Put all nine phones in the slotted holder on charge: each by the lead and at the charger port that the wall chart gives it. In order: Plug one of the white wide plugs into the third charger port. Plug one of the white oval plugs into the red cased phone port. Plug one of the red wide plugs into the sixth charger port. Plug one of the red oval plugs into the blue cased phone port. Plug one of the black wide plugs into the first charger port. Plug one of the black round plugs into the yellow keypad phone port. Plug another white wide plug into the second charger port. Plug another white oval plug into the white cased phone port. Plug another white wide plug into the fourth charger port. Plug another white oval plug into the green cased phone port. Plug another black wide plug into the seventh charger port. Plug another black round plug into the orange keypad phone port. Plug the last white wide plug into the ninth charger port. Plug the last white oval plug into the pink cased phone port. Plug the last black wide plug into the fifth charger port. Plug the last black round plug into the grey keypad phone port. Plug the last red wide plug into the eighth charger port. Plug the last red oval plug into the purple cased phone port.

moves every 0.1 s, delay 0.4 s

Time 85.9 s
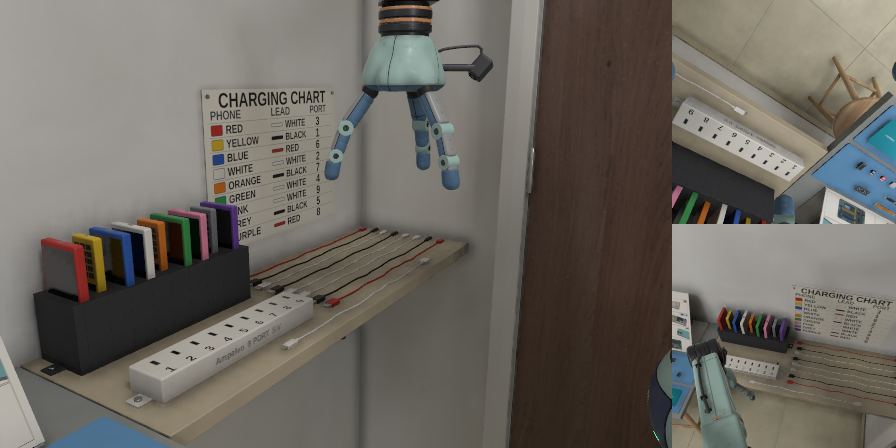C513 R521524419501600500455500411142t500418647i571541647m429541647e604441423

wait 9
R500500501t500501500i499500500m501500500
R500503505500501500500t500512500i490494500m510494500
R500506510500502500500
R501510519500504500500t500511499i491495499m509495499
R502514528500506500500t500507499i491495499m509495499
R503518536500508500500t500506500i490495500m510495500
R504521540500509500500t500505500i490494500m510494500
R507522542500510500500t500506500i489494500m511494500
R510521544500510500500t500507500i490494500m510494500
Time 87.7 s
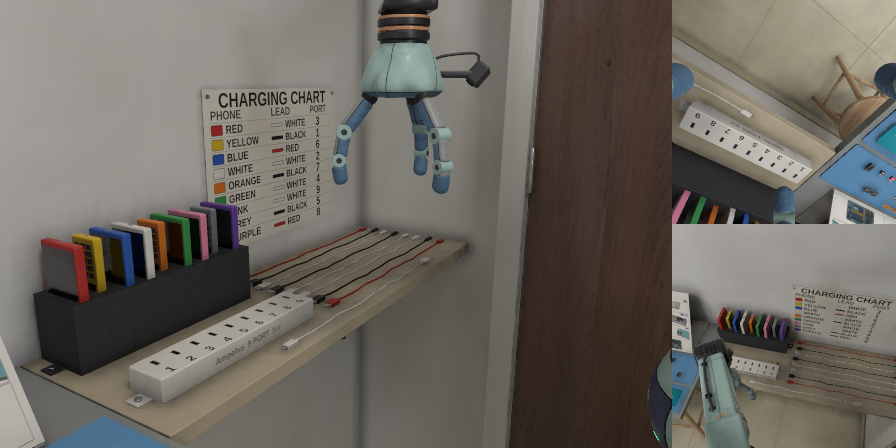C513 R521528425501600500451500413122t500431647i560534647m440534647e603441424

R513520543500509500500t500508500i490494500m510494500
R515519542501509500500t500508500i490494497m510494497
R518520542501510500500t500508500i490494493m510494493
R519519541501510500500t500509500i490494489m510494489
R522518540502510500500t500510499i489494489m511494489
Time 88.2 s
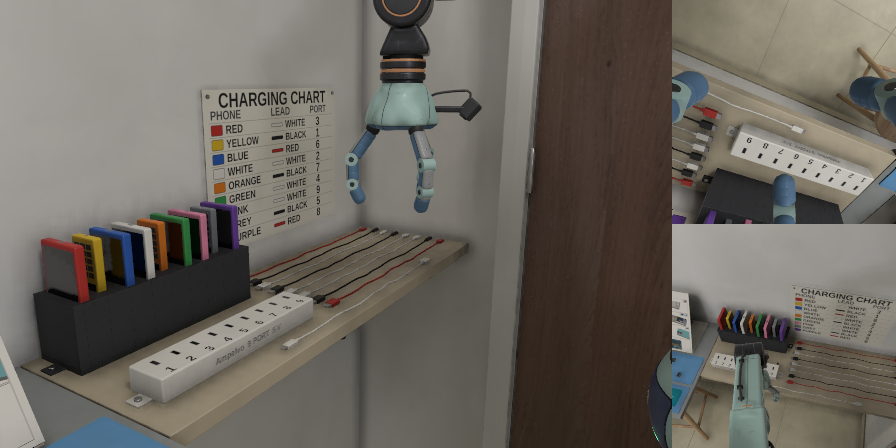C513 R525539448501600498436499423092t500441646i545526647m455526647e601442429

R523517539502510500500t500512494i490494493m510494493
R523516534501509500500t500512490i490494496m510494496
R520513528501508500500t500512488i492495499m508495499
R515509520501506500500t500511491i495497499m505497499
R509505512501503500500t500509496i495497500m505497500
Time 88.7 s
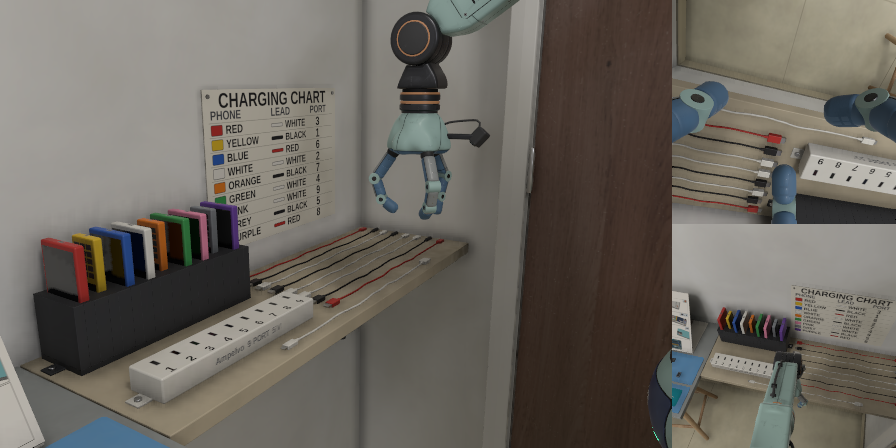C513 R535550470500600499423499436058t500455646i528516635m472516635e600444434

R504502505t500507499i495497500m505497500
R501501501501501500500t500505500
Rt500505500
Rt500507500
hold
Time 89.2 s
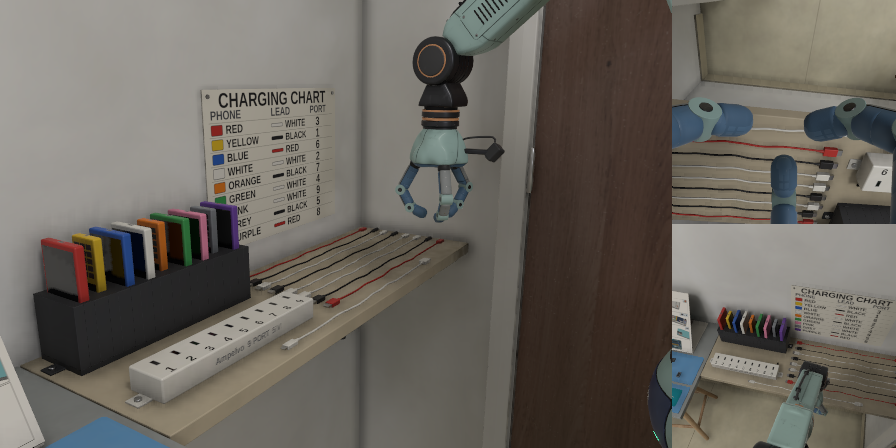C513 R543555482500600499417499445031t500473633i518511633m482511633e600444437

Rt500502500
Rt500501498i497498498m503498498 B503503499
Rt500502500i499500500m501500500 B508508497
Rt500502500 B514514496
Ri501501501m499501501 B520519494
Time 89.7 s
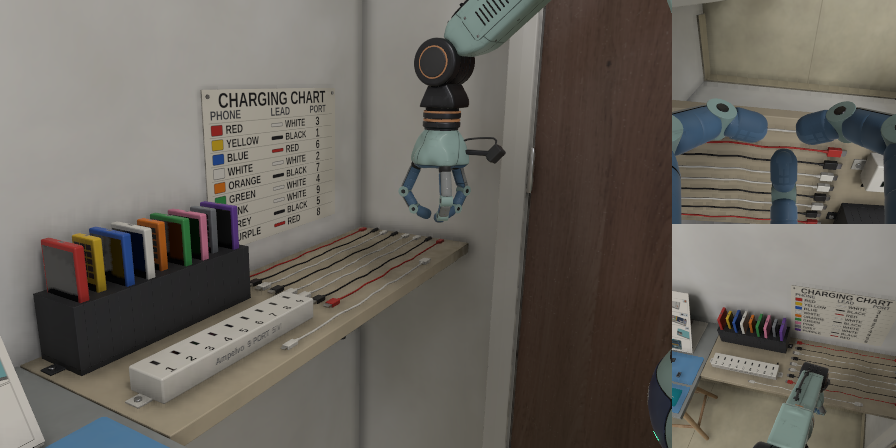C513 R543555482500600500416500445020t500481633i515509633m485509633e600444437

B526524492
Ri501500500m499500500 B530528491
R499500500 B532531490
B535533489
B537535488
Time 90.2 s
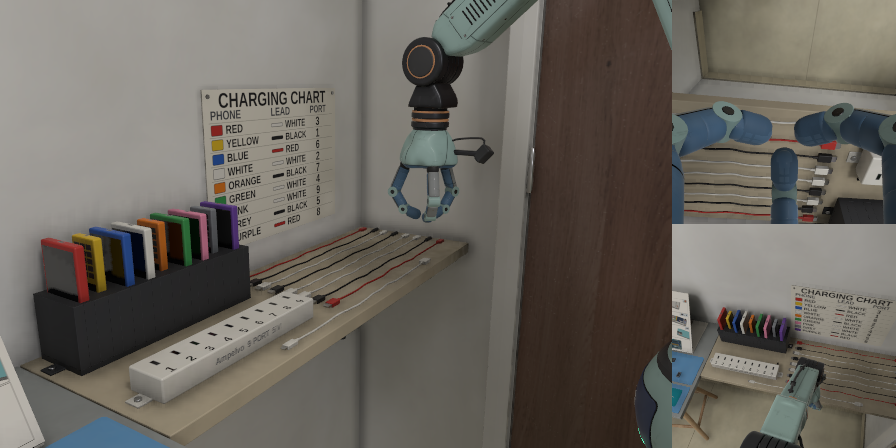C513 R537555481499600500416500446017t500483633i514508633m486508633e592444435

B537535488
B536534489
B534533490
B532531490
B530528491
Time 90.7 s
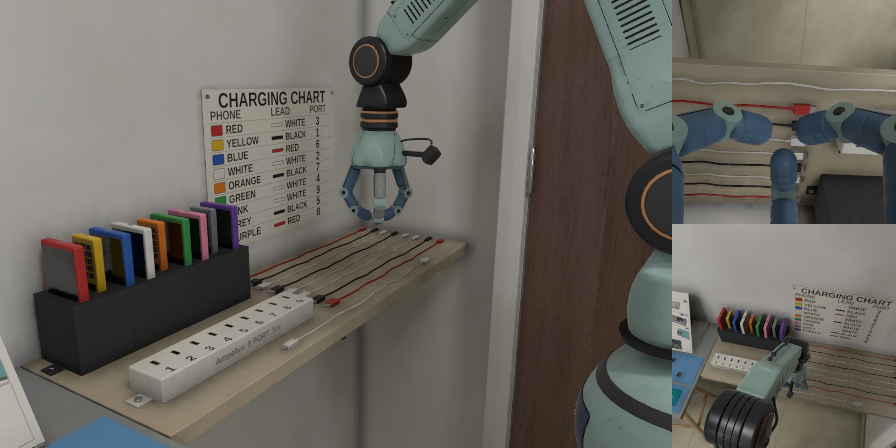C513 R512555477500600500413500450018t500483633i515508633m485508633e564444428

B526524492
B520519493
B514514495
B509509497
hold
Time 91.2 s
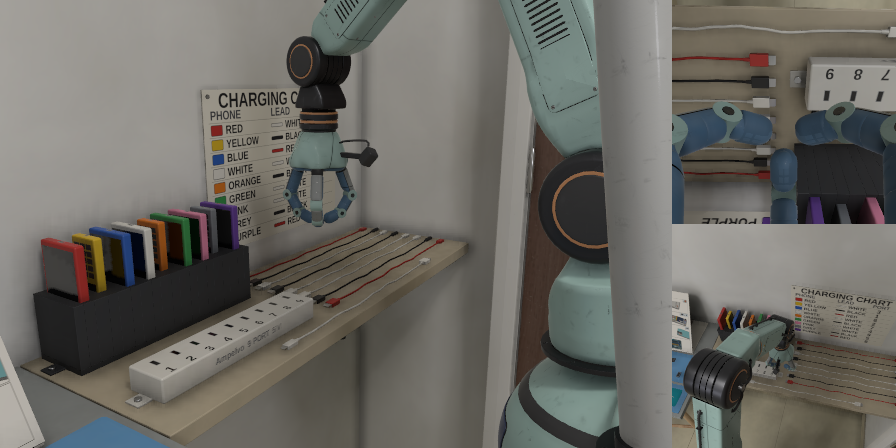C513 R490555474500600500411500454018t500483633i515508633m485508633e541444424

hold
hold
hold
hold
R502501503500504500500
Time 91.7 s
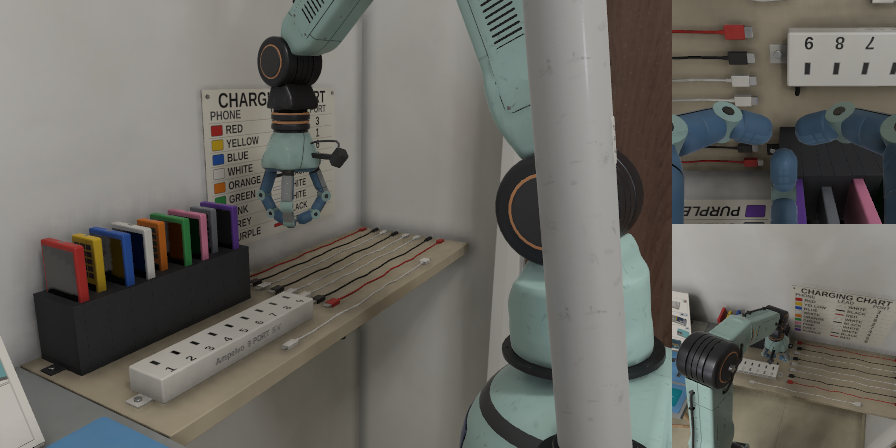C513 R483555473500600500411500455018t500483633i515508633m485508633e535444423

R507501507500509500500
R512502512500517500500
R517503516500524499500
R521503520499529499500
R523503524500533499500
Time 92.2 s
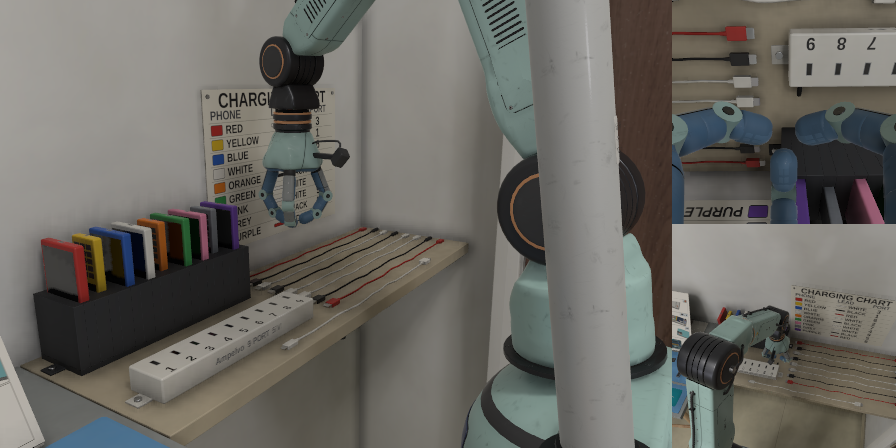C513 R485555474500600500410500457018t500483633i515508633m485508633e535444423

R524504525500534499500
R524504524500534499500
R524504524501534499500
R524505523501533499500
R524505523500533500500
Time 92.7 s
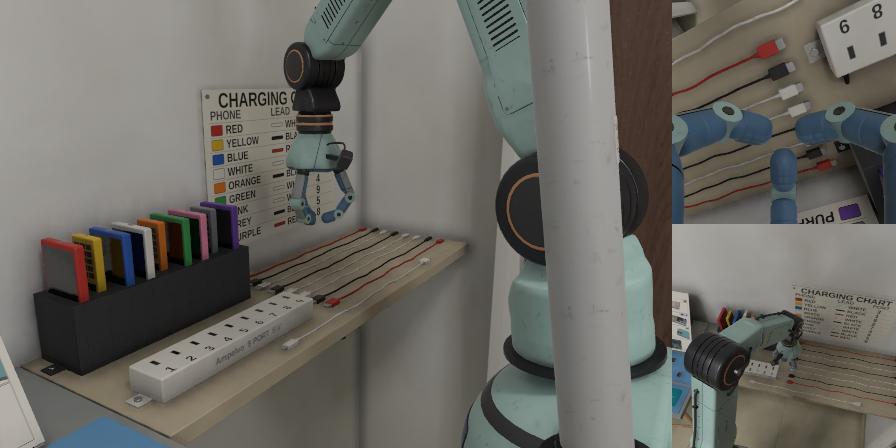C513 R495557485501600499400501509018t500483633i515508633m485508633e536445428

R524505524500533500500
R524506524501533499500
R524507523501533499500
R523507523501533499500
R523508523500532499500
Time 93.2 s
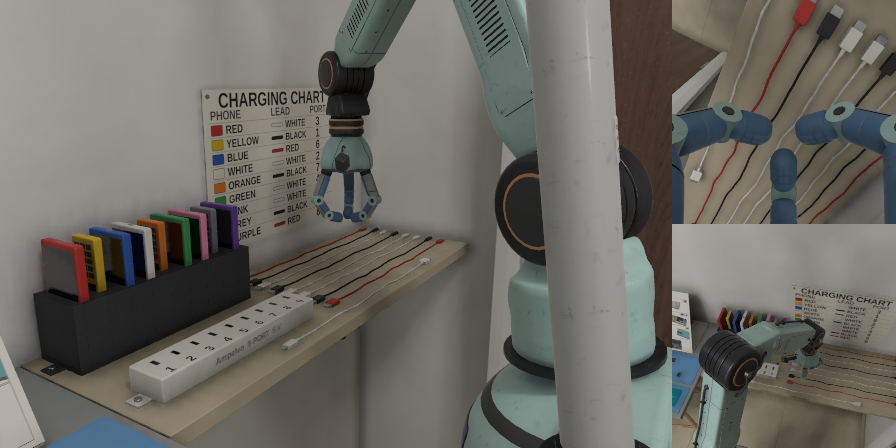C513 R509559498501600498427502568018t500483633i515508633m485508633e538448435

R524509524501532500500
R524510523501532500500
R523510522501531499500
R523510523501532499500
R523510523501532500500
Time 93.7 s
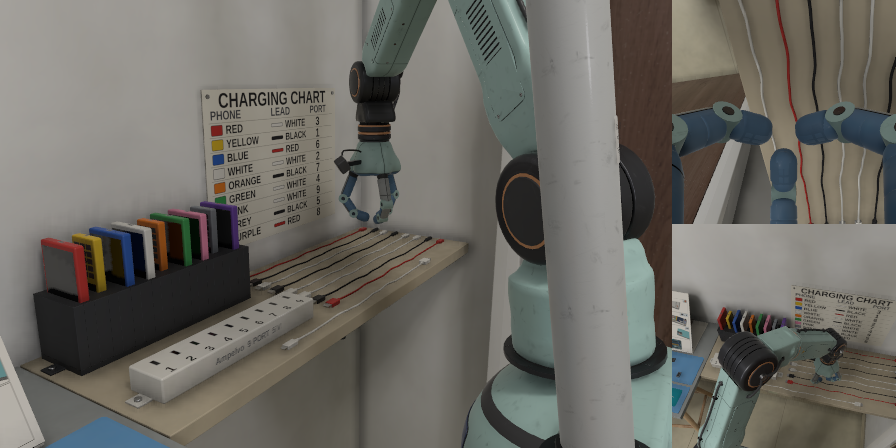C513 R520563510502600498475502597018t500483633i515508633m485508633e539451443

R523511522501531500500
R524511523501531500500
R523511522501530500500
R520510520502527500500
R518508517502523500500
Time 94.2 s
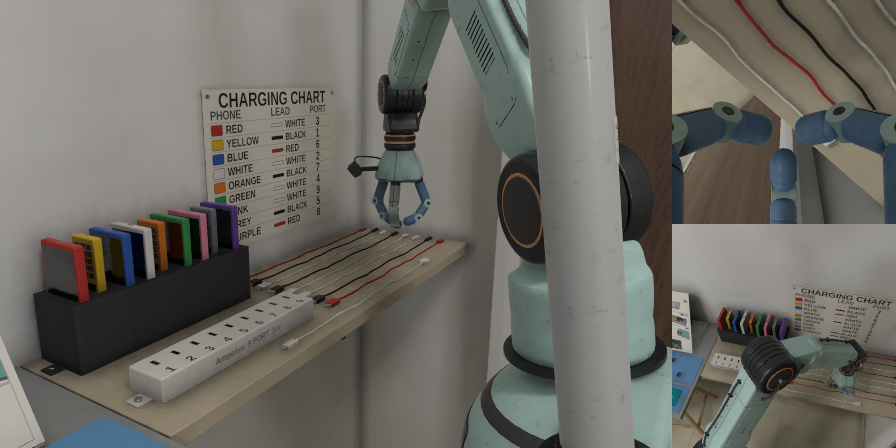C513 R534569524501600498541501591018t500483633i515508633m485508633e543458455

R513506512501516500500
R508504508501510500500
R503501504501505500500
hold
hold
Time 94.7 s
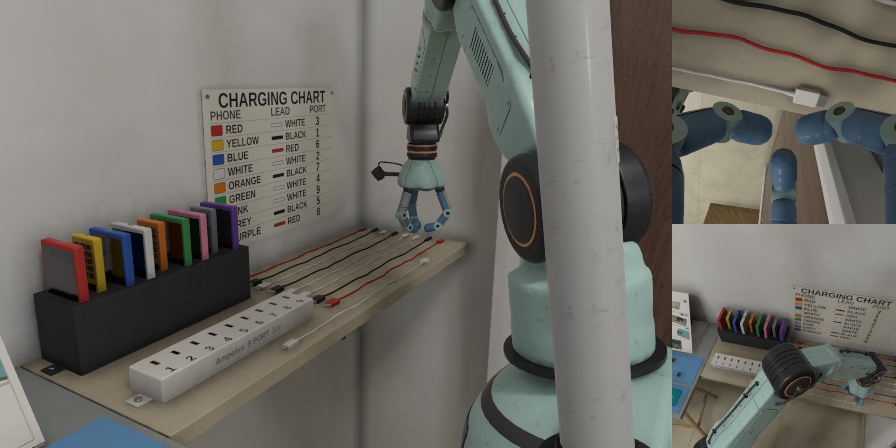C513 R546574535500600499580500560018t500483633i515508633m485508633e548464464

R497506497500498500500
R495512495500496500500
R492520493500495500500
R490526491500494500500
R492526492500495500500
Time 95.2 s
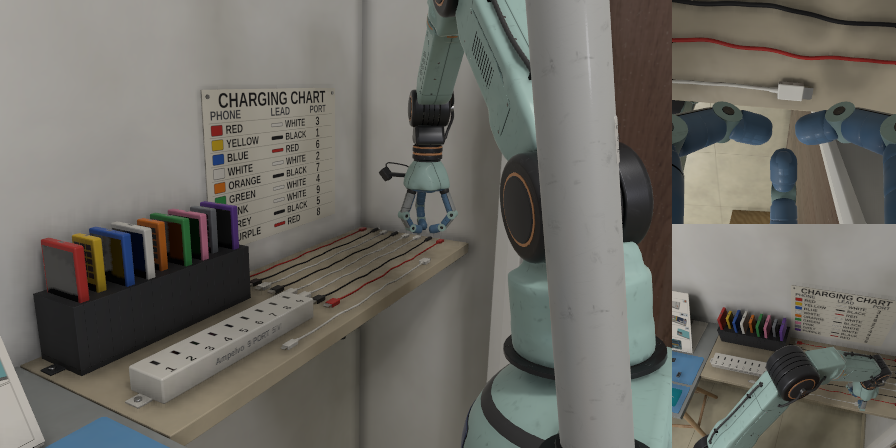C513 R547575536500600500584500555018t500483633i515508633m485508633e548464464

R496522496500496500500
R498516498
R499509500
R500504500
hold
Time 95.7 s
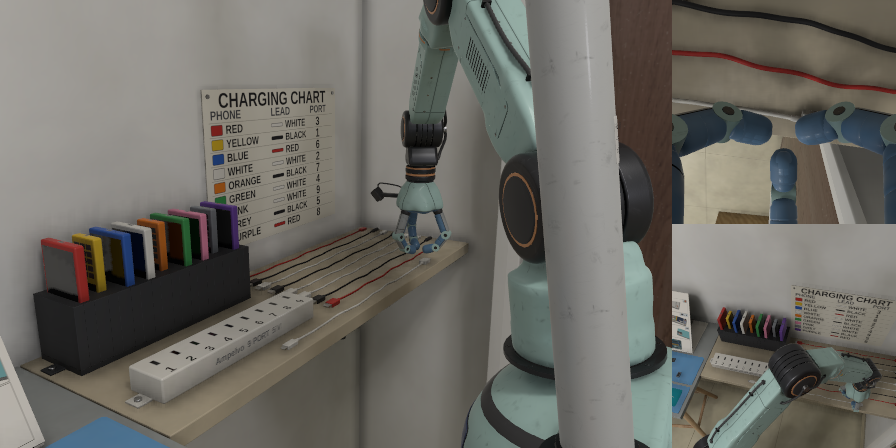C513 R543587532500600500578500562018t500483633i515508633m485508633e545468467

hold
hold
R500501500
R500502500
R500504500
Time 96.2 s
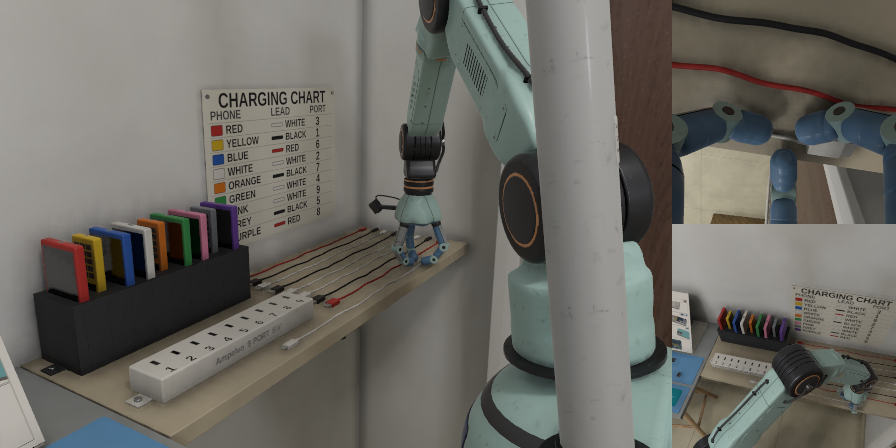C513 R543591532500600500578500563018t500483633i515508633m485508633e545469468

R500504500
R500504500
R500504500
R500504500500501501500
R500500500500500500500
hold
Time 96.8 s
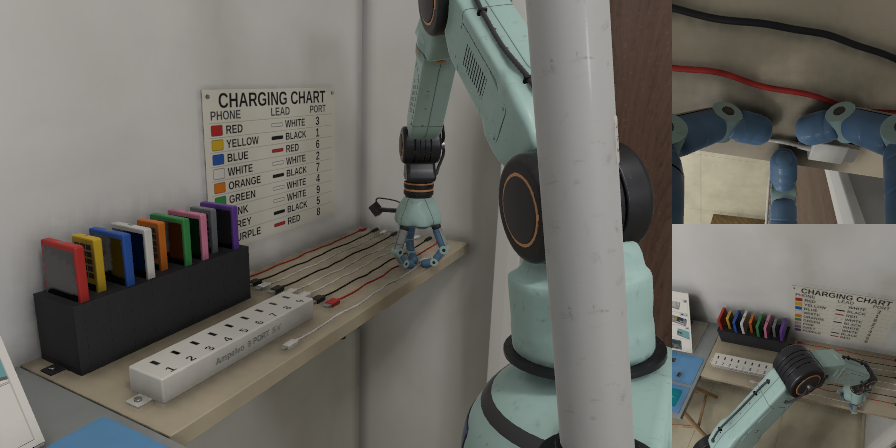C513 R543593532500600500578500563018t500483633i515508633m485508633e545470469

R500500500500500500500
hold
hold
hold
Rt500505500i496498500m504498500
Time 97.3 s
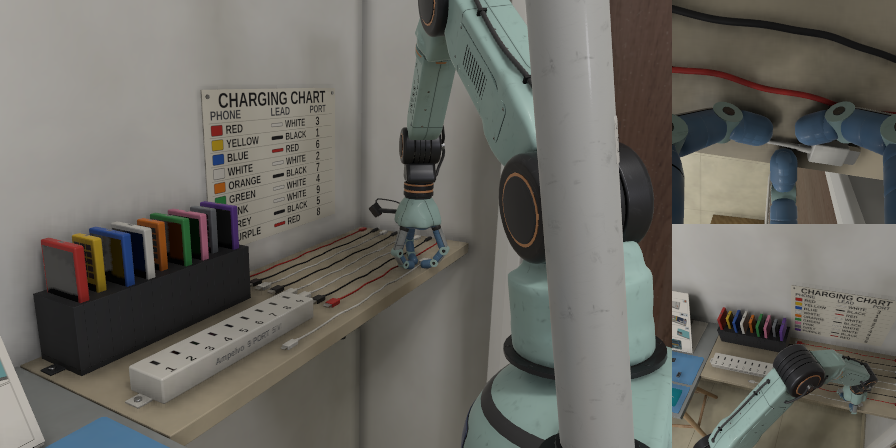C513 R543593532500600500578500563018t500483632i515508632m485508632e545470469

R500501501
Ri496498500m504498500
R500502500t500504500i496498500m504498500
Rt500504500i496498500m504498500
Ri496498500m504498500
Rt500504500i496498500m504498500
Rt500504500i496498500m504497500
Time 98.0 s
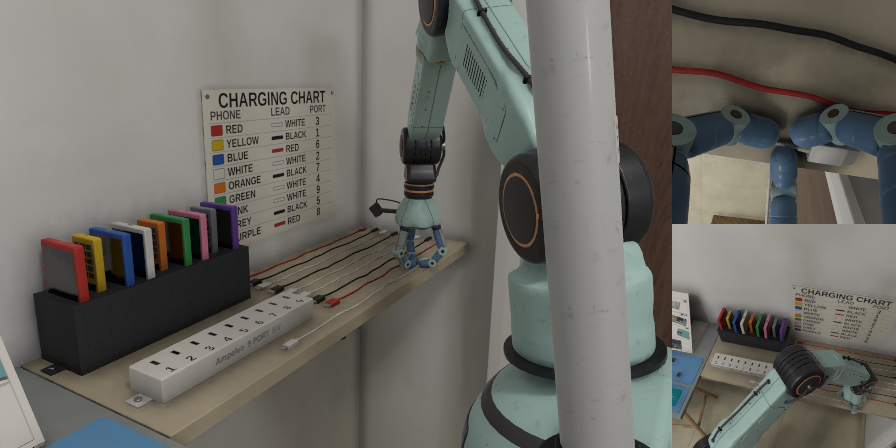C513 R543593532500600500578500563009t500488632i511506632m489506632e545470469

Rt500505500i496498500m504497500
Rt500500499i495497500m500499500
Rt500503498i496498497m503497497
R500503500t500507495i491495493m509494493
R500502499t500511493i487493489m514492489
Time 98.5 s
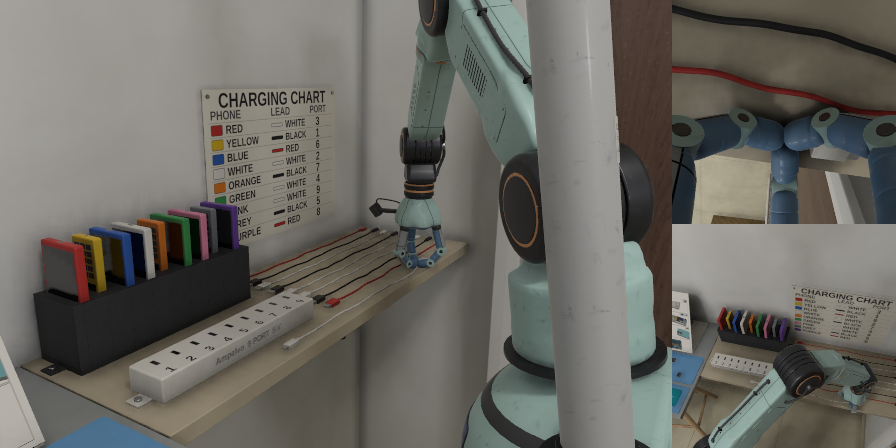C513 R543592532500600500578500563001t500492633i507504633m492505633e545470469

Rt500512492i486492488m515491488
Rt500511492
hold
hold
R500502500
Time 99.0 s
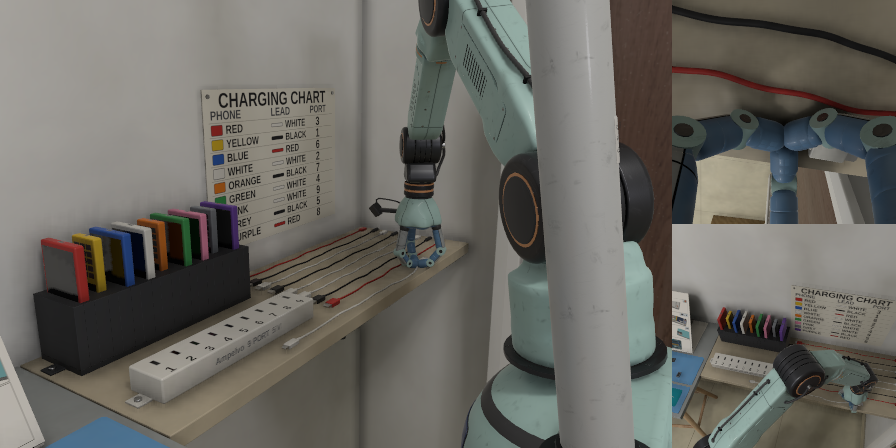C513 R543592532500600500578500563000t500493633i507504633m493504633e545470469

hold
hold
R500497500
R500490500
R500482500
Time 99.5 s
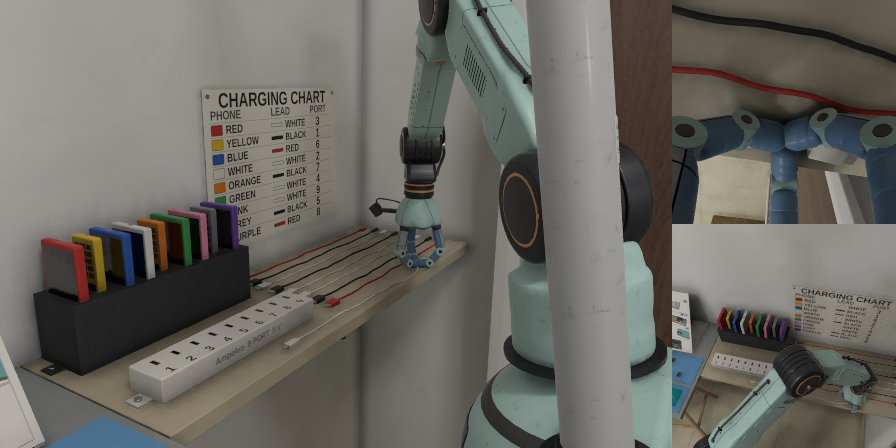C513 R543593532500600500578500563000t500493633i507504633m493504633e545470469

R501478499
R501480500
R500486500
R499493500
hold
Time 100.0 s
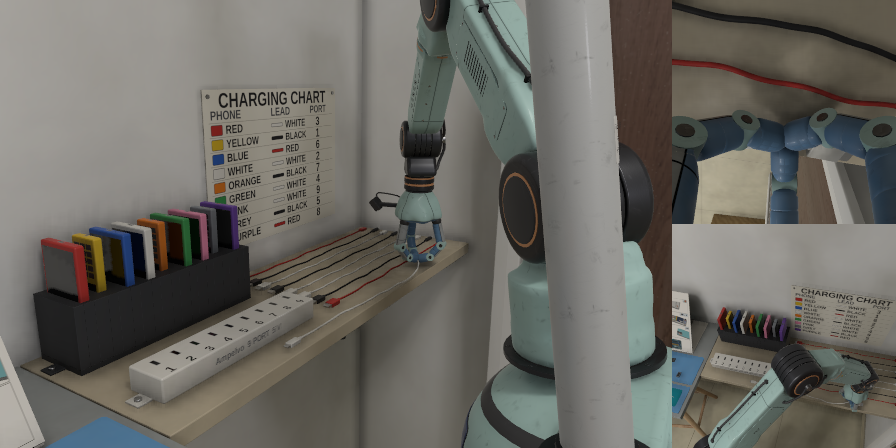C513 R543588532500600500578500563000t500493633i507503633m493504633e545468467

R500500500
hold
R500499500
R499494499501500501500
R498486497502499501500
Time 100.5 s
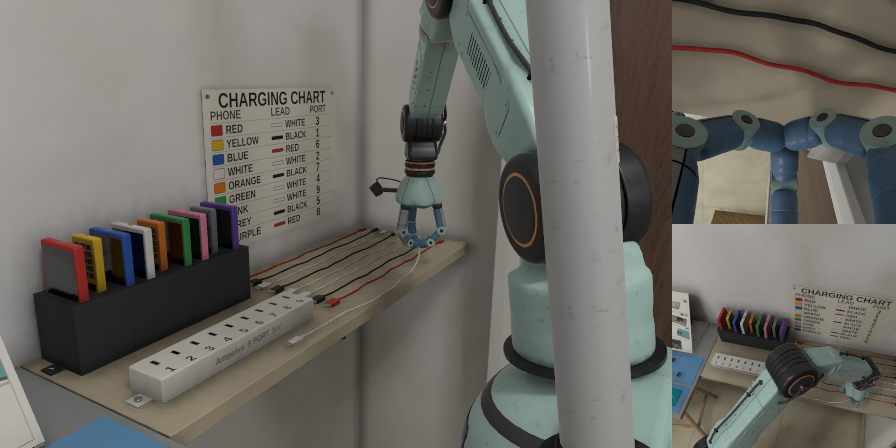C513 R543582532500600500578500563000t500493633i506503633m493504633e546465464

R497476494503495499500
R496468492504489498500
R495465492504480497500
R495465493503473495500
R495468494502468493500
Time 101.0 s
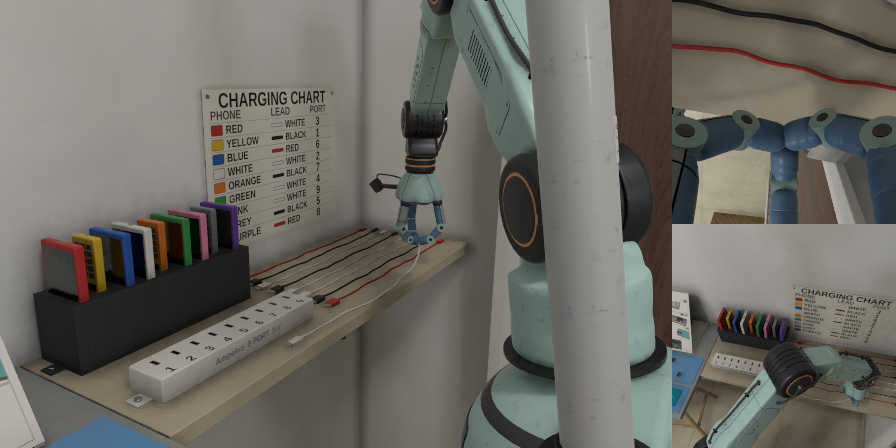C513 R542577531499600502577499564000t500493633i506503633m493504633e546461460

R496471495501465491500
R496472495500464490500
R497472495500465490500
R497472496500465490500
R497472496500465490500
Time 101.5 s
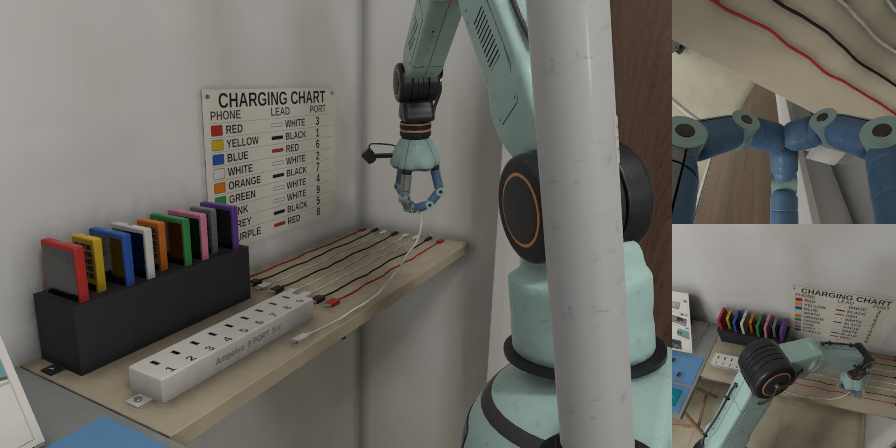C513 R540559527505599510538489592000t500493633i506504633m493504633e545451446

R497471496499465489500
R497472496499466488500
R497472497499467487500
R497471497498466486500
R498472497497467486500
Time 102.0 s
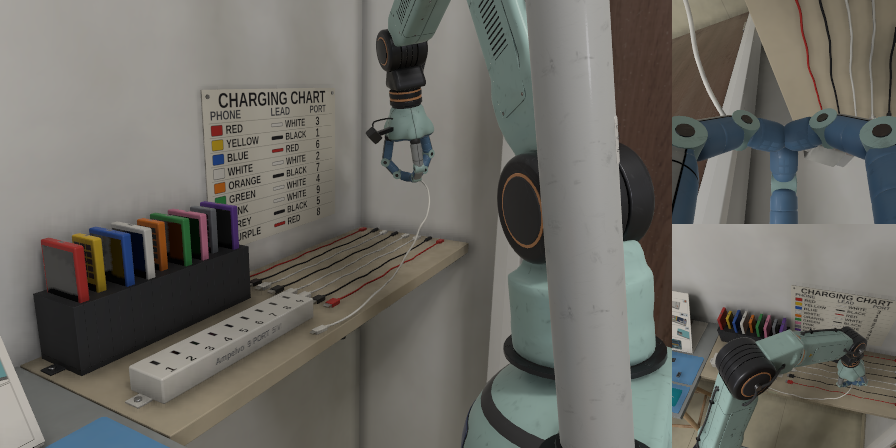C513 R539543525515597517469488594000t500493633i506504633m493504633e544446436

R498472497498468486500
R498472497497469485500
R498471497497469484500
R497472497497470483500
R498472497496470483500
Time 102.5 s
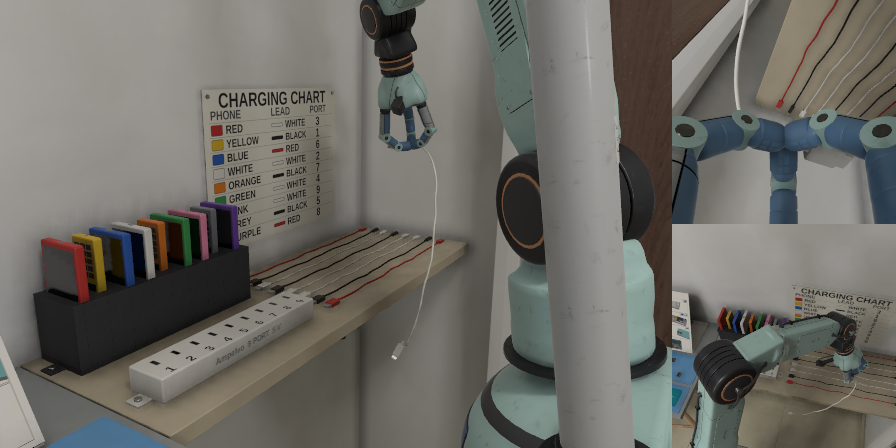C513 R537527524525593527418505557000t500493633i506504633m493504633e545443426

R498471497495471482500
R499472498496472482500
R498471498495472481500
R499471498495473480500
R499466498497475481500
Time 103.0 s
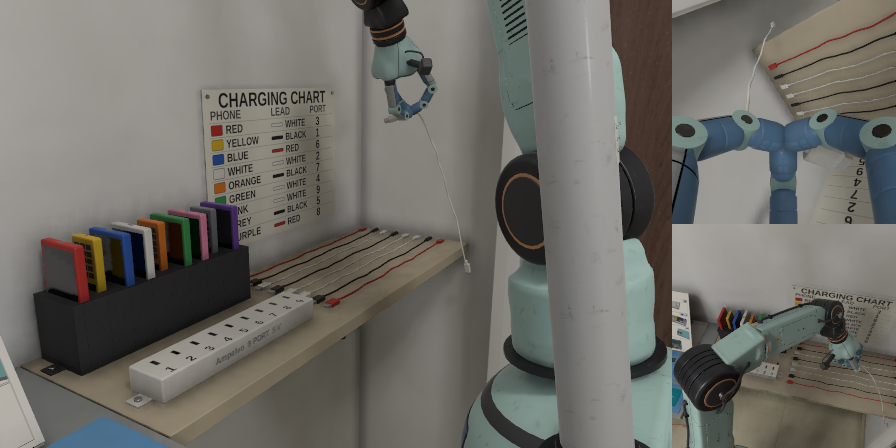C513 R537513522532587537406532507000t500494633i506504633m493504633e546441420

R499462498499479484500
R499463498501485489500
R497470498503491494500
R495484497504495498500
R494501494504498500500
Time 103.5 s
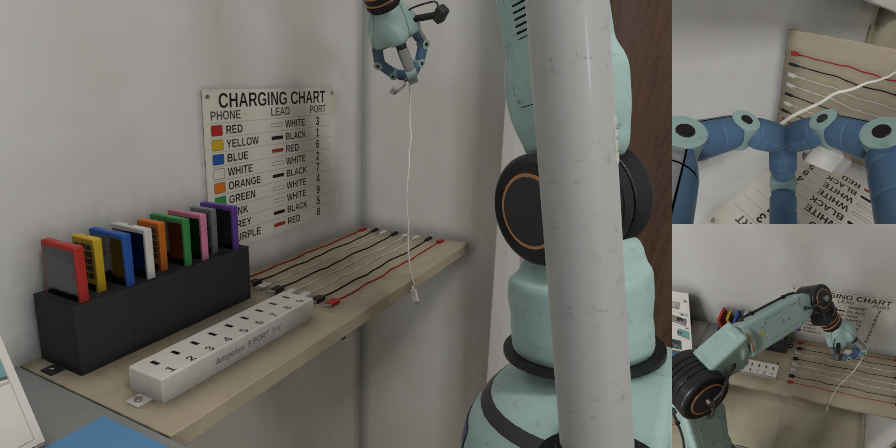C513 R536493521540577551436563456000t500494633i506504633m492504633e549439411

R491515490
R489524485501501500500
R486526478502501500500
R482525471503500499500
R479523464503500498500
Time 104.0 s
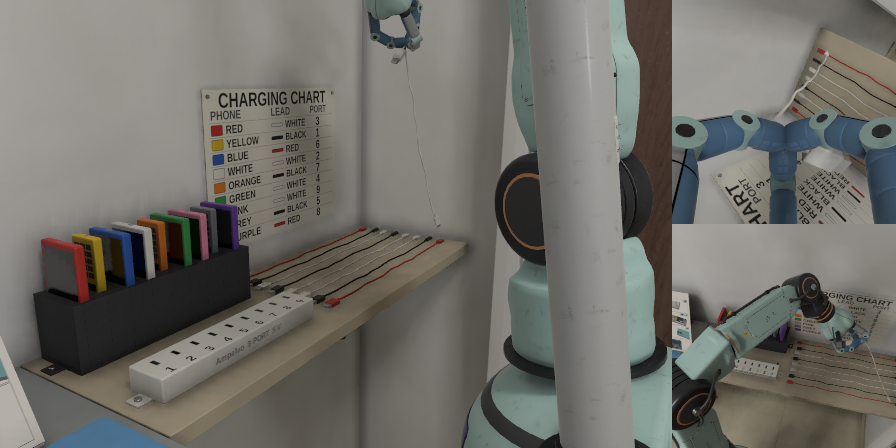C513 R534485519538571560447570452000t500494633i506504633m492504633e552438406

R476522459504500497500
R475521458504500497500
R475521457504500497500
R475521457504500497500
R475521457504501497500
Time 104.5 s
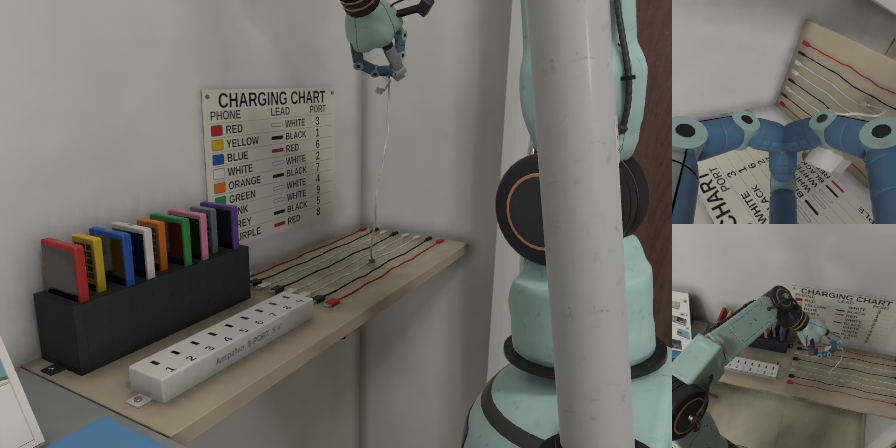C513 R526497506540567563448573456000t500494633i506504633m492504633e555437402

R474522458504501496500
R475524460503500496500
R476527462502500496500
R478528464502501495500
R478529466501501495500
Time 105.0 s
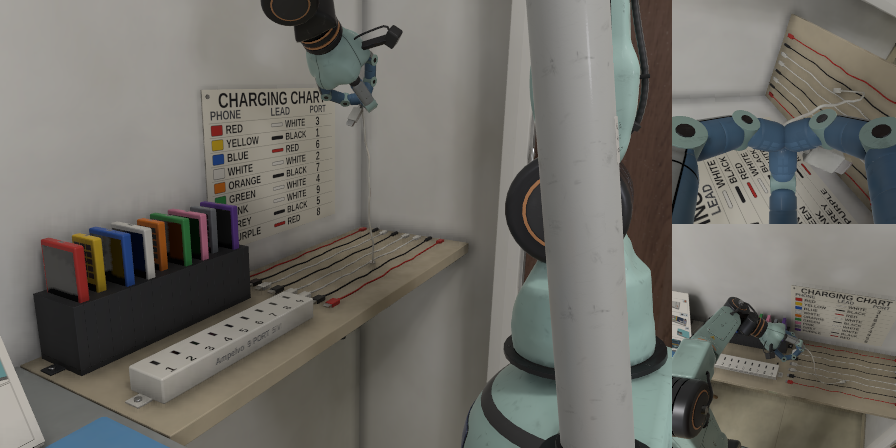C513 R511509481545556570454581464000t500494633i506504633m492504633e554438407

R478530467501500495500
R478531467501500495500
R478531467501500495500
R479531467500500495500
R479530468500501495500
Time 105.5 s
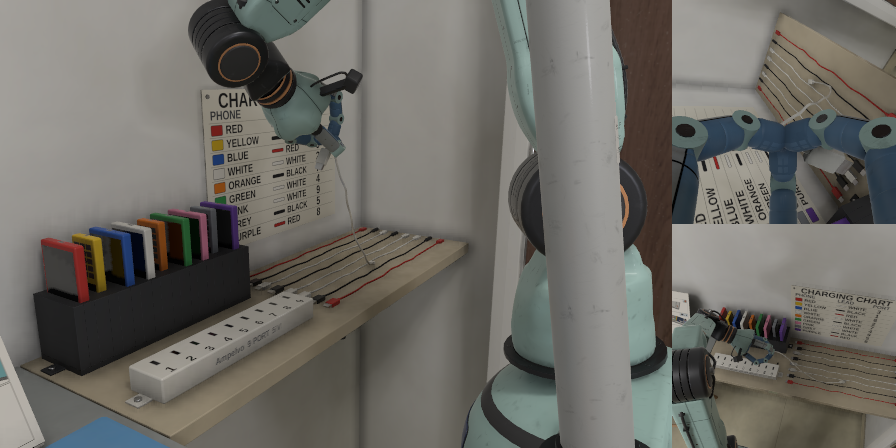C513 R498523461549548573461587469000t500494633i506504633m493504633e534442409

R478530467501500494500
R479530468501500494500
R479531468501500495500
R479530468501500495500
R479529471501500496500
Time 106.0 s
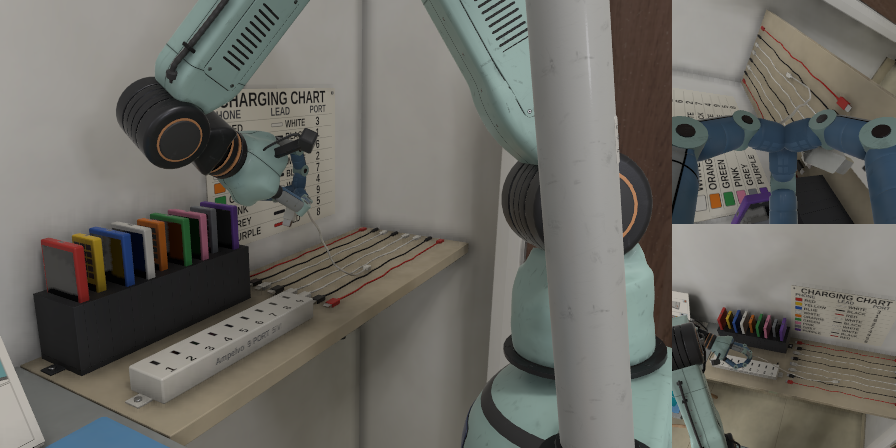C513 R487538444552541575469591471000t500494633i506504633m493504633e515450405

R479528475501500496500
R478525483501500496500
R478521494
R479518503
R482515509
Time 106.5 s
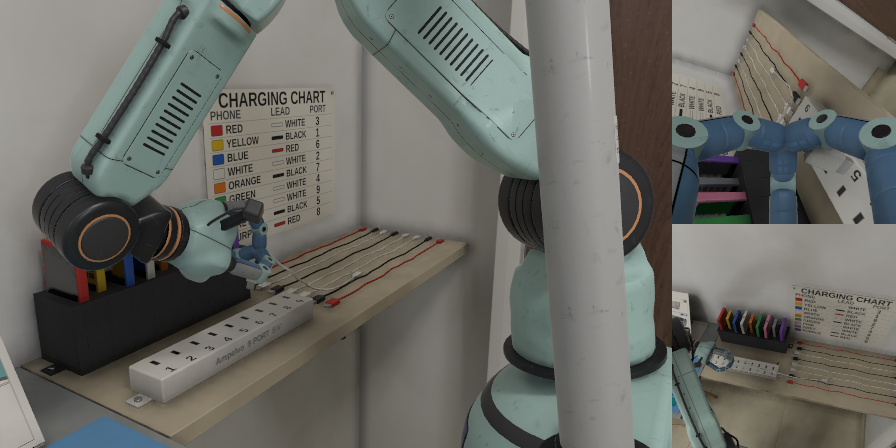C513 R474555425556533576479594475000t500494633i506504633m493504633e491471393

R486512509
R490510507500499500500
R494507504
R497504502
R499502501
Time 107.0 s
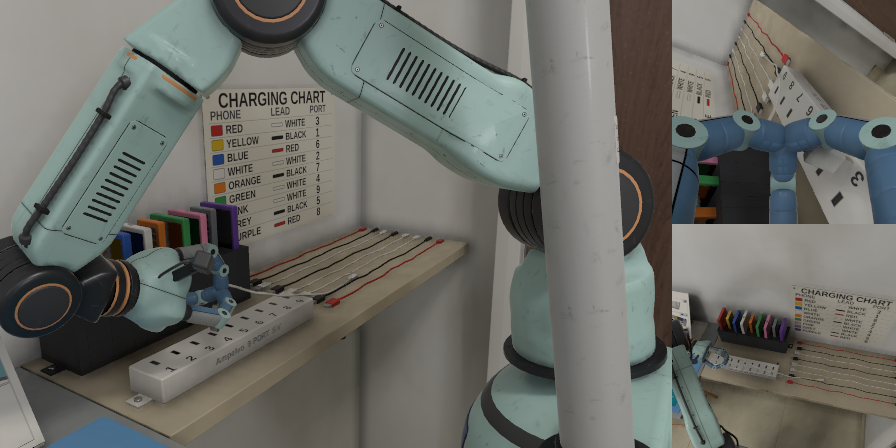C513 R464565424557530576482595475000t500494633i506504633m493504633e484481392

hold
hold
R500500500
R498501501499500499500
R497501503498500498500
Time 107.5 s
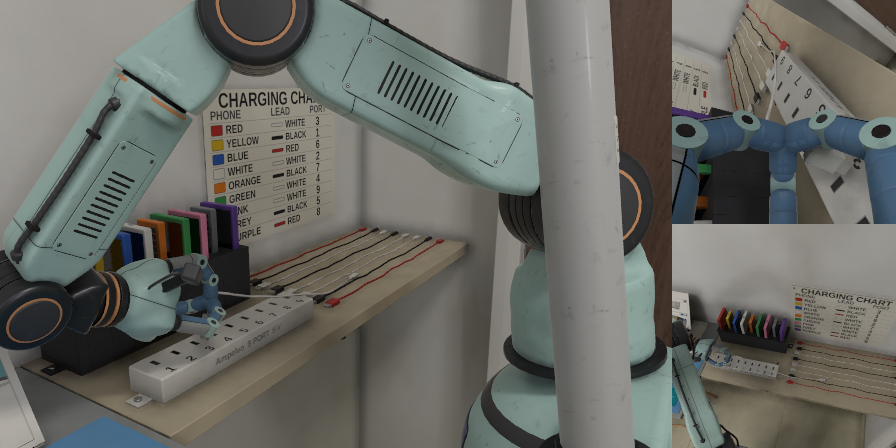C513 R461568426557530577482595475000t500494633i506504633m493504633e481485393

R496501503499500498500
R496501503499500498500
R496501503498500498500
R496501503498500498500
R496501503499500497500
R496501503499500497500
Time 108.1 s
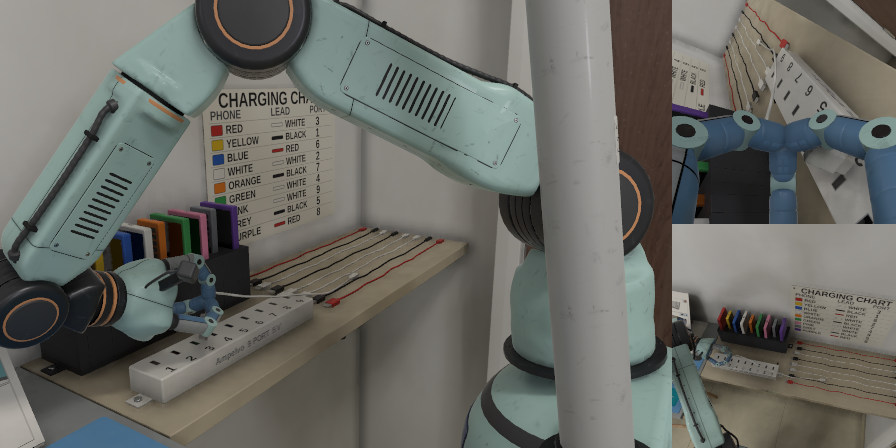C513 R459569427558530576485595474000t500494633i506504633m493504633e481486393

R496501503499500498500
R496501503499500498500
R496501503498499498500
R496501503499499498500
R498502503499500499500
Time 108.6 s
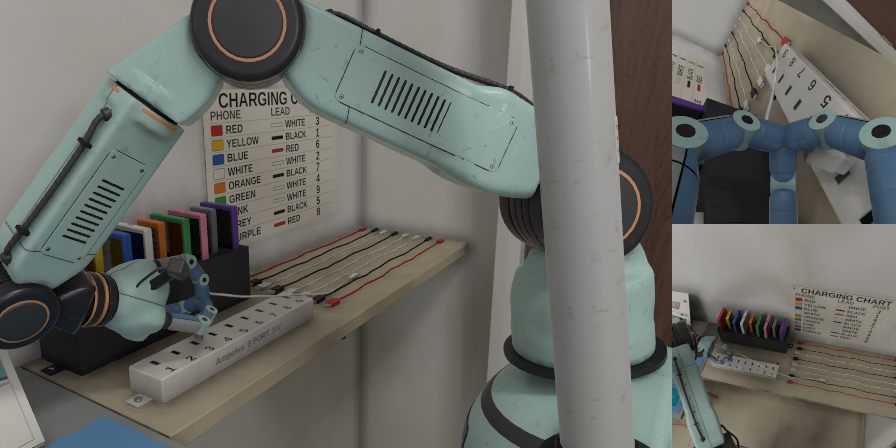C513 R457569429559530575489595471000t500494633i506504633m493504633e479489394

R499504502
R500504502500500500500
R500504503
R500504503
hold
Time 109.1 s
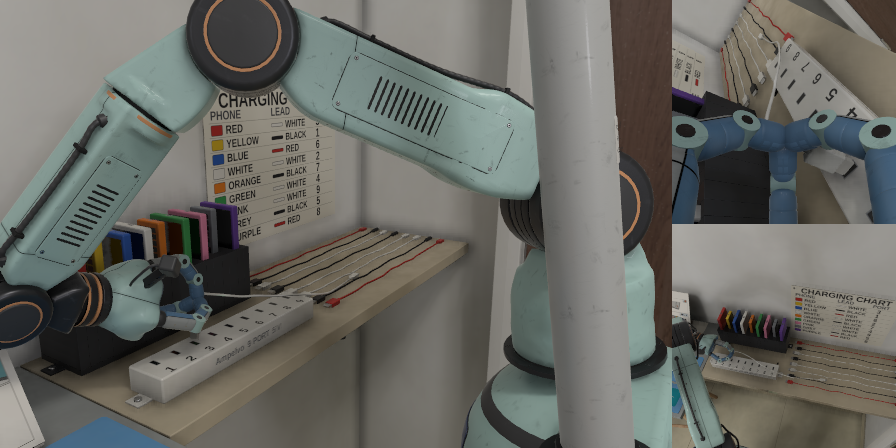C513 R455570430560530574492595468000t500494633i506504633m493504633e478491395

R500502501
R500502501
R500502501
R500502501
R500503502
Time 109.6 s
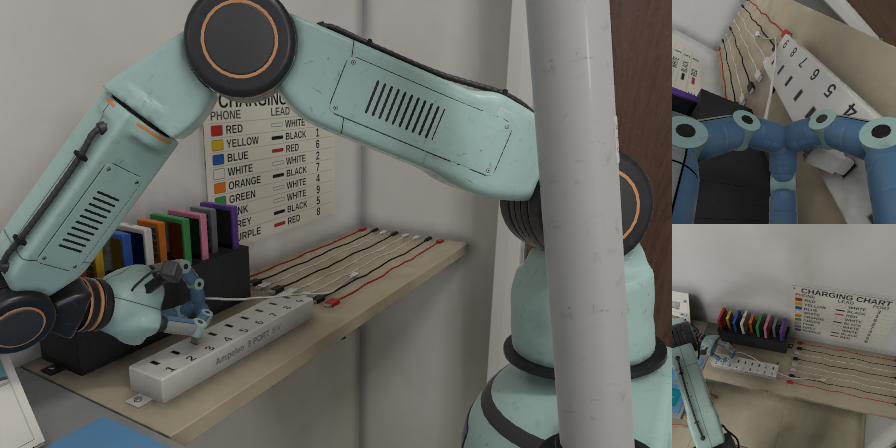C513 R455572432560530575492595469000t500494633i506504633m493504633e478492396

hold
R500503501
R500500499
hold
hold
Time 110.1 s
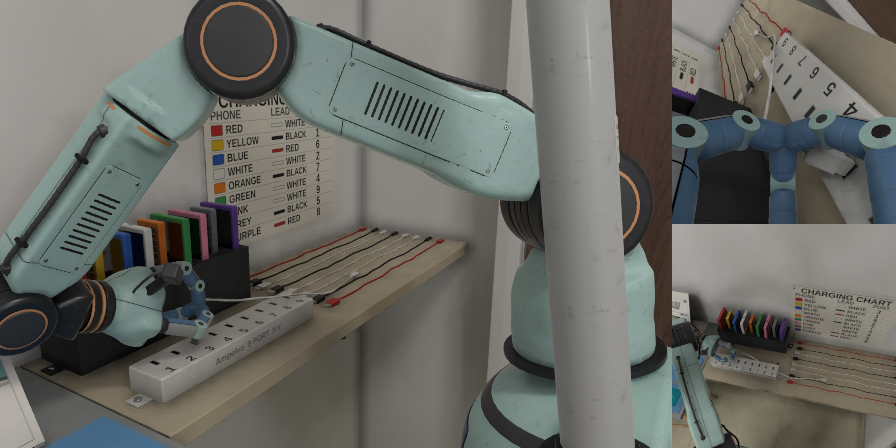C513 R456573433560530574492595469000t500494633i506504633m493503633e477492396

hold
hold
hold
R499500501
R498499501
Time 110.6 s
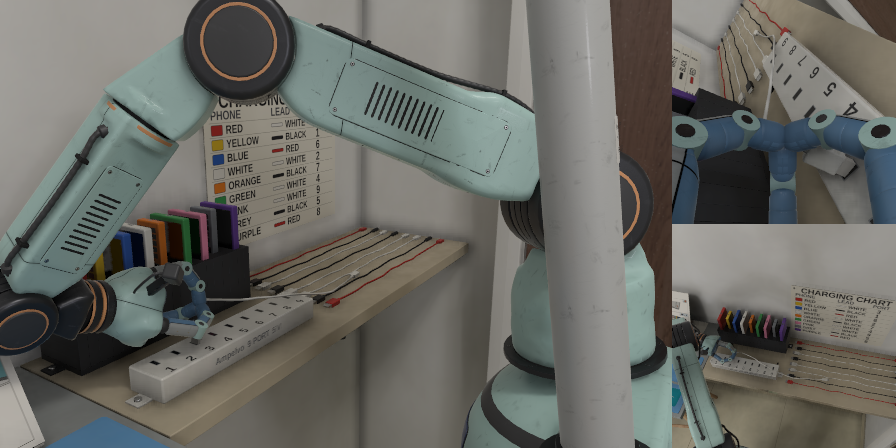C513 R456573432560530575492595469000t500494633i506503633m493503633e478492396

R498500502
R498500503
hold
R500500500501500501500
R502502498505500507500
R505504495509500514500
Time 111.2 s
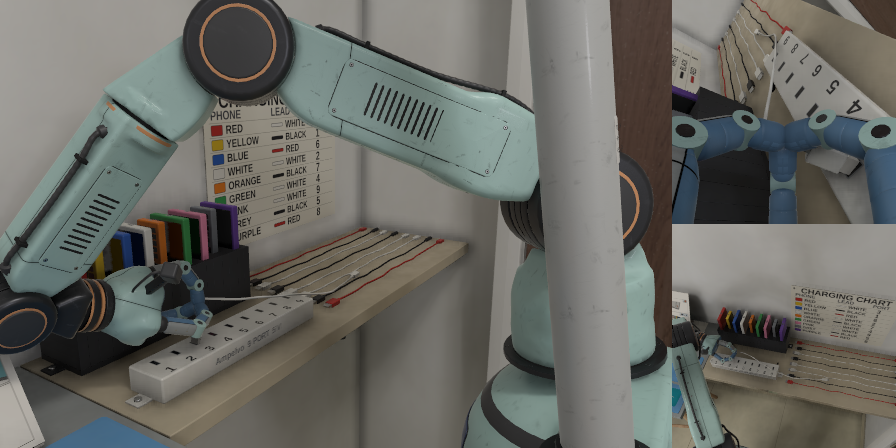C513 R455573433560530574492595469000t500494633i506504633m493503633e477493397

R506503493510500517500
R504500491510500516500
R499499490506500510500
R495499490
R495500491
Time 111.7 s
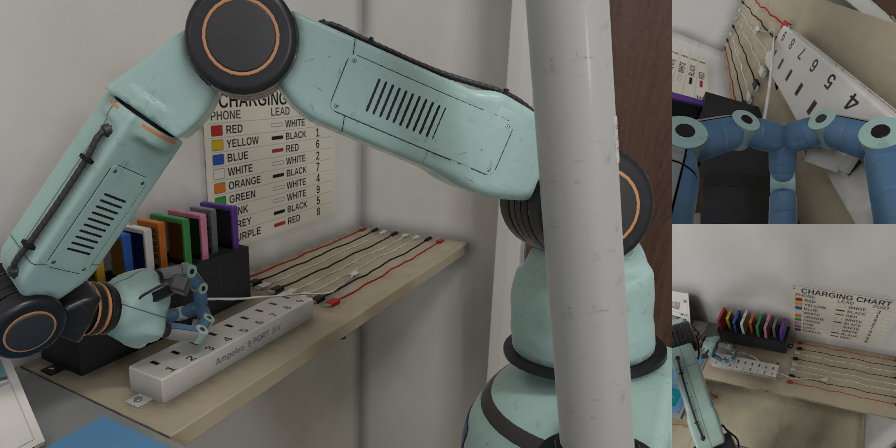C513 R456573432554531578476595480000t500493633i506503633m493503633e479490395

R495501492
R497504495
R499506499
hold
hold
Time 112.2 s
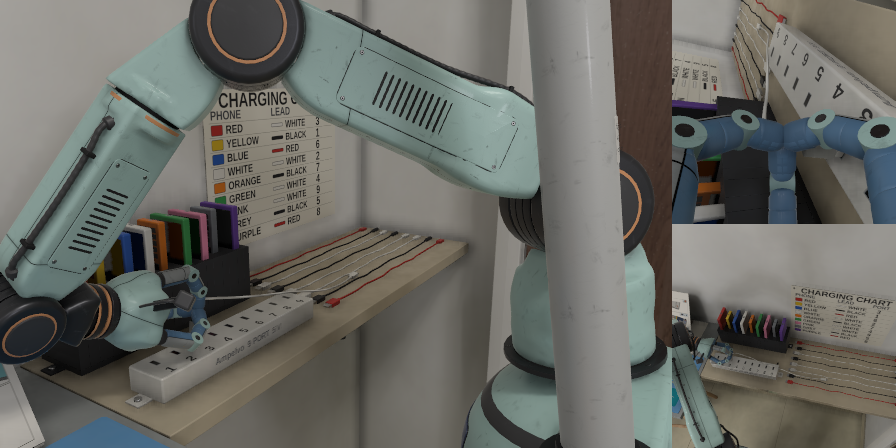C513 R455572428552531580467593485000t500493633i506503633m493503633e479489392

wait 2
R500505500
R500506500
R499507500
R499508500
R500508500
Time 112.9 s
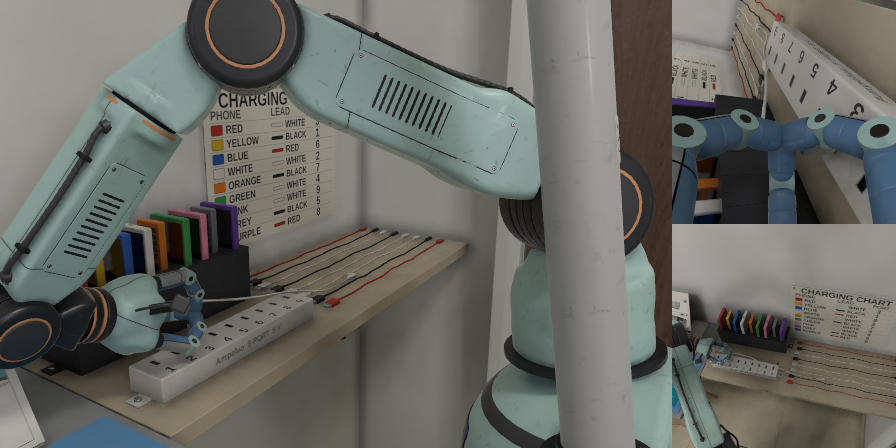C513 R455573427552531580467593485000t500493633i506503633m493503633e479490392

R500507500
R500507501m515494488
hold
hold
R500498501
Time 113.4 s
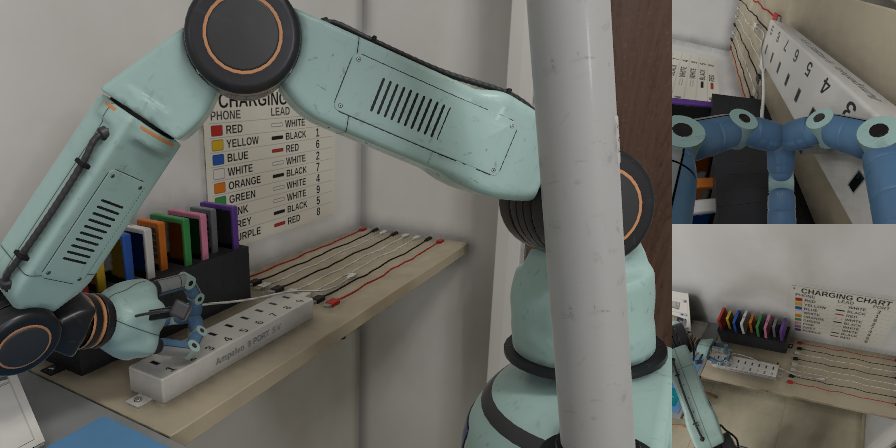C513 R455575427552531580467593485000t500492633i506502633m493502633e478491391

R500492501
R500493500
hold
Rt500511492i486492487
Rm515492487
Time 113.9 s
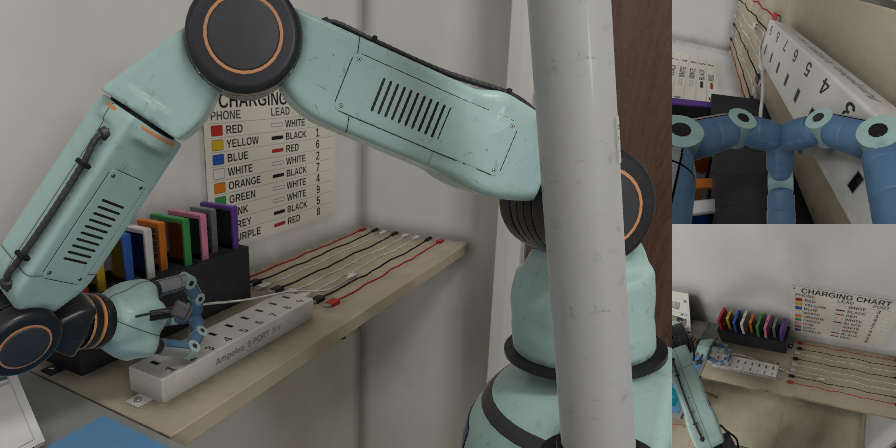C513 R455574427551531580467593485000t500492633i505502633m493502633e479490392

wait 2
R500501500t500509493i488492489m513492489
R500503500t500501496i496497494m505497494
R500503500t500492500i506503498m496502498
Rt500489501i509505499m493505499
Rt500489501i510506500m492505500
Rt500494500i506504501m494504501
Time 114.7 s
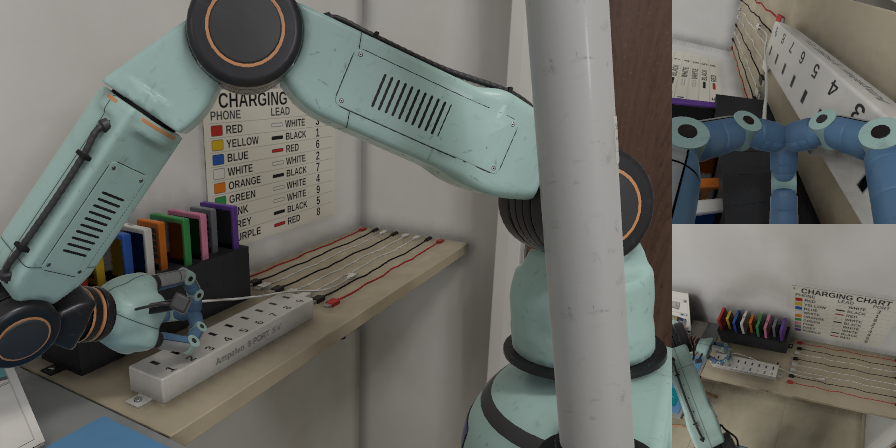C513 R455573427552531580467593485000t500494633i506504633m493504634e479490392

Ri502501501m498501501
hold
hold
R499499498
R497498496t500501500
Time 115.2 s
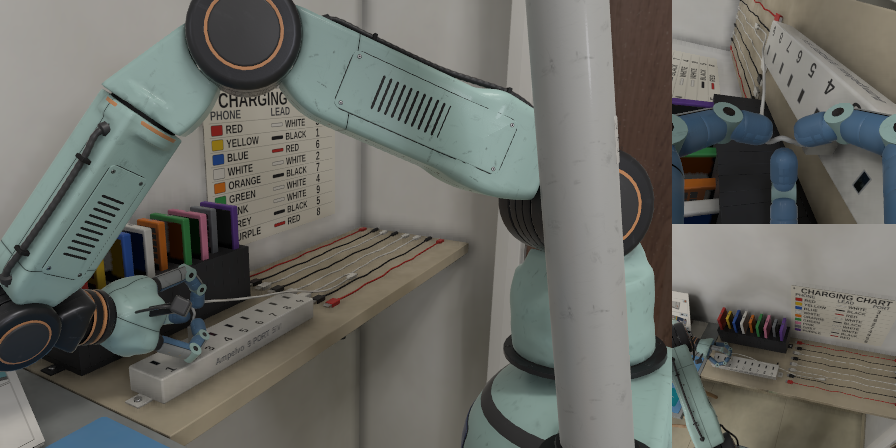C513 R455574427552531580467593485019t500482632i515509632m485509633e479490392

R495497493
R495495491
R496490490
R497484489
R502477491
R507472495500501501500
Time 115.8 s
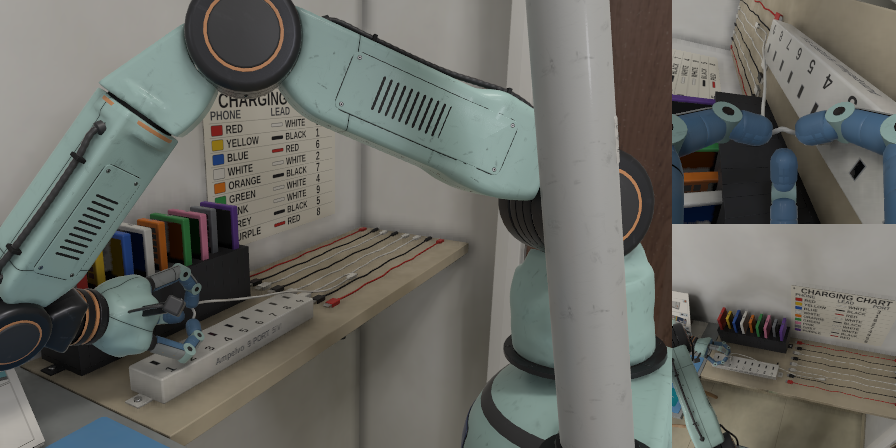C513 R453572424552531580467593484018t500483632i515508633m485508633e479490390

R512474504497501503500
R516481515494502505500
R521490529491503508500
R524498540489504510500
R526502546487505512500
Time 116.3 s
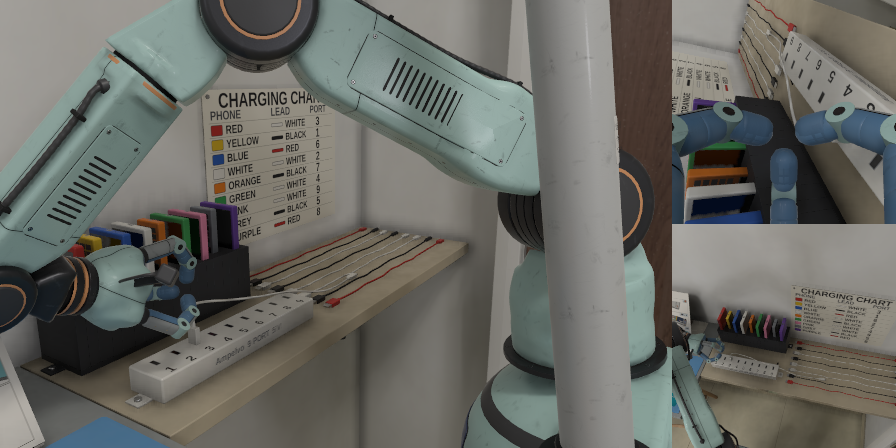C513 R455560421551534579465592483018t500483632i515508633m485508633e484480390

R526504547486505513500
R527505548485504513500
R527505549485504513500
R527504549486504514500
R527505549486504514500
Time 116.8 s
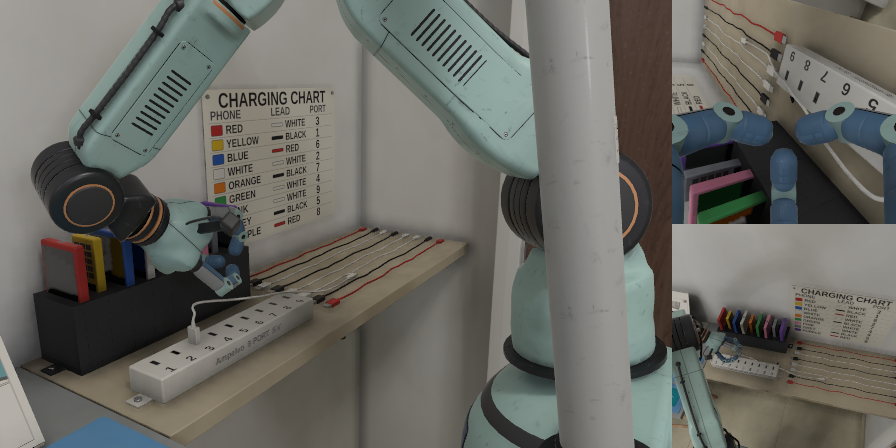C513 R467559440548557567449580469018t500483632i515508633m485508633e496465403

R528505549486505513500
R527505550486505513500
R528505550486504514500
R529506551486504514500
R528505550486504513500
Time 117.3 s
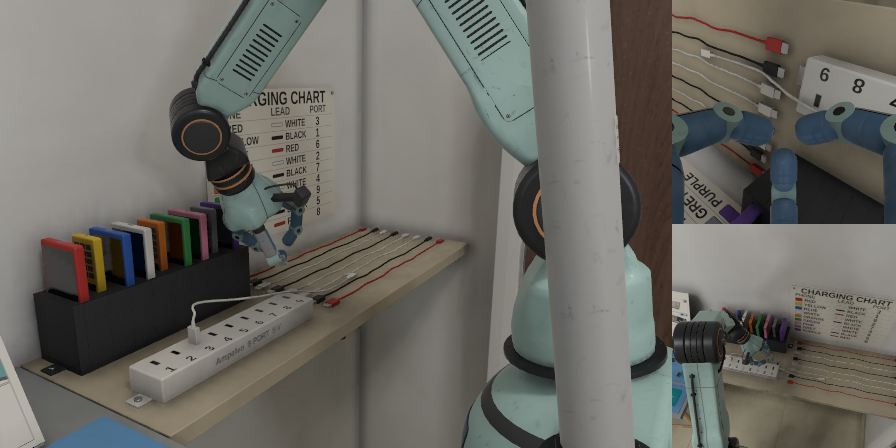C513 R482563466535583544428554456018t500483632i515508633m485508633e517451418

R528506550487504512500
R526506545488503511500
R523506539489503510500
R516504527493502507500
R510502517496501505500
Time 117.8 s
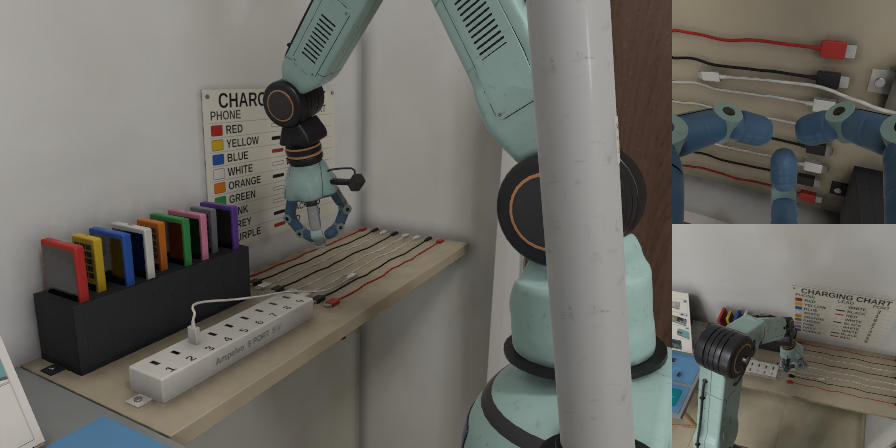C513 R496567493514598516414520452018t500483632i515508633m485508633e529449431

R504501507
hold
R500500500
hold
Rt500505504i496498501m504498501
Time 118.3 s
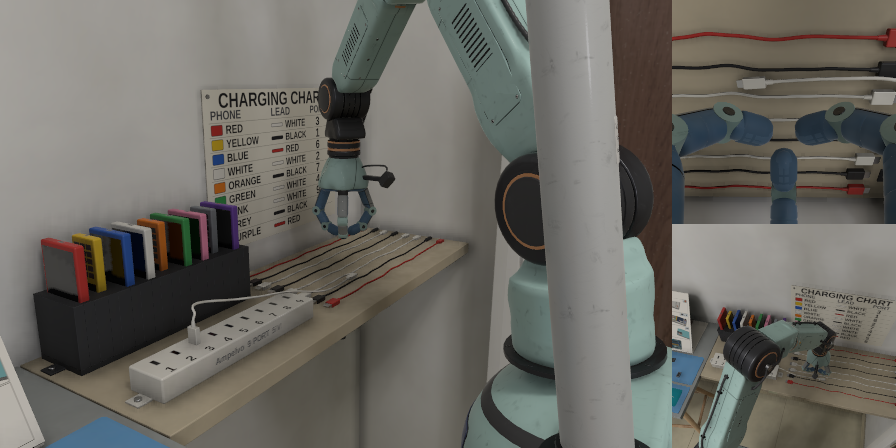C513 R505569508500600500411500455018t500483632i515508633m485508633e533454445

hold
Rt500508500i496498501m504498501
Rt500511497i496498501m504498501
Rt500511496i496497501m504497501
Rt500510496i496497501m504497501
Rt500510495i496497500m504497500
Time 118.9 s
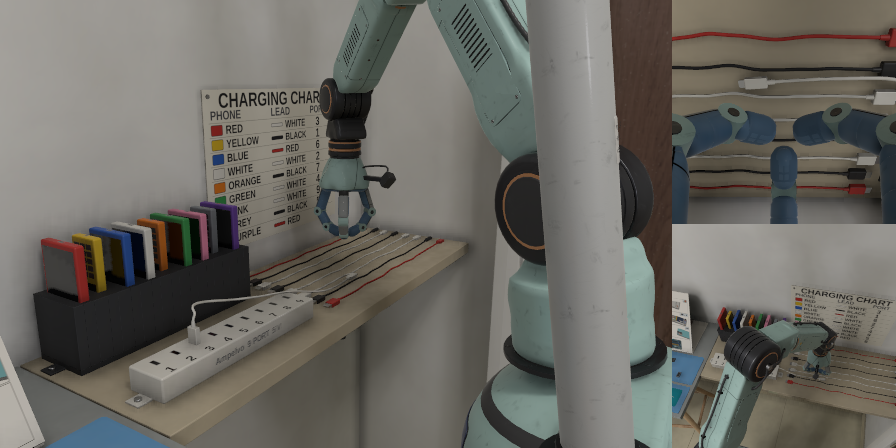C513 R505569508500600500411500454011t500487636i512507634m488507634e533454445

Rt500510495i496497501m504497501
Rt500511494
Rt500511494i496497501m504497501
Rt500512492
Rt500512492i496496500m504496500
Rt500512492i496496500m504496500
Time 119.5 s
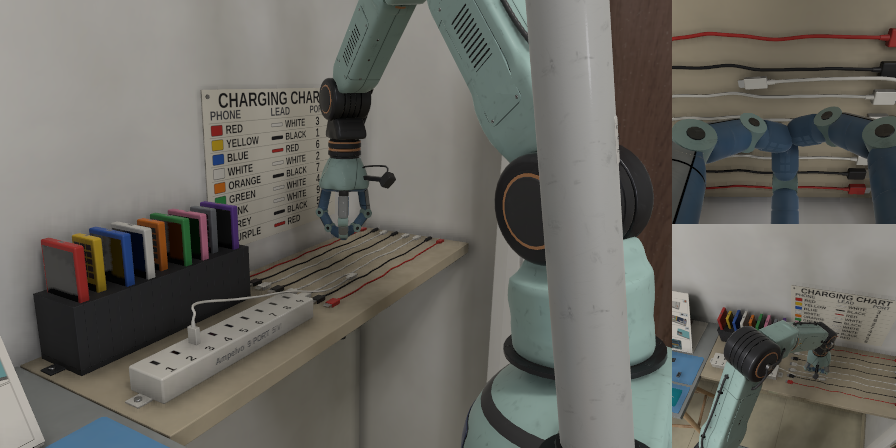C513 R505569508500600500411500454000t500498635i509506637m491506638e533454445

R500500500500501500500t500512492i497496501m503496501
R502501502500504500500t500512492
R504503504500509501500i497495500m503495500
R507506508500516501500t500512491i497495500m503495500
R510509512500522502500t500512492i497495500m503495500
R512510514500526502500i497495500m503496500
R513510514500528502500t500512491i497496500m503496500
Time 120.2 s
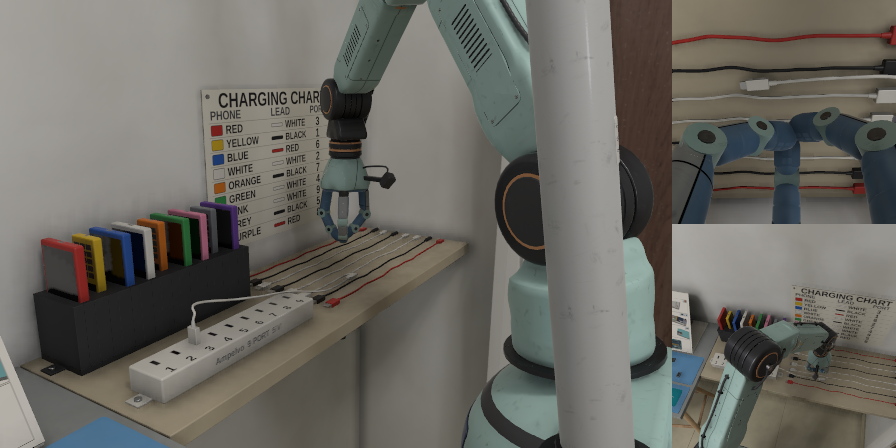C513 R506570509500600500408500461000t500501638i509508643m491508643e533455446

R513510514501527502500t500512491i497496501m502496501
R513510514501527502500t500511492i498496501m502496501
R512510513500527502500t500509494i498497501m502497501
R511511512500524502500t500503498i499498500
R508512509501517502500t500501499
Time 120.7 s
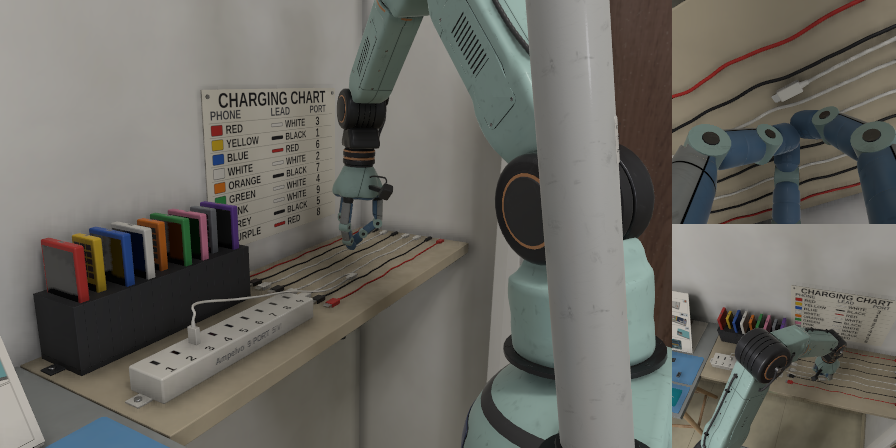C513 R512575517497600501400496508004t500504638i510508646m490508646e535458452

R506514506501511501500t500501498
R503514503t500499499
R501513502t500498500
R500510501500500500500t500498500
R500506500t500499499
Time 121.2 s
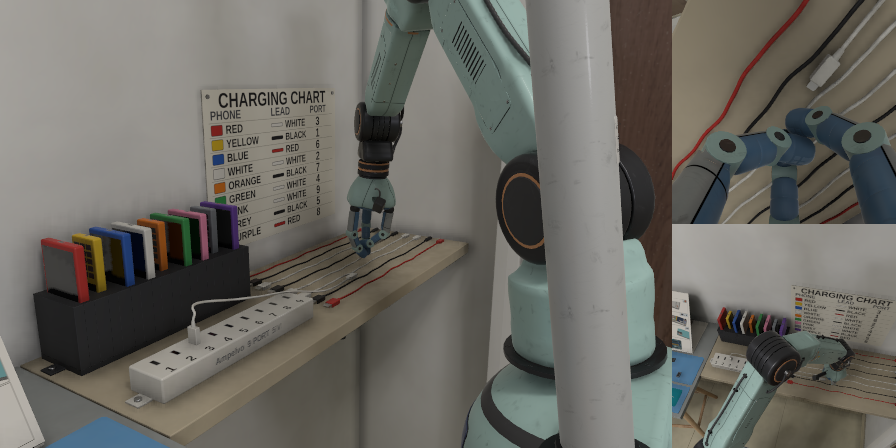C513 R517582522494600504411493545006t500514631i509505647m492505647e536462457

Rt500500499
Rt500501498
Rt500501498
Rt500501498
R500501500t500501498
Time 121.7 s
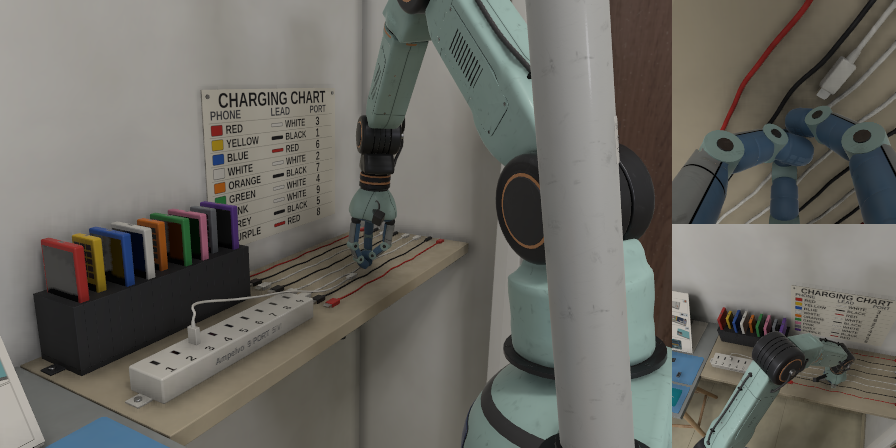C513 R518586523494600504411493546006t500513629i509505647m492505647e536464460

R500502500t500502497
R499504500
R499504500t500502497
R500504500t500501497
R500504500t500501498
R500504500
R500504500
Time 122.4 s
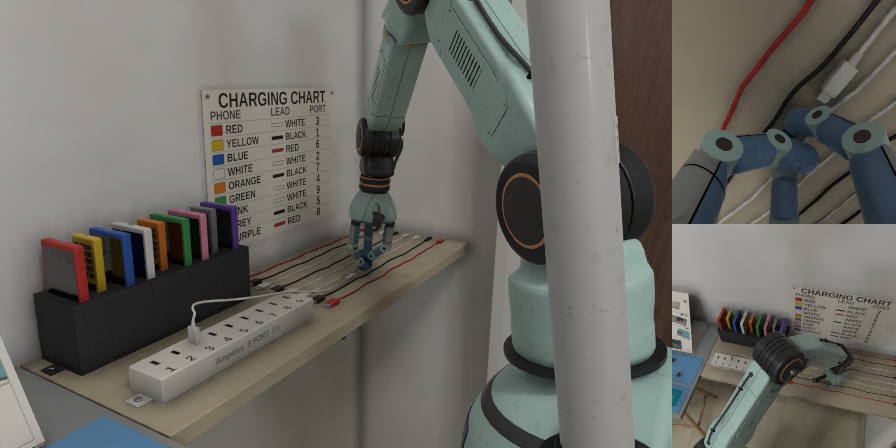C513 R517588523494600504411493546007t500515625i509505647m492505647e535464460

R500500500t500500498i500501500
Rt500499499m499500500
hold
Rt500500498
hold
Rt500501498
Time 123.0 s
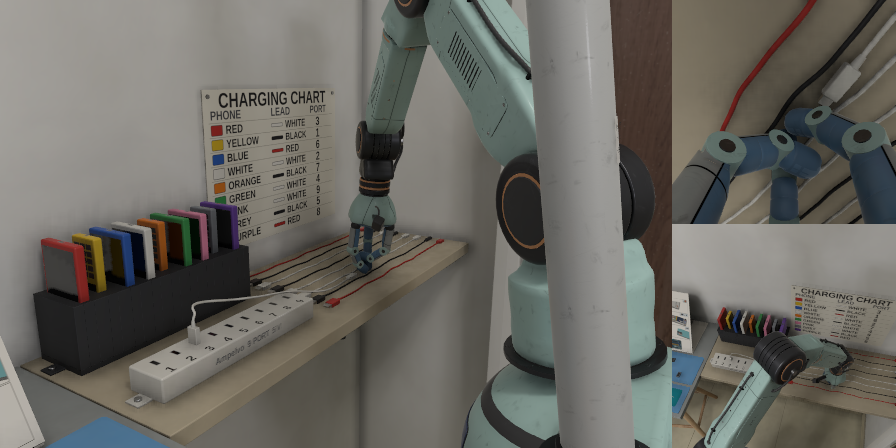C513 R517589523494600504411493546007t500515621i508505646m492505647e535465461

R501500499
R503500497i500499501
R505500495
R506500493t500500501
R507500491i501499500
R508500491t500500501i502500499
R505500489t500500501i503500499
R499500487t500500502i502501500
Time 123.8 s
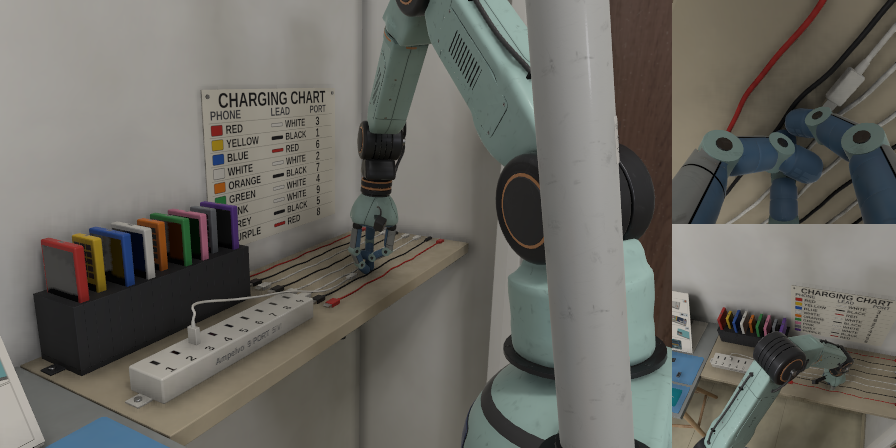C513 R519589521494600504411493545008t500516619i508505647m491505647e536464460

R493500485t500500501i500501500
R490500484t500500498
R489500483500499501500t500499499
R490500483t500499499
R490499483t500500498
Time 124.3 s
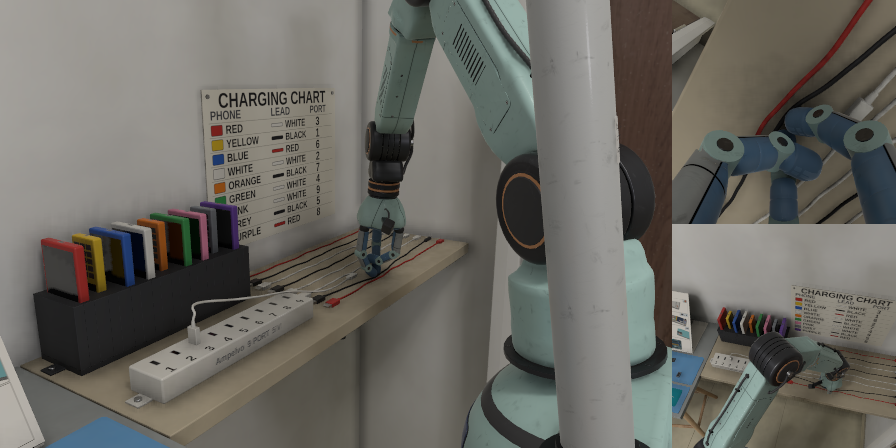C513 R521589516494600504411493545009t500516621i510504646m491505647e536461457

R489498485
R490495487t500501499i500500501
R493488493
R495483497
R496484500t500500501
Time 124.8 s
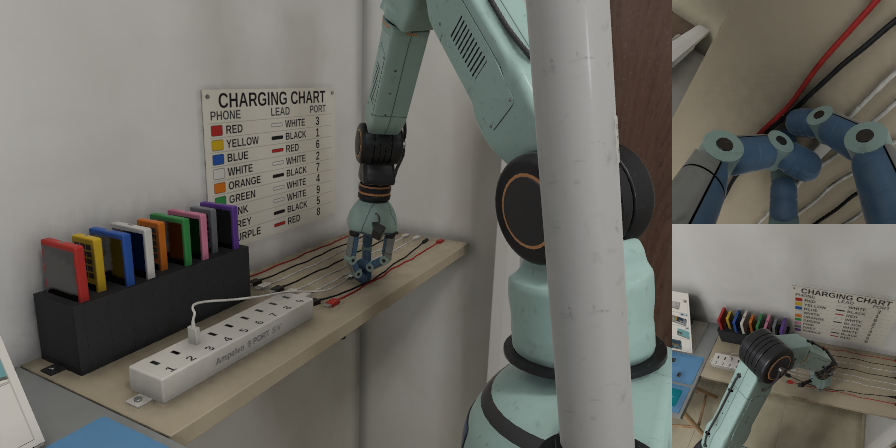C513 R515588506494600504411492545008t500516619i509505646m491505647e534458451

R497490501
R499496501t500500502
R500499500
Rt500500502
Rt500500502
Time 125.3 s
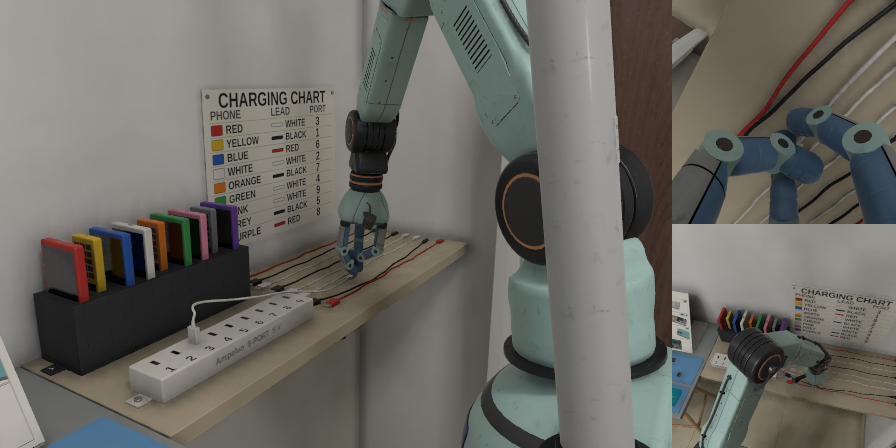C513 R511582503494600504411492545009t500517619i509505647m491505647e534454446

R499498502t500476511i502501489m498501489
R497495505499500499500t500467511i508504489m492505489
R493491509498500497500i508505490
R490486514498499496500t500484503i505503493m496504493
R490484515498499496500t500494500m499501496
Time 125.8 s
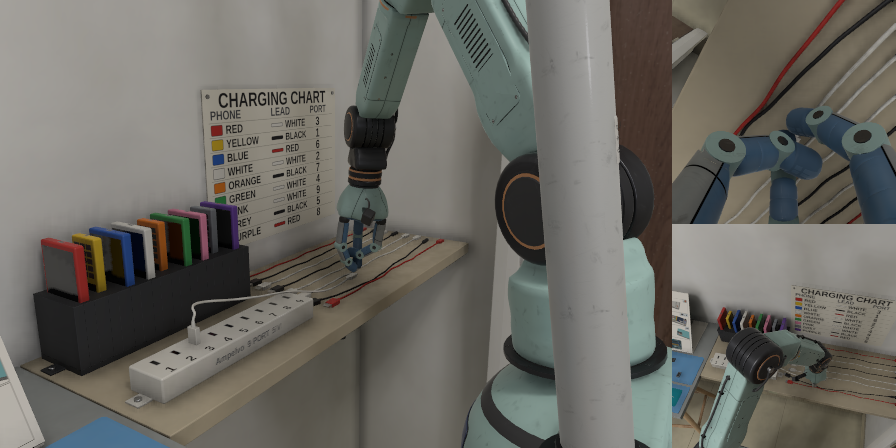C513 R511581504494600504411493545005t500513624i508505645m492504645e535454446

R492487512498500497500t500498501
R495492508t500499501
hold
hold
hold
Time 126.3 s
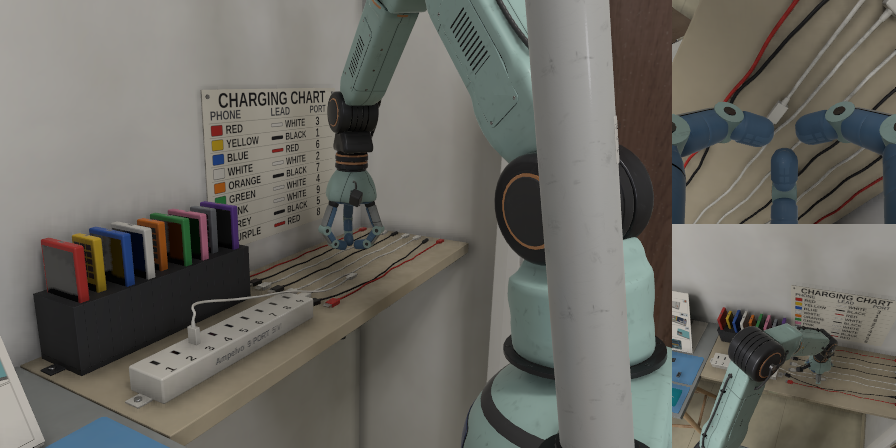C513 R507574509499600501410499544017t500484632i515508633m486509633e533456447

R499505500
R498510501
R498518502
R498525503
R498526502
R498524502500499500500
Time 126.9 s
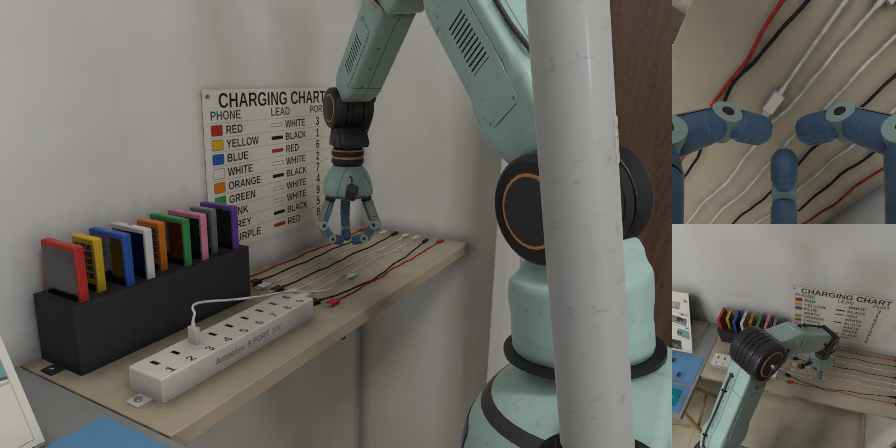C513 R506575511500600500410500544018t500483633i515508632m486508632e532457449

R499520501
R500517500
R501511500
R501506499
R500503500
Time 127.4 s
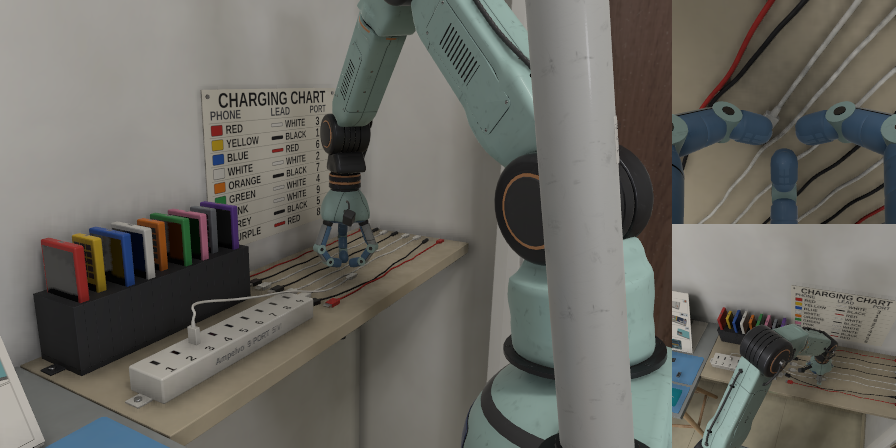C513 R505586512500600500410500544018t500483633i515508632m486508632e529463455

hold
R500500500
hold
hold
R502500499500502500500
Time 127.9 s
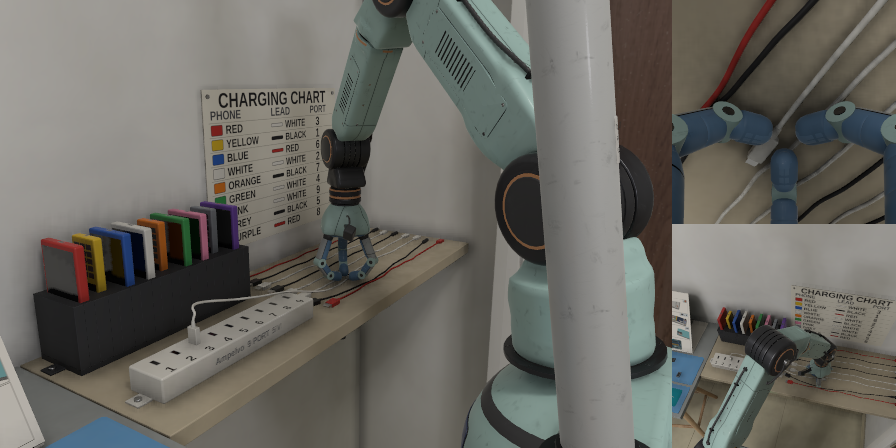C513 R505592512500600500410500544018t500483633i515508632m486508632e528466457

R504500498500503500500
R506500496500504500500
R507500494500505500500
R502500492500504500500
R496500492
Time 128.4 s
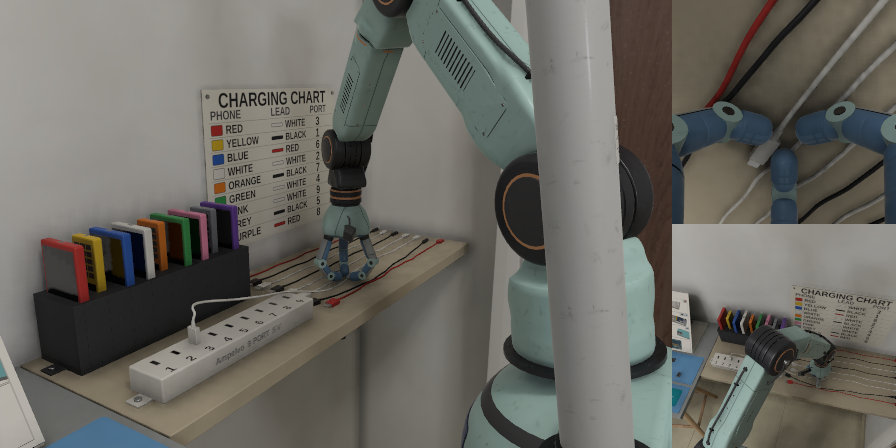C513 R506592511500600500411500546018t500483633i515508632m486508632e528465457

R495500493
R496500495
R497500498
hold
hold
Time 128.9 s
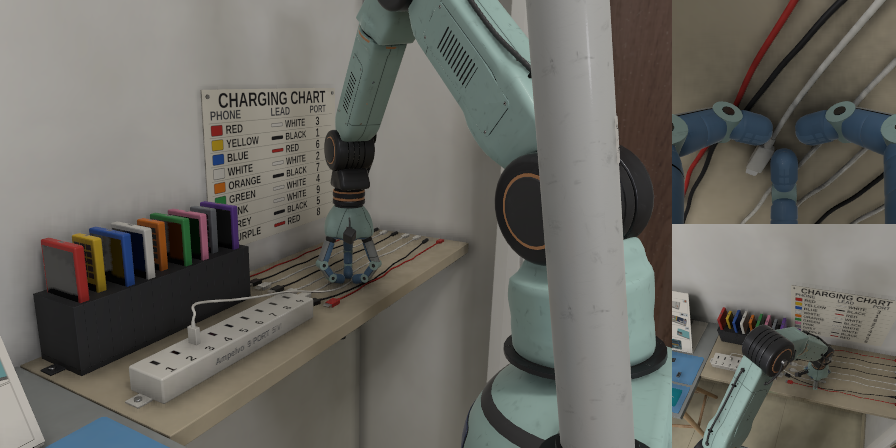C513 R506592508500600500414500550018t500483633i515508632m486508632e528464455

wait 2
R500502500
R500503500
R500504500
R500504500
R500500500
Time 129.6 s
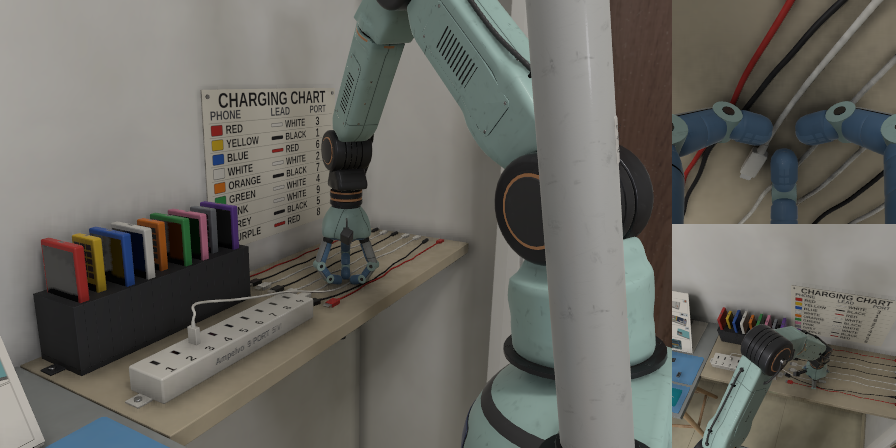C513 R506592507500600500414500550018t500483633i515508632m486508632e528464455

hold
hold
hold
hold
hold
Rt500504500i496498500m503498500
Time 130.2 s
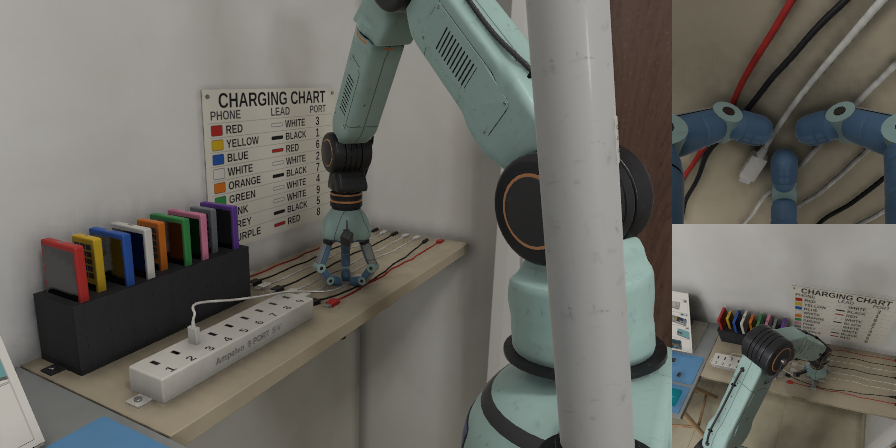C513 R506593507500600500414500550018t500483632i515508632m486508632e527464455

Rt500505500m504498500
hold
Rt500504500i496498500m504498500
Rt500504500i496498500m504498500
Rt500504500i496498500m504498500
R500501500t500504500i496498500m504497500
Rt500505500i496497500m504497500
R500502500t500505500i496497500m504497500
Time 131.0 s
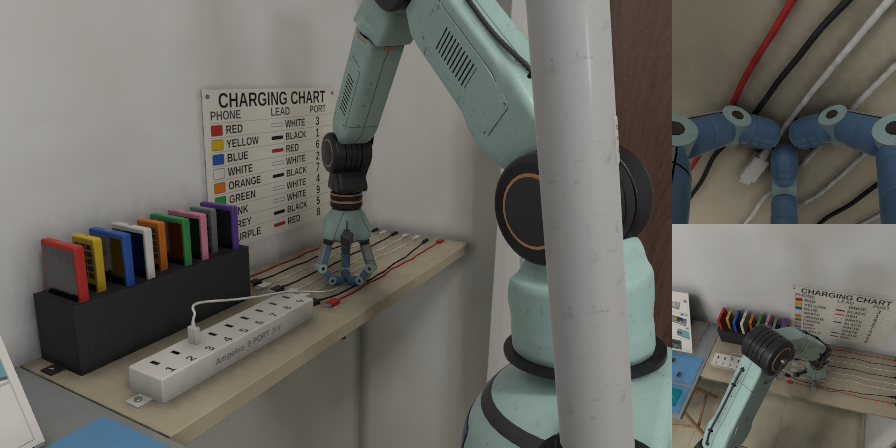C513 R506593507500600500414500550006t500490632i510506632m491506632e527464455

Rt500501499i495497499m501499499
Rt500505497i494496496m506496496
R500502500t500509494i489494491m511493491
Rt500512491i485492487m516491487
Rm515491487
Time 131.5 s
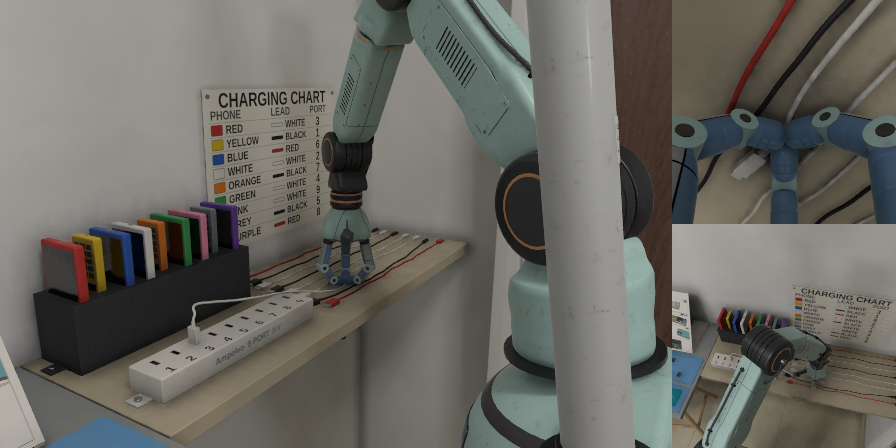C513 R506592507500600500414500550001t500492634i508504634m492505634e528464455

R500502500
hold
hold
hold
R500496500
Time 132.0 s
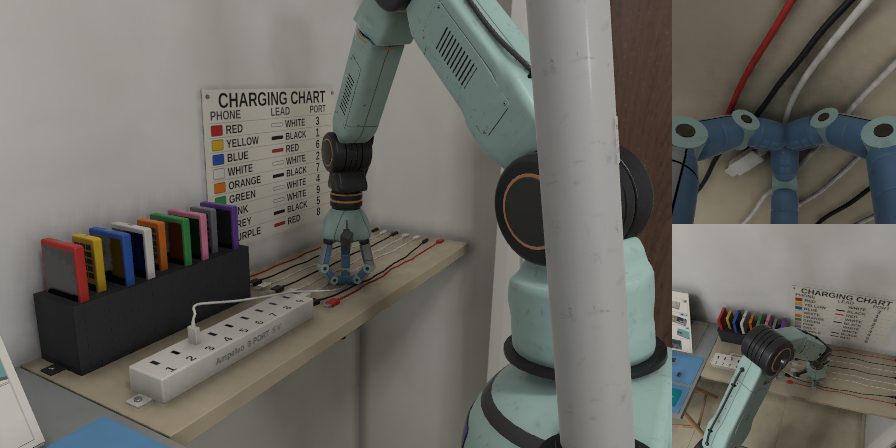C513 R506592507500600500414500550000t500493633i507504633m493504633e528464455

R500490500
R500482500
R500478500
R500480500
R500486500
R500492500
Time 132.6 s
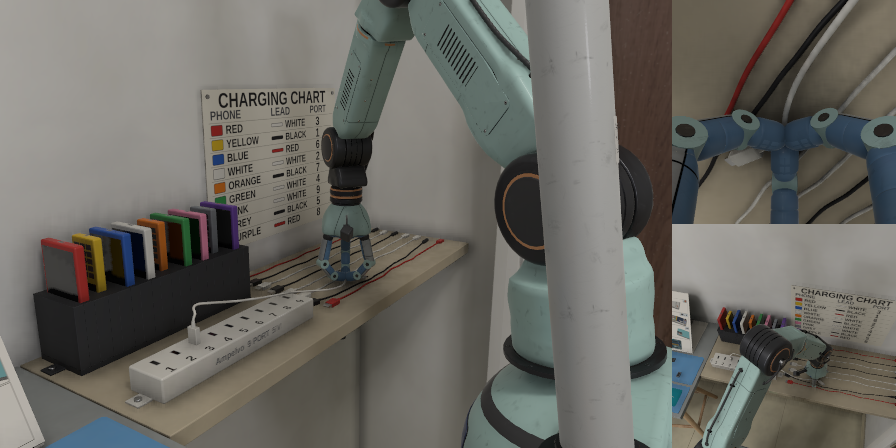C513 R506588507500600500414500550000t500493633i507504633m493504633e529462453

hold
hold
hold
R498496498499500502500
R494490494498499503500
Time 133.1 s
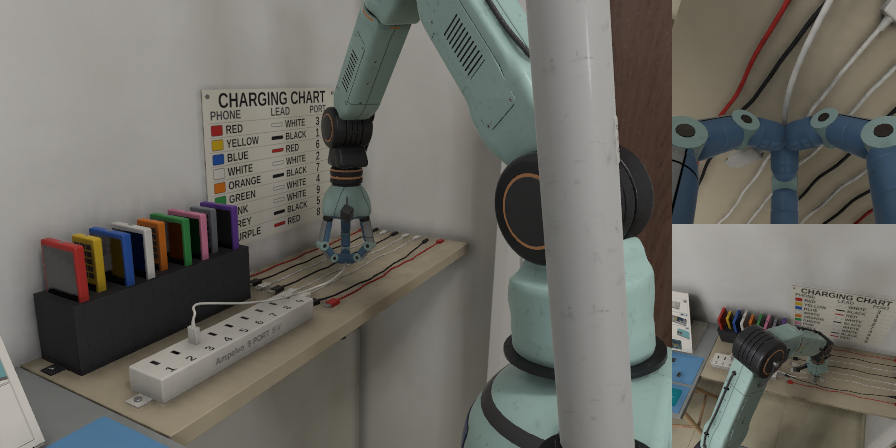C513 R506582507500600500414500550000t500493633i507504633m493504633e530459450

R490481489495499505500
R486473485492499508500
R484468482491498510500
R481464479490498511500
R480462478489498511500
R480462478489497512500
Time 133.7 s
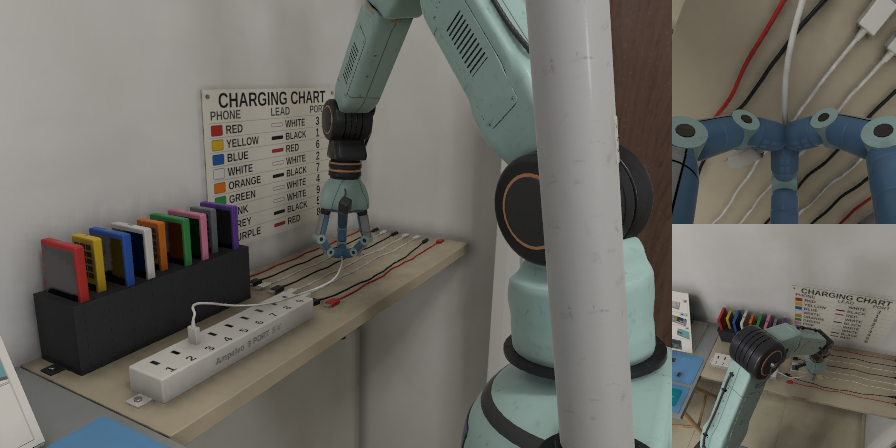C513 R503577504495600496413498550000t500493633i507504633m493504633e532456447

R479464478489498512500
R478465477488498512500
R476471474488497512500
R473477472489497512500
R470482470488498512500
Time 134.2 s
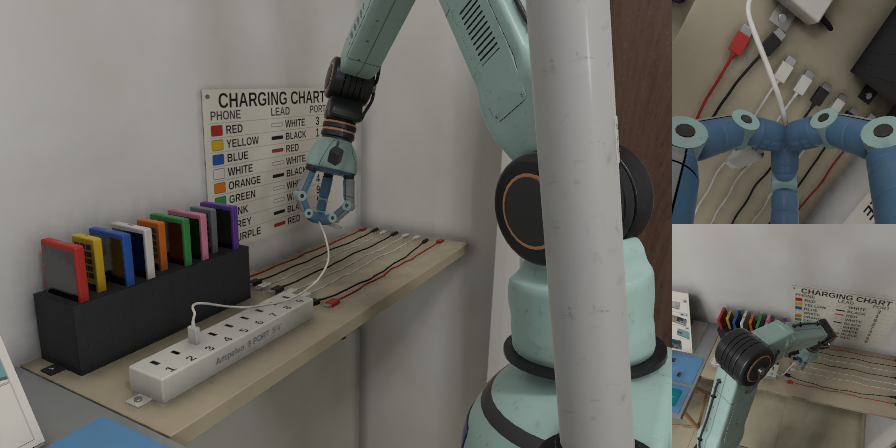C513 R492557492477595478413489547000t500493633i507504633m494504633e536450440

R469486469488498512500
R468488468488498513500
R467488467488498513500
R467488467489498512500
R468489467489497512500
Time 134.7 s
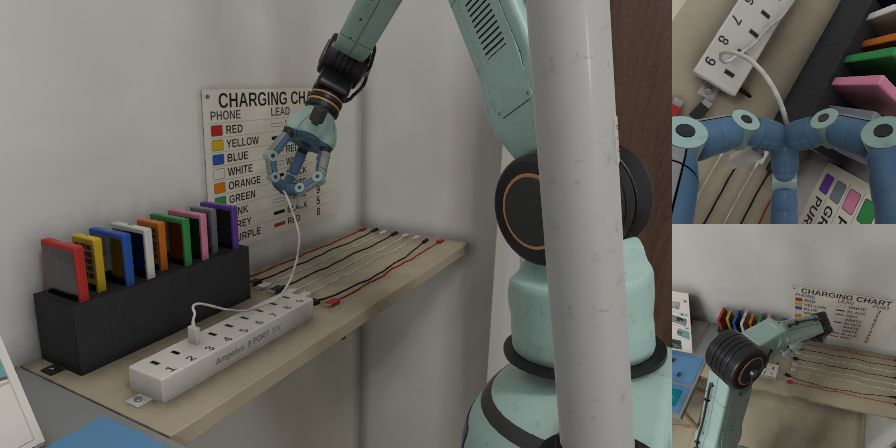C513 R476541475457579457414479547000t500493633i507504633m494504633e536448435

R467489466488497513500
R467489467488498513500
R467489467488498512500
R467489467488498512500
R467489466489498512500
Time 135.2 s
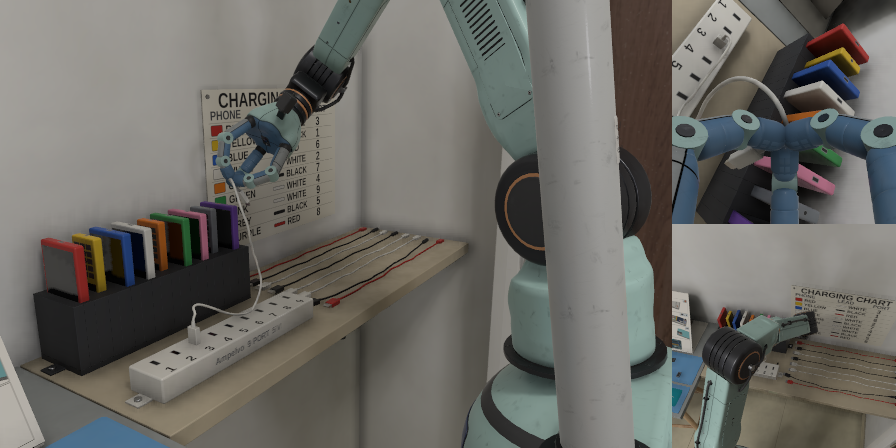C513 R458534457444557440418470548000t500493633i506504633m494504633e532450435

R467490467489498512500
R468492470490498511500
R467496474491499509500
R468501481494499507500
R469506487496500504500
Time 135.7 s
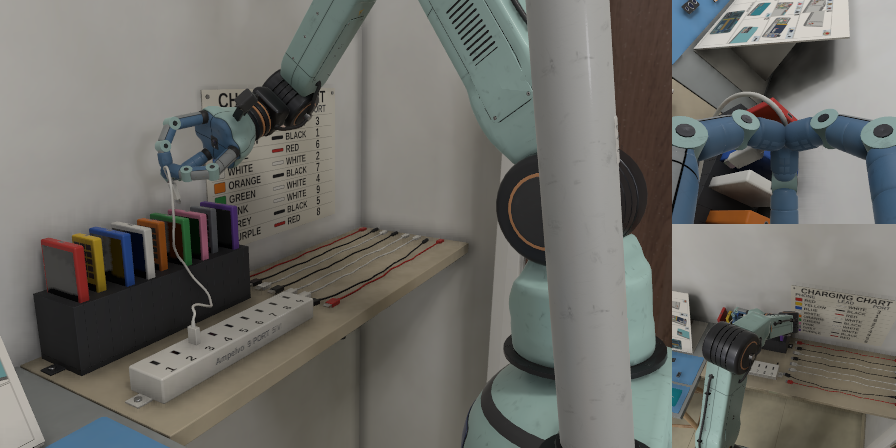C513 R440526438437530428423462552000t500493633i506504633m494504633e524453435

R471511493
R474514496
R481514498
R487512498
R493508499
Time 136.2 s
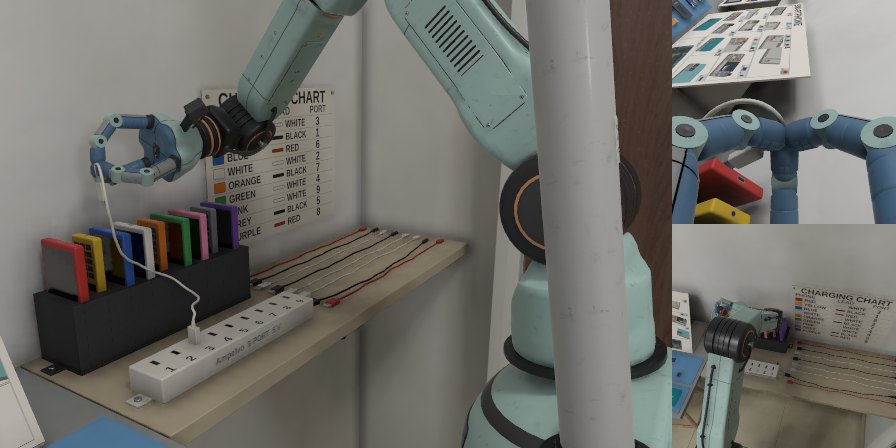C513 R422526427436513424427459555000t500493633i506504633m494504633e512461436

R498506500
hold
hold
R500500500
hold
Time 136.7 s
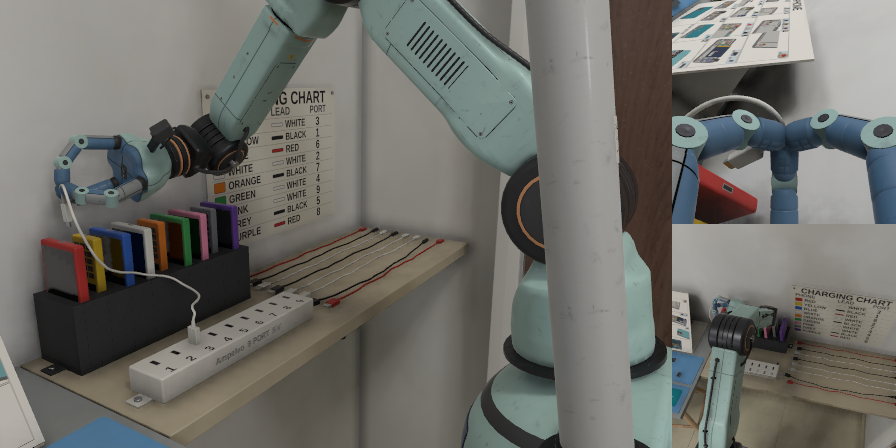C513 R414531426436513424427459555000t500493633i506504633m494504633e507465437

hold
R499501501
R498503503500499501500
R497504504
R497503504499500500500
R497502503
R497503503
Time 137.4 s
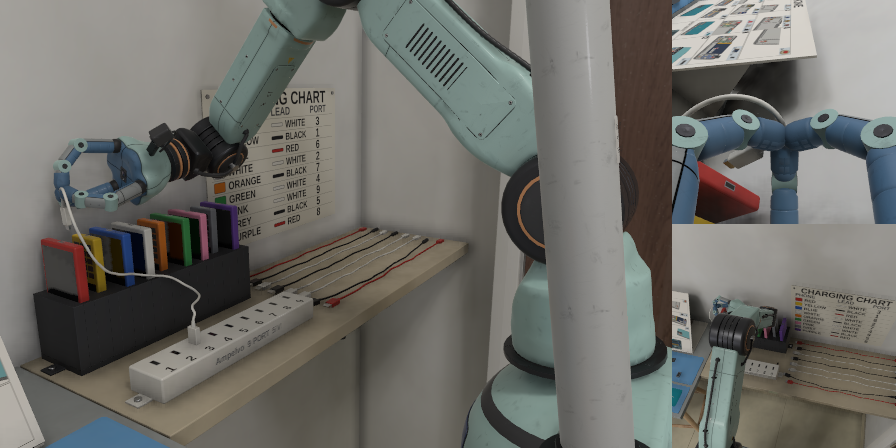C513 R414532427436512424427459555000t500493633i506504633m494504633e507466438

R498503503500500501500
R498503504
R497503504
R497503503
R497503501
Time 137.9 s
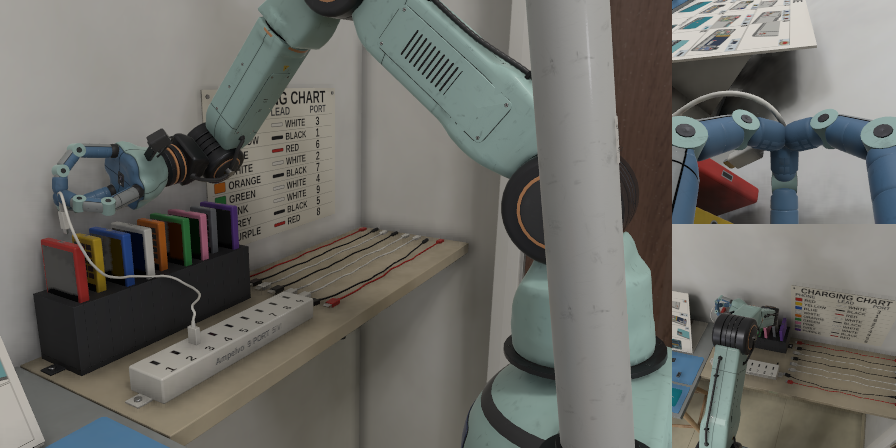C513 R412534429436511424427459555000t500493633i506504633m494504633e505469440

R497503500
R497503499
R498503499
R498503499
R498503499
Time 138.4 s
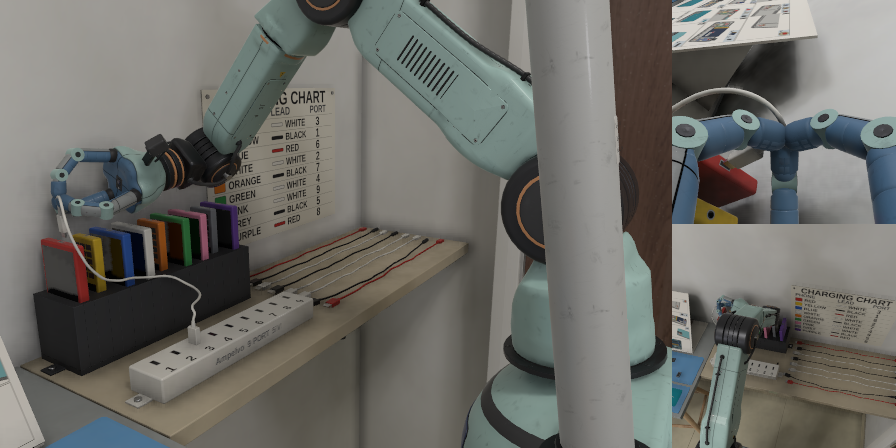C513 R411536430436511424427459555000t500493633i506504633m494504633e503471441

R498503500
R499503500
R500503500
R500503500
R500500500
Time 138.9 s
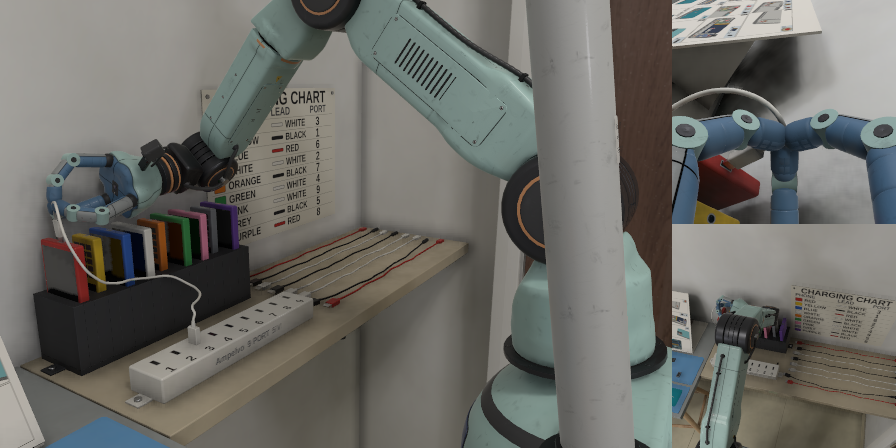C513 R410537430436511424427459555000t500493633i506504633m494504633e502472441

hold
hold
hold
hold
hold
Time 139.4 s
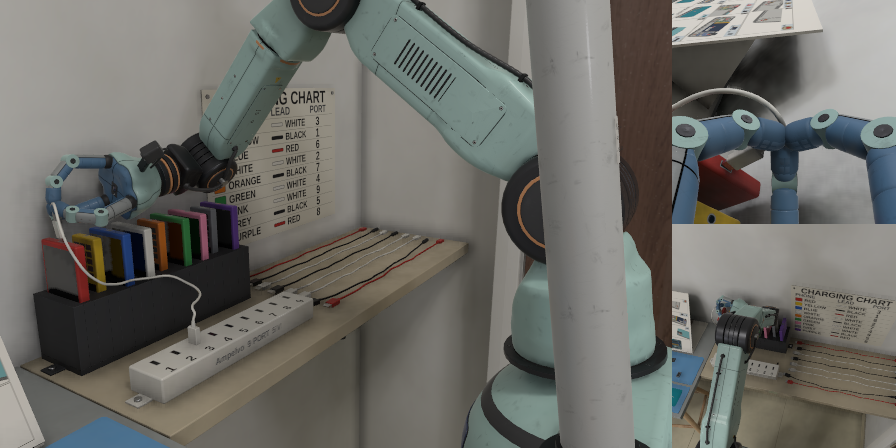C513 R409537429436511424427459555000t500493633i506504633m494504633e502472441

R502501502
R503502502
R502503502501500498500
R500504501502500497500
R500505500503500497500
R500505499503499497500
R499505499502500498500
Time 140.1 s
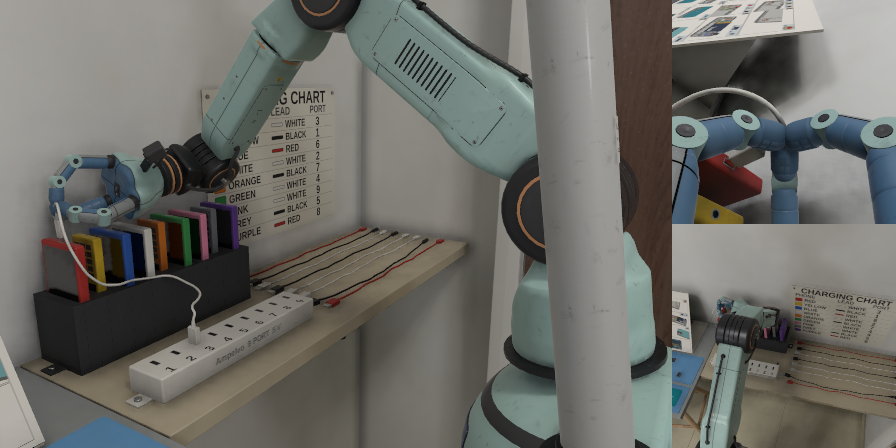C513 R410538430436512424427459555000t500493633i506504633m494504633e503472441

hold
hold
hold
R500504500502500498500
R501506500503500497500
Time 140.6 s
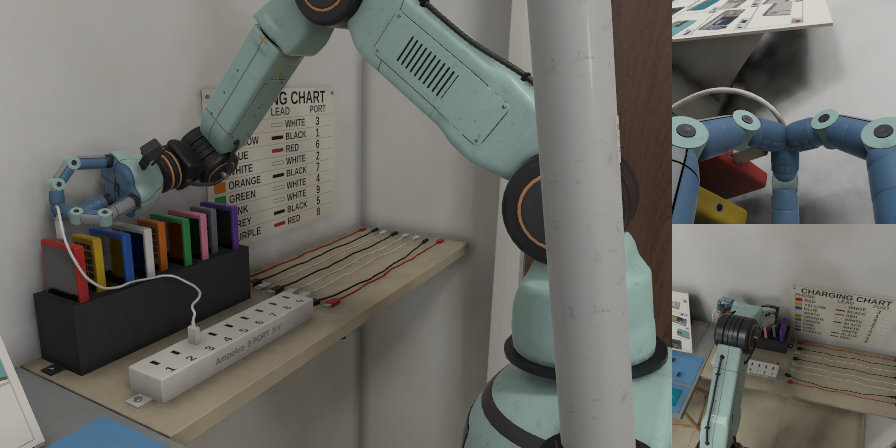C513 R410539430437517425426460553000t500494633i506505633m494504633e503471440

R500507499503500498500
R499508499502499498500
hold
hold
hold
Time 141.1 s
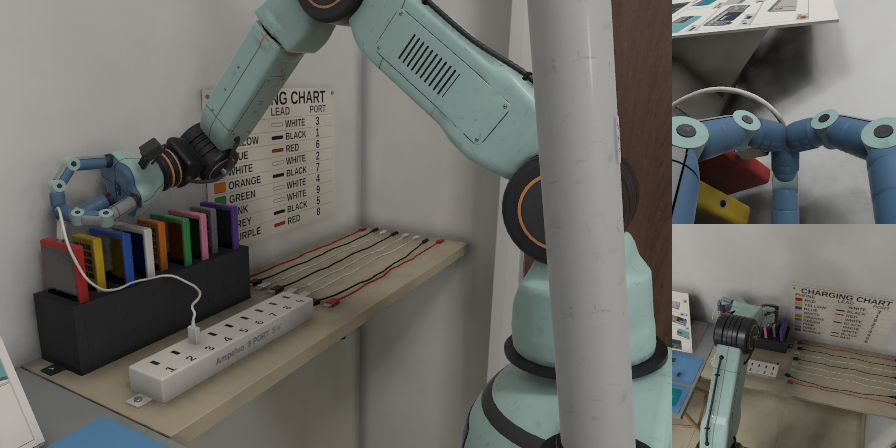C513 R411539430437521425425460552000t500494633i506505633m494505633e504470440

R499507497
R499507495
R499508496
R499507498
hold
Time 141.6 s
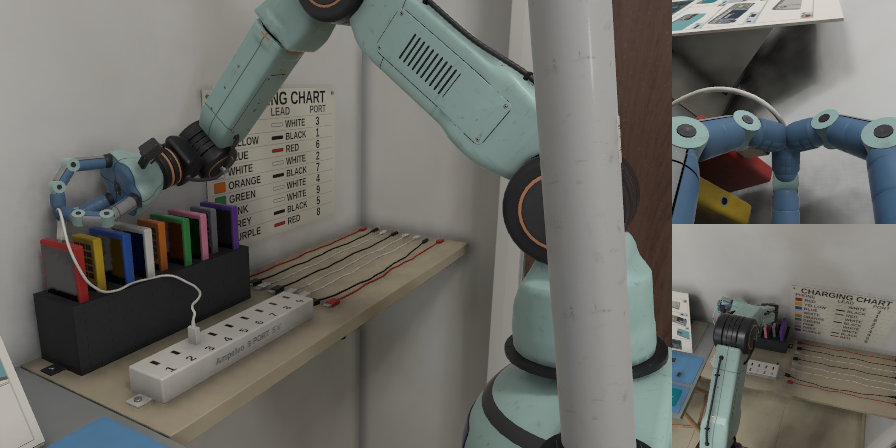C513 R411539430438522425424460551000t500494633i506505633m494505633e504470440

R499507500
hold
hold
R500500499
R500495499
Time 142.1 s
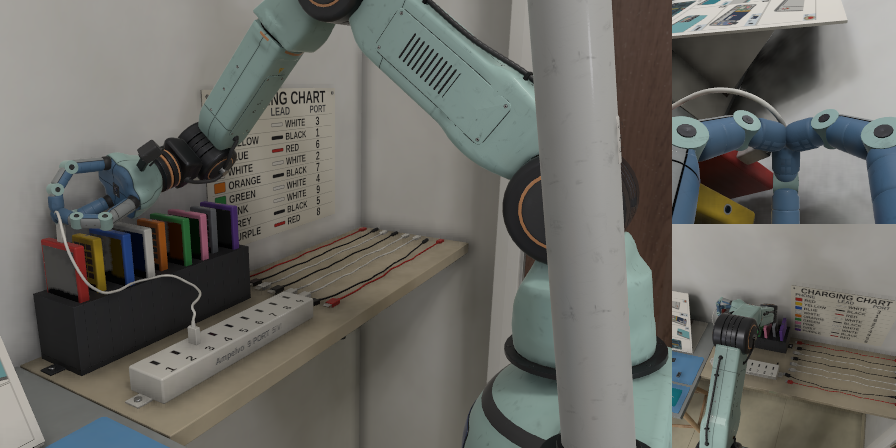C513 R411540429438522425424460551000t500494633i506505633m494505633e504470439

R500496499
R500498500
hold
hold
R500501500
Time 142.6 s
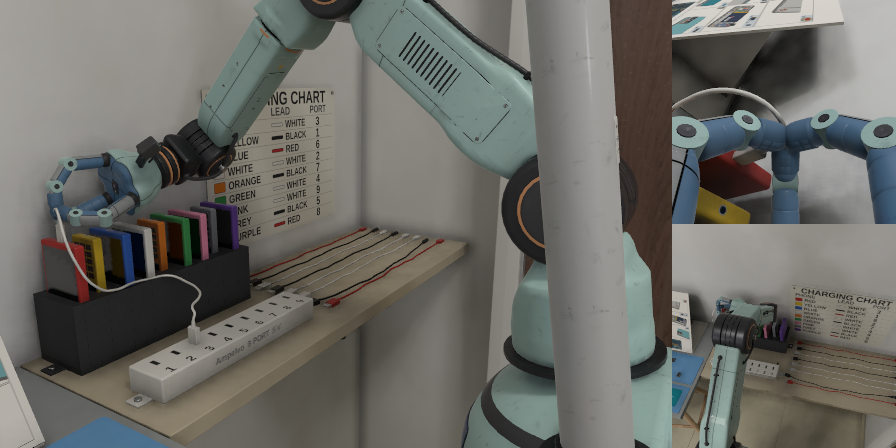C513 R410539429438523425424460551000t500494633i506505633m494505633e504469439

R500502500t500506494i491494491m509494492
Rt500496498i501500497m499500497
Rt500490499i508504499m492504499
Rt500490500i509505500m491505500
Rt500492501i508505501m490505502
Rt500497501i504502501m496502502
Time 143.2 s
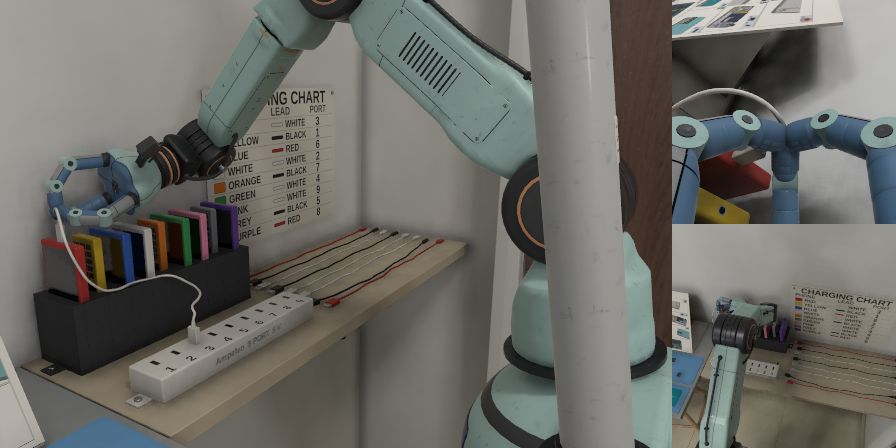C513 R410539429438522425424460551000t500493633i507504633m494504633e504469439

Ri501500500
Rm501499500
Ri499500500
hold
R501500501
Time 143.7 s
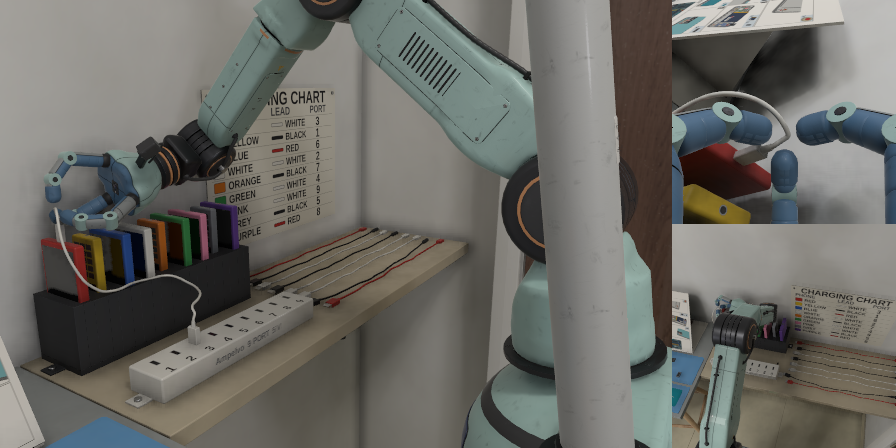C513 R410539429438523425424460551019t500482633i515509632m485509633e504469439

R503499503
R506497506
R508496508
R510491508
R511486506
R515482504501500500500
R519480504503499499500
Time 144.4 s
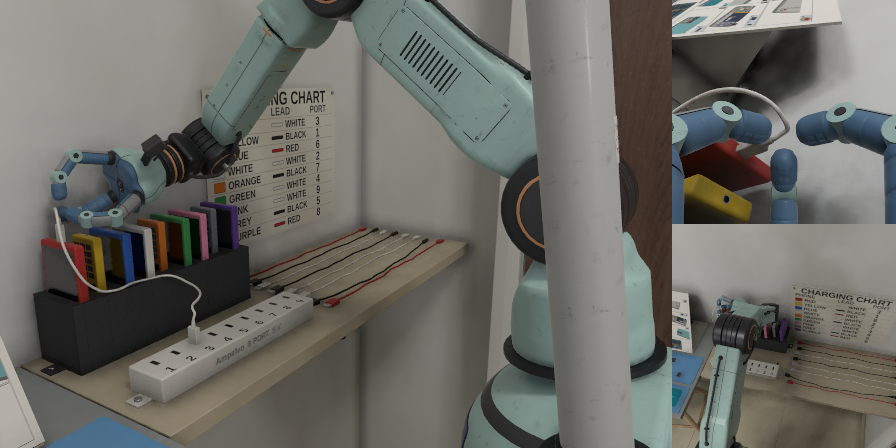C513 R413538432438523425424460551019t500483633i515509632m485508633e506468440

R525483510506497498500
R531489518509495497500
R537496526512493496500
R541500531515492495500
R543502533515492494500
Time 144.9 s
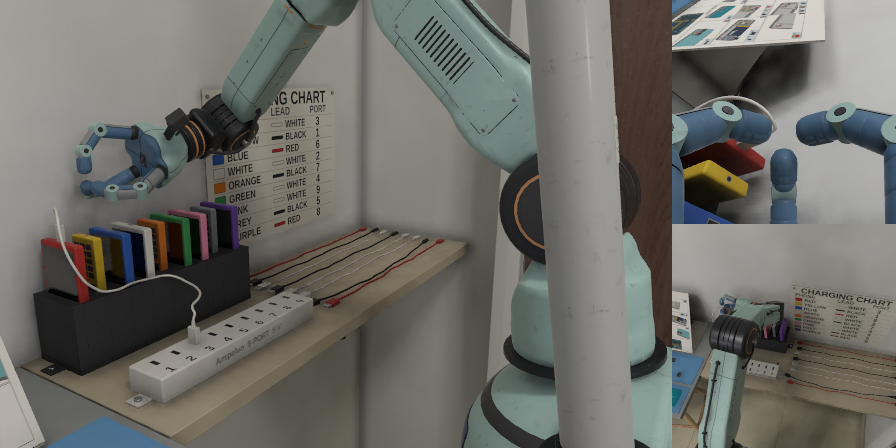C513 R422529435439527425423459548018t500483633i515509632m485508633e514461438

R542502533515492494500
R543503534516492494500
R542503533516492494500
R542502532515492494500
R543503533516492494500
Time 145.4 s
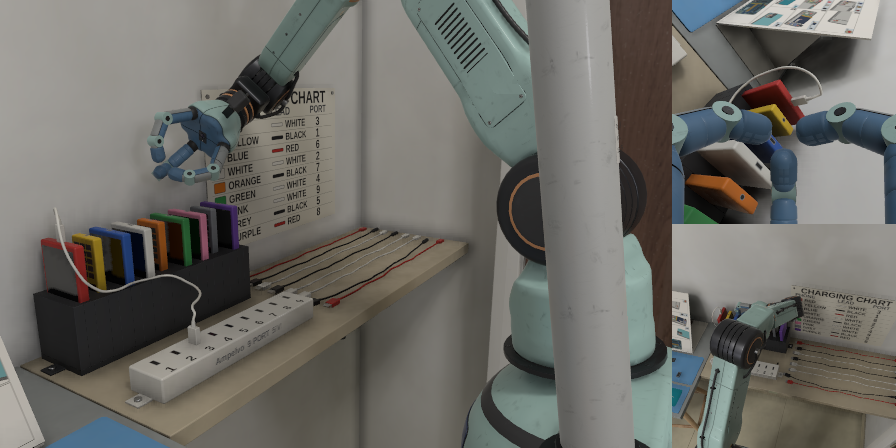C513 R445529452452551428414456526018t500483633i515509632m485508633e524455439

R543503533516492495500
R542504532516492494500
R540507529517491494500
R538511524518491493500
R534518516519491493500
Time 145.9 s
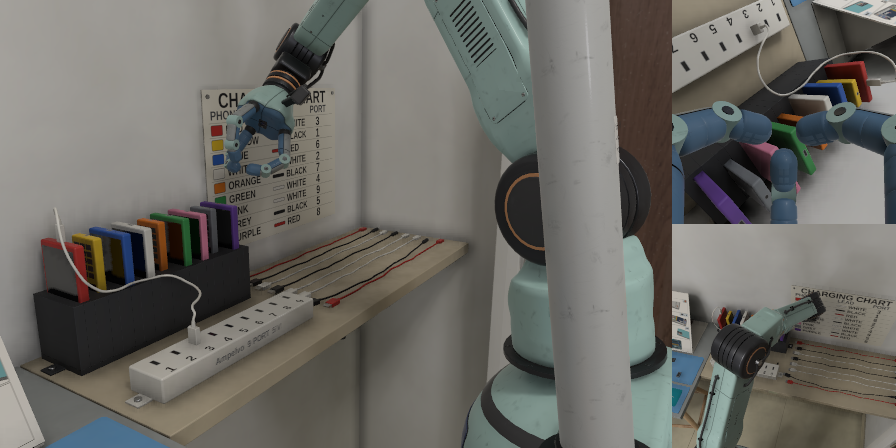C513 R466531468466572439408460504018t500483633i515509632m485508633e530452439

R530524510520490493500
R527528505522489492500
R525531502522489492500
R523533501520490493500
R519534501517492494500
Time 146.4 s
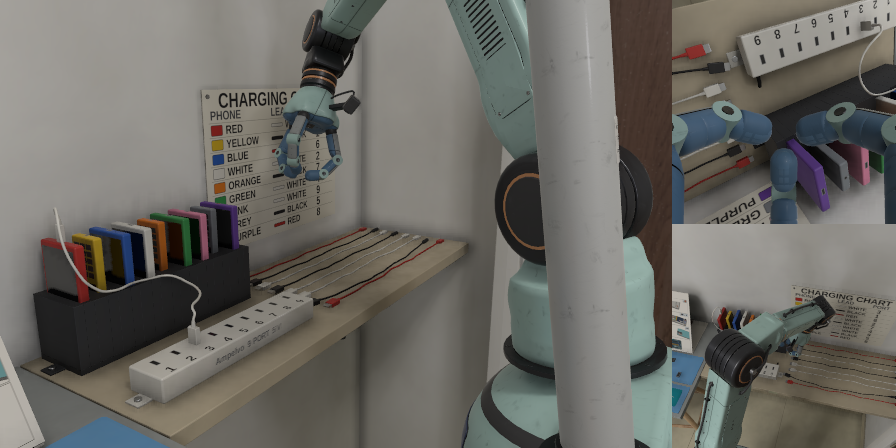C513 R489540482484592465406475475018t500483633i515509632m485508633e537447434

R513537501512494495500
R508540500508496497500
R504538500
R501533500
R500524500501500500500
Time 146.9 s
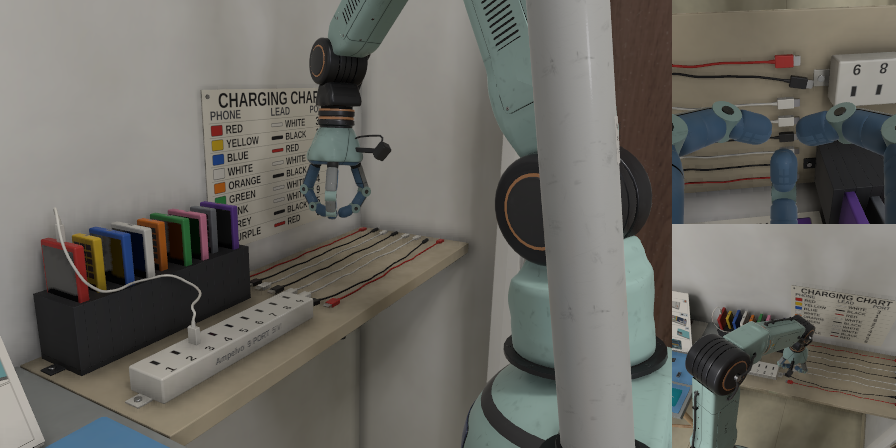C513 R501557484498600494410495456018t500483633i515509632m485508633e539444427

R500514500
R500507499
hold
hold
hold
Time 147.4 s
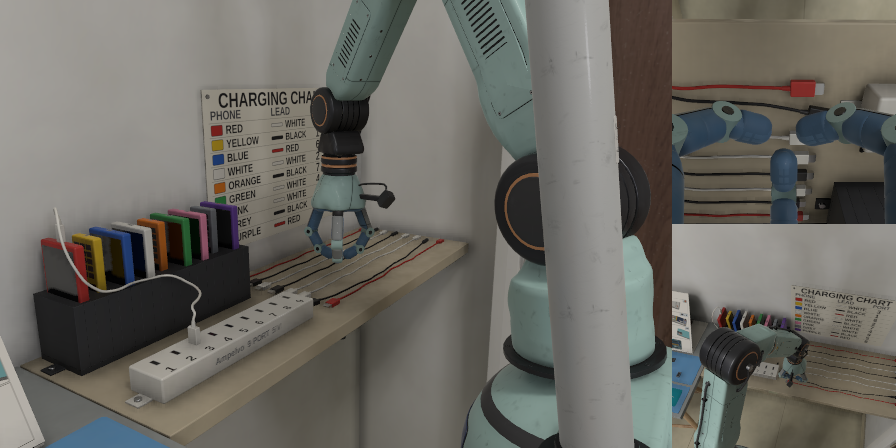C513 R502574484500600499411499454018t500483633i515509632m485508633e533449434

R502505501500497500500
R504512502500493499500
R506520503500489499500
R506525504501488500500
R505525503501491500500
R503521501500495500500
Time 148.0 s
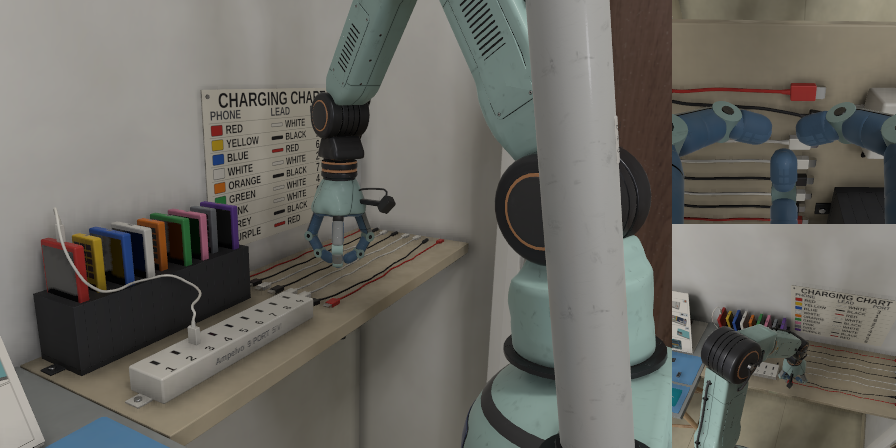C513 R503577484500600499413500451018t500483633i515509632m485508633e532450435

R502514500500498500500
R501508500
hold
hold
R500500500
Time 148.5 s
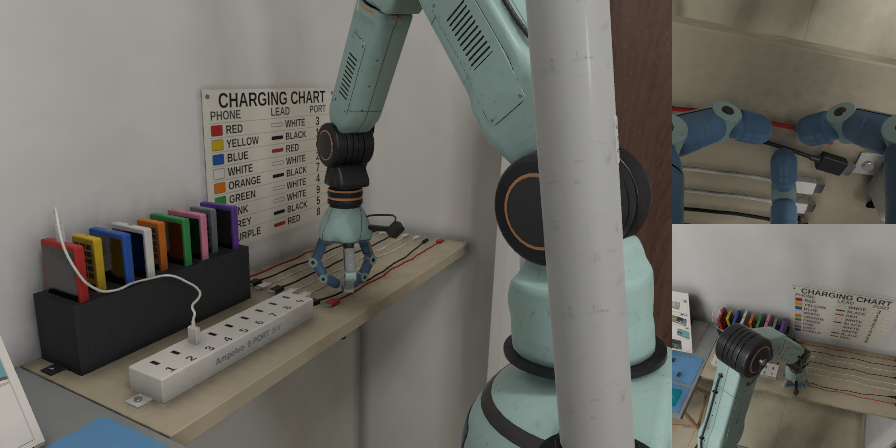C513 R505589485500600499421500438018t500483633i515509632m485508633e528455443

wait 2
R500502500
R500504500
R499505500
R499504500
R500504500
R500504500
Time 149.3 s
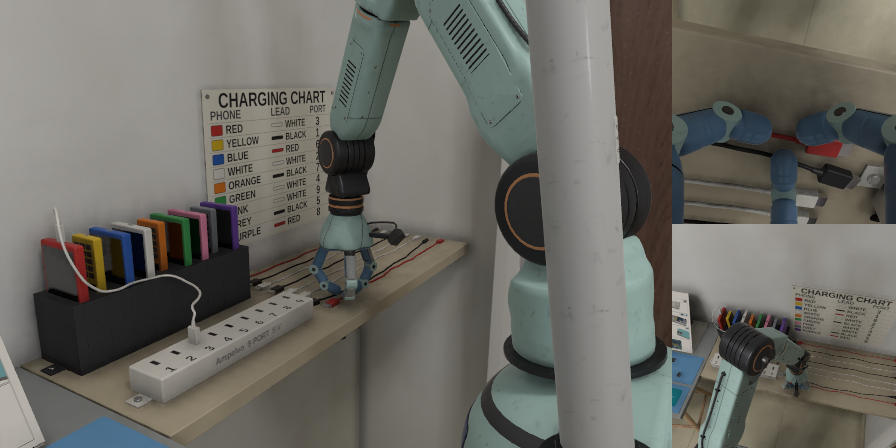C513 R505590485500600500421500438018t500483633i515509632m485508633e528455443

R500505500
R500500500
hold
hold
hold
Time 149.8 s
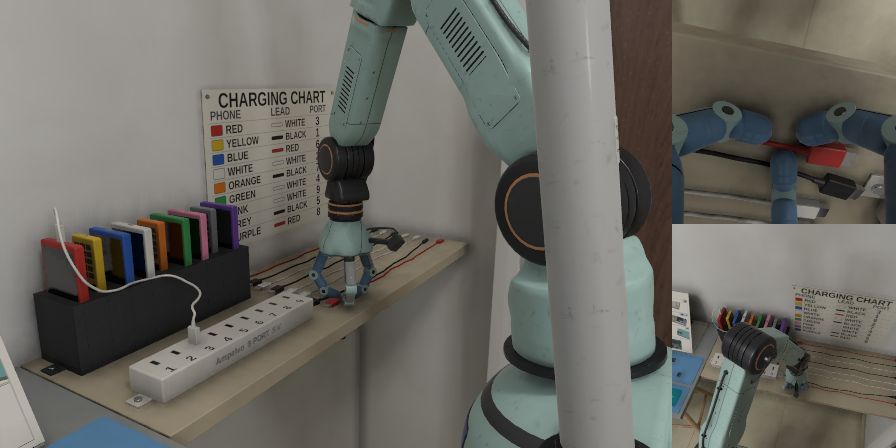C513 R505593485500600500421500438018t500483632i515509632m485508632e527457445

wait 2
Rt500505500i496497500m504498500
R500500500500499500500
Rt500505500i496497500m504498500
Rt500504500i496498500m504497500
R500501500t500505500i496498500m504497500
Rt500505500i496498500m504497500
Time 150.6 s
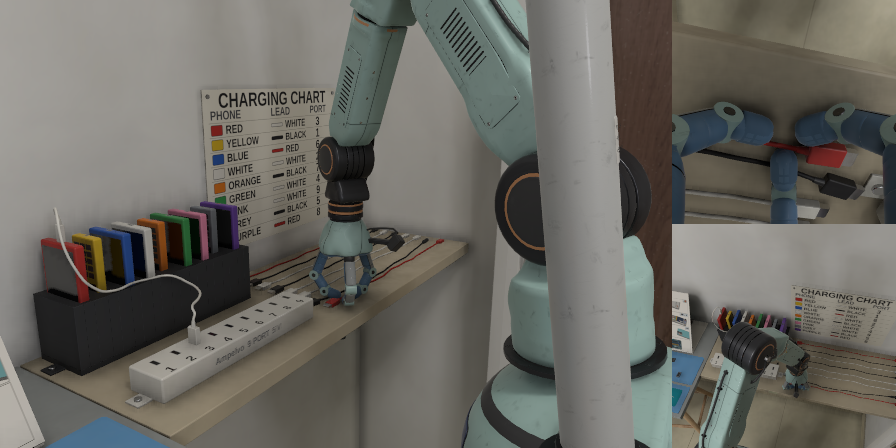C513 R505593485500600500422500438014t500485633i513508633m487508633e527457445

Rt500505500i496498500m504497500
R500502500t500505500i496498500m505497500
Rt500506499i495497499
Rt500501499i495497499m501499499
R500502500t500503497i496498497m504497497
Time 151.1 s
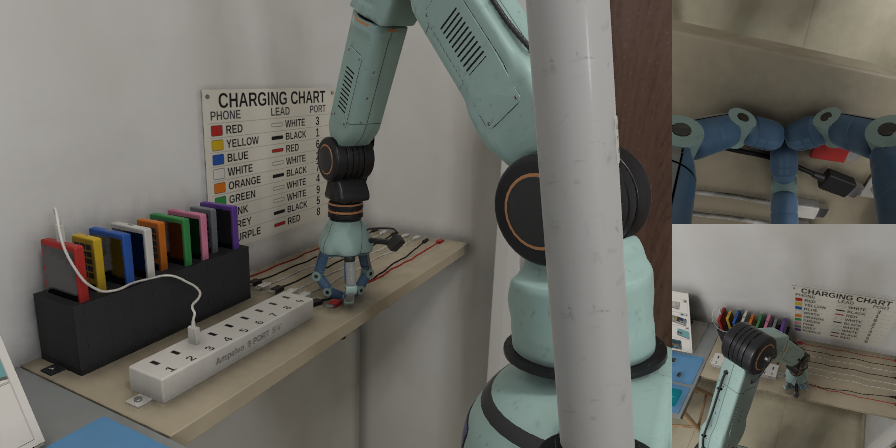C513 R505593485500600500422500437001t500492633i507504633m492505633e527457445

Rt500508495i491495493m509494493
Rt500512492i487492488m514491488
Rt500513491i485491487m516491487
Rt500512491
hold
hold
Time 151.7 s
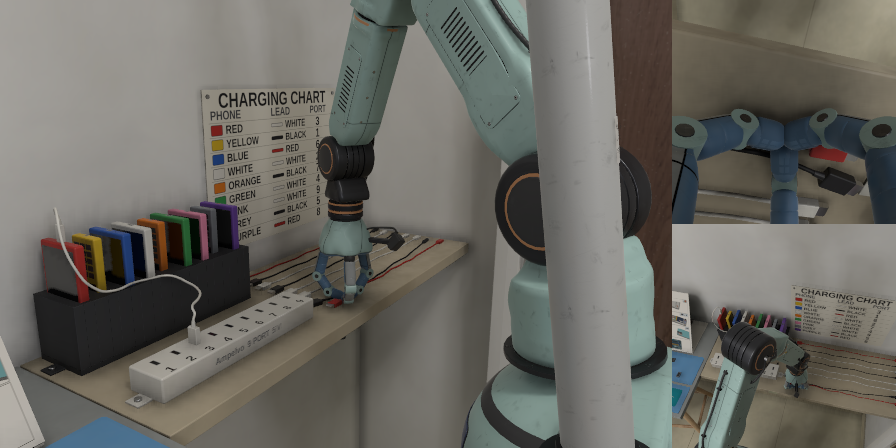C513 R505592485500600500422500437000t500493634i506504634m493505634e527457445

hold
hold
hold
hold
R500496499
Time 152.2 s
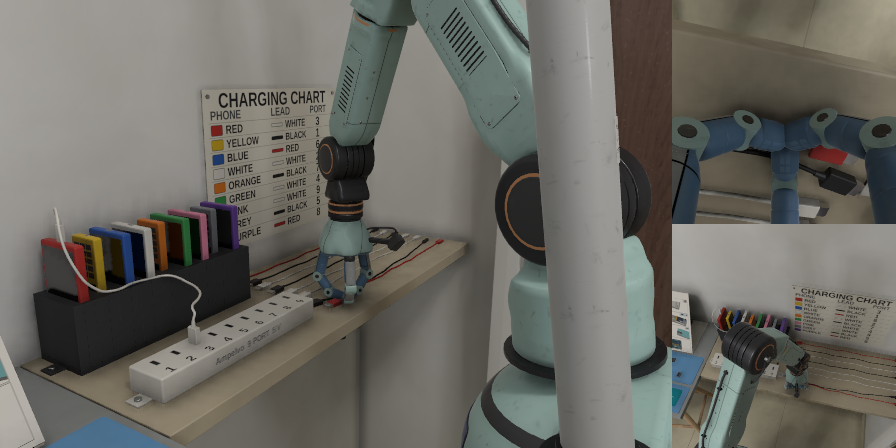C513 R505592485500600500422500437000t500494634i506504633m493505633e527457445

R500490499
R500482500
R501478500500501501500
R500481500
R500486500
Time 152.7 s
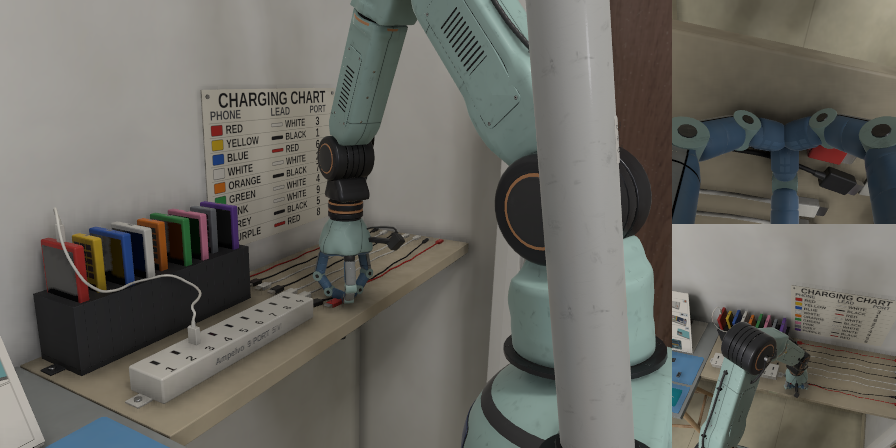C513 R505591485500600500422500437000t500494634i506504633m493505634e528455443

R500492500
hold
hold
hold
R500496499501500499500
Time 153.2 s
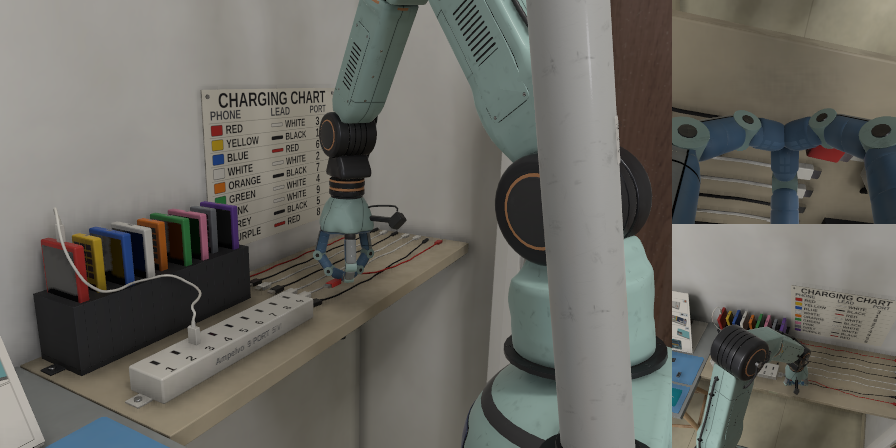C513 R505582485499600500421500438000t500494634i506503633m493504634e531451438

R502491496502499498500
R504483492503499497500
R504477489504499495500m515491487
R501475485506498493500
R497477481508497490500
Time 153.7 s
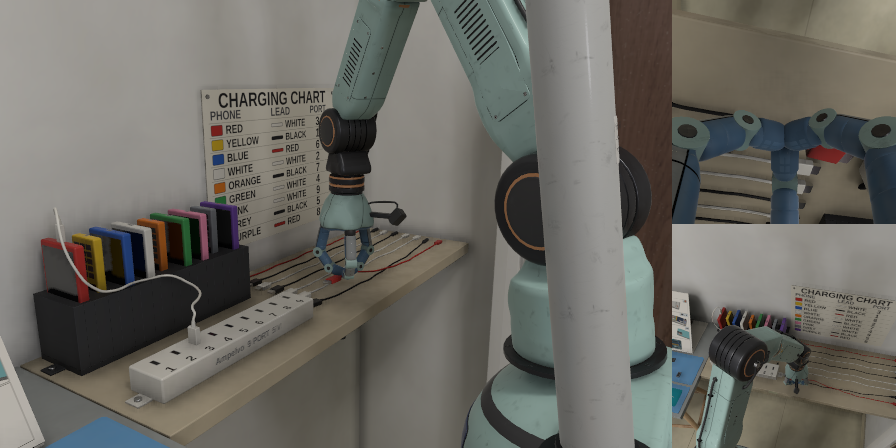C513 R505580485500600501422501438000t500494634i506503633m493504634e532450436

R492483477510496488500
R487489474512496487500
R483493473514496485500
R481496473514496485500
R481497473514496485500
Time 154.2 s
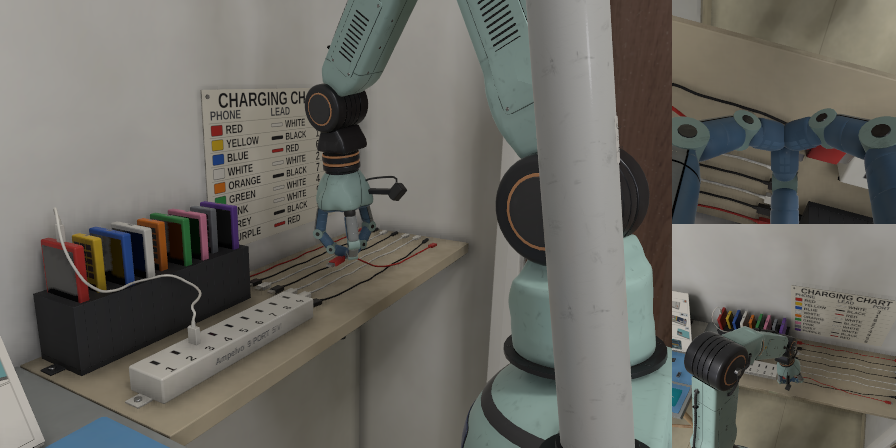C513 R506568477513598514426519436000t500494634i506503633m493504634e536444422

R482497472514496485500
R482497472514496485500
R482497473515496485500
R482497472515495484500
R483498473514496484500
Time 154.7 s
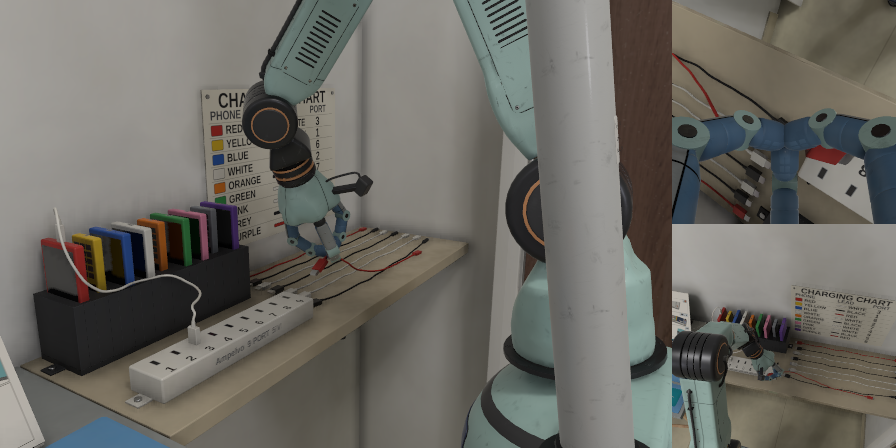C513 R499565465535585538440552440000t500494634i506503633m493504634e529446418

R482500476513496485500
R482501480511497487500
R482504488509498490500
R483508496506498493500
R484511503503499496500
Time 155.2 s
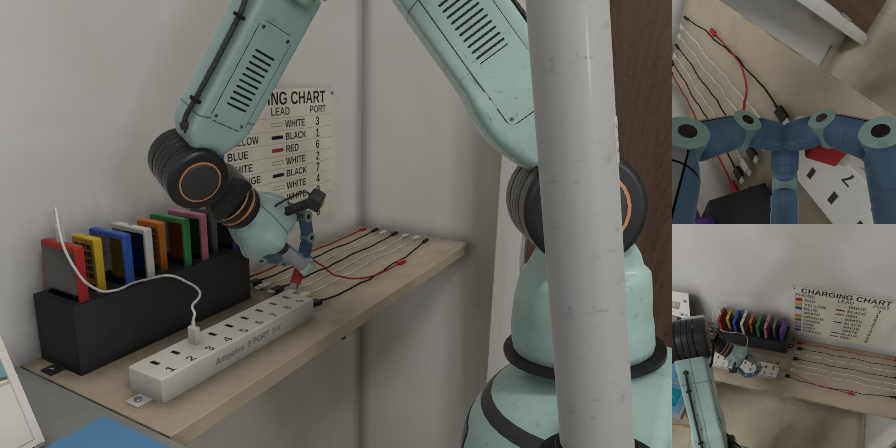C513 R488561449553555565467584457000t500494634i506503633m493504634e504458409

R485512508
R488512508
R492510506
R495507503500499500500
R497504502
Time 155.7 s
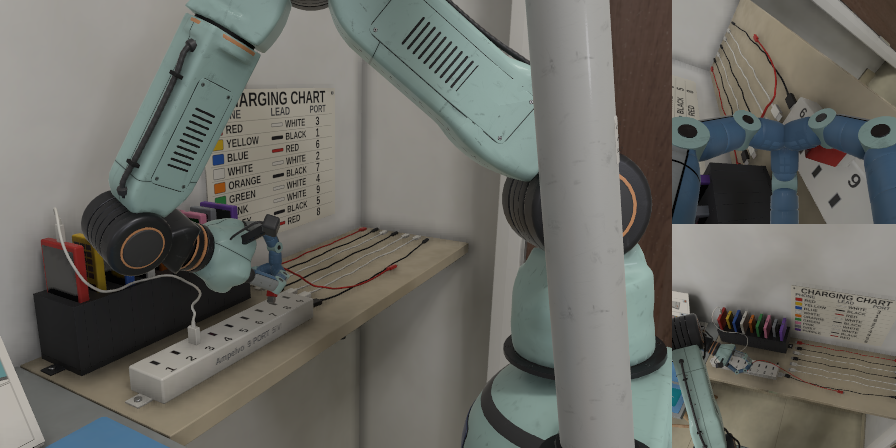C513 R479564445557539572480592466000t500494634i506503633m493504634e493469405

hold
hold
hold
hold
hold
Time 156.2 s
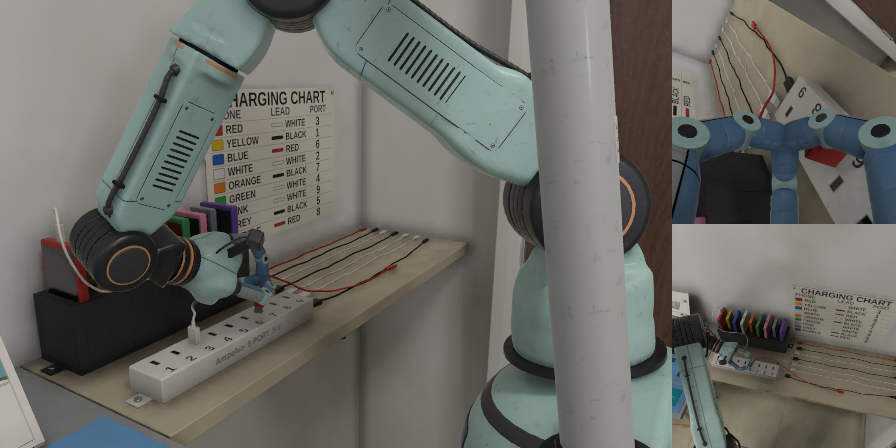C513 R475568448557538573481592466000t500494634i506503633m493504634e489473406

hold
hold
hold
hold
hold
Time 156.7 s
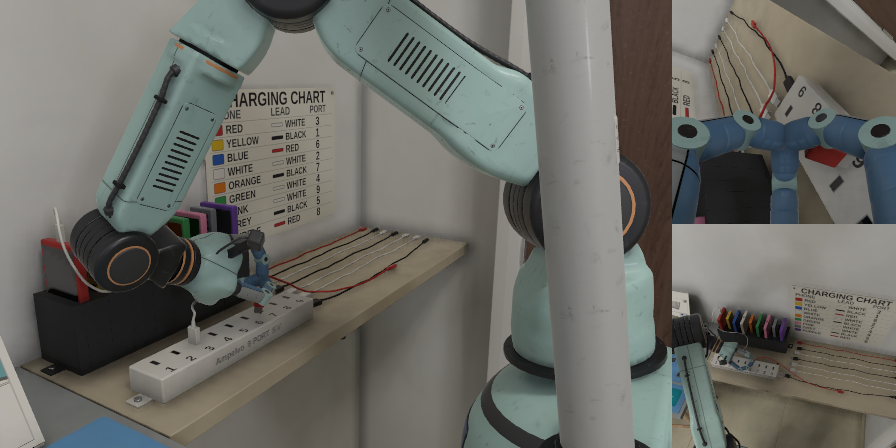C513 R475568448557539573480592466000t500494634i506503633m493504634e489473406

R498501501
R496501502500500499500
R495501502499500498500
R495501503499500498500
R495501503499500498500
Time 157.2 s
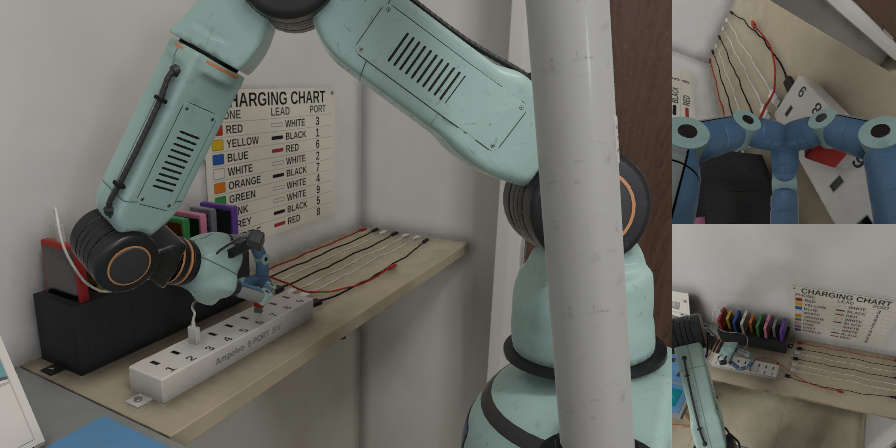C513 R475568448557539573481592466000t500494634i506503633m493504634e489473406

R496501503498500498500
R495501502498500498500
R495501502499500498500
R495501503499500498500
R495501503499500498500
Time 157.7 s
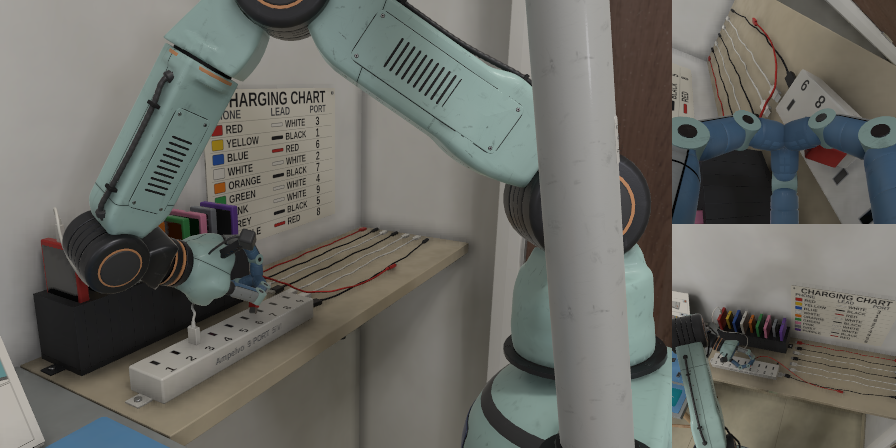C513 R472569449558538572483592465000t500494634i506503633m493504634e488476407

R496501503499500498500
R495501502499499498500
R496502502
R499504502
R500504503
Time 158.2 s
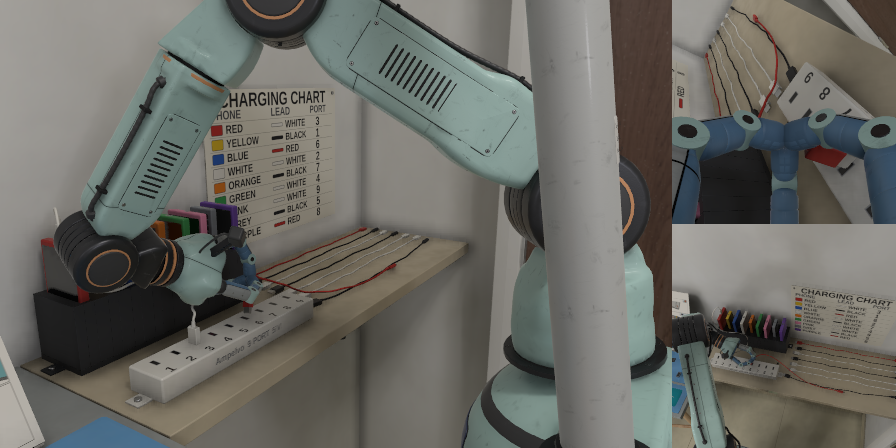C513 R469569451560537571487592462000t500494634i506503633m493504634e486478408

R500504503
R500504502
R500503502
R500502502
R500502501
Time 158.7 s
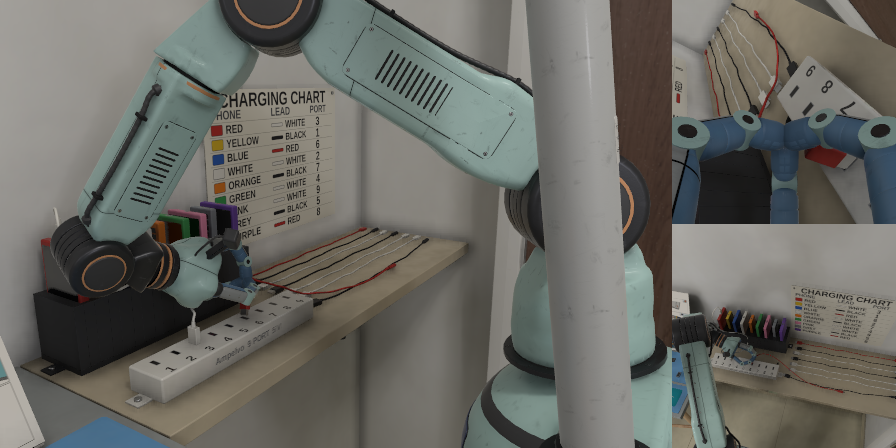C513 R468571452560537571489592462000t500494634i506503633m493504634e485480409

R500503501
R500503501
R500503501
R500503501
R500500500
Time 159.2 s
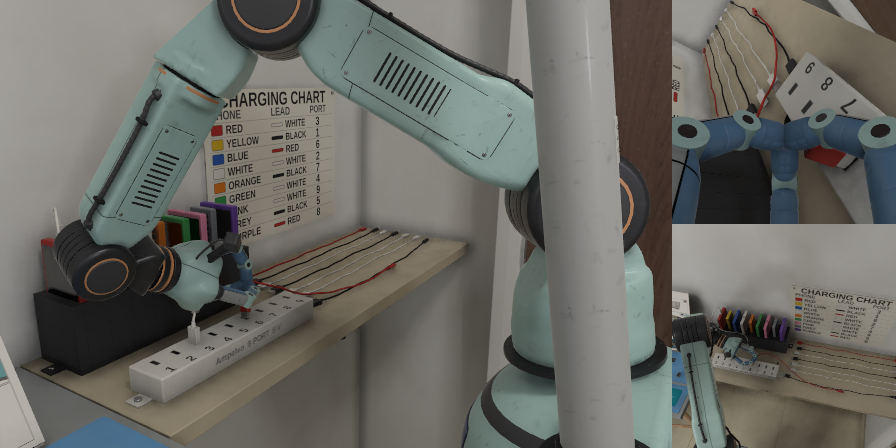C513 R468572453560537571489592461000t500494634i506503633m493504634e484481409

hold
hold
hold
hold
hold
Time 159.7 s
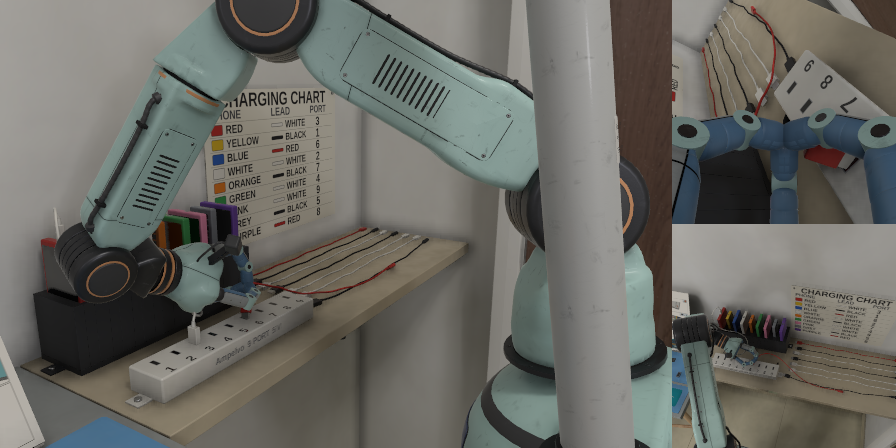C513 R468573454560537571489592461000t500494634i506503633m493504634e484481410

hold
hold
hold
R499500501
R499499502
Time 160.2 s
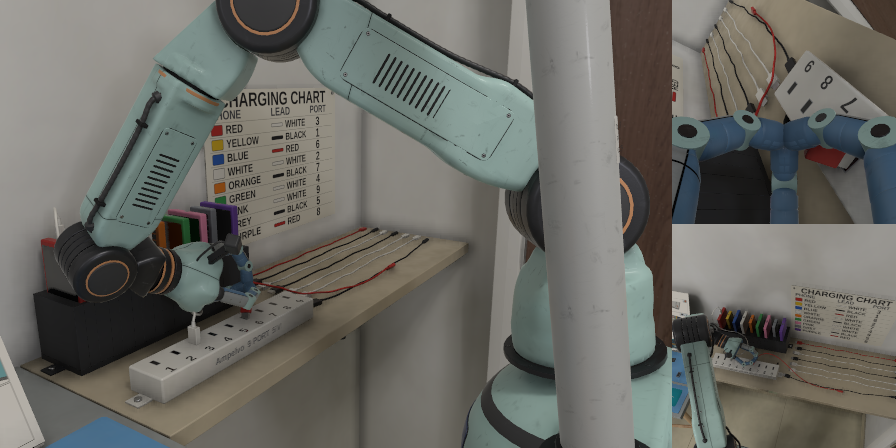C513 R468573453560537571489592461000t500494634i506503633m493504634e484481410

R498499503
R497500503
hold
R500500500
R504501497504500507500
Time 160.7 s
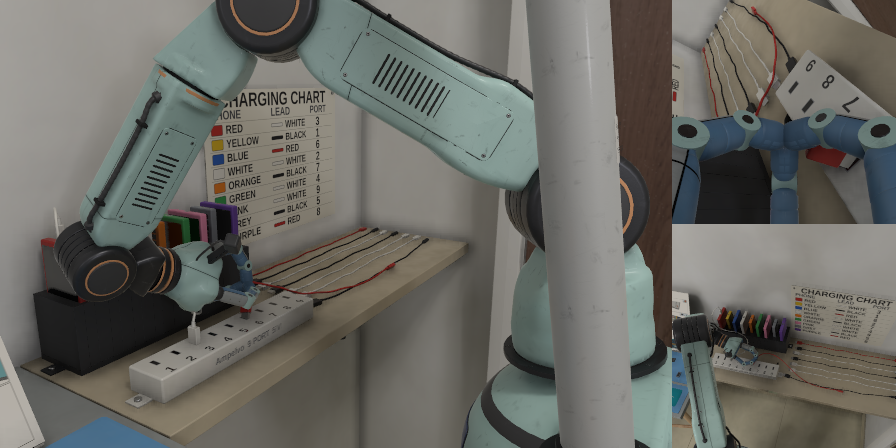C513 R468573454560537571489592461000t500494634i506503633m493504634e484481410

R507503494509501514500
R507501492510501517500
R504499491507500516500
R500499490502500512500
R497498490497500507500
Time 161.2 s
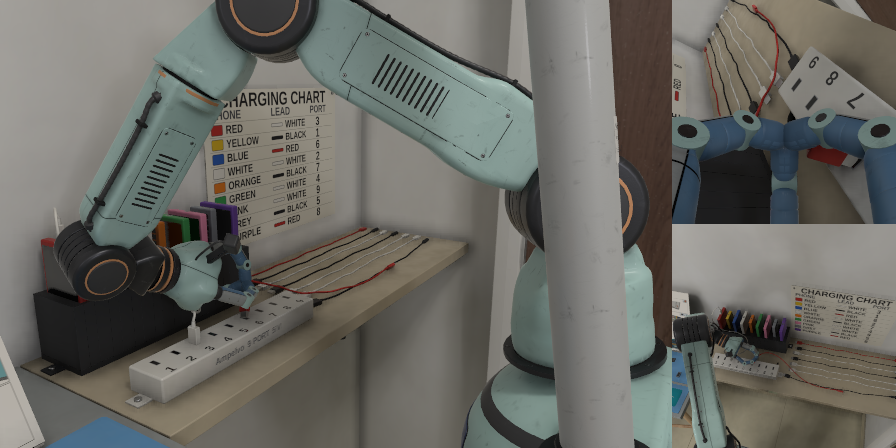C513 R468573454557538573482592466000t500494634i506503633m493504634e485480409

R495499491494500504500
R495500493495500503500
R497503497497500502500
R499505499
hold
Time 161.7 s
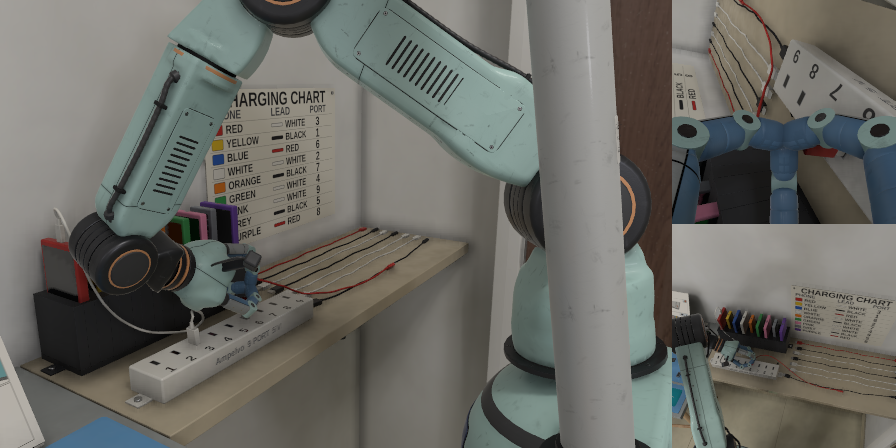C513 R469572450549545575462588472000t500494634i506503633m493504634e489474407

hold
hold
hold
hold
R500504500
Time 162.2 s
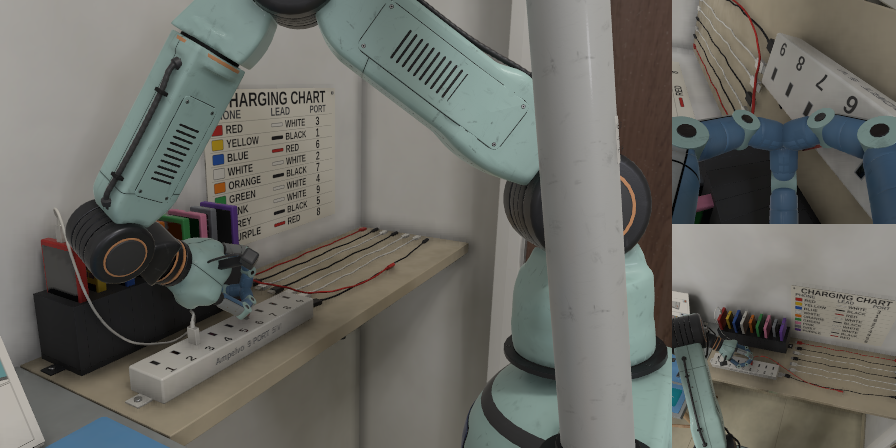C513 R468573448547550573459585468000t500493634i506502633m493504634e490472407

R500506500
R500507501
R500508501
R500507501
R500506500
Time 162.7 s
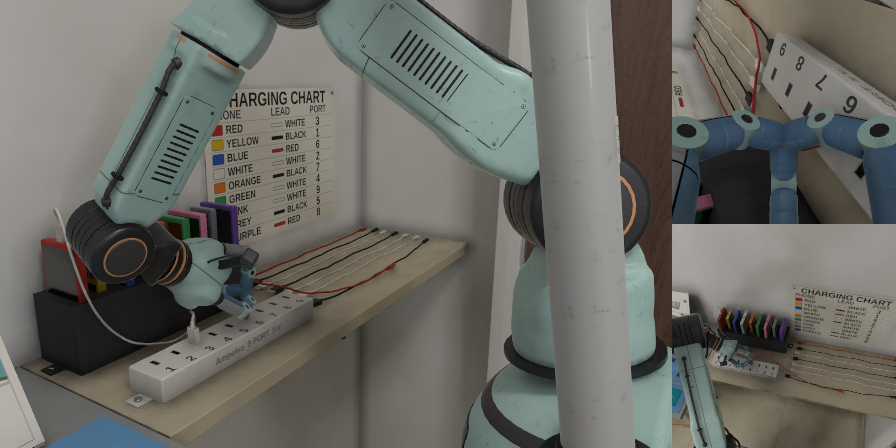C513 R468573448547550573459585468000t500493634i506502633m493503634e490472407

hold
hold
R500499501
R500494501
R500495500
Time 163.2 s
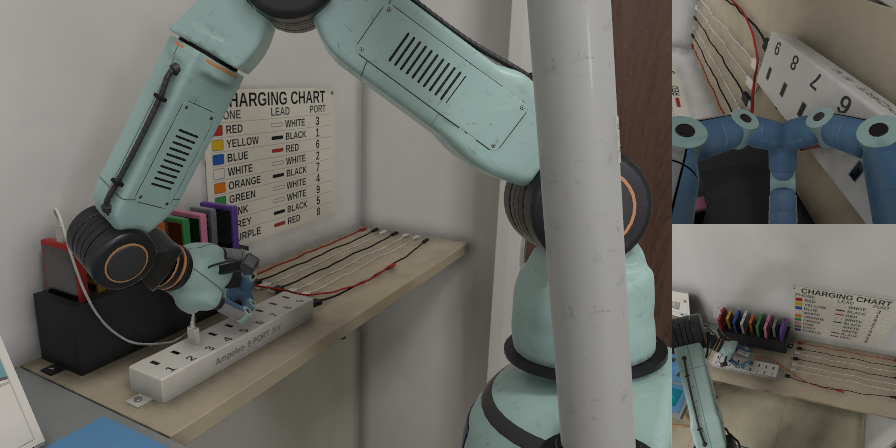C513 R468575448547550573459585468000t500492634i506501633m493503633e489473407

R500497500
hold
hold
hold
hold
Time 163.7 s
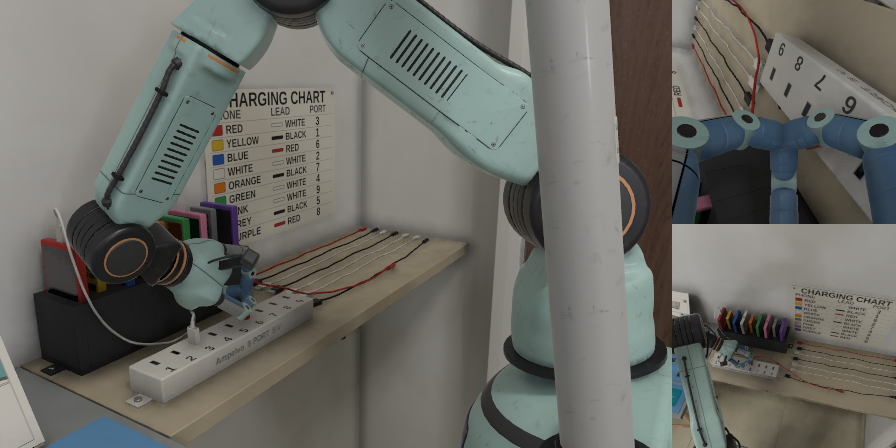C513 R468573448547550572459585467000t500493634i506502633m493504634e490472407

Rt500512490
hold
R500500500t500508493i490495491m511493490
R500502500t500498497i500500496m501499495
Rt500490500i508505499m493504499
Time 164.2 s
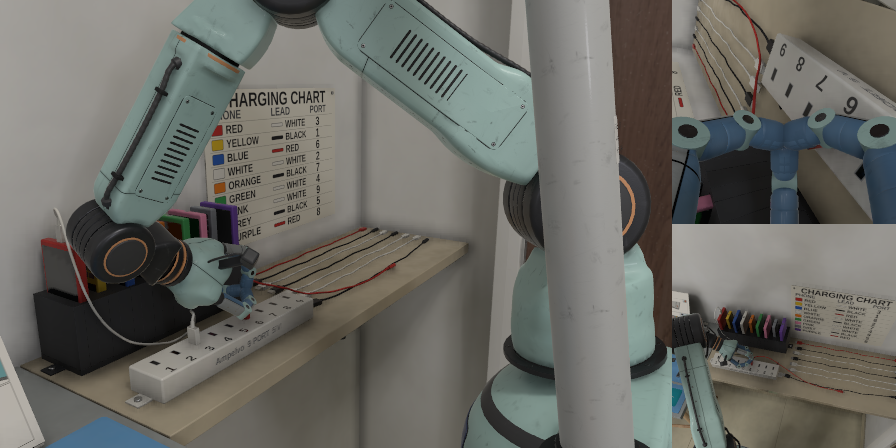C513 R468573448547550572459585468000t500494634i506503633m493504634e490472407

Rt500489500i509506500m492504499
Rt500490500m492505501
Rt500496499m496502501
Rt500500499i501501500
Rt500501500
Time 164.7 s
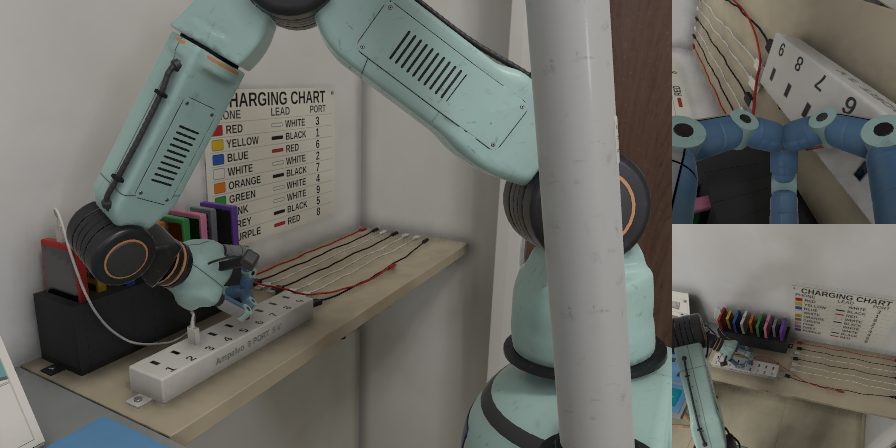C513 R468574448547550572459585468001t500491632i507503631m492505632e490473407

hold
R499499499
R498498497
R496496494
R495493492
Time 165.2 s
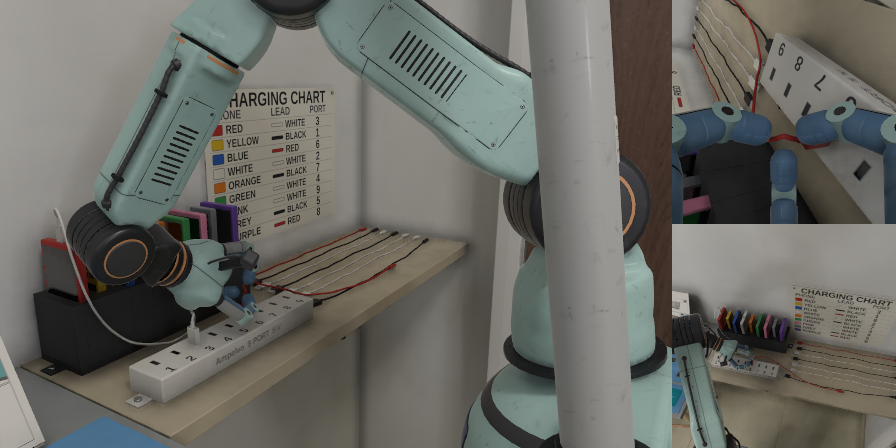C513 R468574448547550572459585468018t500483633i515509633m485509633e490473407

R495489491
R497485490
R502479491
R506474494
R512475502498501502500
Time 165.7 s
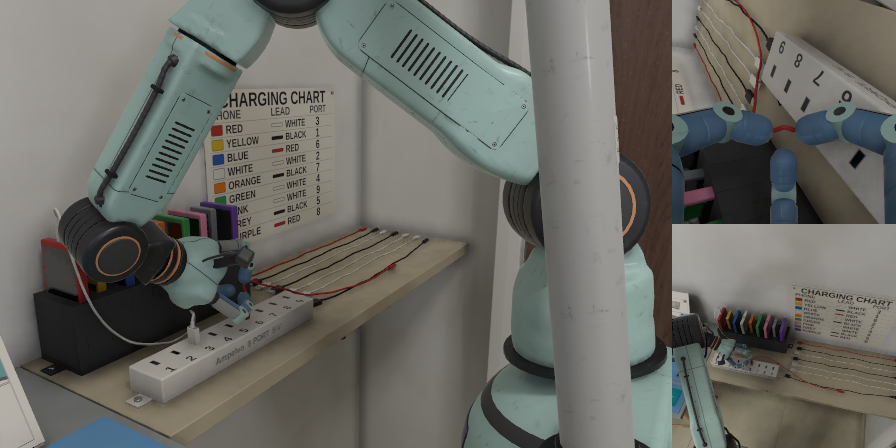C513 R466571445547550572459585468018t500483633i515509633m485509633e491471405

R517481512495502504500
R523490525493503506500
R527498535491504508500
R530502542489505510500
R531504545488506511500
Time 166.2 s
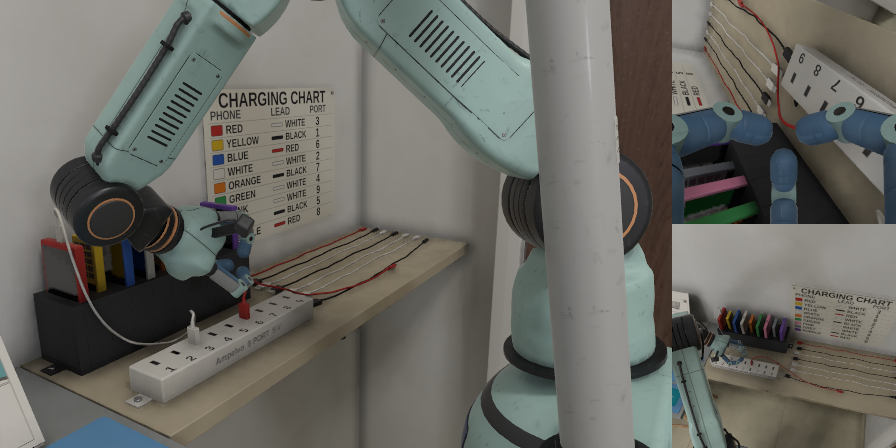C513 R470559443547553571457584466018t500483633i515509633m485509633e501461406

R531505545488505512500
R531505546488505512500
R531505545489505511500
R531505546489505511500
R532506547489505511500
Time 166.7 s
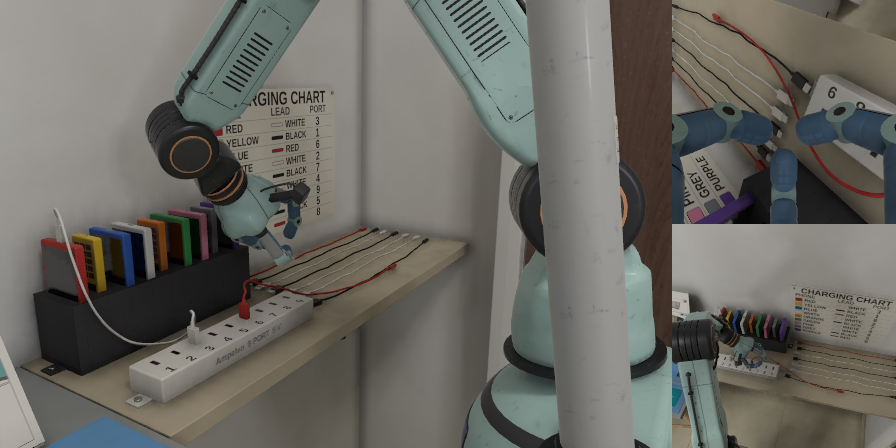C513 R485560464541573554440567455018t500483633i515509633m485509633e519450418

R532506546489505511500
R531506546489505511500
R532506546489505511500
R533506547489505511500
R533507546489505511500
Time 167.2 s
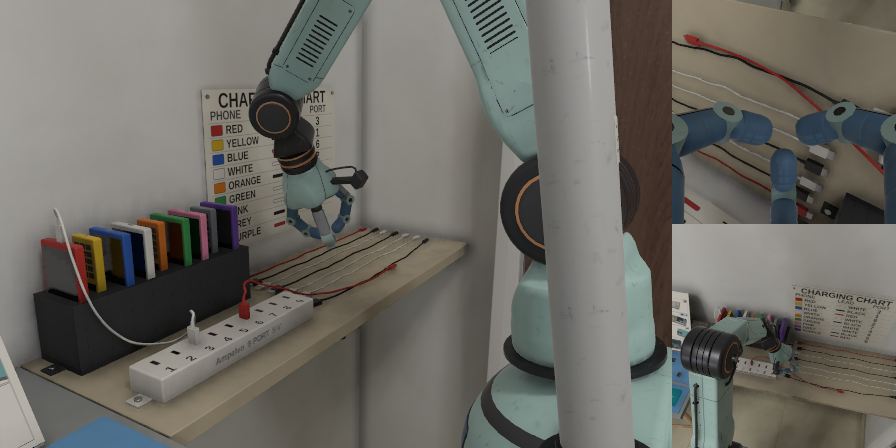C513 R502564489528591532424541450018t500483633i515509633m485509633e531447427

R530507542490504510500
R526506537491503509500
R519504527494503506500
R512503516497502504500
R505501507
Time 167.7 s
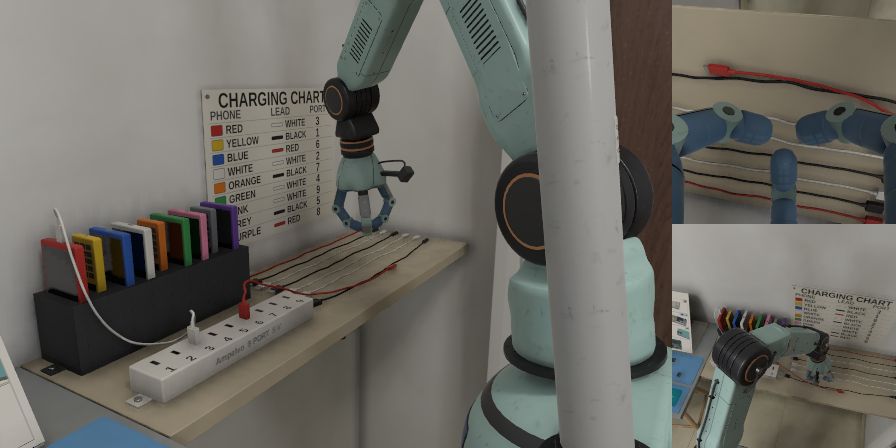C513 R517567511511599511414515452018t500483633i515509633m485509633e536451441

hold
hold
hold
hold
R500502500499504500500
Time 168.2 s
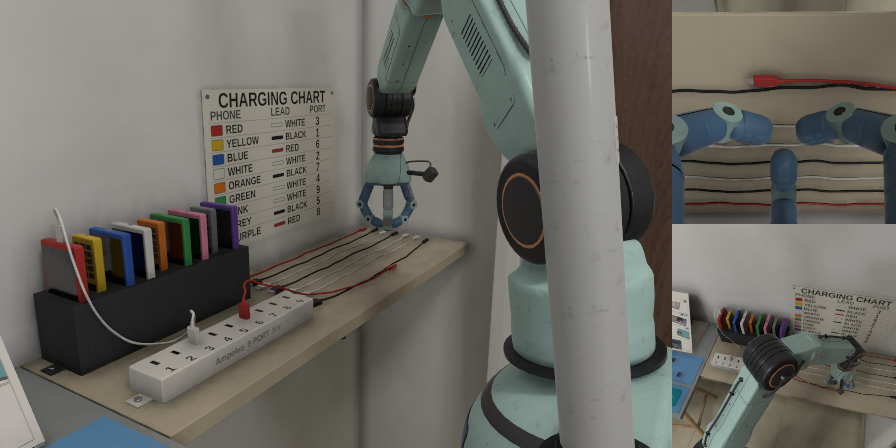C513 R526569523500600500411500455018t500483633i515509633m485508633e540457453

R500505500499509500500
R500509501500516500500
R500512501500522500500
R500513501500525500500
R500514502500527500500
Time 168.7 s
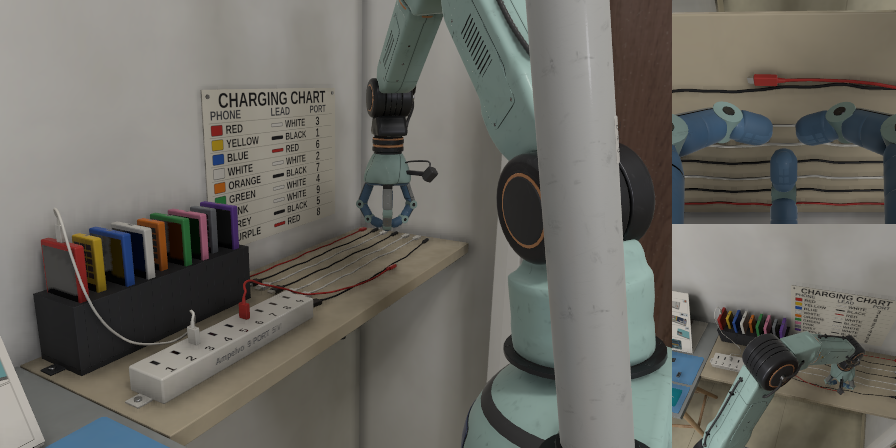C513 R526570523500600499409500459018t500483633i515509633m485508633e540458454

R500514501500527500500
R500514501500527500500
R500514501501527500500
R500515501501526500500
R500516501500522501500
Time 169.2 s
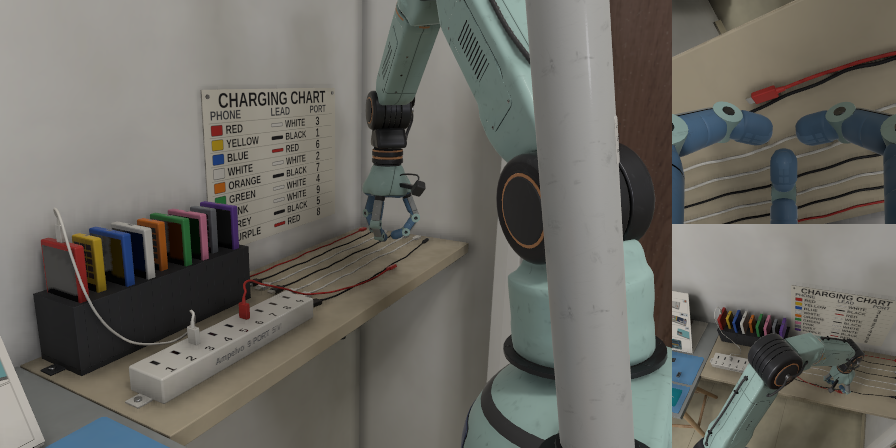C513 R526577524500600499400500502018t500483633i515509633m485508633e539461458

R500516501500516501500
R500517501500509500500
R500516500500504500500
R500512500
R500508500
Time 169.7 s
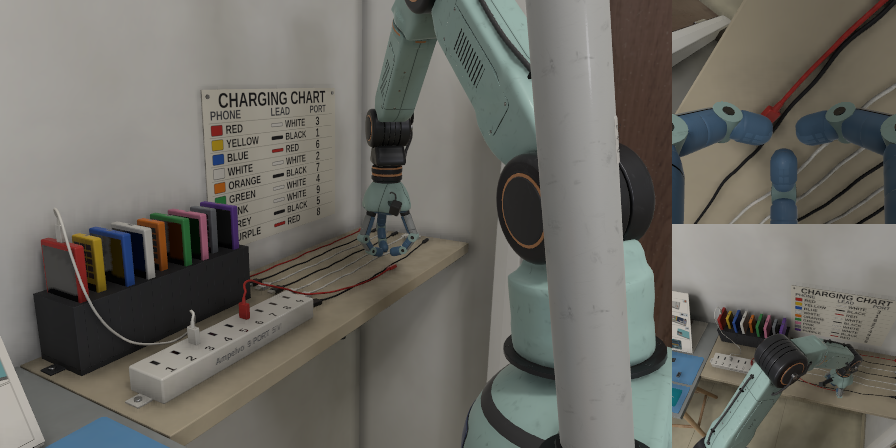C513 R526585524500600499412500547018t500483633i515509633m485508633e538465462

hold
hold
R500500500
hold
hold
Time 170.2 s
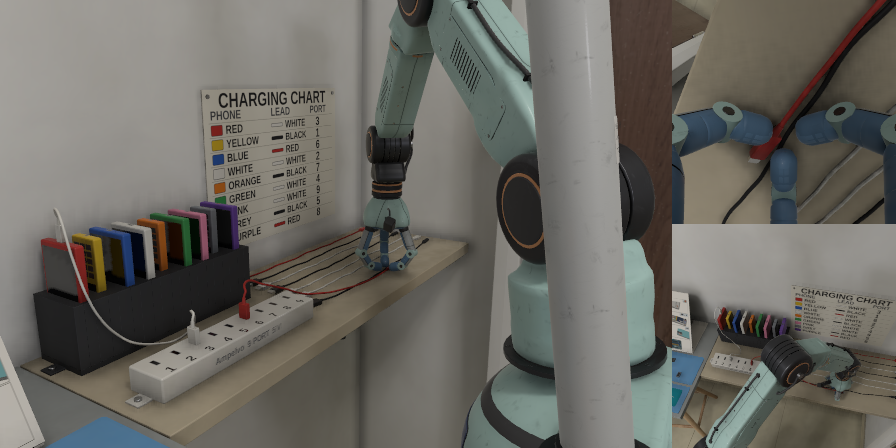C513 R526592525500600499415500552018t500483633i515509633m485508633e537468464

R502500499500502500500
R505500497500504500500
R508500495500506500500
R509500494500508500500
R509499493500508500500
R506499493501507500500
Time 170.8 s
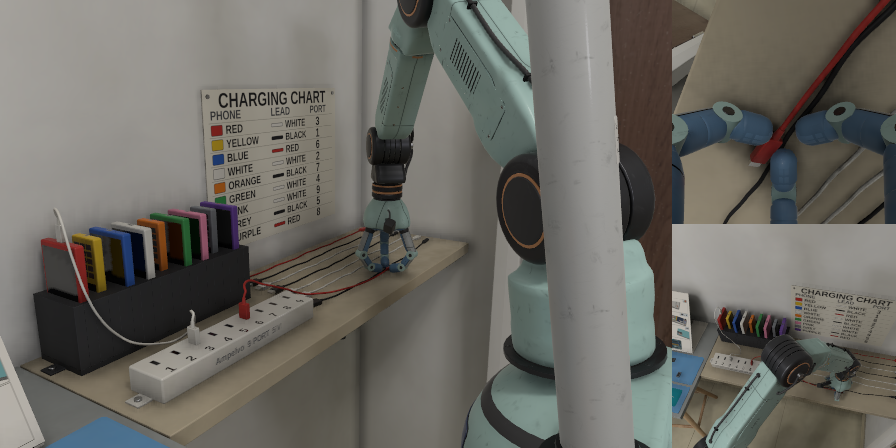C513 R527592524500600499416500554018t500483633i515509633m485509633e537468464

R500500493
R495500494500502499500
R493500495
R494500497
R497500499
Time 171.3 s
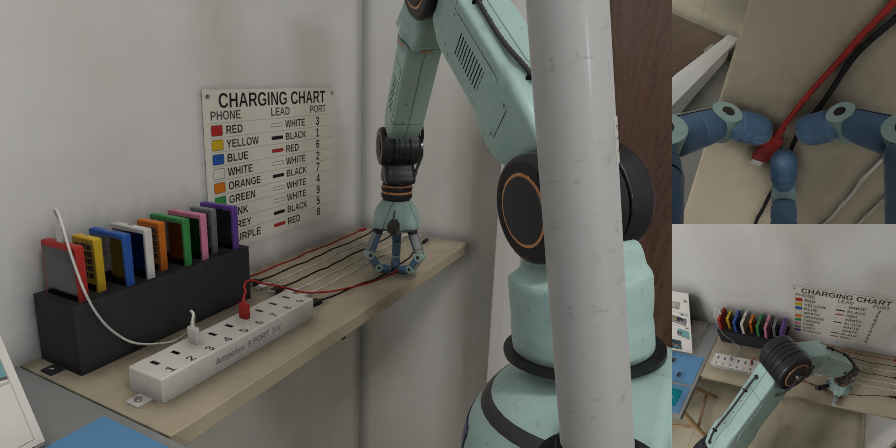C513 R530592521500600501423499564018t500483633i515509633m485509633e539465462

R499500500
hold
hold
R500501500
R500502500
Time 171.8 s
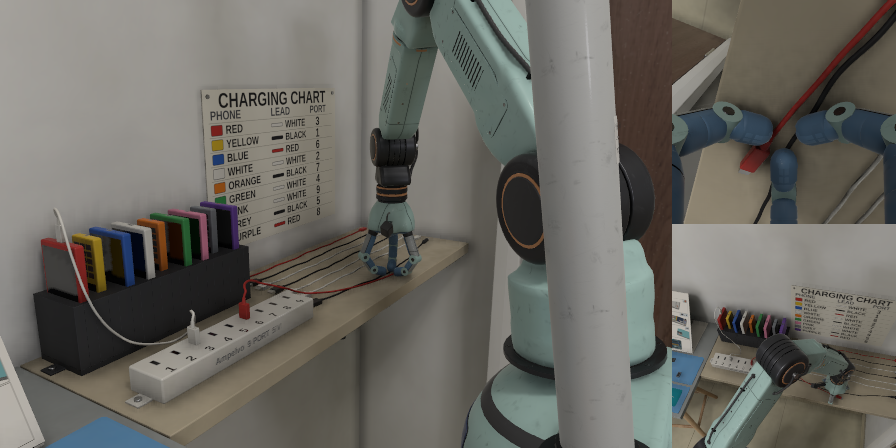C513 R528592519501600500424500565018t500483633i515509633m485509633e538465461

R500503500500500501500
R500500500500500500500
hold
hold
hold
hold
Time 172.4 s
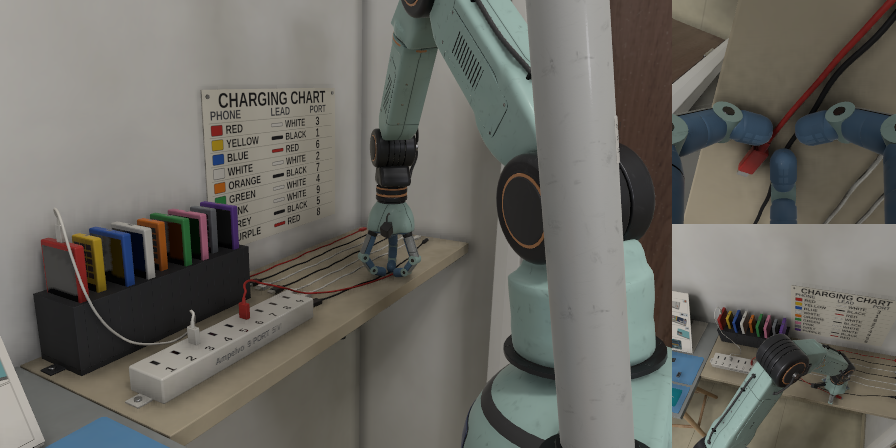C513 R528592519500600500424500565018t500483633i515508632m485508633e538465462

hold
R500492500499500501500
R500482500
R501471500
R501466500500499500500
R500470499
R500478500
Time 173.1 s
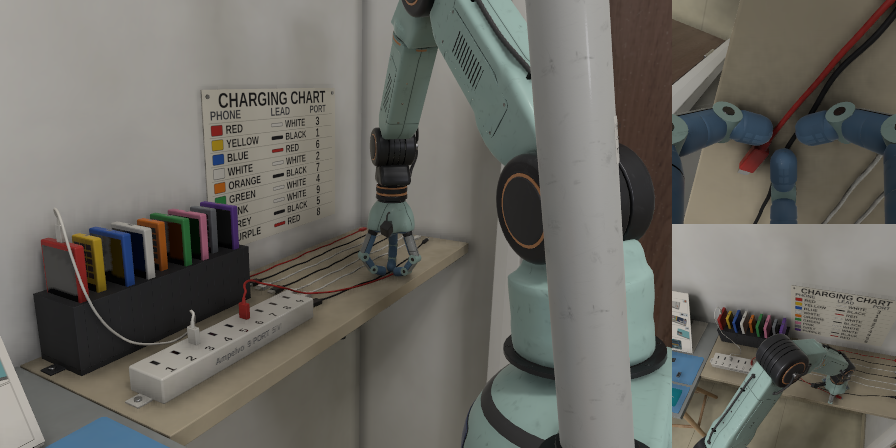C513 R528589519500600500424500565018t500483633i515509632m485508633e538463460

R500488500
hold
hold
hold
R499500501500497500500
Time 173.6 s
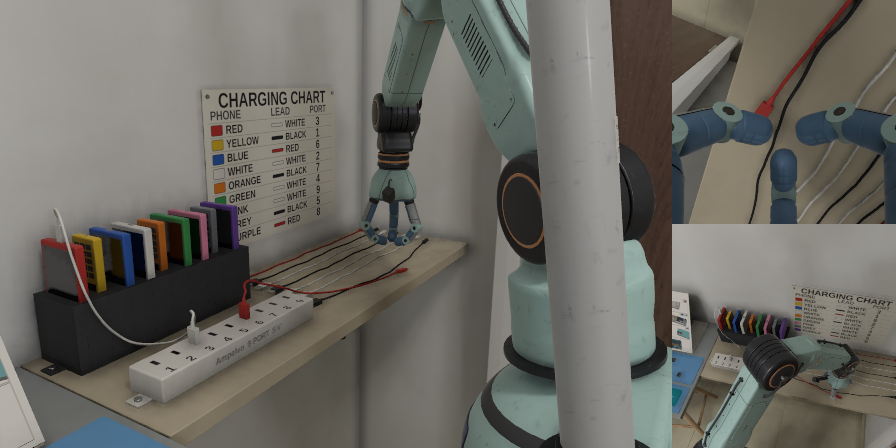C513 R528575519500600500424500564018t500483633i515509632m485508633e540457453

R499499502500494500500
R499498502500489500500
R499498503500483500500
R498497504500479500500
R498497504500476500500
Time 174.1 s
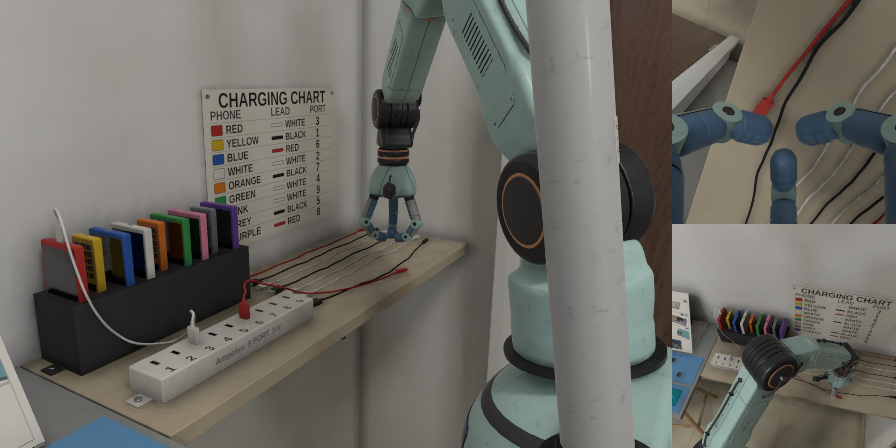C513 R528574519500600500422500562018t500483633i515509632m485508633e540457453

R498497504500475500500
R498496504500474500500
R498496504500474500500
R498497504500474500500
R498497505501474500500
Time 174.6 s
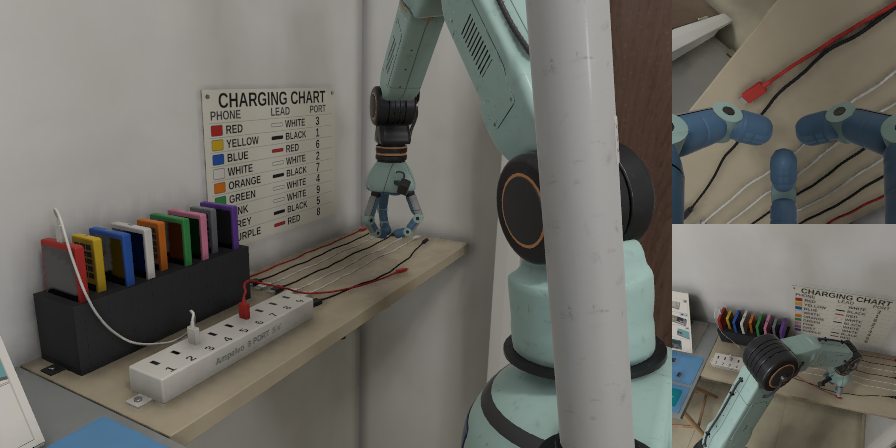C513 R527573521500600499403500525018t500483633i515509632m485508633e540457454

R498496505501475499500
R498496504500478499500
R499498503500482500500
R499499502500487500500
R500499501500492500500
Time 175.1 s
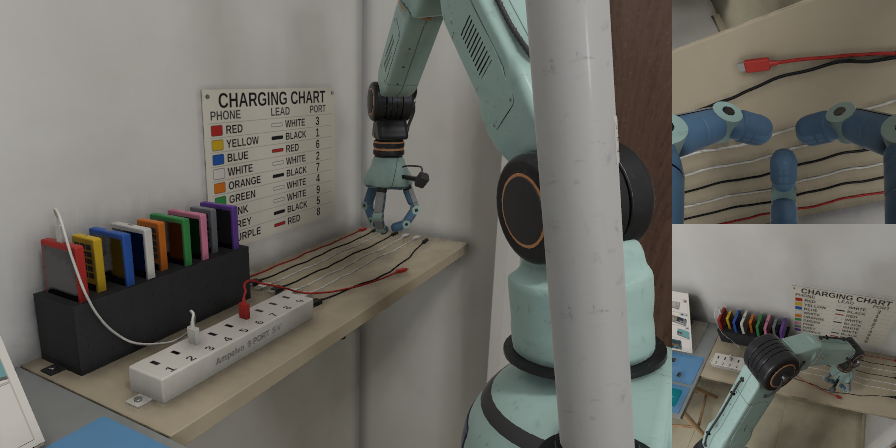C513 R526570523500600500403500475018t500483633i515509632m485508633e540458454

R500499501500496500500
hold
hold
hold
R500502499500505500500
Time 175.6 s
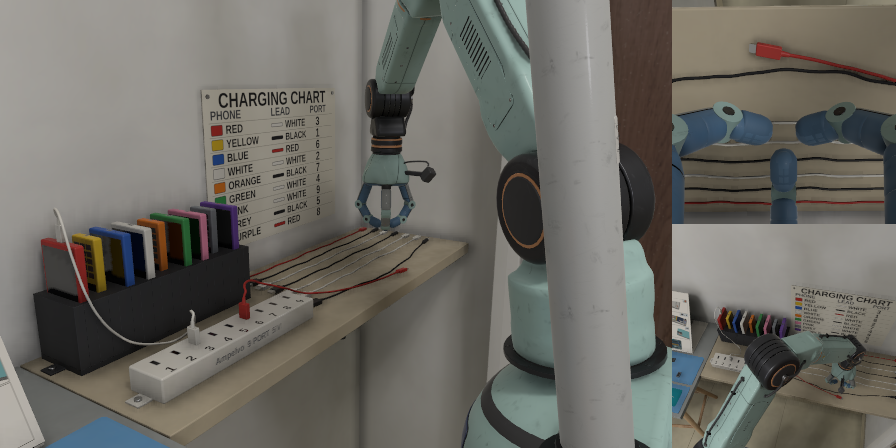C513 R525570524500600500411500455018t500483633i515509632m485508633e540458454

R501505499500511500500
R503508498500518500500
R504511498500525500500
R504512498500529500500
R504513497500530500500
R504513496500531501500
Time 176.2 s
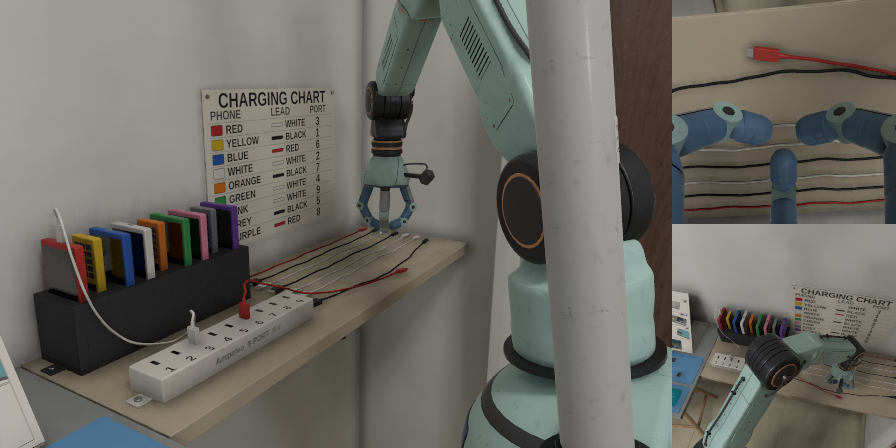C513 R526572524500600500405500470018t500483633i515509632m485508633e540459455

R504513497501530501500
R505514497500531500500
R504513497500530500500
R504514498500526500500
R503515498500521500500
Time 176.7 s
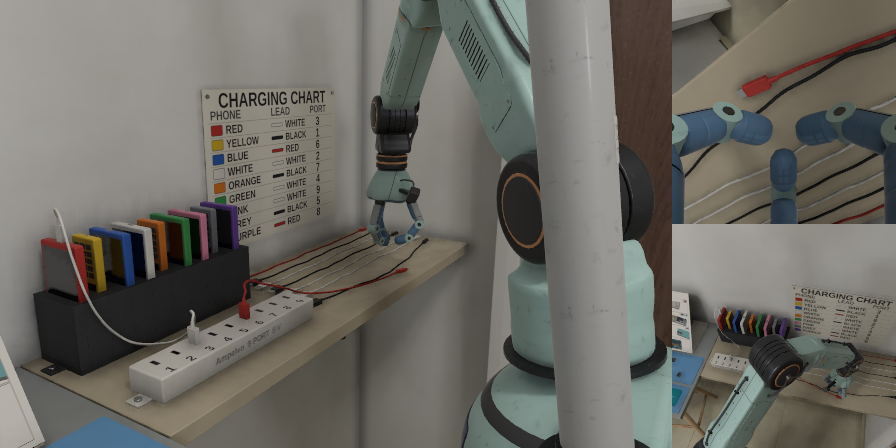C513 R528579522500600500404500526018t500483633i515509632m485508633e540460457

R502517498500514500500
R501518499500506500500
R500514500
R500509500
R500504500
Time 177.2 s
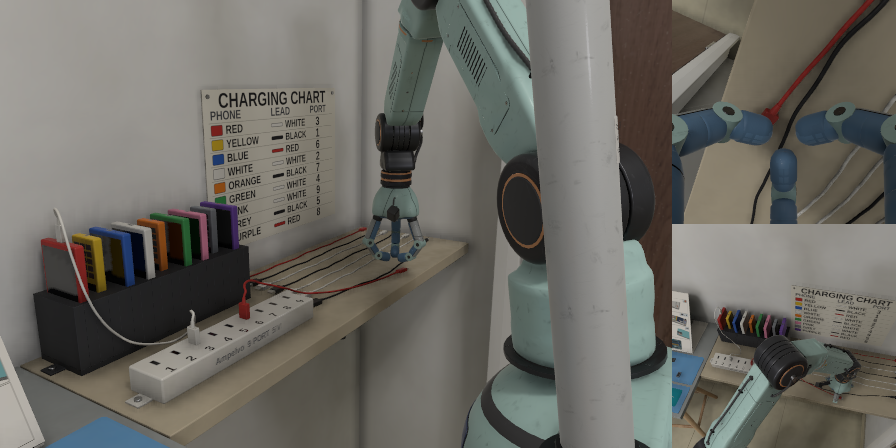C513 R530586521500600500423500564018t500483633i515509632m485508633e540463460

hold
hold
hold
R502500498500502500500
R504500496500504500500
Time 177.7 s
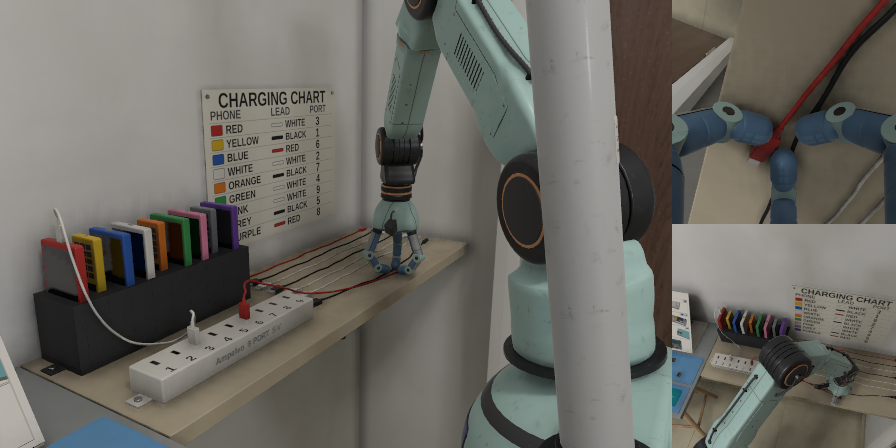C513 R530592521500600500425500566018t500483633i515509632m485508633e539466463

R506500494500506500500
R508500492500507500500
R507500492500507500500
R505500493500507500500
R499500494
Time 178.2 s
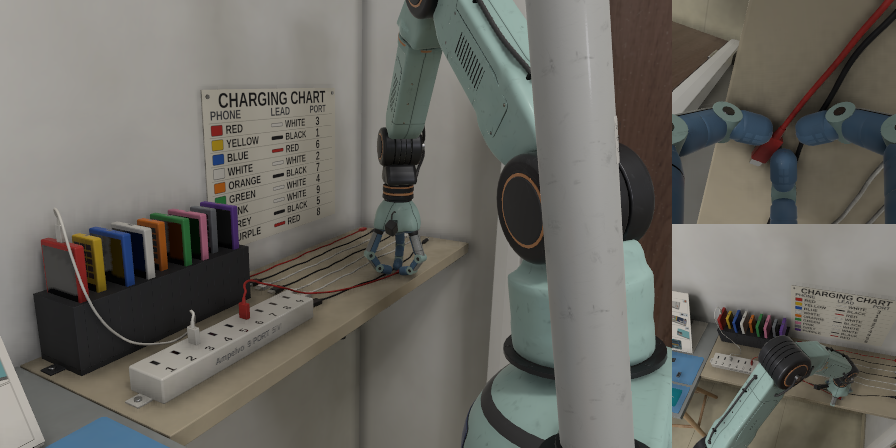C513 R532592519500600500429500570018t500483633i515509632m485508633e539465462

R493500495
R492500496500501500500
R494500498
R497500499
hold
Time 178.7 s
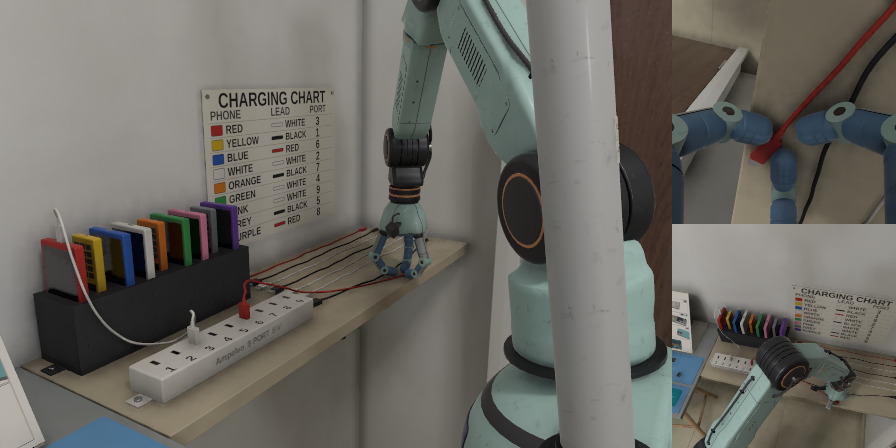C513 R532592516500600500435500576018t500483633i515509632m485508633e540463460

hold
hold
hold
hold
hold
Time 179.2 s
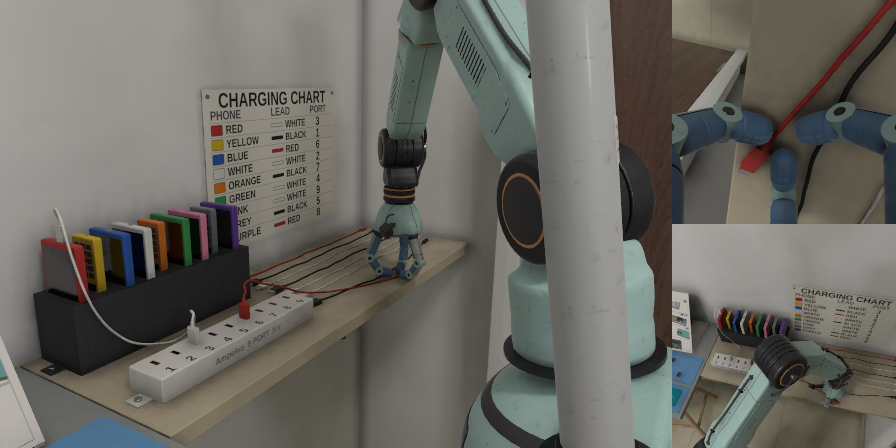C513 R531592515500600500436500577018t500483633i515509632m485508633e539463460

R500501500
R499503500
R499504500
R500503500
R500500500
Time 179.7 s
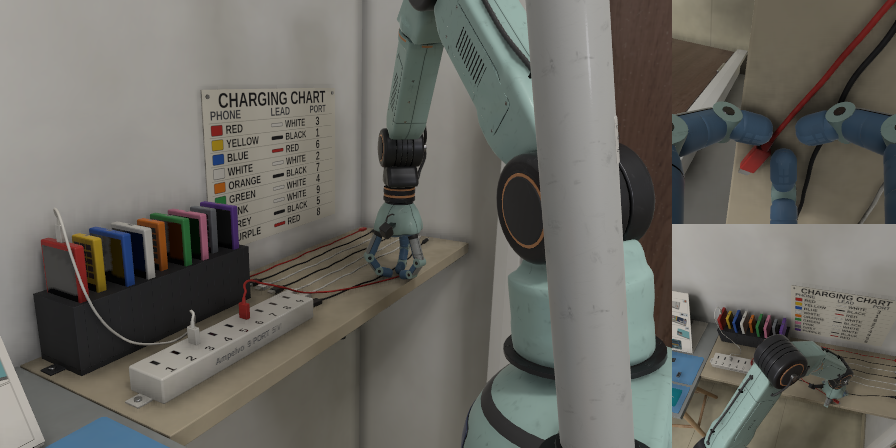C513 R531592515500600500436500577018t500483633i515509632m485508633e539463460

hold
hold
hold
hold
hold
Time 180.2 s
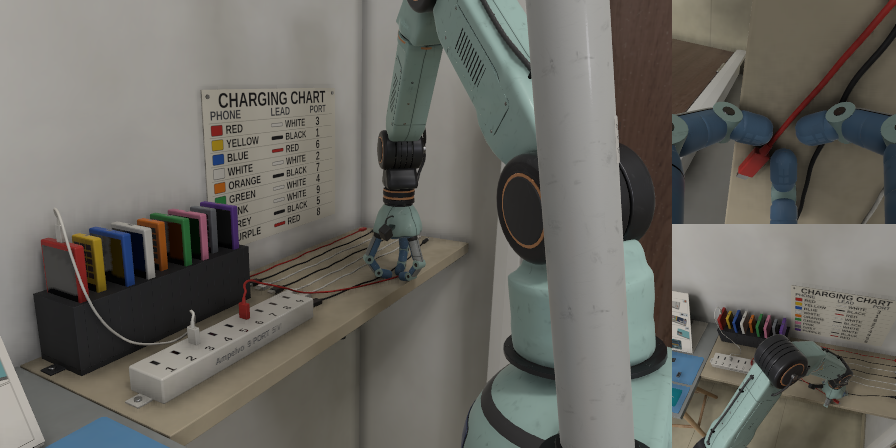C513 R531593515500600500436500577018t500483633i515509632m485508633e539463460

Rt500505500i496498500m505498500
hold
R500501500i496497500m505497500
R500502500t500504500i496497500m505497500
Rt500504500i496497500m504497500
Rt500504500i496498500m504497500
Rt500505500i496498500m504497500
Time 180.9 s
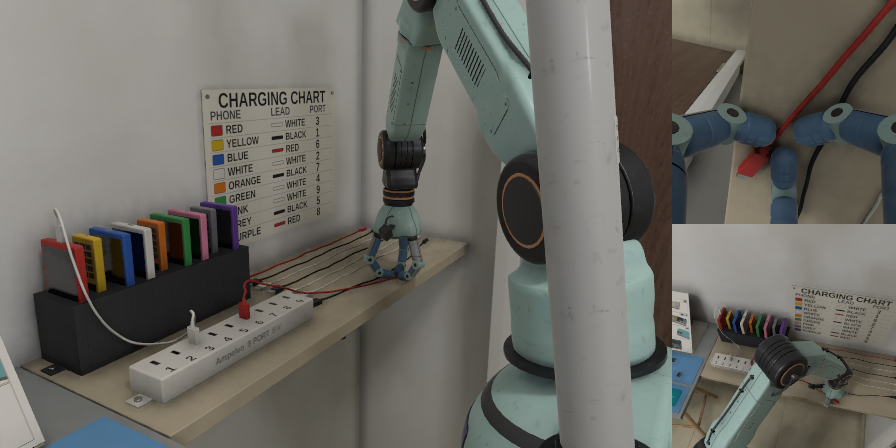C513 R531593515500600500436500577012t500487633i512507633m488507633e539463460

Rt500505500i495497500m505497500
Rt500500499
Rt500503498i497498498m503498498
R500503500t500507495i492495493m509495493
R500502499t500512492i487493489m513493489
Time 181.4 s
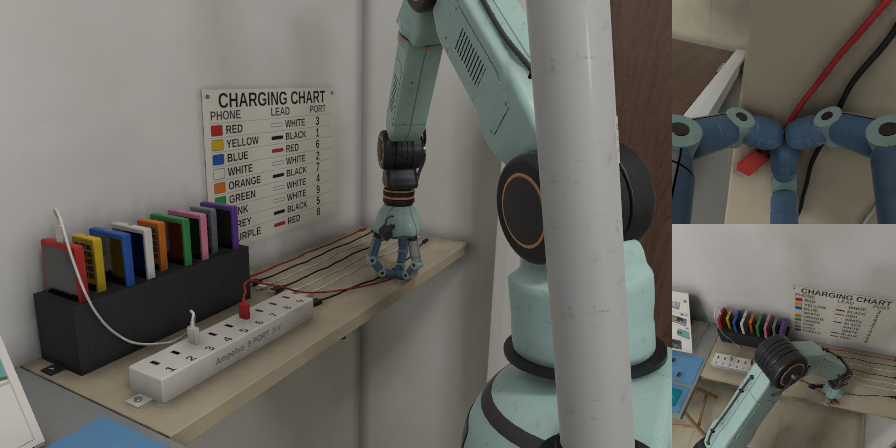C513 R531592515500600500436500577002t500491633i508505633m493504634e539463460

Rt500513491i485492487m515491487
R500501500
hold
R500502500i486492488
hold
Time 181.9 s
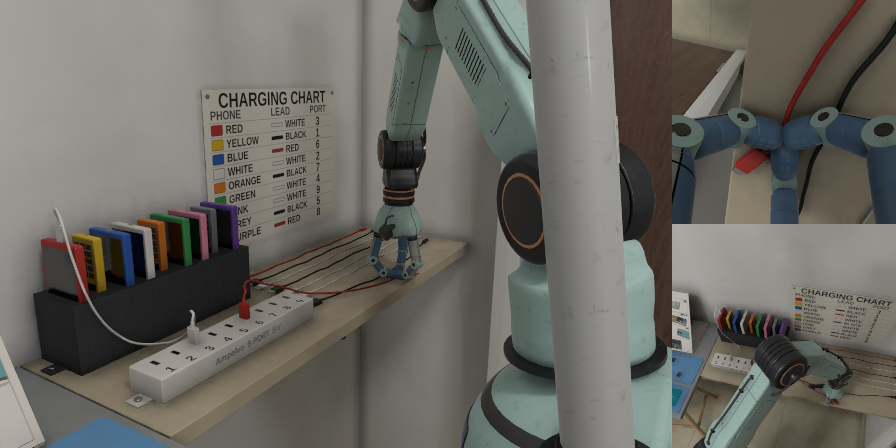C513 R531592515500600500436500577000t500492633i507504633m494504633e539463460

hold
R500496500
R500490500500499500500
R500482500
R500478500499500501500
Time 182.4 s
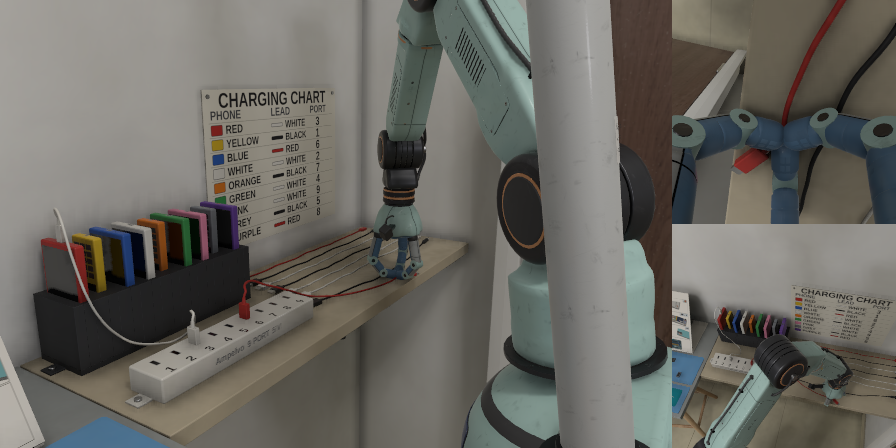C513 R531592515500600500436500577000t500492633i507504633m494504633e539463460

R500480501
R500486500
R500492500
hold
hold
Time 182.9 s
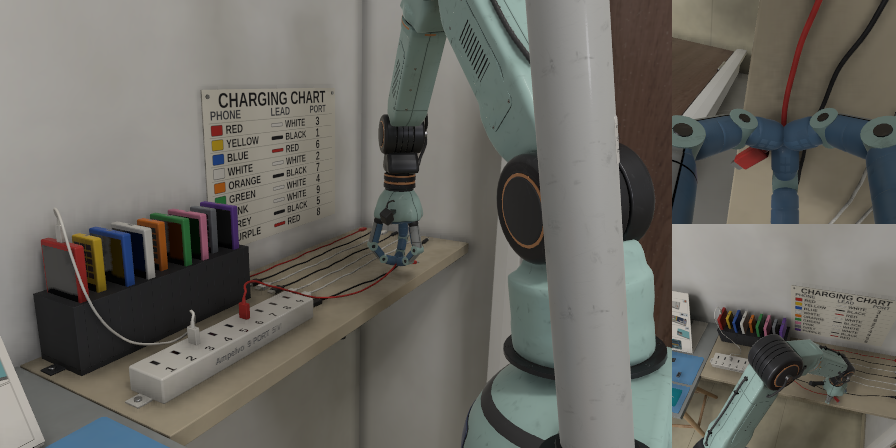C513 R531584515499600500435500576000t500492633i507504633m494504633e540459456

hold
hold
R498496497499499501500
R495491494498498503500
R491483490496498506500
R488475486494497508500
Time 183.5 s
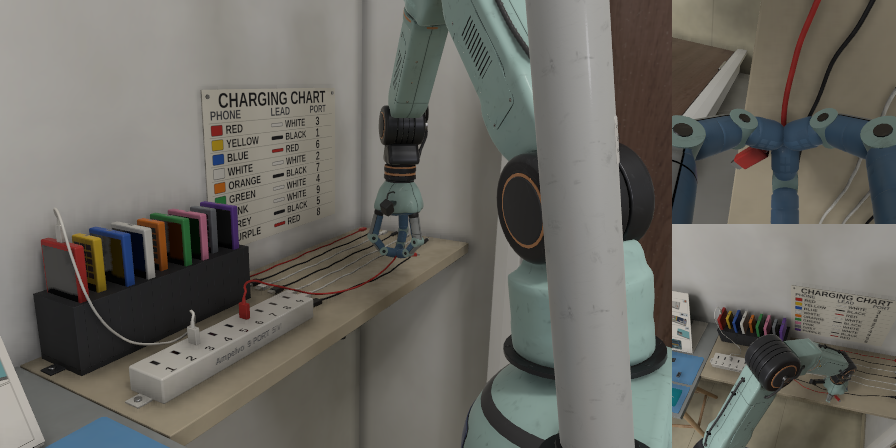C513 R531582515499600500436500576000t500492633i507504633m494504633e540458455

R485468482493496510500
R482465480492496511500
R481465479491496512500
R480464479491495513500
R480464479491495513500
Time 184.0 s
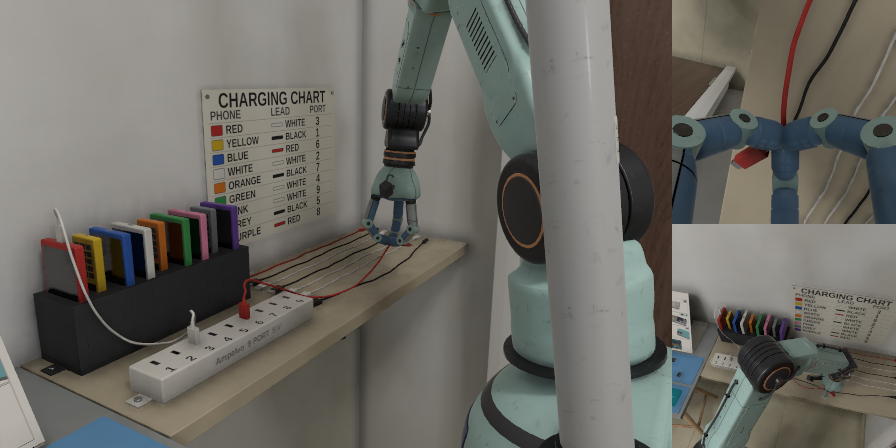C513 R525570508487599491432498573000t500492633i507504633m494504633e542453448

R480467478490496512500
R476470478490496512500
R472475477491495512500
R468481475491495513500
R465485474490496513500
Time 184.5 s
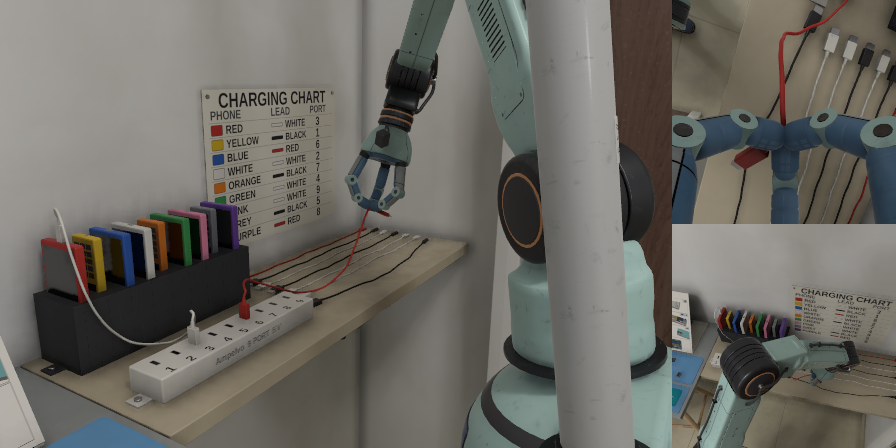C513 R515553497469592476427494569000t500492633i507504633m494504633e544449441

R463488475490496513500
R463489474491495513500
R463489474491495513500
R462489474491496513500
R462490474491496512500
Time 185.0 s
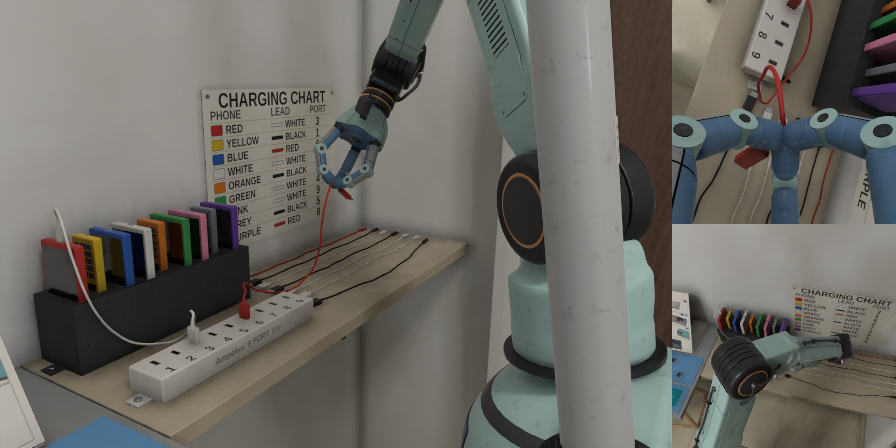C513 R495540482451576457424487564000t500492633i506504633m494504633e543447437

R462490474491496512500
R462489473491496513500
R462489473490496513500
R462490473490495513500
R461490474491496513500
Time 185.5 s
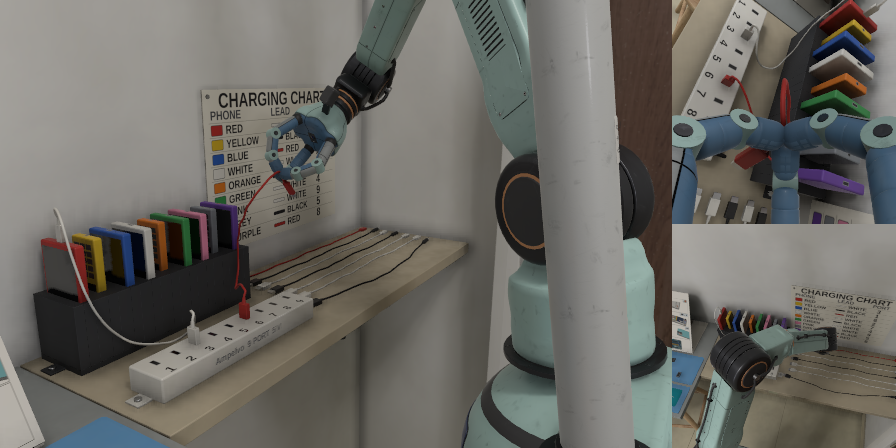C513 R476534469441557443422480560000t500492633i506504633m495504633e539448438

R461490474491496513500
R463491474491496512500
R463494476492497511500
R464497480494498509500
R466502485496498506500
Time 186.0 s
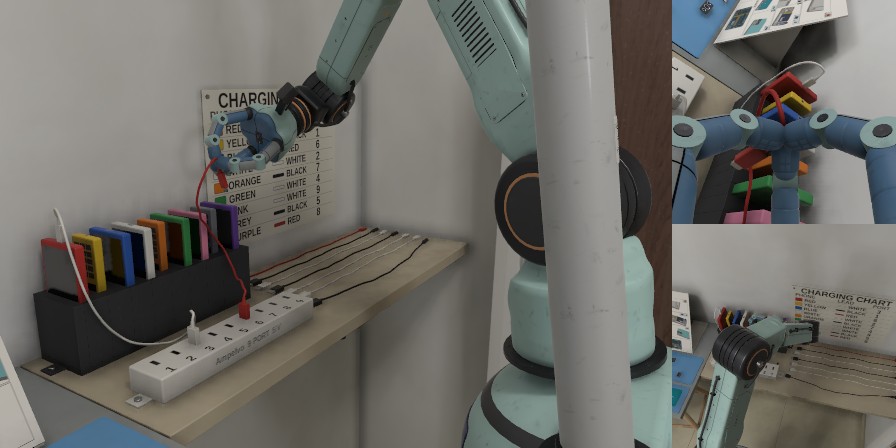C513 R455526454436532430423472557000t500492633i506504633m495504633e531452440

R468508490497499503500
R471512494
R475513496
R481513498
R487512498
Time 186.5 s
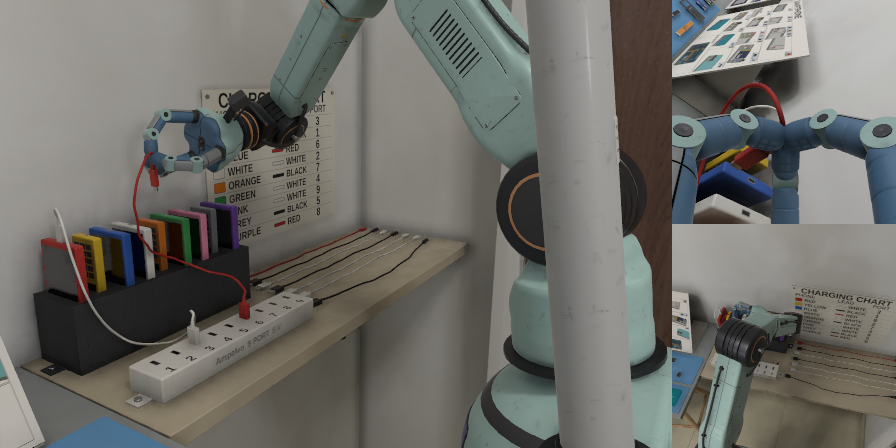C513 R434525443437513424425466556000t500492633i506504633m495504633e518460442

R494509499
R498505500
R500502500
hold
hold
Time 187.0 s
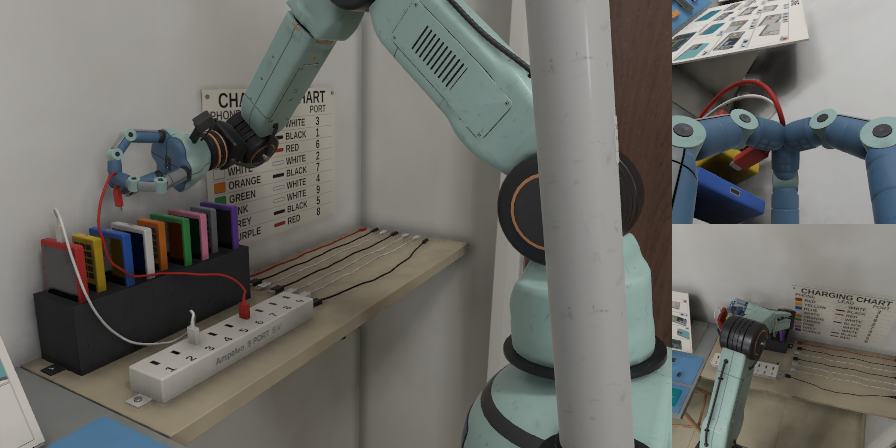C513 R425531441437512423425466557000t500492633i506504633m495504633e512466444

R500501500
R499502501
R498503503
R497503503500500501500
R497503503
R498503503
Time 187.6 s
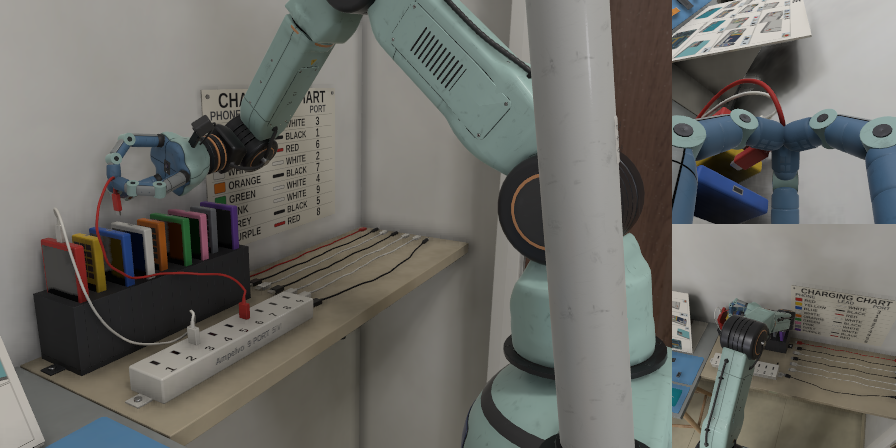C513 R425532441437512424425466557000t500492633i506504633m495504633e512466444

R498503503
R497503503
R497503503
R498503503499501501500
R498503503
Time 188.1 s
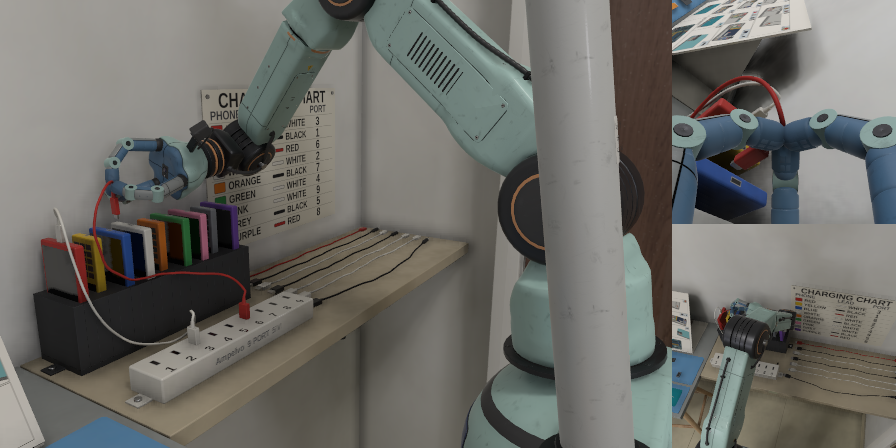C513 R423534443436512424425466557000t500492633i506504633m495504633e510469446

R498504503
R497504503
R497503501
R498502500
R498503499
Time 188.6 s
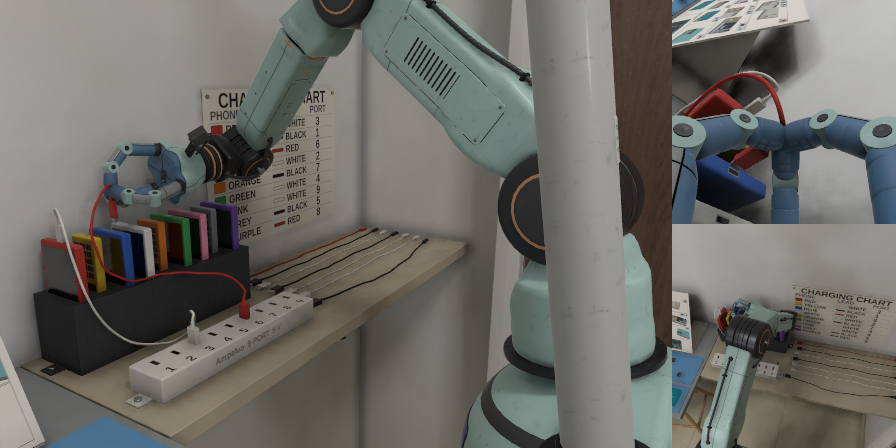C513 R422535445436511424426465558000t500492633i506504633m495504633e509471447

R497503499
R497503499
R498503499
R499503500
hold
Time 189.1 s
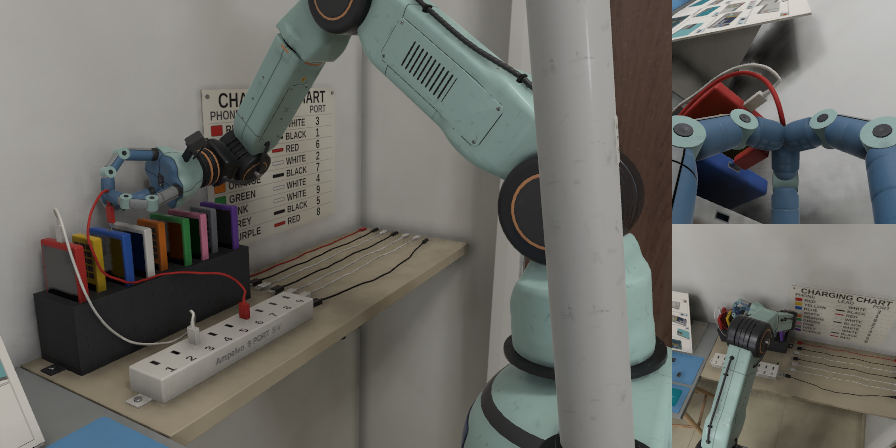C513 R421537445436511424426465558000t500492633i506504633m495504633e507473448

R500503500
R500503500
R500503500
R500500500
hold
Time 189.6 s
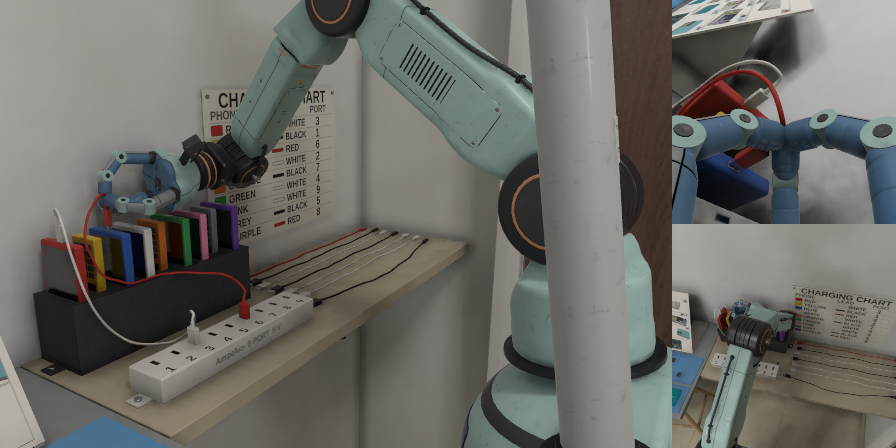C513 R420538445436511424426465558000t500492633i506504633m495504633e507473448

hold
hold
hold
hold
R500501501
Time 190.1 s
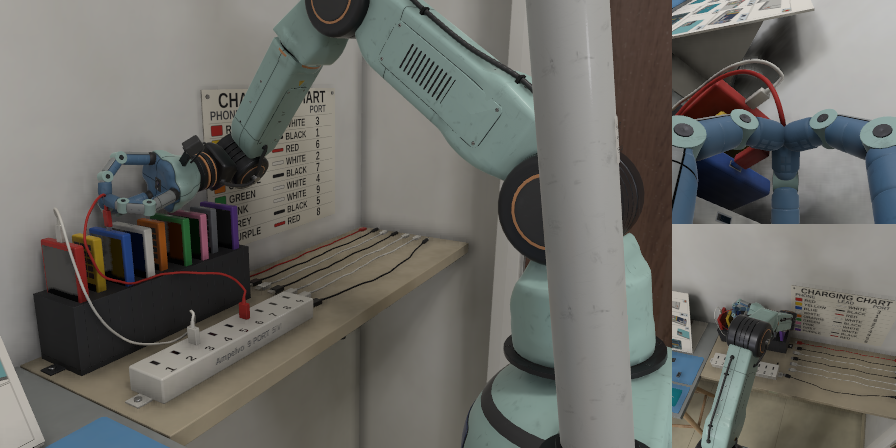C513 R420538445436511424426465558000t500492633i506504633m495504633e507473448

R500502501501499500500
R500503501503500498500
R500504500505500496500
R500504500505500495500
R499505500505500495500
hold
R500504500502500499500
hold
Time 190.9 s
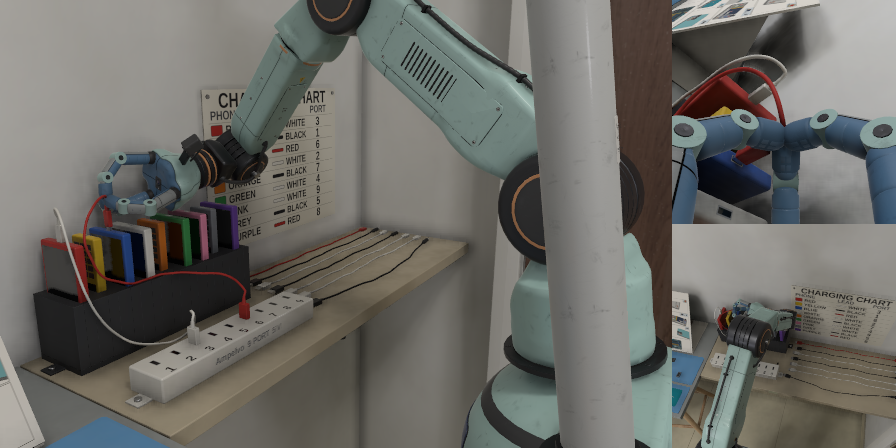C513 R420539445436515424425465556000t500493633i506504633m495504633e507472448

hold
R500506500502500497500
R500507500504500495500
R500508499504500495500
R499507499504500497500
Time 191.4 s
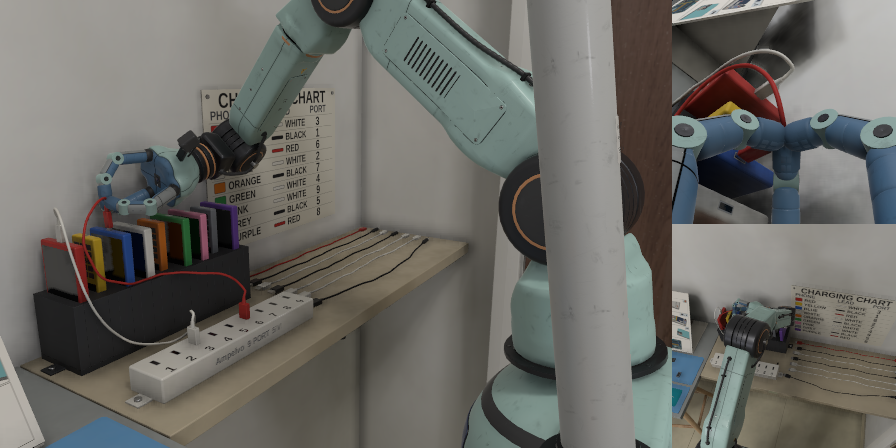C513 R420539445437522425424465554000t500493633i506504633m495505633e508470446

hold
hold
hold
R499500500
R499495500
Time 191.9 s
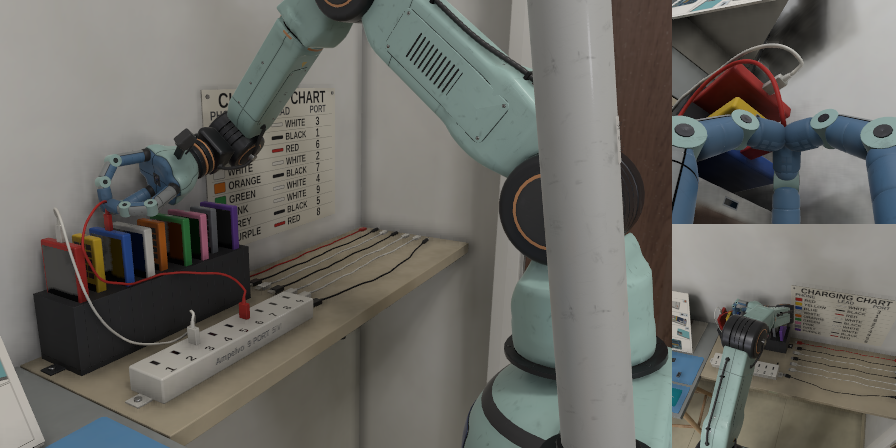C513 R420540445439530427422466552000t500493633i506504633m495505633e509468445

R500495500
R500497500t500510493i488493490m512491490
Rm512491489
Rt500511492i487492488m513491488
Rm514490487
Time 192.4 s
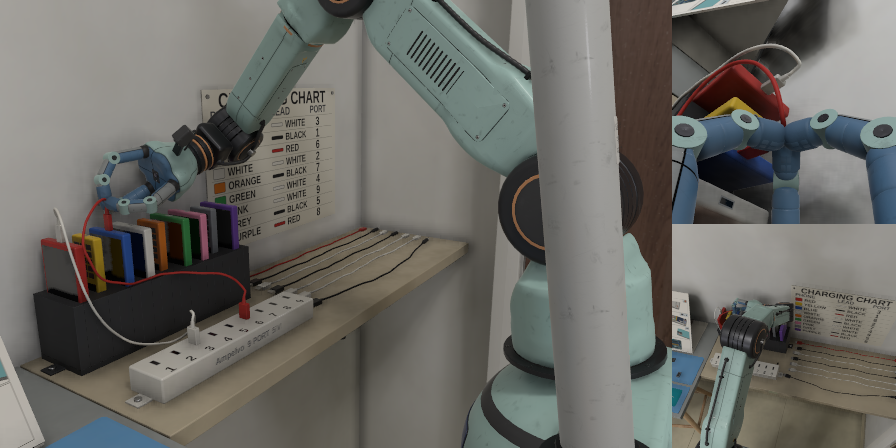C513 R420539445439531427421466552000t500493633i506504633m495505633e510468444

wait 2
R500501500t500506494i491494491m508494491
R500502500t500497498i501500497m498499497
Rt500491500i508504499m491504499
Rt500491500i509505500m490505500
Rt500492501
Rt500497500i504502501m496502501
R500501500
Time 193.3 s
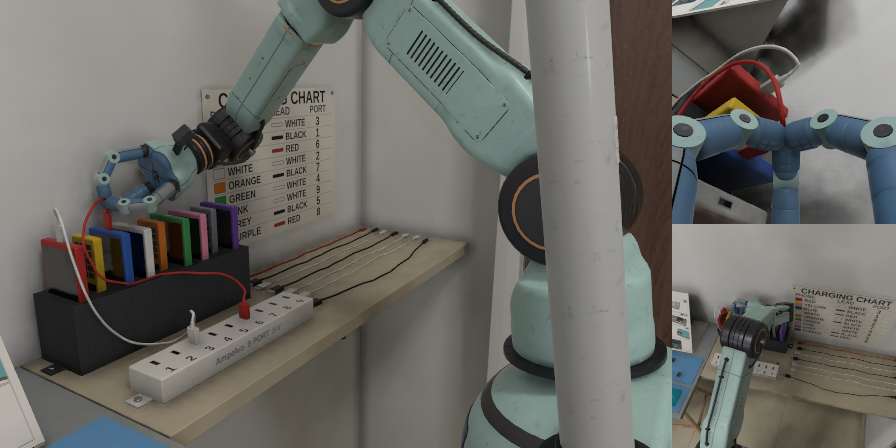C513 R420539445439531427421466552000t500492633i506504632m495504633e510468444

hold
hold
hold
R502499501
R503498503
R505497506
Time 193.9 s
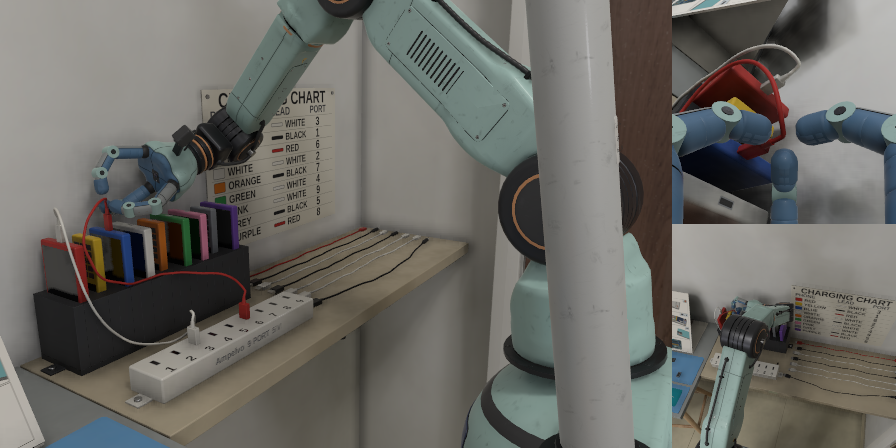C513 R420540445439531427421466552018t500483633i515508632m485509633e510468444

R508495508
R510490508
R512485505
R516481503502499499500
R521480504504498498500
R528484509508495497500
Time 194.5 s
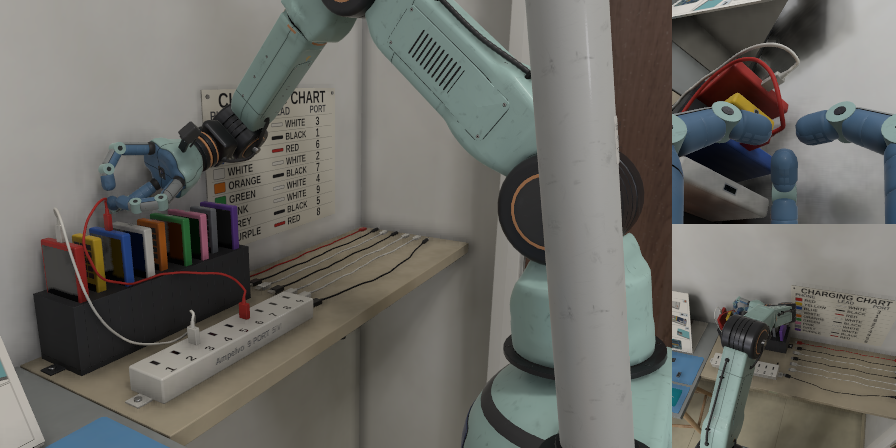C513 R423538448439531427422466552018t500483633i515508632m485509633e512466445

R535490515512492496500
R541496521516490495500
R545501526519489494500
R547503528520488494500
R547503528520488494500
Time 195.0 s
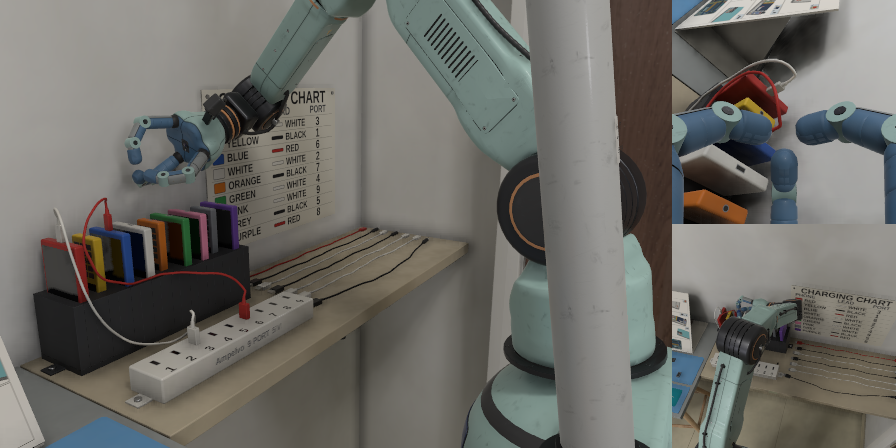C513 R435529451443539428418464545018t500483633i515508632m485509633e521458442

R547504527520488493500
R547504527520488493500
R544507525521488493500
R541511523521488493500
R534517518521488492500
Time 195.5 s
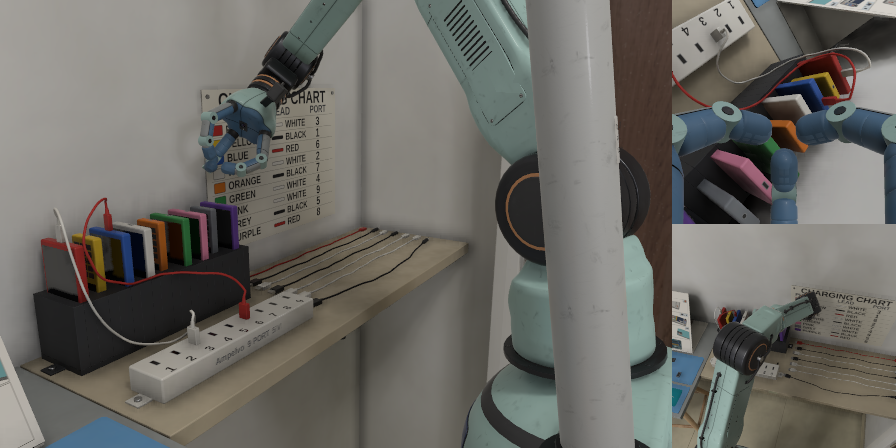C513 R461530466462568437408462514018t500483633i515508632m485509633e530452439

R528523515522488492500
R522528511522488493500
R519532508522488493500
R517534507521488493500
R514536506518490494500
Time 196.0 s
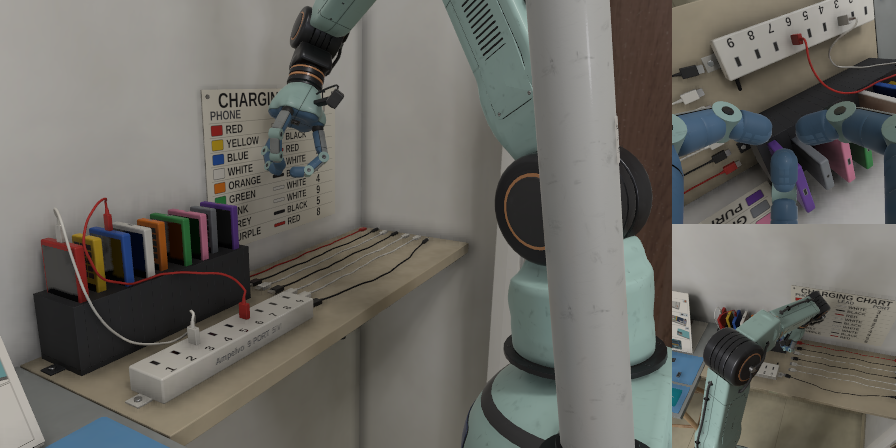C513 R483537478483591462405475482019t500483633i515508632m485509633e535447433

R510539504513493496500
R505540502508496498500
R502538501504498499500
R501534500
R500525500
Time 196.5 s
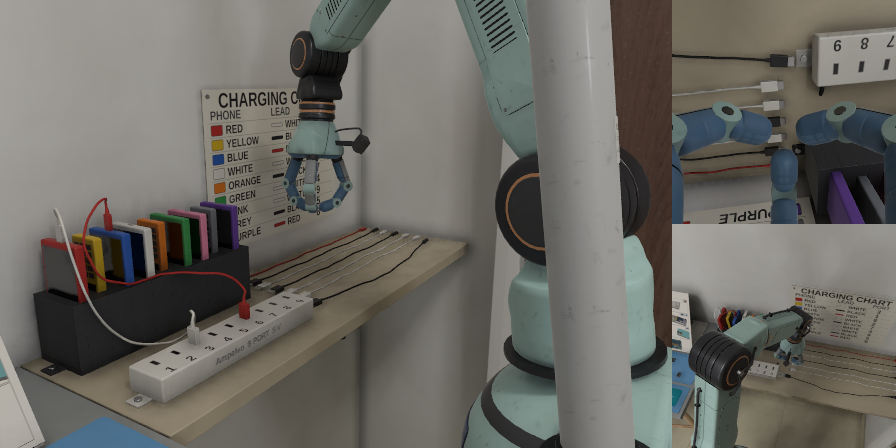C513 R493554483497600493409495459019t500483633i515508632m485509633e536445428

R500515499
R500507499
hold
hold
hold
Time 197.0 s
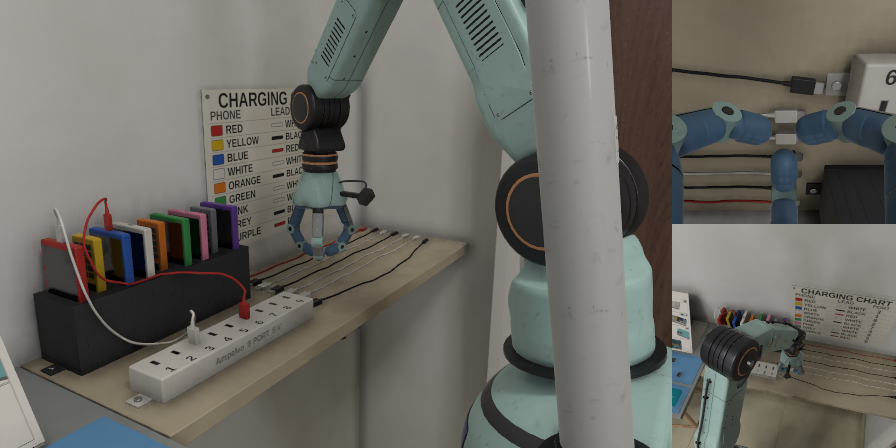C513 R494574484500600499411500455019t500483633i515508632m485509633e530450435

Rt500504504i496498501m504497501
hold
Rt500504504i496498501
Rt500505503i496498501m504498501
Rt500506502i496498501m504498501
Rt500507501i496498501m504498501
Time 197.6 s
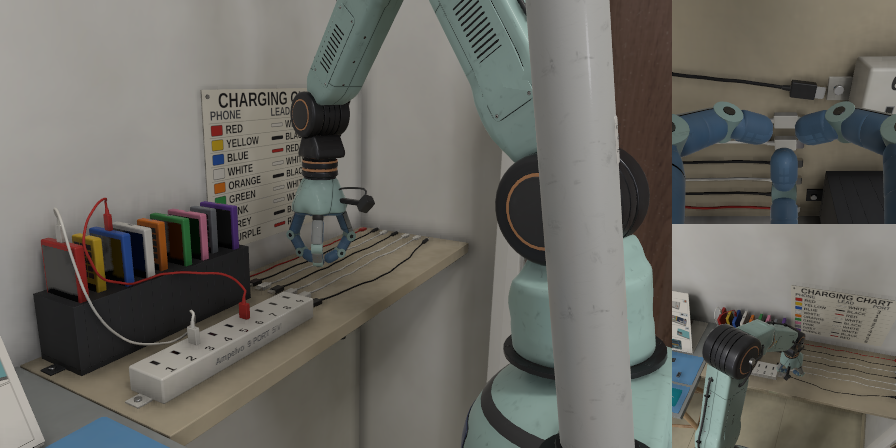C513 R494575484500600500411499455013t500485636i513507633m487507634e530450435

Rt500508499i496498500m504498500
Rt500506499i495497500m504498500
Ri495497499m504497500
Rt500503499i495496498m504497500
Rt500503499i494496497m504497500
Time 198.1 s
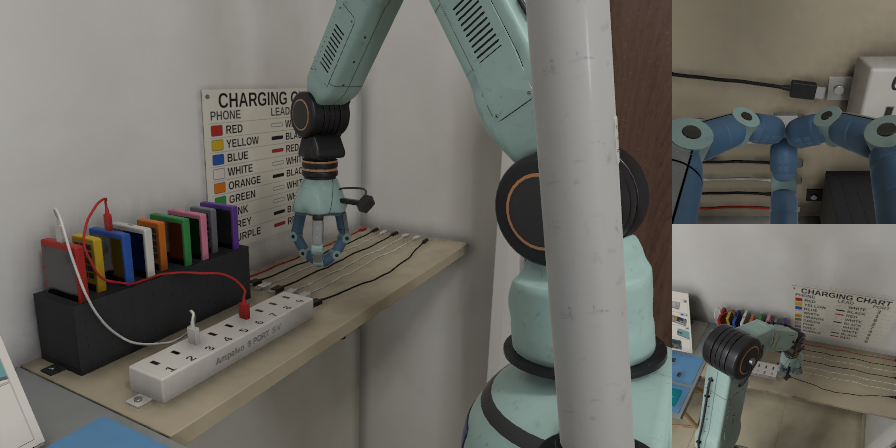C513 R494575484500600500411499455000t500493639i508505635m492504635e530450435

Rm504497500
R500500500500499500500t500504499i493496496m504497500
R500501501501496500500m505498500
R500501501501491500500m505498500
R501502501501484500500t500504498i493496495m504498500
R502504501501478500500t500503499m503498501
R502505502502474501500t500502500
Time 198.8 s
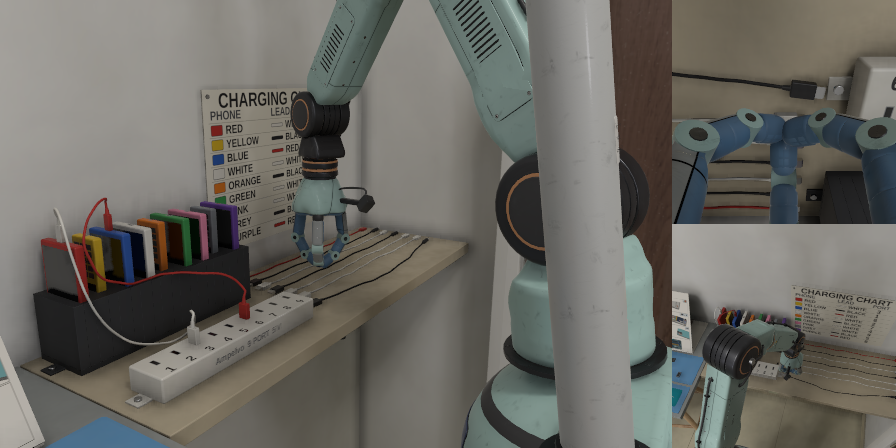C513 R494575484499600500411500454000t500493641i506504637m493504639e530450435

R502504502502472501500t500500502m502499501
R502504502502472500500t500499503m501499501
R502505502502473500500t500498503i492496495m501500502
R502505502502474501500m501500502
R502506502502476501500i493496495m500501502
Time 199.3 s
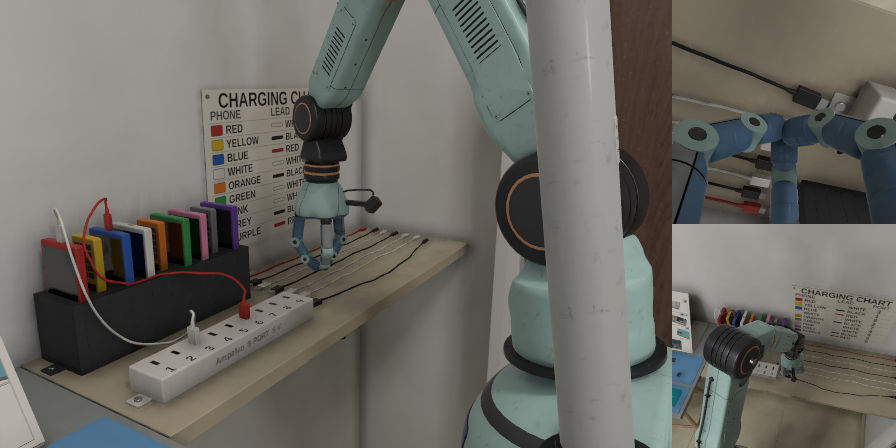C513 R495577485498600502435500424000t500492643i506503637m493504642e530451435

R501509501501482500500i493496495
R500511500501489500500i493496495
R500513500501495501500i494496496m501500500
R500513500i494497496
R501511500i494497496
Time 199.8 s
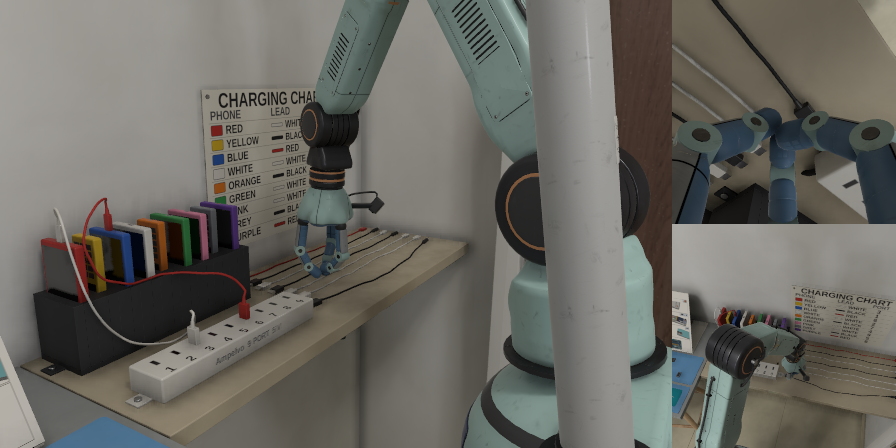C513 R496579486496600504475502403000t500489647i502501635m490504646e530451436

R500506500i495497496
R500503500
hold
hold
hold
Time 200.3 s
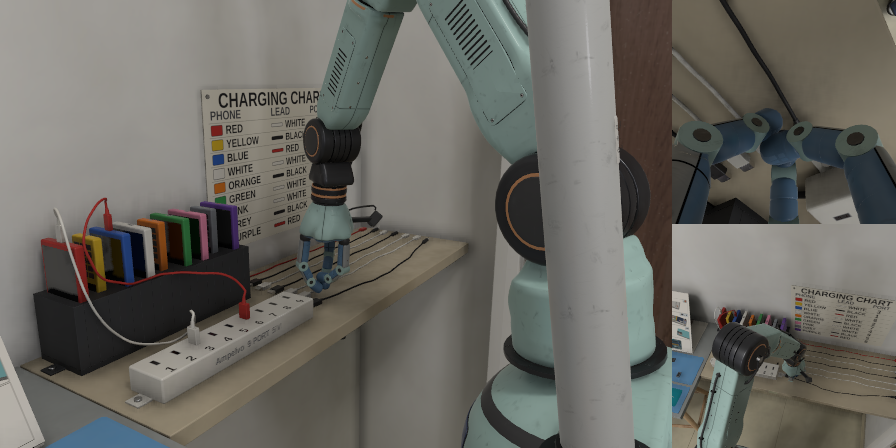C513 R496586486494600504485503401004t500490647i492495628m491505647e527454440

R500501500
R500502500
R500504500
R500504500
R500504500
R500504499
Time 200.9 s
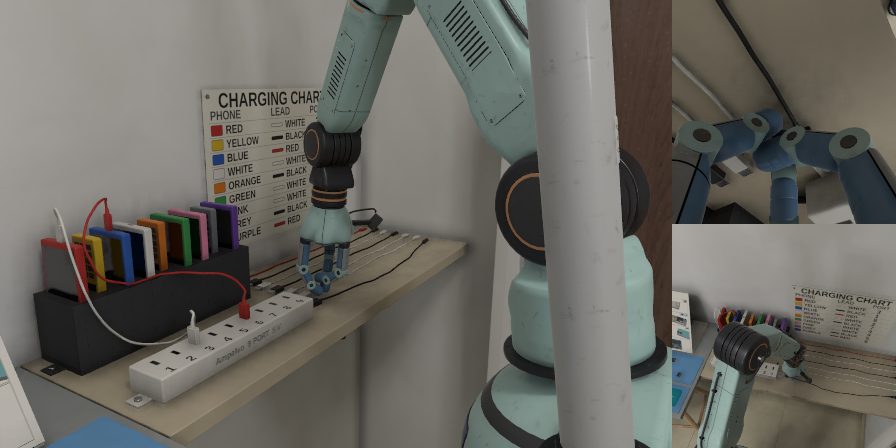C513 R496587486494600504485503401005t500490647i489494626m491505647e527454441

R500504499
R500504500
R500500500
Rm499500501
hold
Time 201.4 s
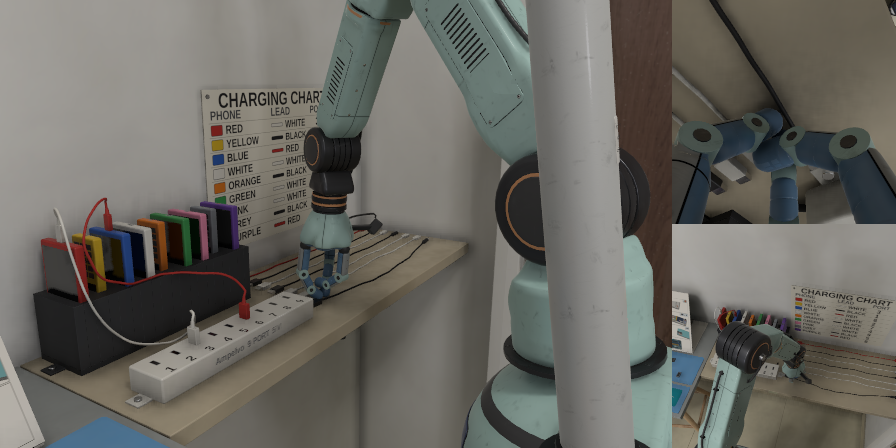C513 R496589486494600504485503401005t500490647i489494626m492505646e526455442

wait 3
R502500499m499501500
R504500498
R507500496500501501500
R509500494
R511499493m501501500
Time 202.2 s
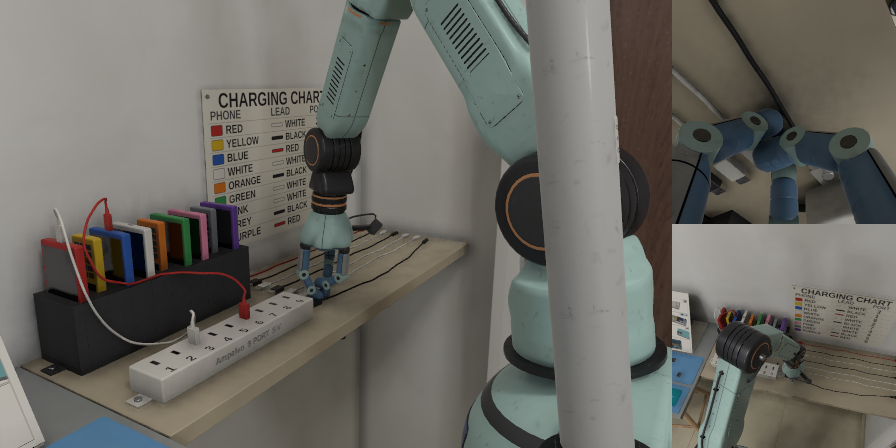C513 R496589486494600504485503401005t500490647i489494626m491505647e526455442

R511497493m501500500
R508490495
R503484498
R500484500
R499487501
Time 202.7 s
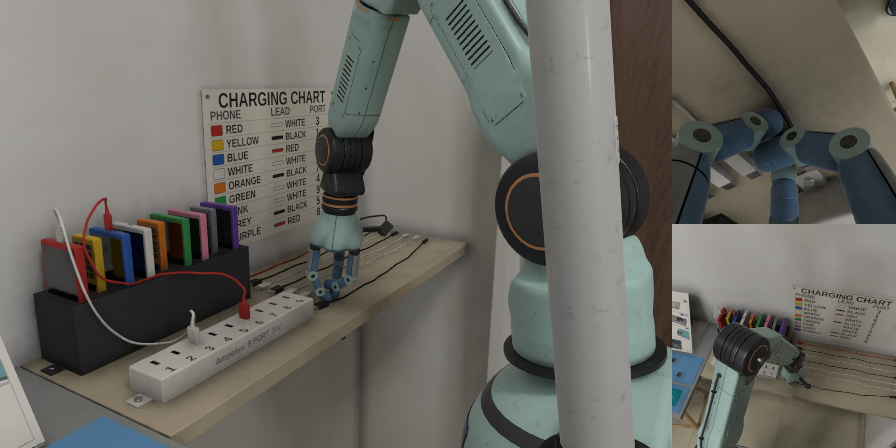C513 R501588483493600504484503401006t500490647i489494626m491506647e529453440

R499493500
hold
hold
hold
R500500500499503499500t500485498i524514507m494503486
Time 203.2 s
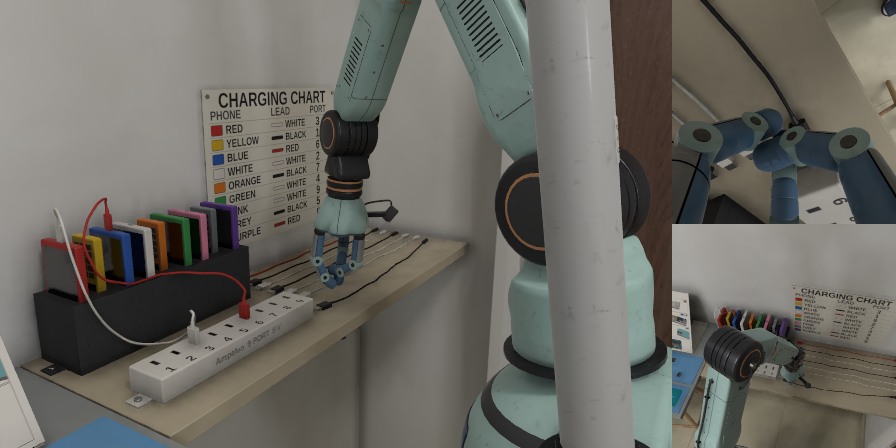C513 R502581482493600504484503401005t500490647i489494626m492505647e532450435

R500499500499506499500t500481493i525515507
R500497499499511500500t500477498i519511504m498501485
R500496498499515500500t500480498i511507503m496502496
R500495497499520499500t500493496
R499494496498524499500t500508489
R499493496498525499500t500513491
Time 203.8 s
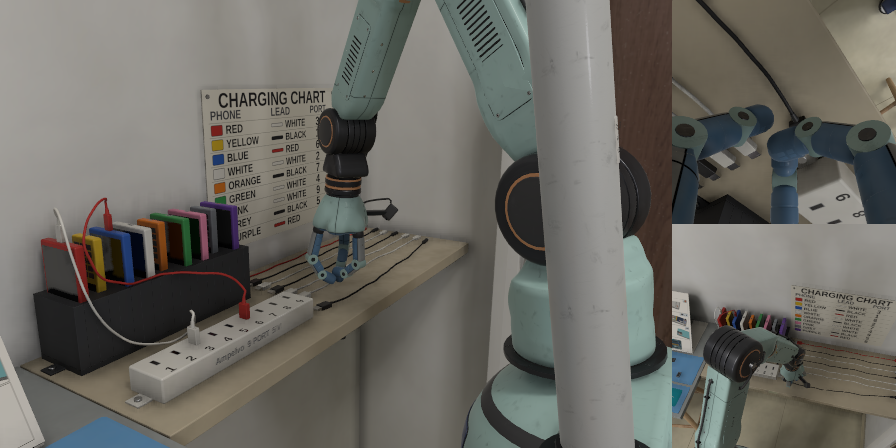C513 R502581482495600503477502403015t500476643i508504631m489507635e532449435

R500493497498525499500t500510494
R500494496498525499500t500506498
R500495496498524499500t500505500
R500495497498521499500t500506498i495497497m505497497
R500495498498518499500t500505500i501500500m499500500
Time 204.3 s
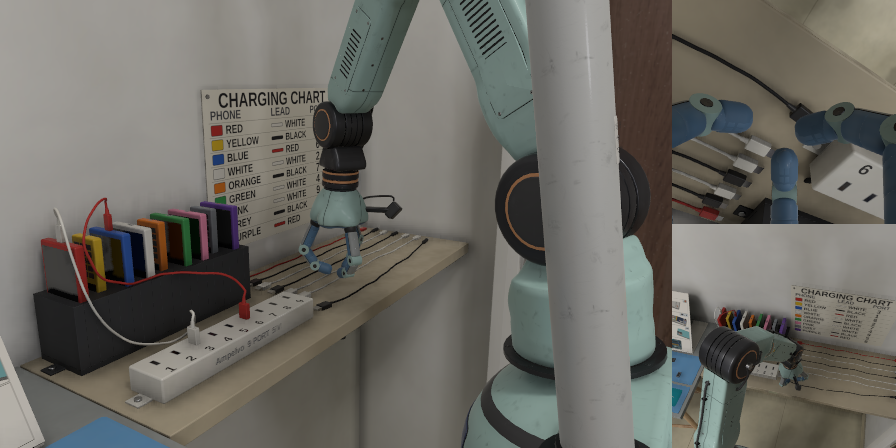C513 R501578481497600503443501418025t500472634i514508633m486508633e533448433

R500497498499513499500t500503499i497498498m503498498
R500498499500508500500t500502501i502501501m497501501
R500499500500504500500m498501501
hold
hold
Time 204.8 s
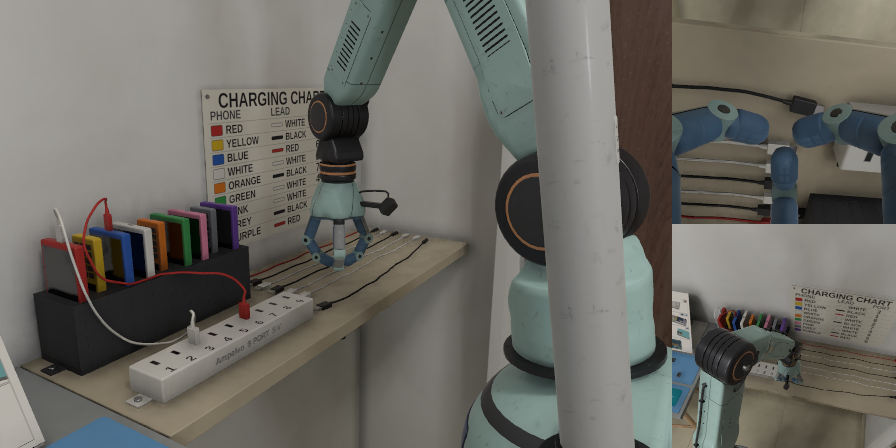C513 R502575479500600500415500448015t500481632i512507631m488507631e534447431

R500506501500499500500
R501512503500498500500
R502520505500497500500
R502526506500497500500
R501526504500498500500
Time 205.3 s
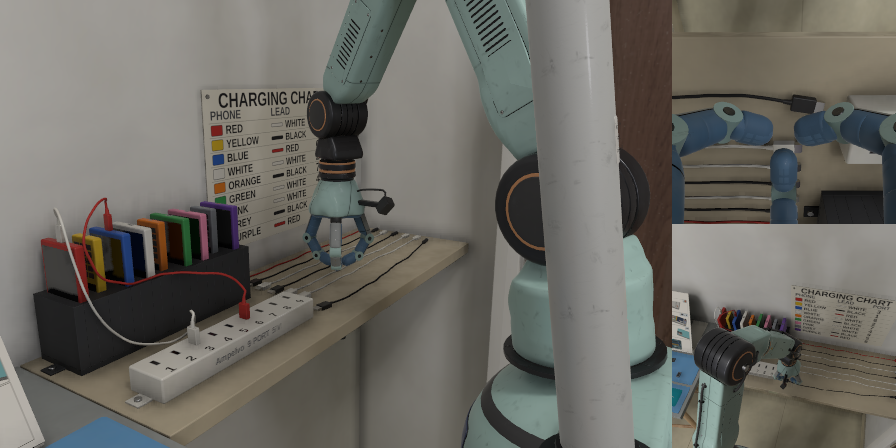C513 R502575479500600500411500455017t500483633i514508632m485508632e533448431

R500522502
R500515501500499501500
R500508500
R501504500
hold
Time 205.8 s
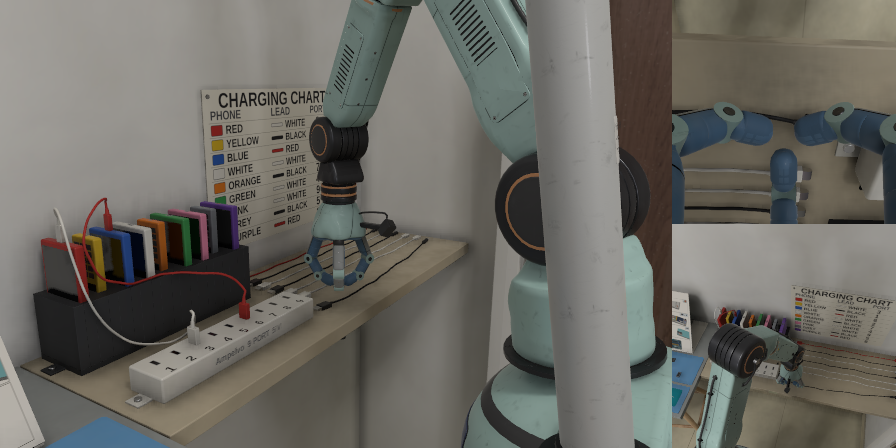C513 R502587481501600500413500451017t500483633i514508632m485508632e528454440

R500500500
hold
hold
R500501500
R500503500
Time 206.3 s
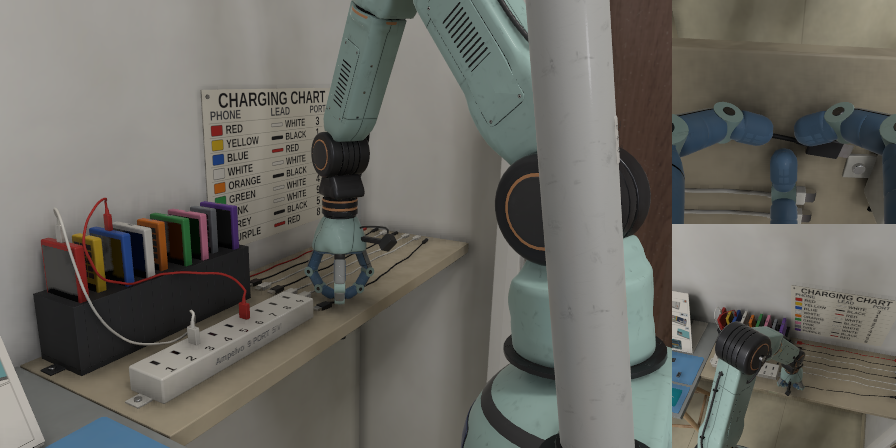C513 R502590481500600499413499450017t500483633i514508632m485508632e527455441

R500504500
R499504500
R500504500
R500504500
R500504500
R500504500501500499500
R500500500500500500500
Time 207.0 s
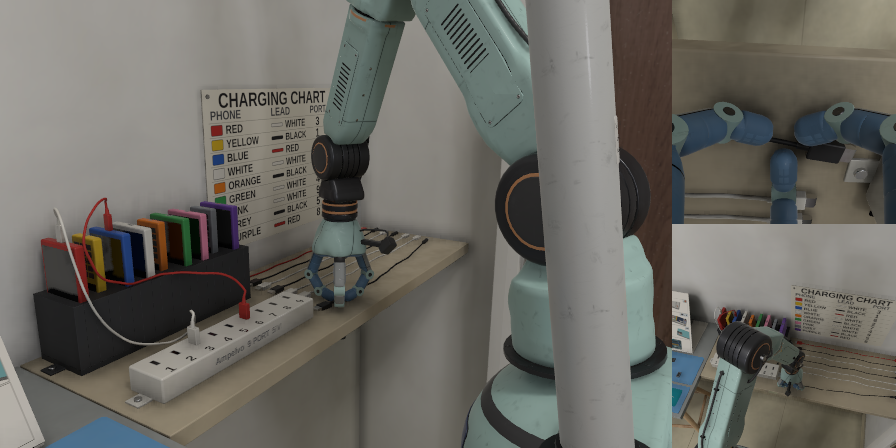C513 R502592481500600499413499450017t500483633i514508632m485508632e526456442

Rt500499501i501501501
R500500500
hold
hold
hold
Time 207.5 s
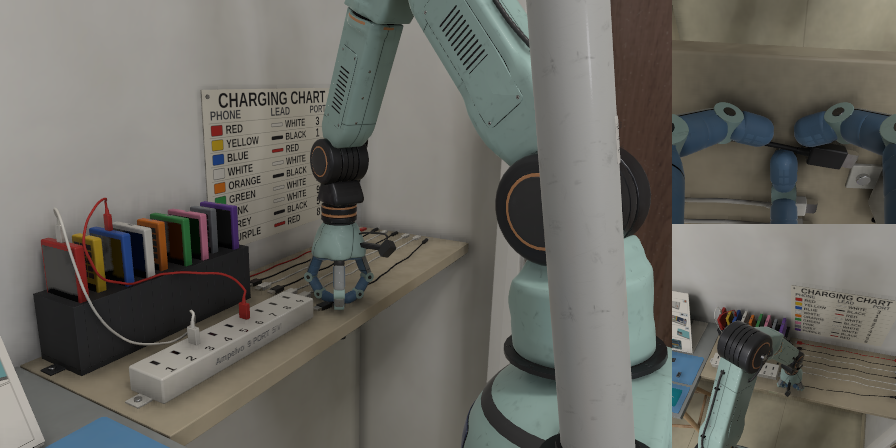C513 R502593481500600500413500450017t500484632i514508632m485508632e526456443

Rt500505500i496497500m504498500
R500501500
Rm504498500
Rt500504500i496498500m504498500
R500502500t500504500i496498500m504498500
Rt500504500i496498500m504498500
R500501500500500499500t500504500i496498500m504497500
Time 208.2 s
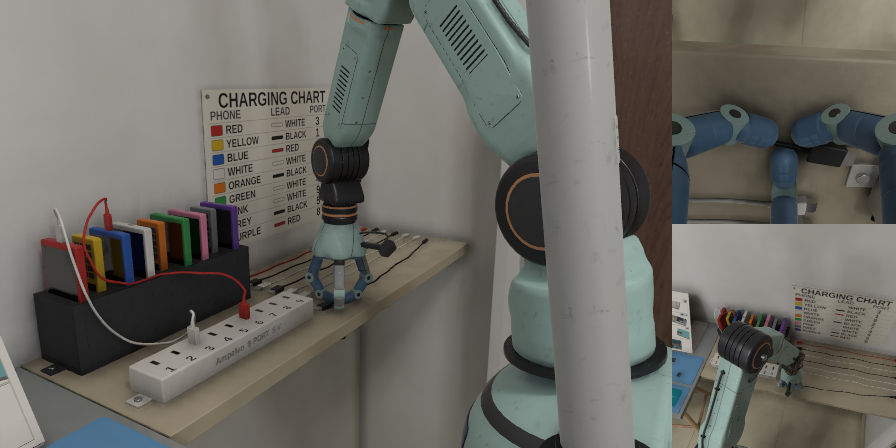C513 R502593481500600500413499450009t500488632i511506632m489507632e526456443

Rt500504500i496498500m504497500
R500502499t500505500i496498500m504497500
Rt500500499i495498500m500499500
Rt500503498i497498498m503497498
R500502500t500507495i491495493m509494493
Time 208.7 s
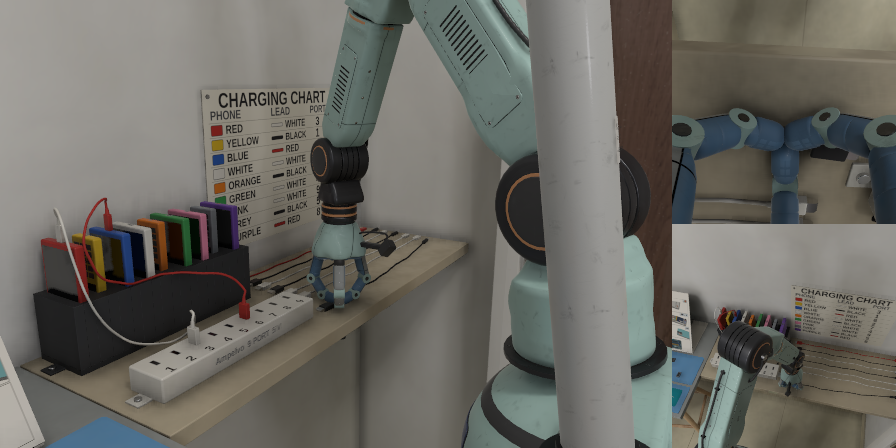C513 R502593481500600500413500450001t500492633i507504633m492505633e526456443

Rt500511493i488493489m514492489
Rt500512491i486492487m515491487
Rt500511492
hold
hold
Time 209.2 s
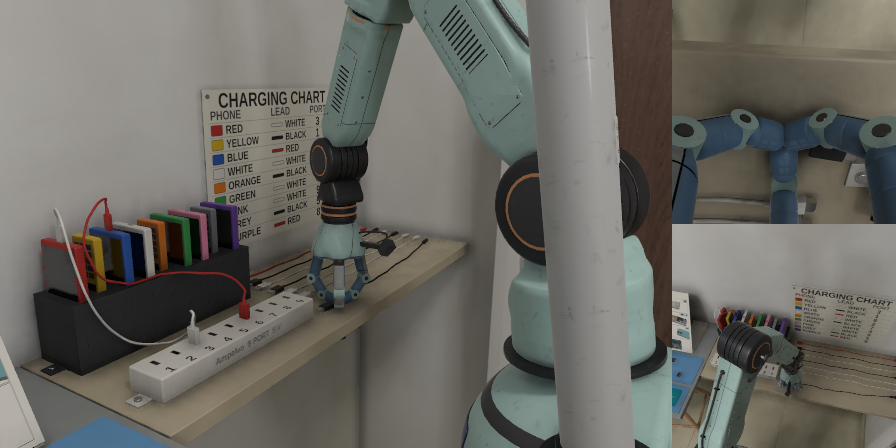C513 R502593481500600500413500450000t500493633i506503633m493505633e526456443

R500502500
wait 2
R500496500
R500490500501501500500
R500482500
R500477499
R500481500
R500486500
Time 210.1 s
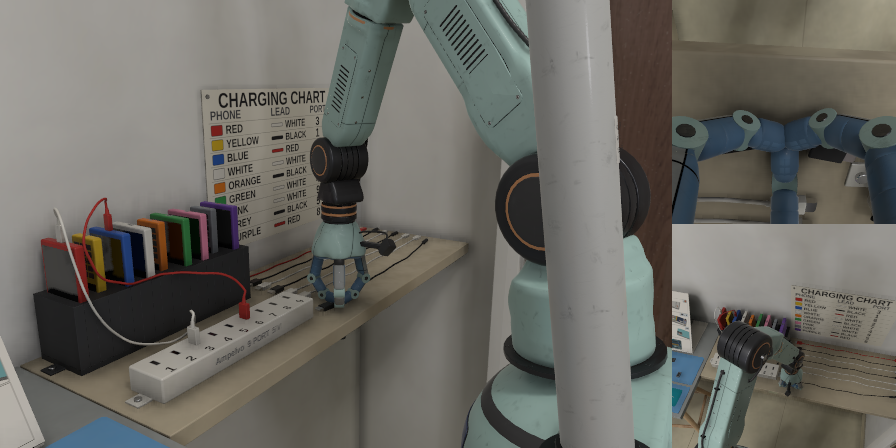C513 R502591481501600500413500450000t500494633i506503633m493505633e527455441

R500492500
R500498500
hold
hold
hold
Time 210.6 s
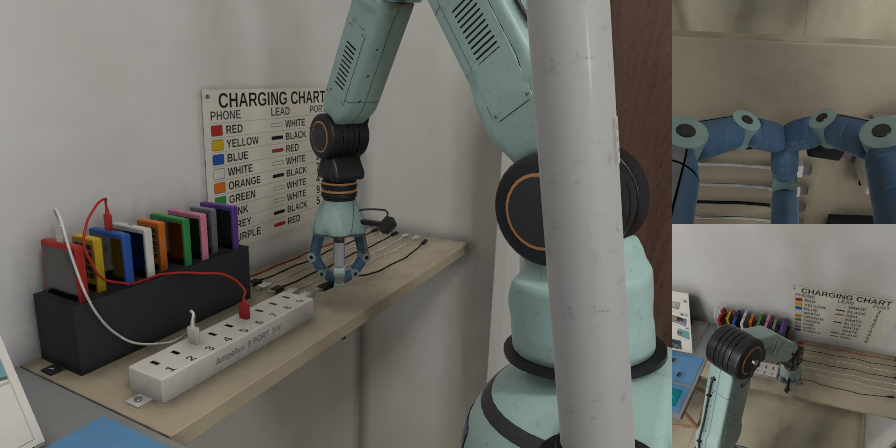C513 R502582481500600501413501451000t500494633i506503633m493505633e531450436

R501496498
R502490496502500499500
R503481492504499497500
R503476488505498494500
R499475481506497492500
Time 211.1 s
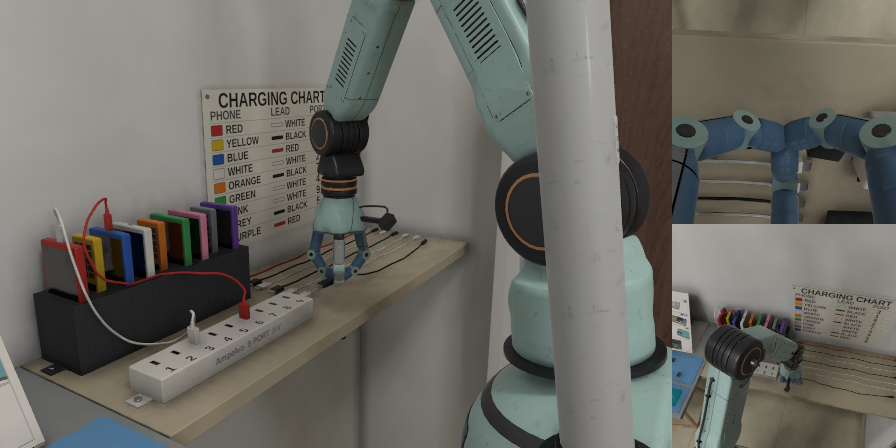C513 R503581481501600500413501451000t500494633i506503633m493505633e531450435

R493477475508496490500
R485484468510496488500
R478491463511496487500
R474495459512496486500
R472497459512496486500
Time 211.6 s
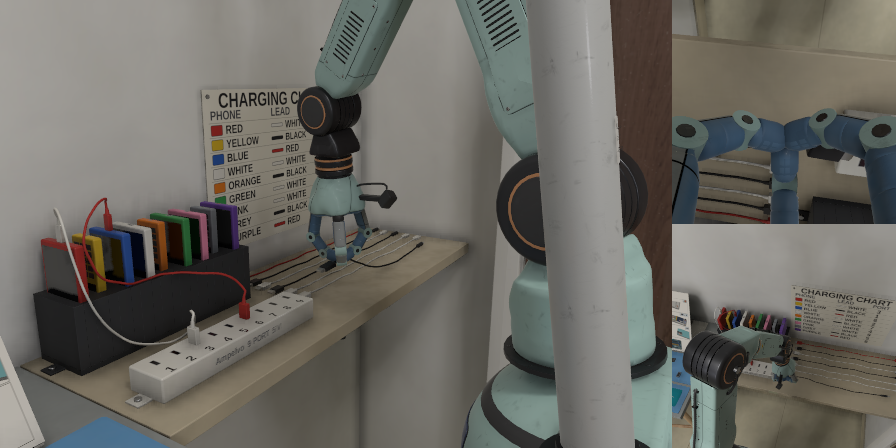C513 R503569472512598512416517448000t500494633i506503633m493505633e536444422

R472497459512496486500
R473498458512496486500
R473498458512495486500
R474498459512495486500
R474499459512496486500i486492488
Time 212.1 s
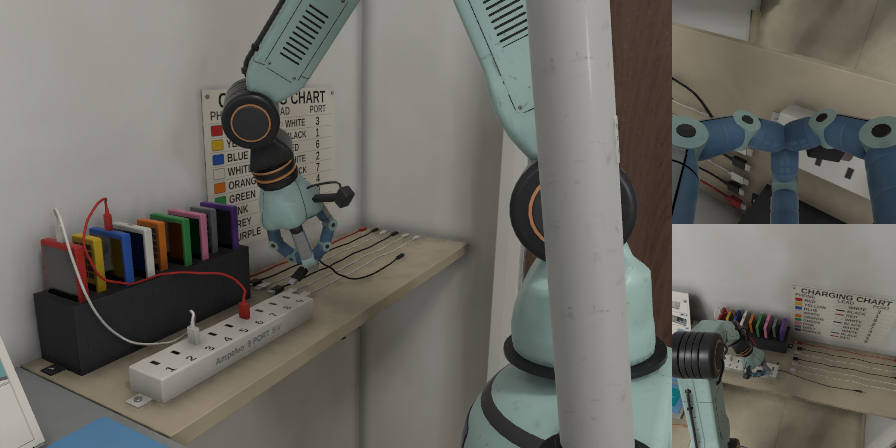C513 R490565452535586537429550450000t500494633i506503633m493505633e525447415

R474499460512496486500
R473499459512496486500
R474499459512496486500
R474500461512496486500
R474501465512496486500
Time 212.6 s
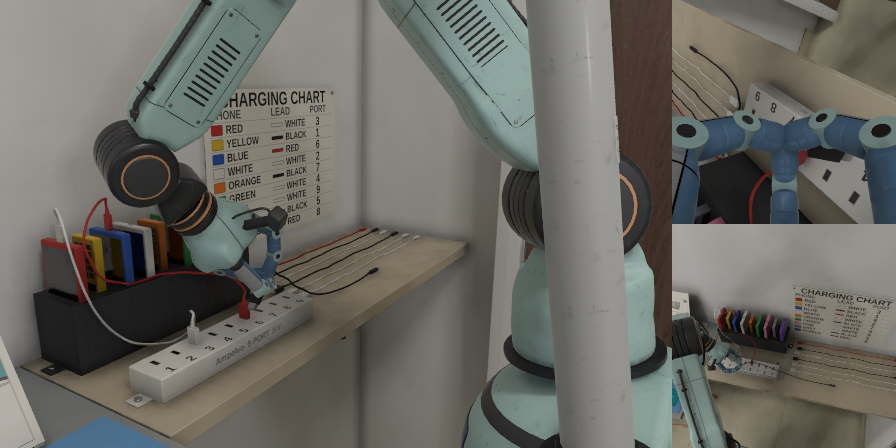C513 R475562430550563559451577460000t500494633i506503633m493505633e502459402

R476505476509497489500
R478508487506498492500
R480511498504499495500
R483514505
R487514508
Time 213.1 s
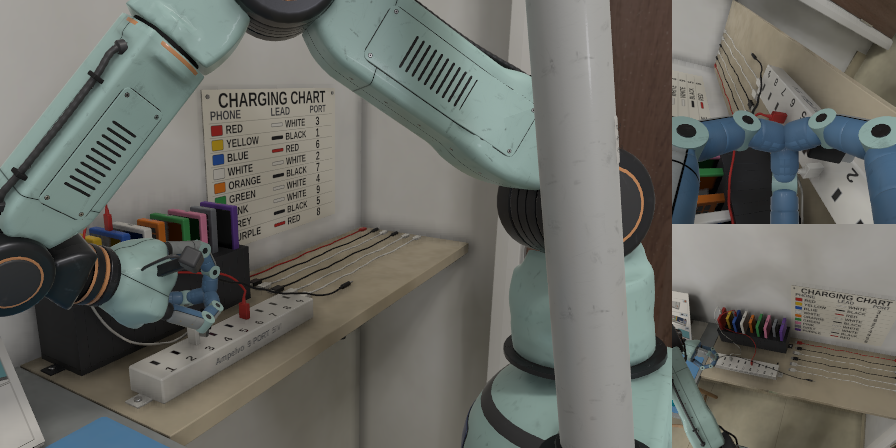C513 R461561410557535574473593476000t500494633i506503633m493505633e485480386

R491511507
R495507505500499500500
R497505503
hold
hold
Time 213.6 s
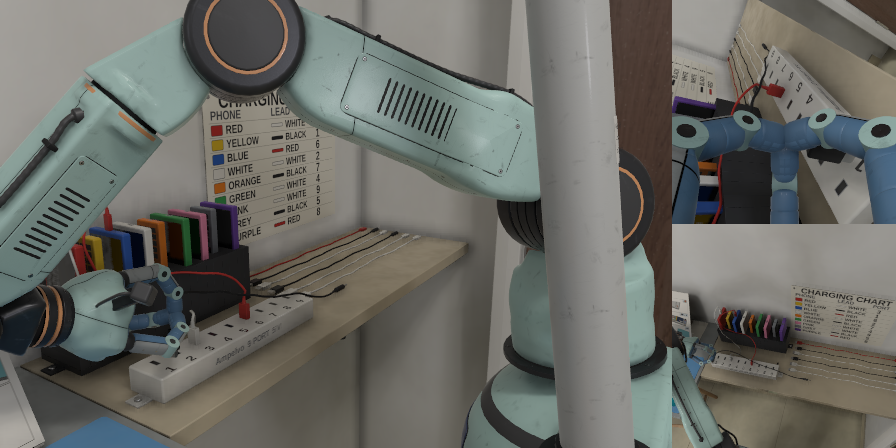C513 R453567411558530576478595479000t500494633i506503633m493505633e479491384

hold
R499500500
R497500501499500499500
R495501503
R495501503
R496501503500500499500
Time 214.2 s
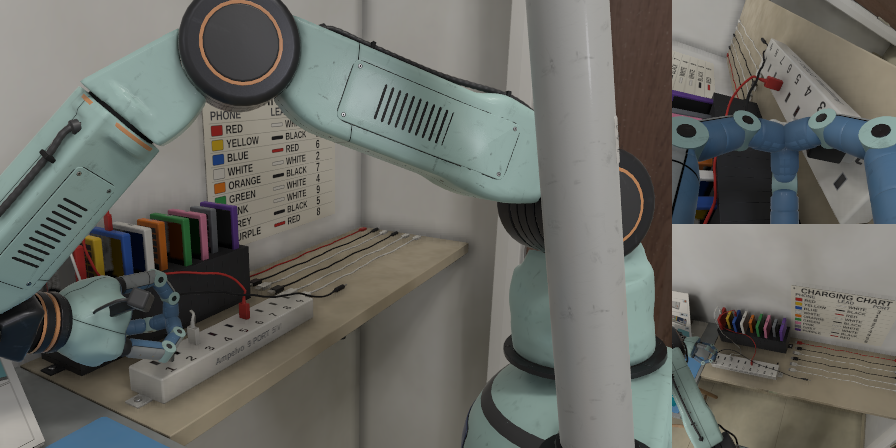C513 R451569412557530576478595479000t500494633i506503633m493505633e478493385

R496501503
R495501503499500499500
R495500503
R495500503
R496501502500500499500
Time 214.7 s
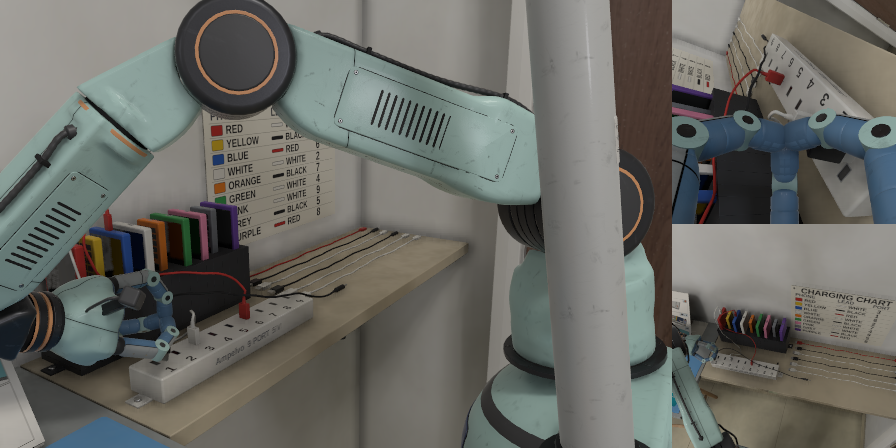C513 R449569414558530576480595478000t500494633i506503633m493505633e477496385

R496501502
R495501503499499499500
R496502503
R498503503
R499504503
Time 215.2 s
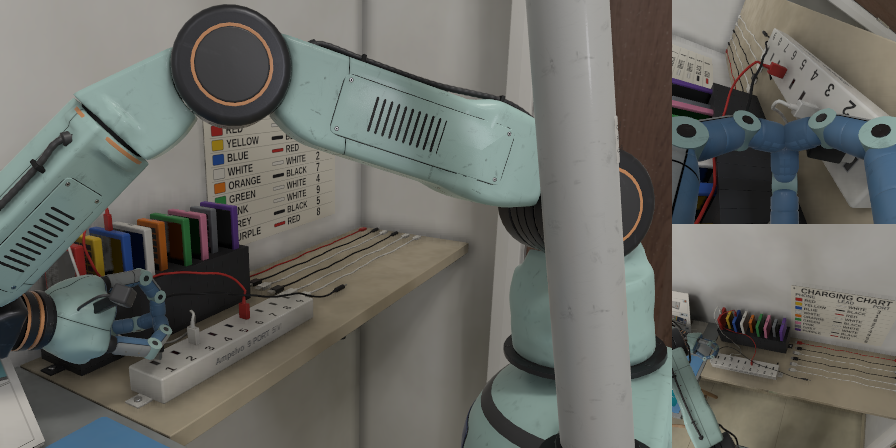C513 R447569415558530576481596477000t500494633i506503633m493505633e476498386

R500504503
R500503503
R500502502
R500502502
R500502502
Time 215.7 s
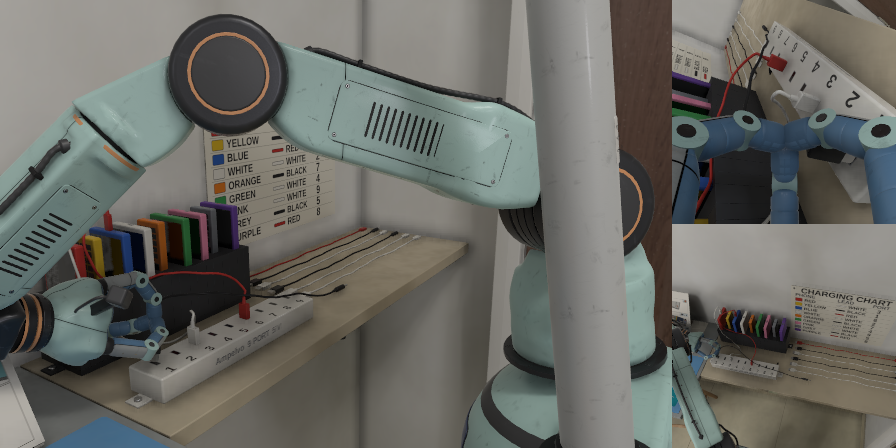C513 R445571417558530576482595476000t500494633i506503633m493505633e475499387

R500502501
R500502501
R500503501
R500503501t500509494i488493490m513492490
R500502501t500508494i489494491m511493491
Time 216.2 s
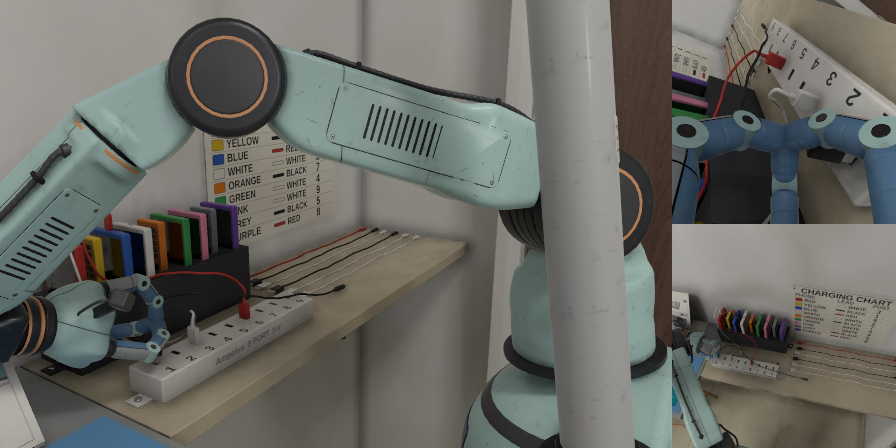C513 R445572418558530576482595476000t500494633i506503633m493505633e475500387

R500502501t500509494i488493490m513492490
R500503500t500510492i487493488m514492488
R500503499i486492487m515491487
R500499500t500511492
hold
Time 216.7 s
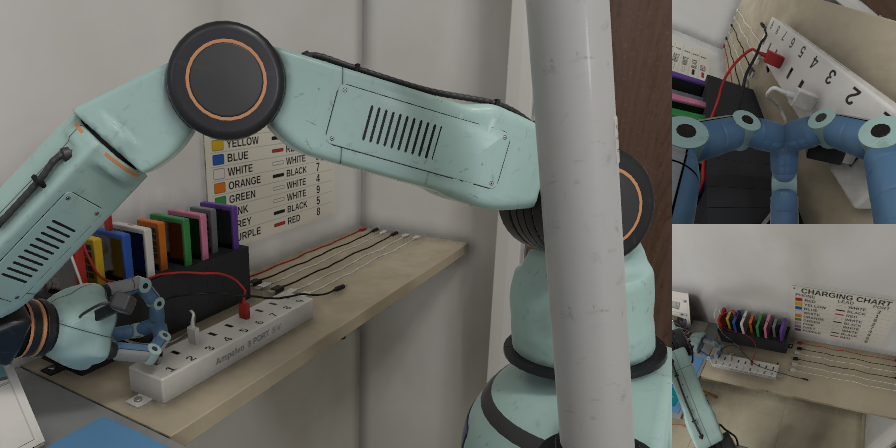C513 R445573419558530576482595476000t500494633i506503633m493504633e475501388

hold
hold
hold
hold
R499500500t500508494i490495491m511494491
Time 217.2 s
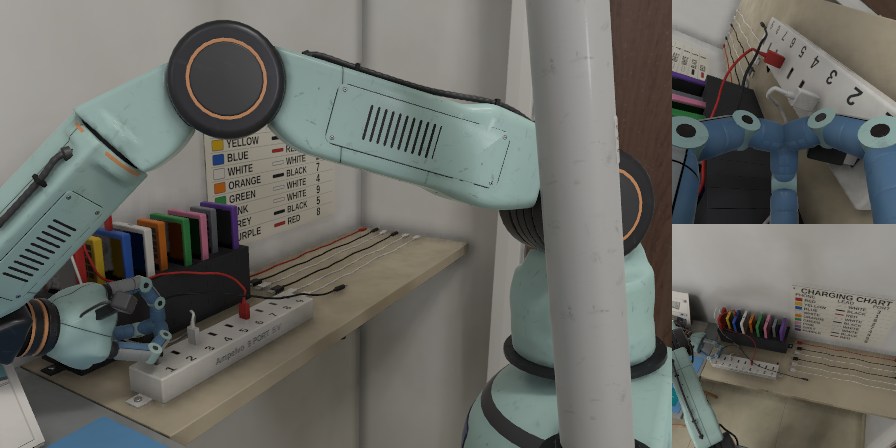C513 R445573419558530576482595476000t500494633i506503633m493504633e475500388

R498500501t500505496i493497494m508495494
R498500503
R498500503
hold
R500501500501500501500
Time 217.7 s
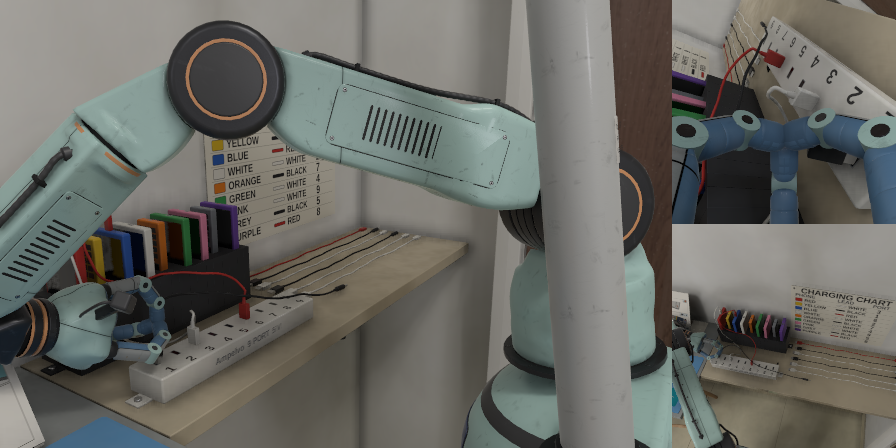C513 R445573419558530576482595476000t500494633i506503633m493504633e475501388

R503502498504500506500t500506496i491496493m509495493
R506504495507500510500t500508495i490495492m510494492
R507503492508501512500t500509494i488495491m512493491
R505501490507501512500t500510493i487494489m513493489
R500500489505500508500t500511492i486494488m514492488
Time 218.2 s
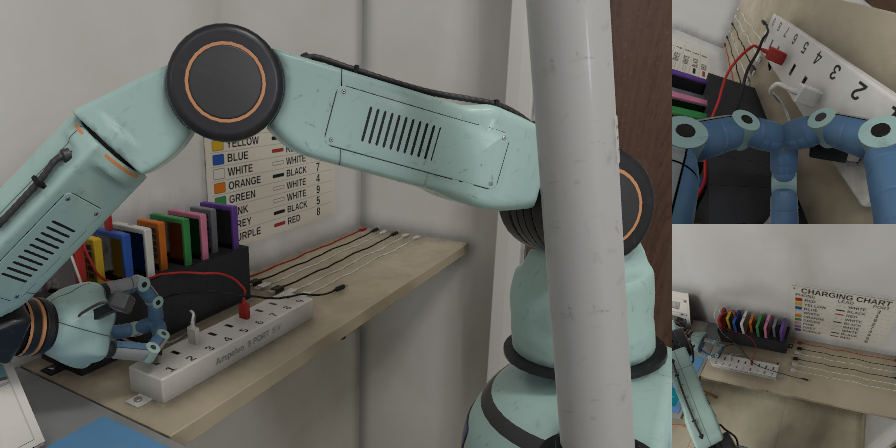C513 R445573420557530576480595478000t500493633i506502633m493504633e475501388

R497500489i485493487m515492487
R495501491
R495502493
R497504496
R499505499
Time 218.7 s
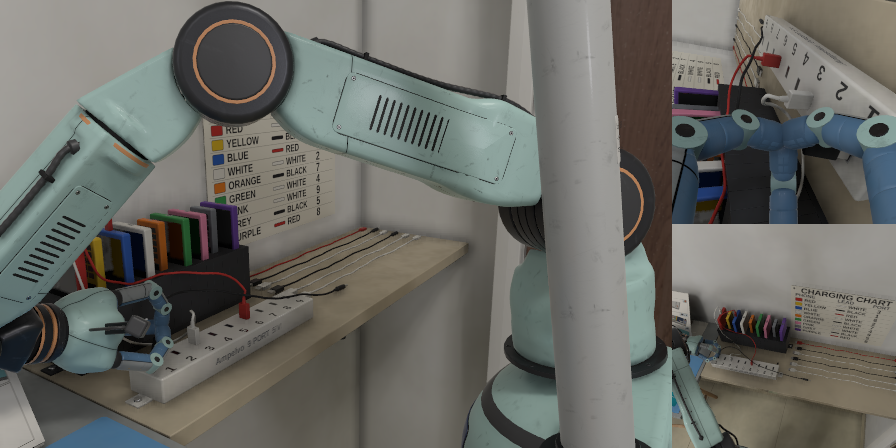C513 R446573415552530580463592489000t500493633i506502633m493504633e477497385

hold
R500504500
hold
hold
R500505500
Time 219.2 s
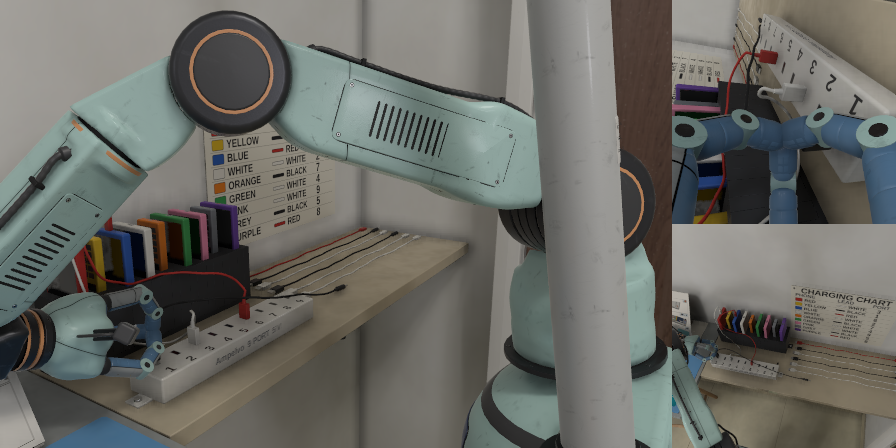C513 R445573413552530580463592489000t500493633i506502633m493503633e476499383

R500506500
R500507500
R500509500t500512492
R500508501
R500507501
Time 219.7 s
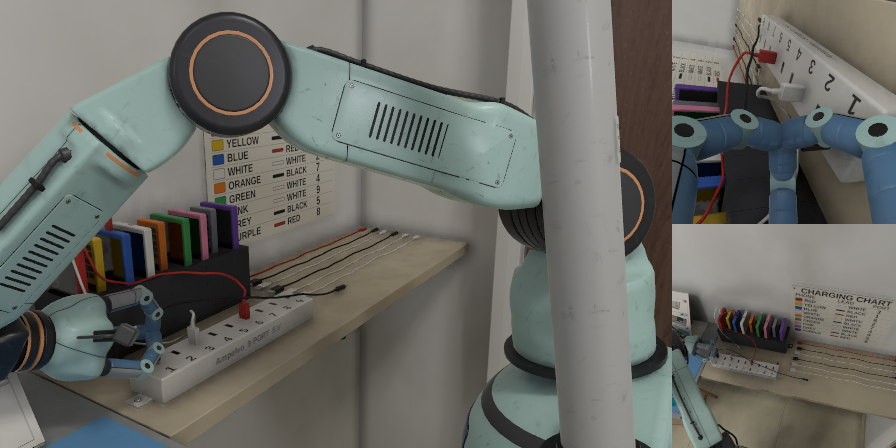C513 R445573413552530580463592489000t500492633i506501633m493503633e476500383

R500507501
hold
hold
R500499500
R500493500
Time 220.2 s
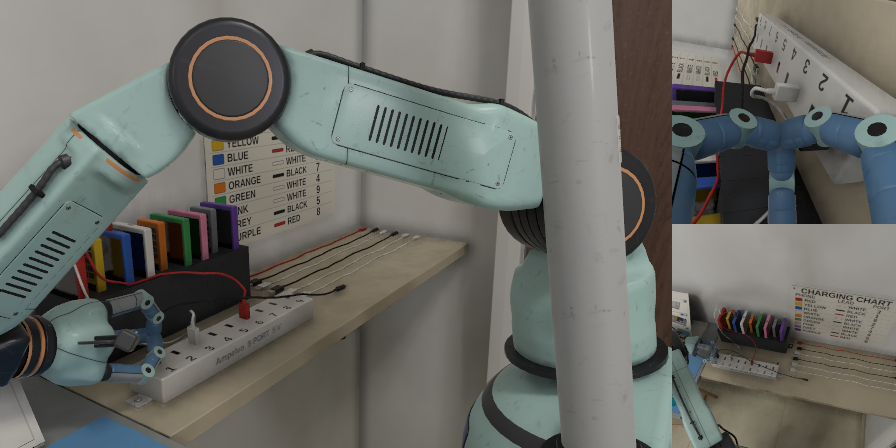C513 R445575413552530580463592489000t500492633i506500633m493502633e476501383

R500494500
R500497500
hold
Rt500511492
hold
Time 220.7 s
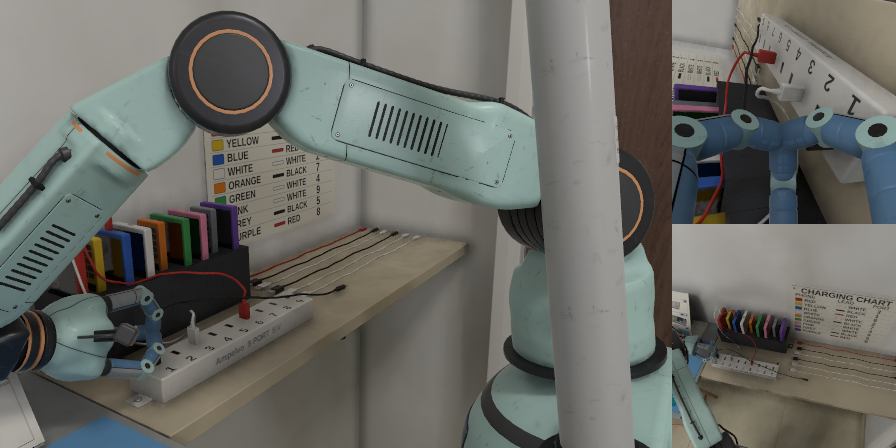C513 R445573413552531580463592489000t500493633i506502634m493504633e476499384

hold
R500501500t500509492i487493488m513492488
R500503500t500501496i496498494m505497494
Rt500492499i505504498m495502498
Rt500490500i509506499m492504499
Rt500489501i509507500m491505500
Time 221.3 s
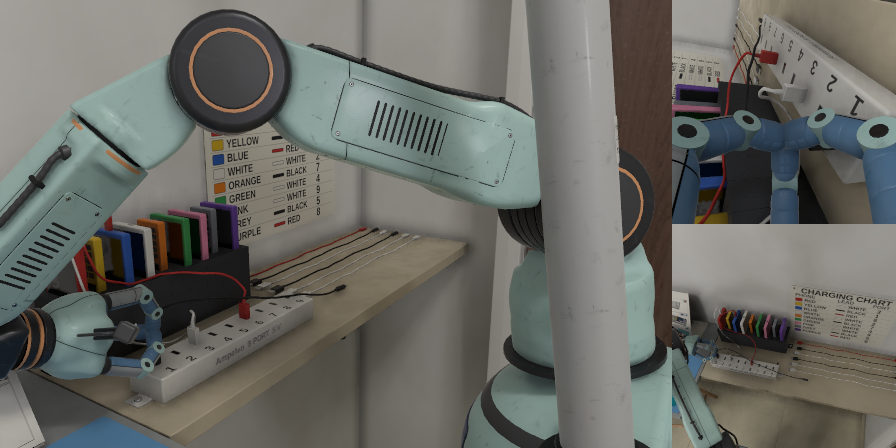C513 R445573413552530580463592489000t500494633i506503634m493504634e476499384

Rt500494501i506504501m494503501
R500501500t500498500
Rm500500501
Rt500501500
hold
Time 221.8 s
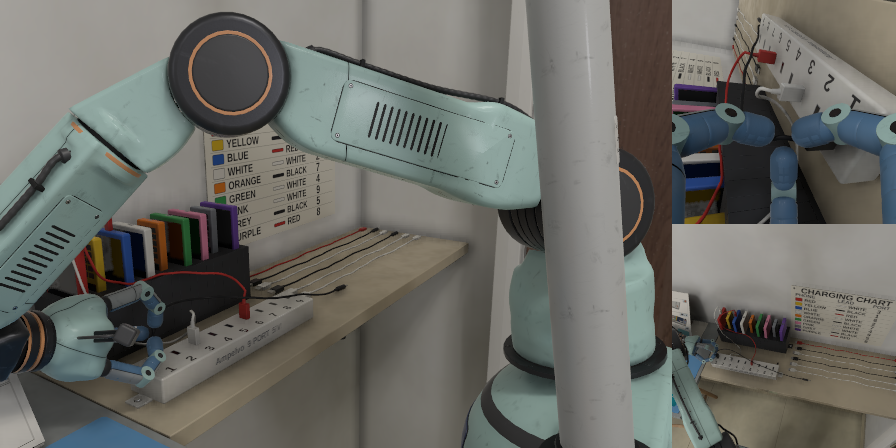C513 R445574413552530580463592489018t500482633i514508632m485508632e476499384

R500500499
R498499497
R496497495
R495496492
R495492490
R496487489
R500480490
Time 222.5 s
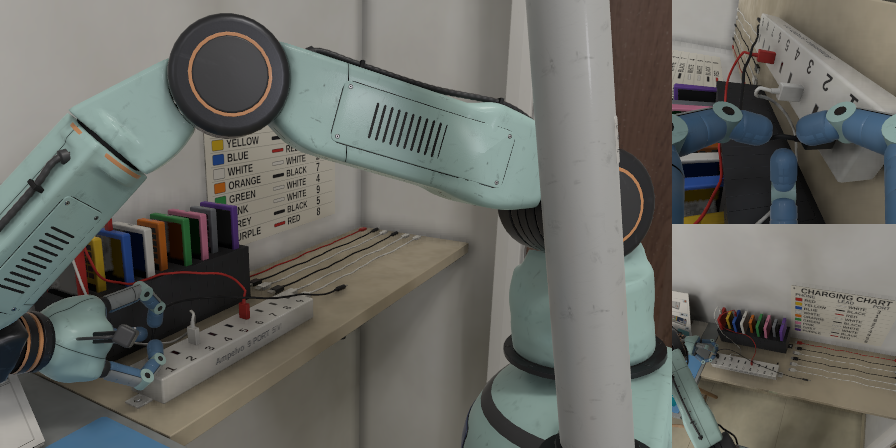C513 R445574413552530580463592489018t500483633i515509632m485508633e476500383

R505474492499500500500
R510473499498501502500
R514477509496501504500
R519484522493502506500
R523494534489503509500
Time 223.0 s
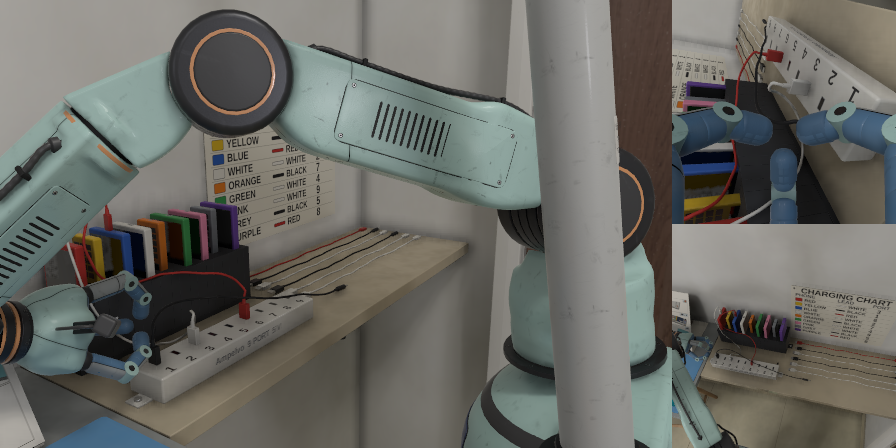C513 R443566407552531580463592489018t500483633i515509632m485508633e478495381

R526500542486504511500
R528503546485504513500
R528505547485504513500
R527505546485504513500
R527505547485504513500
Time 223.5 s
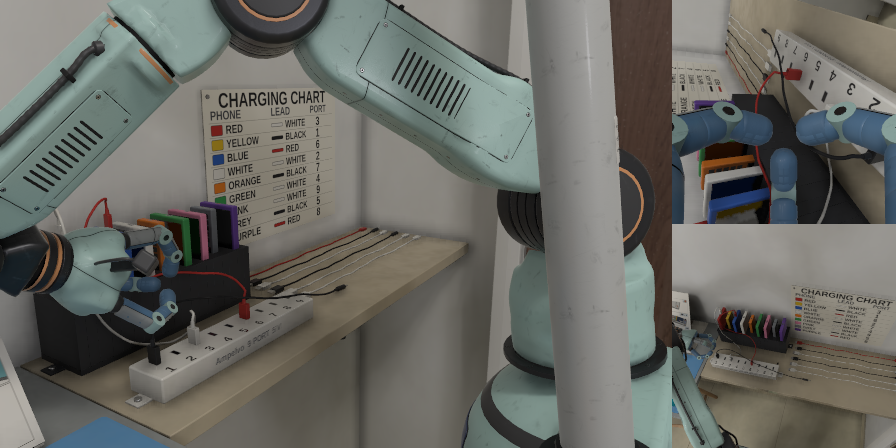C513 R453558418550547573452585478018t500483633i515509632m485508633e489473393

R529504549485504513500
R529504549485504513500
R528505548486503513500
R528506549486503513500
R528505548486503513500
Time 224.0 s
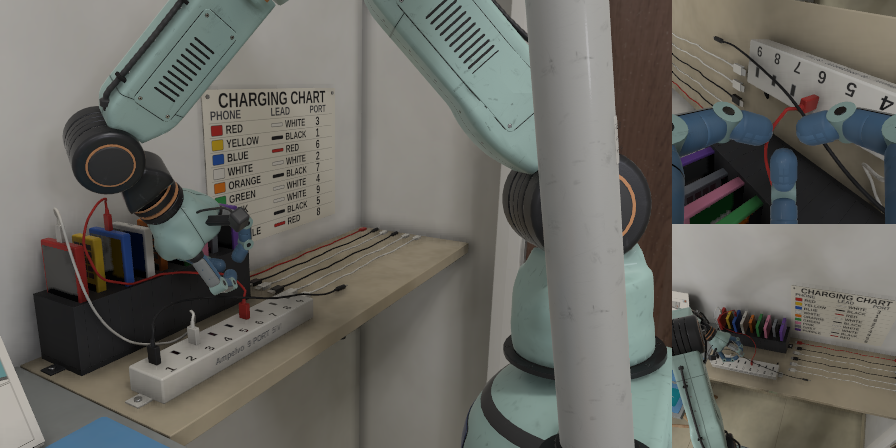C513 R469562444539576552431562461018t500483633i515509632m485508633e510454412

R529505549486504513500
R530506550486504513500
R528506547487503512500
R525505542488502510500
R520504532491502508500
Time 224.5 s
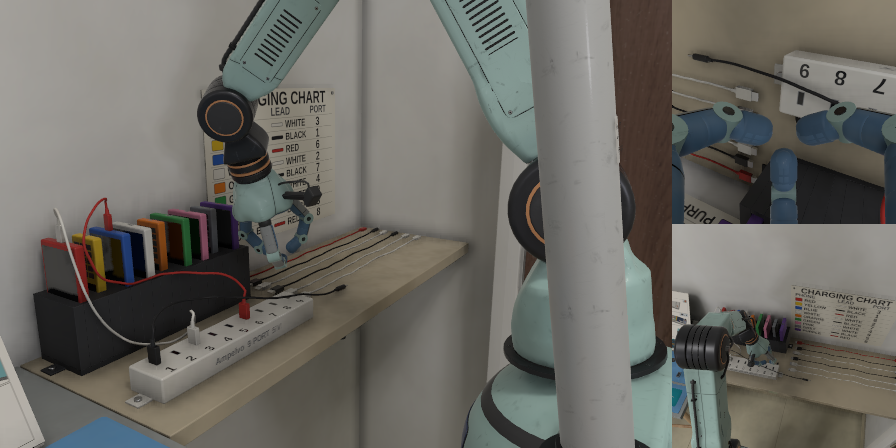C513 R484566470520595525417530453018t500483633i515509632m485508633e527448423

R513503521494501505500
R507502511497501503500
R503501505
hold
hold
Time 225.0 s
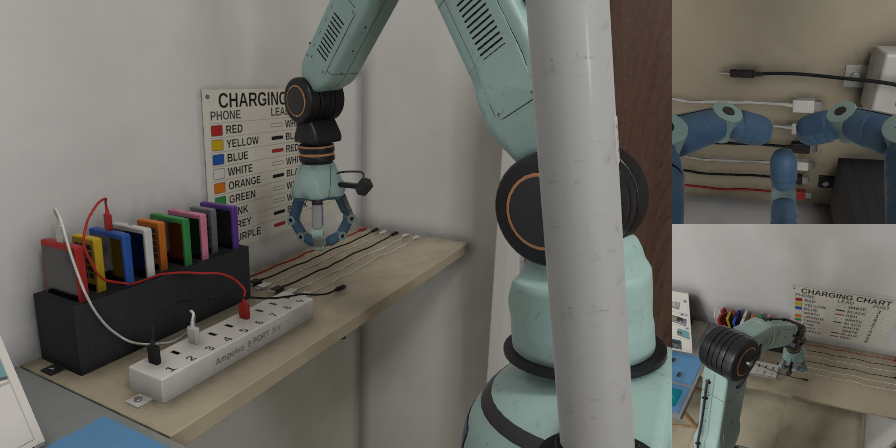C513 R496569490502600502411502455018t500483633i515509632m485508633e532450436

hold
R500502500500503500500
R500505500500508500500
R501508501500515500500
R502511501500522500500
R502514501500526500500
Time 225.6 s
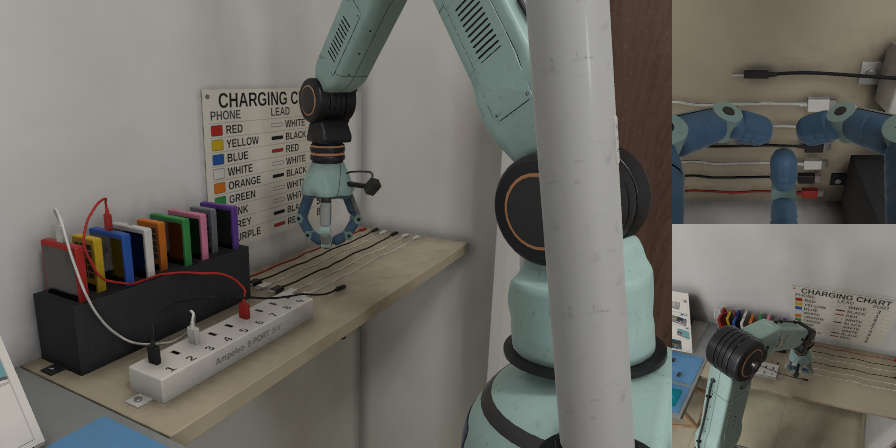C513 R498570492500600500410500456018t500483633i515509632m485508633e532450437

R502514502500527500500
R502514502500526501500
R502514502500527501500
R502514502500527500500
R502515501500525500500
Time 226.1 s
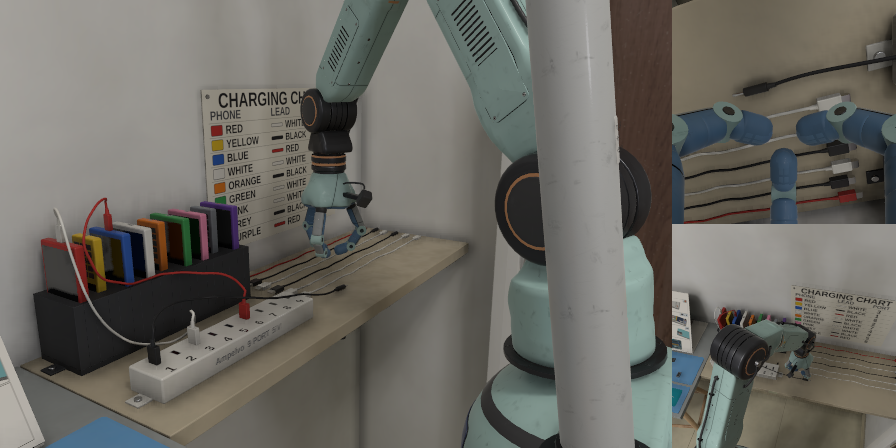C513 R498575493500600500400500491018t500483633i515509632m485508633e530453440

R502515501500521500500
R502516501500516500500
R500516501500508500500
R500516500500503500500
R500512500
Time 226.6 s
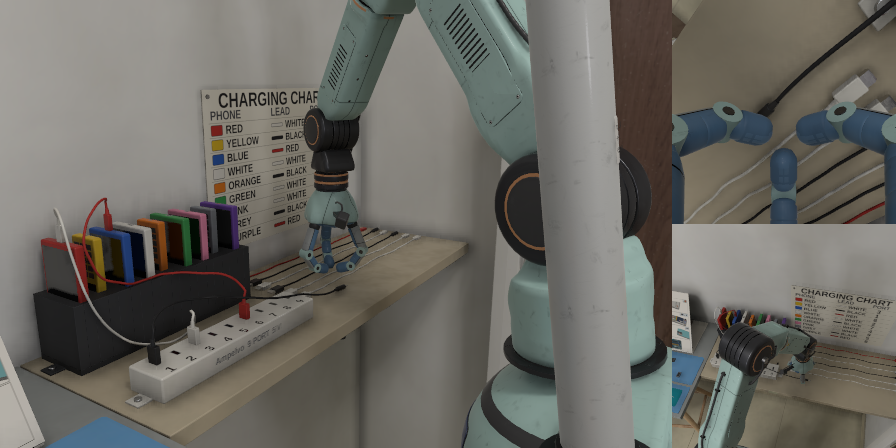C513 R499583494500600500408500540018t500483633i515509632m485508633e527456444

R500508499
hold
R500501500
hold
hold
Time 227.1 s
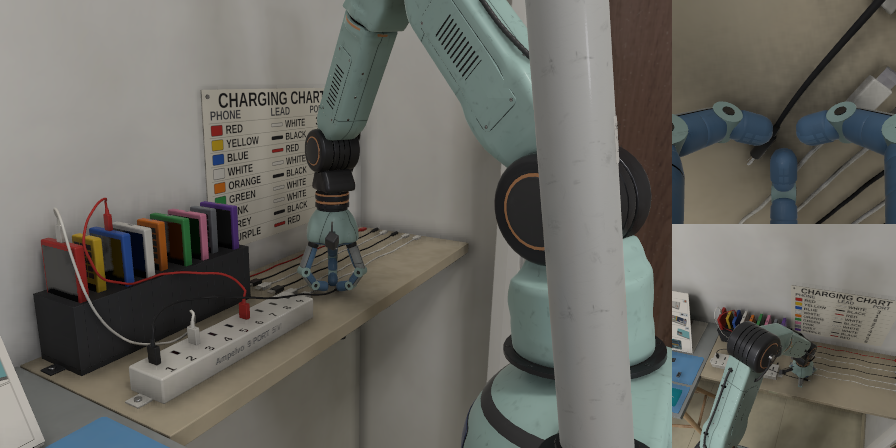C513 R500591494500600500413500550018t500483633i515509632m485508633e525460448

R502499499500502500500
R504499498500503500500
R507500497500504500500
R508500495500506500500
R506500494500506501500
R503500495500504501500
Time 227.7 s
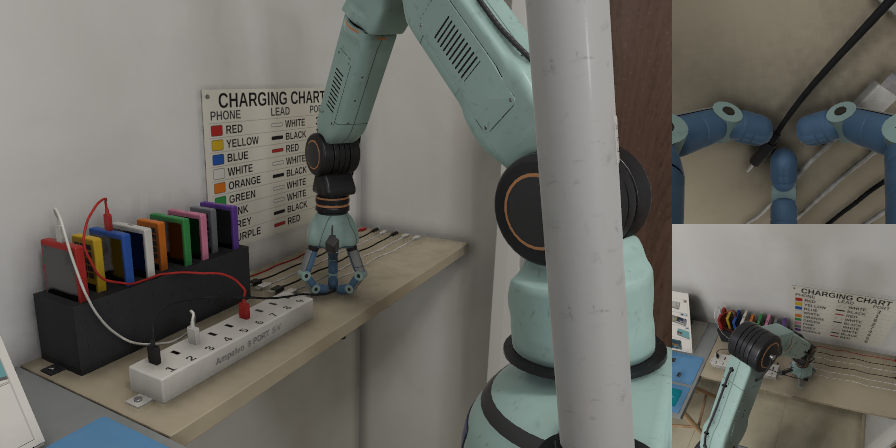C513 R500592494500600500414500552018t500483633i515509632m485508633e525460448

R498500494500503500500
R494500494
R493500495
R495500497
hold
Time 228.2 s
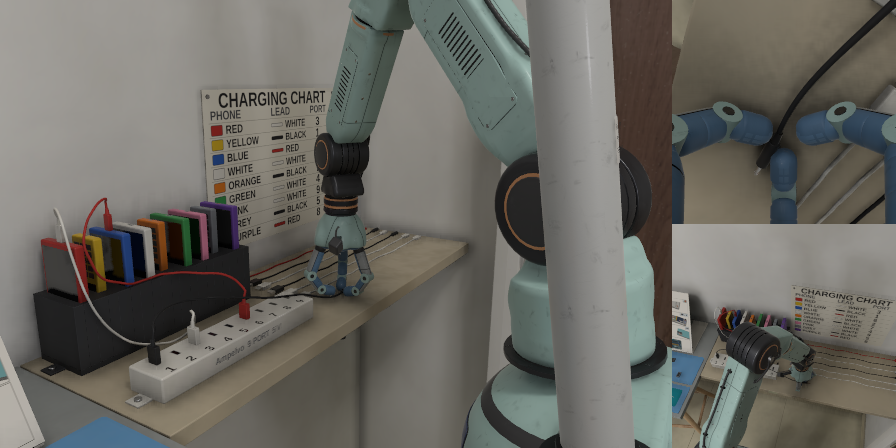C513 R503592491499600500419499558018t500483633i515509632m485508633e527458447

hold
hold
hold
hold
hold
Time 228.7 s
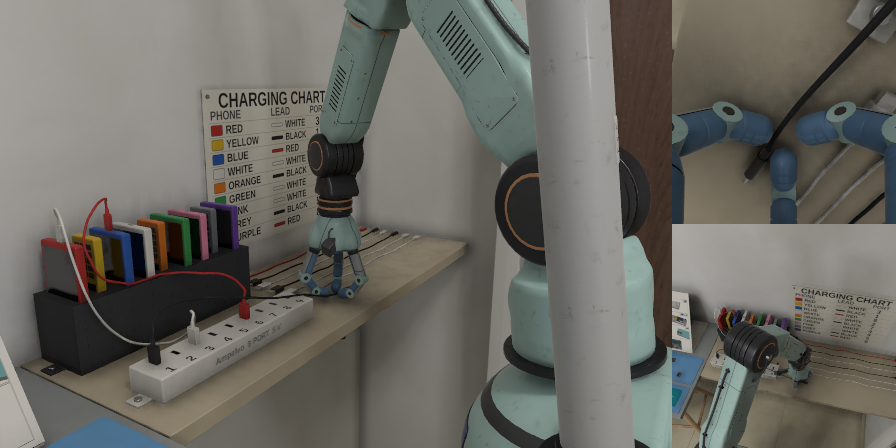C513 R500592489500600500420500560018t500483633i515509632m485508633e526458446

R500501500
R500503499
R499504499
R499504500
R500500500
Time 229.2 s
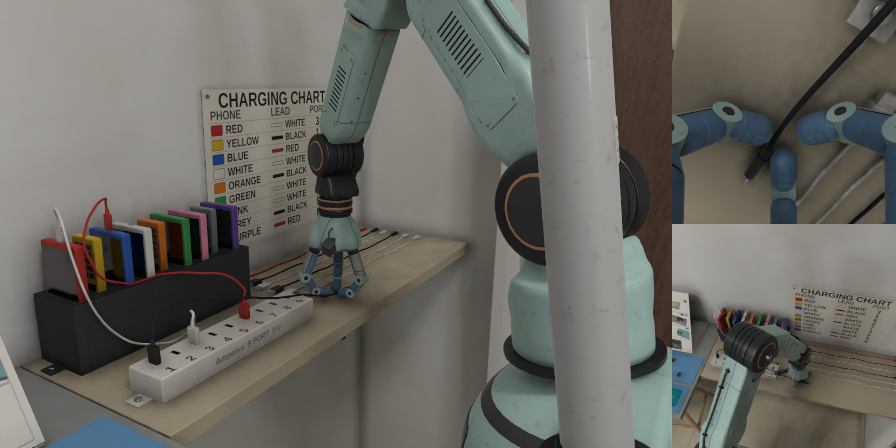C513 R500592489500600500420500560018t500483633i515509632m485508633e526458446

Rm500501500
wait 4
Rt500501500i499500500m501499500
Rt500505500i496498500m504497500
hold
Rt500504500i496497500m504497500
Rt500504500i496497500m504497500
R500501501t500504500i496497500m504498500
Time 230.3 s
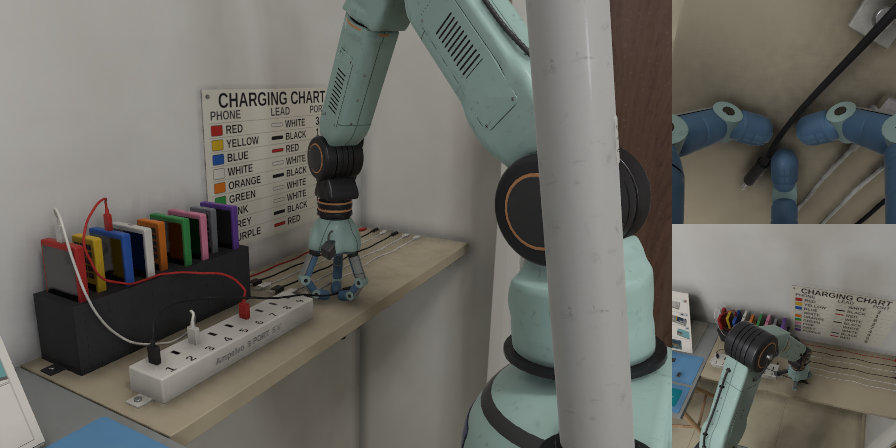C513 R500593489500600500420500560017t500484632i515509632m486508633e525459446

Rt500504500i496498500m505498500
R500502500t500505500i495497500m505498500
Rt500505500m505497500
Rt500501499i498499499m502499499
Rt500506496i492496494m508496494
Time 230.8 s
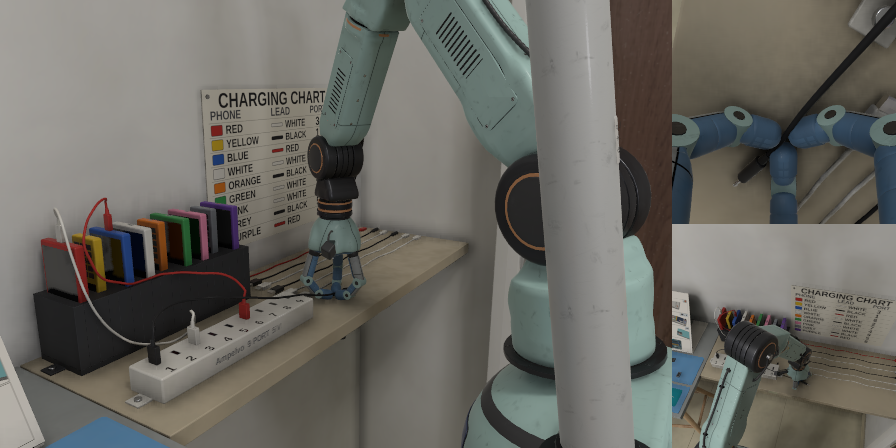C513 R500593489500600500420500560006t500490633i510506633m490505633e525459446

R500502499t500510493i487493490m513493490
Rt500512492i485491488m515491488
R500501500
hold
R500501500
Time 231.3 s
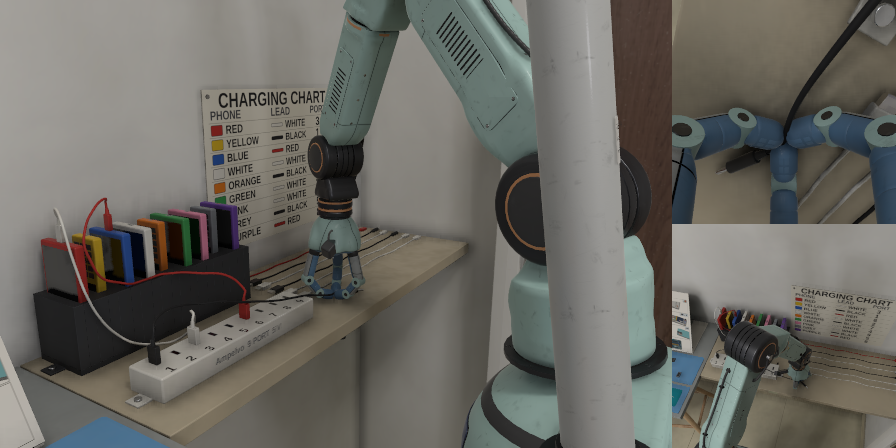C513 R500593489500600500420500560002t500492633i508505633m493504633e525459446

hold
R500501500
hold
hold
hold
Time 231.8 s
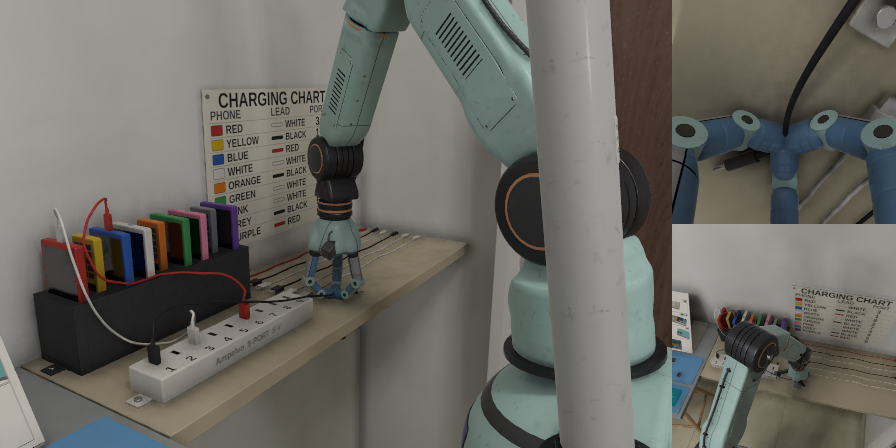C513 R500593489500600500420500560000t500494632i506505632m495503632e525459446

R500496500
R500490500
R500482500
R500478500
R500480500499499499500
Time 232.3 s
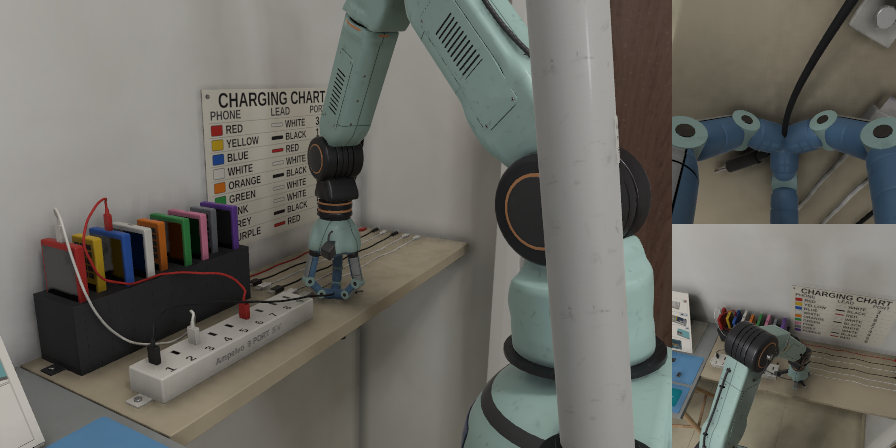C513 R500593489500600500420500560000t500494632i505504632m495503632e525458446

R500486500
R500492501500500500500
R500498500
hold
hold
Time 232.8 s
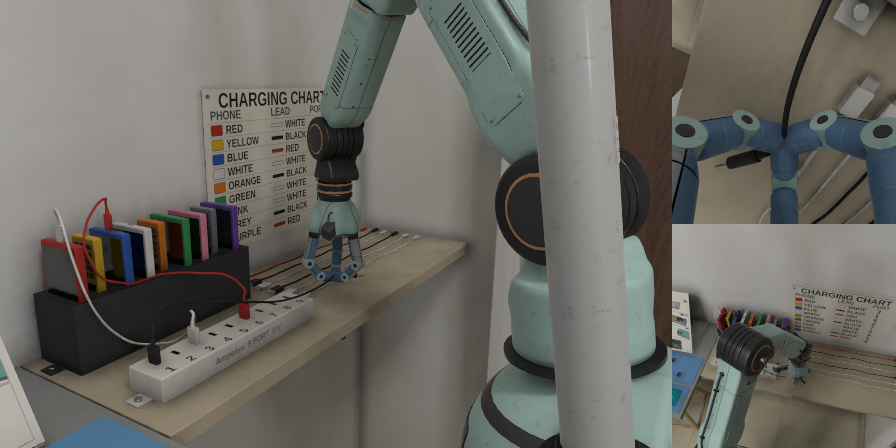C513 R500583489500600500419500559000t500494632i505504632m495503632e529454441

hold
R498496499
R495490498501499501500
R490483495503497503500
R485476492504496504500
R482470490505495505500
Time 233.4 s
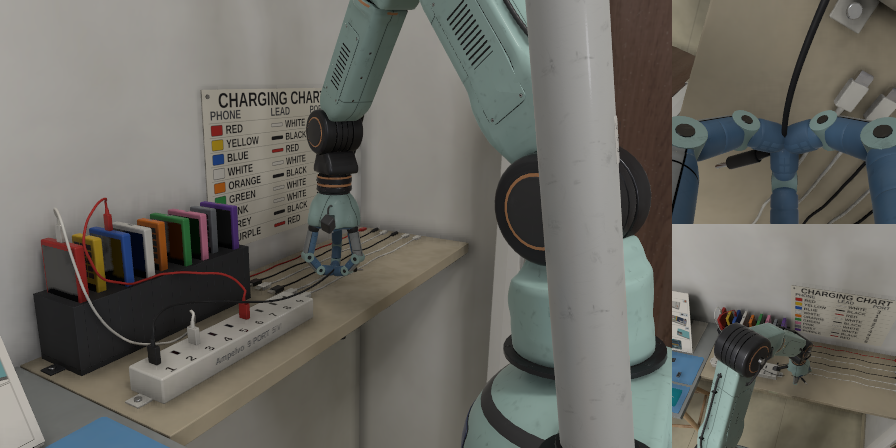C513 R500582489500600500419500559000t500494632i505504632m495503632e529454441

R480468489506494505500
R479469486505495506500
R478469483505496508500
R478472480506499510500
R479475478506502512500
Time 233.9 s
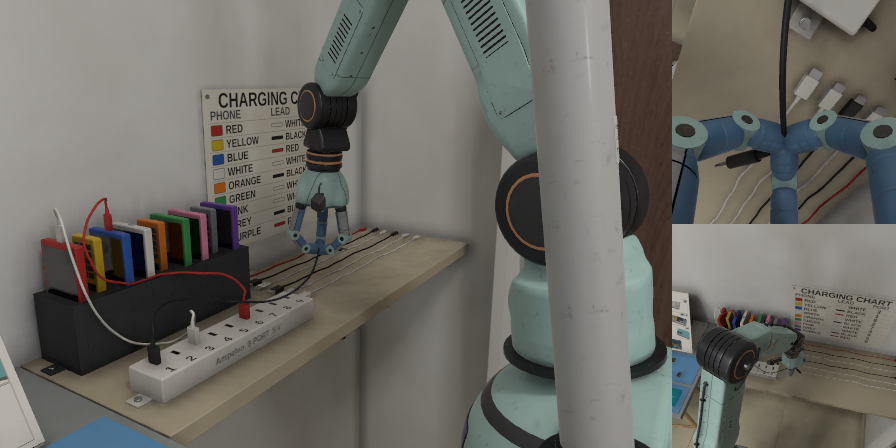C513 R492568485492599508415489552000t500494632i505504632m495503632e534446429

R478476475505504515500
R479479473504505516500
R479481471503506517500
R479482471502506517500
R478483469502505516500
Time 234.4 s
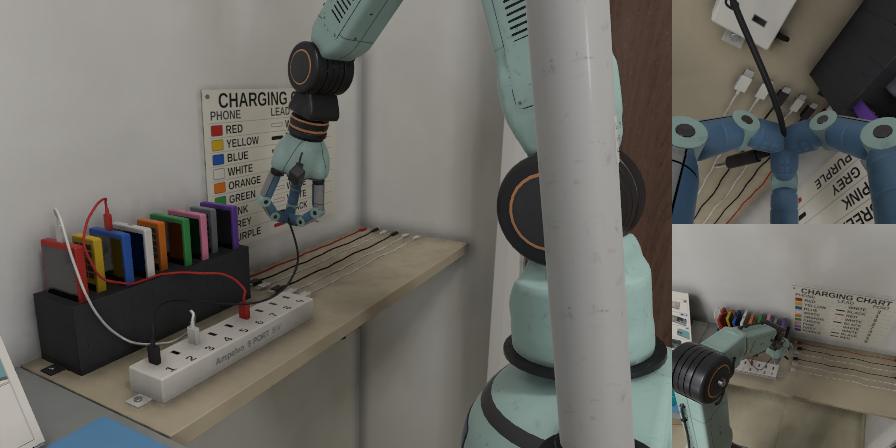C513 R479553474473594519420467550000t500494632i505504632m495503632e544440414

R478484468501504516500
R478484467499504516500
R479484468498504516500
R478484467498503516500
R477484466497503515500
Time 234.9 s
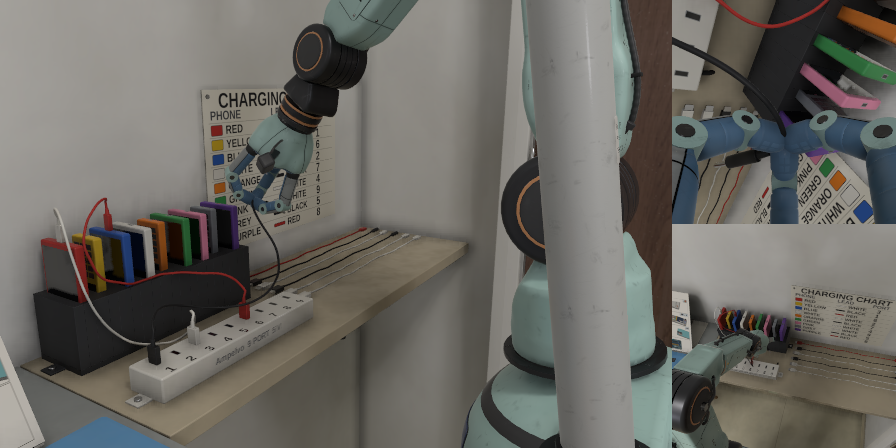C513 R467543458448581528440442555000t500494632i505504632m495503632e556437404

R477484466496502515500
R478484466495502515500
R478484465494502515500
R479485466495502514500
R478485468494502514500
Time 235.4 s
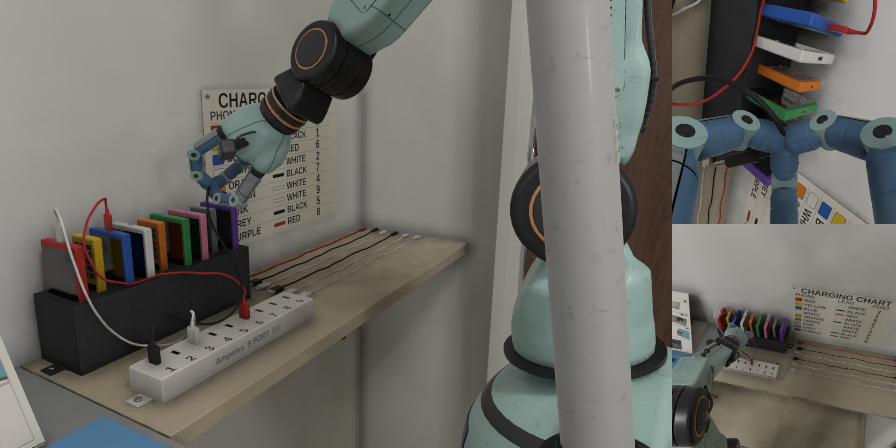C513 R456535443431566529460431561000t500494632i505504632m495503632e561437404

R477486469494502514500
R474487473494503513500
R470488479493505513500
R467491490494508513500
R464493499495511513500
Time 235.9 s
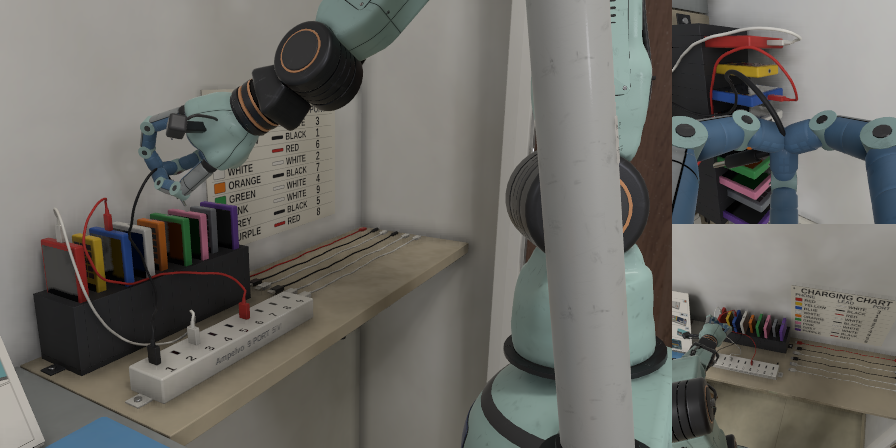C513 R442526423416546527485431570000t500494632i505504632m495503632e558438407

R464497509496513513500
R465500517496515513500
R470504521497514511500
R476508522498512510500
R483513522498509507500
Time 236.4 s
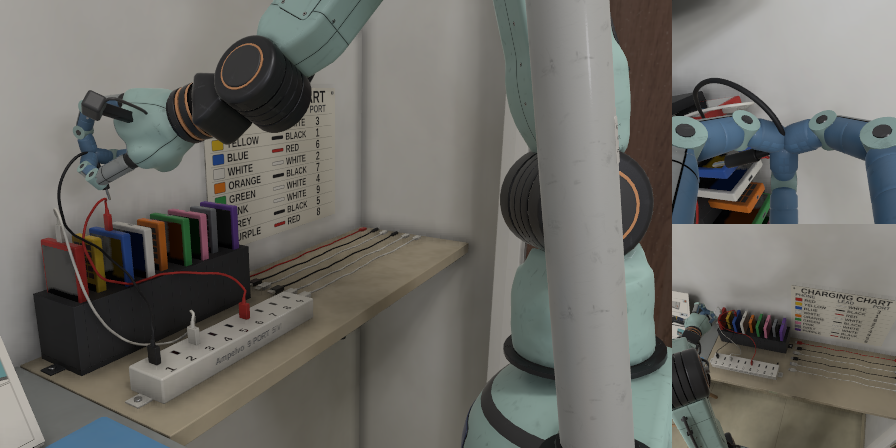C513 R423521420413529539514438577000t500494632i505504632m495503632e538441406

R490517520499505504500
R495517515500502502500
R498515510
R500511504
R501507502
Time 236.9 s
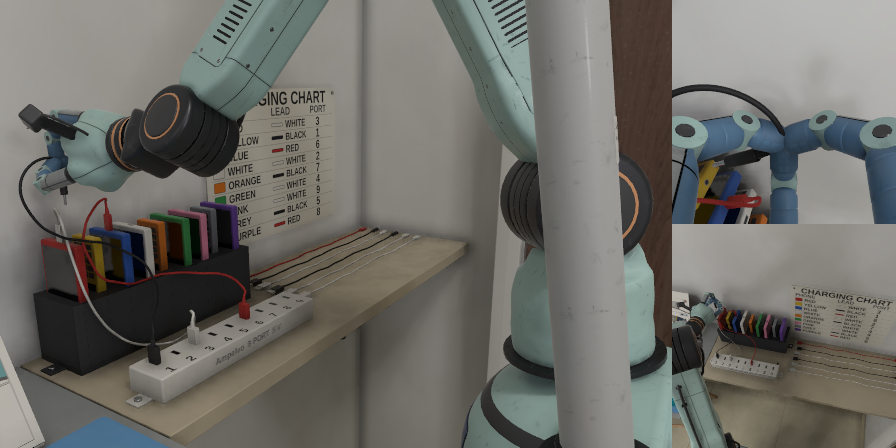C513 R411526431418518554538446575000t500494632i505504632m495503632e519448405

hold
hold
hold
hold
R500501500
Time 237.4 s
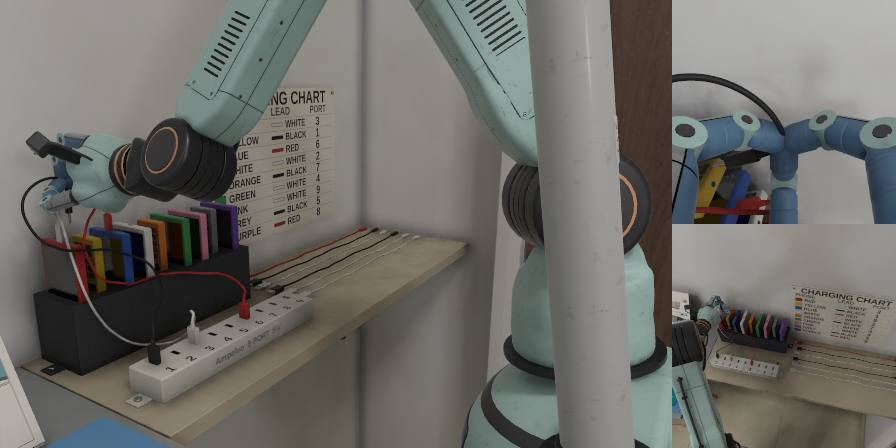C513 R411531434418518555539446575000t500494632i505504632m495503632e514451406

R502502502501500500500
R503503503
R503503503
R503503503501500499500
R503503503
R503503503
R502503503500500499500
R502503503
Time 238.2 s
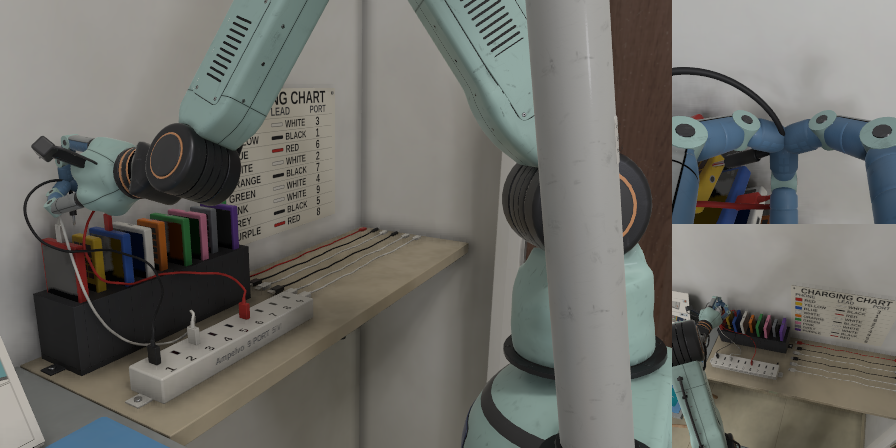C513 R412532435418517555539445574000t500494632i505504632m495503632e514451407

R501503503
R499503503
R499503502
R499503502
R499503503
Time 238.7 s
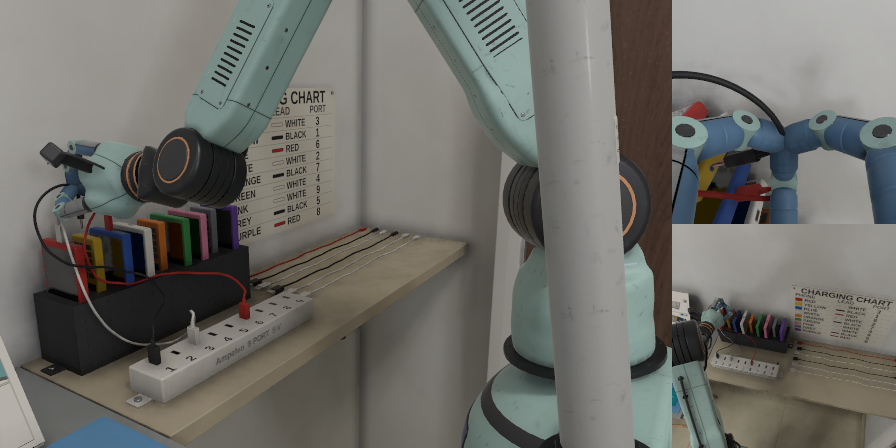C513 R414534437419518555538444574000t500494632i505504632m495503632e514451407

R499503502
R500503501
R500502501
R500502501
R500502500
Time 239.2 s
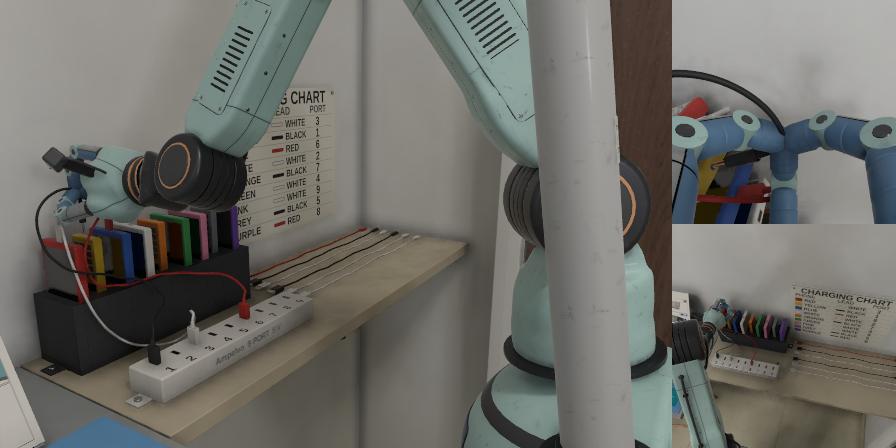C513 R413535438419518555538444574000t500494632i505504632m495503632e512452408

R500502500
R499502500
R499503500
hold
hold
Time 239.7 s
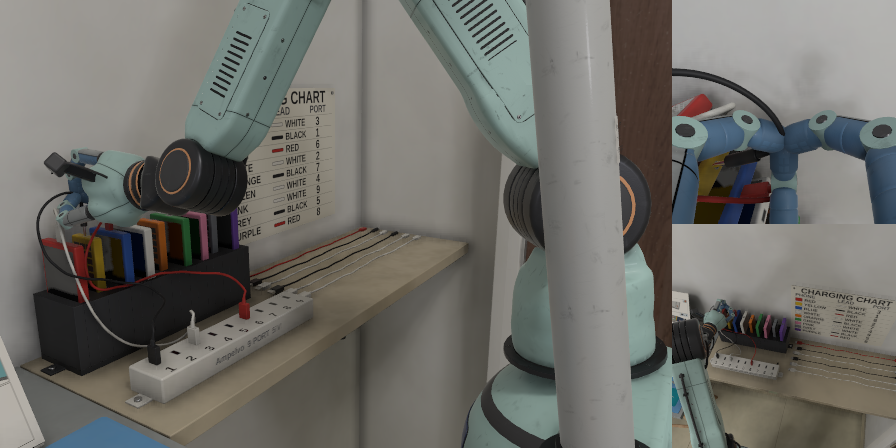C513 R413537438419518555538444574000t500494632i505504632m495503632e512453408

R500500500
hold
hold
hold
hold
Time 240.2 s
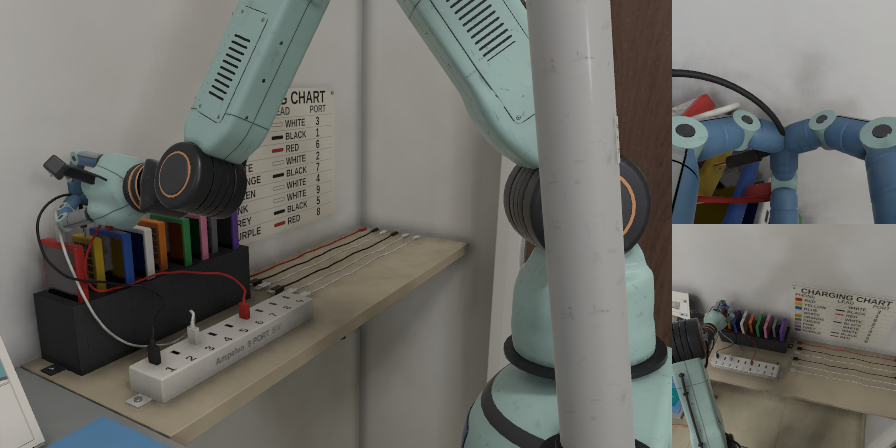C513 R413537438419518555538444574000t500494632i505504632m495503632e511453408

hold
R501501501
R501502501500500499500
R500503501499500498500
R500504500499499497500
R500505500499499497500i488492490
R500505500498500498500
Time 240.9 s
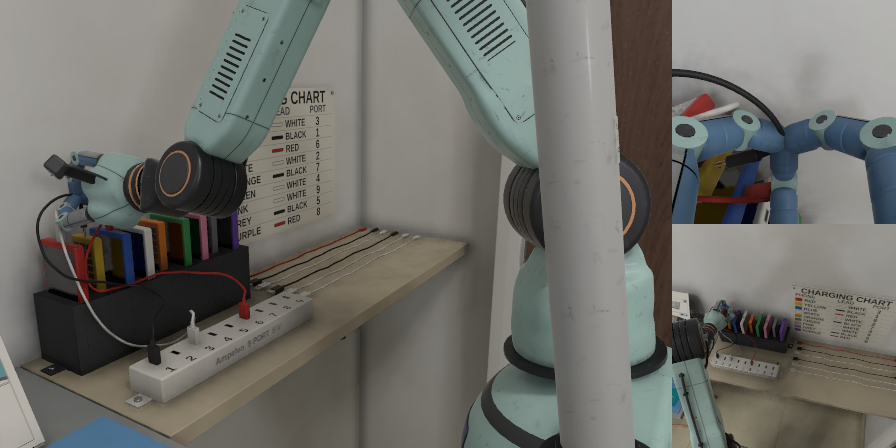C513 R413537438419518555538444574000t500494632i505504632m495503632e511453408

R499505500
R499505500
R499505500500500499500
hold
hold
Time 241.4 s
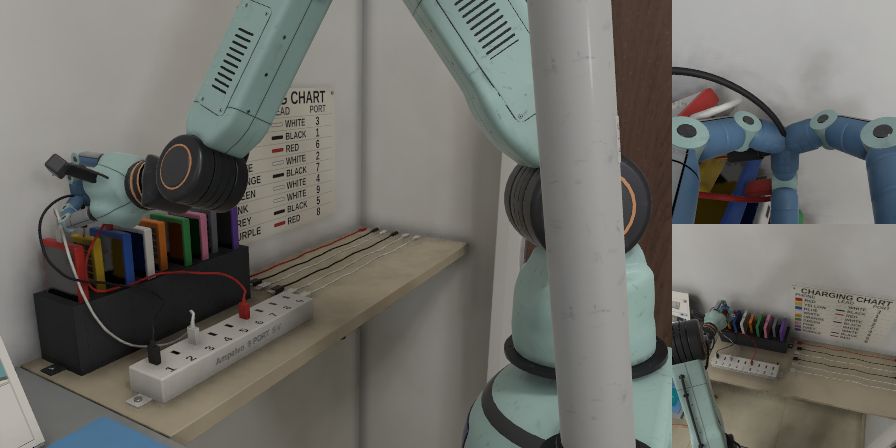C513 R414538438419522554535444575000t500495632i506504632m495503632e513452408

R500503501
R500501500
R499497499m513492489
R498493498
R497489497501500501500
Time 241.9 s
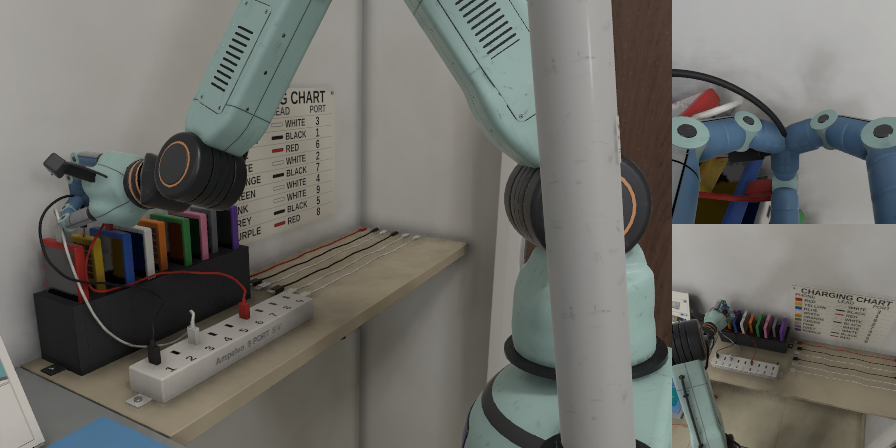C513 R413538438419523554535444575000t500495632i506504632m495504632e513452408

R497487494502500502500t500508494i489493492m511493491
R496489492502500503500
R496492492501500503500i489493491m512493490
R497495494501500502500t500509493i488493491
R498497496
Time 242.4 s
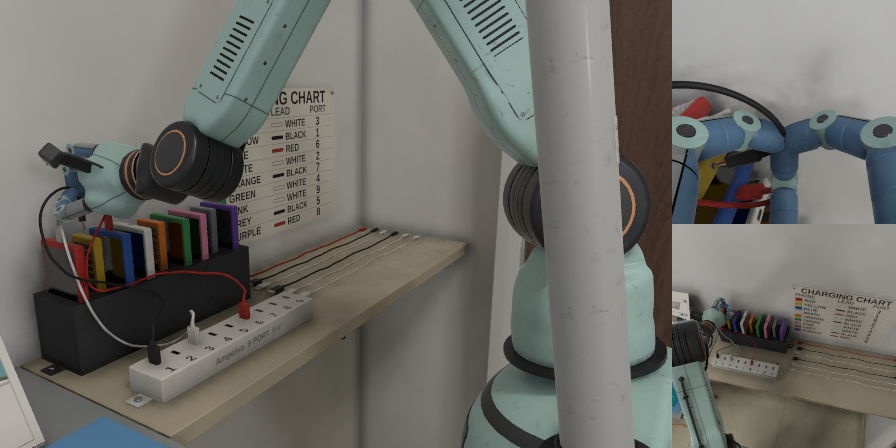C513 R412533437419521555535444575000t500494632i506504632m495503632e515451407

R499499498501500501500i488493490
Rm513492489
Rt500510493i487492490
hold
hold
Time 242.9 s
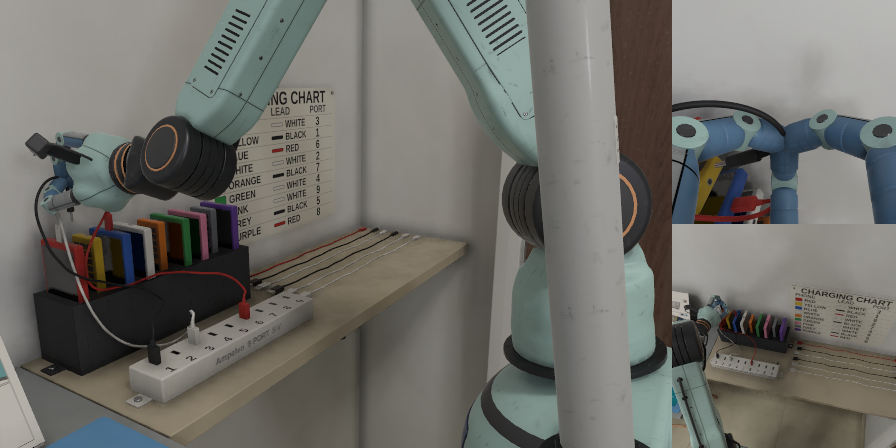C513 R411531434418518555537443574000t500494632i506504632m495503632e515451406

R501501502499500500500
R502502503
R503503503499500499500
R503504503498500499500
R503503503
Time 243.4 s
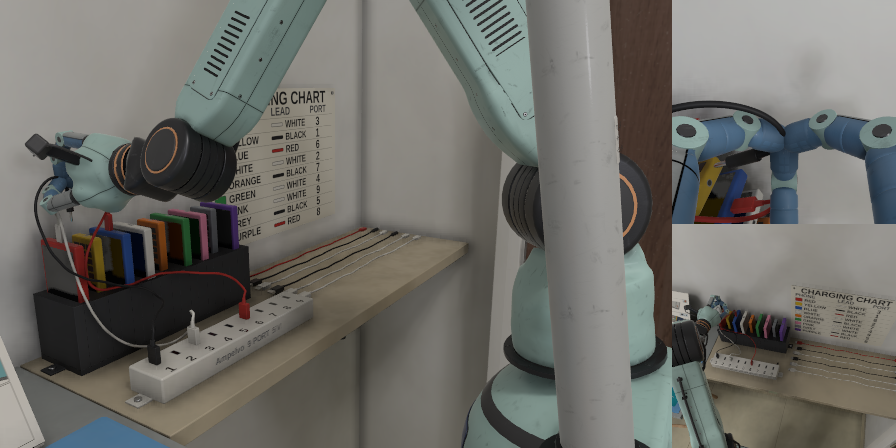C513 R411531434418518555538444574000t500494633i506504632m495503632e515451406

R503503504498500500500
R503504504
R502504503499501499500
R501503503
R500502502499500500500
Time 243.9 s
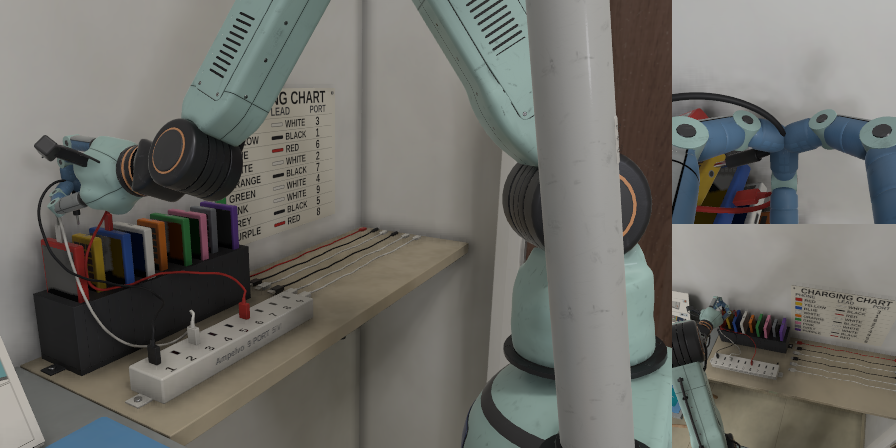C513 R413532436418520555537445575000t500494633i506504632m495503632e515450407

R500503502
R499503503
R499503503
R499502502
R500502501
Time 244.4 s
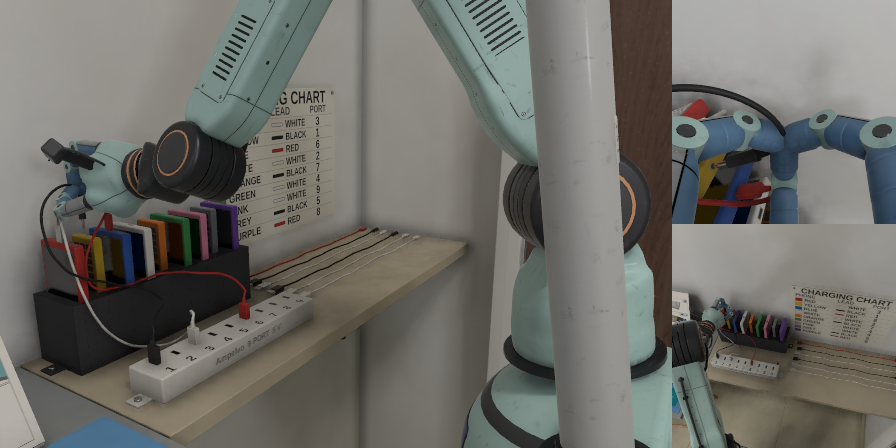C513 R413534438419521555537447576000t500494633i506504632m495503632e515451408

R500502501
R500503500
R500503500
hold
R500502500
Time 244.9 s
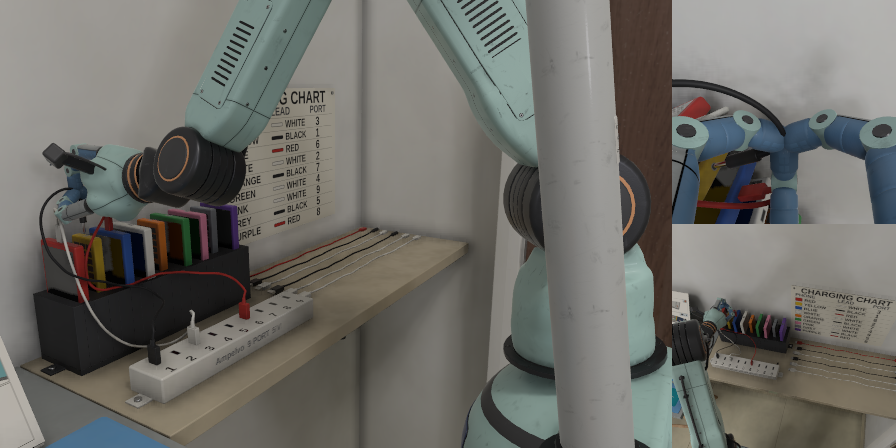C513 R413536439419521555537447576000t500494633i506504632m495503632e514451408

R500503500
R500503500
hold
hold
hold
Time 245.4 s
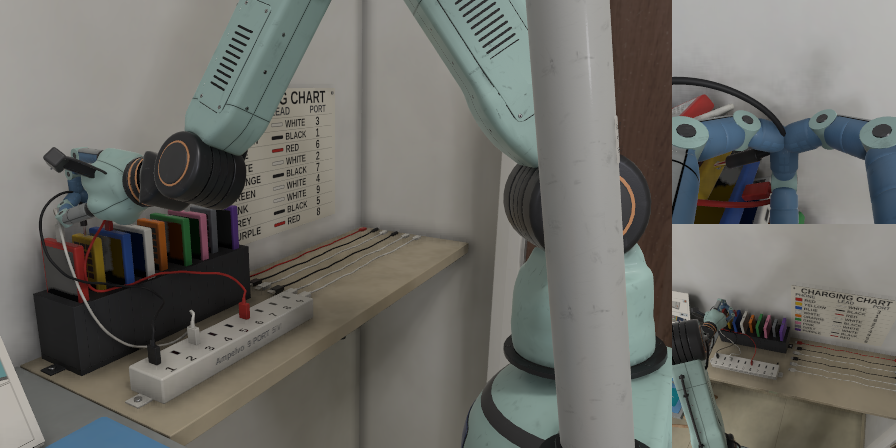C513 R413537439419521555537447576000t500494633i506504632m495503632e513452408

R501501499500500499500
R501502499499500498500
R500503500
R500504501499500498500
R500505501498500498500
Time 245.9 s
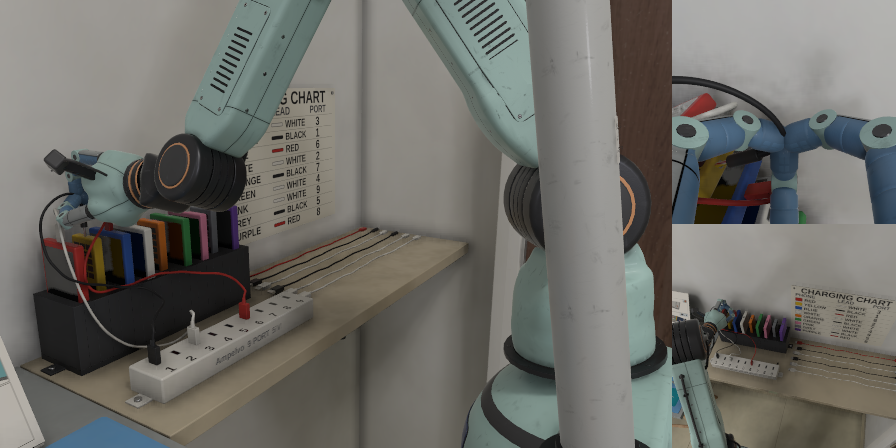C513 R413537439419521555537446576000t500494633i506504632m495503632e513452408

R500505500
hold
hold
R499499500m513492489
R500495501
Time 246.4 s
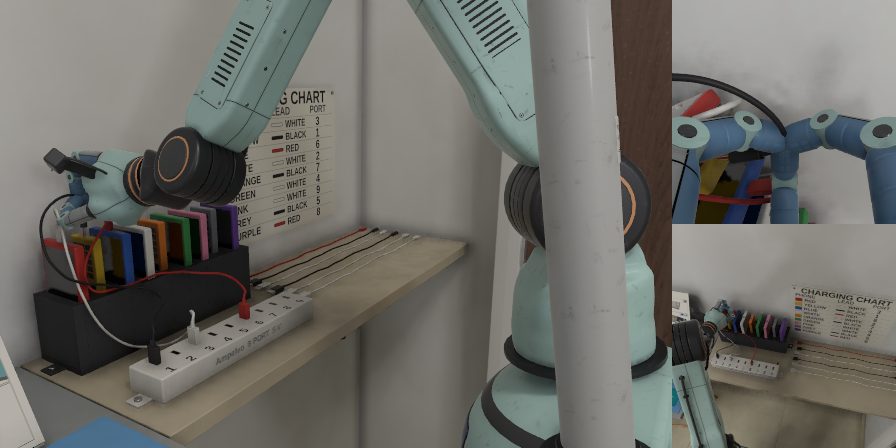C513 R414538439420525554536447577000t500495632i506504632m495503632e514451408

R500496502t500510492
R500498504t500508493i488493491m512493490
hold
Rt500509493
hold
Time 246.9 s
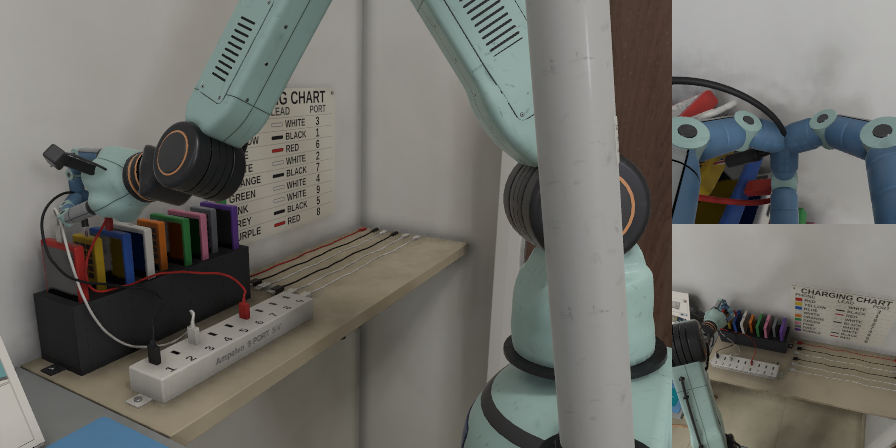C513 R414537439420526554535447577000t500494633i506504632m495503632e515451408

hold
Ri487492490m513493489
R498500501m513492489
R496500502t500510492
R496500502i487492489
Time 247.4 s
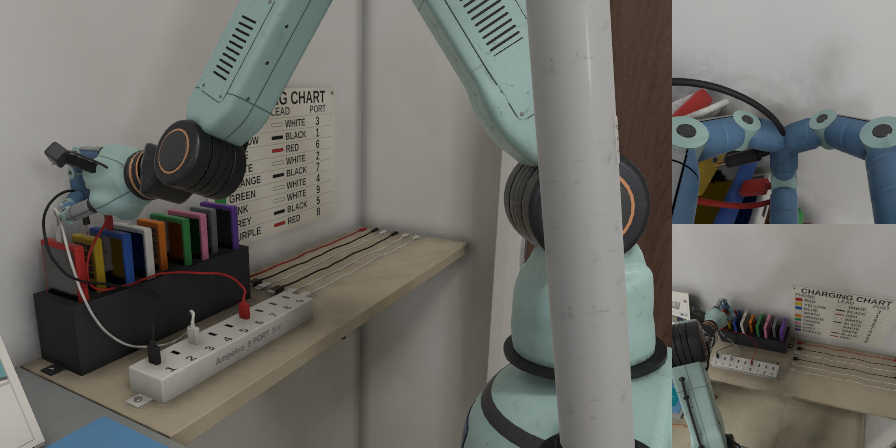C513 R414536440420525554535447577000t500494633i506504632m495503632e515451408

hold
hold
R500501501
R500502501
R499503501
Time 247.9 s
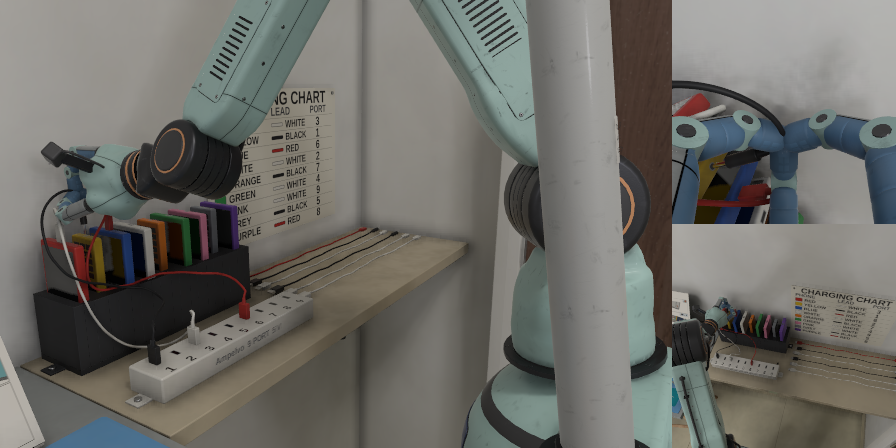C513 R412536440420525554535447577000t500494633i506503632m495503632e515451409

R499503500
R500502500
R500502500
R500503501
hold
hold
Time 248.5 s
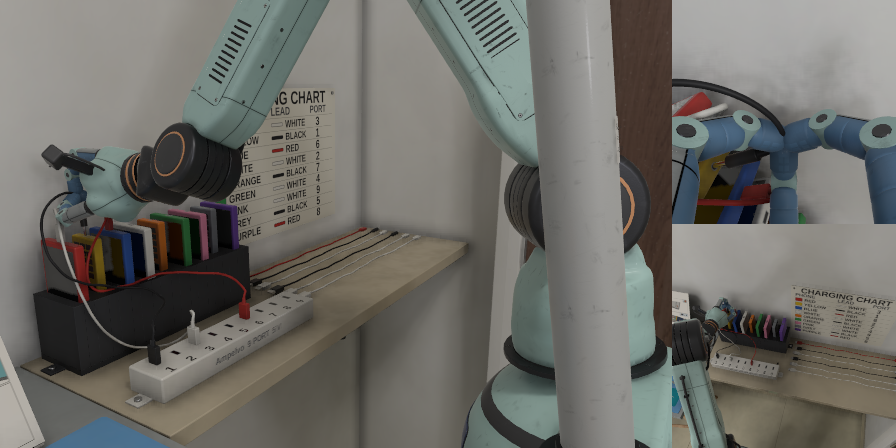C513 R412537440420525554535447577000t500494633i506503632m495503632e514452409

R499501500
hold
hold
hold
R502501498
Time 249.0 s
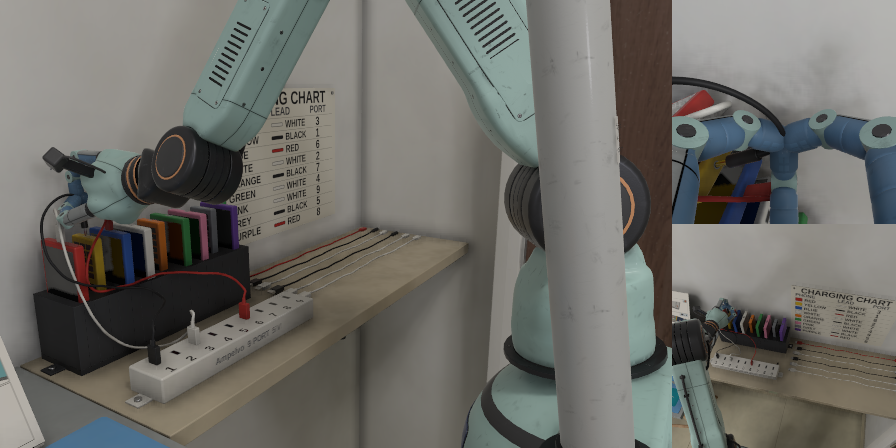C513 R412538440420525554535447577000t500494633i506503632m495503632e513452409

R503501496500500499500
R502502497
R501503499499500499500
R500504500
R500505501499500499500
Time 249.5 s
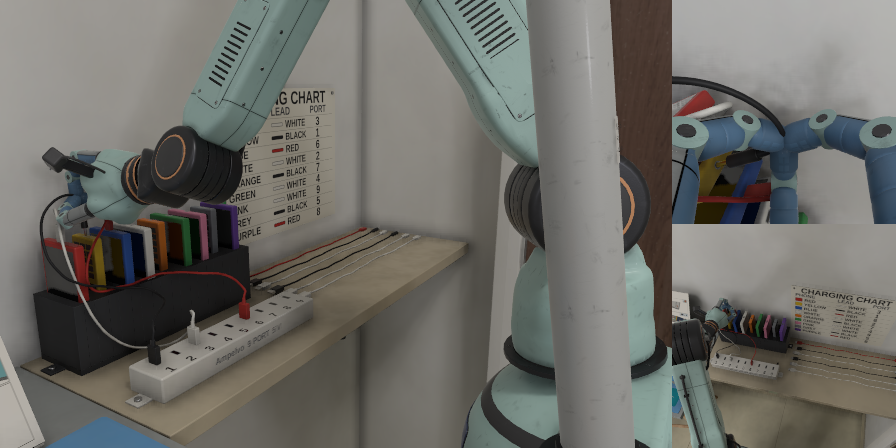C513 R413538440420525554535447577000t500494633i506503632m495503632e514451408

hold
hold
hold
R500503500
R500504500499500499500
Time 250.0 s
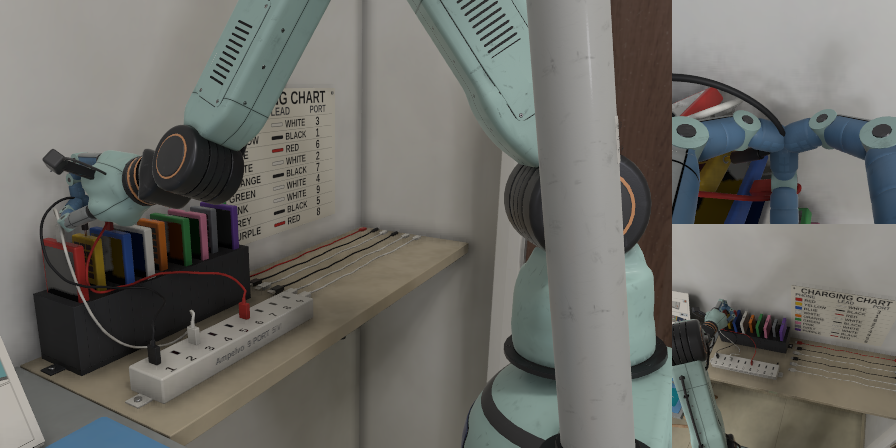C513 R413539439420528554534447578000t500494633i506503632m495503632e514452408

R500505500
R500506500499500499500
R499506500
R499507500499500498500m513492489
R500508501
R500508501
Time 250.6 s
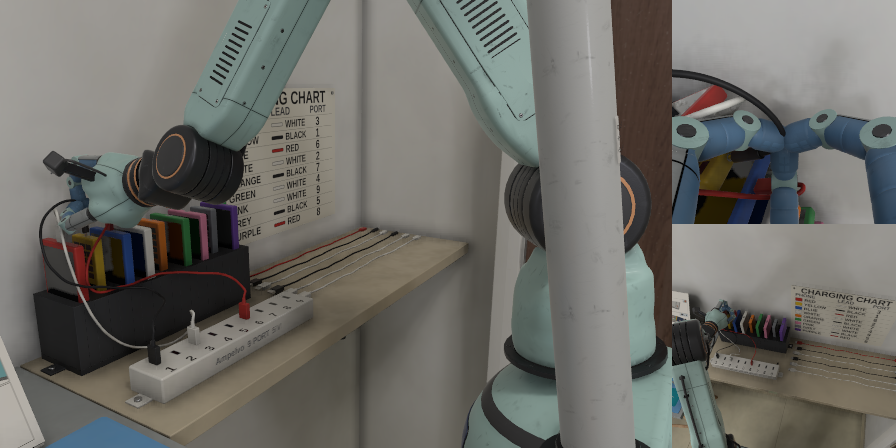C513 R413540439421529554534448578000t500494633i506504632m495503632e514452408

hold
hold
hold
hold
hold
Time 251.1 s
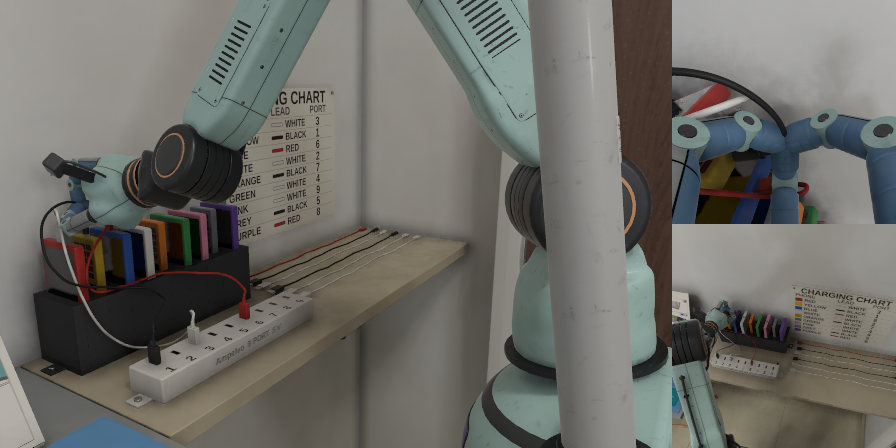C513 R413541439421530553533448579000t500495632i506504632m496503632e513452409

R500500500
R500496500t500505495i491494493m508495492
R500496500t500497498i499499498m499500497
R500497499t500492500i505503501m493504500
R504496497t500492501i507505502m492505501
R508494495t500493501i507505502m493504501
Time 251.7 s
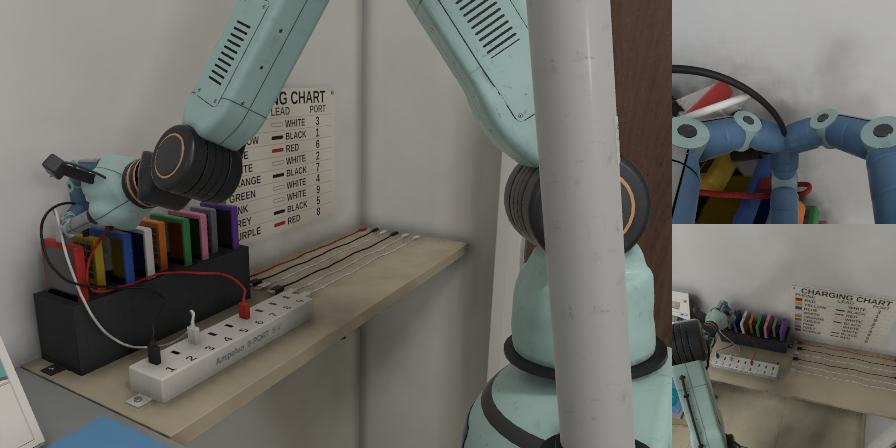C513 R413541439421531553533448579000t500494632i506504632m495503632e514452409

R512494492t500496500i504502501m494503501
R513495491i501501500m497502501
R509497494m500500501
Rt500502500i499500500m502499500
hold
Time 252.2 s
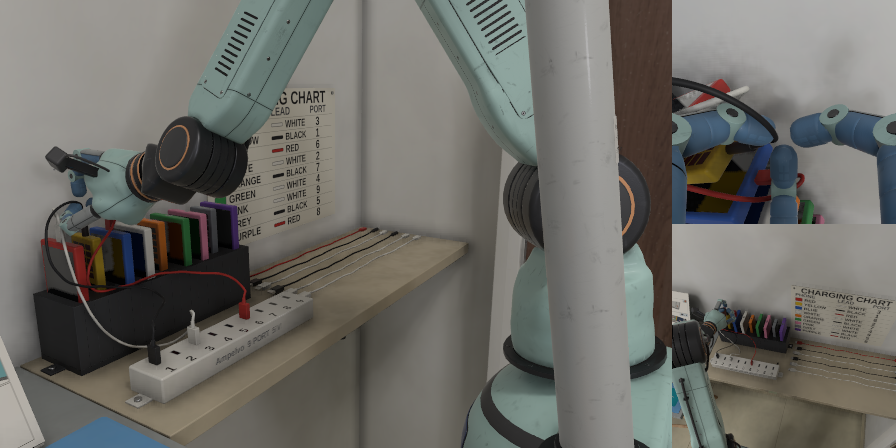C513 R416538437421531553533448579015t500484633i513507633m487507632e517449408

hold
R502496500t500498500i502501500m498501500
R505492499500499500500
R511487501501498500500
R517484504503498498500
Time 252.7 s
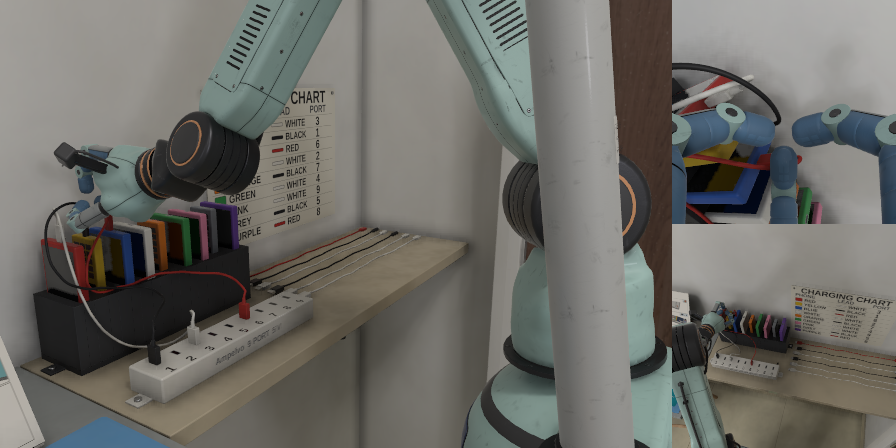C513 R419537436421531553533448579013t500485633i512507633m487507633e519448407

R524485510505496494500
R527487515508494490500
R529492519510492486500
R528496520511491484500
R528499522512491482500
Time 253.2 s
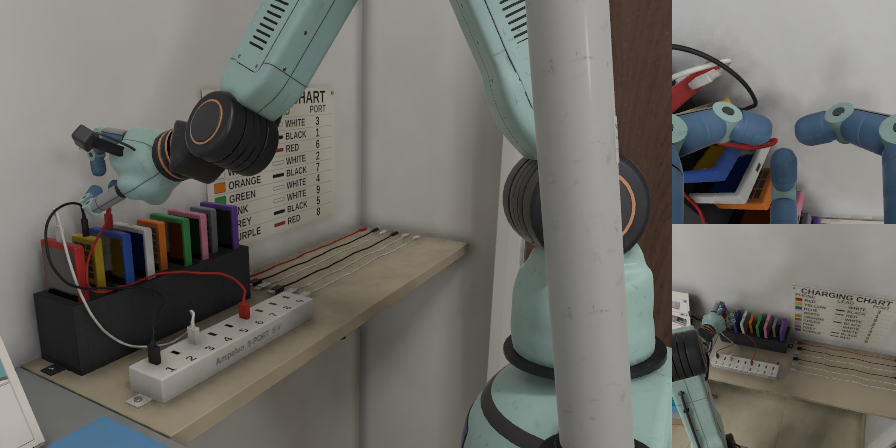C513 R426531437420532551527443578018t500483633i514508633m485508633e530443408

R527500522512491482500
R526500522512491483500
R526501522512491483500
R526501522511491482500
R527501522511491482500
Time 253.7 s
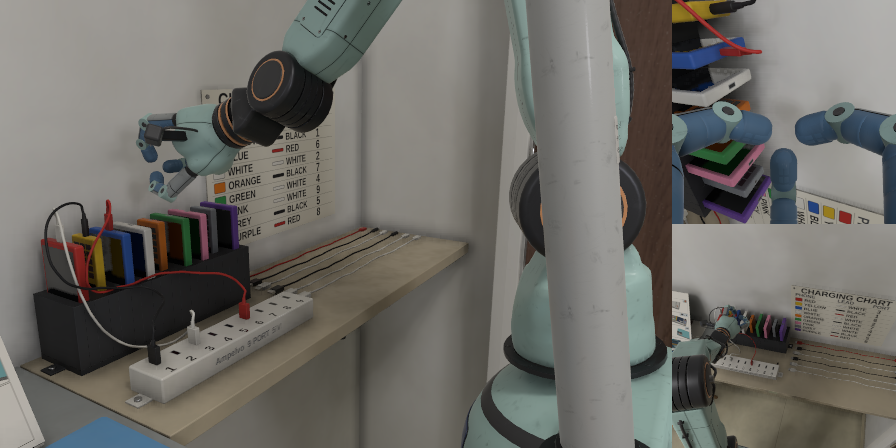C513 R442529448423545546495424565018t500483633i514508633m485508633e549438408

R527502523511491482500
R526503523510491482500
R526504524510489481500
R525505524509489481500
R526506524508489481500
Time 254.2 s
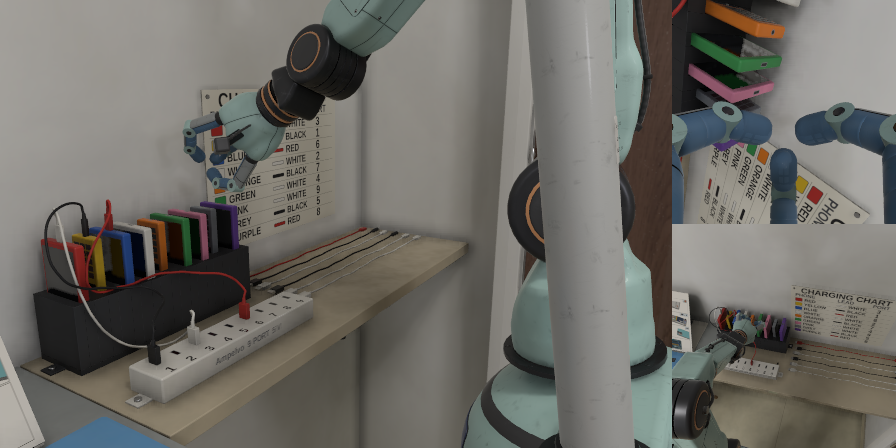C513 R457530460432559544458420543018t500483633i514508633m485508633e559437404

R527507525507488480500
R526509525506487480500
R525511525505487481500
R524513524503486480500
R522515523501485479500
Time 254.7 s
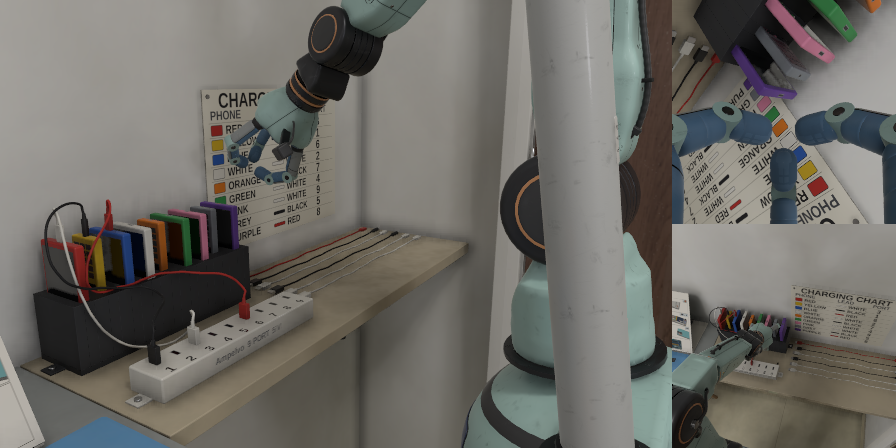C513 R471532472446574540425436517018t500483633i514508633m485508633e559437401

R518518521499484480500
R514520518498483481500
R510522515497483482500
R507525513495483483500
R505527511494484485500
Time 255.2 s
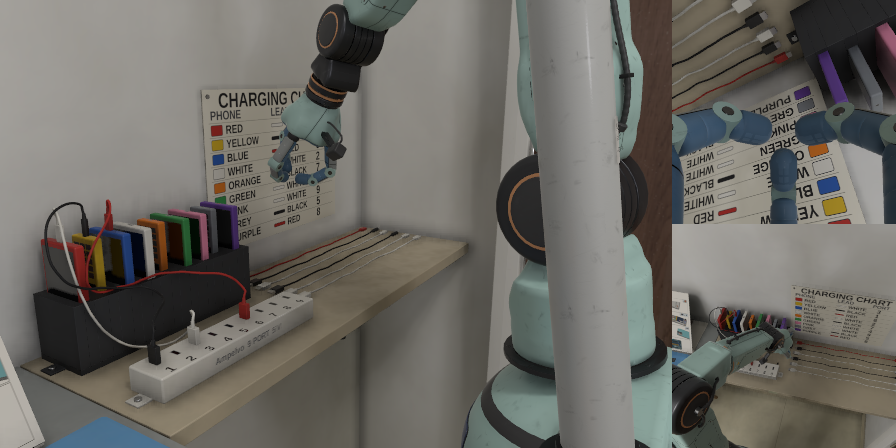C513 R483539483464588532407464492018t500483633i514508633m485508633e553438405

R504529509493485486500
R503534507493488488500
R502538506493492490500
R502538504493497493500
R501534502494500495500
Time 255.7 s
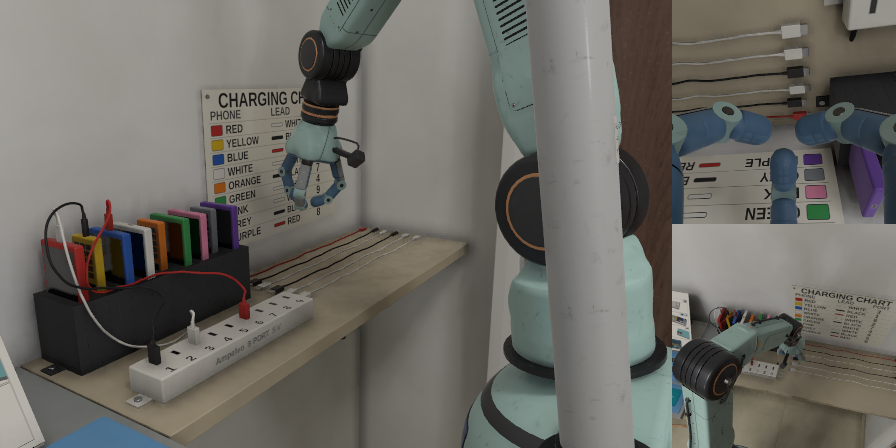C513 R488554490487598513408493461018t500483633i514508633m485508633e538444424

R500525501496500497500
R500515500498500498500
R500507499
hold
R500500500
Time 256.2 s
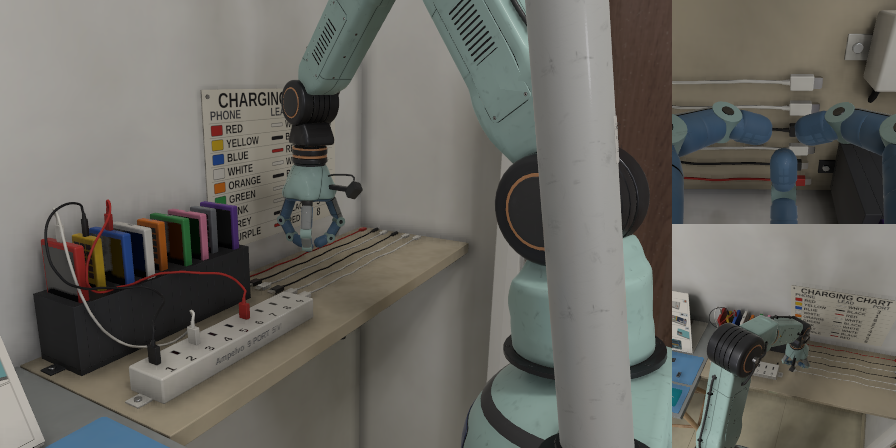C513 R490572492499600501411500455018t500483633i514508633m485508633e529452437

hold
R500501500
R502506501500497500500
R504512502500493500500
R505520504500489501500
R506525505500487501500
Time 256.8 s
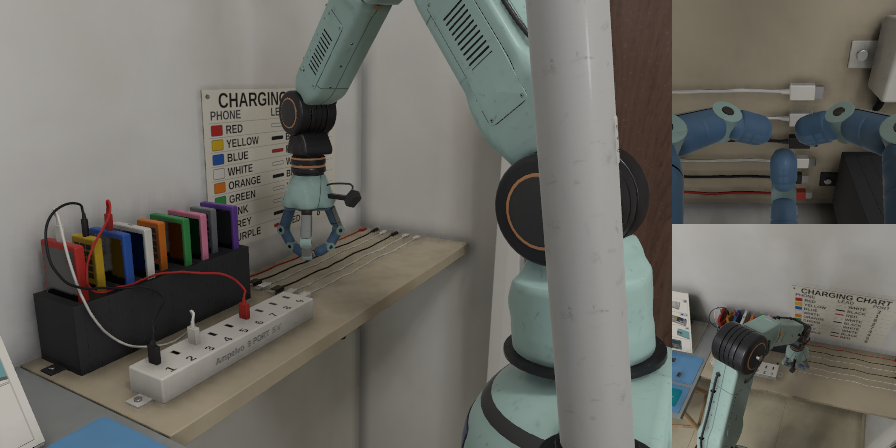C513 R490574492500600500411500455018t500483633i514508633m485508633e527454439

R505526503500490500500
R503522501501495500500
R501515500501498500500
R500508500
R500504500
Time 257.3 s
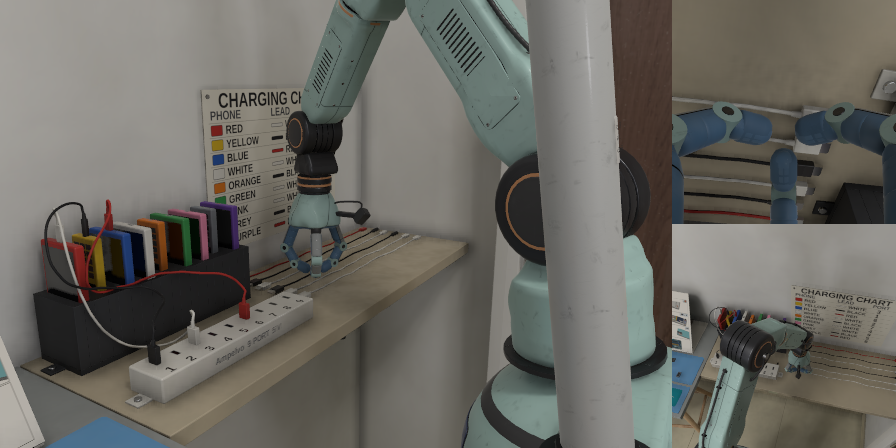C513 R492586494500600499420499439018t500483633i514508633m485508633e524459445

hold
hold
hold
R500501500
R500502500
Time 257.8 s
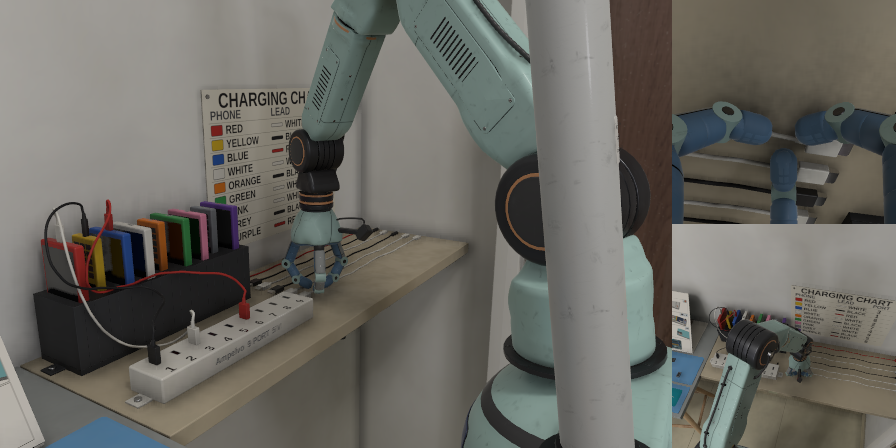C513 R492590494500600500422500438018t500483633i514508633m485508633e523461447

R500504500
R500504500
R500504500
R500504500500499500500
R500504500
R500504500
R500500500i501500500
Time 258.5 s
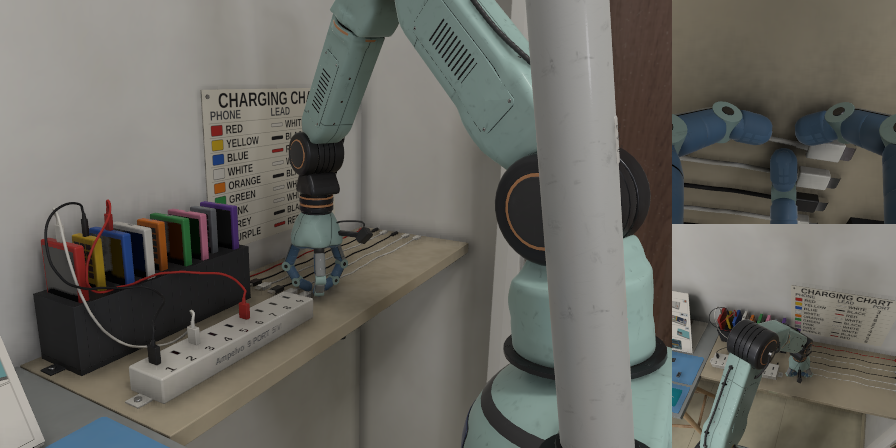C513 R492592494500600500422500438018t500483633i514508633m485508633e522462448

hold
hold
hold
hold
Rm500501500
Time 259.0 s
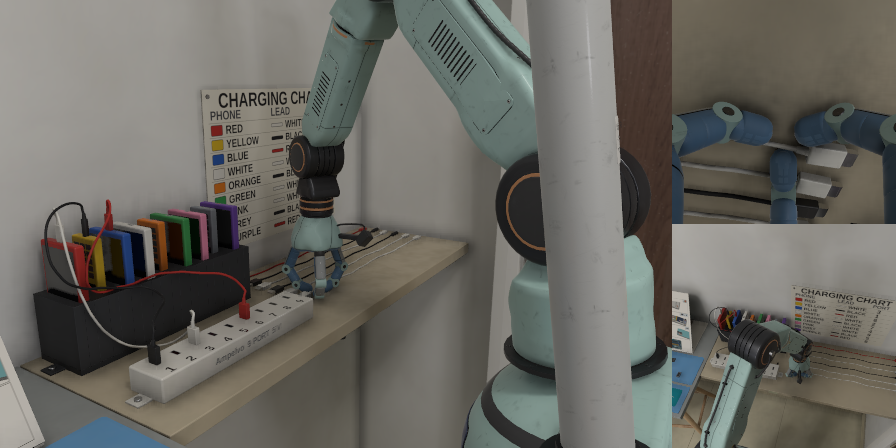C513 R492593494500600500422500437018t500483633i514508632m485508633e522462448

Rt500505500i496498500m505498500
R500501500
Rt500505500i496498500
Rt500504500i496498500m504497500
R500502500t500504500i496498500m504497500
Rt500504500i496498500m504497500
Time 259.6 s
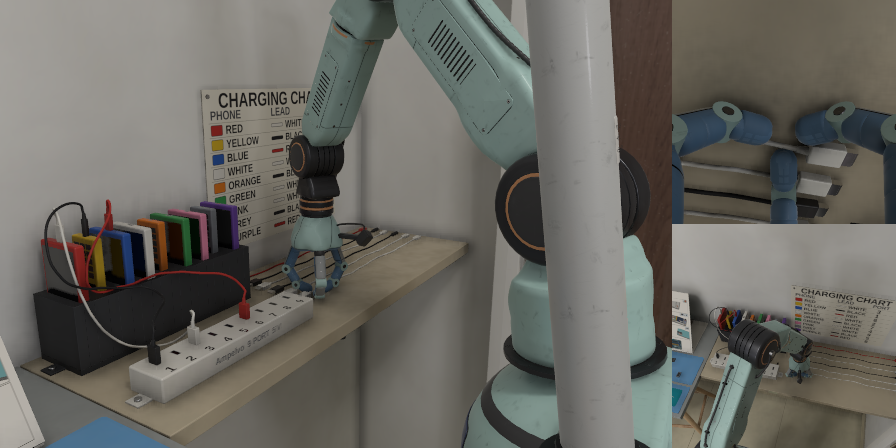C513 R492593494500600500422500437014t500485633i513508632m487508633e522462448

Rt500504500i496498500m504497500
Rt500505500i496498500m504497500
Rt500505500i496498500m505497500
R500502500t500500499i495497499m501499499
Rt500503498i496498497m504497497
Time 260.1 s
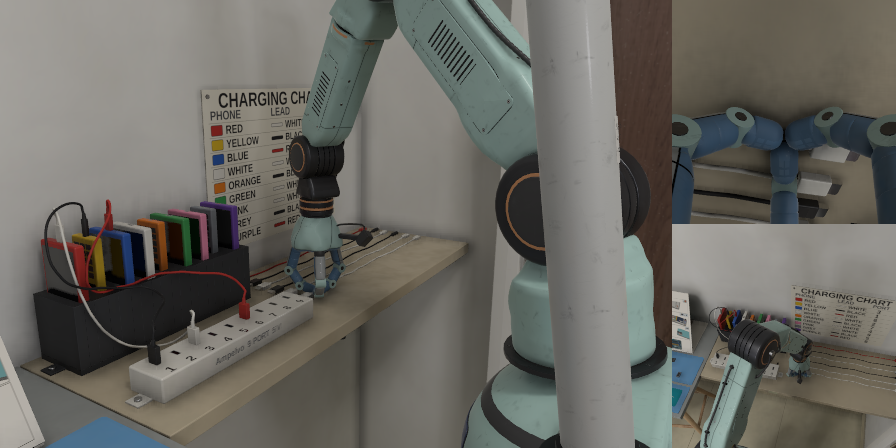C513 R492593494500600500422500437002t500491633i508505632m492505633e522462448

R500502500t500507495i491495493m509494493
Rt500512493i487493489m514492489
Rt500512491i485492487m515491487
Rm515491487
R500502500
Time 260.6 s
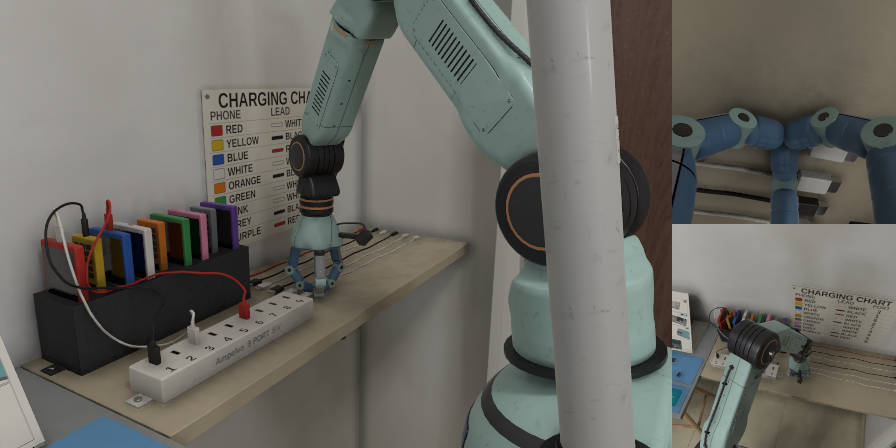C513 R492592494500600500422500437001t500491634i507504634m493504634e522462448

hold
hold
hold
hold
hold
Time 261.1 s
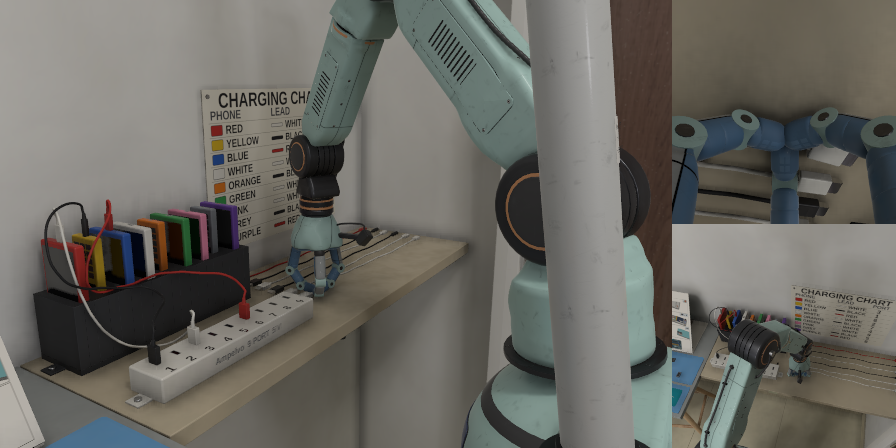C513 R492593494500600500422500437000t500493633i507504633m494504633e522462448

hold
R500496500
R500490500
R500482500
R500478500
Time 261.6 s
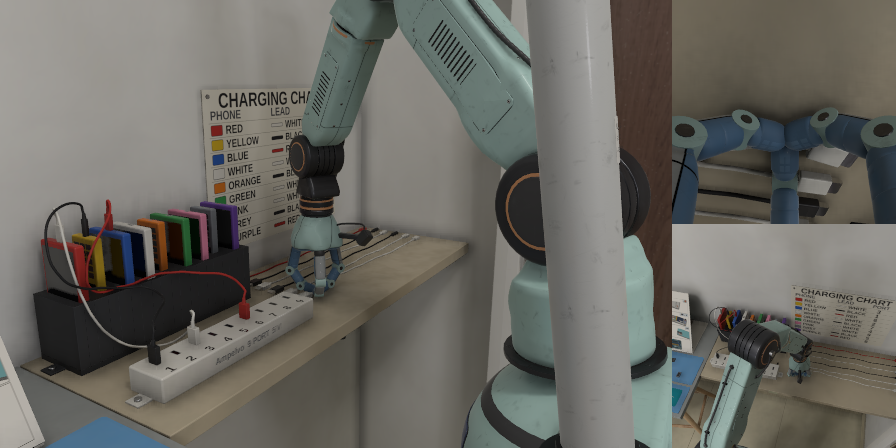C513 R492593494500600500422500437000t500493633i507504633m494504633e522462448

R500480500
R500486500499501499500
R500493500
R500498500500500500500
hold
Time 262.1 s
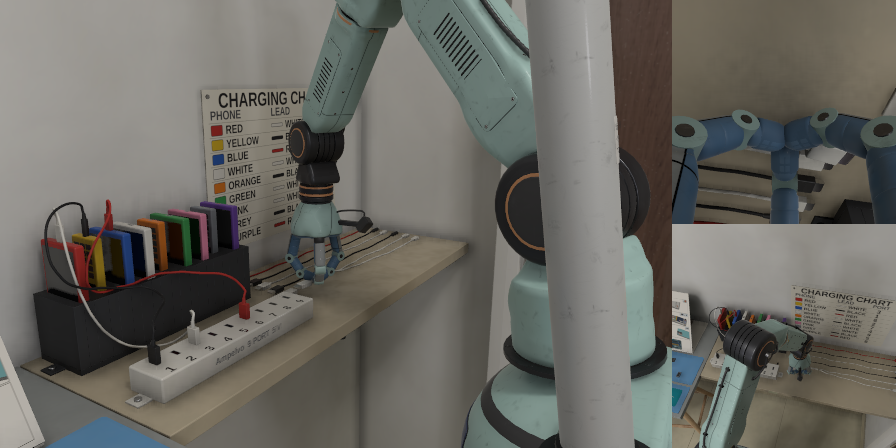C513 R492585494500600500422500437000t500493633i507504633m494504633e525457444

hold
hold
R502497497
R506493494501500499500
R512488490502499498500
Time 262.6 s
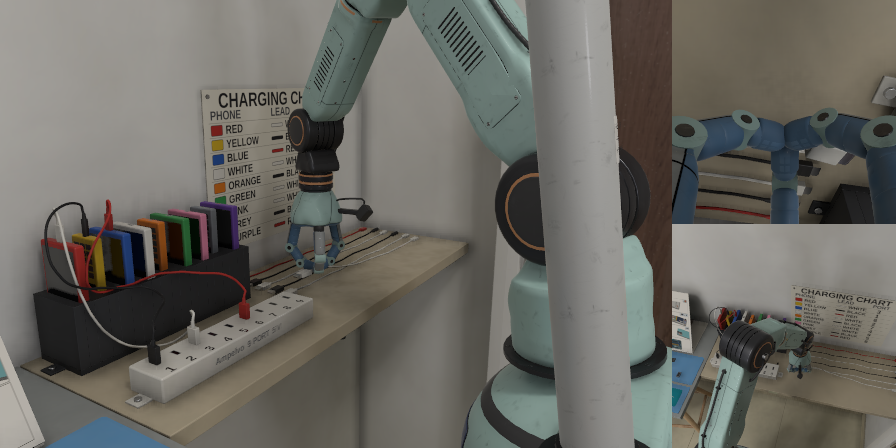C513 R492582494500600500422500438000t500493633i507504633m494504633e525457443

R517484484503499496500
R521480480504499495500
R521478477504498495500
R515480473506498494500
R505484470508497491500
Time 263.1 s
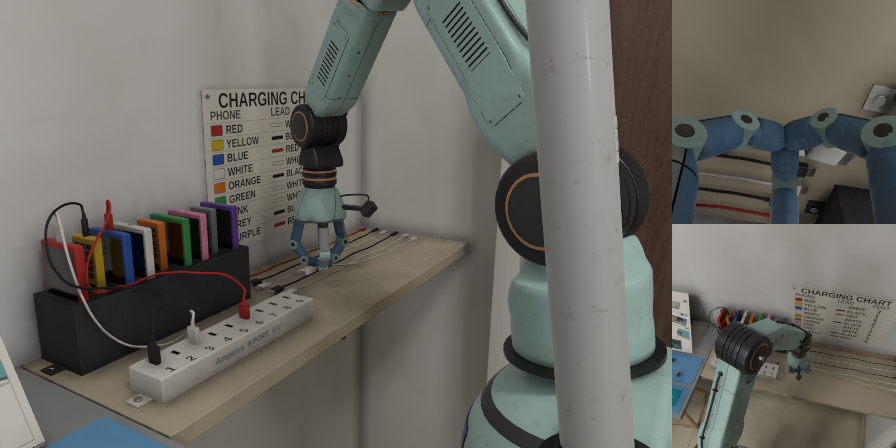C513 R496578490502600502422503437000t500493633i507504633m494504633e529452437

R492489465509497489500
R482493462510497487500
R476495460512496486500
R474497459513495486500i486492488
R474498459512496486500
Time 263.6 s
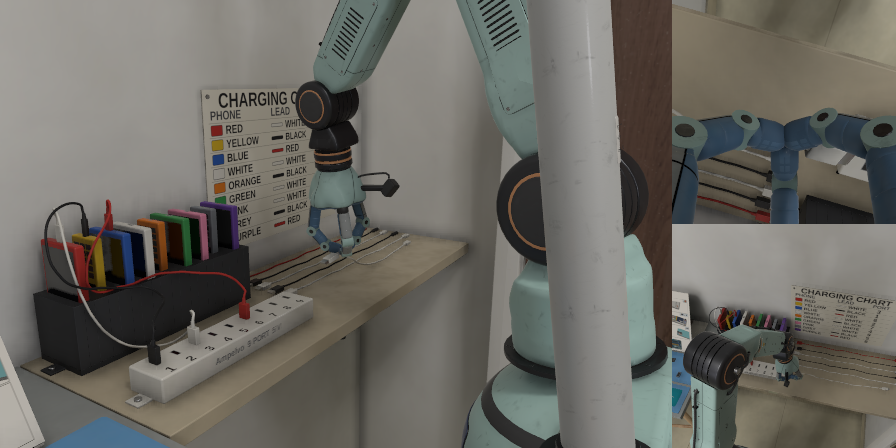C513 R504568476515598515427521435000t500493633i507503633m494504633e536444422

R474498459512496486500
R473498458513496486500
R473498458513496486500
R474498459513496486500
R475499460513496486500
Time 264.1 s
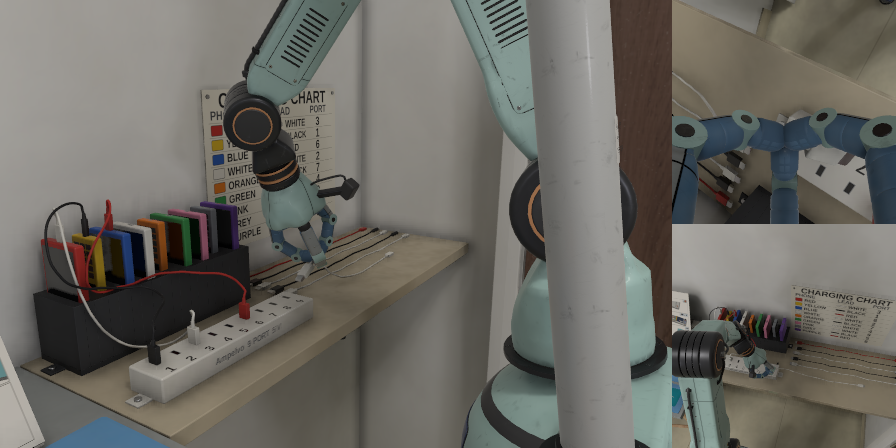C513 R491564455537584540442554439000t500493633i507503633m494504633e522448415

R475499459513496486500
R476499461512496486500
R476500463512496486500
R476501469511497488500
R477505479508498490500
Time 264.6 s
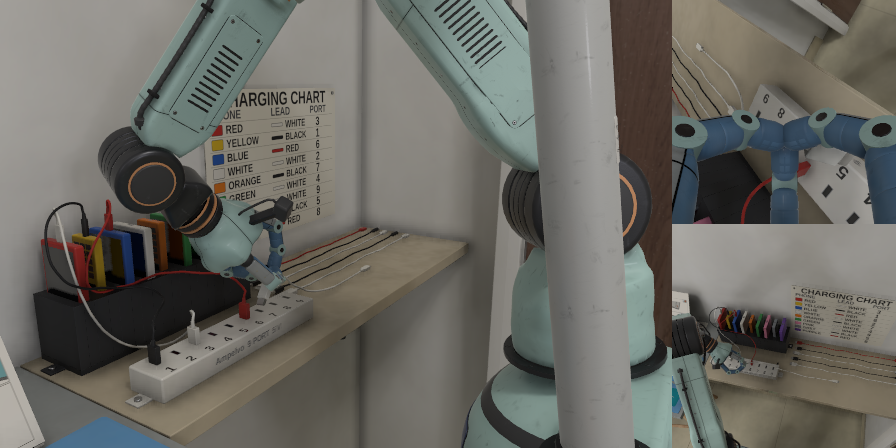C513 R477562433551559563464581453000t500493633i506503633m494504634e500462401

R478509491505499493500
R481512502503499496500
R484513508
R488512508
R492510506
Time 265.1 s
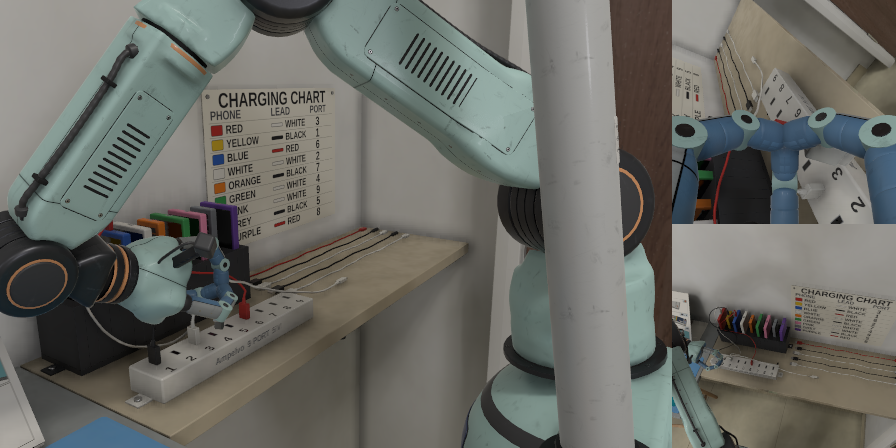C513 R465561417556534575485594468000t500493633i506502633m494504634e487477389

R495507504
R497505503
hold
hold
hold
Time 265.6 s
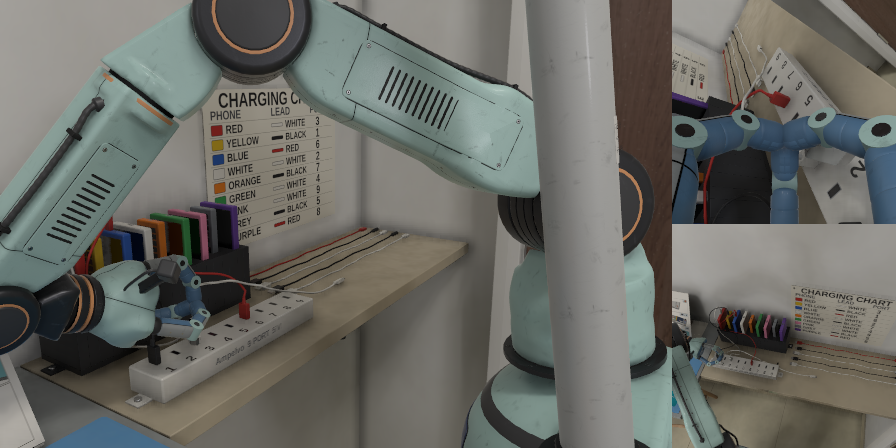C513 R457567419557530576488595471000t500493633i506502633m494504634e480488389

hold
R498500501
R496501502
R496501502
R496502502500500499500
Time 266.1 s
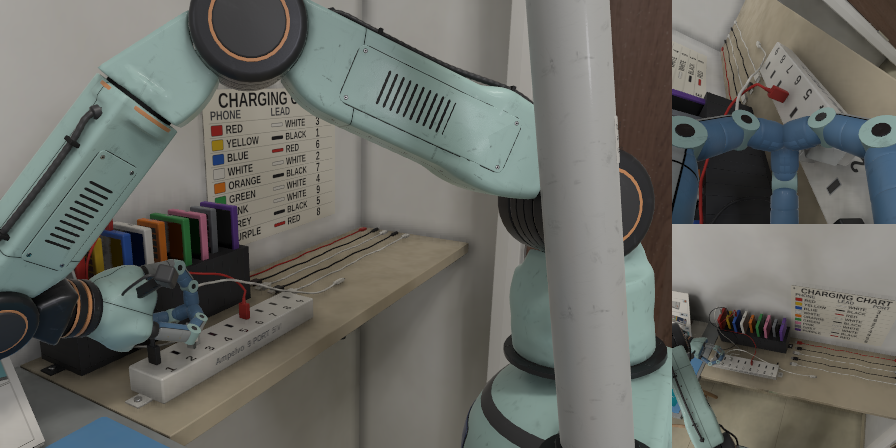C513 R456568420557531576488595471000t500493633i506502633m494504634e480488389

R495502503
R495501503
R495501503
R495501502
R495501502
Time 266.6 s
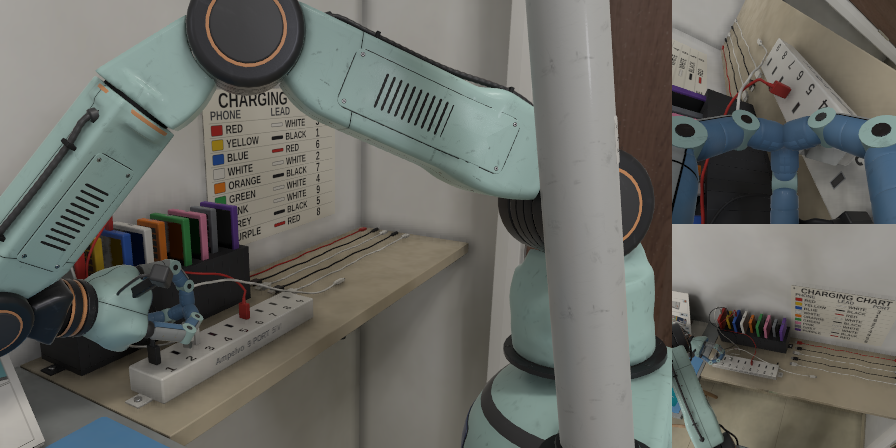C513 R454569421557530576489595471000t500493633i506502633m494504634e479490390

R496501503
R496502503
R495502503499500499500
R496502503
R498503503500500500500
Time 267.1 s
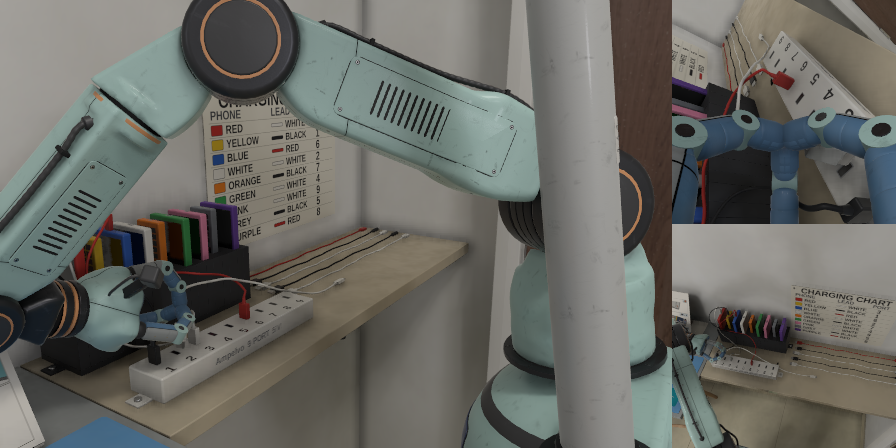C513 R451569422557530576489595471000t500493633i506502633m494504634e478492390

R500504503
R500504502
R500503502
R500503502
R500503502
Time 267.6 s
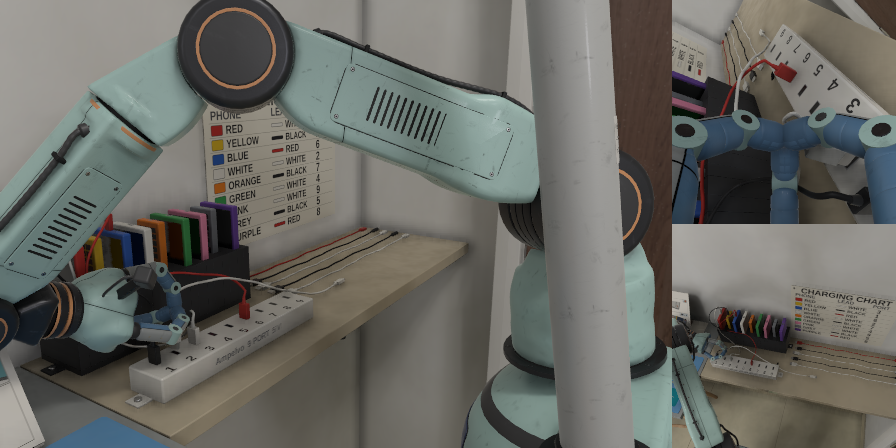C513 R450571424557530576490595470000t500493633i506502633m494504634e477494391

R500502501
R500502501
R500502501
R500503501
R500503501
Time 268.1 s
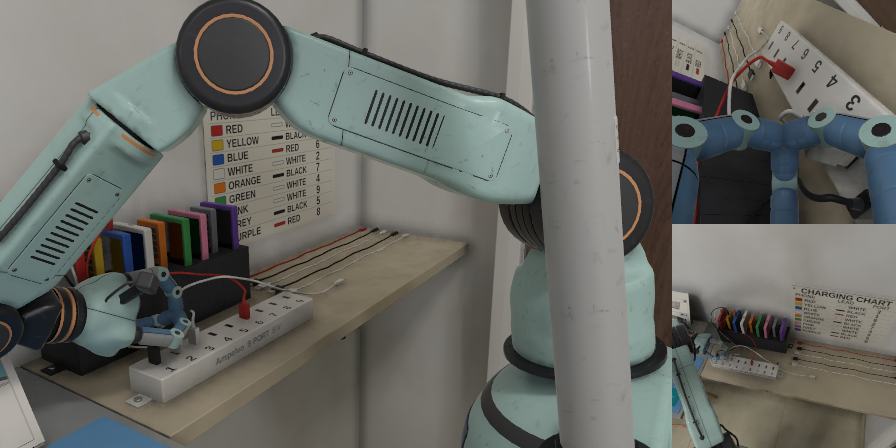C513 R450572425557530576489595470000t500493633i506502633m494504634e476495391

R500502501
R500500500
R500499499
hold
hold
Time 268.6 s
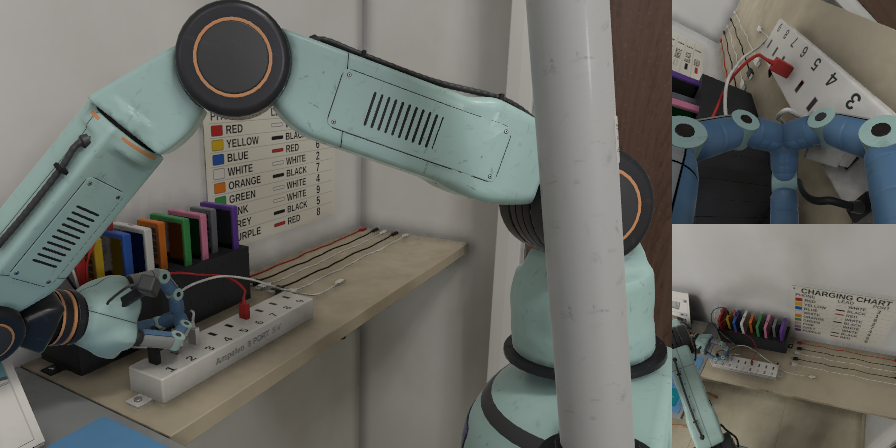C513 R450573426557530576489595470000t500493633i506502633m494504634e476496392

hold
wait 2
R499500501
R498500502
R498500502
R498500503
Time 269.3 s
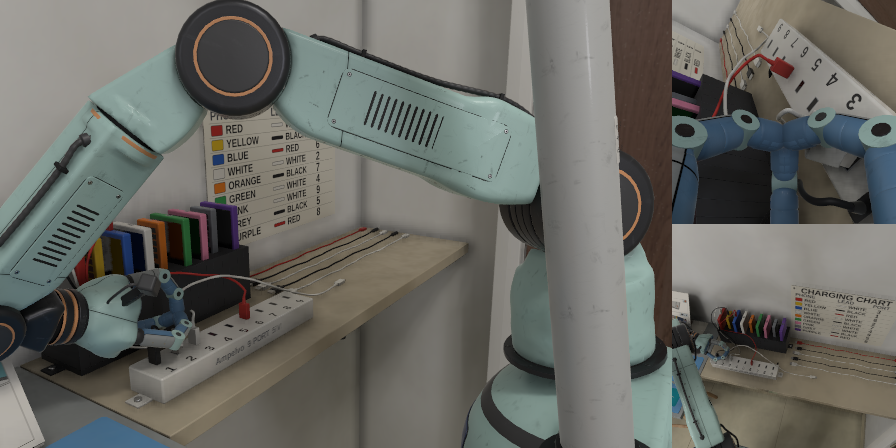C513 R450573426557530576489595470000t500493633i506502633m494504634e476496392

hold
R500500500501500501500
R503502498503500505500
R506503495506500509500
R506501492507500511500t500510493i488494490m513492489
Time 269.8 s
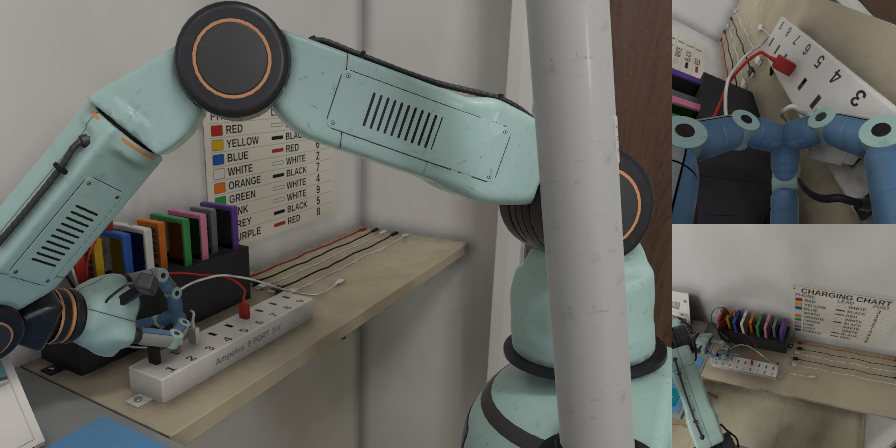C513 R449573427557530576489595470000t500493633i506502633m494504634e476496392

R505500490506500510500t500511492i487494489m514492488
R501500490504500506500i486494489m515491487
R497500491
R495500492
R495501493i486494488
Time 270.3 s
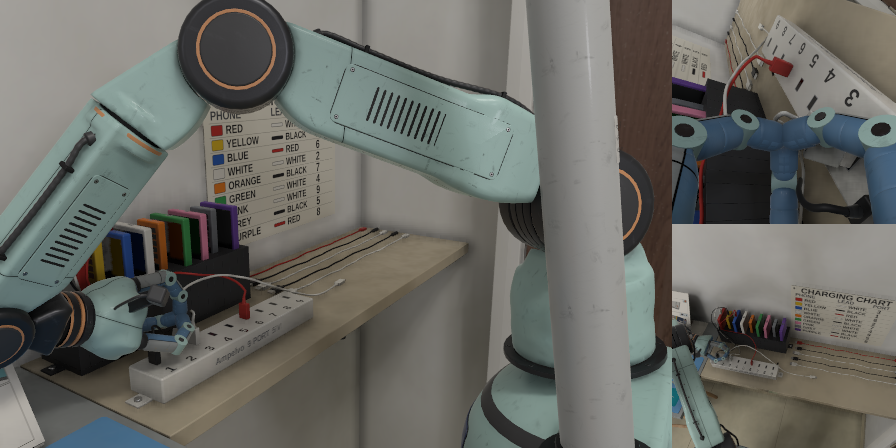C513 R451573425553531579477595478000t500493633i507502633m494504634e478493390

R497504496
R499505499
R500504500
R500504500
hold
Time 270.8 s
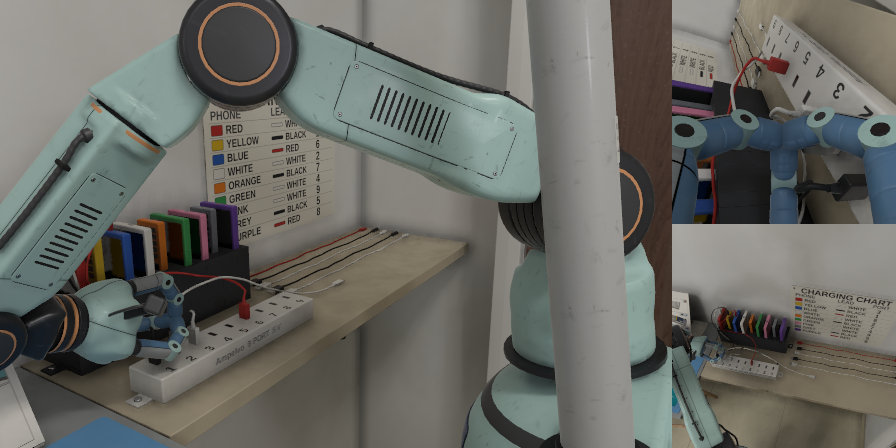C513 R449572421552531580473594481000t500493633i506502633m494504634e477494388

hold
R500505500
R500506499
R500507499
R500508500
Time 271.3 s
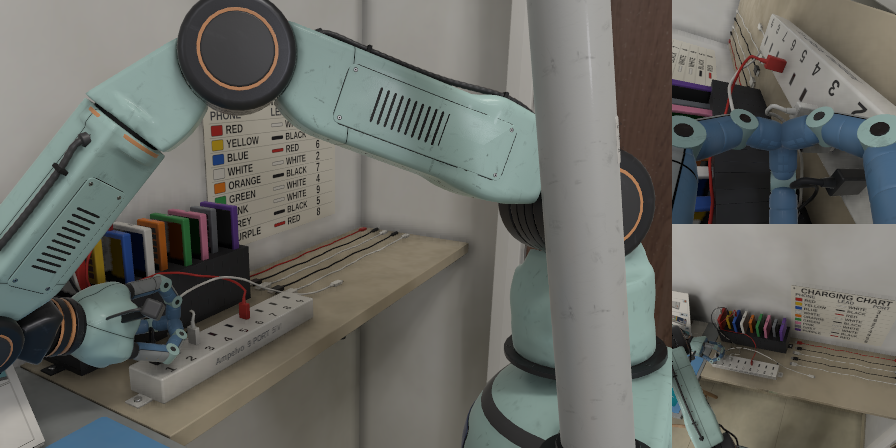C513 R449573420552531580473594481000t500492633i506501632m494503634e477494388

R500508501
R500507501
hold
hold
R500499501
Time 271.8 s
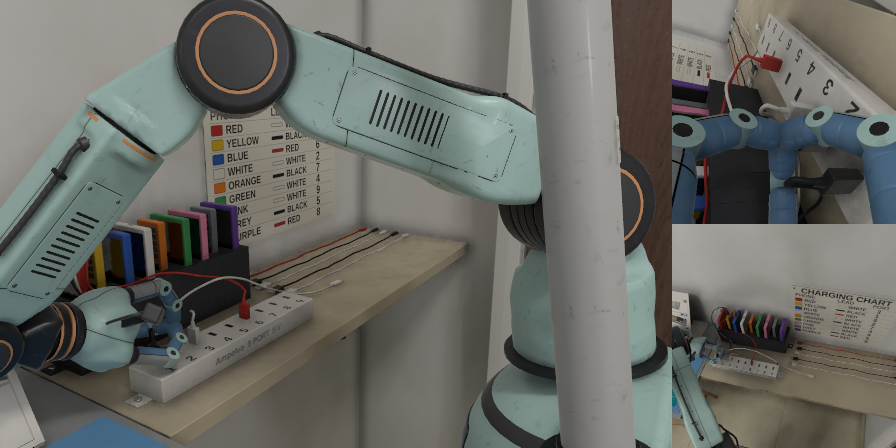C513 R449575420552531580473594481000t500492633i506500632m494502634e477496387

R500494501
R500495500
Rt500511493i488496491m513493489
Rt500511492i487494490m514492488
Rt500512491i485494489m515491487
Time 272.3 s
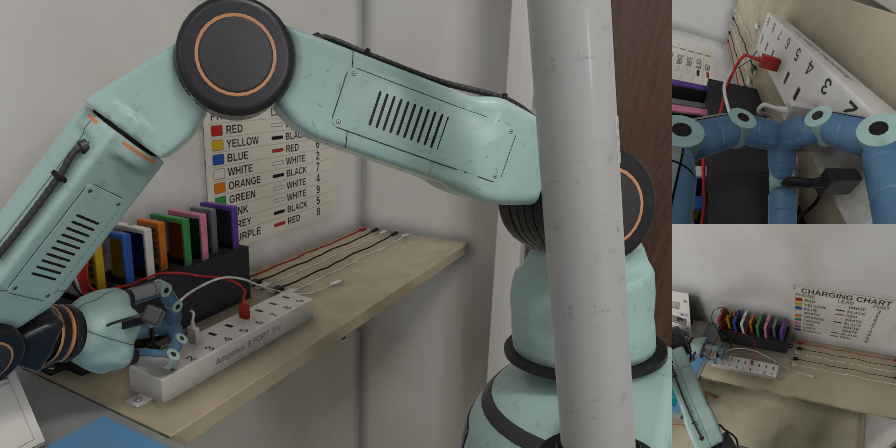C513 R449574420552531580473594481000t500492634i506501632m494503634e477494388

R500499500i485493488
Rm515491486
hold
R500499500
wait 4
R500501499t500510491i487494489m513492487
R500503499t500502495i495499494m505497493
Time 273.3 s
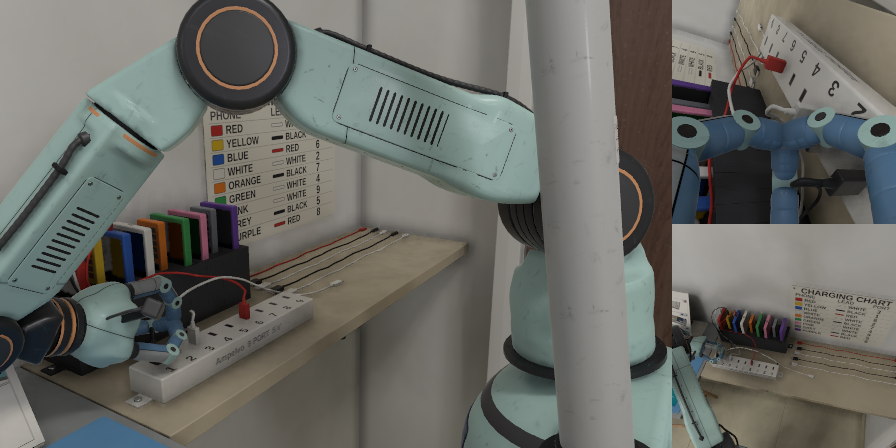C513 R449573420552531580473594481000t500493634i506502633m494504634e477494388

Rt500493499i505504499m495502498
Rt500490500i508506500m492504499
Rt500489501i509508502m491505500
Rt500494500i506504502m494504501
Rt500499499m497502500
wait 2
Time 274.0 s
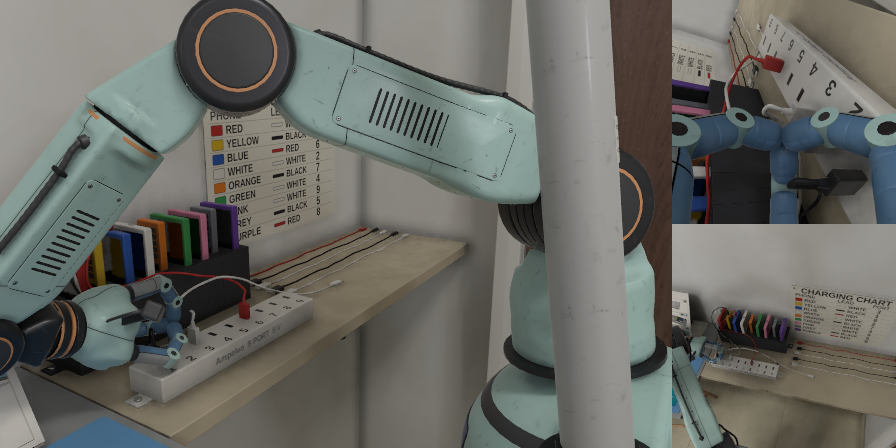C513 R449574420552531580473594481010t500486633i511506632m489506632e477495388

R499500499
R497499497
R495496493
R495494490
R496489489
R498484489m501499500
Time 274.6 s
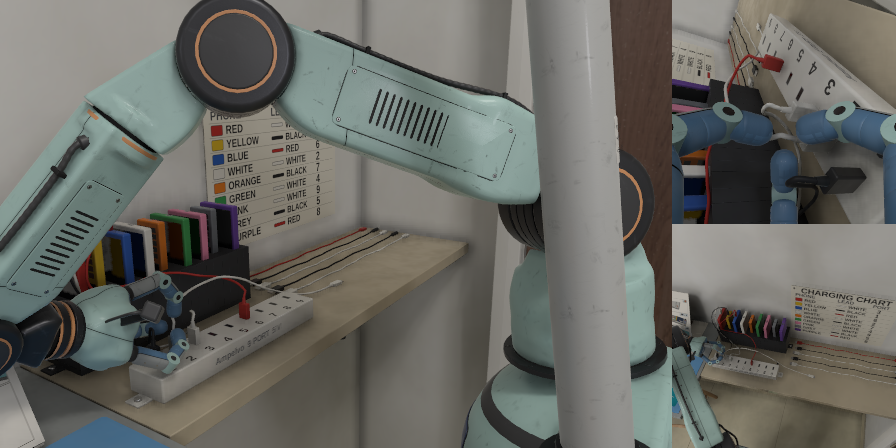C513 R449574420552531580473594481018t500483632i515508633m485509632e477495387

R502477491
R506472495499501501500
R512475505497501503500
R516481516495502505500
R519489529491504509500
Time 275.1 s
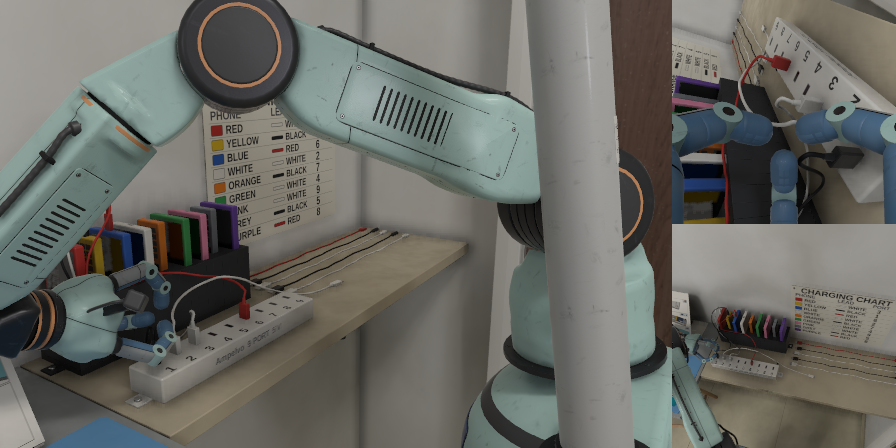C513 R447566414552531580473594481018t500483632i515508633m485509632e479492385

R522497540488505511500
R524502546487505512500
R524504549486506514500
R524505548486506514500
R525505549486505514500
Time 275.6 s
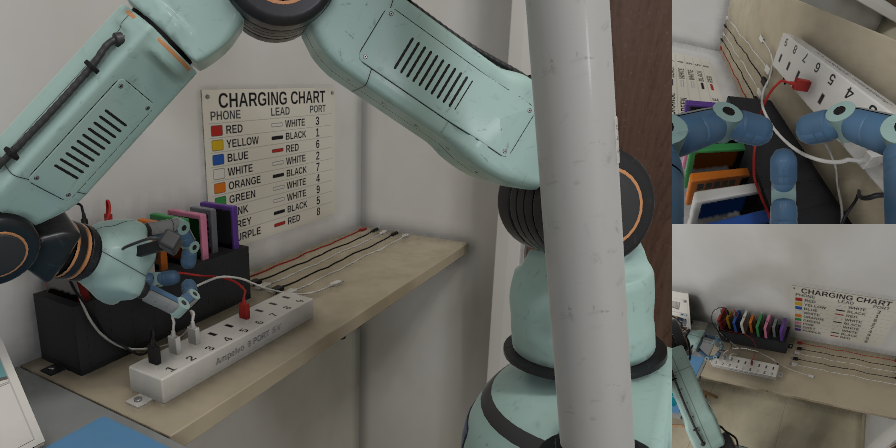C513 R457558426550548572460587470018t500483632i515508633m485508632e490472395

R525505549486505514500
R525504549486505514500
R525504551486505514500
R526505551487505513500i500500499
R526506550487505513500
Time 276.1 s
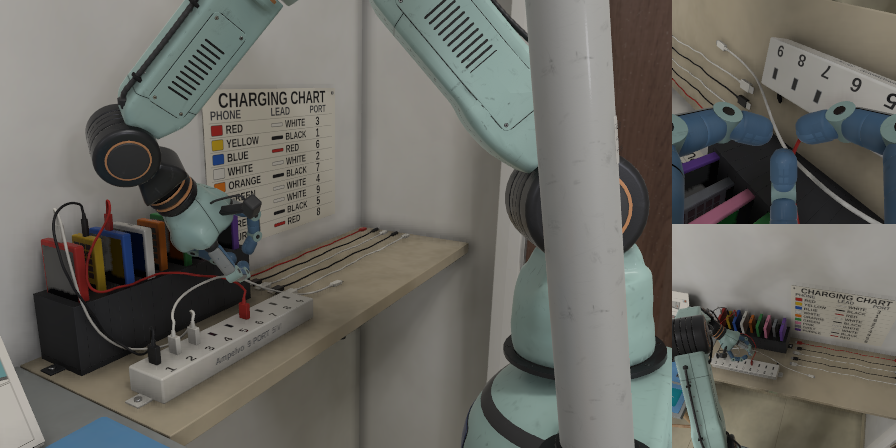C513 R470562452541576550436563456018t500483632i515508633m485508632e508456414

R525506550487505514500
R526505552487506514500
R526505551487505513500
R524506546489504512500
R522506540490504511500
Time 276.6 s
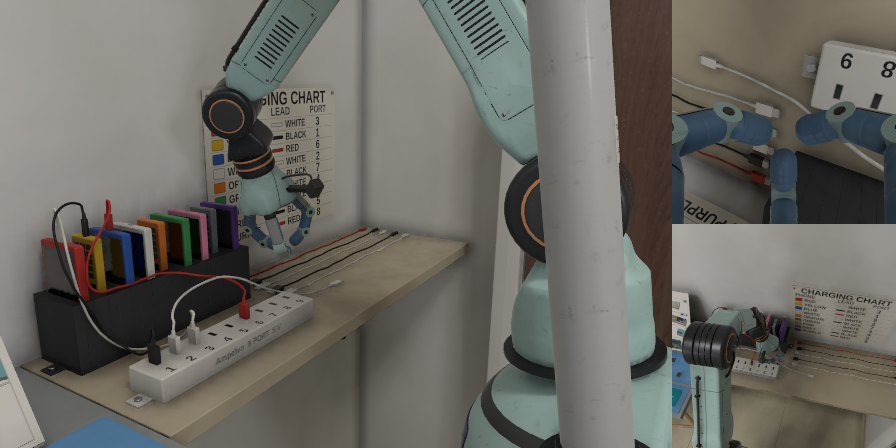C513 R483566476524593526421535450018t500483632i515508632m485508632e521450424

R515504528493503508500
R509502517496501505500
R504501507498500502500
R501501501
R500500500
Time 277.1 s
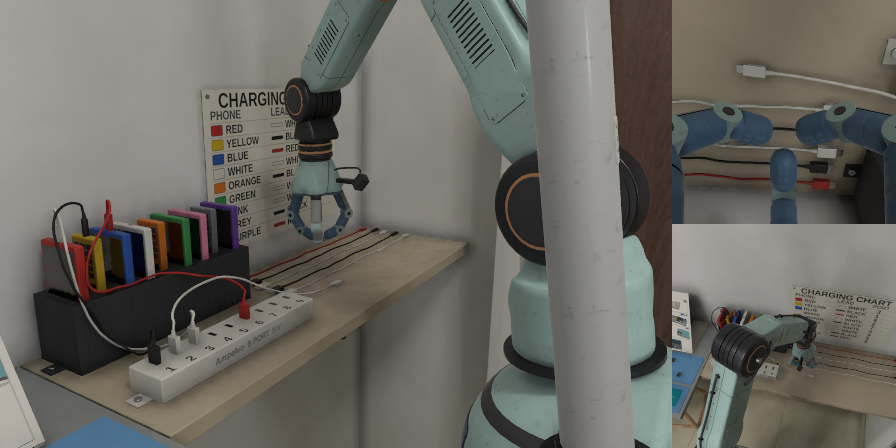C513 R495569500503600503411504454018t500483632i515508632m485508632e529453439

hold
R500500500500501500500
R500502499500504500500
R500504499500509500500
R500508498500516500500
R500511497500522500500
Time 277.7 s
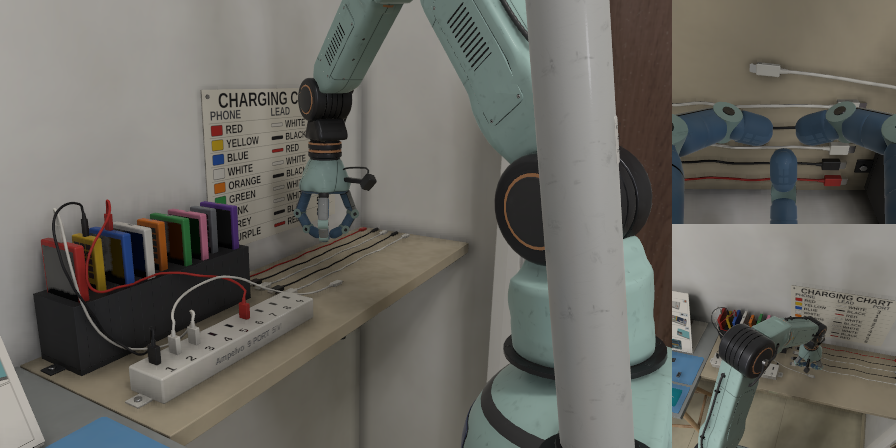C513 R496569503500600500411500455018t500483632i515508632m485508632e530454443

R500512496500526500500
R500512497500527500500
R500513497500528500500
R500514497500527500500
R500514496500528501500
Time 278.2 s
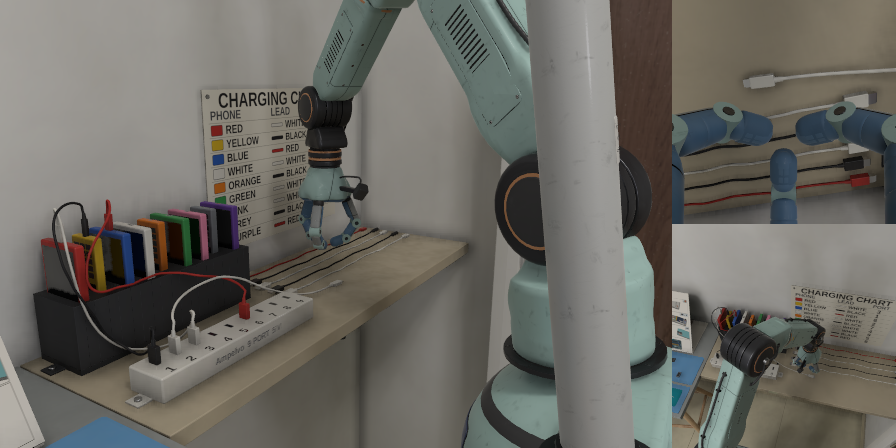C513 R496574502500600500401500486018t500483632i515508632m485508632e529456444

R500513496500528501500
R500513497500524500500
R500514498500520500500
R500515498500513500500
R500516499500507500500
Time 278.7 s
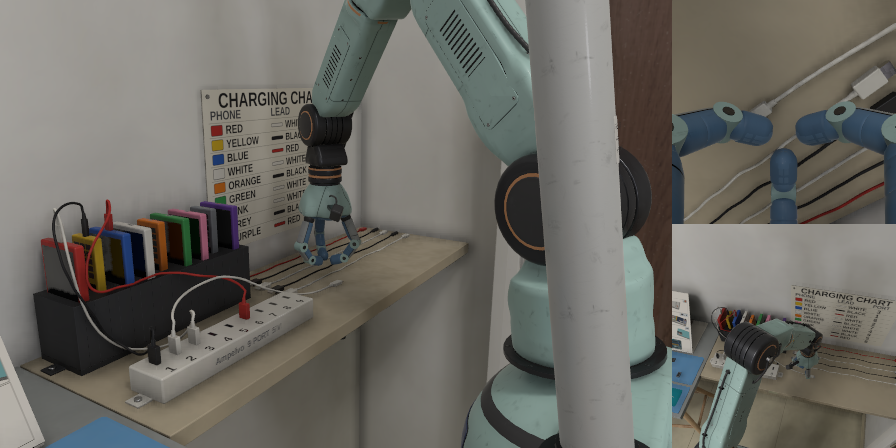C513 R496581500500600500406500534018t500483632i515508632m485508632e527457446

R500512500500503500500
R500508500
R500504500
hold
hold
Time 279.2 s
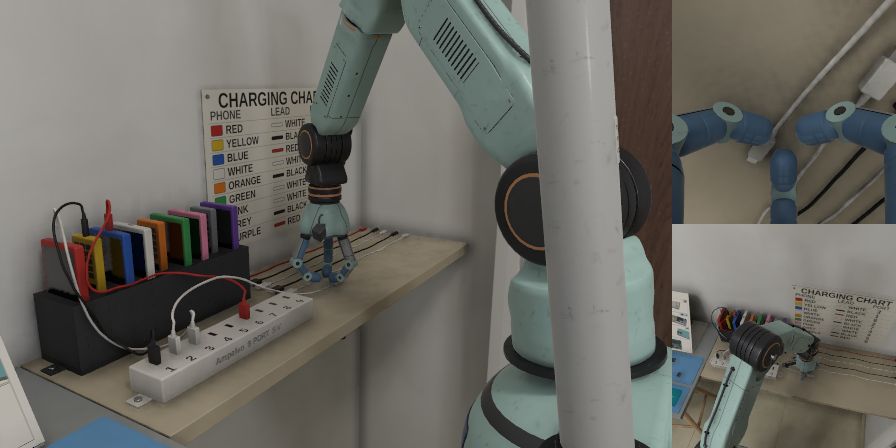C513 R496589499501600500419500558018t500483632i515508632m485508632e524461450

hold
R500502500
R500503500
R500504500
R500504500
R500504500
R500504500
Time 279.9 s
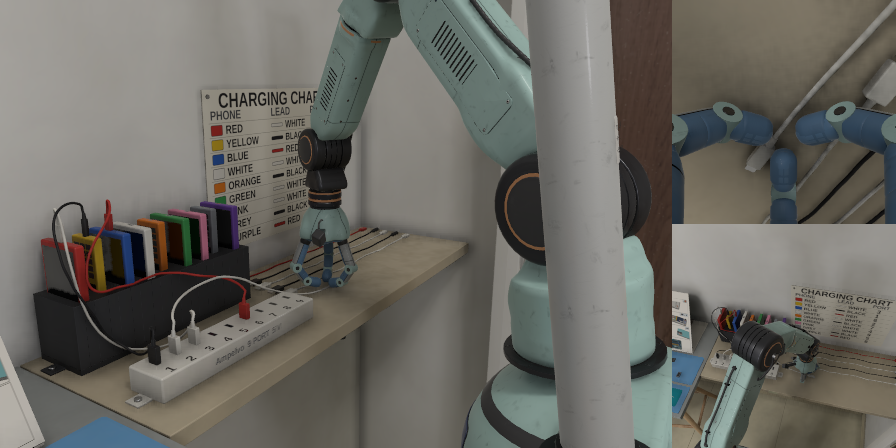C513 R496591499500600500419500558018t500483632i515508632m485508632e524462450

R500505500500499501500
R500505500
R500500500500500500500i500500501m500501501
Rm499501501
R500500500t500499501
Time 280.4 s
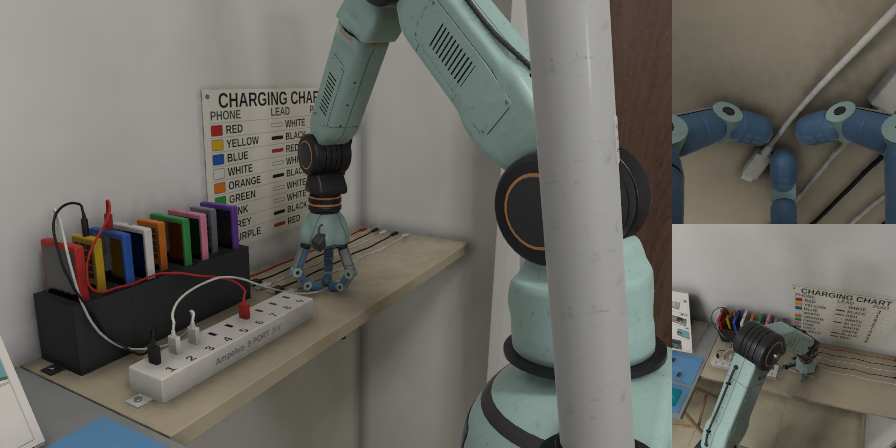C513 R496593499500600500419500558017t500483632i515508632m486508632e523463451

hold
hold
hold
Rt500505500i496498500m504498500
R500501500
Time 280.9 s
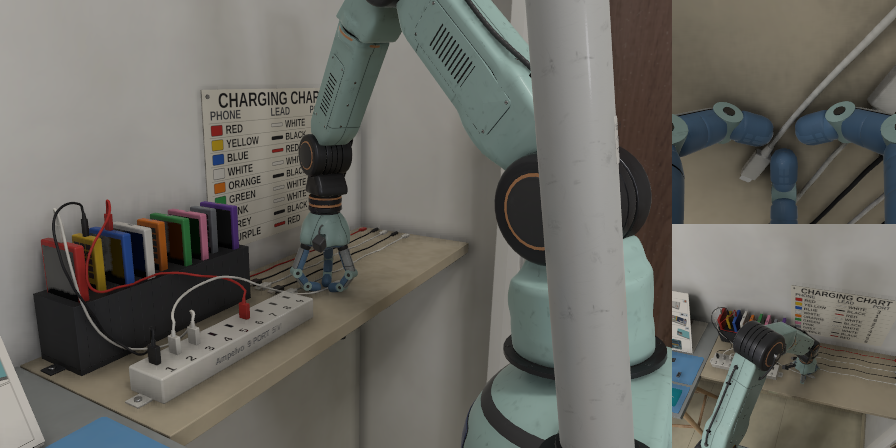C513 R496593499500600500418500558018t500483632i515508633m485509633e523463451

Ri496498500m504497500
R500502500t500504500i496498500m504497500
Rt500504500i496498500m504498500
Ri496498500m504498500
Rt500504500i496498500m504498500
Rt500504500i496497500m504497500
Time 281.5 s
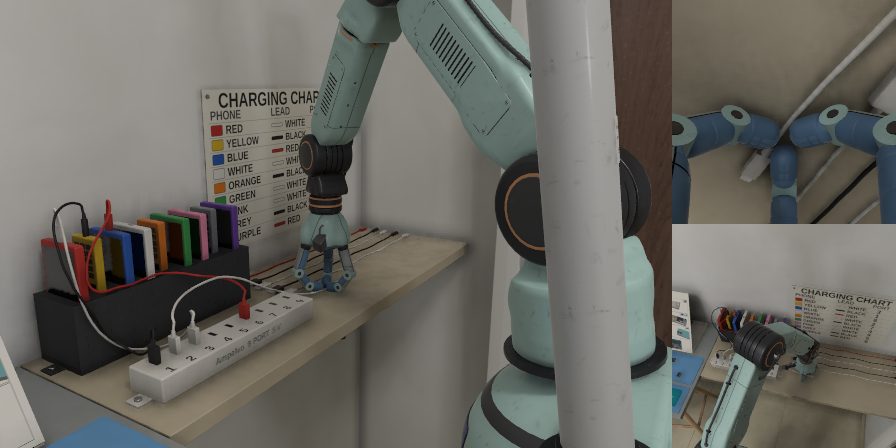C513 R496593499500600500418500558008t500489632i510506632m489506632e523463451

Rt500505500i496497500m504497500
Rt500500499i500499500m505497500
R500502500t500502498i497498498m503498498
Rt500507495i492495493m508495493
Rt500511493i487493489m512493489
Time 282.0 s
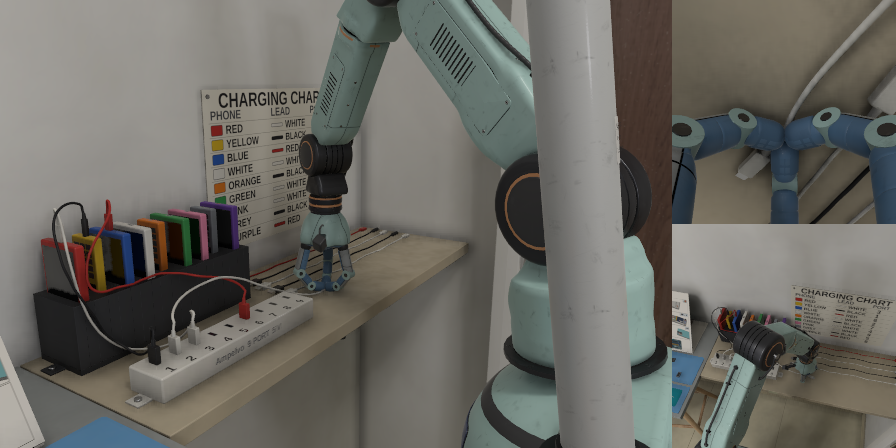C513 R496593499500600500418500558001t500492633i508505633m493505633e523463451

Rt500512492i485492488m514491488
Rm514491488
hold
hold
hold
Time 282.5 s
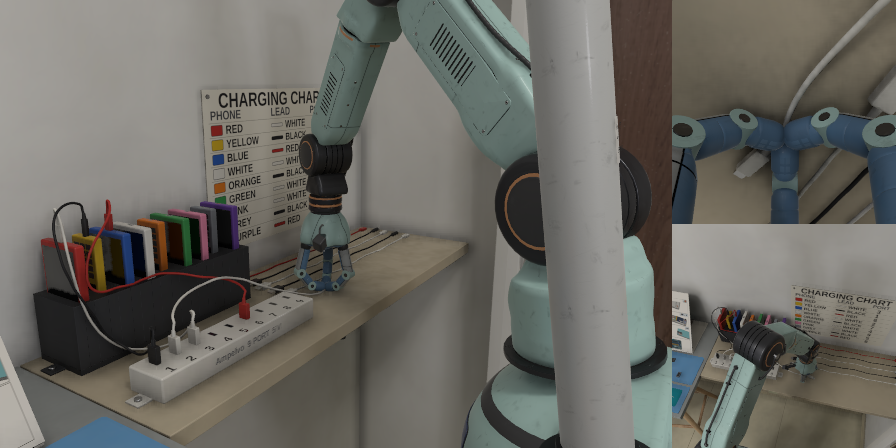C513 R496593499500600500418500558000t500492633i507504633m494504633e523463451

hold
hold
R500496500
R500490500
R500482500
R500478500
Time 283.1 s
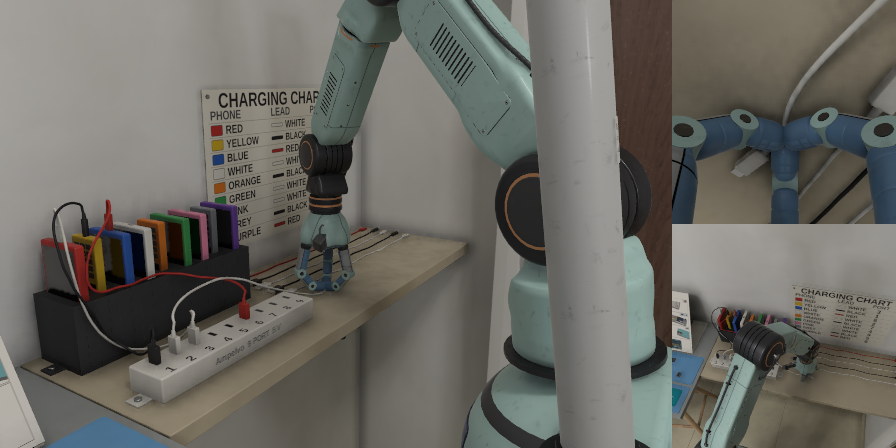C513 R496593499500600500418500558000t500493633i507504633m494504633e523463451

R500480500
R500485501
R500493501
R500498500
hold
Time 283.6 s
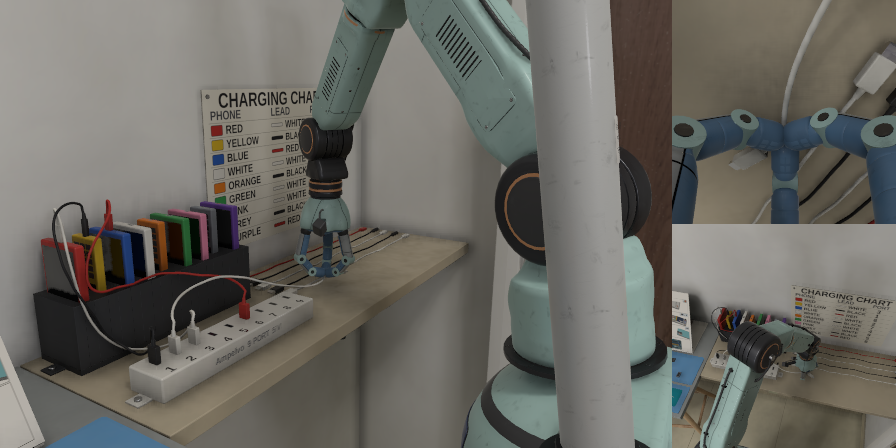C513 R496584499500600500418500558000t500493633i507504633m494504633e526459447

hold
R498496498499500501500
R496490496497500503500
R493481494495499506500
R490473491493498508500
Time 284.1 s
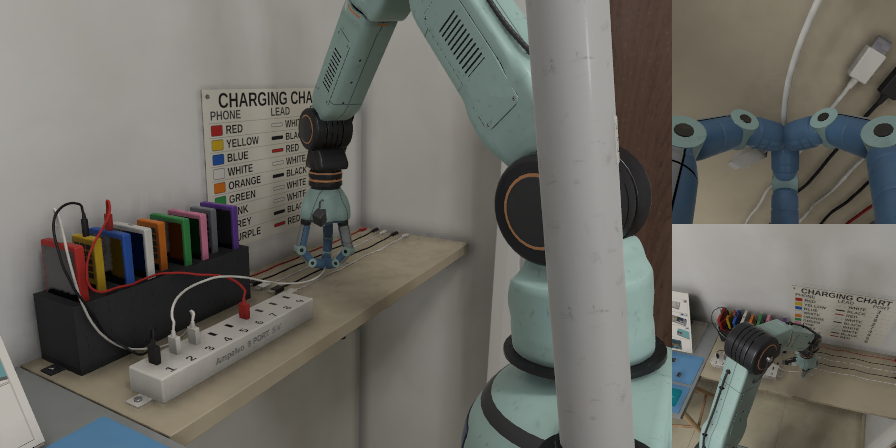C513 R496582499500600500418500558000t500493633i507504633m494504633e527458446

R488466488491497510500
R486462487489497512500
R485460487489497513500
R484461486489497513500
R483463485488497513500
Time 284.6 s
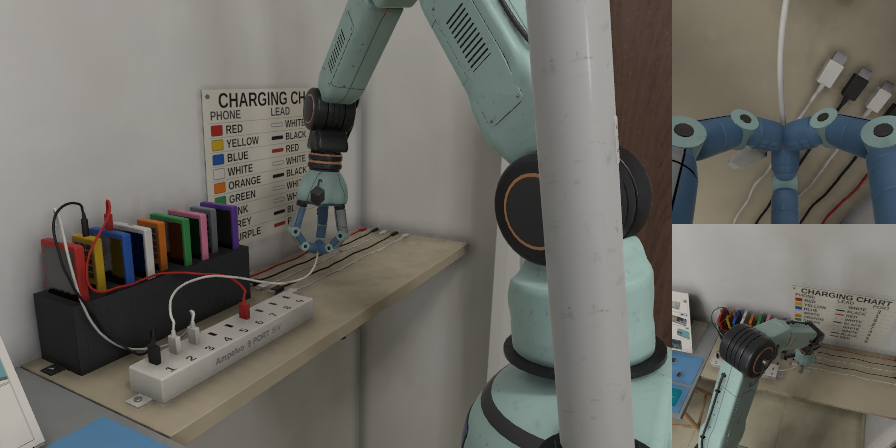C513 R492572496490599491417497556000t500493633i507504633m494504633e530455443

R482465483487497513500
R480470481487497514500
R476474478486496516500
R474479476486496517500
R472483475486496517500
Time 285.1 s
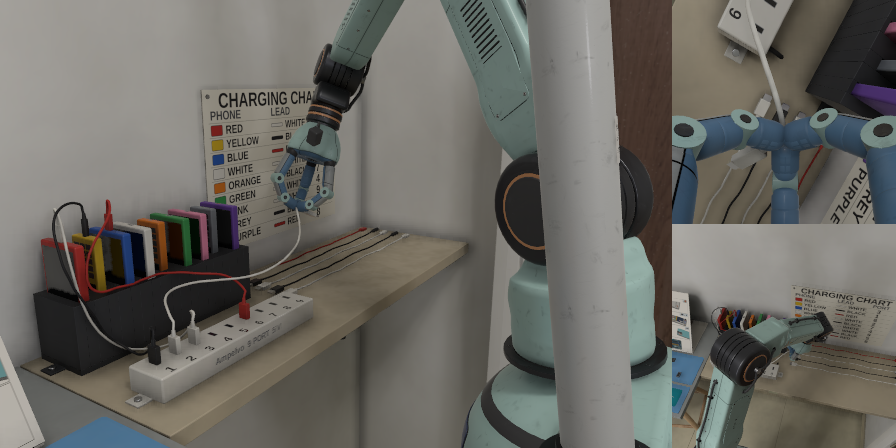C513 R483550487468590471416488553000t500493633i507504633m494504633e535450438

R471485474485496517500
R471486474485496517500
R471485473485496517500
R471485473485496517500
R471485473484496517500
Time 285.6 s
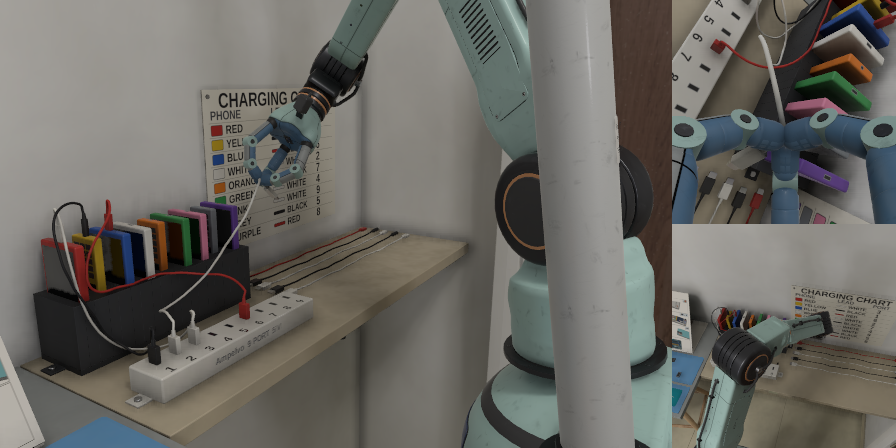C513 R467536472446564445418475552000t500493633i506504633m494504633e534451440

R471486474485496516500
R471490477487497514500
R471495481490498512500
R471501486493499508500
R472507491496499504500
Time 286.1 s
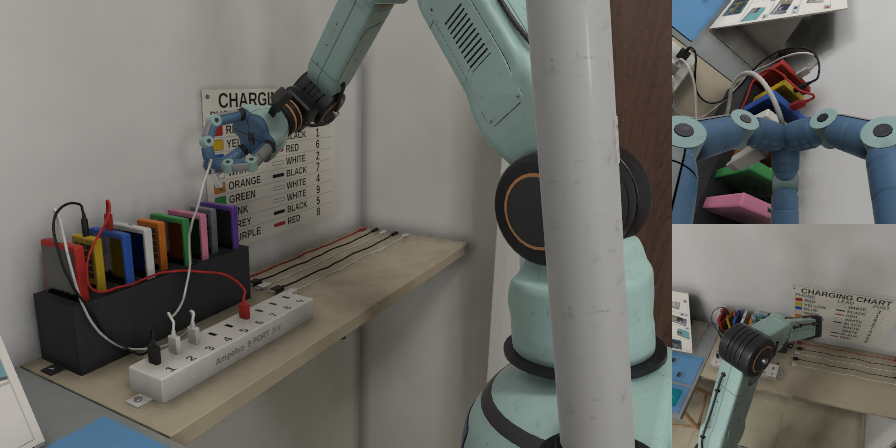C513 R451526457437528428423465554000t500493633i506504633m495504633e527456444

R474511494
R477513496
R482513498
R489511499
R495508499
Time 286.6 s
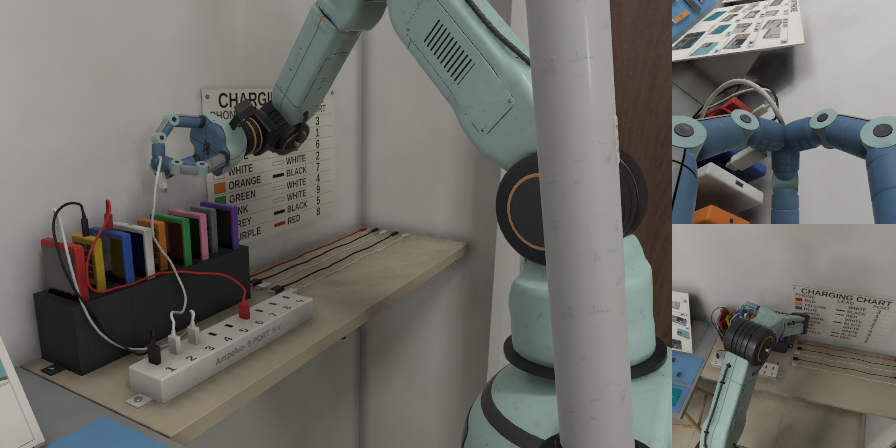C513 R435527450437512424426462555000t500493633i506504633m495504633e517464447

R498505499
R500502500
hold
hold
hold
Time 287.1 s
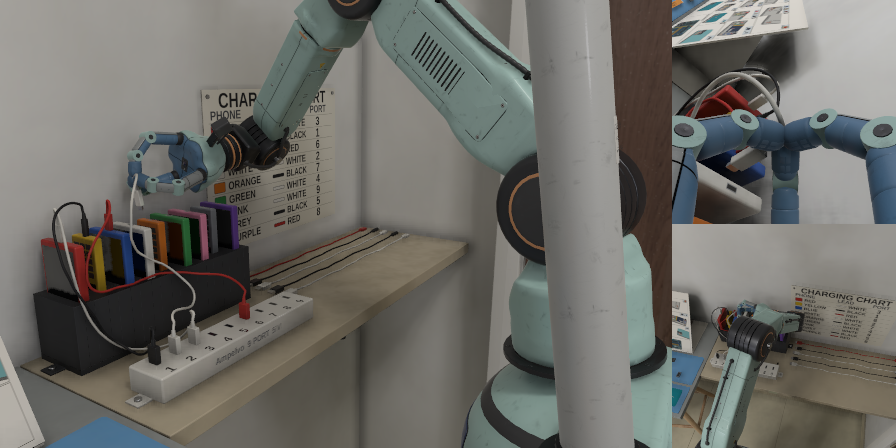C513 R429532449436512424426462556000t500493633i506504633m495504633e513468448

R499501501
R498503502
R498503502500500501500
R497503502
R497503503
R497503503
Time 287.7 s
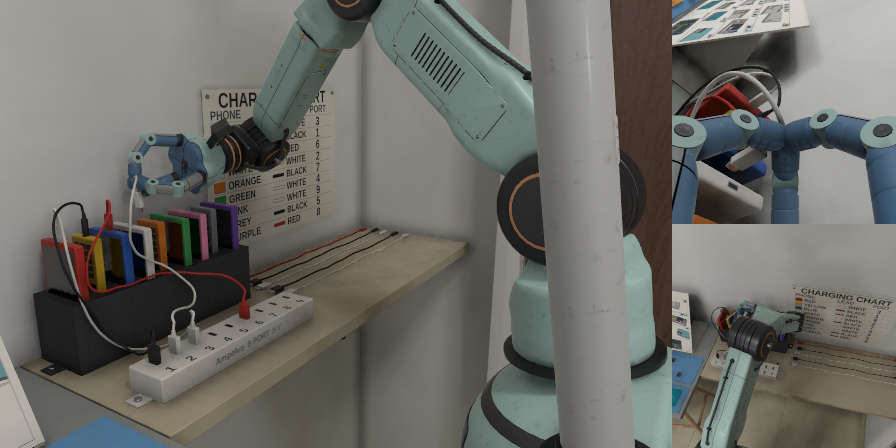C513 R429533450436512424426462556000t500493633i506504633m495504633e513469449

R497503503500501501500
R497503503
R497503503
R497503502
R497503501
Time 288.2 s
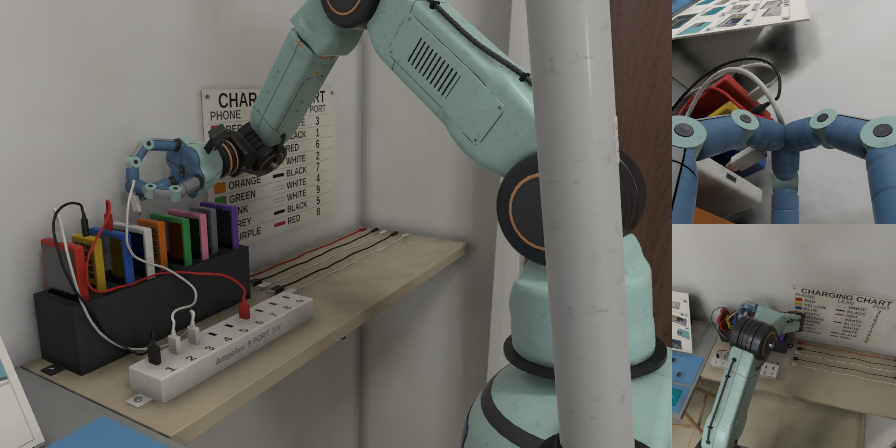C513 R427534451436511424427461556000t500493633i506504633m495504633e511471450

R498503501
R498503500
R497503499
R497503499
R497503499
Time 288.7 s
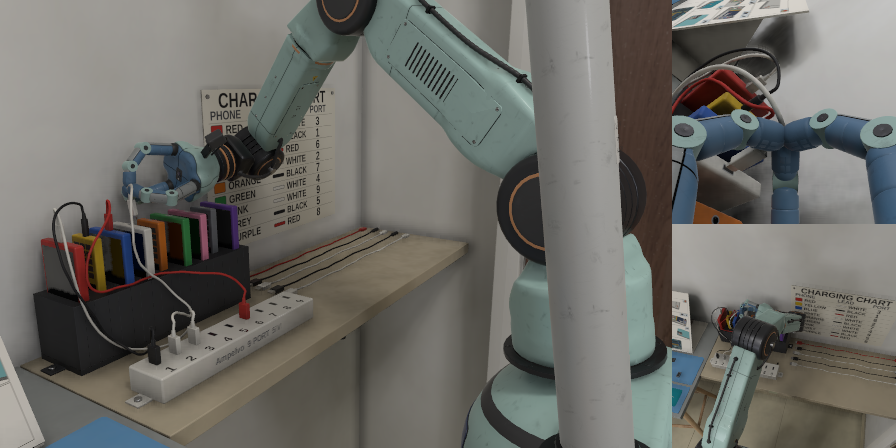C513 R426536452435511424428460556000t500493633i506504633m495504633e510472451

R498503500
R499502500
R500502500
R500503500t500511492
R500503500
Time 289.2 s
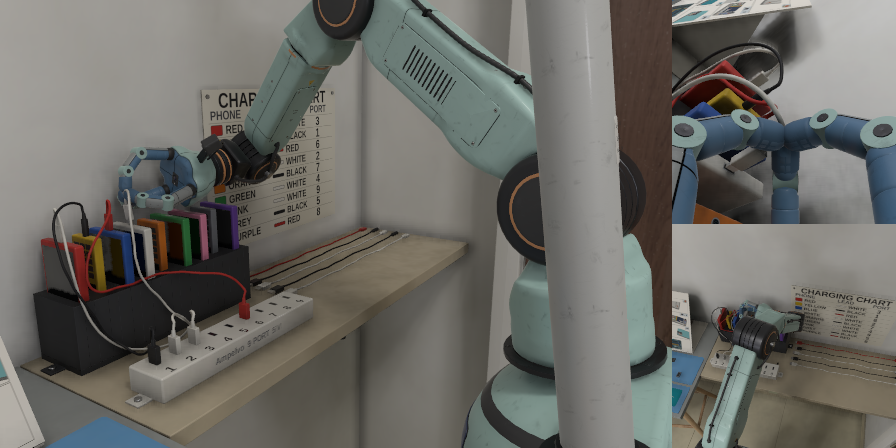C513 R424537452435510424427460556000t500493633i506504633m495504633e509474451

R500503500
R500500500
hold
hold
hold
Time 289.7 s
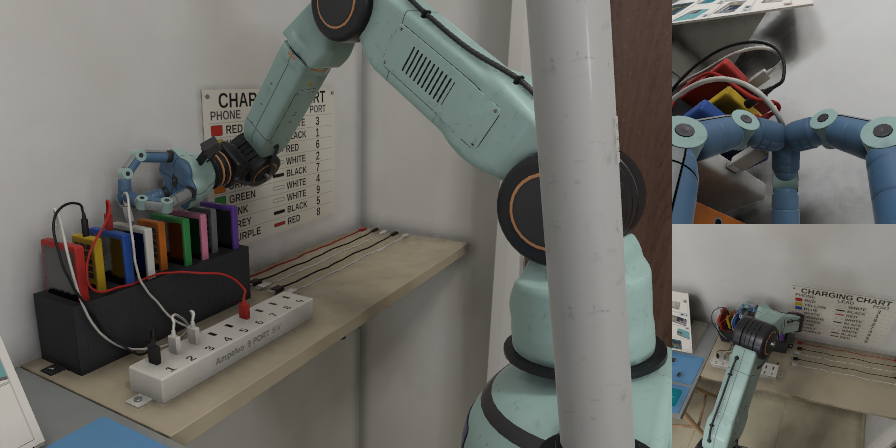C513 R424538451435510424428460556000t500493633i506504633m495505633e509474452

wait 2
R502501502501499500500i487492489m513491489
R504502503t500510493i488493490m512492490
R503503502502499499500t500511492i487492488m513491488
R500504501504500497500i486492488
R499505500505500496500m514490488
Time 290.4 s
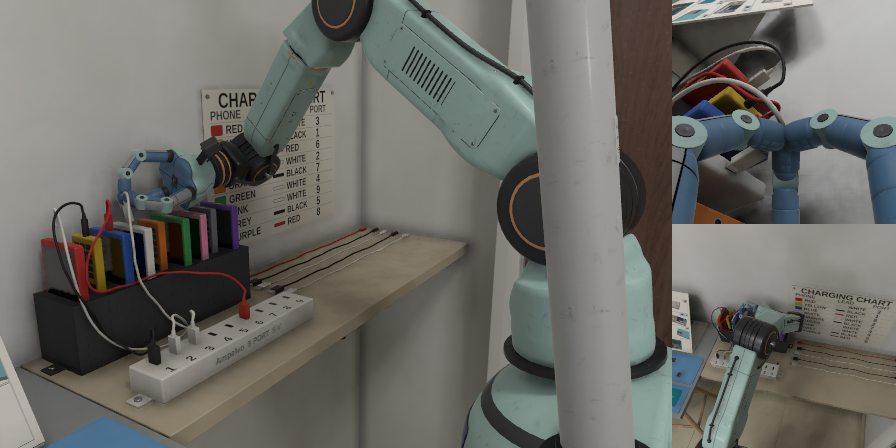C513 R424538452436511424427460556000t500493633i506504633m495505633e509474452

R499505499505500496500i486491488
R499505499503500497500
R500505500
hold
hold
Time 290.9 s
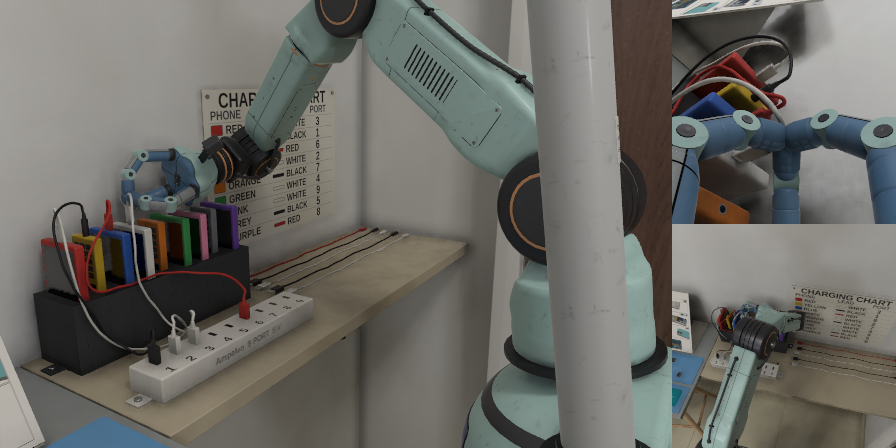C513 R425539452437518425425459553000t500494633i506504633m495505633e510472451

Rm514490487
hold
R499502500
R500500500
R500496499
R501492498499500500500
R504489496497500502500
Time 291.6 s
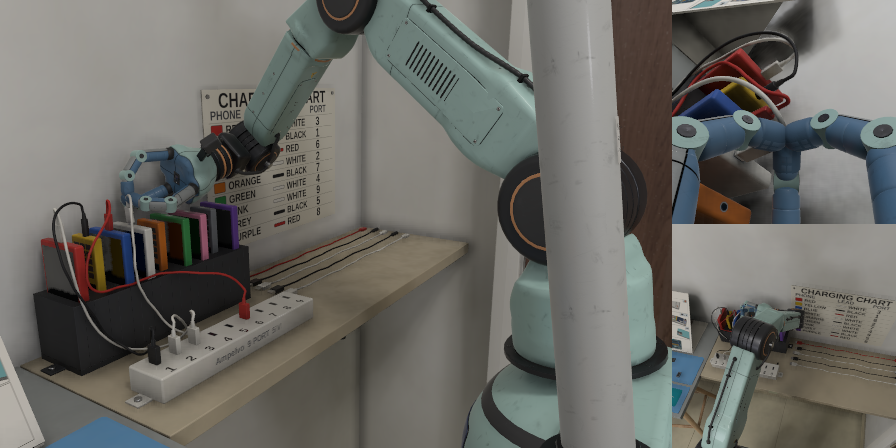C513 R425539452437520425425460552000t500494633i506504633m495505633e510472450

R506489495496500503500
R507491494496500503500
R507493493496500503500
R505495495497500503500
R503497497498499502500
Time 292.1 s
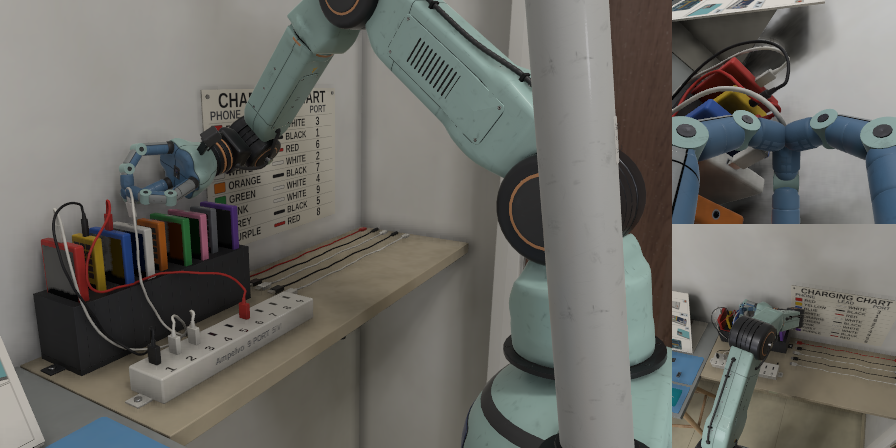C513 R426536451437518425425460553000t500494633i506504633m495505633e511470449

R502499498
hold
hold
hold
R499501501
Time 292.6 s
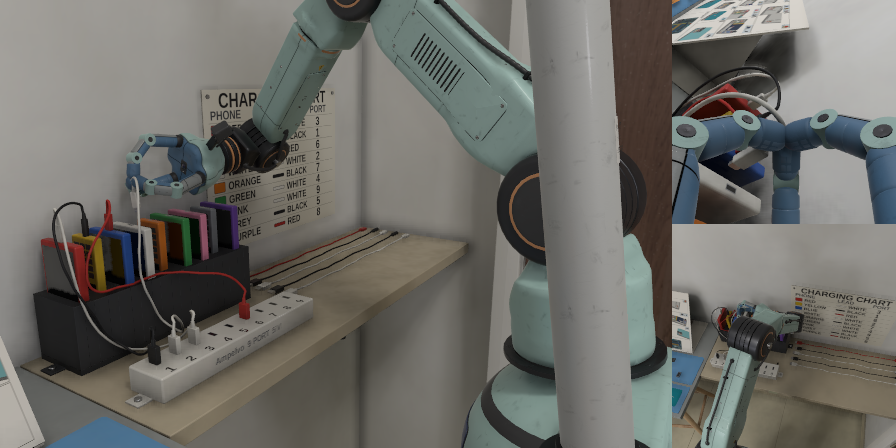C513 R429532449436510423427460555000t500494633i506504633m495505633e513468448

R498502502
R498503503
R497503503500501499500
R497503503
R498503503
R498503503499500500500
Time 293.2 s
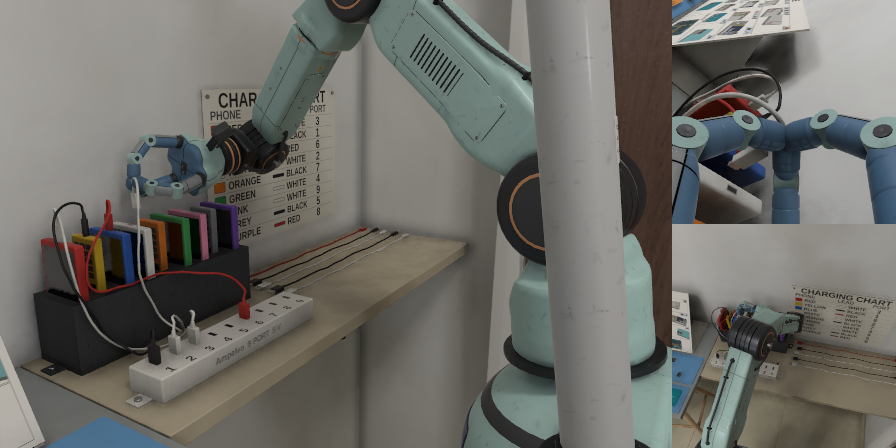C513 R429533449437510423427460555000t500494633i506504633m495505633e512469449

R498503503
R498503503
R497502503500501499500
R497503503
R498503503
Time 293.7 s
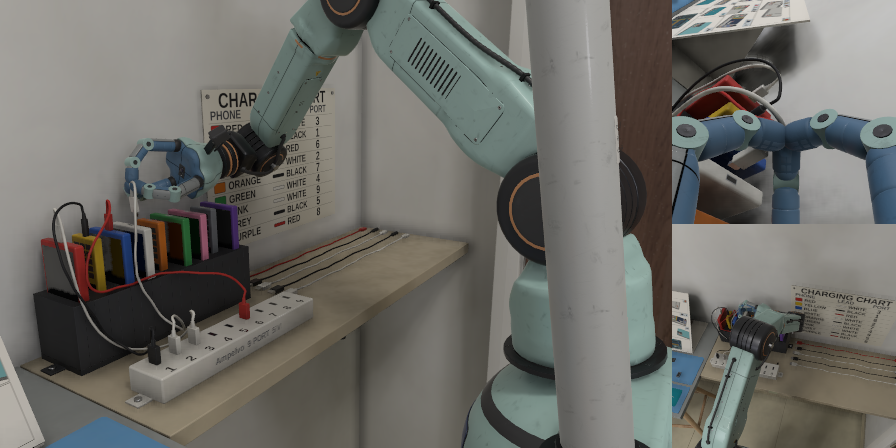C513 R428534451436510424427461556000t500494633i506504633m495505633e511471450

R498503502
R497503500
R497503499
R497503499
R498503500
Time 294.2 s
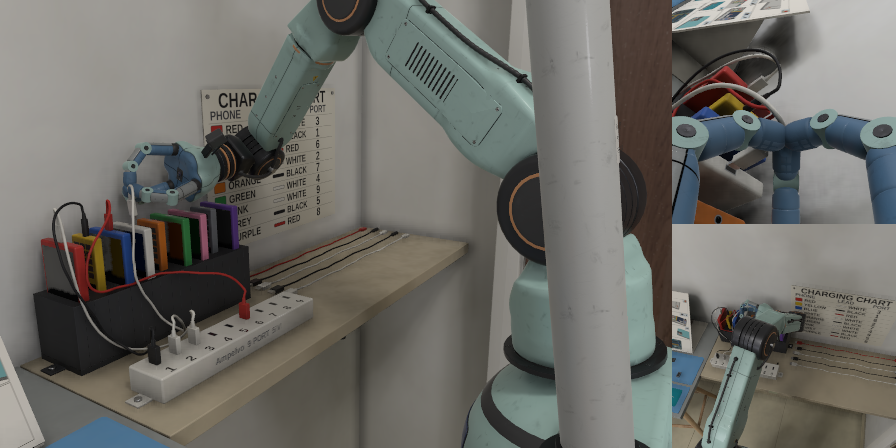C513 R426536452436511424427461556000t500494633i506504633m495505633e510472451

R498502500
R498502499
R499503499
R500503500
R500503501
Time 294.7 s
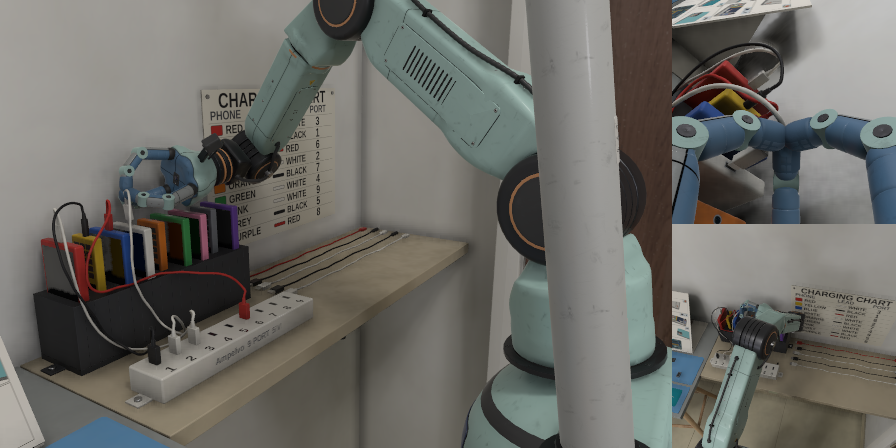C513 R425538452436511424427461556000t500494633i506504633m495505633e509474452

R500504501
R500500500
hold
hold
hold
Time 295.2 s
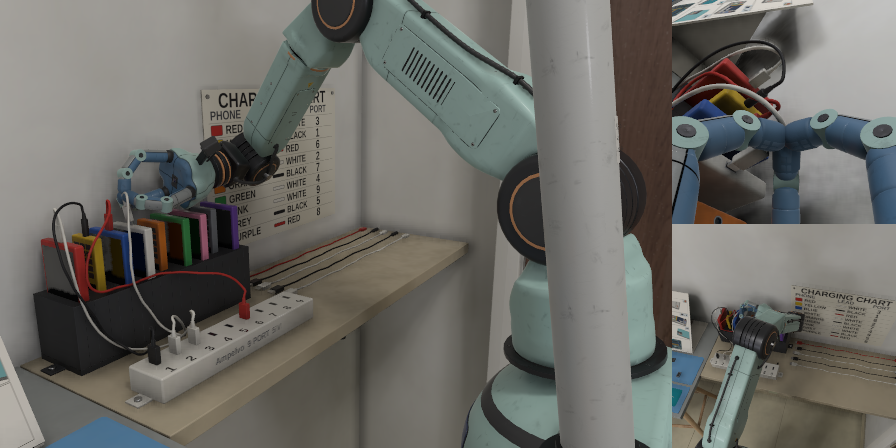C513 R424538452436511424427461556000t500494633i506504633m495505633e509475452

hold
hold
R502501502
R504502503500500499500
R503503502502500497500
R501503500504500496500
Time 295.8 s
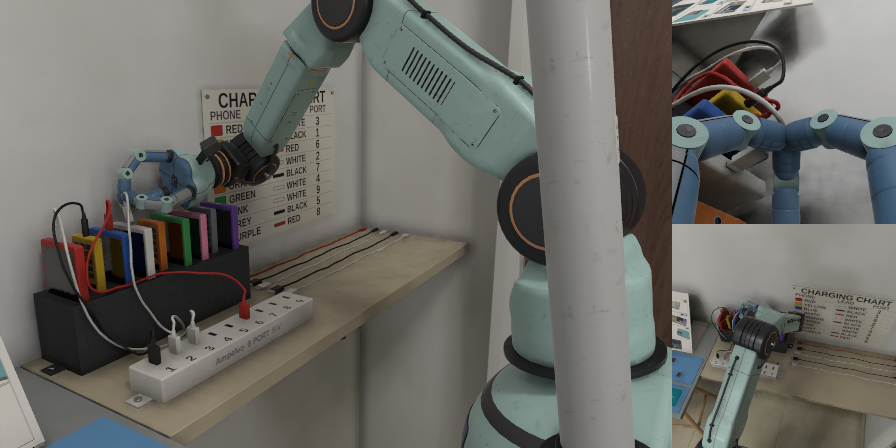C513 R424538452436511424427461556000t500494633i506504633m495505633e509474452

R500504499506500495500
R499505499506500495500
R499505500
hold
hold
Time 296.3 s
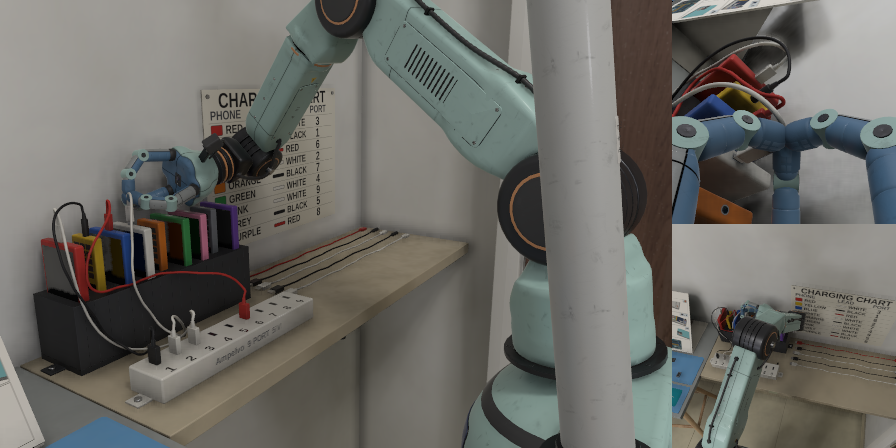C513 R426539453436516425426462555000t500494633i506504633m495505633e510473451

hold
R499505500501500498500
R499505500502500498500
R499505500502500498500
hold
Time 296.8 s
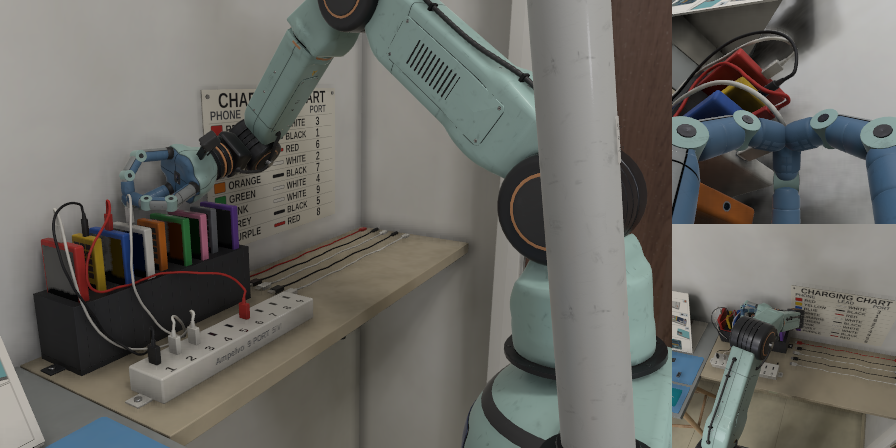C513 R425539452437521425424462553000t500494633i506504633m495505633e511471450

hold
R499506500502500498500
R499507500504500496500
R499507500503500497500
R499507499502500498500
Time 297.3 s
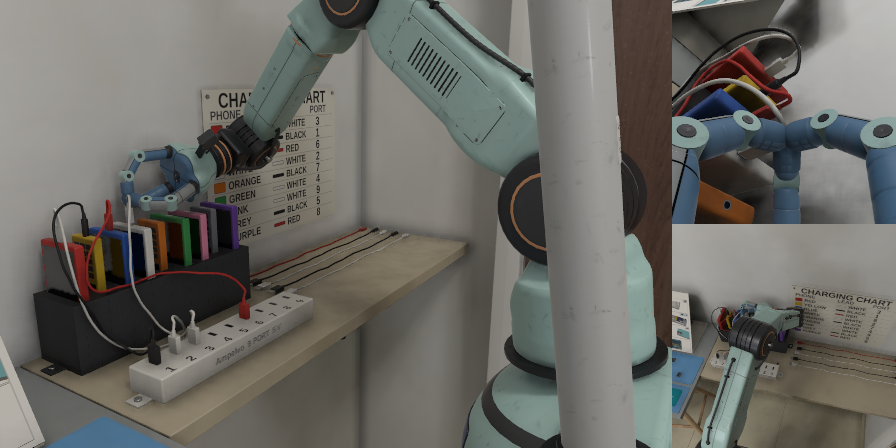C513 R425539452437524426423463552000t500494633i506504633m495505633e511471449

hold
hold
hold
R499500500
R499494500
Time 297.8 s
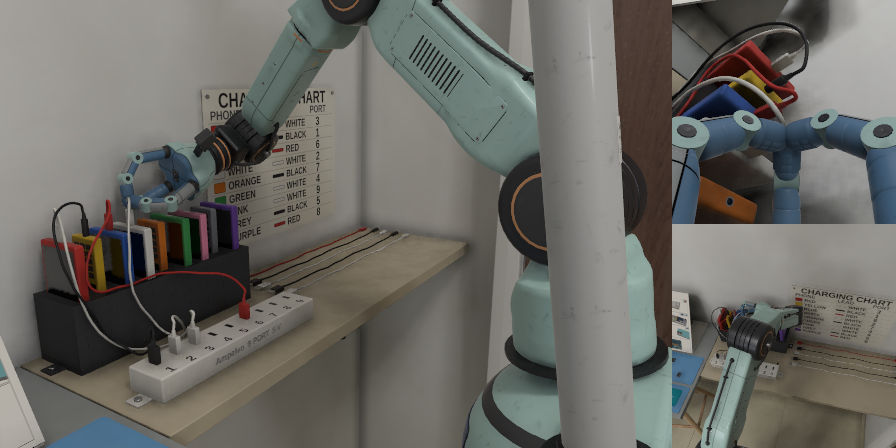C513 R425540452438530427422463551000t500494633i506504633m495505633e511469448

R499494500
hold
hold
R500499500
hold
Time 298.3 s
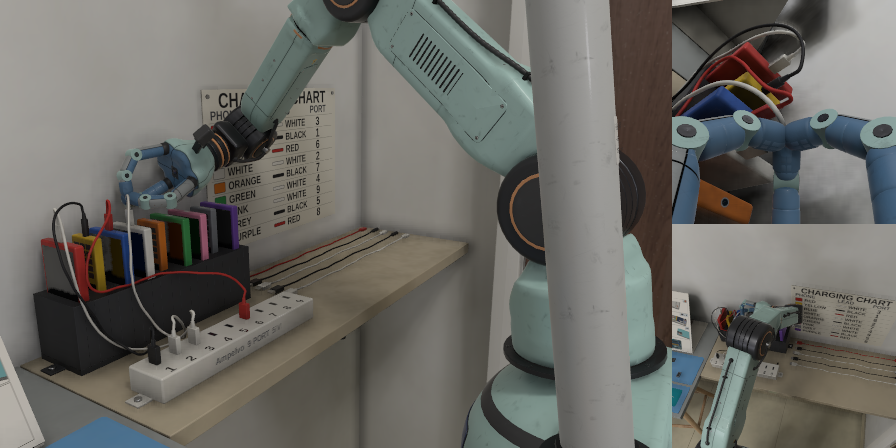C513 R425539452439531427422464551000t500494633i506504633m495505633e512468447

hold
R500501500t500509492i488492489m512491489
R500502500t500501496i496497494m504496494
Rt500492499i505502498m494502498
Rt500490501i508505500m490504500
Rt500490501i509506501m489505501
Rm494503501
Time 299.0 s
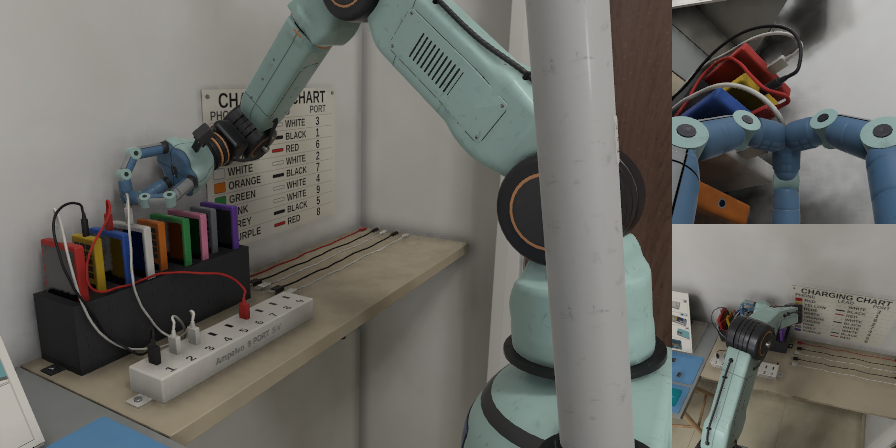C513 R425539452439530427422464551000t500494633i506504633m495505633e512468448

R500501500t500498499i502501500
hold
Rt500501500
hold
R501500501
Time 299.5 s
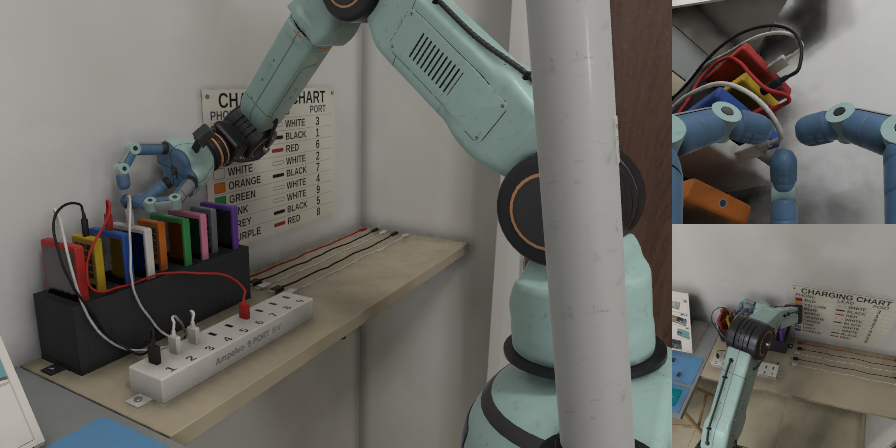C513 R425539452439530427422464551019t500482633i515509632m485508632e512469448

R502499502
R504497504
R506496507
R508493508
R510489507
R513485505501499500500
R517481504503498499500
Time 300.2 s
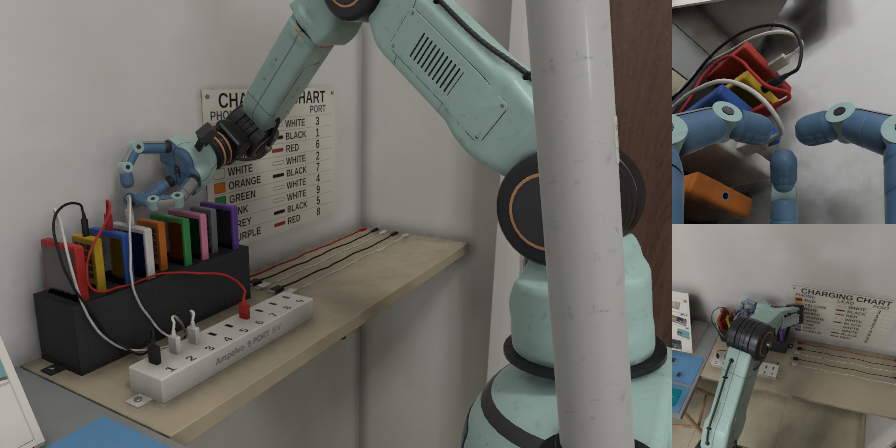C513 R427538454438530427422464551018t500483633i515508632m485508632e513468448

R522482506506497498500
R528486512510495497500
R533492520514492495500
R538498526518489494500
R540502530519488493500
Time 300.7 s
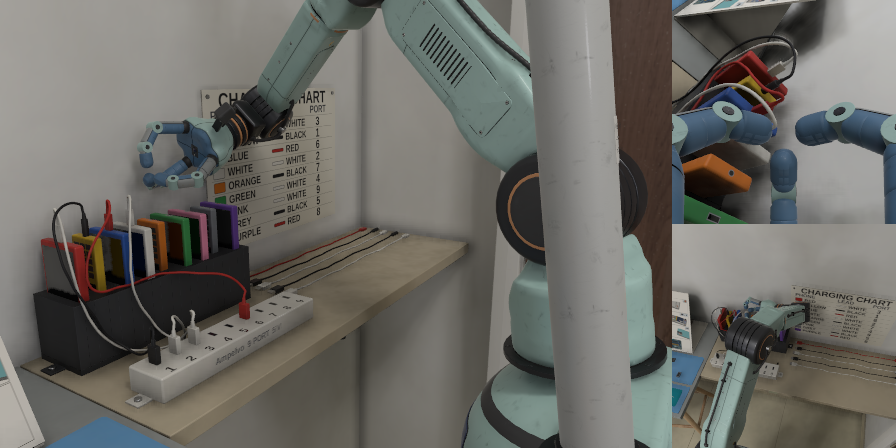C513 R435530457441535427420462547018t500483633i515508632m485508632e519462446

R540503531520489493500
R540504531521489493500
R541504530521488492500
R538506529521488492500
R535510527521488493500
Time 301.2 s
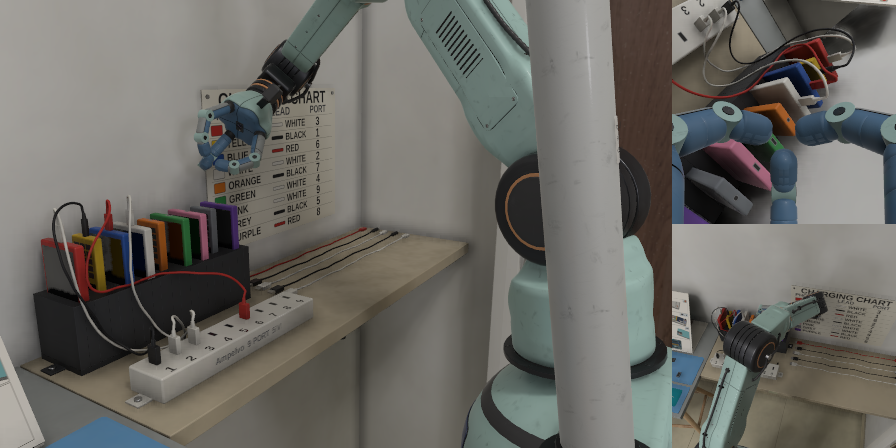C513 R456530472458563434410460519018t500483633i515508632m485508632e526458445

R528516524521488493500
R521522520522488492500
R515527516522488492500
R511531514522488492500
R508533512520489493500
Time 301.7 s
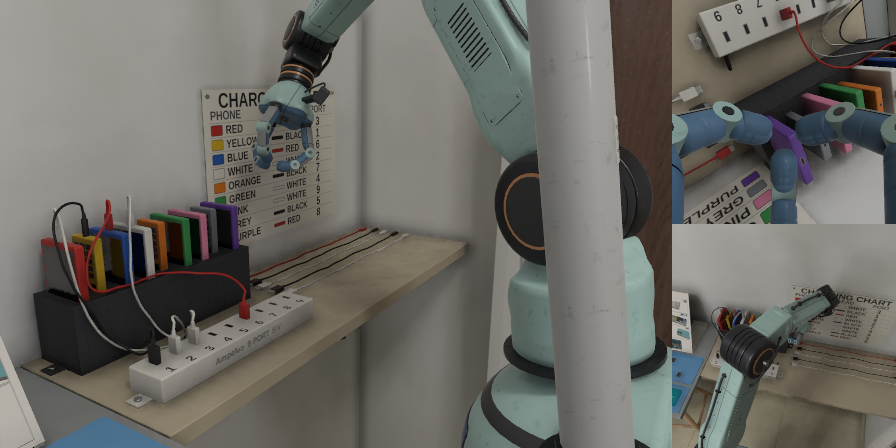C513 R477535488480588457405471485018t500483633i515508632m485508632e531454443

R506535511518490494500
R504538508514493496500
R503540505510496497500
R501539502505498498500
R500535500502499500500
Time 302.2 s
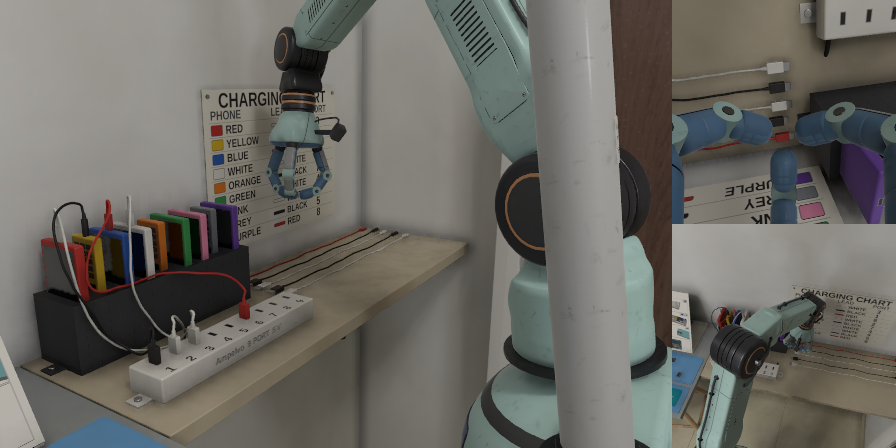C513 R484553496497599490409494459018t500483633i515508632m485508632e529452438

R500528500
R501519499
R500510499
R500504500
hold
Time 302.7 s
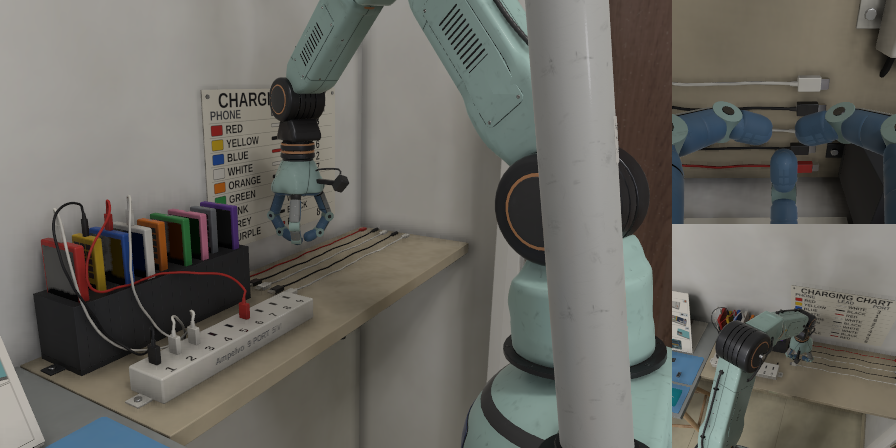C513 R485571498500600499411499455018t500483633i515508632m485508632e525456442

hold
hold
R501505500500496500500
R501512500501492499500
R502521500501488499500
R502526500500486500500
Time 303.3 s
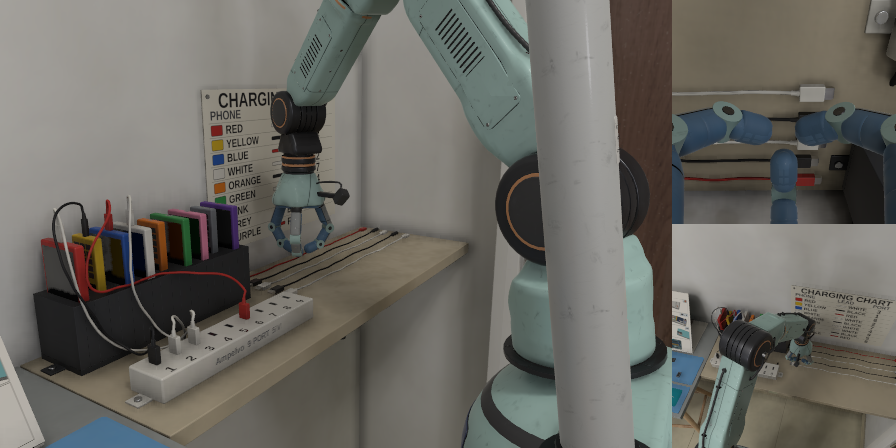C513 R485575498500600499411499455018t500483633i515508632m485508632e524458443

R502525500500490500500
R501521500501494500500
R501515500
R500509500
R500504500
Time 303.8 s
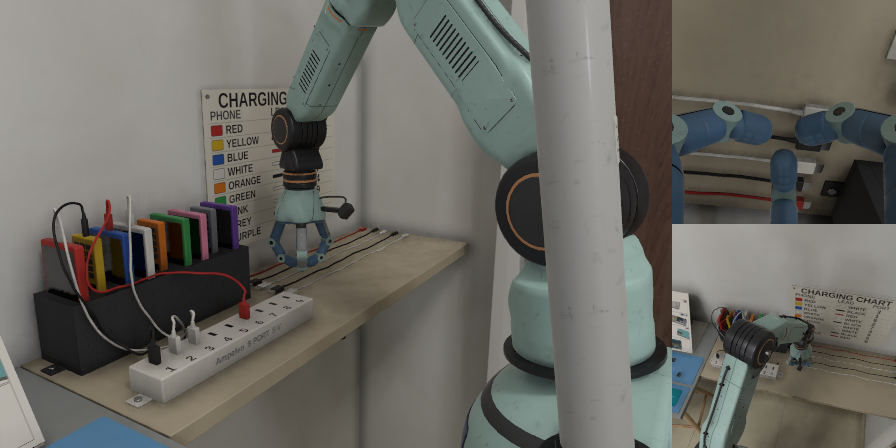C513 R486584498500600500421500439018t500483633i515508632m485508632e521462448

hold
hold
R500501500
R500503500
R500504500
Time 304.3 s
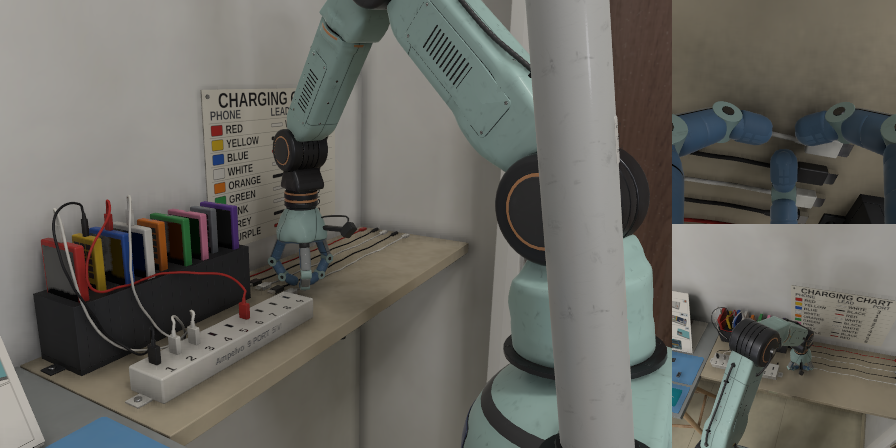C513 R486590498501600501423501436018t500483633i515508632m485508632e519464449

R500504499
R500504499
R500504500
R500504500
R500504500499500501500
R500500500500500500500
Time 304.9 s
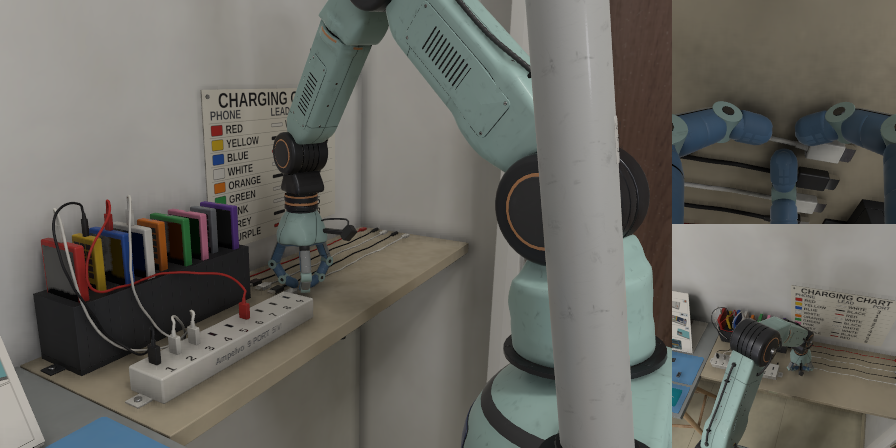C513 R486592498501600501423501436018t500483633i515508632m485508632e519465450

Ri501500501
Rm500500501
hold
hold
hold
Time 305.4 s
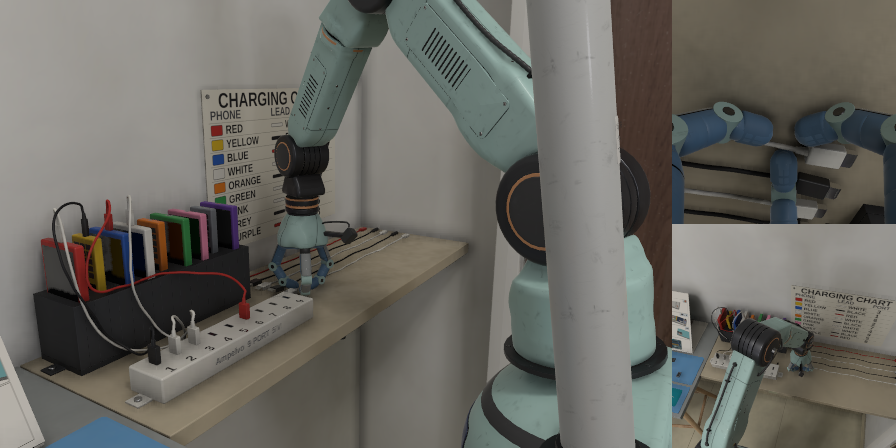C513 R486593498500600501423501436018t500483633i514508632m485508632e519465450

R500500500499500500500t500505500i496498500m505498500
R500501500
Rt500505500i495498500m505498500
Rt500504500i496498500m504497500
R500502500t500504500i496498500m504497500
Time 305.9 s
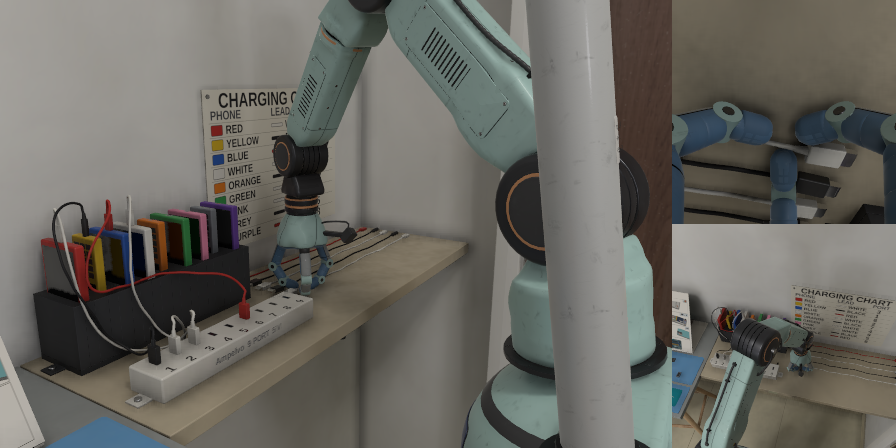C513 R486593498500600500423500437017t500484633i515508633m486508633e519465450

Rt500505500i496498500m504497500
Rt500505500i496498500m504497500
Rt500505500i496498500m504497500
Rt500500499i495497500m502498500
R500502499t500500499i495497499m500499499
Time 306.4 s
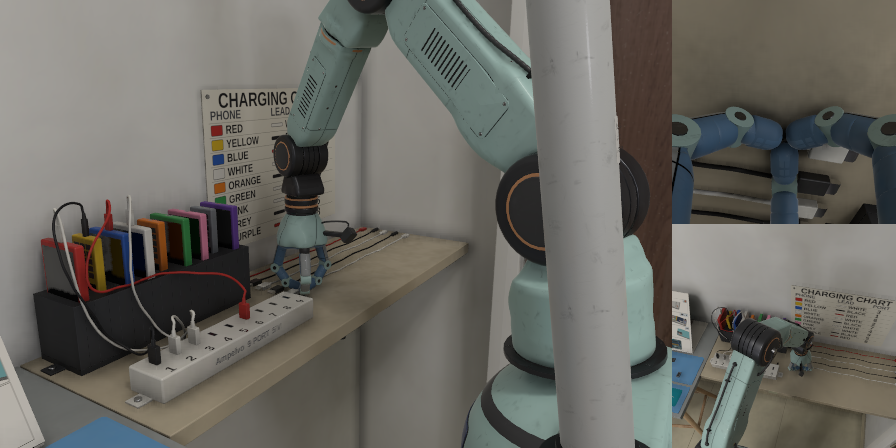C513 R486593498500600500423500437003t500491633i508505633m492505633e519466451

Rt500503498i497499498m503498498
Rt500507496i493497494m508495494
Rt500511493i489494490m513493490
Rt500512491i486492487m515491487
Rt500511492
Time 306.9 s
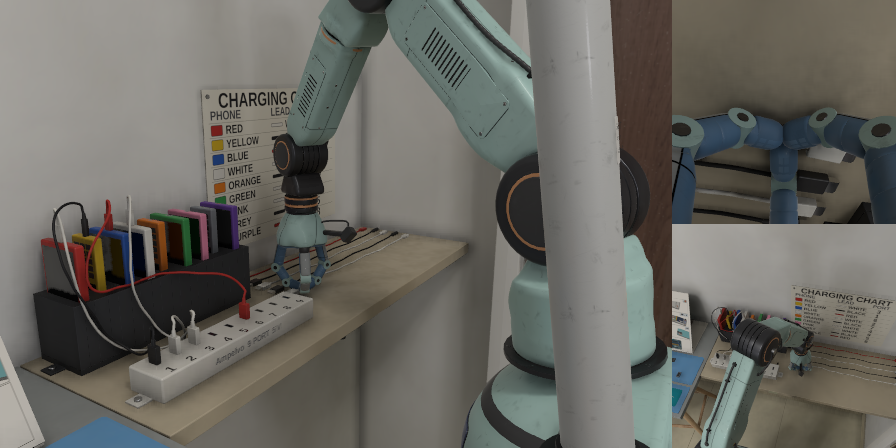C513 R486592498500600500423500437001t500491633i506503634m492504634e519465450

hold
Ri486493488
hold
hold
hold
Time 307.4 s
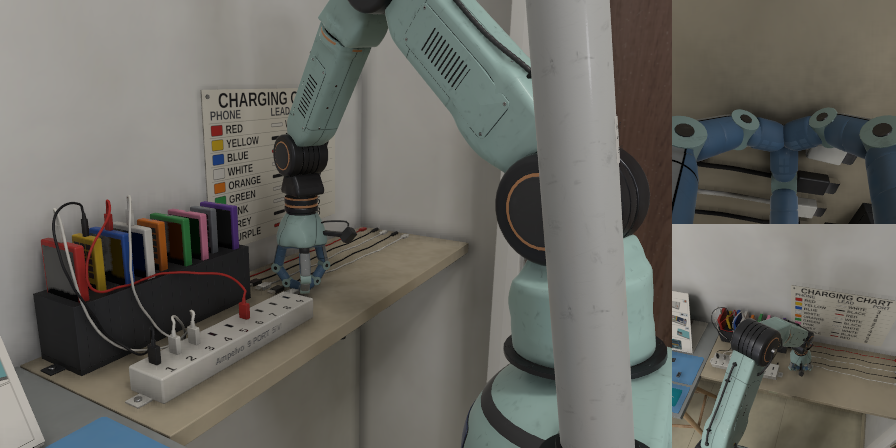C513 R486593498500600500423500437000t500493633i507503633m493504633e519465450

R501496500
R501490500
R500482500500499501500t500509493i488494490m513493490
R500477500
R500481500500500500500
R500486500
R500492500
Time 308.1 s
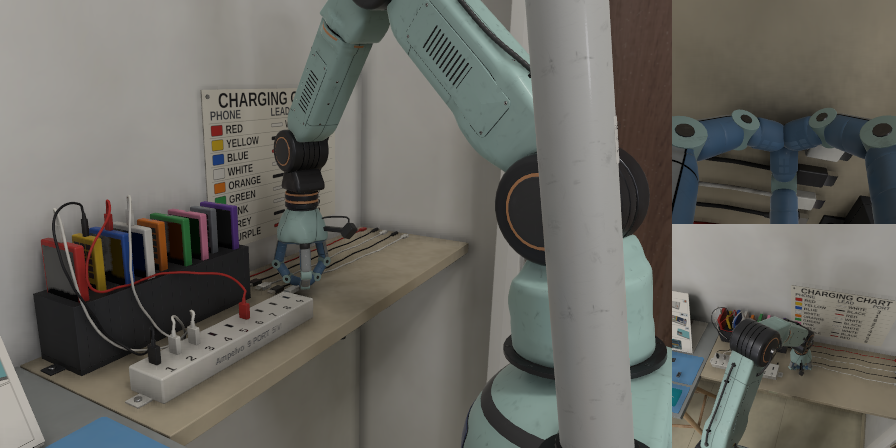C513 R486590498500600500423500436000t500493633i507503633m493504633e519464450

hold
hold
hold
R503498498
R507494494501500499500
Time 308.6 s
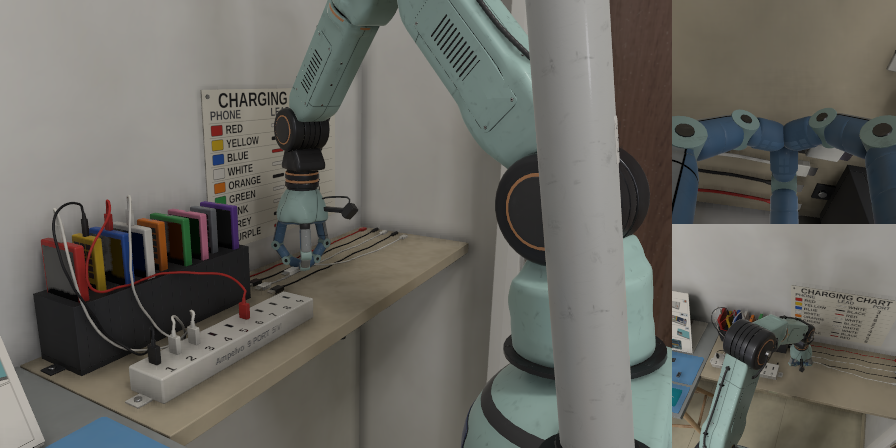C513 R486582498500600500423500436000t500493633i507503633m493504633e523460446

R513487488503499498500
R518482483503499497500
R522479479504499496500
R522478475505499494500t500510492m513492489
R514479470507498492500t500511492i486493488m515492488
R504484466509498490500
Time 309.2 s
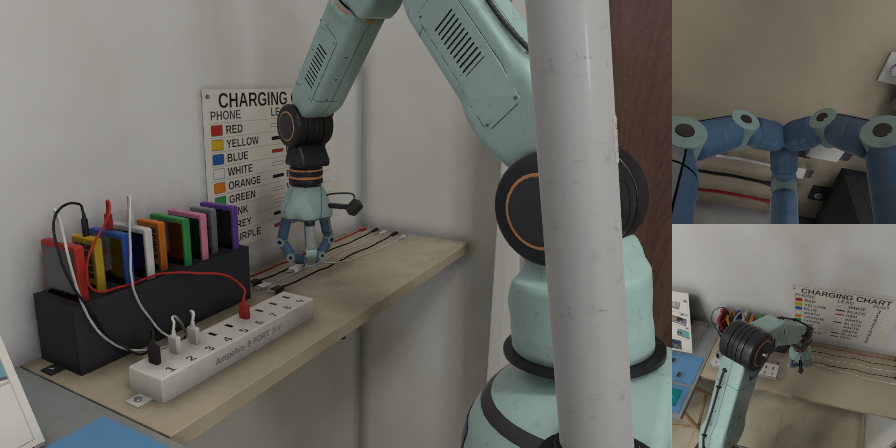C513 R490578494501600503424503435000t500493633i507503633m493504633e527454440

R493490462511497487500
R484493458514496485500
R480495456516496484500
R479496456516497484500
R479496456516497484500i486492488
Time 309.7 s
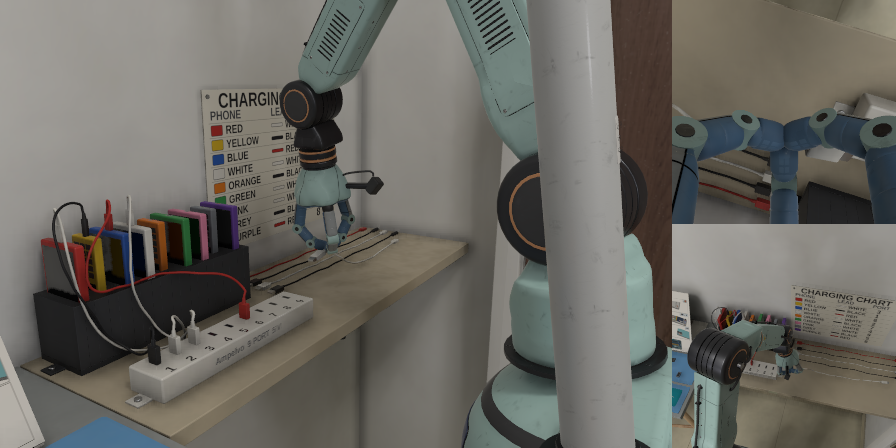C513 R498567479515597517427523435000t500493633i506503633m493504633e532445424

R479497456516497484500
R479498456515497484500
R479498456515497484500
R480498458515497484500
R481499461515497485500
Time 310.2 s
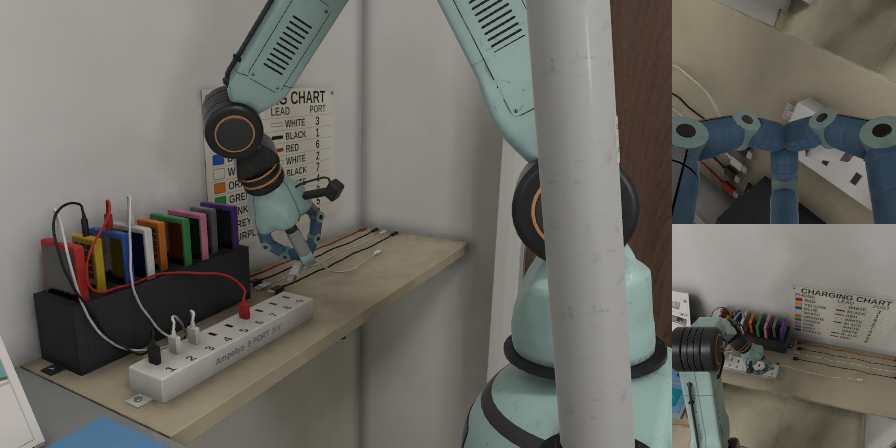C513 R488563456540579547445562443000t500494633i506503633m493504633e517450414

R481503471512497488500m515491487
R480507482509498490500
R481511495505500494500
R482514504502500497500
R487513508
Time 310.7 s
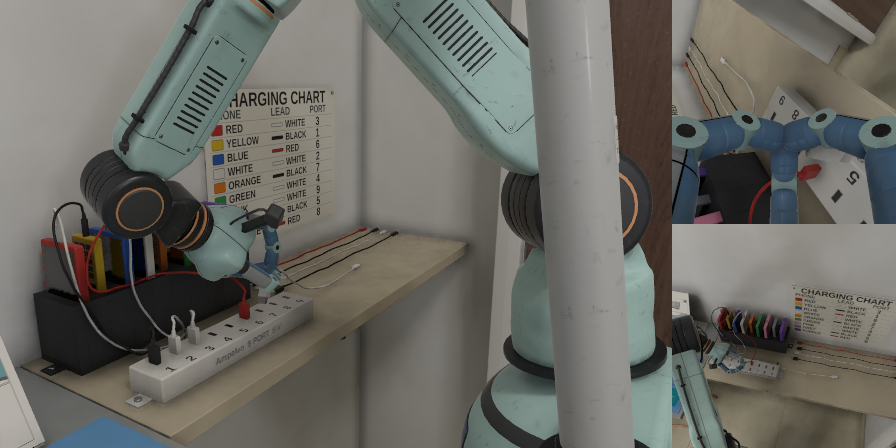C513 R477561434553548570470588463000t500494633i506503633m493504633e496466400

R491511506
R494508504
R497505502
R499502501
hold
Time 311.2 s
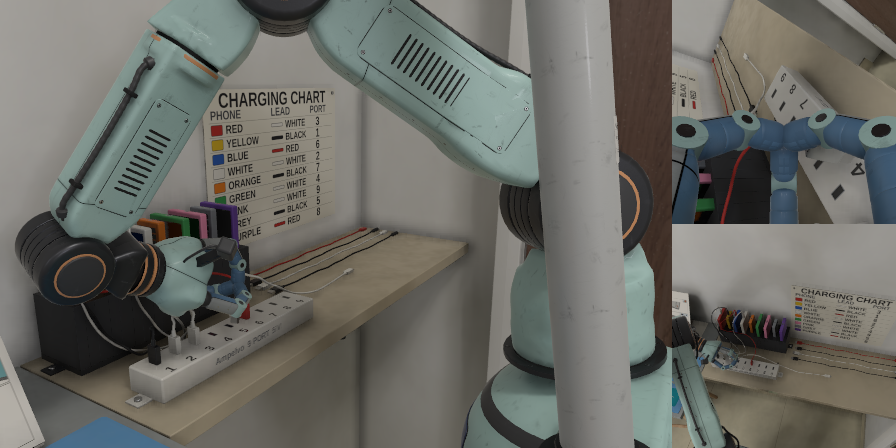C513 R468566433556538573478592469000t500494633i506503633m493504633e486477398

hold
hold
hold
hold
hold
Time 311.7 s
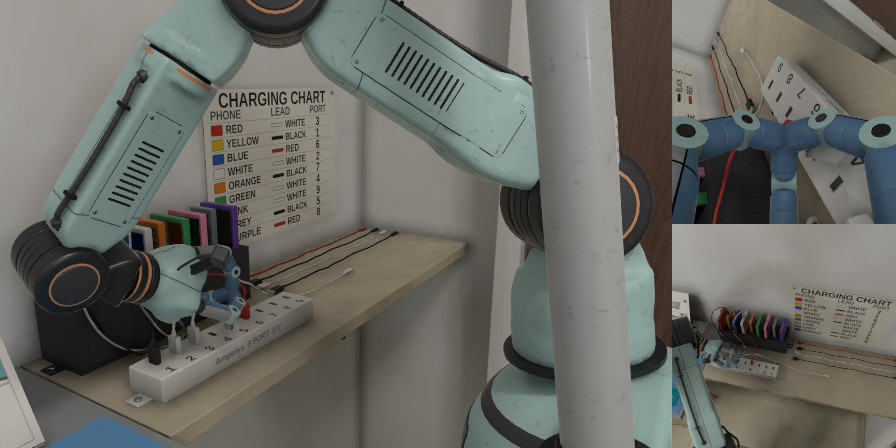C513 R466568434556539573477592469000t500494633i506503633m493504633e486478398

hold
hold
hold
R499500501
R497501502
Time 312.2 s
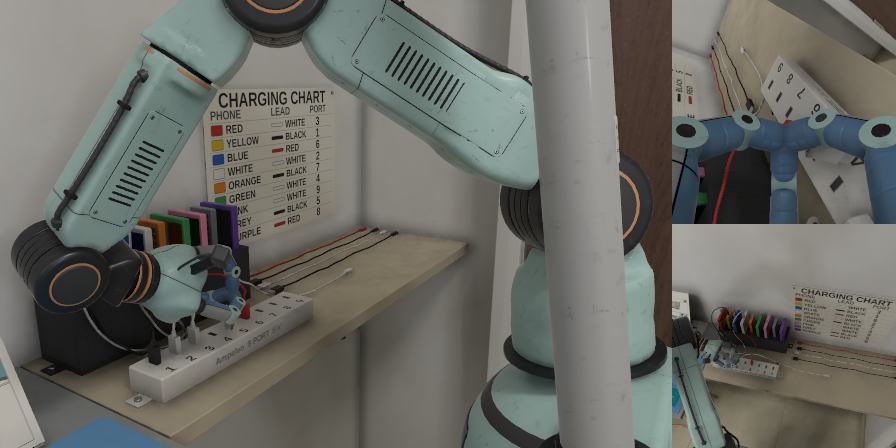C513 R466568434556539573477592469000t500494633i506503633m493504633e486478398

R496501502499500499500
R496501502499500498500
R495500502
R495500502499500499500
R495501503499500499500
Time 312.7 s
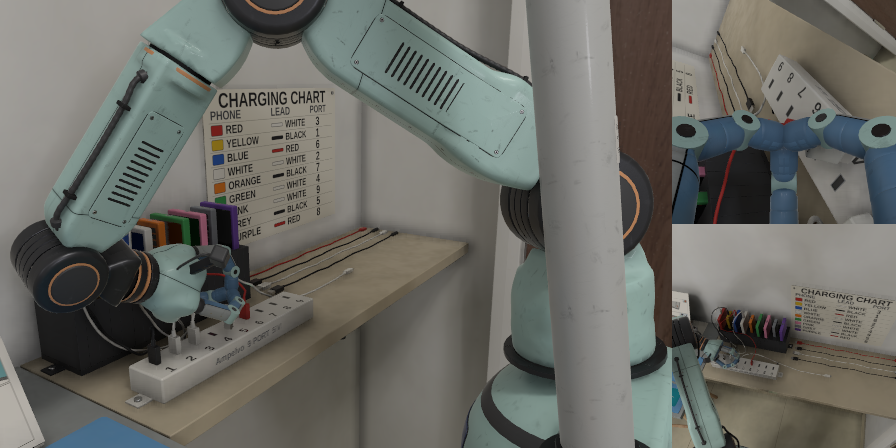C513 R466568434556539573477592469000t500494633i506503633m493504633e485478399

R495501503499500499500
R496501502499500498500
R496501502
R495500503499500499500
R495500503499499499500
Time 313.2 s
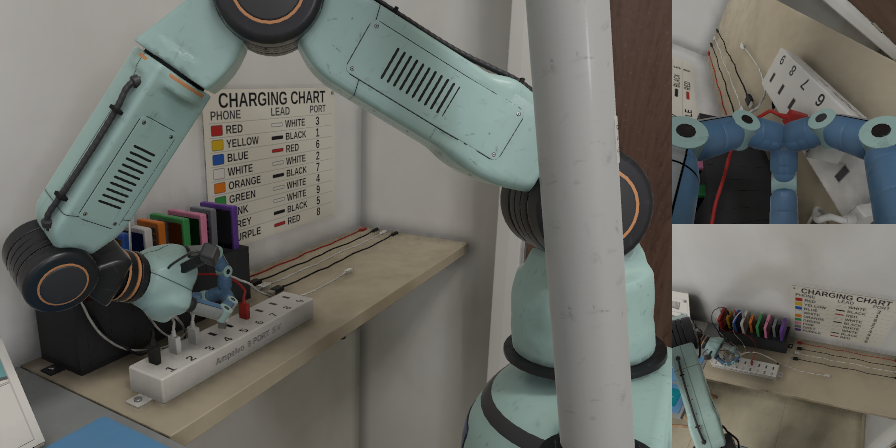C513 R463569436557538572480592467000t500494633i506503633m493504633e484480399

R496501502499499499500
R495501502499500498500
R496501503
R498503503
R500504502
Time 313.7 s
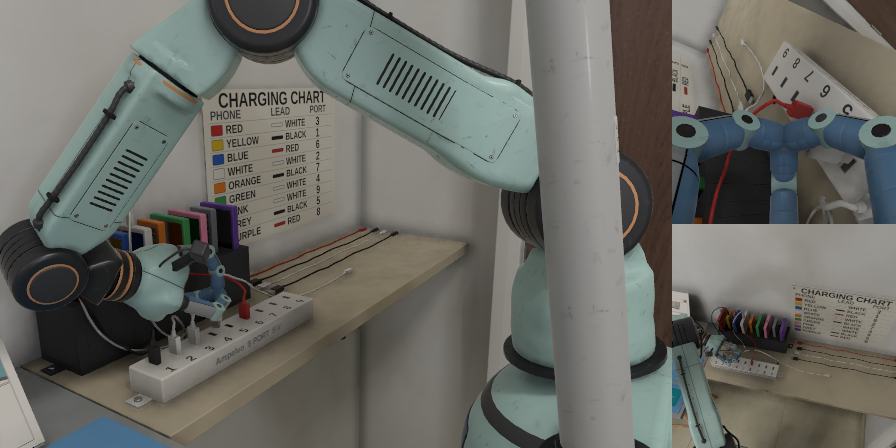C513 R460569437558538572483592465000t500493633i506503633m493504633e483482400

R500504502
R500504502
R500503502
R500502502
R500502501
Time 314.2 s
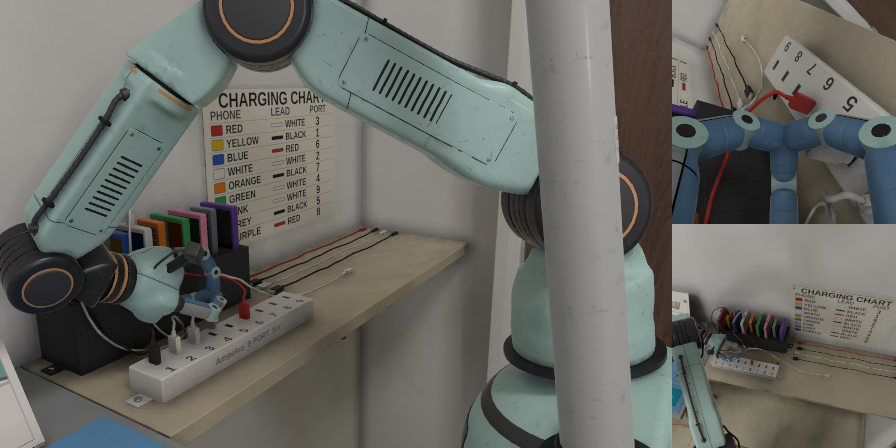C513 R459570438559538572484592464000t500493633i506503633m493504633e482484401

R500502501
R500503501
R500503501
R500502502
R500502502
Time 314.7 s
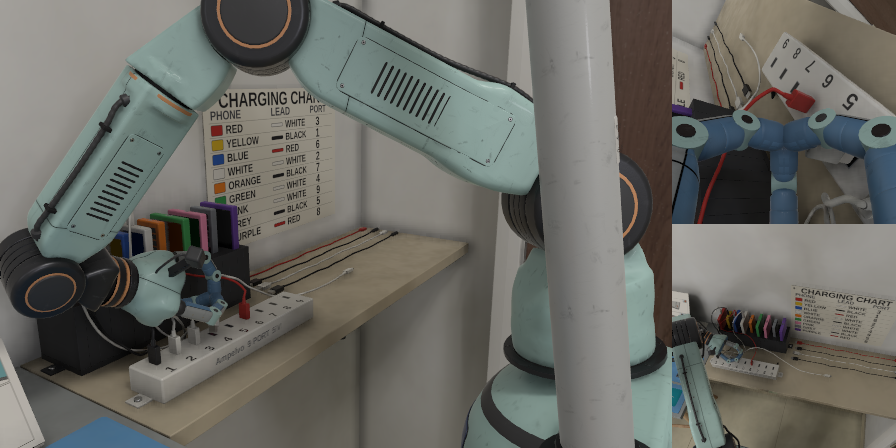C513 R459572439559538572484592464000t500493633i506503633m493504633e481485401

R500502501
R500502500t500510492i487493489m514492488
R500503500
Rt500511491m515491487
R500500500
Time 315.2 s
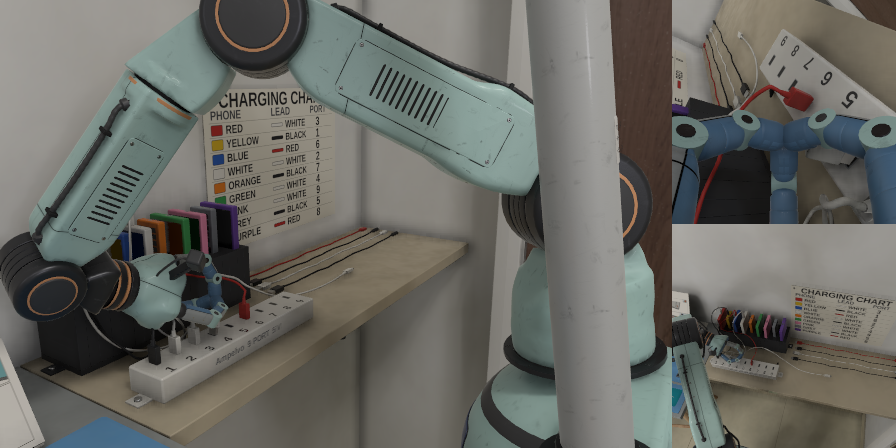C513 R459573440559538572484592464000t500493633i506503633m493504633e481486402

hold
R500500499i486493488
hold
hold
hold
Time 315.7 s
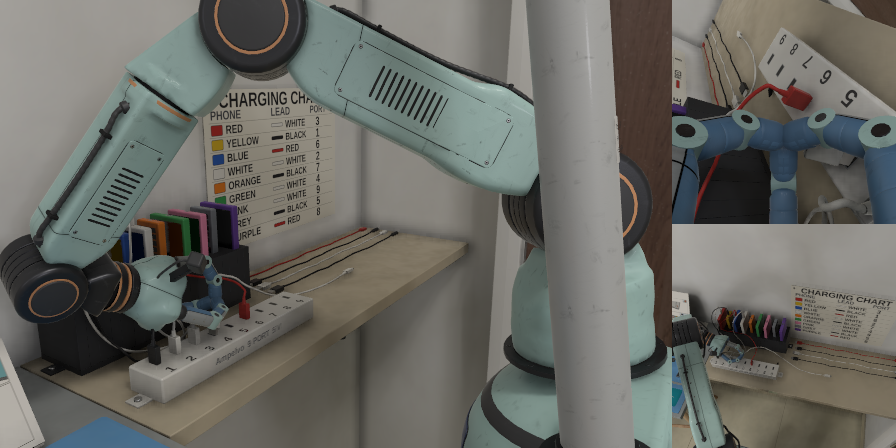C513 R459574440559538572484592464000t500493633i506503633m493504633e481486402

R499500500
R499499501
R498500502
R498500503t500510493i488494491m513493490
hold
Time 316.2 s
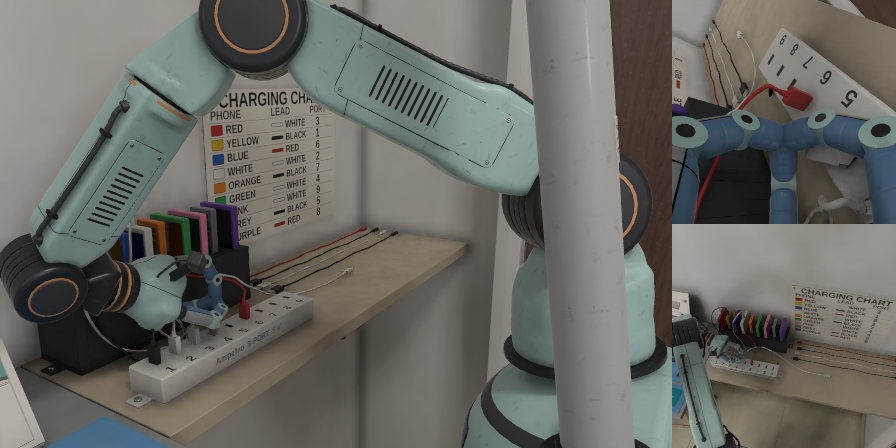C513 R459573440559538572484592464000t500493633i506503633m493504633e481486402

R500500501501500501500t500507495i492496494m509495493
R503502497504500506500t500506496i493496495m508495494
R506504494508500512500
R508502491509500516500
R506500489507500516500t500507494i491497493m510495492
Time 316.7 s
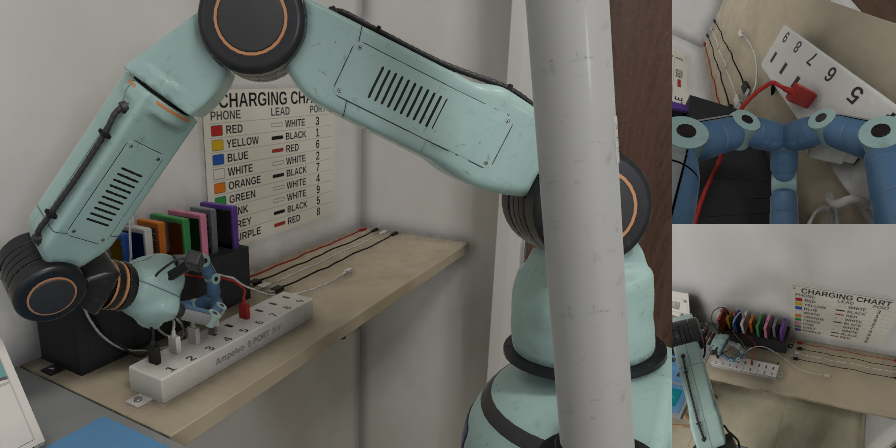C513 R458573441559538572483592465000t500494634i506503633m493504634e480486402

R501499489501500512500t500509493i490496492m511494491
R496499489496500507500t500510492i489495491m512494490
R494500490495500504500t500511492i488495490m514493489
R494501492495500503500t500512491i486494489m515493488
R497503495t500513491i486494488m515492487
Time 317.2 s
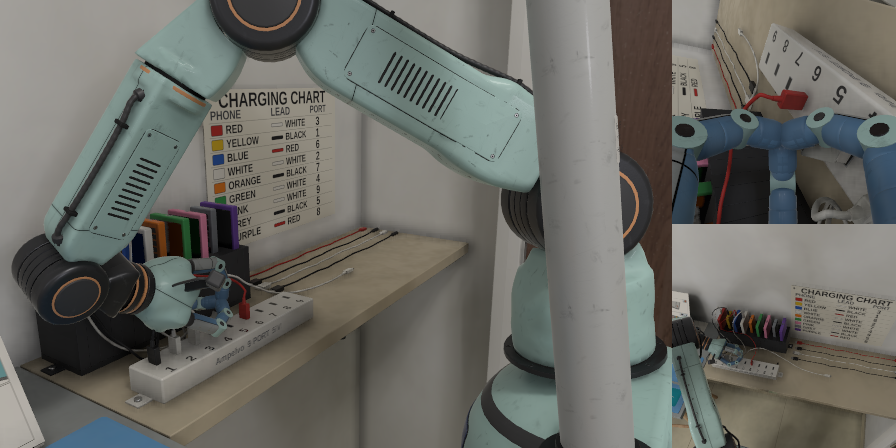C513 R461573438549543576461589475000t500492634i506501633m493503634e484480399

R499505498
hold
R500504500
hold
hold
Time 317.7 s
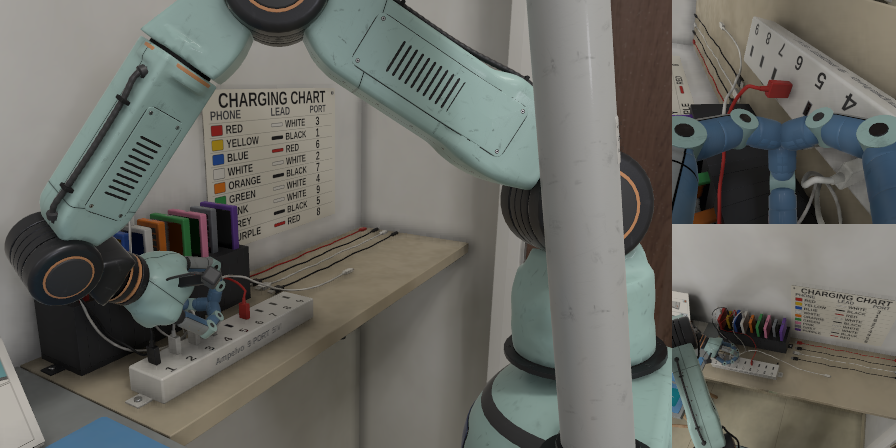C513 R459573434547549573457585470000t500492634i506501632m493503633e486477399

hold
hold
R500505501
R500507501
R500508500
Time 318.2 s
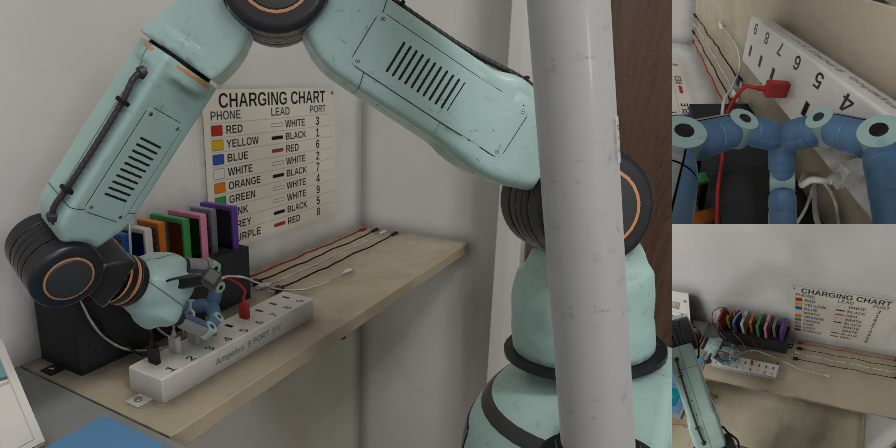C513 R459574434547550573457585470000t500492634i506501632m493503633e486478399

R500508500
R500507500
R500508501
R500508501
hold
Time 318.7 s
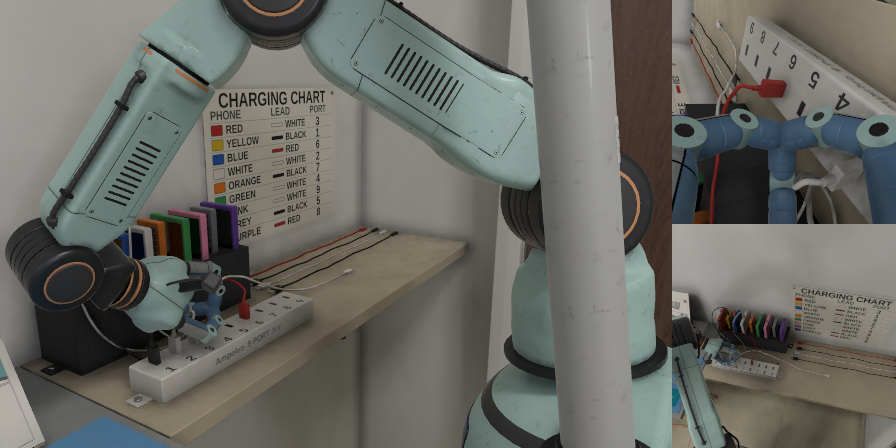C513 R459575434547550573456585470000t500492634i506501632m493502633e485478399

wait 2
R501499500
R501492500
R500493500
R500496500
Rm516491486
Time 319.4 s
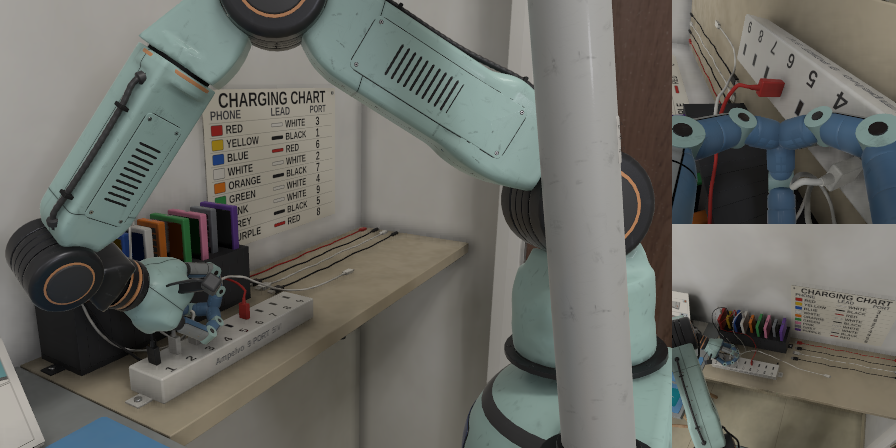C513 R459575434547550573456585470000t500491634i506500632m493502633e485479399

Ri485493488
hold
Rt500512490i485492488
R500500500m515490486
R500502500t500506493i491495492m510493490
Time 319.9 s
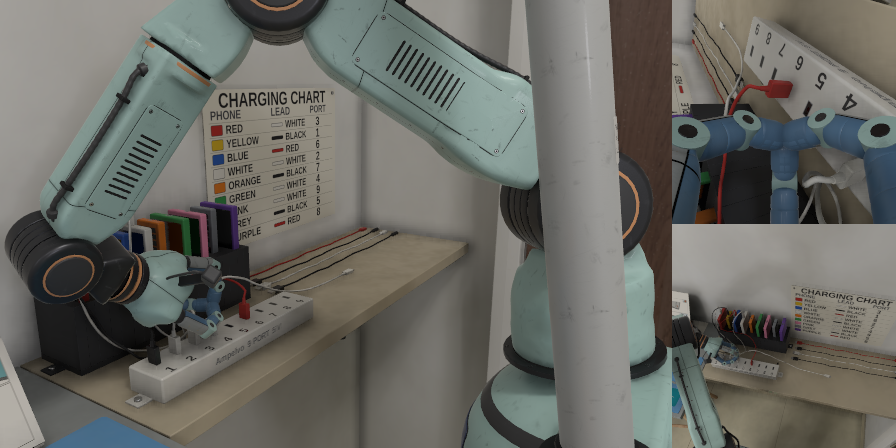C513 R459573434547550573457585470000t500494634i506503633m494505634e486477399

R500504500t500497497i501501497m500499496
R500504499t500490498i508505499m493504498
R500502499499500500500t500489499i509507500m491505499
Ri509506502
Rt500497500i504503501m496502501
hold
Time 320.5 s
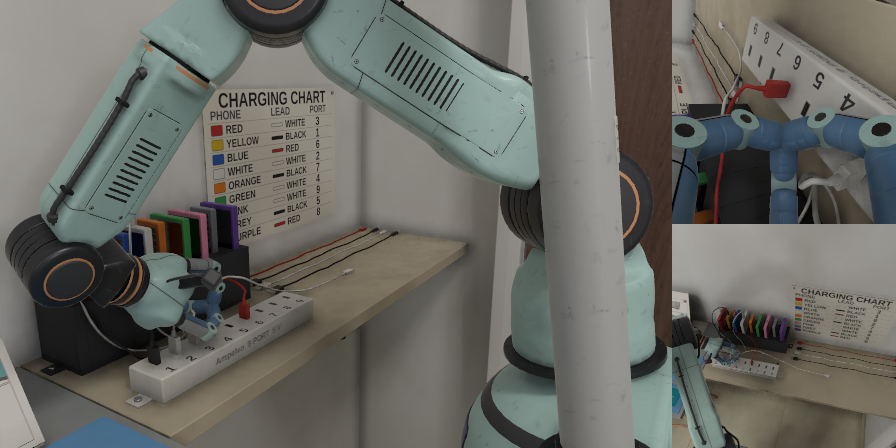C513 R459574434547549573457585470000t500492632i507502631m493504633e486478399

hold
R499499499
R498498497
R496495494
R495493492
R496488490
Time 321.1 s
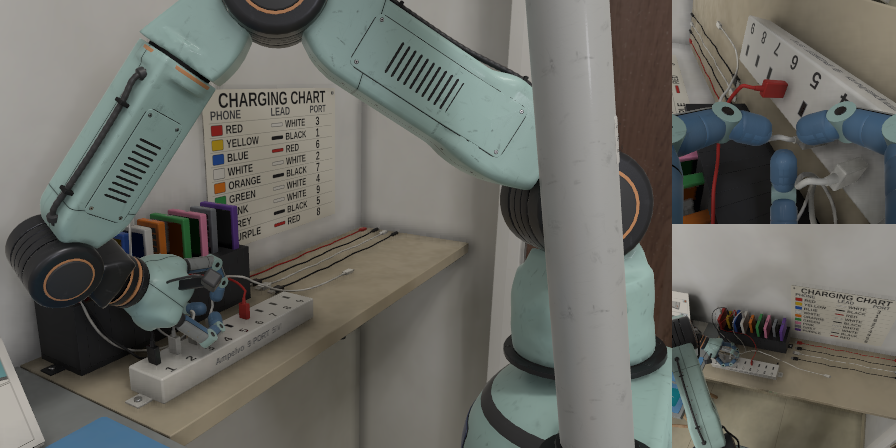C513 R459574434547550573457585469019t500483632i515509632m485509633e486478399

R498483490
R502477492
R506473495500500501500
R511476504498501502500
R515481516495502504500
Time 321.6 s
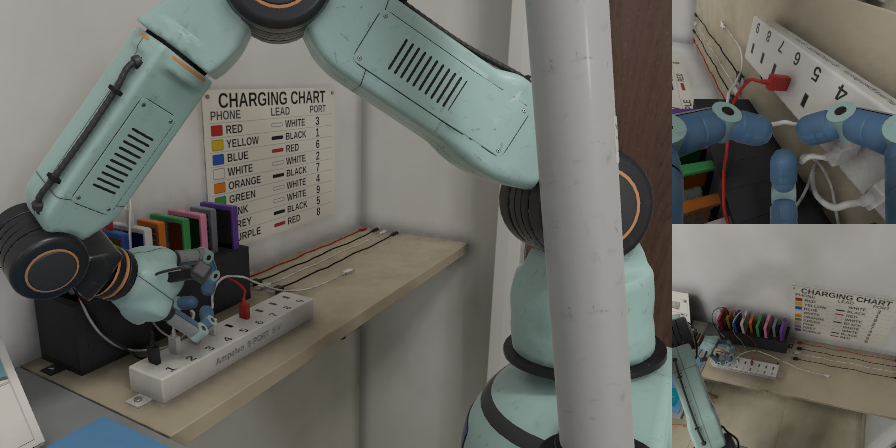C513 R457570430547550573457585469019t500483632i515509632m485509633e486477397

R519490530492503507500
R521498540490504509500
R522503547489505510500
R523505550488505511500
R523505551488504511500
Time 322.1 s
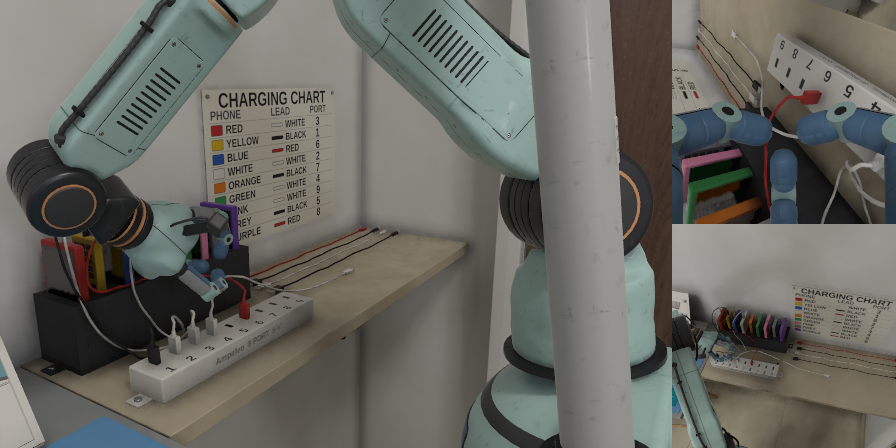C513 R464558435545559568450579464019t500483632i515509632m485509633e499463402

R523504550489504511500
R523505550489505511500
R523505550488504511500
R523505550488504510500
R524506552489504511500
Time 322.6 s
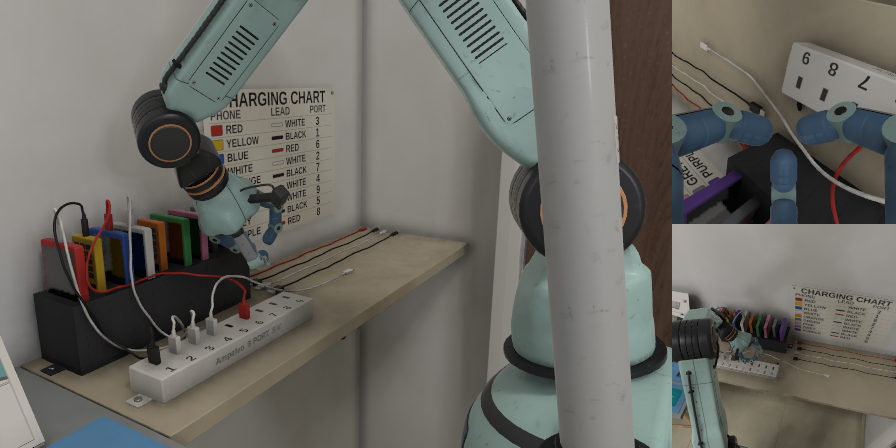C513 R476561462536580549433558454019t500483632i515509632m485509633e515452417

R524506551489504511500
R524505551489505511500
R524506551489505510500
R524507550489504510500
R522506545490503510500
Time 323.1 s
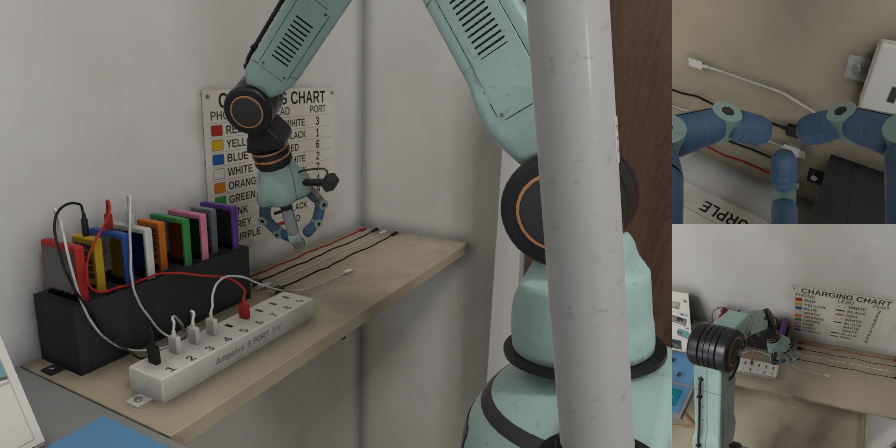C513 R489565489521594525419531450019t500483632i515509632m485508633e525450429

R520505540492503509500
R514504528494502506500
R508503518496502503500
R503501508
hold
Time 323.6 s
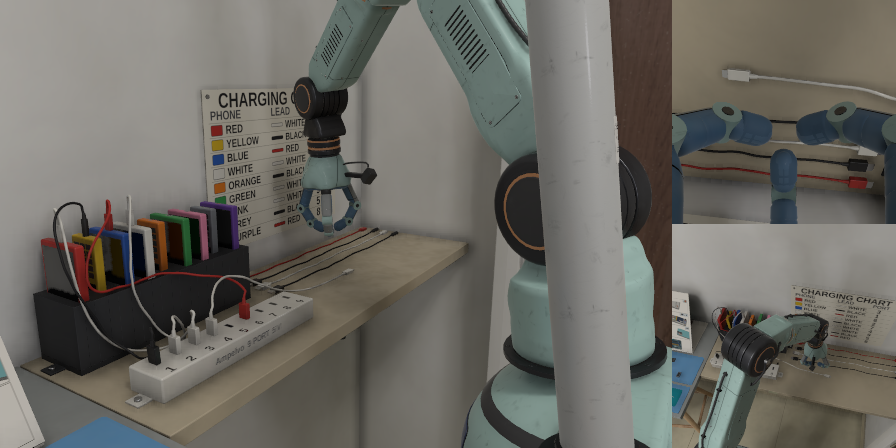C513 R500569514503600504412505453019t500483632i515509632m485508633e530457447

hold
hold
R499503500500504501500
R500506499500510501500
R500509498500519500500
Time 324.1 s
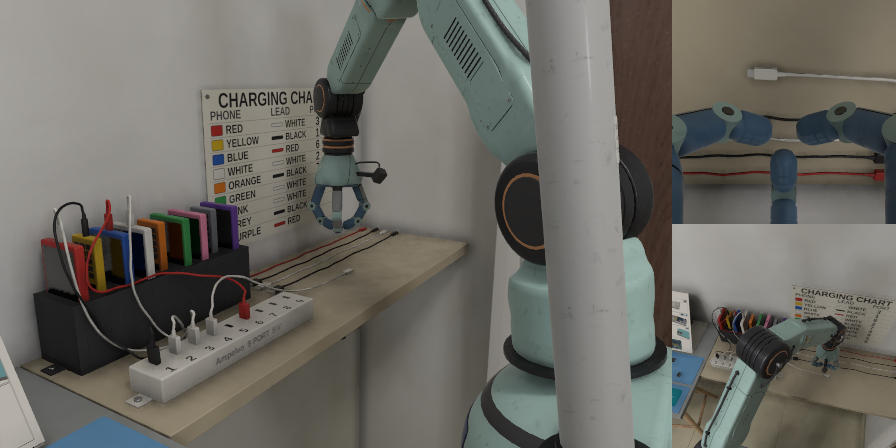C513 R503569519501600500411501455019t500483632i515509632m485508633e531460452

R500513497500526500500
R500515497500529500500
R500516497500530501500
R500516497500530501500
R500515497500530500500
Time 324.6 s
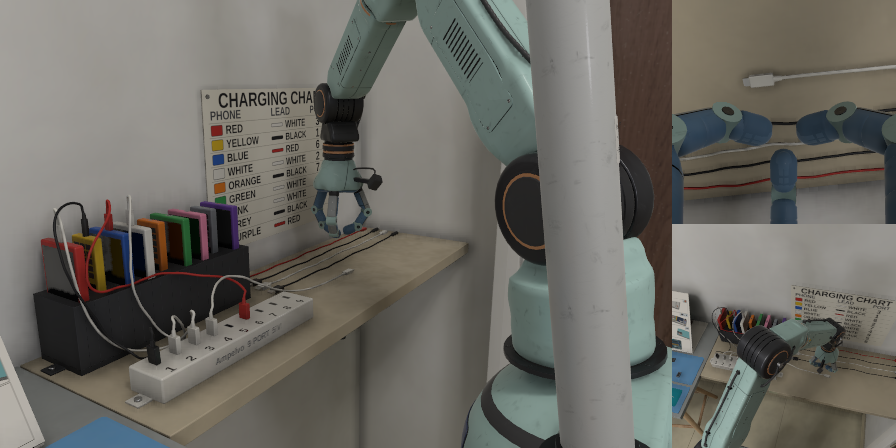C513 R502573518500600500402500480019t500483632i515509632m485508633e530461453

R500516497500529500500
R500516498500526501500
R500517499500518501500
R500518499500510500500
R500514499500505500500
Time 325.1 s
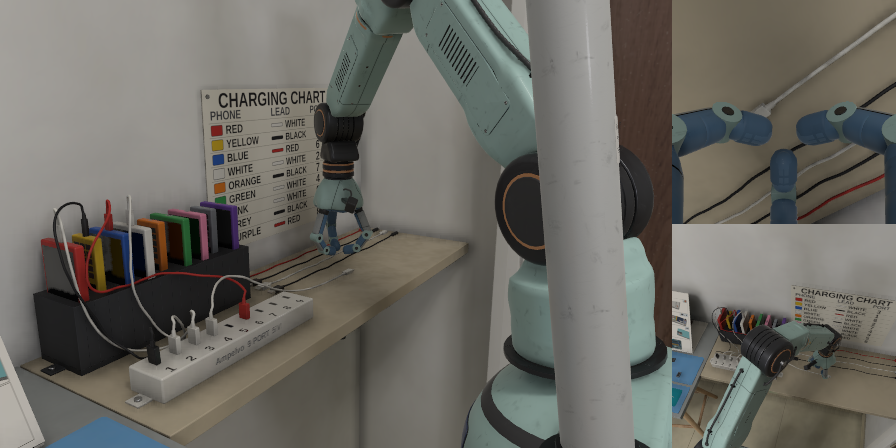C513 R502582516500600500407500536019t500483632i515509632m485508633e528464455

R500509500
hold
R500502499
hold
R500500500
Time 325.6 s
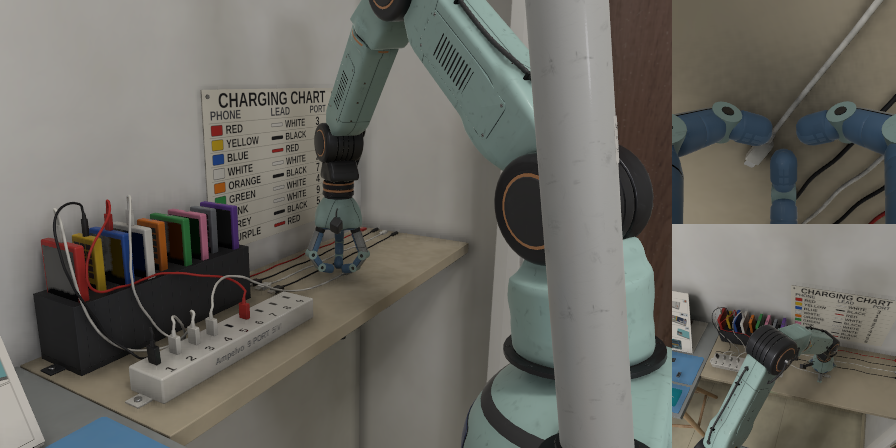C513 R502590516500600500416500554019t500483632i515509632m485508633e527467458

hold
R500501501
R500503500
R500505500
R500505500
R500504500
R501503500
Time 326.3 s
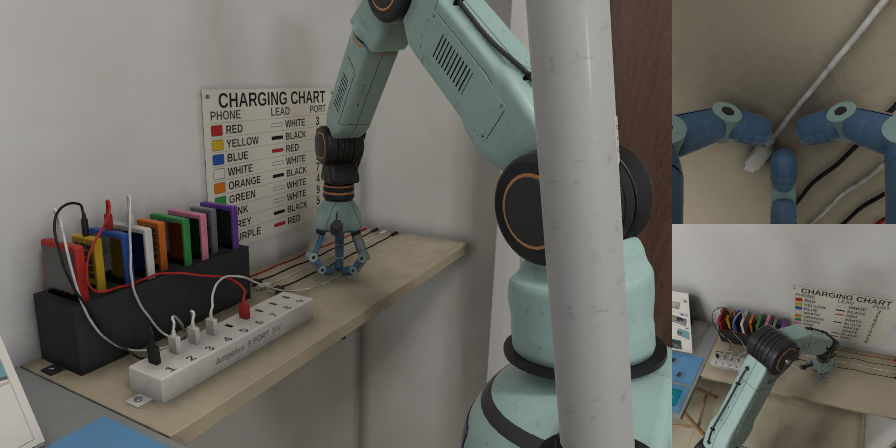C513 R502590516500600500416499554019t500483632i515509632m485508633e527467459

R501504500
R500500500
Rt500500501i500500501
hold
hold
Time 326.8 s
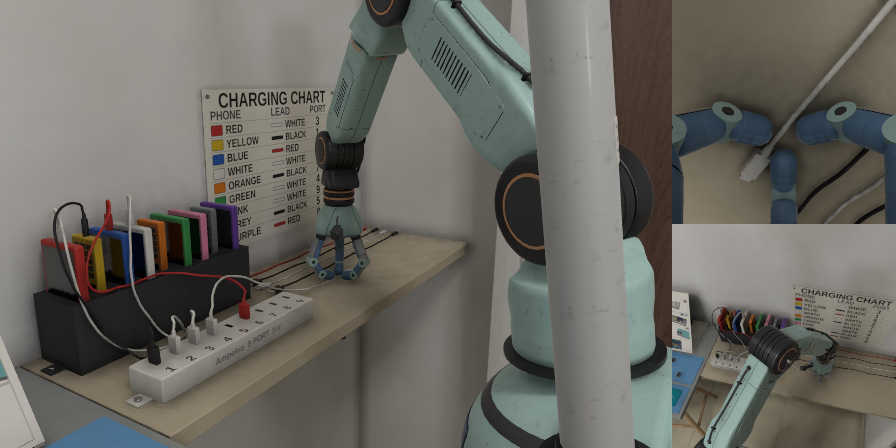C513 R502593516500600500416499554018t500483632i515509632m485509632e526468460

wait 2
Rt500505500i496497500m504498500
R500501500
Ri496497500m504498500
R500502500t500504500i496498500m504497500
Rt500504500i496498500m504498500
Ri496498500m504498500
Rt500504500i496498500m504498500
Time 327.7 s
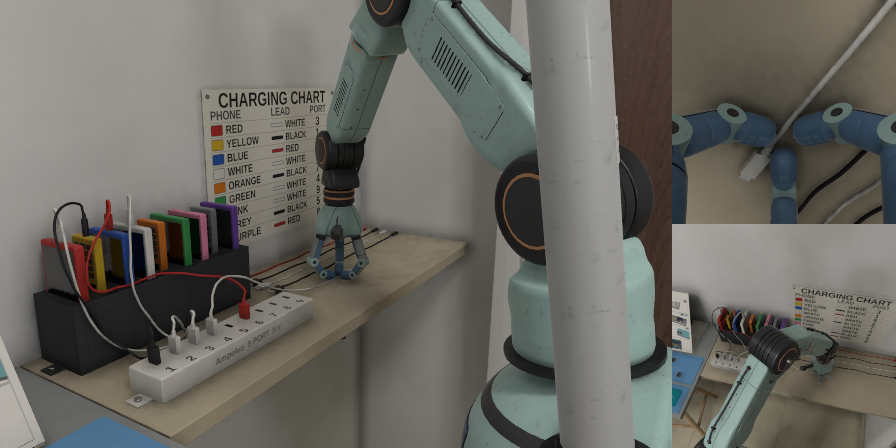C513 R502593516500600500416499554012t500487632i512507633m487507633e526468460

Rt500505500i496498500m504497500
Ri495498500m504497500
Rt500500499i499500500m505497500
Rt500502498i498499498m502498498
R500503500t500506496i493496494m507495494
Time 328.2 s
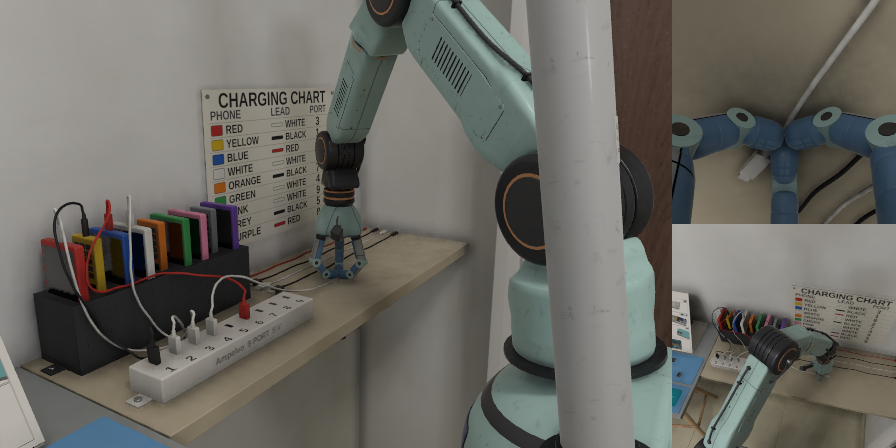C513 R502593516500600501416499554002t500491633i508505633m493505633e526468459

R500502500t500511493i488493490m511493490
Rt500512492i485491488m514491488
hold
hold
Ri486492488m514491488
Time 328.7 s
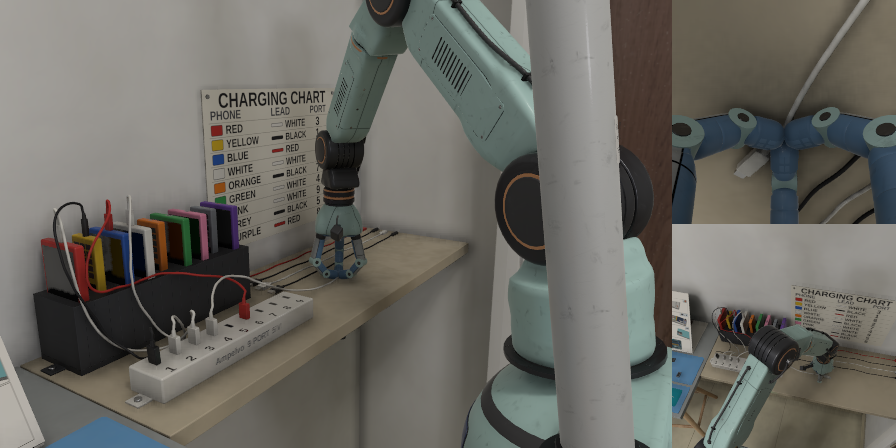C513 R502592516500600501416499554001t500492633i508504633m494504633e526468459

R500502500
hold
hold
R500496500
R500490500499500500500
R500482500
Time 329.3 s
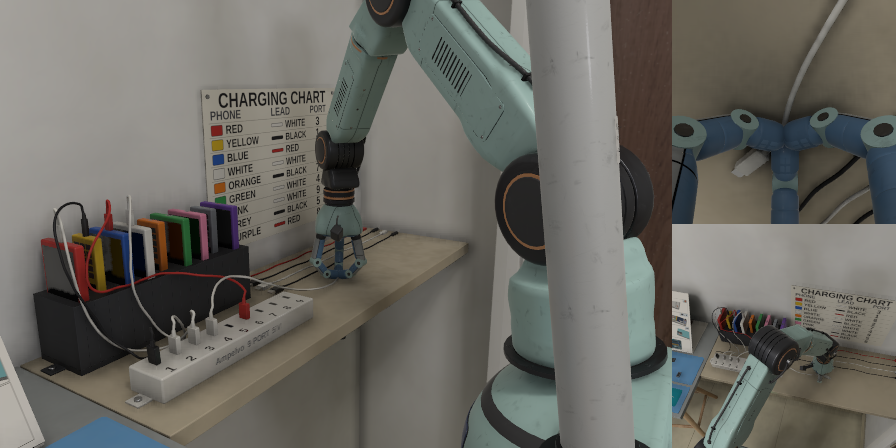C513 R502593516500600501416499554000t500493633i507504633m494504633e526468460

R500478500
R500480500500500499500
R500486500
R500493501
hold
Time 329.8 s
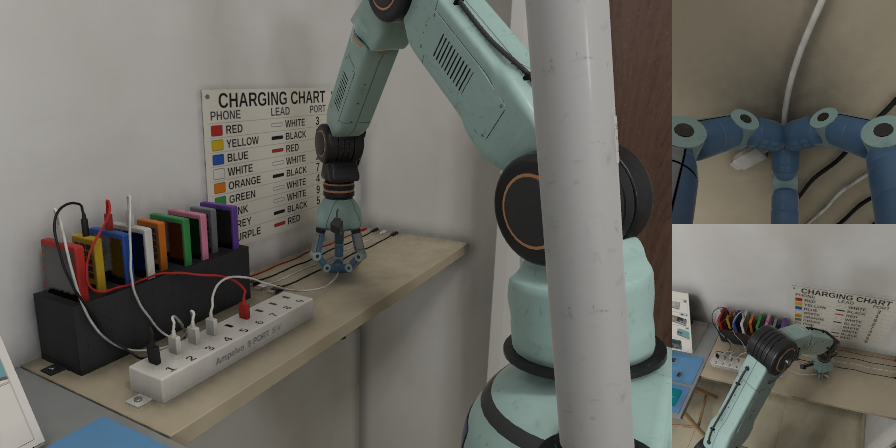C513 R502588516500600500416500554000t500493633i507504633m494504633e527466458

hold
hold
R498495498499500502500
R496489496498500504500
R493481493496501507500
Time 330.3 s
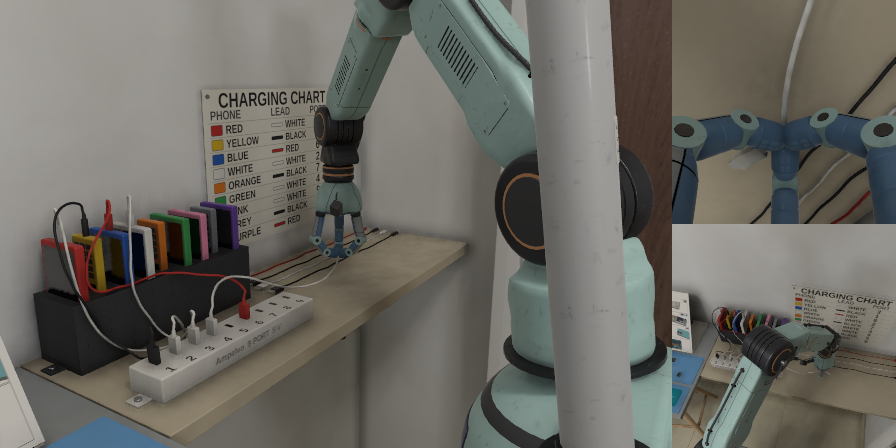C513 R502582516500600500416501554000t500493633i507504633m494504633e528463455

R490473490494501509500
R487466488493501512500
R486462486492502514500
R485460486492502515500
R484460485492502515500
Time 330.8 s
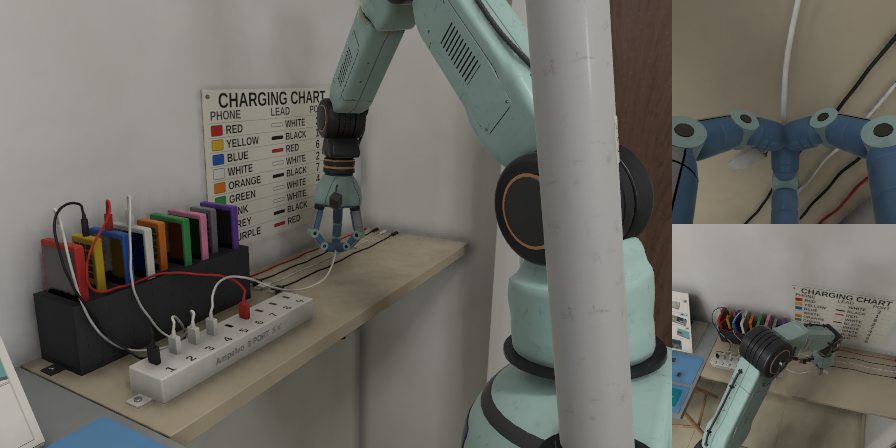C513 R500575514492600495416496555000t500493633i507504633m494504633e531460452

R483462484491502515500
R482466482490502516500
R480470479490502517500
R479476476490502518500
R477480473489502519500
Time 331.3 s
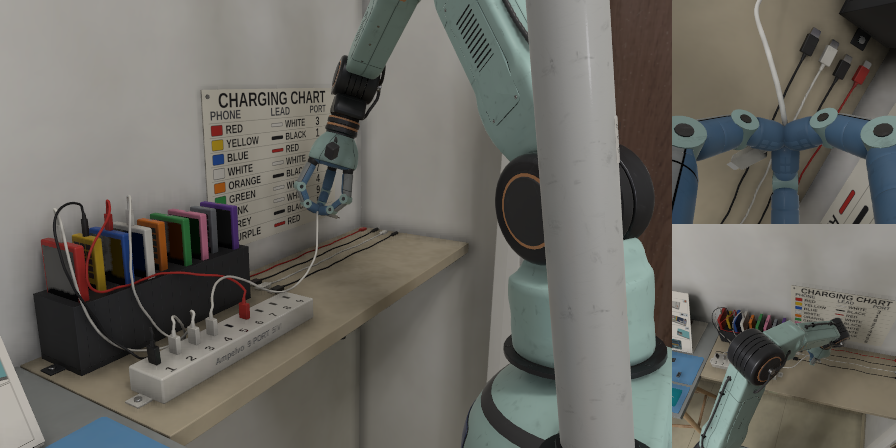C513 R491554505467593483421483559000t500493633i507504633m494504633e537453445

R475483471489502520500
R473484470488502520500
R474485470488502520500
R474485469489503520500
R474485469489503520500
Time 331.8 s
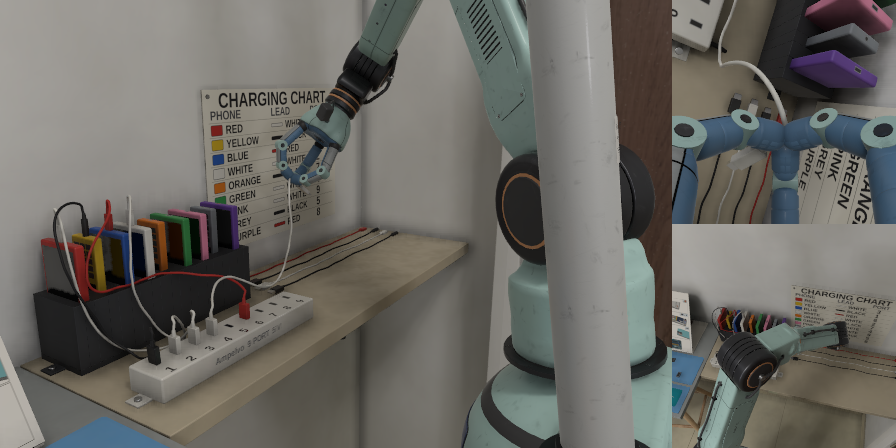C513 R480540494441575470430471565000t500493633i507504633m494504633e539450441

R474485470489502520500
R473487471489502519500
R473491475491502516500
R472496479493501513500
R472502486495501508500t500511492
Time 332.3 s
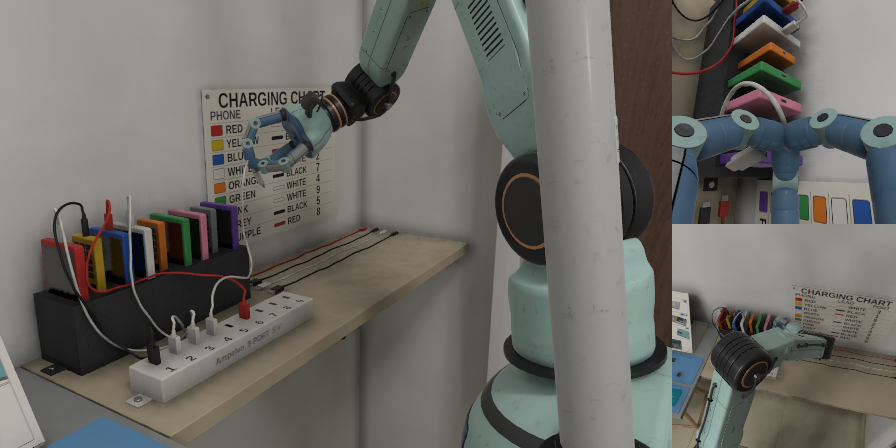C513 R464530477417541462446462575000t500493633i507504633m495504633e538449438

R471508491497501504500
R473511495499500502500
R477513497
R482512498
R488511499
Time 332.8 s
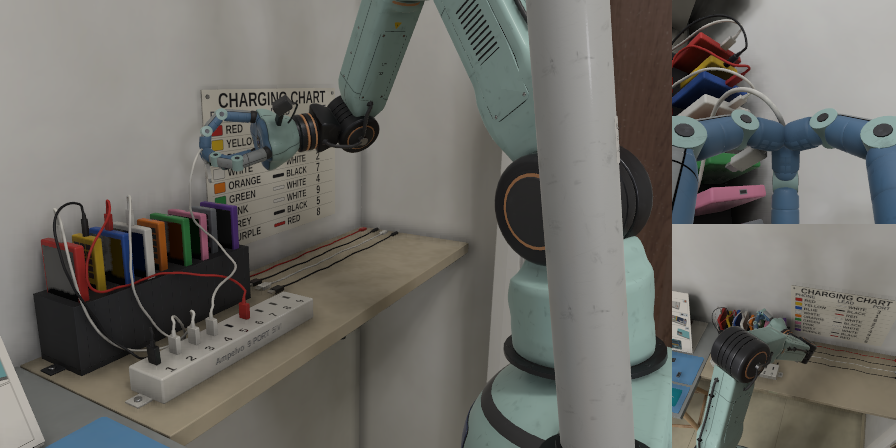C513 R449525464409512460459462583000t500493633i506504633m495504633e532452439

R495508500
R499505500
R500503500
hold
hold
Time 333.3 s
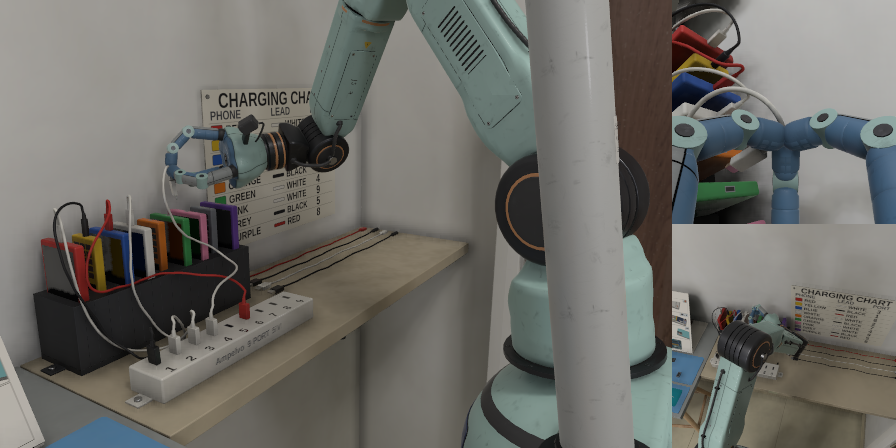C513 R437531463409510460459462583000t500493633i506504633m495504633e524457443

hold
R500500501500497500500
R499501503500492500500
R498503505501489500500
R498503505501488500500
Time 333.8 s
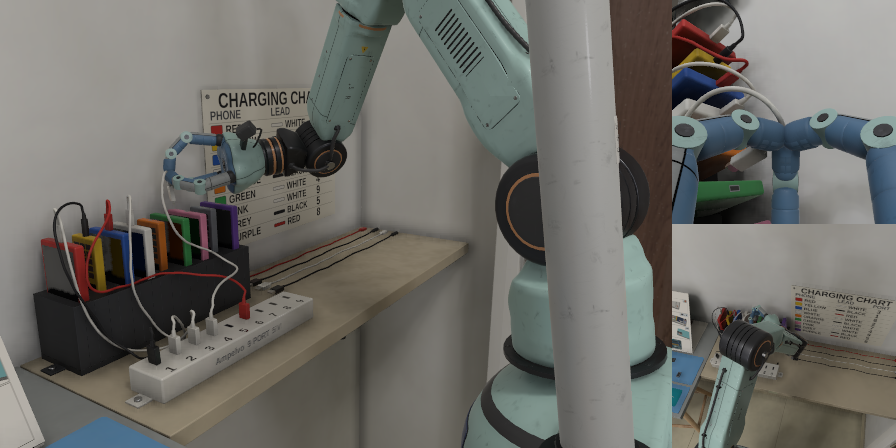C513 R437532463409510460460462583000t500493633i506504633m495504633e524458444

R498503505500489501500
R499504505500489501500
R498503505500488500500
R498503504501488500500
R498503504501489501500
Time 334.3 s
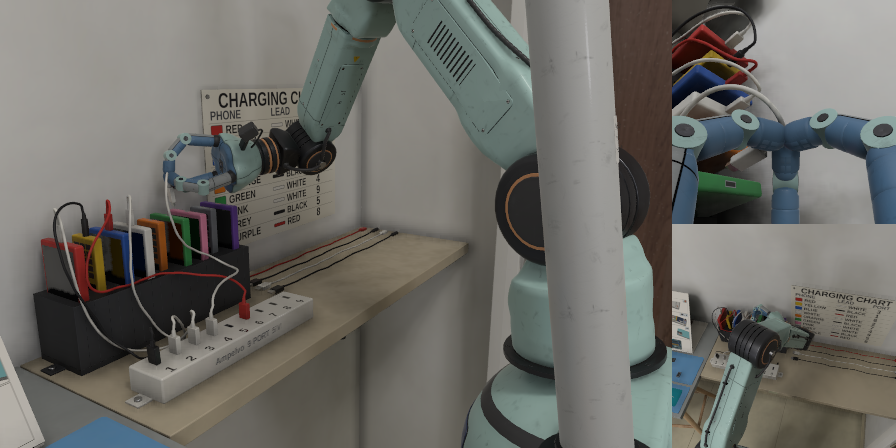C513 R436534465418510444445461574000t500493633i506504633m495504633e521464450

R498503504500488501500
R497503503500491500500
R497503501500496500500
R497502499
R497502499
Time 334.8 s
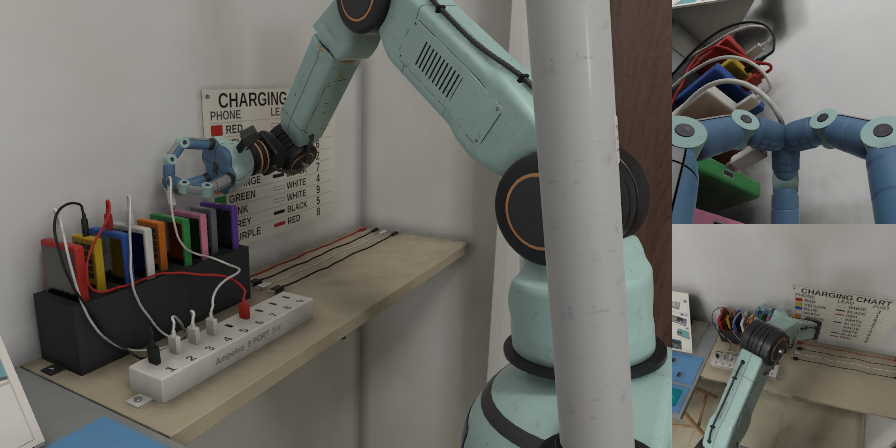C513 R436535466431511429432459561000t500493633i506504633m495504633e517471456

R497503500
R497503500
R498503500
R500503500
R500502500
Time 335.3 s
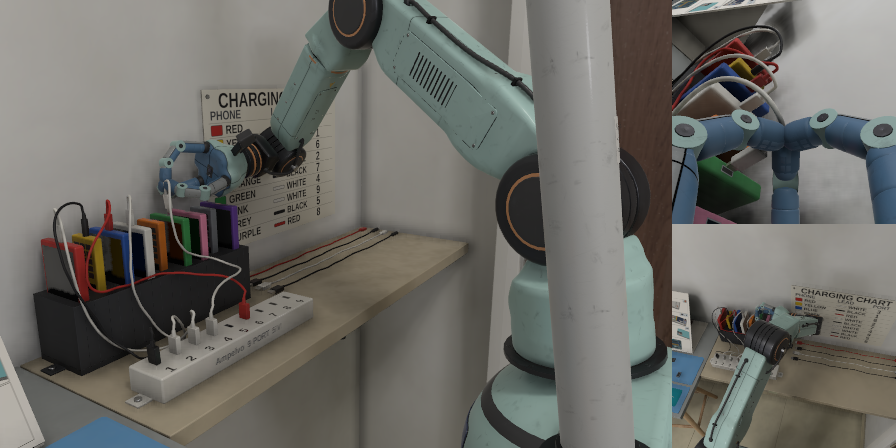C513 R435537466435511425428460556000t500493633i506504633m495504633e514476458

R500502500
R500503500
R500503500
R500500500
hold
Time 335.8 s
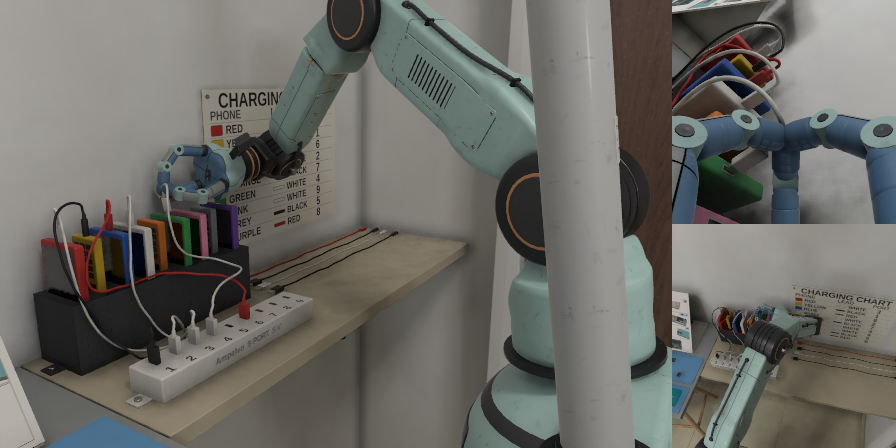C513 R434538466435510425428459556000t500493633i506504633m495504633e514477459

hold
hold
hold
hold
R502501502
R503501503501500499500
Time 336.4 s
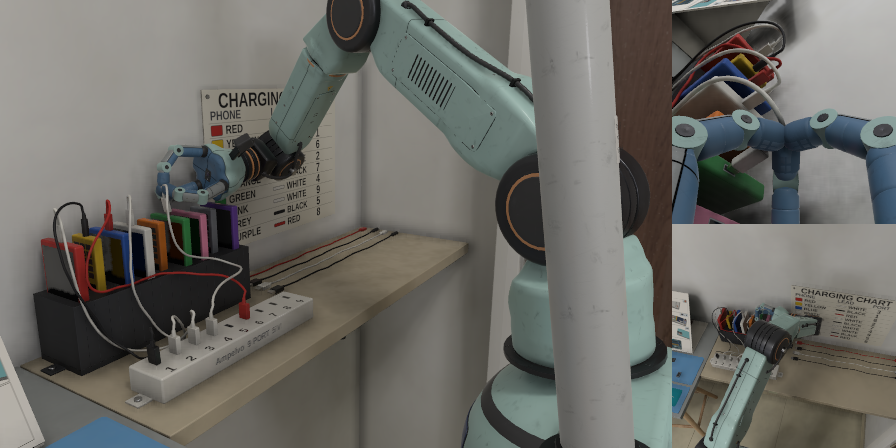C513 R434538466435510425428459556000t500493633i506504633m495505633e514477459

R502502503503500498500
R500504501505500497500
R499505500505500496500
R499505500505500495500
hold
hold
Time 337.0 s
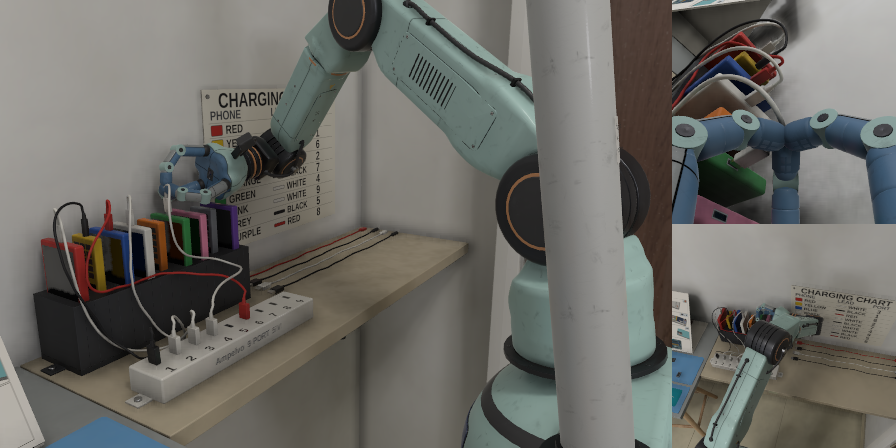C513 R435538467435514425427459555000t500493633i506504633m495505633e514476458

R502504504
R503504506
R502504504
hold
R499503500
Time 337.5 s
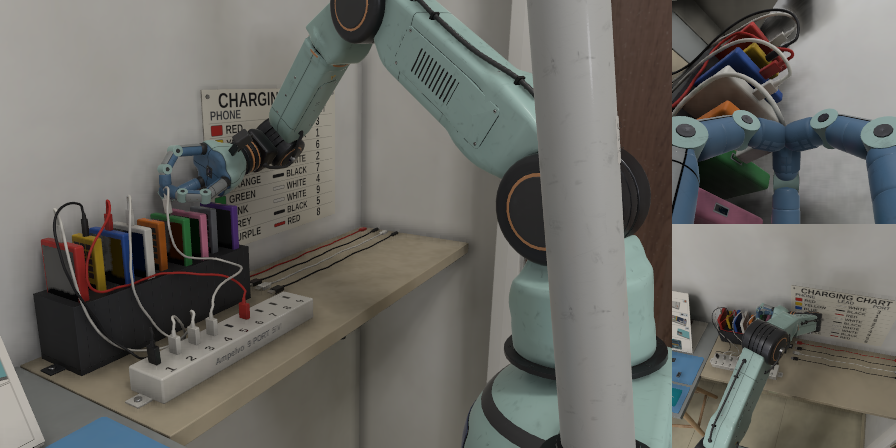C513 R435539467436521426425459553000t500494633i506504633m495505633e515474457

hold
hold
R499505499502500498500
R499506499505500496500
R499507499505500496500
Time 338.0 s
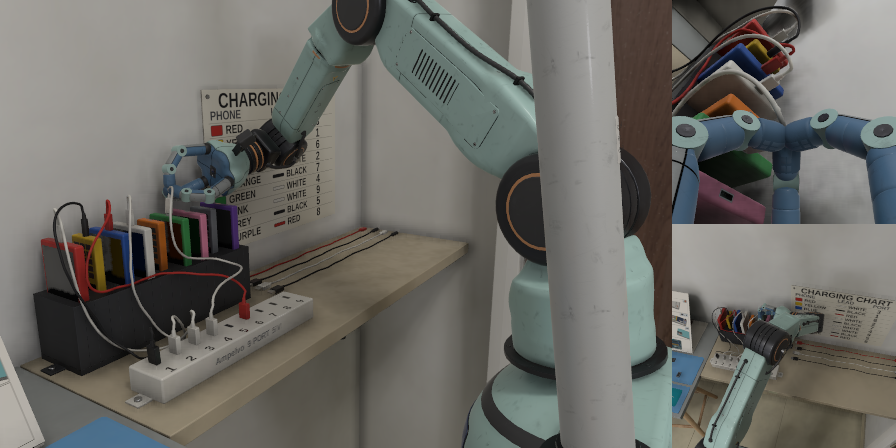C513 R436539469436521426425460553000t500494633i506504633m495505633e515475458

R498509499503500496500
hold
hold
hold
R497500497
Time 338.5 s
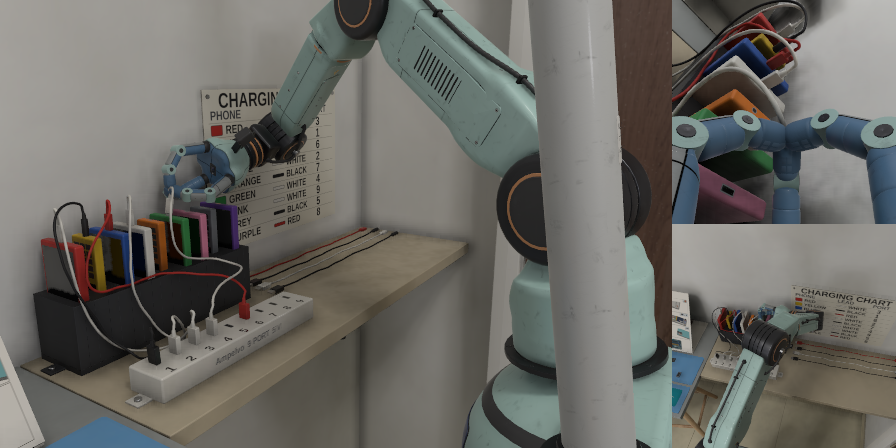C513 R436540469437528428424460551000t500494633i506505633m495505633e516473456

R497493497
R498493498
hold
hold
hold
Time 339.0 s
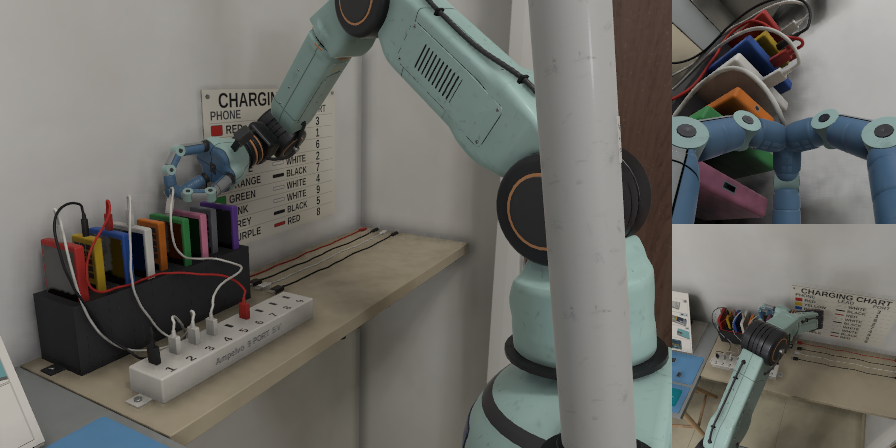C513 R436539469438529428423461550000t500494633i506504633m495505633e516472455

hold
hold
R500499501
R500498501
hold
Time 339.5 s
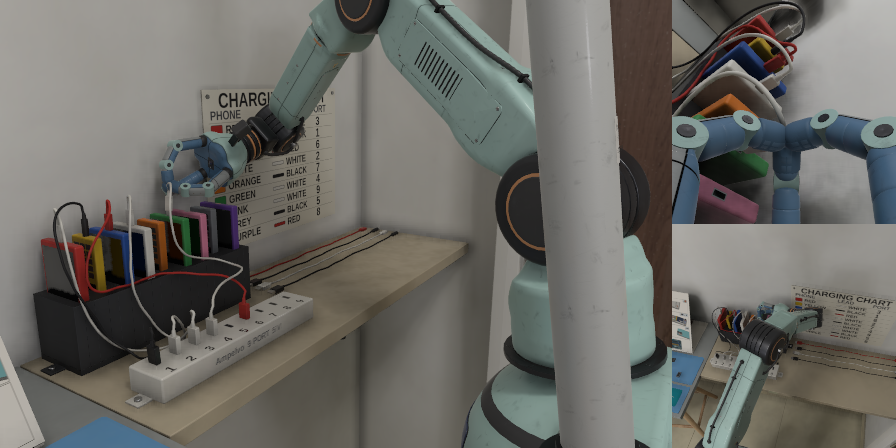C513 R435538468438529428423461550000t500494633i506504633m495505633e516471455

hold
hold
R501499498499500501500
R502497496498500502500
R503495494496500504500
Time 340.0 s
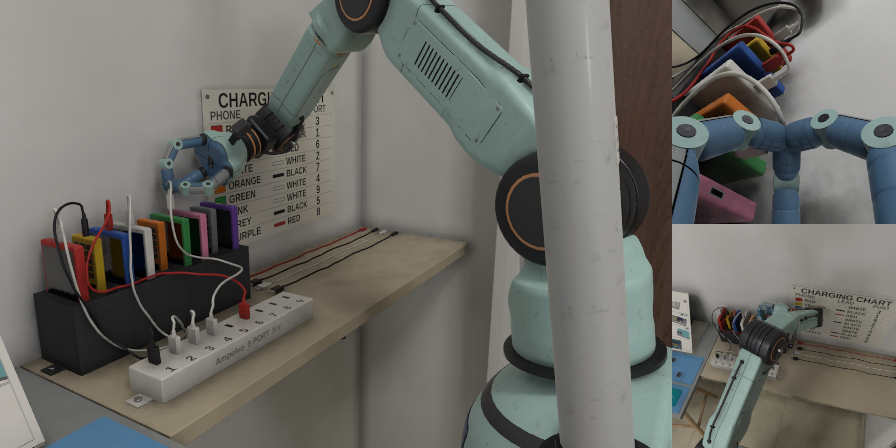C513 R435537469438529428423461550000t500494633i506504633m495505633e516471455

R505494492494499505500
R506494492493499506500
R505493492493500506500
R503495493494500505500
R502497496497500503500
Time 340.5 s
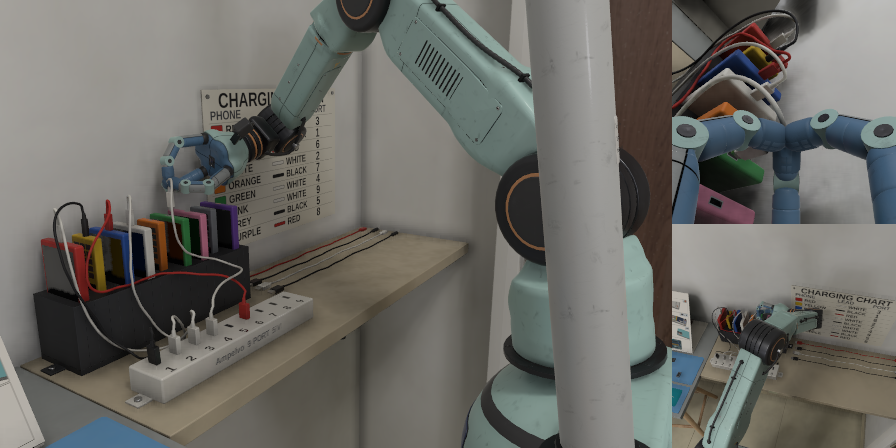C513 R436536467437525427424460552000t500494633i506504633m495505633e517471455

R501499498
hold
hold
hold
R499501501501500499500
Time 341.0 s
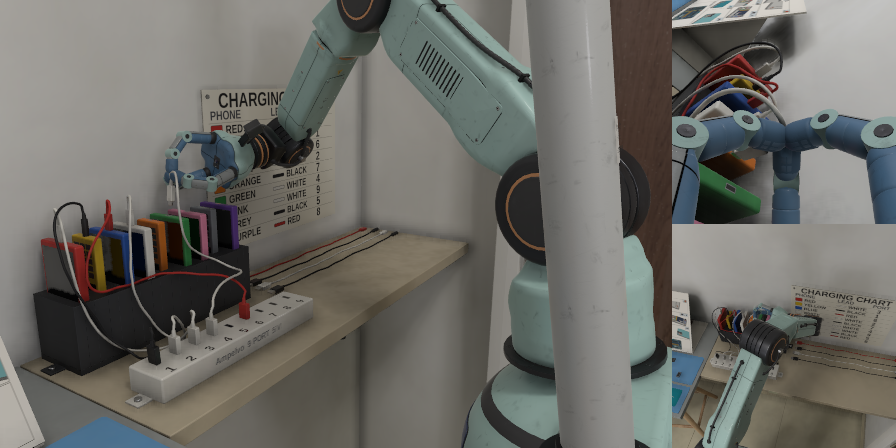C513 R438533463435511425428459556000t500494633i506504633m495505633e517471455

R499502503502500497500
R498502503503500497500
R498502503503500497500
R497503503503500497500
R498503503503500497500
R498503503504500497500
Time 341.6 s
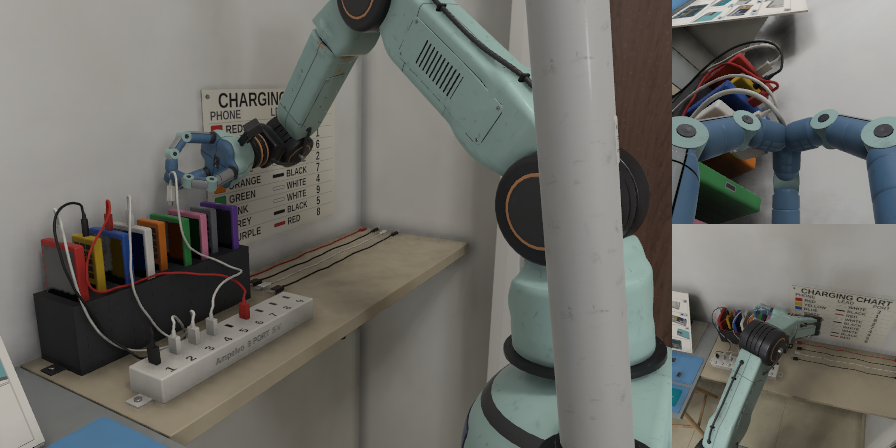C513 R438533464436514425427460555000t500494633i506504633m495505633e517470455

R498502503504500497500
R498502503503500497500
R497503503503500497500
R497503503503500497500
R498502502503500497500
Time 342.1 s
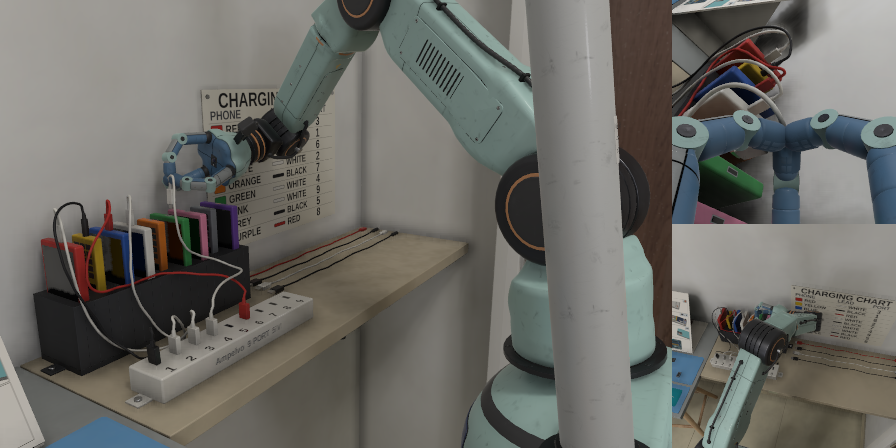C513 R437535466436522426425460553000t500494633i506504633m495505633e517470455

R498502501502500498500
R498503500
R498504500
R498503500
R498502500
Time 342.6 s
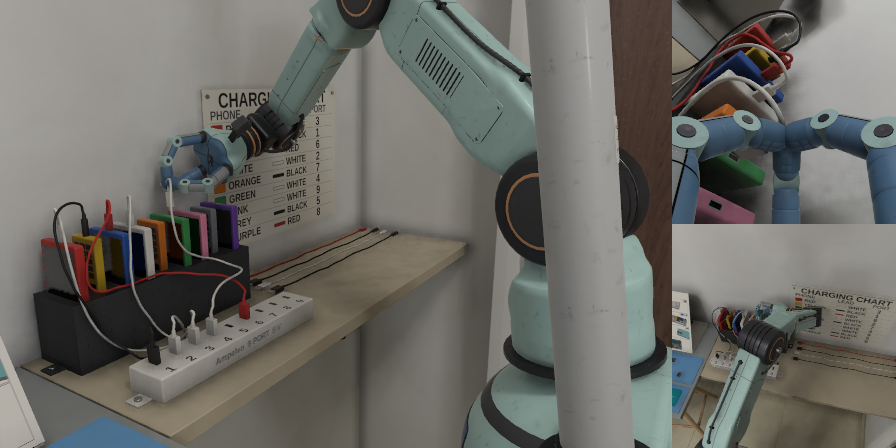C513 R436536467438529427423461550000t500494633i506504633m495505633e517470454

R498502499
R499503499
R500503500
R500503500
R500503500
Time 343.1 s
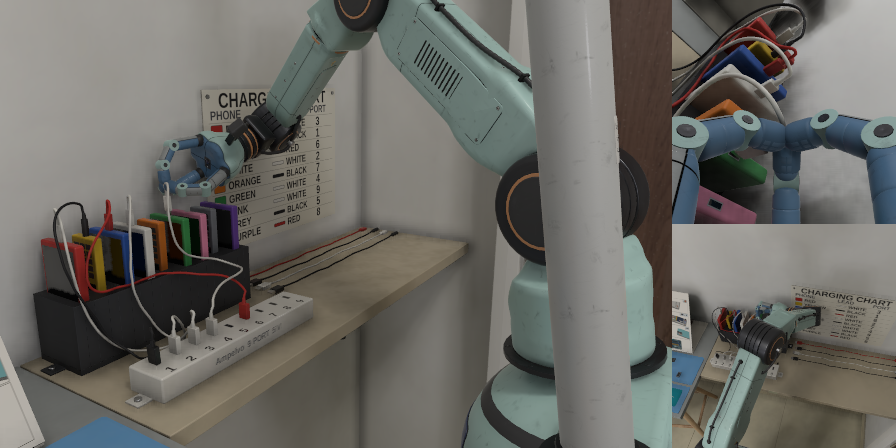C513 R435538467438530427422462550000t500494633i506504633m495505633e516471454

R500499500
R500499500
hold
hold
hold
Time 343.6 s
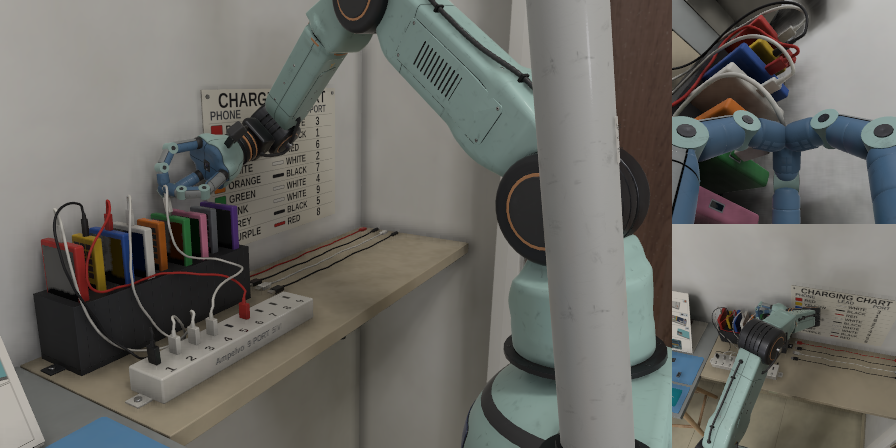C513 R434539467438530427422462550000t500494633i506504633m495505633e516471455

hold
R500500500
R500499500
hold
R499500501
hold
R500501500
R500502500
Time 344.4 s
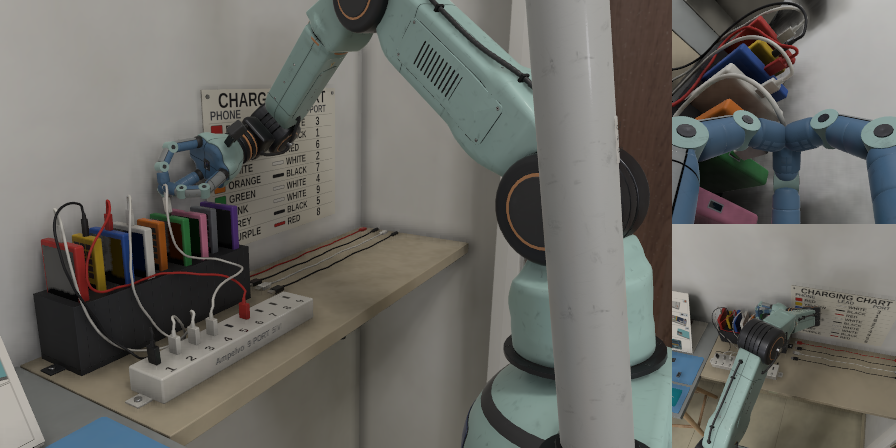C513 R434538467438530427422462550000t500494633i506504633m495505633e516471454

R500503500
hold
hold
R500502500
hold
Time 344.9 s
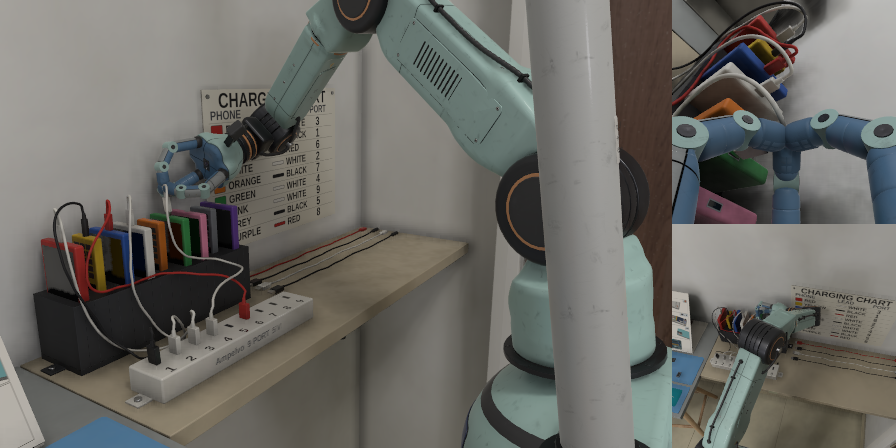C513 R434538467438530427422461550000t500494633i506504633m495505633e515471455

hold
R500503500
R500504500
R500504500i486491488
R500505500
hold
R501505500
hold
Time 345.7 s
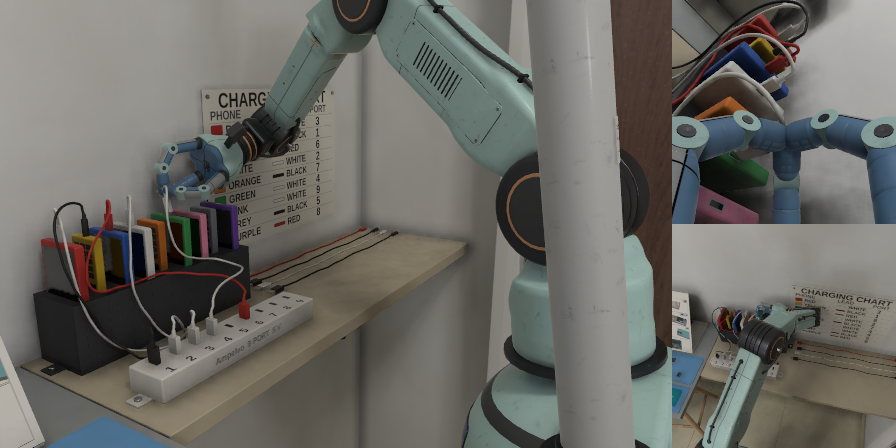C513 R434539467438530427422461550000t500494633i506504633m495505633e515472455

hold
R500505500
hold
hold
R500503500
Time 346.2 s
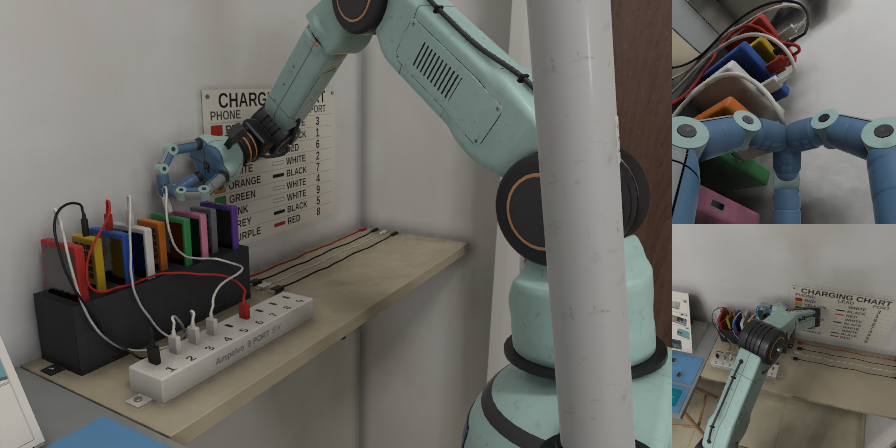C513 R434539467438530427422461550000t500494633i506505633m495505633e515472455

R500500500
R501498500
R501497500
R500498500
hold
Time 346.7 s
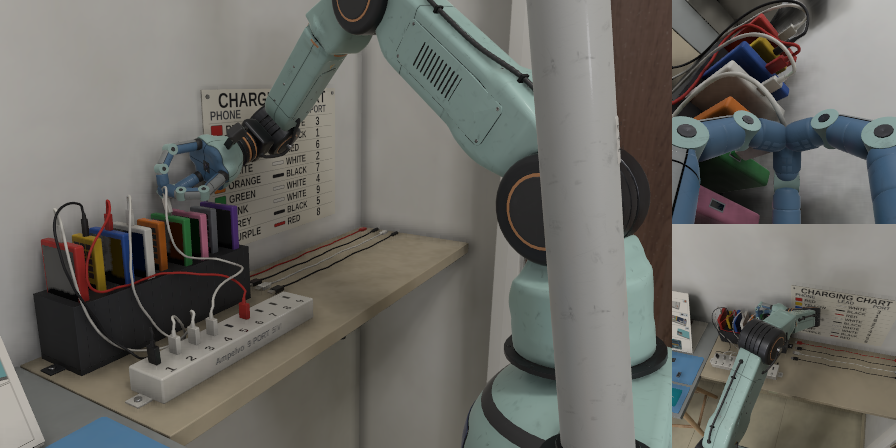C513 R434539467438530427422461550000t500494633i506505633m495505633e515472455

hold
R500499501
hold
R500499500
Rt500511492
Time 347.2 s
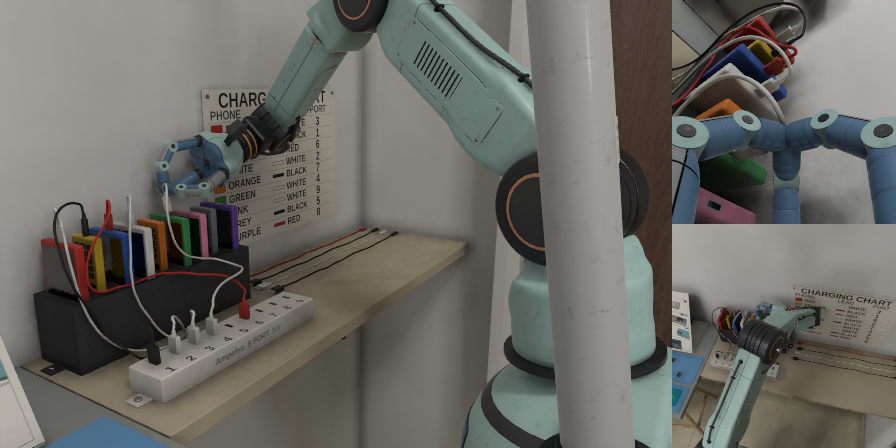C513 R434538467438530427422462550000t500494633i506504633m495505633e516471454

hold
hold
hold
R502500500
R503500500
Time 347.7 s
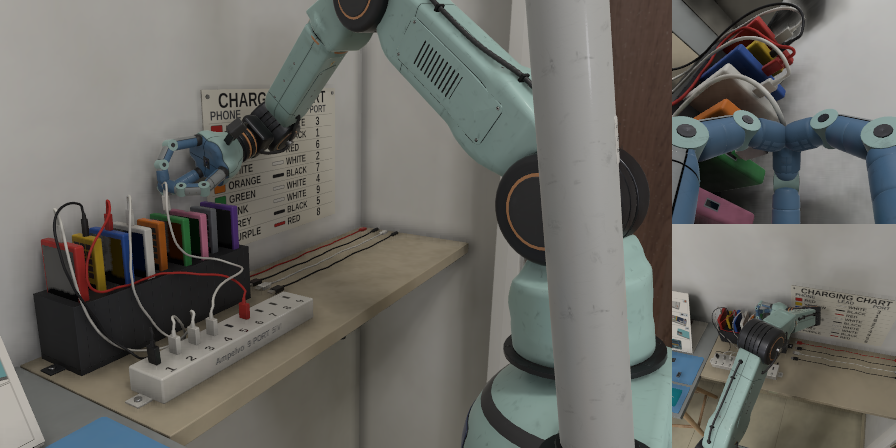C513 R434538467438530427422462550000t500494633i506504633m495505633e516471454

R502500500
hold
R500501500
R500502500
R500503500
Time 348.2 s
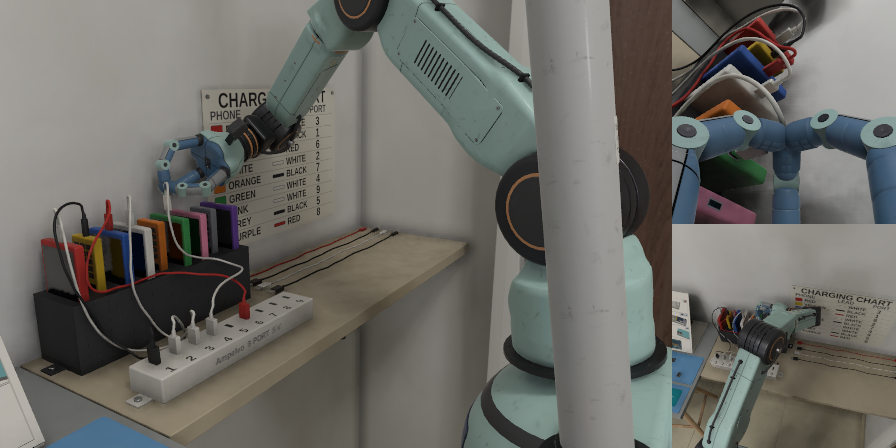C513 R435538467438530427422462550000t500494633i506504633m495505633e516471454

R500503500
R500503500
R500503500
R500503500
R500503500
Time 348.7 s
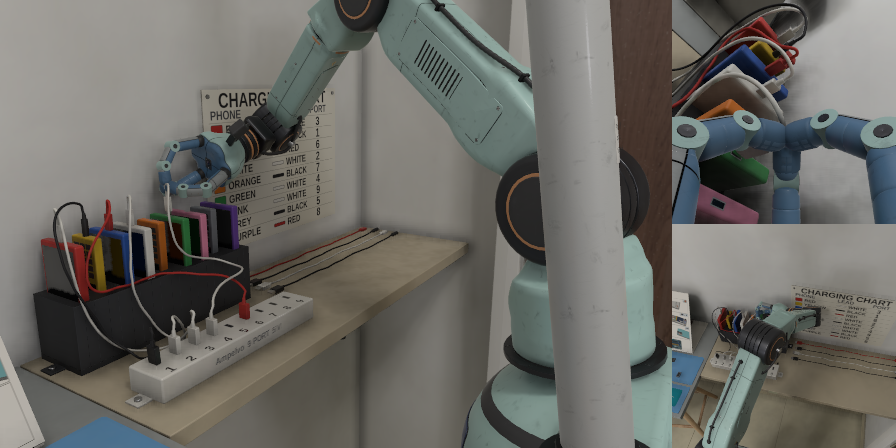C513 R435538467438530427422462550000t500494633i506504633m495505633e516471454

hold
hold
R501503500
R502503500
R502504500
R501505500
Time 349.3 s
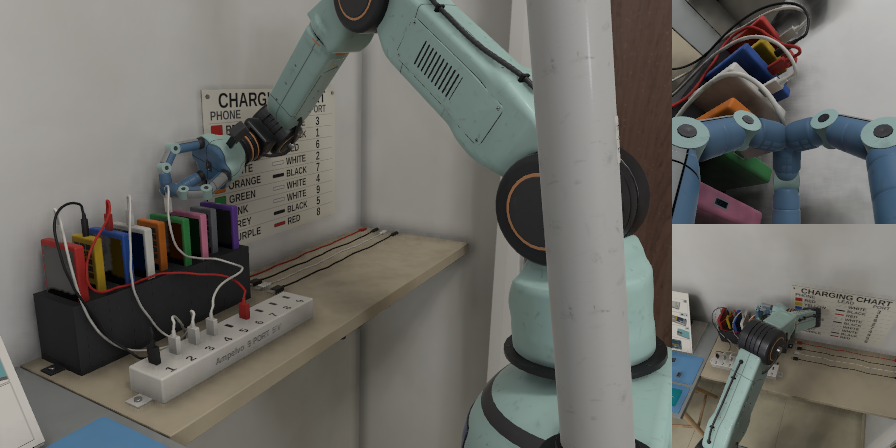C513 R435539467438530427422461550000t500494633i506504633m495505633e516471455

R500505500
R499505500
hold
hold
R499505500
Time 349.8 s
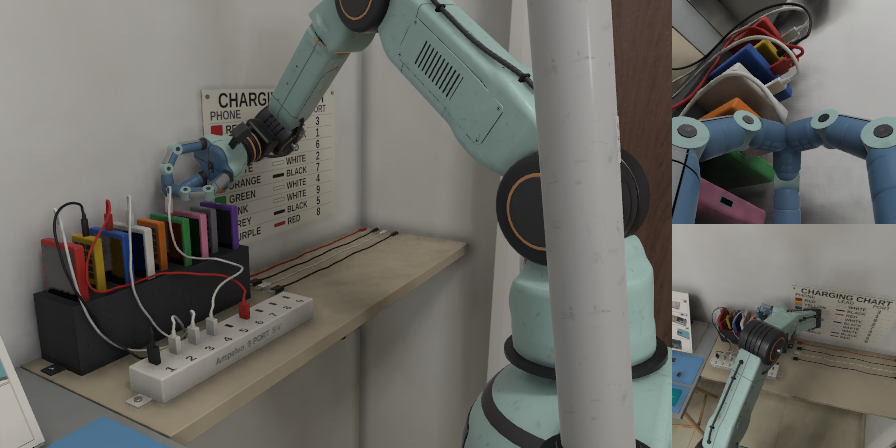C513 R436539467438530427422461550000t500494633i506505633m495505633e516471455

R499506500
R499507500
R500508500
hold
R499506500
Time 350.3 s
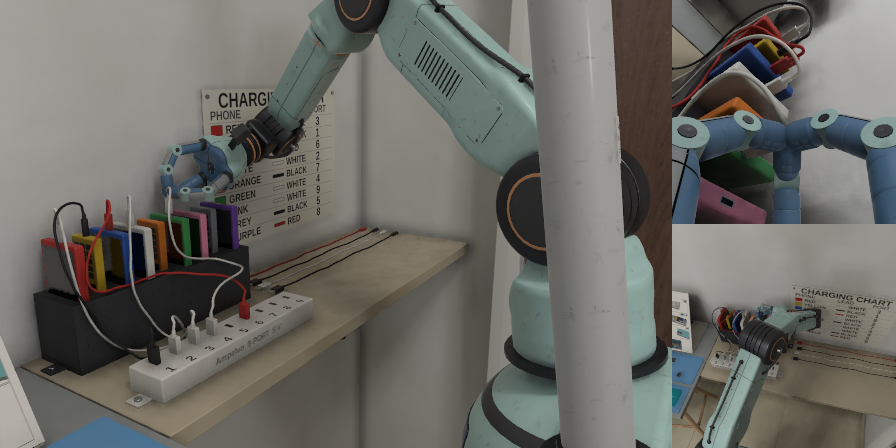C513 R436540467438530427422461550000t500494633i506505633m495505633e516471455

hold
hold
R500500500
R500495500
hold
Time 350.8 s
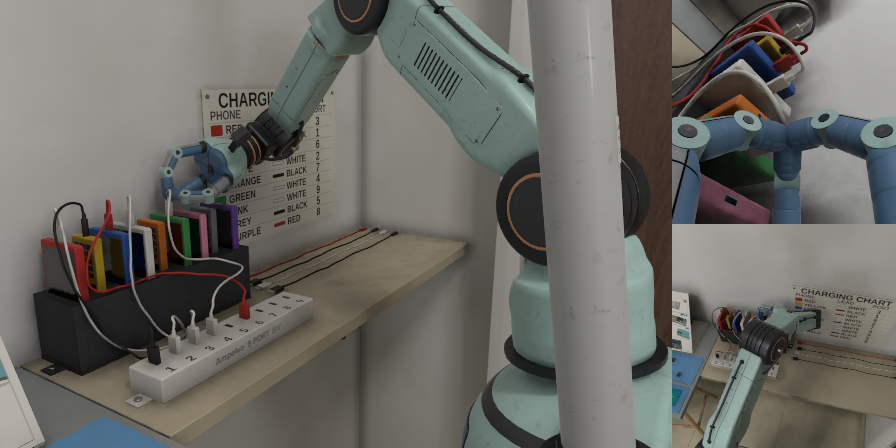C513 R436540467438530427423461550000t500494633i507505633m495505633e516472455

R500498500m514490488
Ri485491486
R500499500
hold
hold
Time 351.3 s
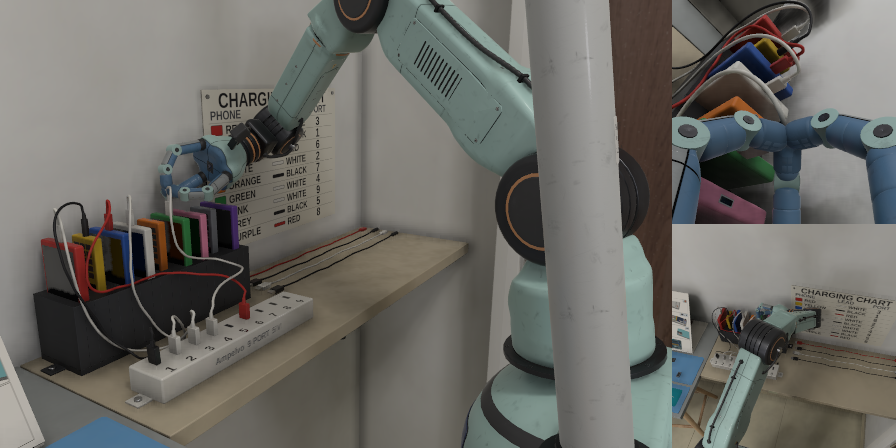C513 R436539467438530427422462550000t500494633i507505634m495505633e516471455

R500501500t500509493i487492488m512491489
R500502500t500501496i495496493m503496494
Rt500492499i504502497m494501498
Rt500489501i508504499m490503500
Rt500489501i509505500m489504501
Rt500494500i506503501m493503501
Rt500499499m498502500
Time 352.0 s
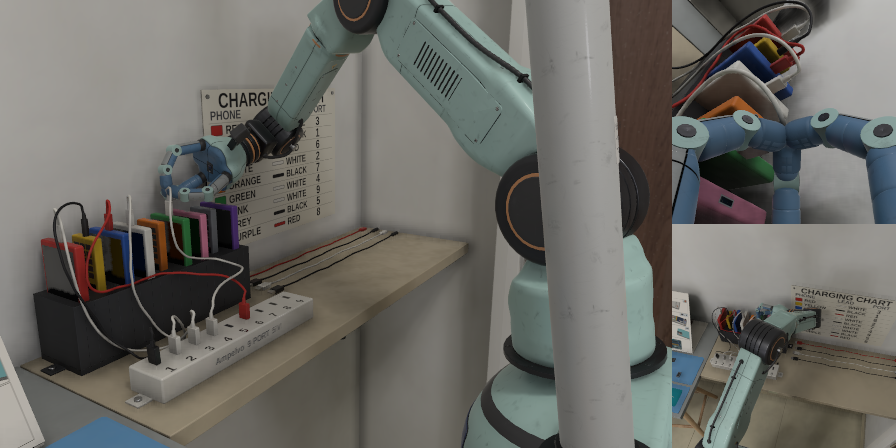C513 R435540467438530427422462550000t500493632i507504634m495505632e516471455

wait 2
R501500501
R503499503
R505497506
R507495508
R509491507
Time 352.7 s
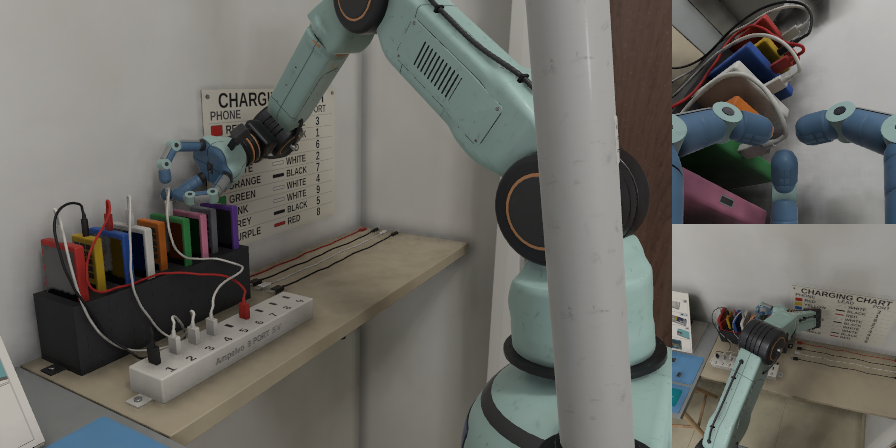C513 R436540467438530427422462550018t500483632i515508632m485509632e516471455

R511487505
R513482503501499499500
R515480502503498499500
R519482504507496498500
R522488507512494496500
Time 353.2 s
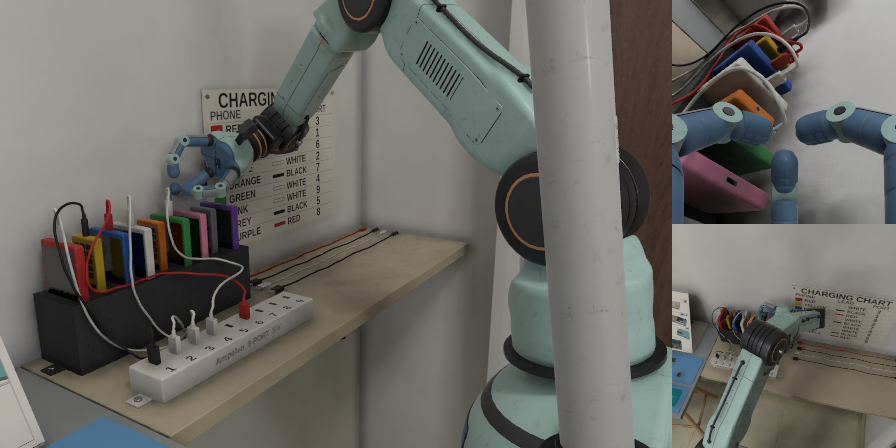C513 R439537470438530427422462550018t500483632i515508632m485509632e518470456

R525495513516491494500
R527500517519489493500
R527503519520489493500
R528503519521489493500
R529503519521489492500
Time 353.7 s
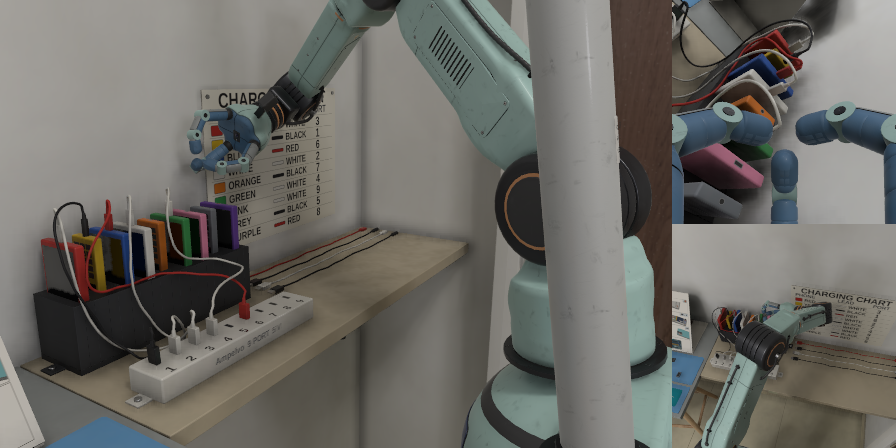C513 R450528473445543429417459539018t500483632i515508632m485509632e525463451

R528504518521488492500
R524508518521488492500
R520512518521489492500
R515519517522489492500
R511525517522488492500
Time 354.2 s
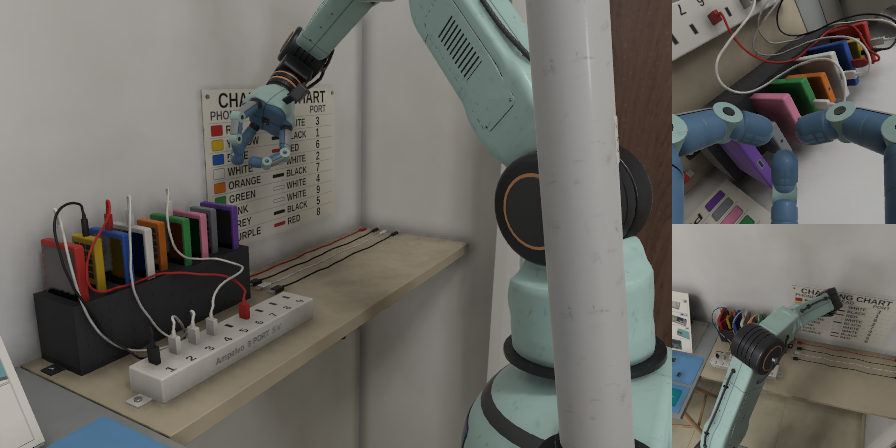C513 R466531484466574442408462505018t500483632i515508632m485509632e528458448

R508530516522488492500
R505532515521489493500
R503534514519490494500
R502536511516492495500
R501539507511494496500
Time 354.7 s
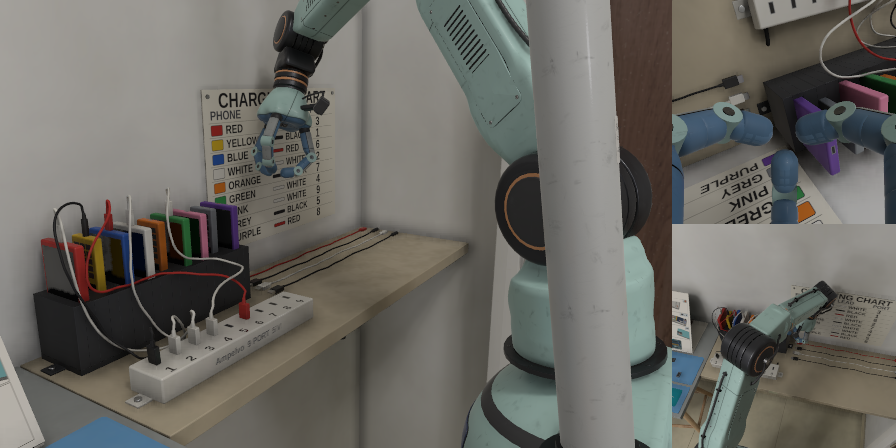C513 R476541495488595471406480473018t500483632i515508632m485509632e528455443

R501541504507496497500
R500538502504499499500
R500532500502500500500
R500523499
R500514499
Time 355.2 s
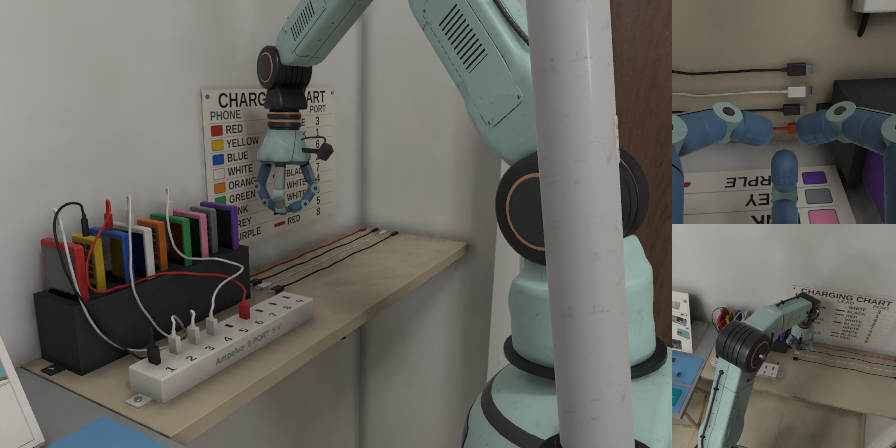C513 R478559501499600496410498456018t500483632i515508632m485509632e525456442

R500507500
hold
hold
hold
R501505500500497500500
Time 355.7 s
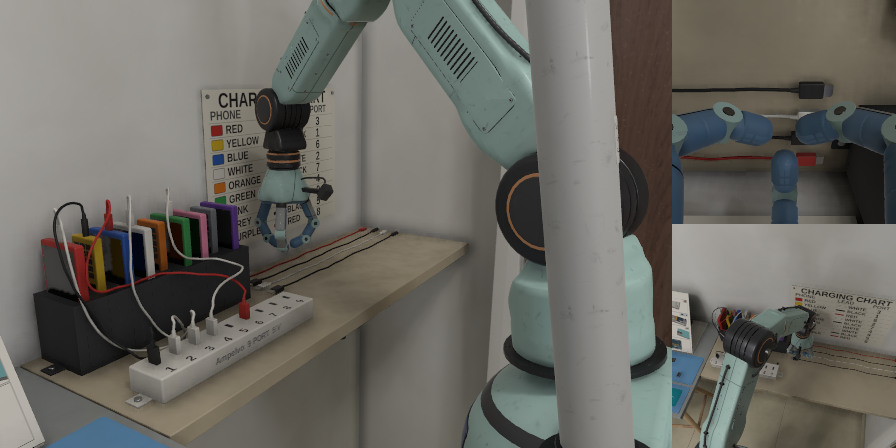C513 R478574502500600500411500455018t500483632i515508632m485509632e521461446

R502512500500492500500
R503521500500488500500
R504527500500487500500
R503526500500490500500
R501521500500494500500
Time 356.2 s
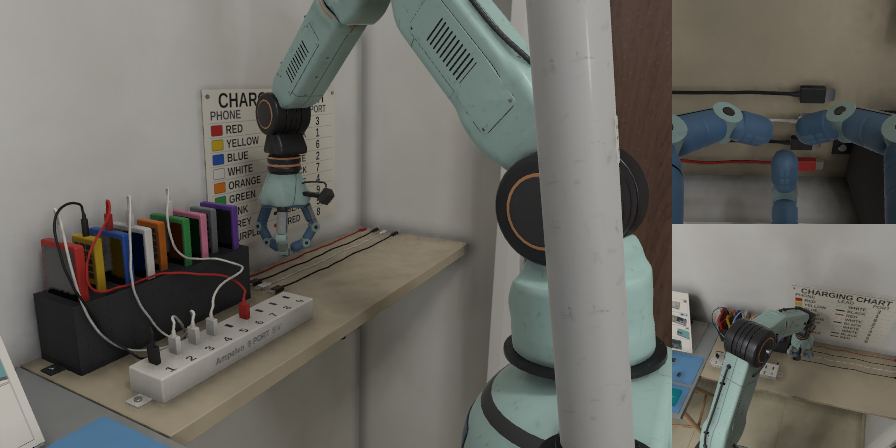C513 R479577502500600500413500450018t500483632i515508632m485509632e520462447

R501515500
R500508500
R500503500
hold
hold
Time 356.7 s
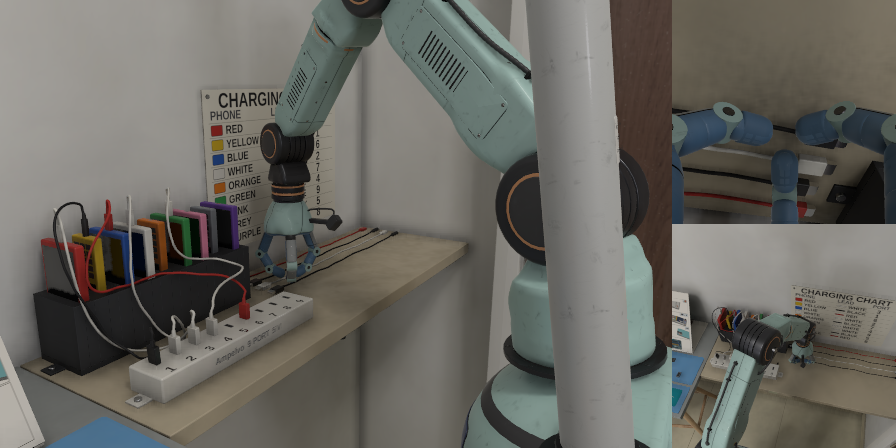C513 R480589502500600500422500437018t500483632i515508632m485509632e517467451

R500501500
R500503500
R500504500
R500504500
R500504500
R500504500
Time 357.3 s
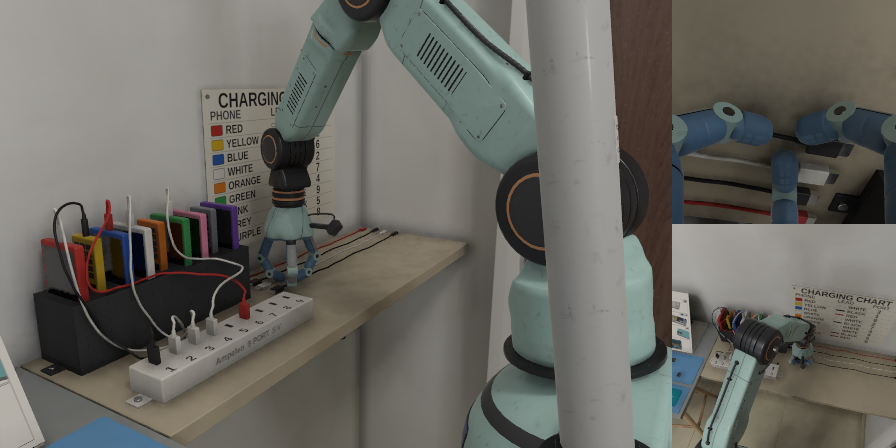C513 R480590502500600500422500437018t500483632i515508632m485509632e517468452

R500504500
R500504500
R500500500
Rm500499501
hold
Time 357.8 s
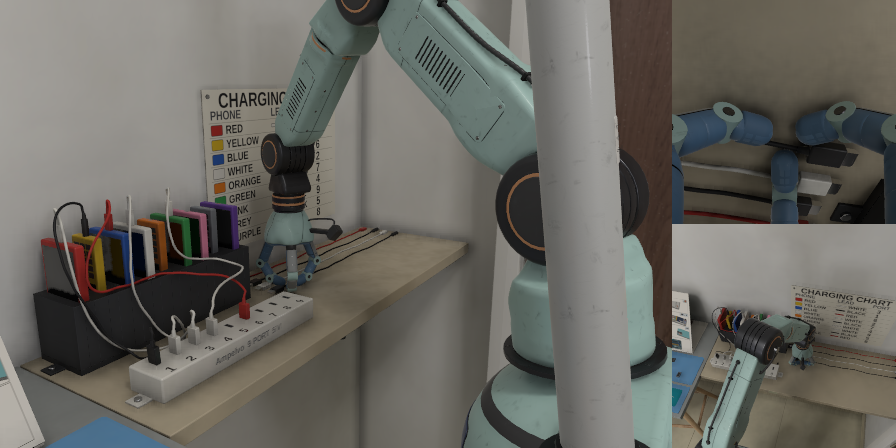C513 R480593502500600500422500437018t500483632i515508632m485509632e516469453

hold
hold
hold
Rt500505500i496498500m504498500
hold
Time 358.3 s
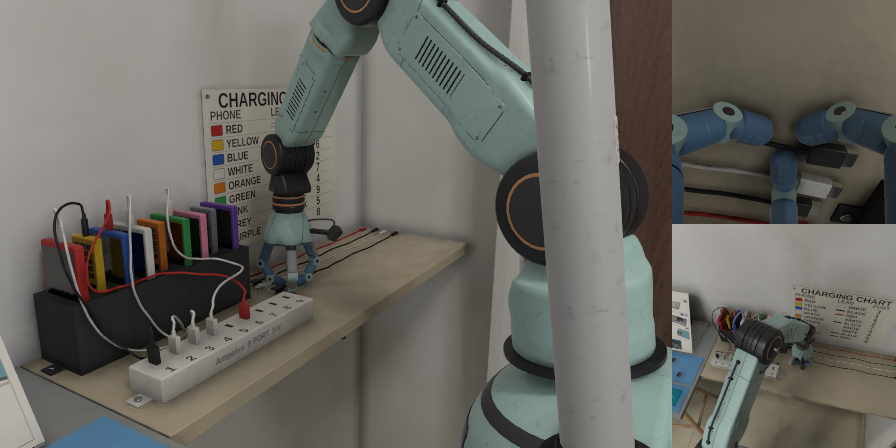C513 R480593502500600500422500437018t500483632i515508632m485508633e516469453

Ri496498500m504498500
Rt500504500i496498500m504498500
Rt500504500i496498500m504498500
Rt500504500i496498500m504498500
R500501500t500504500i496498500m504498500
R500502499t500505500i496498500m504497500
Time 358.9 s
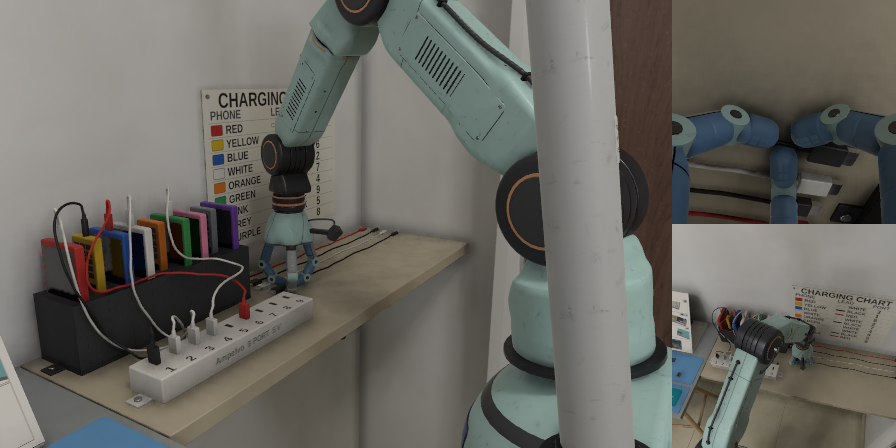C513 R480593502500600500422500437009t500488632i511506632m489506632e516469453

Rt500505500i496498500m504497500
Rt500501500i495497500m501499500
Rt500504497i495497496m504497496
R500503500t500508494i490494492m510494492
R500502500t500512491i486492487m515491487
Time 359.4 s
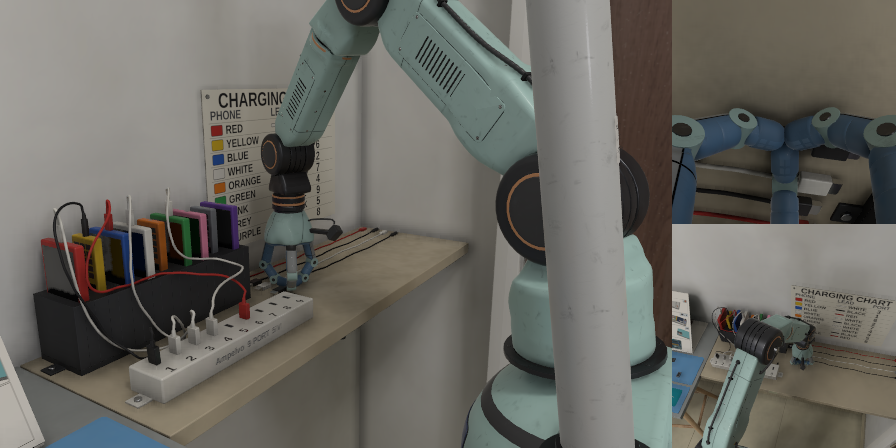C513 R480593502500600500422500437001t500492633i508504633m492505633e516469453

Rm515491487
hold
hold
R500502500
hold
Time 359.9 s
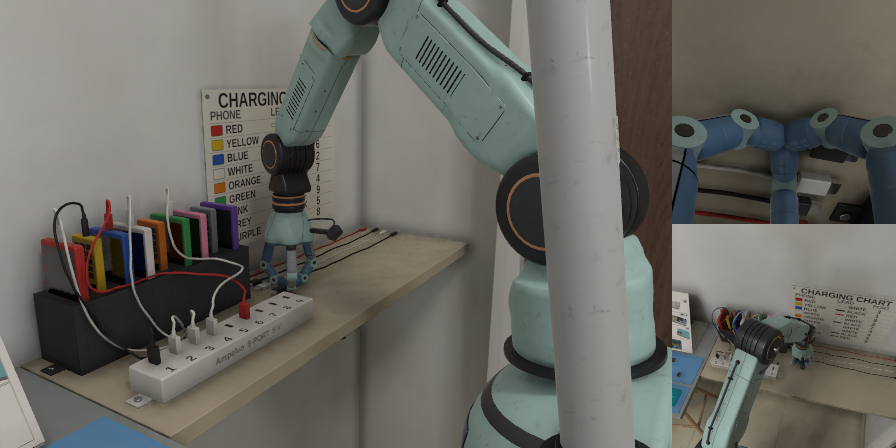C513 R480592502500600500422500437000t500493633i507504633m493504633e516469452

hold
hold
R500496500
R500490500
R500482500
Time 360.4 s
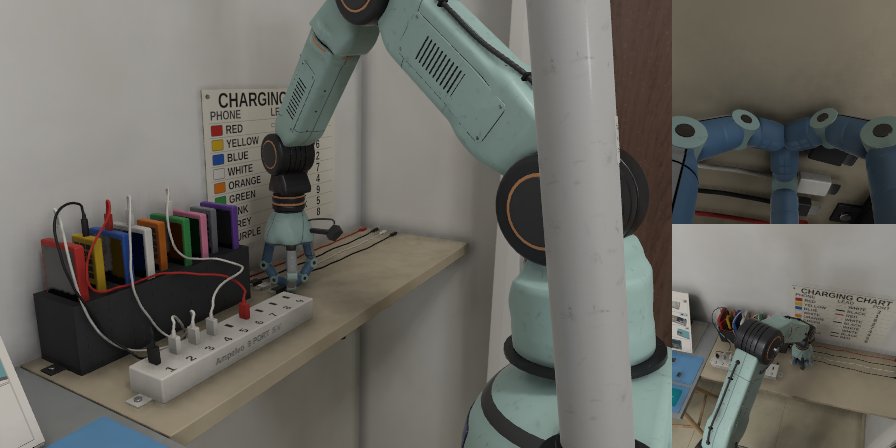C513 R480593502500600500422500437000t500493633i506504633m493504633e516469452

R500478500
R500481500
R500486500500499500500
R500492500
R500497500500500500500
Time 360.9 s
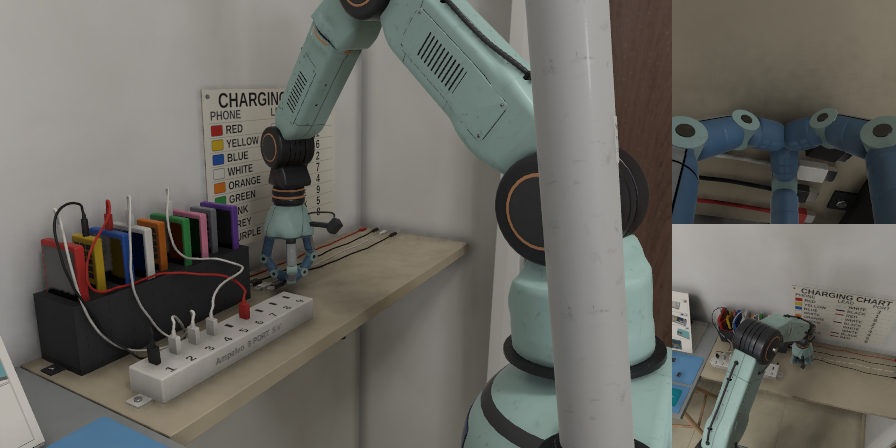C513 R480588502500600500422500437000t500493633i506504633m493504633e517467451

hold
hold
hold
R503498497
R506495494501500499500
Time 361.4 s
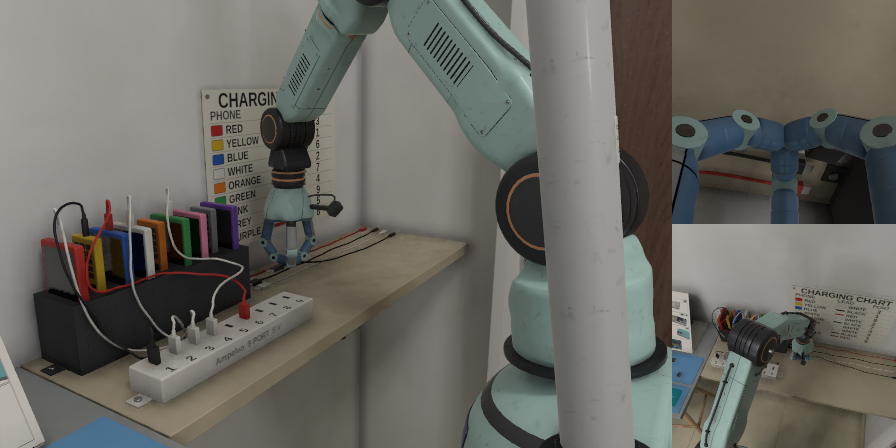C513 R480582502500600500423500437000t500493633i506504633m493504633e519463448

R512489490502499498500
R517484485503499497500
R521480481503499496500
R522478478504499495500
R519480476506498493500
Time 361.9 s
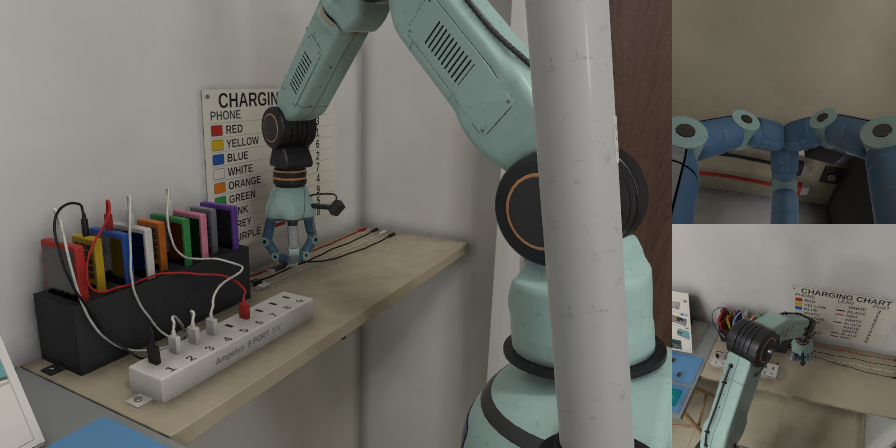C513 R482580500501600501423501437000t500493633i506503633m493504633e521460445

R513484475507497491500
R506488473510496489500
R500492471512496487500
R495494470513496485500
R494496471513496484500
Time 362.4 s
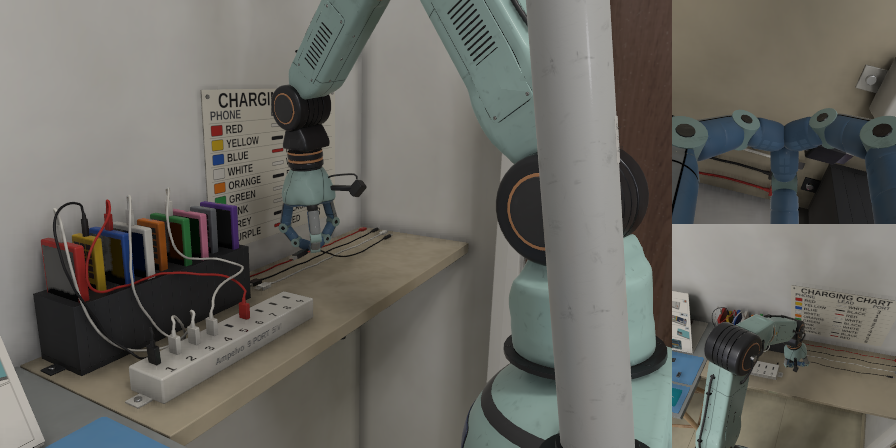C513 R493569489510599511425515435000t500493633i506503633m493504633e529449431

R494497471514496484500
R494497471514495484500
R494497470515495484500
R494497471515496485500
R494497471515496485500
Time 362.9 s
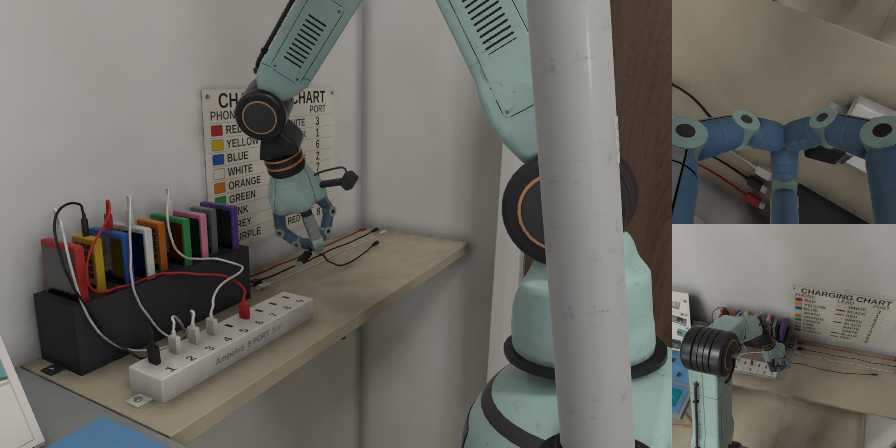C513 R493565474533587535439548437000t500493633i506503633m493504633e524448422

R495498472514495485500
R494499474513496485500
R492500478512497487500
R490504487509497490500
R488508496506498493500
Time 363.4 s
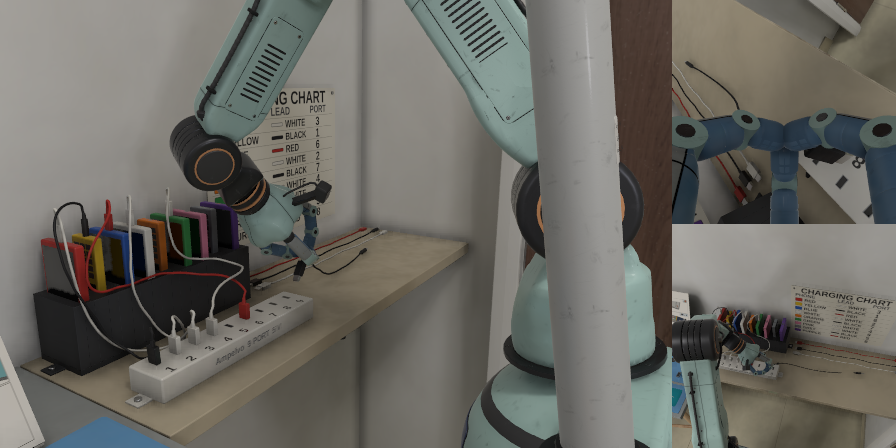C513 R490562459550561561463579451000t500493633i506503633m493504633e509456414

R486511503503499496500
R486513507
R488512508
R492510506
R495507503
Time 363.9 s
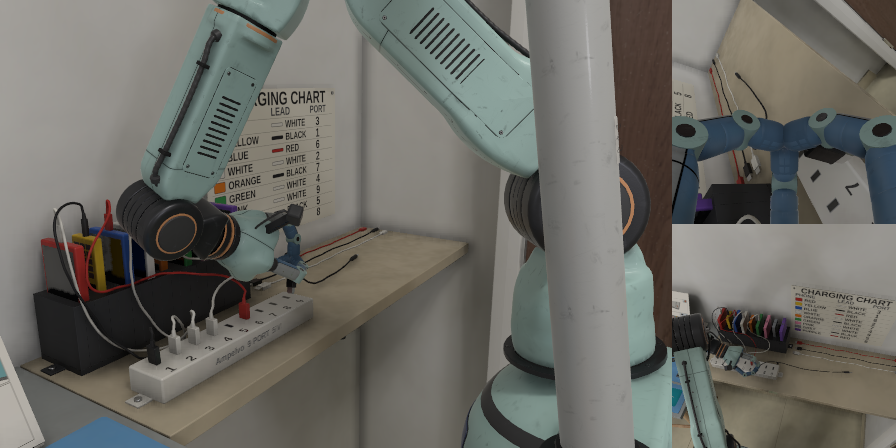C513 R485563452556540573481592465000t500493633i506503632m493504633e497465409

R497504502
hold
hold
hold
hold
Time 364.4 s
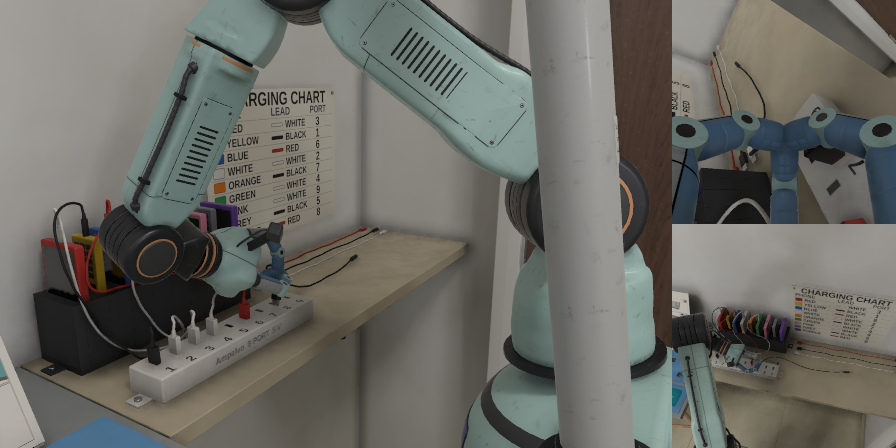C513 R480568455556538573483592465000t500493633i506503632m493504633e491472410

hold
hold
hold
hold
hold
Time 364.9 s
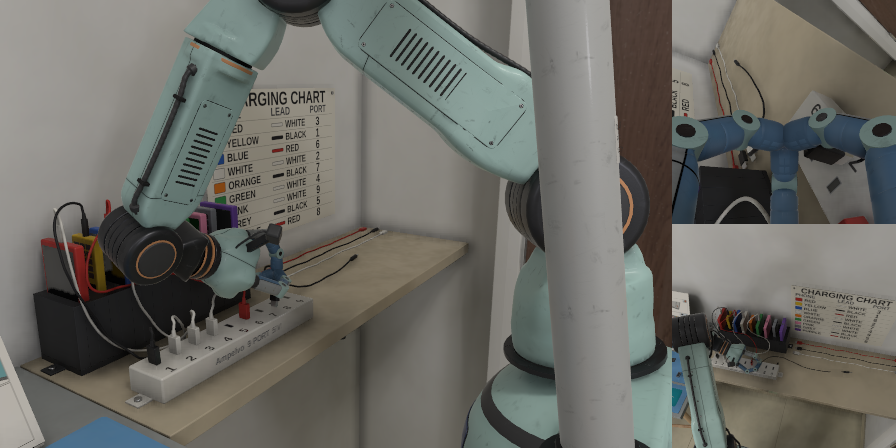C513 R479569455556538574483592465000t500493633i506503632m493504633e491472410

hold
R499500500
R497501501500500499500
R495501502499500498500
R495501503
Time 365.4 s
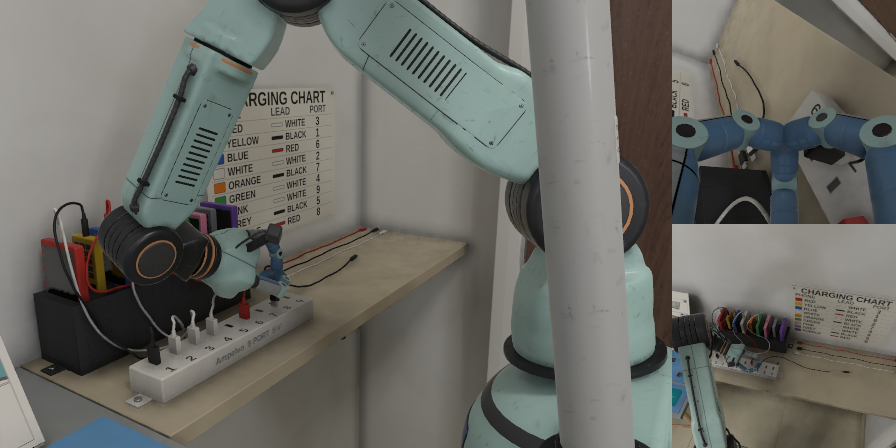C513 R479569455556538574483592465000t500493633i506503632m493504633e491472410

R495501502499500499500
R495501502499500498500
R495501502499500498500
R495501502499500499500
R494501503499500499500
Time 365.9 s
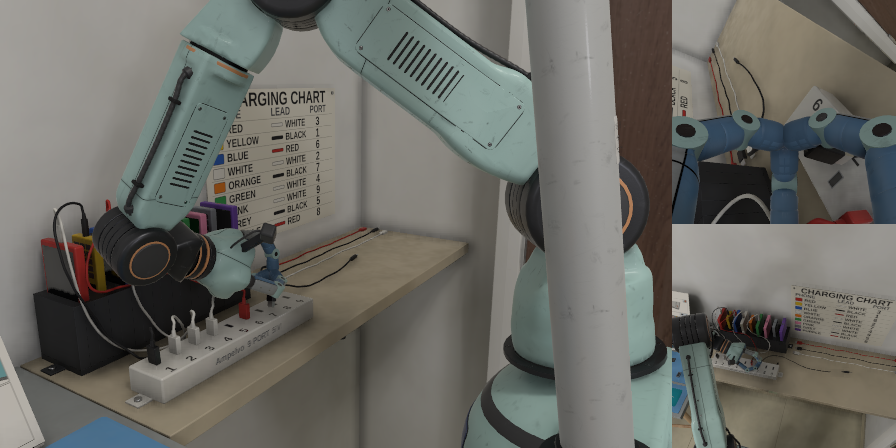C513 R477569456557538573484592464000t500493633i506503632m493504633e490473411

R495501503499500498500
R495501502
R495500502499500499500
R496501502
R497503503500500499500
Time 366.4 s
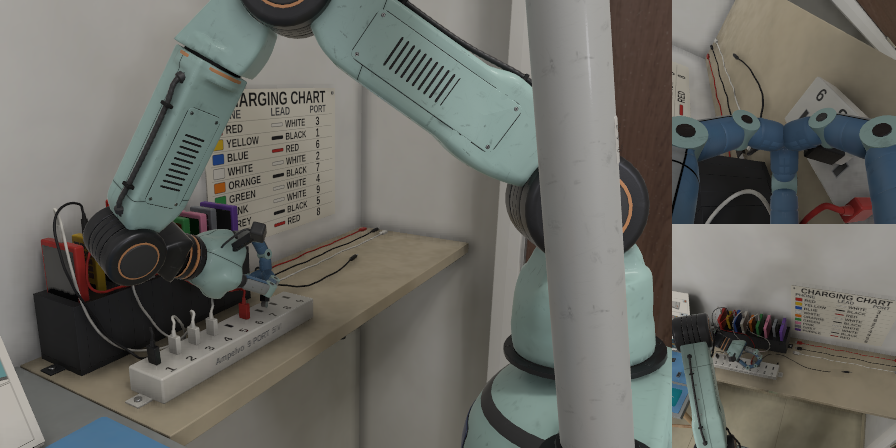C513 R475569457558538572487592462000t500493633i506503632m493504633e489475411

R499504503
R500504502
R500504502
R500503502
R500503501
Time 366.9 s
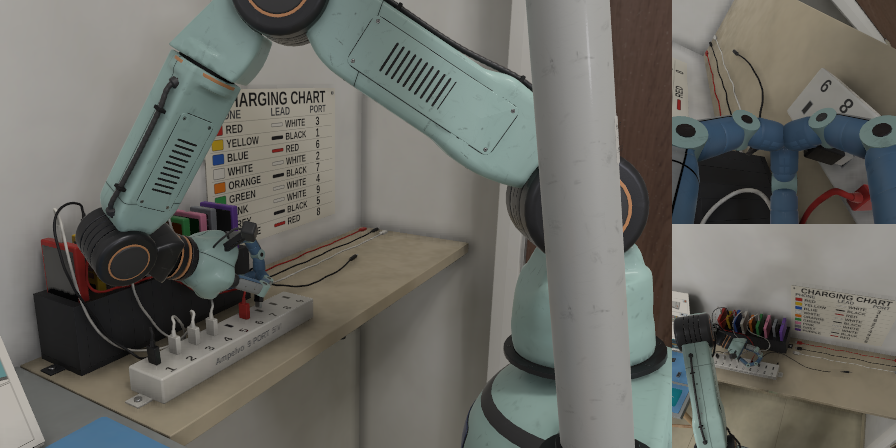C513 R472570458559537572489591461000t500493633i506503632m493504633e487477412

R500503501
R500503501
R500502501
R500503501
R500503501
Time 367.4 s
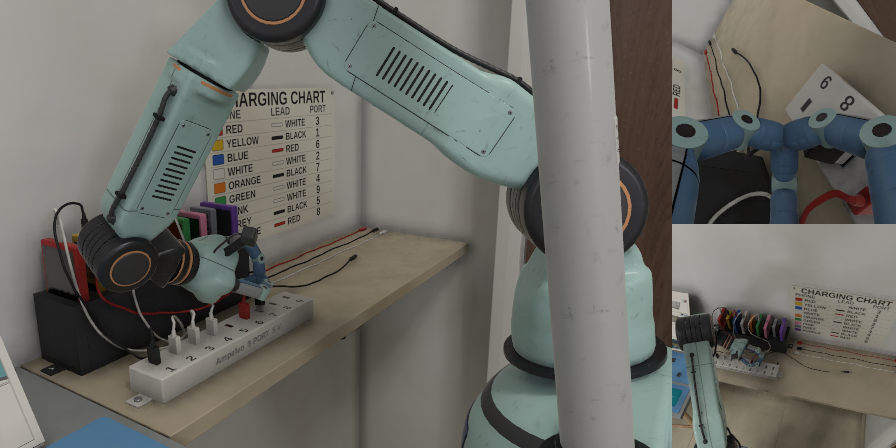C513 R472572459559538572489591461000t500493633i506503632m493504633e486479413

R500500500
hold
hold
hold
hold
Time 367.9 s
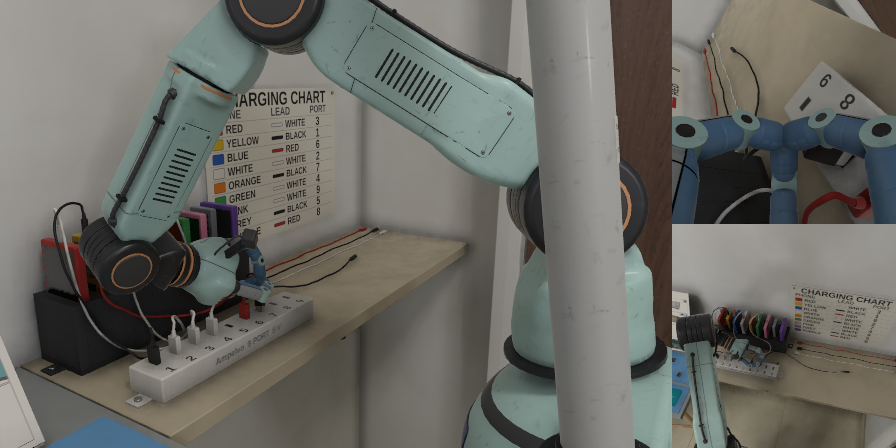C513 R472573460559538572489591461000t500493633i506503632m493504633e486479413

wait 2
R499500501
R499500502
R498500503
R498500504
hold
R500500500501500501500
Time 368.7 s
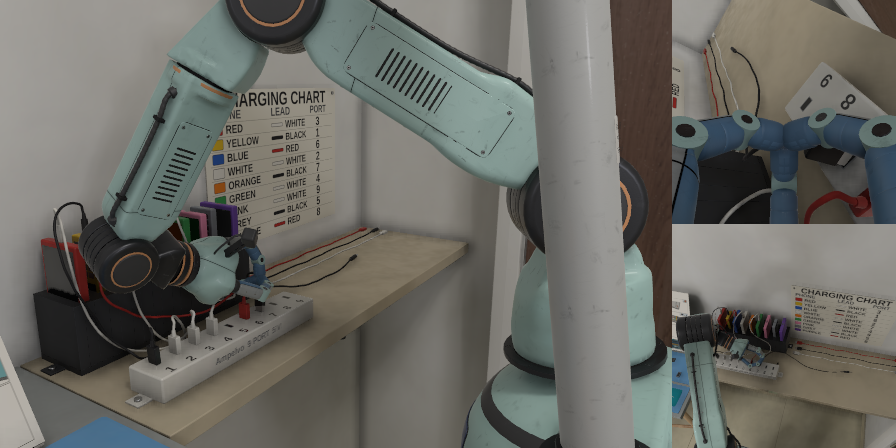C513 R472573460559538572489591461000t500493633i506503632m493504633e486479413

R503501497504500506500
R506502495507500512500
R507501493508500516500
R505500491507500516500
R501499491502500511500
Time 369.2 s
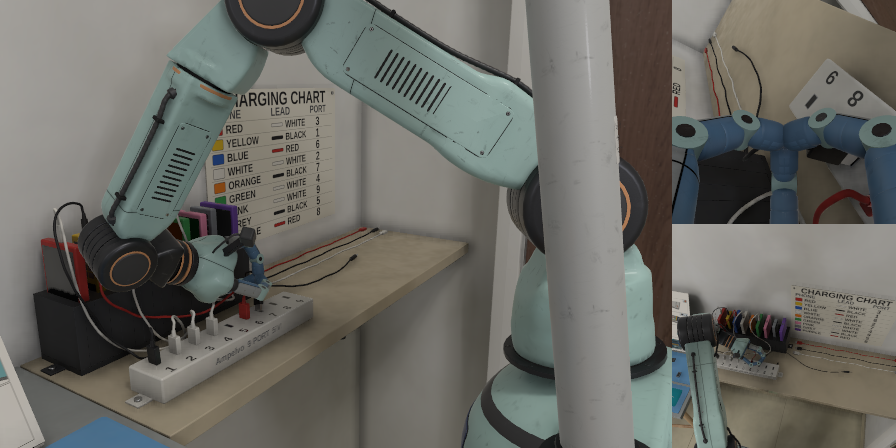C513 R472573461558538572487592462000t500493633i506503632m493504633e486478413

R498499492496500506500
R496500493494500504500
R496500495495500503500
R498502497
R499504499
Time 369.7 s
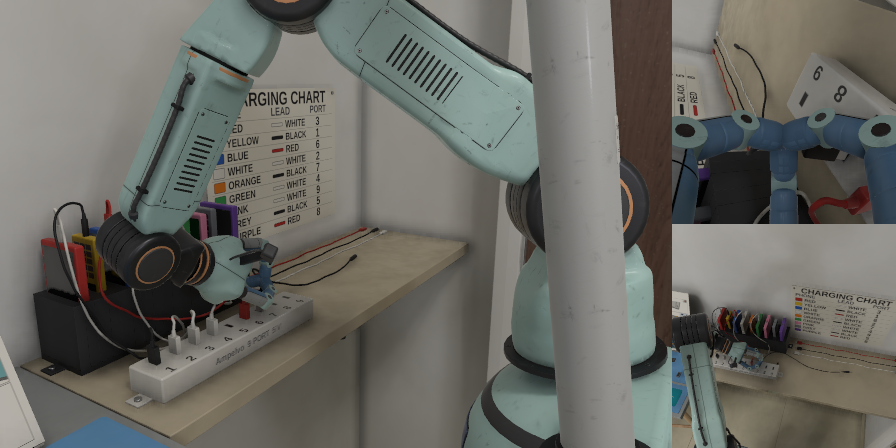C513 R474573457548544576465589471000t500493633i506502632m493504633e491472410

R500504500
hold
hold
hold
hold
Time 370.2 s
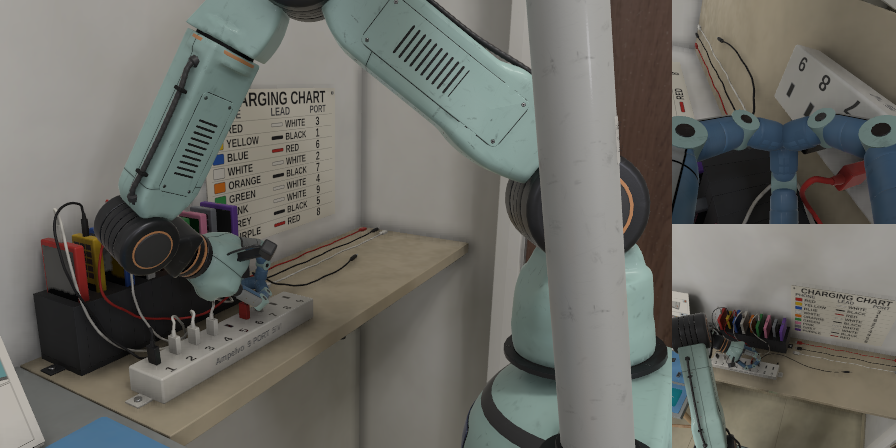C513 R473573455547550573462586466000t500493633i506502632m493504633e492470410

hold
R500504501
R500505501
R499506500
R499507500
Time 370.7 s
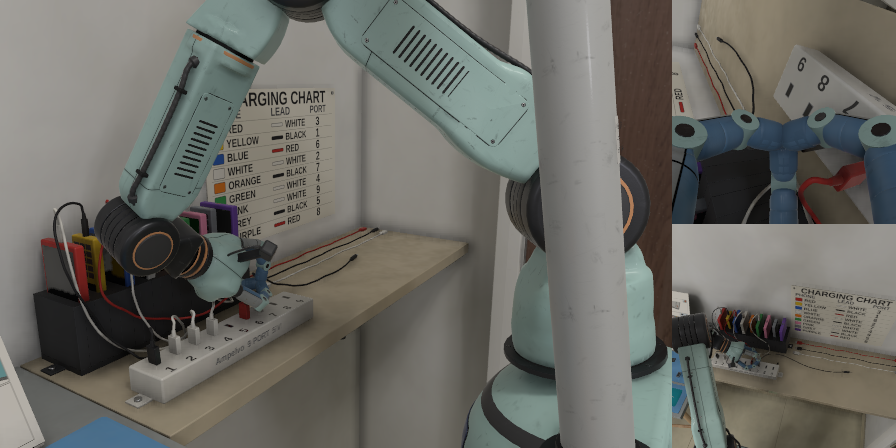C513 R473573455547550573462586466000t500493633i506502632m493504633e492470410

R500508501
R501507501
R500505500
R500505500
hold
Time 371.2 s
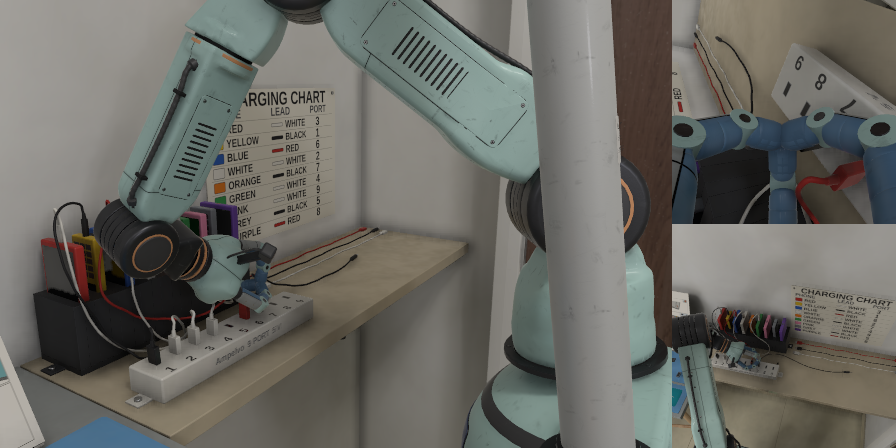C513 R472574455547550573462586466000t500492633i506501632m493503633e491471410

hold
R500506500
R500507500
hold
R501506500
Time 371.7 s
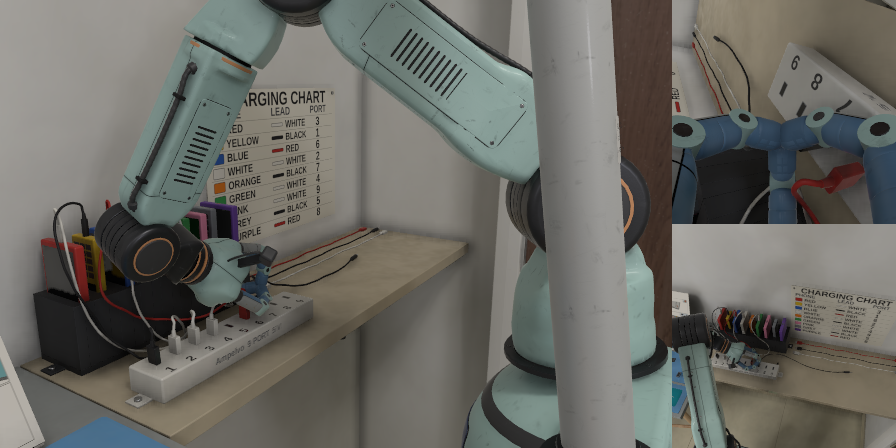C513 R473575455547550573462586466000t500492633i506501632m493503633e491472410

hold
hold
R500499500
R500493500
R500494500
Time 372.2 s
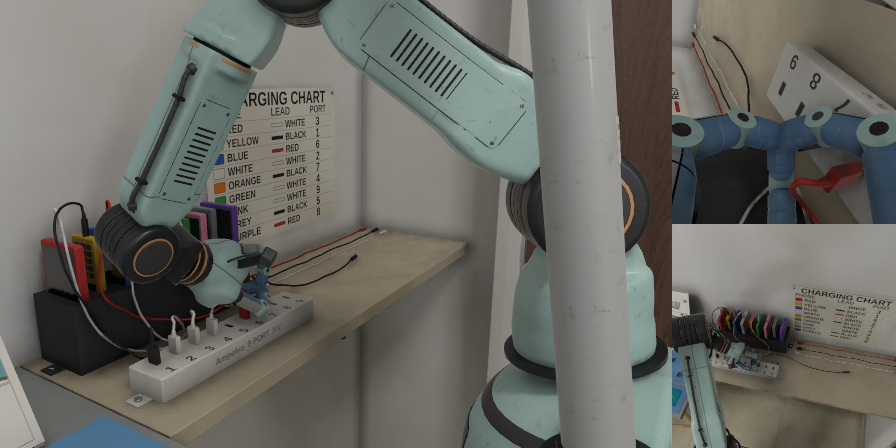C513 R473575455546550573461586466000t500491633i506500632m493502633e491472410

R500497500
hold
hold
R500501500t500509492i488494490m512493489
R500503500t500502496i496499495m505497494
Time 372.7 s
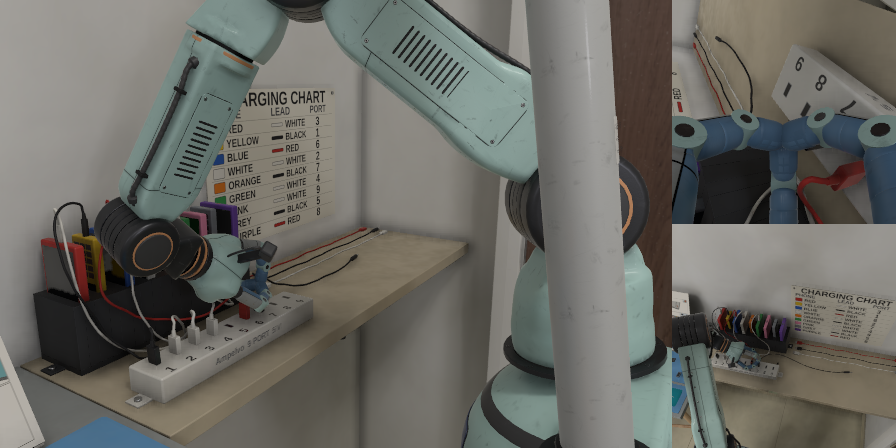C513 R473573455547550573462586466000t500493633i506502632m493504633e492470410

Rt500493499i505504499m495503498
Rt500490500i508506500m492505499
Rt500489501i509507502m492505501
Rt500494501i506504502
Rt500499500m498501501
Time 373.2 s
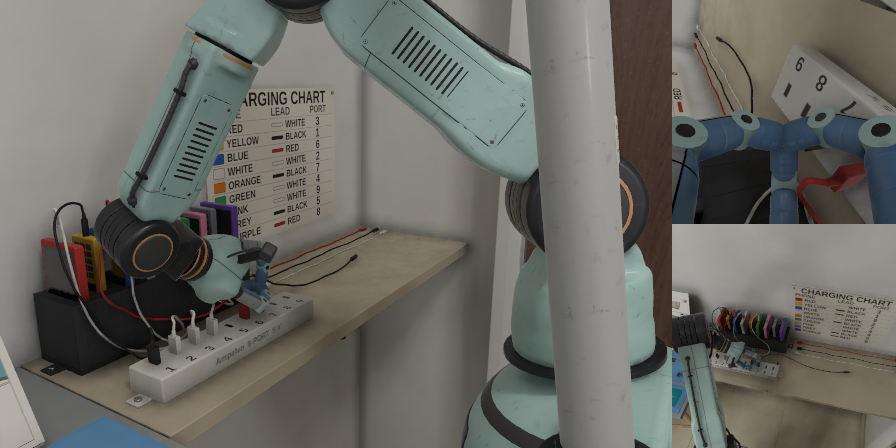C513 R473574455547550573462586466000t500492633i506502632m493504633e492471410

hold
hold
R499499498
R498498496
R496495494
R495493492
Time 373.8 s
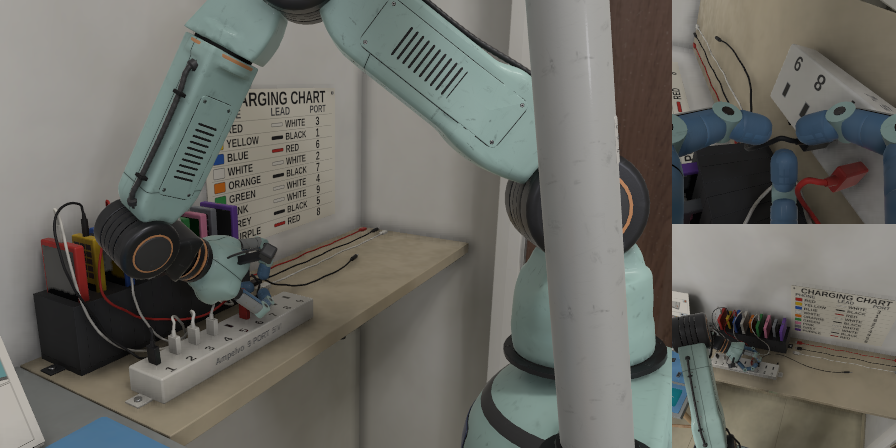C513 R473574455547550573462586466018t500483633i515509633m485509633e492471410

R496489491
R498483491
R502477492
R507474495499501500500
R511476504497502502500
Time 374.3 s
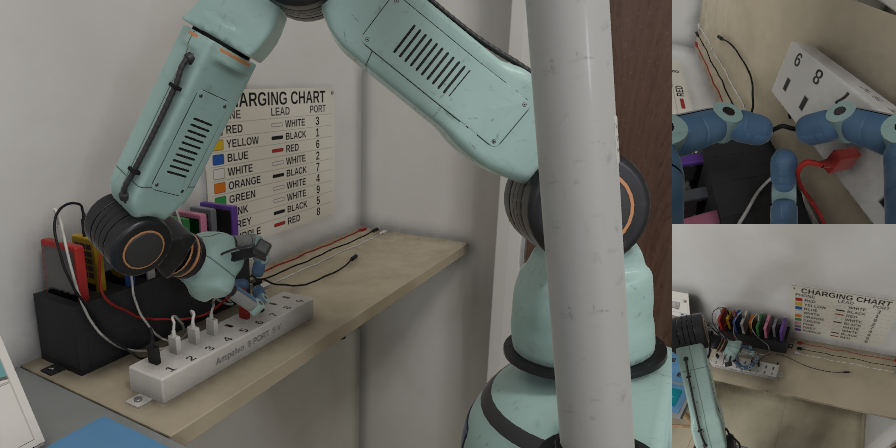C513 R471571451547550573462586466018t500483633i515509633m485509633e493469408

R514481516495502504500
R517490531493504507500
R520498542491505509500
R521503549489505511500
R521505551489505512500
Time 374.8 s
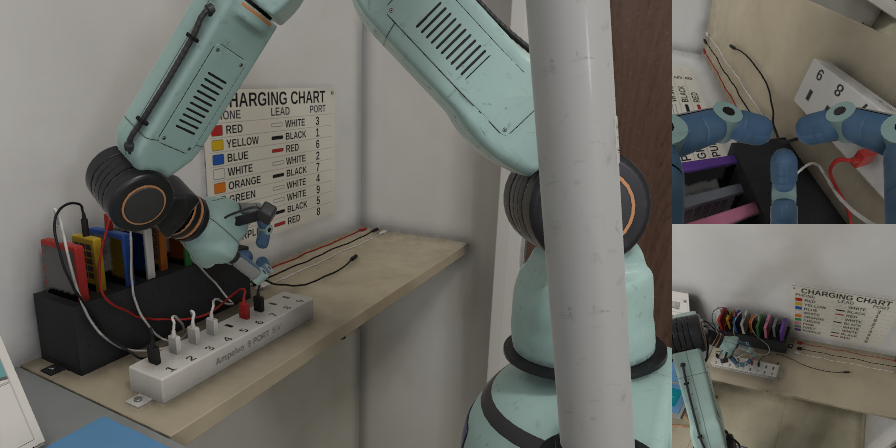C513 R475558452546555570458583463018t500483633i515509633m485509633e503459409

R522505552489505512500
R521505552488505511500
R521506552488505511500
R521506553489505512500
R522506553489505512500
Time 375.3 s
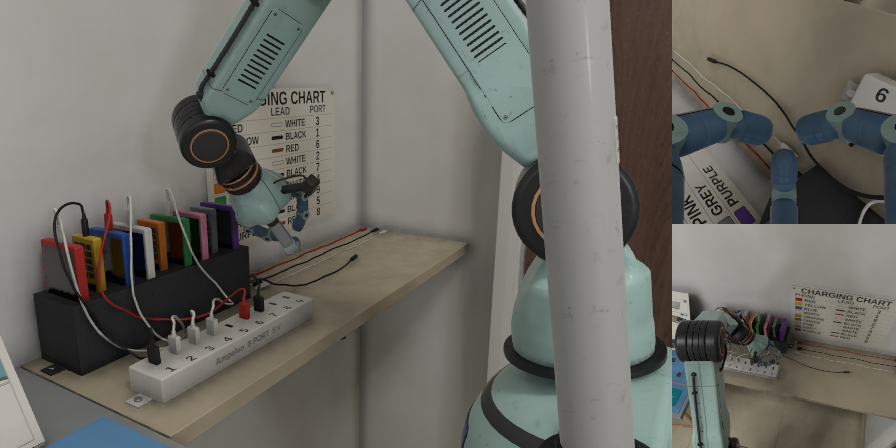C513 R485560475540574554441566454018t500483633i515509633m485509633e515452419

R522506552489506511500
R522506552490506511500
R522506552490505511500
R523506553489505511500
R523507552489505511500
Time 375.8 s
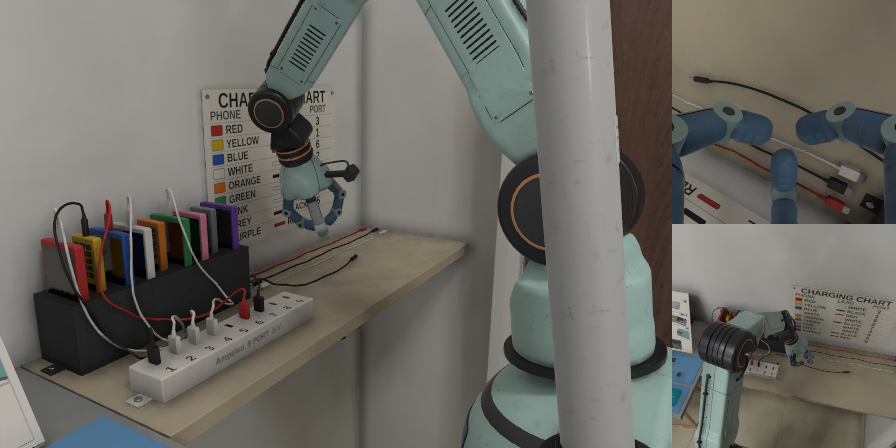C513 R498565506525592529423537449018t500483633i515509633m485509633e526453436

R521507546490504510500
R518506540492504509500
R512504529495503507500
R507503517497502504500
R504502507
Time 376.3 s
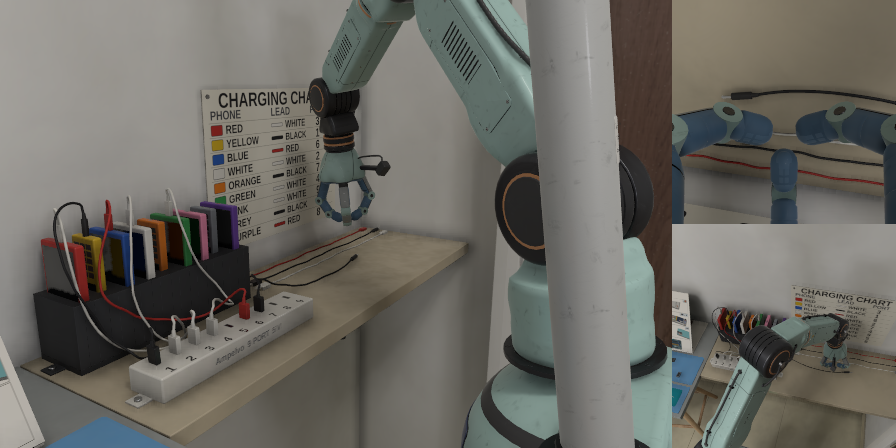C513 R509568533507600506413509452018t500483633i515509633m485509633e531464458

R501501502
R500500500500500500500
hold
hold
R499503499500505500500
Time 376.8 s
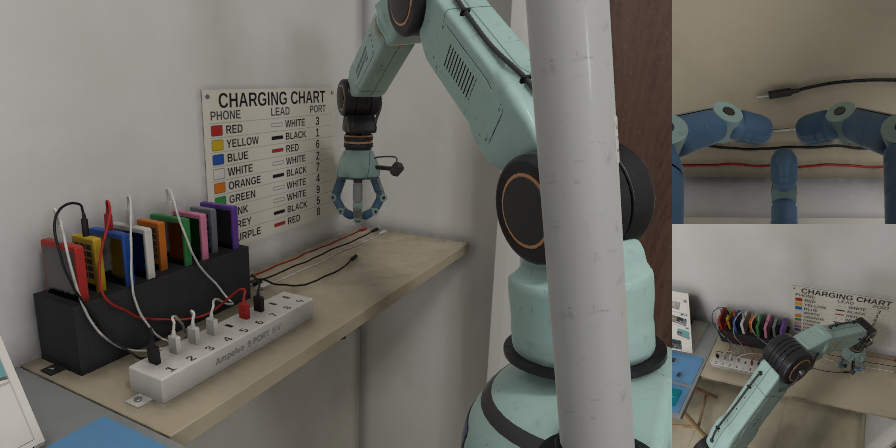C513 R513570542500600500411500455018t500483633i515509633m485509633e534471466

R497507498500511500500
R495512496500519500500
R494516495500525500500
R493519494500530501500
R493519494500530501500
R494520494500529500500
R494520495500526500500
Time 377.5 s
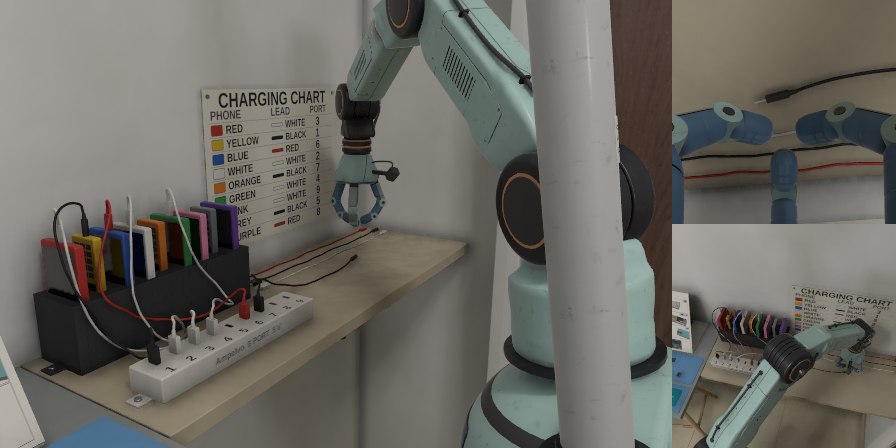C513 R512573541500600500405500470018t500483633i515509633m485509633e533472467

R495519497500518500500
R498518498500510500500
R500515499500505500500
R500510499
hold
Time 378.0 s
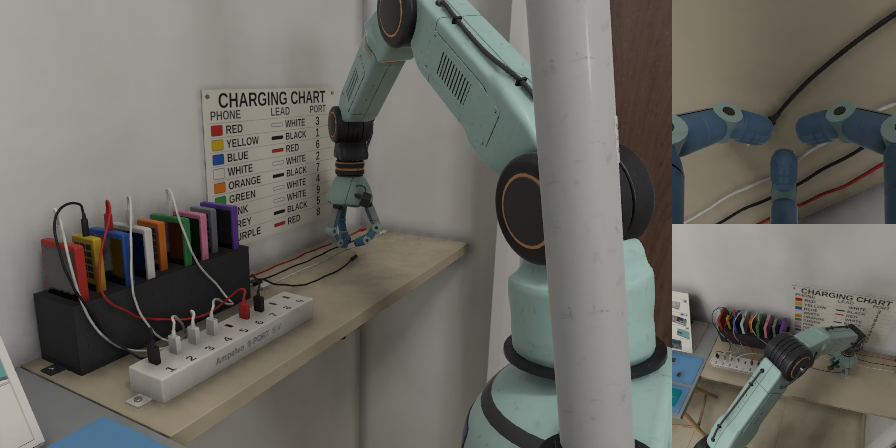C513 R508583538500600500403500524018t500483633i515509633m485509633e531475468

hold
R500500500
hold
hold
R500502500
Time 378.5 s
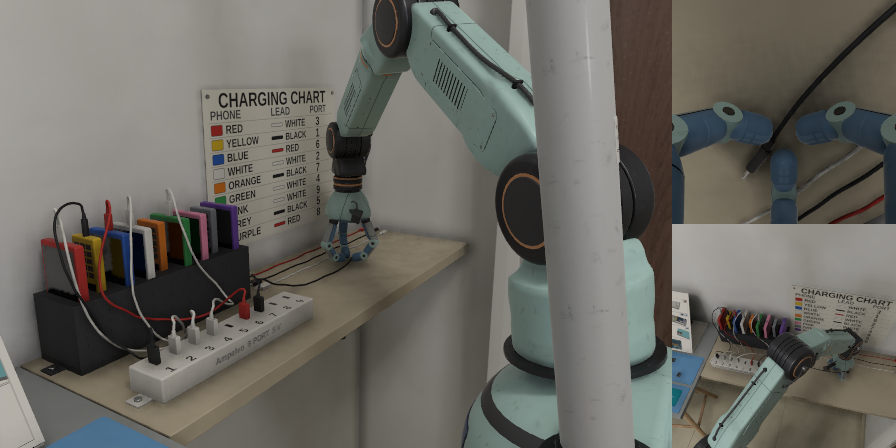C513 R507590537500600500406500534018t500483633i515509633m485509633e529478470

R500504500
R500504500
R500504500
R500504500501500501500
R500504500
R500504501
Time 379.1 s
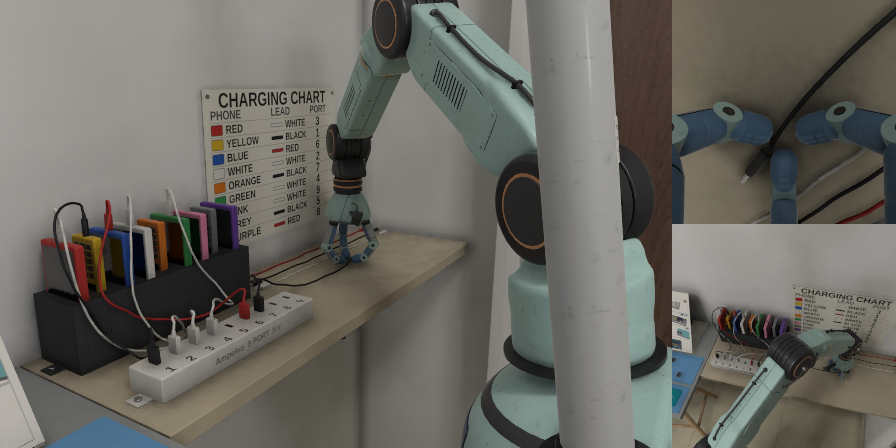C513 R507591537500600500406500534018t500483633i515509633m485509633e529479470

R500500500
hold
hold
hold
hold
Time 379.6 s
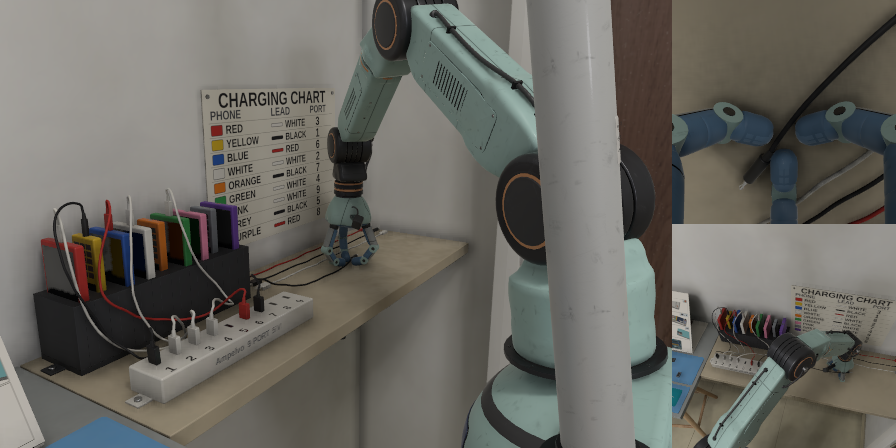C513 R507593537500600501406499534018t500484632i515508632m485509633e529479470

Rt500499500
Rt500505500i496498500m504497500
R500501501
R500502501i496497500m505497500
R500502500t500504500i496497500m505498500
Rt500504500i496498500m505498500
Rt500504500i496498500m504498500
Rt500504500i496498500m504497500
Rt500505500i495497500m505497500
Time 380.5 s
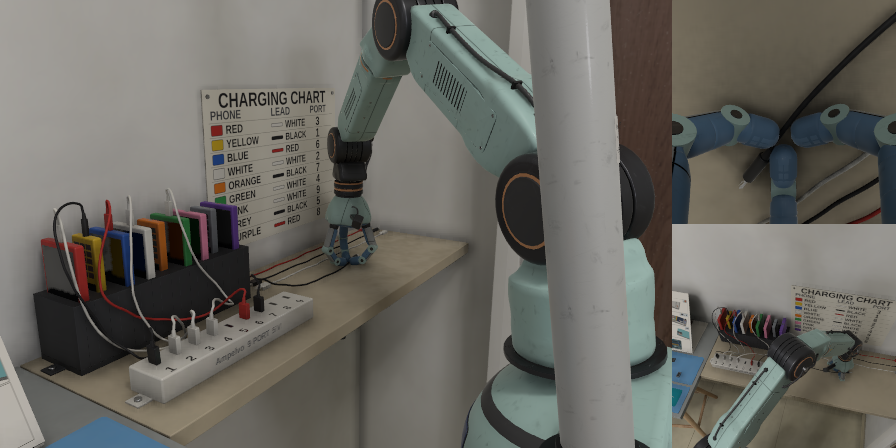C513 R507593537499600501406499534008t500488632i511506632m489506633e529479470

R500503500t500505500
R500503500t500503498i496498497m504498497
Rt500507494i490495492m510494492
R500503500t500511492i486492488m515491488
Rt500512491i485491487m516491487
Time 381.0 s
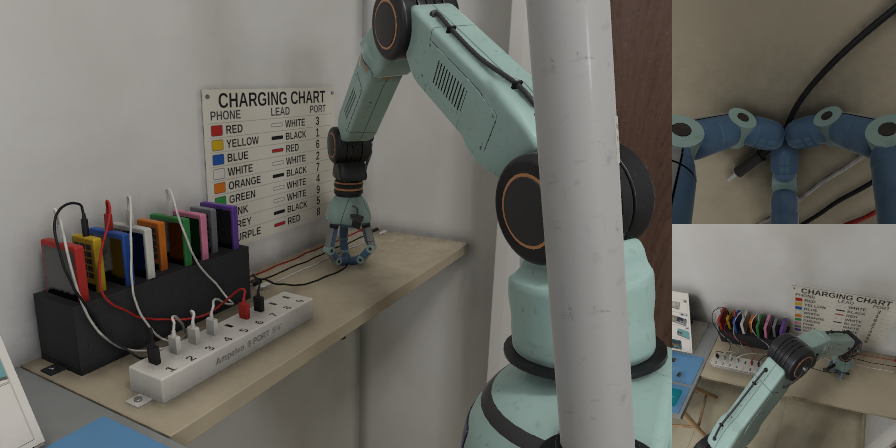C513 R507592537499600501406499534002t500492634i508505634m493504634e529479470

hold
hold
Ri485491488
Rt500511492
hold
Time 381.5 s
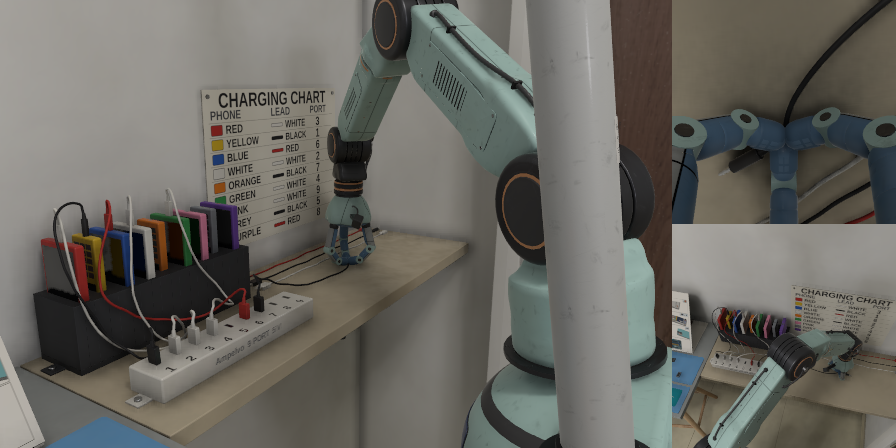C513 R507592537499600501406499534000t500493633i508505633m494504633e529479470

hold
R500496500
R500490500
R500482500499500499500
R500478500
R500480500
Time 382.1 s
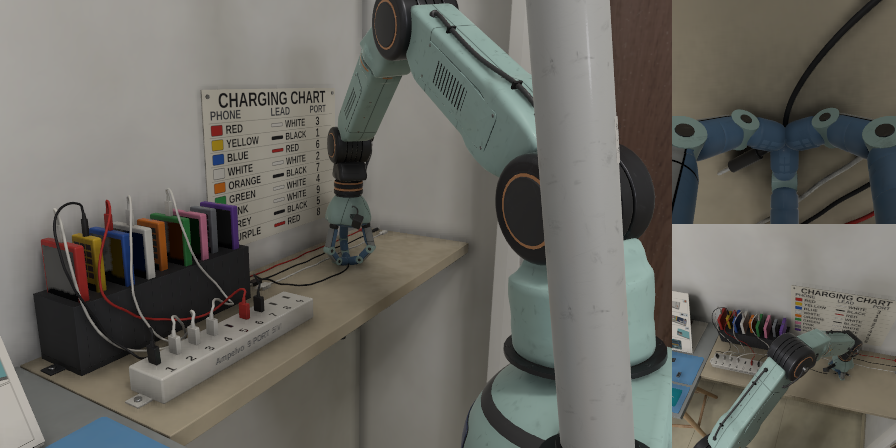C513 R507592537499600500406499534000t500493633i507505633m494504633e529479470

R500485500
R500493500
hold
hold
hold
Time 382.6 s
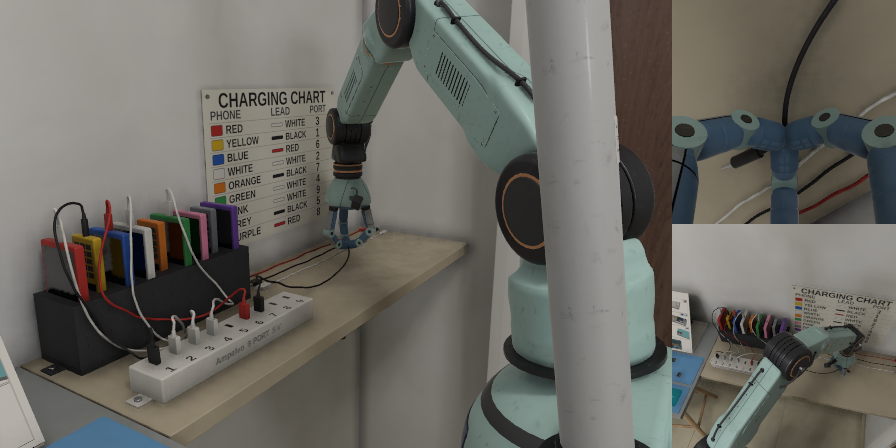C513 R507583537500600500406500534000t500493633i507505633m494504633e530475468

R500496497
R500490494
R501482488501500500500
R501475482
R499469477501499501500
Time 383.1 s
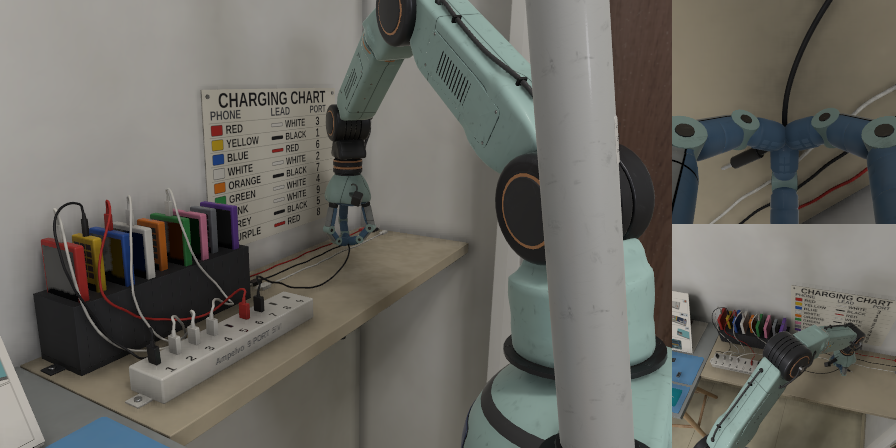C513 R507582537500600500406500534000t500493633i507505633m494504633e530474467

R497467474501498501500
R494468472502498502500
R490470470503500503500
R487473469505503505500
R484476467507507507500
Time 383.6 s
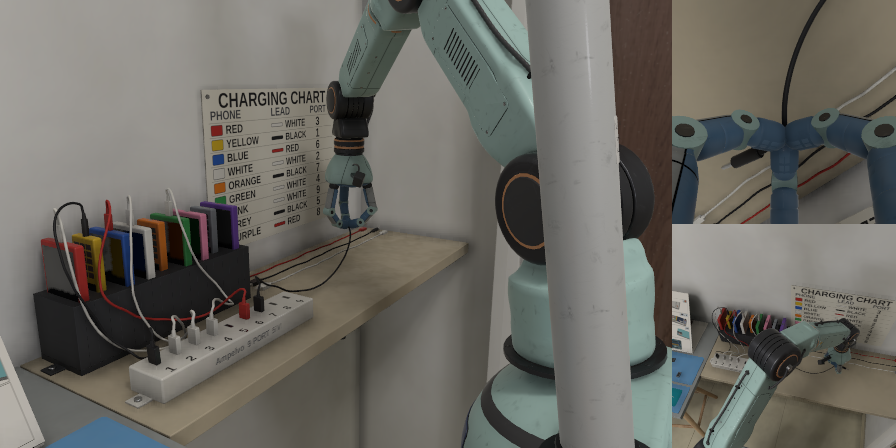C513 R507567527499600502405498532000t500493633i507505633m495504633e533461455

R482479467509510509500
R479480466510512512500
R477482465509513514500
R476484465508512515500
R476485466507511516500
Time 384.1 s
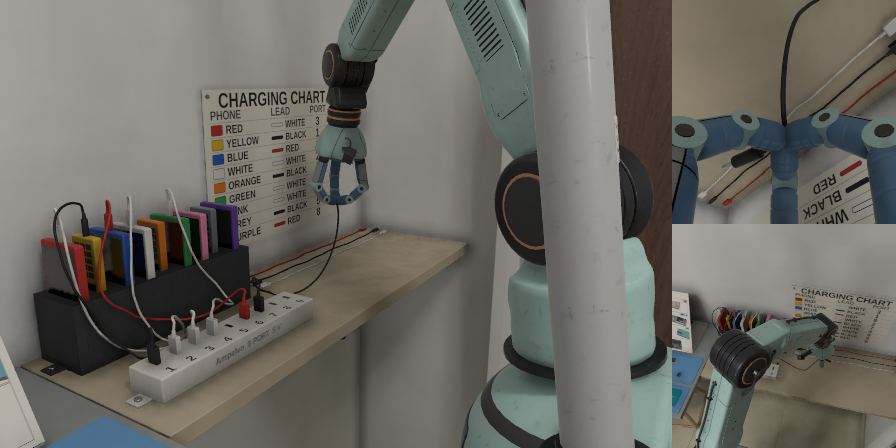C513 R500554511491599513408486538000t500493633i507505633m495504633e537449438

R475485466506510517500
R475487467505509517500
R474487466504508518500
R474487466502507519500
R474487466500507519500
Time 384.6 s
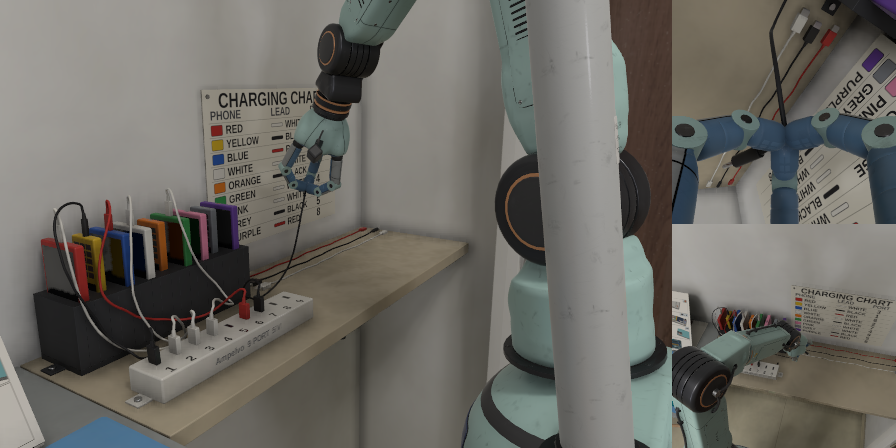C513 R487544493470589534427456552000t500493633i507505633m495504633e546440415

R474487466499506520500
R474486466499505520500m514491488
R473485465498505520500
R473486464496504520500
R474486464495502521500
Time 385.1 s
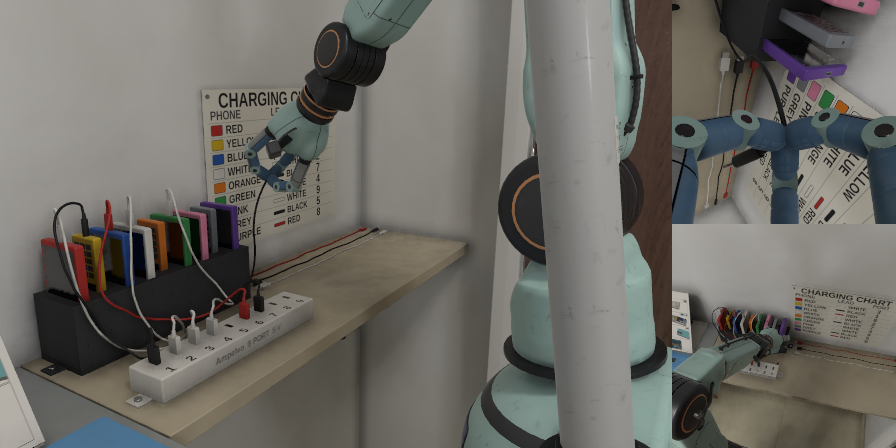C513 R473537475448573544456432559000t500493633i507504634m495504633e556437404

R475485464494502521500
R475485465493501521500
R474486468492501520500
R470487474491502520500
R467489482491504520500
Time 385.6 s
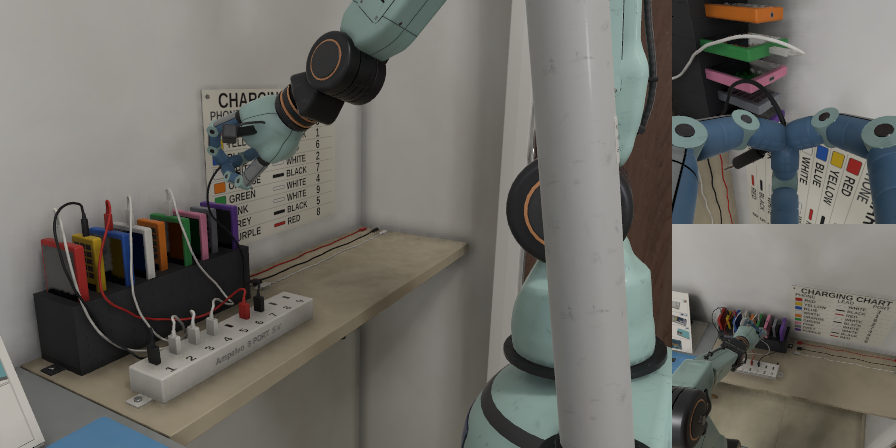C513 R459529457428552546489426566000t500493633i507504634m495504633e561437403

R465492495492506520500
R464496506493508519500
R467502516494508517500
R473507521495508514500
R482513522497506510500
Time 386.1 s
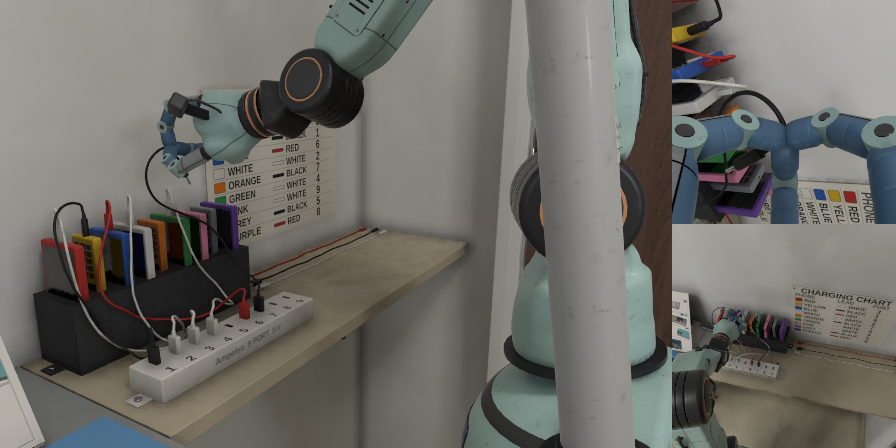C513 R441521444416527546523441577000t500493633i507504634m495504633e550438408

R489517520498504506500
R495517516499502503500
R499515510
R500511505
R500507502
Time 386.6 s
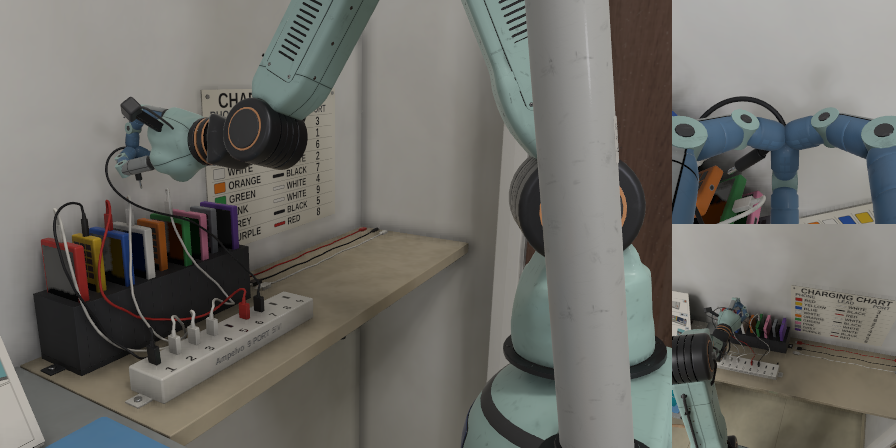C513 R428525454418513556545455577000t500493633i507504634m495504633e527445413

hold
hold
hold
R501501500500500501500
R502503502498500502500
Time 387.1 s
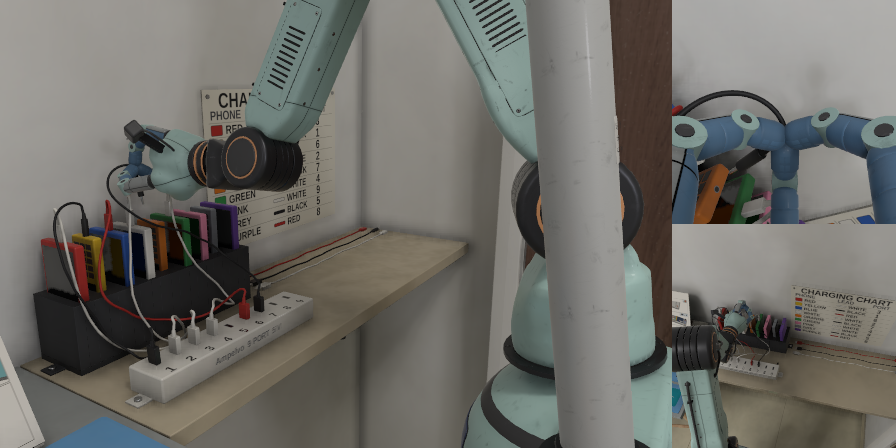C513 R427530457418512556546456577000t500493633i507504634m495504633e522448415

R502504503496500502500
R502504503496500502500
R503504503496501502500
R503504503496501502500
R502503503497500502500
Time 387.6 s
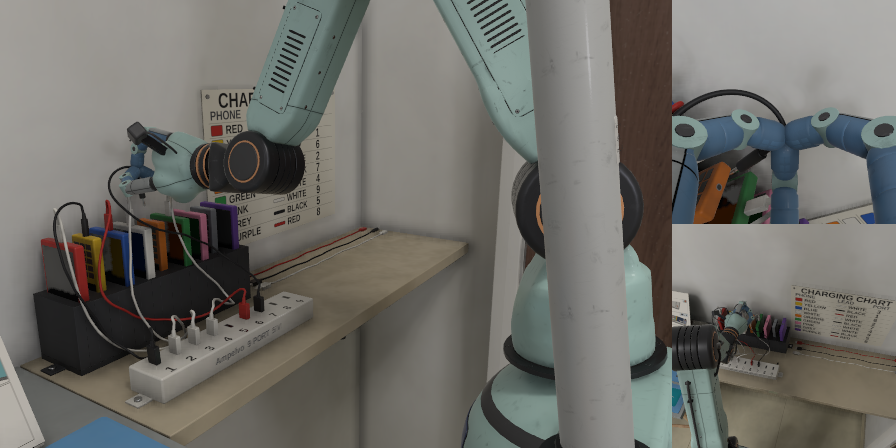C513 R428531458418512555547459578000t500493633i507504634m495504633e521448415

R502503503497500502500
R503504503496501502500
R503504503496501502500
R502504503497500502500
R500503502
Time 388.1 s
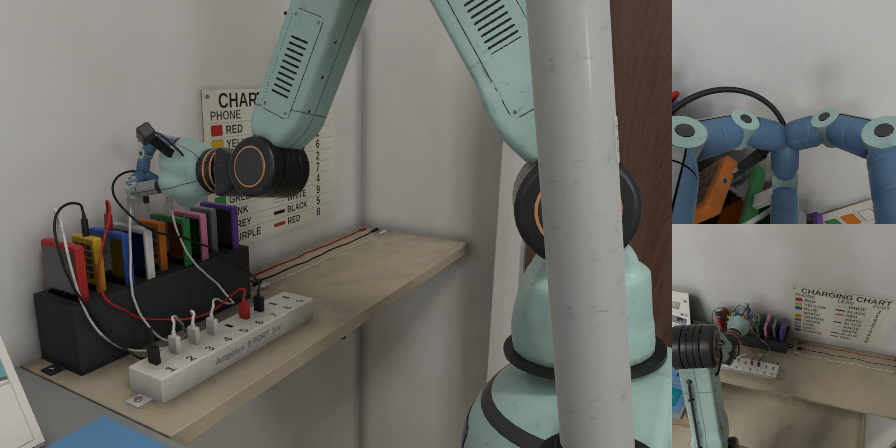C513 R429533459418512555549465580000t500493633i507504634m495504633e521449416

R499503502
R499503502
R499503502
R499503502
R499503502
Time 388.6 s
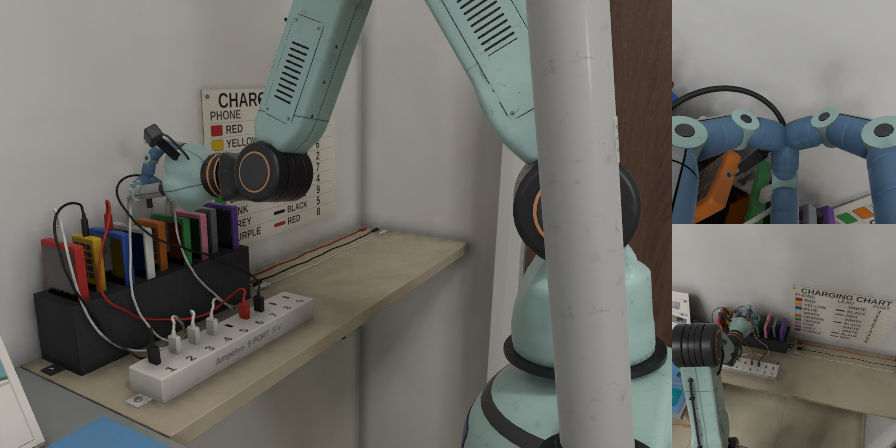C513 R430535461418513555550471582000t500493633i507504634m495504633e520449417

R500502501
R500502500
R500503500
R500503500
R500500500
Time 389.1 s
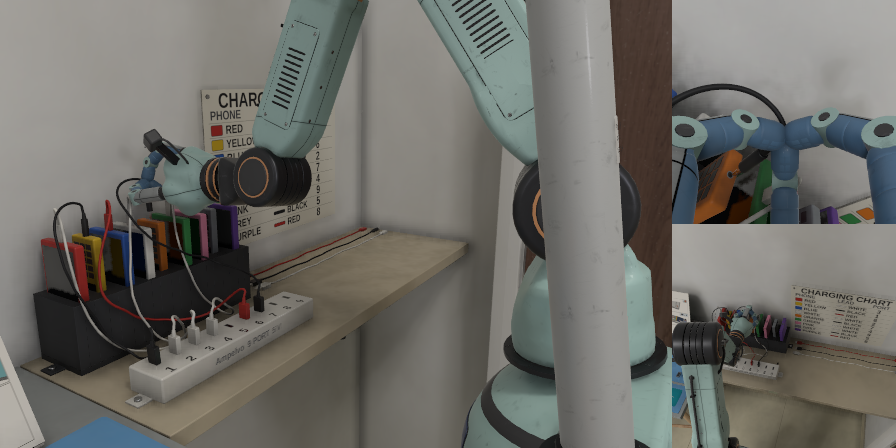C513 R429537462418513555550471581000t500493633i507504634m495504633e518451418

hold
hold
hold
hold
hold
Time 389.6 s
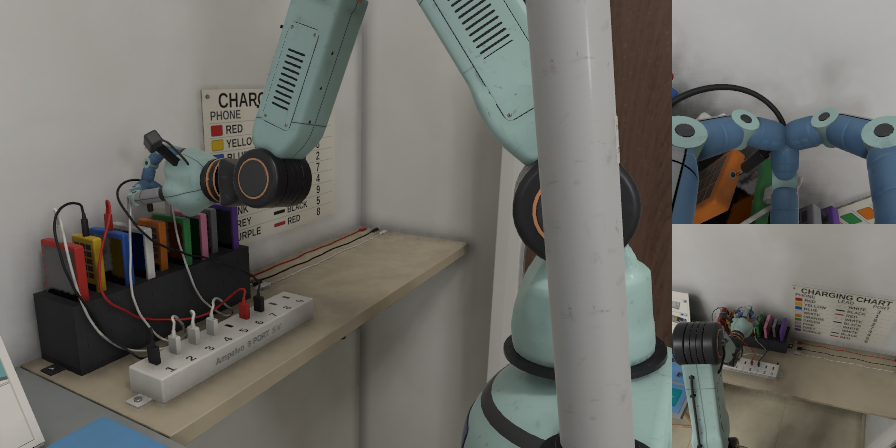C513 R429537461418513555550471581000t500493633i507504634m495504633e518451418

hold
R500499501
R500498500
R500498498
R500499497
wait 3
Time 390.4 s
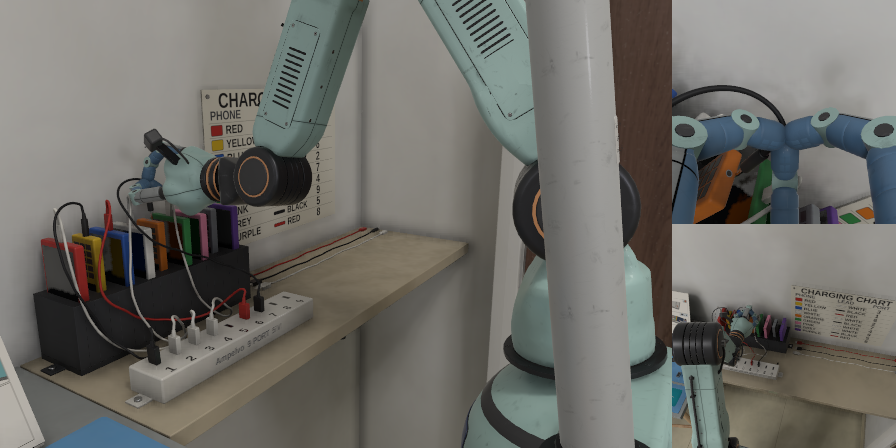C513 R430536461418513555550471581000t500493633i507504634m495504633e518450418

R500500499
R499500498
hold
hold
R500501500
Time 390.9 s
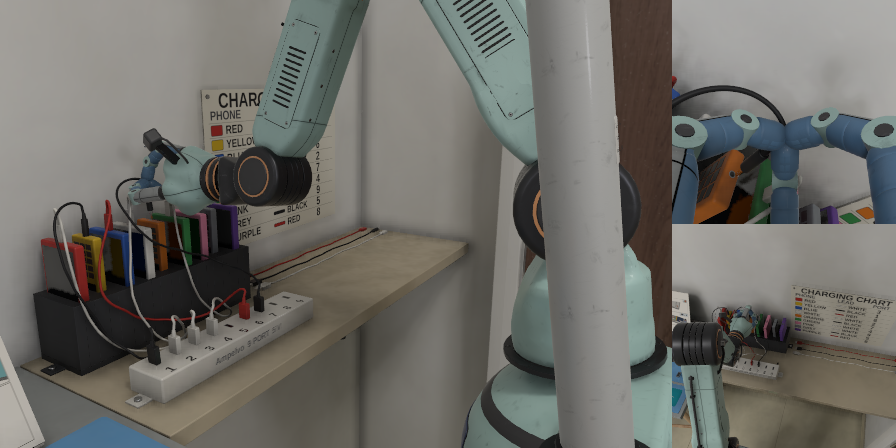C513 R430536461418513555550471581000t500493633i507504634m495504633e518450417

R500502500
R500502500
R500503500
R500503500
R500503500
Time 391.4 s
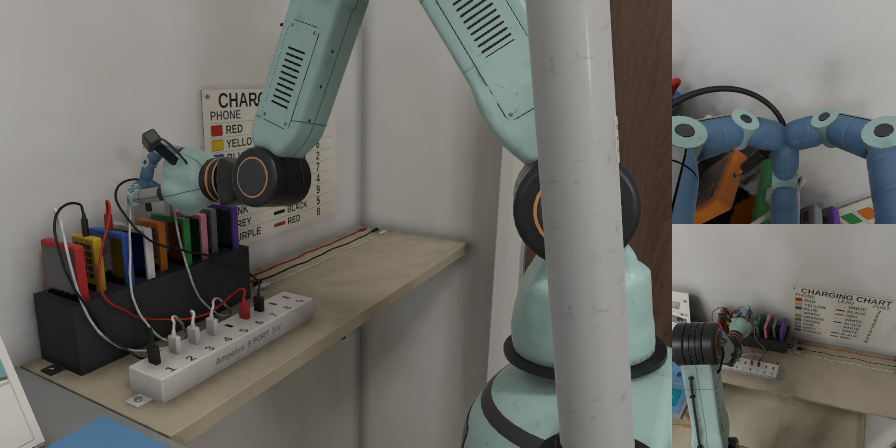C513 R429536460418513555550471581000t500493633i507504634m495504633e518450417

hold
R500503500
R500500500
hold
hold
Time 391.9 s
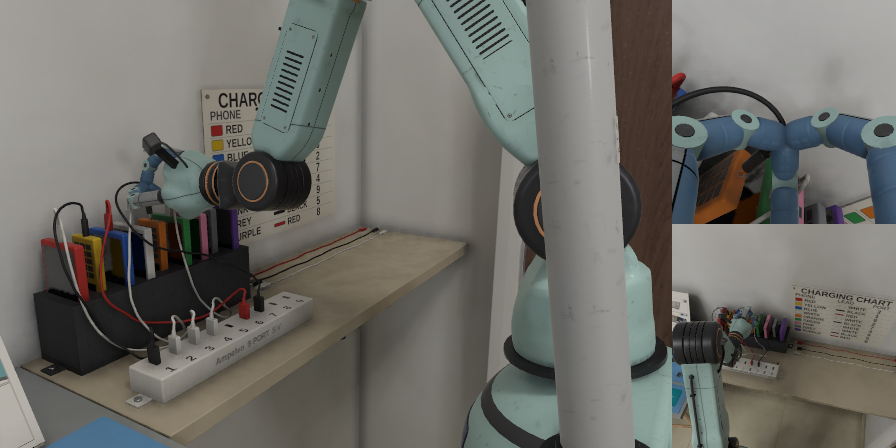C513 R429538460418513555550471582000t500493633i507504634m495504633e517451418

hold
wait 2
R500501503499500499500
R501502506499500498500
R501503505499500497500
R500504502498500497500
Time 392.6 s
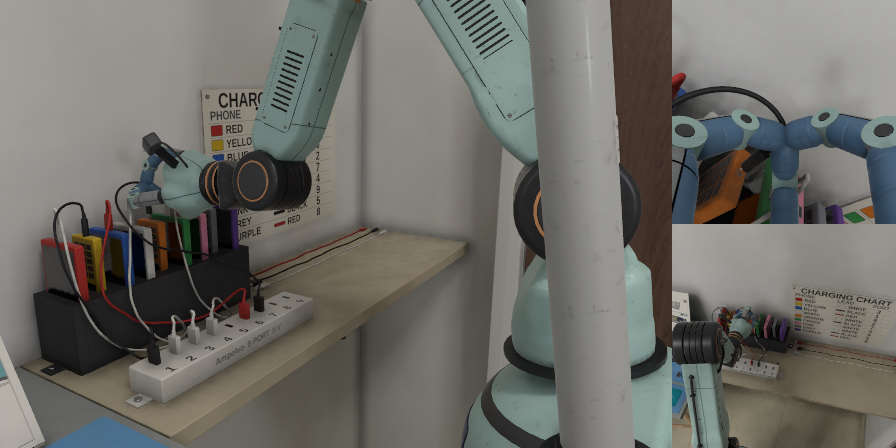C513 R429537460418513555550471582000t500493633i507504633m495504633e517451418

R500505501497500496500
R500505501498500496500
hold
hold
hold
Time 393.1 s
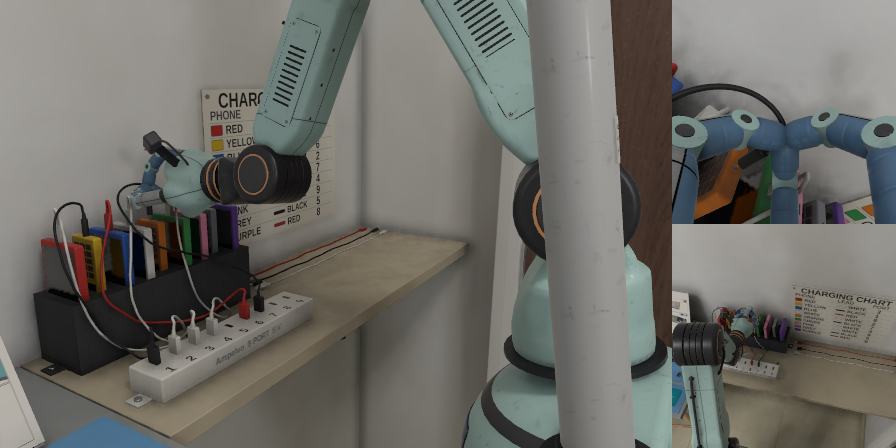C513 R430539462418519555549471583000t500493633i507504633m495504633e519450418

R501503501499500499500
R501504501498500498500
R500505501498501497500
R500506501498501497500
R499507501497500496500
R499508501497500496500
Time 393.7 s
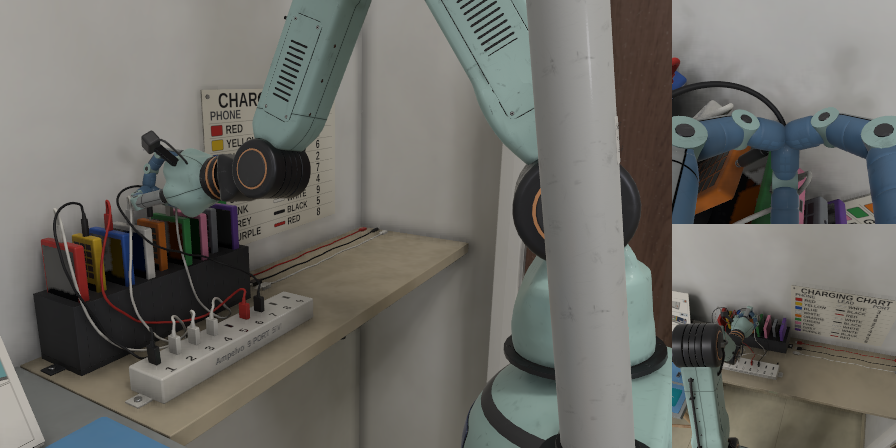C513 R430539462419521554548471583000t500493633i507504634m495504633e520449418

R500508501497500496500
R500508500
hold
hold
hold
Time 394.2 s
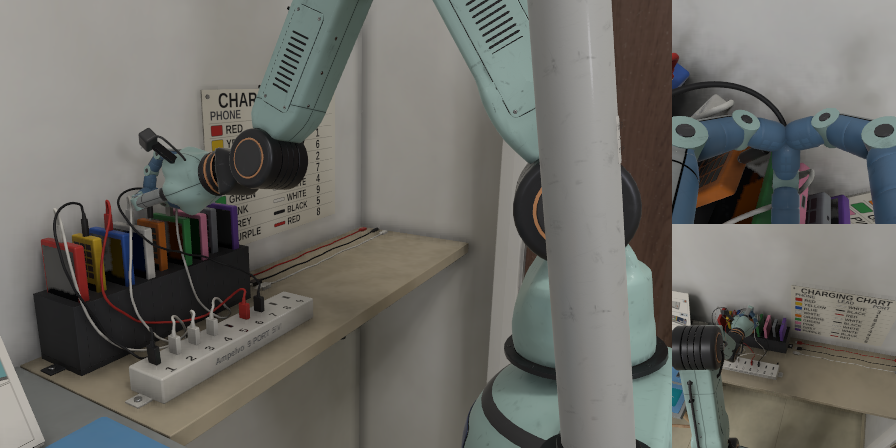C513 R430541462421528554547472584000t500493633i507505634m496504632e522448417

R500501501t500509492i487492488m511492490
R500498501500500499500t500503496i494496494m503496495
R500497500t500495499i502501498m495501499
Rt500493499i505503499m492504500
R504497497t500493500i505503499m491504501
R509495495m492504502
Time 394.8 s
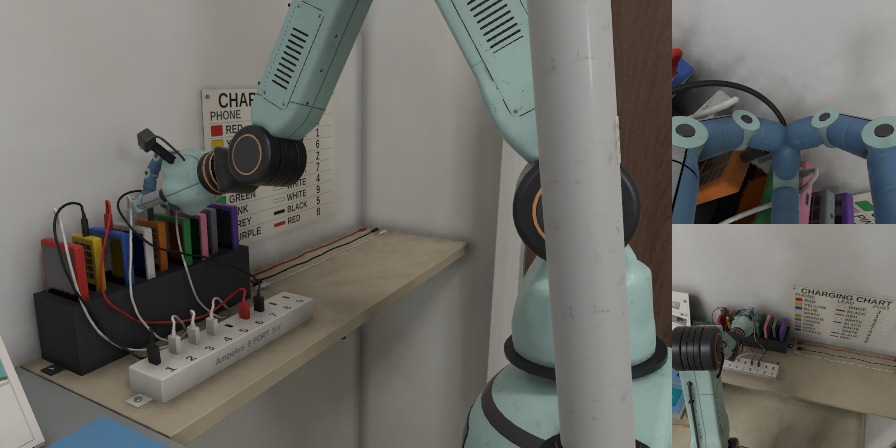C513 R430541462421530553546472584000t500493633i507505634m496504632e523448417

R513494492m494503502
R513495491t500501500m496502501
R508497494t500501500m499500500
Ri500500501m502499500
hold
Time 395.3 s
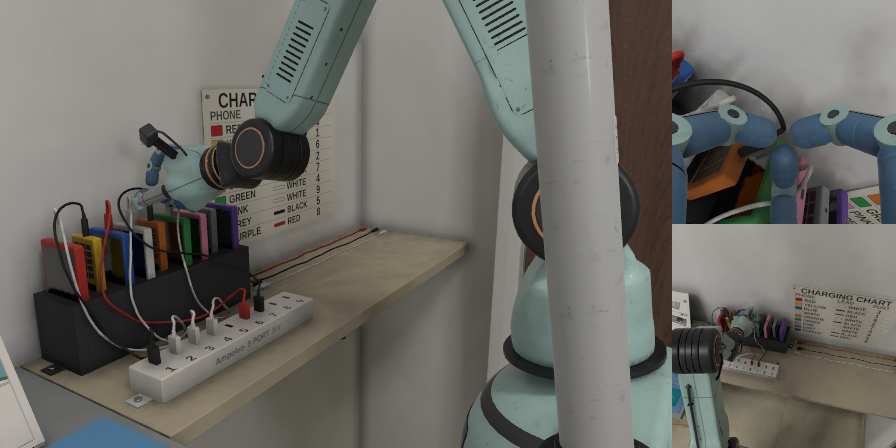C513 R432539460421530553546472584013t500485632i512507632m487507632e527446415

hold
R502497500t500497500i502501500m499501500
R504493499
R508488499502499499500
R512485501505498497500
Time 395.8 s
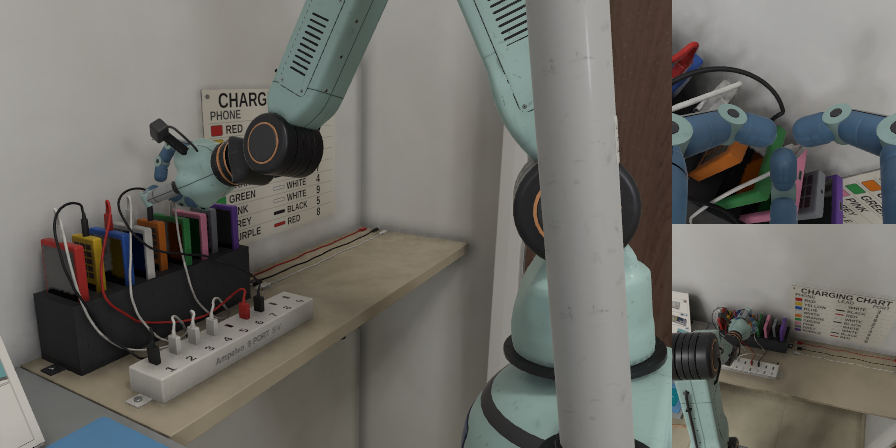C513 R435538458421530553546472584014t500486632i513508633m487508633e529445414

R516484506508497493500
R519486510510495488500
R521491514512494483500
R521496517513494480500
R520498518513493479500
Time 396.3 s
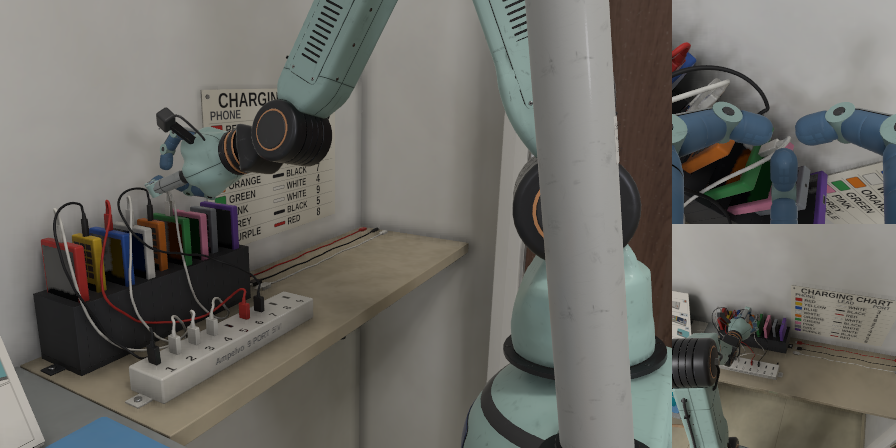C513 R439533458421530553544468584018t500483632i515509633m485508633e535442413

R519500519513492479500
R518501519512492479500
R518501519511492479500
R518502519510491479500
R518503520510490479500
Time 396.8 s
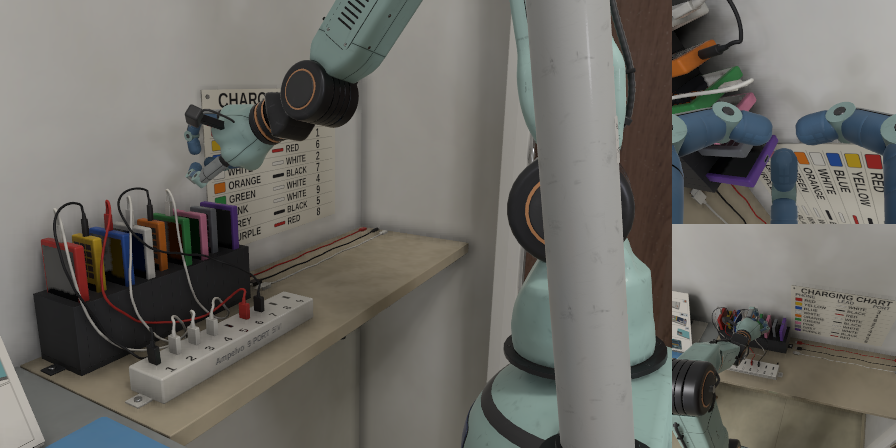C513 R451529467427544552516436576018t500483632i515509633m485509633e551438408

R518504520510489478500
R517505520508489478500
R516506522507488478500
R516508523506487478500
R515509523505486479500
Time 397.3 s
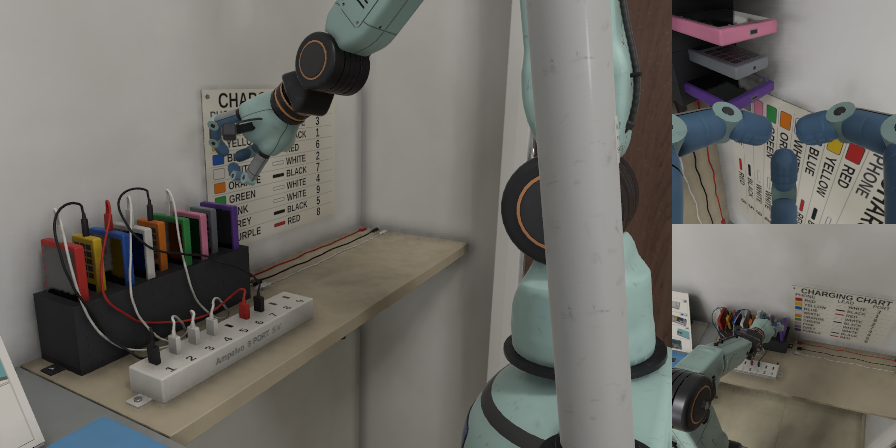C513 R461531477438560550474424559018t500483632i515509633m485509633e554438406

R513510522504485480500
R510511520502484481500
R507513518501484482500
R504514517500484483500
R502515516500484484500
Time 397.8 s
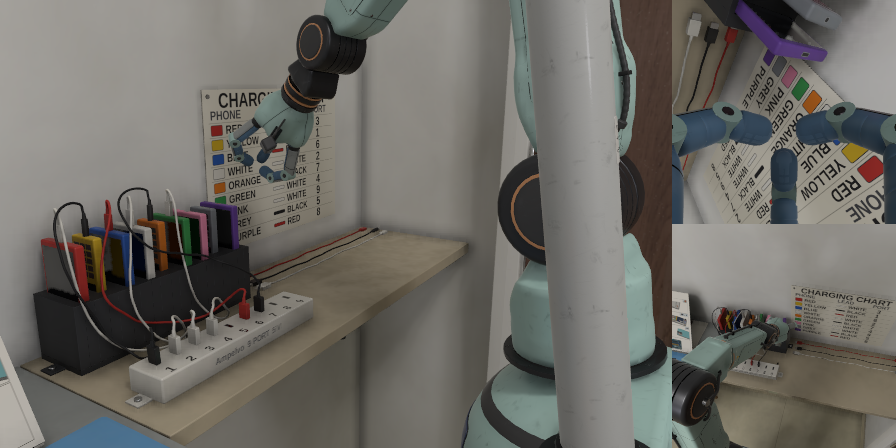C513 R470535488453577544433437538018t500483632i515509633m485509633e549439410

R500516515499483484500
R499517514498482485500
R498518513497481486500
R497518512496480486500
R497519511496480487500
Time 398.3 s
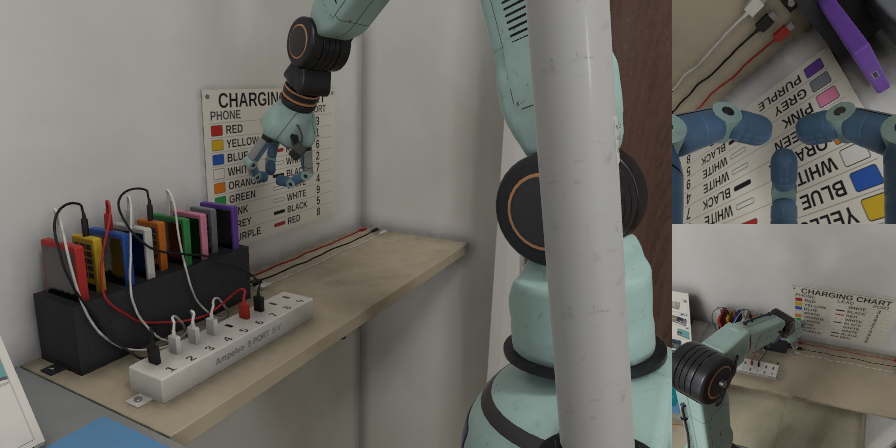C513 R473543497468589532408463512018t500483632i515509633m485509633e539443421

R497519510496480488500
R498521508495481489500
R498524507494484490500
R499528506494488491500
R499530504495492493500
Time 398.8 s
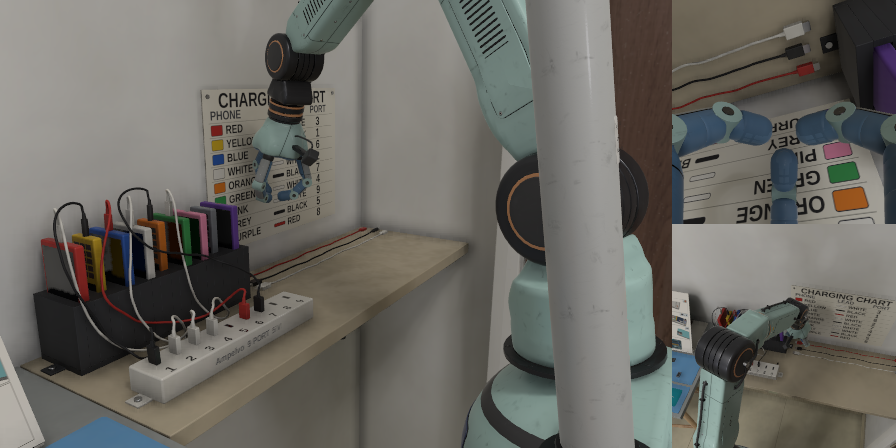C513 R472552503482597518403486481018t500483632i515509633m485509633e531449432

R499529502496496496500
R499526501497499497500
R500519500498500498500
R500511500499500499500
R500505500
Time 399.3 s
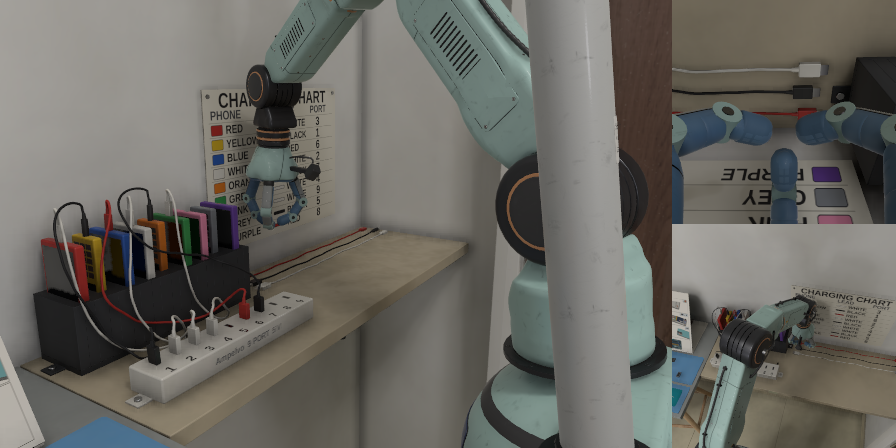C513 R472567506498600503411499455018t500483632i515509633m485509633e519462446

hold
hold
Rt500505503i496497501m504498501
Rt500504504
Rt500504504i496498501m504497501
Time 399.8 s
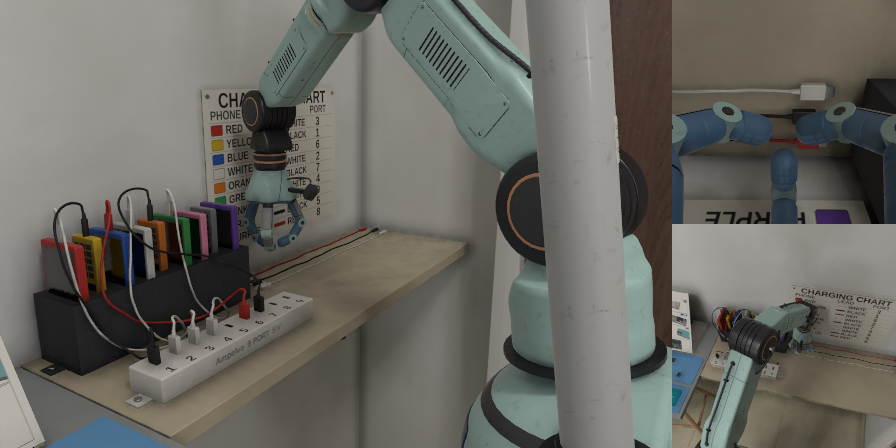C513 R472574506500600500411500455018t500483632i515509633m485509633e517465449

Rt500504504i496498501m504497501
Rt500506503i496498501m504497501
Rt500507502i496498501m504498501
Rt500508499i495497500m504498500
Rt500506499i495497499m504498500
Ri494497498m504497500
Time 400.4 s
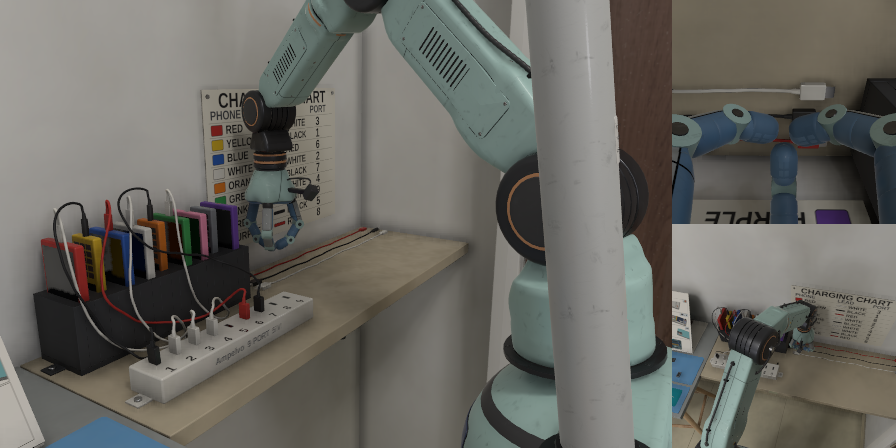C513 R472574506500600500411500455009t500488637i511506634m489506634e517465449

Ri494496497m504497500
Rt500503499i494496497m504497501
Ri493496496m504497500
R500500500500499500500m504497500
R500501500500496500500i493496495m505498500
R500502501500491500500t500504498
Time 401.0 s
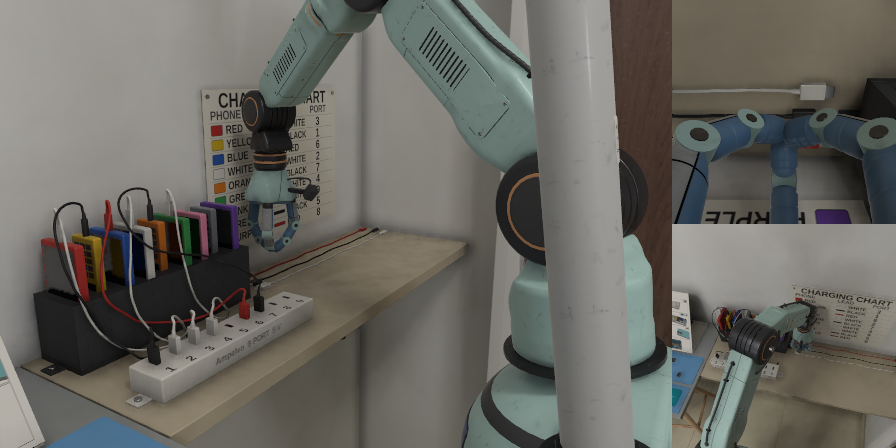C513 R472574506500600500411500455000t500494641i506504637m493504638e517465449

R500503501501484501500t500503499m504498500
R499504501501478501500t500502501m503498501
R499505500501475501500t500500502m502499501
R499505501502473501500t500499503i493496495m502499501
R500505501502472501500t500498503i493496495m501500502
R500505500502472501500i493496495m501500502
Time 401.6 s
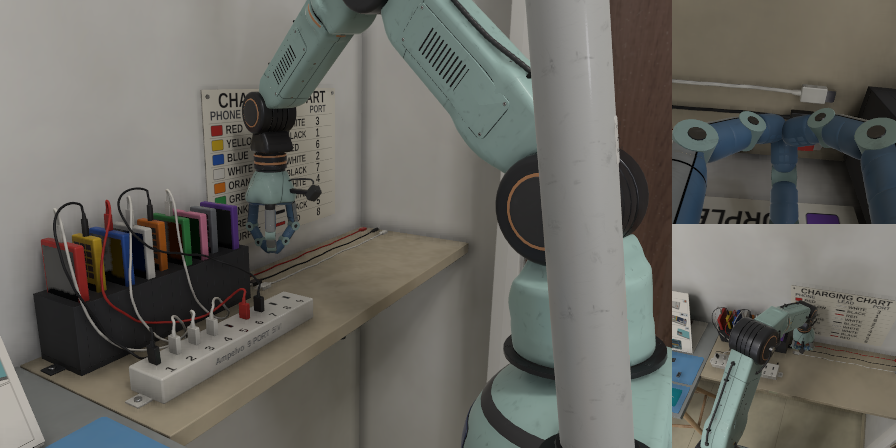C513 R472575507499600501421500439000t500493642i506504637m494504641e517466449

R499506500501474501500i493496495m500501502
R499506501501476500500i493496495m500501501
R500509501502483500500i493497495m501501500
R500511501501490501500i494497496
R500513500501495501500i494497496
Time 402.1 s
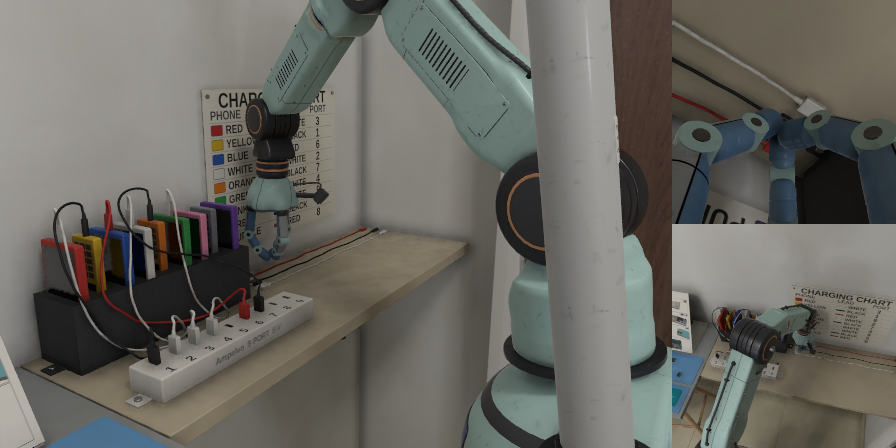C513 R471578507496600502462501408000t500489647i503501635m491504646e517466450

R500513500i495497496
R500510499500500501500i495497496
R500506500
R500503500
R500501500
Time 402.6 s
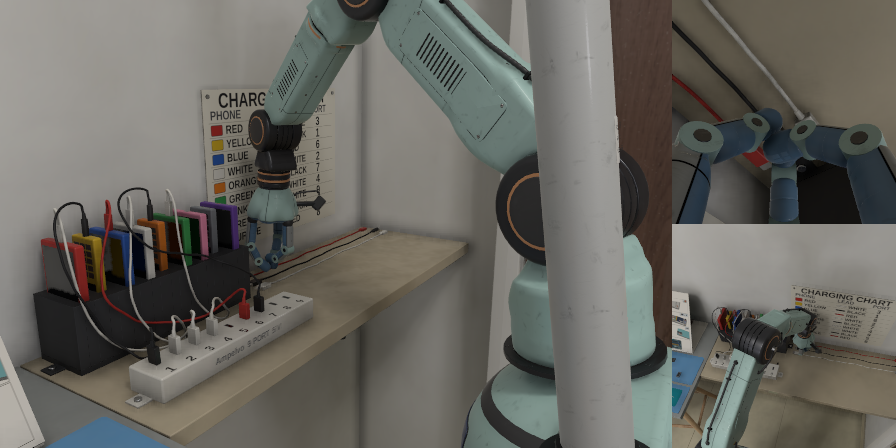C513 R471583507495600503484502401002t500490647i494497629m491505647e516468451

hold
hold
R500501500
R500503500
R500504500
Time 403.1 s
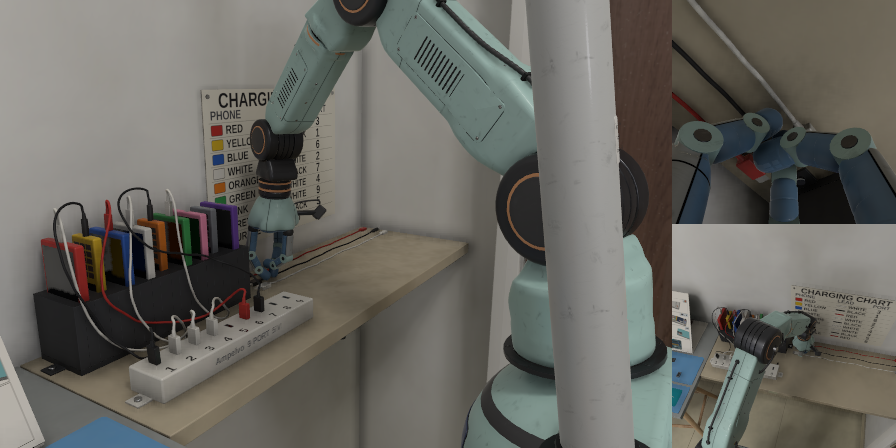C513 R471587507494600503484502401006t500490647i489494625m491505647e515469452

R500504501
R500504500
R500504500
R500504500501500500500
R500500500500500500500
hold
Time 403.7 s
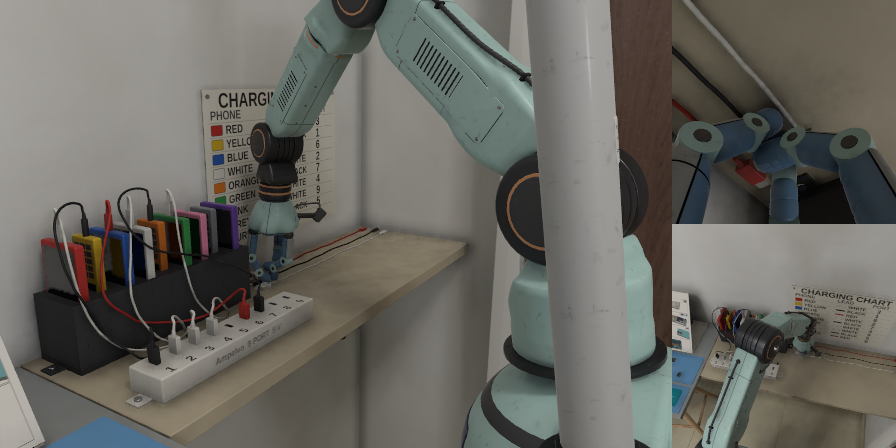C513 R471588507494600503484502401006t500490647i489494625m491505647e515470453

Rt500499500
hold
hold
hold
R502500499501500500500t500501499
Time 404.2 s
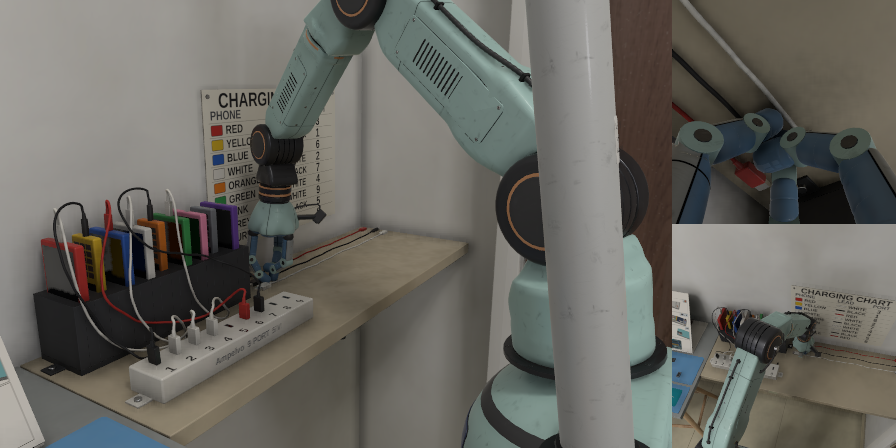C513 R471589507494600503484502401005t500490647i489494625m491505646e515470453

R504500497t500505497
R507499495500499499500
R509499494500499499500t500502499
R511499494t500499501
R512497493
R508490495t500501500
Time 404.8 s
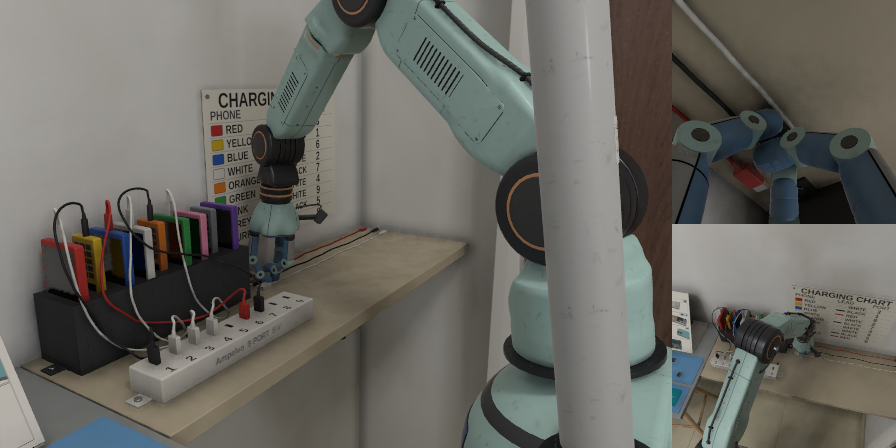C513 R472589507494600504484503401005t500491645i489494625m491505646e515469452

R502484498t500502498
R500485500
R499487501
R499493500t500501499
hold
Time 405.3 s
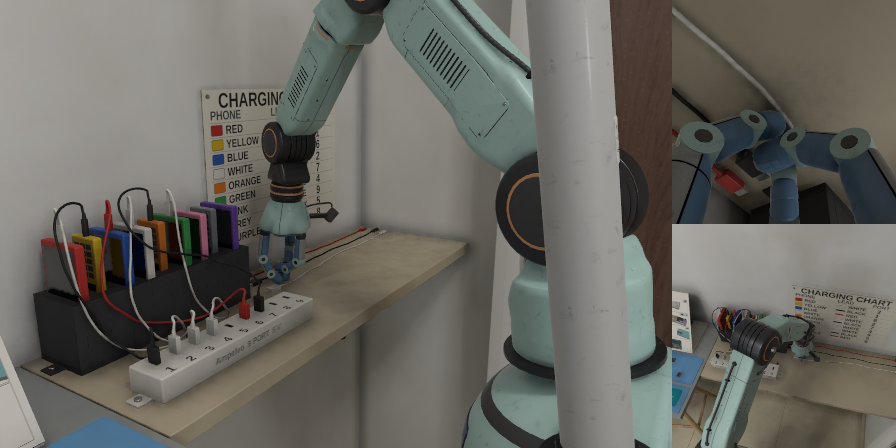C513 R477586504494600504485503401004t500492645i489494625m491505646e518465450

hold
Rt500502499
R500500500500501500500t500502493i513507507m504497491
R500499500500503500500t500489492i523513507m492504489
R500499500500506500500i520511505
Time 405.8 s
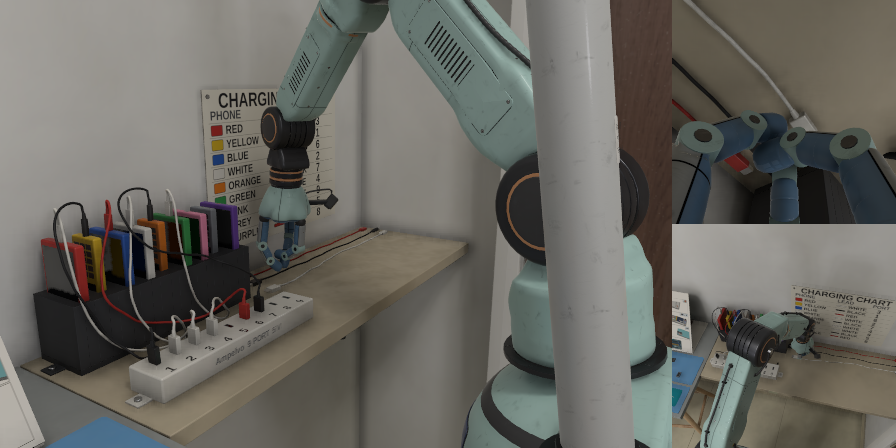C513 R477581504495600504485503401003t500494643i489494625m491505646e520463448

R500498500499511500500t500490496i520511507
R501496499499516500500t500497496m497501496
R501494499499520499500m500500497
R501494498498523499500
R502494499498525500500
R502494499498526500500
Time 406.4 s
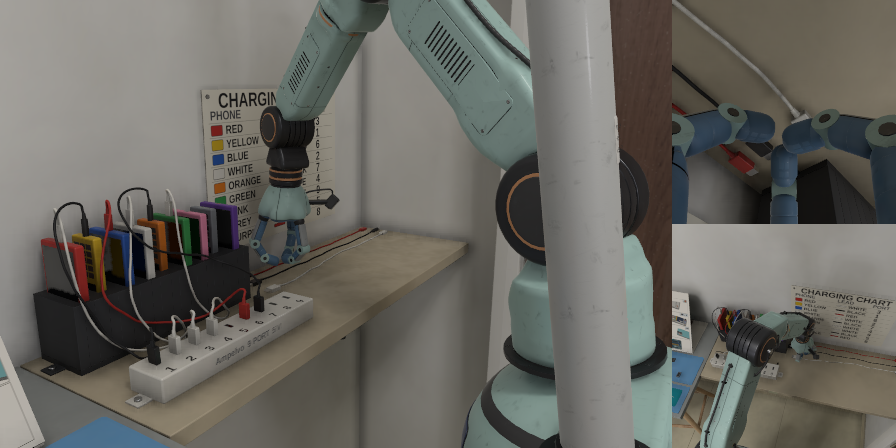C513 R477580504495600504472503404016t500483635i511506632m485509635e520462447

R502494499498525499500
R501494499498524499500
R501495499498522499500
R501496499498518500500
R501497499499512500500
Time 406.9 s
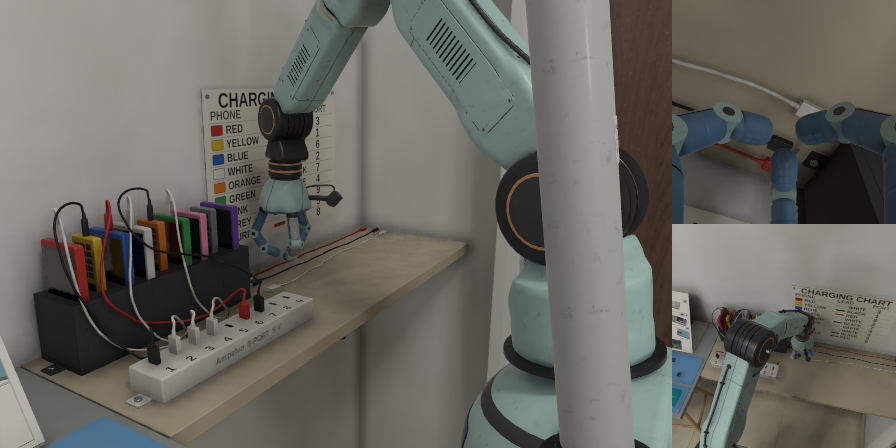C513 R478577503498600503432501427018t500483633i515508633m485508633e520461446

R501498499499508500500
hold
R500500500500501500500
hold
hold
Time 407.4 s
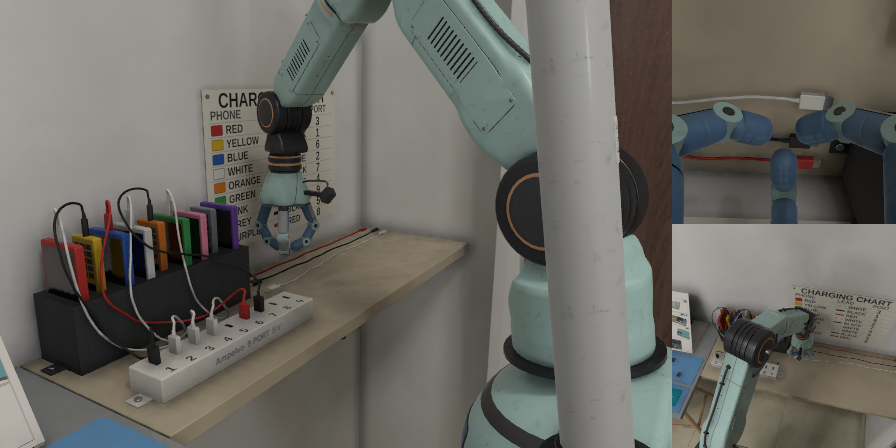C513 R478575502500600501412500452018t500483633i515508633m485508633e521461446

R499506501500497500500
R499513502500493500500
R499521502500489499500
R499526503500488499500
R499526502500491500500
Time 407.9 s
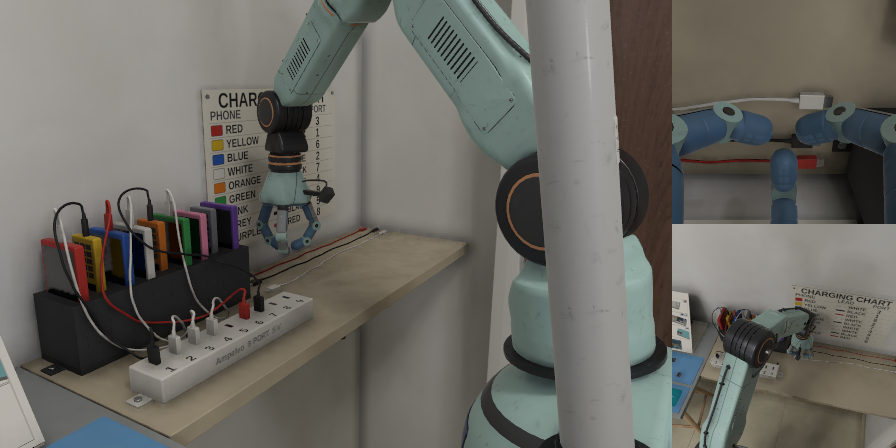C513 R478575502500600500411500454018t500483633i515508633m485508633e521461446

R500521501500495500500
R500514500
R500509500
hold
hold
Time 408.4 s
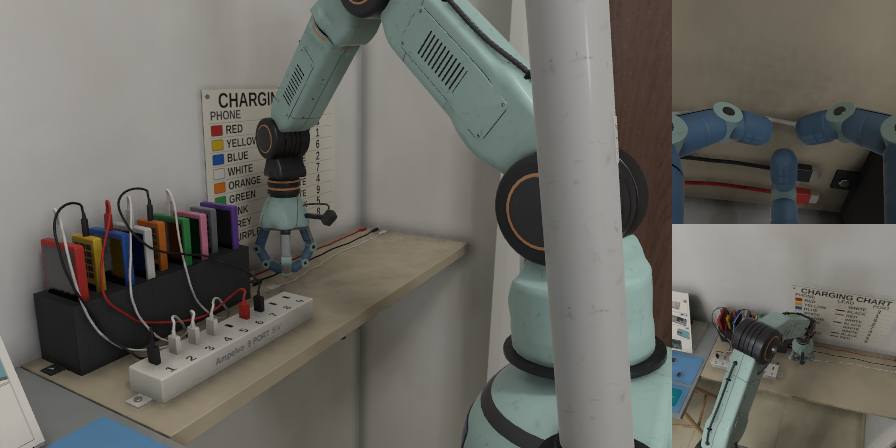C513 R478588503501600500421500439018t500483633i515508633m485508633e517468451

hold
R500501500
R500503500
R500504500
R500504500501499501500
R500504500
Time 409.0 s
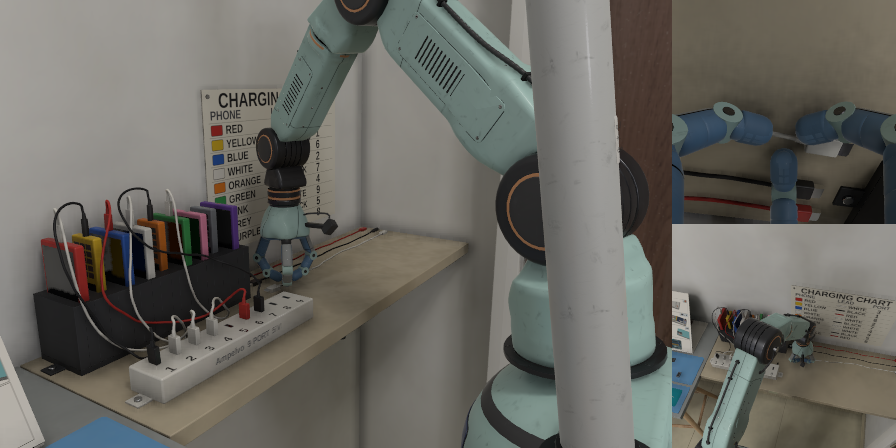C513 R478590503501600500421500439018t500483633i515508633m485508633e516469452

R500504500500500500500
R500504500
R500504500
R500500500
hold
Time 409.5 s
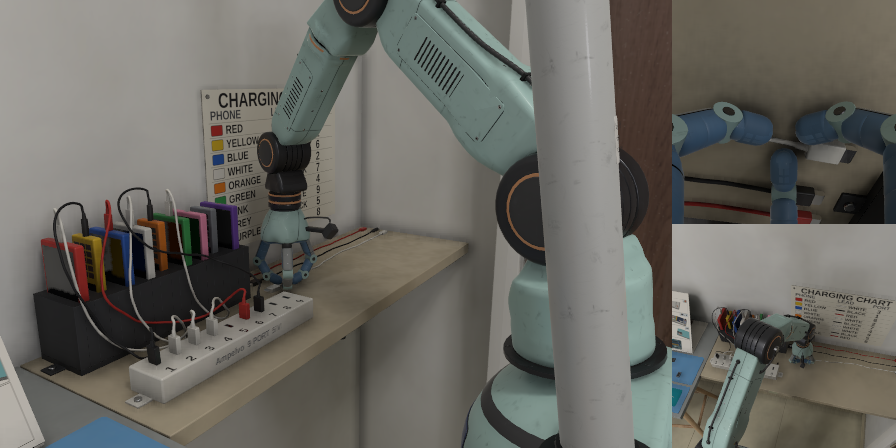C513 R478592503500600501421500438018t500483633i515508633m485508633e515470453

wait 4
Rt500505500i496498500m504498500
hold
Rt500505500i496498500m504498500
Rt500504500i496498500m504497500
Rt500504500i496498500m504497500
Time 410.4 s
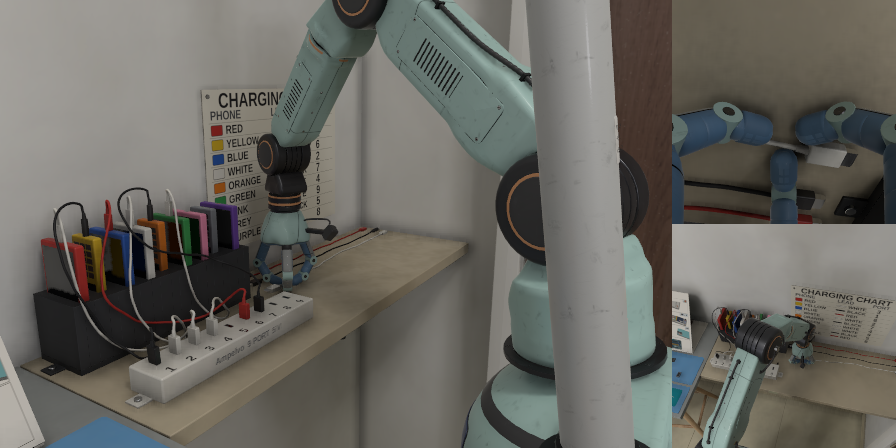C513 R478593503500600500421500439017t500484632i514508633m486508633e515470453

Rt500504500i496498500m504497500
R500501500t500505500i496497500m505497500
Rt500505500i496497500
R500502499t500506500i495497500m505497500
Rt500500499i495498499m501499499
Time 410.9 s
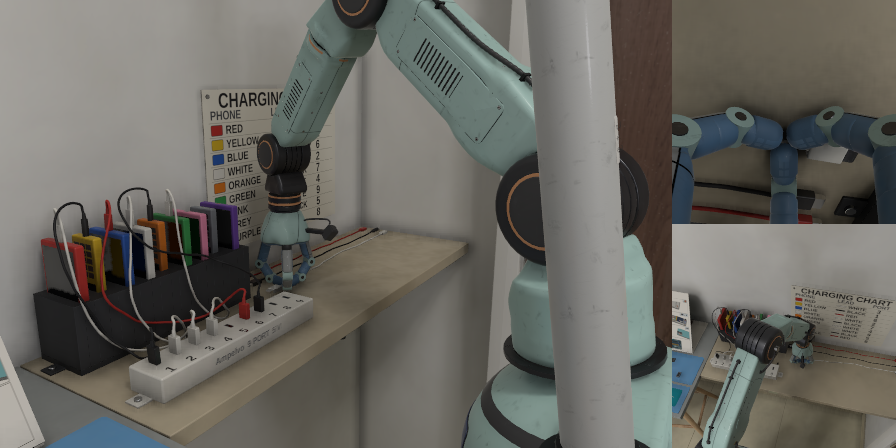C513 R478593503500600500421500439003t500491633i508505633m491505633e515470453

Rt500503498i497499498m503497498
R500503499t500508495i491496493m509494493
Rt500512492i487493489m514492489
R501502500t500513491i485492487m516491487
hold
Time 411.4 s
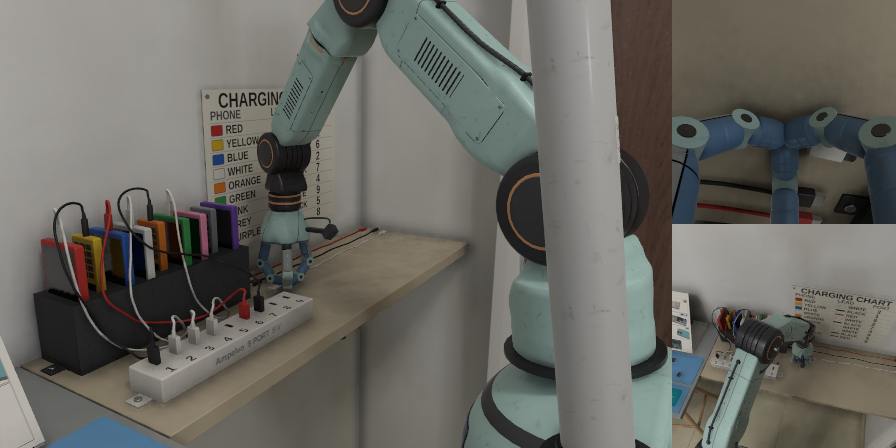C513 R478592503500600500421500439000t500492634i507503634m492505634e515470453

hold
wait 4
R500497500
R500490500
R500482500
R500477500
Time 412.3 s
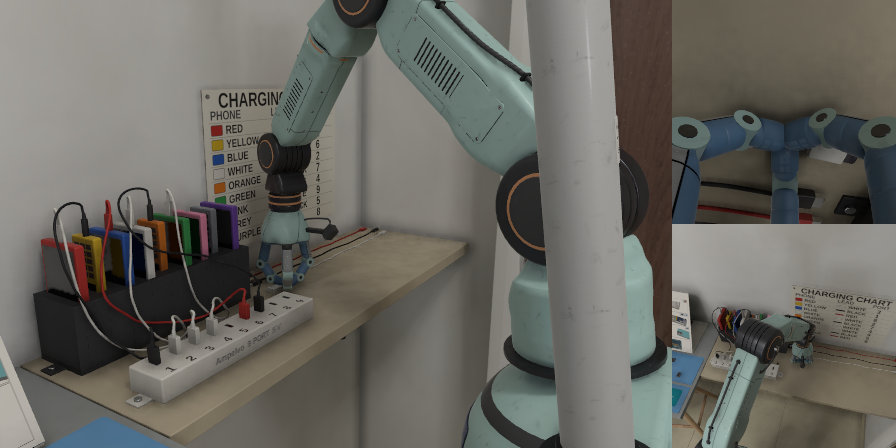C513 R478592503500600500421500439000t500494634i506503634m493505634e515470453

R500480500
R500486500
R500493500
hold
hold
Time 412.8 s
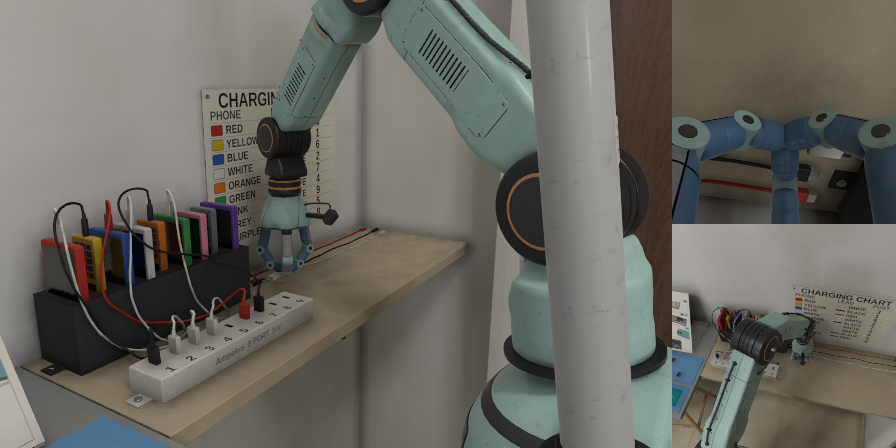C513 R478583503500600500421500439000t500494634i506503634m493505634e518465450

hold
R503497497
R507493493501500499500
R513487488502500498500
R519483484503500497500
R523479480504499496500
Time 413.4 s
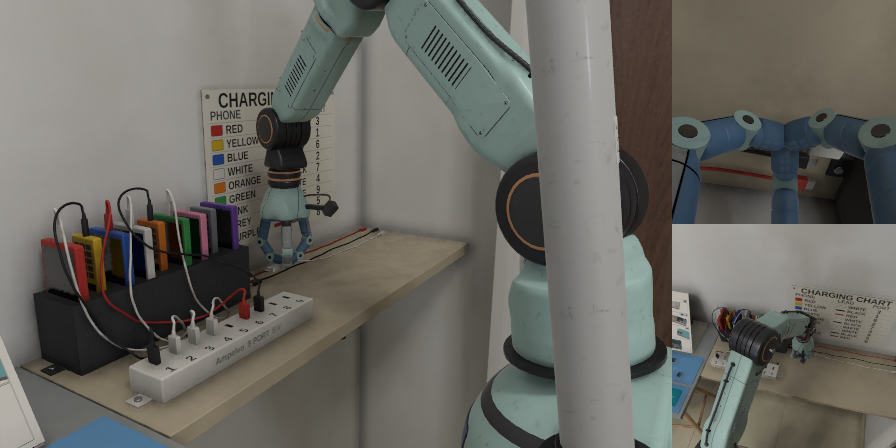C513 R478582503500600500421500439000t500494634i506503634m493505634e519464449

R524478477505499495500
R520480476507499492500
R515484476509498490500m516490486
R509489476512497487500
R504493476514497485500
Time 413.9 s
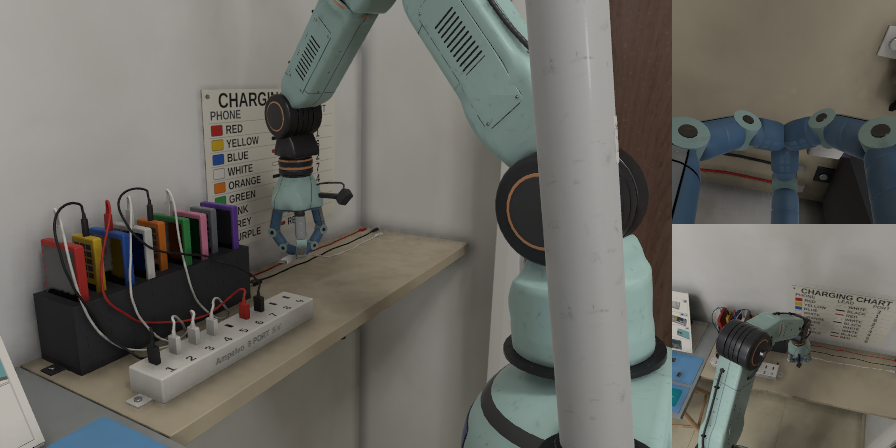C513 R488573495505600506422508438000t500494634i506503634m493505634e526453437

R501495476516497484500
R501496478516497484500
R501496478517497484500
R501497478517497484500
R501497478517497484500
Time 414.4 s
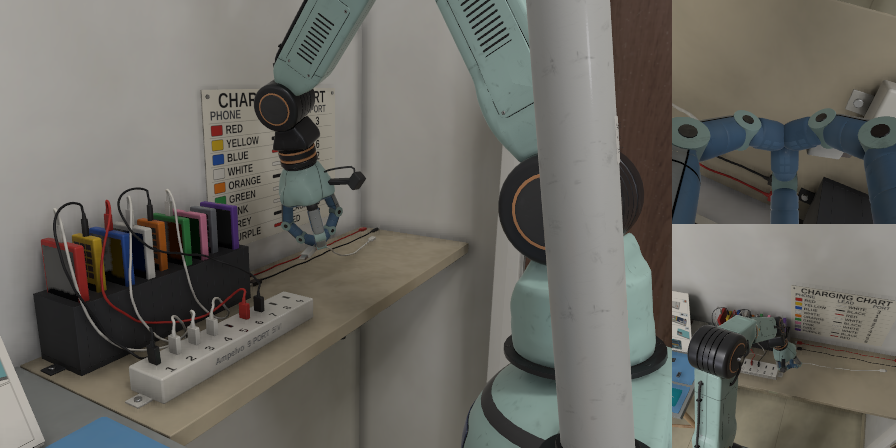C513 R495566483525592529430538440000t500494634i506503633m493505634e527448425

R502497478516498484500
R502497479516498485500
R500499481515497486500
R497503488513498488500
R492507494510499490500
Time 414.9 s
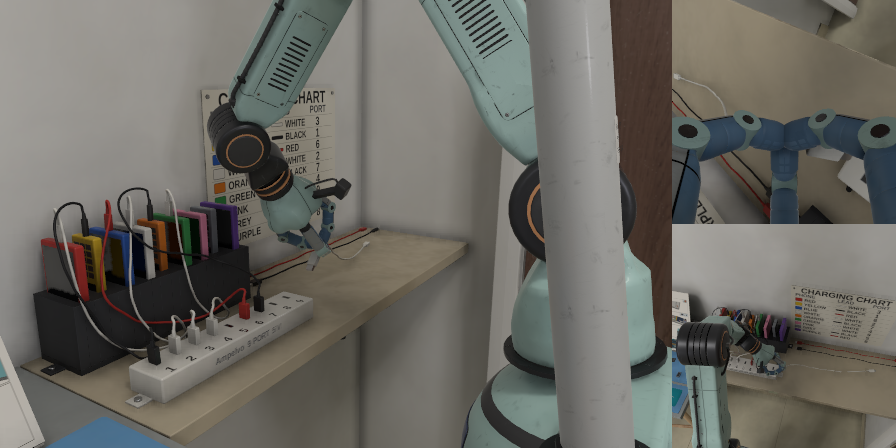C513 R496562471547567558450574455000t500494634i506503633m493504634e515452419

R488511502505499494500
R486514507
R488513508501500499500
R491511506
R494508504
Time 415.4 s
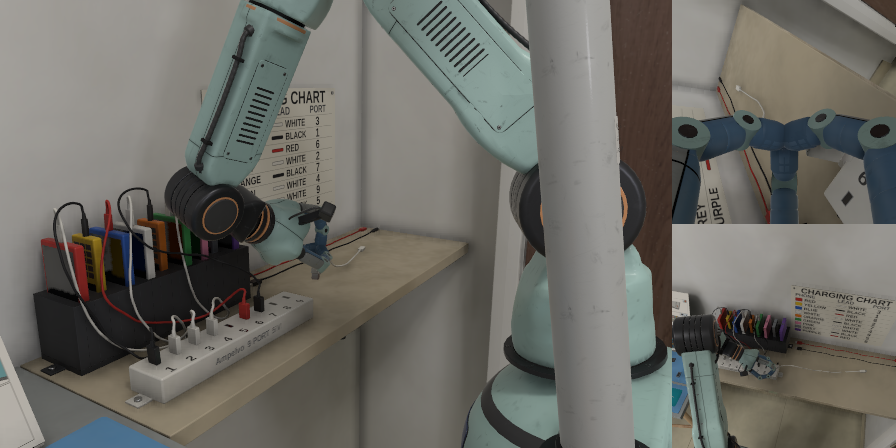C513 R494563465556540573470591473000t500494634i506503633m493504634e500463416

R497505502
hold
hold
hold
hold
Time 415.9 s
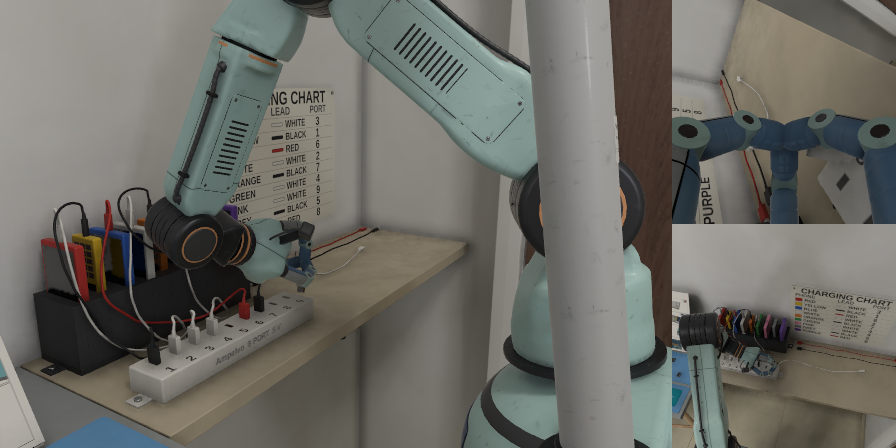C513 R489569468557538573471592474000t500494634i506503633m493504634e495469418

hold
hold
hold
hold
hold
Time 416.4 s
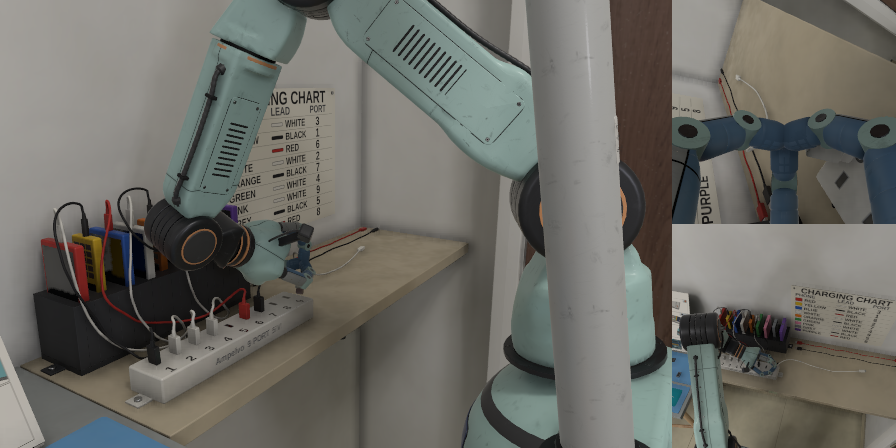C513 R489569468556538573471592474000t500494634i506503633m493504634e495469418

R499500500
R497501502499500499500
R496501503499500498500
R495501502499500498500
R495501502498500498500
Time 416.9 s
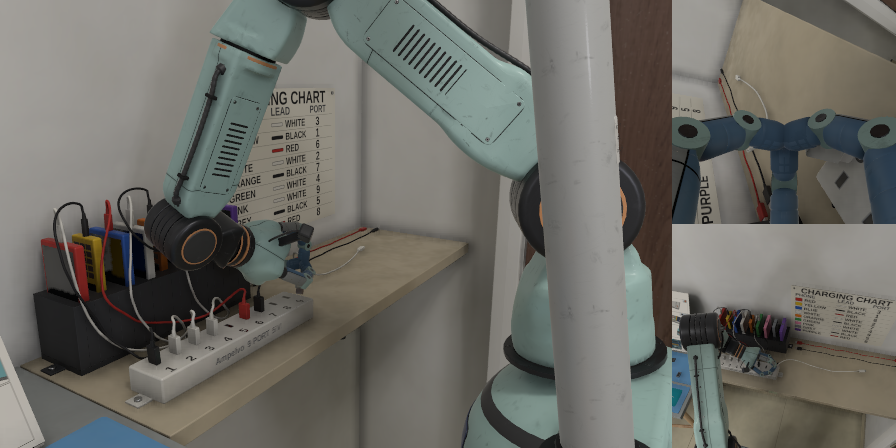C513 R489569468556538573471592474000t500494634i506503633m493504634e495469418

R495501503498500498500
R495500503499500498500
R495500503499500498500
R495501503498499498500
R495501502499499498500
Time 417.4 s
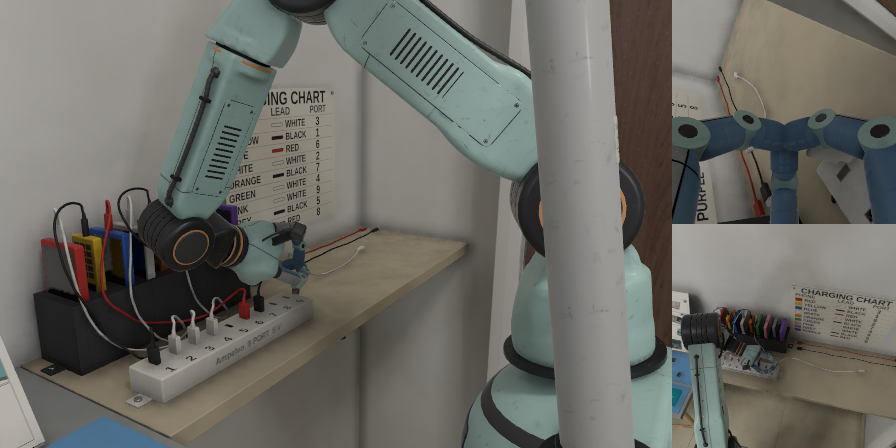C513 R486569470558538572474592472000t500494634i506503633m493504634e493471419

R495501502499500498500
R495501503499500497500
R496501503499500498500
R497502503499500499500
R499504503
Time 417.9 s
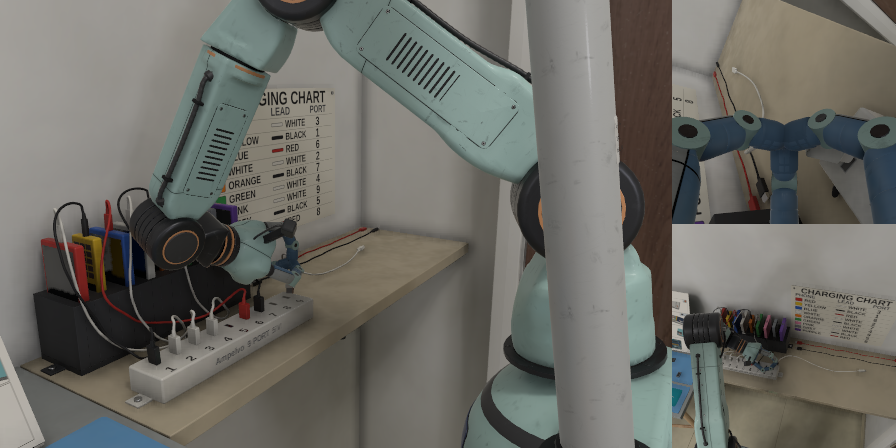C513 R484570471559538571478593469000t500494634i506503633m493504634e492472419

R500505502
R500504502
R500503502
R500502502
R500502501
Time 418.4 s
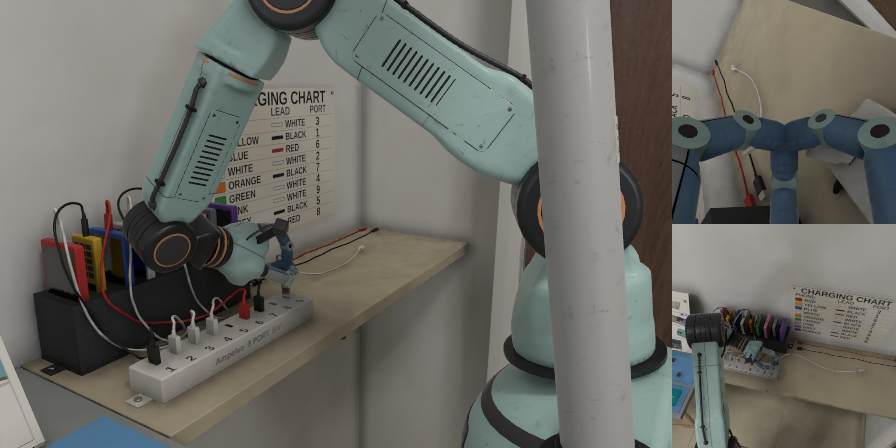C513 R482571472560537570481593468000t500494634i506503633m493504634e491475420

R500502501
R500502501
R500502501
R500503501
R500503501
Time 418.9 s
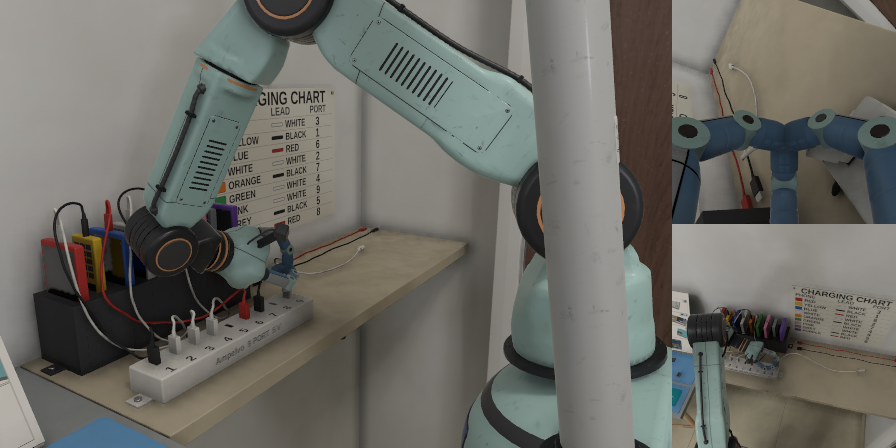C513 R482572473560537571481593468000t500494634i506503633m493504634e490476421

R500503501
R500499499
R500499499
hold
hold
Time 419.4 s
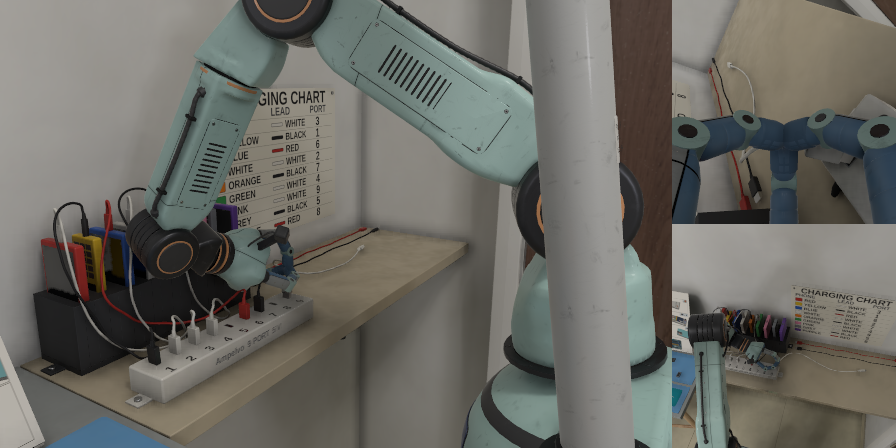C513 R482573474560537571480593468000t500494634i506503633m493504634e489477422

hold
hold
hold
hold
R499500500
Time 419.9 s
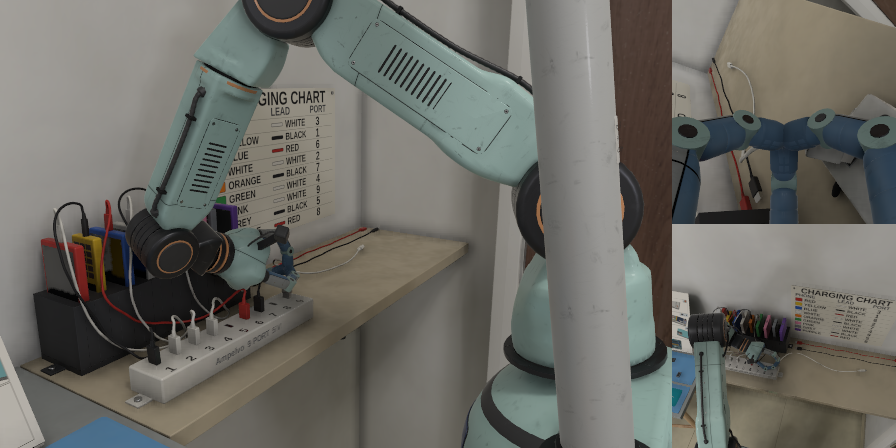C513 R482573474560537571480593468000t500494634i506503633m493504634e490477421

R499499501
R498499503
R498500503
R499500502
R500500500501500501500t500511492i487493490m514492489
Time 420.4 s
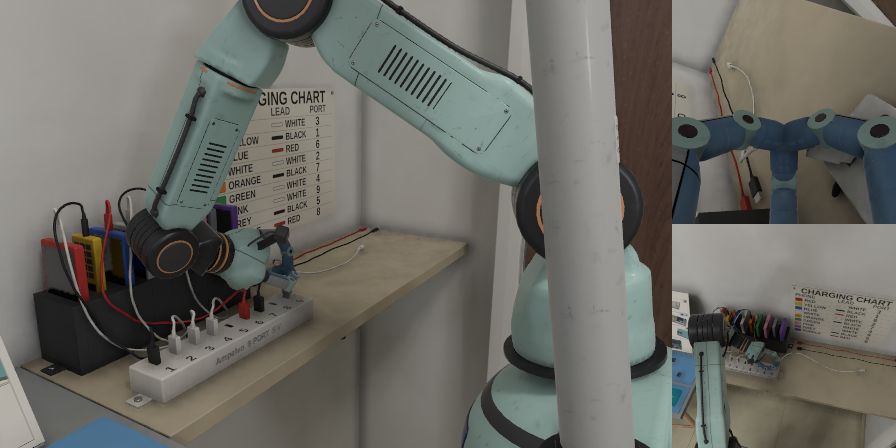C513 R482573474560537571481593468000t500494634i506503633m493504634e490477422

R503502497505500507500t500507494i491495493m510494492
R507504495509500514500t500507495i492496494m509495494
R507502492509500518500
R506499490508501518500t500508494i491496493m510495492
R501498490502501513500t500510493i489495492m512494491
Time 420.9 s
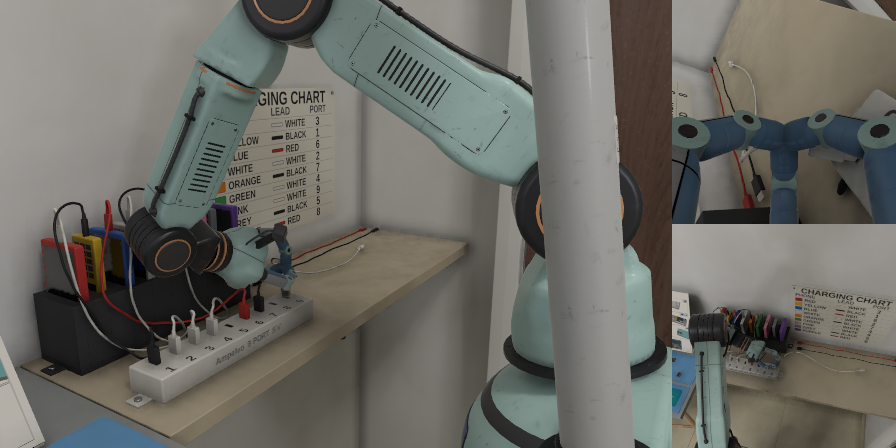C513 R481573475559537571479593469000t500494634i506503634m493504634e490476421

R496499490497500507500t500511492i488495490m513493489
R494499492495500504500t500512491i487494489m514492488
R495501493495500503500t500513490i486493488m515492487
R497503496i485493487m516491486
R499505499
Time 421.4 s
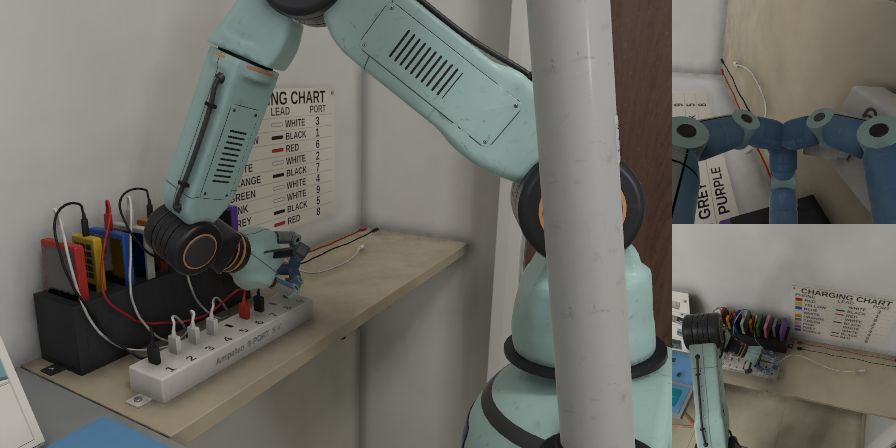C513 R483573471549544575454586480000t500493634i506502633m493503634e495469418

R499505500499500500500
hold
hold
hold
hold
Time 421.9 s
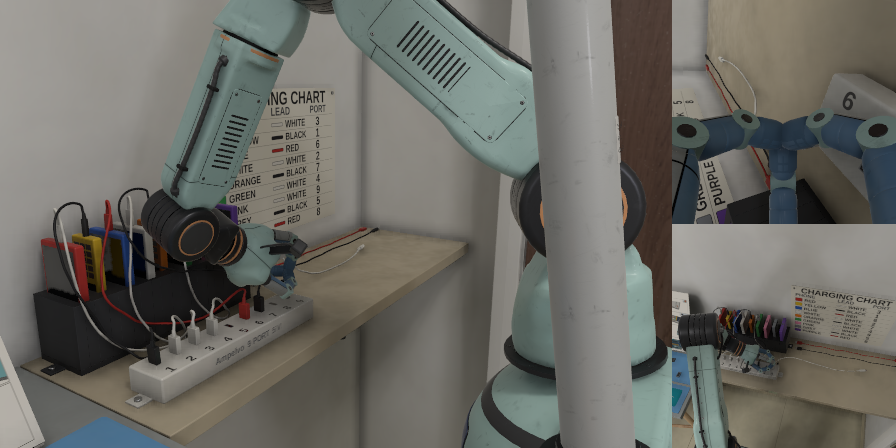C513 R482573469547549573451583475000t500493634i506502633m493503634e496468418

hold
R500504500
R500506499
R500507499
R500508500
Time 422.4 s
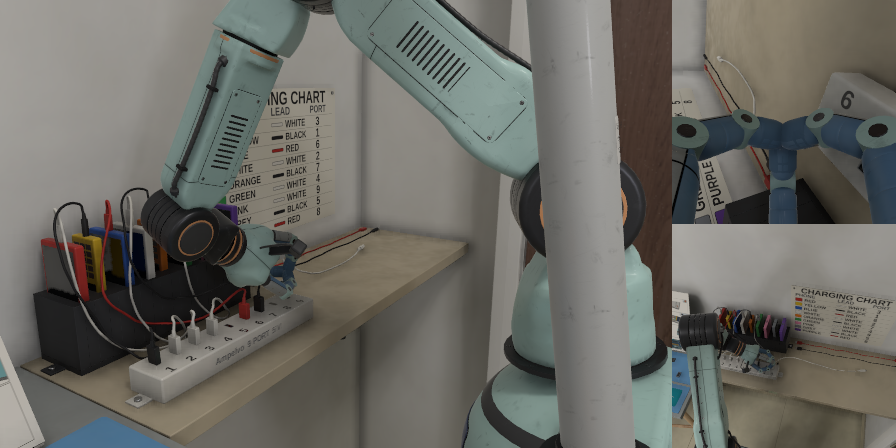C513 R482573469547550573451583475000t500493634i506502633m493503634e496468418

R500508501
R499507500
hold
hold
hold
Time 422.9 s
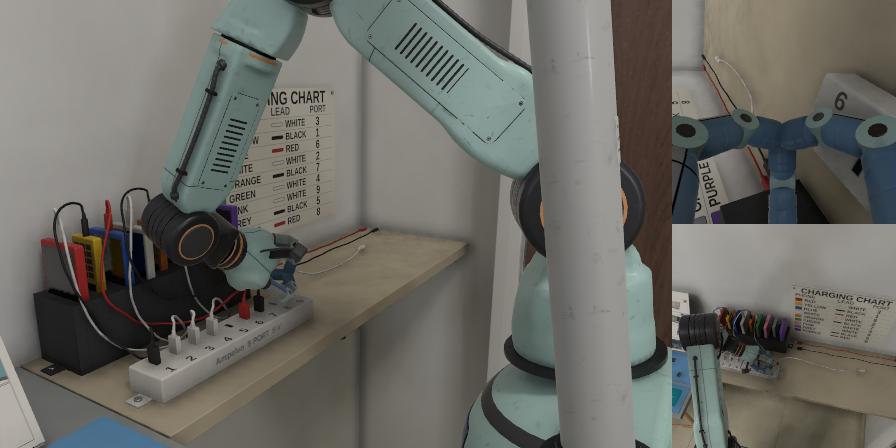C513 R482575468547550573451583475000t500492634i506501633m493502634e495469418

hold
hold
R500499501
R500493501
R500493500
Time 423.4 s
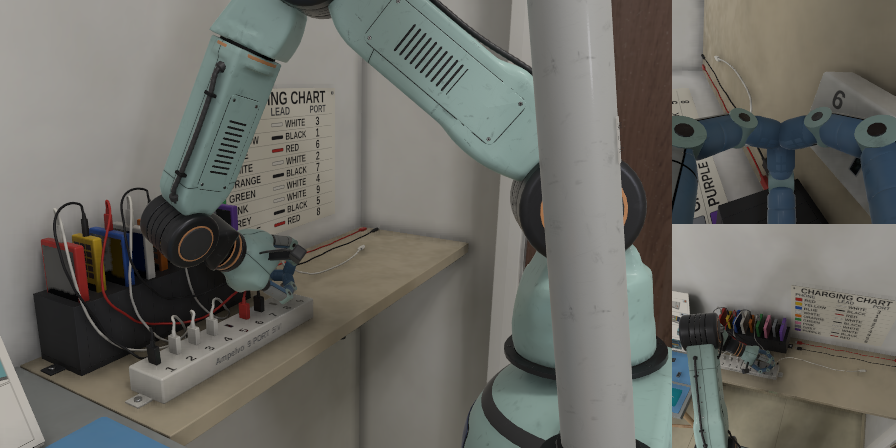C513 R482575468547550573450583475000t500492634i506500633m493502634e495469418

hold
hold
R500499500
hold
hold
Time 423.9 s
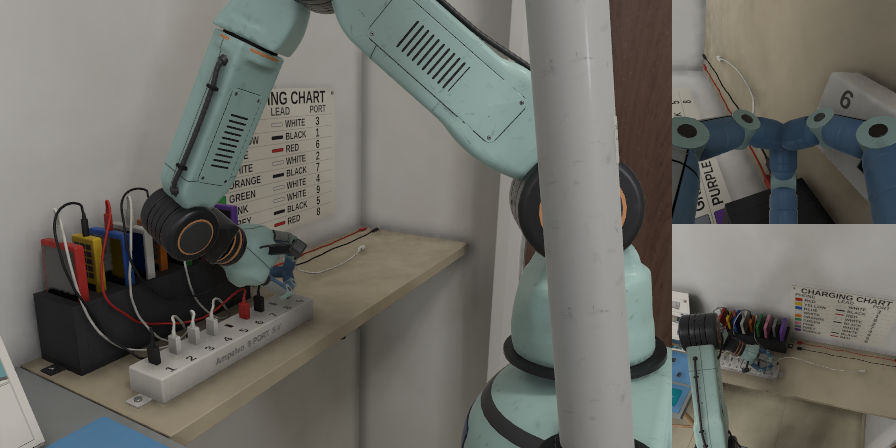C513 R482573468547550573451583475000t500494635i506502633m493504634e496467417

hold
hold
hold
R500501500t500510491i488494489m513492488
R500502500t500501495i497499494m504497493
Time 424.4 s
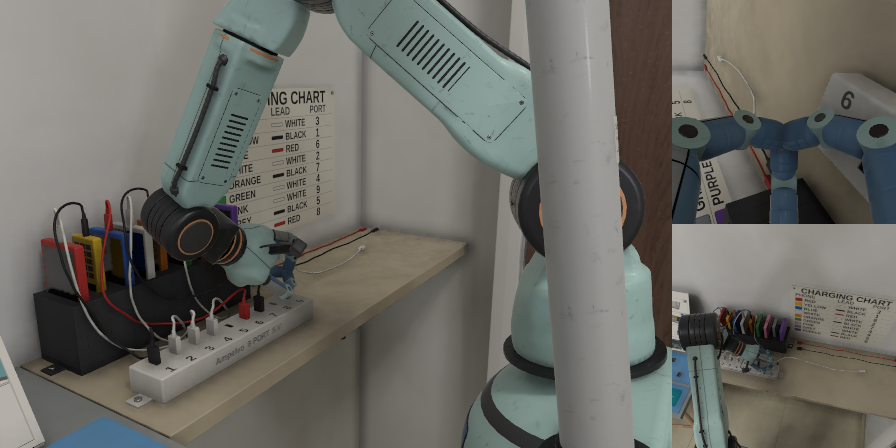C513 R482573468547550573451583475000t500494635i506503633m493504634e496467418

Rt500492498i506504498m495503497
Rt500489500i509506500m492505499
Rt500489501i510507501m491505500
Rt500495500i506504501m495503501
hold
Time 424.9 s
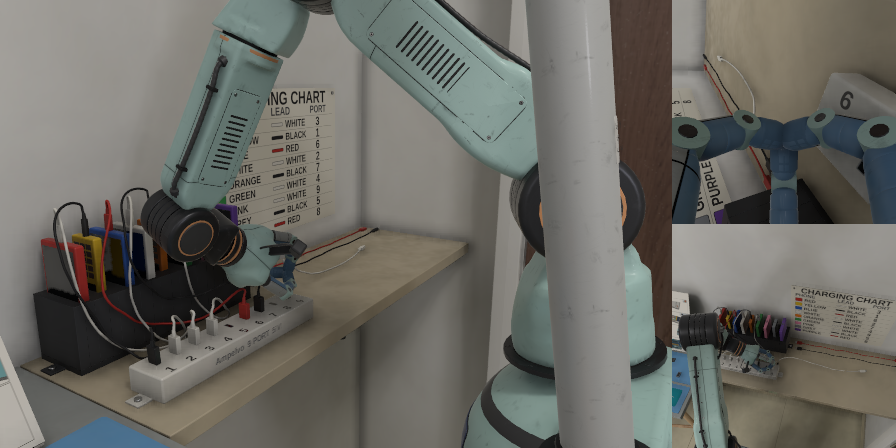C513 R482574469547550573451583475000t500493633i506502632m493504633e496468418

hold
R499499498i499500500
R498498496
R496496494
R495493492
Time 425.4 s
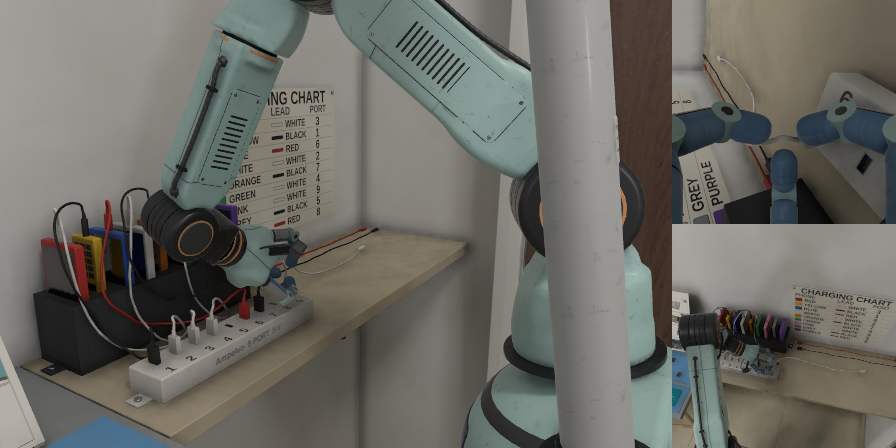C513 R482574468547550573451583475019t500482633i515509632m485509632e496468418

R496488491
R498483490
R502477492
R507473496499500501500
R511476505497501502500
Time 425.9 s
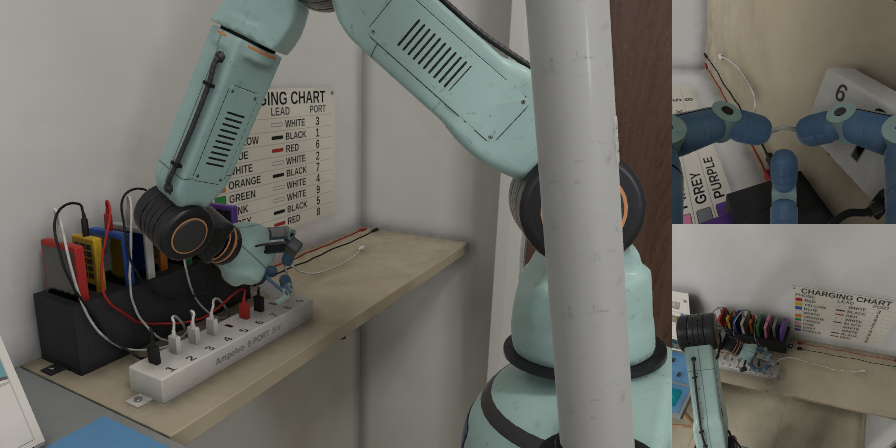C513 R480572466547550573451583475019t500482633i515509632m485509632e496467416

R514482517495502504500
R516491533492503507500
R518499544490503509500
R519503549489503509500
R519504551488503510500
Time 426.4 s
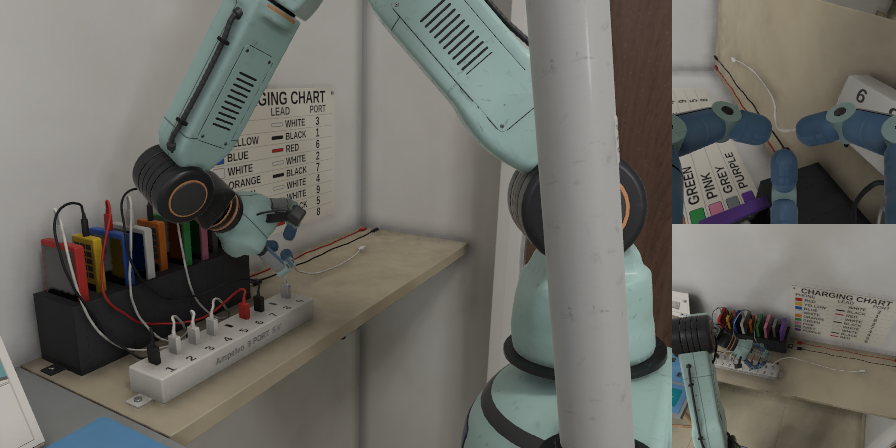C513 R483559464546553571448581472019t500483633i515509632m485509632e509456415

R519505552488503511500
R520506554488503511500
R520506554488503511500
R520506555489503511500
R520506554489503510500
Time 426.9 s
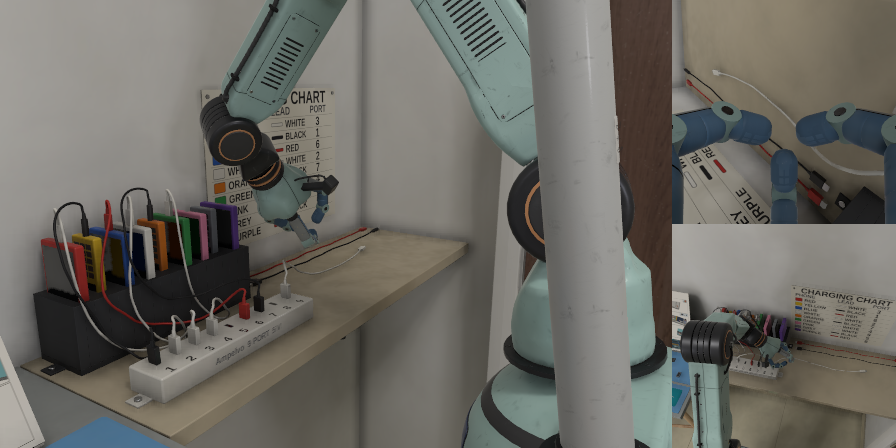C513 R493560489539574554434564461018t500483633i514509632m485509632e522451426

R521506554488503510500
R521506553489503510500
R521507553489503511500
R521507554488503511500
R520507553489503510500
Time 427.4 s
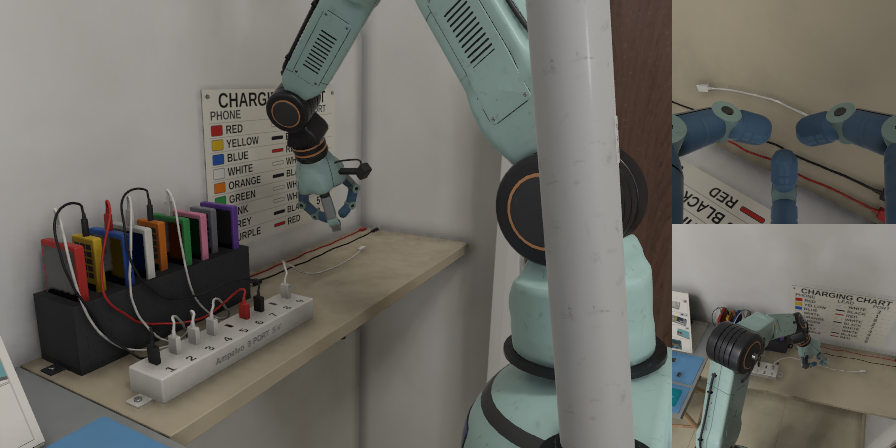C513 R504564518526591532420539454018t500483633i514509632m485509632e527456443

R519507548490503509500
R516506540491502508500
R512505530494501506500
R507503518497501504500
R503501508498501502500
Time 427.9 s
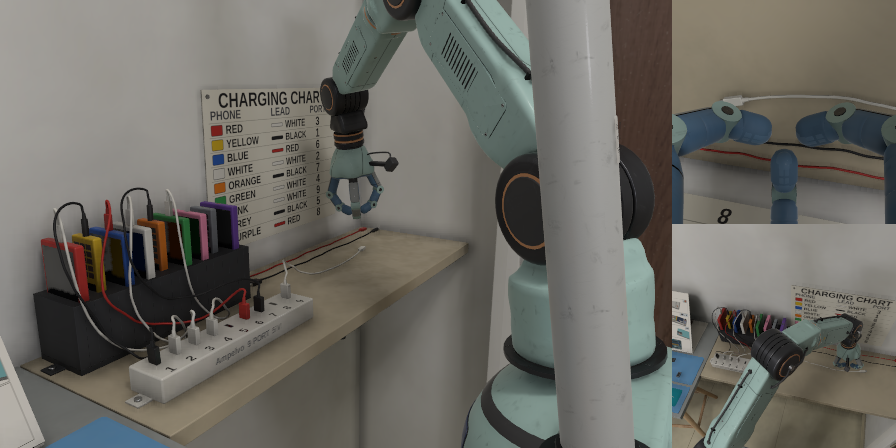C513 R514568546508599509412512453018t500483633i514509632m485509632e534472467

hold
hold
hold
R499503500501505500500
R498507500501510500500
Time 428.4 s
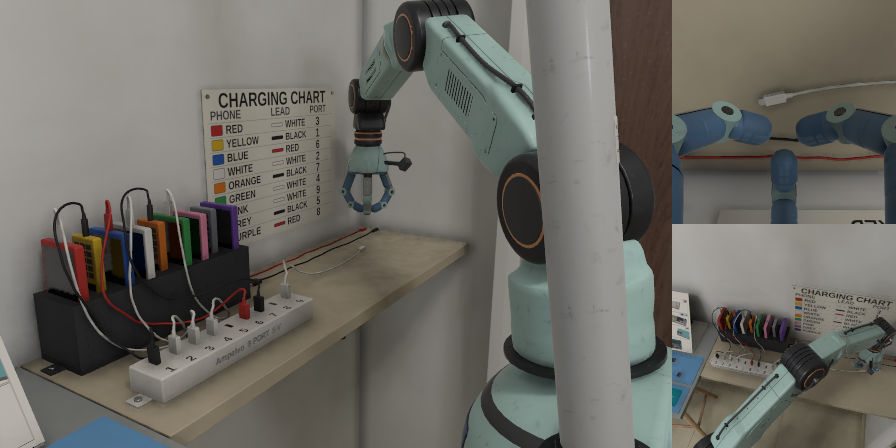C513 R519570557500600499411500455018t500483633i514509632m485509632e537483477

R495512498500517500500
R493517497500524501500
R493519497500528501500
R493520497500529500500
R493520498500527500500
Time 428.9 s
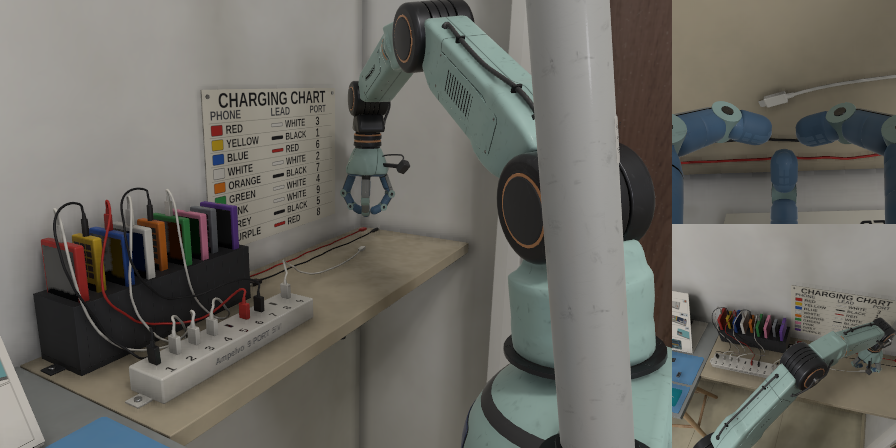C513 R518572557500600500406500465018t500483633i514509632m485509632e536484477

R494520498500524500500
R496520498501517500500
R497519499501509500500
R499514500500504500500
R500508500
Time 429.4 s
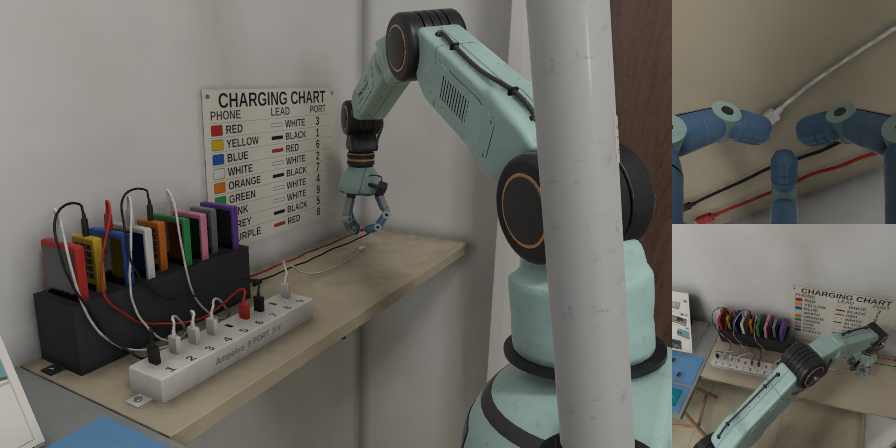C513 R514582556500600500401500516018t500483633i514509632m485509632e534488478

R500504500
R500501500
hold
hold
R500501500
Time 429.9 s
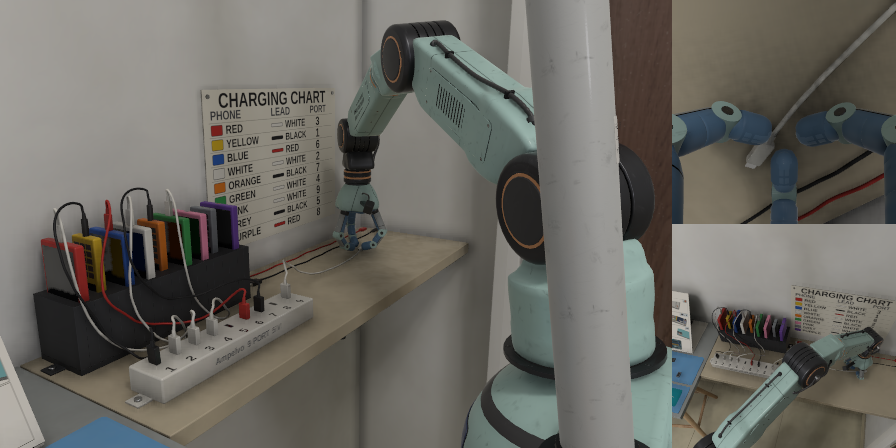C513 R513590555500600501404500529018t500483633i514509632m485509632e533491479

R500503499
R500504499
R500504500
R500504500
R500504500500500501500
R500505499
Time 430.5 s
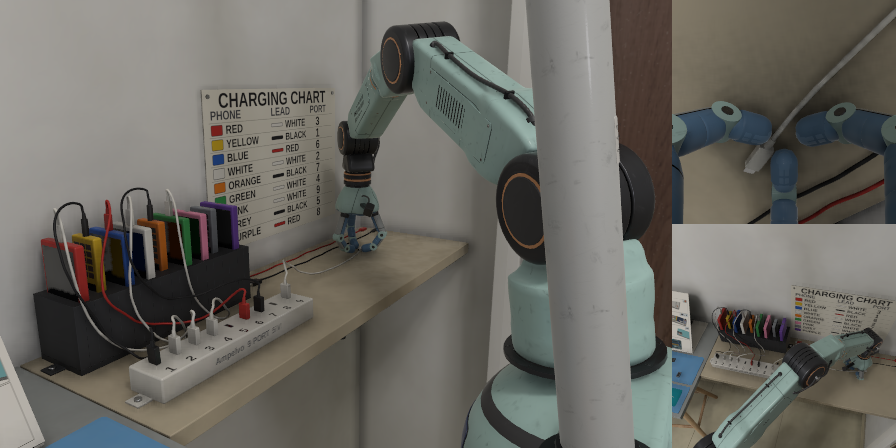C513 R513591555500600501404500528018t500483633i514509632m485509632e533491479

R501505500
R500500500t500500501
Ri501499501
hold
hold
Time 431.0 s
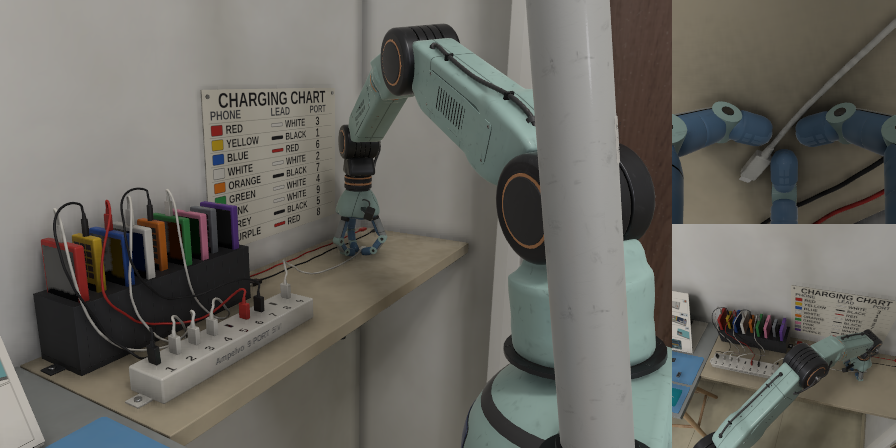C513 R513593555500600501404499528018t500483632i514509632m485509632e533492480

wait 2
Rt500505500i496498500m504497500
hold
R500502500i496498500
Rt500504500i496498500m504498500
Rt500504500i496498500m504498500
Ri496498501
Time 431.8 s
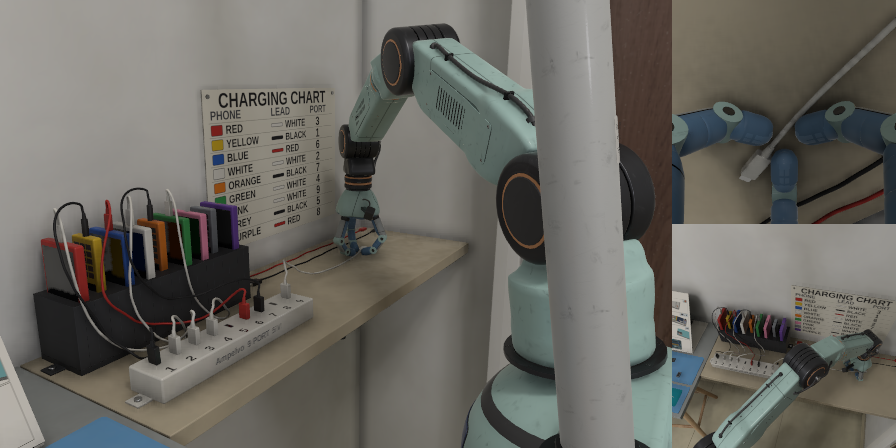C513 R513593555500600501404499528017t500484632i514508632m486508632e533492480

Rt500504500i496498500m504498500
Rt500504500i496498500m504497500
R500503501t500505500i495497500m504497500
R500503501t500500499i499500500m503498500
R500503500t500504497i494497496m505497496
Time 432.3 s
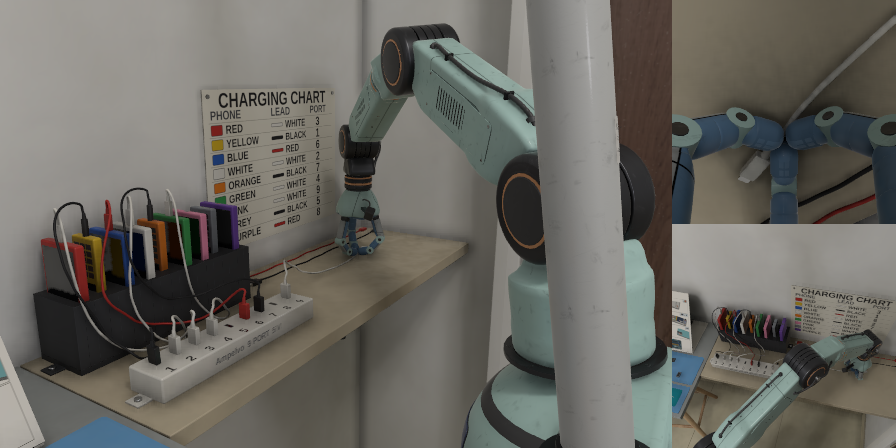C513 R513593555499600501404499528003t500491632i509505633m492505633e533492480

R500503500t500508494i489494491m511494491
R501502500t500512491i485492487m515491487
Rt500512492i485492488
hold
R500502500
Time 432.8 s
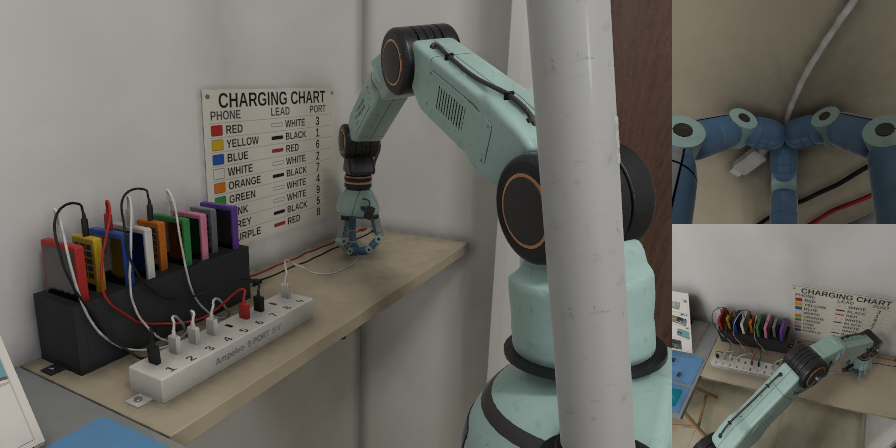C513 R513592555499600501404499528001t500492633i508504633m493504633e533492480

hold
hold
hold
hold
R500497500
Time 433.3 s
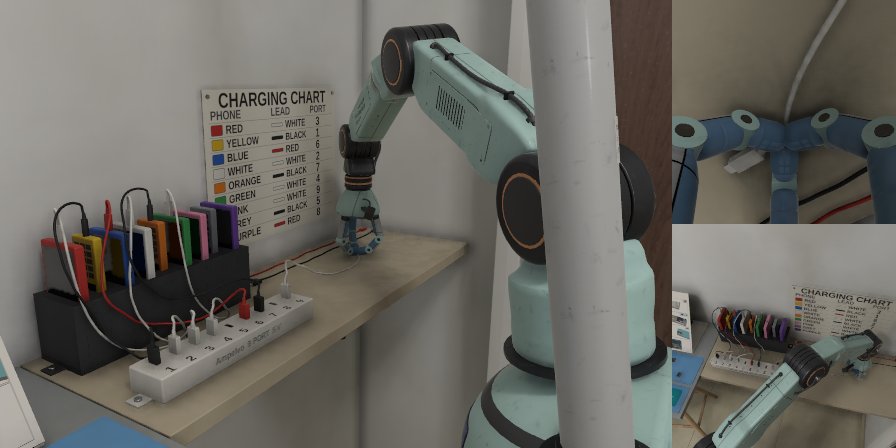C513 R513592555499600501404499528000t500493633i507504633m493504633e533492480

R500490500499499500500
R500482501
R500478500
R500480500500500499500
R500486500
R500493500
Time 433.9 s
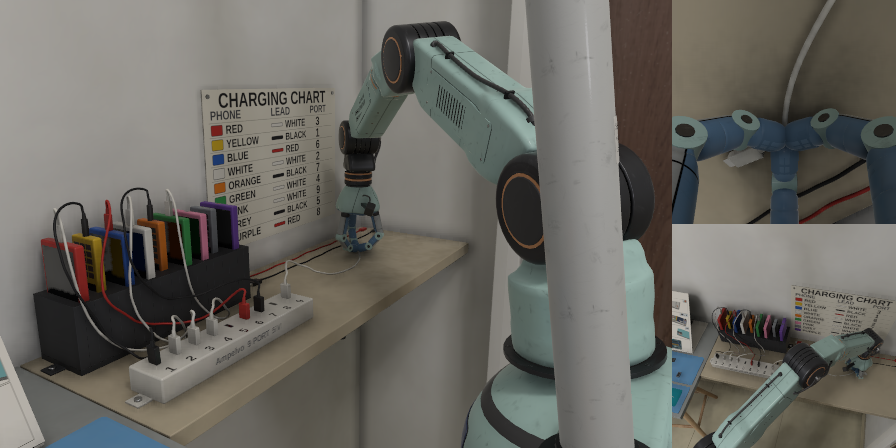C513 R513588555499600500404499528000t500493633i507504633m493504633e533490479

hold
hold
hold
hold
R498495497498500501500
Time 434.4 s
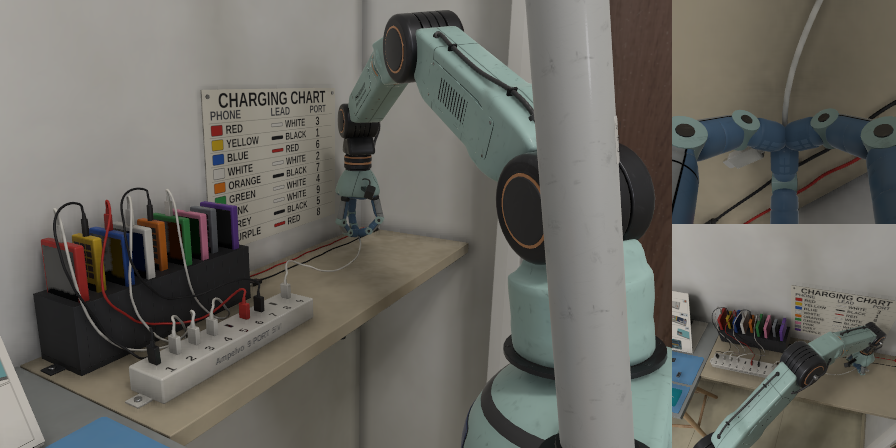C513 R513582555500600500404500528000t500493633i507504633m493504633e534487477

R496489494496500503500
R494481488494500505500
R492474483492499507500
R490466479490499509500
R489462476488500511500
R489462475488500511500
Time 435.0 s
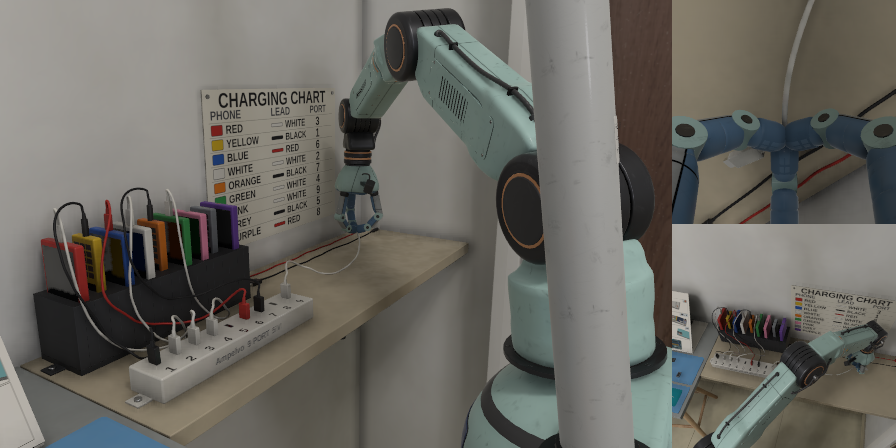C513 R511577552496600495404498528000t500493633i507504633m493504633e535485477

R489461475488499511500
R487463474487499511500
R485465472487499512500
R483471470487499512500
R480477468486499512500
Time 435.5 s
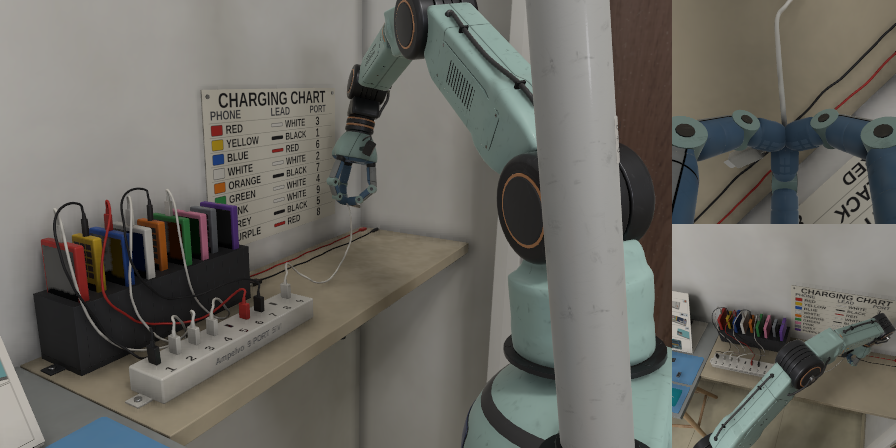C513 R505557539478594475405485528000t500493633i506504633m493504633e538477472

R476481465485499513500
R474484464485499513500
R474486463486499512500
R473486462486499513500
R472487462485499513500
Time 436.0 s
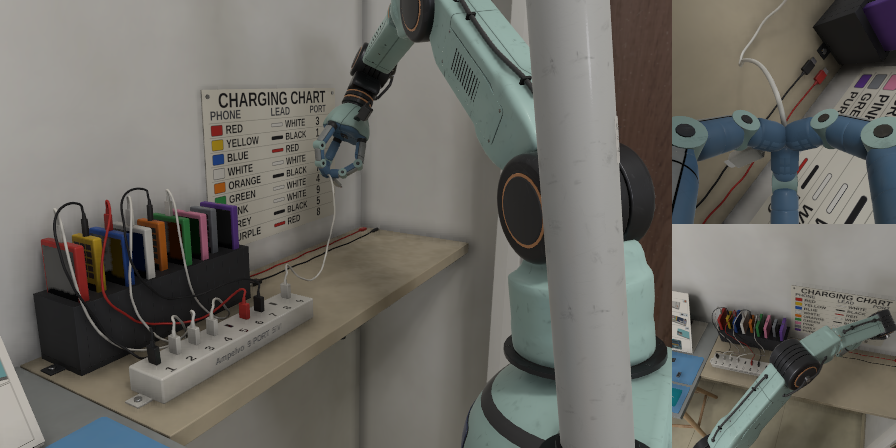C513 R494542521459579454409472532000t500494633i506505633m493504633e538472468

R473487463485499513500
R472487462486499513500
R473487463486499512500
R473487462486499512500
R473488462486499513500
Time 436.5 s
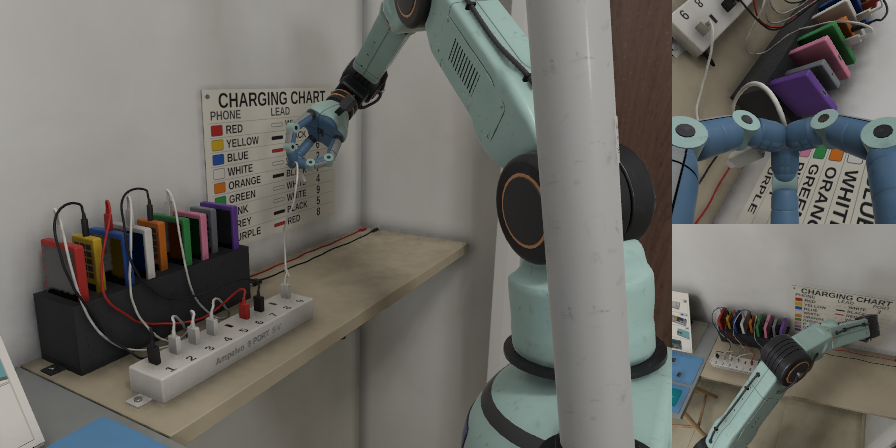C513 R479533500445553435417461539000t500494633i506505633m494505633e535468463

R473490466487499512500
R471493469489500510500
R471499477492500507500
R472505484495500504500
R472511490497500502500
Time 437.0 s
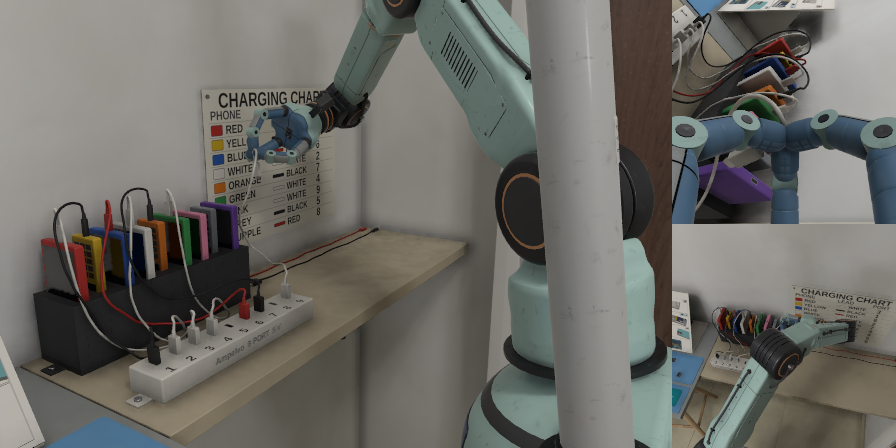C513 R464525480438522425426454548000t500494633i506505633m494505633e530466459

R474514494499500501500
R481514497
R488512498
R494508499
R498505500
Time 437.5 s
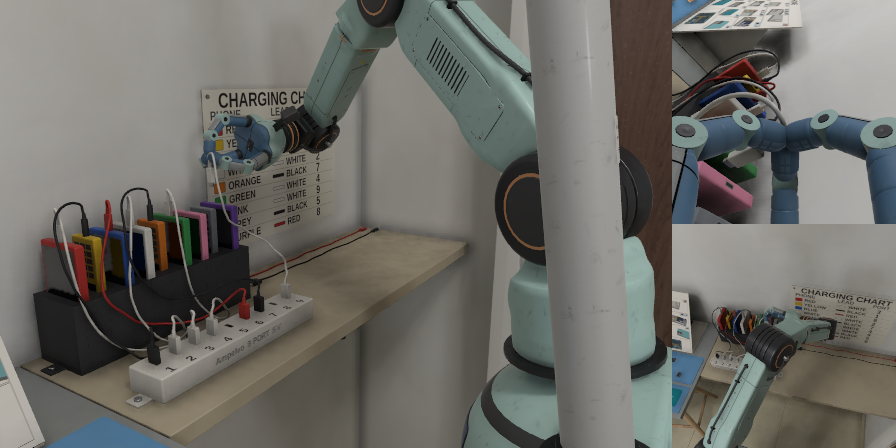C513 R448528471437510423429453552000t500494633i506505633m494505633e522470458

R500503500
R500501500
hold
hold
hold
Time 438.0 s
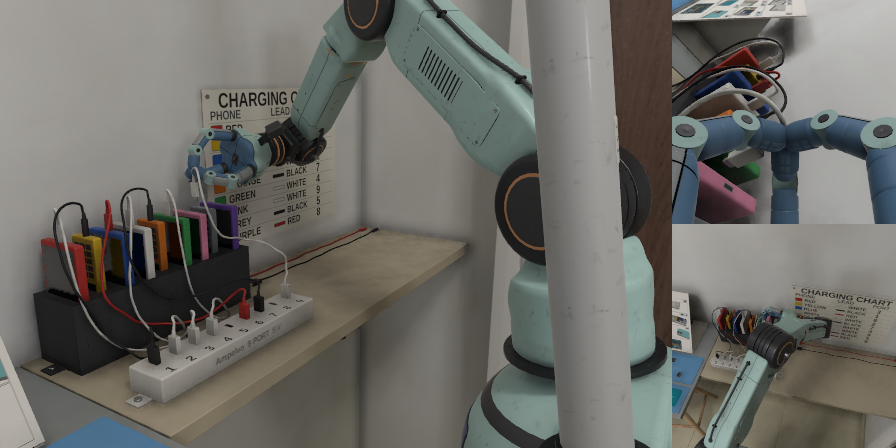C513 R445532471437510423429453552000t500494633i506505633m494505633e519473460

hold
R499501501
R498502502
R497502503500500499500
R497502504
R497503504
R497503504500501499500
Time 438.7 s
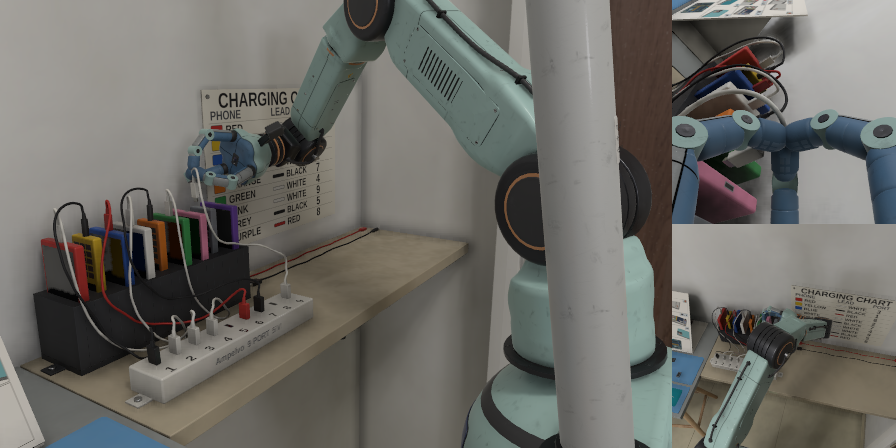C513 R445533471436511423429453552000t500494633i506505633m494505633e519474460

R497502503
R497502503
R497502504499500500500
R497502504499500499500
R497503503
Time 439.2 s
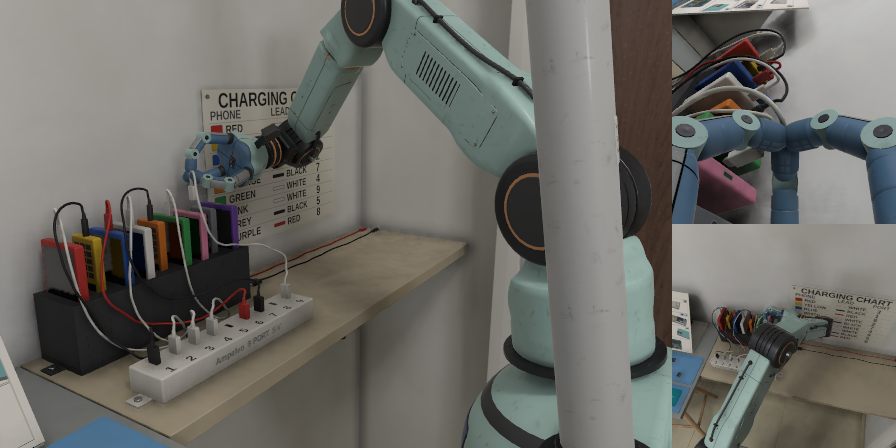C513 R443534473436511424429454553000t500494633i506505633m494505633e518475461

R497503500
R497503499
R498503499
R498503500
R497502500
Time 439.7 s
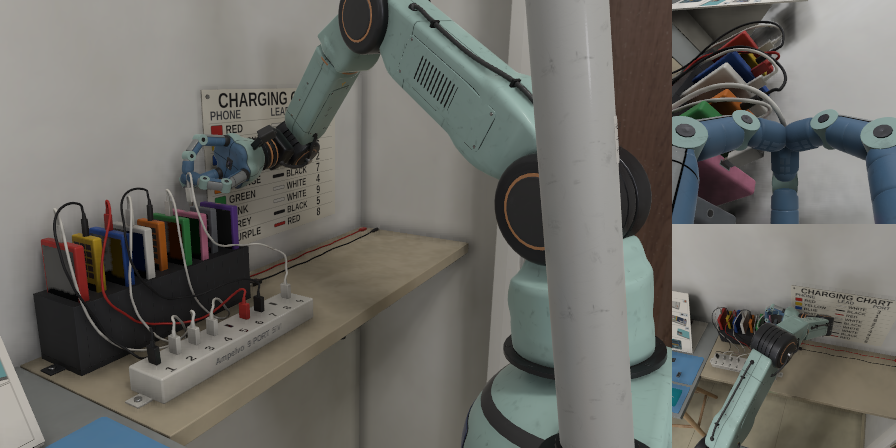C513 R441535475436512424428455553000t500494633i506505633m494505633e517478462

R498502499
R499503499
R500503500
R500503501
R500503501
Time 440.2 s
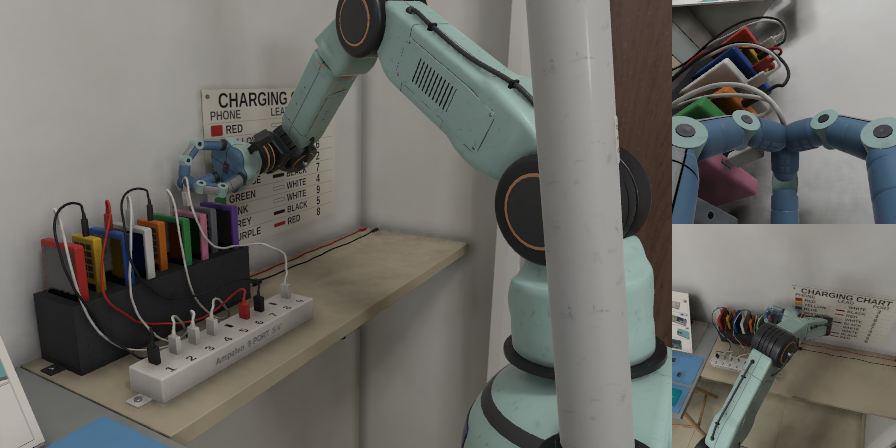C513 R440537475436512424428455553000t500494633i506505633m494505633e516479462

R500503500
R500500500
hold
hold
hold
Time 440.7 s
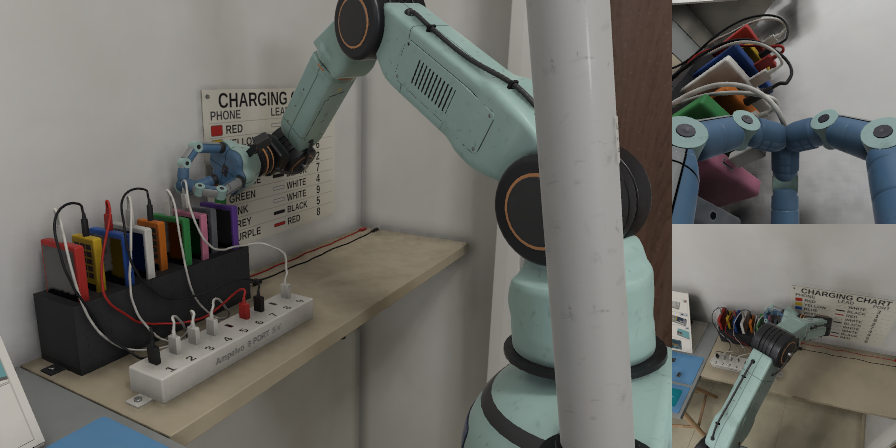C513 R440538475436512424428455553000t500494633i506505633m494505633e516479463

hold
hold
R502501501
R504502502500501500500
R503503502501501499500
R501504501502500498500
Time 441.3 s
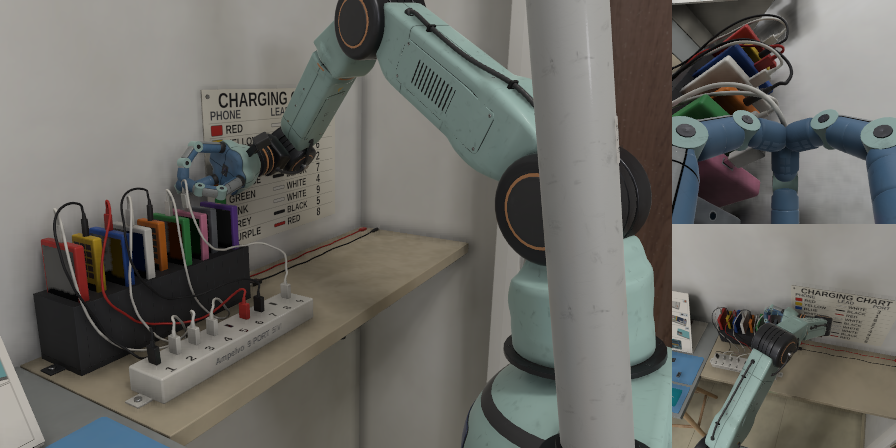C513 R440538475436512424428455553000t500494633i506505633m494505633e516479463

R499505500503500498500
R499505499503500498500
hold
hold
hold
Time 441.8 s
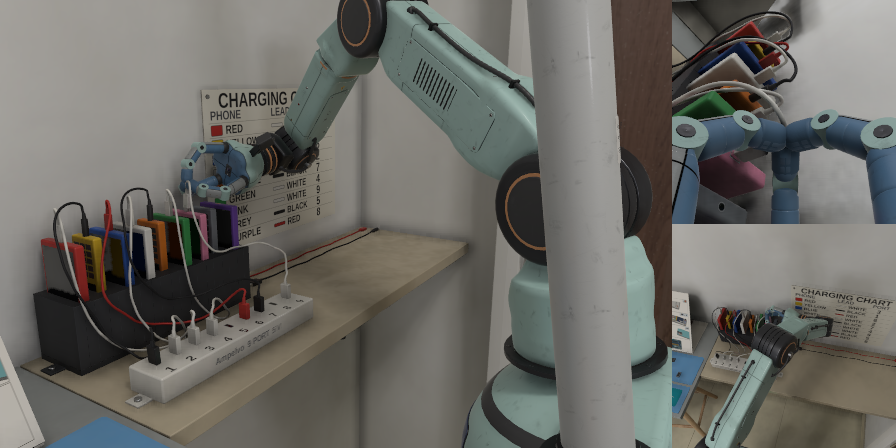C513 R441539475436515425428454552000t500494633i506505633m494505633e517478463

R499505500501500498500
R499506499502500497500
R499507499
R498508499501500498500
R498508500
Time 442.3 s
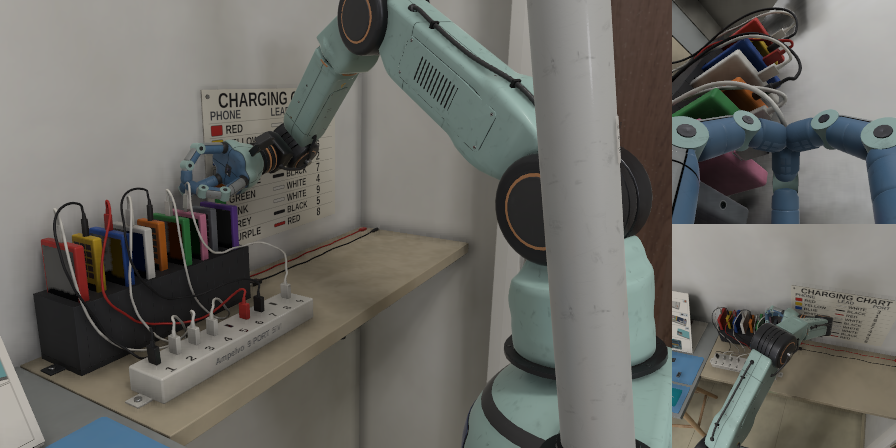C513 R441539475436517425427455551000t500494633i506505633m494505633e517478462

R499505500
hold
hold
R500500500
R500495500
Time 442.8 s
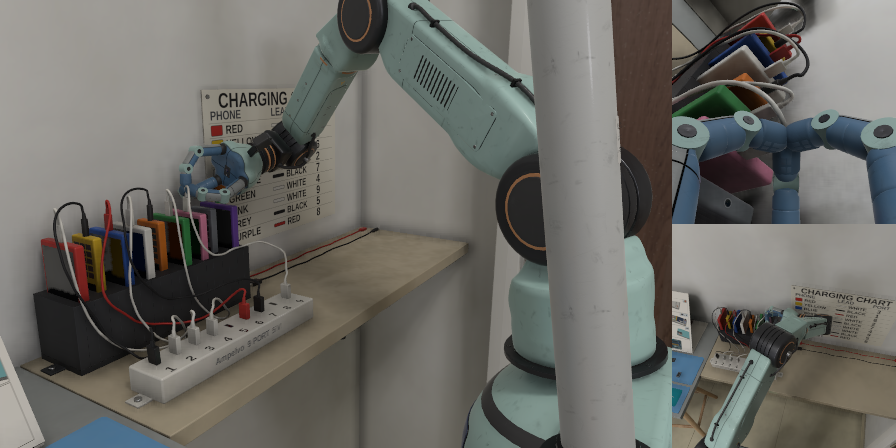C513 R441540475437520425426455550000t500494633i506505633m494505633e517477462

hold
R500499499500500500500
R500499500
R500499500
hold
hold
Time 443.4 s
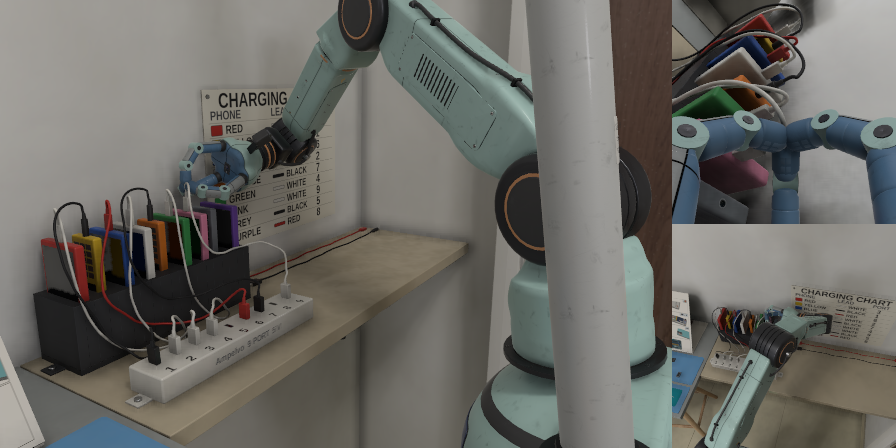C513 R441539475437521425426456550000t500494633i506505634m494505633e517476461

R500501500t500509493i488492489m512492489
R500502500t500501496i496496494m504496494
R500502500t500492499i505502498m495502498
Rt500489500i508504499m492504499
Rt500489501i509505500m491505501
Rt500495501i506503501m494503502
Ri502501501
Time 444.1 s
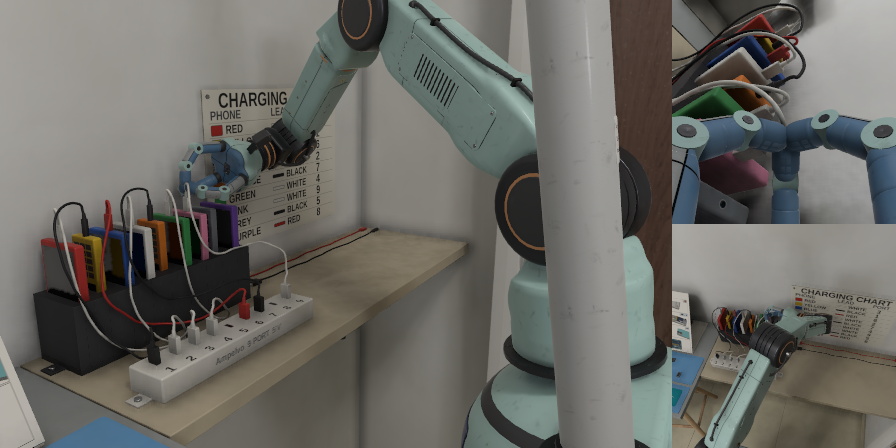C513 R441539475437521425426455550000t500494633i506505633m494505633e517477461

hold
hold
R501499502
R503499503
R506498506
R508496508
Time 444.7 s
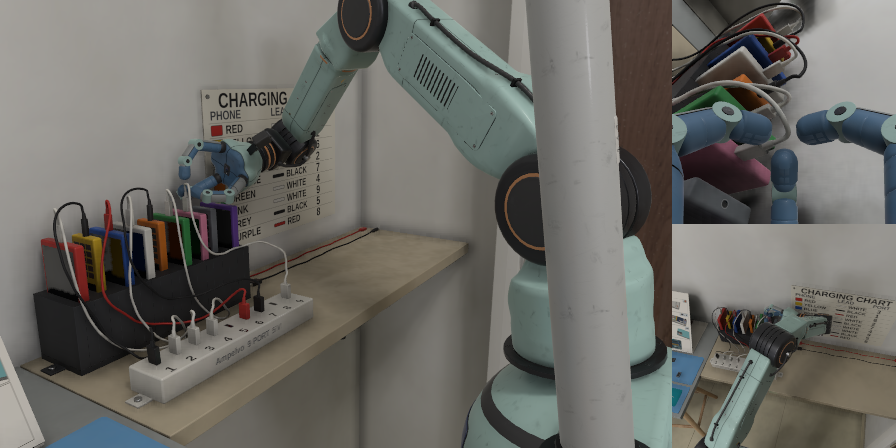C513 R441539475437521425426456550019t500483633i515509633m485509633e517477461

R509491508
R511486506
R514481502502499499500
R515479500504498499500
R517483501509496497500
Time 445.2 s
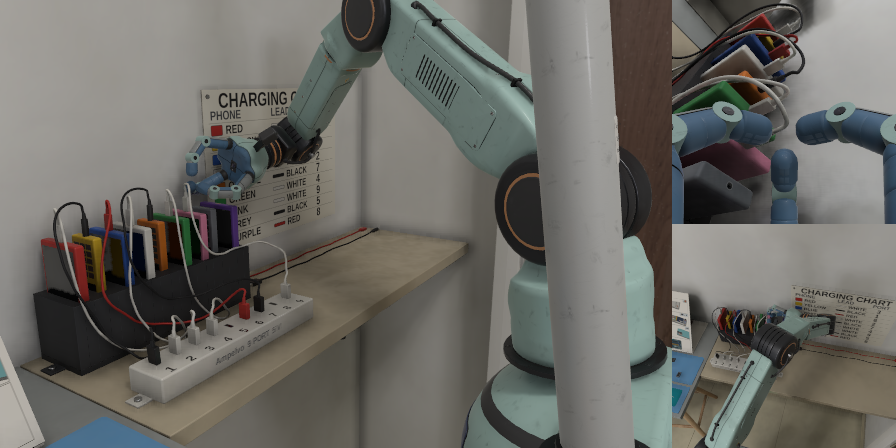C513 R443538478437521425426456550018t500483633i515509633m485509633e519477462

R519489504513494495500
R521495508517492493500
R523500510520490492500
R523502511522490492500
R523502511522490492500
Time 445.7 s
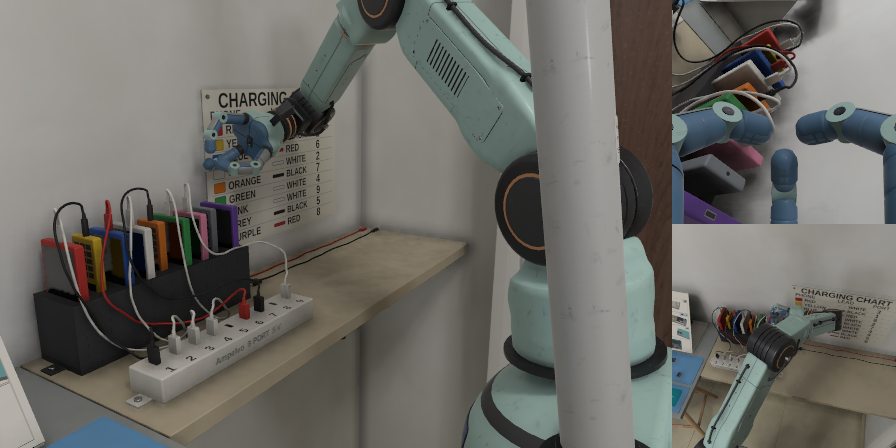C513 R453529479442533426421453540018t500483633i515509633m485509633e525468458

R523503511522490491500
R521504511522490491500
R518507512522490492500
R514512514522490492500
R506519517522490491500
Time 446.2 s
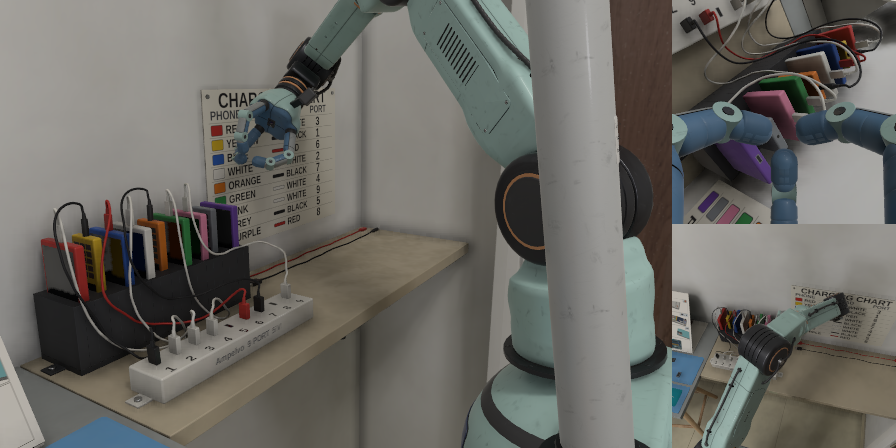C513 R465530485460565435411455510018t500483633i515509633m485509633e528462453

R500524519522490491500
R495529521522490491500
R493531522522491492500
R493533520520492494500
R494535517519493496500
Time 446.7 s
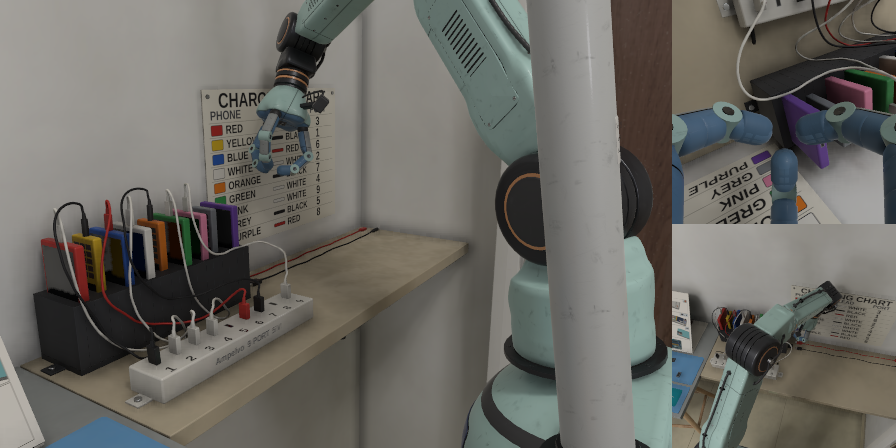C513 R473538494482591463407472477018t500483633i515509633m485509633e528457447

R496538511515495499500
R498540506511497502500
R500539502508499504500
R500534500505500505500
R500525499503501505500
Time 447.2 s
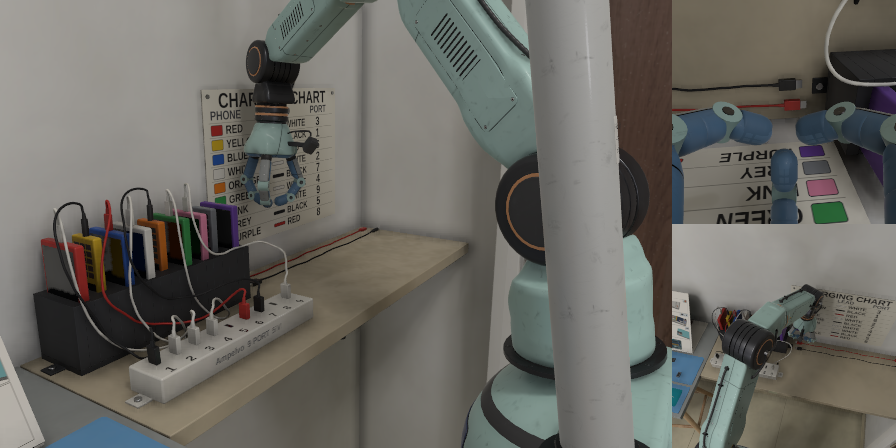C513 R471556506496600496410495457018t500483633i515509633m485509633e522459445

R501516499502501503500
R501508499
hold
hold
hold
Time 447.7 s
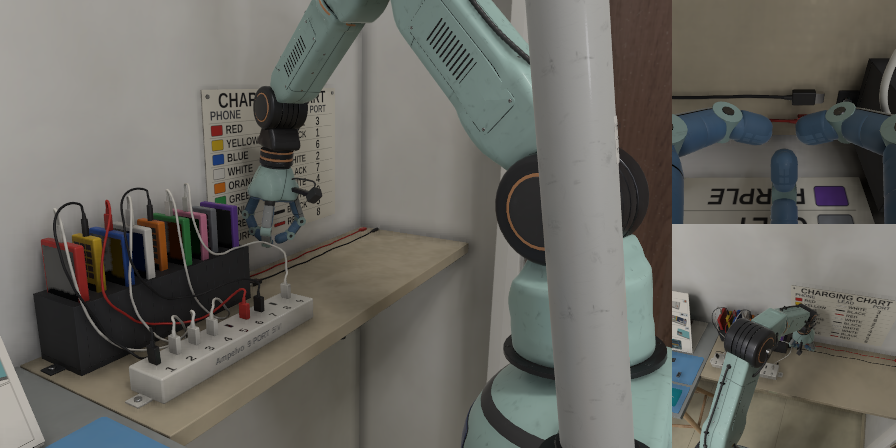C513 R470574507489599507411493455018t500483633i515509633m485509633e520462447

Rt500504504i496497501m504497501
hold
Rt500504504i496497501
Rt500505503i496498501m504498501
Rt500506502i496498501m504498501
Rt500507501i496498501m504498501
Rt500508499i495497500m504498501
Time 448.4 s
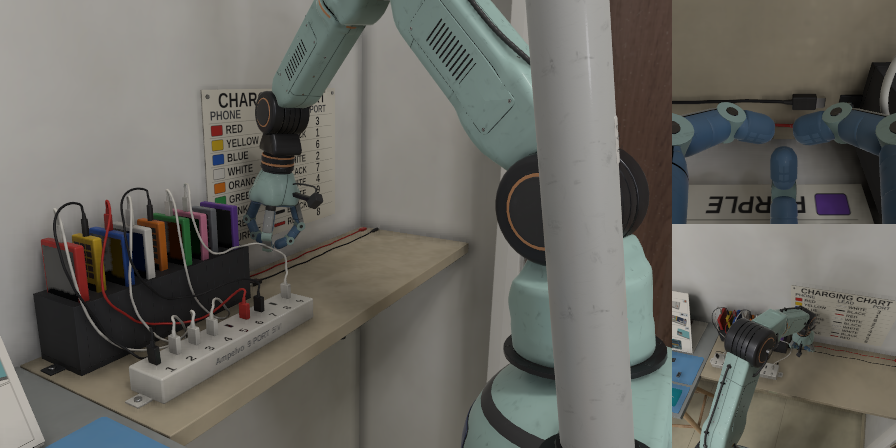C513 R470575507488599507411493455012t500486636i512506634m488507634e520462447

Ri495497499m504498501
Rt500504499i494497497m504497500
Rt500504499i494496496m504497500
Ri494496496m504497500
Rt500504499i494496496m504497500
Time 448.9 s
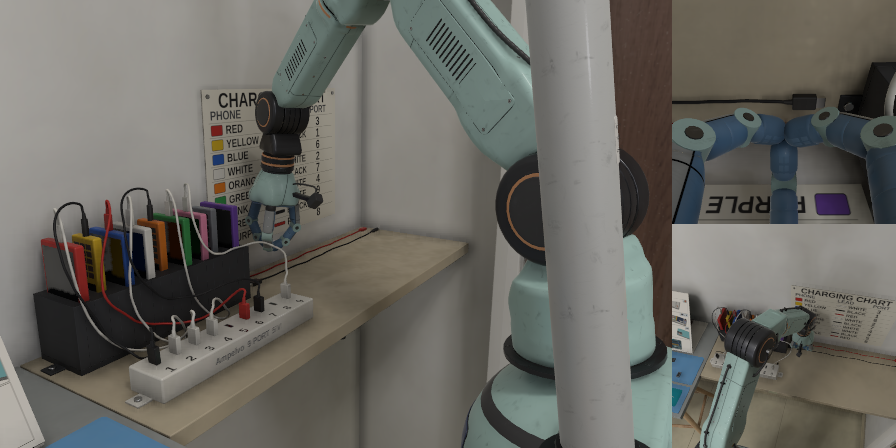C513 R470575507488599507411493455000t500494639i507504636m492505636e520462447

R500500500501499500500m504497500
R499501500501496500500i493496496m504497500
R499502501500491499500t500503498m504497500
R499503503500484498500t500503499m504498501
R499504504501477497500t500502500i493496495m503498501
R498504504502473497500t500501501m502499501
R498505503501473497500t500500502m501499501
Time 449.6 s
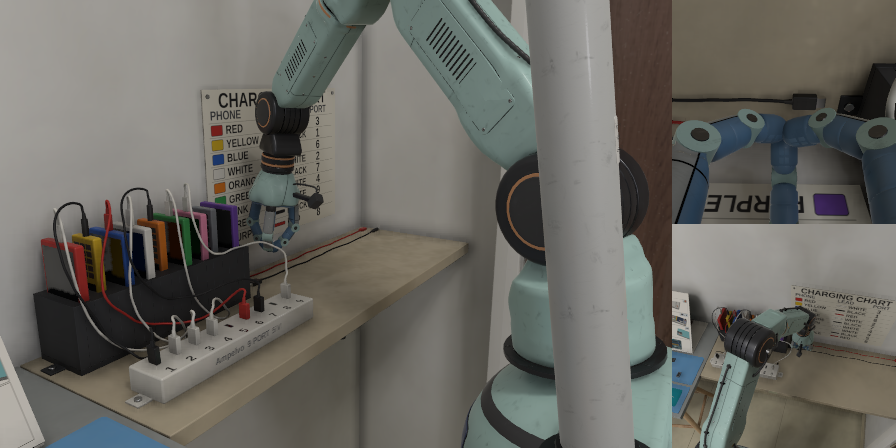C513 R470575507488599508412493452000t500494641i506504637m493504640e520462447

R497505504501473496500t500499503i493496495m501500502
R497505504502472496500t500498503i493496495m501500502
R497506504502473497500i493496495m500501502
R498506504501476497500i493496495m500501501
R497509504501483498500i493496495
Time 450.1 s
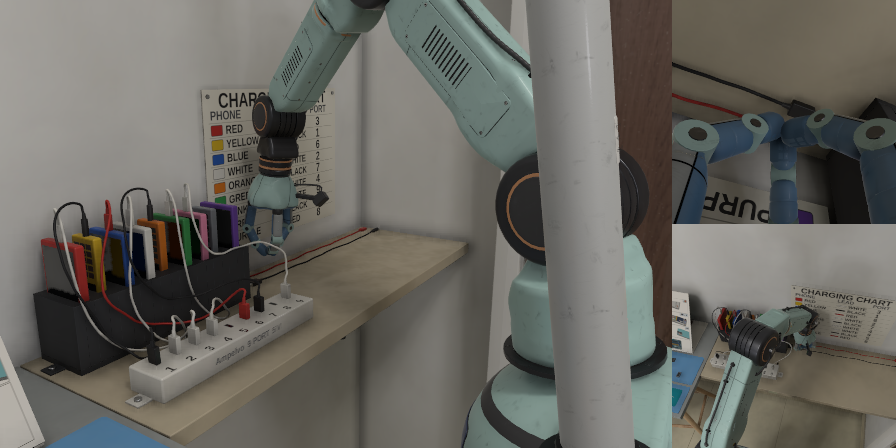C513 R470577509491599504444498417000t500491645i505503637m492503644e518466450

R496512503501491499500i494496496
R495513503501496500500i494496496
R495513503i494497496
R497510502i494497496
R498506501500501501500i496498497
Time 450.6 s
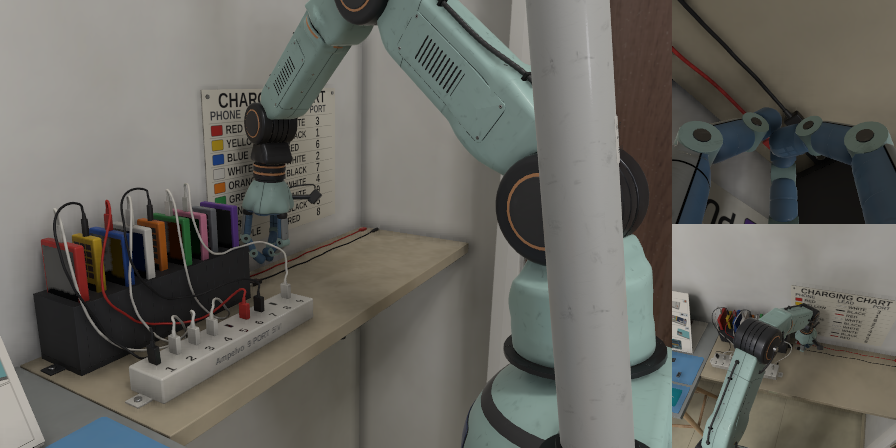C513 R468581511494600503481502402000t500489647i498499632m491505647e515469452

R499503501
hold
R500500500
hold
hold
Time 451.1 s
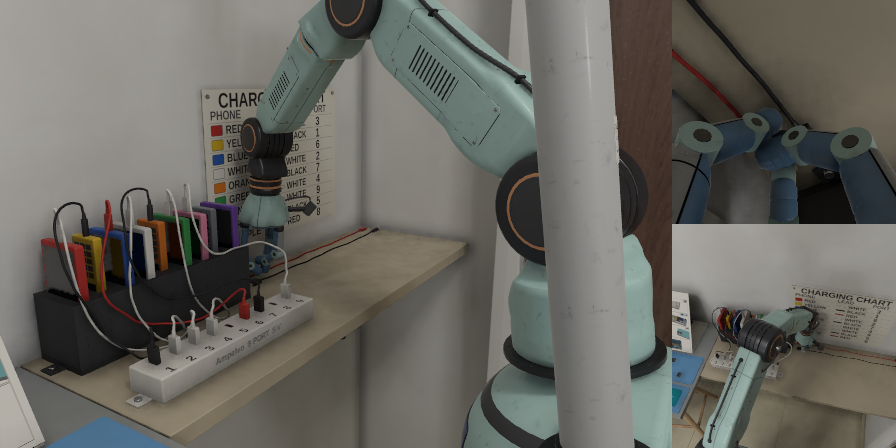C513 R466586512494600504484503401006t500490647i490494626m491505647e513473455

R500501500
R500503500
R500504500
R500504500
R500504500
R500504500
R500504500
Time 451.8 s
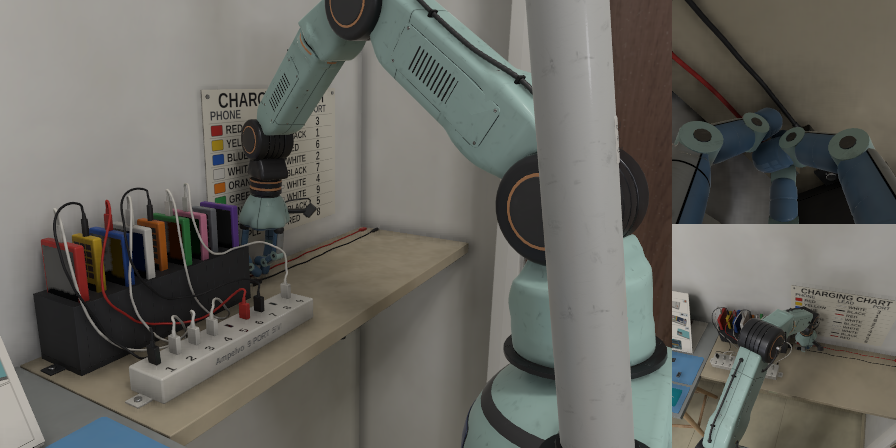C513 R466587513494600504484503401006t500490647i489494625m491505647e513474455

R500500500
hold
hold
hold
Rt500501499
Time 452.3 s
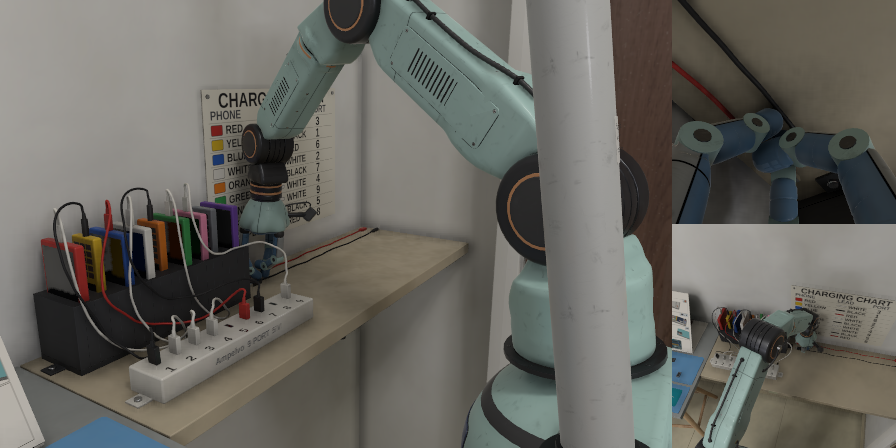C513 R466589513494600504484503401006t500490647i489494625m491505647e513474455

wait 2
R502500499t500499500
R503500498500499499500
R506500496
R508500494t500501500
R511499493
R513499492m501501500
R514499491
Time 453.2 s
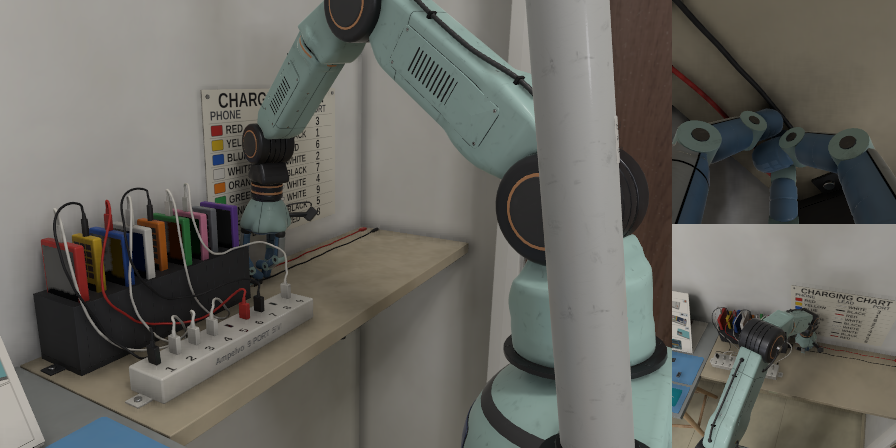C513 R467589512494600504485503401006t500490646i489494625m491505647e513474455

R513497492
R509492494
R503485498
R500484500
R499486501
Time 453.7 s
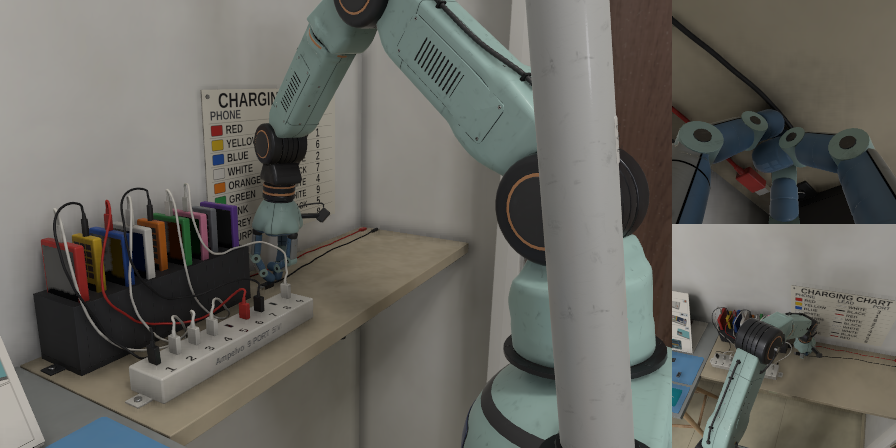C513 R474588508494600504485503401005t500491646i489494625m492505646e516470453

R499492500
hold
hold
R500500500500503500500t500503497i508504505m503498495
R500499500500506500500t500496488i523513507m495502487
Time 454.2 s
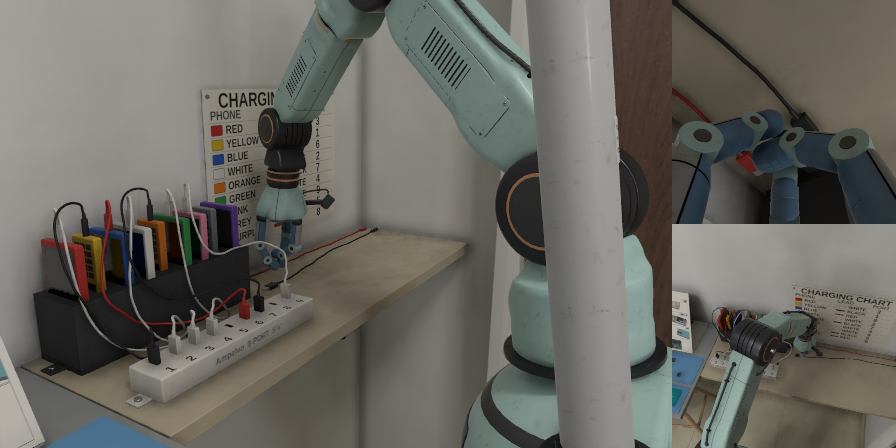C513 R475581507494600504485503401005t500491646i489494625m492505646e519465450

R500497499499511499500t500491487m491505490
R500496498499516499500i520511504
R500495498499521500500i513507504m496502495
R501494497498523500500m499500497
R501494497498525499500
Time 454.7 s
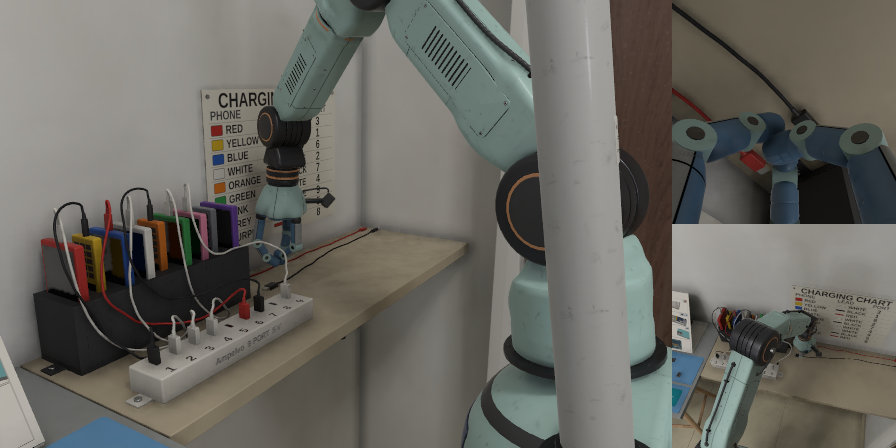C513 R475581507495600504476503403002t500488637i502501628m489507637e519465449

R500494498498526499500
R500494498498525499500
R501494497498524499500
R501495497499521500500
R501496498499519500500
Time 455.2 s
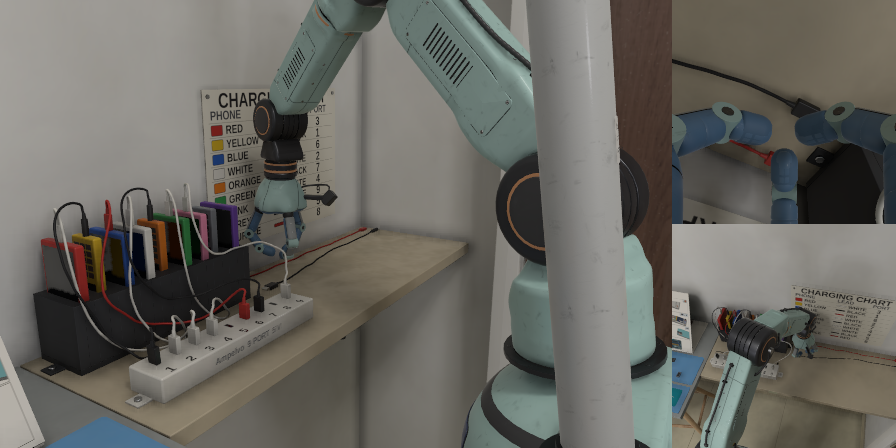C513 R475577505498600503436501423018t500483633i515508632m485509633e519464448

R500497499499513499500
R500498500499508499500
hold
hold
R500505501500497501500
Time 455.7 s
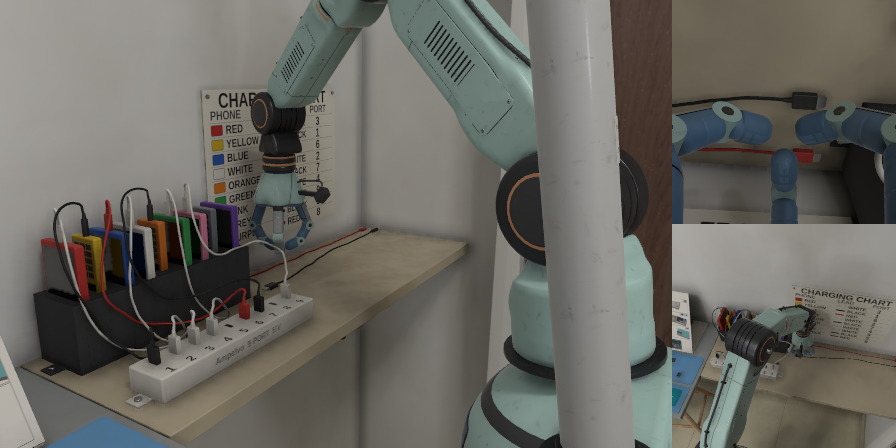C513 R476575504500600501412501452018t500483633i515508632m485509633e519463447

R501512503500493501500
R502520505500488500500
R502526505500485500500
R501526504500489500500
R501522503500494500500
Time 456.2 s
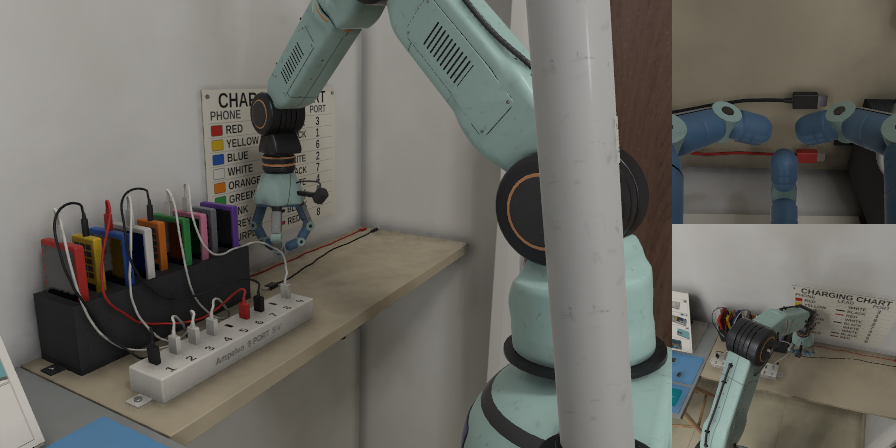C513 R476577504500600500413500450018t500483633i515508632m485509633e519464448

R501515501
R500509500
hold
hold
hold
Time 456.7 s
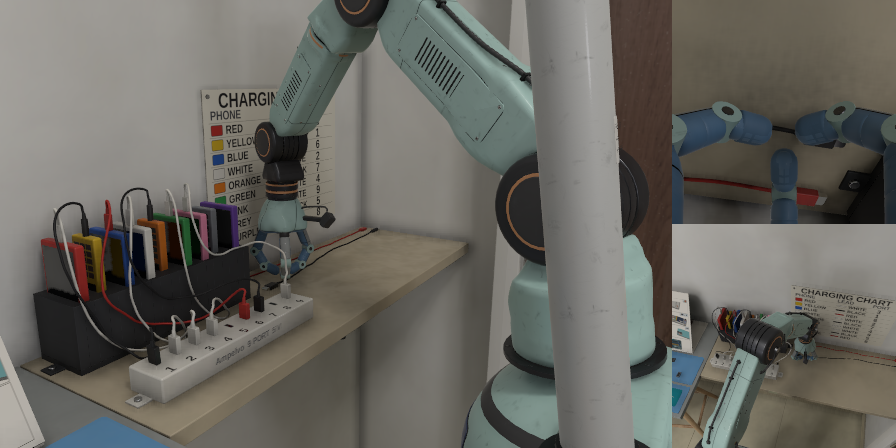C513 R477589506500600500423500436018t500483633i515508632m485509633e516469453

R500501500
R500503500
R500504500
R500504500
R500504500500499500500
R500504500
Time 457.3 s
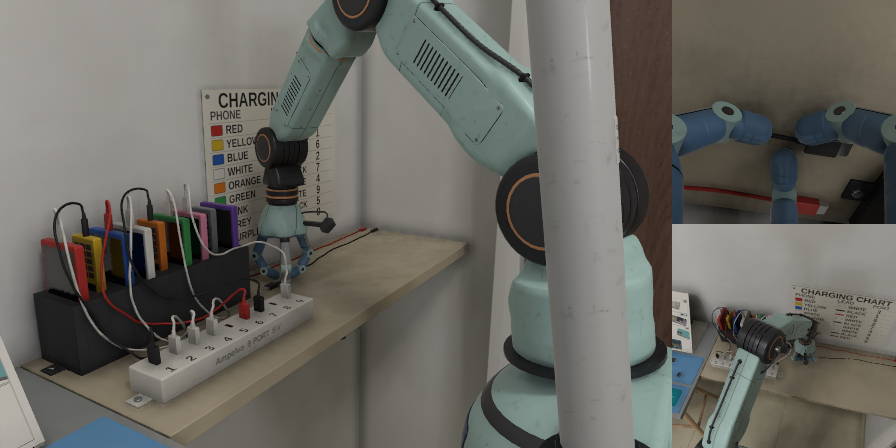C513 R477590506500600500423500436018t500483633i515508632m485509633e515471454

R500504500
R500504500
R500500500
Ri500501501
hold
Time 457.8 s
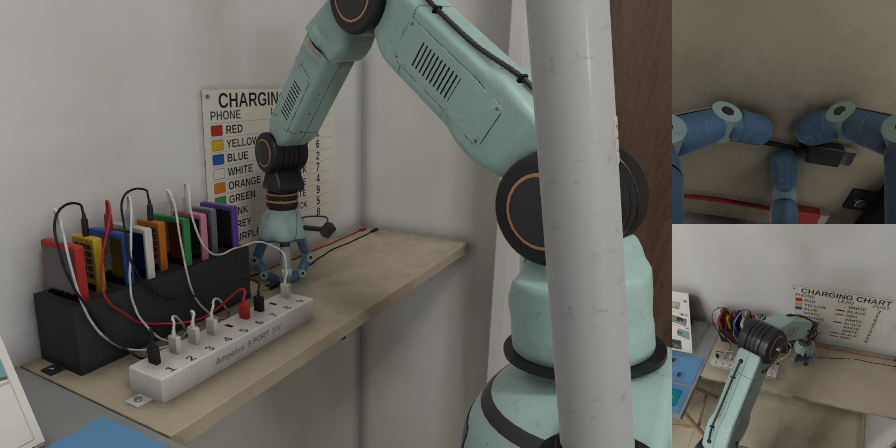C513 R476592506500600500424500436018t500483633i515508632m485509633e515472455

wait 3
Rt500505500i496498500m504498500
R500501500
Ri496497500m504497500
R500502500t500504500i496497500m504497500
Rt500504500i496498500m504497500
Ri496498500m504498500
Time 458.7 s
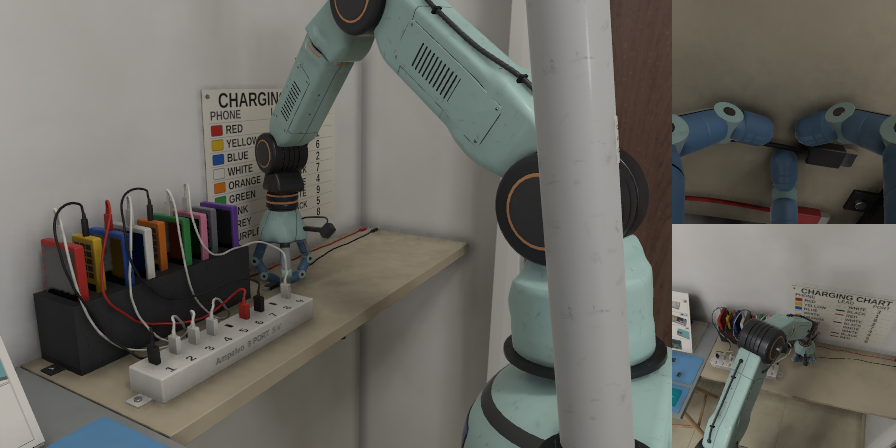C513 R476593506500600500424500436015t500485632i513508632m487508633e515472455

Rt500504500i496498500m504498500
Rt500504500i496498500m504497500
Rt500505500i496498500m504497500
R500503499500500500500t500500499i495498500m500499500
R500503499t500500499i495497499m500499499
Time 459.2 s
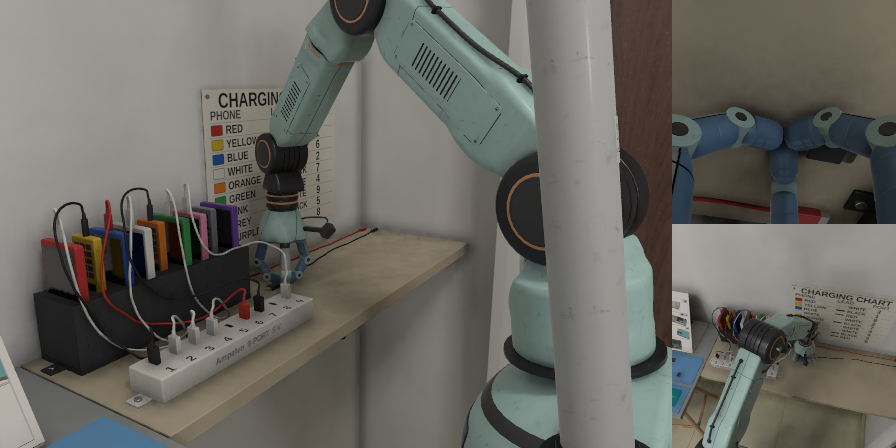C513 R476593506500600500423500436003t500491633i508504632m492505633e515472455

Rt500504498i496498497m504497497
R500502501t500508495i492496493m510495493
Rt500512493i488494489m515492489
Rt500511492i486493488m516492488
hold
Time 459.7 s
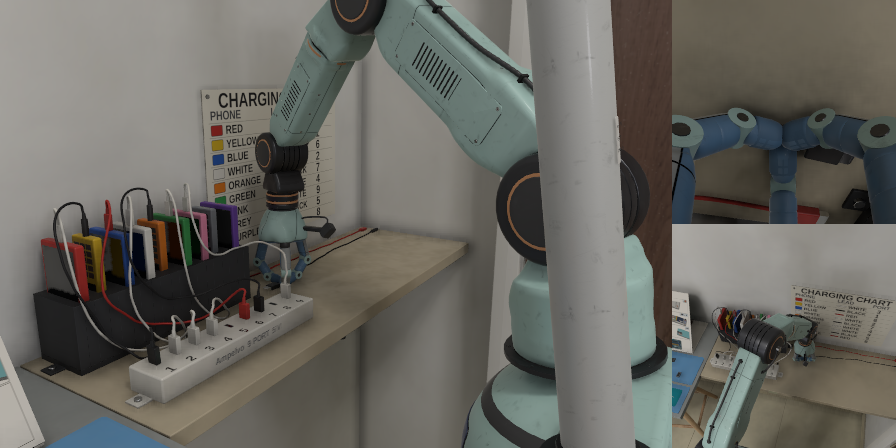C513 R476592506499600500424500436001t500491633i506503633m491504633e515472454

hold
R500502500
hold
hold
R500497500
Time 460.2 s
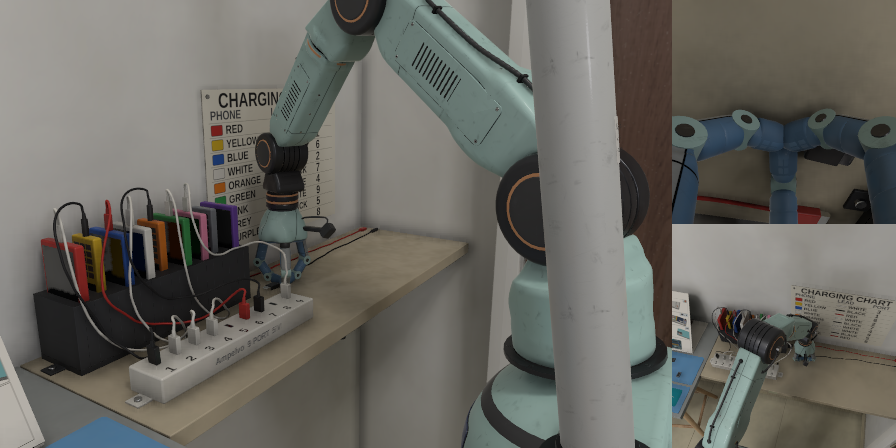C513 R476593506500600500424500436000t500493633i506503633m492504633e515472455

R500490500
R500482500t500509493i488494490m513493490
R500477500t500506496i492496494m510495494
R500480500t500505496i493497495m508496495
R500485500
R500493500
hold
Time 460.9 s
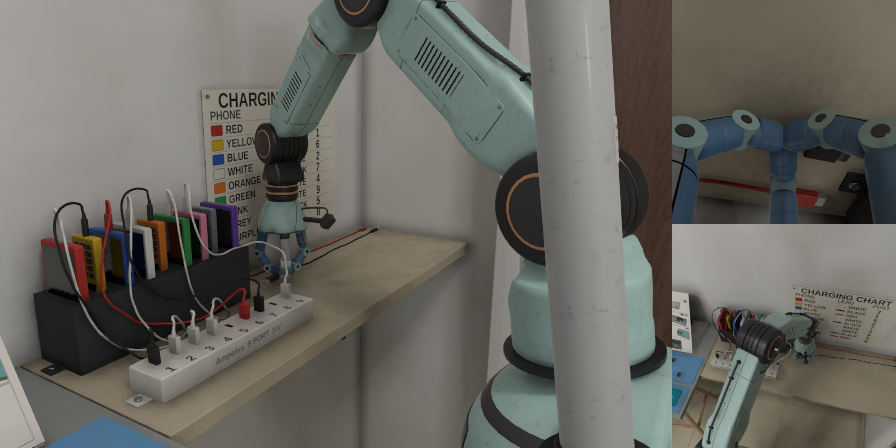C513 R476587506500600500423500436000t500493633i506503633m492504633e516470453

hold
hold
R503497497501500499500
R507493493
R513488488502500498500
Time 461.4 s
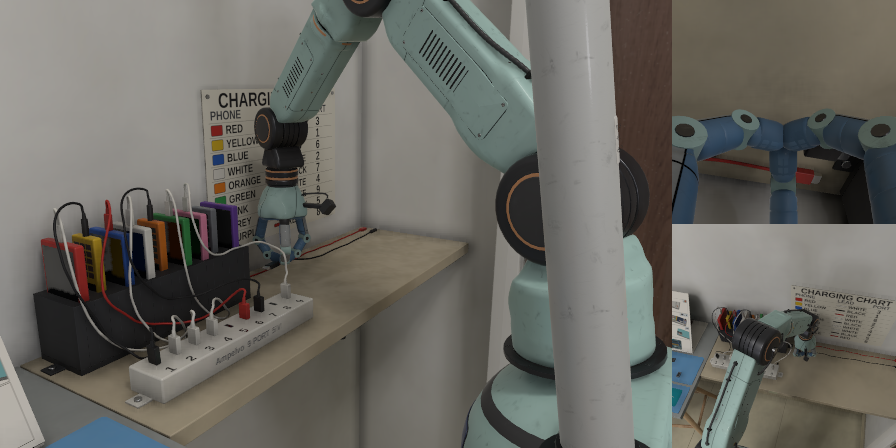C513 R476582506500600500423500436000t500493633i506503633m492504634e518467451

R519483483503499496500
R522478478504499495500
R522477475505499495500t500507495i492496493m510495493
R517480471507498493500i491495492m511494491
R509484466509498490500t500509493i489494491m513493490
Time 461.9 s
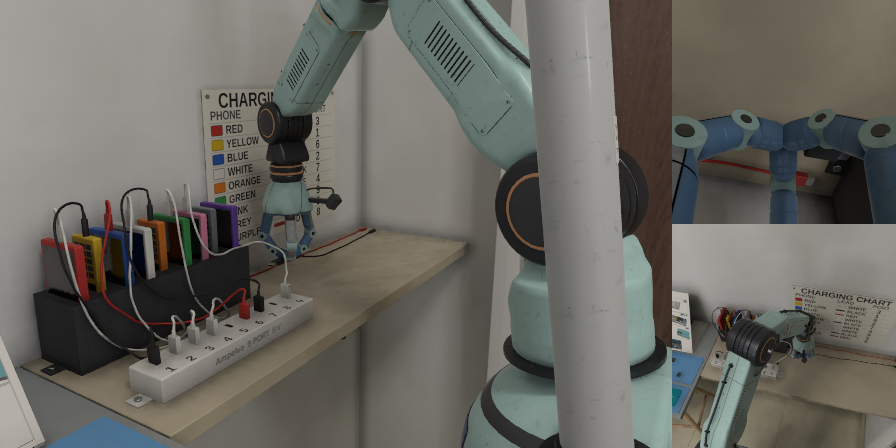C513 R482577501503600504424505435000t500493633i506503633m492504634e521460445

R500489460512497487500i488494490m514493489
R493494456514497485500t500510492i487493489m515492488
R490496455515497484500t500511491i486493488
R489496454516497483500
R488496454516496484500t500511492
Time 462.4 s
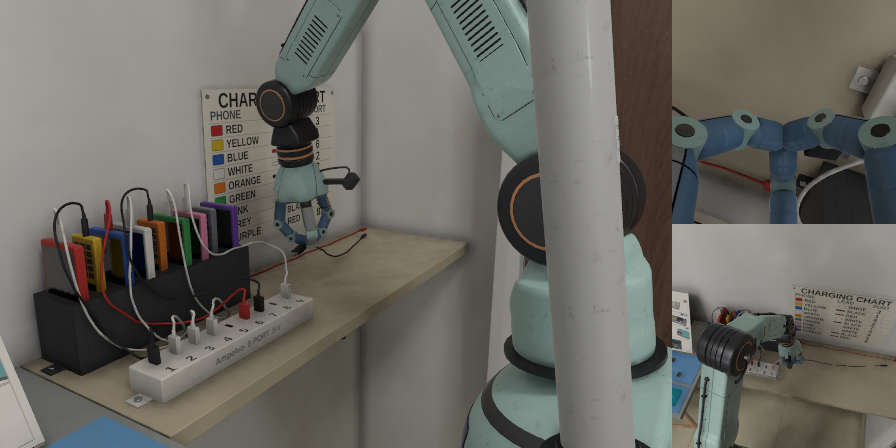C513 R490567487515597518428523435000t500493633i506503633m492504633e527450432

R489497454516496484500
R490497454516497484500
R490497456516497484500
R489498456516497484500m515492487
R489500460514497485500
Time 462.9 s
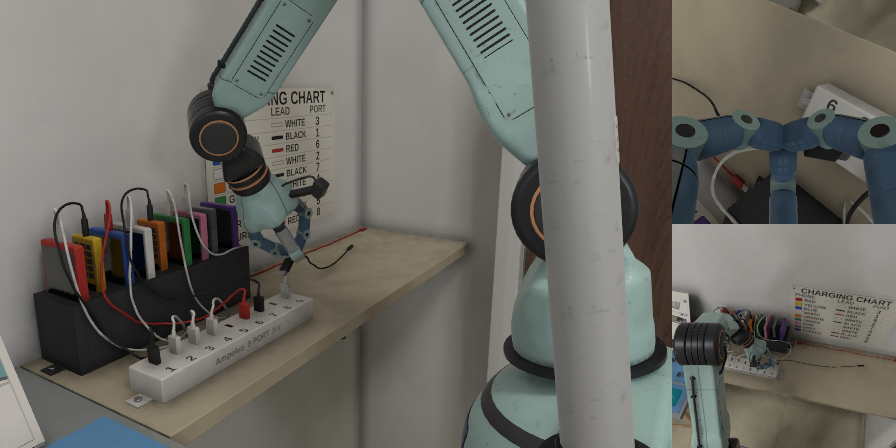C513 R485564463540579547445562443000t500493633i506503633m492504633e519450419

R488504470511498487500
R486508481509499490500
R484512494505500494500
R484514504502500497500
R488513507
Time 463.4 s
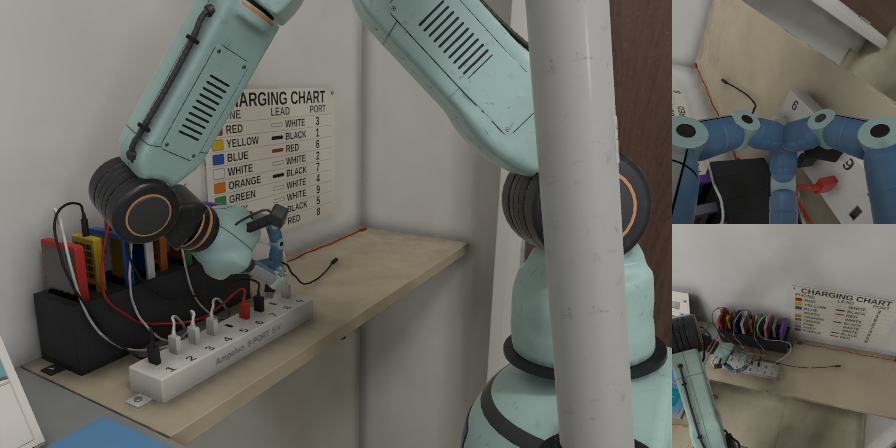C513 R479562439554545571472589465000t500494633i506503633m492504633e497465403

R491511506
R494508504
R497505503
hold
R500501500
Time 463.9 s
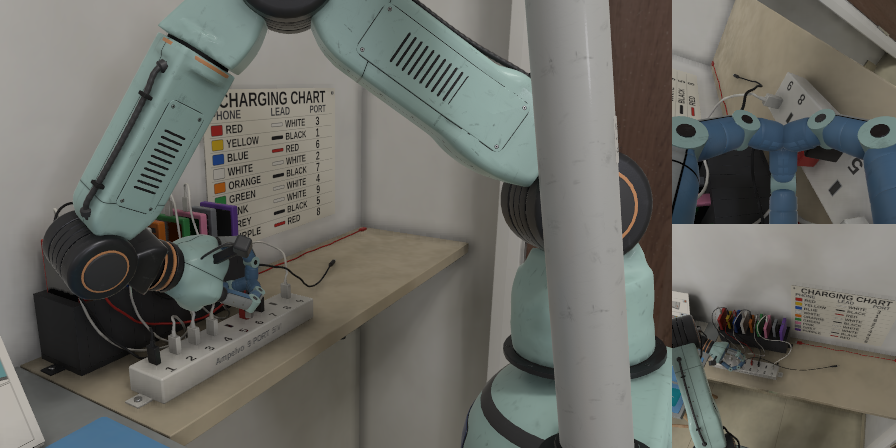C513 R471568440557538573478592469000t500494633i506503633m492504633e488475402

hold
hold
hold
hold
hold
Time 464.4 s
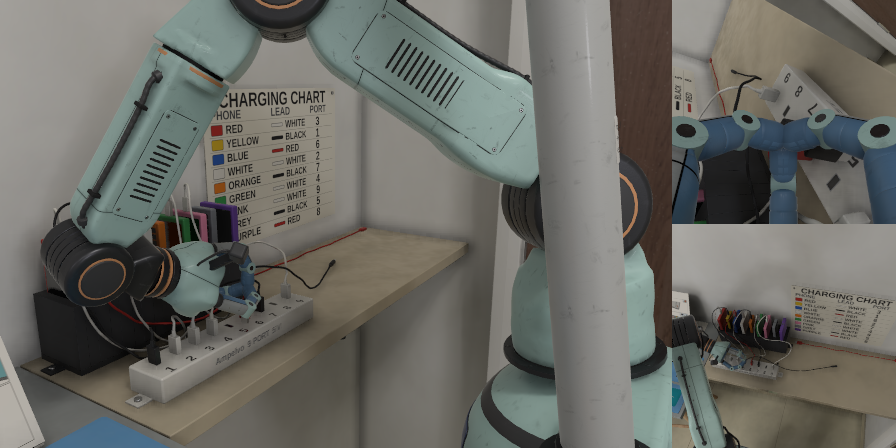C513 R470569440557538573477592469000t500493633i505503633m492504633e487476402

hold
hold
hold
R499500500
R498500501
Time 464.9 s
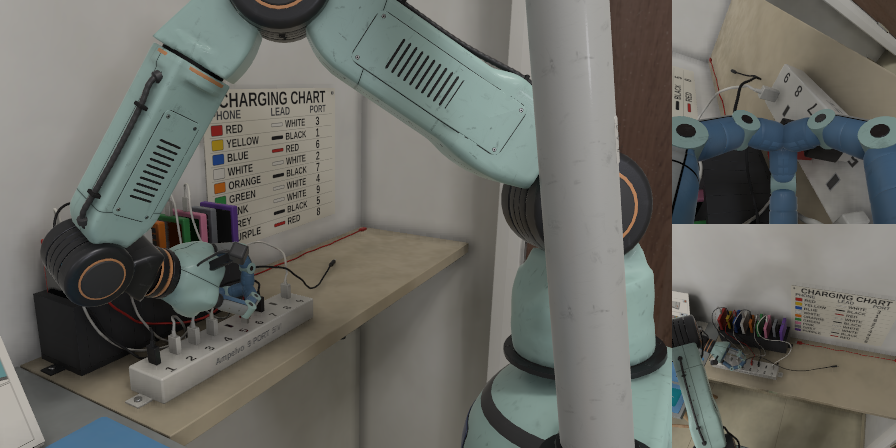C513 R470569440556538573477592469000t500493633i505503633m492504633e487476402

R496500502
R495501503
R495501503500500499500
R495500503
R495500503
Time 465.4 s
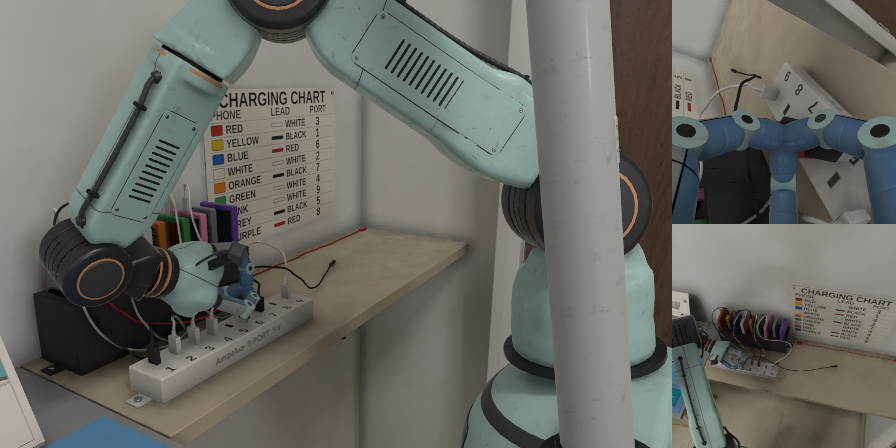C513 R470569441556538573477592469000t500493633i505503633m492504633e486477402

R495501503
R496501503
R496501503499500499500
R495501502
R494501502
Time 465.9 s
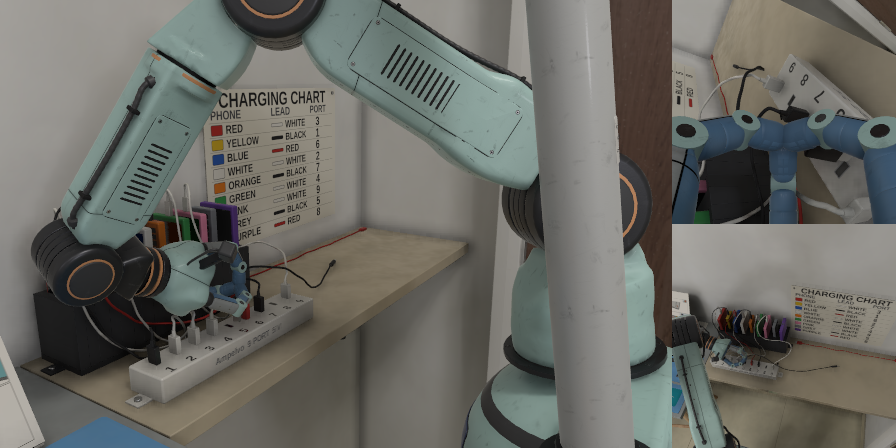C513 R467569442557538573478593469000t500493633i505503633m492504633e485478403

R495501503
R497502503
R499503503
R500504503
R500504502
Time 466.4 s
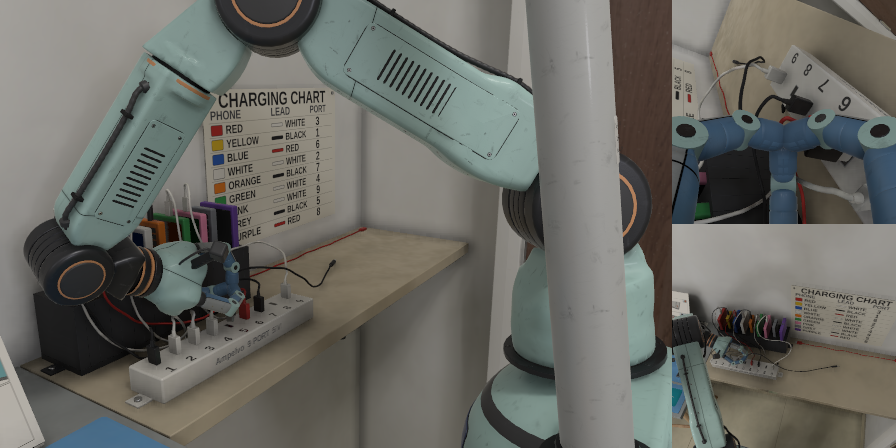C513 R464570444557538572479592468000t500493633i505503633m492504633e484480404

R500503502
R500503502
R500503502
R500502502
R500502502
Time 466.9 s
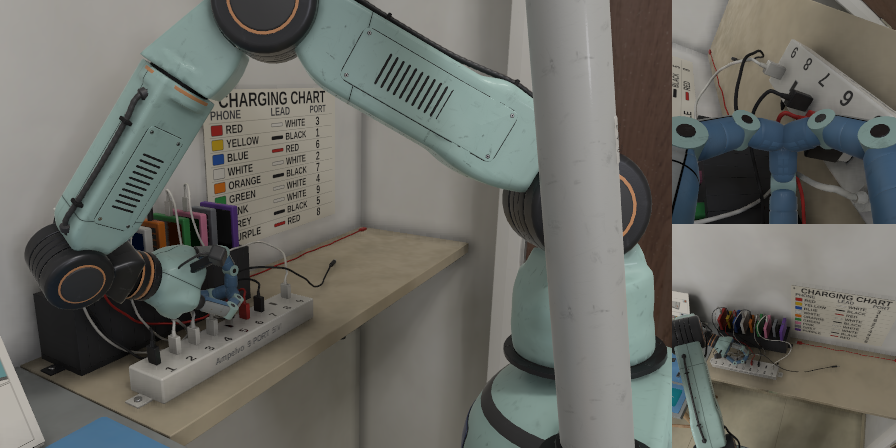C513 R464572445557538573479592468000t500493633i505503633m492504633e483482404

R500502501t500510492i488493490m514492489
R500502501i487493489m515492488
R500503501t500511491i486493488
R500503501
R500503500
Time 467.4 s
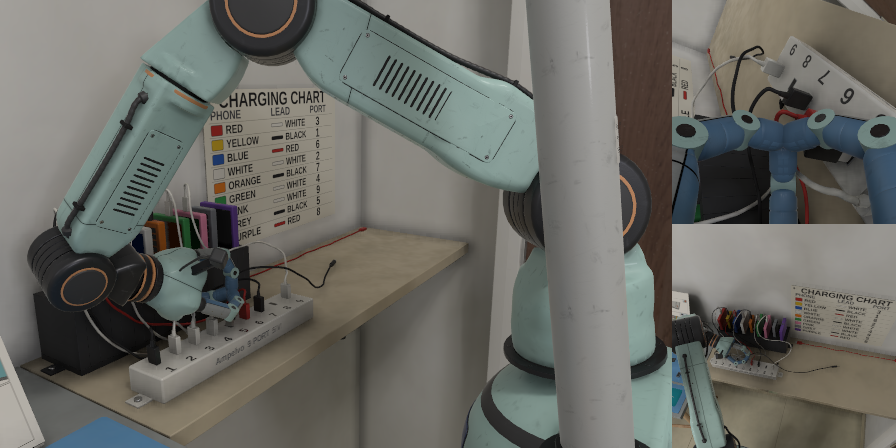C513 R464573446557538573479592468000t500493633i506503633m492504633e483482405

R500500500
hold
hold
hold
hold
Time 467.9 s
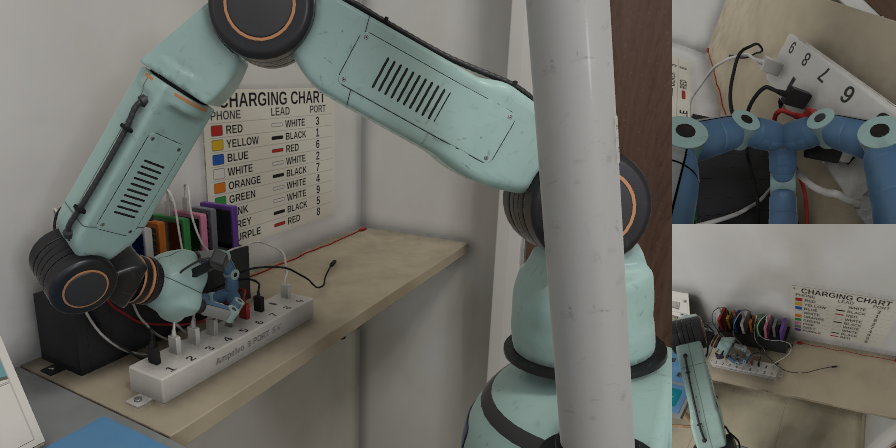C513 R464573447557538573479592468000t500493633i506502633m492504633e483483405

hold
hold
hold
R499500501
hold
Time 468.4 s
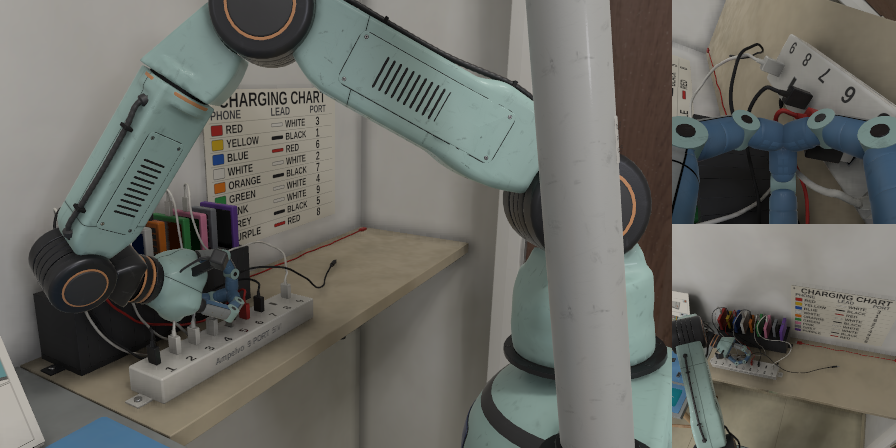C513 R464573447557538573479592468000t500493633i506503633m492504633e483483405

R498500502t500509492i488494490m514493489
R498500503t500506495i492496494m510495493
Rt500505496i493497495m508496494
hold
R503502498503500505500
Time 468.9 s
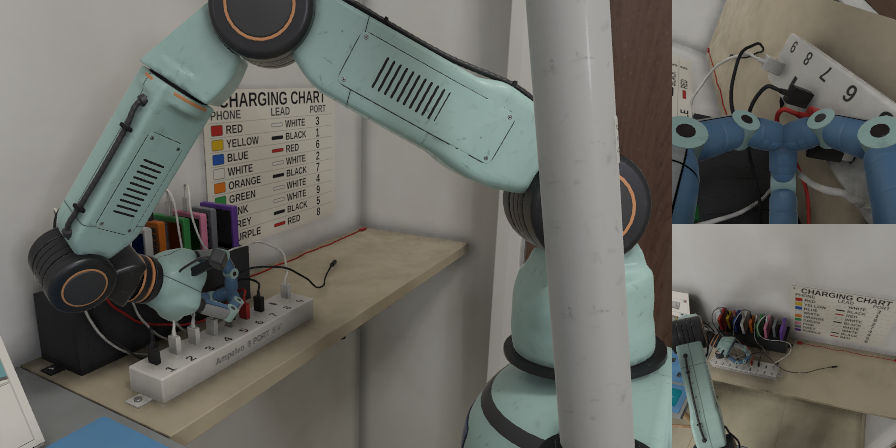C513 R463573447557538573479592468000t500493633i506503633m492504633e483483405

R506504495506500510500
R507502492507500512500t500506495i492497494m509495493
R506500490505500513500t500508494i491497493m511495492
R501499490500500510500t500509494i490496492m512494491
R497498490496500506500t500510493i489495491m513494490
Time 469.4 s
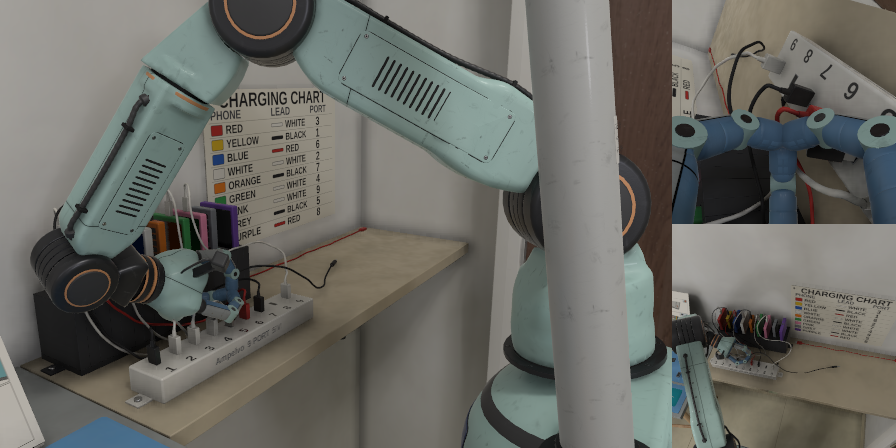C513 R464574447554539574472592472000t500492634i506502633m492503634e483481405

R495499491495500503500t500511492i487495490m514493489
R495501493495500503500t500512491i486494488m516493487
R497503496
R499505499
hold
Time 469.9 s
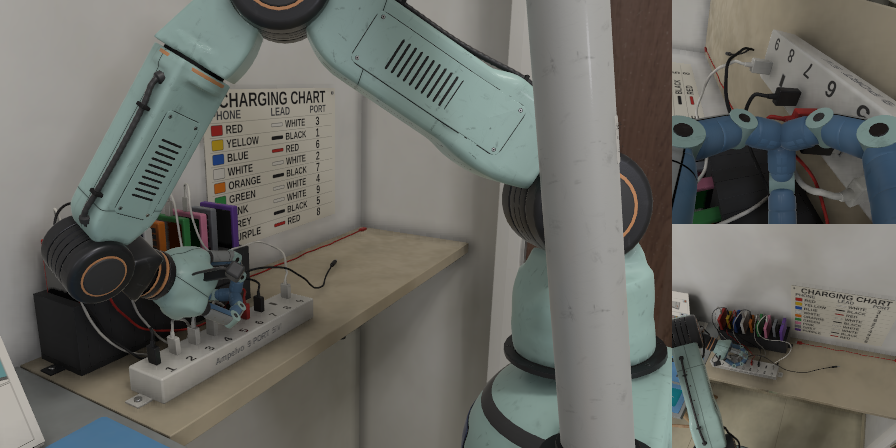C513 R464573442548547574458587473000t500492633i506501632m492503633e487476403

Rm515493488
hold
hold
hold
R500505500
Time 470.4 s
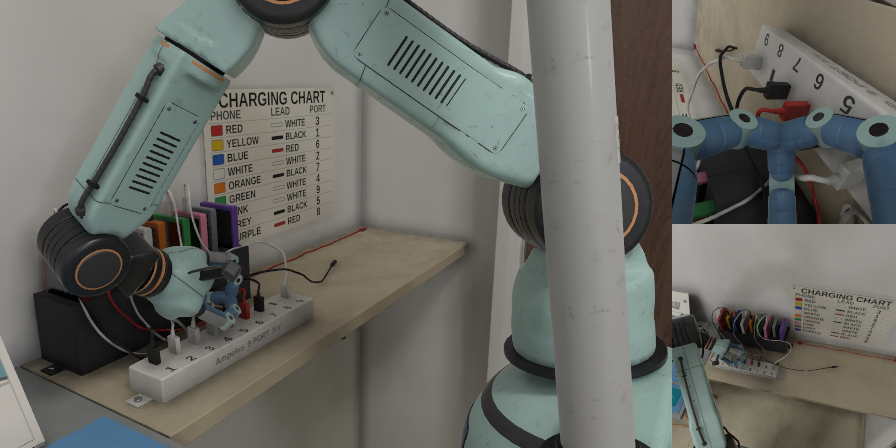C513 R464574441547549573457585470000t500492633i506501632m492503633e488475403

R500506500
R500507500
R499508500
R499508501i486495489
R500507501
hold
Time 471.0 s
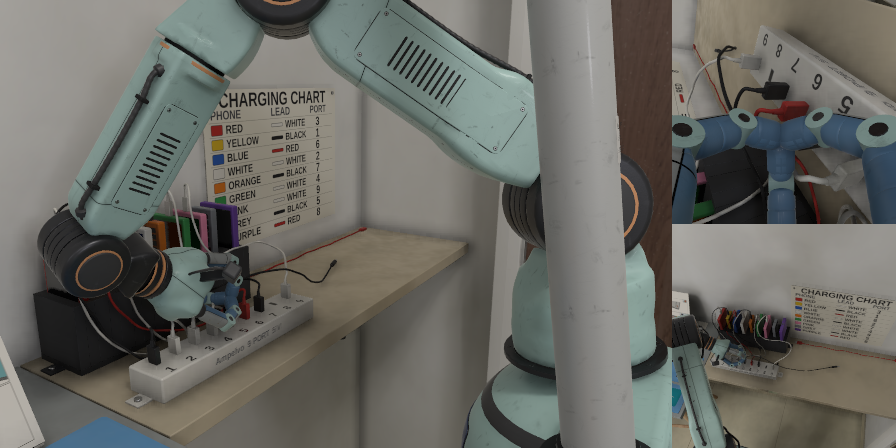C513 R464574441547550573456585470000t500492633i506501632m492502633e487476403

hold
R500499500
R500493500
R500494501
hold
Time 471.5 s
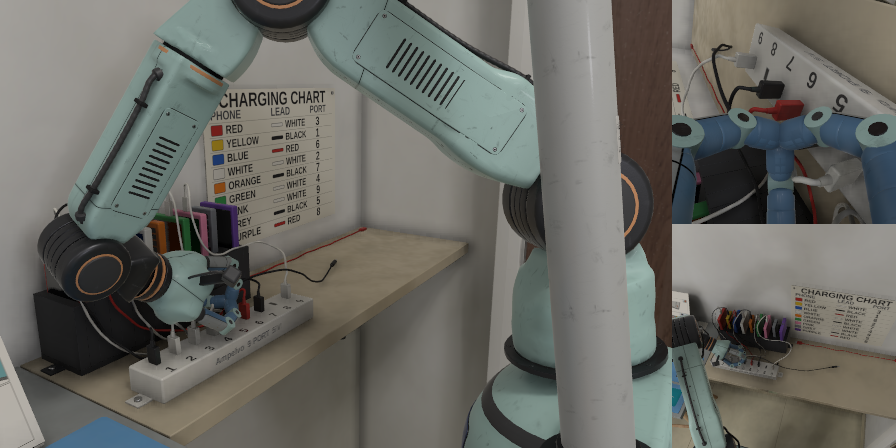C513 R464575441547550573456585470000t500491633i506500632m493501633e487476403

hold
Ri486493488
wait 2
R500500499t500509493i488494490m513493489
R500501499t500502496i496499495m505498494
R500501500t500493499i506504499m496503498
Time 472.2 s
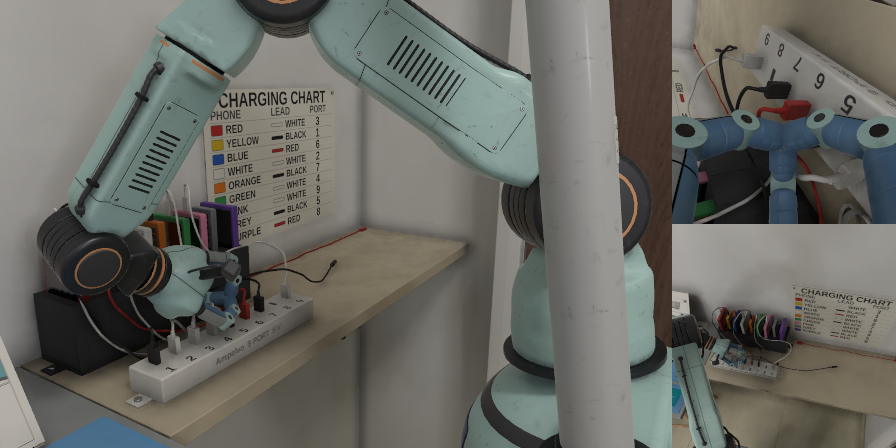C513 R464573441547550573457585470000t500493633i506502633m493504634e488475403

Rt500490500i509506500m493505499
Rt500490501i510507501m492505500
Rt500495500i506504501
Rm498501501
hold
hold
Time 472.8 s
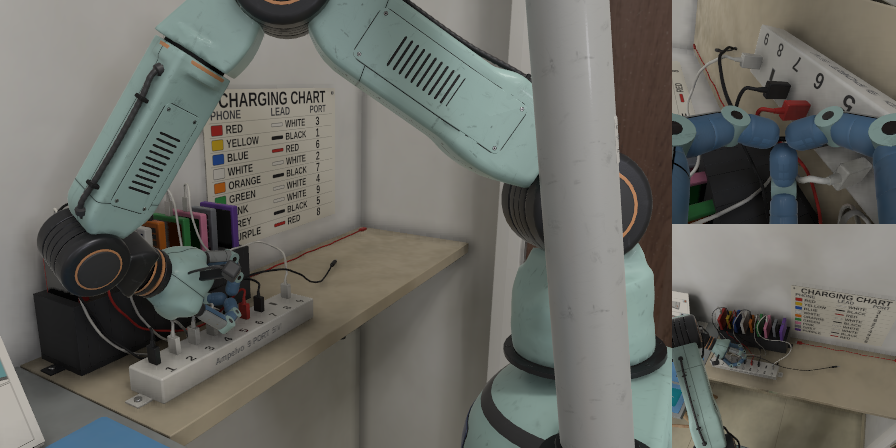C513 R464574441547550573457585470010t500486633i511506632m489506632e488475403

R499499498
R498498497
R496496494
R495493491
R496488490
R498483490
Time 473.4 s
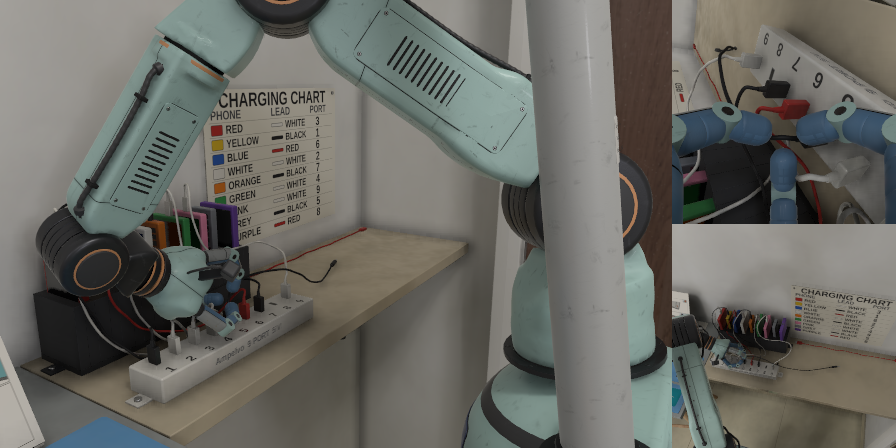C513 R463573441547550573457585470019t500483632i515509632m485508633e488475402

R502477492
R507474496499500501500
R511475506497501502500
R513482518495502504500
R515491533492503507500
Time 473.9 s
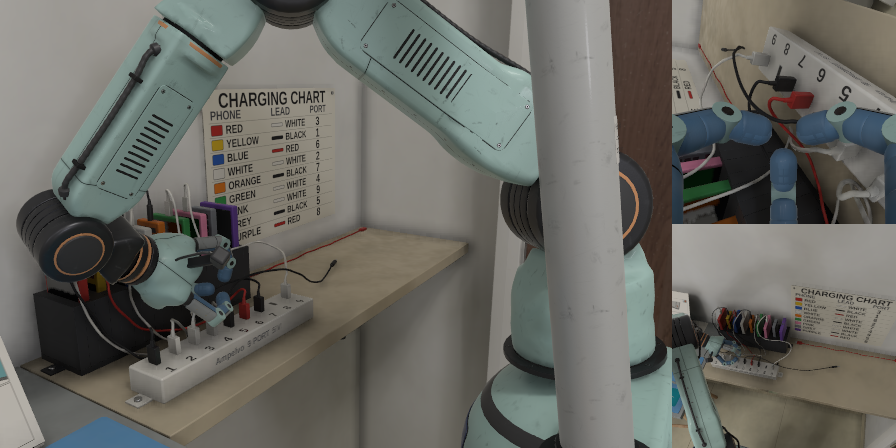C513 R462567436547550573457585470019t500483632i515509632m485508633e489473400

R517499544490504509500
R518503550489505510500
R518504553488504511500
R517505553488504511500
R518505554489504511500
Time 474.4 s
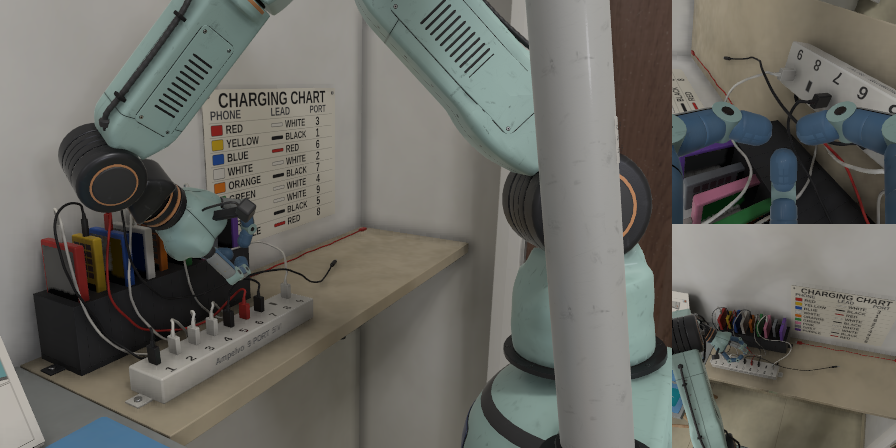C513 R468558445545561566449578464019t500483632i515509632m485508633e501461406

R518506553489504511500
R518505554489504511500
R518505554489504511500
R519506555488504511500
R519506554489504511500
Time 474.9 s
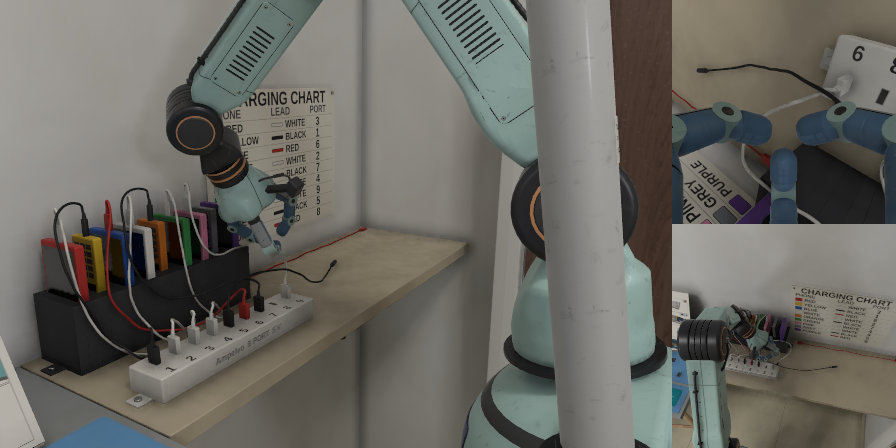C513 R478562474535582546431556454018t500483632i515509632m485508633e515453421

R519506555489505511500
R519506554489504510500
R519507553489504510500
R518507549490504510500
R515506543491503509500
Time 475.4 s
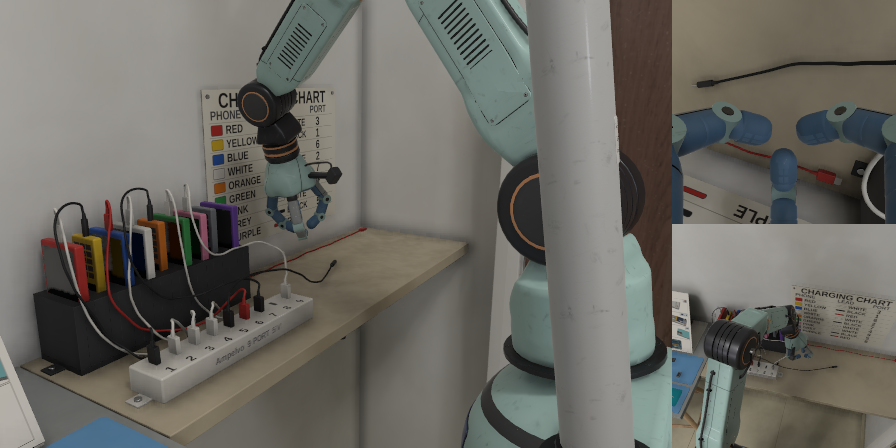C513 R489566506518596520417526451018t500483632i515509632m485508633e523456439

R511504530494502506500
R507503518497501504500
R503501507499501502500
R500500502
hold
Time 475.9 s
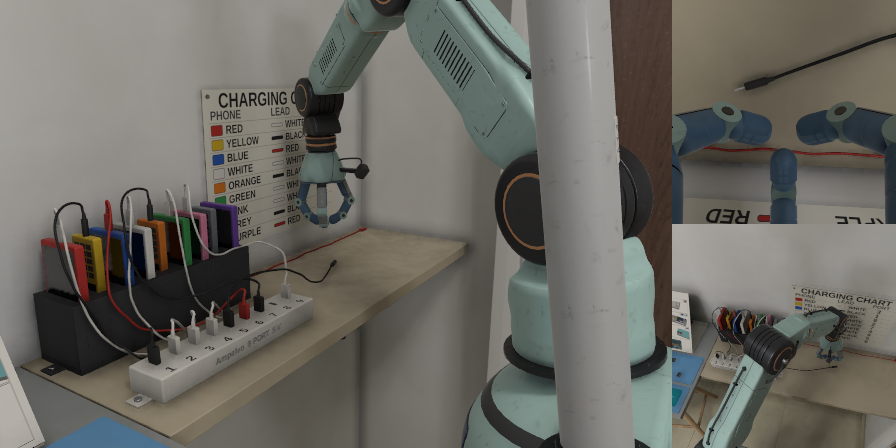C513 R496569529503600502411504454019t500483632i515509632m485508633e527465456

hold
R500503499500504500500
R500507497500509500500
R500513496500516500500
R501518495500522500500
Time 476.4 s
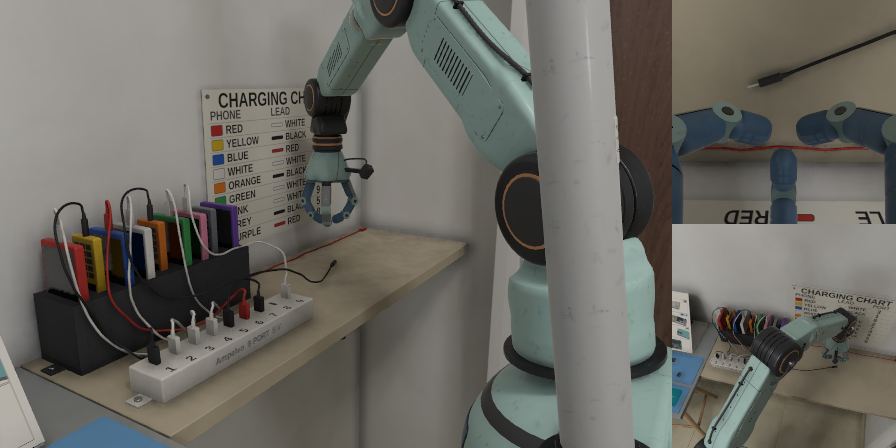C513 R497569532501600500411500455019t500483632i515509632m485508633e528469461

R501521493500525500500
R500521493500526501500
R500521494500525501500
R500520496500521500500
R500520497500513500500
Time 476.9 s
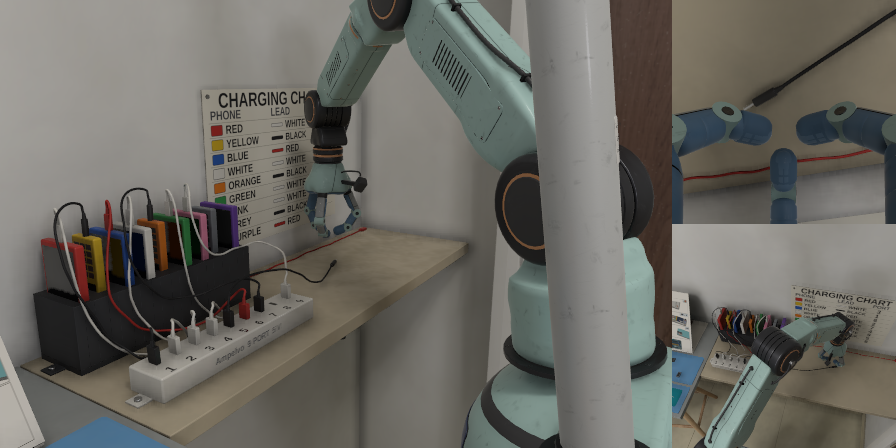C513 R498577530501600500401501486019t500483632i515509632m485508633e527470461

R501518498500507500500
R501513499
R500508500
hold
R500501500
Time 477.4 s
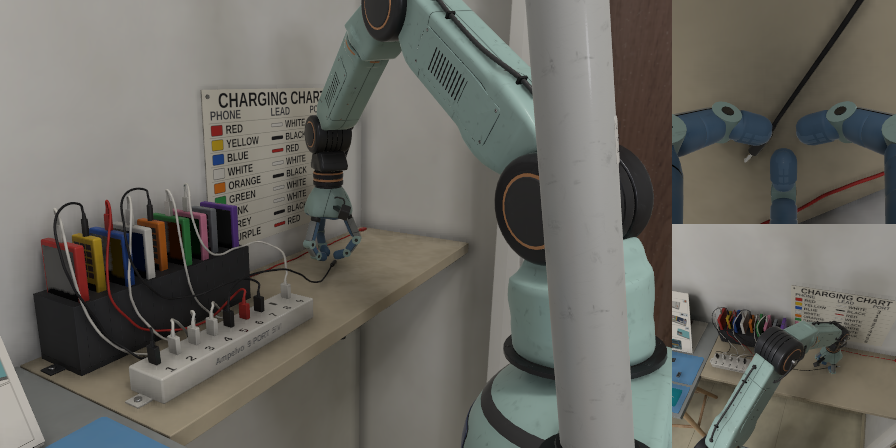C513 R498588527500600500402500519019t500483632i515509632m485508633e525474464

hold
hold
hold
R500501500
R500503500
R500504500
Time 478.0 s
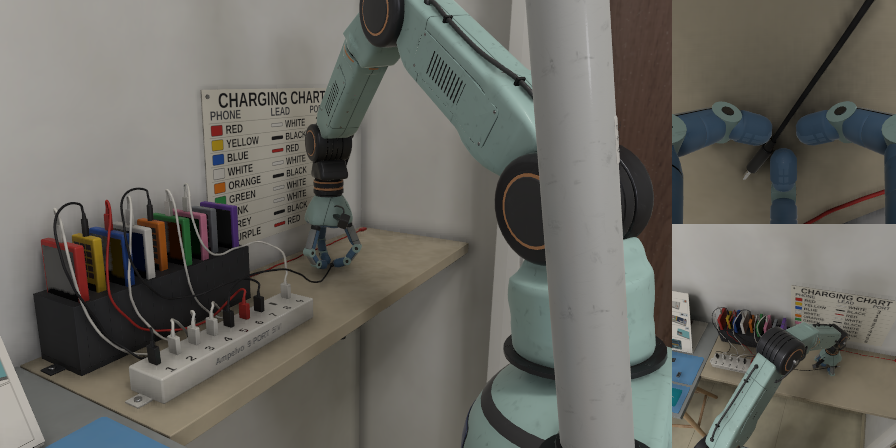C513 R498590527500600500402500519019t500483632i515509632m485508633e525475465

R500504501
R500504501
R500504500
R500504500500501501500
R500505500
R500500500500500500500
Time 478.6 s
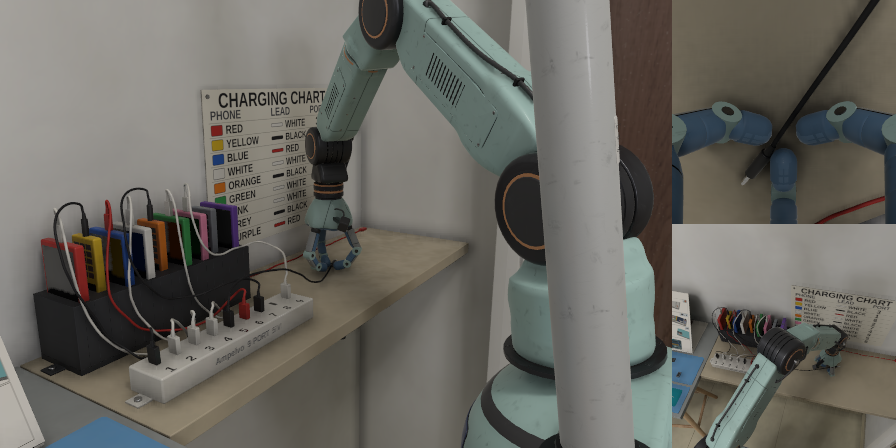C513 R498592528500600500402500519019t500483632i515509632m485508633e524476465

Rt500500501i500500501
R500500500
hold
hold
hold
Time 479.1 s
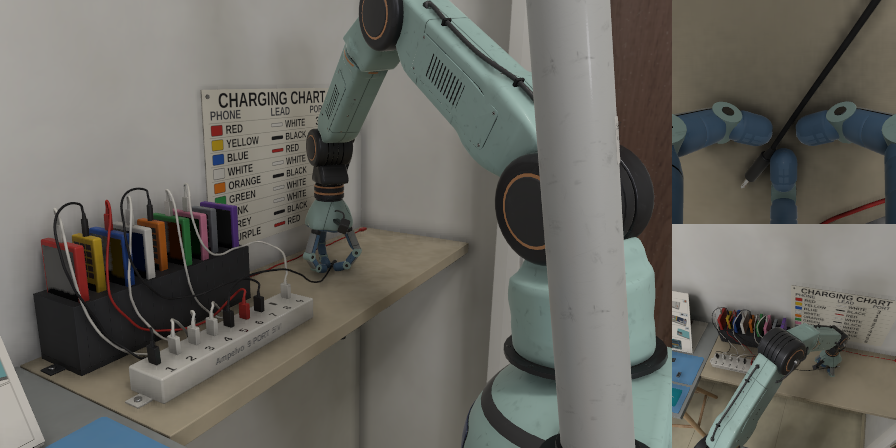C513 R497593528500600500402500519018t500483632i515509632m485508633e524476465

Rt500505500i496497500m505498500
R500501499
Rt500505500i495498500m505497500
R500502500t500504500i495498500m504497500
Rt500504500i496498500m504497500
Rt500504500i496498500m504497500
Rt500504500i496497500m504497500
Rt500505500i496497500m505497500
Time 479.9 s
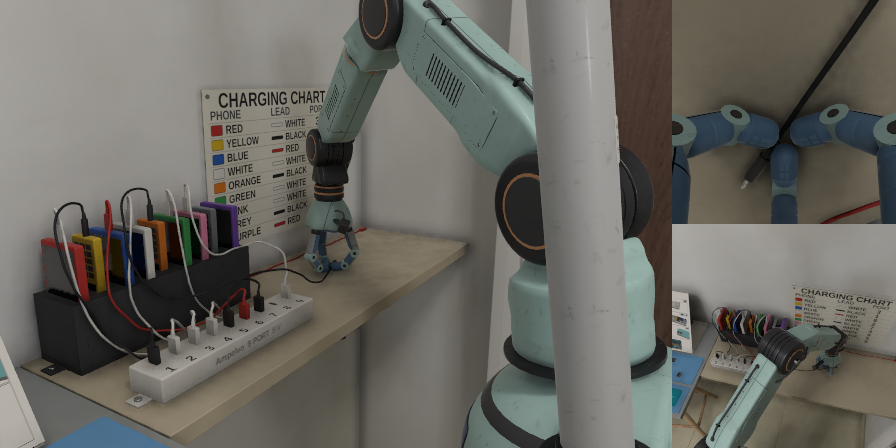C513 R498593527500600500402500519008t500488632i511506632m490506633e524476465

Rt500501500i495497500
Rt500503498i497498497m504498497
R500503500t500507495i491495493m509495493
Rt500511492i486492488m514492488
R501502500t500512491i485491487m515491487
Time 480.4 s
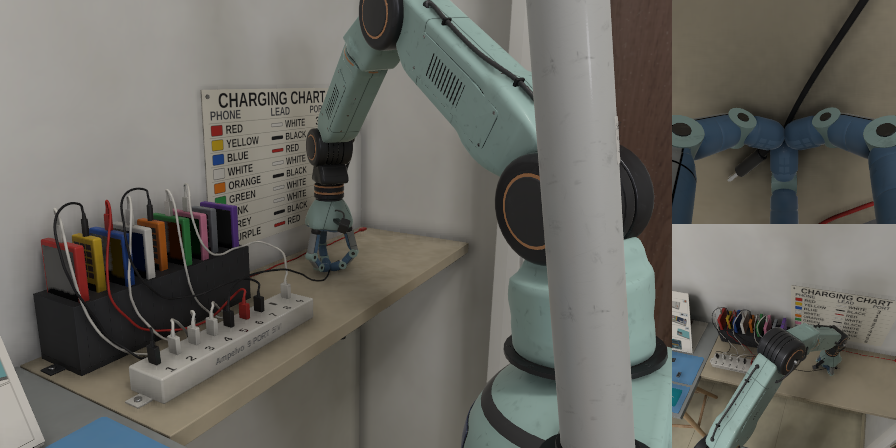C513 R498592528500600500402500519001t500492634i508505634m493504634e525476465

hold
hold
hold
hold
hold
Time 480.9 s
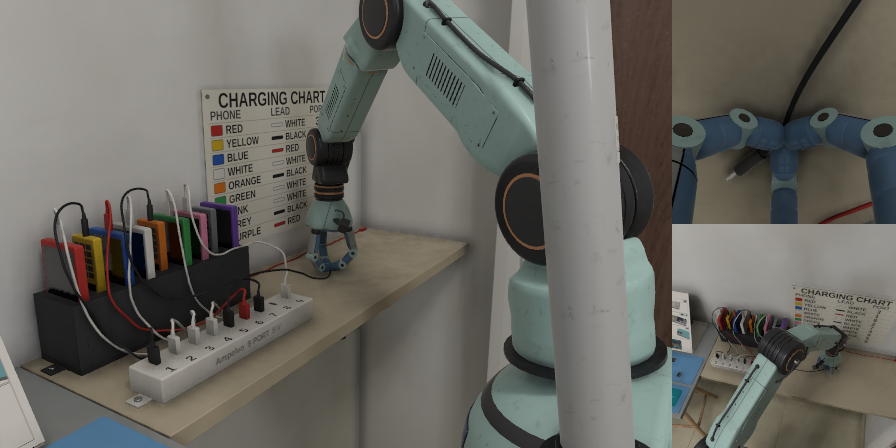C513 R498592528500600500402500519000t500492633i507504633m494504633e525476465

R500496500
R500490500
R500482500
R500477500
R500480500
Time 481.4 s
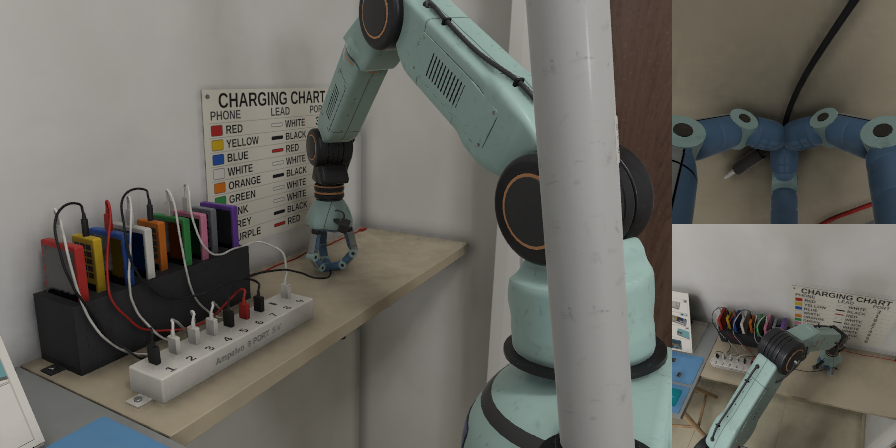C513 R498592527500600500402500519000t500492633i507504633m494504633e525475465

R500485501500500499500
R500493500
hold
hold
hold
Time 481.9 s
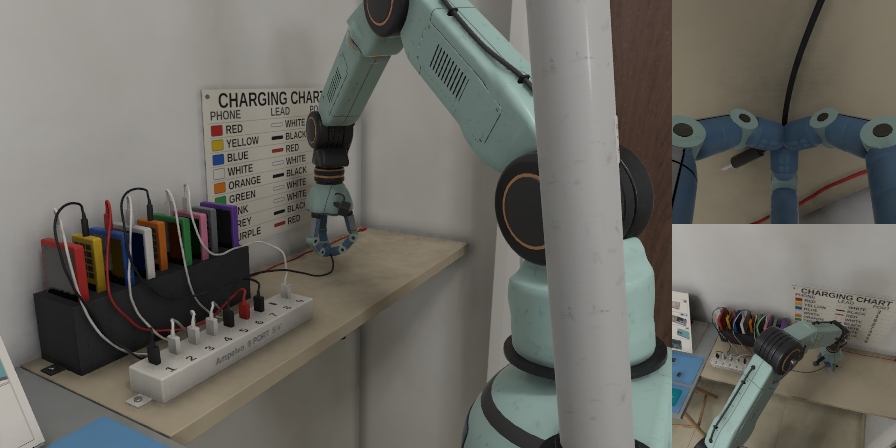C513 R498583527500600500402500519000t500492633i507504633m494504633e526471462

R499495498499501502500
R497489496497502504500
R496480492495503507500
R495472489493504509500
R493463486491505512500
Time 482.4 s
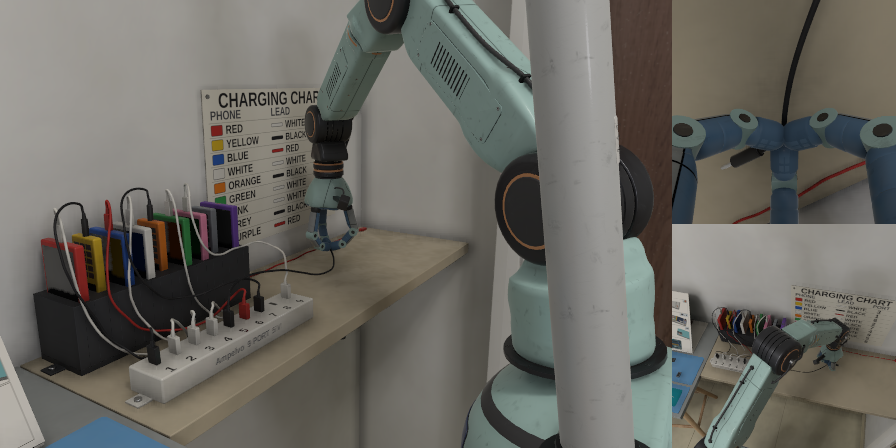C513 R498582527501600500402501519000t500492633i507504633m494504633e526470462

R492459484490506514500
R491457483490506515500
R491459483489506514500
R490462482489506515500
R488466481489507516500
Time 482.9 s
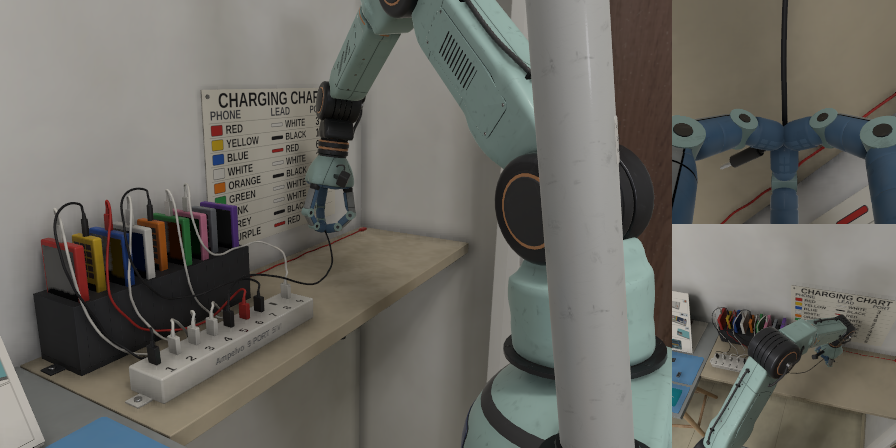C513 R495569522486598490404489527000t500492633i507504633m494504633e531464458

R486472478488507517500
R485478477487507517500
R483482476487507517500
R482484475487508518500
R481485475487508518500
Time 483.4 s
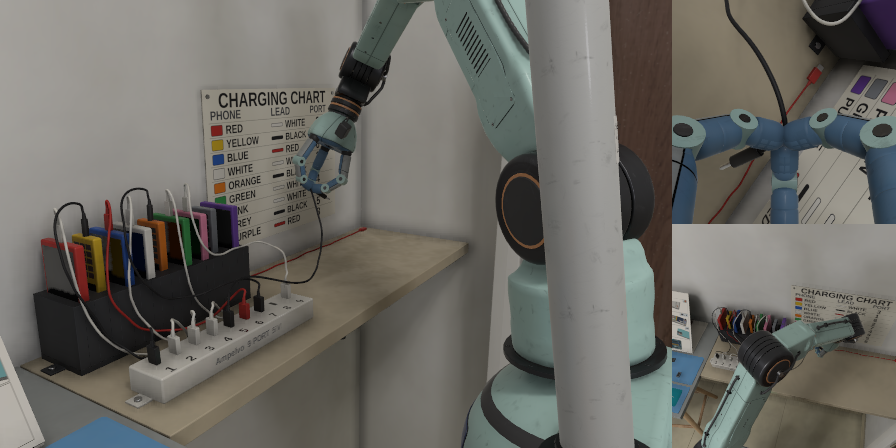C513 R488547512457587476415469542000t500492633i506504633m494504633e538456451

R481485475487507518500
R481485474487507517500
R481485474487507517500
R481485473487507518500
R481487475488507517500
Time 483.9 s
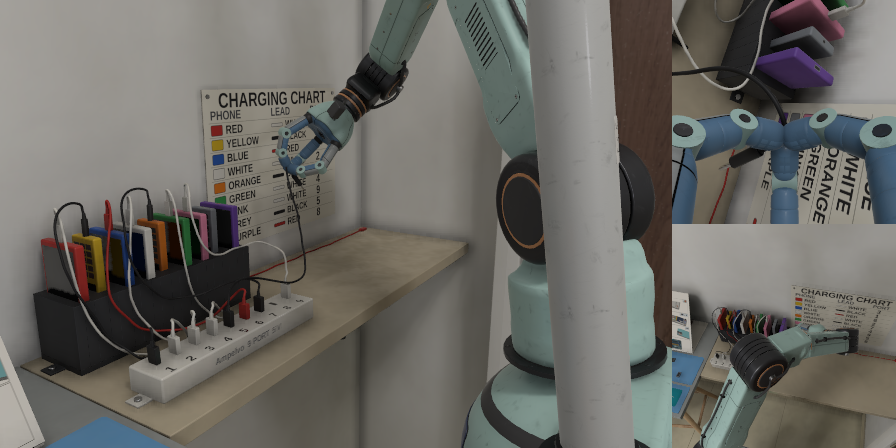C513 R478535498429562467434457562000t500492633i506503633m494504633e540453446

R479490479490506514500
R476494483492505511500
R474499488495503507500
R473504493498502504500
R473507497499501502500
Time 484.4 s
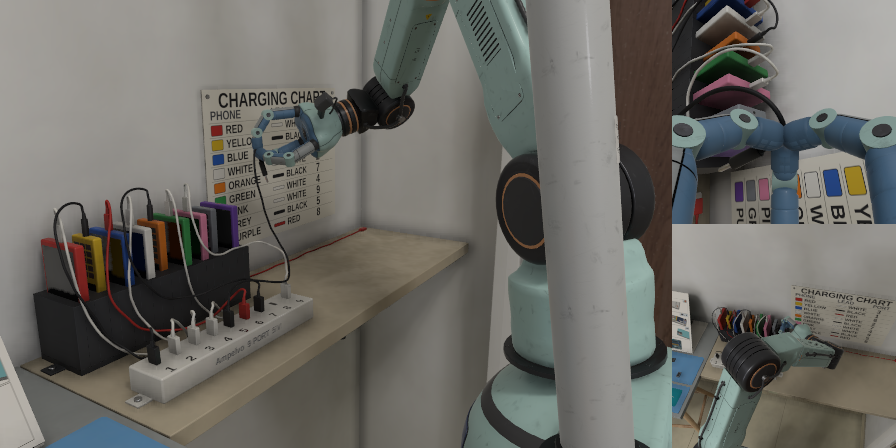C513 R467526484409527468458456580000t500492633i506503633m494504633e540451442

R475509498
R481510499
R488510500
R495507499
R499504499
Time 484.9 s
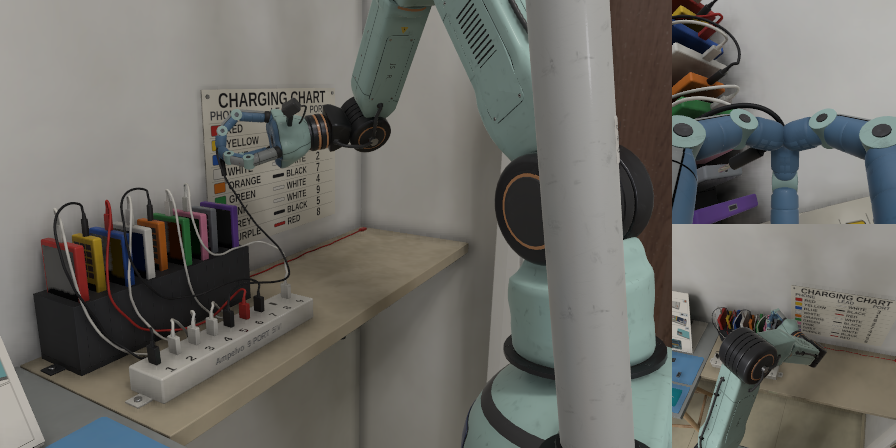C513 R451526478405513471468459585000t500492633i506503633m494504633e532454444

R500502500
hold
hold
hold
R500501501
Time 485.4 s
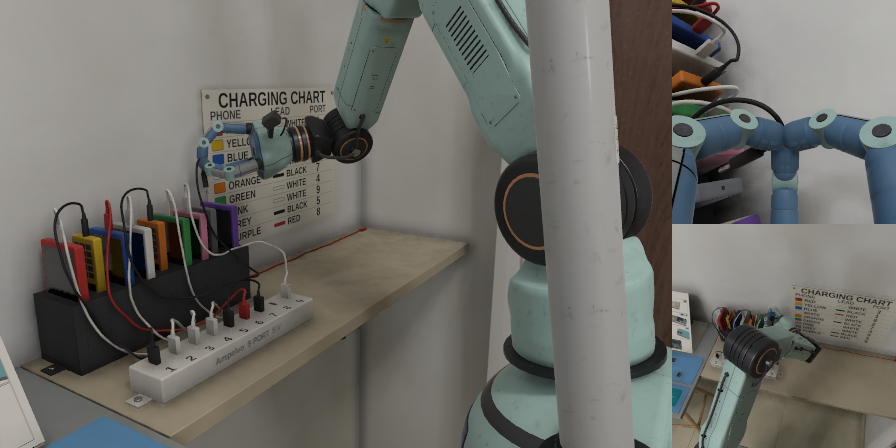C513 R446530478405513471468459585000t500492633i506503633m494504633e530456445

R500502502500500501500
R499503504
R499503504501500501500
R499503504
R499503504
R499503504500500501500
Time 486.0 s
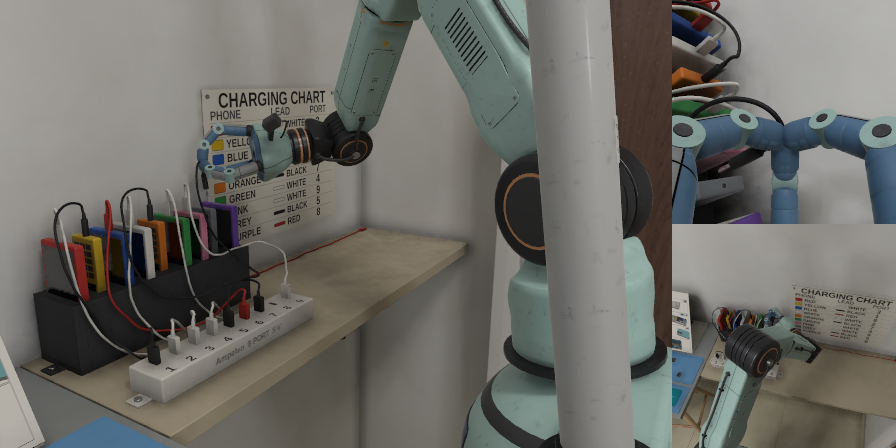C513 R446531479405512471469459586000t500492633i506503633m494504633e530456446

R499503503
R499503503501500501500
R499503503
R499503503
R498503502
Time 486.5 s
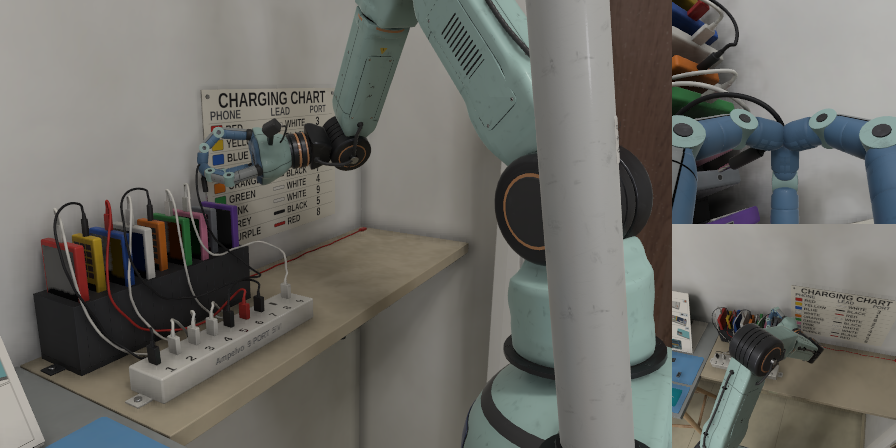C513 R445532481405511471469457585000t500492633i506503633m494504633e529458448

R498503501
R498503501
R498503501
R497503501
R498503501
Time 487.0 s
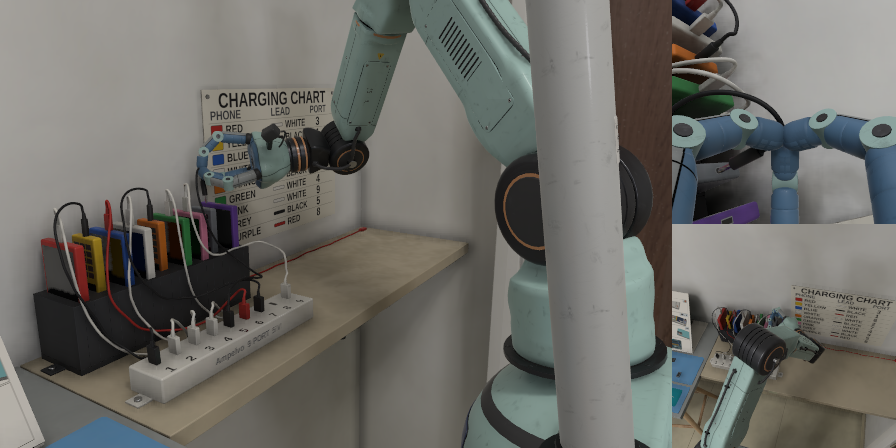C513 R444534482405511471469456585000t500492633i506503633m494504633e528460451

R499502500
R500502500
R500502500
R500502500
R500502500
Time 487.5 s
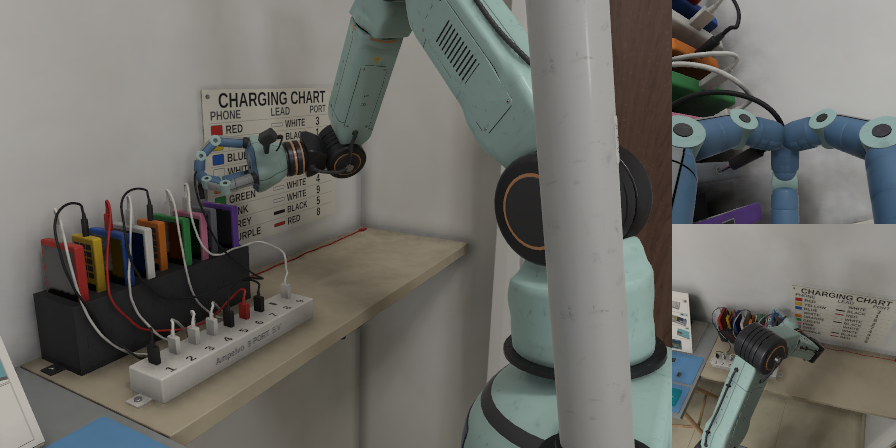C513 R443536483405511471469456585000t500492633i506503633m494504633e527461451

R500502500
R500503500
hold
hold
R500500500
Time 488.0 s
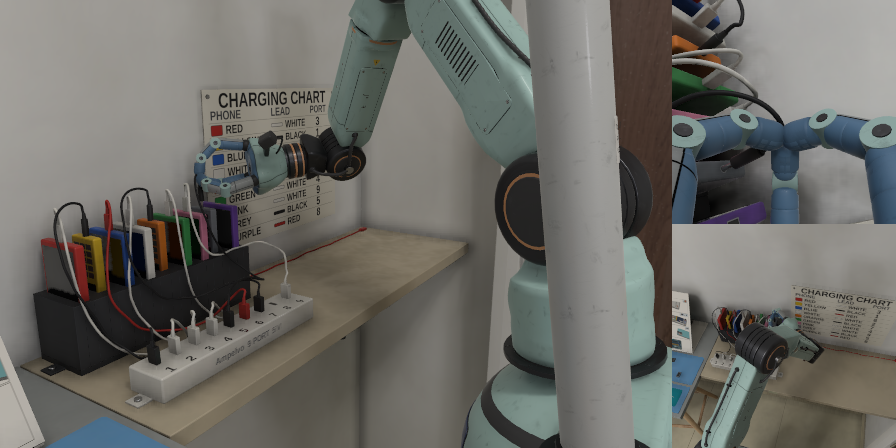C513 R443537483405511471470456585000t500492633i506503633m494504633e526462452

hold
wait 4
R501501501500499500500
R502502502
R502503501500499499500
R501504500500500498500
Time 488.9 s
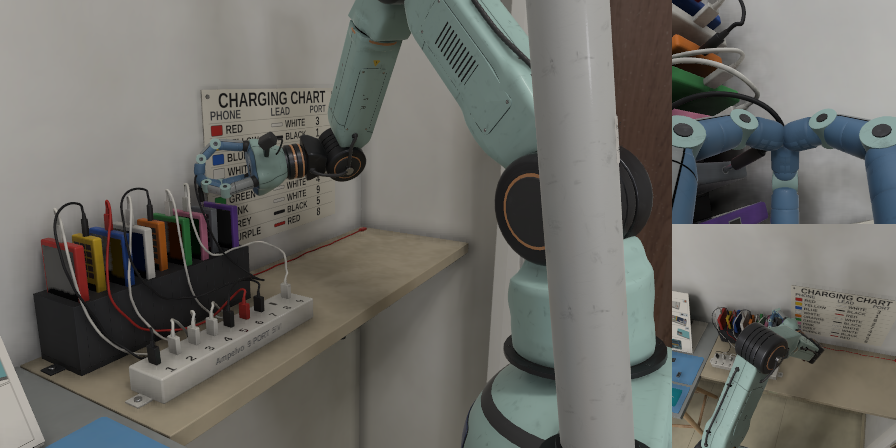C513 R443537482405511471470456585000t500492633i506503633m494504633e526462452

R500504500501500497500
R499504500
R499503500500500499500
R500503500500500499500
R500502500
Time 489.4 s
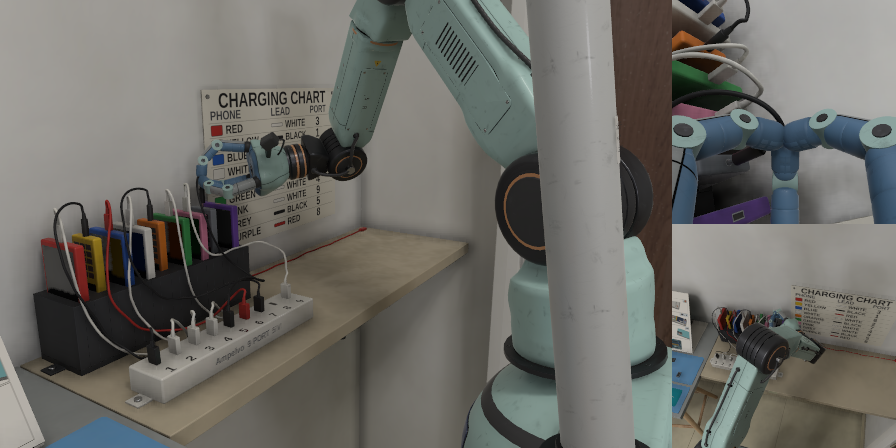C513 R444538483405513470468457584000t500492633i506504633m494504633e527462452

hold
hold
R500503500500500499500
R500505500500500498500
R500506500501500498500
R499506500501500497500
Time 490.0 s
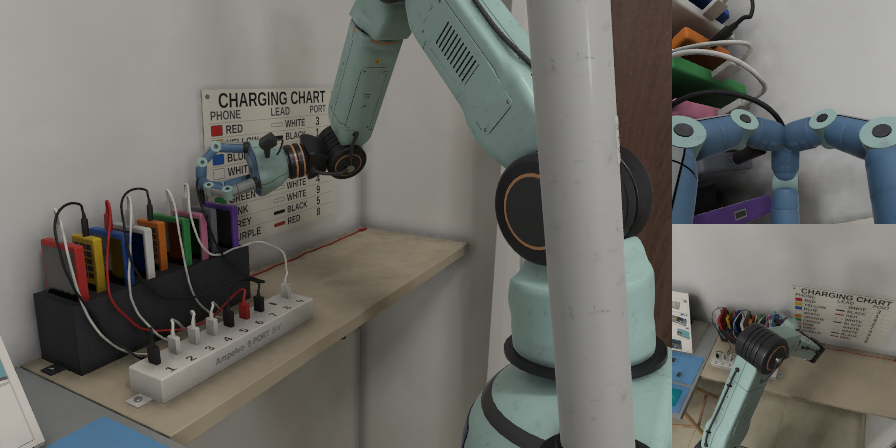C513 R444538483406515470467457584000t500493633i506504633m495504633e527462452

R499507500
R499508500500500498500
R500508500500500498500
hold
hold
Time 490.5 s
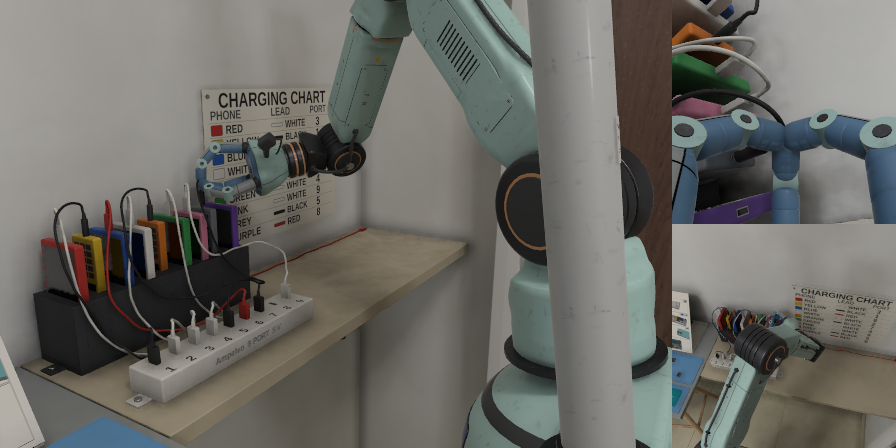C513 R444539483406518471466457583000t500493633i506504633m495505633e527461451

R499504500
hold
R499501500t500506494i491495492m509494491
R500498500t500497498i501500497m499499497
R500498500t500491499i508504499m492504499
Rt500490500i509505500m490504500
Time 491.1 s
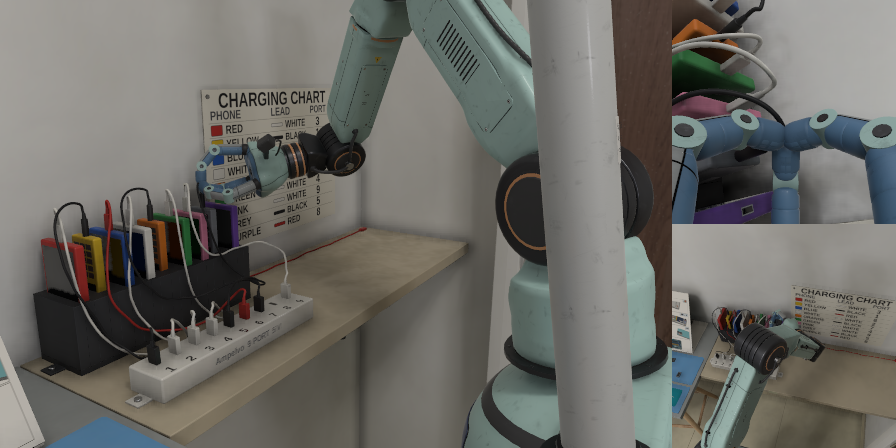C513 R444540483406519471465457583000t500493633i506504633m495504633e527461451

hold
Rt500497501m496502501
hold
hold
R501500501
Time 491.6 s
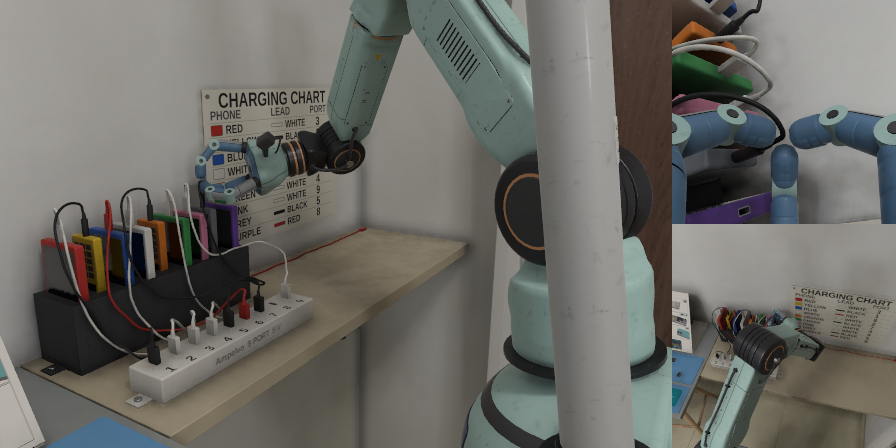C513 R444539483406520471465457583016t500483632i514508632m486508632e527461451

R504499501i499500500
R508498502
R511496503
R513492502
R514487501
R514483499501499499500
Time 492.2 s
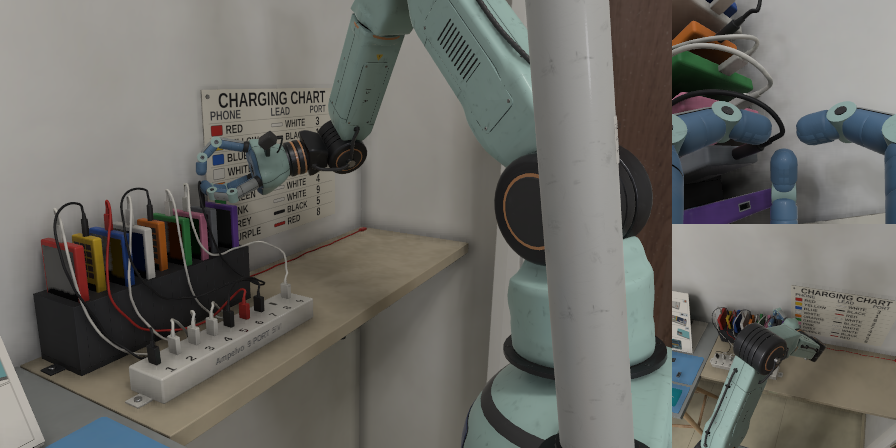C513 R446539483406520471465457583019t500482633i515509632m485508633e528460451

R514481497503498498500
R515482499506495496500
R514487501508491494500
R514494504512488491500
R514499506515487489500
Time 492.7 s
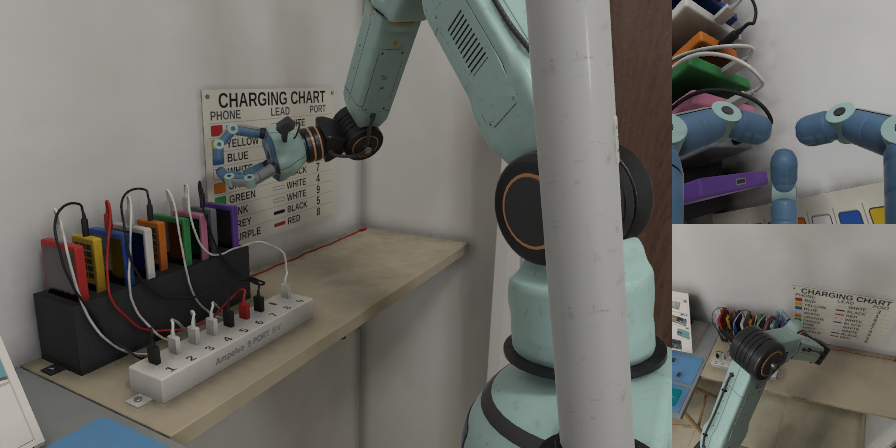C513 R452532484407521470464456582018t500482633i514509632m485508633e532457448

R514501506515486489500
R514502506516485488500
R513503507516485488500
R513502507516486489500
R514502506516486488500
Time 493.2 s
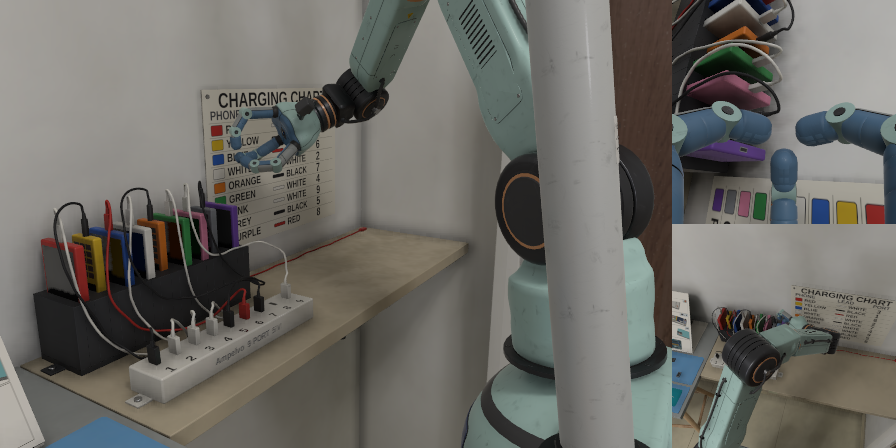C513 R461529485418542460442448563018t500482633i514509632m485509633e536452444

R513503506516486488500
R511505507516485488500
R508508508516485488500
R504513511516485488500
R500517515516486488500
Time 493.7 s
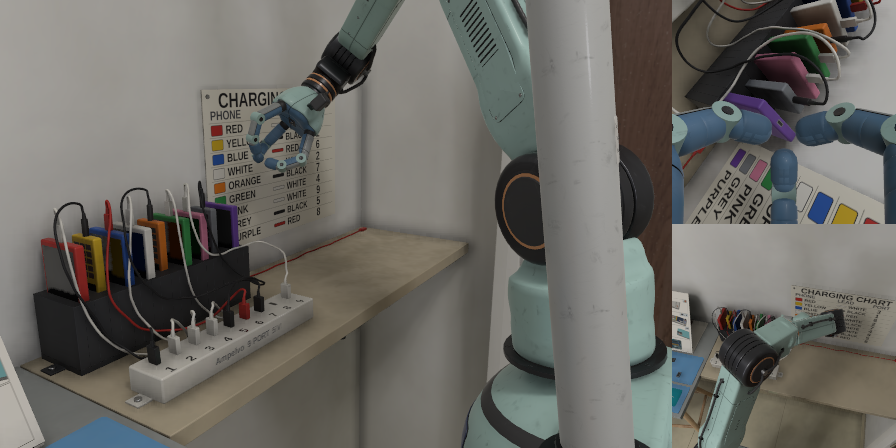C513 R470531488443570458418449527018t500482633i514509632m485509633e536452442

R496521517516486489500
R493525518517486489500
R493526518517486488500
R493526518516486489500
R494528516515488492500
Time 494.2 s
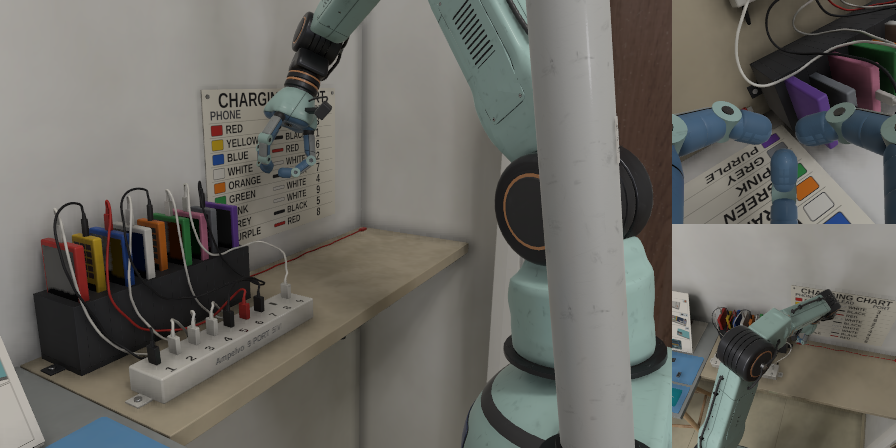C513 R473540496473592472406469485018t500482633i514509632m485509633e531454443

R496530513515491496500
R498535508514494502500
R499537503512497507500
R501536500510499509500
R502531499508500510500
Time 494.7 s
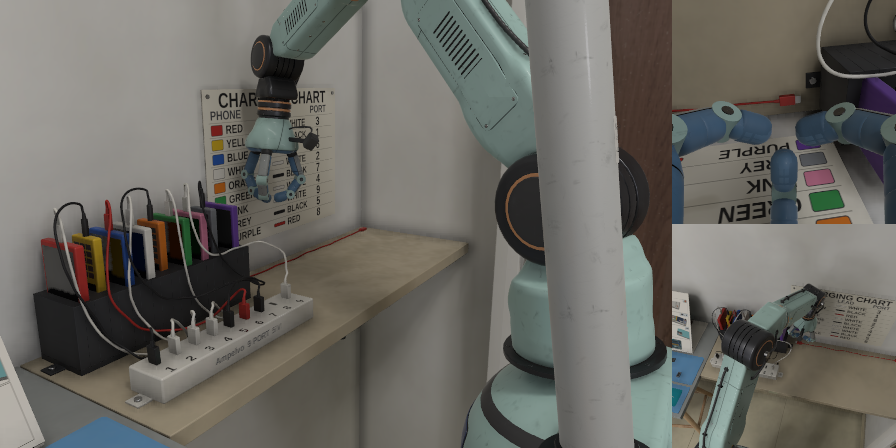C513 R470554506493600494409491459018t500482633i514509632m485509633e524459445

R502523499506500508500
R502514499503501505500
R501507500501501503500
R500502500
hold
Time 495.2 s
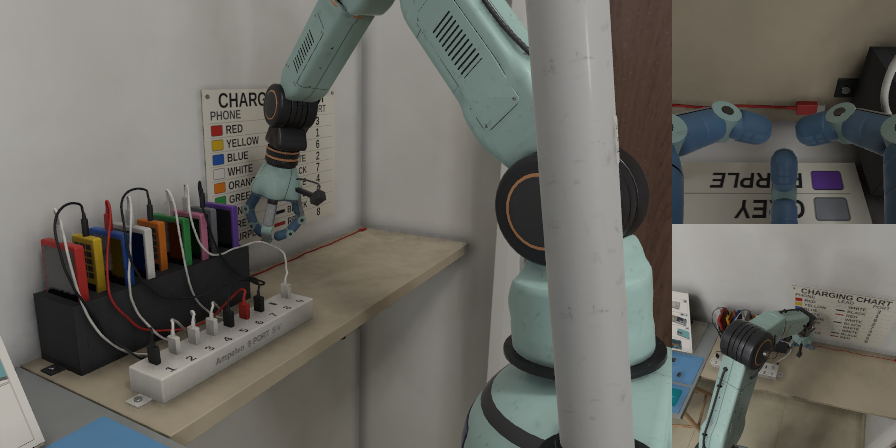C513 R470573508479597513413488453018t500482633i514509632m485509633e523459444

hold
Rt500506502i496497501m504498501
Rt500504504
Rt500504504i496497501m504498501
Rt500505504i496498501m504497501
Rt500506502i496498501m504497501
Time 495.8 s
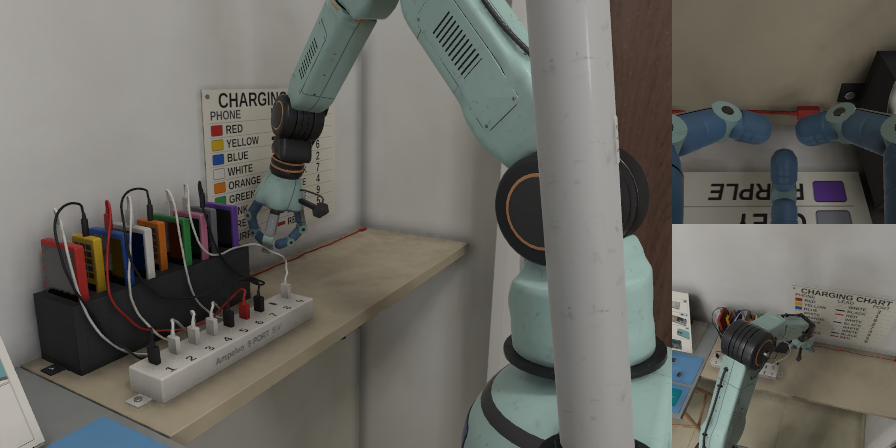C513 R470575508476596514413486453017t500483633i514508633m486508633e523459445

Rt500507501i496498501m504497501
Rt500508499i496497500m504498500
Ri495497499m504498500
Rt500504499i495497498m504498500
Rt500503499i494496497m504497500
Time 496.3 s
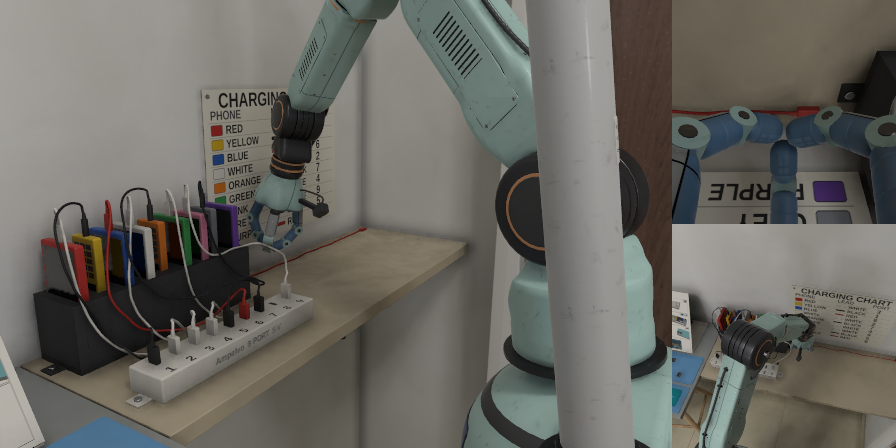C513 R470575508476596514413486453002t500492639i508505635m492504635e523459445

Ri494496497m504497500
Rm504497500
R500500500501499500500i493496496m504497500
R499501501502496499500t500504498m505498500
R497502502502492499500t500504498m505498500
R495503503504484498500t500504498i493496495m504498500
R493504505506478497500t500503499m503498500
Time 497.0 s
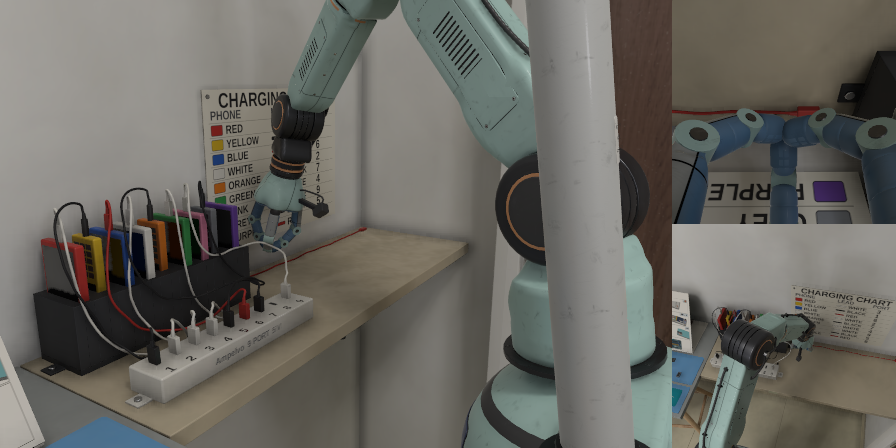C513 R470575508476596515413486453000t500493641i506504637m493504639e523459444

R492505506507475496500t500503500m503498501
R491505506508474496500t500501502
R491505506508474496500t500500502m502499501
R491506506508474496500t500499503i493496495m501500502
R492506506507475497500t500499502i493496495m500501502
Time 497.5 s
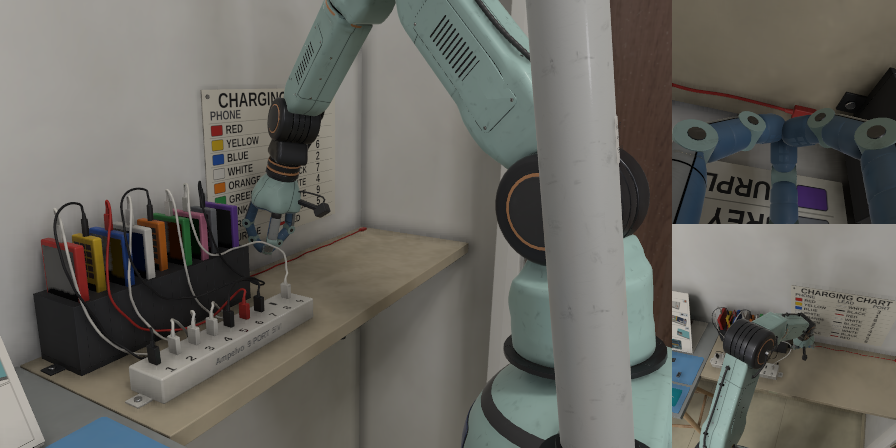C513 R467577510476596515433495426000t500493642i506503637m493504642e521461446

R492507506507478497500t500499501i493496495m500501502
R493510505506485499500i493496495m500501501
R494512504505491501500i493496496
R496513503504496503500i494496496m501500500
R496513503503499503500i494496496
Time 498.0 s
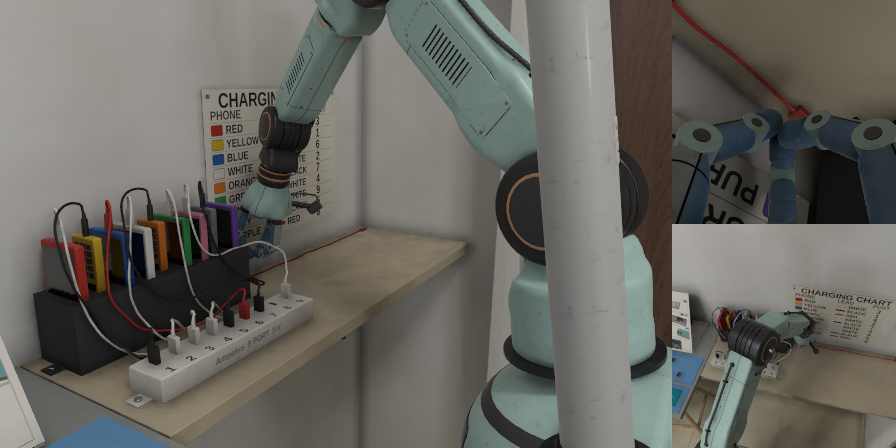C513 R463579513475595516470509405000t500490647i504502635m491504646e519464449

R497510502501500502500i494496495
R498506501501500502500i494497495
R500503501
hold
R500500500
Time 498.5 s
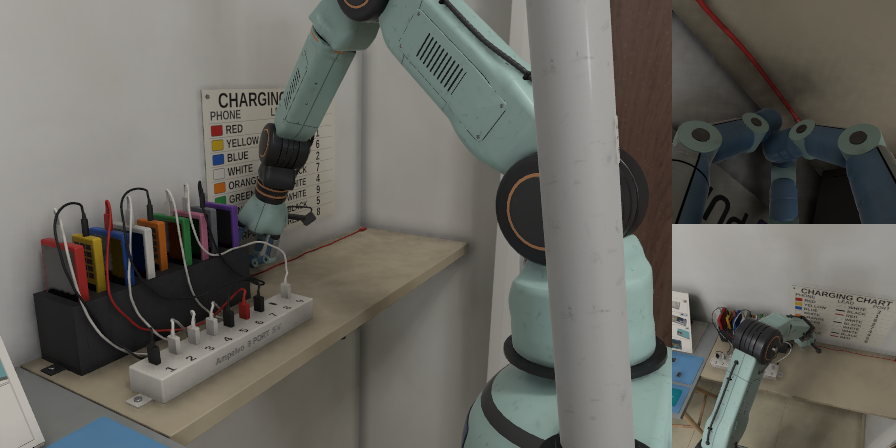C513 R459586515470593520482515403002t500490647i494496629m491505646e516468451

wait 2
R500501500
R500503500
R499504500
R499504500
R500504500499500500500
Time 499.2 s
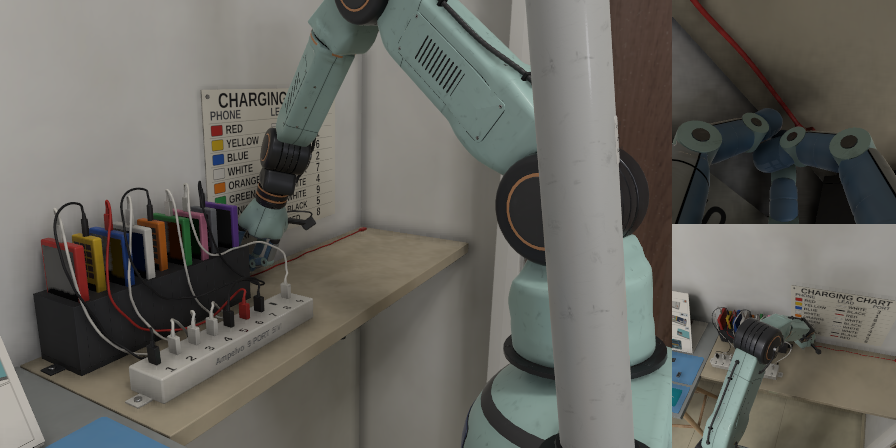C513 R459587515469593521482516403006t500490646i489494625m491505646e516469452

R500504500
R500505500
R500500500
Rt500500501
hold
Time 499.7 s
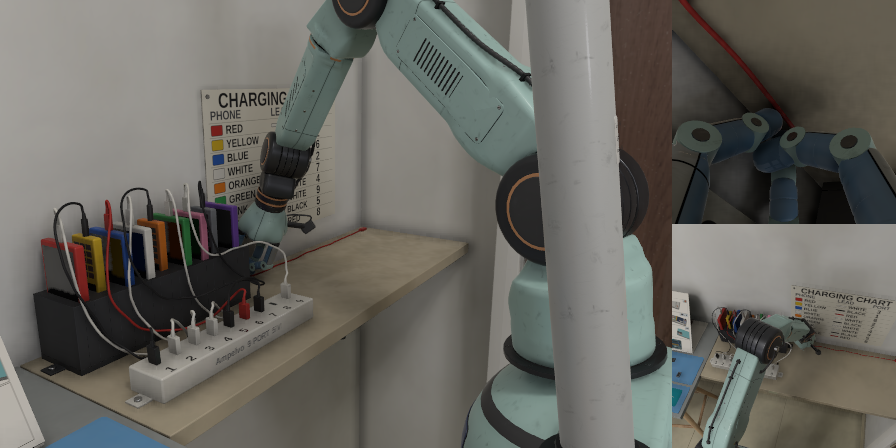C513 R459589515469593520482515403006t500490646i489494625m491505646e515470453

hold
Rt500502499
Rt500504497
R500501499
R501500498499500499500t500503497
R502499498498500497500t500499500
R504499497497500495500t500498501
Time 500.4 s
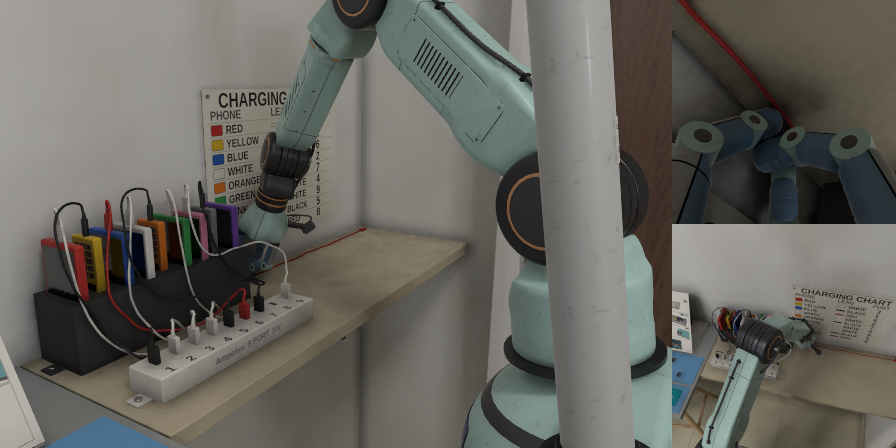C513 R459589515469593520482515403005t500491647i489494625m491505647e515470453

R506499495495500493500t500499501
R509499494495500493500t500501499
R512500492496500493500t500502498
R514499491496500494500t500503498
R514499491496500495500m501501500
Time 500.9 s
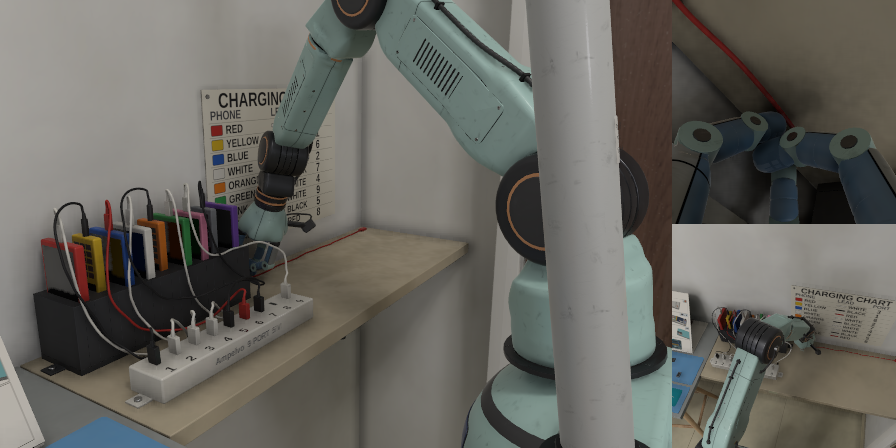C513 R460589514474595517483513402004t500492645i489494625m491505647e515470453

R514500491496500495500t500501499m501500500
R514500491497500494500
R514499491497500494500t500501499m500499500
R512497492497500495500
R509492494497500496500t500502498
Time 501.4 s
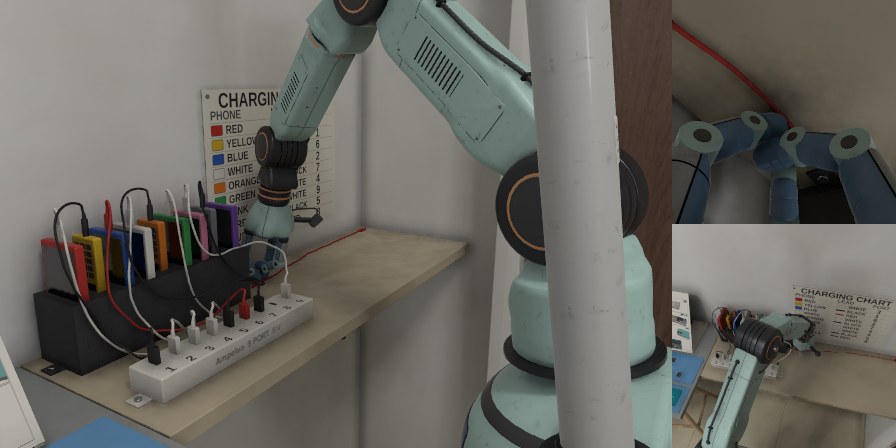C513 R468589509485598509484507402003t500494643i489494625m491505647e516469452

R504485497t500502498
R500483500t500502498
R499487501t500502498
R499493501
R499497501
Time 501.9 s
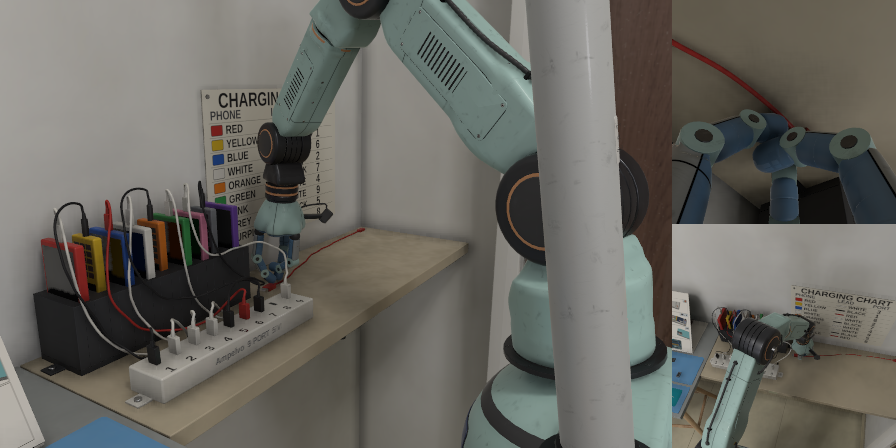C513 R474587505493600504484503401003t500494643i489494625m491505647e517467451

hold
hold
R500499500499502500500t500502496i505503504m503498496
R500498500499506499500t500491493i523513508m495502489
R501497499499511499500t500490492i525514508m494503486
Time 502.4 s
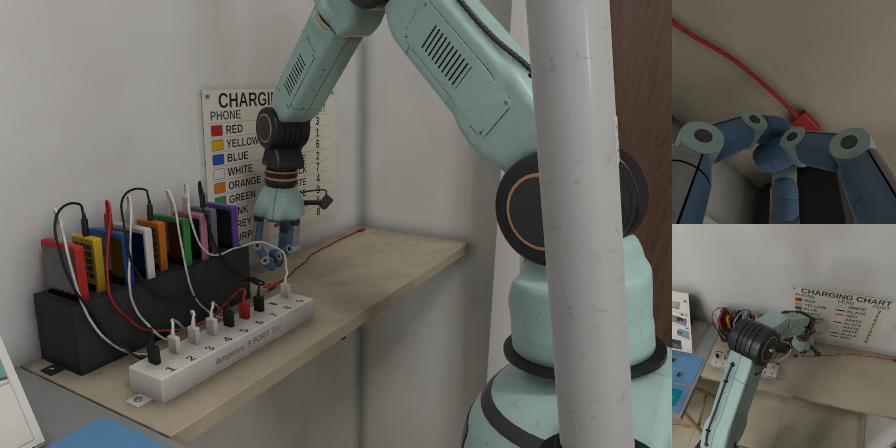C513 R474581505494600504484503401002t500496641i489494625m491505647e518464449

R501496499499516500500t500488495i523513507
R501495499499520499500t500495497i515508506
R501495499498524499500
R501494498498525499500
R502494499498525499500
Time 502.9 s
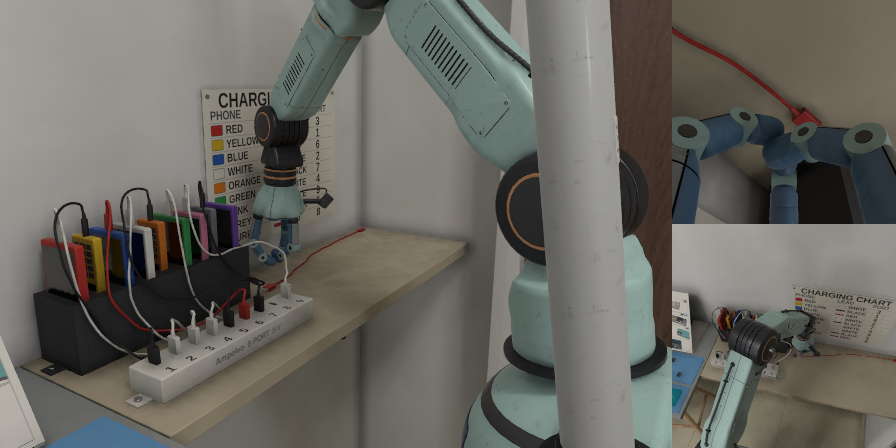C513 R474580505495600503472502404006t500487634i505503630m488507635e519464448

R502494499498524499500
R502494499498524499500
R501495499498522499500
R501496499499518499500
R501497499499512499500
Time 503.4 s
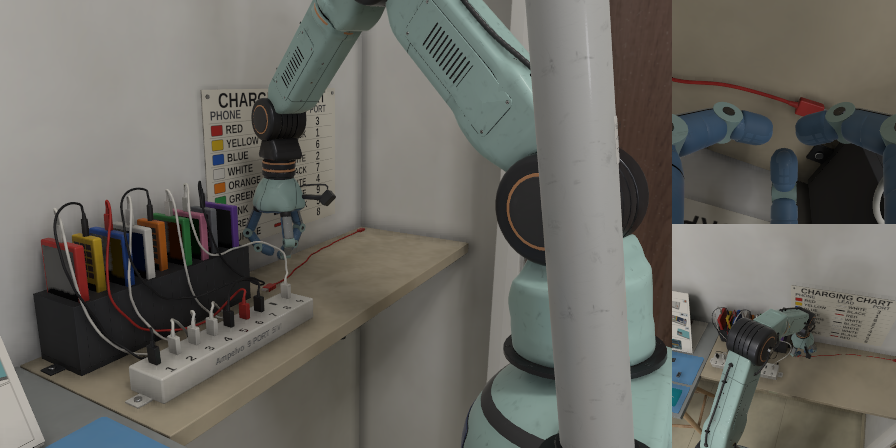C513 R475577504498600502432500426018t500483633i515509633m486508632e519463448

R500498499499507500500
R500499500500504500500
hold
hold
R500503501500496500500
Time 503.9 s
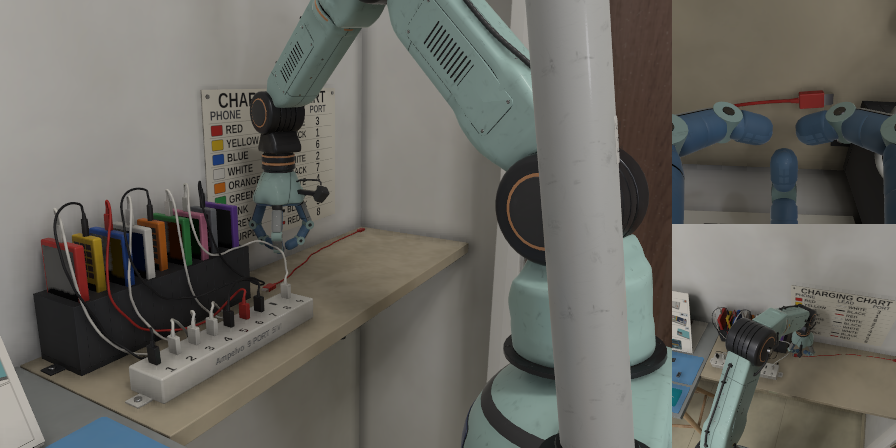C513 R476575504500600500412500453018t500483633i515509633m486508632e519463447

R499507501500492500500
R499513502500486500500
R499518503500482500500
R499521503500482500500
R499521502500484501500
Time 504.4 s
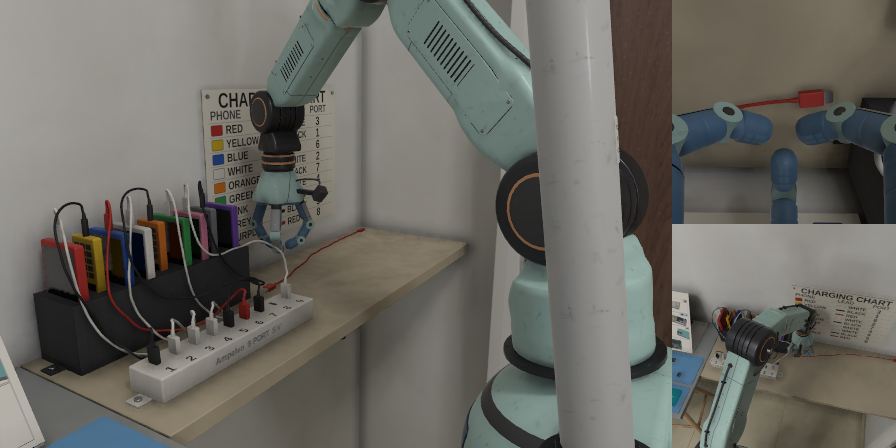C513 R476575504500600500413500451018t500483633i515509633m486508632e519463448

R500519501500489501500
R500516500500495500500
R500511500
R500507500
R500504500
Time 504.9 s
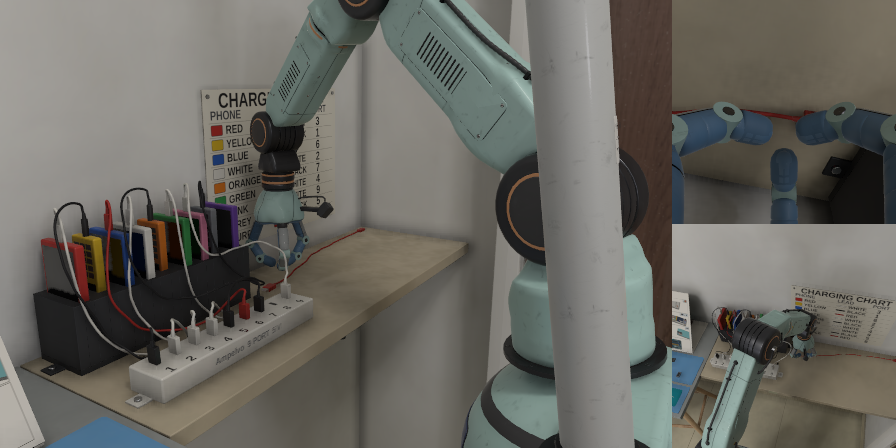C513 R475586505500600499431499427018t500483633i515509633m486508632e516469452

hold
hold
hold
R500501500
R501503500
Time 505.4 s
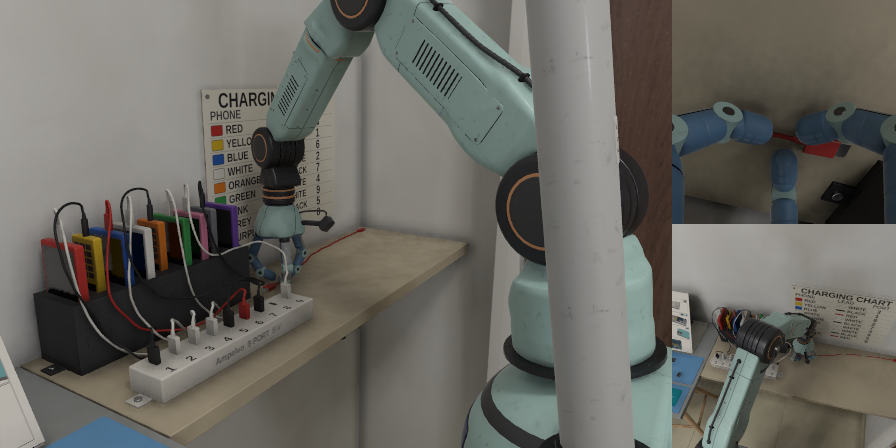C513 R475590505500600499433499426018t500483633i515509633m486508632e515471453

R501504500
R500504500
R500504500
R500504500
R500504500
R500504500501500500500
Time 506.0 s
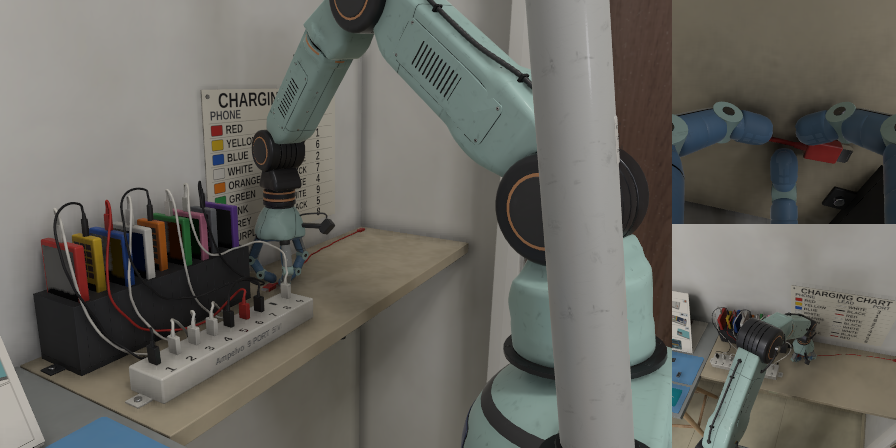C513 R475591505500600499433500426018t500483633i515509633m486508632e515471454

R500500500500500500500
hold
hold
hold
hold
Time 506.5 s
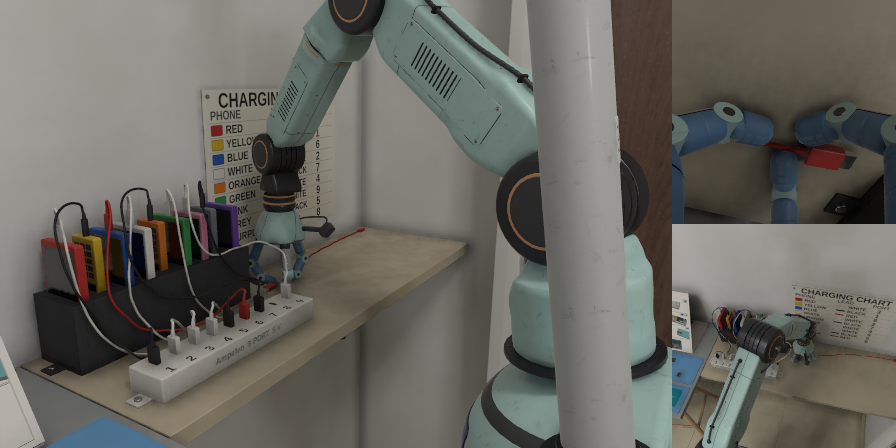C513 R475593505500600500433500426017t500483633i515509632m486508632e514472454

hold
Rt500505500i496497500m504498500
R500501500
R500502500501500500500t500505500i496497500m504498500
Rt500504500i496498500m504498500
Rt500504500i496498500m504498500
Rt500504500i496498500m504497500
Rt500504500i496498500m504497500
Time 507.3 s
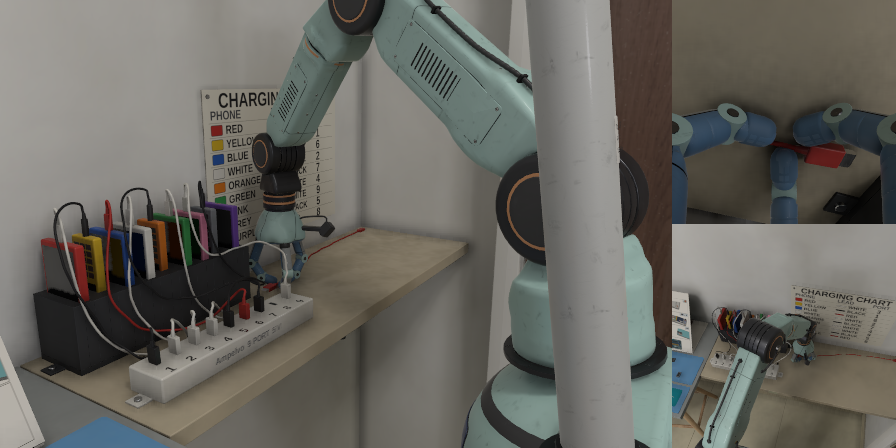C513 R475593505500600500433500426010t500488632i512506632m489507632e514472454

R500502500t500505500i496498500m504497500
Rt500505500i495498500m504496500
Rt500500499m500499499
Ri494497499
R500503499t500504498i496498497m504496497
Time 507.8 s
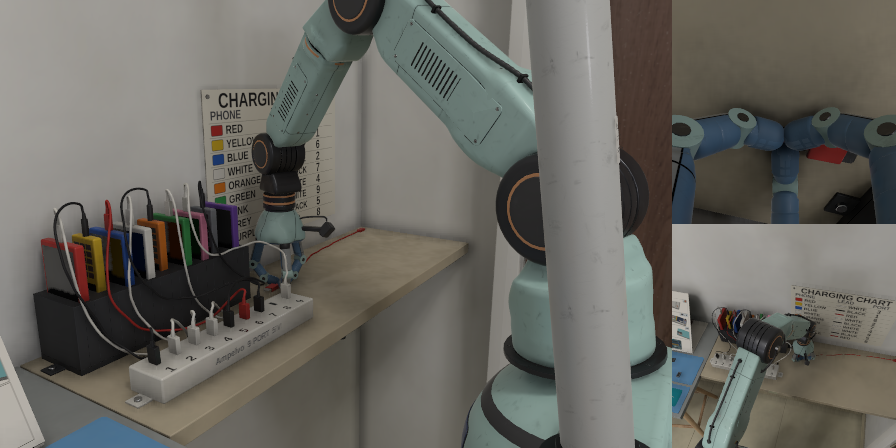C513 R475593505500600501433500426002t500492633i508504633m492506633e514472454

R500502500t500509495i492496493m510494493
Rt500512492i488494489m515492489
Rt500512491i486493487m516491487
hold
Ri486493488
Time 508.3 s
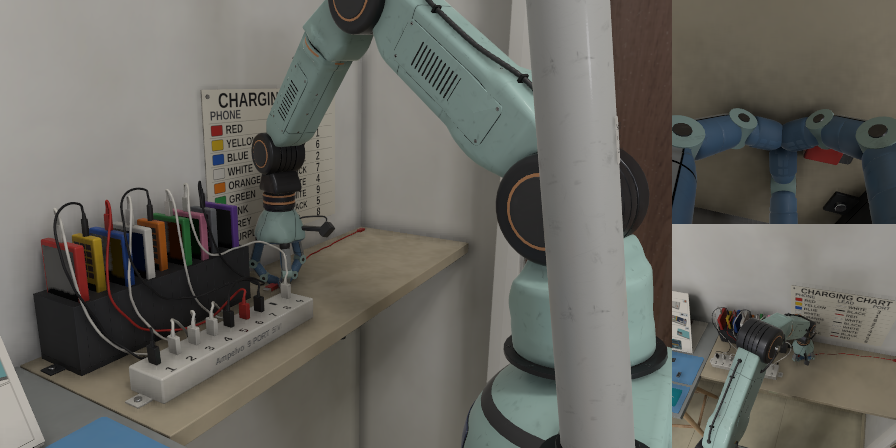C513 R475592505500600501433500426000t500493633i505502633m492505634e514472454

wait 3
R500496500
R500490500
R500482500t500509494i490495492m512493492
R500478500499501500500t500506496i493497495m508495495
R500480500
R500485500
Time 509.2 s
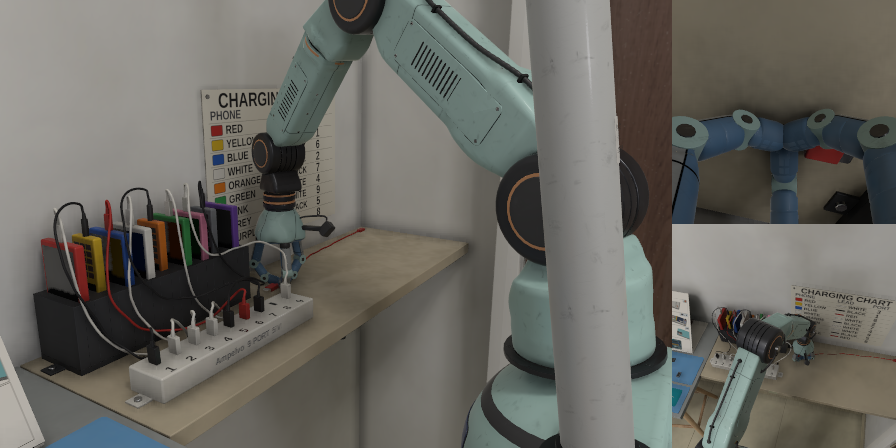C513 R475592505500600500433500426000t500493633i505503633m492505633e514471454

R500493500
hold
hold
hold
R503497497
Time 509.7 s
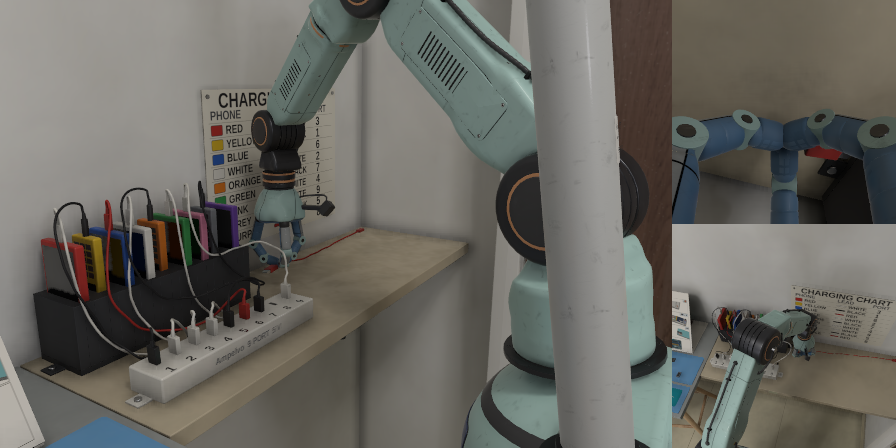C513 R475582505500600500432500426000t500493634i506503633m492505634e517467451

R507493493501500499500
R513487488503500498500
R519482484503500497500
R523479479504499496500
R523478476506499495500t500507495i492496494m509494493
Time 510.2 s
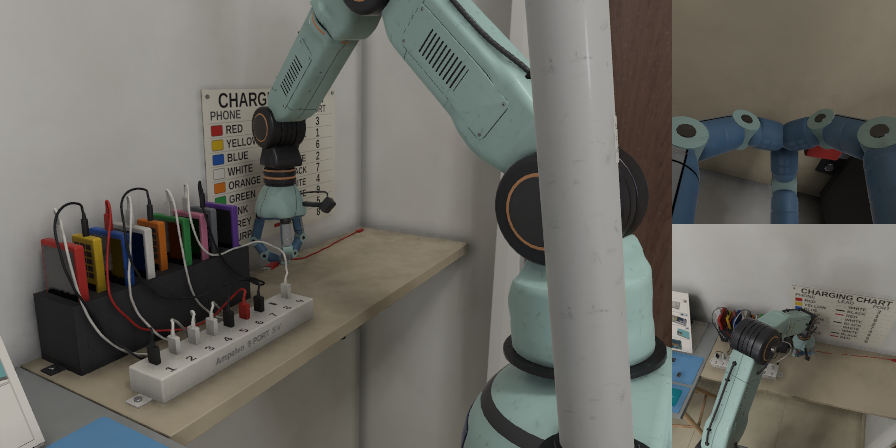C513 R476581504500600500432500426000t500493634i506503633m492505634e518466450

R519480475508500493500t500508494i491495492m511494492
R514484473510500491500t500509494i490495492m512493491
R508489471513500488500t500510492i489494490m513492489
R503493470515500486500t500511492i487493489m514491489
R500495470517499485500t500512491i486492488m515491487
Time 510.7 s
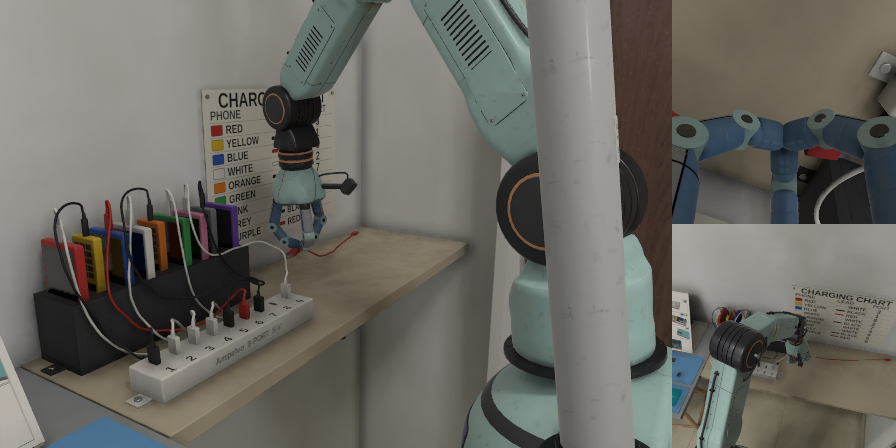C513 R488569493508599511433514427000t500493634i506503633m492505634e526452435

R499496470517499485500
R500496470518500485500
R501496471518500485500
R500496471518500485500
R500497471518500485500
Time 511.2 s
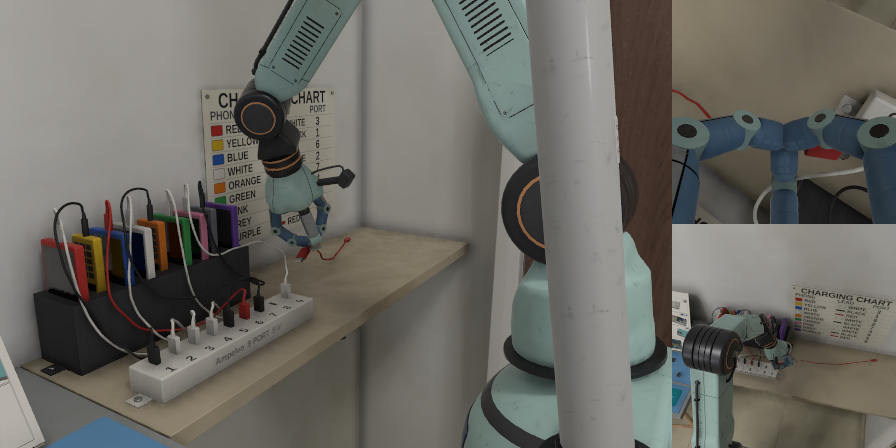C513 R491565479529588537441547434000t500494634i506503633m492505634e526448425

R500498473517500486500
R499500476516500487500
R496504483513500488500
R492508491509500492500
R488512500505500495500t500510492i488493489m514492489
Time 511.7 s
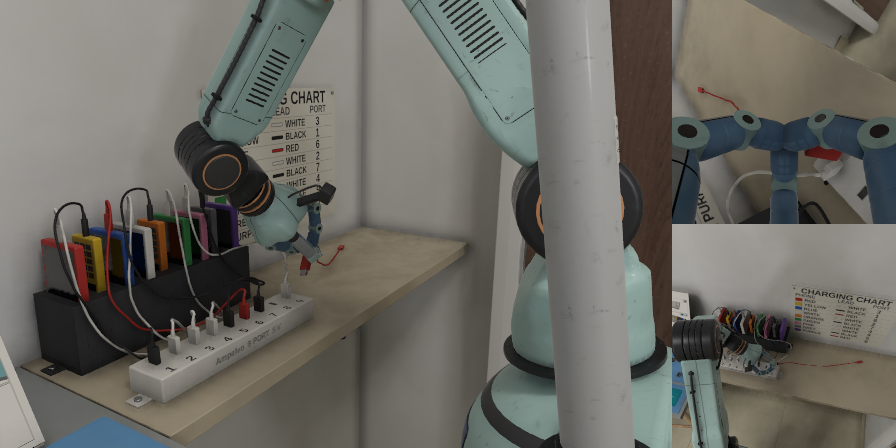C513 R492561464549560563459580456000t500494634i505503633m492505633e513453417

R486514506t500507494i492495493m510494493
R488514508t500506495i493496494m508495494
R491512506500500500500
R495508504
R497504502
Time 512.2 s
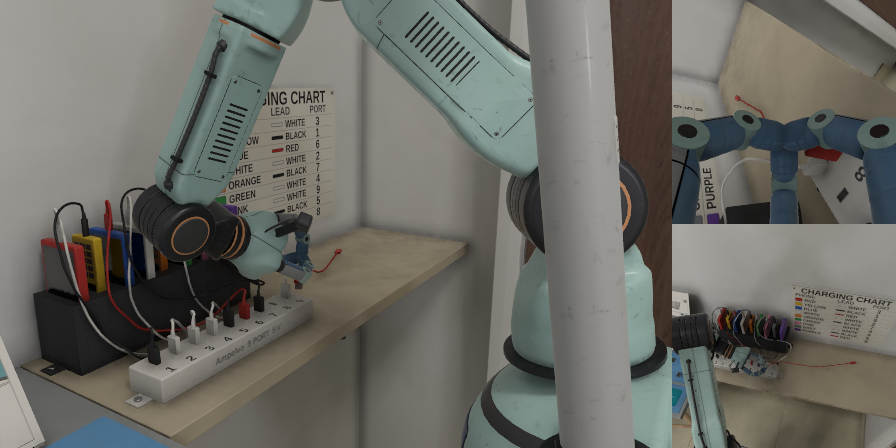C513 R487565459557539573473592472000t500494634i506503633m492505634e496466413

R499502501
hold
hold
hold
hold
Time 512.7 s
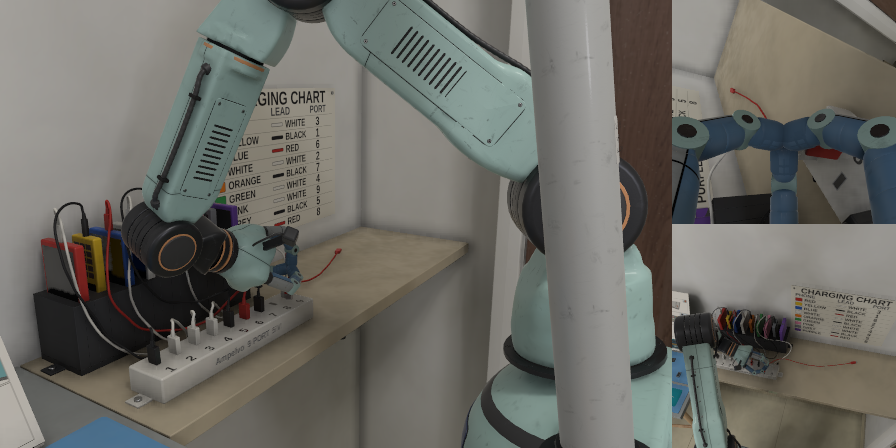C513 R484569461557539573473592472000t500493634i506503633m492505634e493470414

hold
hold
hold
hold
hold
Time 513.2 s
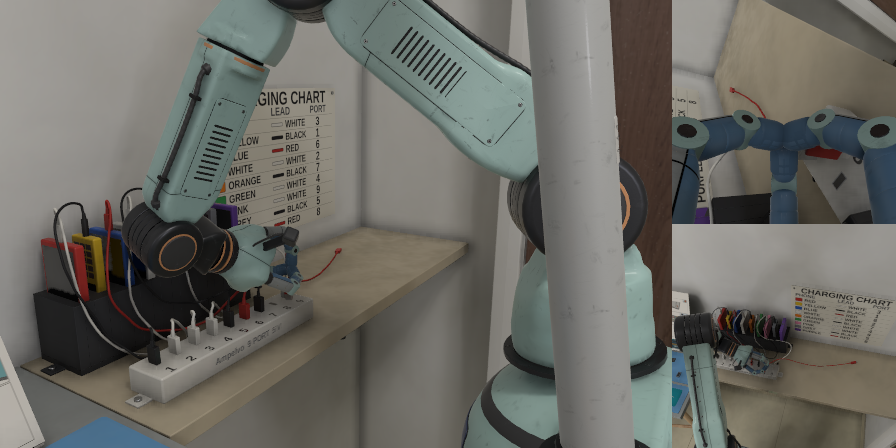C513 R484569461557539573473592472000t500493634i506503633m492505634e493470414

hold
R498501501
R496501502
R495501502
R495501502
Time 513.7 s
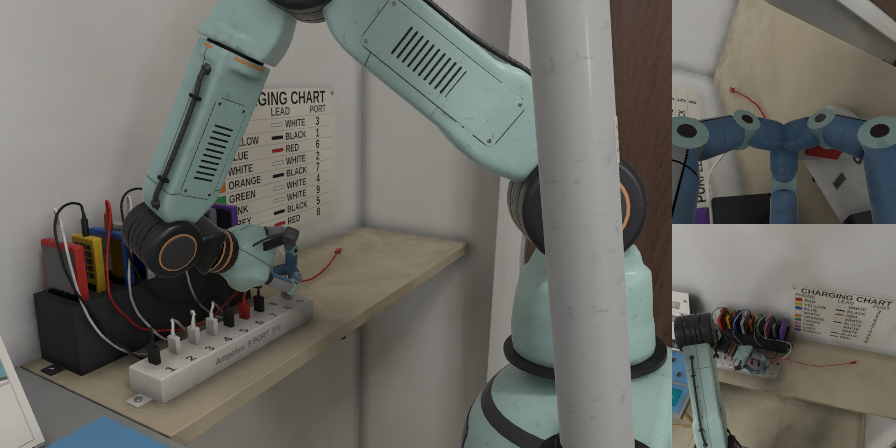C513 R484569461557539573473592472000t500493634i506503633m492505634e493470414

R495501502
R495501502
R495501502
R495501502
R495501503
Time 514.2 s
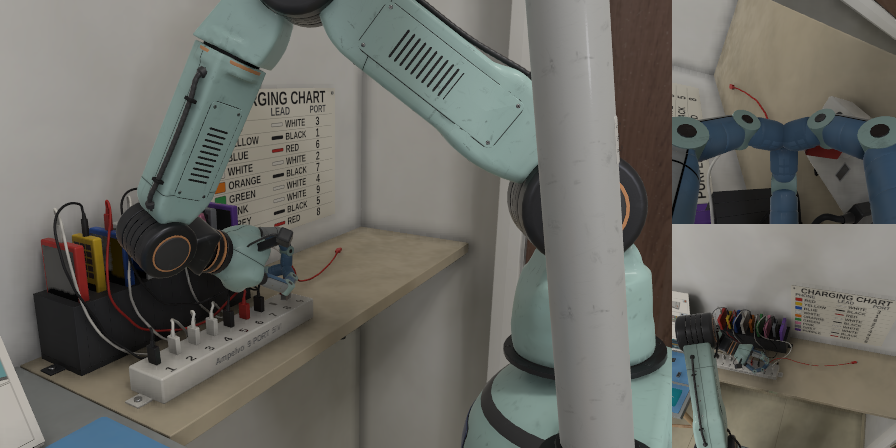C513 R482569463557539573473592472000t500493634i506503633m492505634e492472414

R495501503
R496501502
R496501502500500499500
R497502503
R498503503
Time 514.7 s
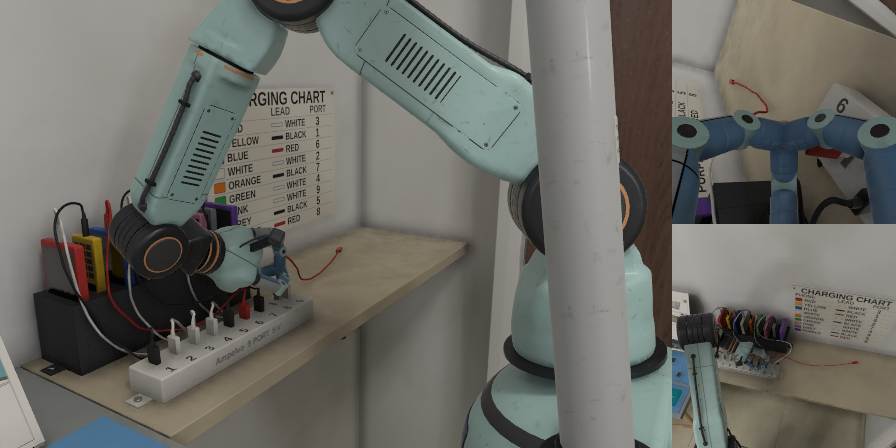C513 R479570464557539573473592472000t500493634i506503633m492505634e491473415

R499504503
R500504503
R500504502
R500503502
R500502502
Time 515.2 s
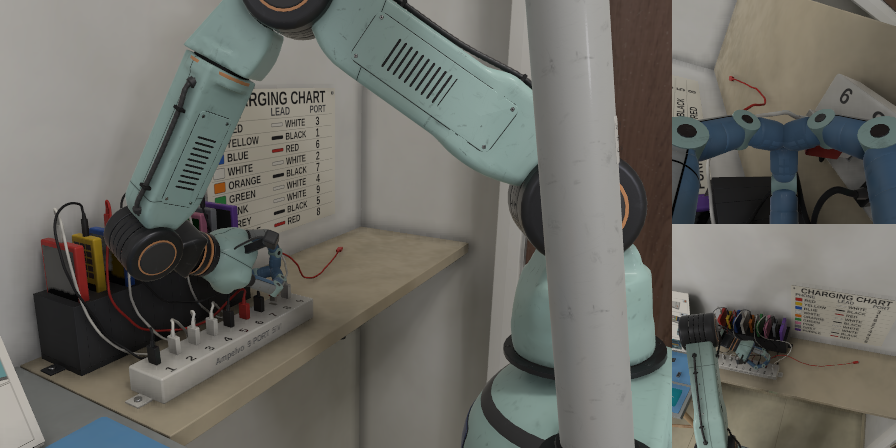C513 R477571465557538573474592472000t500493634i506503633m492505634e489475416

R500502501t500507495i492496494m509495494
R500503501
R500503501
R500503502t500508494i491495493m511494492
R500500500t500509493i489495491m512493491
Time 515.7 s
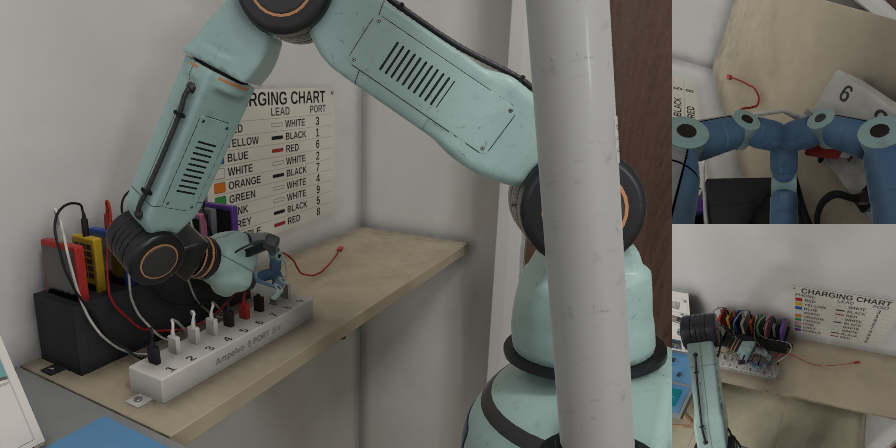C513 R477573466557538573474592472000t500493634i506503633m492504634e489476416

Rt500510492i488494490m513493489
hold
hold
hold
hold
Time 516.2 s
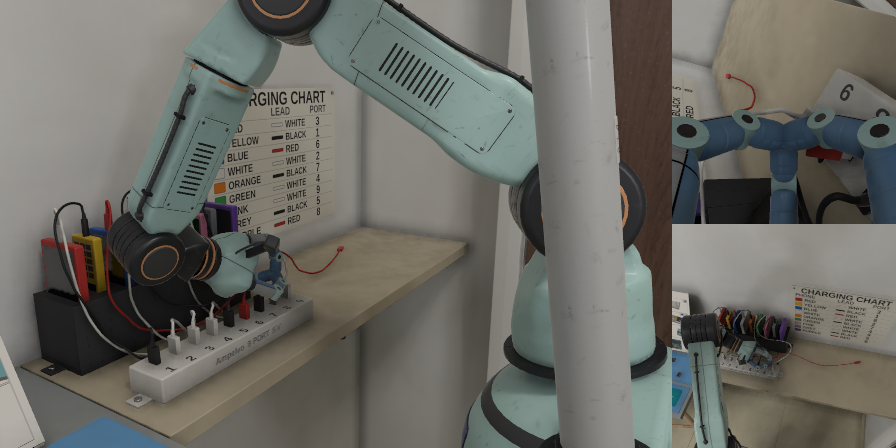C513 R477573467557538573474592472000t500493634i506503633m492504634e489476417

R500500501m513492489
R499500501t500511491i486493488m515491488
R498500502t500510492i488493489m514492489
R498500503t500507494i491496493m510494493
R498500503t500506495i493496494m508495494
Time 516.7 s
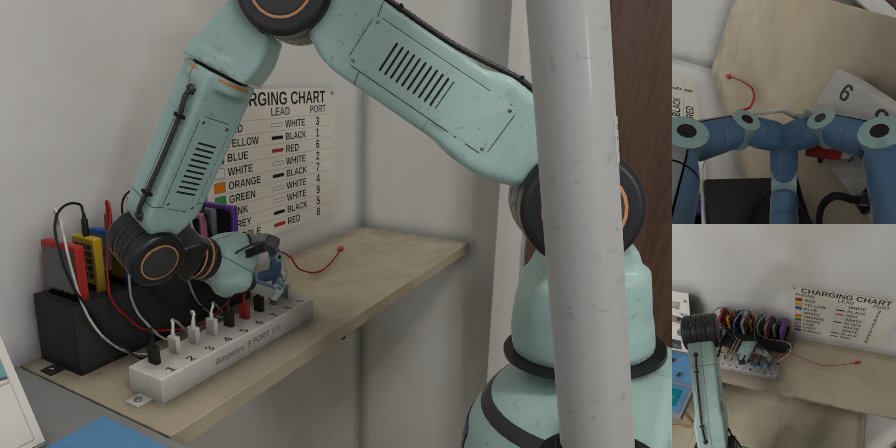C513 R477573467557538573474592472000t500493634i506503633m492504633e489476417

R499500502
R500500501501500501500t500508494i491496493m510494492
R503501498503500505500t500507495i493497494m509495494
R506503495505500509500
R507501493506500512500
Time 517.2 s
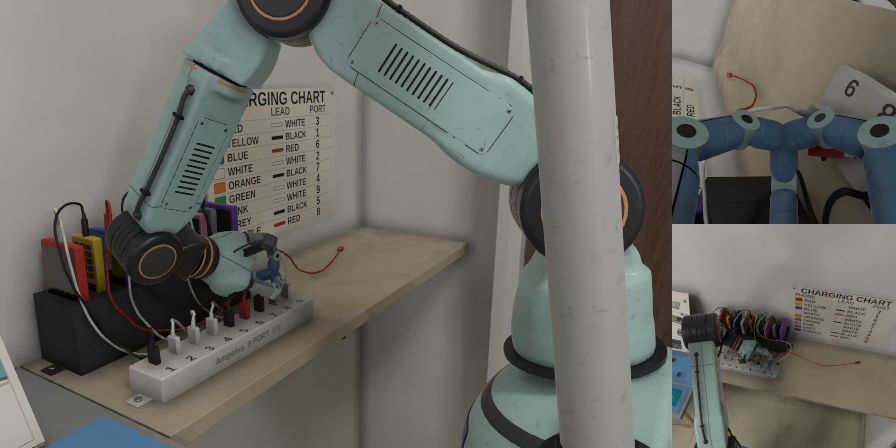C513 R477573468557538573474592472000t500493634i506502633m492504634e488477417

R505500491504500512500i492496494m509495493
R500499491500500509500t500508494i490496493m511494492
R496498492496500506500t500510493i489495492m512494491
R495499492495500504500t500511492i488494490m513493489
R496500493495500503500t500512491i487494489m514493488
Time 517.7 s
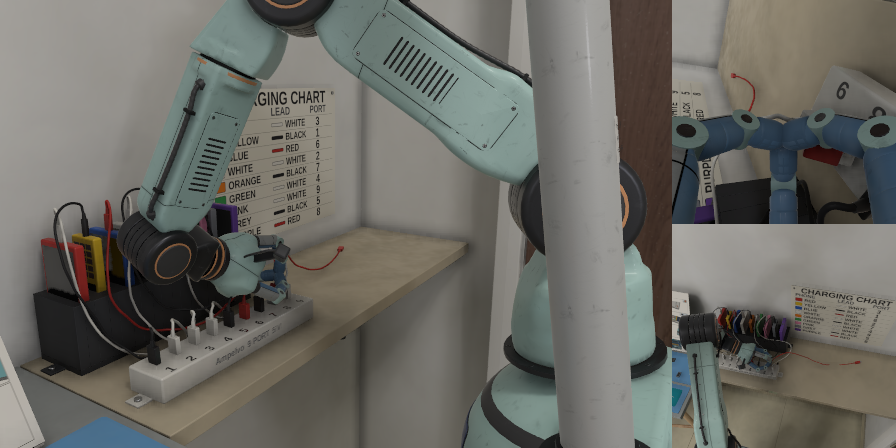C513 R479573465550542576459589479000t500493634i506502633m492504634e491473415

R497503497t500513490i486493488m515492487
R499505499
hold
hold
R499505496
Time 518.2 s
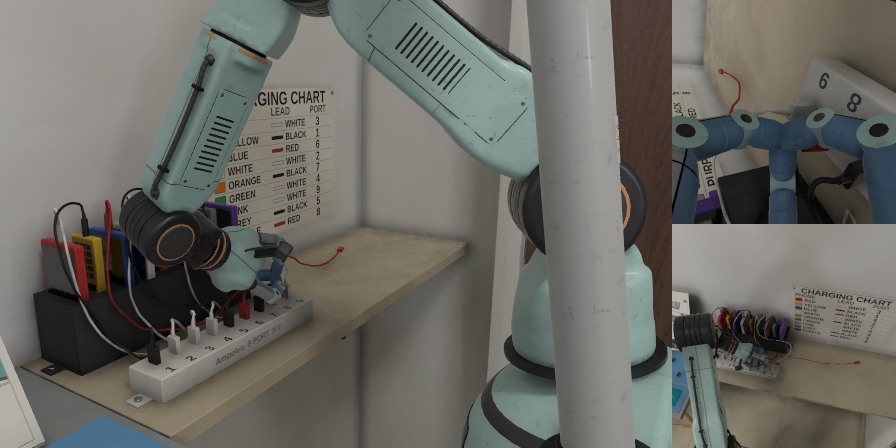C513 R477573462547550573452584473000t500493634i506502633m493503633e494468414

R499505493
hold
R499503499
hold
hold
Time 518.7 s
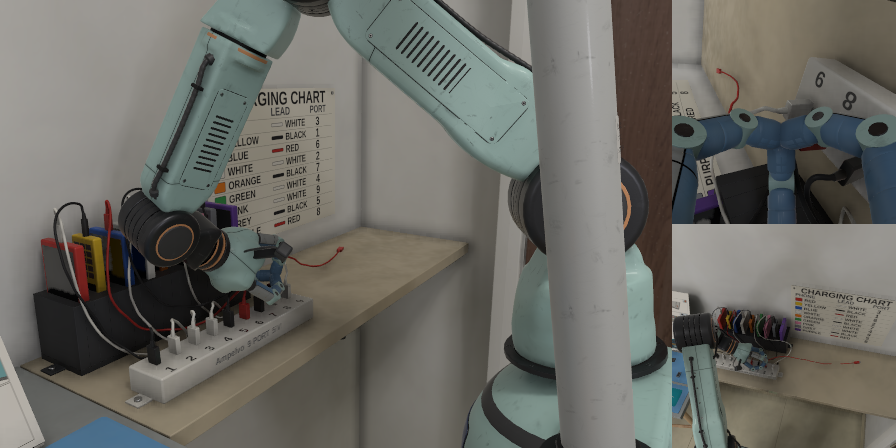C513 R477573461547550573452584473000t500492634i506501633m493502633e494469414

hold
hold
hold
R496503503
R494503504
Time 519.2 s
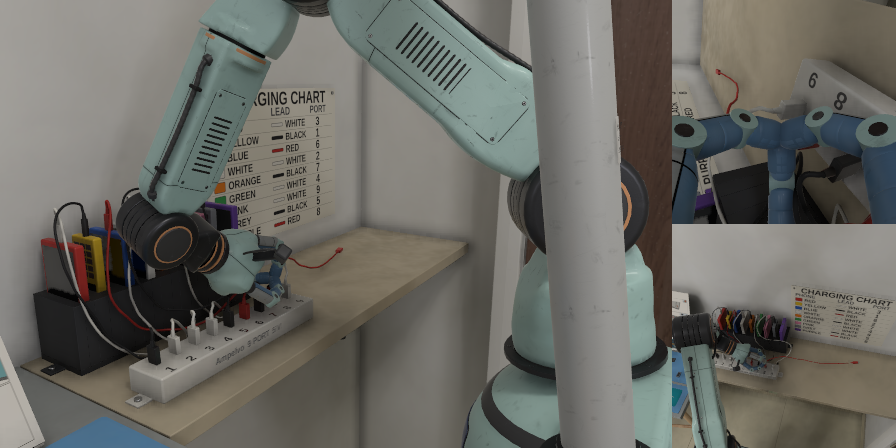C513 R477573460547550573452584473000t500492634i506501633m493502633e494469413

R495504504
hold
hold
hold
R499505504
R498505506
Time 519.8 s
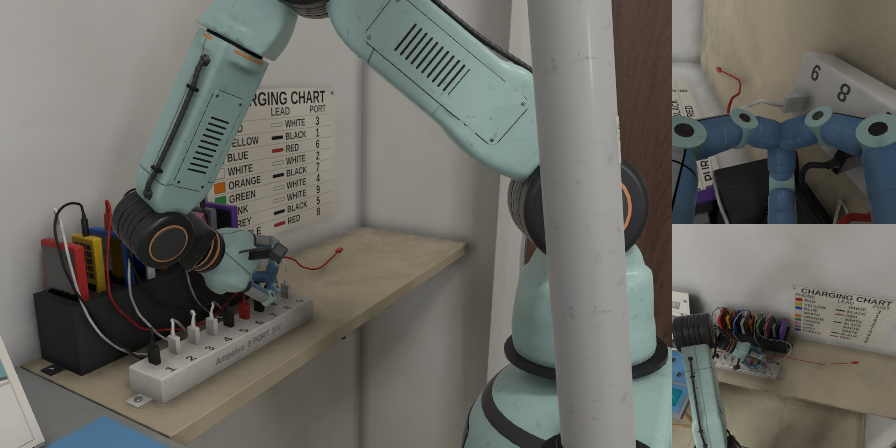C513 R476573461547550573452584473000t500492634i506500632m493502633e494469413

hold
R499507502
R500508501
R500509501
R500509501
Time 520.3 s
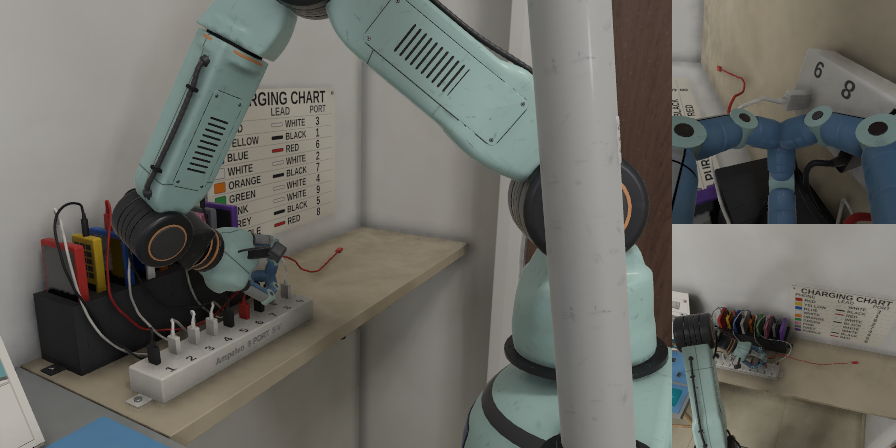C513 R475573462547550573452584473000t500492634i506500632m493502633e493469414

R500510501
Rt500512493i488498492m512497491
Rt500510495i491500495m508499494
R500509501t500508496i493502497m506500496
hold
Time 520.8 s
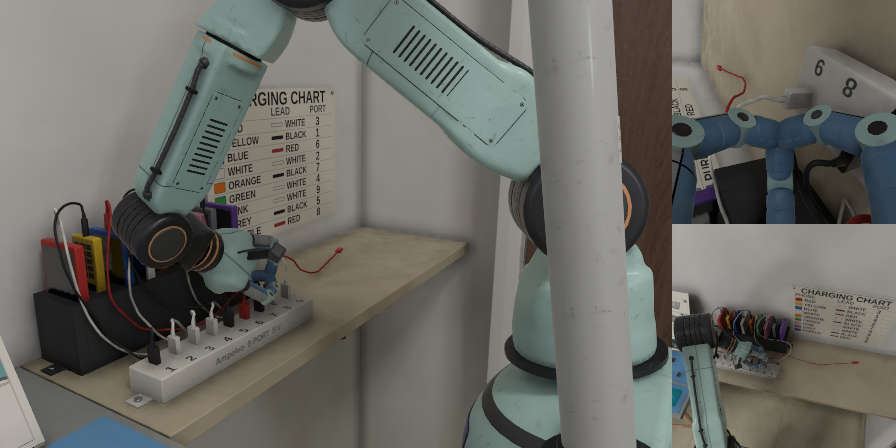C513 R475573462547550573452584473000t500491634i507499632m493501633e493470414

hold
hold
hold
R499498501
R499491501
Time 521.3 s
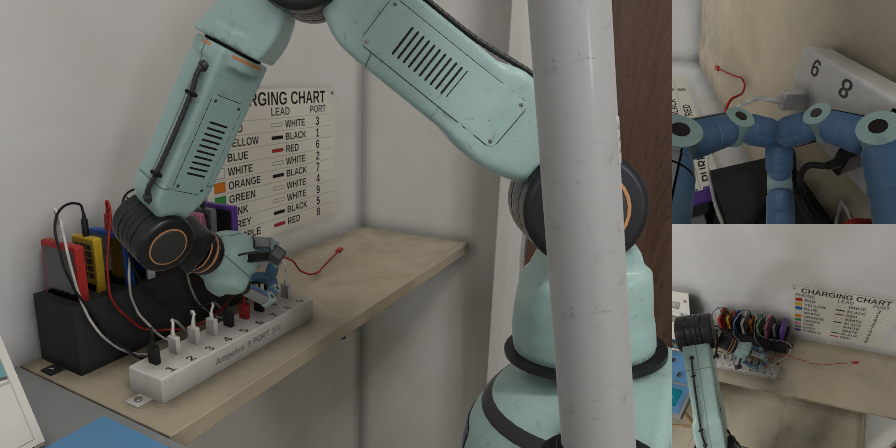C513 R475574462547550573452584473001t500490635i508498632m493501633e493471414

R500493501
Rt500507496i493499496
R500499500t500507495i492498495m508496495
Rm508496494
hold
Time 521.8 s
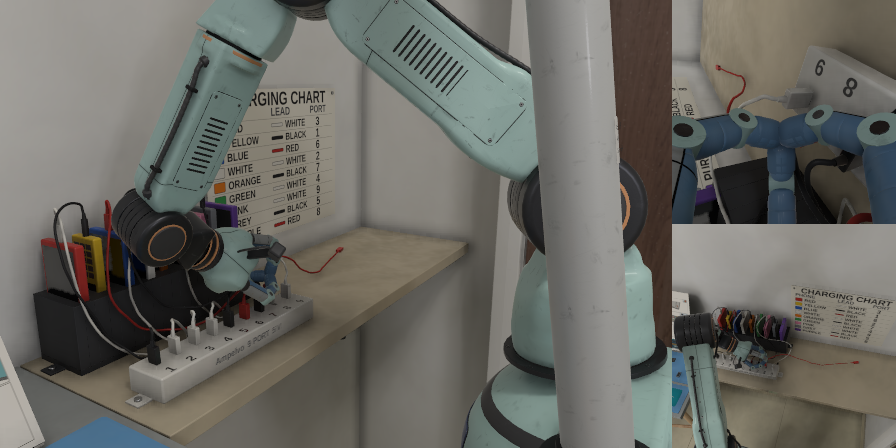C513 R475572462547550573452584473000t500492634i507501633m492503633e494469414

hold
R500499500
R500497500
R501495500499500499500
R501494501498499499500
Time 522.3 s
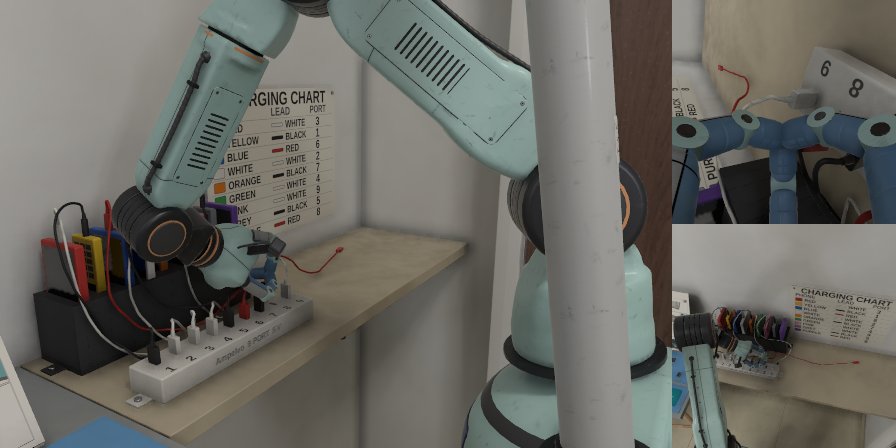C513 R475572462547550573452584473000t500493634i507502633m493504633e494469414

R503494502496497498500
R505495502494496497500
R506497502493495497500
R506499503492494496500
R507500503491494496500
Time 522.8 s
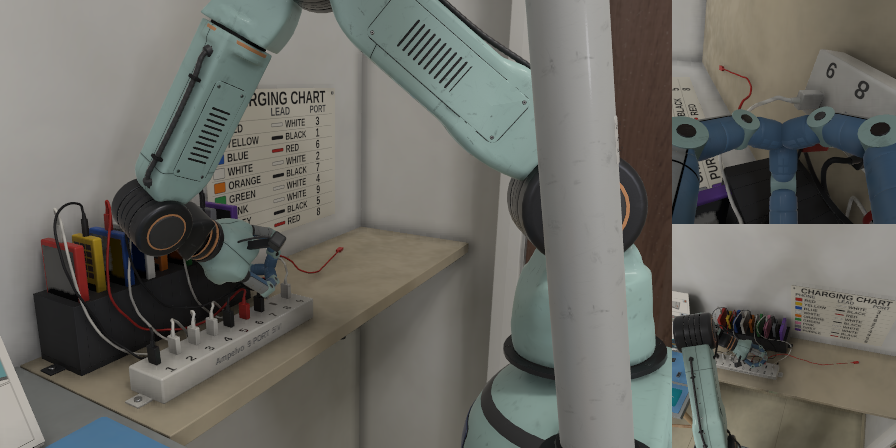C513 R475569463547551572454584470000t500493634i507502633m493504633e497466414

R507500503491494496500
R507499503491493496500
R507500503492494496500
R506500503493495497500
R504500502494495497500
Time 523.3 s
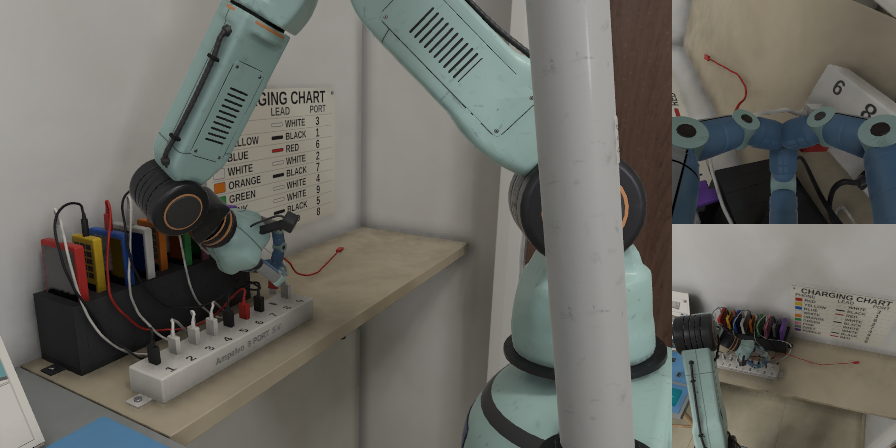C513 R478569464544558569462581456000t500493634i507502633m492504633e501462415

R504500501495497498500
R503500501497498499500
R501500501499499499500
hold
hold
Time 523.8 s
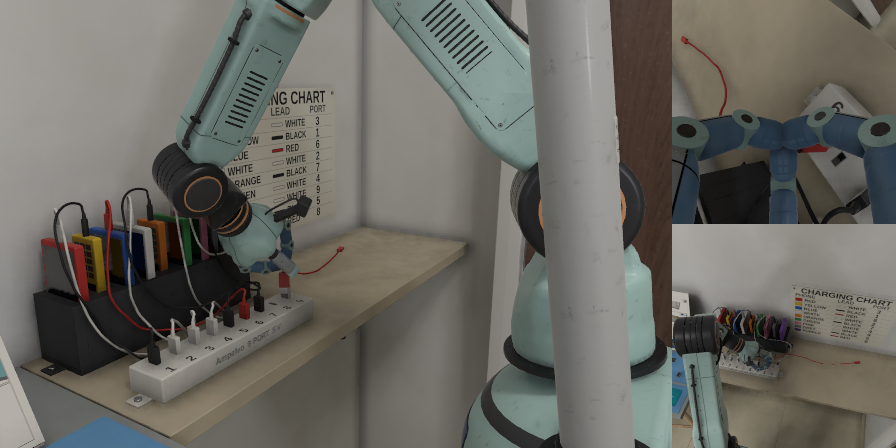C513 R482569465540565564475576440000t500493634i507502633m492504633e507458417

R499501500
R497501500
R496502499
R496502499
R496502500
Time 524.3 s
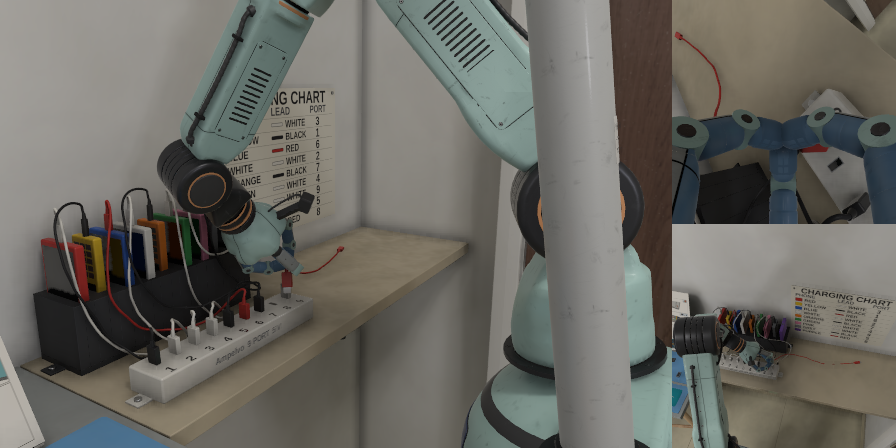C513 R482569465540566564476575438000t500493634i507502633m492504633e507458417

R496501500500500501500
R496501499
R496501499
R495502500
R495502500
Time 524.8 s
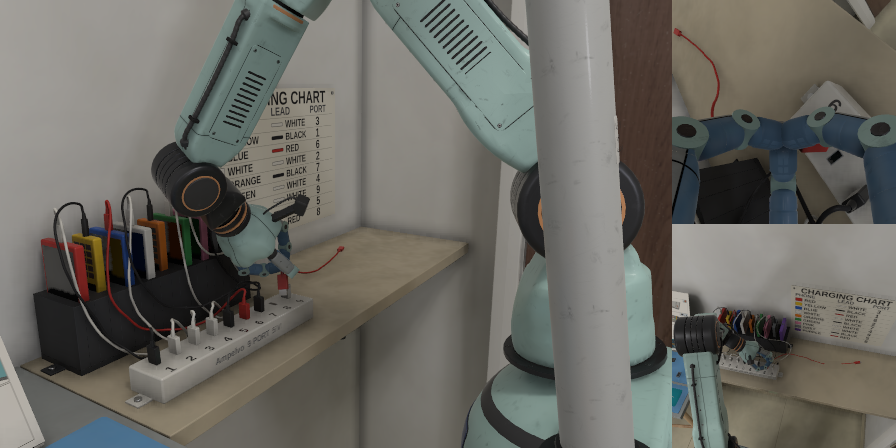C513 R481570465541566564476575438000t500493634i507502633m492504633e506459417

R497503500
R498504501
R499504501
R499504501
R499504502
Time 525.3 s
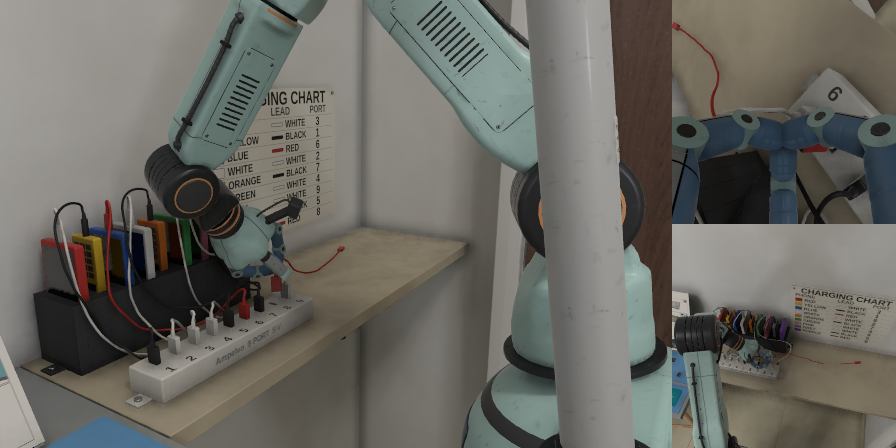C513 R478570465540566564475575438000t500493634i507502633m492504633e504460417

R499504502
R500503501
R500502500
R500502501
R500502501t500507495
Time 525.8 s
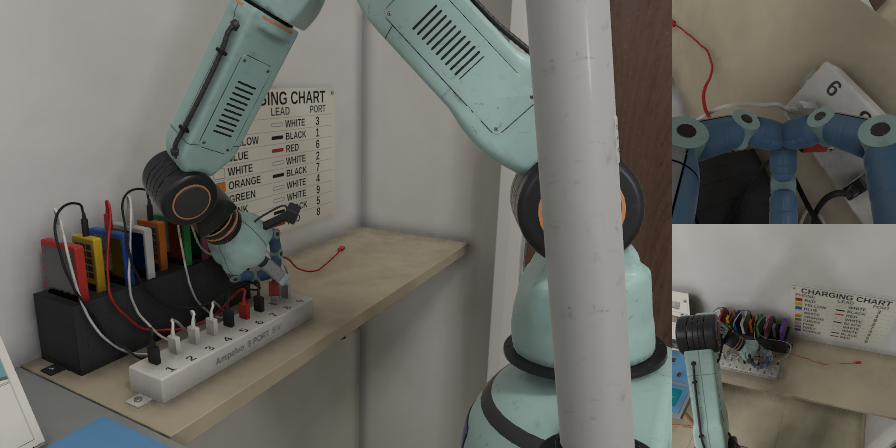C513 R477573466540566564475575438000t500493634i507502633m492504633e502462418

R500503501i491497494m509496494
hold
R500500500t500506495i493498495m508496495
Rt500506496i493499496m507497496
hold
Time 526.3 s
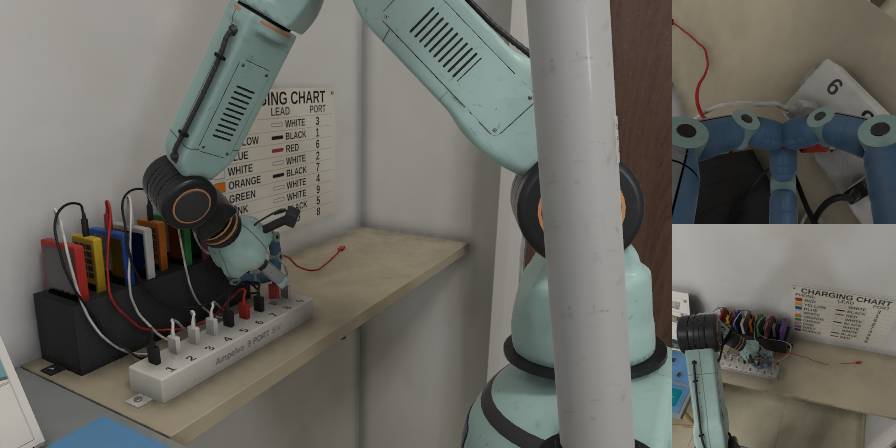C513 R477574466540566564475575438000t500493634i507502633m492504633e502462418

hold
hold
hold
hold
R499500500
R499500501
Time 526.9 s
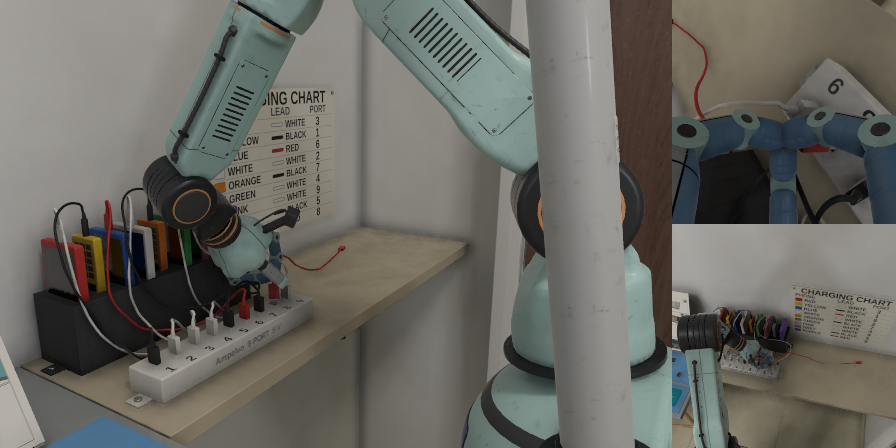C513 R477574466540566564475575438000t500493634i507502633m492504634e502462418

R498500502i493498495m507496495
R498499503t500506495i492497495m508496494
Rt500507495i491497494m509495494
R500500501501500501500m508496494
R503502498503500504500
R506502495506500508500
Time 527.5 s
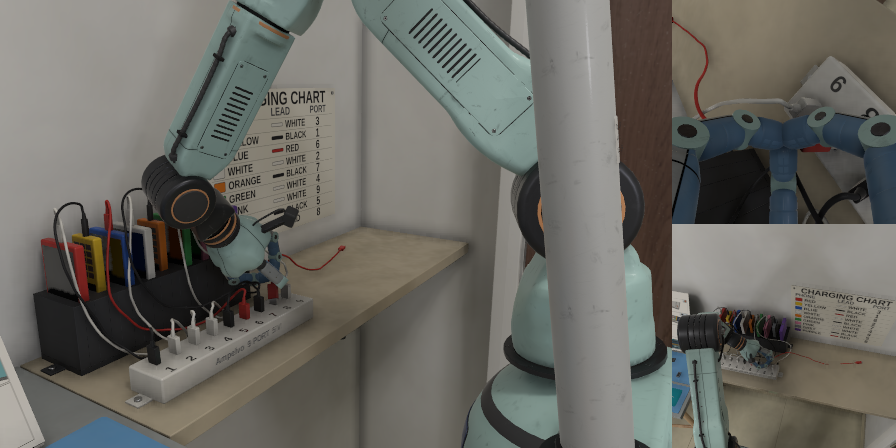C513 R476574467540566564475575438000t500493634i507502633m492504634e501462418

R506502492508499509500i492497495
R505501491510500507500t500505496i493498496m507497496
R502501491510500503500
R498502492510500498500
R496502493510500496500
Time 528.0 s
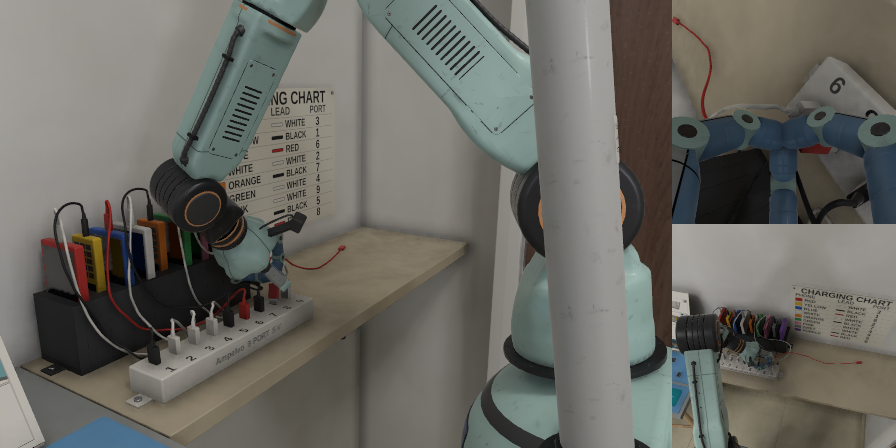C513 R478574466533564569468577444000t500493635i507501633m492504633e503461417

R496503495508500496500
R498505497
R500506499502500499500
Rt500507495
hold
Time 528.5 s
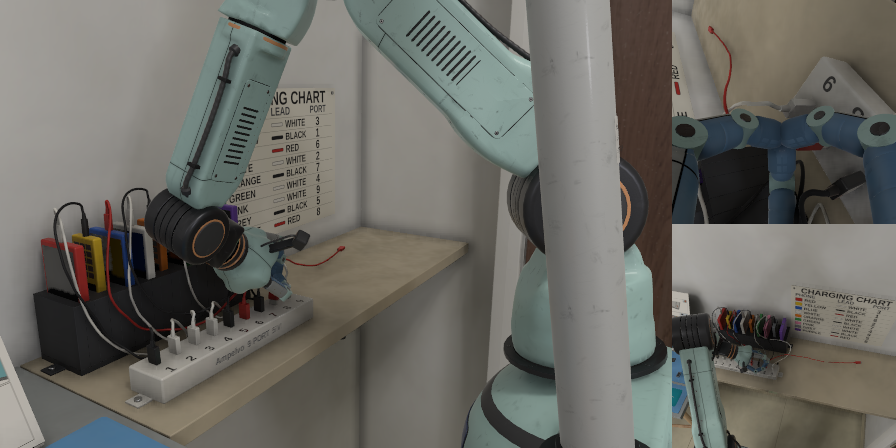C513 R477573462534550580469586459000t500492635i507501633m492503634e497465412

hold
hold
R500504497
R500504495
R500503496
hold
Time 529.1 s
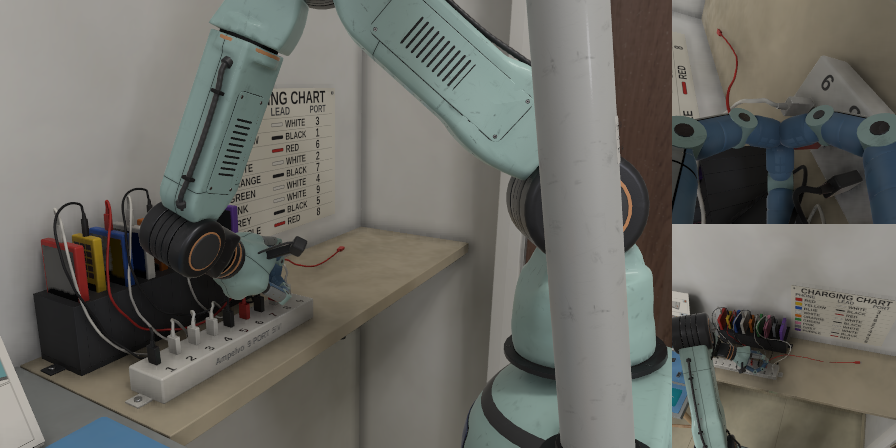C513 R477574462534548581469587461000t500491635i507500633m492502633e496467412

hold
hold
R500503500
R499503499
R499504499
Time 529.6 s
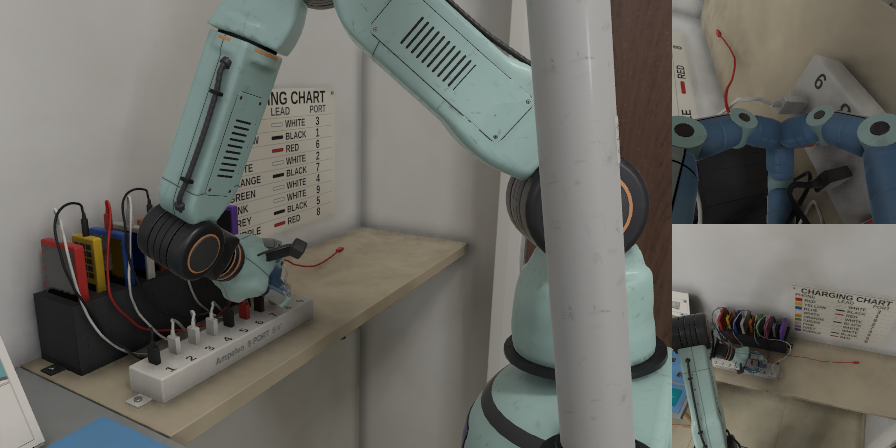C513 R477574460534548581470587461000t500492635i507501633m492502633e495467411

R500505500
R500506500
R500507501
R500508501m507500496
R499508501
R499507501
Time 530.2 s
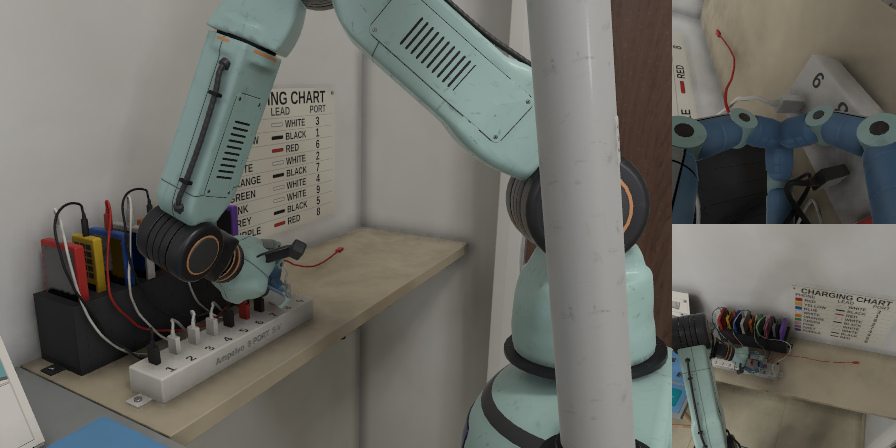C513 R477574460534548581470587461000t500492635i507500633m492501633e495467411

hold
hold
R500499502
R500494502
R500495501
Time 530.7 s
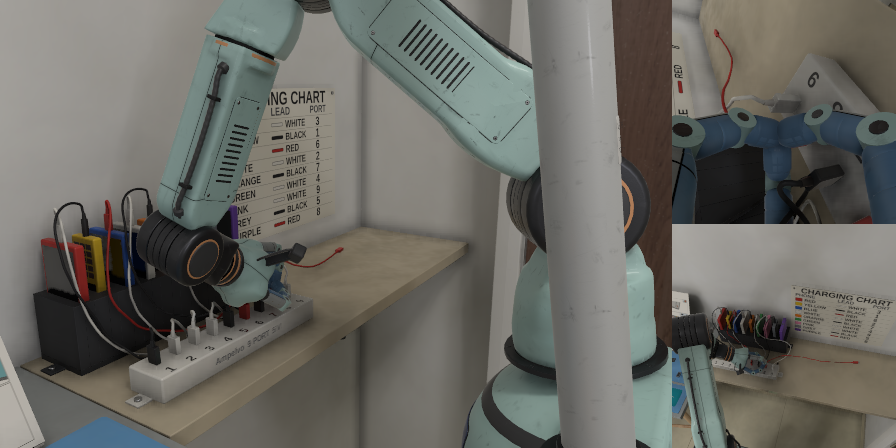C513 R477576460534548581470587461000t500491634i507499633m492500633e494468411

R500498500
Rt500507495i493497495m508498495
Ri492497494
Rt500508495m509497494
Rt500508494i490496493m510496493
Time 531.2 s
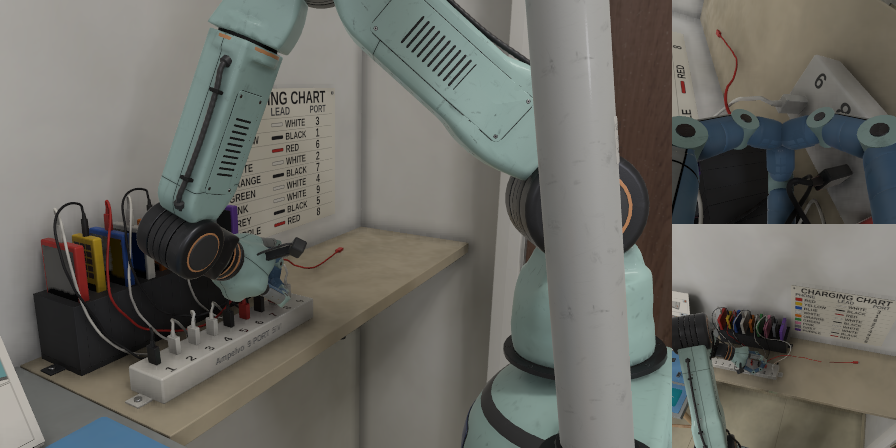C513 R477574460534549580470587461000t500493634i506502633m492502633e496466411

Rt500509493i490495492m511496492
Ri489495492m512495492
Rt500510492i488494491m512495491
Ri488494490m513494491
Rt500511491i487494489m513494490
Ri486493489m514494489
Rt500512491i486493488m515493489
Rt500512490i485492487m515493488
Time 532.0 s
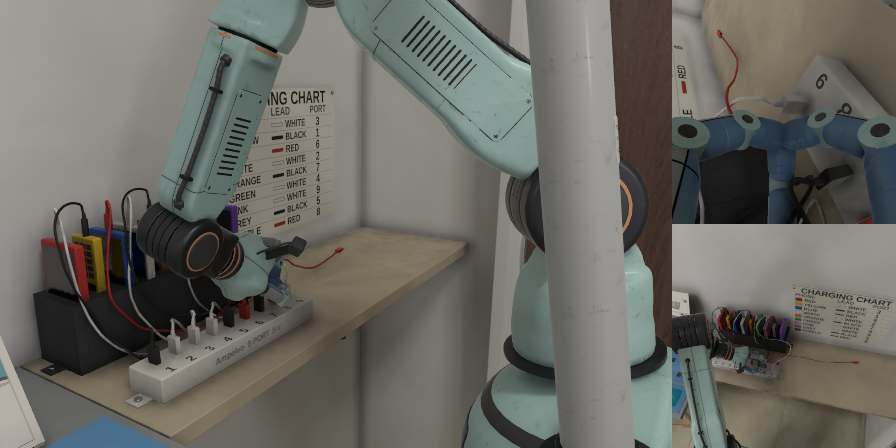C513 R477574460534548581470587461000t500493634i506502633m492503633e496466411

hold
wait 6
R499500500498500498500
R499500501497500496500
R499500501496500494500
R499500501495500493500
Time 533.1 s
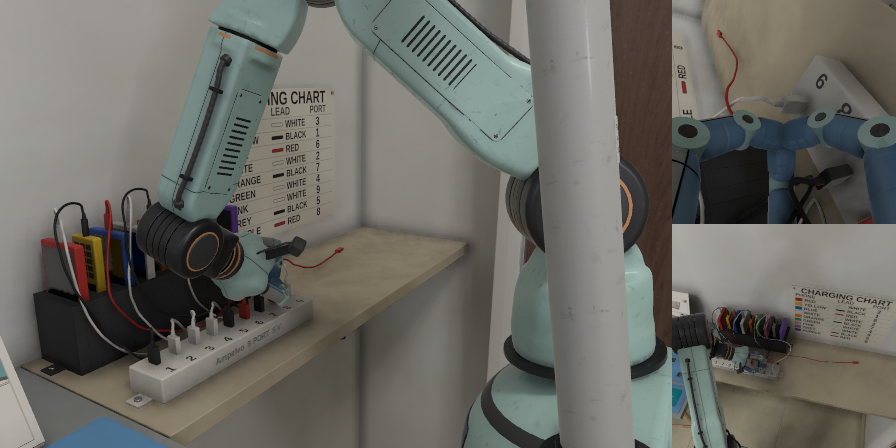C513 R477573460534548580470587461000t500494634i506502633m493502633e496466411

R499500502495500492500
R499500502495499492500
R500501501496499494500t500509493i489494491m512495492
R500501501497500495500t500510492i487494490m513494491
Rt500509493i489495491m512495492
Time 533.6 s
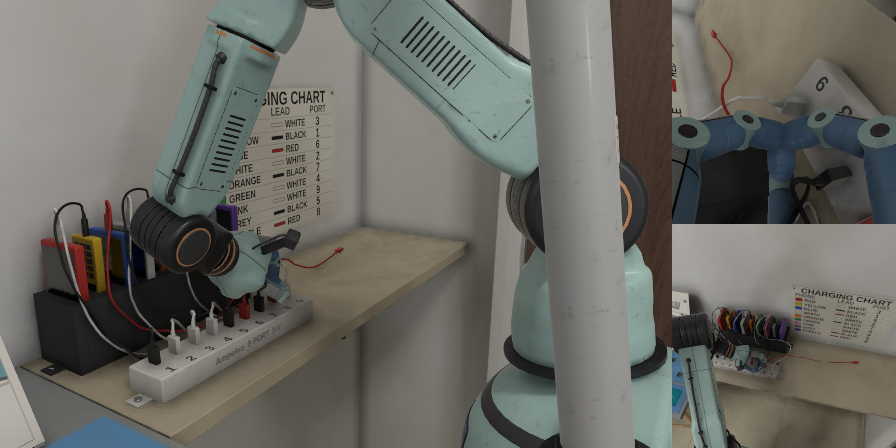C513 R477573460539550577477586455000t500494634i506502633m493502633e496467412

Rt500510492i487494490m513494491
Rt500511491i486493489m514494489
Rt500512490i485492487m515493488
hold
R500500501
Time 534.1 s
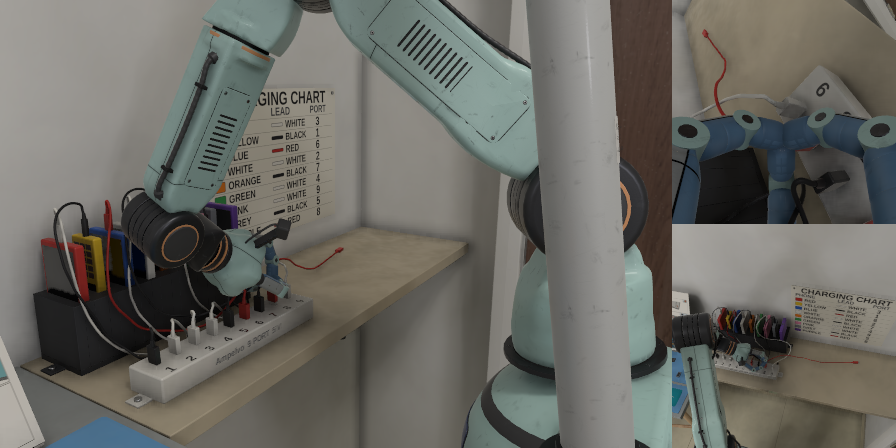C513 R477573461544551574486585449000t500494634i506502633m493502633e495468413

R501500503
R501500503t500511491i487493489m514494490
R501500503t500510492i488494490m512495491
Rt500509493i489495492m511496492
Rt500507495i492496494m508497495
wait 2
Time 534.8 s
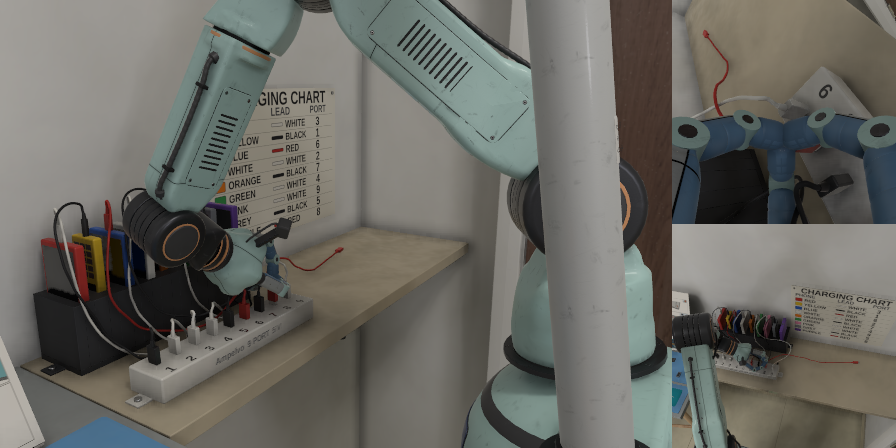C513 R477573462544551574486585450000t500494634i506502633m493502633e495468414

R500502500
R500504501
R500505501t500507494i491496493m509497494
R500505500t500509493i490496493m511496493
Ri488495492m512496492
R499504500t500511492i487495491m513496491
Rt500512491i486494489m514495489
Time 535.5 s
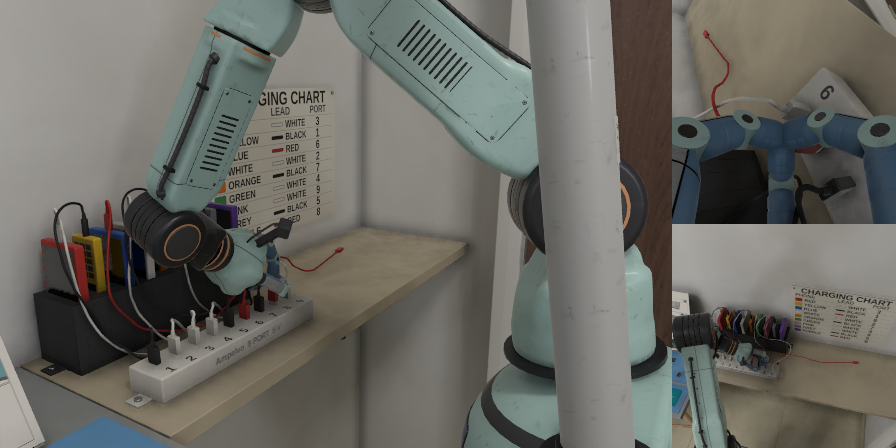C513 R477574462544551574486585450000t500493635i506502633m492502633e495468414

R500504501t500513490i485494488m515494488
hold
hold
hold
R499504501
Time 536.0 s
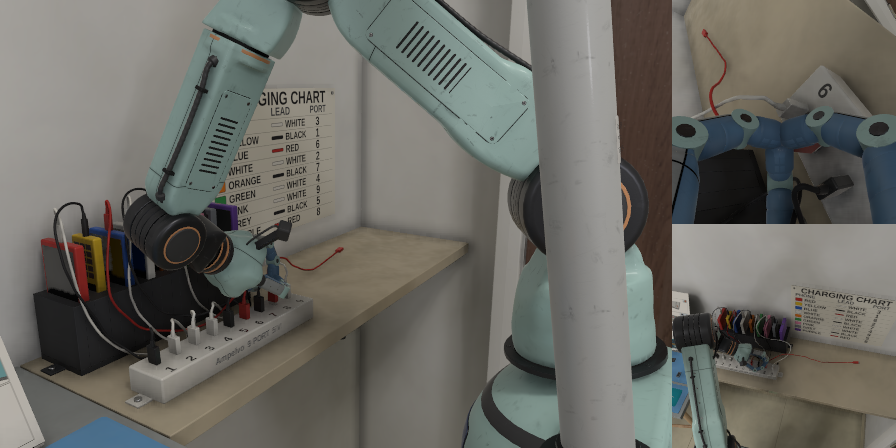C513 R477574462544551574486585450000t500493635i507501633m493501633e494468414

R499505501
R499507501
R500508501
hold
R500505500
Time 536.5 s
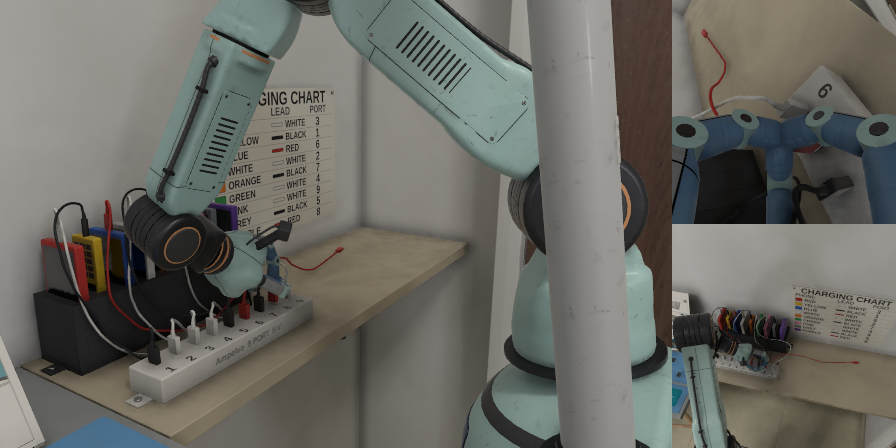C513 R477574462544551574486585450000t500492634i507501633m493501633e494469414

hold
hold
hold
R500505501
R500506501
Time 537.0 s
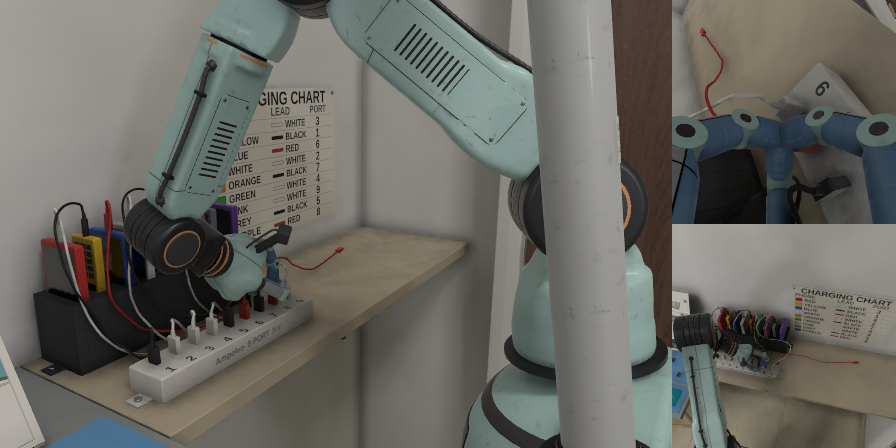C513 R477575462544551574486585450000t500492634i507500633m493501633e494469414

hold
Rm515495489
Rt500511492i488497492m512497492
Rt500508494i491499495m508499495
Rt500507495i493500496m507500496
hold
Rt500508496
R500499501
R500494501
R500495501m507499496
Rt500506495i492497495m508497495
Rt500506495
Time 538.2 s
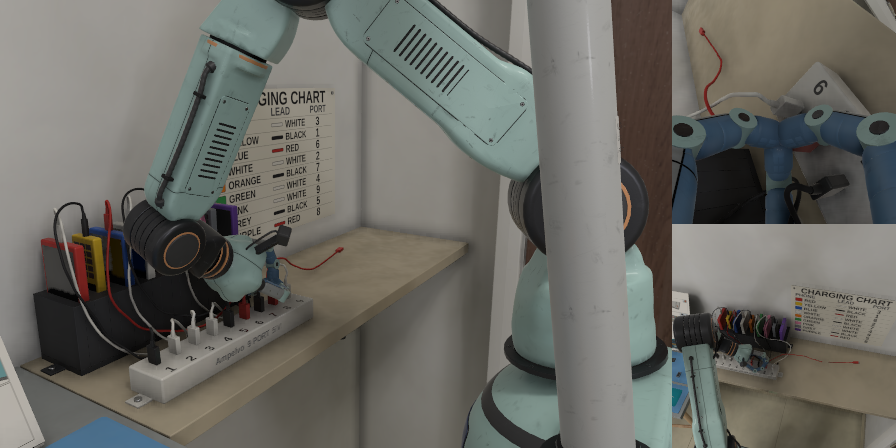C513 R477576462544551574486585450000t500492634i507500632m492500633e494469414

R500499500i491496494m509496494
Rt500507494i490495493m510495493
Rm510495492
Rt500507494i489494492
R500501500t500503496i494497495m506497495
R500502500t500494499i502502498m498501498
Rt500489500i507505499m493505499
Rt500489501i508506500m492506500
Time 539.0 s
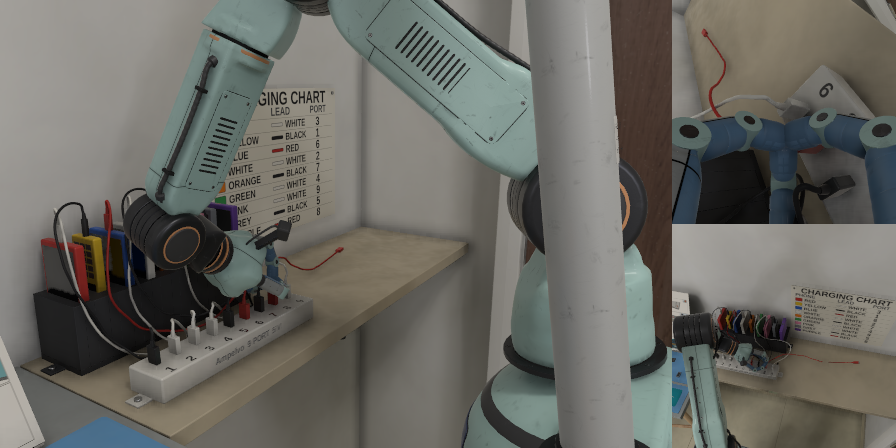C513 R477574462544551574486585450000t500495634i507503633m493504633e494468414

Rt500493500i507505501m492505501
Ri504502501m497502501
hold
hold
R499499499
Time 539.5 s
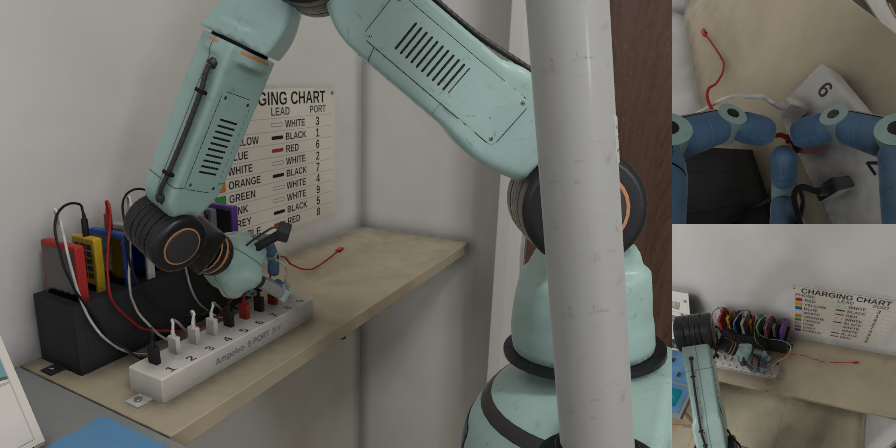C513 R477575462544551574486585450017t500483634i514508632m486508632e494469414

R498498497
R497496494
R496494492
R496490491
R497485490
R501480491
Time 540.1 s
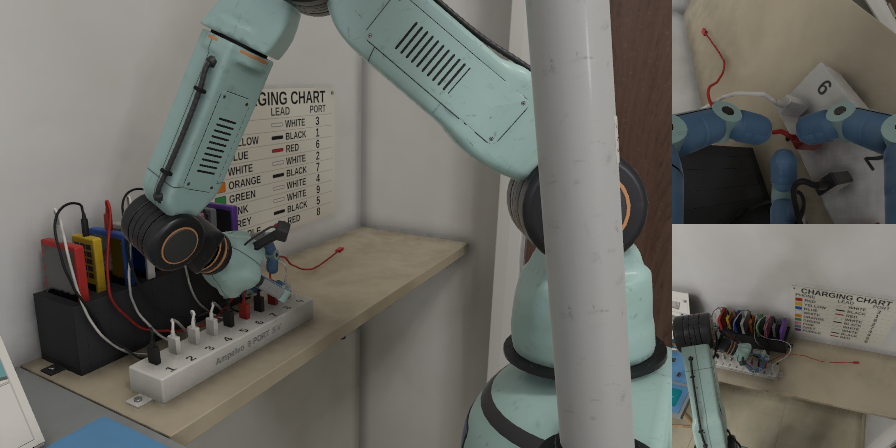C513 R476574461544551574486585450019t500483633i515509633m485509633e494468413

R505475493
R508474500499501501500
R510477509497503503500
R512485522495505506500
R513493534494507508500
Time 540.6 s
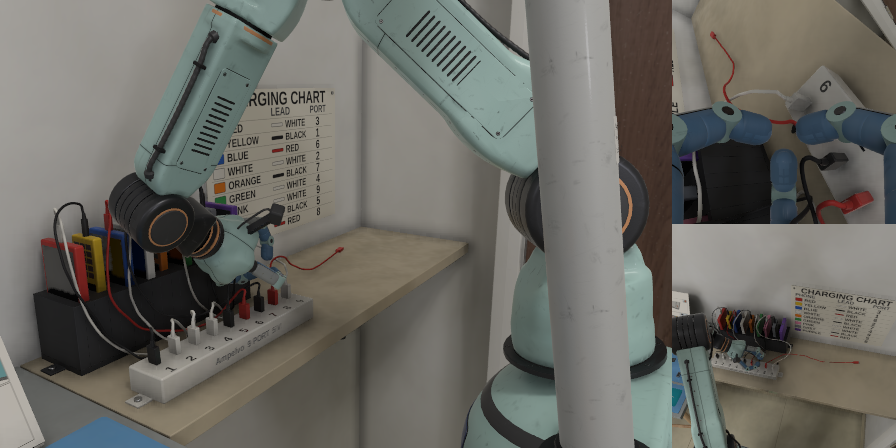C513 R476564456543551574486585449019t500483633i515509633m485509633e500462410

R514499543492508509500
R515503549491509511500
R515505552491509512500
R515505551491508512500
R515505552491509513500
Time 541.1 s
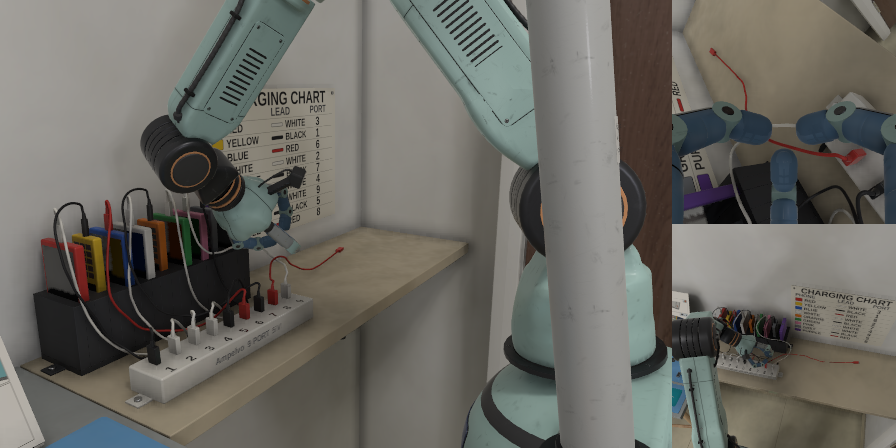C513 R482558467544561566473579444019t500483633i515509633m485509633e510455415

R515505552491509512500
R515506551491508512500
R515505551491508512500
R516505551491509512500
R517506553491509512500
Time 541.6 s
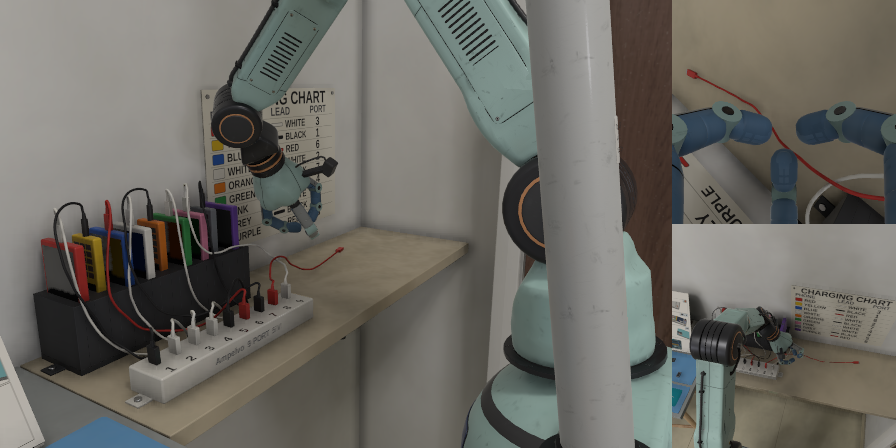C513 R491562498537583543445556439019t500483633i515509633m485509633e520453431

R517506553491509512500
R516506551492509512500
R517506550492509512500
R517507550491509511500
R515507545492508510500
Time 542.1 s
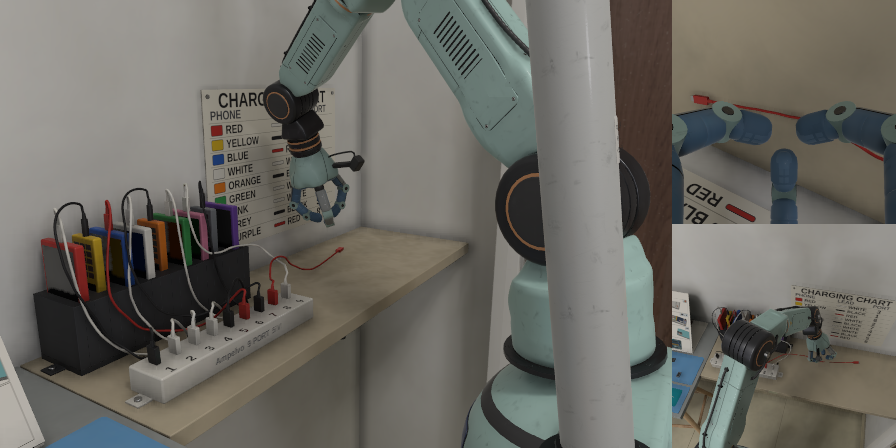C513 R499565526522595521424530442019t500483633i515509633m485509633e524461449

R512506538494506509500
R509503527496505507500
R506502517497503504500
R502501508499501502500
hold
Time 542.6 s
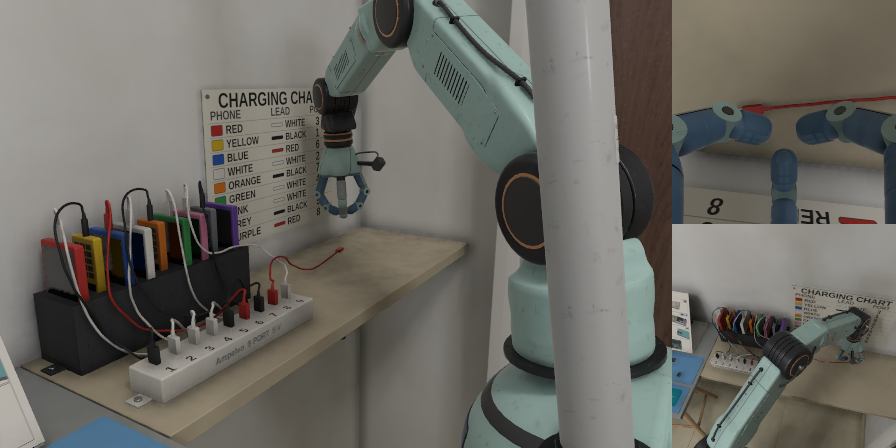C513 R506569550504600503412505452019t500483633i515509633m485509633e531478470

R500500499
hold
R500501500500501500500
R498503500500505500500
R496507500500510500500
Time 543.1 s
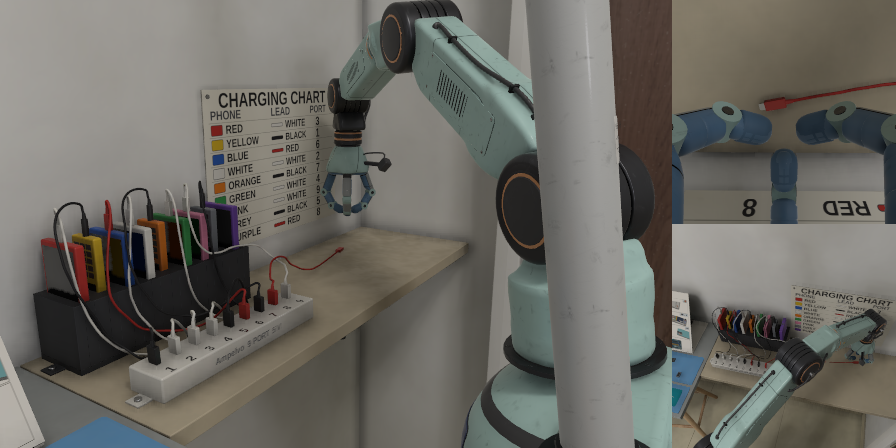C513 R508569555500600500411500454019t500483633i515509633m485509633e532483475

R494513499500518500500
R492517499500525500500
R491519499500529500500
R490521499500531501500
R490521499500529501500
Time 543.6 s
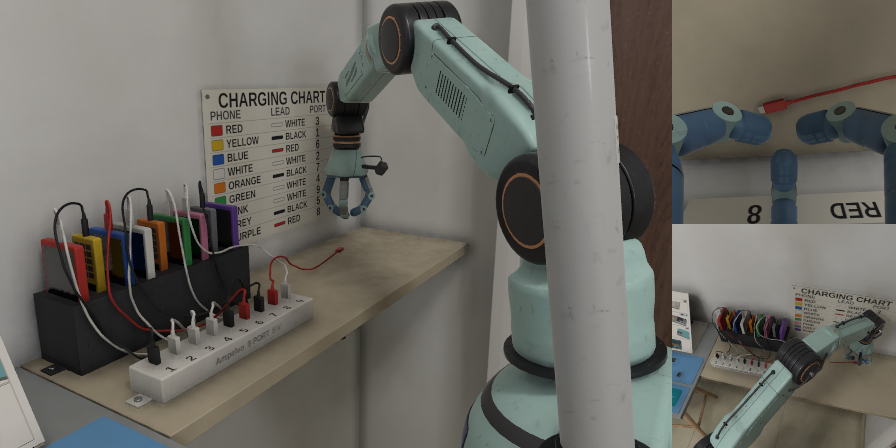C513 R507571555500600500406500465019t500483633i515509633m485509633e532484475

R492521499500525500500
R495519499500517500500
R497519499500510500500
R498515500500505501500
R499509500
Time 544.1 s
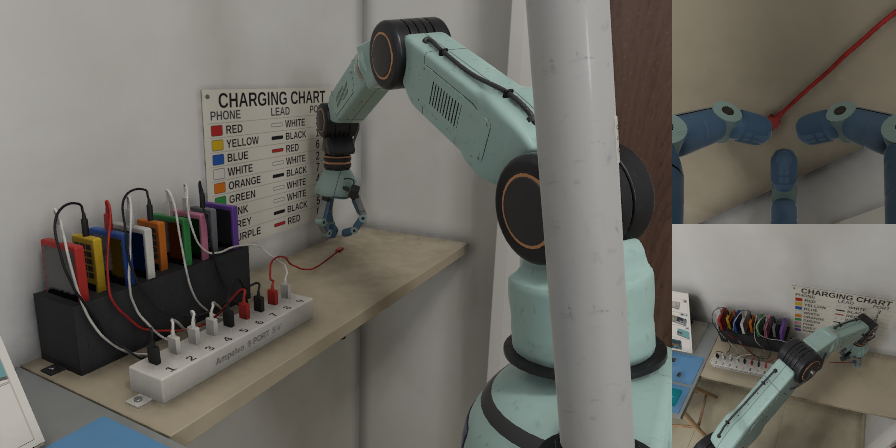C513 R502582554500600500402500518019t500483633i515509633m485509633e529489477

R501504500500500500500
hold
R500500500
hold
hold
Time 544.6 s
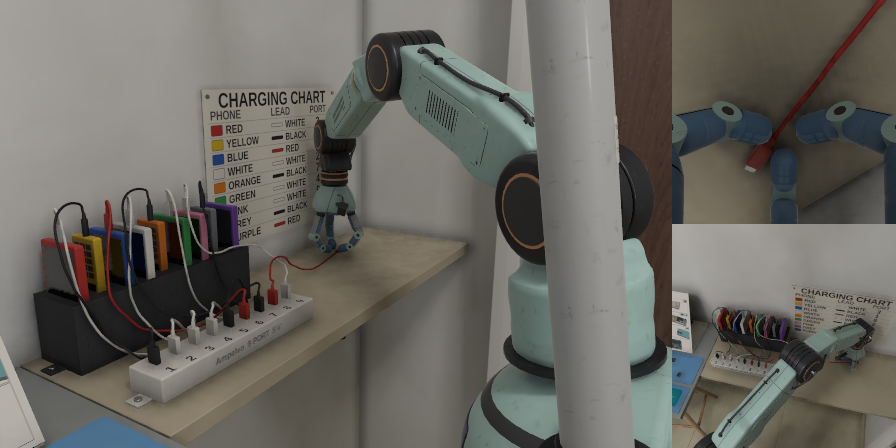C513 R500590554500600500405500532019t500483633i515509633m485509633e527494478

R500502500
R500504500
R500504500
R500504500
R500504500
R500504500
R500504500
R500500500i499500500
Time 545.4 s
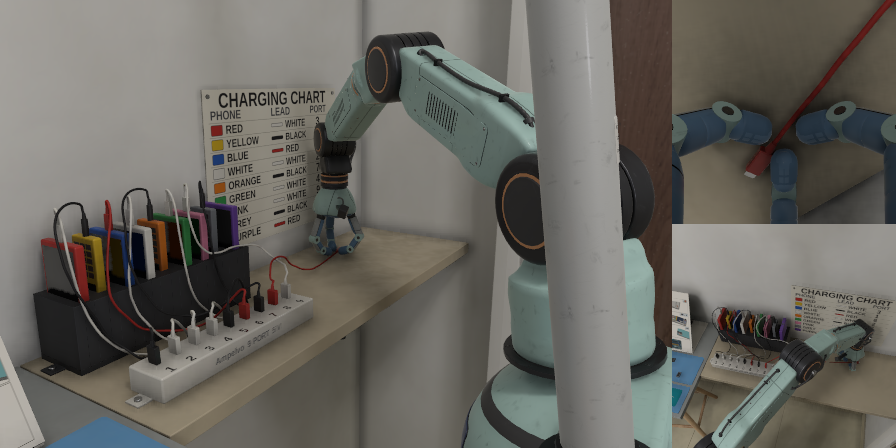C513 R500592554500600500405500532019t500483633i515509633m485509633e527494479

hold
hold
hold
hold
hold
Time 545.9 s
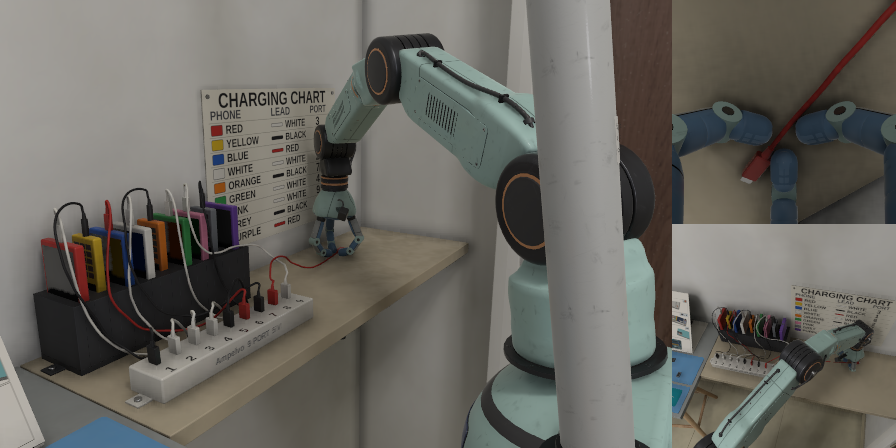C513 R500593554500600500405500532018t500483633i514508633m485509633e527495479

Rt500505500i496497500m505497500
R500501500
R500502500t500505500i496497500
Rt500504500i495498500m505497500
R500502500t500504500i496498500m504497500
R500503500t500504500i496498500m504497500
Rt500504500i496498500m504498500
R500502500t500505500i496498500m505497500
Rt500505500i495497500
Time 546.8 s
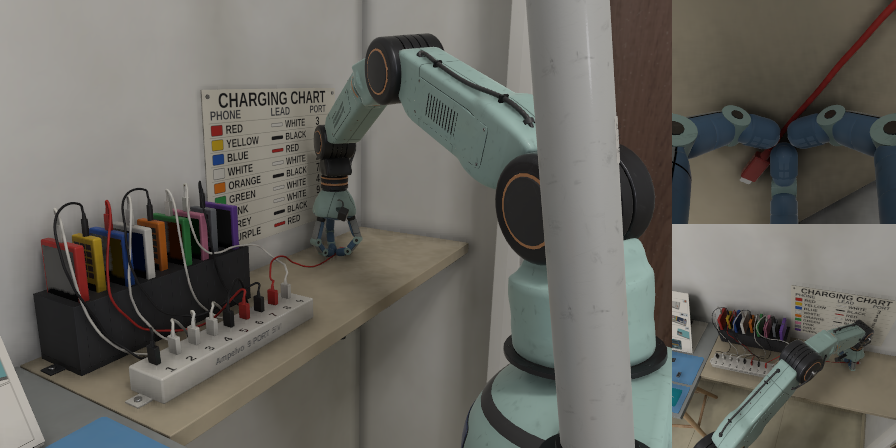C513 R500593554500600500405500532005t500489632i509505632m491505633e527495479

Rt500503498i496498497m504498497
Rt500507494i490494492m510494492
Rt500511491i485492487m515491487
R500502500t500513491i484491487m516490487
hold
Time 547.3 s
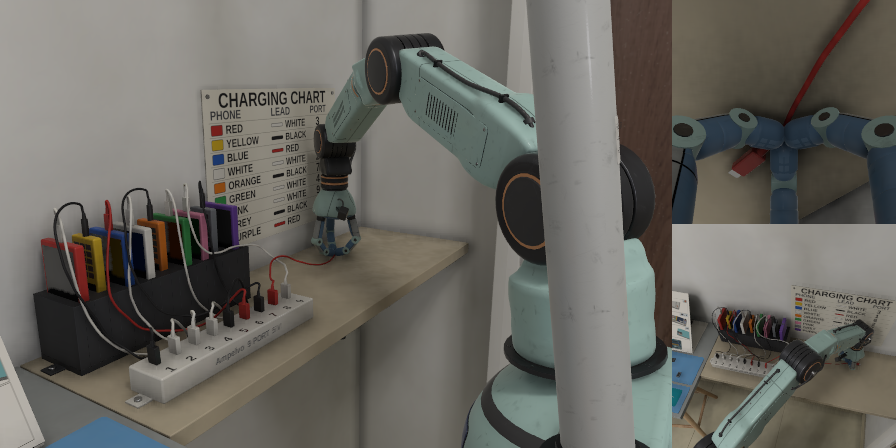C513 R500592554500600500405500532000t500492634i507504635m493504635e527495479

hold
Rt500512491
R500503500
hold
hold
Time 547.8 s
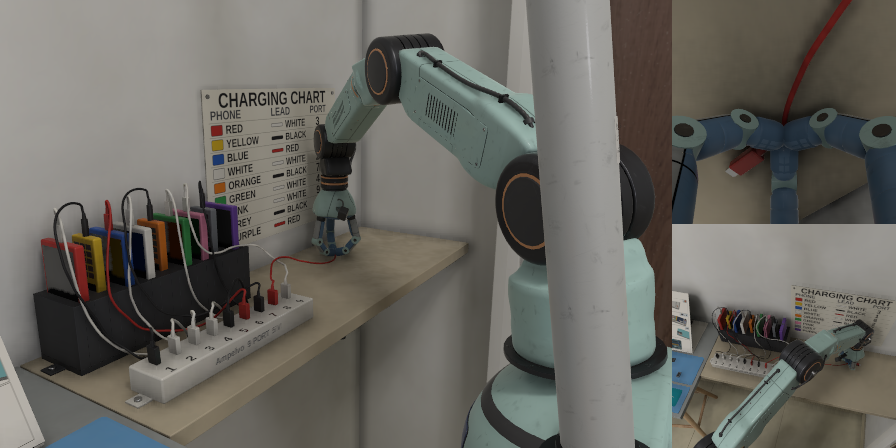C513 R500592554500600500405500532000t500493634i506504634m494504634e527495479

R500497500
R500491499
R500483500500499500500
R500477500
R500480500
R500486500
R500493500
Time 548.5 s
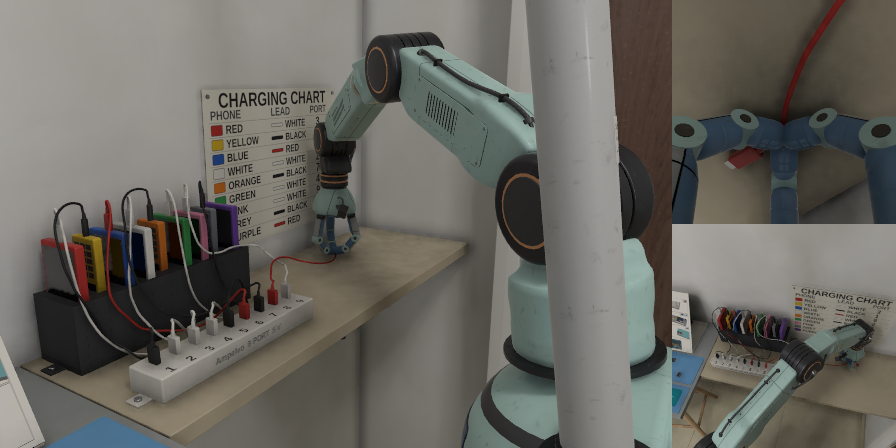C513 R500590554500600500405500531000t500492634i506504634m494504634e527493478

hold
hold
R500496498498500501500
R500490494497500502500
R501481488495500504500
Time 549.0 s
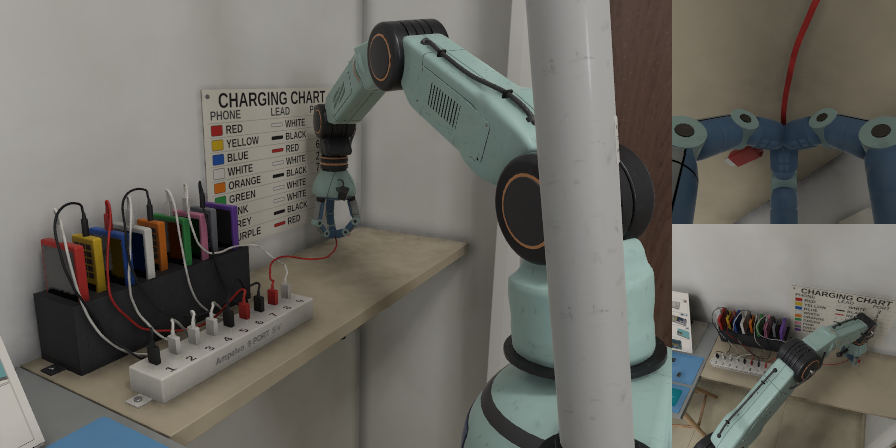C513 R500582554500600500405500531000t500492634i506504634m494504634e528490477

R501473483492500507500
R501468480490500509500
R501464477489499509500
R501461475488499510500
R500462474488500510500
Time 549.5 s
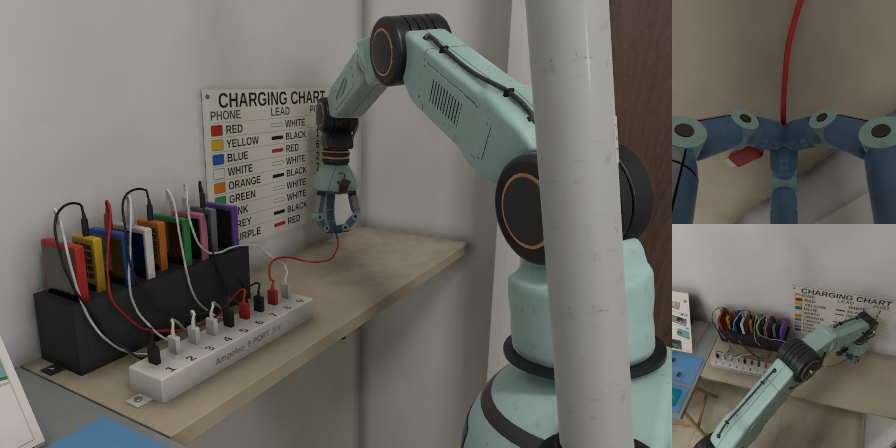C513 R500576550495600494405497531000t500492634i506504634m494504634e530485475

R500463474487500510500
R497465474486499511500
R492469473485499512500
R487474471485500512500
R481478469484500513500
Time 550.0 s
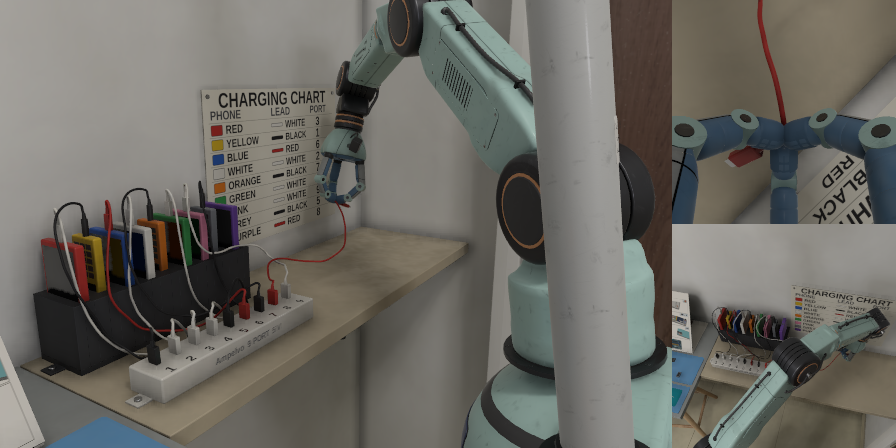C513 R500557537479595477406487532000t500492634i506504634m494504634e535476471

R477481467483499515500
R475483467483499515500
R475484467482500514500
R475484467482500515500
R475484467483499515500
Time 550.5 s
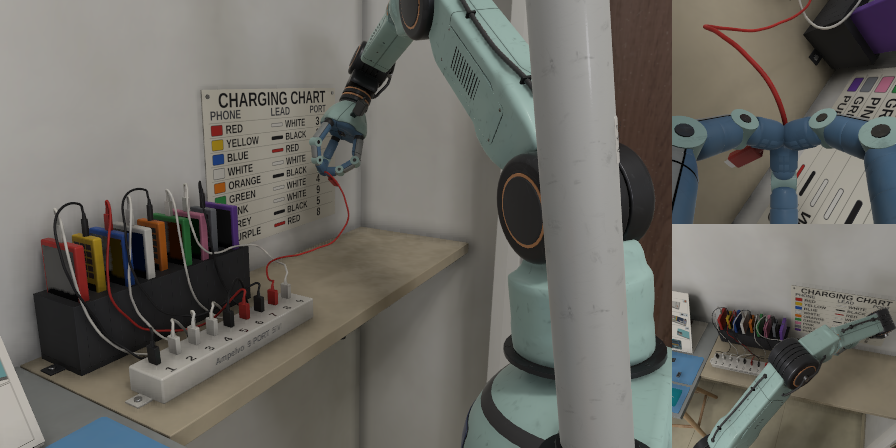C513 R493540519458576451411475537000t500492634i506504634m494503634e538471468

R474484467483499514500
R474485468484500514500
R474489472486500512500
R474494477489499510500
R472501484492500507500
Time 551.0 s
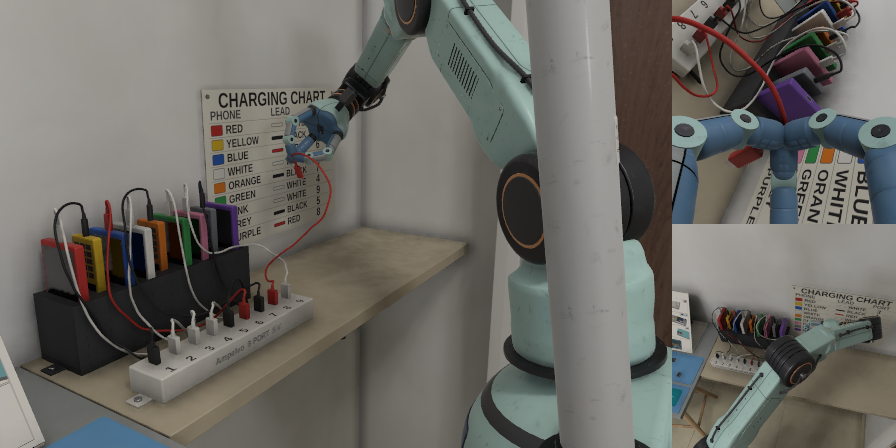C513 R479529501442544431418464546000t500492634i506504634m494503634e535470466

R472506491496500503500
R474510494498500501500
R477511496
R482511498
R488511499
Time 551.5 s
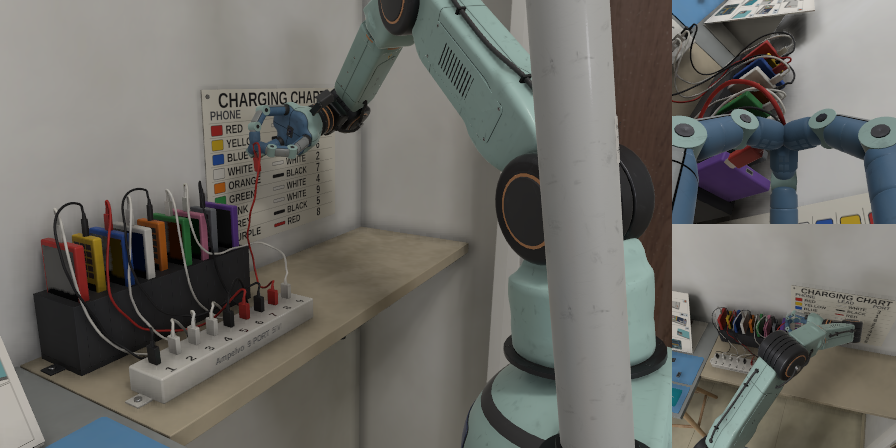C513 R464525488437518424425461553000t500492634i506503634m494503634e529472465

R495508500
R499505500
hold
hold
R500500500
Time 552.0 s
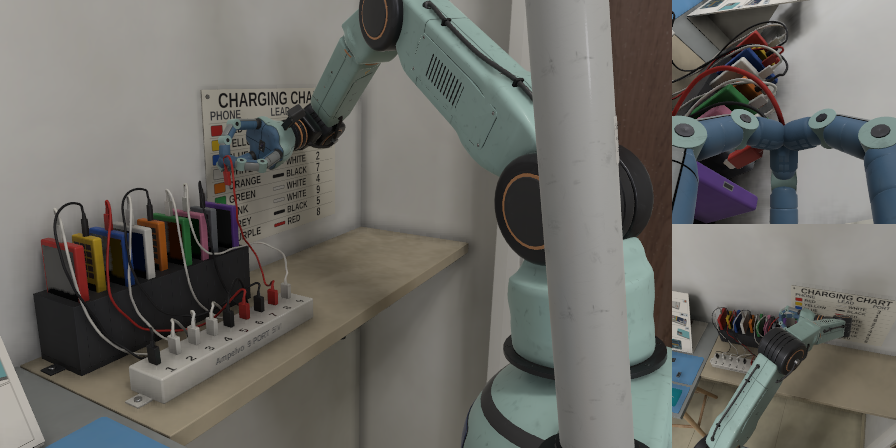C513 R454531486437517424425461553000t500492634i506503634m494503634e524477466

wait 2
R499501502
R498503503499500500500
R497503504
R497503504499500501500
R498503503499501501500
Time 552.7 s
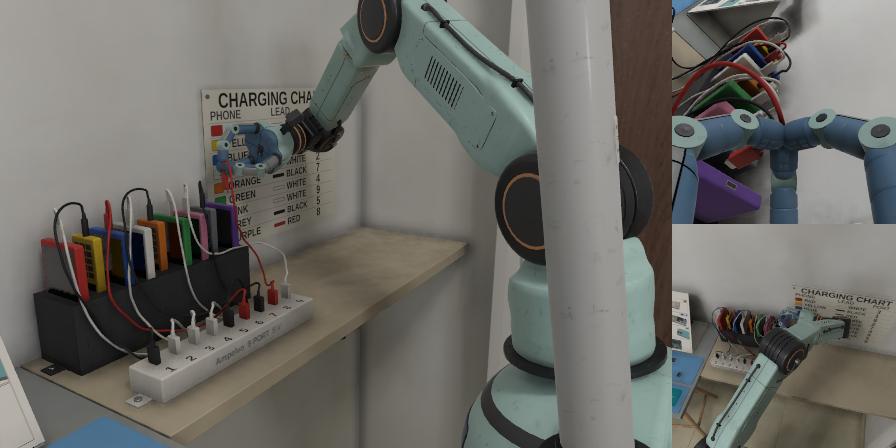C513 R454532487437517424425461554000t500492634i506503634m494503634e524477466

R498503503498501500500
R498503504
R497503504499500500500
R497503504
R498503503499500501500
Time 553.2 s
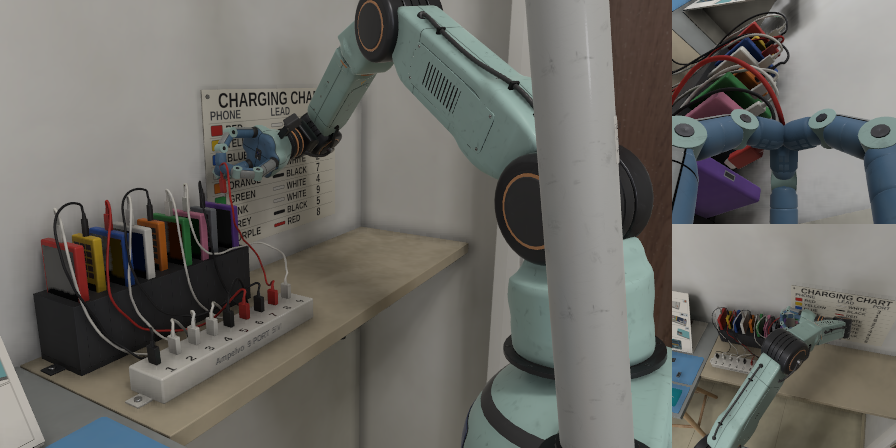C513 R452533488436515424426462555000t500492634i506503634m494503634e523480468

R498503502
R497503500
R497503499
R497503499
R497503499
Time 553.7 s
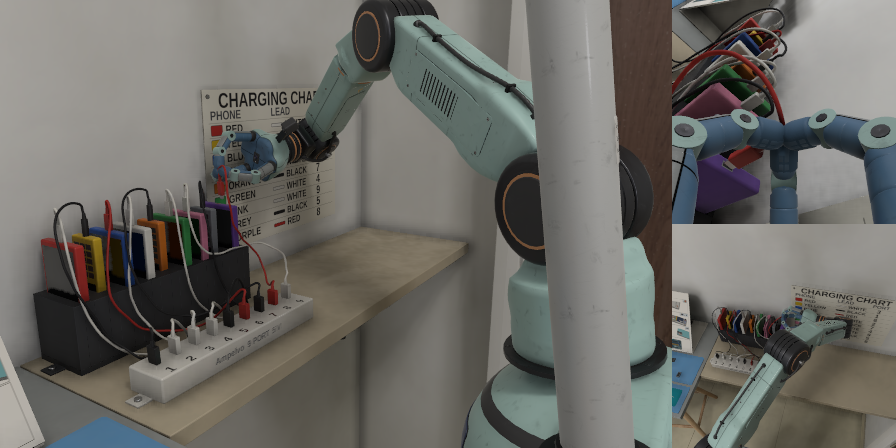C513 R451535490436513424426462555000t500492634i506503634m494503634e522484470

R498502499
R499502500
R500502500
R500503500
R500503500
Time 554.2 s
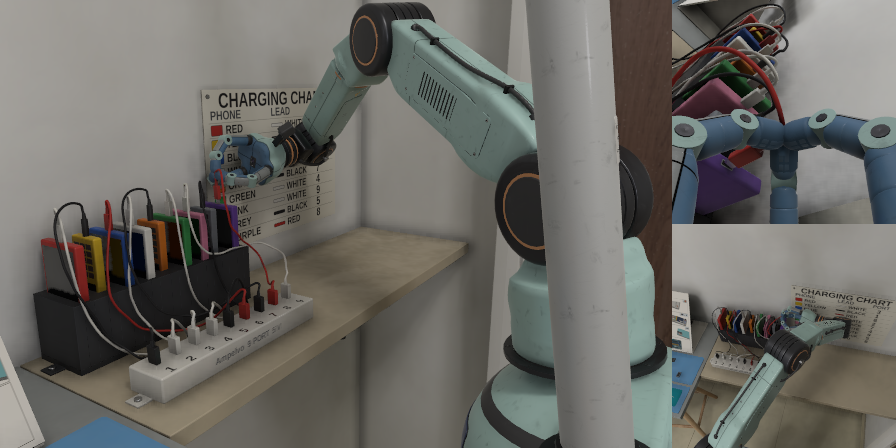C513 R449537490436513424426462556000t500492634i506503634m494503634e521485470

R500503500
R500500500
hold
hold
hold
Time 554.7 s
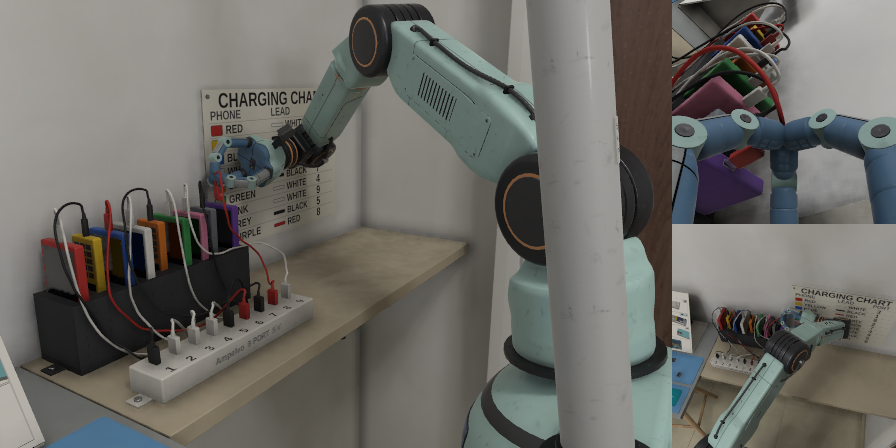C513 R449537490436513424426462556000t500493634i506504634m494503634e521485470

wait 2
R501501501500500499500
R503502502500501498500
R502503502501501498500
R501503501502500498500
R500504500503500497500
R499505500503500497500
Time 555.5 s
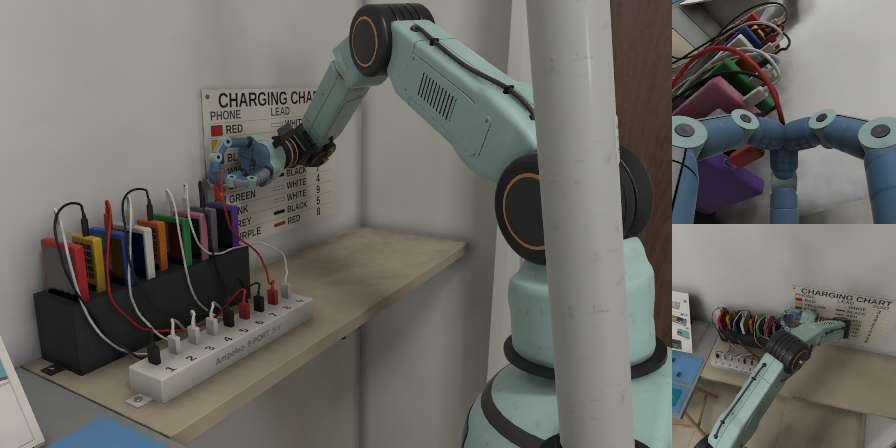C513 R450537490436514424426463556000t500493634i506504634m494503634e521485470

R499505500
hold
hold
hold
hold
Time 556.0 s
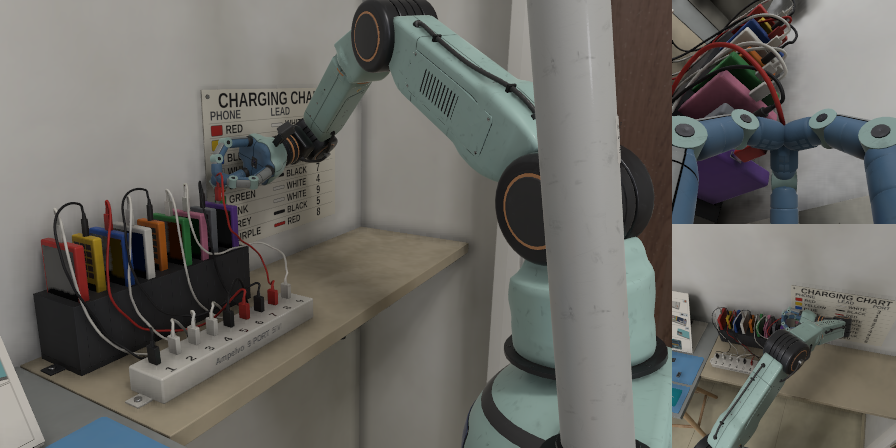C513 R450538491436519425425463555000t500493634i506504634m494504634e522483469

R500505499501500498500
R500506499502500498500
R499506500503500498500
R499506500503500497500
R499507500
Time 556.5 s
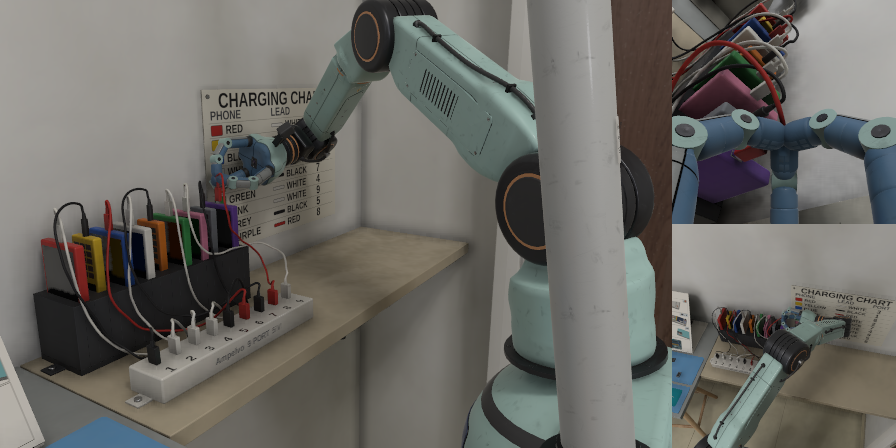C513 R450539490437520425424464555000t500493634i506504634m494504634e522483469

hold
R499507500
R499505500
hold
hold
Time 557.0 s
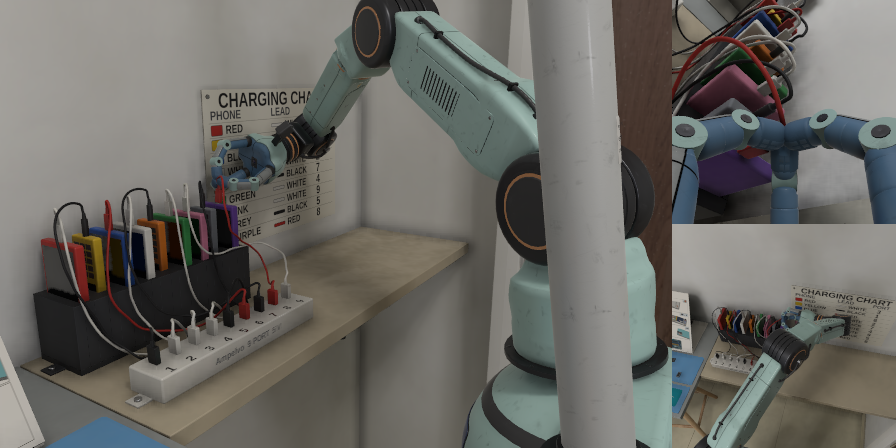C513 R450540490437525426423464553000t500493634i506504634m494504634e522482469

R499500500
R500496500
R500497500
R500499500
hold
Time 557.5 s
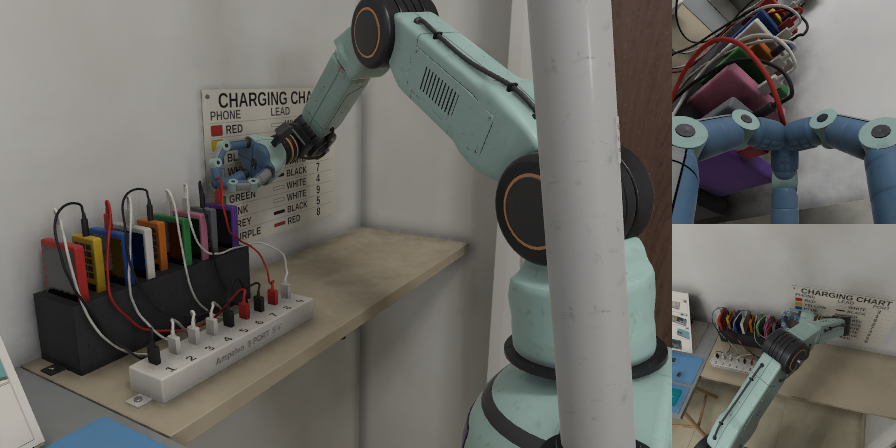C513 R450539490437525426423464553000t500493634i506504634m494504634e522482468

hold
R500498500
hold
R500498500
hold
hold
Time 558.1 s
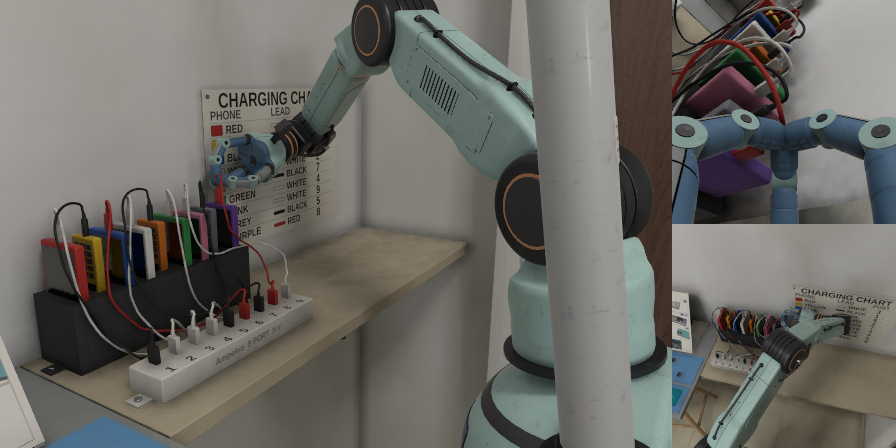C513 R450539490437525426423464553000t500493634i506504634m494504634e522481468

hold
R500501500t500510492i487492488m513492488
R500502500t500502495i495497493m505497493
R500502500t500494498i505503498m495503498
Rt500491499i509505499m491505499
Rt500490500i509506500m490506500
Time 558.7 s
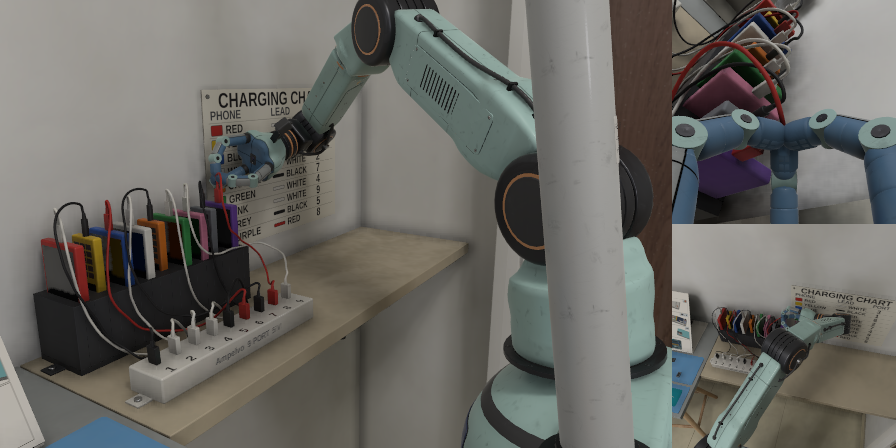C513 R450538490437525426423464553000t500493634i506504634m494504634e522481468

Rt500494501i506504501m494504501
Rt500498500m498501500
Rt500501500i500500501
Rt500501500
R502500501
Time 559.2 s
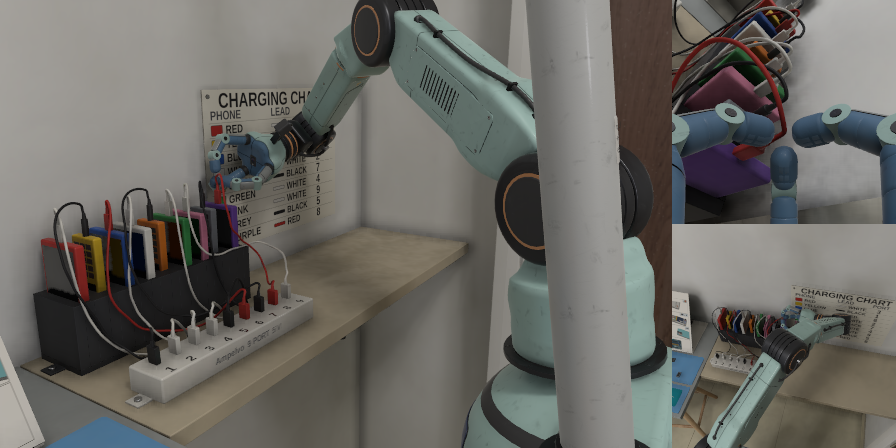C513 R450539490437525426423464553017t500483632i514508632m486508632e522481468

R503499503
R505497506
R507495508
R510491508
R512486505
R516479501501499499500
R519475497503499498500
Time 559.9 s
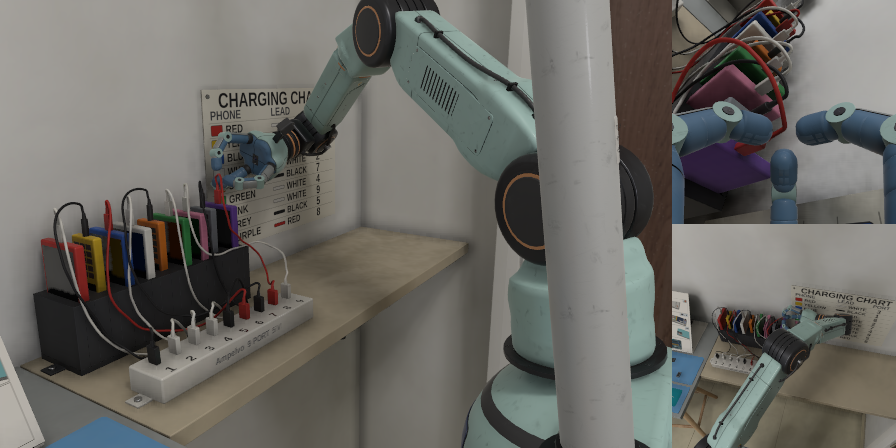C513 R451538492437525426423464553018t500483633i515509633m485508632e523482469

R524473494505500496500
R529473492507500494500
R533474493510500491500
R535475494511499490500
R533477494510499491500
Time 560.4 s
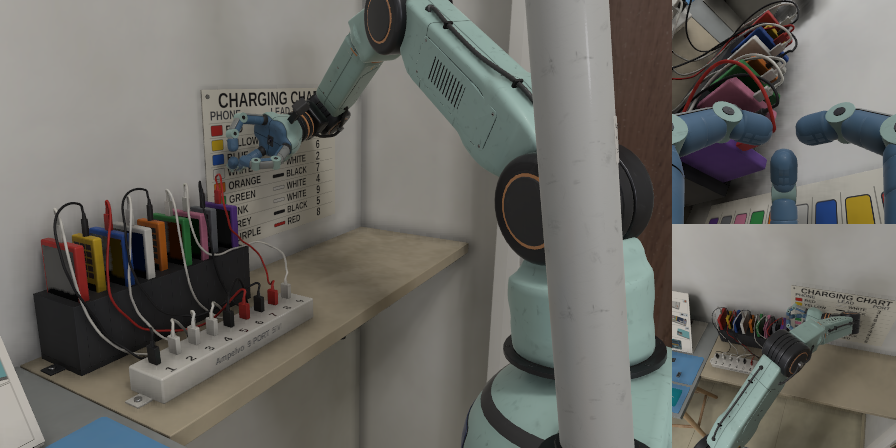C513 R459529494438527426422464552018t500483633i514509633m485508632e527476467

R527481495509499492500
R520486497507499494500
R512492498504499496500
R505497499
R502499500
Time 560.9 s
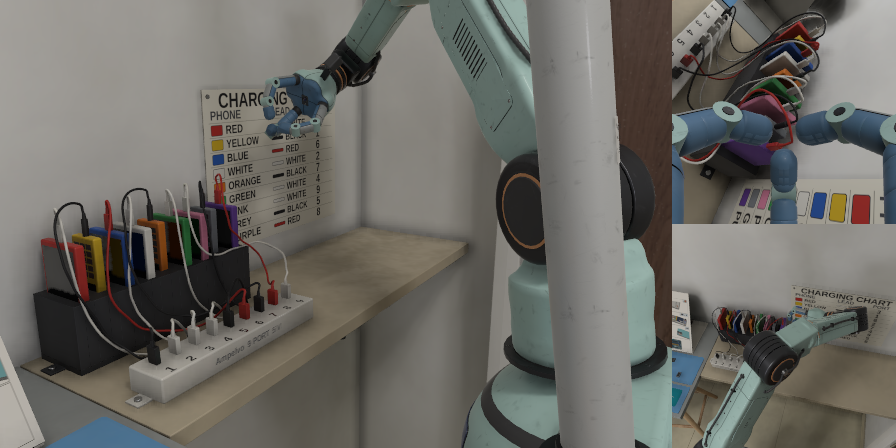C513 R476516490443548433418468547018t500483633i514509633m485508632e537458453

hold
hold
hold
hold
hold
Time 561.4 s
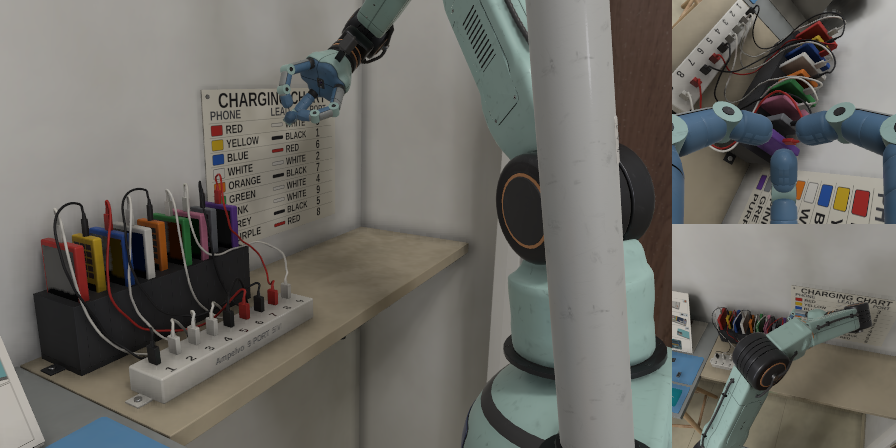C513 R483512489447556436415470544018t500483633i514509633m485508632e539454448

hold
hold
hold
hold
hold
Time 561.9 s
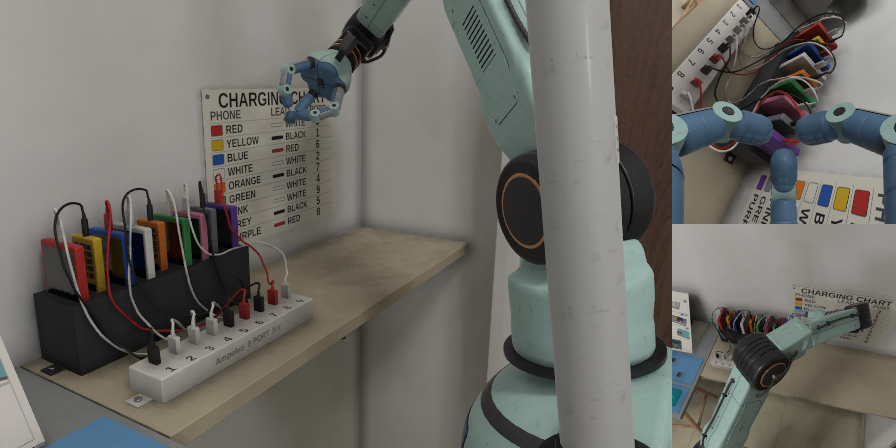C513 R483512489447556436415470544018t500483633i514509633m485508632e539454448

hold
hold
hold
hold
hold
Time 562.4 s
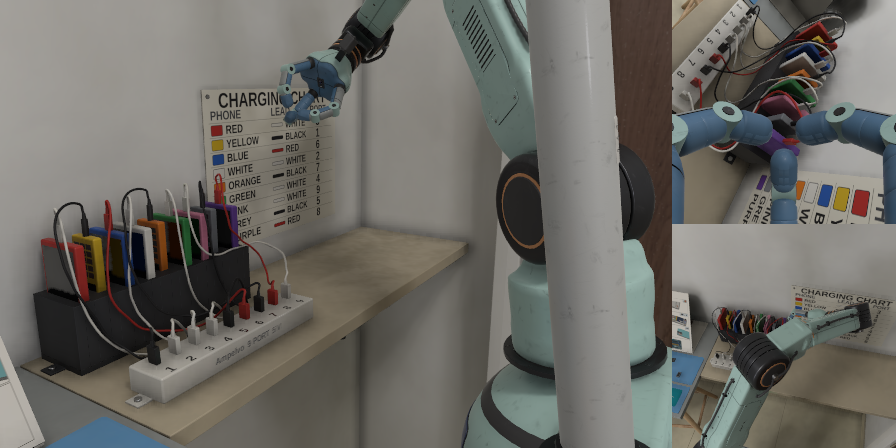C513 R483512489447556436415470544018t500483633i514509633m485508632e539454448

done
